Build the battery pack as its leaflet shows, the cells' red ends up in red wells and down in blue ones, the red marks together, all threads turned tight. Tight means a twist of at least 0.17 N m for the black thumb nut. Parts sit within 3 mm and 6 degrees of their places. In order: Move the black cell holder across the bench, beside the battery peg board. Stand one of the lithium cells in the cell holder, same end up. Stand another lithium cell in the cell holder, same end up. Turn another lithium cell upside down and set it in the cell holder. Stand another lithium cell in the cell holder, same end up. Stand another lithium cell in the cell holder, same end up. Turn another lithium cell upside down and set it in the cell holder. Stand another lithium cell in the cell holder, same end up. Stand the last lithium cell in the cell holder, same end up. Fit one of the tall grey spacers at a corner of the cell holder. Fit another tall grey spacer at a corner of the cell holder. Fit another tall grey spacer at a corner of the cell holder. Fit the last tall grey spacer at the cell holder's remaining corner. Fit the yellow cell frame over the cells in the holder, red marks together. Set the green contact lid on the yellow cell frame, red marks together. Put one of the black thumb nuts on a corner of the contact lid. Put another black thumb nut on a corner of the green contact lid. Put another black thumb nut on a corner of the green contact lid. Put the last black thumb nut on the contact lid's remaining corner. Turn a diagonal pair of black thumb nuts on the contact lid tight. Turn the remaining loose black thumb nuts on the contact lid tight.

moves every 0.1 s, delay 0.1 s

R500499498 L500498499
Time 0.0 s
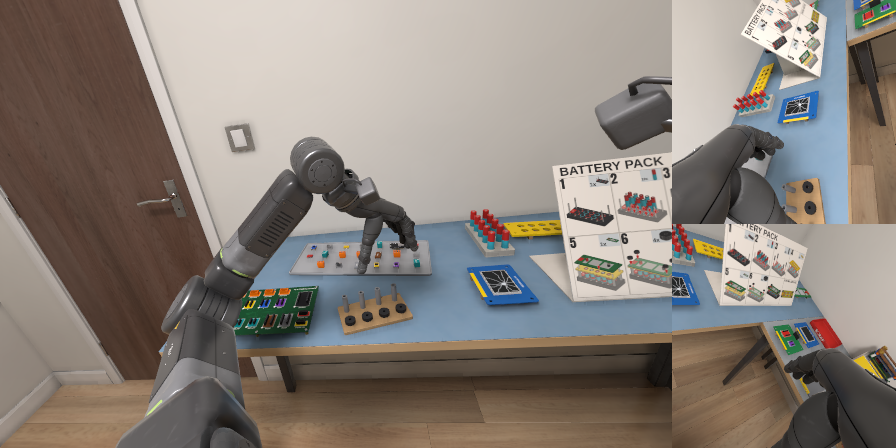C524 R569552283500600500587500550096t515488623i521606624m504606625r487607622l472604602e583510199 L514573368500600500414500450096t515512623i521394624m504394625r487393622l472396602e435574344 E560519

E491501
E468503
R499499499 E436505
E402508
L500499498 E375510
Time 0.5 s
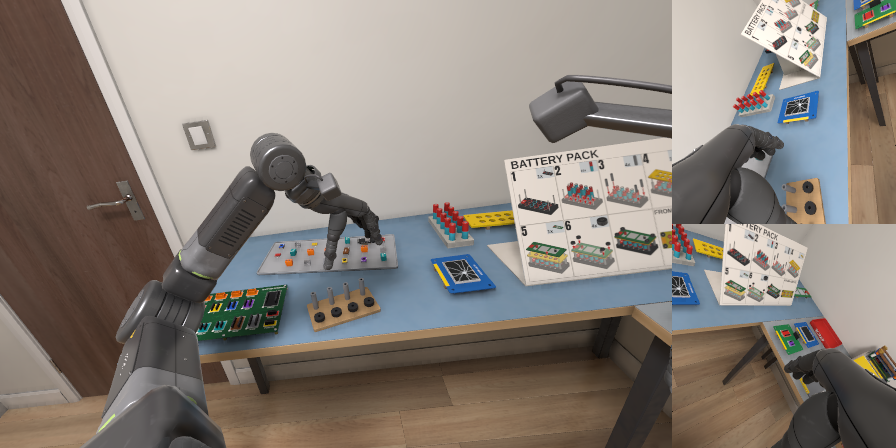C527 R555550297500600500574500567096t515488623i521606624m504606625r487607622l472604602e587509218 L484572368500600500426500432096t515512623i521394624m504394625r487393622l472396602e411573327 E548520

E359511
E357511
E369510
E393508
E428506
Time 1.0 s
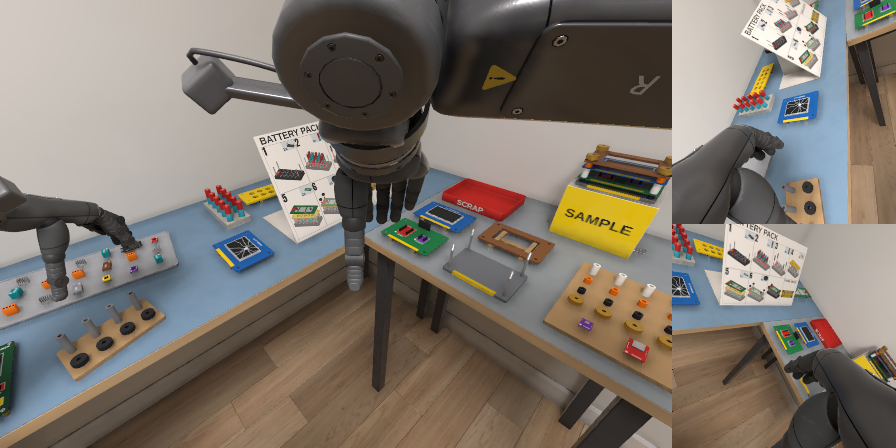C534 R497548315500600500513500599096t515488623i521606624m504606625r487607622l472604602e572506275 L397570324500600500487500401096t515512623i521394624m504394625r487393622l472396602e367571246 E508523

hold
hold
hold
hold
hold
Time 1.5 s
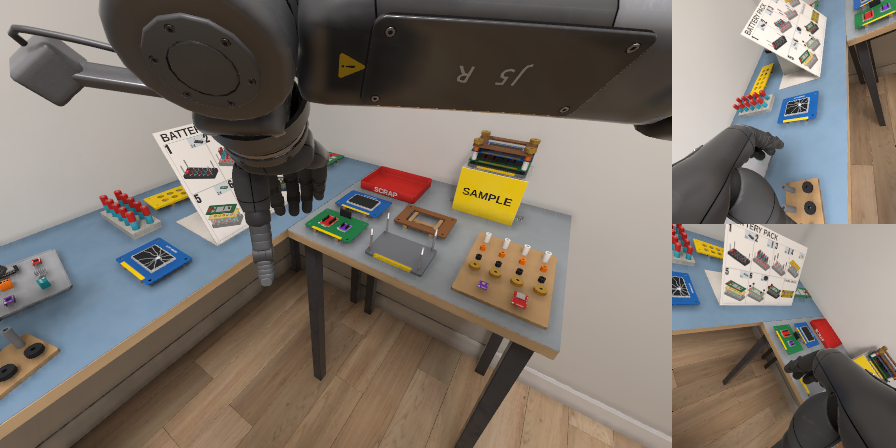C534 R485547314500600500500500600096t515488623i521606624m504606625r487607622l472604602e565506284 L385569309500600500500500400096t515512623i521394624m504394625r487393622l472396602e366570228 E500524

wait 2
Lm500502500
Li498500500m500519499r500511501l500502501
Li496500500m500544485r500542494l502524507
Li495500500m501556462r502564467l506554496
Lm502543456r503553448l507562468
Li498500500m502519467r502525452l504540454
hold
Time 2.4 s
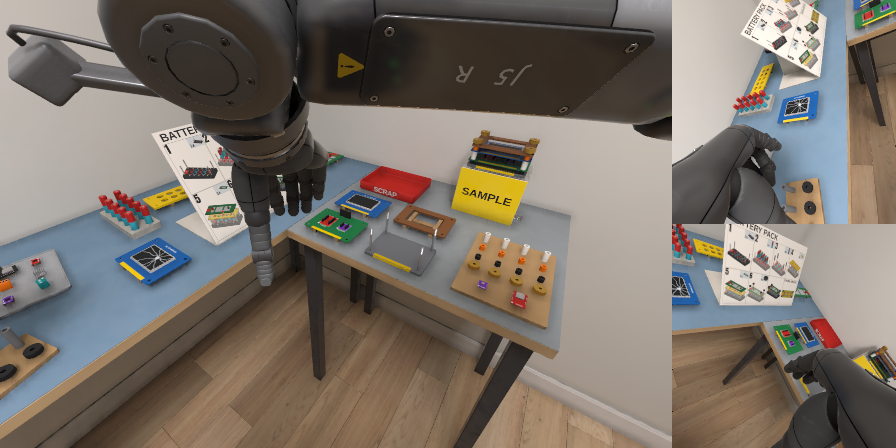C534 R485547314500600500500500600096t515488623i521606624m504606625r487607622l472604602e565506284 L385569309500600500500500400072t515512623i516396624m505454586r490460582l478458588e366570228 E500524

Lm501502493l501500485
Lm500500496r500500498l501500497
Rm500498500 Lm500500497r500500499l501500498
Ri498500500m500481499r500489501l500498501
Ri496500500m500456485r500458494l502476507
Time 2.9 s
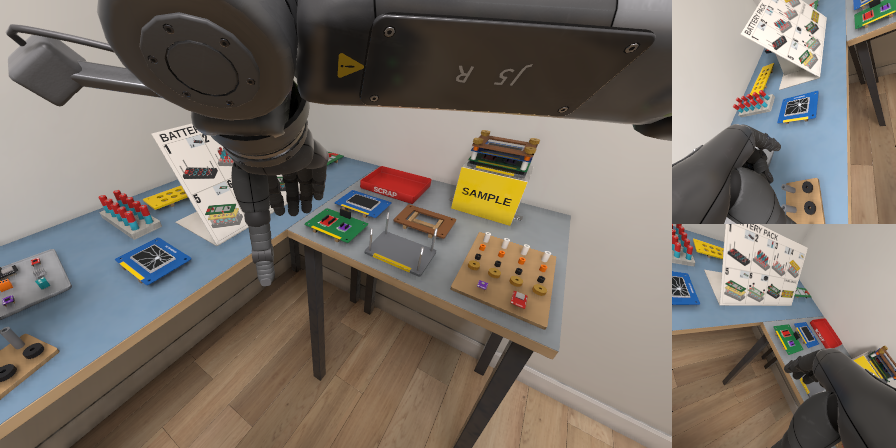C534 R485547314500600500500500600096t515488623i521606624m504605625r487607622l472604602e565506284 L385569309500600500500500400072t515512623i516395624m506456575r490460567l479461562e366570228 E500524

Ri495500500m502444462r502436467l506446496 Ll500500498
Rm502457456r503447447l507438468
Ri498500500m502480467r502475452l504460454
Rm501495486
Rm500499493l501500485
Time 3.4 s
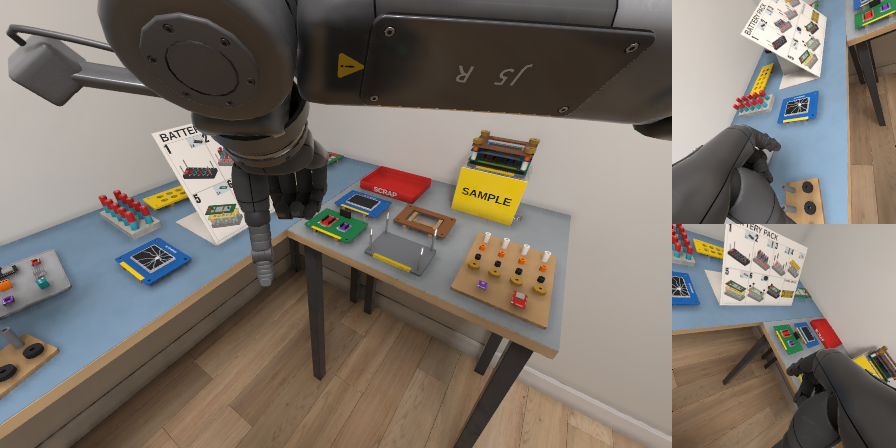C534 R485547314500600500500500600071t515488623i516604624m506544580r490540570l478538570e565506284 L385569309500600500500500400072t515512623i516395624m506456575r490460566l478461560e366570228 E500524

Rm500500495r500500498l501500497
Rl501500498
R500500498499501502500
R498501496497501504500l500500498
R496503493494502507500l500500498e502501501
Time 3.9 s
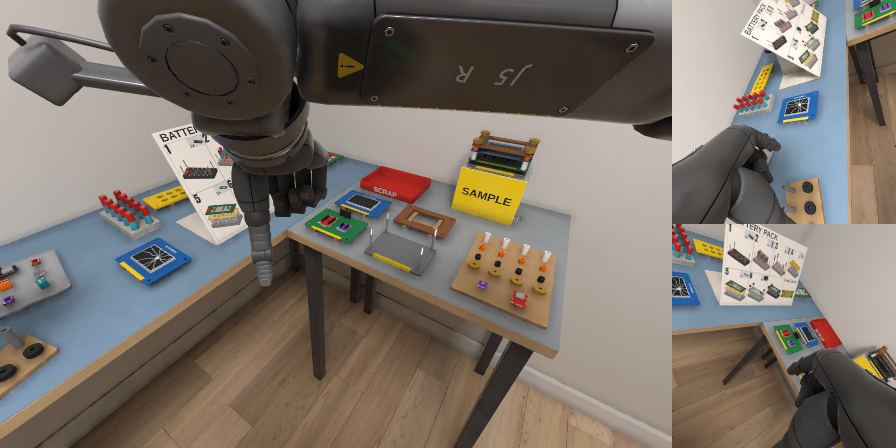C534 R485548314499600499500501600072t515488623i516605624m506543574r490540567l479539562e565506284 L385569309500600500500500400072t515512623i516395624m506456575r490460566l478461560e366570228 E500524

R495504490492504510500e505501500
R493504487489505512500e505501500
R490504485486507515500e506503501
R488502483483509518500e508504502
R486501480480511520500e508504502
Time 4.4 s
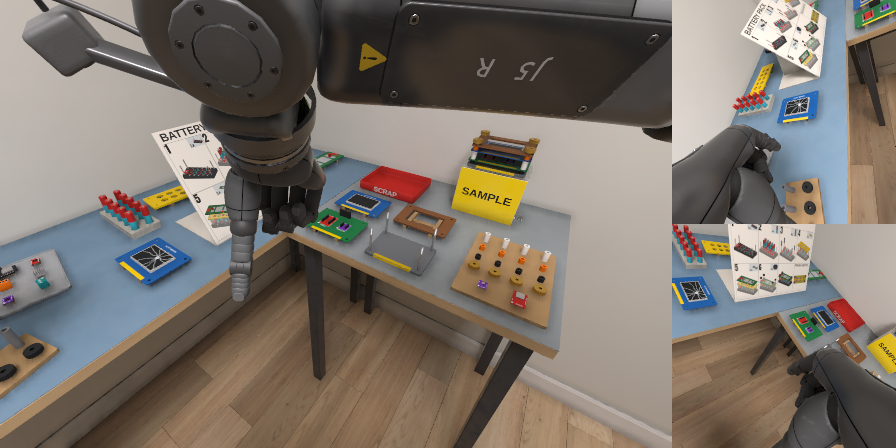C534 R480550308479596482507519598072t515488623i516605624m506543574r490540567l478539560e569507285 L385569309500600500500500400072t515512623i516395624m506456575r490460566l478461560e366570228 E500524

R484497477477513522500e510505502
R483494476474515523500e511506502
R483488476470518524500e513508503
R483482477466520524500e514507502
R483476479462523525500e514508502
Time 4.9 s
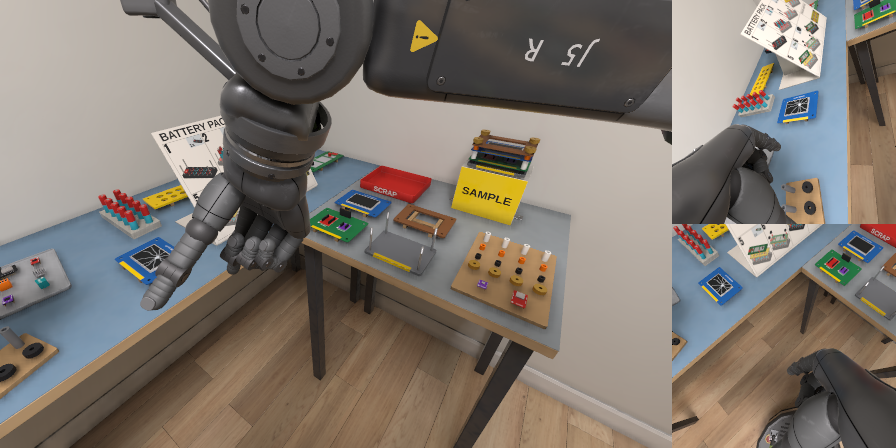C534 R470546296439566457514562577072t515488623i516605624m506543574r490540567l478539560e575510285 L385569309500600500500500400072t515512623i516395624m506456575r490460566l478461560e366570228 E500524

R484470482458525525500e516509502
R487463487454527524500e517510502
R491457495450528523500e517510501
R495454503445528522500e517511501
R499453512441528521500e518513501
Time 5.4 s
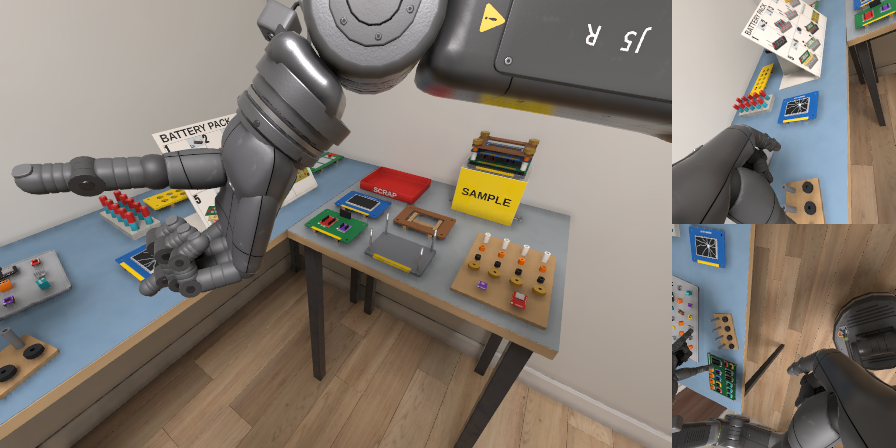C534 R461527290405502468500600507072t515488623i516605624m506543574r490540567l478539560e583514286 L384569309500600500500500400072t515512623i516395624m506456575r490460566l478461560e366570228 E500524

R505453521438528520500e520513500
R511456529434527519500e519514500
R517460536431525519500e521513498
R523468543429523519500e520514498
R526475547428522520500e519513497
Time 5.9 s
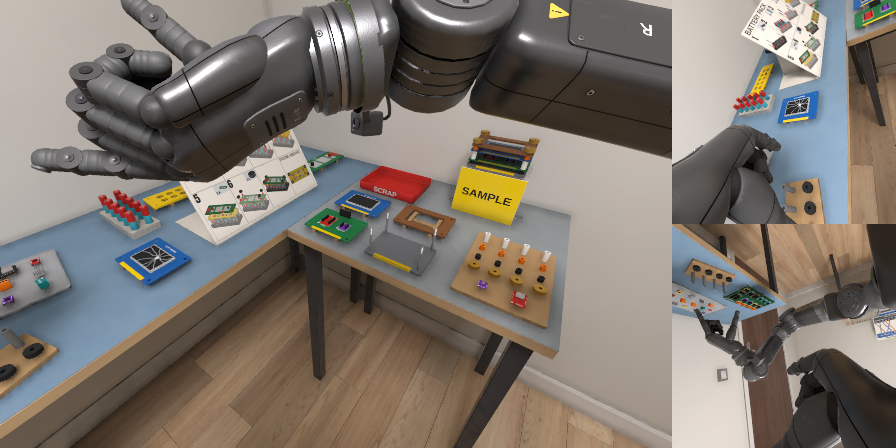C534 R466504309413473541451538421072t515488623i516605624m506543574r490540567l478539560e593520285 L384569309500600500500500400072t515512623i516395624m506456575r490460566l478461560e366570228 E500524

R526483544431521520500
R521492535440521518500
R517500526448520515500
R516509519453520512500
R518517516455520510500
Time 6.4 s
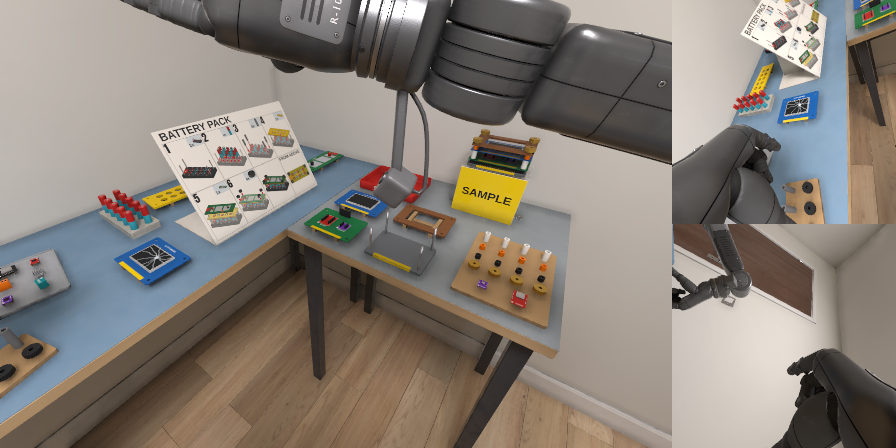C534 R476502326435511575430453446072t515488623i516605624m506543574r490540567l478539560e598523283 L384569309500600500500500400072t515512623i516395624m506456575r490460566l478461560e365570228 E500524

R521524513456520509500
R523531509457521507500
R524536503459521505500e504501498
R525538497461521503500e504501498
R526540492463521502500e504501498
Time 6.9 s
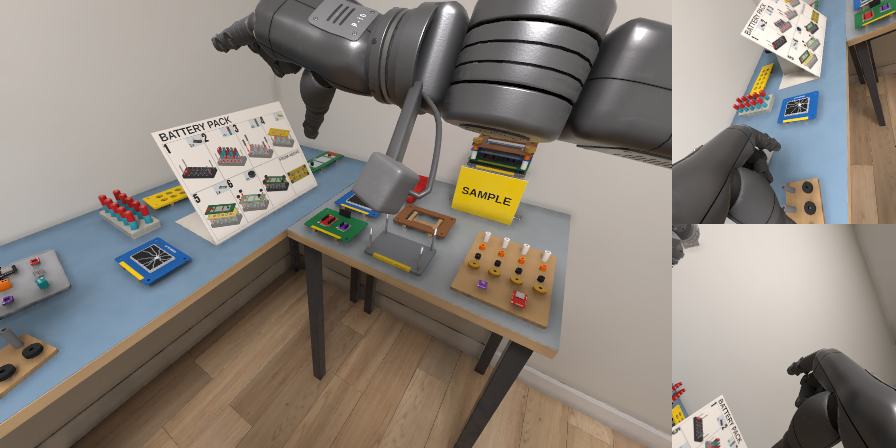C534 R487518331457559568431430518072t515488623i516605624m506543574r490540567l478539560e601524282 L384569309500600500500500400072t515512623i516395624m506456575r490460566l478461560e366570228 E500524

R527541488466521500500e504499497
R528539484469520499500e503499497
R529537481472519497500e503499497
R529536479474519496500e503499497
R528531478477518495500e502499498
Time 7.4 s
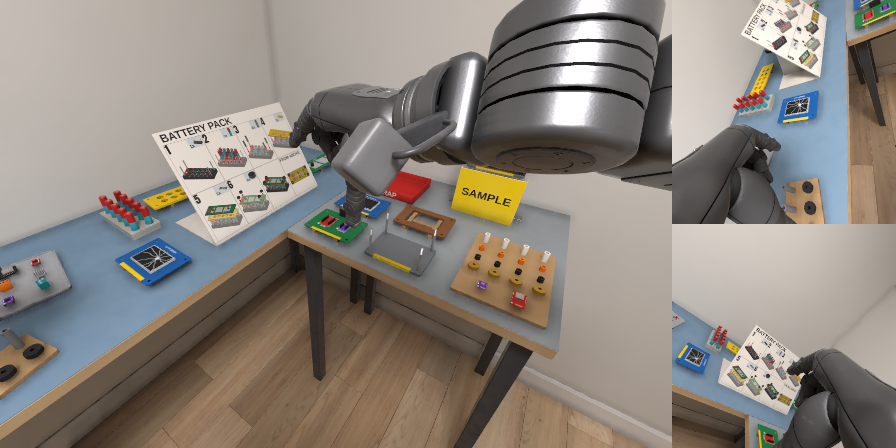C534 R501540323476589538447455572072t515488623i516605624m506543574r490540567l478539560e603524280 L384569309500600500500500400072t515512623i516395624m506456575r490460566l478461560e365571228 E500524

R528528477479517494500e502499498
R527523477482515493500e503499498
R525520478485513493500e500499499
R522516480487512494500e501499499
R520513483489510494500e501499499
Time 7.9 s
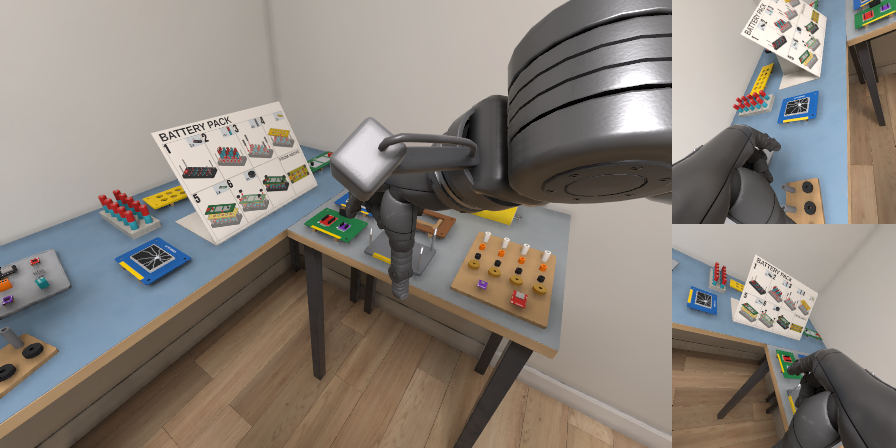C534 R514553312492599513466485593072t515488623i516605624m506543574r490540567l478539560e605524279 L384569309500600500500500400072t515512623i516395624m506456575r490460566l478461560e365570228 E500524

R517510485491509495500e501500500
R514507488494507496500
R511505491496505497500
R507503494497503498500
hold
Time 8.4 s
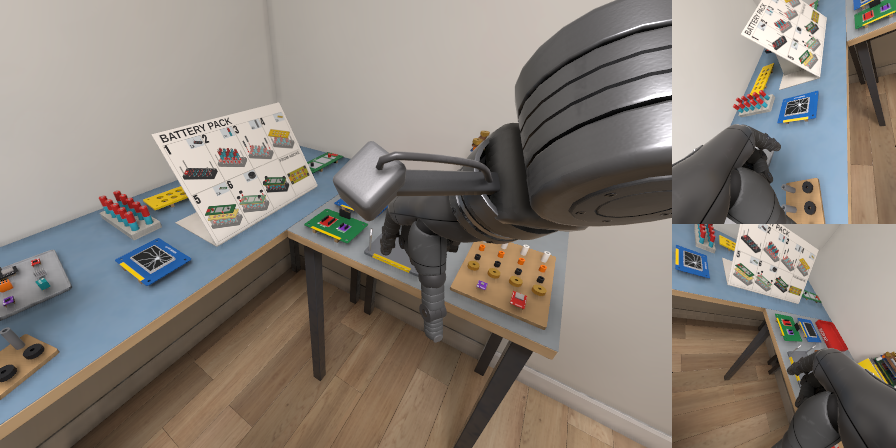C534 R521557306499600501478499598072t515488623i516605624m506543574r490540567l478539560e605524279 L384569309500600500500500400072t515512623i516395624m506456575r490460566l478461560e365571228 E500524

hold
R501499499
hold
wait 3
R502498499
hold
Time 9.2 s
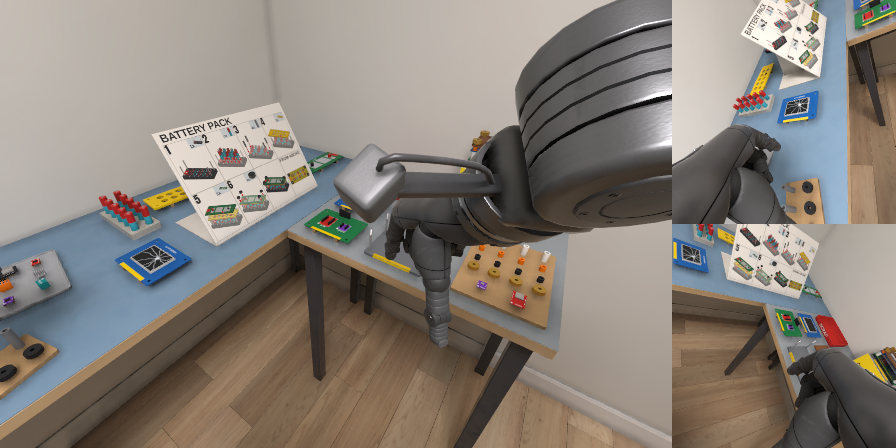C534 R521558305500600500479500598072t515488623i516605624m506543574r490540567l478539560e605524279 L384569309500600500500500400072t515512623i516395624m506456575r490460566l478461560e365571228 E500524

hold
hold
R501498498 L501497499
R501494498e498501503 L501493498e500496499
R501487497e497500504 L501486498501500500500e500489498
R501480498501500500500e496495504 L501479498e500480495
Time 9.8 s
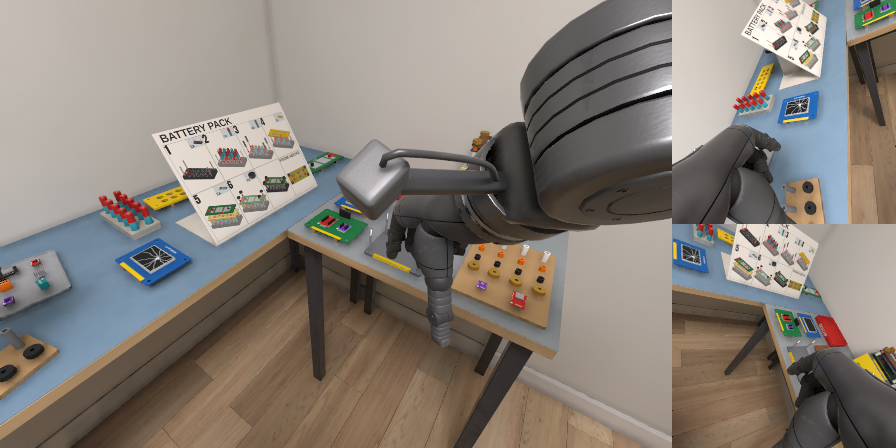C534 R522557305500600500479500598072t515488623i516605624m506543574r490540567l478539560e605525280 L384569309500600500500500400072t515512623i516395624m506456575r490460566l478461560e365570228 E500524

R502475498e496489501 L501475498e499471493
R501471498e495486500 L501470498e498462491
R501477498e496487500 L501476499e499468492
R501477500e497485499 L501476500e499468491
R501477500e497483498 L501476500e499467491
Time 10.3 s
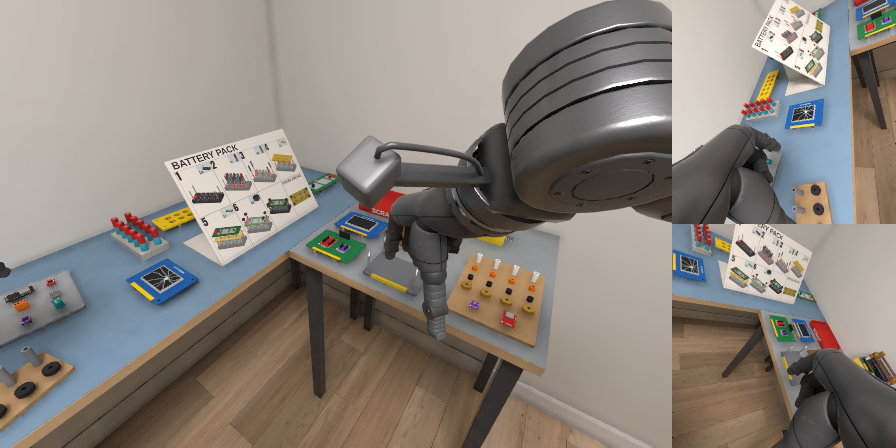C531 R522557312500600501479499598072t515488623i516605624m506543574r490540567l478539560e603531287 L384569316500600501500501400072t515512623i516395624m506456575r490460566l478461560e365566232 E500524

R501475500e497482498 L501474500e499463490
R501476499e497482498 L501475500e499464491
R501475500e497481498 L502474500e500468495
R501476500e498481498 L501475500e501476500
R502476501e497482498 L501475501e502482504
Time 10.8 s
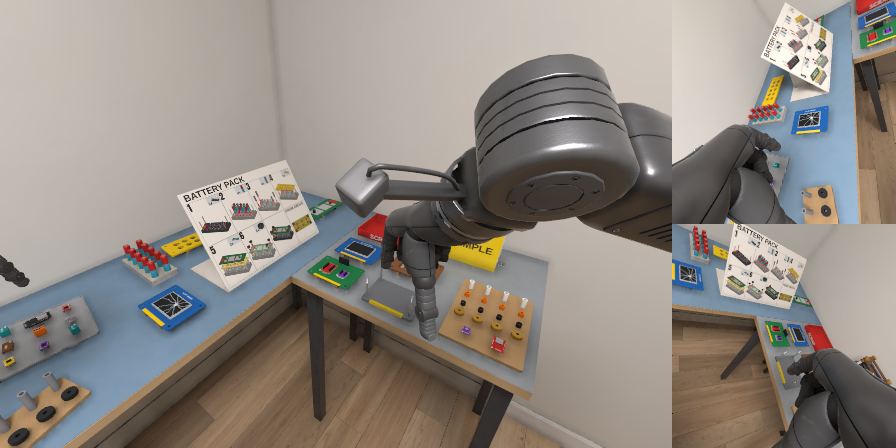C528 R521559319500600501479499598072t515488623i516605624m506543574r490540567l478539560e602536292 L384571323500600501501501400072t515512623i516395624m506456575r490460566l478461560e365563235 E500524

R501476500e497482499 L501476501e502483505
R501476500e497482500 L502474501e502482505
R501476500e496483500 L501476500e502480503
R502477501499500500500e496484501 L501475500e501479503
R501479501e496487502 L501479500e501481502
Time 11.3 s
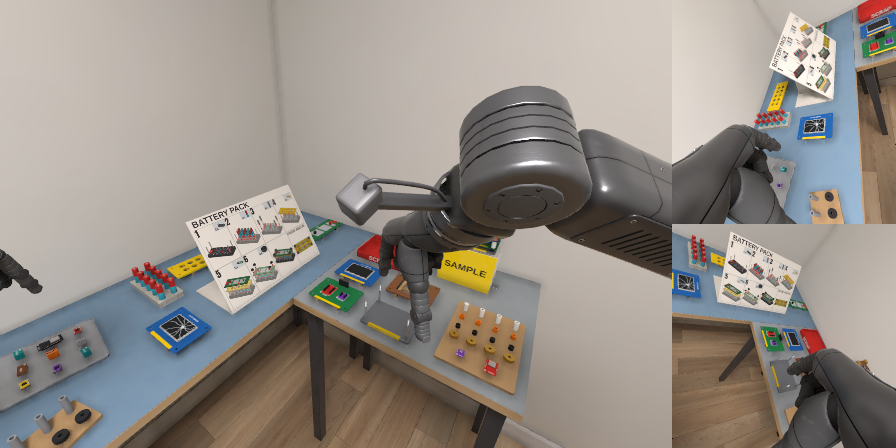C526 R522561324500600501479499598072t515488623i516605624m506543574r490540567l478539560e601541297 L384573328500600501500501400072t515512623i516395624m506456575r490460566l478461560e366568242 E500524

R501484501e496491503 L501483501e501481500
R501490500e497497503 L501490501e500483497
Re497501503 L502496500499500500500e500491498
hold
hold
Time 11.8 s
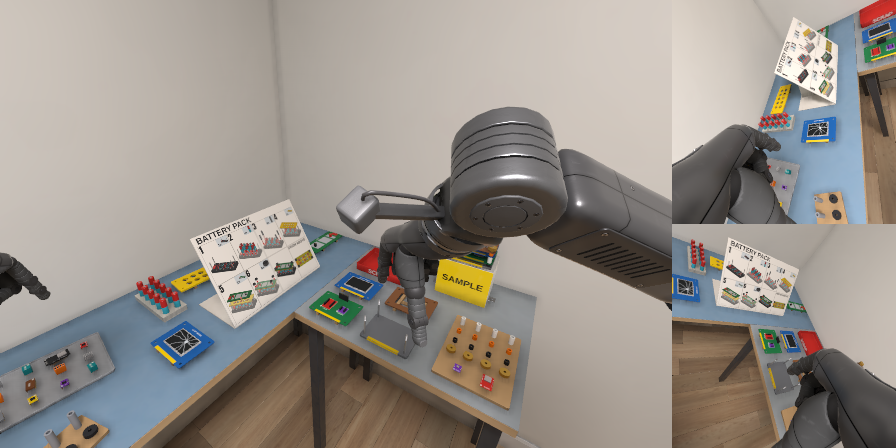C525 R522564326500600500479500598072t515488623i516605624m506543574r490540567l478539560e600548300 L384576330500600500500500400072t515512623i516395624m506456575r490460566l478461560e366570244 E500524

hold
hold
hold
B503502498
B508505494
B515510488
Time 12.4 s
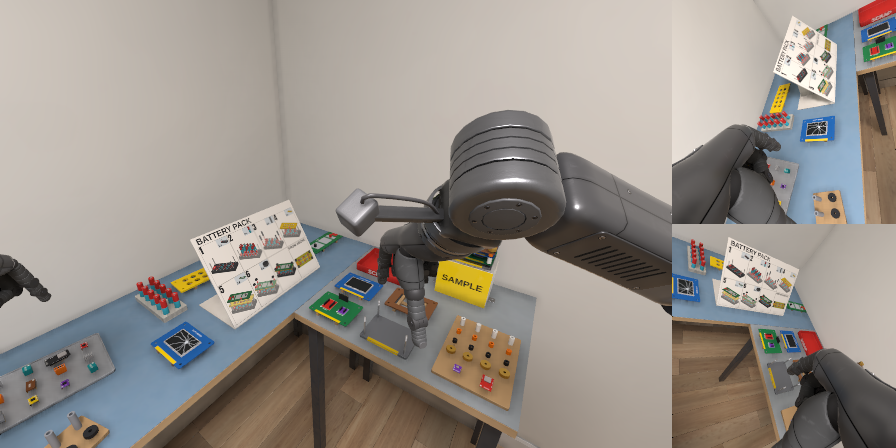C525 R521564326500600500479500598072t515488623i516605624m506543574r490540567l478539560e599548301 L384576330500600500501500400072t515512623i516395624m506456575r490460566l478461560e365570245 E500524

L499500503500500500500 B522514483
B529519478
B534522474
B539525470
B545528465
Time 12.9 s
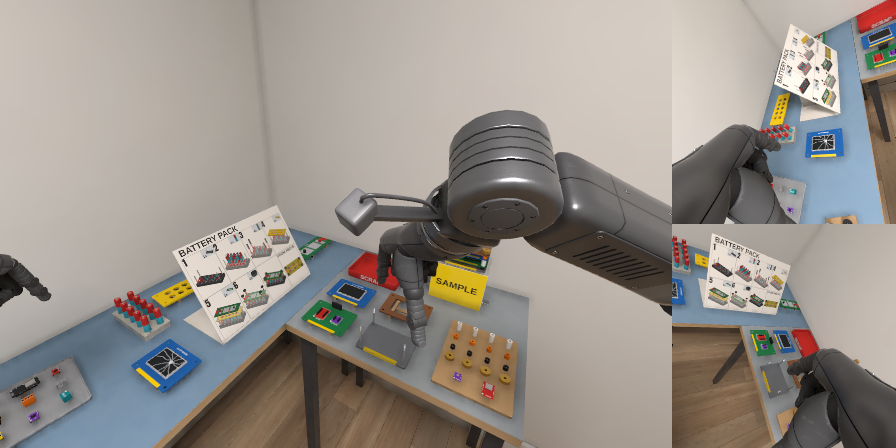C525 R521564326500600500479500598072t515488623i516605624m506543574r490540567l478539560e599548301 L384576330500600500500500400072t515512623i516395624m506456575r490460566l478461560e364570248 E500524

B549531462
B553533459
B557535457
B559536455
B562537453
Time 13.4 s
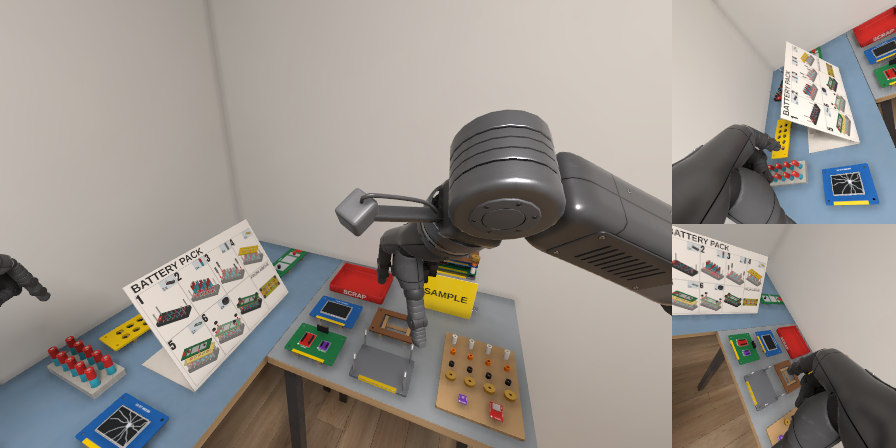C525 R521564326500600500479500598072t515488623i516605624m506543574r490540567l478539560e599548302 L384576330500600500501500400072t515512623i516395624m506456575r490460566l478461560e364570249 E500524

B563538452
B563538452
B562538453
B562538453
B560537454
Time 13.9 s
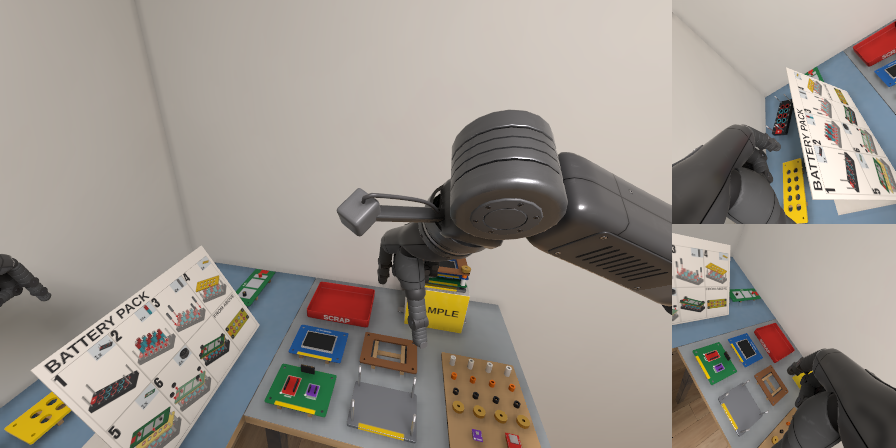C525 R522564326500600500479500598072t515488623i516605624m506543574r490540567l478539560e599548301 L384576330500600500500500400072t515512623i516395624m506456575r490460566l478461560e364570249 E500524

B557535456
B554533459
B550531462
B545528465
B539524470
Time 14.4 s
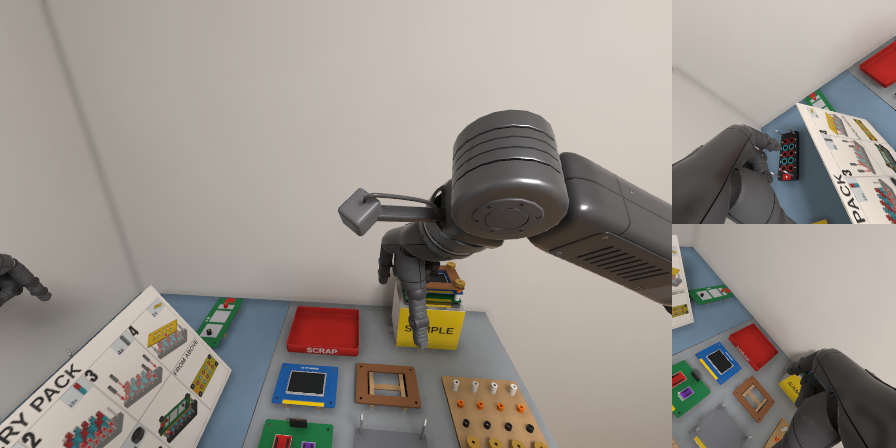C525 R522564326500600500479500598072t515488623i516605624m506543574r490540567l478539560e600548300 L385576330500600500500500400072t515512623i516395624m506456575r490460566l478461560e365570247 E500524

B535522473
B528518478
B522514483
B515510488
B509506493
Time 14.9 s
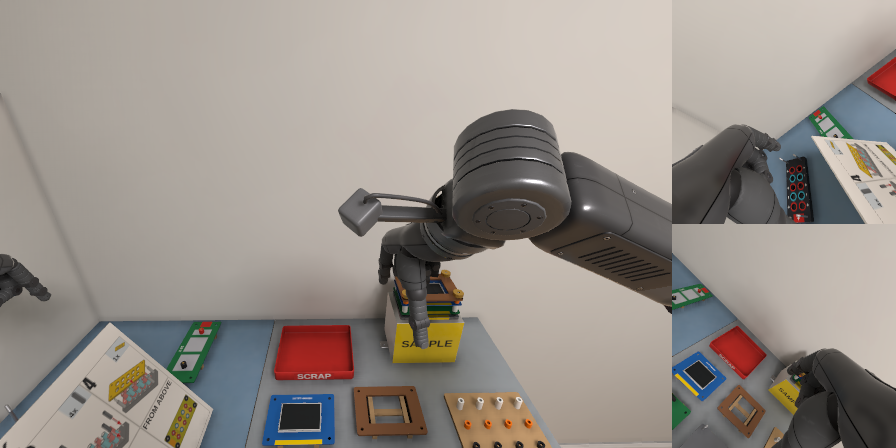C525 R522564325500600500479500598072t515488623i516605624m506543574r490540567l478539560e601548299 L385576329500600500500500400072t515512623i516395624m506456575r490460566l478461560e366570243 E500524

hold
hold
hold
hold
hold
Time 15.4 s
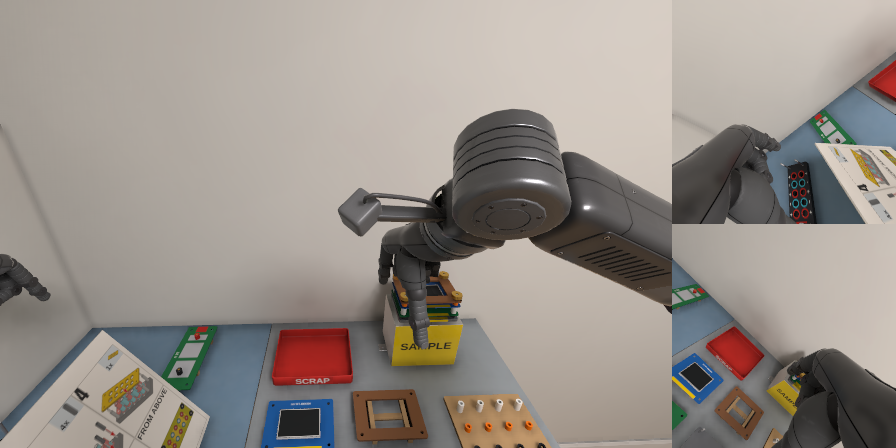C525 R522564326500600500479500598072t515488623i516605624m506543574r490540567l478539560e599548300 L384576330500600500500500400072t515512623i516395624m506456575r490460566l478461560e365570244 E500524

hold
hold
hold
hold
L495502504501493499500
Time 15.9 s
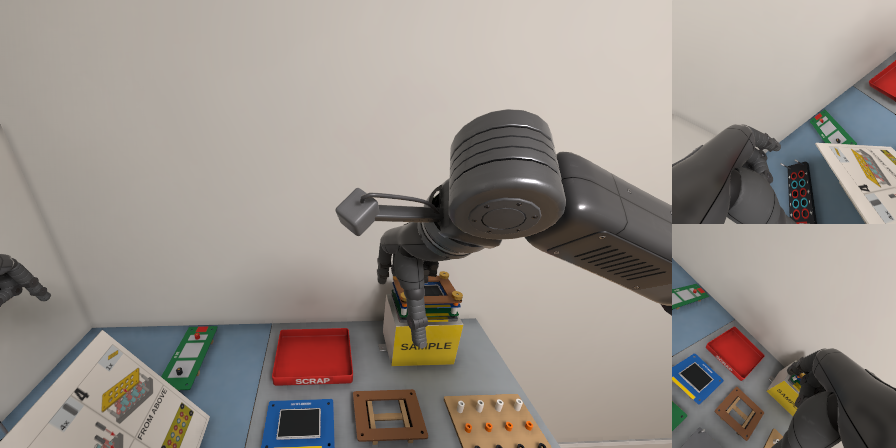C525 R522564326500600500479500598072t515488623i516605624m506543574r490540567l478539560e600548300 L384576330500600500501500400072t515512623i516395624m506456575r490460566l478461560e366570243 E500524

L487506511502485497500
L479511518503477496500
L475513521503473496500
L473514523504470495500
L473514523504469495500
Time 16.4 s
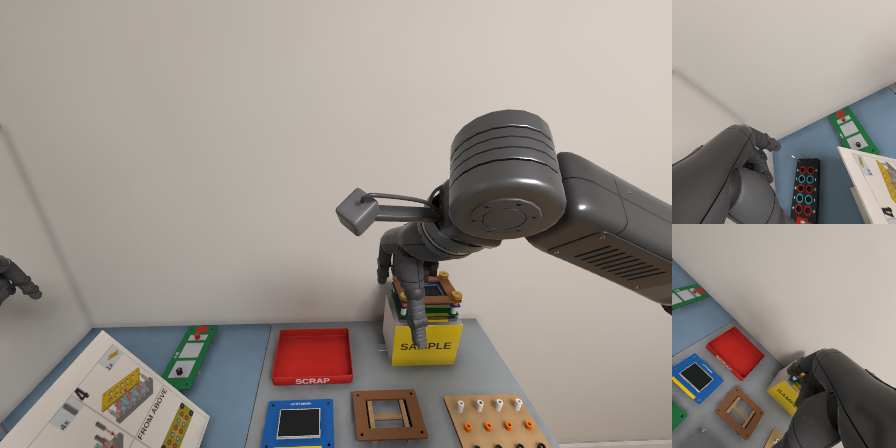C525 R521564326500600500479500598072t515488623i516605624m506543574r490540567l478539560e600548300 L376581337505600504532502405072t515512623i516395624m506456575r490460566l478461560e367574247 E500524

L473514523504469495500
L473514523504469496500
L473514523504469496500
L474514523504470496500
L475513522504471496500
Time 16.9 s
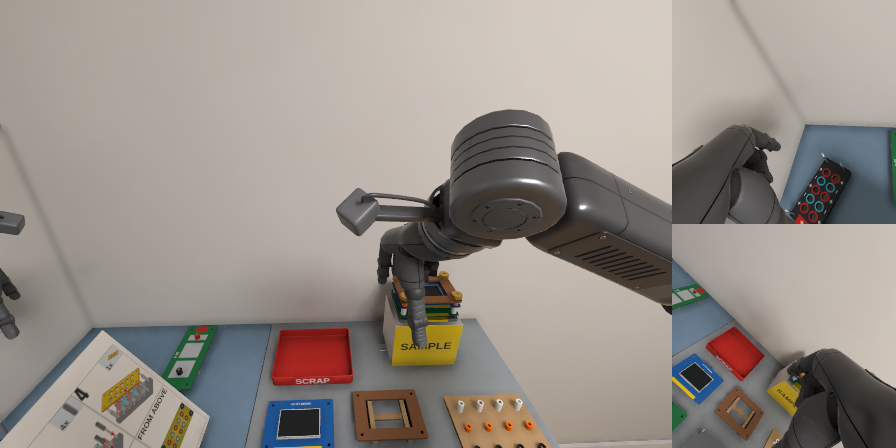C525 R522564326500600500479500598072t515488623i516605624m506543574r490540567l478539560e600548300 L362588349509598515575503434072t515512623i516395624m506456575r490460566l478461560e371580258 E500524

L477512520504473496500
L481510515503478497500
L487506510502484498500
L494502505501491499500
hold
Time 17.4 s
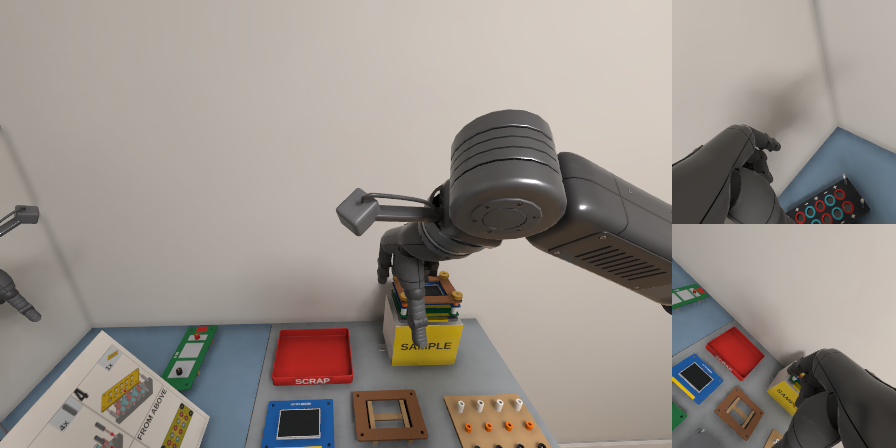C525 R522564326500600500479500598072t515488623i516605624m506543574r490540567l478539560e600548299 L352594357508597523594500466072t515512623i516395624m506456575r490460566l478461560e377583268 E500524

hold
hold
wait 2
L502497498
hold
hold
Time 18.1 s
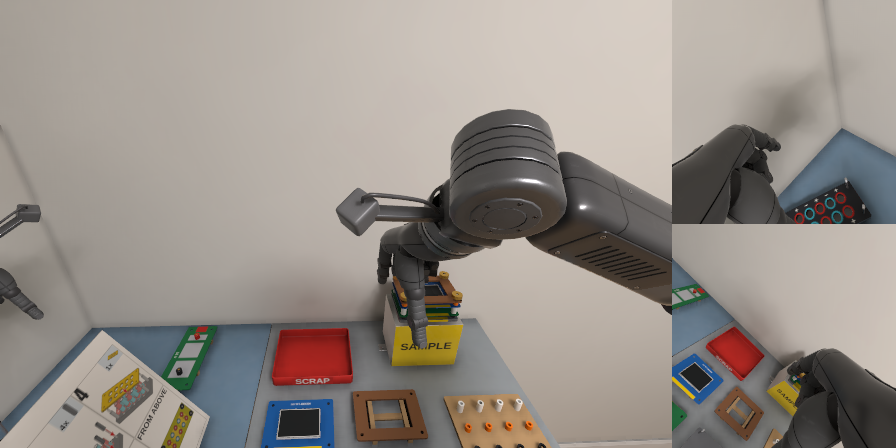C525 R522564326500600500479500598072t515488623i516605624m506543574r490540567l478539560e600548299 L352593358508597523595500468072t515512623i516395624m506456575r490460566l478461560e377583268 E500524

hold
hold
Le495492495
Le491484491
Le490481489
Le491479491
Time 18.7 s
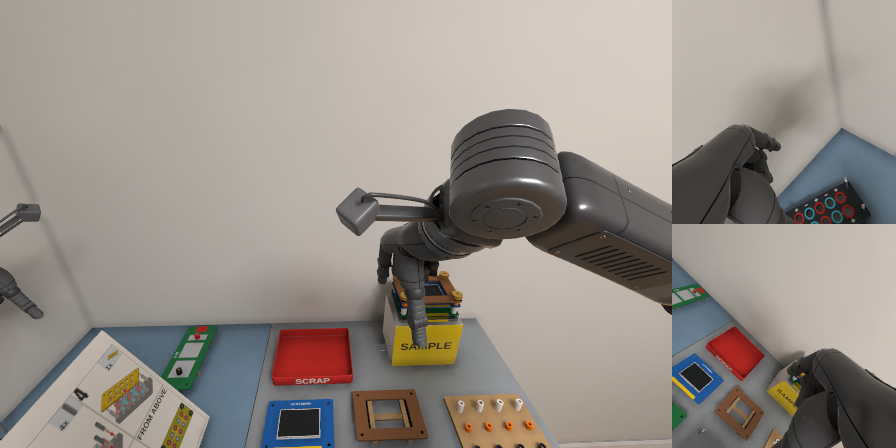C525 R522564326500600500479500598072t515488623i516605624m506543574r490540567l478539560e600548299 L352593358508597523595500468072t515512623i516395624m506456575r490460566l478461560e374578265 E500524

Le492480491
Le493480491
Le495484493
R501499499 Le496484495
Le496483494
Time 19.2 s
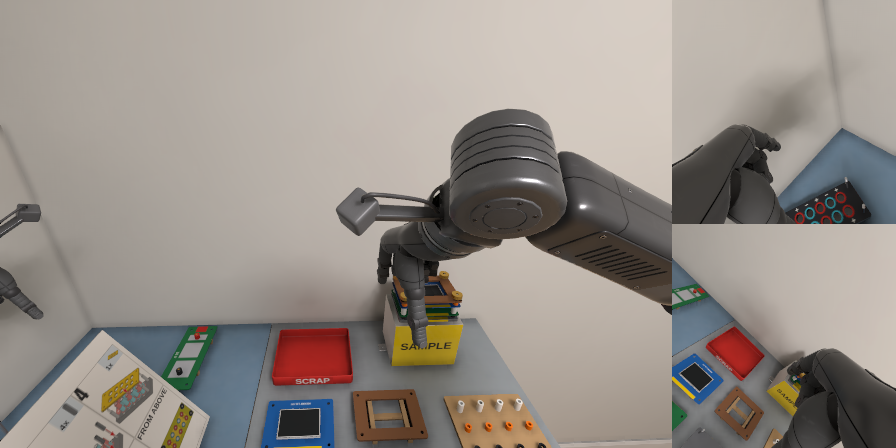C525 R522564326500600500479500598072t515488623i516605624m506543574r490540567l478539560e600548299 L352593358508597523595500468072t515512623i516395624m506456575r490460566l478461560e371569262 E500524

Le497485496
Le497484495
Le498485496
Le498486496
Le498487497
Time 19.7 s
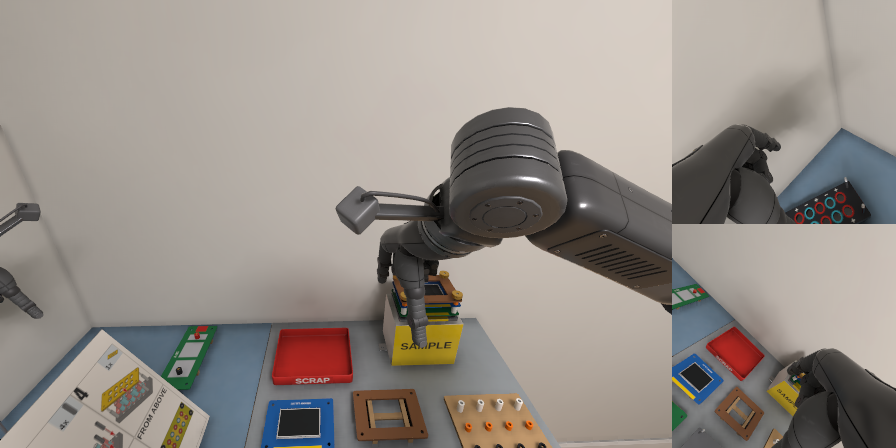C525 R521564326500600500479500598072t515488623i516605624m506543574r490540567l478539560e600547300 L352593358508597523595500468072t515512623i516395624m506456575r490460566l478461560e370561260 E500524

Le499488498
Re500499500 Le500487498
Re499499500 Le500487498
hold
hold
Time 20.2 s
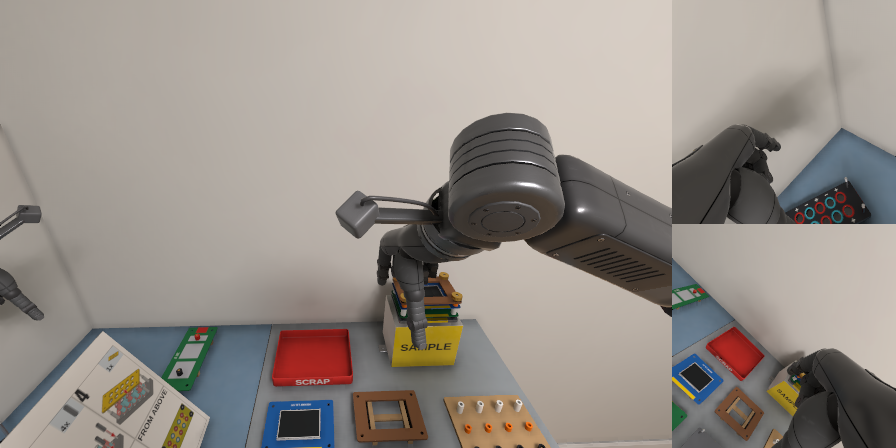C525 R521564326500600500479500598072t515488623i516605624m506543574r490540567l478539560e600548299 L352593358508597523595500468072t515512623i516395624m506456575r490460566l478461560e370556259 E500524

hold
hold
L501500499
L501508499
L500520499
L498535500
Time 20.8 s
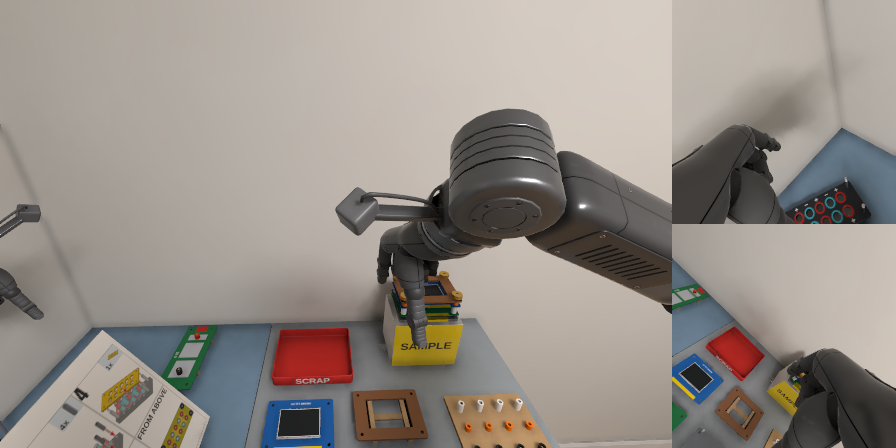C525 R521564326500600500479500598072t515488623i516605624m506543574r490540567l478539560e600547299 L352595358508597523595500468072t515512623i516395624m506456575r490460566l478461560e370557259 E500524

L497547501
L497552501
L498554501e502511506
L498554501e503510507
L498554500e504511510
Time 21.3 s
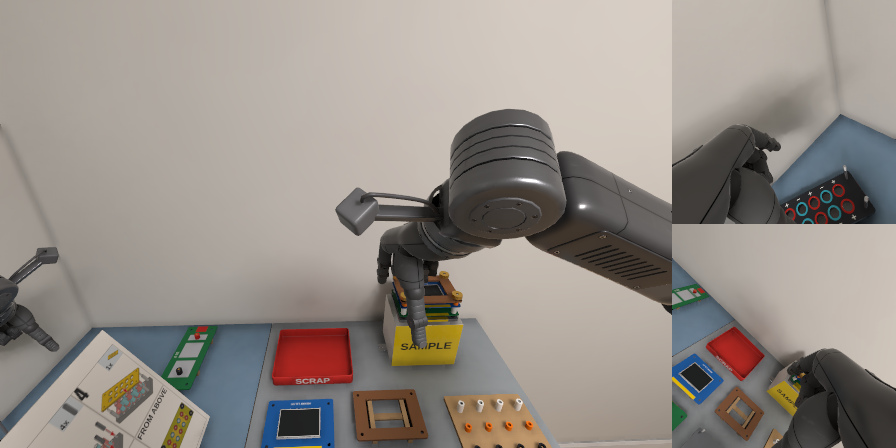C525 R521564326500600500479500598072t515488623i516605624m506543574r490540567l478539560e600548299 L350620359508597523595500468072t515512623i516395624m506456575r490460566l478461560e370563261 E500524

L497555500
L497552501
L498547500
L499541500
L500529500
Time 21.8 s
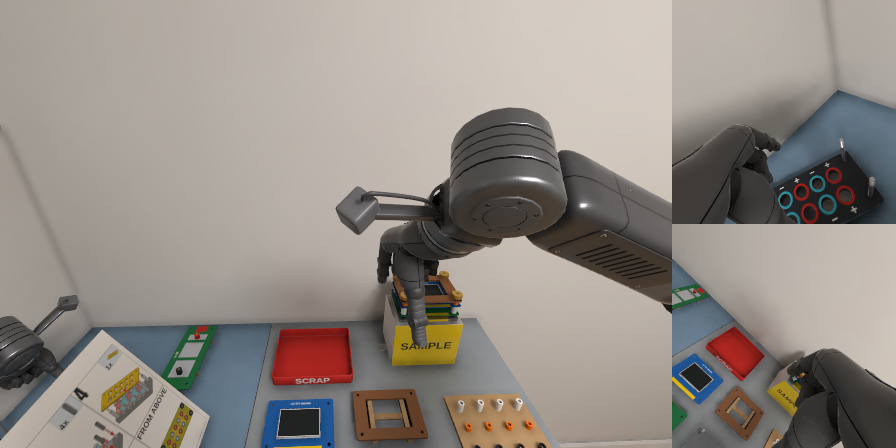C525 R521564326500600500479500598072t515488623i516605624m506543574r490540567l478539560e600547299 L349646359508597523595500467072t515512623i516395624m506456575r490460566l478461560e373570267 E500524

L500518499
L501507499
hold
L501498499
hold
hold
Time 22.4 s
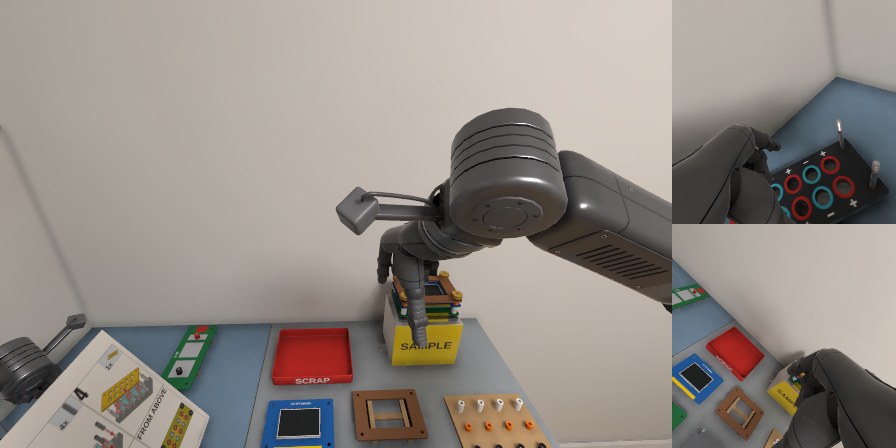C525 R521564326500600500479500598072t515488623i516605624m506543574r490540567l478539560e600547299 L348653359508597523595500468072t515512623i516395624m506456575r490460566l478461560e375573268 E500524

L501506499
L501514500
L501520500500499500500
L501520500
L501518499e507506508
L501513499
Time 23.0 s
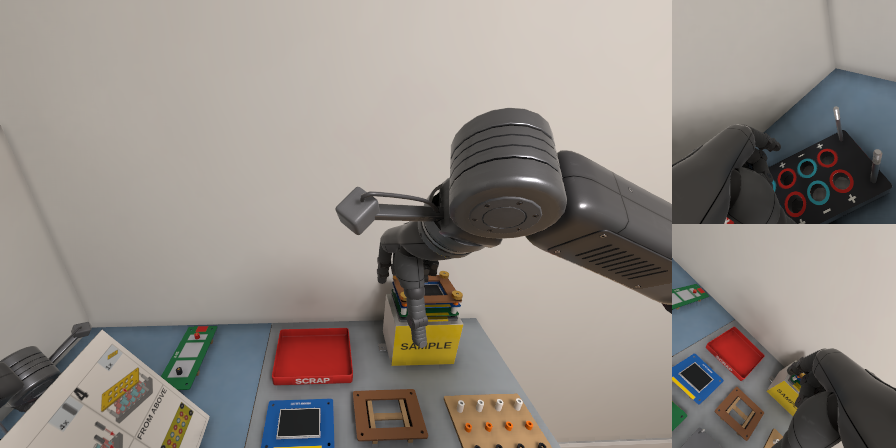C525 R521564326500600500479500598072t515488623i516605624m506543574r490540567l478539560e600547299 L348661359508597523595500468072t515512623i516395624m506456575r490460566l478461560e377577271 E500524

L501506499
hold
L501499499
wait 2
Lt500495501i499504501
hold
Lt500496501i500504501
Lt500493501i500507501
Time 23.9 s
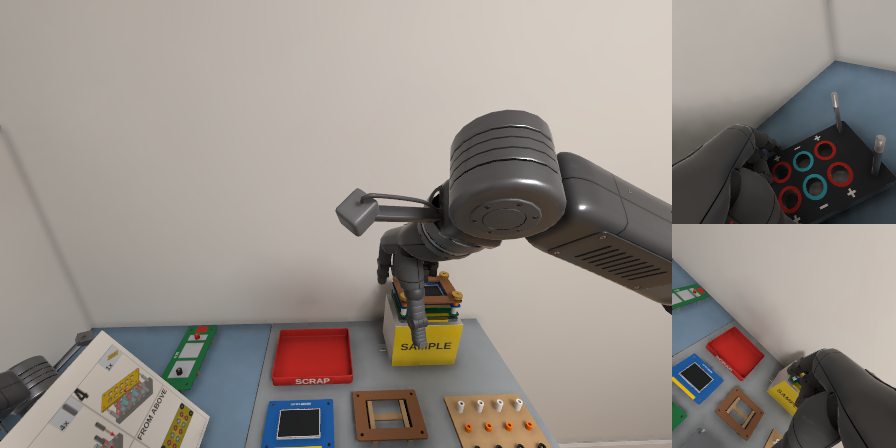C525 R521564326500600500479500598072t515488623i516605624m506543574r490540567l478539560e600548299 L348664359508597523595500468065t515508624i515399625m506456575r490460566l478461560e378578273 E500524

Lt500494500
Li500506500
Lt500501500i500504500
Lt500494501i500505501m500500499l501500499
Lt500481502i500515502m500500497r500500497l501500497
Lt501469501i501526501
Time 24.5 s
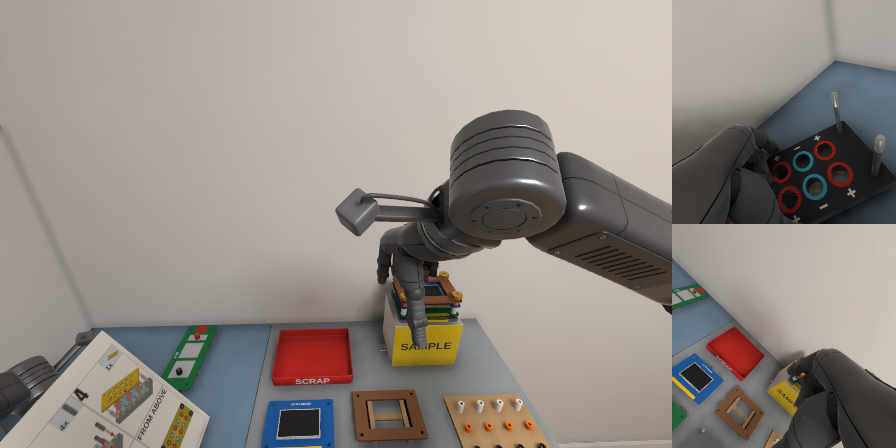C525 R521564326500600500479500598072t515488623i516605624m506543574r490540567l478539560e600547299 L348664359508597523595500468058t515504624i515406626m506456574r490460566l479461560e378578272 E500524

L501493499t501468500i502529500m500500497r500500497
L500484499i502529499m500500497r500500497l501500497
L500472500m500500497
L501464499m500500497r500500497
L502456499m500500497r500500497l500500498
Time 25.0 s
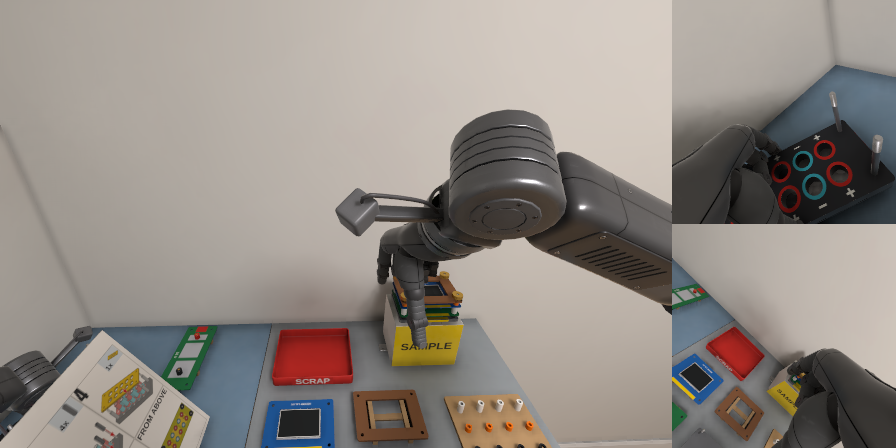C525 R522564326500600500479500598072t515488623i516605624m506543574r490540567l478539560e600547299 L348658359508597523595500468055t515501625i515407626m506456569r490460561l479461555e376574269 E500524

L502453499
L501456499m500500497r500499497l500499498
L501467499
L501479499t502469499m500500497r500499498l500499498
hold
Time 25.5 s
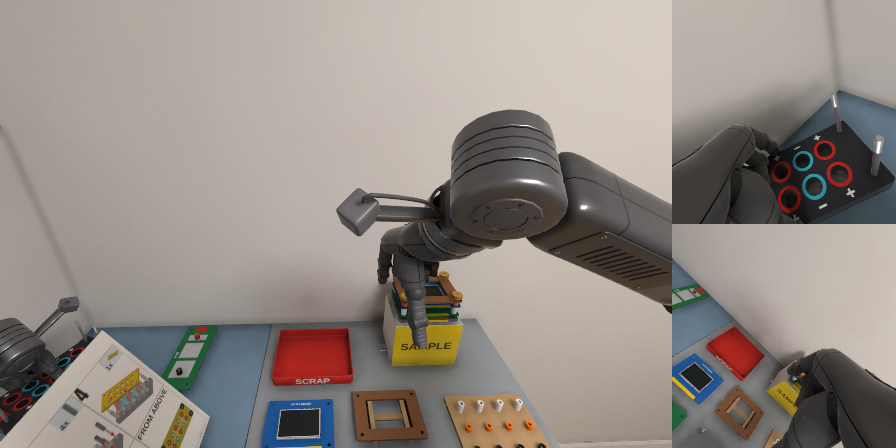C525 R522564326500600500479500598072t515488623i516605624m506543574r490540567l478539560e600548299 L348640359508597523595500469055t515501625i515407626m506456565r490460558l479460553e372568265 E500524

hold
Lt502470499i501530499m500499499r500499499l500499499
hold
L501495499
L502485498501502500500r499498499l500499500
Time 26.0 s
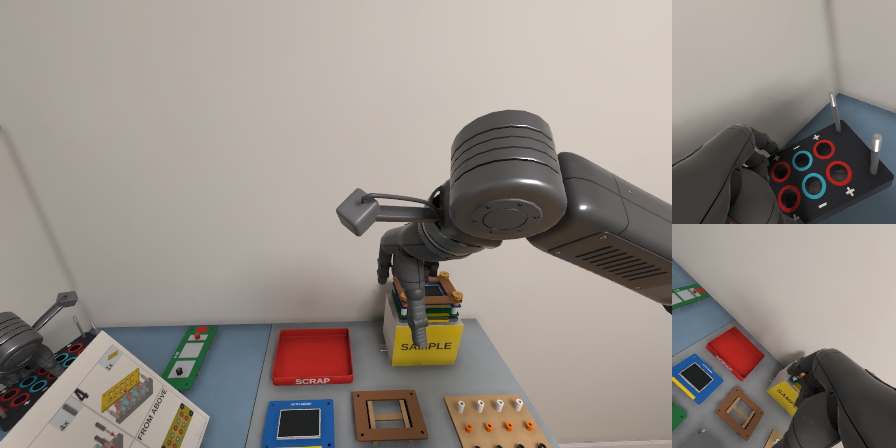C525 R522564326500600500479500598072t515488623i516605624m506543574r490540567l478539560e600548299 L349639359508597523595500468055t515501625i514406626m506455563r490459556l478459551e372568264 E500524

L503473498501505500500
L504457498500508500500e494484488
L506446498500510500500
L507439498500512500500
L507439497500512500500
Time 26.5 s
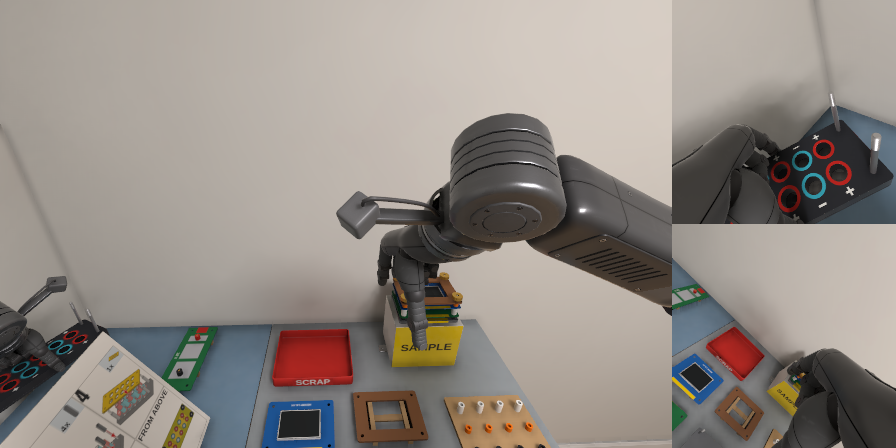C525 R522565326500600500479500598072t515488623i516605624m506543574r490540567l478539560e600548299 L350624359510597523591500458055t515501625i514406626m506455563r489457556l478458551e370563258 E500524

L506438497500512500500
L507438497500512500500
L509439497500513500500
L513439496500515500500
L521444492500518500500
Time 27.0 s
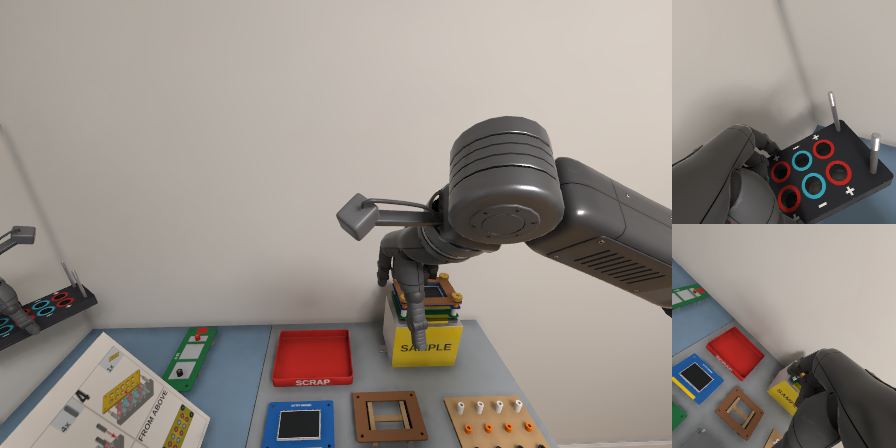C525 R522565326500600500479500598072t515488623i516605624m506543574r490540567l478539560e600548299 L354595358515597520580500440055t515501625i514406626m506455563r489457556l478458551e368558254 E500524

L531451489500522500500
L543466485500526500500
L550479482500528500500
L555492480500528500500
L556498480500528499500
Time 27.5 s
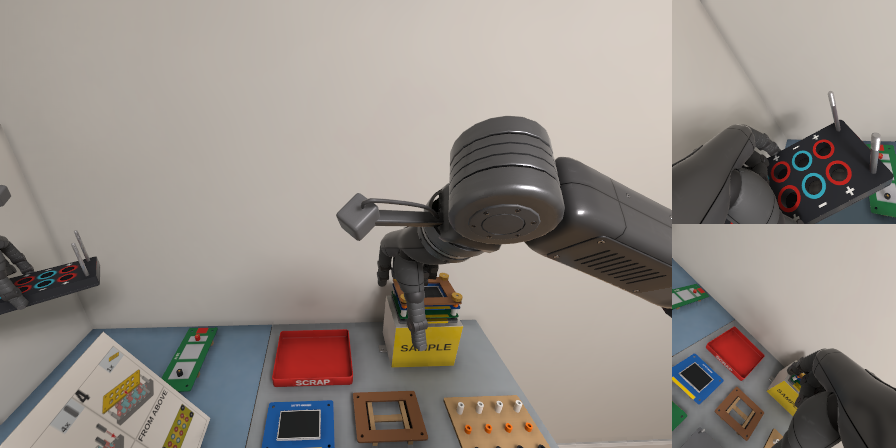C525 R522565326500600500479500598072t515488623i516605624m506543574r490540567l478539560e600548299 L372578352521597512549500413055t515501625i514406626m506455563r489457556l478458551e367557249 E500524

L557501480500528499500
L557501480500528499500t500470499i503530499
L557501480500528500500
Re499500500 L558502480500528500500e500498500
L558501480500528499500e502496503
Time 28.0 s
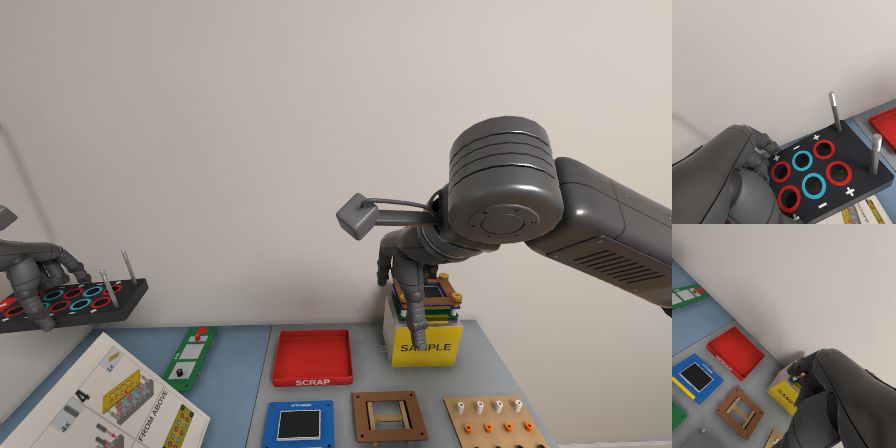C525 R522565326500600500479500598072t515488623i516605624m506543574r490540567l478539560e600548300 L399579342524597501504500400055t514501625i515406626m506455563r489457556l478458551e366558246 E500524

L557500480499528499500
L557501480499528499500
L557501481500527500500
L558501481500527500500t503470499
L558500480500527500500
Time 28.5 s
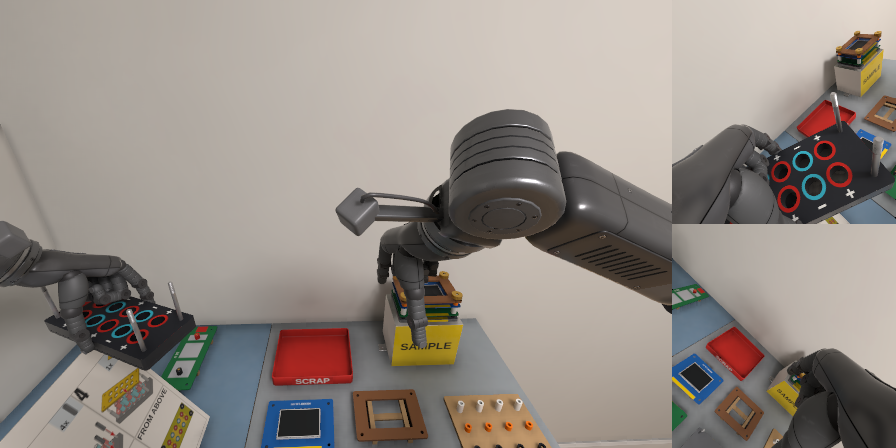C525 R521564326500600500479500598072t515488623i516605624m506543574r490540567l478539560e600547299 L426580333522597490458500409055t514501625i516406626m506455563r489457556l478458551e368555252 E500524

L554500481500526499500
L547500483500523499500e510494524
L536500487499518500500e507494518
L525499491500512500500
L513499495500506500500
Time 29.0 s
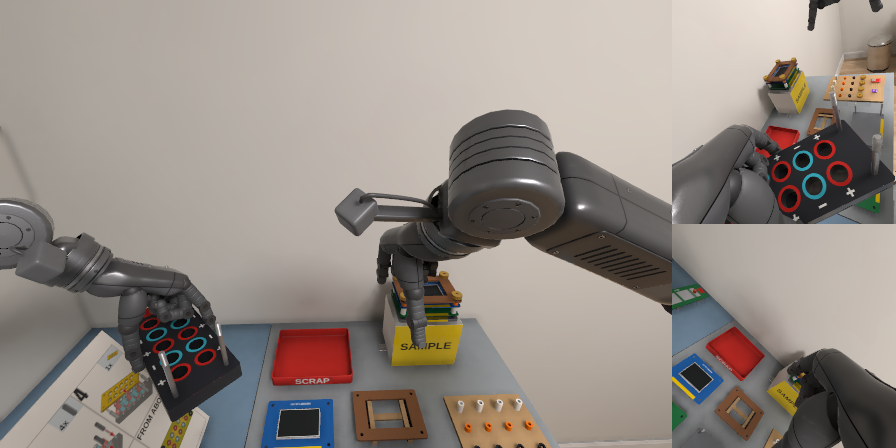C525 R521564326500600500479500598072t515488623i516605624m506543574r490540567l478539560e599547299 L448581325517597482427500431055t515501625i516406626m506455563r489457556l478458551e371553263 E500524

L506498497
hold
hold
hold
E500508
E500532
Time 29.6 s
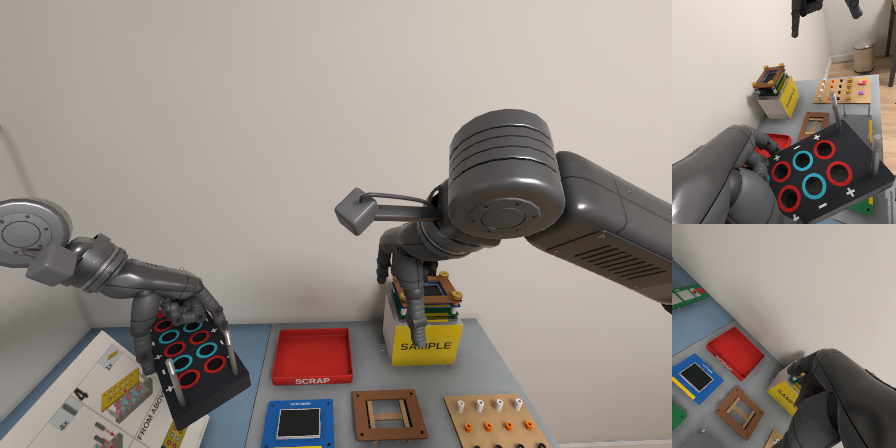C525 R521564326500600500479500598072t515488623i516605624m506543574r490540567l478539560e599547299 L451581324516597481425500434055t515501625i515406626m506455563r489457556l478458551e372552264 E500524

E500564
E500592
E500603
Lt503470499i501530499 E500593
E500565
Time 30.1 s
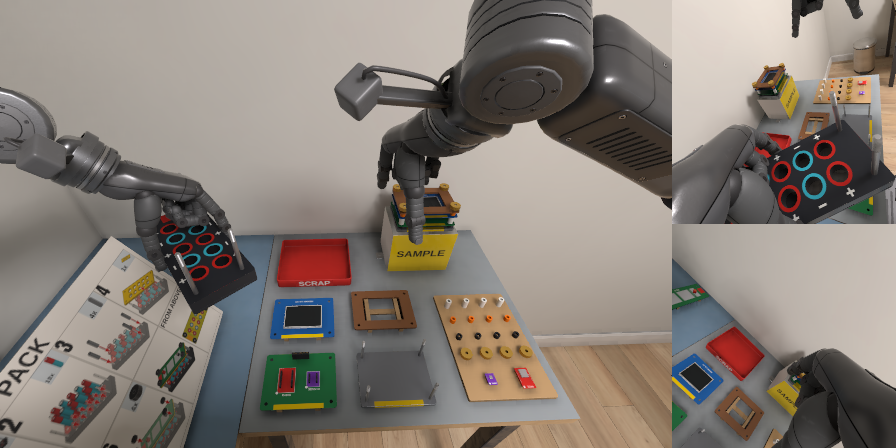C547 R521555329500600500479500598072t515488623i516605624m506543574r490540567l478539560e599539302 L451572327516597481425500434055t515501625i515406626m506455563r489457556l478458551e372544267 E500546

hold
hold
hold
hold
hold
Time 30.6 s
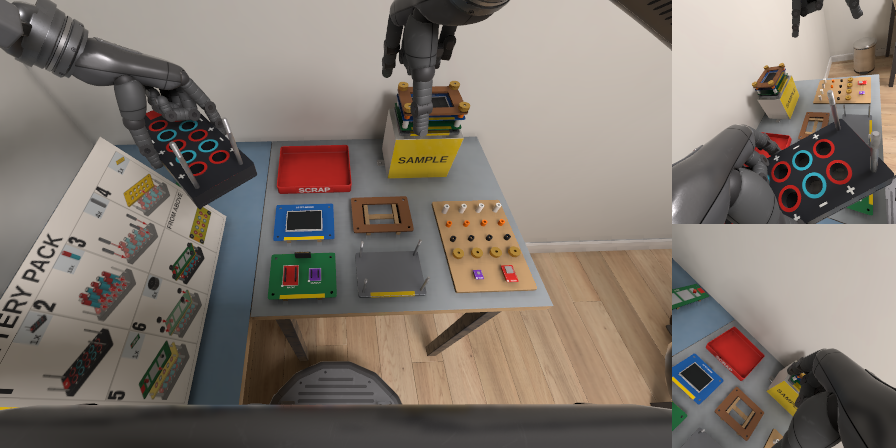C557 R521552331500600500479500598072t515488623i516605624m506543574r490540567l478539560e600535304 L451569329516597481425500434055t516501625i515406626m506455563r489457556l478458551e372541269 E500556

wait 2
B500500504
Lt500470499 B500501512
B500501524
B499501534
B499502544
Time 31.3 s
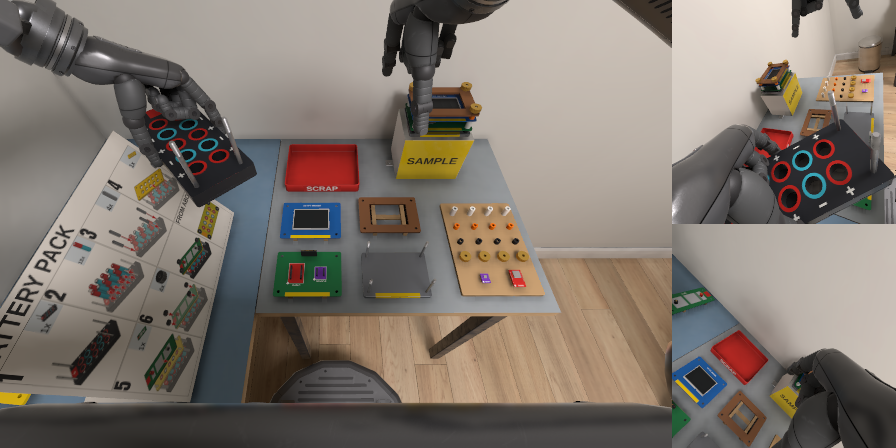C557 R521552331500600500479500598072t515488623i516605624m506543574r490540567l478539560e599535304 L451569329516597481425500434055t515501625i515406626m506455563r489457556l478458551e372541269 E500556

B499503553
B499503562
B498503567
B498503573
B499503578
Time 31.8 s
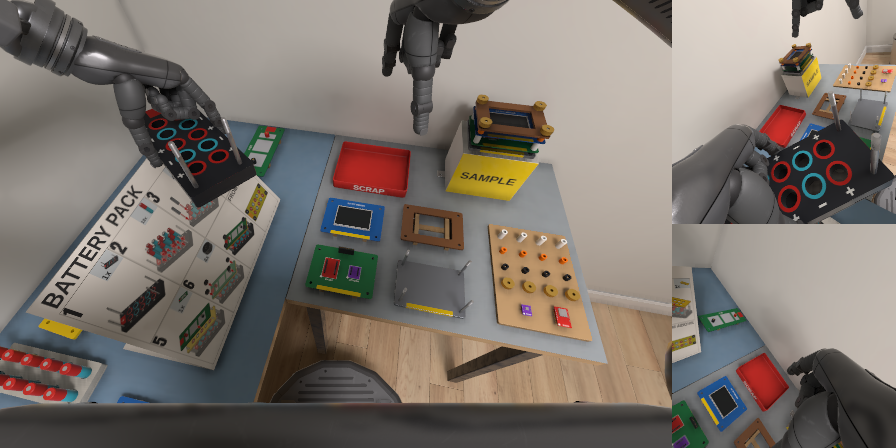C557 R521552331500600500479500598072t515488623i516605624m506543574r490540567l478539560e599535304 L451569329516597481425500434055t515501625i515406626m506455563r489457556l478458551e372541269 E500556

B499503580
B498504581
B498504582
B498503581
B499503577
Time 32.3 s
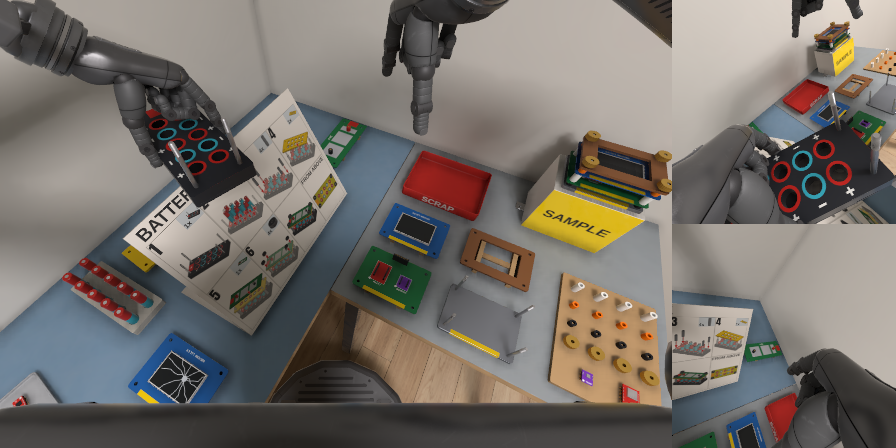C557 R521552331500600500479500598072t515488623i516605624m506543574r490540567l478539560e600535304 L451569329516597481425500434055t515501625i515406626m506455563r489457556l478458551e372541269 E500556

B499503573
B499503566
B498503559
B499503551
B499502543
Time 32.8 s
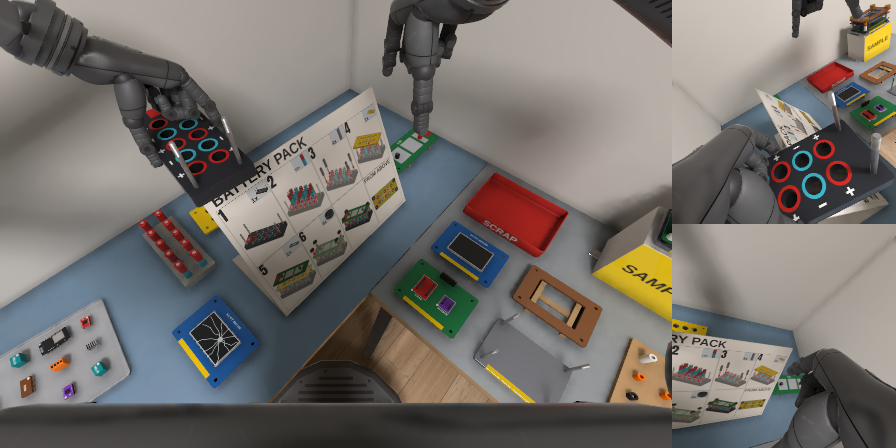C557 R521552331500600500479500598072t515488623i516605624m506543574r490540567l478539560e600535304 L451569329516597481425500434055t515501625i515406626m506455563r489457556l478458551e372541269 E500556

B500501532
B500501522
B500500511
B500500506
B500500510
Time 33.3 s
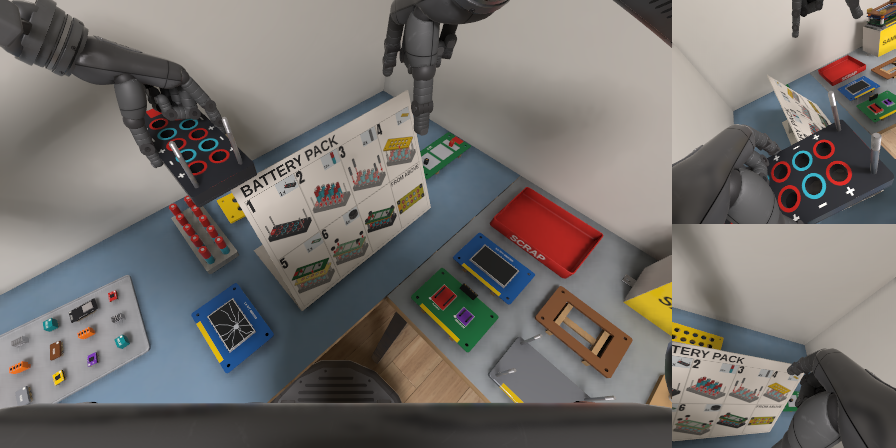C557 R522552331500600500479500598072t515488623i516605624m506543574r490540567l478539560e600535304 L451569329516597481425500434055t515501625i515406626m506455563r489457556l478458551e372541269 E500556

B500501521
B501502532
B501502542
B501502552
B501502560
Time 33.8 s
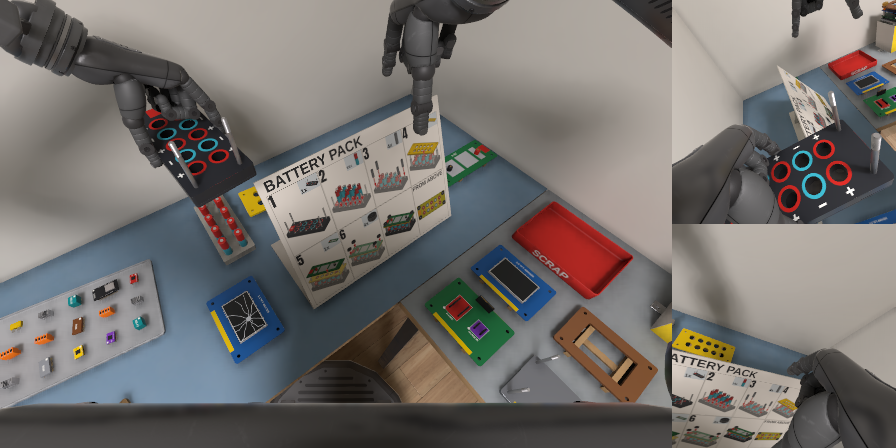C557 R521552331500600500479500598072t515488623i516605624m506543574r490540567l478539560e600535304 L451569329516597481425500434055t515501625i515406626m506455563r489457556l478458551e372541269 E500556

B502503567
B502503572
B502504577
B501504580
B502504581
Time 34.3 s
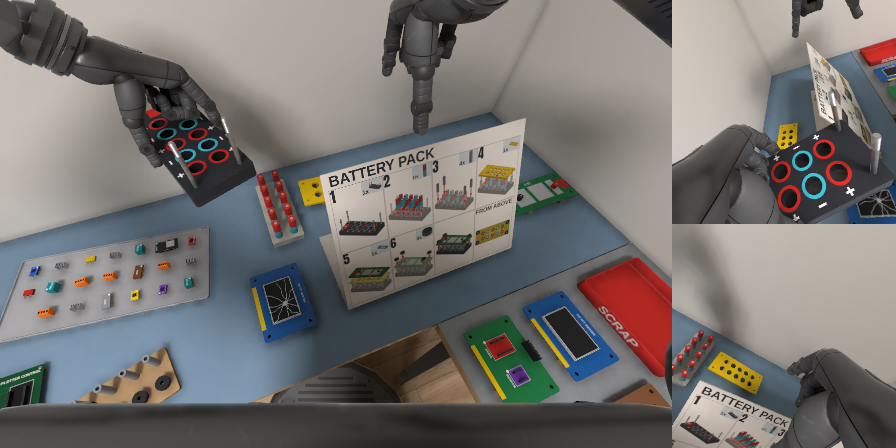C557 R521552331500600500479500598072t515488623i516605624m506543574r490540567l478539560e599535304 L451569329516597481425500434055t515501625i515406626m506455563r489457556l478458551e372541269 E500556

B502503582
B502503581
B501503577
B501503573
Lt500470499 B501503567
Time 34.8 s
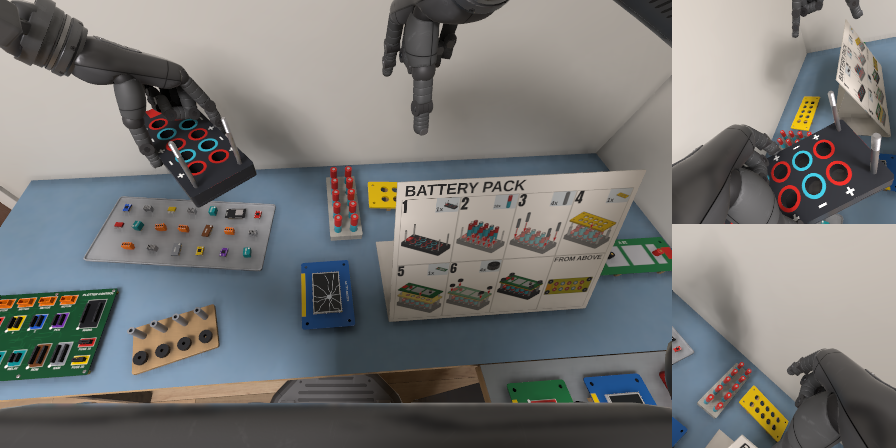C557 R521552331500600500479500598072t515488623i516605624m506543574r490540567l478539560e600535304 L451569329516597481425500434055t515501625i515406626m506455563r489457556l478458551e372541269 E500556

B502503560
B502502551
B501502543
B500501533
B500501522
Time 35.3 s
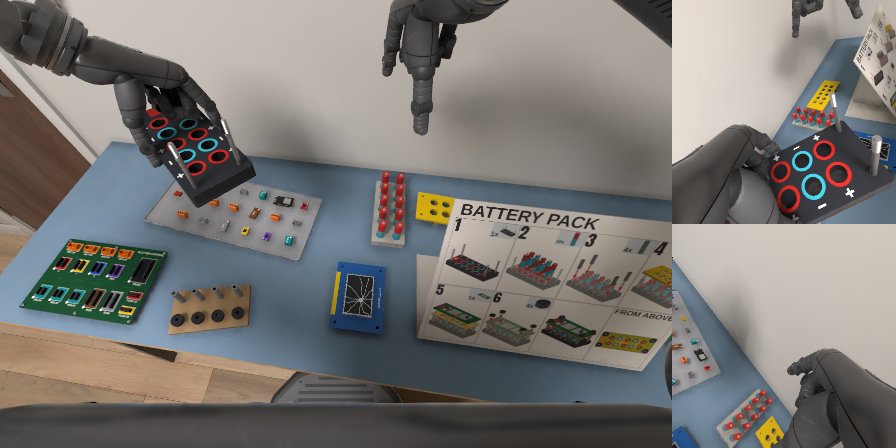C557 R522552331500600500479500598072t515488623i516605624m506543574r490540567l478539560e600535304 L451569329516597481425500434055t514501625i515406626m506455563r489457556l478458551e372541269 E500556

B501500511
hold
hold
hold
hold
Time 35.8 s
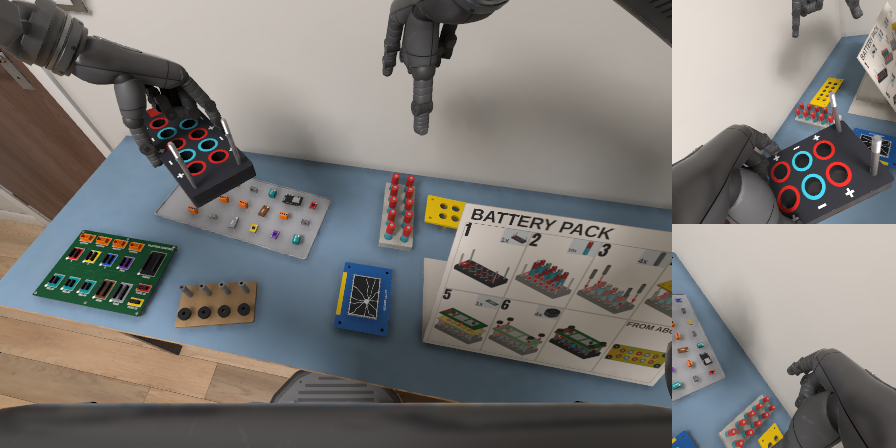C557 R521552331500600500479500598072t515488623i516605624m506543574r490540567l478539560e599535304 L451569329516597481425500434055t514501625i515406626m506455563r489457556l478458551e372541269 E500556

hold
L505507494500504500500
L510519490500508500500
L516533484500513500500
L520542480501516500500t502470500
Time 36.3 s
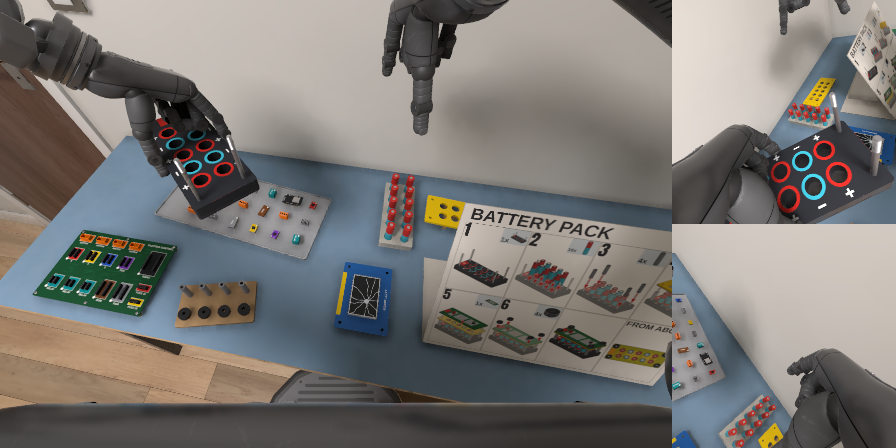C557 R521552331500600500479500598072t515488623i516605624m506543574r490540567l478539560e600535304 L455578325514597479417500444055t514501625i515406626m506455563r489457556l478458551e372543270 E500556

L523548478501518500500
L523550477501519500500e506514512
L523549477501519500500e508514515
L523549477501519500500e510516517
L523550477501519500500e510519518
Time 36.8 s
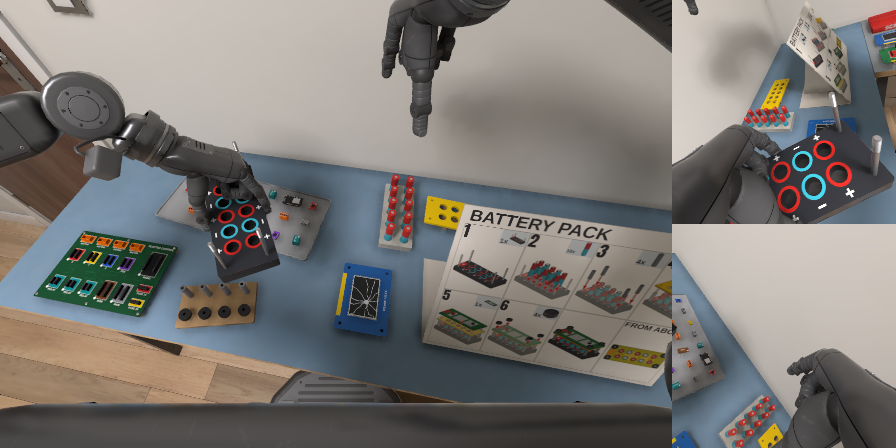C557 R521552331500600500479500598072t515488623i516605624m506543574r490540567l478539560e600536305 L465604315507597477404500473056t514501625i515407626m506455563r489457556l478458551e375551276 E500556

L523548477501518500500e513518520
L522550477500518500500
L522548477501519500500
L522549477501519500500
L522548477501518500500
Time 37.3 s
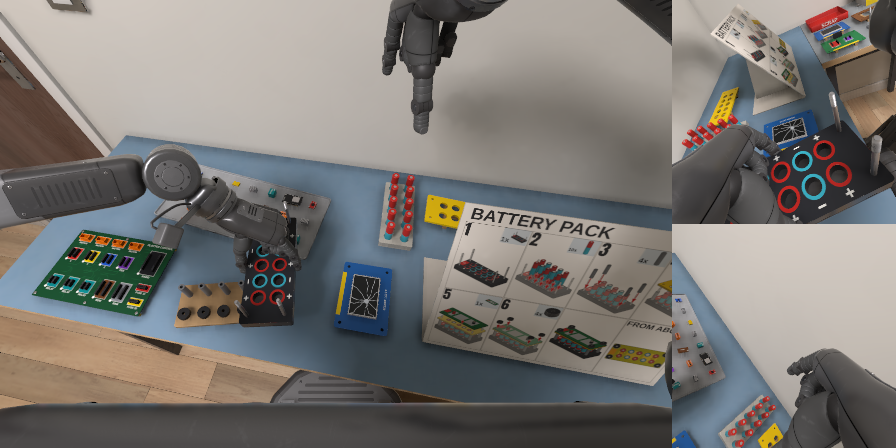C557 R521552331500600500479500598072t515488623i516605624m506543574r490540567l478539560e599535304 L474626305500597477400500501056t514501625i515407626m506455563r489457556l478458551e383562286 E500556

L518542482501515500500e522522518
L513535486501511500500e518518513
L507527492t503470499e512513507
L503522496500502500500
L501517499
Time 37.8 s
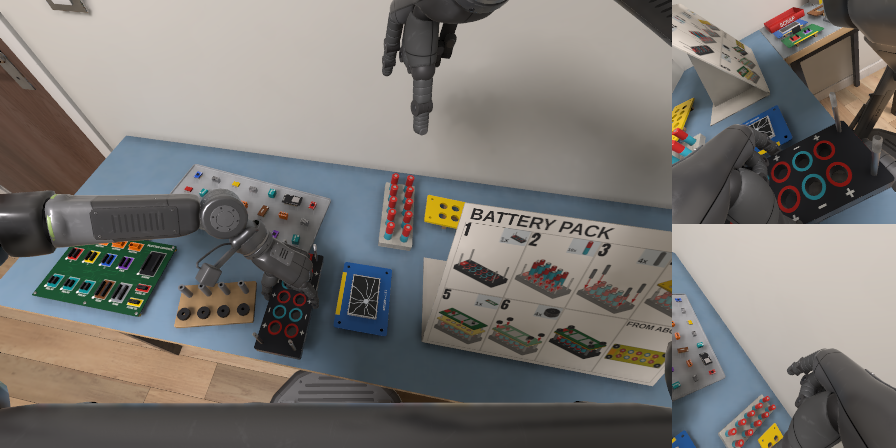C557 R521552331500600500479500598072t515488623i516605624m506543574r490540567l478539560e599535304 L480645299496597478402500518055t515501625i515406626m506455563r489457556l478458551e391571292 E500556

L500516499
L500515499
L500513499
L500508500
hold
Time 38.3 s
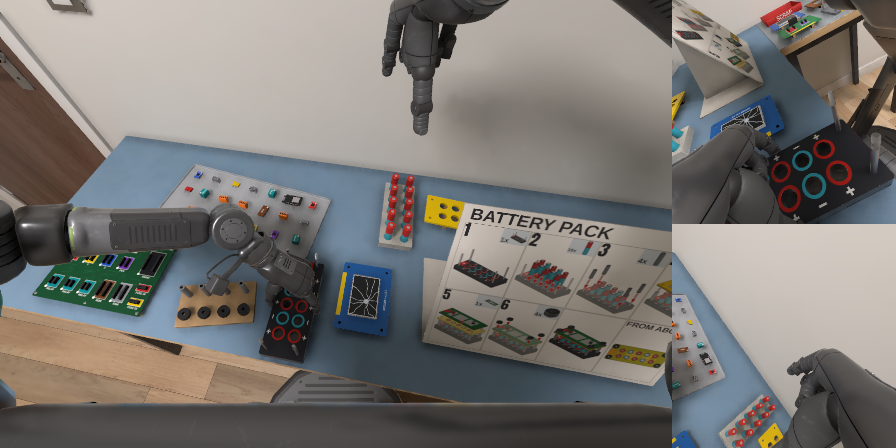C557 R521552331500600500479500598072t515488623i516605624m506543574r490540567l478539560e599535304 L480652299496597477402500518055t515501625i515406626m506455563r489457556l478458551e392576292 E500556

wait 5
L500499499
hold
hold
L500500499500499500500t500485501i501515501
L500500499500498500500t499500500i500501500
Lt500501500i500499500
L500499499t500501500i499499500
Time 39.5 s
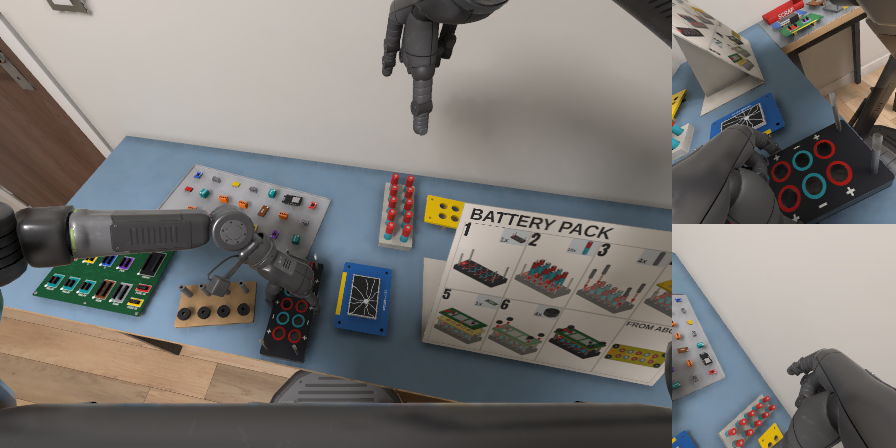C557 R521552331500600500479500598072t515488623i516605624m506543574r490540567l478539560e599535305 L480652299496597477401500516058t515503624i515405625m506455563r489457556l478458551e392576291 E500556

L500499499500501500500t501501500i500499500
L500497499t501502500i500498500
L500491499500501500500t500508499i500492499m500501504r500501504l501502502
L500483499i501491498m500502507l500501503
L500478499m500502508r500502507l501502505
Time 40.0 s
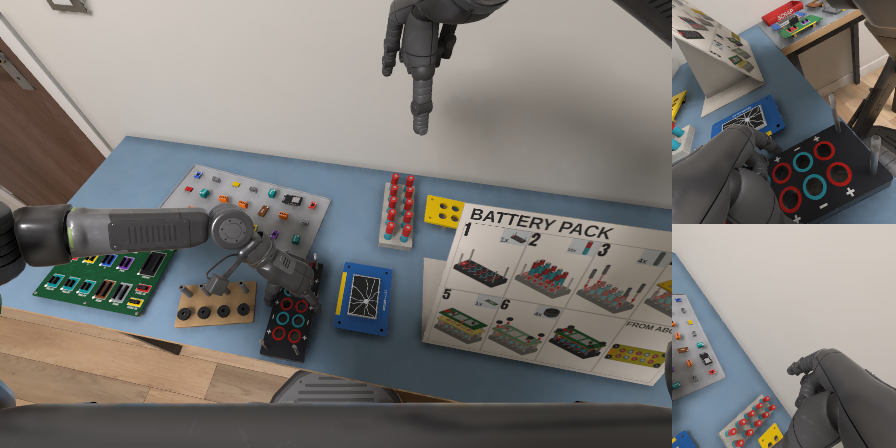C557 R521552331500600500479500598072t515488623i516605624m506543574r490540567l478539560e599535304 L480650299496597477402500517069t515510624i515397624m506456566r490458559l478459553e391574291 E500556

L502477501m500500506r500500504l500501503
L508479507m500499504r500499503l500500502e505489509
L515482514m500499503r500500502l500500502
L521485519r500500502
L523489521
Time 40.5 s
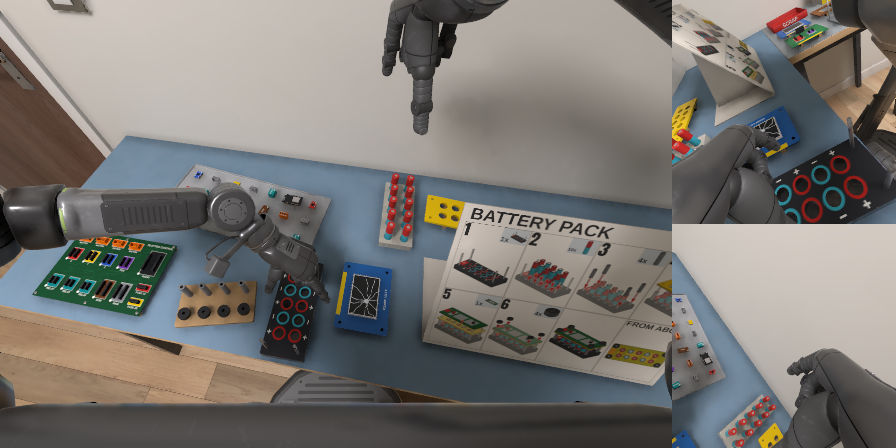C557 R521552331500600500479500598072t515488623i516605624m506543574r490540567l478539560e599535305 L484640304496597477402500517072t515512623i515394623m506456574r490458564l478460557e394570296 E500556

L520493517r500501501l501500502
L514497512r500501501
L507498506
Lr500501501l500501501
hold
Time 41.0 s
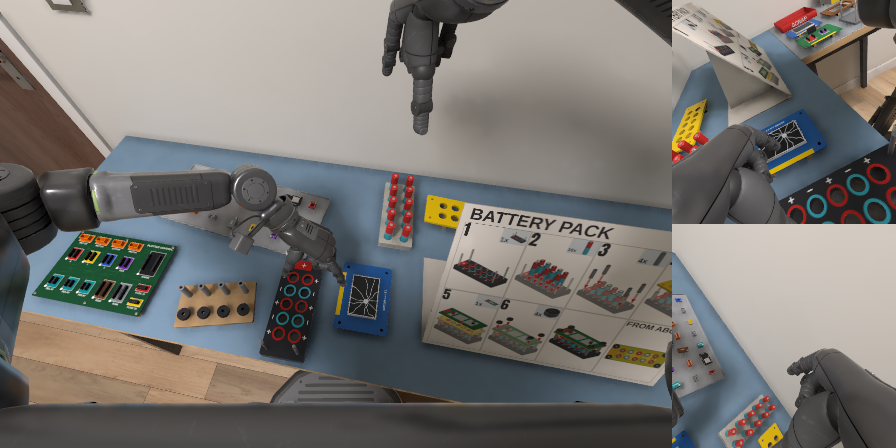C557 R521552331500600500479500598072t515488623i516605624m506543574r490540567l478539560e599535304 L490638310496597477402500517072t515512623i515394623m506456574r490460566l478461560e400571300 E500556

hold
Ll501500500
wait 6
R508503504500498500500e511500493 L507492505502496500500t500498501i500508502
R517508509500496500500e521501486 L516483511503491501500t500493501i500514502
R530514516500494500500e533511479 L528475519505484501500t500488501i500517501
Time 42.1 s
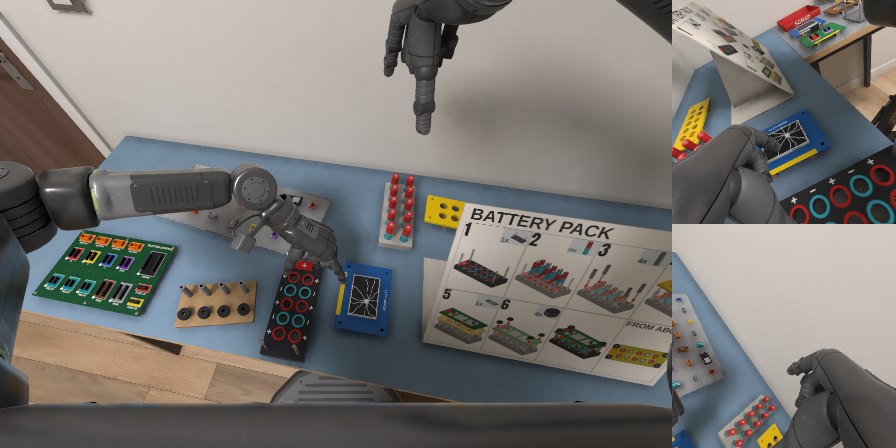C557 R524553333500600500476500597072t515488623i516605624m506543574r490540567l478539560e603536302 L493636312497598479401500512067t515510624i515401625m506456574r490460566l479461560e402569301 E500556

R538519521500492500500e535519476 L537473525507479502500t500487501i500513500
R544522525500491500500e534526475 L544478531508476502500i500512500
R544522526501491500500e530529475 L547485533508476501500t500495499i500513500
R544521526501491500500 L548494534507476501500t500497498i500513500
R543522525500491500500 L547500534507477501500t500492499i500512500
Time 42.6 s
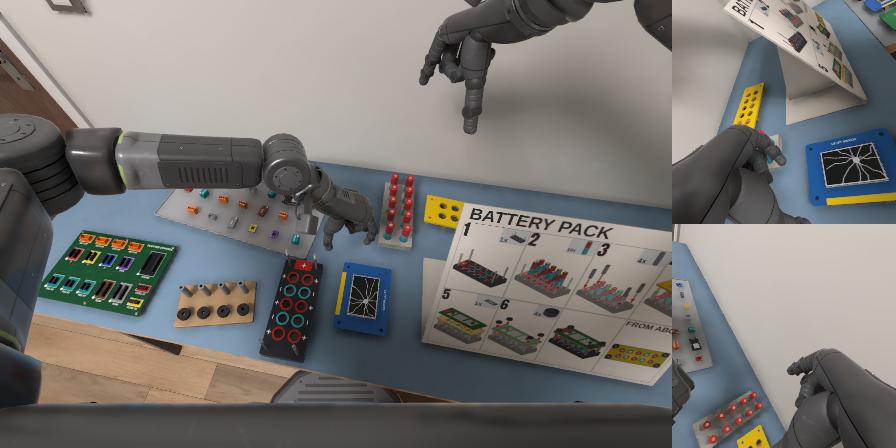C557 R544564345500600500463500593072t515488623i516605624m506543574r490540567l478539560e618547290 L513628327500599490403497474041t515496625i515423625m506456574r490460566l479461560e415560311 E500556

R542521525500491500500 L546505533508477501500t500489500i500510500
R541521525501491500500 L543509531507478501500t500489500i500504500
R538519522501491500500 L533513523506483501500t500489500i500504500
R533516519501493500500 L520515515504488501500t500490500
R523512514501495500500 L508511507t500489500
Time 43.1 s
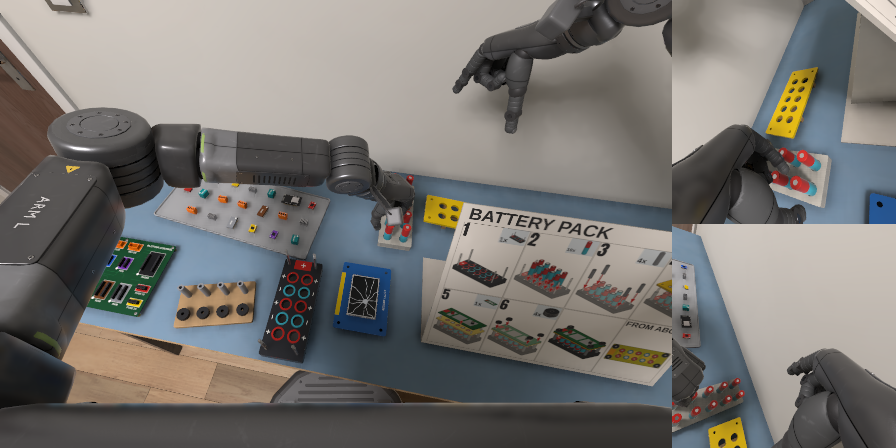C557 R563574357499600500449500586072t515488623i516605624m506543574r490540567l478539560e624554282 L531633341499600499416499446021t515480624i516432625m506456574r490460566l479461560e435565315 E500556

R514507509500496500500 Lt500495499i500507498
R506503504 Lt499499500i499500500
Lt500499500i500501500
Lt500489498i501508498m500500498r500500498l500500499
Lt500498500i500499500m500500501r501500500l501500500
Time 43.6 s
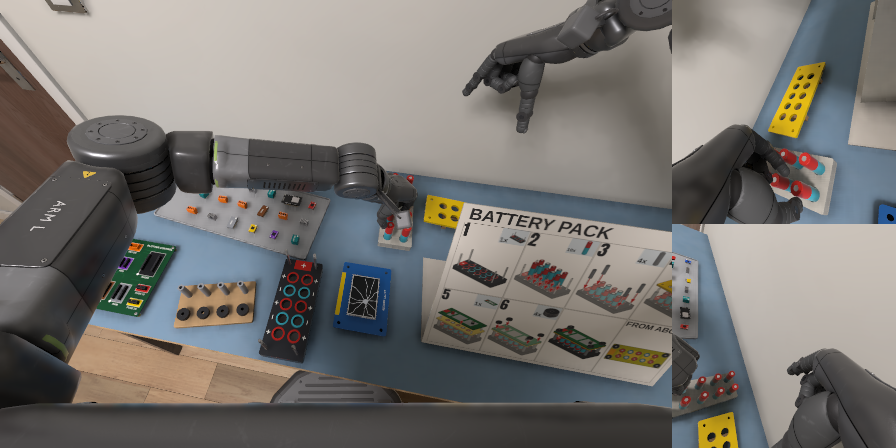C557 R568577360499600500446500584072t515488623i516605624m506543574r490540567l478539560e625555281 L532634342499600500417499444012t515473624i516436625m506456574r490460566l479461559e436566315 E500556

Lm500500501r500500501l500500501
Lt500504501r500500501l500500501
hold
R497498498
R496498498 L498499499
hold
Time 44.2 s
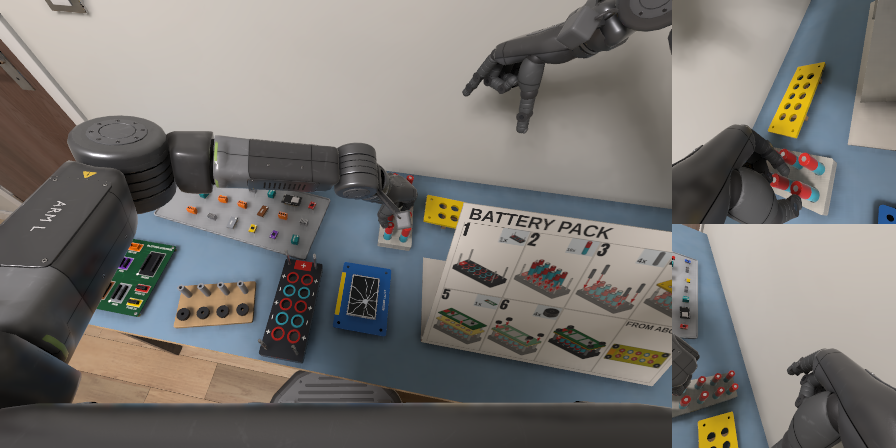C557 R567576359499600500446500584072t515488623i516605624m506543574r490540567l478539560e624555281 L532634341499600500417499444013t515473624i515434625m506456575r490460566l479461560e436566315 E500556

hold
hold
L499506499501500499500e502502500
L499513499
L499515499
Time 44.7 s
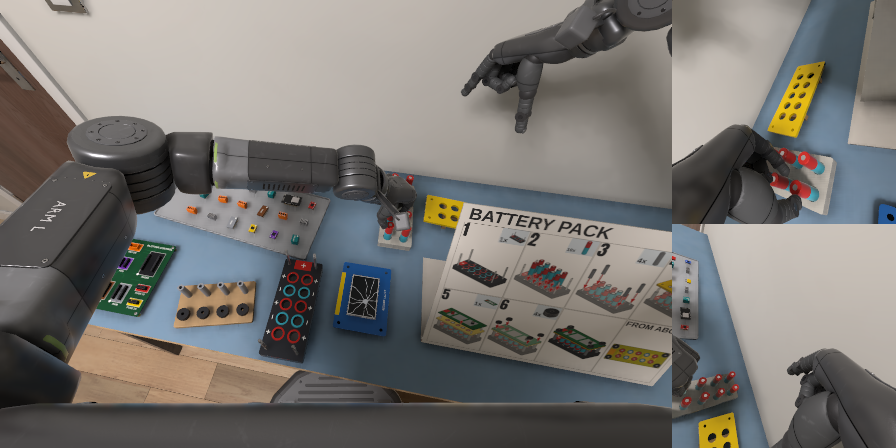C557 R567576359499600500446500584072t515488623i516605624m506543574r490540567l478539560e624555281 L532636342500600501417500444013t515473624i515434625m506456575r490460566l479461560e436567315 E500556

L499512499
L499507499
L499503499
hold
hold
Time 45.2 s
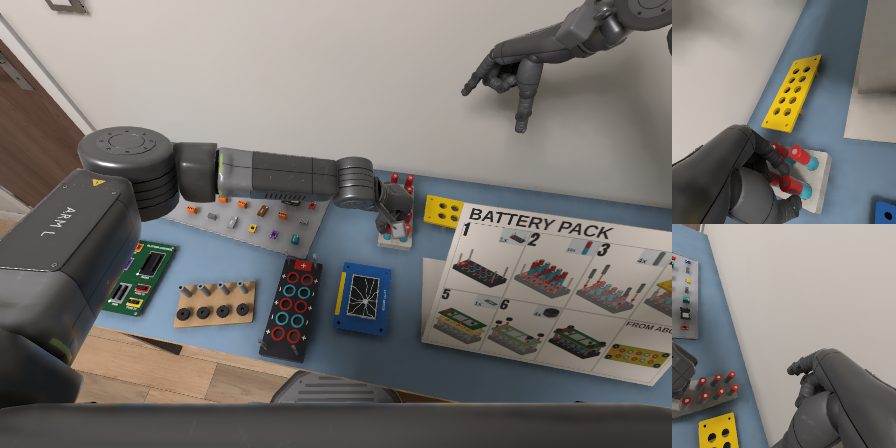C557 R567576359499600500446500584072t515488623i516605624m506543574r490540567l478539560e624555281 L532640342500600501417500444013t515473624i515434625m506456575r490460566l479461560e437570314 E500556

hold
Lt500497500i500501500
Lt500494500i500503500
hold
Lt500495500i500504500
Lt500496500i500504500
Lt500498499i500502499
Lt501492497i501507497m500500498r500500498l500500498
Lt501486495i502513495m500500497r500500497l501500497
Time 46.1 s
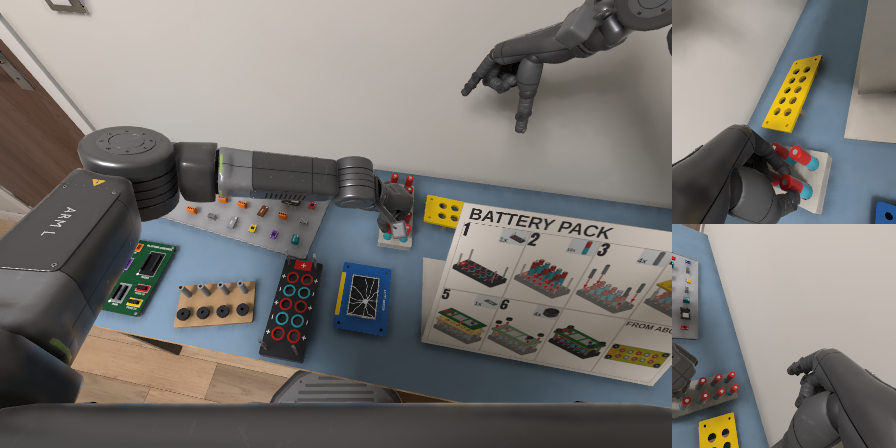C557 R567576359499600500446500584072t515488623i516605624m506543574r490540567l478539560e624555281 L532640342500600501417500444006t515468625i515437625m506456575r490460566l479461560e437569314 E500556

L499497499t501484494i502515495
L499488499m500500497r500500497l501499497
L497479497500501500500t501485495m500500497r500500497
L488478488500509500500m500500497l501500498
L477483477500517500500m500500497r500500497l500500498
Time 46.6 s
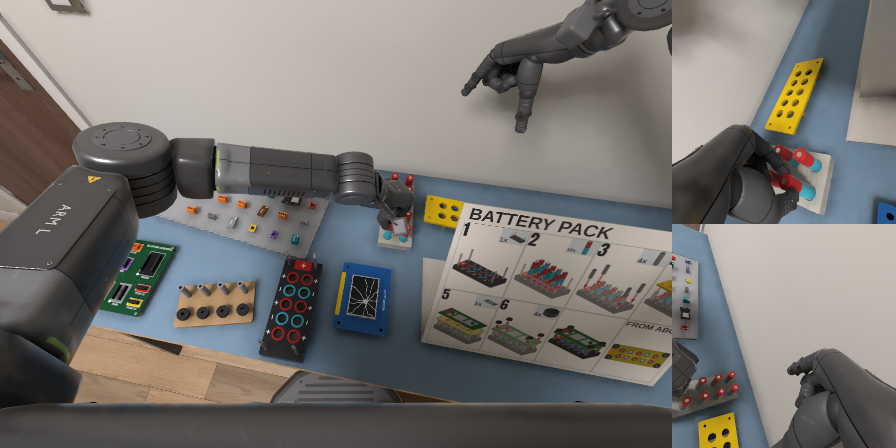C557 R567576359499600500446500584072t515488623i516605624m506543574r490540567l478539560e624555281 L531635341500600501416500445004t515466623i515438625m507456570r490460561l479460556e434566315 E500556

L466487469500524500500e462479496
L462487465500527500500m500500497r500499497l500500498e462477494
L461487464500529500500
L462487463499529500500m500500497r500499498l500499498
L462488462499530500500
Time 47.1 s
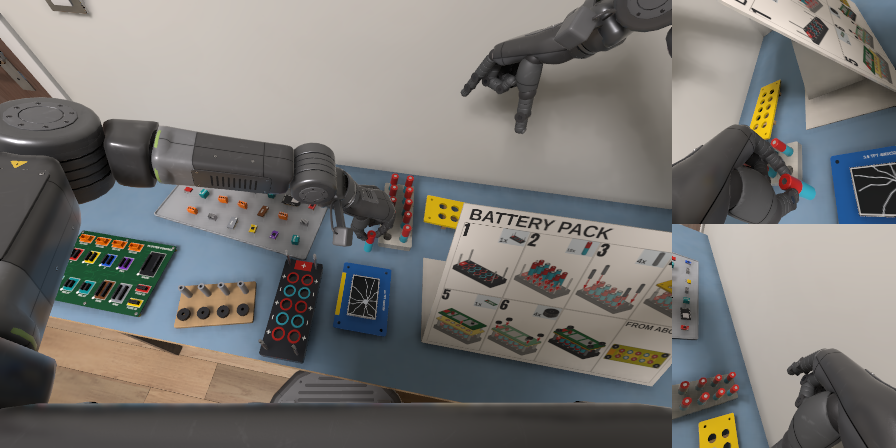C557 R567577359499600500446500584072t515488623i516605624m506543574r490540567l478539560e625555281 L515629326500600502401500484004t515466623i515438625m507456566r490459558l479460553e416557311 E500556

L462488462499530500500m500500497r500499499
L461493462499530500500
L461498462499530500500m500499498r499499499l500499499
L460504462499530500500
L461506462499530500500
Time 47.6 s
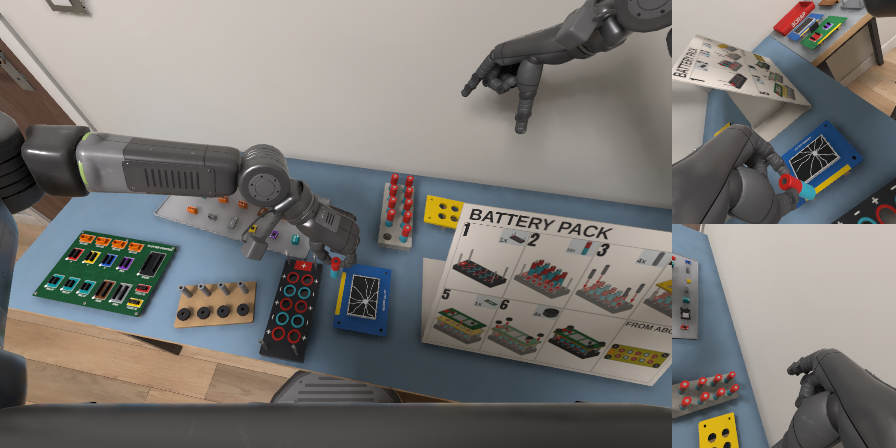C557 R567577359499600500446500584072t515488623i516605624m506543574r490540567l478539560e625555281 L497626308501600501406501533004t515466623i515438625m507455563r490458557l478459551e400558303 E500556

L461508463499529500500r500498499e480505485
L461508462500529501500
L462508463500528501500
L465508466499527501500
L474511475499520500500
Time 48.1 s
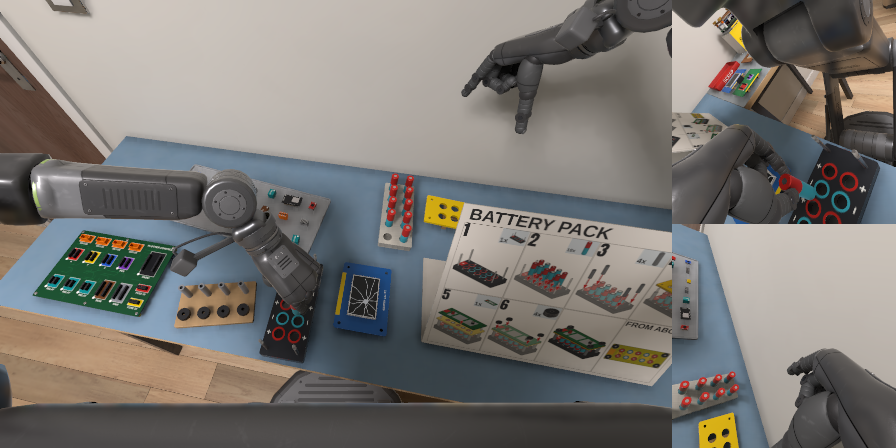C557 R567577360499600500446500584072t515488623i516605624m506543574r490540567l478539560e625555281 L479630291501600501432500573004t515466623i515438625m507455562r490457556l478458551e391560296 E500556

L484513485499512500500
L492510493
L497504497500502501500
hold
hold
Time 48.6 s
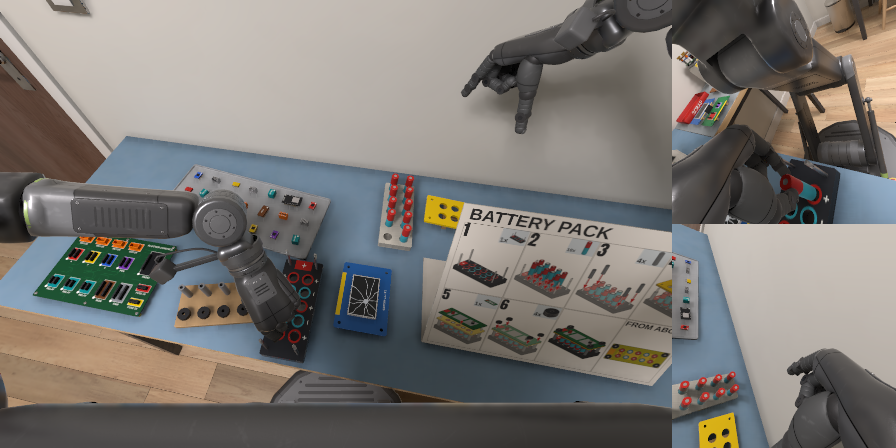C557 R567577360499600500446500584072t515488623i516605624m506543574r490540567l478539560e625555281 L473634285501600500444501583004t515466623i515438625m507455562r490457556l478458551e390562295 E500556

hold
L499503501498500499500
L499506502497500498500
L499509501
L500509500
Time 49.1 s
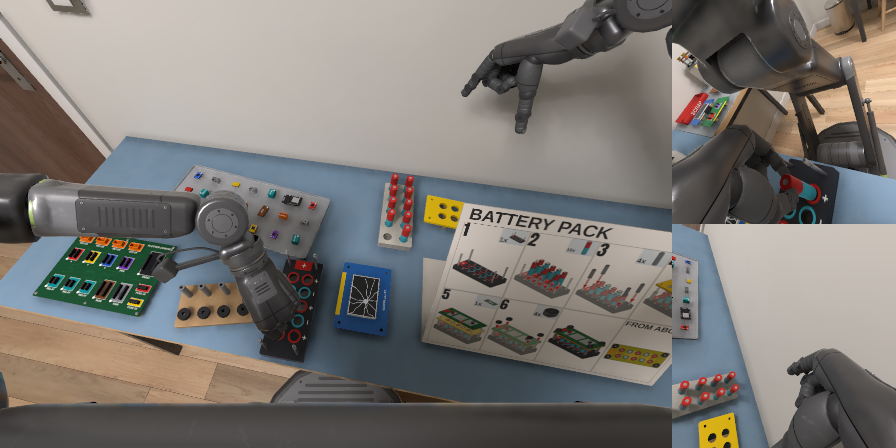C557 R567577360499600500446500584072t515488623i516605624m506543574r490540567l478539560e625555281 L473636286502600497444504583004t515466623i515438625m507455562r490457556l478458551e391564295 E500556

L500510499
L500510499
L499507499
hold
hold
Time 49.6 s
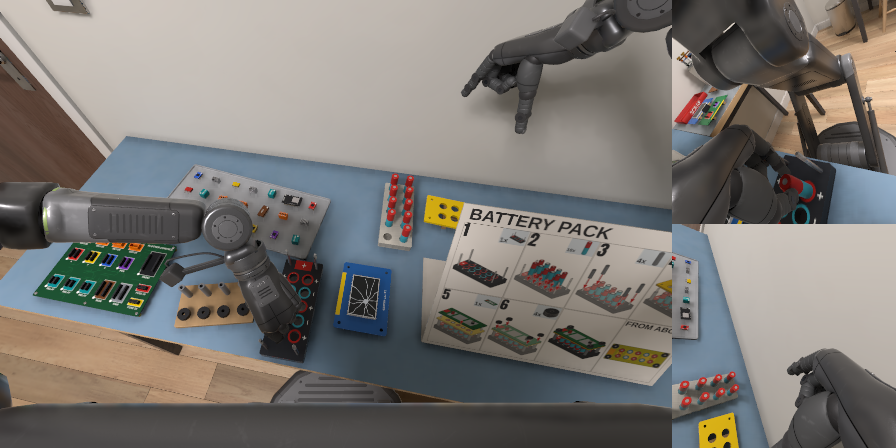C557 R567577360499600500446500584072t515488623i516605624m506543574r490540567l478539560e625555281 L473640286502600497444504583004t515466623i515438625m507455562r490457556l478458551e391566295 E500556

L499496499e499495501
L499490498
L500486499
L500487499
L499491499
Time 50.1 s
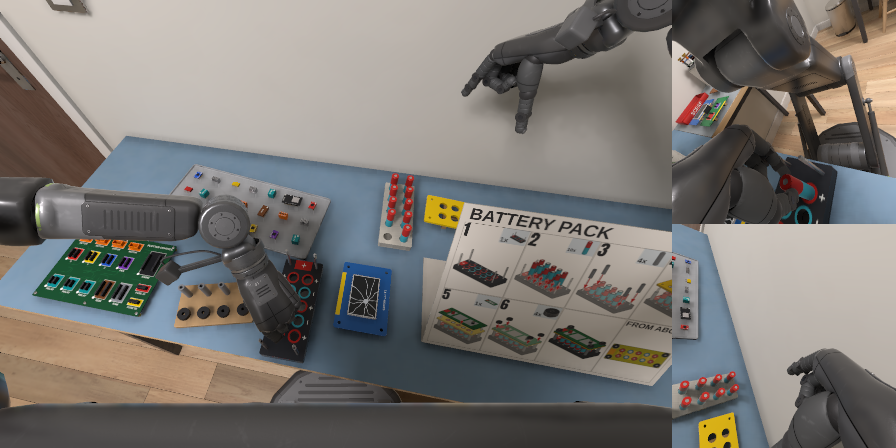C557 R567576360499600500446500584072t515488623i516605624m506543574r490540567l478539560e625555281 L473636286502600497444504583004t515466623i515438625m507455562r490457556l478458551e391563295 E500556

hold
hold
hold
L500502499
L500505499
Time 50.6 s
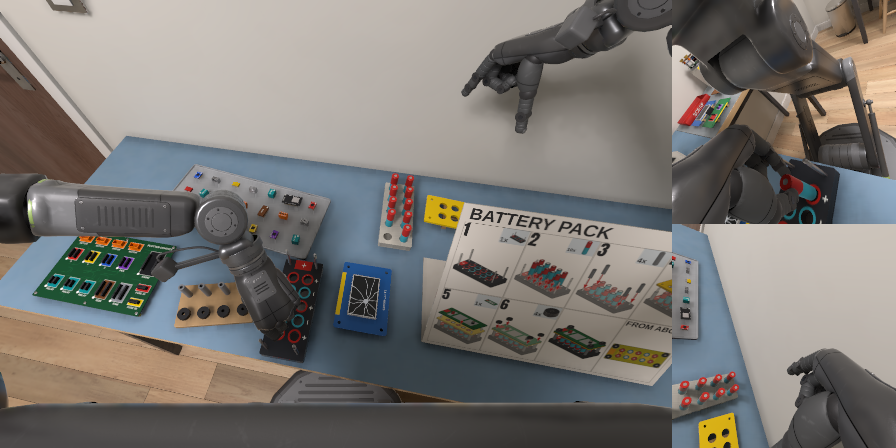C557 R567576360499600500446500584072t515488623i516605624m506543574r490540567l478539560e625555281 L473635286502600497444504583004t515466623i515438625m507455562r490457556l478458551e390563295 E500556

L500508499
L500508500
L500509499t503486496
L499508499
L499506499
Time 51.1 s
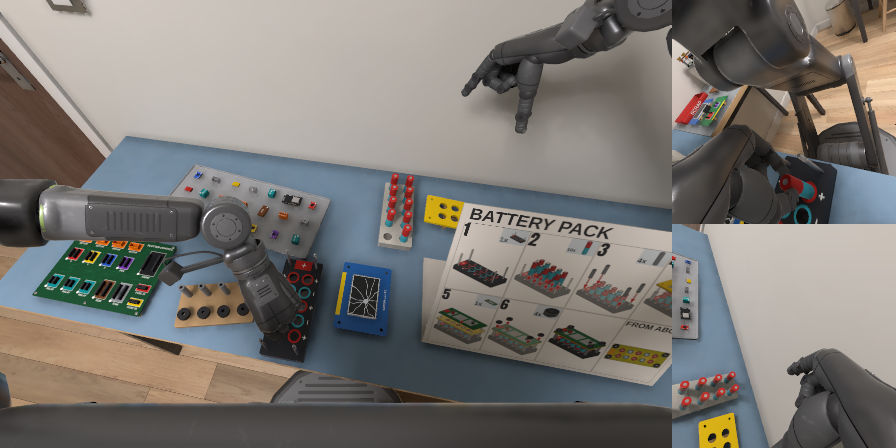C557 R567576360499600500446500584072t515488623i516605624m506543574r490540567l478539560e625555281 L473640286502600497444504583004t516466624i515438625m507455562r490457556l478458551e391566295 E500556

hold
hold
L499501499500498500500t501489497i502511497
Lt500496499i500504499
Lt500501500i500499500
L500500499500501499500t500501500i500499500
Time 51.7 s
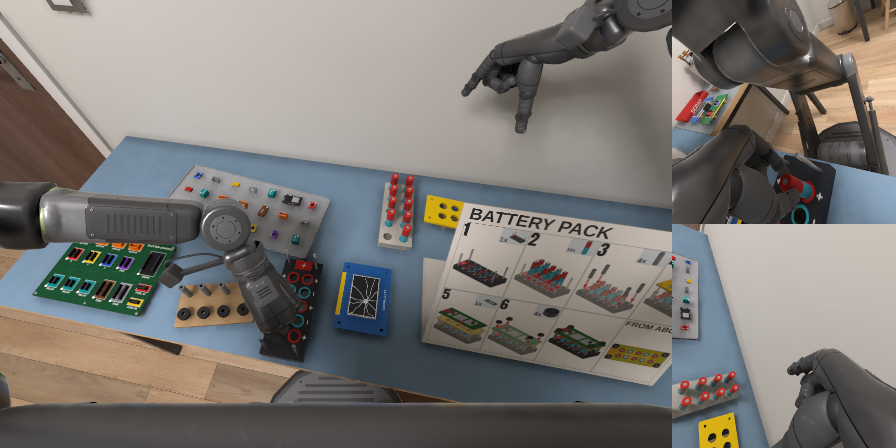C557 R567576360499600500446500584072t515488623i516605624m506543574r490540567l478539560e625555281 L473640286502600497443504582005t515467624i515438625m507455562r490457556l478458551e391566294 E500556

L500492499t500502500i500498500
L502484501500500500500i500498500
L512485510500495500500e508490509
L525492519500491501500t500503500m500501502r500501501l500501501e517496516
L536496528500486501500m500501506r500501502e525501520
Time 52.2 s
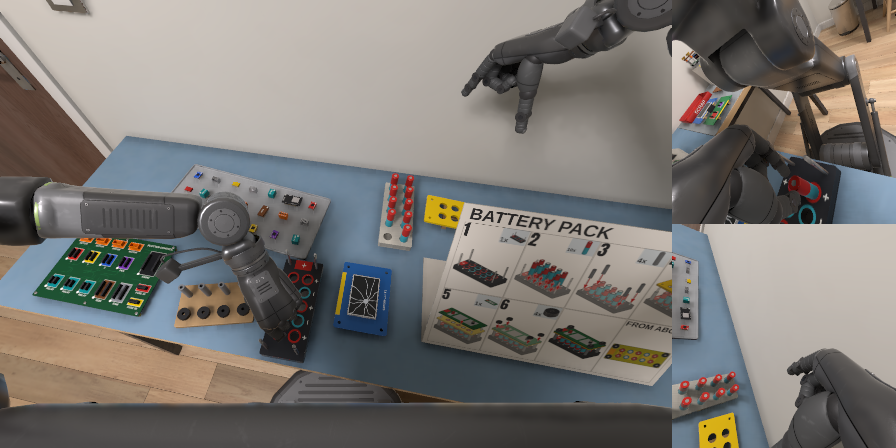C557 R567576360499600500446500584072t515488623i516605624m506543574r490540567l478539560e625555281 L476636288503600497440504580009t515469624i515435625m507455562r490457556l478458551e394563298 E500556

L541497531500484501500t500503500r500502506l501502505e528503520
L543496534501483500500t500502500i500499500m499501508r500501504l501501504e530502520
L543497533501483500500r500502507l501502504e531501519
L543496533501483500500m500500505l501501503e532501518
L543496533501483500500r500501504e534498517
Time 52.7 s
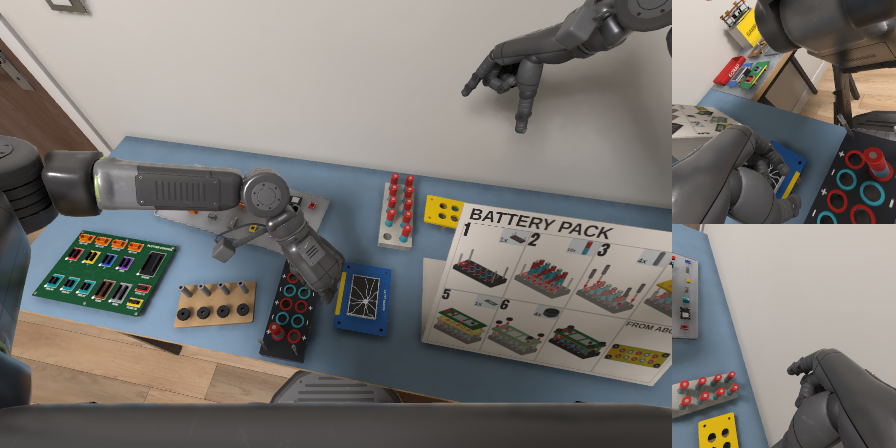C557 R567576359499600500446500584072t515488623i516605624m506543574r490540567l478539560e625555281 L496635304502600497421503561012t515472624i515433625m506457572r490459563l479461556e408564307 E500556

L543496534501483500500r500500502l500500502
L543496534501483500500m500500501
L543496534501483500500r500500501l500500501
L543496533502483500500l500500501
L543496533502483500500e540495510
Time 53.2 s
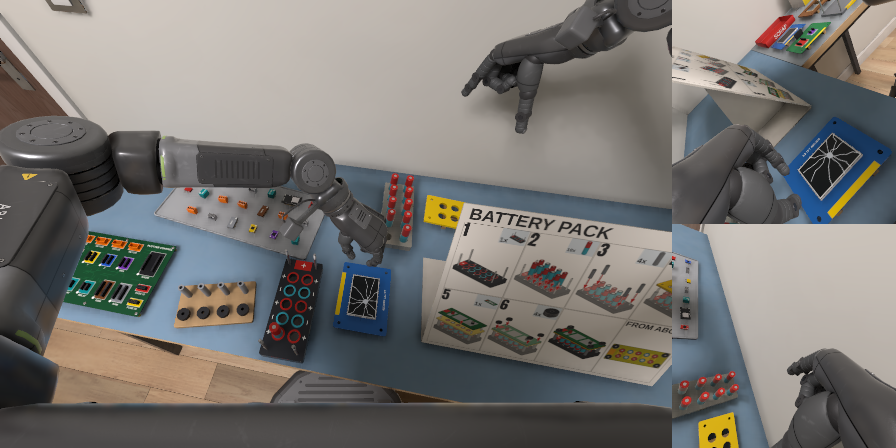C557 R567577359499600500446500584072t515488623i516605624m506543574r490540567l478539560e625555281 L518633321501600498407502537013t515472624i515433625m507457574r490460566l479461559e426564314 E500556

L542497533501483500500e541494508
L541497532501484500500
L538497530501485500500
L528502522501488500500
L517506514501492500500
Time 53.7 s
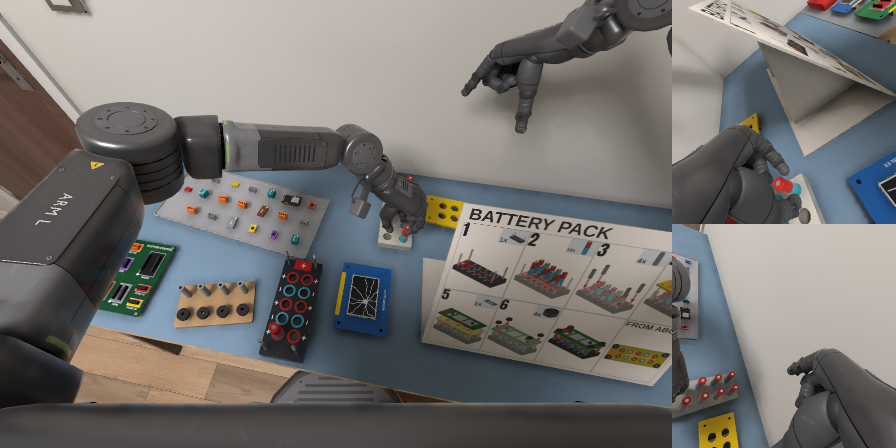C557 R567576359499600500446500584072t515488623i516605624m506543574r490540567l478539560e624555281 L538632337501600499401501510013t515472624i515433625m507457574r490460566l478461559e445563316 E500556

L507506507
L502502502501499500500
hold
hold
hold
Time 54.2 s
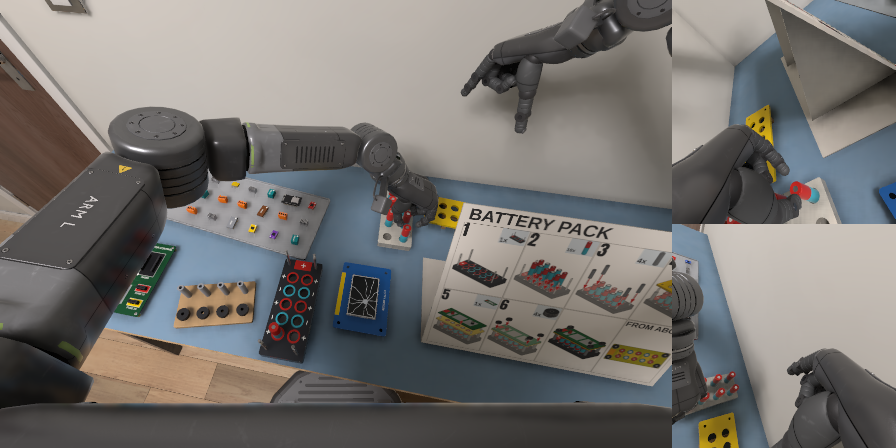C557 R567576359499600500446500584072t515488623i516605624m506543574r490540567l478539560e624555281 L542634340500600500400500505013t515472624i515433625m507457574r490460566l478461559e448564316 E500556

L499506500
L498512500
L498515499500500501500
L499511499
L499506499
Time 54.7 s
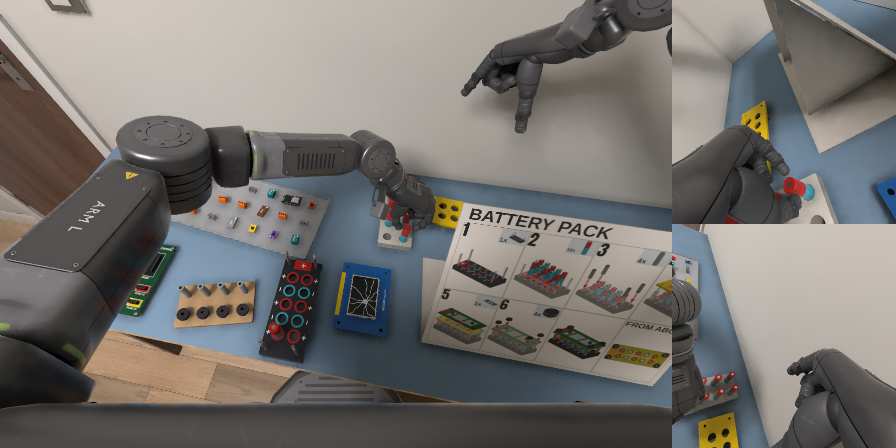C557 R567576359499600500446500584072t515488623i516605624m506543574r490540567l478539560e624555281 L541639340500600500400500506013t515472624i515433625m507457574r490460566l478461559e449567315 E500556

hold
L499499499
hold
hold
Lt500496500i500503500
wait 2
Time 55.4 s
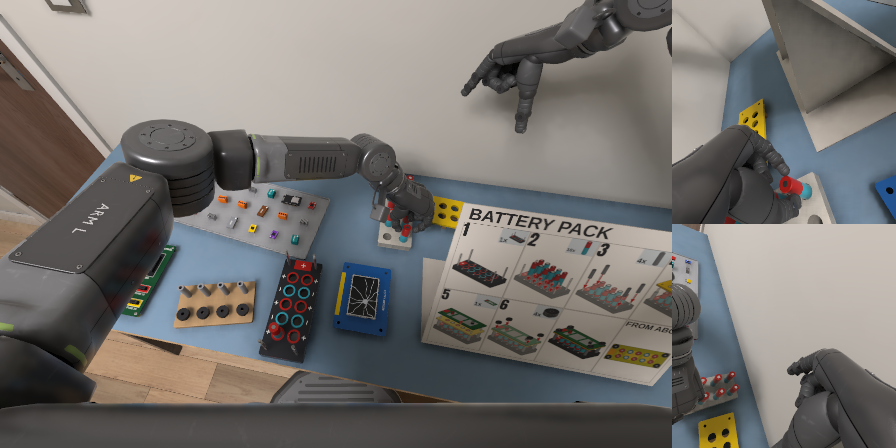C557 R567576359499600500446500584072t515488623i516605624m506543574r490540567l478539560e624555281 L541640340499600500400499506009t515470624i515435625m507457574r490460566l478461559e449568315 E500556

Lt500497500i500503500
Lt500497500
Li500503500
Lt500499500i500502500
Lt501493498i501508498m500500498r500500498l501499499
Lt501486495i502514495m500500497r500500497l501499497
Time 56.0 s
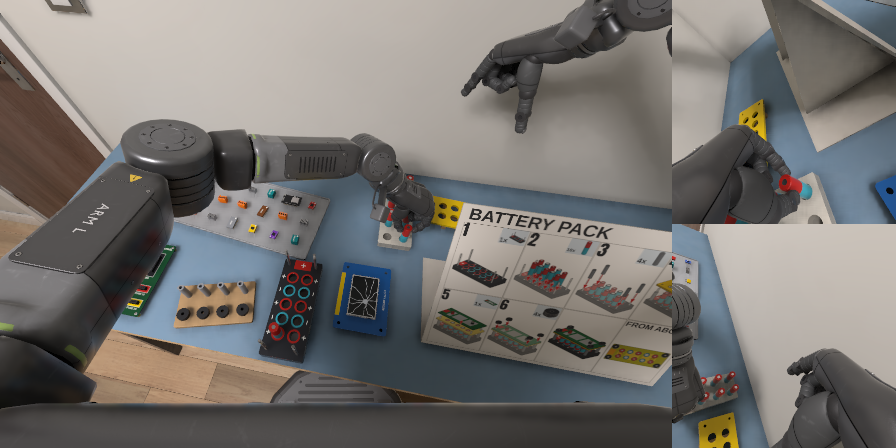C557 R567576359499600500446500584072t515488623i516605624m506543574r490540567l478539560e624555281 L541640340500600500400500506006t515468624i515437625m507457574r490460566l478461559e449568315 E500556

Lt501484494i502515494m500500497
L499493499t501483495i502515495m500500497r500500497
L499483499m500500497r500500497l501500498e500487503
L492477493500502499500t502484495m500500497l501500498
L480480481500507500500i503516495m500500497r500500497l500500498
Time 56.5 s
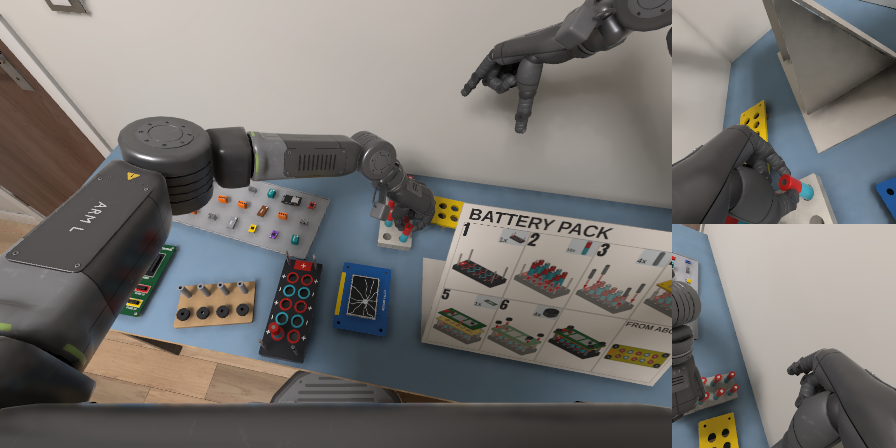C557 R567576359499600500446500584072t515488623i516605624m506543574r490540567l478539560e624555281 L541636340500600500400500506004t515466624i515438625m507456569r490460562l479460556e448564316 E500556

L467485470500512500500m500500497l500500498
L459486463500515500500
L455486460500516500500i502516494m500500497r500499497l500499498e456491496
L455485459499517500500e458490494
L455487458499517500500e458492491
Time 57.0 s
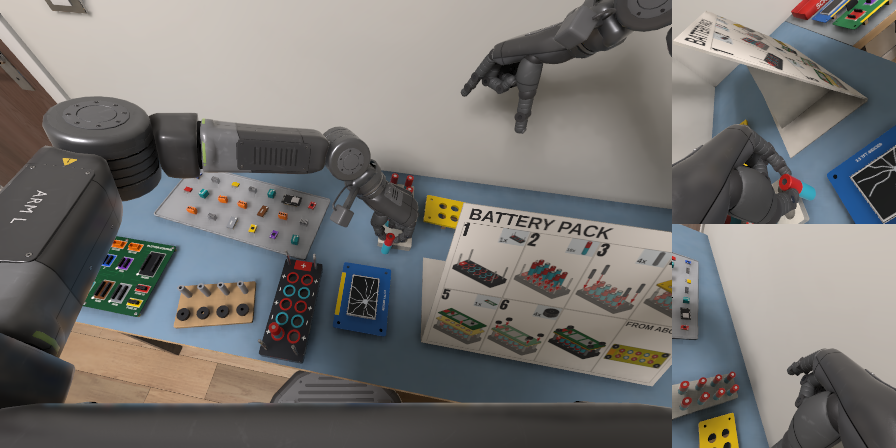C557 R567576359499600500446500584072t515488623i516605624m506543574r490540567l478539560e625555281 L525629324500600501404500527004t515466624i516438625m507456565r490460558l479460553e427559315 E500556

L455491458499517500500m500499498r499499499l500499499e460496489
L454495458500517500500e462498487
L454501458499517501500e465500486
L454505457499517501500r500499499
L455507457499517500500
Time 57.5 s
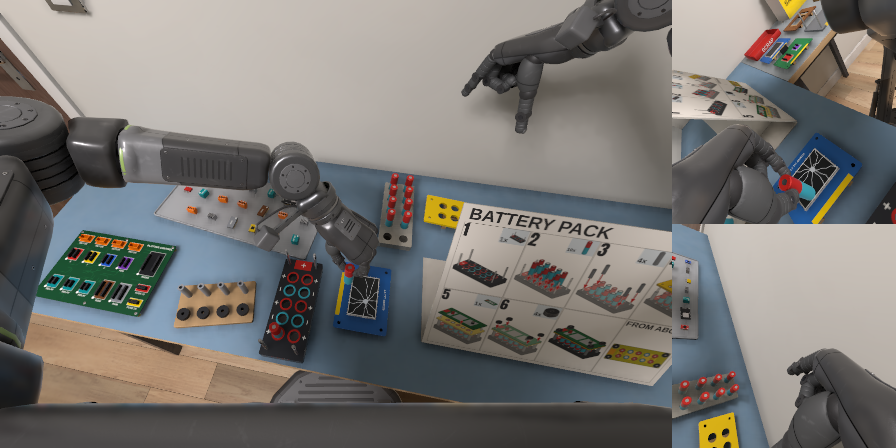C557 R567576359499600500446500584072t515488623i516605624m506543574r490540567l478539560e625555281 L503627304500600501415500553004t515466624i515439625m507455563r490458557l478459551e409558308 E500556

L455508458500517500500
L457508460500516500500
L464510466499514501500e476503484
L474513476499510501500e485504489
L485513487e494503495
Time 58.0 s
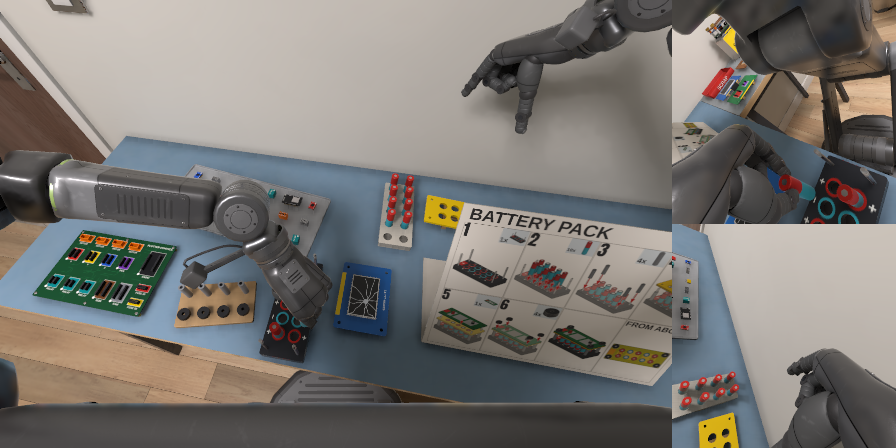C557 R567576360499600500446500584072t515488623i516605624m506543574r490540567l478539560e625555281 L484631286500600500431500573004t515466624i515439625m507455563r490458556l478459551e396560300 E500556

L494507494500502500500
hold
hold
hold
L499503501498500500500
L498507501497500499500
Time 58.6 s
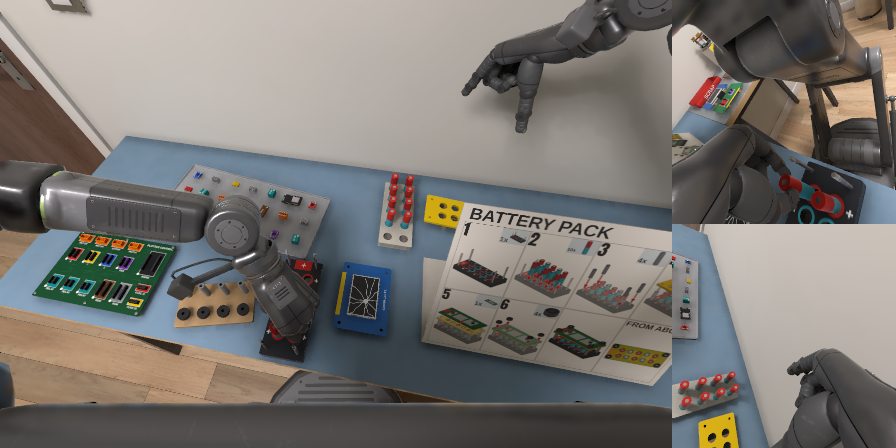C557 R567576360499600500446500584072t515488623i516605624m506543574r490540567l478539560e625555281 L481634284500600500434500575004t515466624i515439625m507455563r490458556l478459551e395561299 E500556

L498509501
L498509500499500499500
L499510499
L499510499
L500507499
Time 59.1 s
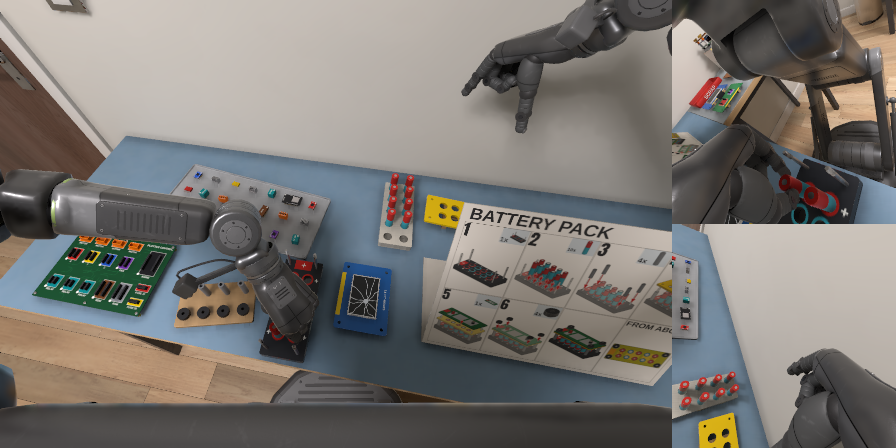C557 R567576360499600500446500584072t515488623i516605624m506543574r490540567l478539560e625555281 L481639284502600497434503575004t515466624i515439625m507455563r490458556l478459551e395564298 E500556

hold
L499500499
hold
hold
Re501493499
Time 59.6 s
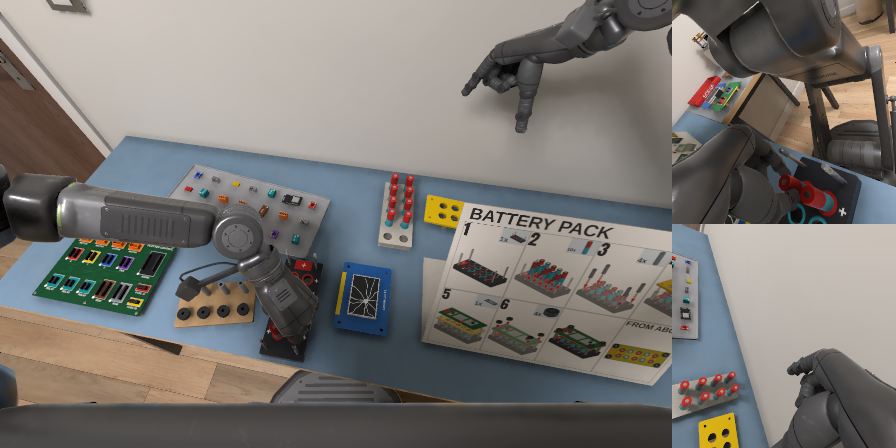C557 R567576360499600500446500584072t515488623i516605624m506543574r490540567l478539560e625555281 L481640284502600497434503575004t515466624i515439625m507455563r490458556l478459551e395565298 E500556

Re502488498
Re503484496
Re503484496
Re503482495 Le500500500
Re503484496
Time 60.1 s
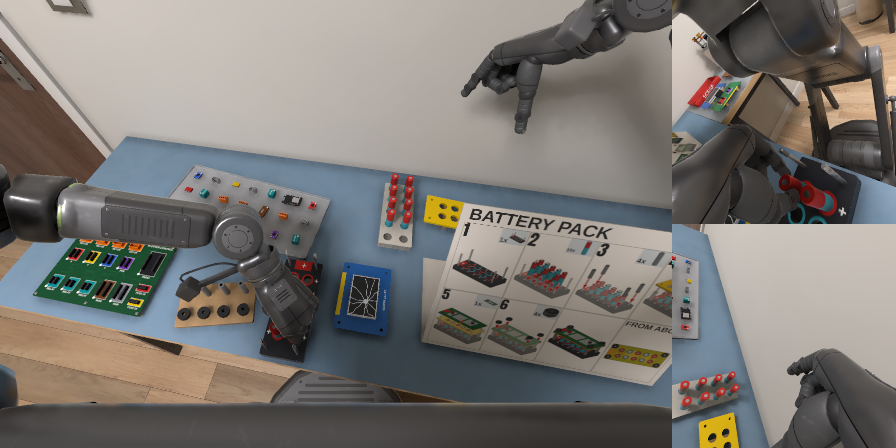C557 R567576360500600500446500584072t515488623i516605624m506543574r490540567l478539560e626548280 L481640284502600497434503575004t515466624i515439625m507455563r490458556l478459551e395565298 E500556

hold
hold
hold
R494490505501506500500t500501500i500499500 L499500499500499500500t502486495i502513495r500499500
R488482511501513499500t500506502i499494502 L499500499500498500500t501493498i501506498
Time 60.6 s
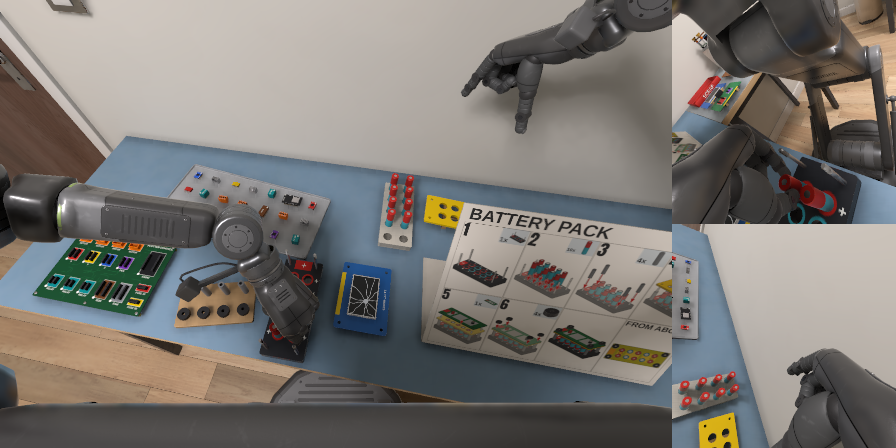C557 R567576360499600500447500585072t515488623i516605624m506543574r490540567l478539560e626545279 L481640284502600497434503575004t515466624i515439625m507455563r490458556l478459551e395565298 E500556

R476478520500520499500t500511501i499489501 L499500499500499500500t500501500i500499500r500501500
R470484527500526499500t500515501i500485501e472481533 L499498500500501500500r500501500
R469499528500529500500t500512500i500488500 L499491500t500502500i500499500
R474516524500530500500t500510500i500490500 L501483501502502499500t500502500i500498500
R483536514500530500500t500511500i500488500 L507477504508506498500t500503500i500497500
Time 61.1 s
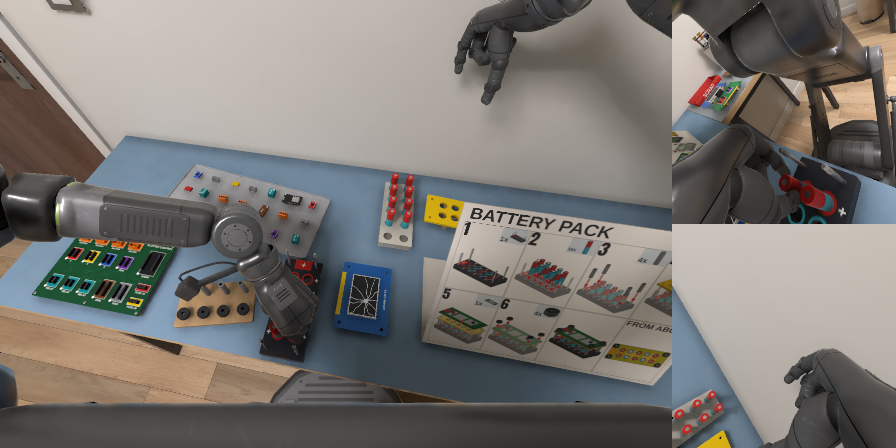C557 R556571371500600500483500599047t515504625i515589625m506543574r490540567l478539560e614538293 L481638284501600497434503575008t515469624i515437625m507455563r490458556l478459551e395563298 E500556

R491548507501530500500t500513500i500488500 L514476508515511497500t500503500m500500501r500500501l500500501e510480511
R496554503501529500500t500511500i500489500 L519474512521515496500t500503500i500499500m500501505r500500503e514477514
R497555503501529500500t500509500i500488500 L521473515524516495500m500502507r500501503l501502505e517476514
R496556503500530500500t500509500i500495500 L521473515525517494500i500499500m499502508r500501507l500501503e516478512
R495555503500530500500t500509500i500494500 L521473515525517494500m499500505l501503504e516479511
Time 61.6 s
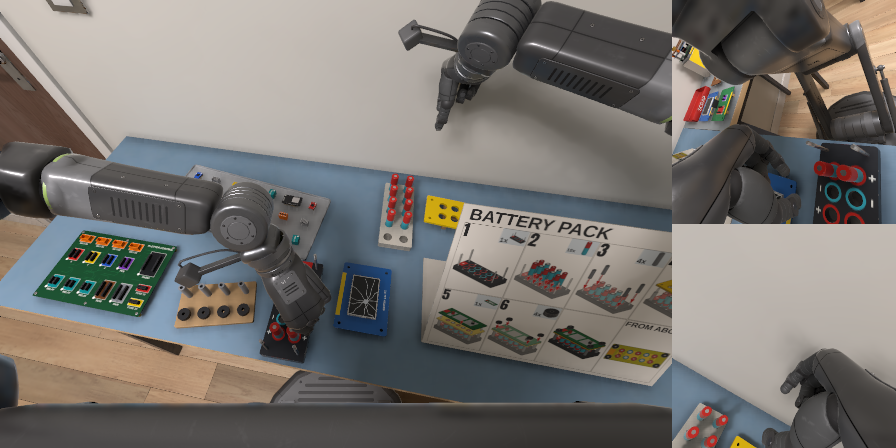C557 R552596375500600500532500595023t515519625i515572626m506543574r490540567l478539560e605547302 L488626291510596526450483585012t515472624i515434625m507457568r490459559l479460554e401553304 E500556

R494555503500530499500t500503499i500494499r500500499l501500499 L521473516525518494500m499499504l501502503e515479510
R495556502500530499500t501515496i502479495m500500498r500500497l501500498 L520474516524518494500m500500502r500500502l501501503e515480508
R496553502500529500500t500501500i500498500m500500501r500501500l501500500 L520474516525518494500m500500502r500500502e513481506
R497549502500526500500t501512497i502491497m500500499r500501499l500500499e468530512 L520474516525517494500e512482505
R497539502501519500500t499495502i499510502m500500501r500500501l500500501 L520474517525517494500m500499501l500499501
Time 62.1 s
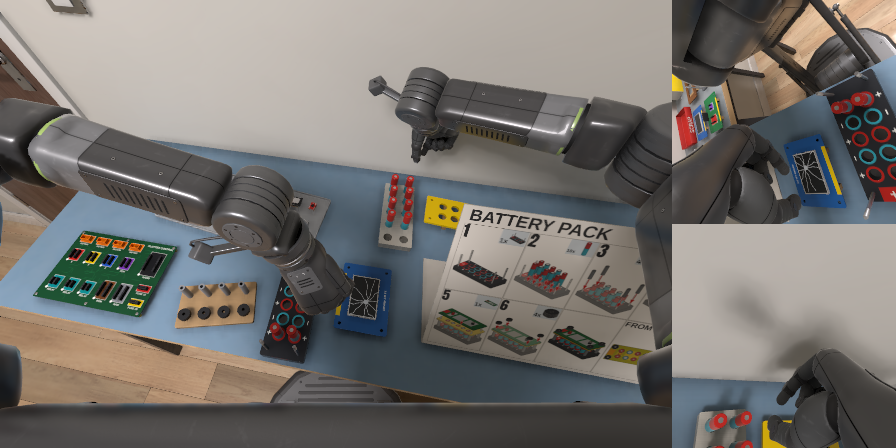C556 R550624377500600499574501568005t516531623i516559624m506543574r490540565l479539559e589561310 L500614301532576556473450582013t515472624i515433625m506457573r490460565l479462558e408545308 E500556

R498532500500512500500i499506501 L520476517524517495500m500499501
R499514500m500500501 L521473517525517495500
L520475517524517495500l500500501
R500499499501500500500 L520475518525517494500
L520475519525518494500
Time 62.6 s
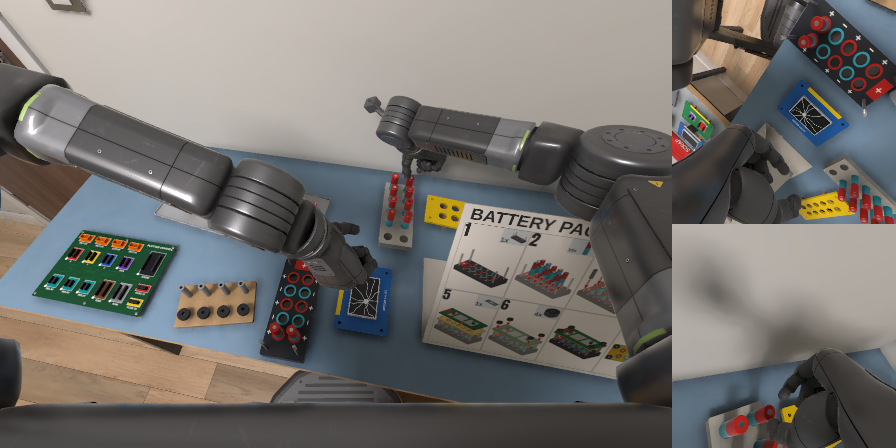C557 R549634377500600499583500556012t515527625i515566625m506543574r490540566l479539560e585566311 L511599310556546569488422561013t515473624i515433625m506456574r490459566l479461559e412538309 E500556

L520475519525517494500
L520475520525517494500
L520475520524517494500
L520476520524517495500
L519476519524517495500
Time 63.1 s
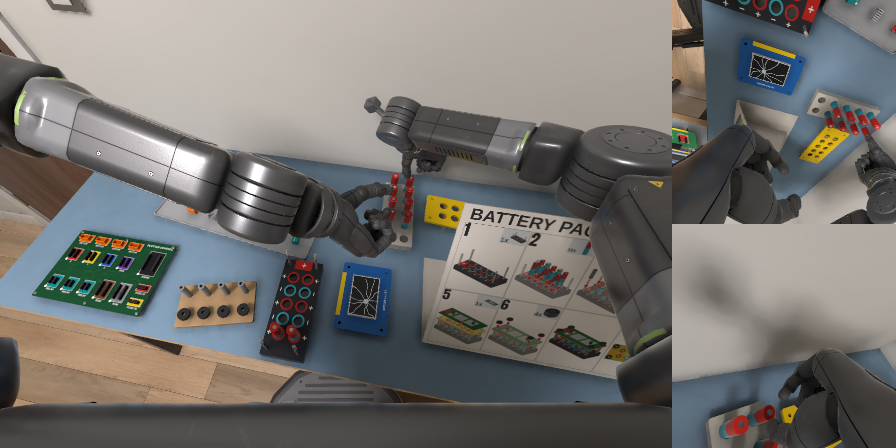C557 R549634377500600500583500556013t515527625i515566625m506543574r490540566l479539560e585566311 L522586320578511561493404527013t515473624i515433625m506456574r490460566l479461560e412536309 E500556

L518478518522516495500
L514482514517512496500
L510487510512508497500
L505492504507505498500
hold
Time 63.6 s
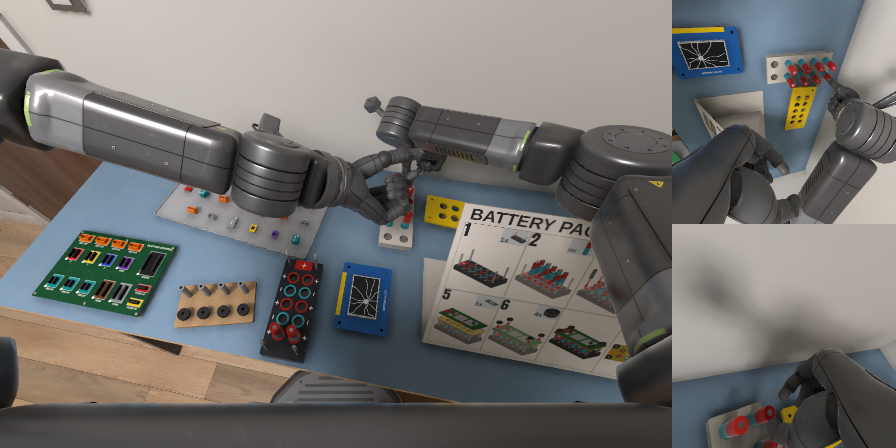C557 R549634377500600500583500556013t515527625i515566625m506543574r490540566l479539560e585566310 L530577327590490543489401499013t515473624i515433625m506456574r490460566l479461560e412536308 E500556

hold
hold
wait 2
R501499500
hold
hold
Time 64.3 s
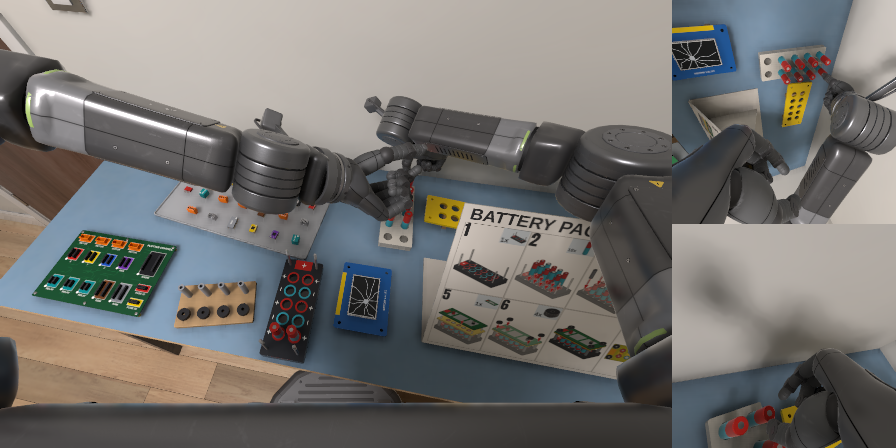C557 R550634377500600500583500556013t515527625i515566625m506543574r490540566l479539560e585566311 L530577327590489542489401498013t515473624i515433625m506456574r490460566l479461560e411536308 E500556

hold
R498506498
R497513498 L500499499
R497517498
R499513498
R500508498
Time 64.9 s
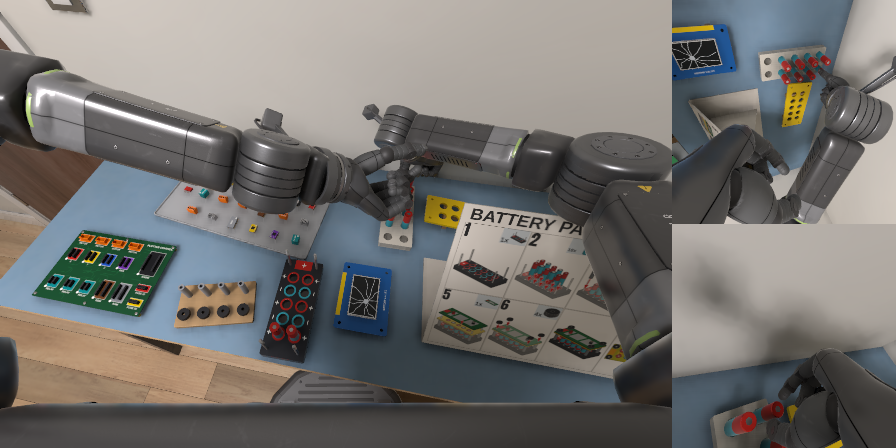C557 R549639377500600500583500556013t515527625i515566625m506543574r490540566l479539560e584569310 L530577327590489542489401498013t515473624i515433625m506456574r490460566l479461560e412536308 E500556

R500502499
hold
hold
Rt500507500i500496501
hold
Ri500495500
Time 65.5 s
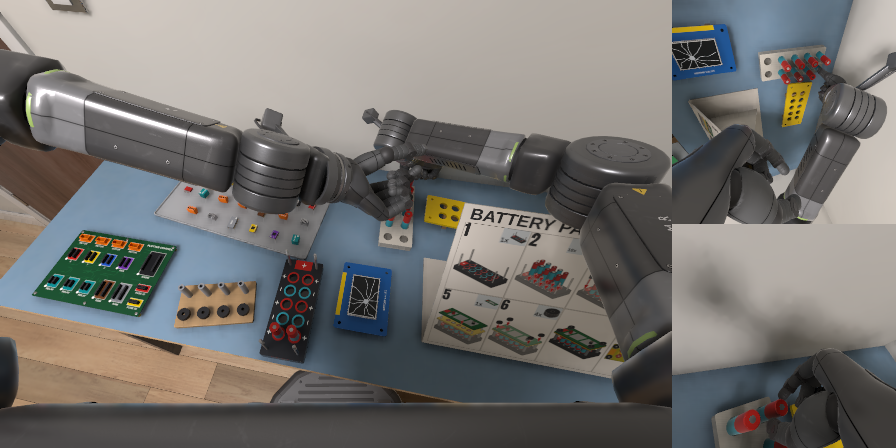C557 R549640377500600500583500556007t515531625i515564626m506543574r490540566l479539560e583570310 L530577327590489542489401498013t515473624i515433625m506456574r490460566l479461560e412536308 E500556

Rt500506500i500493500
Rt501504498i501493498
Rt501510496i502489496m500500497r500501498l500501498
Rt502516494i503484494r500500497l501500497
Rt501517494m500500497
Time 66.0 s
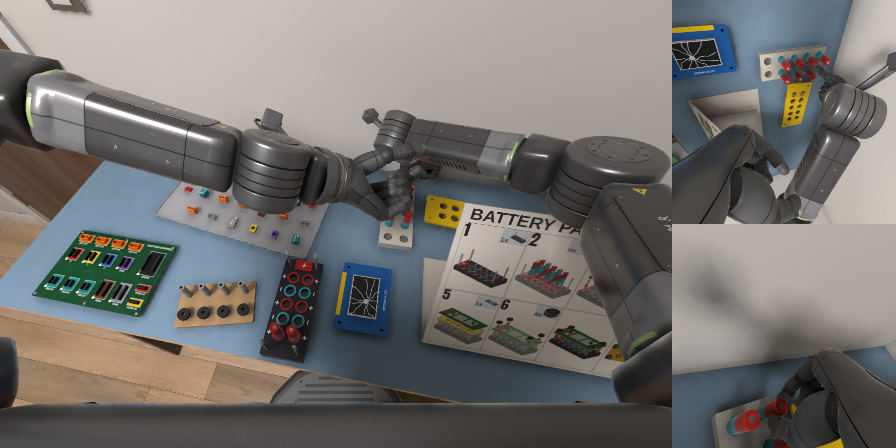C557 R549640377500600500583500556004t515533624i516560625m506544572r490540564l479539558e583570310 L530577327590489542489401498013t515473624i515433625m506456574r490460566l479461560e412536308 E500556

R500493499i502485495m500500497r500500497l501501497
R500483499t502517495m500500497r500500497l501500497
R501470498499500500500i502484494m500500497e505483502
R503459497497500501500m500500497r500500497l500500498e508477502
R505451495496500501500t502517494i503483494m500500497l500500498e512473500
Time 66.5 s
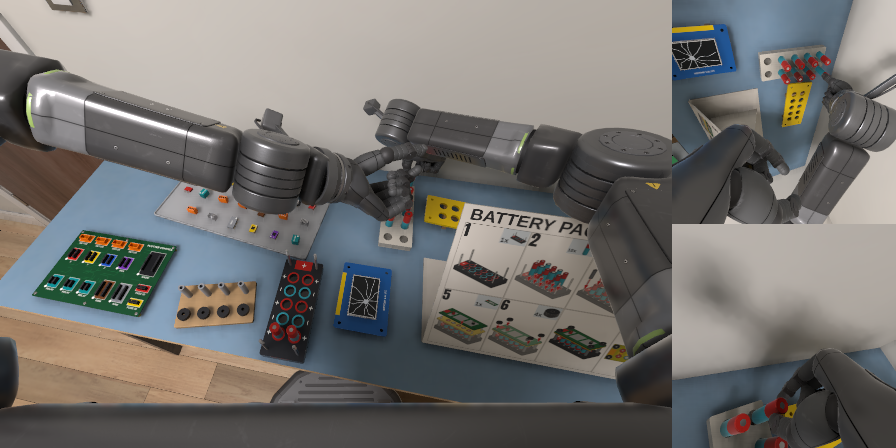C557 R549631376500600498583501556004t515533624i515561625m506544568r490540560l479539554e586564311 L530577327590489542489401498013t515473624i515433625m506456574r490460566l479461560e412537308 E500556

R507445494495500502500m500500497r500501497l500500498e513473499
R508442493494501502500m500500497l500501498e513472497
R508439493494501502500e509471498
R508439492494500502500m500501498r500501499e506471499
R507440493494500502500e506471497
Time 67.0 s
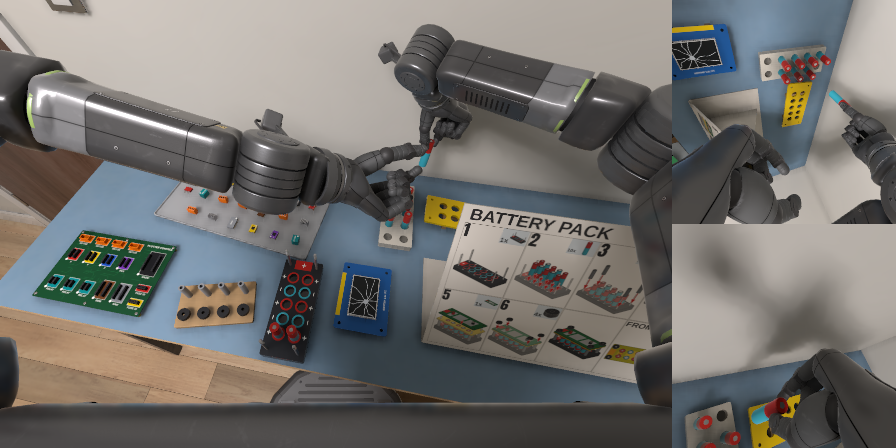C557 R553603373496599490583509555004t515534624i516561626m506544564r490541557l479541552e591551310 L530577327590489542489401498013t515473624i515433625m506456574r490460566l479461560e411537308 E500556

R508440493494500502500m500501498l500501499e504466498
R507440493494500502500r499501499e501458495
R509440490493500503500e500449492
R512445486490501505500e501450488
R517455479486502510500e506458485
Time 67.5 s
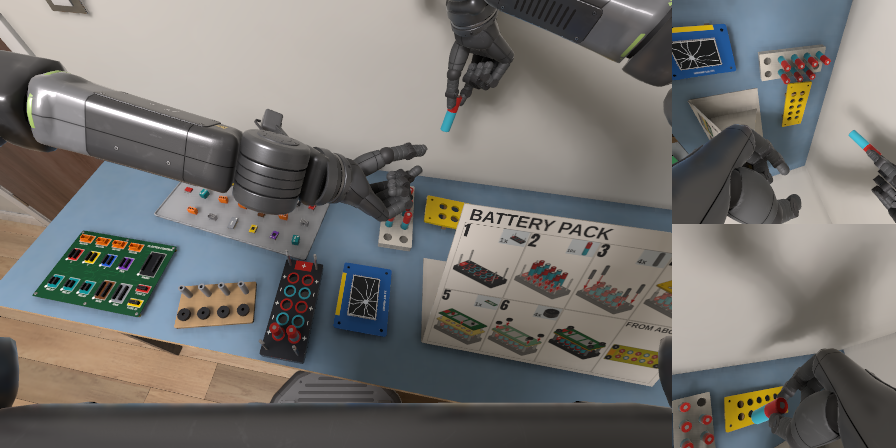C557 R558572368490596475582522552004t515534624i516561626m506545562r490542556l478542551e593530306 L530577327590489542489401498013t515473624i515433625m506456574r490460566l479461560e412537308 E500556

R520472472481502516500e514471482
R520489467479503520500e520483481
R516497466480503524500e525495482
R510500469484504526500e528507484
R504503472487504528500e531517483
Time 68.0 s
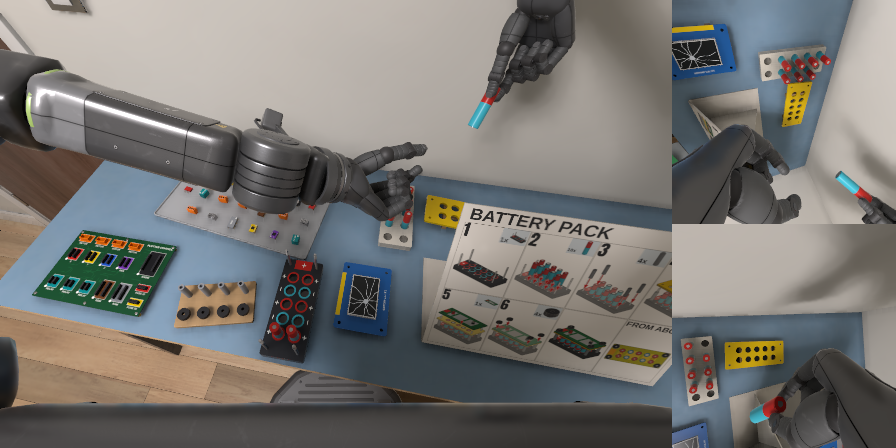C557 R564567353459577452570560537003t515534624i516560626m506545562r490542556l478542551e603522297 L530577327590489542489401498013t515473624i515433625m506456574r490460566l479461560e411536308 E500556

R500505475490504529500
R498505479493505530500
R497506483496505530500
R496508486498506531500
R496509490500506530500 L503499501
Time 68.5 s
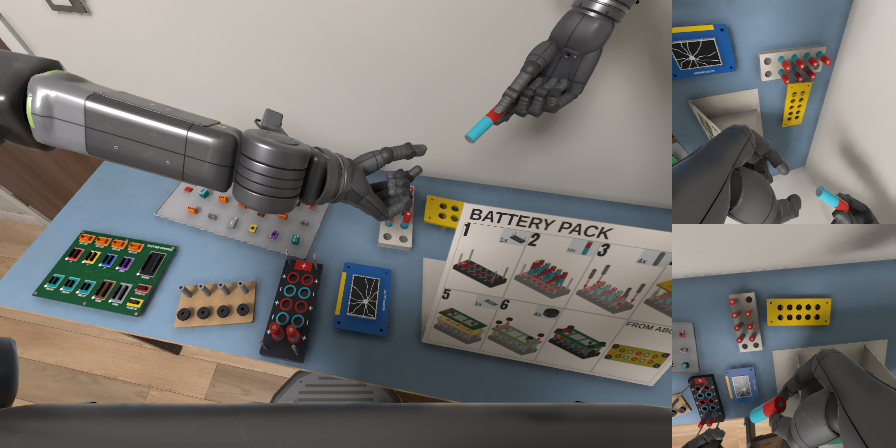C557 R562569344424542449533591525003t515534624i516560626m506545562r490542556l478542551e618535288 L530577327590489542489401498013t515473624i515433625m506456574r490460566l479461560e411536309 E500556

R497510492502506529500 L509498504
R499509495503505524500 L517496507500499500500
R499508496503504518500 L524495511
R499504498502503511500 L525495511
R498501498 L520495509
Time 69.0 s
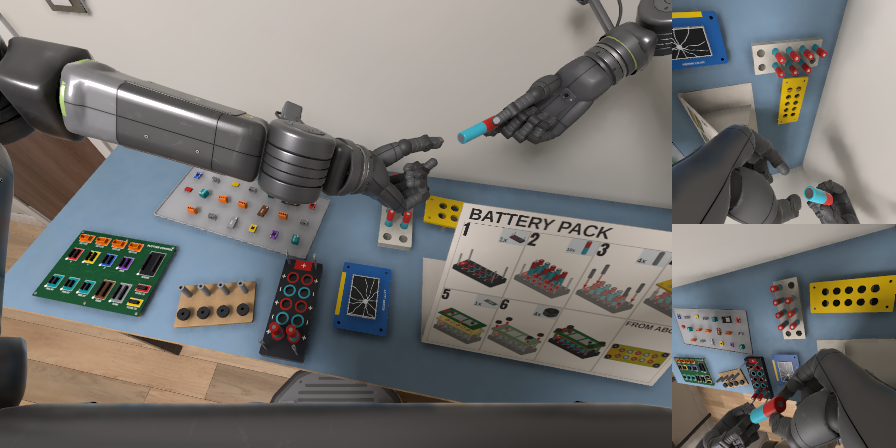C557 R561572342411512457500596527003t515534624i516560626m506545562r490542556l478542551e626546279 L539576331590489543489401498013t515473624i515433625m506456574r490460566l479461560e420535312 E500556

R498499499500501501500 L511496505
L504498502
L500499499
hold
hold
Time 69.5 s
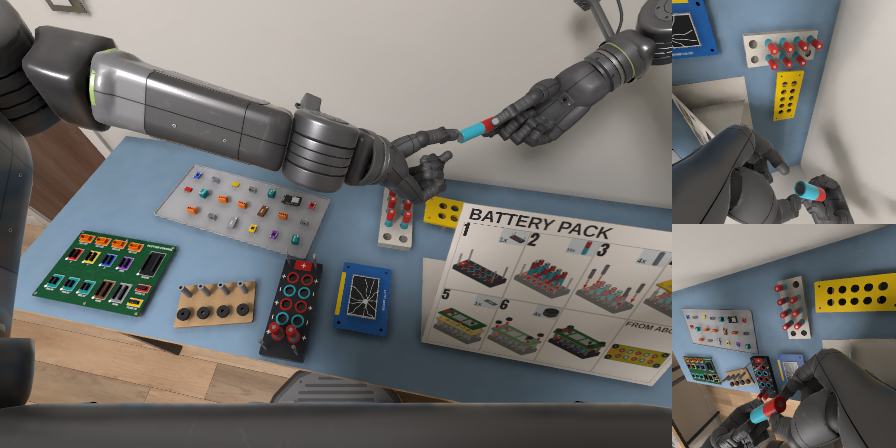C557 R561572342410511458500596527003t515534624i516560626m506545562r490542556l478542551e626546279 L542575333590489543489401498013t515473624i515433625m506456574r490460566l479461560e424534313 E500556

hold
hold
hold
R498498498
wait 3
L504497503499499502500
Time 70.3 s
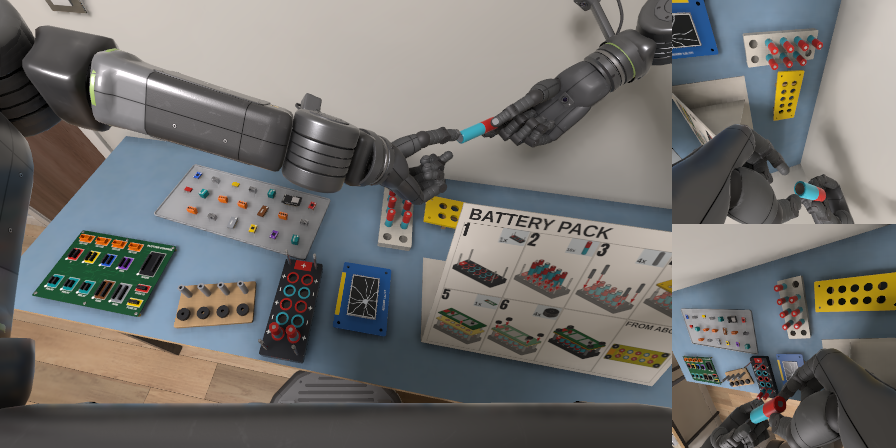C557 R561572342410511458500596527003t515534624i516560626m506545562r490542556l478542551e626546279 L542575333590489543489401498013t515473624i515433625m506456574r490460566l479461560e424534313 E500556

L509495507499498503500
R499499499 L513494508499499503500
L511496506
L506498503
L501499500
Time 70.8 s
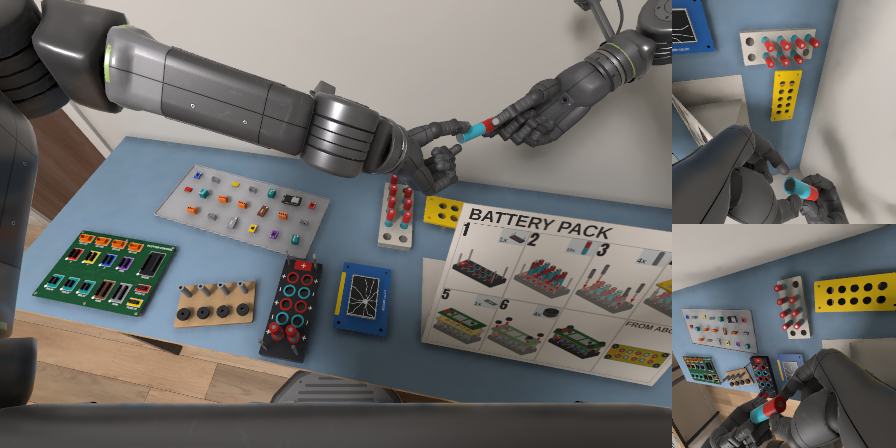C557 R561573342410511458500596527003t515534624i516560626m506545562r490542556l478542551e626546279 L547574336589493544492400500013t515473624i515433625m506456574r490460566l479461560e430529313 E500556

hold
hold
hold
Lt500496500i499504500
hold
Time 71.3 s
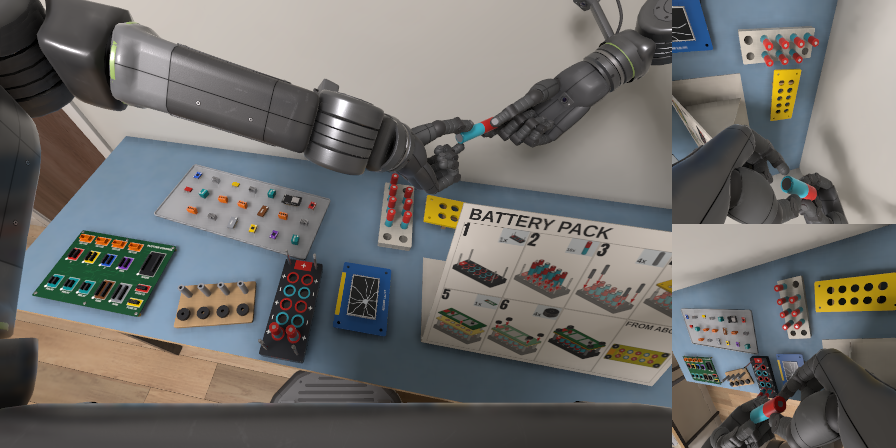C557 R561572342410511458500596527003t515534624i516560626m506545562r490542556l478542551e626546279 L547574336589493544492400499012t515472624i515433625m506456574r490460566l479461560e430529313 E500556

Lt500496500i500504500
Lt500496500i500504500
Lt500496500i500504500
Lt500501500i500504500
Lt501497499i501504499
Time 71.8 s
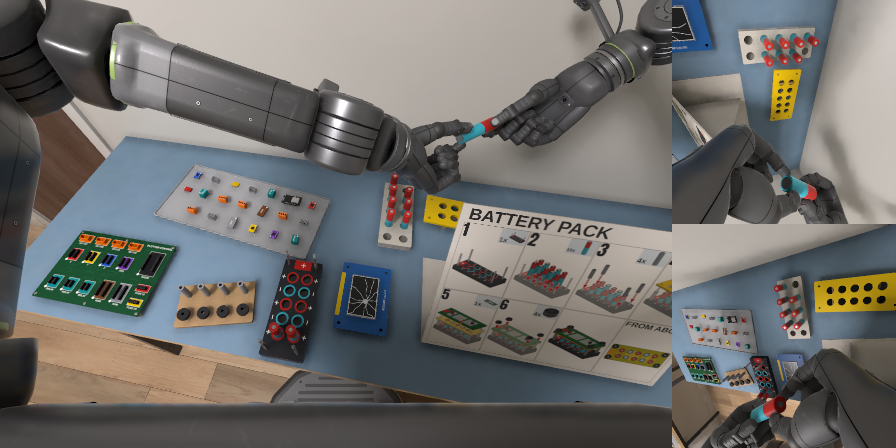C557 R561573342410512458500596527003t515534624i516560626m506545562r490542556l478542551e626546279 L547574336589493544492400499007t515468625i515438626m506456574r490460566l479461560e430529313 E500556

Lt501490497i501510497m500500497r500500498l500500498
Lt502482494i503514494r500500497l501500497
Lt502482494i503514494m500500497
Lt502482494i503515494m500500497r500500497l501499497
Lm500500497r500500497
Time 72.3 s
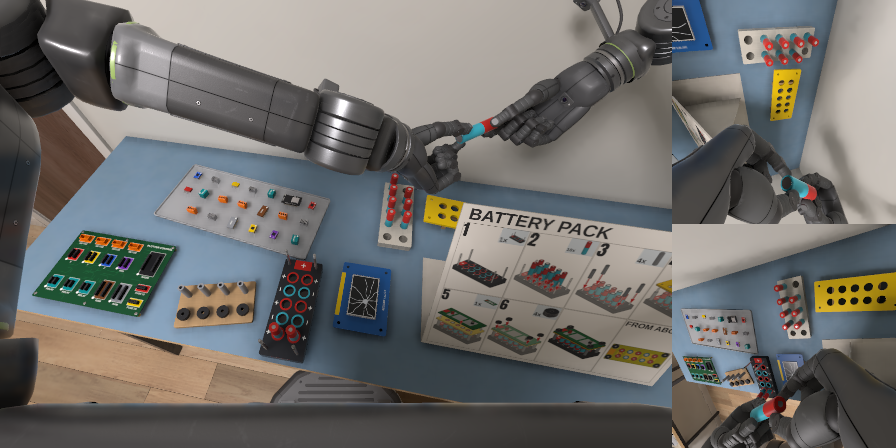C557 R561573342410512458500596527003t515534624i516560626m506545562r490542556l478542551e626546279 L547574336589493544492400499004t515467624i517439625m506456571r490460563l479461557e430529313 E500556

Lm500500497l500500498
Lm500500497r500500497l500500498
hold
Rt502512496i502487495r500501500 Lm500500497r500499497l500499498
R499499499501500501500t501504499i501496499
R499499499502499501500t500499500i500501500r500499500 Lm500500497r500499498l500499498
R499499498501500500500t500499500i500501500r500499500
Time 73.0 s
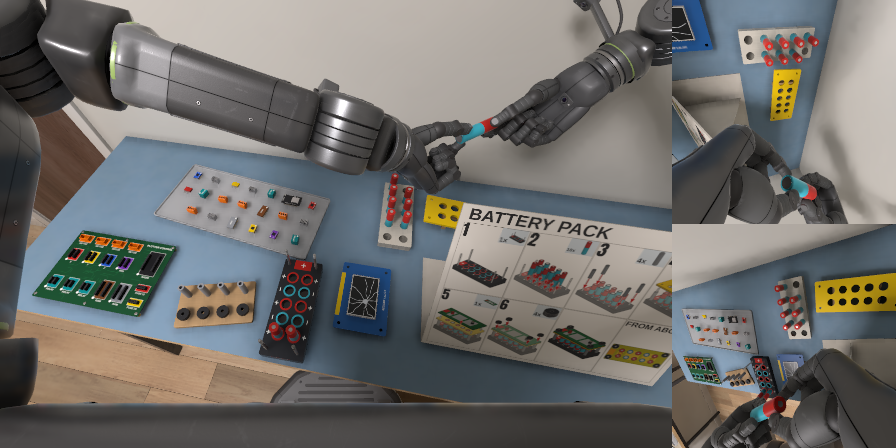C557 R561573342410511458499596528005t515533624i516562626m506545562r490542556l478542551e626546279 L547574336589493544492400499004t515467624i517439625m506456565r490459558l479459553e430529313 E500556

R501498499499500499500t500498500i500501500 Lm500499498r499499498
R509497503t500498500i500502500
R515498508500500498500t500495500i499504500m500500502r500500501l500499501 L498499499
R507509514503501491500r500498503 L494499497
R493522517506502482500m500499507r500499506l501498505 L488501493499499500500
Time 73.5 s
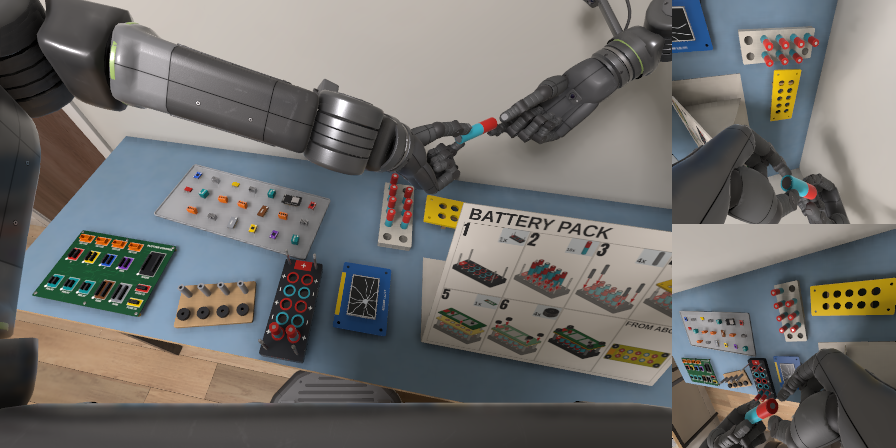C557 R565574345411516458504596528012t515529624i515566626m506545564r490541557l478541552e625546281 L546574336589493544492400500005t515467624i517439625m506455563r490458556l478459551e429529313 E500556

R482532520508503476500m500497506l501499504 L480507488492493500500
R478535522510504472500m500499507r500500503l501498504 L475514483484487501500
R477537522510504471500m500501504r500500502l500500504e482487520 L472519479478483501500
R478537522510504471500m500501504r500500502l500500504 L471521477476481502500
R479538522510504472500r500500502 L470523477475480502500
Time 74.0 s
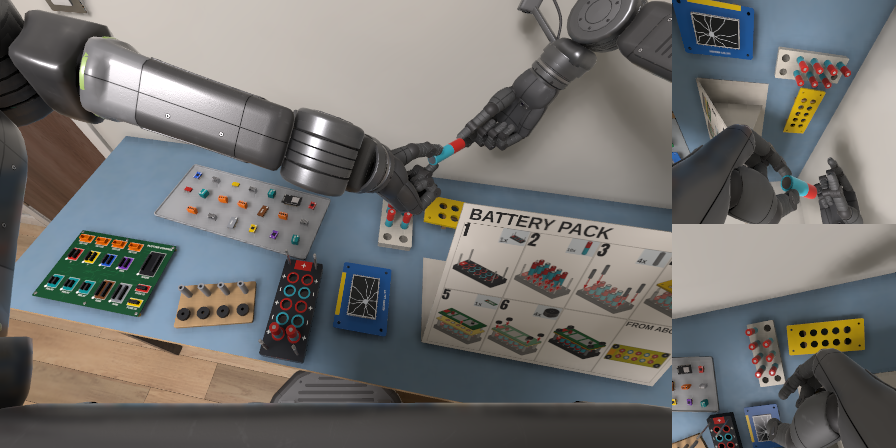C557 R556593356426559468546579540013t515528624i515567626m507544572r490540563l478539558e617541290 L534582329578508562491403524005t515467624i517439625m506455563r490458556l478459551e424532312 E500556

R478538523511504472500r500500502 L470523478475480502500
R477539522511504471500m500500501r500500502 L469523479475480502500
R476539522510504471500 L469521479475480502500
R476540522510504471500 L469522479475480502500
R476540522510504471500e439506533 L470522480476480502500t503483495i501515495r500499499l500499499
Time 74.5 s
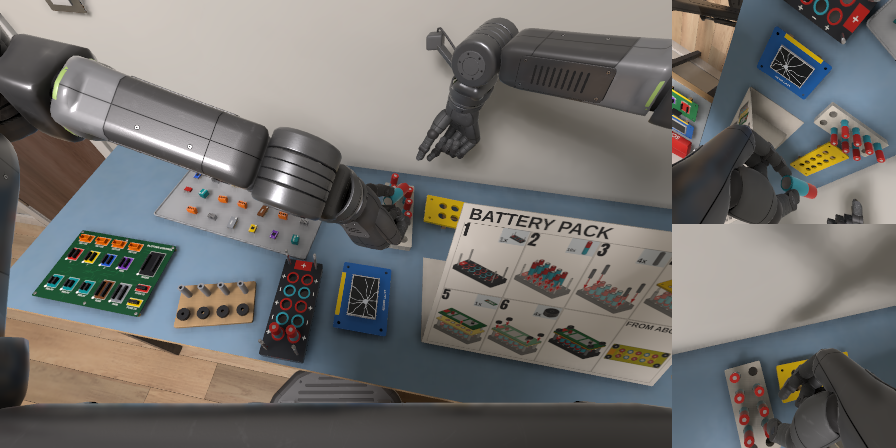C557 R547614369461591485578542547013t515528624i515567626m507543574r490540566l478539560e597540306 L519594319553541574480421558005t515467624i517439625m506455563r490458556l478459551e418536311 E500556

R477540522510504471500e430511531 L470523480475480502500
R478539521510504473500e428520526 L470523480475480502500
R483533515508503479500e445529516 L469522481475480502500
R489526508505502487500e465530508 L470522482475481502500
R496516503503502494500e483521503 L471522481475480502500
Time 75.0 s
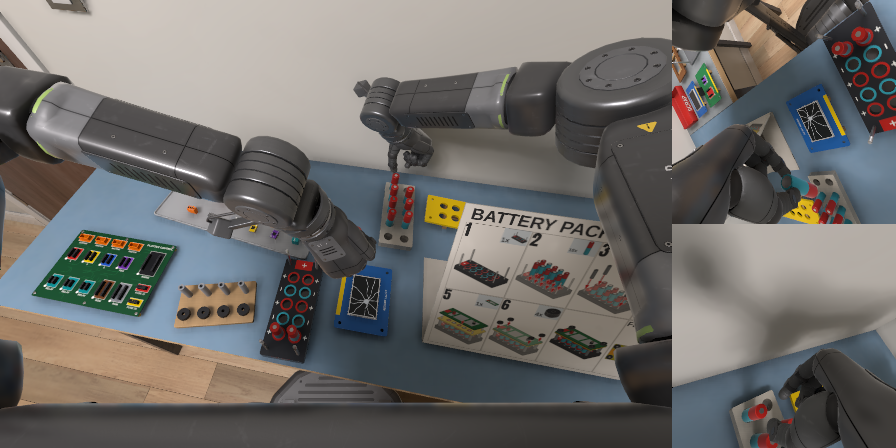C557 R540632378498600499589502546013t515527624i515567626m507543574r490540566l478539560e570550316 L504607310528572564459449576004t517466624i515438625m506455563r490457555l478458551e409543308 E500556

R500507500501501498500 L471524482475480502500
L470524482475480502500t500485494i503517494
L470523483475481502500
L470524483475480502500
L470524484475480502500
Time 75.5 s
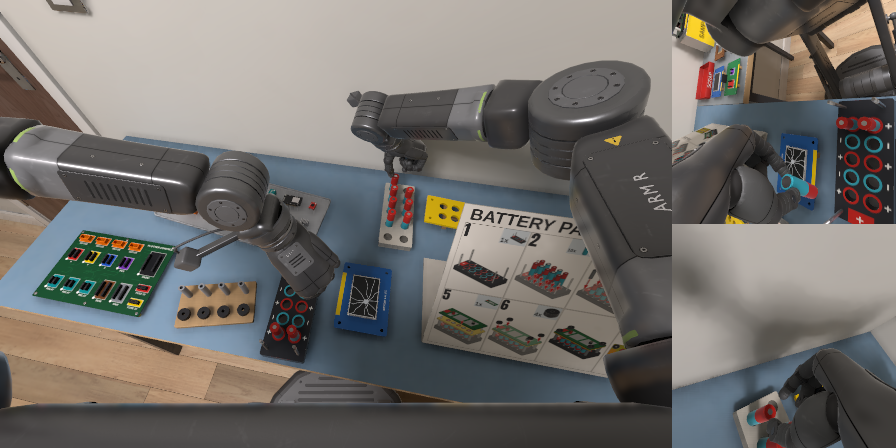C557 R540634378500600500589500545013t515527624i515567626m507543574r490540566l478539560e568552316 L488620300508594533434480573004t517466624i516438625m506455563r490457555l478458551e396552300 E500556

L469524484476480502500
L471524485477482502500
L478524487482486502500
L486522492489491501500
L495513496495496501500
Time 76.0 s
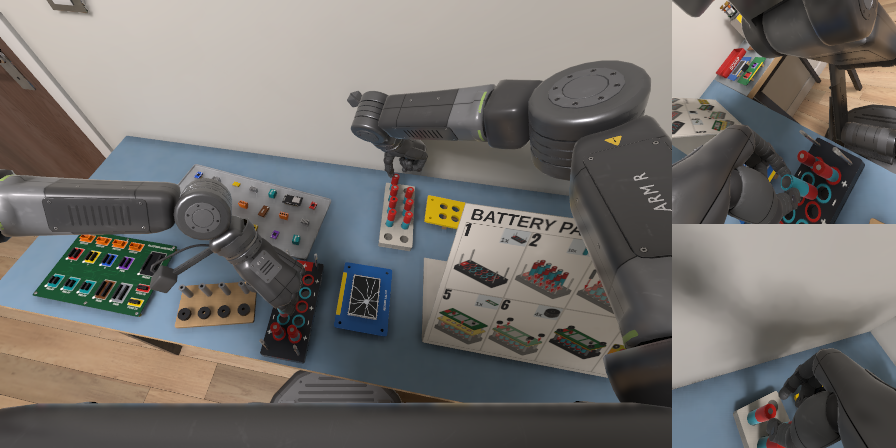C557 R540634378500600500589500545013t515527624i515567626m507543574r490540566l478539560e569552317 L475633293501600501417500556004t517466624i516438625m506455563r490457555l478458551e386561290 E500556

R501499499
L501499499t500485495
hold
hold
hold
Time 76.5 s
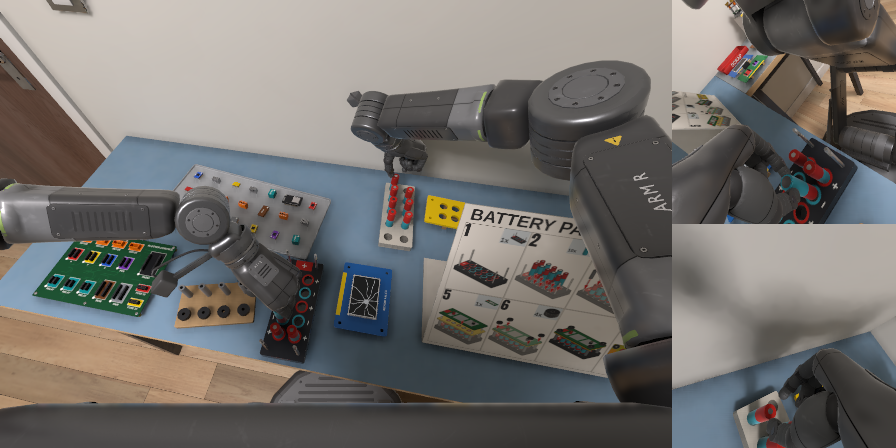C557 R540634378500600500589500545013t515527624i515567626m507543574r490540566l478539560e569552317 L475634292500600500417500555004t516466624i516439625m506455563r490457555l478458551e386561290 E500556

hold
R502499500 L503499500
hold
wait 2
Lt499485495i503517494
R501499499
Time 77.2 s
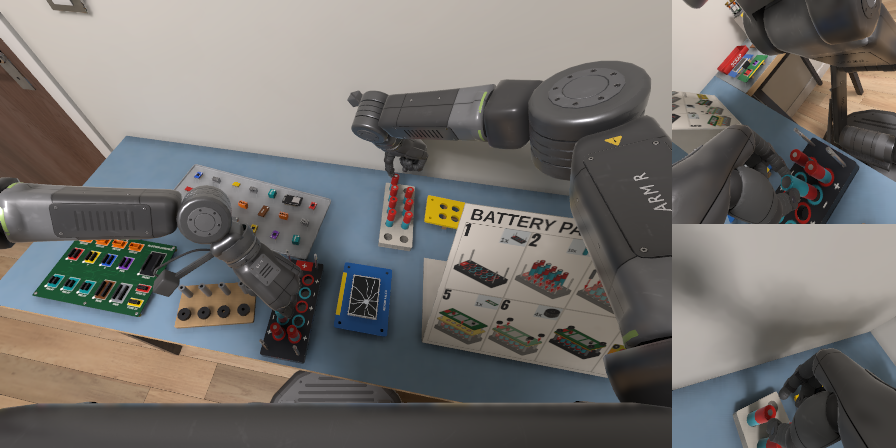C557 R540634379500600500589500545013t515527624i515567626m507543574r490540566l478539560e569552316 L475634293500600500417500555004t516466624i516439625m506455563r490457555l478458551e386561290 E500556

R501503499 L500500499500500499500
R500510499e500514499 L499504500500500497500
R500514498e499519500 L499507500
R500515499 L499509500e499503499
R501510499 L500509499e502502502
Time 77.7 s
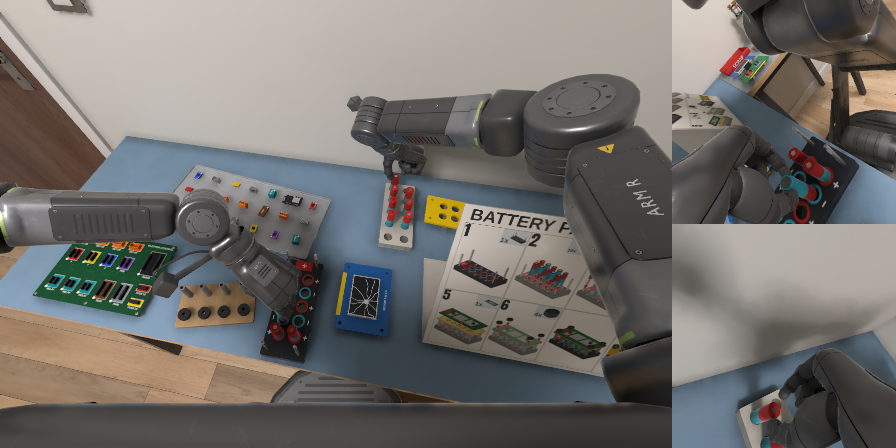C557 R540638378500600499589500545013t515527624i515567626m507543574r490540566l478539560e569557316 L475636293503600500417503555004t514466624i516439625m506455563r490457555l478458551e386563289 E500556

L501510499500500500500
L501508499
L501504499
hold
Lt502485495
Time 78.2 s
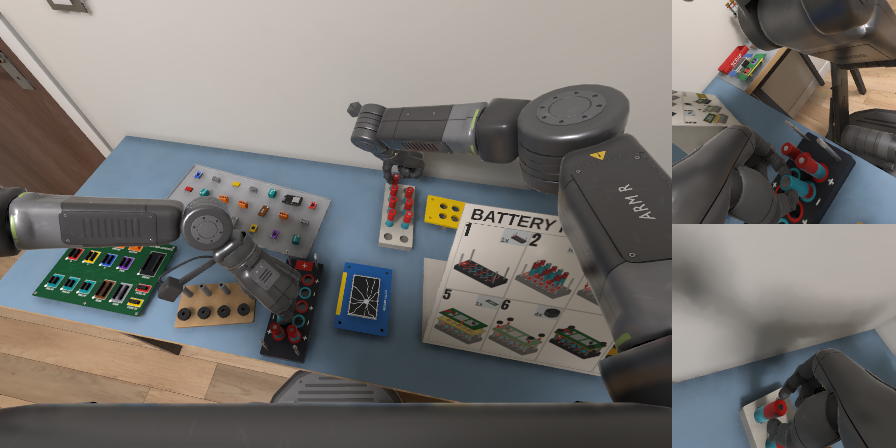C557 R540640378500600500589500545013t515527624i515567626m507543574r490540566l478539560e568558316 L475639293503600500417503555004t514466624i516439625m506455563r490457555l478458551e386564290 E500556

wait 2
L500495499
L500490499
L501486499
L501487499
L501491499
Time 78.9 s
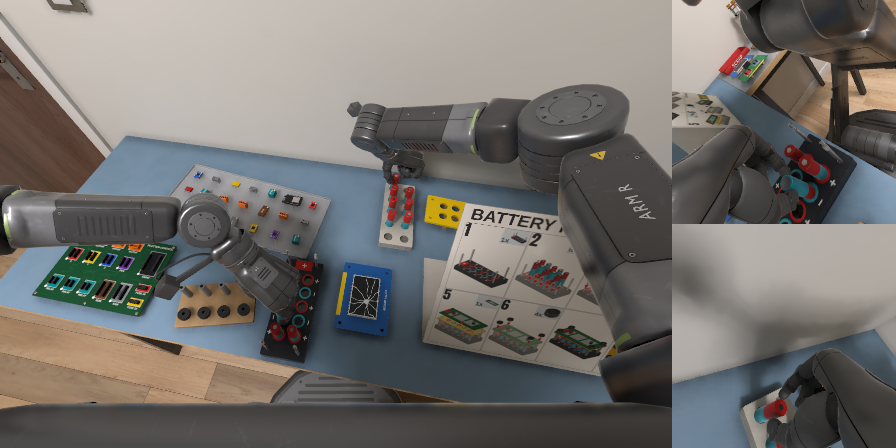C557 R540640378500600500589500545013t515527624i515567626m507543574r490540566l478539560e568558316 L475636293503600500417503555004t515466624i516439625m506455563r490457555l478458551e385562289 E500556

hold
hold
Lt503485495
hold
L501501499499500500500
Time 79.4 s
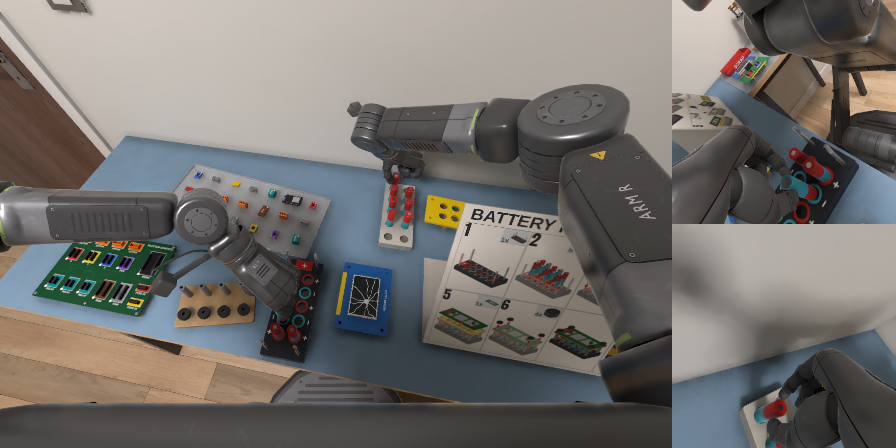C557 R540640378500600500589500545013t515527624i515567626m507543574r490540566l478539560e568558316 L475635293503600500417503555005t515466624i516439625m506455563r490457555l478458551e385562289 E500556

L501503499
L501506499498500500500
L500507499
L500509499
L501509499
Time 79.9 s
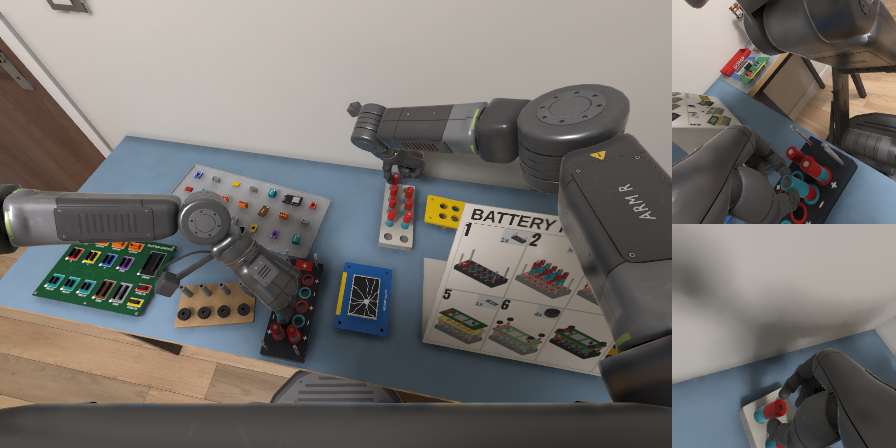C557 R540640378500600500589500545013t515527624i515567626m507543574r490540566l478539560e568558316 L475637293503600497417504555005t516466624i516439625m506455563r490457555l478458551e386564289 E500556

L501507499
hold
hold
Rt500502500i500495499 Lt501488497i501513496
Rt500504500i500493499 Lt500496499i500504499
Ri501494500 Lt500501500i500499500
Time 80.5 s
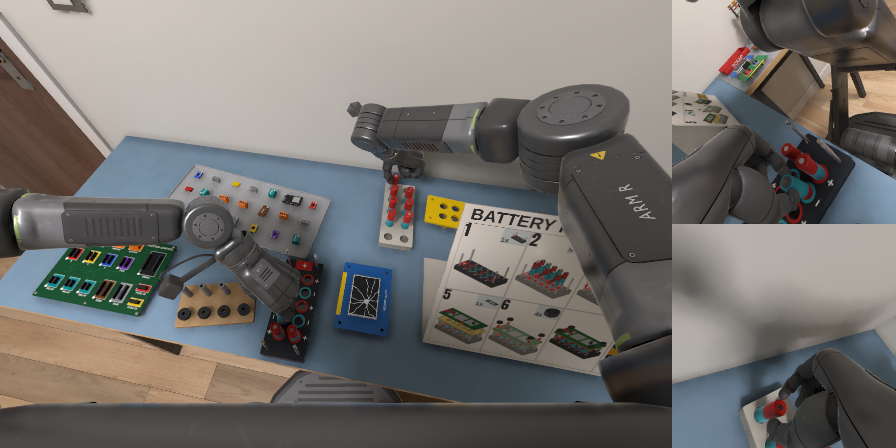C557 R540640378500600500589500545011t515528624i515565625m507543574r490540566l478539560e568558316 L475640293503600497417504555005t516467624i516439625m506455563r490457555l478458551e386565289 E500556

Rt500504500i500496500 Lt500501500
Rt500499500i500498500 Lt500502500i500498500
Rt501504499i501495498 Lt500502500i500498500
Rt501509498i502490497m500500497r500500497l501500497 Lt500502500i500497500
Rt501512496i502489496 Lt500502500i500498500m500500501
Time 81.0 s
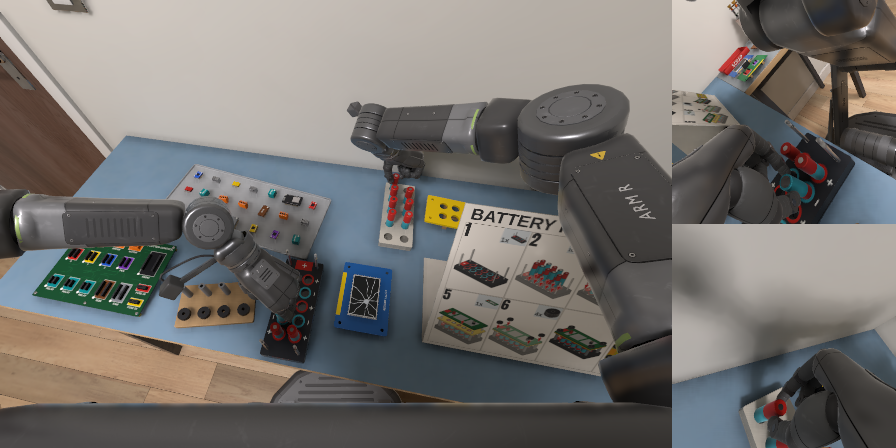C557 R540640378500600500589500545006t515530624i516560625m507544574r490540566l478539560e568558316 L475640293503600497417504555009t515470624i516436625m506455563r490457555l478458551e386565289 E500556

Rm500500497r500500497 Lt500502500m500501505r500501502l500501501
Rt501513496i502489496m500500497r500500497l501500498 Lt500502500m500502507r500502506l501502505
R501497499i502488496m500500497l501500498 Li499499500m500502505r500501505l500502504
R501489499m500500497r500500497l500500498 L501499499501499500500m500502504r500501507l501502506
R500477499m500500497r500500497l500500498 L501499499500498500500t500501500m500501503
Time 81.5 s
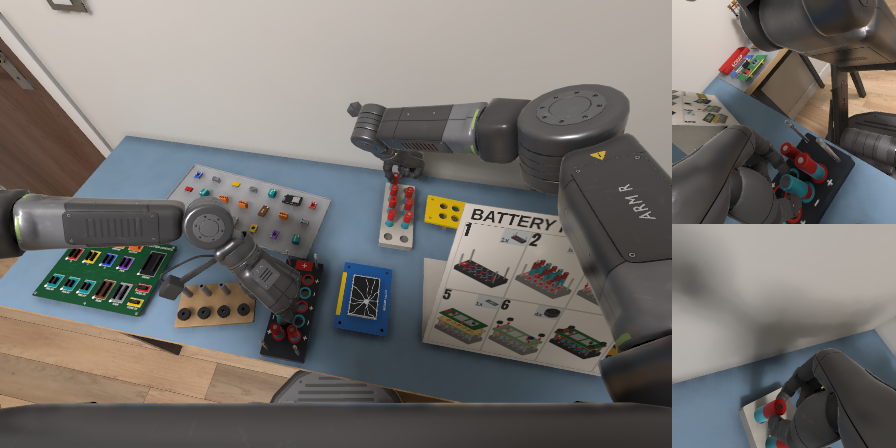C557 R540640378500600500589500545005t515532624i516559625m507544569r490540561l479539555e569557316 L475640293503600497417504555012t515472624i515434625m507457569r490459560l478460555e386565289 E500556

R499465497498499505500t501513497i501487496m500500497l500500498 L501499499500499500500m500500502r500501505l501501504
R498458495496499511500t501513496m500500497r500501497l500501498 L500497499500501500500m500500502r500500502
R498451492495498516500t501514496i502486495m500500497l500501498 L501490499m500499502r500500502
R497446491494498519500e534472490 L503482500502502500500e499489502
R497442490493497520500t501515495i502485494m500501498r500501499l500501499e532473489 L510478503508506499500e505486508
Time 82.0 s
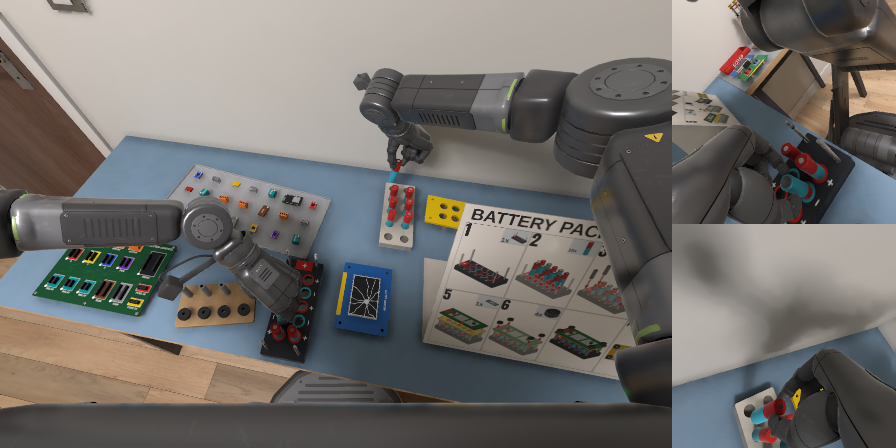C557 R538621376485599495587516546004t515532624i516559625m507544564r490541557l479540552e581546314 L475638293504600498416504555012t515473624i515433625m507458572r490460566l479461559e386563289 E500556

R496442490493497520500t502516495i503485494l500501499e528478488 L518477506515512499500m500499501
R496444490493497520500r500501499e524484489 L524476510521516498500
R496444491493497520500r499501499e521486489 L527474512524518498500
R496445491493497520500e517487490 L527475512524518498500
R495443491493498520500 L527474512525518498500
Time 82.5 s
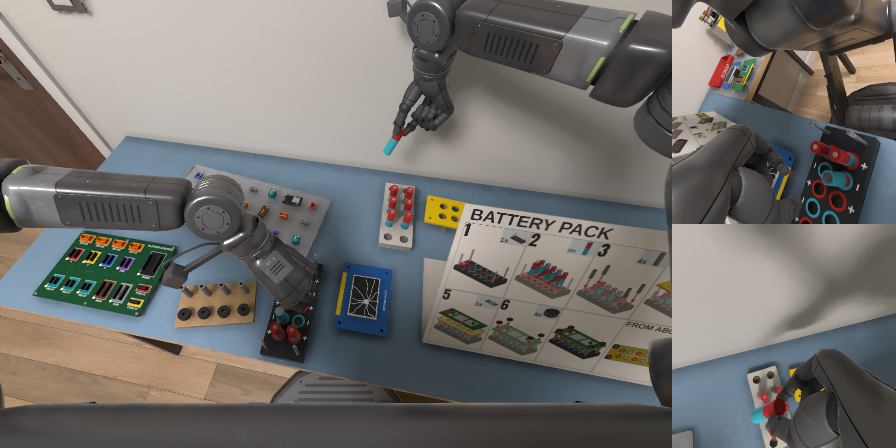C557 R535594371454587482574549546005t516532624i517559625m507545563r490542556l478541551e592537308 L484627298509596526431487571013t515473624i515433625m507457574r490460566l479461559e393555298 E500556

R495444490493498520500 L526475512524518498500
R497446489493497520500 L526475512524518497500
R504452484492497522500 L526475513524518497500
R514463478492497525500 L526476513525518498500
R528483472492497525500e541517475 L526476513525518498500
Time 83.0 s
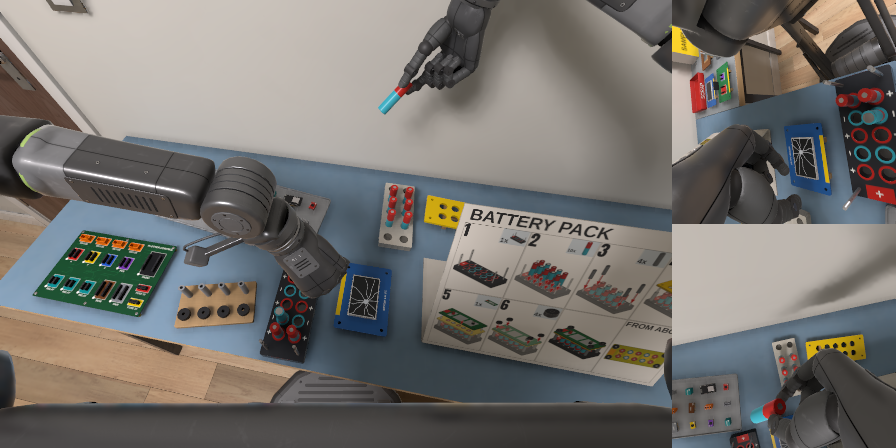C557 R533567365428563470550576541005t516532624i517559625m507545563r490542556l478542551e601536303 L498614307525578557453458578013t515473624i515433625m507457574r490460566l479461559e404548305 E500556

R540501467492497524500e547523468 L526476513525519498500
R545515465492497521500 L525476514524518498500
R544519466493497520500 L525476514524518498500
R539519469494497518500 L524476515524518497500
R534516472495497516500 L524476515525518497500
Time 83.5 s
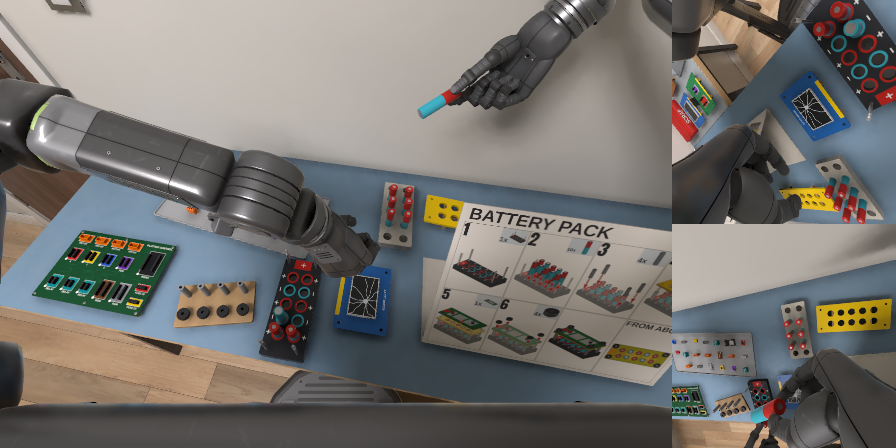C557 R551568350412527461515594532005t516532624i517559625m507545563r490542556l478542551e621548286 L511601314548549573474429565013t515473624i515433625m507457574r490460566l479461559e411542310 E500556

R525512478496498512500 L523476516525518497500
R516508486497499507500 L524477516524518498500
R507503493498499504500 L524477517524518498500
L524476517525519498500
R499499499 L524476518525519497500
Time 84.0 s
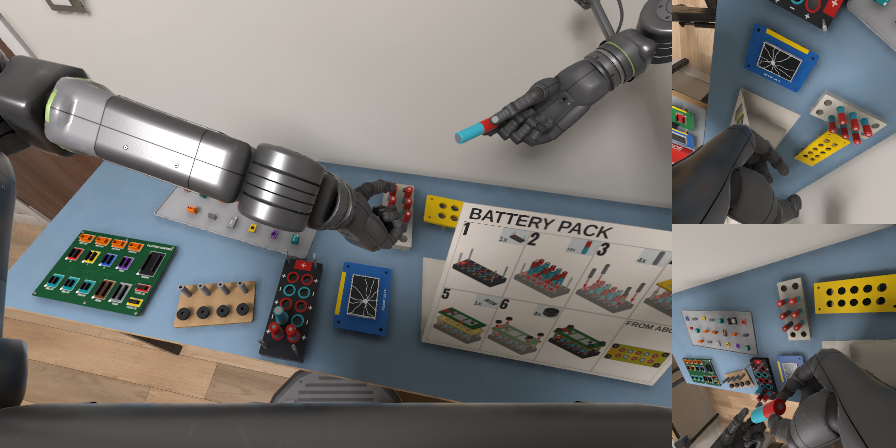C557 R561572342410511458499596527005t516532624i517559625m507545563r490542556l478542551e626553280 L525589323572517568487408537013t515473624i515433625m507457574r490460566l479461559e416538311 E500556

L524476517525518497500
L524477517524517498500
L523478516522516498500
L522483514515511499500
L519489510508506499500
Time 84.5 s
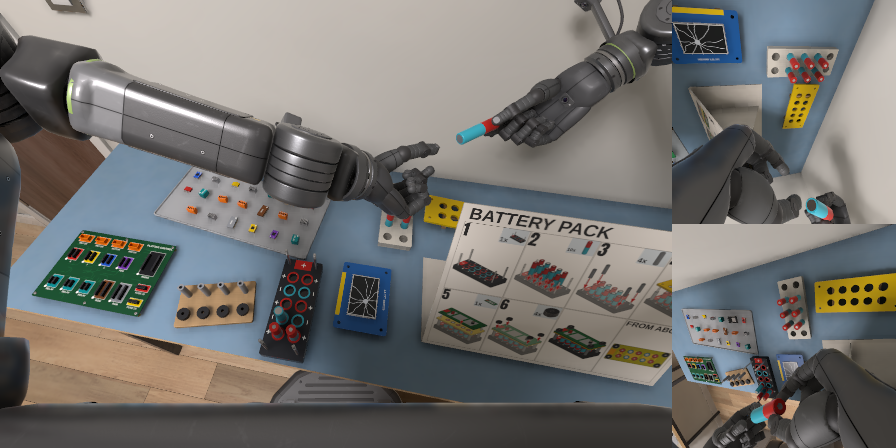C557 R561573342410511458499596527005t516532624i517559625m507545563r490542556l478542551e626553279 L538577331589491545489401501013t515473624i515433625m507457574r490460566l479461559e421534312 E500556

L511495505
hold
hold
hold
hold
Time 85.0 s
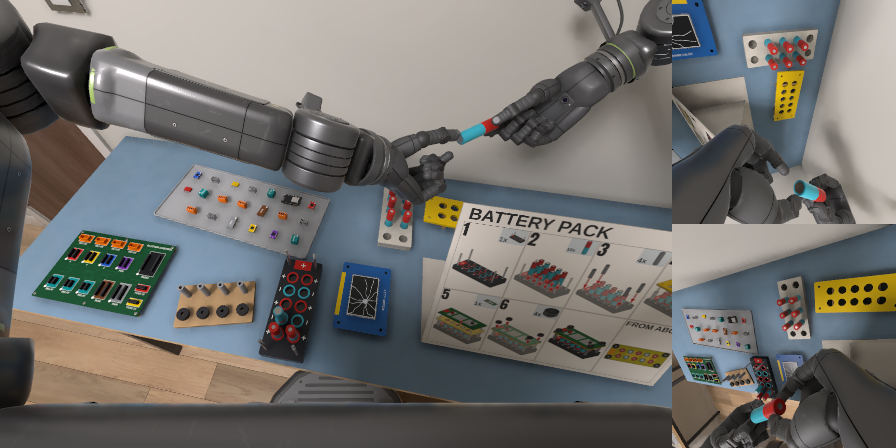C557 R561573342410511458499596527005t516532624i517559625m507545563r490542556l478542551e626553279 L542575333590489542489401498013t515473624i515433625m507457574r490460566l479461559e423533313 E500556

hold
R498499498 L498500499
L497500498
hold
R498498499
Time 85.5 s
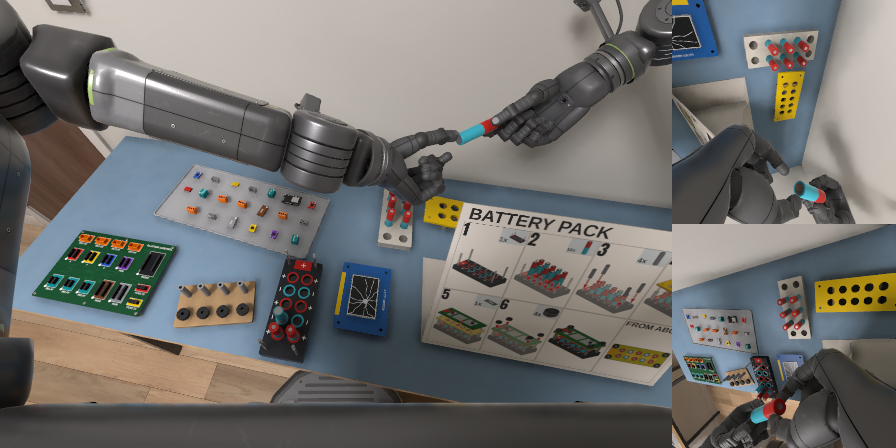C557 R561573342410511458499596527005t516532624i517559625m507545563r490542556l478542551e626553279 L541575333590489542489401498013t515473624i515433625m507457574r490460566l479461559e423534312 E500556

hold
hold
L504497503
L510495507500499499500
L513495508
L512497506500499499500
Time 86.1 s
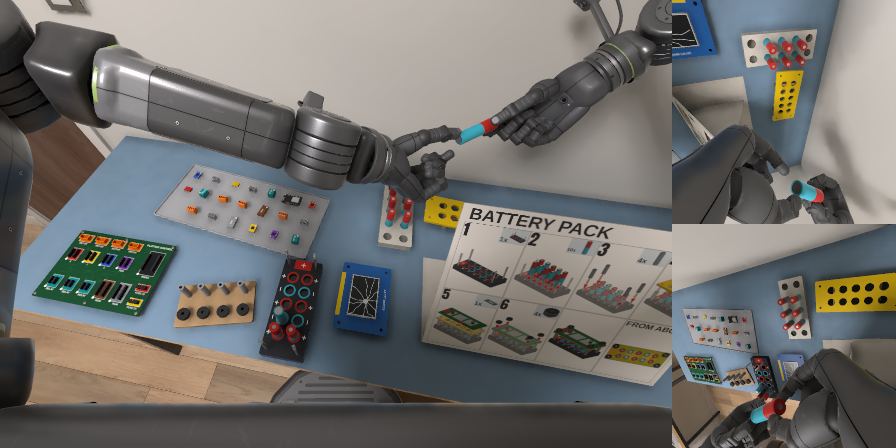C557 R561572342410511458499596527005t516532624i517559625m507545563r490542556l478542551e626553279 L544575335590489543488401498013t515473624i515433625m507457574r490460566l479461559e426533313 E500556

L507497503
hold
hold
L498499498
hold
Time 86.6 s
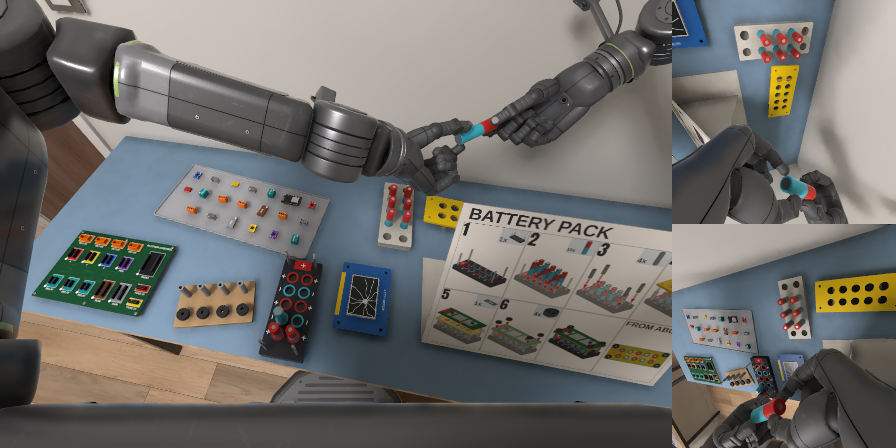C557 R561572342410511458499596527005t516532624i517559625m507545563r490542556l478542551e626553279 L547574336589488543488401498013t515473624i515433625m507457574r490460566l479461559e428533314 E500556

Lt500496500i500505500
hold
Lt500496500i501505500
Lt500496500i501505500
Lt500501500i501505500
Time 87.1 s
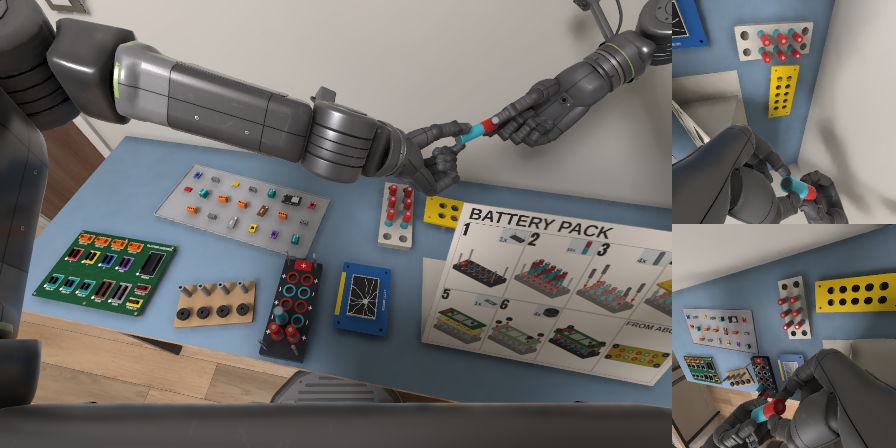C557 R561573342410511458499596527005t516532624i517559625m507545563r490542556l478542551e626553279 L547574336589488543488401498007t515469624i516438626m507457574r490460566l479461559e428533314 E500556

Lt500498499i500503499
Lt501491498i501509497m500500499r500500498l500499499
Rt503516495r500501500 Lt502483495i502513495m500500497r500500497l501500497
Lt502482494i503515494
Li503516494m500500497r500500497l501500497
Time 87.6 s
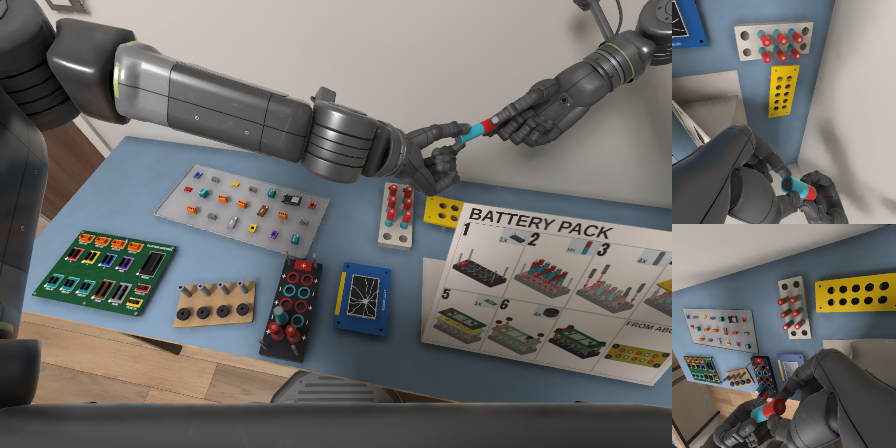C557 R561573342410511458499596527005t516532624i517559625m507545563r490543556l478542551e626553279 L547574336589488543488401498005t516468624i516440625m507457571r490460563l479461557e428533314 E500556

Lm500500497r500500497l501500497
Lt501484495i502517494m500500497
Lm500500497r500500497l500500498
Rt501512496i501489496
R499499499501500500500t500504499i500496499 Lm500500497r500499497l500499498
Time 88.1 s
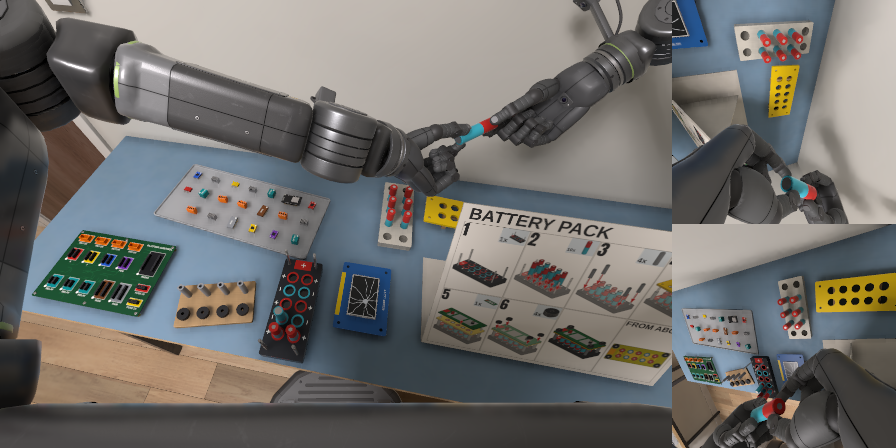C557 R561573342410511458499596527005t517532624i517559625m507545563r490543556l478542551e626553279 L547574336589488543488401498005t516468624i516440625m507456567r490460560l479461554e428533314 E500556

R499499499502500500500t500499500i500501500
R499499499501500500500t500499500
R501498500499500500500t500498500i500502500 Lm500499498r500499498l500499499
R509497503t500498500i500502500
R516496507500499499500t500497500i500503500 L497499499
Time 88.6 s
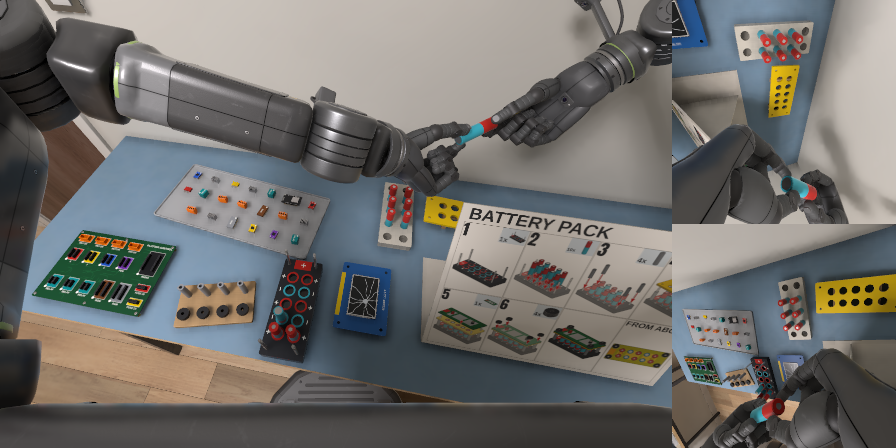C557 R562572343410511458499596527009t516529624i516562625m507545563r490543556l478542551e626553280 L547574336589488543488401498005t516468624i516440625m507456564r490459557l479459552e428533314 E500556

R513497509507494496500t500498500i500503500m500500502r500499501l500499501 L493500497m500499498r499499499l500499499
R504498509515488493500i499503500m500499505r500498504l500499504 L488501493499499500500
R498498508520484491500t499499500m500500506r500499504l500499503 L481508487492494502500
R497498508523482490500m499500506r500499507l501499505 L476515481484489505500
R498498508523482490500m499501504l501499504e493491510 L472521477478485507500
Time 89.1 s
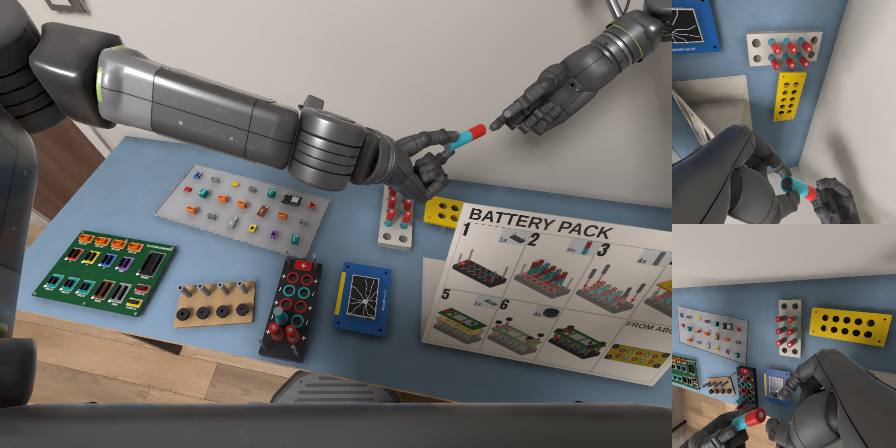C557 R566573347422532446502587549013t516527624i515566625m507544569r490541561l478540555e622550285 L540578332586496550491401507006t516468624i516440625m507455562r490458556l478458551e425533313 E500556

R498498508524481490500r500499505l501499504e495490506 L471523475475483507500
R498498508523482490500m500500502r500500502 L471524475474482507500
R497499507523482490500m500500502r500500502 L470525475474482507500
R497498507523482490500l500500501 L470524476474482508500
R497499507524481490500m500500502 L470524477474482508500
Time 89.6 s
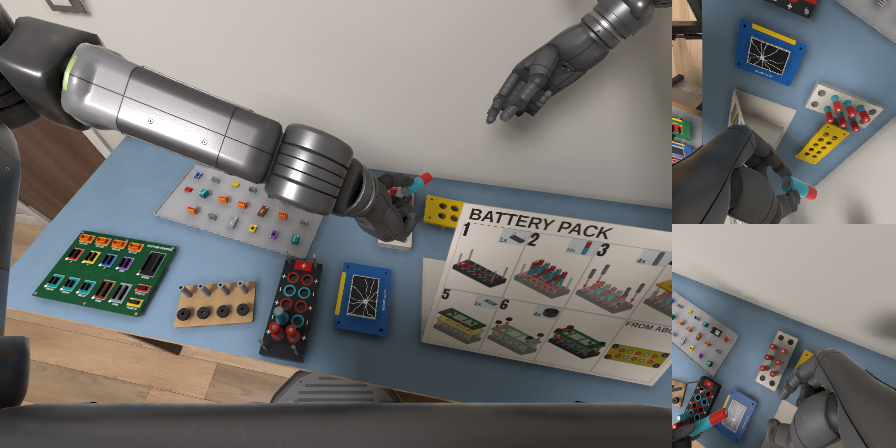C557 R566574351448565445494562579013t515527624i515566625m506545572r490540566l479539559e620547287 L525592321567531568494412547006t516468624i516440625m507455562r490458556l478458551e422531312 E500556

R497499506524482490500 L470524477474482508500
R498499506523482490500m500499501 L470525477474482507500
R498499505523482490500m500499501 L470525478474483507500
R497499505523481490500 L471524479474483507500
R497500504523482490500 L471524479475483508500
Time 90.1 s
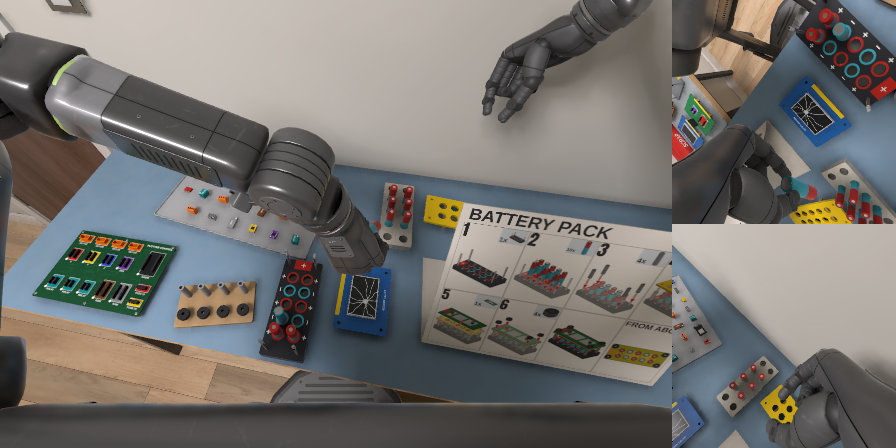C557 R567575356476590464474530592013t515527624i515566625m506544574r490540566l478539559e622547285 L510606310541568562485439577006t516468624i516440625m507455562r490458556l478458551e417535311 E500556

R498500504523482490500e507499491 L470525479475482508500
R499501504522483490500 L470526480474482507500e483518496
R498501504521484491500 L470526480474482507500
R498500503517487493500 L470525481474483507500
R498501501511490495500 L470527481475483508500
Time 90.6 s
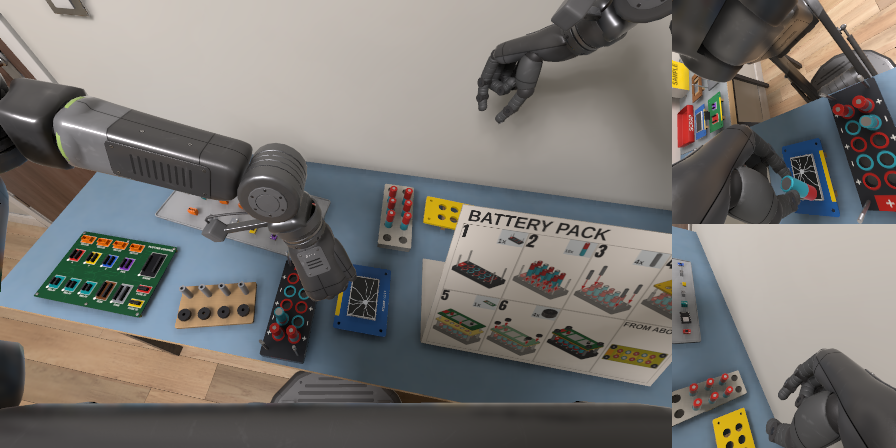C556 R567578360498600495451503587013t515527624i515566625m506543574r490540566l478539559e625548280 L495621300515593534465473590006t516468624i516440625m507455562r490458556l478458551e409546309 E500556

R499499500506495498500 L470526481475483507500
L471526482476483507500
L478525486482487505500
L486522491489492504500e494515496
L493514495495497502500e498508499
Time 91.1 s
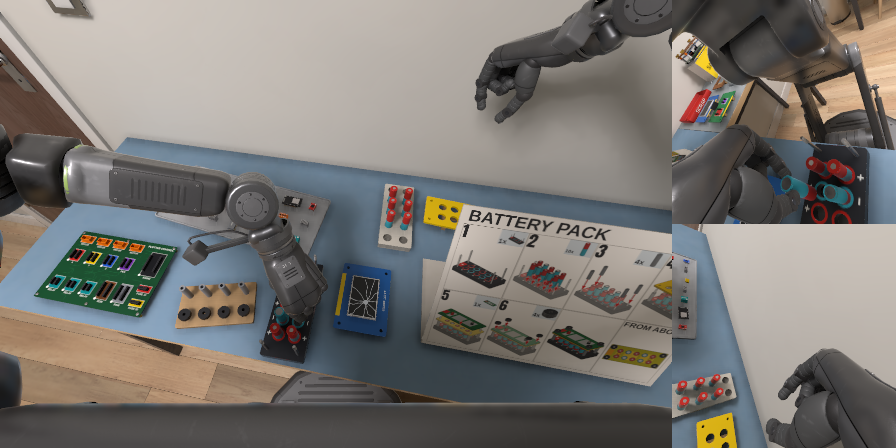C556 R568577360500600500447499585013t515527624i515566625m506543574r490540566l478539559e626548279 L483633291501600502445499584006t516468624i516440625m507455562r490458556l478458551e401557304 E500556

Le501501501
L500499499500500500500
hold
hold
L499502500499500499500
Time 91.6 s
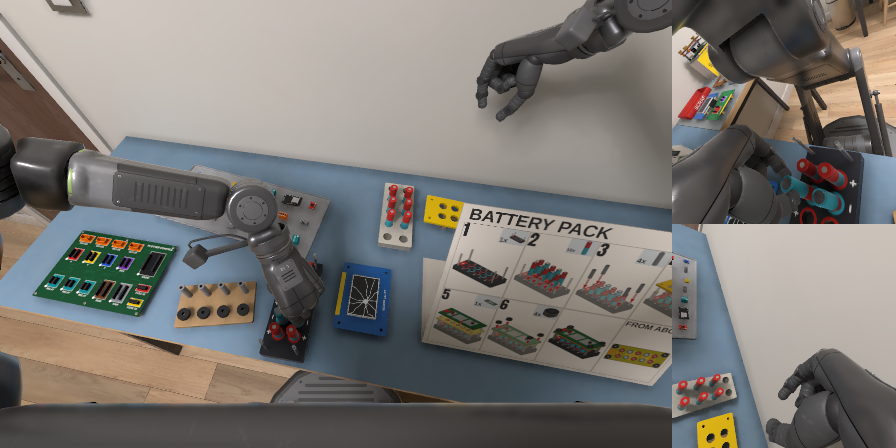C557 R567577360499600500447500585013t515527624i515566625m506543574r490540566l478539559e626548279 L482634291500600500444500583006t516468624i516440625m507455562r490458556l478458551e401557304 E500556

L500505501
L500508501499500499500
L500509500
L499510499
L499509499
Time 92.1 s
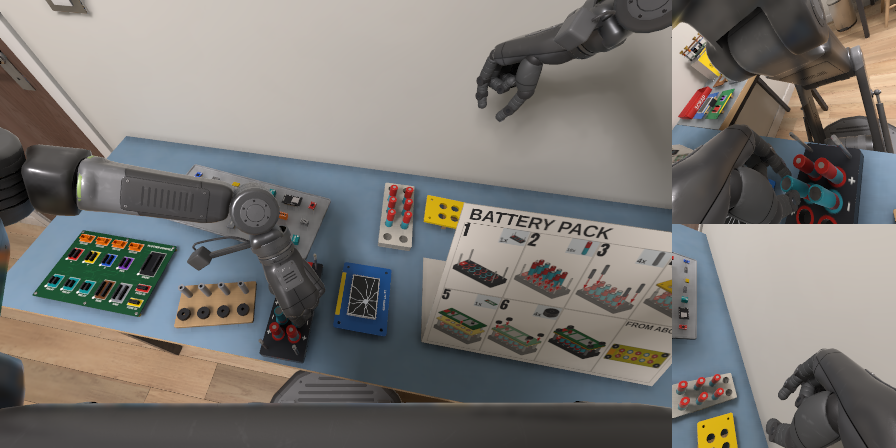C557 R567577360499600500447500585013t515527624i515566625m506543574r490540566l478539559e626548279 L482638291501600499444502583006t516468624i516440625m507455562r490458556l478458551e402560304 E500556

L499506499
hold
hold
L499501499500499500500t500488497i502513496r500499500
L499500499500498500500t500496499i501504499r500499500
L499500499500499500500t500501500i500499500r500501500
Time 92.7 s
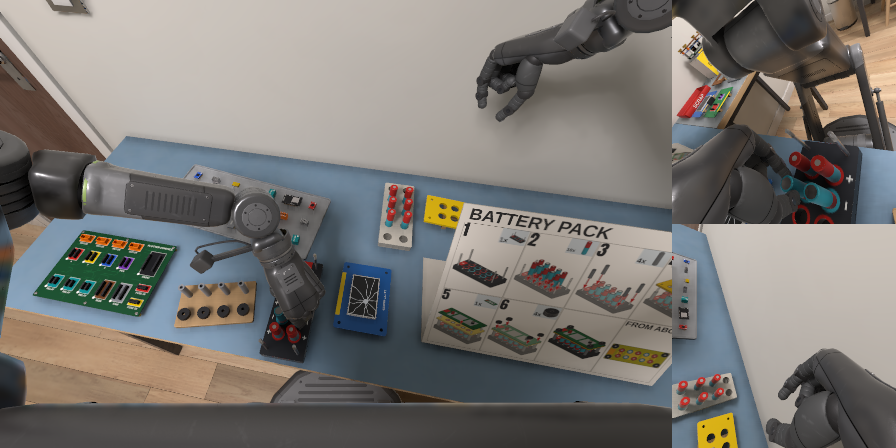C557 R567577360499600500447500585013t515527624i515566625m506543574r490540566l478539559e626548279 L482640291501600499443502582006t515468624i516440625m507455562r490457556l478458551e402561304 E500556

L499499499500501500500t500501500r500501500
L499492499t500502500i499498500
L501485501500499500500t500502500i499498500
L511485512500491500500t501503500i500497500
L521491524500481500500t500502500i500497500m500500502r500501502l500501501e508493506
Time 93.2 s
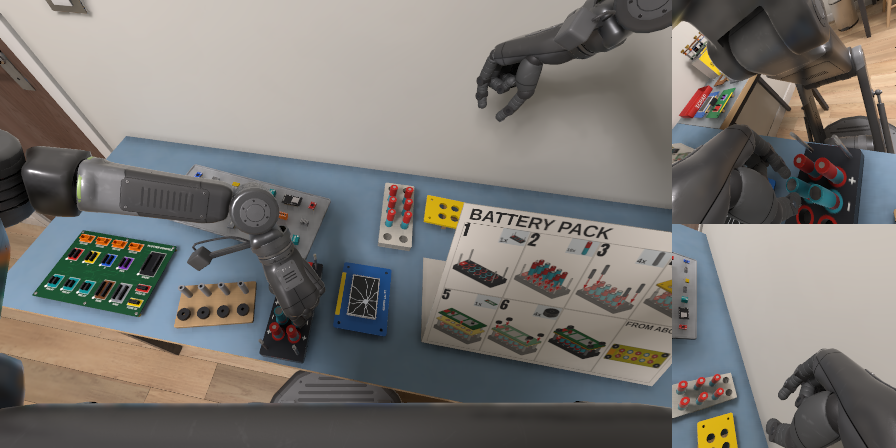C557 R567577360499600500447500585013t515527624i515566625m506543574r490540566l478539559e626548279 L484636293501600498441502581011t515472624i515437625m507455562r490458556l478458551e402559304 E500556

L530495534500474500500i500497500m500503504r500503503l500502505
L533496538500471500500m500501505r500501506l500501504
L534496539500470500500m499501508l501502504
L534496539501469500500r500500504l501501504
L534496539501469500500r500500502l501501504e523488512
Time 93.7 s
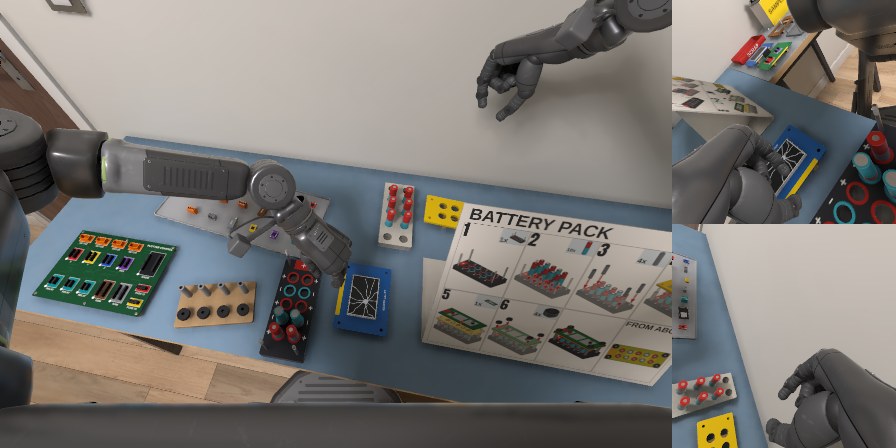C557 R567577360499600500447500585013t515527624i515566625m506543574r490540566l478539559e626548279 L500634311501600498410501544013t515473624i515433626m506457570r490460562l479461556e409557308 E500556

L534496539501469500500m500500502r500500502e527483513
L535496539501469500500m500500502r500500502e534480514
L534497538501470500500m500500502r500500502l500500501e538477513
L531496536501471500500m500500502r500500502e540474511
L529496534501473500500e537479508
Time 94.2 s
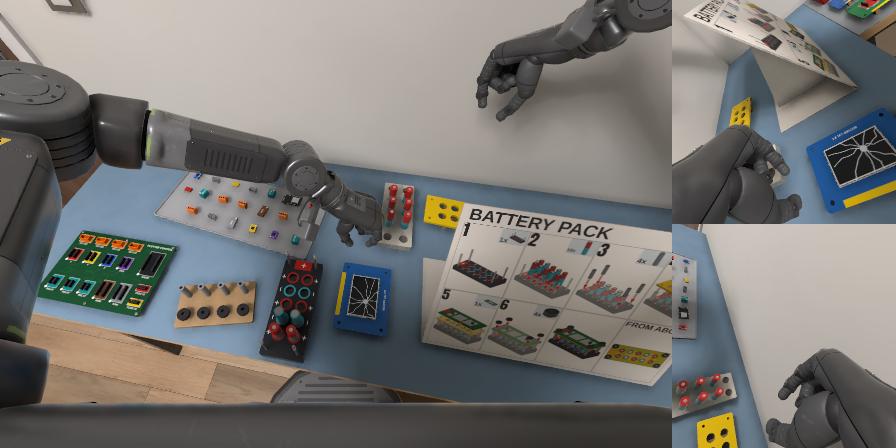C557 R567577360499600500447500585013t515527624i515566625m506543574r490540566l478539559e626548279 L516633330500600499400500495013t515473624i515433626m506457573r490460565l479461559e426548315 E500556

L527496532501475500500e533491506
L526497530501476500500e526505504
L526497530501476500500e523516503
L524498529501477500500e523517502
L520503524500481500500e525517502
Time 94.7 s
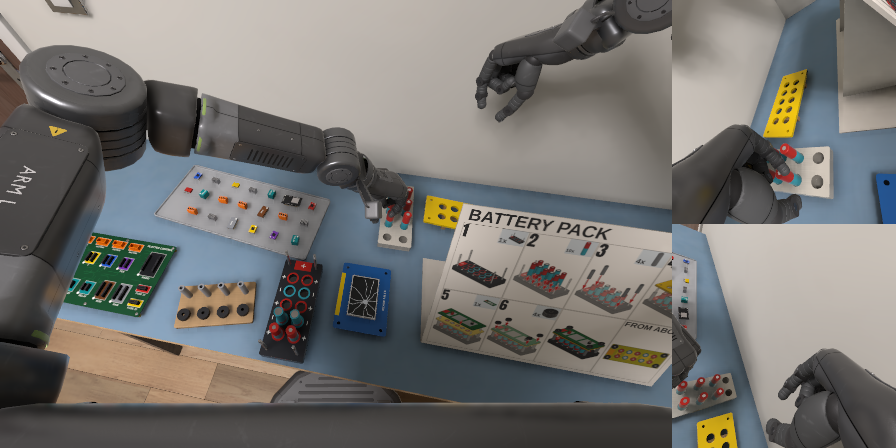C557 R567577360499600500447500585013t515527624i515566625m506543574r490540566l478539559e626548279 L530632346500600499411500455013t515473624i515433626m506457574r490460566l479461559e439550317 E500556

L515507517501486500500
L508505509501492500500
hold
hold
hold
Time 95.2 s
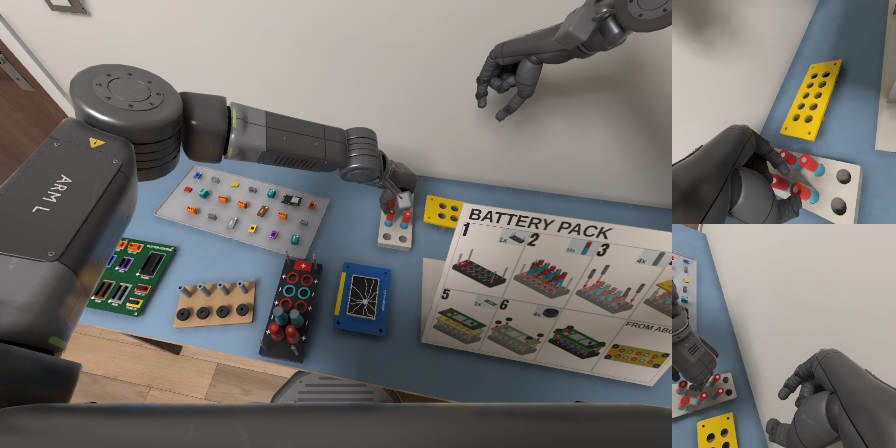C557 R567577360499600500447500585013t515527624i515566625m506543574r490540566l478539559e626548279 L534634351500600500417500444013t515473624i515433626m506457574r490460566l479461559e444553317 E500556

hold
L498507499
L498513500
L498516500
L498513500500500500500
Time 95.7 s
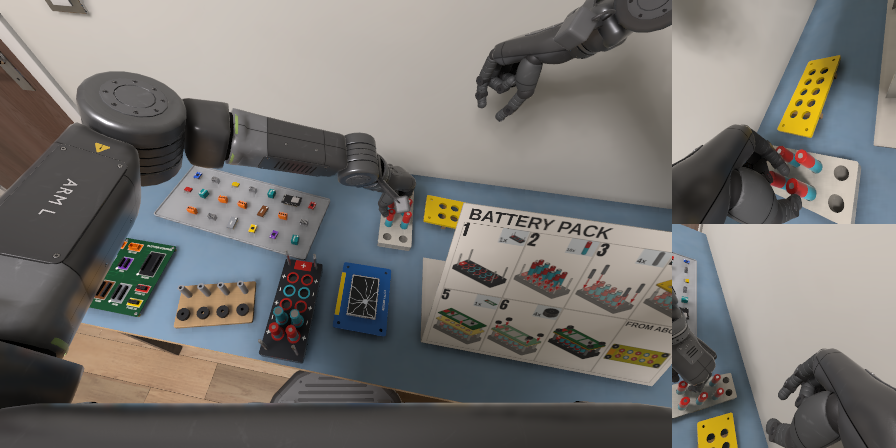C557 R567577360499600500447500585013t515527624i515566625m506543574r490540566l478539559e626548279 L533638351500600500417500444013t515473624i515433626m506457574r490460566l479461559e445556317 E500556

L498507499
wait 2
L499499499
hold
Lt500496500i500506500
hold
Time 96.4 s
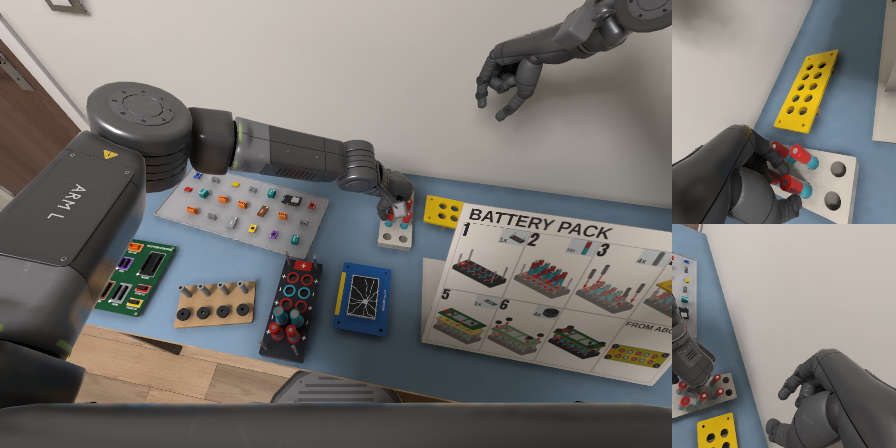C557 R567577360499600500447500585013t515527624i515566625m506543574r490540566l478539559e626548279 L533640351500600500417500444012t515472624i515434626m506457574r490460566l479461559e445558317 E500556

Lt499496500i500506500
Lt500496500i501506500
Lt500498500i501504499
Lt501493498i501509497m500500498r500499498l500499498
Lt501488496i502512495m500500497r500500497l501500497
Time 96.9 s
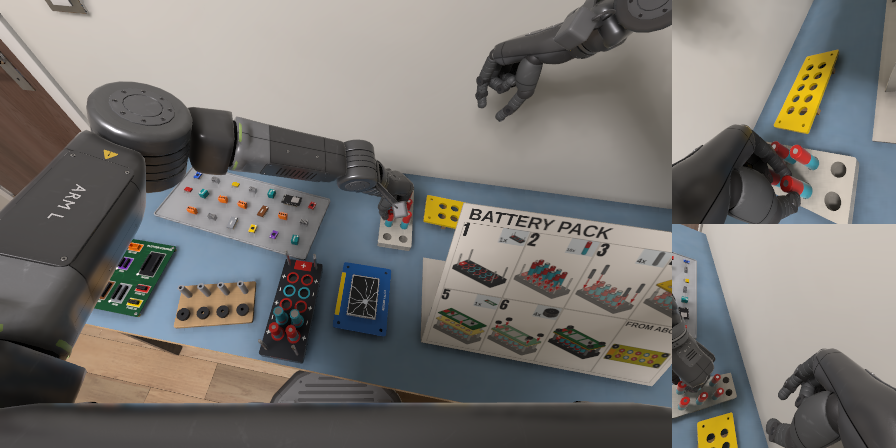C557 R567577360499600500447500585013t515527624i515566625m506543574r490540566l478539559e626548279 L533640351500600500417500444006t515470625i516440626m506457574r490460566l478461559e445558317 E500556

Ll501499497
L499493499t501486496i502512496m500500497r500500497l501499497
L500483499i502513496m500500497r500500497
L496478492500503500500m500500497l500500498
L489481479500508500500t502486496m500500497r500500497l500500498e483482500
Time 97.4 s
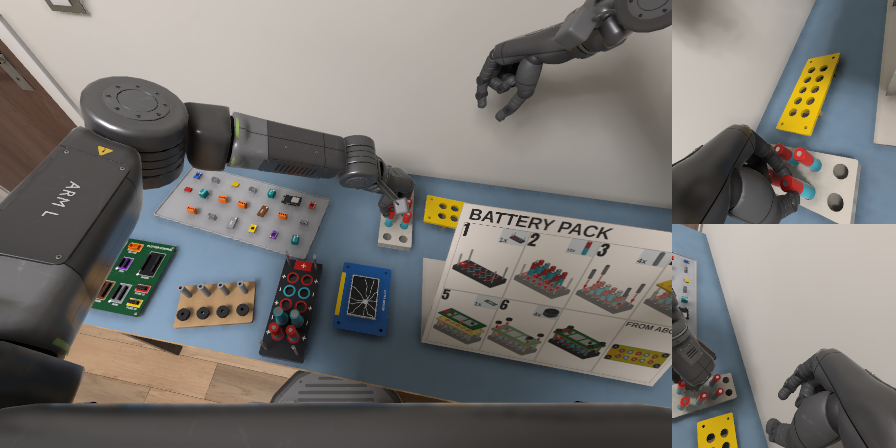C557 R567577360499600500447500585013t515527624i515566625m506543574r490540566l478539559e626548279 L533636350500600500417500445005t515468624i516441625m506456569r490460561l479460555e443555317 E500556

L481485465500512500500i502514495m500500497l500500498e475480499
L476487457500515500500t502485495m500500497r500499497l500499498
L474487452500517500500t502484495i503516494m500500497l500499498
L473487451500518500500t502483495i503517494m500500497r500499498
L471488451499518500500
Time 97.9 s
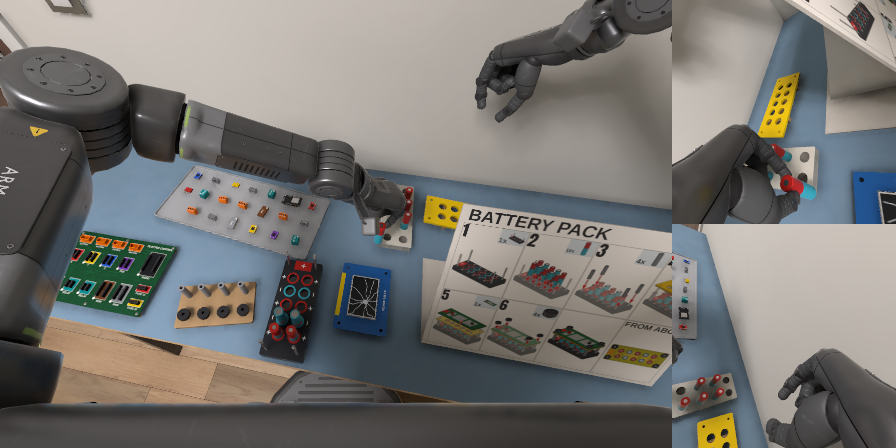C557 R567577360499600500447500585013t515527624i515566625m506543574r490540566l478539559e626548279 L523630331500600501406500467005t515468624i516441625m507456565r490459558l478459552e429547315 E500556

L468490453499518501500m500499498r500499499l500499499e471481492
Re500500500 L463493458499519501500e472479490
L459497464500519500500e471480488
L456501471500518500500r499499499e468487486
L455504477499516500500e462504483
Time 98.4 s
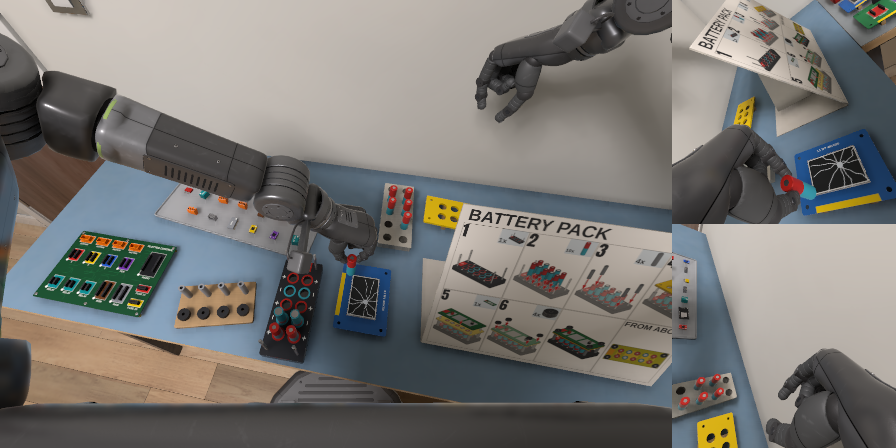C557 R567577360499600500447500585013t515527624i515566625m506543574r490540566l478539559e626548279 L505627312500600501400500497005t515468624i516441626m507455563r490458557l478458551e414539310 E500556

L455505481499515500500e459512480
L457506482499515500500e460516479
L456506483500515500500e460516475
L455507483500516500500e462515473
L460509485500514500500e468513475
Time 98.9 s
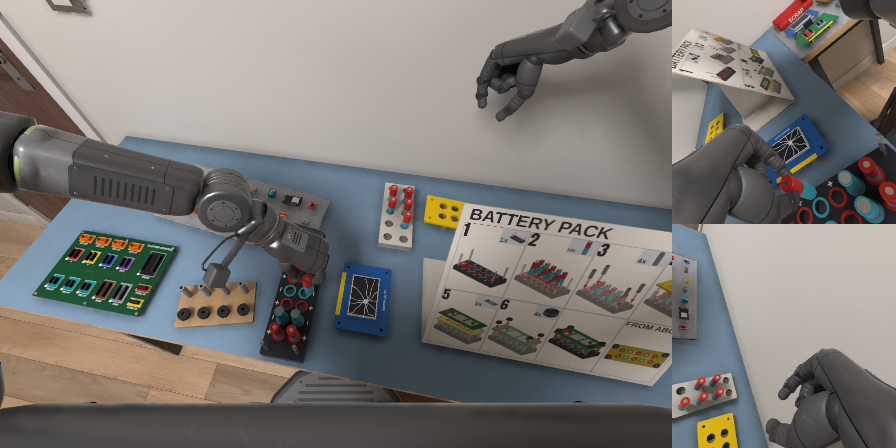C557 R568577360499600500447499585013t515527624i515566625m506543574r490540566l478539559e626548279 L484630303500600500402500522005t515468624i516441626m507455563r490458556l478458551e393545299 E500556

L471513488500510501500e480514483
L484512493500506501500e489511491
L493507497e496504497
hold
L500499500
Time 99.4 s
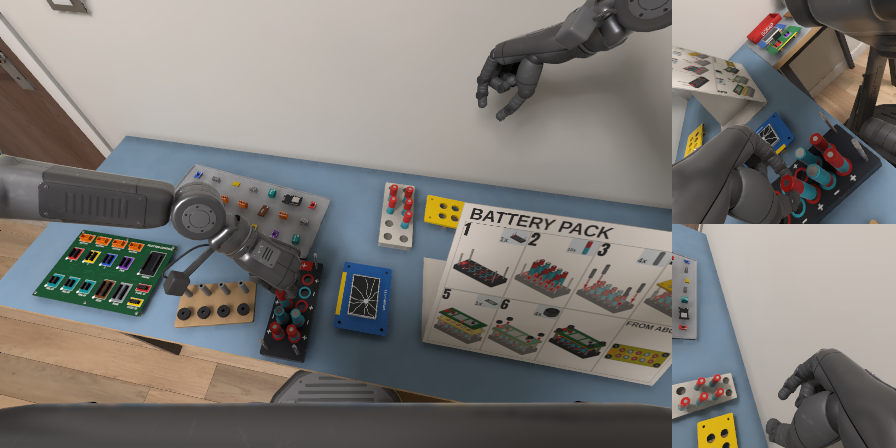C557 R567577360499600500447499585013t515527624i515566625m506543574r490540566l478539559e626548279 L476634300500600500405500532005t515468624i516441626m507455563r490458556l478458551e388549294 E500556

hold
hold
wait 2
L500499500t503483494
hold
hold
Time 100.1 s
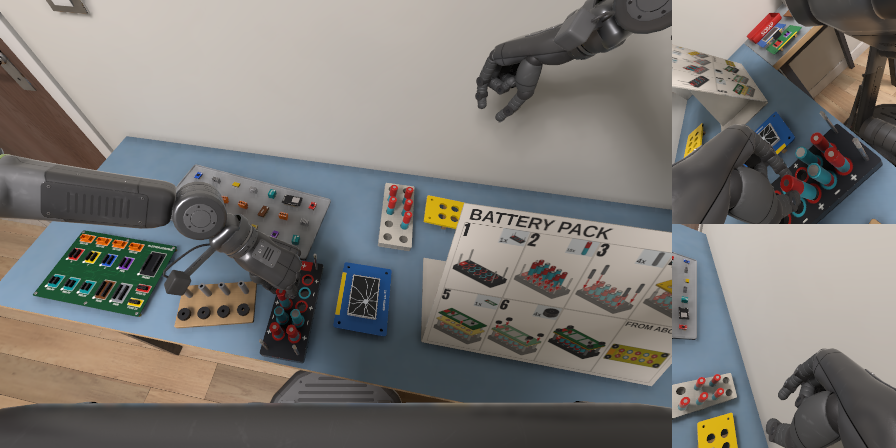C557 R567577360499600500447500585013t515527624i515566625m506543574r490540566l478539559e626548279 L476635301499600500405499532005t516468624i516441626m507455563r490458556l478458551e388549294 E500556

L500499499
hold
hold
L499502499500500499500
L499506499500500498500
L499509499500500498500
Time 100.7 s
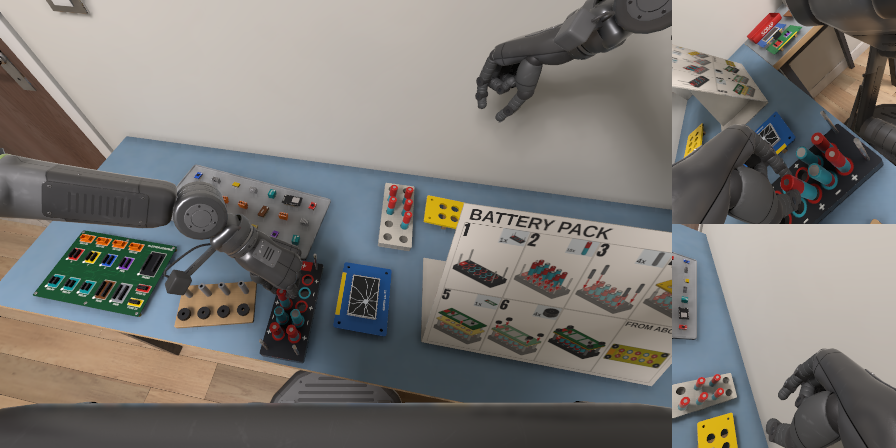C557 R567577360499600500447500585013t515527624i515566625m506543574r490540566l478539559e626548279 L476635301500600500405500532005t517468624i516440626m507455563r490458556l478458551e388550294 E500556

L499509499
L500510499
L500510499
hold
hold
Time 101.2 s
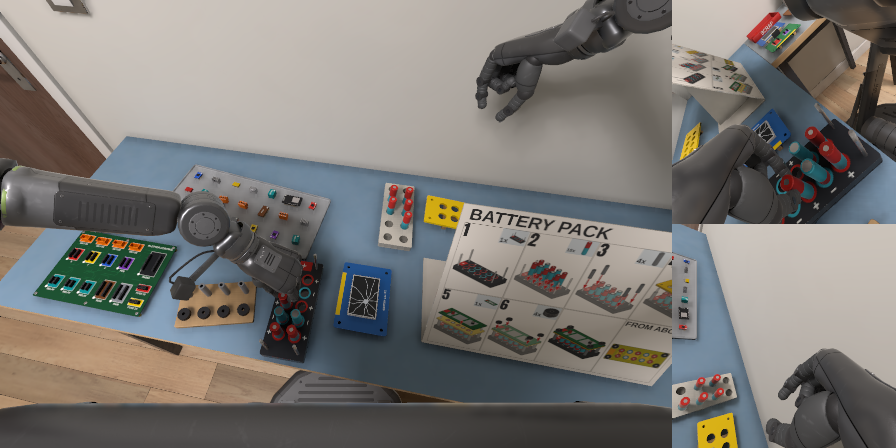C557 R567577360499600500447500585013t515527624i515566625m506543574r490540566l478539559e626548279 L476641301501600500405501532005t517468624i516440626m507455563r490458556l478458551e389554294 E500556

L499500499
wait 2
L499500499500499500500t500492498i501509497
L499500499500498500500t500501500i500501500
L499499499500499500500i500499500
L500498499500501500500t500501500i500498500
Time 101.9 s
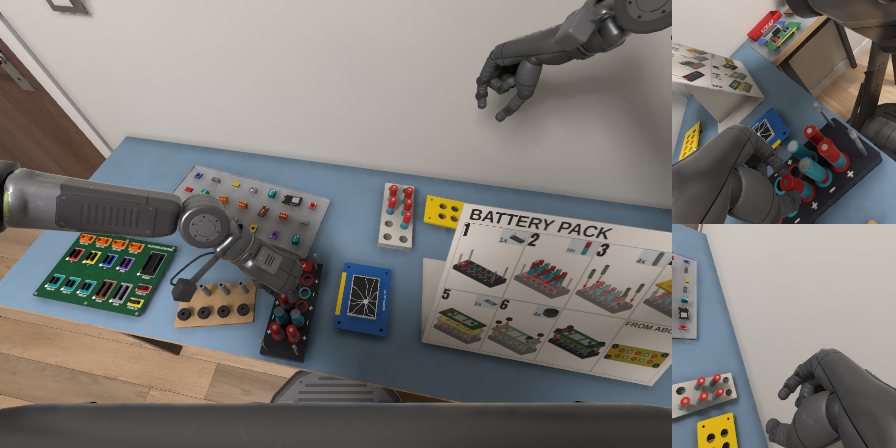C557 R567577360499600500447500585013t515527624i515566625m506543574r490540566l478539559e626548279 L476641301501600500405502530007t516469624i515440626m507455563r490458556l478458551e388554294 E500556

L500491500t500501500i500498500
L502484501t501502500i500498500
L514480510500497500500t500504500i500495500m500501504r500500503l501502502e509488509
L528483519500494500500t499504500r500501504l500501503e521486520
L540484528500491500500t499501500m500501508r501503504l501502506
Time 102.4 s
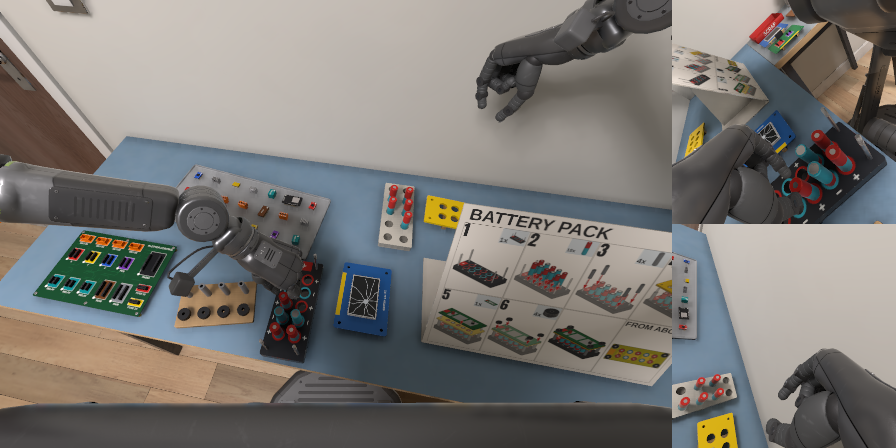C557 R568577360500600500447500585013t515527624i515566625m506543574r490540566l478539559e626548280 L479635303501600500404502529012t517472624i516435626m507456565r490458557l478459552e392550298 E500556

L546483532500490500500t499500500r500501505l500501504
L548482534500489500500
L548482534500489500500m500500502r500500504l500500502e545485525
L548485534501489500500m500500502r500500502e546487522
L548490533501489500500r500500502e547490519
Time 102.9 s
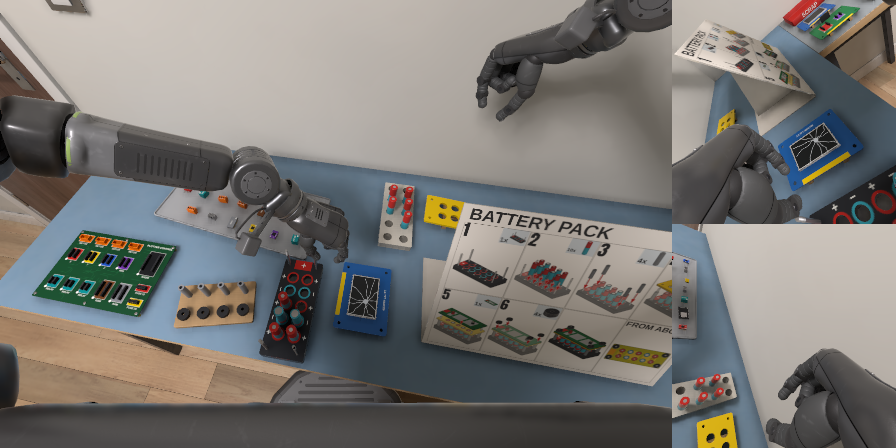C557 R567576360500600500447500585013t515527624i515566625m506543574r490540566l478539559e626548279 L502627319501600499401501512014t515473624i516433626m507457572r490460564l478460557e412543310 E500556

L549497534501488500500m500500502r500500502l500500501
L548503534501489500500
L548508535501489500500
L547509534501489500500l501500501e551512508
L546510533501489500500e552515505
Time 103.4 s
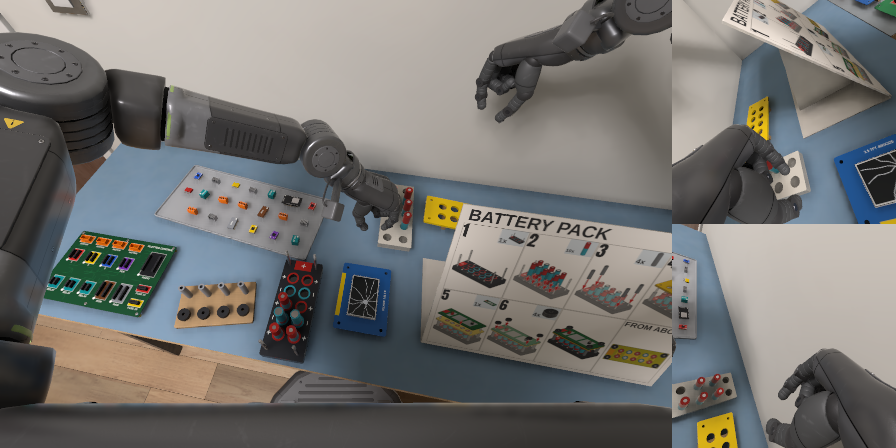C557 R567577360499600500447500585013t515527624i515566625m506543574r490540566l478539559e626549279 L526628336500600499400500493014t515473624i516433626m507457574r490460566l478460559e437547317 E500556

L544510531501490500500e549518501
L534512524501492499500l500501500e538523499
L521513516501495499500e525525498
L508511508
L502504503501499500500
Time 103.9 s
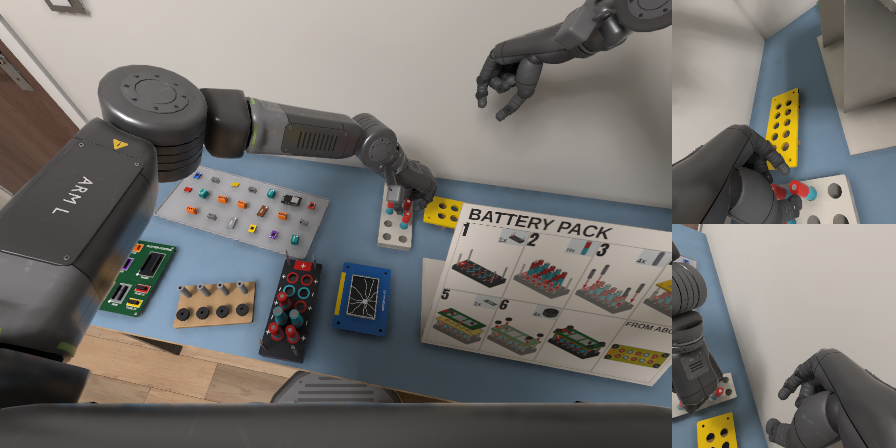C557 R567577360499600500447500585013t515527624i515566625m506543574r490540566l478539559e625548279 L543633348500600499402500480014t515473624i516433626m507457574r490460566l478461559e452556316 E500556

hold
hold
hold
L498506499e500511499
L498513500e500519498
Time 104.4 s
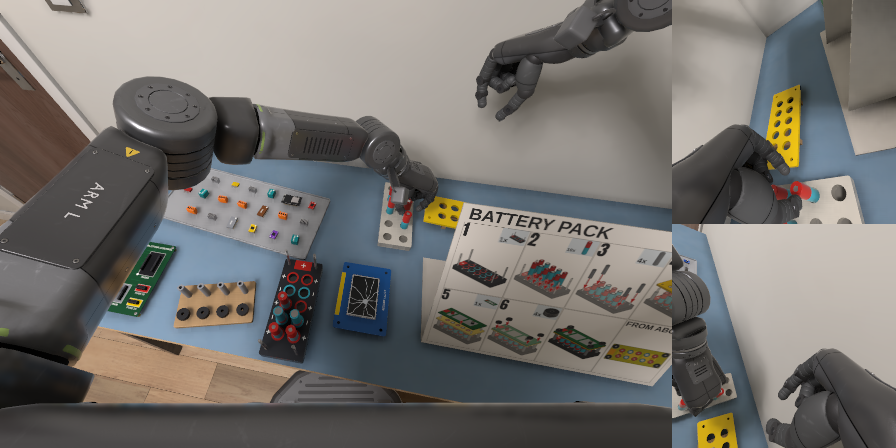C557 R567576360499600500447500585013t515527624i515566625m506543574r490540566l478539559e626548279 L543634349500600500402500480014t515473624i516433626m507457574r490460566l478461559e453557316 E500556

L498516500e500522497
L499512500e501517497
L499506499
L499502499500500500500
hold
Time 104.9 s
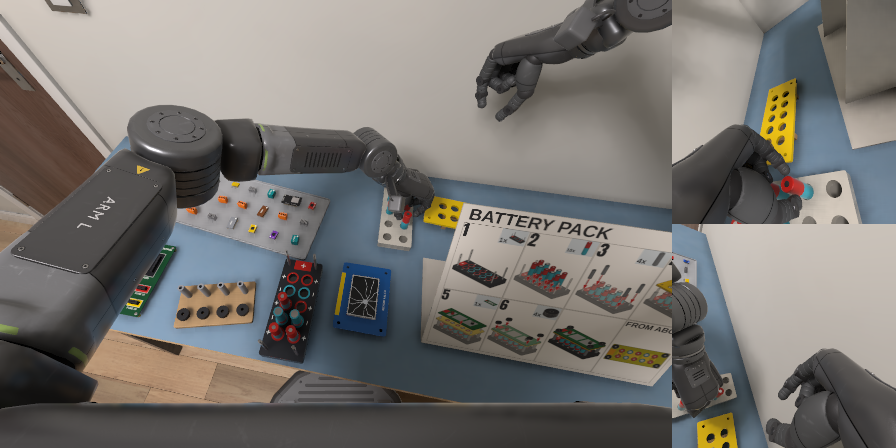C557 R567577360499600500447500585013t515527624i515566625m506543574r490540566l478539559e626548279 L543640349500600500402500480014t515473624i516433626m507457574r490460566l478461559e453564315 E500556

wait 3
Lt500498500i500504499
Lt500495500i500507499
Li500506500
Lt500496500i500504500
Lt499500500i500501500
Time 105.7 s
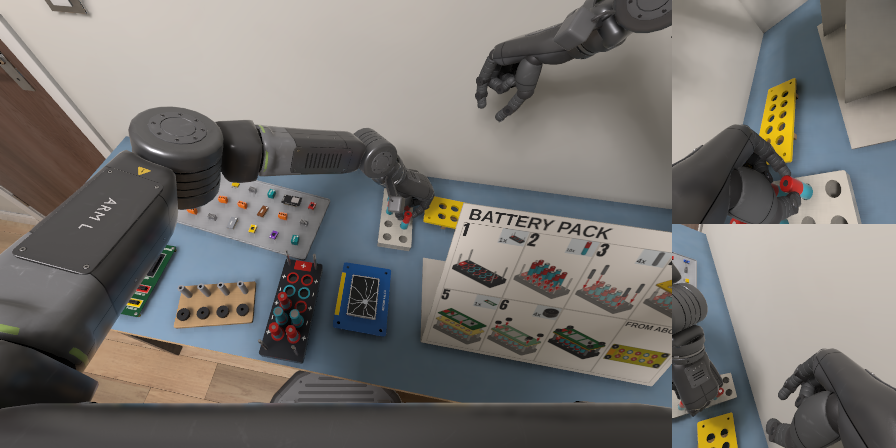C557 R567577360499600500447500585013t515527624i515566625m506543574r490540566l478539559e626548279 L543640349500600500402500480007t516470624i516438626m507457574r490460566l478461559e453564315 E500556

Lt500494498i501506498r500500499
Lt501488496i502512496m500500497r500500497l501499498
Lt502483494i503516494
L499497499m500500497r500500497l501499497
L499488499t501485495i502516494m500500497r500500497e498498501
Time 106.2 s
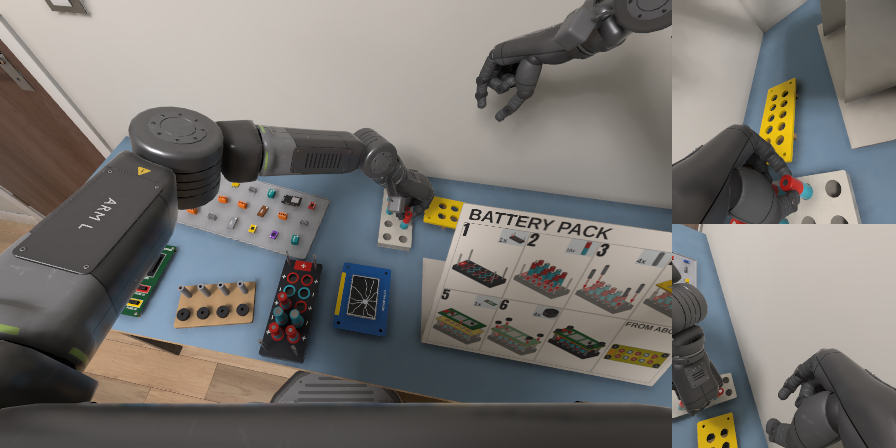C557 R567577360499600500447500585013t515527624i515566625m506543574r490540566l478539559e626548279 L543640349500600500402500480004t515467623i517440625m507457571r490460563l479460557e453564315 E500556

L497479497500501500500m500500497r500500497l500500498e491496501
L486477488500507500500t501488496i501514495m500500497r500500497l500500498
L473482477500515500500t501493498i501508497m500500497r500500497l500500498
L462486469500520500500i501507498m500500497l500499498
L458486464500523500500t501491498i501509497m500500497r500499497l500499498
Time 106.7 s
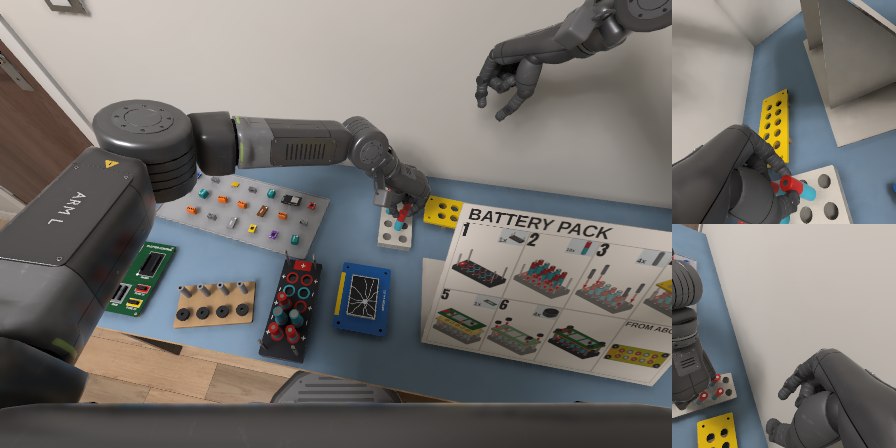C557 R567577360499600500447499585013t515527624i515566625m506543574r490540566l478539559e626548279 L534632342500600500400500496005t515468624i516440625m507456567r490460559l479460554e441562316 E500556

L455485462499525500500t502489498i502511497m500500497l500499498e456498495
L455486462499526500500t502488497i502513496m500499498l500499498e459498493
L456488462499526500500t502486496i503514495m500499498r500499499e461499491
L456492461499526500500t501484495i502516494e464501490
L455498460499526500500r499499499
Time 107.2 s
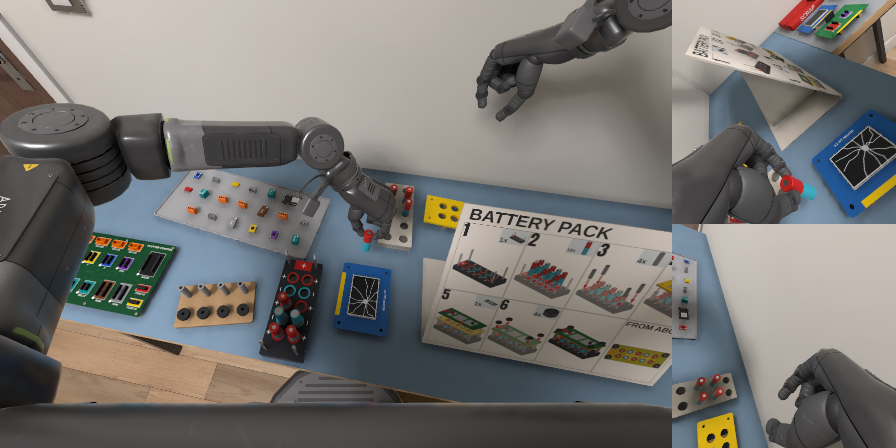C557 R567577360499600500447500585013t515527624i515566625m506543574r490540566l478539559e626548279 L514626324500600501407500537005t516468624i516440625m507455563r490458557l478458551e420561312 E500556

L454504461499525500500r499499499
L454507461499525501500
L454508461500525501500e473503486
L457508462499525500500e476501487
L460509465499522500500
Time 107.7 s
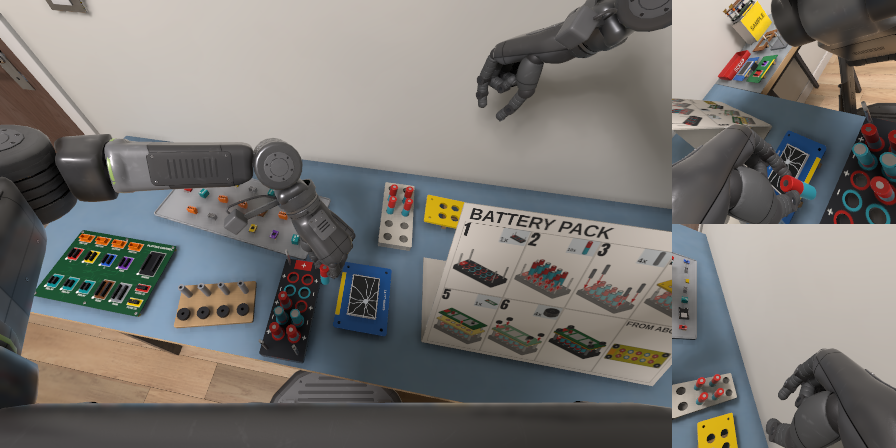C557 R567576360499600500447499585013t515527624i515566625m506543574r490540566l478539559e626548279 L492629306500600501431500572005t515468624i516440625m507455563r490458556l478458551e405563306 E500556

L470512474499517500500
L481514483500511501500
L491511492
Lt502489497i502510497r500499499
Lt501494498i501506498
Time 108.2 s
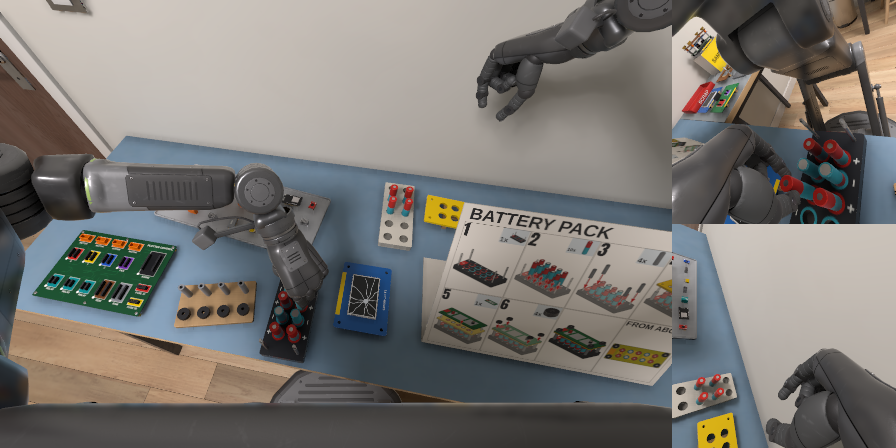C557 R568576360499600500447500585013t515527624i515566625m506543574r490540566l478539559e626548279 L483634299500600500444500583005t515468624i516440625m507455563r490458556l478458551e401565303 E500556

L499499499r500499500
hold
hold
L499502499
L500506500499500499500
L500509500
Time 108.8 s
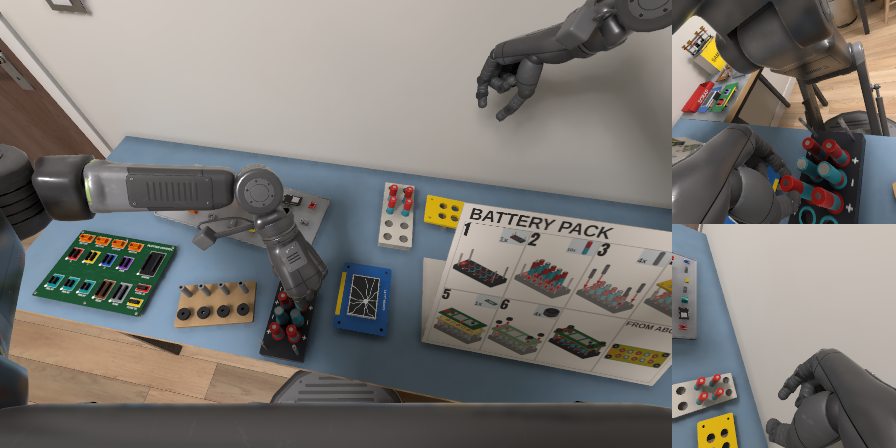C557 R568576360499600500447500585013t515527624i515566625m506543574r490540566l478539559e626548279 L483635299500600500444500583006t516469624i516440625m507455563r490457556l478458551e401566302 E500556

L500510499
L499510499
L499510499
L499506499
hold
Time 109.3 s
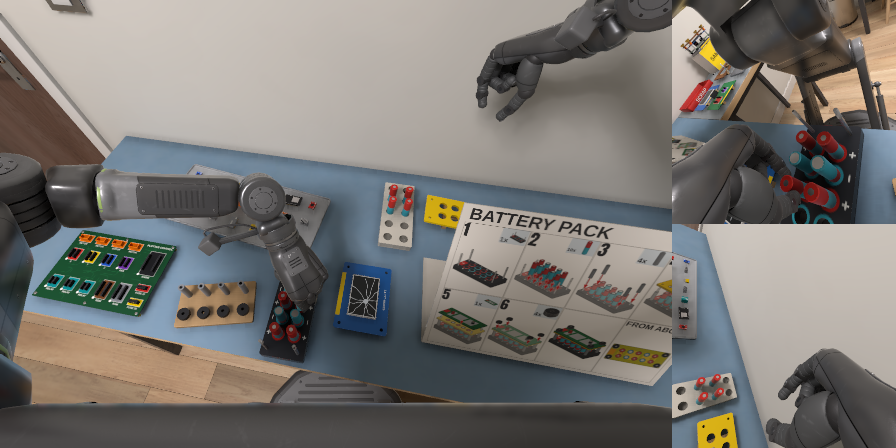C557 R567576360499600500447500585013t515527624i515566625m506543574r490540566l478539559e626548279 L484640299501600499444501583006t516469624i516440625m507455563r490457556l478458551e402569302 E500556

L499500499t500492498i501507498
Lt500490498i501509498
Lt501489497i502510497
R498497500498503499500 Lt501494499i501505499
R495495502494509499500 L499500499500499500500t500501500i500500499
R492492505490516499500 Lt500502500i499499500
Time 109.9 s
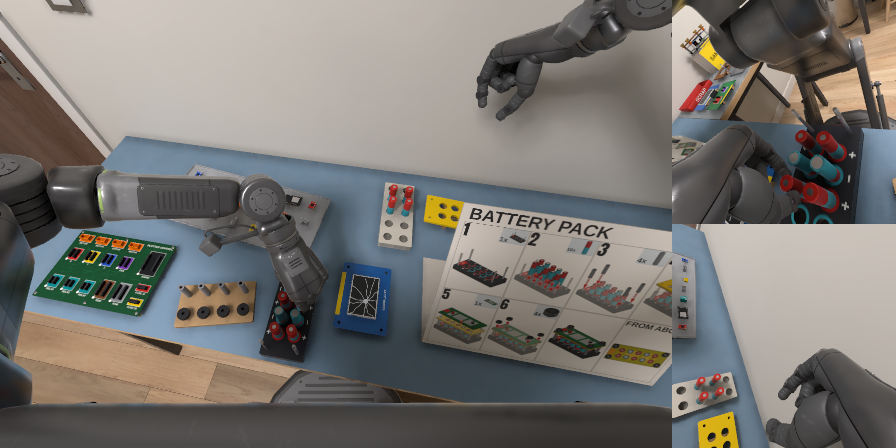C557 R567576360500600497451503587013t515527624i515566625m506543574r490540566l478539559e625548281 L484640299500600499443501582007t516469624i516439625m507456563r490457556l478458551e402569302 E500556

R490490508488523499500 L499500499500500500500t500502500i500498500
R489490509487527498500 L499495499500501500500t500502500i500498500
R489491508487529497500 L499486499t500502500i500498500
R489494507489529496500 L503478501505504499500i500498500m500500501e500485504
R488495506491530496500 L510475504513509496500i500498500m500502504r500500503l500500503e504480507
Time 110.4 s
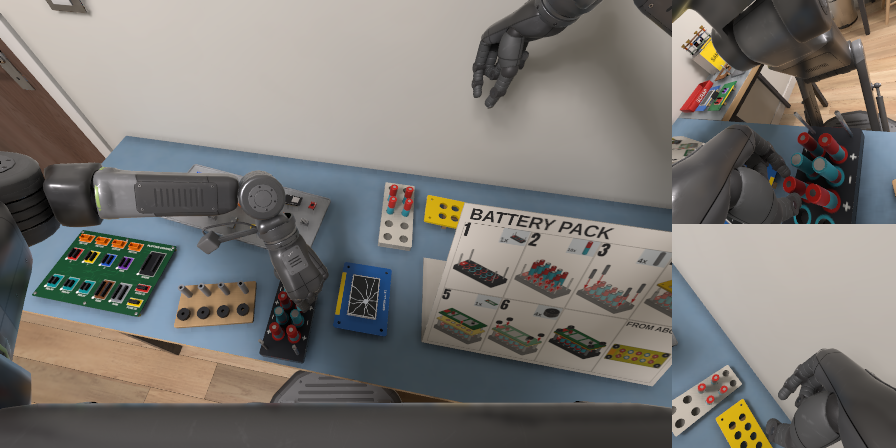C557 R562572363497597476492523597013t515527624i515566625m506543574r490540566l478539559e615542293 L484636299501600501445500583011t515472624i516436625m507455563r490457556l478458551e402567302 E500556

R488496505494531495500 L517473507520514494500i500498500m499501506r500502506l500501504
R488497505496531494500 L520472508524516493500t500501500m499499507r500504505l501502506
R488499505498531494500e475486517 L521470509526518493500i500499500m499500507r500502505l500501503
R488499504500531494500e475487516 L521470510526518492500m500500505r500500503
R488500502502531493500 L521471510526518492500r500499503l500500502
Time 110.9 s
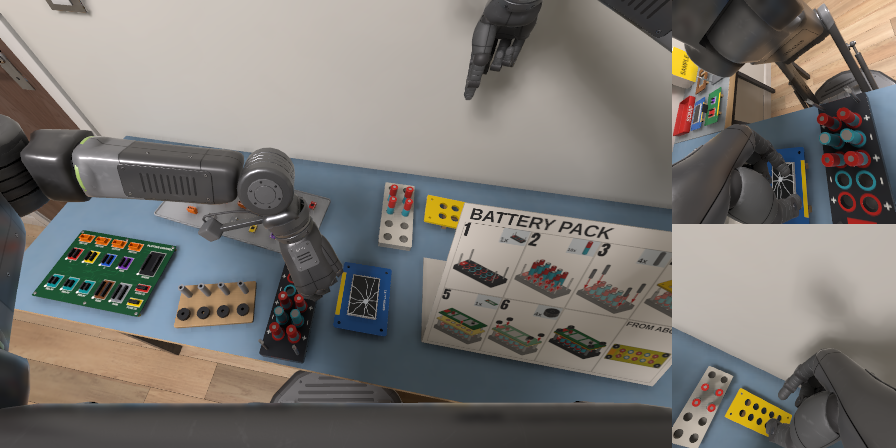C557 R556572366491596474549527583013t515527624i515566625m506543574r490540566l478539559e603535302 L495621305519590540469467589013t515473624i516434625m506457573r490459564l478460557e406556307 E500556

R487501501504531492500e476490513 L521471510526518492500i499500500m500500502r500500502
R486510501505529492500e476487511 L521471511526518492500r500500502
R487522500507528493500e478487509 L520471511525518493500
R490539499507523494500e484503509 L520472511526518493500r500500501l501501501
R493550498506517495500e489516509 L520473512526518492500
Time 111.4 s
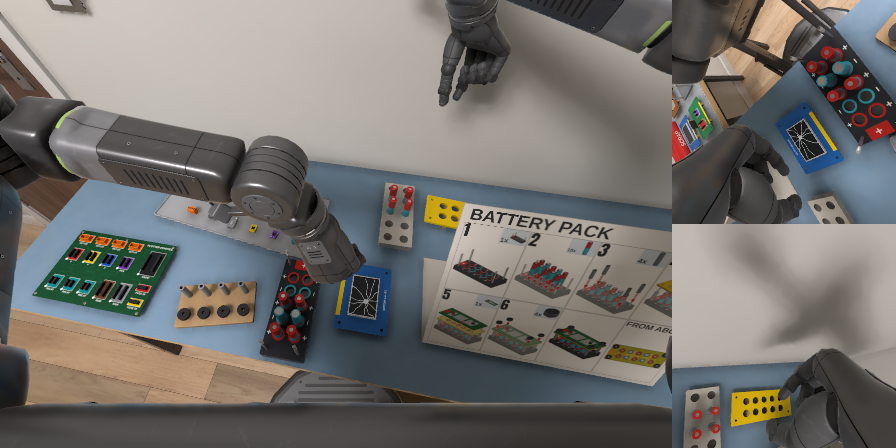C557 R551580368493599486581514557013t515527624i515566625m506543574r490540566l478539559e593532307 L505608312542566562487436576013t515473624i515434625m506457574r490459566l478460559e410548309 E500556

R495558498505512496500 L521473513526518492500
R495560498505509497500 L521473513526518492500
R495561498505508498500 L521472513526518493500
R495560498504508498500e489531507 L521472513526517493500
R495559498504509497500e485530507 L521472514526517492500
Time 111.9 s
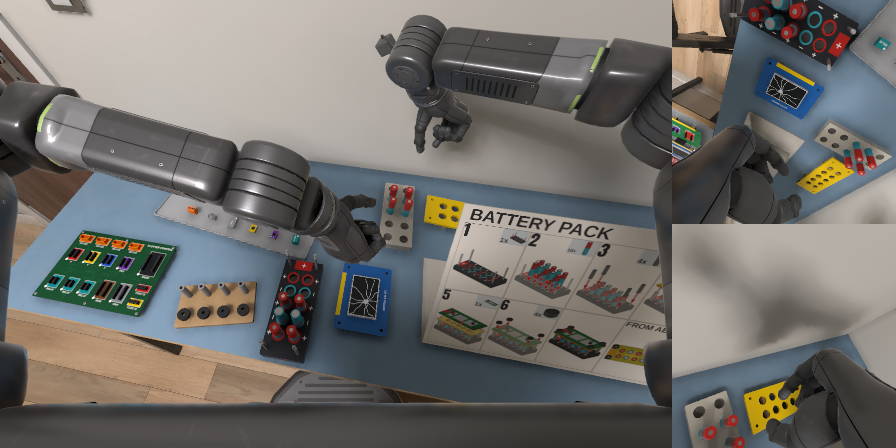C557 R549610367497600494590505543013t515527624i515566625m506543574r490540566l478539559e588546311 L517593319569529566496410544013t515473624i515434625m506457574r490460566l479461559e411545309 E500556

R496556498504509497500e482530507 L520473514525518492500
R496550498504507498500e486529504 L519474515525518493500
R497541499503504499500e489524502 L519474515525517493500
R499526499502502499500e492516501 L517478512521514494500
R500512499 L514482509516511495500
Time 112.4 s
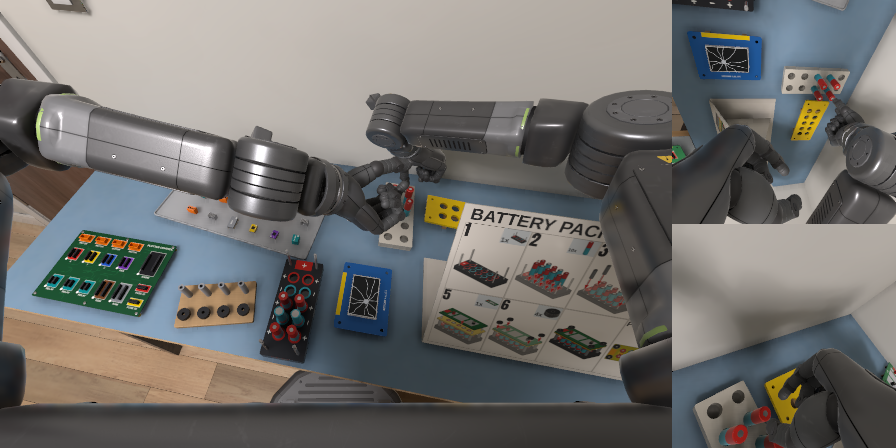C557 R547633367500600499594500533013t515527624i515566625m506543574r490540566l478539559e582558313 L527580326587496549492401506013t515473624i515434625m506457574r490460566l479461559e410545309 E500556

L509489505510507497500
hold
L500498499501501499500
hold
hold
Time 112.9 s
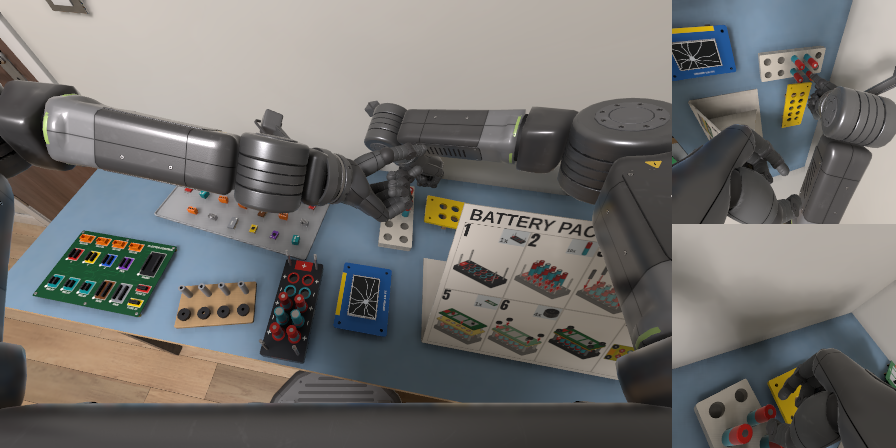C557 R547634367500600500594500533013t515527624i515566625m506543574r490540566l478539559e582559313 L530577327590489542489401498013t515473624i515434625m506457574r490460566l479461559e410546309 E500556

hold
hold
hold
R501498499
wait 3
R499506499
R498513499
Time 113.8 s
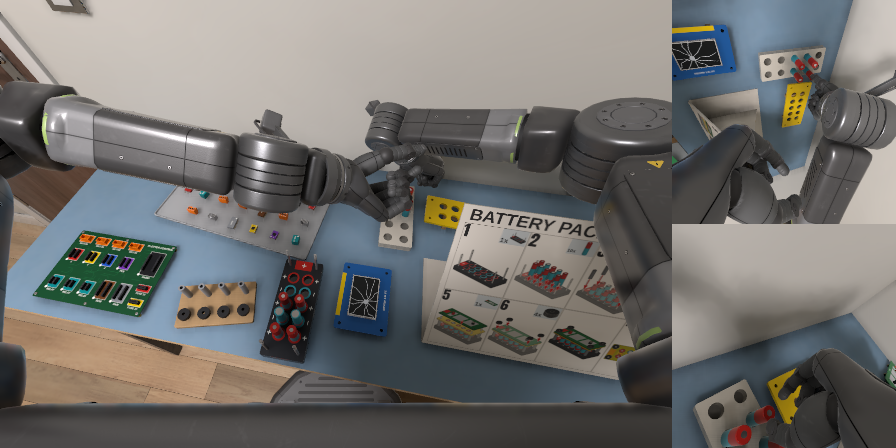C557 R548634368500600500594500533013t515527624i515566625m506543574r490540566l478539559e582559313 L530577327590489542489401498013t515473624i515434625m506457574r490460566l479461559e410546309 E500556

R498517499
R499513500
R500508499
hold
R500499499
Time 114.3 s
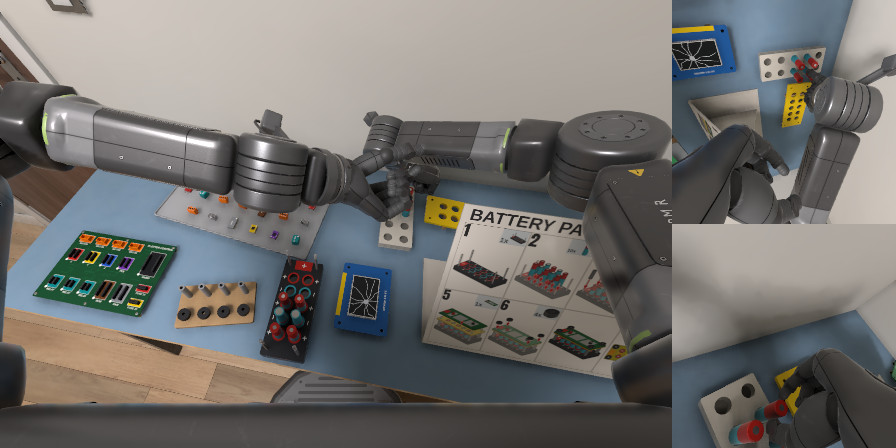C557 R547640367500600500594500533013t515527624i515566625m506543574r490540566l478539559e580563313 L530577327590489542489401498013t515473624i515434625m506457574r490460566l479461559e410546309 E500556

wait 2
Rt500504500i500496500
hold
Rt500504500i500496500
Rt499504500i500495500
Ri500495500
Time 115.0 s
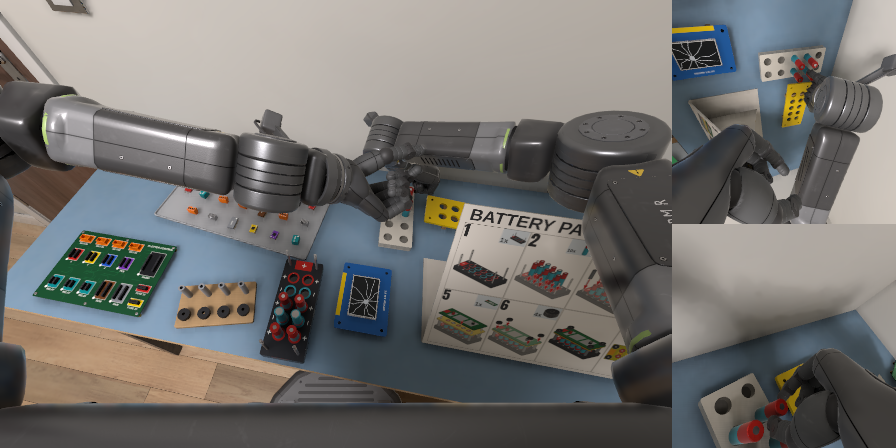C557 R547640368500600500594500533007t515531624i515562626m506543574r490540566l478539559e580563313 L530577327590489542489401498013t515473624i515434625m506457574r490460566l479461559e410546309 E500556

Rt500501500i500499500
Rt501507498i501493498m500500499r500500499l501500499
Rt502513496i502487495m500500497r500500497l501500497
Rt502517494i503484493
Ri503484494m500500497r500500497
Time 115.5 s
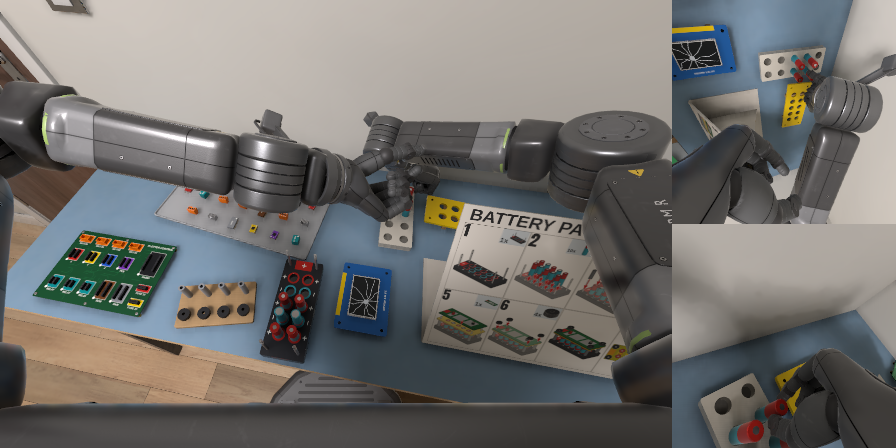C557 R547640367500600500594500533004t515532624i516560625m506544572r490540564l479539557e580563313 L530577327590489542489401498013t515473624i515434625m506457574r490460566l479461559e410546309 E500556

R500493499t502517494i503484494m500500497r500500497l501501498
R500483499m500500497l501501498
R501470498499500504500i502483494m500500497r500500497l500501498e512482499
R503461495497498510500e525477494
R507453493495497516500m500500497r500501497l500500498e537475488
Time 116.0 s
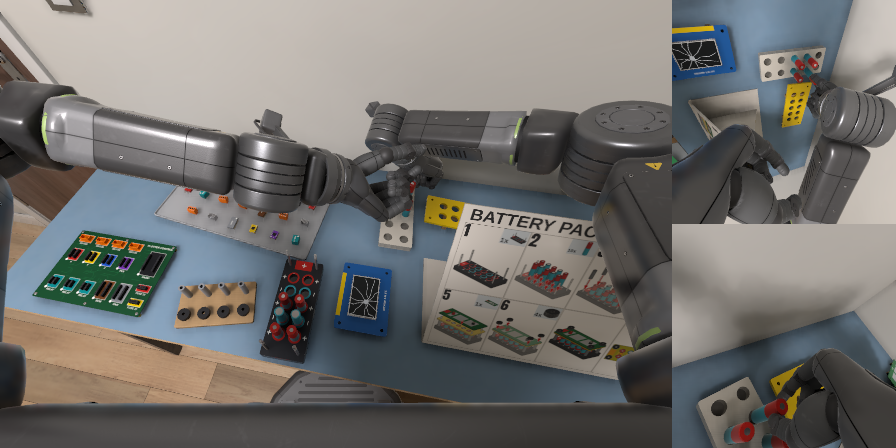C557 R548631367495600498594506534004t516533624i516560625m506544568r490540560l479540554e585557312 L530577327590489542489401498013t515473624i515434625m506457574r490460566l479461559e410545309 E500556

R508446492495496520500e543476482
R509443491494496522500m500500497r500501497l500501498e541477480
R508442491494495523500e537481479
R508442491493495523500m500500497r500501498l500501498e532484479
R507443491493495523500e527486480
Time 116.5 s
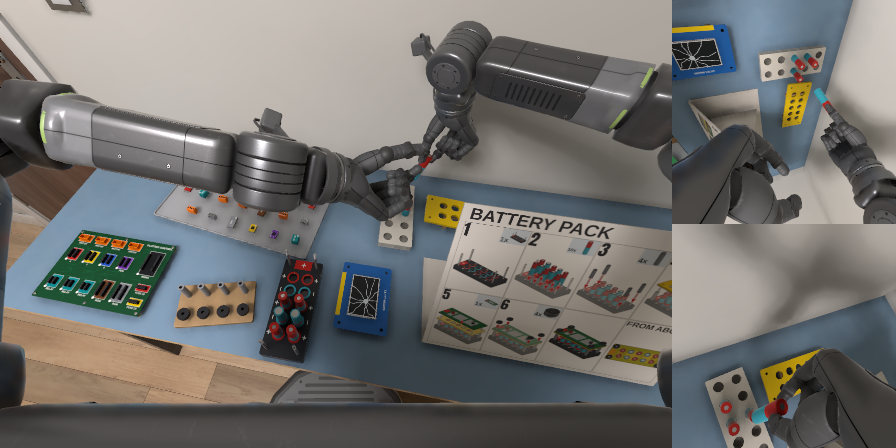C557 R550604363460591487583542538004t516533624i516560625m507544564r490542557l478541552e604547303 L530576327590489542489401498013t515473624i515434625m506457574r490460566l479461559e410545309 E500556

R507442492494496523500
R507444491494496523500
R507443491494495522500
R506444491494495522500
R506445490493495523500
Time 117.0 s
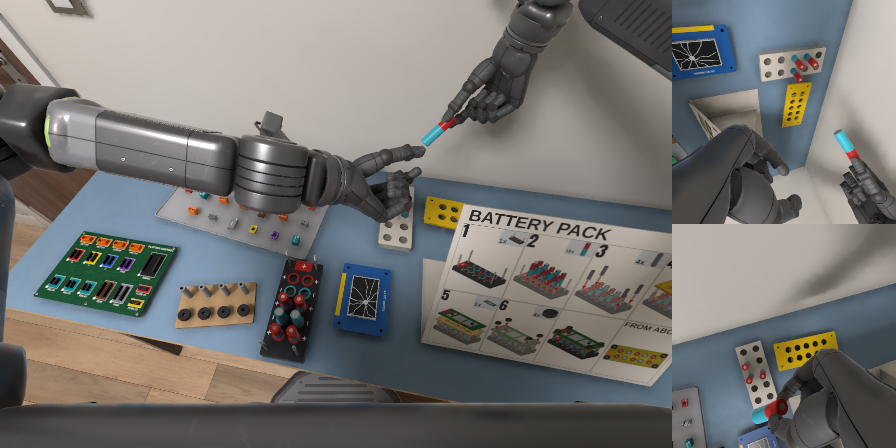C557 R552576358431568475557573538004t516533624i516560625m507544563r490542556l478541551e612543295 L530577327590489542489401498013t515473624i515434625m506457574r490460566l479461559e409546309 E500556

R507448489493495524500
R509464484493495525500
R513490477493495527500
R515515473493495525500 L503499500
R515530472494495523500e524528472 L510498503
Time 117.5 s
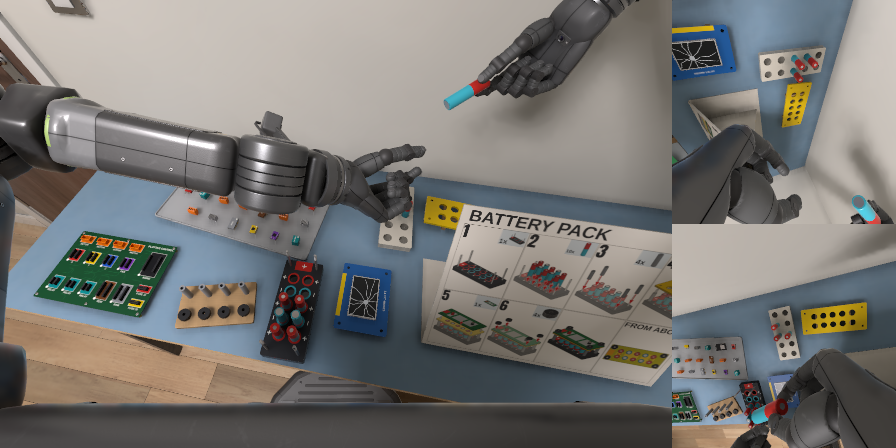C557 R557563349412530462519593531004t516533624i516560625m507544563r490542556l478541551e620549288 L530577327590489542489401498013t515473624i515434625m506457574r490460566l479461559e410546309 E500556

R512531476495496517500 L518496507
R508526482496498512500 L524495511
R503514490498499507500 L524494511
R500506495 L520496509
L512497506
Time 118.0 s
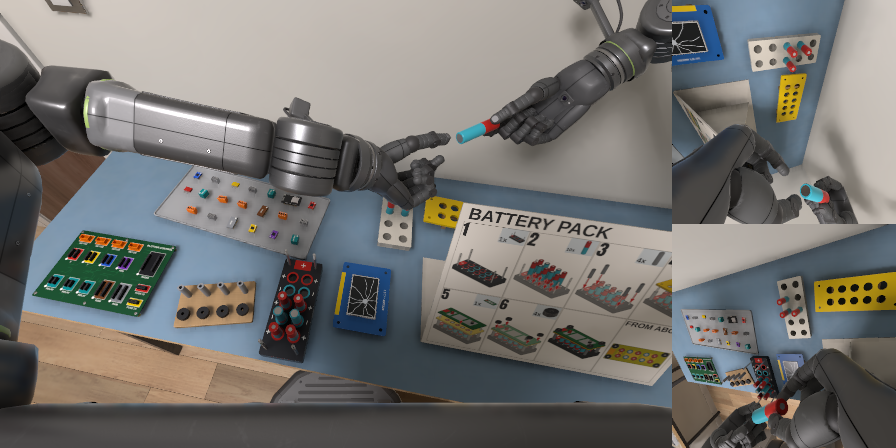C557 R561573342410511458499596526004t516533624i516560625m507544563r490542556l478541551e625555280 L540575332590489542489401498013t515473624i515434625m506457574r490460566l479461559e420544313 E500556

hold
hold
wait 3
R499499499
R498499499
hold
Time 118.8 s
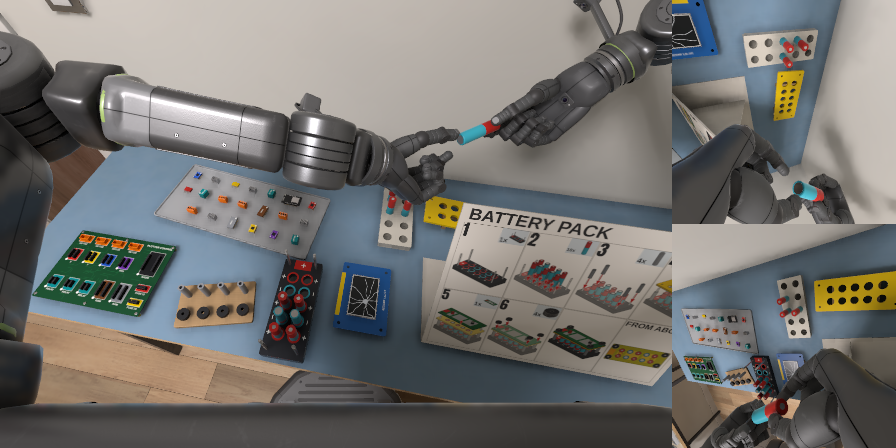C557 R561573342410511458499596526004t516533624i516560625m507544563r490542556l478541551e625555280 L542575333590489542489401498013t515473624i515434625m506457574r490460566l479461559e421543313 E500556

hold
hold
L504497502500500501500
L509496506500500502500
L513496507
L511497505
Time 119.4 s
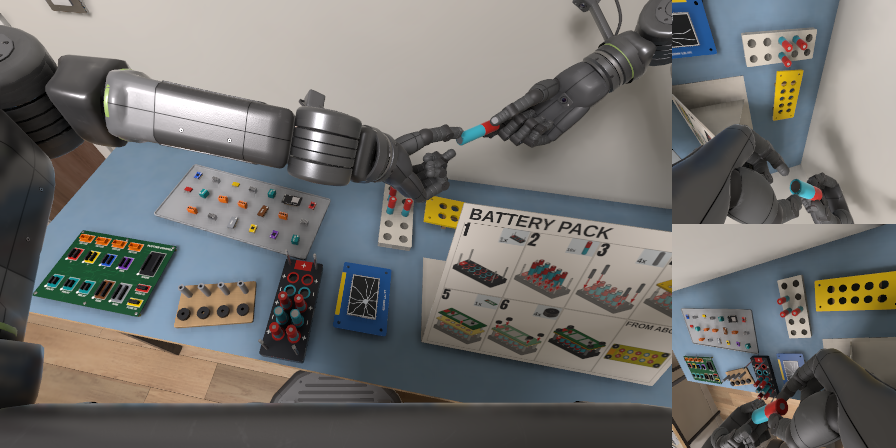C557 R561573342410511458499596526004t516533624i516560625m507544563r490542556l478541551e625555280 L545574335590491542491400498013t515473624i515434625m506457574r490460566l479461559e425541314 E500556

L507498502
Rt501516495m500501500r499501499
hold
hold
hold
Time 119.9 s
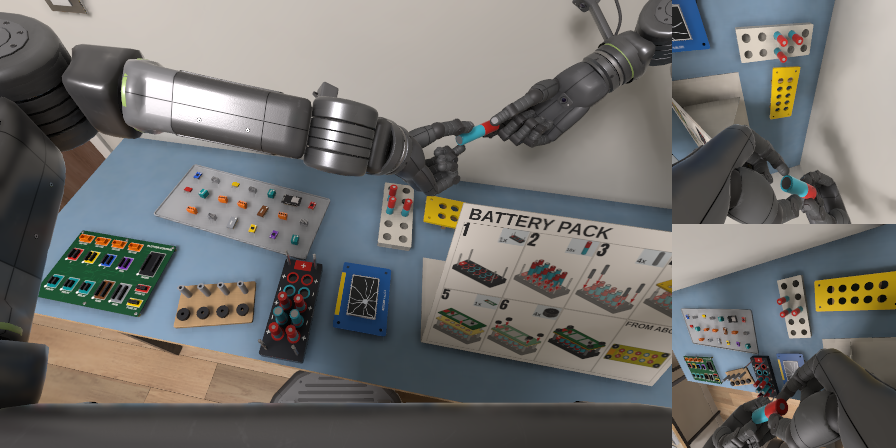C557 R561573342410511458499597526005t515533624i516560625m507545563r490543556l478541551e625555280 L547574336590491542491400498013t515473624i515434625m506457574r490460566l479461559e427540315 E500556

Lt500496500i500504500
hold
Lt500496500i501505500
Lt500496500i501505500
Lt500496500
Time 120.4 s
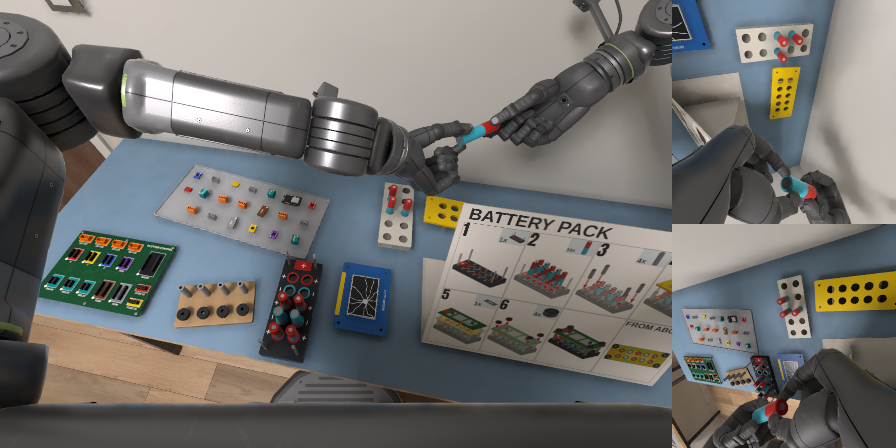C557 R561573342410511458499597526005t515533624i516560625m507545563r490543556l478541551e625555280 L547574336590491542491400498007t515469624i516438626m506457574r490460566l479461559e427540315 E500556

Lt500498499
Lt500492497i501508497m500500498r500500498l500500499
Lt501486495i502515494m500500497r500500497l500500497
Lt501484495i502516494m500500497l501500497
Lt501484495m500500497r500500497
Lm500500497r500500497l501499498
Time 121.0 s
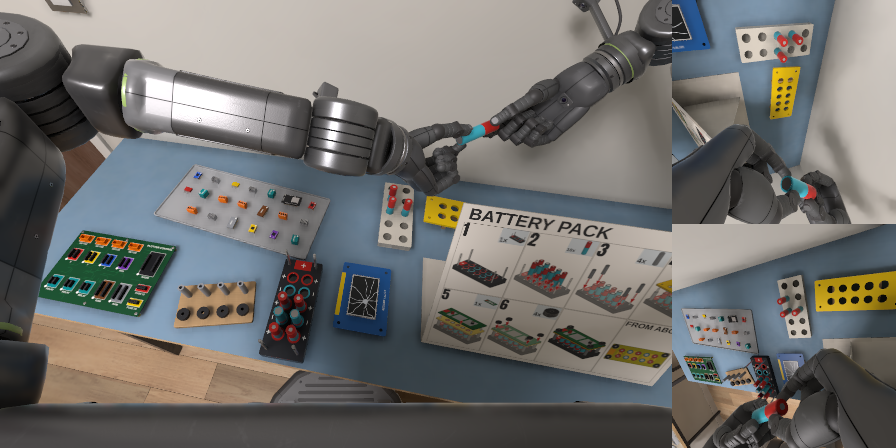C557 R561573342410511458499596526005t515533624i516560625m507545563r490543556l478541551e625555280 L547574336590491542491400498005t515468624i516440625m506457570r490460562l479460556e427540315 E500556

Lm500500497l501499498
Lm500500497r500500497l500500498
Rt501512497i502487496 Lm500500497l500500498
R499499499501499500500t501504499i501495499
R499499499502499501500t500499500i500501500 Lt502484495m500500497r500499497l500499498
R499499499501500500500t500499500i500501500 L498499499
R501499499499500500500t500498500i500502500
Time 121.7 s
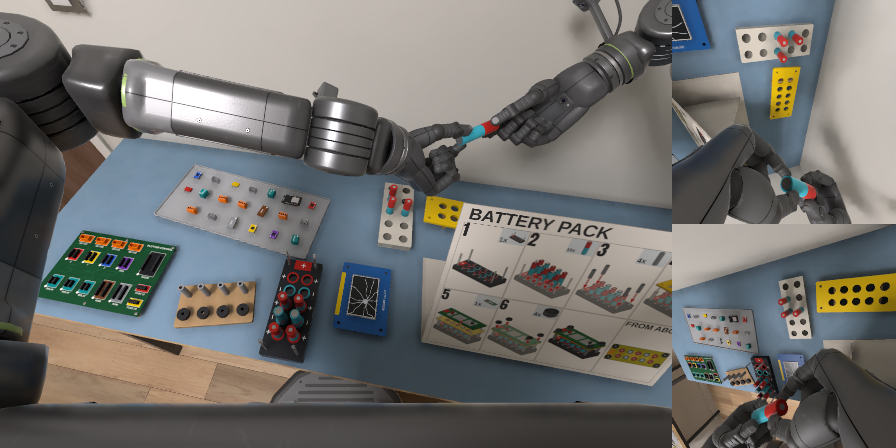C557 R561573342410511457499596528007t515531624i515562626m507545563r490543556l478541551e625555280 L547574336590491542491400498005t515467624i516440625m506456565r490459558l479460552e427540315 E500556

R509497503t500498500i500502500 Lm500499498r500499498l500499499
R515499507500500498500t500497500i500503500 L498499498
R506509509503502490500m500500501r500500501l500500501 L494500496
R491522508505504481500m500498503r500499504l500499504 L490500492498499500500m500499499r499498499
R479531508507505474500i499501500m500499507r500499503l500499503 L488499481492493498500
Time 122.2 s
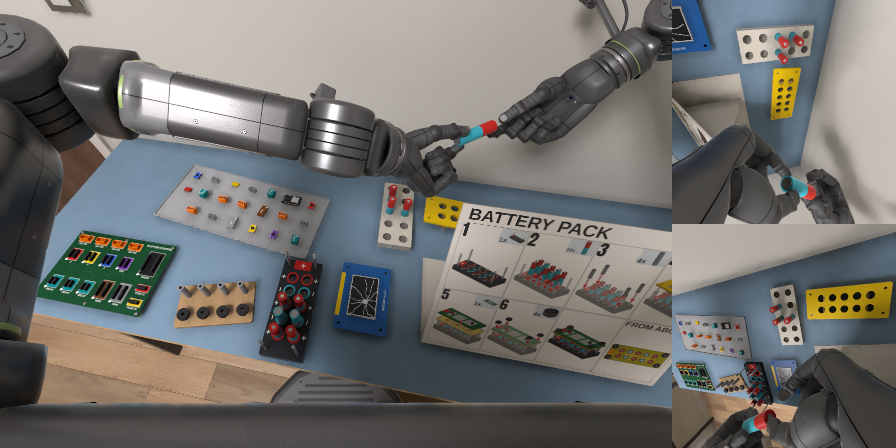C557 R563577345411522460511595529012t515528624i515565626m507544564r490542557l478541552e624554281 L545574334590491543491400499005t515467624i516440625m506455563r490458556l478459551e425541314 E500556

R476534509508506472500m500500505r500498506l501498506 L488498471485486497500
R476537509508506471500i500501500m500500504r500499504l501500503 L490498462480482496500
R477537509508506471500t500499500m500500502r500500504l500500503 L491498460478480496500
R476538509508506470500m500500502r500501503l500500502e481494523 L488502464477480496500
R475538509508506470500m500500502r500500502e475493528 L484508472477479496500
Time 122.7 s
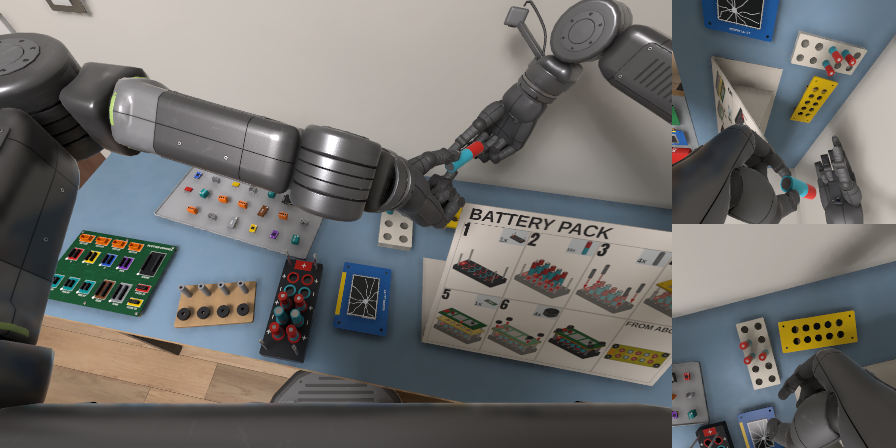C557 R553597351430566473556574537013t515527624i515567626m507543570r490541563l478540557e618553290 L540575319574504567482405526005t515467624i516440625m506455563r490457556l478459551e429545316 E500556

R474538509508506470500m500500502r500500502e469497531 L478515482477479495500
R474539509508506470500m499500502l501500501e463502533 L474520489477479495500
R474539509509506470500m499500502r500499501 L471523493477479496500
R474540509509506471500m500500502r500499501 L471524494477480496500
R475539509508506471500m500500502l500499501 L472523494477479496500
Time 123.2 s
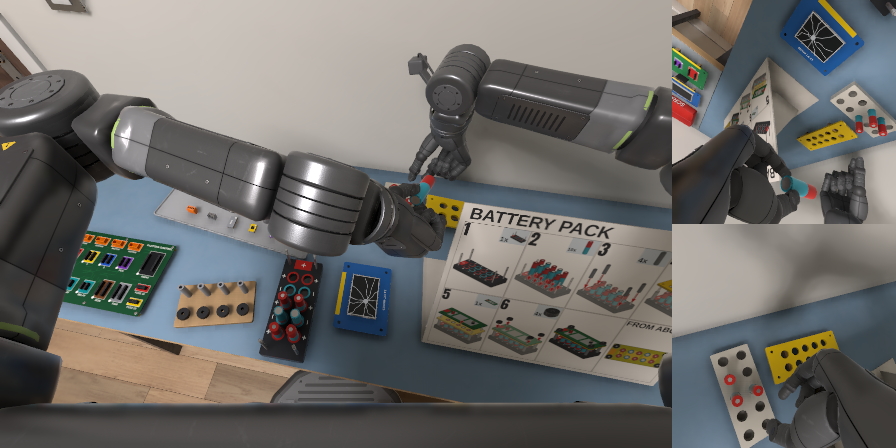C557 R543618356469595490587532537013t515527624i515567626m506543573r490540566l479540559e599553306 L527586314548530582461423551005t515467624i516440625m506455563r490457556l478459551e426555315 E500556

R476539508507506473500 L472523494477479496500
R481533506506504479500 L472523495478479496500
R487527503505503486500 L472523496478480496500
R495515501 L473523496477480496500
Re492501502 L473524496477480496500
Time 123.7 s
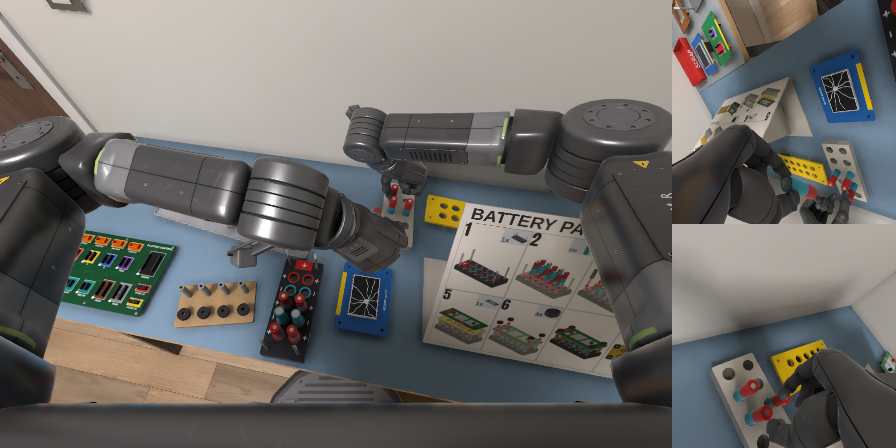C557 R536633360500600500594500533013t515527624i515567626m506543574r490540566l478539560e577561314 L512599312522559577437448558005t515467624i516440625m506455563r490457556l478459551e416566309 E500556

R501499499500500500500 L473524497477479496500
L472524497477479496500
L471524497477479496500
L471524498477479496500
L471524498478480496500
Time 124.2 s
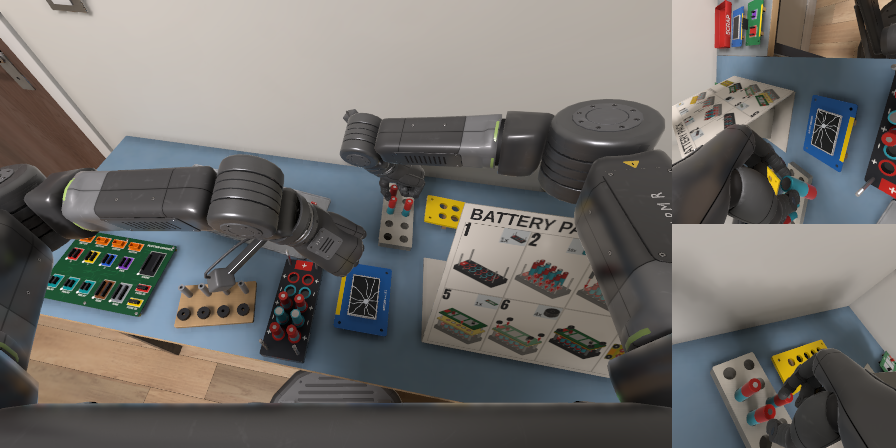C557 R536634360500600500594500533013t515527624i515567626m506543574r490540566l478539560e577560314 L498612310504585553415475547005t515467624i516440625m506455563r490457556l478459551e401575299 E500556

L471524498478480496500
L471525498477479496500
L471525499477479496500
L471525499477480496500
L472524499479481496500
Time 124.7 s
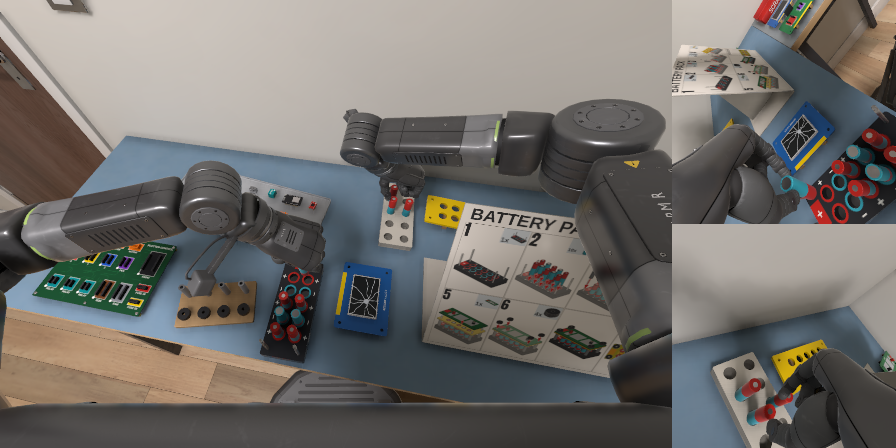C557 R536634360500600499594500533013t515527624i515567626m506543574r490540566l478539560e577560314 L483625308498599516402495520005t515467624i516440625m506455563r490457556l478459551e388579285 E500556

L479524498484485497500
L487521499490491498500
L495514499496496499500
L499505499499499500500
hold
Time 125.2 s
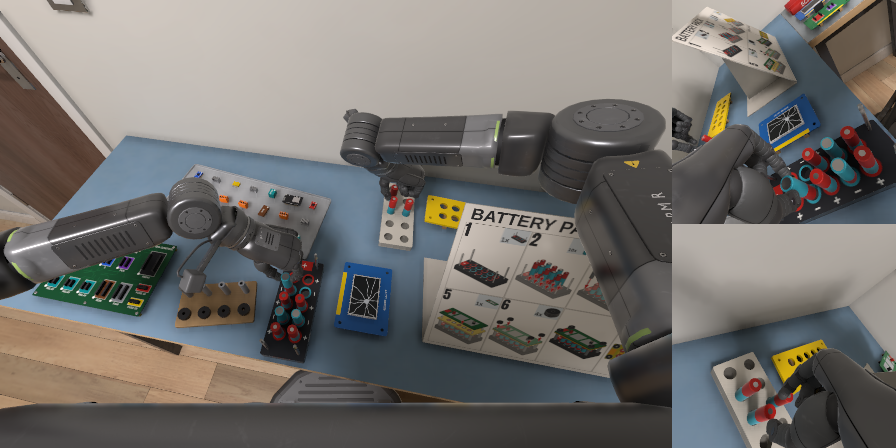C557 R537634360500600499595500533013t515527624i515567626m506543574r490540566l478539560e577560314 L477634307501600500400501506005t515467624i516440625m506455563r490457556l478459551e383581278 E500556

hold
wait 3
R502499499 L503498500
hold
hold
hold
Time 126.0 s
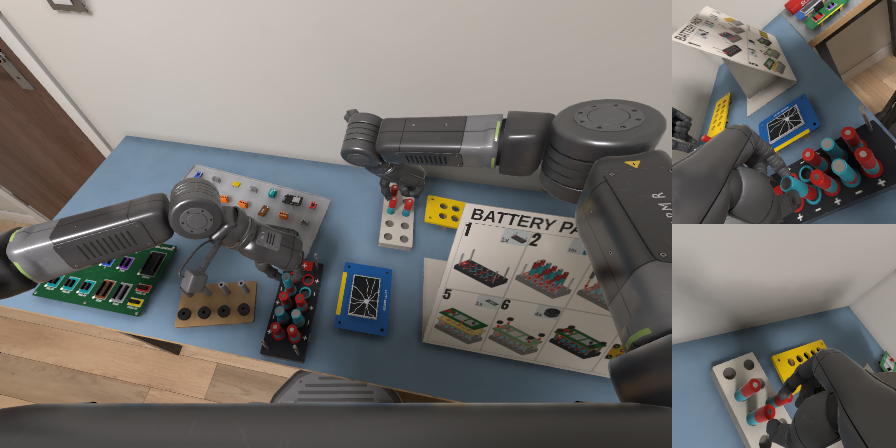C557 R537634360500600499594500533013t515527624i515567626m506543574r490540566l478539560e577560314 L477634308500600500400500506005t515467624i516440625m506455563r490457556l478459551e384581279 E500556

R500507500 L501502499
R500514500 L501506499
R500517500 L500509499
R501513499 L500509500
R501507499 L501510499
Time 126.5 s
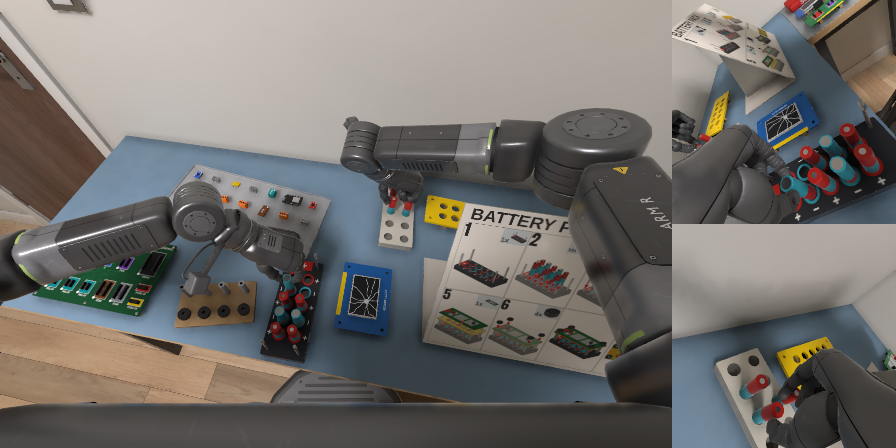C557 R537639360500600499595500533013t515527624i515567626m506543574r490540566l478539560e576564314 L477637308500600500400500506005t515467624i516440625m506455563r490457556l478459551e384582278 E500556

L501510499
L501506499
hold
L501501499
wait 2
Rt500505500i500494500 Lt501492498i501508498
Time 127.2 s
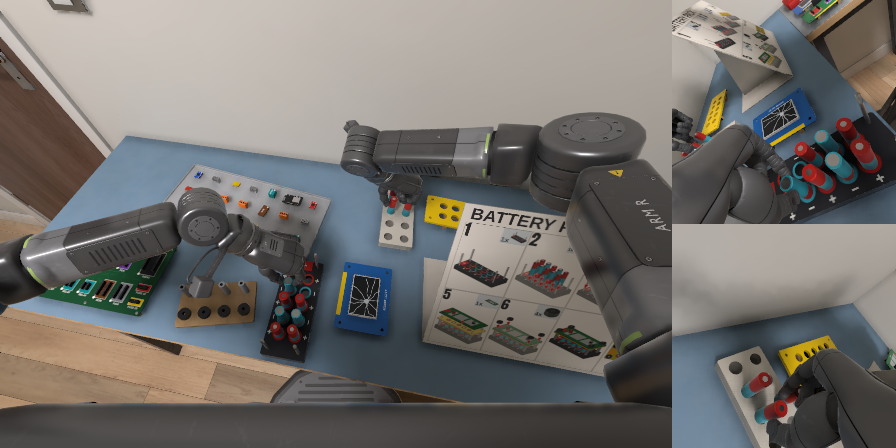C557 R537640360500600499594500533013t515527624i515567626m506543574r490540566l478539560e576564314 L478640308500600500400500506005t515467624i516440625m506455563r490457556l478459551e385583278 E500556

Lt500499500i500501500
Ri500494500 Lt500501500i500499500
Rt500504500i500493500 Lt500502500i500498500
Rt500502500i500495499 Lt500502500i500498500
Rt501509497i502490496m500500498r500500498l501501498 L500499499t500502500i500497500
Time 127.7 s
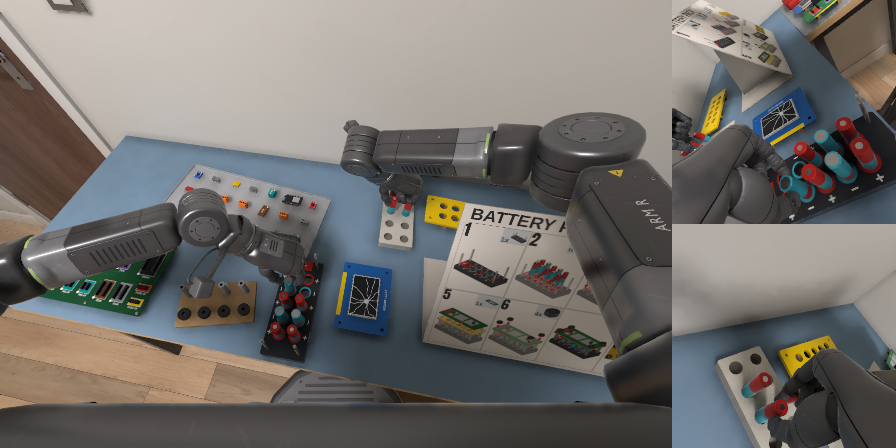C557 R537640360500600499594500533006t515530625i515560627m506543574r490540566l478539560e576564314 L477640308500600500400500506009t515470624i516437625m506455563r490457556l478459551e385583278 E500556

Rt502516495i503485494m500500497r500500497 Lt500502500
Rt502518494i503484494l501501497 Lm500500501r500500501
Rt502518494m500500497r500500497l501500497 Li500499500m500502503r500502504l500501502
Ri502484494m500500497r500500497 Lt500501500i500499500m500501504r500501503l501502505
R501493499i502483494m500500497l500500498 L501499499499499500500m500501507r500502506l500501504
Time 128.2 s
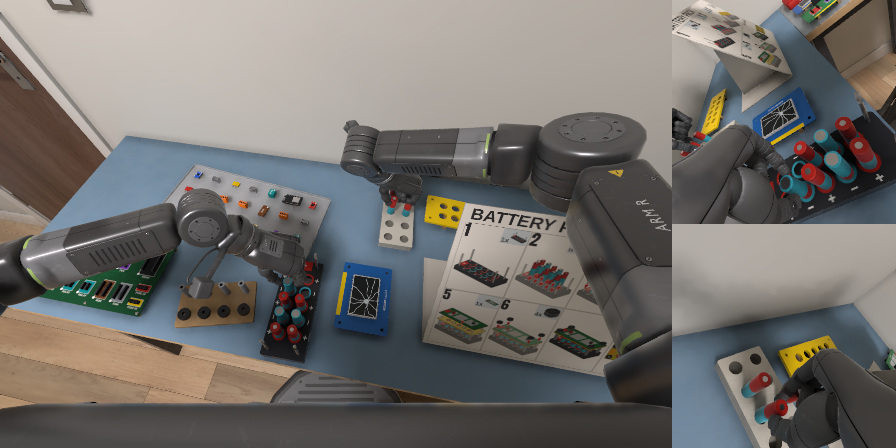C557 R537640360500600499594500533004t515532624i516560626m506544570r490540562l479540556e576564314 L477640308500600500400500506012t515472624i516435625m506456565r490458559l478460553e385583278 E500556

R501483499m500500497r500500497l500500498 L501499499499498500500i499499500m500500504r500500504
R504472498499499505500 Lr500500504l500500502
R511466494496497514500m500500497r500501497l500501498e538479491 L501498499501501500500m500500502r500500502
R519461490494496522500e556479482 L501494499r500500502l501500502
R523457488493495527500m500500497r500501498l500501498e563480474 L501486499m500500502
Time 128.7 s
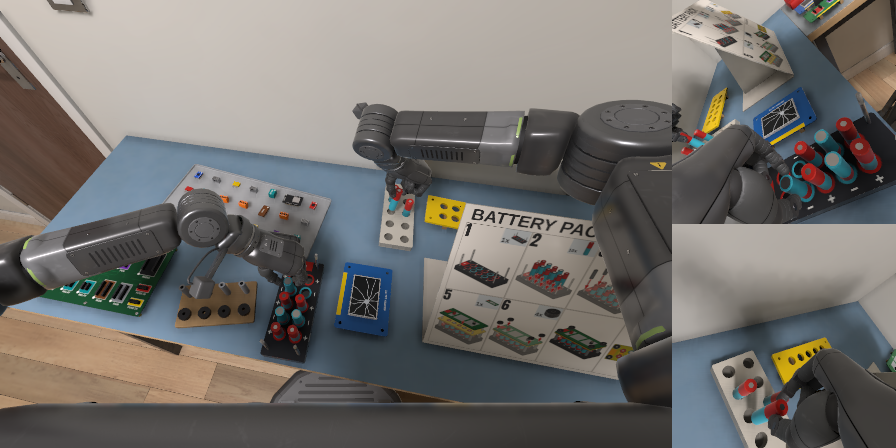C557 R540628358485599495592516535004t515532624i516559626m506544566r490541558l478540553e589557311 L478640308501600500400501505013t515472624i515433625m507456570r490459564l478460557e385583278 E500556

R523456487492494529500 L505480500504504501500m500500502r500500502l500500502
R522455488492494530500 L513478502511510503500m500500502
R522456488492494530500m500501498r500501499l500501499 L520478503518516504500m500500502r500501501
R522457488492494530500 L523477505522519504500m500500502l501501501
R521458488492494530500 L524477505523520504500e518493525
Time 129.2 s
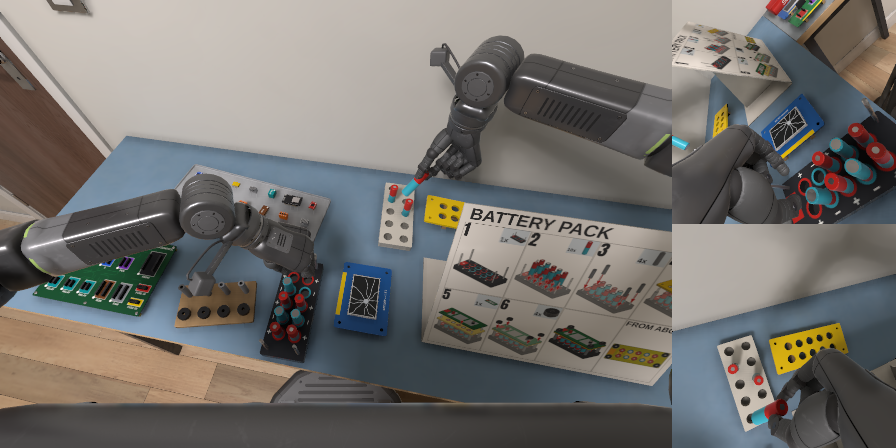C557 R548606352441578479569562538005t515532624i516560626m506545563r490542557l478542551e614553295 L483630310498598520403493523013t515472624i515433625m507457573r490459566l478461559e388581285 E500556

R520457487492494530500r499501499 L524476504524521504500
R520458487492494529500 L524477504524521504500
R519458487493494529500 L523476505524521504500
R518460487493494529500e513502482 L522477505523520504500
R516461488493494528500e509501487 L522478505523520504500
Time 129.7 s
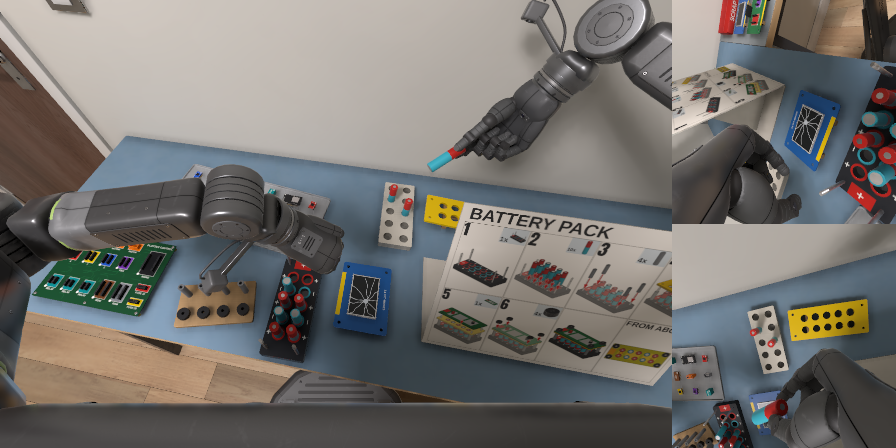C557 R558582345413533463521592532005t515532624i516560626m506545563r489542556l478542551e624554282 L496617315507580560419470550013t515472624i515433625m507457574r490460566l479461560e398577296 E500556

R514466490493495524500 L522478506523520504500
R509475492495496518500 L522478506524521504500
R505484494497497511500 L521478507524521504500
L521478507524521504500
L521478507523520504500
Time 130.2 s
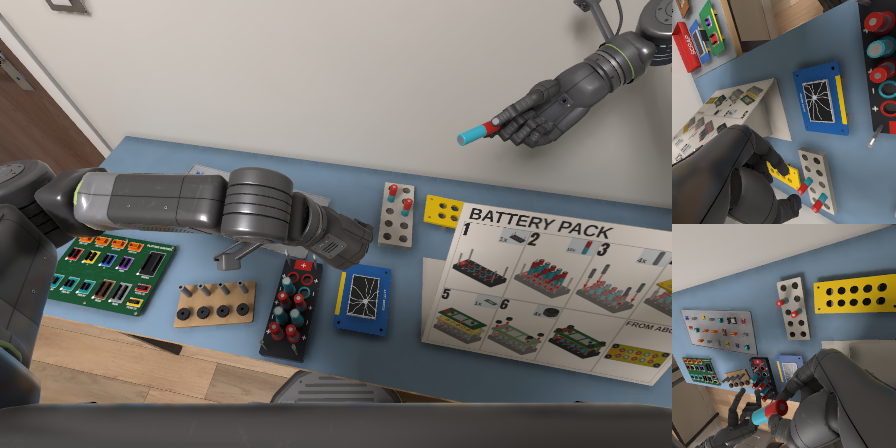C557 R561572342410511458499596527005t515532624i516560626m506545563r489542556l478542551e625555280 L507606319525555580439445557013t515472624i515433625m507457574r490460566l479461560e407571304 E500556

L521478507523520504500
L521478507524521504500
L520478508524521504500
L520478509524521504500
L521478509523520504500
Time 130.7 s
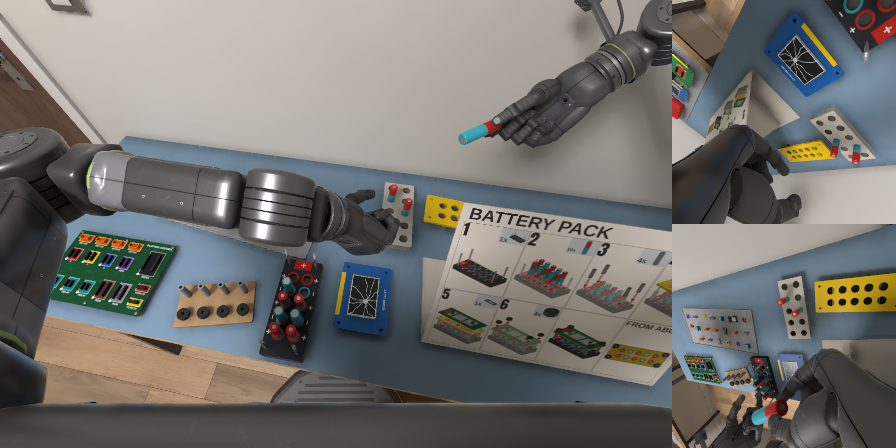C557 R561573342410511457499596527005t515532624i516560626m506545563r489542556l478542551e625555280 L519595324551524582463420547013t515472624i515433625m507457574r490460566l479461560e413564309 E500556

L521478509523520504500
L521477510524521504500
L521478511524521504500
L521477511524521504500
L520478510523520504500
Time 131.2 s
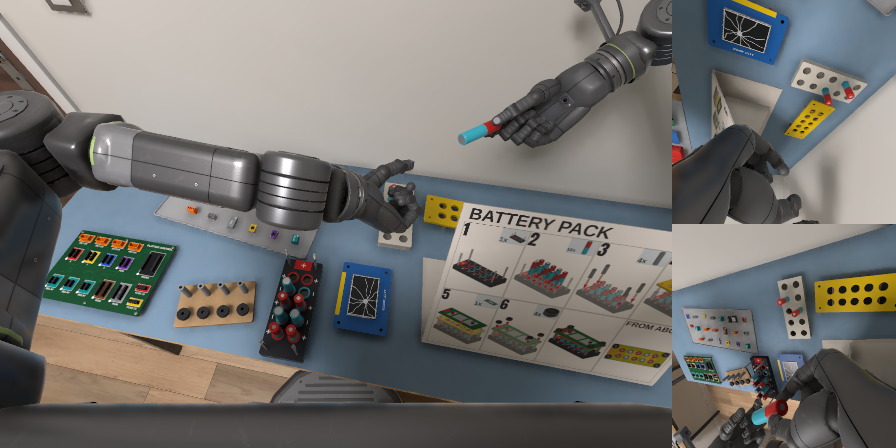C557 R561573342410511457499596527005t515532624i516560626m506545563r489542556l478542551e625555280 L531583328577499564482404521013t515472624i515433625m507457574r490460566l479461560e416554312 E500556

L520477510523520504500
L520481510518516503500
L520487510511510502500
L515493507505505501500
L508496502
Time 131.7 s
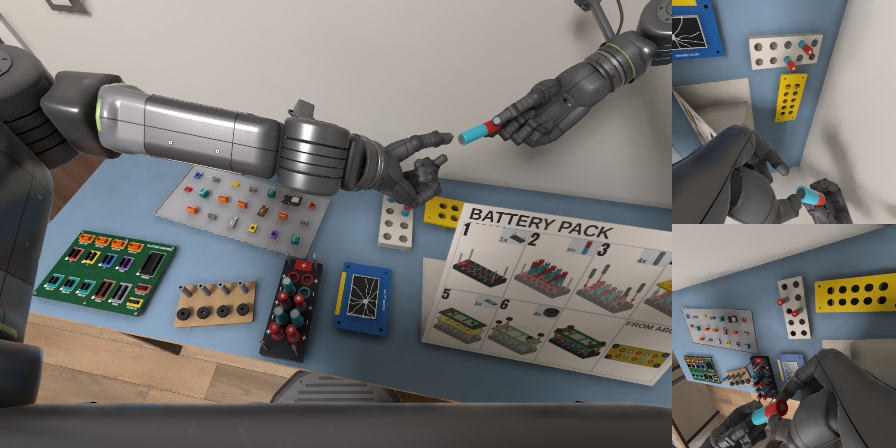C557 R561573342410511457499596527005t515532624i516560626m506545563r489542556l478542551e625555280 L541575333589489543488401498013t515472624i515433625m507457574r490460566l479461560e421545313 E500556

hold
hold
L498499499
hold
hold
L498500499
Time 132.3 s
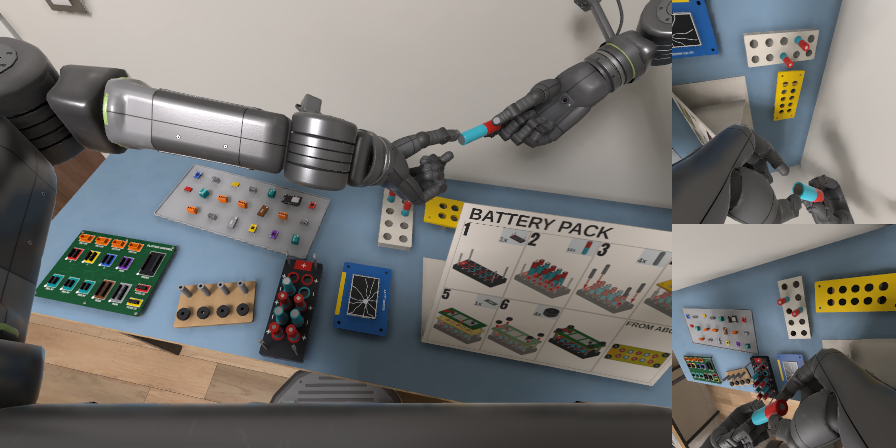C557 R561573342410511457499596527005t515532624i516560626m506545563r489542556l478542551e625555280 L542575333590489543489401498013t515472624i515433625m507457574r490460566l479461560e422545314 E500556

R498498499 L497500499
hold
hold
hold
hold
L505496502500500501500
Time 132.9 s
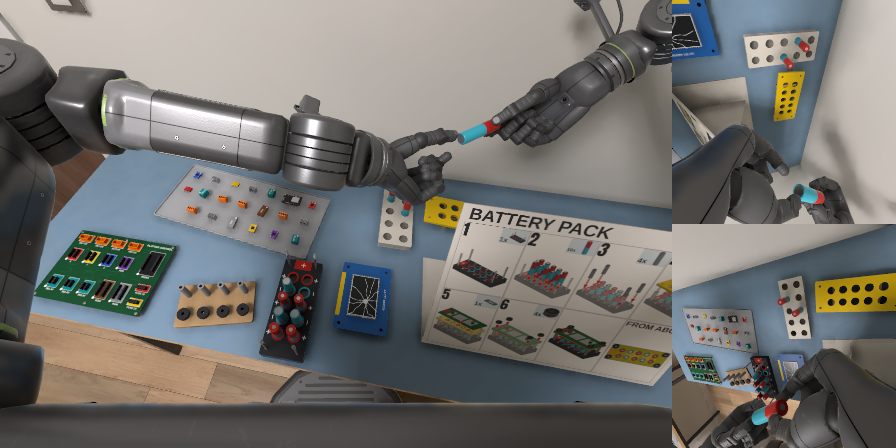C557 R561572342410511457499596527005t515532624i516560626m506545563r489542556l478542551e625555280 L541575333590489543489401498013t515472624i515433625m507457574r490460566l479461560e421545313 E500556

L511493504499499502500
L514493506
L512496505
L507498503
hold
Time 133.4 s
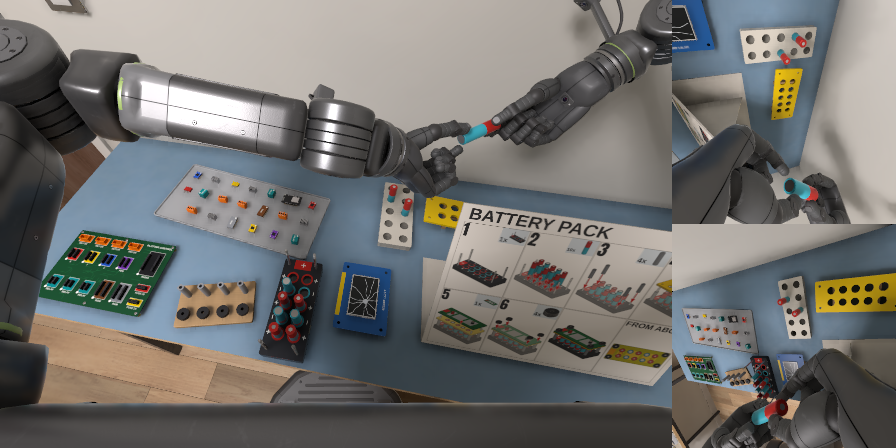C557 R561572342410511457499596527005t515532624i516560626m506545563r489542556l478542551e625555280 L547574336589491544491400499013t515472624i515433625m507457574r490460566l479461560e427541315 E500556

hold
hold
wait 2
Lt500498500i500503500
Lt500496500i501505500
Lt500496500
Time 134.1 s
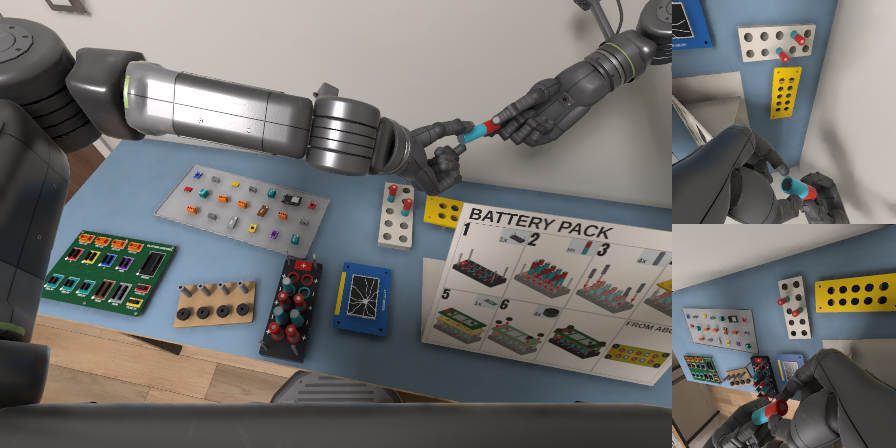C557 R561572342410511457499596527005t515532624i516560626m506545563r489542556l478542551e625555280 L547574336589491544491400499011t515472624i515435625m507457574r490460566l479461560e427541315 E500556

R498499498 Lt500496500i501505500
Lt500496500i500505500
L499498499t500500499i500501500
Lt501494498i501507498r500500499l500500499
Lt501487496i502513495m500500497r500500497l501500497
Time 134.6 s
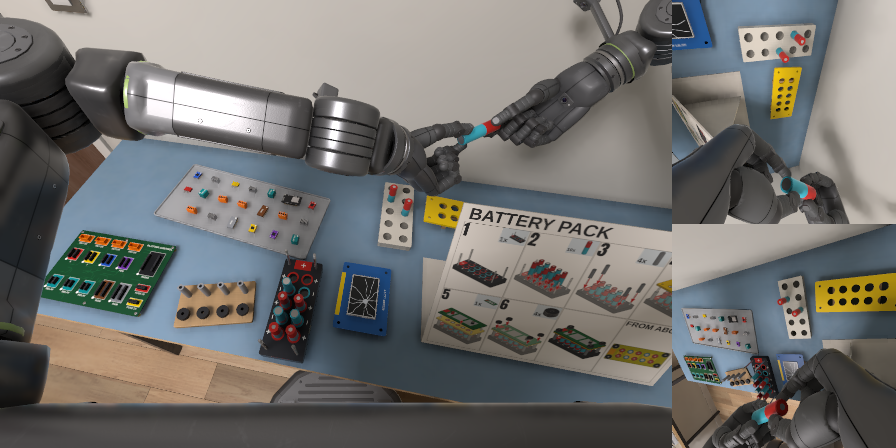C557 R561572342410511457499596527005t515532624i516560626m506545563r489542556l478542551e625555280 L547574336589491544491400499007t515469624i516439626m507457574r490460566l479461559e427541315 E500556

Lt502483495i503516494
Lm500500497r500500497
Lt501483495i502516494m500500497r500500497l501499497
Lt501484495i502516494m500500497
Lm500500497r500500497
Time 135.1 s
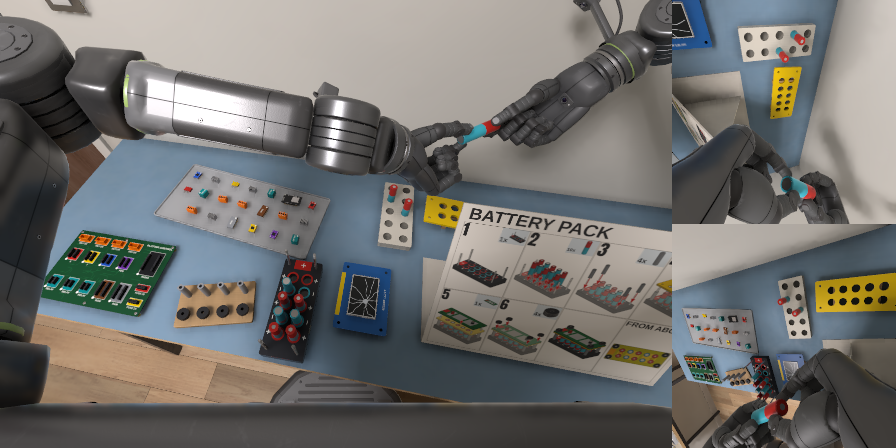C557 R561573342410511457499596527005t515532624i516560626m506545563r489542556l478542551e625555280 L547574336589491544491400499005t515468624i516440625m507456570r490460562l479461555e427541315 E500556

Lm500500497r500499497l500500498
Rt500508498i501491497
R499499499501500501500t501500500i500499500 Lm500500497r500499497l500500498
Rt500499500i500501500
R499498499500500500500t500499500i500502500 Lm500500497r500499498l500499499
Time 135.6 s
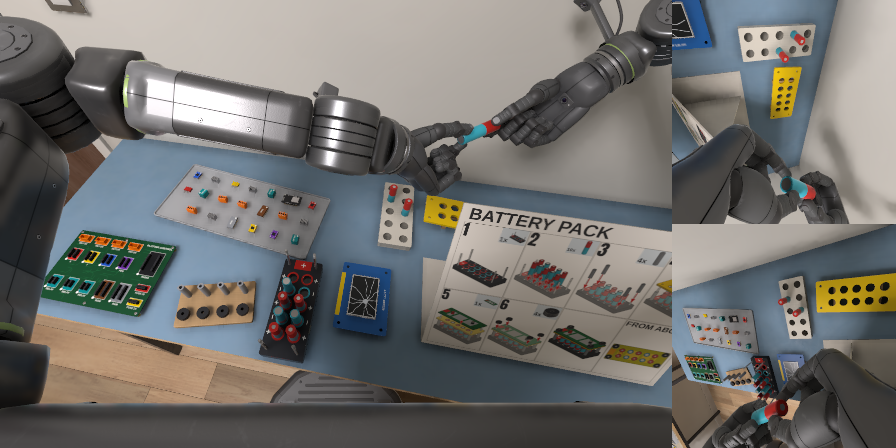C557 R561573342410510457498596528007t515530624i515561626m506545563r489542556l478542551e625555279 L547574336589491544490400499005t515468624i516440625m507456565r490459557l479460552e427541315 E500556

R504498501499500499500t500498500i500502500
R513497506t500498500i499502500 L498499499
R516497509504497498500t500496500i499505500m500499504r500500503l501498502 L496500497m500499499r499499499l500499499
R509497510511491495500t500497500r500499504l500499502 L491500495
R500498508518486492500t500499500i500503499m500499508r500498507l501498506 L485504491496497501500
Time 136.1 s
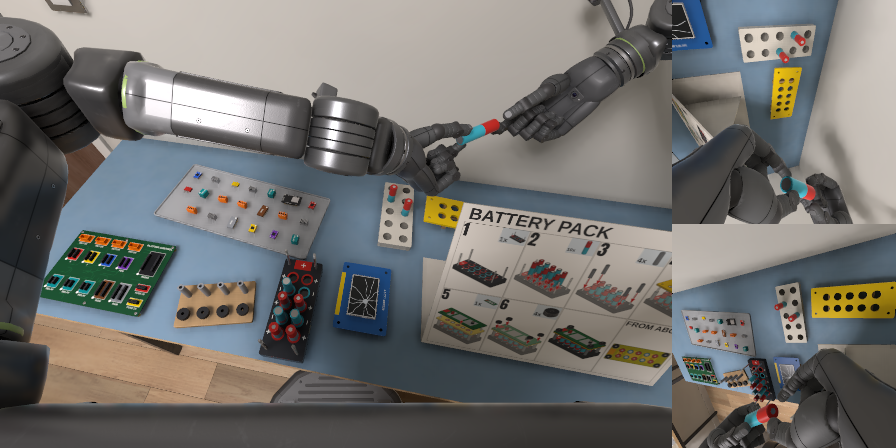C557 R566572345414518452500594535013t515527624i515566626m507544566r490541559l478540553e623554282 L545574335589491544491400500005t515468624i516440625m507455563r490457556l478459551e426541314 E500556

R497498508522483490500l500500504 L478511488488491503500
R497498508523482490500r500500504l500499502 L474519485481486506500
R498498508523482490500m500500502r500500502l500500502 L473523483477484507500
R498498508523482490500m500500502r500500502 L472524483475483507500
R498498508524481490500m500500502e497491504 L471525483474482507500
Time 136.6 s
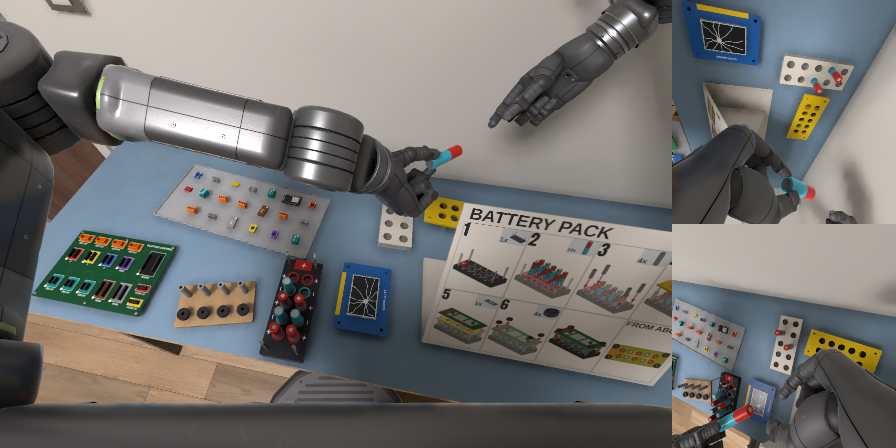C557 R566573349434549443499576566013t515527624i515567625m507543572r490540564l478540558e620551287 L534584329578515561496404528005t515468624i516440625m507455563r490457556l478459551e422541313 E500556

R497498507523481490500m500500502r500500502l501500502 L471524484475482507500
R497499506523482490500 L471524484475482508500
R497499506523482490500 L471524485474482508500
R497499506524482490500 L472524485474482507500
R497499505523482490500 L472525486475482507500
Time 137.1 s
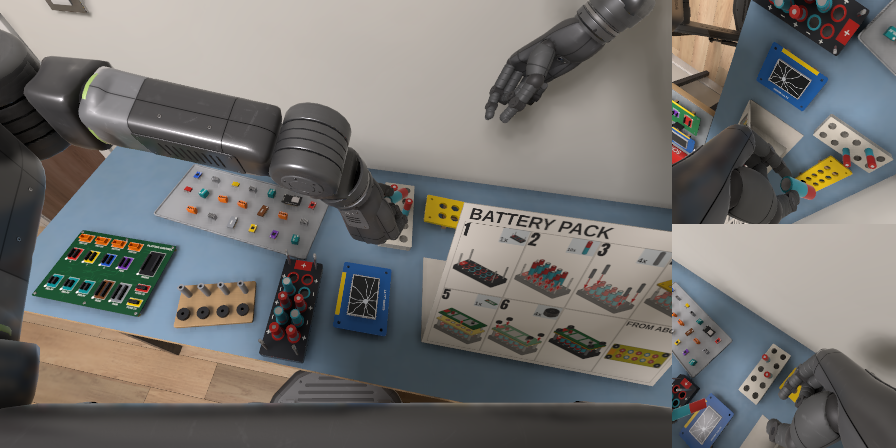C557 R567574353462579452485546587013t515527624i515567625m507543574r490540566l479539559e620549287 L519598322553552567492424565005t515468624i516440625m507455563r490457556l478459551e419543313 E500556

R497500505523482490500 L472525486475482507500
R498500505523482490500 L471525487474482508500
R498500505524481490500 L471525487474482508500
R498500504523482490500 L471525487475482507500
R498501503522483490500 L471526487475482507500
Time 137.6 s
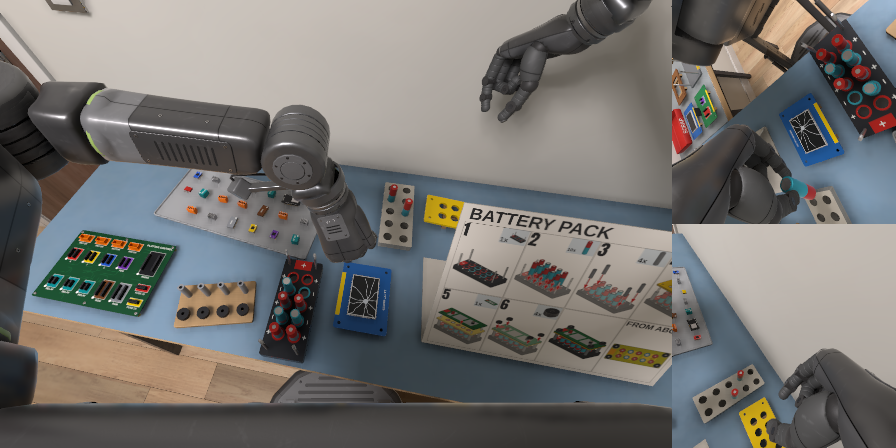C557 R567576357489597479461515591013t515527624i515567625m507543574r490540566l479540559e623550284 L504612315526583549476456587005t515468624i516440625m507455563r490457556l478459551e413550311 E500556

R498501502519485492500 L471526488475482507500
R498500502514489494500e506500491 L471527488475482508500e488517493
R499500501509493497500 L470527488475482508500e485517491
L471526489475482507500e486519490
L475526491479485506500e489520491
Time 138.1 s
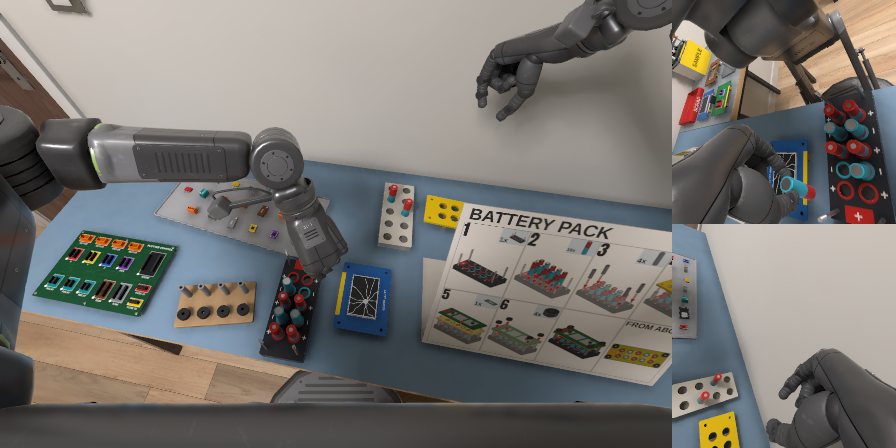C557 R567577360500600500447500585013t515527624i515567625m507543574r490540566l479540559e626551280 L490626308504599514452490587005t515468624i516440625m507455563r490457556l478459551e406560307 E500556

L483524493486490504500e493517493
L490518495492495502500e497512496
L495509498
hold
R499498499
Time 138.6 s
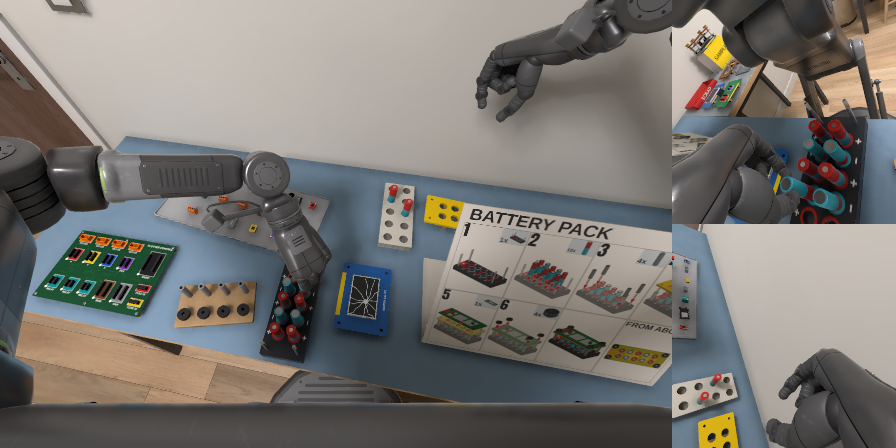C557 R567577360499600500447500585013t515527624i515567625m507543574r490540566l479540559e626551280 L485634306500600500444500583005t515468624i516440625m507455563r490457556l478459551e404565305 E500556

L500499499
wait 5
L499502499500500501500t503484495
L499505499
L499508499500500501500
L499509499
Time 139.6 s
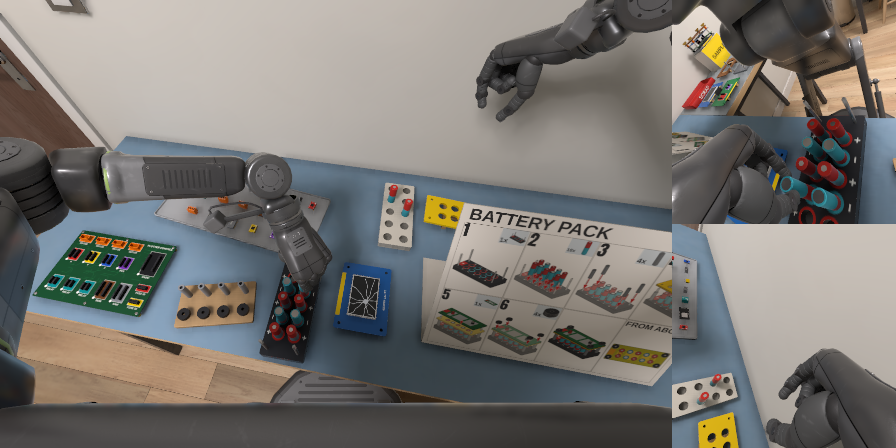C557 R567577360499600500447500585013t515527624i515567625m507543574r490540566l479540559e626551280 L485636306499600500444499583005t515468624i516440625m507455563r490457556l478459551e405566305 E500556

L499511499
L499511499
L499507499
hold
hold
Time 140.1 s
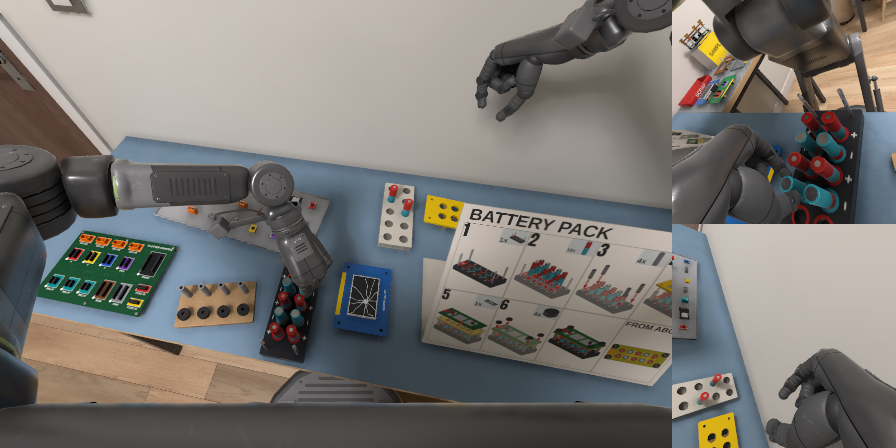C557 R567577360499600500447500585013t515527624i515567625m507543574r490540566l479540559e626551280 L485640306499600500444499583005t516468624i516440625m507455563r490457556l478459551e406568305 E500556

L499501499500498500500t501492498i501508498
Lt500499500i500501500
Lt500501500i500499500
L499499499500501500500t500502500i500499500
L499491499t500502500i500498500
L502483500500500500500t500502500i500497500
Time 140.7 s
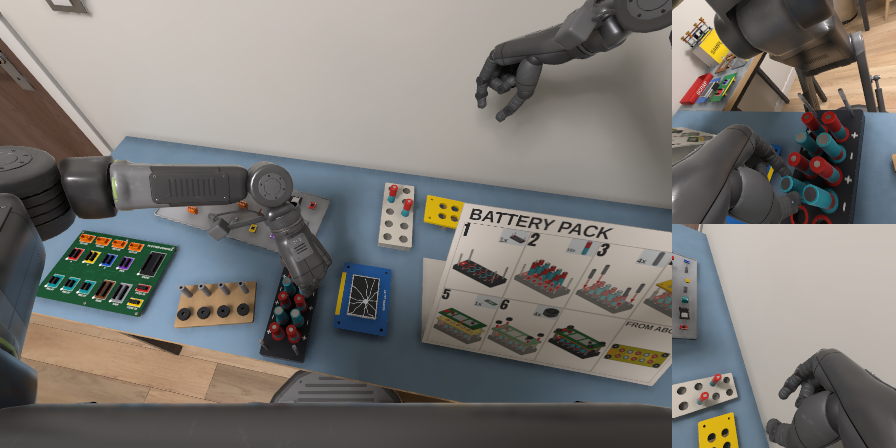C557 R567577360499600500447500585013t515527624i515567625m507543574r490540566l479540559e626551280 L485640306498600500444499583009t515470624i516438626m507455563r490457556l478459551e406568305 E500556

L517483505500491500500t500502500e507491506
L534489512500482500500i500497500m500501503r500501502l500501501e516495510
L548494517500475500500m500501507r500501504l500501503e525499513
L554494520501472500500t500501500m499502507r501503505l501503504e530499514
L556493520501471499500m499500506r500501506l501501506e533496514
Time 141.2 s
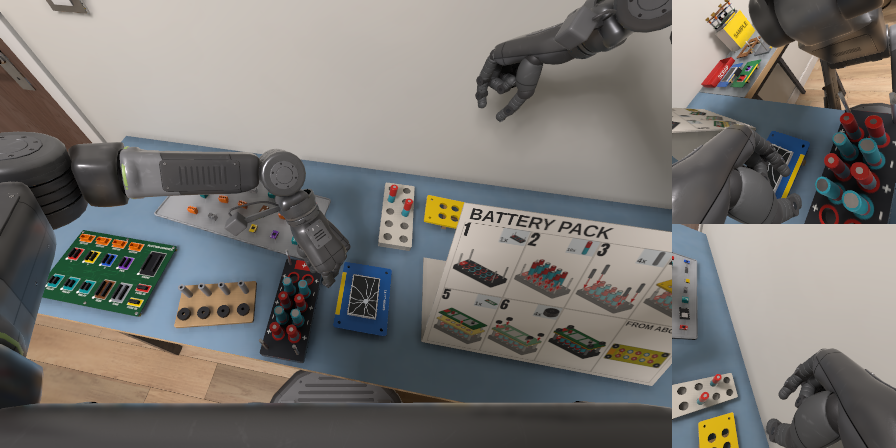C557 R567577360499600500447500585013t515527624i515567625m507543574r490540566l479540559e626551280 L499634311498600499425499566012t515472624i516434626m507457567r490459559l478460553e414566309 E500556

L556493521501470499500m499499504r500500504l501500504
L553494525501469499500i499499500m500499503r500500504l501500503
L549495531501469499500r500500502l500500502
L542497540501469499500m500500502r500500502e535490509
L536498547501469499500l500500502e535490507
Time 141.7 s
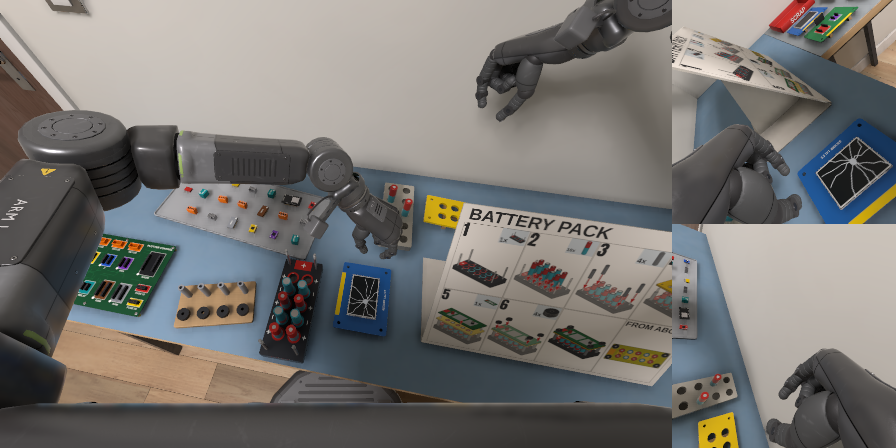C557 R567577360499600500447500585013t515527624i515567625m507543574r490540566l479540559e625551280 L525632324499600499402499522013t515473624i515433626m506456573r490460565l479461558e431562315 E500556

L530498552501469499500r500500501e536491506
L528498553501469499500m500500501
L527500553501470500500
L525499550502473500500
L519503538502479500500e533510497
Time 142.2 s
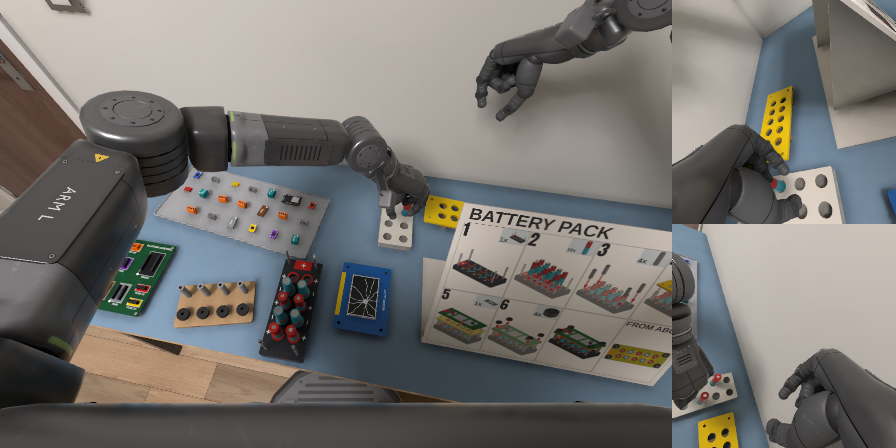C557 R567576359499600500447500585013t515527624i515567625m507543574r490540566l479540559e625551280 L540632349499600498404499471013t515473624i515433626m506457574r490460566l479461560e450560316 E500556

L512508525501485500500e523517495
L504507512e512514496
L500503505501497500500
hold
hold
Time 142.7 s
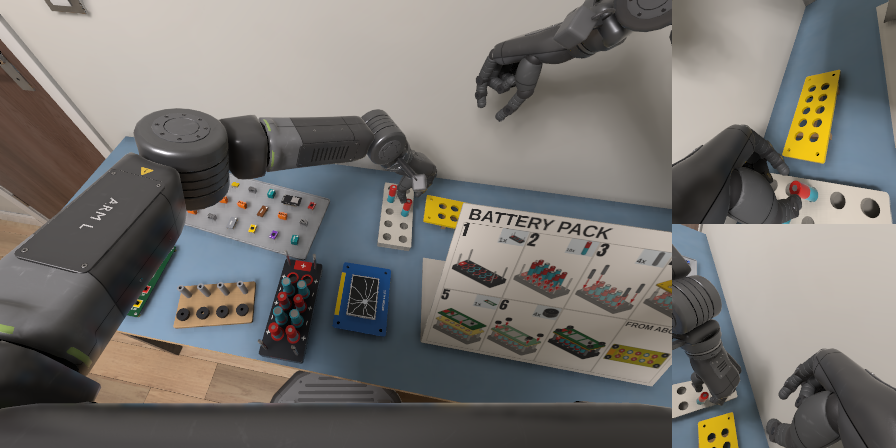C557 R567577359499600500447500585013t515527624i515567625m507543574r490540566l479540559e625551280 L545634358500600499411499455013t515473624i515433626m506457574r490460566l479461560e455564315 E500556

hold
L499506499e500511497
L499512499501500499500e501519496
L498516499e501521495
R499499499500500499500 L499512500e502515496
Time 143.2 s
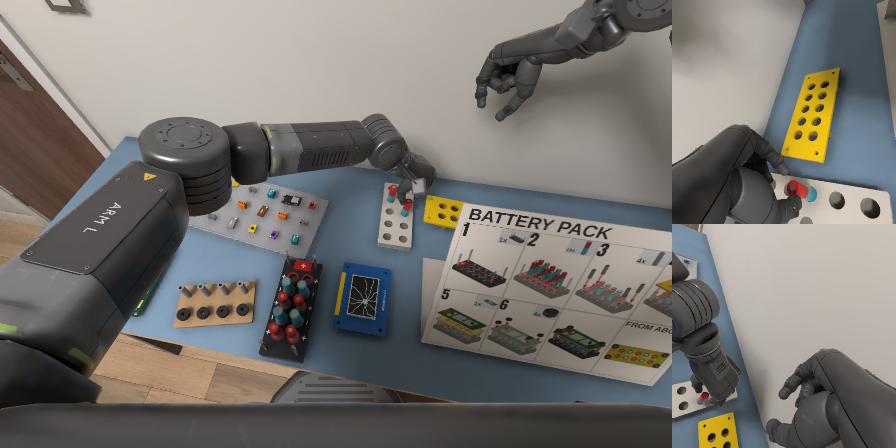C557 R567577360499600500447500585013t515527624i515567625m507543574r490540566l479540559e625551280 L545638358500600500411500455013t515473624i515433626m506457574r490460566l479461560e455570314 E500556

L499507499e502510497
Le502504499
hold
hold
hold
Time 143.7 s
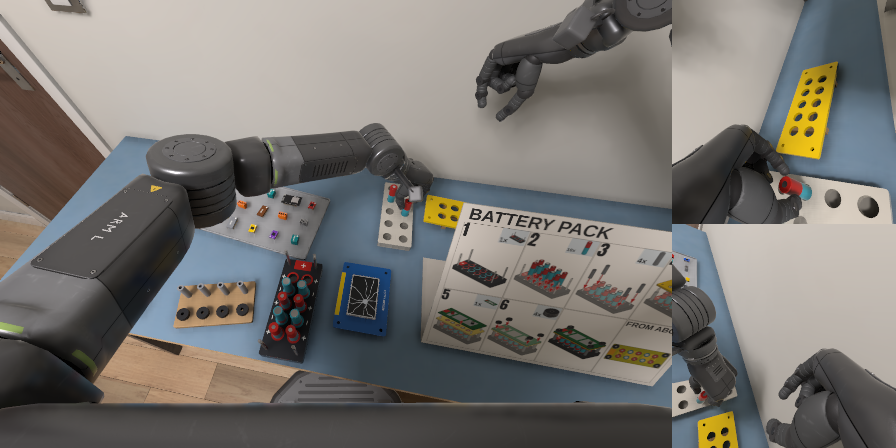C557 R567577359500600500447500585013t515527624i515567625m507543574r490540566l479540559e625551280 L545640358500600500411500455013t515473624i515433626m506457574r490460566l479461560e455572313 E500556

hold
hold
L498498499
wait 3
Lt500498500i500504500
Lt500495500i501506500
hold
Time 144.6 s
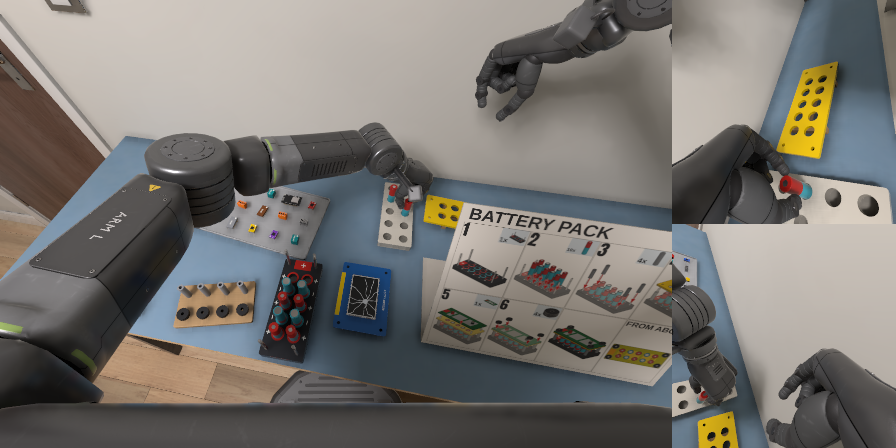C557 R567577359500600500447500585013t515527624i515567625m507543574r490540566l479540559e625551280 L544640358500600500411500455010t515471624i515436626m506457574r490460566l479461560e455572313 E500556

Lt500496500i501506500
Lt500498500i500504500
Lt500495499i500507498m500500499l500500499
Lt501488496i502512495m500500497r500500497l501500497
Lt502482494i503516493
L499497499m500500497r500500497
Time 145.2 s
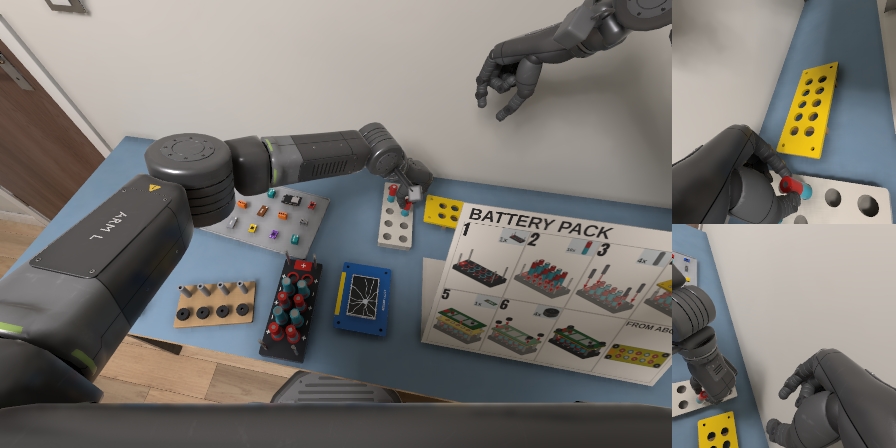C557 R567577359500600500447500585013t515527624i515567625m507543574r490540566l479540559e625551280 L544640358500600500411500455005t515469624i516440625m506456573r490460564l479461558e455572313 E500556

L499488499i502516494m500500497r500500497l501500497e499499500
L497478499m500500497e494498501
L484474496500501500500m500500497r500500497
L469475492500503500500m500500497r500500497l500500498
L455474490500504500500
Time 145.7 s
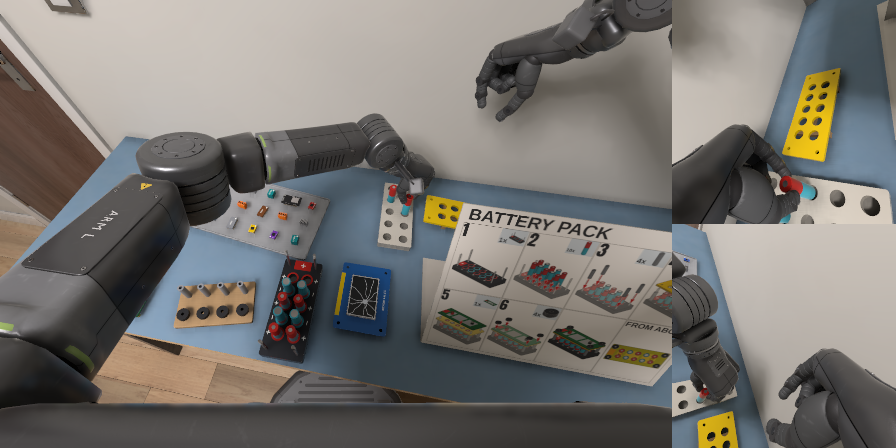C557 R567577359500600500447500585013t515527624i515567625m507543574r490540566l479540559e625551280 L541633358500600500410500456005t515468624i516440625m506456568r490460560l479461555e446569315 E500556

L450473488500505500500m500500497r500499497l500499498
L448472488499505500500
L448472487499505500500m500500497l500499498e448484493
L448473486499505500500e450484490
L448477482499505500500m500499498r499499499l500499499e450486486
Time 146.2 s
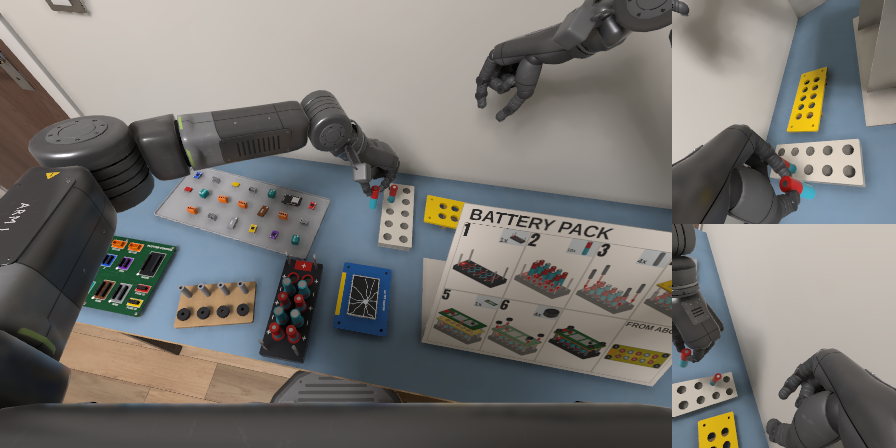C557 R567577359500600500447500585013t515527624i515567625m507543574r490540566l479540559e625551280 L517620352500600500407501463005t515468624i516440625m507456564r490459557l479460552e421563312 E500556

L449487475499505500500e451493481
L452498467499506500500e452498477
L458510461500506500500t501483494r500498499l500499500
L463519457500505500500
L467523456499505500500
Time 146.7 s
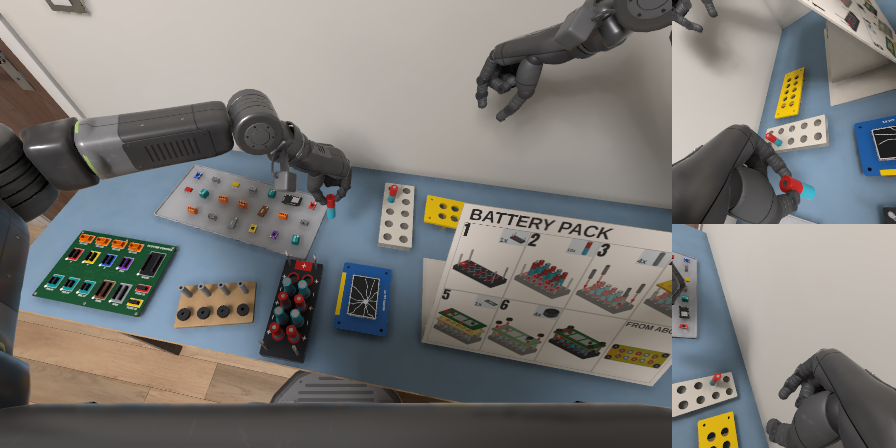C557 R568577360500600500447500585013t515527624i515567625m507543574r490540566l479540559e626551280 L495618338501600501404501471005t515468624i516440625m507455563r490457556l478458551e398562301 E500556

R499498499 L467523455499505500500
L468522457499505500500
L470522460500505500500
L478521470
L487519481500502500500e491503488
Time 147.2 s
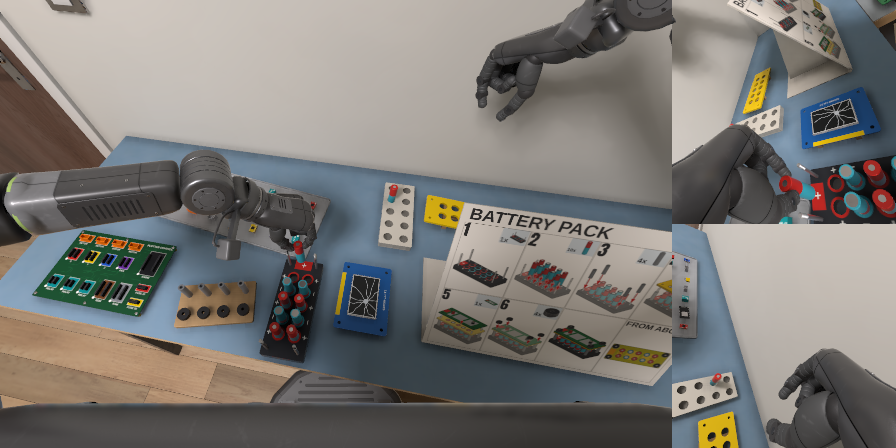C557 R567576360500600500447500585013t515527624i515567625m507543574r490540566l479540559e626551280 L480630318501600500402501479005t515467624i516440625m507455563r490457556l478458551e384567287 E500556

L495512491e497501496
hold
hold
L499499500
hold
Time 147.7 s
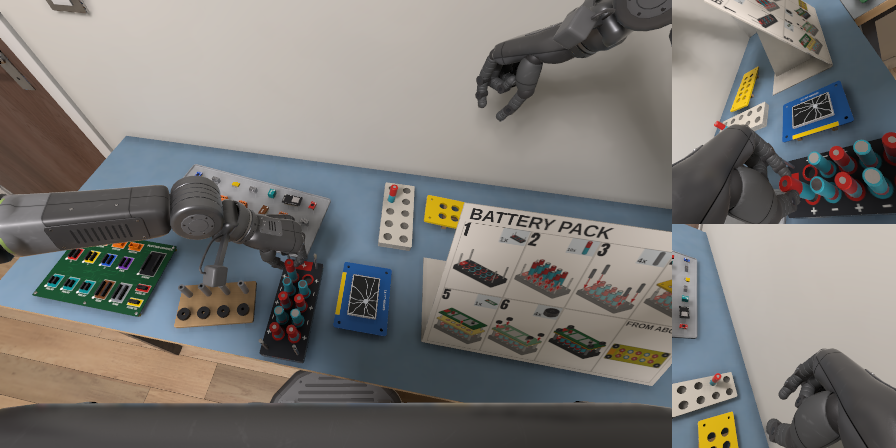C557 R567577360500600500447500585013t515527624i515567625m507543574r490540566l479540559e626551280 L478634315501600500402501480005t515467624i516440625m507455563r490457556l478458551e383567285 E500556

hold
L500502499500500501500
L500506500
L500509499
L499509499
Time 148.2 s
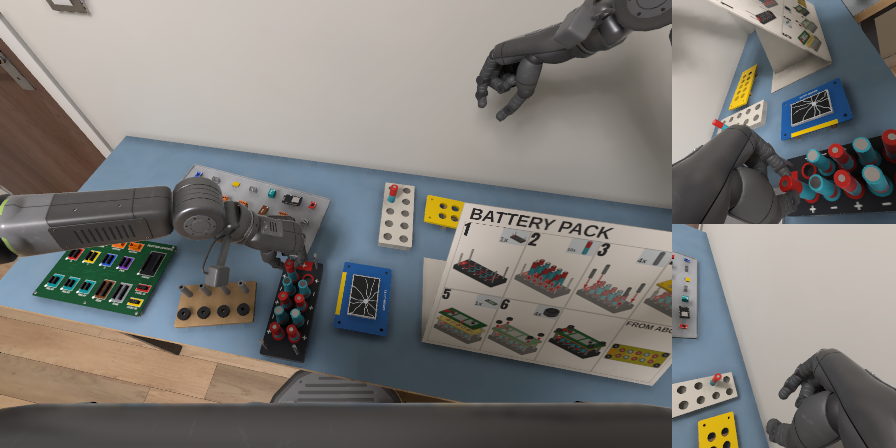C557 R567576360500600500447500585013t515527624i515567625m507543574r490540566l479540559e626551280 L478636315500600500402500480005t515467624i516440625m507455563r490457556l478458551e383568286 E500556

L499510499
L499510500
L500507499
hold
hold
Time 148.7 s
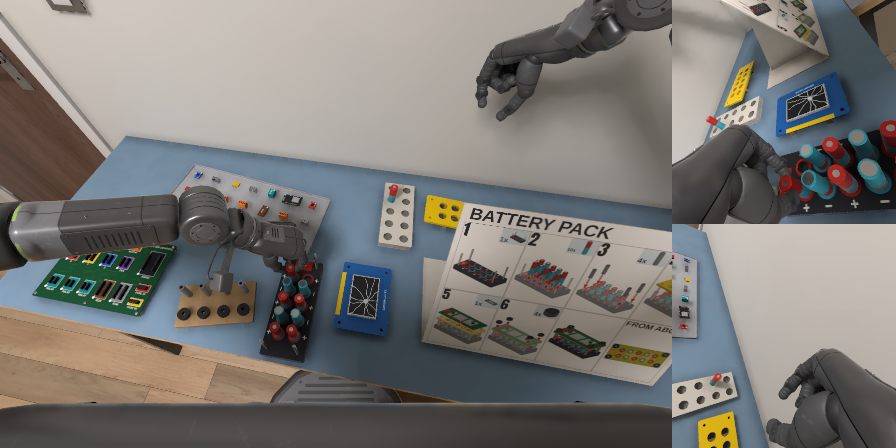C557 R567576360500600500447500585013t515527624i515567625m507543574r490540566l479540559e626551280 L478640315500600500402500480005t515467624i516440625m507455563r490457556l478458551e384570286 E500556

hold
L499500499500499500500t500492498i501508498
L499500500500498500500t501500500i500501500
L499500500500499500500t500501500i500499500
L499498499500501500500t500502500i500499500
L499491499t500502500i500498500
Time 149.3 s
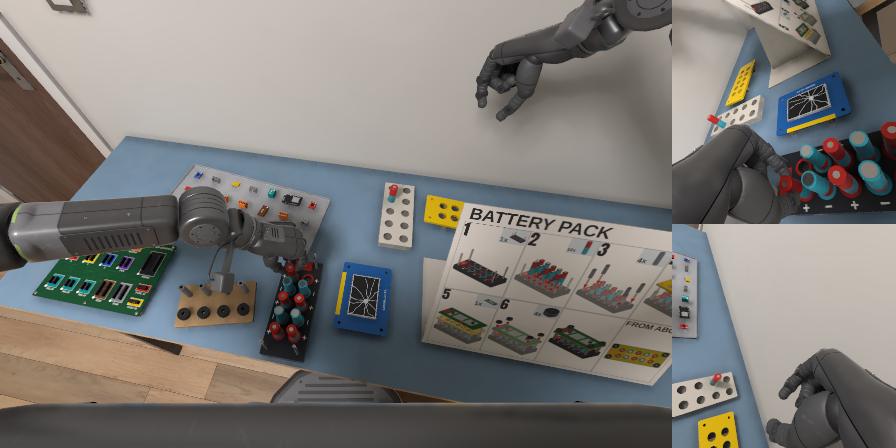C557 R567576360500600500447500585013t515527624i515567625m507543574r490540566l479540559e626551280 L478640315500600500402500479008t515469624i515438625m507455563r490457556l478458551e384570286 E500556

L501481500t500502500i500498500
L507471506501496500500t500502500i500498500
L515466513500492500500i500498500m500500502r500501502l500501501
L528474524500490500500i500498500m500502504r500502503l501502503
L538487534500489500500t500501500m500503506r500502506l501503504
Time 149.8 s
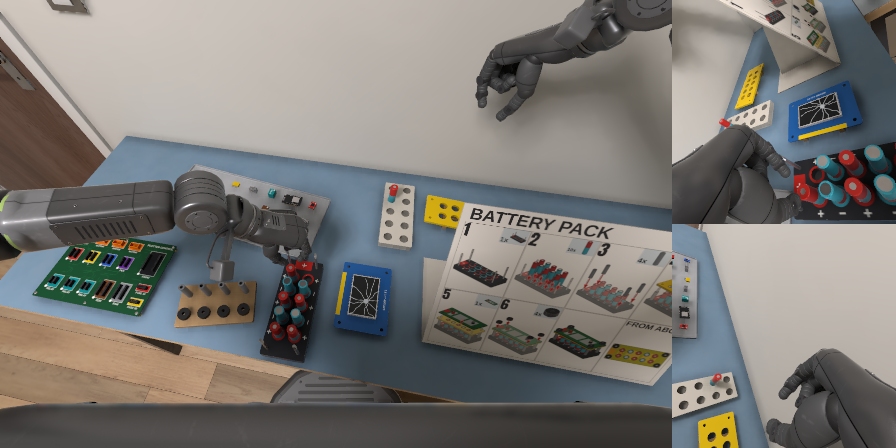C557 R567576360500600500447500585013t515527624i515567625m507543574r490540566l479540559e626551281 L481629319500600500404500473012t515472624i515435626m507455564r490457557l478459552e387566290 E500556

L545497540500489500500i499499500m500500505r500501504l501501505e544505537
L546499542500489500500m500500504
L546499542501490500500i500499500r500500502l500500502
L545499541501489500500m500500502r500500502l500500502
L545499540501489500500m500500502
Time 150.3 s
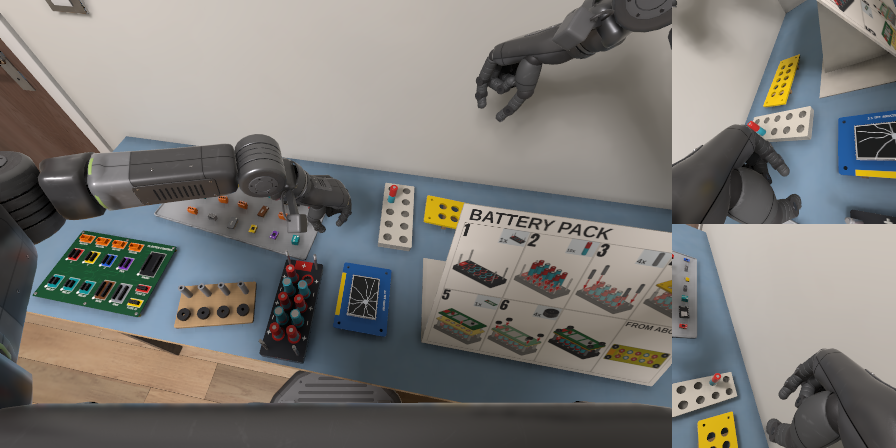C557 R567577360500600500447500585013t515527624i515567625m507543574r490540566l479540559e625551280 L503628338499600500410499457012t515472624i515434626m507457570r490459562l478461557e409569306 E500556

L545500540501489500500m500500502r500500502l500500502
L545502541501490499500m500500502r500500502e555502517
L544504542501490499500m499500502
L543506541501489500500r500501501
L541507537501490500500r500501501
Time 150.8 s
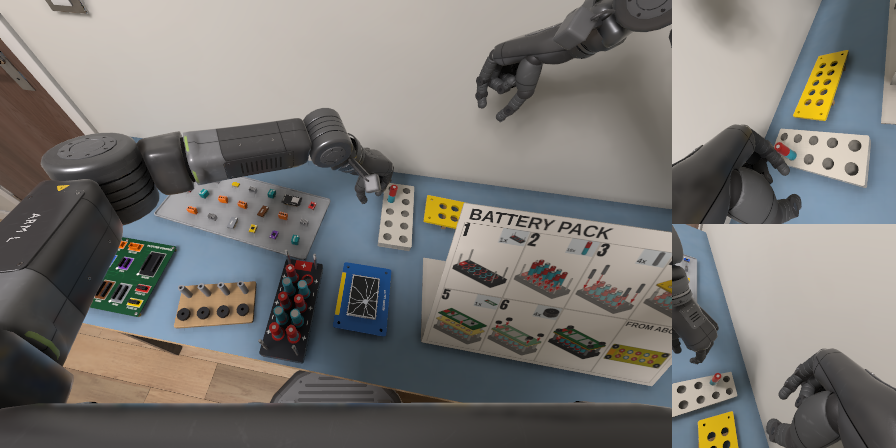C557 R567577359500600500447500585013t515527624i515567625m507543574r490540566l479540559e625551280 L525629359500600499419499441013t515472624i515433626m506457573r490459565l478461559e437571314 E500556

L531511528501492500500m500499501
L519512519502495500500
L508509510
hold
hold
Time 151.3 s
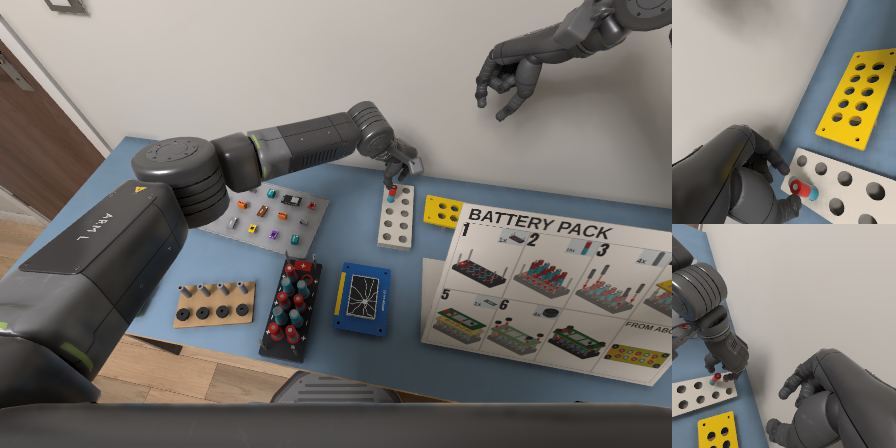C557 R567577359500600500447500585013t515527624i515567625m507543574r490540566l479540559e625551280 L537634369499600500425499434013t515472624i516433626m506456574r490460566l478461559e452573313 E500556

hold
hold
L500507499500500499500
L500513499
L499516499
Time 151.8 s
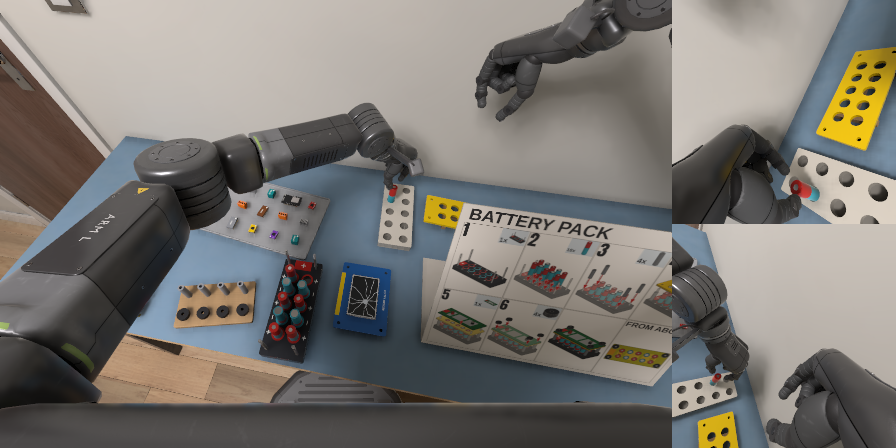C557 R567577359500600500447500585013t515527624i515567625m507543574r490540566l479540559e625551280 L537636369500600500425500434013t515472624i516433626m506456574r490460566l478461559e452575313 E500556

L499512500
L499508499
hold
hold
hold
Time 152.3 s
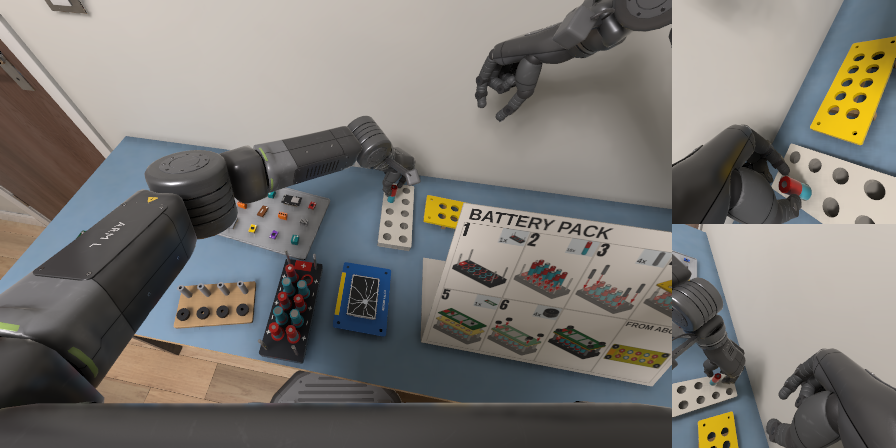C557 R567577359500600500447500585013t515527624i515567625m507543574r490540566l479540559e625551280 L537640369500600500425500434013t515473624i516433626m506456574r490460566l478461559e453577312 E500556

Lt500496500i500505500
hold
Lt500496500i500506500
Lt500496500i500506500
Lt500499500i500506500
Lt501495499i501506498m500500499l501500500
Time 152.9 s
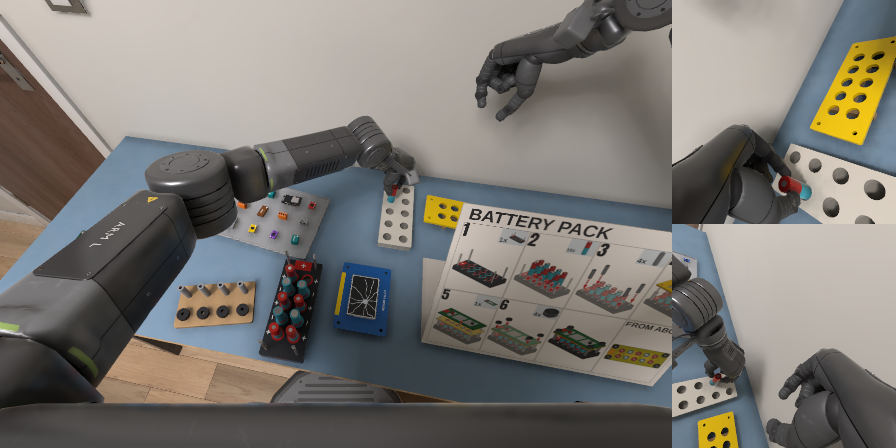C557 R567577359500600500447500585013t515527624i515567625m507543574r490540566l479540559e625551280 L537640370500600500425500434007t515469625i515439626m506456574r490460566l478461559e453577312 E500556

Lt501488496i502512495m500500497r500500497l501500498
Lt502482494i503516493
L499493499m500500497r500500497l501500497
L499482499t502482494i503516494m500500497r500500497
L494477491500505500500m500500497r500500497l501500498e486487505
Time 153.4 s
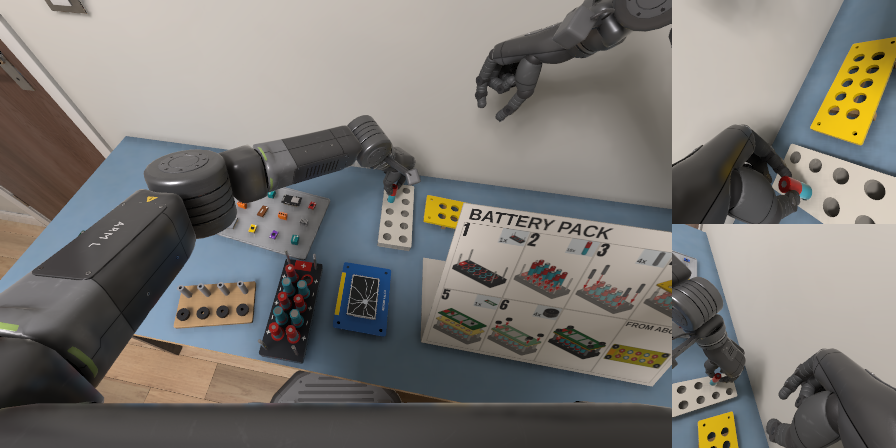C557 R567577359500600500447500585013t515527624i515567625m507543574r490540566l479540559e625551280 L537638369500600500425500434005t515468624i516440625m506456571r490460562l479461556e453576312 E500556

L486482476500514500500m500500497l500500498e471491505
L478489462500523500500m500500497r500500497l500500498e459497502
L474492455500529500500e456501498
L472491452500531500500m500500497r500499497l500499498e458500496
L472491451499532500500
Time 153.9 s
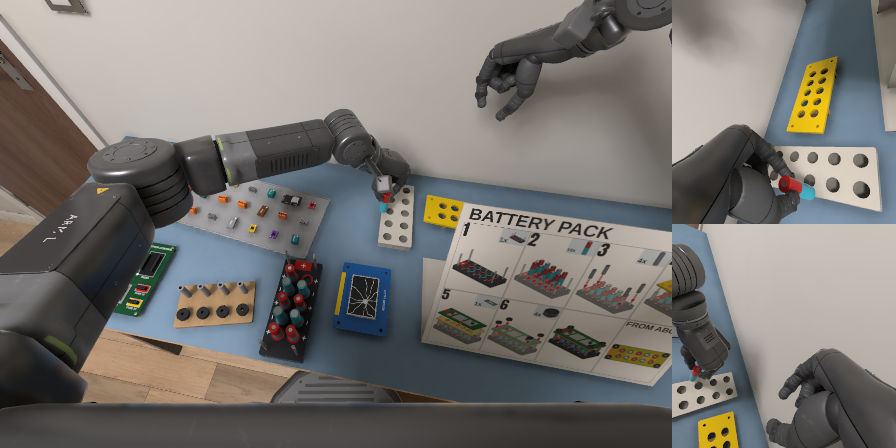C557 R567576359500600500447500585013t515527624i515567625m507543574r490540566l479540559e625551280 L528632353500600501406500465005t515468624i517440625m506456566r490460559l479460554e434573313 E500556

L473491451499532500500m500500497l500499498
L473491451499532500500
L473491451499531500500m500499498r499499499l500499499
L472491450499532500500
L472492450499532500500e478499493
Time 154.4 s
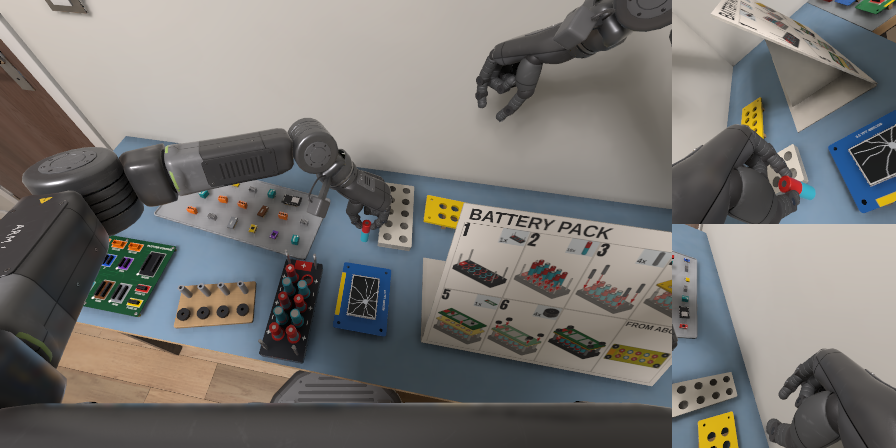C557 R567577360500600500447500585013t515527624i515567625m507543574r490540566l479540559e625551280 L515628330500600501401500517005t515468624i517440625m506455563r490459557l478459552e419574309 E500556

L471492452499531500500r500498499l500499499e480497493
L468495459499532500500
L463500470499532500500
L458507482499531500500
L453512493499530500500
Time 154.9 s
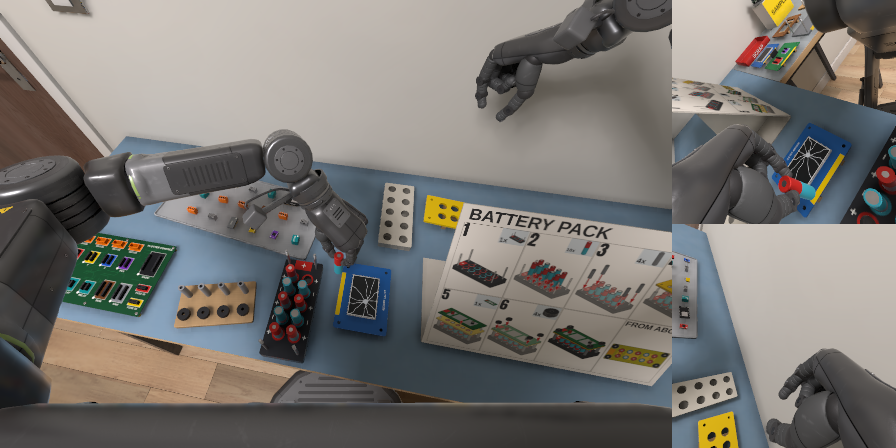C557 R567577360500600500447500585013t515527624i515567625m507543574r490540566l479540559e625551280 L499627313501600501423500564005t515468624i517440625m506455563r490457556l478458551e410574305 E500556

L458516500499526501500
L469518502499518501500
L483515501500510501500
L493508500500504500500
hold
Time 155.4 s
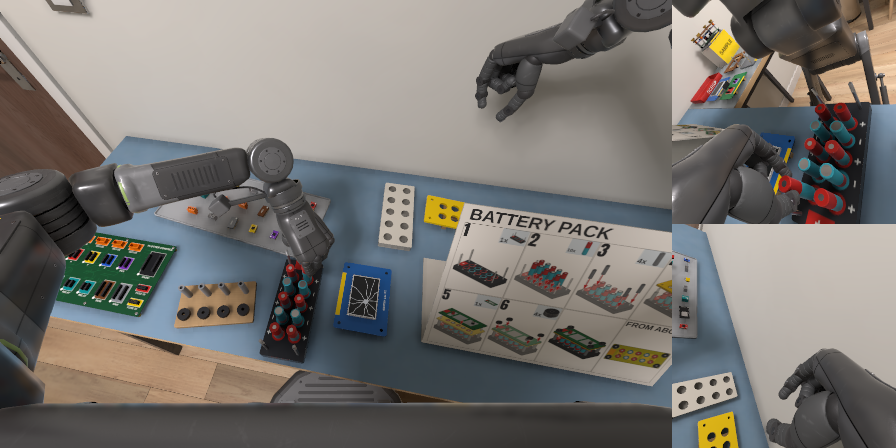C557 R567577360500600500447500585013t515527624i515567625m507543574r490540566l479540559e626551280 L486634313500600500443500582005t515468624i517440625m506455563r490457556l478458551e407576302 E500556

hold
hold
L499503498
L498506498501500499500e498500499
L498509498t503483494
L499509500
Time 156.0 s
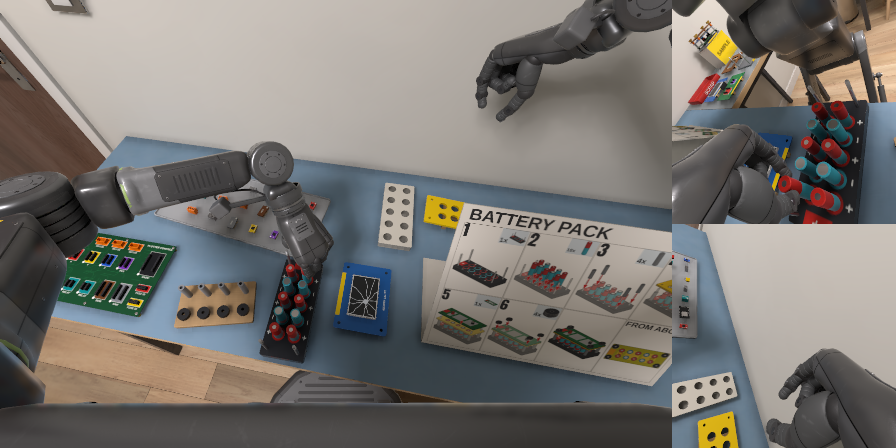C557 R567577360500600500447500585013t515527624i515567625m507543574r490540566l479540559e625551280 L486636313501600500444500583005t515468624i517440625m506455563r490457556l478458551e406577302 E500556

L499511499
L499510499
L499507499
hold
hold
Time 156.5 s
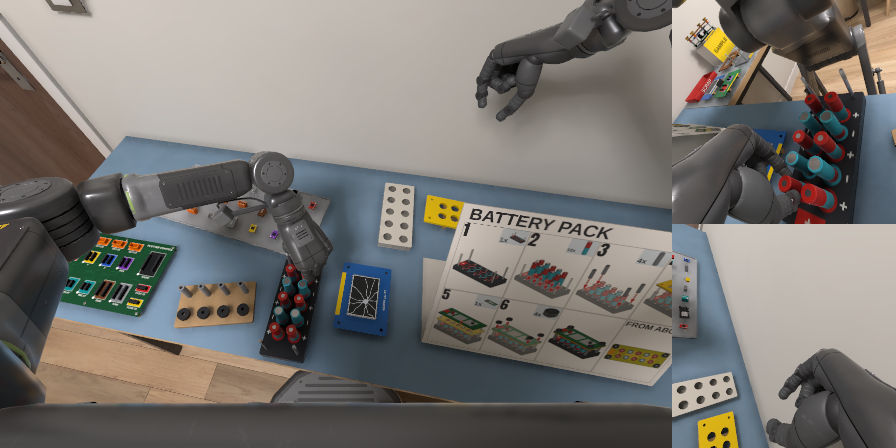C557 R567577360500600500447500585013t515527624i515567625m507543574r490540566l479540559e625551280 L486641313501600501443500582005t516468624i517440625m506455563r490457556l478458551e407579302 E500556

L499500499500499500500t502487496i501512496
L499500499500498500500t501496499i500504499
L499500499500499500500t500501500i500499500
L499498499500501500500t500501500
L499491499t500502500i500498500
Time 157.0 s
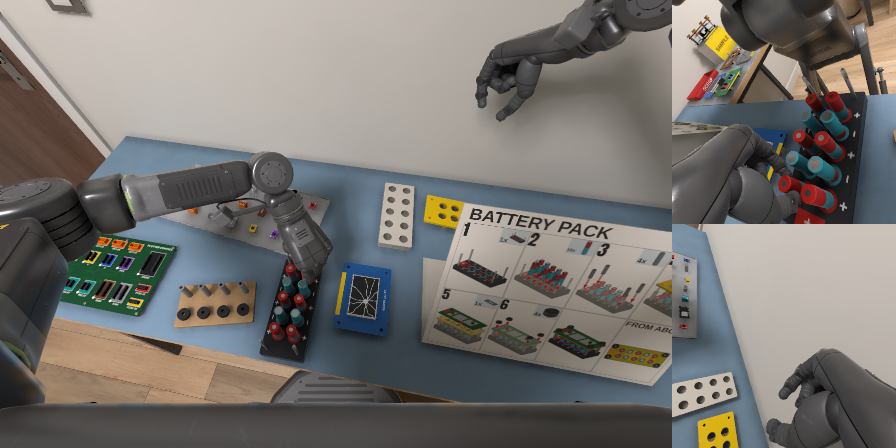C557 R567577360500600500447500585013t515527624i515567625m507543574r490540566l479540559e625551280 L486640313501600501443500582008t515469624i516438626m506455563r490457556l478458551e407579302 E500556

L497483498t500502500i500498500
L484478496500499500500t500503500i500497500
L467478494500497500500i500497500m500500501r500501501l500501501
L452482492500495500500t500501500i499497500m500502504r500502504l500502503e458483476
L444488491500494500500m500500506r500501503l501503504
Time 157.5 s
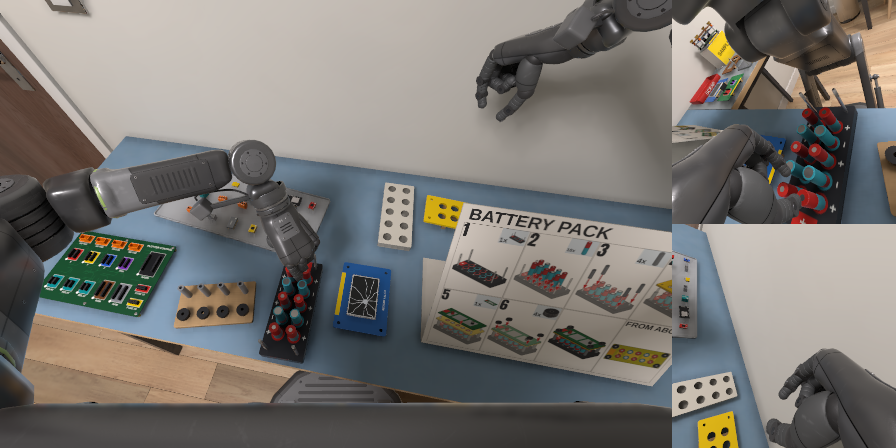C557 R567577360500600500447500585013t515527624i515567625m507543574r490540566l479540559e625551280 L475632311501600501440500580013t515472624i516435626m506455564r490458557l478459552e396573297 E500556

L444500491500494500500m500501504r500501506l501502506
L448511491499494501500m500502505
L461519493499496501500t500501501m500502505r500501503
L475518495r500500502l500500502
L488512497500499500500r500500502
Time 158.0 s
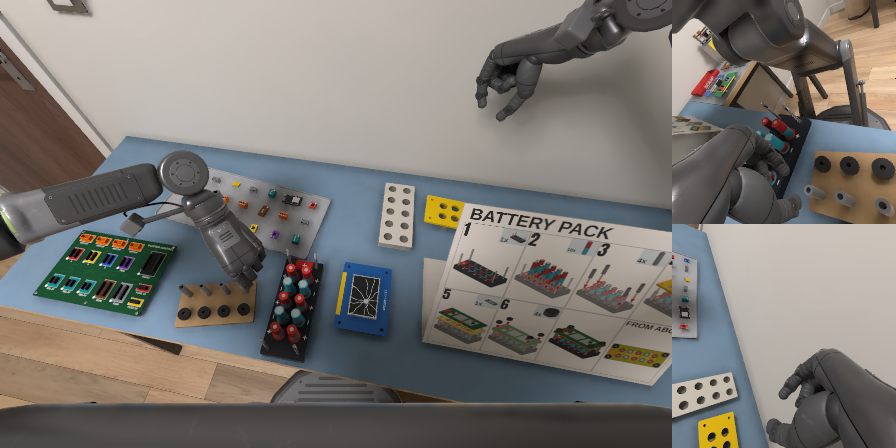C557 R568577360500600500447500585013t515527624i515567625m507543574r490540566l479540559e626551280 L454637308501600500434500575013t515473625i515433626m506458572r490459563l478461558e382571283 E500556

Lm500499502r500500502l500500502
Lr500500502
Ll501500501
Lr500501501
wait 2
L501500500
hold
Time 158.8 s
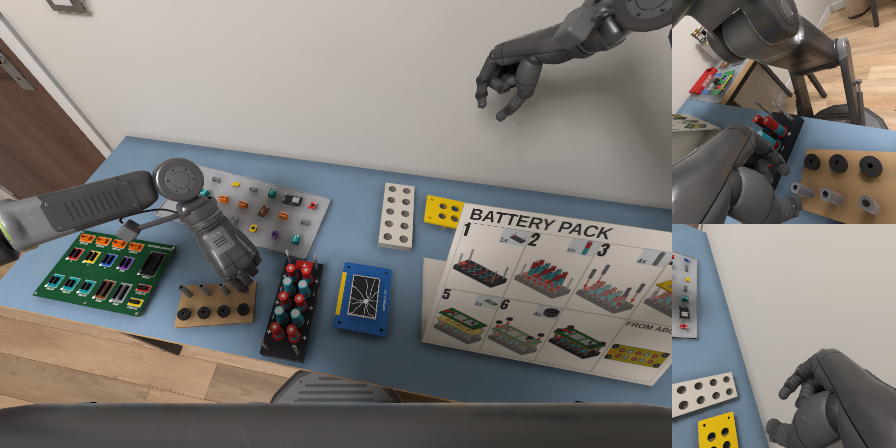C557 R567577360500600500447500585013t515527624i515567625m507543574r490540566l479540559e626551280 L452638308501600500434500575013t515473625i515433626m507457574r490460566l479461560e382572282 E500556

hold
hold
L501505498t500498500i500501500
L501511498t500493499i500505499r500500499l500500499
L501513498t500498500i500502500r500499500l500500499
L500510499l500500499
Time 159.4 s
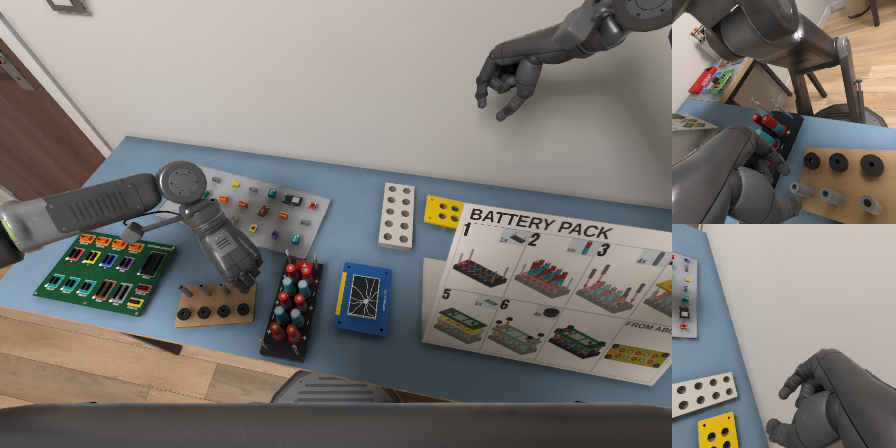C557 R567577360500600500447500585013t515527624i515567625m507543574r490540566l479540559e626551280 L453641308501600500434500575009t515470625i515436625m507457574r490460566l479461559e382573282 E500556

L500505499r500500501l500500501
L499502499t500501500l500500501
hold
hold
hold
Lt500494500i500506500
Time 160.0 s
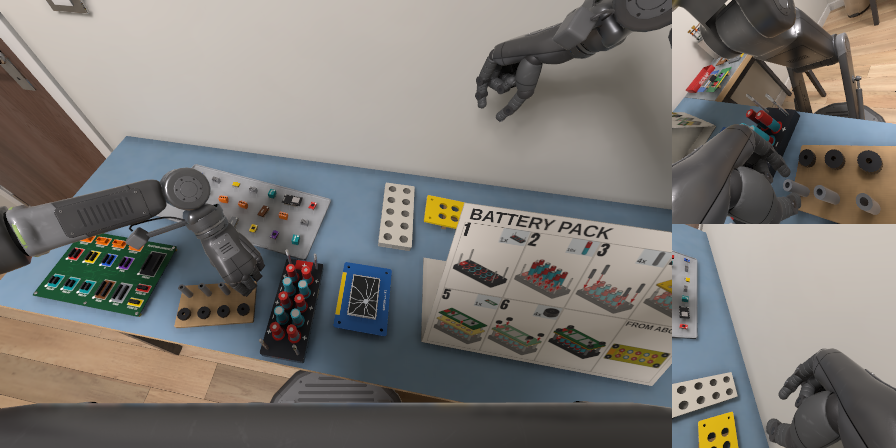C557 R567577360500600500447500585013t515527624i515567625m507543574r490540566l479540559e626551280 L453643308501600500434500575010t515471625i515435626m507457574r490460566l479461560e383574282 E500556

hold
Lt500494500i500506500
Lt500494500i501506500
Lt500497499i500503499
Lt501492497i502508497m500500499r500500498l500500499
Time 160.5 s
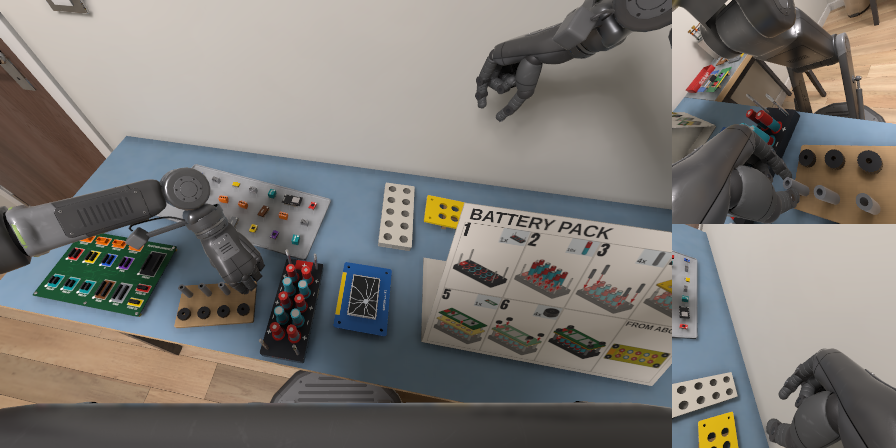C557 R567577360500600500447500585013t515527624i515567625m507543574r490540566l479540559e626551280 L453643308501600500434500575001t515465625i516441626m507457574r490460566l479461560e383574282 E500556

Lt501487495i502513495m500500497r500500497l501500497
Lt502485495i503514495
L500495499i502514495m500500497r500500497l501499497
L500486499m500500497r500500497l501500497e498491502
L507477502m500500497
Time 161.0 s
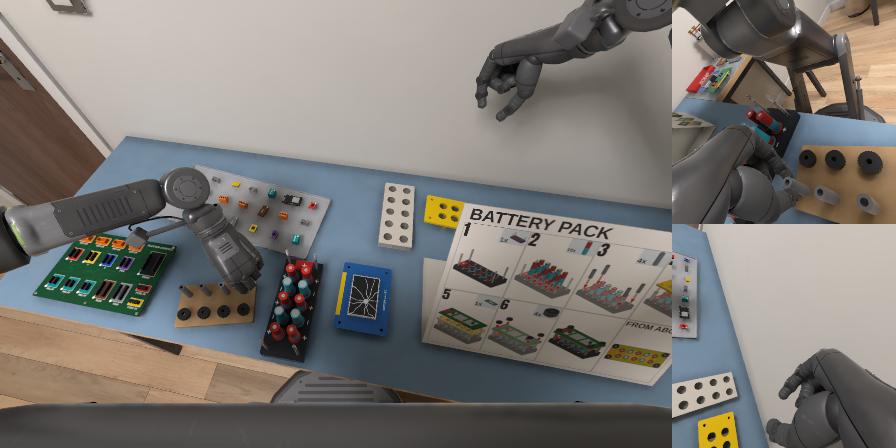C557 R567577360500600500447500585013t515527624i515567625m507543574r490540566l479540559e626551280 L453641308501600500434500575000t515464624i516442625m507457570r490460562l479460556e382573282 E500556

L518471505500502500500m500500497r500500497l500500498
L530466509500504500500
L537462511500505501500t501486495m500500497r500500497l500500498
L543463513500505500500
L547469514500504500500m500500497r500499498l500499498
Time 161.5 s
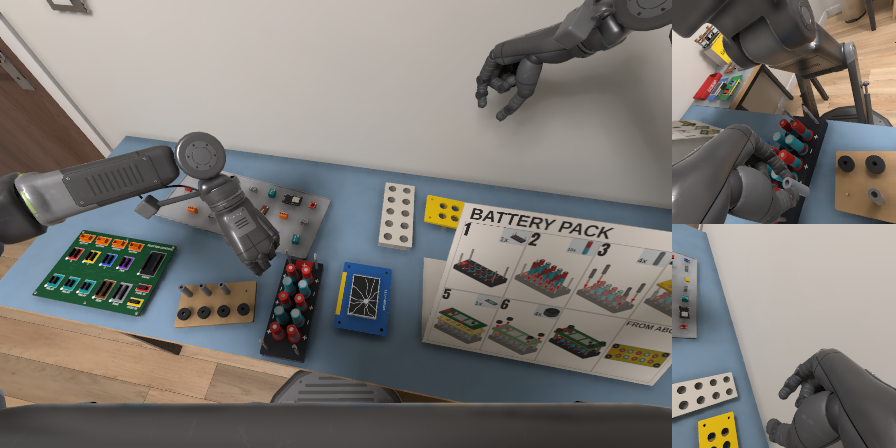C557 R567576360500600500447500585013t515527624i515567625m507543574r490540566l479540559e626551280 L467625313500600500438500579000t515464624i516442625m507456566r491460559l479461553e391569293 E500556

L550478515500504500500e543495535
L551488515500504500500e547496533
L544498513500504500500m500499498r499499499l500499499
L531507509
L516510505
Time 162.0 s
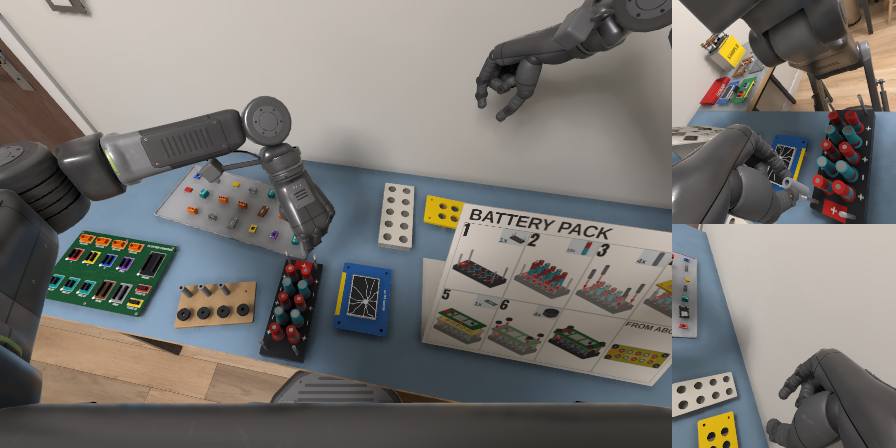C557 R567577360500600500447500585013t515527624i515567625m507543574r490540566l479540559e625551280 L489621319500600500443500582000t515464624i516442625m507456563r490459557l478459551e410569307 E500556

L505506501501501499500r500499499
hold
L499499499
hold
hold
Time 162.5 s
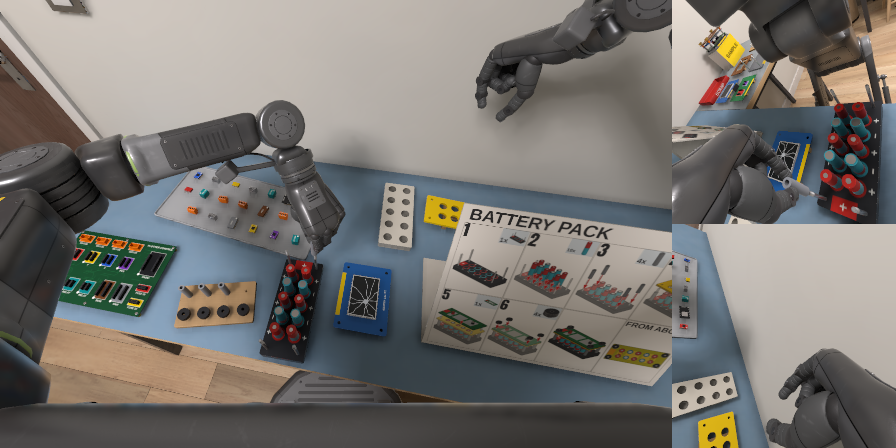C557 R567577360500600500447500585013t515527624i515567625m507543574r490540566l479540559e626551280 L491623320500600500444500583000t515464624i516442625m507455563r490458556l478459551e412570307 E500556

L498502500498500498500
L497504501496500496500
L497507501496500497500
L498509500
L499513499
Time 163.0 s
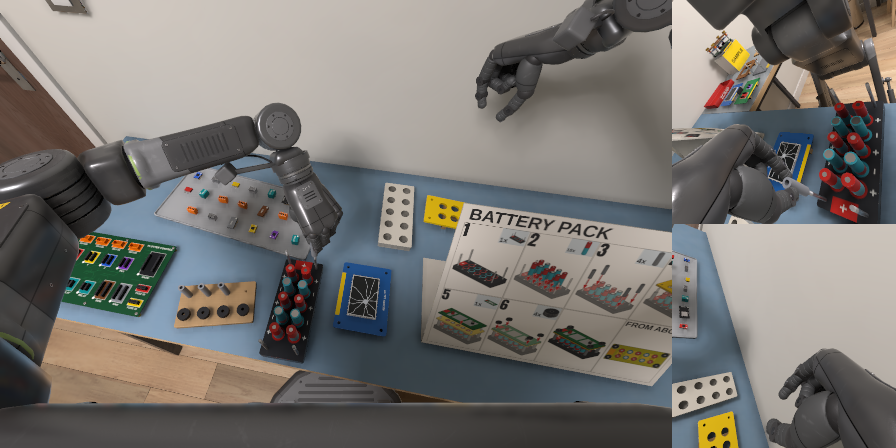C557 R567577360500600500447500585013t515527624i515567625m507543574r490540566l479540559e626551280 L490625321504600496444505583000t515464624i516442625m507455563r490458556l478459551e412573307 E500556

L499517499
L499520499
L499521499
L499521499
L499520499e503507499
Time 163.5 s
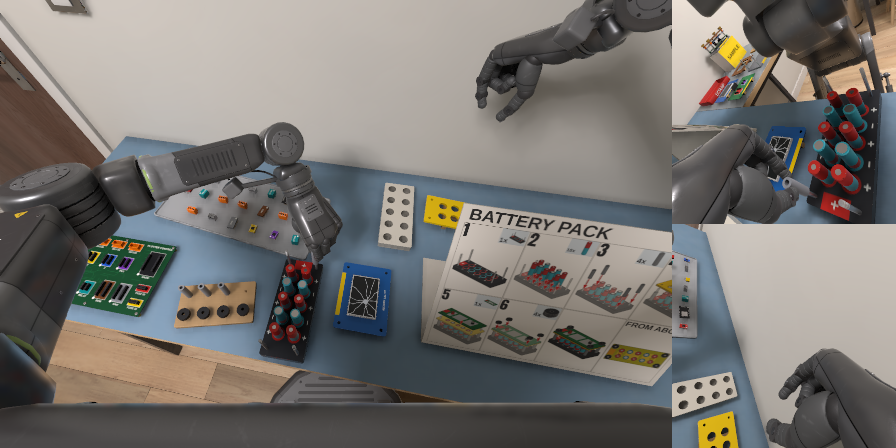C557 R567577360500600500447500585013t515527624i515567625m507543574r490540566l479540559e625551280 L490635321504600496444505583000t515464624i516442625m507455563r490458556l478459551e414578305 E500556

L499518499e502505499
L499514500
L499507499
L500502499
hold
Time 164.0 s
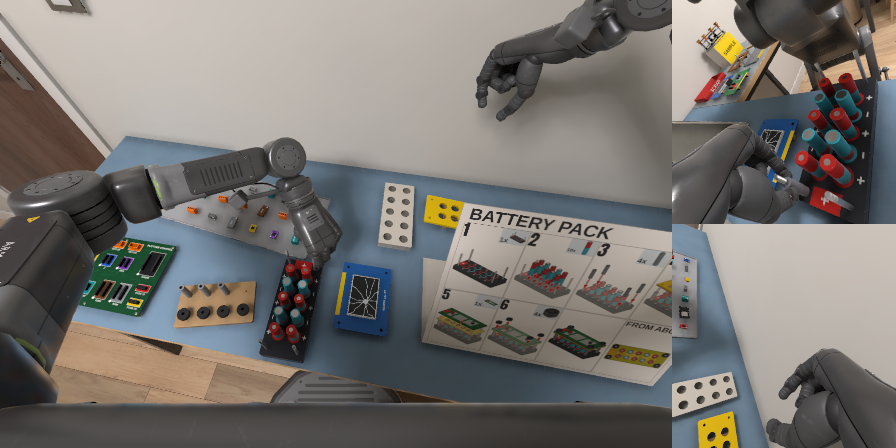C557 R567576360500600500447500585013t515527624i515567625m507543574r490540566l479540559e625551280 L490641321504600496444505583000t515464624i516442625m507455563r490458556l478459551e415579305 E500556

L499500499
hold
L499500499500499500500t501493498i501507498
L499500499500498500500t500501500i500501500
Li500499500
L499500499500500500500t500502500i500498500
L499495499500501500500t500502500i500498500
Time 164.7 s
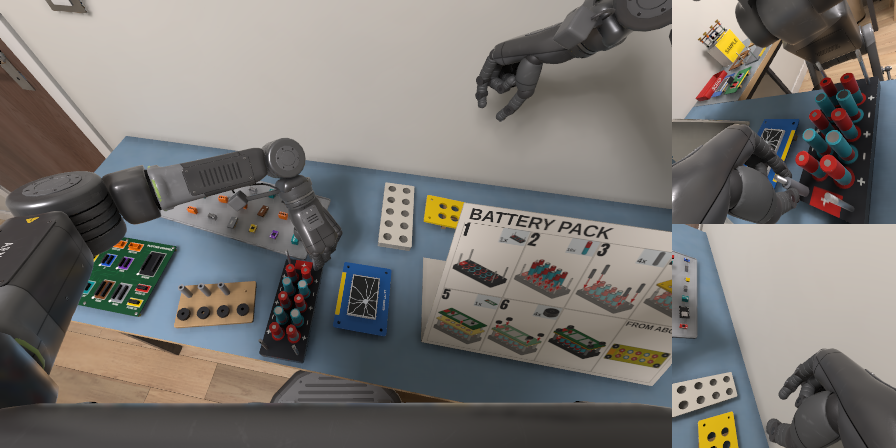C557 R567577360500600500447500585013t515527624i515567625m507543574r490540566l479540559e625551280 L490641321503600496443505582003t515466624i516440626m507455563r490458556l478459551e414579305 E500556

L499486499t500502500i499497500
L499479499t500504500i499496500m500500503r500500503l500500502
L499476499m500501504r500501504l500501503
L491479497500499500500m500501508r500503505l501502506
L478482493500495500500r500501506
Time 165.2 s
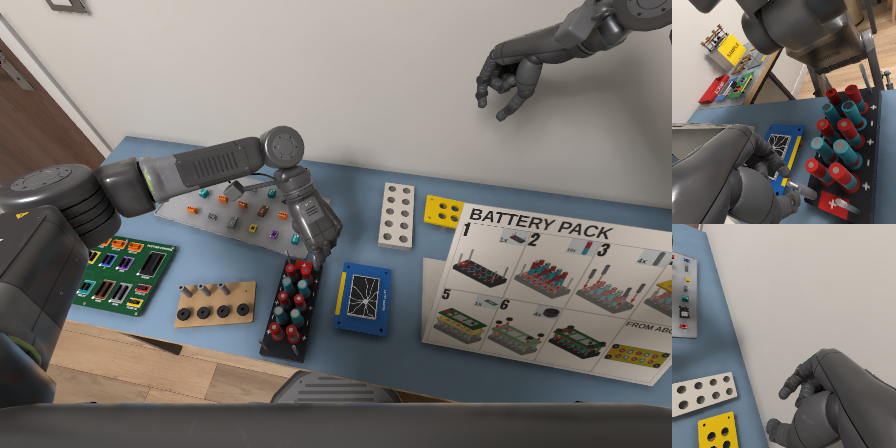C557 R567577360500600500447500585013t515527624i515567625m507543574r490540566l479540559e625551280 L490633320503600496443505582009t515470624i515436626m507456567r490459560l478460554e412576305 E500556

L463485490501492501500l500500503e460488482
L453486487501489501500m499500502r500499503l500500502e452486475
L449489485501489501500m499500502r500500502l500500502e451487469
L448494484500488501500r500500502e453489464
L449501485500488501500m500500502
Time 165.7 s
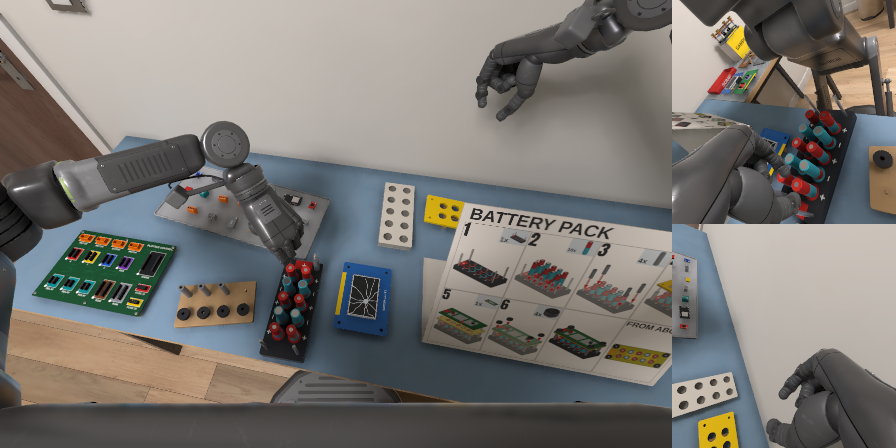C557 R567576360500600500447500585013t515527624i515567625m507543574r490540566l479540559e626551280 L469627315503600498430503572009t515470624i515436626m506457572r490460565l479461559e391570293 E500556

L449510485501488501500m500500502
L451515486501489502500
L454517487501489502500
L463517489500491501500
L474518492500494501500
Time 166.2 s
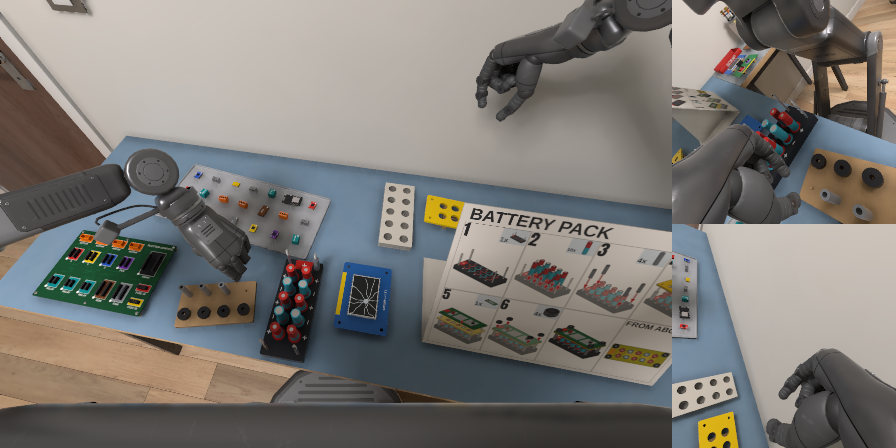C557 R568576360500600500447500585013t515527624i515567625m507543574r490540566l479540559e626551280 L446634309501600500418501557009t515470624i515436626m506457574r490460566l479461559e375568273 E500556

L486515495500497501500
hold
L499501499
L500499500
hold
L500500499
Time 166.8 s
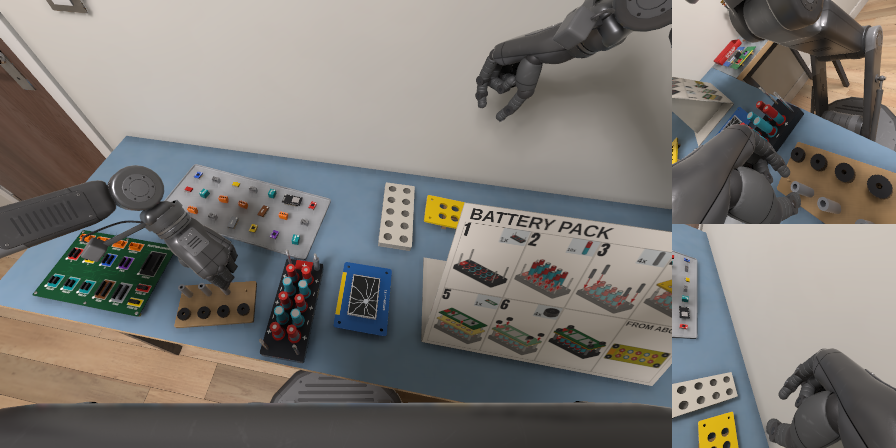C557 R567576360500600500447500585013t515527624i515567625m507543574r490540566l479540559e626551280 L442638308500600500416500555009t515470624i515436626m506457574r490460566l479461559e374568271 E500556

L501505499
L503511499
L503513499
L501511499
L500506499
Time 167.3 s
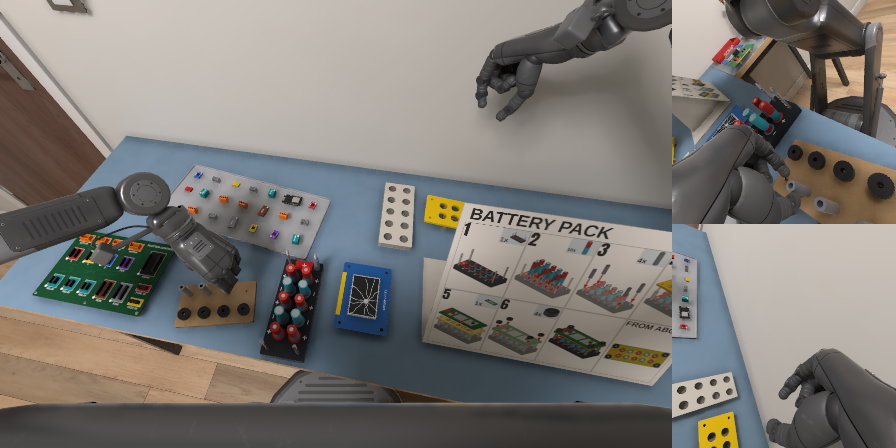C557 R567576360500600500447500585013t515527624i515567625m507543574r490540566l479540559e626551280 L443643307500600500416500555009t515470624i515436626m506457574r490460566l479461559e375570271 E500556

hold
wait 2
Lt500495500i501507500
hold
Li501507500
Lt500496500i501507500
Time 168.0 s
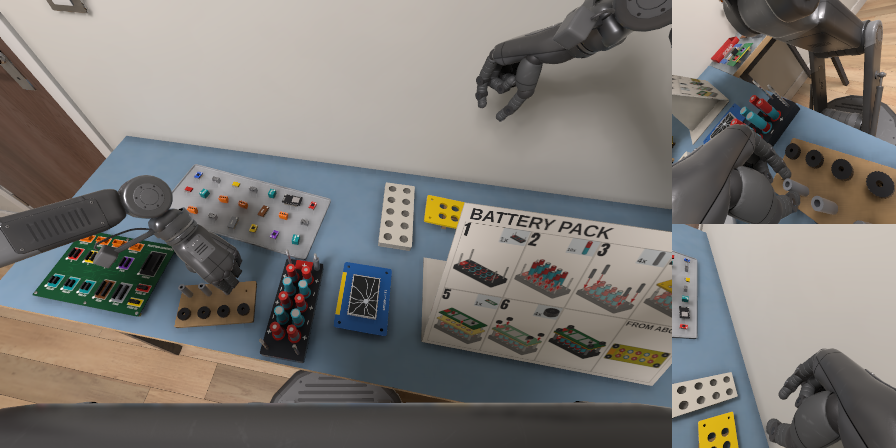C557 R567576360500600500447500585013t515527624i515567625m507543574r490540566l479540559e626551280 L443643307500600500416500555003t515467624i516441626m506457574r490460566l479461559e375571272 E500556

Li501505498
Lt501491497i502510496m500500498r500500498l500500499
Lt501486495i502514494m500500497r500500497l501500497
Lt502485494m500500497
L500495500t502485495i502514495m500500497r500500497
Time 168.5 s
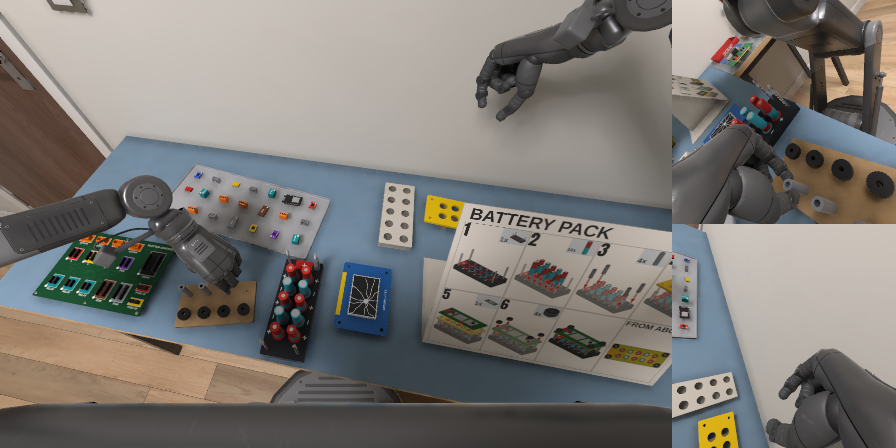C557 R567576360500600500447500585013t515527624i515567625m507543574r490540566l479540559e626551280 L443643307500600500416500555000t514465624i516444626m506457572r490460563l479461557e375570271 E500556

L500486500m500500497r500500497l501500498
L507479503m500500497l500500498e500491505
L518478508t503486496m500500497r500500497l500500498
L531479513m500500497l500500498
L539477517
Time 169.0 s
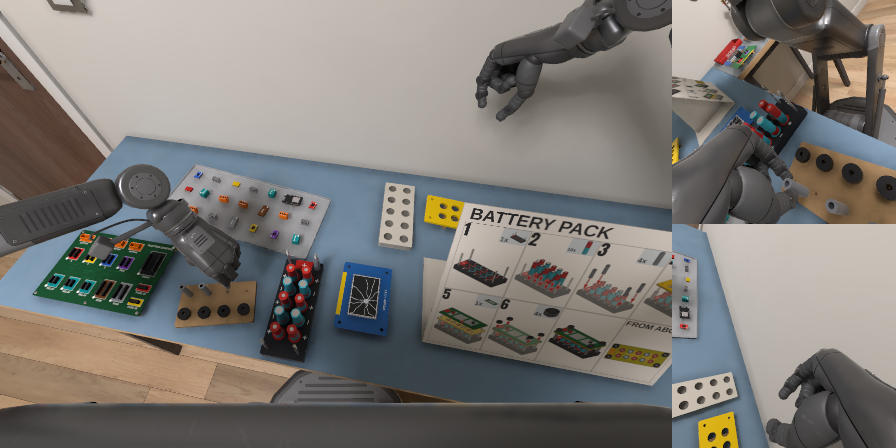C557 R568576360500600500447500585013t515527624i515567625m507543574r490540566l479540559e626551281 L447636310500600500416500555000t514465624i516444626m506456568r490460560l479460554e377569276 E500556

L543475519m500500497r500499497l500499498
L543474520
L542475519e526497532
L539476517m500499498r499499499l500499499e526494530
L532483514
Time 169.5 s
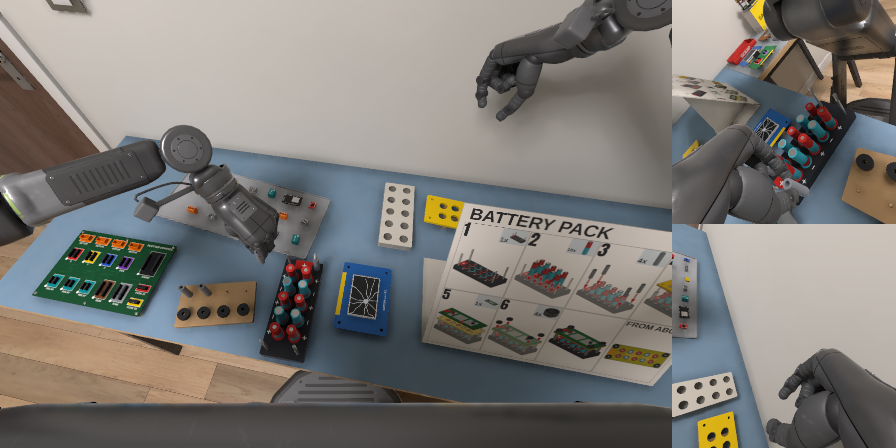C557 R567577360500600500447500585013t515527624i515567625m507543574r490540566l479540559e626551280 L468624319500600500416500555000t515465624i516444626m506456565r490459557l479459552e389568292 E500556

L523494510
L513502505r500499499l500499499
hold
L500501499501500499500
L499499499
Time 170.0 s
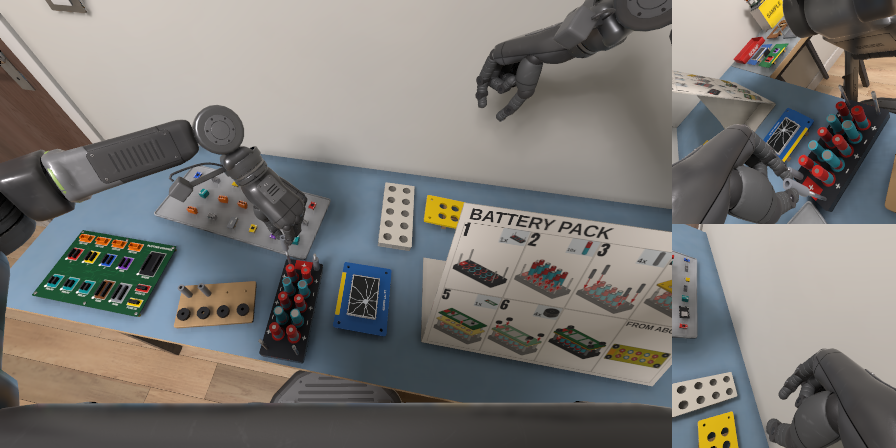C557 R567576360500600500447500585013t515527624i515567625m507543574r490540566l479540559e626551280 L476622323500600500416500555001t515465624i516444626m506455563r490458556l478458551e394569296 E500556

hold
L499500499
L499503500499500499500
L498506500498500498500
L498511500498500498500
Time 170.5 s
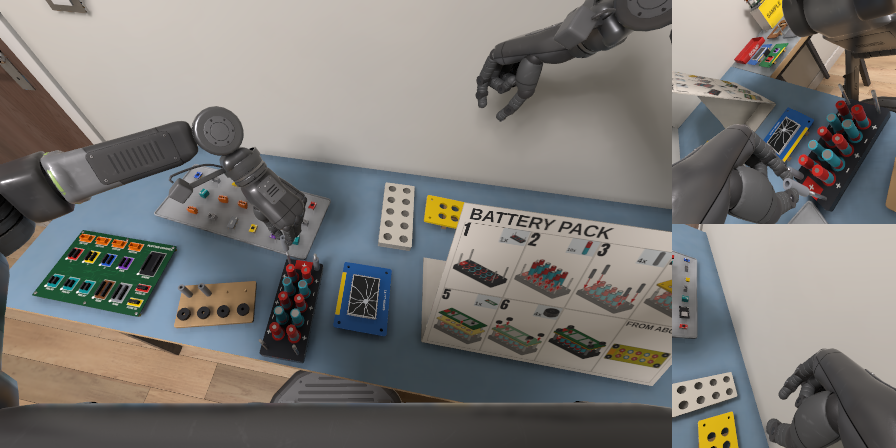C557 R567576360500600500447500585013t515527624i515567625m507543574r490540566l479540559e626551280 L476623323501600499416501555001t515465624i516444626m506455563r490458556l478458551e394570296 E500556

L499516499
L500520499
L500523499
L499523499
L499523498t503485495r500499500
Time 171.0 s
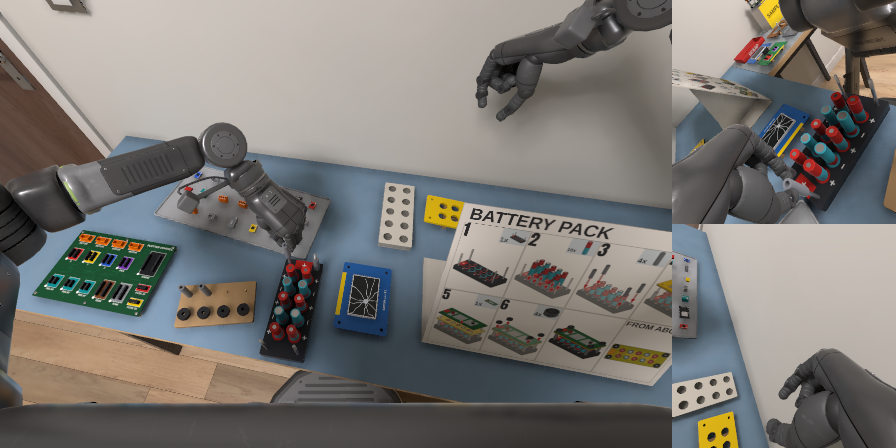C557 R567576360500600500447500585013t515527624i515567625m507543574r490540566l479540559e626551280 L476632323502600498417503555001t515465624i516444626m506455563r490458556l478458551e396575295 E500556

L499521499e503506500
L500517499
L499509500
L500503499
hold
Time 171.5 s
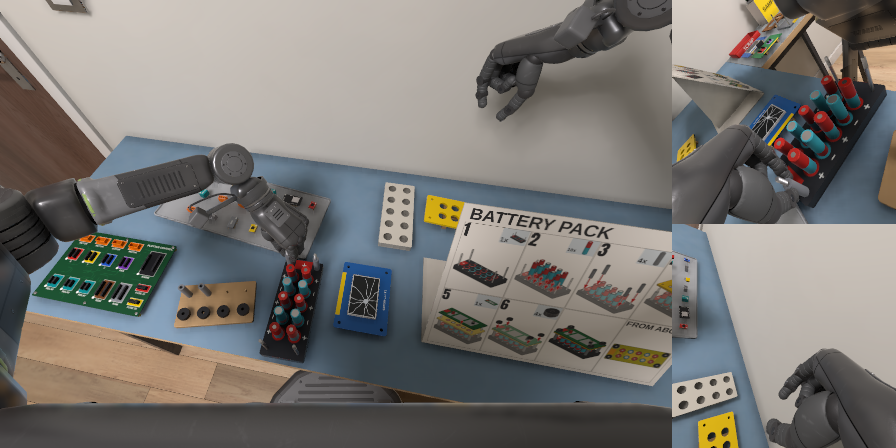C557 R567576360500600500447500585013t515527624i515567625m507543574r490540566l479540559e626551280 L476641323502600498416503555001t515465624i516443626m506455563r490457556l478458551e397577295 E500556

L499500499
hold
L499500499500499500500t502493498i501507498
L499500499500498500500t500501500i500501500
Li500499500
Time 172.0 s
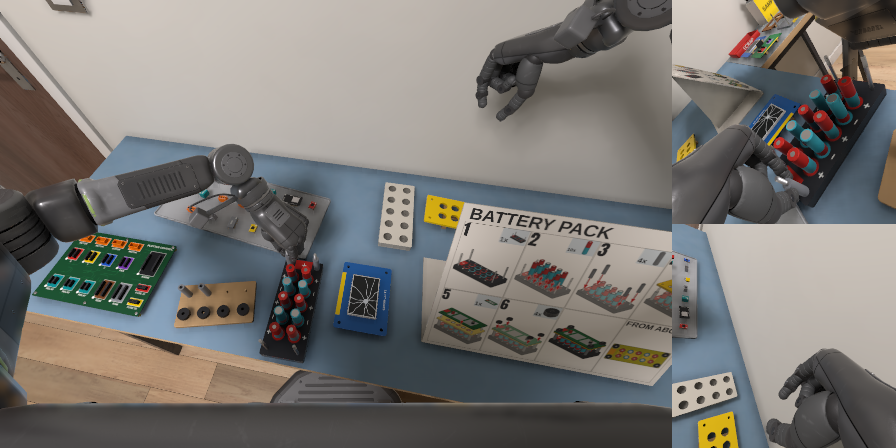C557 R567576360500600500447500585013t515527624i515567625m507543574r490540566l479540559e626551280 L476641323502600498416503554001t515465624i516443626m506455563r490457556l478458551e396577295 E500556

L499499499500500500500t500502500i500499500
L500495499500502500500t500502500i500498500
L500486499t500503500i499497500
L500479499t500505500i499493499m500500502r500502503l500502503
L499476500t500503500i499495499m500503504r500503504l500501503
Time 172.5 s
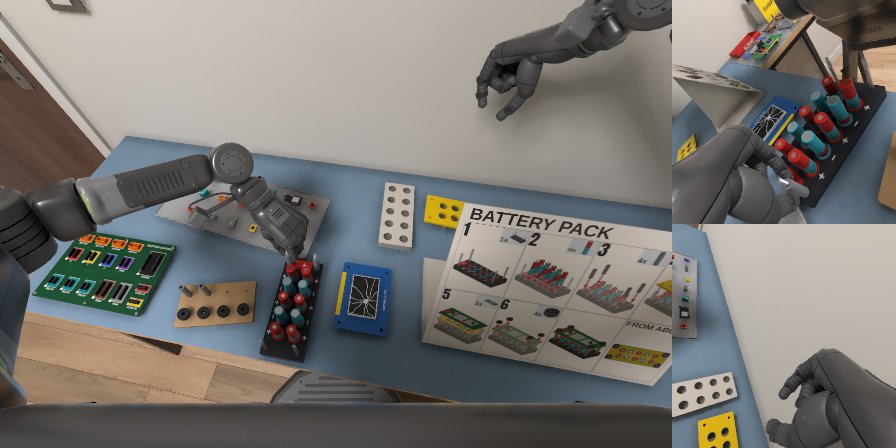C557 R567576360500600500447500585013t515527624i515567625m507543574r490540566l479540559e626551280 L476638323502600498417503555006t514469624i516440626m506455563r490457556l478458551e396575295 E500556

L490482496t501501500m500501507r500502506l501502506
L475491490i500499500m500500504l501501503
L459500484500500501500m500500503r500500502
L449503480501500501500m500500502r500500502l500500502e466490468
L445503479m500500502r500500502e465488463
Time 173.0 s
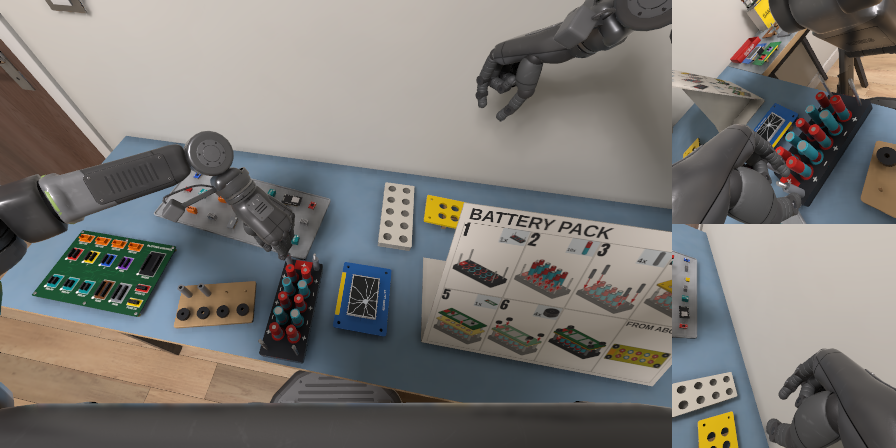C557 R567576360500600500447500585013t515527624i515567625m507543574r490540566l479540559e625551280 L465633319501600498416502555010t515471624i515435625m506457570r490459562l478460556e385572287 E500556

L445503479m500500502e468487462
L445504479500500501500m500500502r500500502l500500502
L448504480m500500502r500500502
L456506483500500501500m500500502
L469509487500500501500
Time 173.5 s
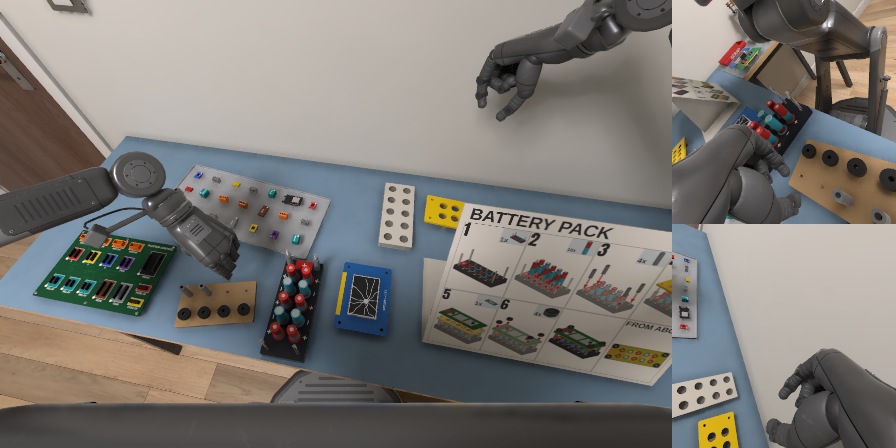C557 R568577360500600500447500585013t515527624i515567625m507543574r490540566l479540559e626551280 L437635309501600500416501555010t515471624i515435625m507457573r490459565l478460559e372566269 E500556

L482509492m500499502l501501501
hold
L498501499
hold
hold
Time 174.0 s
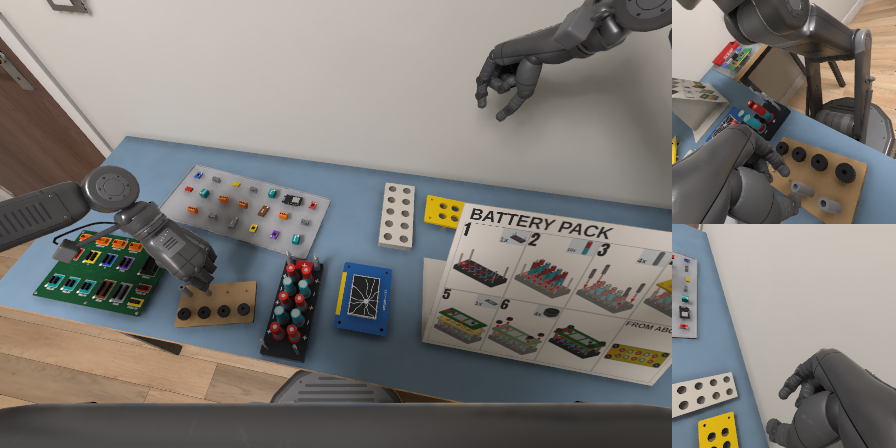C557 R567577360500600500447500585013t515527624i515567625m507543574r490540566l479540559e626551280 L432638307500600500416500555010t515471624i515435625m507456574r490459566l479461560e371566265 E500556

L502505499
L503511499
L502514499
L501511499501500500500
L500506499
hold
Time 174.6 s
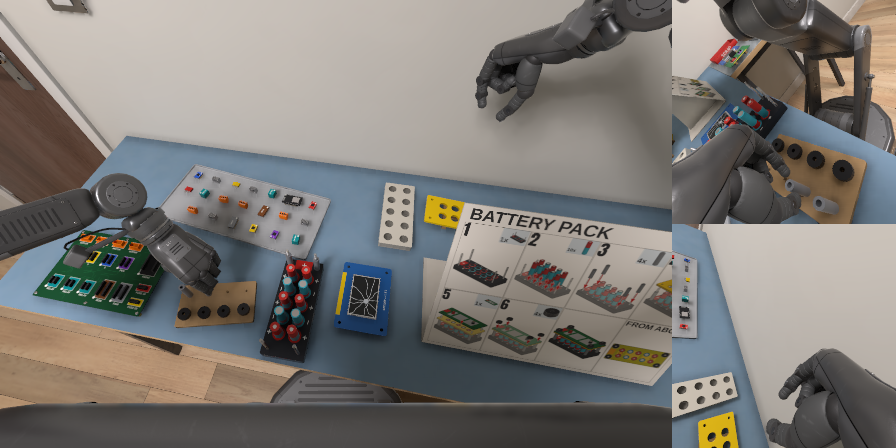C557 R567577360500600500447500585013t515527624i515567625m507543574r490540566l479540559e626551280 L433643307500600500416500555010t515471624i515435625m507456575r490459566l479461560e372568266 E500556

hold
hold
Lt500495500i500504500
hold
Li500505500
Lt500496500i501505500
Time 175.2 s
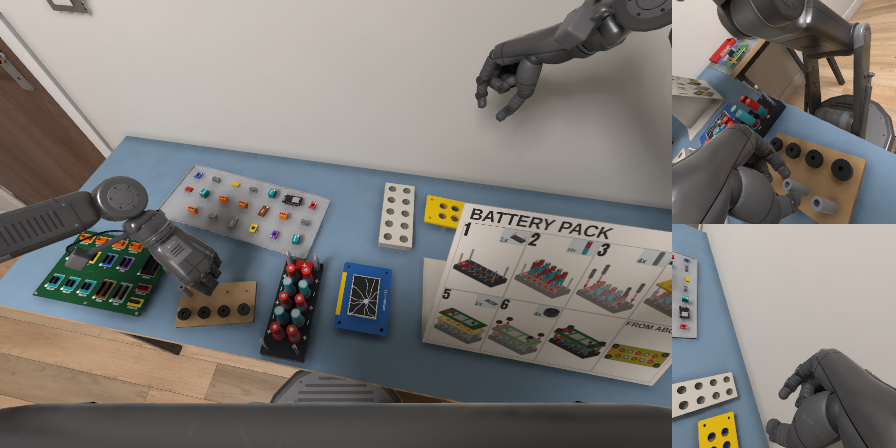C557 R567577360500600500447500585013t515527624i515567625m507543574r490540566l479540559e626551280 L433643307500600500416500555005t515467624i515439625m507456575r490459566l479461560e372568266 E500556

Lt500496500i501505500
Lt499500500i500502500
Lt500495498i500505498m500500499l500500499
Lt501489496i501510496m500500497r500500497l500500497
Lt502485495i502513495l501500497
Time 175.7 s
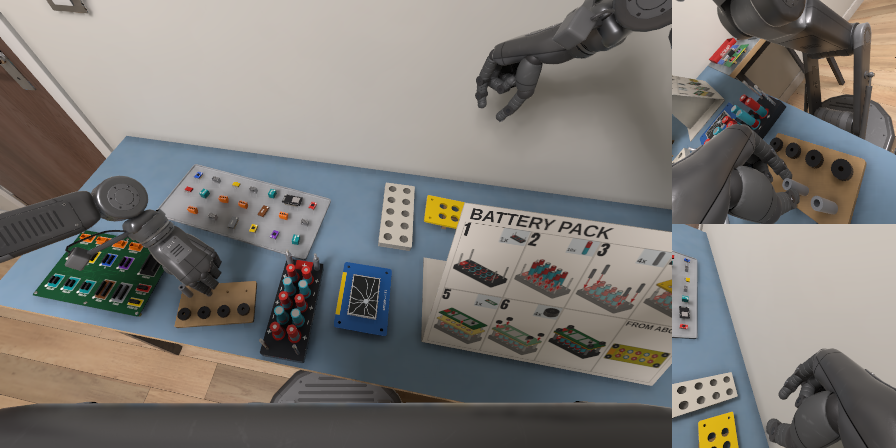C557 R567577360500600500447500585013t515527624i515567625m507543574r490540566l479540559e626551280 L433643307500600500416500555001t515465624i516442625m507456574r490460565l479461559e372568266 E500556

Lm500500497r500500497
L500494500i502513495m500500497r500500497l501499497
L500486500m500500497
L508479494500505500500m500500497r500500497
L521478483500513500500m500500497r500500497l500500498
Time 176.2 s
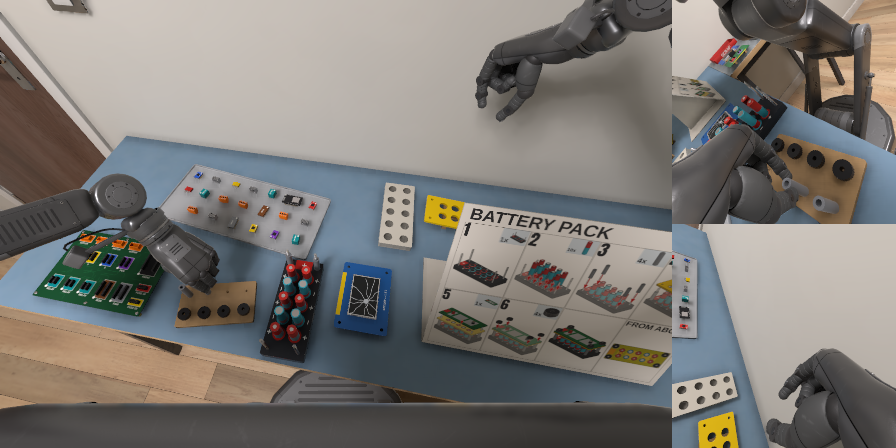C557 R567577360500600500447500585013t515527624i515567625m507543574r490540566l479540559e626551280 L433640307500600500417500555000t515465624i516443625m507456569r490460561l479460555e371567266 E500556

L534478473500521500500e507499516
L542477467500526501500m500500497r500499497l500500498e512501525
L545476465500528501500
L545476464500528500500i502512496m500500497l500499498
L544476464499528499500
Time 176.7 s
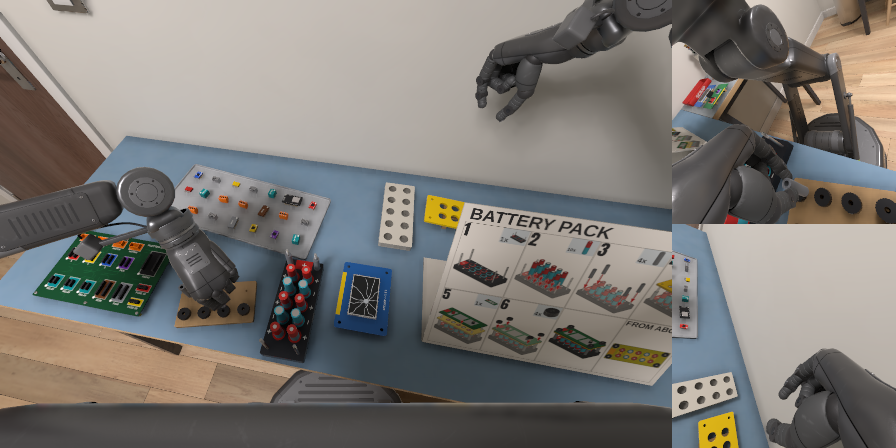C557 R567576360500600500447500585013t515527624i515567625m507543574r490540566l479540559e626551281 L451629293499600501443499582000t515465624i516443625m507456565r490459557l479460552e378568278 E500556

L543476465499527500500t503486496m500499498r499499499
L536483471500523500500
L526494479500516500500r499499499l500499499
L514502487499509500500
L505502494
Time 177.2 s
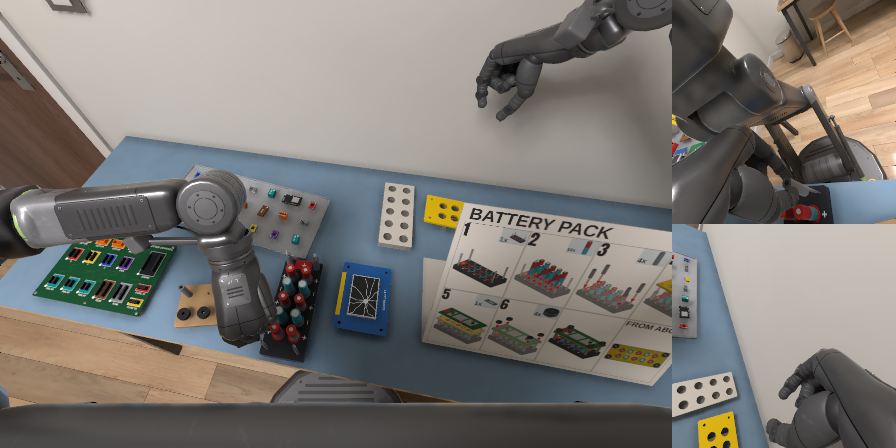C557 R567577360500600500447500585013t515527624i515567625m507543574r490540566l479540559e625551280 L468622279499600501478499598001t516464624i516442625m507455563r490458556l478459551e392572293 E500556

L500501498500501499500
hold
hold
L499502500497500500500
L499506501495500500500e500501500
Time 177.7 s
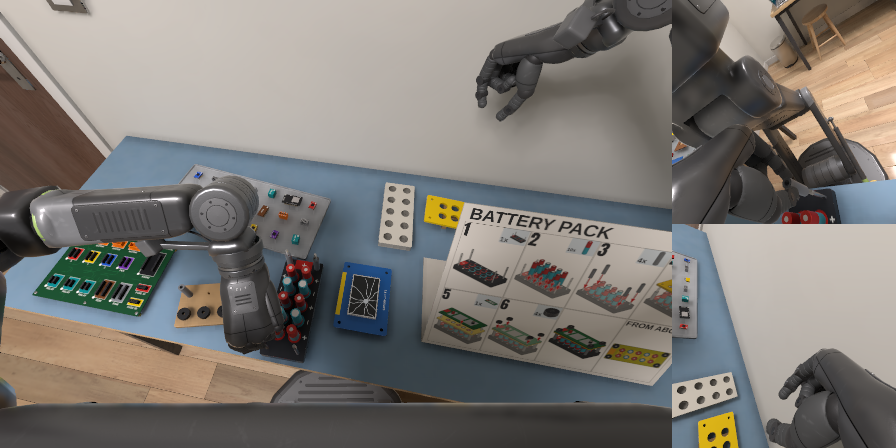C557 R567576360500600500447500585013t515527624i515567625m507543574r490540566l479540559e626551280 L469622279500600500480500598001t516464624i516442625m507455563r490458556l478458551e392573293 E500556

L499511501
L499515500
L499520499
L499523499
L499524499
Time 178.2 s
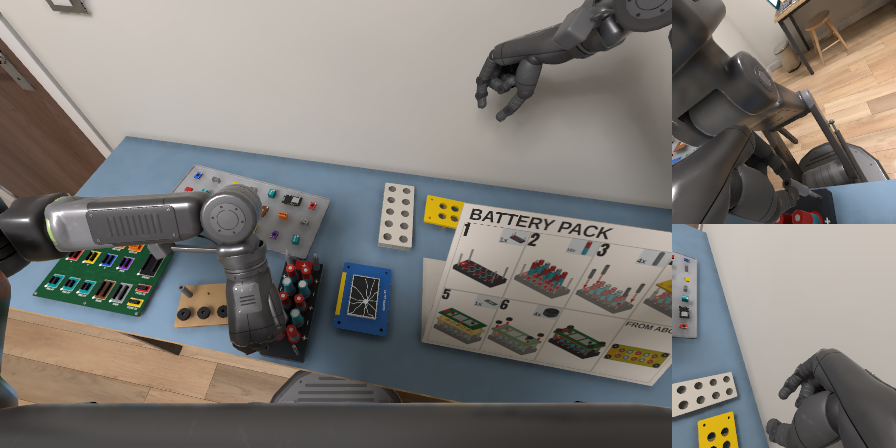C557 R567577360500600500447500585013t515527624i515567625m507543574r490540566l479540559e626551280 L469631279500600496480504598001t516464624i516442625m507455563r490458556l478458551e393576293 E500556

L500524499
L500521499
L499518499
L499510499
hold
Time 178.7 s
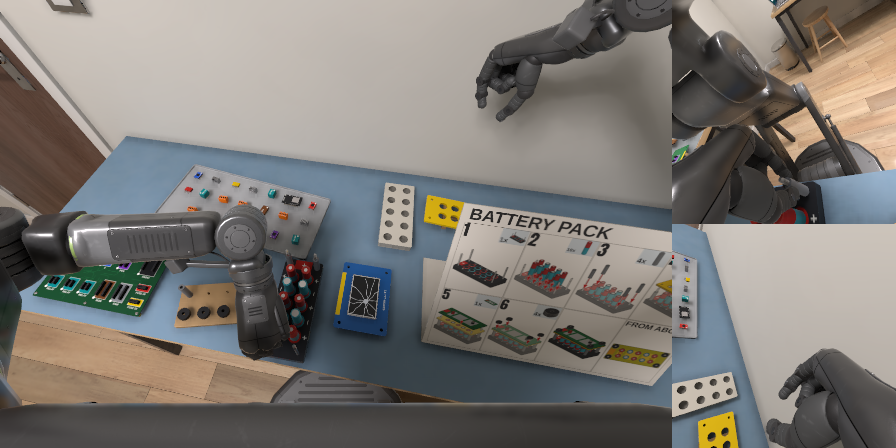C557 R567577360500600500447500585013t515527624i515567625m507543574r490540566l479540559e626551280 L469641279500600496480504598001t516464624i516442625m507455563r490458556l478458551e394581291 E500556

hold
L500500500500499500500t501490497i502510497r500499500
L500500500500498500500t500497499i500503499
Lt500501500i500499500r500501500
L499498499500501499500t500502500r500501500
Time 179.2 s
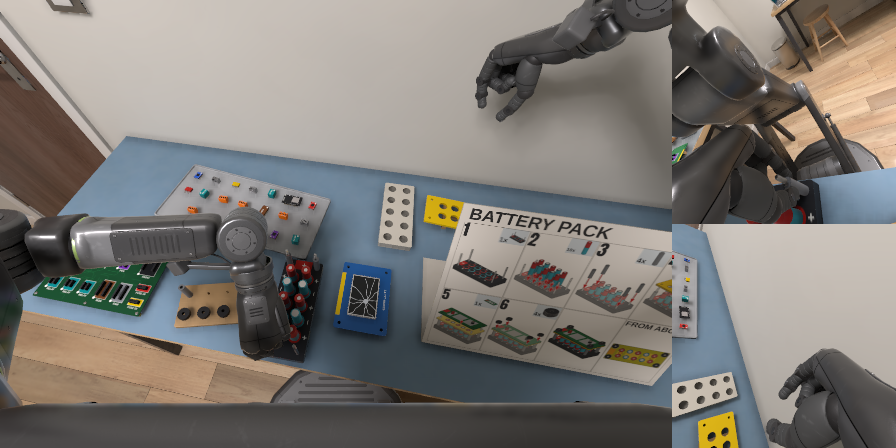C557 R567577360500600500447500585013t515527624i515567625m507543574r490540566l479540559e626551280 L469641279500600496479504598002t516464624i516441626m507455563r490457556l478458550e394581291 E500556

L499491499t500502500i500498500
L499483499t500502500i499498500
L500478499t500504500i499495500m500500502r500500501l500501501
L497478501500498501500m500499504r500501504l500501503
L487486507499490502500i500497500m500501505l501502506
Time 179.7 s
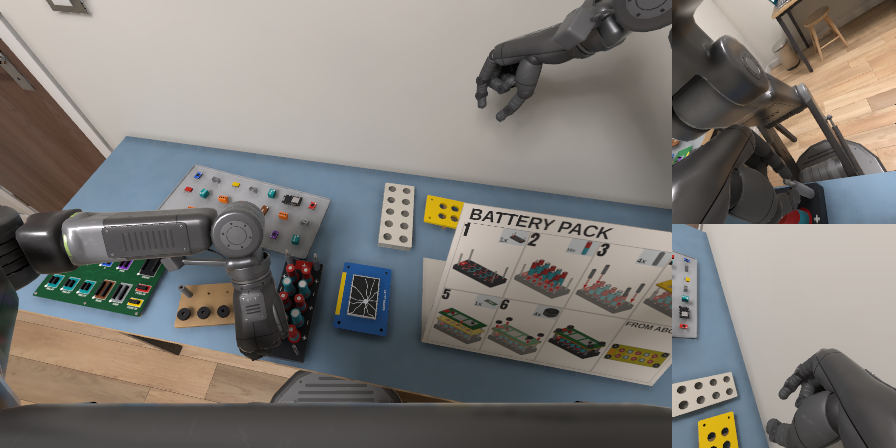C557 R567577360500600500447500585013t515527624i515567625m507543574r490540566l479540559e626551280 L469635279501600496480504598008t516468624i515437626m507455564r490458556l478459551e393578291 E500556

L475495514498480503500m499502507r500501507e473485479
L466501520498473503500t500501500l500501503
L462502522497470503500m499501505r500500504l500500502
L462503522497470504500m500500502r500500502l500500502
L461503523497469504500m500500502r500500502l501501502
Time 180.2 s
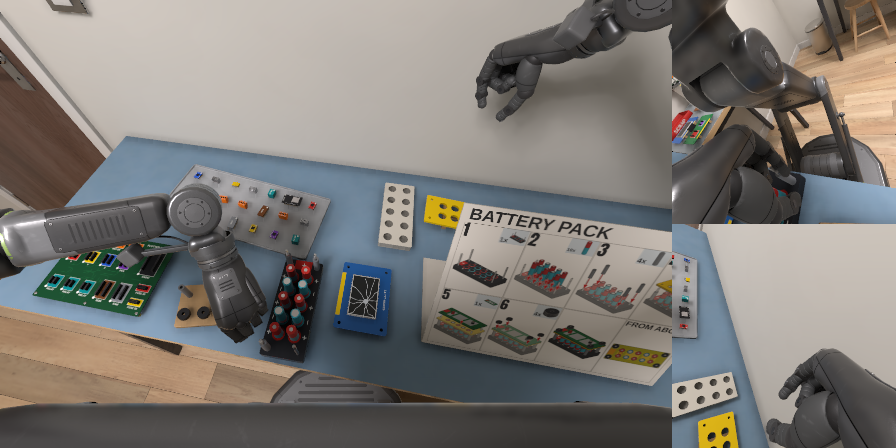C557 R567577360500600500447500585013t515527624i515567625m507543574r490540566l479540559e626551280 L455633287498600492445506583010t515471624i515435626m506457572r490460564l478461557e378571277 E500556

L462502523497469504500l501500502
L462502523497469504500
L462502524498469504500
L461502523498469504500
L462502522497470504500
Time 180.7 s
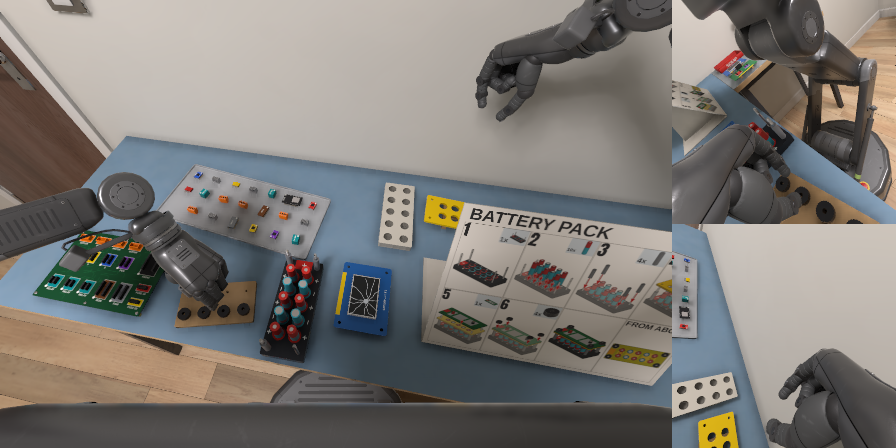C557 R567577360500600500447500585013t515527624i515567625m507543574r490540566l479540559e626551280 L437634298497599485410504543010t515471624i515435626m506457574r490460566l479461559e370565263 E500556

L464503521497472504500
L472507517498478503500
L482510511499485502500
L492507505500492502500
L497502502500497501500
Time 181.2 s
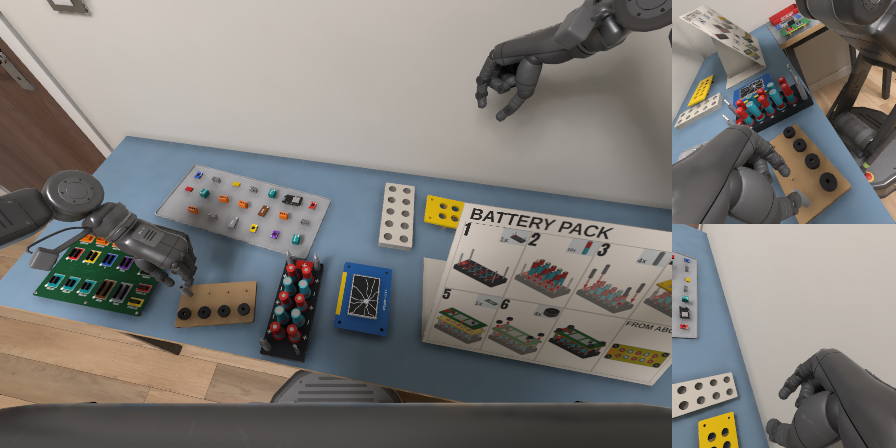C557 R568576360500600500447500585013t515527624i515567625m507543574r490540566l479540559e626551281 L423638307499598480400501507010t515471624i515435626m506457574r490460566l479461559e368563257 E500556

hold
hold
hold
L502505498
L503511498
L503514498e502503505
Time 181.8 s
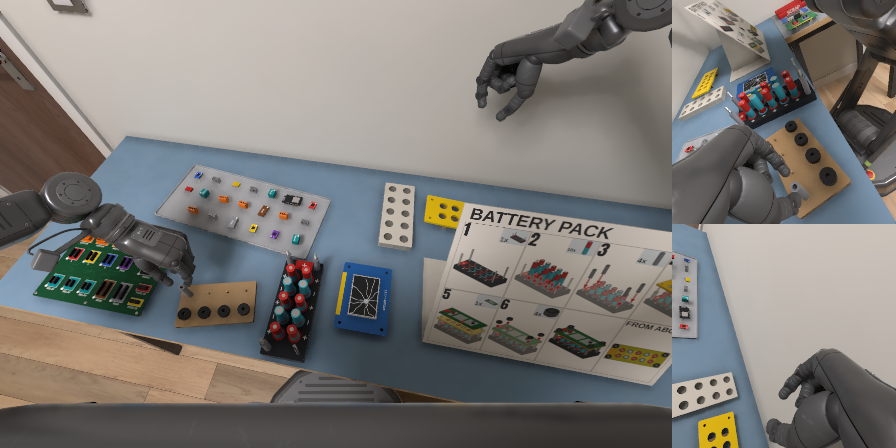C557 R568576360500600500447500585013t515527624i515567625m507543574r490540566l479540559e626551281 L423639307499598480400500506010t515471624i515435626m506457574r490460566l479461559e368564258 E500556

L502511499e502501506
L501506499
hold
hold
hold
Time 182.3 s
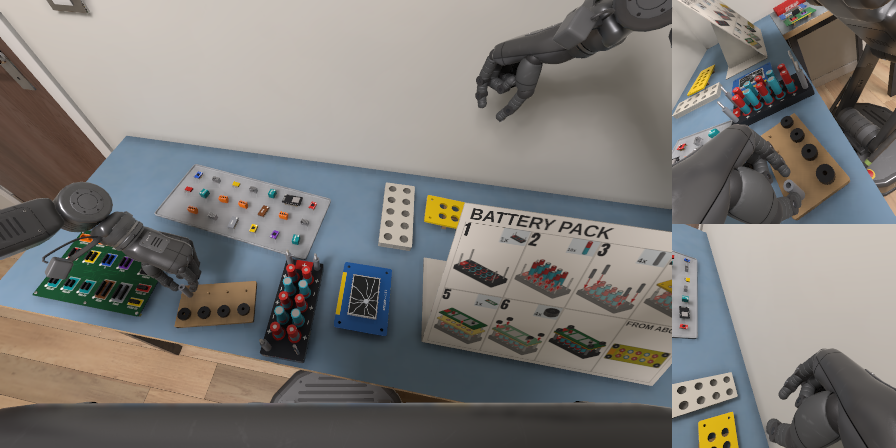C557 R567576360500600500447500585013t515527624i515567625m507543574r490540566l479540559e626551280 L423643306499598480400500506010t515471624i515435626m506457574r490460566l479461559e368564259 E500556

Lt500497500i500504500
Lt499495500i500506500
Li500506500
Lt500495500i501506500
Lt500495500i501506500
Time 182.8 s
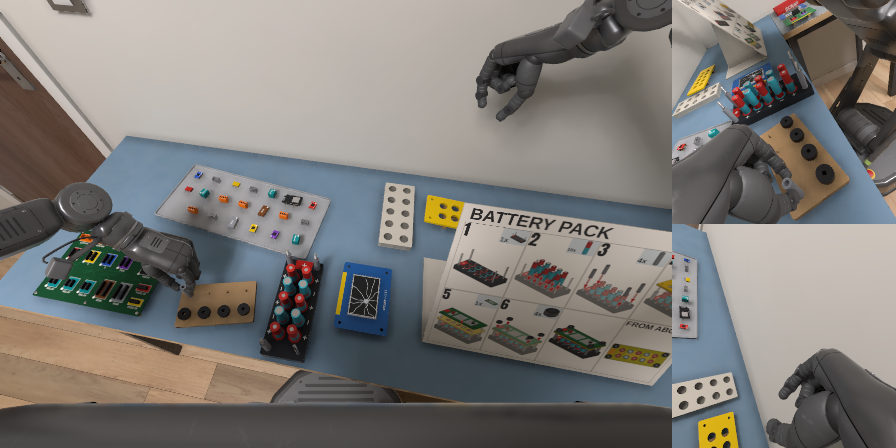C557 R567576360500600500447500585013t515527624i515567625m507543574r490540566l479540559e626551281 L423643306499598480400500506003t515466625i516441626m506457574r490460566l479461559e368564259 E500556

Lt500498499i500504499
Lt501493498i501508497m500500499r500500499l500500499
Lt501487495i502513494m500500497r500500497l500500497
L500498500t502485495i503514495
L500490500t501484495m500500497r500500497
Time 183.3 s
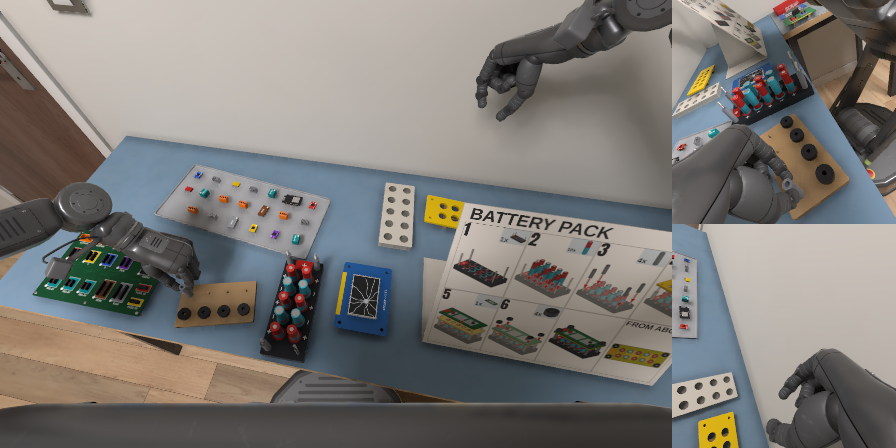C557 R567576360500600500447500585013t515527624i515567625m507543574r490540566l479540559e626551281 L423643306499598480400500506000t515465624i516444625m506457572r490460563l479461557e368564259 E500556

L503482498m500500497r500500497l501499498
L515477492500503500500m500500497l501499498
L529475485500506500500t502486495i501515494m500500497r500500497l501499498
L540473480500508500500m500500497r500500497l500500498
L546471477500509500500
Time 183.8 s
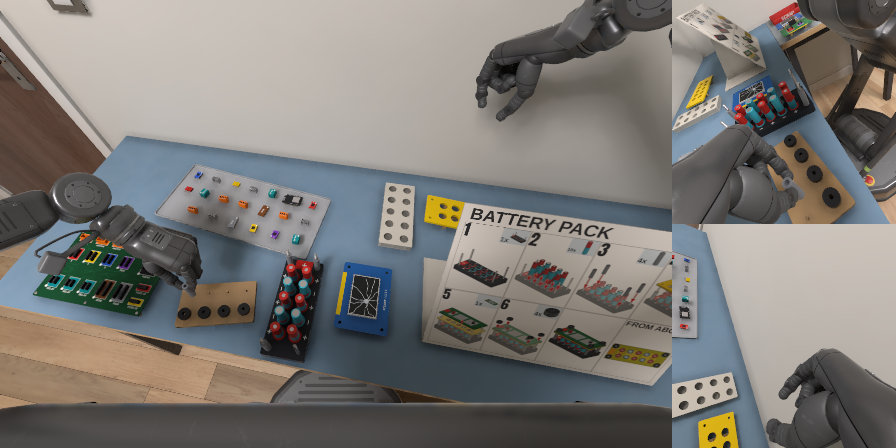C557 R568576360500600500447500585013t515527624i515567625m507543574r490540566l479540559e626551281 L433633302498598481401500512000t515465624i516443626m506457567r490460560l479460554e368562259 E500556

L549470476500510500500m500500497r500499497l500500498
L550471475500510500500
L551476475500509500500
L552482474499509500500m500499498r500499499l500499499e516507534
L553489473499510500500e521510540
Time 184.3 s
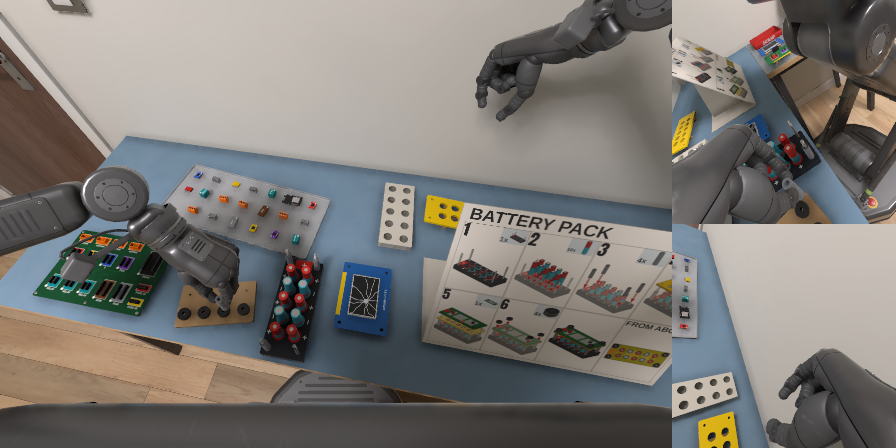C557 R567576360500600500447500585013t515527624i515567625m507543574r490540566l479540559e626551281 L457621290494598481404499528000t515465624i516443626m506456564r490459557l479460552e372564270 E500556

L554495473500510499500e528513544
L553499473500509499500r499499499l500499499
L549500475500508499500
L538504480500506500500
L525509486500504500500
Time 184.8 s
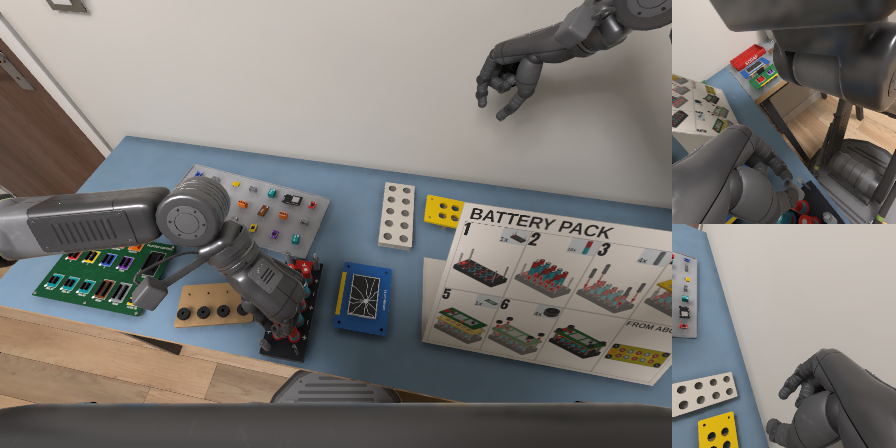C557 R567576360500600500447500585013t515527624i515567625m507543574r490540566l479540559e625551280 L481620278491598482409499542001t515465624i516443626m506455563r490458556l478458551e388571290 E500556

L511508493500502499500
L503504497
hold
hold
hold
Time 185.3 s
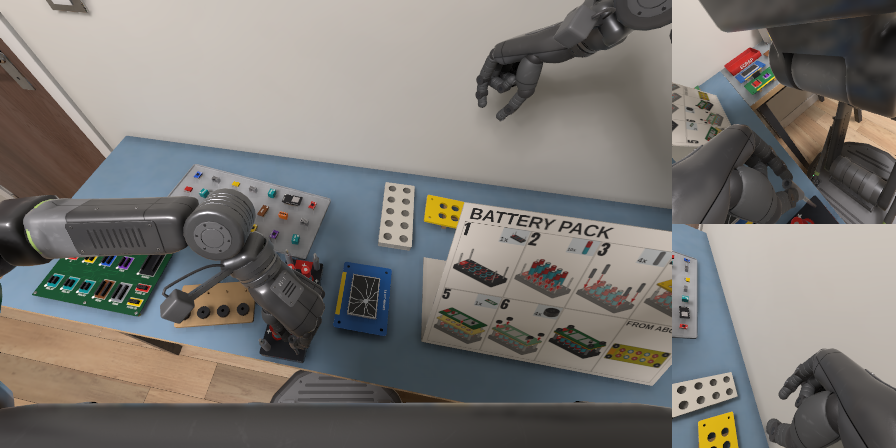C557 R567576360500600500447500585013t515527624i515567625m507543574r490540566l479540559e626551280 L484622276491598482410500544001t515465624i516443626m506455563r489458556l478458551e391573292 E500556

hold
L497502499499500497500
L495504500498500495500
L495507500
L497509499
L499514499
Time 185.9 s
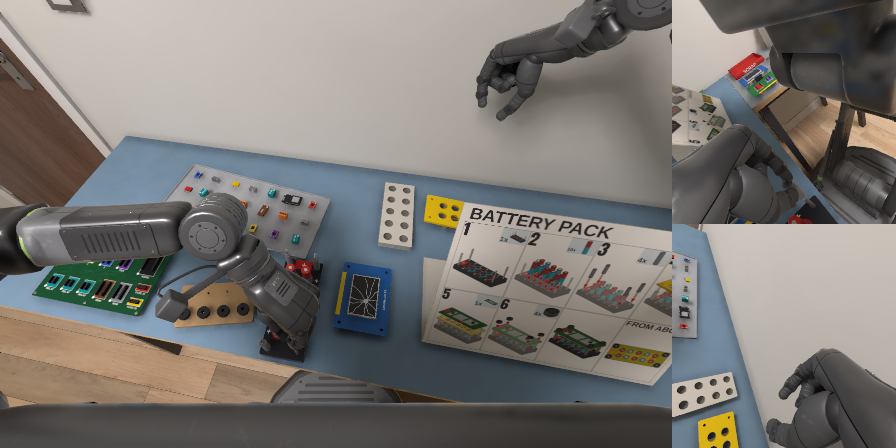C557 R567576360500600500447500585013t515527624i515567625m507543574r490540566l479540559e626551281 L483625277496598481410505544001t515465624i516443626m506455563r489458556l478458551e389575289 E500556

L500518499
L500520499
L500521499
R499499499 L499520499
L499520500
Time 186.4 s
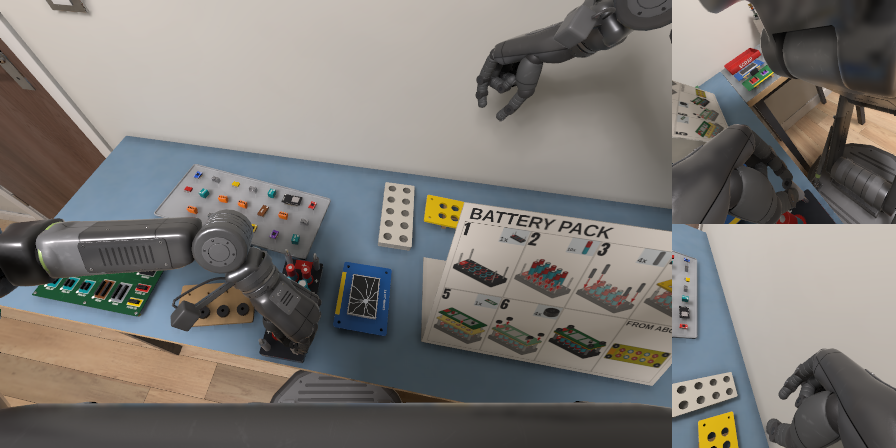C557 R567576360500600500447500585013t515527624i515567625m507543574r490540566l479540559e626551280 L483635276496598480410505544001t515465624i516443626m506455563r489458556l478458551e389580287 E500556

L499517499e501505498
L499514499e502503499
L500508499
hold
hold
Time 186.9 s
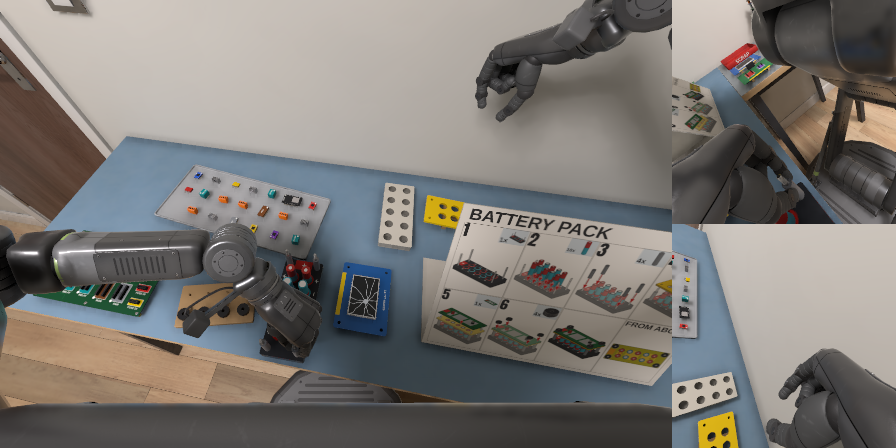C557 R567577360500600500447500585013t515527624i515567625m507543574r490540566l479540559e626551280 L483641276496598480410505544001t515465624i516443625m506455563r489458556l478458551e390582287 E500556

L499500500
hold
Lt501493498i501507498
L499500500500498500500t499500500i500501500
Lt500501500i500499500
L499500499500500500500t500502500i500499500
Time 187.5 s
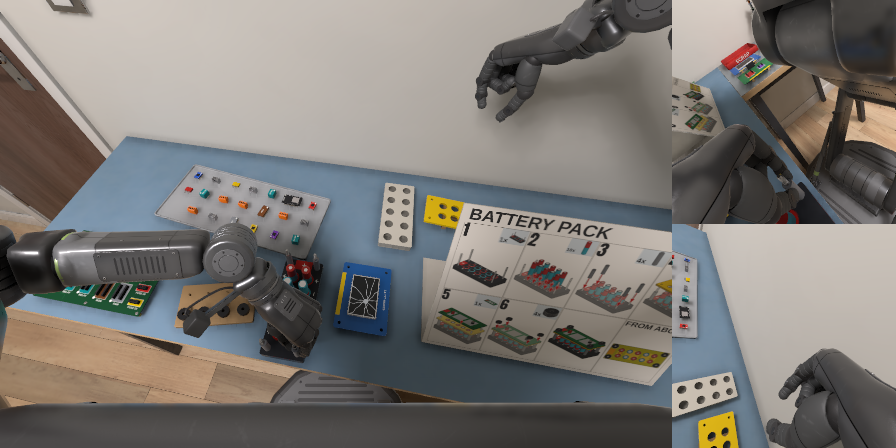C557 R567577360500600500447500585013t515527624i515567625m507543574r490540566l479540559e626551280 L483641276496598480410505543002t515466624i516443626m506455563r489458556l478458551e390582286 E500556

L499495499t500502500i500498500
L499487499t500502500i499497500
L499479500500501499500t500504500i499494500m500500502r500500503l500502503
L500476500t500503500m500501507r500501504l500501503
L500475499500500500500m500500506r500502507l501502506
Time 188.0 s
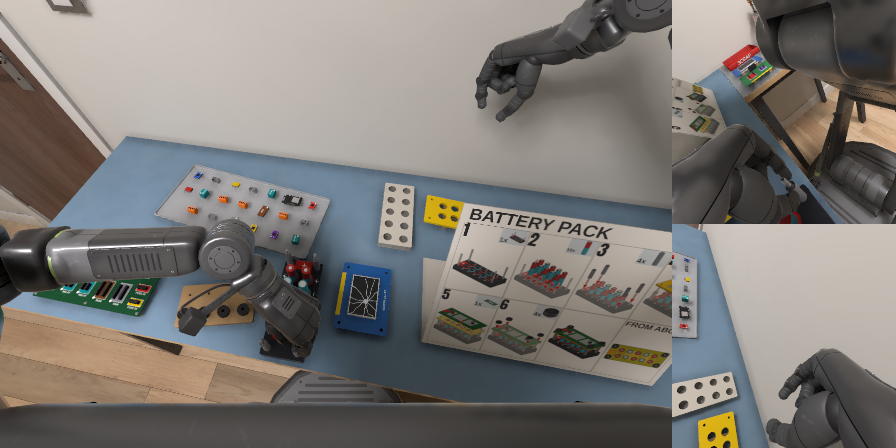C557 R567577360500600500447500585013t515527624i515567625m507543574r490540566l479540559e626551280 L483636276496598480410505544008t515470624i515438626m506455564r490458557l478459552e389579287 E500556

L500473499m500500503l501500504
L499474499m500501504r500500504
L499478499m500501504r500500502l500500502
L499487499m500501504r500500502
L500493499
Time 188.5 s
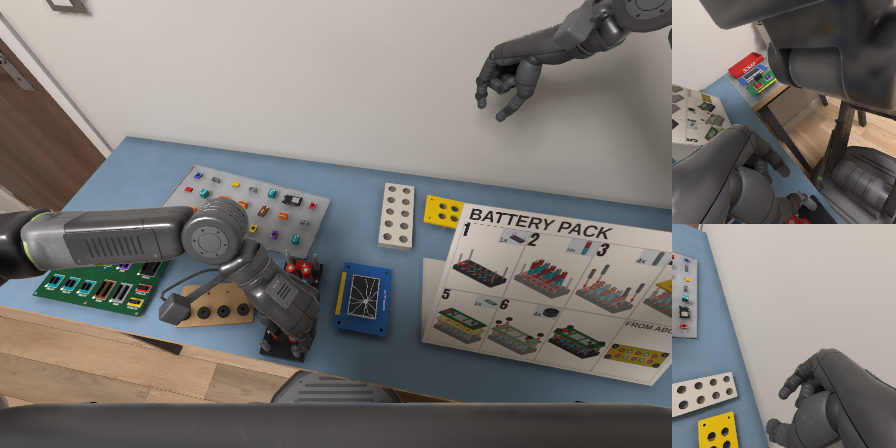C557 R567577360500600500447500585013t515527624i515567625m507543574r490540566l479540559e626551280 L483625276496598481410505543010t515471624i515435626m506457572r490459564l478460557e388575288 E500556

Lm500499502r500500502l500500501
hold
hold
Ll501501501 B500500497
B501500490
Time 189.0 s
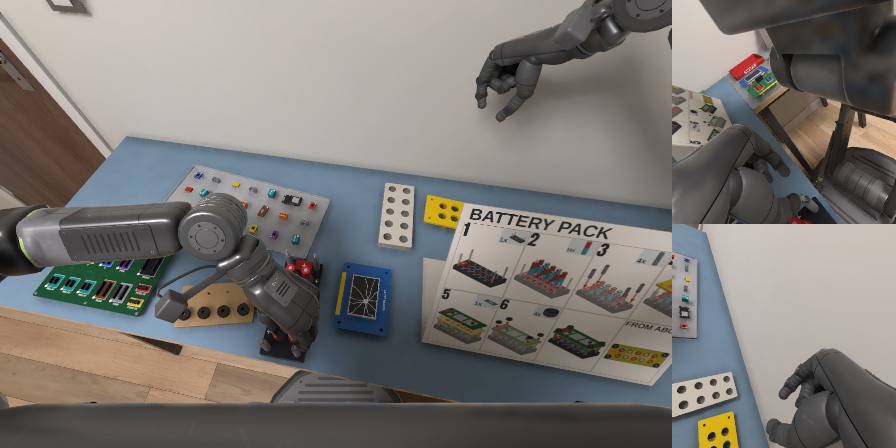C557 R567577360500600500447500585013t515527624i515567625m507543574r490540566l479540559e626551280 L483624276496598480410505544011t515471624i515435626m507456574r490459566l478460559e388575289 E500556

B503500478
B505500467
B507501456
B508501446
B509500438
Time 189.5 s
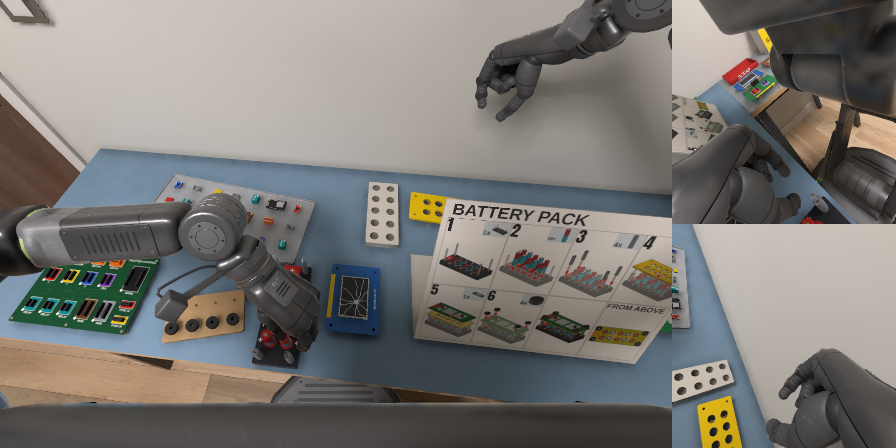C556 R567577360500600500447500585013t515527624i515567625m507543574r490540566l479540559e626551278 L483624276496598480410505543011t515471624i515435626m506456574r490459566l479461559e389575292 E500556

B510500431
B511500426
B511501422
B511500420
B512500419
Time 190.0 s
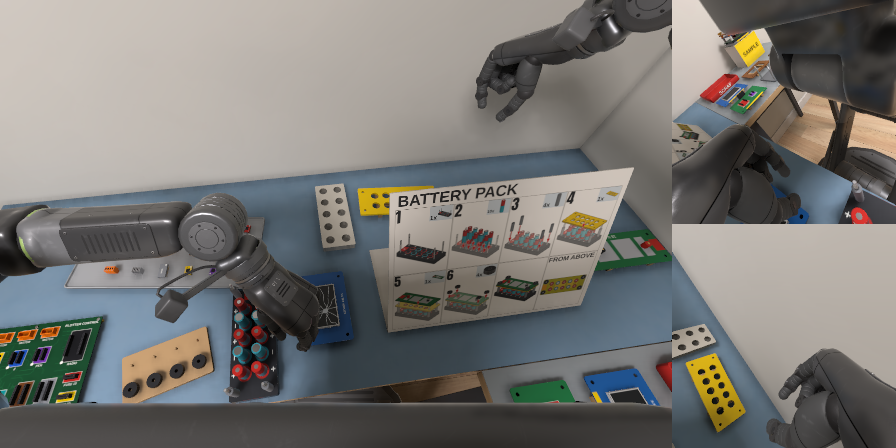C557 R567577360500600500447500585013t515527624i515567625m507543574r490540566l479540559e627551277 L483624276496598480410505544011t515471624i515435626m506456574r490459566l479461559e390575293 E500556

B512500421
B511501425
B510501430
B509500436
B508500444
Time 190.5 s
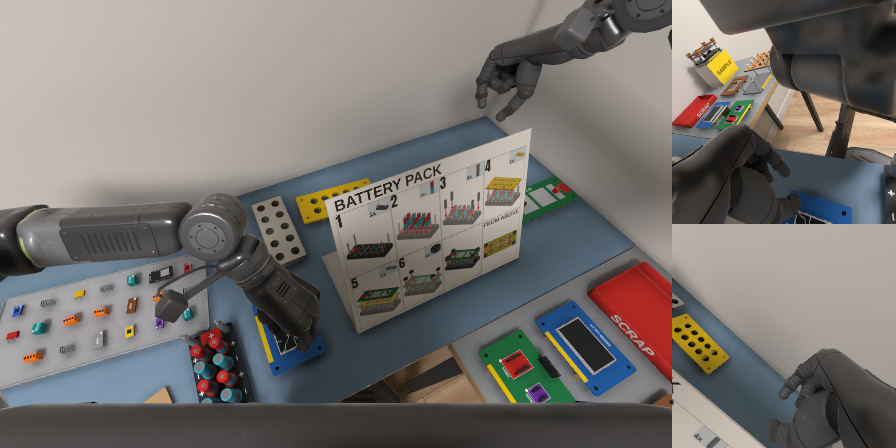C557 R567577360500600500447500585013t515527624i515567625m507543574r490540566l479540559e627551278 L483624276496598480410505544011t515471624i515435626m506456574r490459566l479461559e390575291 E500556

B507500453
B505500464
B503500474
B502500487
hold
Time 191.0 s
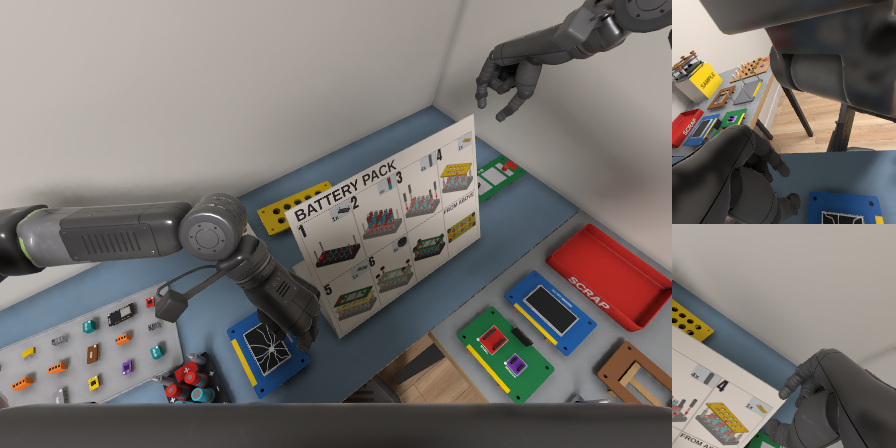C557 R567577360500600500447500585013t515527624i515567625m507543574r490540566l479540559e626551280 L483624276496598480410505544011t515471624i515435626m506456574r490459566l479461559e388575289 E500556

hold
hold
hold
L490497506500494500500t500502500i500498499
L479495515499487500500t500507500i500493499
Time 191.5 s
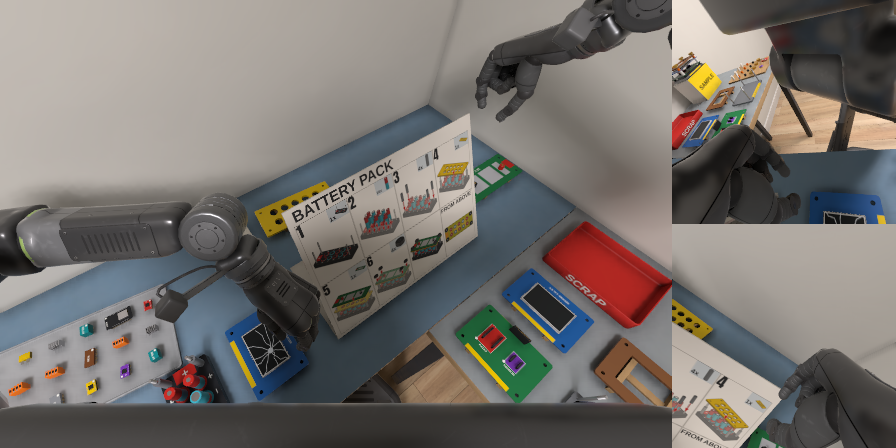C557 R567577360500600500447500585013t515527624i515567625m507543574r490540566l479540559e626551280 L483624276496598480410505543011t515471624i515435626m506456574r490459566l479461559e387574288 E500556

L465492524499478499500t500513500i500487500
L458490529499473499500t501517500i500483500
L453489532499470499500t501518500i500482500
L453489534498470500500t500518500i500482500
L452489534498470500500t500518500i500482500
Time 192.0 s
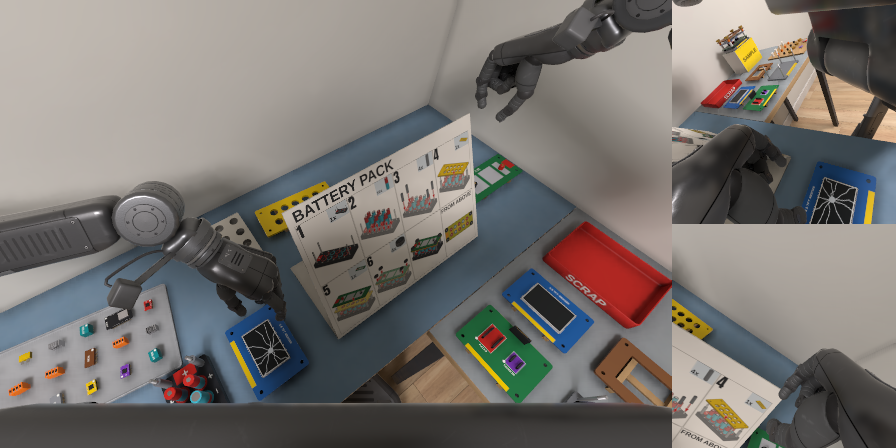C557 R568577360500600500447500585013t515527624i515567625m507543574r490540566l479540559e626551281 L466620290506598479400507504040t515491625i515415625m506456574r490459566l479461559e370564265 E500556

L454489534498470500500t500517499i500485499
L453488534499469499500i500490499
L454489534499469499500
L456490533498470500500
L461492533498470500500
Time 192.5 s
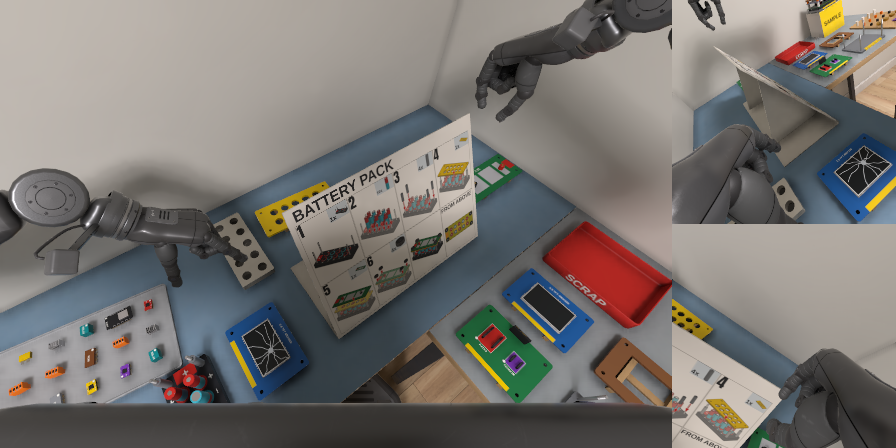C556 R568577360500600500447500585013t515527624i515567625m507543574r490540566l479540559e626551281 L443614307518597482412507454069t515510624i515397625m506456574r490459566l479461559e365554247 E500556

L476497533499471500500
L492503532499473500500
L507509529499476500500
L515511526499478500500
L520512523499480500500
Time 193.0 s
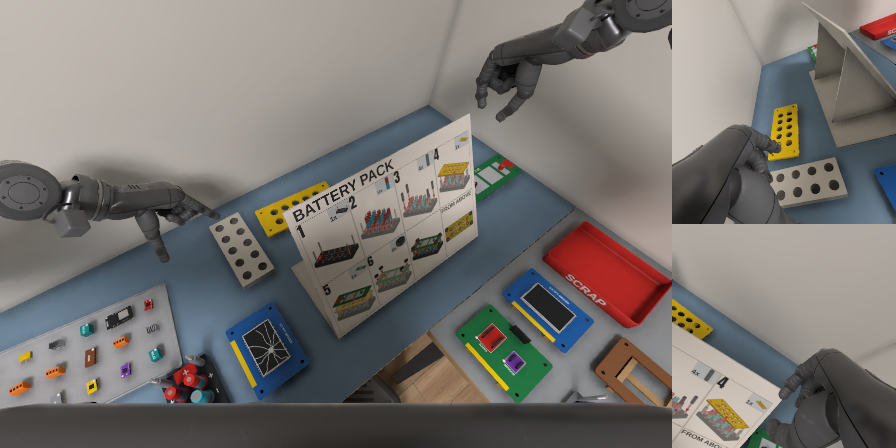C556 R568577360500600500447500585013t515527624i515567625m507543574r490540566l479540559e626551281 L437615322525596489442506419069t515510624i515397625m506456574r490459566l479461559e365556249 E500556

L521512522499481499500e506511525
L522512521499482499500
L524512522500481500500
L526514524499480500500
L527515526499478500500
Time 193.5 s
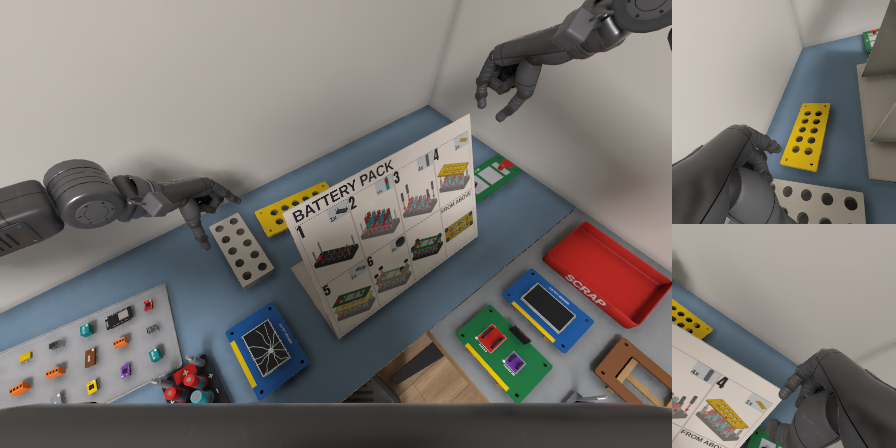C556 R567577360500600500447500585013t515527624i515567625m507543574r490540566l479540559e626551281 L447622334528596495470504405069t515510624i515397625m506456574r490459566l479461559e370564263 E500556

L531518531499474500500
L535520534500471499500
L538521537499469499500
L538521537499469499500e553537547
L537521535499470500500e557532544
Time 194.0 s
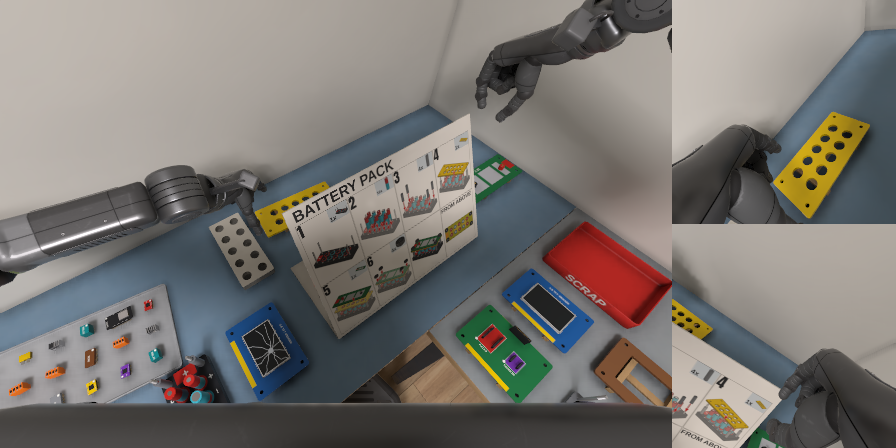C557 R567577360500600500447500585013t515527624i515567625m507543574r490540566l479540559e626551280 L463632350529595506515501401069t515510624i515397625m506456574r490459566l479461559e388581284 E500556

L534521532499472500500
L526520524499478500500
L516517515499485500500
L506511507
L501504502501497500500
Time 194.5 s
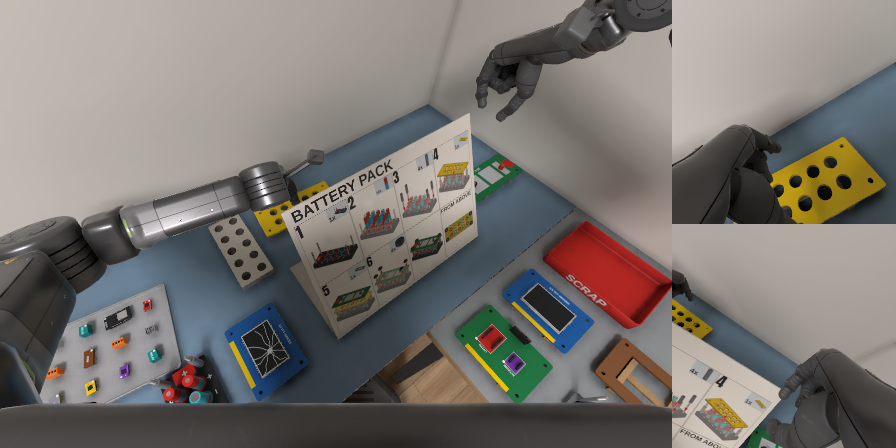C557 R567577360500600500447500585013t515527624i515567625m507543574r490540566l479540559e625551280 L476641363526596514550499413069t515510624i515397625m506456574r490459566l479461559e407591295 E500556

hold
L500499499500500500500
hold
hold
L498506500
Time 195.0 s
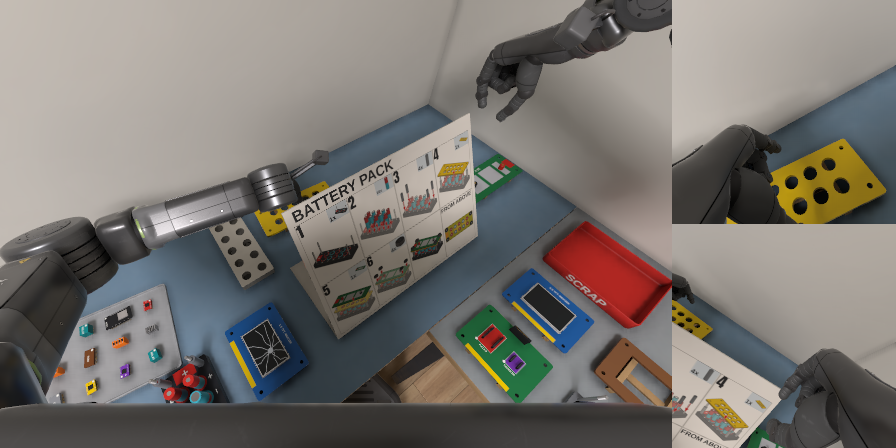C557 R567577360500600500447500585013t515527624i515567625m507543574r490540566l479540559e626551280 L477642363525596515550500414069t515510624i515397625m506456574r490459566l479461559e408591295 E500556

L497513500
L497518500
L498518500
L499516500
L499513499
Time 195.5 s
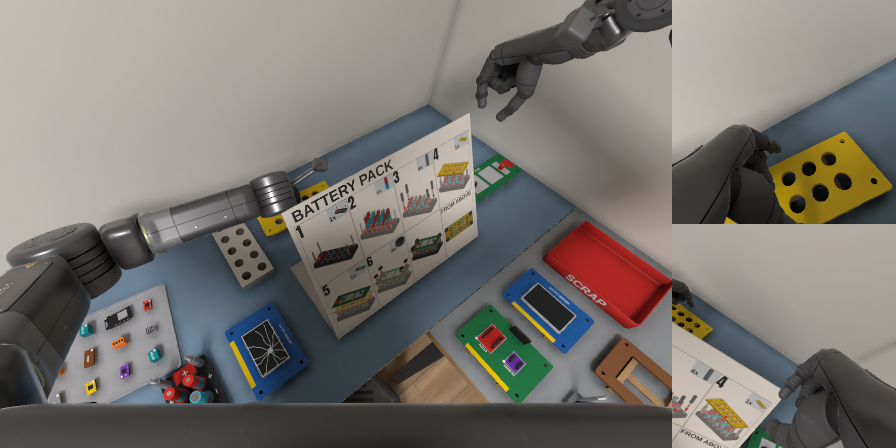C557 R567577360500600500447500585013t515527624i515567625m507543574r490540566l479540559e626551280 L476649364526596514550500414069t515510624i515397625m506456574r490459566l479461559e409594293 E500556

hold
L499501499
L499499499
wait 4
L498499499
hold
hold
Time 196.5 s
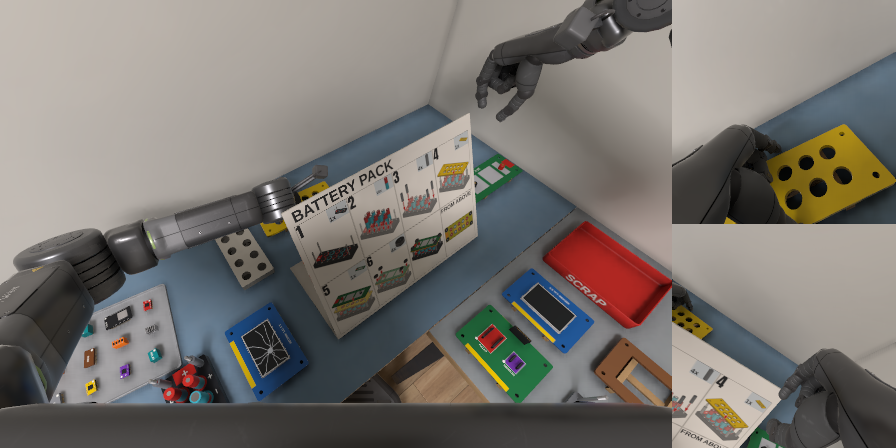C557 R567577360500600500447500585013t515527624i515567625m507543574r490540566l479540559e626551280 L476652364526596515550500414069t515510624i515397625m506456574r490459566l479461559e409595293 E500556

hold
Lt500493501i500505501
hold
Lt500494500i500504500
Lt500499500i500497499
Lt500492502i500501501m500500499r500500499l500500499
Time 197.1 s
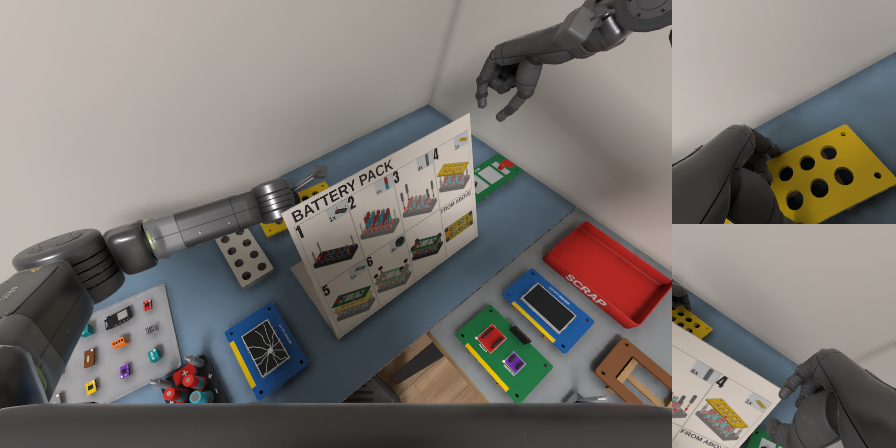C557 R567577360500600500447500585013t515527624i515567625m507543574r490540566l479540559e626551280 L476652364525596515550500414060t515505624i515405627m506456574r490459566l479461559e409595293 E500556

Lt500484503i500509502m500500497r500500497l500500497
Lt500478502i500517502l501500497
Lt500481501i500518502m500500497r500500497
L499495500i501519502m500500497r500500497l501499498e500495503
L499487500m500500497l501499498e498492504
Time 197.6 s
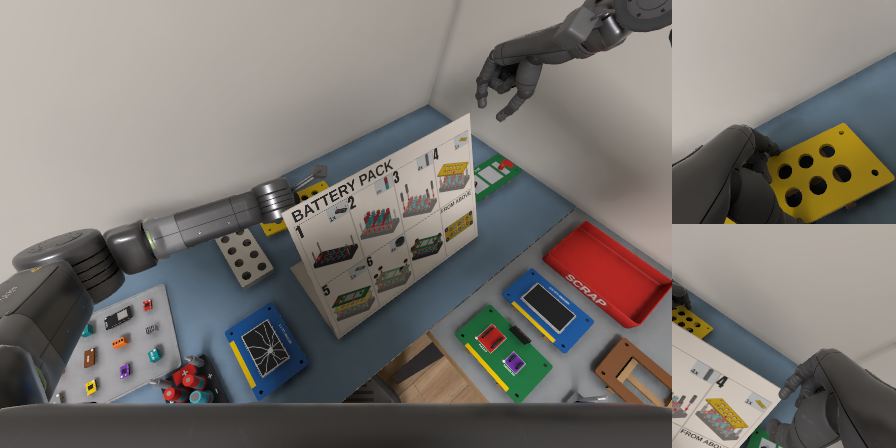C557 R567577360500600500447500585013t515527624i515567625m507543574r490540566l479540559e626551280 L476652364525596514550500414056t515501625i515405627m506456570r490460562l479461556e409595293 E500556

L499480500t501482501m500500497r500500497l500500498
L499480499i500517502m500500497r500500497l500500498
L499484499
L500491499m500500497r500499497l500499498
L500496499
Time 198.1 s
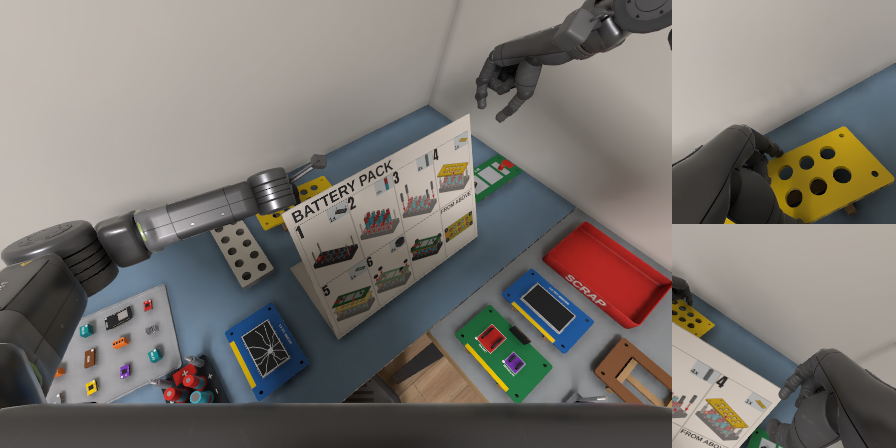C557 R567577360500600500447500585013t515527624i515567625m507543574r490540566l479540559e626551280 L476644364525596515550500414055t515501625i515405627m507456566r490460559l479460553e408592294 E500556

Lm500500497r500499498l500499498
hold
L499500499
L499504498m500499499r500499499l500499499
L500508498
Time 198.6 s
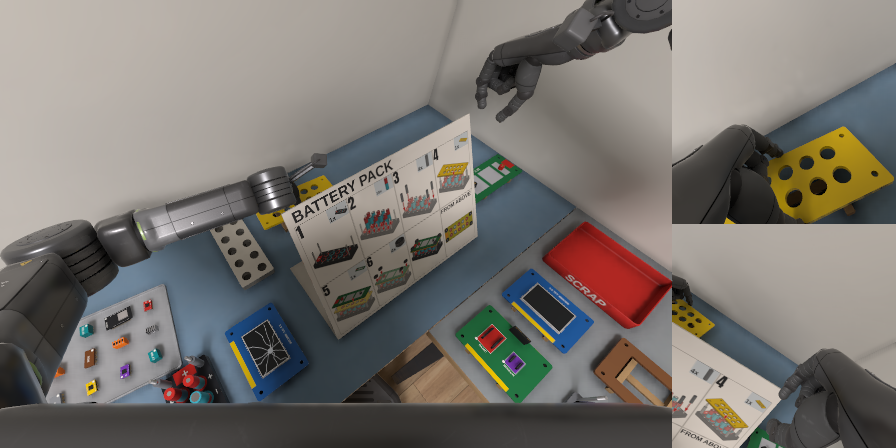C557 R567577360500600500447500585013t515527624i515567625m507543574r490540566l479540559e626551280 L476646364525596514550500414056t515501625i515405627m507455563r490458556l478458551e408592294 E500556

L500510498
L500510498
L500510498
L500509498
hold
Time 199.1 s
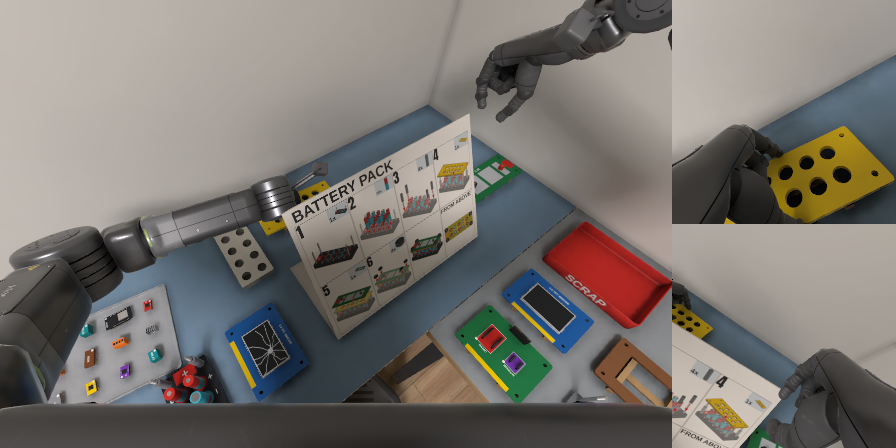C557 R567577360500600500447500585013t515527624i515567625m507543574r490540566l479540559e626551280 L476650363525596514550500414056t515501625i515405627m506455563r490458556l478458551e409595293 E500556

L499501499
hold
hold
L499501499500499500500t500491501i500509501
L499502500t500499500i499500500
L500503500t500501500i500499500
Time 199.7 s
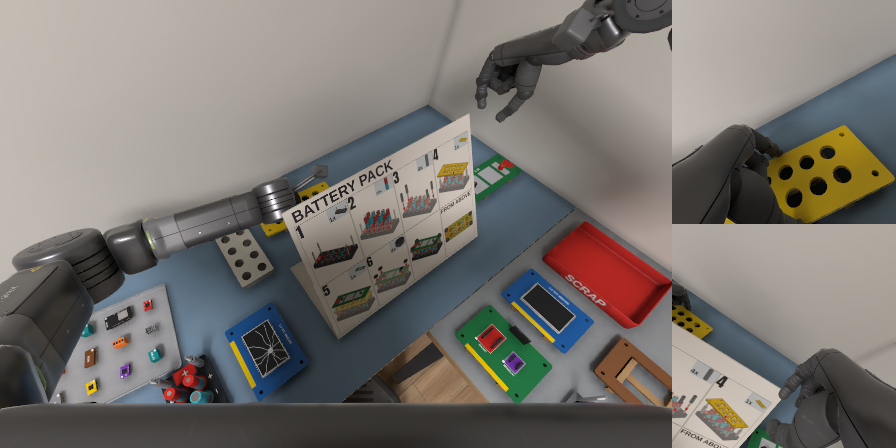C557 R567577360500600500447500585013t515527624i515567625m507543574r490540566l479540559e625551280 L476651364525596515551500414058t515502625i514403626m506455563r490458556l478458551e409595293 E500556

L499503500t500502500i500499500
L499503500
L499502500
hold
L500500499
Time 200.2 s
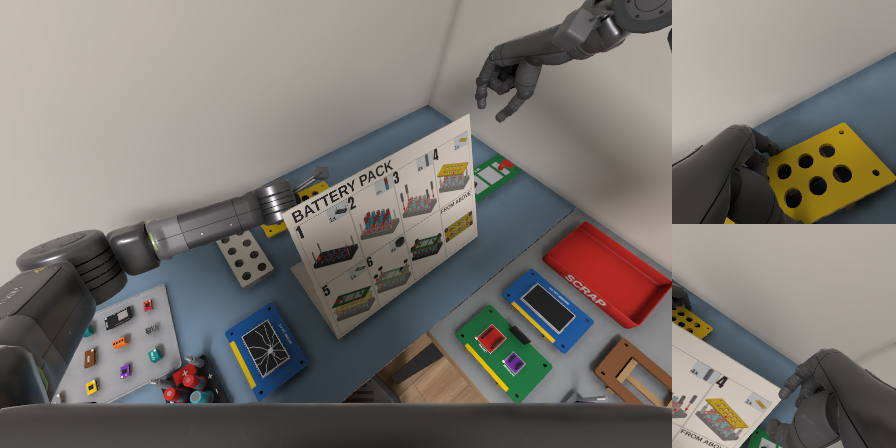C557 R567577360500600500447500585013t515527624i515567625m507543574r490540566l479540559e626551280 L476653364525596515551500414061t515505625i515402626m506455563r490458556l478458551e410596293 E500556

Lt500498501
hold
hold
Lt500495501i500503501m500501511r500502509l501503508
Lt500487502i501511502m500501508r500501507l501502506
Lt500480502i501519503m500501503r500500503l501501503
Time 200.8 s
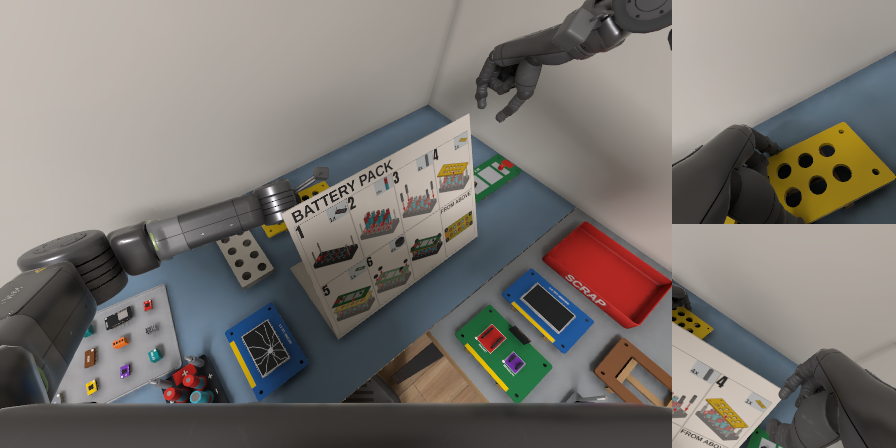C557 R567577360500600500447500585013t515527624i515567625m507543574r490540566l479540559e626551280 L476653364525596515551500414059t515503625i515403626m507456570r490460562l479461556e410596293 E500556

Lm500500497r500500497l501499498
Lr500500497
Lm500500497r500500497l500499498
Lm500500497r500499497l500500498
Lt500481502m500500497l500500498
L499495499
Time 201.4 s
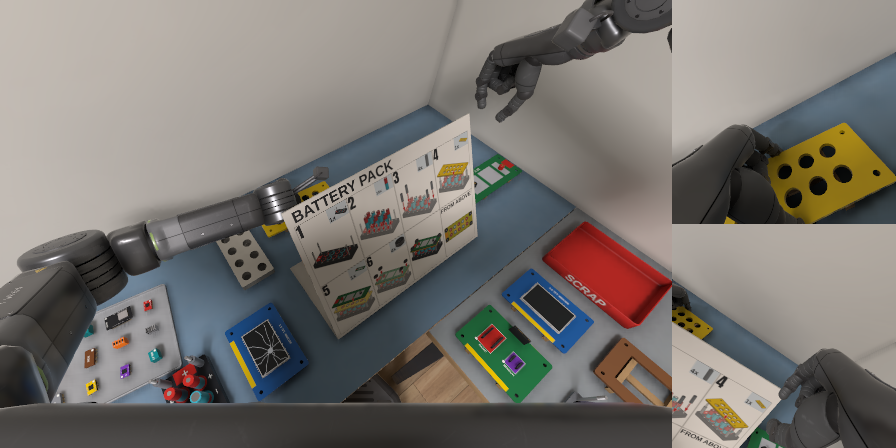C557 R567577360500600500447500585013t515527624i515567625m507543574r490540566l479540559e626551280 L476653364525596515551500414058t515503625i515404627m507456565r490459558l479459553e410596293 E500556

L499488499m500499498r499499498l500499499e497493504
L499481500
L500479500
L499484499
L499491499
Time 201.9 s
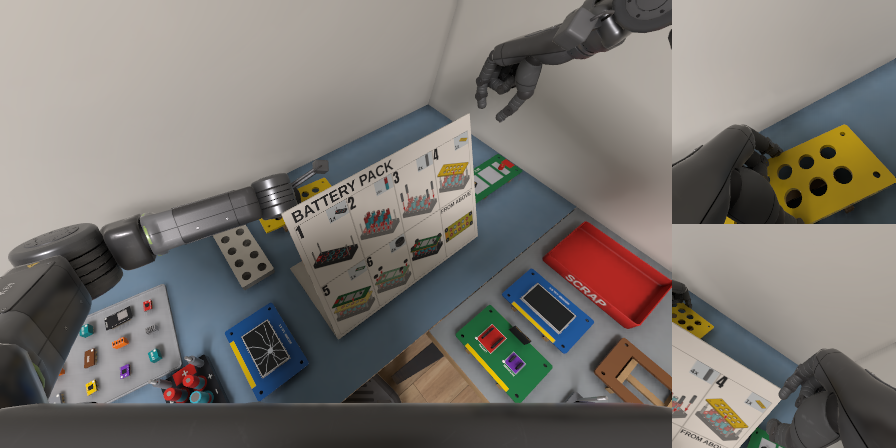C557 R567577360500600500447500585013t515527624i515567625m507543574r490540566l479540559e626551280 L476646364525596515551500414058t515503625i515405627m507455563r490458556l478459551e408593294 E500556

hold
Lt502481502i500516502r500499500
hold
L499497499
L497489496500506500500
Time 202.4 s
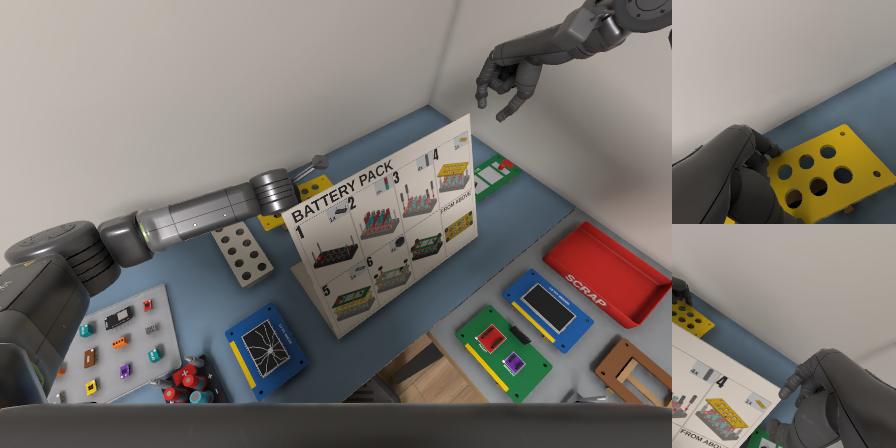C557 R567577360500600500447500585013t515527624i515567625m507543574r490540566l479540559e626551280 L476645364525596515551500414058t516503625i515405627m507455563r490457556l478459551e408593294 E500556

L495480493500513500500
L492470490500521500500t499495500i500501500r500500499
L491462487500526500500t498517497i499504499m500501511r500503510l501502508e466471493
L491460487500527500500t498516497i501526496e466468492
L494473491500518500500t499514497
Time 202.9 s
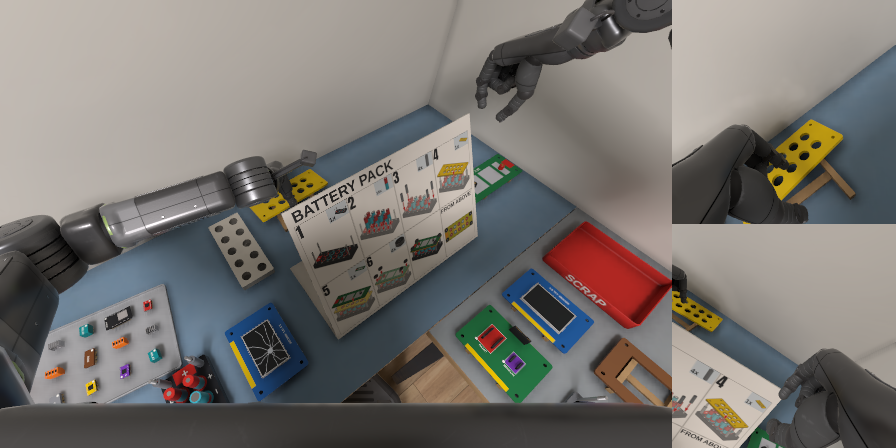C557 R567577360500600500447500585013t515527624i515567625m507543574r490540566l479540559e626551280 L474633360528596507524500403034t515491627i515428629m507457568r490459561l479460555e395582292 E500556

Lt500503499
Lt500497500
L500500499500500499500t500495500
L500499499
Lt500496500
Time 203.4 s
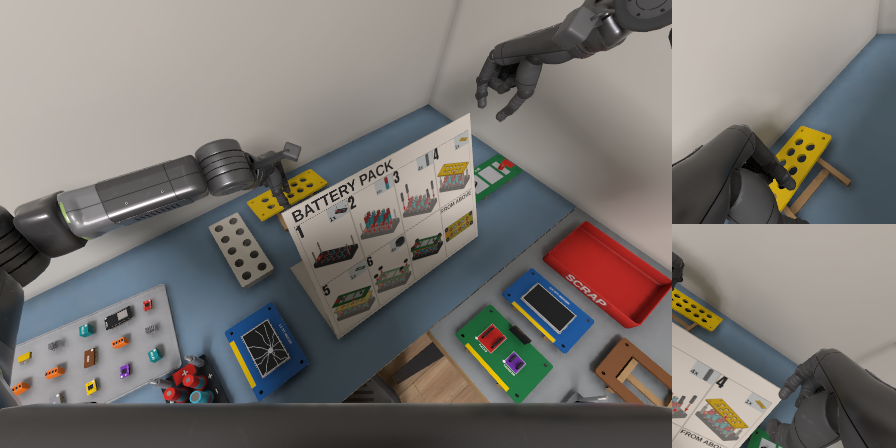C557 R567577360500600500447500585013t515527624i515567625m507543574r490540566l479540559e626551280 L473628358529596504513500401025t515495625i517454624m507456574r490460566l479461559e393580291 E500556

L499499499t500494500
Lt500493500
Lt500491500
Lt500490500
Lt500490500
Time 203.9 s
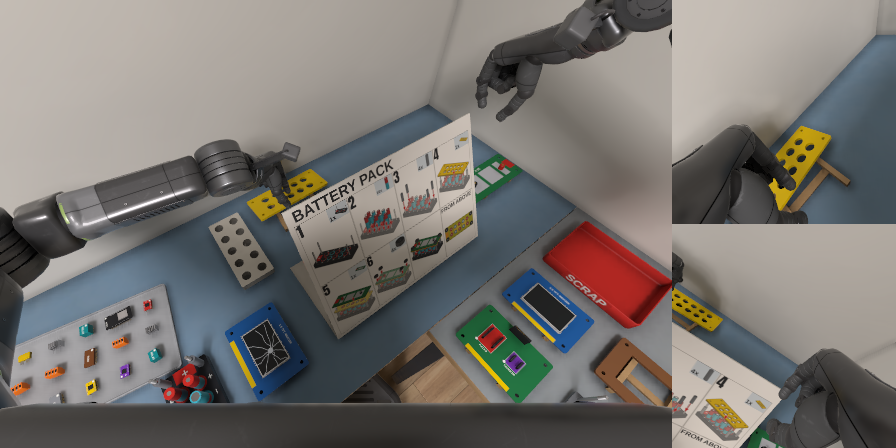C557 R567577360500600500447500585013t515527624i515567625m507543574r490540566l479540559e626551280 L473628358529596504513500401017t515487625i517454624m507456574r490460566l479461559e393580291 E500556

Lt500490500
Lt500491500
Lt500492500
Lt500492500
L499501501499498500500t500493500i497483503
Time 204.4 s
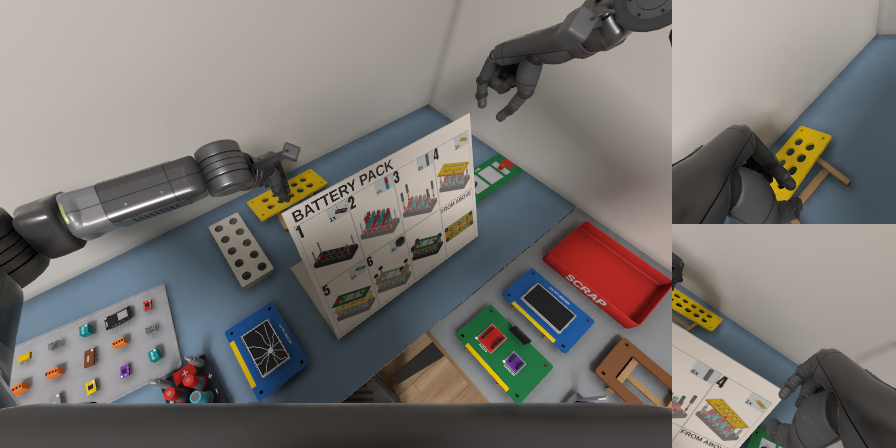C557 R567577360500600500447500585013t515527624i515567625m507543574r490540566l479540559e626551280 L473628358529596504513500401003t515473625i517454624m507456574r490460566l479461559e393580291 E500556

L499506506498493499500t500501499i497478502
L498511511497488499500t500509500i498476501
L498515515495484499500t500515500i499479499
L497516517495483499500t500517500i500482499
L497517517495482499500
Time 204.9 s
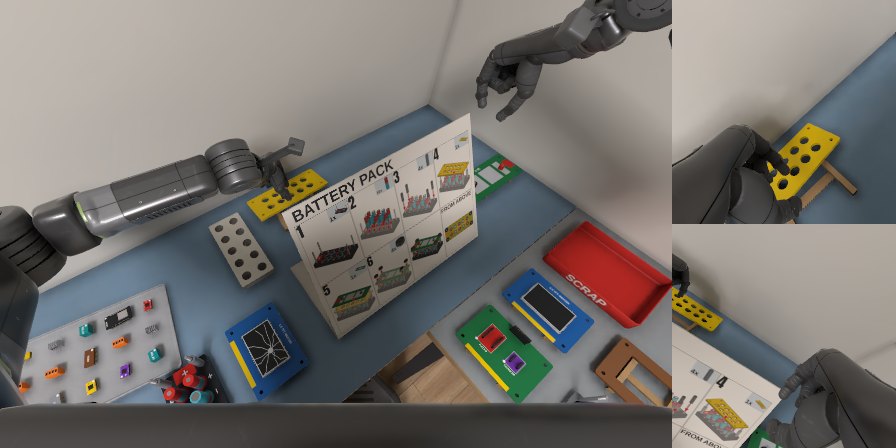C557 R567577360500600500447500585013t515527624i515567625m507543574r490540566l479540559e626551280 L472633363530595504530494405023t515479625i515426626m507456574r490460566l479461559e399584294 E500556

L497517516495482499500
L498517517495482498500
L498515516495483498500
L497513513496486499500e519503510
L498509509497490500500
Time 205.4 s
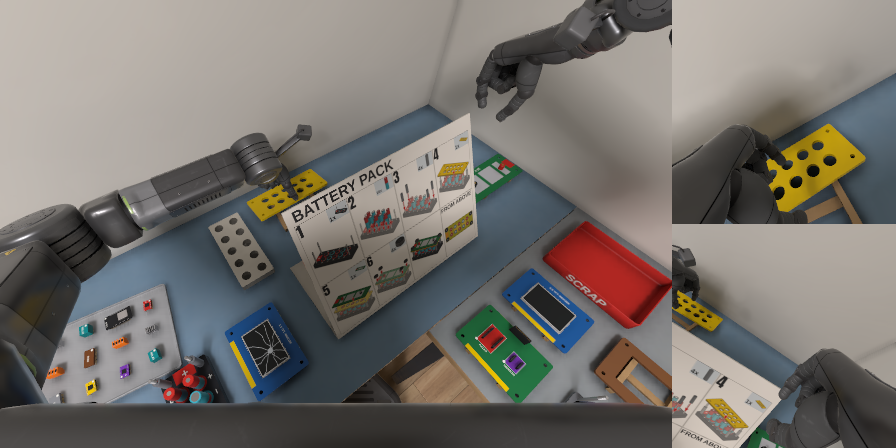C557 R567577360500600500447500585013t515527624i515567625m507543574r490540566l479540559e626551280 L471642371531595504556485418037t515489624i515418626m507456574r490460566l479461559e409588298 E500556

L498504505499494500500
L499500501
hold
hold
L499505498500501500500
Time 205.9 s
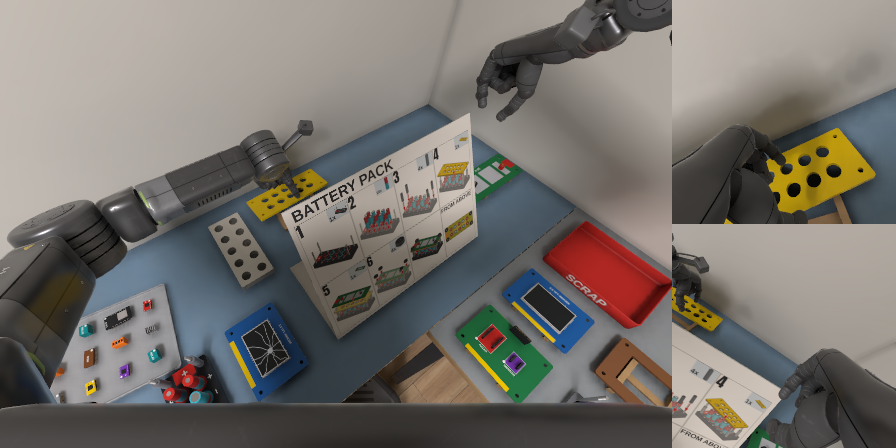C557 R567577359500600500447500585013t515527624i515567625m507543574r490540566l479540559e626551280 L471644373531595505561484423037t515489624i515418626m507456574r490460566l479461559e411588299 E500556

L500511498
L500515497
L501513497500500499500
L500511497
L500508498
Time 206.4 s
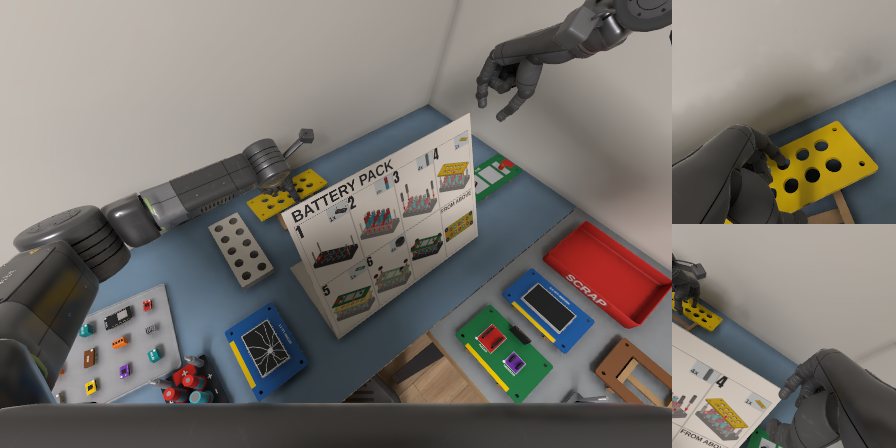C557 R567577360500600500447500585013t515527624i515567625m507543574r490540566l479540559e626551280 L471649372532595504561483422037t515489624i515418626m507456574r490460566l479461559e412590298 E500556

hold
hold
hold
Lt500496500i500502500
Lt500494500i500504500
Li500505500
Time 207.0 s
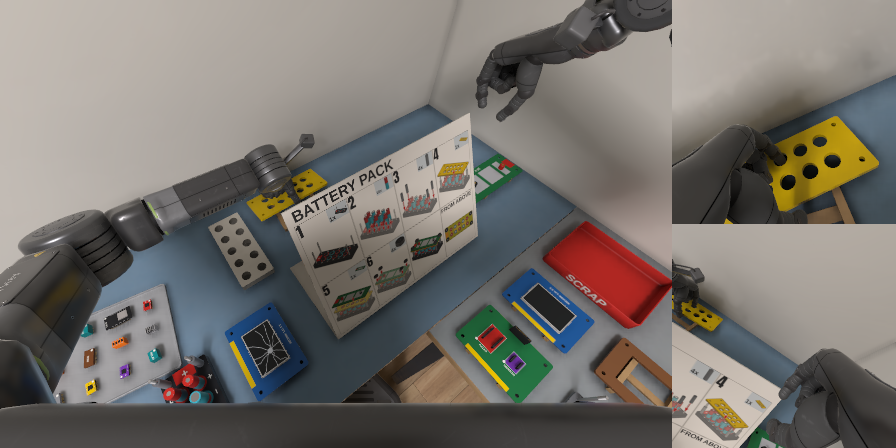C557 R567577360500600500447500585013t515527624i515567625m507543574r490540566l479540559e626551280 L471651372532595504561483422033t515486624i515420626m507456574r490460566l479461559e412591298 E500556

Lt500496500i500505500
Lt500496500i500505500
Lt501500500i500502500
Lt501493499i501508499m500500499r500500499l500500499
Lt501487498i502514498m500500497r500500497l500500497
Lt501482497i502518497
Lt501483497m500500497r500500497
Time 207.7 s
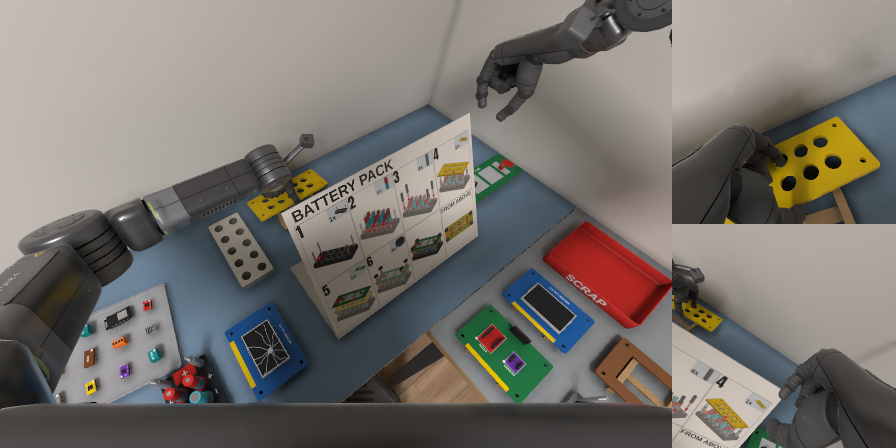C557 R567577360500600500447500585013t515527624i515567625m507543574r490540566l479540559e626551280 L471651372532595504561483422028t515483624i516424626m507456571r490460564l479460557e412591298 E500556

Lt501481497i501518496m500500497r500500497l501499498
Lm500500497l501499498
L500498498501501500500m500500497r500500497l501499498
L501494496504503502500m500500497r500500497l500500498
L502491493508505504500
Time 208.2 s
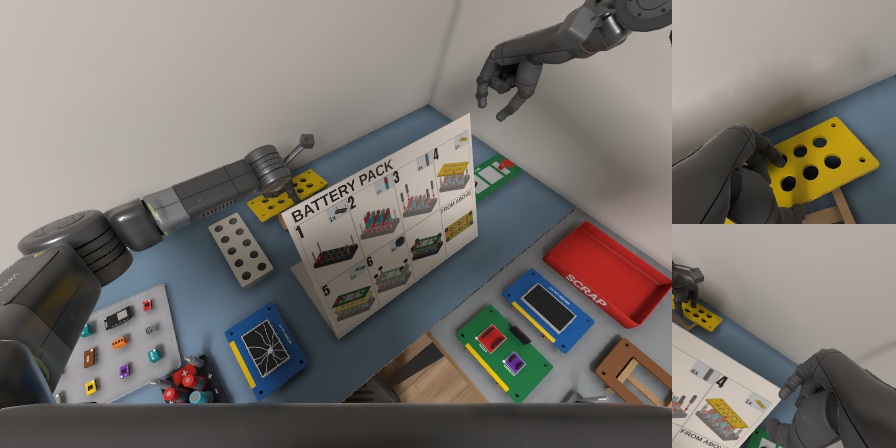C557 R567577359500600500447500585013t515527624i515567625m507543574r490540566l479540559e626551280 L472650372531595505560485421028t515483624i514424625m507456567r490460560l479459554e412591297 E500556

L505491487509506505500m500500497r500499497l500500498
L509495481508505504500
L511499479506504503500e496503495
L510502481505504502500m500499498r500499499l500499499
L506505488
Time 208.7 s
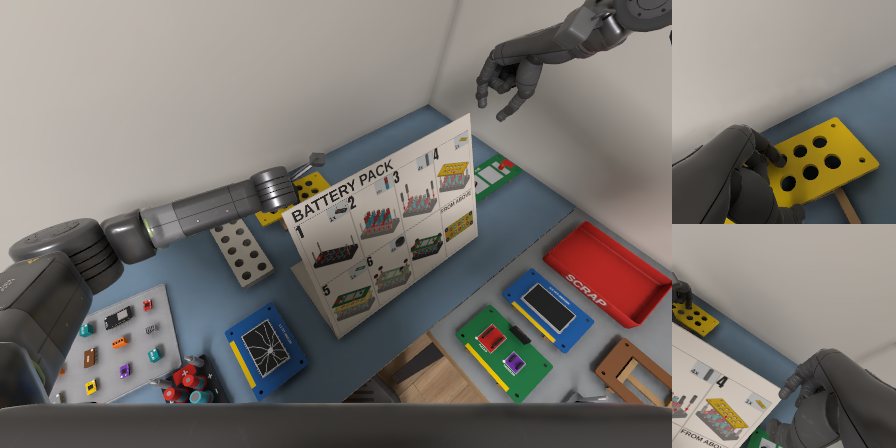C557 R567577360500600500447500585013t515527624i515567625m507543574r490540566l479540559e626551280 L476649365526595515553499415028t515483624i514424625m507456564r490459557l478459552e409593295 E500556

L502508494501501501500
L500506498r500499499l500499499
L499502499
hold
hold
L499489499
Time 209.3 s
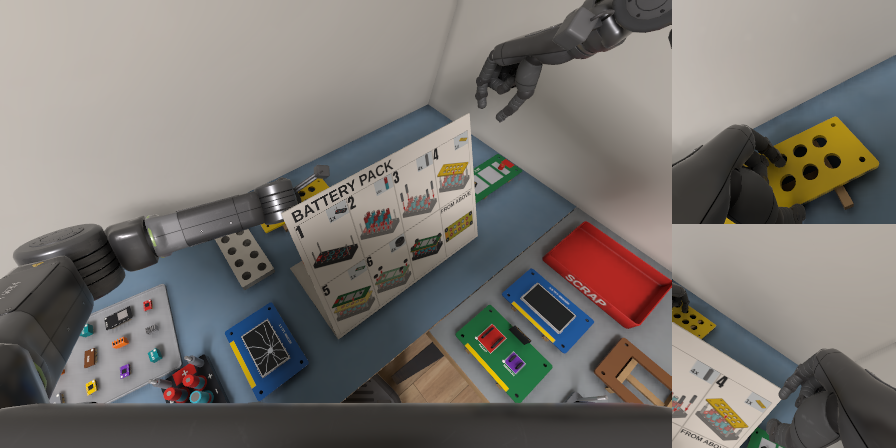C557 R567577360500600500447500585013t515527624i515567625m507543574r490540566l479540559e626551280 L476651363525596515553500415028t515483624i514424625m507455563r490458556l478458551e410594294 E500556

L498478498500501500500
L492473492500507500500
L484477483500515500500
L477480476500521500500t500482496r499499500e456478482
L475479472500524499500e453473477
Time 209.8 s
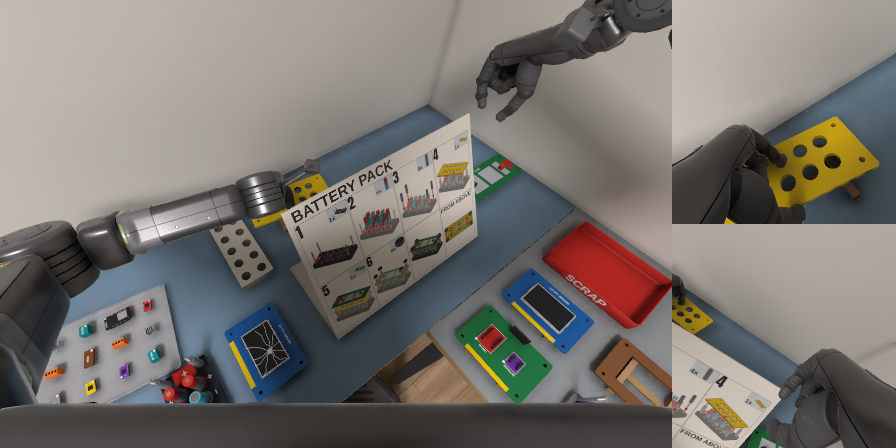C557 R567577360500600500447500585013t515527624i515567625m507543574r490540566l479540559e625551280 L471642358527596511538500407028t515483624i514424625m507455563r490458556l478458551e398588291 E500556

L474479470500525499500e454471473
L474479470500526499500e457470469
L474479470500526500500e461468468
L474479470500527500500
L475480471500526500500
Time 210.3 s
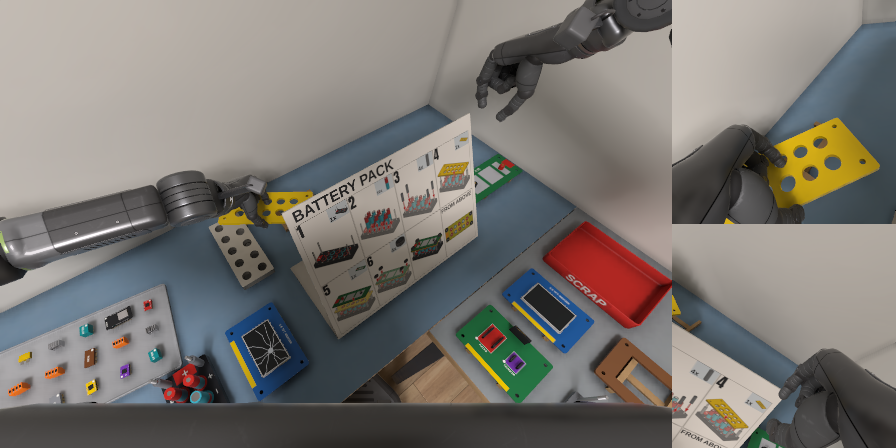C557 R567577360500600500447500585013t515527624i515567625m507543574r490540566l479540559e626551280 L459632343529596498495500400028t514483624i514424625m507455563r490457556l478458551e378573276 E500556

L476480473500524500500
L478481475500522500500
L481483478500520500500
L485487482500516500500
L489490487500512500500
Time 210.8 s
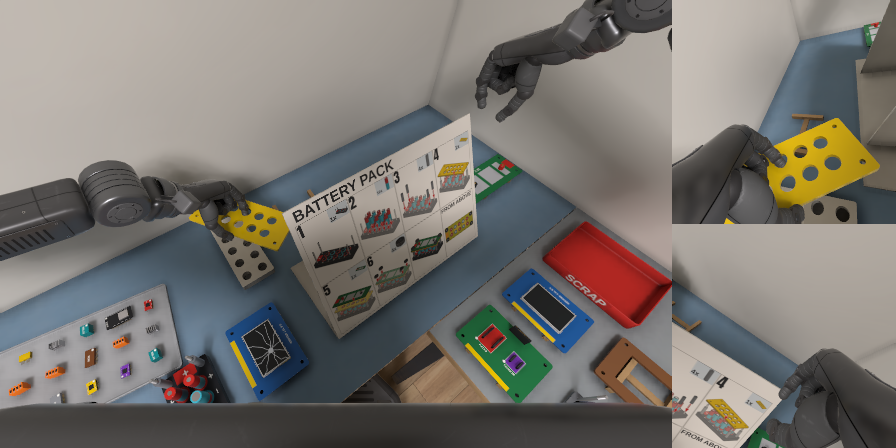C557 R568577360500600500447500585013t515527624i515567625m507543574r490540566l479540559e626551281 L449624332527596489461500408028t514483624i514424625m507455563r490457556l478458551e369561263 E500556

L494494492499507500500
hold
hold
hold
L500499499
hold
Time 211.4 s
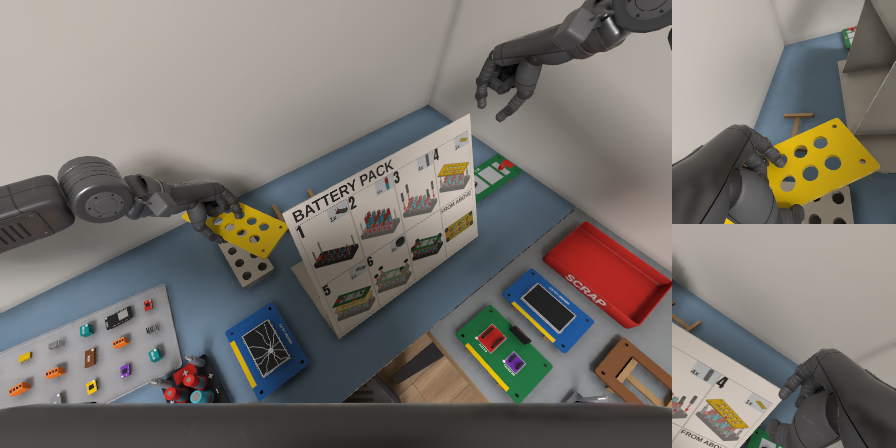C557 R567577360500600500447500585013t515527624i515567625m507543574r490540566l479540559e626551280 L448623330526596486455499411028t514483624i514424625m507455563r490457556l478458551e369560261 E500556

hold
L500500499
hold
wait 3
B499500506
B497500516
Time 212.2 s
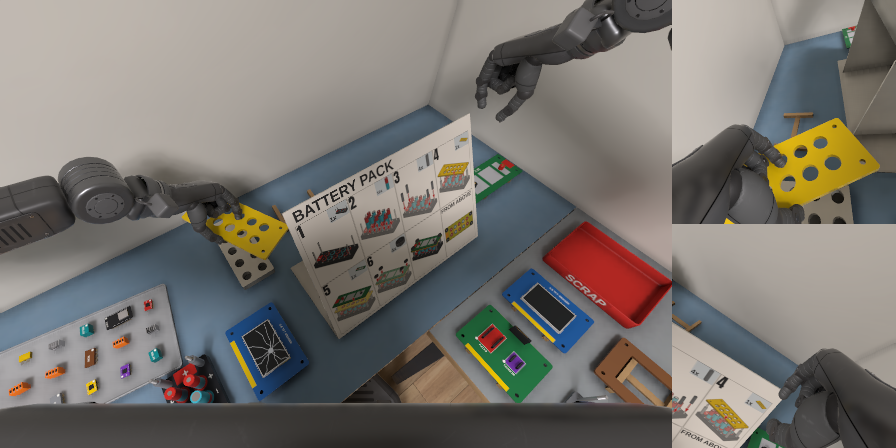C557 R568577360500600500447500585013t515527624i515567625m507543574r490540566l479540559e626551281 L448623329526596486455499411028t514483624i514424625m507455563r490457556l478458551e368560261 E500556

B496499528
B494499539
B492499549
R500499499 B490499558
B490498566
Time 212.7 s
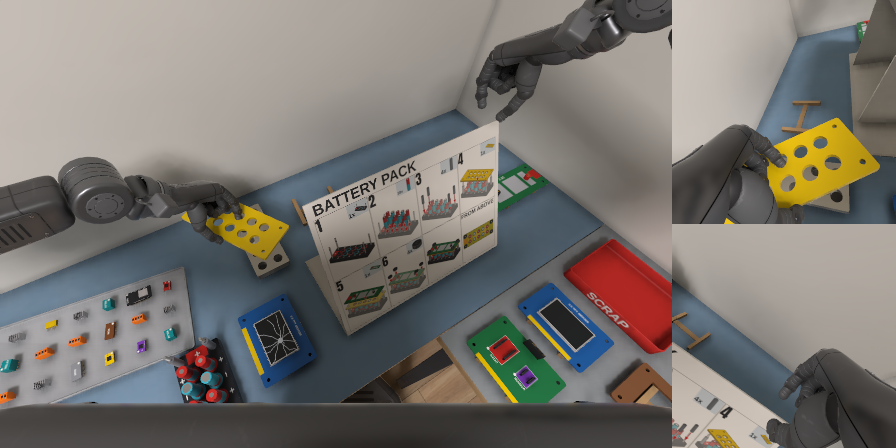C557 R567577360500600500447500585013t515527624i515567625m507543574r490540566l479540559e625551282 L448623329526596486455499411028t514483624i514424625m507455563r490457556l478458551e368560257 E500556

B489498572
L501499499 B488498577
B487498579
B488497580
B488497580
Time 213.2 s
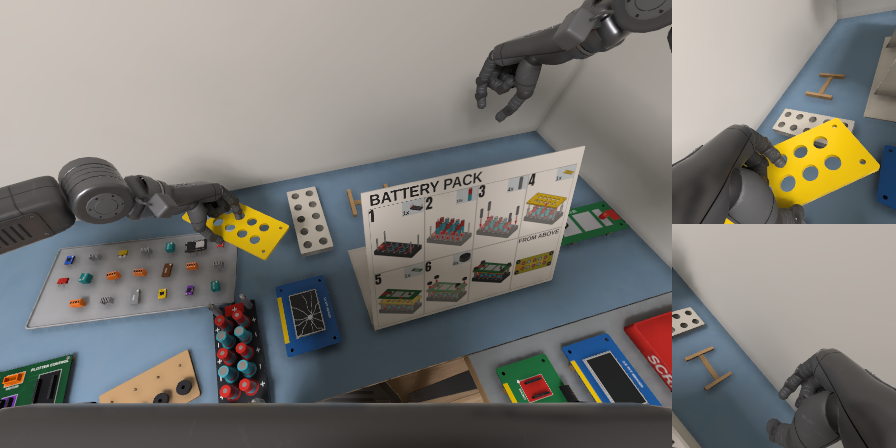C557 R567577360500600500447501585013t515527624i515567625m507543574r490540566l479540559e625551283 L448623329526596486455499411028t514483624i514424625m507455563r490457556l478458551e368560257 E500556

B488497578
B488498572
B489498567
B491499559
B492499551
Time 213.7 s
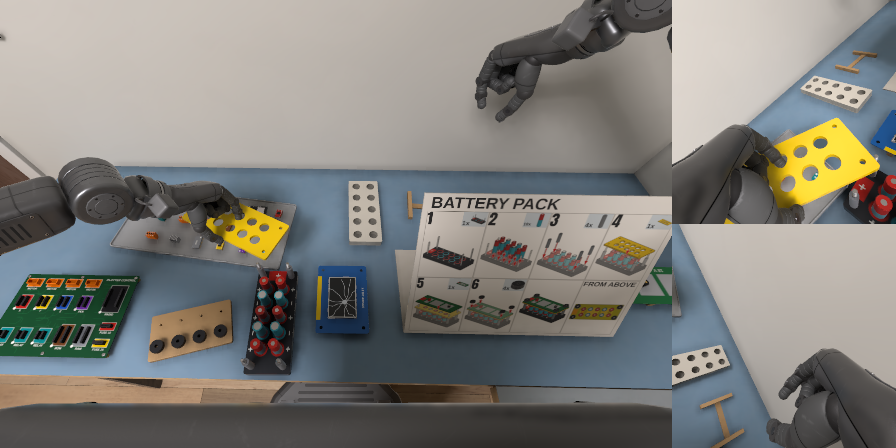C556 R568577360500600500447500585013t515527624i515567625m507543574r490540566l479540559e625551283 L448623329526596486455500411028t514483624i514424625m507455563r490457556l478458551e368560258 E500556

B494499540
Lt502481497 B495499530
B497500519
hold
hold
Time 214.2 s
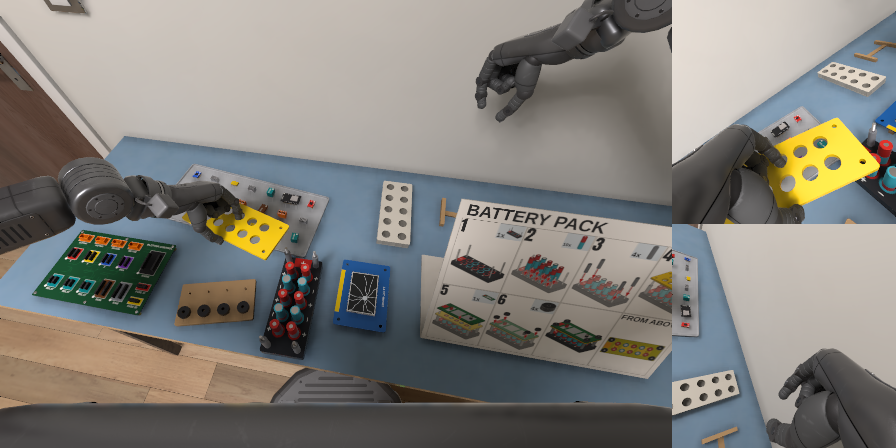C556 R567577360500600500447500585013t515527624i515567625m507543574r490540566l479540559e626551281 L448623329526596486455500411028t514483624i514424625m507455563r490457556l478458551e368560262 E500556

hold
hold
hold
L501499498500501500500
L506499494500507500500
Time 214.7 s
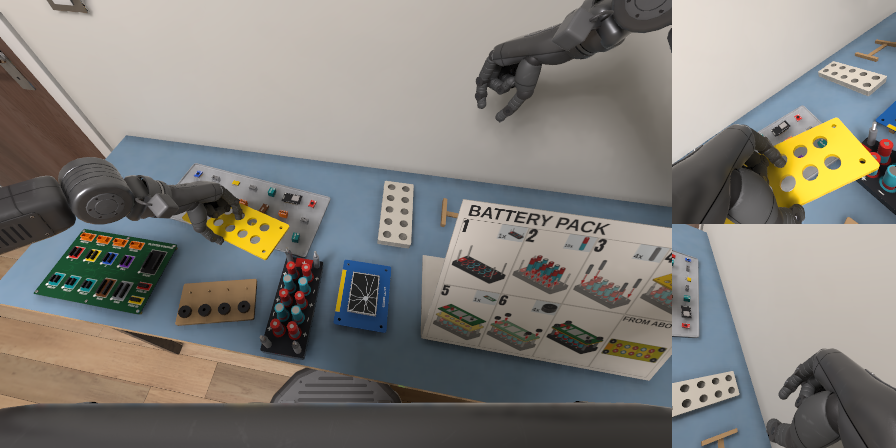C557 R567577360500600500447500585013t515527624i515567625m507543574r490540566l479540559e626551280 L448623329526596486455499411028t514483624i514424625m507455563r490457556l478458551e369560261 E500556

L511500489500515500500
L518501483500523500500
L522501479500528500500
L525501477500531499500
L525501477500532499500
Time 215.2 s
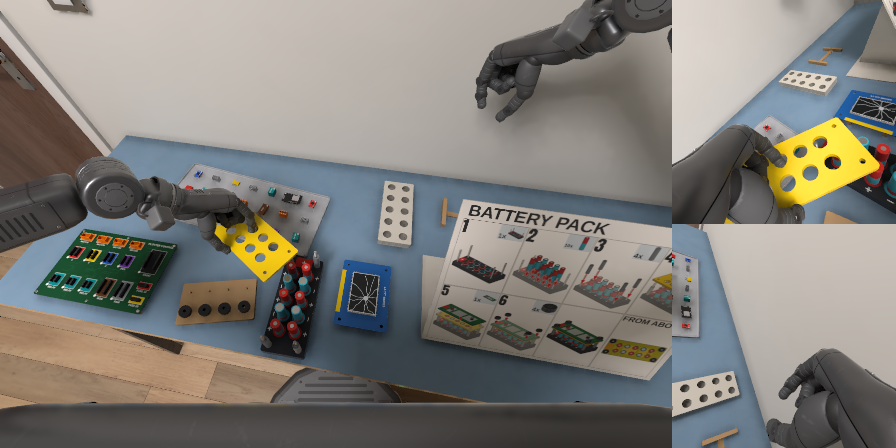C557 R567577360500600500447500585013t515527624i515567625m507543574r490540566l479540559e626551280 L456624321519595477425499434028t514483624i514424625m507455563r490457556l478458551e371562267 E500556

L524502477500531499500
L524501477500531500500
L524501476500531500500
L525501476500532500500e519508529
L524502477500531499500e522507530
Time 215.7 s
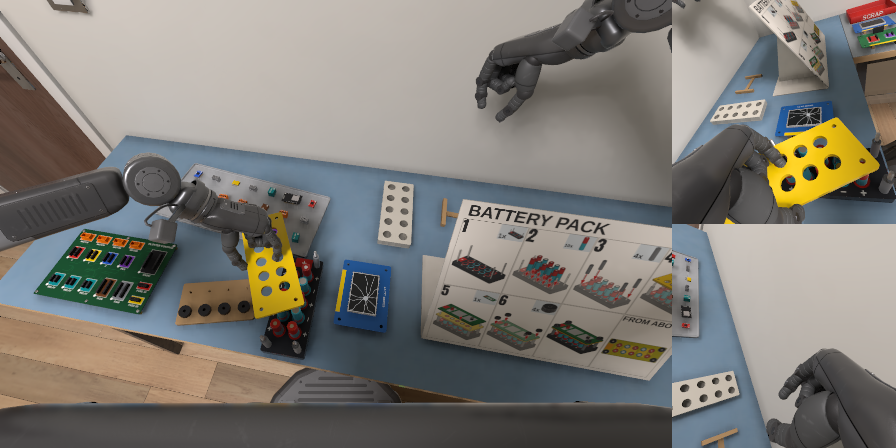C557 R567577360500600500447500585013t515527624i515567625m507543574r490540566l479540559e626551280 L469625308504595470401500486028t514483624i514424625m507455563r490457556l478458551e378567278 E500556

L523502478500529499500
L518506482500523500500
L512509487500515500500
L505507493500508500500
hold
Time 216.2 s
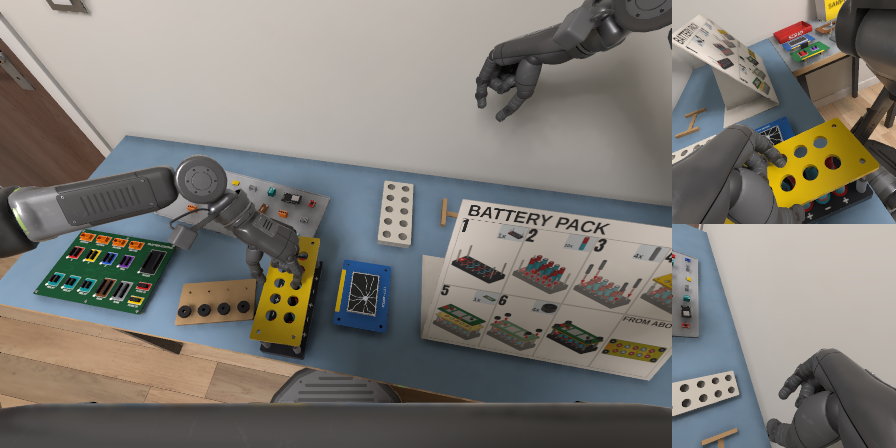C557 R567577360500600500447500585013t515527624i515567625m507543574r490540566l479540559e625551280 L475628302495595470401500516028t514483624i514424625m507455563r490457556l478458551e386571288 E500556

L499499499
hold
hold
L500503499499499500500
L499507499
L499509499
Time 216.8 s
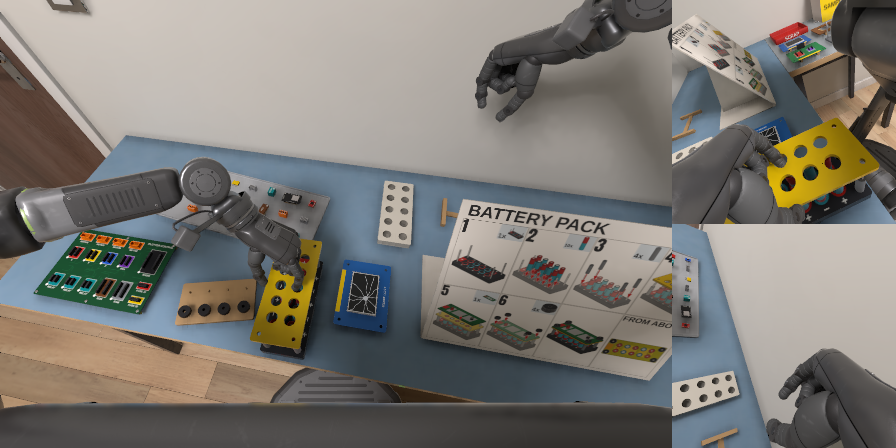C557 R567577360500600500447500585013t515527624i515567625m507543574r490540566l479540559e626551280 L475630302495595469401500515028t514483624i514424625m507455563r490457556l478458551e387572288 E500556

L499507499
L500504499
hold
hold
L499499499
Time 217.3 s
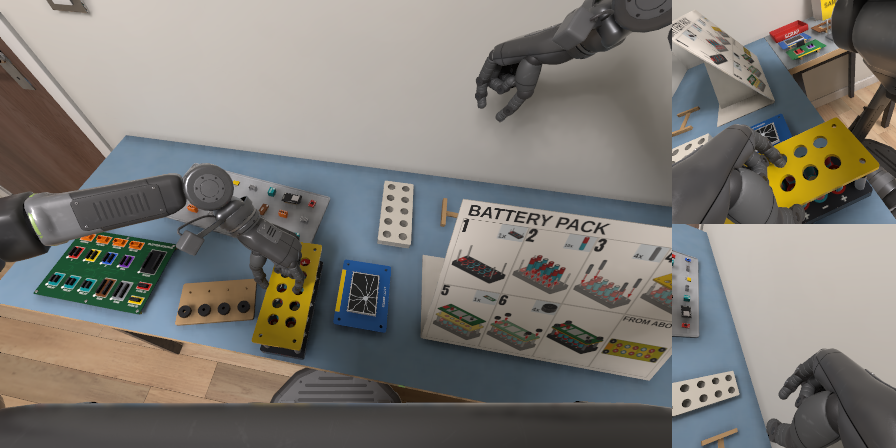C557 R567577360500600500447500585013t515527624i515567625m507543574r490540566l479540559e626551280 L475632302495595469401500515028t514483624i514424625m507455563r490457556l478458551e387573288 E500556

hold
hold
L499500499
L499500499500501500500
L499501499
hold
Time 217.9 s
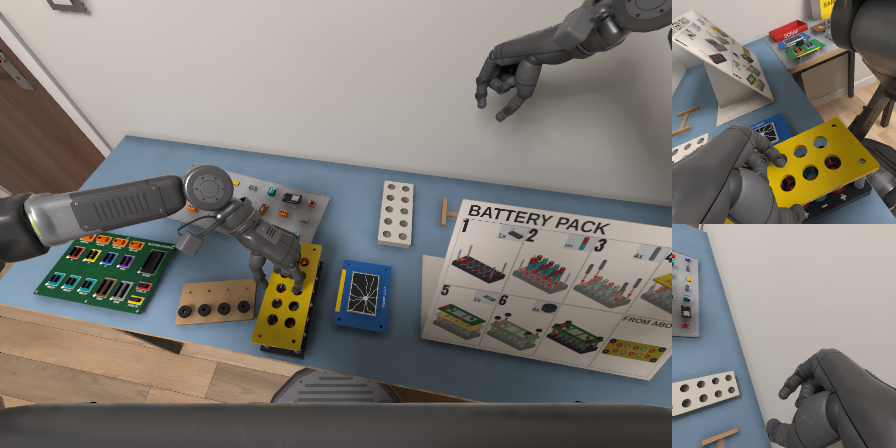C557 R567577360500600500447500585013t515527624i515567625m507543574r490540566l479540559e626551280 L475632302495595469401500516028t514483624i514424625m507455563r490457556l478458551e387573288 E500556

L500501499
L500502499
L499502499
L499502499
hold
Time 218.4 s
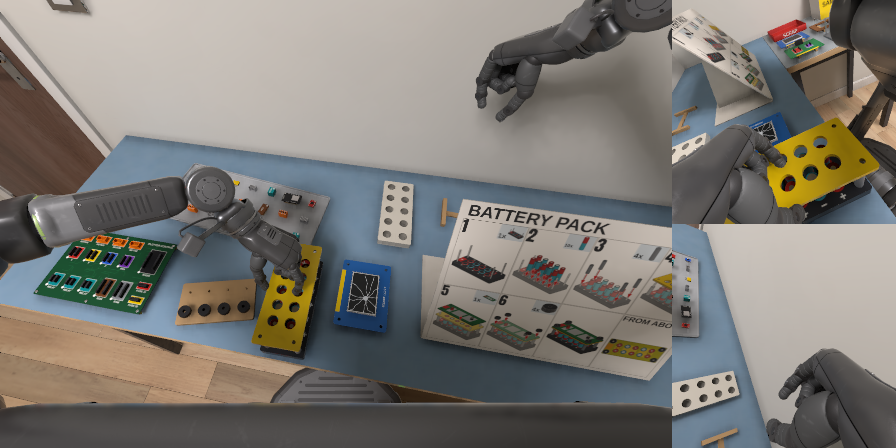C557 R567577360500600500447500585013t515527624i515567625m507543574r490540566l479540559e626551280 L475634302495595469401500516028t514483624i514424625m507455563r490457556l478458551e387574288 E500556

hold
hold
L500501499
L500504499
L500505499
L499505499
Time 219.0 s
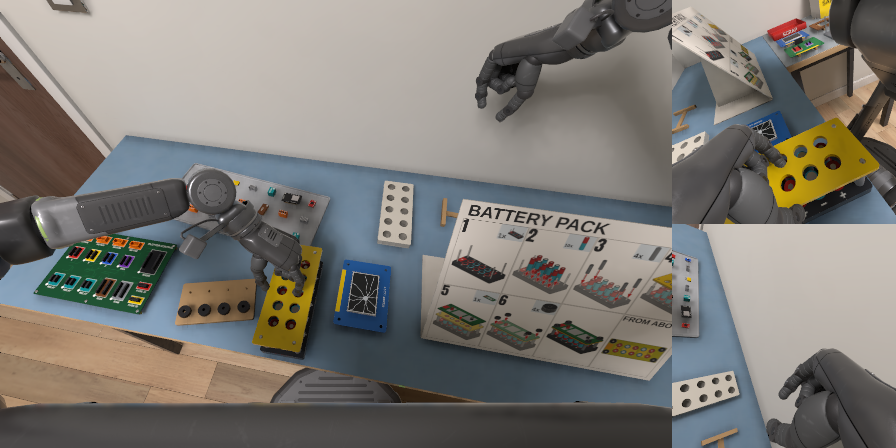C557 R567577360500600500447500585013t515527624i515567625m507543574r490540566l479540559e626551280 L475635302495595469401500516028t514483624i514424625m507455563r490457556l478458551e388575288 E500556

hold
hold
L499503499t501486498i502513498
Lt500495500i501504500
Lt500501500i500499500
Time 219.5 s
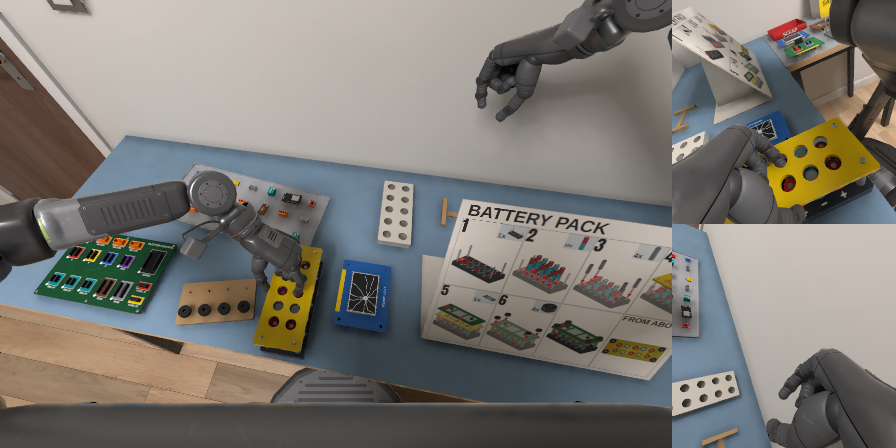C557 R567577360500600500447500585013t515527624i515567625m507543574r490540566l479540559e626551281 L475636302496595469401501516029t514484625i515425625m507455563r490457556l478458551e388575288 E500556

Lt500501500i499498500
Lt500501500i499497500
L499501498t500501500i499497500
L499496499t500504499i500493500m500500502r500501501l500501501
L499490499i500493500m500501506r500501504l501502504
L499485499500500501500t501502500m500502507l500501503
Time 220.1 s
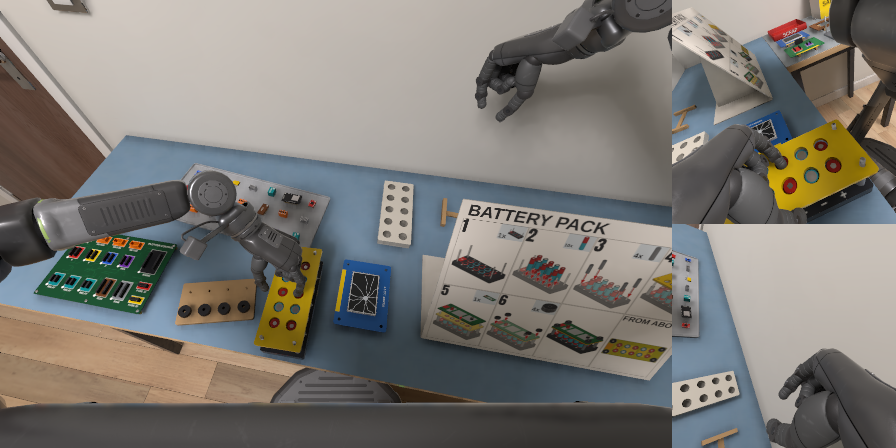C557 R567577360500600500447500585013t515527624i515567625m507543574r490540566l479540559e626551280 L475635302496595469401501516035t514488624i514420625m507455564r490458557l478458551e387574288 E500556

L499486498i501499500m500501507r500501507l501502505
L499491499m500500506l500500503
Lt500499500i500501500r500501505l500500503
Lr500500502l500500502
L500499499r500500502
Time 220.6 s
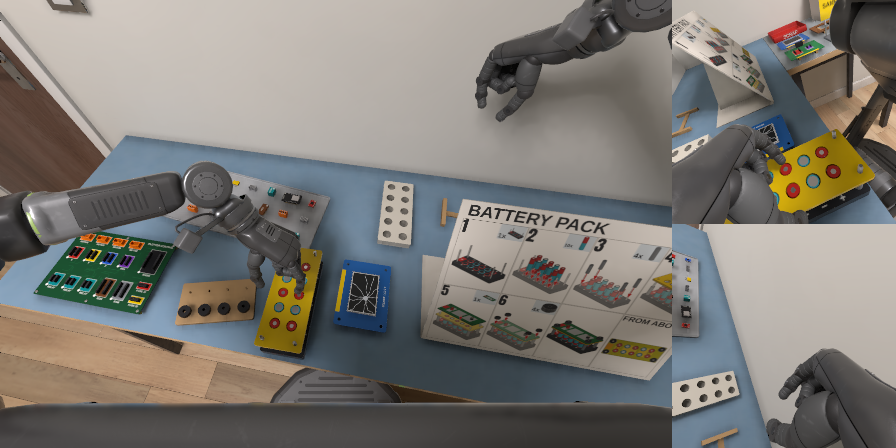C557 R567577360500600500447500585013t515527624i515567625m507543574r490540566l479540559e626551280 L475631302495595469401500516037t515488624i515418625m507456574r490459565l478460557e387573288 E500556

Lr500500501
Ll501500501 E493500
E473500
E451500
Ll500501501 E442500
E453500
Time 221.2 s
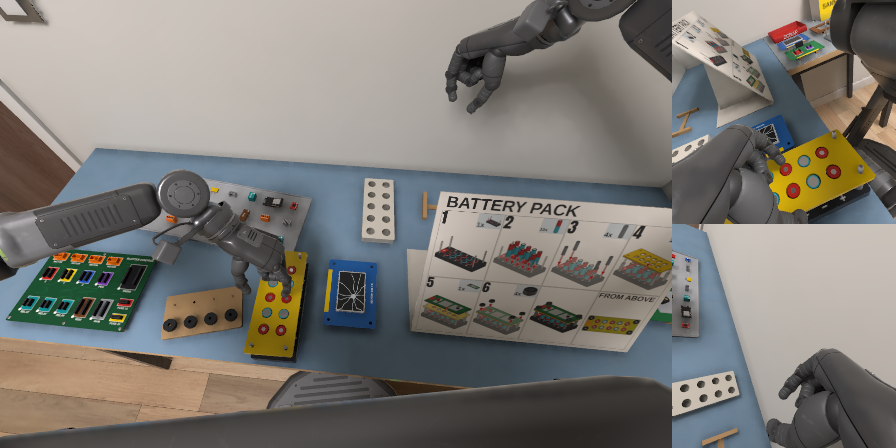C557 R547577368500600500435500576013t515527624i515567625m507543574r490540566l479540559e617551299 L464631297500595469400500501036t515488624i515418625m507456574r490460566l479460559e380573270 E491556

hold
hold
Ll501500500
hold
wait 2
R511499498500504500500t500499500 L500493499
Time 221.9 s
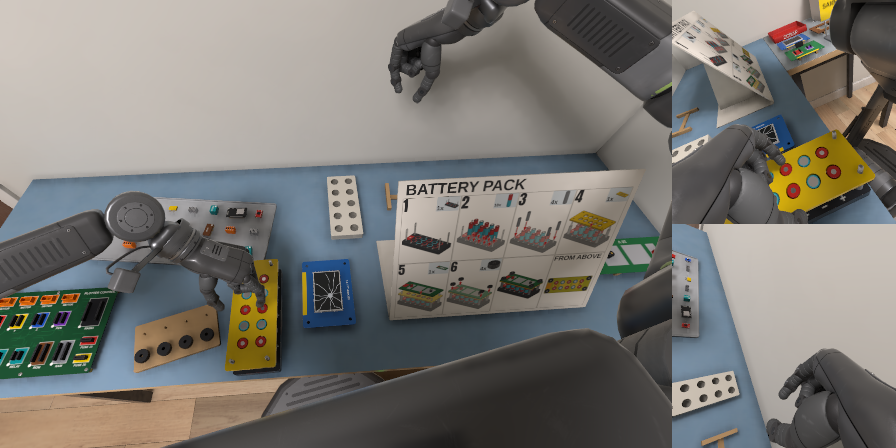C557 R534577372500600500428500569013t515527624i515567625m507543574r490540566l479540559e610551309 L458631293503595469400500491036t515488624i515418625m507456574r490460566l479461559e376573258 E486556

R524499497500509500500 L497487500500499500500
R540498496500514500500 L484483502503494501500
R551498495500518500500 L468483504507488503500e481480470
R557498494500521500500 L453482507510482504500e477476456
R558499493500522500500 L447480509511480504500e478476449
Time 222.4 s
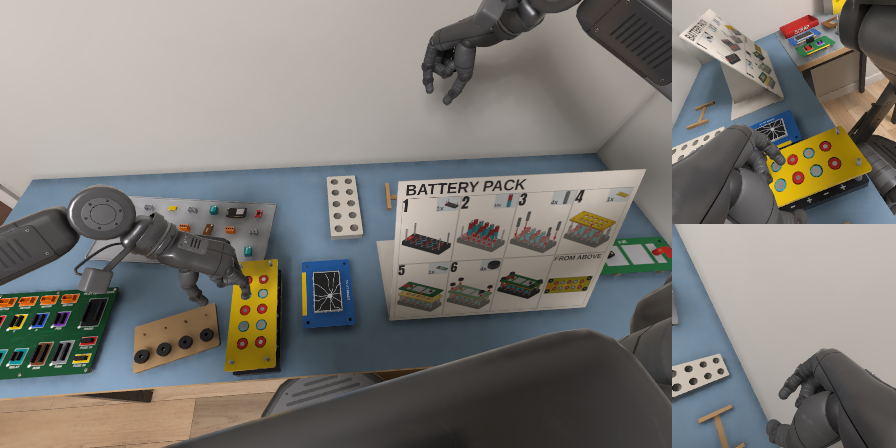C557 R553577371500600499446500584014t515526624i515567625m507543574r490540566l479540559e620550298 L448624295503597476403498478036t515488624i515418625m507456574r490460566l479461559e370566248 E486556

R558499494500522499500 L444479510511479504500e483477449
R558499495500521499500 L445479510511480504500
R558499496500521500500 L450482509510481504500
R559499496500522500500 L455484508509483504500
R559499496500522500500 L466487506507487503500
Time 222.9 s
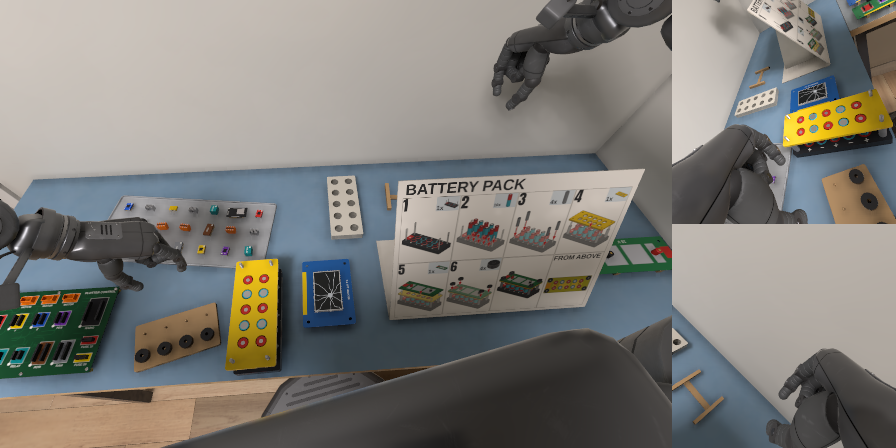C556 R582577369500600500481500598014t515526624i515567625m507543574r490540566l479540559e629549282 L422615301502600495416499446036t515488624i515418625m507456574r490460566l479461559e365557225 E486556

R558499496500521499500 L477491505505492502500
R558500496500521499500 L488495503503496501500
R558502495500522499500
R556508492500522500500
R554514489500522500500
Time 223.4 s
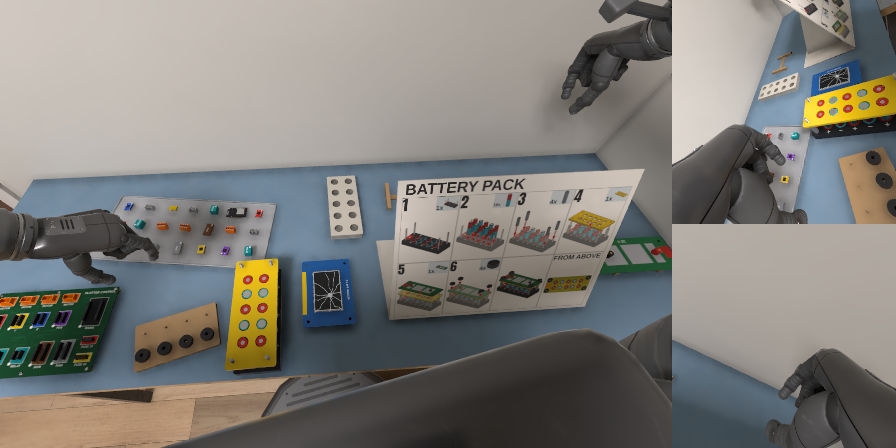C556 R611578366500600500517500598014t515526624i515567625m507543574r490540566l479540559e633548270 L416612303500600500420500440036t515488624i515418625m507456574r490460566l479461559e364555220 E486556

R549523485500522499500
R547529482500522499500e505498476
R544532481500522499500e504499477
R542533480500522500500
R541534480500521500500
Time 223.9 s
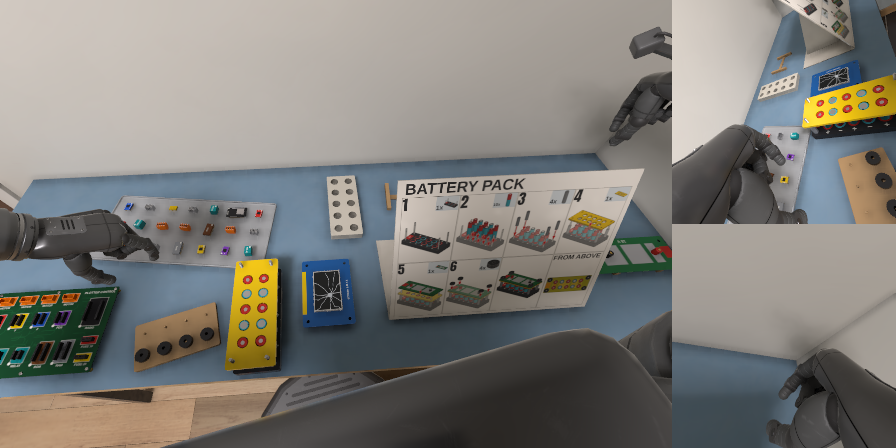C556 R636594357500600500555500583014t515526624i515567625m507543574r490540566l479540559e635547259 L416613303500600500420500440036t515488624i515418625m507456574r490460566l479461559e364555221 E486556

R542535480500521499500
R542534481500521499500
R541533481500521500500
R542534480500522500500
R542534480500522499500
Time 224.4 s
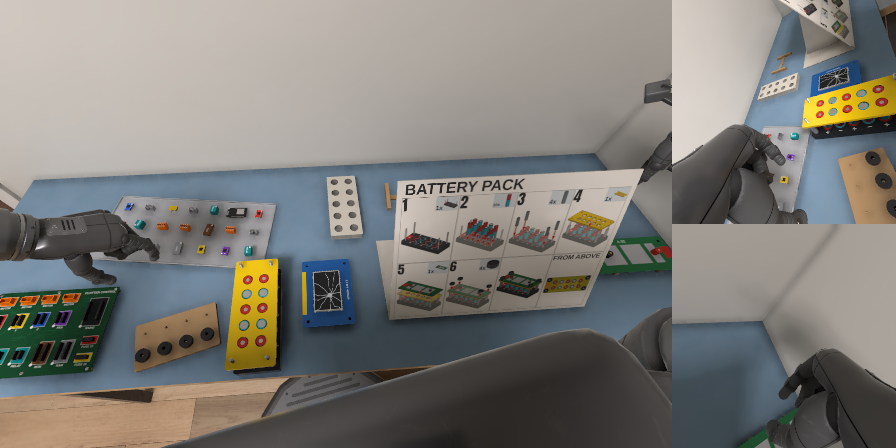C556 R655609348499600500579500561014t515526624i515567625m507543574r490540566l479540559e636545255 L416613303500600500420500440036t515488624i515418625m507456574r490460566l479461559e364555221 E486556

R542534480500522499500
R541533481500521500500
R542533481500521500500
R541533481500521499500
R540533481500521499500
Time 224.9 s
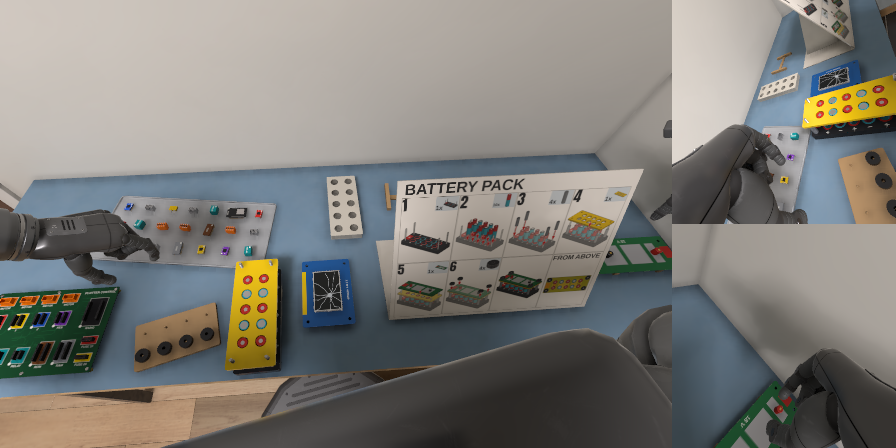C556 R676627338500600500596500529014t515526624i515567625m507543574r490540566l479540559e635546260 L416613303500600500420500440036t515488624i515418625m507456574r490460566l479461559e364555221 E486556

R537531482500519499500
R528527486500515499500
R517521492500509499500
R507512497500504500500
hold
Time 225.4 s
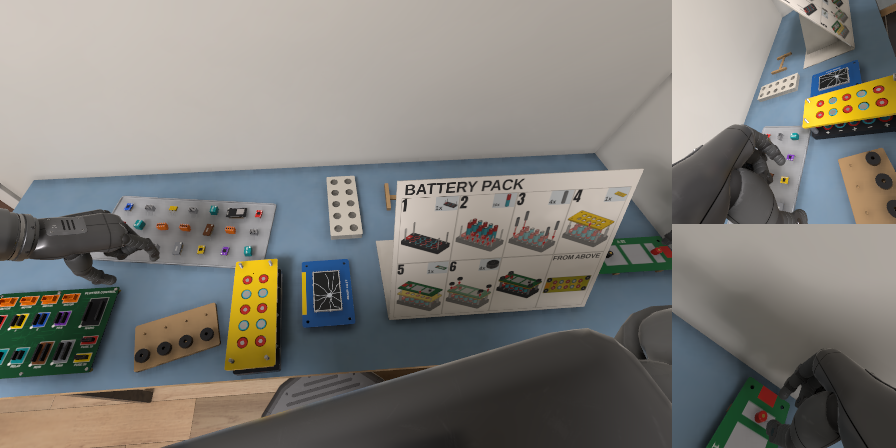C556 R688639332500600501600500507014t515526624i515567625m507543574r490540566l479540559e634550268 L416613303500600500420500440036t515488624i515418625m507456574r490460566l479461559e364555220 E486556

hold
hold
R499499500
hold
L498501502
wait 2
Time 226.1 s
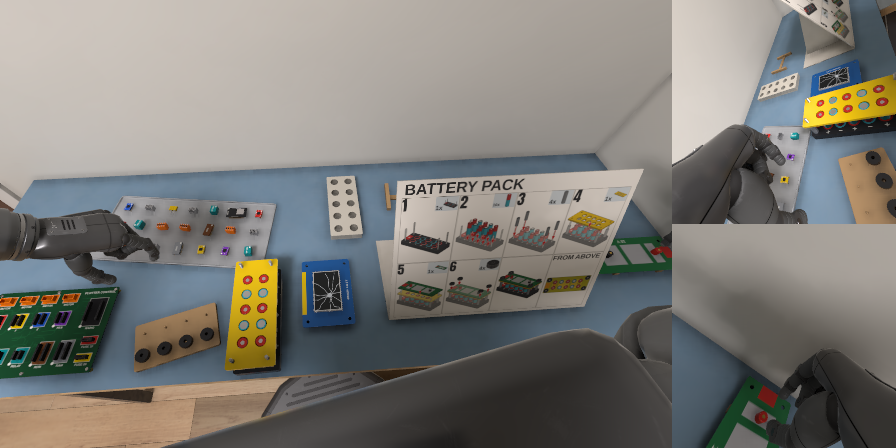C556 R688640332500600500600500507014t515526624i515567625m507543574r490540566l479540559e634550269 L416613303500600500420500440036t515488624i515418625m507456574r490460566l479461559e364555221 E486556

hold
R498505500
R497512500499501500500
R497518500
R497519501
R498516500
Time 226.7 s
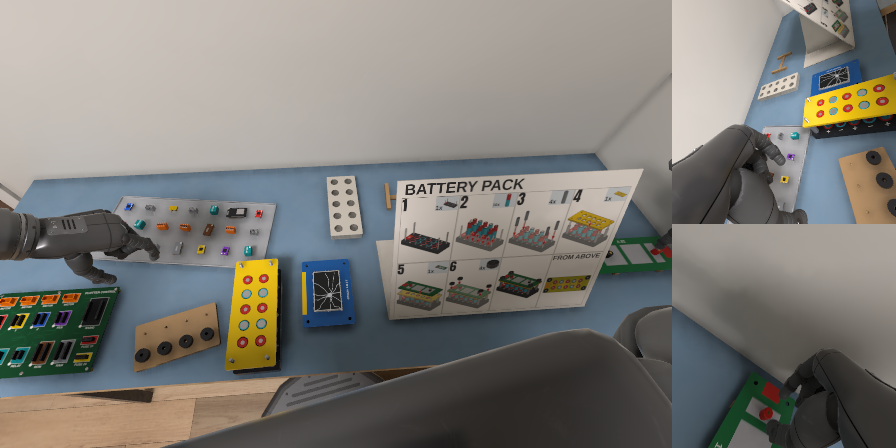C556 R688645332500600500600500506014t515526624i515567625m507543574r490540566l479540559e633553273 L416613303500600500420500440036t515488624i515418625m507456574r490460566l479461559e364555221 E486556

R498511501
R499505500
hold
R499499500
hold
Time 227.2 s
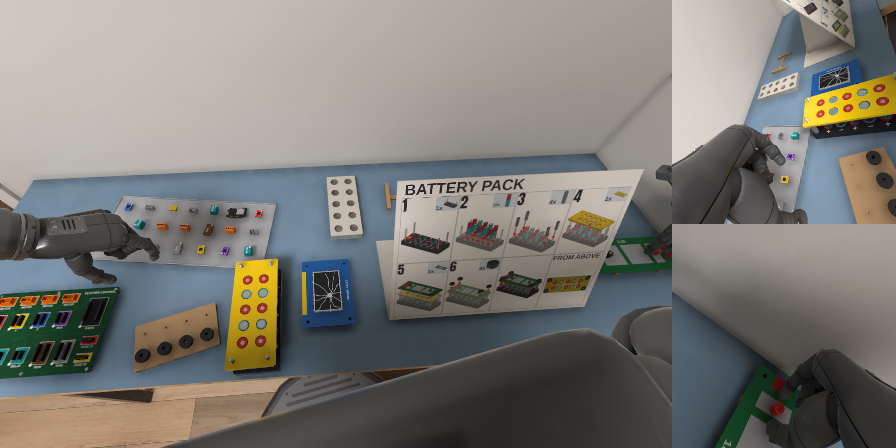C556 R688649332500600500600500506014t515526624i515567625m507543574r490540566l479540559e632554274 L416613303500600500420500440036t515488624i515418625m507456574r490460566l479461559e364555221 E486556

hold
hold
hold
R499498502
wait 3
Rt500503500i500498500
Rt500505500i500496500
hold
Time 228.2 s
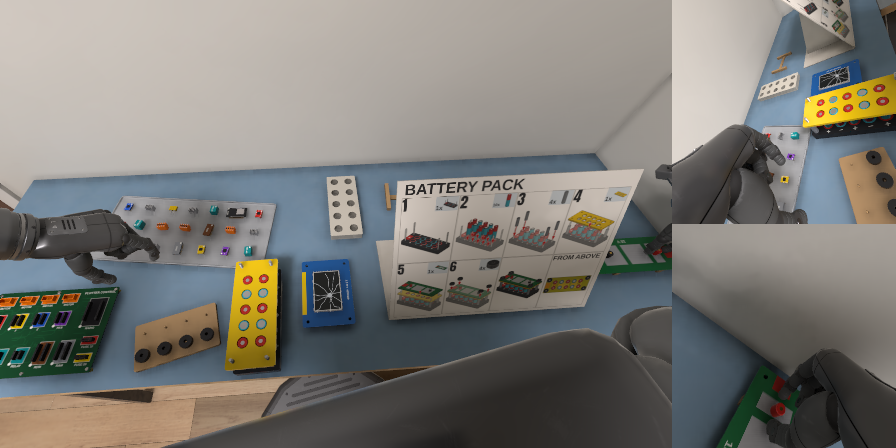C556 R688649332500600500600500506011t515528624i515566625m507543574r490540566l479540559e632554275 L416613303500600500420500440036t515488624i515418625m507456574r490460566l479461559e364555221 E486556

Rt500504500i500496500
Rt500504500i500496500
Rt500504500i500496500
Rt500504500i500496500
Rt500499500i500496500
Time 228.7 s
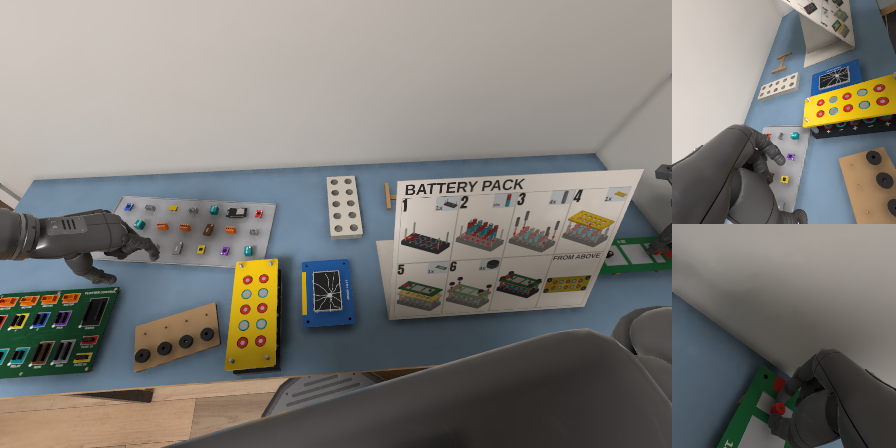C556 R688649332500600500600500506003t515533625i515560625m507543574r490540566l479540559e632554275 L416613303500600500420500440036t515488624i515418625m507456574r490460566l479461559e364555221 E486556

Rt501504499i501496499
Rt501513496i502488496m500500498r500500497l500500498
Rt502522492i503482492m500500497
Rt502523491i503480491m500500497l501500497
Rt503524491i504479491m500500497r500500497
Rt503523491m500500497l501501498
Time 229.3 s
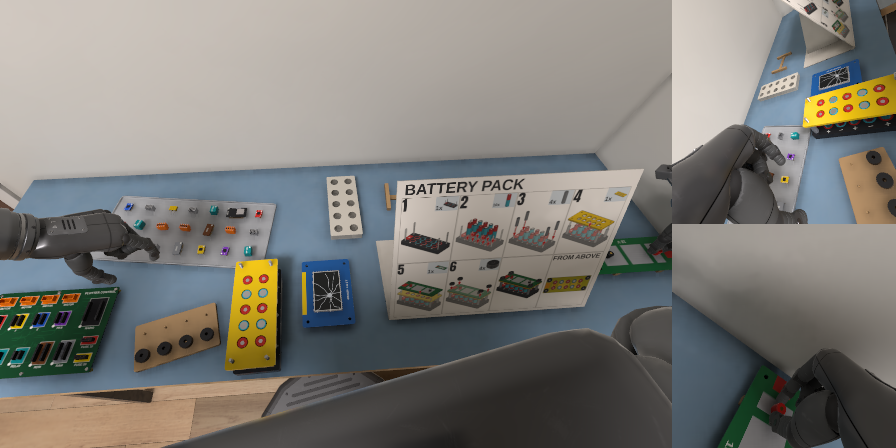C556 R688649332500600500600500506000t515535624i516558625m507543571r490540564l479540557e632554275 L416613303500600500420500440036t515488624i515418625m507456574r490460566l479461559e364555221 E486556

Rm500500497r500500497l500500498
Rm500500497r500500497l500500498
hold
Rm500500497r500501497l500501498
hold
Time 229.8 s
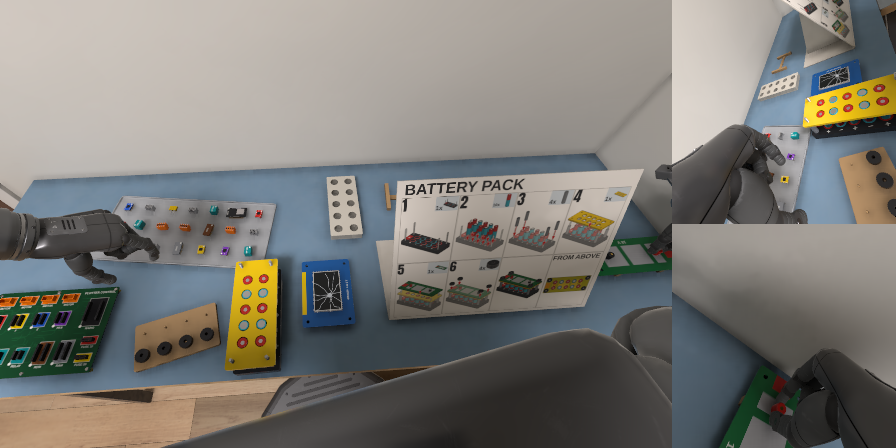C556 R688649332500600500600500506000t515536624i516558625m507543566r490540559l479540554e632554275 L416613303500600500420500440036t515488624i515418625m507456574r490460566l479461559e364555221 E486556

R499493500m500500497r500501498l500501498
R498487500
R497480500m500501498r500501498l500501498
R495478500
R495479500t503524490i504478490r500501499
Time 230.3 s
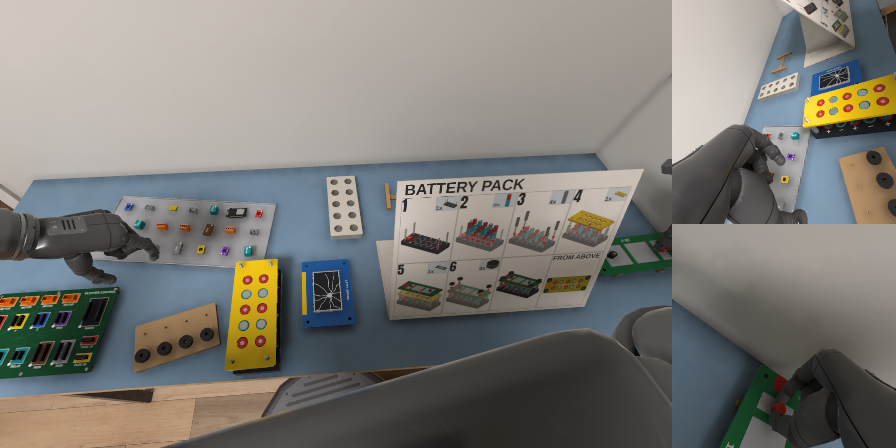C556 R687643332500600500600500506001t515536624i516558625m507544563r490542556l478542551e633552271 L416613303500600500420500440036t515488624i515418625m507456574r490460566l479461559e364555221 E486556

R496483500t503525490i504477490r500501499
R498489500
hold
hold
hold
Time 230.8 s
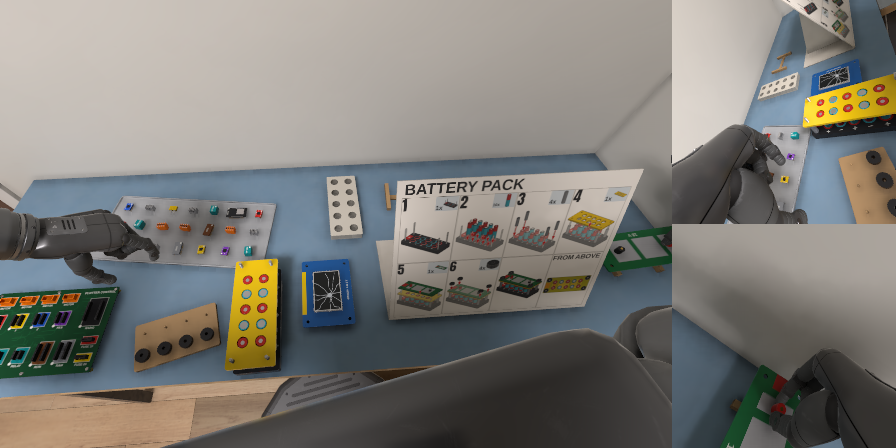C556 R686639332500600500600500506001t515535624i516558625m507545563r490543556l478542551e634550268 L416613303500600500420500440036t515488624i515418625m507456574r490460566l479461559e364555221 E486556

R498488499500499500500
R498474499500498501500e504495484
R499458497500498502500e505493476
R498448497500498502500e504493473
R499441496499497502500
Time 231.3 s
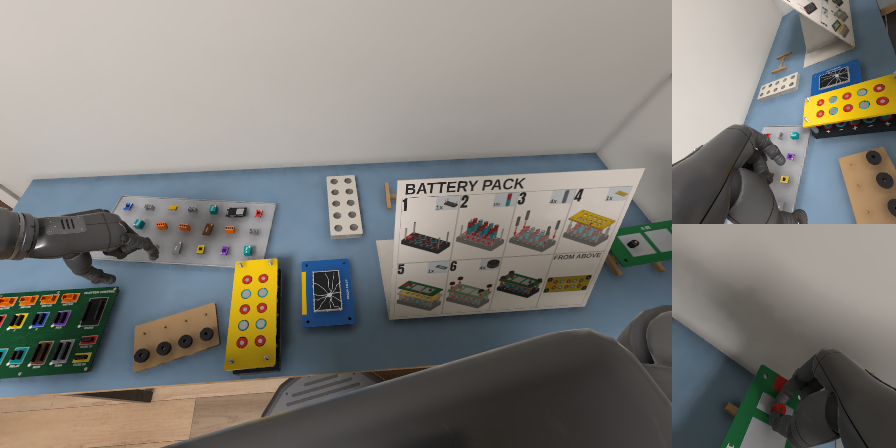C556 R686625331498600500600502509001t515535624i516558625m507545563r490543556l478542551e635547260 L416613303500600500420500440036t515488624i515418625m507456574r490460566l479461559e364555221 E486556

R498440497499497502500
R499440497499497502500 L499500501
R498441497500497502500
R497440497500497502500
R493441497499496502500
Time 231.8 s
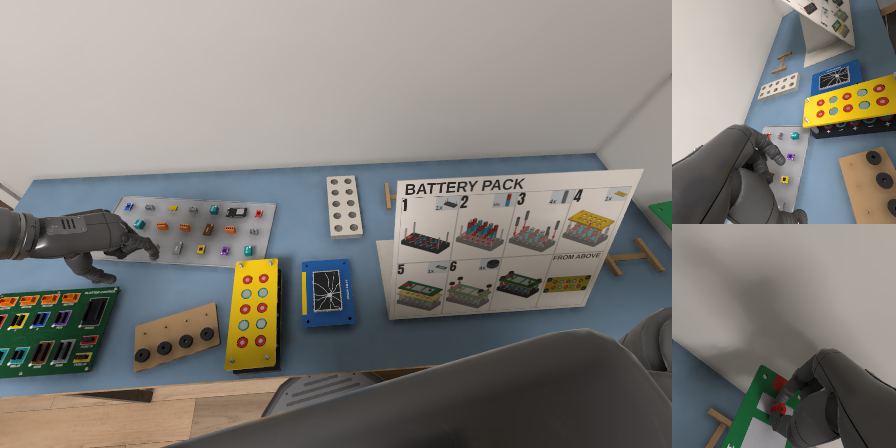C556 R686596329496600499599505514001t515535624i516558625m507545563r490543556l478542551e636544252 L416613303500600500420500440036t515488624i515418625m507456574r490460566l479461559e364555221 E486556

R482446498499494502500t505525489e500500493
R469453498499491502500
R456467499500489501500
R448480500500488501500
R442489501500488501500
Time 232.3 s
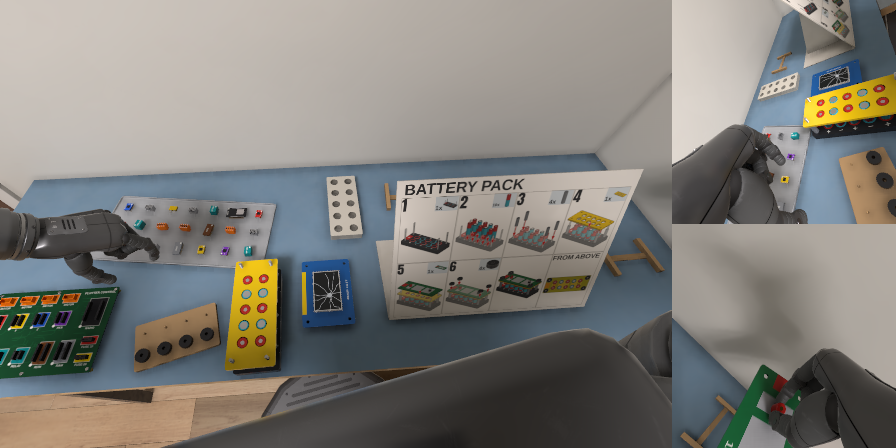C556 R670577328494600497596506528000t516536624i516558625m507545563r490543556l478542551e635543246 L416613303500600500420500440036t515488624i515418625m507456574r490460566l479461559e364555221 E486556

R440493501499488501500
R439495502499487501500
R439496502500487501500e500503496
R439496502500487501500e500504502
R438496501500487501500e500504506
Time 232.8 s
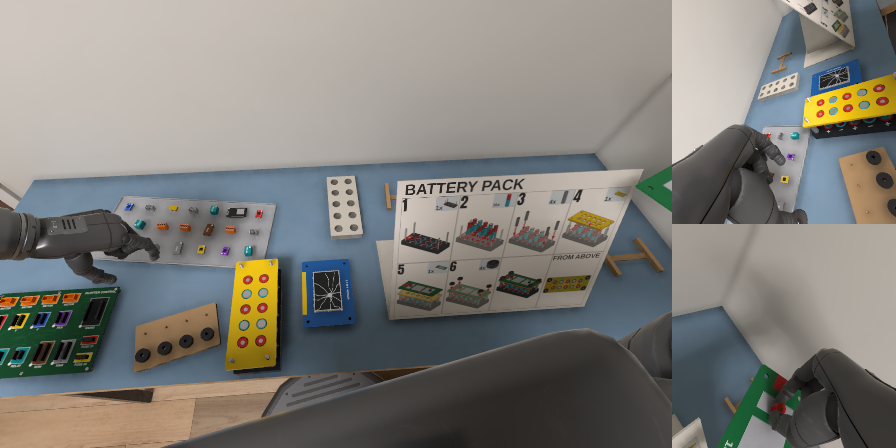C556 R642574328495600496588506548000t516536624i516558625m507545563r490543556l478542551e635544242 L416613303500600500420500440036t515488624i515418625m507456574r490460566l479461559e364555221 E486556

R438496502499487501500
R439495502500487501500
R439496502499487501500
R439496501499487501500
R439496502499487501500
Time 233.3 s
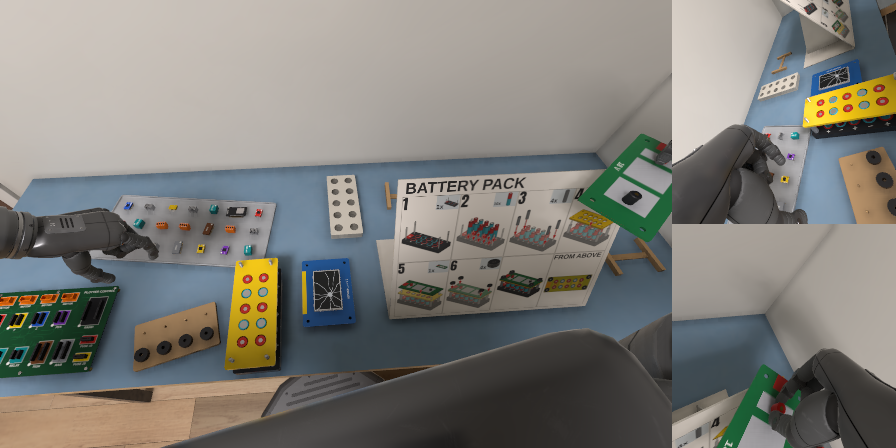C556 R612572328496600495575506566000t516536624i516558625m507545563r490543556l478542551e636544250 L416612303500600500420500440036t515488624i515418625m507456574r490460566l479461559e364555221 E486556

R440495502500488501500
R440496502500488501500
R440496501499487501500
R446496501499488501500
R451496501499489501500e487504548
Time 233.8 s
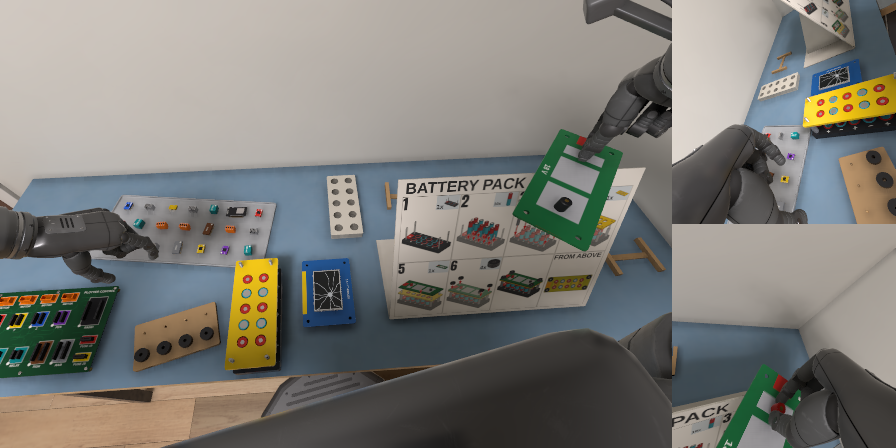C556 R584570328497600494560507580000t516536624i516558625m507545563r490543556l478542551e633547271 L416612303500600500420500440036t515488624i515418625m507456574r490460566l479461559e364555221 E486556

R453496500500490501500e485498544 Le499498500
R453497499500490500500e483490541 Le500499501
R450497497500489500500e478485542
R445498495499487500500e473482545
R441499492499485500500e470477544
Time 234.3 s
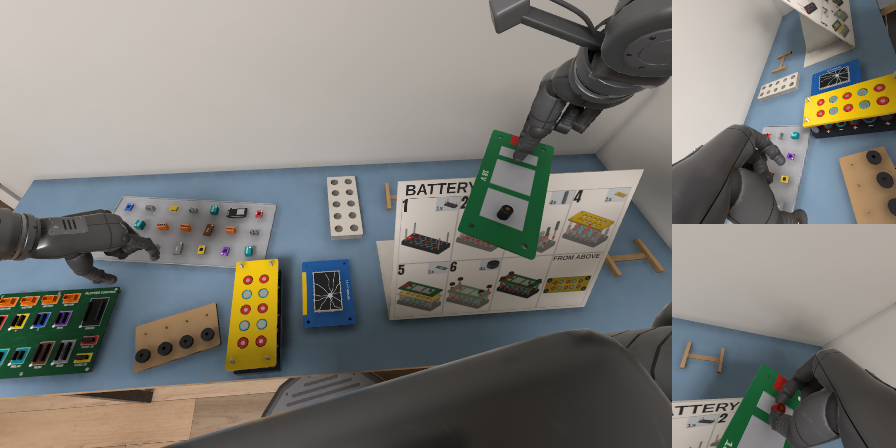C556 R560569327498600493544507590000t516536624i516558625m507545563r490543556l478542551e624543293 L416613303500600500420500440036t515488624i515418625m507456574r490460566l479461559e364556221 E486556

R441500490500485501500e468471538
R442502486500485501500e464465533
R444503484500485501500e462466530
R445505482499484500500e456472531
R445507481499484500500
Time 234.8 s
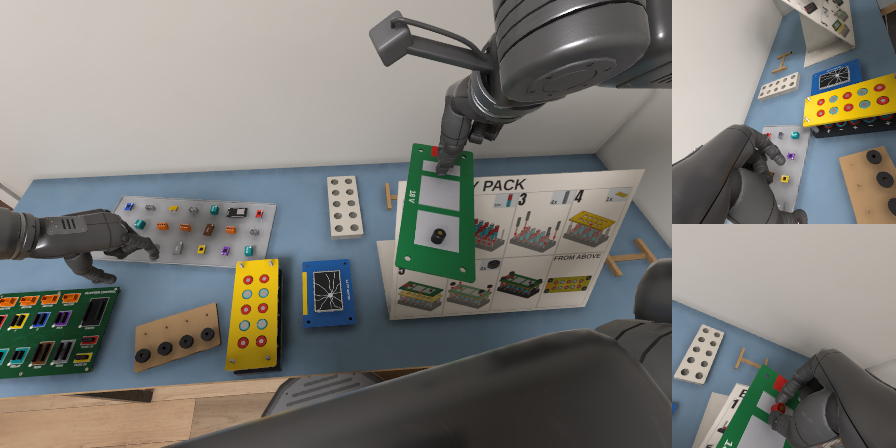C556 R532571320500600493519506598000t516536624i516558625m507545563r490543556l478542551e605527310 L416613303500600500420500440036t515488624i515418625m507456574r490460566l479461559e365556221 E486556

R446512481499486501500
R446515483500488501500
R448521486500490501500t503524490
R450526489500492501500
R454532492499495501500e444510519
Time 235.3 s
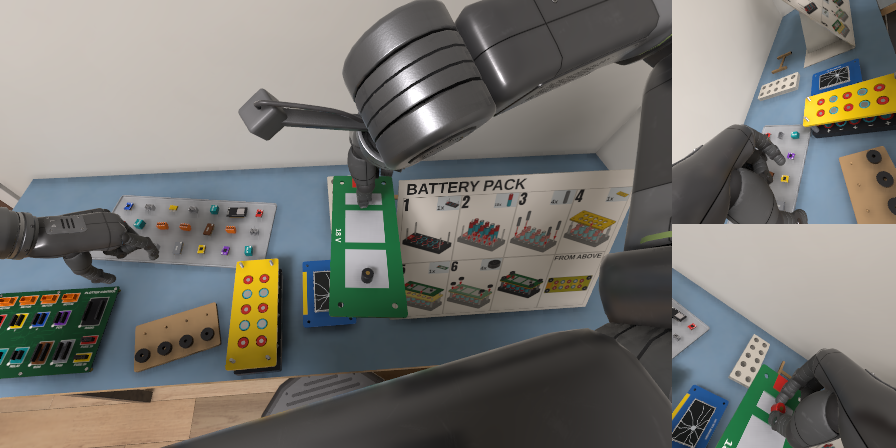C556 R506579312502600493500507600001t516536624i516558625m507545563r490543556l478542551e577525324 L416613303500600500420500440036t515488624i515418625m507456574r490460566l479461559e365555221 E486556

R455535494499497501500e444513515
R457538496
R459539497
R459541498
R460540498
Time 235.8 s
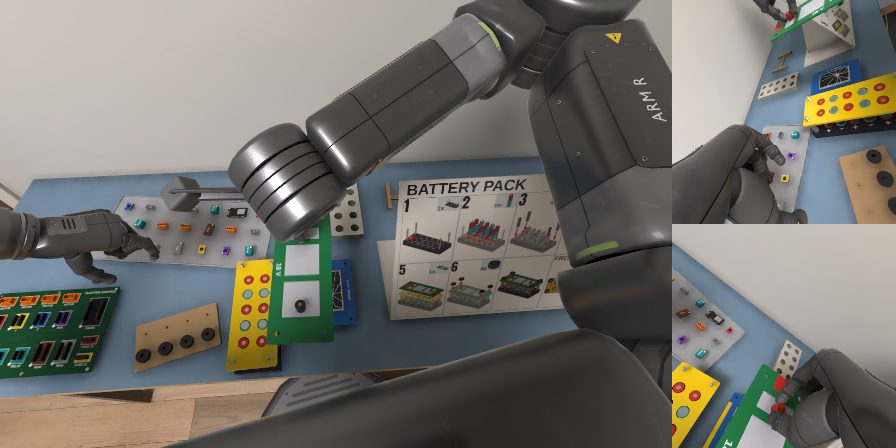C556 R484599310502600493497507600001t516536624i516558625m507545563r490543556l478542551e550534330 L416613303500600500420500440036t515488624i515418625m507456574r490460566l479461559e365556221 E486556

R460540498
R460539498
R462537498e459523492
R466535498e465528491
R477529499e480534494
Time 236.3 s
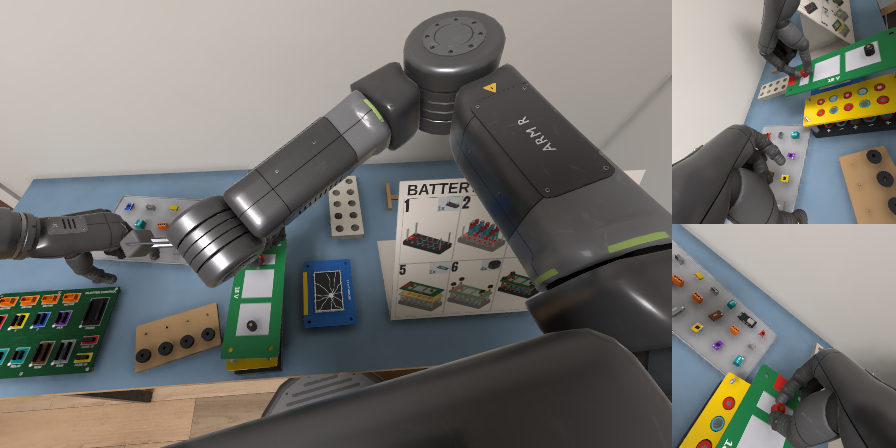C556 R465618309502600493497507600001t516536624i516558625m507545563r490543556l478542551e530547327 L416613303500600500420500440036t515488624i515418625m507456574r490460566l479461559e365556221 E486556

R489524499e492537496
R498513501e499523498
hold
hold
hold
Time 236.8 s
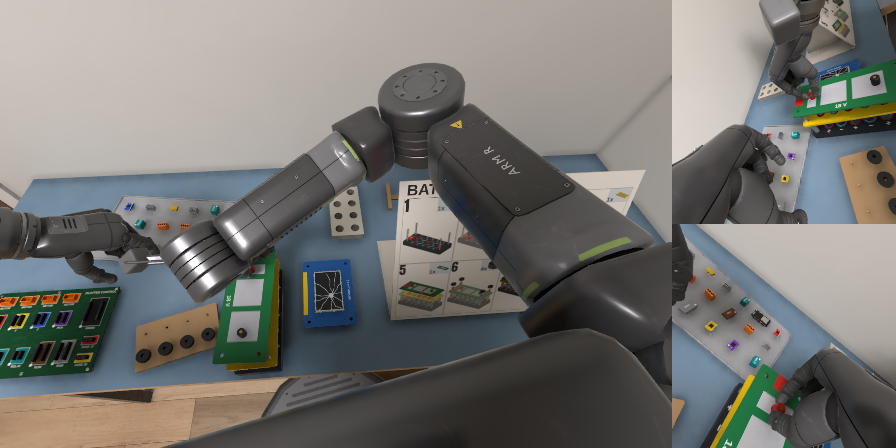C556 R462625309501600493497507600001t516536624i516558625m507545563r490543556l478542551e528557327 L417613303500600500420500440036t515488624i515418625m507456574r490460566l479461559e365556221 E486556

hold
hold
hold
R503499499
hold
R503499499
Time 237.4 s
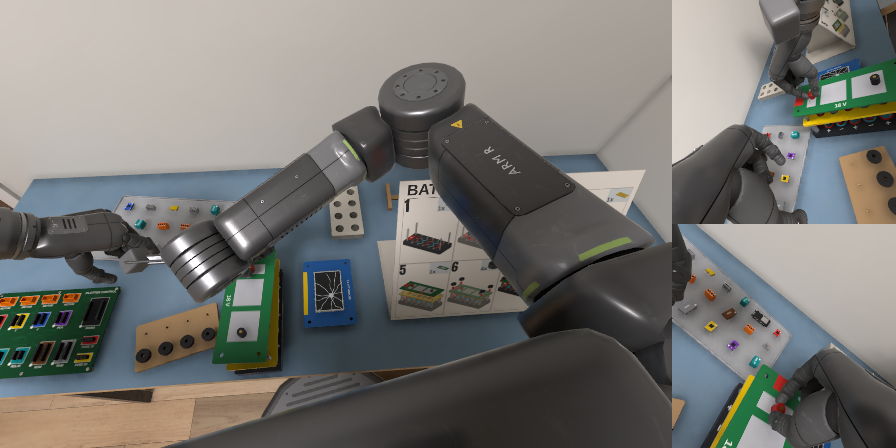C556 R462625309501600493497507600001t516536624i516558625m507545563r490543556l478542551e529557327 L417613303500600500420500440036t515488624i515418625m507456574r490460566l479461559e365556221 E486556

hold
hold
hold
R501504499500498500500
R501509499500496500500
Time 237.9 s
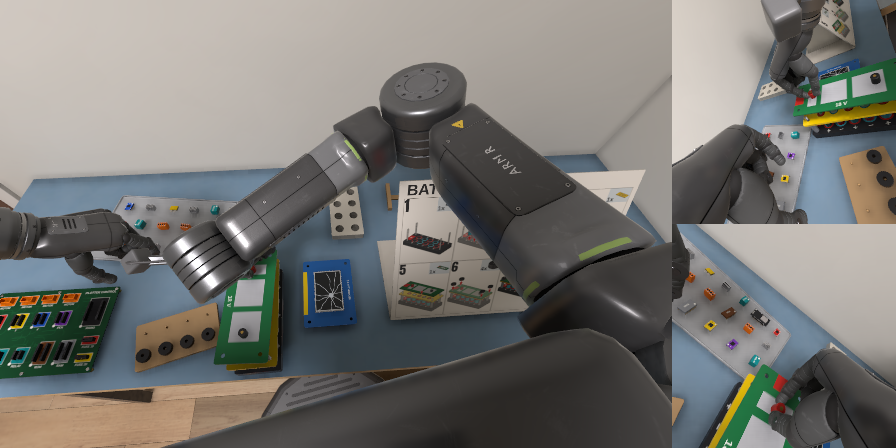C556 R462625309501600493497507600001t516536624i516558625m507545563r490543556l478542551e529557327 L417613303500600500420500440036t515488624i515418625m507456574r490460566l479461559e365556221 E486556

R501512499500496500500
R500510500500497500500
R501506499500498500500
R501502499
hold
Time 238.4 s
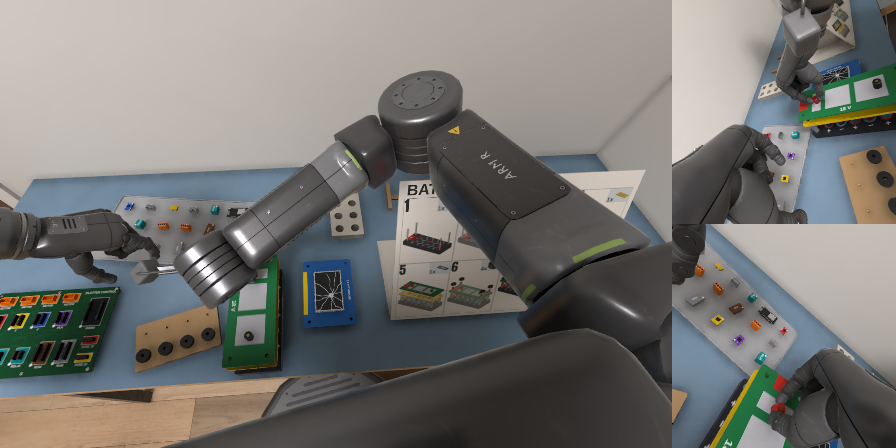C556 R462630308502600493491507599001t516536624i516558625m507545563r490543556l478542551e529560327 L417613303500600500420500440036t515488624i515418625m507456574r490460566l479461559e365556221 E486556

hold
hold
R501499500
hold
R501500500
R501501500
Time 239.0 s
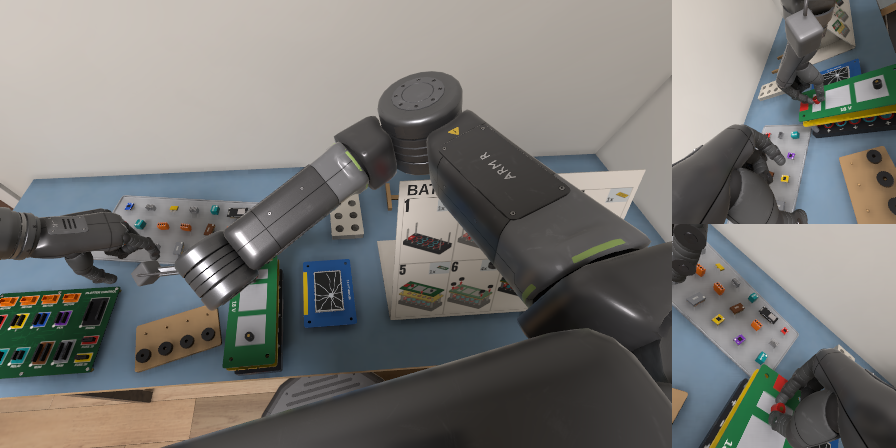C556 R462630309502600493491507599001t516536624i516558625m507545563r490543556l478542551e529560327 L417613303500600500420500440036t515488624i515418625m507456574r490460566l479461559e365556221 E486556

R501501500
R501501500
R501502499
R501502499t502524490
hold
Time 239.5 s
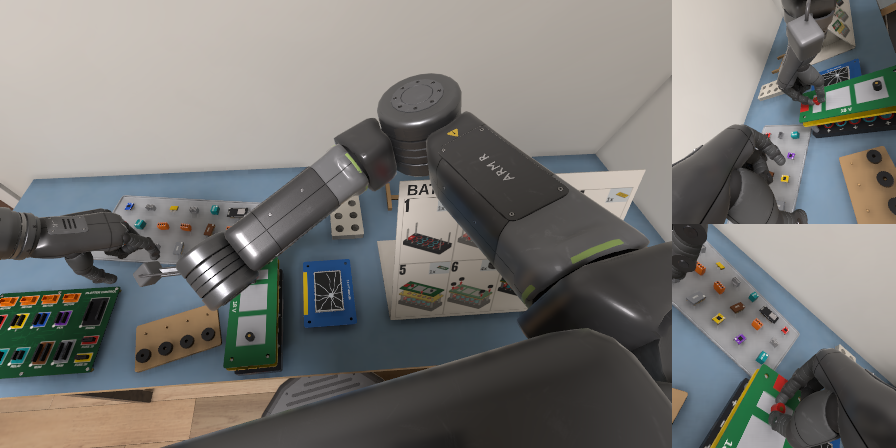C556 R462631309502600493491507599001t516536624i516558625m507545563r490543556l478542551e529561326 L417613303500600500420500440036t515488624i515418625m507456574r490460566l479461559e365556221 E486556

hold
R501499500
hold
hold
R501502500
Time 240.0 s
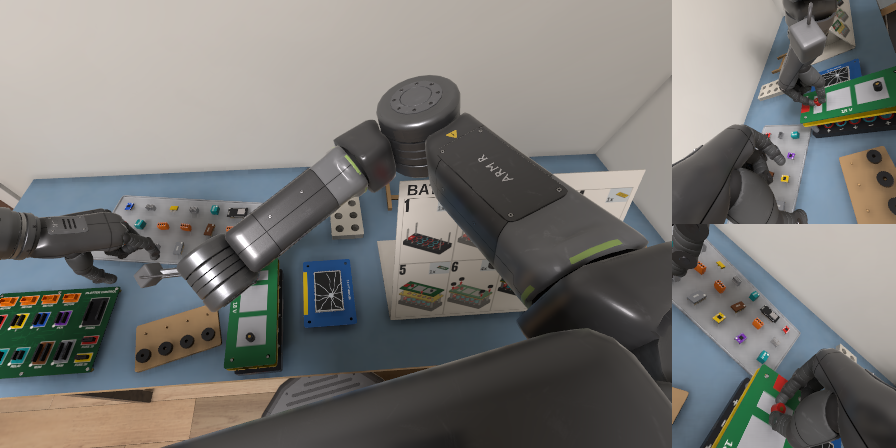C556 R462632309502600493491507599001t516536624i516558625m507545563r490543556l478542551e529561326 L417613303500600500420500440036t515488624i515418625m507456574r490460566l479461559e365556221 E486556

R501505500
R501507500
R501506499499500501500
R501504499
hold
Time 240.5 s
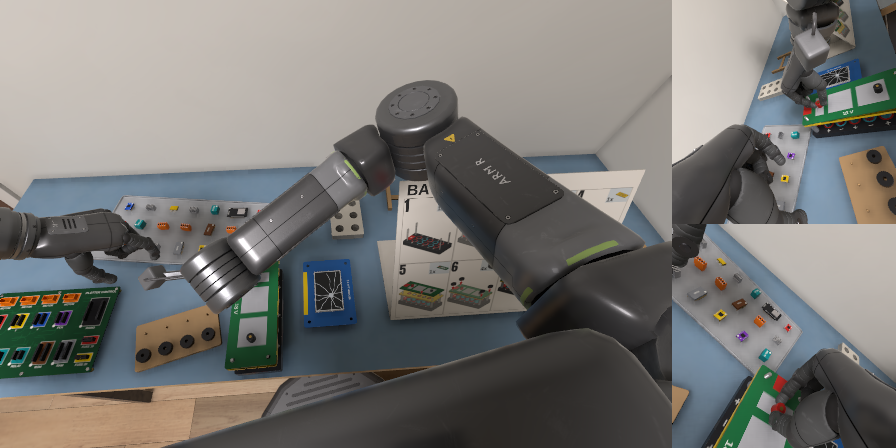C556 R462635309501600493492508599001t516536624i516558625m507545563r490543556l478542551e529563326 L417613303500600500420500440036t515488624i515418625m507456574r490460566l479461559e365556221 E486556

R501499500500500500500
hold
hold
R501500500500499500500t501513496i502488496 L506506496500506500500t500495500i500506500
R502500500500498500500t500501500i500499500 L512514491500513500500t500489500i500511500
R502500500500499500500t500499500i500501500 L519523486500521500500t500497500i500504500
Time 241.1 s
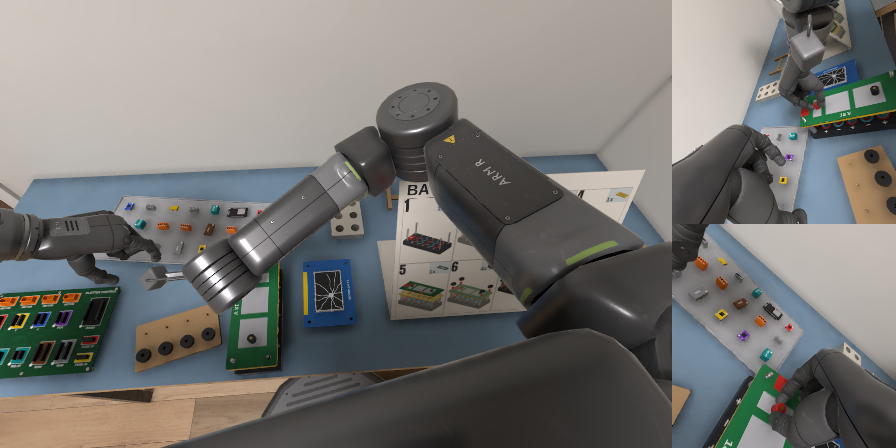C556 R462635309501600493490507599002t516535625i516558625m507545563r490543556l478542551e529563326 L418615302501600500416500446030t515484624i515423625m507456574r490460566l479461559e365557222 E486556

R501497500500501500500t500499500i500502500 L522528483500527501500t500491499i501508499m500500498r500500498l500500498
R501486499t500499499i500502499 L524531482500529501500t500499500i500503500m500500501r500501500l500500501
R503474501500501500500t500498500i499503500e502485503 L524532481500530500500t500497500l500500501
R512470509501501500500t500493500i499507500m500500503r500500503l500499503e513479507 L525531481500530500500t500501500i500499500r500500501l500500501e504514523
R523474519501502500500m500499504r500499503e524478509 L525531481500529500500t501493499i501507499m500500499r500499499l500500499
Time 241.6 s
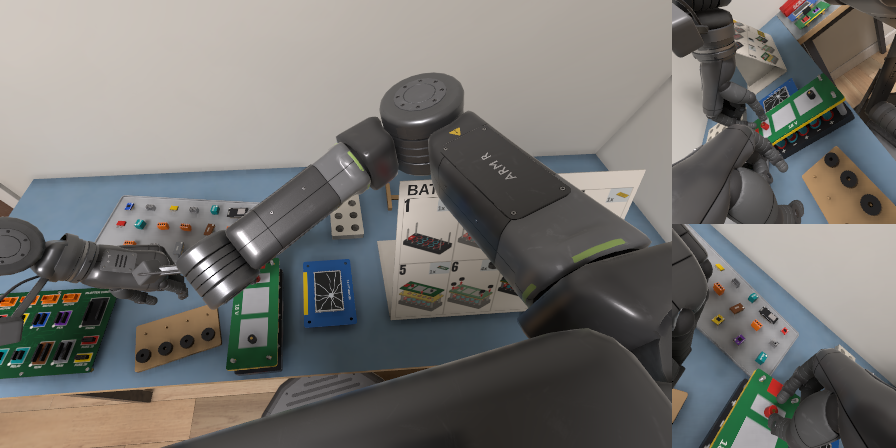C556 R463627310501600493492507599007t515531624i516563625m507544563r490543556l478542551e531558327 L429631293500600500400500491022t515479624i515428625m507456574r490460566l479461560e367563231 E486556

R532475527502502500500m499499508r500498507l501498506 L524530482500529501500t500499500i500501500m499500500r500499500l501500500
R537474531502502500500r500499504l500499504 L523529483499527500500t500497500i500502500
R538472532502503500500m500500503r500499503l500500503 L517526487500521500500t500492499i500507499m500500498r500500498l500500498
R539471532502503500500m500500502r500500502l500500502 L511522490500513500500t500499500i500501500m500500501r500500501l500499500
R538471532502503500500m500500502e547478500 L505513495500506500500t500502501i500498501m500500501r500500501l500500501
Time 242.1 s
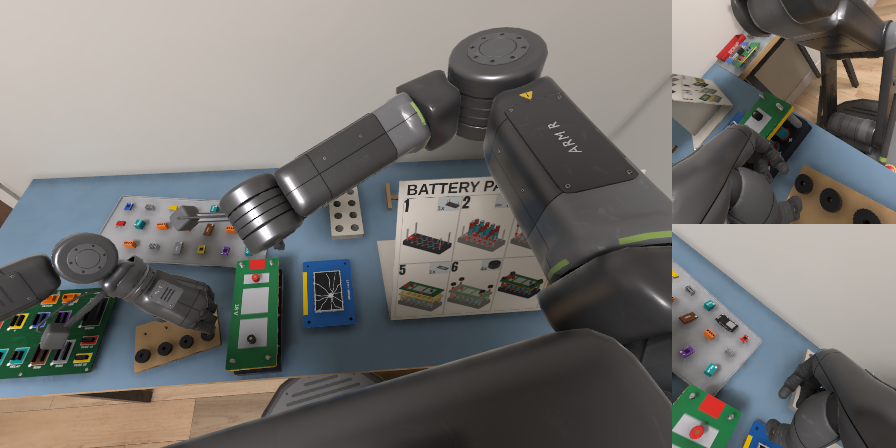C557 R480614324501600496496504600014t515526624i515568625m506543571r490541562l478540557e552548331 L438644286500600500405500530011t515471623i516435624m506457573r490460565l479461558e370571241 E486556

R537472531502502500500r500500502e547478497 Ll500500501
R535474529502502500500m500500502r500500502l501500501e544480494
R532478525502502500500m500500502r500500502 Lt500501500
R524483518
R515488512501501500500l500499501
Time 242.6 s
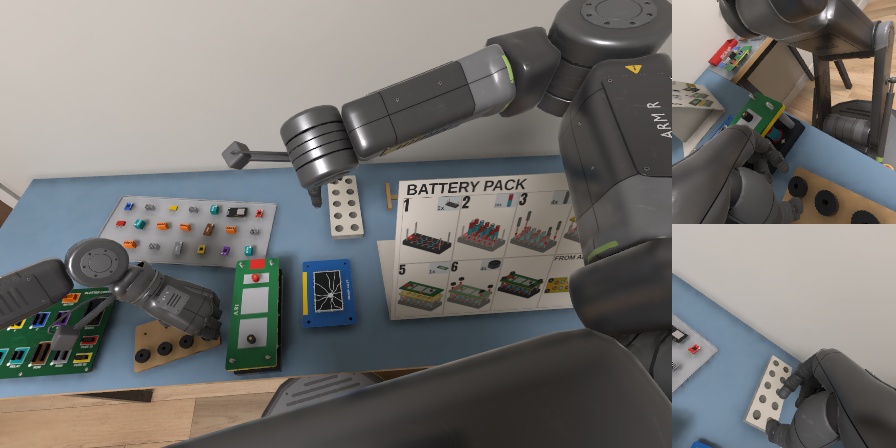C557 R495603338500600499499501600014t515526624i515568625m506543574r490541565l479540559e572540329 L438646285500600500405500532018t515476625i516430626m506457575r490460566l478461560e370572242 E486556

R508494506m500501501
hold
hold
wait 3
L502499499
hold
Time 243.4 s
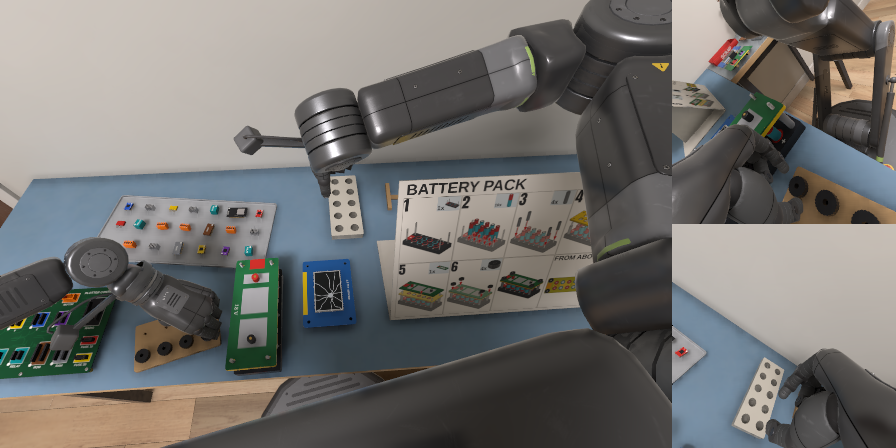C556 R497602340500600500500500600014t515526624i515568625m506544574r490541566l478539559e574539328 L438646286500600500405500532018t515476625i516430626m506457575r490460566l478461560e370572242 E486556

L502498499
hold
L501499499
hold
L501502499
L502508499500500501500
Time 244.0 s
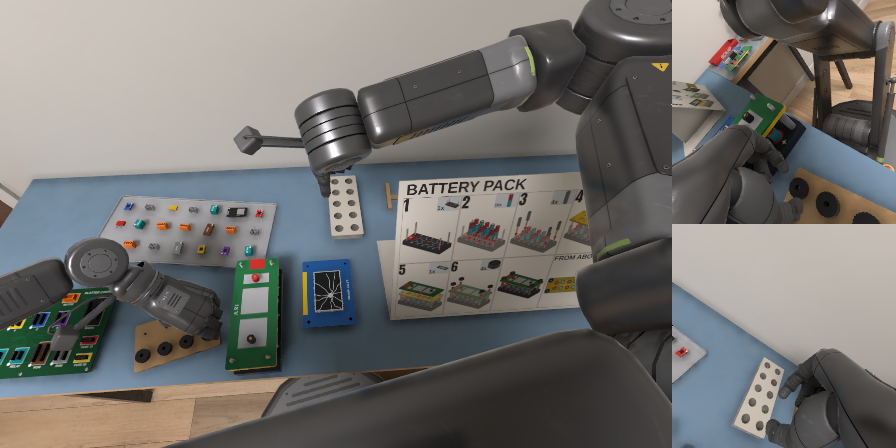C556 R497602340500600500500500600014t515526624i515568625m506544574r490541566l478539559e574539328 L439646285500600500405500532018t515476625i516430626m506457575r490460566l478461560e370572242 E486556

L502512499
L502512499
L501508499
L501504499
hold
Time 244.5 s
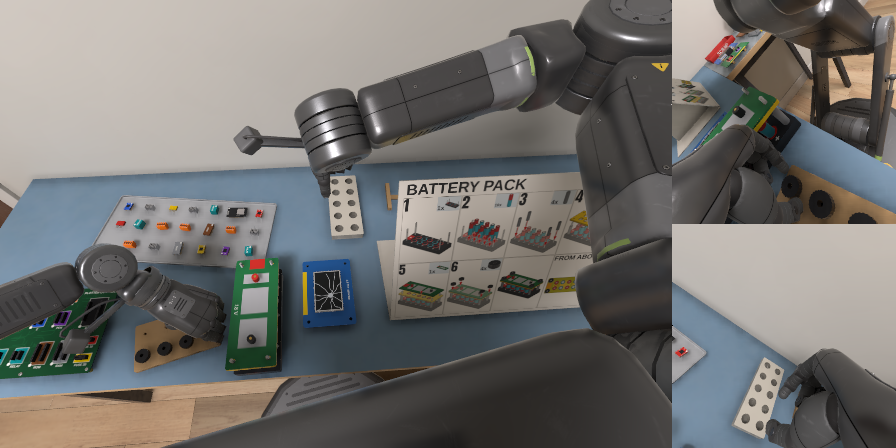C557 R497602340500600500500500600014t515526624i515568625m506544574r490541566l478539559e574539328 L439651285499600499405500532018t515476625i516430626m506457575r490460566l478461560e371574242 E486556

Li499499500
hold
Lt500497500i499502500
Lt500494500i500505500
Li500506500
Lt500494500i500501500
Lt500498499i501505499
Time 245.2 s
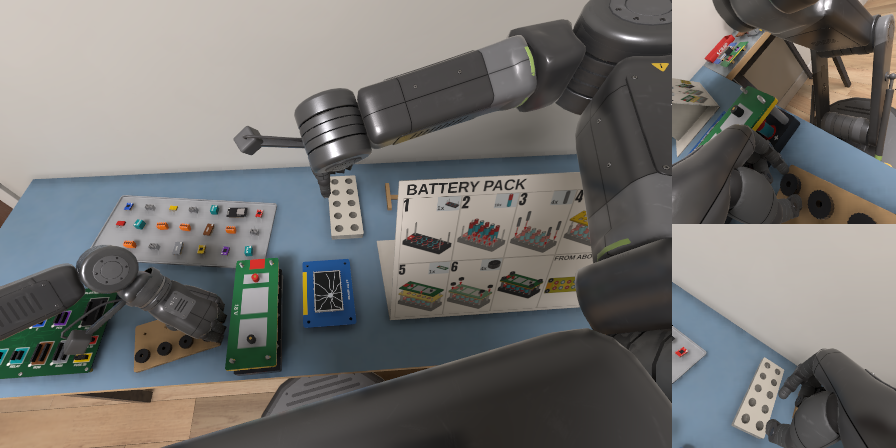C556 R497602340500600500500500600014t515526624i515568625m506544574r490541566l478539559e574539328 L439651285499600500405500532014t515473625i515431626m506457574r490460566l478461560e371574242 E486556

Lt500492498i501510498m500500498r500500498l501500499
Lt501487496i502515496m500500497r500500497l501500497
Lt501486496i502515495m500500497
Li501509497m500500497r500500497l501500497
Lt500499500i500501500m500500497r500500497l501500498
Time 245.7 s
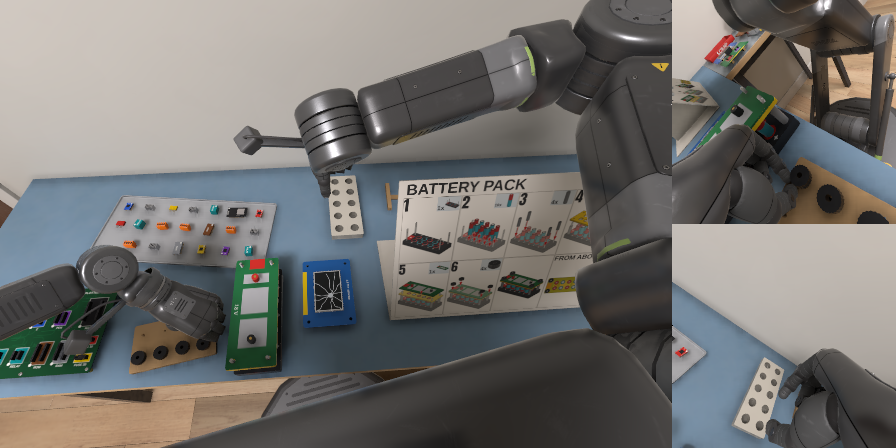C557 R497602340500600500500500600014t515526624i515568625m506544574r490541566l478539559e574539328 L439651285499600500405500532000t516460621i517446622m506457571r490460563l479461557e371574242 E486556

L501498500m500500497l501500498
L501492500t500500501i500500501m500500497r500500497l500500498
L502484500t499504503i499495503m500500505r500500505l500500504
L506474505t499502503i499496503
L512467511t499500502i499499502e500489511
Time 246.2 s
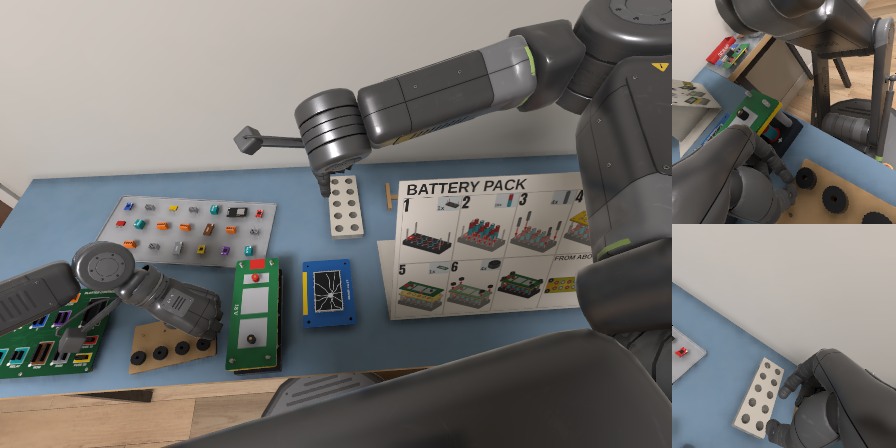C556 R497602340500600500500500600014t515526624i515568625m506544574r490541566l478539559e574539328 L440646286499600500405499532000t515463624i516442625m506457572r490460565l479461558e371573242 E486556

L517461517t500496500i500503500l500500502e503489519
L514471514t500494500i501505500e503492516
L507486506i501505500
L502497500i501505500
Lt500495498i500505498r500500499
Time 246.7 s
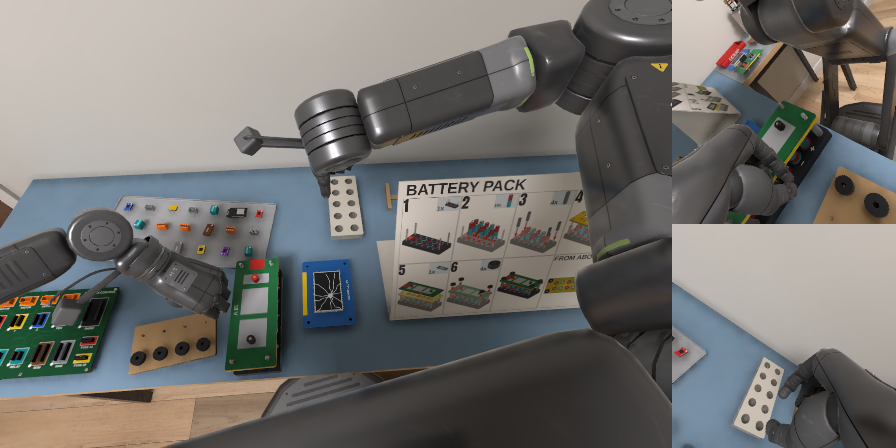C557 R497602340500600500500500600014t515526624i515568625m506544574r490541566l478539559e574539328 L444635291499600499405500532000t515459625i517446626m506457574r490460566l479461560e371570248 E486556

L500500497500501500500t501493497i501506497m500500499l500500499
L496505492500505500500t500500499i500499499
L492510485500510500500t500511500i499489500m499500500
L486516478501515500500t500518500i498484500m500500501r500500501l500500501
L485519475501518499500t500517500i499485500
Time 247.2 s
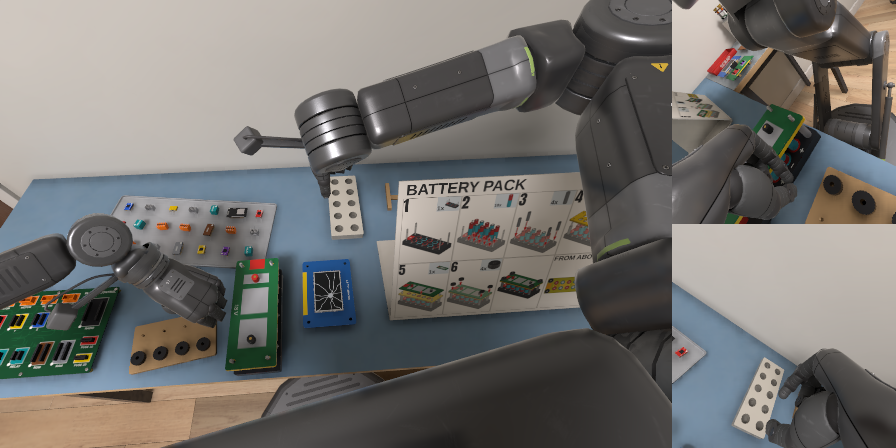C557 R497602340500600500500500600014t515526624i515568625m506544574r490541566l478539559e574539328 L441639286500600500410500543004t515466624i516439625m506456574r490460566l479461559e371570245 E486556

L487520480500514499500
L493517488500509500500
L498510494
hold
hold
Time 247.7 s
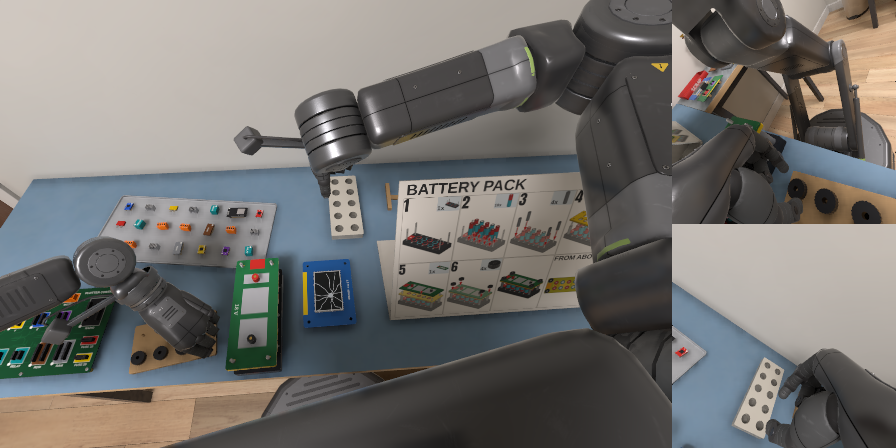C556 R497602340500600500500500600014t515526624i515568625m506544574r490541566l478539559e574539328 L438646280500600500417500556019t515477624i515430625m506456574r490460566l478461560e371572243 E486556

L500499500
hold
L501503500
L502509501
L503512501
L502511501
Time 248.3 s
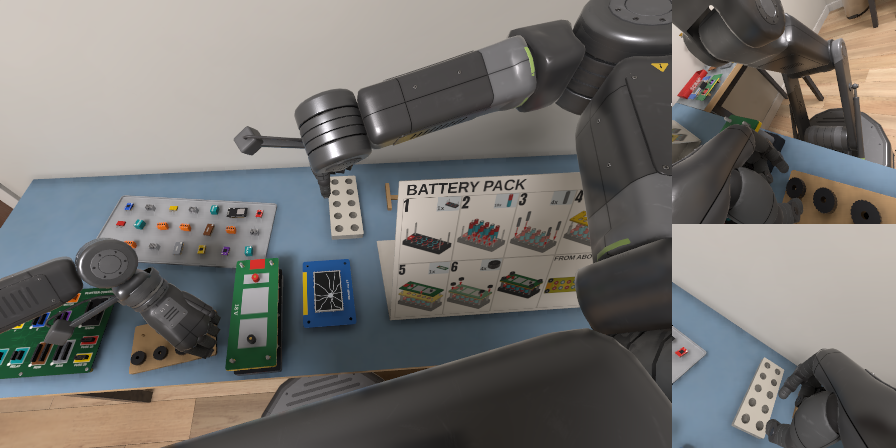C556 R497602340500600500500500600014t515526624i515568625m506544574r490541566l478539559e574539328 L438648281500600500417500556019t515477624i515430625m506456574r490460566l478461560e372574244 E486556

L501507500
hold
L501500499
hold
hold
L501499499
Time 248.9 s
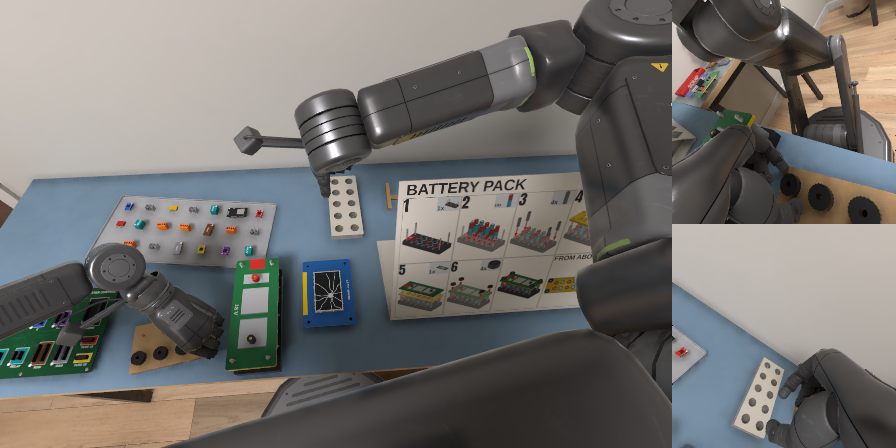C556 R497602340500600500500500600014t515526624i515568625m506544574r490541566l478539559e574539328 L438651281500600500417500556019t515477624i515430625m506456574r490460566l478461560e372575245 E486556

L501499498
hold
L500499499
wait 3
Lt500495500i499504500
hold
Li500504500
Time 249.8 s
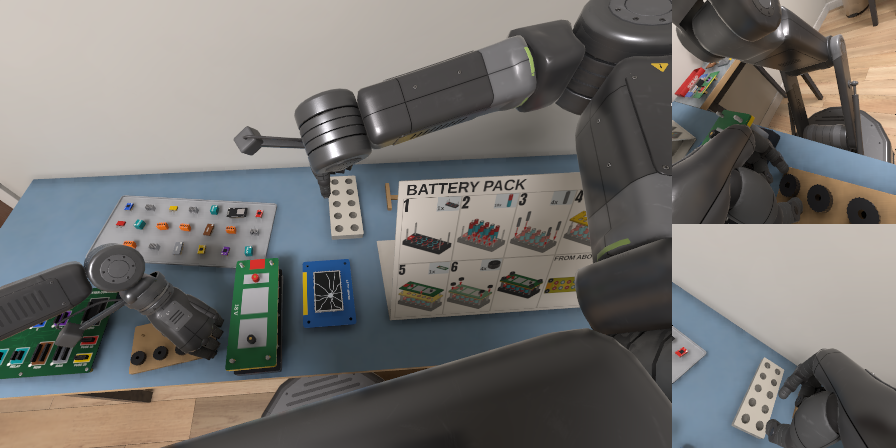C556 R497602340500600500500500600014t515526624i515568625m506544574r490541566l478539559e574539328 L438651280500600500417500556015t515474624i515432625m506457574r490460566l478461560e372575244 E486556

Lt500496500i500505500
Lt500501500i500505500
Li500505500
Lt500497499i500503499
Lt501490498i501506498m500500498r500500498l501500498
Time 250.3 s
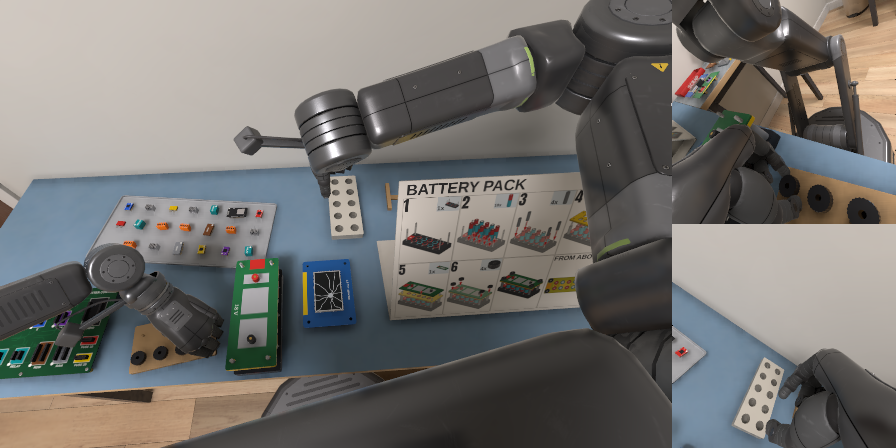C556 R497602340500600500500500600014t515526624i515568625m506544574r490541566l478539559e574539328 L438651280500600500417500556013t515474624i515437626m506457574r490460566l478461560e372575244 E486556

Lt502484496i502510496m500500497r500500497l501500497
Lt501484496i502512496
Lt501486496i502513496m500500497r500500497l501500497
Lm500500497r500500497
Lm500500497l501500497
Lm500500497r500500497
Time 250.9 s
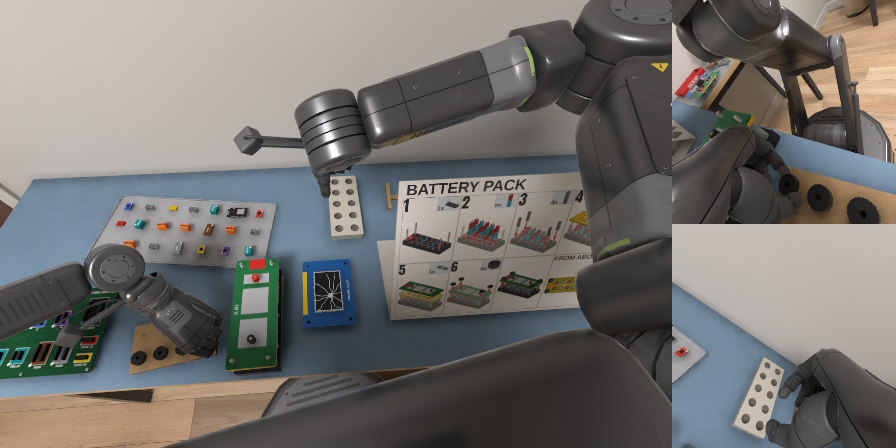C556 R497602340500600500500500600014t515526624i515568625m506544574r490541566l478539559e574539328 L438651280500600500417500556009t515470624i515436625m506456570r490460562l479461556e372575244 E486556

hold
L501498499m500500497r500500497l500500498
L501491499
L502483501m500500497l500499498
L508475509m500500497r499499498l500499499
L516469517e504492519
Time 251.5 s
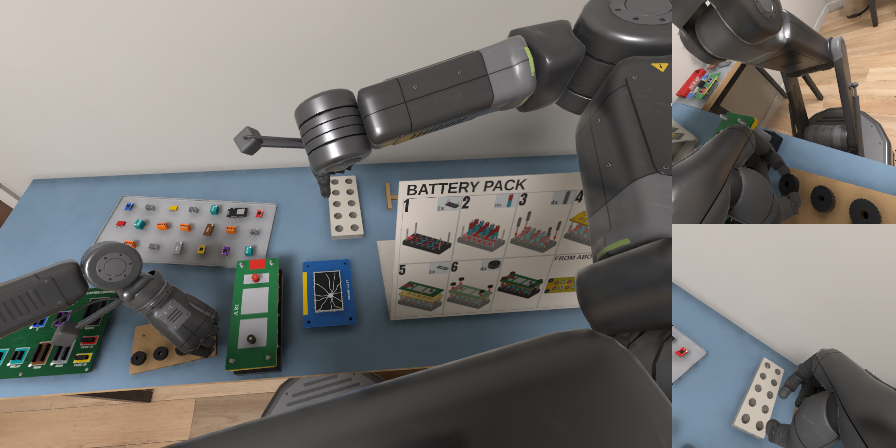C556 R497602340500600500500500600014t515526624i515568625m506544574r490541566l478539559e574539328 L439646282500600500417500555009t515470624i515436625m507456564r490460558l479460552e372573245 E486556

L523462525e508491529
L526459529m500499499r500498499l500499499e511491533
L528459532e514492536
L530462534e518492539
L533474536e524496542
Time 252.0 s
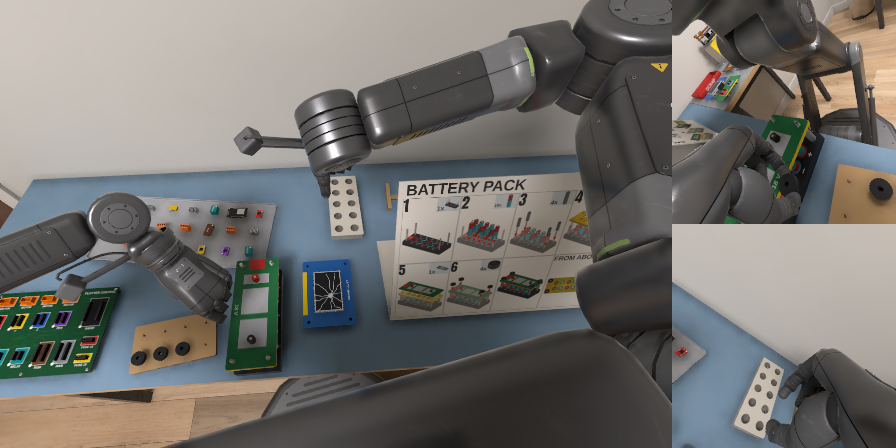C557 R497602340500600500500500600014t515526624i515568625m506544574r490541566l478539559e574539328 L449629294500600500417500556010t515470624i515436625m507455563r490458556l478459551e377569261 E486556

L536484540e530500544
L536496541e534504542
L534503539e535505537
L525510528
L516514517
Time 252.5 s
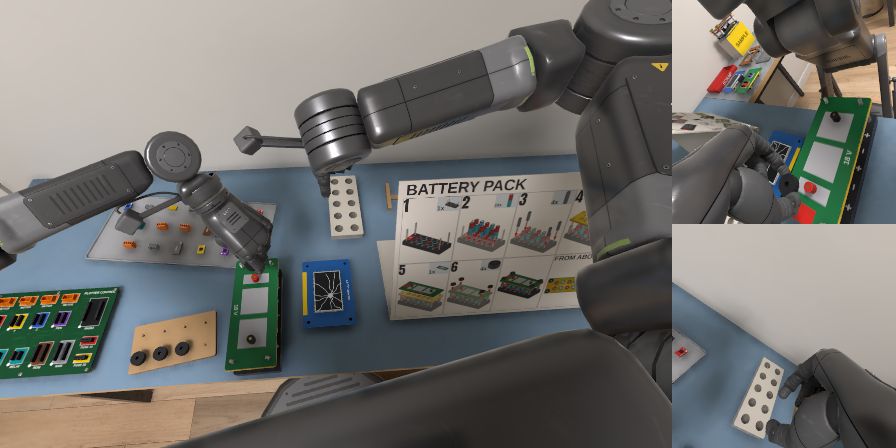C557 R497602340500600500500500600014t515526624i515568625m506544574r490541566l478539559e574539328 L466625313500600500417500556010t515470624i515436625m507455562r490458556l478459551e392570279 E486556

L507511506
hold
hold
hold
hold
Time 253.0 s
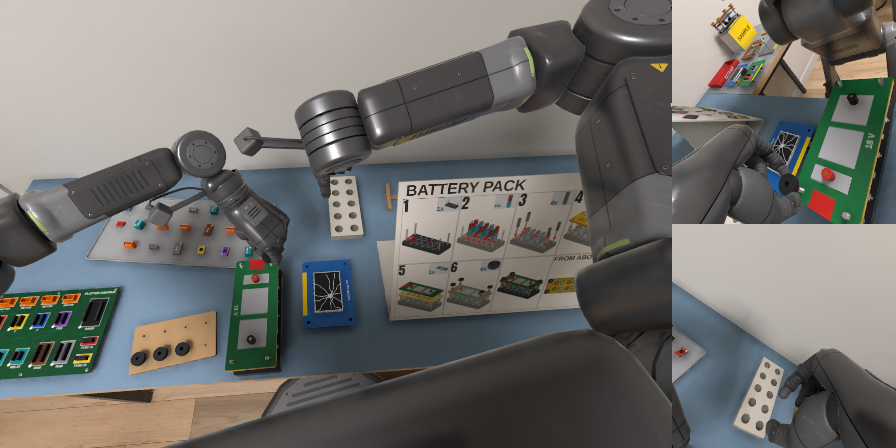C557 R497602340500600500500500600014t515526624i515568625m506544574r490541566l478539559e574539328 L468628316500600500417500556010t515470624i515436625m507455562r490458556l478459551e395572281 E486556

hold
hold
L499499499
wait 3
L501505499
L501509499501500499500
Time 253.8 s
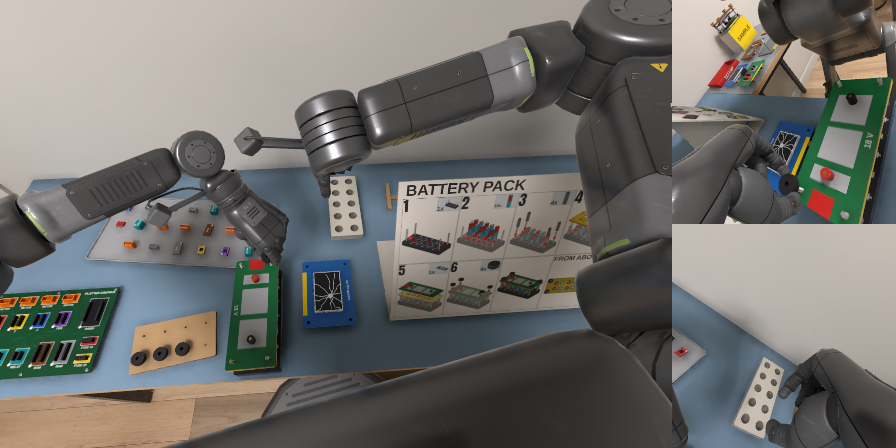C557 R497602340500600500500500600014t515526624i515568625m506544574r490541566l478539559e574539328 L468629316500600500417500556010t515470624i515436625m507455562r490458556l478459551e395572281 E486556

L501510499
L500507500
L500507500
L500507499
L500505499
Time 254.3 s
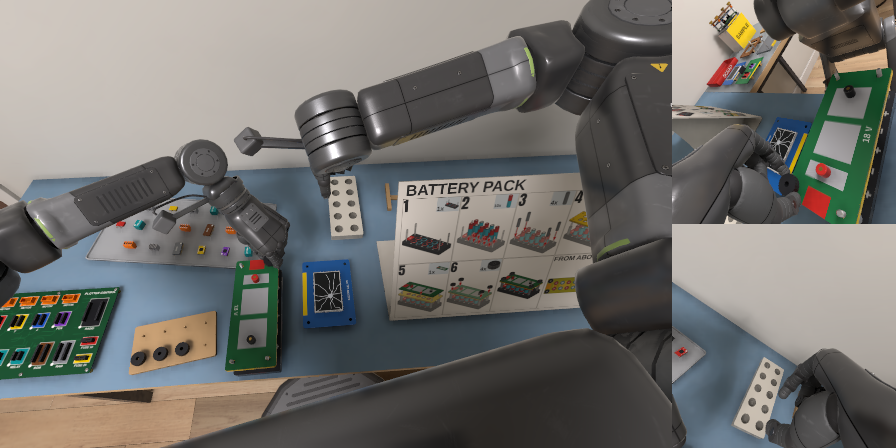C557 R497602340500600500500500600014t515526624i515568625m506544574r490541566l478539559e574539328 L468633316501600501417500556010t515470624i515436625m507455562r490458556l478459551e395575280 E486556

hold
hold
L500500499500499500500t500490497i501510497r500499500
Lt500497499i500504499
L500499499t500501500i500499500r500501500
L500498499500501500500t500501500i500499500r500501500
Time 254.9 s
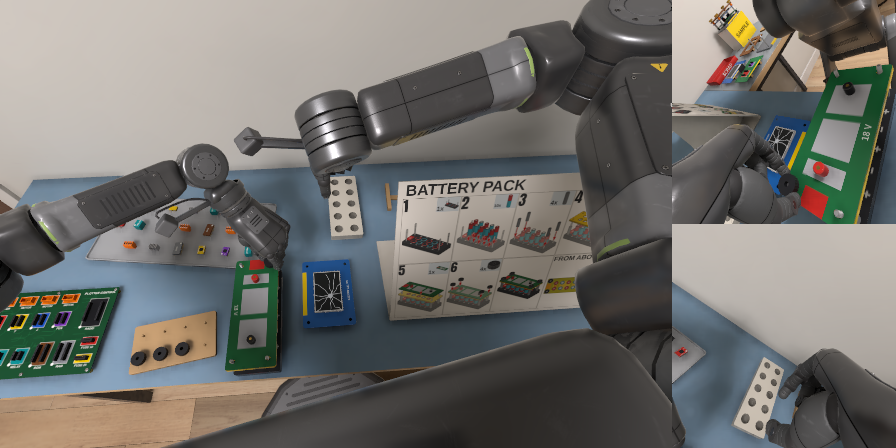C557 R497602340500600500500500600014t515526624i515568625m506544574r490541566l478539559e574539328 L468634316501600501416500555011t515471624i515436625m507455562r490457556l478459551e395575280 E486556

L500491499t500502500i500498500
L498484497t500502500i500498500
L488482487501499500500t500503500i500497500e484489490
L474488475500498500500i500497500m500501503r500501502l500501501e472489477
L462492464500497500500t500503500m500501506r500501504l500501503
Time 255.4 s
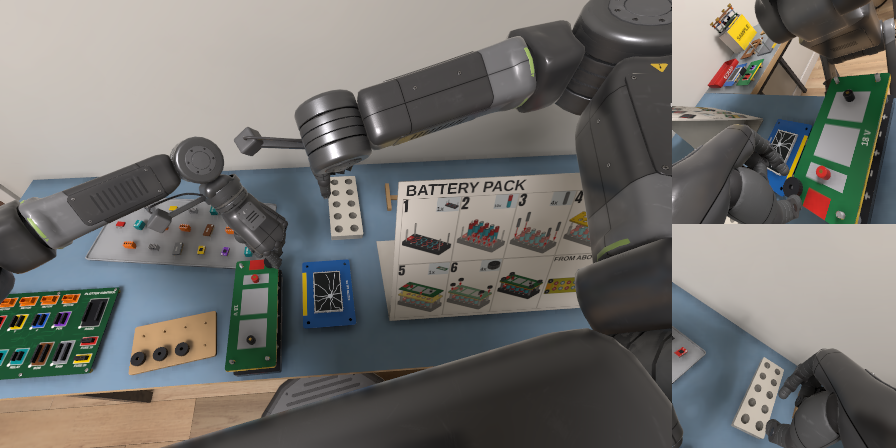C557 R497602339500600500500500600014t515526624i515568625m506544574r490541566l478539559e574539328 L465629313501600501416500555016t515474624i515432625m507455563r490458556l478459551e389572276 E486556

L458495460499497500500i500498500l500502506
L456500458499496501500m500500506r500501506
L457507459499496501500m500500506
L459517460499496500500r500500504l501500502
L461525462500496500500r500500502l501500502
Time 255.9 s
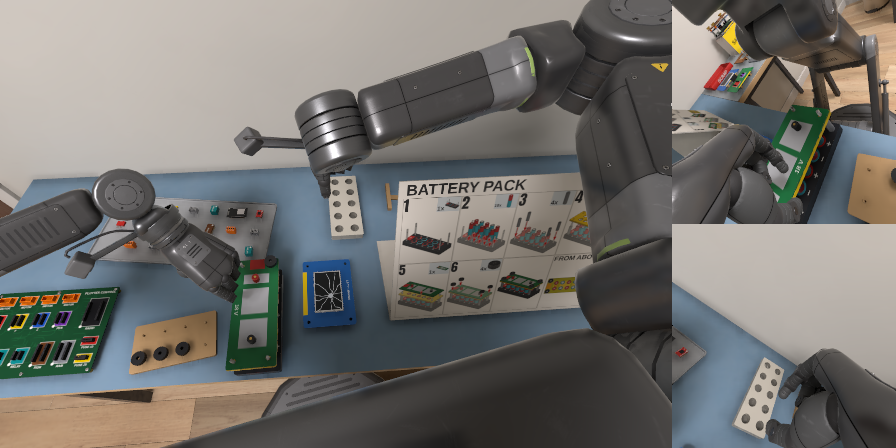C556 R497602340500600500500500600014t515526624i515568625m506544574r490541566l478539559e574539328 L445630295500600501413500550019t515476624i515429625m507457572r491460563l478461557e373569252 E486556

L463529464500497500500m499500502r500500502e484495455
L466528467499497501500l500500502
L475526475
L484523484500498501500
L493513493
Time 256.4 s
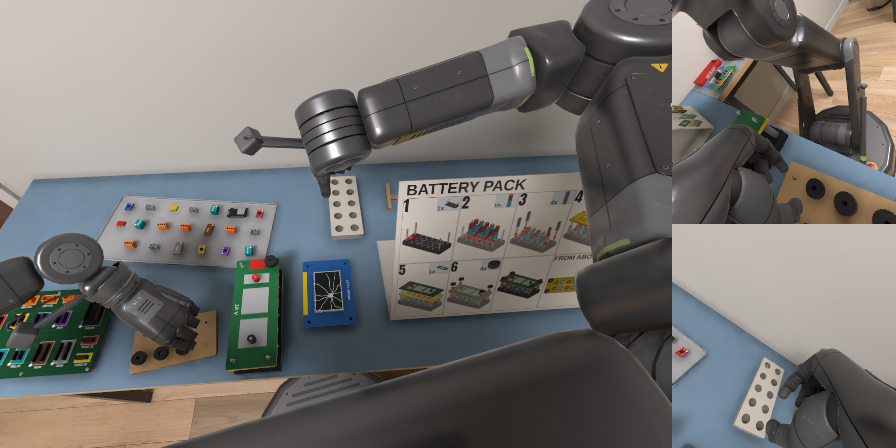C556 R497602340500600500500500600014t515526624i515568625m506544574r490541566l478539559e574539328 L429644280500600500411500545019t515477624i515429625m506457574r491460566l479461560e368568235 E486556

hold
hold
hold
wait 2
L502499500
hold
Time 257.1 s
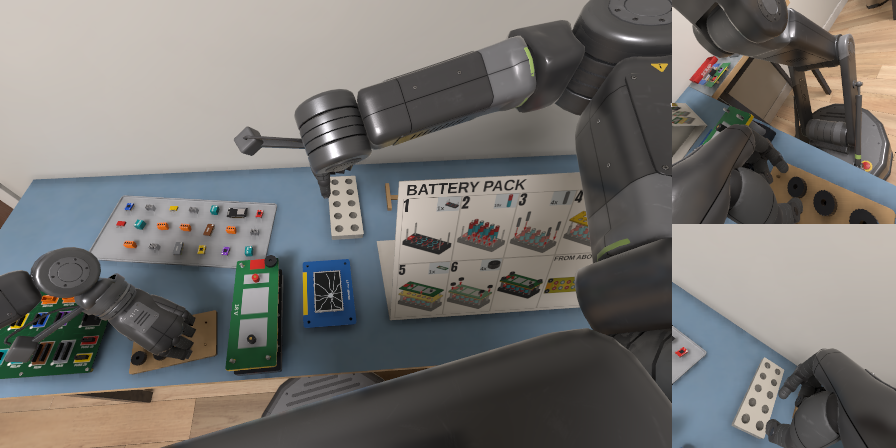C556 R497602340500600500500500600014t515526624i515568625m506544574r490541566l478539559e574539328 L428646279500600501411499545019t515477624i515429625m506457574r491460566l479461560e368569234 E486556

L502499500
hold
hold
L502505499
L502511499499500499500
L502513498
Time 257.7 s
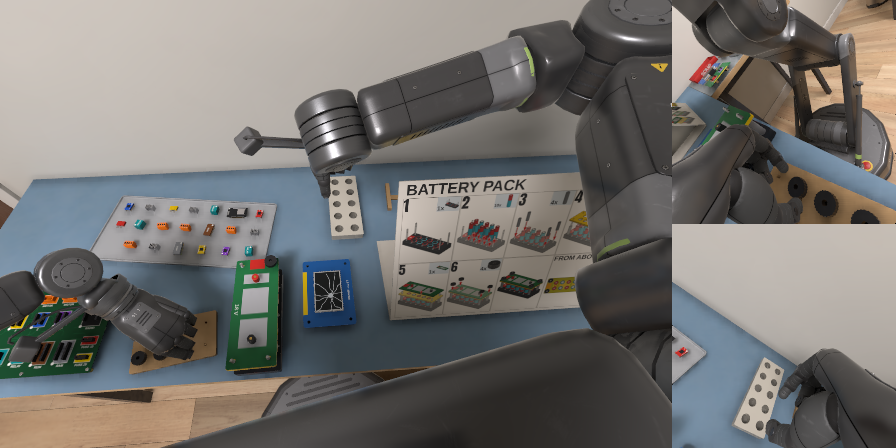C556 R497602340500600500500500600014t515526624i515568625m506544574r490541566l478539559e574539328 L428648279500600500411500545019t515477624i515429625m506457574r491460566l479461560e368570235 E486556

L501510499
L501505500
L501502500
hold
hold
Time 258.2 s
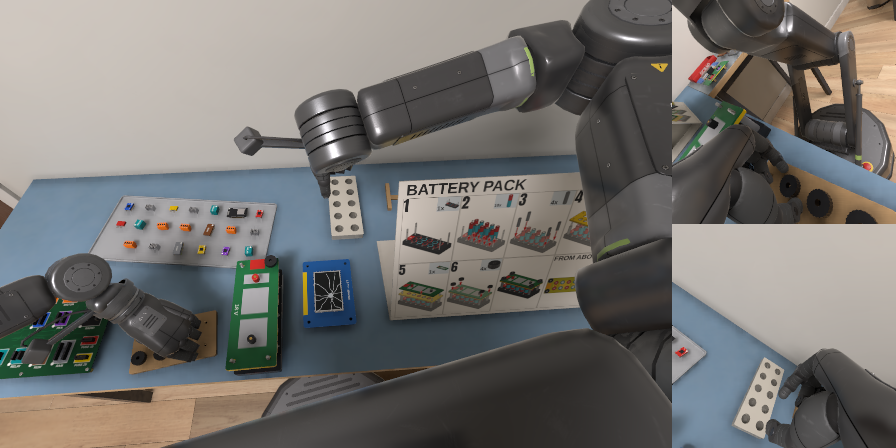C556 R497602340500600500500500600014t515526624i515568625m506544574r490541566l478539559e574539328 L428651278501600500411501545019t515477624i515429625m506457574r491460566l479461560e369571236 E486556

hold
Lt500497500i500504500
hold
Lt500497500i500504500
Lt500497501i500505500
hold
Lt500497500i500505500
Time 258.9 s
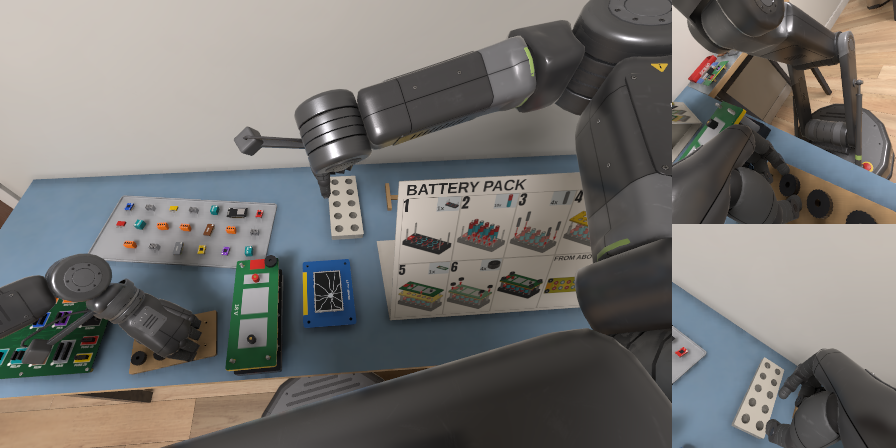C556 R497602340500600500500500600014t515526624i515568625m506544574r490541566l478539559e574539328 L428651278501600500411501545012t515473625i515435625m506457574r491460566l479461560e369571236 E486556

Lt500501500i500505500
Lt500496499i500503499
Lt501490497i501508497m500500498r500499498l500500498
Lt501483496i502512496m500500497r500500497l501500497
L501495500t501484496i502513496
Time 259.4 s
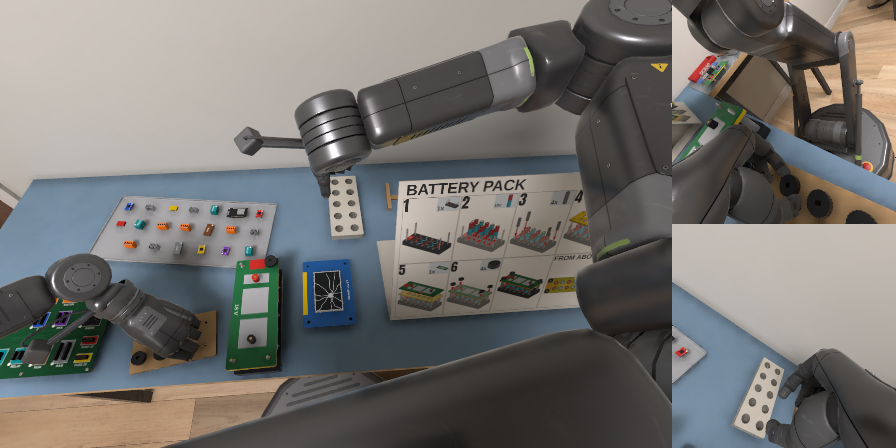C556 R497602340500600500500500600014t515526624i515568625m506544574r490541566l478539559e574539328 L428651278501600500411501545010t515471624i515437625m506456573r491460564l479461558e369571236 E486556

L501487499m500500497r500500497l501499497
L505481505t501487496m500500497r500500497
L513480516m500500497l500500498
L520480527m500500497r499500497l500500498
L525479534
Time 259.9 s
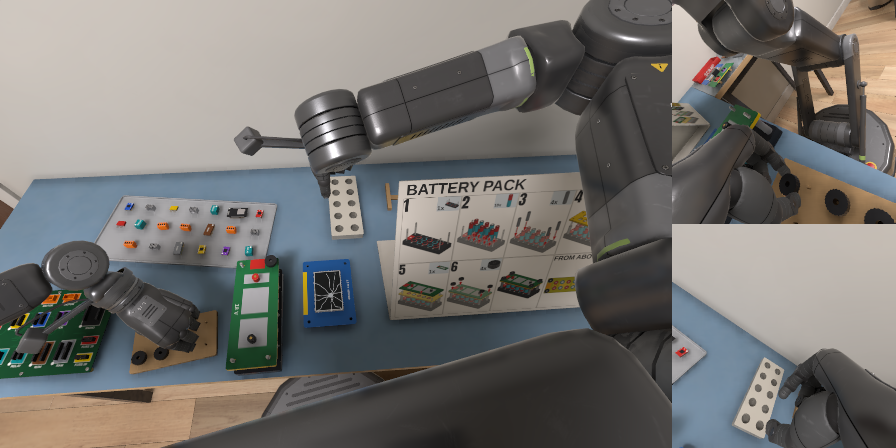C556 R497602340500600500500500600014t515526624i515568625m506544574r490541566l478539559e574539329 L432644284501600500411501545009t515471624i516437625m506456569r491460560l479461555e370571240 E486556

L527477538m500500497r500499497l500499498e512501539
L528477538e514499540
L528476538m500500497r500499498l500499498e516498540
L528476537
L528477537m500499498r499499499
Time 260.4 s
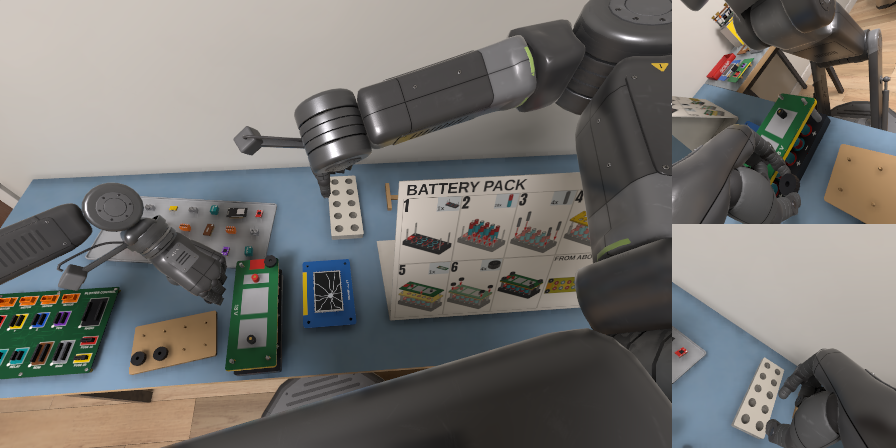C557 R497602340501600500500500600014t515526624i515568625m506544574r490541566l478539559e574539328 L445632302501600500411501545009t515470624i515437625m506456565r490459557l478459552e377570259 E486556

L526478534
L521485528
L515496519501499500500m500499499r500498499l500499499
L508503510
L503503503
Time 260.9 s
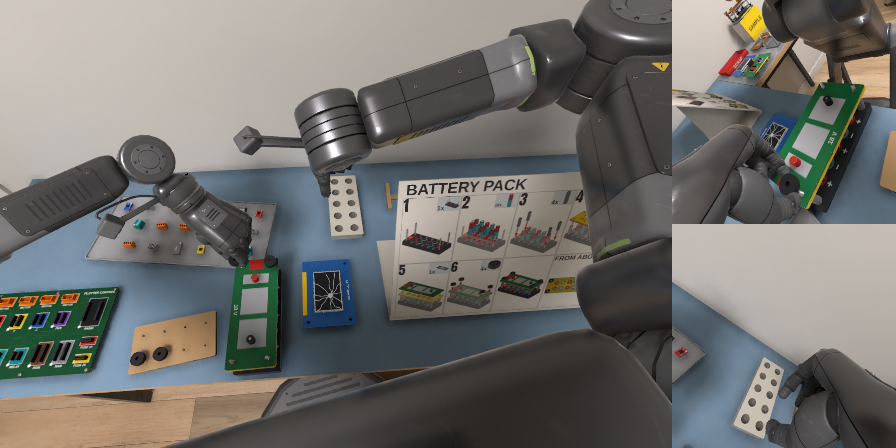C557 R497601339500600500500500600014t515526624i515568625m506544574r490541566l478539559e574539328 L454628315500600500410501544010t515470624i515437625m506455563r490457556l478458551e384571271 E486556

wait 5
L500499499
hold
hold
L499505499
L499510500
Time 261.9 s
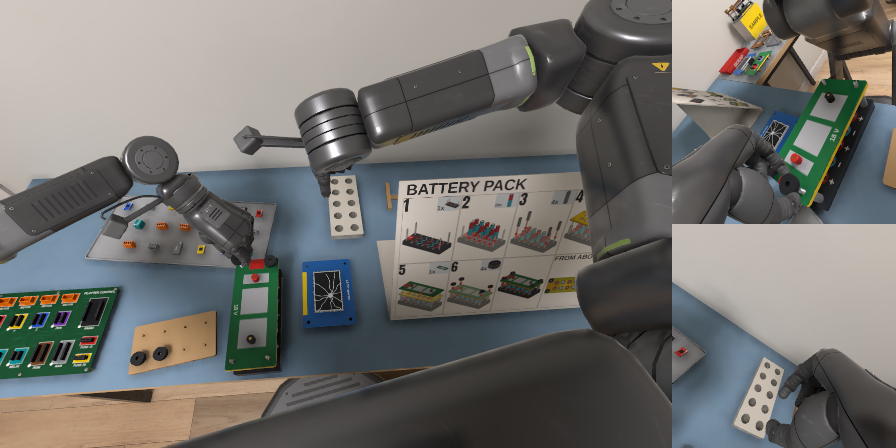C557 R497601340500600500500500600014t515526624i515568625m506544574r490541566l478539559e574539328 L454628315501600500410500544010t515470624i515437625m506454563r490457556l478458551e385571271 E486556

L499511500
L500508500
L500508499
L501508499
L501505499
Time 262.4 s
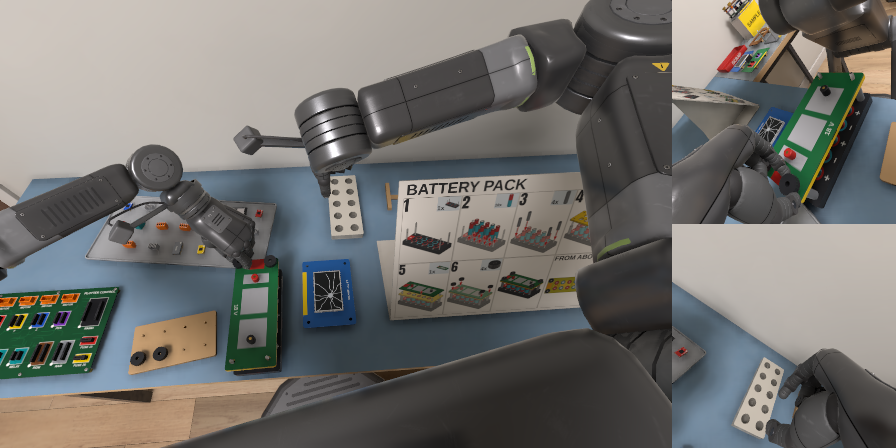C557 R497601340500600500500500600014t515526624i515568625m506544574r490541566l478539559e574539328 L453633315501600500410500544010t515470624i515436625m506454563r490457556l478458551e385573271 E486556

hold
hold
L500500499500499500500t501493499i501507498
Lt501500500i500501500
Lt500501500i500499500
L500498499500501500500t500502500i500498500
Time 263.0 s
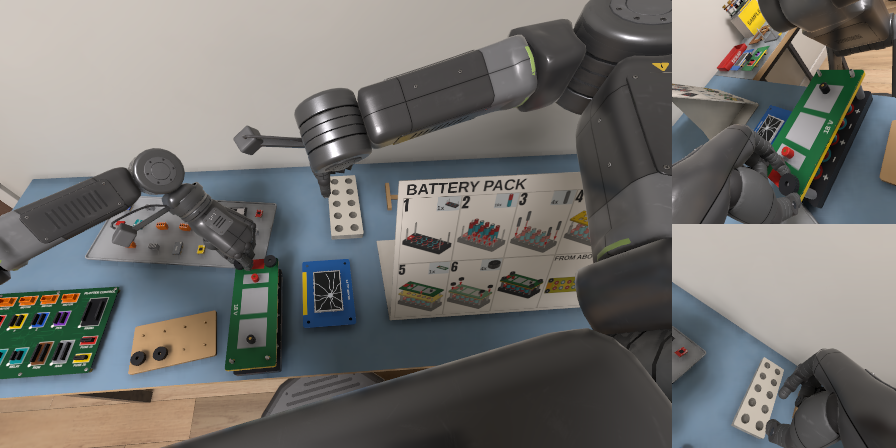C557 R497601340500600500500500600014t515526624i515568625m506544574r490541566l478539559e574539328 L454634315501600500410501543012t515472624i515435625m506455563r490457556l478458551e385574270 E486556

L500491499t500502500i500498500e499493502
L499485497t500503500i500498500
L490490488t500503500i500497500
L479501476i500497500m500500502r500501502l500501501
L470509466t500502500i500497500m500501506r500502506l501502505
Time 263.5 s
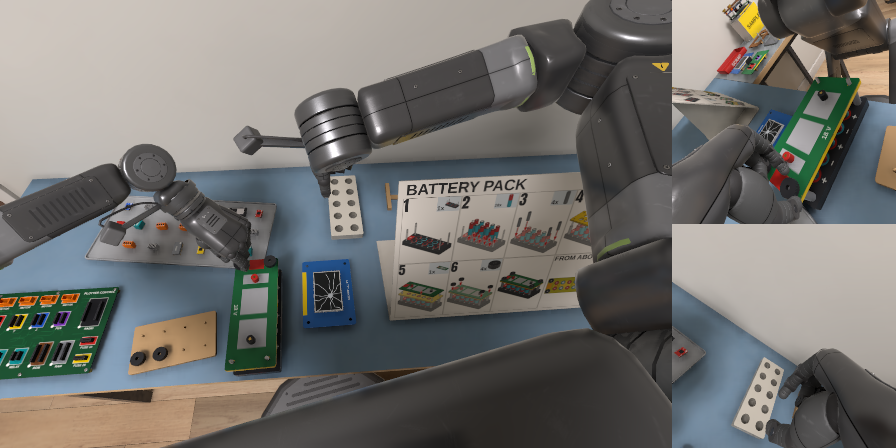C557 R497602339500600500500500600014t515526624i515568625m506544574r490541566l478539559e574539328 L450631311501600500410500544017t515475624i515431625m506455563r490457556l478458551e381571266 E486556

L465512461r500501504l500502504
L464513459m500500506r500503504l501502504e477494458
L464513459m500502505r500502504l500501504
L465513460500501501500
L465513460m500501504
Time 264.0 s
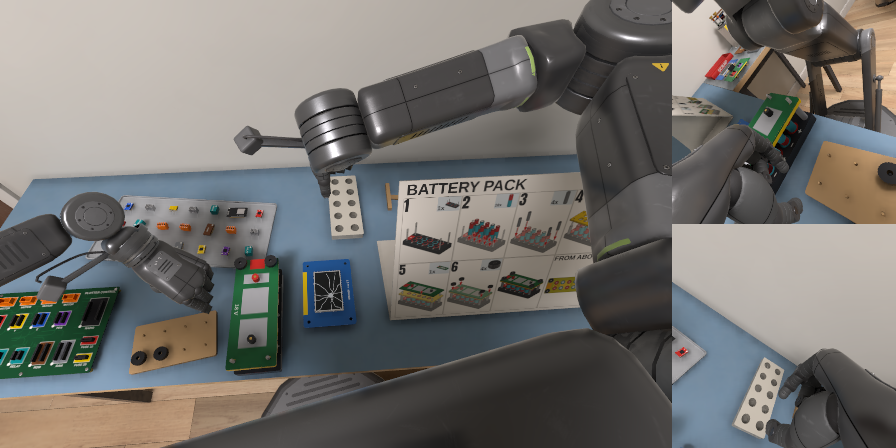C556 R497602340500600500500500600014t515526624i515568625m506544574r490541566l478539559e574539328 L432638292501600501410500544018t515476624i515429626m506457572r490461564l478461558e371569245 E486556

L465513461r500500502l501500502
L468512464
L476513472r500499501
L485513482r500499501
L493510492
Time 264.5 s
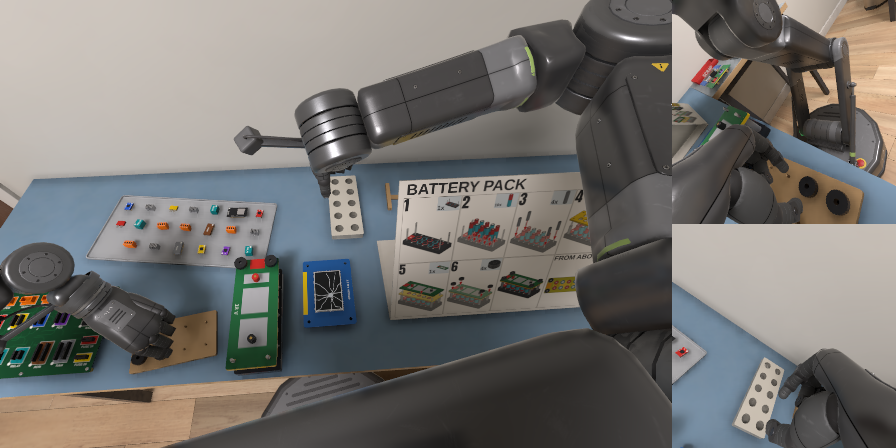C556 R497602340500600500500500600014t515526624i515568625m506544574r490541566l478539559e574539329 L419645277500600501411500545018t515476624i515429626m506457574r490460566l479461560e367566229 E486556

hold
L501500500
hold
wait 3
L502498501
hold
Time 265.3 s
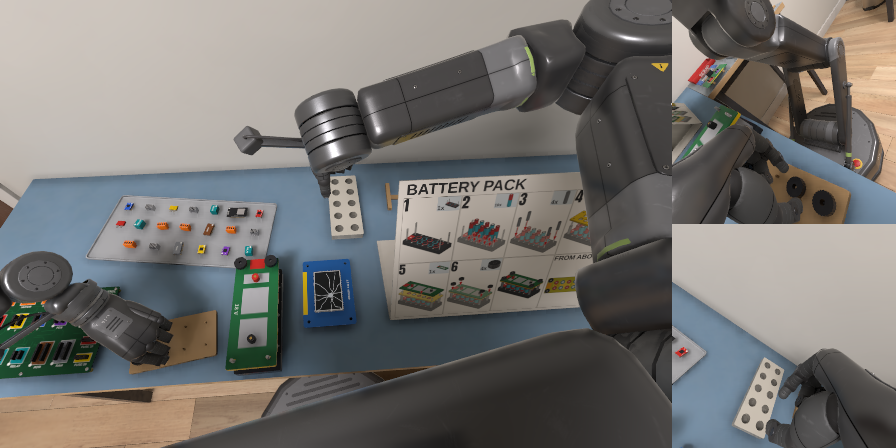C556 R497602340500600500500500600014t515526624i515568625m506544574r490541566l478539559e574539328 L418646276500600500411500545018t515476624i515429626m506457574r490460566l479461560e367566229 E486556

hold
hold
L502505499
L503510498
L503512498
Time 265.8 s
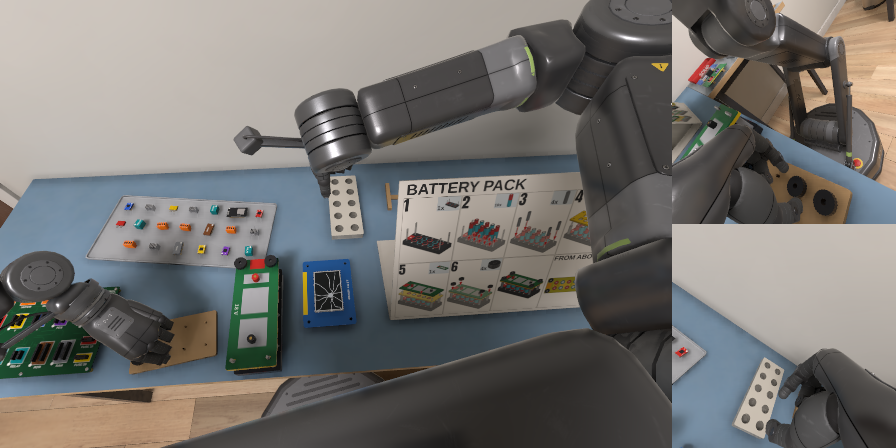C556 R497602340500600500500500600014t515526624i515568625m506544574r490541566l478539559e574539328 L418648276500600500410500545018t515476624i515429626m506457574r490460566l479461560e367567229 E486556

L502510499
hold
L501501500500500500500
L501499499
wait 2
L501499500t500496500i499505500
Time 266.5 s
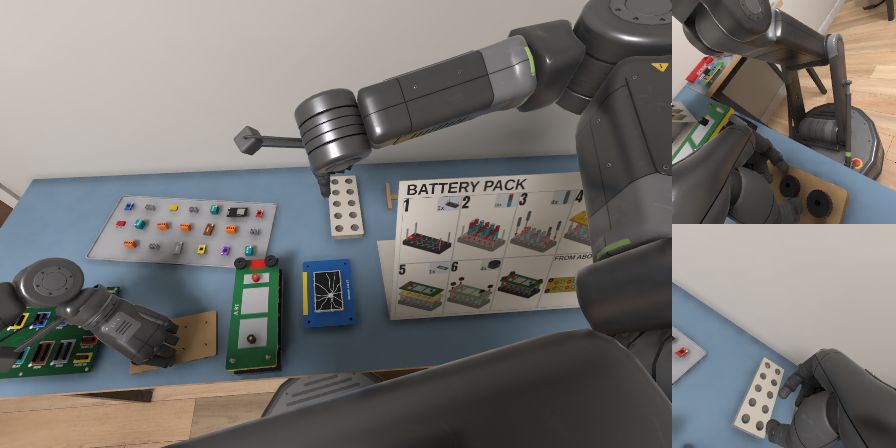C556 R497602340500600500500500600014t515526624i515568625m506544574r490541566l478539559e574539328 L419651276500600500411500545018t515476624i515429626m506457574r490460566l479461560e367568230 E486556

hold
Lt500496500i500506500
Lt500496500i501506500
Lt500496500i501506500
Lt500501500i501506500
Lt500497499i500505498
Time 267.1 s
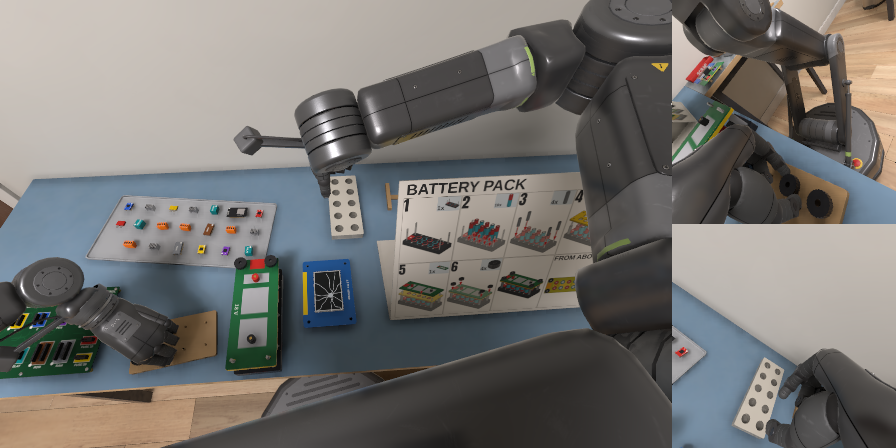C556 R497602340500600500500500600014t515526624i515568625m506544574r490541566l478539559e574539328 L419651276500600500411500545011t515472625i515436626m506457574r490460566l479461560e367568230 E486556

Lt501491498i501510497m500500498r500500498l500499498
Lt502483495i502513495m500500497r500500497l501500497
hold
L501495500i502513496m500500497r500500497l501500497
L501487499t501485496i502514495m500500497r500500497
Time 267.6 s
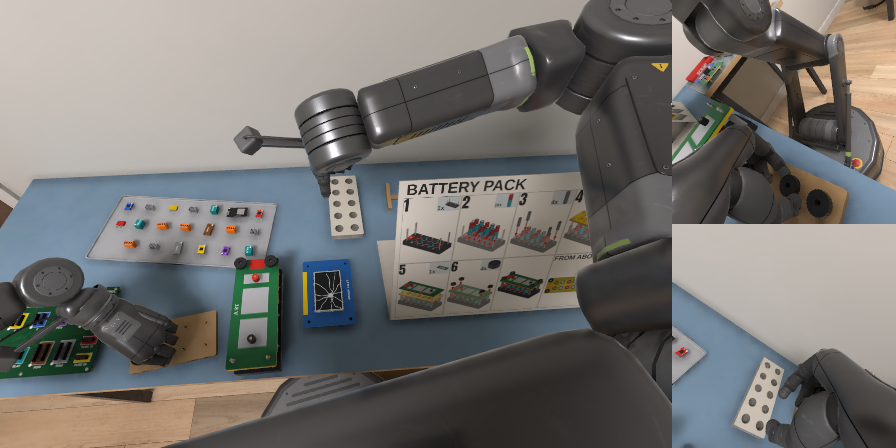C556 R497602340500600500500500600014t515526624i515568625m506544574r490541566l478539559e574539328 L419651276500600500411500545009t515471624i516437625m506457572r490460563l479461557e367568230 E486556

L509479499500502500500m500500497l500500498
L523473498500505500500m500500497r500500497l500500498
L537468497500508500500e501496515
L545464496500510500500t501486496i502514496m500500497r500499497l500499498e503498522
L549463495500511500500e505500528
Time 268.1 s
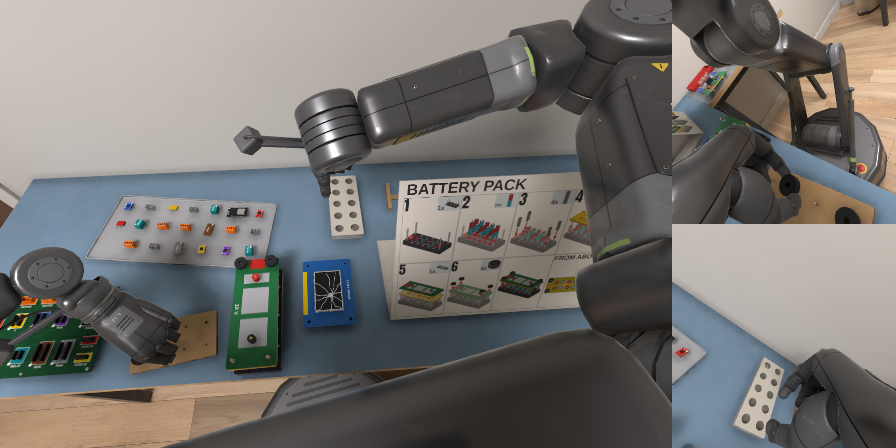C556 R497602340501600500500500600014t515526624i515568625m506544574r490541566l478539559e574539328 L428639276500600501414500551009t515471624i515438625m506456568r490460559l479461554e367566234 E486556

L552465495500511500500m500500497l500499498e510504537
L555471495499511500500m500500497r499499498e514506546
L559479495499512500500
L560488495500512500500
L560495494500511499500m500498499r500498499l500499499
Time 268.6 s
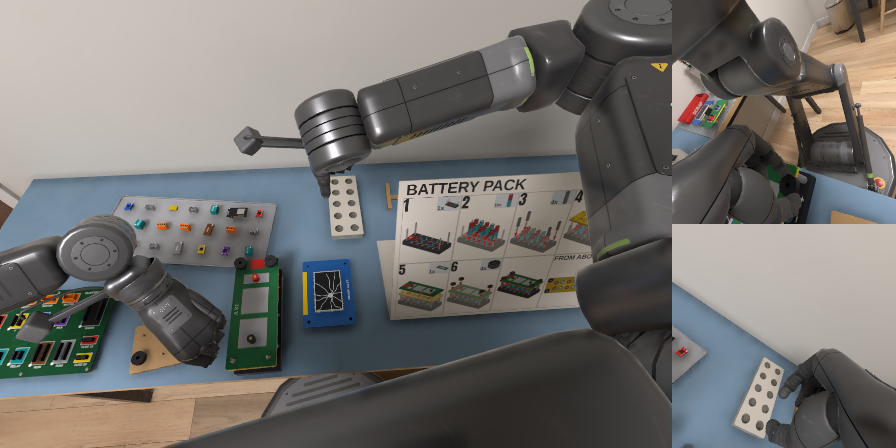C556 R497602340501600500500500600014t515526624i515568625m506544574r490541566l478539559e574539328 L454626273500600500426500567010t515471624i515437625m507456563r490459557l479459552e375570257 E486556

L551502495500508499500
L536508496500506500500
L520509498
L508505498
L501501499500500499500
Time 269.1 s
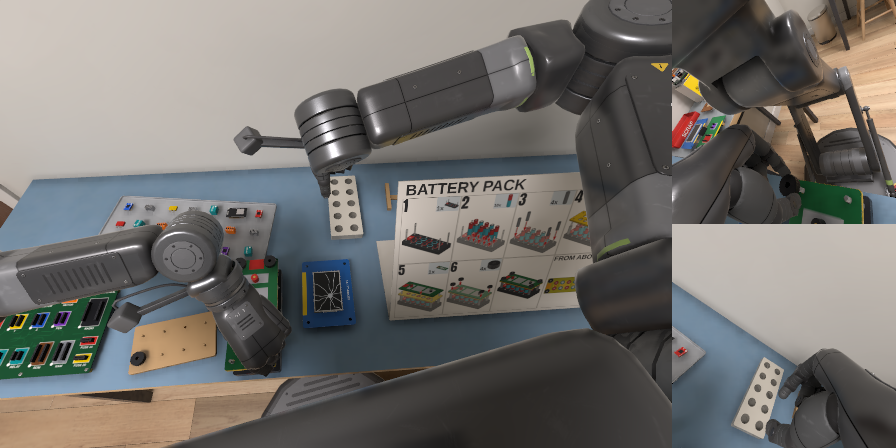C557 R497602340500600500500500600014t515526624i515568625m506544574r490541566l478539559e574539328 L473628272499600500434500575010t515471624i515437625m507455562r490457556l478458551e386577271 E486556

hold
hold
hold
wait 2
L500500498
hold
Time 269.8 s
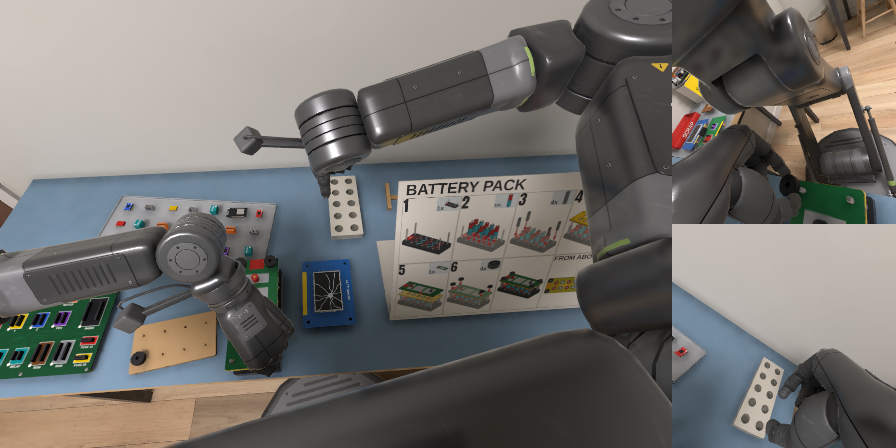C557 R497602340500600500500500600014t515526624i515568625m506544574r490541566l478539559e574539328 L473628272500600500434500575010t515471624i515437625m507455562r490457556l478458551e386577270 E486556

hold
hold
L500504500499500499500
L499509500
L499511500499500499500
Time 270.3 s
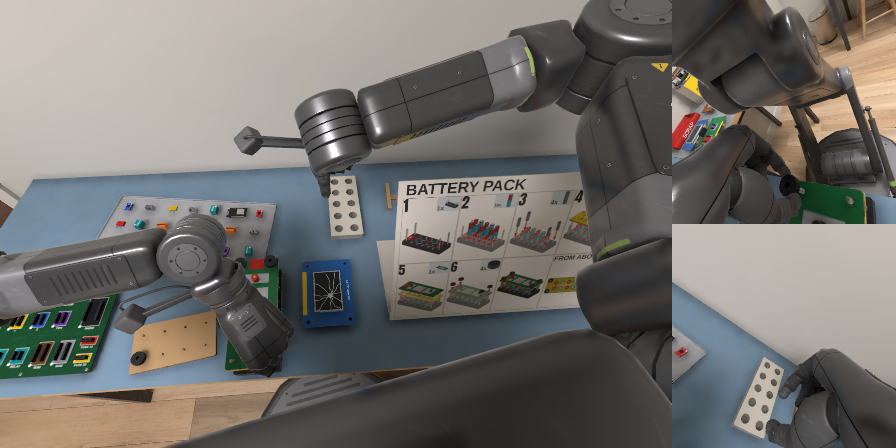C557 R497602340500600500500500600014t515526624i515568625m506544574r490541566l478539559e574539328 L473630272501600499434502575010t515471624i515437625m507455562r490457556l478458551e386578269 E486556

L500508500
L500507500
L501507499
L500505499
hold
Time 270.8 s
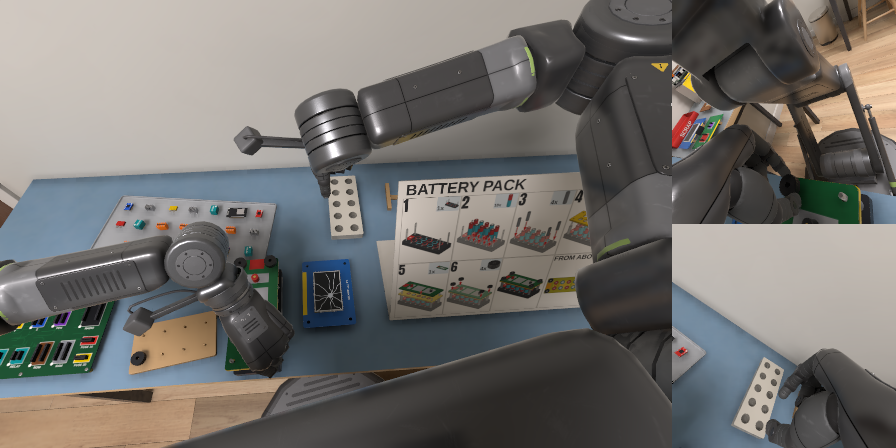C557 R497602340500600500500500600014t515526624i515568625m506544574r490541566l478539559e574539328 L473634272502600498434502575010t515471624i515437625m507455562r490457556l478458551e386580269 E486556

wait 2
L500500499500499500500t500493498i501507498
Lt500499500i500501500
Lt500501500i500499500
L500498500500501500500t500502500i500498500
L501491499t500502500i500498500
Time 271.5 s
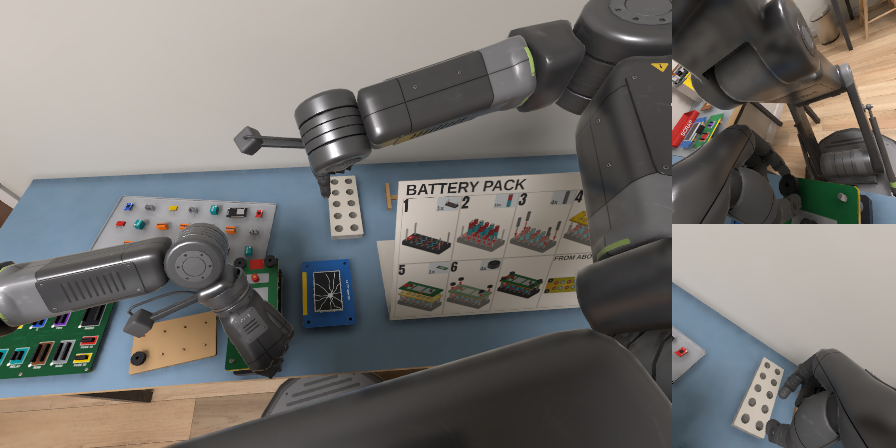C557 R497602340500600500500500600014t515526624i515568625m506544574r490541566l478539559e574539328 L472634272502600498433502575013t515473624i515436626m507454563r490457556l478458551e386580268 E486556

L498484499t500503500i500498500e497489503
L484484500500496500500t500504500i500494500m500502503r500502504l500501503
L466489501500491501500t500503500i500495499m500501503r500501504
L452492501500487501500m500502508r500502507l501502506
L445494500500485501500i500499500m500501507
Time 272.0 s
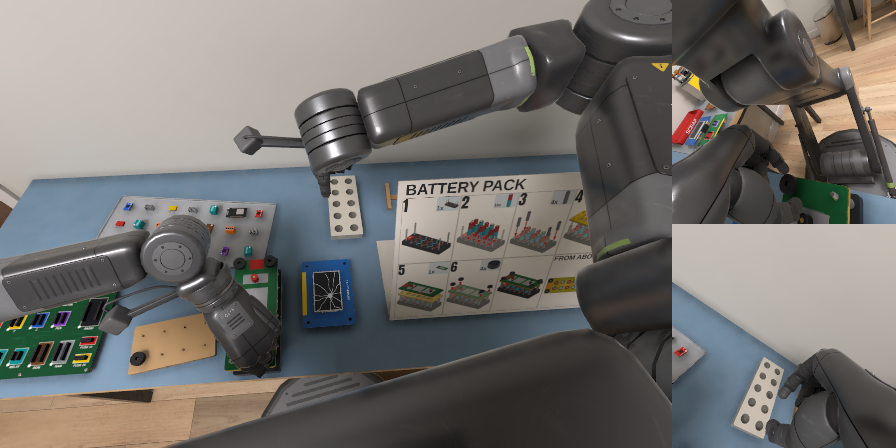C557 R497602340500600500500500600014t515526624i515568625m506544574r490541566l478539559e574539328 L464628272501600498429502570019t515477624i515430625m507456565r490458559l478459553e377573259 E486556

L442496501500484500500m500501507r500500504l500500503
L443500501500484500500m500500504r500500502l500500502
L444507502501484501500r500500502l500500502
L446515502500484502500l501501502
L448521502500484501500m500499501r500500502
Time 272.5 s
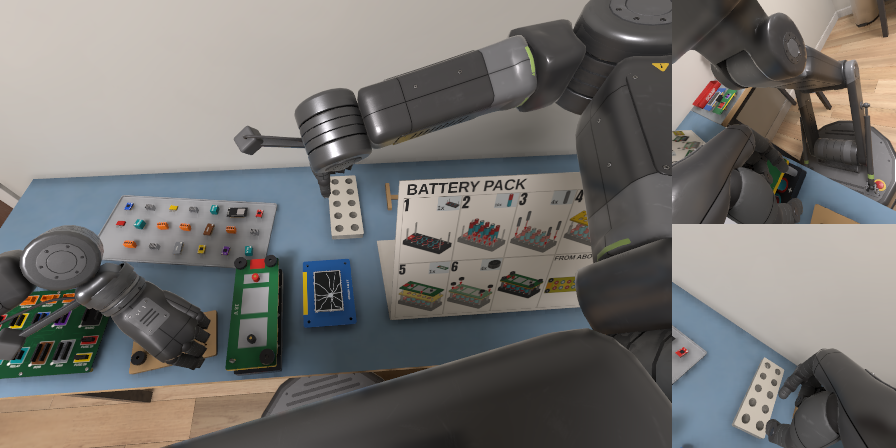C556 R497602340500600500500500600014t515526624i515568625m506544574r490541566l478539559e574539328 L436629273501600499412501548019t515477624i515429626m507457573r490459565l478461558e366564231 E486556

L449525502500484501500r500501501
L451526502501485501500
L455525501500486501500
L466523501500489501500
L479520501500493501500
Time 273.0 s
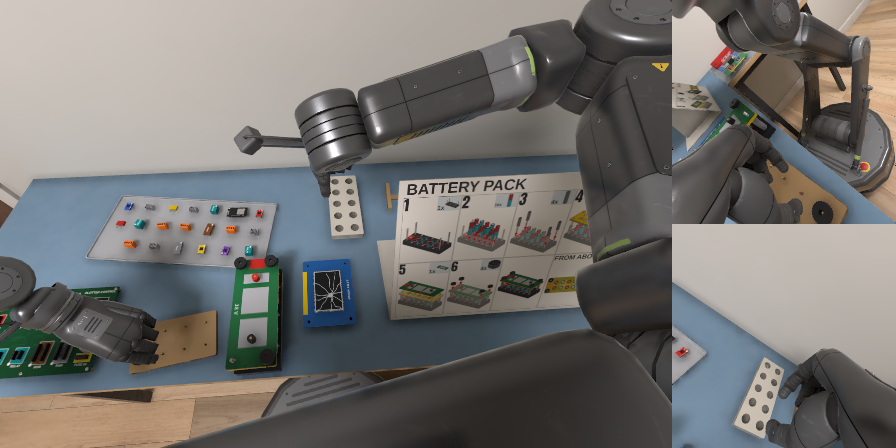C556 R497601340500600500500500600014t515526624i515568625m506544574r490541566l478539559e574539328 L412641274501600499403501524020t515477624i515429626m507456574r490460566l479461559e366561219 E486556

L491511501
L498504500
hold
hold
hold
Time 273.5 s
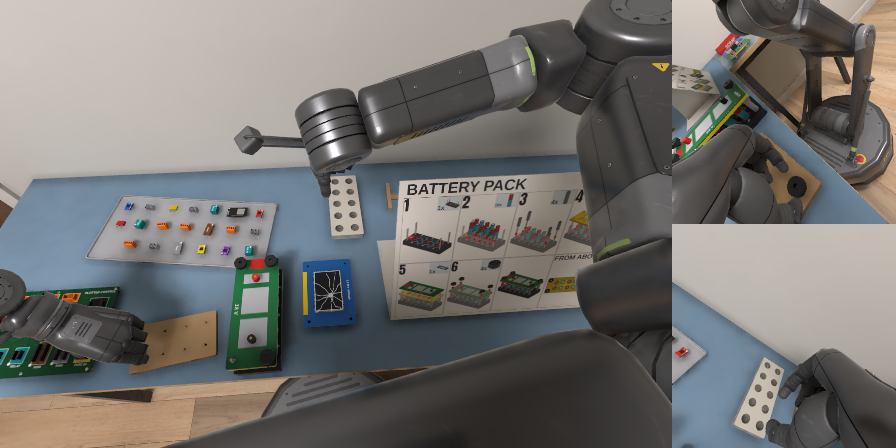C556 R497602340500600500500500600014t515526624i515568625m506544574r490541566l478539559e574539328 L408646274500600500402500520020t515477624i515429626m507456574r490460566l479461559e366562219 E486556

hold
hold
L502498501e499495502
Le499495502
hold
hold
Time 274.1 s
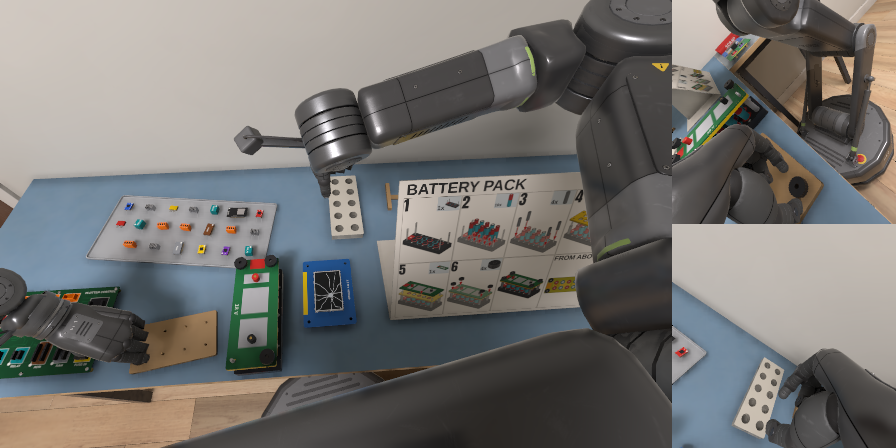C556 R497602340500600500500500600014t515526624i515568625m506544574r490541566l478539559e574539328 L408646275500600500402500520020t515477624i515429626m507456574r490460566l479461559e365561220 E486556

L502505498
L502511498
L502513498
L502510500
L502506500
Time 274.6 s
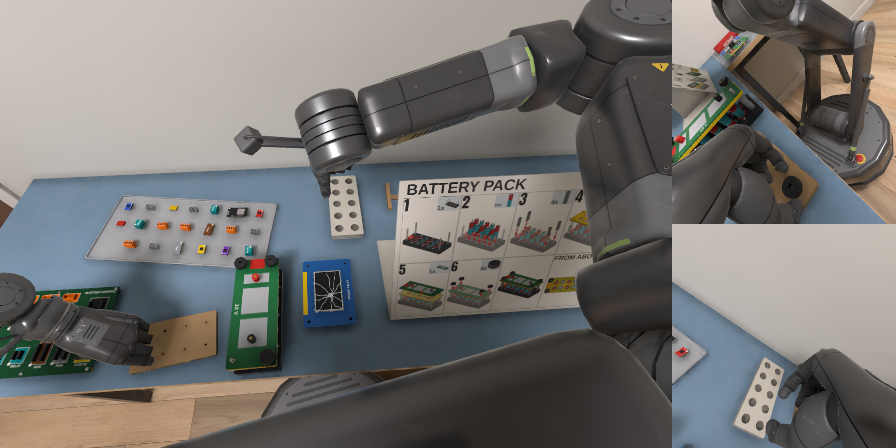C556 R497602340500600500500500600014t515526624i515568625m506544574r490541566l478539559e574539328 L409650274500600500402500520020t515477624i515429626m507456574r490460566l479461559e366562221 E486556

hold
hold
L500499499
hold
Lt501496500i500506500
Li500506500
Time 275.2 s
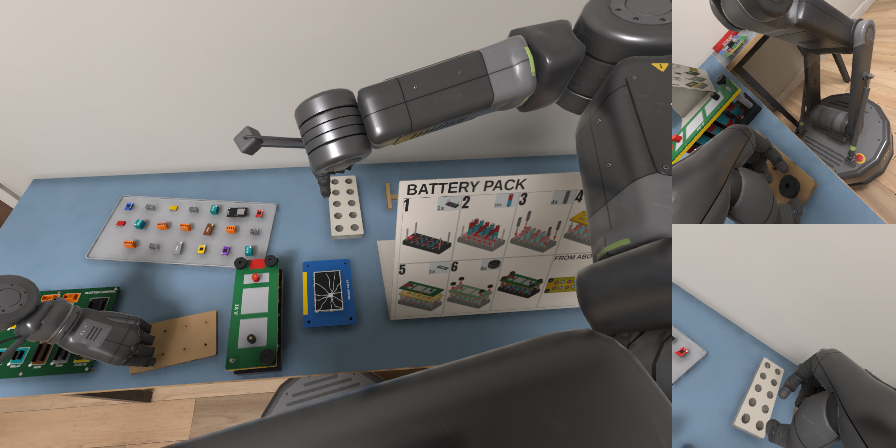C556 R497602340500600500500500600014t515526624i515568625m506544574r490541566l478539559e574539328 L409651274500600500402500520020t515477624i515429626m507456574r490460566l479461559e366563221 E486556

Li500506500
Lt500497501i500507500
Lt500497501i501506500
Lt500496500i501507499
Lt500496499
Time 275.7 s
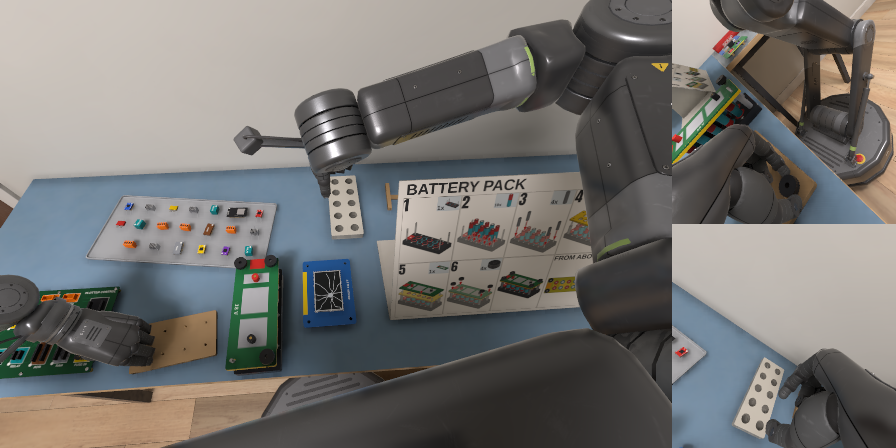C556 R497602340500600500500500600014t515526624i515568625m506544574r490541566l478539559e574539328 L409651274500600500402500520012t515473625i515436626m507456574r490460566l479461559e366563221 E486556

Lt500491497i501510497m500500498r500499498l500499498
Lt501485495i502515495m500500497r500500497l500500497
Lm500500497l501500497
L501495500t502484496i503516495m500500497r500500497l501500498
L501488500t502485496m500500497r500500497l501499498
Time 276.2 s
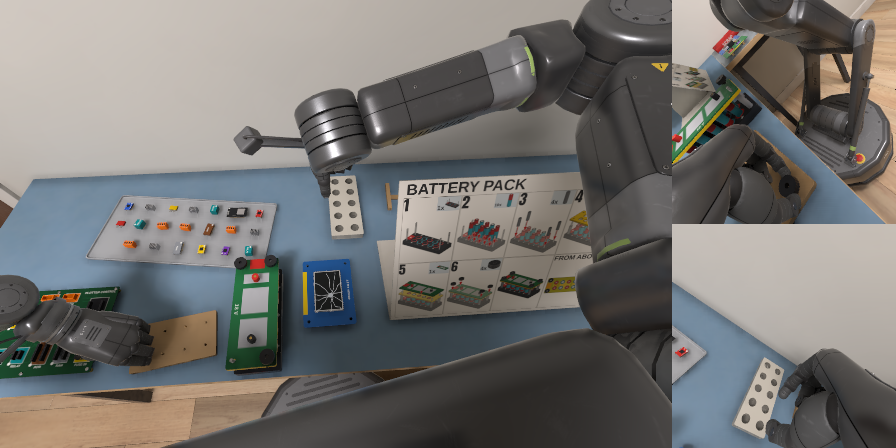C556 R497602340500600500500500600014t515526624i515568625m506544574r490541566l478539559e574539328 L409651274500600500402500520010t515472624i515438626m507456571r490460563l479461557e366563221 E486556

L509482500500504500500m500500497l500500498
L524480498500511500500m500500497r500500497l500500498
L539479497500519500500
L547478496500524500500m500500497r500499497l500499498
L550478496500527500500
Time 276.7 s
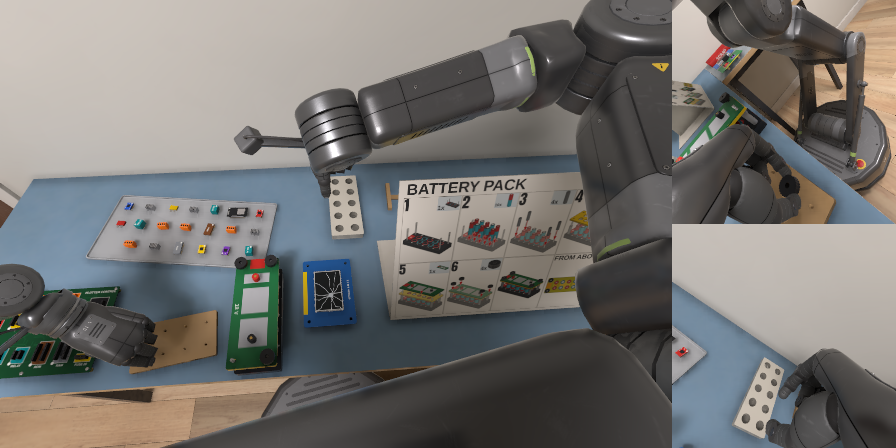C556 R497602340500600500500500600014t515526624i515568625m506544574r490541566l478539559e574539328 L419642273500600500407500537010t515472624i516438626m507456567r490460559l479460554e366563226 E486556

L551477496500527500500t503485496m500500497l500499498
L552477496500527500500m500500497r499499498
L552476496500527500500
L551477496500526500500e521510558
L548478496500525500500m500499499r500498499l500499499e526507559
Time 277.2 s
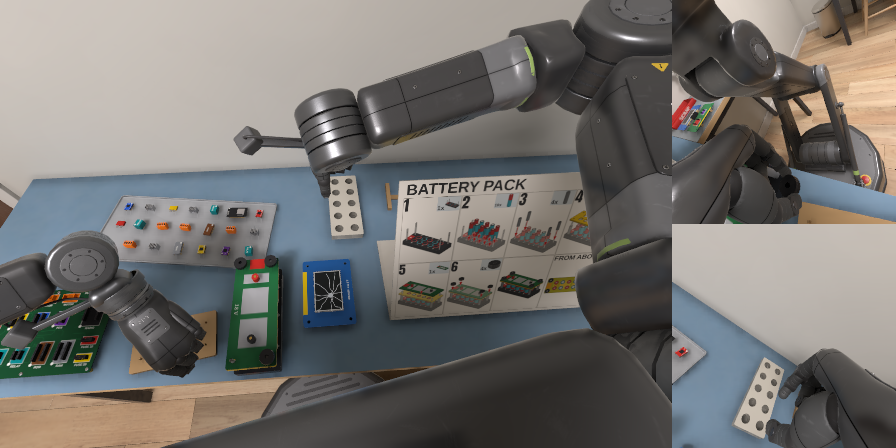C556 R497602340501600500500500600014t515526624i515568625m506544574r490541566l478539559e574539328 L443632271500600500433500574010t516472624i516438626m507456563r490459556l479459551e372570249 E486556

L540485496500521500500
L528496497500514500500
L515503497500508500500
L506504498
hold
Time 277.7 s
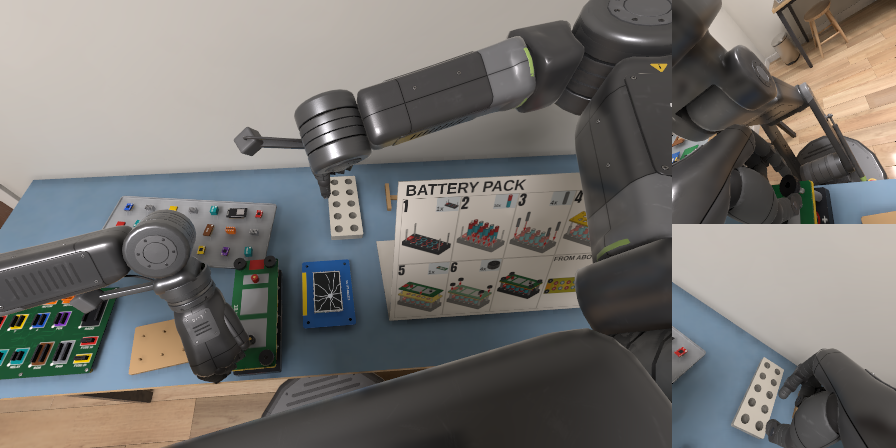C557 R497602340500600500500500600014t515526624i515568625m506544574r490541566l478539559e574539328 L458628270499600500456500590011t516472624i516438626m507455562r490457556l478458551e381573264 E486556

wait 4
L500499499
hold
hold
L500499499
hold
hold
L500505499499500499500
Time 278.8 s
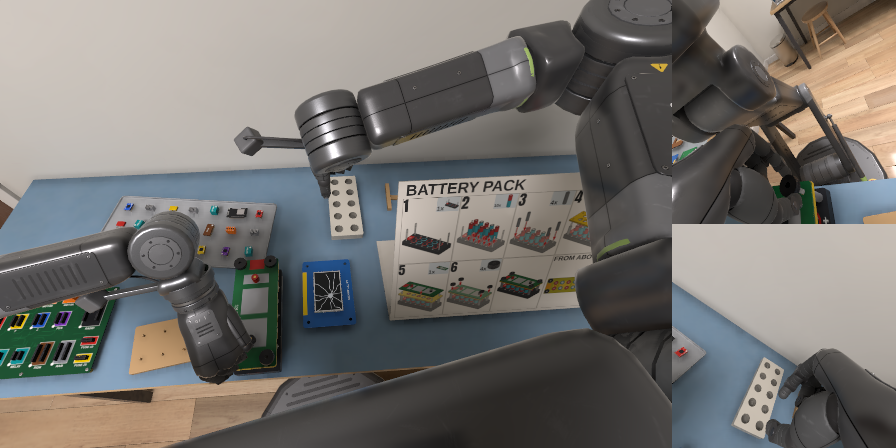C556 R497602340500600500500500600014t515526624i515568625m506544574r490541566l478539559e574539328 L458628270500600500455500589011t516472624i516438626m507455562r490457556l478458551e381573264 E486556

L500510499498500498500
L500511499498500498500
L501508500
L501507500
L501507499
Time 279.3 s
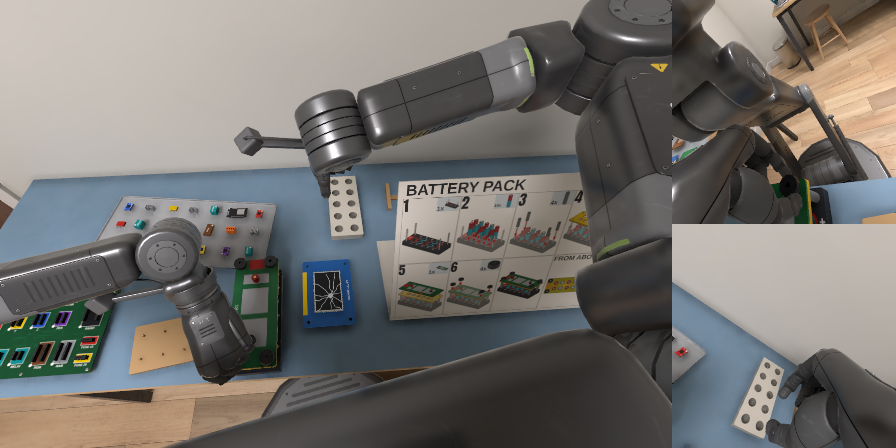C556 R497602340500600500500500600014t515526624i515568625m506544574r490541566l478539559e574539328 L458633270502600498455503589011t516472624i516438626m507455562r490457556l478458551e381576263 E486556

hold
hold
hold
R500493499 L500500499499499500500t501492498i500508498
R500486499 L500500499499498500500t500499500i500501500
R501479499 L501500499500499500500t500501500i500499500
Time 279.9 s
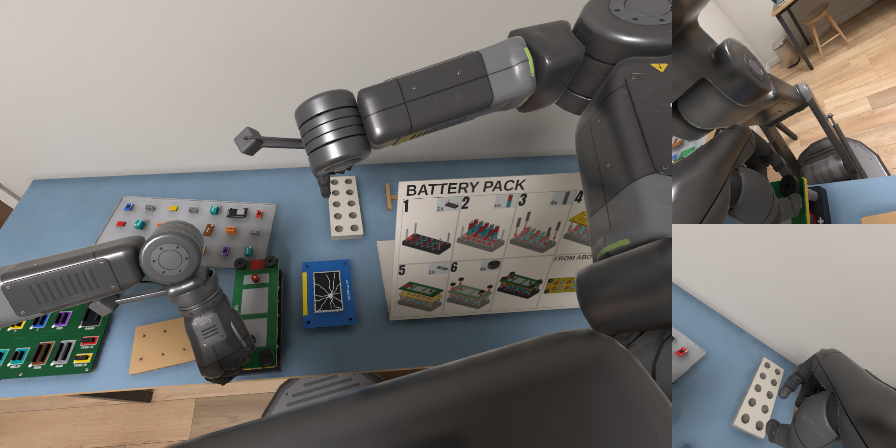C556 R497601340500600500500500600014t515526624i515568625m506544574r490541566l478539559e574538328 L458634270502600497455503589011t516472624i516438626m507455562r490457556l478458551e381576263 E486556

R501477499 L501498499500501500500t500502500i500499500
R501481499 L501491499t500502500i500498500
R500486499 L500483499t500502500i500497500
R501493499 L500475499t500505500i500493500m500501504r500502504l500501503
R501496499 L500471499t500504500i500494499m500502507r500501504
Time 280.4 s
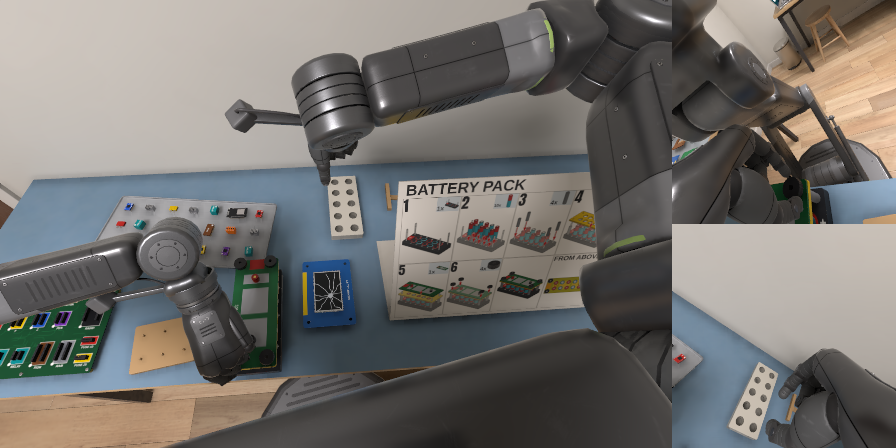C556 R497592340500600500500500600014t515526624i515568625m506544574r490541566l478539559e575534327 L458630270502600497455503589016t515475624i516434626m507455562r490457556l478458551e380574263 E486556

L501471499t500501500m499501508r500502507l501502506
L501473500m499501507l500501503e498485505
R500499499 L500479499m499500505r500500504
L500485499i499500500m500500502r500500502l500500502
Lm500499502r500500502
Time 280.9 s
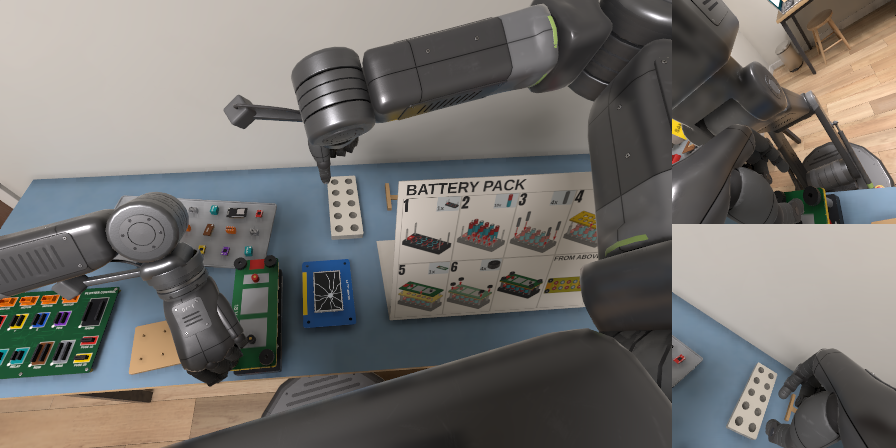C557 R497592340500600500500500600014t515526624i515568625m506544574r490541566l478539559e575534327 L458618270502600497455503589019t515477624i516429625m506457573r490459563l478460556e379568265 E486556

L501497500
Li500501500r500500502l501500502
Lm500500501r500501501
hold
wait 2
R500499498
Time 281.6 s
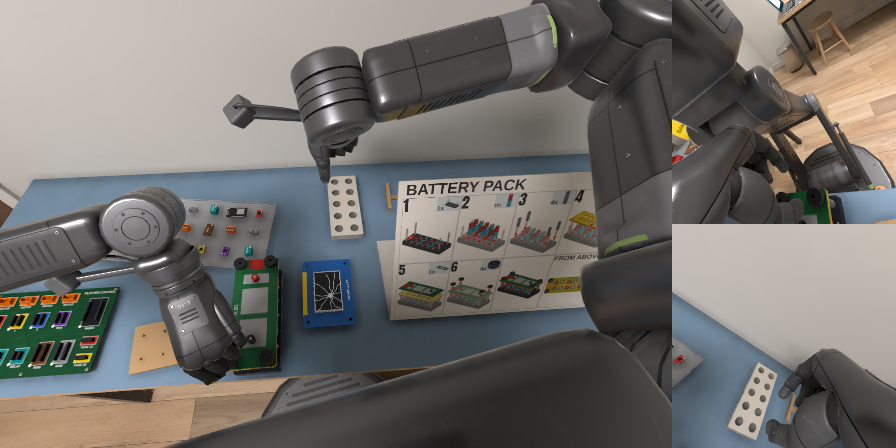C557 R497592340500600500500500600014t515526624i515568625m506544574r490541566l478539559e575534327 L458617270502600497455503589019t515477624i515429625m506457574r490460566l479460559e379568265 E486556

hold
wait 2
B500501499
B498505492
B495512479
R499499498 B491521463
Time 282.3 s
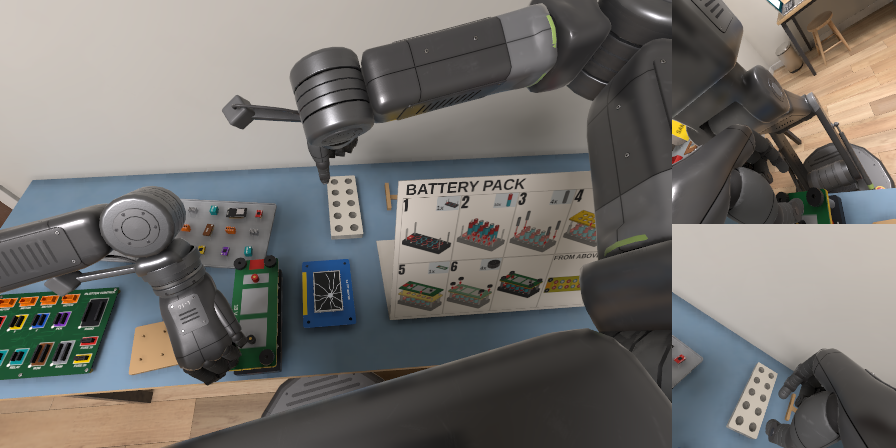C557 R497592339500600499500501600014t515526624i515568625m506544574r490541566l478539559e574534325 L457617270502600497455503589019t515477624i515429625m506457574r490460566l479460559e378568265 E486556

L498499496501500500500 B487530450
B485537440
B484542432
B484544427
B483544427
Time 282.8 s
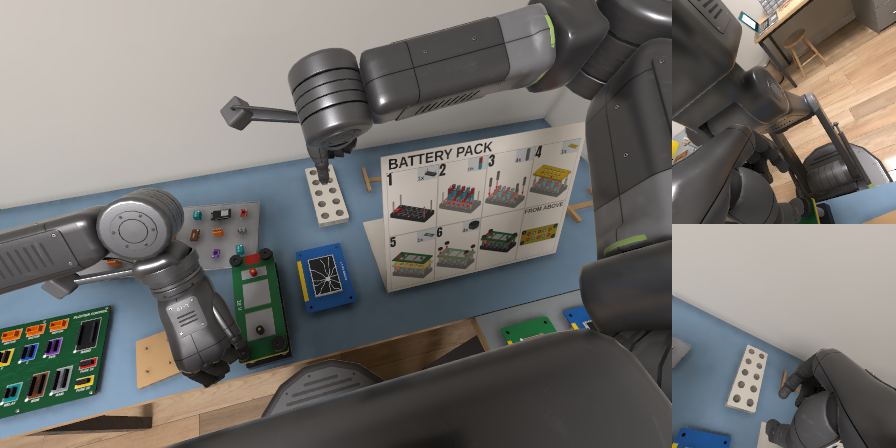C556 R497592339500600500500500600014t515526624i515568625m506544574r490541566l478539559e575534324 L457617270502600498455503589019t515477624i515429625m506457574r490460566l479460559e378568267 E486556

B484542430
B486538437
B488533445
B490525457
B493516472
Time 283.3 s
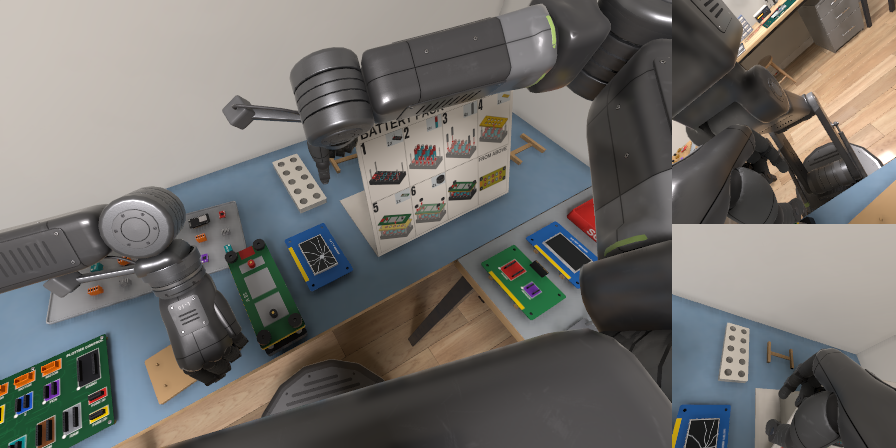C556 R497592340501600500500500600014t515526624i515568625m506544574r490541566l478539559e576534326 L458617270502600498455503589019t515477624i515429625m506457574r490460566l479460559e380568267 E486556

B496507487
L503499502 B496504491
B490507481
B482514465
B475521451
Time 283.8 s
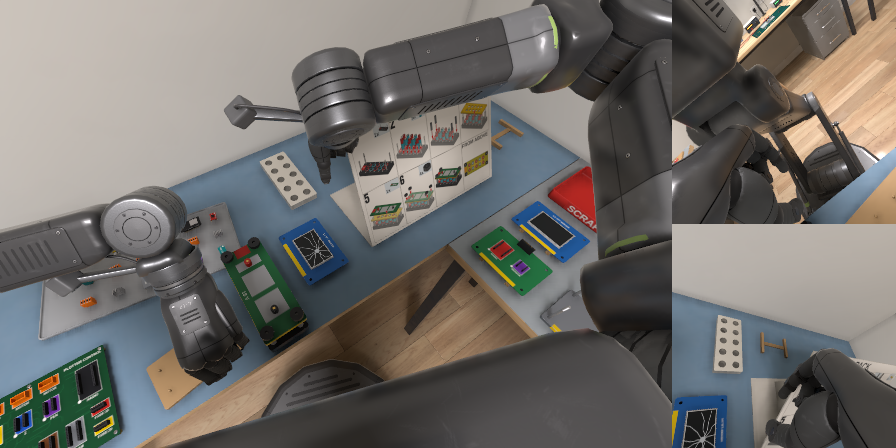C557 R497592339500600499500501600014t515526624i515568625m506544574r490541566l478539559e575534323 L457617269501600497455503589019t515477624i515429625m506457574r490460566l479460559e379568264 E486556

B470527440
B466530432
B464532426
B464532426
B465530429
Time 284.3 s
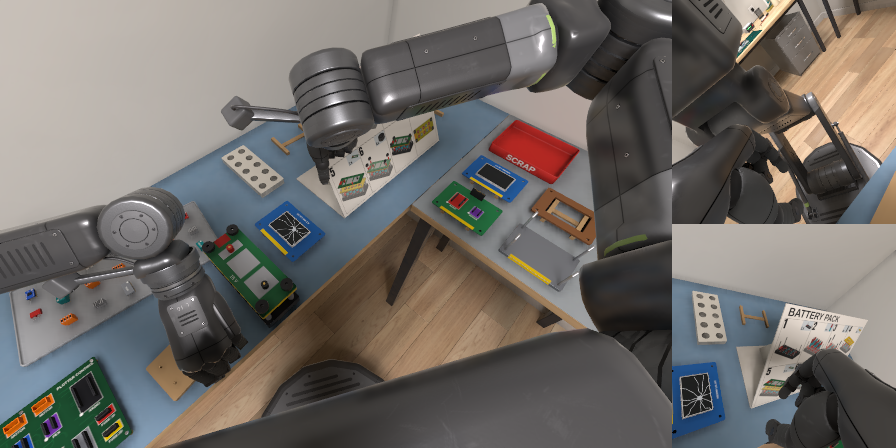C556 R497592339500600500500500600014t515526624i515568625m506544574r490541566l478539559e576534323 L458617270502600498455503589019t515477624i515429625m506457574r490460566l479460559e379568267 E486556

B468527435
B473523445
B480518458
B487512472
B494505487
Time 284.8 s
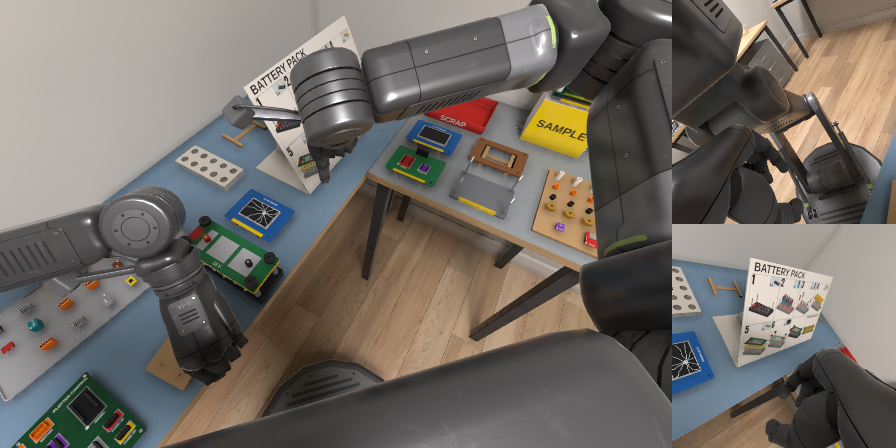C556 R497591340500600500500500600014t515526624i515568625m506544574r490541566l478539559e575534328 L458617271502600498455502589019t515477624i515429625m506457574r490460566l479460559e380568267 E486556

hold
hold
hold
hold
hold
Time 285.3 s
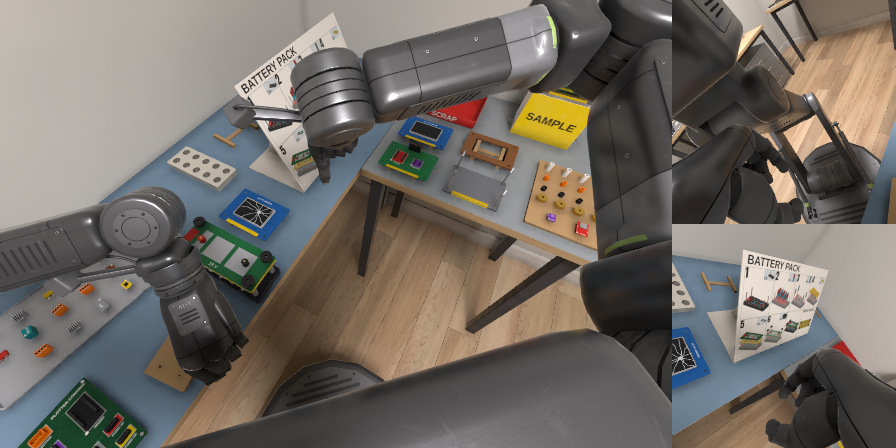C557 R497592339500600499500501600014t515526624i515568625m506544574r490541566l478539559e574534327 L458617270502600498455503589019t515477624i515429625m506457574r490460566l479460559e379568265 E486556

hold
hold
hold
hold
Lt499503500i500496501m500500503
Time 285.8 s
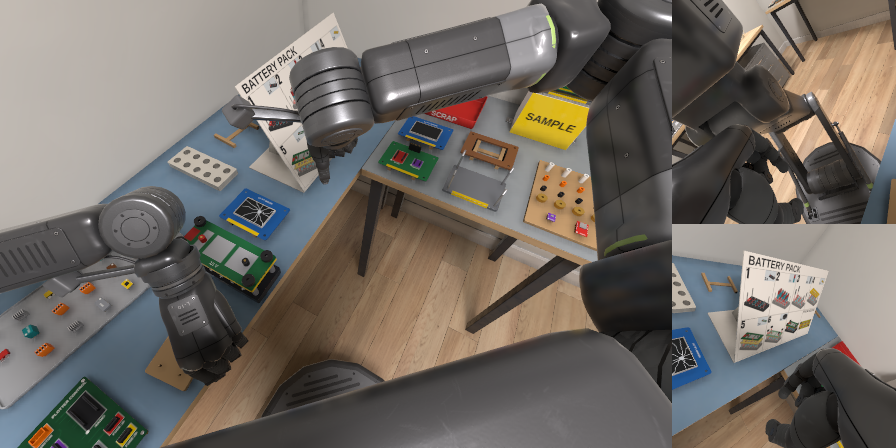C557 R497592339500600500500500600014t515526624i515568625m506544574r490541566l478539559e575534327 L458617270502600498455503589019t515477624i515429625m506457574r490460566l479460559e379568265 E486556

Lt499513502i502487502m499498518
Lt499525501i505475501m498479540
Lt500530498i505472498m498447546
Lt501523497i506479497m500446532
Li505488497m502460512
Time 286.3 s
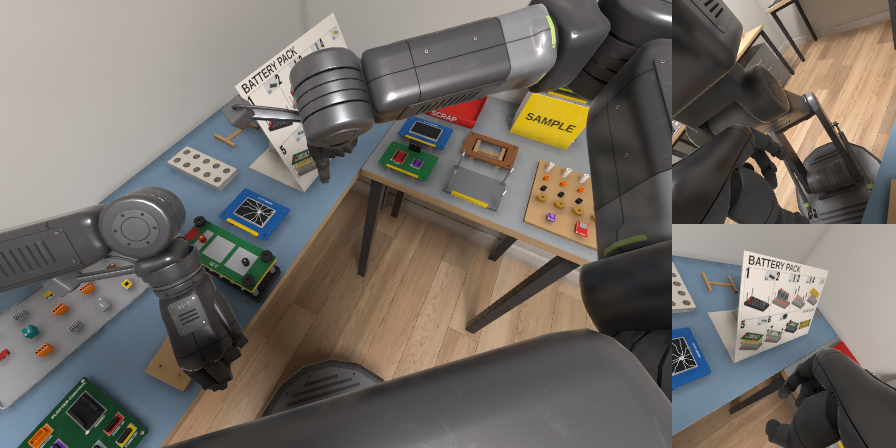C557 R497592339500600500500500600014t515526624i515568625m506544574r490541566l478539559e575534327 L458617270502600498455503589075t515503625i520402626m504425621r490460566l479460559e379568265 E486556

Li503495499m502479501
hold
hold
Rt500499500i500501500
Rt499492501i500510502m499500509
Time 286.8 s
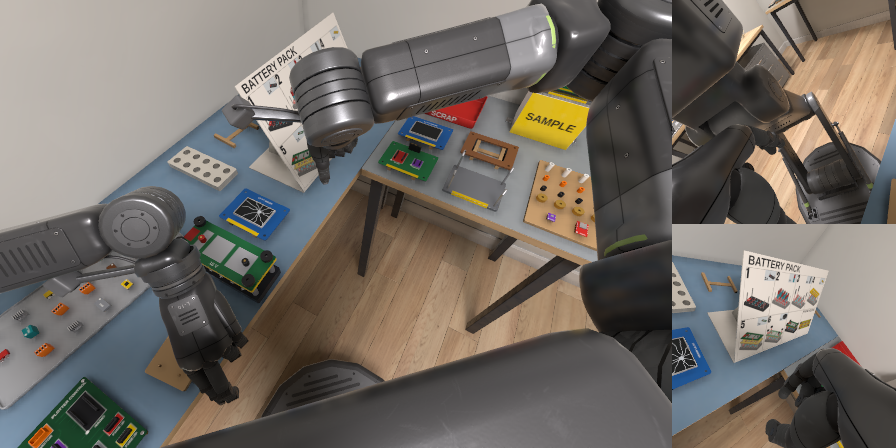C557 R497592339500600500500500600015t515526624i515568625m506544574r490541566l478539559e575534327 L458617270502600498455503589096t515512623i524394624m506393625r490460566l479460559e379568265 E486556

Rt499479502i500523502m498509530
Rt500468500i503531500m498538547
Rt501469497i506526497m498558540
Ri506517497m501548521
Ri506507498m503531504
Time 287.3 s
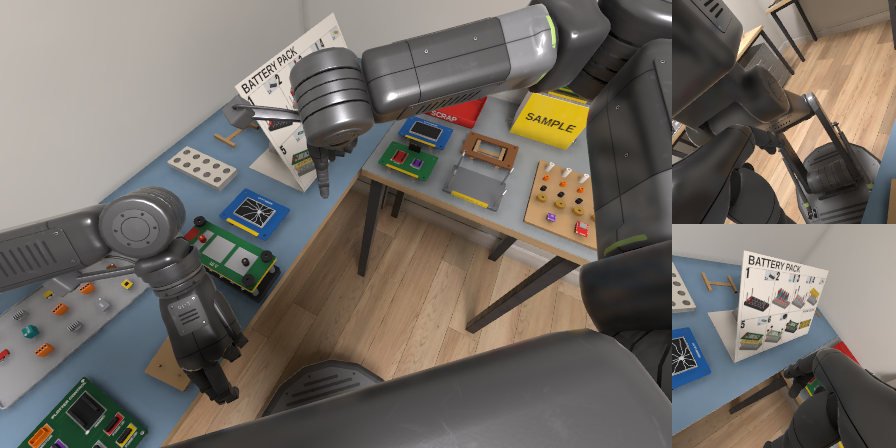C557 R497592339500600500500500600091t515491624i520601626m504594626r490541566l478539559e575534327 L458617270502600498455503589096t515512623i524394624m506393625r490460566l479460559e379568265 E486556

Rt500497499m502513499
Rm501507500
hold
hold
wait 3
Rt500506501i500499500m500498499 L498499503500493500500t500499501i500502501m500502500
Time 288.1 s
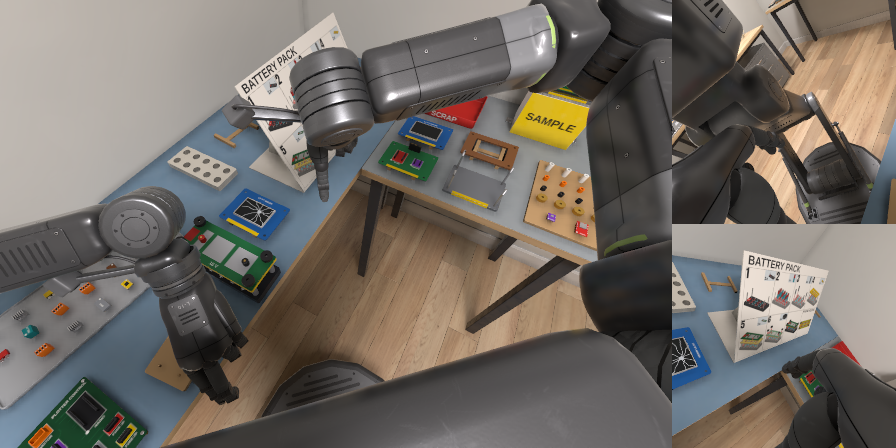C557 R497592339500600500500500600096t515488623i524603625m506607626r490541566l478539559e575534327 L458617270502600498455503589096t515512623i524394624m506393625r490460566l479460559e379568265 E486556

Rt500513502i500494501m500492500 L496499506500484500500t500494501i500507501m500508500
Rt500517501i500490500m500488500 L493499510500476500500t500488501i500512501m500512500
Rt500514500i500493499m500488500 L491499512500471500500t500486501i500511500m500512500
Rt500511500m500488500 L491499513500469500500m500512500
Rt500512500i500495499m500488500 L491500513500468500500i500507499m500512500
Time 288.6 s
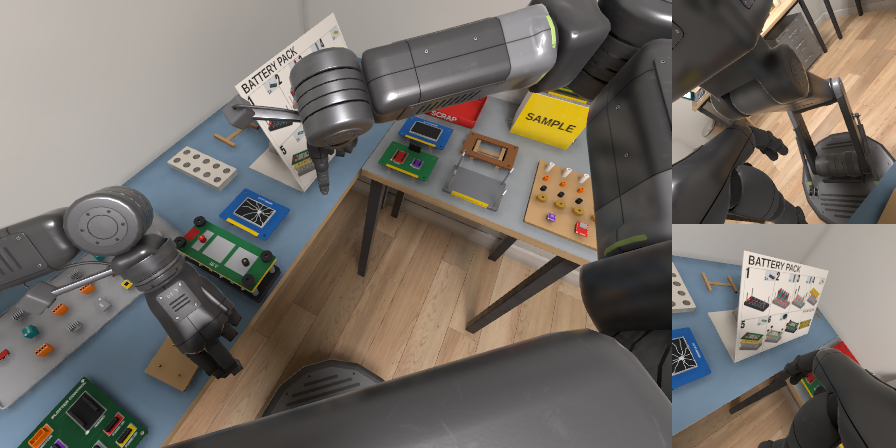C556 R497592339500600500500500600070t515507624i523592626m506592625r490541566l478539559e575534327 L454617275502600498424503565076t515499626i523408625m506408625r490460566l479460559e373567254 E486556

Rt500515500i500489500m500488500 L491499514501468500500i500511500m500512500
Rt500514500i500489500m500488500 L491499514501468500500t499499498i500512500m500512500e488490470
Rt500510500i500489500m500488500 L491499514500468500500t499493499i500512500m500512500
Rt500501500i500488500m500488500 L491499514500468500500t500489500i500512500m500512500
Rt500501500i500488500m500495500 L491499514500468500500t500489500i500511500m500505500
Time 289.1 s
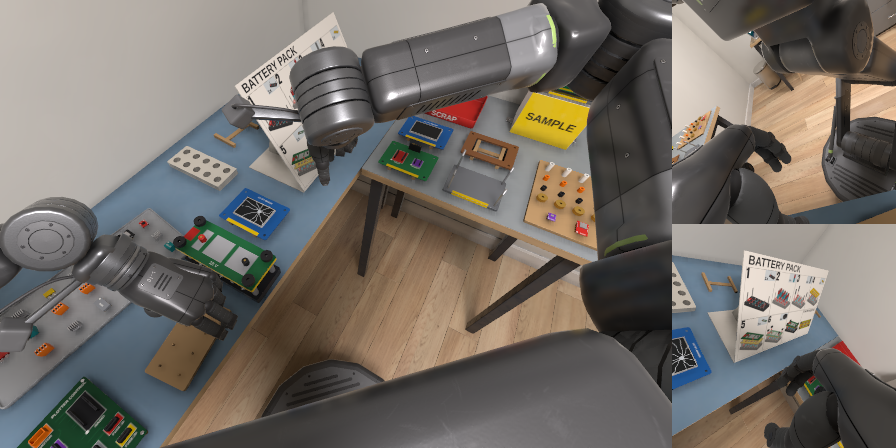C557 R497592339500600500500500600037t515523624i523577626m506573625r490541566l478539559e575534327 L450616283503600500401503516050t515490624i523424625m506426626r490460566l479460559e368563240 E486556

R500499499500499500500t500502500i500494500m500495500 L491499514501468500500t500488500i500505500m500505500
R498502498500493500500t500501500m500499500 L492499514501468500500t500489500i500504500
R496506496500485500500t500509498i500496499m500493498r500500499l501500499 L492499514500468500500t500500499i500501500m500502500
R493510494500477500500t500501500i500498500m500499500r500500501l501500500 L492499514500468500500t500496499i500505499m500504499r500500499l500500499
R491512493500472501500t500508498i500494499m500496499r500500499l500500499 L492499514500468500500t500497500i500501500m500501500r500499500l500501500
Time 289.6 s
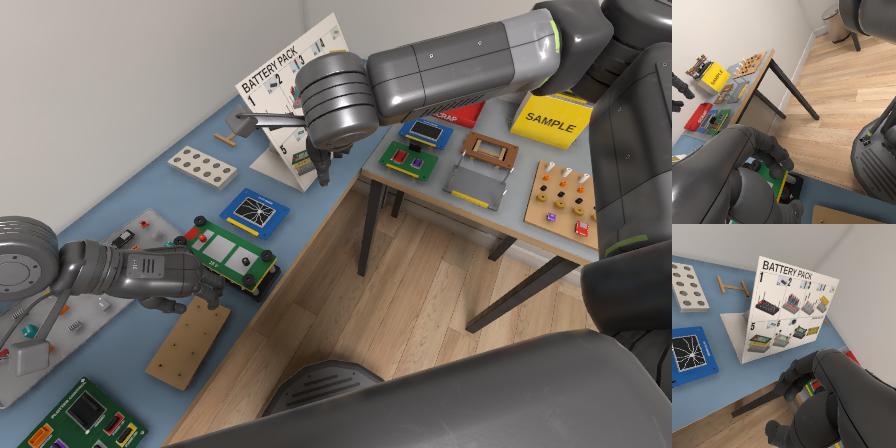C556 R495594338501600500483501598024t515528624i523568625m506567624r490541565l479539559e577536327 L445616290503600501407503462034t515480624i523432625m506432625r490460566l479460559e366560229 E486556

R489512492500470501500t500497501i500501500m500502501r500500501l500500501e515509497 L492499514500468500500i500501500m500502499
R489513492500469501500e514506496 L491499514500468500500t501492499i500503500m500503499r500499498l500500499
R489513492500469500500e512507497 L491499514500468500500t500498500i500499500m500499500r500500501l500500501e500499498
R489513492500469500500e511511498 L491500514500468500500
R489511492500469501500e508509498 L492499515500467500500
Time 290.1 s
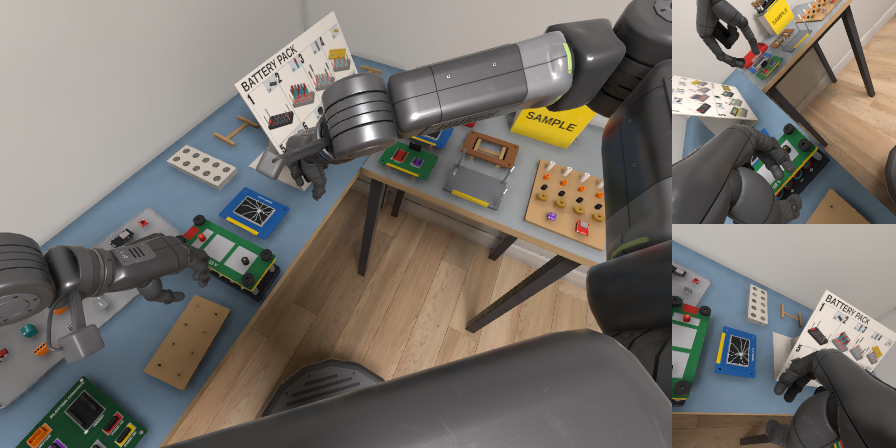C556 R489600335501600500436501576028t515525624i523569625m506568625r490541566l479539560e583540326 L440616297502600502440503420026t515474624i523433625m506433625r490460566l479461559e365560227 E486556

R489513492500469501500e506507499 L492502515500467500500
R490513493500469500500 L492503515500467500500
R489513493500469500500 L491503514500468500500
R489513492500469500500 L491504514500468500500
R489513492500469501500 L491504515500467500500
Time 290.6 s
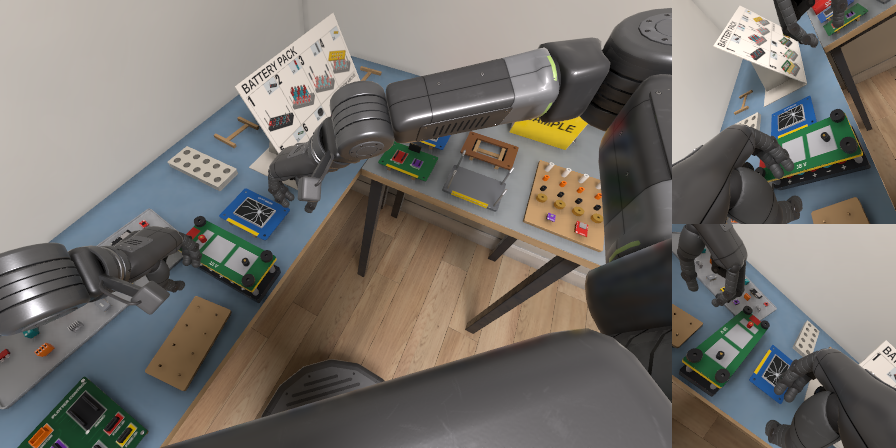C556 R483607331501600500406501534028t515525624i523569625m506568625r490541566l479539560e583544326 L435618304501600502491502400028t515474624i523432625m506432625r490460567l479461560e367566234 E486556

R489512492500468501500 L492504515500467500500
R489513492500468501500 L492503515499468500500
R489513492500468500500 L491504514499468500500
R489512492500469500500 L491504514500468500500
R489512492500468500500 L491504514500467500500e517515531
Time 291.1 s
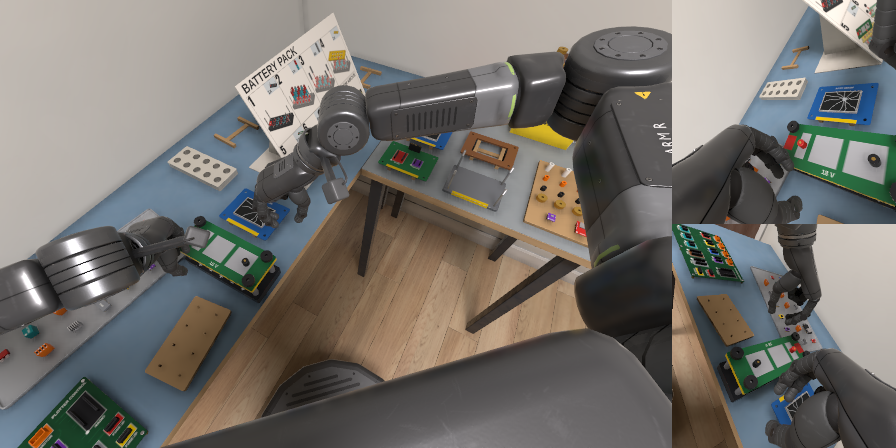C557 R477614327501600500402501481028t515525624i523569625m506568625r490541566l479539560e576550328 L431621311500600502544502410028t515474624i523432625m506432625r490460567l479461560e373575248 E486556

R489513492500468501500 L491504514499467500500e518513531
R489513492500468501500 L491504514499468500500e519512529
R489513491500468500500 L492504514499468500500
R489512491500469500500 L492504514500469500500e519509525
R489512491500469500500 L492504514500469500500e515494528
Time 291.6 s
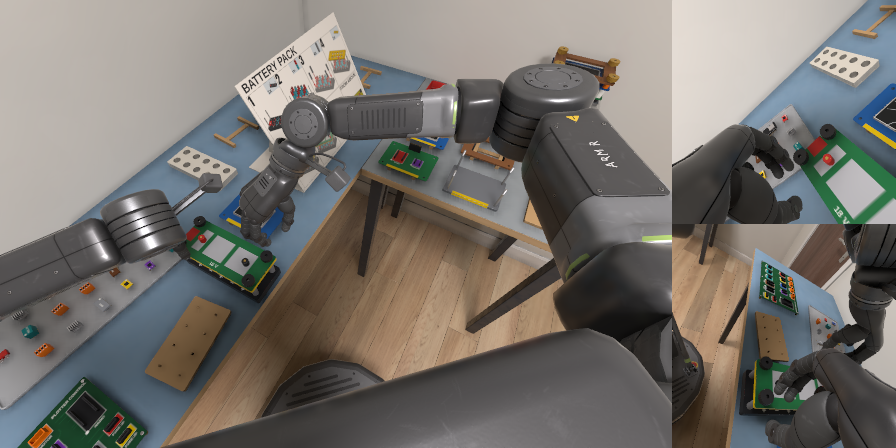C557 R472621323501600499425500434028t515525624i523569625m506568625r490541566l479539560e562560330 L426623319500600501585500447028t515474624i523432625m506432625r490460567l479461560e382581261 E486556

R489512492501469501500 L491504514500468501500e512477532
R489512492501471501500 L491503514499468500500e511471531
R492513494500477500500 L491502514499468500500e512472528
R495513495500484500500 L492503513500470500500e512478523
R498508498500492500500 L494506510500476500500e511484518
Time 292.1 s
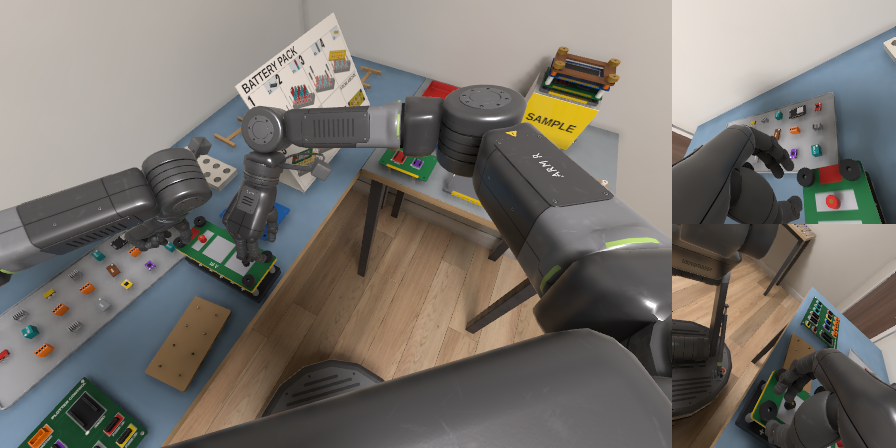C557 R467627320500600499460500408028t515525624i523569625m506568625r490541566l479539560e547566329 L421626326500600500600500498028t515474624i523432625m506432625r490460567l479461560e388569275 E486556

L496508507500483500500e509491512
R502500499 L499506503500491500500e505496506
hold
L501499499
hold
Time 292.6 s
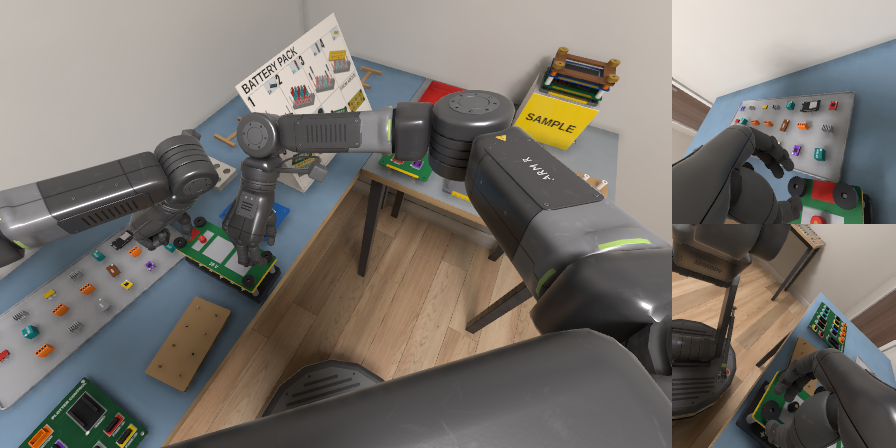C557 R467629320500600499462500407028t515525624i523569625m506568625r490541566l479539560e546566329 L420629328500600500599500514028t515474624i523432625m506432625r490460567l479461560e390567278 E486556

hold
hold
hold
R501499500
hold
R501498500
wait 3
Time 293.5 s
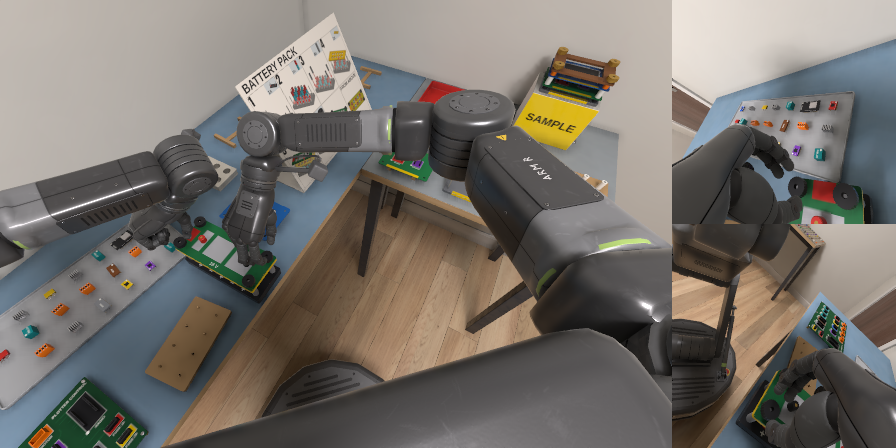C557 R467628320500600499462500408028t515525624i523569625m506568625r490541566l479539560e546566329 L420628328500600500599500513028t515474624i523432625m506432625r490460567l479461560e390567278 E486556

R500505499501500500500 L501505499
R500511498 L500510499e501501501
R500514497 L500513499e502498503
R501512498 L500511499e502496503
R501507499
hold
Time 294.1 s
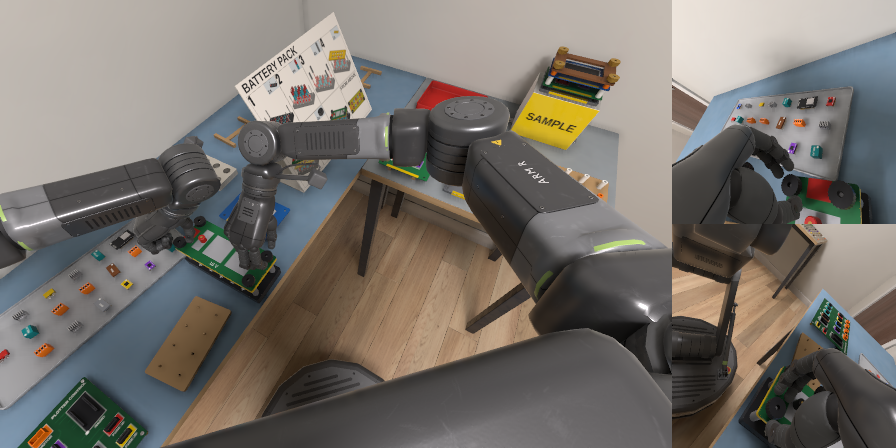C557 R466633320500600500462500408028t515525624i523569625m506568625r490541566l479539560e545569328 L420634327500600500599500513028t515474624i523432625m506432625r490460567l479461560e391567279 E486556

hold
R501499499 L501499499
hold
Rt500506500i500496500m500495500 Lt500496500i500505500m500504500
hold
Ri500496500m500495500 Lt500496500m500505500
Rt500505500i500496500m500495500 Lt500499500i500505500m500505500
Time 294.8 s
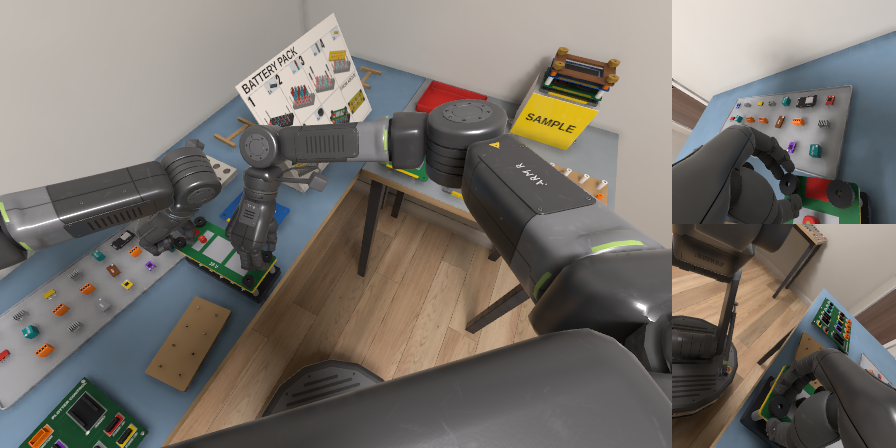C557 R466634320500600500462500408020t515530625i524566625m506565625r490541566l479539560e545569328 L420634327500600500599500513022t515472624i524436625m506435625r490460567l479461560e391567279 E486556

Rt500503499i500499500m500498499 Lt500501500i500501500
Rt500508497i500497499m500496498r500500498l500500498 Lt500497499i500502499m500501499r500500499l500500499
Rt501514495i499495498m500495497r500500497l501500497 Lt501490498i499503499m500502499r500500497l500500498
Rt501515495i499494498m500494497 Lt501485496i499506498m500504497l501500497
R501499499500511501500t501514496i499494498r500500497l501501497 L502499499500510500500m500506497r500500497
R501499499500531500500r500500497e528496503 L501499499500527500500t501486496i499508498m500507497r500500497l501499497
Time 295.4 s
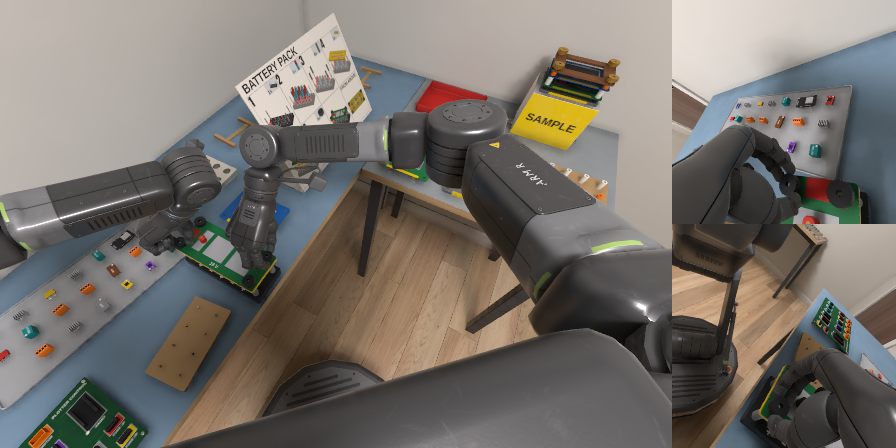C557 R466634320500600500461500408017t515532624i524564625m506563625r490540563l479539557e546569328 L420634327500600500599500513018t515470624i524437625m506437625r490460564l479461558e390567278 E486556

R502499499500545500500m500494498l500500498 L501499499500541500500r500500497
R502498499500547500500r500500497l500500498 L501498499501547501500r500500497l501499498e478485479
R501498498500542501500 L501498499501548500500r500500497l500500498
R501499499500537501500r500500497l500501498e517479503 L501499499500548500500
R500499499500533500500 L501499499500547500500r500499497l500500498e476485468
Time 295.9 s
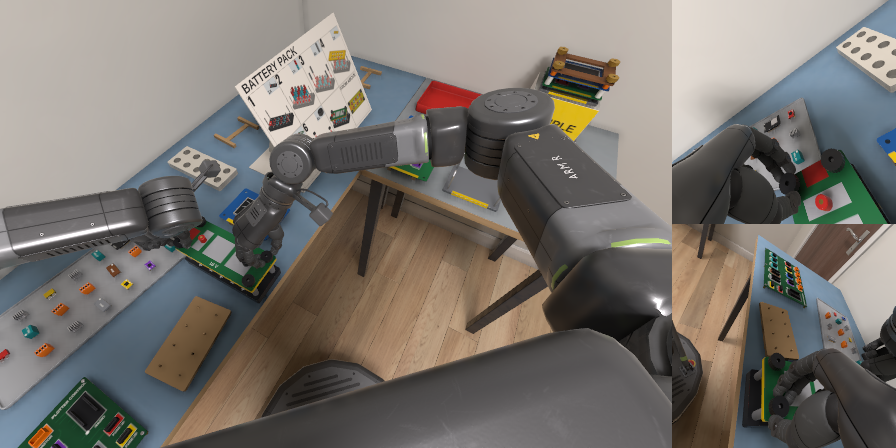C557 R467634320500600500412501453017t514532624i524564625m506564625r491540559l479540554e561563330 L420634327500600500584500446017t516469624i524437625m506437625r490460560l479460554e380560267 E486556

R500499499500529500500e505481502 L501499499500547500500
R501499499500526500500t503513496r499501498l500501498 L501499499500547500500
R501499499500525500500 L501499499500546500500r499499498l500499499
R501499498500528500500 L501499499500543499500
R501499498500531500500 L501499499500539499500e491488480
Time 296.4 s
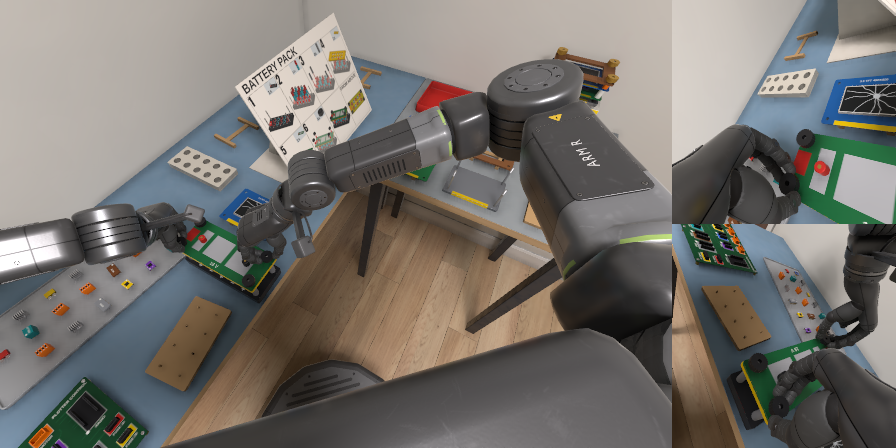C556 R467634320501600500400501498017t515531624i524564625m506563625r490541557l478541551e564559330 L420634327499600500521500402017t516469624i524437625m506437625r490458557l479460552e371554252 E486556

R501499498500536500500r500502499l500501500 L501499499500535499500m500506498r500499499l500499499
R500499499500542500500 L501499498500532500500
R500499499500548500500 L501499498501528500500
R500499499501554501500e472533493 L501499499501524500500e500495499
R500498499501545500500 L501499499500517500500
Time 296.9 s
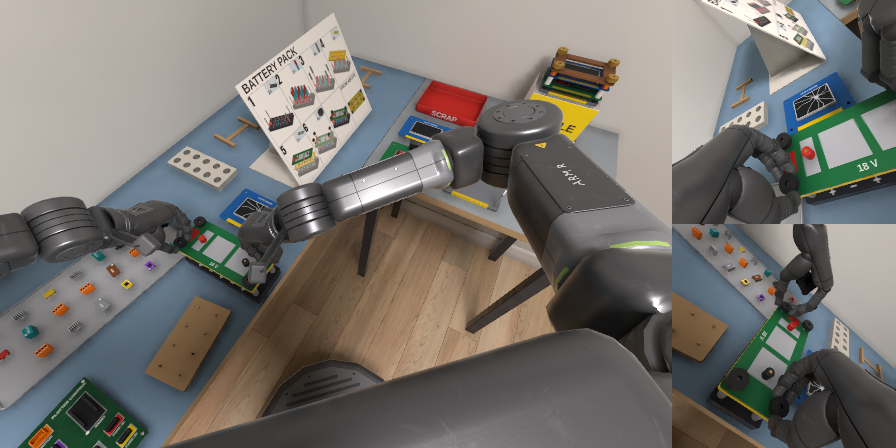C557 R467634319501600499421501561017t515531624i524564625m506563625r490543556l478542551e560574327 L419634327500600500466500406017t516469624i524437626m506437625r490457556l478458551e369548249 E486556

R500498499501526500500 L501499499500509500500e499502498
hold
R500499499500502500500 L502499499500501500500
hold
hold
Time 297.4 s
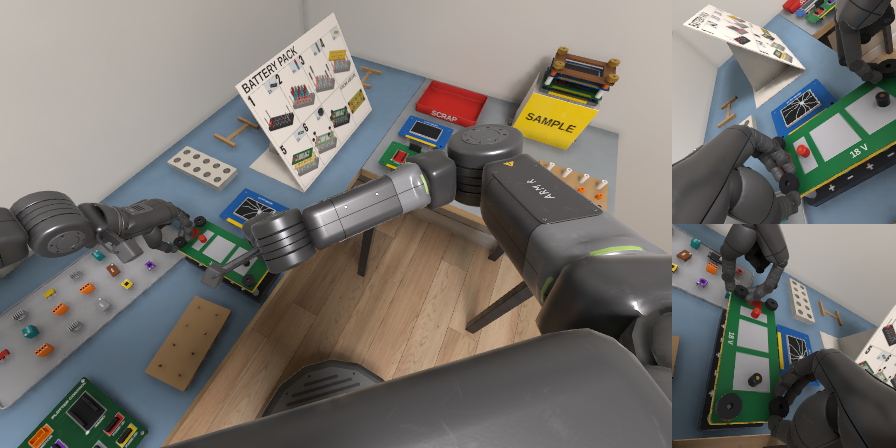C557 R467634319500600500445500583017t515531624i524564625m506563625r490543556l478542551e555577326 L420634327500600500455500410017t516469624i524437626m506437625r490457556l478458551e369549249 E486556

R500498500500498500500t503511497i499496499m500495498 L501498499500498500500t500491497i499506498m500505498
R500498500500493500500t501504499i500499499m500498499 L501498499500496500500t500497499i500502499m500502499
R501499500500474499500t500499500i500501500m500501500 L502499498500489500500t500501500i500499500m500499500
R501499499500454499500t500499500i500502500m500502500e527474506 L502499498500482500500t500501500i500499500m500499500
R502499499500446500500t500499500i500503500m500503500 L502499499500475501500t500502500i500498500m500498500
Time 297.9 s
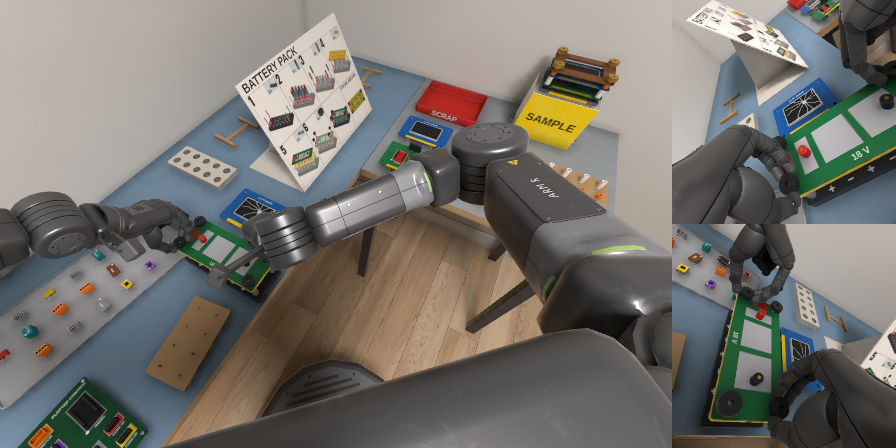C557 R467634319501600500428501569020t515529624i524564624m506564625r490543556l478542551e561573328 L420634327500600500464500407020t515471624i524436626m506436625r490457556l478458551e369551248 E486556

R502499500499448500500t500498500i500503500m500502500 L501499499500470501500t500502500i500498500m500498500
R502499501499456500500i500501500m500502500 L501499500500466500500t500503500i500497500m500498499
R501498501500462501500i500499500e494465506 L501499500500462500500t500501500
R501499500500469501500t500498500i500499500m500501500r500499501l500500501 L501499500500458500500t500501500i500498500r500500501l500500501e510512523
R501499501500473500500i500501501m500501500r500498504l501498503 L501498500501454501500r500500503l500502504
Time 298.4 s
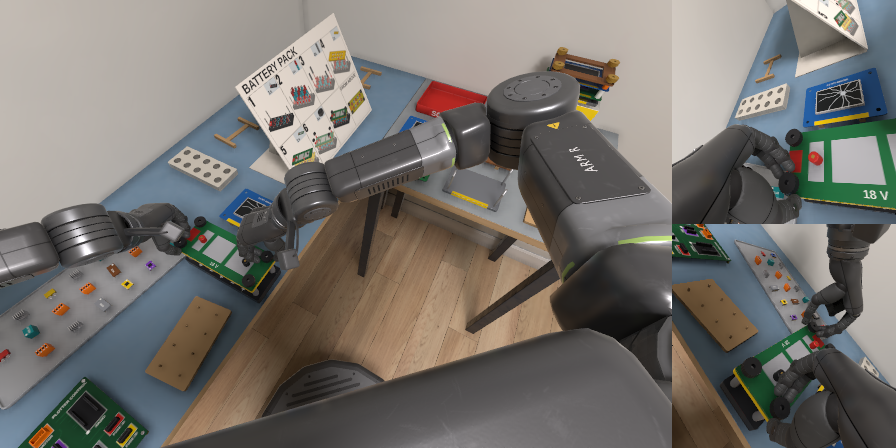C556 R467634319501600501400501499024t515527624i524566624m506567625r490543556l478542551e563556331 L420634327500600499518499402026t515473624i524432626m506432625r490457556l478458551e371559252 E486556

R501499501500473500500l501497504 L502498500501451501500t500501501m500499501r500501504l500501503
R501498500500472500500r500499507l500499504 L502499500500450500500r500502507l501502505e523514538
R501499499499467500500i500501500r500499505l500499502 L502499500499450500500r500501504l500500503
R500499499499462500500r500500504l500500502 L501498500499449500500t500501500r500499504l500500503
R500499499499454501500r500500502 L501499499499449501500r500500502l500500502e528515532
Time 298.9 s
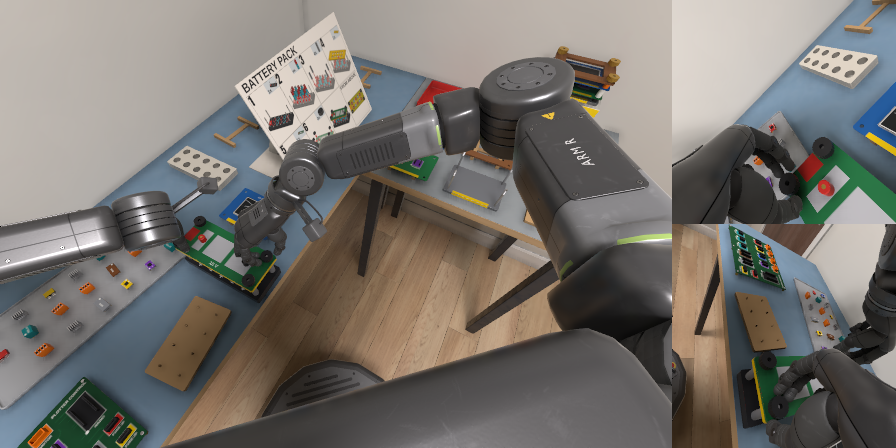C557 R466634320501600500416501446027t515526624i524568625m506568625r490540564l478540556e558562330 L420633327501600500589500454028t515474625i524432626m506431626r490459563l478460557e382565269 E486556

R500499498500452501500r500500502l500500502 L501500499499452501500r500501503
R500498498500466501500 L501499499500468501500
Rl500500502 L501499499500486500500l501500501
Rr500500501l501500501
Rl501500501
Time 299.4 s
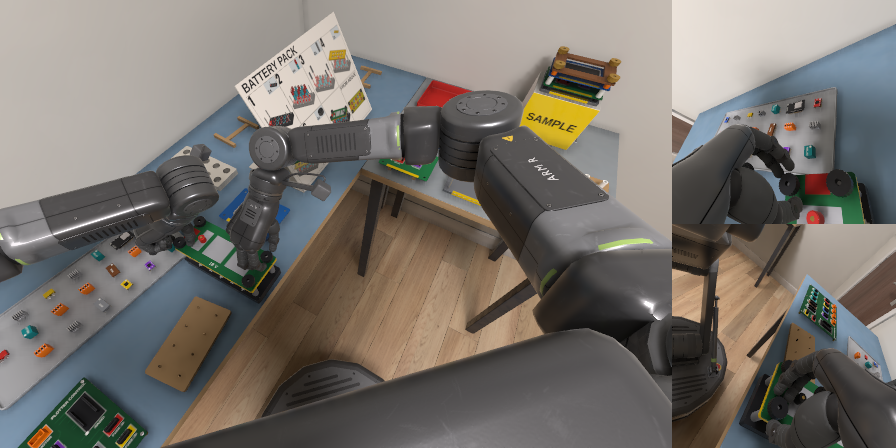C557 R466634319500600500448500414027t515526624i524568625m506568625r490540566l478540558e549567329 L420634327500600500600500499029t515475625i524432626m506431626r490460566l479460559e389570275 E486556

Ll500501501
Rt500505500i500495500m500495500 Lt500494500i500506500m500505500
hold
Ri500495500m500495500 L501499499i500506500m500506500
Rt500499500m500495500 Li499506500m500506500
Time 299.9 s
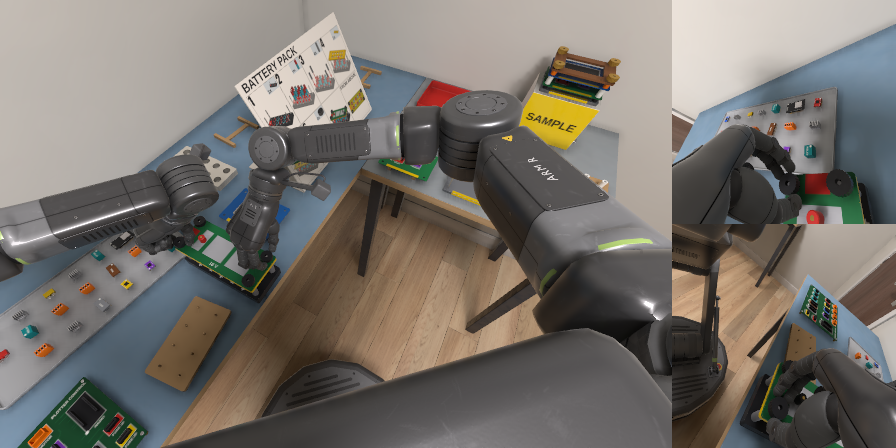C557 R466634319500600500448500415021t515529624i524565625m506564625r490540566l479540559e549567329 L420634327500600500600500498020t515471625i524436626m506435626r490460566l478461560e389570276 E486556

Rt500503499m500499499 Li499502499m500501499
Rt501509498i499496499m500497499r500500498l500500499 Lt501493498i499504498m500503498r500500499l500500499
Rt502515496i499494498m500495497r500500497l500500497 Lt501487496i499506497m500504497r500500497l501500497
Rt502515496 Lt501484495i499508497m500506497
R501499500500510500500i499493498m499493498r500500497 L501498499500513500500r500500497l501499497
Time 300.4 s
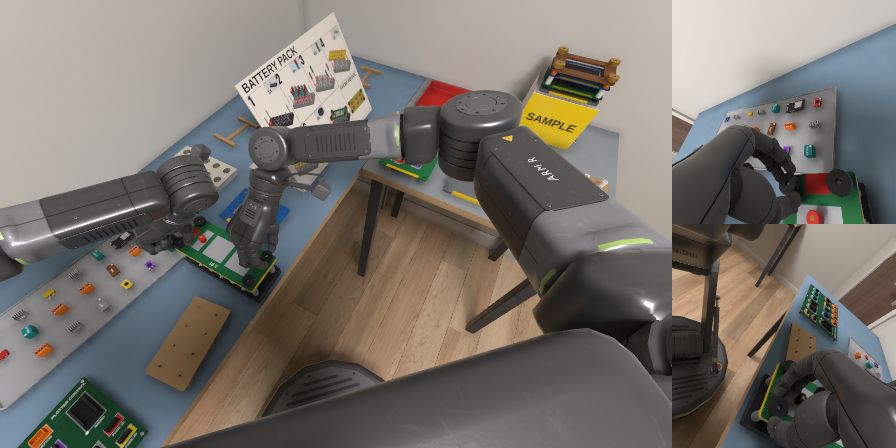C557 R466634319500600500448500415018t515530624i524564625m507563625r490540564l479540557e549567329 L420634327500600500600500498017t515469624i524437625m506437625r490460564l479461557e389570275 E486556

R501499500500529500500i499492498m499493498r500500497l501501498e522491502 L500498499500536500500t501486496m500506498r500500497l501499497e482486484
R502499499500542500500l501501498 L500498499500555500500i498508498
R502499499501543500500m500495498r500500497l501501498 L500498500500562500500r500500497l500500498
R501499500500538500500r500500497l500500498 L500499500500563500500r500500497l500500498e468480457
R501499500500533500500 L500499500501564500500
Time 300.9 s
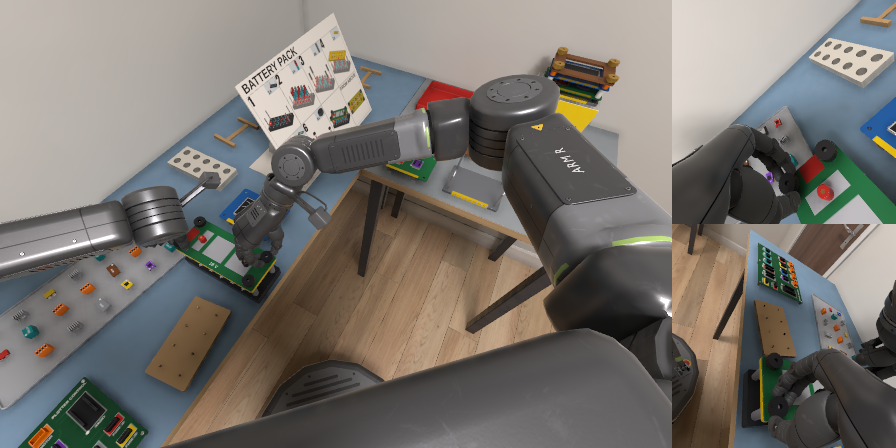C556 R466634320501600501410501457017t514531624i524564625m506562625r490540560l479541554e560560330 L420634328500600499567499425017t515469624i524437625m506437625r490460560l479460554e377563262 E486556

R501499500500529501500t502511497i498493498m500496498r500501497l500500498e502474502 L501498500501562500500r500499498l500499498
R501499499500525501500t502509498i498494498m500497499 L501498500501557500500
R501499499500524500500l500501498 L501499500500549499500e490482479
R501499499500525500500r499501499 L501499500500543499500r499499499l500499499
R502500500500529500500 L501498500500537499500
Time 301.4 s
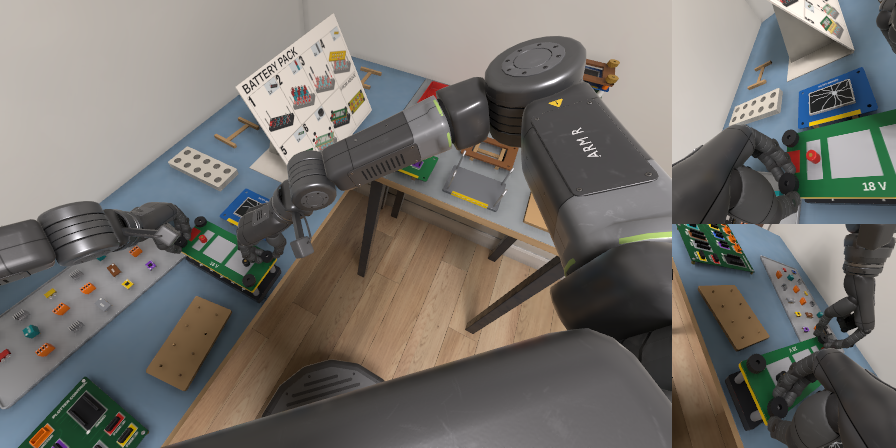C556 R467634320501600501400501500018t514530624i523563625m506562625r490541557l478541551e561553331 L420634328500600499482499402017t515469624i524437625m506437625r490459558l479459552e370553249 E486556

R502500500500534500500 L501498500501532500500
R502499500500542500500t502512496i499494498m500496498r500502499 L501498500501527500500i499508498r500499499
R501499500500548500500t502513496i499492498m500495498e490536495 L501499500501523500500e502496504
R501499500500554500500t502514496 L501499500500522500500
R501499501501558500500e463530494 L501499500500522500500
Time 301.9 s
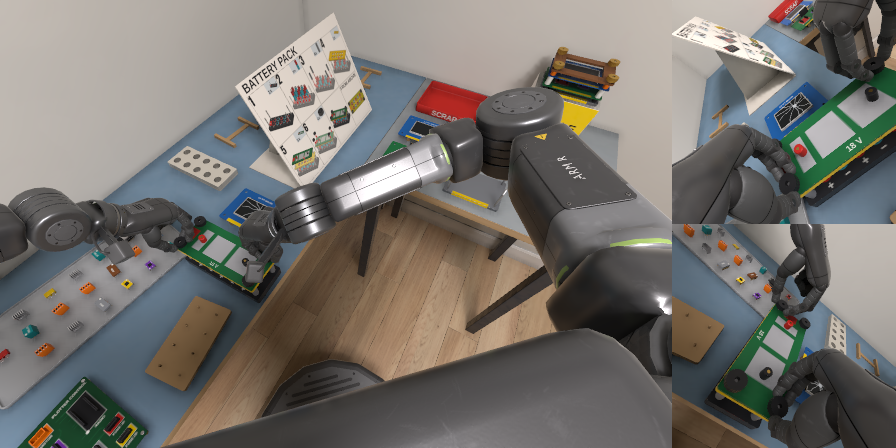C556 R467634320501600499431501572017t514531624i524564625m506562625r490543556l478541551e559569329 L419634328500600500438500422017t515469624i524437626m506438625r490458556l478459551e370549250 E486556

R501499501501561500500 L502499500500526500500
R501499501501562500500e449528487 L502499500500530500500
R501499500501550500500 L502498500500527500500
R502499500501527499500 L502498500501516499500
hold
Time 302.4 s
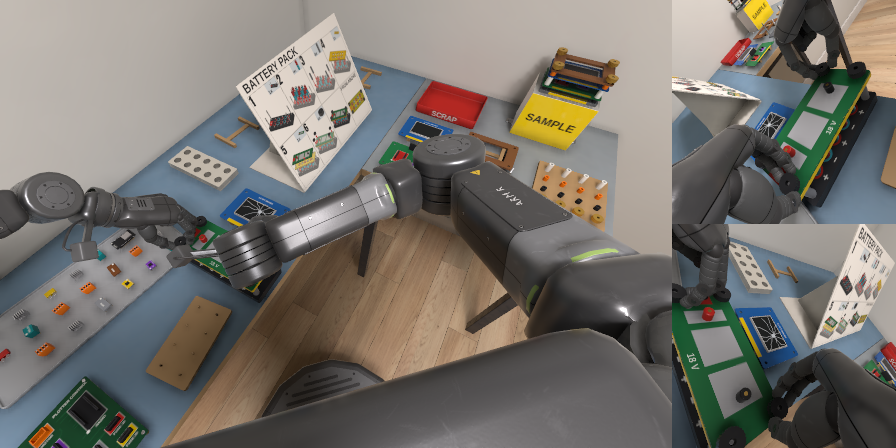C556 R467634320500600500498500600017t513530624i524563625m506561625r490543556l478541551e542581324 L420634328501600500414500449017t516470624i524437626m506438625r490458556l478459551e372555253 E486556

R502499501 L503498500500501500500
hold
hold
Lt499485495r500499499
Rt503511497i499495498m500497499 Lt499489497i499505499m500504499
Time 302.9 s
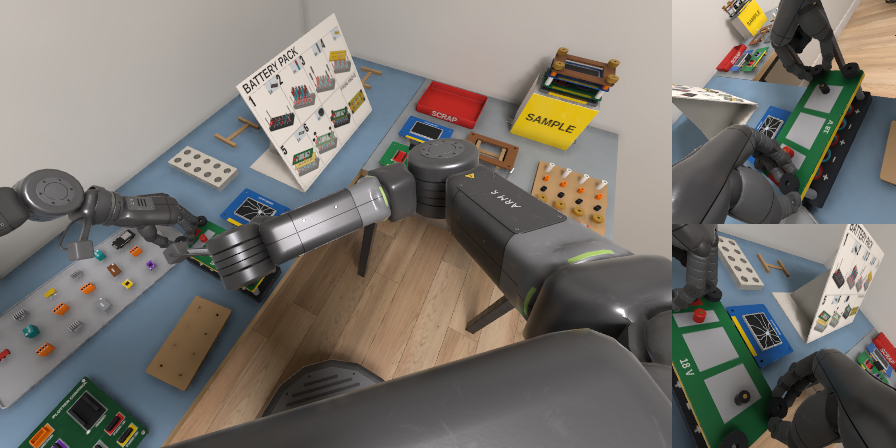C556 R467634320500600500499500600017t514530624i524563625m506561625r490543556l478541551e541581324 L420634328501600500414501449017t515470624i524438626m506438625r490458556l478459551e371555253 E486556

R501499500500498500500t501504499i500498499m500499499 L502499499500498500500t500496499i500502499m500501499r500499500
R501499500500493500500t500499500i500501500m500501500 L501499500500495501500t501500500i500499500m500499500r500501500
R501499501499475500500t500499500i500501500 L501499500500485501500t501501500i500498500
R502500501499455500500t500499500i500502500m500502500e536476513 L501499499500476501500t501501500i500498500m500498500
R502500500500442500500t500498500i500503500m500503500 L502499498500473500500t500502500i500497500m500497500
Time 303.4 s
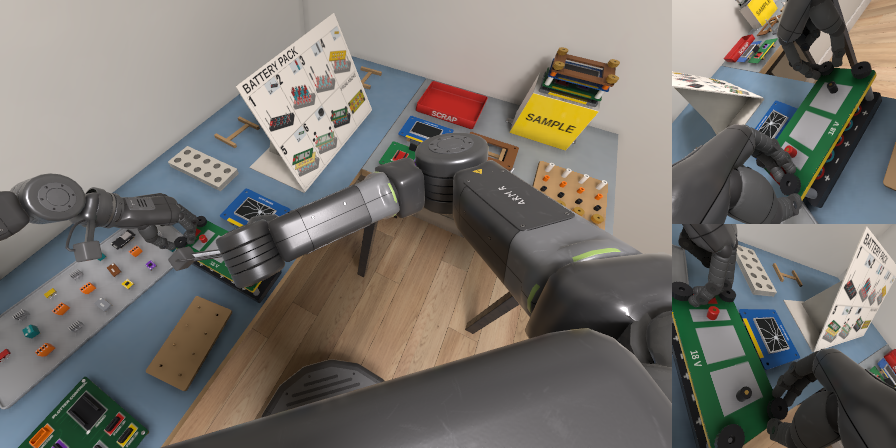C556 R467634320500600499469501595021t514527625i524564625m506563625r490543556l478541551e548577326 L420634328500600500424500435021t515472625i524436626m506436625r490458556l478459551e371553251 E486556

R502499499500440500500t499497499i500504500m500504500e545469510 L502499498500475500500t500504500i500495500m500495500r500500502l500501501
R502498498500442500500 L502498499500478500500r500500504l501502503e498494495
R501498499499445500500t500499500m500503500r500498504l500500503 L501498499500479500500t500502500i500498500r500501503l500502505
R501499499499451501500r500499503l500499503e513463505 L500499499500478500500t500500499r500501506
R500499499499457501500r500499503 L500500499500476500500t500499500l500500502
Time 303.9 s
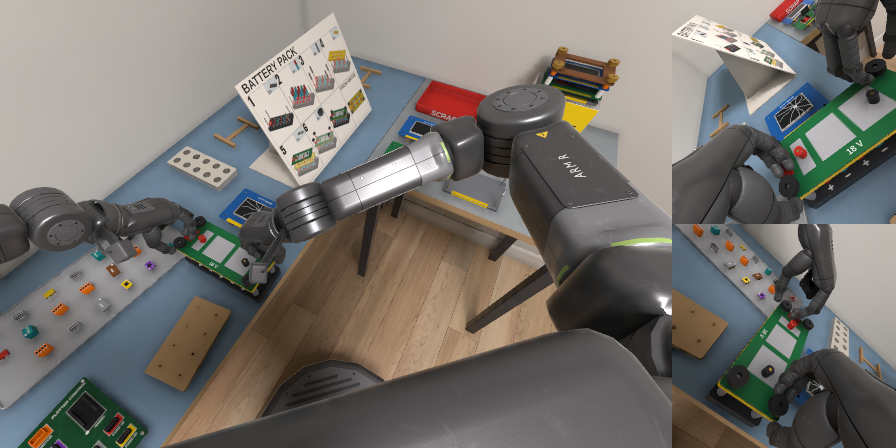C557 R467634320502600500405502532028t514525624i524568625m506567625r490542559l478541553e563561330 L420634328500600499454499411029t515476625i524431626m506432625r490459560l478461555e369550249 E486556

R501498499500464501500r500498503l501498505 L501499499500471500500r500501504l501500502
R501498500500471501500t501500500r500498503l501499504 L502499499500466500500r500500502
R501498501499476501500r500498503l501499504 L502498500501459500500r500500502l500500502
R500499501499479501500r500500502l500500502 L502498500501453501500r500500502l500500502e508517518
R501499501500478501500r500500502l500500502 L502498500501446501500
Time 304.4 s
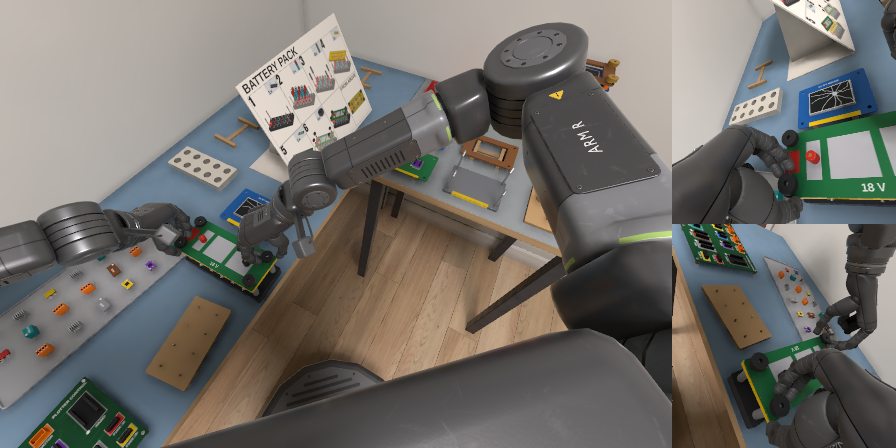C556 R467634320501600500401501483028t515525624i524568625m506568625r490540563l479539558e559549331 L420634327500600499513499401028t515475625i524432626m506432625r490460565l478461558e371558251 E486556

R501499500500475500500r500500502 L502498501500441500500e521516540
R501498499500470500500r500500502 L502499500500438500500l500500501
R501499499500465500500r500500502 L501499500500437501500e532513548
R501500499500458500500 L501500499499438501500
R500499499500456501500e471519497 L501499499499441501500e532514537
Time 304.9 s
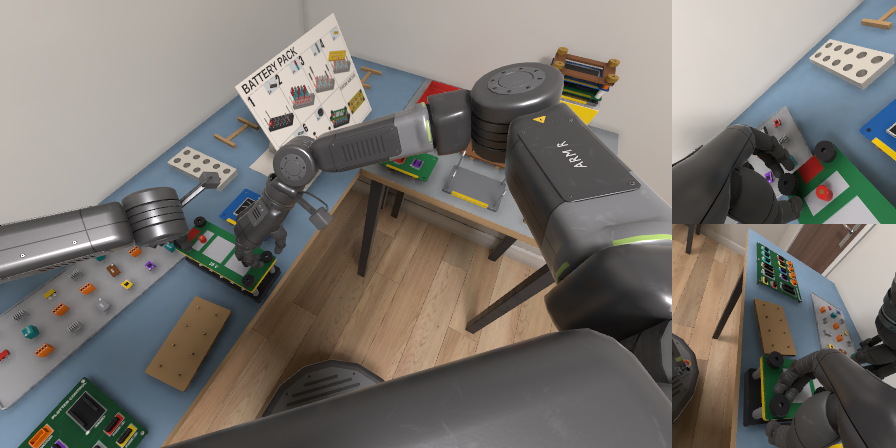C557 R467634320501600500423501436028t515525624i524568625m506568625r490540565l479539559e556561330 L420634328500600501591500459028t515475625i524432626m506432625r490460566l478461560e383566270 E486556

R500498498500468501500 L501499498499460500500
L501499499
R501499498500497500500
hold
hold
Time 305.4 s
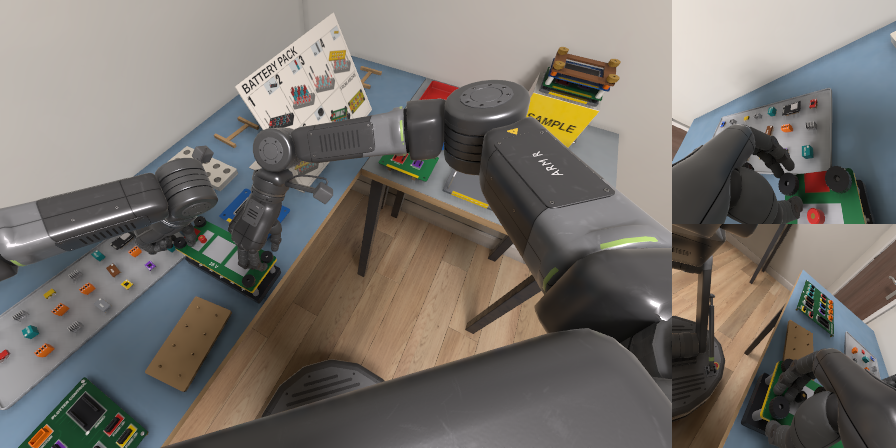C557 R467634320500600500444500417028t515525624i524568625m506568625r490540566l479539559e550564330 L420634328500600500600500493028t515475625i524432626m506432625r490460566l478461560e388569275 E486556

Rt500505500i500496500m500496500 Lt500494500i500506500m500505501
Lm500505501
Ri500496500m500496500 L501499499500499500500t500494500i500507500m500505500
Rt500504500i500495500m500501500 Lt500494499i499502499m500501499
Rt500501500 Lt500496499i499503499m500503499
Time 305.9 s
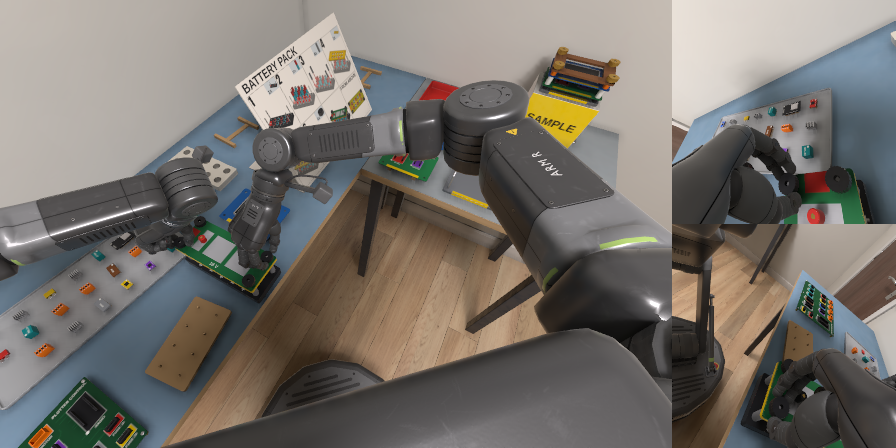C557 R467634320500600500444500417020t515529625i524564626m506566625r490540566l479539559e550564330 L420634328500600500600500493019t515470625i524436626m506435626r490460566l478461560e388569275 E486556

Rt500503499i499499499m500498499 Lt500491497i499506498m500506498r500500498l501500498
Rt501508498i499497499m500495499r500501498l500500499 Lt501486496i499509498m500509497r500500497
Rt501512496i499495498m500493498r500500497l501500497 Lt501486496l501499497
R502499500500510500500t501511497 L501499499500513500500t501486496r500500497l501500497
R502499500501527500500t501509498m500496499r500500497 L501499499500535500500i498508497r500500497
R502499499501540500500r500500497l501500498e526483503 L501498499500553500500r500500497l500500498e473482472
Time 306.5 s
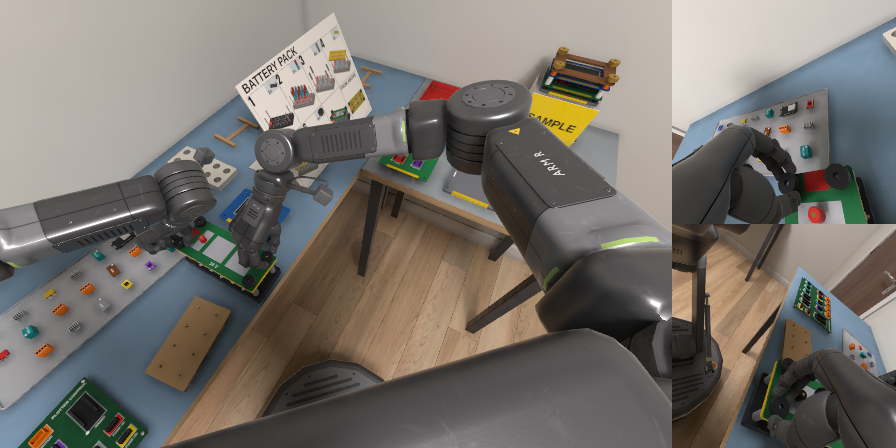C557 R467634320500600500433500426017t515531624i524564625m506564625r490540563l479539557e554563330 L420634327500600500597500475017t515469624i524438626m507436626r490460562l479461556e386567273 E486556

R502499499500542500500i499494499m500495499l500500498 L501499499500561500500r500500497l500500498
R502499499500537500500t502510497i499494498m500494498r500500497l500500498e511470502 L501499499500562500500e469480458
R501499500500531500500t502511496i498493498m500493497l500500498 L501499499501562500500r500499497l500499498
R501499500500525500500t502512496r500501497l500501498e493466501 L501499498501559500500e477483458
R502499499500521501500t502510498i499494499m499494498l500501498e492473500 L501499498501555500500
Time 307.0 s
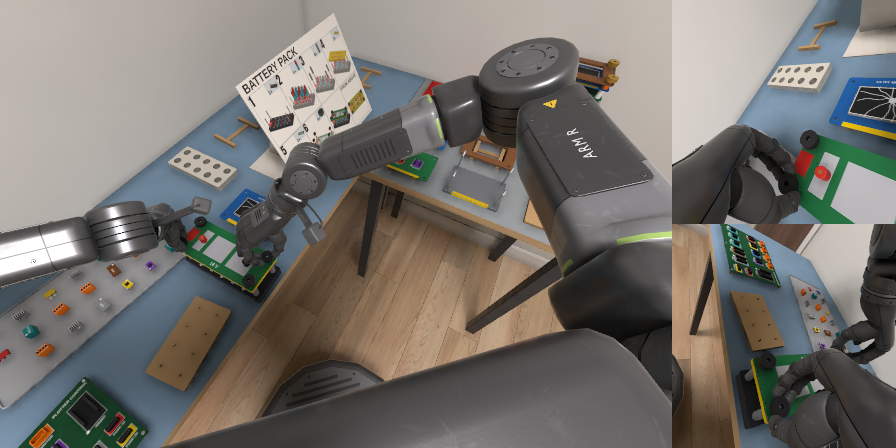C556 R467634320501600500403501476017t514531624i524563625m507564625r490540559l479540553e558549331 L420634328499600500529500404017t515469624i524437625m507436625r491459558l479460553e372559254 E486556

R502499499500519500500t502508498i499495499m499496499l500501498e500489500 L501499499500548499500r499499498l500499498
R502499499500519500500r499501499 L501499499500541499500
R502500499500523500500m500495498l500501499 L501499499500535499500
R502499499500529500500t502509498 L501498499500530500500i499508498r500498499
R502500499500536500500t502510497i499494498m500494498r500501499 L501499500500526500500e502487506
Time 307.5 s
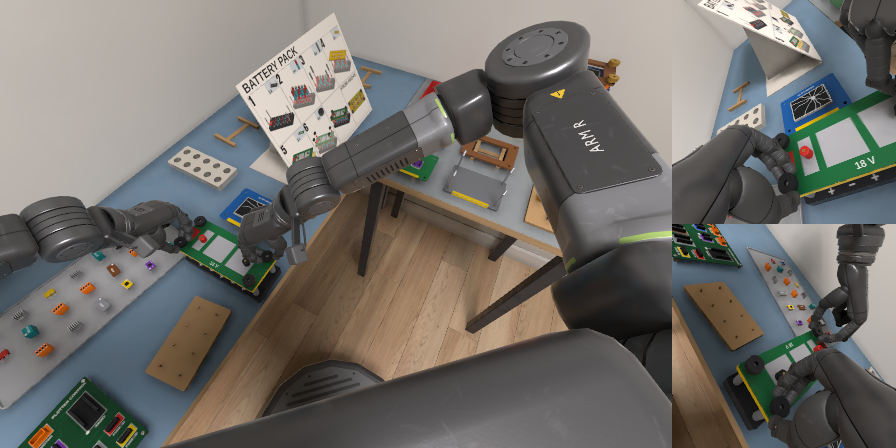C557 R467634319501600500402501518017t514532624i524564626m506564625r490541557l478541551e561552331 L420634327500600500458500409017t515469624i524437625m507436626r490458556l478459551e370550249 E486556

R501500499500543500500t502511497i499493498m500493498 L501498500500522500500
R501500499501550500500t502512497r500502499 L501498500501521500500
R501499499501556500500i499492498e472535495 L501499500501521500500
R501499499500559500500 L501499500500523500500
R500500499500559500500m500493497e452527491 L501499500500526500500
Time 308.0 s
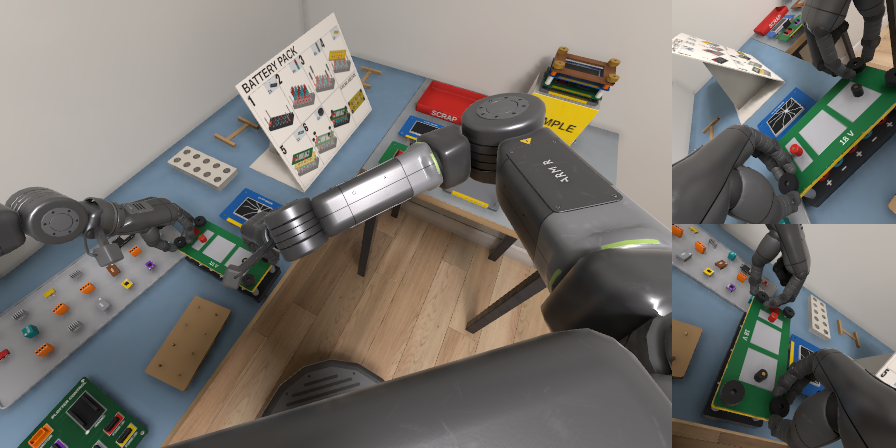C556 R467634319500600500443500582017t515532624i524563625m506564625r490543556l478542551e554570329 L420634328500600500431500428017t516469624i524437625m507437625r490457556l478459551e370550251 E486556

R500500499500559499500e448522488 L501499499500532500500
R500499499500559499500e447519485 L501499499500539500500
R501499499500547499500e459512487 L502498500500534500500
R501499499500526499500 L502498500501520500500
R502499499 L502498499
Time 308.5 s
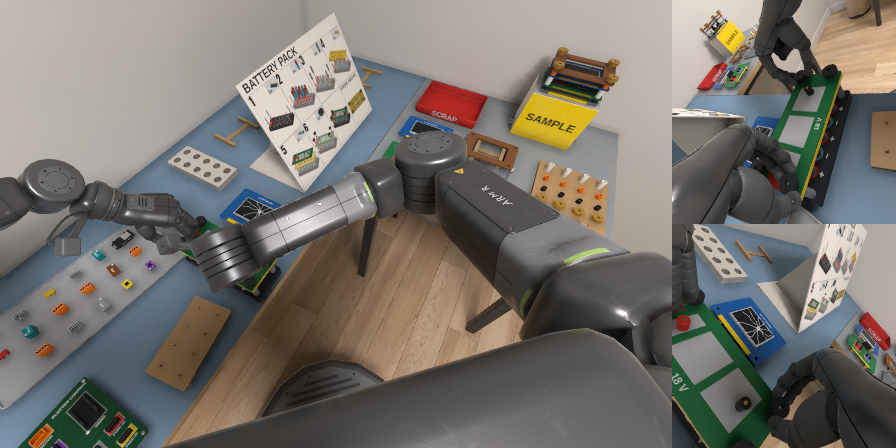C557 R467634319500600499521501598017t514531624i524563625m506564625r490543556l478542551e535578323 L420634328500600500405500470017t516469625i524437625m507437625r490457556l478459551e373556256 E486556

Rt503509498i499496499m500496499
R502499498500500500500
hold
Rt502509497
Rt501506498i499496498m500496498 Lt500489497i499505499m499505499
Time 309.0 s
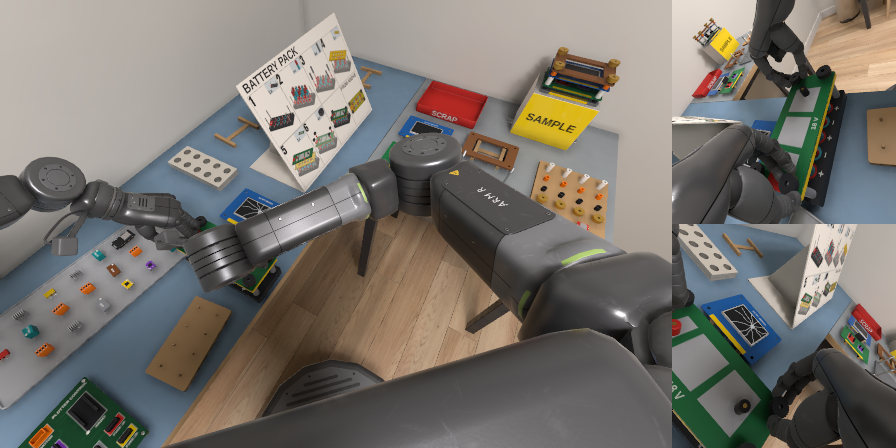C557 R467634319500600499522500597018t515531624i524564626m507564625r490543556l478542551e534579323 L420634327500600500404500471017t516469625i524438625m507437625r490457556l478459551e373557256 E486556

R501500499500498500500t500502500i500499500m500499500 L501498499500498500500t500496499i500502499m500502499
R501499499500494500500t500499500i500501500m500501500 L501499499500494500500t500501500i500499500m500499500
R501499500500481500500t500499500m500501500 L501499499500481500500t500501500i500499500
R501499500500468500500t500498500i500502500m500502500e522483511 L501499499500468500500t500502500i500498500m500498500
R502499500500464501500t500497500i500502500m500502500 L501499499500464500500t501502500i500497500m500498500
R502499499500468501500t500496500i500504500m500504500 L502498499500468500500t500504500i500495500m500495500r500501501l500501501
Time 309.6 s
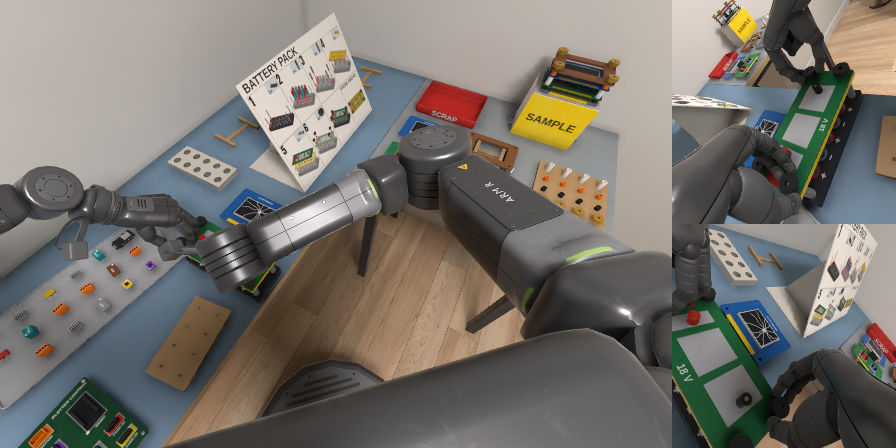C556 R467634319501600499493501600022t515529625i524566626m507566625r490543556l478542551e542574326 L420634327500600500417500444022t515472625i525435626m507434626r490457556l478459551e371553251 E486556

R502499499500473501500t500496500m500502500r500499502l500499501 L502498499500473500500i499496500m500497500r500501502l501502503
R501499500500477500500t500498500r500498503e517487506 L502498499500477500500i499498500r500502506l500502505e500491497
R501499500500480500500i499500500r500498507l501498505 L501499499500479500500r500501504
R501499500500481500500r500500505l501499503 L501499499500480500500r500503504
R501498499500479501500r500499503 L501499499500478500500r500502503l500499503
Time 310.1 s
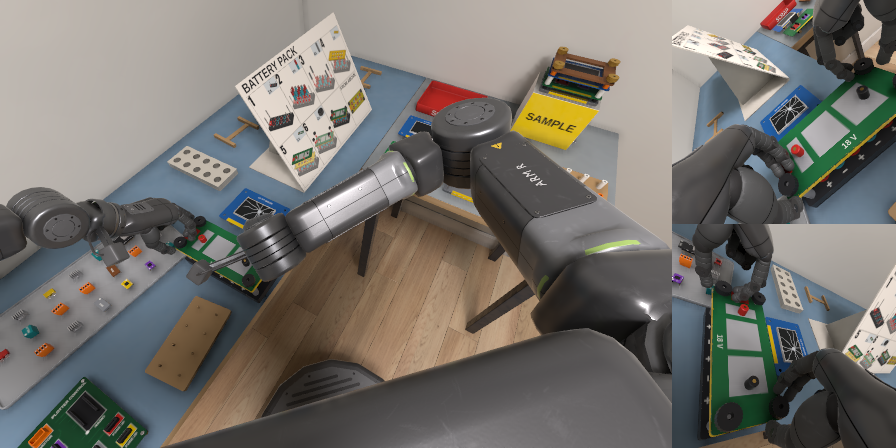C557 R467634319501600500452501588029t515525624i524569626m507569625r490541561l478540554e550568329 L420634327500600500447500415029t516475625i524431626m507431626r490459561l478461556e370549249 E486556

R501498500500475501500r500500502l501499503e519487503 L502499500500475500500r500501503
R502499500500470500500r500500502 L502499500500469500500r500500502l501500502
R502499500500465500500r500500502 L501499500500464500500r500500502l501500501
R502499500500460500500r500500502l500500502e518473503 L501499500500458500500r500500502
R501499500499455500500 L501498501501455500500l500500501
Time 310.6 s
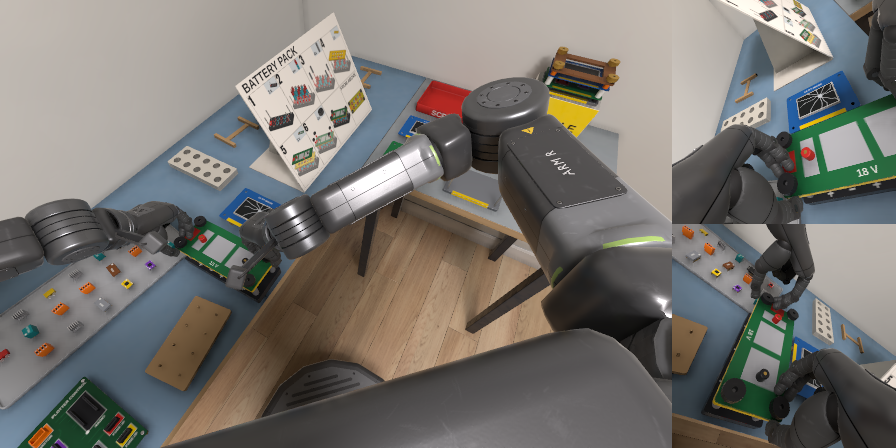C556 R467634319501600500416501555028t515525624i523569626m507569625r490541564l479538558e560560331 L420634327500600499494499400029t516475625i524431626m507431626r490461565l479460558e370556249 E486556

R501499500499456500500r500499501 L502498501501457501500r500499501
R500499500499462501500r500499501e484452501 L501499500500462501500l500501501e513509527
R500498501500477502500 L501499499500476500500
L501498499500489500500
R501498498500498500500
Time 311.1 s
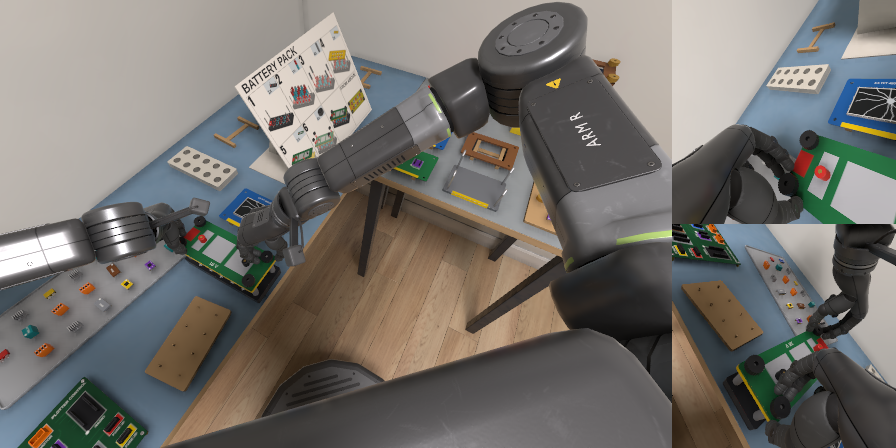C557 R467634320500600500400500500028t515525624i523569626m507569625r490540566l479539559e556543331 L420634327500600500550500413029t516475625i524431626m507431626r490460566l479461560e374561257 E486556

hold
R501499499
hold
hold
Rt500505500i500494500m500495500 Lt499494500i500506500m500506500
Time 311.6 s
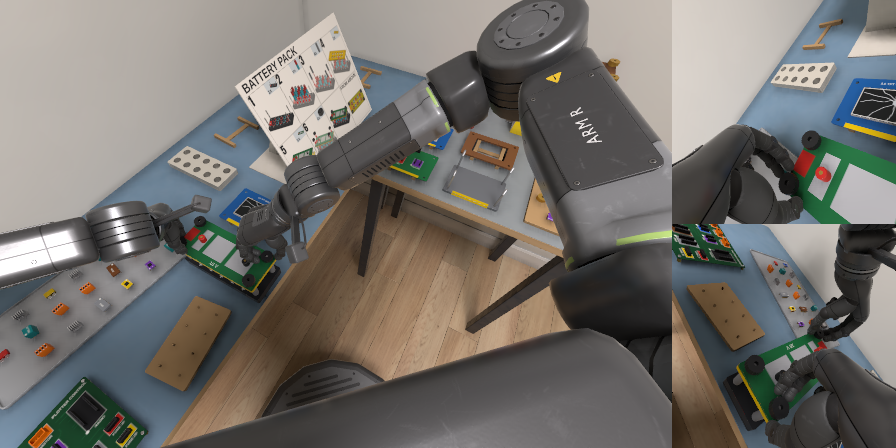C557 R467634320501600500400501499028t515525624i523569626m507569625r490540566l479539559e555543331 L420634327500600500550500414029t516475625i524431626m507431626r490460566l479461560e374561258 E486556

hold
Rt500505500i500494500m500494500 Lt500494500i500506500m500506500
Rt500502500i500498500m500494500 Lt500494499i500501499m500502499
Rt500503499i500497499m500498499 Li500503499m500504498
R502499499t500508498i499494498m499497498r500500498l500501499 Lt501490497i499505498m499506497r500499498l500499498
Rt501511497i499493498m499496497r500500497l501500497 Lt501486496i499508498m499508497r500500497l501500497
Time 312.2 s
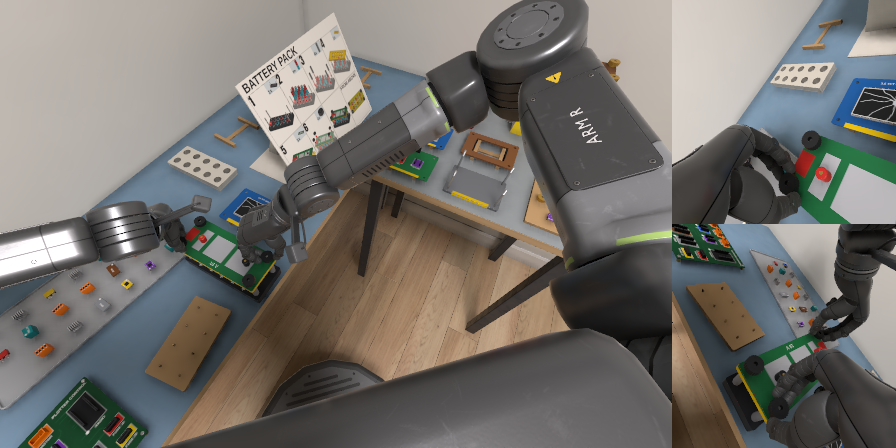C557 R467634320501600500400501499020t515529625i524563626m507564626r490540566l479539559e555543331 L420634327500600500550500414019t515470625i524436625m507436626r490460566l479461559e374561258 E486556

Ri499494498 Lt501486495m499508497
R502499498500507500500t501510497i499493498m500495498r500500497l501501497 L501499499500508500500i499508498m500508497r500500497l501499497
R501499498500520500500t501510497r500500497l501500497 L501499499500521500500t502486496r500500497l501500498
R501499499500534500500m500494498 L500499499500533500500l500500498
R501499500500542500500t502512497i499492498m500493498r500500497l500500498e507543498 L500499499500541500500t501486496r500500497l500500498
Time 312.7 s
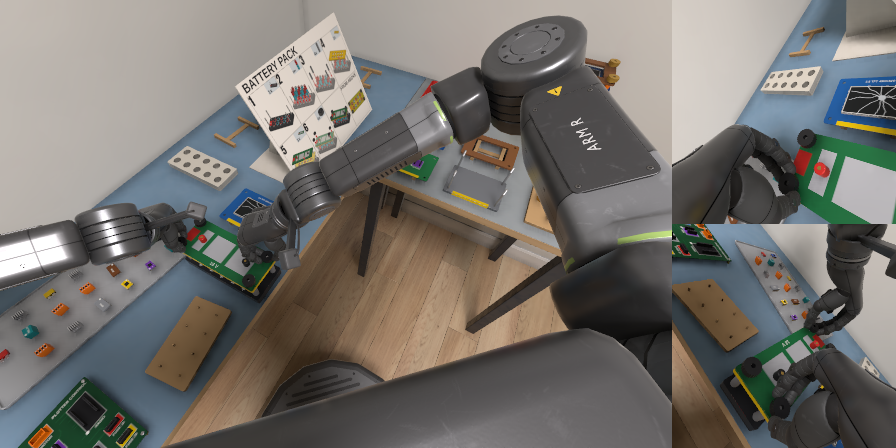C557 R467634319501600500403501522018t514530624i524563626m506564625r490540561l480539554e560552331 L420634327500600500528500404017t516469624i524437625m506437625r491460561l479461555e372559253 E486556

R501499500501544501500t503513497l500500498 L500499499500543500500
R500499500501542501500i498491497m500492497r500501497l500501498 L500499499500541500500t500486496r500500497l500499498e494481488
R500499500501537500500 L500499499500536500500
R501499500500531500500t504514496l500501499e479513498 L501499499500531500500
R501499500500526500500i499493498m500494498r500501498l500501499 L500499499500526500500r499499499l500499498
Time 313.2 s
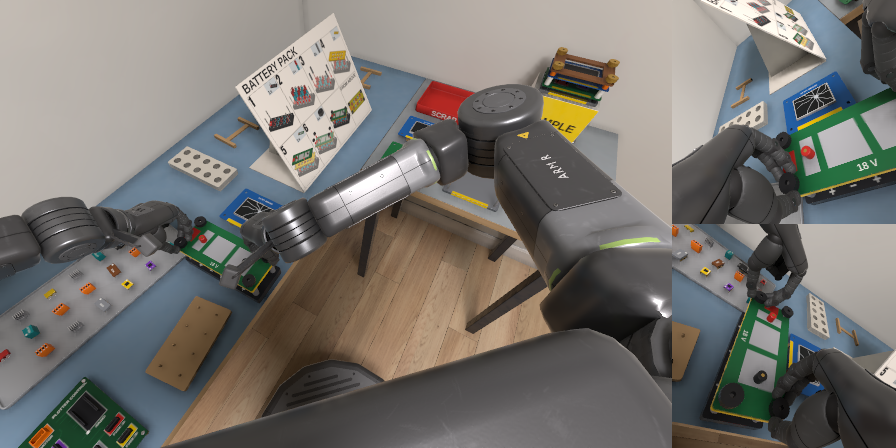C556 R467634319500600500436501577017t514530624i524562625m506563625r490541558l479540552e554566330 L420634327500600500465500406017t516469624i524437625m506437625r491460558l479460553e369551248 E486556

R501499500500523500500 L500499500500523500500e501492504
R501499500501521500500 L500499500500521500500
R501498500501520500500r499502499l500501500 L500499500500520500500t499486496r500499499
R501499500500521499500 L500499500500522500500
R500499500500524499500e479509494 L500499500500525500500
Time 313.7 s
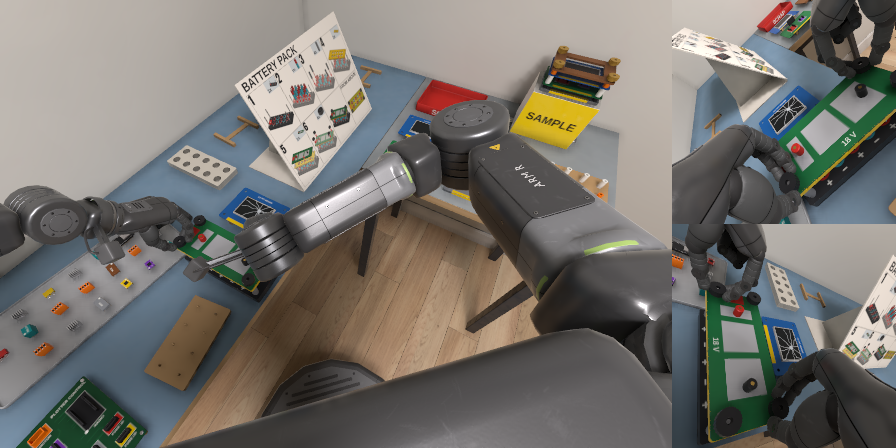C557 R467634320500600499473501596017t515530624i524562625m507562625r490543556l478542551e546571328 L419634328500600500431500428017t516469624i524437625m506437625r490459556l478459551e370550250 E486556

R500499500500529500500 L500499500500530500500r500498499l500499500
R500499500500535500500 L500499500500536500500
R501499500500530500500 L501499500501531500500
R501499500500518500500 L501499500501519500500
Re494499499
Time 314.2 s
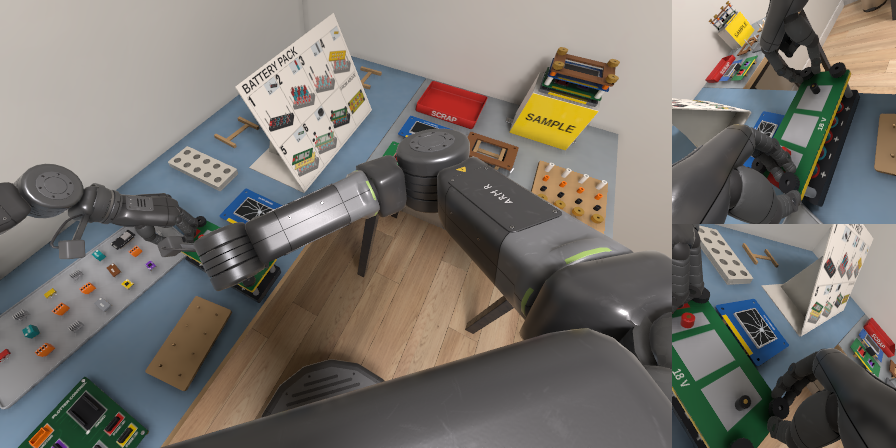C556 R467634320500600499515501599017t515530624i524562625m507563625r490543556l478542551e536578324 L419634328501600501407501463017t516469624i524437626m506437625r490457556l478458551e372557254 E486556

hold
hold
R501499500500498500500t503511497i499494498m499495498 L501499500499498500500t498490497i498507498m500505498
R501499500500494500500t501504499i500498499m500498499 L501499500499494500500t499497499i499502499m500502499
R501499500500482500500t500499500i500501500m500501500 L501499500500482501500t500501500i500499500m500499500
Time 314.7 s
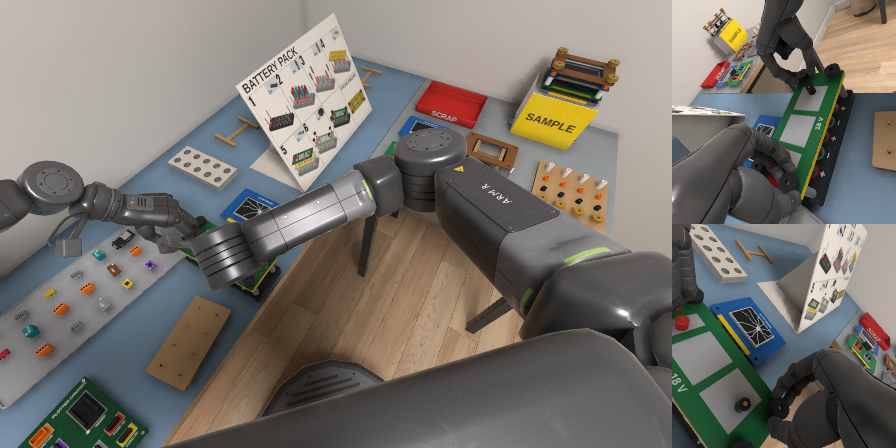C556 R467634320500600499510501599018t515529624i525562625m506563625r490543556l478542551e536577324 L420634328501600500409501459018t516470624i524436625m506437625r490457556l478458551e372557255 E486556

R501499499500470500500t500499500i500502500 L500499499500470501500t500501500e493484486
R502499499500463500500t500499500i500502500m500502500 L501499499500466501500t500501500i500498500m500498500
R502499499500461500500t500498500i500503500m500503500e530480510 L501499499500469500500t500502500i500498500m500498500
R502499499500462501500t500496500i500504500m500504500 L503499499500474499500t500504500i500496500m500496500e498488495
R502498499500462501500t500497500i500504500m500504500r500500501 L503498499500477499500m500497500e498496495
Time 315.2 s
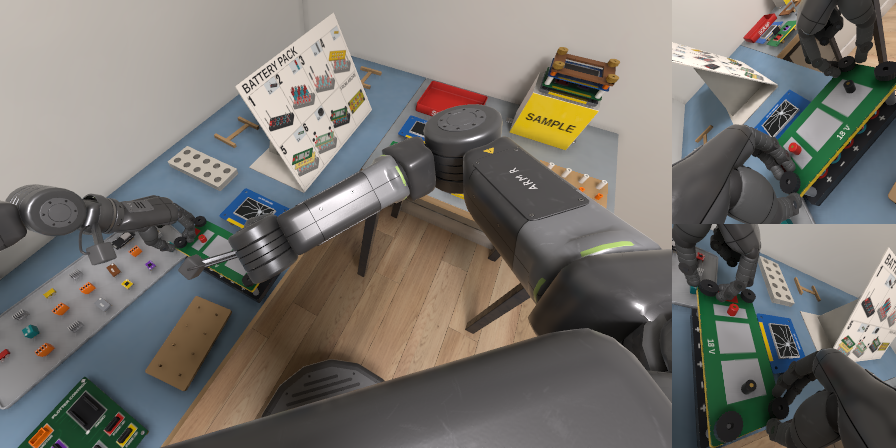C556 R467634320501600500456501590025t515526625i524566625m507566625r490543556l478542551e549569329 L419634328500600500437500423024t516472625i524433626m506433625r490457556l478458551e370550250 E486556

R502499499500461501500t500499500r500499502l500499501 L502499498500478500500i500498500r500502502l500501502
R502499499500461500500i499501500m500501500r501497504l500499503e526481504 L501499498500478501500r500501504l500501503
R502498500500463500500r500499504l500499503 L501498499500475501500i499501500r500502507l501502506
R501499500500465500500r500499503l501499506 L502499500500471500500r500501506l500501503
R501500500499467501500r500500502l501499505e507474502 L501499500500464500500r500500504l501502504
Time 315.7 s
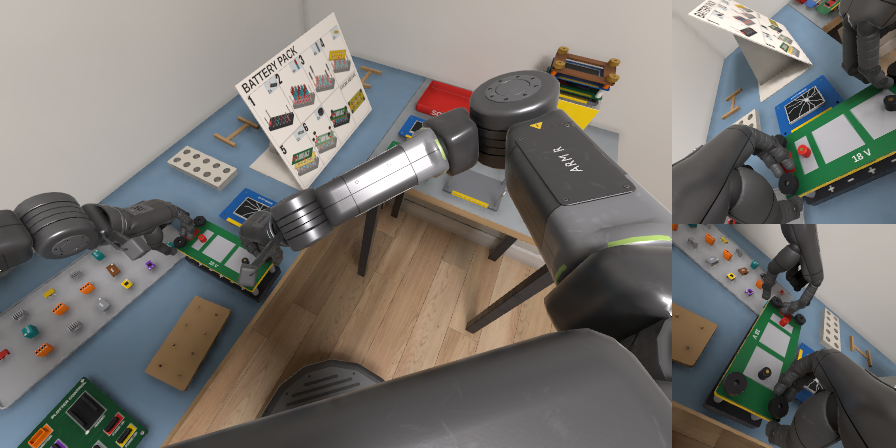C557 R467634320501600501411501546028t515525625i524568625m507569625r490541560l478540555e560559330 L420634327500600499472499404028t516475624i524431626m506432625r490459562l478460556e369552248 E486556

R501499499499469501500r500500502 L501499501501459500500t499500500r500500502l501501503
R501498499500473501500r500500502l500499502 L502498501501452500500r500500502l501501503
R501498499500476500500r500500502 L503499500501449500500
R501498500500485500500r500500502 L502498500501464501500r500500502l500500501
Rr500500502 L502498499500483501500r500501501
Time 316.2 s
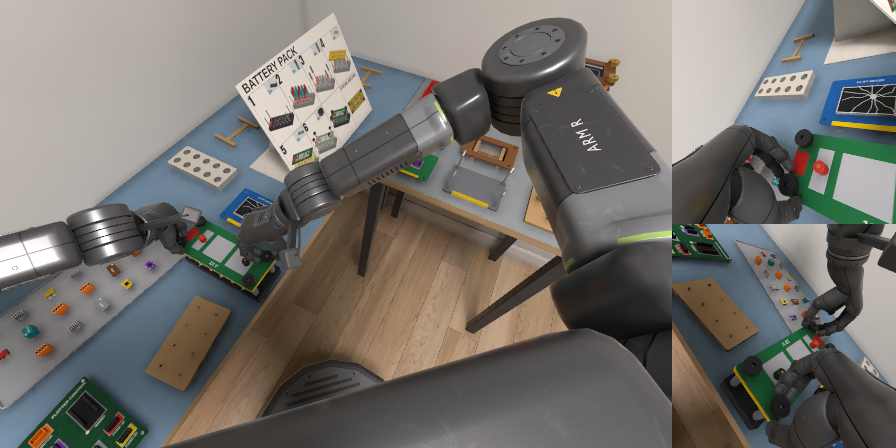C557 R467634320501600501400501505028t515525625i524568625m507569625r490541564l478539559e557546331 L420634328500600501543501410028t515475624i524432626m506432625r490459565l479461559e373562255 E486556

Rr500500502 L501499499
hold
hold
Rr500500501
Rt500504500i500497500m500497500 Lt500497500i500504500m500503500
Rt500506500i500495500m500495500 Lt500495500i500506500m500505500
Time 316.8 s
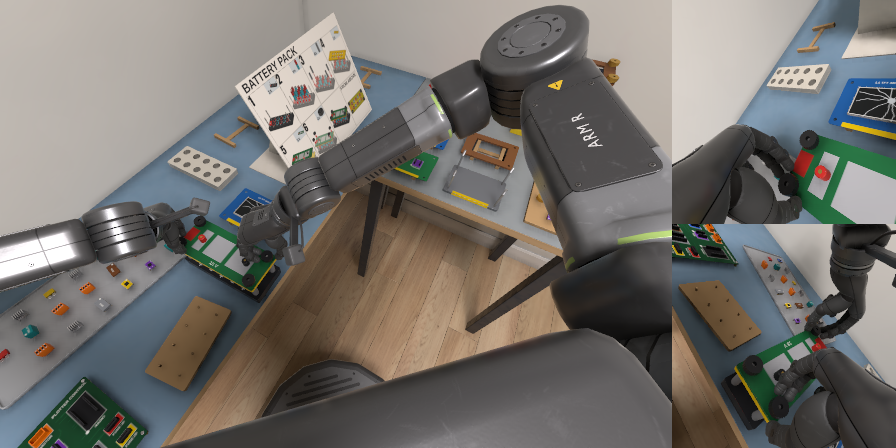C557 R467634320501600500400501504027t515526625i524568625m507568625r490541566l478539559e557545331 L420634328500600500546500411027t515474624i524432626m506432625r490460566l479461559e374562256 E486556

Rm500495500 Lt500495500i500506500m500505500
Rt500505500m500495500 Lt500495500i500507500m500505500
Rt500502499m500499499 Lt500501500i500507500m500503500
Rt501507498i499496499m500497498r500500499l501500499 Lt501495499i500503499m500503499
Rt501510497i499494499m500496498r500500497l501500497 Lt501489497i499505498m500504498r500500498l500500498
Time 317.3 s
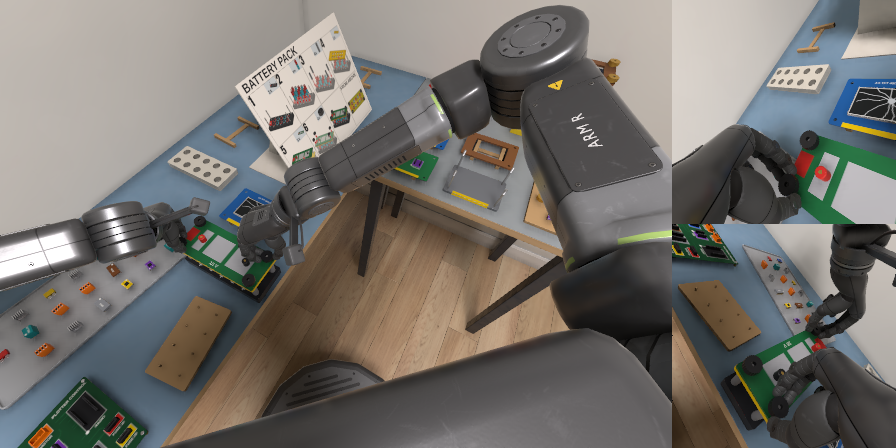C557 R467634320501600500400501504020t515530624i524565626m507565625r490541566l479539559e557545331 L420634328500600500546500411019t515472625i524439627m506437626r490460566l479461559e374562256 E486556

Ri499495498 Lt502483495i498506497m500506497r500500497
R502499499500502500500i499494498m499495498r500500497 L501498499500504500500t501486496i499506498m500505498l501500497
R502499498500509500500r500500497l501501497 L501499499500522500500t501486496i499508497m499507497r500500497e492490486
R502499498500518500500 L501499499500542500500r500500497l501499497
R501499499500526500500t501510497i499493498m500495498r500500497 L501498499500550500500t501486496
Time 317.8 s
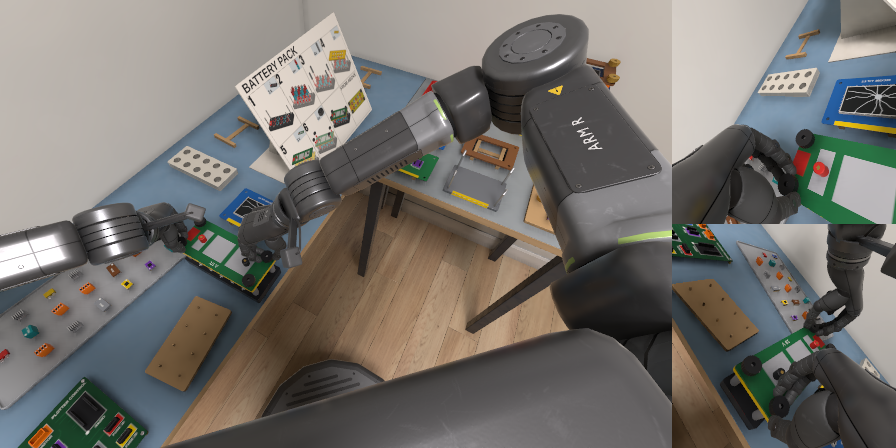C557 R467634319501600500401501515018t514531624i523564625m506564625r490540561l479540554e560550331 L420634328500600500521500402017t515470624i524439625m506437625r490460562l479461556e371559252 E486556

R501499500500531501500t502512497m500494498r500500497l500500498 L501498499500548500500t501485496r500500497l500500498
R501499500501534501500t503513496i499492498m500493498l500500498e497529498 L501499499500541500500r500500497l500500498e497480494
R501499500501536500500r500501497 L501499499501535499500l500500498
R501499499500538500500l500501499 L501498500501529499500r500499498l500499498
R501499499500539500500e475521496 L500498500500525500500
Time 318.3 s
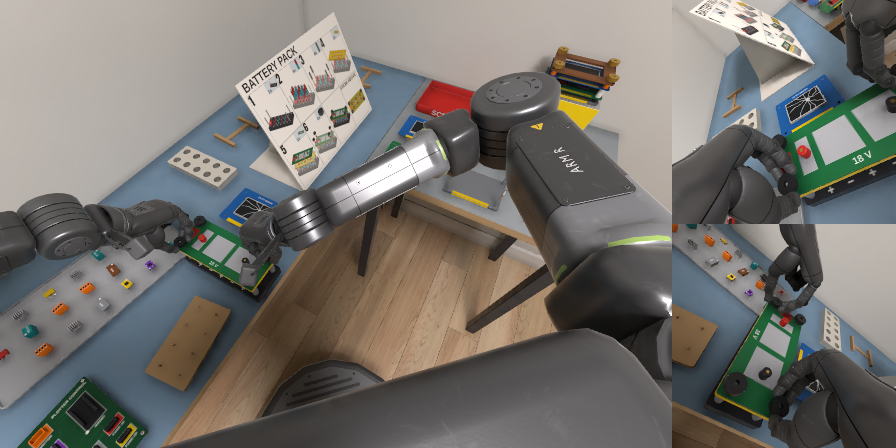C557 R467634320500600500426501567017t515531624i524564625m506563625r491541557l479540552e558564330 L420634328500600500456500410017t515470624i524439625m506437625r491460558l479460552e370550249 E486556

R501499499501540500500 L501498500500523501500
R501499500501540500500r499501499l500501499e466517494 L501499500500523500500i498509498r499499499l500499499
R501499500500541500500 L501499500500525500500
R501499500500541499500 L501498500500529500500
R501499500500541499500e466519488 L501498500500536500500i498509497r500498499
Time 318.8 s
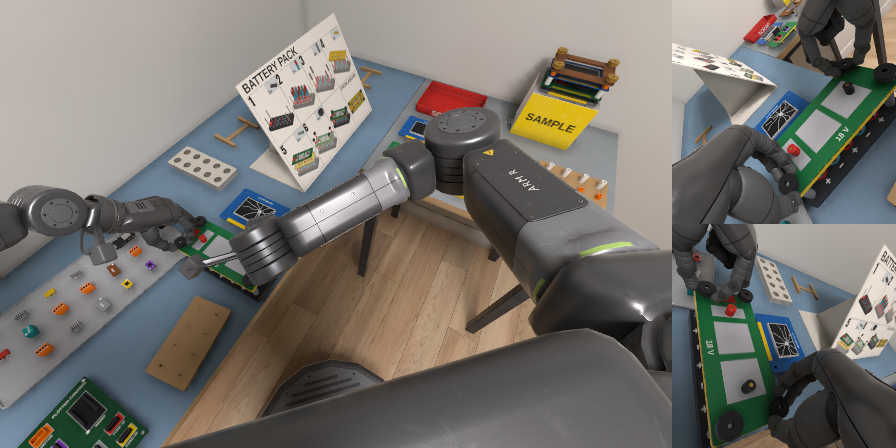C556 R467634320500600499484501599017t515531624i524564625m506563625r490542556l478541551e543574327 L420634328500600500423500436017t516470625i524438626m506438625r490459557l478459551e371552252 E486556

R501499500500537499500 L501499500500539499500
R501499500500525500500 L501498500501529499500
hold
Lt498485495
hold
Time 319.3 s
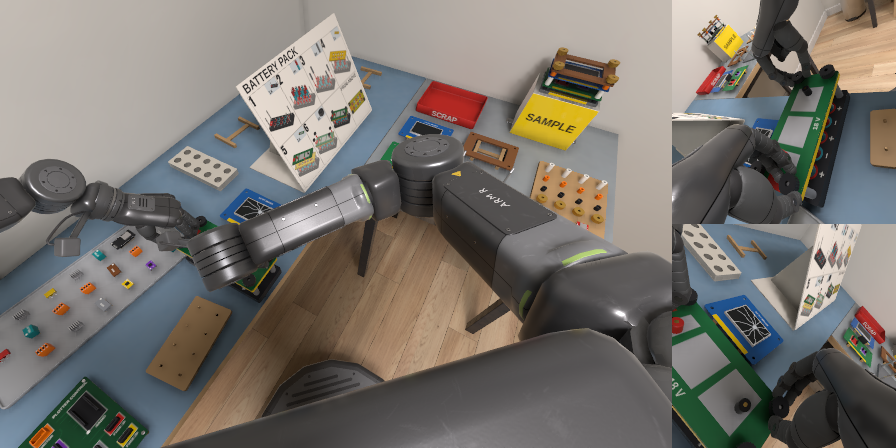C556 R467635320500600499520501598017t514531624i524563625m506563625r490542556l478541551e535579323 L420635328501600501405501468017t516470625i524438626m506438625r490457556l478459551e373557256 E486556

hold
hold
R502499499500499500500t501507498i499497499m500497499 L501498500499499501500t499492498i499505498m500503499
R502499500500495500500t500501500i500500501m500499500 L501498500499495501500t501500500i500501500m500501500
R502499500500482500500t500499500i500501500m500501500 L501499500500482501500t500501500i500499500m500499500
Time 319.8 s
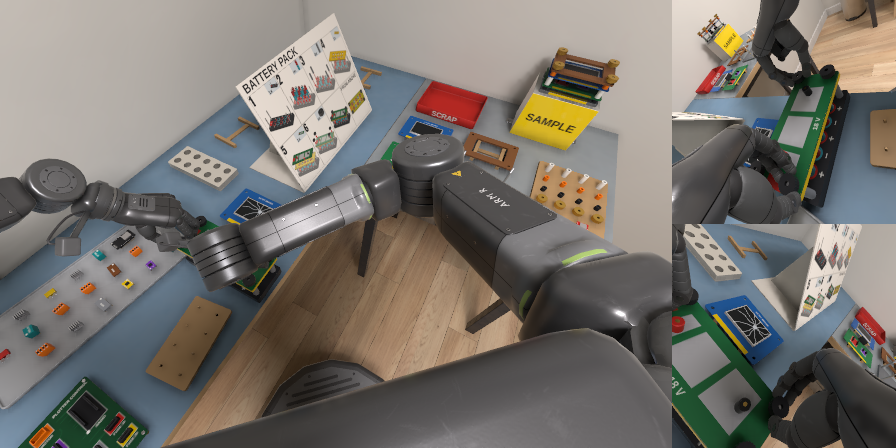C556 R467635320500600499517501598018t514530624i524564625m506563625r490542556l478541551e536579324 L420635328500600500406500466018t516471625i524438626m506438625r490457556l478459551e373557256 E486556

R502499500500469500500t500499500i500502500m500502500e521483511 L501499499500469501500t500501500i500498500m500498500e492486484
R502499499500465500500t500499500m500503500 L501498498500465500500t500502500i500498500m500497500
R501499499500469500500t500498500i500503500m500503500 L501498498500469500500t500502500i499497500m500497500
R501499499500474501500t500498500m500503500 L501499499500474500500t500504500i499494500m500496500r500500503l500500502
R501498499500477501500e518488505 L502499499500477500500t499502500i500496500r500501504l500501503e499492496
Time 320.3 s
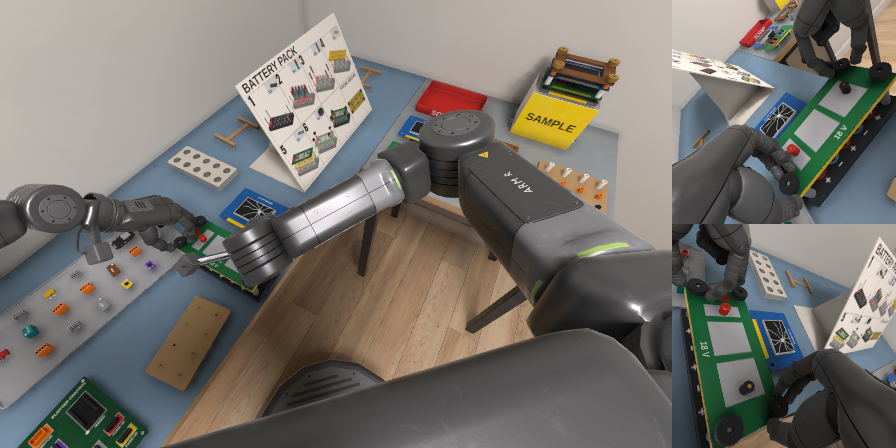C556 R467634320501600500468500595025t514527624i524567626m506566625r490542556l478541551e546572328 L419634328500600500433500425025t516474625i524433626m506434625r490457556l478459551e370550251 E486556

R501499499500480500500r500498503l501498503 L502499499500479500500i500498499r500504505l501502506
R501498499500481500500t500499500m500501500r500498506l500498505 L502498498500480500500r500502505
R501499499500479500500r500499505l500499504 L502498499500479500500m501500500r500500504l500500503
R501499500500476501500t501499500r500500503l500499502e519487503 L502499499500476500500r500499503l500500502
R502499501500471501500r500500502l500500502 L501499500500471500500r500500502l500500502
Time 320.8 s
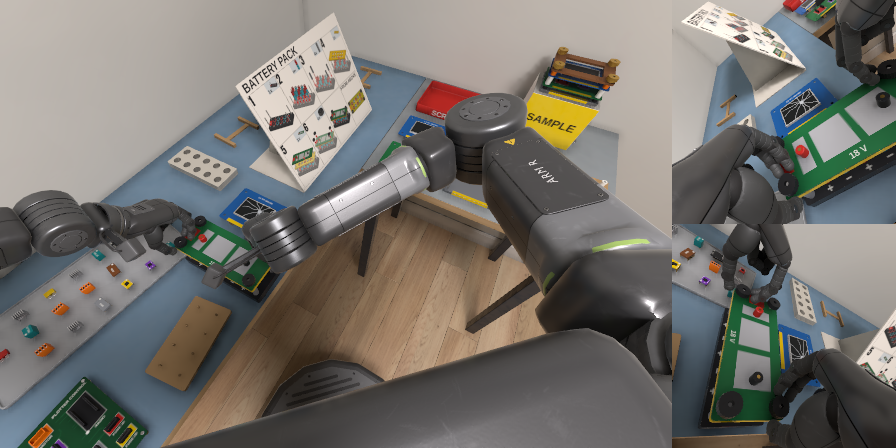C556 R467634320501600500436500577027t514526624i524568626m506568625r490540562l478540555e554567329 L420634328500600499464499407029t515475625i524432625m506432625r490459564l478460557e370551249 E486556

R502499500500467500500r500500502 L500499500501466500500r500500502
R502499500500461500500r500500502e517475503 L501498500501460500500r500500502
R501499499499457500500r500500502l501500502 L501498500501456500500
R501499500499457500500r500500502 L502498501500457500500e511513524
R500498500499463501500r500500502 L501499500500462501500
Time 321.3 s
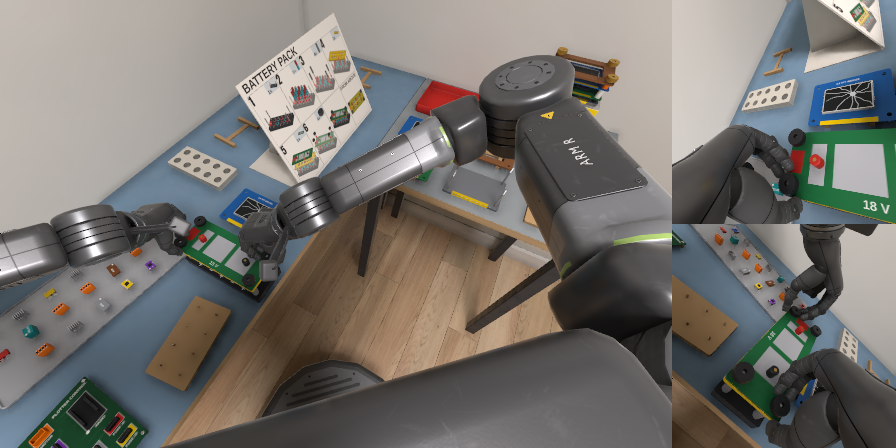C556 R467635320502600500402502522027t515526624i524568626m506568625r490540565l479539558e560553331 L420634328501600500529500404029t515475625i524432625m507432625r490459566l479460559e371560253 E486556

R500498501500477501500l500500502 L501499500500477501500
Rl500500501 L501499499500490501500
hold
hold
hold
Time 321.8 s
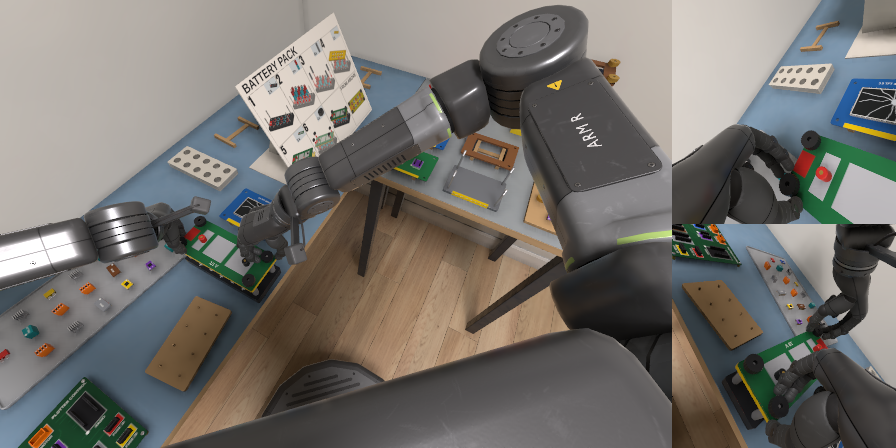C556 R467634320501600500400501502027t515526624i524568626m506568625r490540566l479539559e557545331 L420634328500600500548500412029t515475625i524432625m507432625r490459566l479460559e374561257 E486556

hold
R501499499t500503500i500497500m500497500 Lt500496500i500502500m500503500
Rt500505500i500494500m500495500 Lt500494500i500504500m500505500
Lt500494500i500504500m500505500
Rt500504500i500499500m500495500 Lt500495500i500504500m500505500
Rt500501500i500497499m500499500 Lt500500499i500504501m500501500
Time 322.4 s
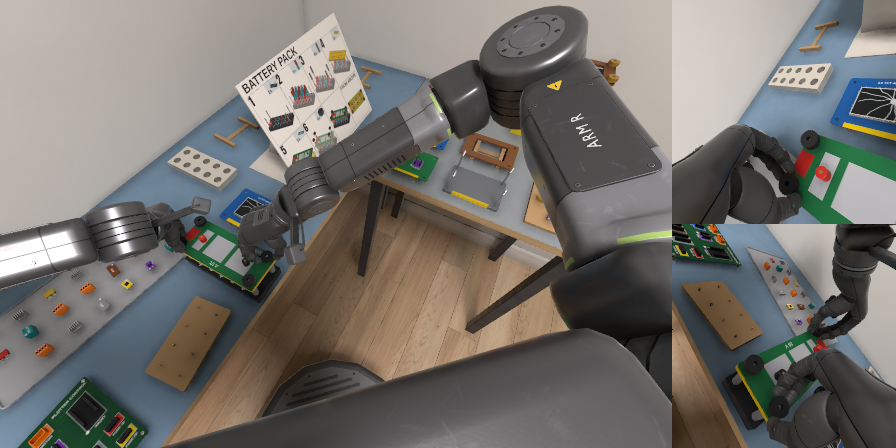C557 R467634320501600500400501502020t515529625i524565626m506564626r490540566l479539559e557545331 L420634328500600500548500412020t515471625i524435625m507436626r490459566l479460559e374561257 E486556

Rt500506498i499495498m500497498r500500499l500500499 Li500505500
Rt501511497i499492498m500495498r500500497l501500497 Lt500494499i500501500m499503499
Rt501509497i499493498 Lt501488497i499502498m499506498r500500498l500500499
R502499499500501500500r500500497 L502499499500503500500t501486497i499502498r500500497l501500497
R502499499500509500500t501509497m500496498r500500497l501500498 L501499499500522500500i499504499m500506498
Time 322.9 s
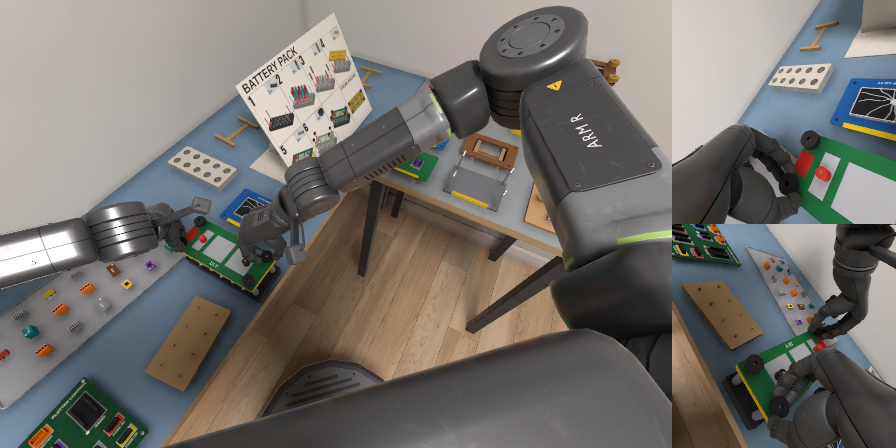C557 R467634320501600500400501503018t515531624i524564626m506564625r490540563l479539557e557546331 L420634328500600500547500412018t515470624i524436625m506437626r490459564l479460558e374561257 E486556

R502499499500518500500m500495498l501500498 L501499499500543500500i499504499r500500497e487486474
R501499499500525500500t501511497i498492498r500500497l500500498 L500498499500551500500i499505499r500500497l500500498
R501499499500529501500t502512497m500493498r500500497l500500498 L501499499500548499500t500487496m500507497l500500498
R501498499500533501500m500493497l500500498e499528498 L501499500500540499500t500486496i499507498m500508497r500500497l500500498e498481494
R502498500501536500500i499492498r500501497l500501498 L501499500500535499500r500500497l500499498
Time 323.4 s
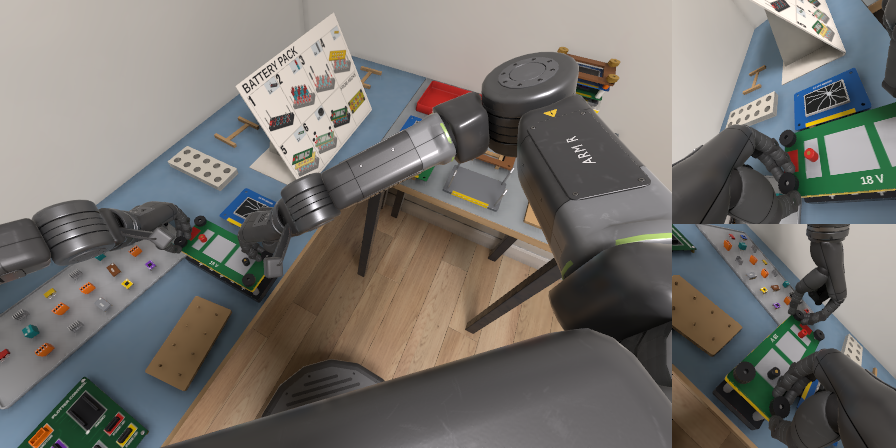C556 R467634320500600499409501542017t514531624i524564626m506564625r490540559l479539553e561559330 L420634328500600499476499403017t516469624i523436625m506437625r490460560l479460554e369553248 E486556

R501499500501538500500 L501498500501529500500l500499498
R501499499501540500500e476522497 L501498500501525500500t499485496r500499497l500499498e501494504
R501499499500541500500r500501499l500501499 L501498500501523500500
R501499499500541500500 L501499500500523500500
R501499499500541500500e466519492 L501499500500525500500r499499499l500499499
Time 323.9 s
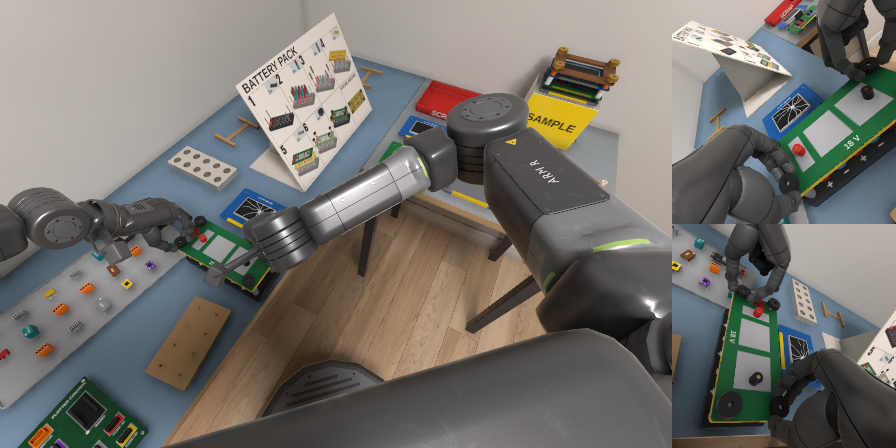C556 R467634320500600499455501589017t515531624i524563626m506563625r490541557l478541552e550570329 L420634328500600500438500422017t516469625i523437625m506438625r491459557l479459552e370550250 E486556

R501499499501541499500t503512497r499501499l500501499 L501499500500529501500
R501499499501541499500 L502499500500536500500
R501499499500539499500e469518488 L502499500500539500500
R502499499500526500500 L502498500500528499500
Lt497485495m500507497r500499499
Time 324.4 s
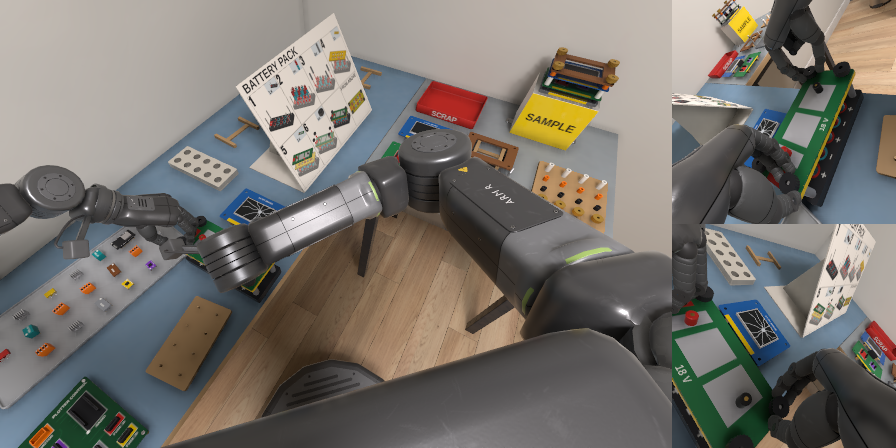C556 R467634319500600499516501599017t515531624i524563626m506563625r490542556l478542551e536579324 L420634328500600500407500464017t516469625i523437625m506438625r490458556l478458551e373557255 E486556

hold
hold
R501499500500498500500t502509497i499494498m500496498r500501500 L502498500500499501500t498489497i500505499m500505498
R501499500500494500500t500503499i499498499m500499499 L502499500500495501500t500496499i500502499m500502499
R501499500500482500500t500499500i500501500m500501500r500499500 L502499500500482501500t501500500i500499500m500499500
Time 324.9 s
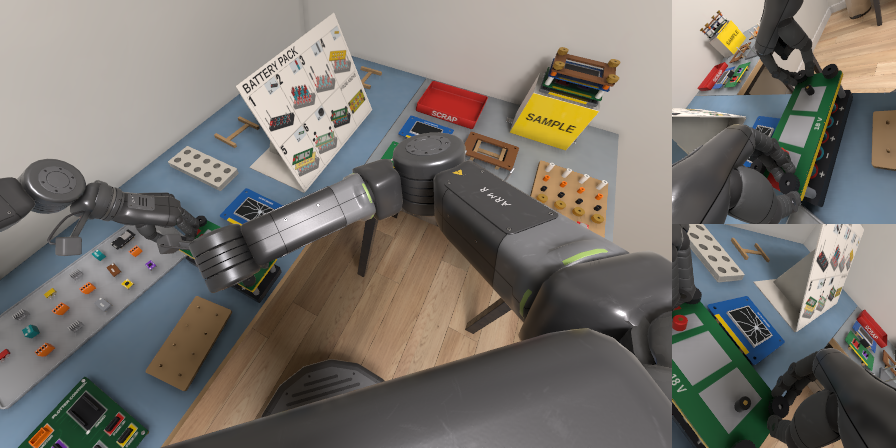C556 R467635320500600500515500599018t515530624i524563626m506563624r490543556l478542551e536578324 L420634328500600500407500464018t516470625i524437625m506437625r490457556l478458551e373557255 E486556

R501498499500469500500t500499500m500502500r500499500 L501499499500469500500t501501500i499498500
R502498500500462500500t500498500i500502500m500502500e528480512 L501498499500465500500t500501500i499497500m500498500e494482486
R502499500500460500500t500498500i500502500m500502500 L502499498500468500500t500502500i500497500m500498500
R502499500500460500500t500497500i500503500m500503500 L502498499500473500500t500505500i500496500m500495500r500501502l500501501
R502499499500459501500i500503500m500502500r500499502l500499502e532480507 L502499498500476500500t500504499i500497500m500496500e500492495
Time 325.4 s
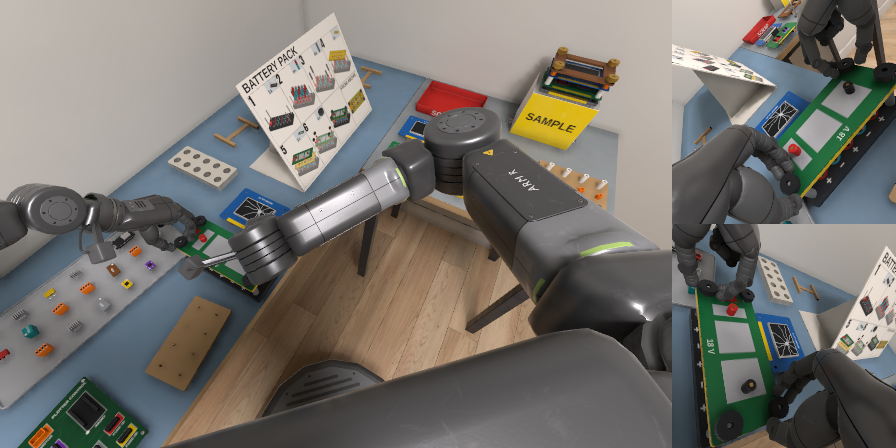C557 R467634320501600500456501590024t515527624i524567626m506567625r490542556l478542551e549570328 L420634328500600500436500423025t516473625i523433625m506434626r490458556l478458551e370550251 E486556

R501498499500460501500r500499506l500499503 L502499499500478500500t500502499i500499500r500500505l501502505
R501498500500461501500l501498506 L502499499500478500500r500501503l500501503
R501498500500462500500l501499504e521477503 L501499499500474500500r500501507l500501503
R501499501499464500500i499500500m500501501r500500502 L501499499500470500500t499499500l500501505
R501499500499466500500r500500502l500500502 L501499500501464500500r500501505l501501504
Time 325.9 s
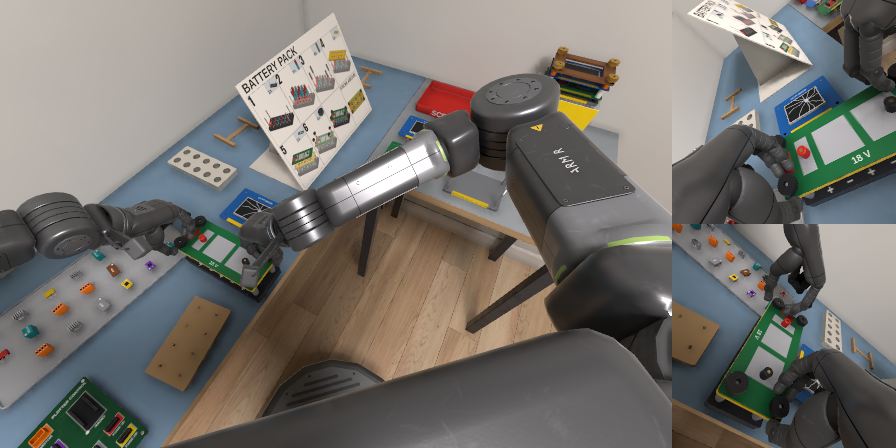C556 R467634320501600500410501545027t515526624i524569626m506568625r490541562l478540556e560560330 L420635328500600499473499404029t516475624i523432625m506431626r490459564l478461556e369553248 E486556

R501499500499469501500r500500502 L501499500501458501500r500500502l501500503
R501498499500473501500r500500502e493468502 L501498500500450501500
R501498500500476501500r500500502l500500502 L502497501500447500500l500500501
R501498500500485500500r500500502 L502498500501463500500
hold
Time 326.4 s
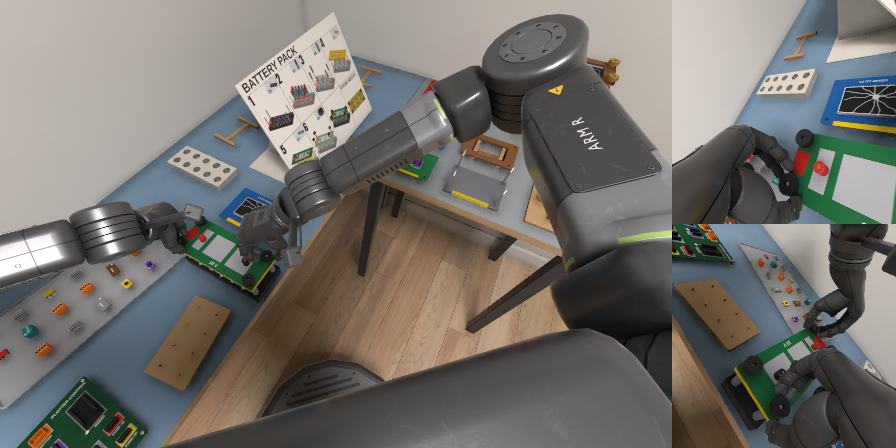C557 R467634320500600500400500503028t515526624i523569626m506569626r490540565l478540559e557545331 L420634328501600500545500411028t515475624i523432625m506431626r490460566l478461560e373562256 E486556

R501499499500499500500l501499501 L501499499500497501500
hold
R501499499
Rt500504501i500494500m500494500 Lt500496500i500505500m500506500
Rt500504501
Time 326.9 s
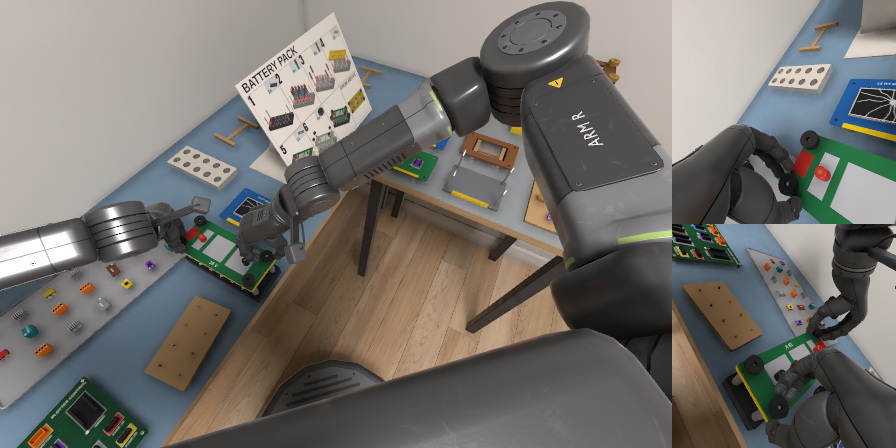C557 R467634320501600500400501502026t515526624i523568626m506568626r490540566l479539560e557545331 L420634328500600500548500412027t515474624i523432625m506432626r490460566l478461560e374562257 E486556

Rt500505500i500494500m500494500 Lt500496500i500505500
Rt499506499i500498499m500499499 Lt500496500i500505500m500501499
Rt500505499i500496499m500497499 Lt500501500i500505500
Rt500510497i499494498m500495498r500500498l500500498 Lt500498499i500501499m500503499
Rt501514496i499491498m500492497r500500497 Lt501493498i499503499m500506499r500500499l501500499
Rt501515495l501500497 Lt501489497i499503498m500506498r500500497l501500497
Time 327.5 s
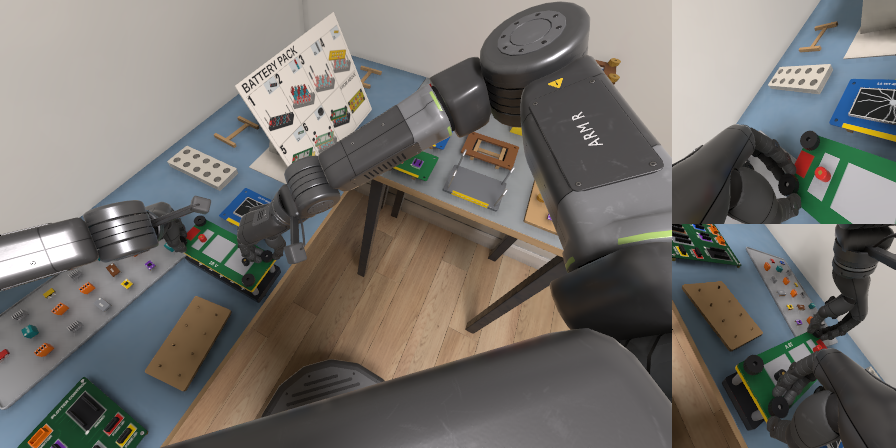C557 R467634320501600500400501502019t515530625i524564626m506564626r490540565l479539559e557545331 L420634328500600500548500412020t515472624i524437625m507436625r490460566l478461560e374562257 E486556

R502499498500505500500i499491497m499492497r500500497l501501497 L501499499500512500500t501490498i499504499
R502499498500513500500r500500497 L501499499500533500500m499506498r500500497e489488479
R502499498500522500500t502512497i498492498m500494498l501500498 L501498499500547500500i500504499r500500497l501499497
R501499499500527500500t502513496m500493497r500500497l500500498 L501498498500549500500
R501499499500531500500t503514496i498492498m500492497l500500498 L501499499500544500500t500490497i499505498r500500497
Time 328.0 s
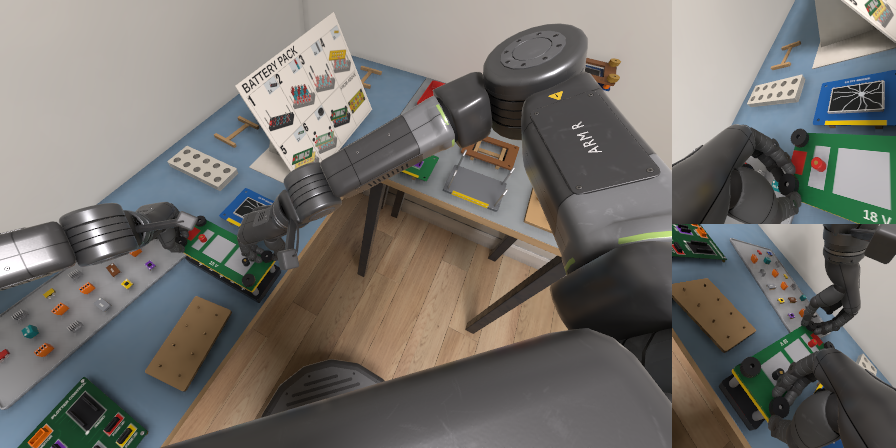C557 R467634319501600500402501522017t514531624i524563626m506564626r490540561l479540555e561554331 L420634328500600500506500400018t516470624i524437625m506437625r490460561l479461556e370557249 E486556

R501499499501534500500t504514496r500501497l500500498 L501499499500538499500t499489497i499506498m500507498r500500497l500500498e498479498
R501499499501537500500r500501497l500501498 L501499499500532499500t499488496i499507498m500507497l500500498
R501499499501539500500e479523497 L501499499501527500500r500499497l500500498
R501499499500540500500 L501499500501524500500l500499498
R501499499500540500500i499491497r500501499l500501499e469518495 L501498500500523500500
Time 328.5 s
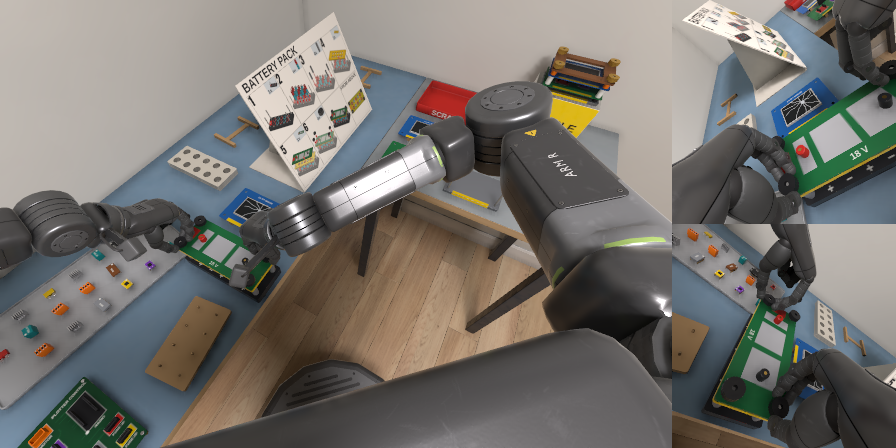C557 R467634319501600500432500573017t515531624i524563626m506563625r490541557l479541552e555567329 L420634328500600500450500413017t516470624i524438625m506438625r490459558l479460552e370549250 E486556

R501499499500541500500 L501498500500524500500
R501499499500541500500 L501499500500526501500r499499499l500499499
R501499499500541499500r499501499e465518490 L501499499500532500500
R501499499500541499500 L501498499500538500500
R501499499501532499500 L501498500500533499500
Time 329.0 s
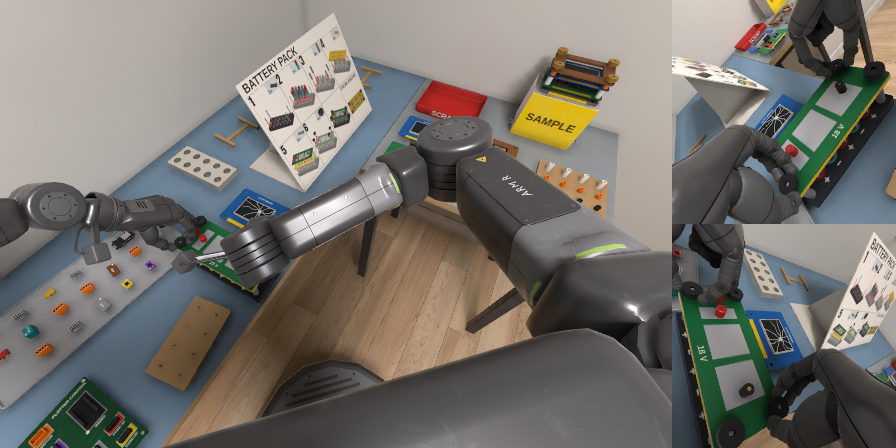C556 R467634320500600499494501600017t515531624i524563626m506563625r490542556l478541551e539577325 L420634328500600500417500444017t516470624i524438625m506438625r490458556l478458551e371555253 E486556

R501499499501517500500 L502498500500519499500
L502498499500507500500
Lt497487496r500499500
hold
hold
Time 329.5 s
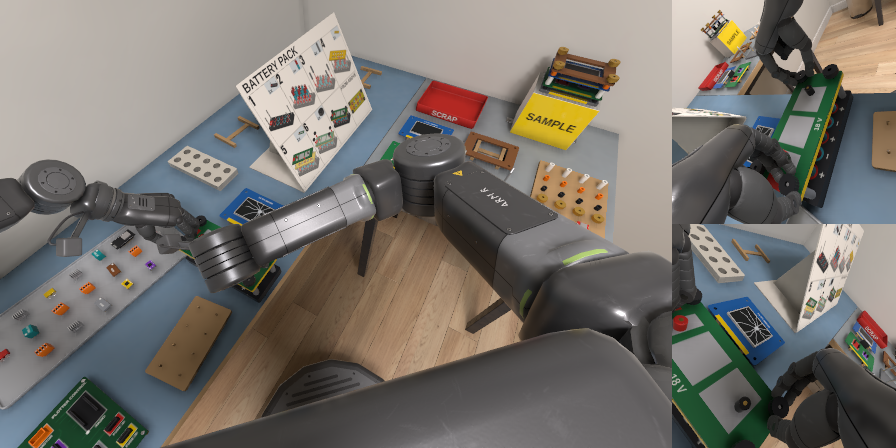C557 R467634319500600500516500599017t515531624i524563625m506563625r490543556l478541551e536579323 L420634328501600500406500465017t516470624i524438625m506438625r490458556l478458551e373557255 E486556

hold
R501499499500499500500t502508498i499496499m500497499 L501498500500499500500t499493498i499503499m500503499
R501499499500495500500t501500500i500499500m500499500 L501498500500495500500t501500500i500499500m500501500
R501499499500482500500t500499500i500501500m500501500 L501499500500481501500t500501500m500499500
R501499499500468500500t500498500i500501500m500501500e523483511 L501499499500468501500t500501500i500498500m500498500e493485486
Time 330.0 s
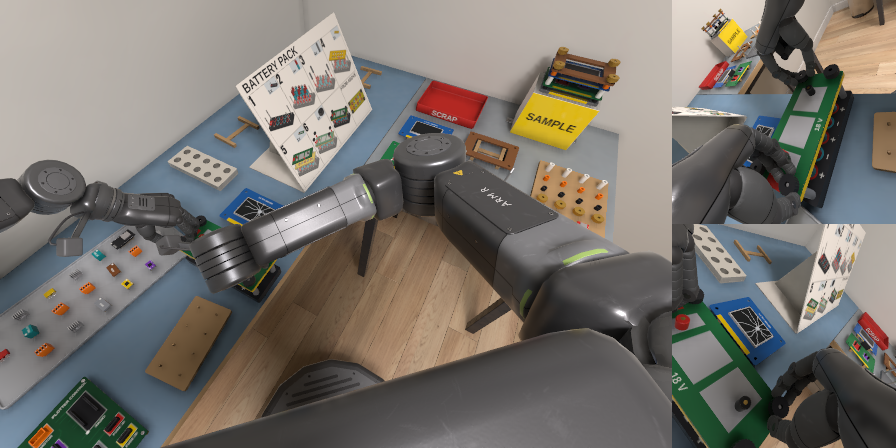C557 R467634319500600500512500599019t515530625i525564626m506564626r490543556l478541551e538578324 L420634328500600500408500461019t515472624i524438625m506437625r490457556l478458551e372556254 E486556

R502499499500460500500t500498500i500502500m500502500 L501499499500465500500t500501500i500498500m500497500
R502499500500459500500t500497500i500503500m500503500 L501498499501469500500t500502500i500497500m500497500
R502499500499459500500t500497500i500504500m500504500e534479509 L501498499500474500500t500502500
R501499500499459500500 L502498498500477500500i500497500m500498500r500501502l500501501e499492497
R501498500500459501500m500501500r500500503l500499502 L502499498500478500500m500498500r500500504l500502505
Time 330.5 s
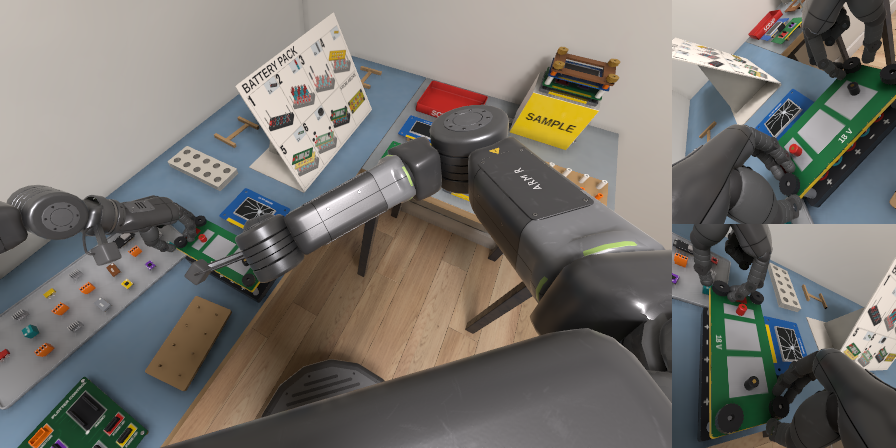C556 R467634319501600500448501585027t515526625i525568626m506568626r490543556l478541551e553568329 L420634328500600500439500420025t515474624i524434625m506434625r490457556l478458551e370548251 E486556

R501499500500460501500i499500500r500499504l501498505e527478504 L502500499500477500500r500501504l500501504
R502499500500461501500r500498507l500499504 L501499500500474500500r500502506l501502504
R501498500500464500500r500499504 L501499500500469500500r500502505l501501504
R501499500499467500500r500501503l500500502 L500499500500462500500r500501505l501501504
R501499500499470500500r500500502e495469502 L501498500501457500500r500500502
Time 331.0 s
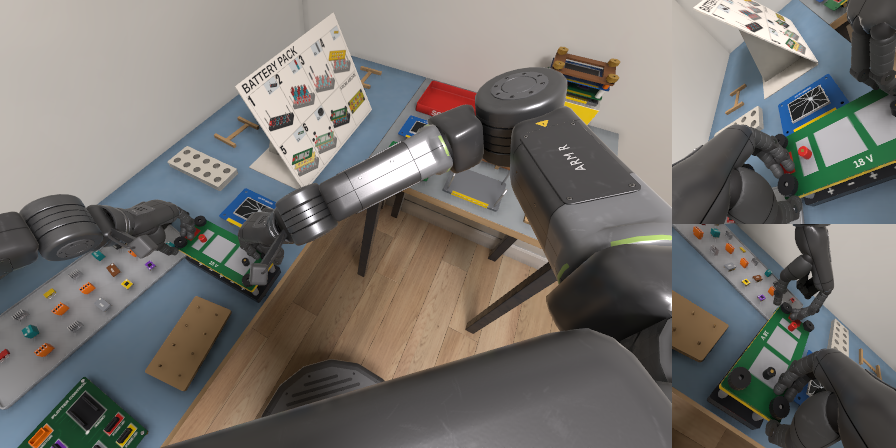C557 R467634319501600500405501531028t515526624i524569626m506568626r490541562l478540556e561557331 L420634328500600499486499401027t515474624i524432625m506432625r490460564l479461558e369555248 E486556

R501499500499473501500 L501498500501449500500r500500502
R501498500500477501500r500500502l501500502 L502498500501447500500l500500501
R501498500500486501500r500500502 L502499500500463501500
L502498500500483501500
R501499499r500499501l500500501
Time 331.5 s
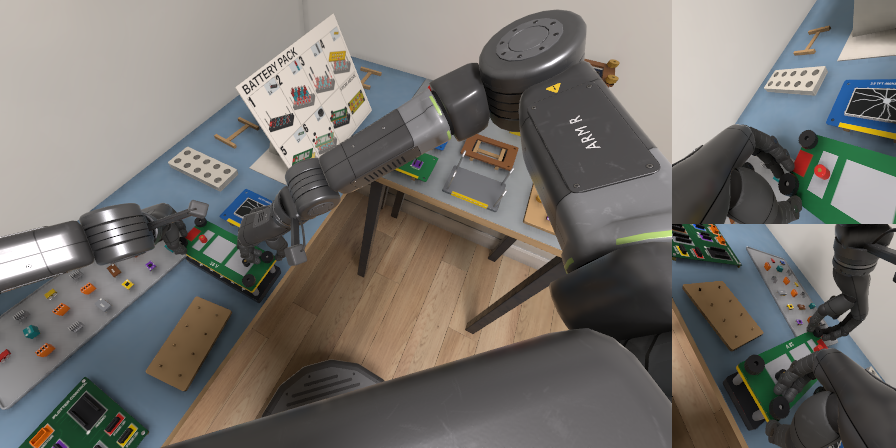C557 R467635320500600500400500500028t515526624i524569626m506568626r490541565l479540558e557545331 L420635328500600500549500413027t515474624i524432625m506432625r490460566l479461559e374562257 E486556

hold
Rl500499501
hold
Rt500503500i500496500m500496500 Lt500498500i500502500m500503500
Rt500505500i500493500m500494500 Lt500496500i500504500m500505500
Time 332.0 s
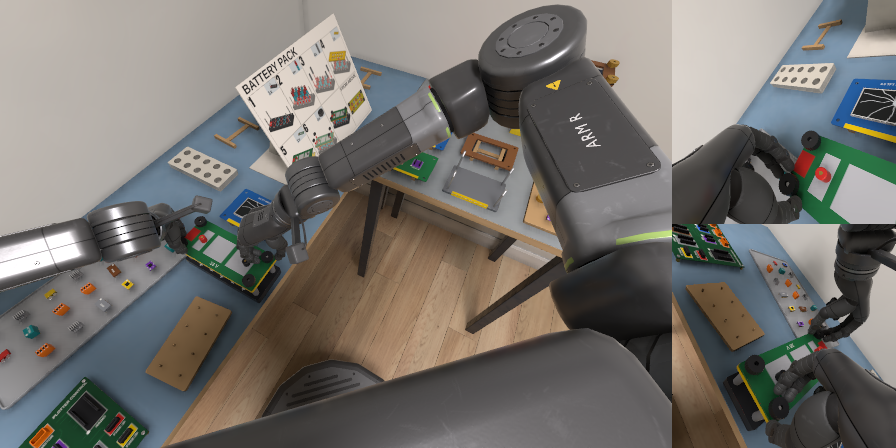C556 R467635320500600500400500500027t515526624i524568626m506568626r490540566l478539560e557545331 L420635328500600500550500413027t515474624i524433625m506432625r490460566l479461559e374562257 E486556

Rt500505500 Li500504500
Rt500505500i500493500m500494500 Lt500497500i500505500m500505500
Rt500503499i500496499m500498499 Lt500501500i500505500m500500499
Rt501508498i499494498m500496498r500500498l501501498 Li500502500
Rt501514496i498493497m500494497r500500497 Lt500495499i499501499m500503498r500500499
Rt501515496i498492497m500493497l501501497 Lt501490498i499503499m500506499r500500497l501499498
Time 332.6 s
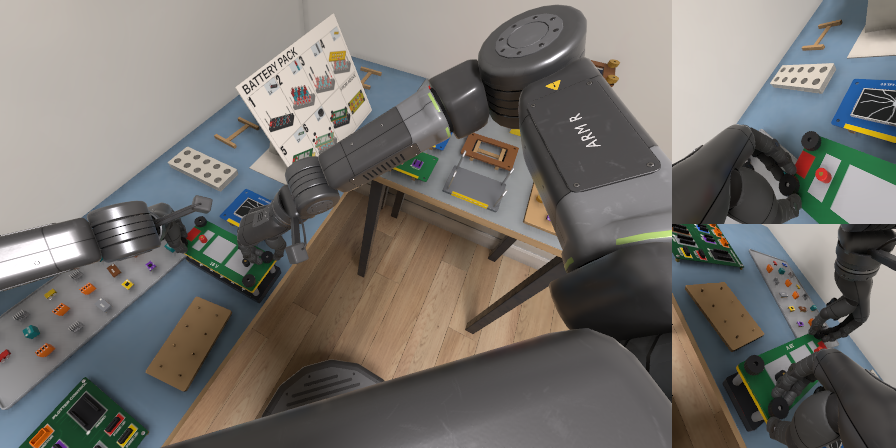C556 R467635320500600500400500500018t515530624i524563626m506563626r490540564l479540558e557545331 L420635328500600500550500413021t515472624i524437626m506436625r490460566l479461559e374562257 E486556

R502499499500501500500t501515496i498491497m500492497r500500497 L502499499500503500500t501494499i499502499m500504499
R502499499500508500500r500500497l501500498 L501499499500522500500t501494499i499504499m500504499r500500497l501500497e492492486
R501499499500517500500l500500498 L501500499500543500500t500493498m500505498r500500497l501500497
R501499499500525500500r500500497l500500498 L501499498500552500500t500492498i499504499e486482472
R501499499500529500500 L501499498500549500500t499490497i499505498m500505498r500500497l500500498
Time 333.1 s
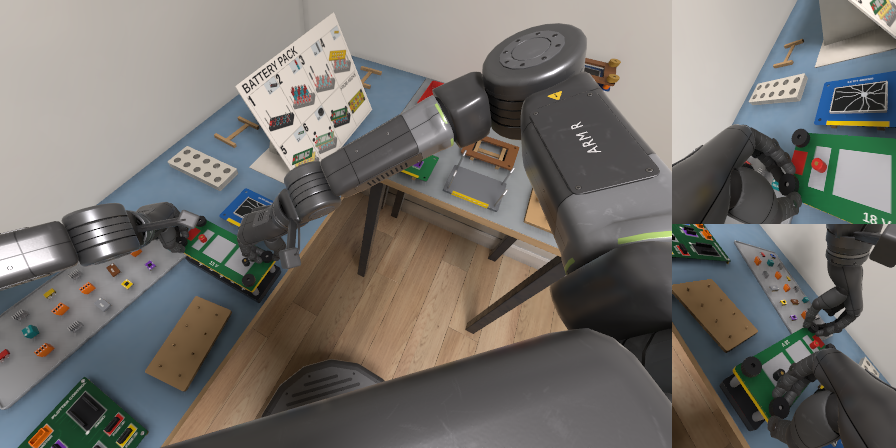C557 R467634319501600500402501519017t514530624i524562626m506563626r490540561l479540555e560553331 L420634328500600500507500400018t516470624i523437625m506437625r490460562l479461555e370558250 E486556

R501499500501532500500t503514496r500501497l500501498e500528498 L501499499500542500500t499490497i499506498m500506498r500500497l500500498
R501499500501534500500 L501499499500536499500t499489497i499507498m500507498l500500498
R501499500501538500500 L501499499500530499500r500499497l500499498
R501499499500541500500t503515496r500501498l500501498e478523497 L501499499500526500500l500499498
R501499500500542500500 L501499499500523500500e501498503
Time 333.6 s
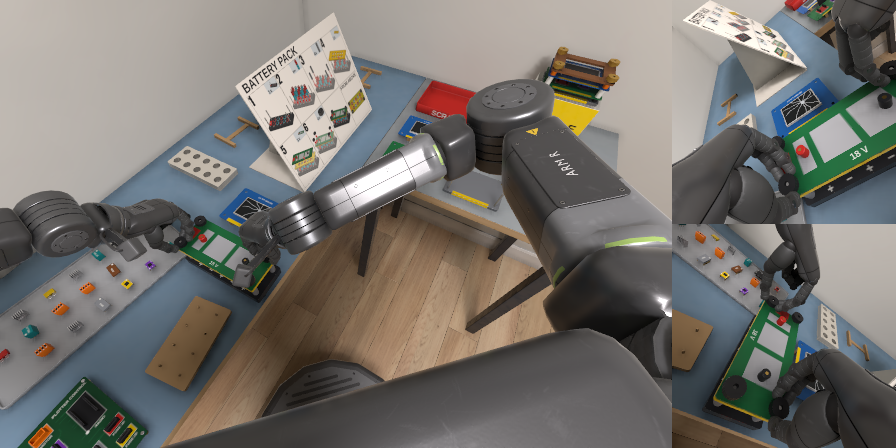C557 R467634320500600500430501571017t514530624i524562626m507563626r490541558l478541552e556566330 L420634328500600500450500413017t515470624i523438625m506437625r490459558l479460552e370549250 E486556

R501499500500541500500 L500499499500522500500
R501499499501542500500r500501499 L500499499500524500500r500499499l500499499
R501499499501542500500e465519491 L500499499500528501500
R501499499500542499500 L501499499500535500500
R501499500500539499500 L501499499500538500500r499499499
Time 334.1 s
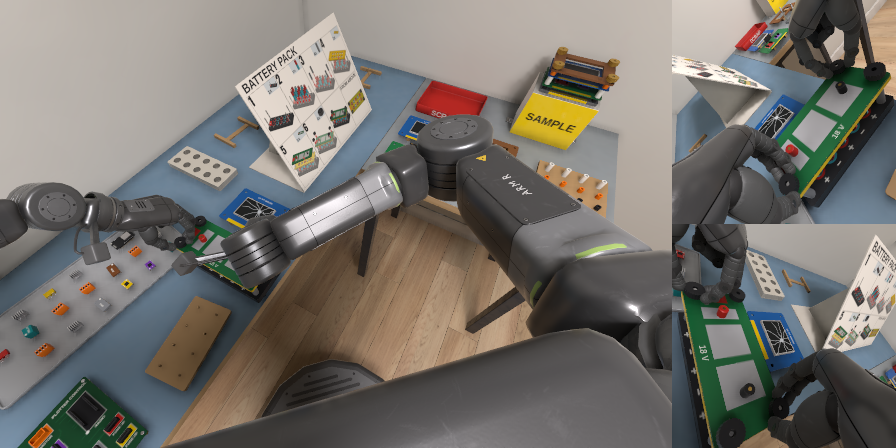C557 R466634320500600500493500600017t514530625i524562626m507563626r490542556l478542551e541576326 L420634328500600500418499443017t516470624i523438625m506437625r490458556l478459551e371554252 E486556

R501499499500526499500 L501499499501528499500
R502499499
R502499499500502500500t504515495i499492498r499501500
hold
hold
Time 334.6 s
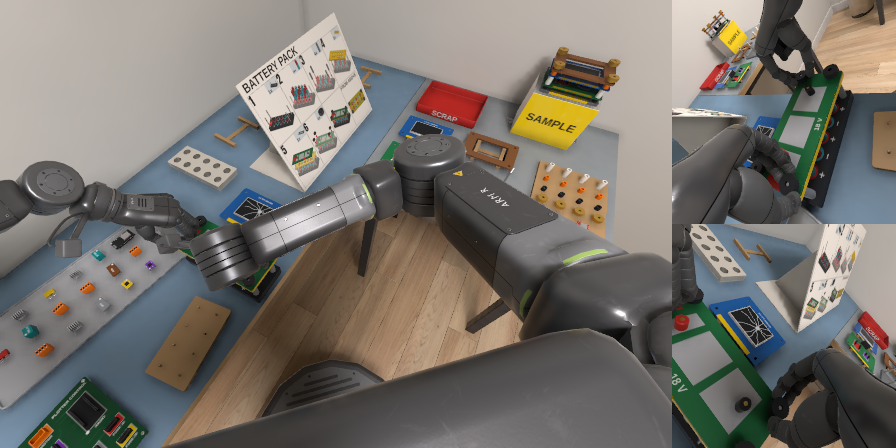C557 R467634320500600499516501599017t515530624i524562626m507563626r490543556l478542551e536579323 L420634328501600501407501464017t516470624i523438625m506438625r490458556l478459551e372558254 E486556

R501499499500498500500t502508498i499496498m500496498 L501499500500498501500t499494498i500503499m500503498
R501499500500494500500t499500500i499500500m500499500r501499500 L501499500500495501500t500499500i500499500m500501500
R501499500500481500500t499499500i500501500m500501500e513488507 L501499499500482500500t500501500m500499500e496491492
R501499500500468500500t499498500i500501500m500502500 L501499499500469500500t500501500i500498500m500498500
R502499499500459501500t500498500i500502500m500502500 L501499499500465500500t500502500i500498500m500498500
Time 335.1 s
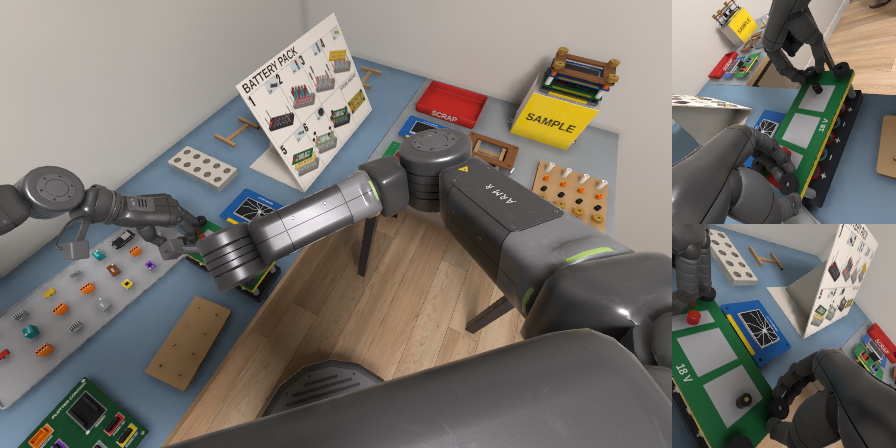C556 R467635320501600499493501600021t515528625i524564626m507564626r490542556l478542551e540576326 L420635328500600500417500445021t515472624i524436625m506435625r490458556l478459551e371555252 E486556

R502499499500457501500t500498500i500503500m500503500e535479511 L501499499500469500500t500503500i500497500m500498500
R502499500500457501500t500497500i500505500m500504500r499500503l501498502 L502499499500473500500t500502500m500498500
R502499500500458500500r500499504l501498503 L502499499500476500500
R502499500500458500500t500499500i500502500r500497505l501498506e530478505 L502499499500477500500i500499500m500498500r500502503l501502502e497503496
R501498499500459501500r500499506 L501498499500477500500t500501500i500499500r500502506l501502505
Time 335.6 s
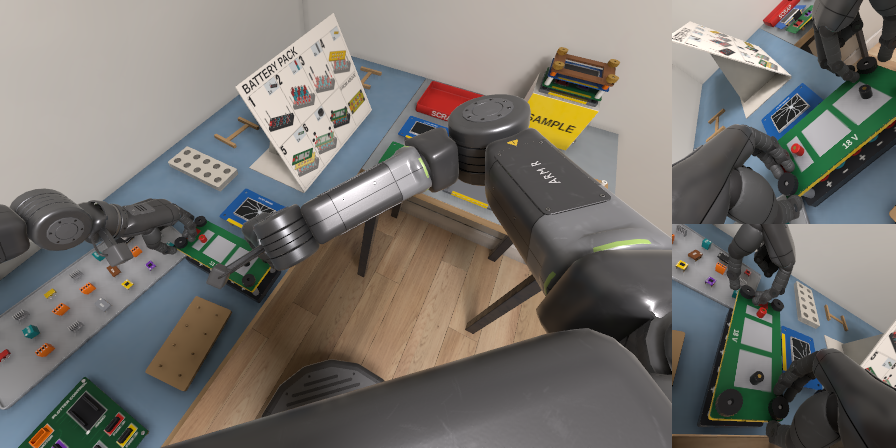C557 R467635320501600500429501570029t514525624i524569626m507569626r490541560l479540554e556566329 L420635328500600500449500414026t515474624i524433625m506433625r490458556l478459551e370550250 E486556

R501498500500461501500l500499503 L501499499500473500500r500501505l500501504
R501499500499464500500r500501503l500500502e510472503 L501498500500469500500r500500503l500501503
R501499500499467500500t501500500r500500502l500500502 L501499501500462500500r500500502l500500502
R501499500500470501500r500500502 L501498501501456500500r500500502
R501499499500474501500 L502499501501449500500r500500502l501500502
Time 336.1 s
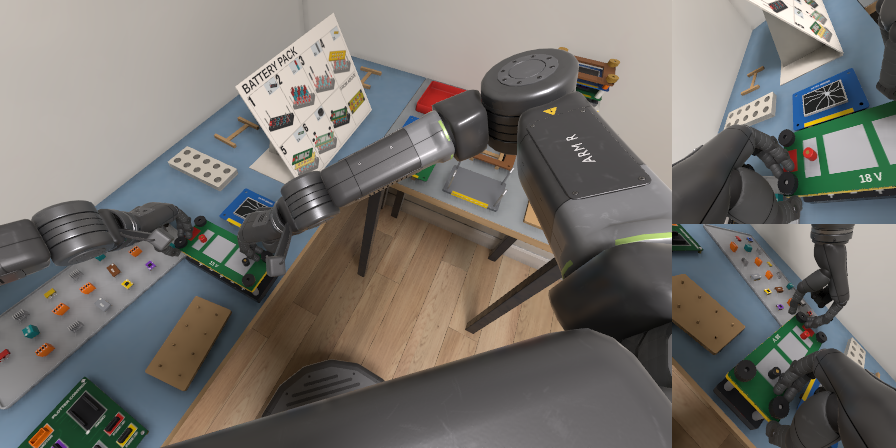C556 R467635320501600500402501518029t515525625i524569626m507569626r490540565l479539559e560553331 L420635328500600499503499400028t515474624i524432625m506432625r490460562l478461557e370558249 E486556

R501498500500478501500e483465500 L502498500501446500500r500500502e516517532
R501498500500487500500 L502498500500462501500r500500502l501500502
R501498500500494500500 Lr500500502
Lr500500502
R501499499 L501499499500500500500l500500501
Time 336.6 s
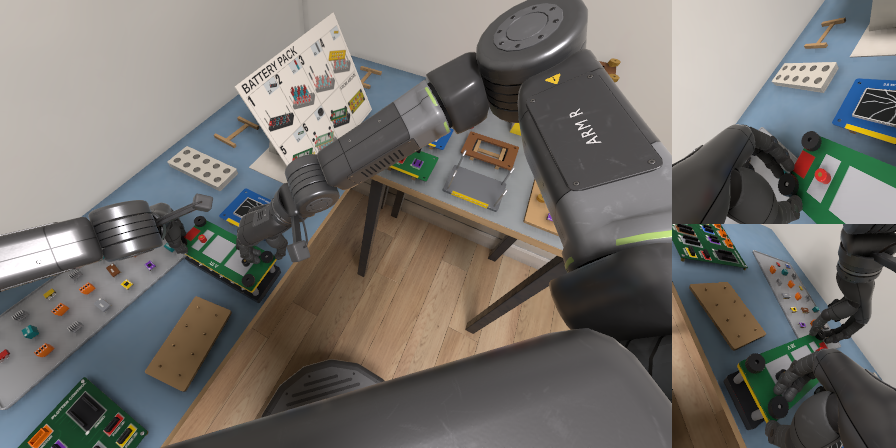C557 R467634320501600500400501497029t515525625i524569626m507569626r490540566l479539559e555543331 L420634328500600500552500415028t515474624i524432625m506432625r490460565l479461559e374563258 E486556

L501499499
hold
Rt500505500i500493500m500494500 Lt500496500i500505500m500505500
hold
Rt500505500i500493500m500494500 Li500505500m500505500
Rt500505500i500498499m500494499 Lt500497500i500505500
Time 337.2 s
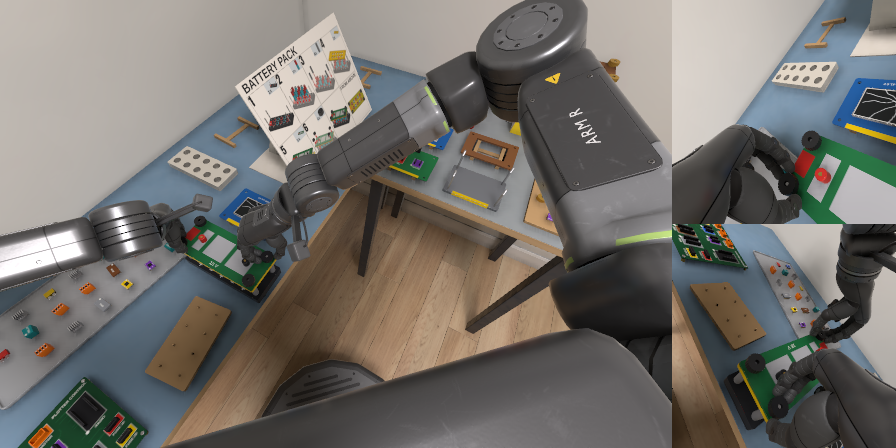C557 R467634320501600500400501497020t515529625i524564626m507563626r490540566l479539559e555543331 L420634328500600500552500415020t515471624i524437626m506436626r490460566l479461560e375563258 E486556

Rt500503499i499495499m500497499 Lt500499500i500502500m500502499
Rt501509498i499493498m499496498r500500498l500500499 Lt500493498i499503498m500504498r500500498l500500498
Rt501510497i499492498m499495498r500500497l501500497 Lt501489497i499505498m500506497r500500497l501500497
Rt501511497m499495498 Lt500491497i499504498m500504498
R502499498500507500500t501509497r500500497e512516501 L501499499500507500500i499505499m500505498r500500497l501499497
R502500498500519500500i498493498r500500497l501501498e520539500 L501499499500519500500r500500497
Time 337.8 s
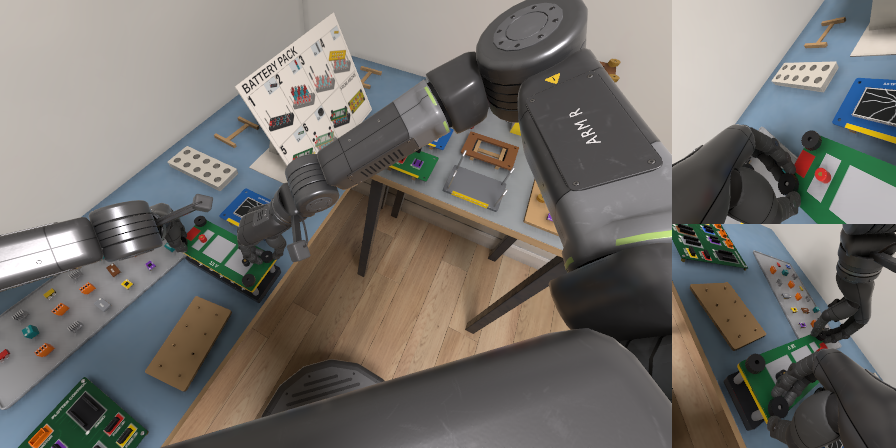C557 R467634320501600500400501499018t515530624i525563626m506563626r490540563l479539556e556544331 L420635328500600500550500413018t515470624i524437625m506436625r490460563l479461557e374562257 E486556

R502500498500532500500l501500498 L501498499500532500500t501491498l500500498
R502499499500541500500t503510497i498492497m500494497r500500497l500500498 L501498499500540500500i499506499m500505499r500500497l500500498
R501499499501545500500t503511497i498491497l500500498 L501499498500543500500t500490497i499506498l500500498e490485479
R501499499501543500500t503513497i498490497m500493497r500500497l500500498 L500499498500542500500t500489497i499507498m500506498r500499497l500499498
R501498499501538501500l500501498e481521497 L501499498500538500500t500488497m500507498l500499498
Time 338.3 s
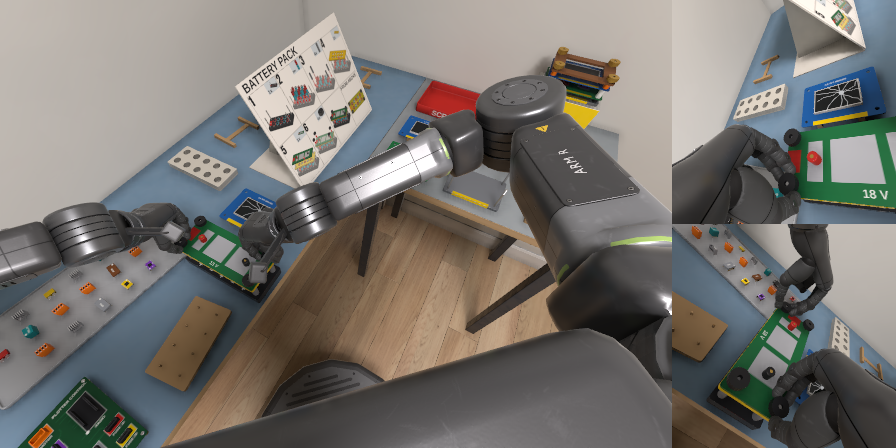C557 R467635320501600500419501559017t514530624i524563626m506562625r491540559l479540553e560565329 L420635328500600499489499401018t516469623i524437625m506437625r490460559l479460553e370556248 E486556

R501498499501533501500r500501498 L501499499500533500500i499508498m500507497r500499498
R501499499500529500500t503513496l500501499 L501499499500528500500r500499498l500499498
R501499499500525500500t503509498i499493498m500497499r499501499l500501499 L501499499500524500500
R501499499500522499500r499501499 L500499499500522500500
R501499499500521499500l500501499e480509496 L500499499500521500500r499498499
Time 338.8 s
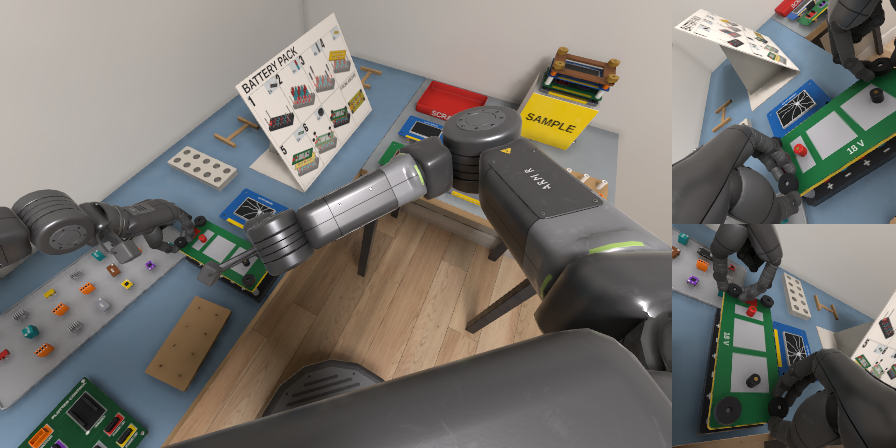C557 R467635320500600500456500590018t515530624i524563626m506562625r490541557l478541551e551573328 L420635328500600500445500416017t516469624i524438625m506437625r490458556l478458551e370550249 E486556

R501499499500522500500r500501499 L500499499500523500500
R501499499500525500500e477507495 L500499499500526500500
R501499499501530500500e472506494 L501499499500531500500
R500499499501536499500 L501499499500537500500
R500499499500532500500 L501499499500533500500
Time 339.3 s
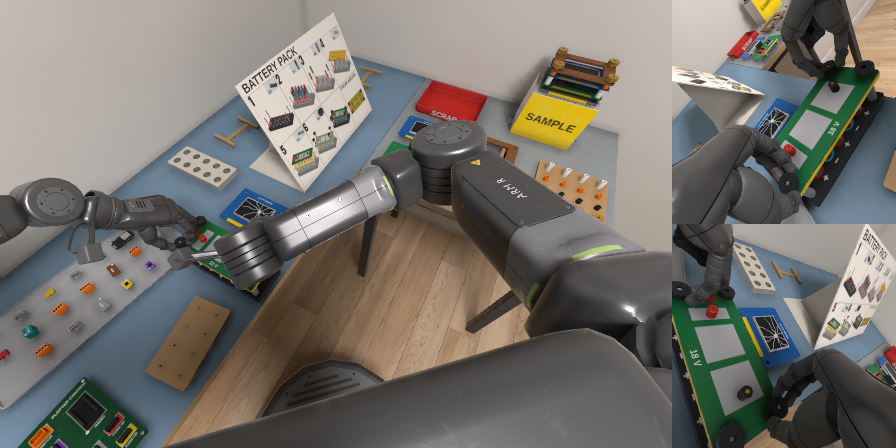C556 R467635320500600500501500600018t515530624i524563626m506562625r490542556l478542551e539577325 L419635328500600500413500450017t516469624i524437626m506437625r489457556l478458551e371556253 E486556

R501499499500518500500t502511497i498492498r500501500 L501499499500519499500
Rt503512496m501496498
Rt503511497 Lt498489497m500506498
Rt503509498m500497499
Rt502507498i499494498m500498499 Lt499491497i499506498m500505498
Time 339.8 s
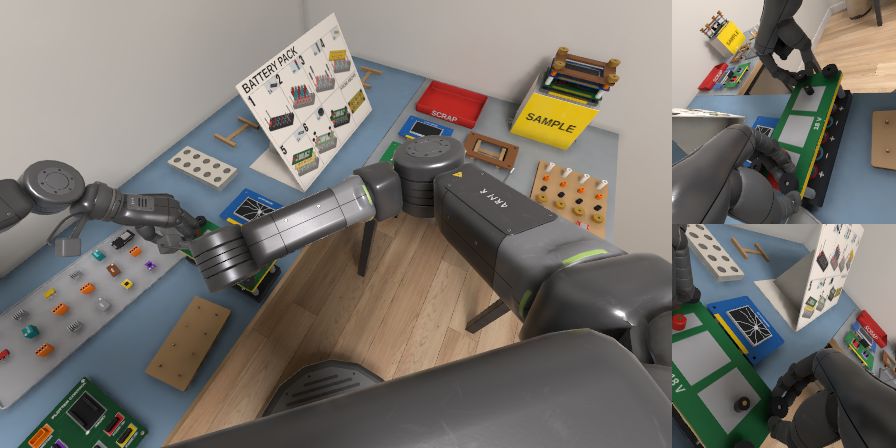C557 R467635319500600500517500599018t515530624i524563626m507562625r490543556l478542551e536580323 L420635328501600500406501465017t516469624i524438626m506437625r489457556l478458551e372558255 E486556

R500499500500498500500t500503500i500498500m500499500 L501499499500499501500t500497499i500502499m500502499
R500499499500495500500t499500500i500501500m500501500 L501499499500495501500t501500500i500499500m500499500
R501499499500482500500t500499500i500502500m500501500e512488507 L500499499500482501500t501501500i500498500e495490491
R501499499500469500500t500499500i500502500m500502500 L500499499500469501500t501502500i500498500m500498500
R502499500500466500500t500498500i500502500m500502500 L501499499501465500500t501502500i500497500m500498500
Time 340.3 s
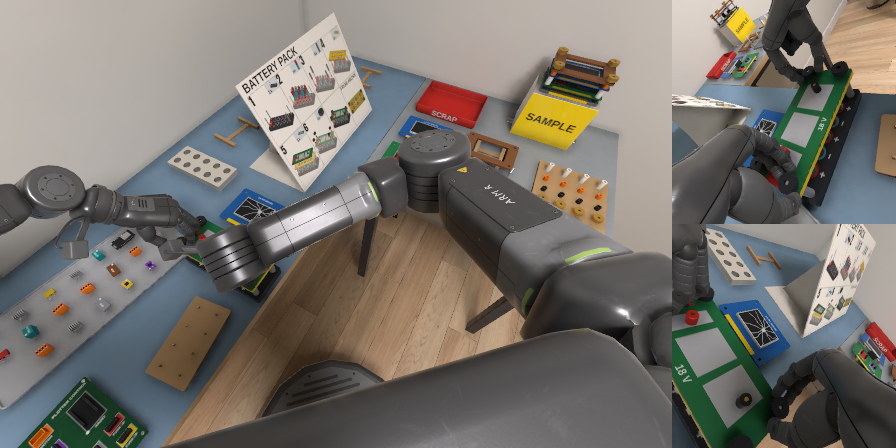C556 R467635320501600500495500600021t514528624i524565626m506564625r490543556l478542551e540576325 L419635328499600499416499446022t516471624i525435626m506434626r489457556l478458551e371555252 E486556

R502499499500469501500t500496500i500504500m500504500 L502498500501469500500t500502500i500497500m500498499
R502499500500474501500t500497500e522486507 L502498500500474499500
R501499500500477500500t501499500i500504500r500499502l500499502 L502498500500477499500t500501500i499497500r500501501l500500501e499492497
R501499500500479500500t501500500i500501500r500497504l500499503 L502499499500478500500t499501500i499499500m500499500r500502504l500501504
R501499499499478500500l500499503 L501499499500478500500t499502501r500501503l501503504
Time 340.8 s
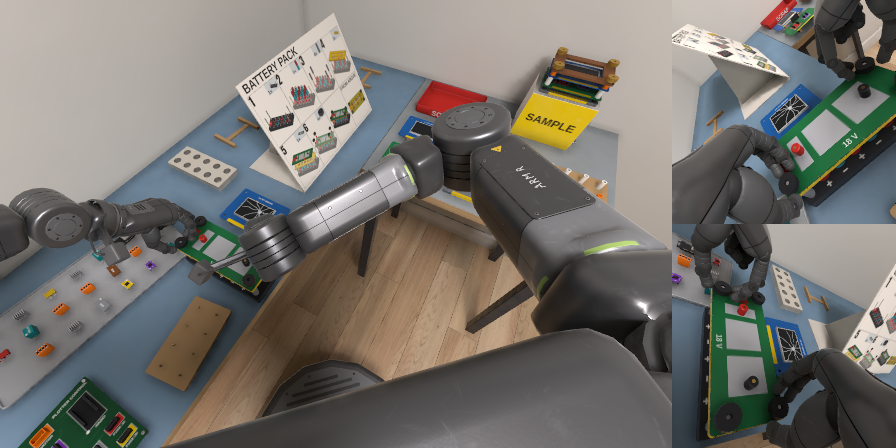C556 R467635320501600500452500588028t515525624i524570626m506568625r490542558l478541552e550570329 L420635328500600500448500415027t516473624i524431626m506432625r490458557l478459552e370550250 E486556

R502499499499476500500i500499499r500499506l501498505 L501499499500476500500r500502506l501501504
R502499499500472500500 L501499499500472500500r500500504
R501499500500467501500l501499504e521482504 L502498500500465501500r500500504l500500502
R501499500500462501500r500500502 L501498501500460501500r500499503l500500502
R502499500499457500500r500500502l500500502 L502498501501457500500r500500502e507516515
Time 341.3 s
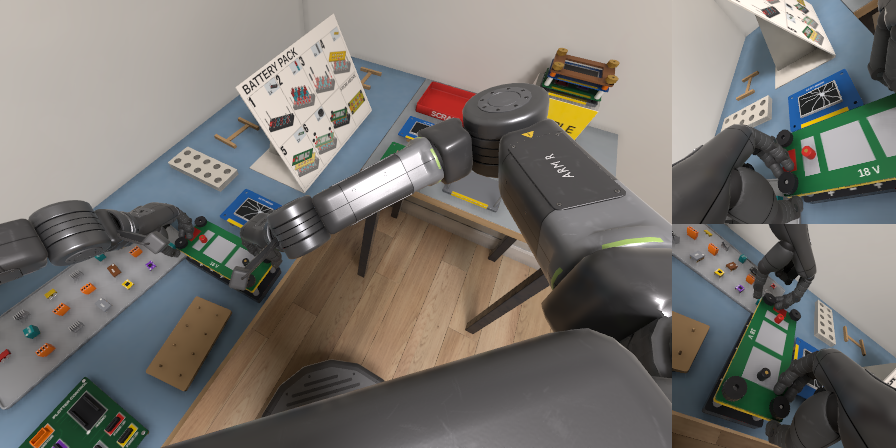C556 R467635320501600500415501553028t515525624i524569625m506568625r490540564l479539558e560562330 L420635328500600499496499400028t516475625i524431626m506432625r490459563l478460557e370557249 E486556

R502499500499456500500 L501498501501456500500r500500502l501500502
R501499500499460501500e488455502 L502499500501460500500
R500498500500468501500 L501499499500467500500r500501501
R500498500500480501500i499500500m500501500 L501499499500480501500l500500501
R500499500 L501500499499491501500r500501501
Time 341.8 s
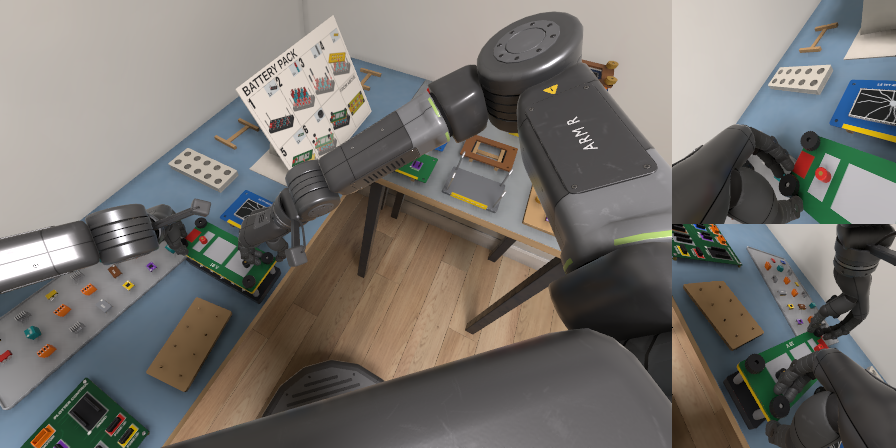C556 R467636320501600500400501496028t515525624i524569625m506568625r490540566l479539559e555544331 L420636328500600501553500415028t516475625i524431626m506432625r490459566l479460559e375563258 E486556

hold
L502498499500500500500
hold
hold
Rt500505500i501496500m500495500 Lt499493500i500506500m500504501
hold
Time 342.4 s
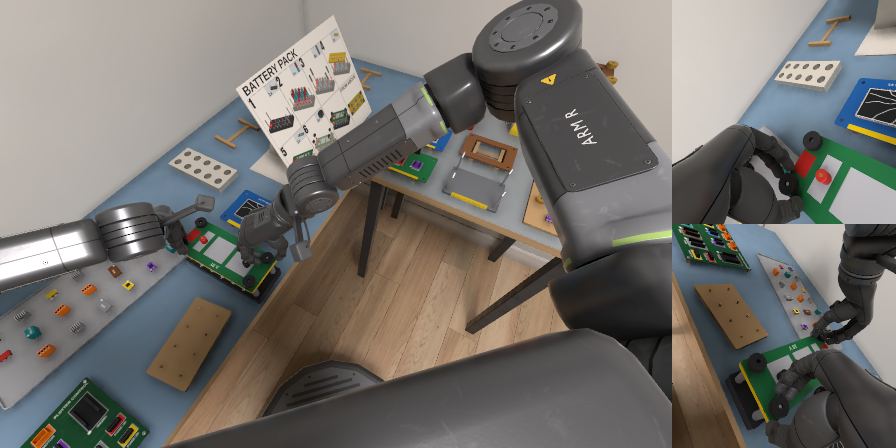C556 R467636320500600500400500495028t515525624i523569625m506569625r490540566l479539559e554543331 L420636328500600500554500416028t516475625i524431626m506432625r490460566l478460559e375563259 E486556

Rt500505500i500496500m500495500 Lt500493499i500506499m500504500
Rt500505500i500495500m500495500 Lt500499500i500501500m500506500
Rt500499500m500499500 Lt500495498i500502499m500502499
Rt500504499i500498500m500498499 Lt501490497i499505499m500504498r500500498l501500499
Rt501510497i499497499m500496498r500500498l500501498 Lt501484496i499508498m500505497r500500497l501500497
Rt501516495i498495498m500494497r500500497l501500497 Lt501487497i499506499
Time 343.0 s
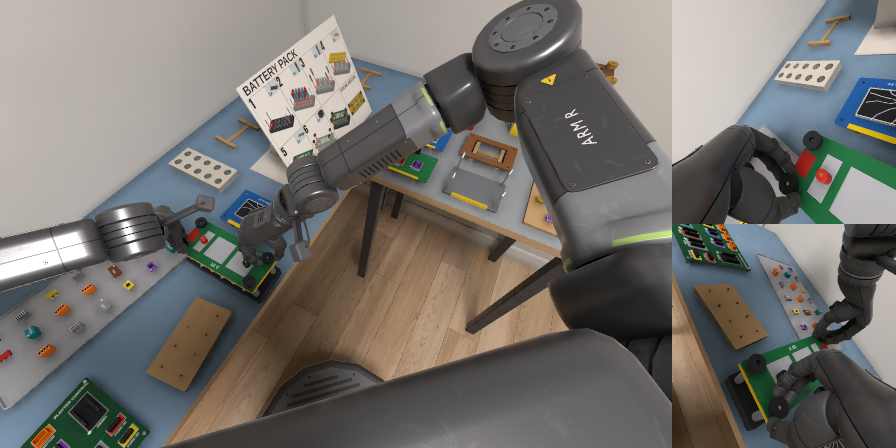C556 R467636320500600500400500495019t515530625i524564626m506563625r490540565l479539559e554543331 L420636328500600500554500416019t515470624i524437626m507436625r490460565l479460558e375563259 E486556

R502499498500505500500e509512501 L501499500500505500500t501488497r500500497
R501499498500516500500i499493498m500492497r500500497l501501498e520532501 L501499500500516500500r500500497l501500498e494495489
R501499498500527500500t502514496r500500497l501500498 L500499500500527500500i499506498l501499498
R501499499501538500500l500500498 L500498500500538500500t501488496r500500497l500500498
R501499500501544500500m499491497r500500497l500500498 L500499499500544500500l500500498
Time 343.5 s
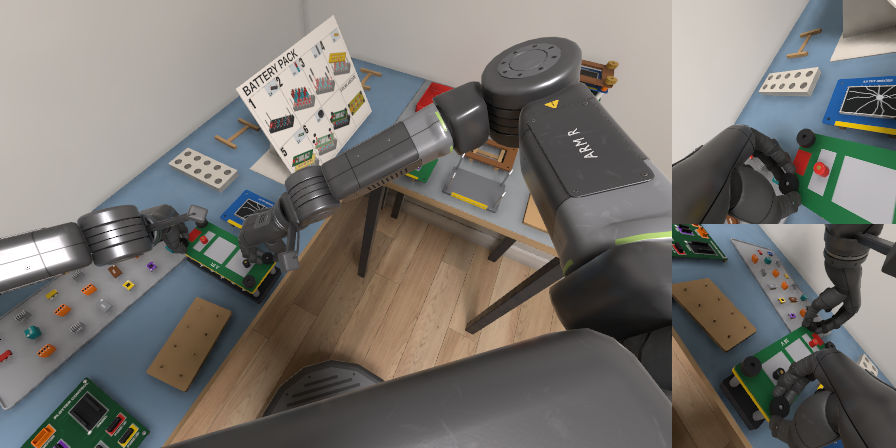C556 R467636320501600500403501525017t514532624i524564625m507564625r490540561l479540555e561557330 L420636328500600499525499403018t515470625i524437625m507437625r490460561l479460555e372561253 E486556

R501498500501546500500e491537495 L500499499500545500500t501486496r500499497l500500498e491482483
R500498500501542500500r500501497l500501498 L501499499500541500500t500485496i499507498m499506498l500499498
R500499500501536500500 L501499499501535499500t500485496i499508498r500499498l500499498
R501499500500531501500e479514497 L501499499501531499500r500499498
R501499500500526500500m500493498r499501498l500501499 L501498500501526500500l500499499
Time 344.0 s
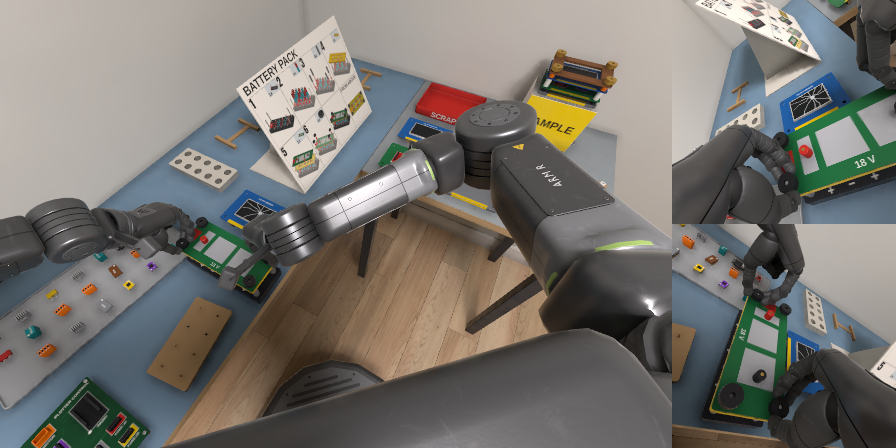C556 R467636320500600500440501580017t515531624i524563625m506562625r491541557l479540552e555571329 L420636328500600500461500408017t516468624i524437626m506436625r490459557l478459552e369552249 E486556

R501499500500523500500 L501498500500523501500r500499499e502493506
R501499500500521500500 L501499500500521500500
R501499500501522500500 L501499500500522500500
R500499500501525499500 L501499500500525500500r499499499
R500499500500529499500e473507494 L501499500500530500500
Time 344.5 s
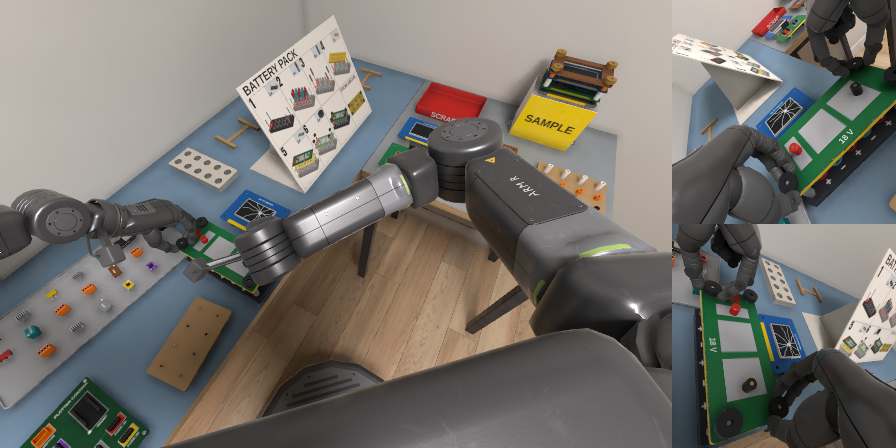C556 R467636320500600500475500597017t515531624i524563625m506562626r490542556l478541552e545577326 L419636328500600500429500429017t516468624i524437626m506437625r490458556l478458551e370553251 E486556

R500499500500535500500 L501499500500537500500
R501499500500536500500 L501498500500537500500
R501499500500524500500e481510492 L502498500501524500500
L502498500501510500500
Lt498486496i498509497r500499500
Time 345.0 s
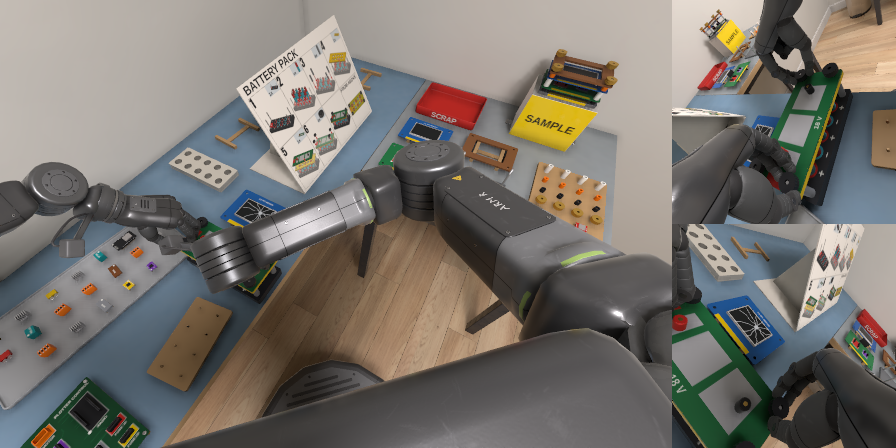C556 R467636320500600500519500598017t514530624i524563625m506562626r490542556l478541552e536581323 L420636328500600500406500467017t516468625i524437626m506437625r489458556l478458551e373559256 E486556

hold
Rt503514496i499495498m500494497r500501500l500500499 Lt499487496i498508497m500505498
R501499500500498500500t501506499i500498500m500497499 L501499500500499500500t500494498i500503499m500502499
R501499500500497500500t500499500i500501500m500501500r500499500l500500501 L501499500500497500500t501500500i501499500m500499500r500501500
R501499500500486500500i500501500r500499500l500500501 L501499499500486500500t501501500i500498500
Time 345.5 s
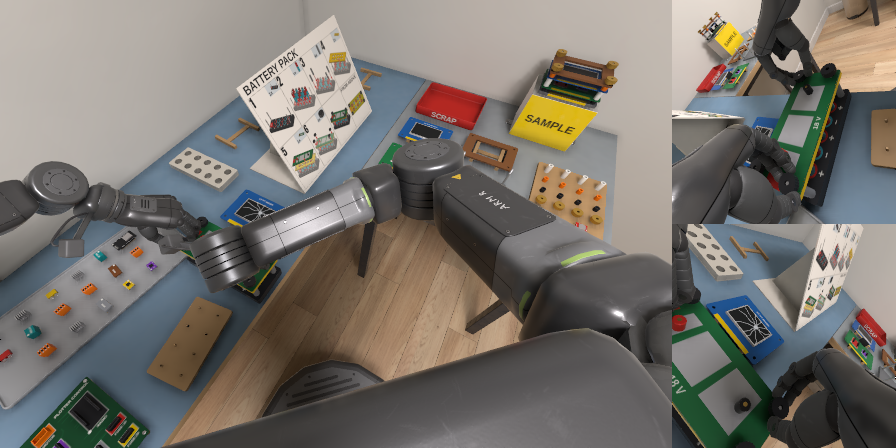C556 R467636320501600500517500599019t515529625i524563625m506562626r490542556l478541551e536580323 L420636328500600500406500466019t516470625i524437625m506436625r490457556l478458551e373559256 E486556

R501499499500472500500t500499500i500502500m500502500 L501499499500472500500t500501500i500498500m500498500e493486487
R502499499500465500500t500499500i500503500m500503500 L501499499500465501500t500501500i500497500m500497500
R502499499500467501500t500497500i500504500m500504500 L501498499500466500500t500503500i500496500m500496500
R502499499500472501500t500497499m500505500r500499504l500500501e522486507 L502498499500472500500t500504500r500501502l501502502
R501499499500476500500m500503500l501497503 L502499499500476499500m500499500r500502506l500501503e498492495
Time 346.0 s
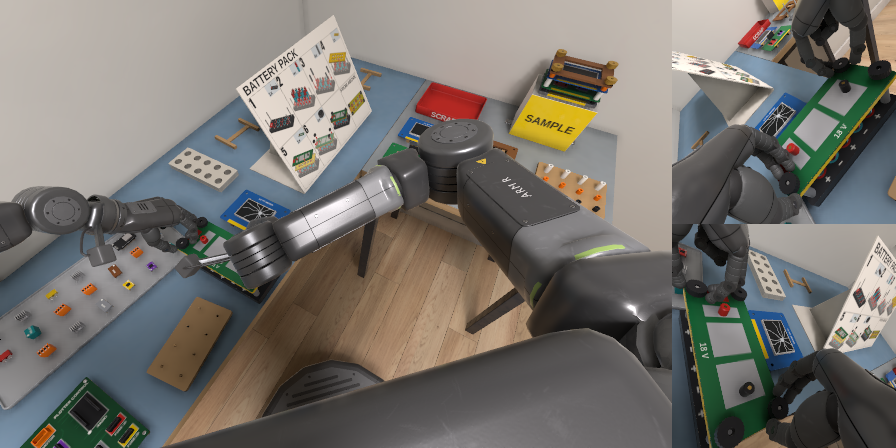C556 R467636320500600500469500595026t515526625i524567625m506567626r490541557l478541552e547574327 L419636328500600500433500425027t516473625i524432626m506432625r490458557l478459551e370551251 E486556

R501498499500478500500t500499500r500499507l501499503 L502499499500478500500i499500500r500500505l501502506e498502494
R501499500500479500500r500500505l501498504 L501499498500479500500t499500500r500501503
R501499500500477501500r500500504l501500505 L501499498500477500500m501500500r500500502l500500502
R501499499499475501500r500500502 L501499499500474500500r500500502l500500502
R502498499499470500500r500500502l500500502e519483504 L501499500500469500500r500499503
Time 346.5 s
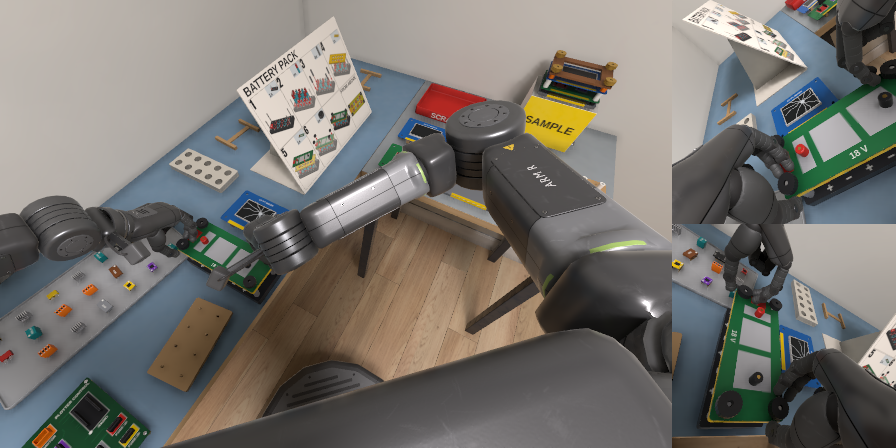C556 R467636320501600500431500572028t515525625i524568625m506569626r490540565l479539559e555569329 L420636328500600500471500404028t515475625i523431625m507432625r490459563l478460557e369555248 E486556

R502499500500464500500l500500501 L501499501500463501500r500500502l501501503
R502499500500459500500e515470505 L501498501500458501500r500500502e506517511
R501499500499455500500 L501498501501455500500
R501498500499458501500 L501498500501458500500r500500501
R500498499499464501500e482453502 L502499499500463500500e513511525
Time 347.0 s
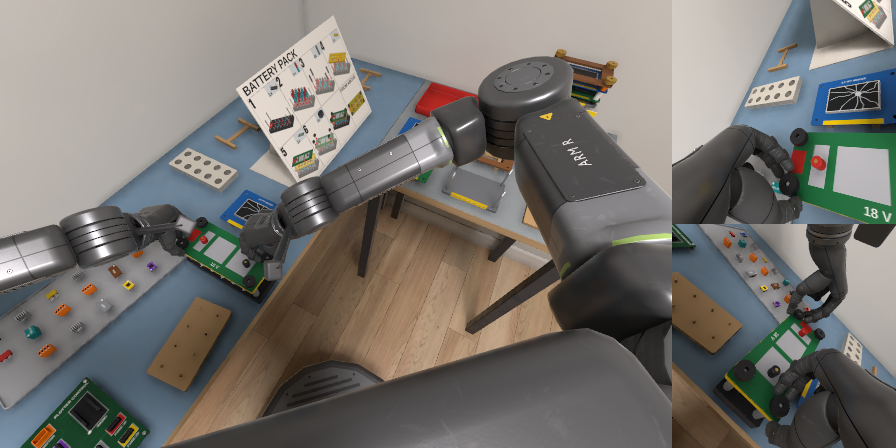C556 R467636320501600500402501518028t515525625i524568625m506568626r490540566l479539559e560553331 L420636328500600500533500406028t515475625i523432625m507432625r490459565l479461560e372563253 E486556

R500498500500475501500 L502499499500474500500
hold
L500499499
hold
R502499499
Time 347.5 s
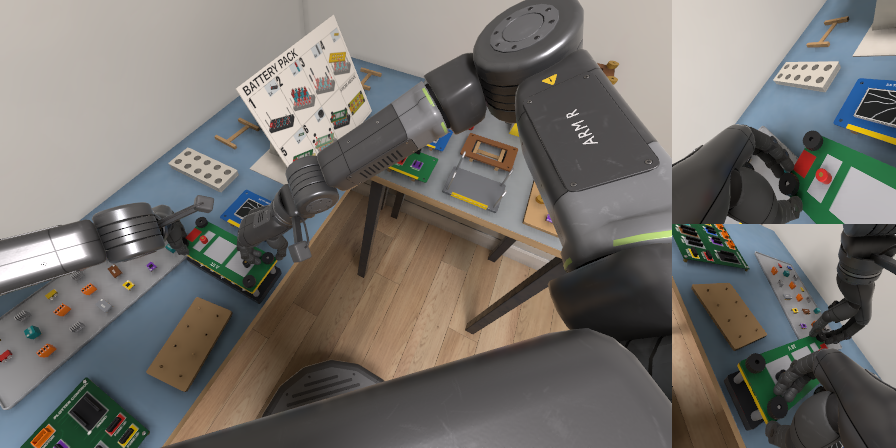C556 R467635320501600500400501496028t515525625i524568625m506569626r490540566l479539559e555543331 L420636328500600500553500415028t515475625i523432625m507432625r490459566l479461560e375564258 E486556

hold
hold
Rt500504500i500497500m500496500 Lt500495500i500504500m500503500
Rt500506500i500495500m500494500 Lt500493500i500505500m500505500
Rt500506500 Li500505500
Rt500505500i500498500m500494500 Lt500498499i500505500m500505500
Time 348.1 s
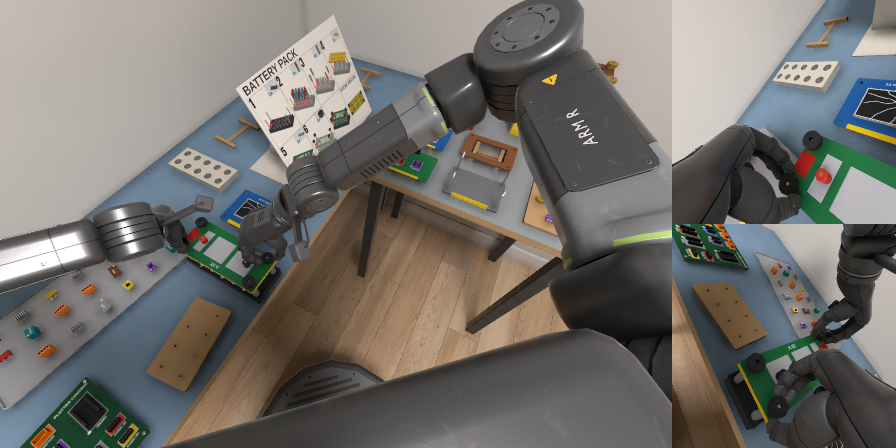C556 R467635320501600500400501496020t515529625i524565626m506564626r490540566l479539559e555543331 L420636328500600500553500415021t515471625i523435626m507435625r490459566l479461560e375564258 E486556

Rt500502499m500498499 Lt500495498i500502499m500501499
Rt501507498i499496499m500496498r500500499l500500499 Lt501489497i500504498m499504498r500500499l500499498
Rt501512496i499493498m500495497r500500497l501500497 Lt501484496i499506498m499505498r500500497l501500497
Rt501510497i499494498 Lt502483495i499507498m499506497
R501499498500502500500t501510497r500500497 L501498499500502501500t501484495r500500497l501500497
R501500498500512500500r500500497l501500498e517526501 L501499500500513501500r500500497
R502499498500525500500l500500498 L500499500500525500500t501485496m500506498l500500497
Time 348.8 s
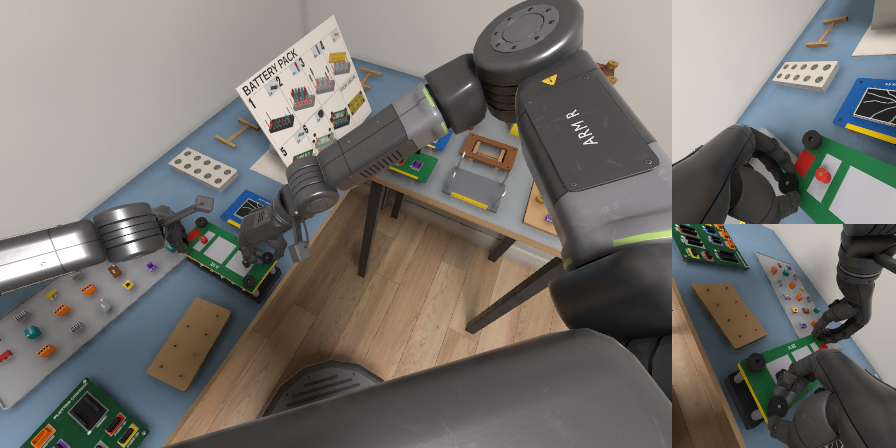C556 R467636320501600500400501498018t515531624i524564625m506563625r490540563l479539556e557546331 L420636328500600500551500414018t515469624i524436625m506436625r490459562l479461556e374564257 E486556

R502499499500537500500t502511497i499494499m500494498r500500497l500500498 L500498499500537500500r500500497l500500498e487486476
R501499500501544500500t503512497m499492498r500500497l500500498 L500498499500543500500
R500499500501545501500t503513497i498492498m499491497l500501498 L500499499500544500500r500499497l500499498
R500499500501542501500r500501497l500501498 L500499499500541499500
R501499500501537500500t503514496m500493497l500501498e480522496 L500499500501537499500e498480498
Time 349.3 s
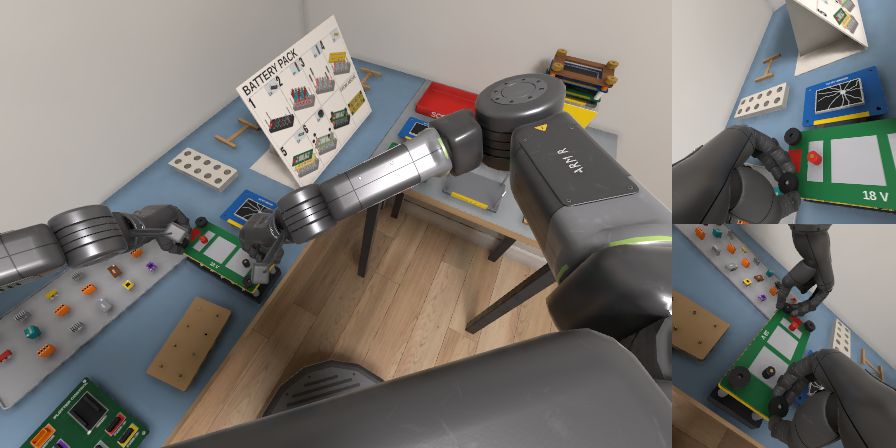C556 R467635320501600500419501558017t514531624i524563625m506562625r490540559l479540553e559567329 L420636328500600499490499400018t515469625i524436625m506436625r490459558l479460553e369557248 E486556

R501499500500531500500i499493498 L501499500501532500500t500486496i499508498r500499498l500499499
R501499500500526500500 L501499500501527500500
R501499499500524500500r500501499l500501499 L501499500500523500500
R501499499501522500500e480509497 L500499500500522500500r499499499l500499499
R501499500501522500500 L500499500500522500500
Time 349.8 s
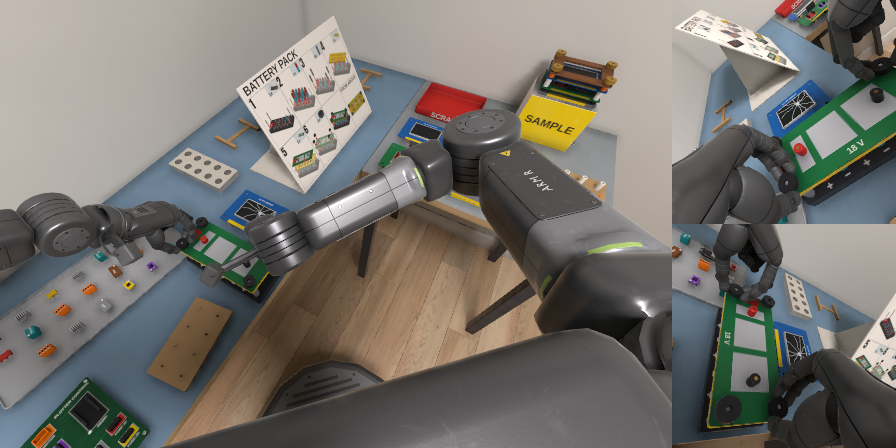C556 R467636320500600499456501590017t515530624i524563625m506562625r490541556l478541551e550574328 L420636328500600500445500416018t515469625i524436625m506436625r490458556l478459552e370550251 E486556

R501499500500524500500r499502499l500501500 L501499500500525500500
R500499500500528499500e474507494 L501499500500529500500
R500499500500534499500 L501499500500535500500
R500499500500537500500e469512489 L501499500500538500500
R501499499500527500500 L502499500501527500500
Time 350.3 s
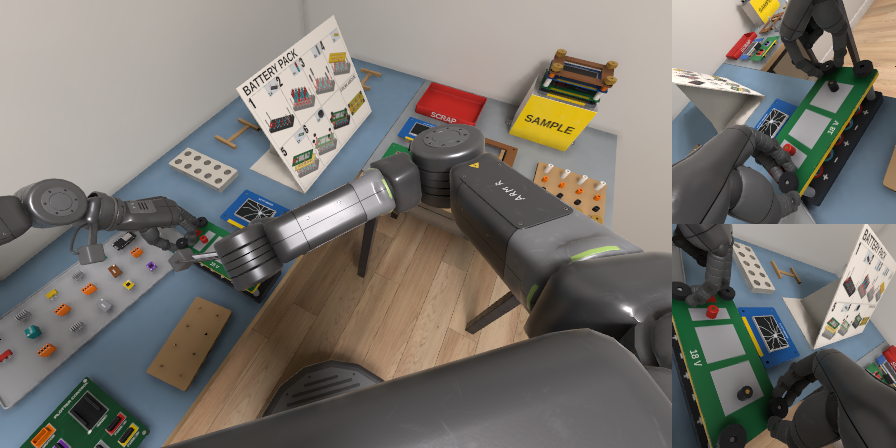C556 R467636320501600499502501600017t514530624i524563625m506562625r490543556l478542551e538579324 L419636328500600500413500451018t515469625i524436626m506436625r490457556l478458551e372557255 E486556

L502498500500513500500
L502498500500503500500
hold
hold
R501499500500498500500t501508498i499497499m500497499 L501499499500498500500t500493498i499504499m500503499
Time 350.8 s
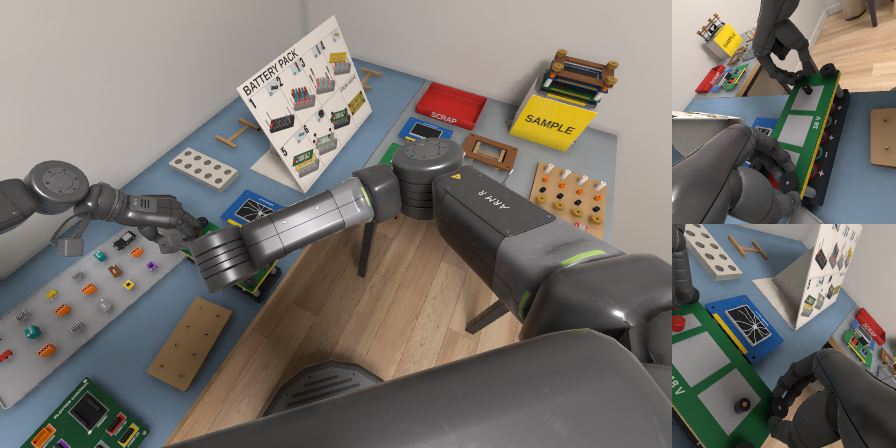C556 R467636320501600499519501598017t514530624i524563625m506562625r490543556l478542551e536580323 L420636328500600500405500468018t515469625i524436625m506437625r490457556l478458551e373558256 E486556

R501499500500495500500t500499500i500499500m500499500 L501499499500494500500t500499500i500499500m500500501
R501499500500482501500i500501500m500501500 L501499499500481501500t500501500m500499500
R501499500500469501500t500499500i500502500m500502500 L501499499500469501500t500501500i500498500m500498500e493485487
R502499499500464500500t500499500i500503500m500503500 L502499499500465500500t500502500i500498500m500498499
R502499499500468500500t500498500i500503500m500503500e523483509 L502499499501469500500t500503500i500497500m500497500
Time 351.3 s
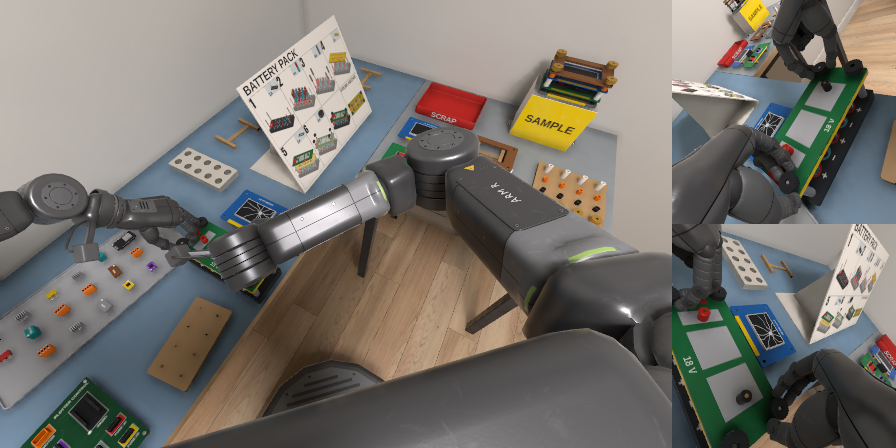C556 R467636320501600500484501599022t514528625i524565625m506564625r490543556l478542551e543576326 L419636328500600500422500437022t515471625i524434626m506435625r490457556l478458551e371553252 E486556

R502499499500474500500t500497500i500503500m500503500 L502499499500474500500t500504500i500496500m500497500
R501499500500478501500m500503500r500499501l500500501 L501498499500477500500i500498500m500499500e499490497
R501499499500480501500r500498504l501498503 L502498499500479500500
R501499500500480501500l501497504 L502499499500479500500r500502502l500501501
R502500499500477500500t501500500r500499506l500499503 L502500499500477500500m500499500r500502506l501502505
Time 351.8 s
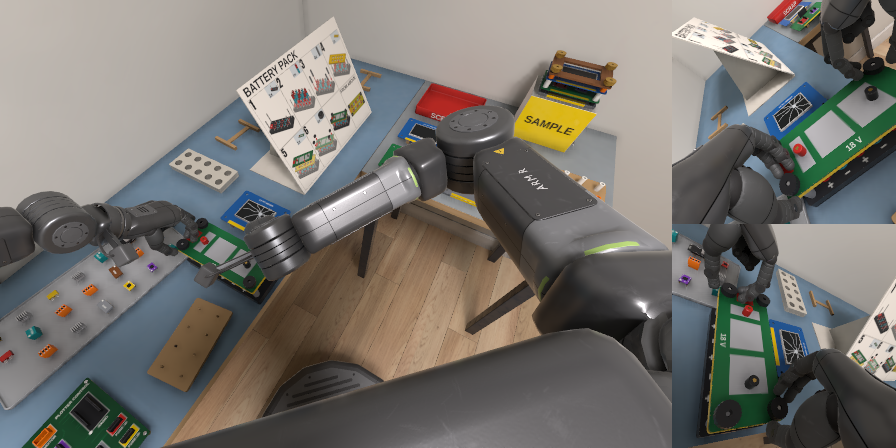C556 R467636320500600500448500585028t514525625i524568625m506568626r490541559l478540553e552571328 L420637328500600500452500412028t515475625i524431626m506433625r490458556l478458551e370550251 E486556

R501499499500473500500l500499502e518485505 L501499499500473500500r500500505l500501504
R501498500500468500500l500500502 L501499499500467500500i499500500r500500504l500501503
R502499500500463500500r500500502 L500499500500462500500r500500502l500500502
R502499500500458500500r500500502l501500502e515469504 L500498501500457501500r500500502
R501500499499456500500r500500502 L502498501501455501500r500500502l501500502
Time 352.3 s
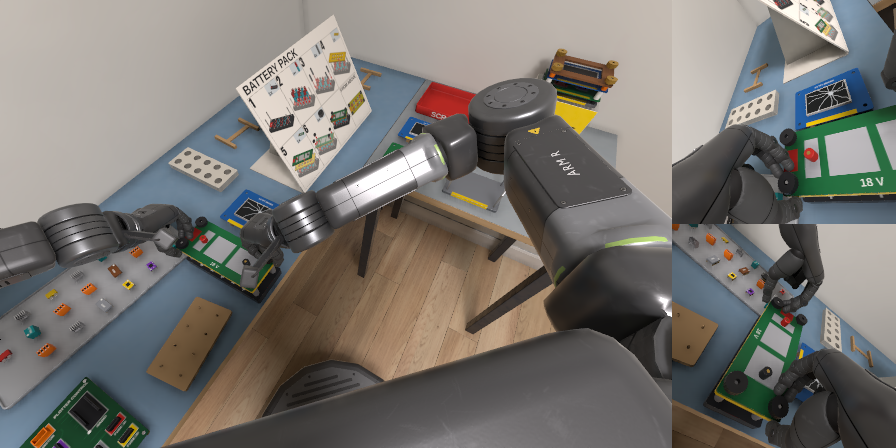C556 R467636320501600501410501543028t515525625i524568625m506568625r490541564l478540557e560560331 L420636328500600499507499400029t515475625i523431625m506432625r490459562l478460556e370559250 E486556

R501499500499459500500r500500502l501500502 L502498501501458500500r500500502e513512525
R501499499499465501500l500500502 L502499500500464500500r500500502l501500502
R500498501500478501500m500501500r500499501 L501499500500478500500m501500500r500500502
hold
L500499499500498501500r500501501l500501501
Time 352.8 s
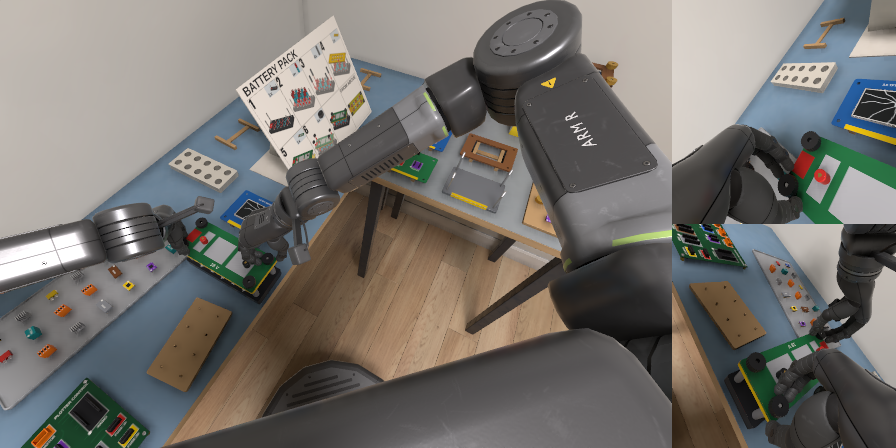C556 R467636320501600500400501496028t515525625i524568625m506568625r490540566l478540559e554543331 L420636328500600500553500415029t515475625i523431626m506432625r490459565l479460559e375563258 E486556

Lt500500499r500501501
hold
hold
Rt500506500i500495500m500495500 Lt500495500i500505500m500504500
Lt500496500
Ri500495500m500495500 Li500506500m500504500
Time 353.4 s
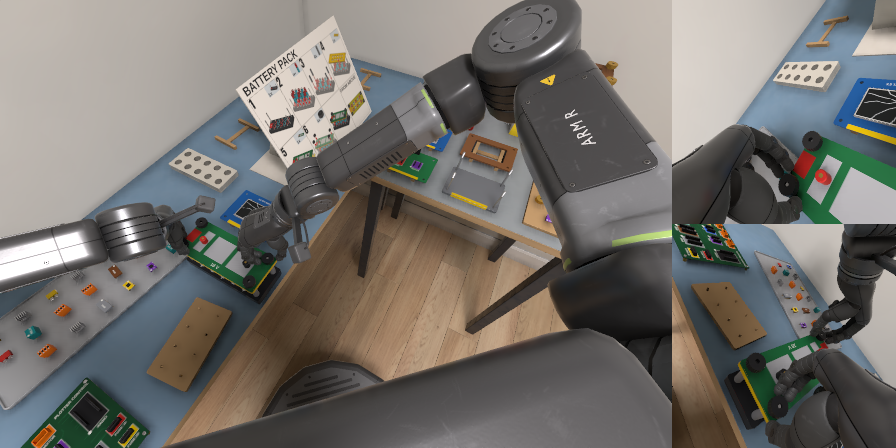C556 R467636320501600500400501496024t515527625i524566625m506567625r490540566l478540559e554543331 L420636328500600500553500415025t515473624i523433626m507433625r490460566l478461559e375563259 E486556

Rt500505500i500501500m500495500 L502498499t500501500i500506500m500505500
Rt500500499i500501500m500495500 Li500506500
Rt500505499i499496499m500498499 Li500502499m499500500
Rt501510497i499493499m500497498r500500498l501500498 Lt500494499i500503499m499502499r500500499
Rt501508498i499495499m500498498r500500497 Lt501488498i499505498m499504498r500500497l501499498
Rt501509498m500497499l501500497 Lt501489497m500504498
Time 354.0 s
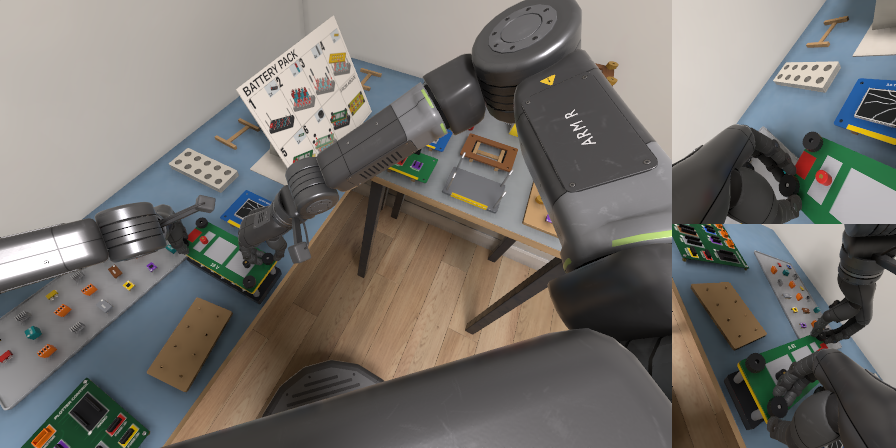C556 R467636320501600500400501496018t515530624i524564626m506563625r490540565l479540558e554543331 L420636328500600500553500415019t515472624i524438626m506437625r490460566l478461559e375563259 E486556

Rt501509497i499495498m500496498r500500497 Lt501491498i499507498m500505498r500500497l501499497
R502500498500505500500t501510497i500494498r500500497l501500498 L501499499500506500500r500500497
R502500497500516500500l500500498e521533501 L501499499500517500500t501491498i499508498m500506498l500500498
R502499498500528500500r500500497l500500498 L501499499500529500500r500500497l500500498e489490481
R502499498500539500500t503511497i499494498m500494498l500500498 L501499499500539500500t501490497l500500498
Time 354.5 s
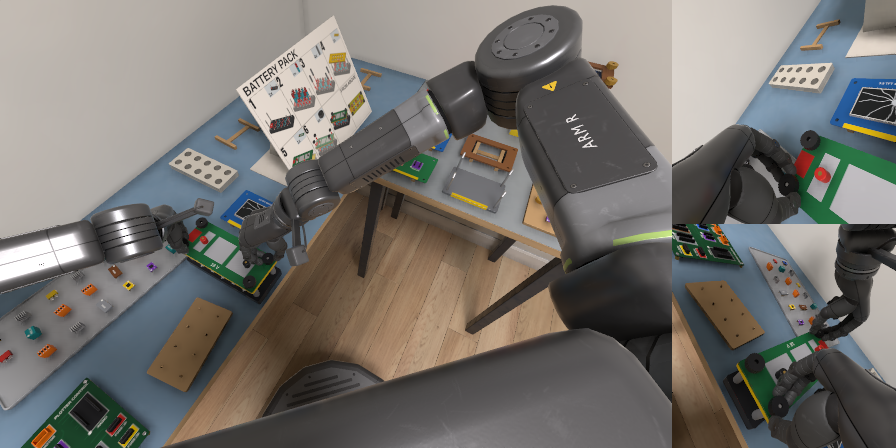C556 R467636320501600500400501509018t513531624i524564625m506563625r490540561l479540555e560552331 L420636328500600500541500409017t515471624i524439626m506438625r490460561l479460556e373561255 E486556

R501499499501546501500t504512497i498493499r500501497l500501498 L501499498500544500500t501488497r500499497l500499498
R501499499501546501500t504513497i498492498m499492497l500501498 L501499498500544500500t501487496i498508497m500506498r500499497l500499498
R501498499501541501500r500501498e482527496 L501499498500541499500t501486496l500499498e496480493
R501499499500535500500t504513496r500501498l500501499 L501499499500535499500i498509497r500499498l500499498
R501499499500531500500m500494498l500501499 L500499499500530500500m500507497
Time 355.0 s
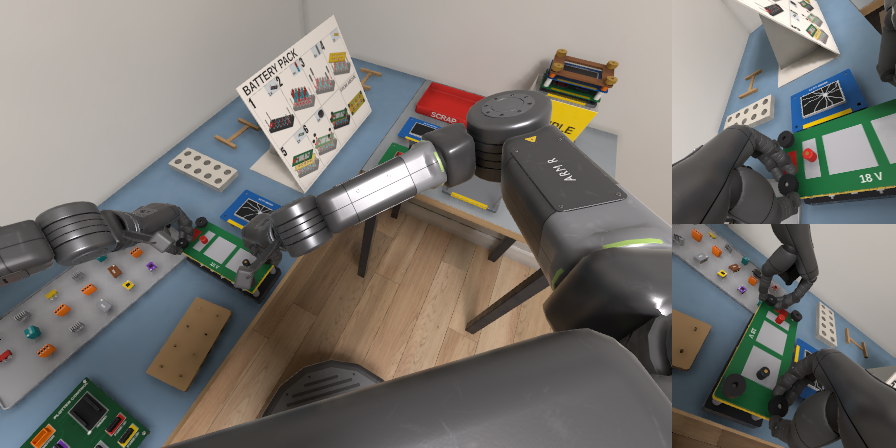C556 R467636320500600500429500571017t514531624i524564626m506562625r490541557l478541552e556569329 L420636328500600500473500404017t515470624i524439626m506437625r490459557l478459552e370553249 E486556

R501499499500526500500 L500499500500525500500r500499499e502489506
R501499499501522500500r500502499 L500499500500522500500
R500499499501521500500m500495498 L501499500500521500500
R500499499500522500500t502509498i499494498m500497499e480509496 L501499500500522501500
R501499499500525500500 L501499500500526500500t500487496m500506498r500499499
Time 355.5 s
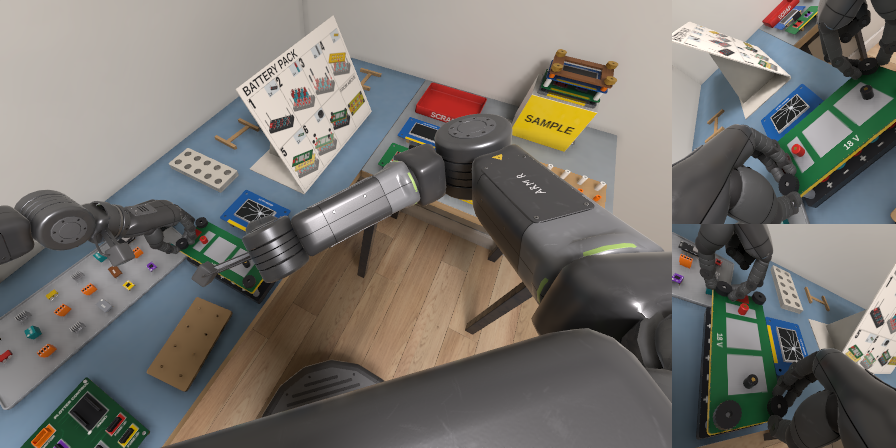C556 R467636320500600500464500593017t515531624i524564626m506562625r490543556l478542551e548576327 L420636328500600500437500422017t516470624i524439626m506438625r490458556l478458551e370551252 E486556

R500499500500530499500t503511497i499493498m500496498e473505495 L501499499500531500500
R500499499500537499500 L501499499501537500500
R500499499500537500500 L501499499501537500500
R501499499500524500500t503514496i499493498 L501499500500525499500
Ri499492498m500495498
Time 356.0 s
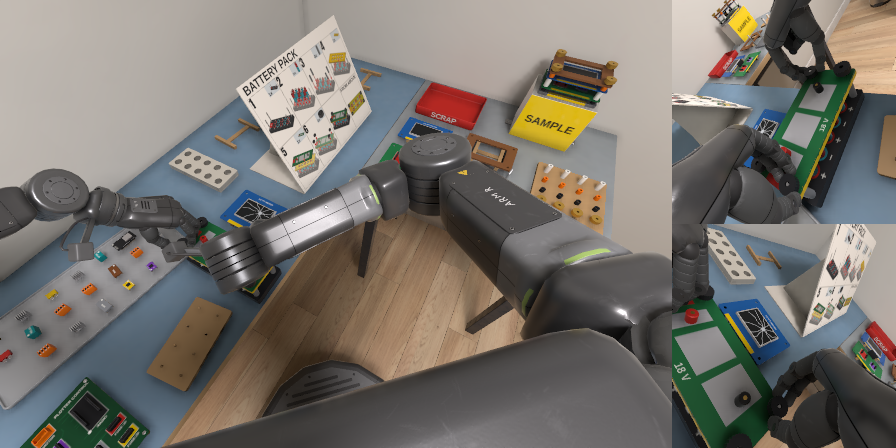C556 R467636319500600499518500598017t515531624i524564625m506562625r490543556l478542551e536581323 L420636328500600500406500465017t516470624i524439626m506438625r490457556l478458551e373559256 E486556

hold
Rt503514496i498492498 Lt498487496
Rt503511497i498494498m500497499 Lt498488497i499508497m500505498
R501499500500499500500t501505499i499497499m500499500 L501498499500499501500t499495499i500504499m500502499
R501499500500497500500t500499500i501500500m500501500 L501498499500497501500t501500500i500499500m500499500
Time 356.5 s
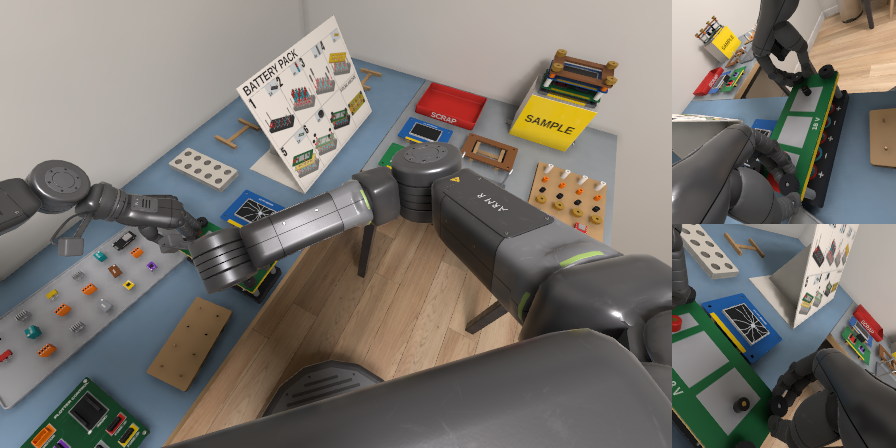C556 R467636319500600499521500598017t515531624i524564625m506562625r490543556l478542551e535581322 L420636328501600500405501469017t515471624i524439625m506438625r490457556l478458551e373559257 E486556

R501499500500486500500t500499500i501501500e509490506 L501499499500486500500t501501500
R501499500500472500500t500499500i500502500m500502500 L500499499500472500500t501501500i499498500m500498500
R501499499500465501500t500498500i500503500m500503500 L501499499500466501500t500502500i500498500m500498500
R502499499500467501500t500497500i500504500m500504500e525483511 L501499499501467501500t500504500i500496500m500497500e496481489
R502499499500472500500i500502500m500503500 L502498500501472500500t500503500m500497500
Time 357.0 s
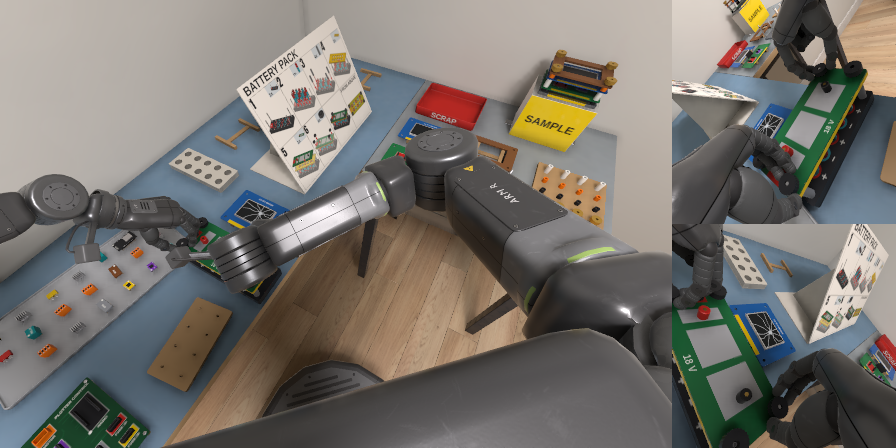C556 R467636320500600500485501599023t515528624i524567626m506565625r490543556l478542551e544575327 L420636328499600500421499438023t516473624i524436626m506435625r490457556l478458551e371554252 E486556

R501499500500476500500r500499502l500499501 L502498499500476499500t500501500i499496500m500498500
R501499500500479500500m500501500r500497503l500500503 L502499499500479499500i499497500r500501502l500501501e498496495
R501499500500481501500r500498506l500499503 L501499499500480500500i500498500m500499500l500500503
R501499499500480501500 L501499499500479500500r500501505l501502505
R501499499500478500500i499500500m500501500r500500503l501497504 L502499499500477500500t499500500r500501504l500501503
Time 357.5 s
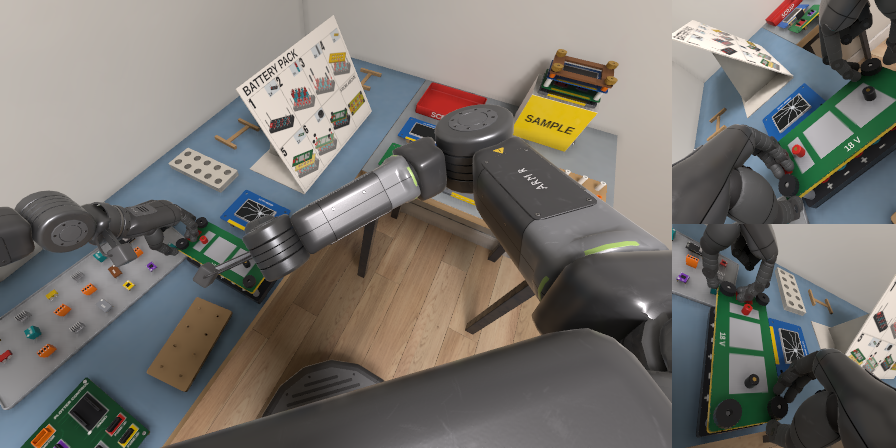C556 R467636320501600500449500586027t515526624i524568625m506568625r490540560l478541554e552570329 L420636328500600500450500413028t516475624i523431626m506432625r490458557l478459553e370551250 E486556

R502499500500474500500r500500502l501498503e518484504 L502499499500473500500r500501507l501502504
R501499500500469500500r500500502l501499503 L501499500500469500500i500501500l501501504
R501499500499464500500 L500498500500463501500r500501504l501501503
R501499499499459500500r500500502l500500502e514470504 L501498501500459501500
R501499499500468501500r500500502 L502498501501467500500l500500501
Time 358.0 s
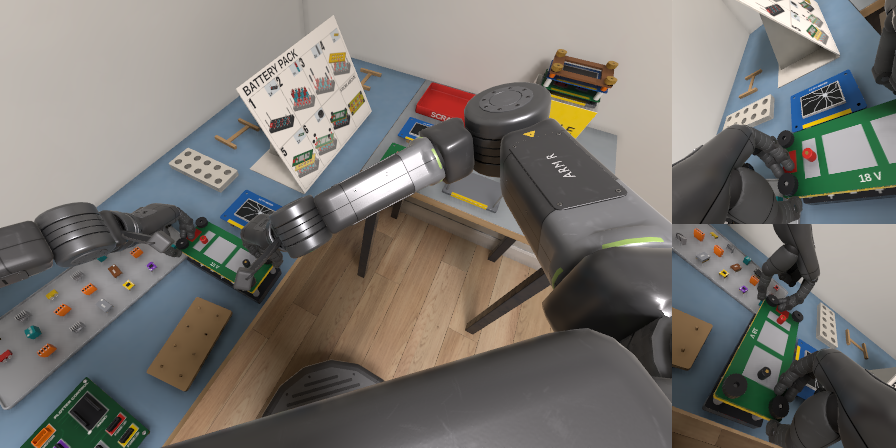C556 R467636320501600500414501550028t515526624i523569625m506568625r490541564l479539558e560560331 L420636328500600499499499400028t515475624i524432626m506432625r490460565l479461559e370559250 E486556

R501499500500483501500 L501498500501482500500
L500499499r500500501
hold
hold
Rr500500501
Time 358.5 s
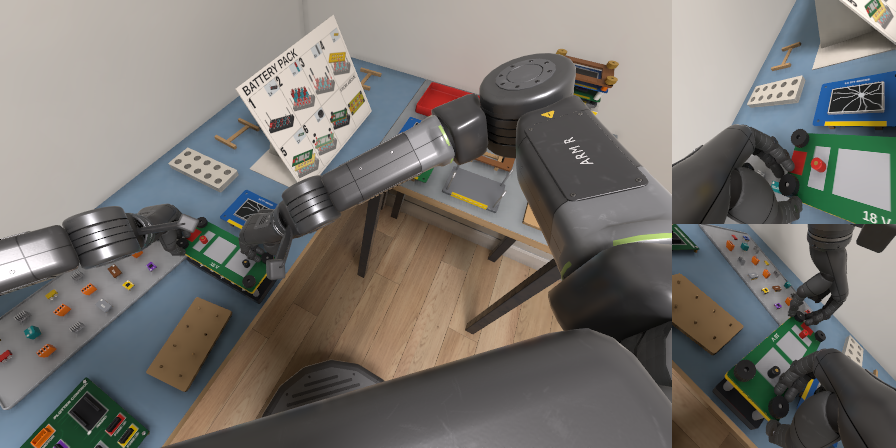C556 R467636320501600500404501530028t515526624i523569625m506568625r490541565l478539559e561557331 L420636328500600500522500402028t515475624i524432626m506432625r490460566l479461560e371561252 E486556

hold
Rl500500501 L502499500
hold
L502499499
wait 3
Rt500504500i500496500m500497500 Lt500496500i500505500m500504500
Rt500505500i500495500m500496500 Lt500495500i500506500m500505500
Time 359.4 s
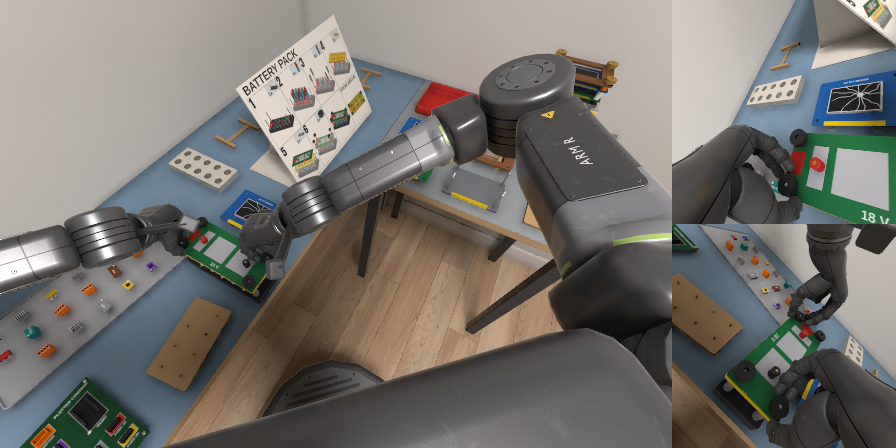C556 R467636320501600500405501530027t515526624i523568625m506568625r490541566l478539560e561557331 L420636328500600500522500402028t515475624i524432626m506432625r490460566l479461560e371561252 E486556

Rt500505500i500495500m500496500 Li500507500m500505500
Rt500505500i500494500m500496500 Lt500496500i500507500m500501500
Rt500499500i500499500m500496501 Lt500499499i500502499m500502499
Rt500502499i500498499m501500500 Lt501494498i499504498m500504498r500500499l500500499
Rt501508498i499496499m500498499r500500499l501501499 Lt501490497i499505498m500506498r500500497l501500497
Rt501513497i499493498m500497498r500500497l501500497
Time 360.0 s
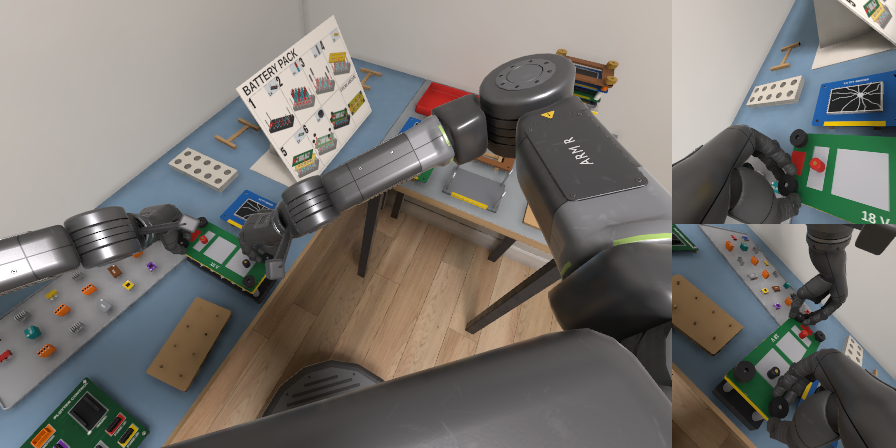C556 R467636320501600500405501530020t515529625i524564626m506564626r490541566l478539560e561557331 L420636328500600500522500402019t515471624i524438625m507436625r490460566l479461559e372561252 E486556

R502499499500505500500t501511497m499496498 L501498499500505500500r500500497
R501499499500521500500t501511497m500495498r500500497l501500497 L501498499500521500500r500500497l501500497e495489491
R501499499500535500500i499493498r500500497l501501497 L500498499500535500500
R501499499501539500500t502511497i499493498e485528496 L500498498500539500500r500500497
R501499499501536500500t502513497i499492498m500494498r500500497l500500498 L501499498500536500500t499490497i499505498m499506498r500500497l500500498
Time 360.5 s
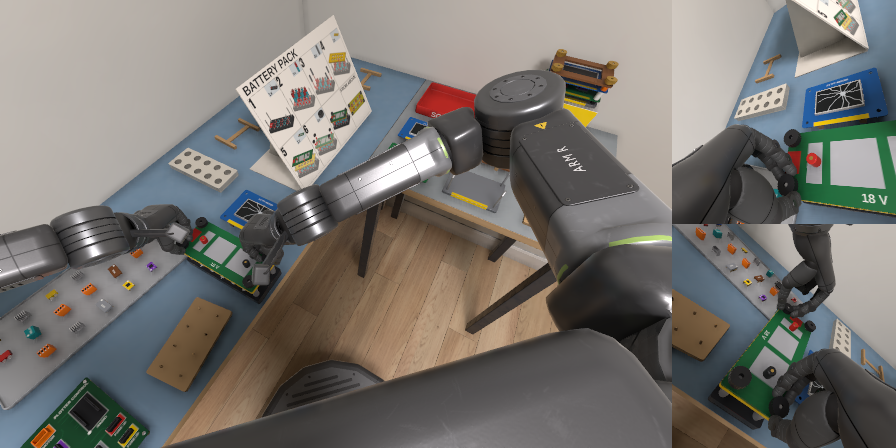C556 R467636320501600499418501557017t514531624i524564626m506564625r491540562l480539555e558565330 L420636328500600500491500400017t516470624i524439626m507436625r491460561l480461555e370557248 E486556

R501499499501531500500t503514496r499500497l500500498e479515497 L501499498500531500500t499489497i498506498l500500498
R501499500500527500500i498492498l500500498 L501499499500527500500t499488497i498507498m499507497r499499497
R501499500500523500500m499493497r500501497l500501498 L500498499500523500500l500499499
R501499500500521500500r500501498 L500498500500521500500t499489497l500499499
R501499500500520500500r500501498l500501499 L500499500500521500500r500499499
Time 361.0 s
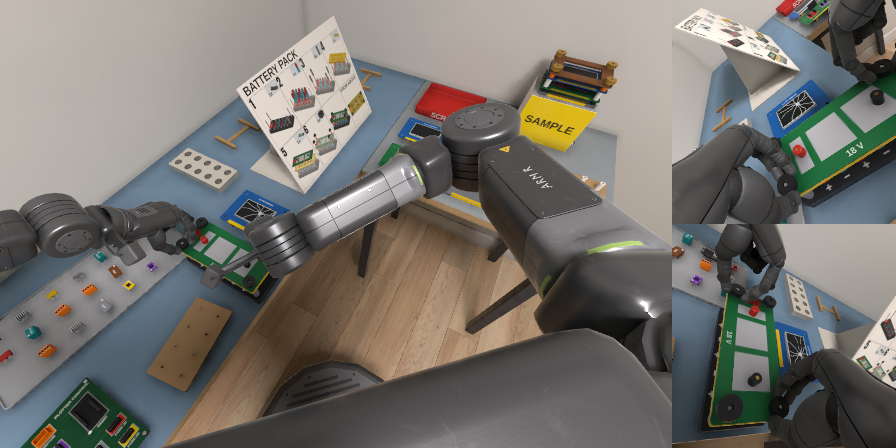C556 R467636320500600499454501589017t515531624i524563626m506563625r490541558l479540552e550573328 L420636328500600500446500416017t516469624i524439626m506436625r490460558l479460552e370550251 E486556

R501499500500522500500e479509495 L500499500500523500500l500499499
R501499500501525499500 L500499500500526500500i499507497r500499499
R500499500501530499500i499491497m500495498r500501499l500501499 L500498500500530500500r500499499l500499499
R500499500500536500500e471517488 L500498499500537500500t498488497r500498499l500499499
R501499500500536500500 L500498500500537500500
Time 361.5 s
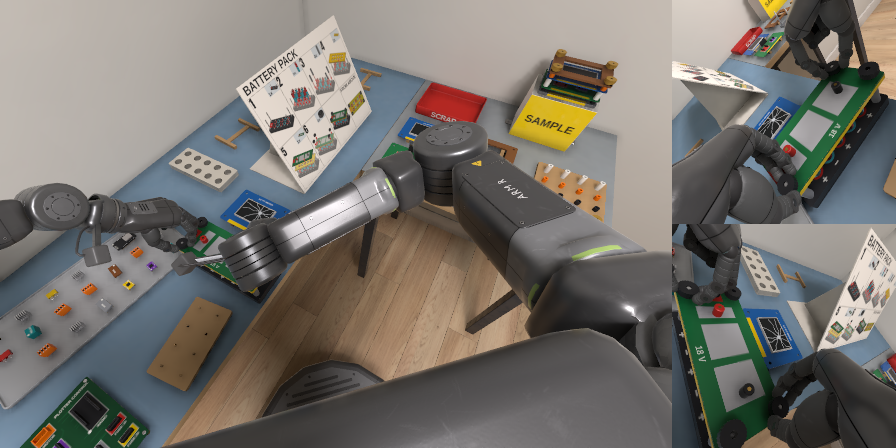C556 R467636320500600500496500600017t514531624i524563626m506563625r490542556l478541551e539579325 L420636328500600500416500446017t516469624i524439625m506436625r490459556l478459551e372556254 E486556

R501499500500524500500 L501498500500525500500
hold
hold
L501498500500500500500t497488496i499507498m501507498
Lt497491497i499505499m501505498
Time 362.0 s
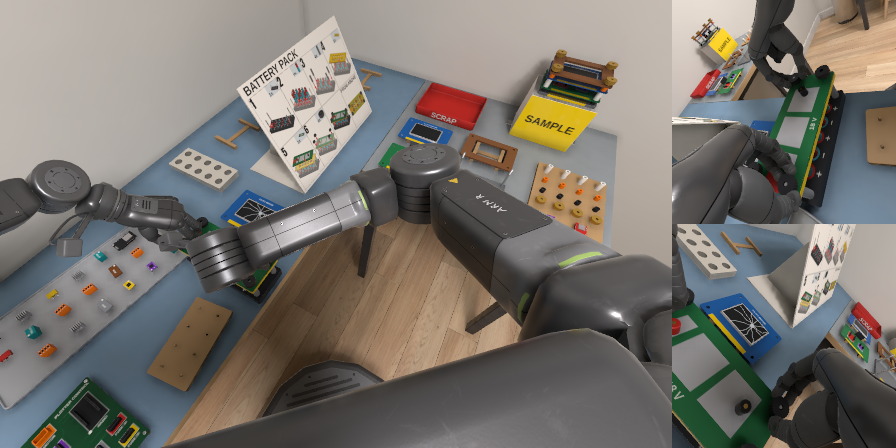C556 R467636320500600499523501597017t514531624i524562625m506563625r490542556l478542551e535582322 L420636328500600500404500472017t516469624i524439625m506436625r490457556l478458551e374559257 E486556

Rt504514496i498493498r499501500 Lt497493498i499504499m501504499
R501499499500499500500t502506498i499497499m500498499r500501500 L501498499500499500500t499497499i499502499m499502499
R501499500500497500500t500499500i500501500m500501500r500499500 L501498499500497500500t501500500i500500499m499500500
R501499500500485500500r500499500 L501499500500485501500t501501500i500499500m499499500e495492491
R502499500500471500500t500499500i500502500m500502500 L501499500500471501500t501501500i500498500m500498500
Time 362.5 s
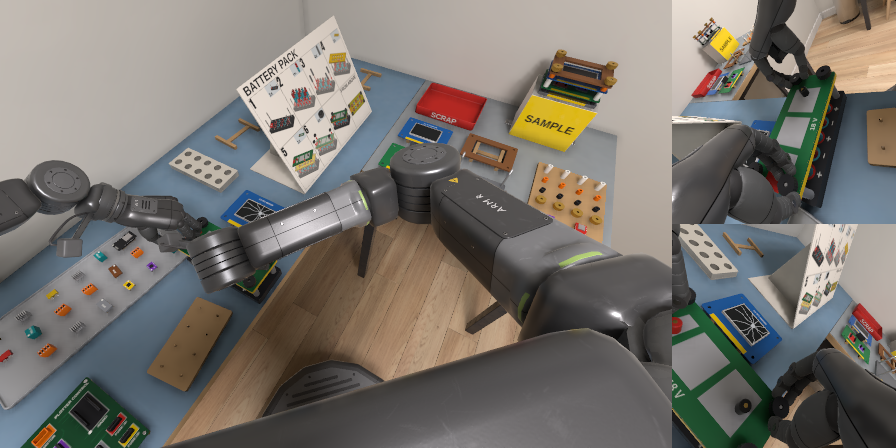C556 R467636320500600499520501598019t514529625i524563625m506564625r490542556l478542551e536581323 L420636328501600500405500469019t516471624i524438625m506435626r490457556l478458551e373558256 E486556

R502499499500464500500t500499500i500502500m500502500e526481513 L501499499500464501500t500502500i500498500m500498500
R502499499500466500500t499497500i500504500m500504500 L501498499500466500500t500503500i500497500m500497500
R502499499500471501500t499496500m500502500 L501498499501471499500
R502499499500475501500t500497500i500503500r500500501l500499501 L502499499501476499500m500499500
R501499499500479500500r500500503l500499503e517488505 L502499499500479500500t500501500i500498500r500501501l500501501e499493497
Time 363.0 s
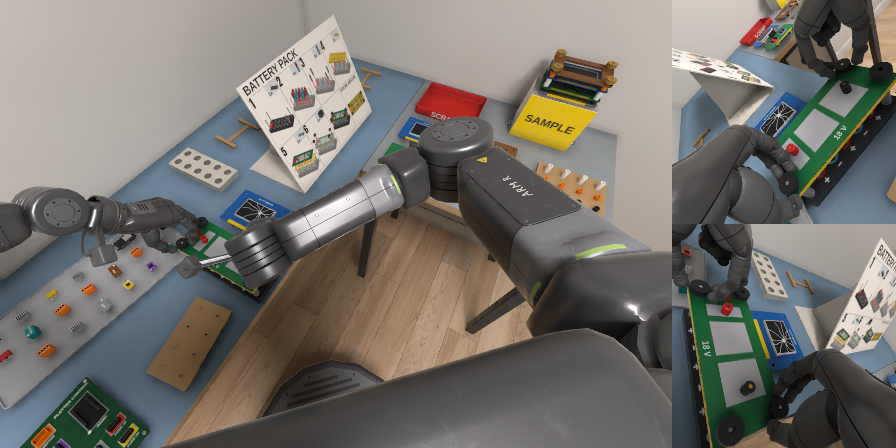C556 R467636320500600500467500595027t514525625i524567625m506567625r490542556l478542551e548573328 L420636328500600500434500425026t516474624i524434625m506432626r490457556l478458551e370550251 E486556

R501499499500480500500m500501501r500499504l500499503 L502499499499480500500r500503503
R501499500500479500500t501500500 L501499499499478500500t499501500r500502506l500501504
R502499499500477500500r500499505l501498503 L501500499500476500500r500501504l501501504
R502499499500472501500l501498503e519484504 L501498500500471501500r500500503l501501506
R501499500500468501500r500500504l501499503 L501498500500467501500r500500502
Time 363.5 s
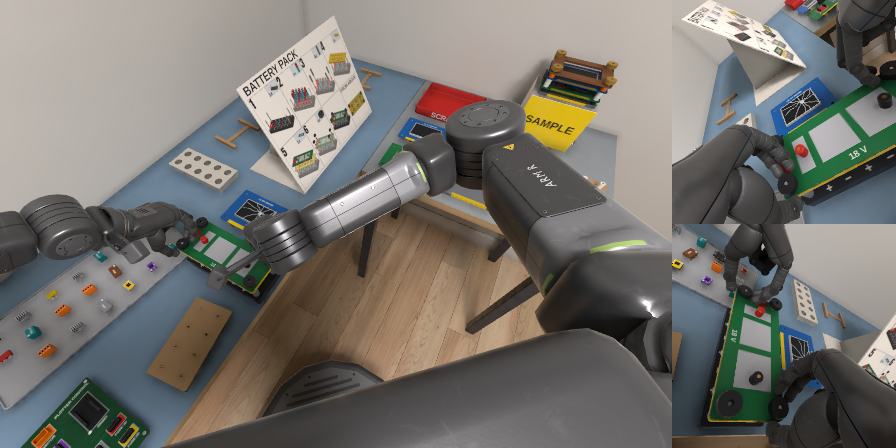C556 R467636320501600500435500576029t515525625i524569625m506568626r490540562l478540555e556568329 L420636328500600500466500406028t515475624i524432625m506432626r490460561l478460555e369554249 E486556

R502499500499462500500r500500502 L501498500501461500500m501500500l500501504
R502499500499457500500r500500502l500500502e512468504 L502498501501456500500r500500502l500500502e508516515
R502499499499455500500i499500500 L501499501501455500500r500500502
R501499499500459501500l500500502 L502498501500459500500
R500499500500472501500m501500500 L501499500500472500500r500500502
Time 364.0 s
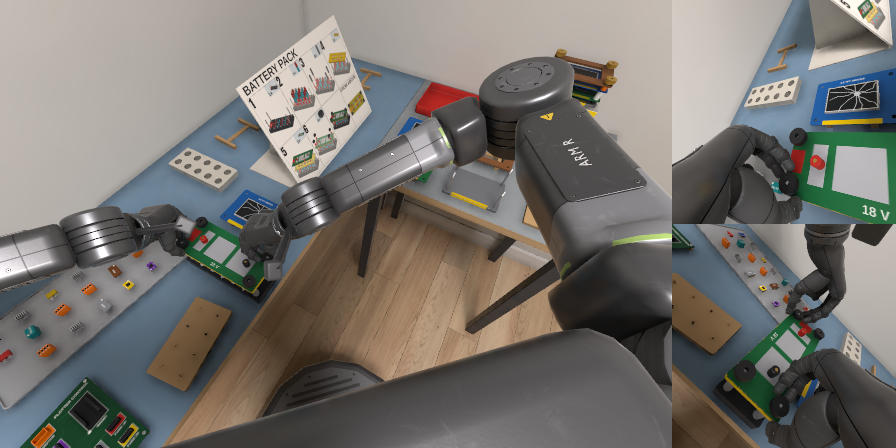C556 R467636320501600500401501512028t515525625i523569625m506568626r490540565l478539559e559551331 L420636328500600500538500408028t515475624i524432625m507432626r490460564l479461559e373562255 E486556

L501499499500486501500
L500499499500496501500
R501498499
hold
hold
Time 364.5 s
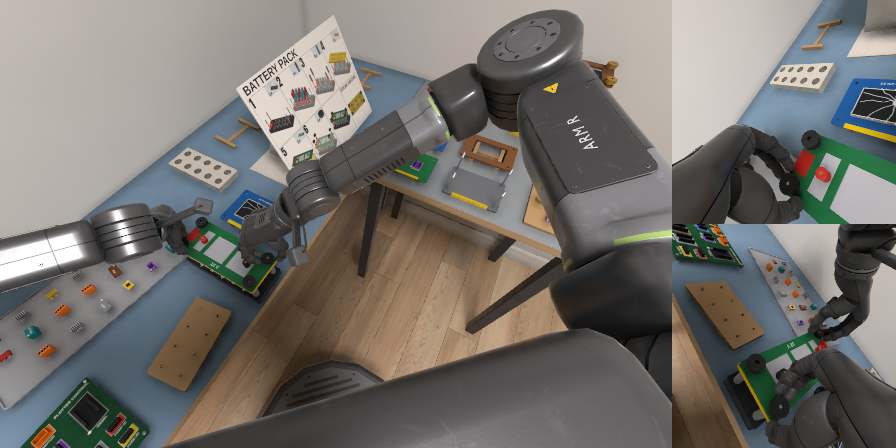C556 R467636320501600500400500501028t515525625i523569625m507568625r490540566l478539559e557546331 L420636328500600500550500413028t515475624i524432625m507432626r490460566l479461559e374563258 E486556

Rt500505500i501496500m500496500 Lt500496500i499504500m500505500
Rt500506500i501495500m500494500 Lt500495500i499505500m500506500
Rt500506500i500495500 L501499499i500505500
Rt500505500m500499500 Lt500496500i500505500m500506500
Rt500503499m499498499 Lt500500499i500501500m500502499
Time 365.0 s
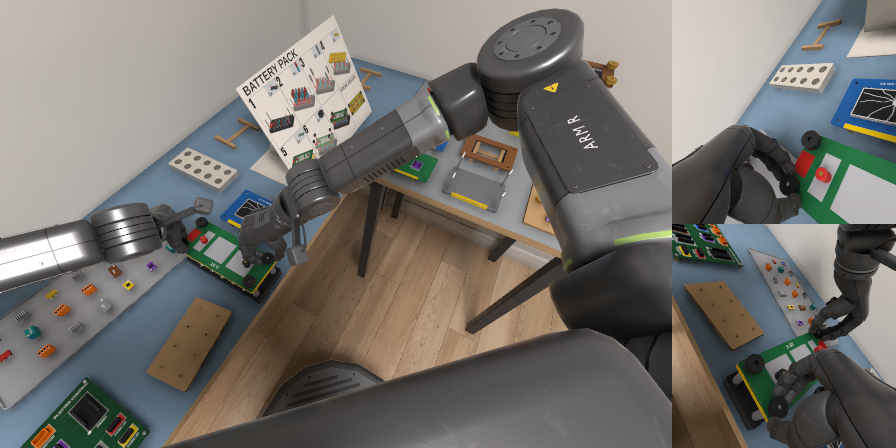C556 R467636320501600500400501501020t515530625i524565626m506565626r490540566l478539559e557546331 L420636328500600500549500413020t515472624i524437626m507437626r490460566l479461559e374563258 E486556

Rt501508498i499496499m499495498r500500499l500500499 Lt500494498i499503499m499504498
Rt501513496i499493498m499492497r500500497l501500497 Lt501489497i499505498m499506497r500500497l500500498
Rt501514496i499492498m500492497 Lt501485496i499507498m499508497l501500497
R501500499500502500500t501515496i499491498m500492497r500500497 L502499499500507500500
R501500498500510500500r500500497l501501498 L501499499500527500500r500500497l501499498e490488483
R501499498500518500500l501501498 L501499499500545500500i499507498l500500498
R501499498500525500500r500500497l500500498 L500499498500550500500r499500497l500500498
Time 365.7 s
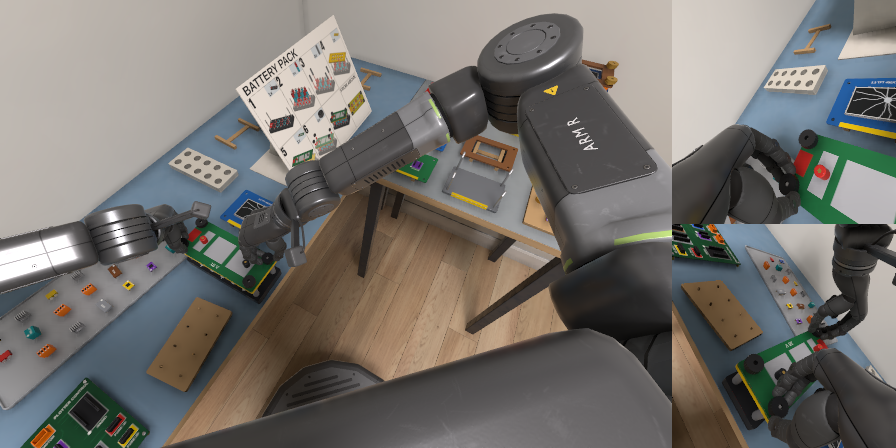C556 R467636320501600500400501509017t513531624i524564626m506563625r490540561l479540556e559551331 L420636328500600500529500404017t515470624i524438625m506438625r491460562l479460556e371559252 E486556

R501499499500528500500t504515495r500500497l500500498e507529498 L501499498500546500500r499500497l500500498
R501499500500532500500 L501499499500540499500
R501499500501534500500r500501497l500501498 L501499499500534499500r500499497l500499498
R500499499501537500500t503511497i499494498m500494498l500501498e484525497 L501499499500528500500
R500499499501539500500t502510497i499495498 L500499499500525500500
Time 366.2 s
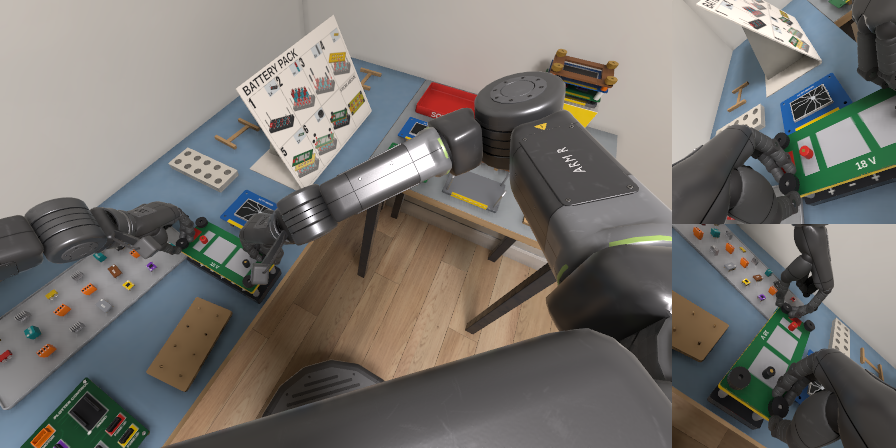C556 R467636320501600500418501557017t514531624i524563626m506563625r490541558l479540553e558565330 L420636328500600500461500408017t516469624i524437625m506437626r490460558l478459553e370551249 E486556

R500499499500540500500t502512497i499494498r499501499l500501499 L500499499500522500500r500499499l500499498e502497505
R500499499500540500500t503514496m500494498 L500499499500522500500
R500499499500540500500t503515495i499493498m500493497r500502499e466518492 L501499499500524500500
R500499499501540500500 L501499499500528500500t499488497r500498499
R500499500500540499500 L501499499500533501500
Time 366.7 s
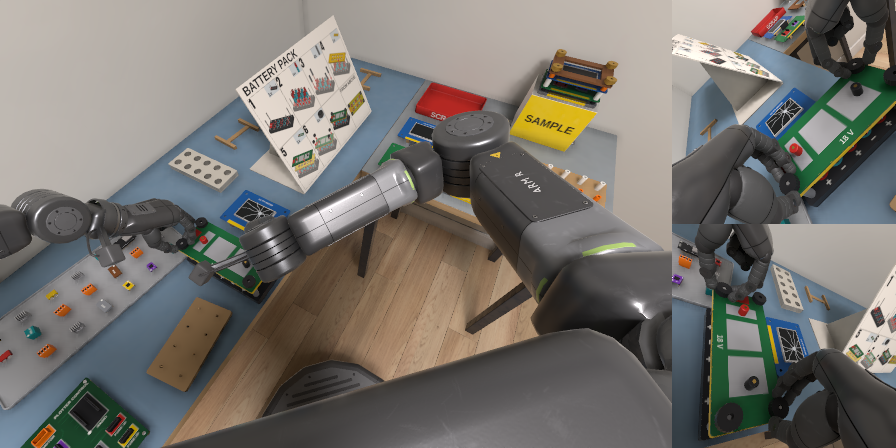C556 R466636320500600499471501596017t514530624i524563625m507563625r490542556l478541551e544576326 L419636328500600500429500430017t516469624i524437626m506438626r490458556l478458551e370553251 E486556

R500499500500535499500t504515496e470516489 L501499499500533500500
R500499500500522500500 L501499499500522500500
L501499499501510500500
hold
L501499499500500500500
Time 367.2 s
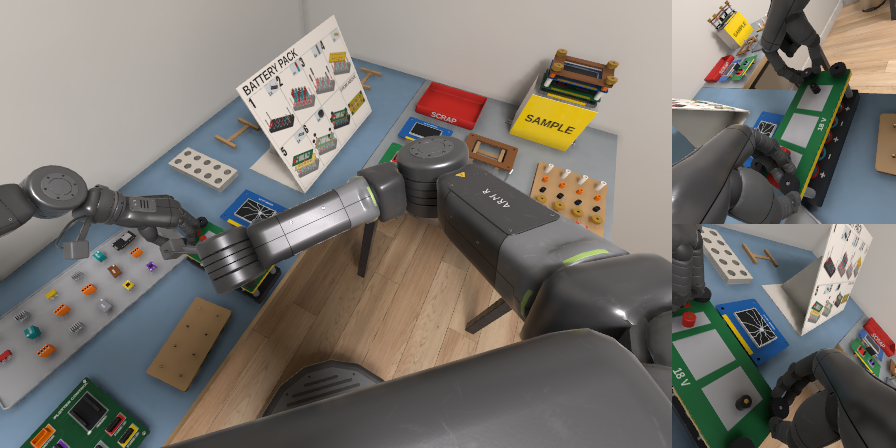C556 R467636320500600500511500599017t513530624i524562625m507563625r490543556l478541551e537580323 L420636328500600500408500460017t516469624i524437625m506438626r490457556l478458551e372558254 E486556

hold
Rt505514496i498495498m499494498 Lt499489497
R500499499500499500500t502507498i499498499m500497499 L501499499500499500500t500495499i499503499m500503499
R500499499500497500500t500499500i500501500m500501500 L501499499500497500500t500501500i500499500m500499500
R501499500500486500500 L500499499500487500500t500501500
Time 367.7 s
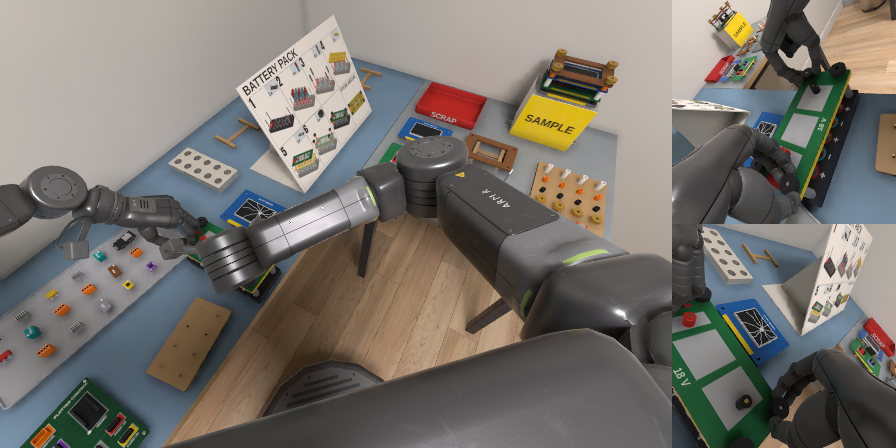C556 R466636320500600500509500600019t513530624i524563625m507564626r490543556l478541551e537580323 L420636328500600500409500458019t515470624i524437626m506437626r490457556l478458551e372558254 E486556

R501499500500473500500t500498500i501501500m500501500 L500500499500473501500t500502500i500498500m500498500e495485491
R501499500500467500500t500498500i500502500m500502500 L501499499500467501500t500502500i500498500m500498500
R502499499500469500500t500497500i500504500m500504500e524483509 L501499499501469500500t500504500i500496500m500497500
R502499500500473500500 L501499500500474500500t500502500m500497500
R502499500500477500500t501498500i500503500r500499502l500499501 L502499500500477500500e499496497
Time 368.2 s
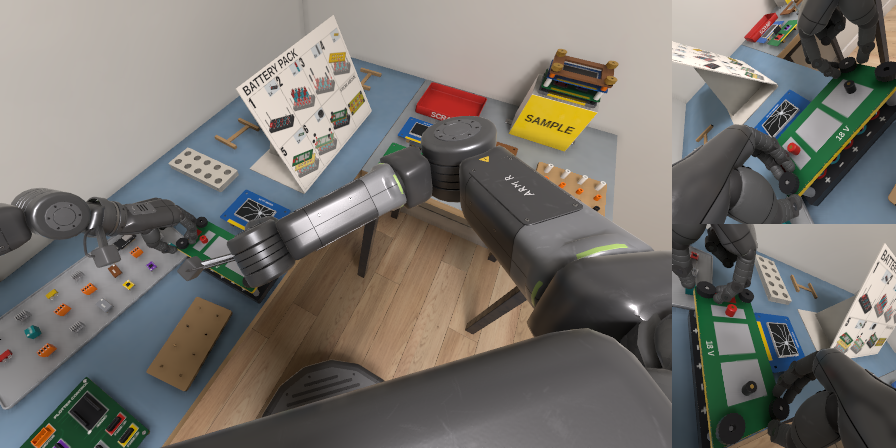C556 R466636320500600500463500593026t513526624i524567625m507568626r490543556l478541551e547573328 L419636328500600500437500422026t515474624i524433626m506433626r490457556l478458551e370550251 E486556

R502500500500478500500r500499504l500499503 L503499500500478500500m500498500
R501499500500478500500t502500500r500497505l501497504 L502499499500477500500m500499500
R501499499500475500500r500499506l501499505 L501499499500474500500
R502499499500470501500e520483504 L501499499500469500500
R502499500499464501500r500500504l500500503 L501499500500463500500m500501500
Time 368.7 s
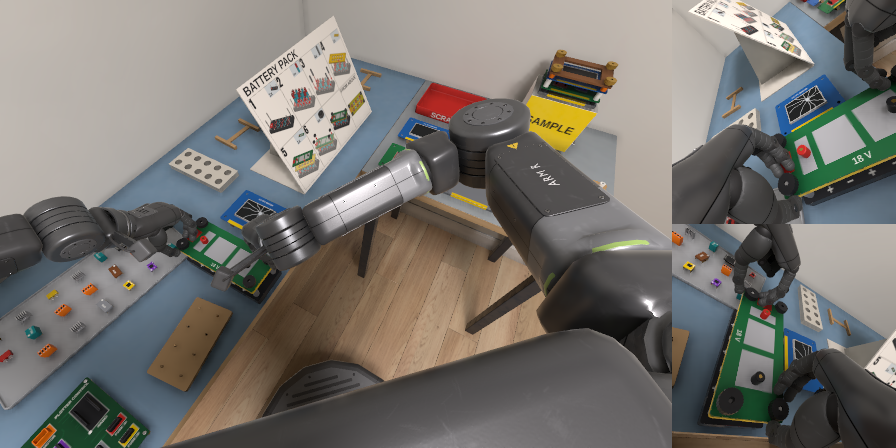C556 R466636320501600501429500570028t515525624i524568625m507568626r491541563l479539557e556568329 L420636328500600499474500403028t515474624i524432626m506431626r490457556l478458551e369555249 E486556

R502499500499457500500 L501499501500456500500
R502499500499455500500l500500502e508463504 L501499501501454500500e509517518
R502500500500456500500r499500501 L501499501501455501500
R501499501500469501500i499500500 L502499500500468501500m500499500r500501502l500501501
R500499500500484501500r500500501 L502499500500484500500t500501500r500502504l500501504
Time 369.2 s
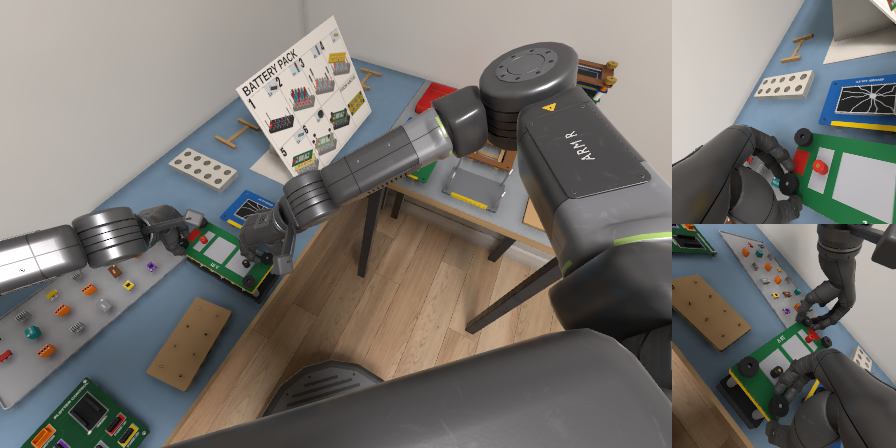C556 R467636320501600501400501509028t515525624i524568625m506568625r490540565l479539559e558550331 L420636328500600500542500409027t515474624i524432626m506432626r490457556l478458551e373563256 E486556

Lr500503505l501502506
Lr500503504
R501499499 Lr500501503l501501503
Rt500504500i500497500m500496500 Lt500496500i500505500m500505500r500500505l500501504
Rt500505500i500496500m500495500 Lt500495500i500506500m500506500
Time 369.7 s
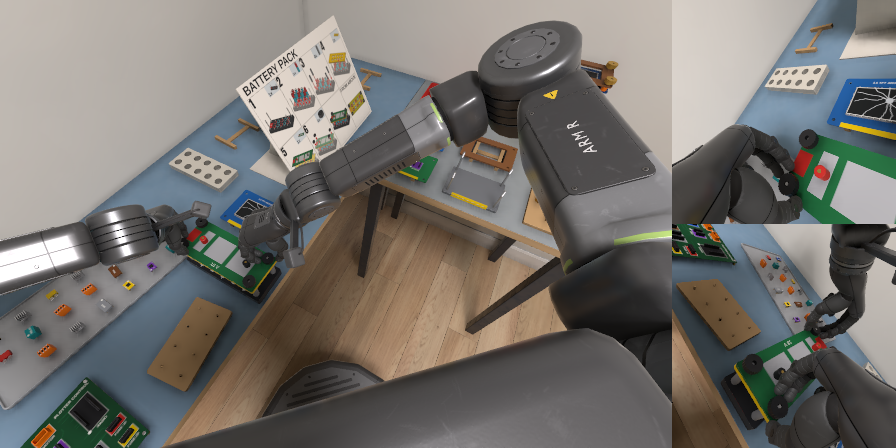C556 R467636320500600500400500505027t515526624i523568625m507568625r490540566l479539559e558549331 L420636328500600500545500411027t515474624i524432626m506432626r490460563l479461557e374563256 E486556

Rt500505500i500496500m500495500 Li500506500
Rt500505500i500496500m500495500 Lt500496500i499507500m500506500
Rt500499500i500501500m500495500 Lt500501500i500506500m500501500
Rt500502499i500499499m500499499 Lt500498499i499503499m500502499
Rt501510497i500496499m500496498r500500499l500500499 Lt501489497i499505498m500505497r500500499l501499498
Rt502518495i499492498m499493497r500500497l501500497 Lt502481494i498507496m500508496r500500497
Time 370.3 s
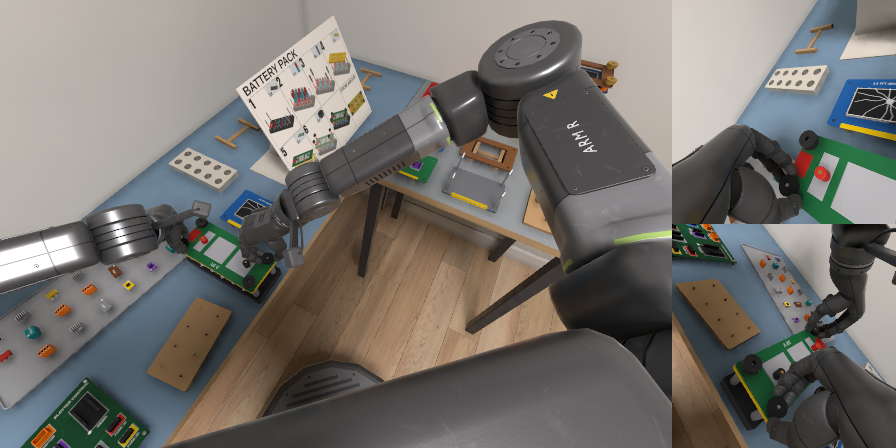C556 R467636320500600500400500505019t515529624i524565625m507562625r490540566l479539559e558549331 L420636328500600500545500411019t515471624i524439626m506437626r490460565l479461560e374563256 E486556

R502499499500503500500t501515496m499494497 L501499498500506501500t502479493i498510496m500509496l501499497
R501499498500511500500m499494497r500500497 L501499499500526500500m500510496r500500497
R501499498500519500500t501513496r500500497l501500498 L501499499500544500500t501481494r500500497l500500498e487483476
R501499499500526500500i499493498m500493497l500500498 L501499498500549500500l500500498
R501499500500530500500t504516495i499492498m500492497r500500497l500500498 L501499498500546500500r500500497l500500498
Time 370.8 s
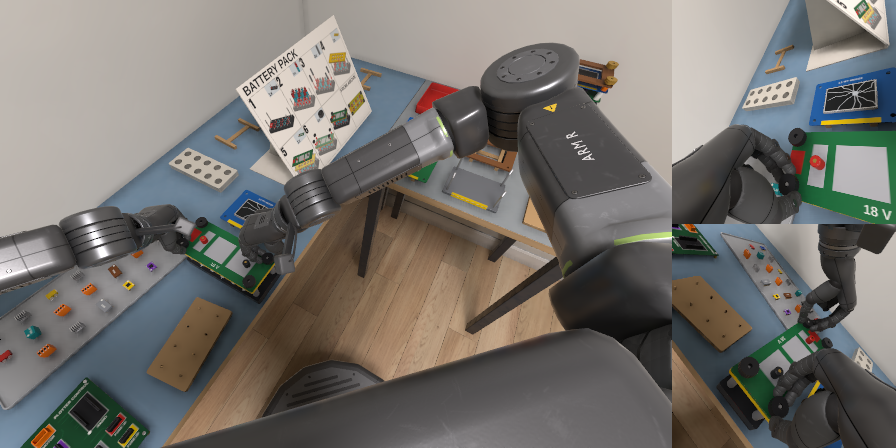C556 R467636320501600500404501527017t513531624i524564625m506562625r491540561l479539555e561557331 L420636328500600500500500400016t517469624i524438625m506438625r490460561l479460556e370558250 E486556

R502499500500533500500t505518494m500491496r500500497l500500498e496526497 L502499498500539500500
R502499500501535500500t505519494i499491497m500490496l500501498 L502499499500533500500t499481494i499511497r500499497l500499498
R501499499501537500500r499501497l500501498 L501499499500527500500
R501499499501538500500e476520496 L501499499500524500500
R501499499500539500500l500501499 L501499499500522500500r499499498l500499498e501499503
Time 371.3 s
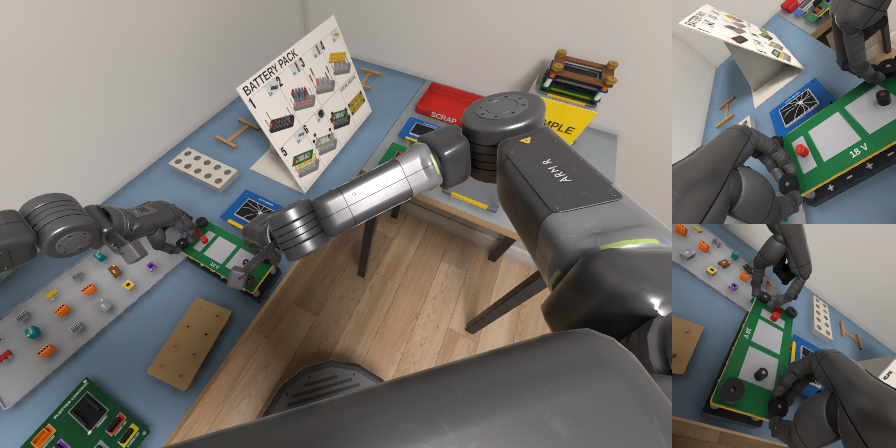C556 R467636320500600500435500576016t513531624i525563625m507562625r490541557l479540552e556569329 L420636328500600500448500414016t517469624i525438626m506438625r491459558l479459553e370550250 E486556

R502499499500539500500 L501499499500522500500
R502499499500539500500t506519494r500502499l500501499 L501500498500525500500
R501498499500539499500e467517490 L501500498500529500500t496481493m500508496r500498499
R501499499500540499500 L502500498500536500500
R501499499501535499500 L502499498500536500500
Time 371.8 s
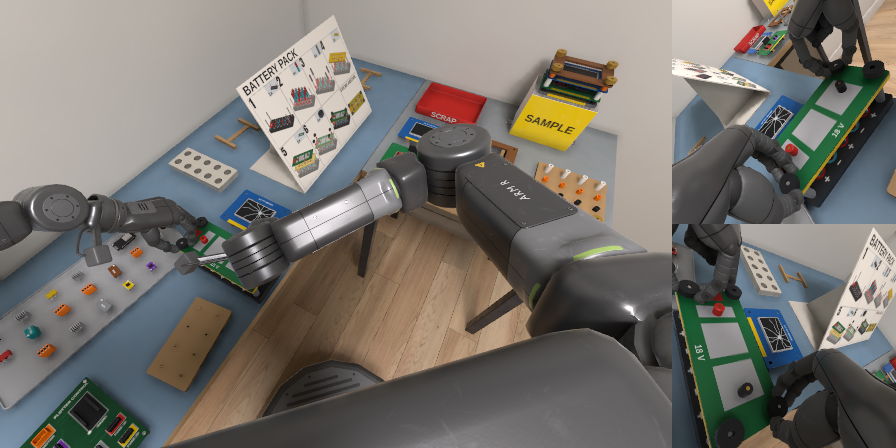C556 R467636320500600499496501600015t511532624i525563625m506560624r490542556l478542551e541579325 L420636328500600500416500445015t520469624i525439626m506438625r490457556l478458551e371556252 E486556

R500499499501522500500t510519494i497491497m499493497 L501499499500524500500t493482494
hold
hold
Rt512518494 Lt491482494i498509497
hold
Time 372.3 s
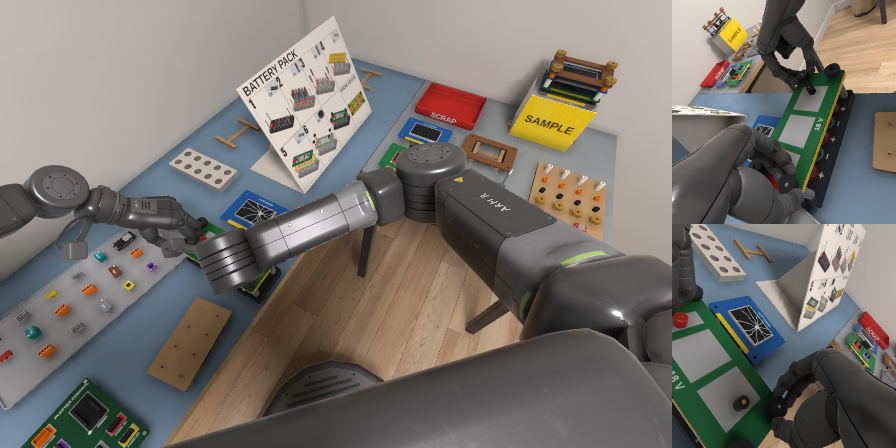C556 R467636320500600500515500599015t511532624i524563625m506560624r490543556l478542551e537582323 L420636328501600500407500463015t520469624i524440625m506438625r490457556l478458551e372559255 E486556

hold
Rt512519493i498490497
L500499500
Lt491482494m500509497
Rt513519494
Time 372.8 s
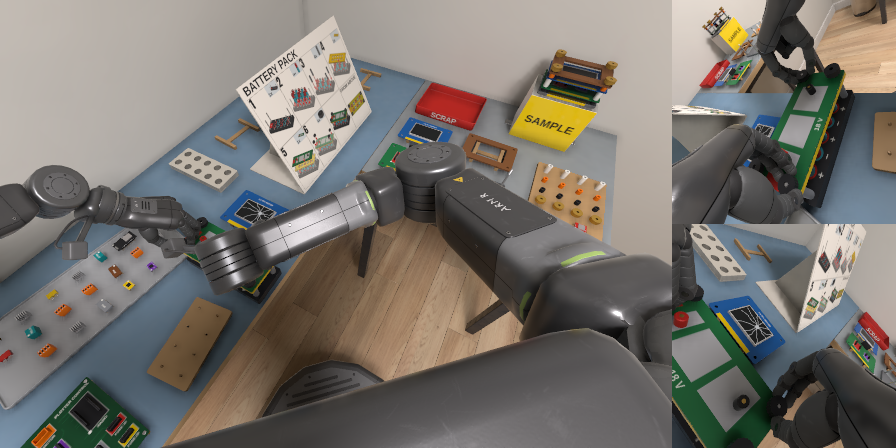C556 R467636320500600500515500599015t512532623i524564625m506560624r490543556l478542551e537582323 L420636328500600500407500463015t519469624i524439625m506438625r490457556l478458551e372559255 E486556

Lt490482493
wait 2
Rt509519493i498488496m500496498
Rt506512497i499493498m500497499 Lt496489497i499504499m500507498
R500499500500498500500t501502500i500499500m500499500 L501499500500499500500t499498500i500501500m500501500
R500499500500492500500t500499500i500501500m500501500 L501499500500492500500t500501500i500499500m500499500
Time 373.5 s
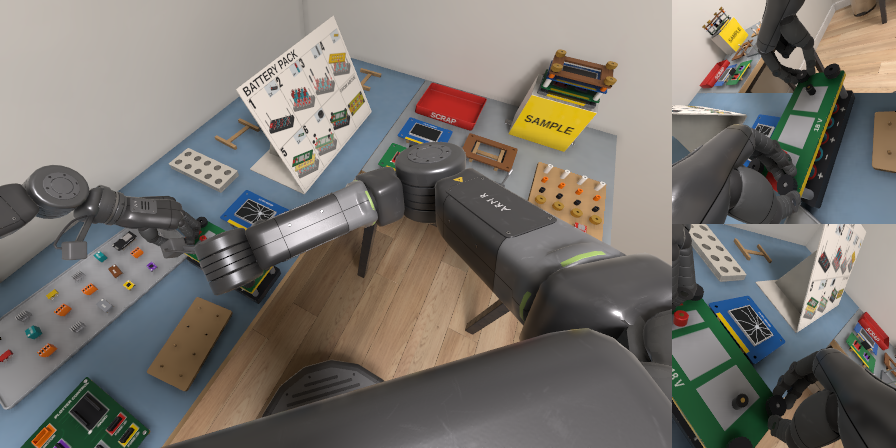C556 R467636320500600500515500599015t515531624i524564625m506559624r490543556l478542551e537582323 L420636328500600500407500463016t516469624i524440625m506437626r490457556l478458551e372559255 E486556

R500499500500479500500t500499500i500502500m500502500e514487509 L500500500500480501500t500501500i500499500m500498500
R500499500500469500500t501498500i500502500m500502500 L500500500500470501500t499501500i500498500m500497500
R500499499500468500500t501498500i500503500m500503500 L500500499500469500500t499502500i500497500m500497500e495483491
R500499499500472500500t501497500i500503500m500504500 L500499500500472500500t499504500i500492500m500496500r500502502l500501501
R500499499499476500500 L500499500500476500500i499492500m500496500r500501504l501503503
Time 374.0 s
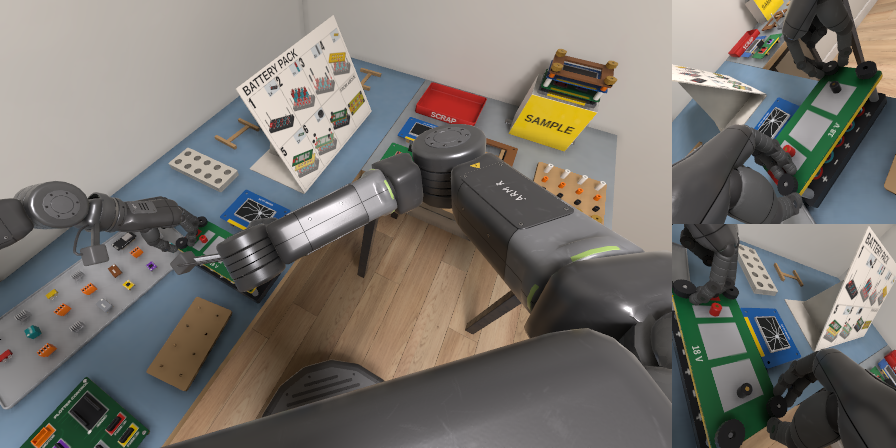C556 R467636320501600500476500597022t515528624i524567625m506563625r490543556l478542551e545575327 L419636328500600500427500431022t516472625i525437626m506433626r490457556l478458551e370552251 E486556

R501499500499479500500i500499500 L502499500500479500500t499502500i499493500r500503505l501502505e499492498
R501499500500481501500e516490504 L502499499500481500500i499497500r500501506l500500504
R501499499500481501500i500499500m500502500r500499502l500499501 L502499499500480500500i500500499l500500503e498507494
R501499499500479501500t500499500l500500503 L501499499500478500500i500501500r500500504
R501499499500480500500m501502501r500498506l500499503 L501499500500479500500i500502500m500501500l500500502
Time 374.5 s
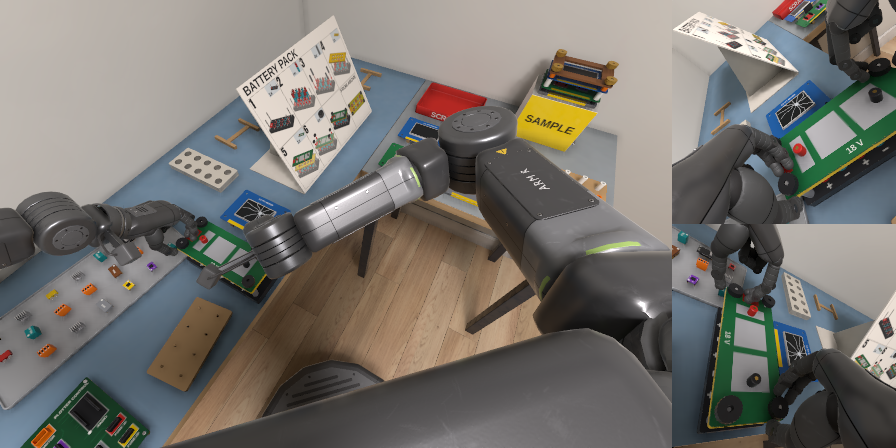C556 R466636320500600500444500583026t515526624i524567625m506566625r490542557l478541552e553570329 L420636328500600500456500410030t515475625i524430625m506430626r490460563l478460557e369552249 E486556

R501499500500488500500m501502501r500499504l501498506 L500499500500487500500r500500502
Ll500500502
Rr500500502 Lm500501500r500500501
Rr500500502l500500502
Ri500501500r500500502 Ll501500501
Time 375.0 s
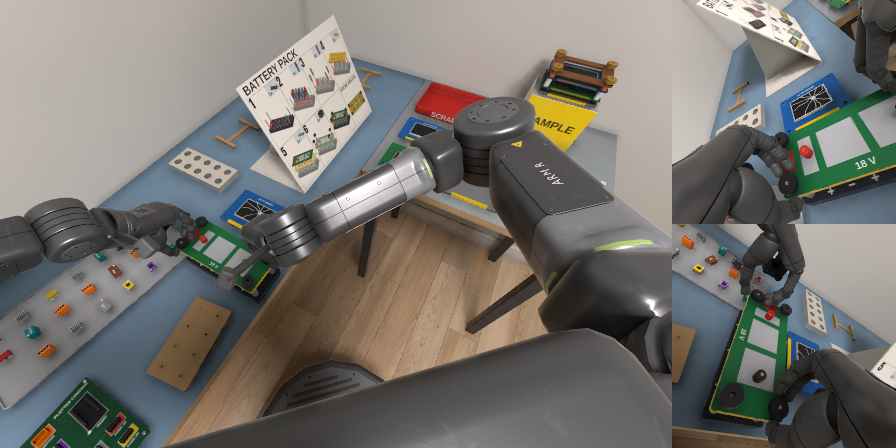C556 R466636320501600500432500574028t515525624i524568625m507568625r490541563l479539558e556569329 L419636328500600500470500405029t515475625i523432625m506431625r490460566l478461559e369554248 E486556

Rr500500502
Rr500500502
Rr500500502l501500501 L502499499m500501499
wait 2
Lm500500501
hold
Rt500502500i500499500m500498500 Lt500497500i500501500
Rt500505500i500495500m500495500 Lt500494500i500505500m500505500
Rt500505500m500495500
Rt500505500i500495500m500494500 Lt500494500i500505500m500506500
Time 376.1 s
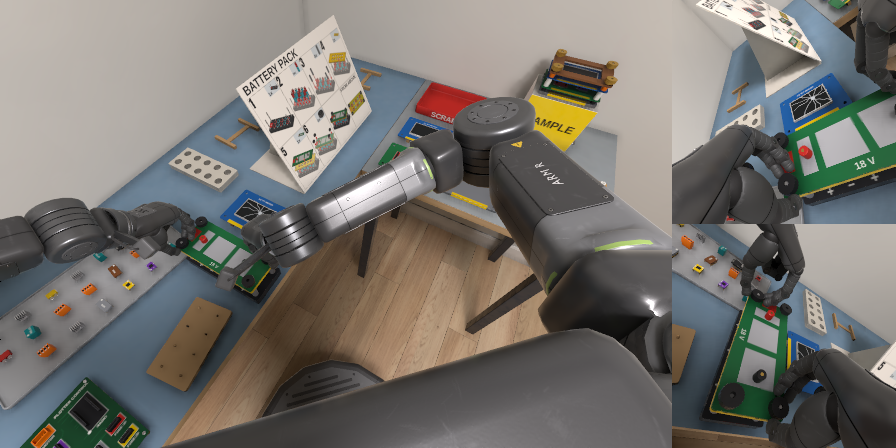C556 R466636320501600500433500574021t515529624i524565625m507565626r490541566l479539560e556569329 L420636328500600500470500405021t515471625i523435625m506435626r490460566l479461560e369554248 E486556

Rt500502500i500495500m500497500 Lt500499500i500505500m500501500
Rt500502499i500499500m500498499 L502499499t500498499i500501500m500501499
Rt501510497i499496499m499495498r500500499l500500498 Lt501491497i500503499m500504498r500500499l500500499
Rt501518494i498493497m499492496r500500497l500500497 Lt501484495i499506498m500508497r500500497l500500497
Rt502520493i498491497m499491496 Lt502478493i499509497m499511496
R501499499500507500500t502520494i499490497m500490496r500500497l501500497e494501500 L501499499500508500500r500500497
R501499500500517500500r500500497 L501499499500517500500t502480493i498509497r500500497l501499498
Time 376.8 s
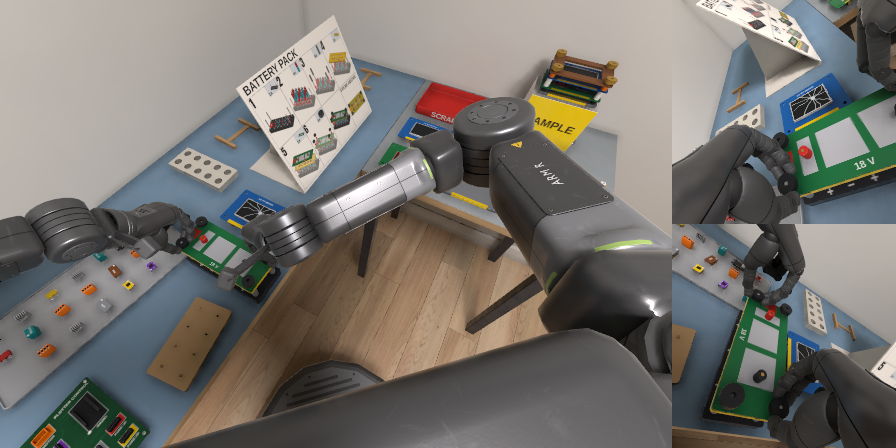C556 R466636320501600500433500574017t515531624i523563625m506562625r490540563l479539557e555569329 L420636328500600500469500405017t515468624i524438625m506436625r490460563l479461557e369554248 E486556

R501499500500522500500l501501498 L501499499500522500500l501499498
R501499500500521500500r500500497l500500498 L501499499500521501500r500500497l501499498
R501499500500520500500 L501499500500520501500t499481493r500500497l500500498
R502499500501521500500t506520494i498493498r500501497l500500498e482508496 L501499500500521501500
R502499500501524500500 L501499499500524500500t496482494i499511497r500499497l500500498
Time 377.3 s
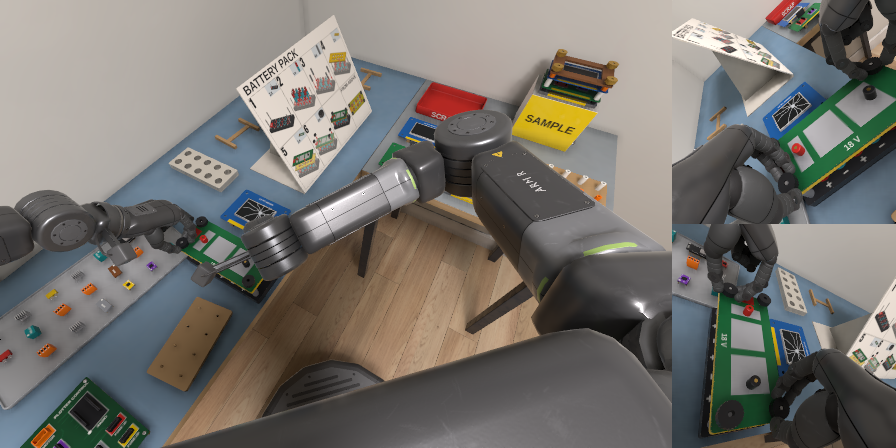C556 R466636320500600499461501592016t511531624i525561625m507563626r490540559l479539554e548574327 L420636328500600500439500420016t519468624i523437625m505437625r490460559l479460554e371551251 E486556

R502499500500527500500 L500499499500527500500
R501499500500530500500t509519493i498492497m499489495r499501498l500501499 L501499500500530500500t493482494l500499498
R501499500500532500500e474513490 L501499500500532500500
R500499499500523500500t511520494m499491496l500501499 L501498500501524500500t490483494r499499499
R500498499500512500500 L500498500501513500500t488483494i499508497l500499499
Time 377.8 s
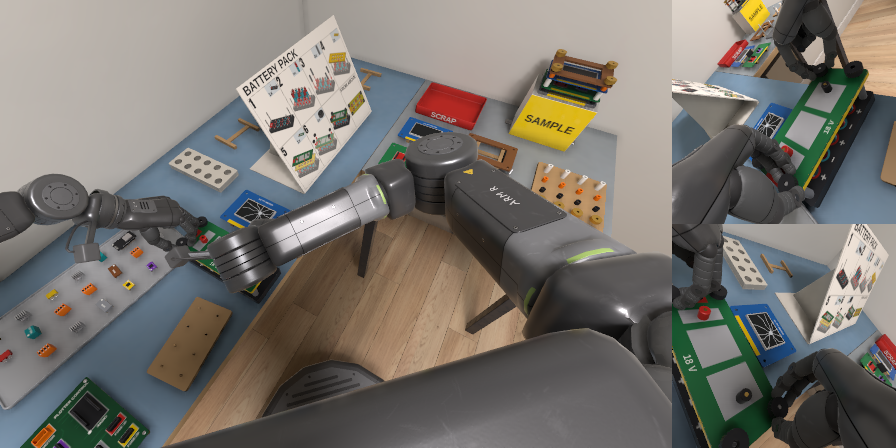C556 R466636320500600500507500600015t509532623i525562625m506561625r490542557l478541552e537580324 L420636328500600499410500456013t522466624i523440625m505437625r491459557l479459552e372558255 E486556

Rt513519494i497490496m500493497r500501499l500501499 Li499504498m501511495r499499499
Li500501499m501513495r500498499
hold
R500499500i497487496m500497499
Lt496487495i500502500m500511496
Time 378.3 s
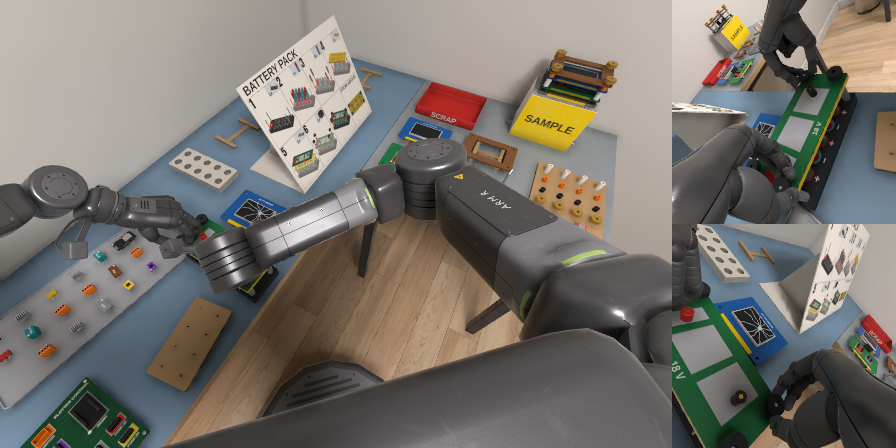C556 R467636320500600500513500599012t514532624i524564625m506556623r490543556l478542551e537581323 L419636328500600500408500461010t515465624i523444623m506435626r490457556l478458551e372558255 E486556

Rt508516495i498488497m500501501 Lt496489496m500509497
R500499500500499500500t503507498i499495499m499500500 L501499500500499500500t498495499i500501500m500504499
R500499500500498500500t500499500i500501500m500500499 Lt500501500i500498500m499500500
Rt500499500m500501499 Lt500501500i500497500m500499500
R500498500500501500500t501498500i500502500m501502500 L501498500500501501500t500501499i500496500m500498499
R500491500t501498500i500502500m500503501 L501491499t499502499i500496500m500498499
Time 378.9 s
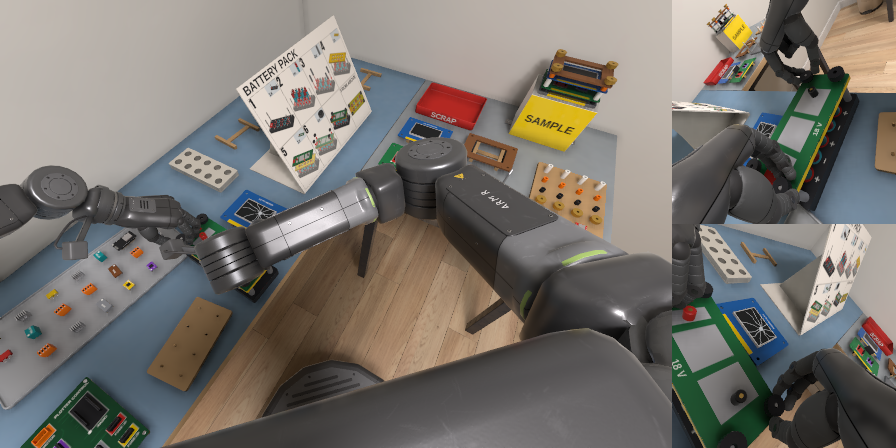C556 R466636320501600500512500599016t513530624i524566626m506557622r490543556l478542551e537580323 L419636329501600500408501461014t515467624i523443623m506433626r490457556l478458551e372558255 E486556

R500482499t501496500i500505500m500506501 L501483499t499505500i500495501m500495500
R501482499500492500500t502495500i500504500m500509502r500497503l500499501 L501482500500493500500t499509501i501493502m500495500r500501502l500500503e496487493
R501490498500482500500i500502500m500509502r500498506l501498505 L502489500500483500500t500507501i501492502m500498500r500502506l501502505e495488490
R501497499500474500500t501498500r500499505l500498504 L501495500500475500500m500501499r500502504l501503506e495486490
R501498500500471501500r500500503l501498504 L501498500500473500500i500496501m500502500r500502506l500502503
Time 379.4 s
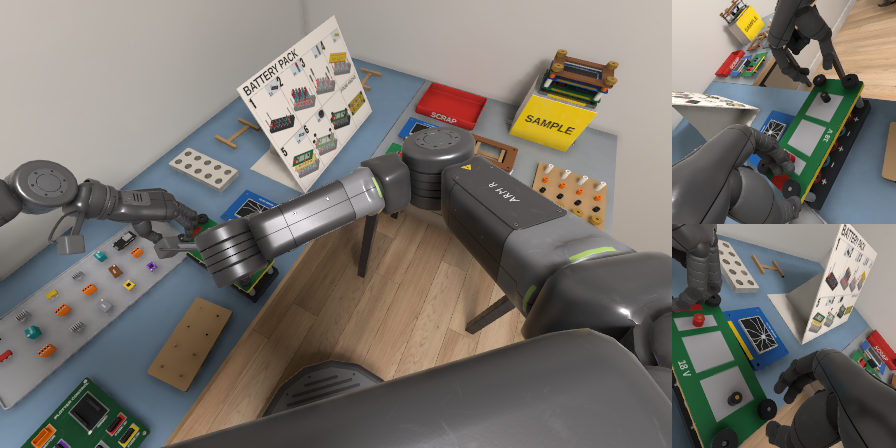C556 R466631320501600500493500600029t515524624i524570626m506568625r490540561l478540555e540576326 L420631329500600500417500445029t514475624i524433625m506429625r490459560l479460555e371553252 E486556

R501498500500470501500r500500502l501498503e525485508 L501497500500475500500r500501505l500500502
R501497500500469500500m500501500r500500502l501499503 L502497500500477500500l500500502
R501498499500469500500r500500502 L502497500500479500500i500499500
R501499499500470500500r500500502 L501499499499480500500r500500501e500495498
R501498499499470501500r500500502l500501501 L501498499500481500500r500500501l500500501
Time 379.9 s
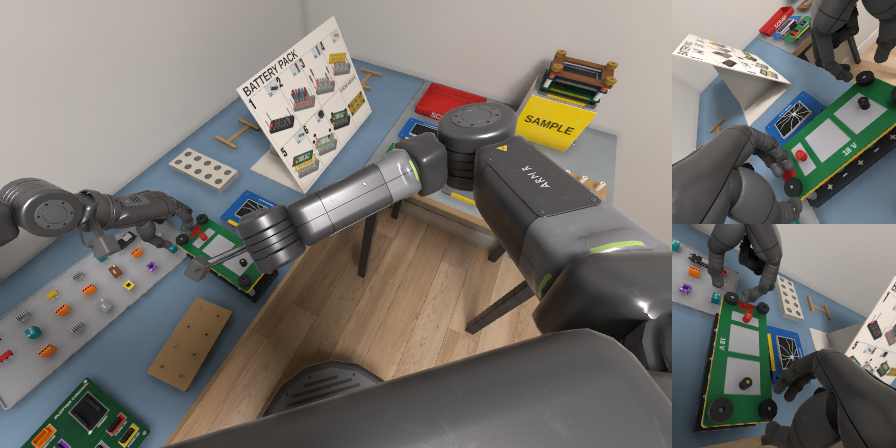C556 R466631320501600500444500583030t515524624i524570626m506569625r490540564l479538558e552569329 L419630329500600500443500418030t514475624i524431626m506430626r490460565l478461558e370547250 E486556

R500498500499470501500r500500502e522484504 L501498499500481500500e498507494
R500498500500469501500l500501501 L501497500500479500500
R500498500500469500500r500500501 L501497501500478500500
R501497499500469500500 L501496501500475500500
R501498499500470500500e508478502 L501497501500473500500
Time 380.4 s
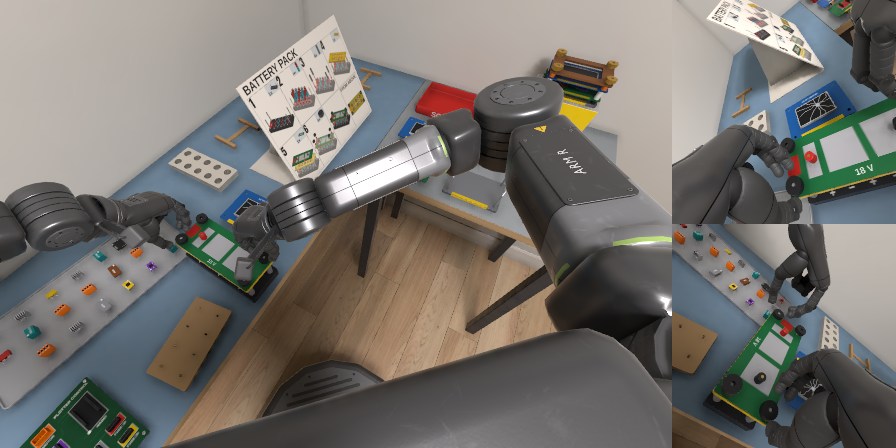C556 R465630320501600500410501544030t515524624i524570626m506569625r490540566l478539559e561561330 L419629329500600500476500403030t514475624i524431626m506430626r490460566l478460559e369550248 E486556

R501498499500469500500 L501497501500470500500
R500498500500470500500 L501497501501469500500
R500498500499473501500 L501497500500468500500
R500498500499476501500 L501497500500469500500e508505519
R501498500500478501500 L501498501500469500500
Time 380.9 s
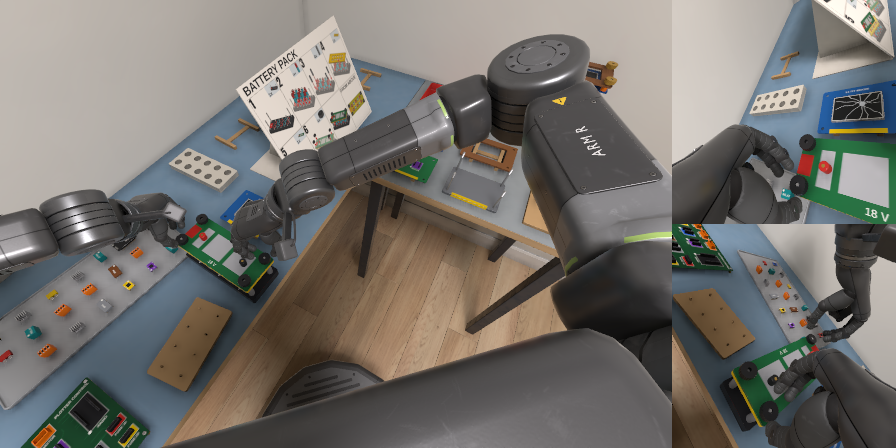C556 R465630320501600500400501498030t515524624i524570626m506569625r490540566l478539559e560550331 L419629330501600500527500404030t514475624i524431626m506430626r490460566l478460559e371555253 E486556

R501498499500479500500e495497500 L501499501500469501500
R501498499500480500500 L502499500500469500500
R501498499500479500500 L502498500500469500500
R501500499500476500500 L501500500499469500500
R501498499500472500500 L501499501499469500500
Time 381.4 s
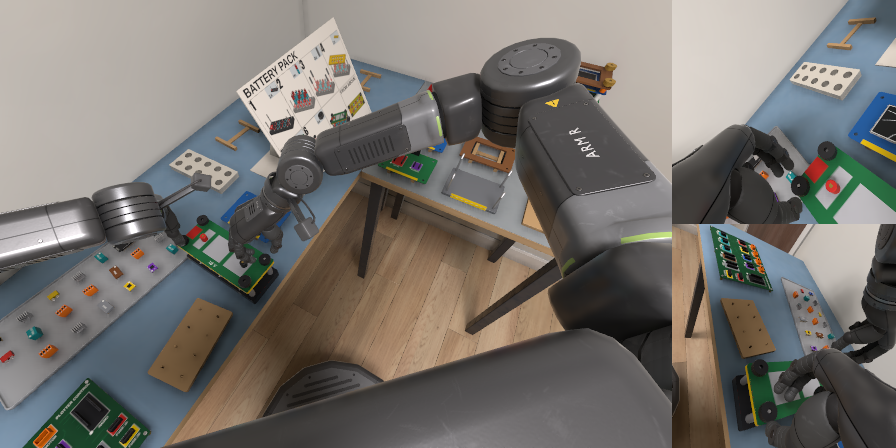C556 R465630320501600500407501463030t515524624i524570626m506569625r490540566l478539559e559555331 L419629330501600500572500430030t514475624i524431626m506430626r490460566l478460559e378559265 E486556

R500498499500470501500 L501499500499469500500e518503526
R500497499500469501500e485517499 L501499500500469501500
R500498499500469501500 L500498500500469501500
R500497499500470500500 L501498500500469500500
R500502499500476500500 L501499500500470500500e517508517
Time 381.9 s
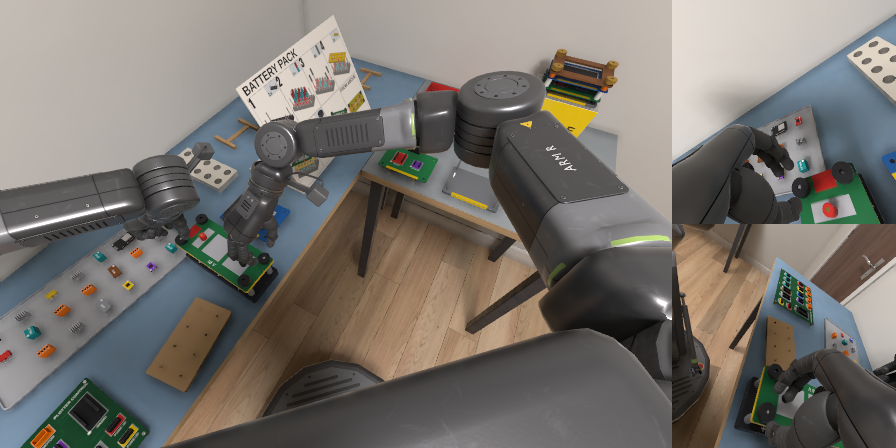C556 R465629320500600500437500422030t515524624i524570626m506569625r490540566l478539559e551562330 L419628331501600500597499477030t514475624i524431626m506430626r490460566l478460559e385561275 E486556

R500505499501483500500 L501500500499471500500
R501506499501491500500 L500502500500476500500
L501505500500483500500e510503509
L501505500500491500500e507499507
Le503496504
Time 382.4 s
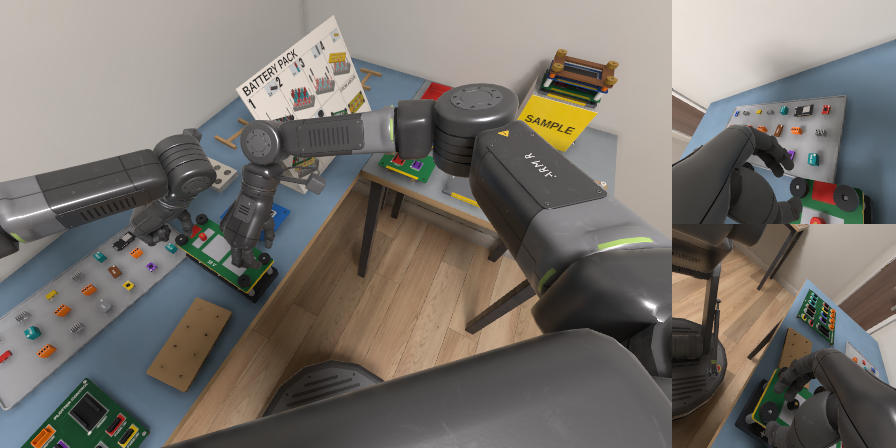C556 R464631320500600500450500413030t515524624i524570626m506569625r490540566l478539559e547564329 L419630331501600500599499512030t514475624i524431626m506430626r490460566l478460559e391563280 E486556

L501500499500499500500
hold
hold
R502505500t500501500i499498500e498500500 L501504499t501499500i500501500m500501500
R502511501t500505499i499496499m500498499r500500499l500500499 L501510499500500501500
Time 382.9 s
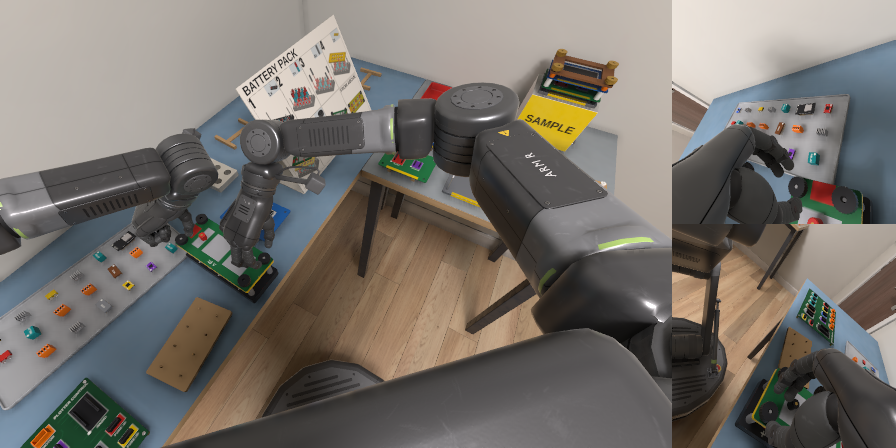C556 R464631320500600500450500413030t515525624i524569626m506569625r490540566l478539559e547564329 L419631331501600500599499513030t515475624i524431626m506431626r490460566l478460559e391563280 E486556

R502514501t500501500i500498500m500499500r500499500l501500500 L500513499
R501512500i500501500r500500501 L500512500
Rr500500501
Ri500501500 L502502499
R501499499
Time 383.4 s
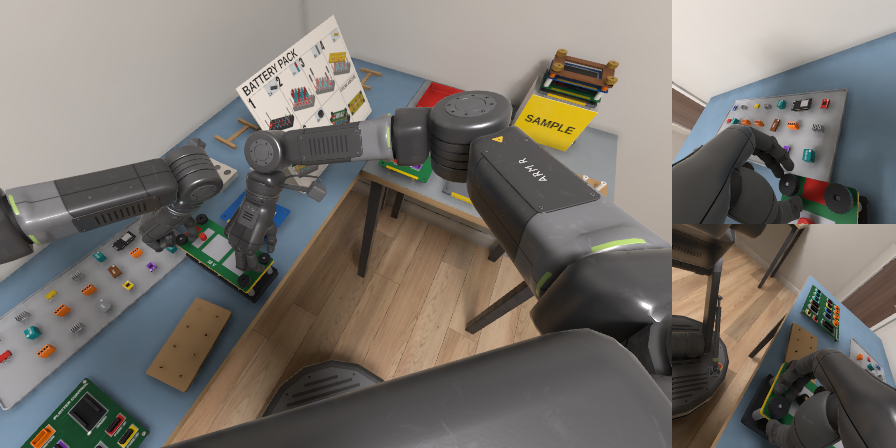C556 R465636320500600500450500413027t515526624i524569625m506568625r490540566l479539559e546567329 L419636331500600500599500513028t515475624i524432626m506431626r490460566l478460559e392566280 E486556

hold
hold
Rt500504500i500495500m500496500 Lt500495500i500506500m500506500
hold
Rt500504500i500495500m500495500 Li500506500m500506500
Rt500504500i500499500m500495500 Lt500495500i500501500m500506500
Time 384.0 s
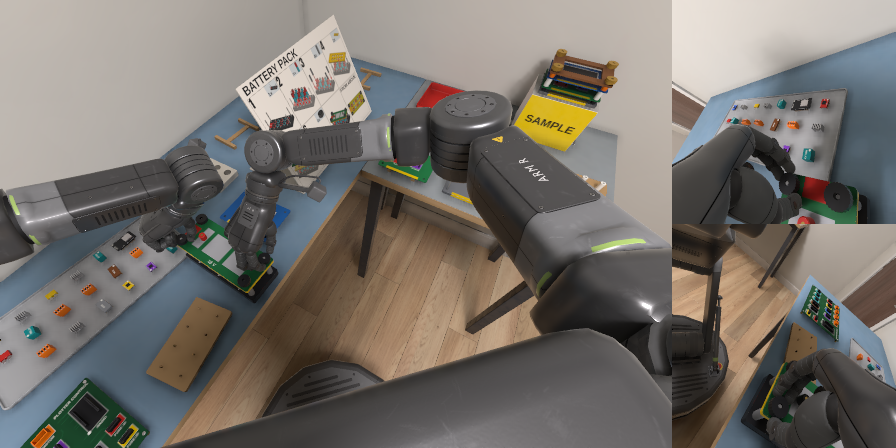C556 R465636320500600500450500413021t515529624i524565626m506565625r490540566l479539559e546567329 L419636331500600500599500513020t515471625i524436626m506436626r490460566l478460559e392566281 E486556

Rm500495500 Lt500495499i499504499m500504499
Rt500505499i499496499m500498499r500500499 Lt501483495i499509497m500508496r500500498l501500498
Rt502516495i499489497m500493497r500500497l500500498 Lt503472489i498515495m499513493r500500497
Rt502521492i498487496m500491495 Lt503470487i498516494m499514492l501499497
R501499500500506500500t502520493r500500497l500500497 L501498500500506500500t503470487i497517494m499515493r500500497
R501499499500517500500t502521493i498487496m499489495r500500497 L500498500500517500500r500500497l500500498
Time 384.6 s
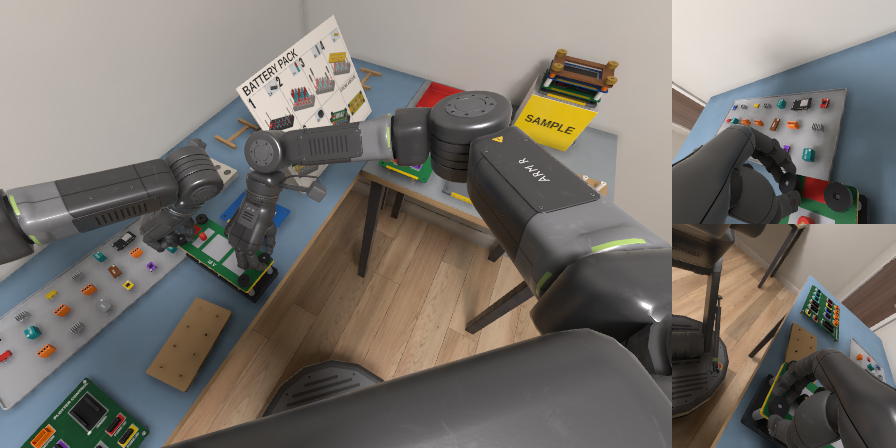C556 R465636320500600500448500414016t515532624i524564626m506563625r490540563l479539557e547567329 L419636331500600500599500511015t516468624i524438625m506438625r490460563l479460556e392566280 E486556

R501499499500526500500r500500497l501501498e520493503 L500498499501526500500l500500498
R501499499500530501500t504524491i498485495m499487495r500500497l501501498 L500498499501530500500r500500497l500500498
R501499500500530501500t506527489i497485495m500486494r500500497l500501498 L501498500500530500500
R501499500500530500500t508529488m500485494l500500498 L501498500500530500500t497470487i497518493r500499497l500499498e485488486
R501499500500524500500r500501497l500500498 L501498500500524500500m500511495l500499498
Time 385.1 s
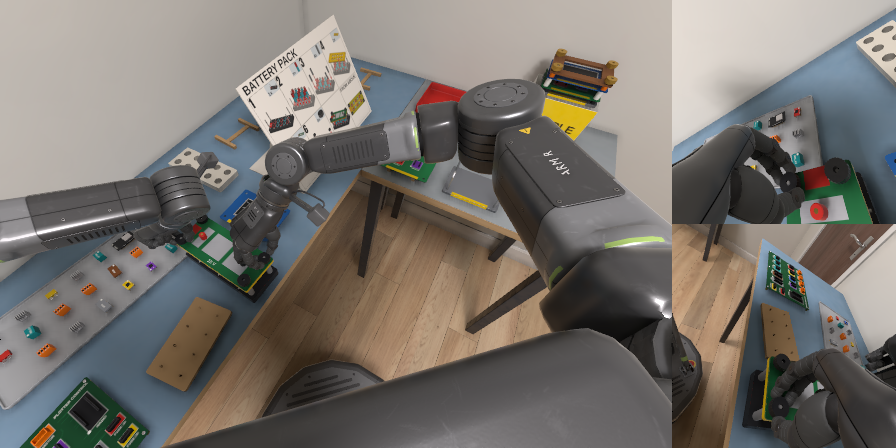C556 R465636320500600500415500447014t510532623i525561625m506562625r490540559l479540554e556562330 L419636331500600500594500465014t522468624i524437626m505441624r490460559l479459553e385562275 E486556

R501498499500514500500t511528488i496485494l500501498 L501498500500514500500t493471488m501511495r500499498l500499498
hold
Lt492472488r499499499
Rt512528488m499485493r500501499l500501499
Lt491471487r499499499l500500499
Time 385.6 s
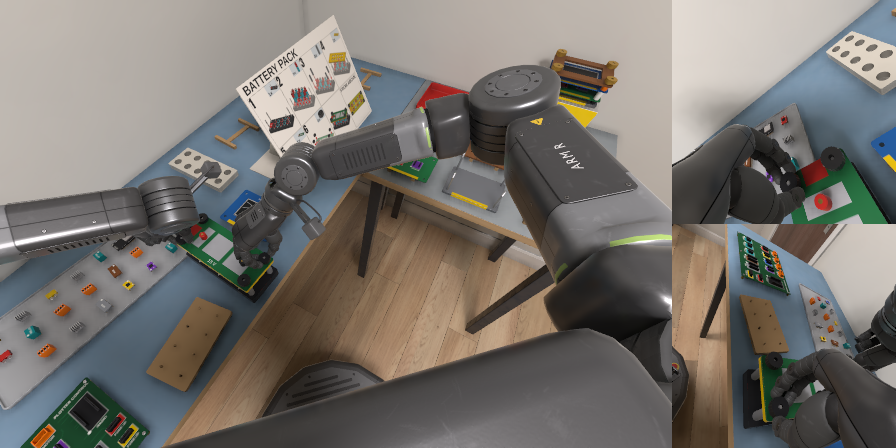C556 R465636320500600500409500458014t510533623i526561625m506562625r490541557l478541552e558560330 L419636331500600500589500454015t522468624i524437626m505440625r490458557l478458552e384560273 E486556

hold
Rt512529488i495484494m500486493r499501499
Lt490471487r500499499
R500498499
Rt513529487r500501500
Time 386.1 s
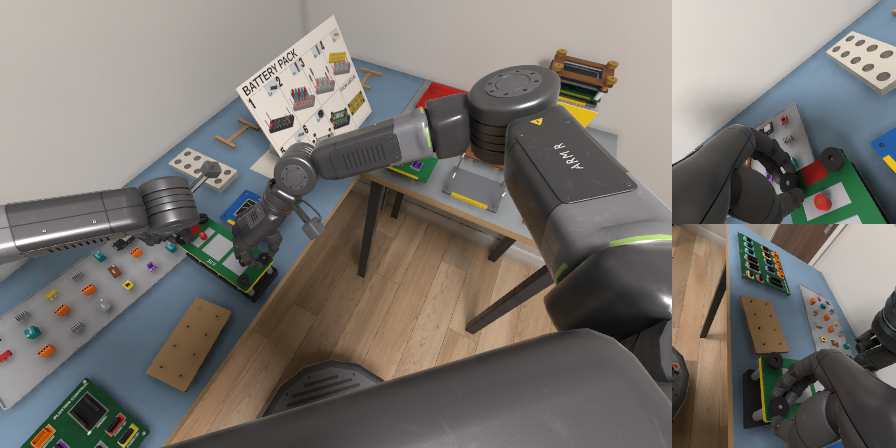C556 R465636320500600500410500457015t512532624i524563626m505561625r490542556l478542551e558560330 L419636331500600500589500454015t519468624i524437626m505439625r490457556l478458551e384560273 E486556

hold
hold
Ri497480492m500489495 Lt491471487
Rt508522492i498485495m500492497 Lt496479492i498513496m500510496
R502499498500499500500t503508498i499495499m500497499 L501498499500499500500t497492498i499505499m500503499
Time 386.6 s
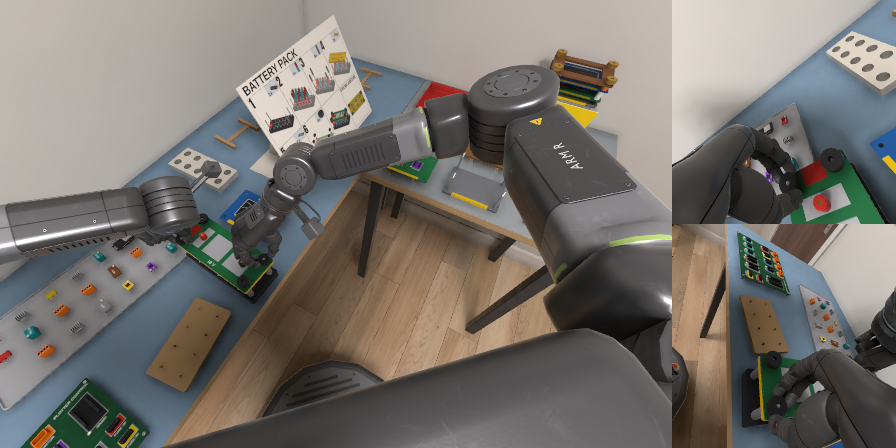C556 R465636320500600500410500457015t514532624i524564626m505560624r490543556l478542551e558560330 L419636331500600500589500454015t518469624i524437626m505439625r490457556l478458551e384560273 E486556

R502499498500497500500t500499500i500501500m500501500 L501498499500497500500t500501500i500499500m500499500
R502499498500496500500t500499500 L501498500500496500500t500501500i500499500
R501500498500496500500t501498500i500502500m500501500 L501499500500497500500t499501500i500498500m500498500
Rt501498500i499502500m500502500 L501499500501498500500t499502500i500498500m500497500
Rt501495500i499505500m500505500r500499501l500499501 Lt498504500i500495500m500494500r500501501l500501501
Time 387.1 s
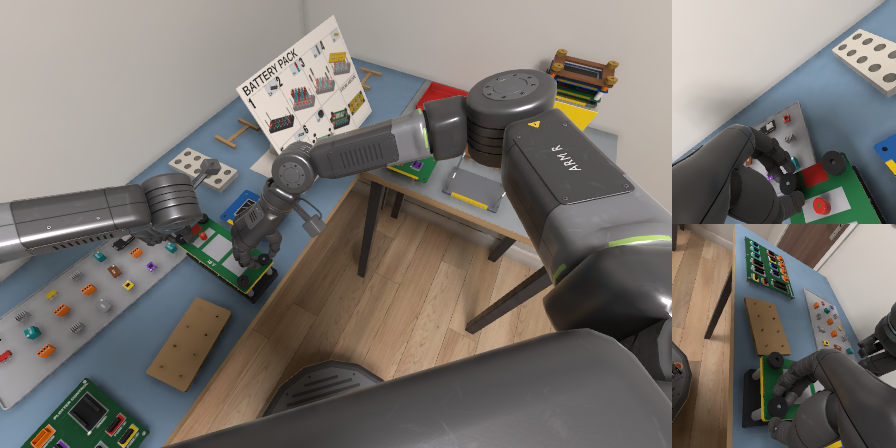C556 R465636319500600500412500452020t514529624i524566626m505562625r490543556l478542551e557561330 L419636331500600500591500459021t519472625i524435626m505437625r490457556l478458551e385561274 E486556

Rt501495500i500504499m501507500r500500503l500500503 Lt497505500i500497500m501494500r500501502
Rt501497500m501508500r500499504l500499504 Lt497503500m501496500r500502506l500501504
Rm502509501r500499503l501498506 Lt498501500m501499500r500501504l501501504
Ri500499500m502509502r500497504 Lr500501503l501501506
R500499498r500498504l500499502 Lt499499500r500502503
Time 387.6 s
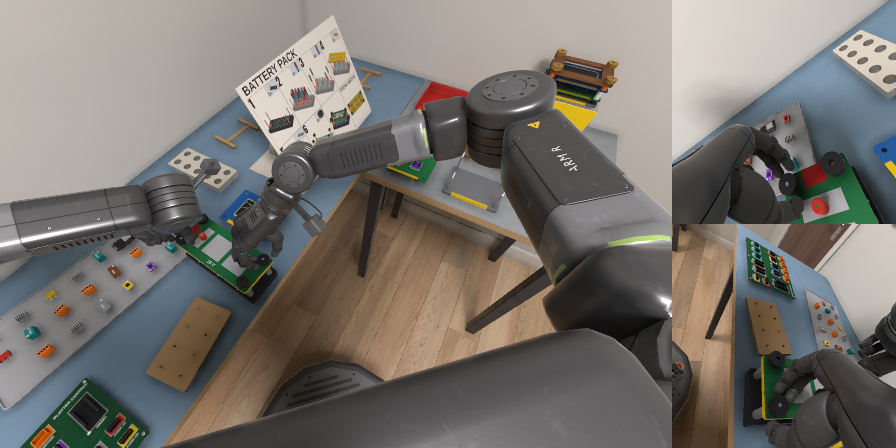C556 R465636320500600500412500453028t515525624i524570625m506567624r490541561l478540557e557561330 L419636331500600500591500459029t516476625i524431626m506431625r490459561l478460555e384561273 E486556

Rm501508502l500500502 Lr500502503l501501504
Rm500508502r500500502 Li500500499r500501503l500500502
Rm500507502r500500502
Lr500499501l500500501
Rm500506502r500500502l501499501 L500499500r500499501
Lr500499501
Rt500504500i500496500m499497500 Lt500495500i500504500m500505500r500499501
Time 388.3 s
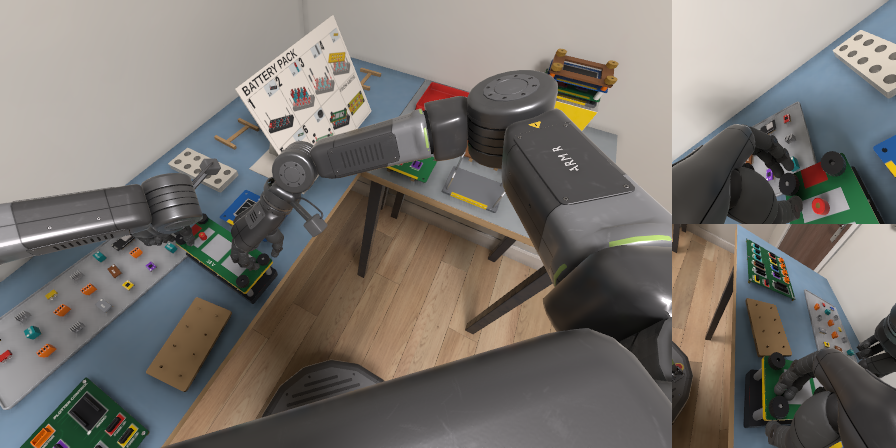C556 R465636319500600499412500452030t515525624i523569625m507571625r490540566l479539560e557561330 L418636331500600500591500459028t515475625i524432625m506431625r490460565l478461560e384561274 E486556

Rm499495500
Ri500495500m499495500 Lt500495500m500505500r500500501
Rt500503500i500495500m500495500 L500499499t499500500i500504500m500505500
Rt500503500i500495500m500495500 Lm500501500
Rt500499500i500501500m500495500 Li500504500
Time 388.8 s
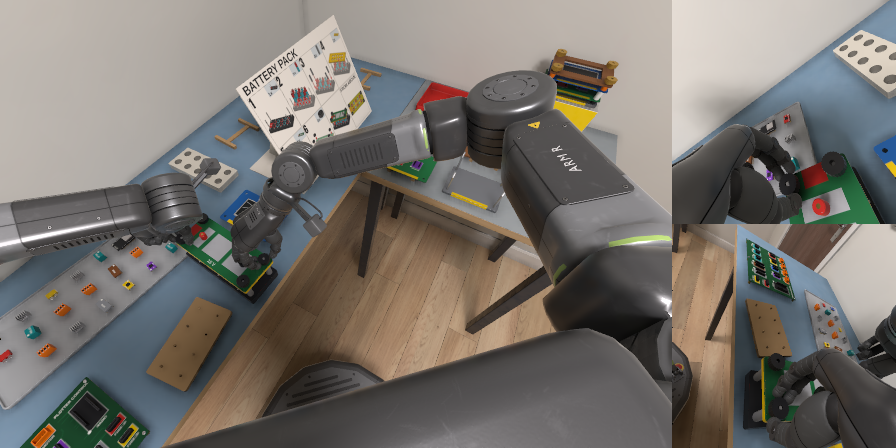C556 R465636319500600499412500452020t515529624i524564626m507564625r490540566l479539560e557561330 L418636331500600500591500459021t515473625i524437625m506437626r490460566l478461560e384561274 E486556

Rt501509497i499495498m499496498r500501499l500500499 Lt500492498i499501499m500504498
Rt502521493i498489496m499491495r500500497l500500497 Lt502480494i498506498m500510496r500500498l501500498
Rt503530488i498484494m499487493l501500497 Lt502475492i498509497m499512495r500500497
Rr500500497 Ll501499497
R501499500500505500500t501520493i498488496m500490496r500500497l501501497e500493501 L500498500500505500500i499510497r500500497
R500499500501515500500t501518494i498489497m500491497r500500497e501482502 L500498500500515500500t503478492r500500497l501500497
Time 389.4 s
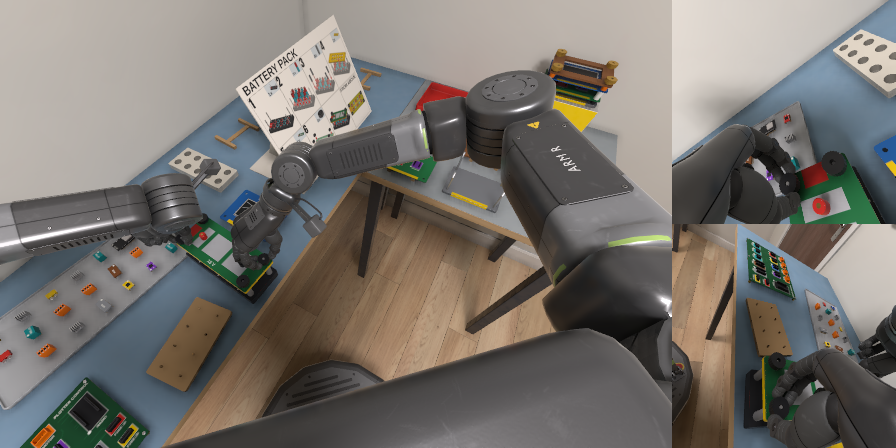C556 R465636319500600499411500454016t516531623i524562625m506563624r490540562l479539557e557560330 L419636331500600500591500458017t514469624i524437625m505438625r490460563l479460557e384561273 E486556

R500499500501522500500r500500497 L500498499500522500500l500500498
R501499500501523500500t501521493i497487496m500490496r500500497l500500498 L500498499500523500500t503475491i498511496m500512495r500500497l500500498
R501499500500521500500t503524491i497486495m500488495l500500498 L500498500500521500500t501474490i497512496l500500498
R501499500500519500500t505527489i497485494m500487494r500501497l500500498e494480500 L500498500500519500500t500472489i497513495m500512494r500499497l500499498e491493488
R501499499500520500500l500501498 L501498500500520500500t499470487i498514494m500512494l500499498
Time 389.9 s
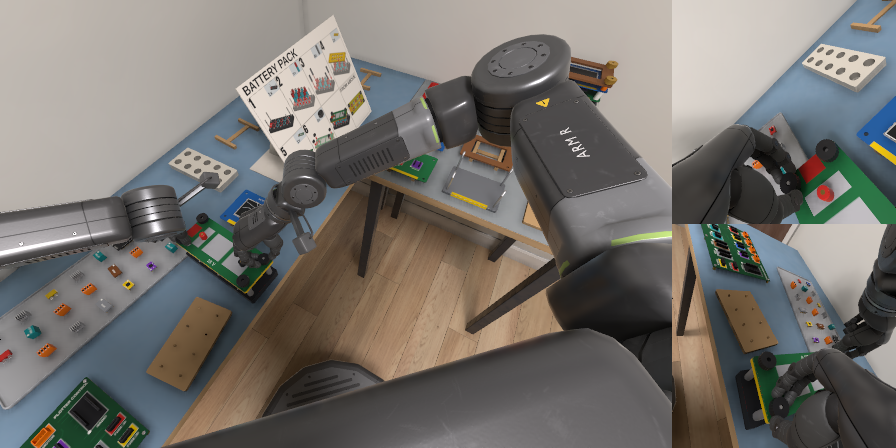C556 R465636319500600500401500484016t512531623i524561625m506563625r490540559l479540553e556549331 L418636331500600500572500431016t519469624i523437625m505440625r490460559l479460554e379558267 E486556

R501499499500522500500t508527489i497486495 L501498500500522500500t497470488r500499498l500499498
R501499500500520501500m499486494r499501499 L501498500501519500500i498515495m500511495r500499498l500499498
L501498499501511500500t494471488
Rt512527489r499501499l500501499
Lt491473488i498517494r499498499
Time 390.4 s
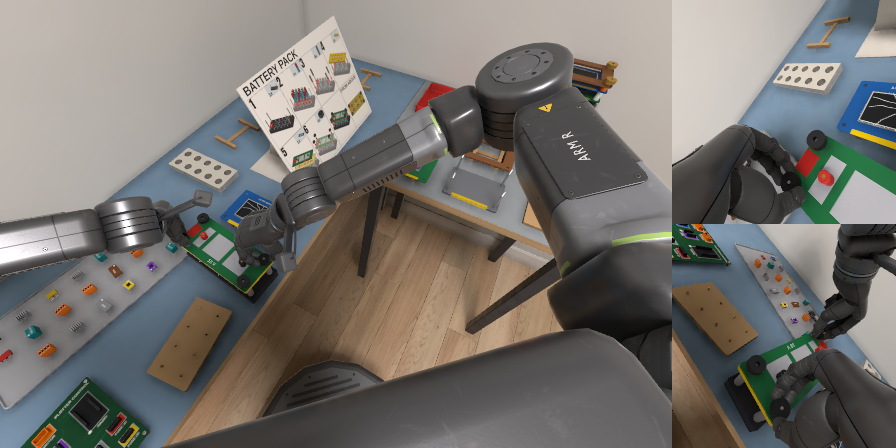C556 R465636319500600500401500511015t509532623i525560625m507564625r490541557l479541552e559554331 L418636331500600500552500414014t523467624i523436625m505441624r490459556l478459551e376557262 E486556

Rt513527489m498485493r500502499
Lt489473488m501510495
Rt514528489
L502498500
L502498501t488472487
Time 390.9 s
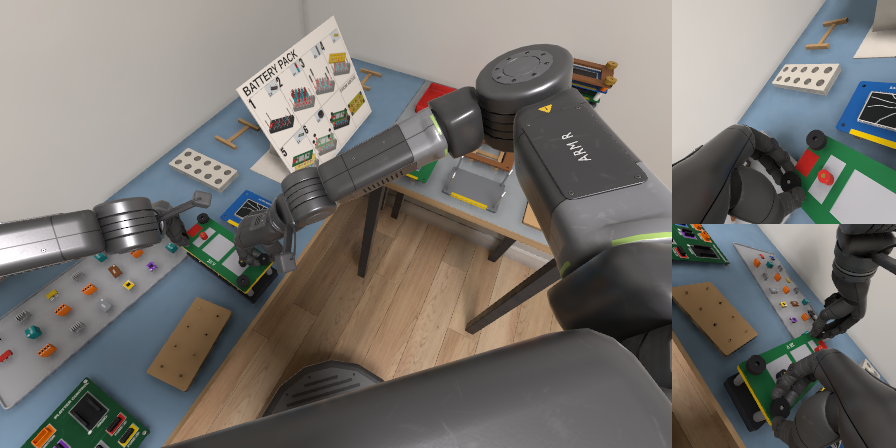C556 R465636319500600500401500510015t511532623i525560625m505563625r490543556l478542551e559554331 L418636331500600500552500415015t522468624i523436625m506441625r490457556l478459551e376557262 E486556

hold
L502498500
Rt513528488i496486494
Lt490472487i498515494
Rt510522492i497489496m500490496 Lt496479492i499512496m500508496
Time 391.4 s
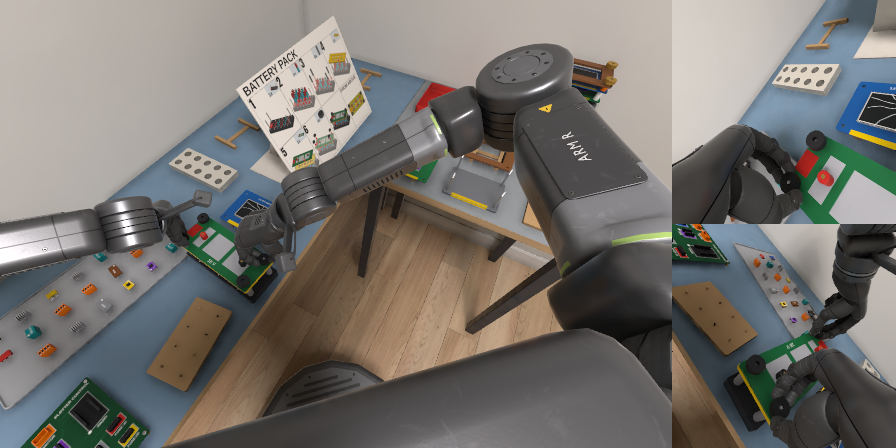C556 R465636319500600500401500510015t513532623i524561625m505563625r490543556l478542551e559554331 L418636332500600500552500415015t518469624i523437625m506440625r490457556l478459551e376557262 E486556

R501499501500499500500t502508498i499496499m500497499 L502498500500499500500t497492498i500504499m500503499
R501499501500498500500t498500500i501500500m500501500 L502498500500497500500t501500500i500499500m500499500
R501499502501497500500t498499500i501501500m500502500 L503498501500496500500t500501500i499498500m500499500
R501499502501497500500t499499500i500502500m500502500 L503498501500497500500t500501500i499498500m500498500
R501499501500497500500t499499500i500502500m500503500 Lt500502500i500498500m500498500
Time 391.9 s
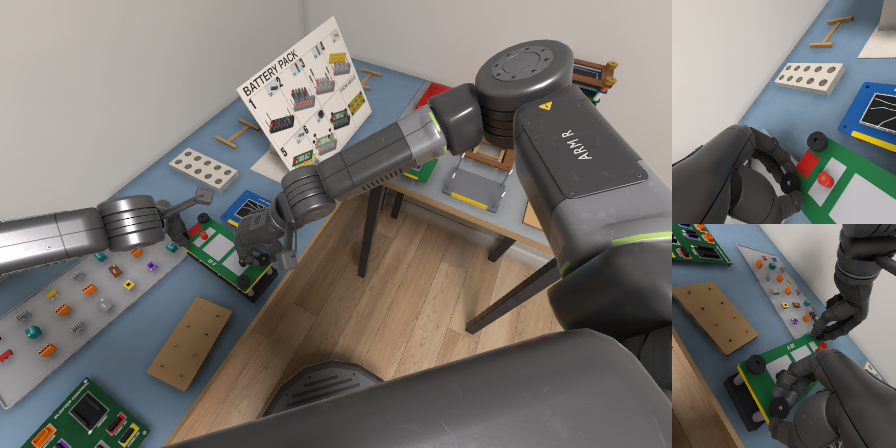C556 R465636320500600500400500507019t513529624i525563625m505564625r490543556l478542551e558553331 L419636332500600500556500417020t518471624i524435625m506438625r490457556l478459551e377557264 E486556

Rt499497499i500503499m500504500 L502499500500499500500t500504499i500496500m500495499r500501501l500501501
Rt499496499i500503499m500501500 L502499499t498504499i500498500m500494499r500501502l501502503
Rt500497500 Lt497502500m500495500r500502506l501502506
Ri500502500m500499500r500499501l500499501 Lm500498500r500501504l501501504
Rt502500501i499501501m501501500r500499502 Lm500500501r500501507
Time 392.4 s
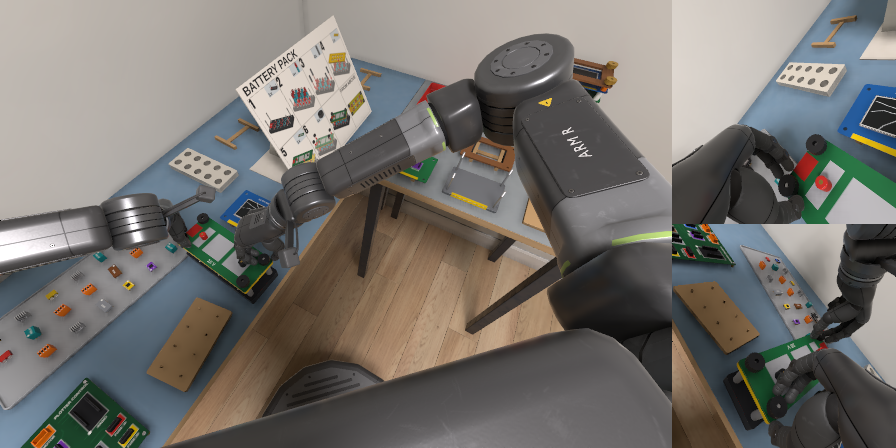C556 R465636320500600500400500505026t512525623i525567624m505567625r490543556l478542551e558552331 L419636332500600500557500418029t516475624i523432625m506431625r490459560l479461555e377557264 E486556

Ri499501501r500498506l501498505 Ll500500502
R501500498r500499504l501499504 L500500498
Rt501500500r500497504l501498504 Lr500500502
Rt501500500r500498503l501498503 Ll500500502
Rr500499503l500499503
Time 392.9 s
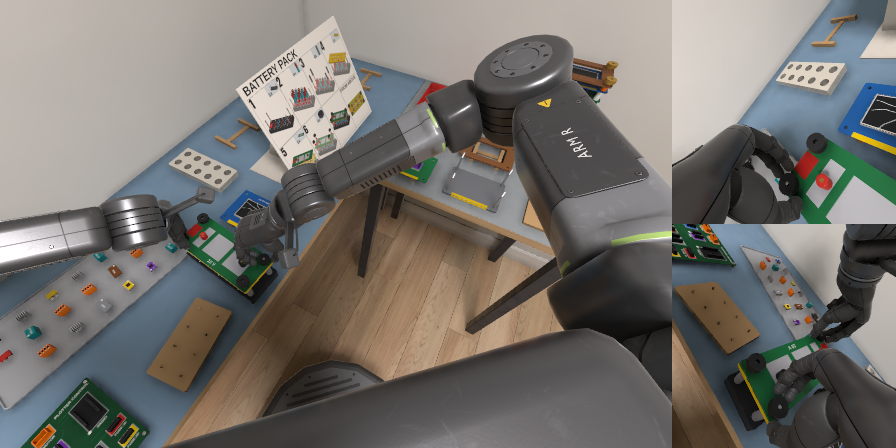C556 R465636319500600500400500505027t514525624i524568625m506568625r490540562l479539556e558552331 L419636332500600500557500418028t515475624i523432625m506431625r490460566l478461558e377558263 E486556

Ri499500500l500500502
Ll501500501
Rt500505500i500495500m500496500r500501502l500501502 Lt500495500i500504500m500505500
hold
Ri500495500 Lt500495500i500504500m500505500
Rt500499500i500495500m500496500 Lt500496500i500504500m500506500
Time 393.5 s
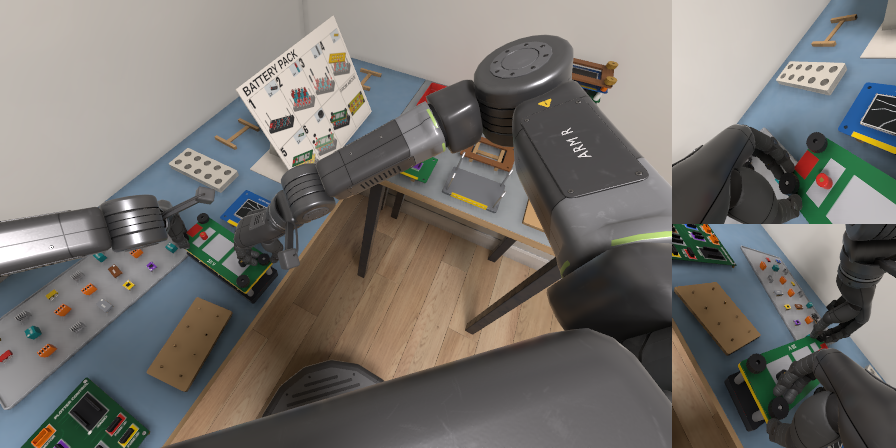C556 R465636319500600500400500505021t515529624i524564626m506564625r490540566l478539560e558552331 L419636332500600500557500418021t516471624i523435625m506435626r490460566l479461560e377558263 E486556

Ri500494500m500496501 Lt500495499i500502500m500503499
Ri500499500 Lt501484495i499507498m500508496r500500498l500500498
Rt501507499i499496499m500498499l501500499 Lt502473489i498512495m500512493r500500497
Rt502519495i498491497m500494496r500500498l501500497 Lt503470487i498514494m499514493l501500497
Rt503529489i497485494m499489493r500500497 Li498515495m499515494r500500497l501499497
R502500499t503530488i497484493m499487493 Lr500500497
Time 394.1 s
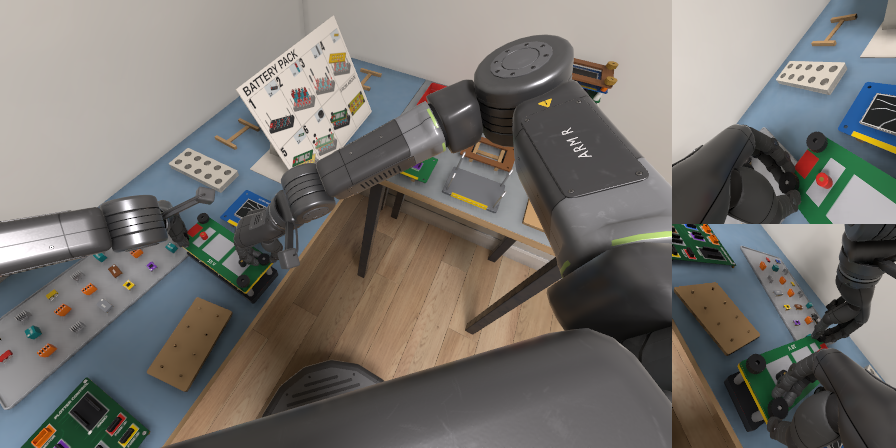C556 R465636320500600500400500505016t515530624i524562626m506562625r490540564l479539558e558552331 L419636331500600500557500418016t516468624i524437625m505438625r490460563l479461557e377558263 E486556

R502500499500506500500i497482493m499486494r500500497l501500497 L501498500500506501500t502472488l500500498e498495498
R502500499500517500500r500500497 L501498500500517500500r500500497l500500498
R501500500500526500500i497483494 L501498500500526500500
R501500500500530500500r500500497l500500498 L501498500500529500500m500513494r500499497l500499498
R501499500501531500500t508529488l500500498e496525497 L501498500500530500500e492490483
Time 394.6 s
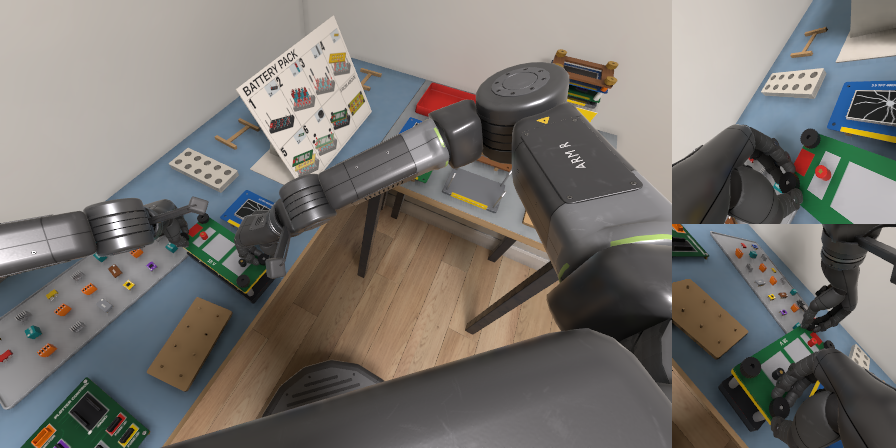C556 R465636319500600499406500533014t510532623i524561625m505562625r490540560l479539555e561562330 L419636332500600500531500405015t520468624i524436625m505439625r490460559l479460553e374555259 E486556

R502499501501531500500 L501498500500531500500t496472488i498516494r500499498l500499498
R502499501501525500500t512528489r500501498l500501498 L502498500501525500500
Lt495472488r500499498
Rt515528489
R501499500500501500500r499501499l500501499 L502498499500501500500t493472488l500499499
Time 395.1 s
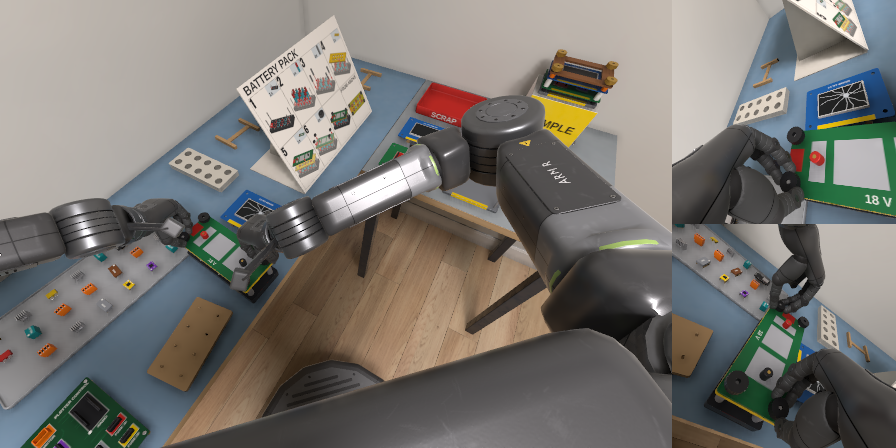C556 R465636320499600500421499561013t508532623i524561625m505560624r490541557l479541552e558568329 L419636332500600500500500400014t521467624i525436625m505440625r490458556l478459551e372552254 E486556

hold
Rt516529488i497483493
R501499499t513522492i497487495m500491496r500501499 Lt496479492i497512496m501508496r500499500
R501499499500499500500t504508498i499496499m500498499r501500500 L502498499500499500500t497493498i499504499m500503499
R501499498500494500500t499500500i499501500m500502500 L502498499500495500500t500501500i500499500m500499500r500501500
R502500499500481499500t499499500i499501500m500502500r500499501 L503498499499481500500i501499500m500499500r500501500e504504509
R502500499500469499500t500498500i499502500m500502500 L504499500500469500500t499502500i500498500m500498500
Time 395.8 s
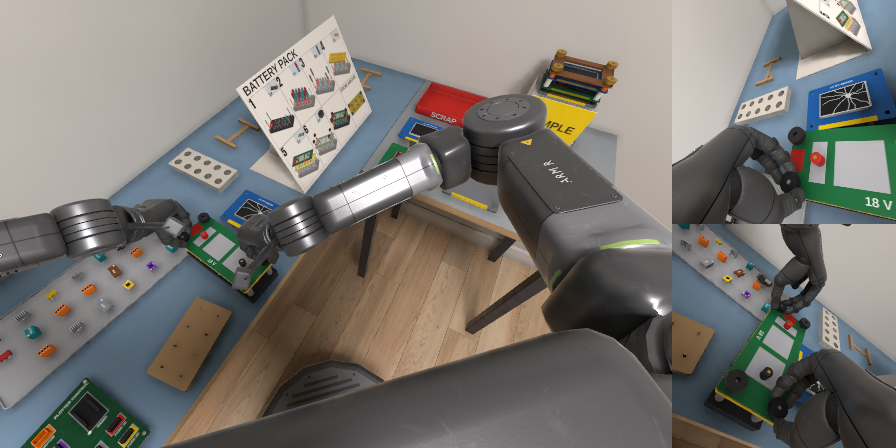C556 R465636320500600500415500553017t507530623i525562625m505561625r491541557l478541551e559567329 L419636332500600500509500400018t522469624i525434626m505438625r490458556l478458551e372553255 E486556

R503500499500474500500t500498500i500502500m500502500e506477504 L504498501500474500500t499502500i500498500m500498500
Rt501495500i500505500m500506500r500500501l500499501 L503499500500487500500t499504500i500496500m500495500r500500502l500501501
Rt504496501i500505500m501506501r500500504 Lt497504500i500498500m501495499r500501504l501502503
Rt506497501i499505500l500498505 Lt496503500i499499500m502495500l501502506
R500499499r499501505 Lt496502500m501498500r500501506l500501504
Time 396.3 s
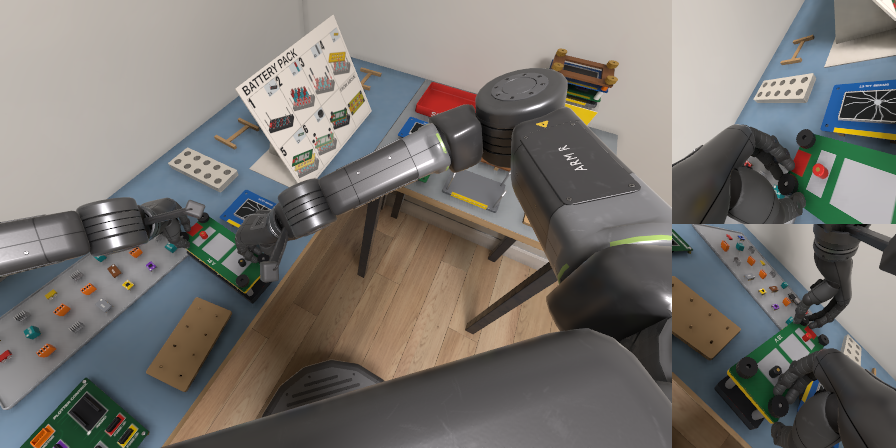C556 R465636319500600500405500532027t511526624i524567625m505568625r490541560l478540553e560561330 L419636332500600500532500405027t518474624i524431625m505432625r490459559l479460554e374555259 E486556

Rt504506500i500496500m501495500r500500506l501499507 Lt497496501i499506500m501504501r500501507l500501506
Ri500496500 Lt498496500
Ri500495500r500499503 Lt499495500i500506500m500505500
Rt501499500i500495500m500495500 Lt499495500m500506500
Rt501500500i500499500m500499500 Lt500496499i500503499m500503499
Rt502512497i499495499m500495498r500500499l500500499 Lt501484495i499509497m500508496r500499498l501500498
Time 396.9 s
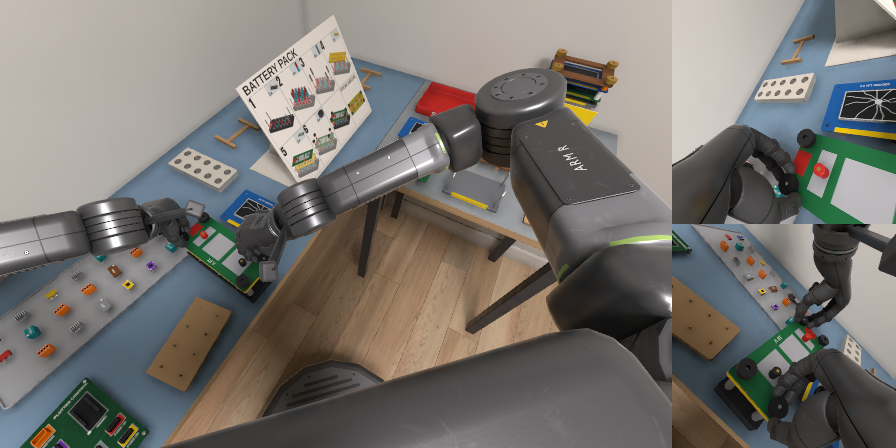C556 R465636319500600500405500532020t515528624i524564626m506563626r490540566l479539560e560560330 L419636332500600500532500405019t515470625i524437626m506436626r491460566l478461560e374555259 E486556

R502500499t502524492i498490496m499490495r500500497l500500497 Lt503473489i498514495m499513493r500500497
Rt503531487i498486494m499486493l501500497 Lt503470488i497515495m499515493l501500497
R501500499500506500500i498485495r500500497 L501498499500506500500i497516494m499516493r500500497l501500497
R501499499500517500500i498484495m500486494r500500497l501501497 L501498499500517500500r500500497e496494492
R501499499500526500500t505528489 L501498499500525500500t504471488l500500498
R501499499500529500500t507528489r500500497 L501498499500529500500m500514494r499500497l500500498
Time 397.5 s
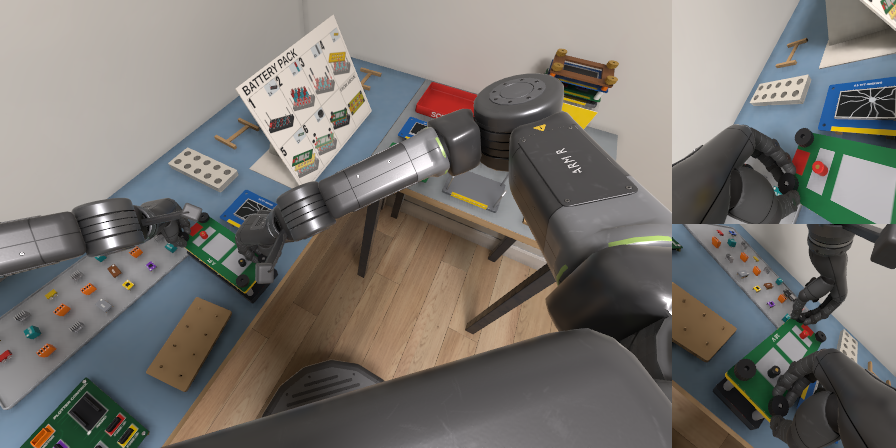C556 R465636319500600500411500545015t511533623i525563625m506562625r490540562l479539556e560565329 L419636332500600500518500402016t517468624i524438625m506438625r491460562l479461555e372553256 E486556

R501499499500530500500r500500497l500500498 L502499498500530500500e497486494
R501499499500530500500 L502499498500531500500t498471488i497517494r500500497l500499498
R502499500501525500500t511529488i497487495m499484493r500501497l500500498 L503498498500525500500e499487498
L503498499500514499500t493473488i497519493r500499498l500499498
R503499500500505499500t515529488l500501498
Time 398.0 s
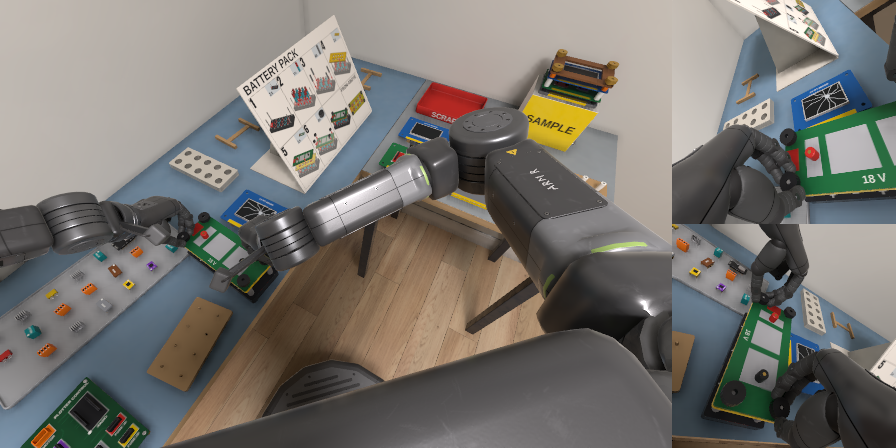C556 R465636319499600500439499580014t507533623i525561625m506562625r490541558l479540553e554573328 L419636332500600500474500403013t524466624i524436626m505440624r491460558l479460553e372548254 E486556

L503498498500501500500t490474488m500511495l500499499
Rt514529488i496486495m499488494r500501499l500501499 Lt489473488i496518493r500499499l500499499
R500499498 L503498498
Rt511522492i497489496m499491496l500501500 Lt496481493i497514496m501508497
R500499498500498500500t504508498i500496499m500497499l500501500 L503498499500499500500t497493498i500505499m501503499
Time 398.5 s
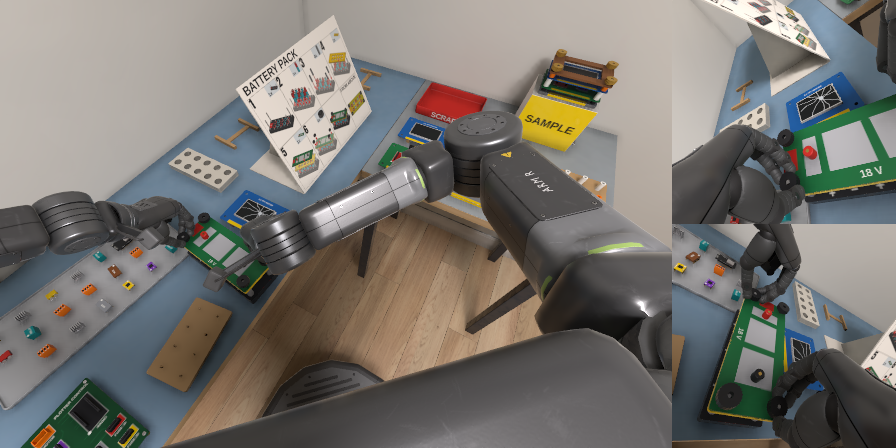C556 R465636319500600500441500581013t510533623i524563625m506560624r490542557l478541551e553573328 L419636332500600500473500404014t524466624i524437626m505439625r490459557l478459551e372548254 E486556

R500499498500495500500t500499500i501500500m501500500r500499501l500499500 L503498499500496500500t500501500i501500500m501500500r500501501l500501501
R500499498500484500500t500499500i501501500m501501500l500499500e509490503 L504499498500485500500t500501500i501499500m500499500
R501499498500473500500t501499500i500502500m500502500 L504499498500473500500t500501500i500498500m500498500
R501499498500463500500t501499500i500503500m500503500e519477505 L505499499500463500500t499502499i500498499m500498499
R501499498500462501500t502495500i500506500m500506500r500500501l501500501 L505499500500461500500t498505500i499495499m500495499r500500501l501500501
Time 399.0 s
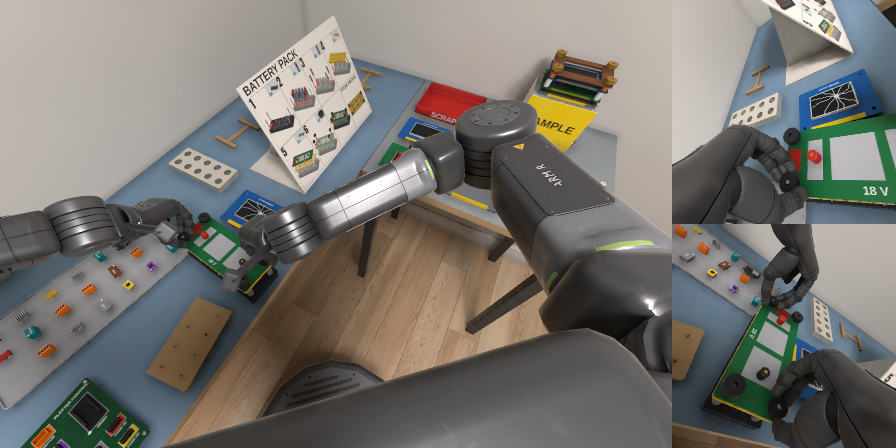C556 R465636319501600500418500558019t510530624i525565625m506564625r490541557l478540551e558568329 L419636332500600500503500400019t524469624i525434626m505436625r490460558l478460552e372554254 E486556

R500499499500473501500t504494500i499506500m500506500r500500503 L504498500500472500500t495505500m501495499r500500503
Rt504496500i499505500m500505499r500499504l501499505 Lt494504501i499498500m501495500r500501504l501501505
Ri499501500m500502500l500499504 Lt494502500m502497500r500500506
Rt502500500r499501504 Lt496501500m501500500l500501503
Rt501501501m500499501r499501504l500500502 Lt497501500r499499503l500500502
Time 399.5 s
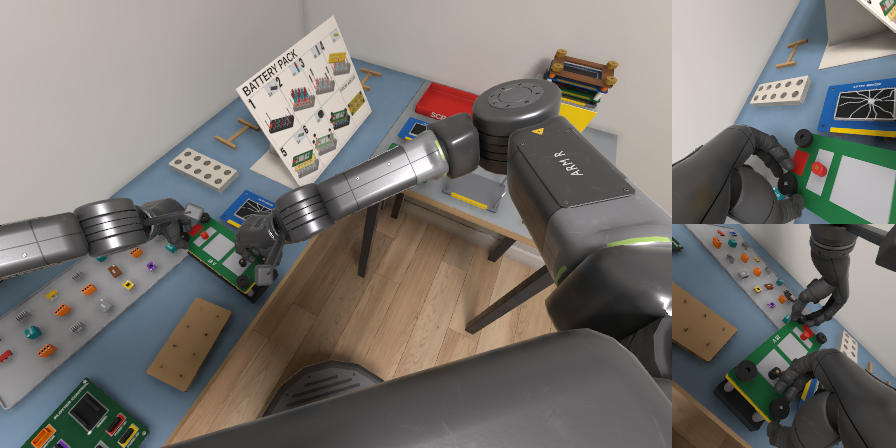C556 R465636319500600500407500537030t514525624i524570625m506569625r490540562l478539556e561563330 L420636332500600500527500404028t517474624i524431625m506430625r491460564l479461557e373557258 E486556

Ri500498500 Lr500500502l500500502
R502499500r500500502l500500502 Lr500500502
R502499500t501500500 L502499500m500500501r500500501l500500502
R502499500r500499501l500500502
Le501496503
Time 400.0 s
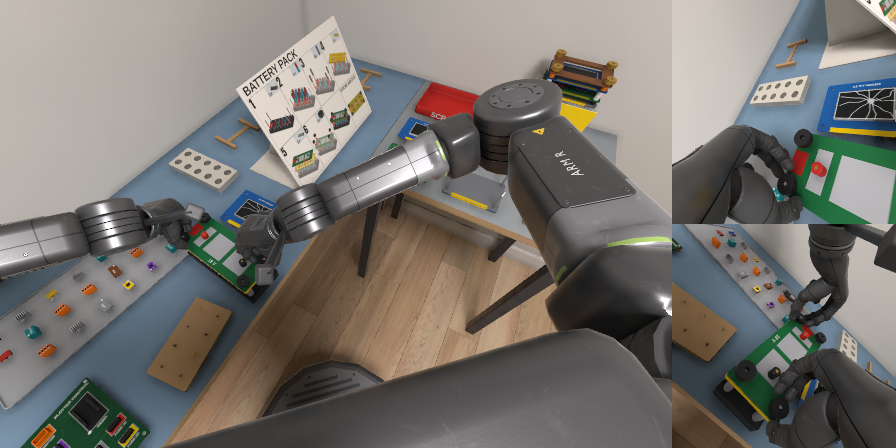C556 R465636319500600500407500537028t515525624i524568625m506568625r490541565l478539558e561563330 L420636332500600500527500404029t515475624i524431625m506431625r490460566l479461559e374557258 E486556

Rl501500501 L501499500
hold
hold
L499499500
L498499500
L498499500
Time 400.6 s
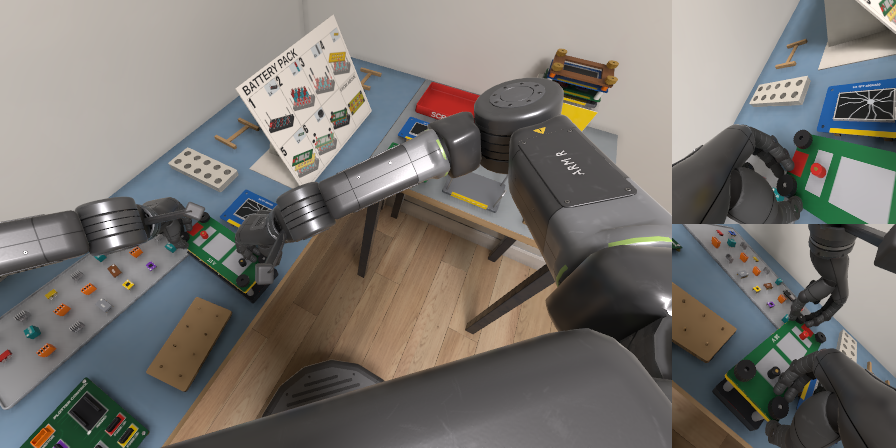C556 R465636319500600500407500537028t515525624i524568625m506568626r490540566l479539559e561563330 L420636332500600500527500404029t515475624i524431625m506431626r490460566l479461560e374555258 E486556

hold
R502499500
hold
hold
Rt500505500i500496500m500495500 Lt500496500i500504500m500506500
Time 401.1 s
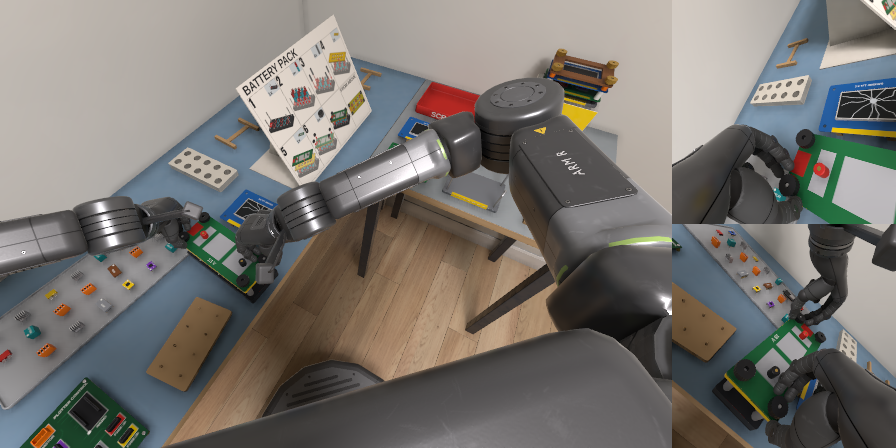C556 R465636319500600500407500537028t515525624i524568625m506568626r490540566l479539559e561563330 L419636332500600500527500404029t515475624i524431625m506431626r490460566l479461560e374555258 E486556

hold
Rt500505500i499496500m500494500 Lt500496500i500505500m500506500
Rt500504500i499495500m500494500 Lt500501500i500505500m500506500
Rt500499500i499500500m500497500 Li500505500m500501499
R501500499t501511497i499495499m500495498r500500499l500500499 Li500505500
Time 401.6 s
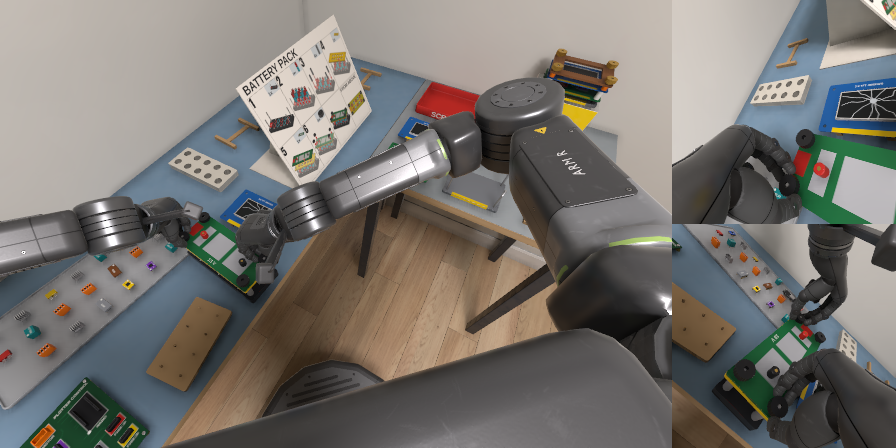C556 R465636320500600500407499537020t515529625i524565626m506562626r490540566l479539559e561563330 L419636333500600500527500404021t515474624i524438625m507438626r490460566l479461560e374555258 E486556

Rt502523492i499490497m500490495r500500497l500500497 Lt500499500i499501500m500502499
Rt503527490i499487496m499489494 Lt501488497i499505498m499508498r500500499l500500499
Rr500500497 Lt502479494i498509497m499512496r500500497l501500497
Rt502526490i498487495m499488494r500500497l501501498 Lt502478493i498510496m499512495
R501499499500505500500m500488495l501501498 L501499499500506500500i498510497m500512495r500500497
R501499499500516500500t502527490i497486496r500500497l501501498e494510498 L501499499500517500500t502479493i498511496r500500497l501500498
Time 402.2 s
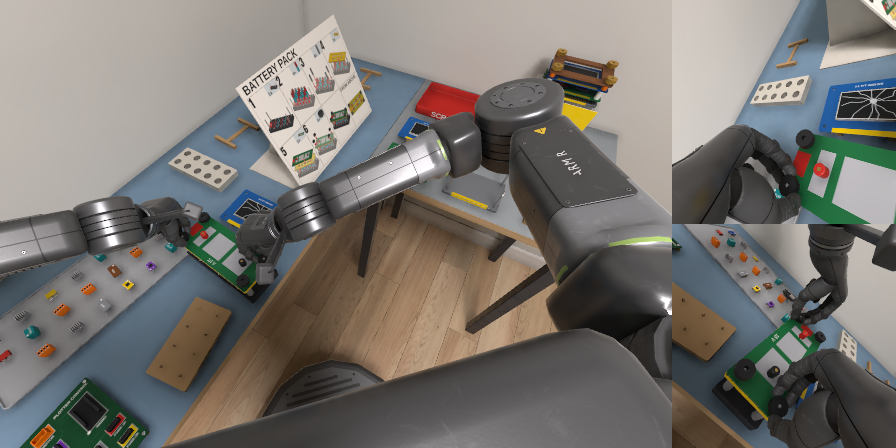C556 R465636319500600500407499538016t515531624i524563625m505561625r490540562l479540556e561564330 L419636332500600500527500404017t515471624i524440625m506439625r490460563l479461557e373555258 E486556

R501499499500526500500i497486496r500501497l500500498 L500499499500526500500t502478493m500513494l500500498
R501499499500530500500t504527489m500487494l500500498 L501499499500530500500r500500497l500500498
R501499500500531500500t506528488m500486493r500501497l500500498e482517497 L502499498500530500500t499476491i498513495r500500497l500500498
R501499500500530500500t508530488i498486495m499484493l500501498 L502499498500530500500t496473490i497515494m499513494l500499498
R502499500500524500500t511530488i497487495m499483492r500501498 L502499499500524499500t495472489i497517494m499513494r500499497l500499498
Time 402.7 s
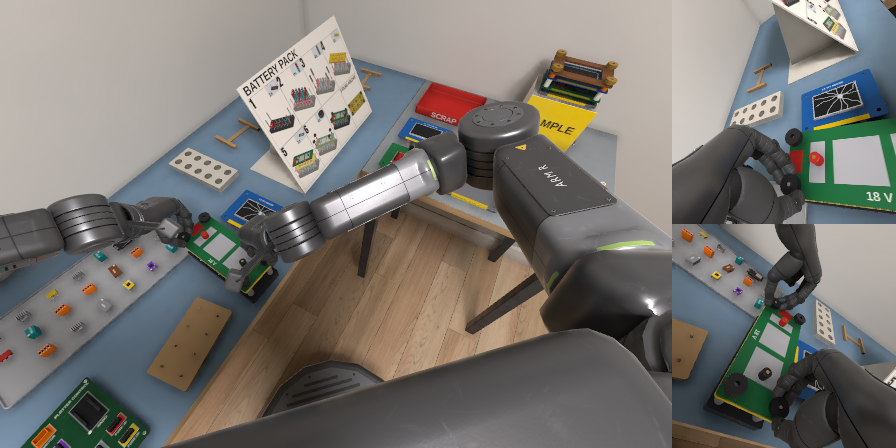C556 R465636319499600500432500573015t509532624i524561625m507563625r490541558l479541552e555572328 L419636333500600500483500401015t522470624i524438625m506441625r490460559l479461554e372550254 E486556

Lt492473489i497518493l500499498
Rt514529488m500486493r500501499 L503498499500505500500
Lt489473488r500499499l500499499
hold
Rt510523492i498489496m498490496r500501500 Lt496480493i498512496m500509495
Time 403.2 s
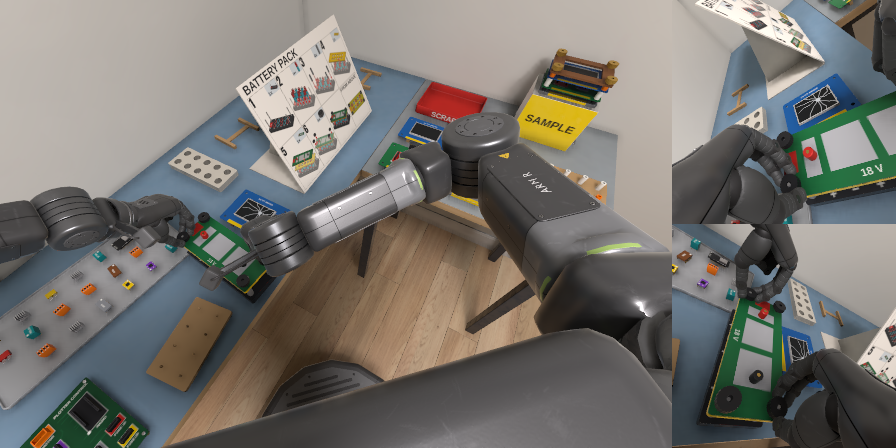C556 R465636319500600500445500583014t510533624i524562625m507560625r490542556l478541551e553574327 L419636332500600500468500405014t523469624i524440625m505442625r490459557l478459552e372548255 E486556

R500499499500501500500t504508498i499496499m499496499 Lt498493498i499503499m500504498
R500499499t500499500i500501500m500501500r500499500 L500499499t501500500i500498500m500501500r500501500l500501500
Rt500499500r500499500 Lt501501500i500498500m500499500
Rt501499500i500502500m501502500 Lt500502500i500498500
Rt501498500i500502500m501502500 Lt500502500i500498500m500498499
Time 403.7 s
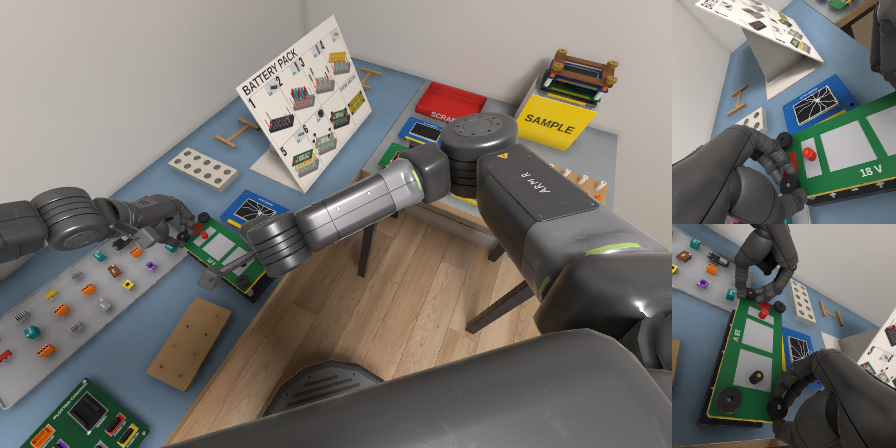C556 R465636319500600500445500584018t508530624i524564625m507562625r490541556l478541551e552574328 L419636333500600500467500405017t524471624i524438625m505440625r491460557l478459551e372547255 E486556

Rt502494500i500506500m500506500r500500501l500499501 Lt498506500i500494500m500493500r500500502l501500501
Rt505493500i500507500m500508500r500499502l500499504 Lt495506501i500494500m501490500r500500504l500500503
Rt505495500i500505500m499507500r500499506l500499503 Lt493503500r500500507l500501503
Rt504498500i500501500m499503500r500499505l501499506 Lt494500500m501497500l500501506
Rt502500500i500499500m499500500 Lt496499500m501500500l501501504
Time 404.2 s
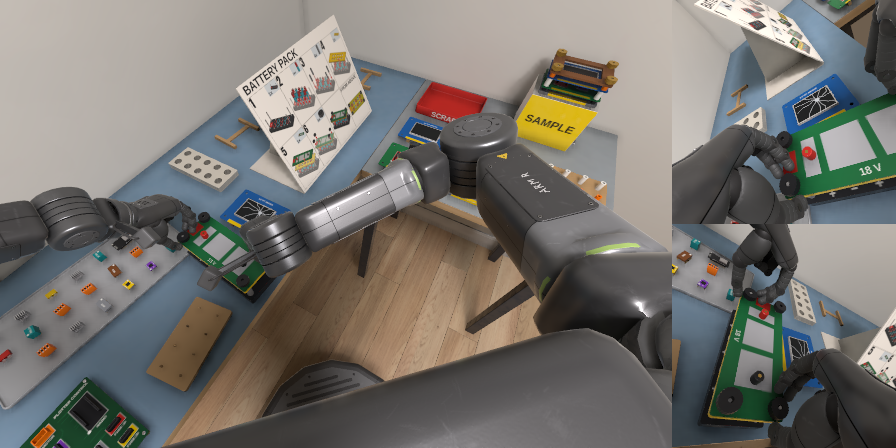C556 R465636319500600500445500584032t513523624i524571625m507570625r490540560l478540554e552574328 L419636333500600500467500405031t519477624i524431625m505430625r491460562l478460554e372547255 E486556

Rr500500502l501499504 Lr499500502l501500504
Ri500499500m500499500r500500502l500500502 Lr499500502
Lt499500500
Rr500500502l500500501 Lr500500501
Rr500500502
L501493499e499501497
L501484499e496500491
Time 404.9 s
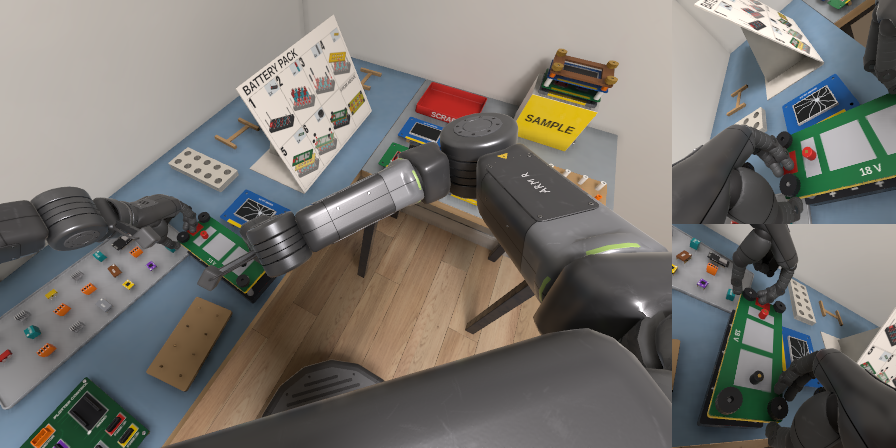C556 R465636319500600500445500584031t515524624i524570625m506569625r490540565l479539560e552574328 L419636333500600500467500405030t515476624i524431625m506431625r490460566l479461559e372548254 E486556

L502481500500495500500e496501491
L503488501500486500500
R501494499 L505494503500477500500
R501485500 L505498504500472500500
R501482499500495500500 L505497505501471500500
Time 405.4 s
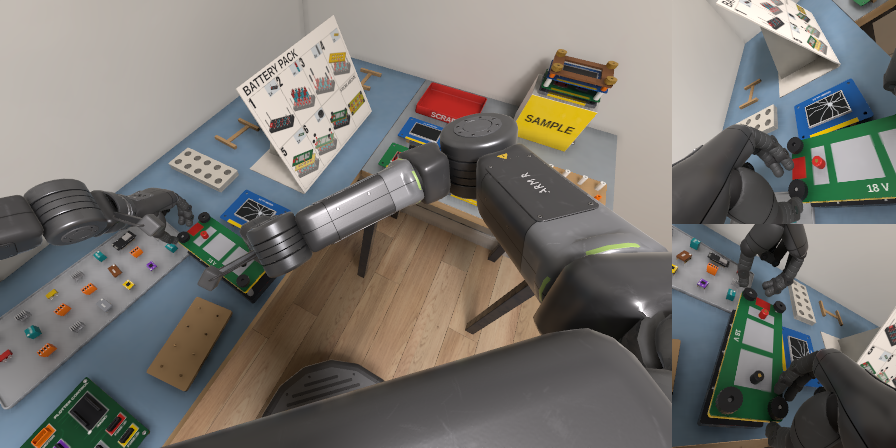C556 R465635319500600500445500584031t515524624i524569625m506569625r490540566l479539560e552573328 L420631333500600499488499401030t515476624i524431625m506431625r490460566l479461559e371551254 E486556

R500486497500487500500e507485504 L505497505501470501500
R498493495500479500500e510485504 L505497504500470501500
R497495494500474500500e511486503 L505498504500470500500
R497495494500472500500e512485503 L505497504500470500500
R497495494500471500500e511483503 L504498504500469500500
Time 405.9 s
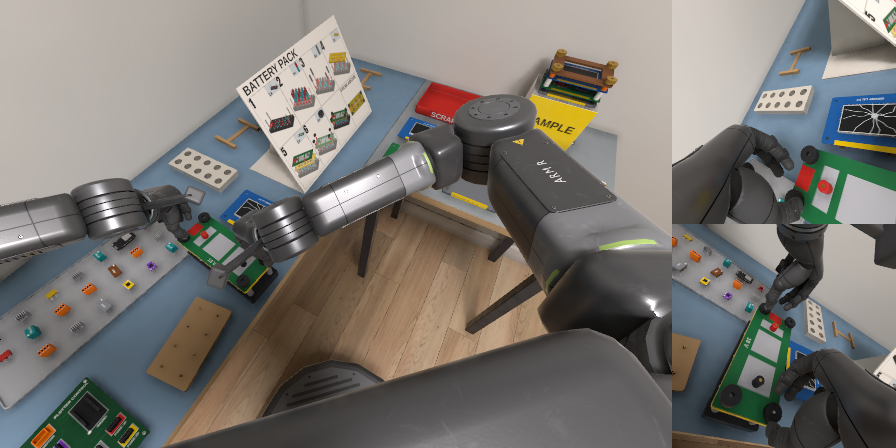C556 R464630318500600500424500565031t515524624i524569625m506569625r490540566l479539560e557566330 L421630336500600500537500407030t515476624i524431625m506431625r490460566l479461559e376556263 E486556

R497496494500471500500e509482503 L505497504500469500500
R497496494500472501500e506480503 L505498504500470501500
R498496494500472500500e503478503 L505497504500471501500
R498495494500472500500e498477502 L505498504499470500500e522502526
R497495494500472500500e494476502 L504497505500470500500e523499525
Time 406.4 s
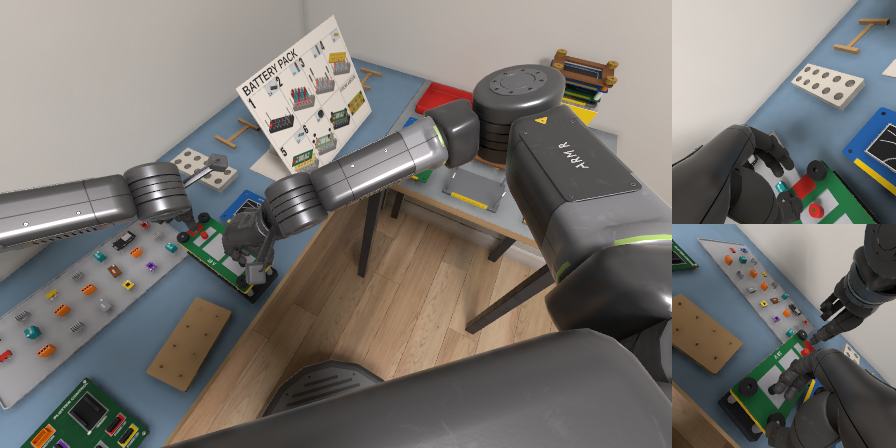C556 R462629315500600500402500521031t515524624i524569625m506569625r490540566l479539560e558556331 L423629338500600500578500438030t515476624i524431625m506431625r490460566l479461559e385558275 E486556

R497497494500473500500e490477501 L504497505500470500500e523501524
R497498494500475500500e489481501 L504498504500470501500e523506521
R497498495500477501500 L505497504500470500500e523509519
R497497494500477501500 L505497504500470500500e522508517
R498499494500477500500 L504498504499470500500e522506516
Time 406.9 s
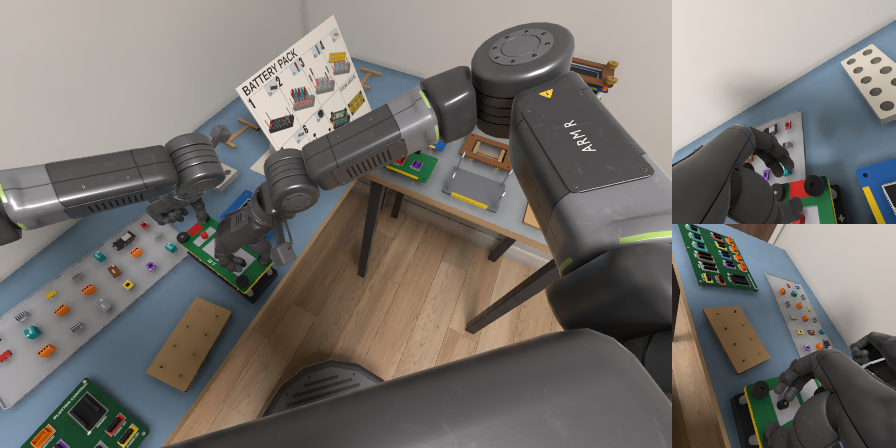C556 R460628313500600500402500479031t515524624i524569625m506569625r490540566l479539560e554549331 L425629341500600500599500484030t515476624i524431625m506431625r490460566l479461559e396561285 E486556

R498499494500476500500 L504498504499470500500e523499517
R497499493500474500500 L504497504500470501500e524491517
R496499492500472500500 L504497504500471501500e524487517
R496499492500471500500 L504497504500471500500e524488516
R496499493500472500500 L504497504500471500500e523490513
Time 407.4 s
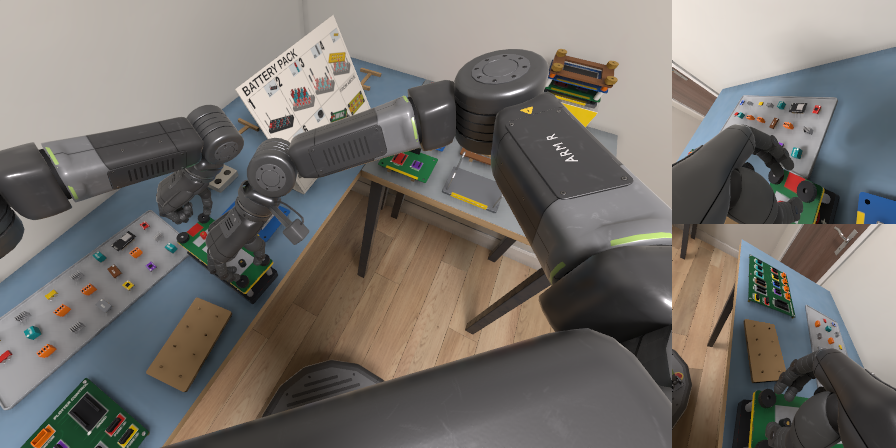C556 R458627310500600500420500440031t515524624i524569625m506569625r490540566l479539560e549558330 L427628343500600499594501535030t515476624i524431625m506431625r490460566l479461559e407557293 E486556

R496499494500473500500 L504497504500471500500e523493512
R497501494500476500500 L503500503500475500500e519499509
R498505496500482500500 L503504502500481500500
R499506497500489500500 L502505501500489500500
R500503498
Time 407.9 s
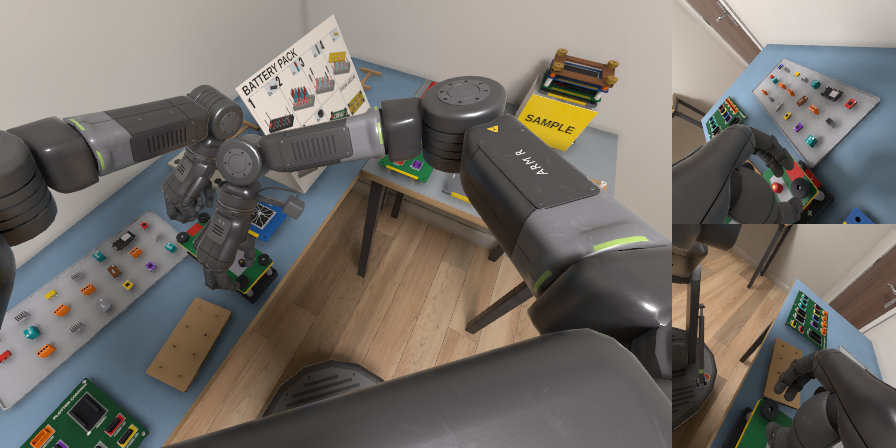C556 R457629307500600500449500414031t515524624i524569625m506569625r490540566l479539560e540563328 L428629345500600499572500569030t515476624i524431625m506431625r490460566l479461559e415557297 E486556

hold
hold
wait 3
L500499499
R500499499
L500499498
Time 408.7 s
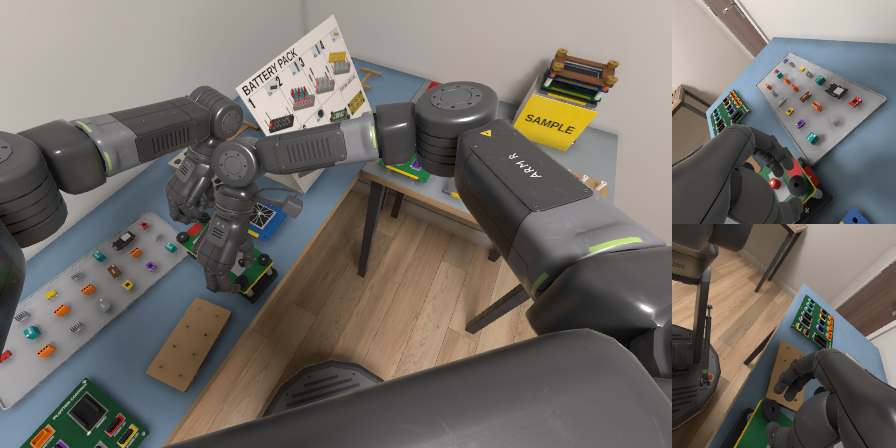C556 R456629307500600500450500413031t515524624i524569625m506569625r490540566l479539560e540563328 L428629345500600499571500571030t515476624i524431625m506431625r490460566l479461559e415557297 E486556

R500499499
L500498499
hold
R501500499t500501500i500499500m500499500 L500499499
R500505498t501502500i500498500m500498500 L500505498501499501500t500495499i500502499m500502499
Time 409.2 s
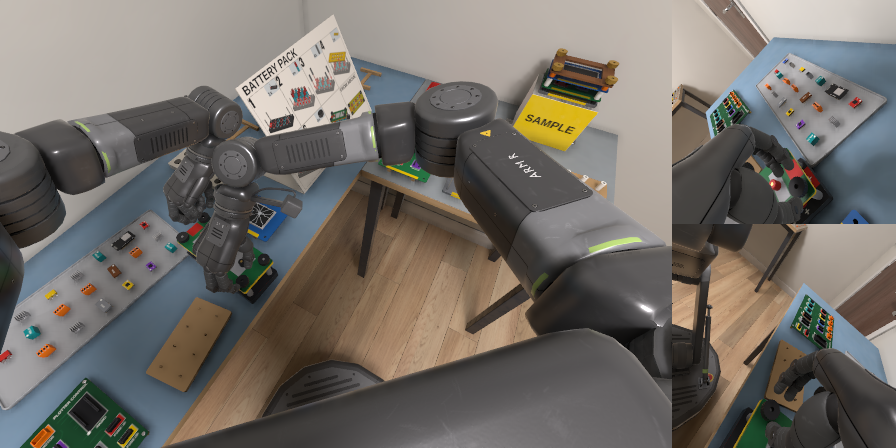C556 R456629307500600500450500413030t515524624i524569625m506569625r490540566l479539560e540564328 L428629345500600499571500571030t515476624i524431625m506431625r490460566l479461559e415557296 E486556

R499511498501500501500t501509499i499495499m500495499r500500498l500500498 L499511498t500499500i500501500m500501500
R499513498t500501500i500499500m500499500r499500500l501500500 L499513498t500496500i500502500m500502500
R500511499i500501500m500501500r500500501l501500500 L500511499t500493499i499503500m500503500r500500498l500500498
R501506499l500500501 L501506499t500501500i500499500m500500501r500500501l500500501
L501502499i500499500m500499500r500500501
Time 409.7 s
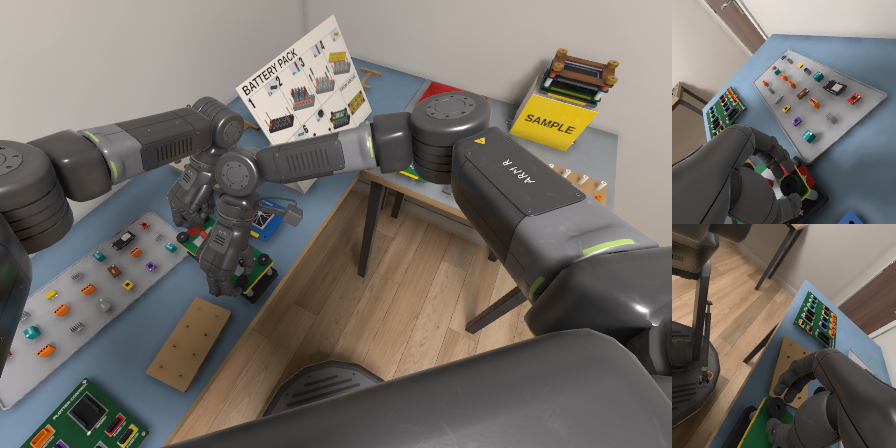C557 R456635307499600500450500413027t515526624i524568625m506568625r490540566l479539559e539567328 L427634344500600500570500571023t515471624i523434625m506433625r490460565l479461558e416560296 E486556

R501500499 Lt500505500l500500501
Lt500502500m500499500
hold
Rt500504500i500496500m500495500 Lt500496500i500504500m500504500
Lm500505500
Ri500496500 Lt500496500i500504500m500505500
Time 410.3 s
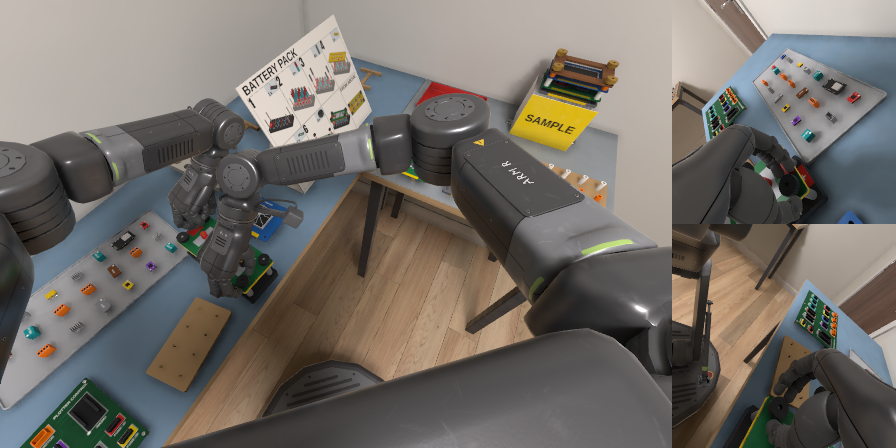C556 R456635307499600500450500413022t515528624i524566625m506565625r490540566l479539560e540567328 L427635344499600500570500571023t515473624i524435625m506435625r490460566l478461559e416561296 E486556

Rt500503500i500495500m500495500 Lt500497500i500504500m500505500
Rt500498500m500495500 Lt500502500i500504500m500505500
Rt501500500i500499500m500499500 Li500504500m500500499
Rt501506499i499498499m500499499r500500499l500500499 Lt500497500i500501500m500502499
Rt501513497i499497498m500497498r500500497l501500497 Lt500491498i499502499m500504498r500500498l501500499
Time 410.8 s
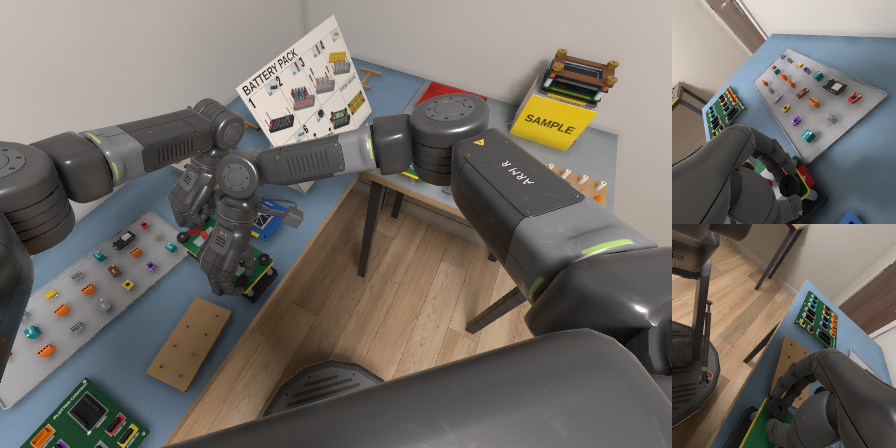C556 R456635307499600501450500413019t515528624i524563625m506562625r490540566l479539559e540567328 L427635344499600500570500571020t515473624i524438626m506437625r490460566l478461559e416561297 E486556

Rt500511498 Lt501486497i499504498m500507498r500500497l501500497
Ri499495499m500495498r500500497 Lt501490497m500506498
R501499499500510500500i499494499r500500497l501500497 L501499499500510500500t501491498r500500497
R501499499500527500500t501509498e518489505 L501499499500527500500i499505499r500500497l500500498
R501499499500538500500t501510497r500500497 L501498499500538500500l501500498
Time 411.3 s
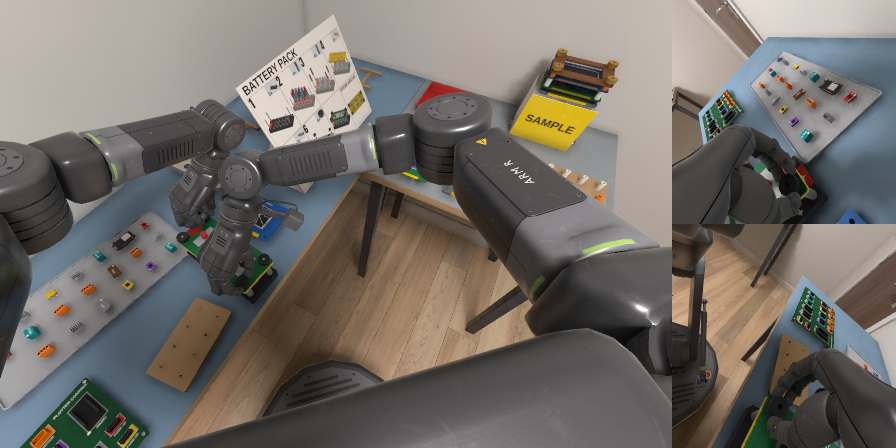C556 R456635307500600501438500422018t514530624i524563625m507562625r491540562l480539555e543566328 L428635344500600500580500560018t516471624i524438625m507438625r490460562l479460556e414559296 E486556

R501499499500539500500r499500497l500500498 L501498499500539500500r500500497l500499498e484483494
R501499499500535500500t502512497i499494499m499494498l500500498 L501499499500535500500t499491498r500500497l500499498
R501499499500530500500i499494498r500501497l500500498 L501499499500529500500
R501499499499526501500t502512497r500501498l500501498e505486502 L501499499500525500500r500499497l500499498
R500499499499523501500i499493498e506498501 L501499499500523500500
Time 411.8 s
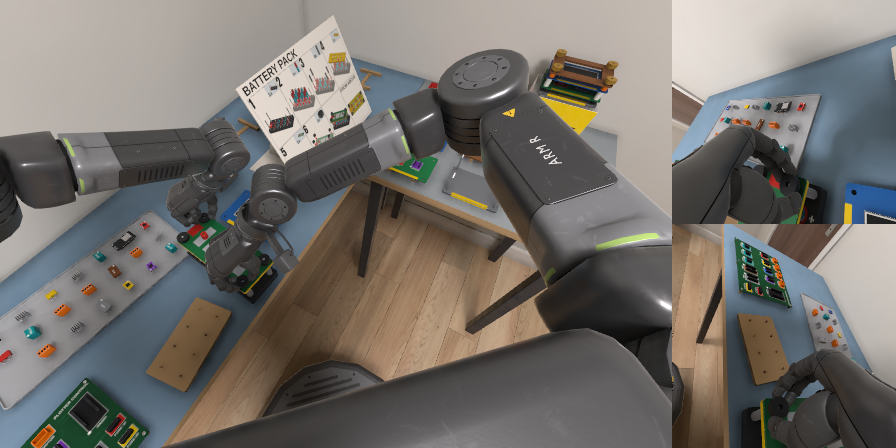C556 R456635307500600501406500467017t514530624i524563625m506562625r490540558l479540552e547554331 L428635344500600500600500508018t516471624i524438625m507438625r490460558l478459553e407553293 E486556

R501499499500523500500t502513496r499501499 L501499499500522500500
R501499499500525499500l500501499 L501499499500525500500t498491498r500499499l500499498
R501499498500531499500 L501499498501530500500e483489489
R500499499500538500500m500493497r500502499 L501499498501537500500
R500499499501546501500 L501499498500544500500r499498499e476485482
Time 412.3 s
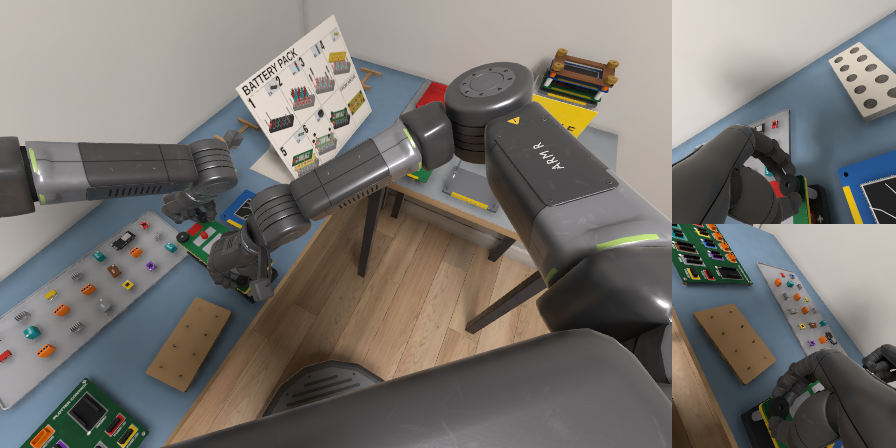C556 R456635306501600500401501513017t514530624i524563625m506562625r490541557l478541551e551563330 L427635344500600501592501461018t516471624i524438625m507438625r490459557l478458551e399549288 E486556

R500499499501552501500 L501499498500551500500t499489497i499506498m499507497
R500499499501557500500 L501499498500556499500t499488497i499507498m499508497e463496467
R500499499500560500500 L500499498500560499500t499487496e461505461
R500499499500560500500 L500499497500560500500e465505462
R500499499500559499500e452529476 L500500497500559500500t499488496
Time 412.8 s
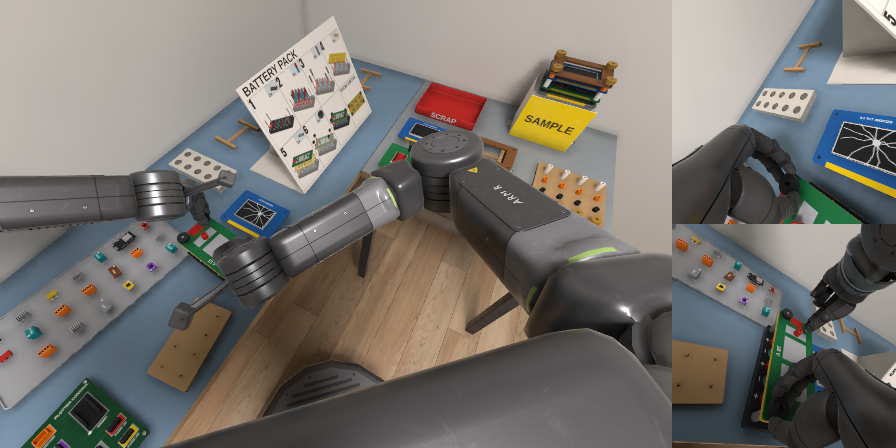C556 R456636307500600499452500588017t514530624i524562625m506561625r490543556l478541551e538582323 L428636344500600500523500403017t516470624i524438626m506438626r490457556l478458550e383547273 E486556

R501499499501547499500t504514496m500495498l500501500 L500500498500546500500m500509496
R501498499501526499500 L500498499501525499500
L501499500
hold
hold
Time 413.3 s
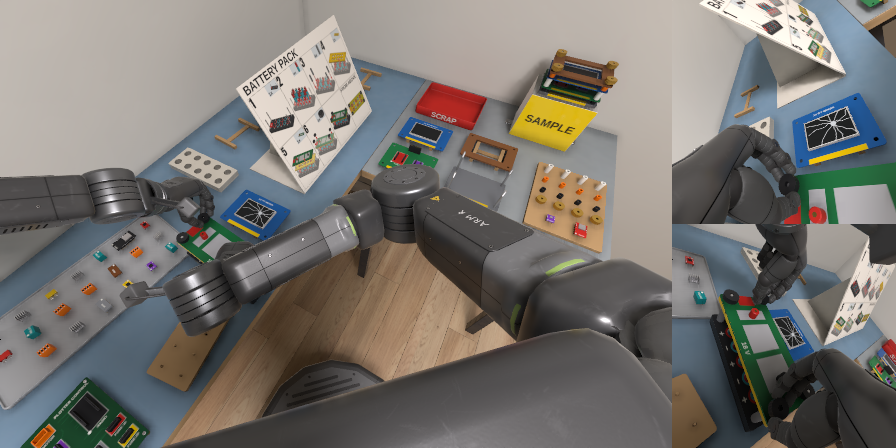C556 R456635307500600500493500600017t514529624i524562625m506561625r490543556l478542551e528587317 L428635344501600501481501402017t515470624i524438625m506438625r490457556l478458550e381543270 E486556

R501499499500498499500t502507498i499497499m500497499 L501499500500498500500t500494499i500504499m500505499
R501499499500493499500t499500500i500499500m500499500e500499500 L501499499499493500500t501500500i500499500m500500501e497511497
R501499500500477500500t500499500i500501500m500501500e516488512 L501499499499477500500t500501500m500499500
R501499500500460500500t500498500i500502500m500502500 L501499499500459500500t500501500i500498500m500498500
R502499500499447500500t500498500i500502500m500503500e541471524 L501499500500446501500t500502500i500498500m500498499
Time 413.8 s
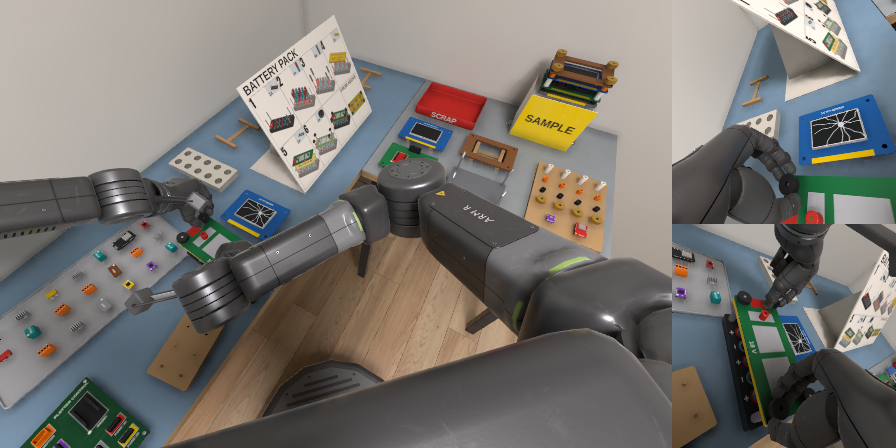C556 R456635307501600501466500594021t514527624i524563625m506563625r490543556l478542551e534583321 L428635344501600500509500400021t515472624i524436626m506435626r490457556l478458550e381549270 E486556

R502499499499441500500t500498500i500503500m500503500 L501499500500441501500t500503500i500497500m500498499
R502499499499440500500t500498500i500503500m500503500e542466518 L502499500500441501500i499497500m500497499e531514533
R502499499500443501500t500499500i500504500m500503500r500498502l500499501 L501499500500443501500t500501500i500496500r500502502l500502502
R501498500500447501500m500503500r500499504l501498505 L501498500500447501500i500498500r500501504l500501503
R501499500499453501500t501500500l500498504e507459509 L501499499500453501500r500502507l501502506e531508525
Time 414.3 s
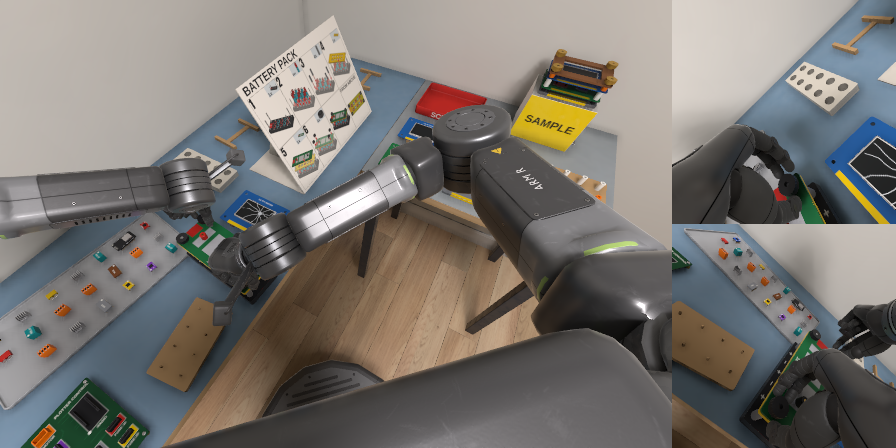C556 R456636306501600501404501527027t514525624i524568626m506567625r490541558l478541552e550568329 L427635344500600501587500450027t515474624i524432626m506432625r490459558l478459552e393557283 E486556

R500498499499460501500r500499506l501498504 L501499499500461500500t500501500l501502504
R500498500499467501500l500499504 L500498500500467500500r500500504l501503504
R500498500500472500500r500499505l501499504e489476501 L500499499499472500500r500500502l501501503e518507511
R499498501500476500500r500500502l500500503e497498500 L501499499500476501500r500500502l500500503
R500499500500477500500r500500502 L501499500500478501500r500500502l500500501
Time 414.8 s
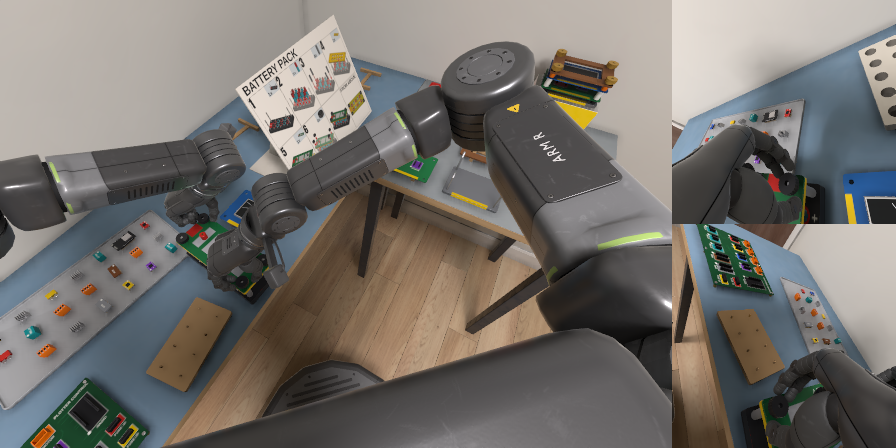C556 R456635307500600501405501468028t515525624i524568626m506568625r490540565l478539559e548554331 L428635344500600501600500508028t514475624i524432626m506432625r490459564l479461559e404560290 E486556

R501500499500476500500 L501499500500476500500l500499501
R501499499500471500500 L501499500500472500500r500501501
R501499498499466500500 L500499500500467500500
R500499499499459500500l501500500 L500499500500460500500e522509509
R500499499500457501500 L500499499500458500500
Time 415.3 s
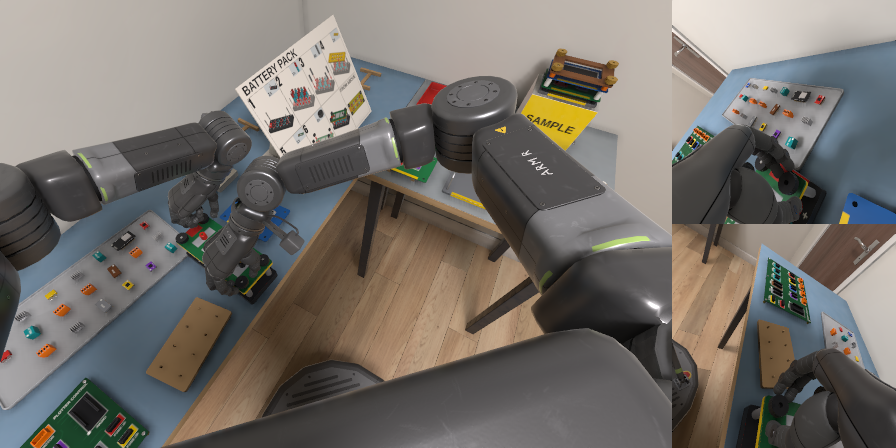C556 R456635307500600500430500428028t515525624i524568626m506568625r490540566l478539559e544565329 L427635344500600500585500553028t514475624i524432626m506432625r490460566l478461559e412565294 E486556

R500499499500469501500 L501498499500470500500
hold
R501499499
hold
L500499499
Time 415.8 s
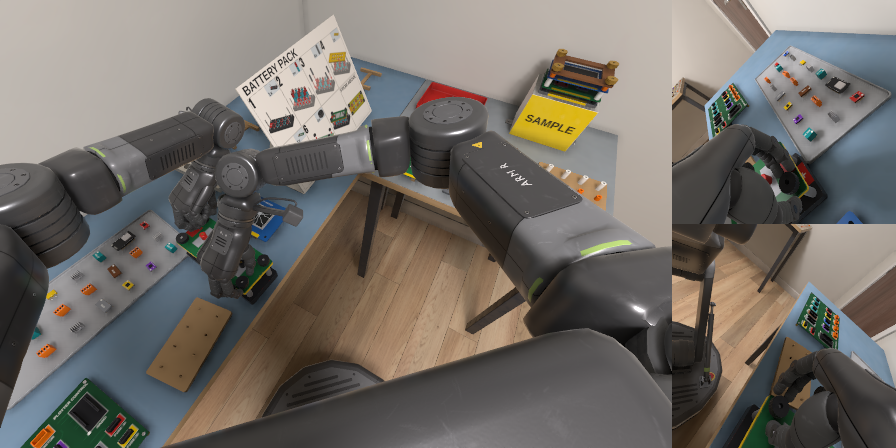C556 R456635307500600500452500412028t515525624i524568626m506568625r490540566l479539559e539568327 L428635344500600500568500573028t514475624i524432626m506432625r490460566l479461559e415567295 E486556

Rt500504500i500494500m500495500 Lt501496500i500506500m500504500
hold
Rt500504500i500494500m500495500 Lt500496500i500506499m500504500
Rt500504501i500499500m500499500 Lt500496500i500502499m500505500
Rt500504500 Lm500499500
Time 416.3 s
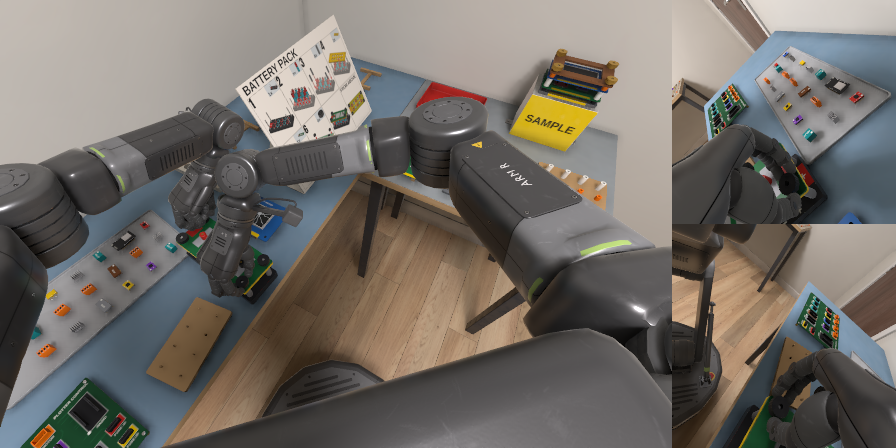C556 R456635307500600500452500412020t515529624i524564626m506564626r490540566l479539559e539568327 L427635344500600500568500573020t515471624i524436625m506436625r490460566l479461559e415567295 E486556

R501499500t500499500i499498500m500499500 Li499503499m500501499
Rt500504498i499494498m500496498 Lt501493498i499506499m500503498r500499498l500500498
Rt501509497i498490497m500493497r500500497l500500498 Lt501492497i499507498m500505498r500500497l501500497
Rt501514496i499490497m500492497 Lt501491497i499508498m500506498
Rr500500497l501500497 Lr500500497l501499497
R501499500500510500500m500494498r500500497l501501497 L501498500500510500500t500491498r500500497
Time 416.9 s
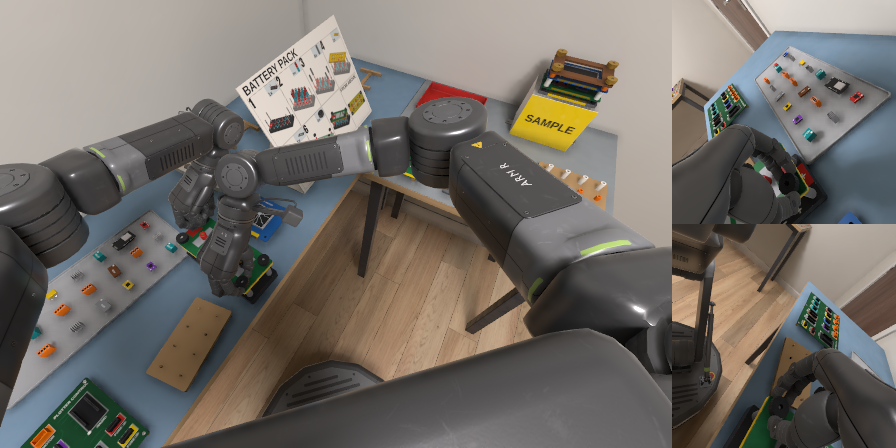C556 R456635307500600500452500412017t515531624i524563626m506563625r490540563l479539558e539568327 L427635344500600500568500573018t515470624i524437625m506437625r490460563l479461557e415567295 E486556

R502499500500527500500r500500497e520488506 L502498500500527500500t500490498l500500498
R502499500500539500500r500500497l500500498 L502498499501539500500r500499497l500500498
R502499500501540500500r500500497l500500498 L502499498501540500500t501489497i499508498m500506498l500500498
R502499499501536500500 L502499498500536500500t501487496r500499497l500499498e483488493
R502499499500531501500t502512496r500501497l500501498 L502499499500531500500l500499498
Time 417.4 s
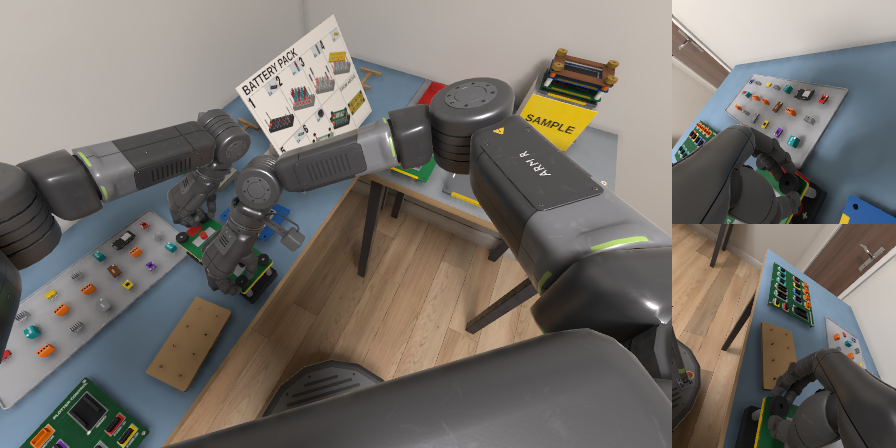C556 R456635307500600501417501445017t515531624i525563626m506563625r490540559l479540554e547559330 L427635344500600501595500532017t515469624i524437625m506437625r490459559l479460553e407563292 E486556

R502499499500527501500 L502498499500526500500t501488496r500499498
R502499499500524500500 L501499498500523500500
R502499498500524500500r499501499l500501499 L501499498500524500500
R502499498500526500500 L501499498500526500500r500499499l500499499e485489492
R502499498500532500500 L501498498500531501500
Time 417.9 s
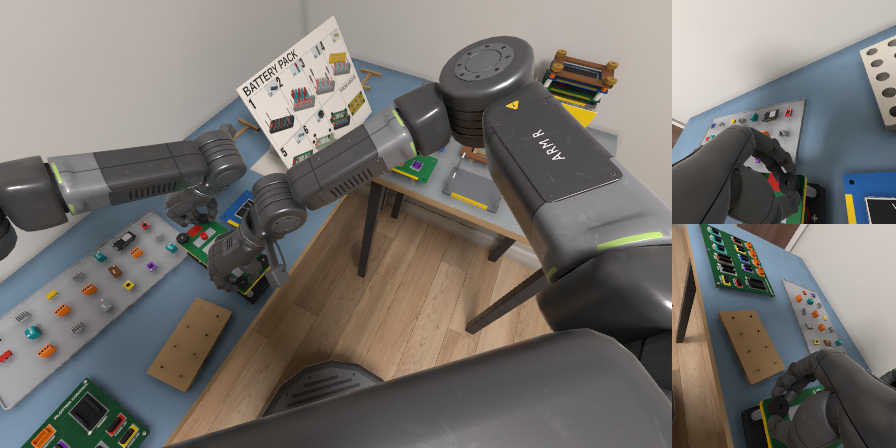C556 R456635306500600501401500486017t515531624i525563626m506563625r490541557l478541552e549555331 L428635344500600501599500488017t516469624i525437626m506437625r490458557l478459552e400559288 E486556

R502499498500538500500t503512497r500501499l500501499 L501498498500538501500
R501499498500546500500 L501498498500545500500
R501499498500553500500e483540490 L500499498500552499500e469486472
R500499498500559500500 L500499498500557499500
R500499498501560500500e458533483 L500499498500559500500e469485466
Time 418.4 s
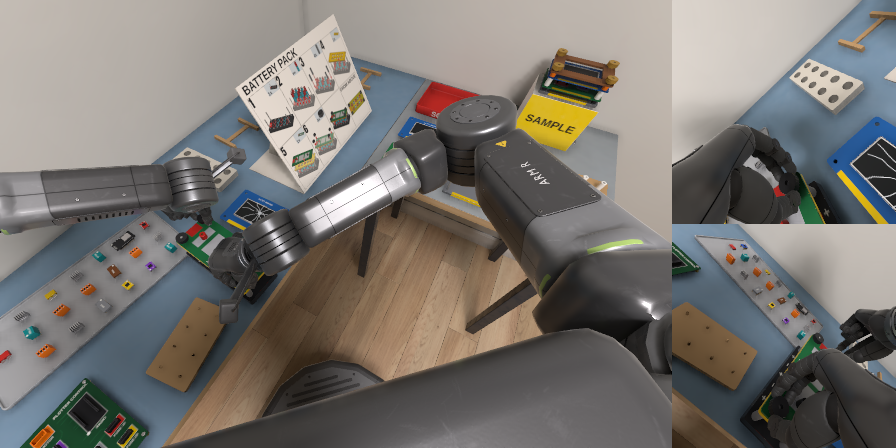C556 R456635306500600500422500563017t515531624i525563626m506563625r490542556l478542551e545574327 L427635344500600500558500419017t516469624i525437626m506437625r490458556l478458551e387552277 E486556

R500499498501560499500 L500499498500559500500
R500499498500556499500 L500499498500556499500i498509497r499499500e483480478
R501499498500543499500 L499499498501542499500
R501499498500523499500e483516485 L500498498501522499500
Rt504514496i498493498r500501500
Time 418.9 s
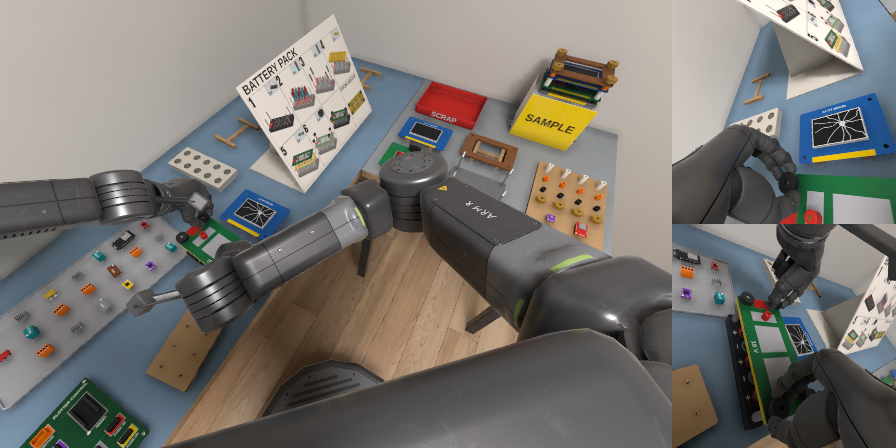C556 R456635306500600500488500599017t514530624i525562625m506563625r490542556l478542551e529586318 L427635343500600500486500401017t515468623i525437626m506436625r490457556l478458551e380544268 E486556

Rt504512497i498494498m500495498
Rt504510498i498495499m500496499 L501499500
hold
Rt502507498i499496499m500497499 Lt501492498i498507498m500506498
R501499499500498500500t500502499i500498499m500499499 L501499499500497500500t500497499i499502499m500502499
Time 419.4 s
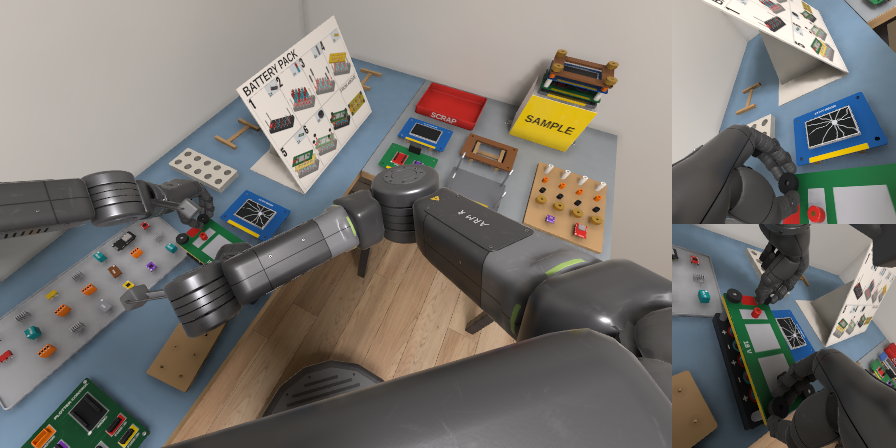C556 R456635306501600500491500600018t516530624i524563626m506563626r490543556l478542551e528587317 L427635343501600500483500401017t515468623i525437626m506436625r489457556l478458551e380545268 E486556

R501499499500493500500t500499500i500500499m500500499 L501499499500493500500t500501500i500499500m500499500e498511498
R501499499500477500500t500499500i500501500m500501500 L501499499499477500500t500501500m500498500
R501499499500460500500t500498500i500502500m500502500e530480519 L501499499499459500500t500502500i500498500m500498500
R502498500500447500500t500497500i500502500m500502500 L501499500500446500500t500503500i500498500m500498500
R502499500500443500500t500496500i500503500m500503500e544467521 L501499501500442501500i500498500m500498500
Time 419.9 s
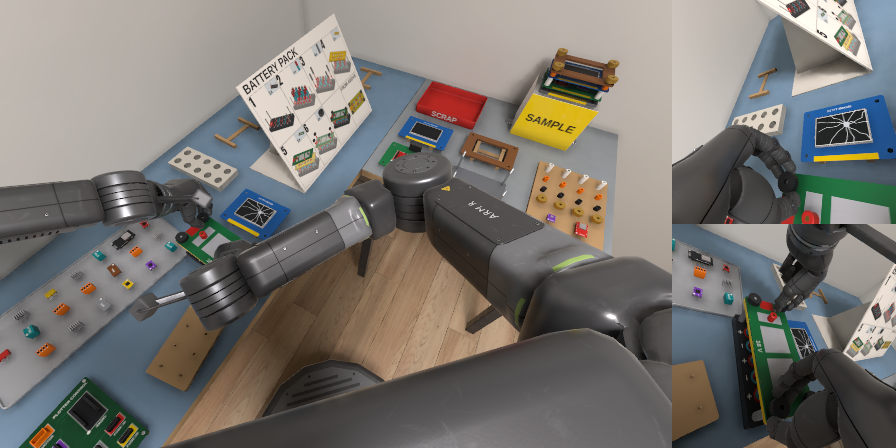C556 R456635306501600500455500589022t515528624i524565626m506566625r490543556l478542551e539580323 L428635343501600500520500402022t515470624i525434626m506433626r489457556l478458551e382552271 E486556

R502500500499442501500t500498500i500503500m500503500 L501499501500441501500i500498500
R502499500499443501500t500499500m500502500r500500503l500499501e532462515 L501498501500443501500m500500499
R502499500499448501500r500499504l500498503 L501499500500448501500t500501501m500501500r500500503l500501501e533515529
R501498500500454501500r500498507l500498505 L501499499500454500500t500502501i499499500r500502506l501502505e531509525
R500498500500462501500r500499504 L501499499500461500500i499500500r500501504l501502507
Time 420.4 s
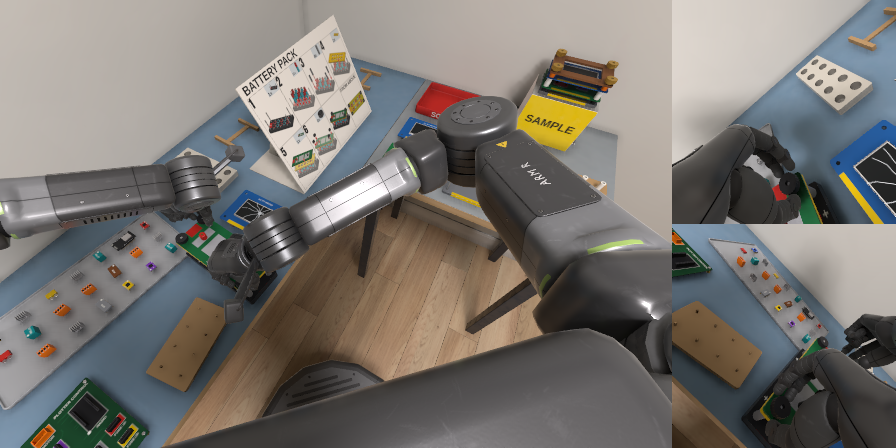C556 R456635306501600501401501517028t515526624i524568626m506568625r490542559l478541553e550563330 L427635344500600501591500458027t514473624i525432626m506432625r489457557l478458551e396559285 E486556

R500498501500468500500r500500503l501498504e489465503 L500499499500467500500r500502506l501502505
R499499501499473500500r500500502l501499503e490479501 L500499500499473500500m500499500l500500503e518507512
R499498501500477500500l501499503e497500500 L500499500499477500500r501502503l500500502
R500499500500477500500r500500502 L501498500500477500500r500500502
R502499499500476500500r500499502 L502499499500476501500r500500502
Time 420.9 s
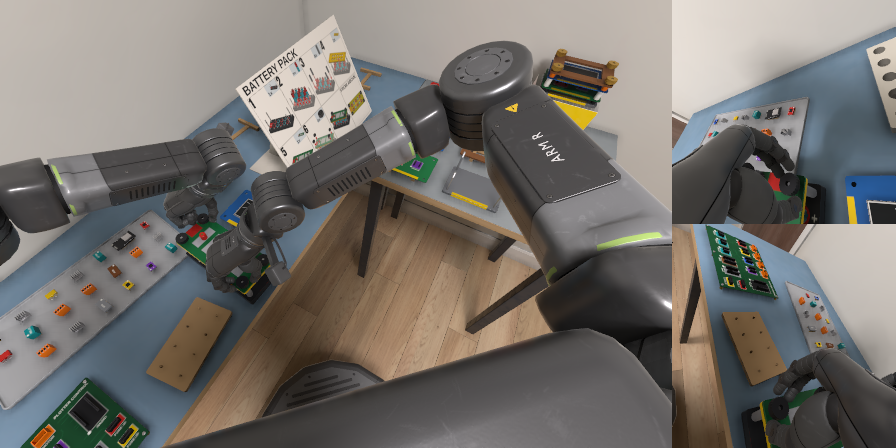C556 R456635306500600501405501467028t515525624i524568626m506568625r490541564l479539558e548556330 L427635344500600500600500508028t514474625i524432626m506431625r490460565l478460558e404562290 E486556

R502499499500471500500l500500501 L501499500500472501500
R501499499500466500500 L501499500500468500500l501501501
R500499499500460500500 L500499500500461500500e521508509
R500499499499458501500 L500499499500459500500
R500499498499470501500 L500499499500471500500e516502507
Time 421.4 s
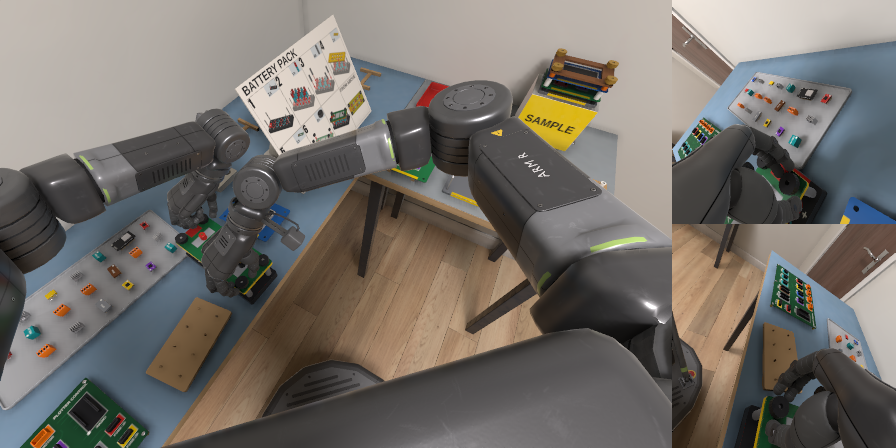C556 R456635306500600501437501423028t515525624i524568626m506568625r490541566l478539559e541567328 L427635344499600500580500559028t514474625i524432626m506431625r490460566l479461560e413567294 E486556

L500499499500487500500
R500499499501497500500
hold
hold
R501499500t500505500i500494500m500495500 Lt501494500i500506500m500505500
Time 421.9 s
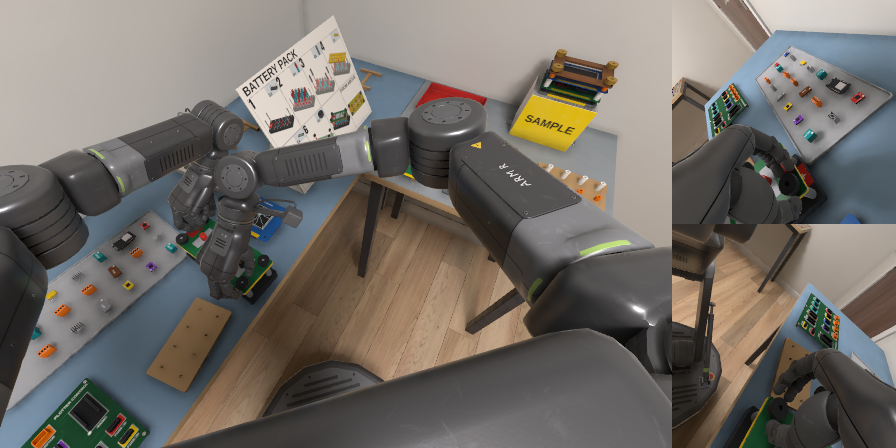C556 R456635306499600500453500412028t515525624i524568626m506568625r490541566l478539559e539568327 L427635344499600500568500573028t514474625i524432626m506431625r490460566l479461560e415567295 E486556

hold
Ri500493500m500495500 Li500507500m500505500
Rt500499500i500498499m500495500 Lt500500499i500507500m500506500
Rt500501500i499497499m500499500 Lt500495499i499504499m500502499r500500499
Rt500506499i499495499m500498499 Lt501489497i499505498m500504498r500500497l500499498
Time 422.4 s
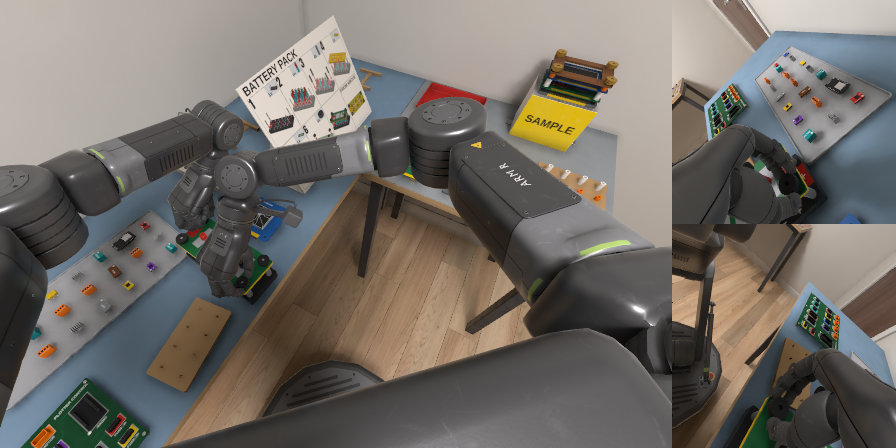C556 R456635306499600500453500412020t515528625i524563626m506563626r490541566l478539559e539568327 L427635344499600500568500573020t515472625i524438627m506437626r490460566l479461560e415567295 E486556

Rt501513497i499493499m500496498r500500497l501501498 Lt502483495i498506497m500505497l501500497
Rt501516495i499491497m500494497 Li499507497r500500497
R501499500500510500500r500500497l501501497 L501498499500510500500i499508497m499507497r500500497l501500497
R501499500500528500500t502515496i498490497m499492497r500500497l501500497e519490506 L501498499500527500500t501485496r500500497
R501499500500539500500 L501498499500539500500r500500497l500500498
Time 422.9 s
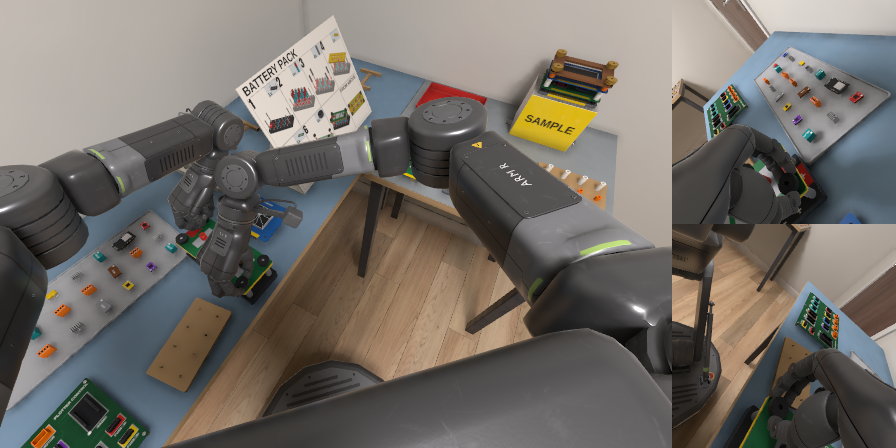C556 R456635306500600500445500416017t515531624i525562626m507563625r490541563l479540557e542567328 L427635344500600500574500567017t516469624i524437625m506437625r490460562l479461556e413566294 E486556

R501499500501540500500t502514496r500500497l500500498 L501498499500541500500r500500497l500500498e481488493
R501499500501536500500r500500497l500500498 L501498499500536500500
R501499500500531500500 L501498499500531500500i498509498r500499497l500499498
R501499500499527501500r500501497l500501498 L501499499500526500500
R501499500500524500500e503492501 L501498499500523500500
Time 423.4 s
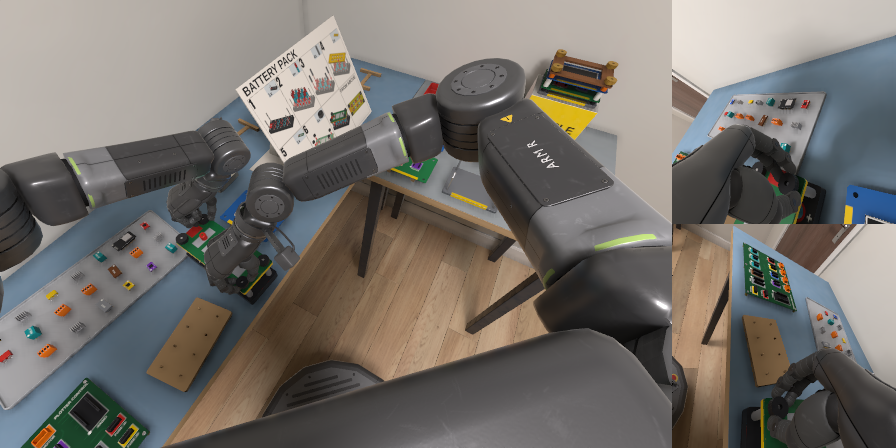C556 R456635307500600501407500462017t515531624i524563626m506562625r490540559l479540554e547555331 L427636344500600500599500512017t516469624i524437626m506437625r490460558l479460553e404562291 E486556

R501499499500524500500e508510500 L501498499501523500500t500486496r500499499l500499499e486490493
R501500500500526500500t501512496i498491497m500495498r499501499l500501499 L501499499501526500500
R502500500500532500500t501510498i498492498l500501499 L501498499500531500500
R501499500501538500500 L501498499500537500500r500499499l500499499
R501499500501546500500t501511497r500501499l500501499 L501499499500545500500e474486480
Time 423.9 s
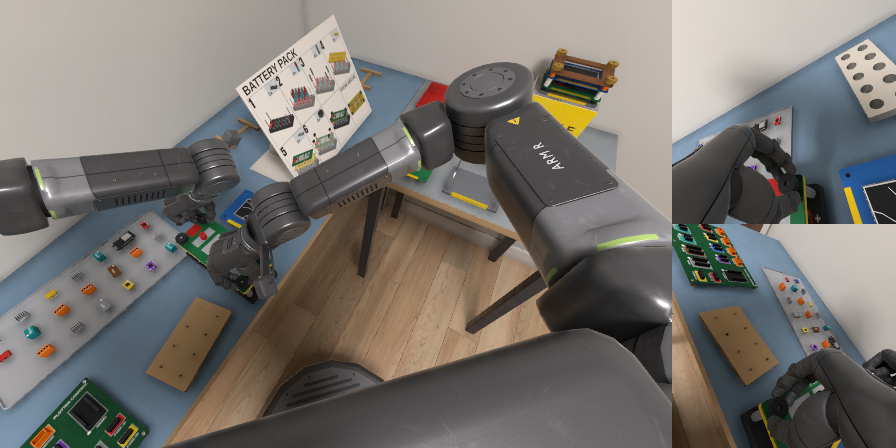C556 R456635306500600500400500507017t515530624i524563626m506562625r490542557l478541552e551565330 L427635344500600500594500467017t515469624i524437626m505437625r490459557l478459552e396557285 E486556

R501499501501553500500t501513496i498491497 L501499499500552500500
R501499501500557500500t501514496i498490497m500494498r500501499e471535487 L501499499500556500500e468484470
R501500501500560500500 L501499499500559500500
R502499501501559500500t501515496e455529480 L501498499500559500500e474485470
R502499501501556499500 L501499499500556499500
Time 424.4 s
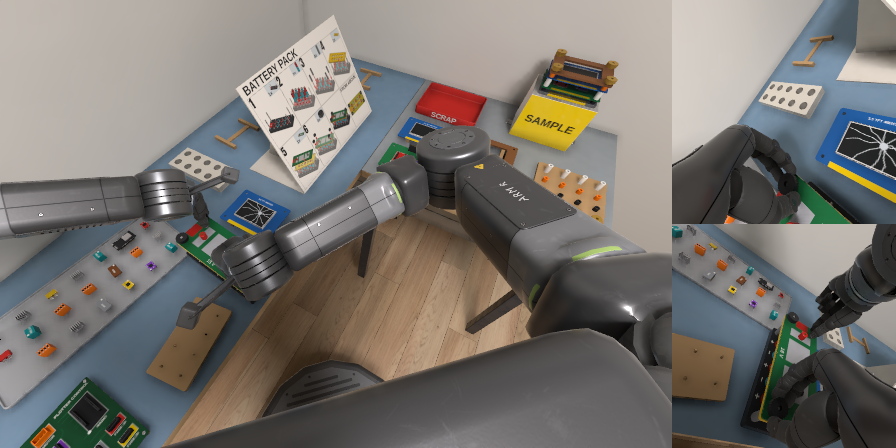C556 R456635307500600499445501584017t515529625i524562626m506561625r490543556l478542551e538582323 L427635344500600500531500405017t515469624i524438626m505437625r490458556l478458551e382550272 E486556

R502499501501542499500t501516495 L501499499500542499500e492482489
R502499500501523499500e481509489 L501498500501522499500
hold
L502498500500500500500
Rt502514496i499493498m500496498
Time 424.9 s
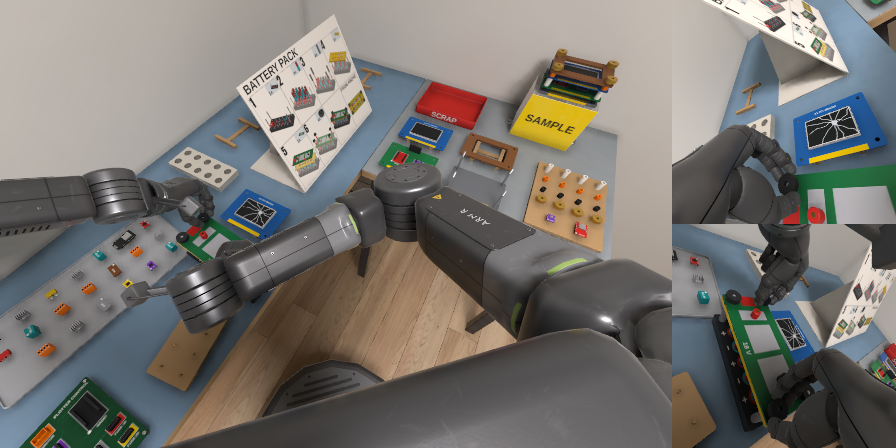C556 R457635307501600500491500600017t514529625i524561626m506561625r490543556l478542551e529587318 L428635344501600500483500401017t515469624i524438626m505437625r490458556l478458551e380545269 E486556

Rt503515496m500495498
Rt502512497i499494498m500496498 Lt500489497i499506498m501505499r500499500
R502499500500498500500t501504499i499498499m500499499 L501498500500498500500t500496499i500502499m500502499
R501499500500494500500t500499500i500501500m500501500 L501499500500494500500t500501500i500499500m500499500r500501500
R501499500500478500500t500499500i500501500m500501500 L501499499500478500500t500501500r500501500
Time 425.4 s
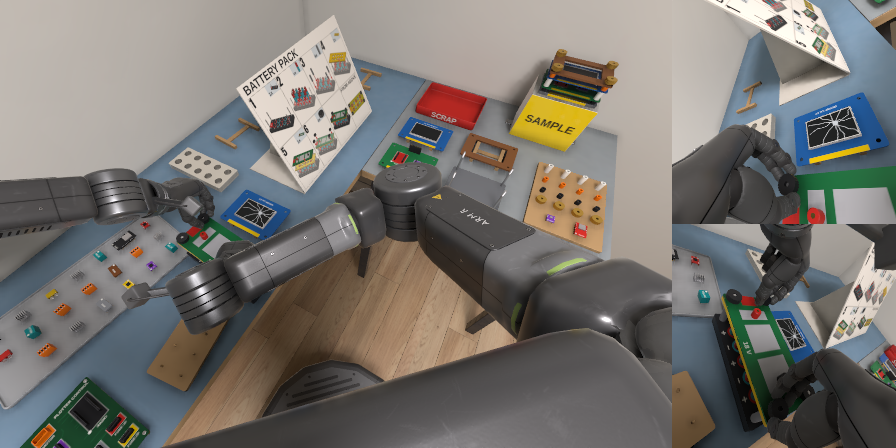C556 R457635307501600500487500599019t514528625i524562626m506562625r490543556l478542551e530587318 L428635344501600500487500401019t514471625i524437626m506436625r490457556l478458551e380545269 E486556

R501499500500460500500t500498500i500502500m500502500e531480519 L501499499500460500500t500501500i500498500m500498500e506517509
R502499500500446500500t500498500i500503500m500503500 L502499499500446500500t501502500i500497500m500497500
R503499499499442500500t499496500i500507500m500505500r500499501l500499501e545468521 L502499500500442501500t501504500i499494500m500495500r500500501l500501501e524515530
R503500499499441500500t500497499m500505500r500499502l500500503 L502499500500441501500m500496500r500502503
R502499499499442501500t500499499i500503499r500498506l500499504e532463514 L501498500500443501500i500497500m500499500r500501506l501502505e533513532
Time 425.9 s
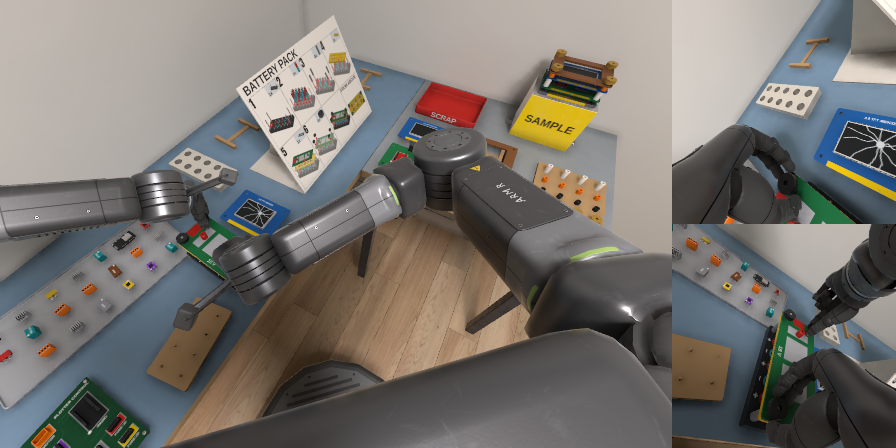C556 R456636307502600501419501558029t514524625i524568626m506567625r490542557l478542552e547575327 L427635344501600501564500423028t515474625i523431626m506431625r491459557l478459552e388554278 E486556

R501499498499447501500t501501499r500499505l501498506 L500499499500448501500l501501503
R500498498499453501500t501502500r500499503l501498503 L500499499500454501500i500501500r500500503l500500504
R500498498499461501500m501500500r500498503l500499502 L501499498499461500500r500500502l500501504e525511518
R500498500499467501500r500499503l500500502 L501499499499467500500m501500500r500500502l500501504
R500498500500473501500r500499503 L501499499500473500500i500500499l501501503
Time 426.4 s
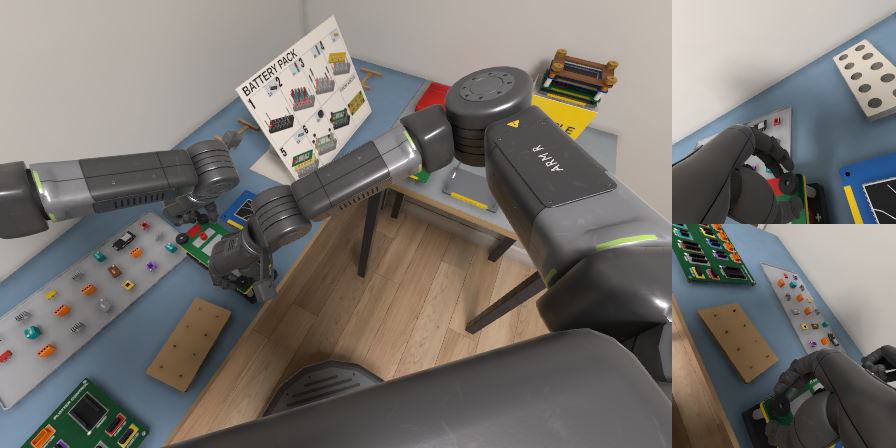C556 R457636306501600501401501487028t515525624i524568625m506569625r490539563l478540557e549557330 L427635344500600500599500487029t515475625i524431626m506431625r491460563l478461558e401559288 E486556

R499498500500477501500 L501499499500476500500r500500502
R500499500500477500500r500501502l501500501 L500498499500477500500r499500502
R500499499500475500500 L500499499500476500500
R501499498500471500500 L500499500500472500500e516506508
R501499498499466500500l500499501 L501499500500467500500r500500501
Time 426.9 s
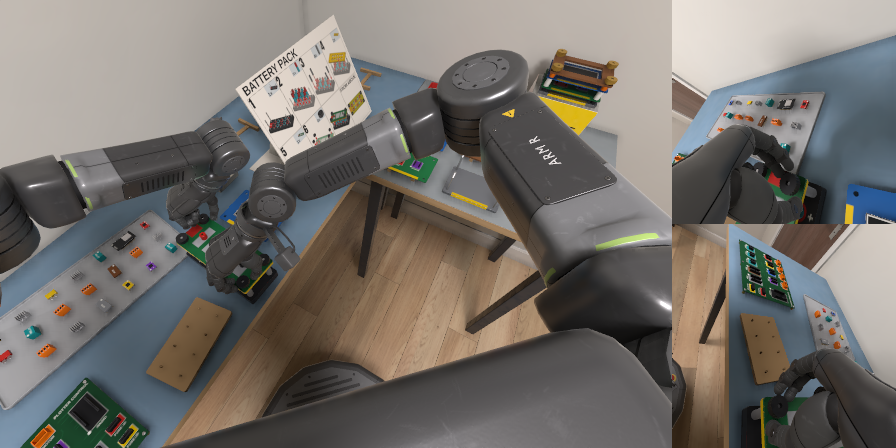C556 R456635307500600501415501448028t515525624i524568625m507569625r490540566l479540559e547558330 L427635344500600501595500530029t515475625i524431625m507431625r490460566l479461559e407564292 E486556

R501499499499460500500 L501499500500461500500
R500499499500458501500e474519493 L500499499500459500500e522504510
R499499498500470501500 L500499499500471500500
R500498498500486501500 L500498499500487501500
hold
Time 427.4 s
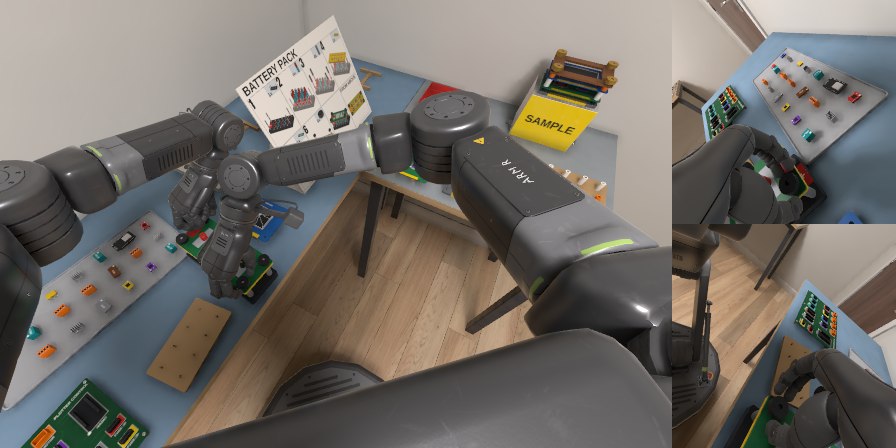C556 R456636306499600500452499412028t515525624i524568625m507569625r490540566l478539560e539567327 L427636344500600500568500573029t515475625i524431625m507431625r490460566l479461559e415566295 E486556

hold
R501499500
Rt500504500i500497500m500495500 Lt500494500i500504500m500505500
hold
Ri500496500 Lm500505500
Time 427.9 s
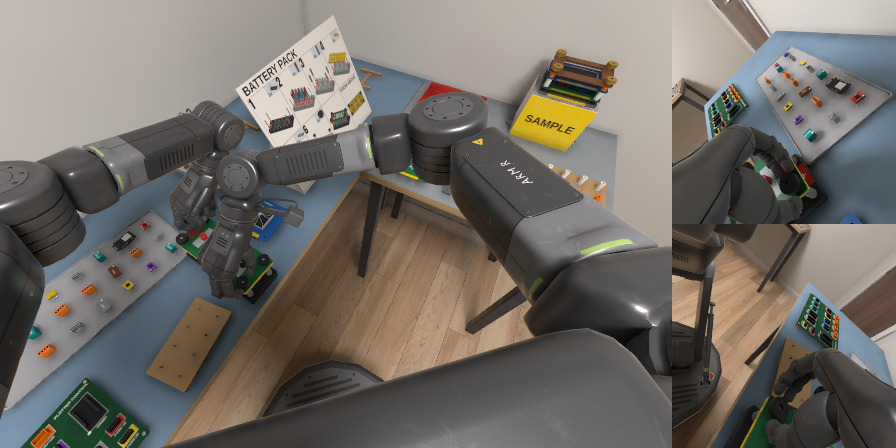C556 R456635307499600500452499412023t515528624i524566625m507565625r490540566l478539560e539567328 L427635344499600500568501573022t515472625i524434625m507435625r490460566l479461559e415566295 E486556

Rt500503500i500496500m500495500 Lt500500499i500504500m500505500
Rt500499500m499500500 Lm500501500
Ri500501500m500499500 Lt500499499i500499500m500501499
Rt500506499i499499500m500498499r500500499l501500499 Lt501492499i500500499m499503499r500500499
Rt501511497i499496499m500495498r500500497l501500497 Lt501486497i499503499m499506498r500500497l500500498
Ri499496499 Lt501484496i499506498m499507497l501500497
Rt501509498i500495499m499494498r500500497l501500497 Lm500507497r500500497
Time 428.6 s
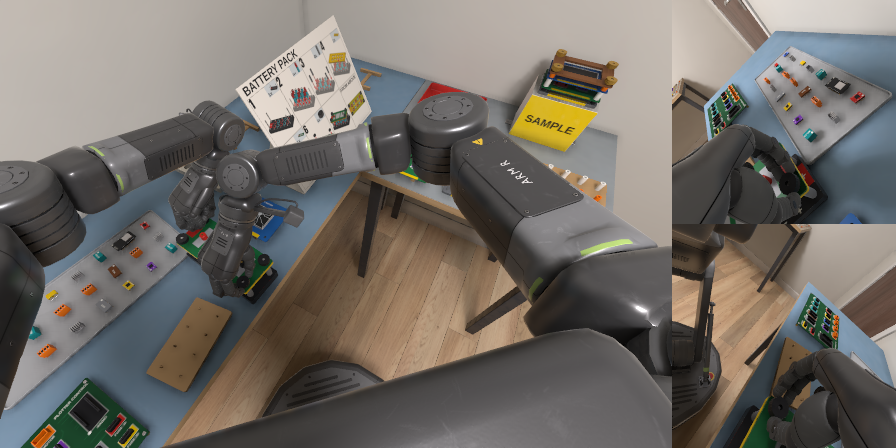C556 R456635307499600500452499412019t515530624i523564625m507564625r490540564l479539558e539567328 L427636344499600500568500573019t515470624i524435625m506437626r490460565l479461558e415566295 E486556

R501500499501510499500r500500497l501500497 L500498499500510500500r500500497l501499497
R501500499501528499500m500494498 L500498499500528500500t501489497i499505499m500506498r500500497
R501499499500540500500t501510497r500500497l500500498e524482507 L500498499500540500500t501491497i500504499m500504498r500500497l500500498e482486494
R501499500500541501500t501511497i499494498m500494498r500500497l500500498 L500498499500541500500t501490497m500505498r500500497l500500498
R501499500500536501500t502513497l500500498 L500498500500536500500t501489497i499505499l500500498
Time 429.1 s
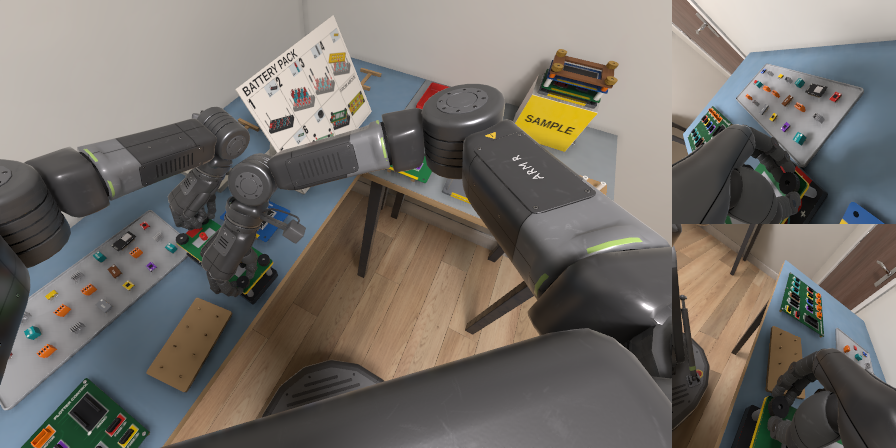C556 R456635307500600501424500435018t514530624i524564625m506563625r490540560l479539554e546560330 L427635344499600500590500543018t515470624i524436625m506437625r490460560l479460555e409562293 E486556

R501500500500530500500r500501497l500501498e505476503 L500498500500530500500i499505499r500499497l500499498
R501499499500525500500m500493497e501487501 L500499500501525500500t500488497l500499498
R500499499500522500500i498493498l500501499 L501498500501521500500
R501499499500522500500 L501498500500521500500m500506498r500499499l500499499
R501500499499524500500t503513496r499501499l500501499 L501499500500523500500t501486496i499506498l500499499e489490494
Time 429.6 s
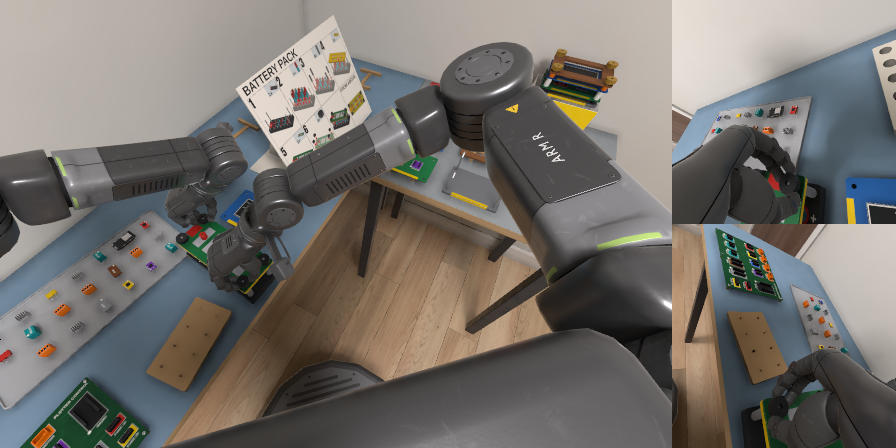C556 R456635307500600501403500476017t514530624i524563625m506562625r490541557l479540552e548554331 L427635344500600501600500498018t514470624i524436625m506437625r490459557l478459552e402558290 E486556

R501500499500530500500 L501499500500530500500m500507497r500499499
R501500499500538500500 L501498500500537500500r499499499
R500500500500546500500r500502499l500501499 L501498500500545500500
R500499500500554500500e486541490 L501498500500552499500e469485474
R500499500501559500500 L501499500500557499500
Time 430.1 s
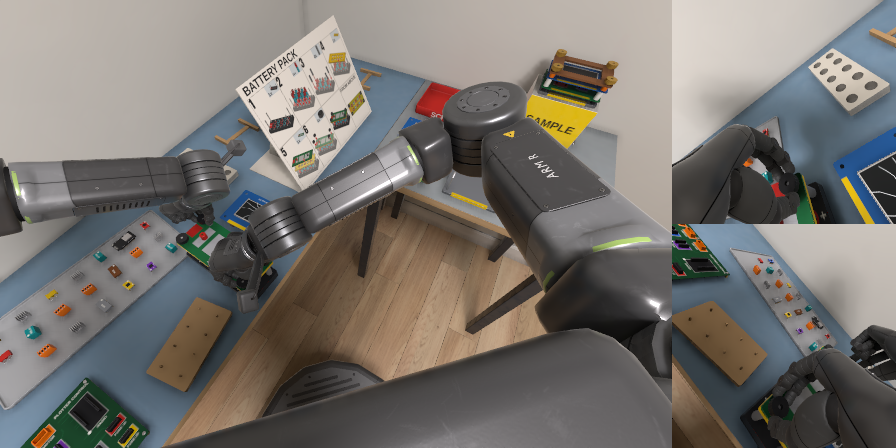C556 R456636307501600500406501535017t515530624i524563625m506562625r490542556l478542551e549570328 L427636344500600500581500441018t514470624i523437625m506437625r490458556l478458551e391552282 E486556

R500499500501561500500e460534484 L501498500501560499500t502491497i500503499m500505498r500499500e469484468
R500499500501561500500 L501499499501560500500t502490497
R500499500501558500500m500495498e454528477 L501499499500557500500t501489497i499504499e483481479
R501499500501545499500 L502498500500544500500t501488497i499506499m500506498
R502499500500524499500 L502498500501524499500t500487497i499507498
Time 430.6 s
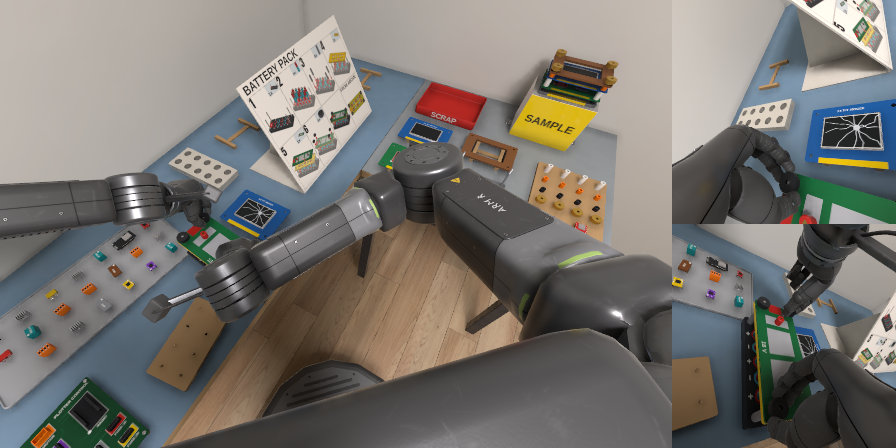C556 R456635307500600500478500597017t514529624i523562625m506562625r490543556l478542550e531585320 L427635344500600500497500400018t515469624i524435625m506437625r490457556l478458551e381544271 E486556

R502499500500508499500 Li499508498
Li499507498
hold
Rt503511497i499497499m499496499 Lt501490497i499505498m500504498
R501499501500498500500t501504499i500499500m500499500 L502499499500498500500t500497499i500502499m500502499
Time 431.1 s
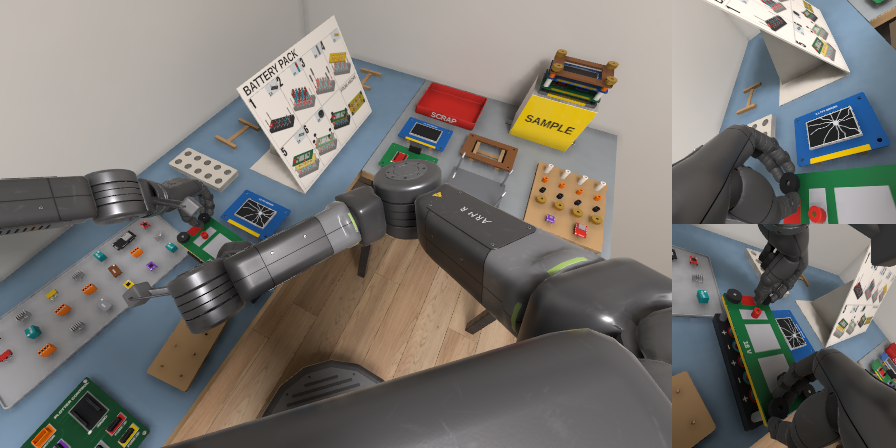C556 R457635307500600500490500600018t514529624i524562625m507562625r490543556l478542550e529586318 L427635344501600500484501401018t514469624i523436625m506438625r490457556l478458551e381543270 E486556

R501499501500493500500t500499500i500501500m500501500 L502499499500494500500t500501500i500499500m500499500e498510498
R502499500500477500500t500499500i500501500e516487512 L502499499499477500500t500501500i500499500m500499500
R502500500500459500500t500499500i500502500m500503500 L502499499499459500500t500502500i500498500m500498500
R502499500500446500500t500498500i500503500m500503500 L502498500500445501500t501502500i500497500m500498500
R503500499500441500500m500503500e543469519 L502499500501441501500t501503500i500497500m500497500
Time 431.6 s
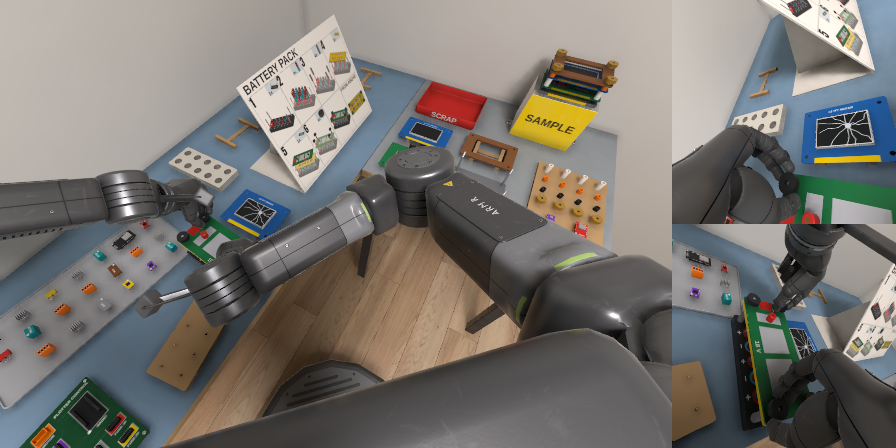C556 R457635307501600500455500589022t514526624i524564625m506563625r490543556l478542550e540579324 L428635344501600500521499402022t514471624i524434625m506435626r490457556l478458551e383551273 E486556

R502500499500440500500t500498500m501504501 L501498500501440501500i500498500
R501499499500442500500t500499500i500501500m500503500r500499502l500499501 L500499499500442501500i500501500m500499500e533515531
R501499498499447500500r500498504l500499503 L500499498499447501500t500501500i500501501m500499500r500502503l500502504
R501498498499454500500r500498502e503457508 L500499498500454501500r500503504l500501503e530507524
R501498499499461501500r500500502 L500499498500461501500i500499500r500502506l501502506
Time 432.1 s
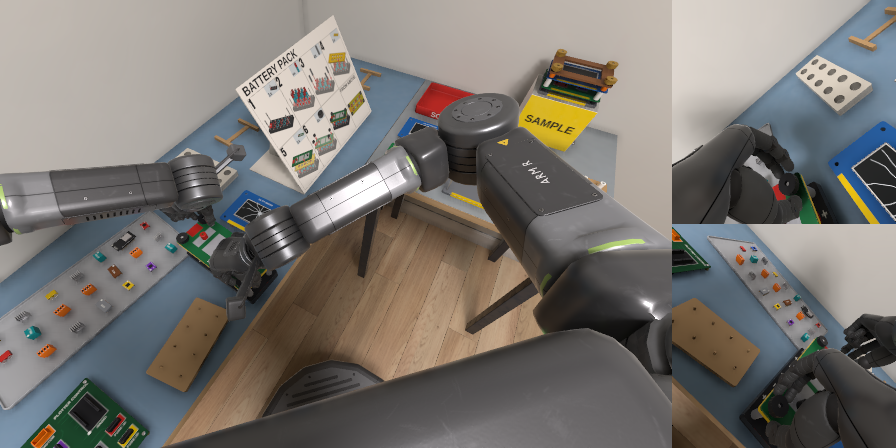C556 R457636307501600501401501516027t514525624i524567625m506568625r490542558l478541552e550562330 L427635344500600500591500459027t515474624i524433625m506432626r490458558l478459553e397558286 E486556

R500498500499468501500e491466503 L501498499500468500500
R500498500499474501500e494483501 L501498499500474500500l500500503
R500499500500478501500 L501499499500478500500r500500502l500500502
R500499500500478500500 L500499500500479500500r500500502e514504508
R500499499500476500500 L501499500500476500500r500500502
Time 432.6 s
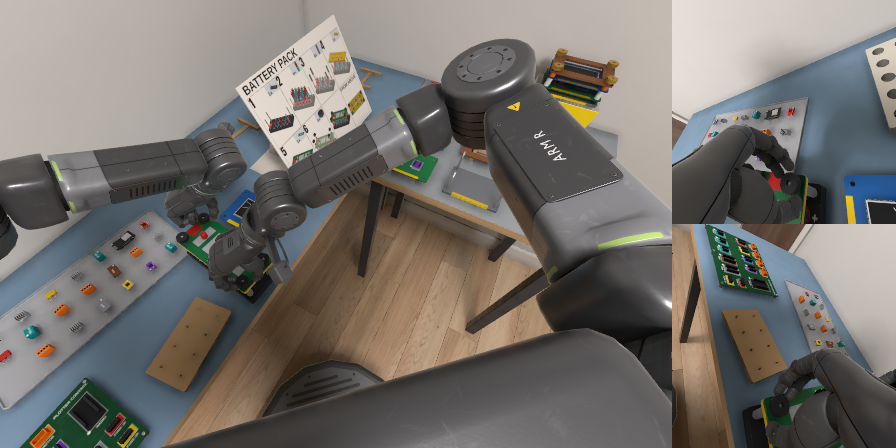C556 R457635307500600501405500468028t514525624i524567625m506568625r490542559l478541553e547554331 L428635344500600501600500507028t515474624i524432625m506432626r490460563l478460558e405561291 E486556

R501499498500471500500 L501499500500472500500r500500502l501500501
R502499498500466500500 L501500499499467500500l501500501
R501499499500459500500r500499501l501500501 L500498499500460500500
R500499499500457501500 L500499499500458500500
R500499499499469501500 L500499499500470500500
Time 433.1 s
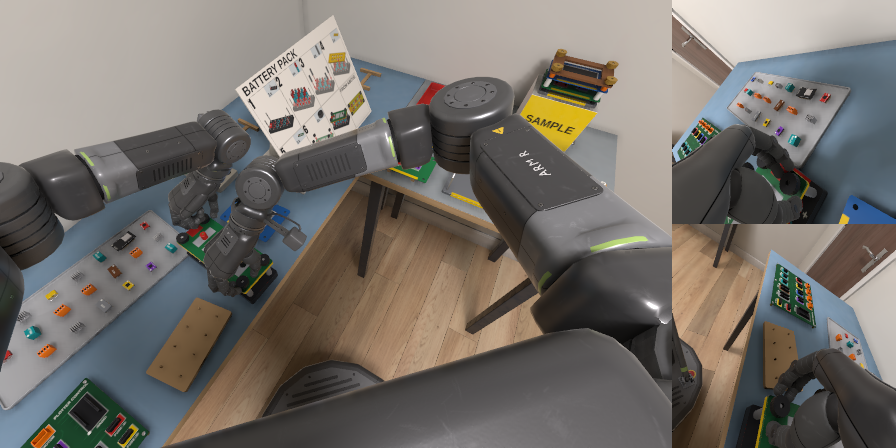C556 R456636307500600501436501423028t514525624i524567625m506568625r490541560l478541554e542566328 L427635344500600501581500559028t515474624i524432625m506432626r490460566l479461559e413566294 E486556

Ri500501500r500500502l500499501
R501499499r500500502l500500502
R501499498501500500500l500500502
Rt501501500r500500502l500500502
Rr500500502
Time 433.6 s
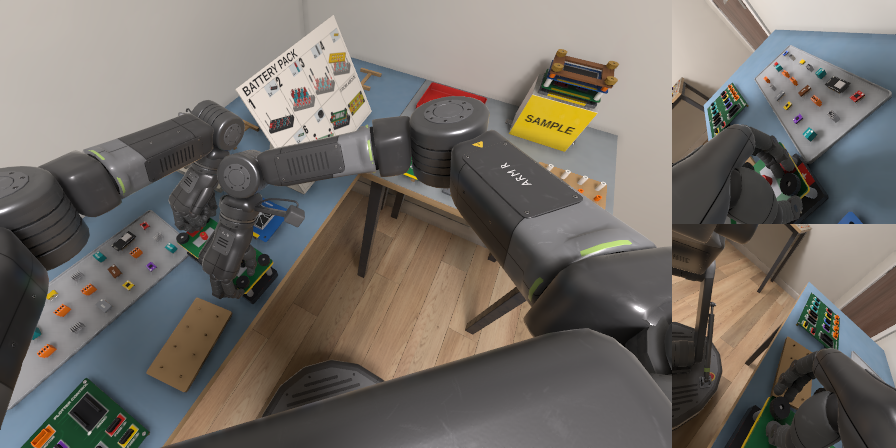C556 R456636307499600500452500412028t514525624i524568625m506568625r490541562l478541556e539568327 L427635344500600500568500573028t515474624i524432625m506432626r490460566l479461559e415567295 E486556

Rt501506500i500496500m500496500r500499504l501499503 Lt500495500i500504500m500506500
Rl501499503
Rt500505500 Lt500495500i500504500m500506500
Rt500504500i500496500m500501500 Lt500501500i500504501m500506500
Rt500499500i500496500 Li500504500m500501499
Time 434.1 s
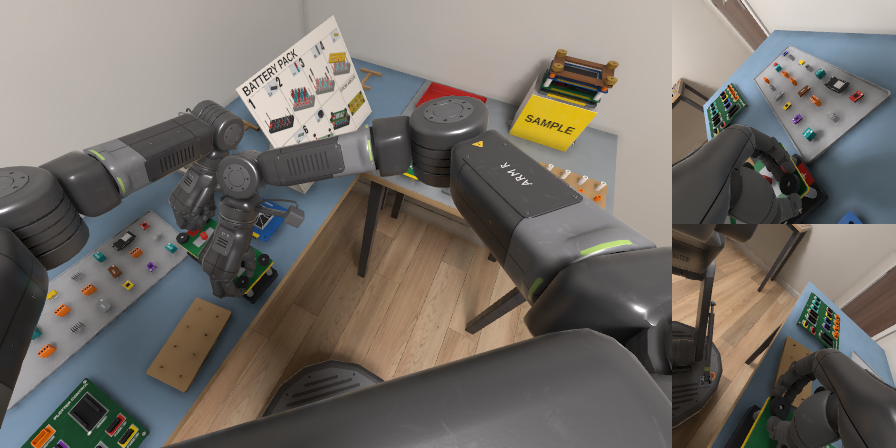C556 R456636307499600500452500412020t515530625i524565625m506565625r490540566l479539560e539568327 L427635344500600500569500573021t515471625i524435625m506437626r490460566l479461559e415567295 E486556

R501499500t500502499i499500500m500499500 Lt500497499i500501500m500502499
Rt500508498i499498499m500496499r500500498l500500499 Lt501489498i499501499m500504498r500500499l500500499
Rt501510498r500500497l500500497 Lt501484496i499503498m500506497r500500497l500500497
R501499500500510500500t500507498e506494503 L500498499500509501500t501488497m500505498l501500497e497494500
R501499499500527500500t500507498i500496499m500496499r500500497 L499498499500527501500i500505498m500506497r500500497
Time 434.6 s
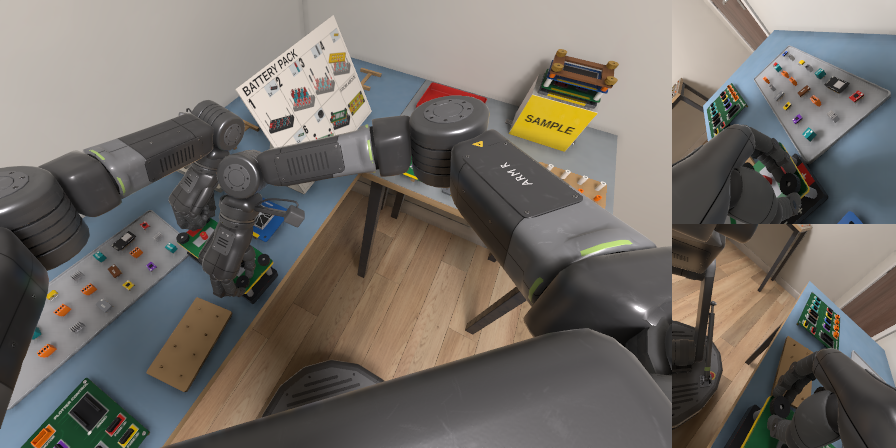C556 R456636307499600500452500412018t515532624i523565625m506565625r490540564l479539558e540567328 L428636344500600500569500572018t515470624i523436625m506438625r490460564l479461557e414567295 E486556

R501499499500539500500t501508498i500495499m500495499r500500497l501501498 L499498499500539500500m500506498r500500497l501499498
R501499499500541500500l501501498e519475506 L500498499500541500500t501488497i499505499m500507498l500500498
R500499499500536500500t502509498m499494498r500500497l501501498 L500498499500536500500t500486496i499506499r500500497l500500498
R500499499500531500500t502511497i499494498m499493497r500500497l500500498 L499499499500530500500t499489497i499504499m500505498r500499497l500500498
R500499499500526500500l500500498e502485502 L499499499500526500500l500499498e487490494
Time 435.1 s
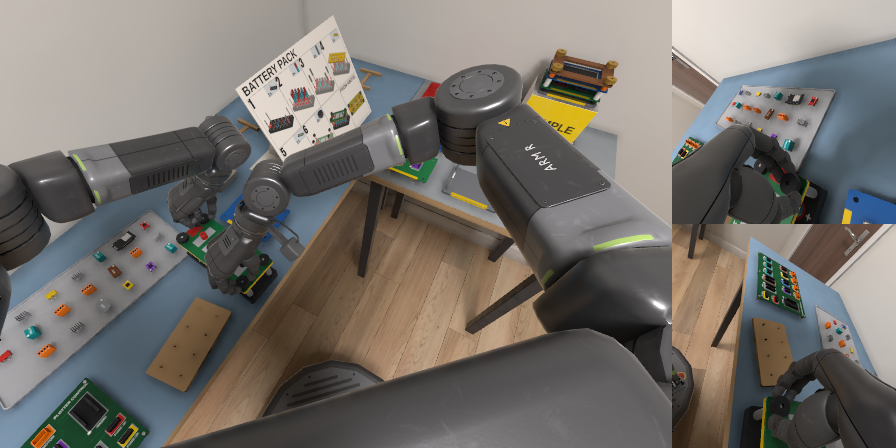C556 R456636307500600501409500458017t515532624i524564625m506565625r490540560l479540554e547555331 L427636344500600500599500517018t516470624i524437625m506439626r490460559l479460554e406562291 E486556

R500499499500523500500t501508498i499495499m500496499r500501497l500500498 L499498500500523500500r500499498l500499498
R501499499500524500500m500496499l500501498e507509500 L500498500500523500500t499487497i499504499m500505498r500499498l500499498
R501499499500526500500 L500498500500525500500t499486496i499505499m500506498
R500500498500532500500r499501499l500501499 L500499500501531500500t500484495m500507497l500499499
R500500499501538500500 L500499500501537500500i499506498r500499499e477488484
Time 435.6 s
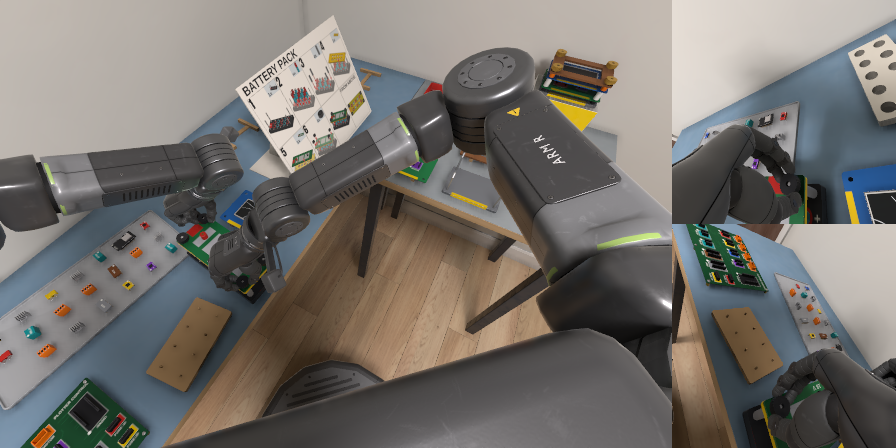C556 R457636307501600500400501495017t515532624i524564625m506565625r491541557l479541552e550560330 L427635344500600500598500479018t515470625i523437625m506439626r490458557l478459551e398558287 E486556

R499499499501546500500 L499498500500545500500
R499499500500553500500t502510497i498495498m500494498r500502499l500500499e483540489 L499499500500552500500r499499499e469485474
R499500500500558500500t502512496i498494497m500494497 L499499501500557500500
R499500500501561500500t502513496i498494498m500494497e459533483 L500499500500560499500e469485468
R499499500501560500500 L500498501501559499500
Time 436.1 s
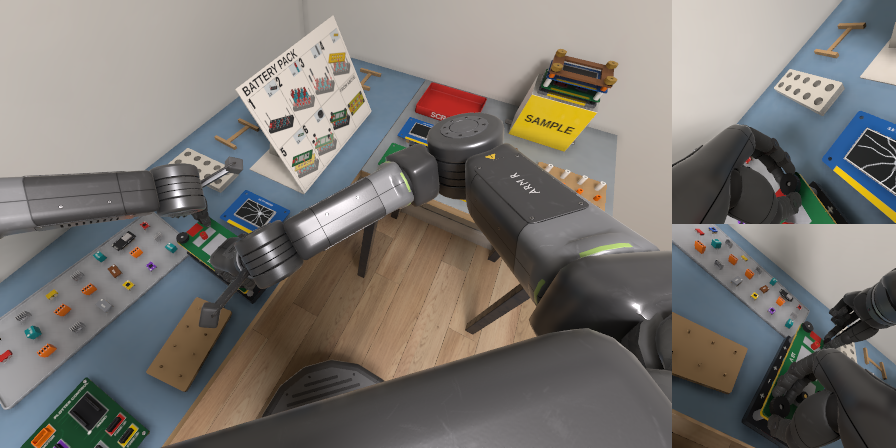C556 R456636307501600499429501571017t515531624i523563625m506564625r490543556l478542551e541579325 L427636345500600500550500413017t516470624i523437625m507439625r490457556l478458551e384551275 E486556

R500499501501555500500m500495498 L501499500501555499500e483481478
R500499500501542499500 L501498501501542500500
R501499500501523499500 L501498501501523500500t498486496
hold
hold
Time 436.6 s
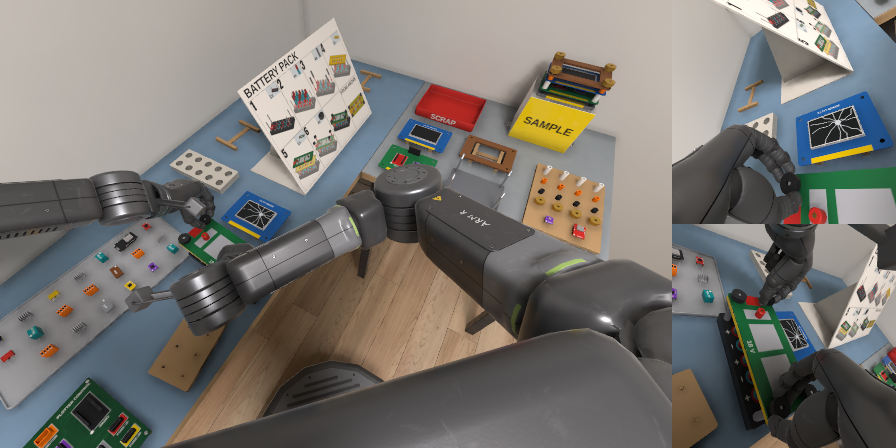C556 R456637307501600500490500600017t515531624i523563625m506564624r490543556l478541551e529588317 L427637345500600500484500401017t516470624i523437625m507439625r489457556l478458551e381546270 E486556

R501499500500500500500 Lt498490497i500504499m499505498
Rt502510497i500496499m500496499 Lt498492498i500503500m500504499
R501499500500498500500t501503499i500499499m500499499 L501498500500498500500t500497500i500501500m500501500
R501499500500494500500t500499500i500501500m500501500 L501498500500494500500t501500500i500499500m501500500
R501499501500477500500t500499500i500502500m500501500 L501499500499478500500t500501500i499498500m500499500
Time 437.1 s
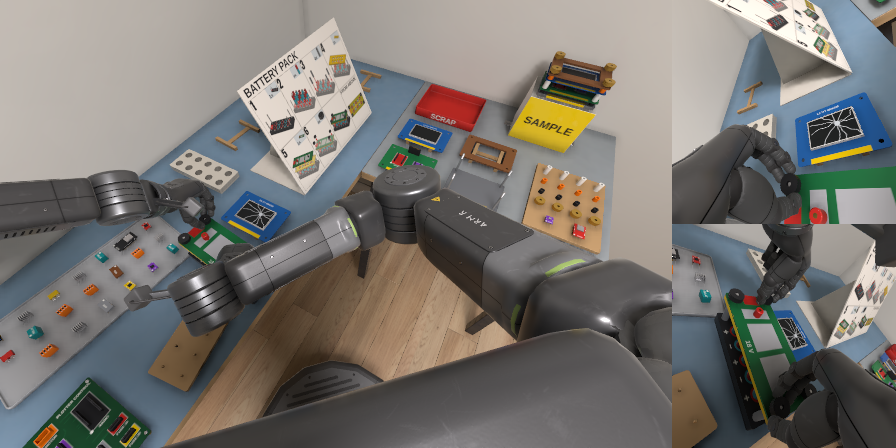C556 R456637307501600500487500599019t515530624i523564625m506564624r490543556l478541551e530587318 L427636345501600500487500401020t516472625i524436625m507438626r489457556l478458551e380546270 E486556

R501499500500460500500t500499500i500502500m500502500e530479519 L502499499499460500500t500501499m500498499e507517510
R502499500500447500500t500498500i500503500m500503500 L503499499500446500500t500501500i500497500m500497500
R503499500500441500500m500505500e543468522 L503499500501441501500t500502500i500497500m500496500e525516529
R503500500499440500500 L502500500500440501500t500502500i500499500
R502499499499442500500t499499499m500501500e531462515 L502499499500443501500e534513532
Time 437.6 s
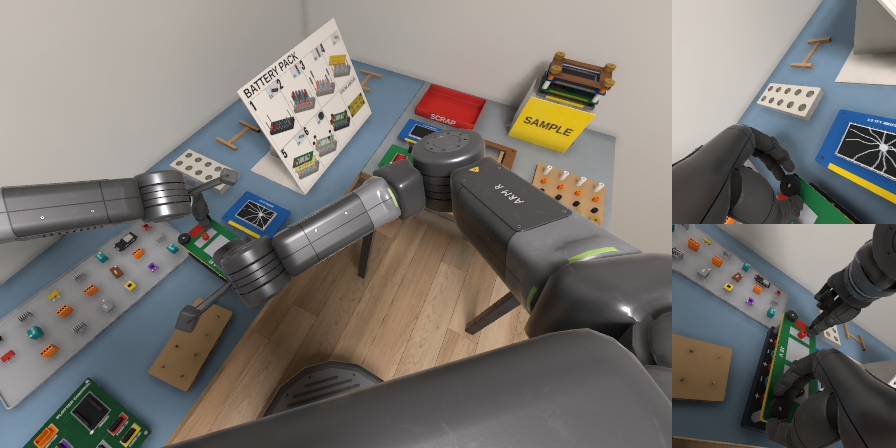C556 R456637307502600501418501557026t515527624i523567625m506568624r490543556l478541551e546575327 L427636345501600501565500424026t516475625i523433625m507434626r489457556l478458551e388554279 E486556

R501498499499447501500t499498499m500499500r500499501l500499501 L502499498500448500500
R501498499499453501500t500498500m500499501r500500503l500500502 L502499498500454501500m500498500r500502502l500501501
R501499499499461501500r500499504l500499503e493457506 L501500498499461501500i500499500r500502506l500500503e526512518
R500498500499468501500i500501501r500499503e490465504 L501499498499468500500r500500505l500501503
R500498500500474501500r500497504l501498503e492483501 L501498499500474500500r500500504l501502506
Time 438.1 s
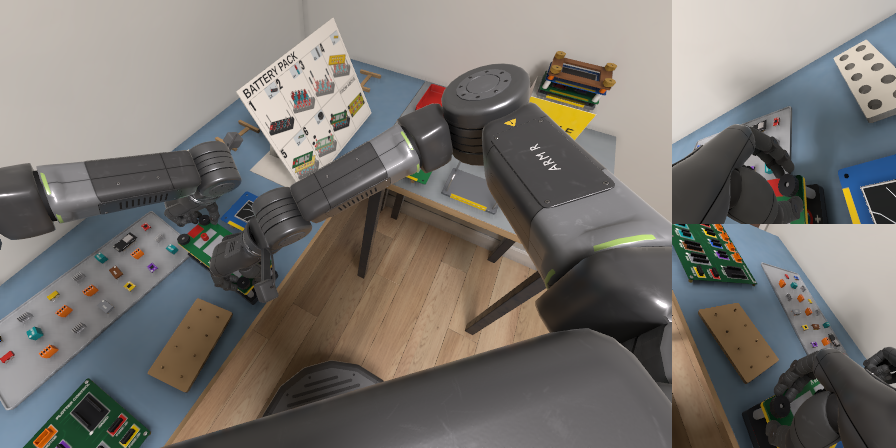C556 R456637307500600501402501482028t515525624i523568625m506568625r490542560l478540554e548556331 L427636345500600501600500492028t516475624i523433625m507432626r490459561l478459554e401560289 E486556

R500498500500478500500i500501500r500498504l501499503 L501499499500477500500t499500500
R500498499500478500500m500501500 L501499500500478500500r500500502l501500503
R500499499500476500500r500500502 L501500499500477500500i500499500r500500502l501500502
R501500499500471500500r500500502l500500502 L501499499500472500500
R501499499500466500500r500500502 L501498499500467500500r500500502e519508509
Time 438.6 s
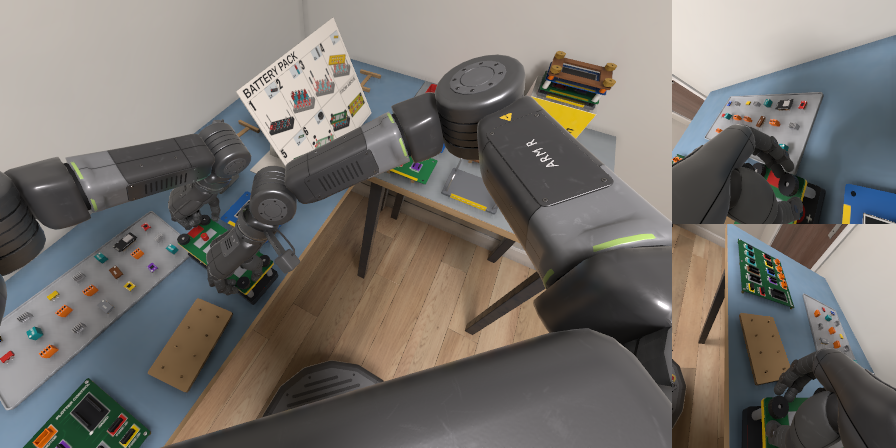C556 R456637307500600501414501449028t515525624i523568625m506569625r490540564l479539557e547560330 L427637345500600501596500529029t515475624i523432625m507432626r490459564l479461559e408565292 E486556

R501499499499459500500r500500502 L501499500500460500500l500500501
R500499499499457501500l500500502 L501499499500459500500r500500502
R500498498499469501500 L500499499500470500500
Lr500501501
R501499499501497500500
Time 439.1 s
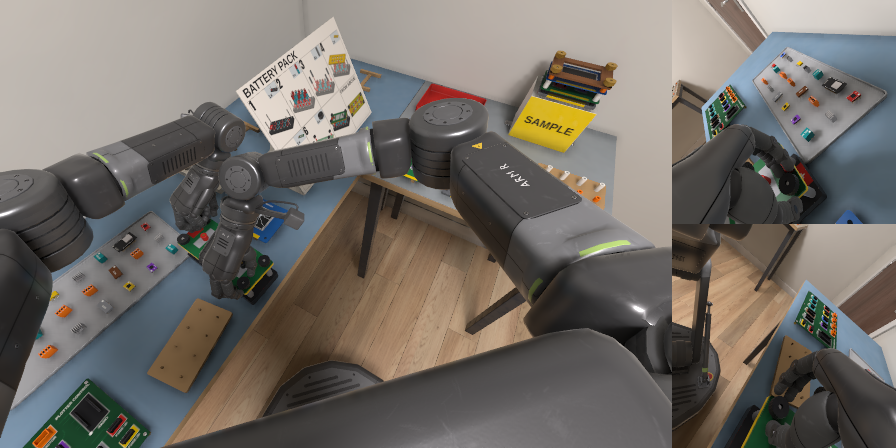C556 R456636307499600499452499412029t515525624i523568625m506569625r490540566l478539559e539568327 L427636345500600500568500573029t515475624i523432625m507432626r490459566l479461560e416569294 E486556

Rl501500500
L501499499
Rt500505500i500496500m500495500 Lt500495500i500505500m500506500
hold
Ri500496500m500495500 Lt500495500m500506500
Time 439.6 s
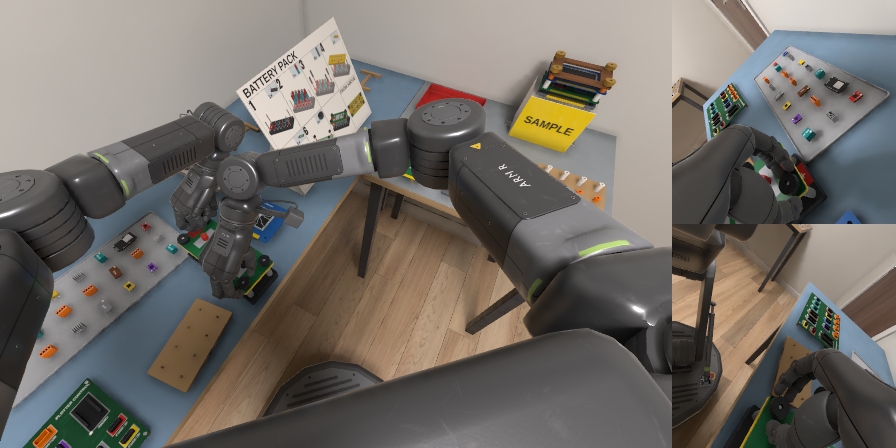C556 R456637307499600500453500412022t515528624i523566625m506565625r490540566l479539559e539568327 L427637345500600500568500573022t515472624i523435625m507435626r490460566l479461560e415569295 E486556

Rt500504500i500496500m500495500 Lt500495500i500505500m500501499
Rt500501500i500501500m501500500 Lt500501500i500505500
Rt500504499i500499500m500498499 Lt500497499i500501500m499503499
Rt501510497i499496499m500496498r500500498l500500498 Lt501492498i500502499m499506499r500500498l500500499
Rt501512496i499494498m500494497r500500497 Lt501489497i499503498m499507498r500500497l501500497
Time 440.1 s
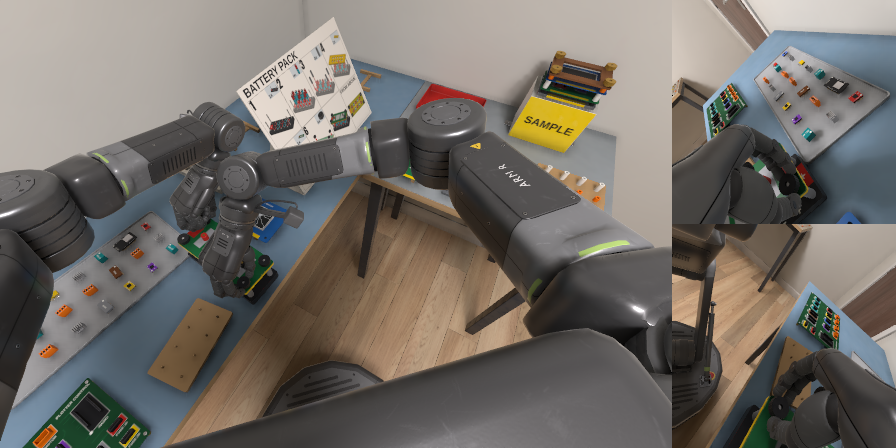C556 R456637307499600500453500412019t515530624i524565625m506564625r490540565l479539559e539568327 L427637345500600501568500573019t515471624i524437626m506437626r490460566l478461559e416569295 E486556

R501499499500510500500t501508498i499496499m500495498l501500497e507496502 L501499499500510500500i499504498
R501499499500527500500t501509498i500495499m500494498r500500497 L501499499500527500500t501490497i499505498m500507497r500500497
R501499500501539500500r500500497l501500498e525481507 L501498499500539500500m500507498r500500497l501500498e482488495
R501499500500541500500t501510497l500500498 L501498499500540501500l500500498
R501499500500536500500t501511497i499494498m499493498r500500497l500500498 L501498500500536501500t499490498r500500497l500500498
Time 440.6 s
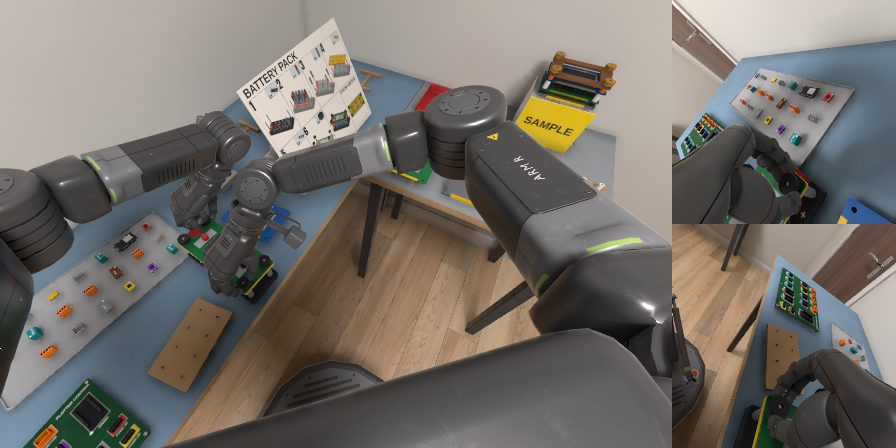C556 R456637307500600501420501440018t515531624i524564625m507564625r490540561l479539555e546562330 L427637345500600500593500538018t516470624i523437625m506438626r490460561l479461555e409565293 E486556

R501499500500531500500t501512496i498493498m499492497l500500498 L501499500500530500500l500500498
R501499499500526500500r500501497l500501498e502481502 L501498500500526500500r500499497l500499498
R501499499500523500500t501513496l500501498 L501498499500523500500
R501499500500523500500l500501498 L501499499500522500500r500499498l500499498
R501499500500525500500 L502499499500524500500e487491493
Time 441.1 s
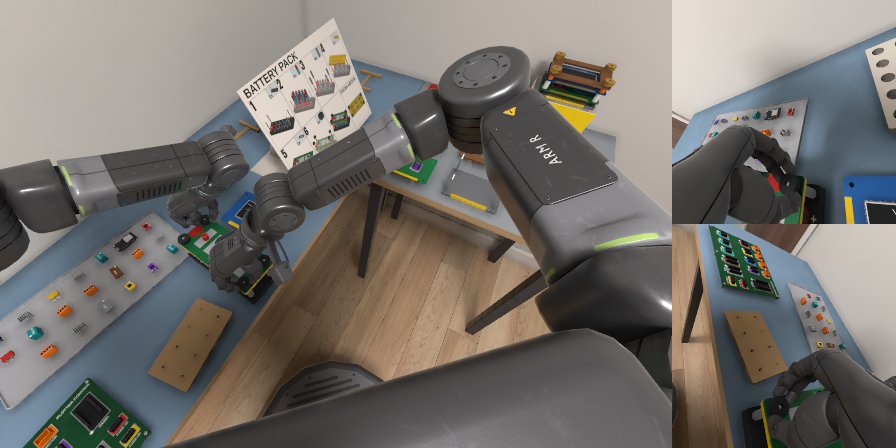C556 R456637307501600501402501480017t515531624i523564625m506563625r491540558l479540552e548555331 L427637345500600500600500494018t515470625i523437625m506438626r490459558l478460553e402562289 E486556

R501500499500530500500r499501499l500501499 L502499499500529500500
R501499500500537500500 L501499499500536500500t499490497r500499499l500499499
R501499500501544500500 L501499499500544500500e473485481
R500499500501552500500r500502499 L501499499500551500500
R500499500501557501500 L501499499500555499500t499489497r500499499
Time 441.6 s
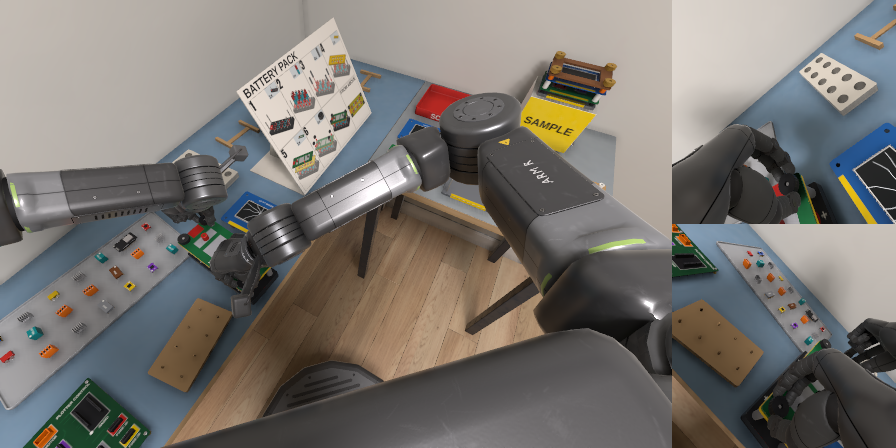C556 R456637307501600500410501544017t515531624i523564625m506563625r490542557l478541551e549572328 L427636345500600500575500434018t515470624i523437625m506437626r490458556l478458551e391555282 E486556

R500499501501559501500e464535483 L501499499500558499500e468486468
R501499501501559500500 L501499499500558499500t500488496i499506499m500508497
R501499501500557499500e454520480 L502499499501556500500t500486496i499507499e481481477
R501499501500544499500m500495498 L501498499501543500500i499507498m500509496
R502499501501524499500 L502498499501524499500
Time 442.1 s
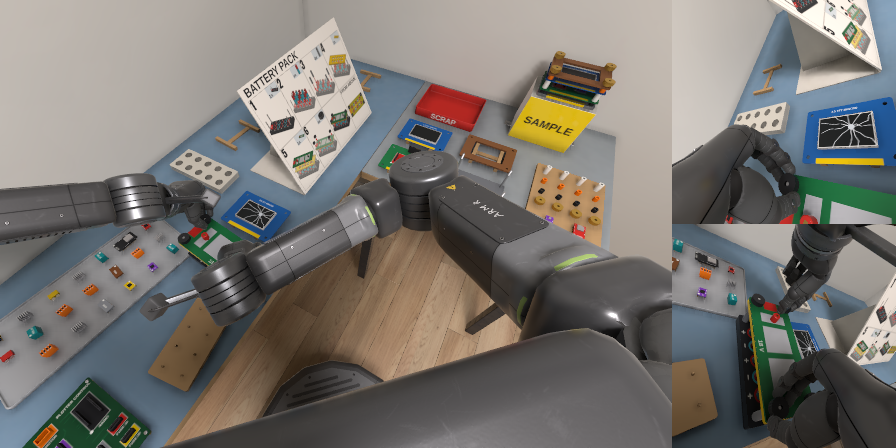C556 R457637307500600499481501598017t515530624i523563625m506562625r490543556l478541551e532585320 L428637345500600500494500400017t515469624i523437626m506437626r490458556l478458551e381548270 E486556

R502499501
L502498500
hold
Rt501511497i500496499m500496499 L502498500500499500500t500489497i499505499m500506498
R502499501500498500500t500504499i500499499m500499499 L502499499500498500500t500496499i500502499m500502499
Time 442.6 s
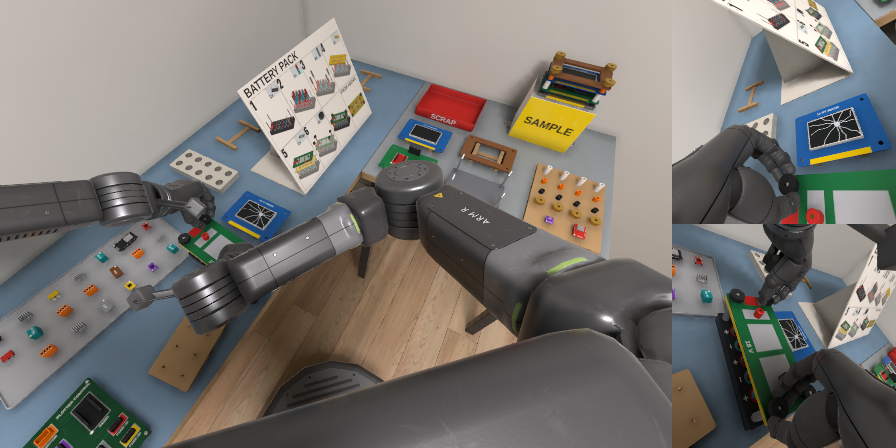C556 R457637307500600500488500599017t515530624i524563625m506562625r490543556l478541551e530586318 L428637345501600500488501401017t514470624i523438625m506437626r490458556l478458551e380547269 E486556

R502499501500493500500t500499500i500501500m500501500 L502499499500494500500t500501500i500499500m500499500
R501499501500476500500t500499500m500501500e516486512 L502499499499477500500t500501500i500498500m500499500
R501499500500458499500t500498500i500502500m500502500 L502499499499459500500t500502500i500498500m500498500
R502500500500446499500t499498500i500503500m500503500e539470522 L502499500500447501500t500502500i500498500m500498500e518517522
R503500500500442500500t499498500m500504500 L501499500500443501500t501504500i500496500m500497499
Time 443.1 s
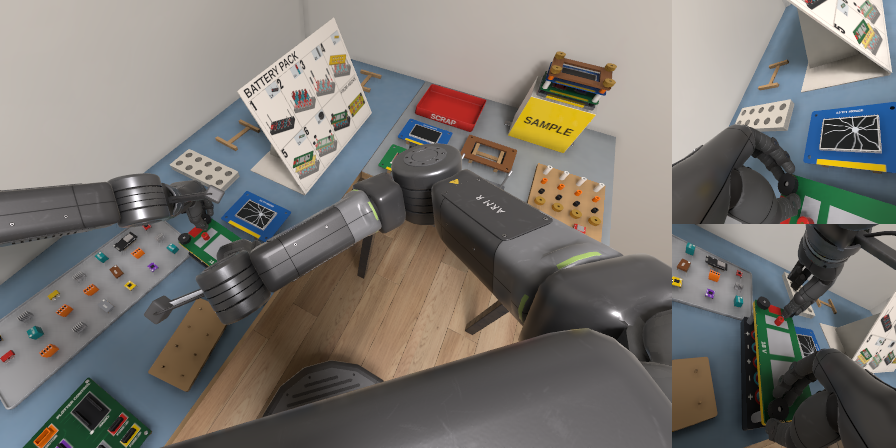C556 R456637307501600500445500583022t515527624i524565625m506562624r490543556l478541551e540580324 L428637345501600500533499406023t514472624i524435625m506433627r490458556l478458551e383553273 E486556

R502500500500441500500e537464517 L500499500500442501500m500498499e531513532
R501499499500442500500i500501500m500505501r500500501l500500501 L500500499500443501500i500499500m500498499r500500501
R501498499499447500500i500501500m500502500r500499502 L500499499500448501500r500502503l500500503
R501498499499454501500e501455508 L501499498500455501500i501500500r500502506l500501504e530513522
R501498500499461501500r500499502l500500502 L501498499500462500500i500499500r500501504l501502506
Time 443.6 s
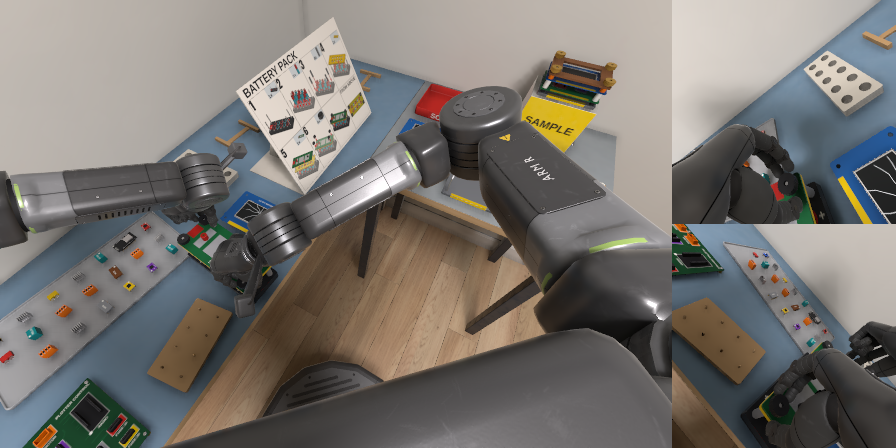C556 R457637307501600501400501509028t515525624i524568625m506568625r490542558l478541552e550561330 L428637344500600501594500467028t515475624i524433625m506431625r490459559l478459553e397560286 E486556

R500498500499468501500e486464502 L501498499500469500500r500500503l501501503
R500498501500475501500r500500502e491485500 L500499499499475500500r500500502
R500498500500479501500r500500502l500499501e501503500 L500500499499479501500r500500502l500500502
R500498500500480501500l500500501e503518499 L501499500500480500500r500500502
R501499500500478500500r500500502l501498503 L501499500500478500500r500500502
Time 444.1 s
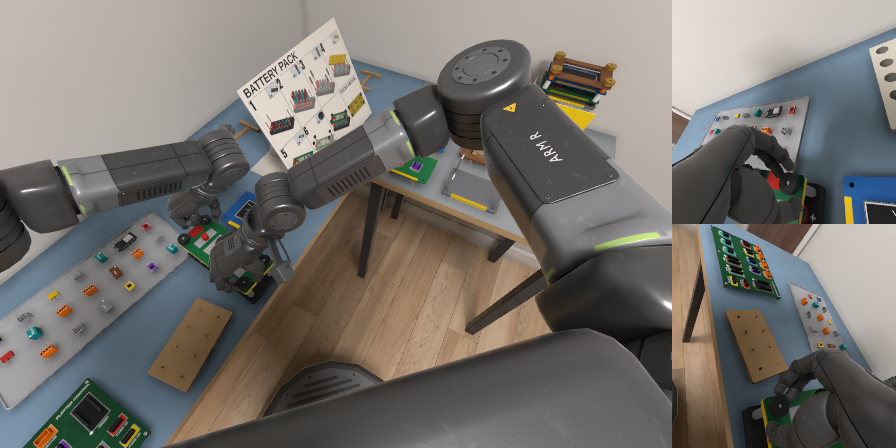C556 R457637307500600501406500465028t515525624i524568625m506568625r490542560l478541554e547555331 L428637344500600501599500510029t515475624i524432625m506431625r490459563l478460558e405564291 E486556

R501499499500473500500r500500502l501498503 L501499500500474500500r500500502l500500501
R501499499500468500500 L500499499500469500500r500500502
R500499499500461500500r500500502l500500502 L500499499500463500500
R500499499500459501500r500500502 L500499499500460500500l501501501e522508509
R500499499500471501500 L501499499500471500500
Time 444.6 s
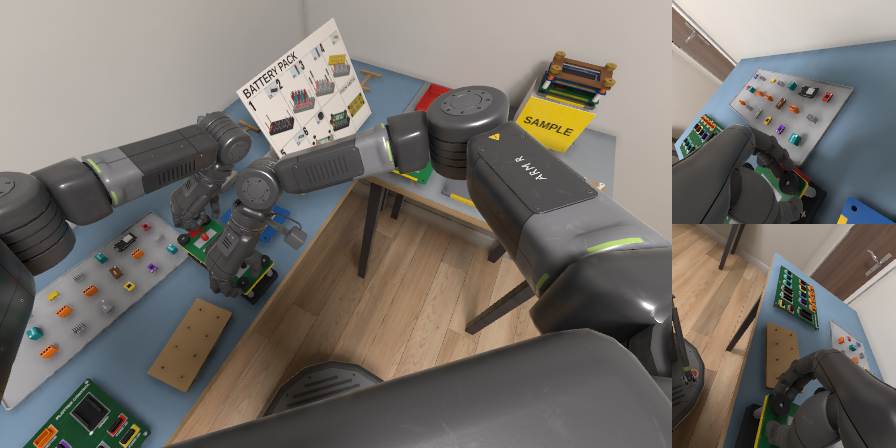C556 R456637307500600500439500421028t515525624i524568625m506568625r490541563l478539558e543567328 L428637344500600500579500561029t515475624i524432625m506431625r490459565l478460559e413568294 E486556

R500499499500487500500r500499501l501500501
Ri500501500r500499501 L501498499500498500500
Rr500499501
Rr500499501l500500501
Rt500506500i500496500m501496500r500500501 Lt500495500i500504500m500505500
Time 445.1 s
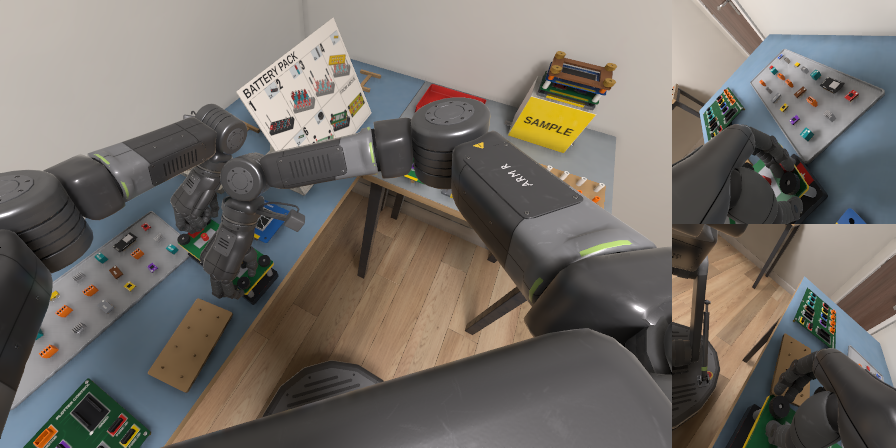C556 R456637307500600500448500415028t515525624i524569625m506568625r490540565l479539559e540568328 L428637345500600500572500570029t515475624i524432625m506431625r490459566l479461560e415569295 E486556

hold
R501499499m500496500 Lt500495500i500504500m500505500
Rt500505500i500501500m500501500 Lt500495500i500505500m500505500
Rt501503499i500499500m500499500 Lt500499500i500501500m500501500
Rt501508498i500496499m500497499r500500499l500500499 L501499499t500494498i500502499m500502498l500500499
Rt502512496i499493498m500493497r500500497l501500497 Lt501489496i499504498m500504497r500500497l500500497
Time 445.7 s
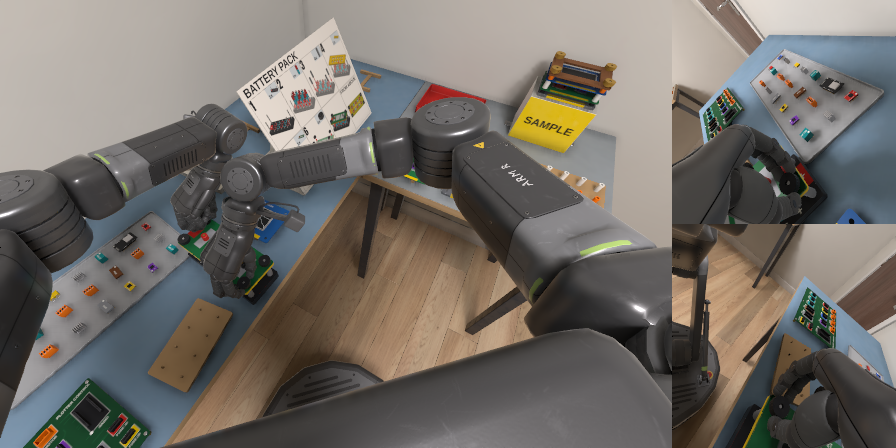C556 R456637307500600500448500415020t515531624i524566625m507566625r490540566l479539560e540568328 L428637345500600500572500570020t515471625i524435626m506436626r490459566l479461560e415569295 E486556

Rt501509497i499495499m500494498 Lt501486495i499507498m500507497
R501499499500509500500i499495499r500500497 L500499499500509500500t501487496m500506498l501500497
R502499499500526500500t501509497r500500497l500500498e518490505 L500498499500526500500m500506498r500500497l501499497
R502499499500537500500l500500498 L500498498500537500500
R502499499501539500500t502510497m499494498r500500497l500500498 L501498498500539501500r500500497l500500498
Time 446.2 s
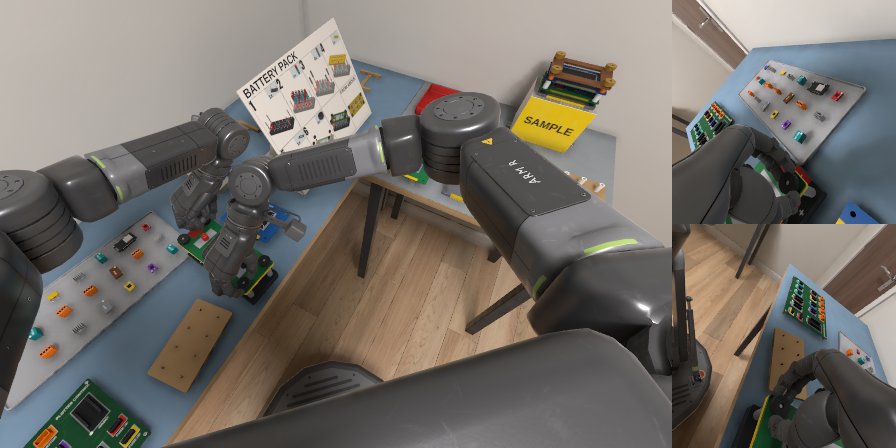C556 R456637307500600500427500432018t514532624i524565625m507565625r490540561l479539556e545565329 L428637344500600500588500547018t515469624i524436625m506437625r491460561l479460555e411567293 E486556

R501499499500534501500t502511497i499494498m499493497r500500497l500501498e509472505 L501499498500534501500r500500497l500500498
R502499499500529501500t502513496i499493498m499492497l500501498e504471504 L500499499500529500500
R502499499500525500500r500501497l500501498e503486502 L500498499500524500500r499499497l500499498e486490494
R501499499500522500500m500493498l500501498 L500498499500522500500
R501499499500523500500t502512497l500501498e509509500 L500498499500523500500
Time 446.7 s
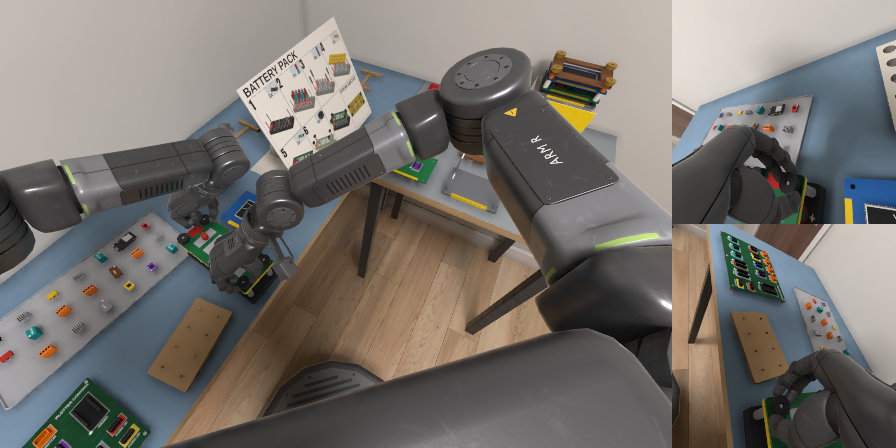C556 R457637307500600500404500474017t514532624i524565625m506565625r491541557l479541552e548556331 L428637344500600500600500500018t516469624i524436625m506437625r490459557l479460552e403562290 E486556

R502499499500526500500r499501499 L500498499500525500500r500499499l500499499
R501499498500532499500 L500499499500530500500
R501500498500538499500 L500499499500537500500e477488484
R501499499501546500500m500492497r500502499 L500498499501545500500r500499499
R501499499501553500500 L499498499501552499500e469484474
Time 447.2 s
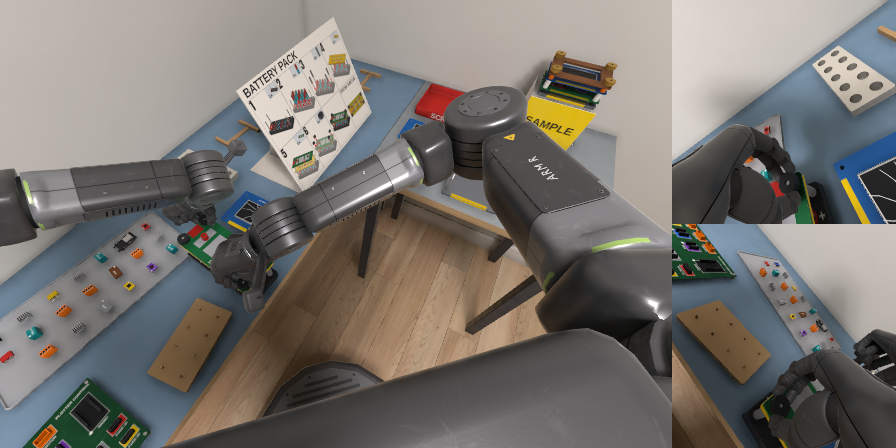C556 R457637307501600500404501529017t515533624i524565625m506565625r490542556l478541551e551570328 L427637344500600500584500446018t516469624i524436625m506437625r490458556l478459551e393558283 E486556

R500500499501558500500 L499499499500556499500
R500499498500560500500e460535482 L499498499500558500500e470484468
R500499499500559500500 L500499500500558500500
R500499499501555499500 L500499500500555500500e484481480
R501499499501542499500 L500499500500542499500
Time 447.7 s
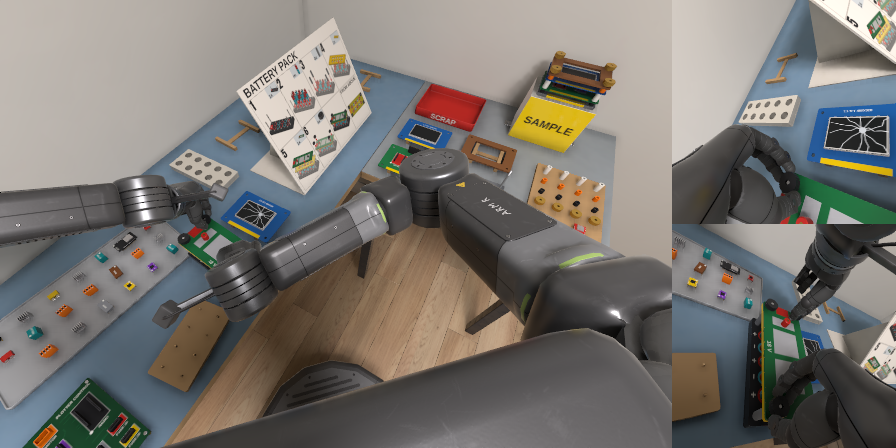C556 R456637307500600500469500595017t515531624i524564625m506564625r490543556l478541551e535587320 L427637344500600499505499400018t516469624i524436625m506437625r490458556l478459551e381550270 E486556

R501499499500523499500 L501498500501522499500
R502499499500508499500
Rt501509497i499496499m500496498 L501498500500501500500
Rm500496499
L501498500500500500500
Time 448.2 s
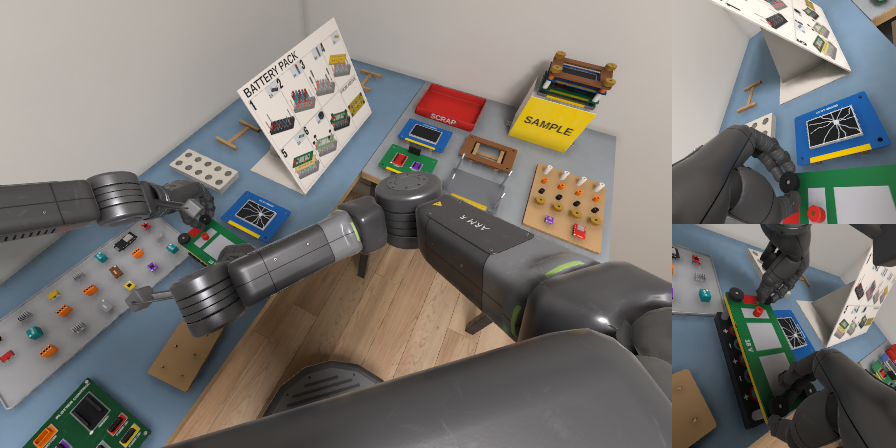C556 R457637307501600500489500599018t515531624i524565625m506564625r490543556l478541551e530590316 L427637344501600500485500401018t516469624i524436625m506437625r490458556l478459551e380547269 E486556

Lt499488497i499507498m500504499
hold
R501499499500499500500t500504499i499498499m500498499 L501499500500499500500t500494498i499504499m500502499
R501499499500498500500t500499500i500499500m500499500 L501499500500497500500t501500500i499500500m500500499
R501499500500484500500i500501500m500501500e511489510 L501499499500489500500t500501500i500499500m500499500
R501499500500462500500t500498500i500502500m500502500 L501499499500476500500t500501500i500498500m500498500
R502499500499444500500t500498500i500502500m500503500e544470526 L502499499500465500500t500501500i500497500m500498500e507514509
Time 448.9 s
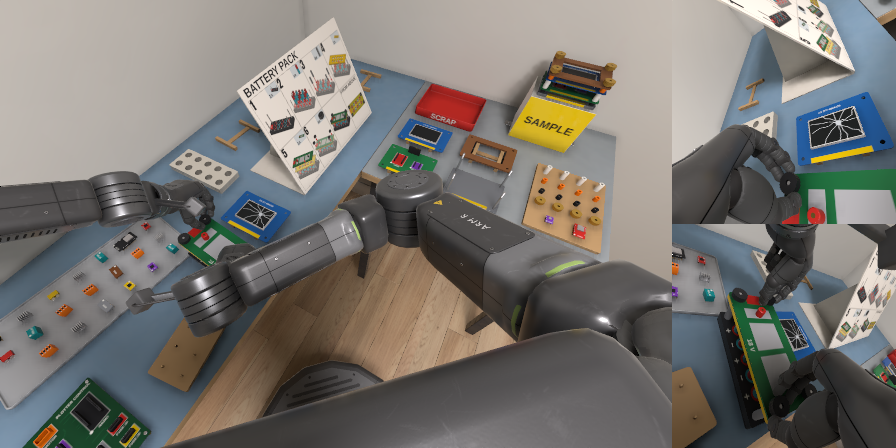C556 R456637307501600500476500597021t515530624i524566625m506565625r490543556l478541551e535586320 L427637345501600500495500400021t516471624i524435625m506436625r490458556l478459551e380550269 E486556

R503499500499436500500t500498500i500502500 L502499500500458500500t500502500m500497500
R502499500499435501500t500498500m500505500e544463520 L502498500500455501500i500498500m500498500
R501499500499438501500 L501499500500454501500r500500501l500500501
R501499499499444501500t500498500m500501500r500499501l500499501e516455513 L502499499500454501500e527510527
R501499499499452501500t500499500m500499500 L502499499500454500500
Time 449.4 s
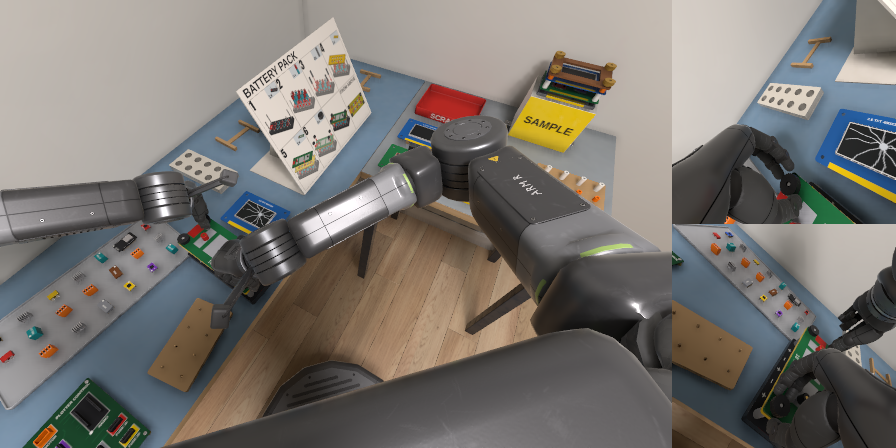C556 R457637307502600501404501529026t515527624i524568625m506569625r490543556l478541551e551568329 L427637345500600501562500421026t515473624i524432625m506433625r490458556l478459551e388556279 E486556

R500498500499460501500 L501499499500454500500
R500498501499468501500r500500501l500500501 L501499499499453500500e530513523
R499498501500473501500e492488501 L501499499499454500500m500499500r500501502l500501501
R500499501500475501500t500499500r500499502l501500502 L502498500500454501500t500501500
R501499499500473500500r500497504 L501499500500454501500l500500502
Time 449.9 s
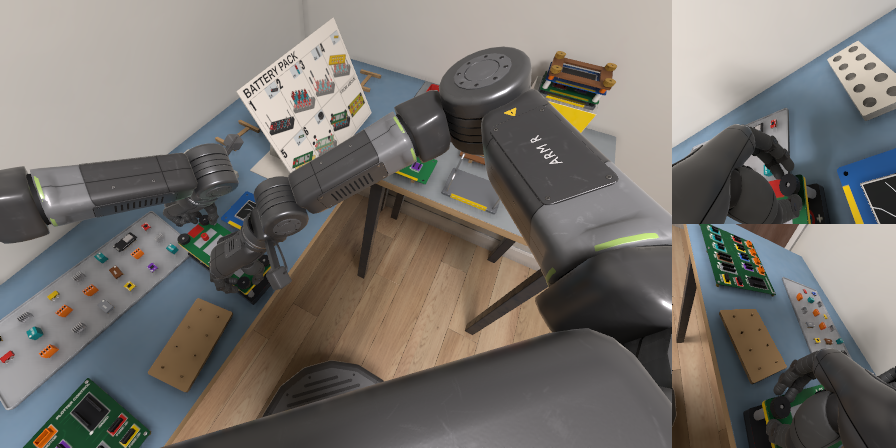C556 R456637307500600501405500470026t515526624i524568625m506568625r490542557l478541553e548556331 L427637345501600501599500488026t515473624i524432625m506433625r490458558l478459552e402562289 E486556

R501498499500470500500r500498506l501497503 L501499500500454500500r500500502l501500502e528512514
R500499498500463500500l501498503 L501499499500455500500l501502503
R500499499500457500500r500501503l501498503 L501499499500455500500r500500502l501501503
R500499499499462501500r500500502 L500500499500464500500t500501500r500500502l500501504
R500498498499478501500r500500502l500500502 L500499499500480500500m500499501
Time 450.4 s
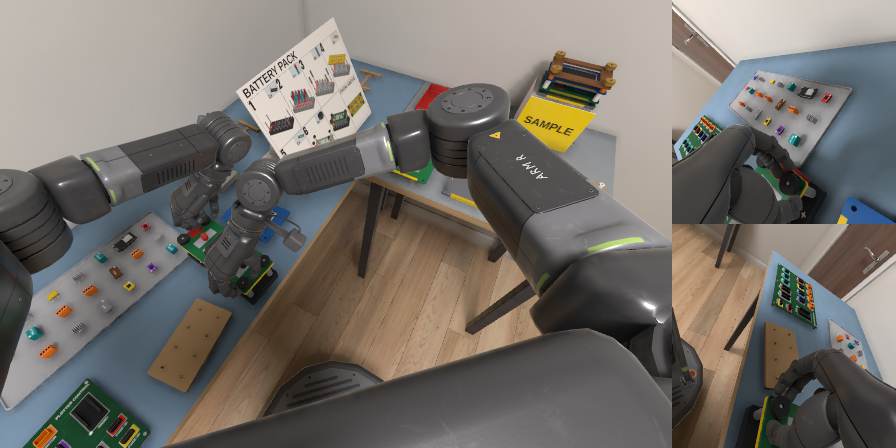C556 R456637307500600501437501422027t515526624i524568625m506568625r490540564l479538557e542568328 L427637344500600500580500561027t515474624i524431625m506432625r490459561l479461556e414569294 E486556

Rr500500502 Lr500500502
R501499499 Lr500500502l501500501
Rl500501501 Ll501500501
Rt500502500i500498500m500498500l500501501 Lt500497500i500503500m500504500r500501503
Rt500504500i500496500m500496500 Lt500495500i500505500m500506500
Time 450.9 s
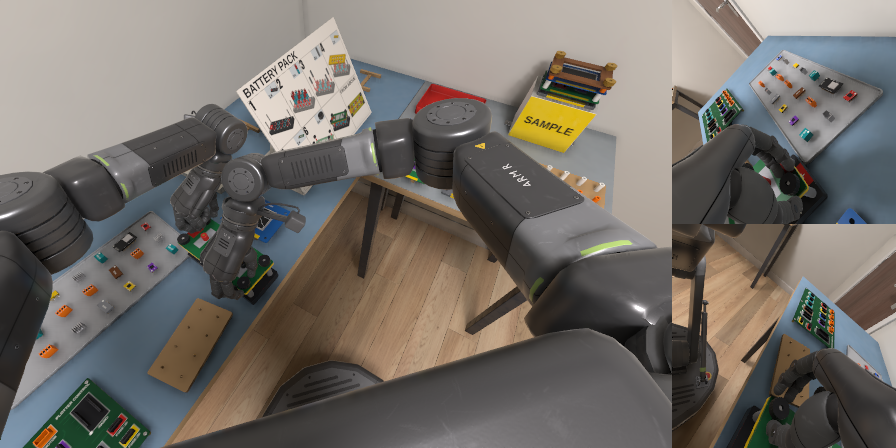C556 R456637307499600500447499415027t515526624i524568625m506568625r490540566l479539559e541568328 L427637344500600500573500569028t515475624i524432625m506431626r490459564l479461559e415569294 E486556

Ri500496500 Li500505500
Rt500504500i500496500m501496500 Lt500496500i500505500m500506500
Rt500504500i500495500m501500500 Lt500501500m500501499
Rt500501500i500499500 Lt500495499i499503499m500503498
Rt501506498i499498499m500497499r500500499l500500499 Lt501489497i499504498m500505497r500500497l500500498
Rt501511497i499496498m499494498r500500497l501500497 Lt501487496i499505498m500506497
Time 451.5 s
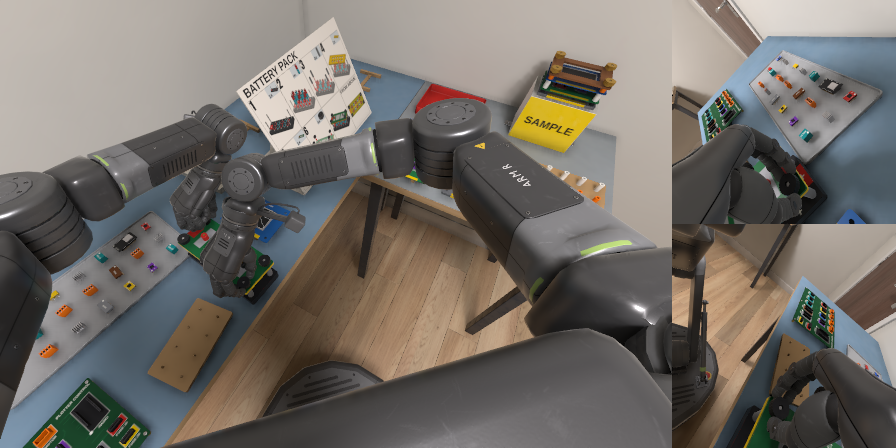C556 R456637307499600500447499415020t515529625i524564626m507565625r490540566l479539559e541568328 L427637345500600500573500569020t515471624i524437626m506437625r490460566l479461559e415569294 E486556

R501499499500503500500t501507498i499497499m499496499 L501499499500503500500t501490497i499504498m500505498l501500497
R501499499501517500500t501507498i499496499r500500497 L500498499500517500500i499505499m500506498r500500497
R501499499501532500500t501508498m500496499r500500497l501500498e520485506 L500498499500532500500l501499498
R501499499500539500500i499495499l500500498 L501498499500539500500r500500497l500500498
R501499500500537500500t501508498m500495498r500500497l500500498 L501499499500536500500t500490497r500500497l500500498e482488493
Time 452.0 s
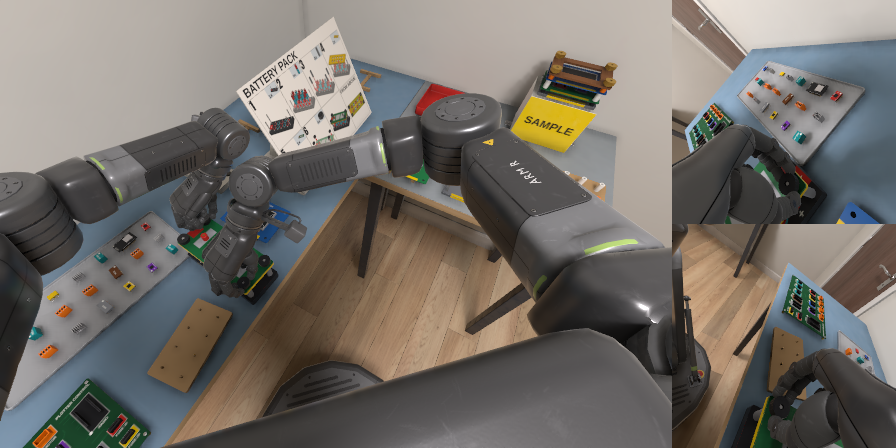C556 R456637307500600501426500433018t515531624i523564625m506564625r491540562l479539556e546564329 L427637344500600500589500546018t516470624i523437625m506437625r491460561l479460556e410567292 E486556

R500499500500531500500t502509498i499494499m500494498r500500497l500500498 L501499500500531500500l500500498
R500499500500526500500t501508498m500495498l500501498 L500498500500526500500i499506498r500499497l500499498
R500499499500523500500t501509497m500495498r499501497l500501498e502492501 L500498500500523500500t500489497l500499498
R501499499500523500500t501509498i500495499m500496499 L500498500501522500500m500506498l500499498
R501500499500526500500l500501499 L501499499501525500500r499499499
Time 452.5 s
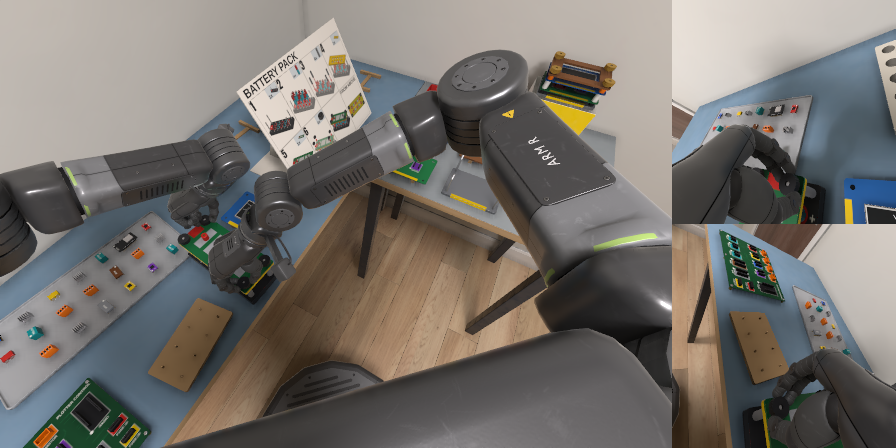C556 R456637307500600501402501478018t514530624i524563626m506563625r490541557l479540552e548557331 L427637345500600500600500495018t516470624i523437625m506438625r491459557l479459552e402563289 E486556

R501500500500529500500r500501499l500501499 L501498499500529500500t500487497r499499499l500499499e483490490
R501500500500536500500i499496498 L501498500500535500500t500486496i500506498
R500499500500543500500t502510497i499495498m500495498r500502499l500501499 L501498500500542500500r500499499e475484483
R500499500501551500500t503511497m500494498 L501499499501549500500m500507497
R500499500501555500500t503513496i498494498m500493497 L500499499500554500500r500499499
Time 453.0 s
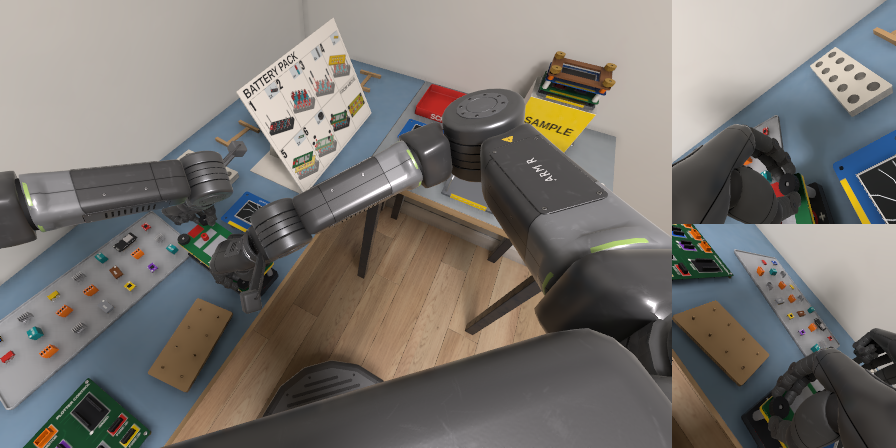C556 R456637307501600500405501532017t514531624i524563625m506563625r490542556l478542551e550573328 L427637345500600500583500444017t515470624i524438625m506438625r490458556l478458551e391557282 E486556

R500499500501558500500e466536483 L500498500500557500500e469486468
R500499501501559500500 L501499500500558500500
R500499501501556500500m499495498e456527477 L501499499500556499500e480482476
R501499501501550500500 L501499499500550499500
R501499500500532500500 L501498500501531499500
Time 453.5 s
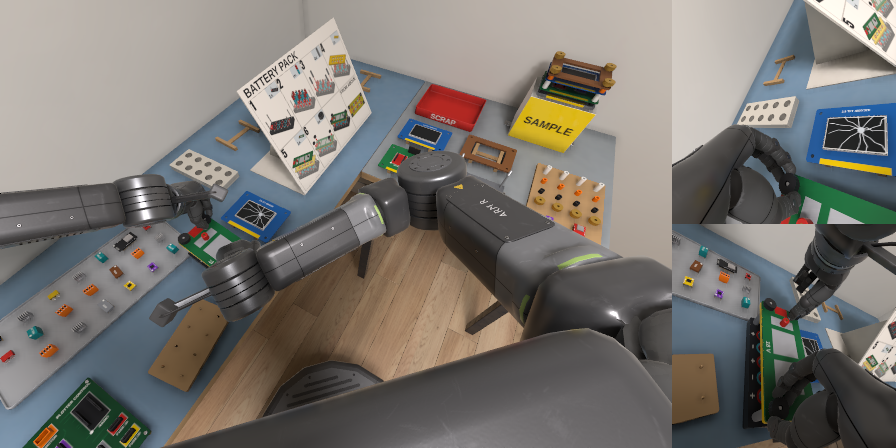C556 R456637307500600500471500596017t515530624i523562625m506562625r490543556l478542551e533588319 L427637345500600500503500400017t516469624i524437625m507438625r490457556l478458551e380549270 E486556

L501498500501513500500
R502499501500503499500 L502498500500502500500
hold
hold
hold
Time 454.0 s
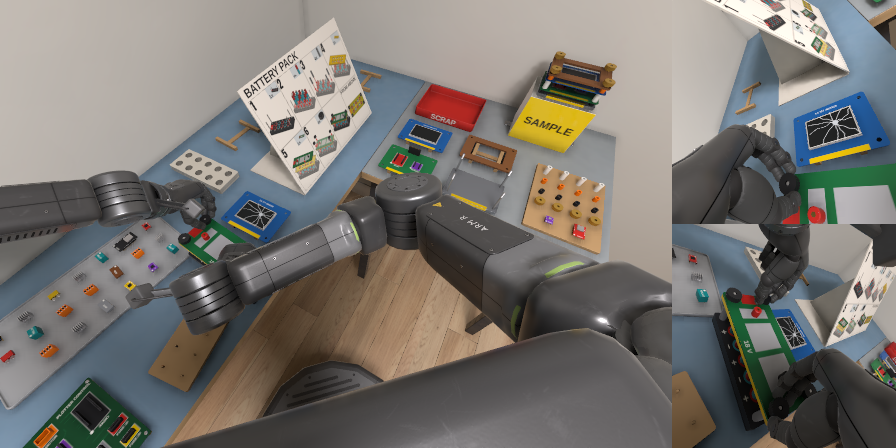C556 R457637307501600500491500600017t515530624i523562625m506562625r490543556l478542551e530590316 L428637345501600500484500401017t516470624i524437625m507438625r490457556l478458551e380548269 E486556

hold
hold
L502498500
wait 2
R501499500500498500500t500507498i500497499m500498499 L502498500500499500500t499493498i499503499m500503499
R501499500500492500500t500499500i500499500m500499500 L502498500500495500500t500499500i500499500m500501500
R501499500500472500500i500501500m500501500e519484515 L503498499500483500500t500501500m500499500
R501499500500451500500t500499500i500502500m500502500 L502498499500470500500t500501500i500498500m500498500e504513505
R502499500500439500500t500499500i500503500m500503500 L502499499500460500500t501501500i500498500m500498500
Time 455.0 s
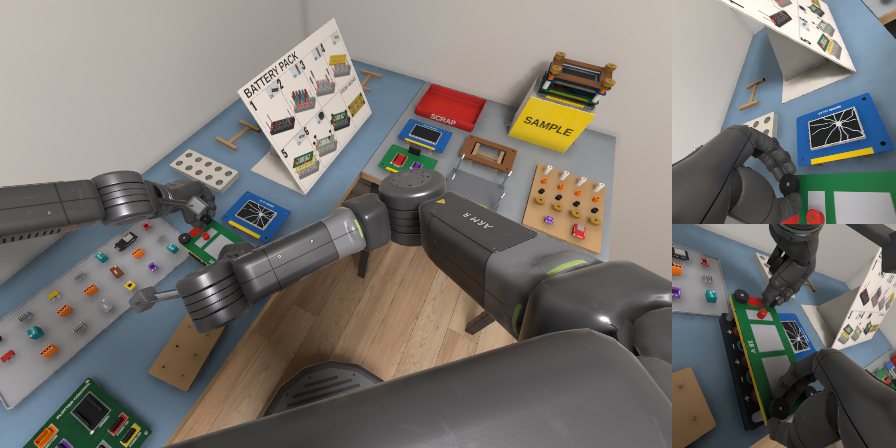C556 R456637308501600500468500595020t515528624i524563625m506563625r490543556l478542551e537585321 L428637345501600500498500400021t515472624i524436625m507436626r490457556l478458551e381551270 E486556

R502500499499436500500t500499500i500503500m500505500e545466522 L502499500500455501500t501502500i500497500m500498500e516512520
R502500499499438500500t500498500 L501500499500453501500m500498499
R501499499499441500500m500503500r500499501l500499501e524459515 L501499499500452501500e525511527
R501499498499448501500t500499500 L500499498500452500500t500501500i500499500m500498500r500501502l500501501
R501499498499455501500 L501499498500452500500t499501500r500501504l501503503e530512526
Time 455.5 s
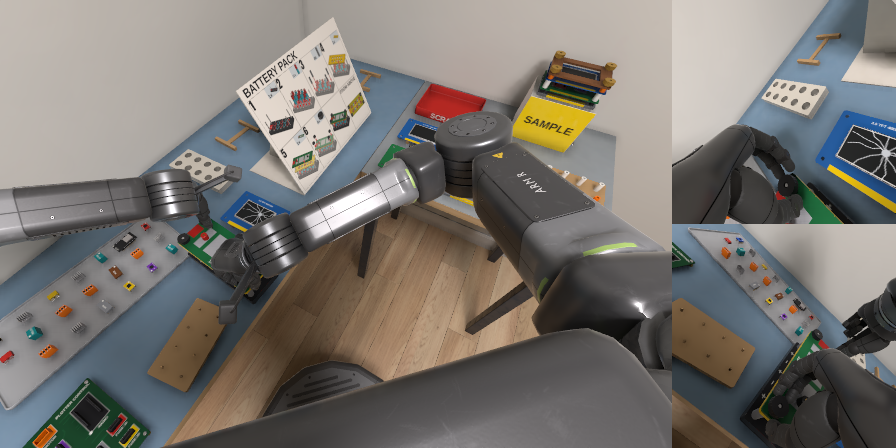C556 R456637307502600501403501523026t515526624i523566625m505567624r490542556l478541551e551567329 L428636345501600501568500427026t516474624i524433625m507433625r490457556l478458551e390557280 E486556

R501499499499464501500r500500501 L500500498499452501500i500499500r500503505l500502505
R500498500499469501500 L501499499499452501500r500501506l500501503
R500498501500474501500r500500502l501500502 L501499499500452501500i499499500l500500502e530514519
R500498501500477501500i500501500r500500503l500500503 L501499499500456500500r500500504l501500502
R500499499500485500500r500500504l500499503 L502499499500470500500
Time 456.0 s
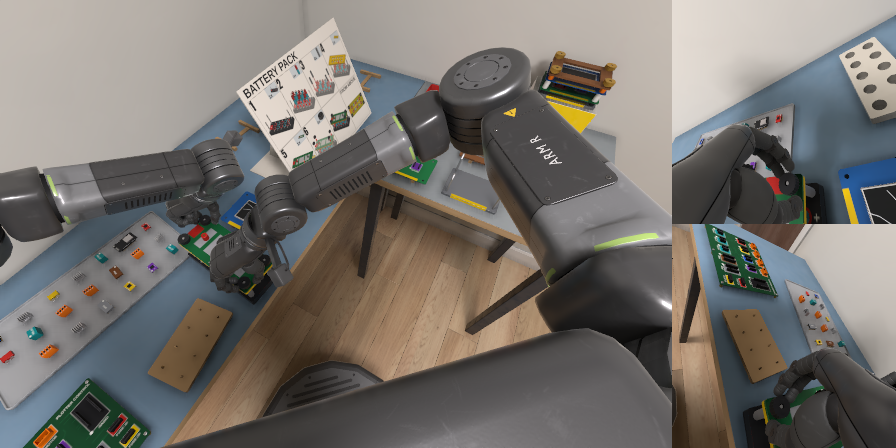C556 R457637307500600501405500468026t515526624i524567625m505567625r490542558l478541553e547555331 L428637345500600501600500499028t515474624i524432625m507432625r490460563l478461556e404564290 E486556

R501499498499493500500m501501501 L501499499r500500502
Rl500500502 Ll500500502
Rr500500502l501500502 Lr500500501
Ri500501500 Ll500500502
Rr500500502l501500502
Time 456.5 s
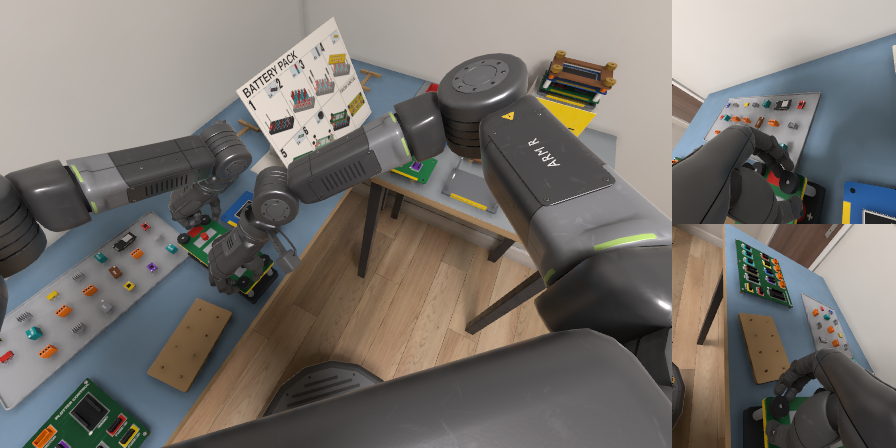C556 R456637307500600500409500458027t515525624i524568625m506569625r490542562l478540556e547557330 L428636344500600501599500517028t515474624i523432625m507432625r490460566l479461559e406565291 E486556

Rr500500502
Rl500500502 L499499500
Rr500499501
Rr500499501l500499501
hold
Rr500499501 L501499499
hold
Rt500505500i500497500m500495500 Lt500495500i500503500m500505500
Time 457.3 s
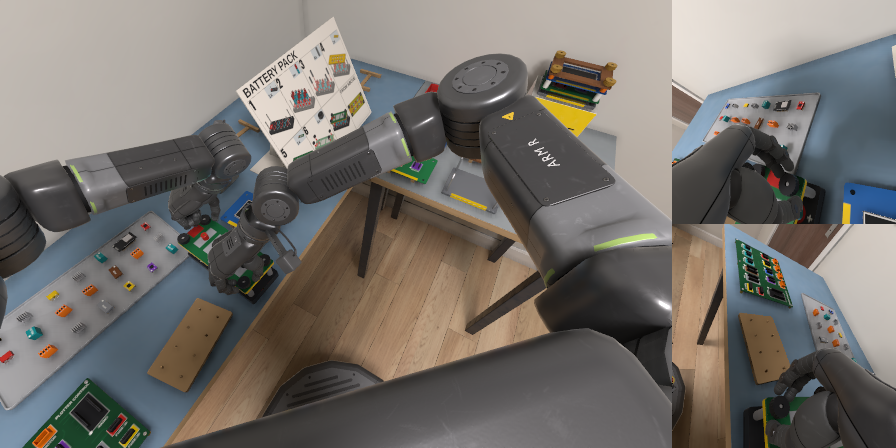C556 R457637307500600500409500459028t515525624i524568625m506569625r490540566l478539559e547557330 L427637345500600501599500517028t515474624i523432625m507432625r490460566l479461559e406565291 E486556

hold
Ri500497501m500494500 Li500503500m500506500
Rt500504500i500496500m500499499 Lt500496500i500504500m500501499
Rt500499500i500495500 Lt500501500
Rt500500499i500499500m500498500 Li500504500
Rt500505498i500497499m500495499r500500499 Lt500496499i500500499m499503499
Rt501511497i499495498m500493498r500500497l501500497 Lt500490498i500502499m499506499r500500498l500500499
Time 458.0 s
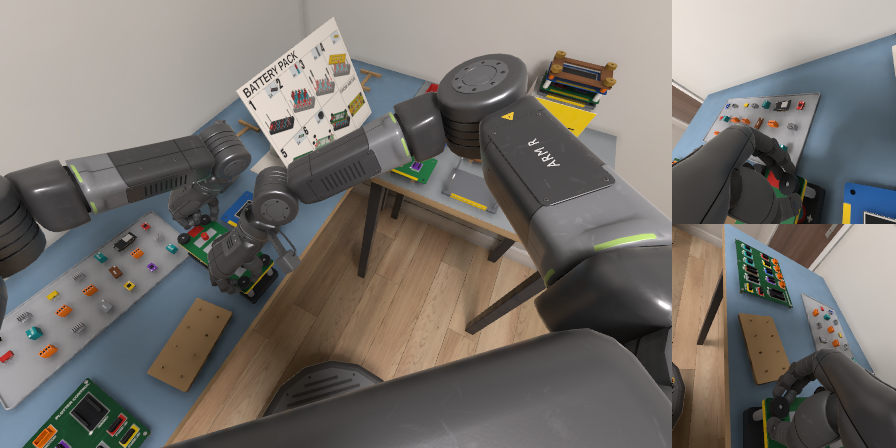C556 R456637307500600500409500459020t515529624i524565626m506564626r490540566l478539559e547557330 L427637345500600501599500517021t515472625i524437625m507435625r490460566l479461559e406565291 E486556

Rt501509498m500495498 Lt501486496i499504498m499507498r500500497l501500497
Rt501509498m499494498r500500497 Li499505499
R501499499500504500500t501509498i499495499r500500497l501501498 L500499499500504500500r500500497
R501499499500512500500l501501498e499494500 L500499499500512500500i499506499m500507498r500500497l501500498
R501499499501519500500r500500497l500500498e501496500 L500498499500519500500t500488497l500500498
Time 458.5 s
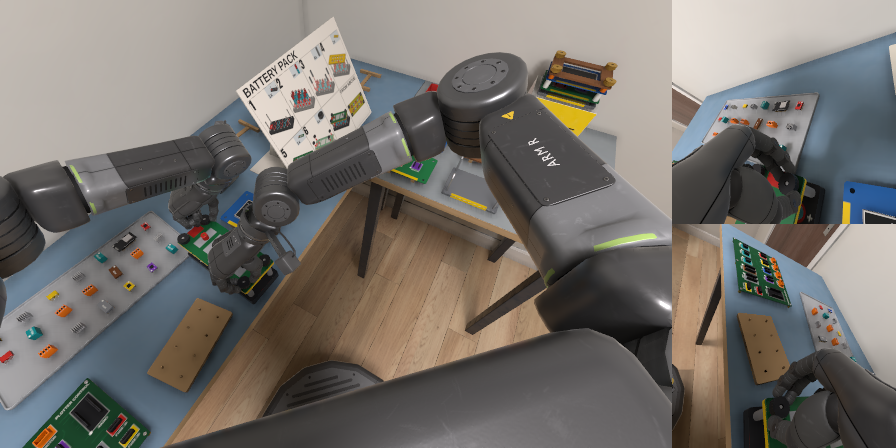C556 R456637307500600500407500464018t515531624i524564625m506564626r490540561l479540555e547556330 L427637345500600500599500510018t516469624i523437625m506437625r490460562l479461556e405565290 E486556

R501499499501522500500t501510497i499494498m500493497r500500497l500500498 L501499499500522500500r500500497l500500498
R501500498500525500500l500500498 L501499499500525500500m500506497l500500498
R501499499500530500500t501511497r500501497l500501498 L501499499500529500500t499486496r500499497l500499498
R501499499500538500500t501512496m500493497l500501498 L501499499501537500500l500499498e478488486
R501499499500546500500t502513496i499494498 L501499499501545500500l500499498
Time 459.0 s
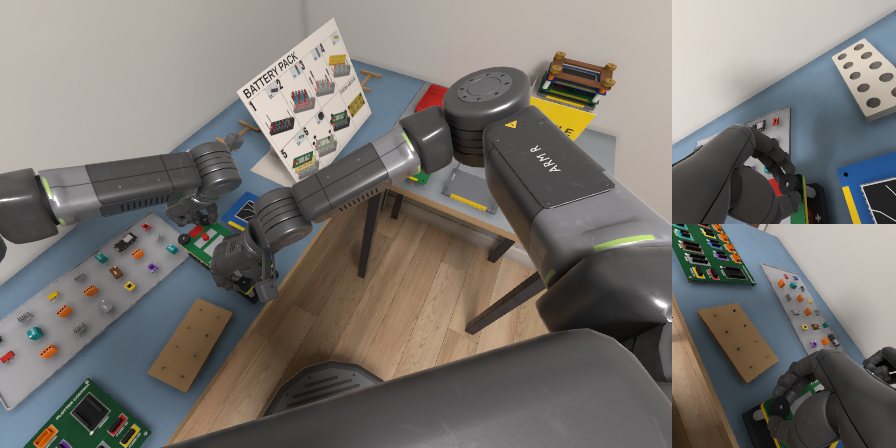C556 R456637307501600500400501510018t515531624i524564625m506563625r491541557l479541552e551564330 L428637345500600500594500465018t515470624i523437625m506437625r490459558l479460553e397561285 E486556

R500499499500553500500r499501499l500501499 L500499499500553500500r499499498e468482475
R499499499501559500500t501512497i499493498m500492497 L500499499500558500500
R499499499501561500500e460536482 L500499499500560500500e468485467
R499499499501562500500r500502499 L500499499500560500500r500498499l500499499
R500499499501558500500e454527476 L500499499500557500500e481481477
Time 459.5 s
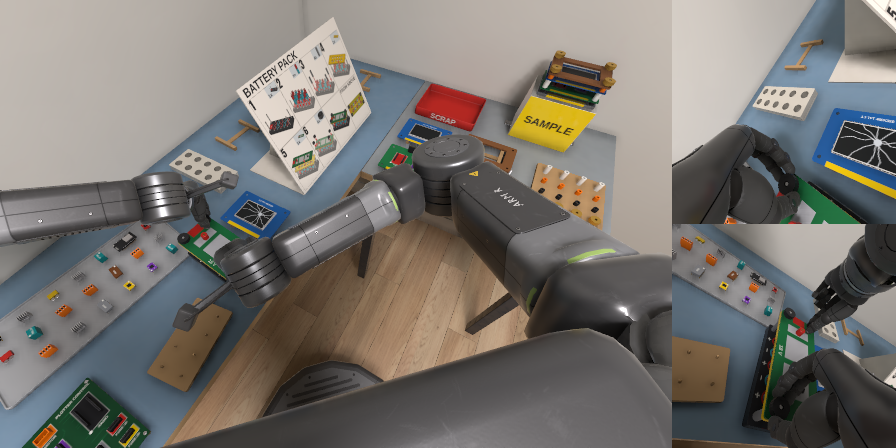C556 R456637307500600500451500587017t514530624i524562625m506562625r490542556l478542551e539583323 L428637345500600500525500403018t515469624i523437625m506437625r490458556l478459551e382553272 E486556

R500499499500553499500t502515496i499496499m500494498 L501499499500552499500
R501499499500538499500 L501499500501537499500
R501499498500520499500 L500498500501519499500
hold
R501499499500501500500t504514496i499495499m499492497
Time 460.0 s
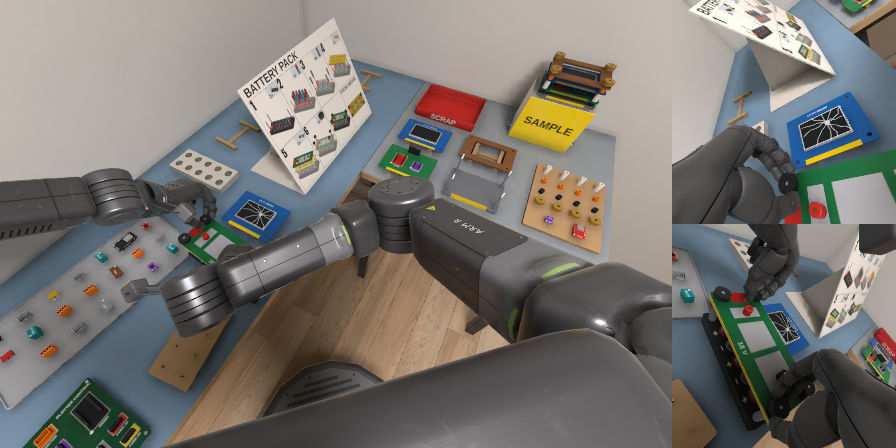C556 R456637307501600500503500600017t514531624i524563625m507563626r490543556l478542551e527591315 L428637345501600500472500404018t515469624i523437625m506436625r490457556l478459551e380546269 E486556

L501499500
L501499500500500500500
hold
hold
R500499499500498500500t501510498i499495499m500494498 L501499500500498500500t501490497i499505498m500506498
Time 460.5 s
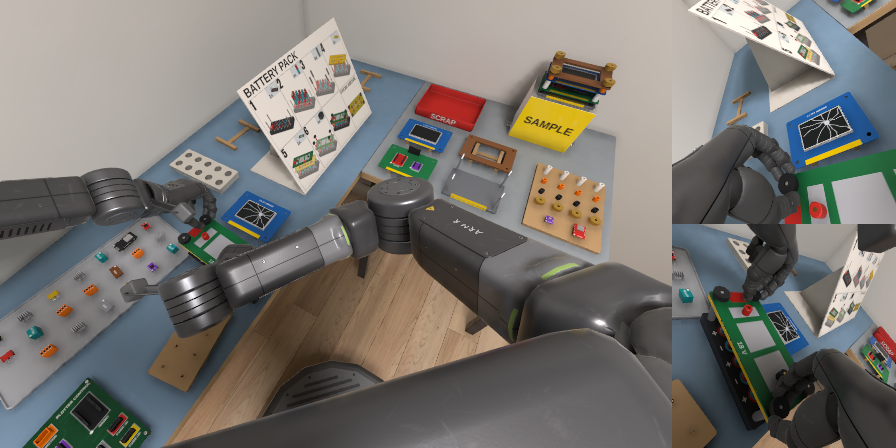C556 R456637307501600500503500600017t515531624i523563625m506563626r490543556l478542551e527591315 L428637345501600500472500404018t515469624i523437625m506436625r490457556l478459551e380546269 E486556

R500499499500493500500t500503499i500498499m500498499 L501499500500495500500t500497499i500502499m500502499
R501499500500473500500t500499500i500501500m500501500e518486515 L501499499500484500500t500501500i500499500m500499500e496518495
R501499500500453500500t500499500i500502500 L501499499500472501500t500501500i500498500m500498500
R502499500500440500500t500498500i500503500m500502500e546468528 L501499499500462501500t500501500i500497500m500498500
R503499500500437500500t500498500i500503500m500503500 L502499500500456500500t500502500i500497500m500498500
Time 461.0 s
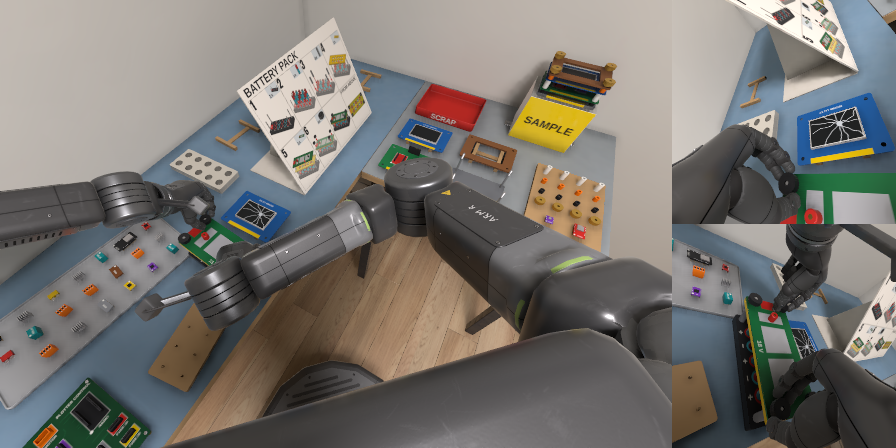C556 R456637307501600501452500587021t516528624i523565625m505563625r490543556l478542551e538583323 L428637345501600500505500400022t514471624i523434625m506434625r490457556l478459551e380553269 E486556

R502499500499438500500t499497499i500503500m500506500e543464520 L502499500500453500500t500503500i500497500m500497500e517514521
R502500500499439500500t500498500m500505500 L501499500500451500500i500498500m500498500
R502499499499445500500r500499501l500500501e520459513 L501499500500450501500t501502500r500501504l500501503
R502499499499451501500m500501500 L501499499500449501500
R501499500499459501500r500500501 L501499499500449501500r500502507l501502506e533511529
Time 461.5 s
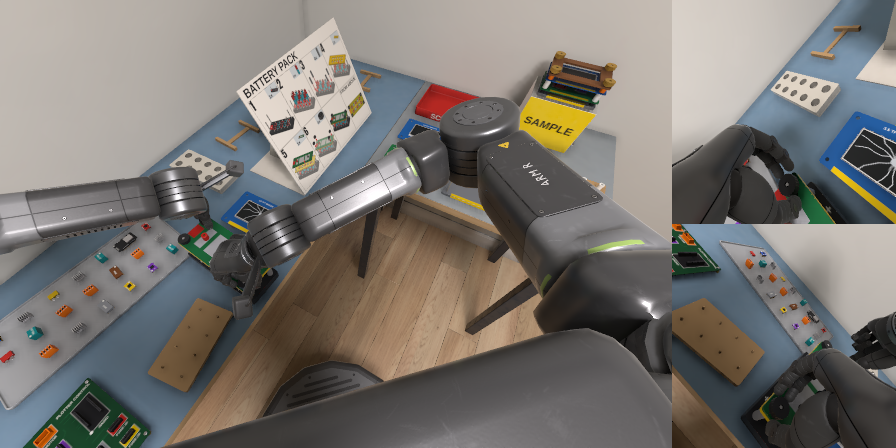C556 R456637307501600501401501510028t515526624i523568625m505569625r490542557l478542552e551565330 L427637345501600501577500436027t515474624i523432625m506432625r490458559l478459553e390561280 E486556

R501499501499466501500 L501499498499449500500l500501504e535508528
R500498501500473501500e489480501 L501499499499450500500r500500503l500500503
R500498501500478501500e498498500 L501499499499453500500r500500502l500500502
R501499499499486500500m501500500r500498503l501498503 L502500499500468501500r500500502
R501499498500493500500r500498504l500499503 Lr500501503l501500502
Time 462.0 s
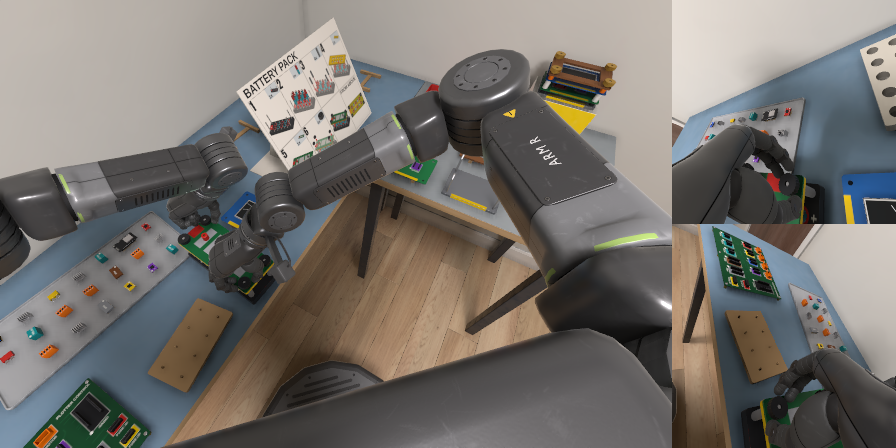C556 R456637307500600500406500467028t515526624i523568625m505569625r490542558l478541553e548556330 L428637344500600500600500508027t515474624i523432625m506432625r490459564l478461558e404566290 E486556

Rl501497504 L501498499500498500500r500500502
Rr500500502l501498503 Lr500501501l501500501
Rr500500502l501499503
R501499500r500500502
Rt500503500i500498500m500497500r500499504l500501503 Lt500498500i500501500m500503500
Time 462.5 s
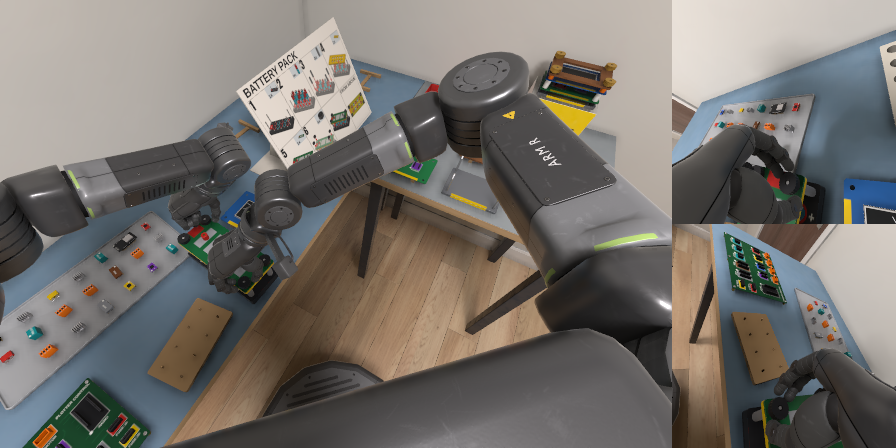C556 R456637307500600501406500465028t515526624i523568625m506569625r490541562l479539558e548556331 L428637345500600500600500510027t515474624i523432625m506432625r490460566l479461559e405566290 E486556

Rt500505500i500495500m500495500 Lt500495500i500503500m500505500
Rm500495500r500500503
Rt500504500i500495500m500495500 Lt500496500i500503500m500505500
Rt500499500i501500500m500495500 Lt500501500i500503500m501500500
Rt500501500i500498500m500499500 Li500504501m500499500
Rt500507498i499496499m500498499r500500499l500500499 Lt500496499i499500500m500503499
Rt501512497i499494498m500497498r500500497l500500497 Lt501490498i499502499m500506498r500499498l500500499
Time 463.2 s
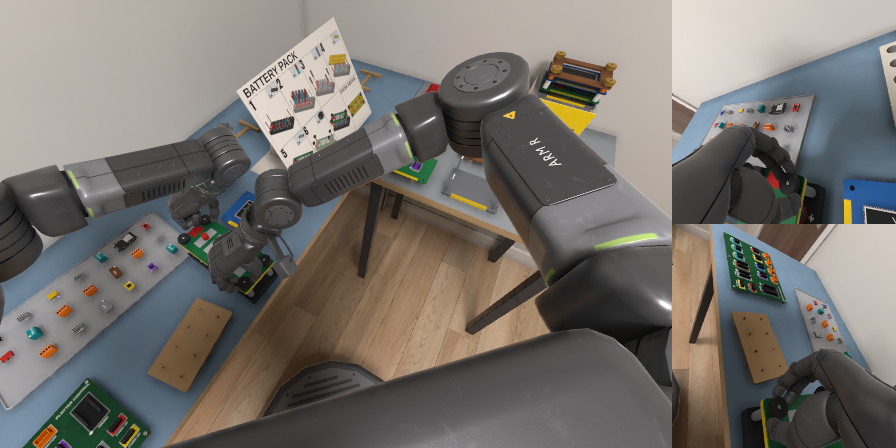C556 R456637307500600501406500465020t515529625i524564626m506563626r490540566l479539560e548556331 L428637345500600500600500510021t515472624i524436626m506435626r490460566l479461559e405566290 E486556

R501499499500502500500m500496498l501500497 L501499499500501500500t501491498r500500497l500500497
R501499499500508500500t501511497i499494498m500495498r500500497 L501499499500508500500t501491498i500504499
R501499499500516500500r500500497l501501498 L500499499500516500500t500491498i500504499m500506498r500500497
R501499498500522500500l500500498 L500499499500523500500r500500497l501499498
R501500498500526500500r500500497l500500498 L500499499500526500500l501499498e485490492
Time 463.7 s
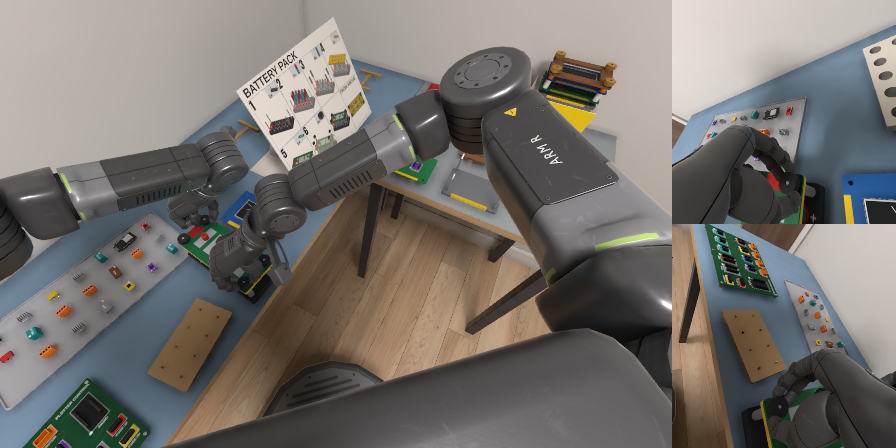C556 R456637307500600501402500482018t514531624i524564625m506563625r490540562l479540556e548555331 L428637344500600500600500491019t516469624i523435625m507437625r490460562l479460556e401565288 E486556

R501500499500533500500r500500497l500500498 L500499500500532500500r500500497l501499498
R501499499500540500500t503512497i499493499m500494498l500501498 L500499500501539500500l500500498
R500499500500548500500t504513496i499493498r500501497l500501498 L500499499501547500500e471486478
R500499500500554500500t504514496i499492498m499492497l500501498 L500499499501553500500t500489497r500499497l500500498
R500500500500559500500l500501498e469537485 L500499499500557500500i500504499e467483469
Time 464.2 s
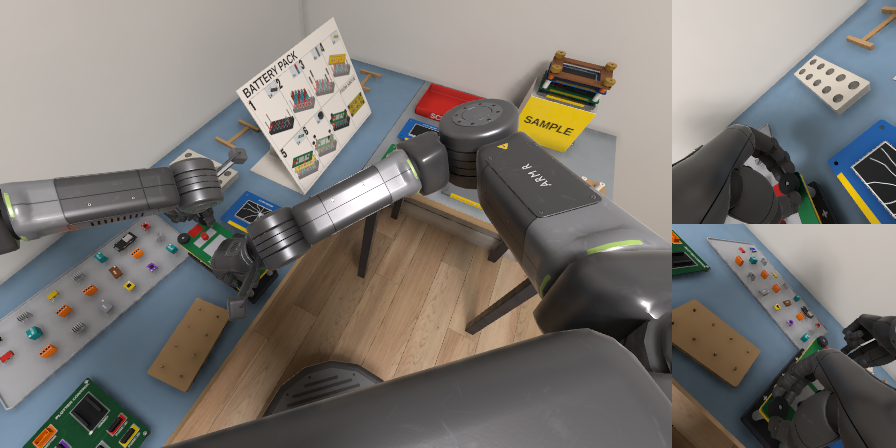C556 R456637307501600500413501549017t515530624i524563625m506562625r490541558l479541553e549574327 L427637345500600500571500429018t516470624i523436625m507437625r490460559l479460553e389558279 E486556

R500499500501560500500t503515496m499493497r499501499 L500499500500559500500t500488496m499506498l500499498
R500499500501559500500m500494498r499501499l500501499 L500499500500558500500t499487496i499505499r499499499e476483472
R500499500501552499500 L500499500500552499500
R501499500500535499500 L500498500501533499500m500507497r499498499
Rt505516495i499494498r500501499 L500498501501514499500i499506498
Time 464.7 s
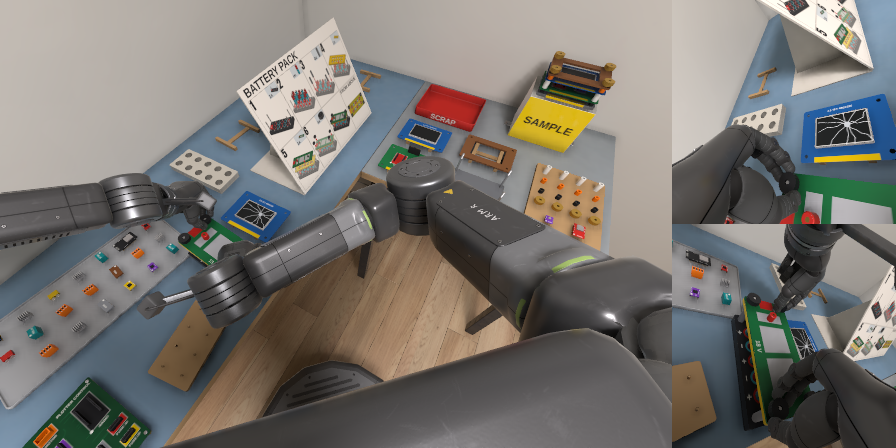C556 R456637308500600500482500598017t514530624i524562625m506562625r490542556l478542551e532588319 L427637345500600500492500400018t516469624i524435625m506437625r490458556l478459551e379551268 E486556

hold
Lt498492498i500503499m500504498
Lt498490497i500503499m500505498
Rt502508498i499497499m500497499 L500499500500499500500t499495498i500502499m500502499
R500499500500497500500t499500500i500499500m500499500 L501499500500497500500t500499500i499500500m500501500
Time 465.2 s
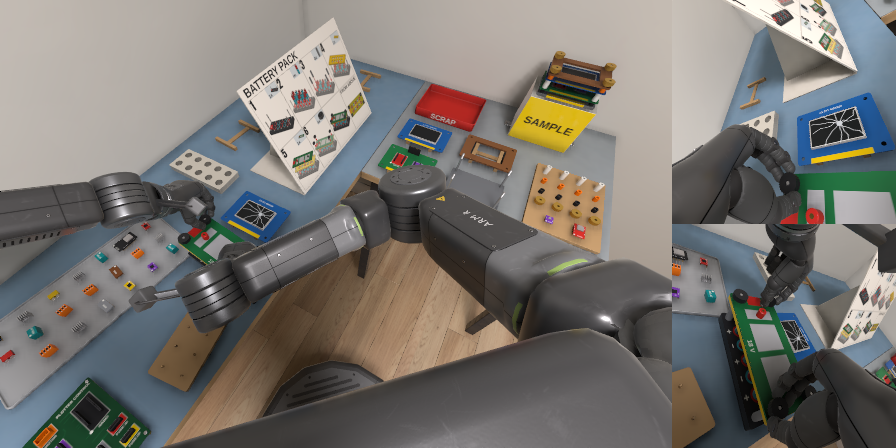C556 R456637307500600500485500599017t515529624i524562625m506561625r490543556l478542551e531588318 L427637345501600500490500400018t516470624i524436625m506437625r490457556l478459551e379551268 E486556

R500499500500487500500t500499500i500501500m500501500e508490508 L501499500500487501500t500501500i500499500m500499500
R501500500500470500500t500499500i500502500m500502500 L501499499500470501500t500501500i500498500m500498500e507511509
R502500499500455499500t501499500i500503500m500503500 L502499499500455500500t500501500i500498500m500497500
R503500499500447499500t500498500i500503500m500503500e539472520 L503499500500448500500t500502500i500497500m500497500e521514525
R502500499500444500500t500497500i500504500m500507501 L503499500500446500500i500498500
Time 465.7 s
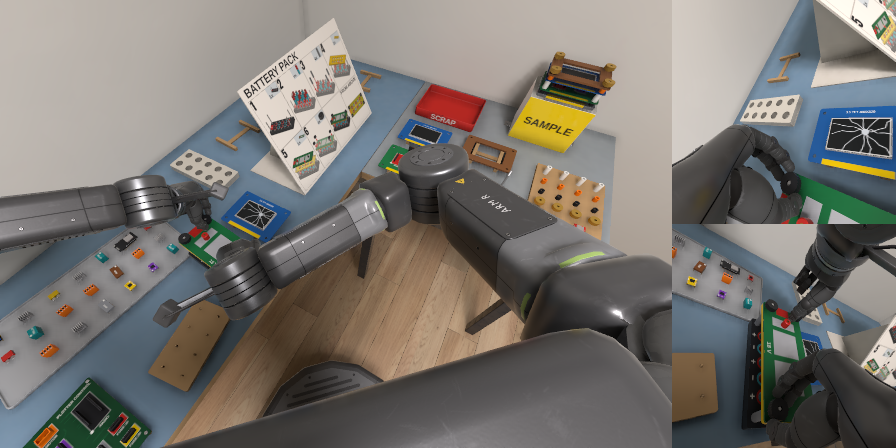C556 R456637308501600501437500578022t515526625i524565625m506562625r490543556l478542551e542580325 L427637345501600500542500409024t516472624i524433625m506434625r490457556l478459551e384556274 E486556

R502500500499445500500t500498500m500507501 L502499500500446501500i499500500e532513532
R502499499499448500500m500504500r500499502l500499501 L502499499500448500500i500501500
R502499499499453500500m500501500e510460510 L502499499500453500500
R501500498499459501500 L501499499499460500500
R501499499499465501500i500501500 L501499499499466501500t500501500m500499500r500501502l500501502
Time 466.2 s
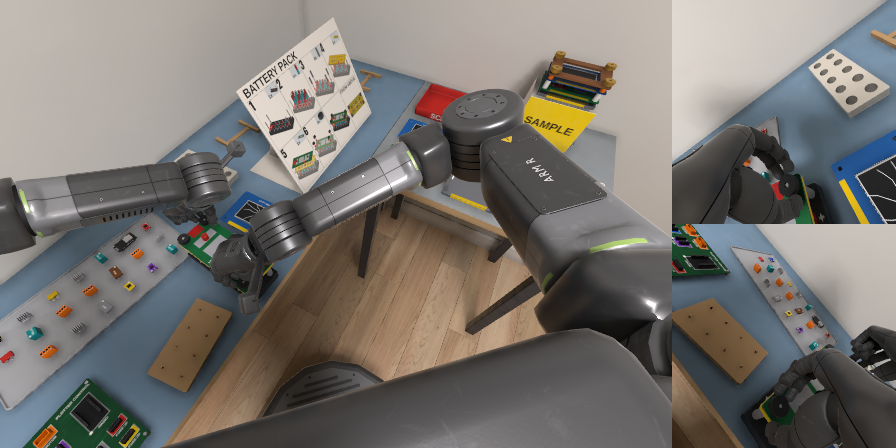C556 R456637307501600501400501505029t515524625i524568625m506568625r490541558l478541552e550562330 L427637345501600501595500469025t516474624i524433625m506433625r490457556l478459551e397563285 E486556

R500499500499471500500r500500501l501500501 L501499499499471501500i500499500m500498500r500501504l500501503e520506513
R500499501500476500500e491483501 L502499499500476500500t499501500r501503505l501503504
R500499501500483500500i500499500 L501499500500483500500r500501506l501501505
Ri500499500r500500501l500500501 L501499499500491500500r500500504
L501499499r500500504l500500503
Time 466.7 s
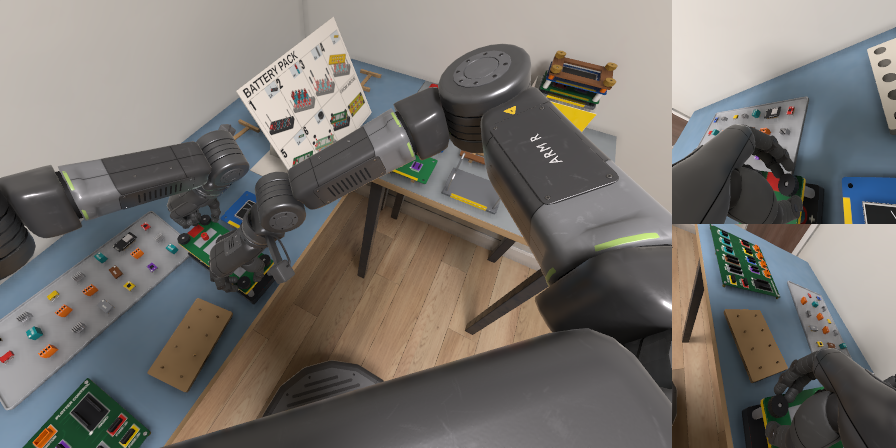C556 R457637308500600500404500470029t515524625i524568625m506568625r490541559l478541553e547554330 L428637345500600501600500505028t515474624i524432625m506431625r490459563l479461557e404565289 E486556

Lr500500502
Lr500500502l500500502
hold
Lr500500501
Rt500506500i500495500m501495500r500499507l501498506 Lt500495500i500504500m500505500
hold
Rt500506500i500495500m500495500 Lt500495500m500505500
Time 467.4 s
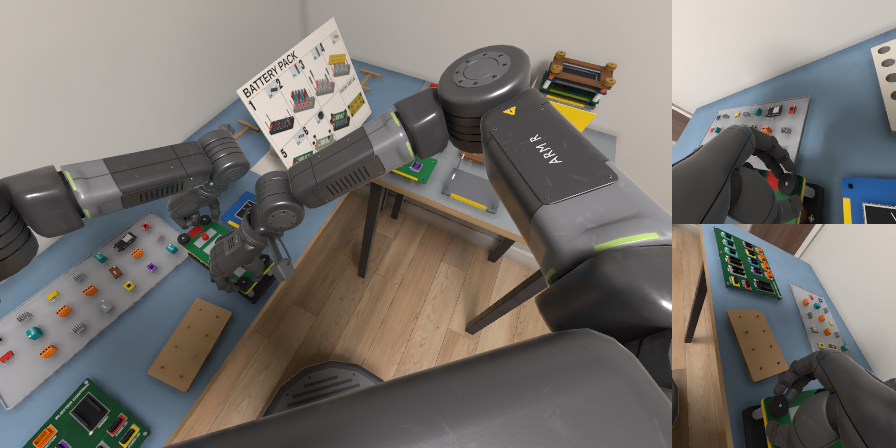C556 R456637307500600500405500470022t515528625i524566626m506565626r490540564l479539558e547554331 L427637345500600501600500505022t515471625i524435625m506435625r490459566l478461560e404565290 E486556

Rt500505500i500501500m500499500 Lt499500500i500504500m500505500
Rt500502499i500498499m500499499 Lm501500500
Rt501507498i499495499m500496499r500500499l500500499 Lt500499499i500499500m500501499
Rt501512496i499491498m500493497r500500497l500500497 Lt501492498i499501499m500503498
Rt502514496i499491498m500492497l501500497 Lt501487497i499503499m500506498r500500497l501500497
Rr500500497 Lt501486497i499505499m500507498
Ri498491497r500500497l501501497 Li499505499r500500497
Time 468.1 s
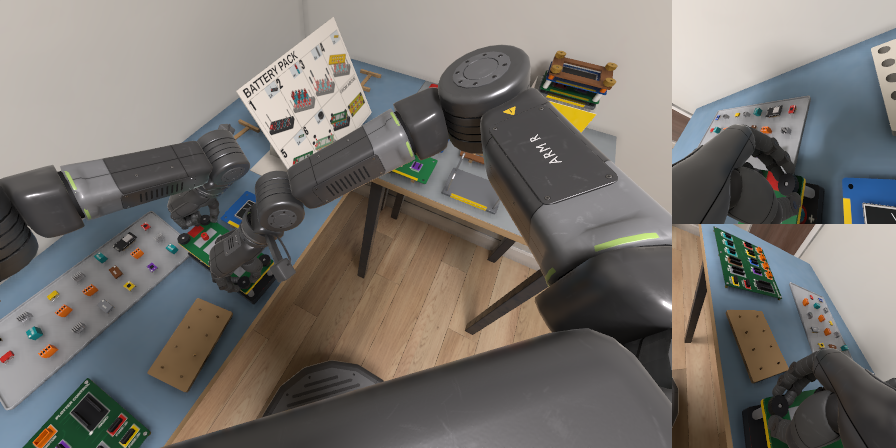C556 R456637307500600500404500470017t515532624i524565626m507563625r490540563l479539557e547554331 L428637345500600501600500505019t515470624i523436625m506436625r490459564l479461558e404565289 E486556

R501499498500504500500t502512497 L501499499500504500500r500500497l501500498
R502499498500510500500t502513496r500500497 L500499499500511500500l501500498
R502499498500518500500r500500497l500500498 L500499499500518500500i500505498r500500497l500500498
R502499498500524500500l500500498 L500499499500524500500r500500497l500500498
R502499498500529500500r500501497l500500498 L501499499500529500500t500486495i500506498m499507497l500500498
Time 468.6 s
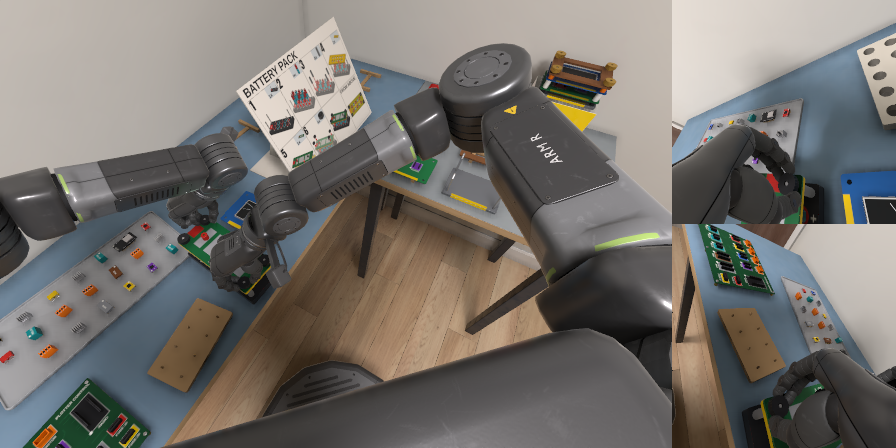C556 R457637307501600500401501486017t514532624i524564625m507563625r490540559l479540554e549556331 L428637345500600500599500488018t516470625i523437625m506437625r490460560l479461555e400564287 E486556

R502499498501535500500 L501499500500535500500i499505499r500499497l500499498e479488486
R501499498501542500500 L501499500501542500500l500499498
R501499498501548500500t504513496r499501499l500501499 L500498499501547500500t499486496
R501499498500553501500e477539487 L500498499501552500500e469486472
R500499498500556500500 L500499499500554500500r499499499l500499499
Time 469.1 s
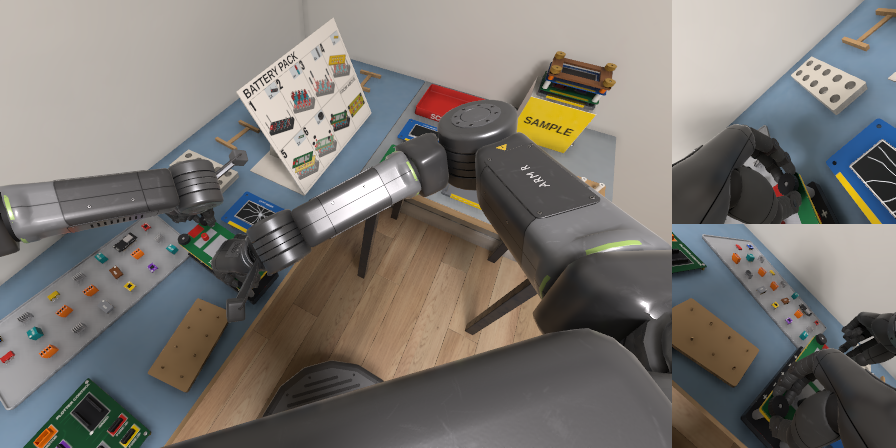C556 R457637307501600500413501550017t513532624i524564625m507563625r490542557l479541552e547575327 L427637345500600500570500429017t516469624i524437625m505438625r490459557l479460552e387558278 E486556

R500499498500556500500t505513496i499492498r500501499l500501499 L500499499500555500500e473484470
R500499498501554500500 L500499499500553500500
R500499498501542500500e465520481 L500498500501541500500
R500499498501523499500 L500498500501522499500
hold
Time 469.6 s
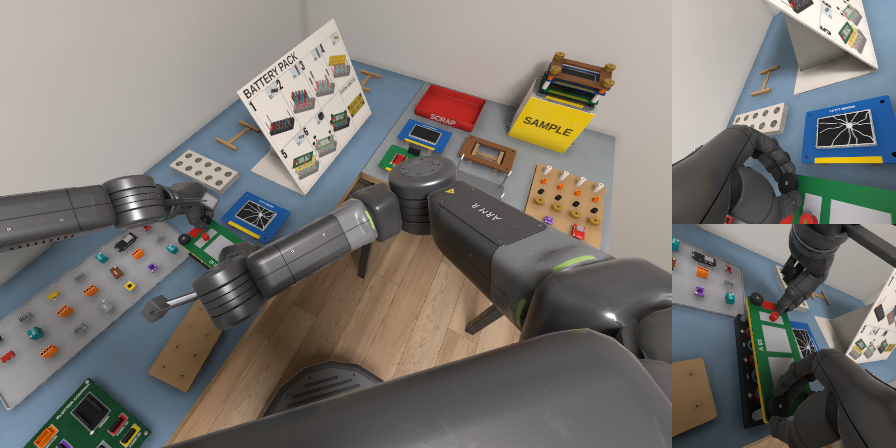C556 R457637307500600500478500597017t514531624i524564625m507563625r490543556l478542551e532587319 L428637345500600500496500400017t516469624i524437625m505437625r490458556l478459551e379552268 E486556

R501499498
Lt498487496i499506498m501506498r500499499
Rt504511497i499494498m499495498 Lt498490497i499504498m501504498
R500499498499498500500t501503499i500498499m500498499 L501498500500498500500t499497499i500501499m500502499r500499500
R500499499499494500500t500499500i500501500m500501500 L501499500500494500500t500501500i500499500m499500500r500501500
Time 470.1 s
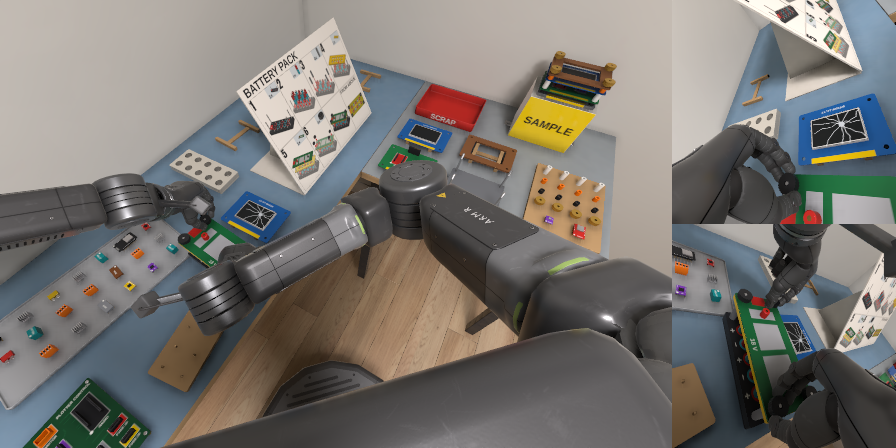C556 R457637307501600501480500598017t514531624i524564625m506563625r490543556l478542551e531587319 L427637345501600500494500400018t516470624i523437625m506437625r490457556l478459551e379552268 E486556

R500499499500478500500t500498500i500501500 L501499500500479500500t500501500i500499501m499499500e506506508
R500499499500462500500t500498500i500502500m500502500 L501499499500462500500t500501500i500498501m500498500
R501499499500450500500t500498500i500502500m500502500e538473520 L502499499500450501500t500501500i500497500m500497500e519514525
R501499500499446500500t500497500i500504500m501504500 L503499500500446501500t500502500i500497500m500497500
R501499500499445500500i500502500m501504500e535467516 L502499500500446501500e531513532
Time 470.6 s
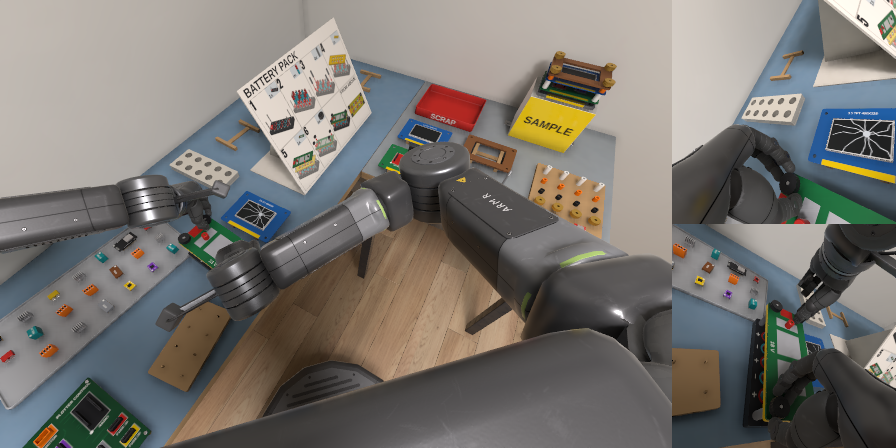C556 R456637307501600501434500575023t514528624i524567625m506566625r490543556l478542551e544577326 L427637345501600501545500411023t516472624i524434625m505435625r490458556l478459551e385557276 E486556

R502499500499448500500 L502499499500448500500i500499500
R502499500499452501500m500501500e516461511 L502499499500452500500m500499500r500500501l500500501
R501499500499458501500 L502499499499457500500r500501502l500501503
R500499500499465501500m500499500 L501499499499464500500t499501500m501499500r500501506
R500499500500471500500t500499500r500500501l500500501 L501499499499471500500i500499500m501499500r500501504l501503504e520507513
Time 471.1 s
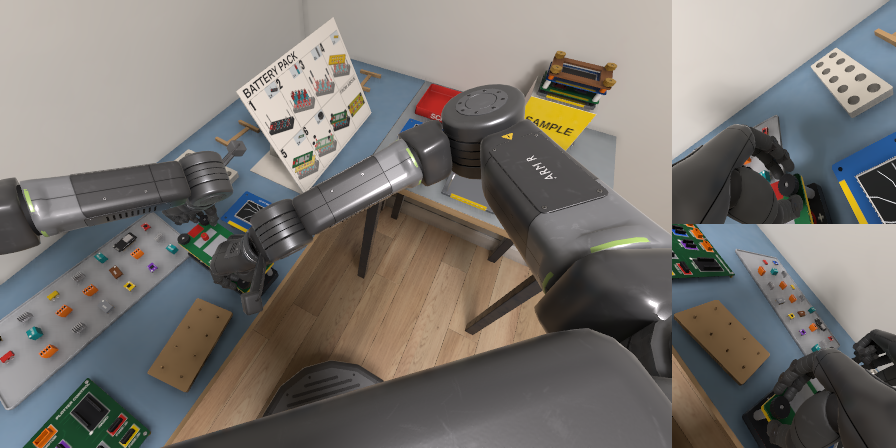C556 R456637307501600501400501503027t514526624i524568625m507568625r490543556l478542551e550560330 L427637345500600501596500471026t516474624i524433625m505433625r490459558l478459553e398564286 E486556

R500499501500482500500 L501499499500482501500l501501505
Lr500500502l500500503
R501499499t501500500r500499502l500500502 Lr500500502l500499503
Rt501500500m499501500l501498504 Lr500500502l500500502
Rl501498504 L500499499r500500502
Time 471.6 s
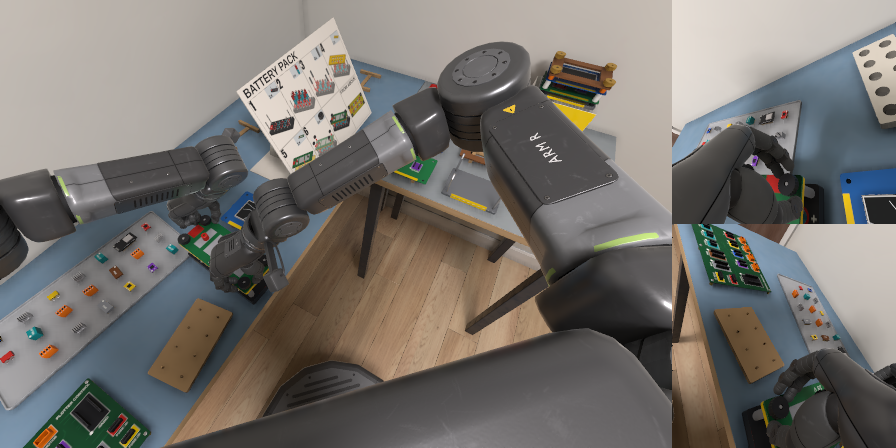C556 R456637307500600501402501482027t514525624i524568625m507568625r490542558l478542552e547554331 L428637345500600501600501493028t515475624i524432625m506432625r490460563l478460558e402565288 E486556

Rt501502500i500498500m499497500r500499508l501498507 Lt500497500i500502500m500503500r500500503
Rt501504500i500496500m500495500 Lt500495500i500505500m500505500l501500501
Ri500496500r500499506
Rt500504500i499496500m500495500 Lt500495500i500505500m500505500
Rt500504500i499495500m500500499 Lt500501500i500505500m500501500
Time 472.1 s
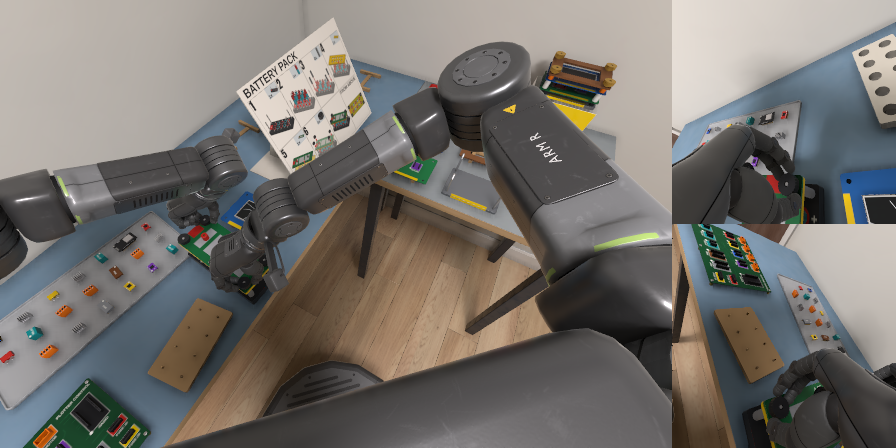C556 R456637307500600501402501482021t515529624i524565625m506565625r490540566l479539560e547554331 L427637345500600501600501492021t515471625i524436625m506436625r490460566l479461560e402565288 E486556

Rt500499500i499500500m500499500 Lt500501500i500505500
Rt501506498i500497499m500496498r500500499l500500499 Lt500494499i500501500m500503499
Rt501512496i499495498m500493498r500500497l500500497 Lt501486496i499503498m500506497r500500498l500500498
R501499499500502501500t501513496i499494498m500493497l501500497 L502499499500502500500t501483495i499505498m500507497r500500497
R501499498500512500500i499494498r500500497 L501499499500512500500l501500497
R501499498500525500500t501512497m500493498r500500497l501501497 L500499499500525500500i499507498m500508498r500500497
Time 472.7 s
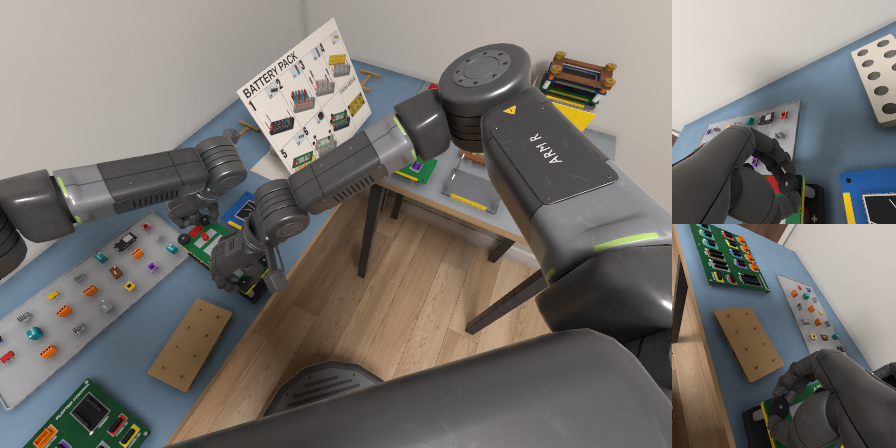C556 R456637307500600500401500487017t515531624i524563625m506563625r490540563l479539557e548555331 L428637345500600500599500487017t516469624i524437625m506437625r490460563l479461558e401565288 E486556

R500499498500537500500 L500499499500538500500r500500497l501499497e476487485
R500499499500546500500t503514496i499493498m499492497r500500497 L500499499500546500500t501484495i498508497m500508497
R500499499501554500500t503516495m499490496r500500497l500500498e487543489 L501499499500553499500t501482494i498508497m499509496r500500497l500500498
R500499499501560500500t503518495i499492498l500500498 L501499499500558499500t501480494i498509497m499510496l500500498
R500499499501563500500r500501497l500500498e460536482 L500499499500562500500r500499497l500500498e467484466
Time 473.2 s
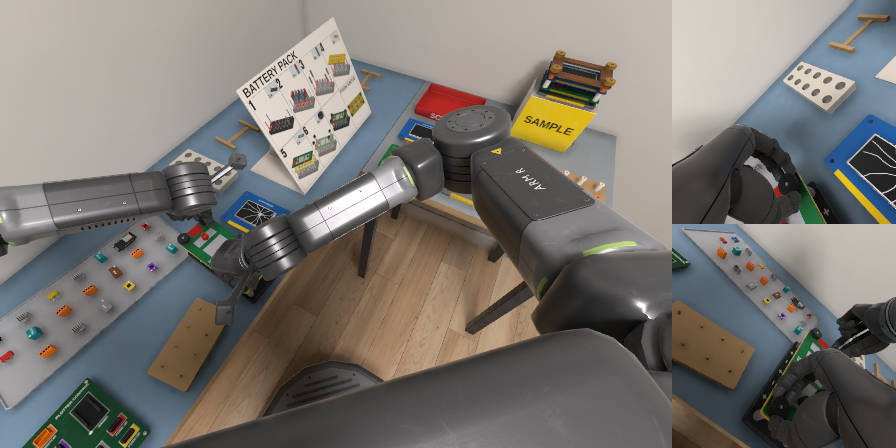C556 R456637307501600500421501561017t514531624i524563625m506563625r490540559l479540554e546575327 L427637345500600500561500421017t516469624i523438625m506438625r490460560l479460554e387558277 E486556

R500499500501563500500t503518494i498491497m500490496l500501498 L500499498501562500500t500480493l500499498
R500499500501558500500 L501499498500557500500r500499498l500499498e481480477
R500499500501549500500e464533472 L501499499500549499500
R501499499500531499500t505519494i499493498r499501499l500501499 L501499500500530499500t498482494i499512497r500499499l500499499
R502499499 L501498500501512499500
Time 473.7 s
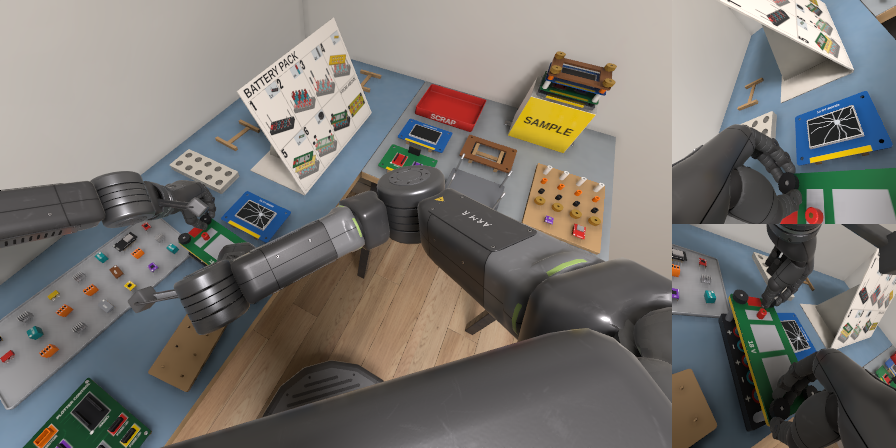C556 R456637307500600500495500600016t511531624i523561624m507563625r490541557l478541552e529591316 L428637345501600500479500402016t518468624i524437625m505438625r490459557l478459552e380549268 E486556

L502498499
Rt507519494r500502499 L502499499i498511496r499499499
hold
Rt504510497i499496499m499495498r500501500 Lt498490497i499505498m500505498r500499500
R501499499500498500500t499500500i500499500m500499500r500499500 L501499499500498500500t501500500i500500501m500501500r501501500
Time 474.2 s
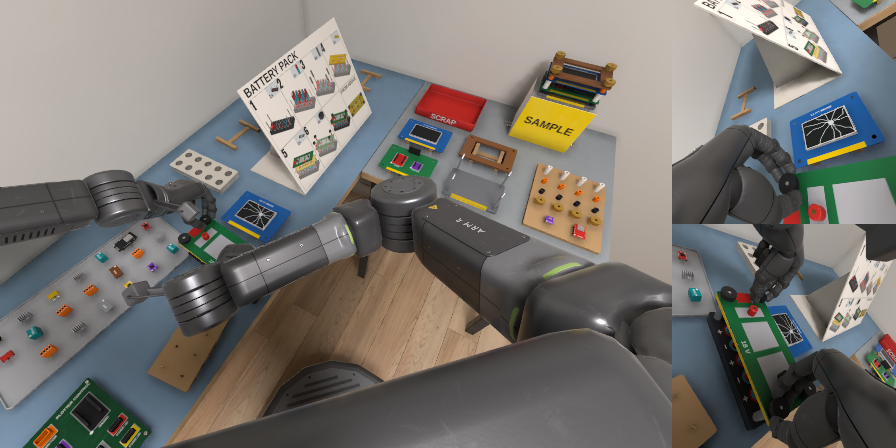C556 R456637307501600500497500600017t513531624i524562625m506563625r490543556l478542551e528591315 L428637345501600500478501403016t517469624i524437625m505438625r490458556l478458551e379549268 E486556

R501499499500489500500t499499500i500501500m500501500 L502499499499490500500t500501500i500499500m500499500
R502499499500476501500t500498500i500502500m500502500r500499500 L502499499499477500500t500501500i500498500m500498500
R502499499500464501500t500498500i500502500m500502500 L502499499500464501500t500502500i500498500m500498500e506515508
R503499499500456500500t500498500i500503500m500503500 L502499499500456501500t500502500i500497500m500498500
R502499499500452500500t500498500i500503500m501504500 L502499500500452501500t499504500i500496500m500496500r500501502l500502502
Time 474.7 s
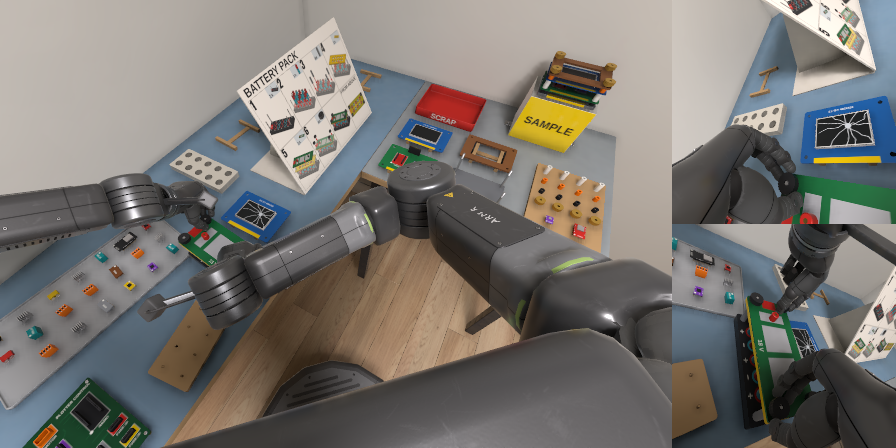C556 R457637307501600500456500590022t512528624i524566625m506564625r490542556l478542551e538585321 L428637345500600500520500402023t517472624i524434626m505434626r491459556l478458551e381554270 E486556

R501499499500450500500m501506500e537473517 L501499500500449500500m501496499r499501506l501502503e523514526
R501499500500459501500 L501499500501459500500t498502500r499501505l500502506
R501499500499478501500r500499502l500499501 L501499499500477501500i499500500m501499500l500500504
R501500499499493501500t502499500m500499500l500498504 Lm500501500r500500502l500500502
Rr500499506l500499503 Lr500500502l500500502
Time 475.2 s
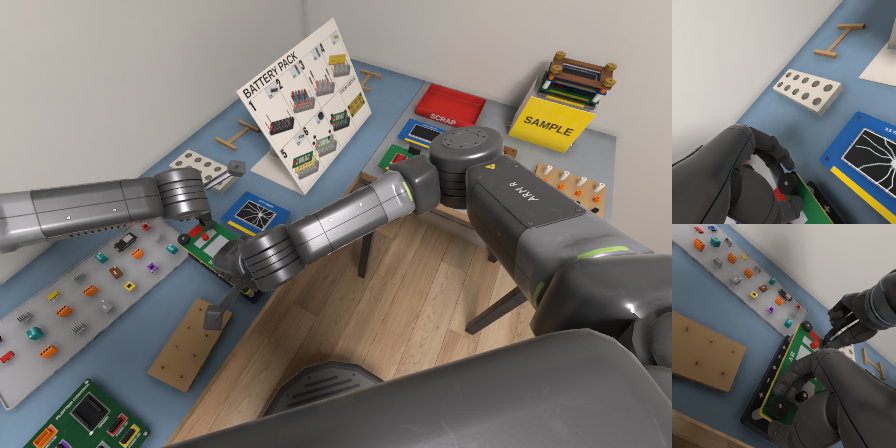C556 R456637307500600500416500554027t513526624i524567625m507569625r490541558l478540553e549578326 L428637344500600500568500426028t516474624i524432626m506431625r490460562l478460557e388559278 E486556

L501499499500500500500r500500502
R501499499500500500500i500501500r500500503l501498503 Lr500500502
Rt501502500i500498500m500498500r500500505l501498506 L501499500t499497500i500504500m500502500r500500503l501500502
Rt501504500i500496500m500496500l501499505 Lt500495500i500506500m500505500
Rm500496500 Li500507500
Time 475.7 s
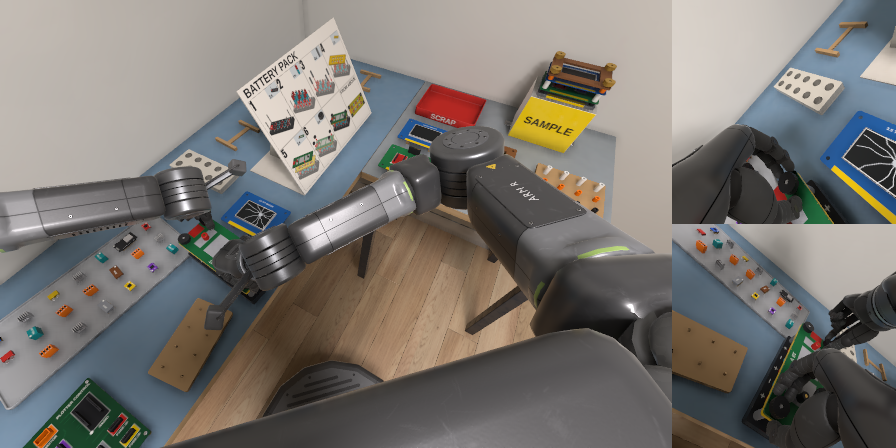C556 R457637307500600500416500554024t515527624i524566625m507567625r490540565l479539559e549578326 L428637344500600500568500426024t515473625i524434626m506433625r490460566l479461559e388559278 E486556

Rt500504500i500495500m500496500 Lt500495500i500502499m500505500
Rt500503500i499501500m500501500 Lt500498500m500499500
Rt500499500i499499500m499500500 Lt500493498i499506498m500503499r500500499l500500499
Rt501506499i499496499m499496499r500500499l500500499 Lt501486496i499510498m500507497r500500497l500500497
Rt502513496i499491498m499491497r500500497l500500497 Lt502481493i498513496m500511495
R501499500500502500500m500493497l501500497 L501499499500502500500r500500497
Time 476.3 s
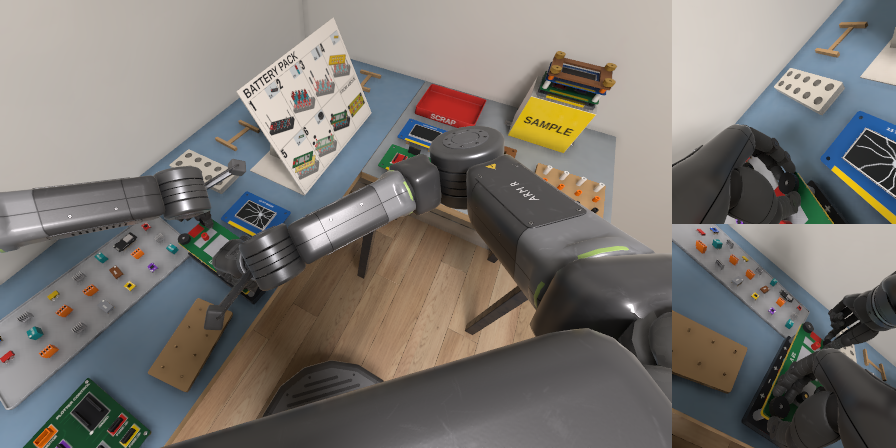C556 R457637307500600500416500554019t515530624i524564626m506565625r490540565l479539559e549578326 L428637344500600500568500426018t515469624i524437626m506436625r490460564l479461558e388559278 E486556

R501499499500512500500m500493498r500500497 L501499499500512500500t501481493i498513496m499510496r500500497l501499498
R501499499500524500500t501514496i499492498m500493498r500500497l501501497e484512494 L501499498500524500500t501481494i498512497l501499498
R501499499500531500500t502516495i498491497m500492497 L500498498500531500500r500500497l501499498
R501499500500532500500t503517495i498490497m500490496r500500497 L500499499500532500500m500509497r500500497l500500498e484491482
R501499500500532499500t505518494r500500497l500500498 L501499499500532500500
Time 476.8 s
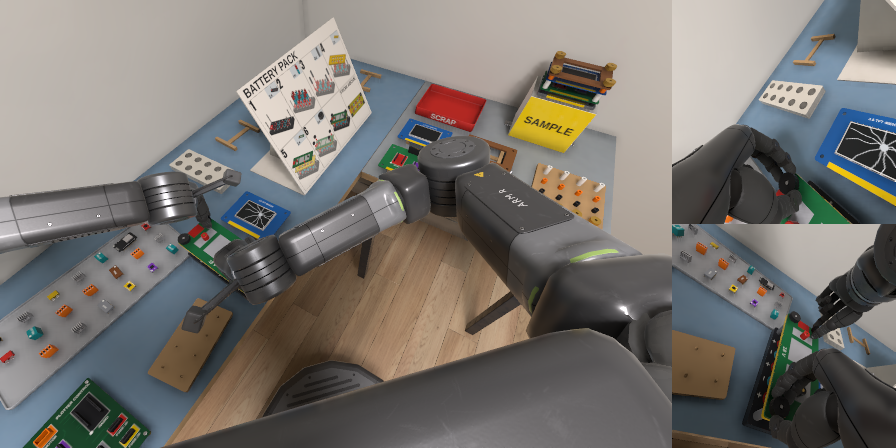C556 R457637307500600500437500577017t513531624i524563625m506564625r490540561l479540555e542583323 L428637344500600500542500409016t518468624i524437626m505438624r490460560l479460555e383557272 E486556

R501499500501532499500m499490496l500500498 L501499499500533500500t497482494i498513496m501506498r500499497l500500498e489488487
R501499500501533499500t507518494r500501497l500500498e472515486 L501499499500533500500
R502499500500531500500 L501499500500531499500t493482493i498514495l500499498
R502499500500521500500t509518494l500501499 L502498500501520499500
Lr499499499
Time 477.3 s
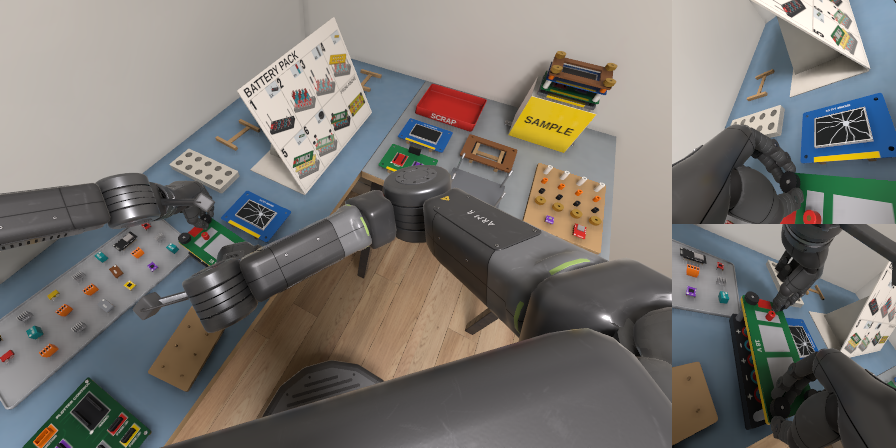C556 R456637307500600500484500599016t511532623i524561625m506564625r490541557l479540552e532590317 L427637345501600500491500400016t520468624i524436626m506439625r490459557l478459552e379551268 E486556

Rt510518494r499501499l500501499
hold
Lt494482493r500498499l500499499
R502499500500499500500t504509498i499496499m500495498 Lt497491497i499506498m500503498r500499500
R502499500500497500500t499500500i500499500m500499500r501500500 L502499499500498501500t501500500i500500501m500501500r500501500l500501500
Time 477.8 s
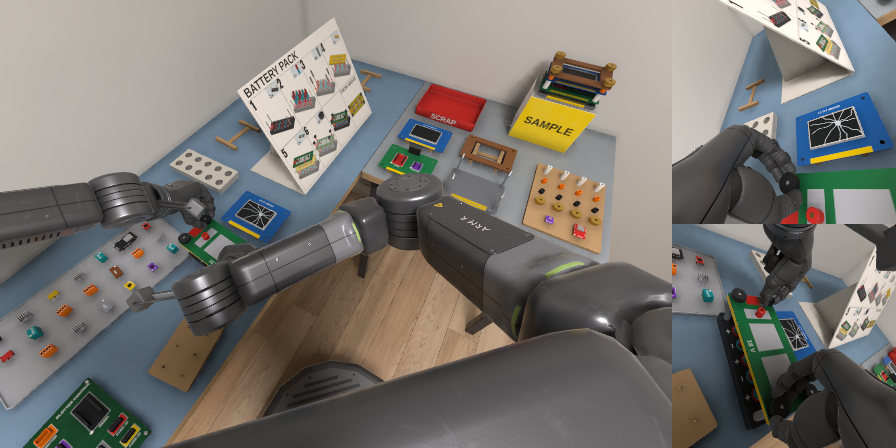C556 R456637307501600500488500599016t513532624i525561625m506564625r490542556l478541551e531591316 L428637345501600501488501401016t518469624i524437626m506438625r490458556l478458551e379551267 E486556

R502499500500489500500t499499500i500501500m500501500 L502499499499489501500t501501500i500499500m500499500l500501501
R503499500500475500500t500499500i500502500m500502500 L502499499499476500500t500501500i500499500m500498500r500501500
R503499500500462500500t500499500i500502500m500503500e529480519 L503499499500463500500t499501500i500498499m500498500e509513512
R504499500500455500500t500498500i500503500m500503500 L503499500500455500500t500502500i500497500m500497500
R502499500500461500500t500497499i500503499m500506500 L503499501500462501500t500504500i500496500m500497500
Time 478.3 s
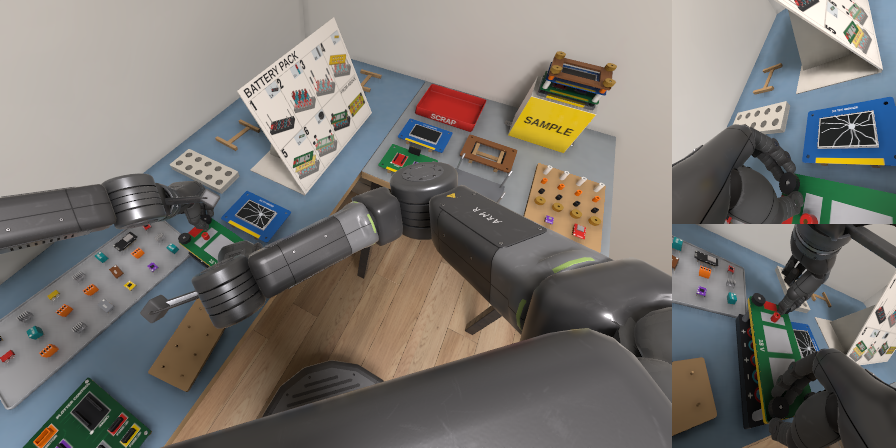C556 R457637307501600500454500589020t512529624i525565626m506563624r491542556l478541551e541584323 L428637345501600500523500403022t518471624i524434626m506435625r490459556l478459552e382556272 E486556

R501500499500477501500t500498499m500508501 L501499500500478501500t500502500m500498499
Rm500508501 Lt500501500
Ri499500500m500508502 Lr500500502l501500501
Ri499499501m500506502 Lt498501500r500500504l501502503
R501499500 L501499500500500500500m500500501r500501503l501502503
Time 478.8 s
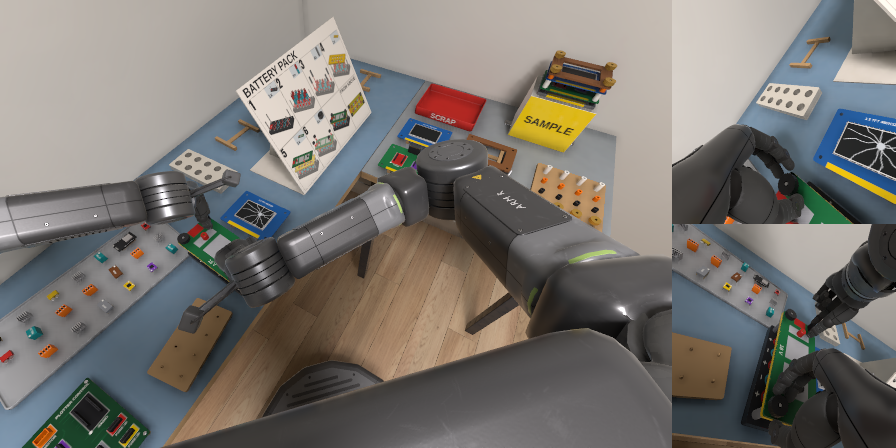C556 R457637307500600501432499573027t512527623i525567625m506570625r491542556l478541551e545582324 L428637345500600500548500412027t518474624i524431626m506432624r490459557l478459552e385558275 E486556

R500499501i500499500 L501499500t498501500i500501499r500501506l501501505
R499500500t500500501 L500499499
R499500500 Lt499500500r500500504l500500503
Rm500501500 Lr500500502l500500502
Lm500499500r500500502
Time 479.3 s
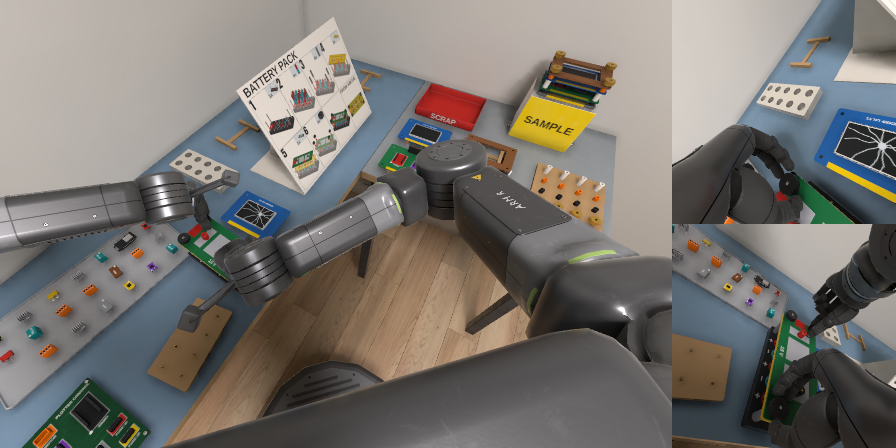C556 R456637307500600501431500573027t512527624i524566625m506571625r491542556l478541551e545582324 L427637345500600500548500413028t515474624i524432625m506432625r490460564l478461558e384558274 E486556

hold
Rm500500501
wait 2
L502499499
Rm501500500
Rm500499500
hold
Rm500499500
hold
Rt503504500i499496500m500494499r499498510l500498509 Lt500496500i500504500m500505500
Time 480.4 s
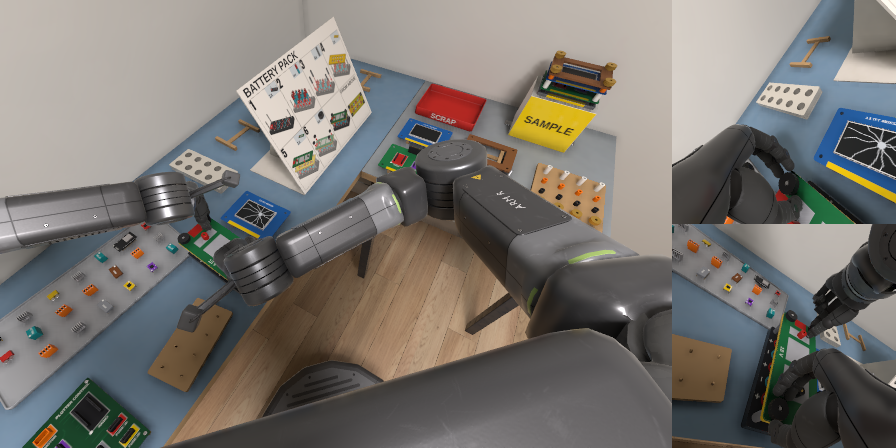C556 R456637307500600501431499573026t512527624i524566625m506570626r491542556l478541551e545582324 L428637344500600500548500412028t515474624i524432625m506431625r490460566l478461559e384558274 E486556

hold
Rm500495500 Lt500496500i500504500m500505500
Rt501499500i500496500m500496500 Lt500496500i500504500m500505500
Ri500496500m500496500 Li500505500m500500499
Ri500501500m500495500 Lt500496499i499502500m500503499
Rt501501500i500499500m501500500 Lt501485495i498506498m500508496r500500498l501500499
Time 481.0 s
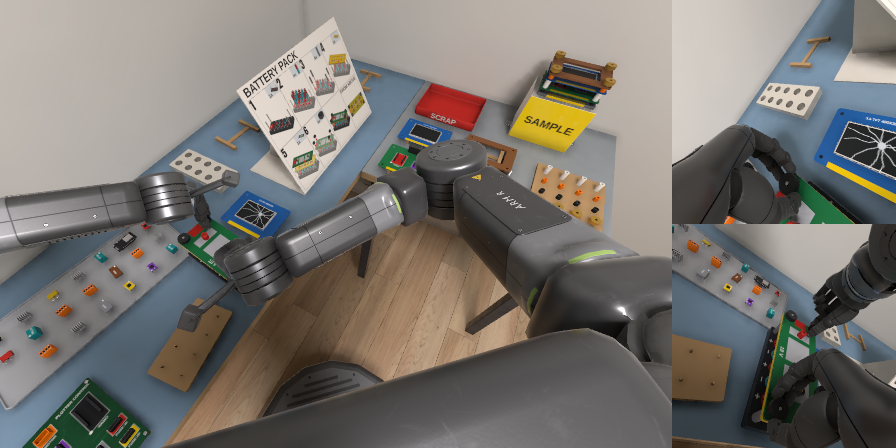C556 R456637307500600501431499573020t514527624i524563625m506562626r490540566l478539560e545582324 L428637344500600500548500412019t515470624i524437626m506436625r490460566l478461559e384558274 E486556

Rt502513497i499494498m500496498r500501499l501500499 Lt502475490i498511495m499513494r500500497l501500497
Rt503524492i498488496m499491495r500500497l501500497 Lt502480493i498510497m500511496
Rt504531488i497484494m499485493 Lt502480493i498511497m500511496r500500497
R501499499500506500500r500500497e494499499 L501498499500506500500r500500497l501500498
R501499499500516500500r500500497l501500497 L501498499500517500500l501499498
R501499499500526499500t504528489 L501499499500526500500r500500497l500499498e489492487
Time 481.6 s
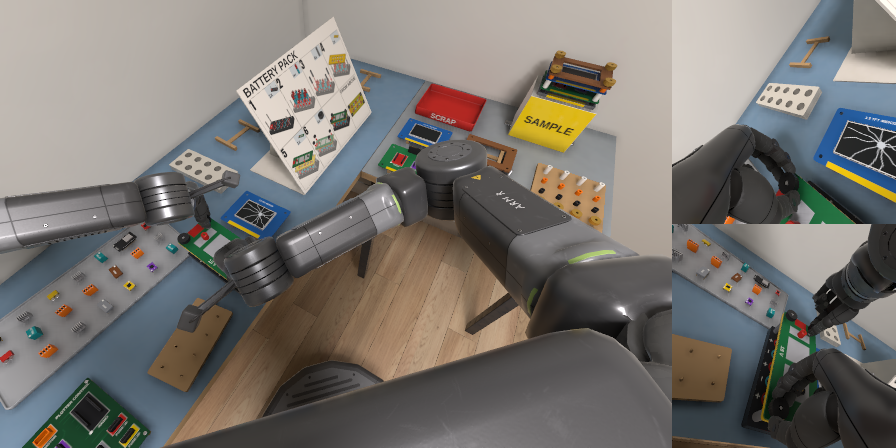C556 R456637307500600501435500576016t514530624i523561625m507561625r490540563l479539557e543582323 L427637344500600500544500410017t516468624i523437626m506437625r490460561l479461555e383557273 E486556

R501499499500530499500r500500497 L501499499500530500500t500479493i499512496l500500498
R501499499500531500500t507528489m498485493r500501497l500500498 L502499499500530500500t499476491i499514495m499512495r500499497l500500498
R502499500500530500500 L502499499500530500500t497473489i498516494m499512495l500499498e492488490
R503499500500524500500t513528489m498485493r500501497l500500498 L503498499500525500500t495472488
R503499499500514500500t515528489i498487495m499483492l500501498 Lt493473488r500499499l500499499
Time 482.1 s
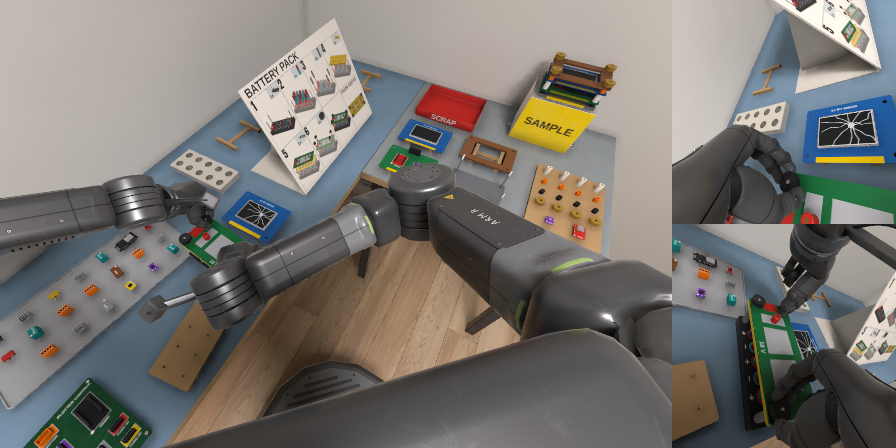C556 R457638307501600500478500597014t507531623i523560625m505561625r490541559l479539554e533590317 L428638345500600500497500400014t522467624i524437625m505439625r490459558l479459552e380553268 E486556

Rm500486493r500501498 Lt492474489m501513494l500499499
hold
Rt515528489i496485494r500501499l500501499 Lt491474489r499499499
hold
R501499499500499500500t508515496i498492498m500493497 Lt495486495i499507497m500507497
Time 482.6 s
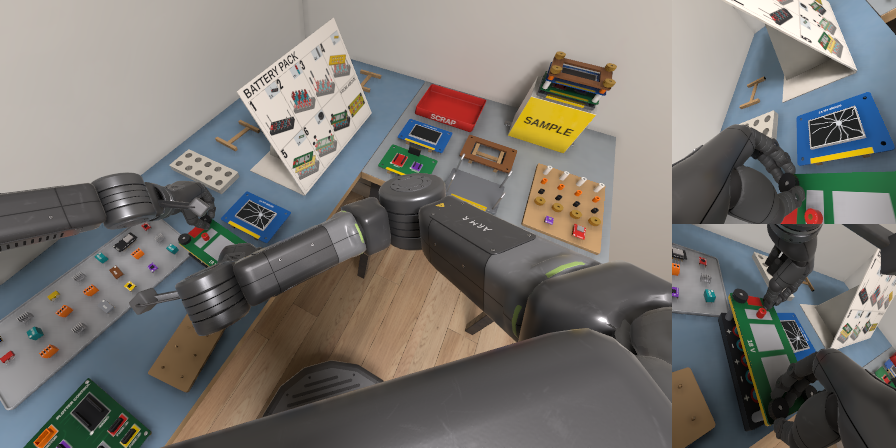C556 R456638307500600500485500599014t508532623i524560625m506561625r490542556l478541551e532591316 L428637344500600500490500400014t522467624i523438625m506439625r490458557l478458551e379552267 E486556

R501499499500498500500t500501500i501500500m500499500l500499501 L501498499500498500500t501500500i500499500m500501500r501501501
R501499499500490500500t500499500i501501500m500501500e506493507 L501498499500490500500t500501500m500499500
R501499499499478500500t500499500i500501500m500501500 L501499500500478500500t500502500i500499500m500499500
R501499499499467500500t501498500i500502500m500502500 L502499500500468500500t499502500i500499500m500498500e508510511
R502499499500461500500t500498500i500502500m500503500 L502498500500461500500t499502500i500498500m500498500
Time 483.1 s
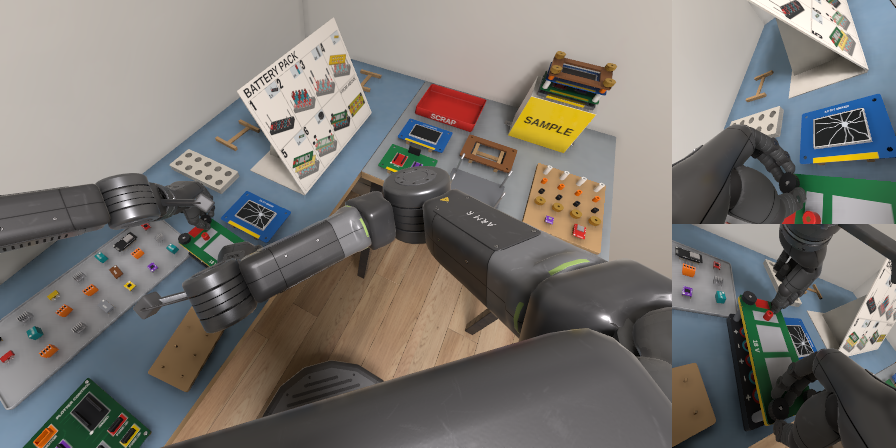C556 R457637307501600500466500594018t508529623i525562625m506562625r490542556l478540552e537587321 L428637345501600500509500400019t523470624i524435625m506436626r491459557l478458551e381555269 E486556

R502499499500467500500t503496500i500505500m500506500r500499504l501500502e525481513 L502498500501467500500t497504500i500495500m500495499r500501502l500502502
R501499499500481500500t505497501i499505500m500508501l501500503 L501499500501482500500t495504500i500497500r499501506l501502503
Rt506498501i498505500m501509501r500499507l501499503 Lt494503500m501496499l500502506
Ri499502500m501507501l501498503 Lm501499500
Ri499500500m501506501r500500504l501498503 Lr500500502l500501503
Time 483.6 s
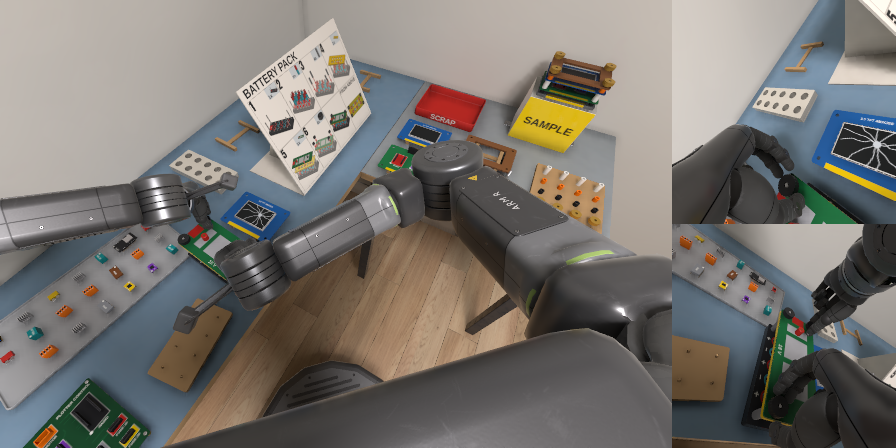C556 R456637307501600501434500575028t513525624i524570625m506568625r490540562l479539555e543582324 L428637345501600501544501410028t517474624i524431625m506431625r490460563l479461556e384558273 E486556

Rt502504500i500497500m500499500r500500503l500500504 Lt498498500i500503500m500502500r500500503l501500503
Rt501505500i500495500m500495500 Lt499496500i500505500m500504500
Rt501505500i500495500
R501499499t500504500i500495500m499495500 Lt500497500i500505500m500504500l500500501
Rt500499500i500495500m499495500 Lt500502500i500505500m500504500
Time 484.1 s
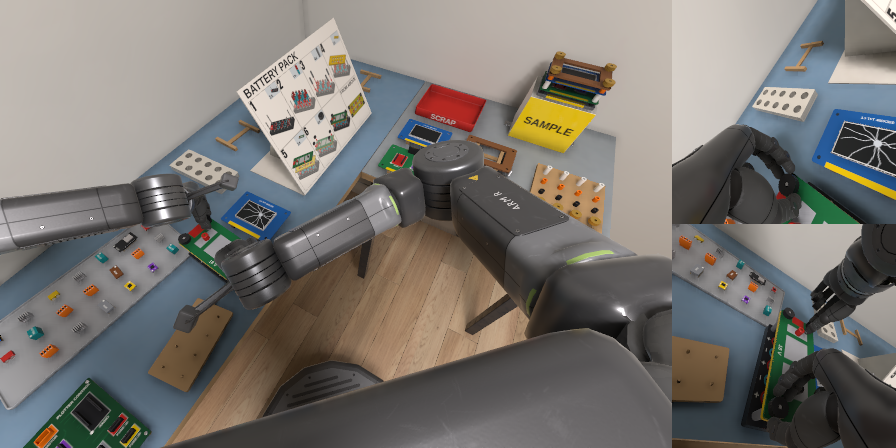C556 R457637307501600501434500576022t515529624i524565626m507567625r490540566l479539559e544582324 L428637345501600501544500410021t515471624i524436625m507434625r490460566l479461559e384558273 E486556

Ri500499500m500495500 Li500505500m500504500
Rm500495500 Lt500499500i500501500m500499500
Rm500495500 Lt501487497i499506498m500504498r500499499l500500499
Rt501511497i499492498m500495498r500500499l500500499 Lt502475493i498511496m499509496r500500497l501500497
Rt502521494i498488497m499491496r500500497l501500497 Lt503470488i497515494m499513494
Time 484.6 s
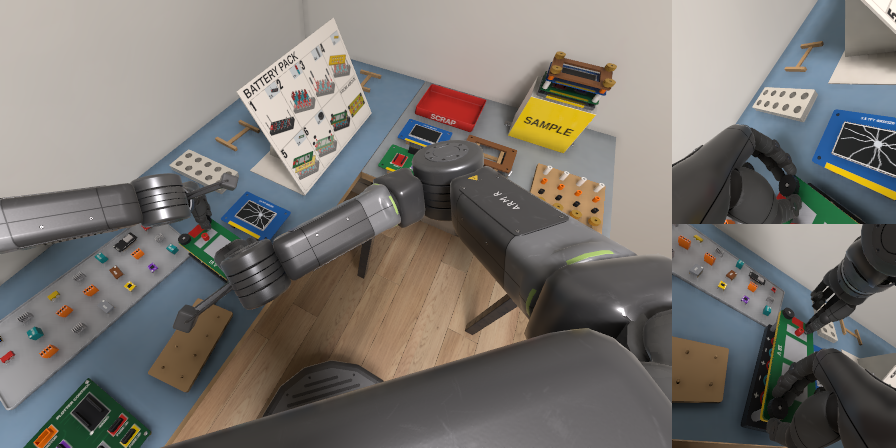C556 R456637307501600501435500576020t515528624i524564626m506562626r490540566l479539559e544582324 L428637345501600501543500410018t515471624i524439626m507437625r490460565l479461559e384557273 E486556

R501500499500502500500t503525491i498486495m499489494 L501498499500501501500i497515494r500500497
R501499499500511500500t503527490i498485494m499487493r500500497 L500498499500511501500t503471488i497517493m500514494r500500497l501500497
R501499499500522500500t502520493i498488496m500490495r500500497l501500497 L500498499500522500500
R501499499500529500500t503521492i498488496 L500498499500528500500r500500497
R501499499500530500500t505524491i497487496m500488495r500500497e476514488 L501498499500530500500t500471488m499512495r500500497l500500498
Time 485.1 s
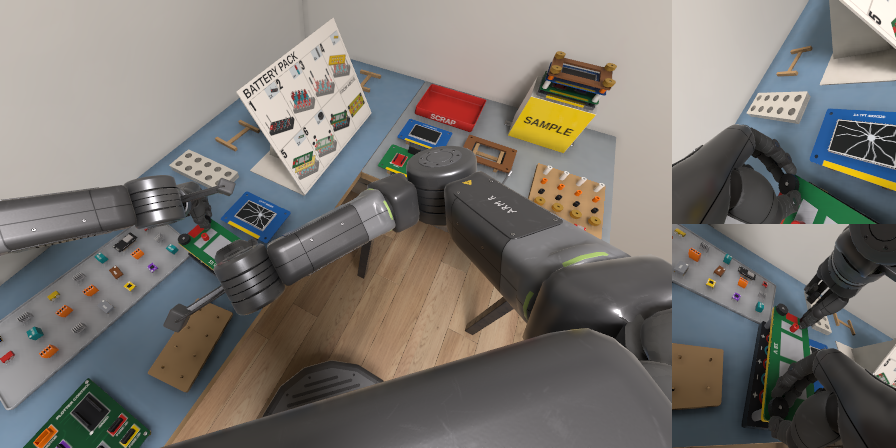C556 R456637307501600500450500586016t512531624i524562625m506562625r491540561l479539555e538586321 L427637345501600500526500404016t518469624i525439625m506438624r490460561l480461555e381556270 E486556

R501499499500530500500t508527489i497486495m499486493r499500497l500500498 L502499499500531500500e494487493
R501499499500528500500t510528489i497485495m499485493 L501499499500528500500t496472489r500499497l500499498
R501499499500519500500t512528489i497485494r500501498l500501498 L500498499500519500500
Rr500501498 Lt493473489m500512495l500499499
hold
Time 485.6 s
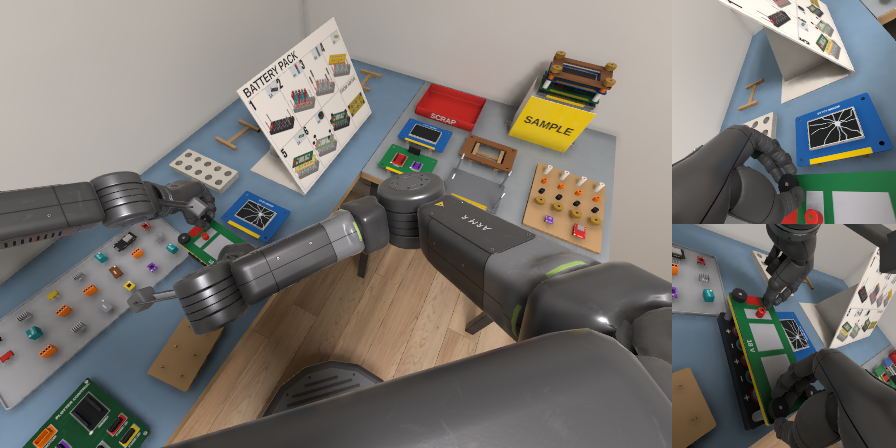C556 R456637307501600500489500599014t508532623i525561625m506561625r490540558l479540552e530591316 L428637345501600500485500401013t522467624i524439625m505439624r490459557l479460552e379551267 E486556

Rt515528489r499501499l500501499 Lt491474489r499499499l500499499
hold
R501499499500500500500t509515496i498492497m500493497r500501500 L500499499500499500500t495486495i498508497m501506497r500499500
R501499499500498500500t499500500i500499500m500499500r501500500l500499501 L500499499500498500500t501500500i499500500m500501500r501501500l500501501
R501499499500490500500t500499500i500501500m500501500 L501499499500489500500t500501500i500499500m500499500
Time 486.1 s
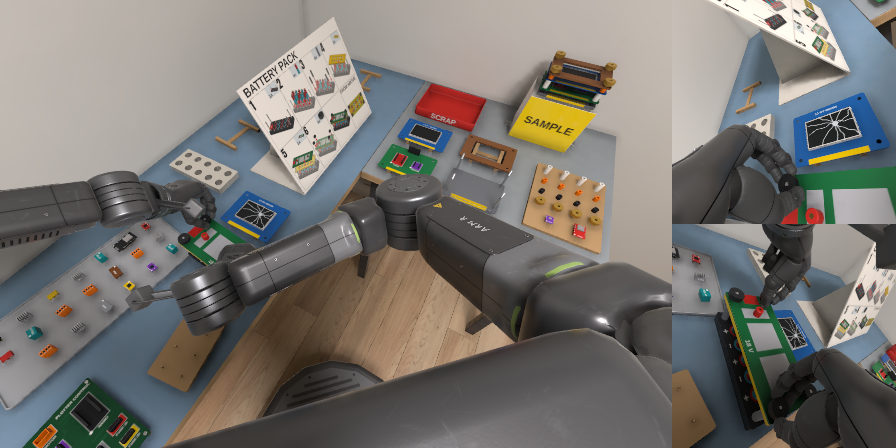C556 R456637307501600500488500599015t507532623i525561625m506562625r490542557l479541552e530591316 L428637345501600500486500401015t523468624i524438625m505438624r490459557l478459551e379551267 E486556

R501499499500476500500t500498500i500502500m500501500r500499500 L501499499500476500500t499501500i500499500m500498500
R502499499500463500500t501498500i500502500m500502500e528480518 L502499499500463500500t499501500i500499500m500498500e509515511
R502499499500455500500t501498500i500503500m500502500 L501499500500456501500t499502500i500498500m500498500
R502499499500462500500t503496500i499505500m500506500r500500503l501500502 L502498500500462501500t497505500i500495499m500495500r500501502l500500502
R501499499500479501500t505496501i499505500m501508500r500499504l500500503 L501499500500478501500t494505500i499495499m501495500r499499505l501501504
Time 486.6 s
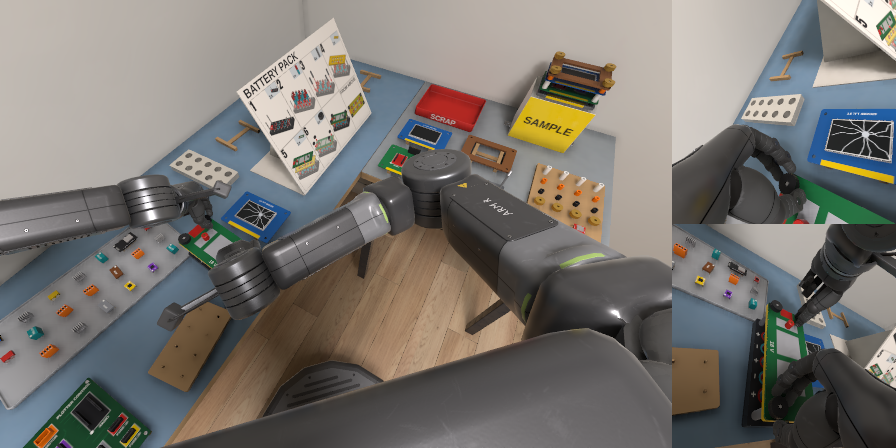C556 R456637307501600501437500578021t508528623i525566625m506563625r490541558l478540553e542583323 L427637345501600500540500408022t522471624i525435625m505434625r491460557l478460553e383558273 E486556

R500499499499493501500t506497501i498504500m501509501 Li499497500m501497500r499500505l500501503
Ri499501500m501506501r500500505 Lt496501500l501502503
Rl500500502 Lr500500502l501501502
Rt502504500i500497500m500498500r500500505l501499504 Lt498498500i500502500m500501500r500500504l501500504
Rt501505500i500495500m500495500 Lt499496500i500505500m500504500r500500504l500499503
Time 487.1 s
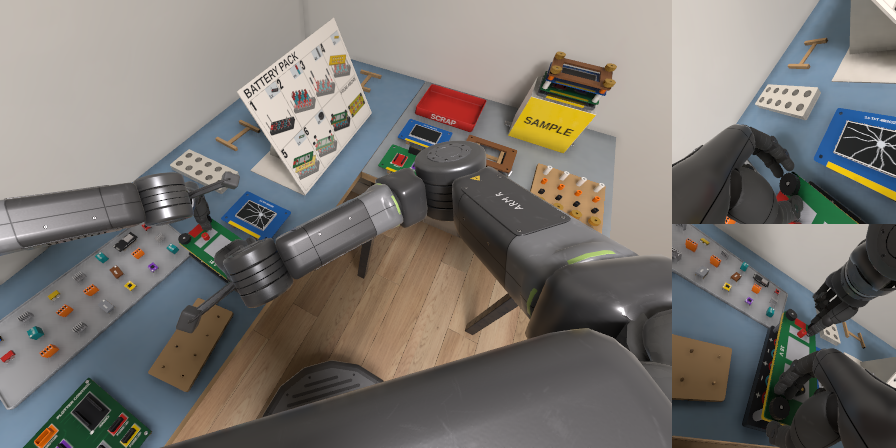C556 R457637307500600500433500574030t514526624i523569625m507572625r490540564l478539557e545582324 L428637345500600500546500411028t516474624i524432625m506431625r490460563l479462558e384559274 E486556

Rt501505500i500495500m500495500 Li500505500
Rt500504500i500495500m500495500l500500501 Lt500497500i500505500m500504500
Rt500504500i500497500m500495500 Lt500499500i500505500m500504500
Rt500499500i500500499m500495500 Lt500501500i500503500m500504501
Rm500495500 Li500500499m500504500
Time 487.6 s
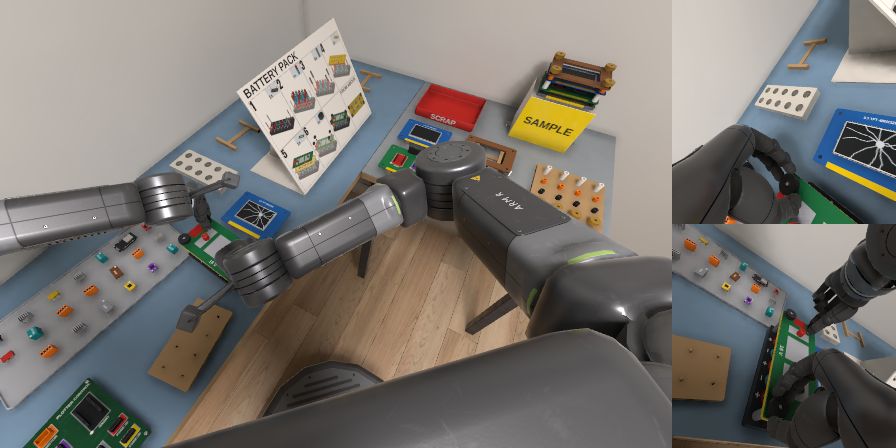C556 R457637307500600500433500574020t515530625i524565626m507564626r490540566l479539559e544582324 L428637345500600500546500411020t515472624i524438626m506437625r490460566l479461560e384559274 E486556

Rt501506499i500496499m499497499r500500499 Lt500494499i499504499m500501499
Rt502519495i499490498m499493497r500500498l500501498 Lt502481495i498509497m500506497r500500498l500500498
Rt502520494i499489498m499492496r500500497l501500497 Lt502477493i498512497m500508496r500500497l501500497
R501499499500502500500t502521493i498489497m500491496r500500497l501501497 L501499499500502500500t502479493i498512496m500509496
R500499499500511500500t502521492i498488496m500490495r500500497l501501497e490504497 L501499499500511500500i498513496m500510496r500500497l501499497
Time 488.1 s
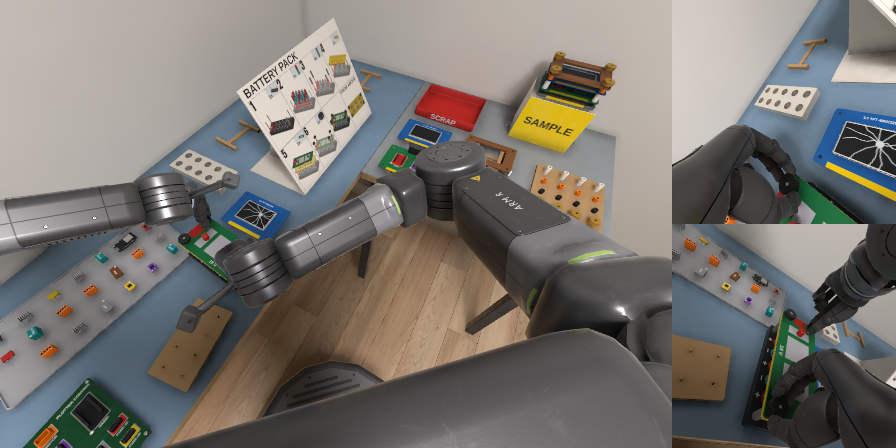C556 R457637307500600500433500574016t515532624i524563626m506563625r491540564l479539557e544582324 L428637345500600500545500411017t515469624i524438626m506438625r490460563l479461557e384559274 E486556

R500499499500522500500r500500497l500500498 L500499499500522500500r500500497e490492489
R500499499500529500500t503521492r500500497l500500498 L501499499500528500500l500500498
R500499499500530500500t505523491i498488496m499489495r500500497l500500498 L501499499500530500500t500477492i498515495m499510496r500500497l500500498
R501499500501530500500t507526490i497487496m499486494r500500497l500501498 L502499499500531500500t498474490i498517494m499510496l500500498
R502499500501528500500t510529488i497487495m499485493l500501498e476511486 L502499499500529499500t496471488i497519493m500511495r500499497l500499498e495487493
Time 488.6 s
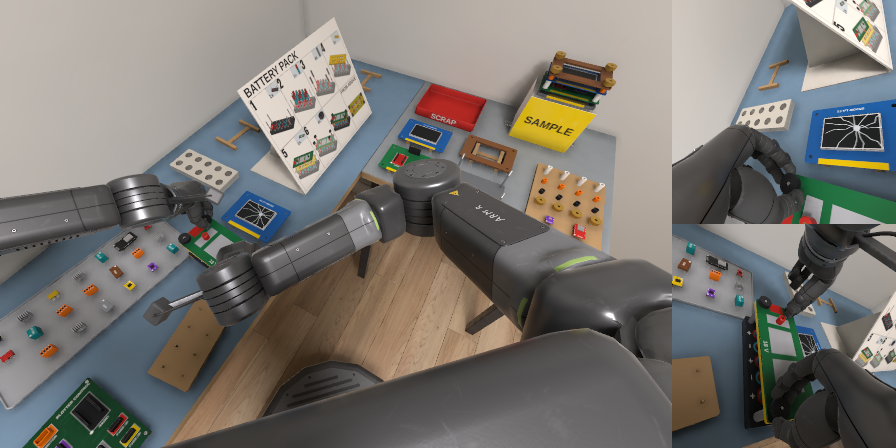C556 R456637307500600500471500596015t509532623i525561625m506564625r491540559l479540553e535589319 L428637345500600500504500400015t521469624i525438626m505440624r490460559l479460554e380555268 E486556

R502499500500519499500t512529488m499484493r499501498l500501498 L502498499500519500500l500499498
Rt514529488i497486494 Lt494473489i496517493r500499498l500499498
R501499499500502500500m499486494l500501499 Lt492473488r500499498
Rt515529488i496485494r500501499
hold
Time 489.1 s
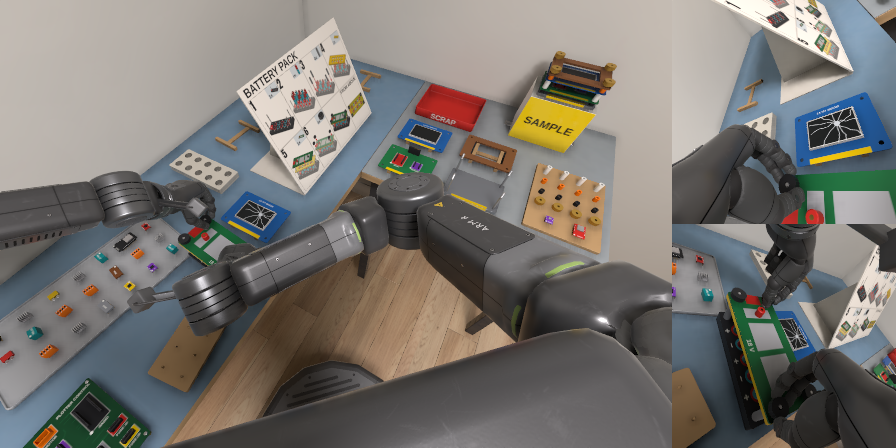C556 R456637307501600500487500599014t509533623i525561625m506562625r490541557l478542551e531591316 L428637345500600500487500401014t521468624i524439625m506439625r490459556l478459551e379552267 E486556

R500499499500499500500t508515496i498492498m499493498 L500499499500500500500t495486495i499508497m500506497
R500499499500498500500t499500500i501499500m499500500r500499501 L500499499500498500500t501500500i500501500m500501500r500500501
R500499499500489500500t500499500i501500500m500501500 L500499499500489500500t500501500i500499500m500499500
R501499499500476500500t500499500i500501500m500501500 L501499499500476500500t500501500i499499500m500499500
R502499500500463500500t501499499i500502499m500502499e529481518 L502499499500463500500t499502500i499499500m500498500e509514511
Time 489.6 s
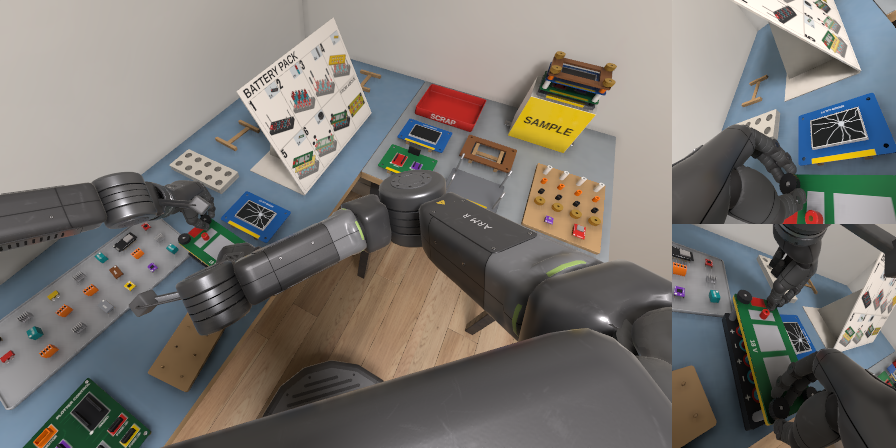C556 R456637307501600501473500596018t508530624i525563625m506563625r490540558l478542551e534589318 L428637345501600500502500400018t522470624i524437626m506437625r491459557l478459551e379554268 E486556

R502499500499455500500t501498500i500503500m500502500 L502499500500455500500t499502500i499498500m500498500
R502499500499462500500t503495500i500505500m501507500r500500502l500499501 L501498500501462500500t497505500i500494499m500495500r500501502l500500502
R500499499500479501500t505495501i499506500m501509501r500501505l501497503 L501499499501479501500t495503500i500494499m500495500r500500504l500501503
Rt505497501i499503500m501509501l501498506 L500499499i500496499m500497500r500501504l501503504
R500499499t504499501i499500500m501506501r500499504l500499504 Lt496501500i500499500l501501505
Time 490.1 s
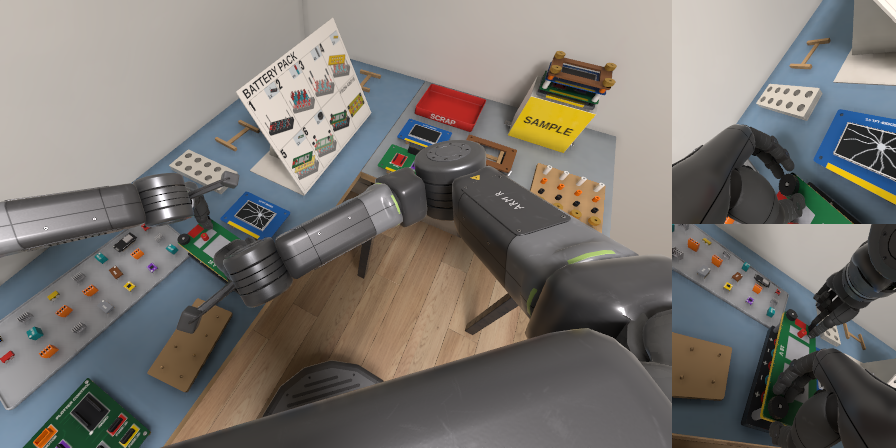C556 R456637307500600501431500572030t512525624i525569625m506570625r490541562l479539554e544582324 L427637345500600501549501413029t518474624i524431625m506431625r491459560l478460554e384559274 E486556

Rm500499500r500499503l500500502 Li500501500r499500504
Rm500497500r500500502l500500502 Ll500500503
Rr500500502 Lr500499503
R502499500 Lr500500502l500500502
R502499500r500500501l500500502 L502499500
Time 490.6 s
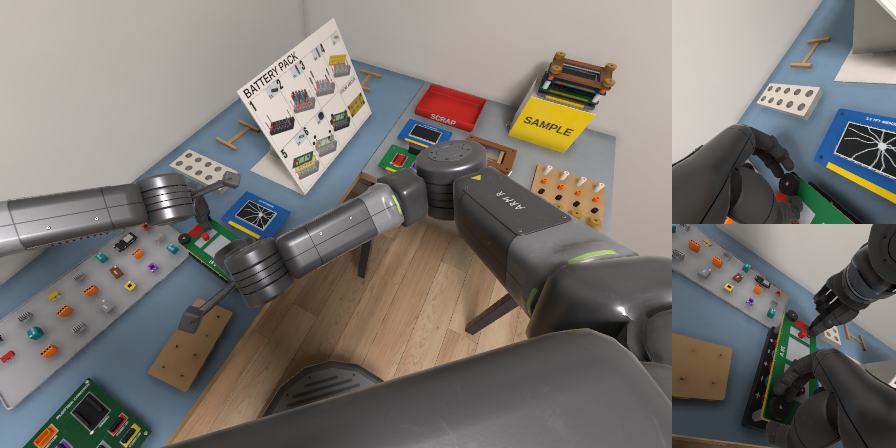C556 R456637307500600501431500573028t514525625i524568625m507569625r490540565l479539558e545582324 L428637345500600501548501412029t516475624i524432625m506431625r490459565l479461559e384559274 E486556

Lr500501501
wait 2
Rt501506500i500496500m500495500 Lt499496500i500504500m500505500
hold
Rt500506500i500496500m500495500 Li500504500
Rt500505500i500496500m500495500 Lt500497500i500504500m500505500
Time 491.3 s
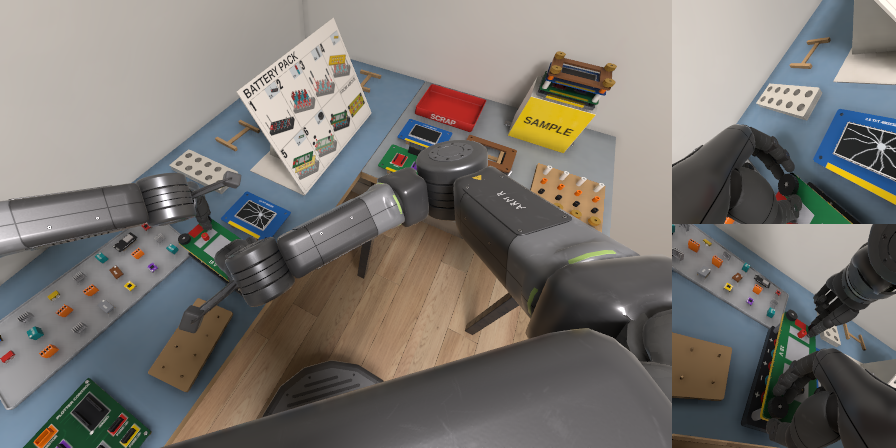C556 R457637307500600501431500573021t515529625i524565625m507565625r490540566l478539560e545582324 L428637345500600501548501412022t515472624i524435625m506435625r490460566l479461560e384559274 E486556

Rt500500499i499500500m500495500 Lt500497500i500504500m500505500
Rt501508498i499497499m500497499 Lt500501500i500504500m501500500
Rt502520493i498492497m499493496r500501498l500500498 Lt501500500i499500500m500501499
Rt503529489i498487496m499489494r500500497l501500497 Lt501488497i499504499m500506497r500500499l500500499
Lt502477493i498509497m499512495r500500497l500500497
Ri498487496m500489495r500500497l501501497 Ll501500497
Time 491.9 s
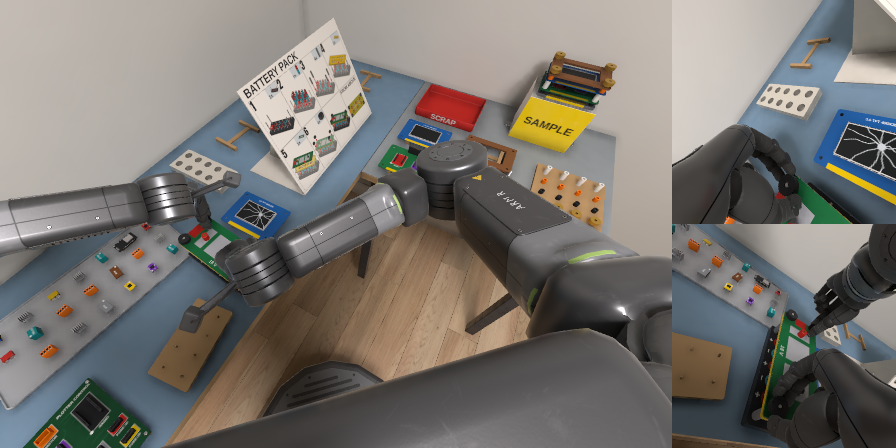C556 R457637307500600501431500573016t515532624i524564625m506562625r490540564l479539557e545582324 L428637345500600501548501412018t515471624i523438625m506437625r490460565l478461559e384559274 E486556

R501499500500506500500m500488495r500500497e495500500 L501498499500506500500t502479493i499510496m500512495r500500497e497495498
R501499500500517500500t502527489i498486496l500500498 L501498499500517500500r500500497l501499498
R501499499500526500500t503528488i498486495r500500497l500500498 L500498499500526500500l501500498
R501499499500529500500t504530487i498486495m499487494l500500498 L501498499500529500500t501478492i498511496m499512495r500500497l500500498
R501499499500530500500r500501497l500501498e475513487 L502498500500530500500t499475491i498513496m499513495r500500497l500500498e491489488
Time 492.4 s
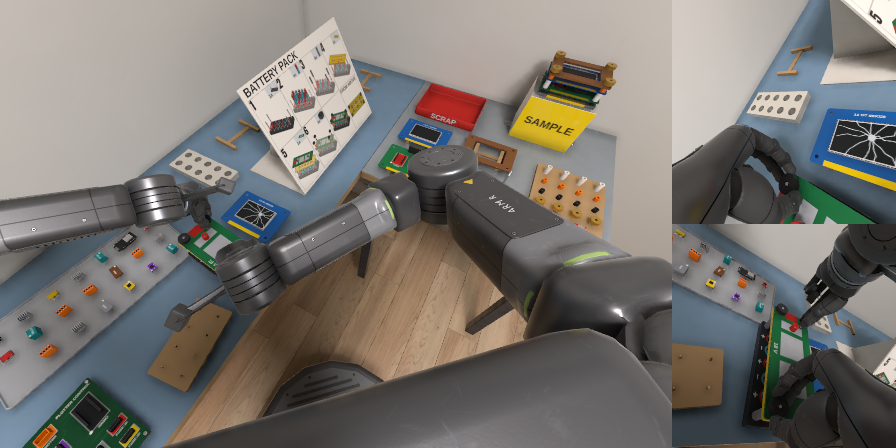C556 R457637307500600500450500587015t512532624i524563625m507563625r491540560l479540554e539586321 L428637345500600500526500403016t519469624i524438625m506439625r490460561l479460555e381556270 E486556

R502499500500530500500t509529488m498485493l500501498 L503498500500530500500t497473489i497515495m499513494l500500498
R502499500500524499500 L502498500500524500500t495472488i497516494r500499498l500499498
R502498500500514499500t513529488r499501499l500501498 L502498499500514500500m500513494r500499498l500499498
R501498499 Lt492473489
hold
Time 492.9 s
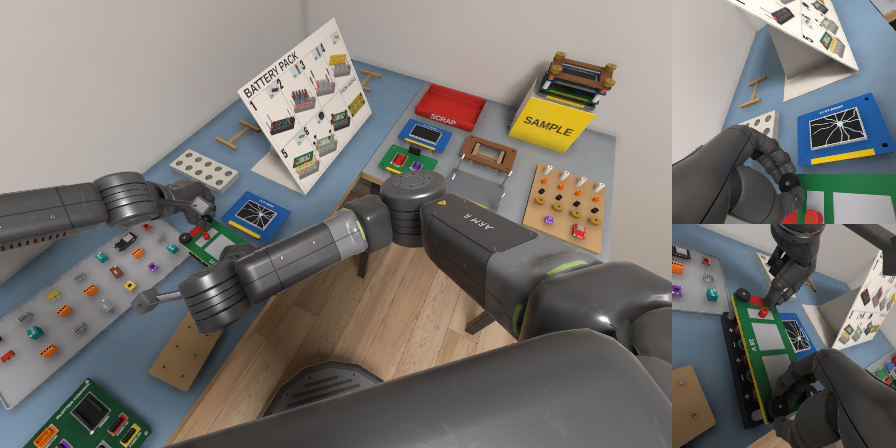C556 R457637307501600500485500599013t509533623i525562625m505561624r490541557l478541551e532590317 L428637345500600500489500401014t522467624i523438625m505439625r490459557l479459552e379553267 E486556

Rt514529488i496486495m500489495r500501499 Lt491474489r499499499l500499499
hold
Lt490474489i498515495r499498499
Rt507515496i499492498m500494498 Lt495486496i499508498m501507497r500499500
Rt499500500i501499500m500501500 Lt501500500i499500500m500501500r501501501l500501500
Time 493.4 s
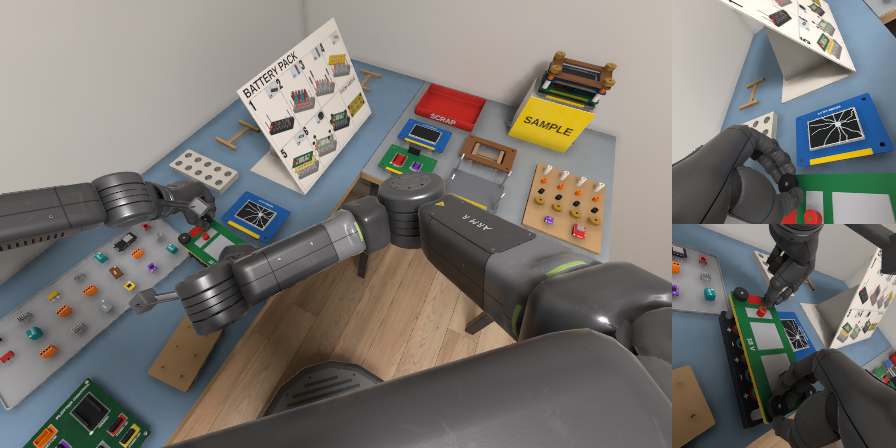C556 R457637307501600500485500599013t510533624i524563625m505560624r490542556l478542551e531590317 L428637345500600500489500401014t521468624i524438625m504439625r490458556l478458551e379553267 E486556

Rt499499500i501500500 Lt500501500i500499500m500499500
Rt500499500i500502500m500502500 L501499499t500501500i500498500m500499500
Rt501499500i500502500m500502500 Lt499502499i500498499m500498499
Rt501498500i500503500m500503500 Lt499502500m500497500
Rt503494500i500505500m500505500r500498503l501498502 Lt496505500i500495500m500494500r500501502l501500501
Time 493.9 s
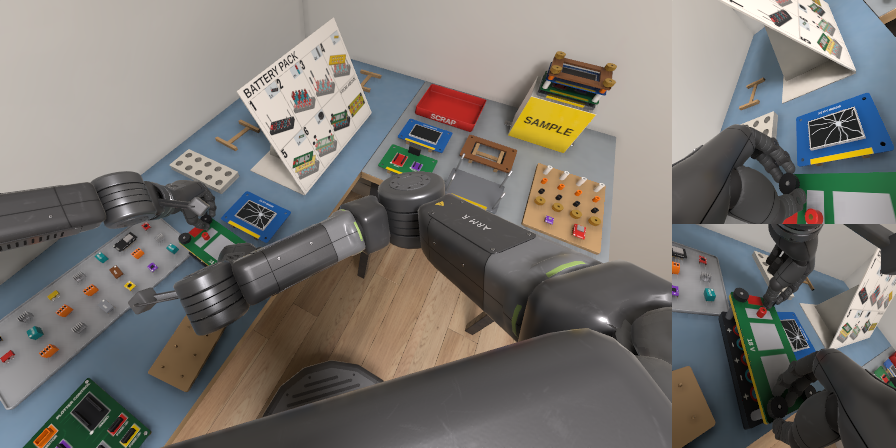C556 R457637307501600500485500599019t509530624i525566625m505563624r490542556l478542551e531590317 L428637345500600500489500401020t522471624i523435625m504436625r491459557l478459551e379553267 E486556

Rt505494500i499503500m501504500r500498506l500498505 Lt495504500m501495500r499500506l501501505
Rt505496500i499501500m501503501r500499505l500499504 Lt495503501m502497500r499500506
Rr500500503l500499503 Lt496501500i500500501r500500504l500501503
Rr500500502l500500502 Li500501500r500500502l500500502
Rr500500502 Lr500500502l500500502
Rr500500502l500500502
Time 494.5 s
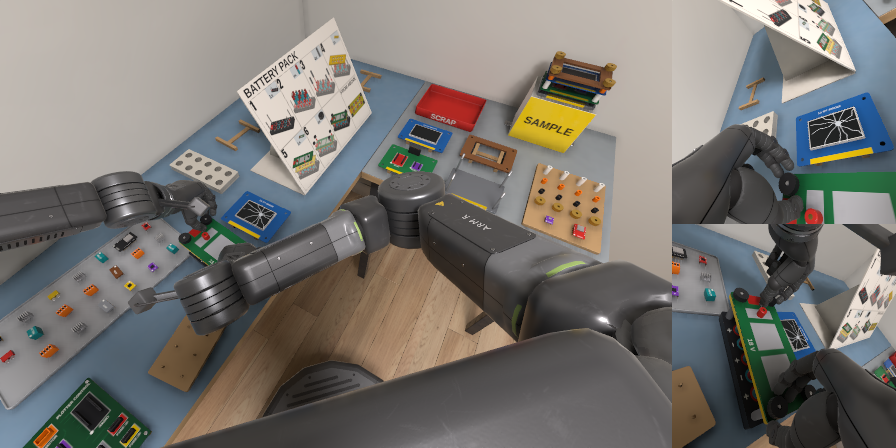C556 R457637307501600500485500599028t514525624i524568625m506568625r490540563l478540556e531590317 L428637345500600500489500401028t515474624i524432625m506431625r490460564l478460557e379553267 E486556

Rr500500502 Lr500500502l500500502
Rr500500502l501500502
Rr500500502
Rr500500502l501500502
Ll501501501
R500499499 L500499499
hold
Rm500501500
hold
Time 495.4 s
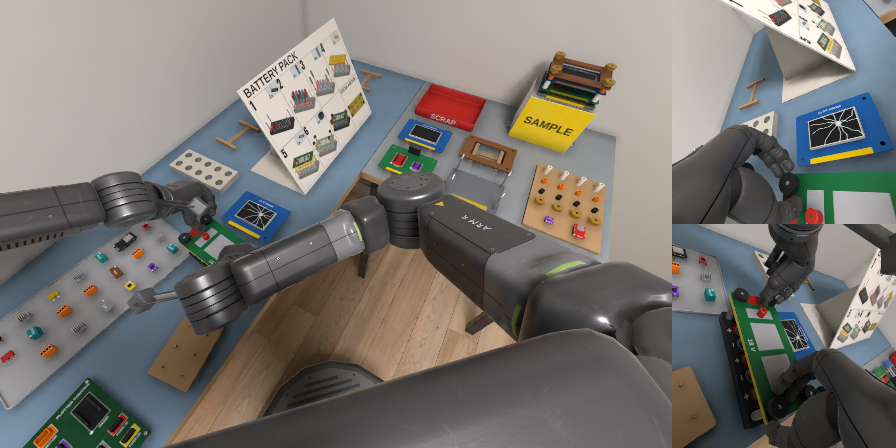C556 R456637307501600500485500599028t514525624i524568625m506568625r490540566l479539560e531590317 L428637345500600500489500401028t515474624i524432625m506431625r490460566l479461560e379553267 E486556

hold
R501489500i500501500m500501500 L501489499t500501500i500499500m500499500
R503479499 L501479498
R510471493500498501500 L497470490e491482486
R518469487500497501500e506482512 L492468480e487480478
R525464482500495501500e506467519 L488464472e483479468
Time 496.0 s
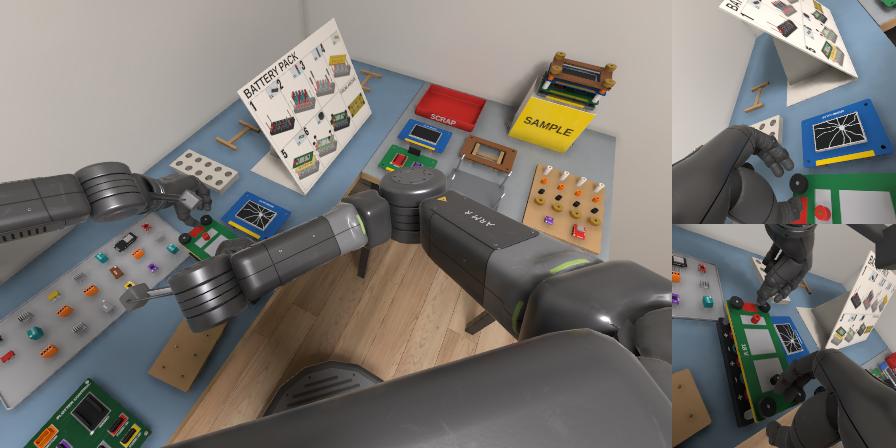C556 R459628305500600500483500599029t514525624i524569625m506569625r490540566l479539560e532587319 L426628341500600500489500401030t515475624i524431625m506430625r490460566l479461560e376548262 E486556

R528461480500495500500e503456521 L487461469e483481463
R527462481500495500500e502452518 L487462471e485483463
R524467483500496500500e501455514 L489467475
R518476487500497500500e500466509 L493476481
R513483492e500477505 L496483488
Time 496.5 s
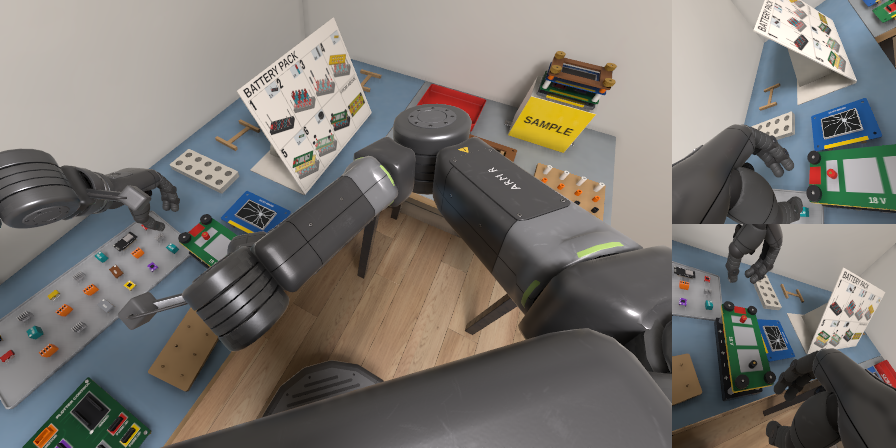C556 R471611297499600501476499597029t514525624i524569625m506569625r490540566l479539560e534566327 L420611329500600500489500401030t515475624i524431625m506430625r490460566l479461560e369540246 E486556

R507491496e500487503 L499491494
Re499494501
hold
hold
R501499499500499500500
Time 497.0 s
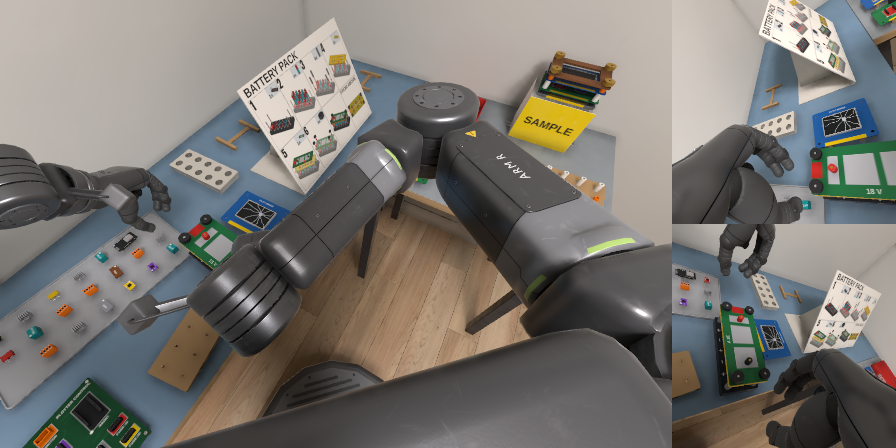C556 R472610296499600500476500597029t514525624i524569625m506569625r490540566l479539560e533563328 L419610327500600500489500401030t515475624i524431625m506430625r490460566l479461560e369539244 E486556

L501499499
hold
hold
hold
hold
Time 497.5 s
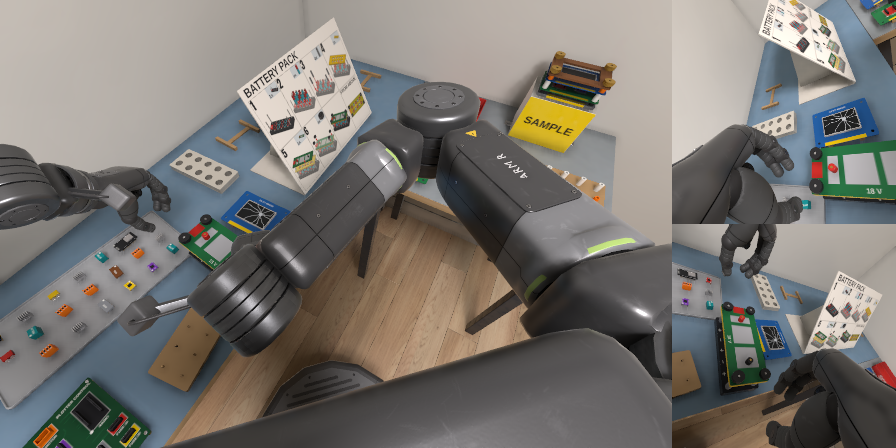C556 R472610296499600500475500597029t514525624i524569625m506569625r490540566l479539560e534563328 L419610327500600500489500401030t515475624i524431625m506430625r490460566l479461560e369539244 E486556

hold
hold
hold
hold
hold
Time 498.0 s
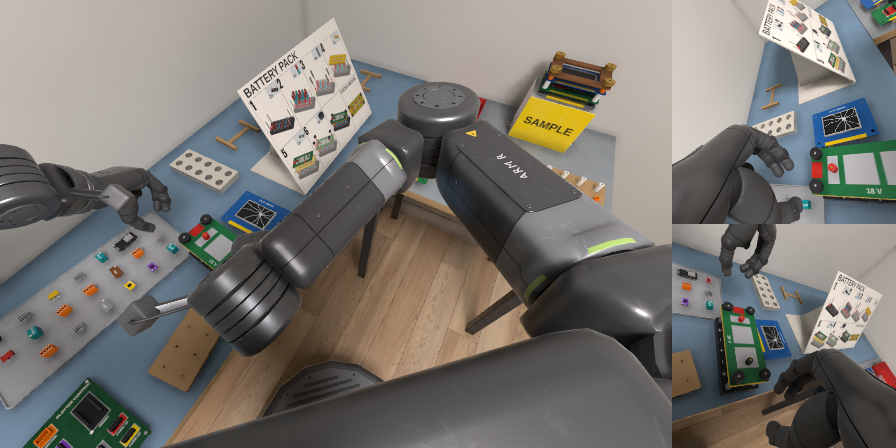C556 R472610296499600500475500597029t514525624i524569625m506569625r490540566l479539560e534563328 L419610327500600500489500401030t515475624i524431625m506430625r490460566l479461560e369539244 E486556

done
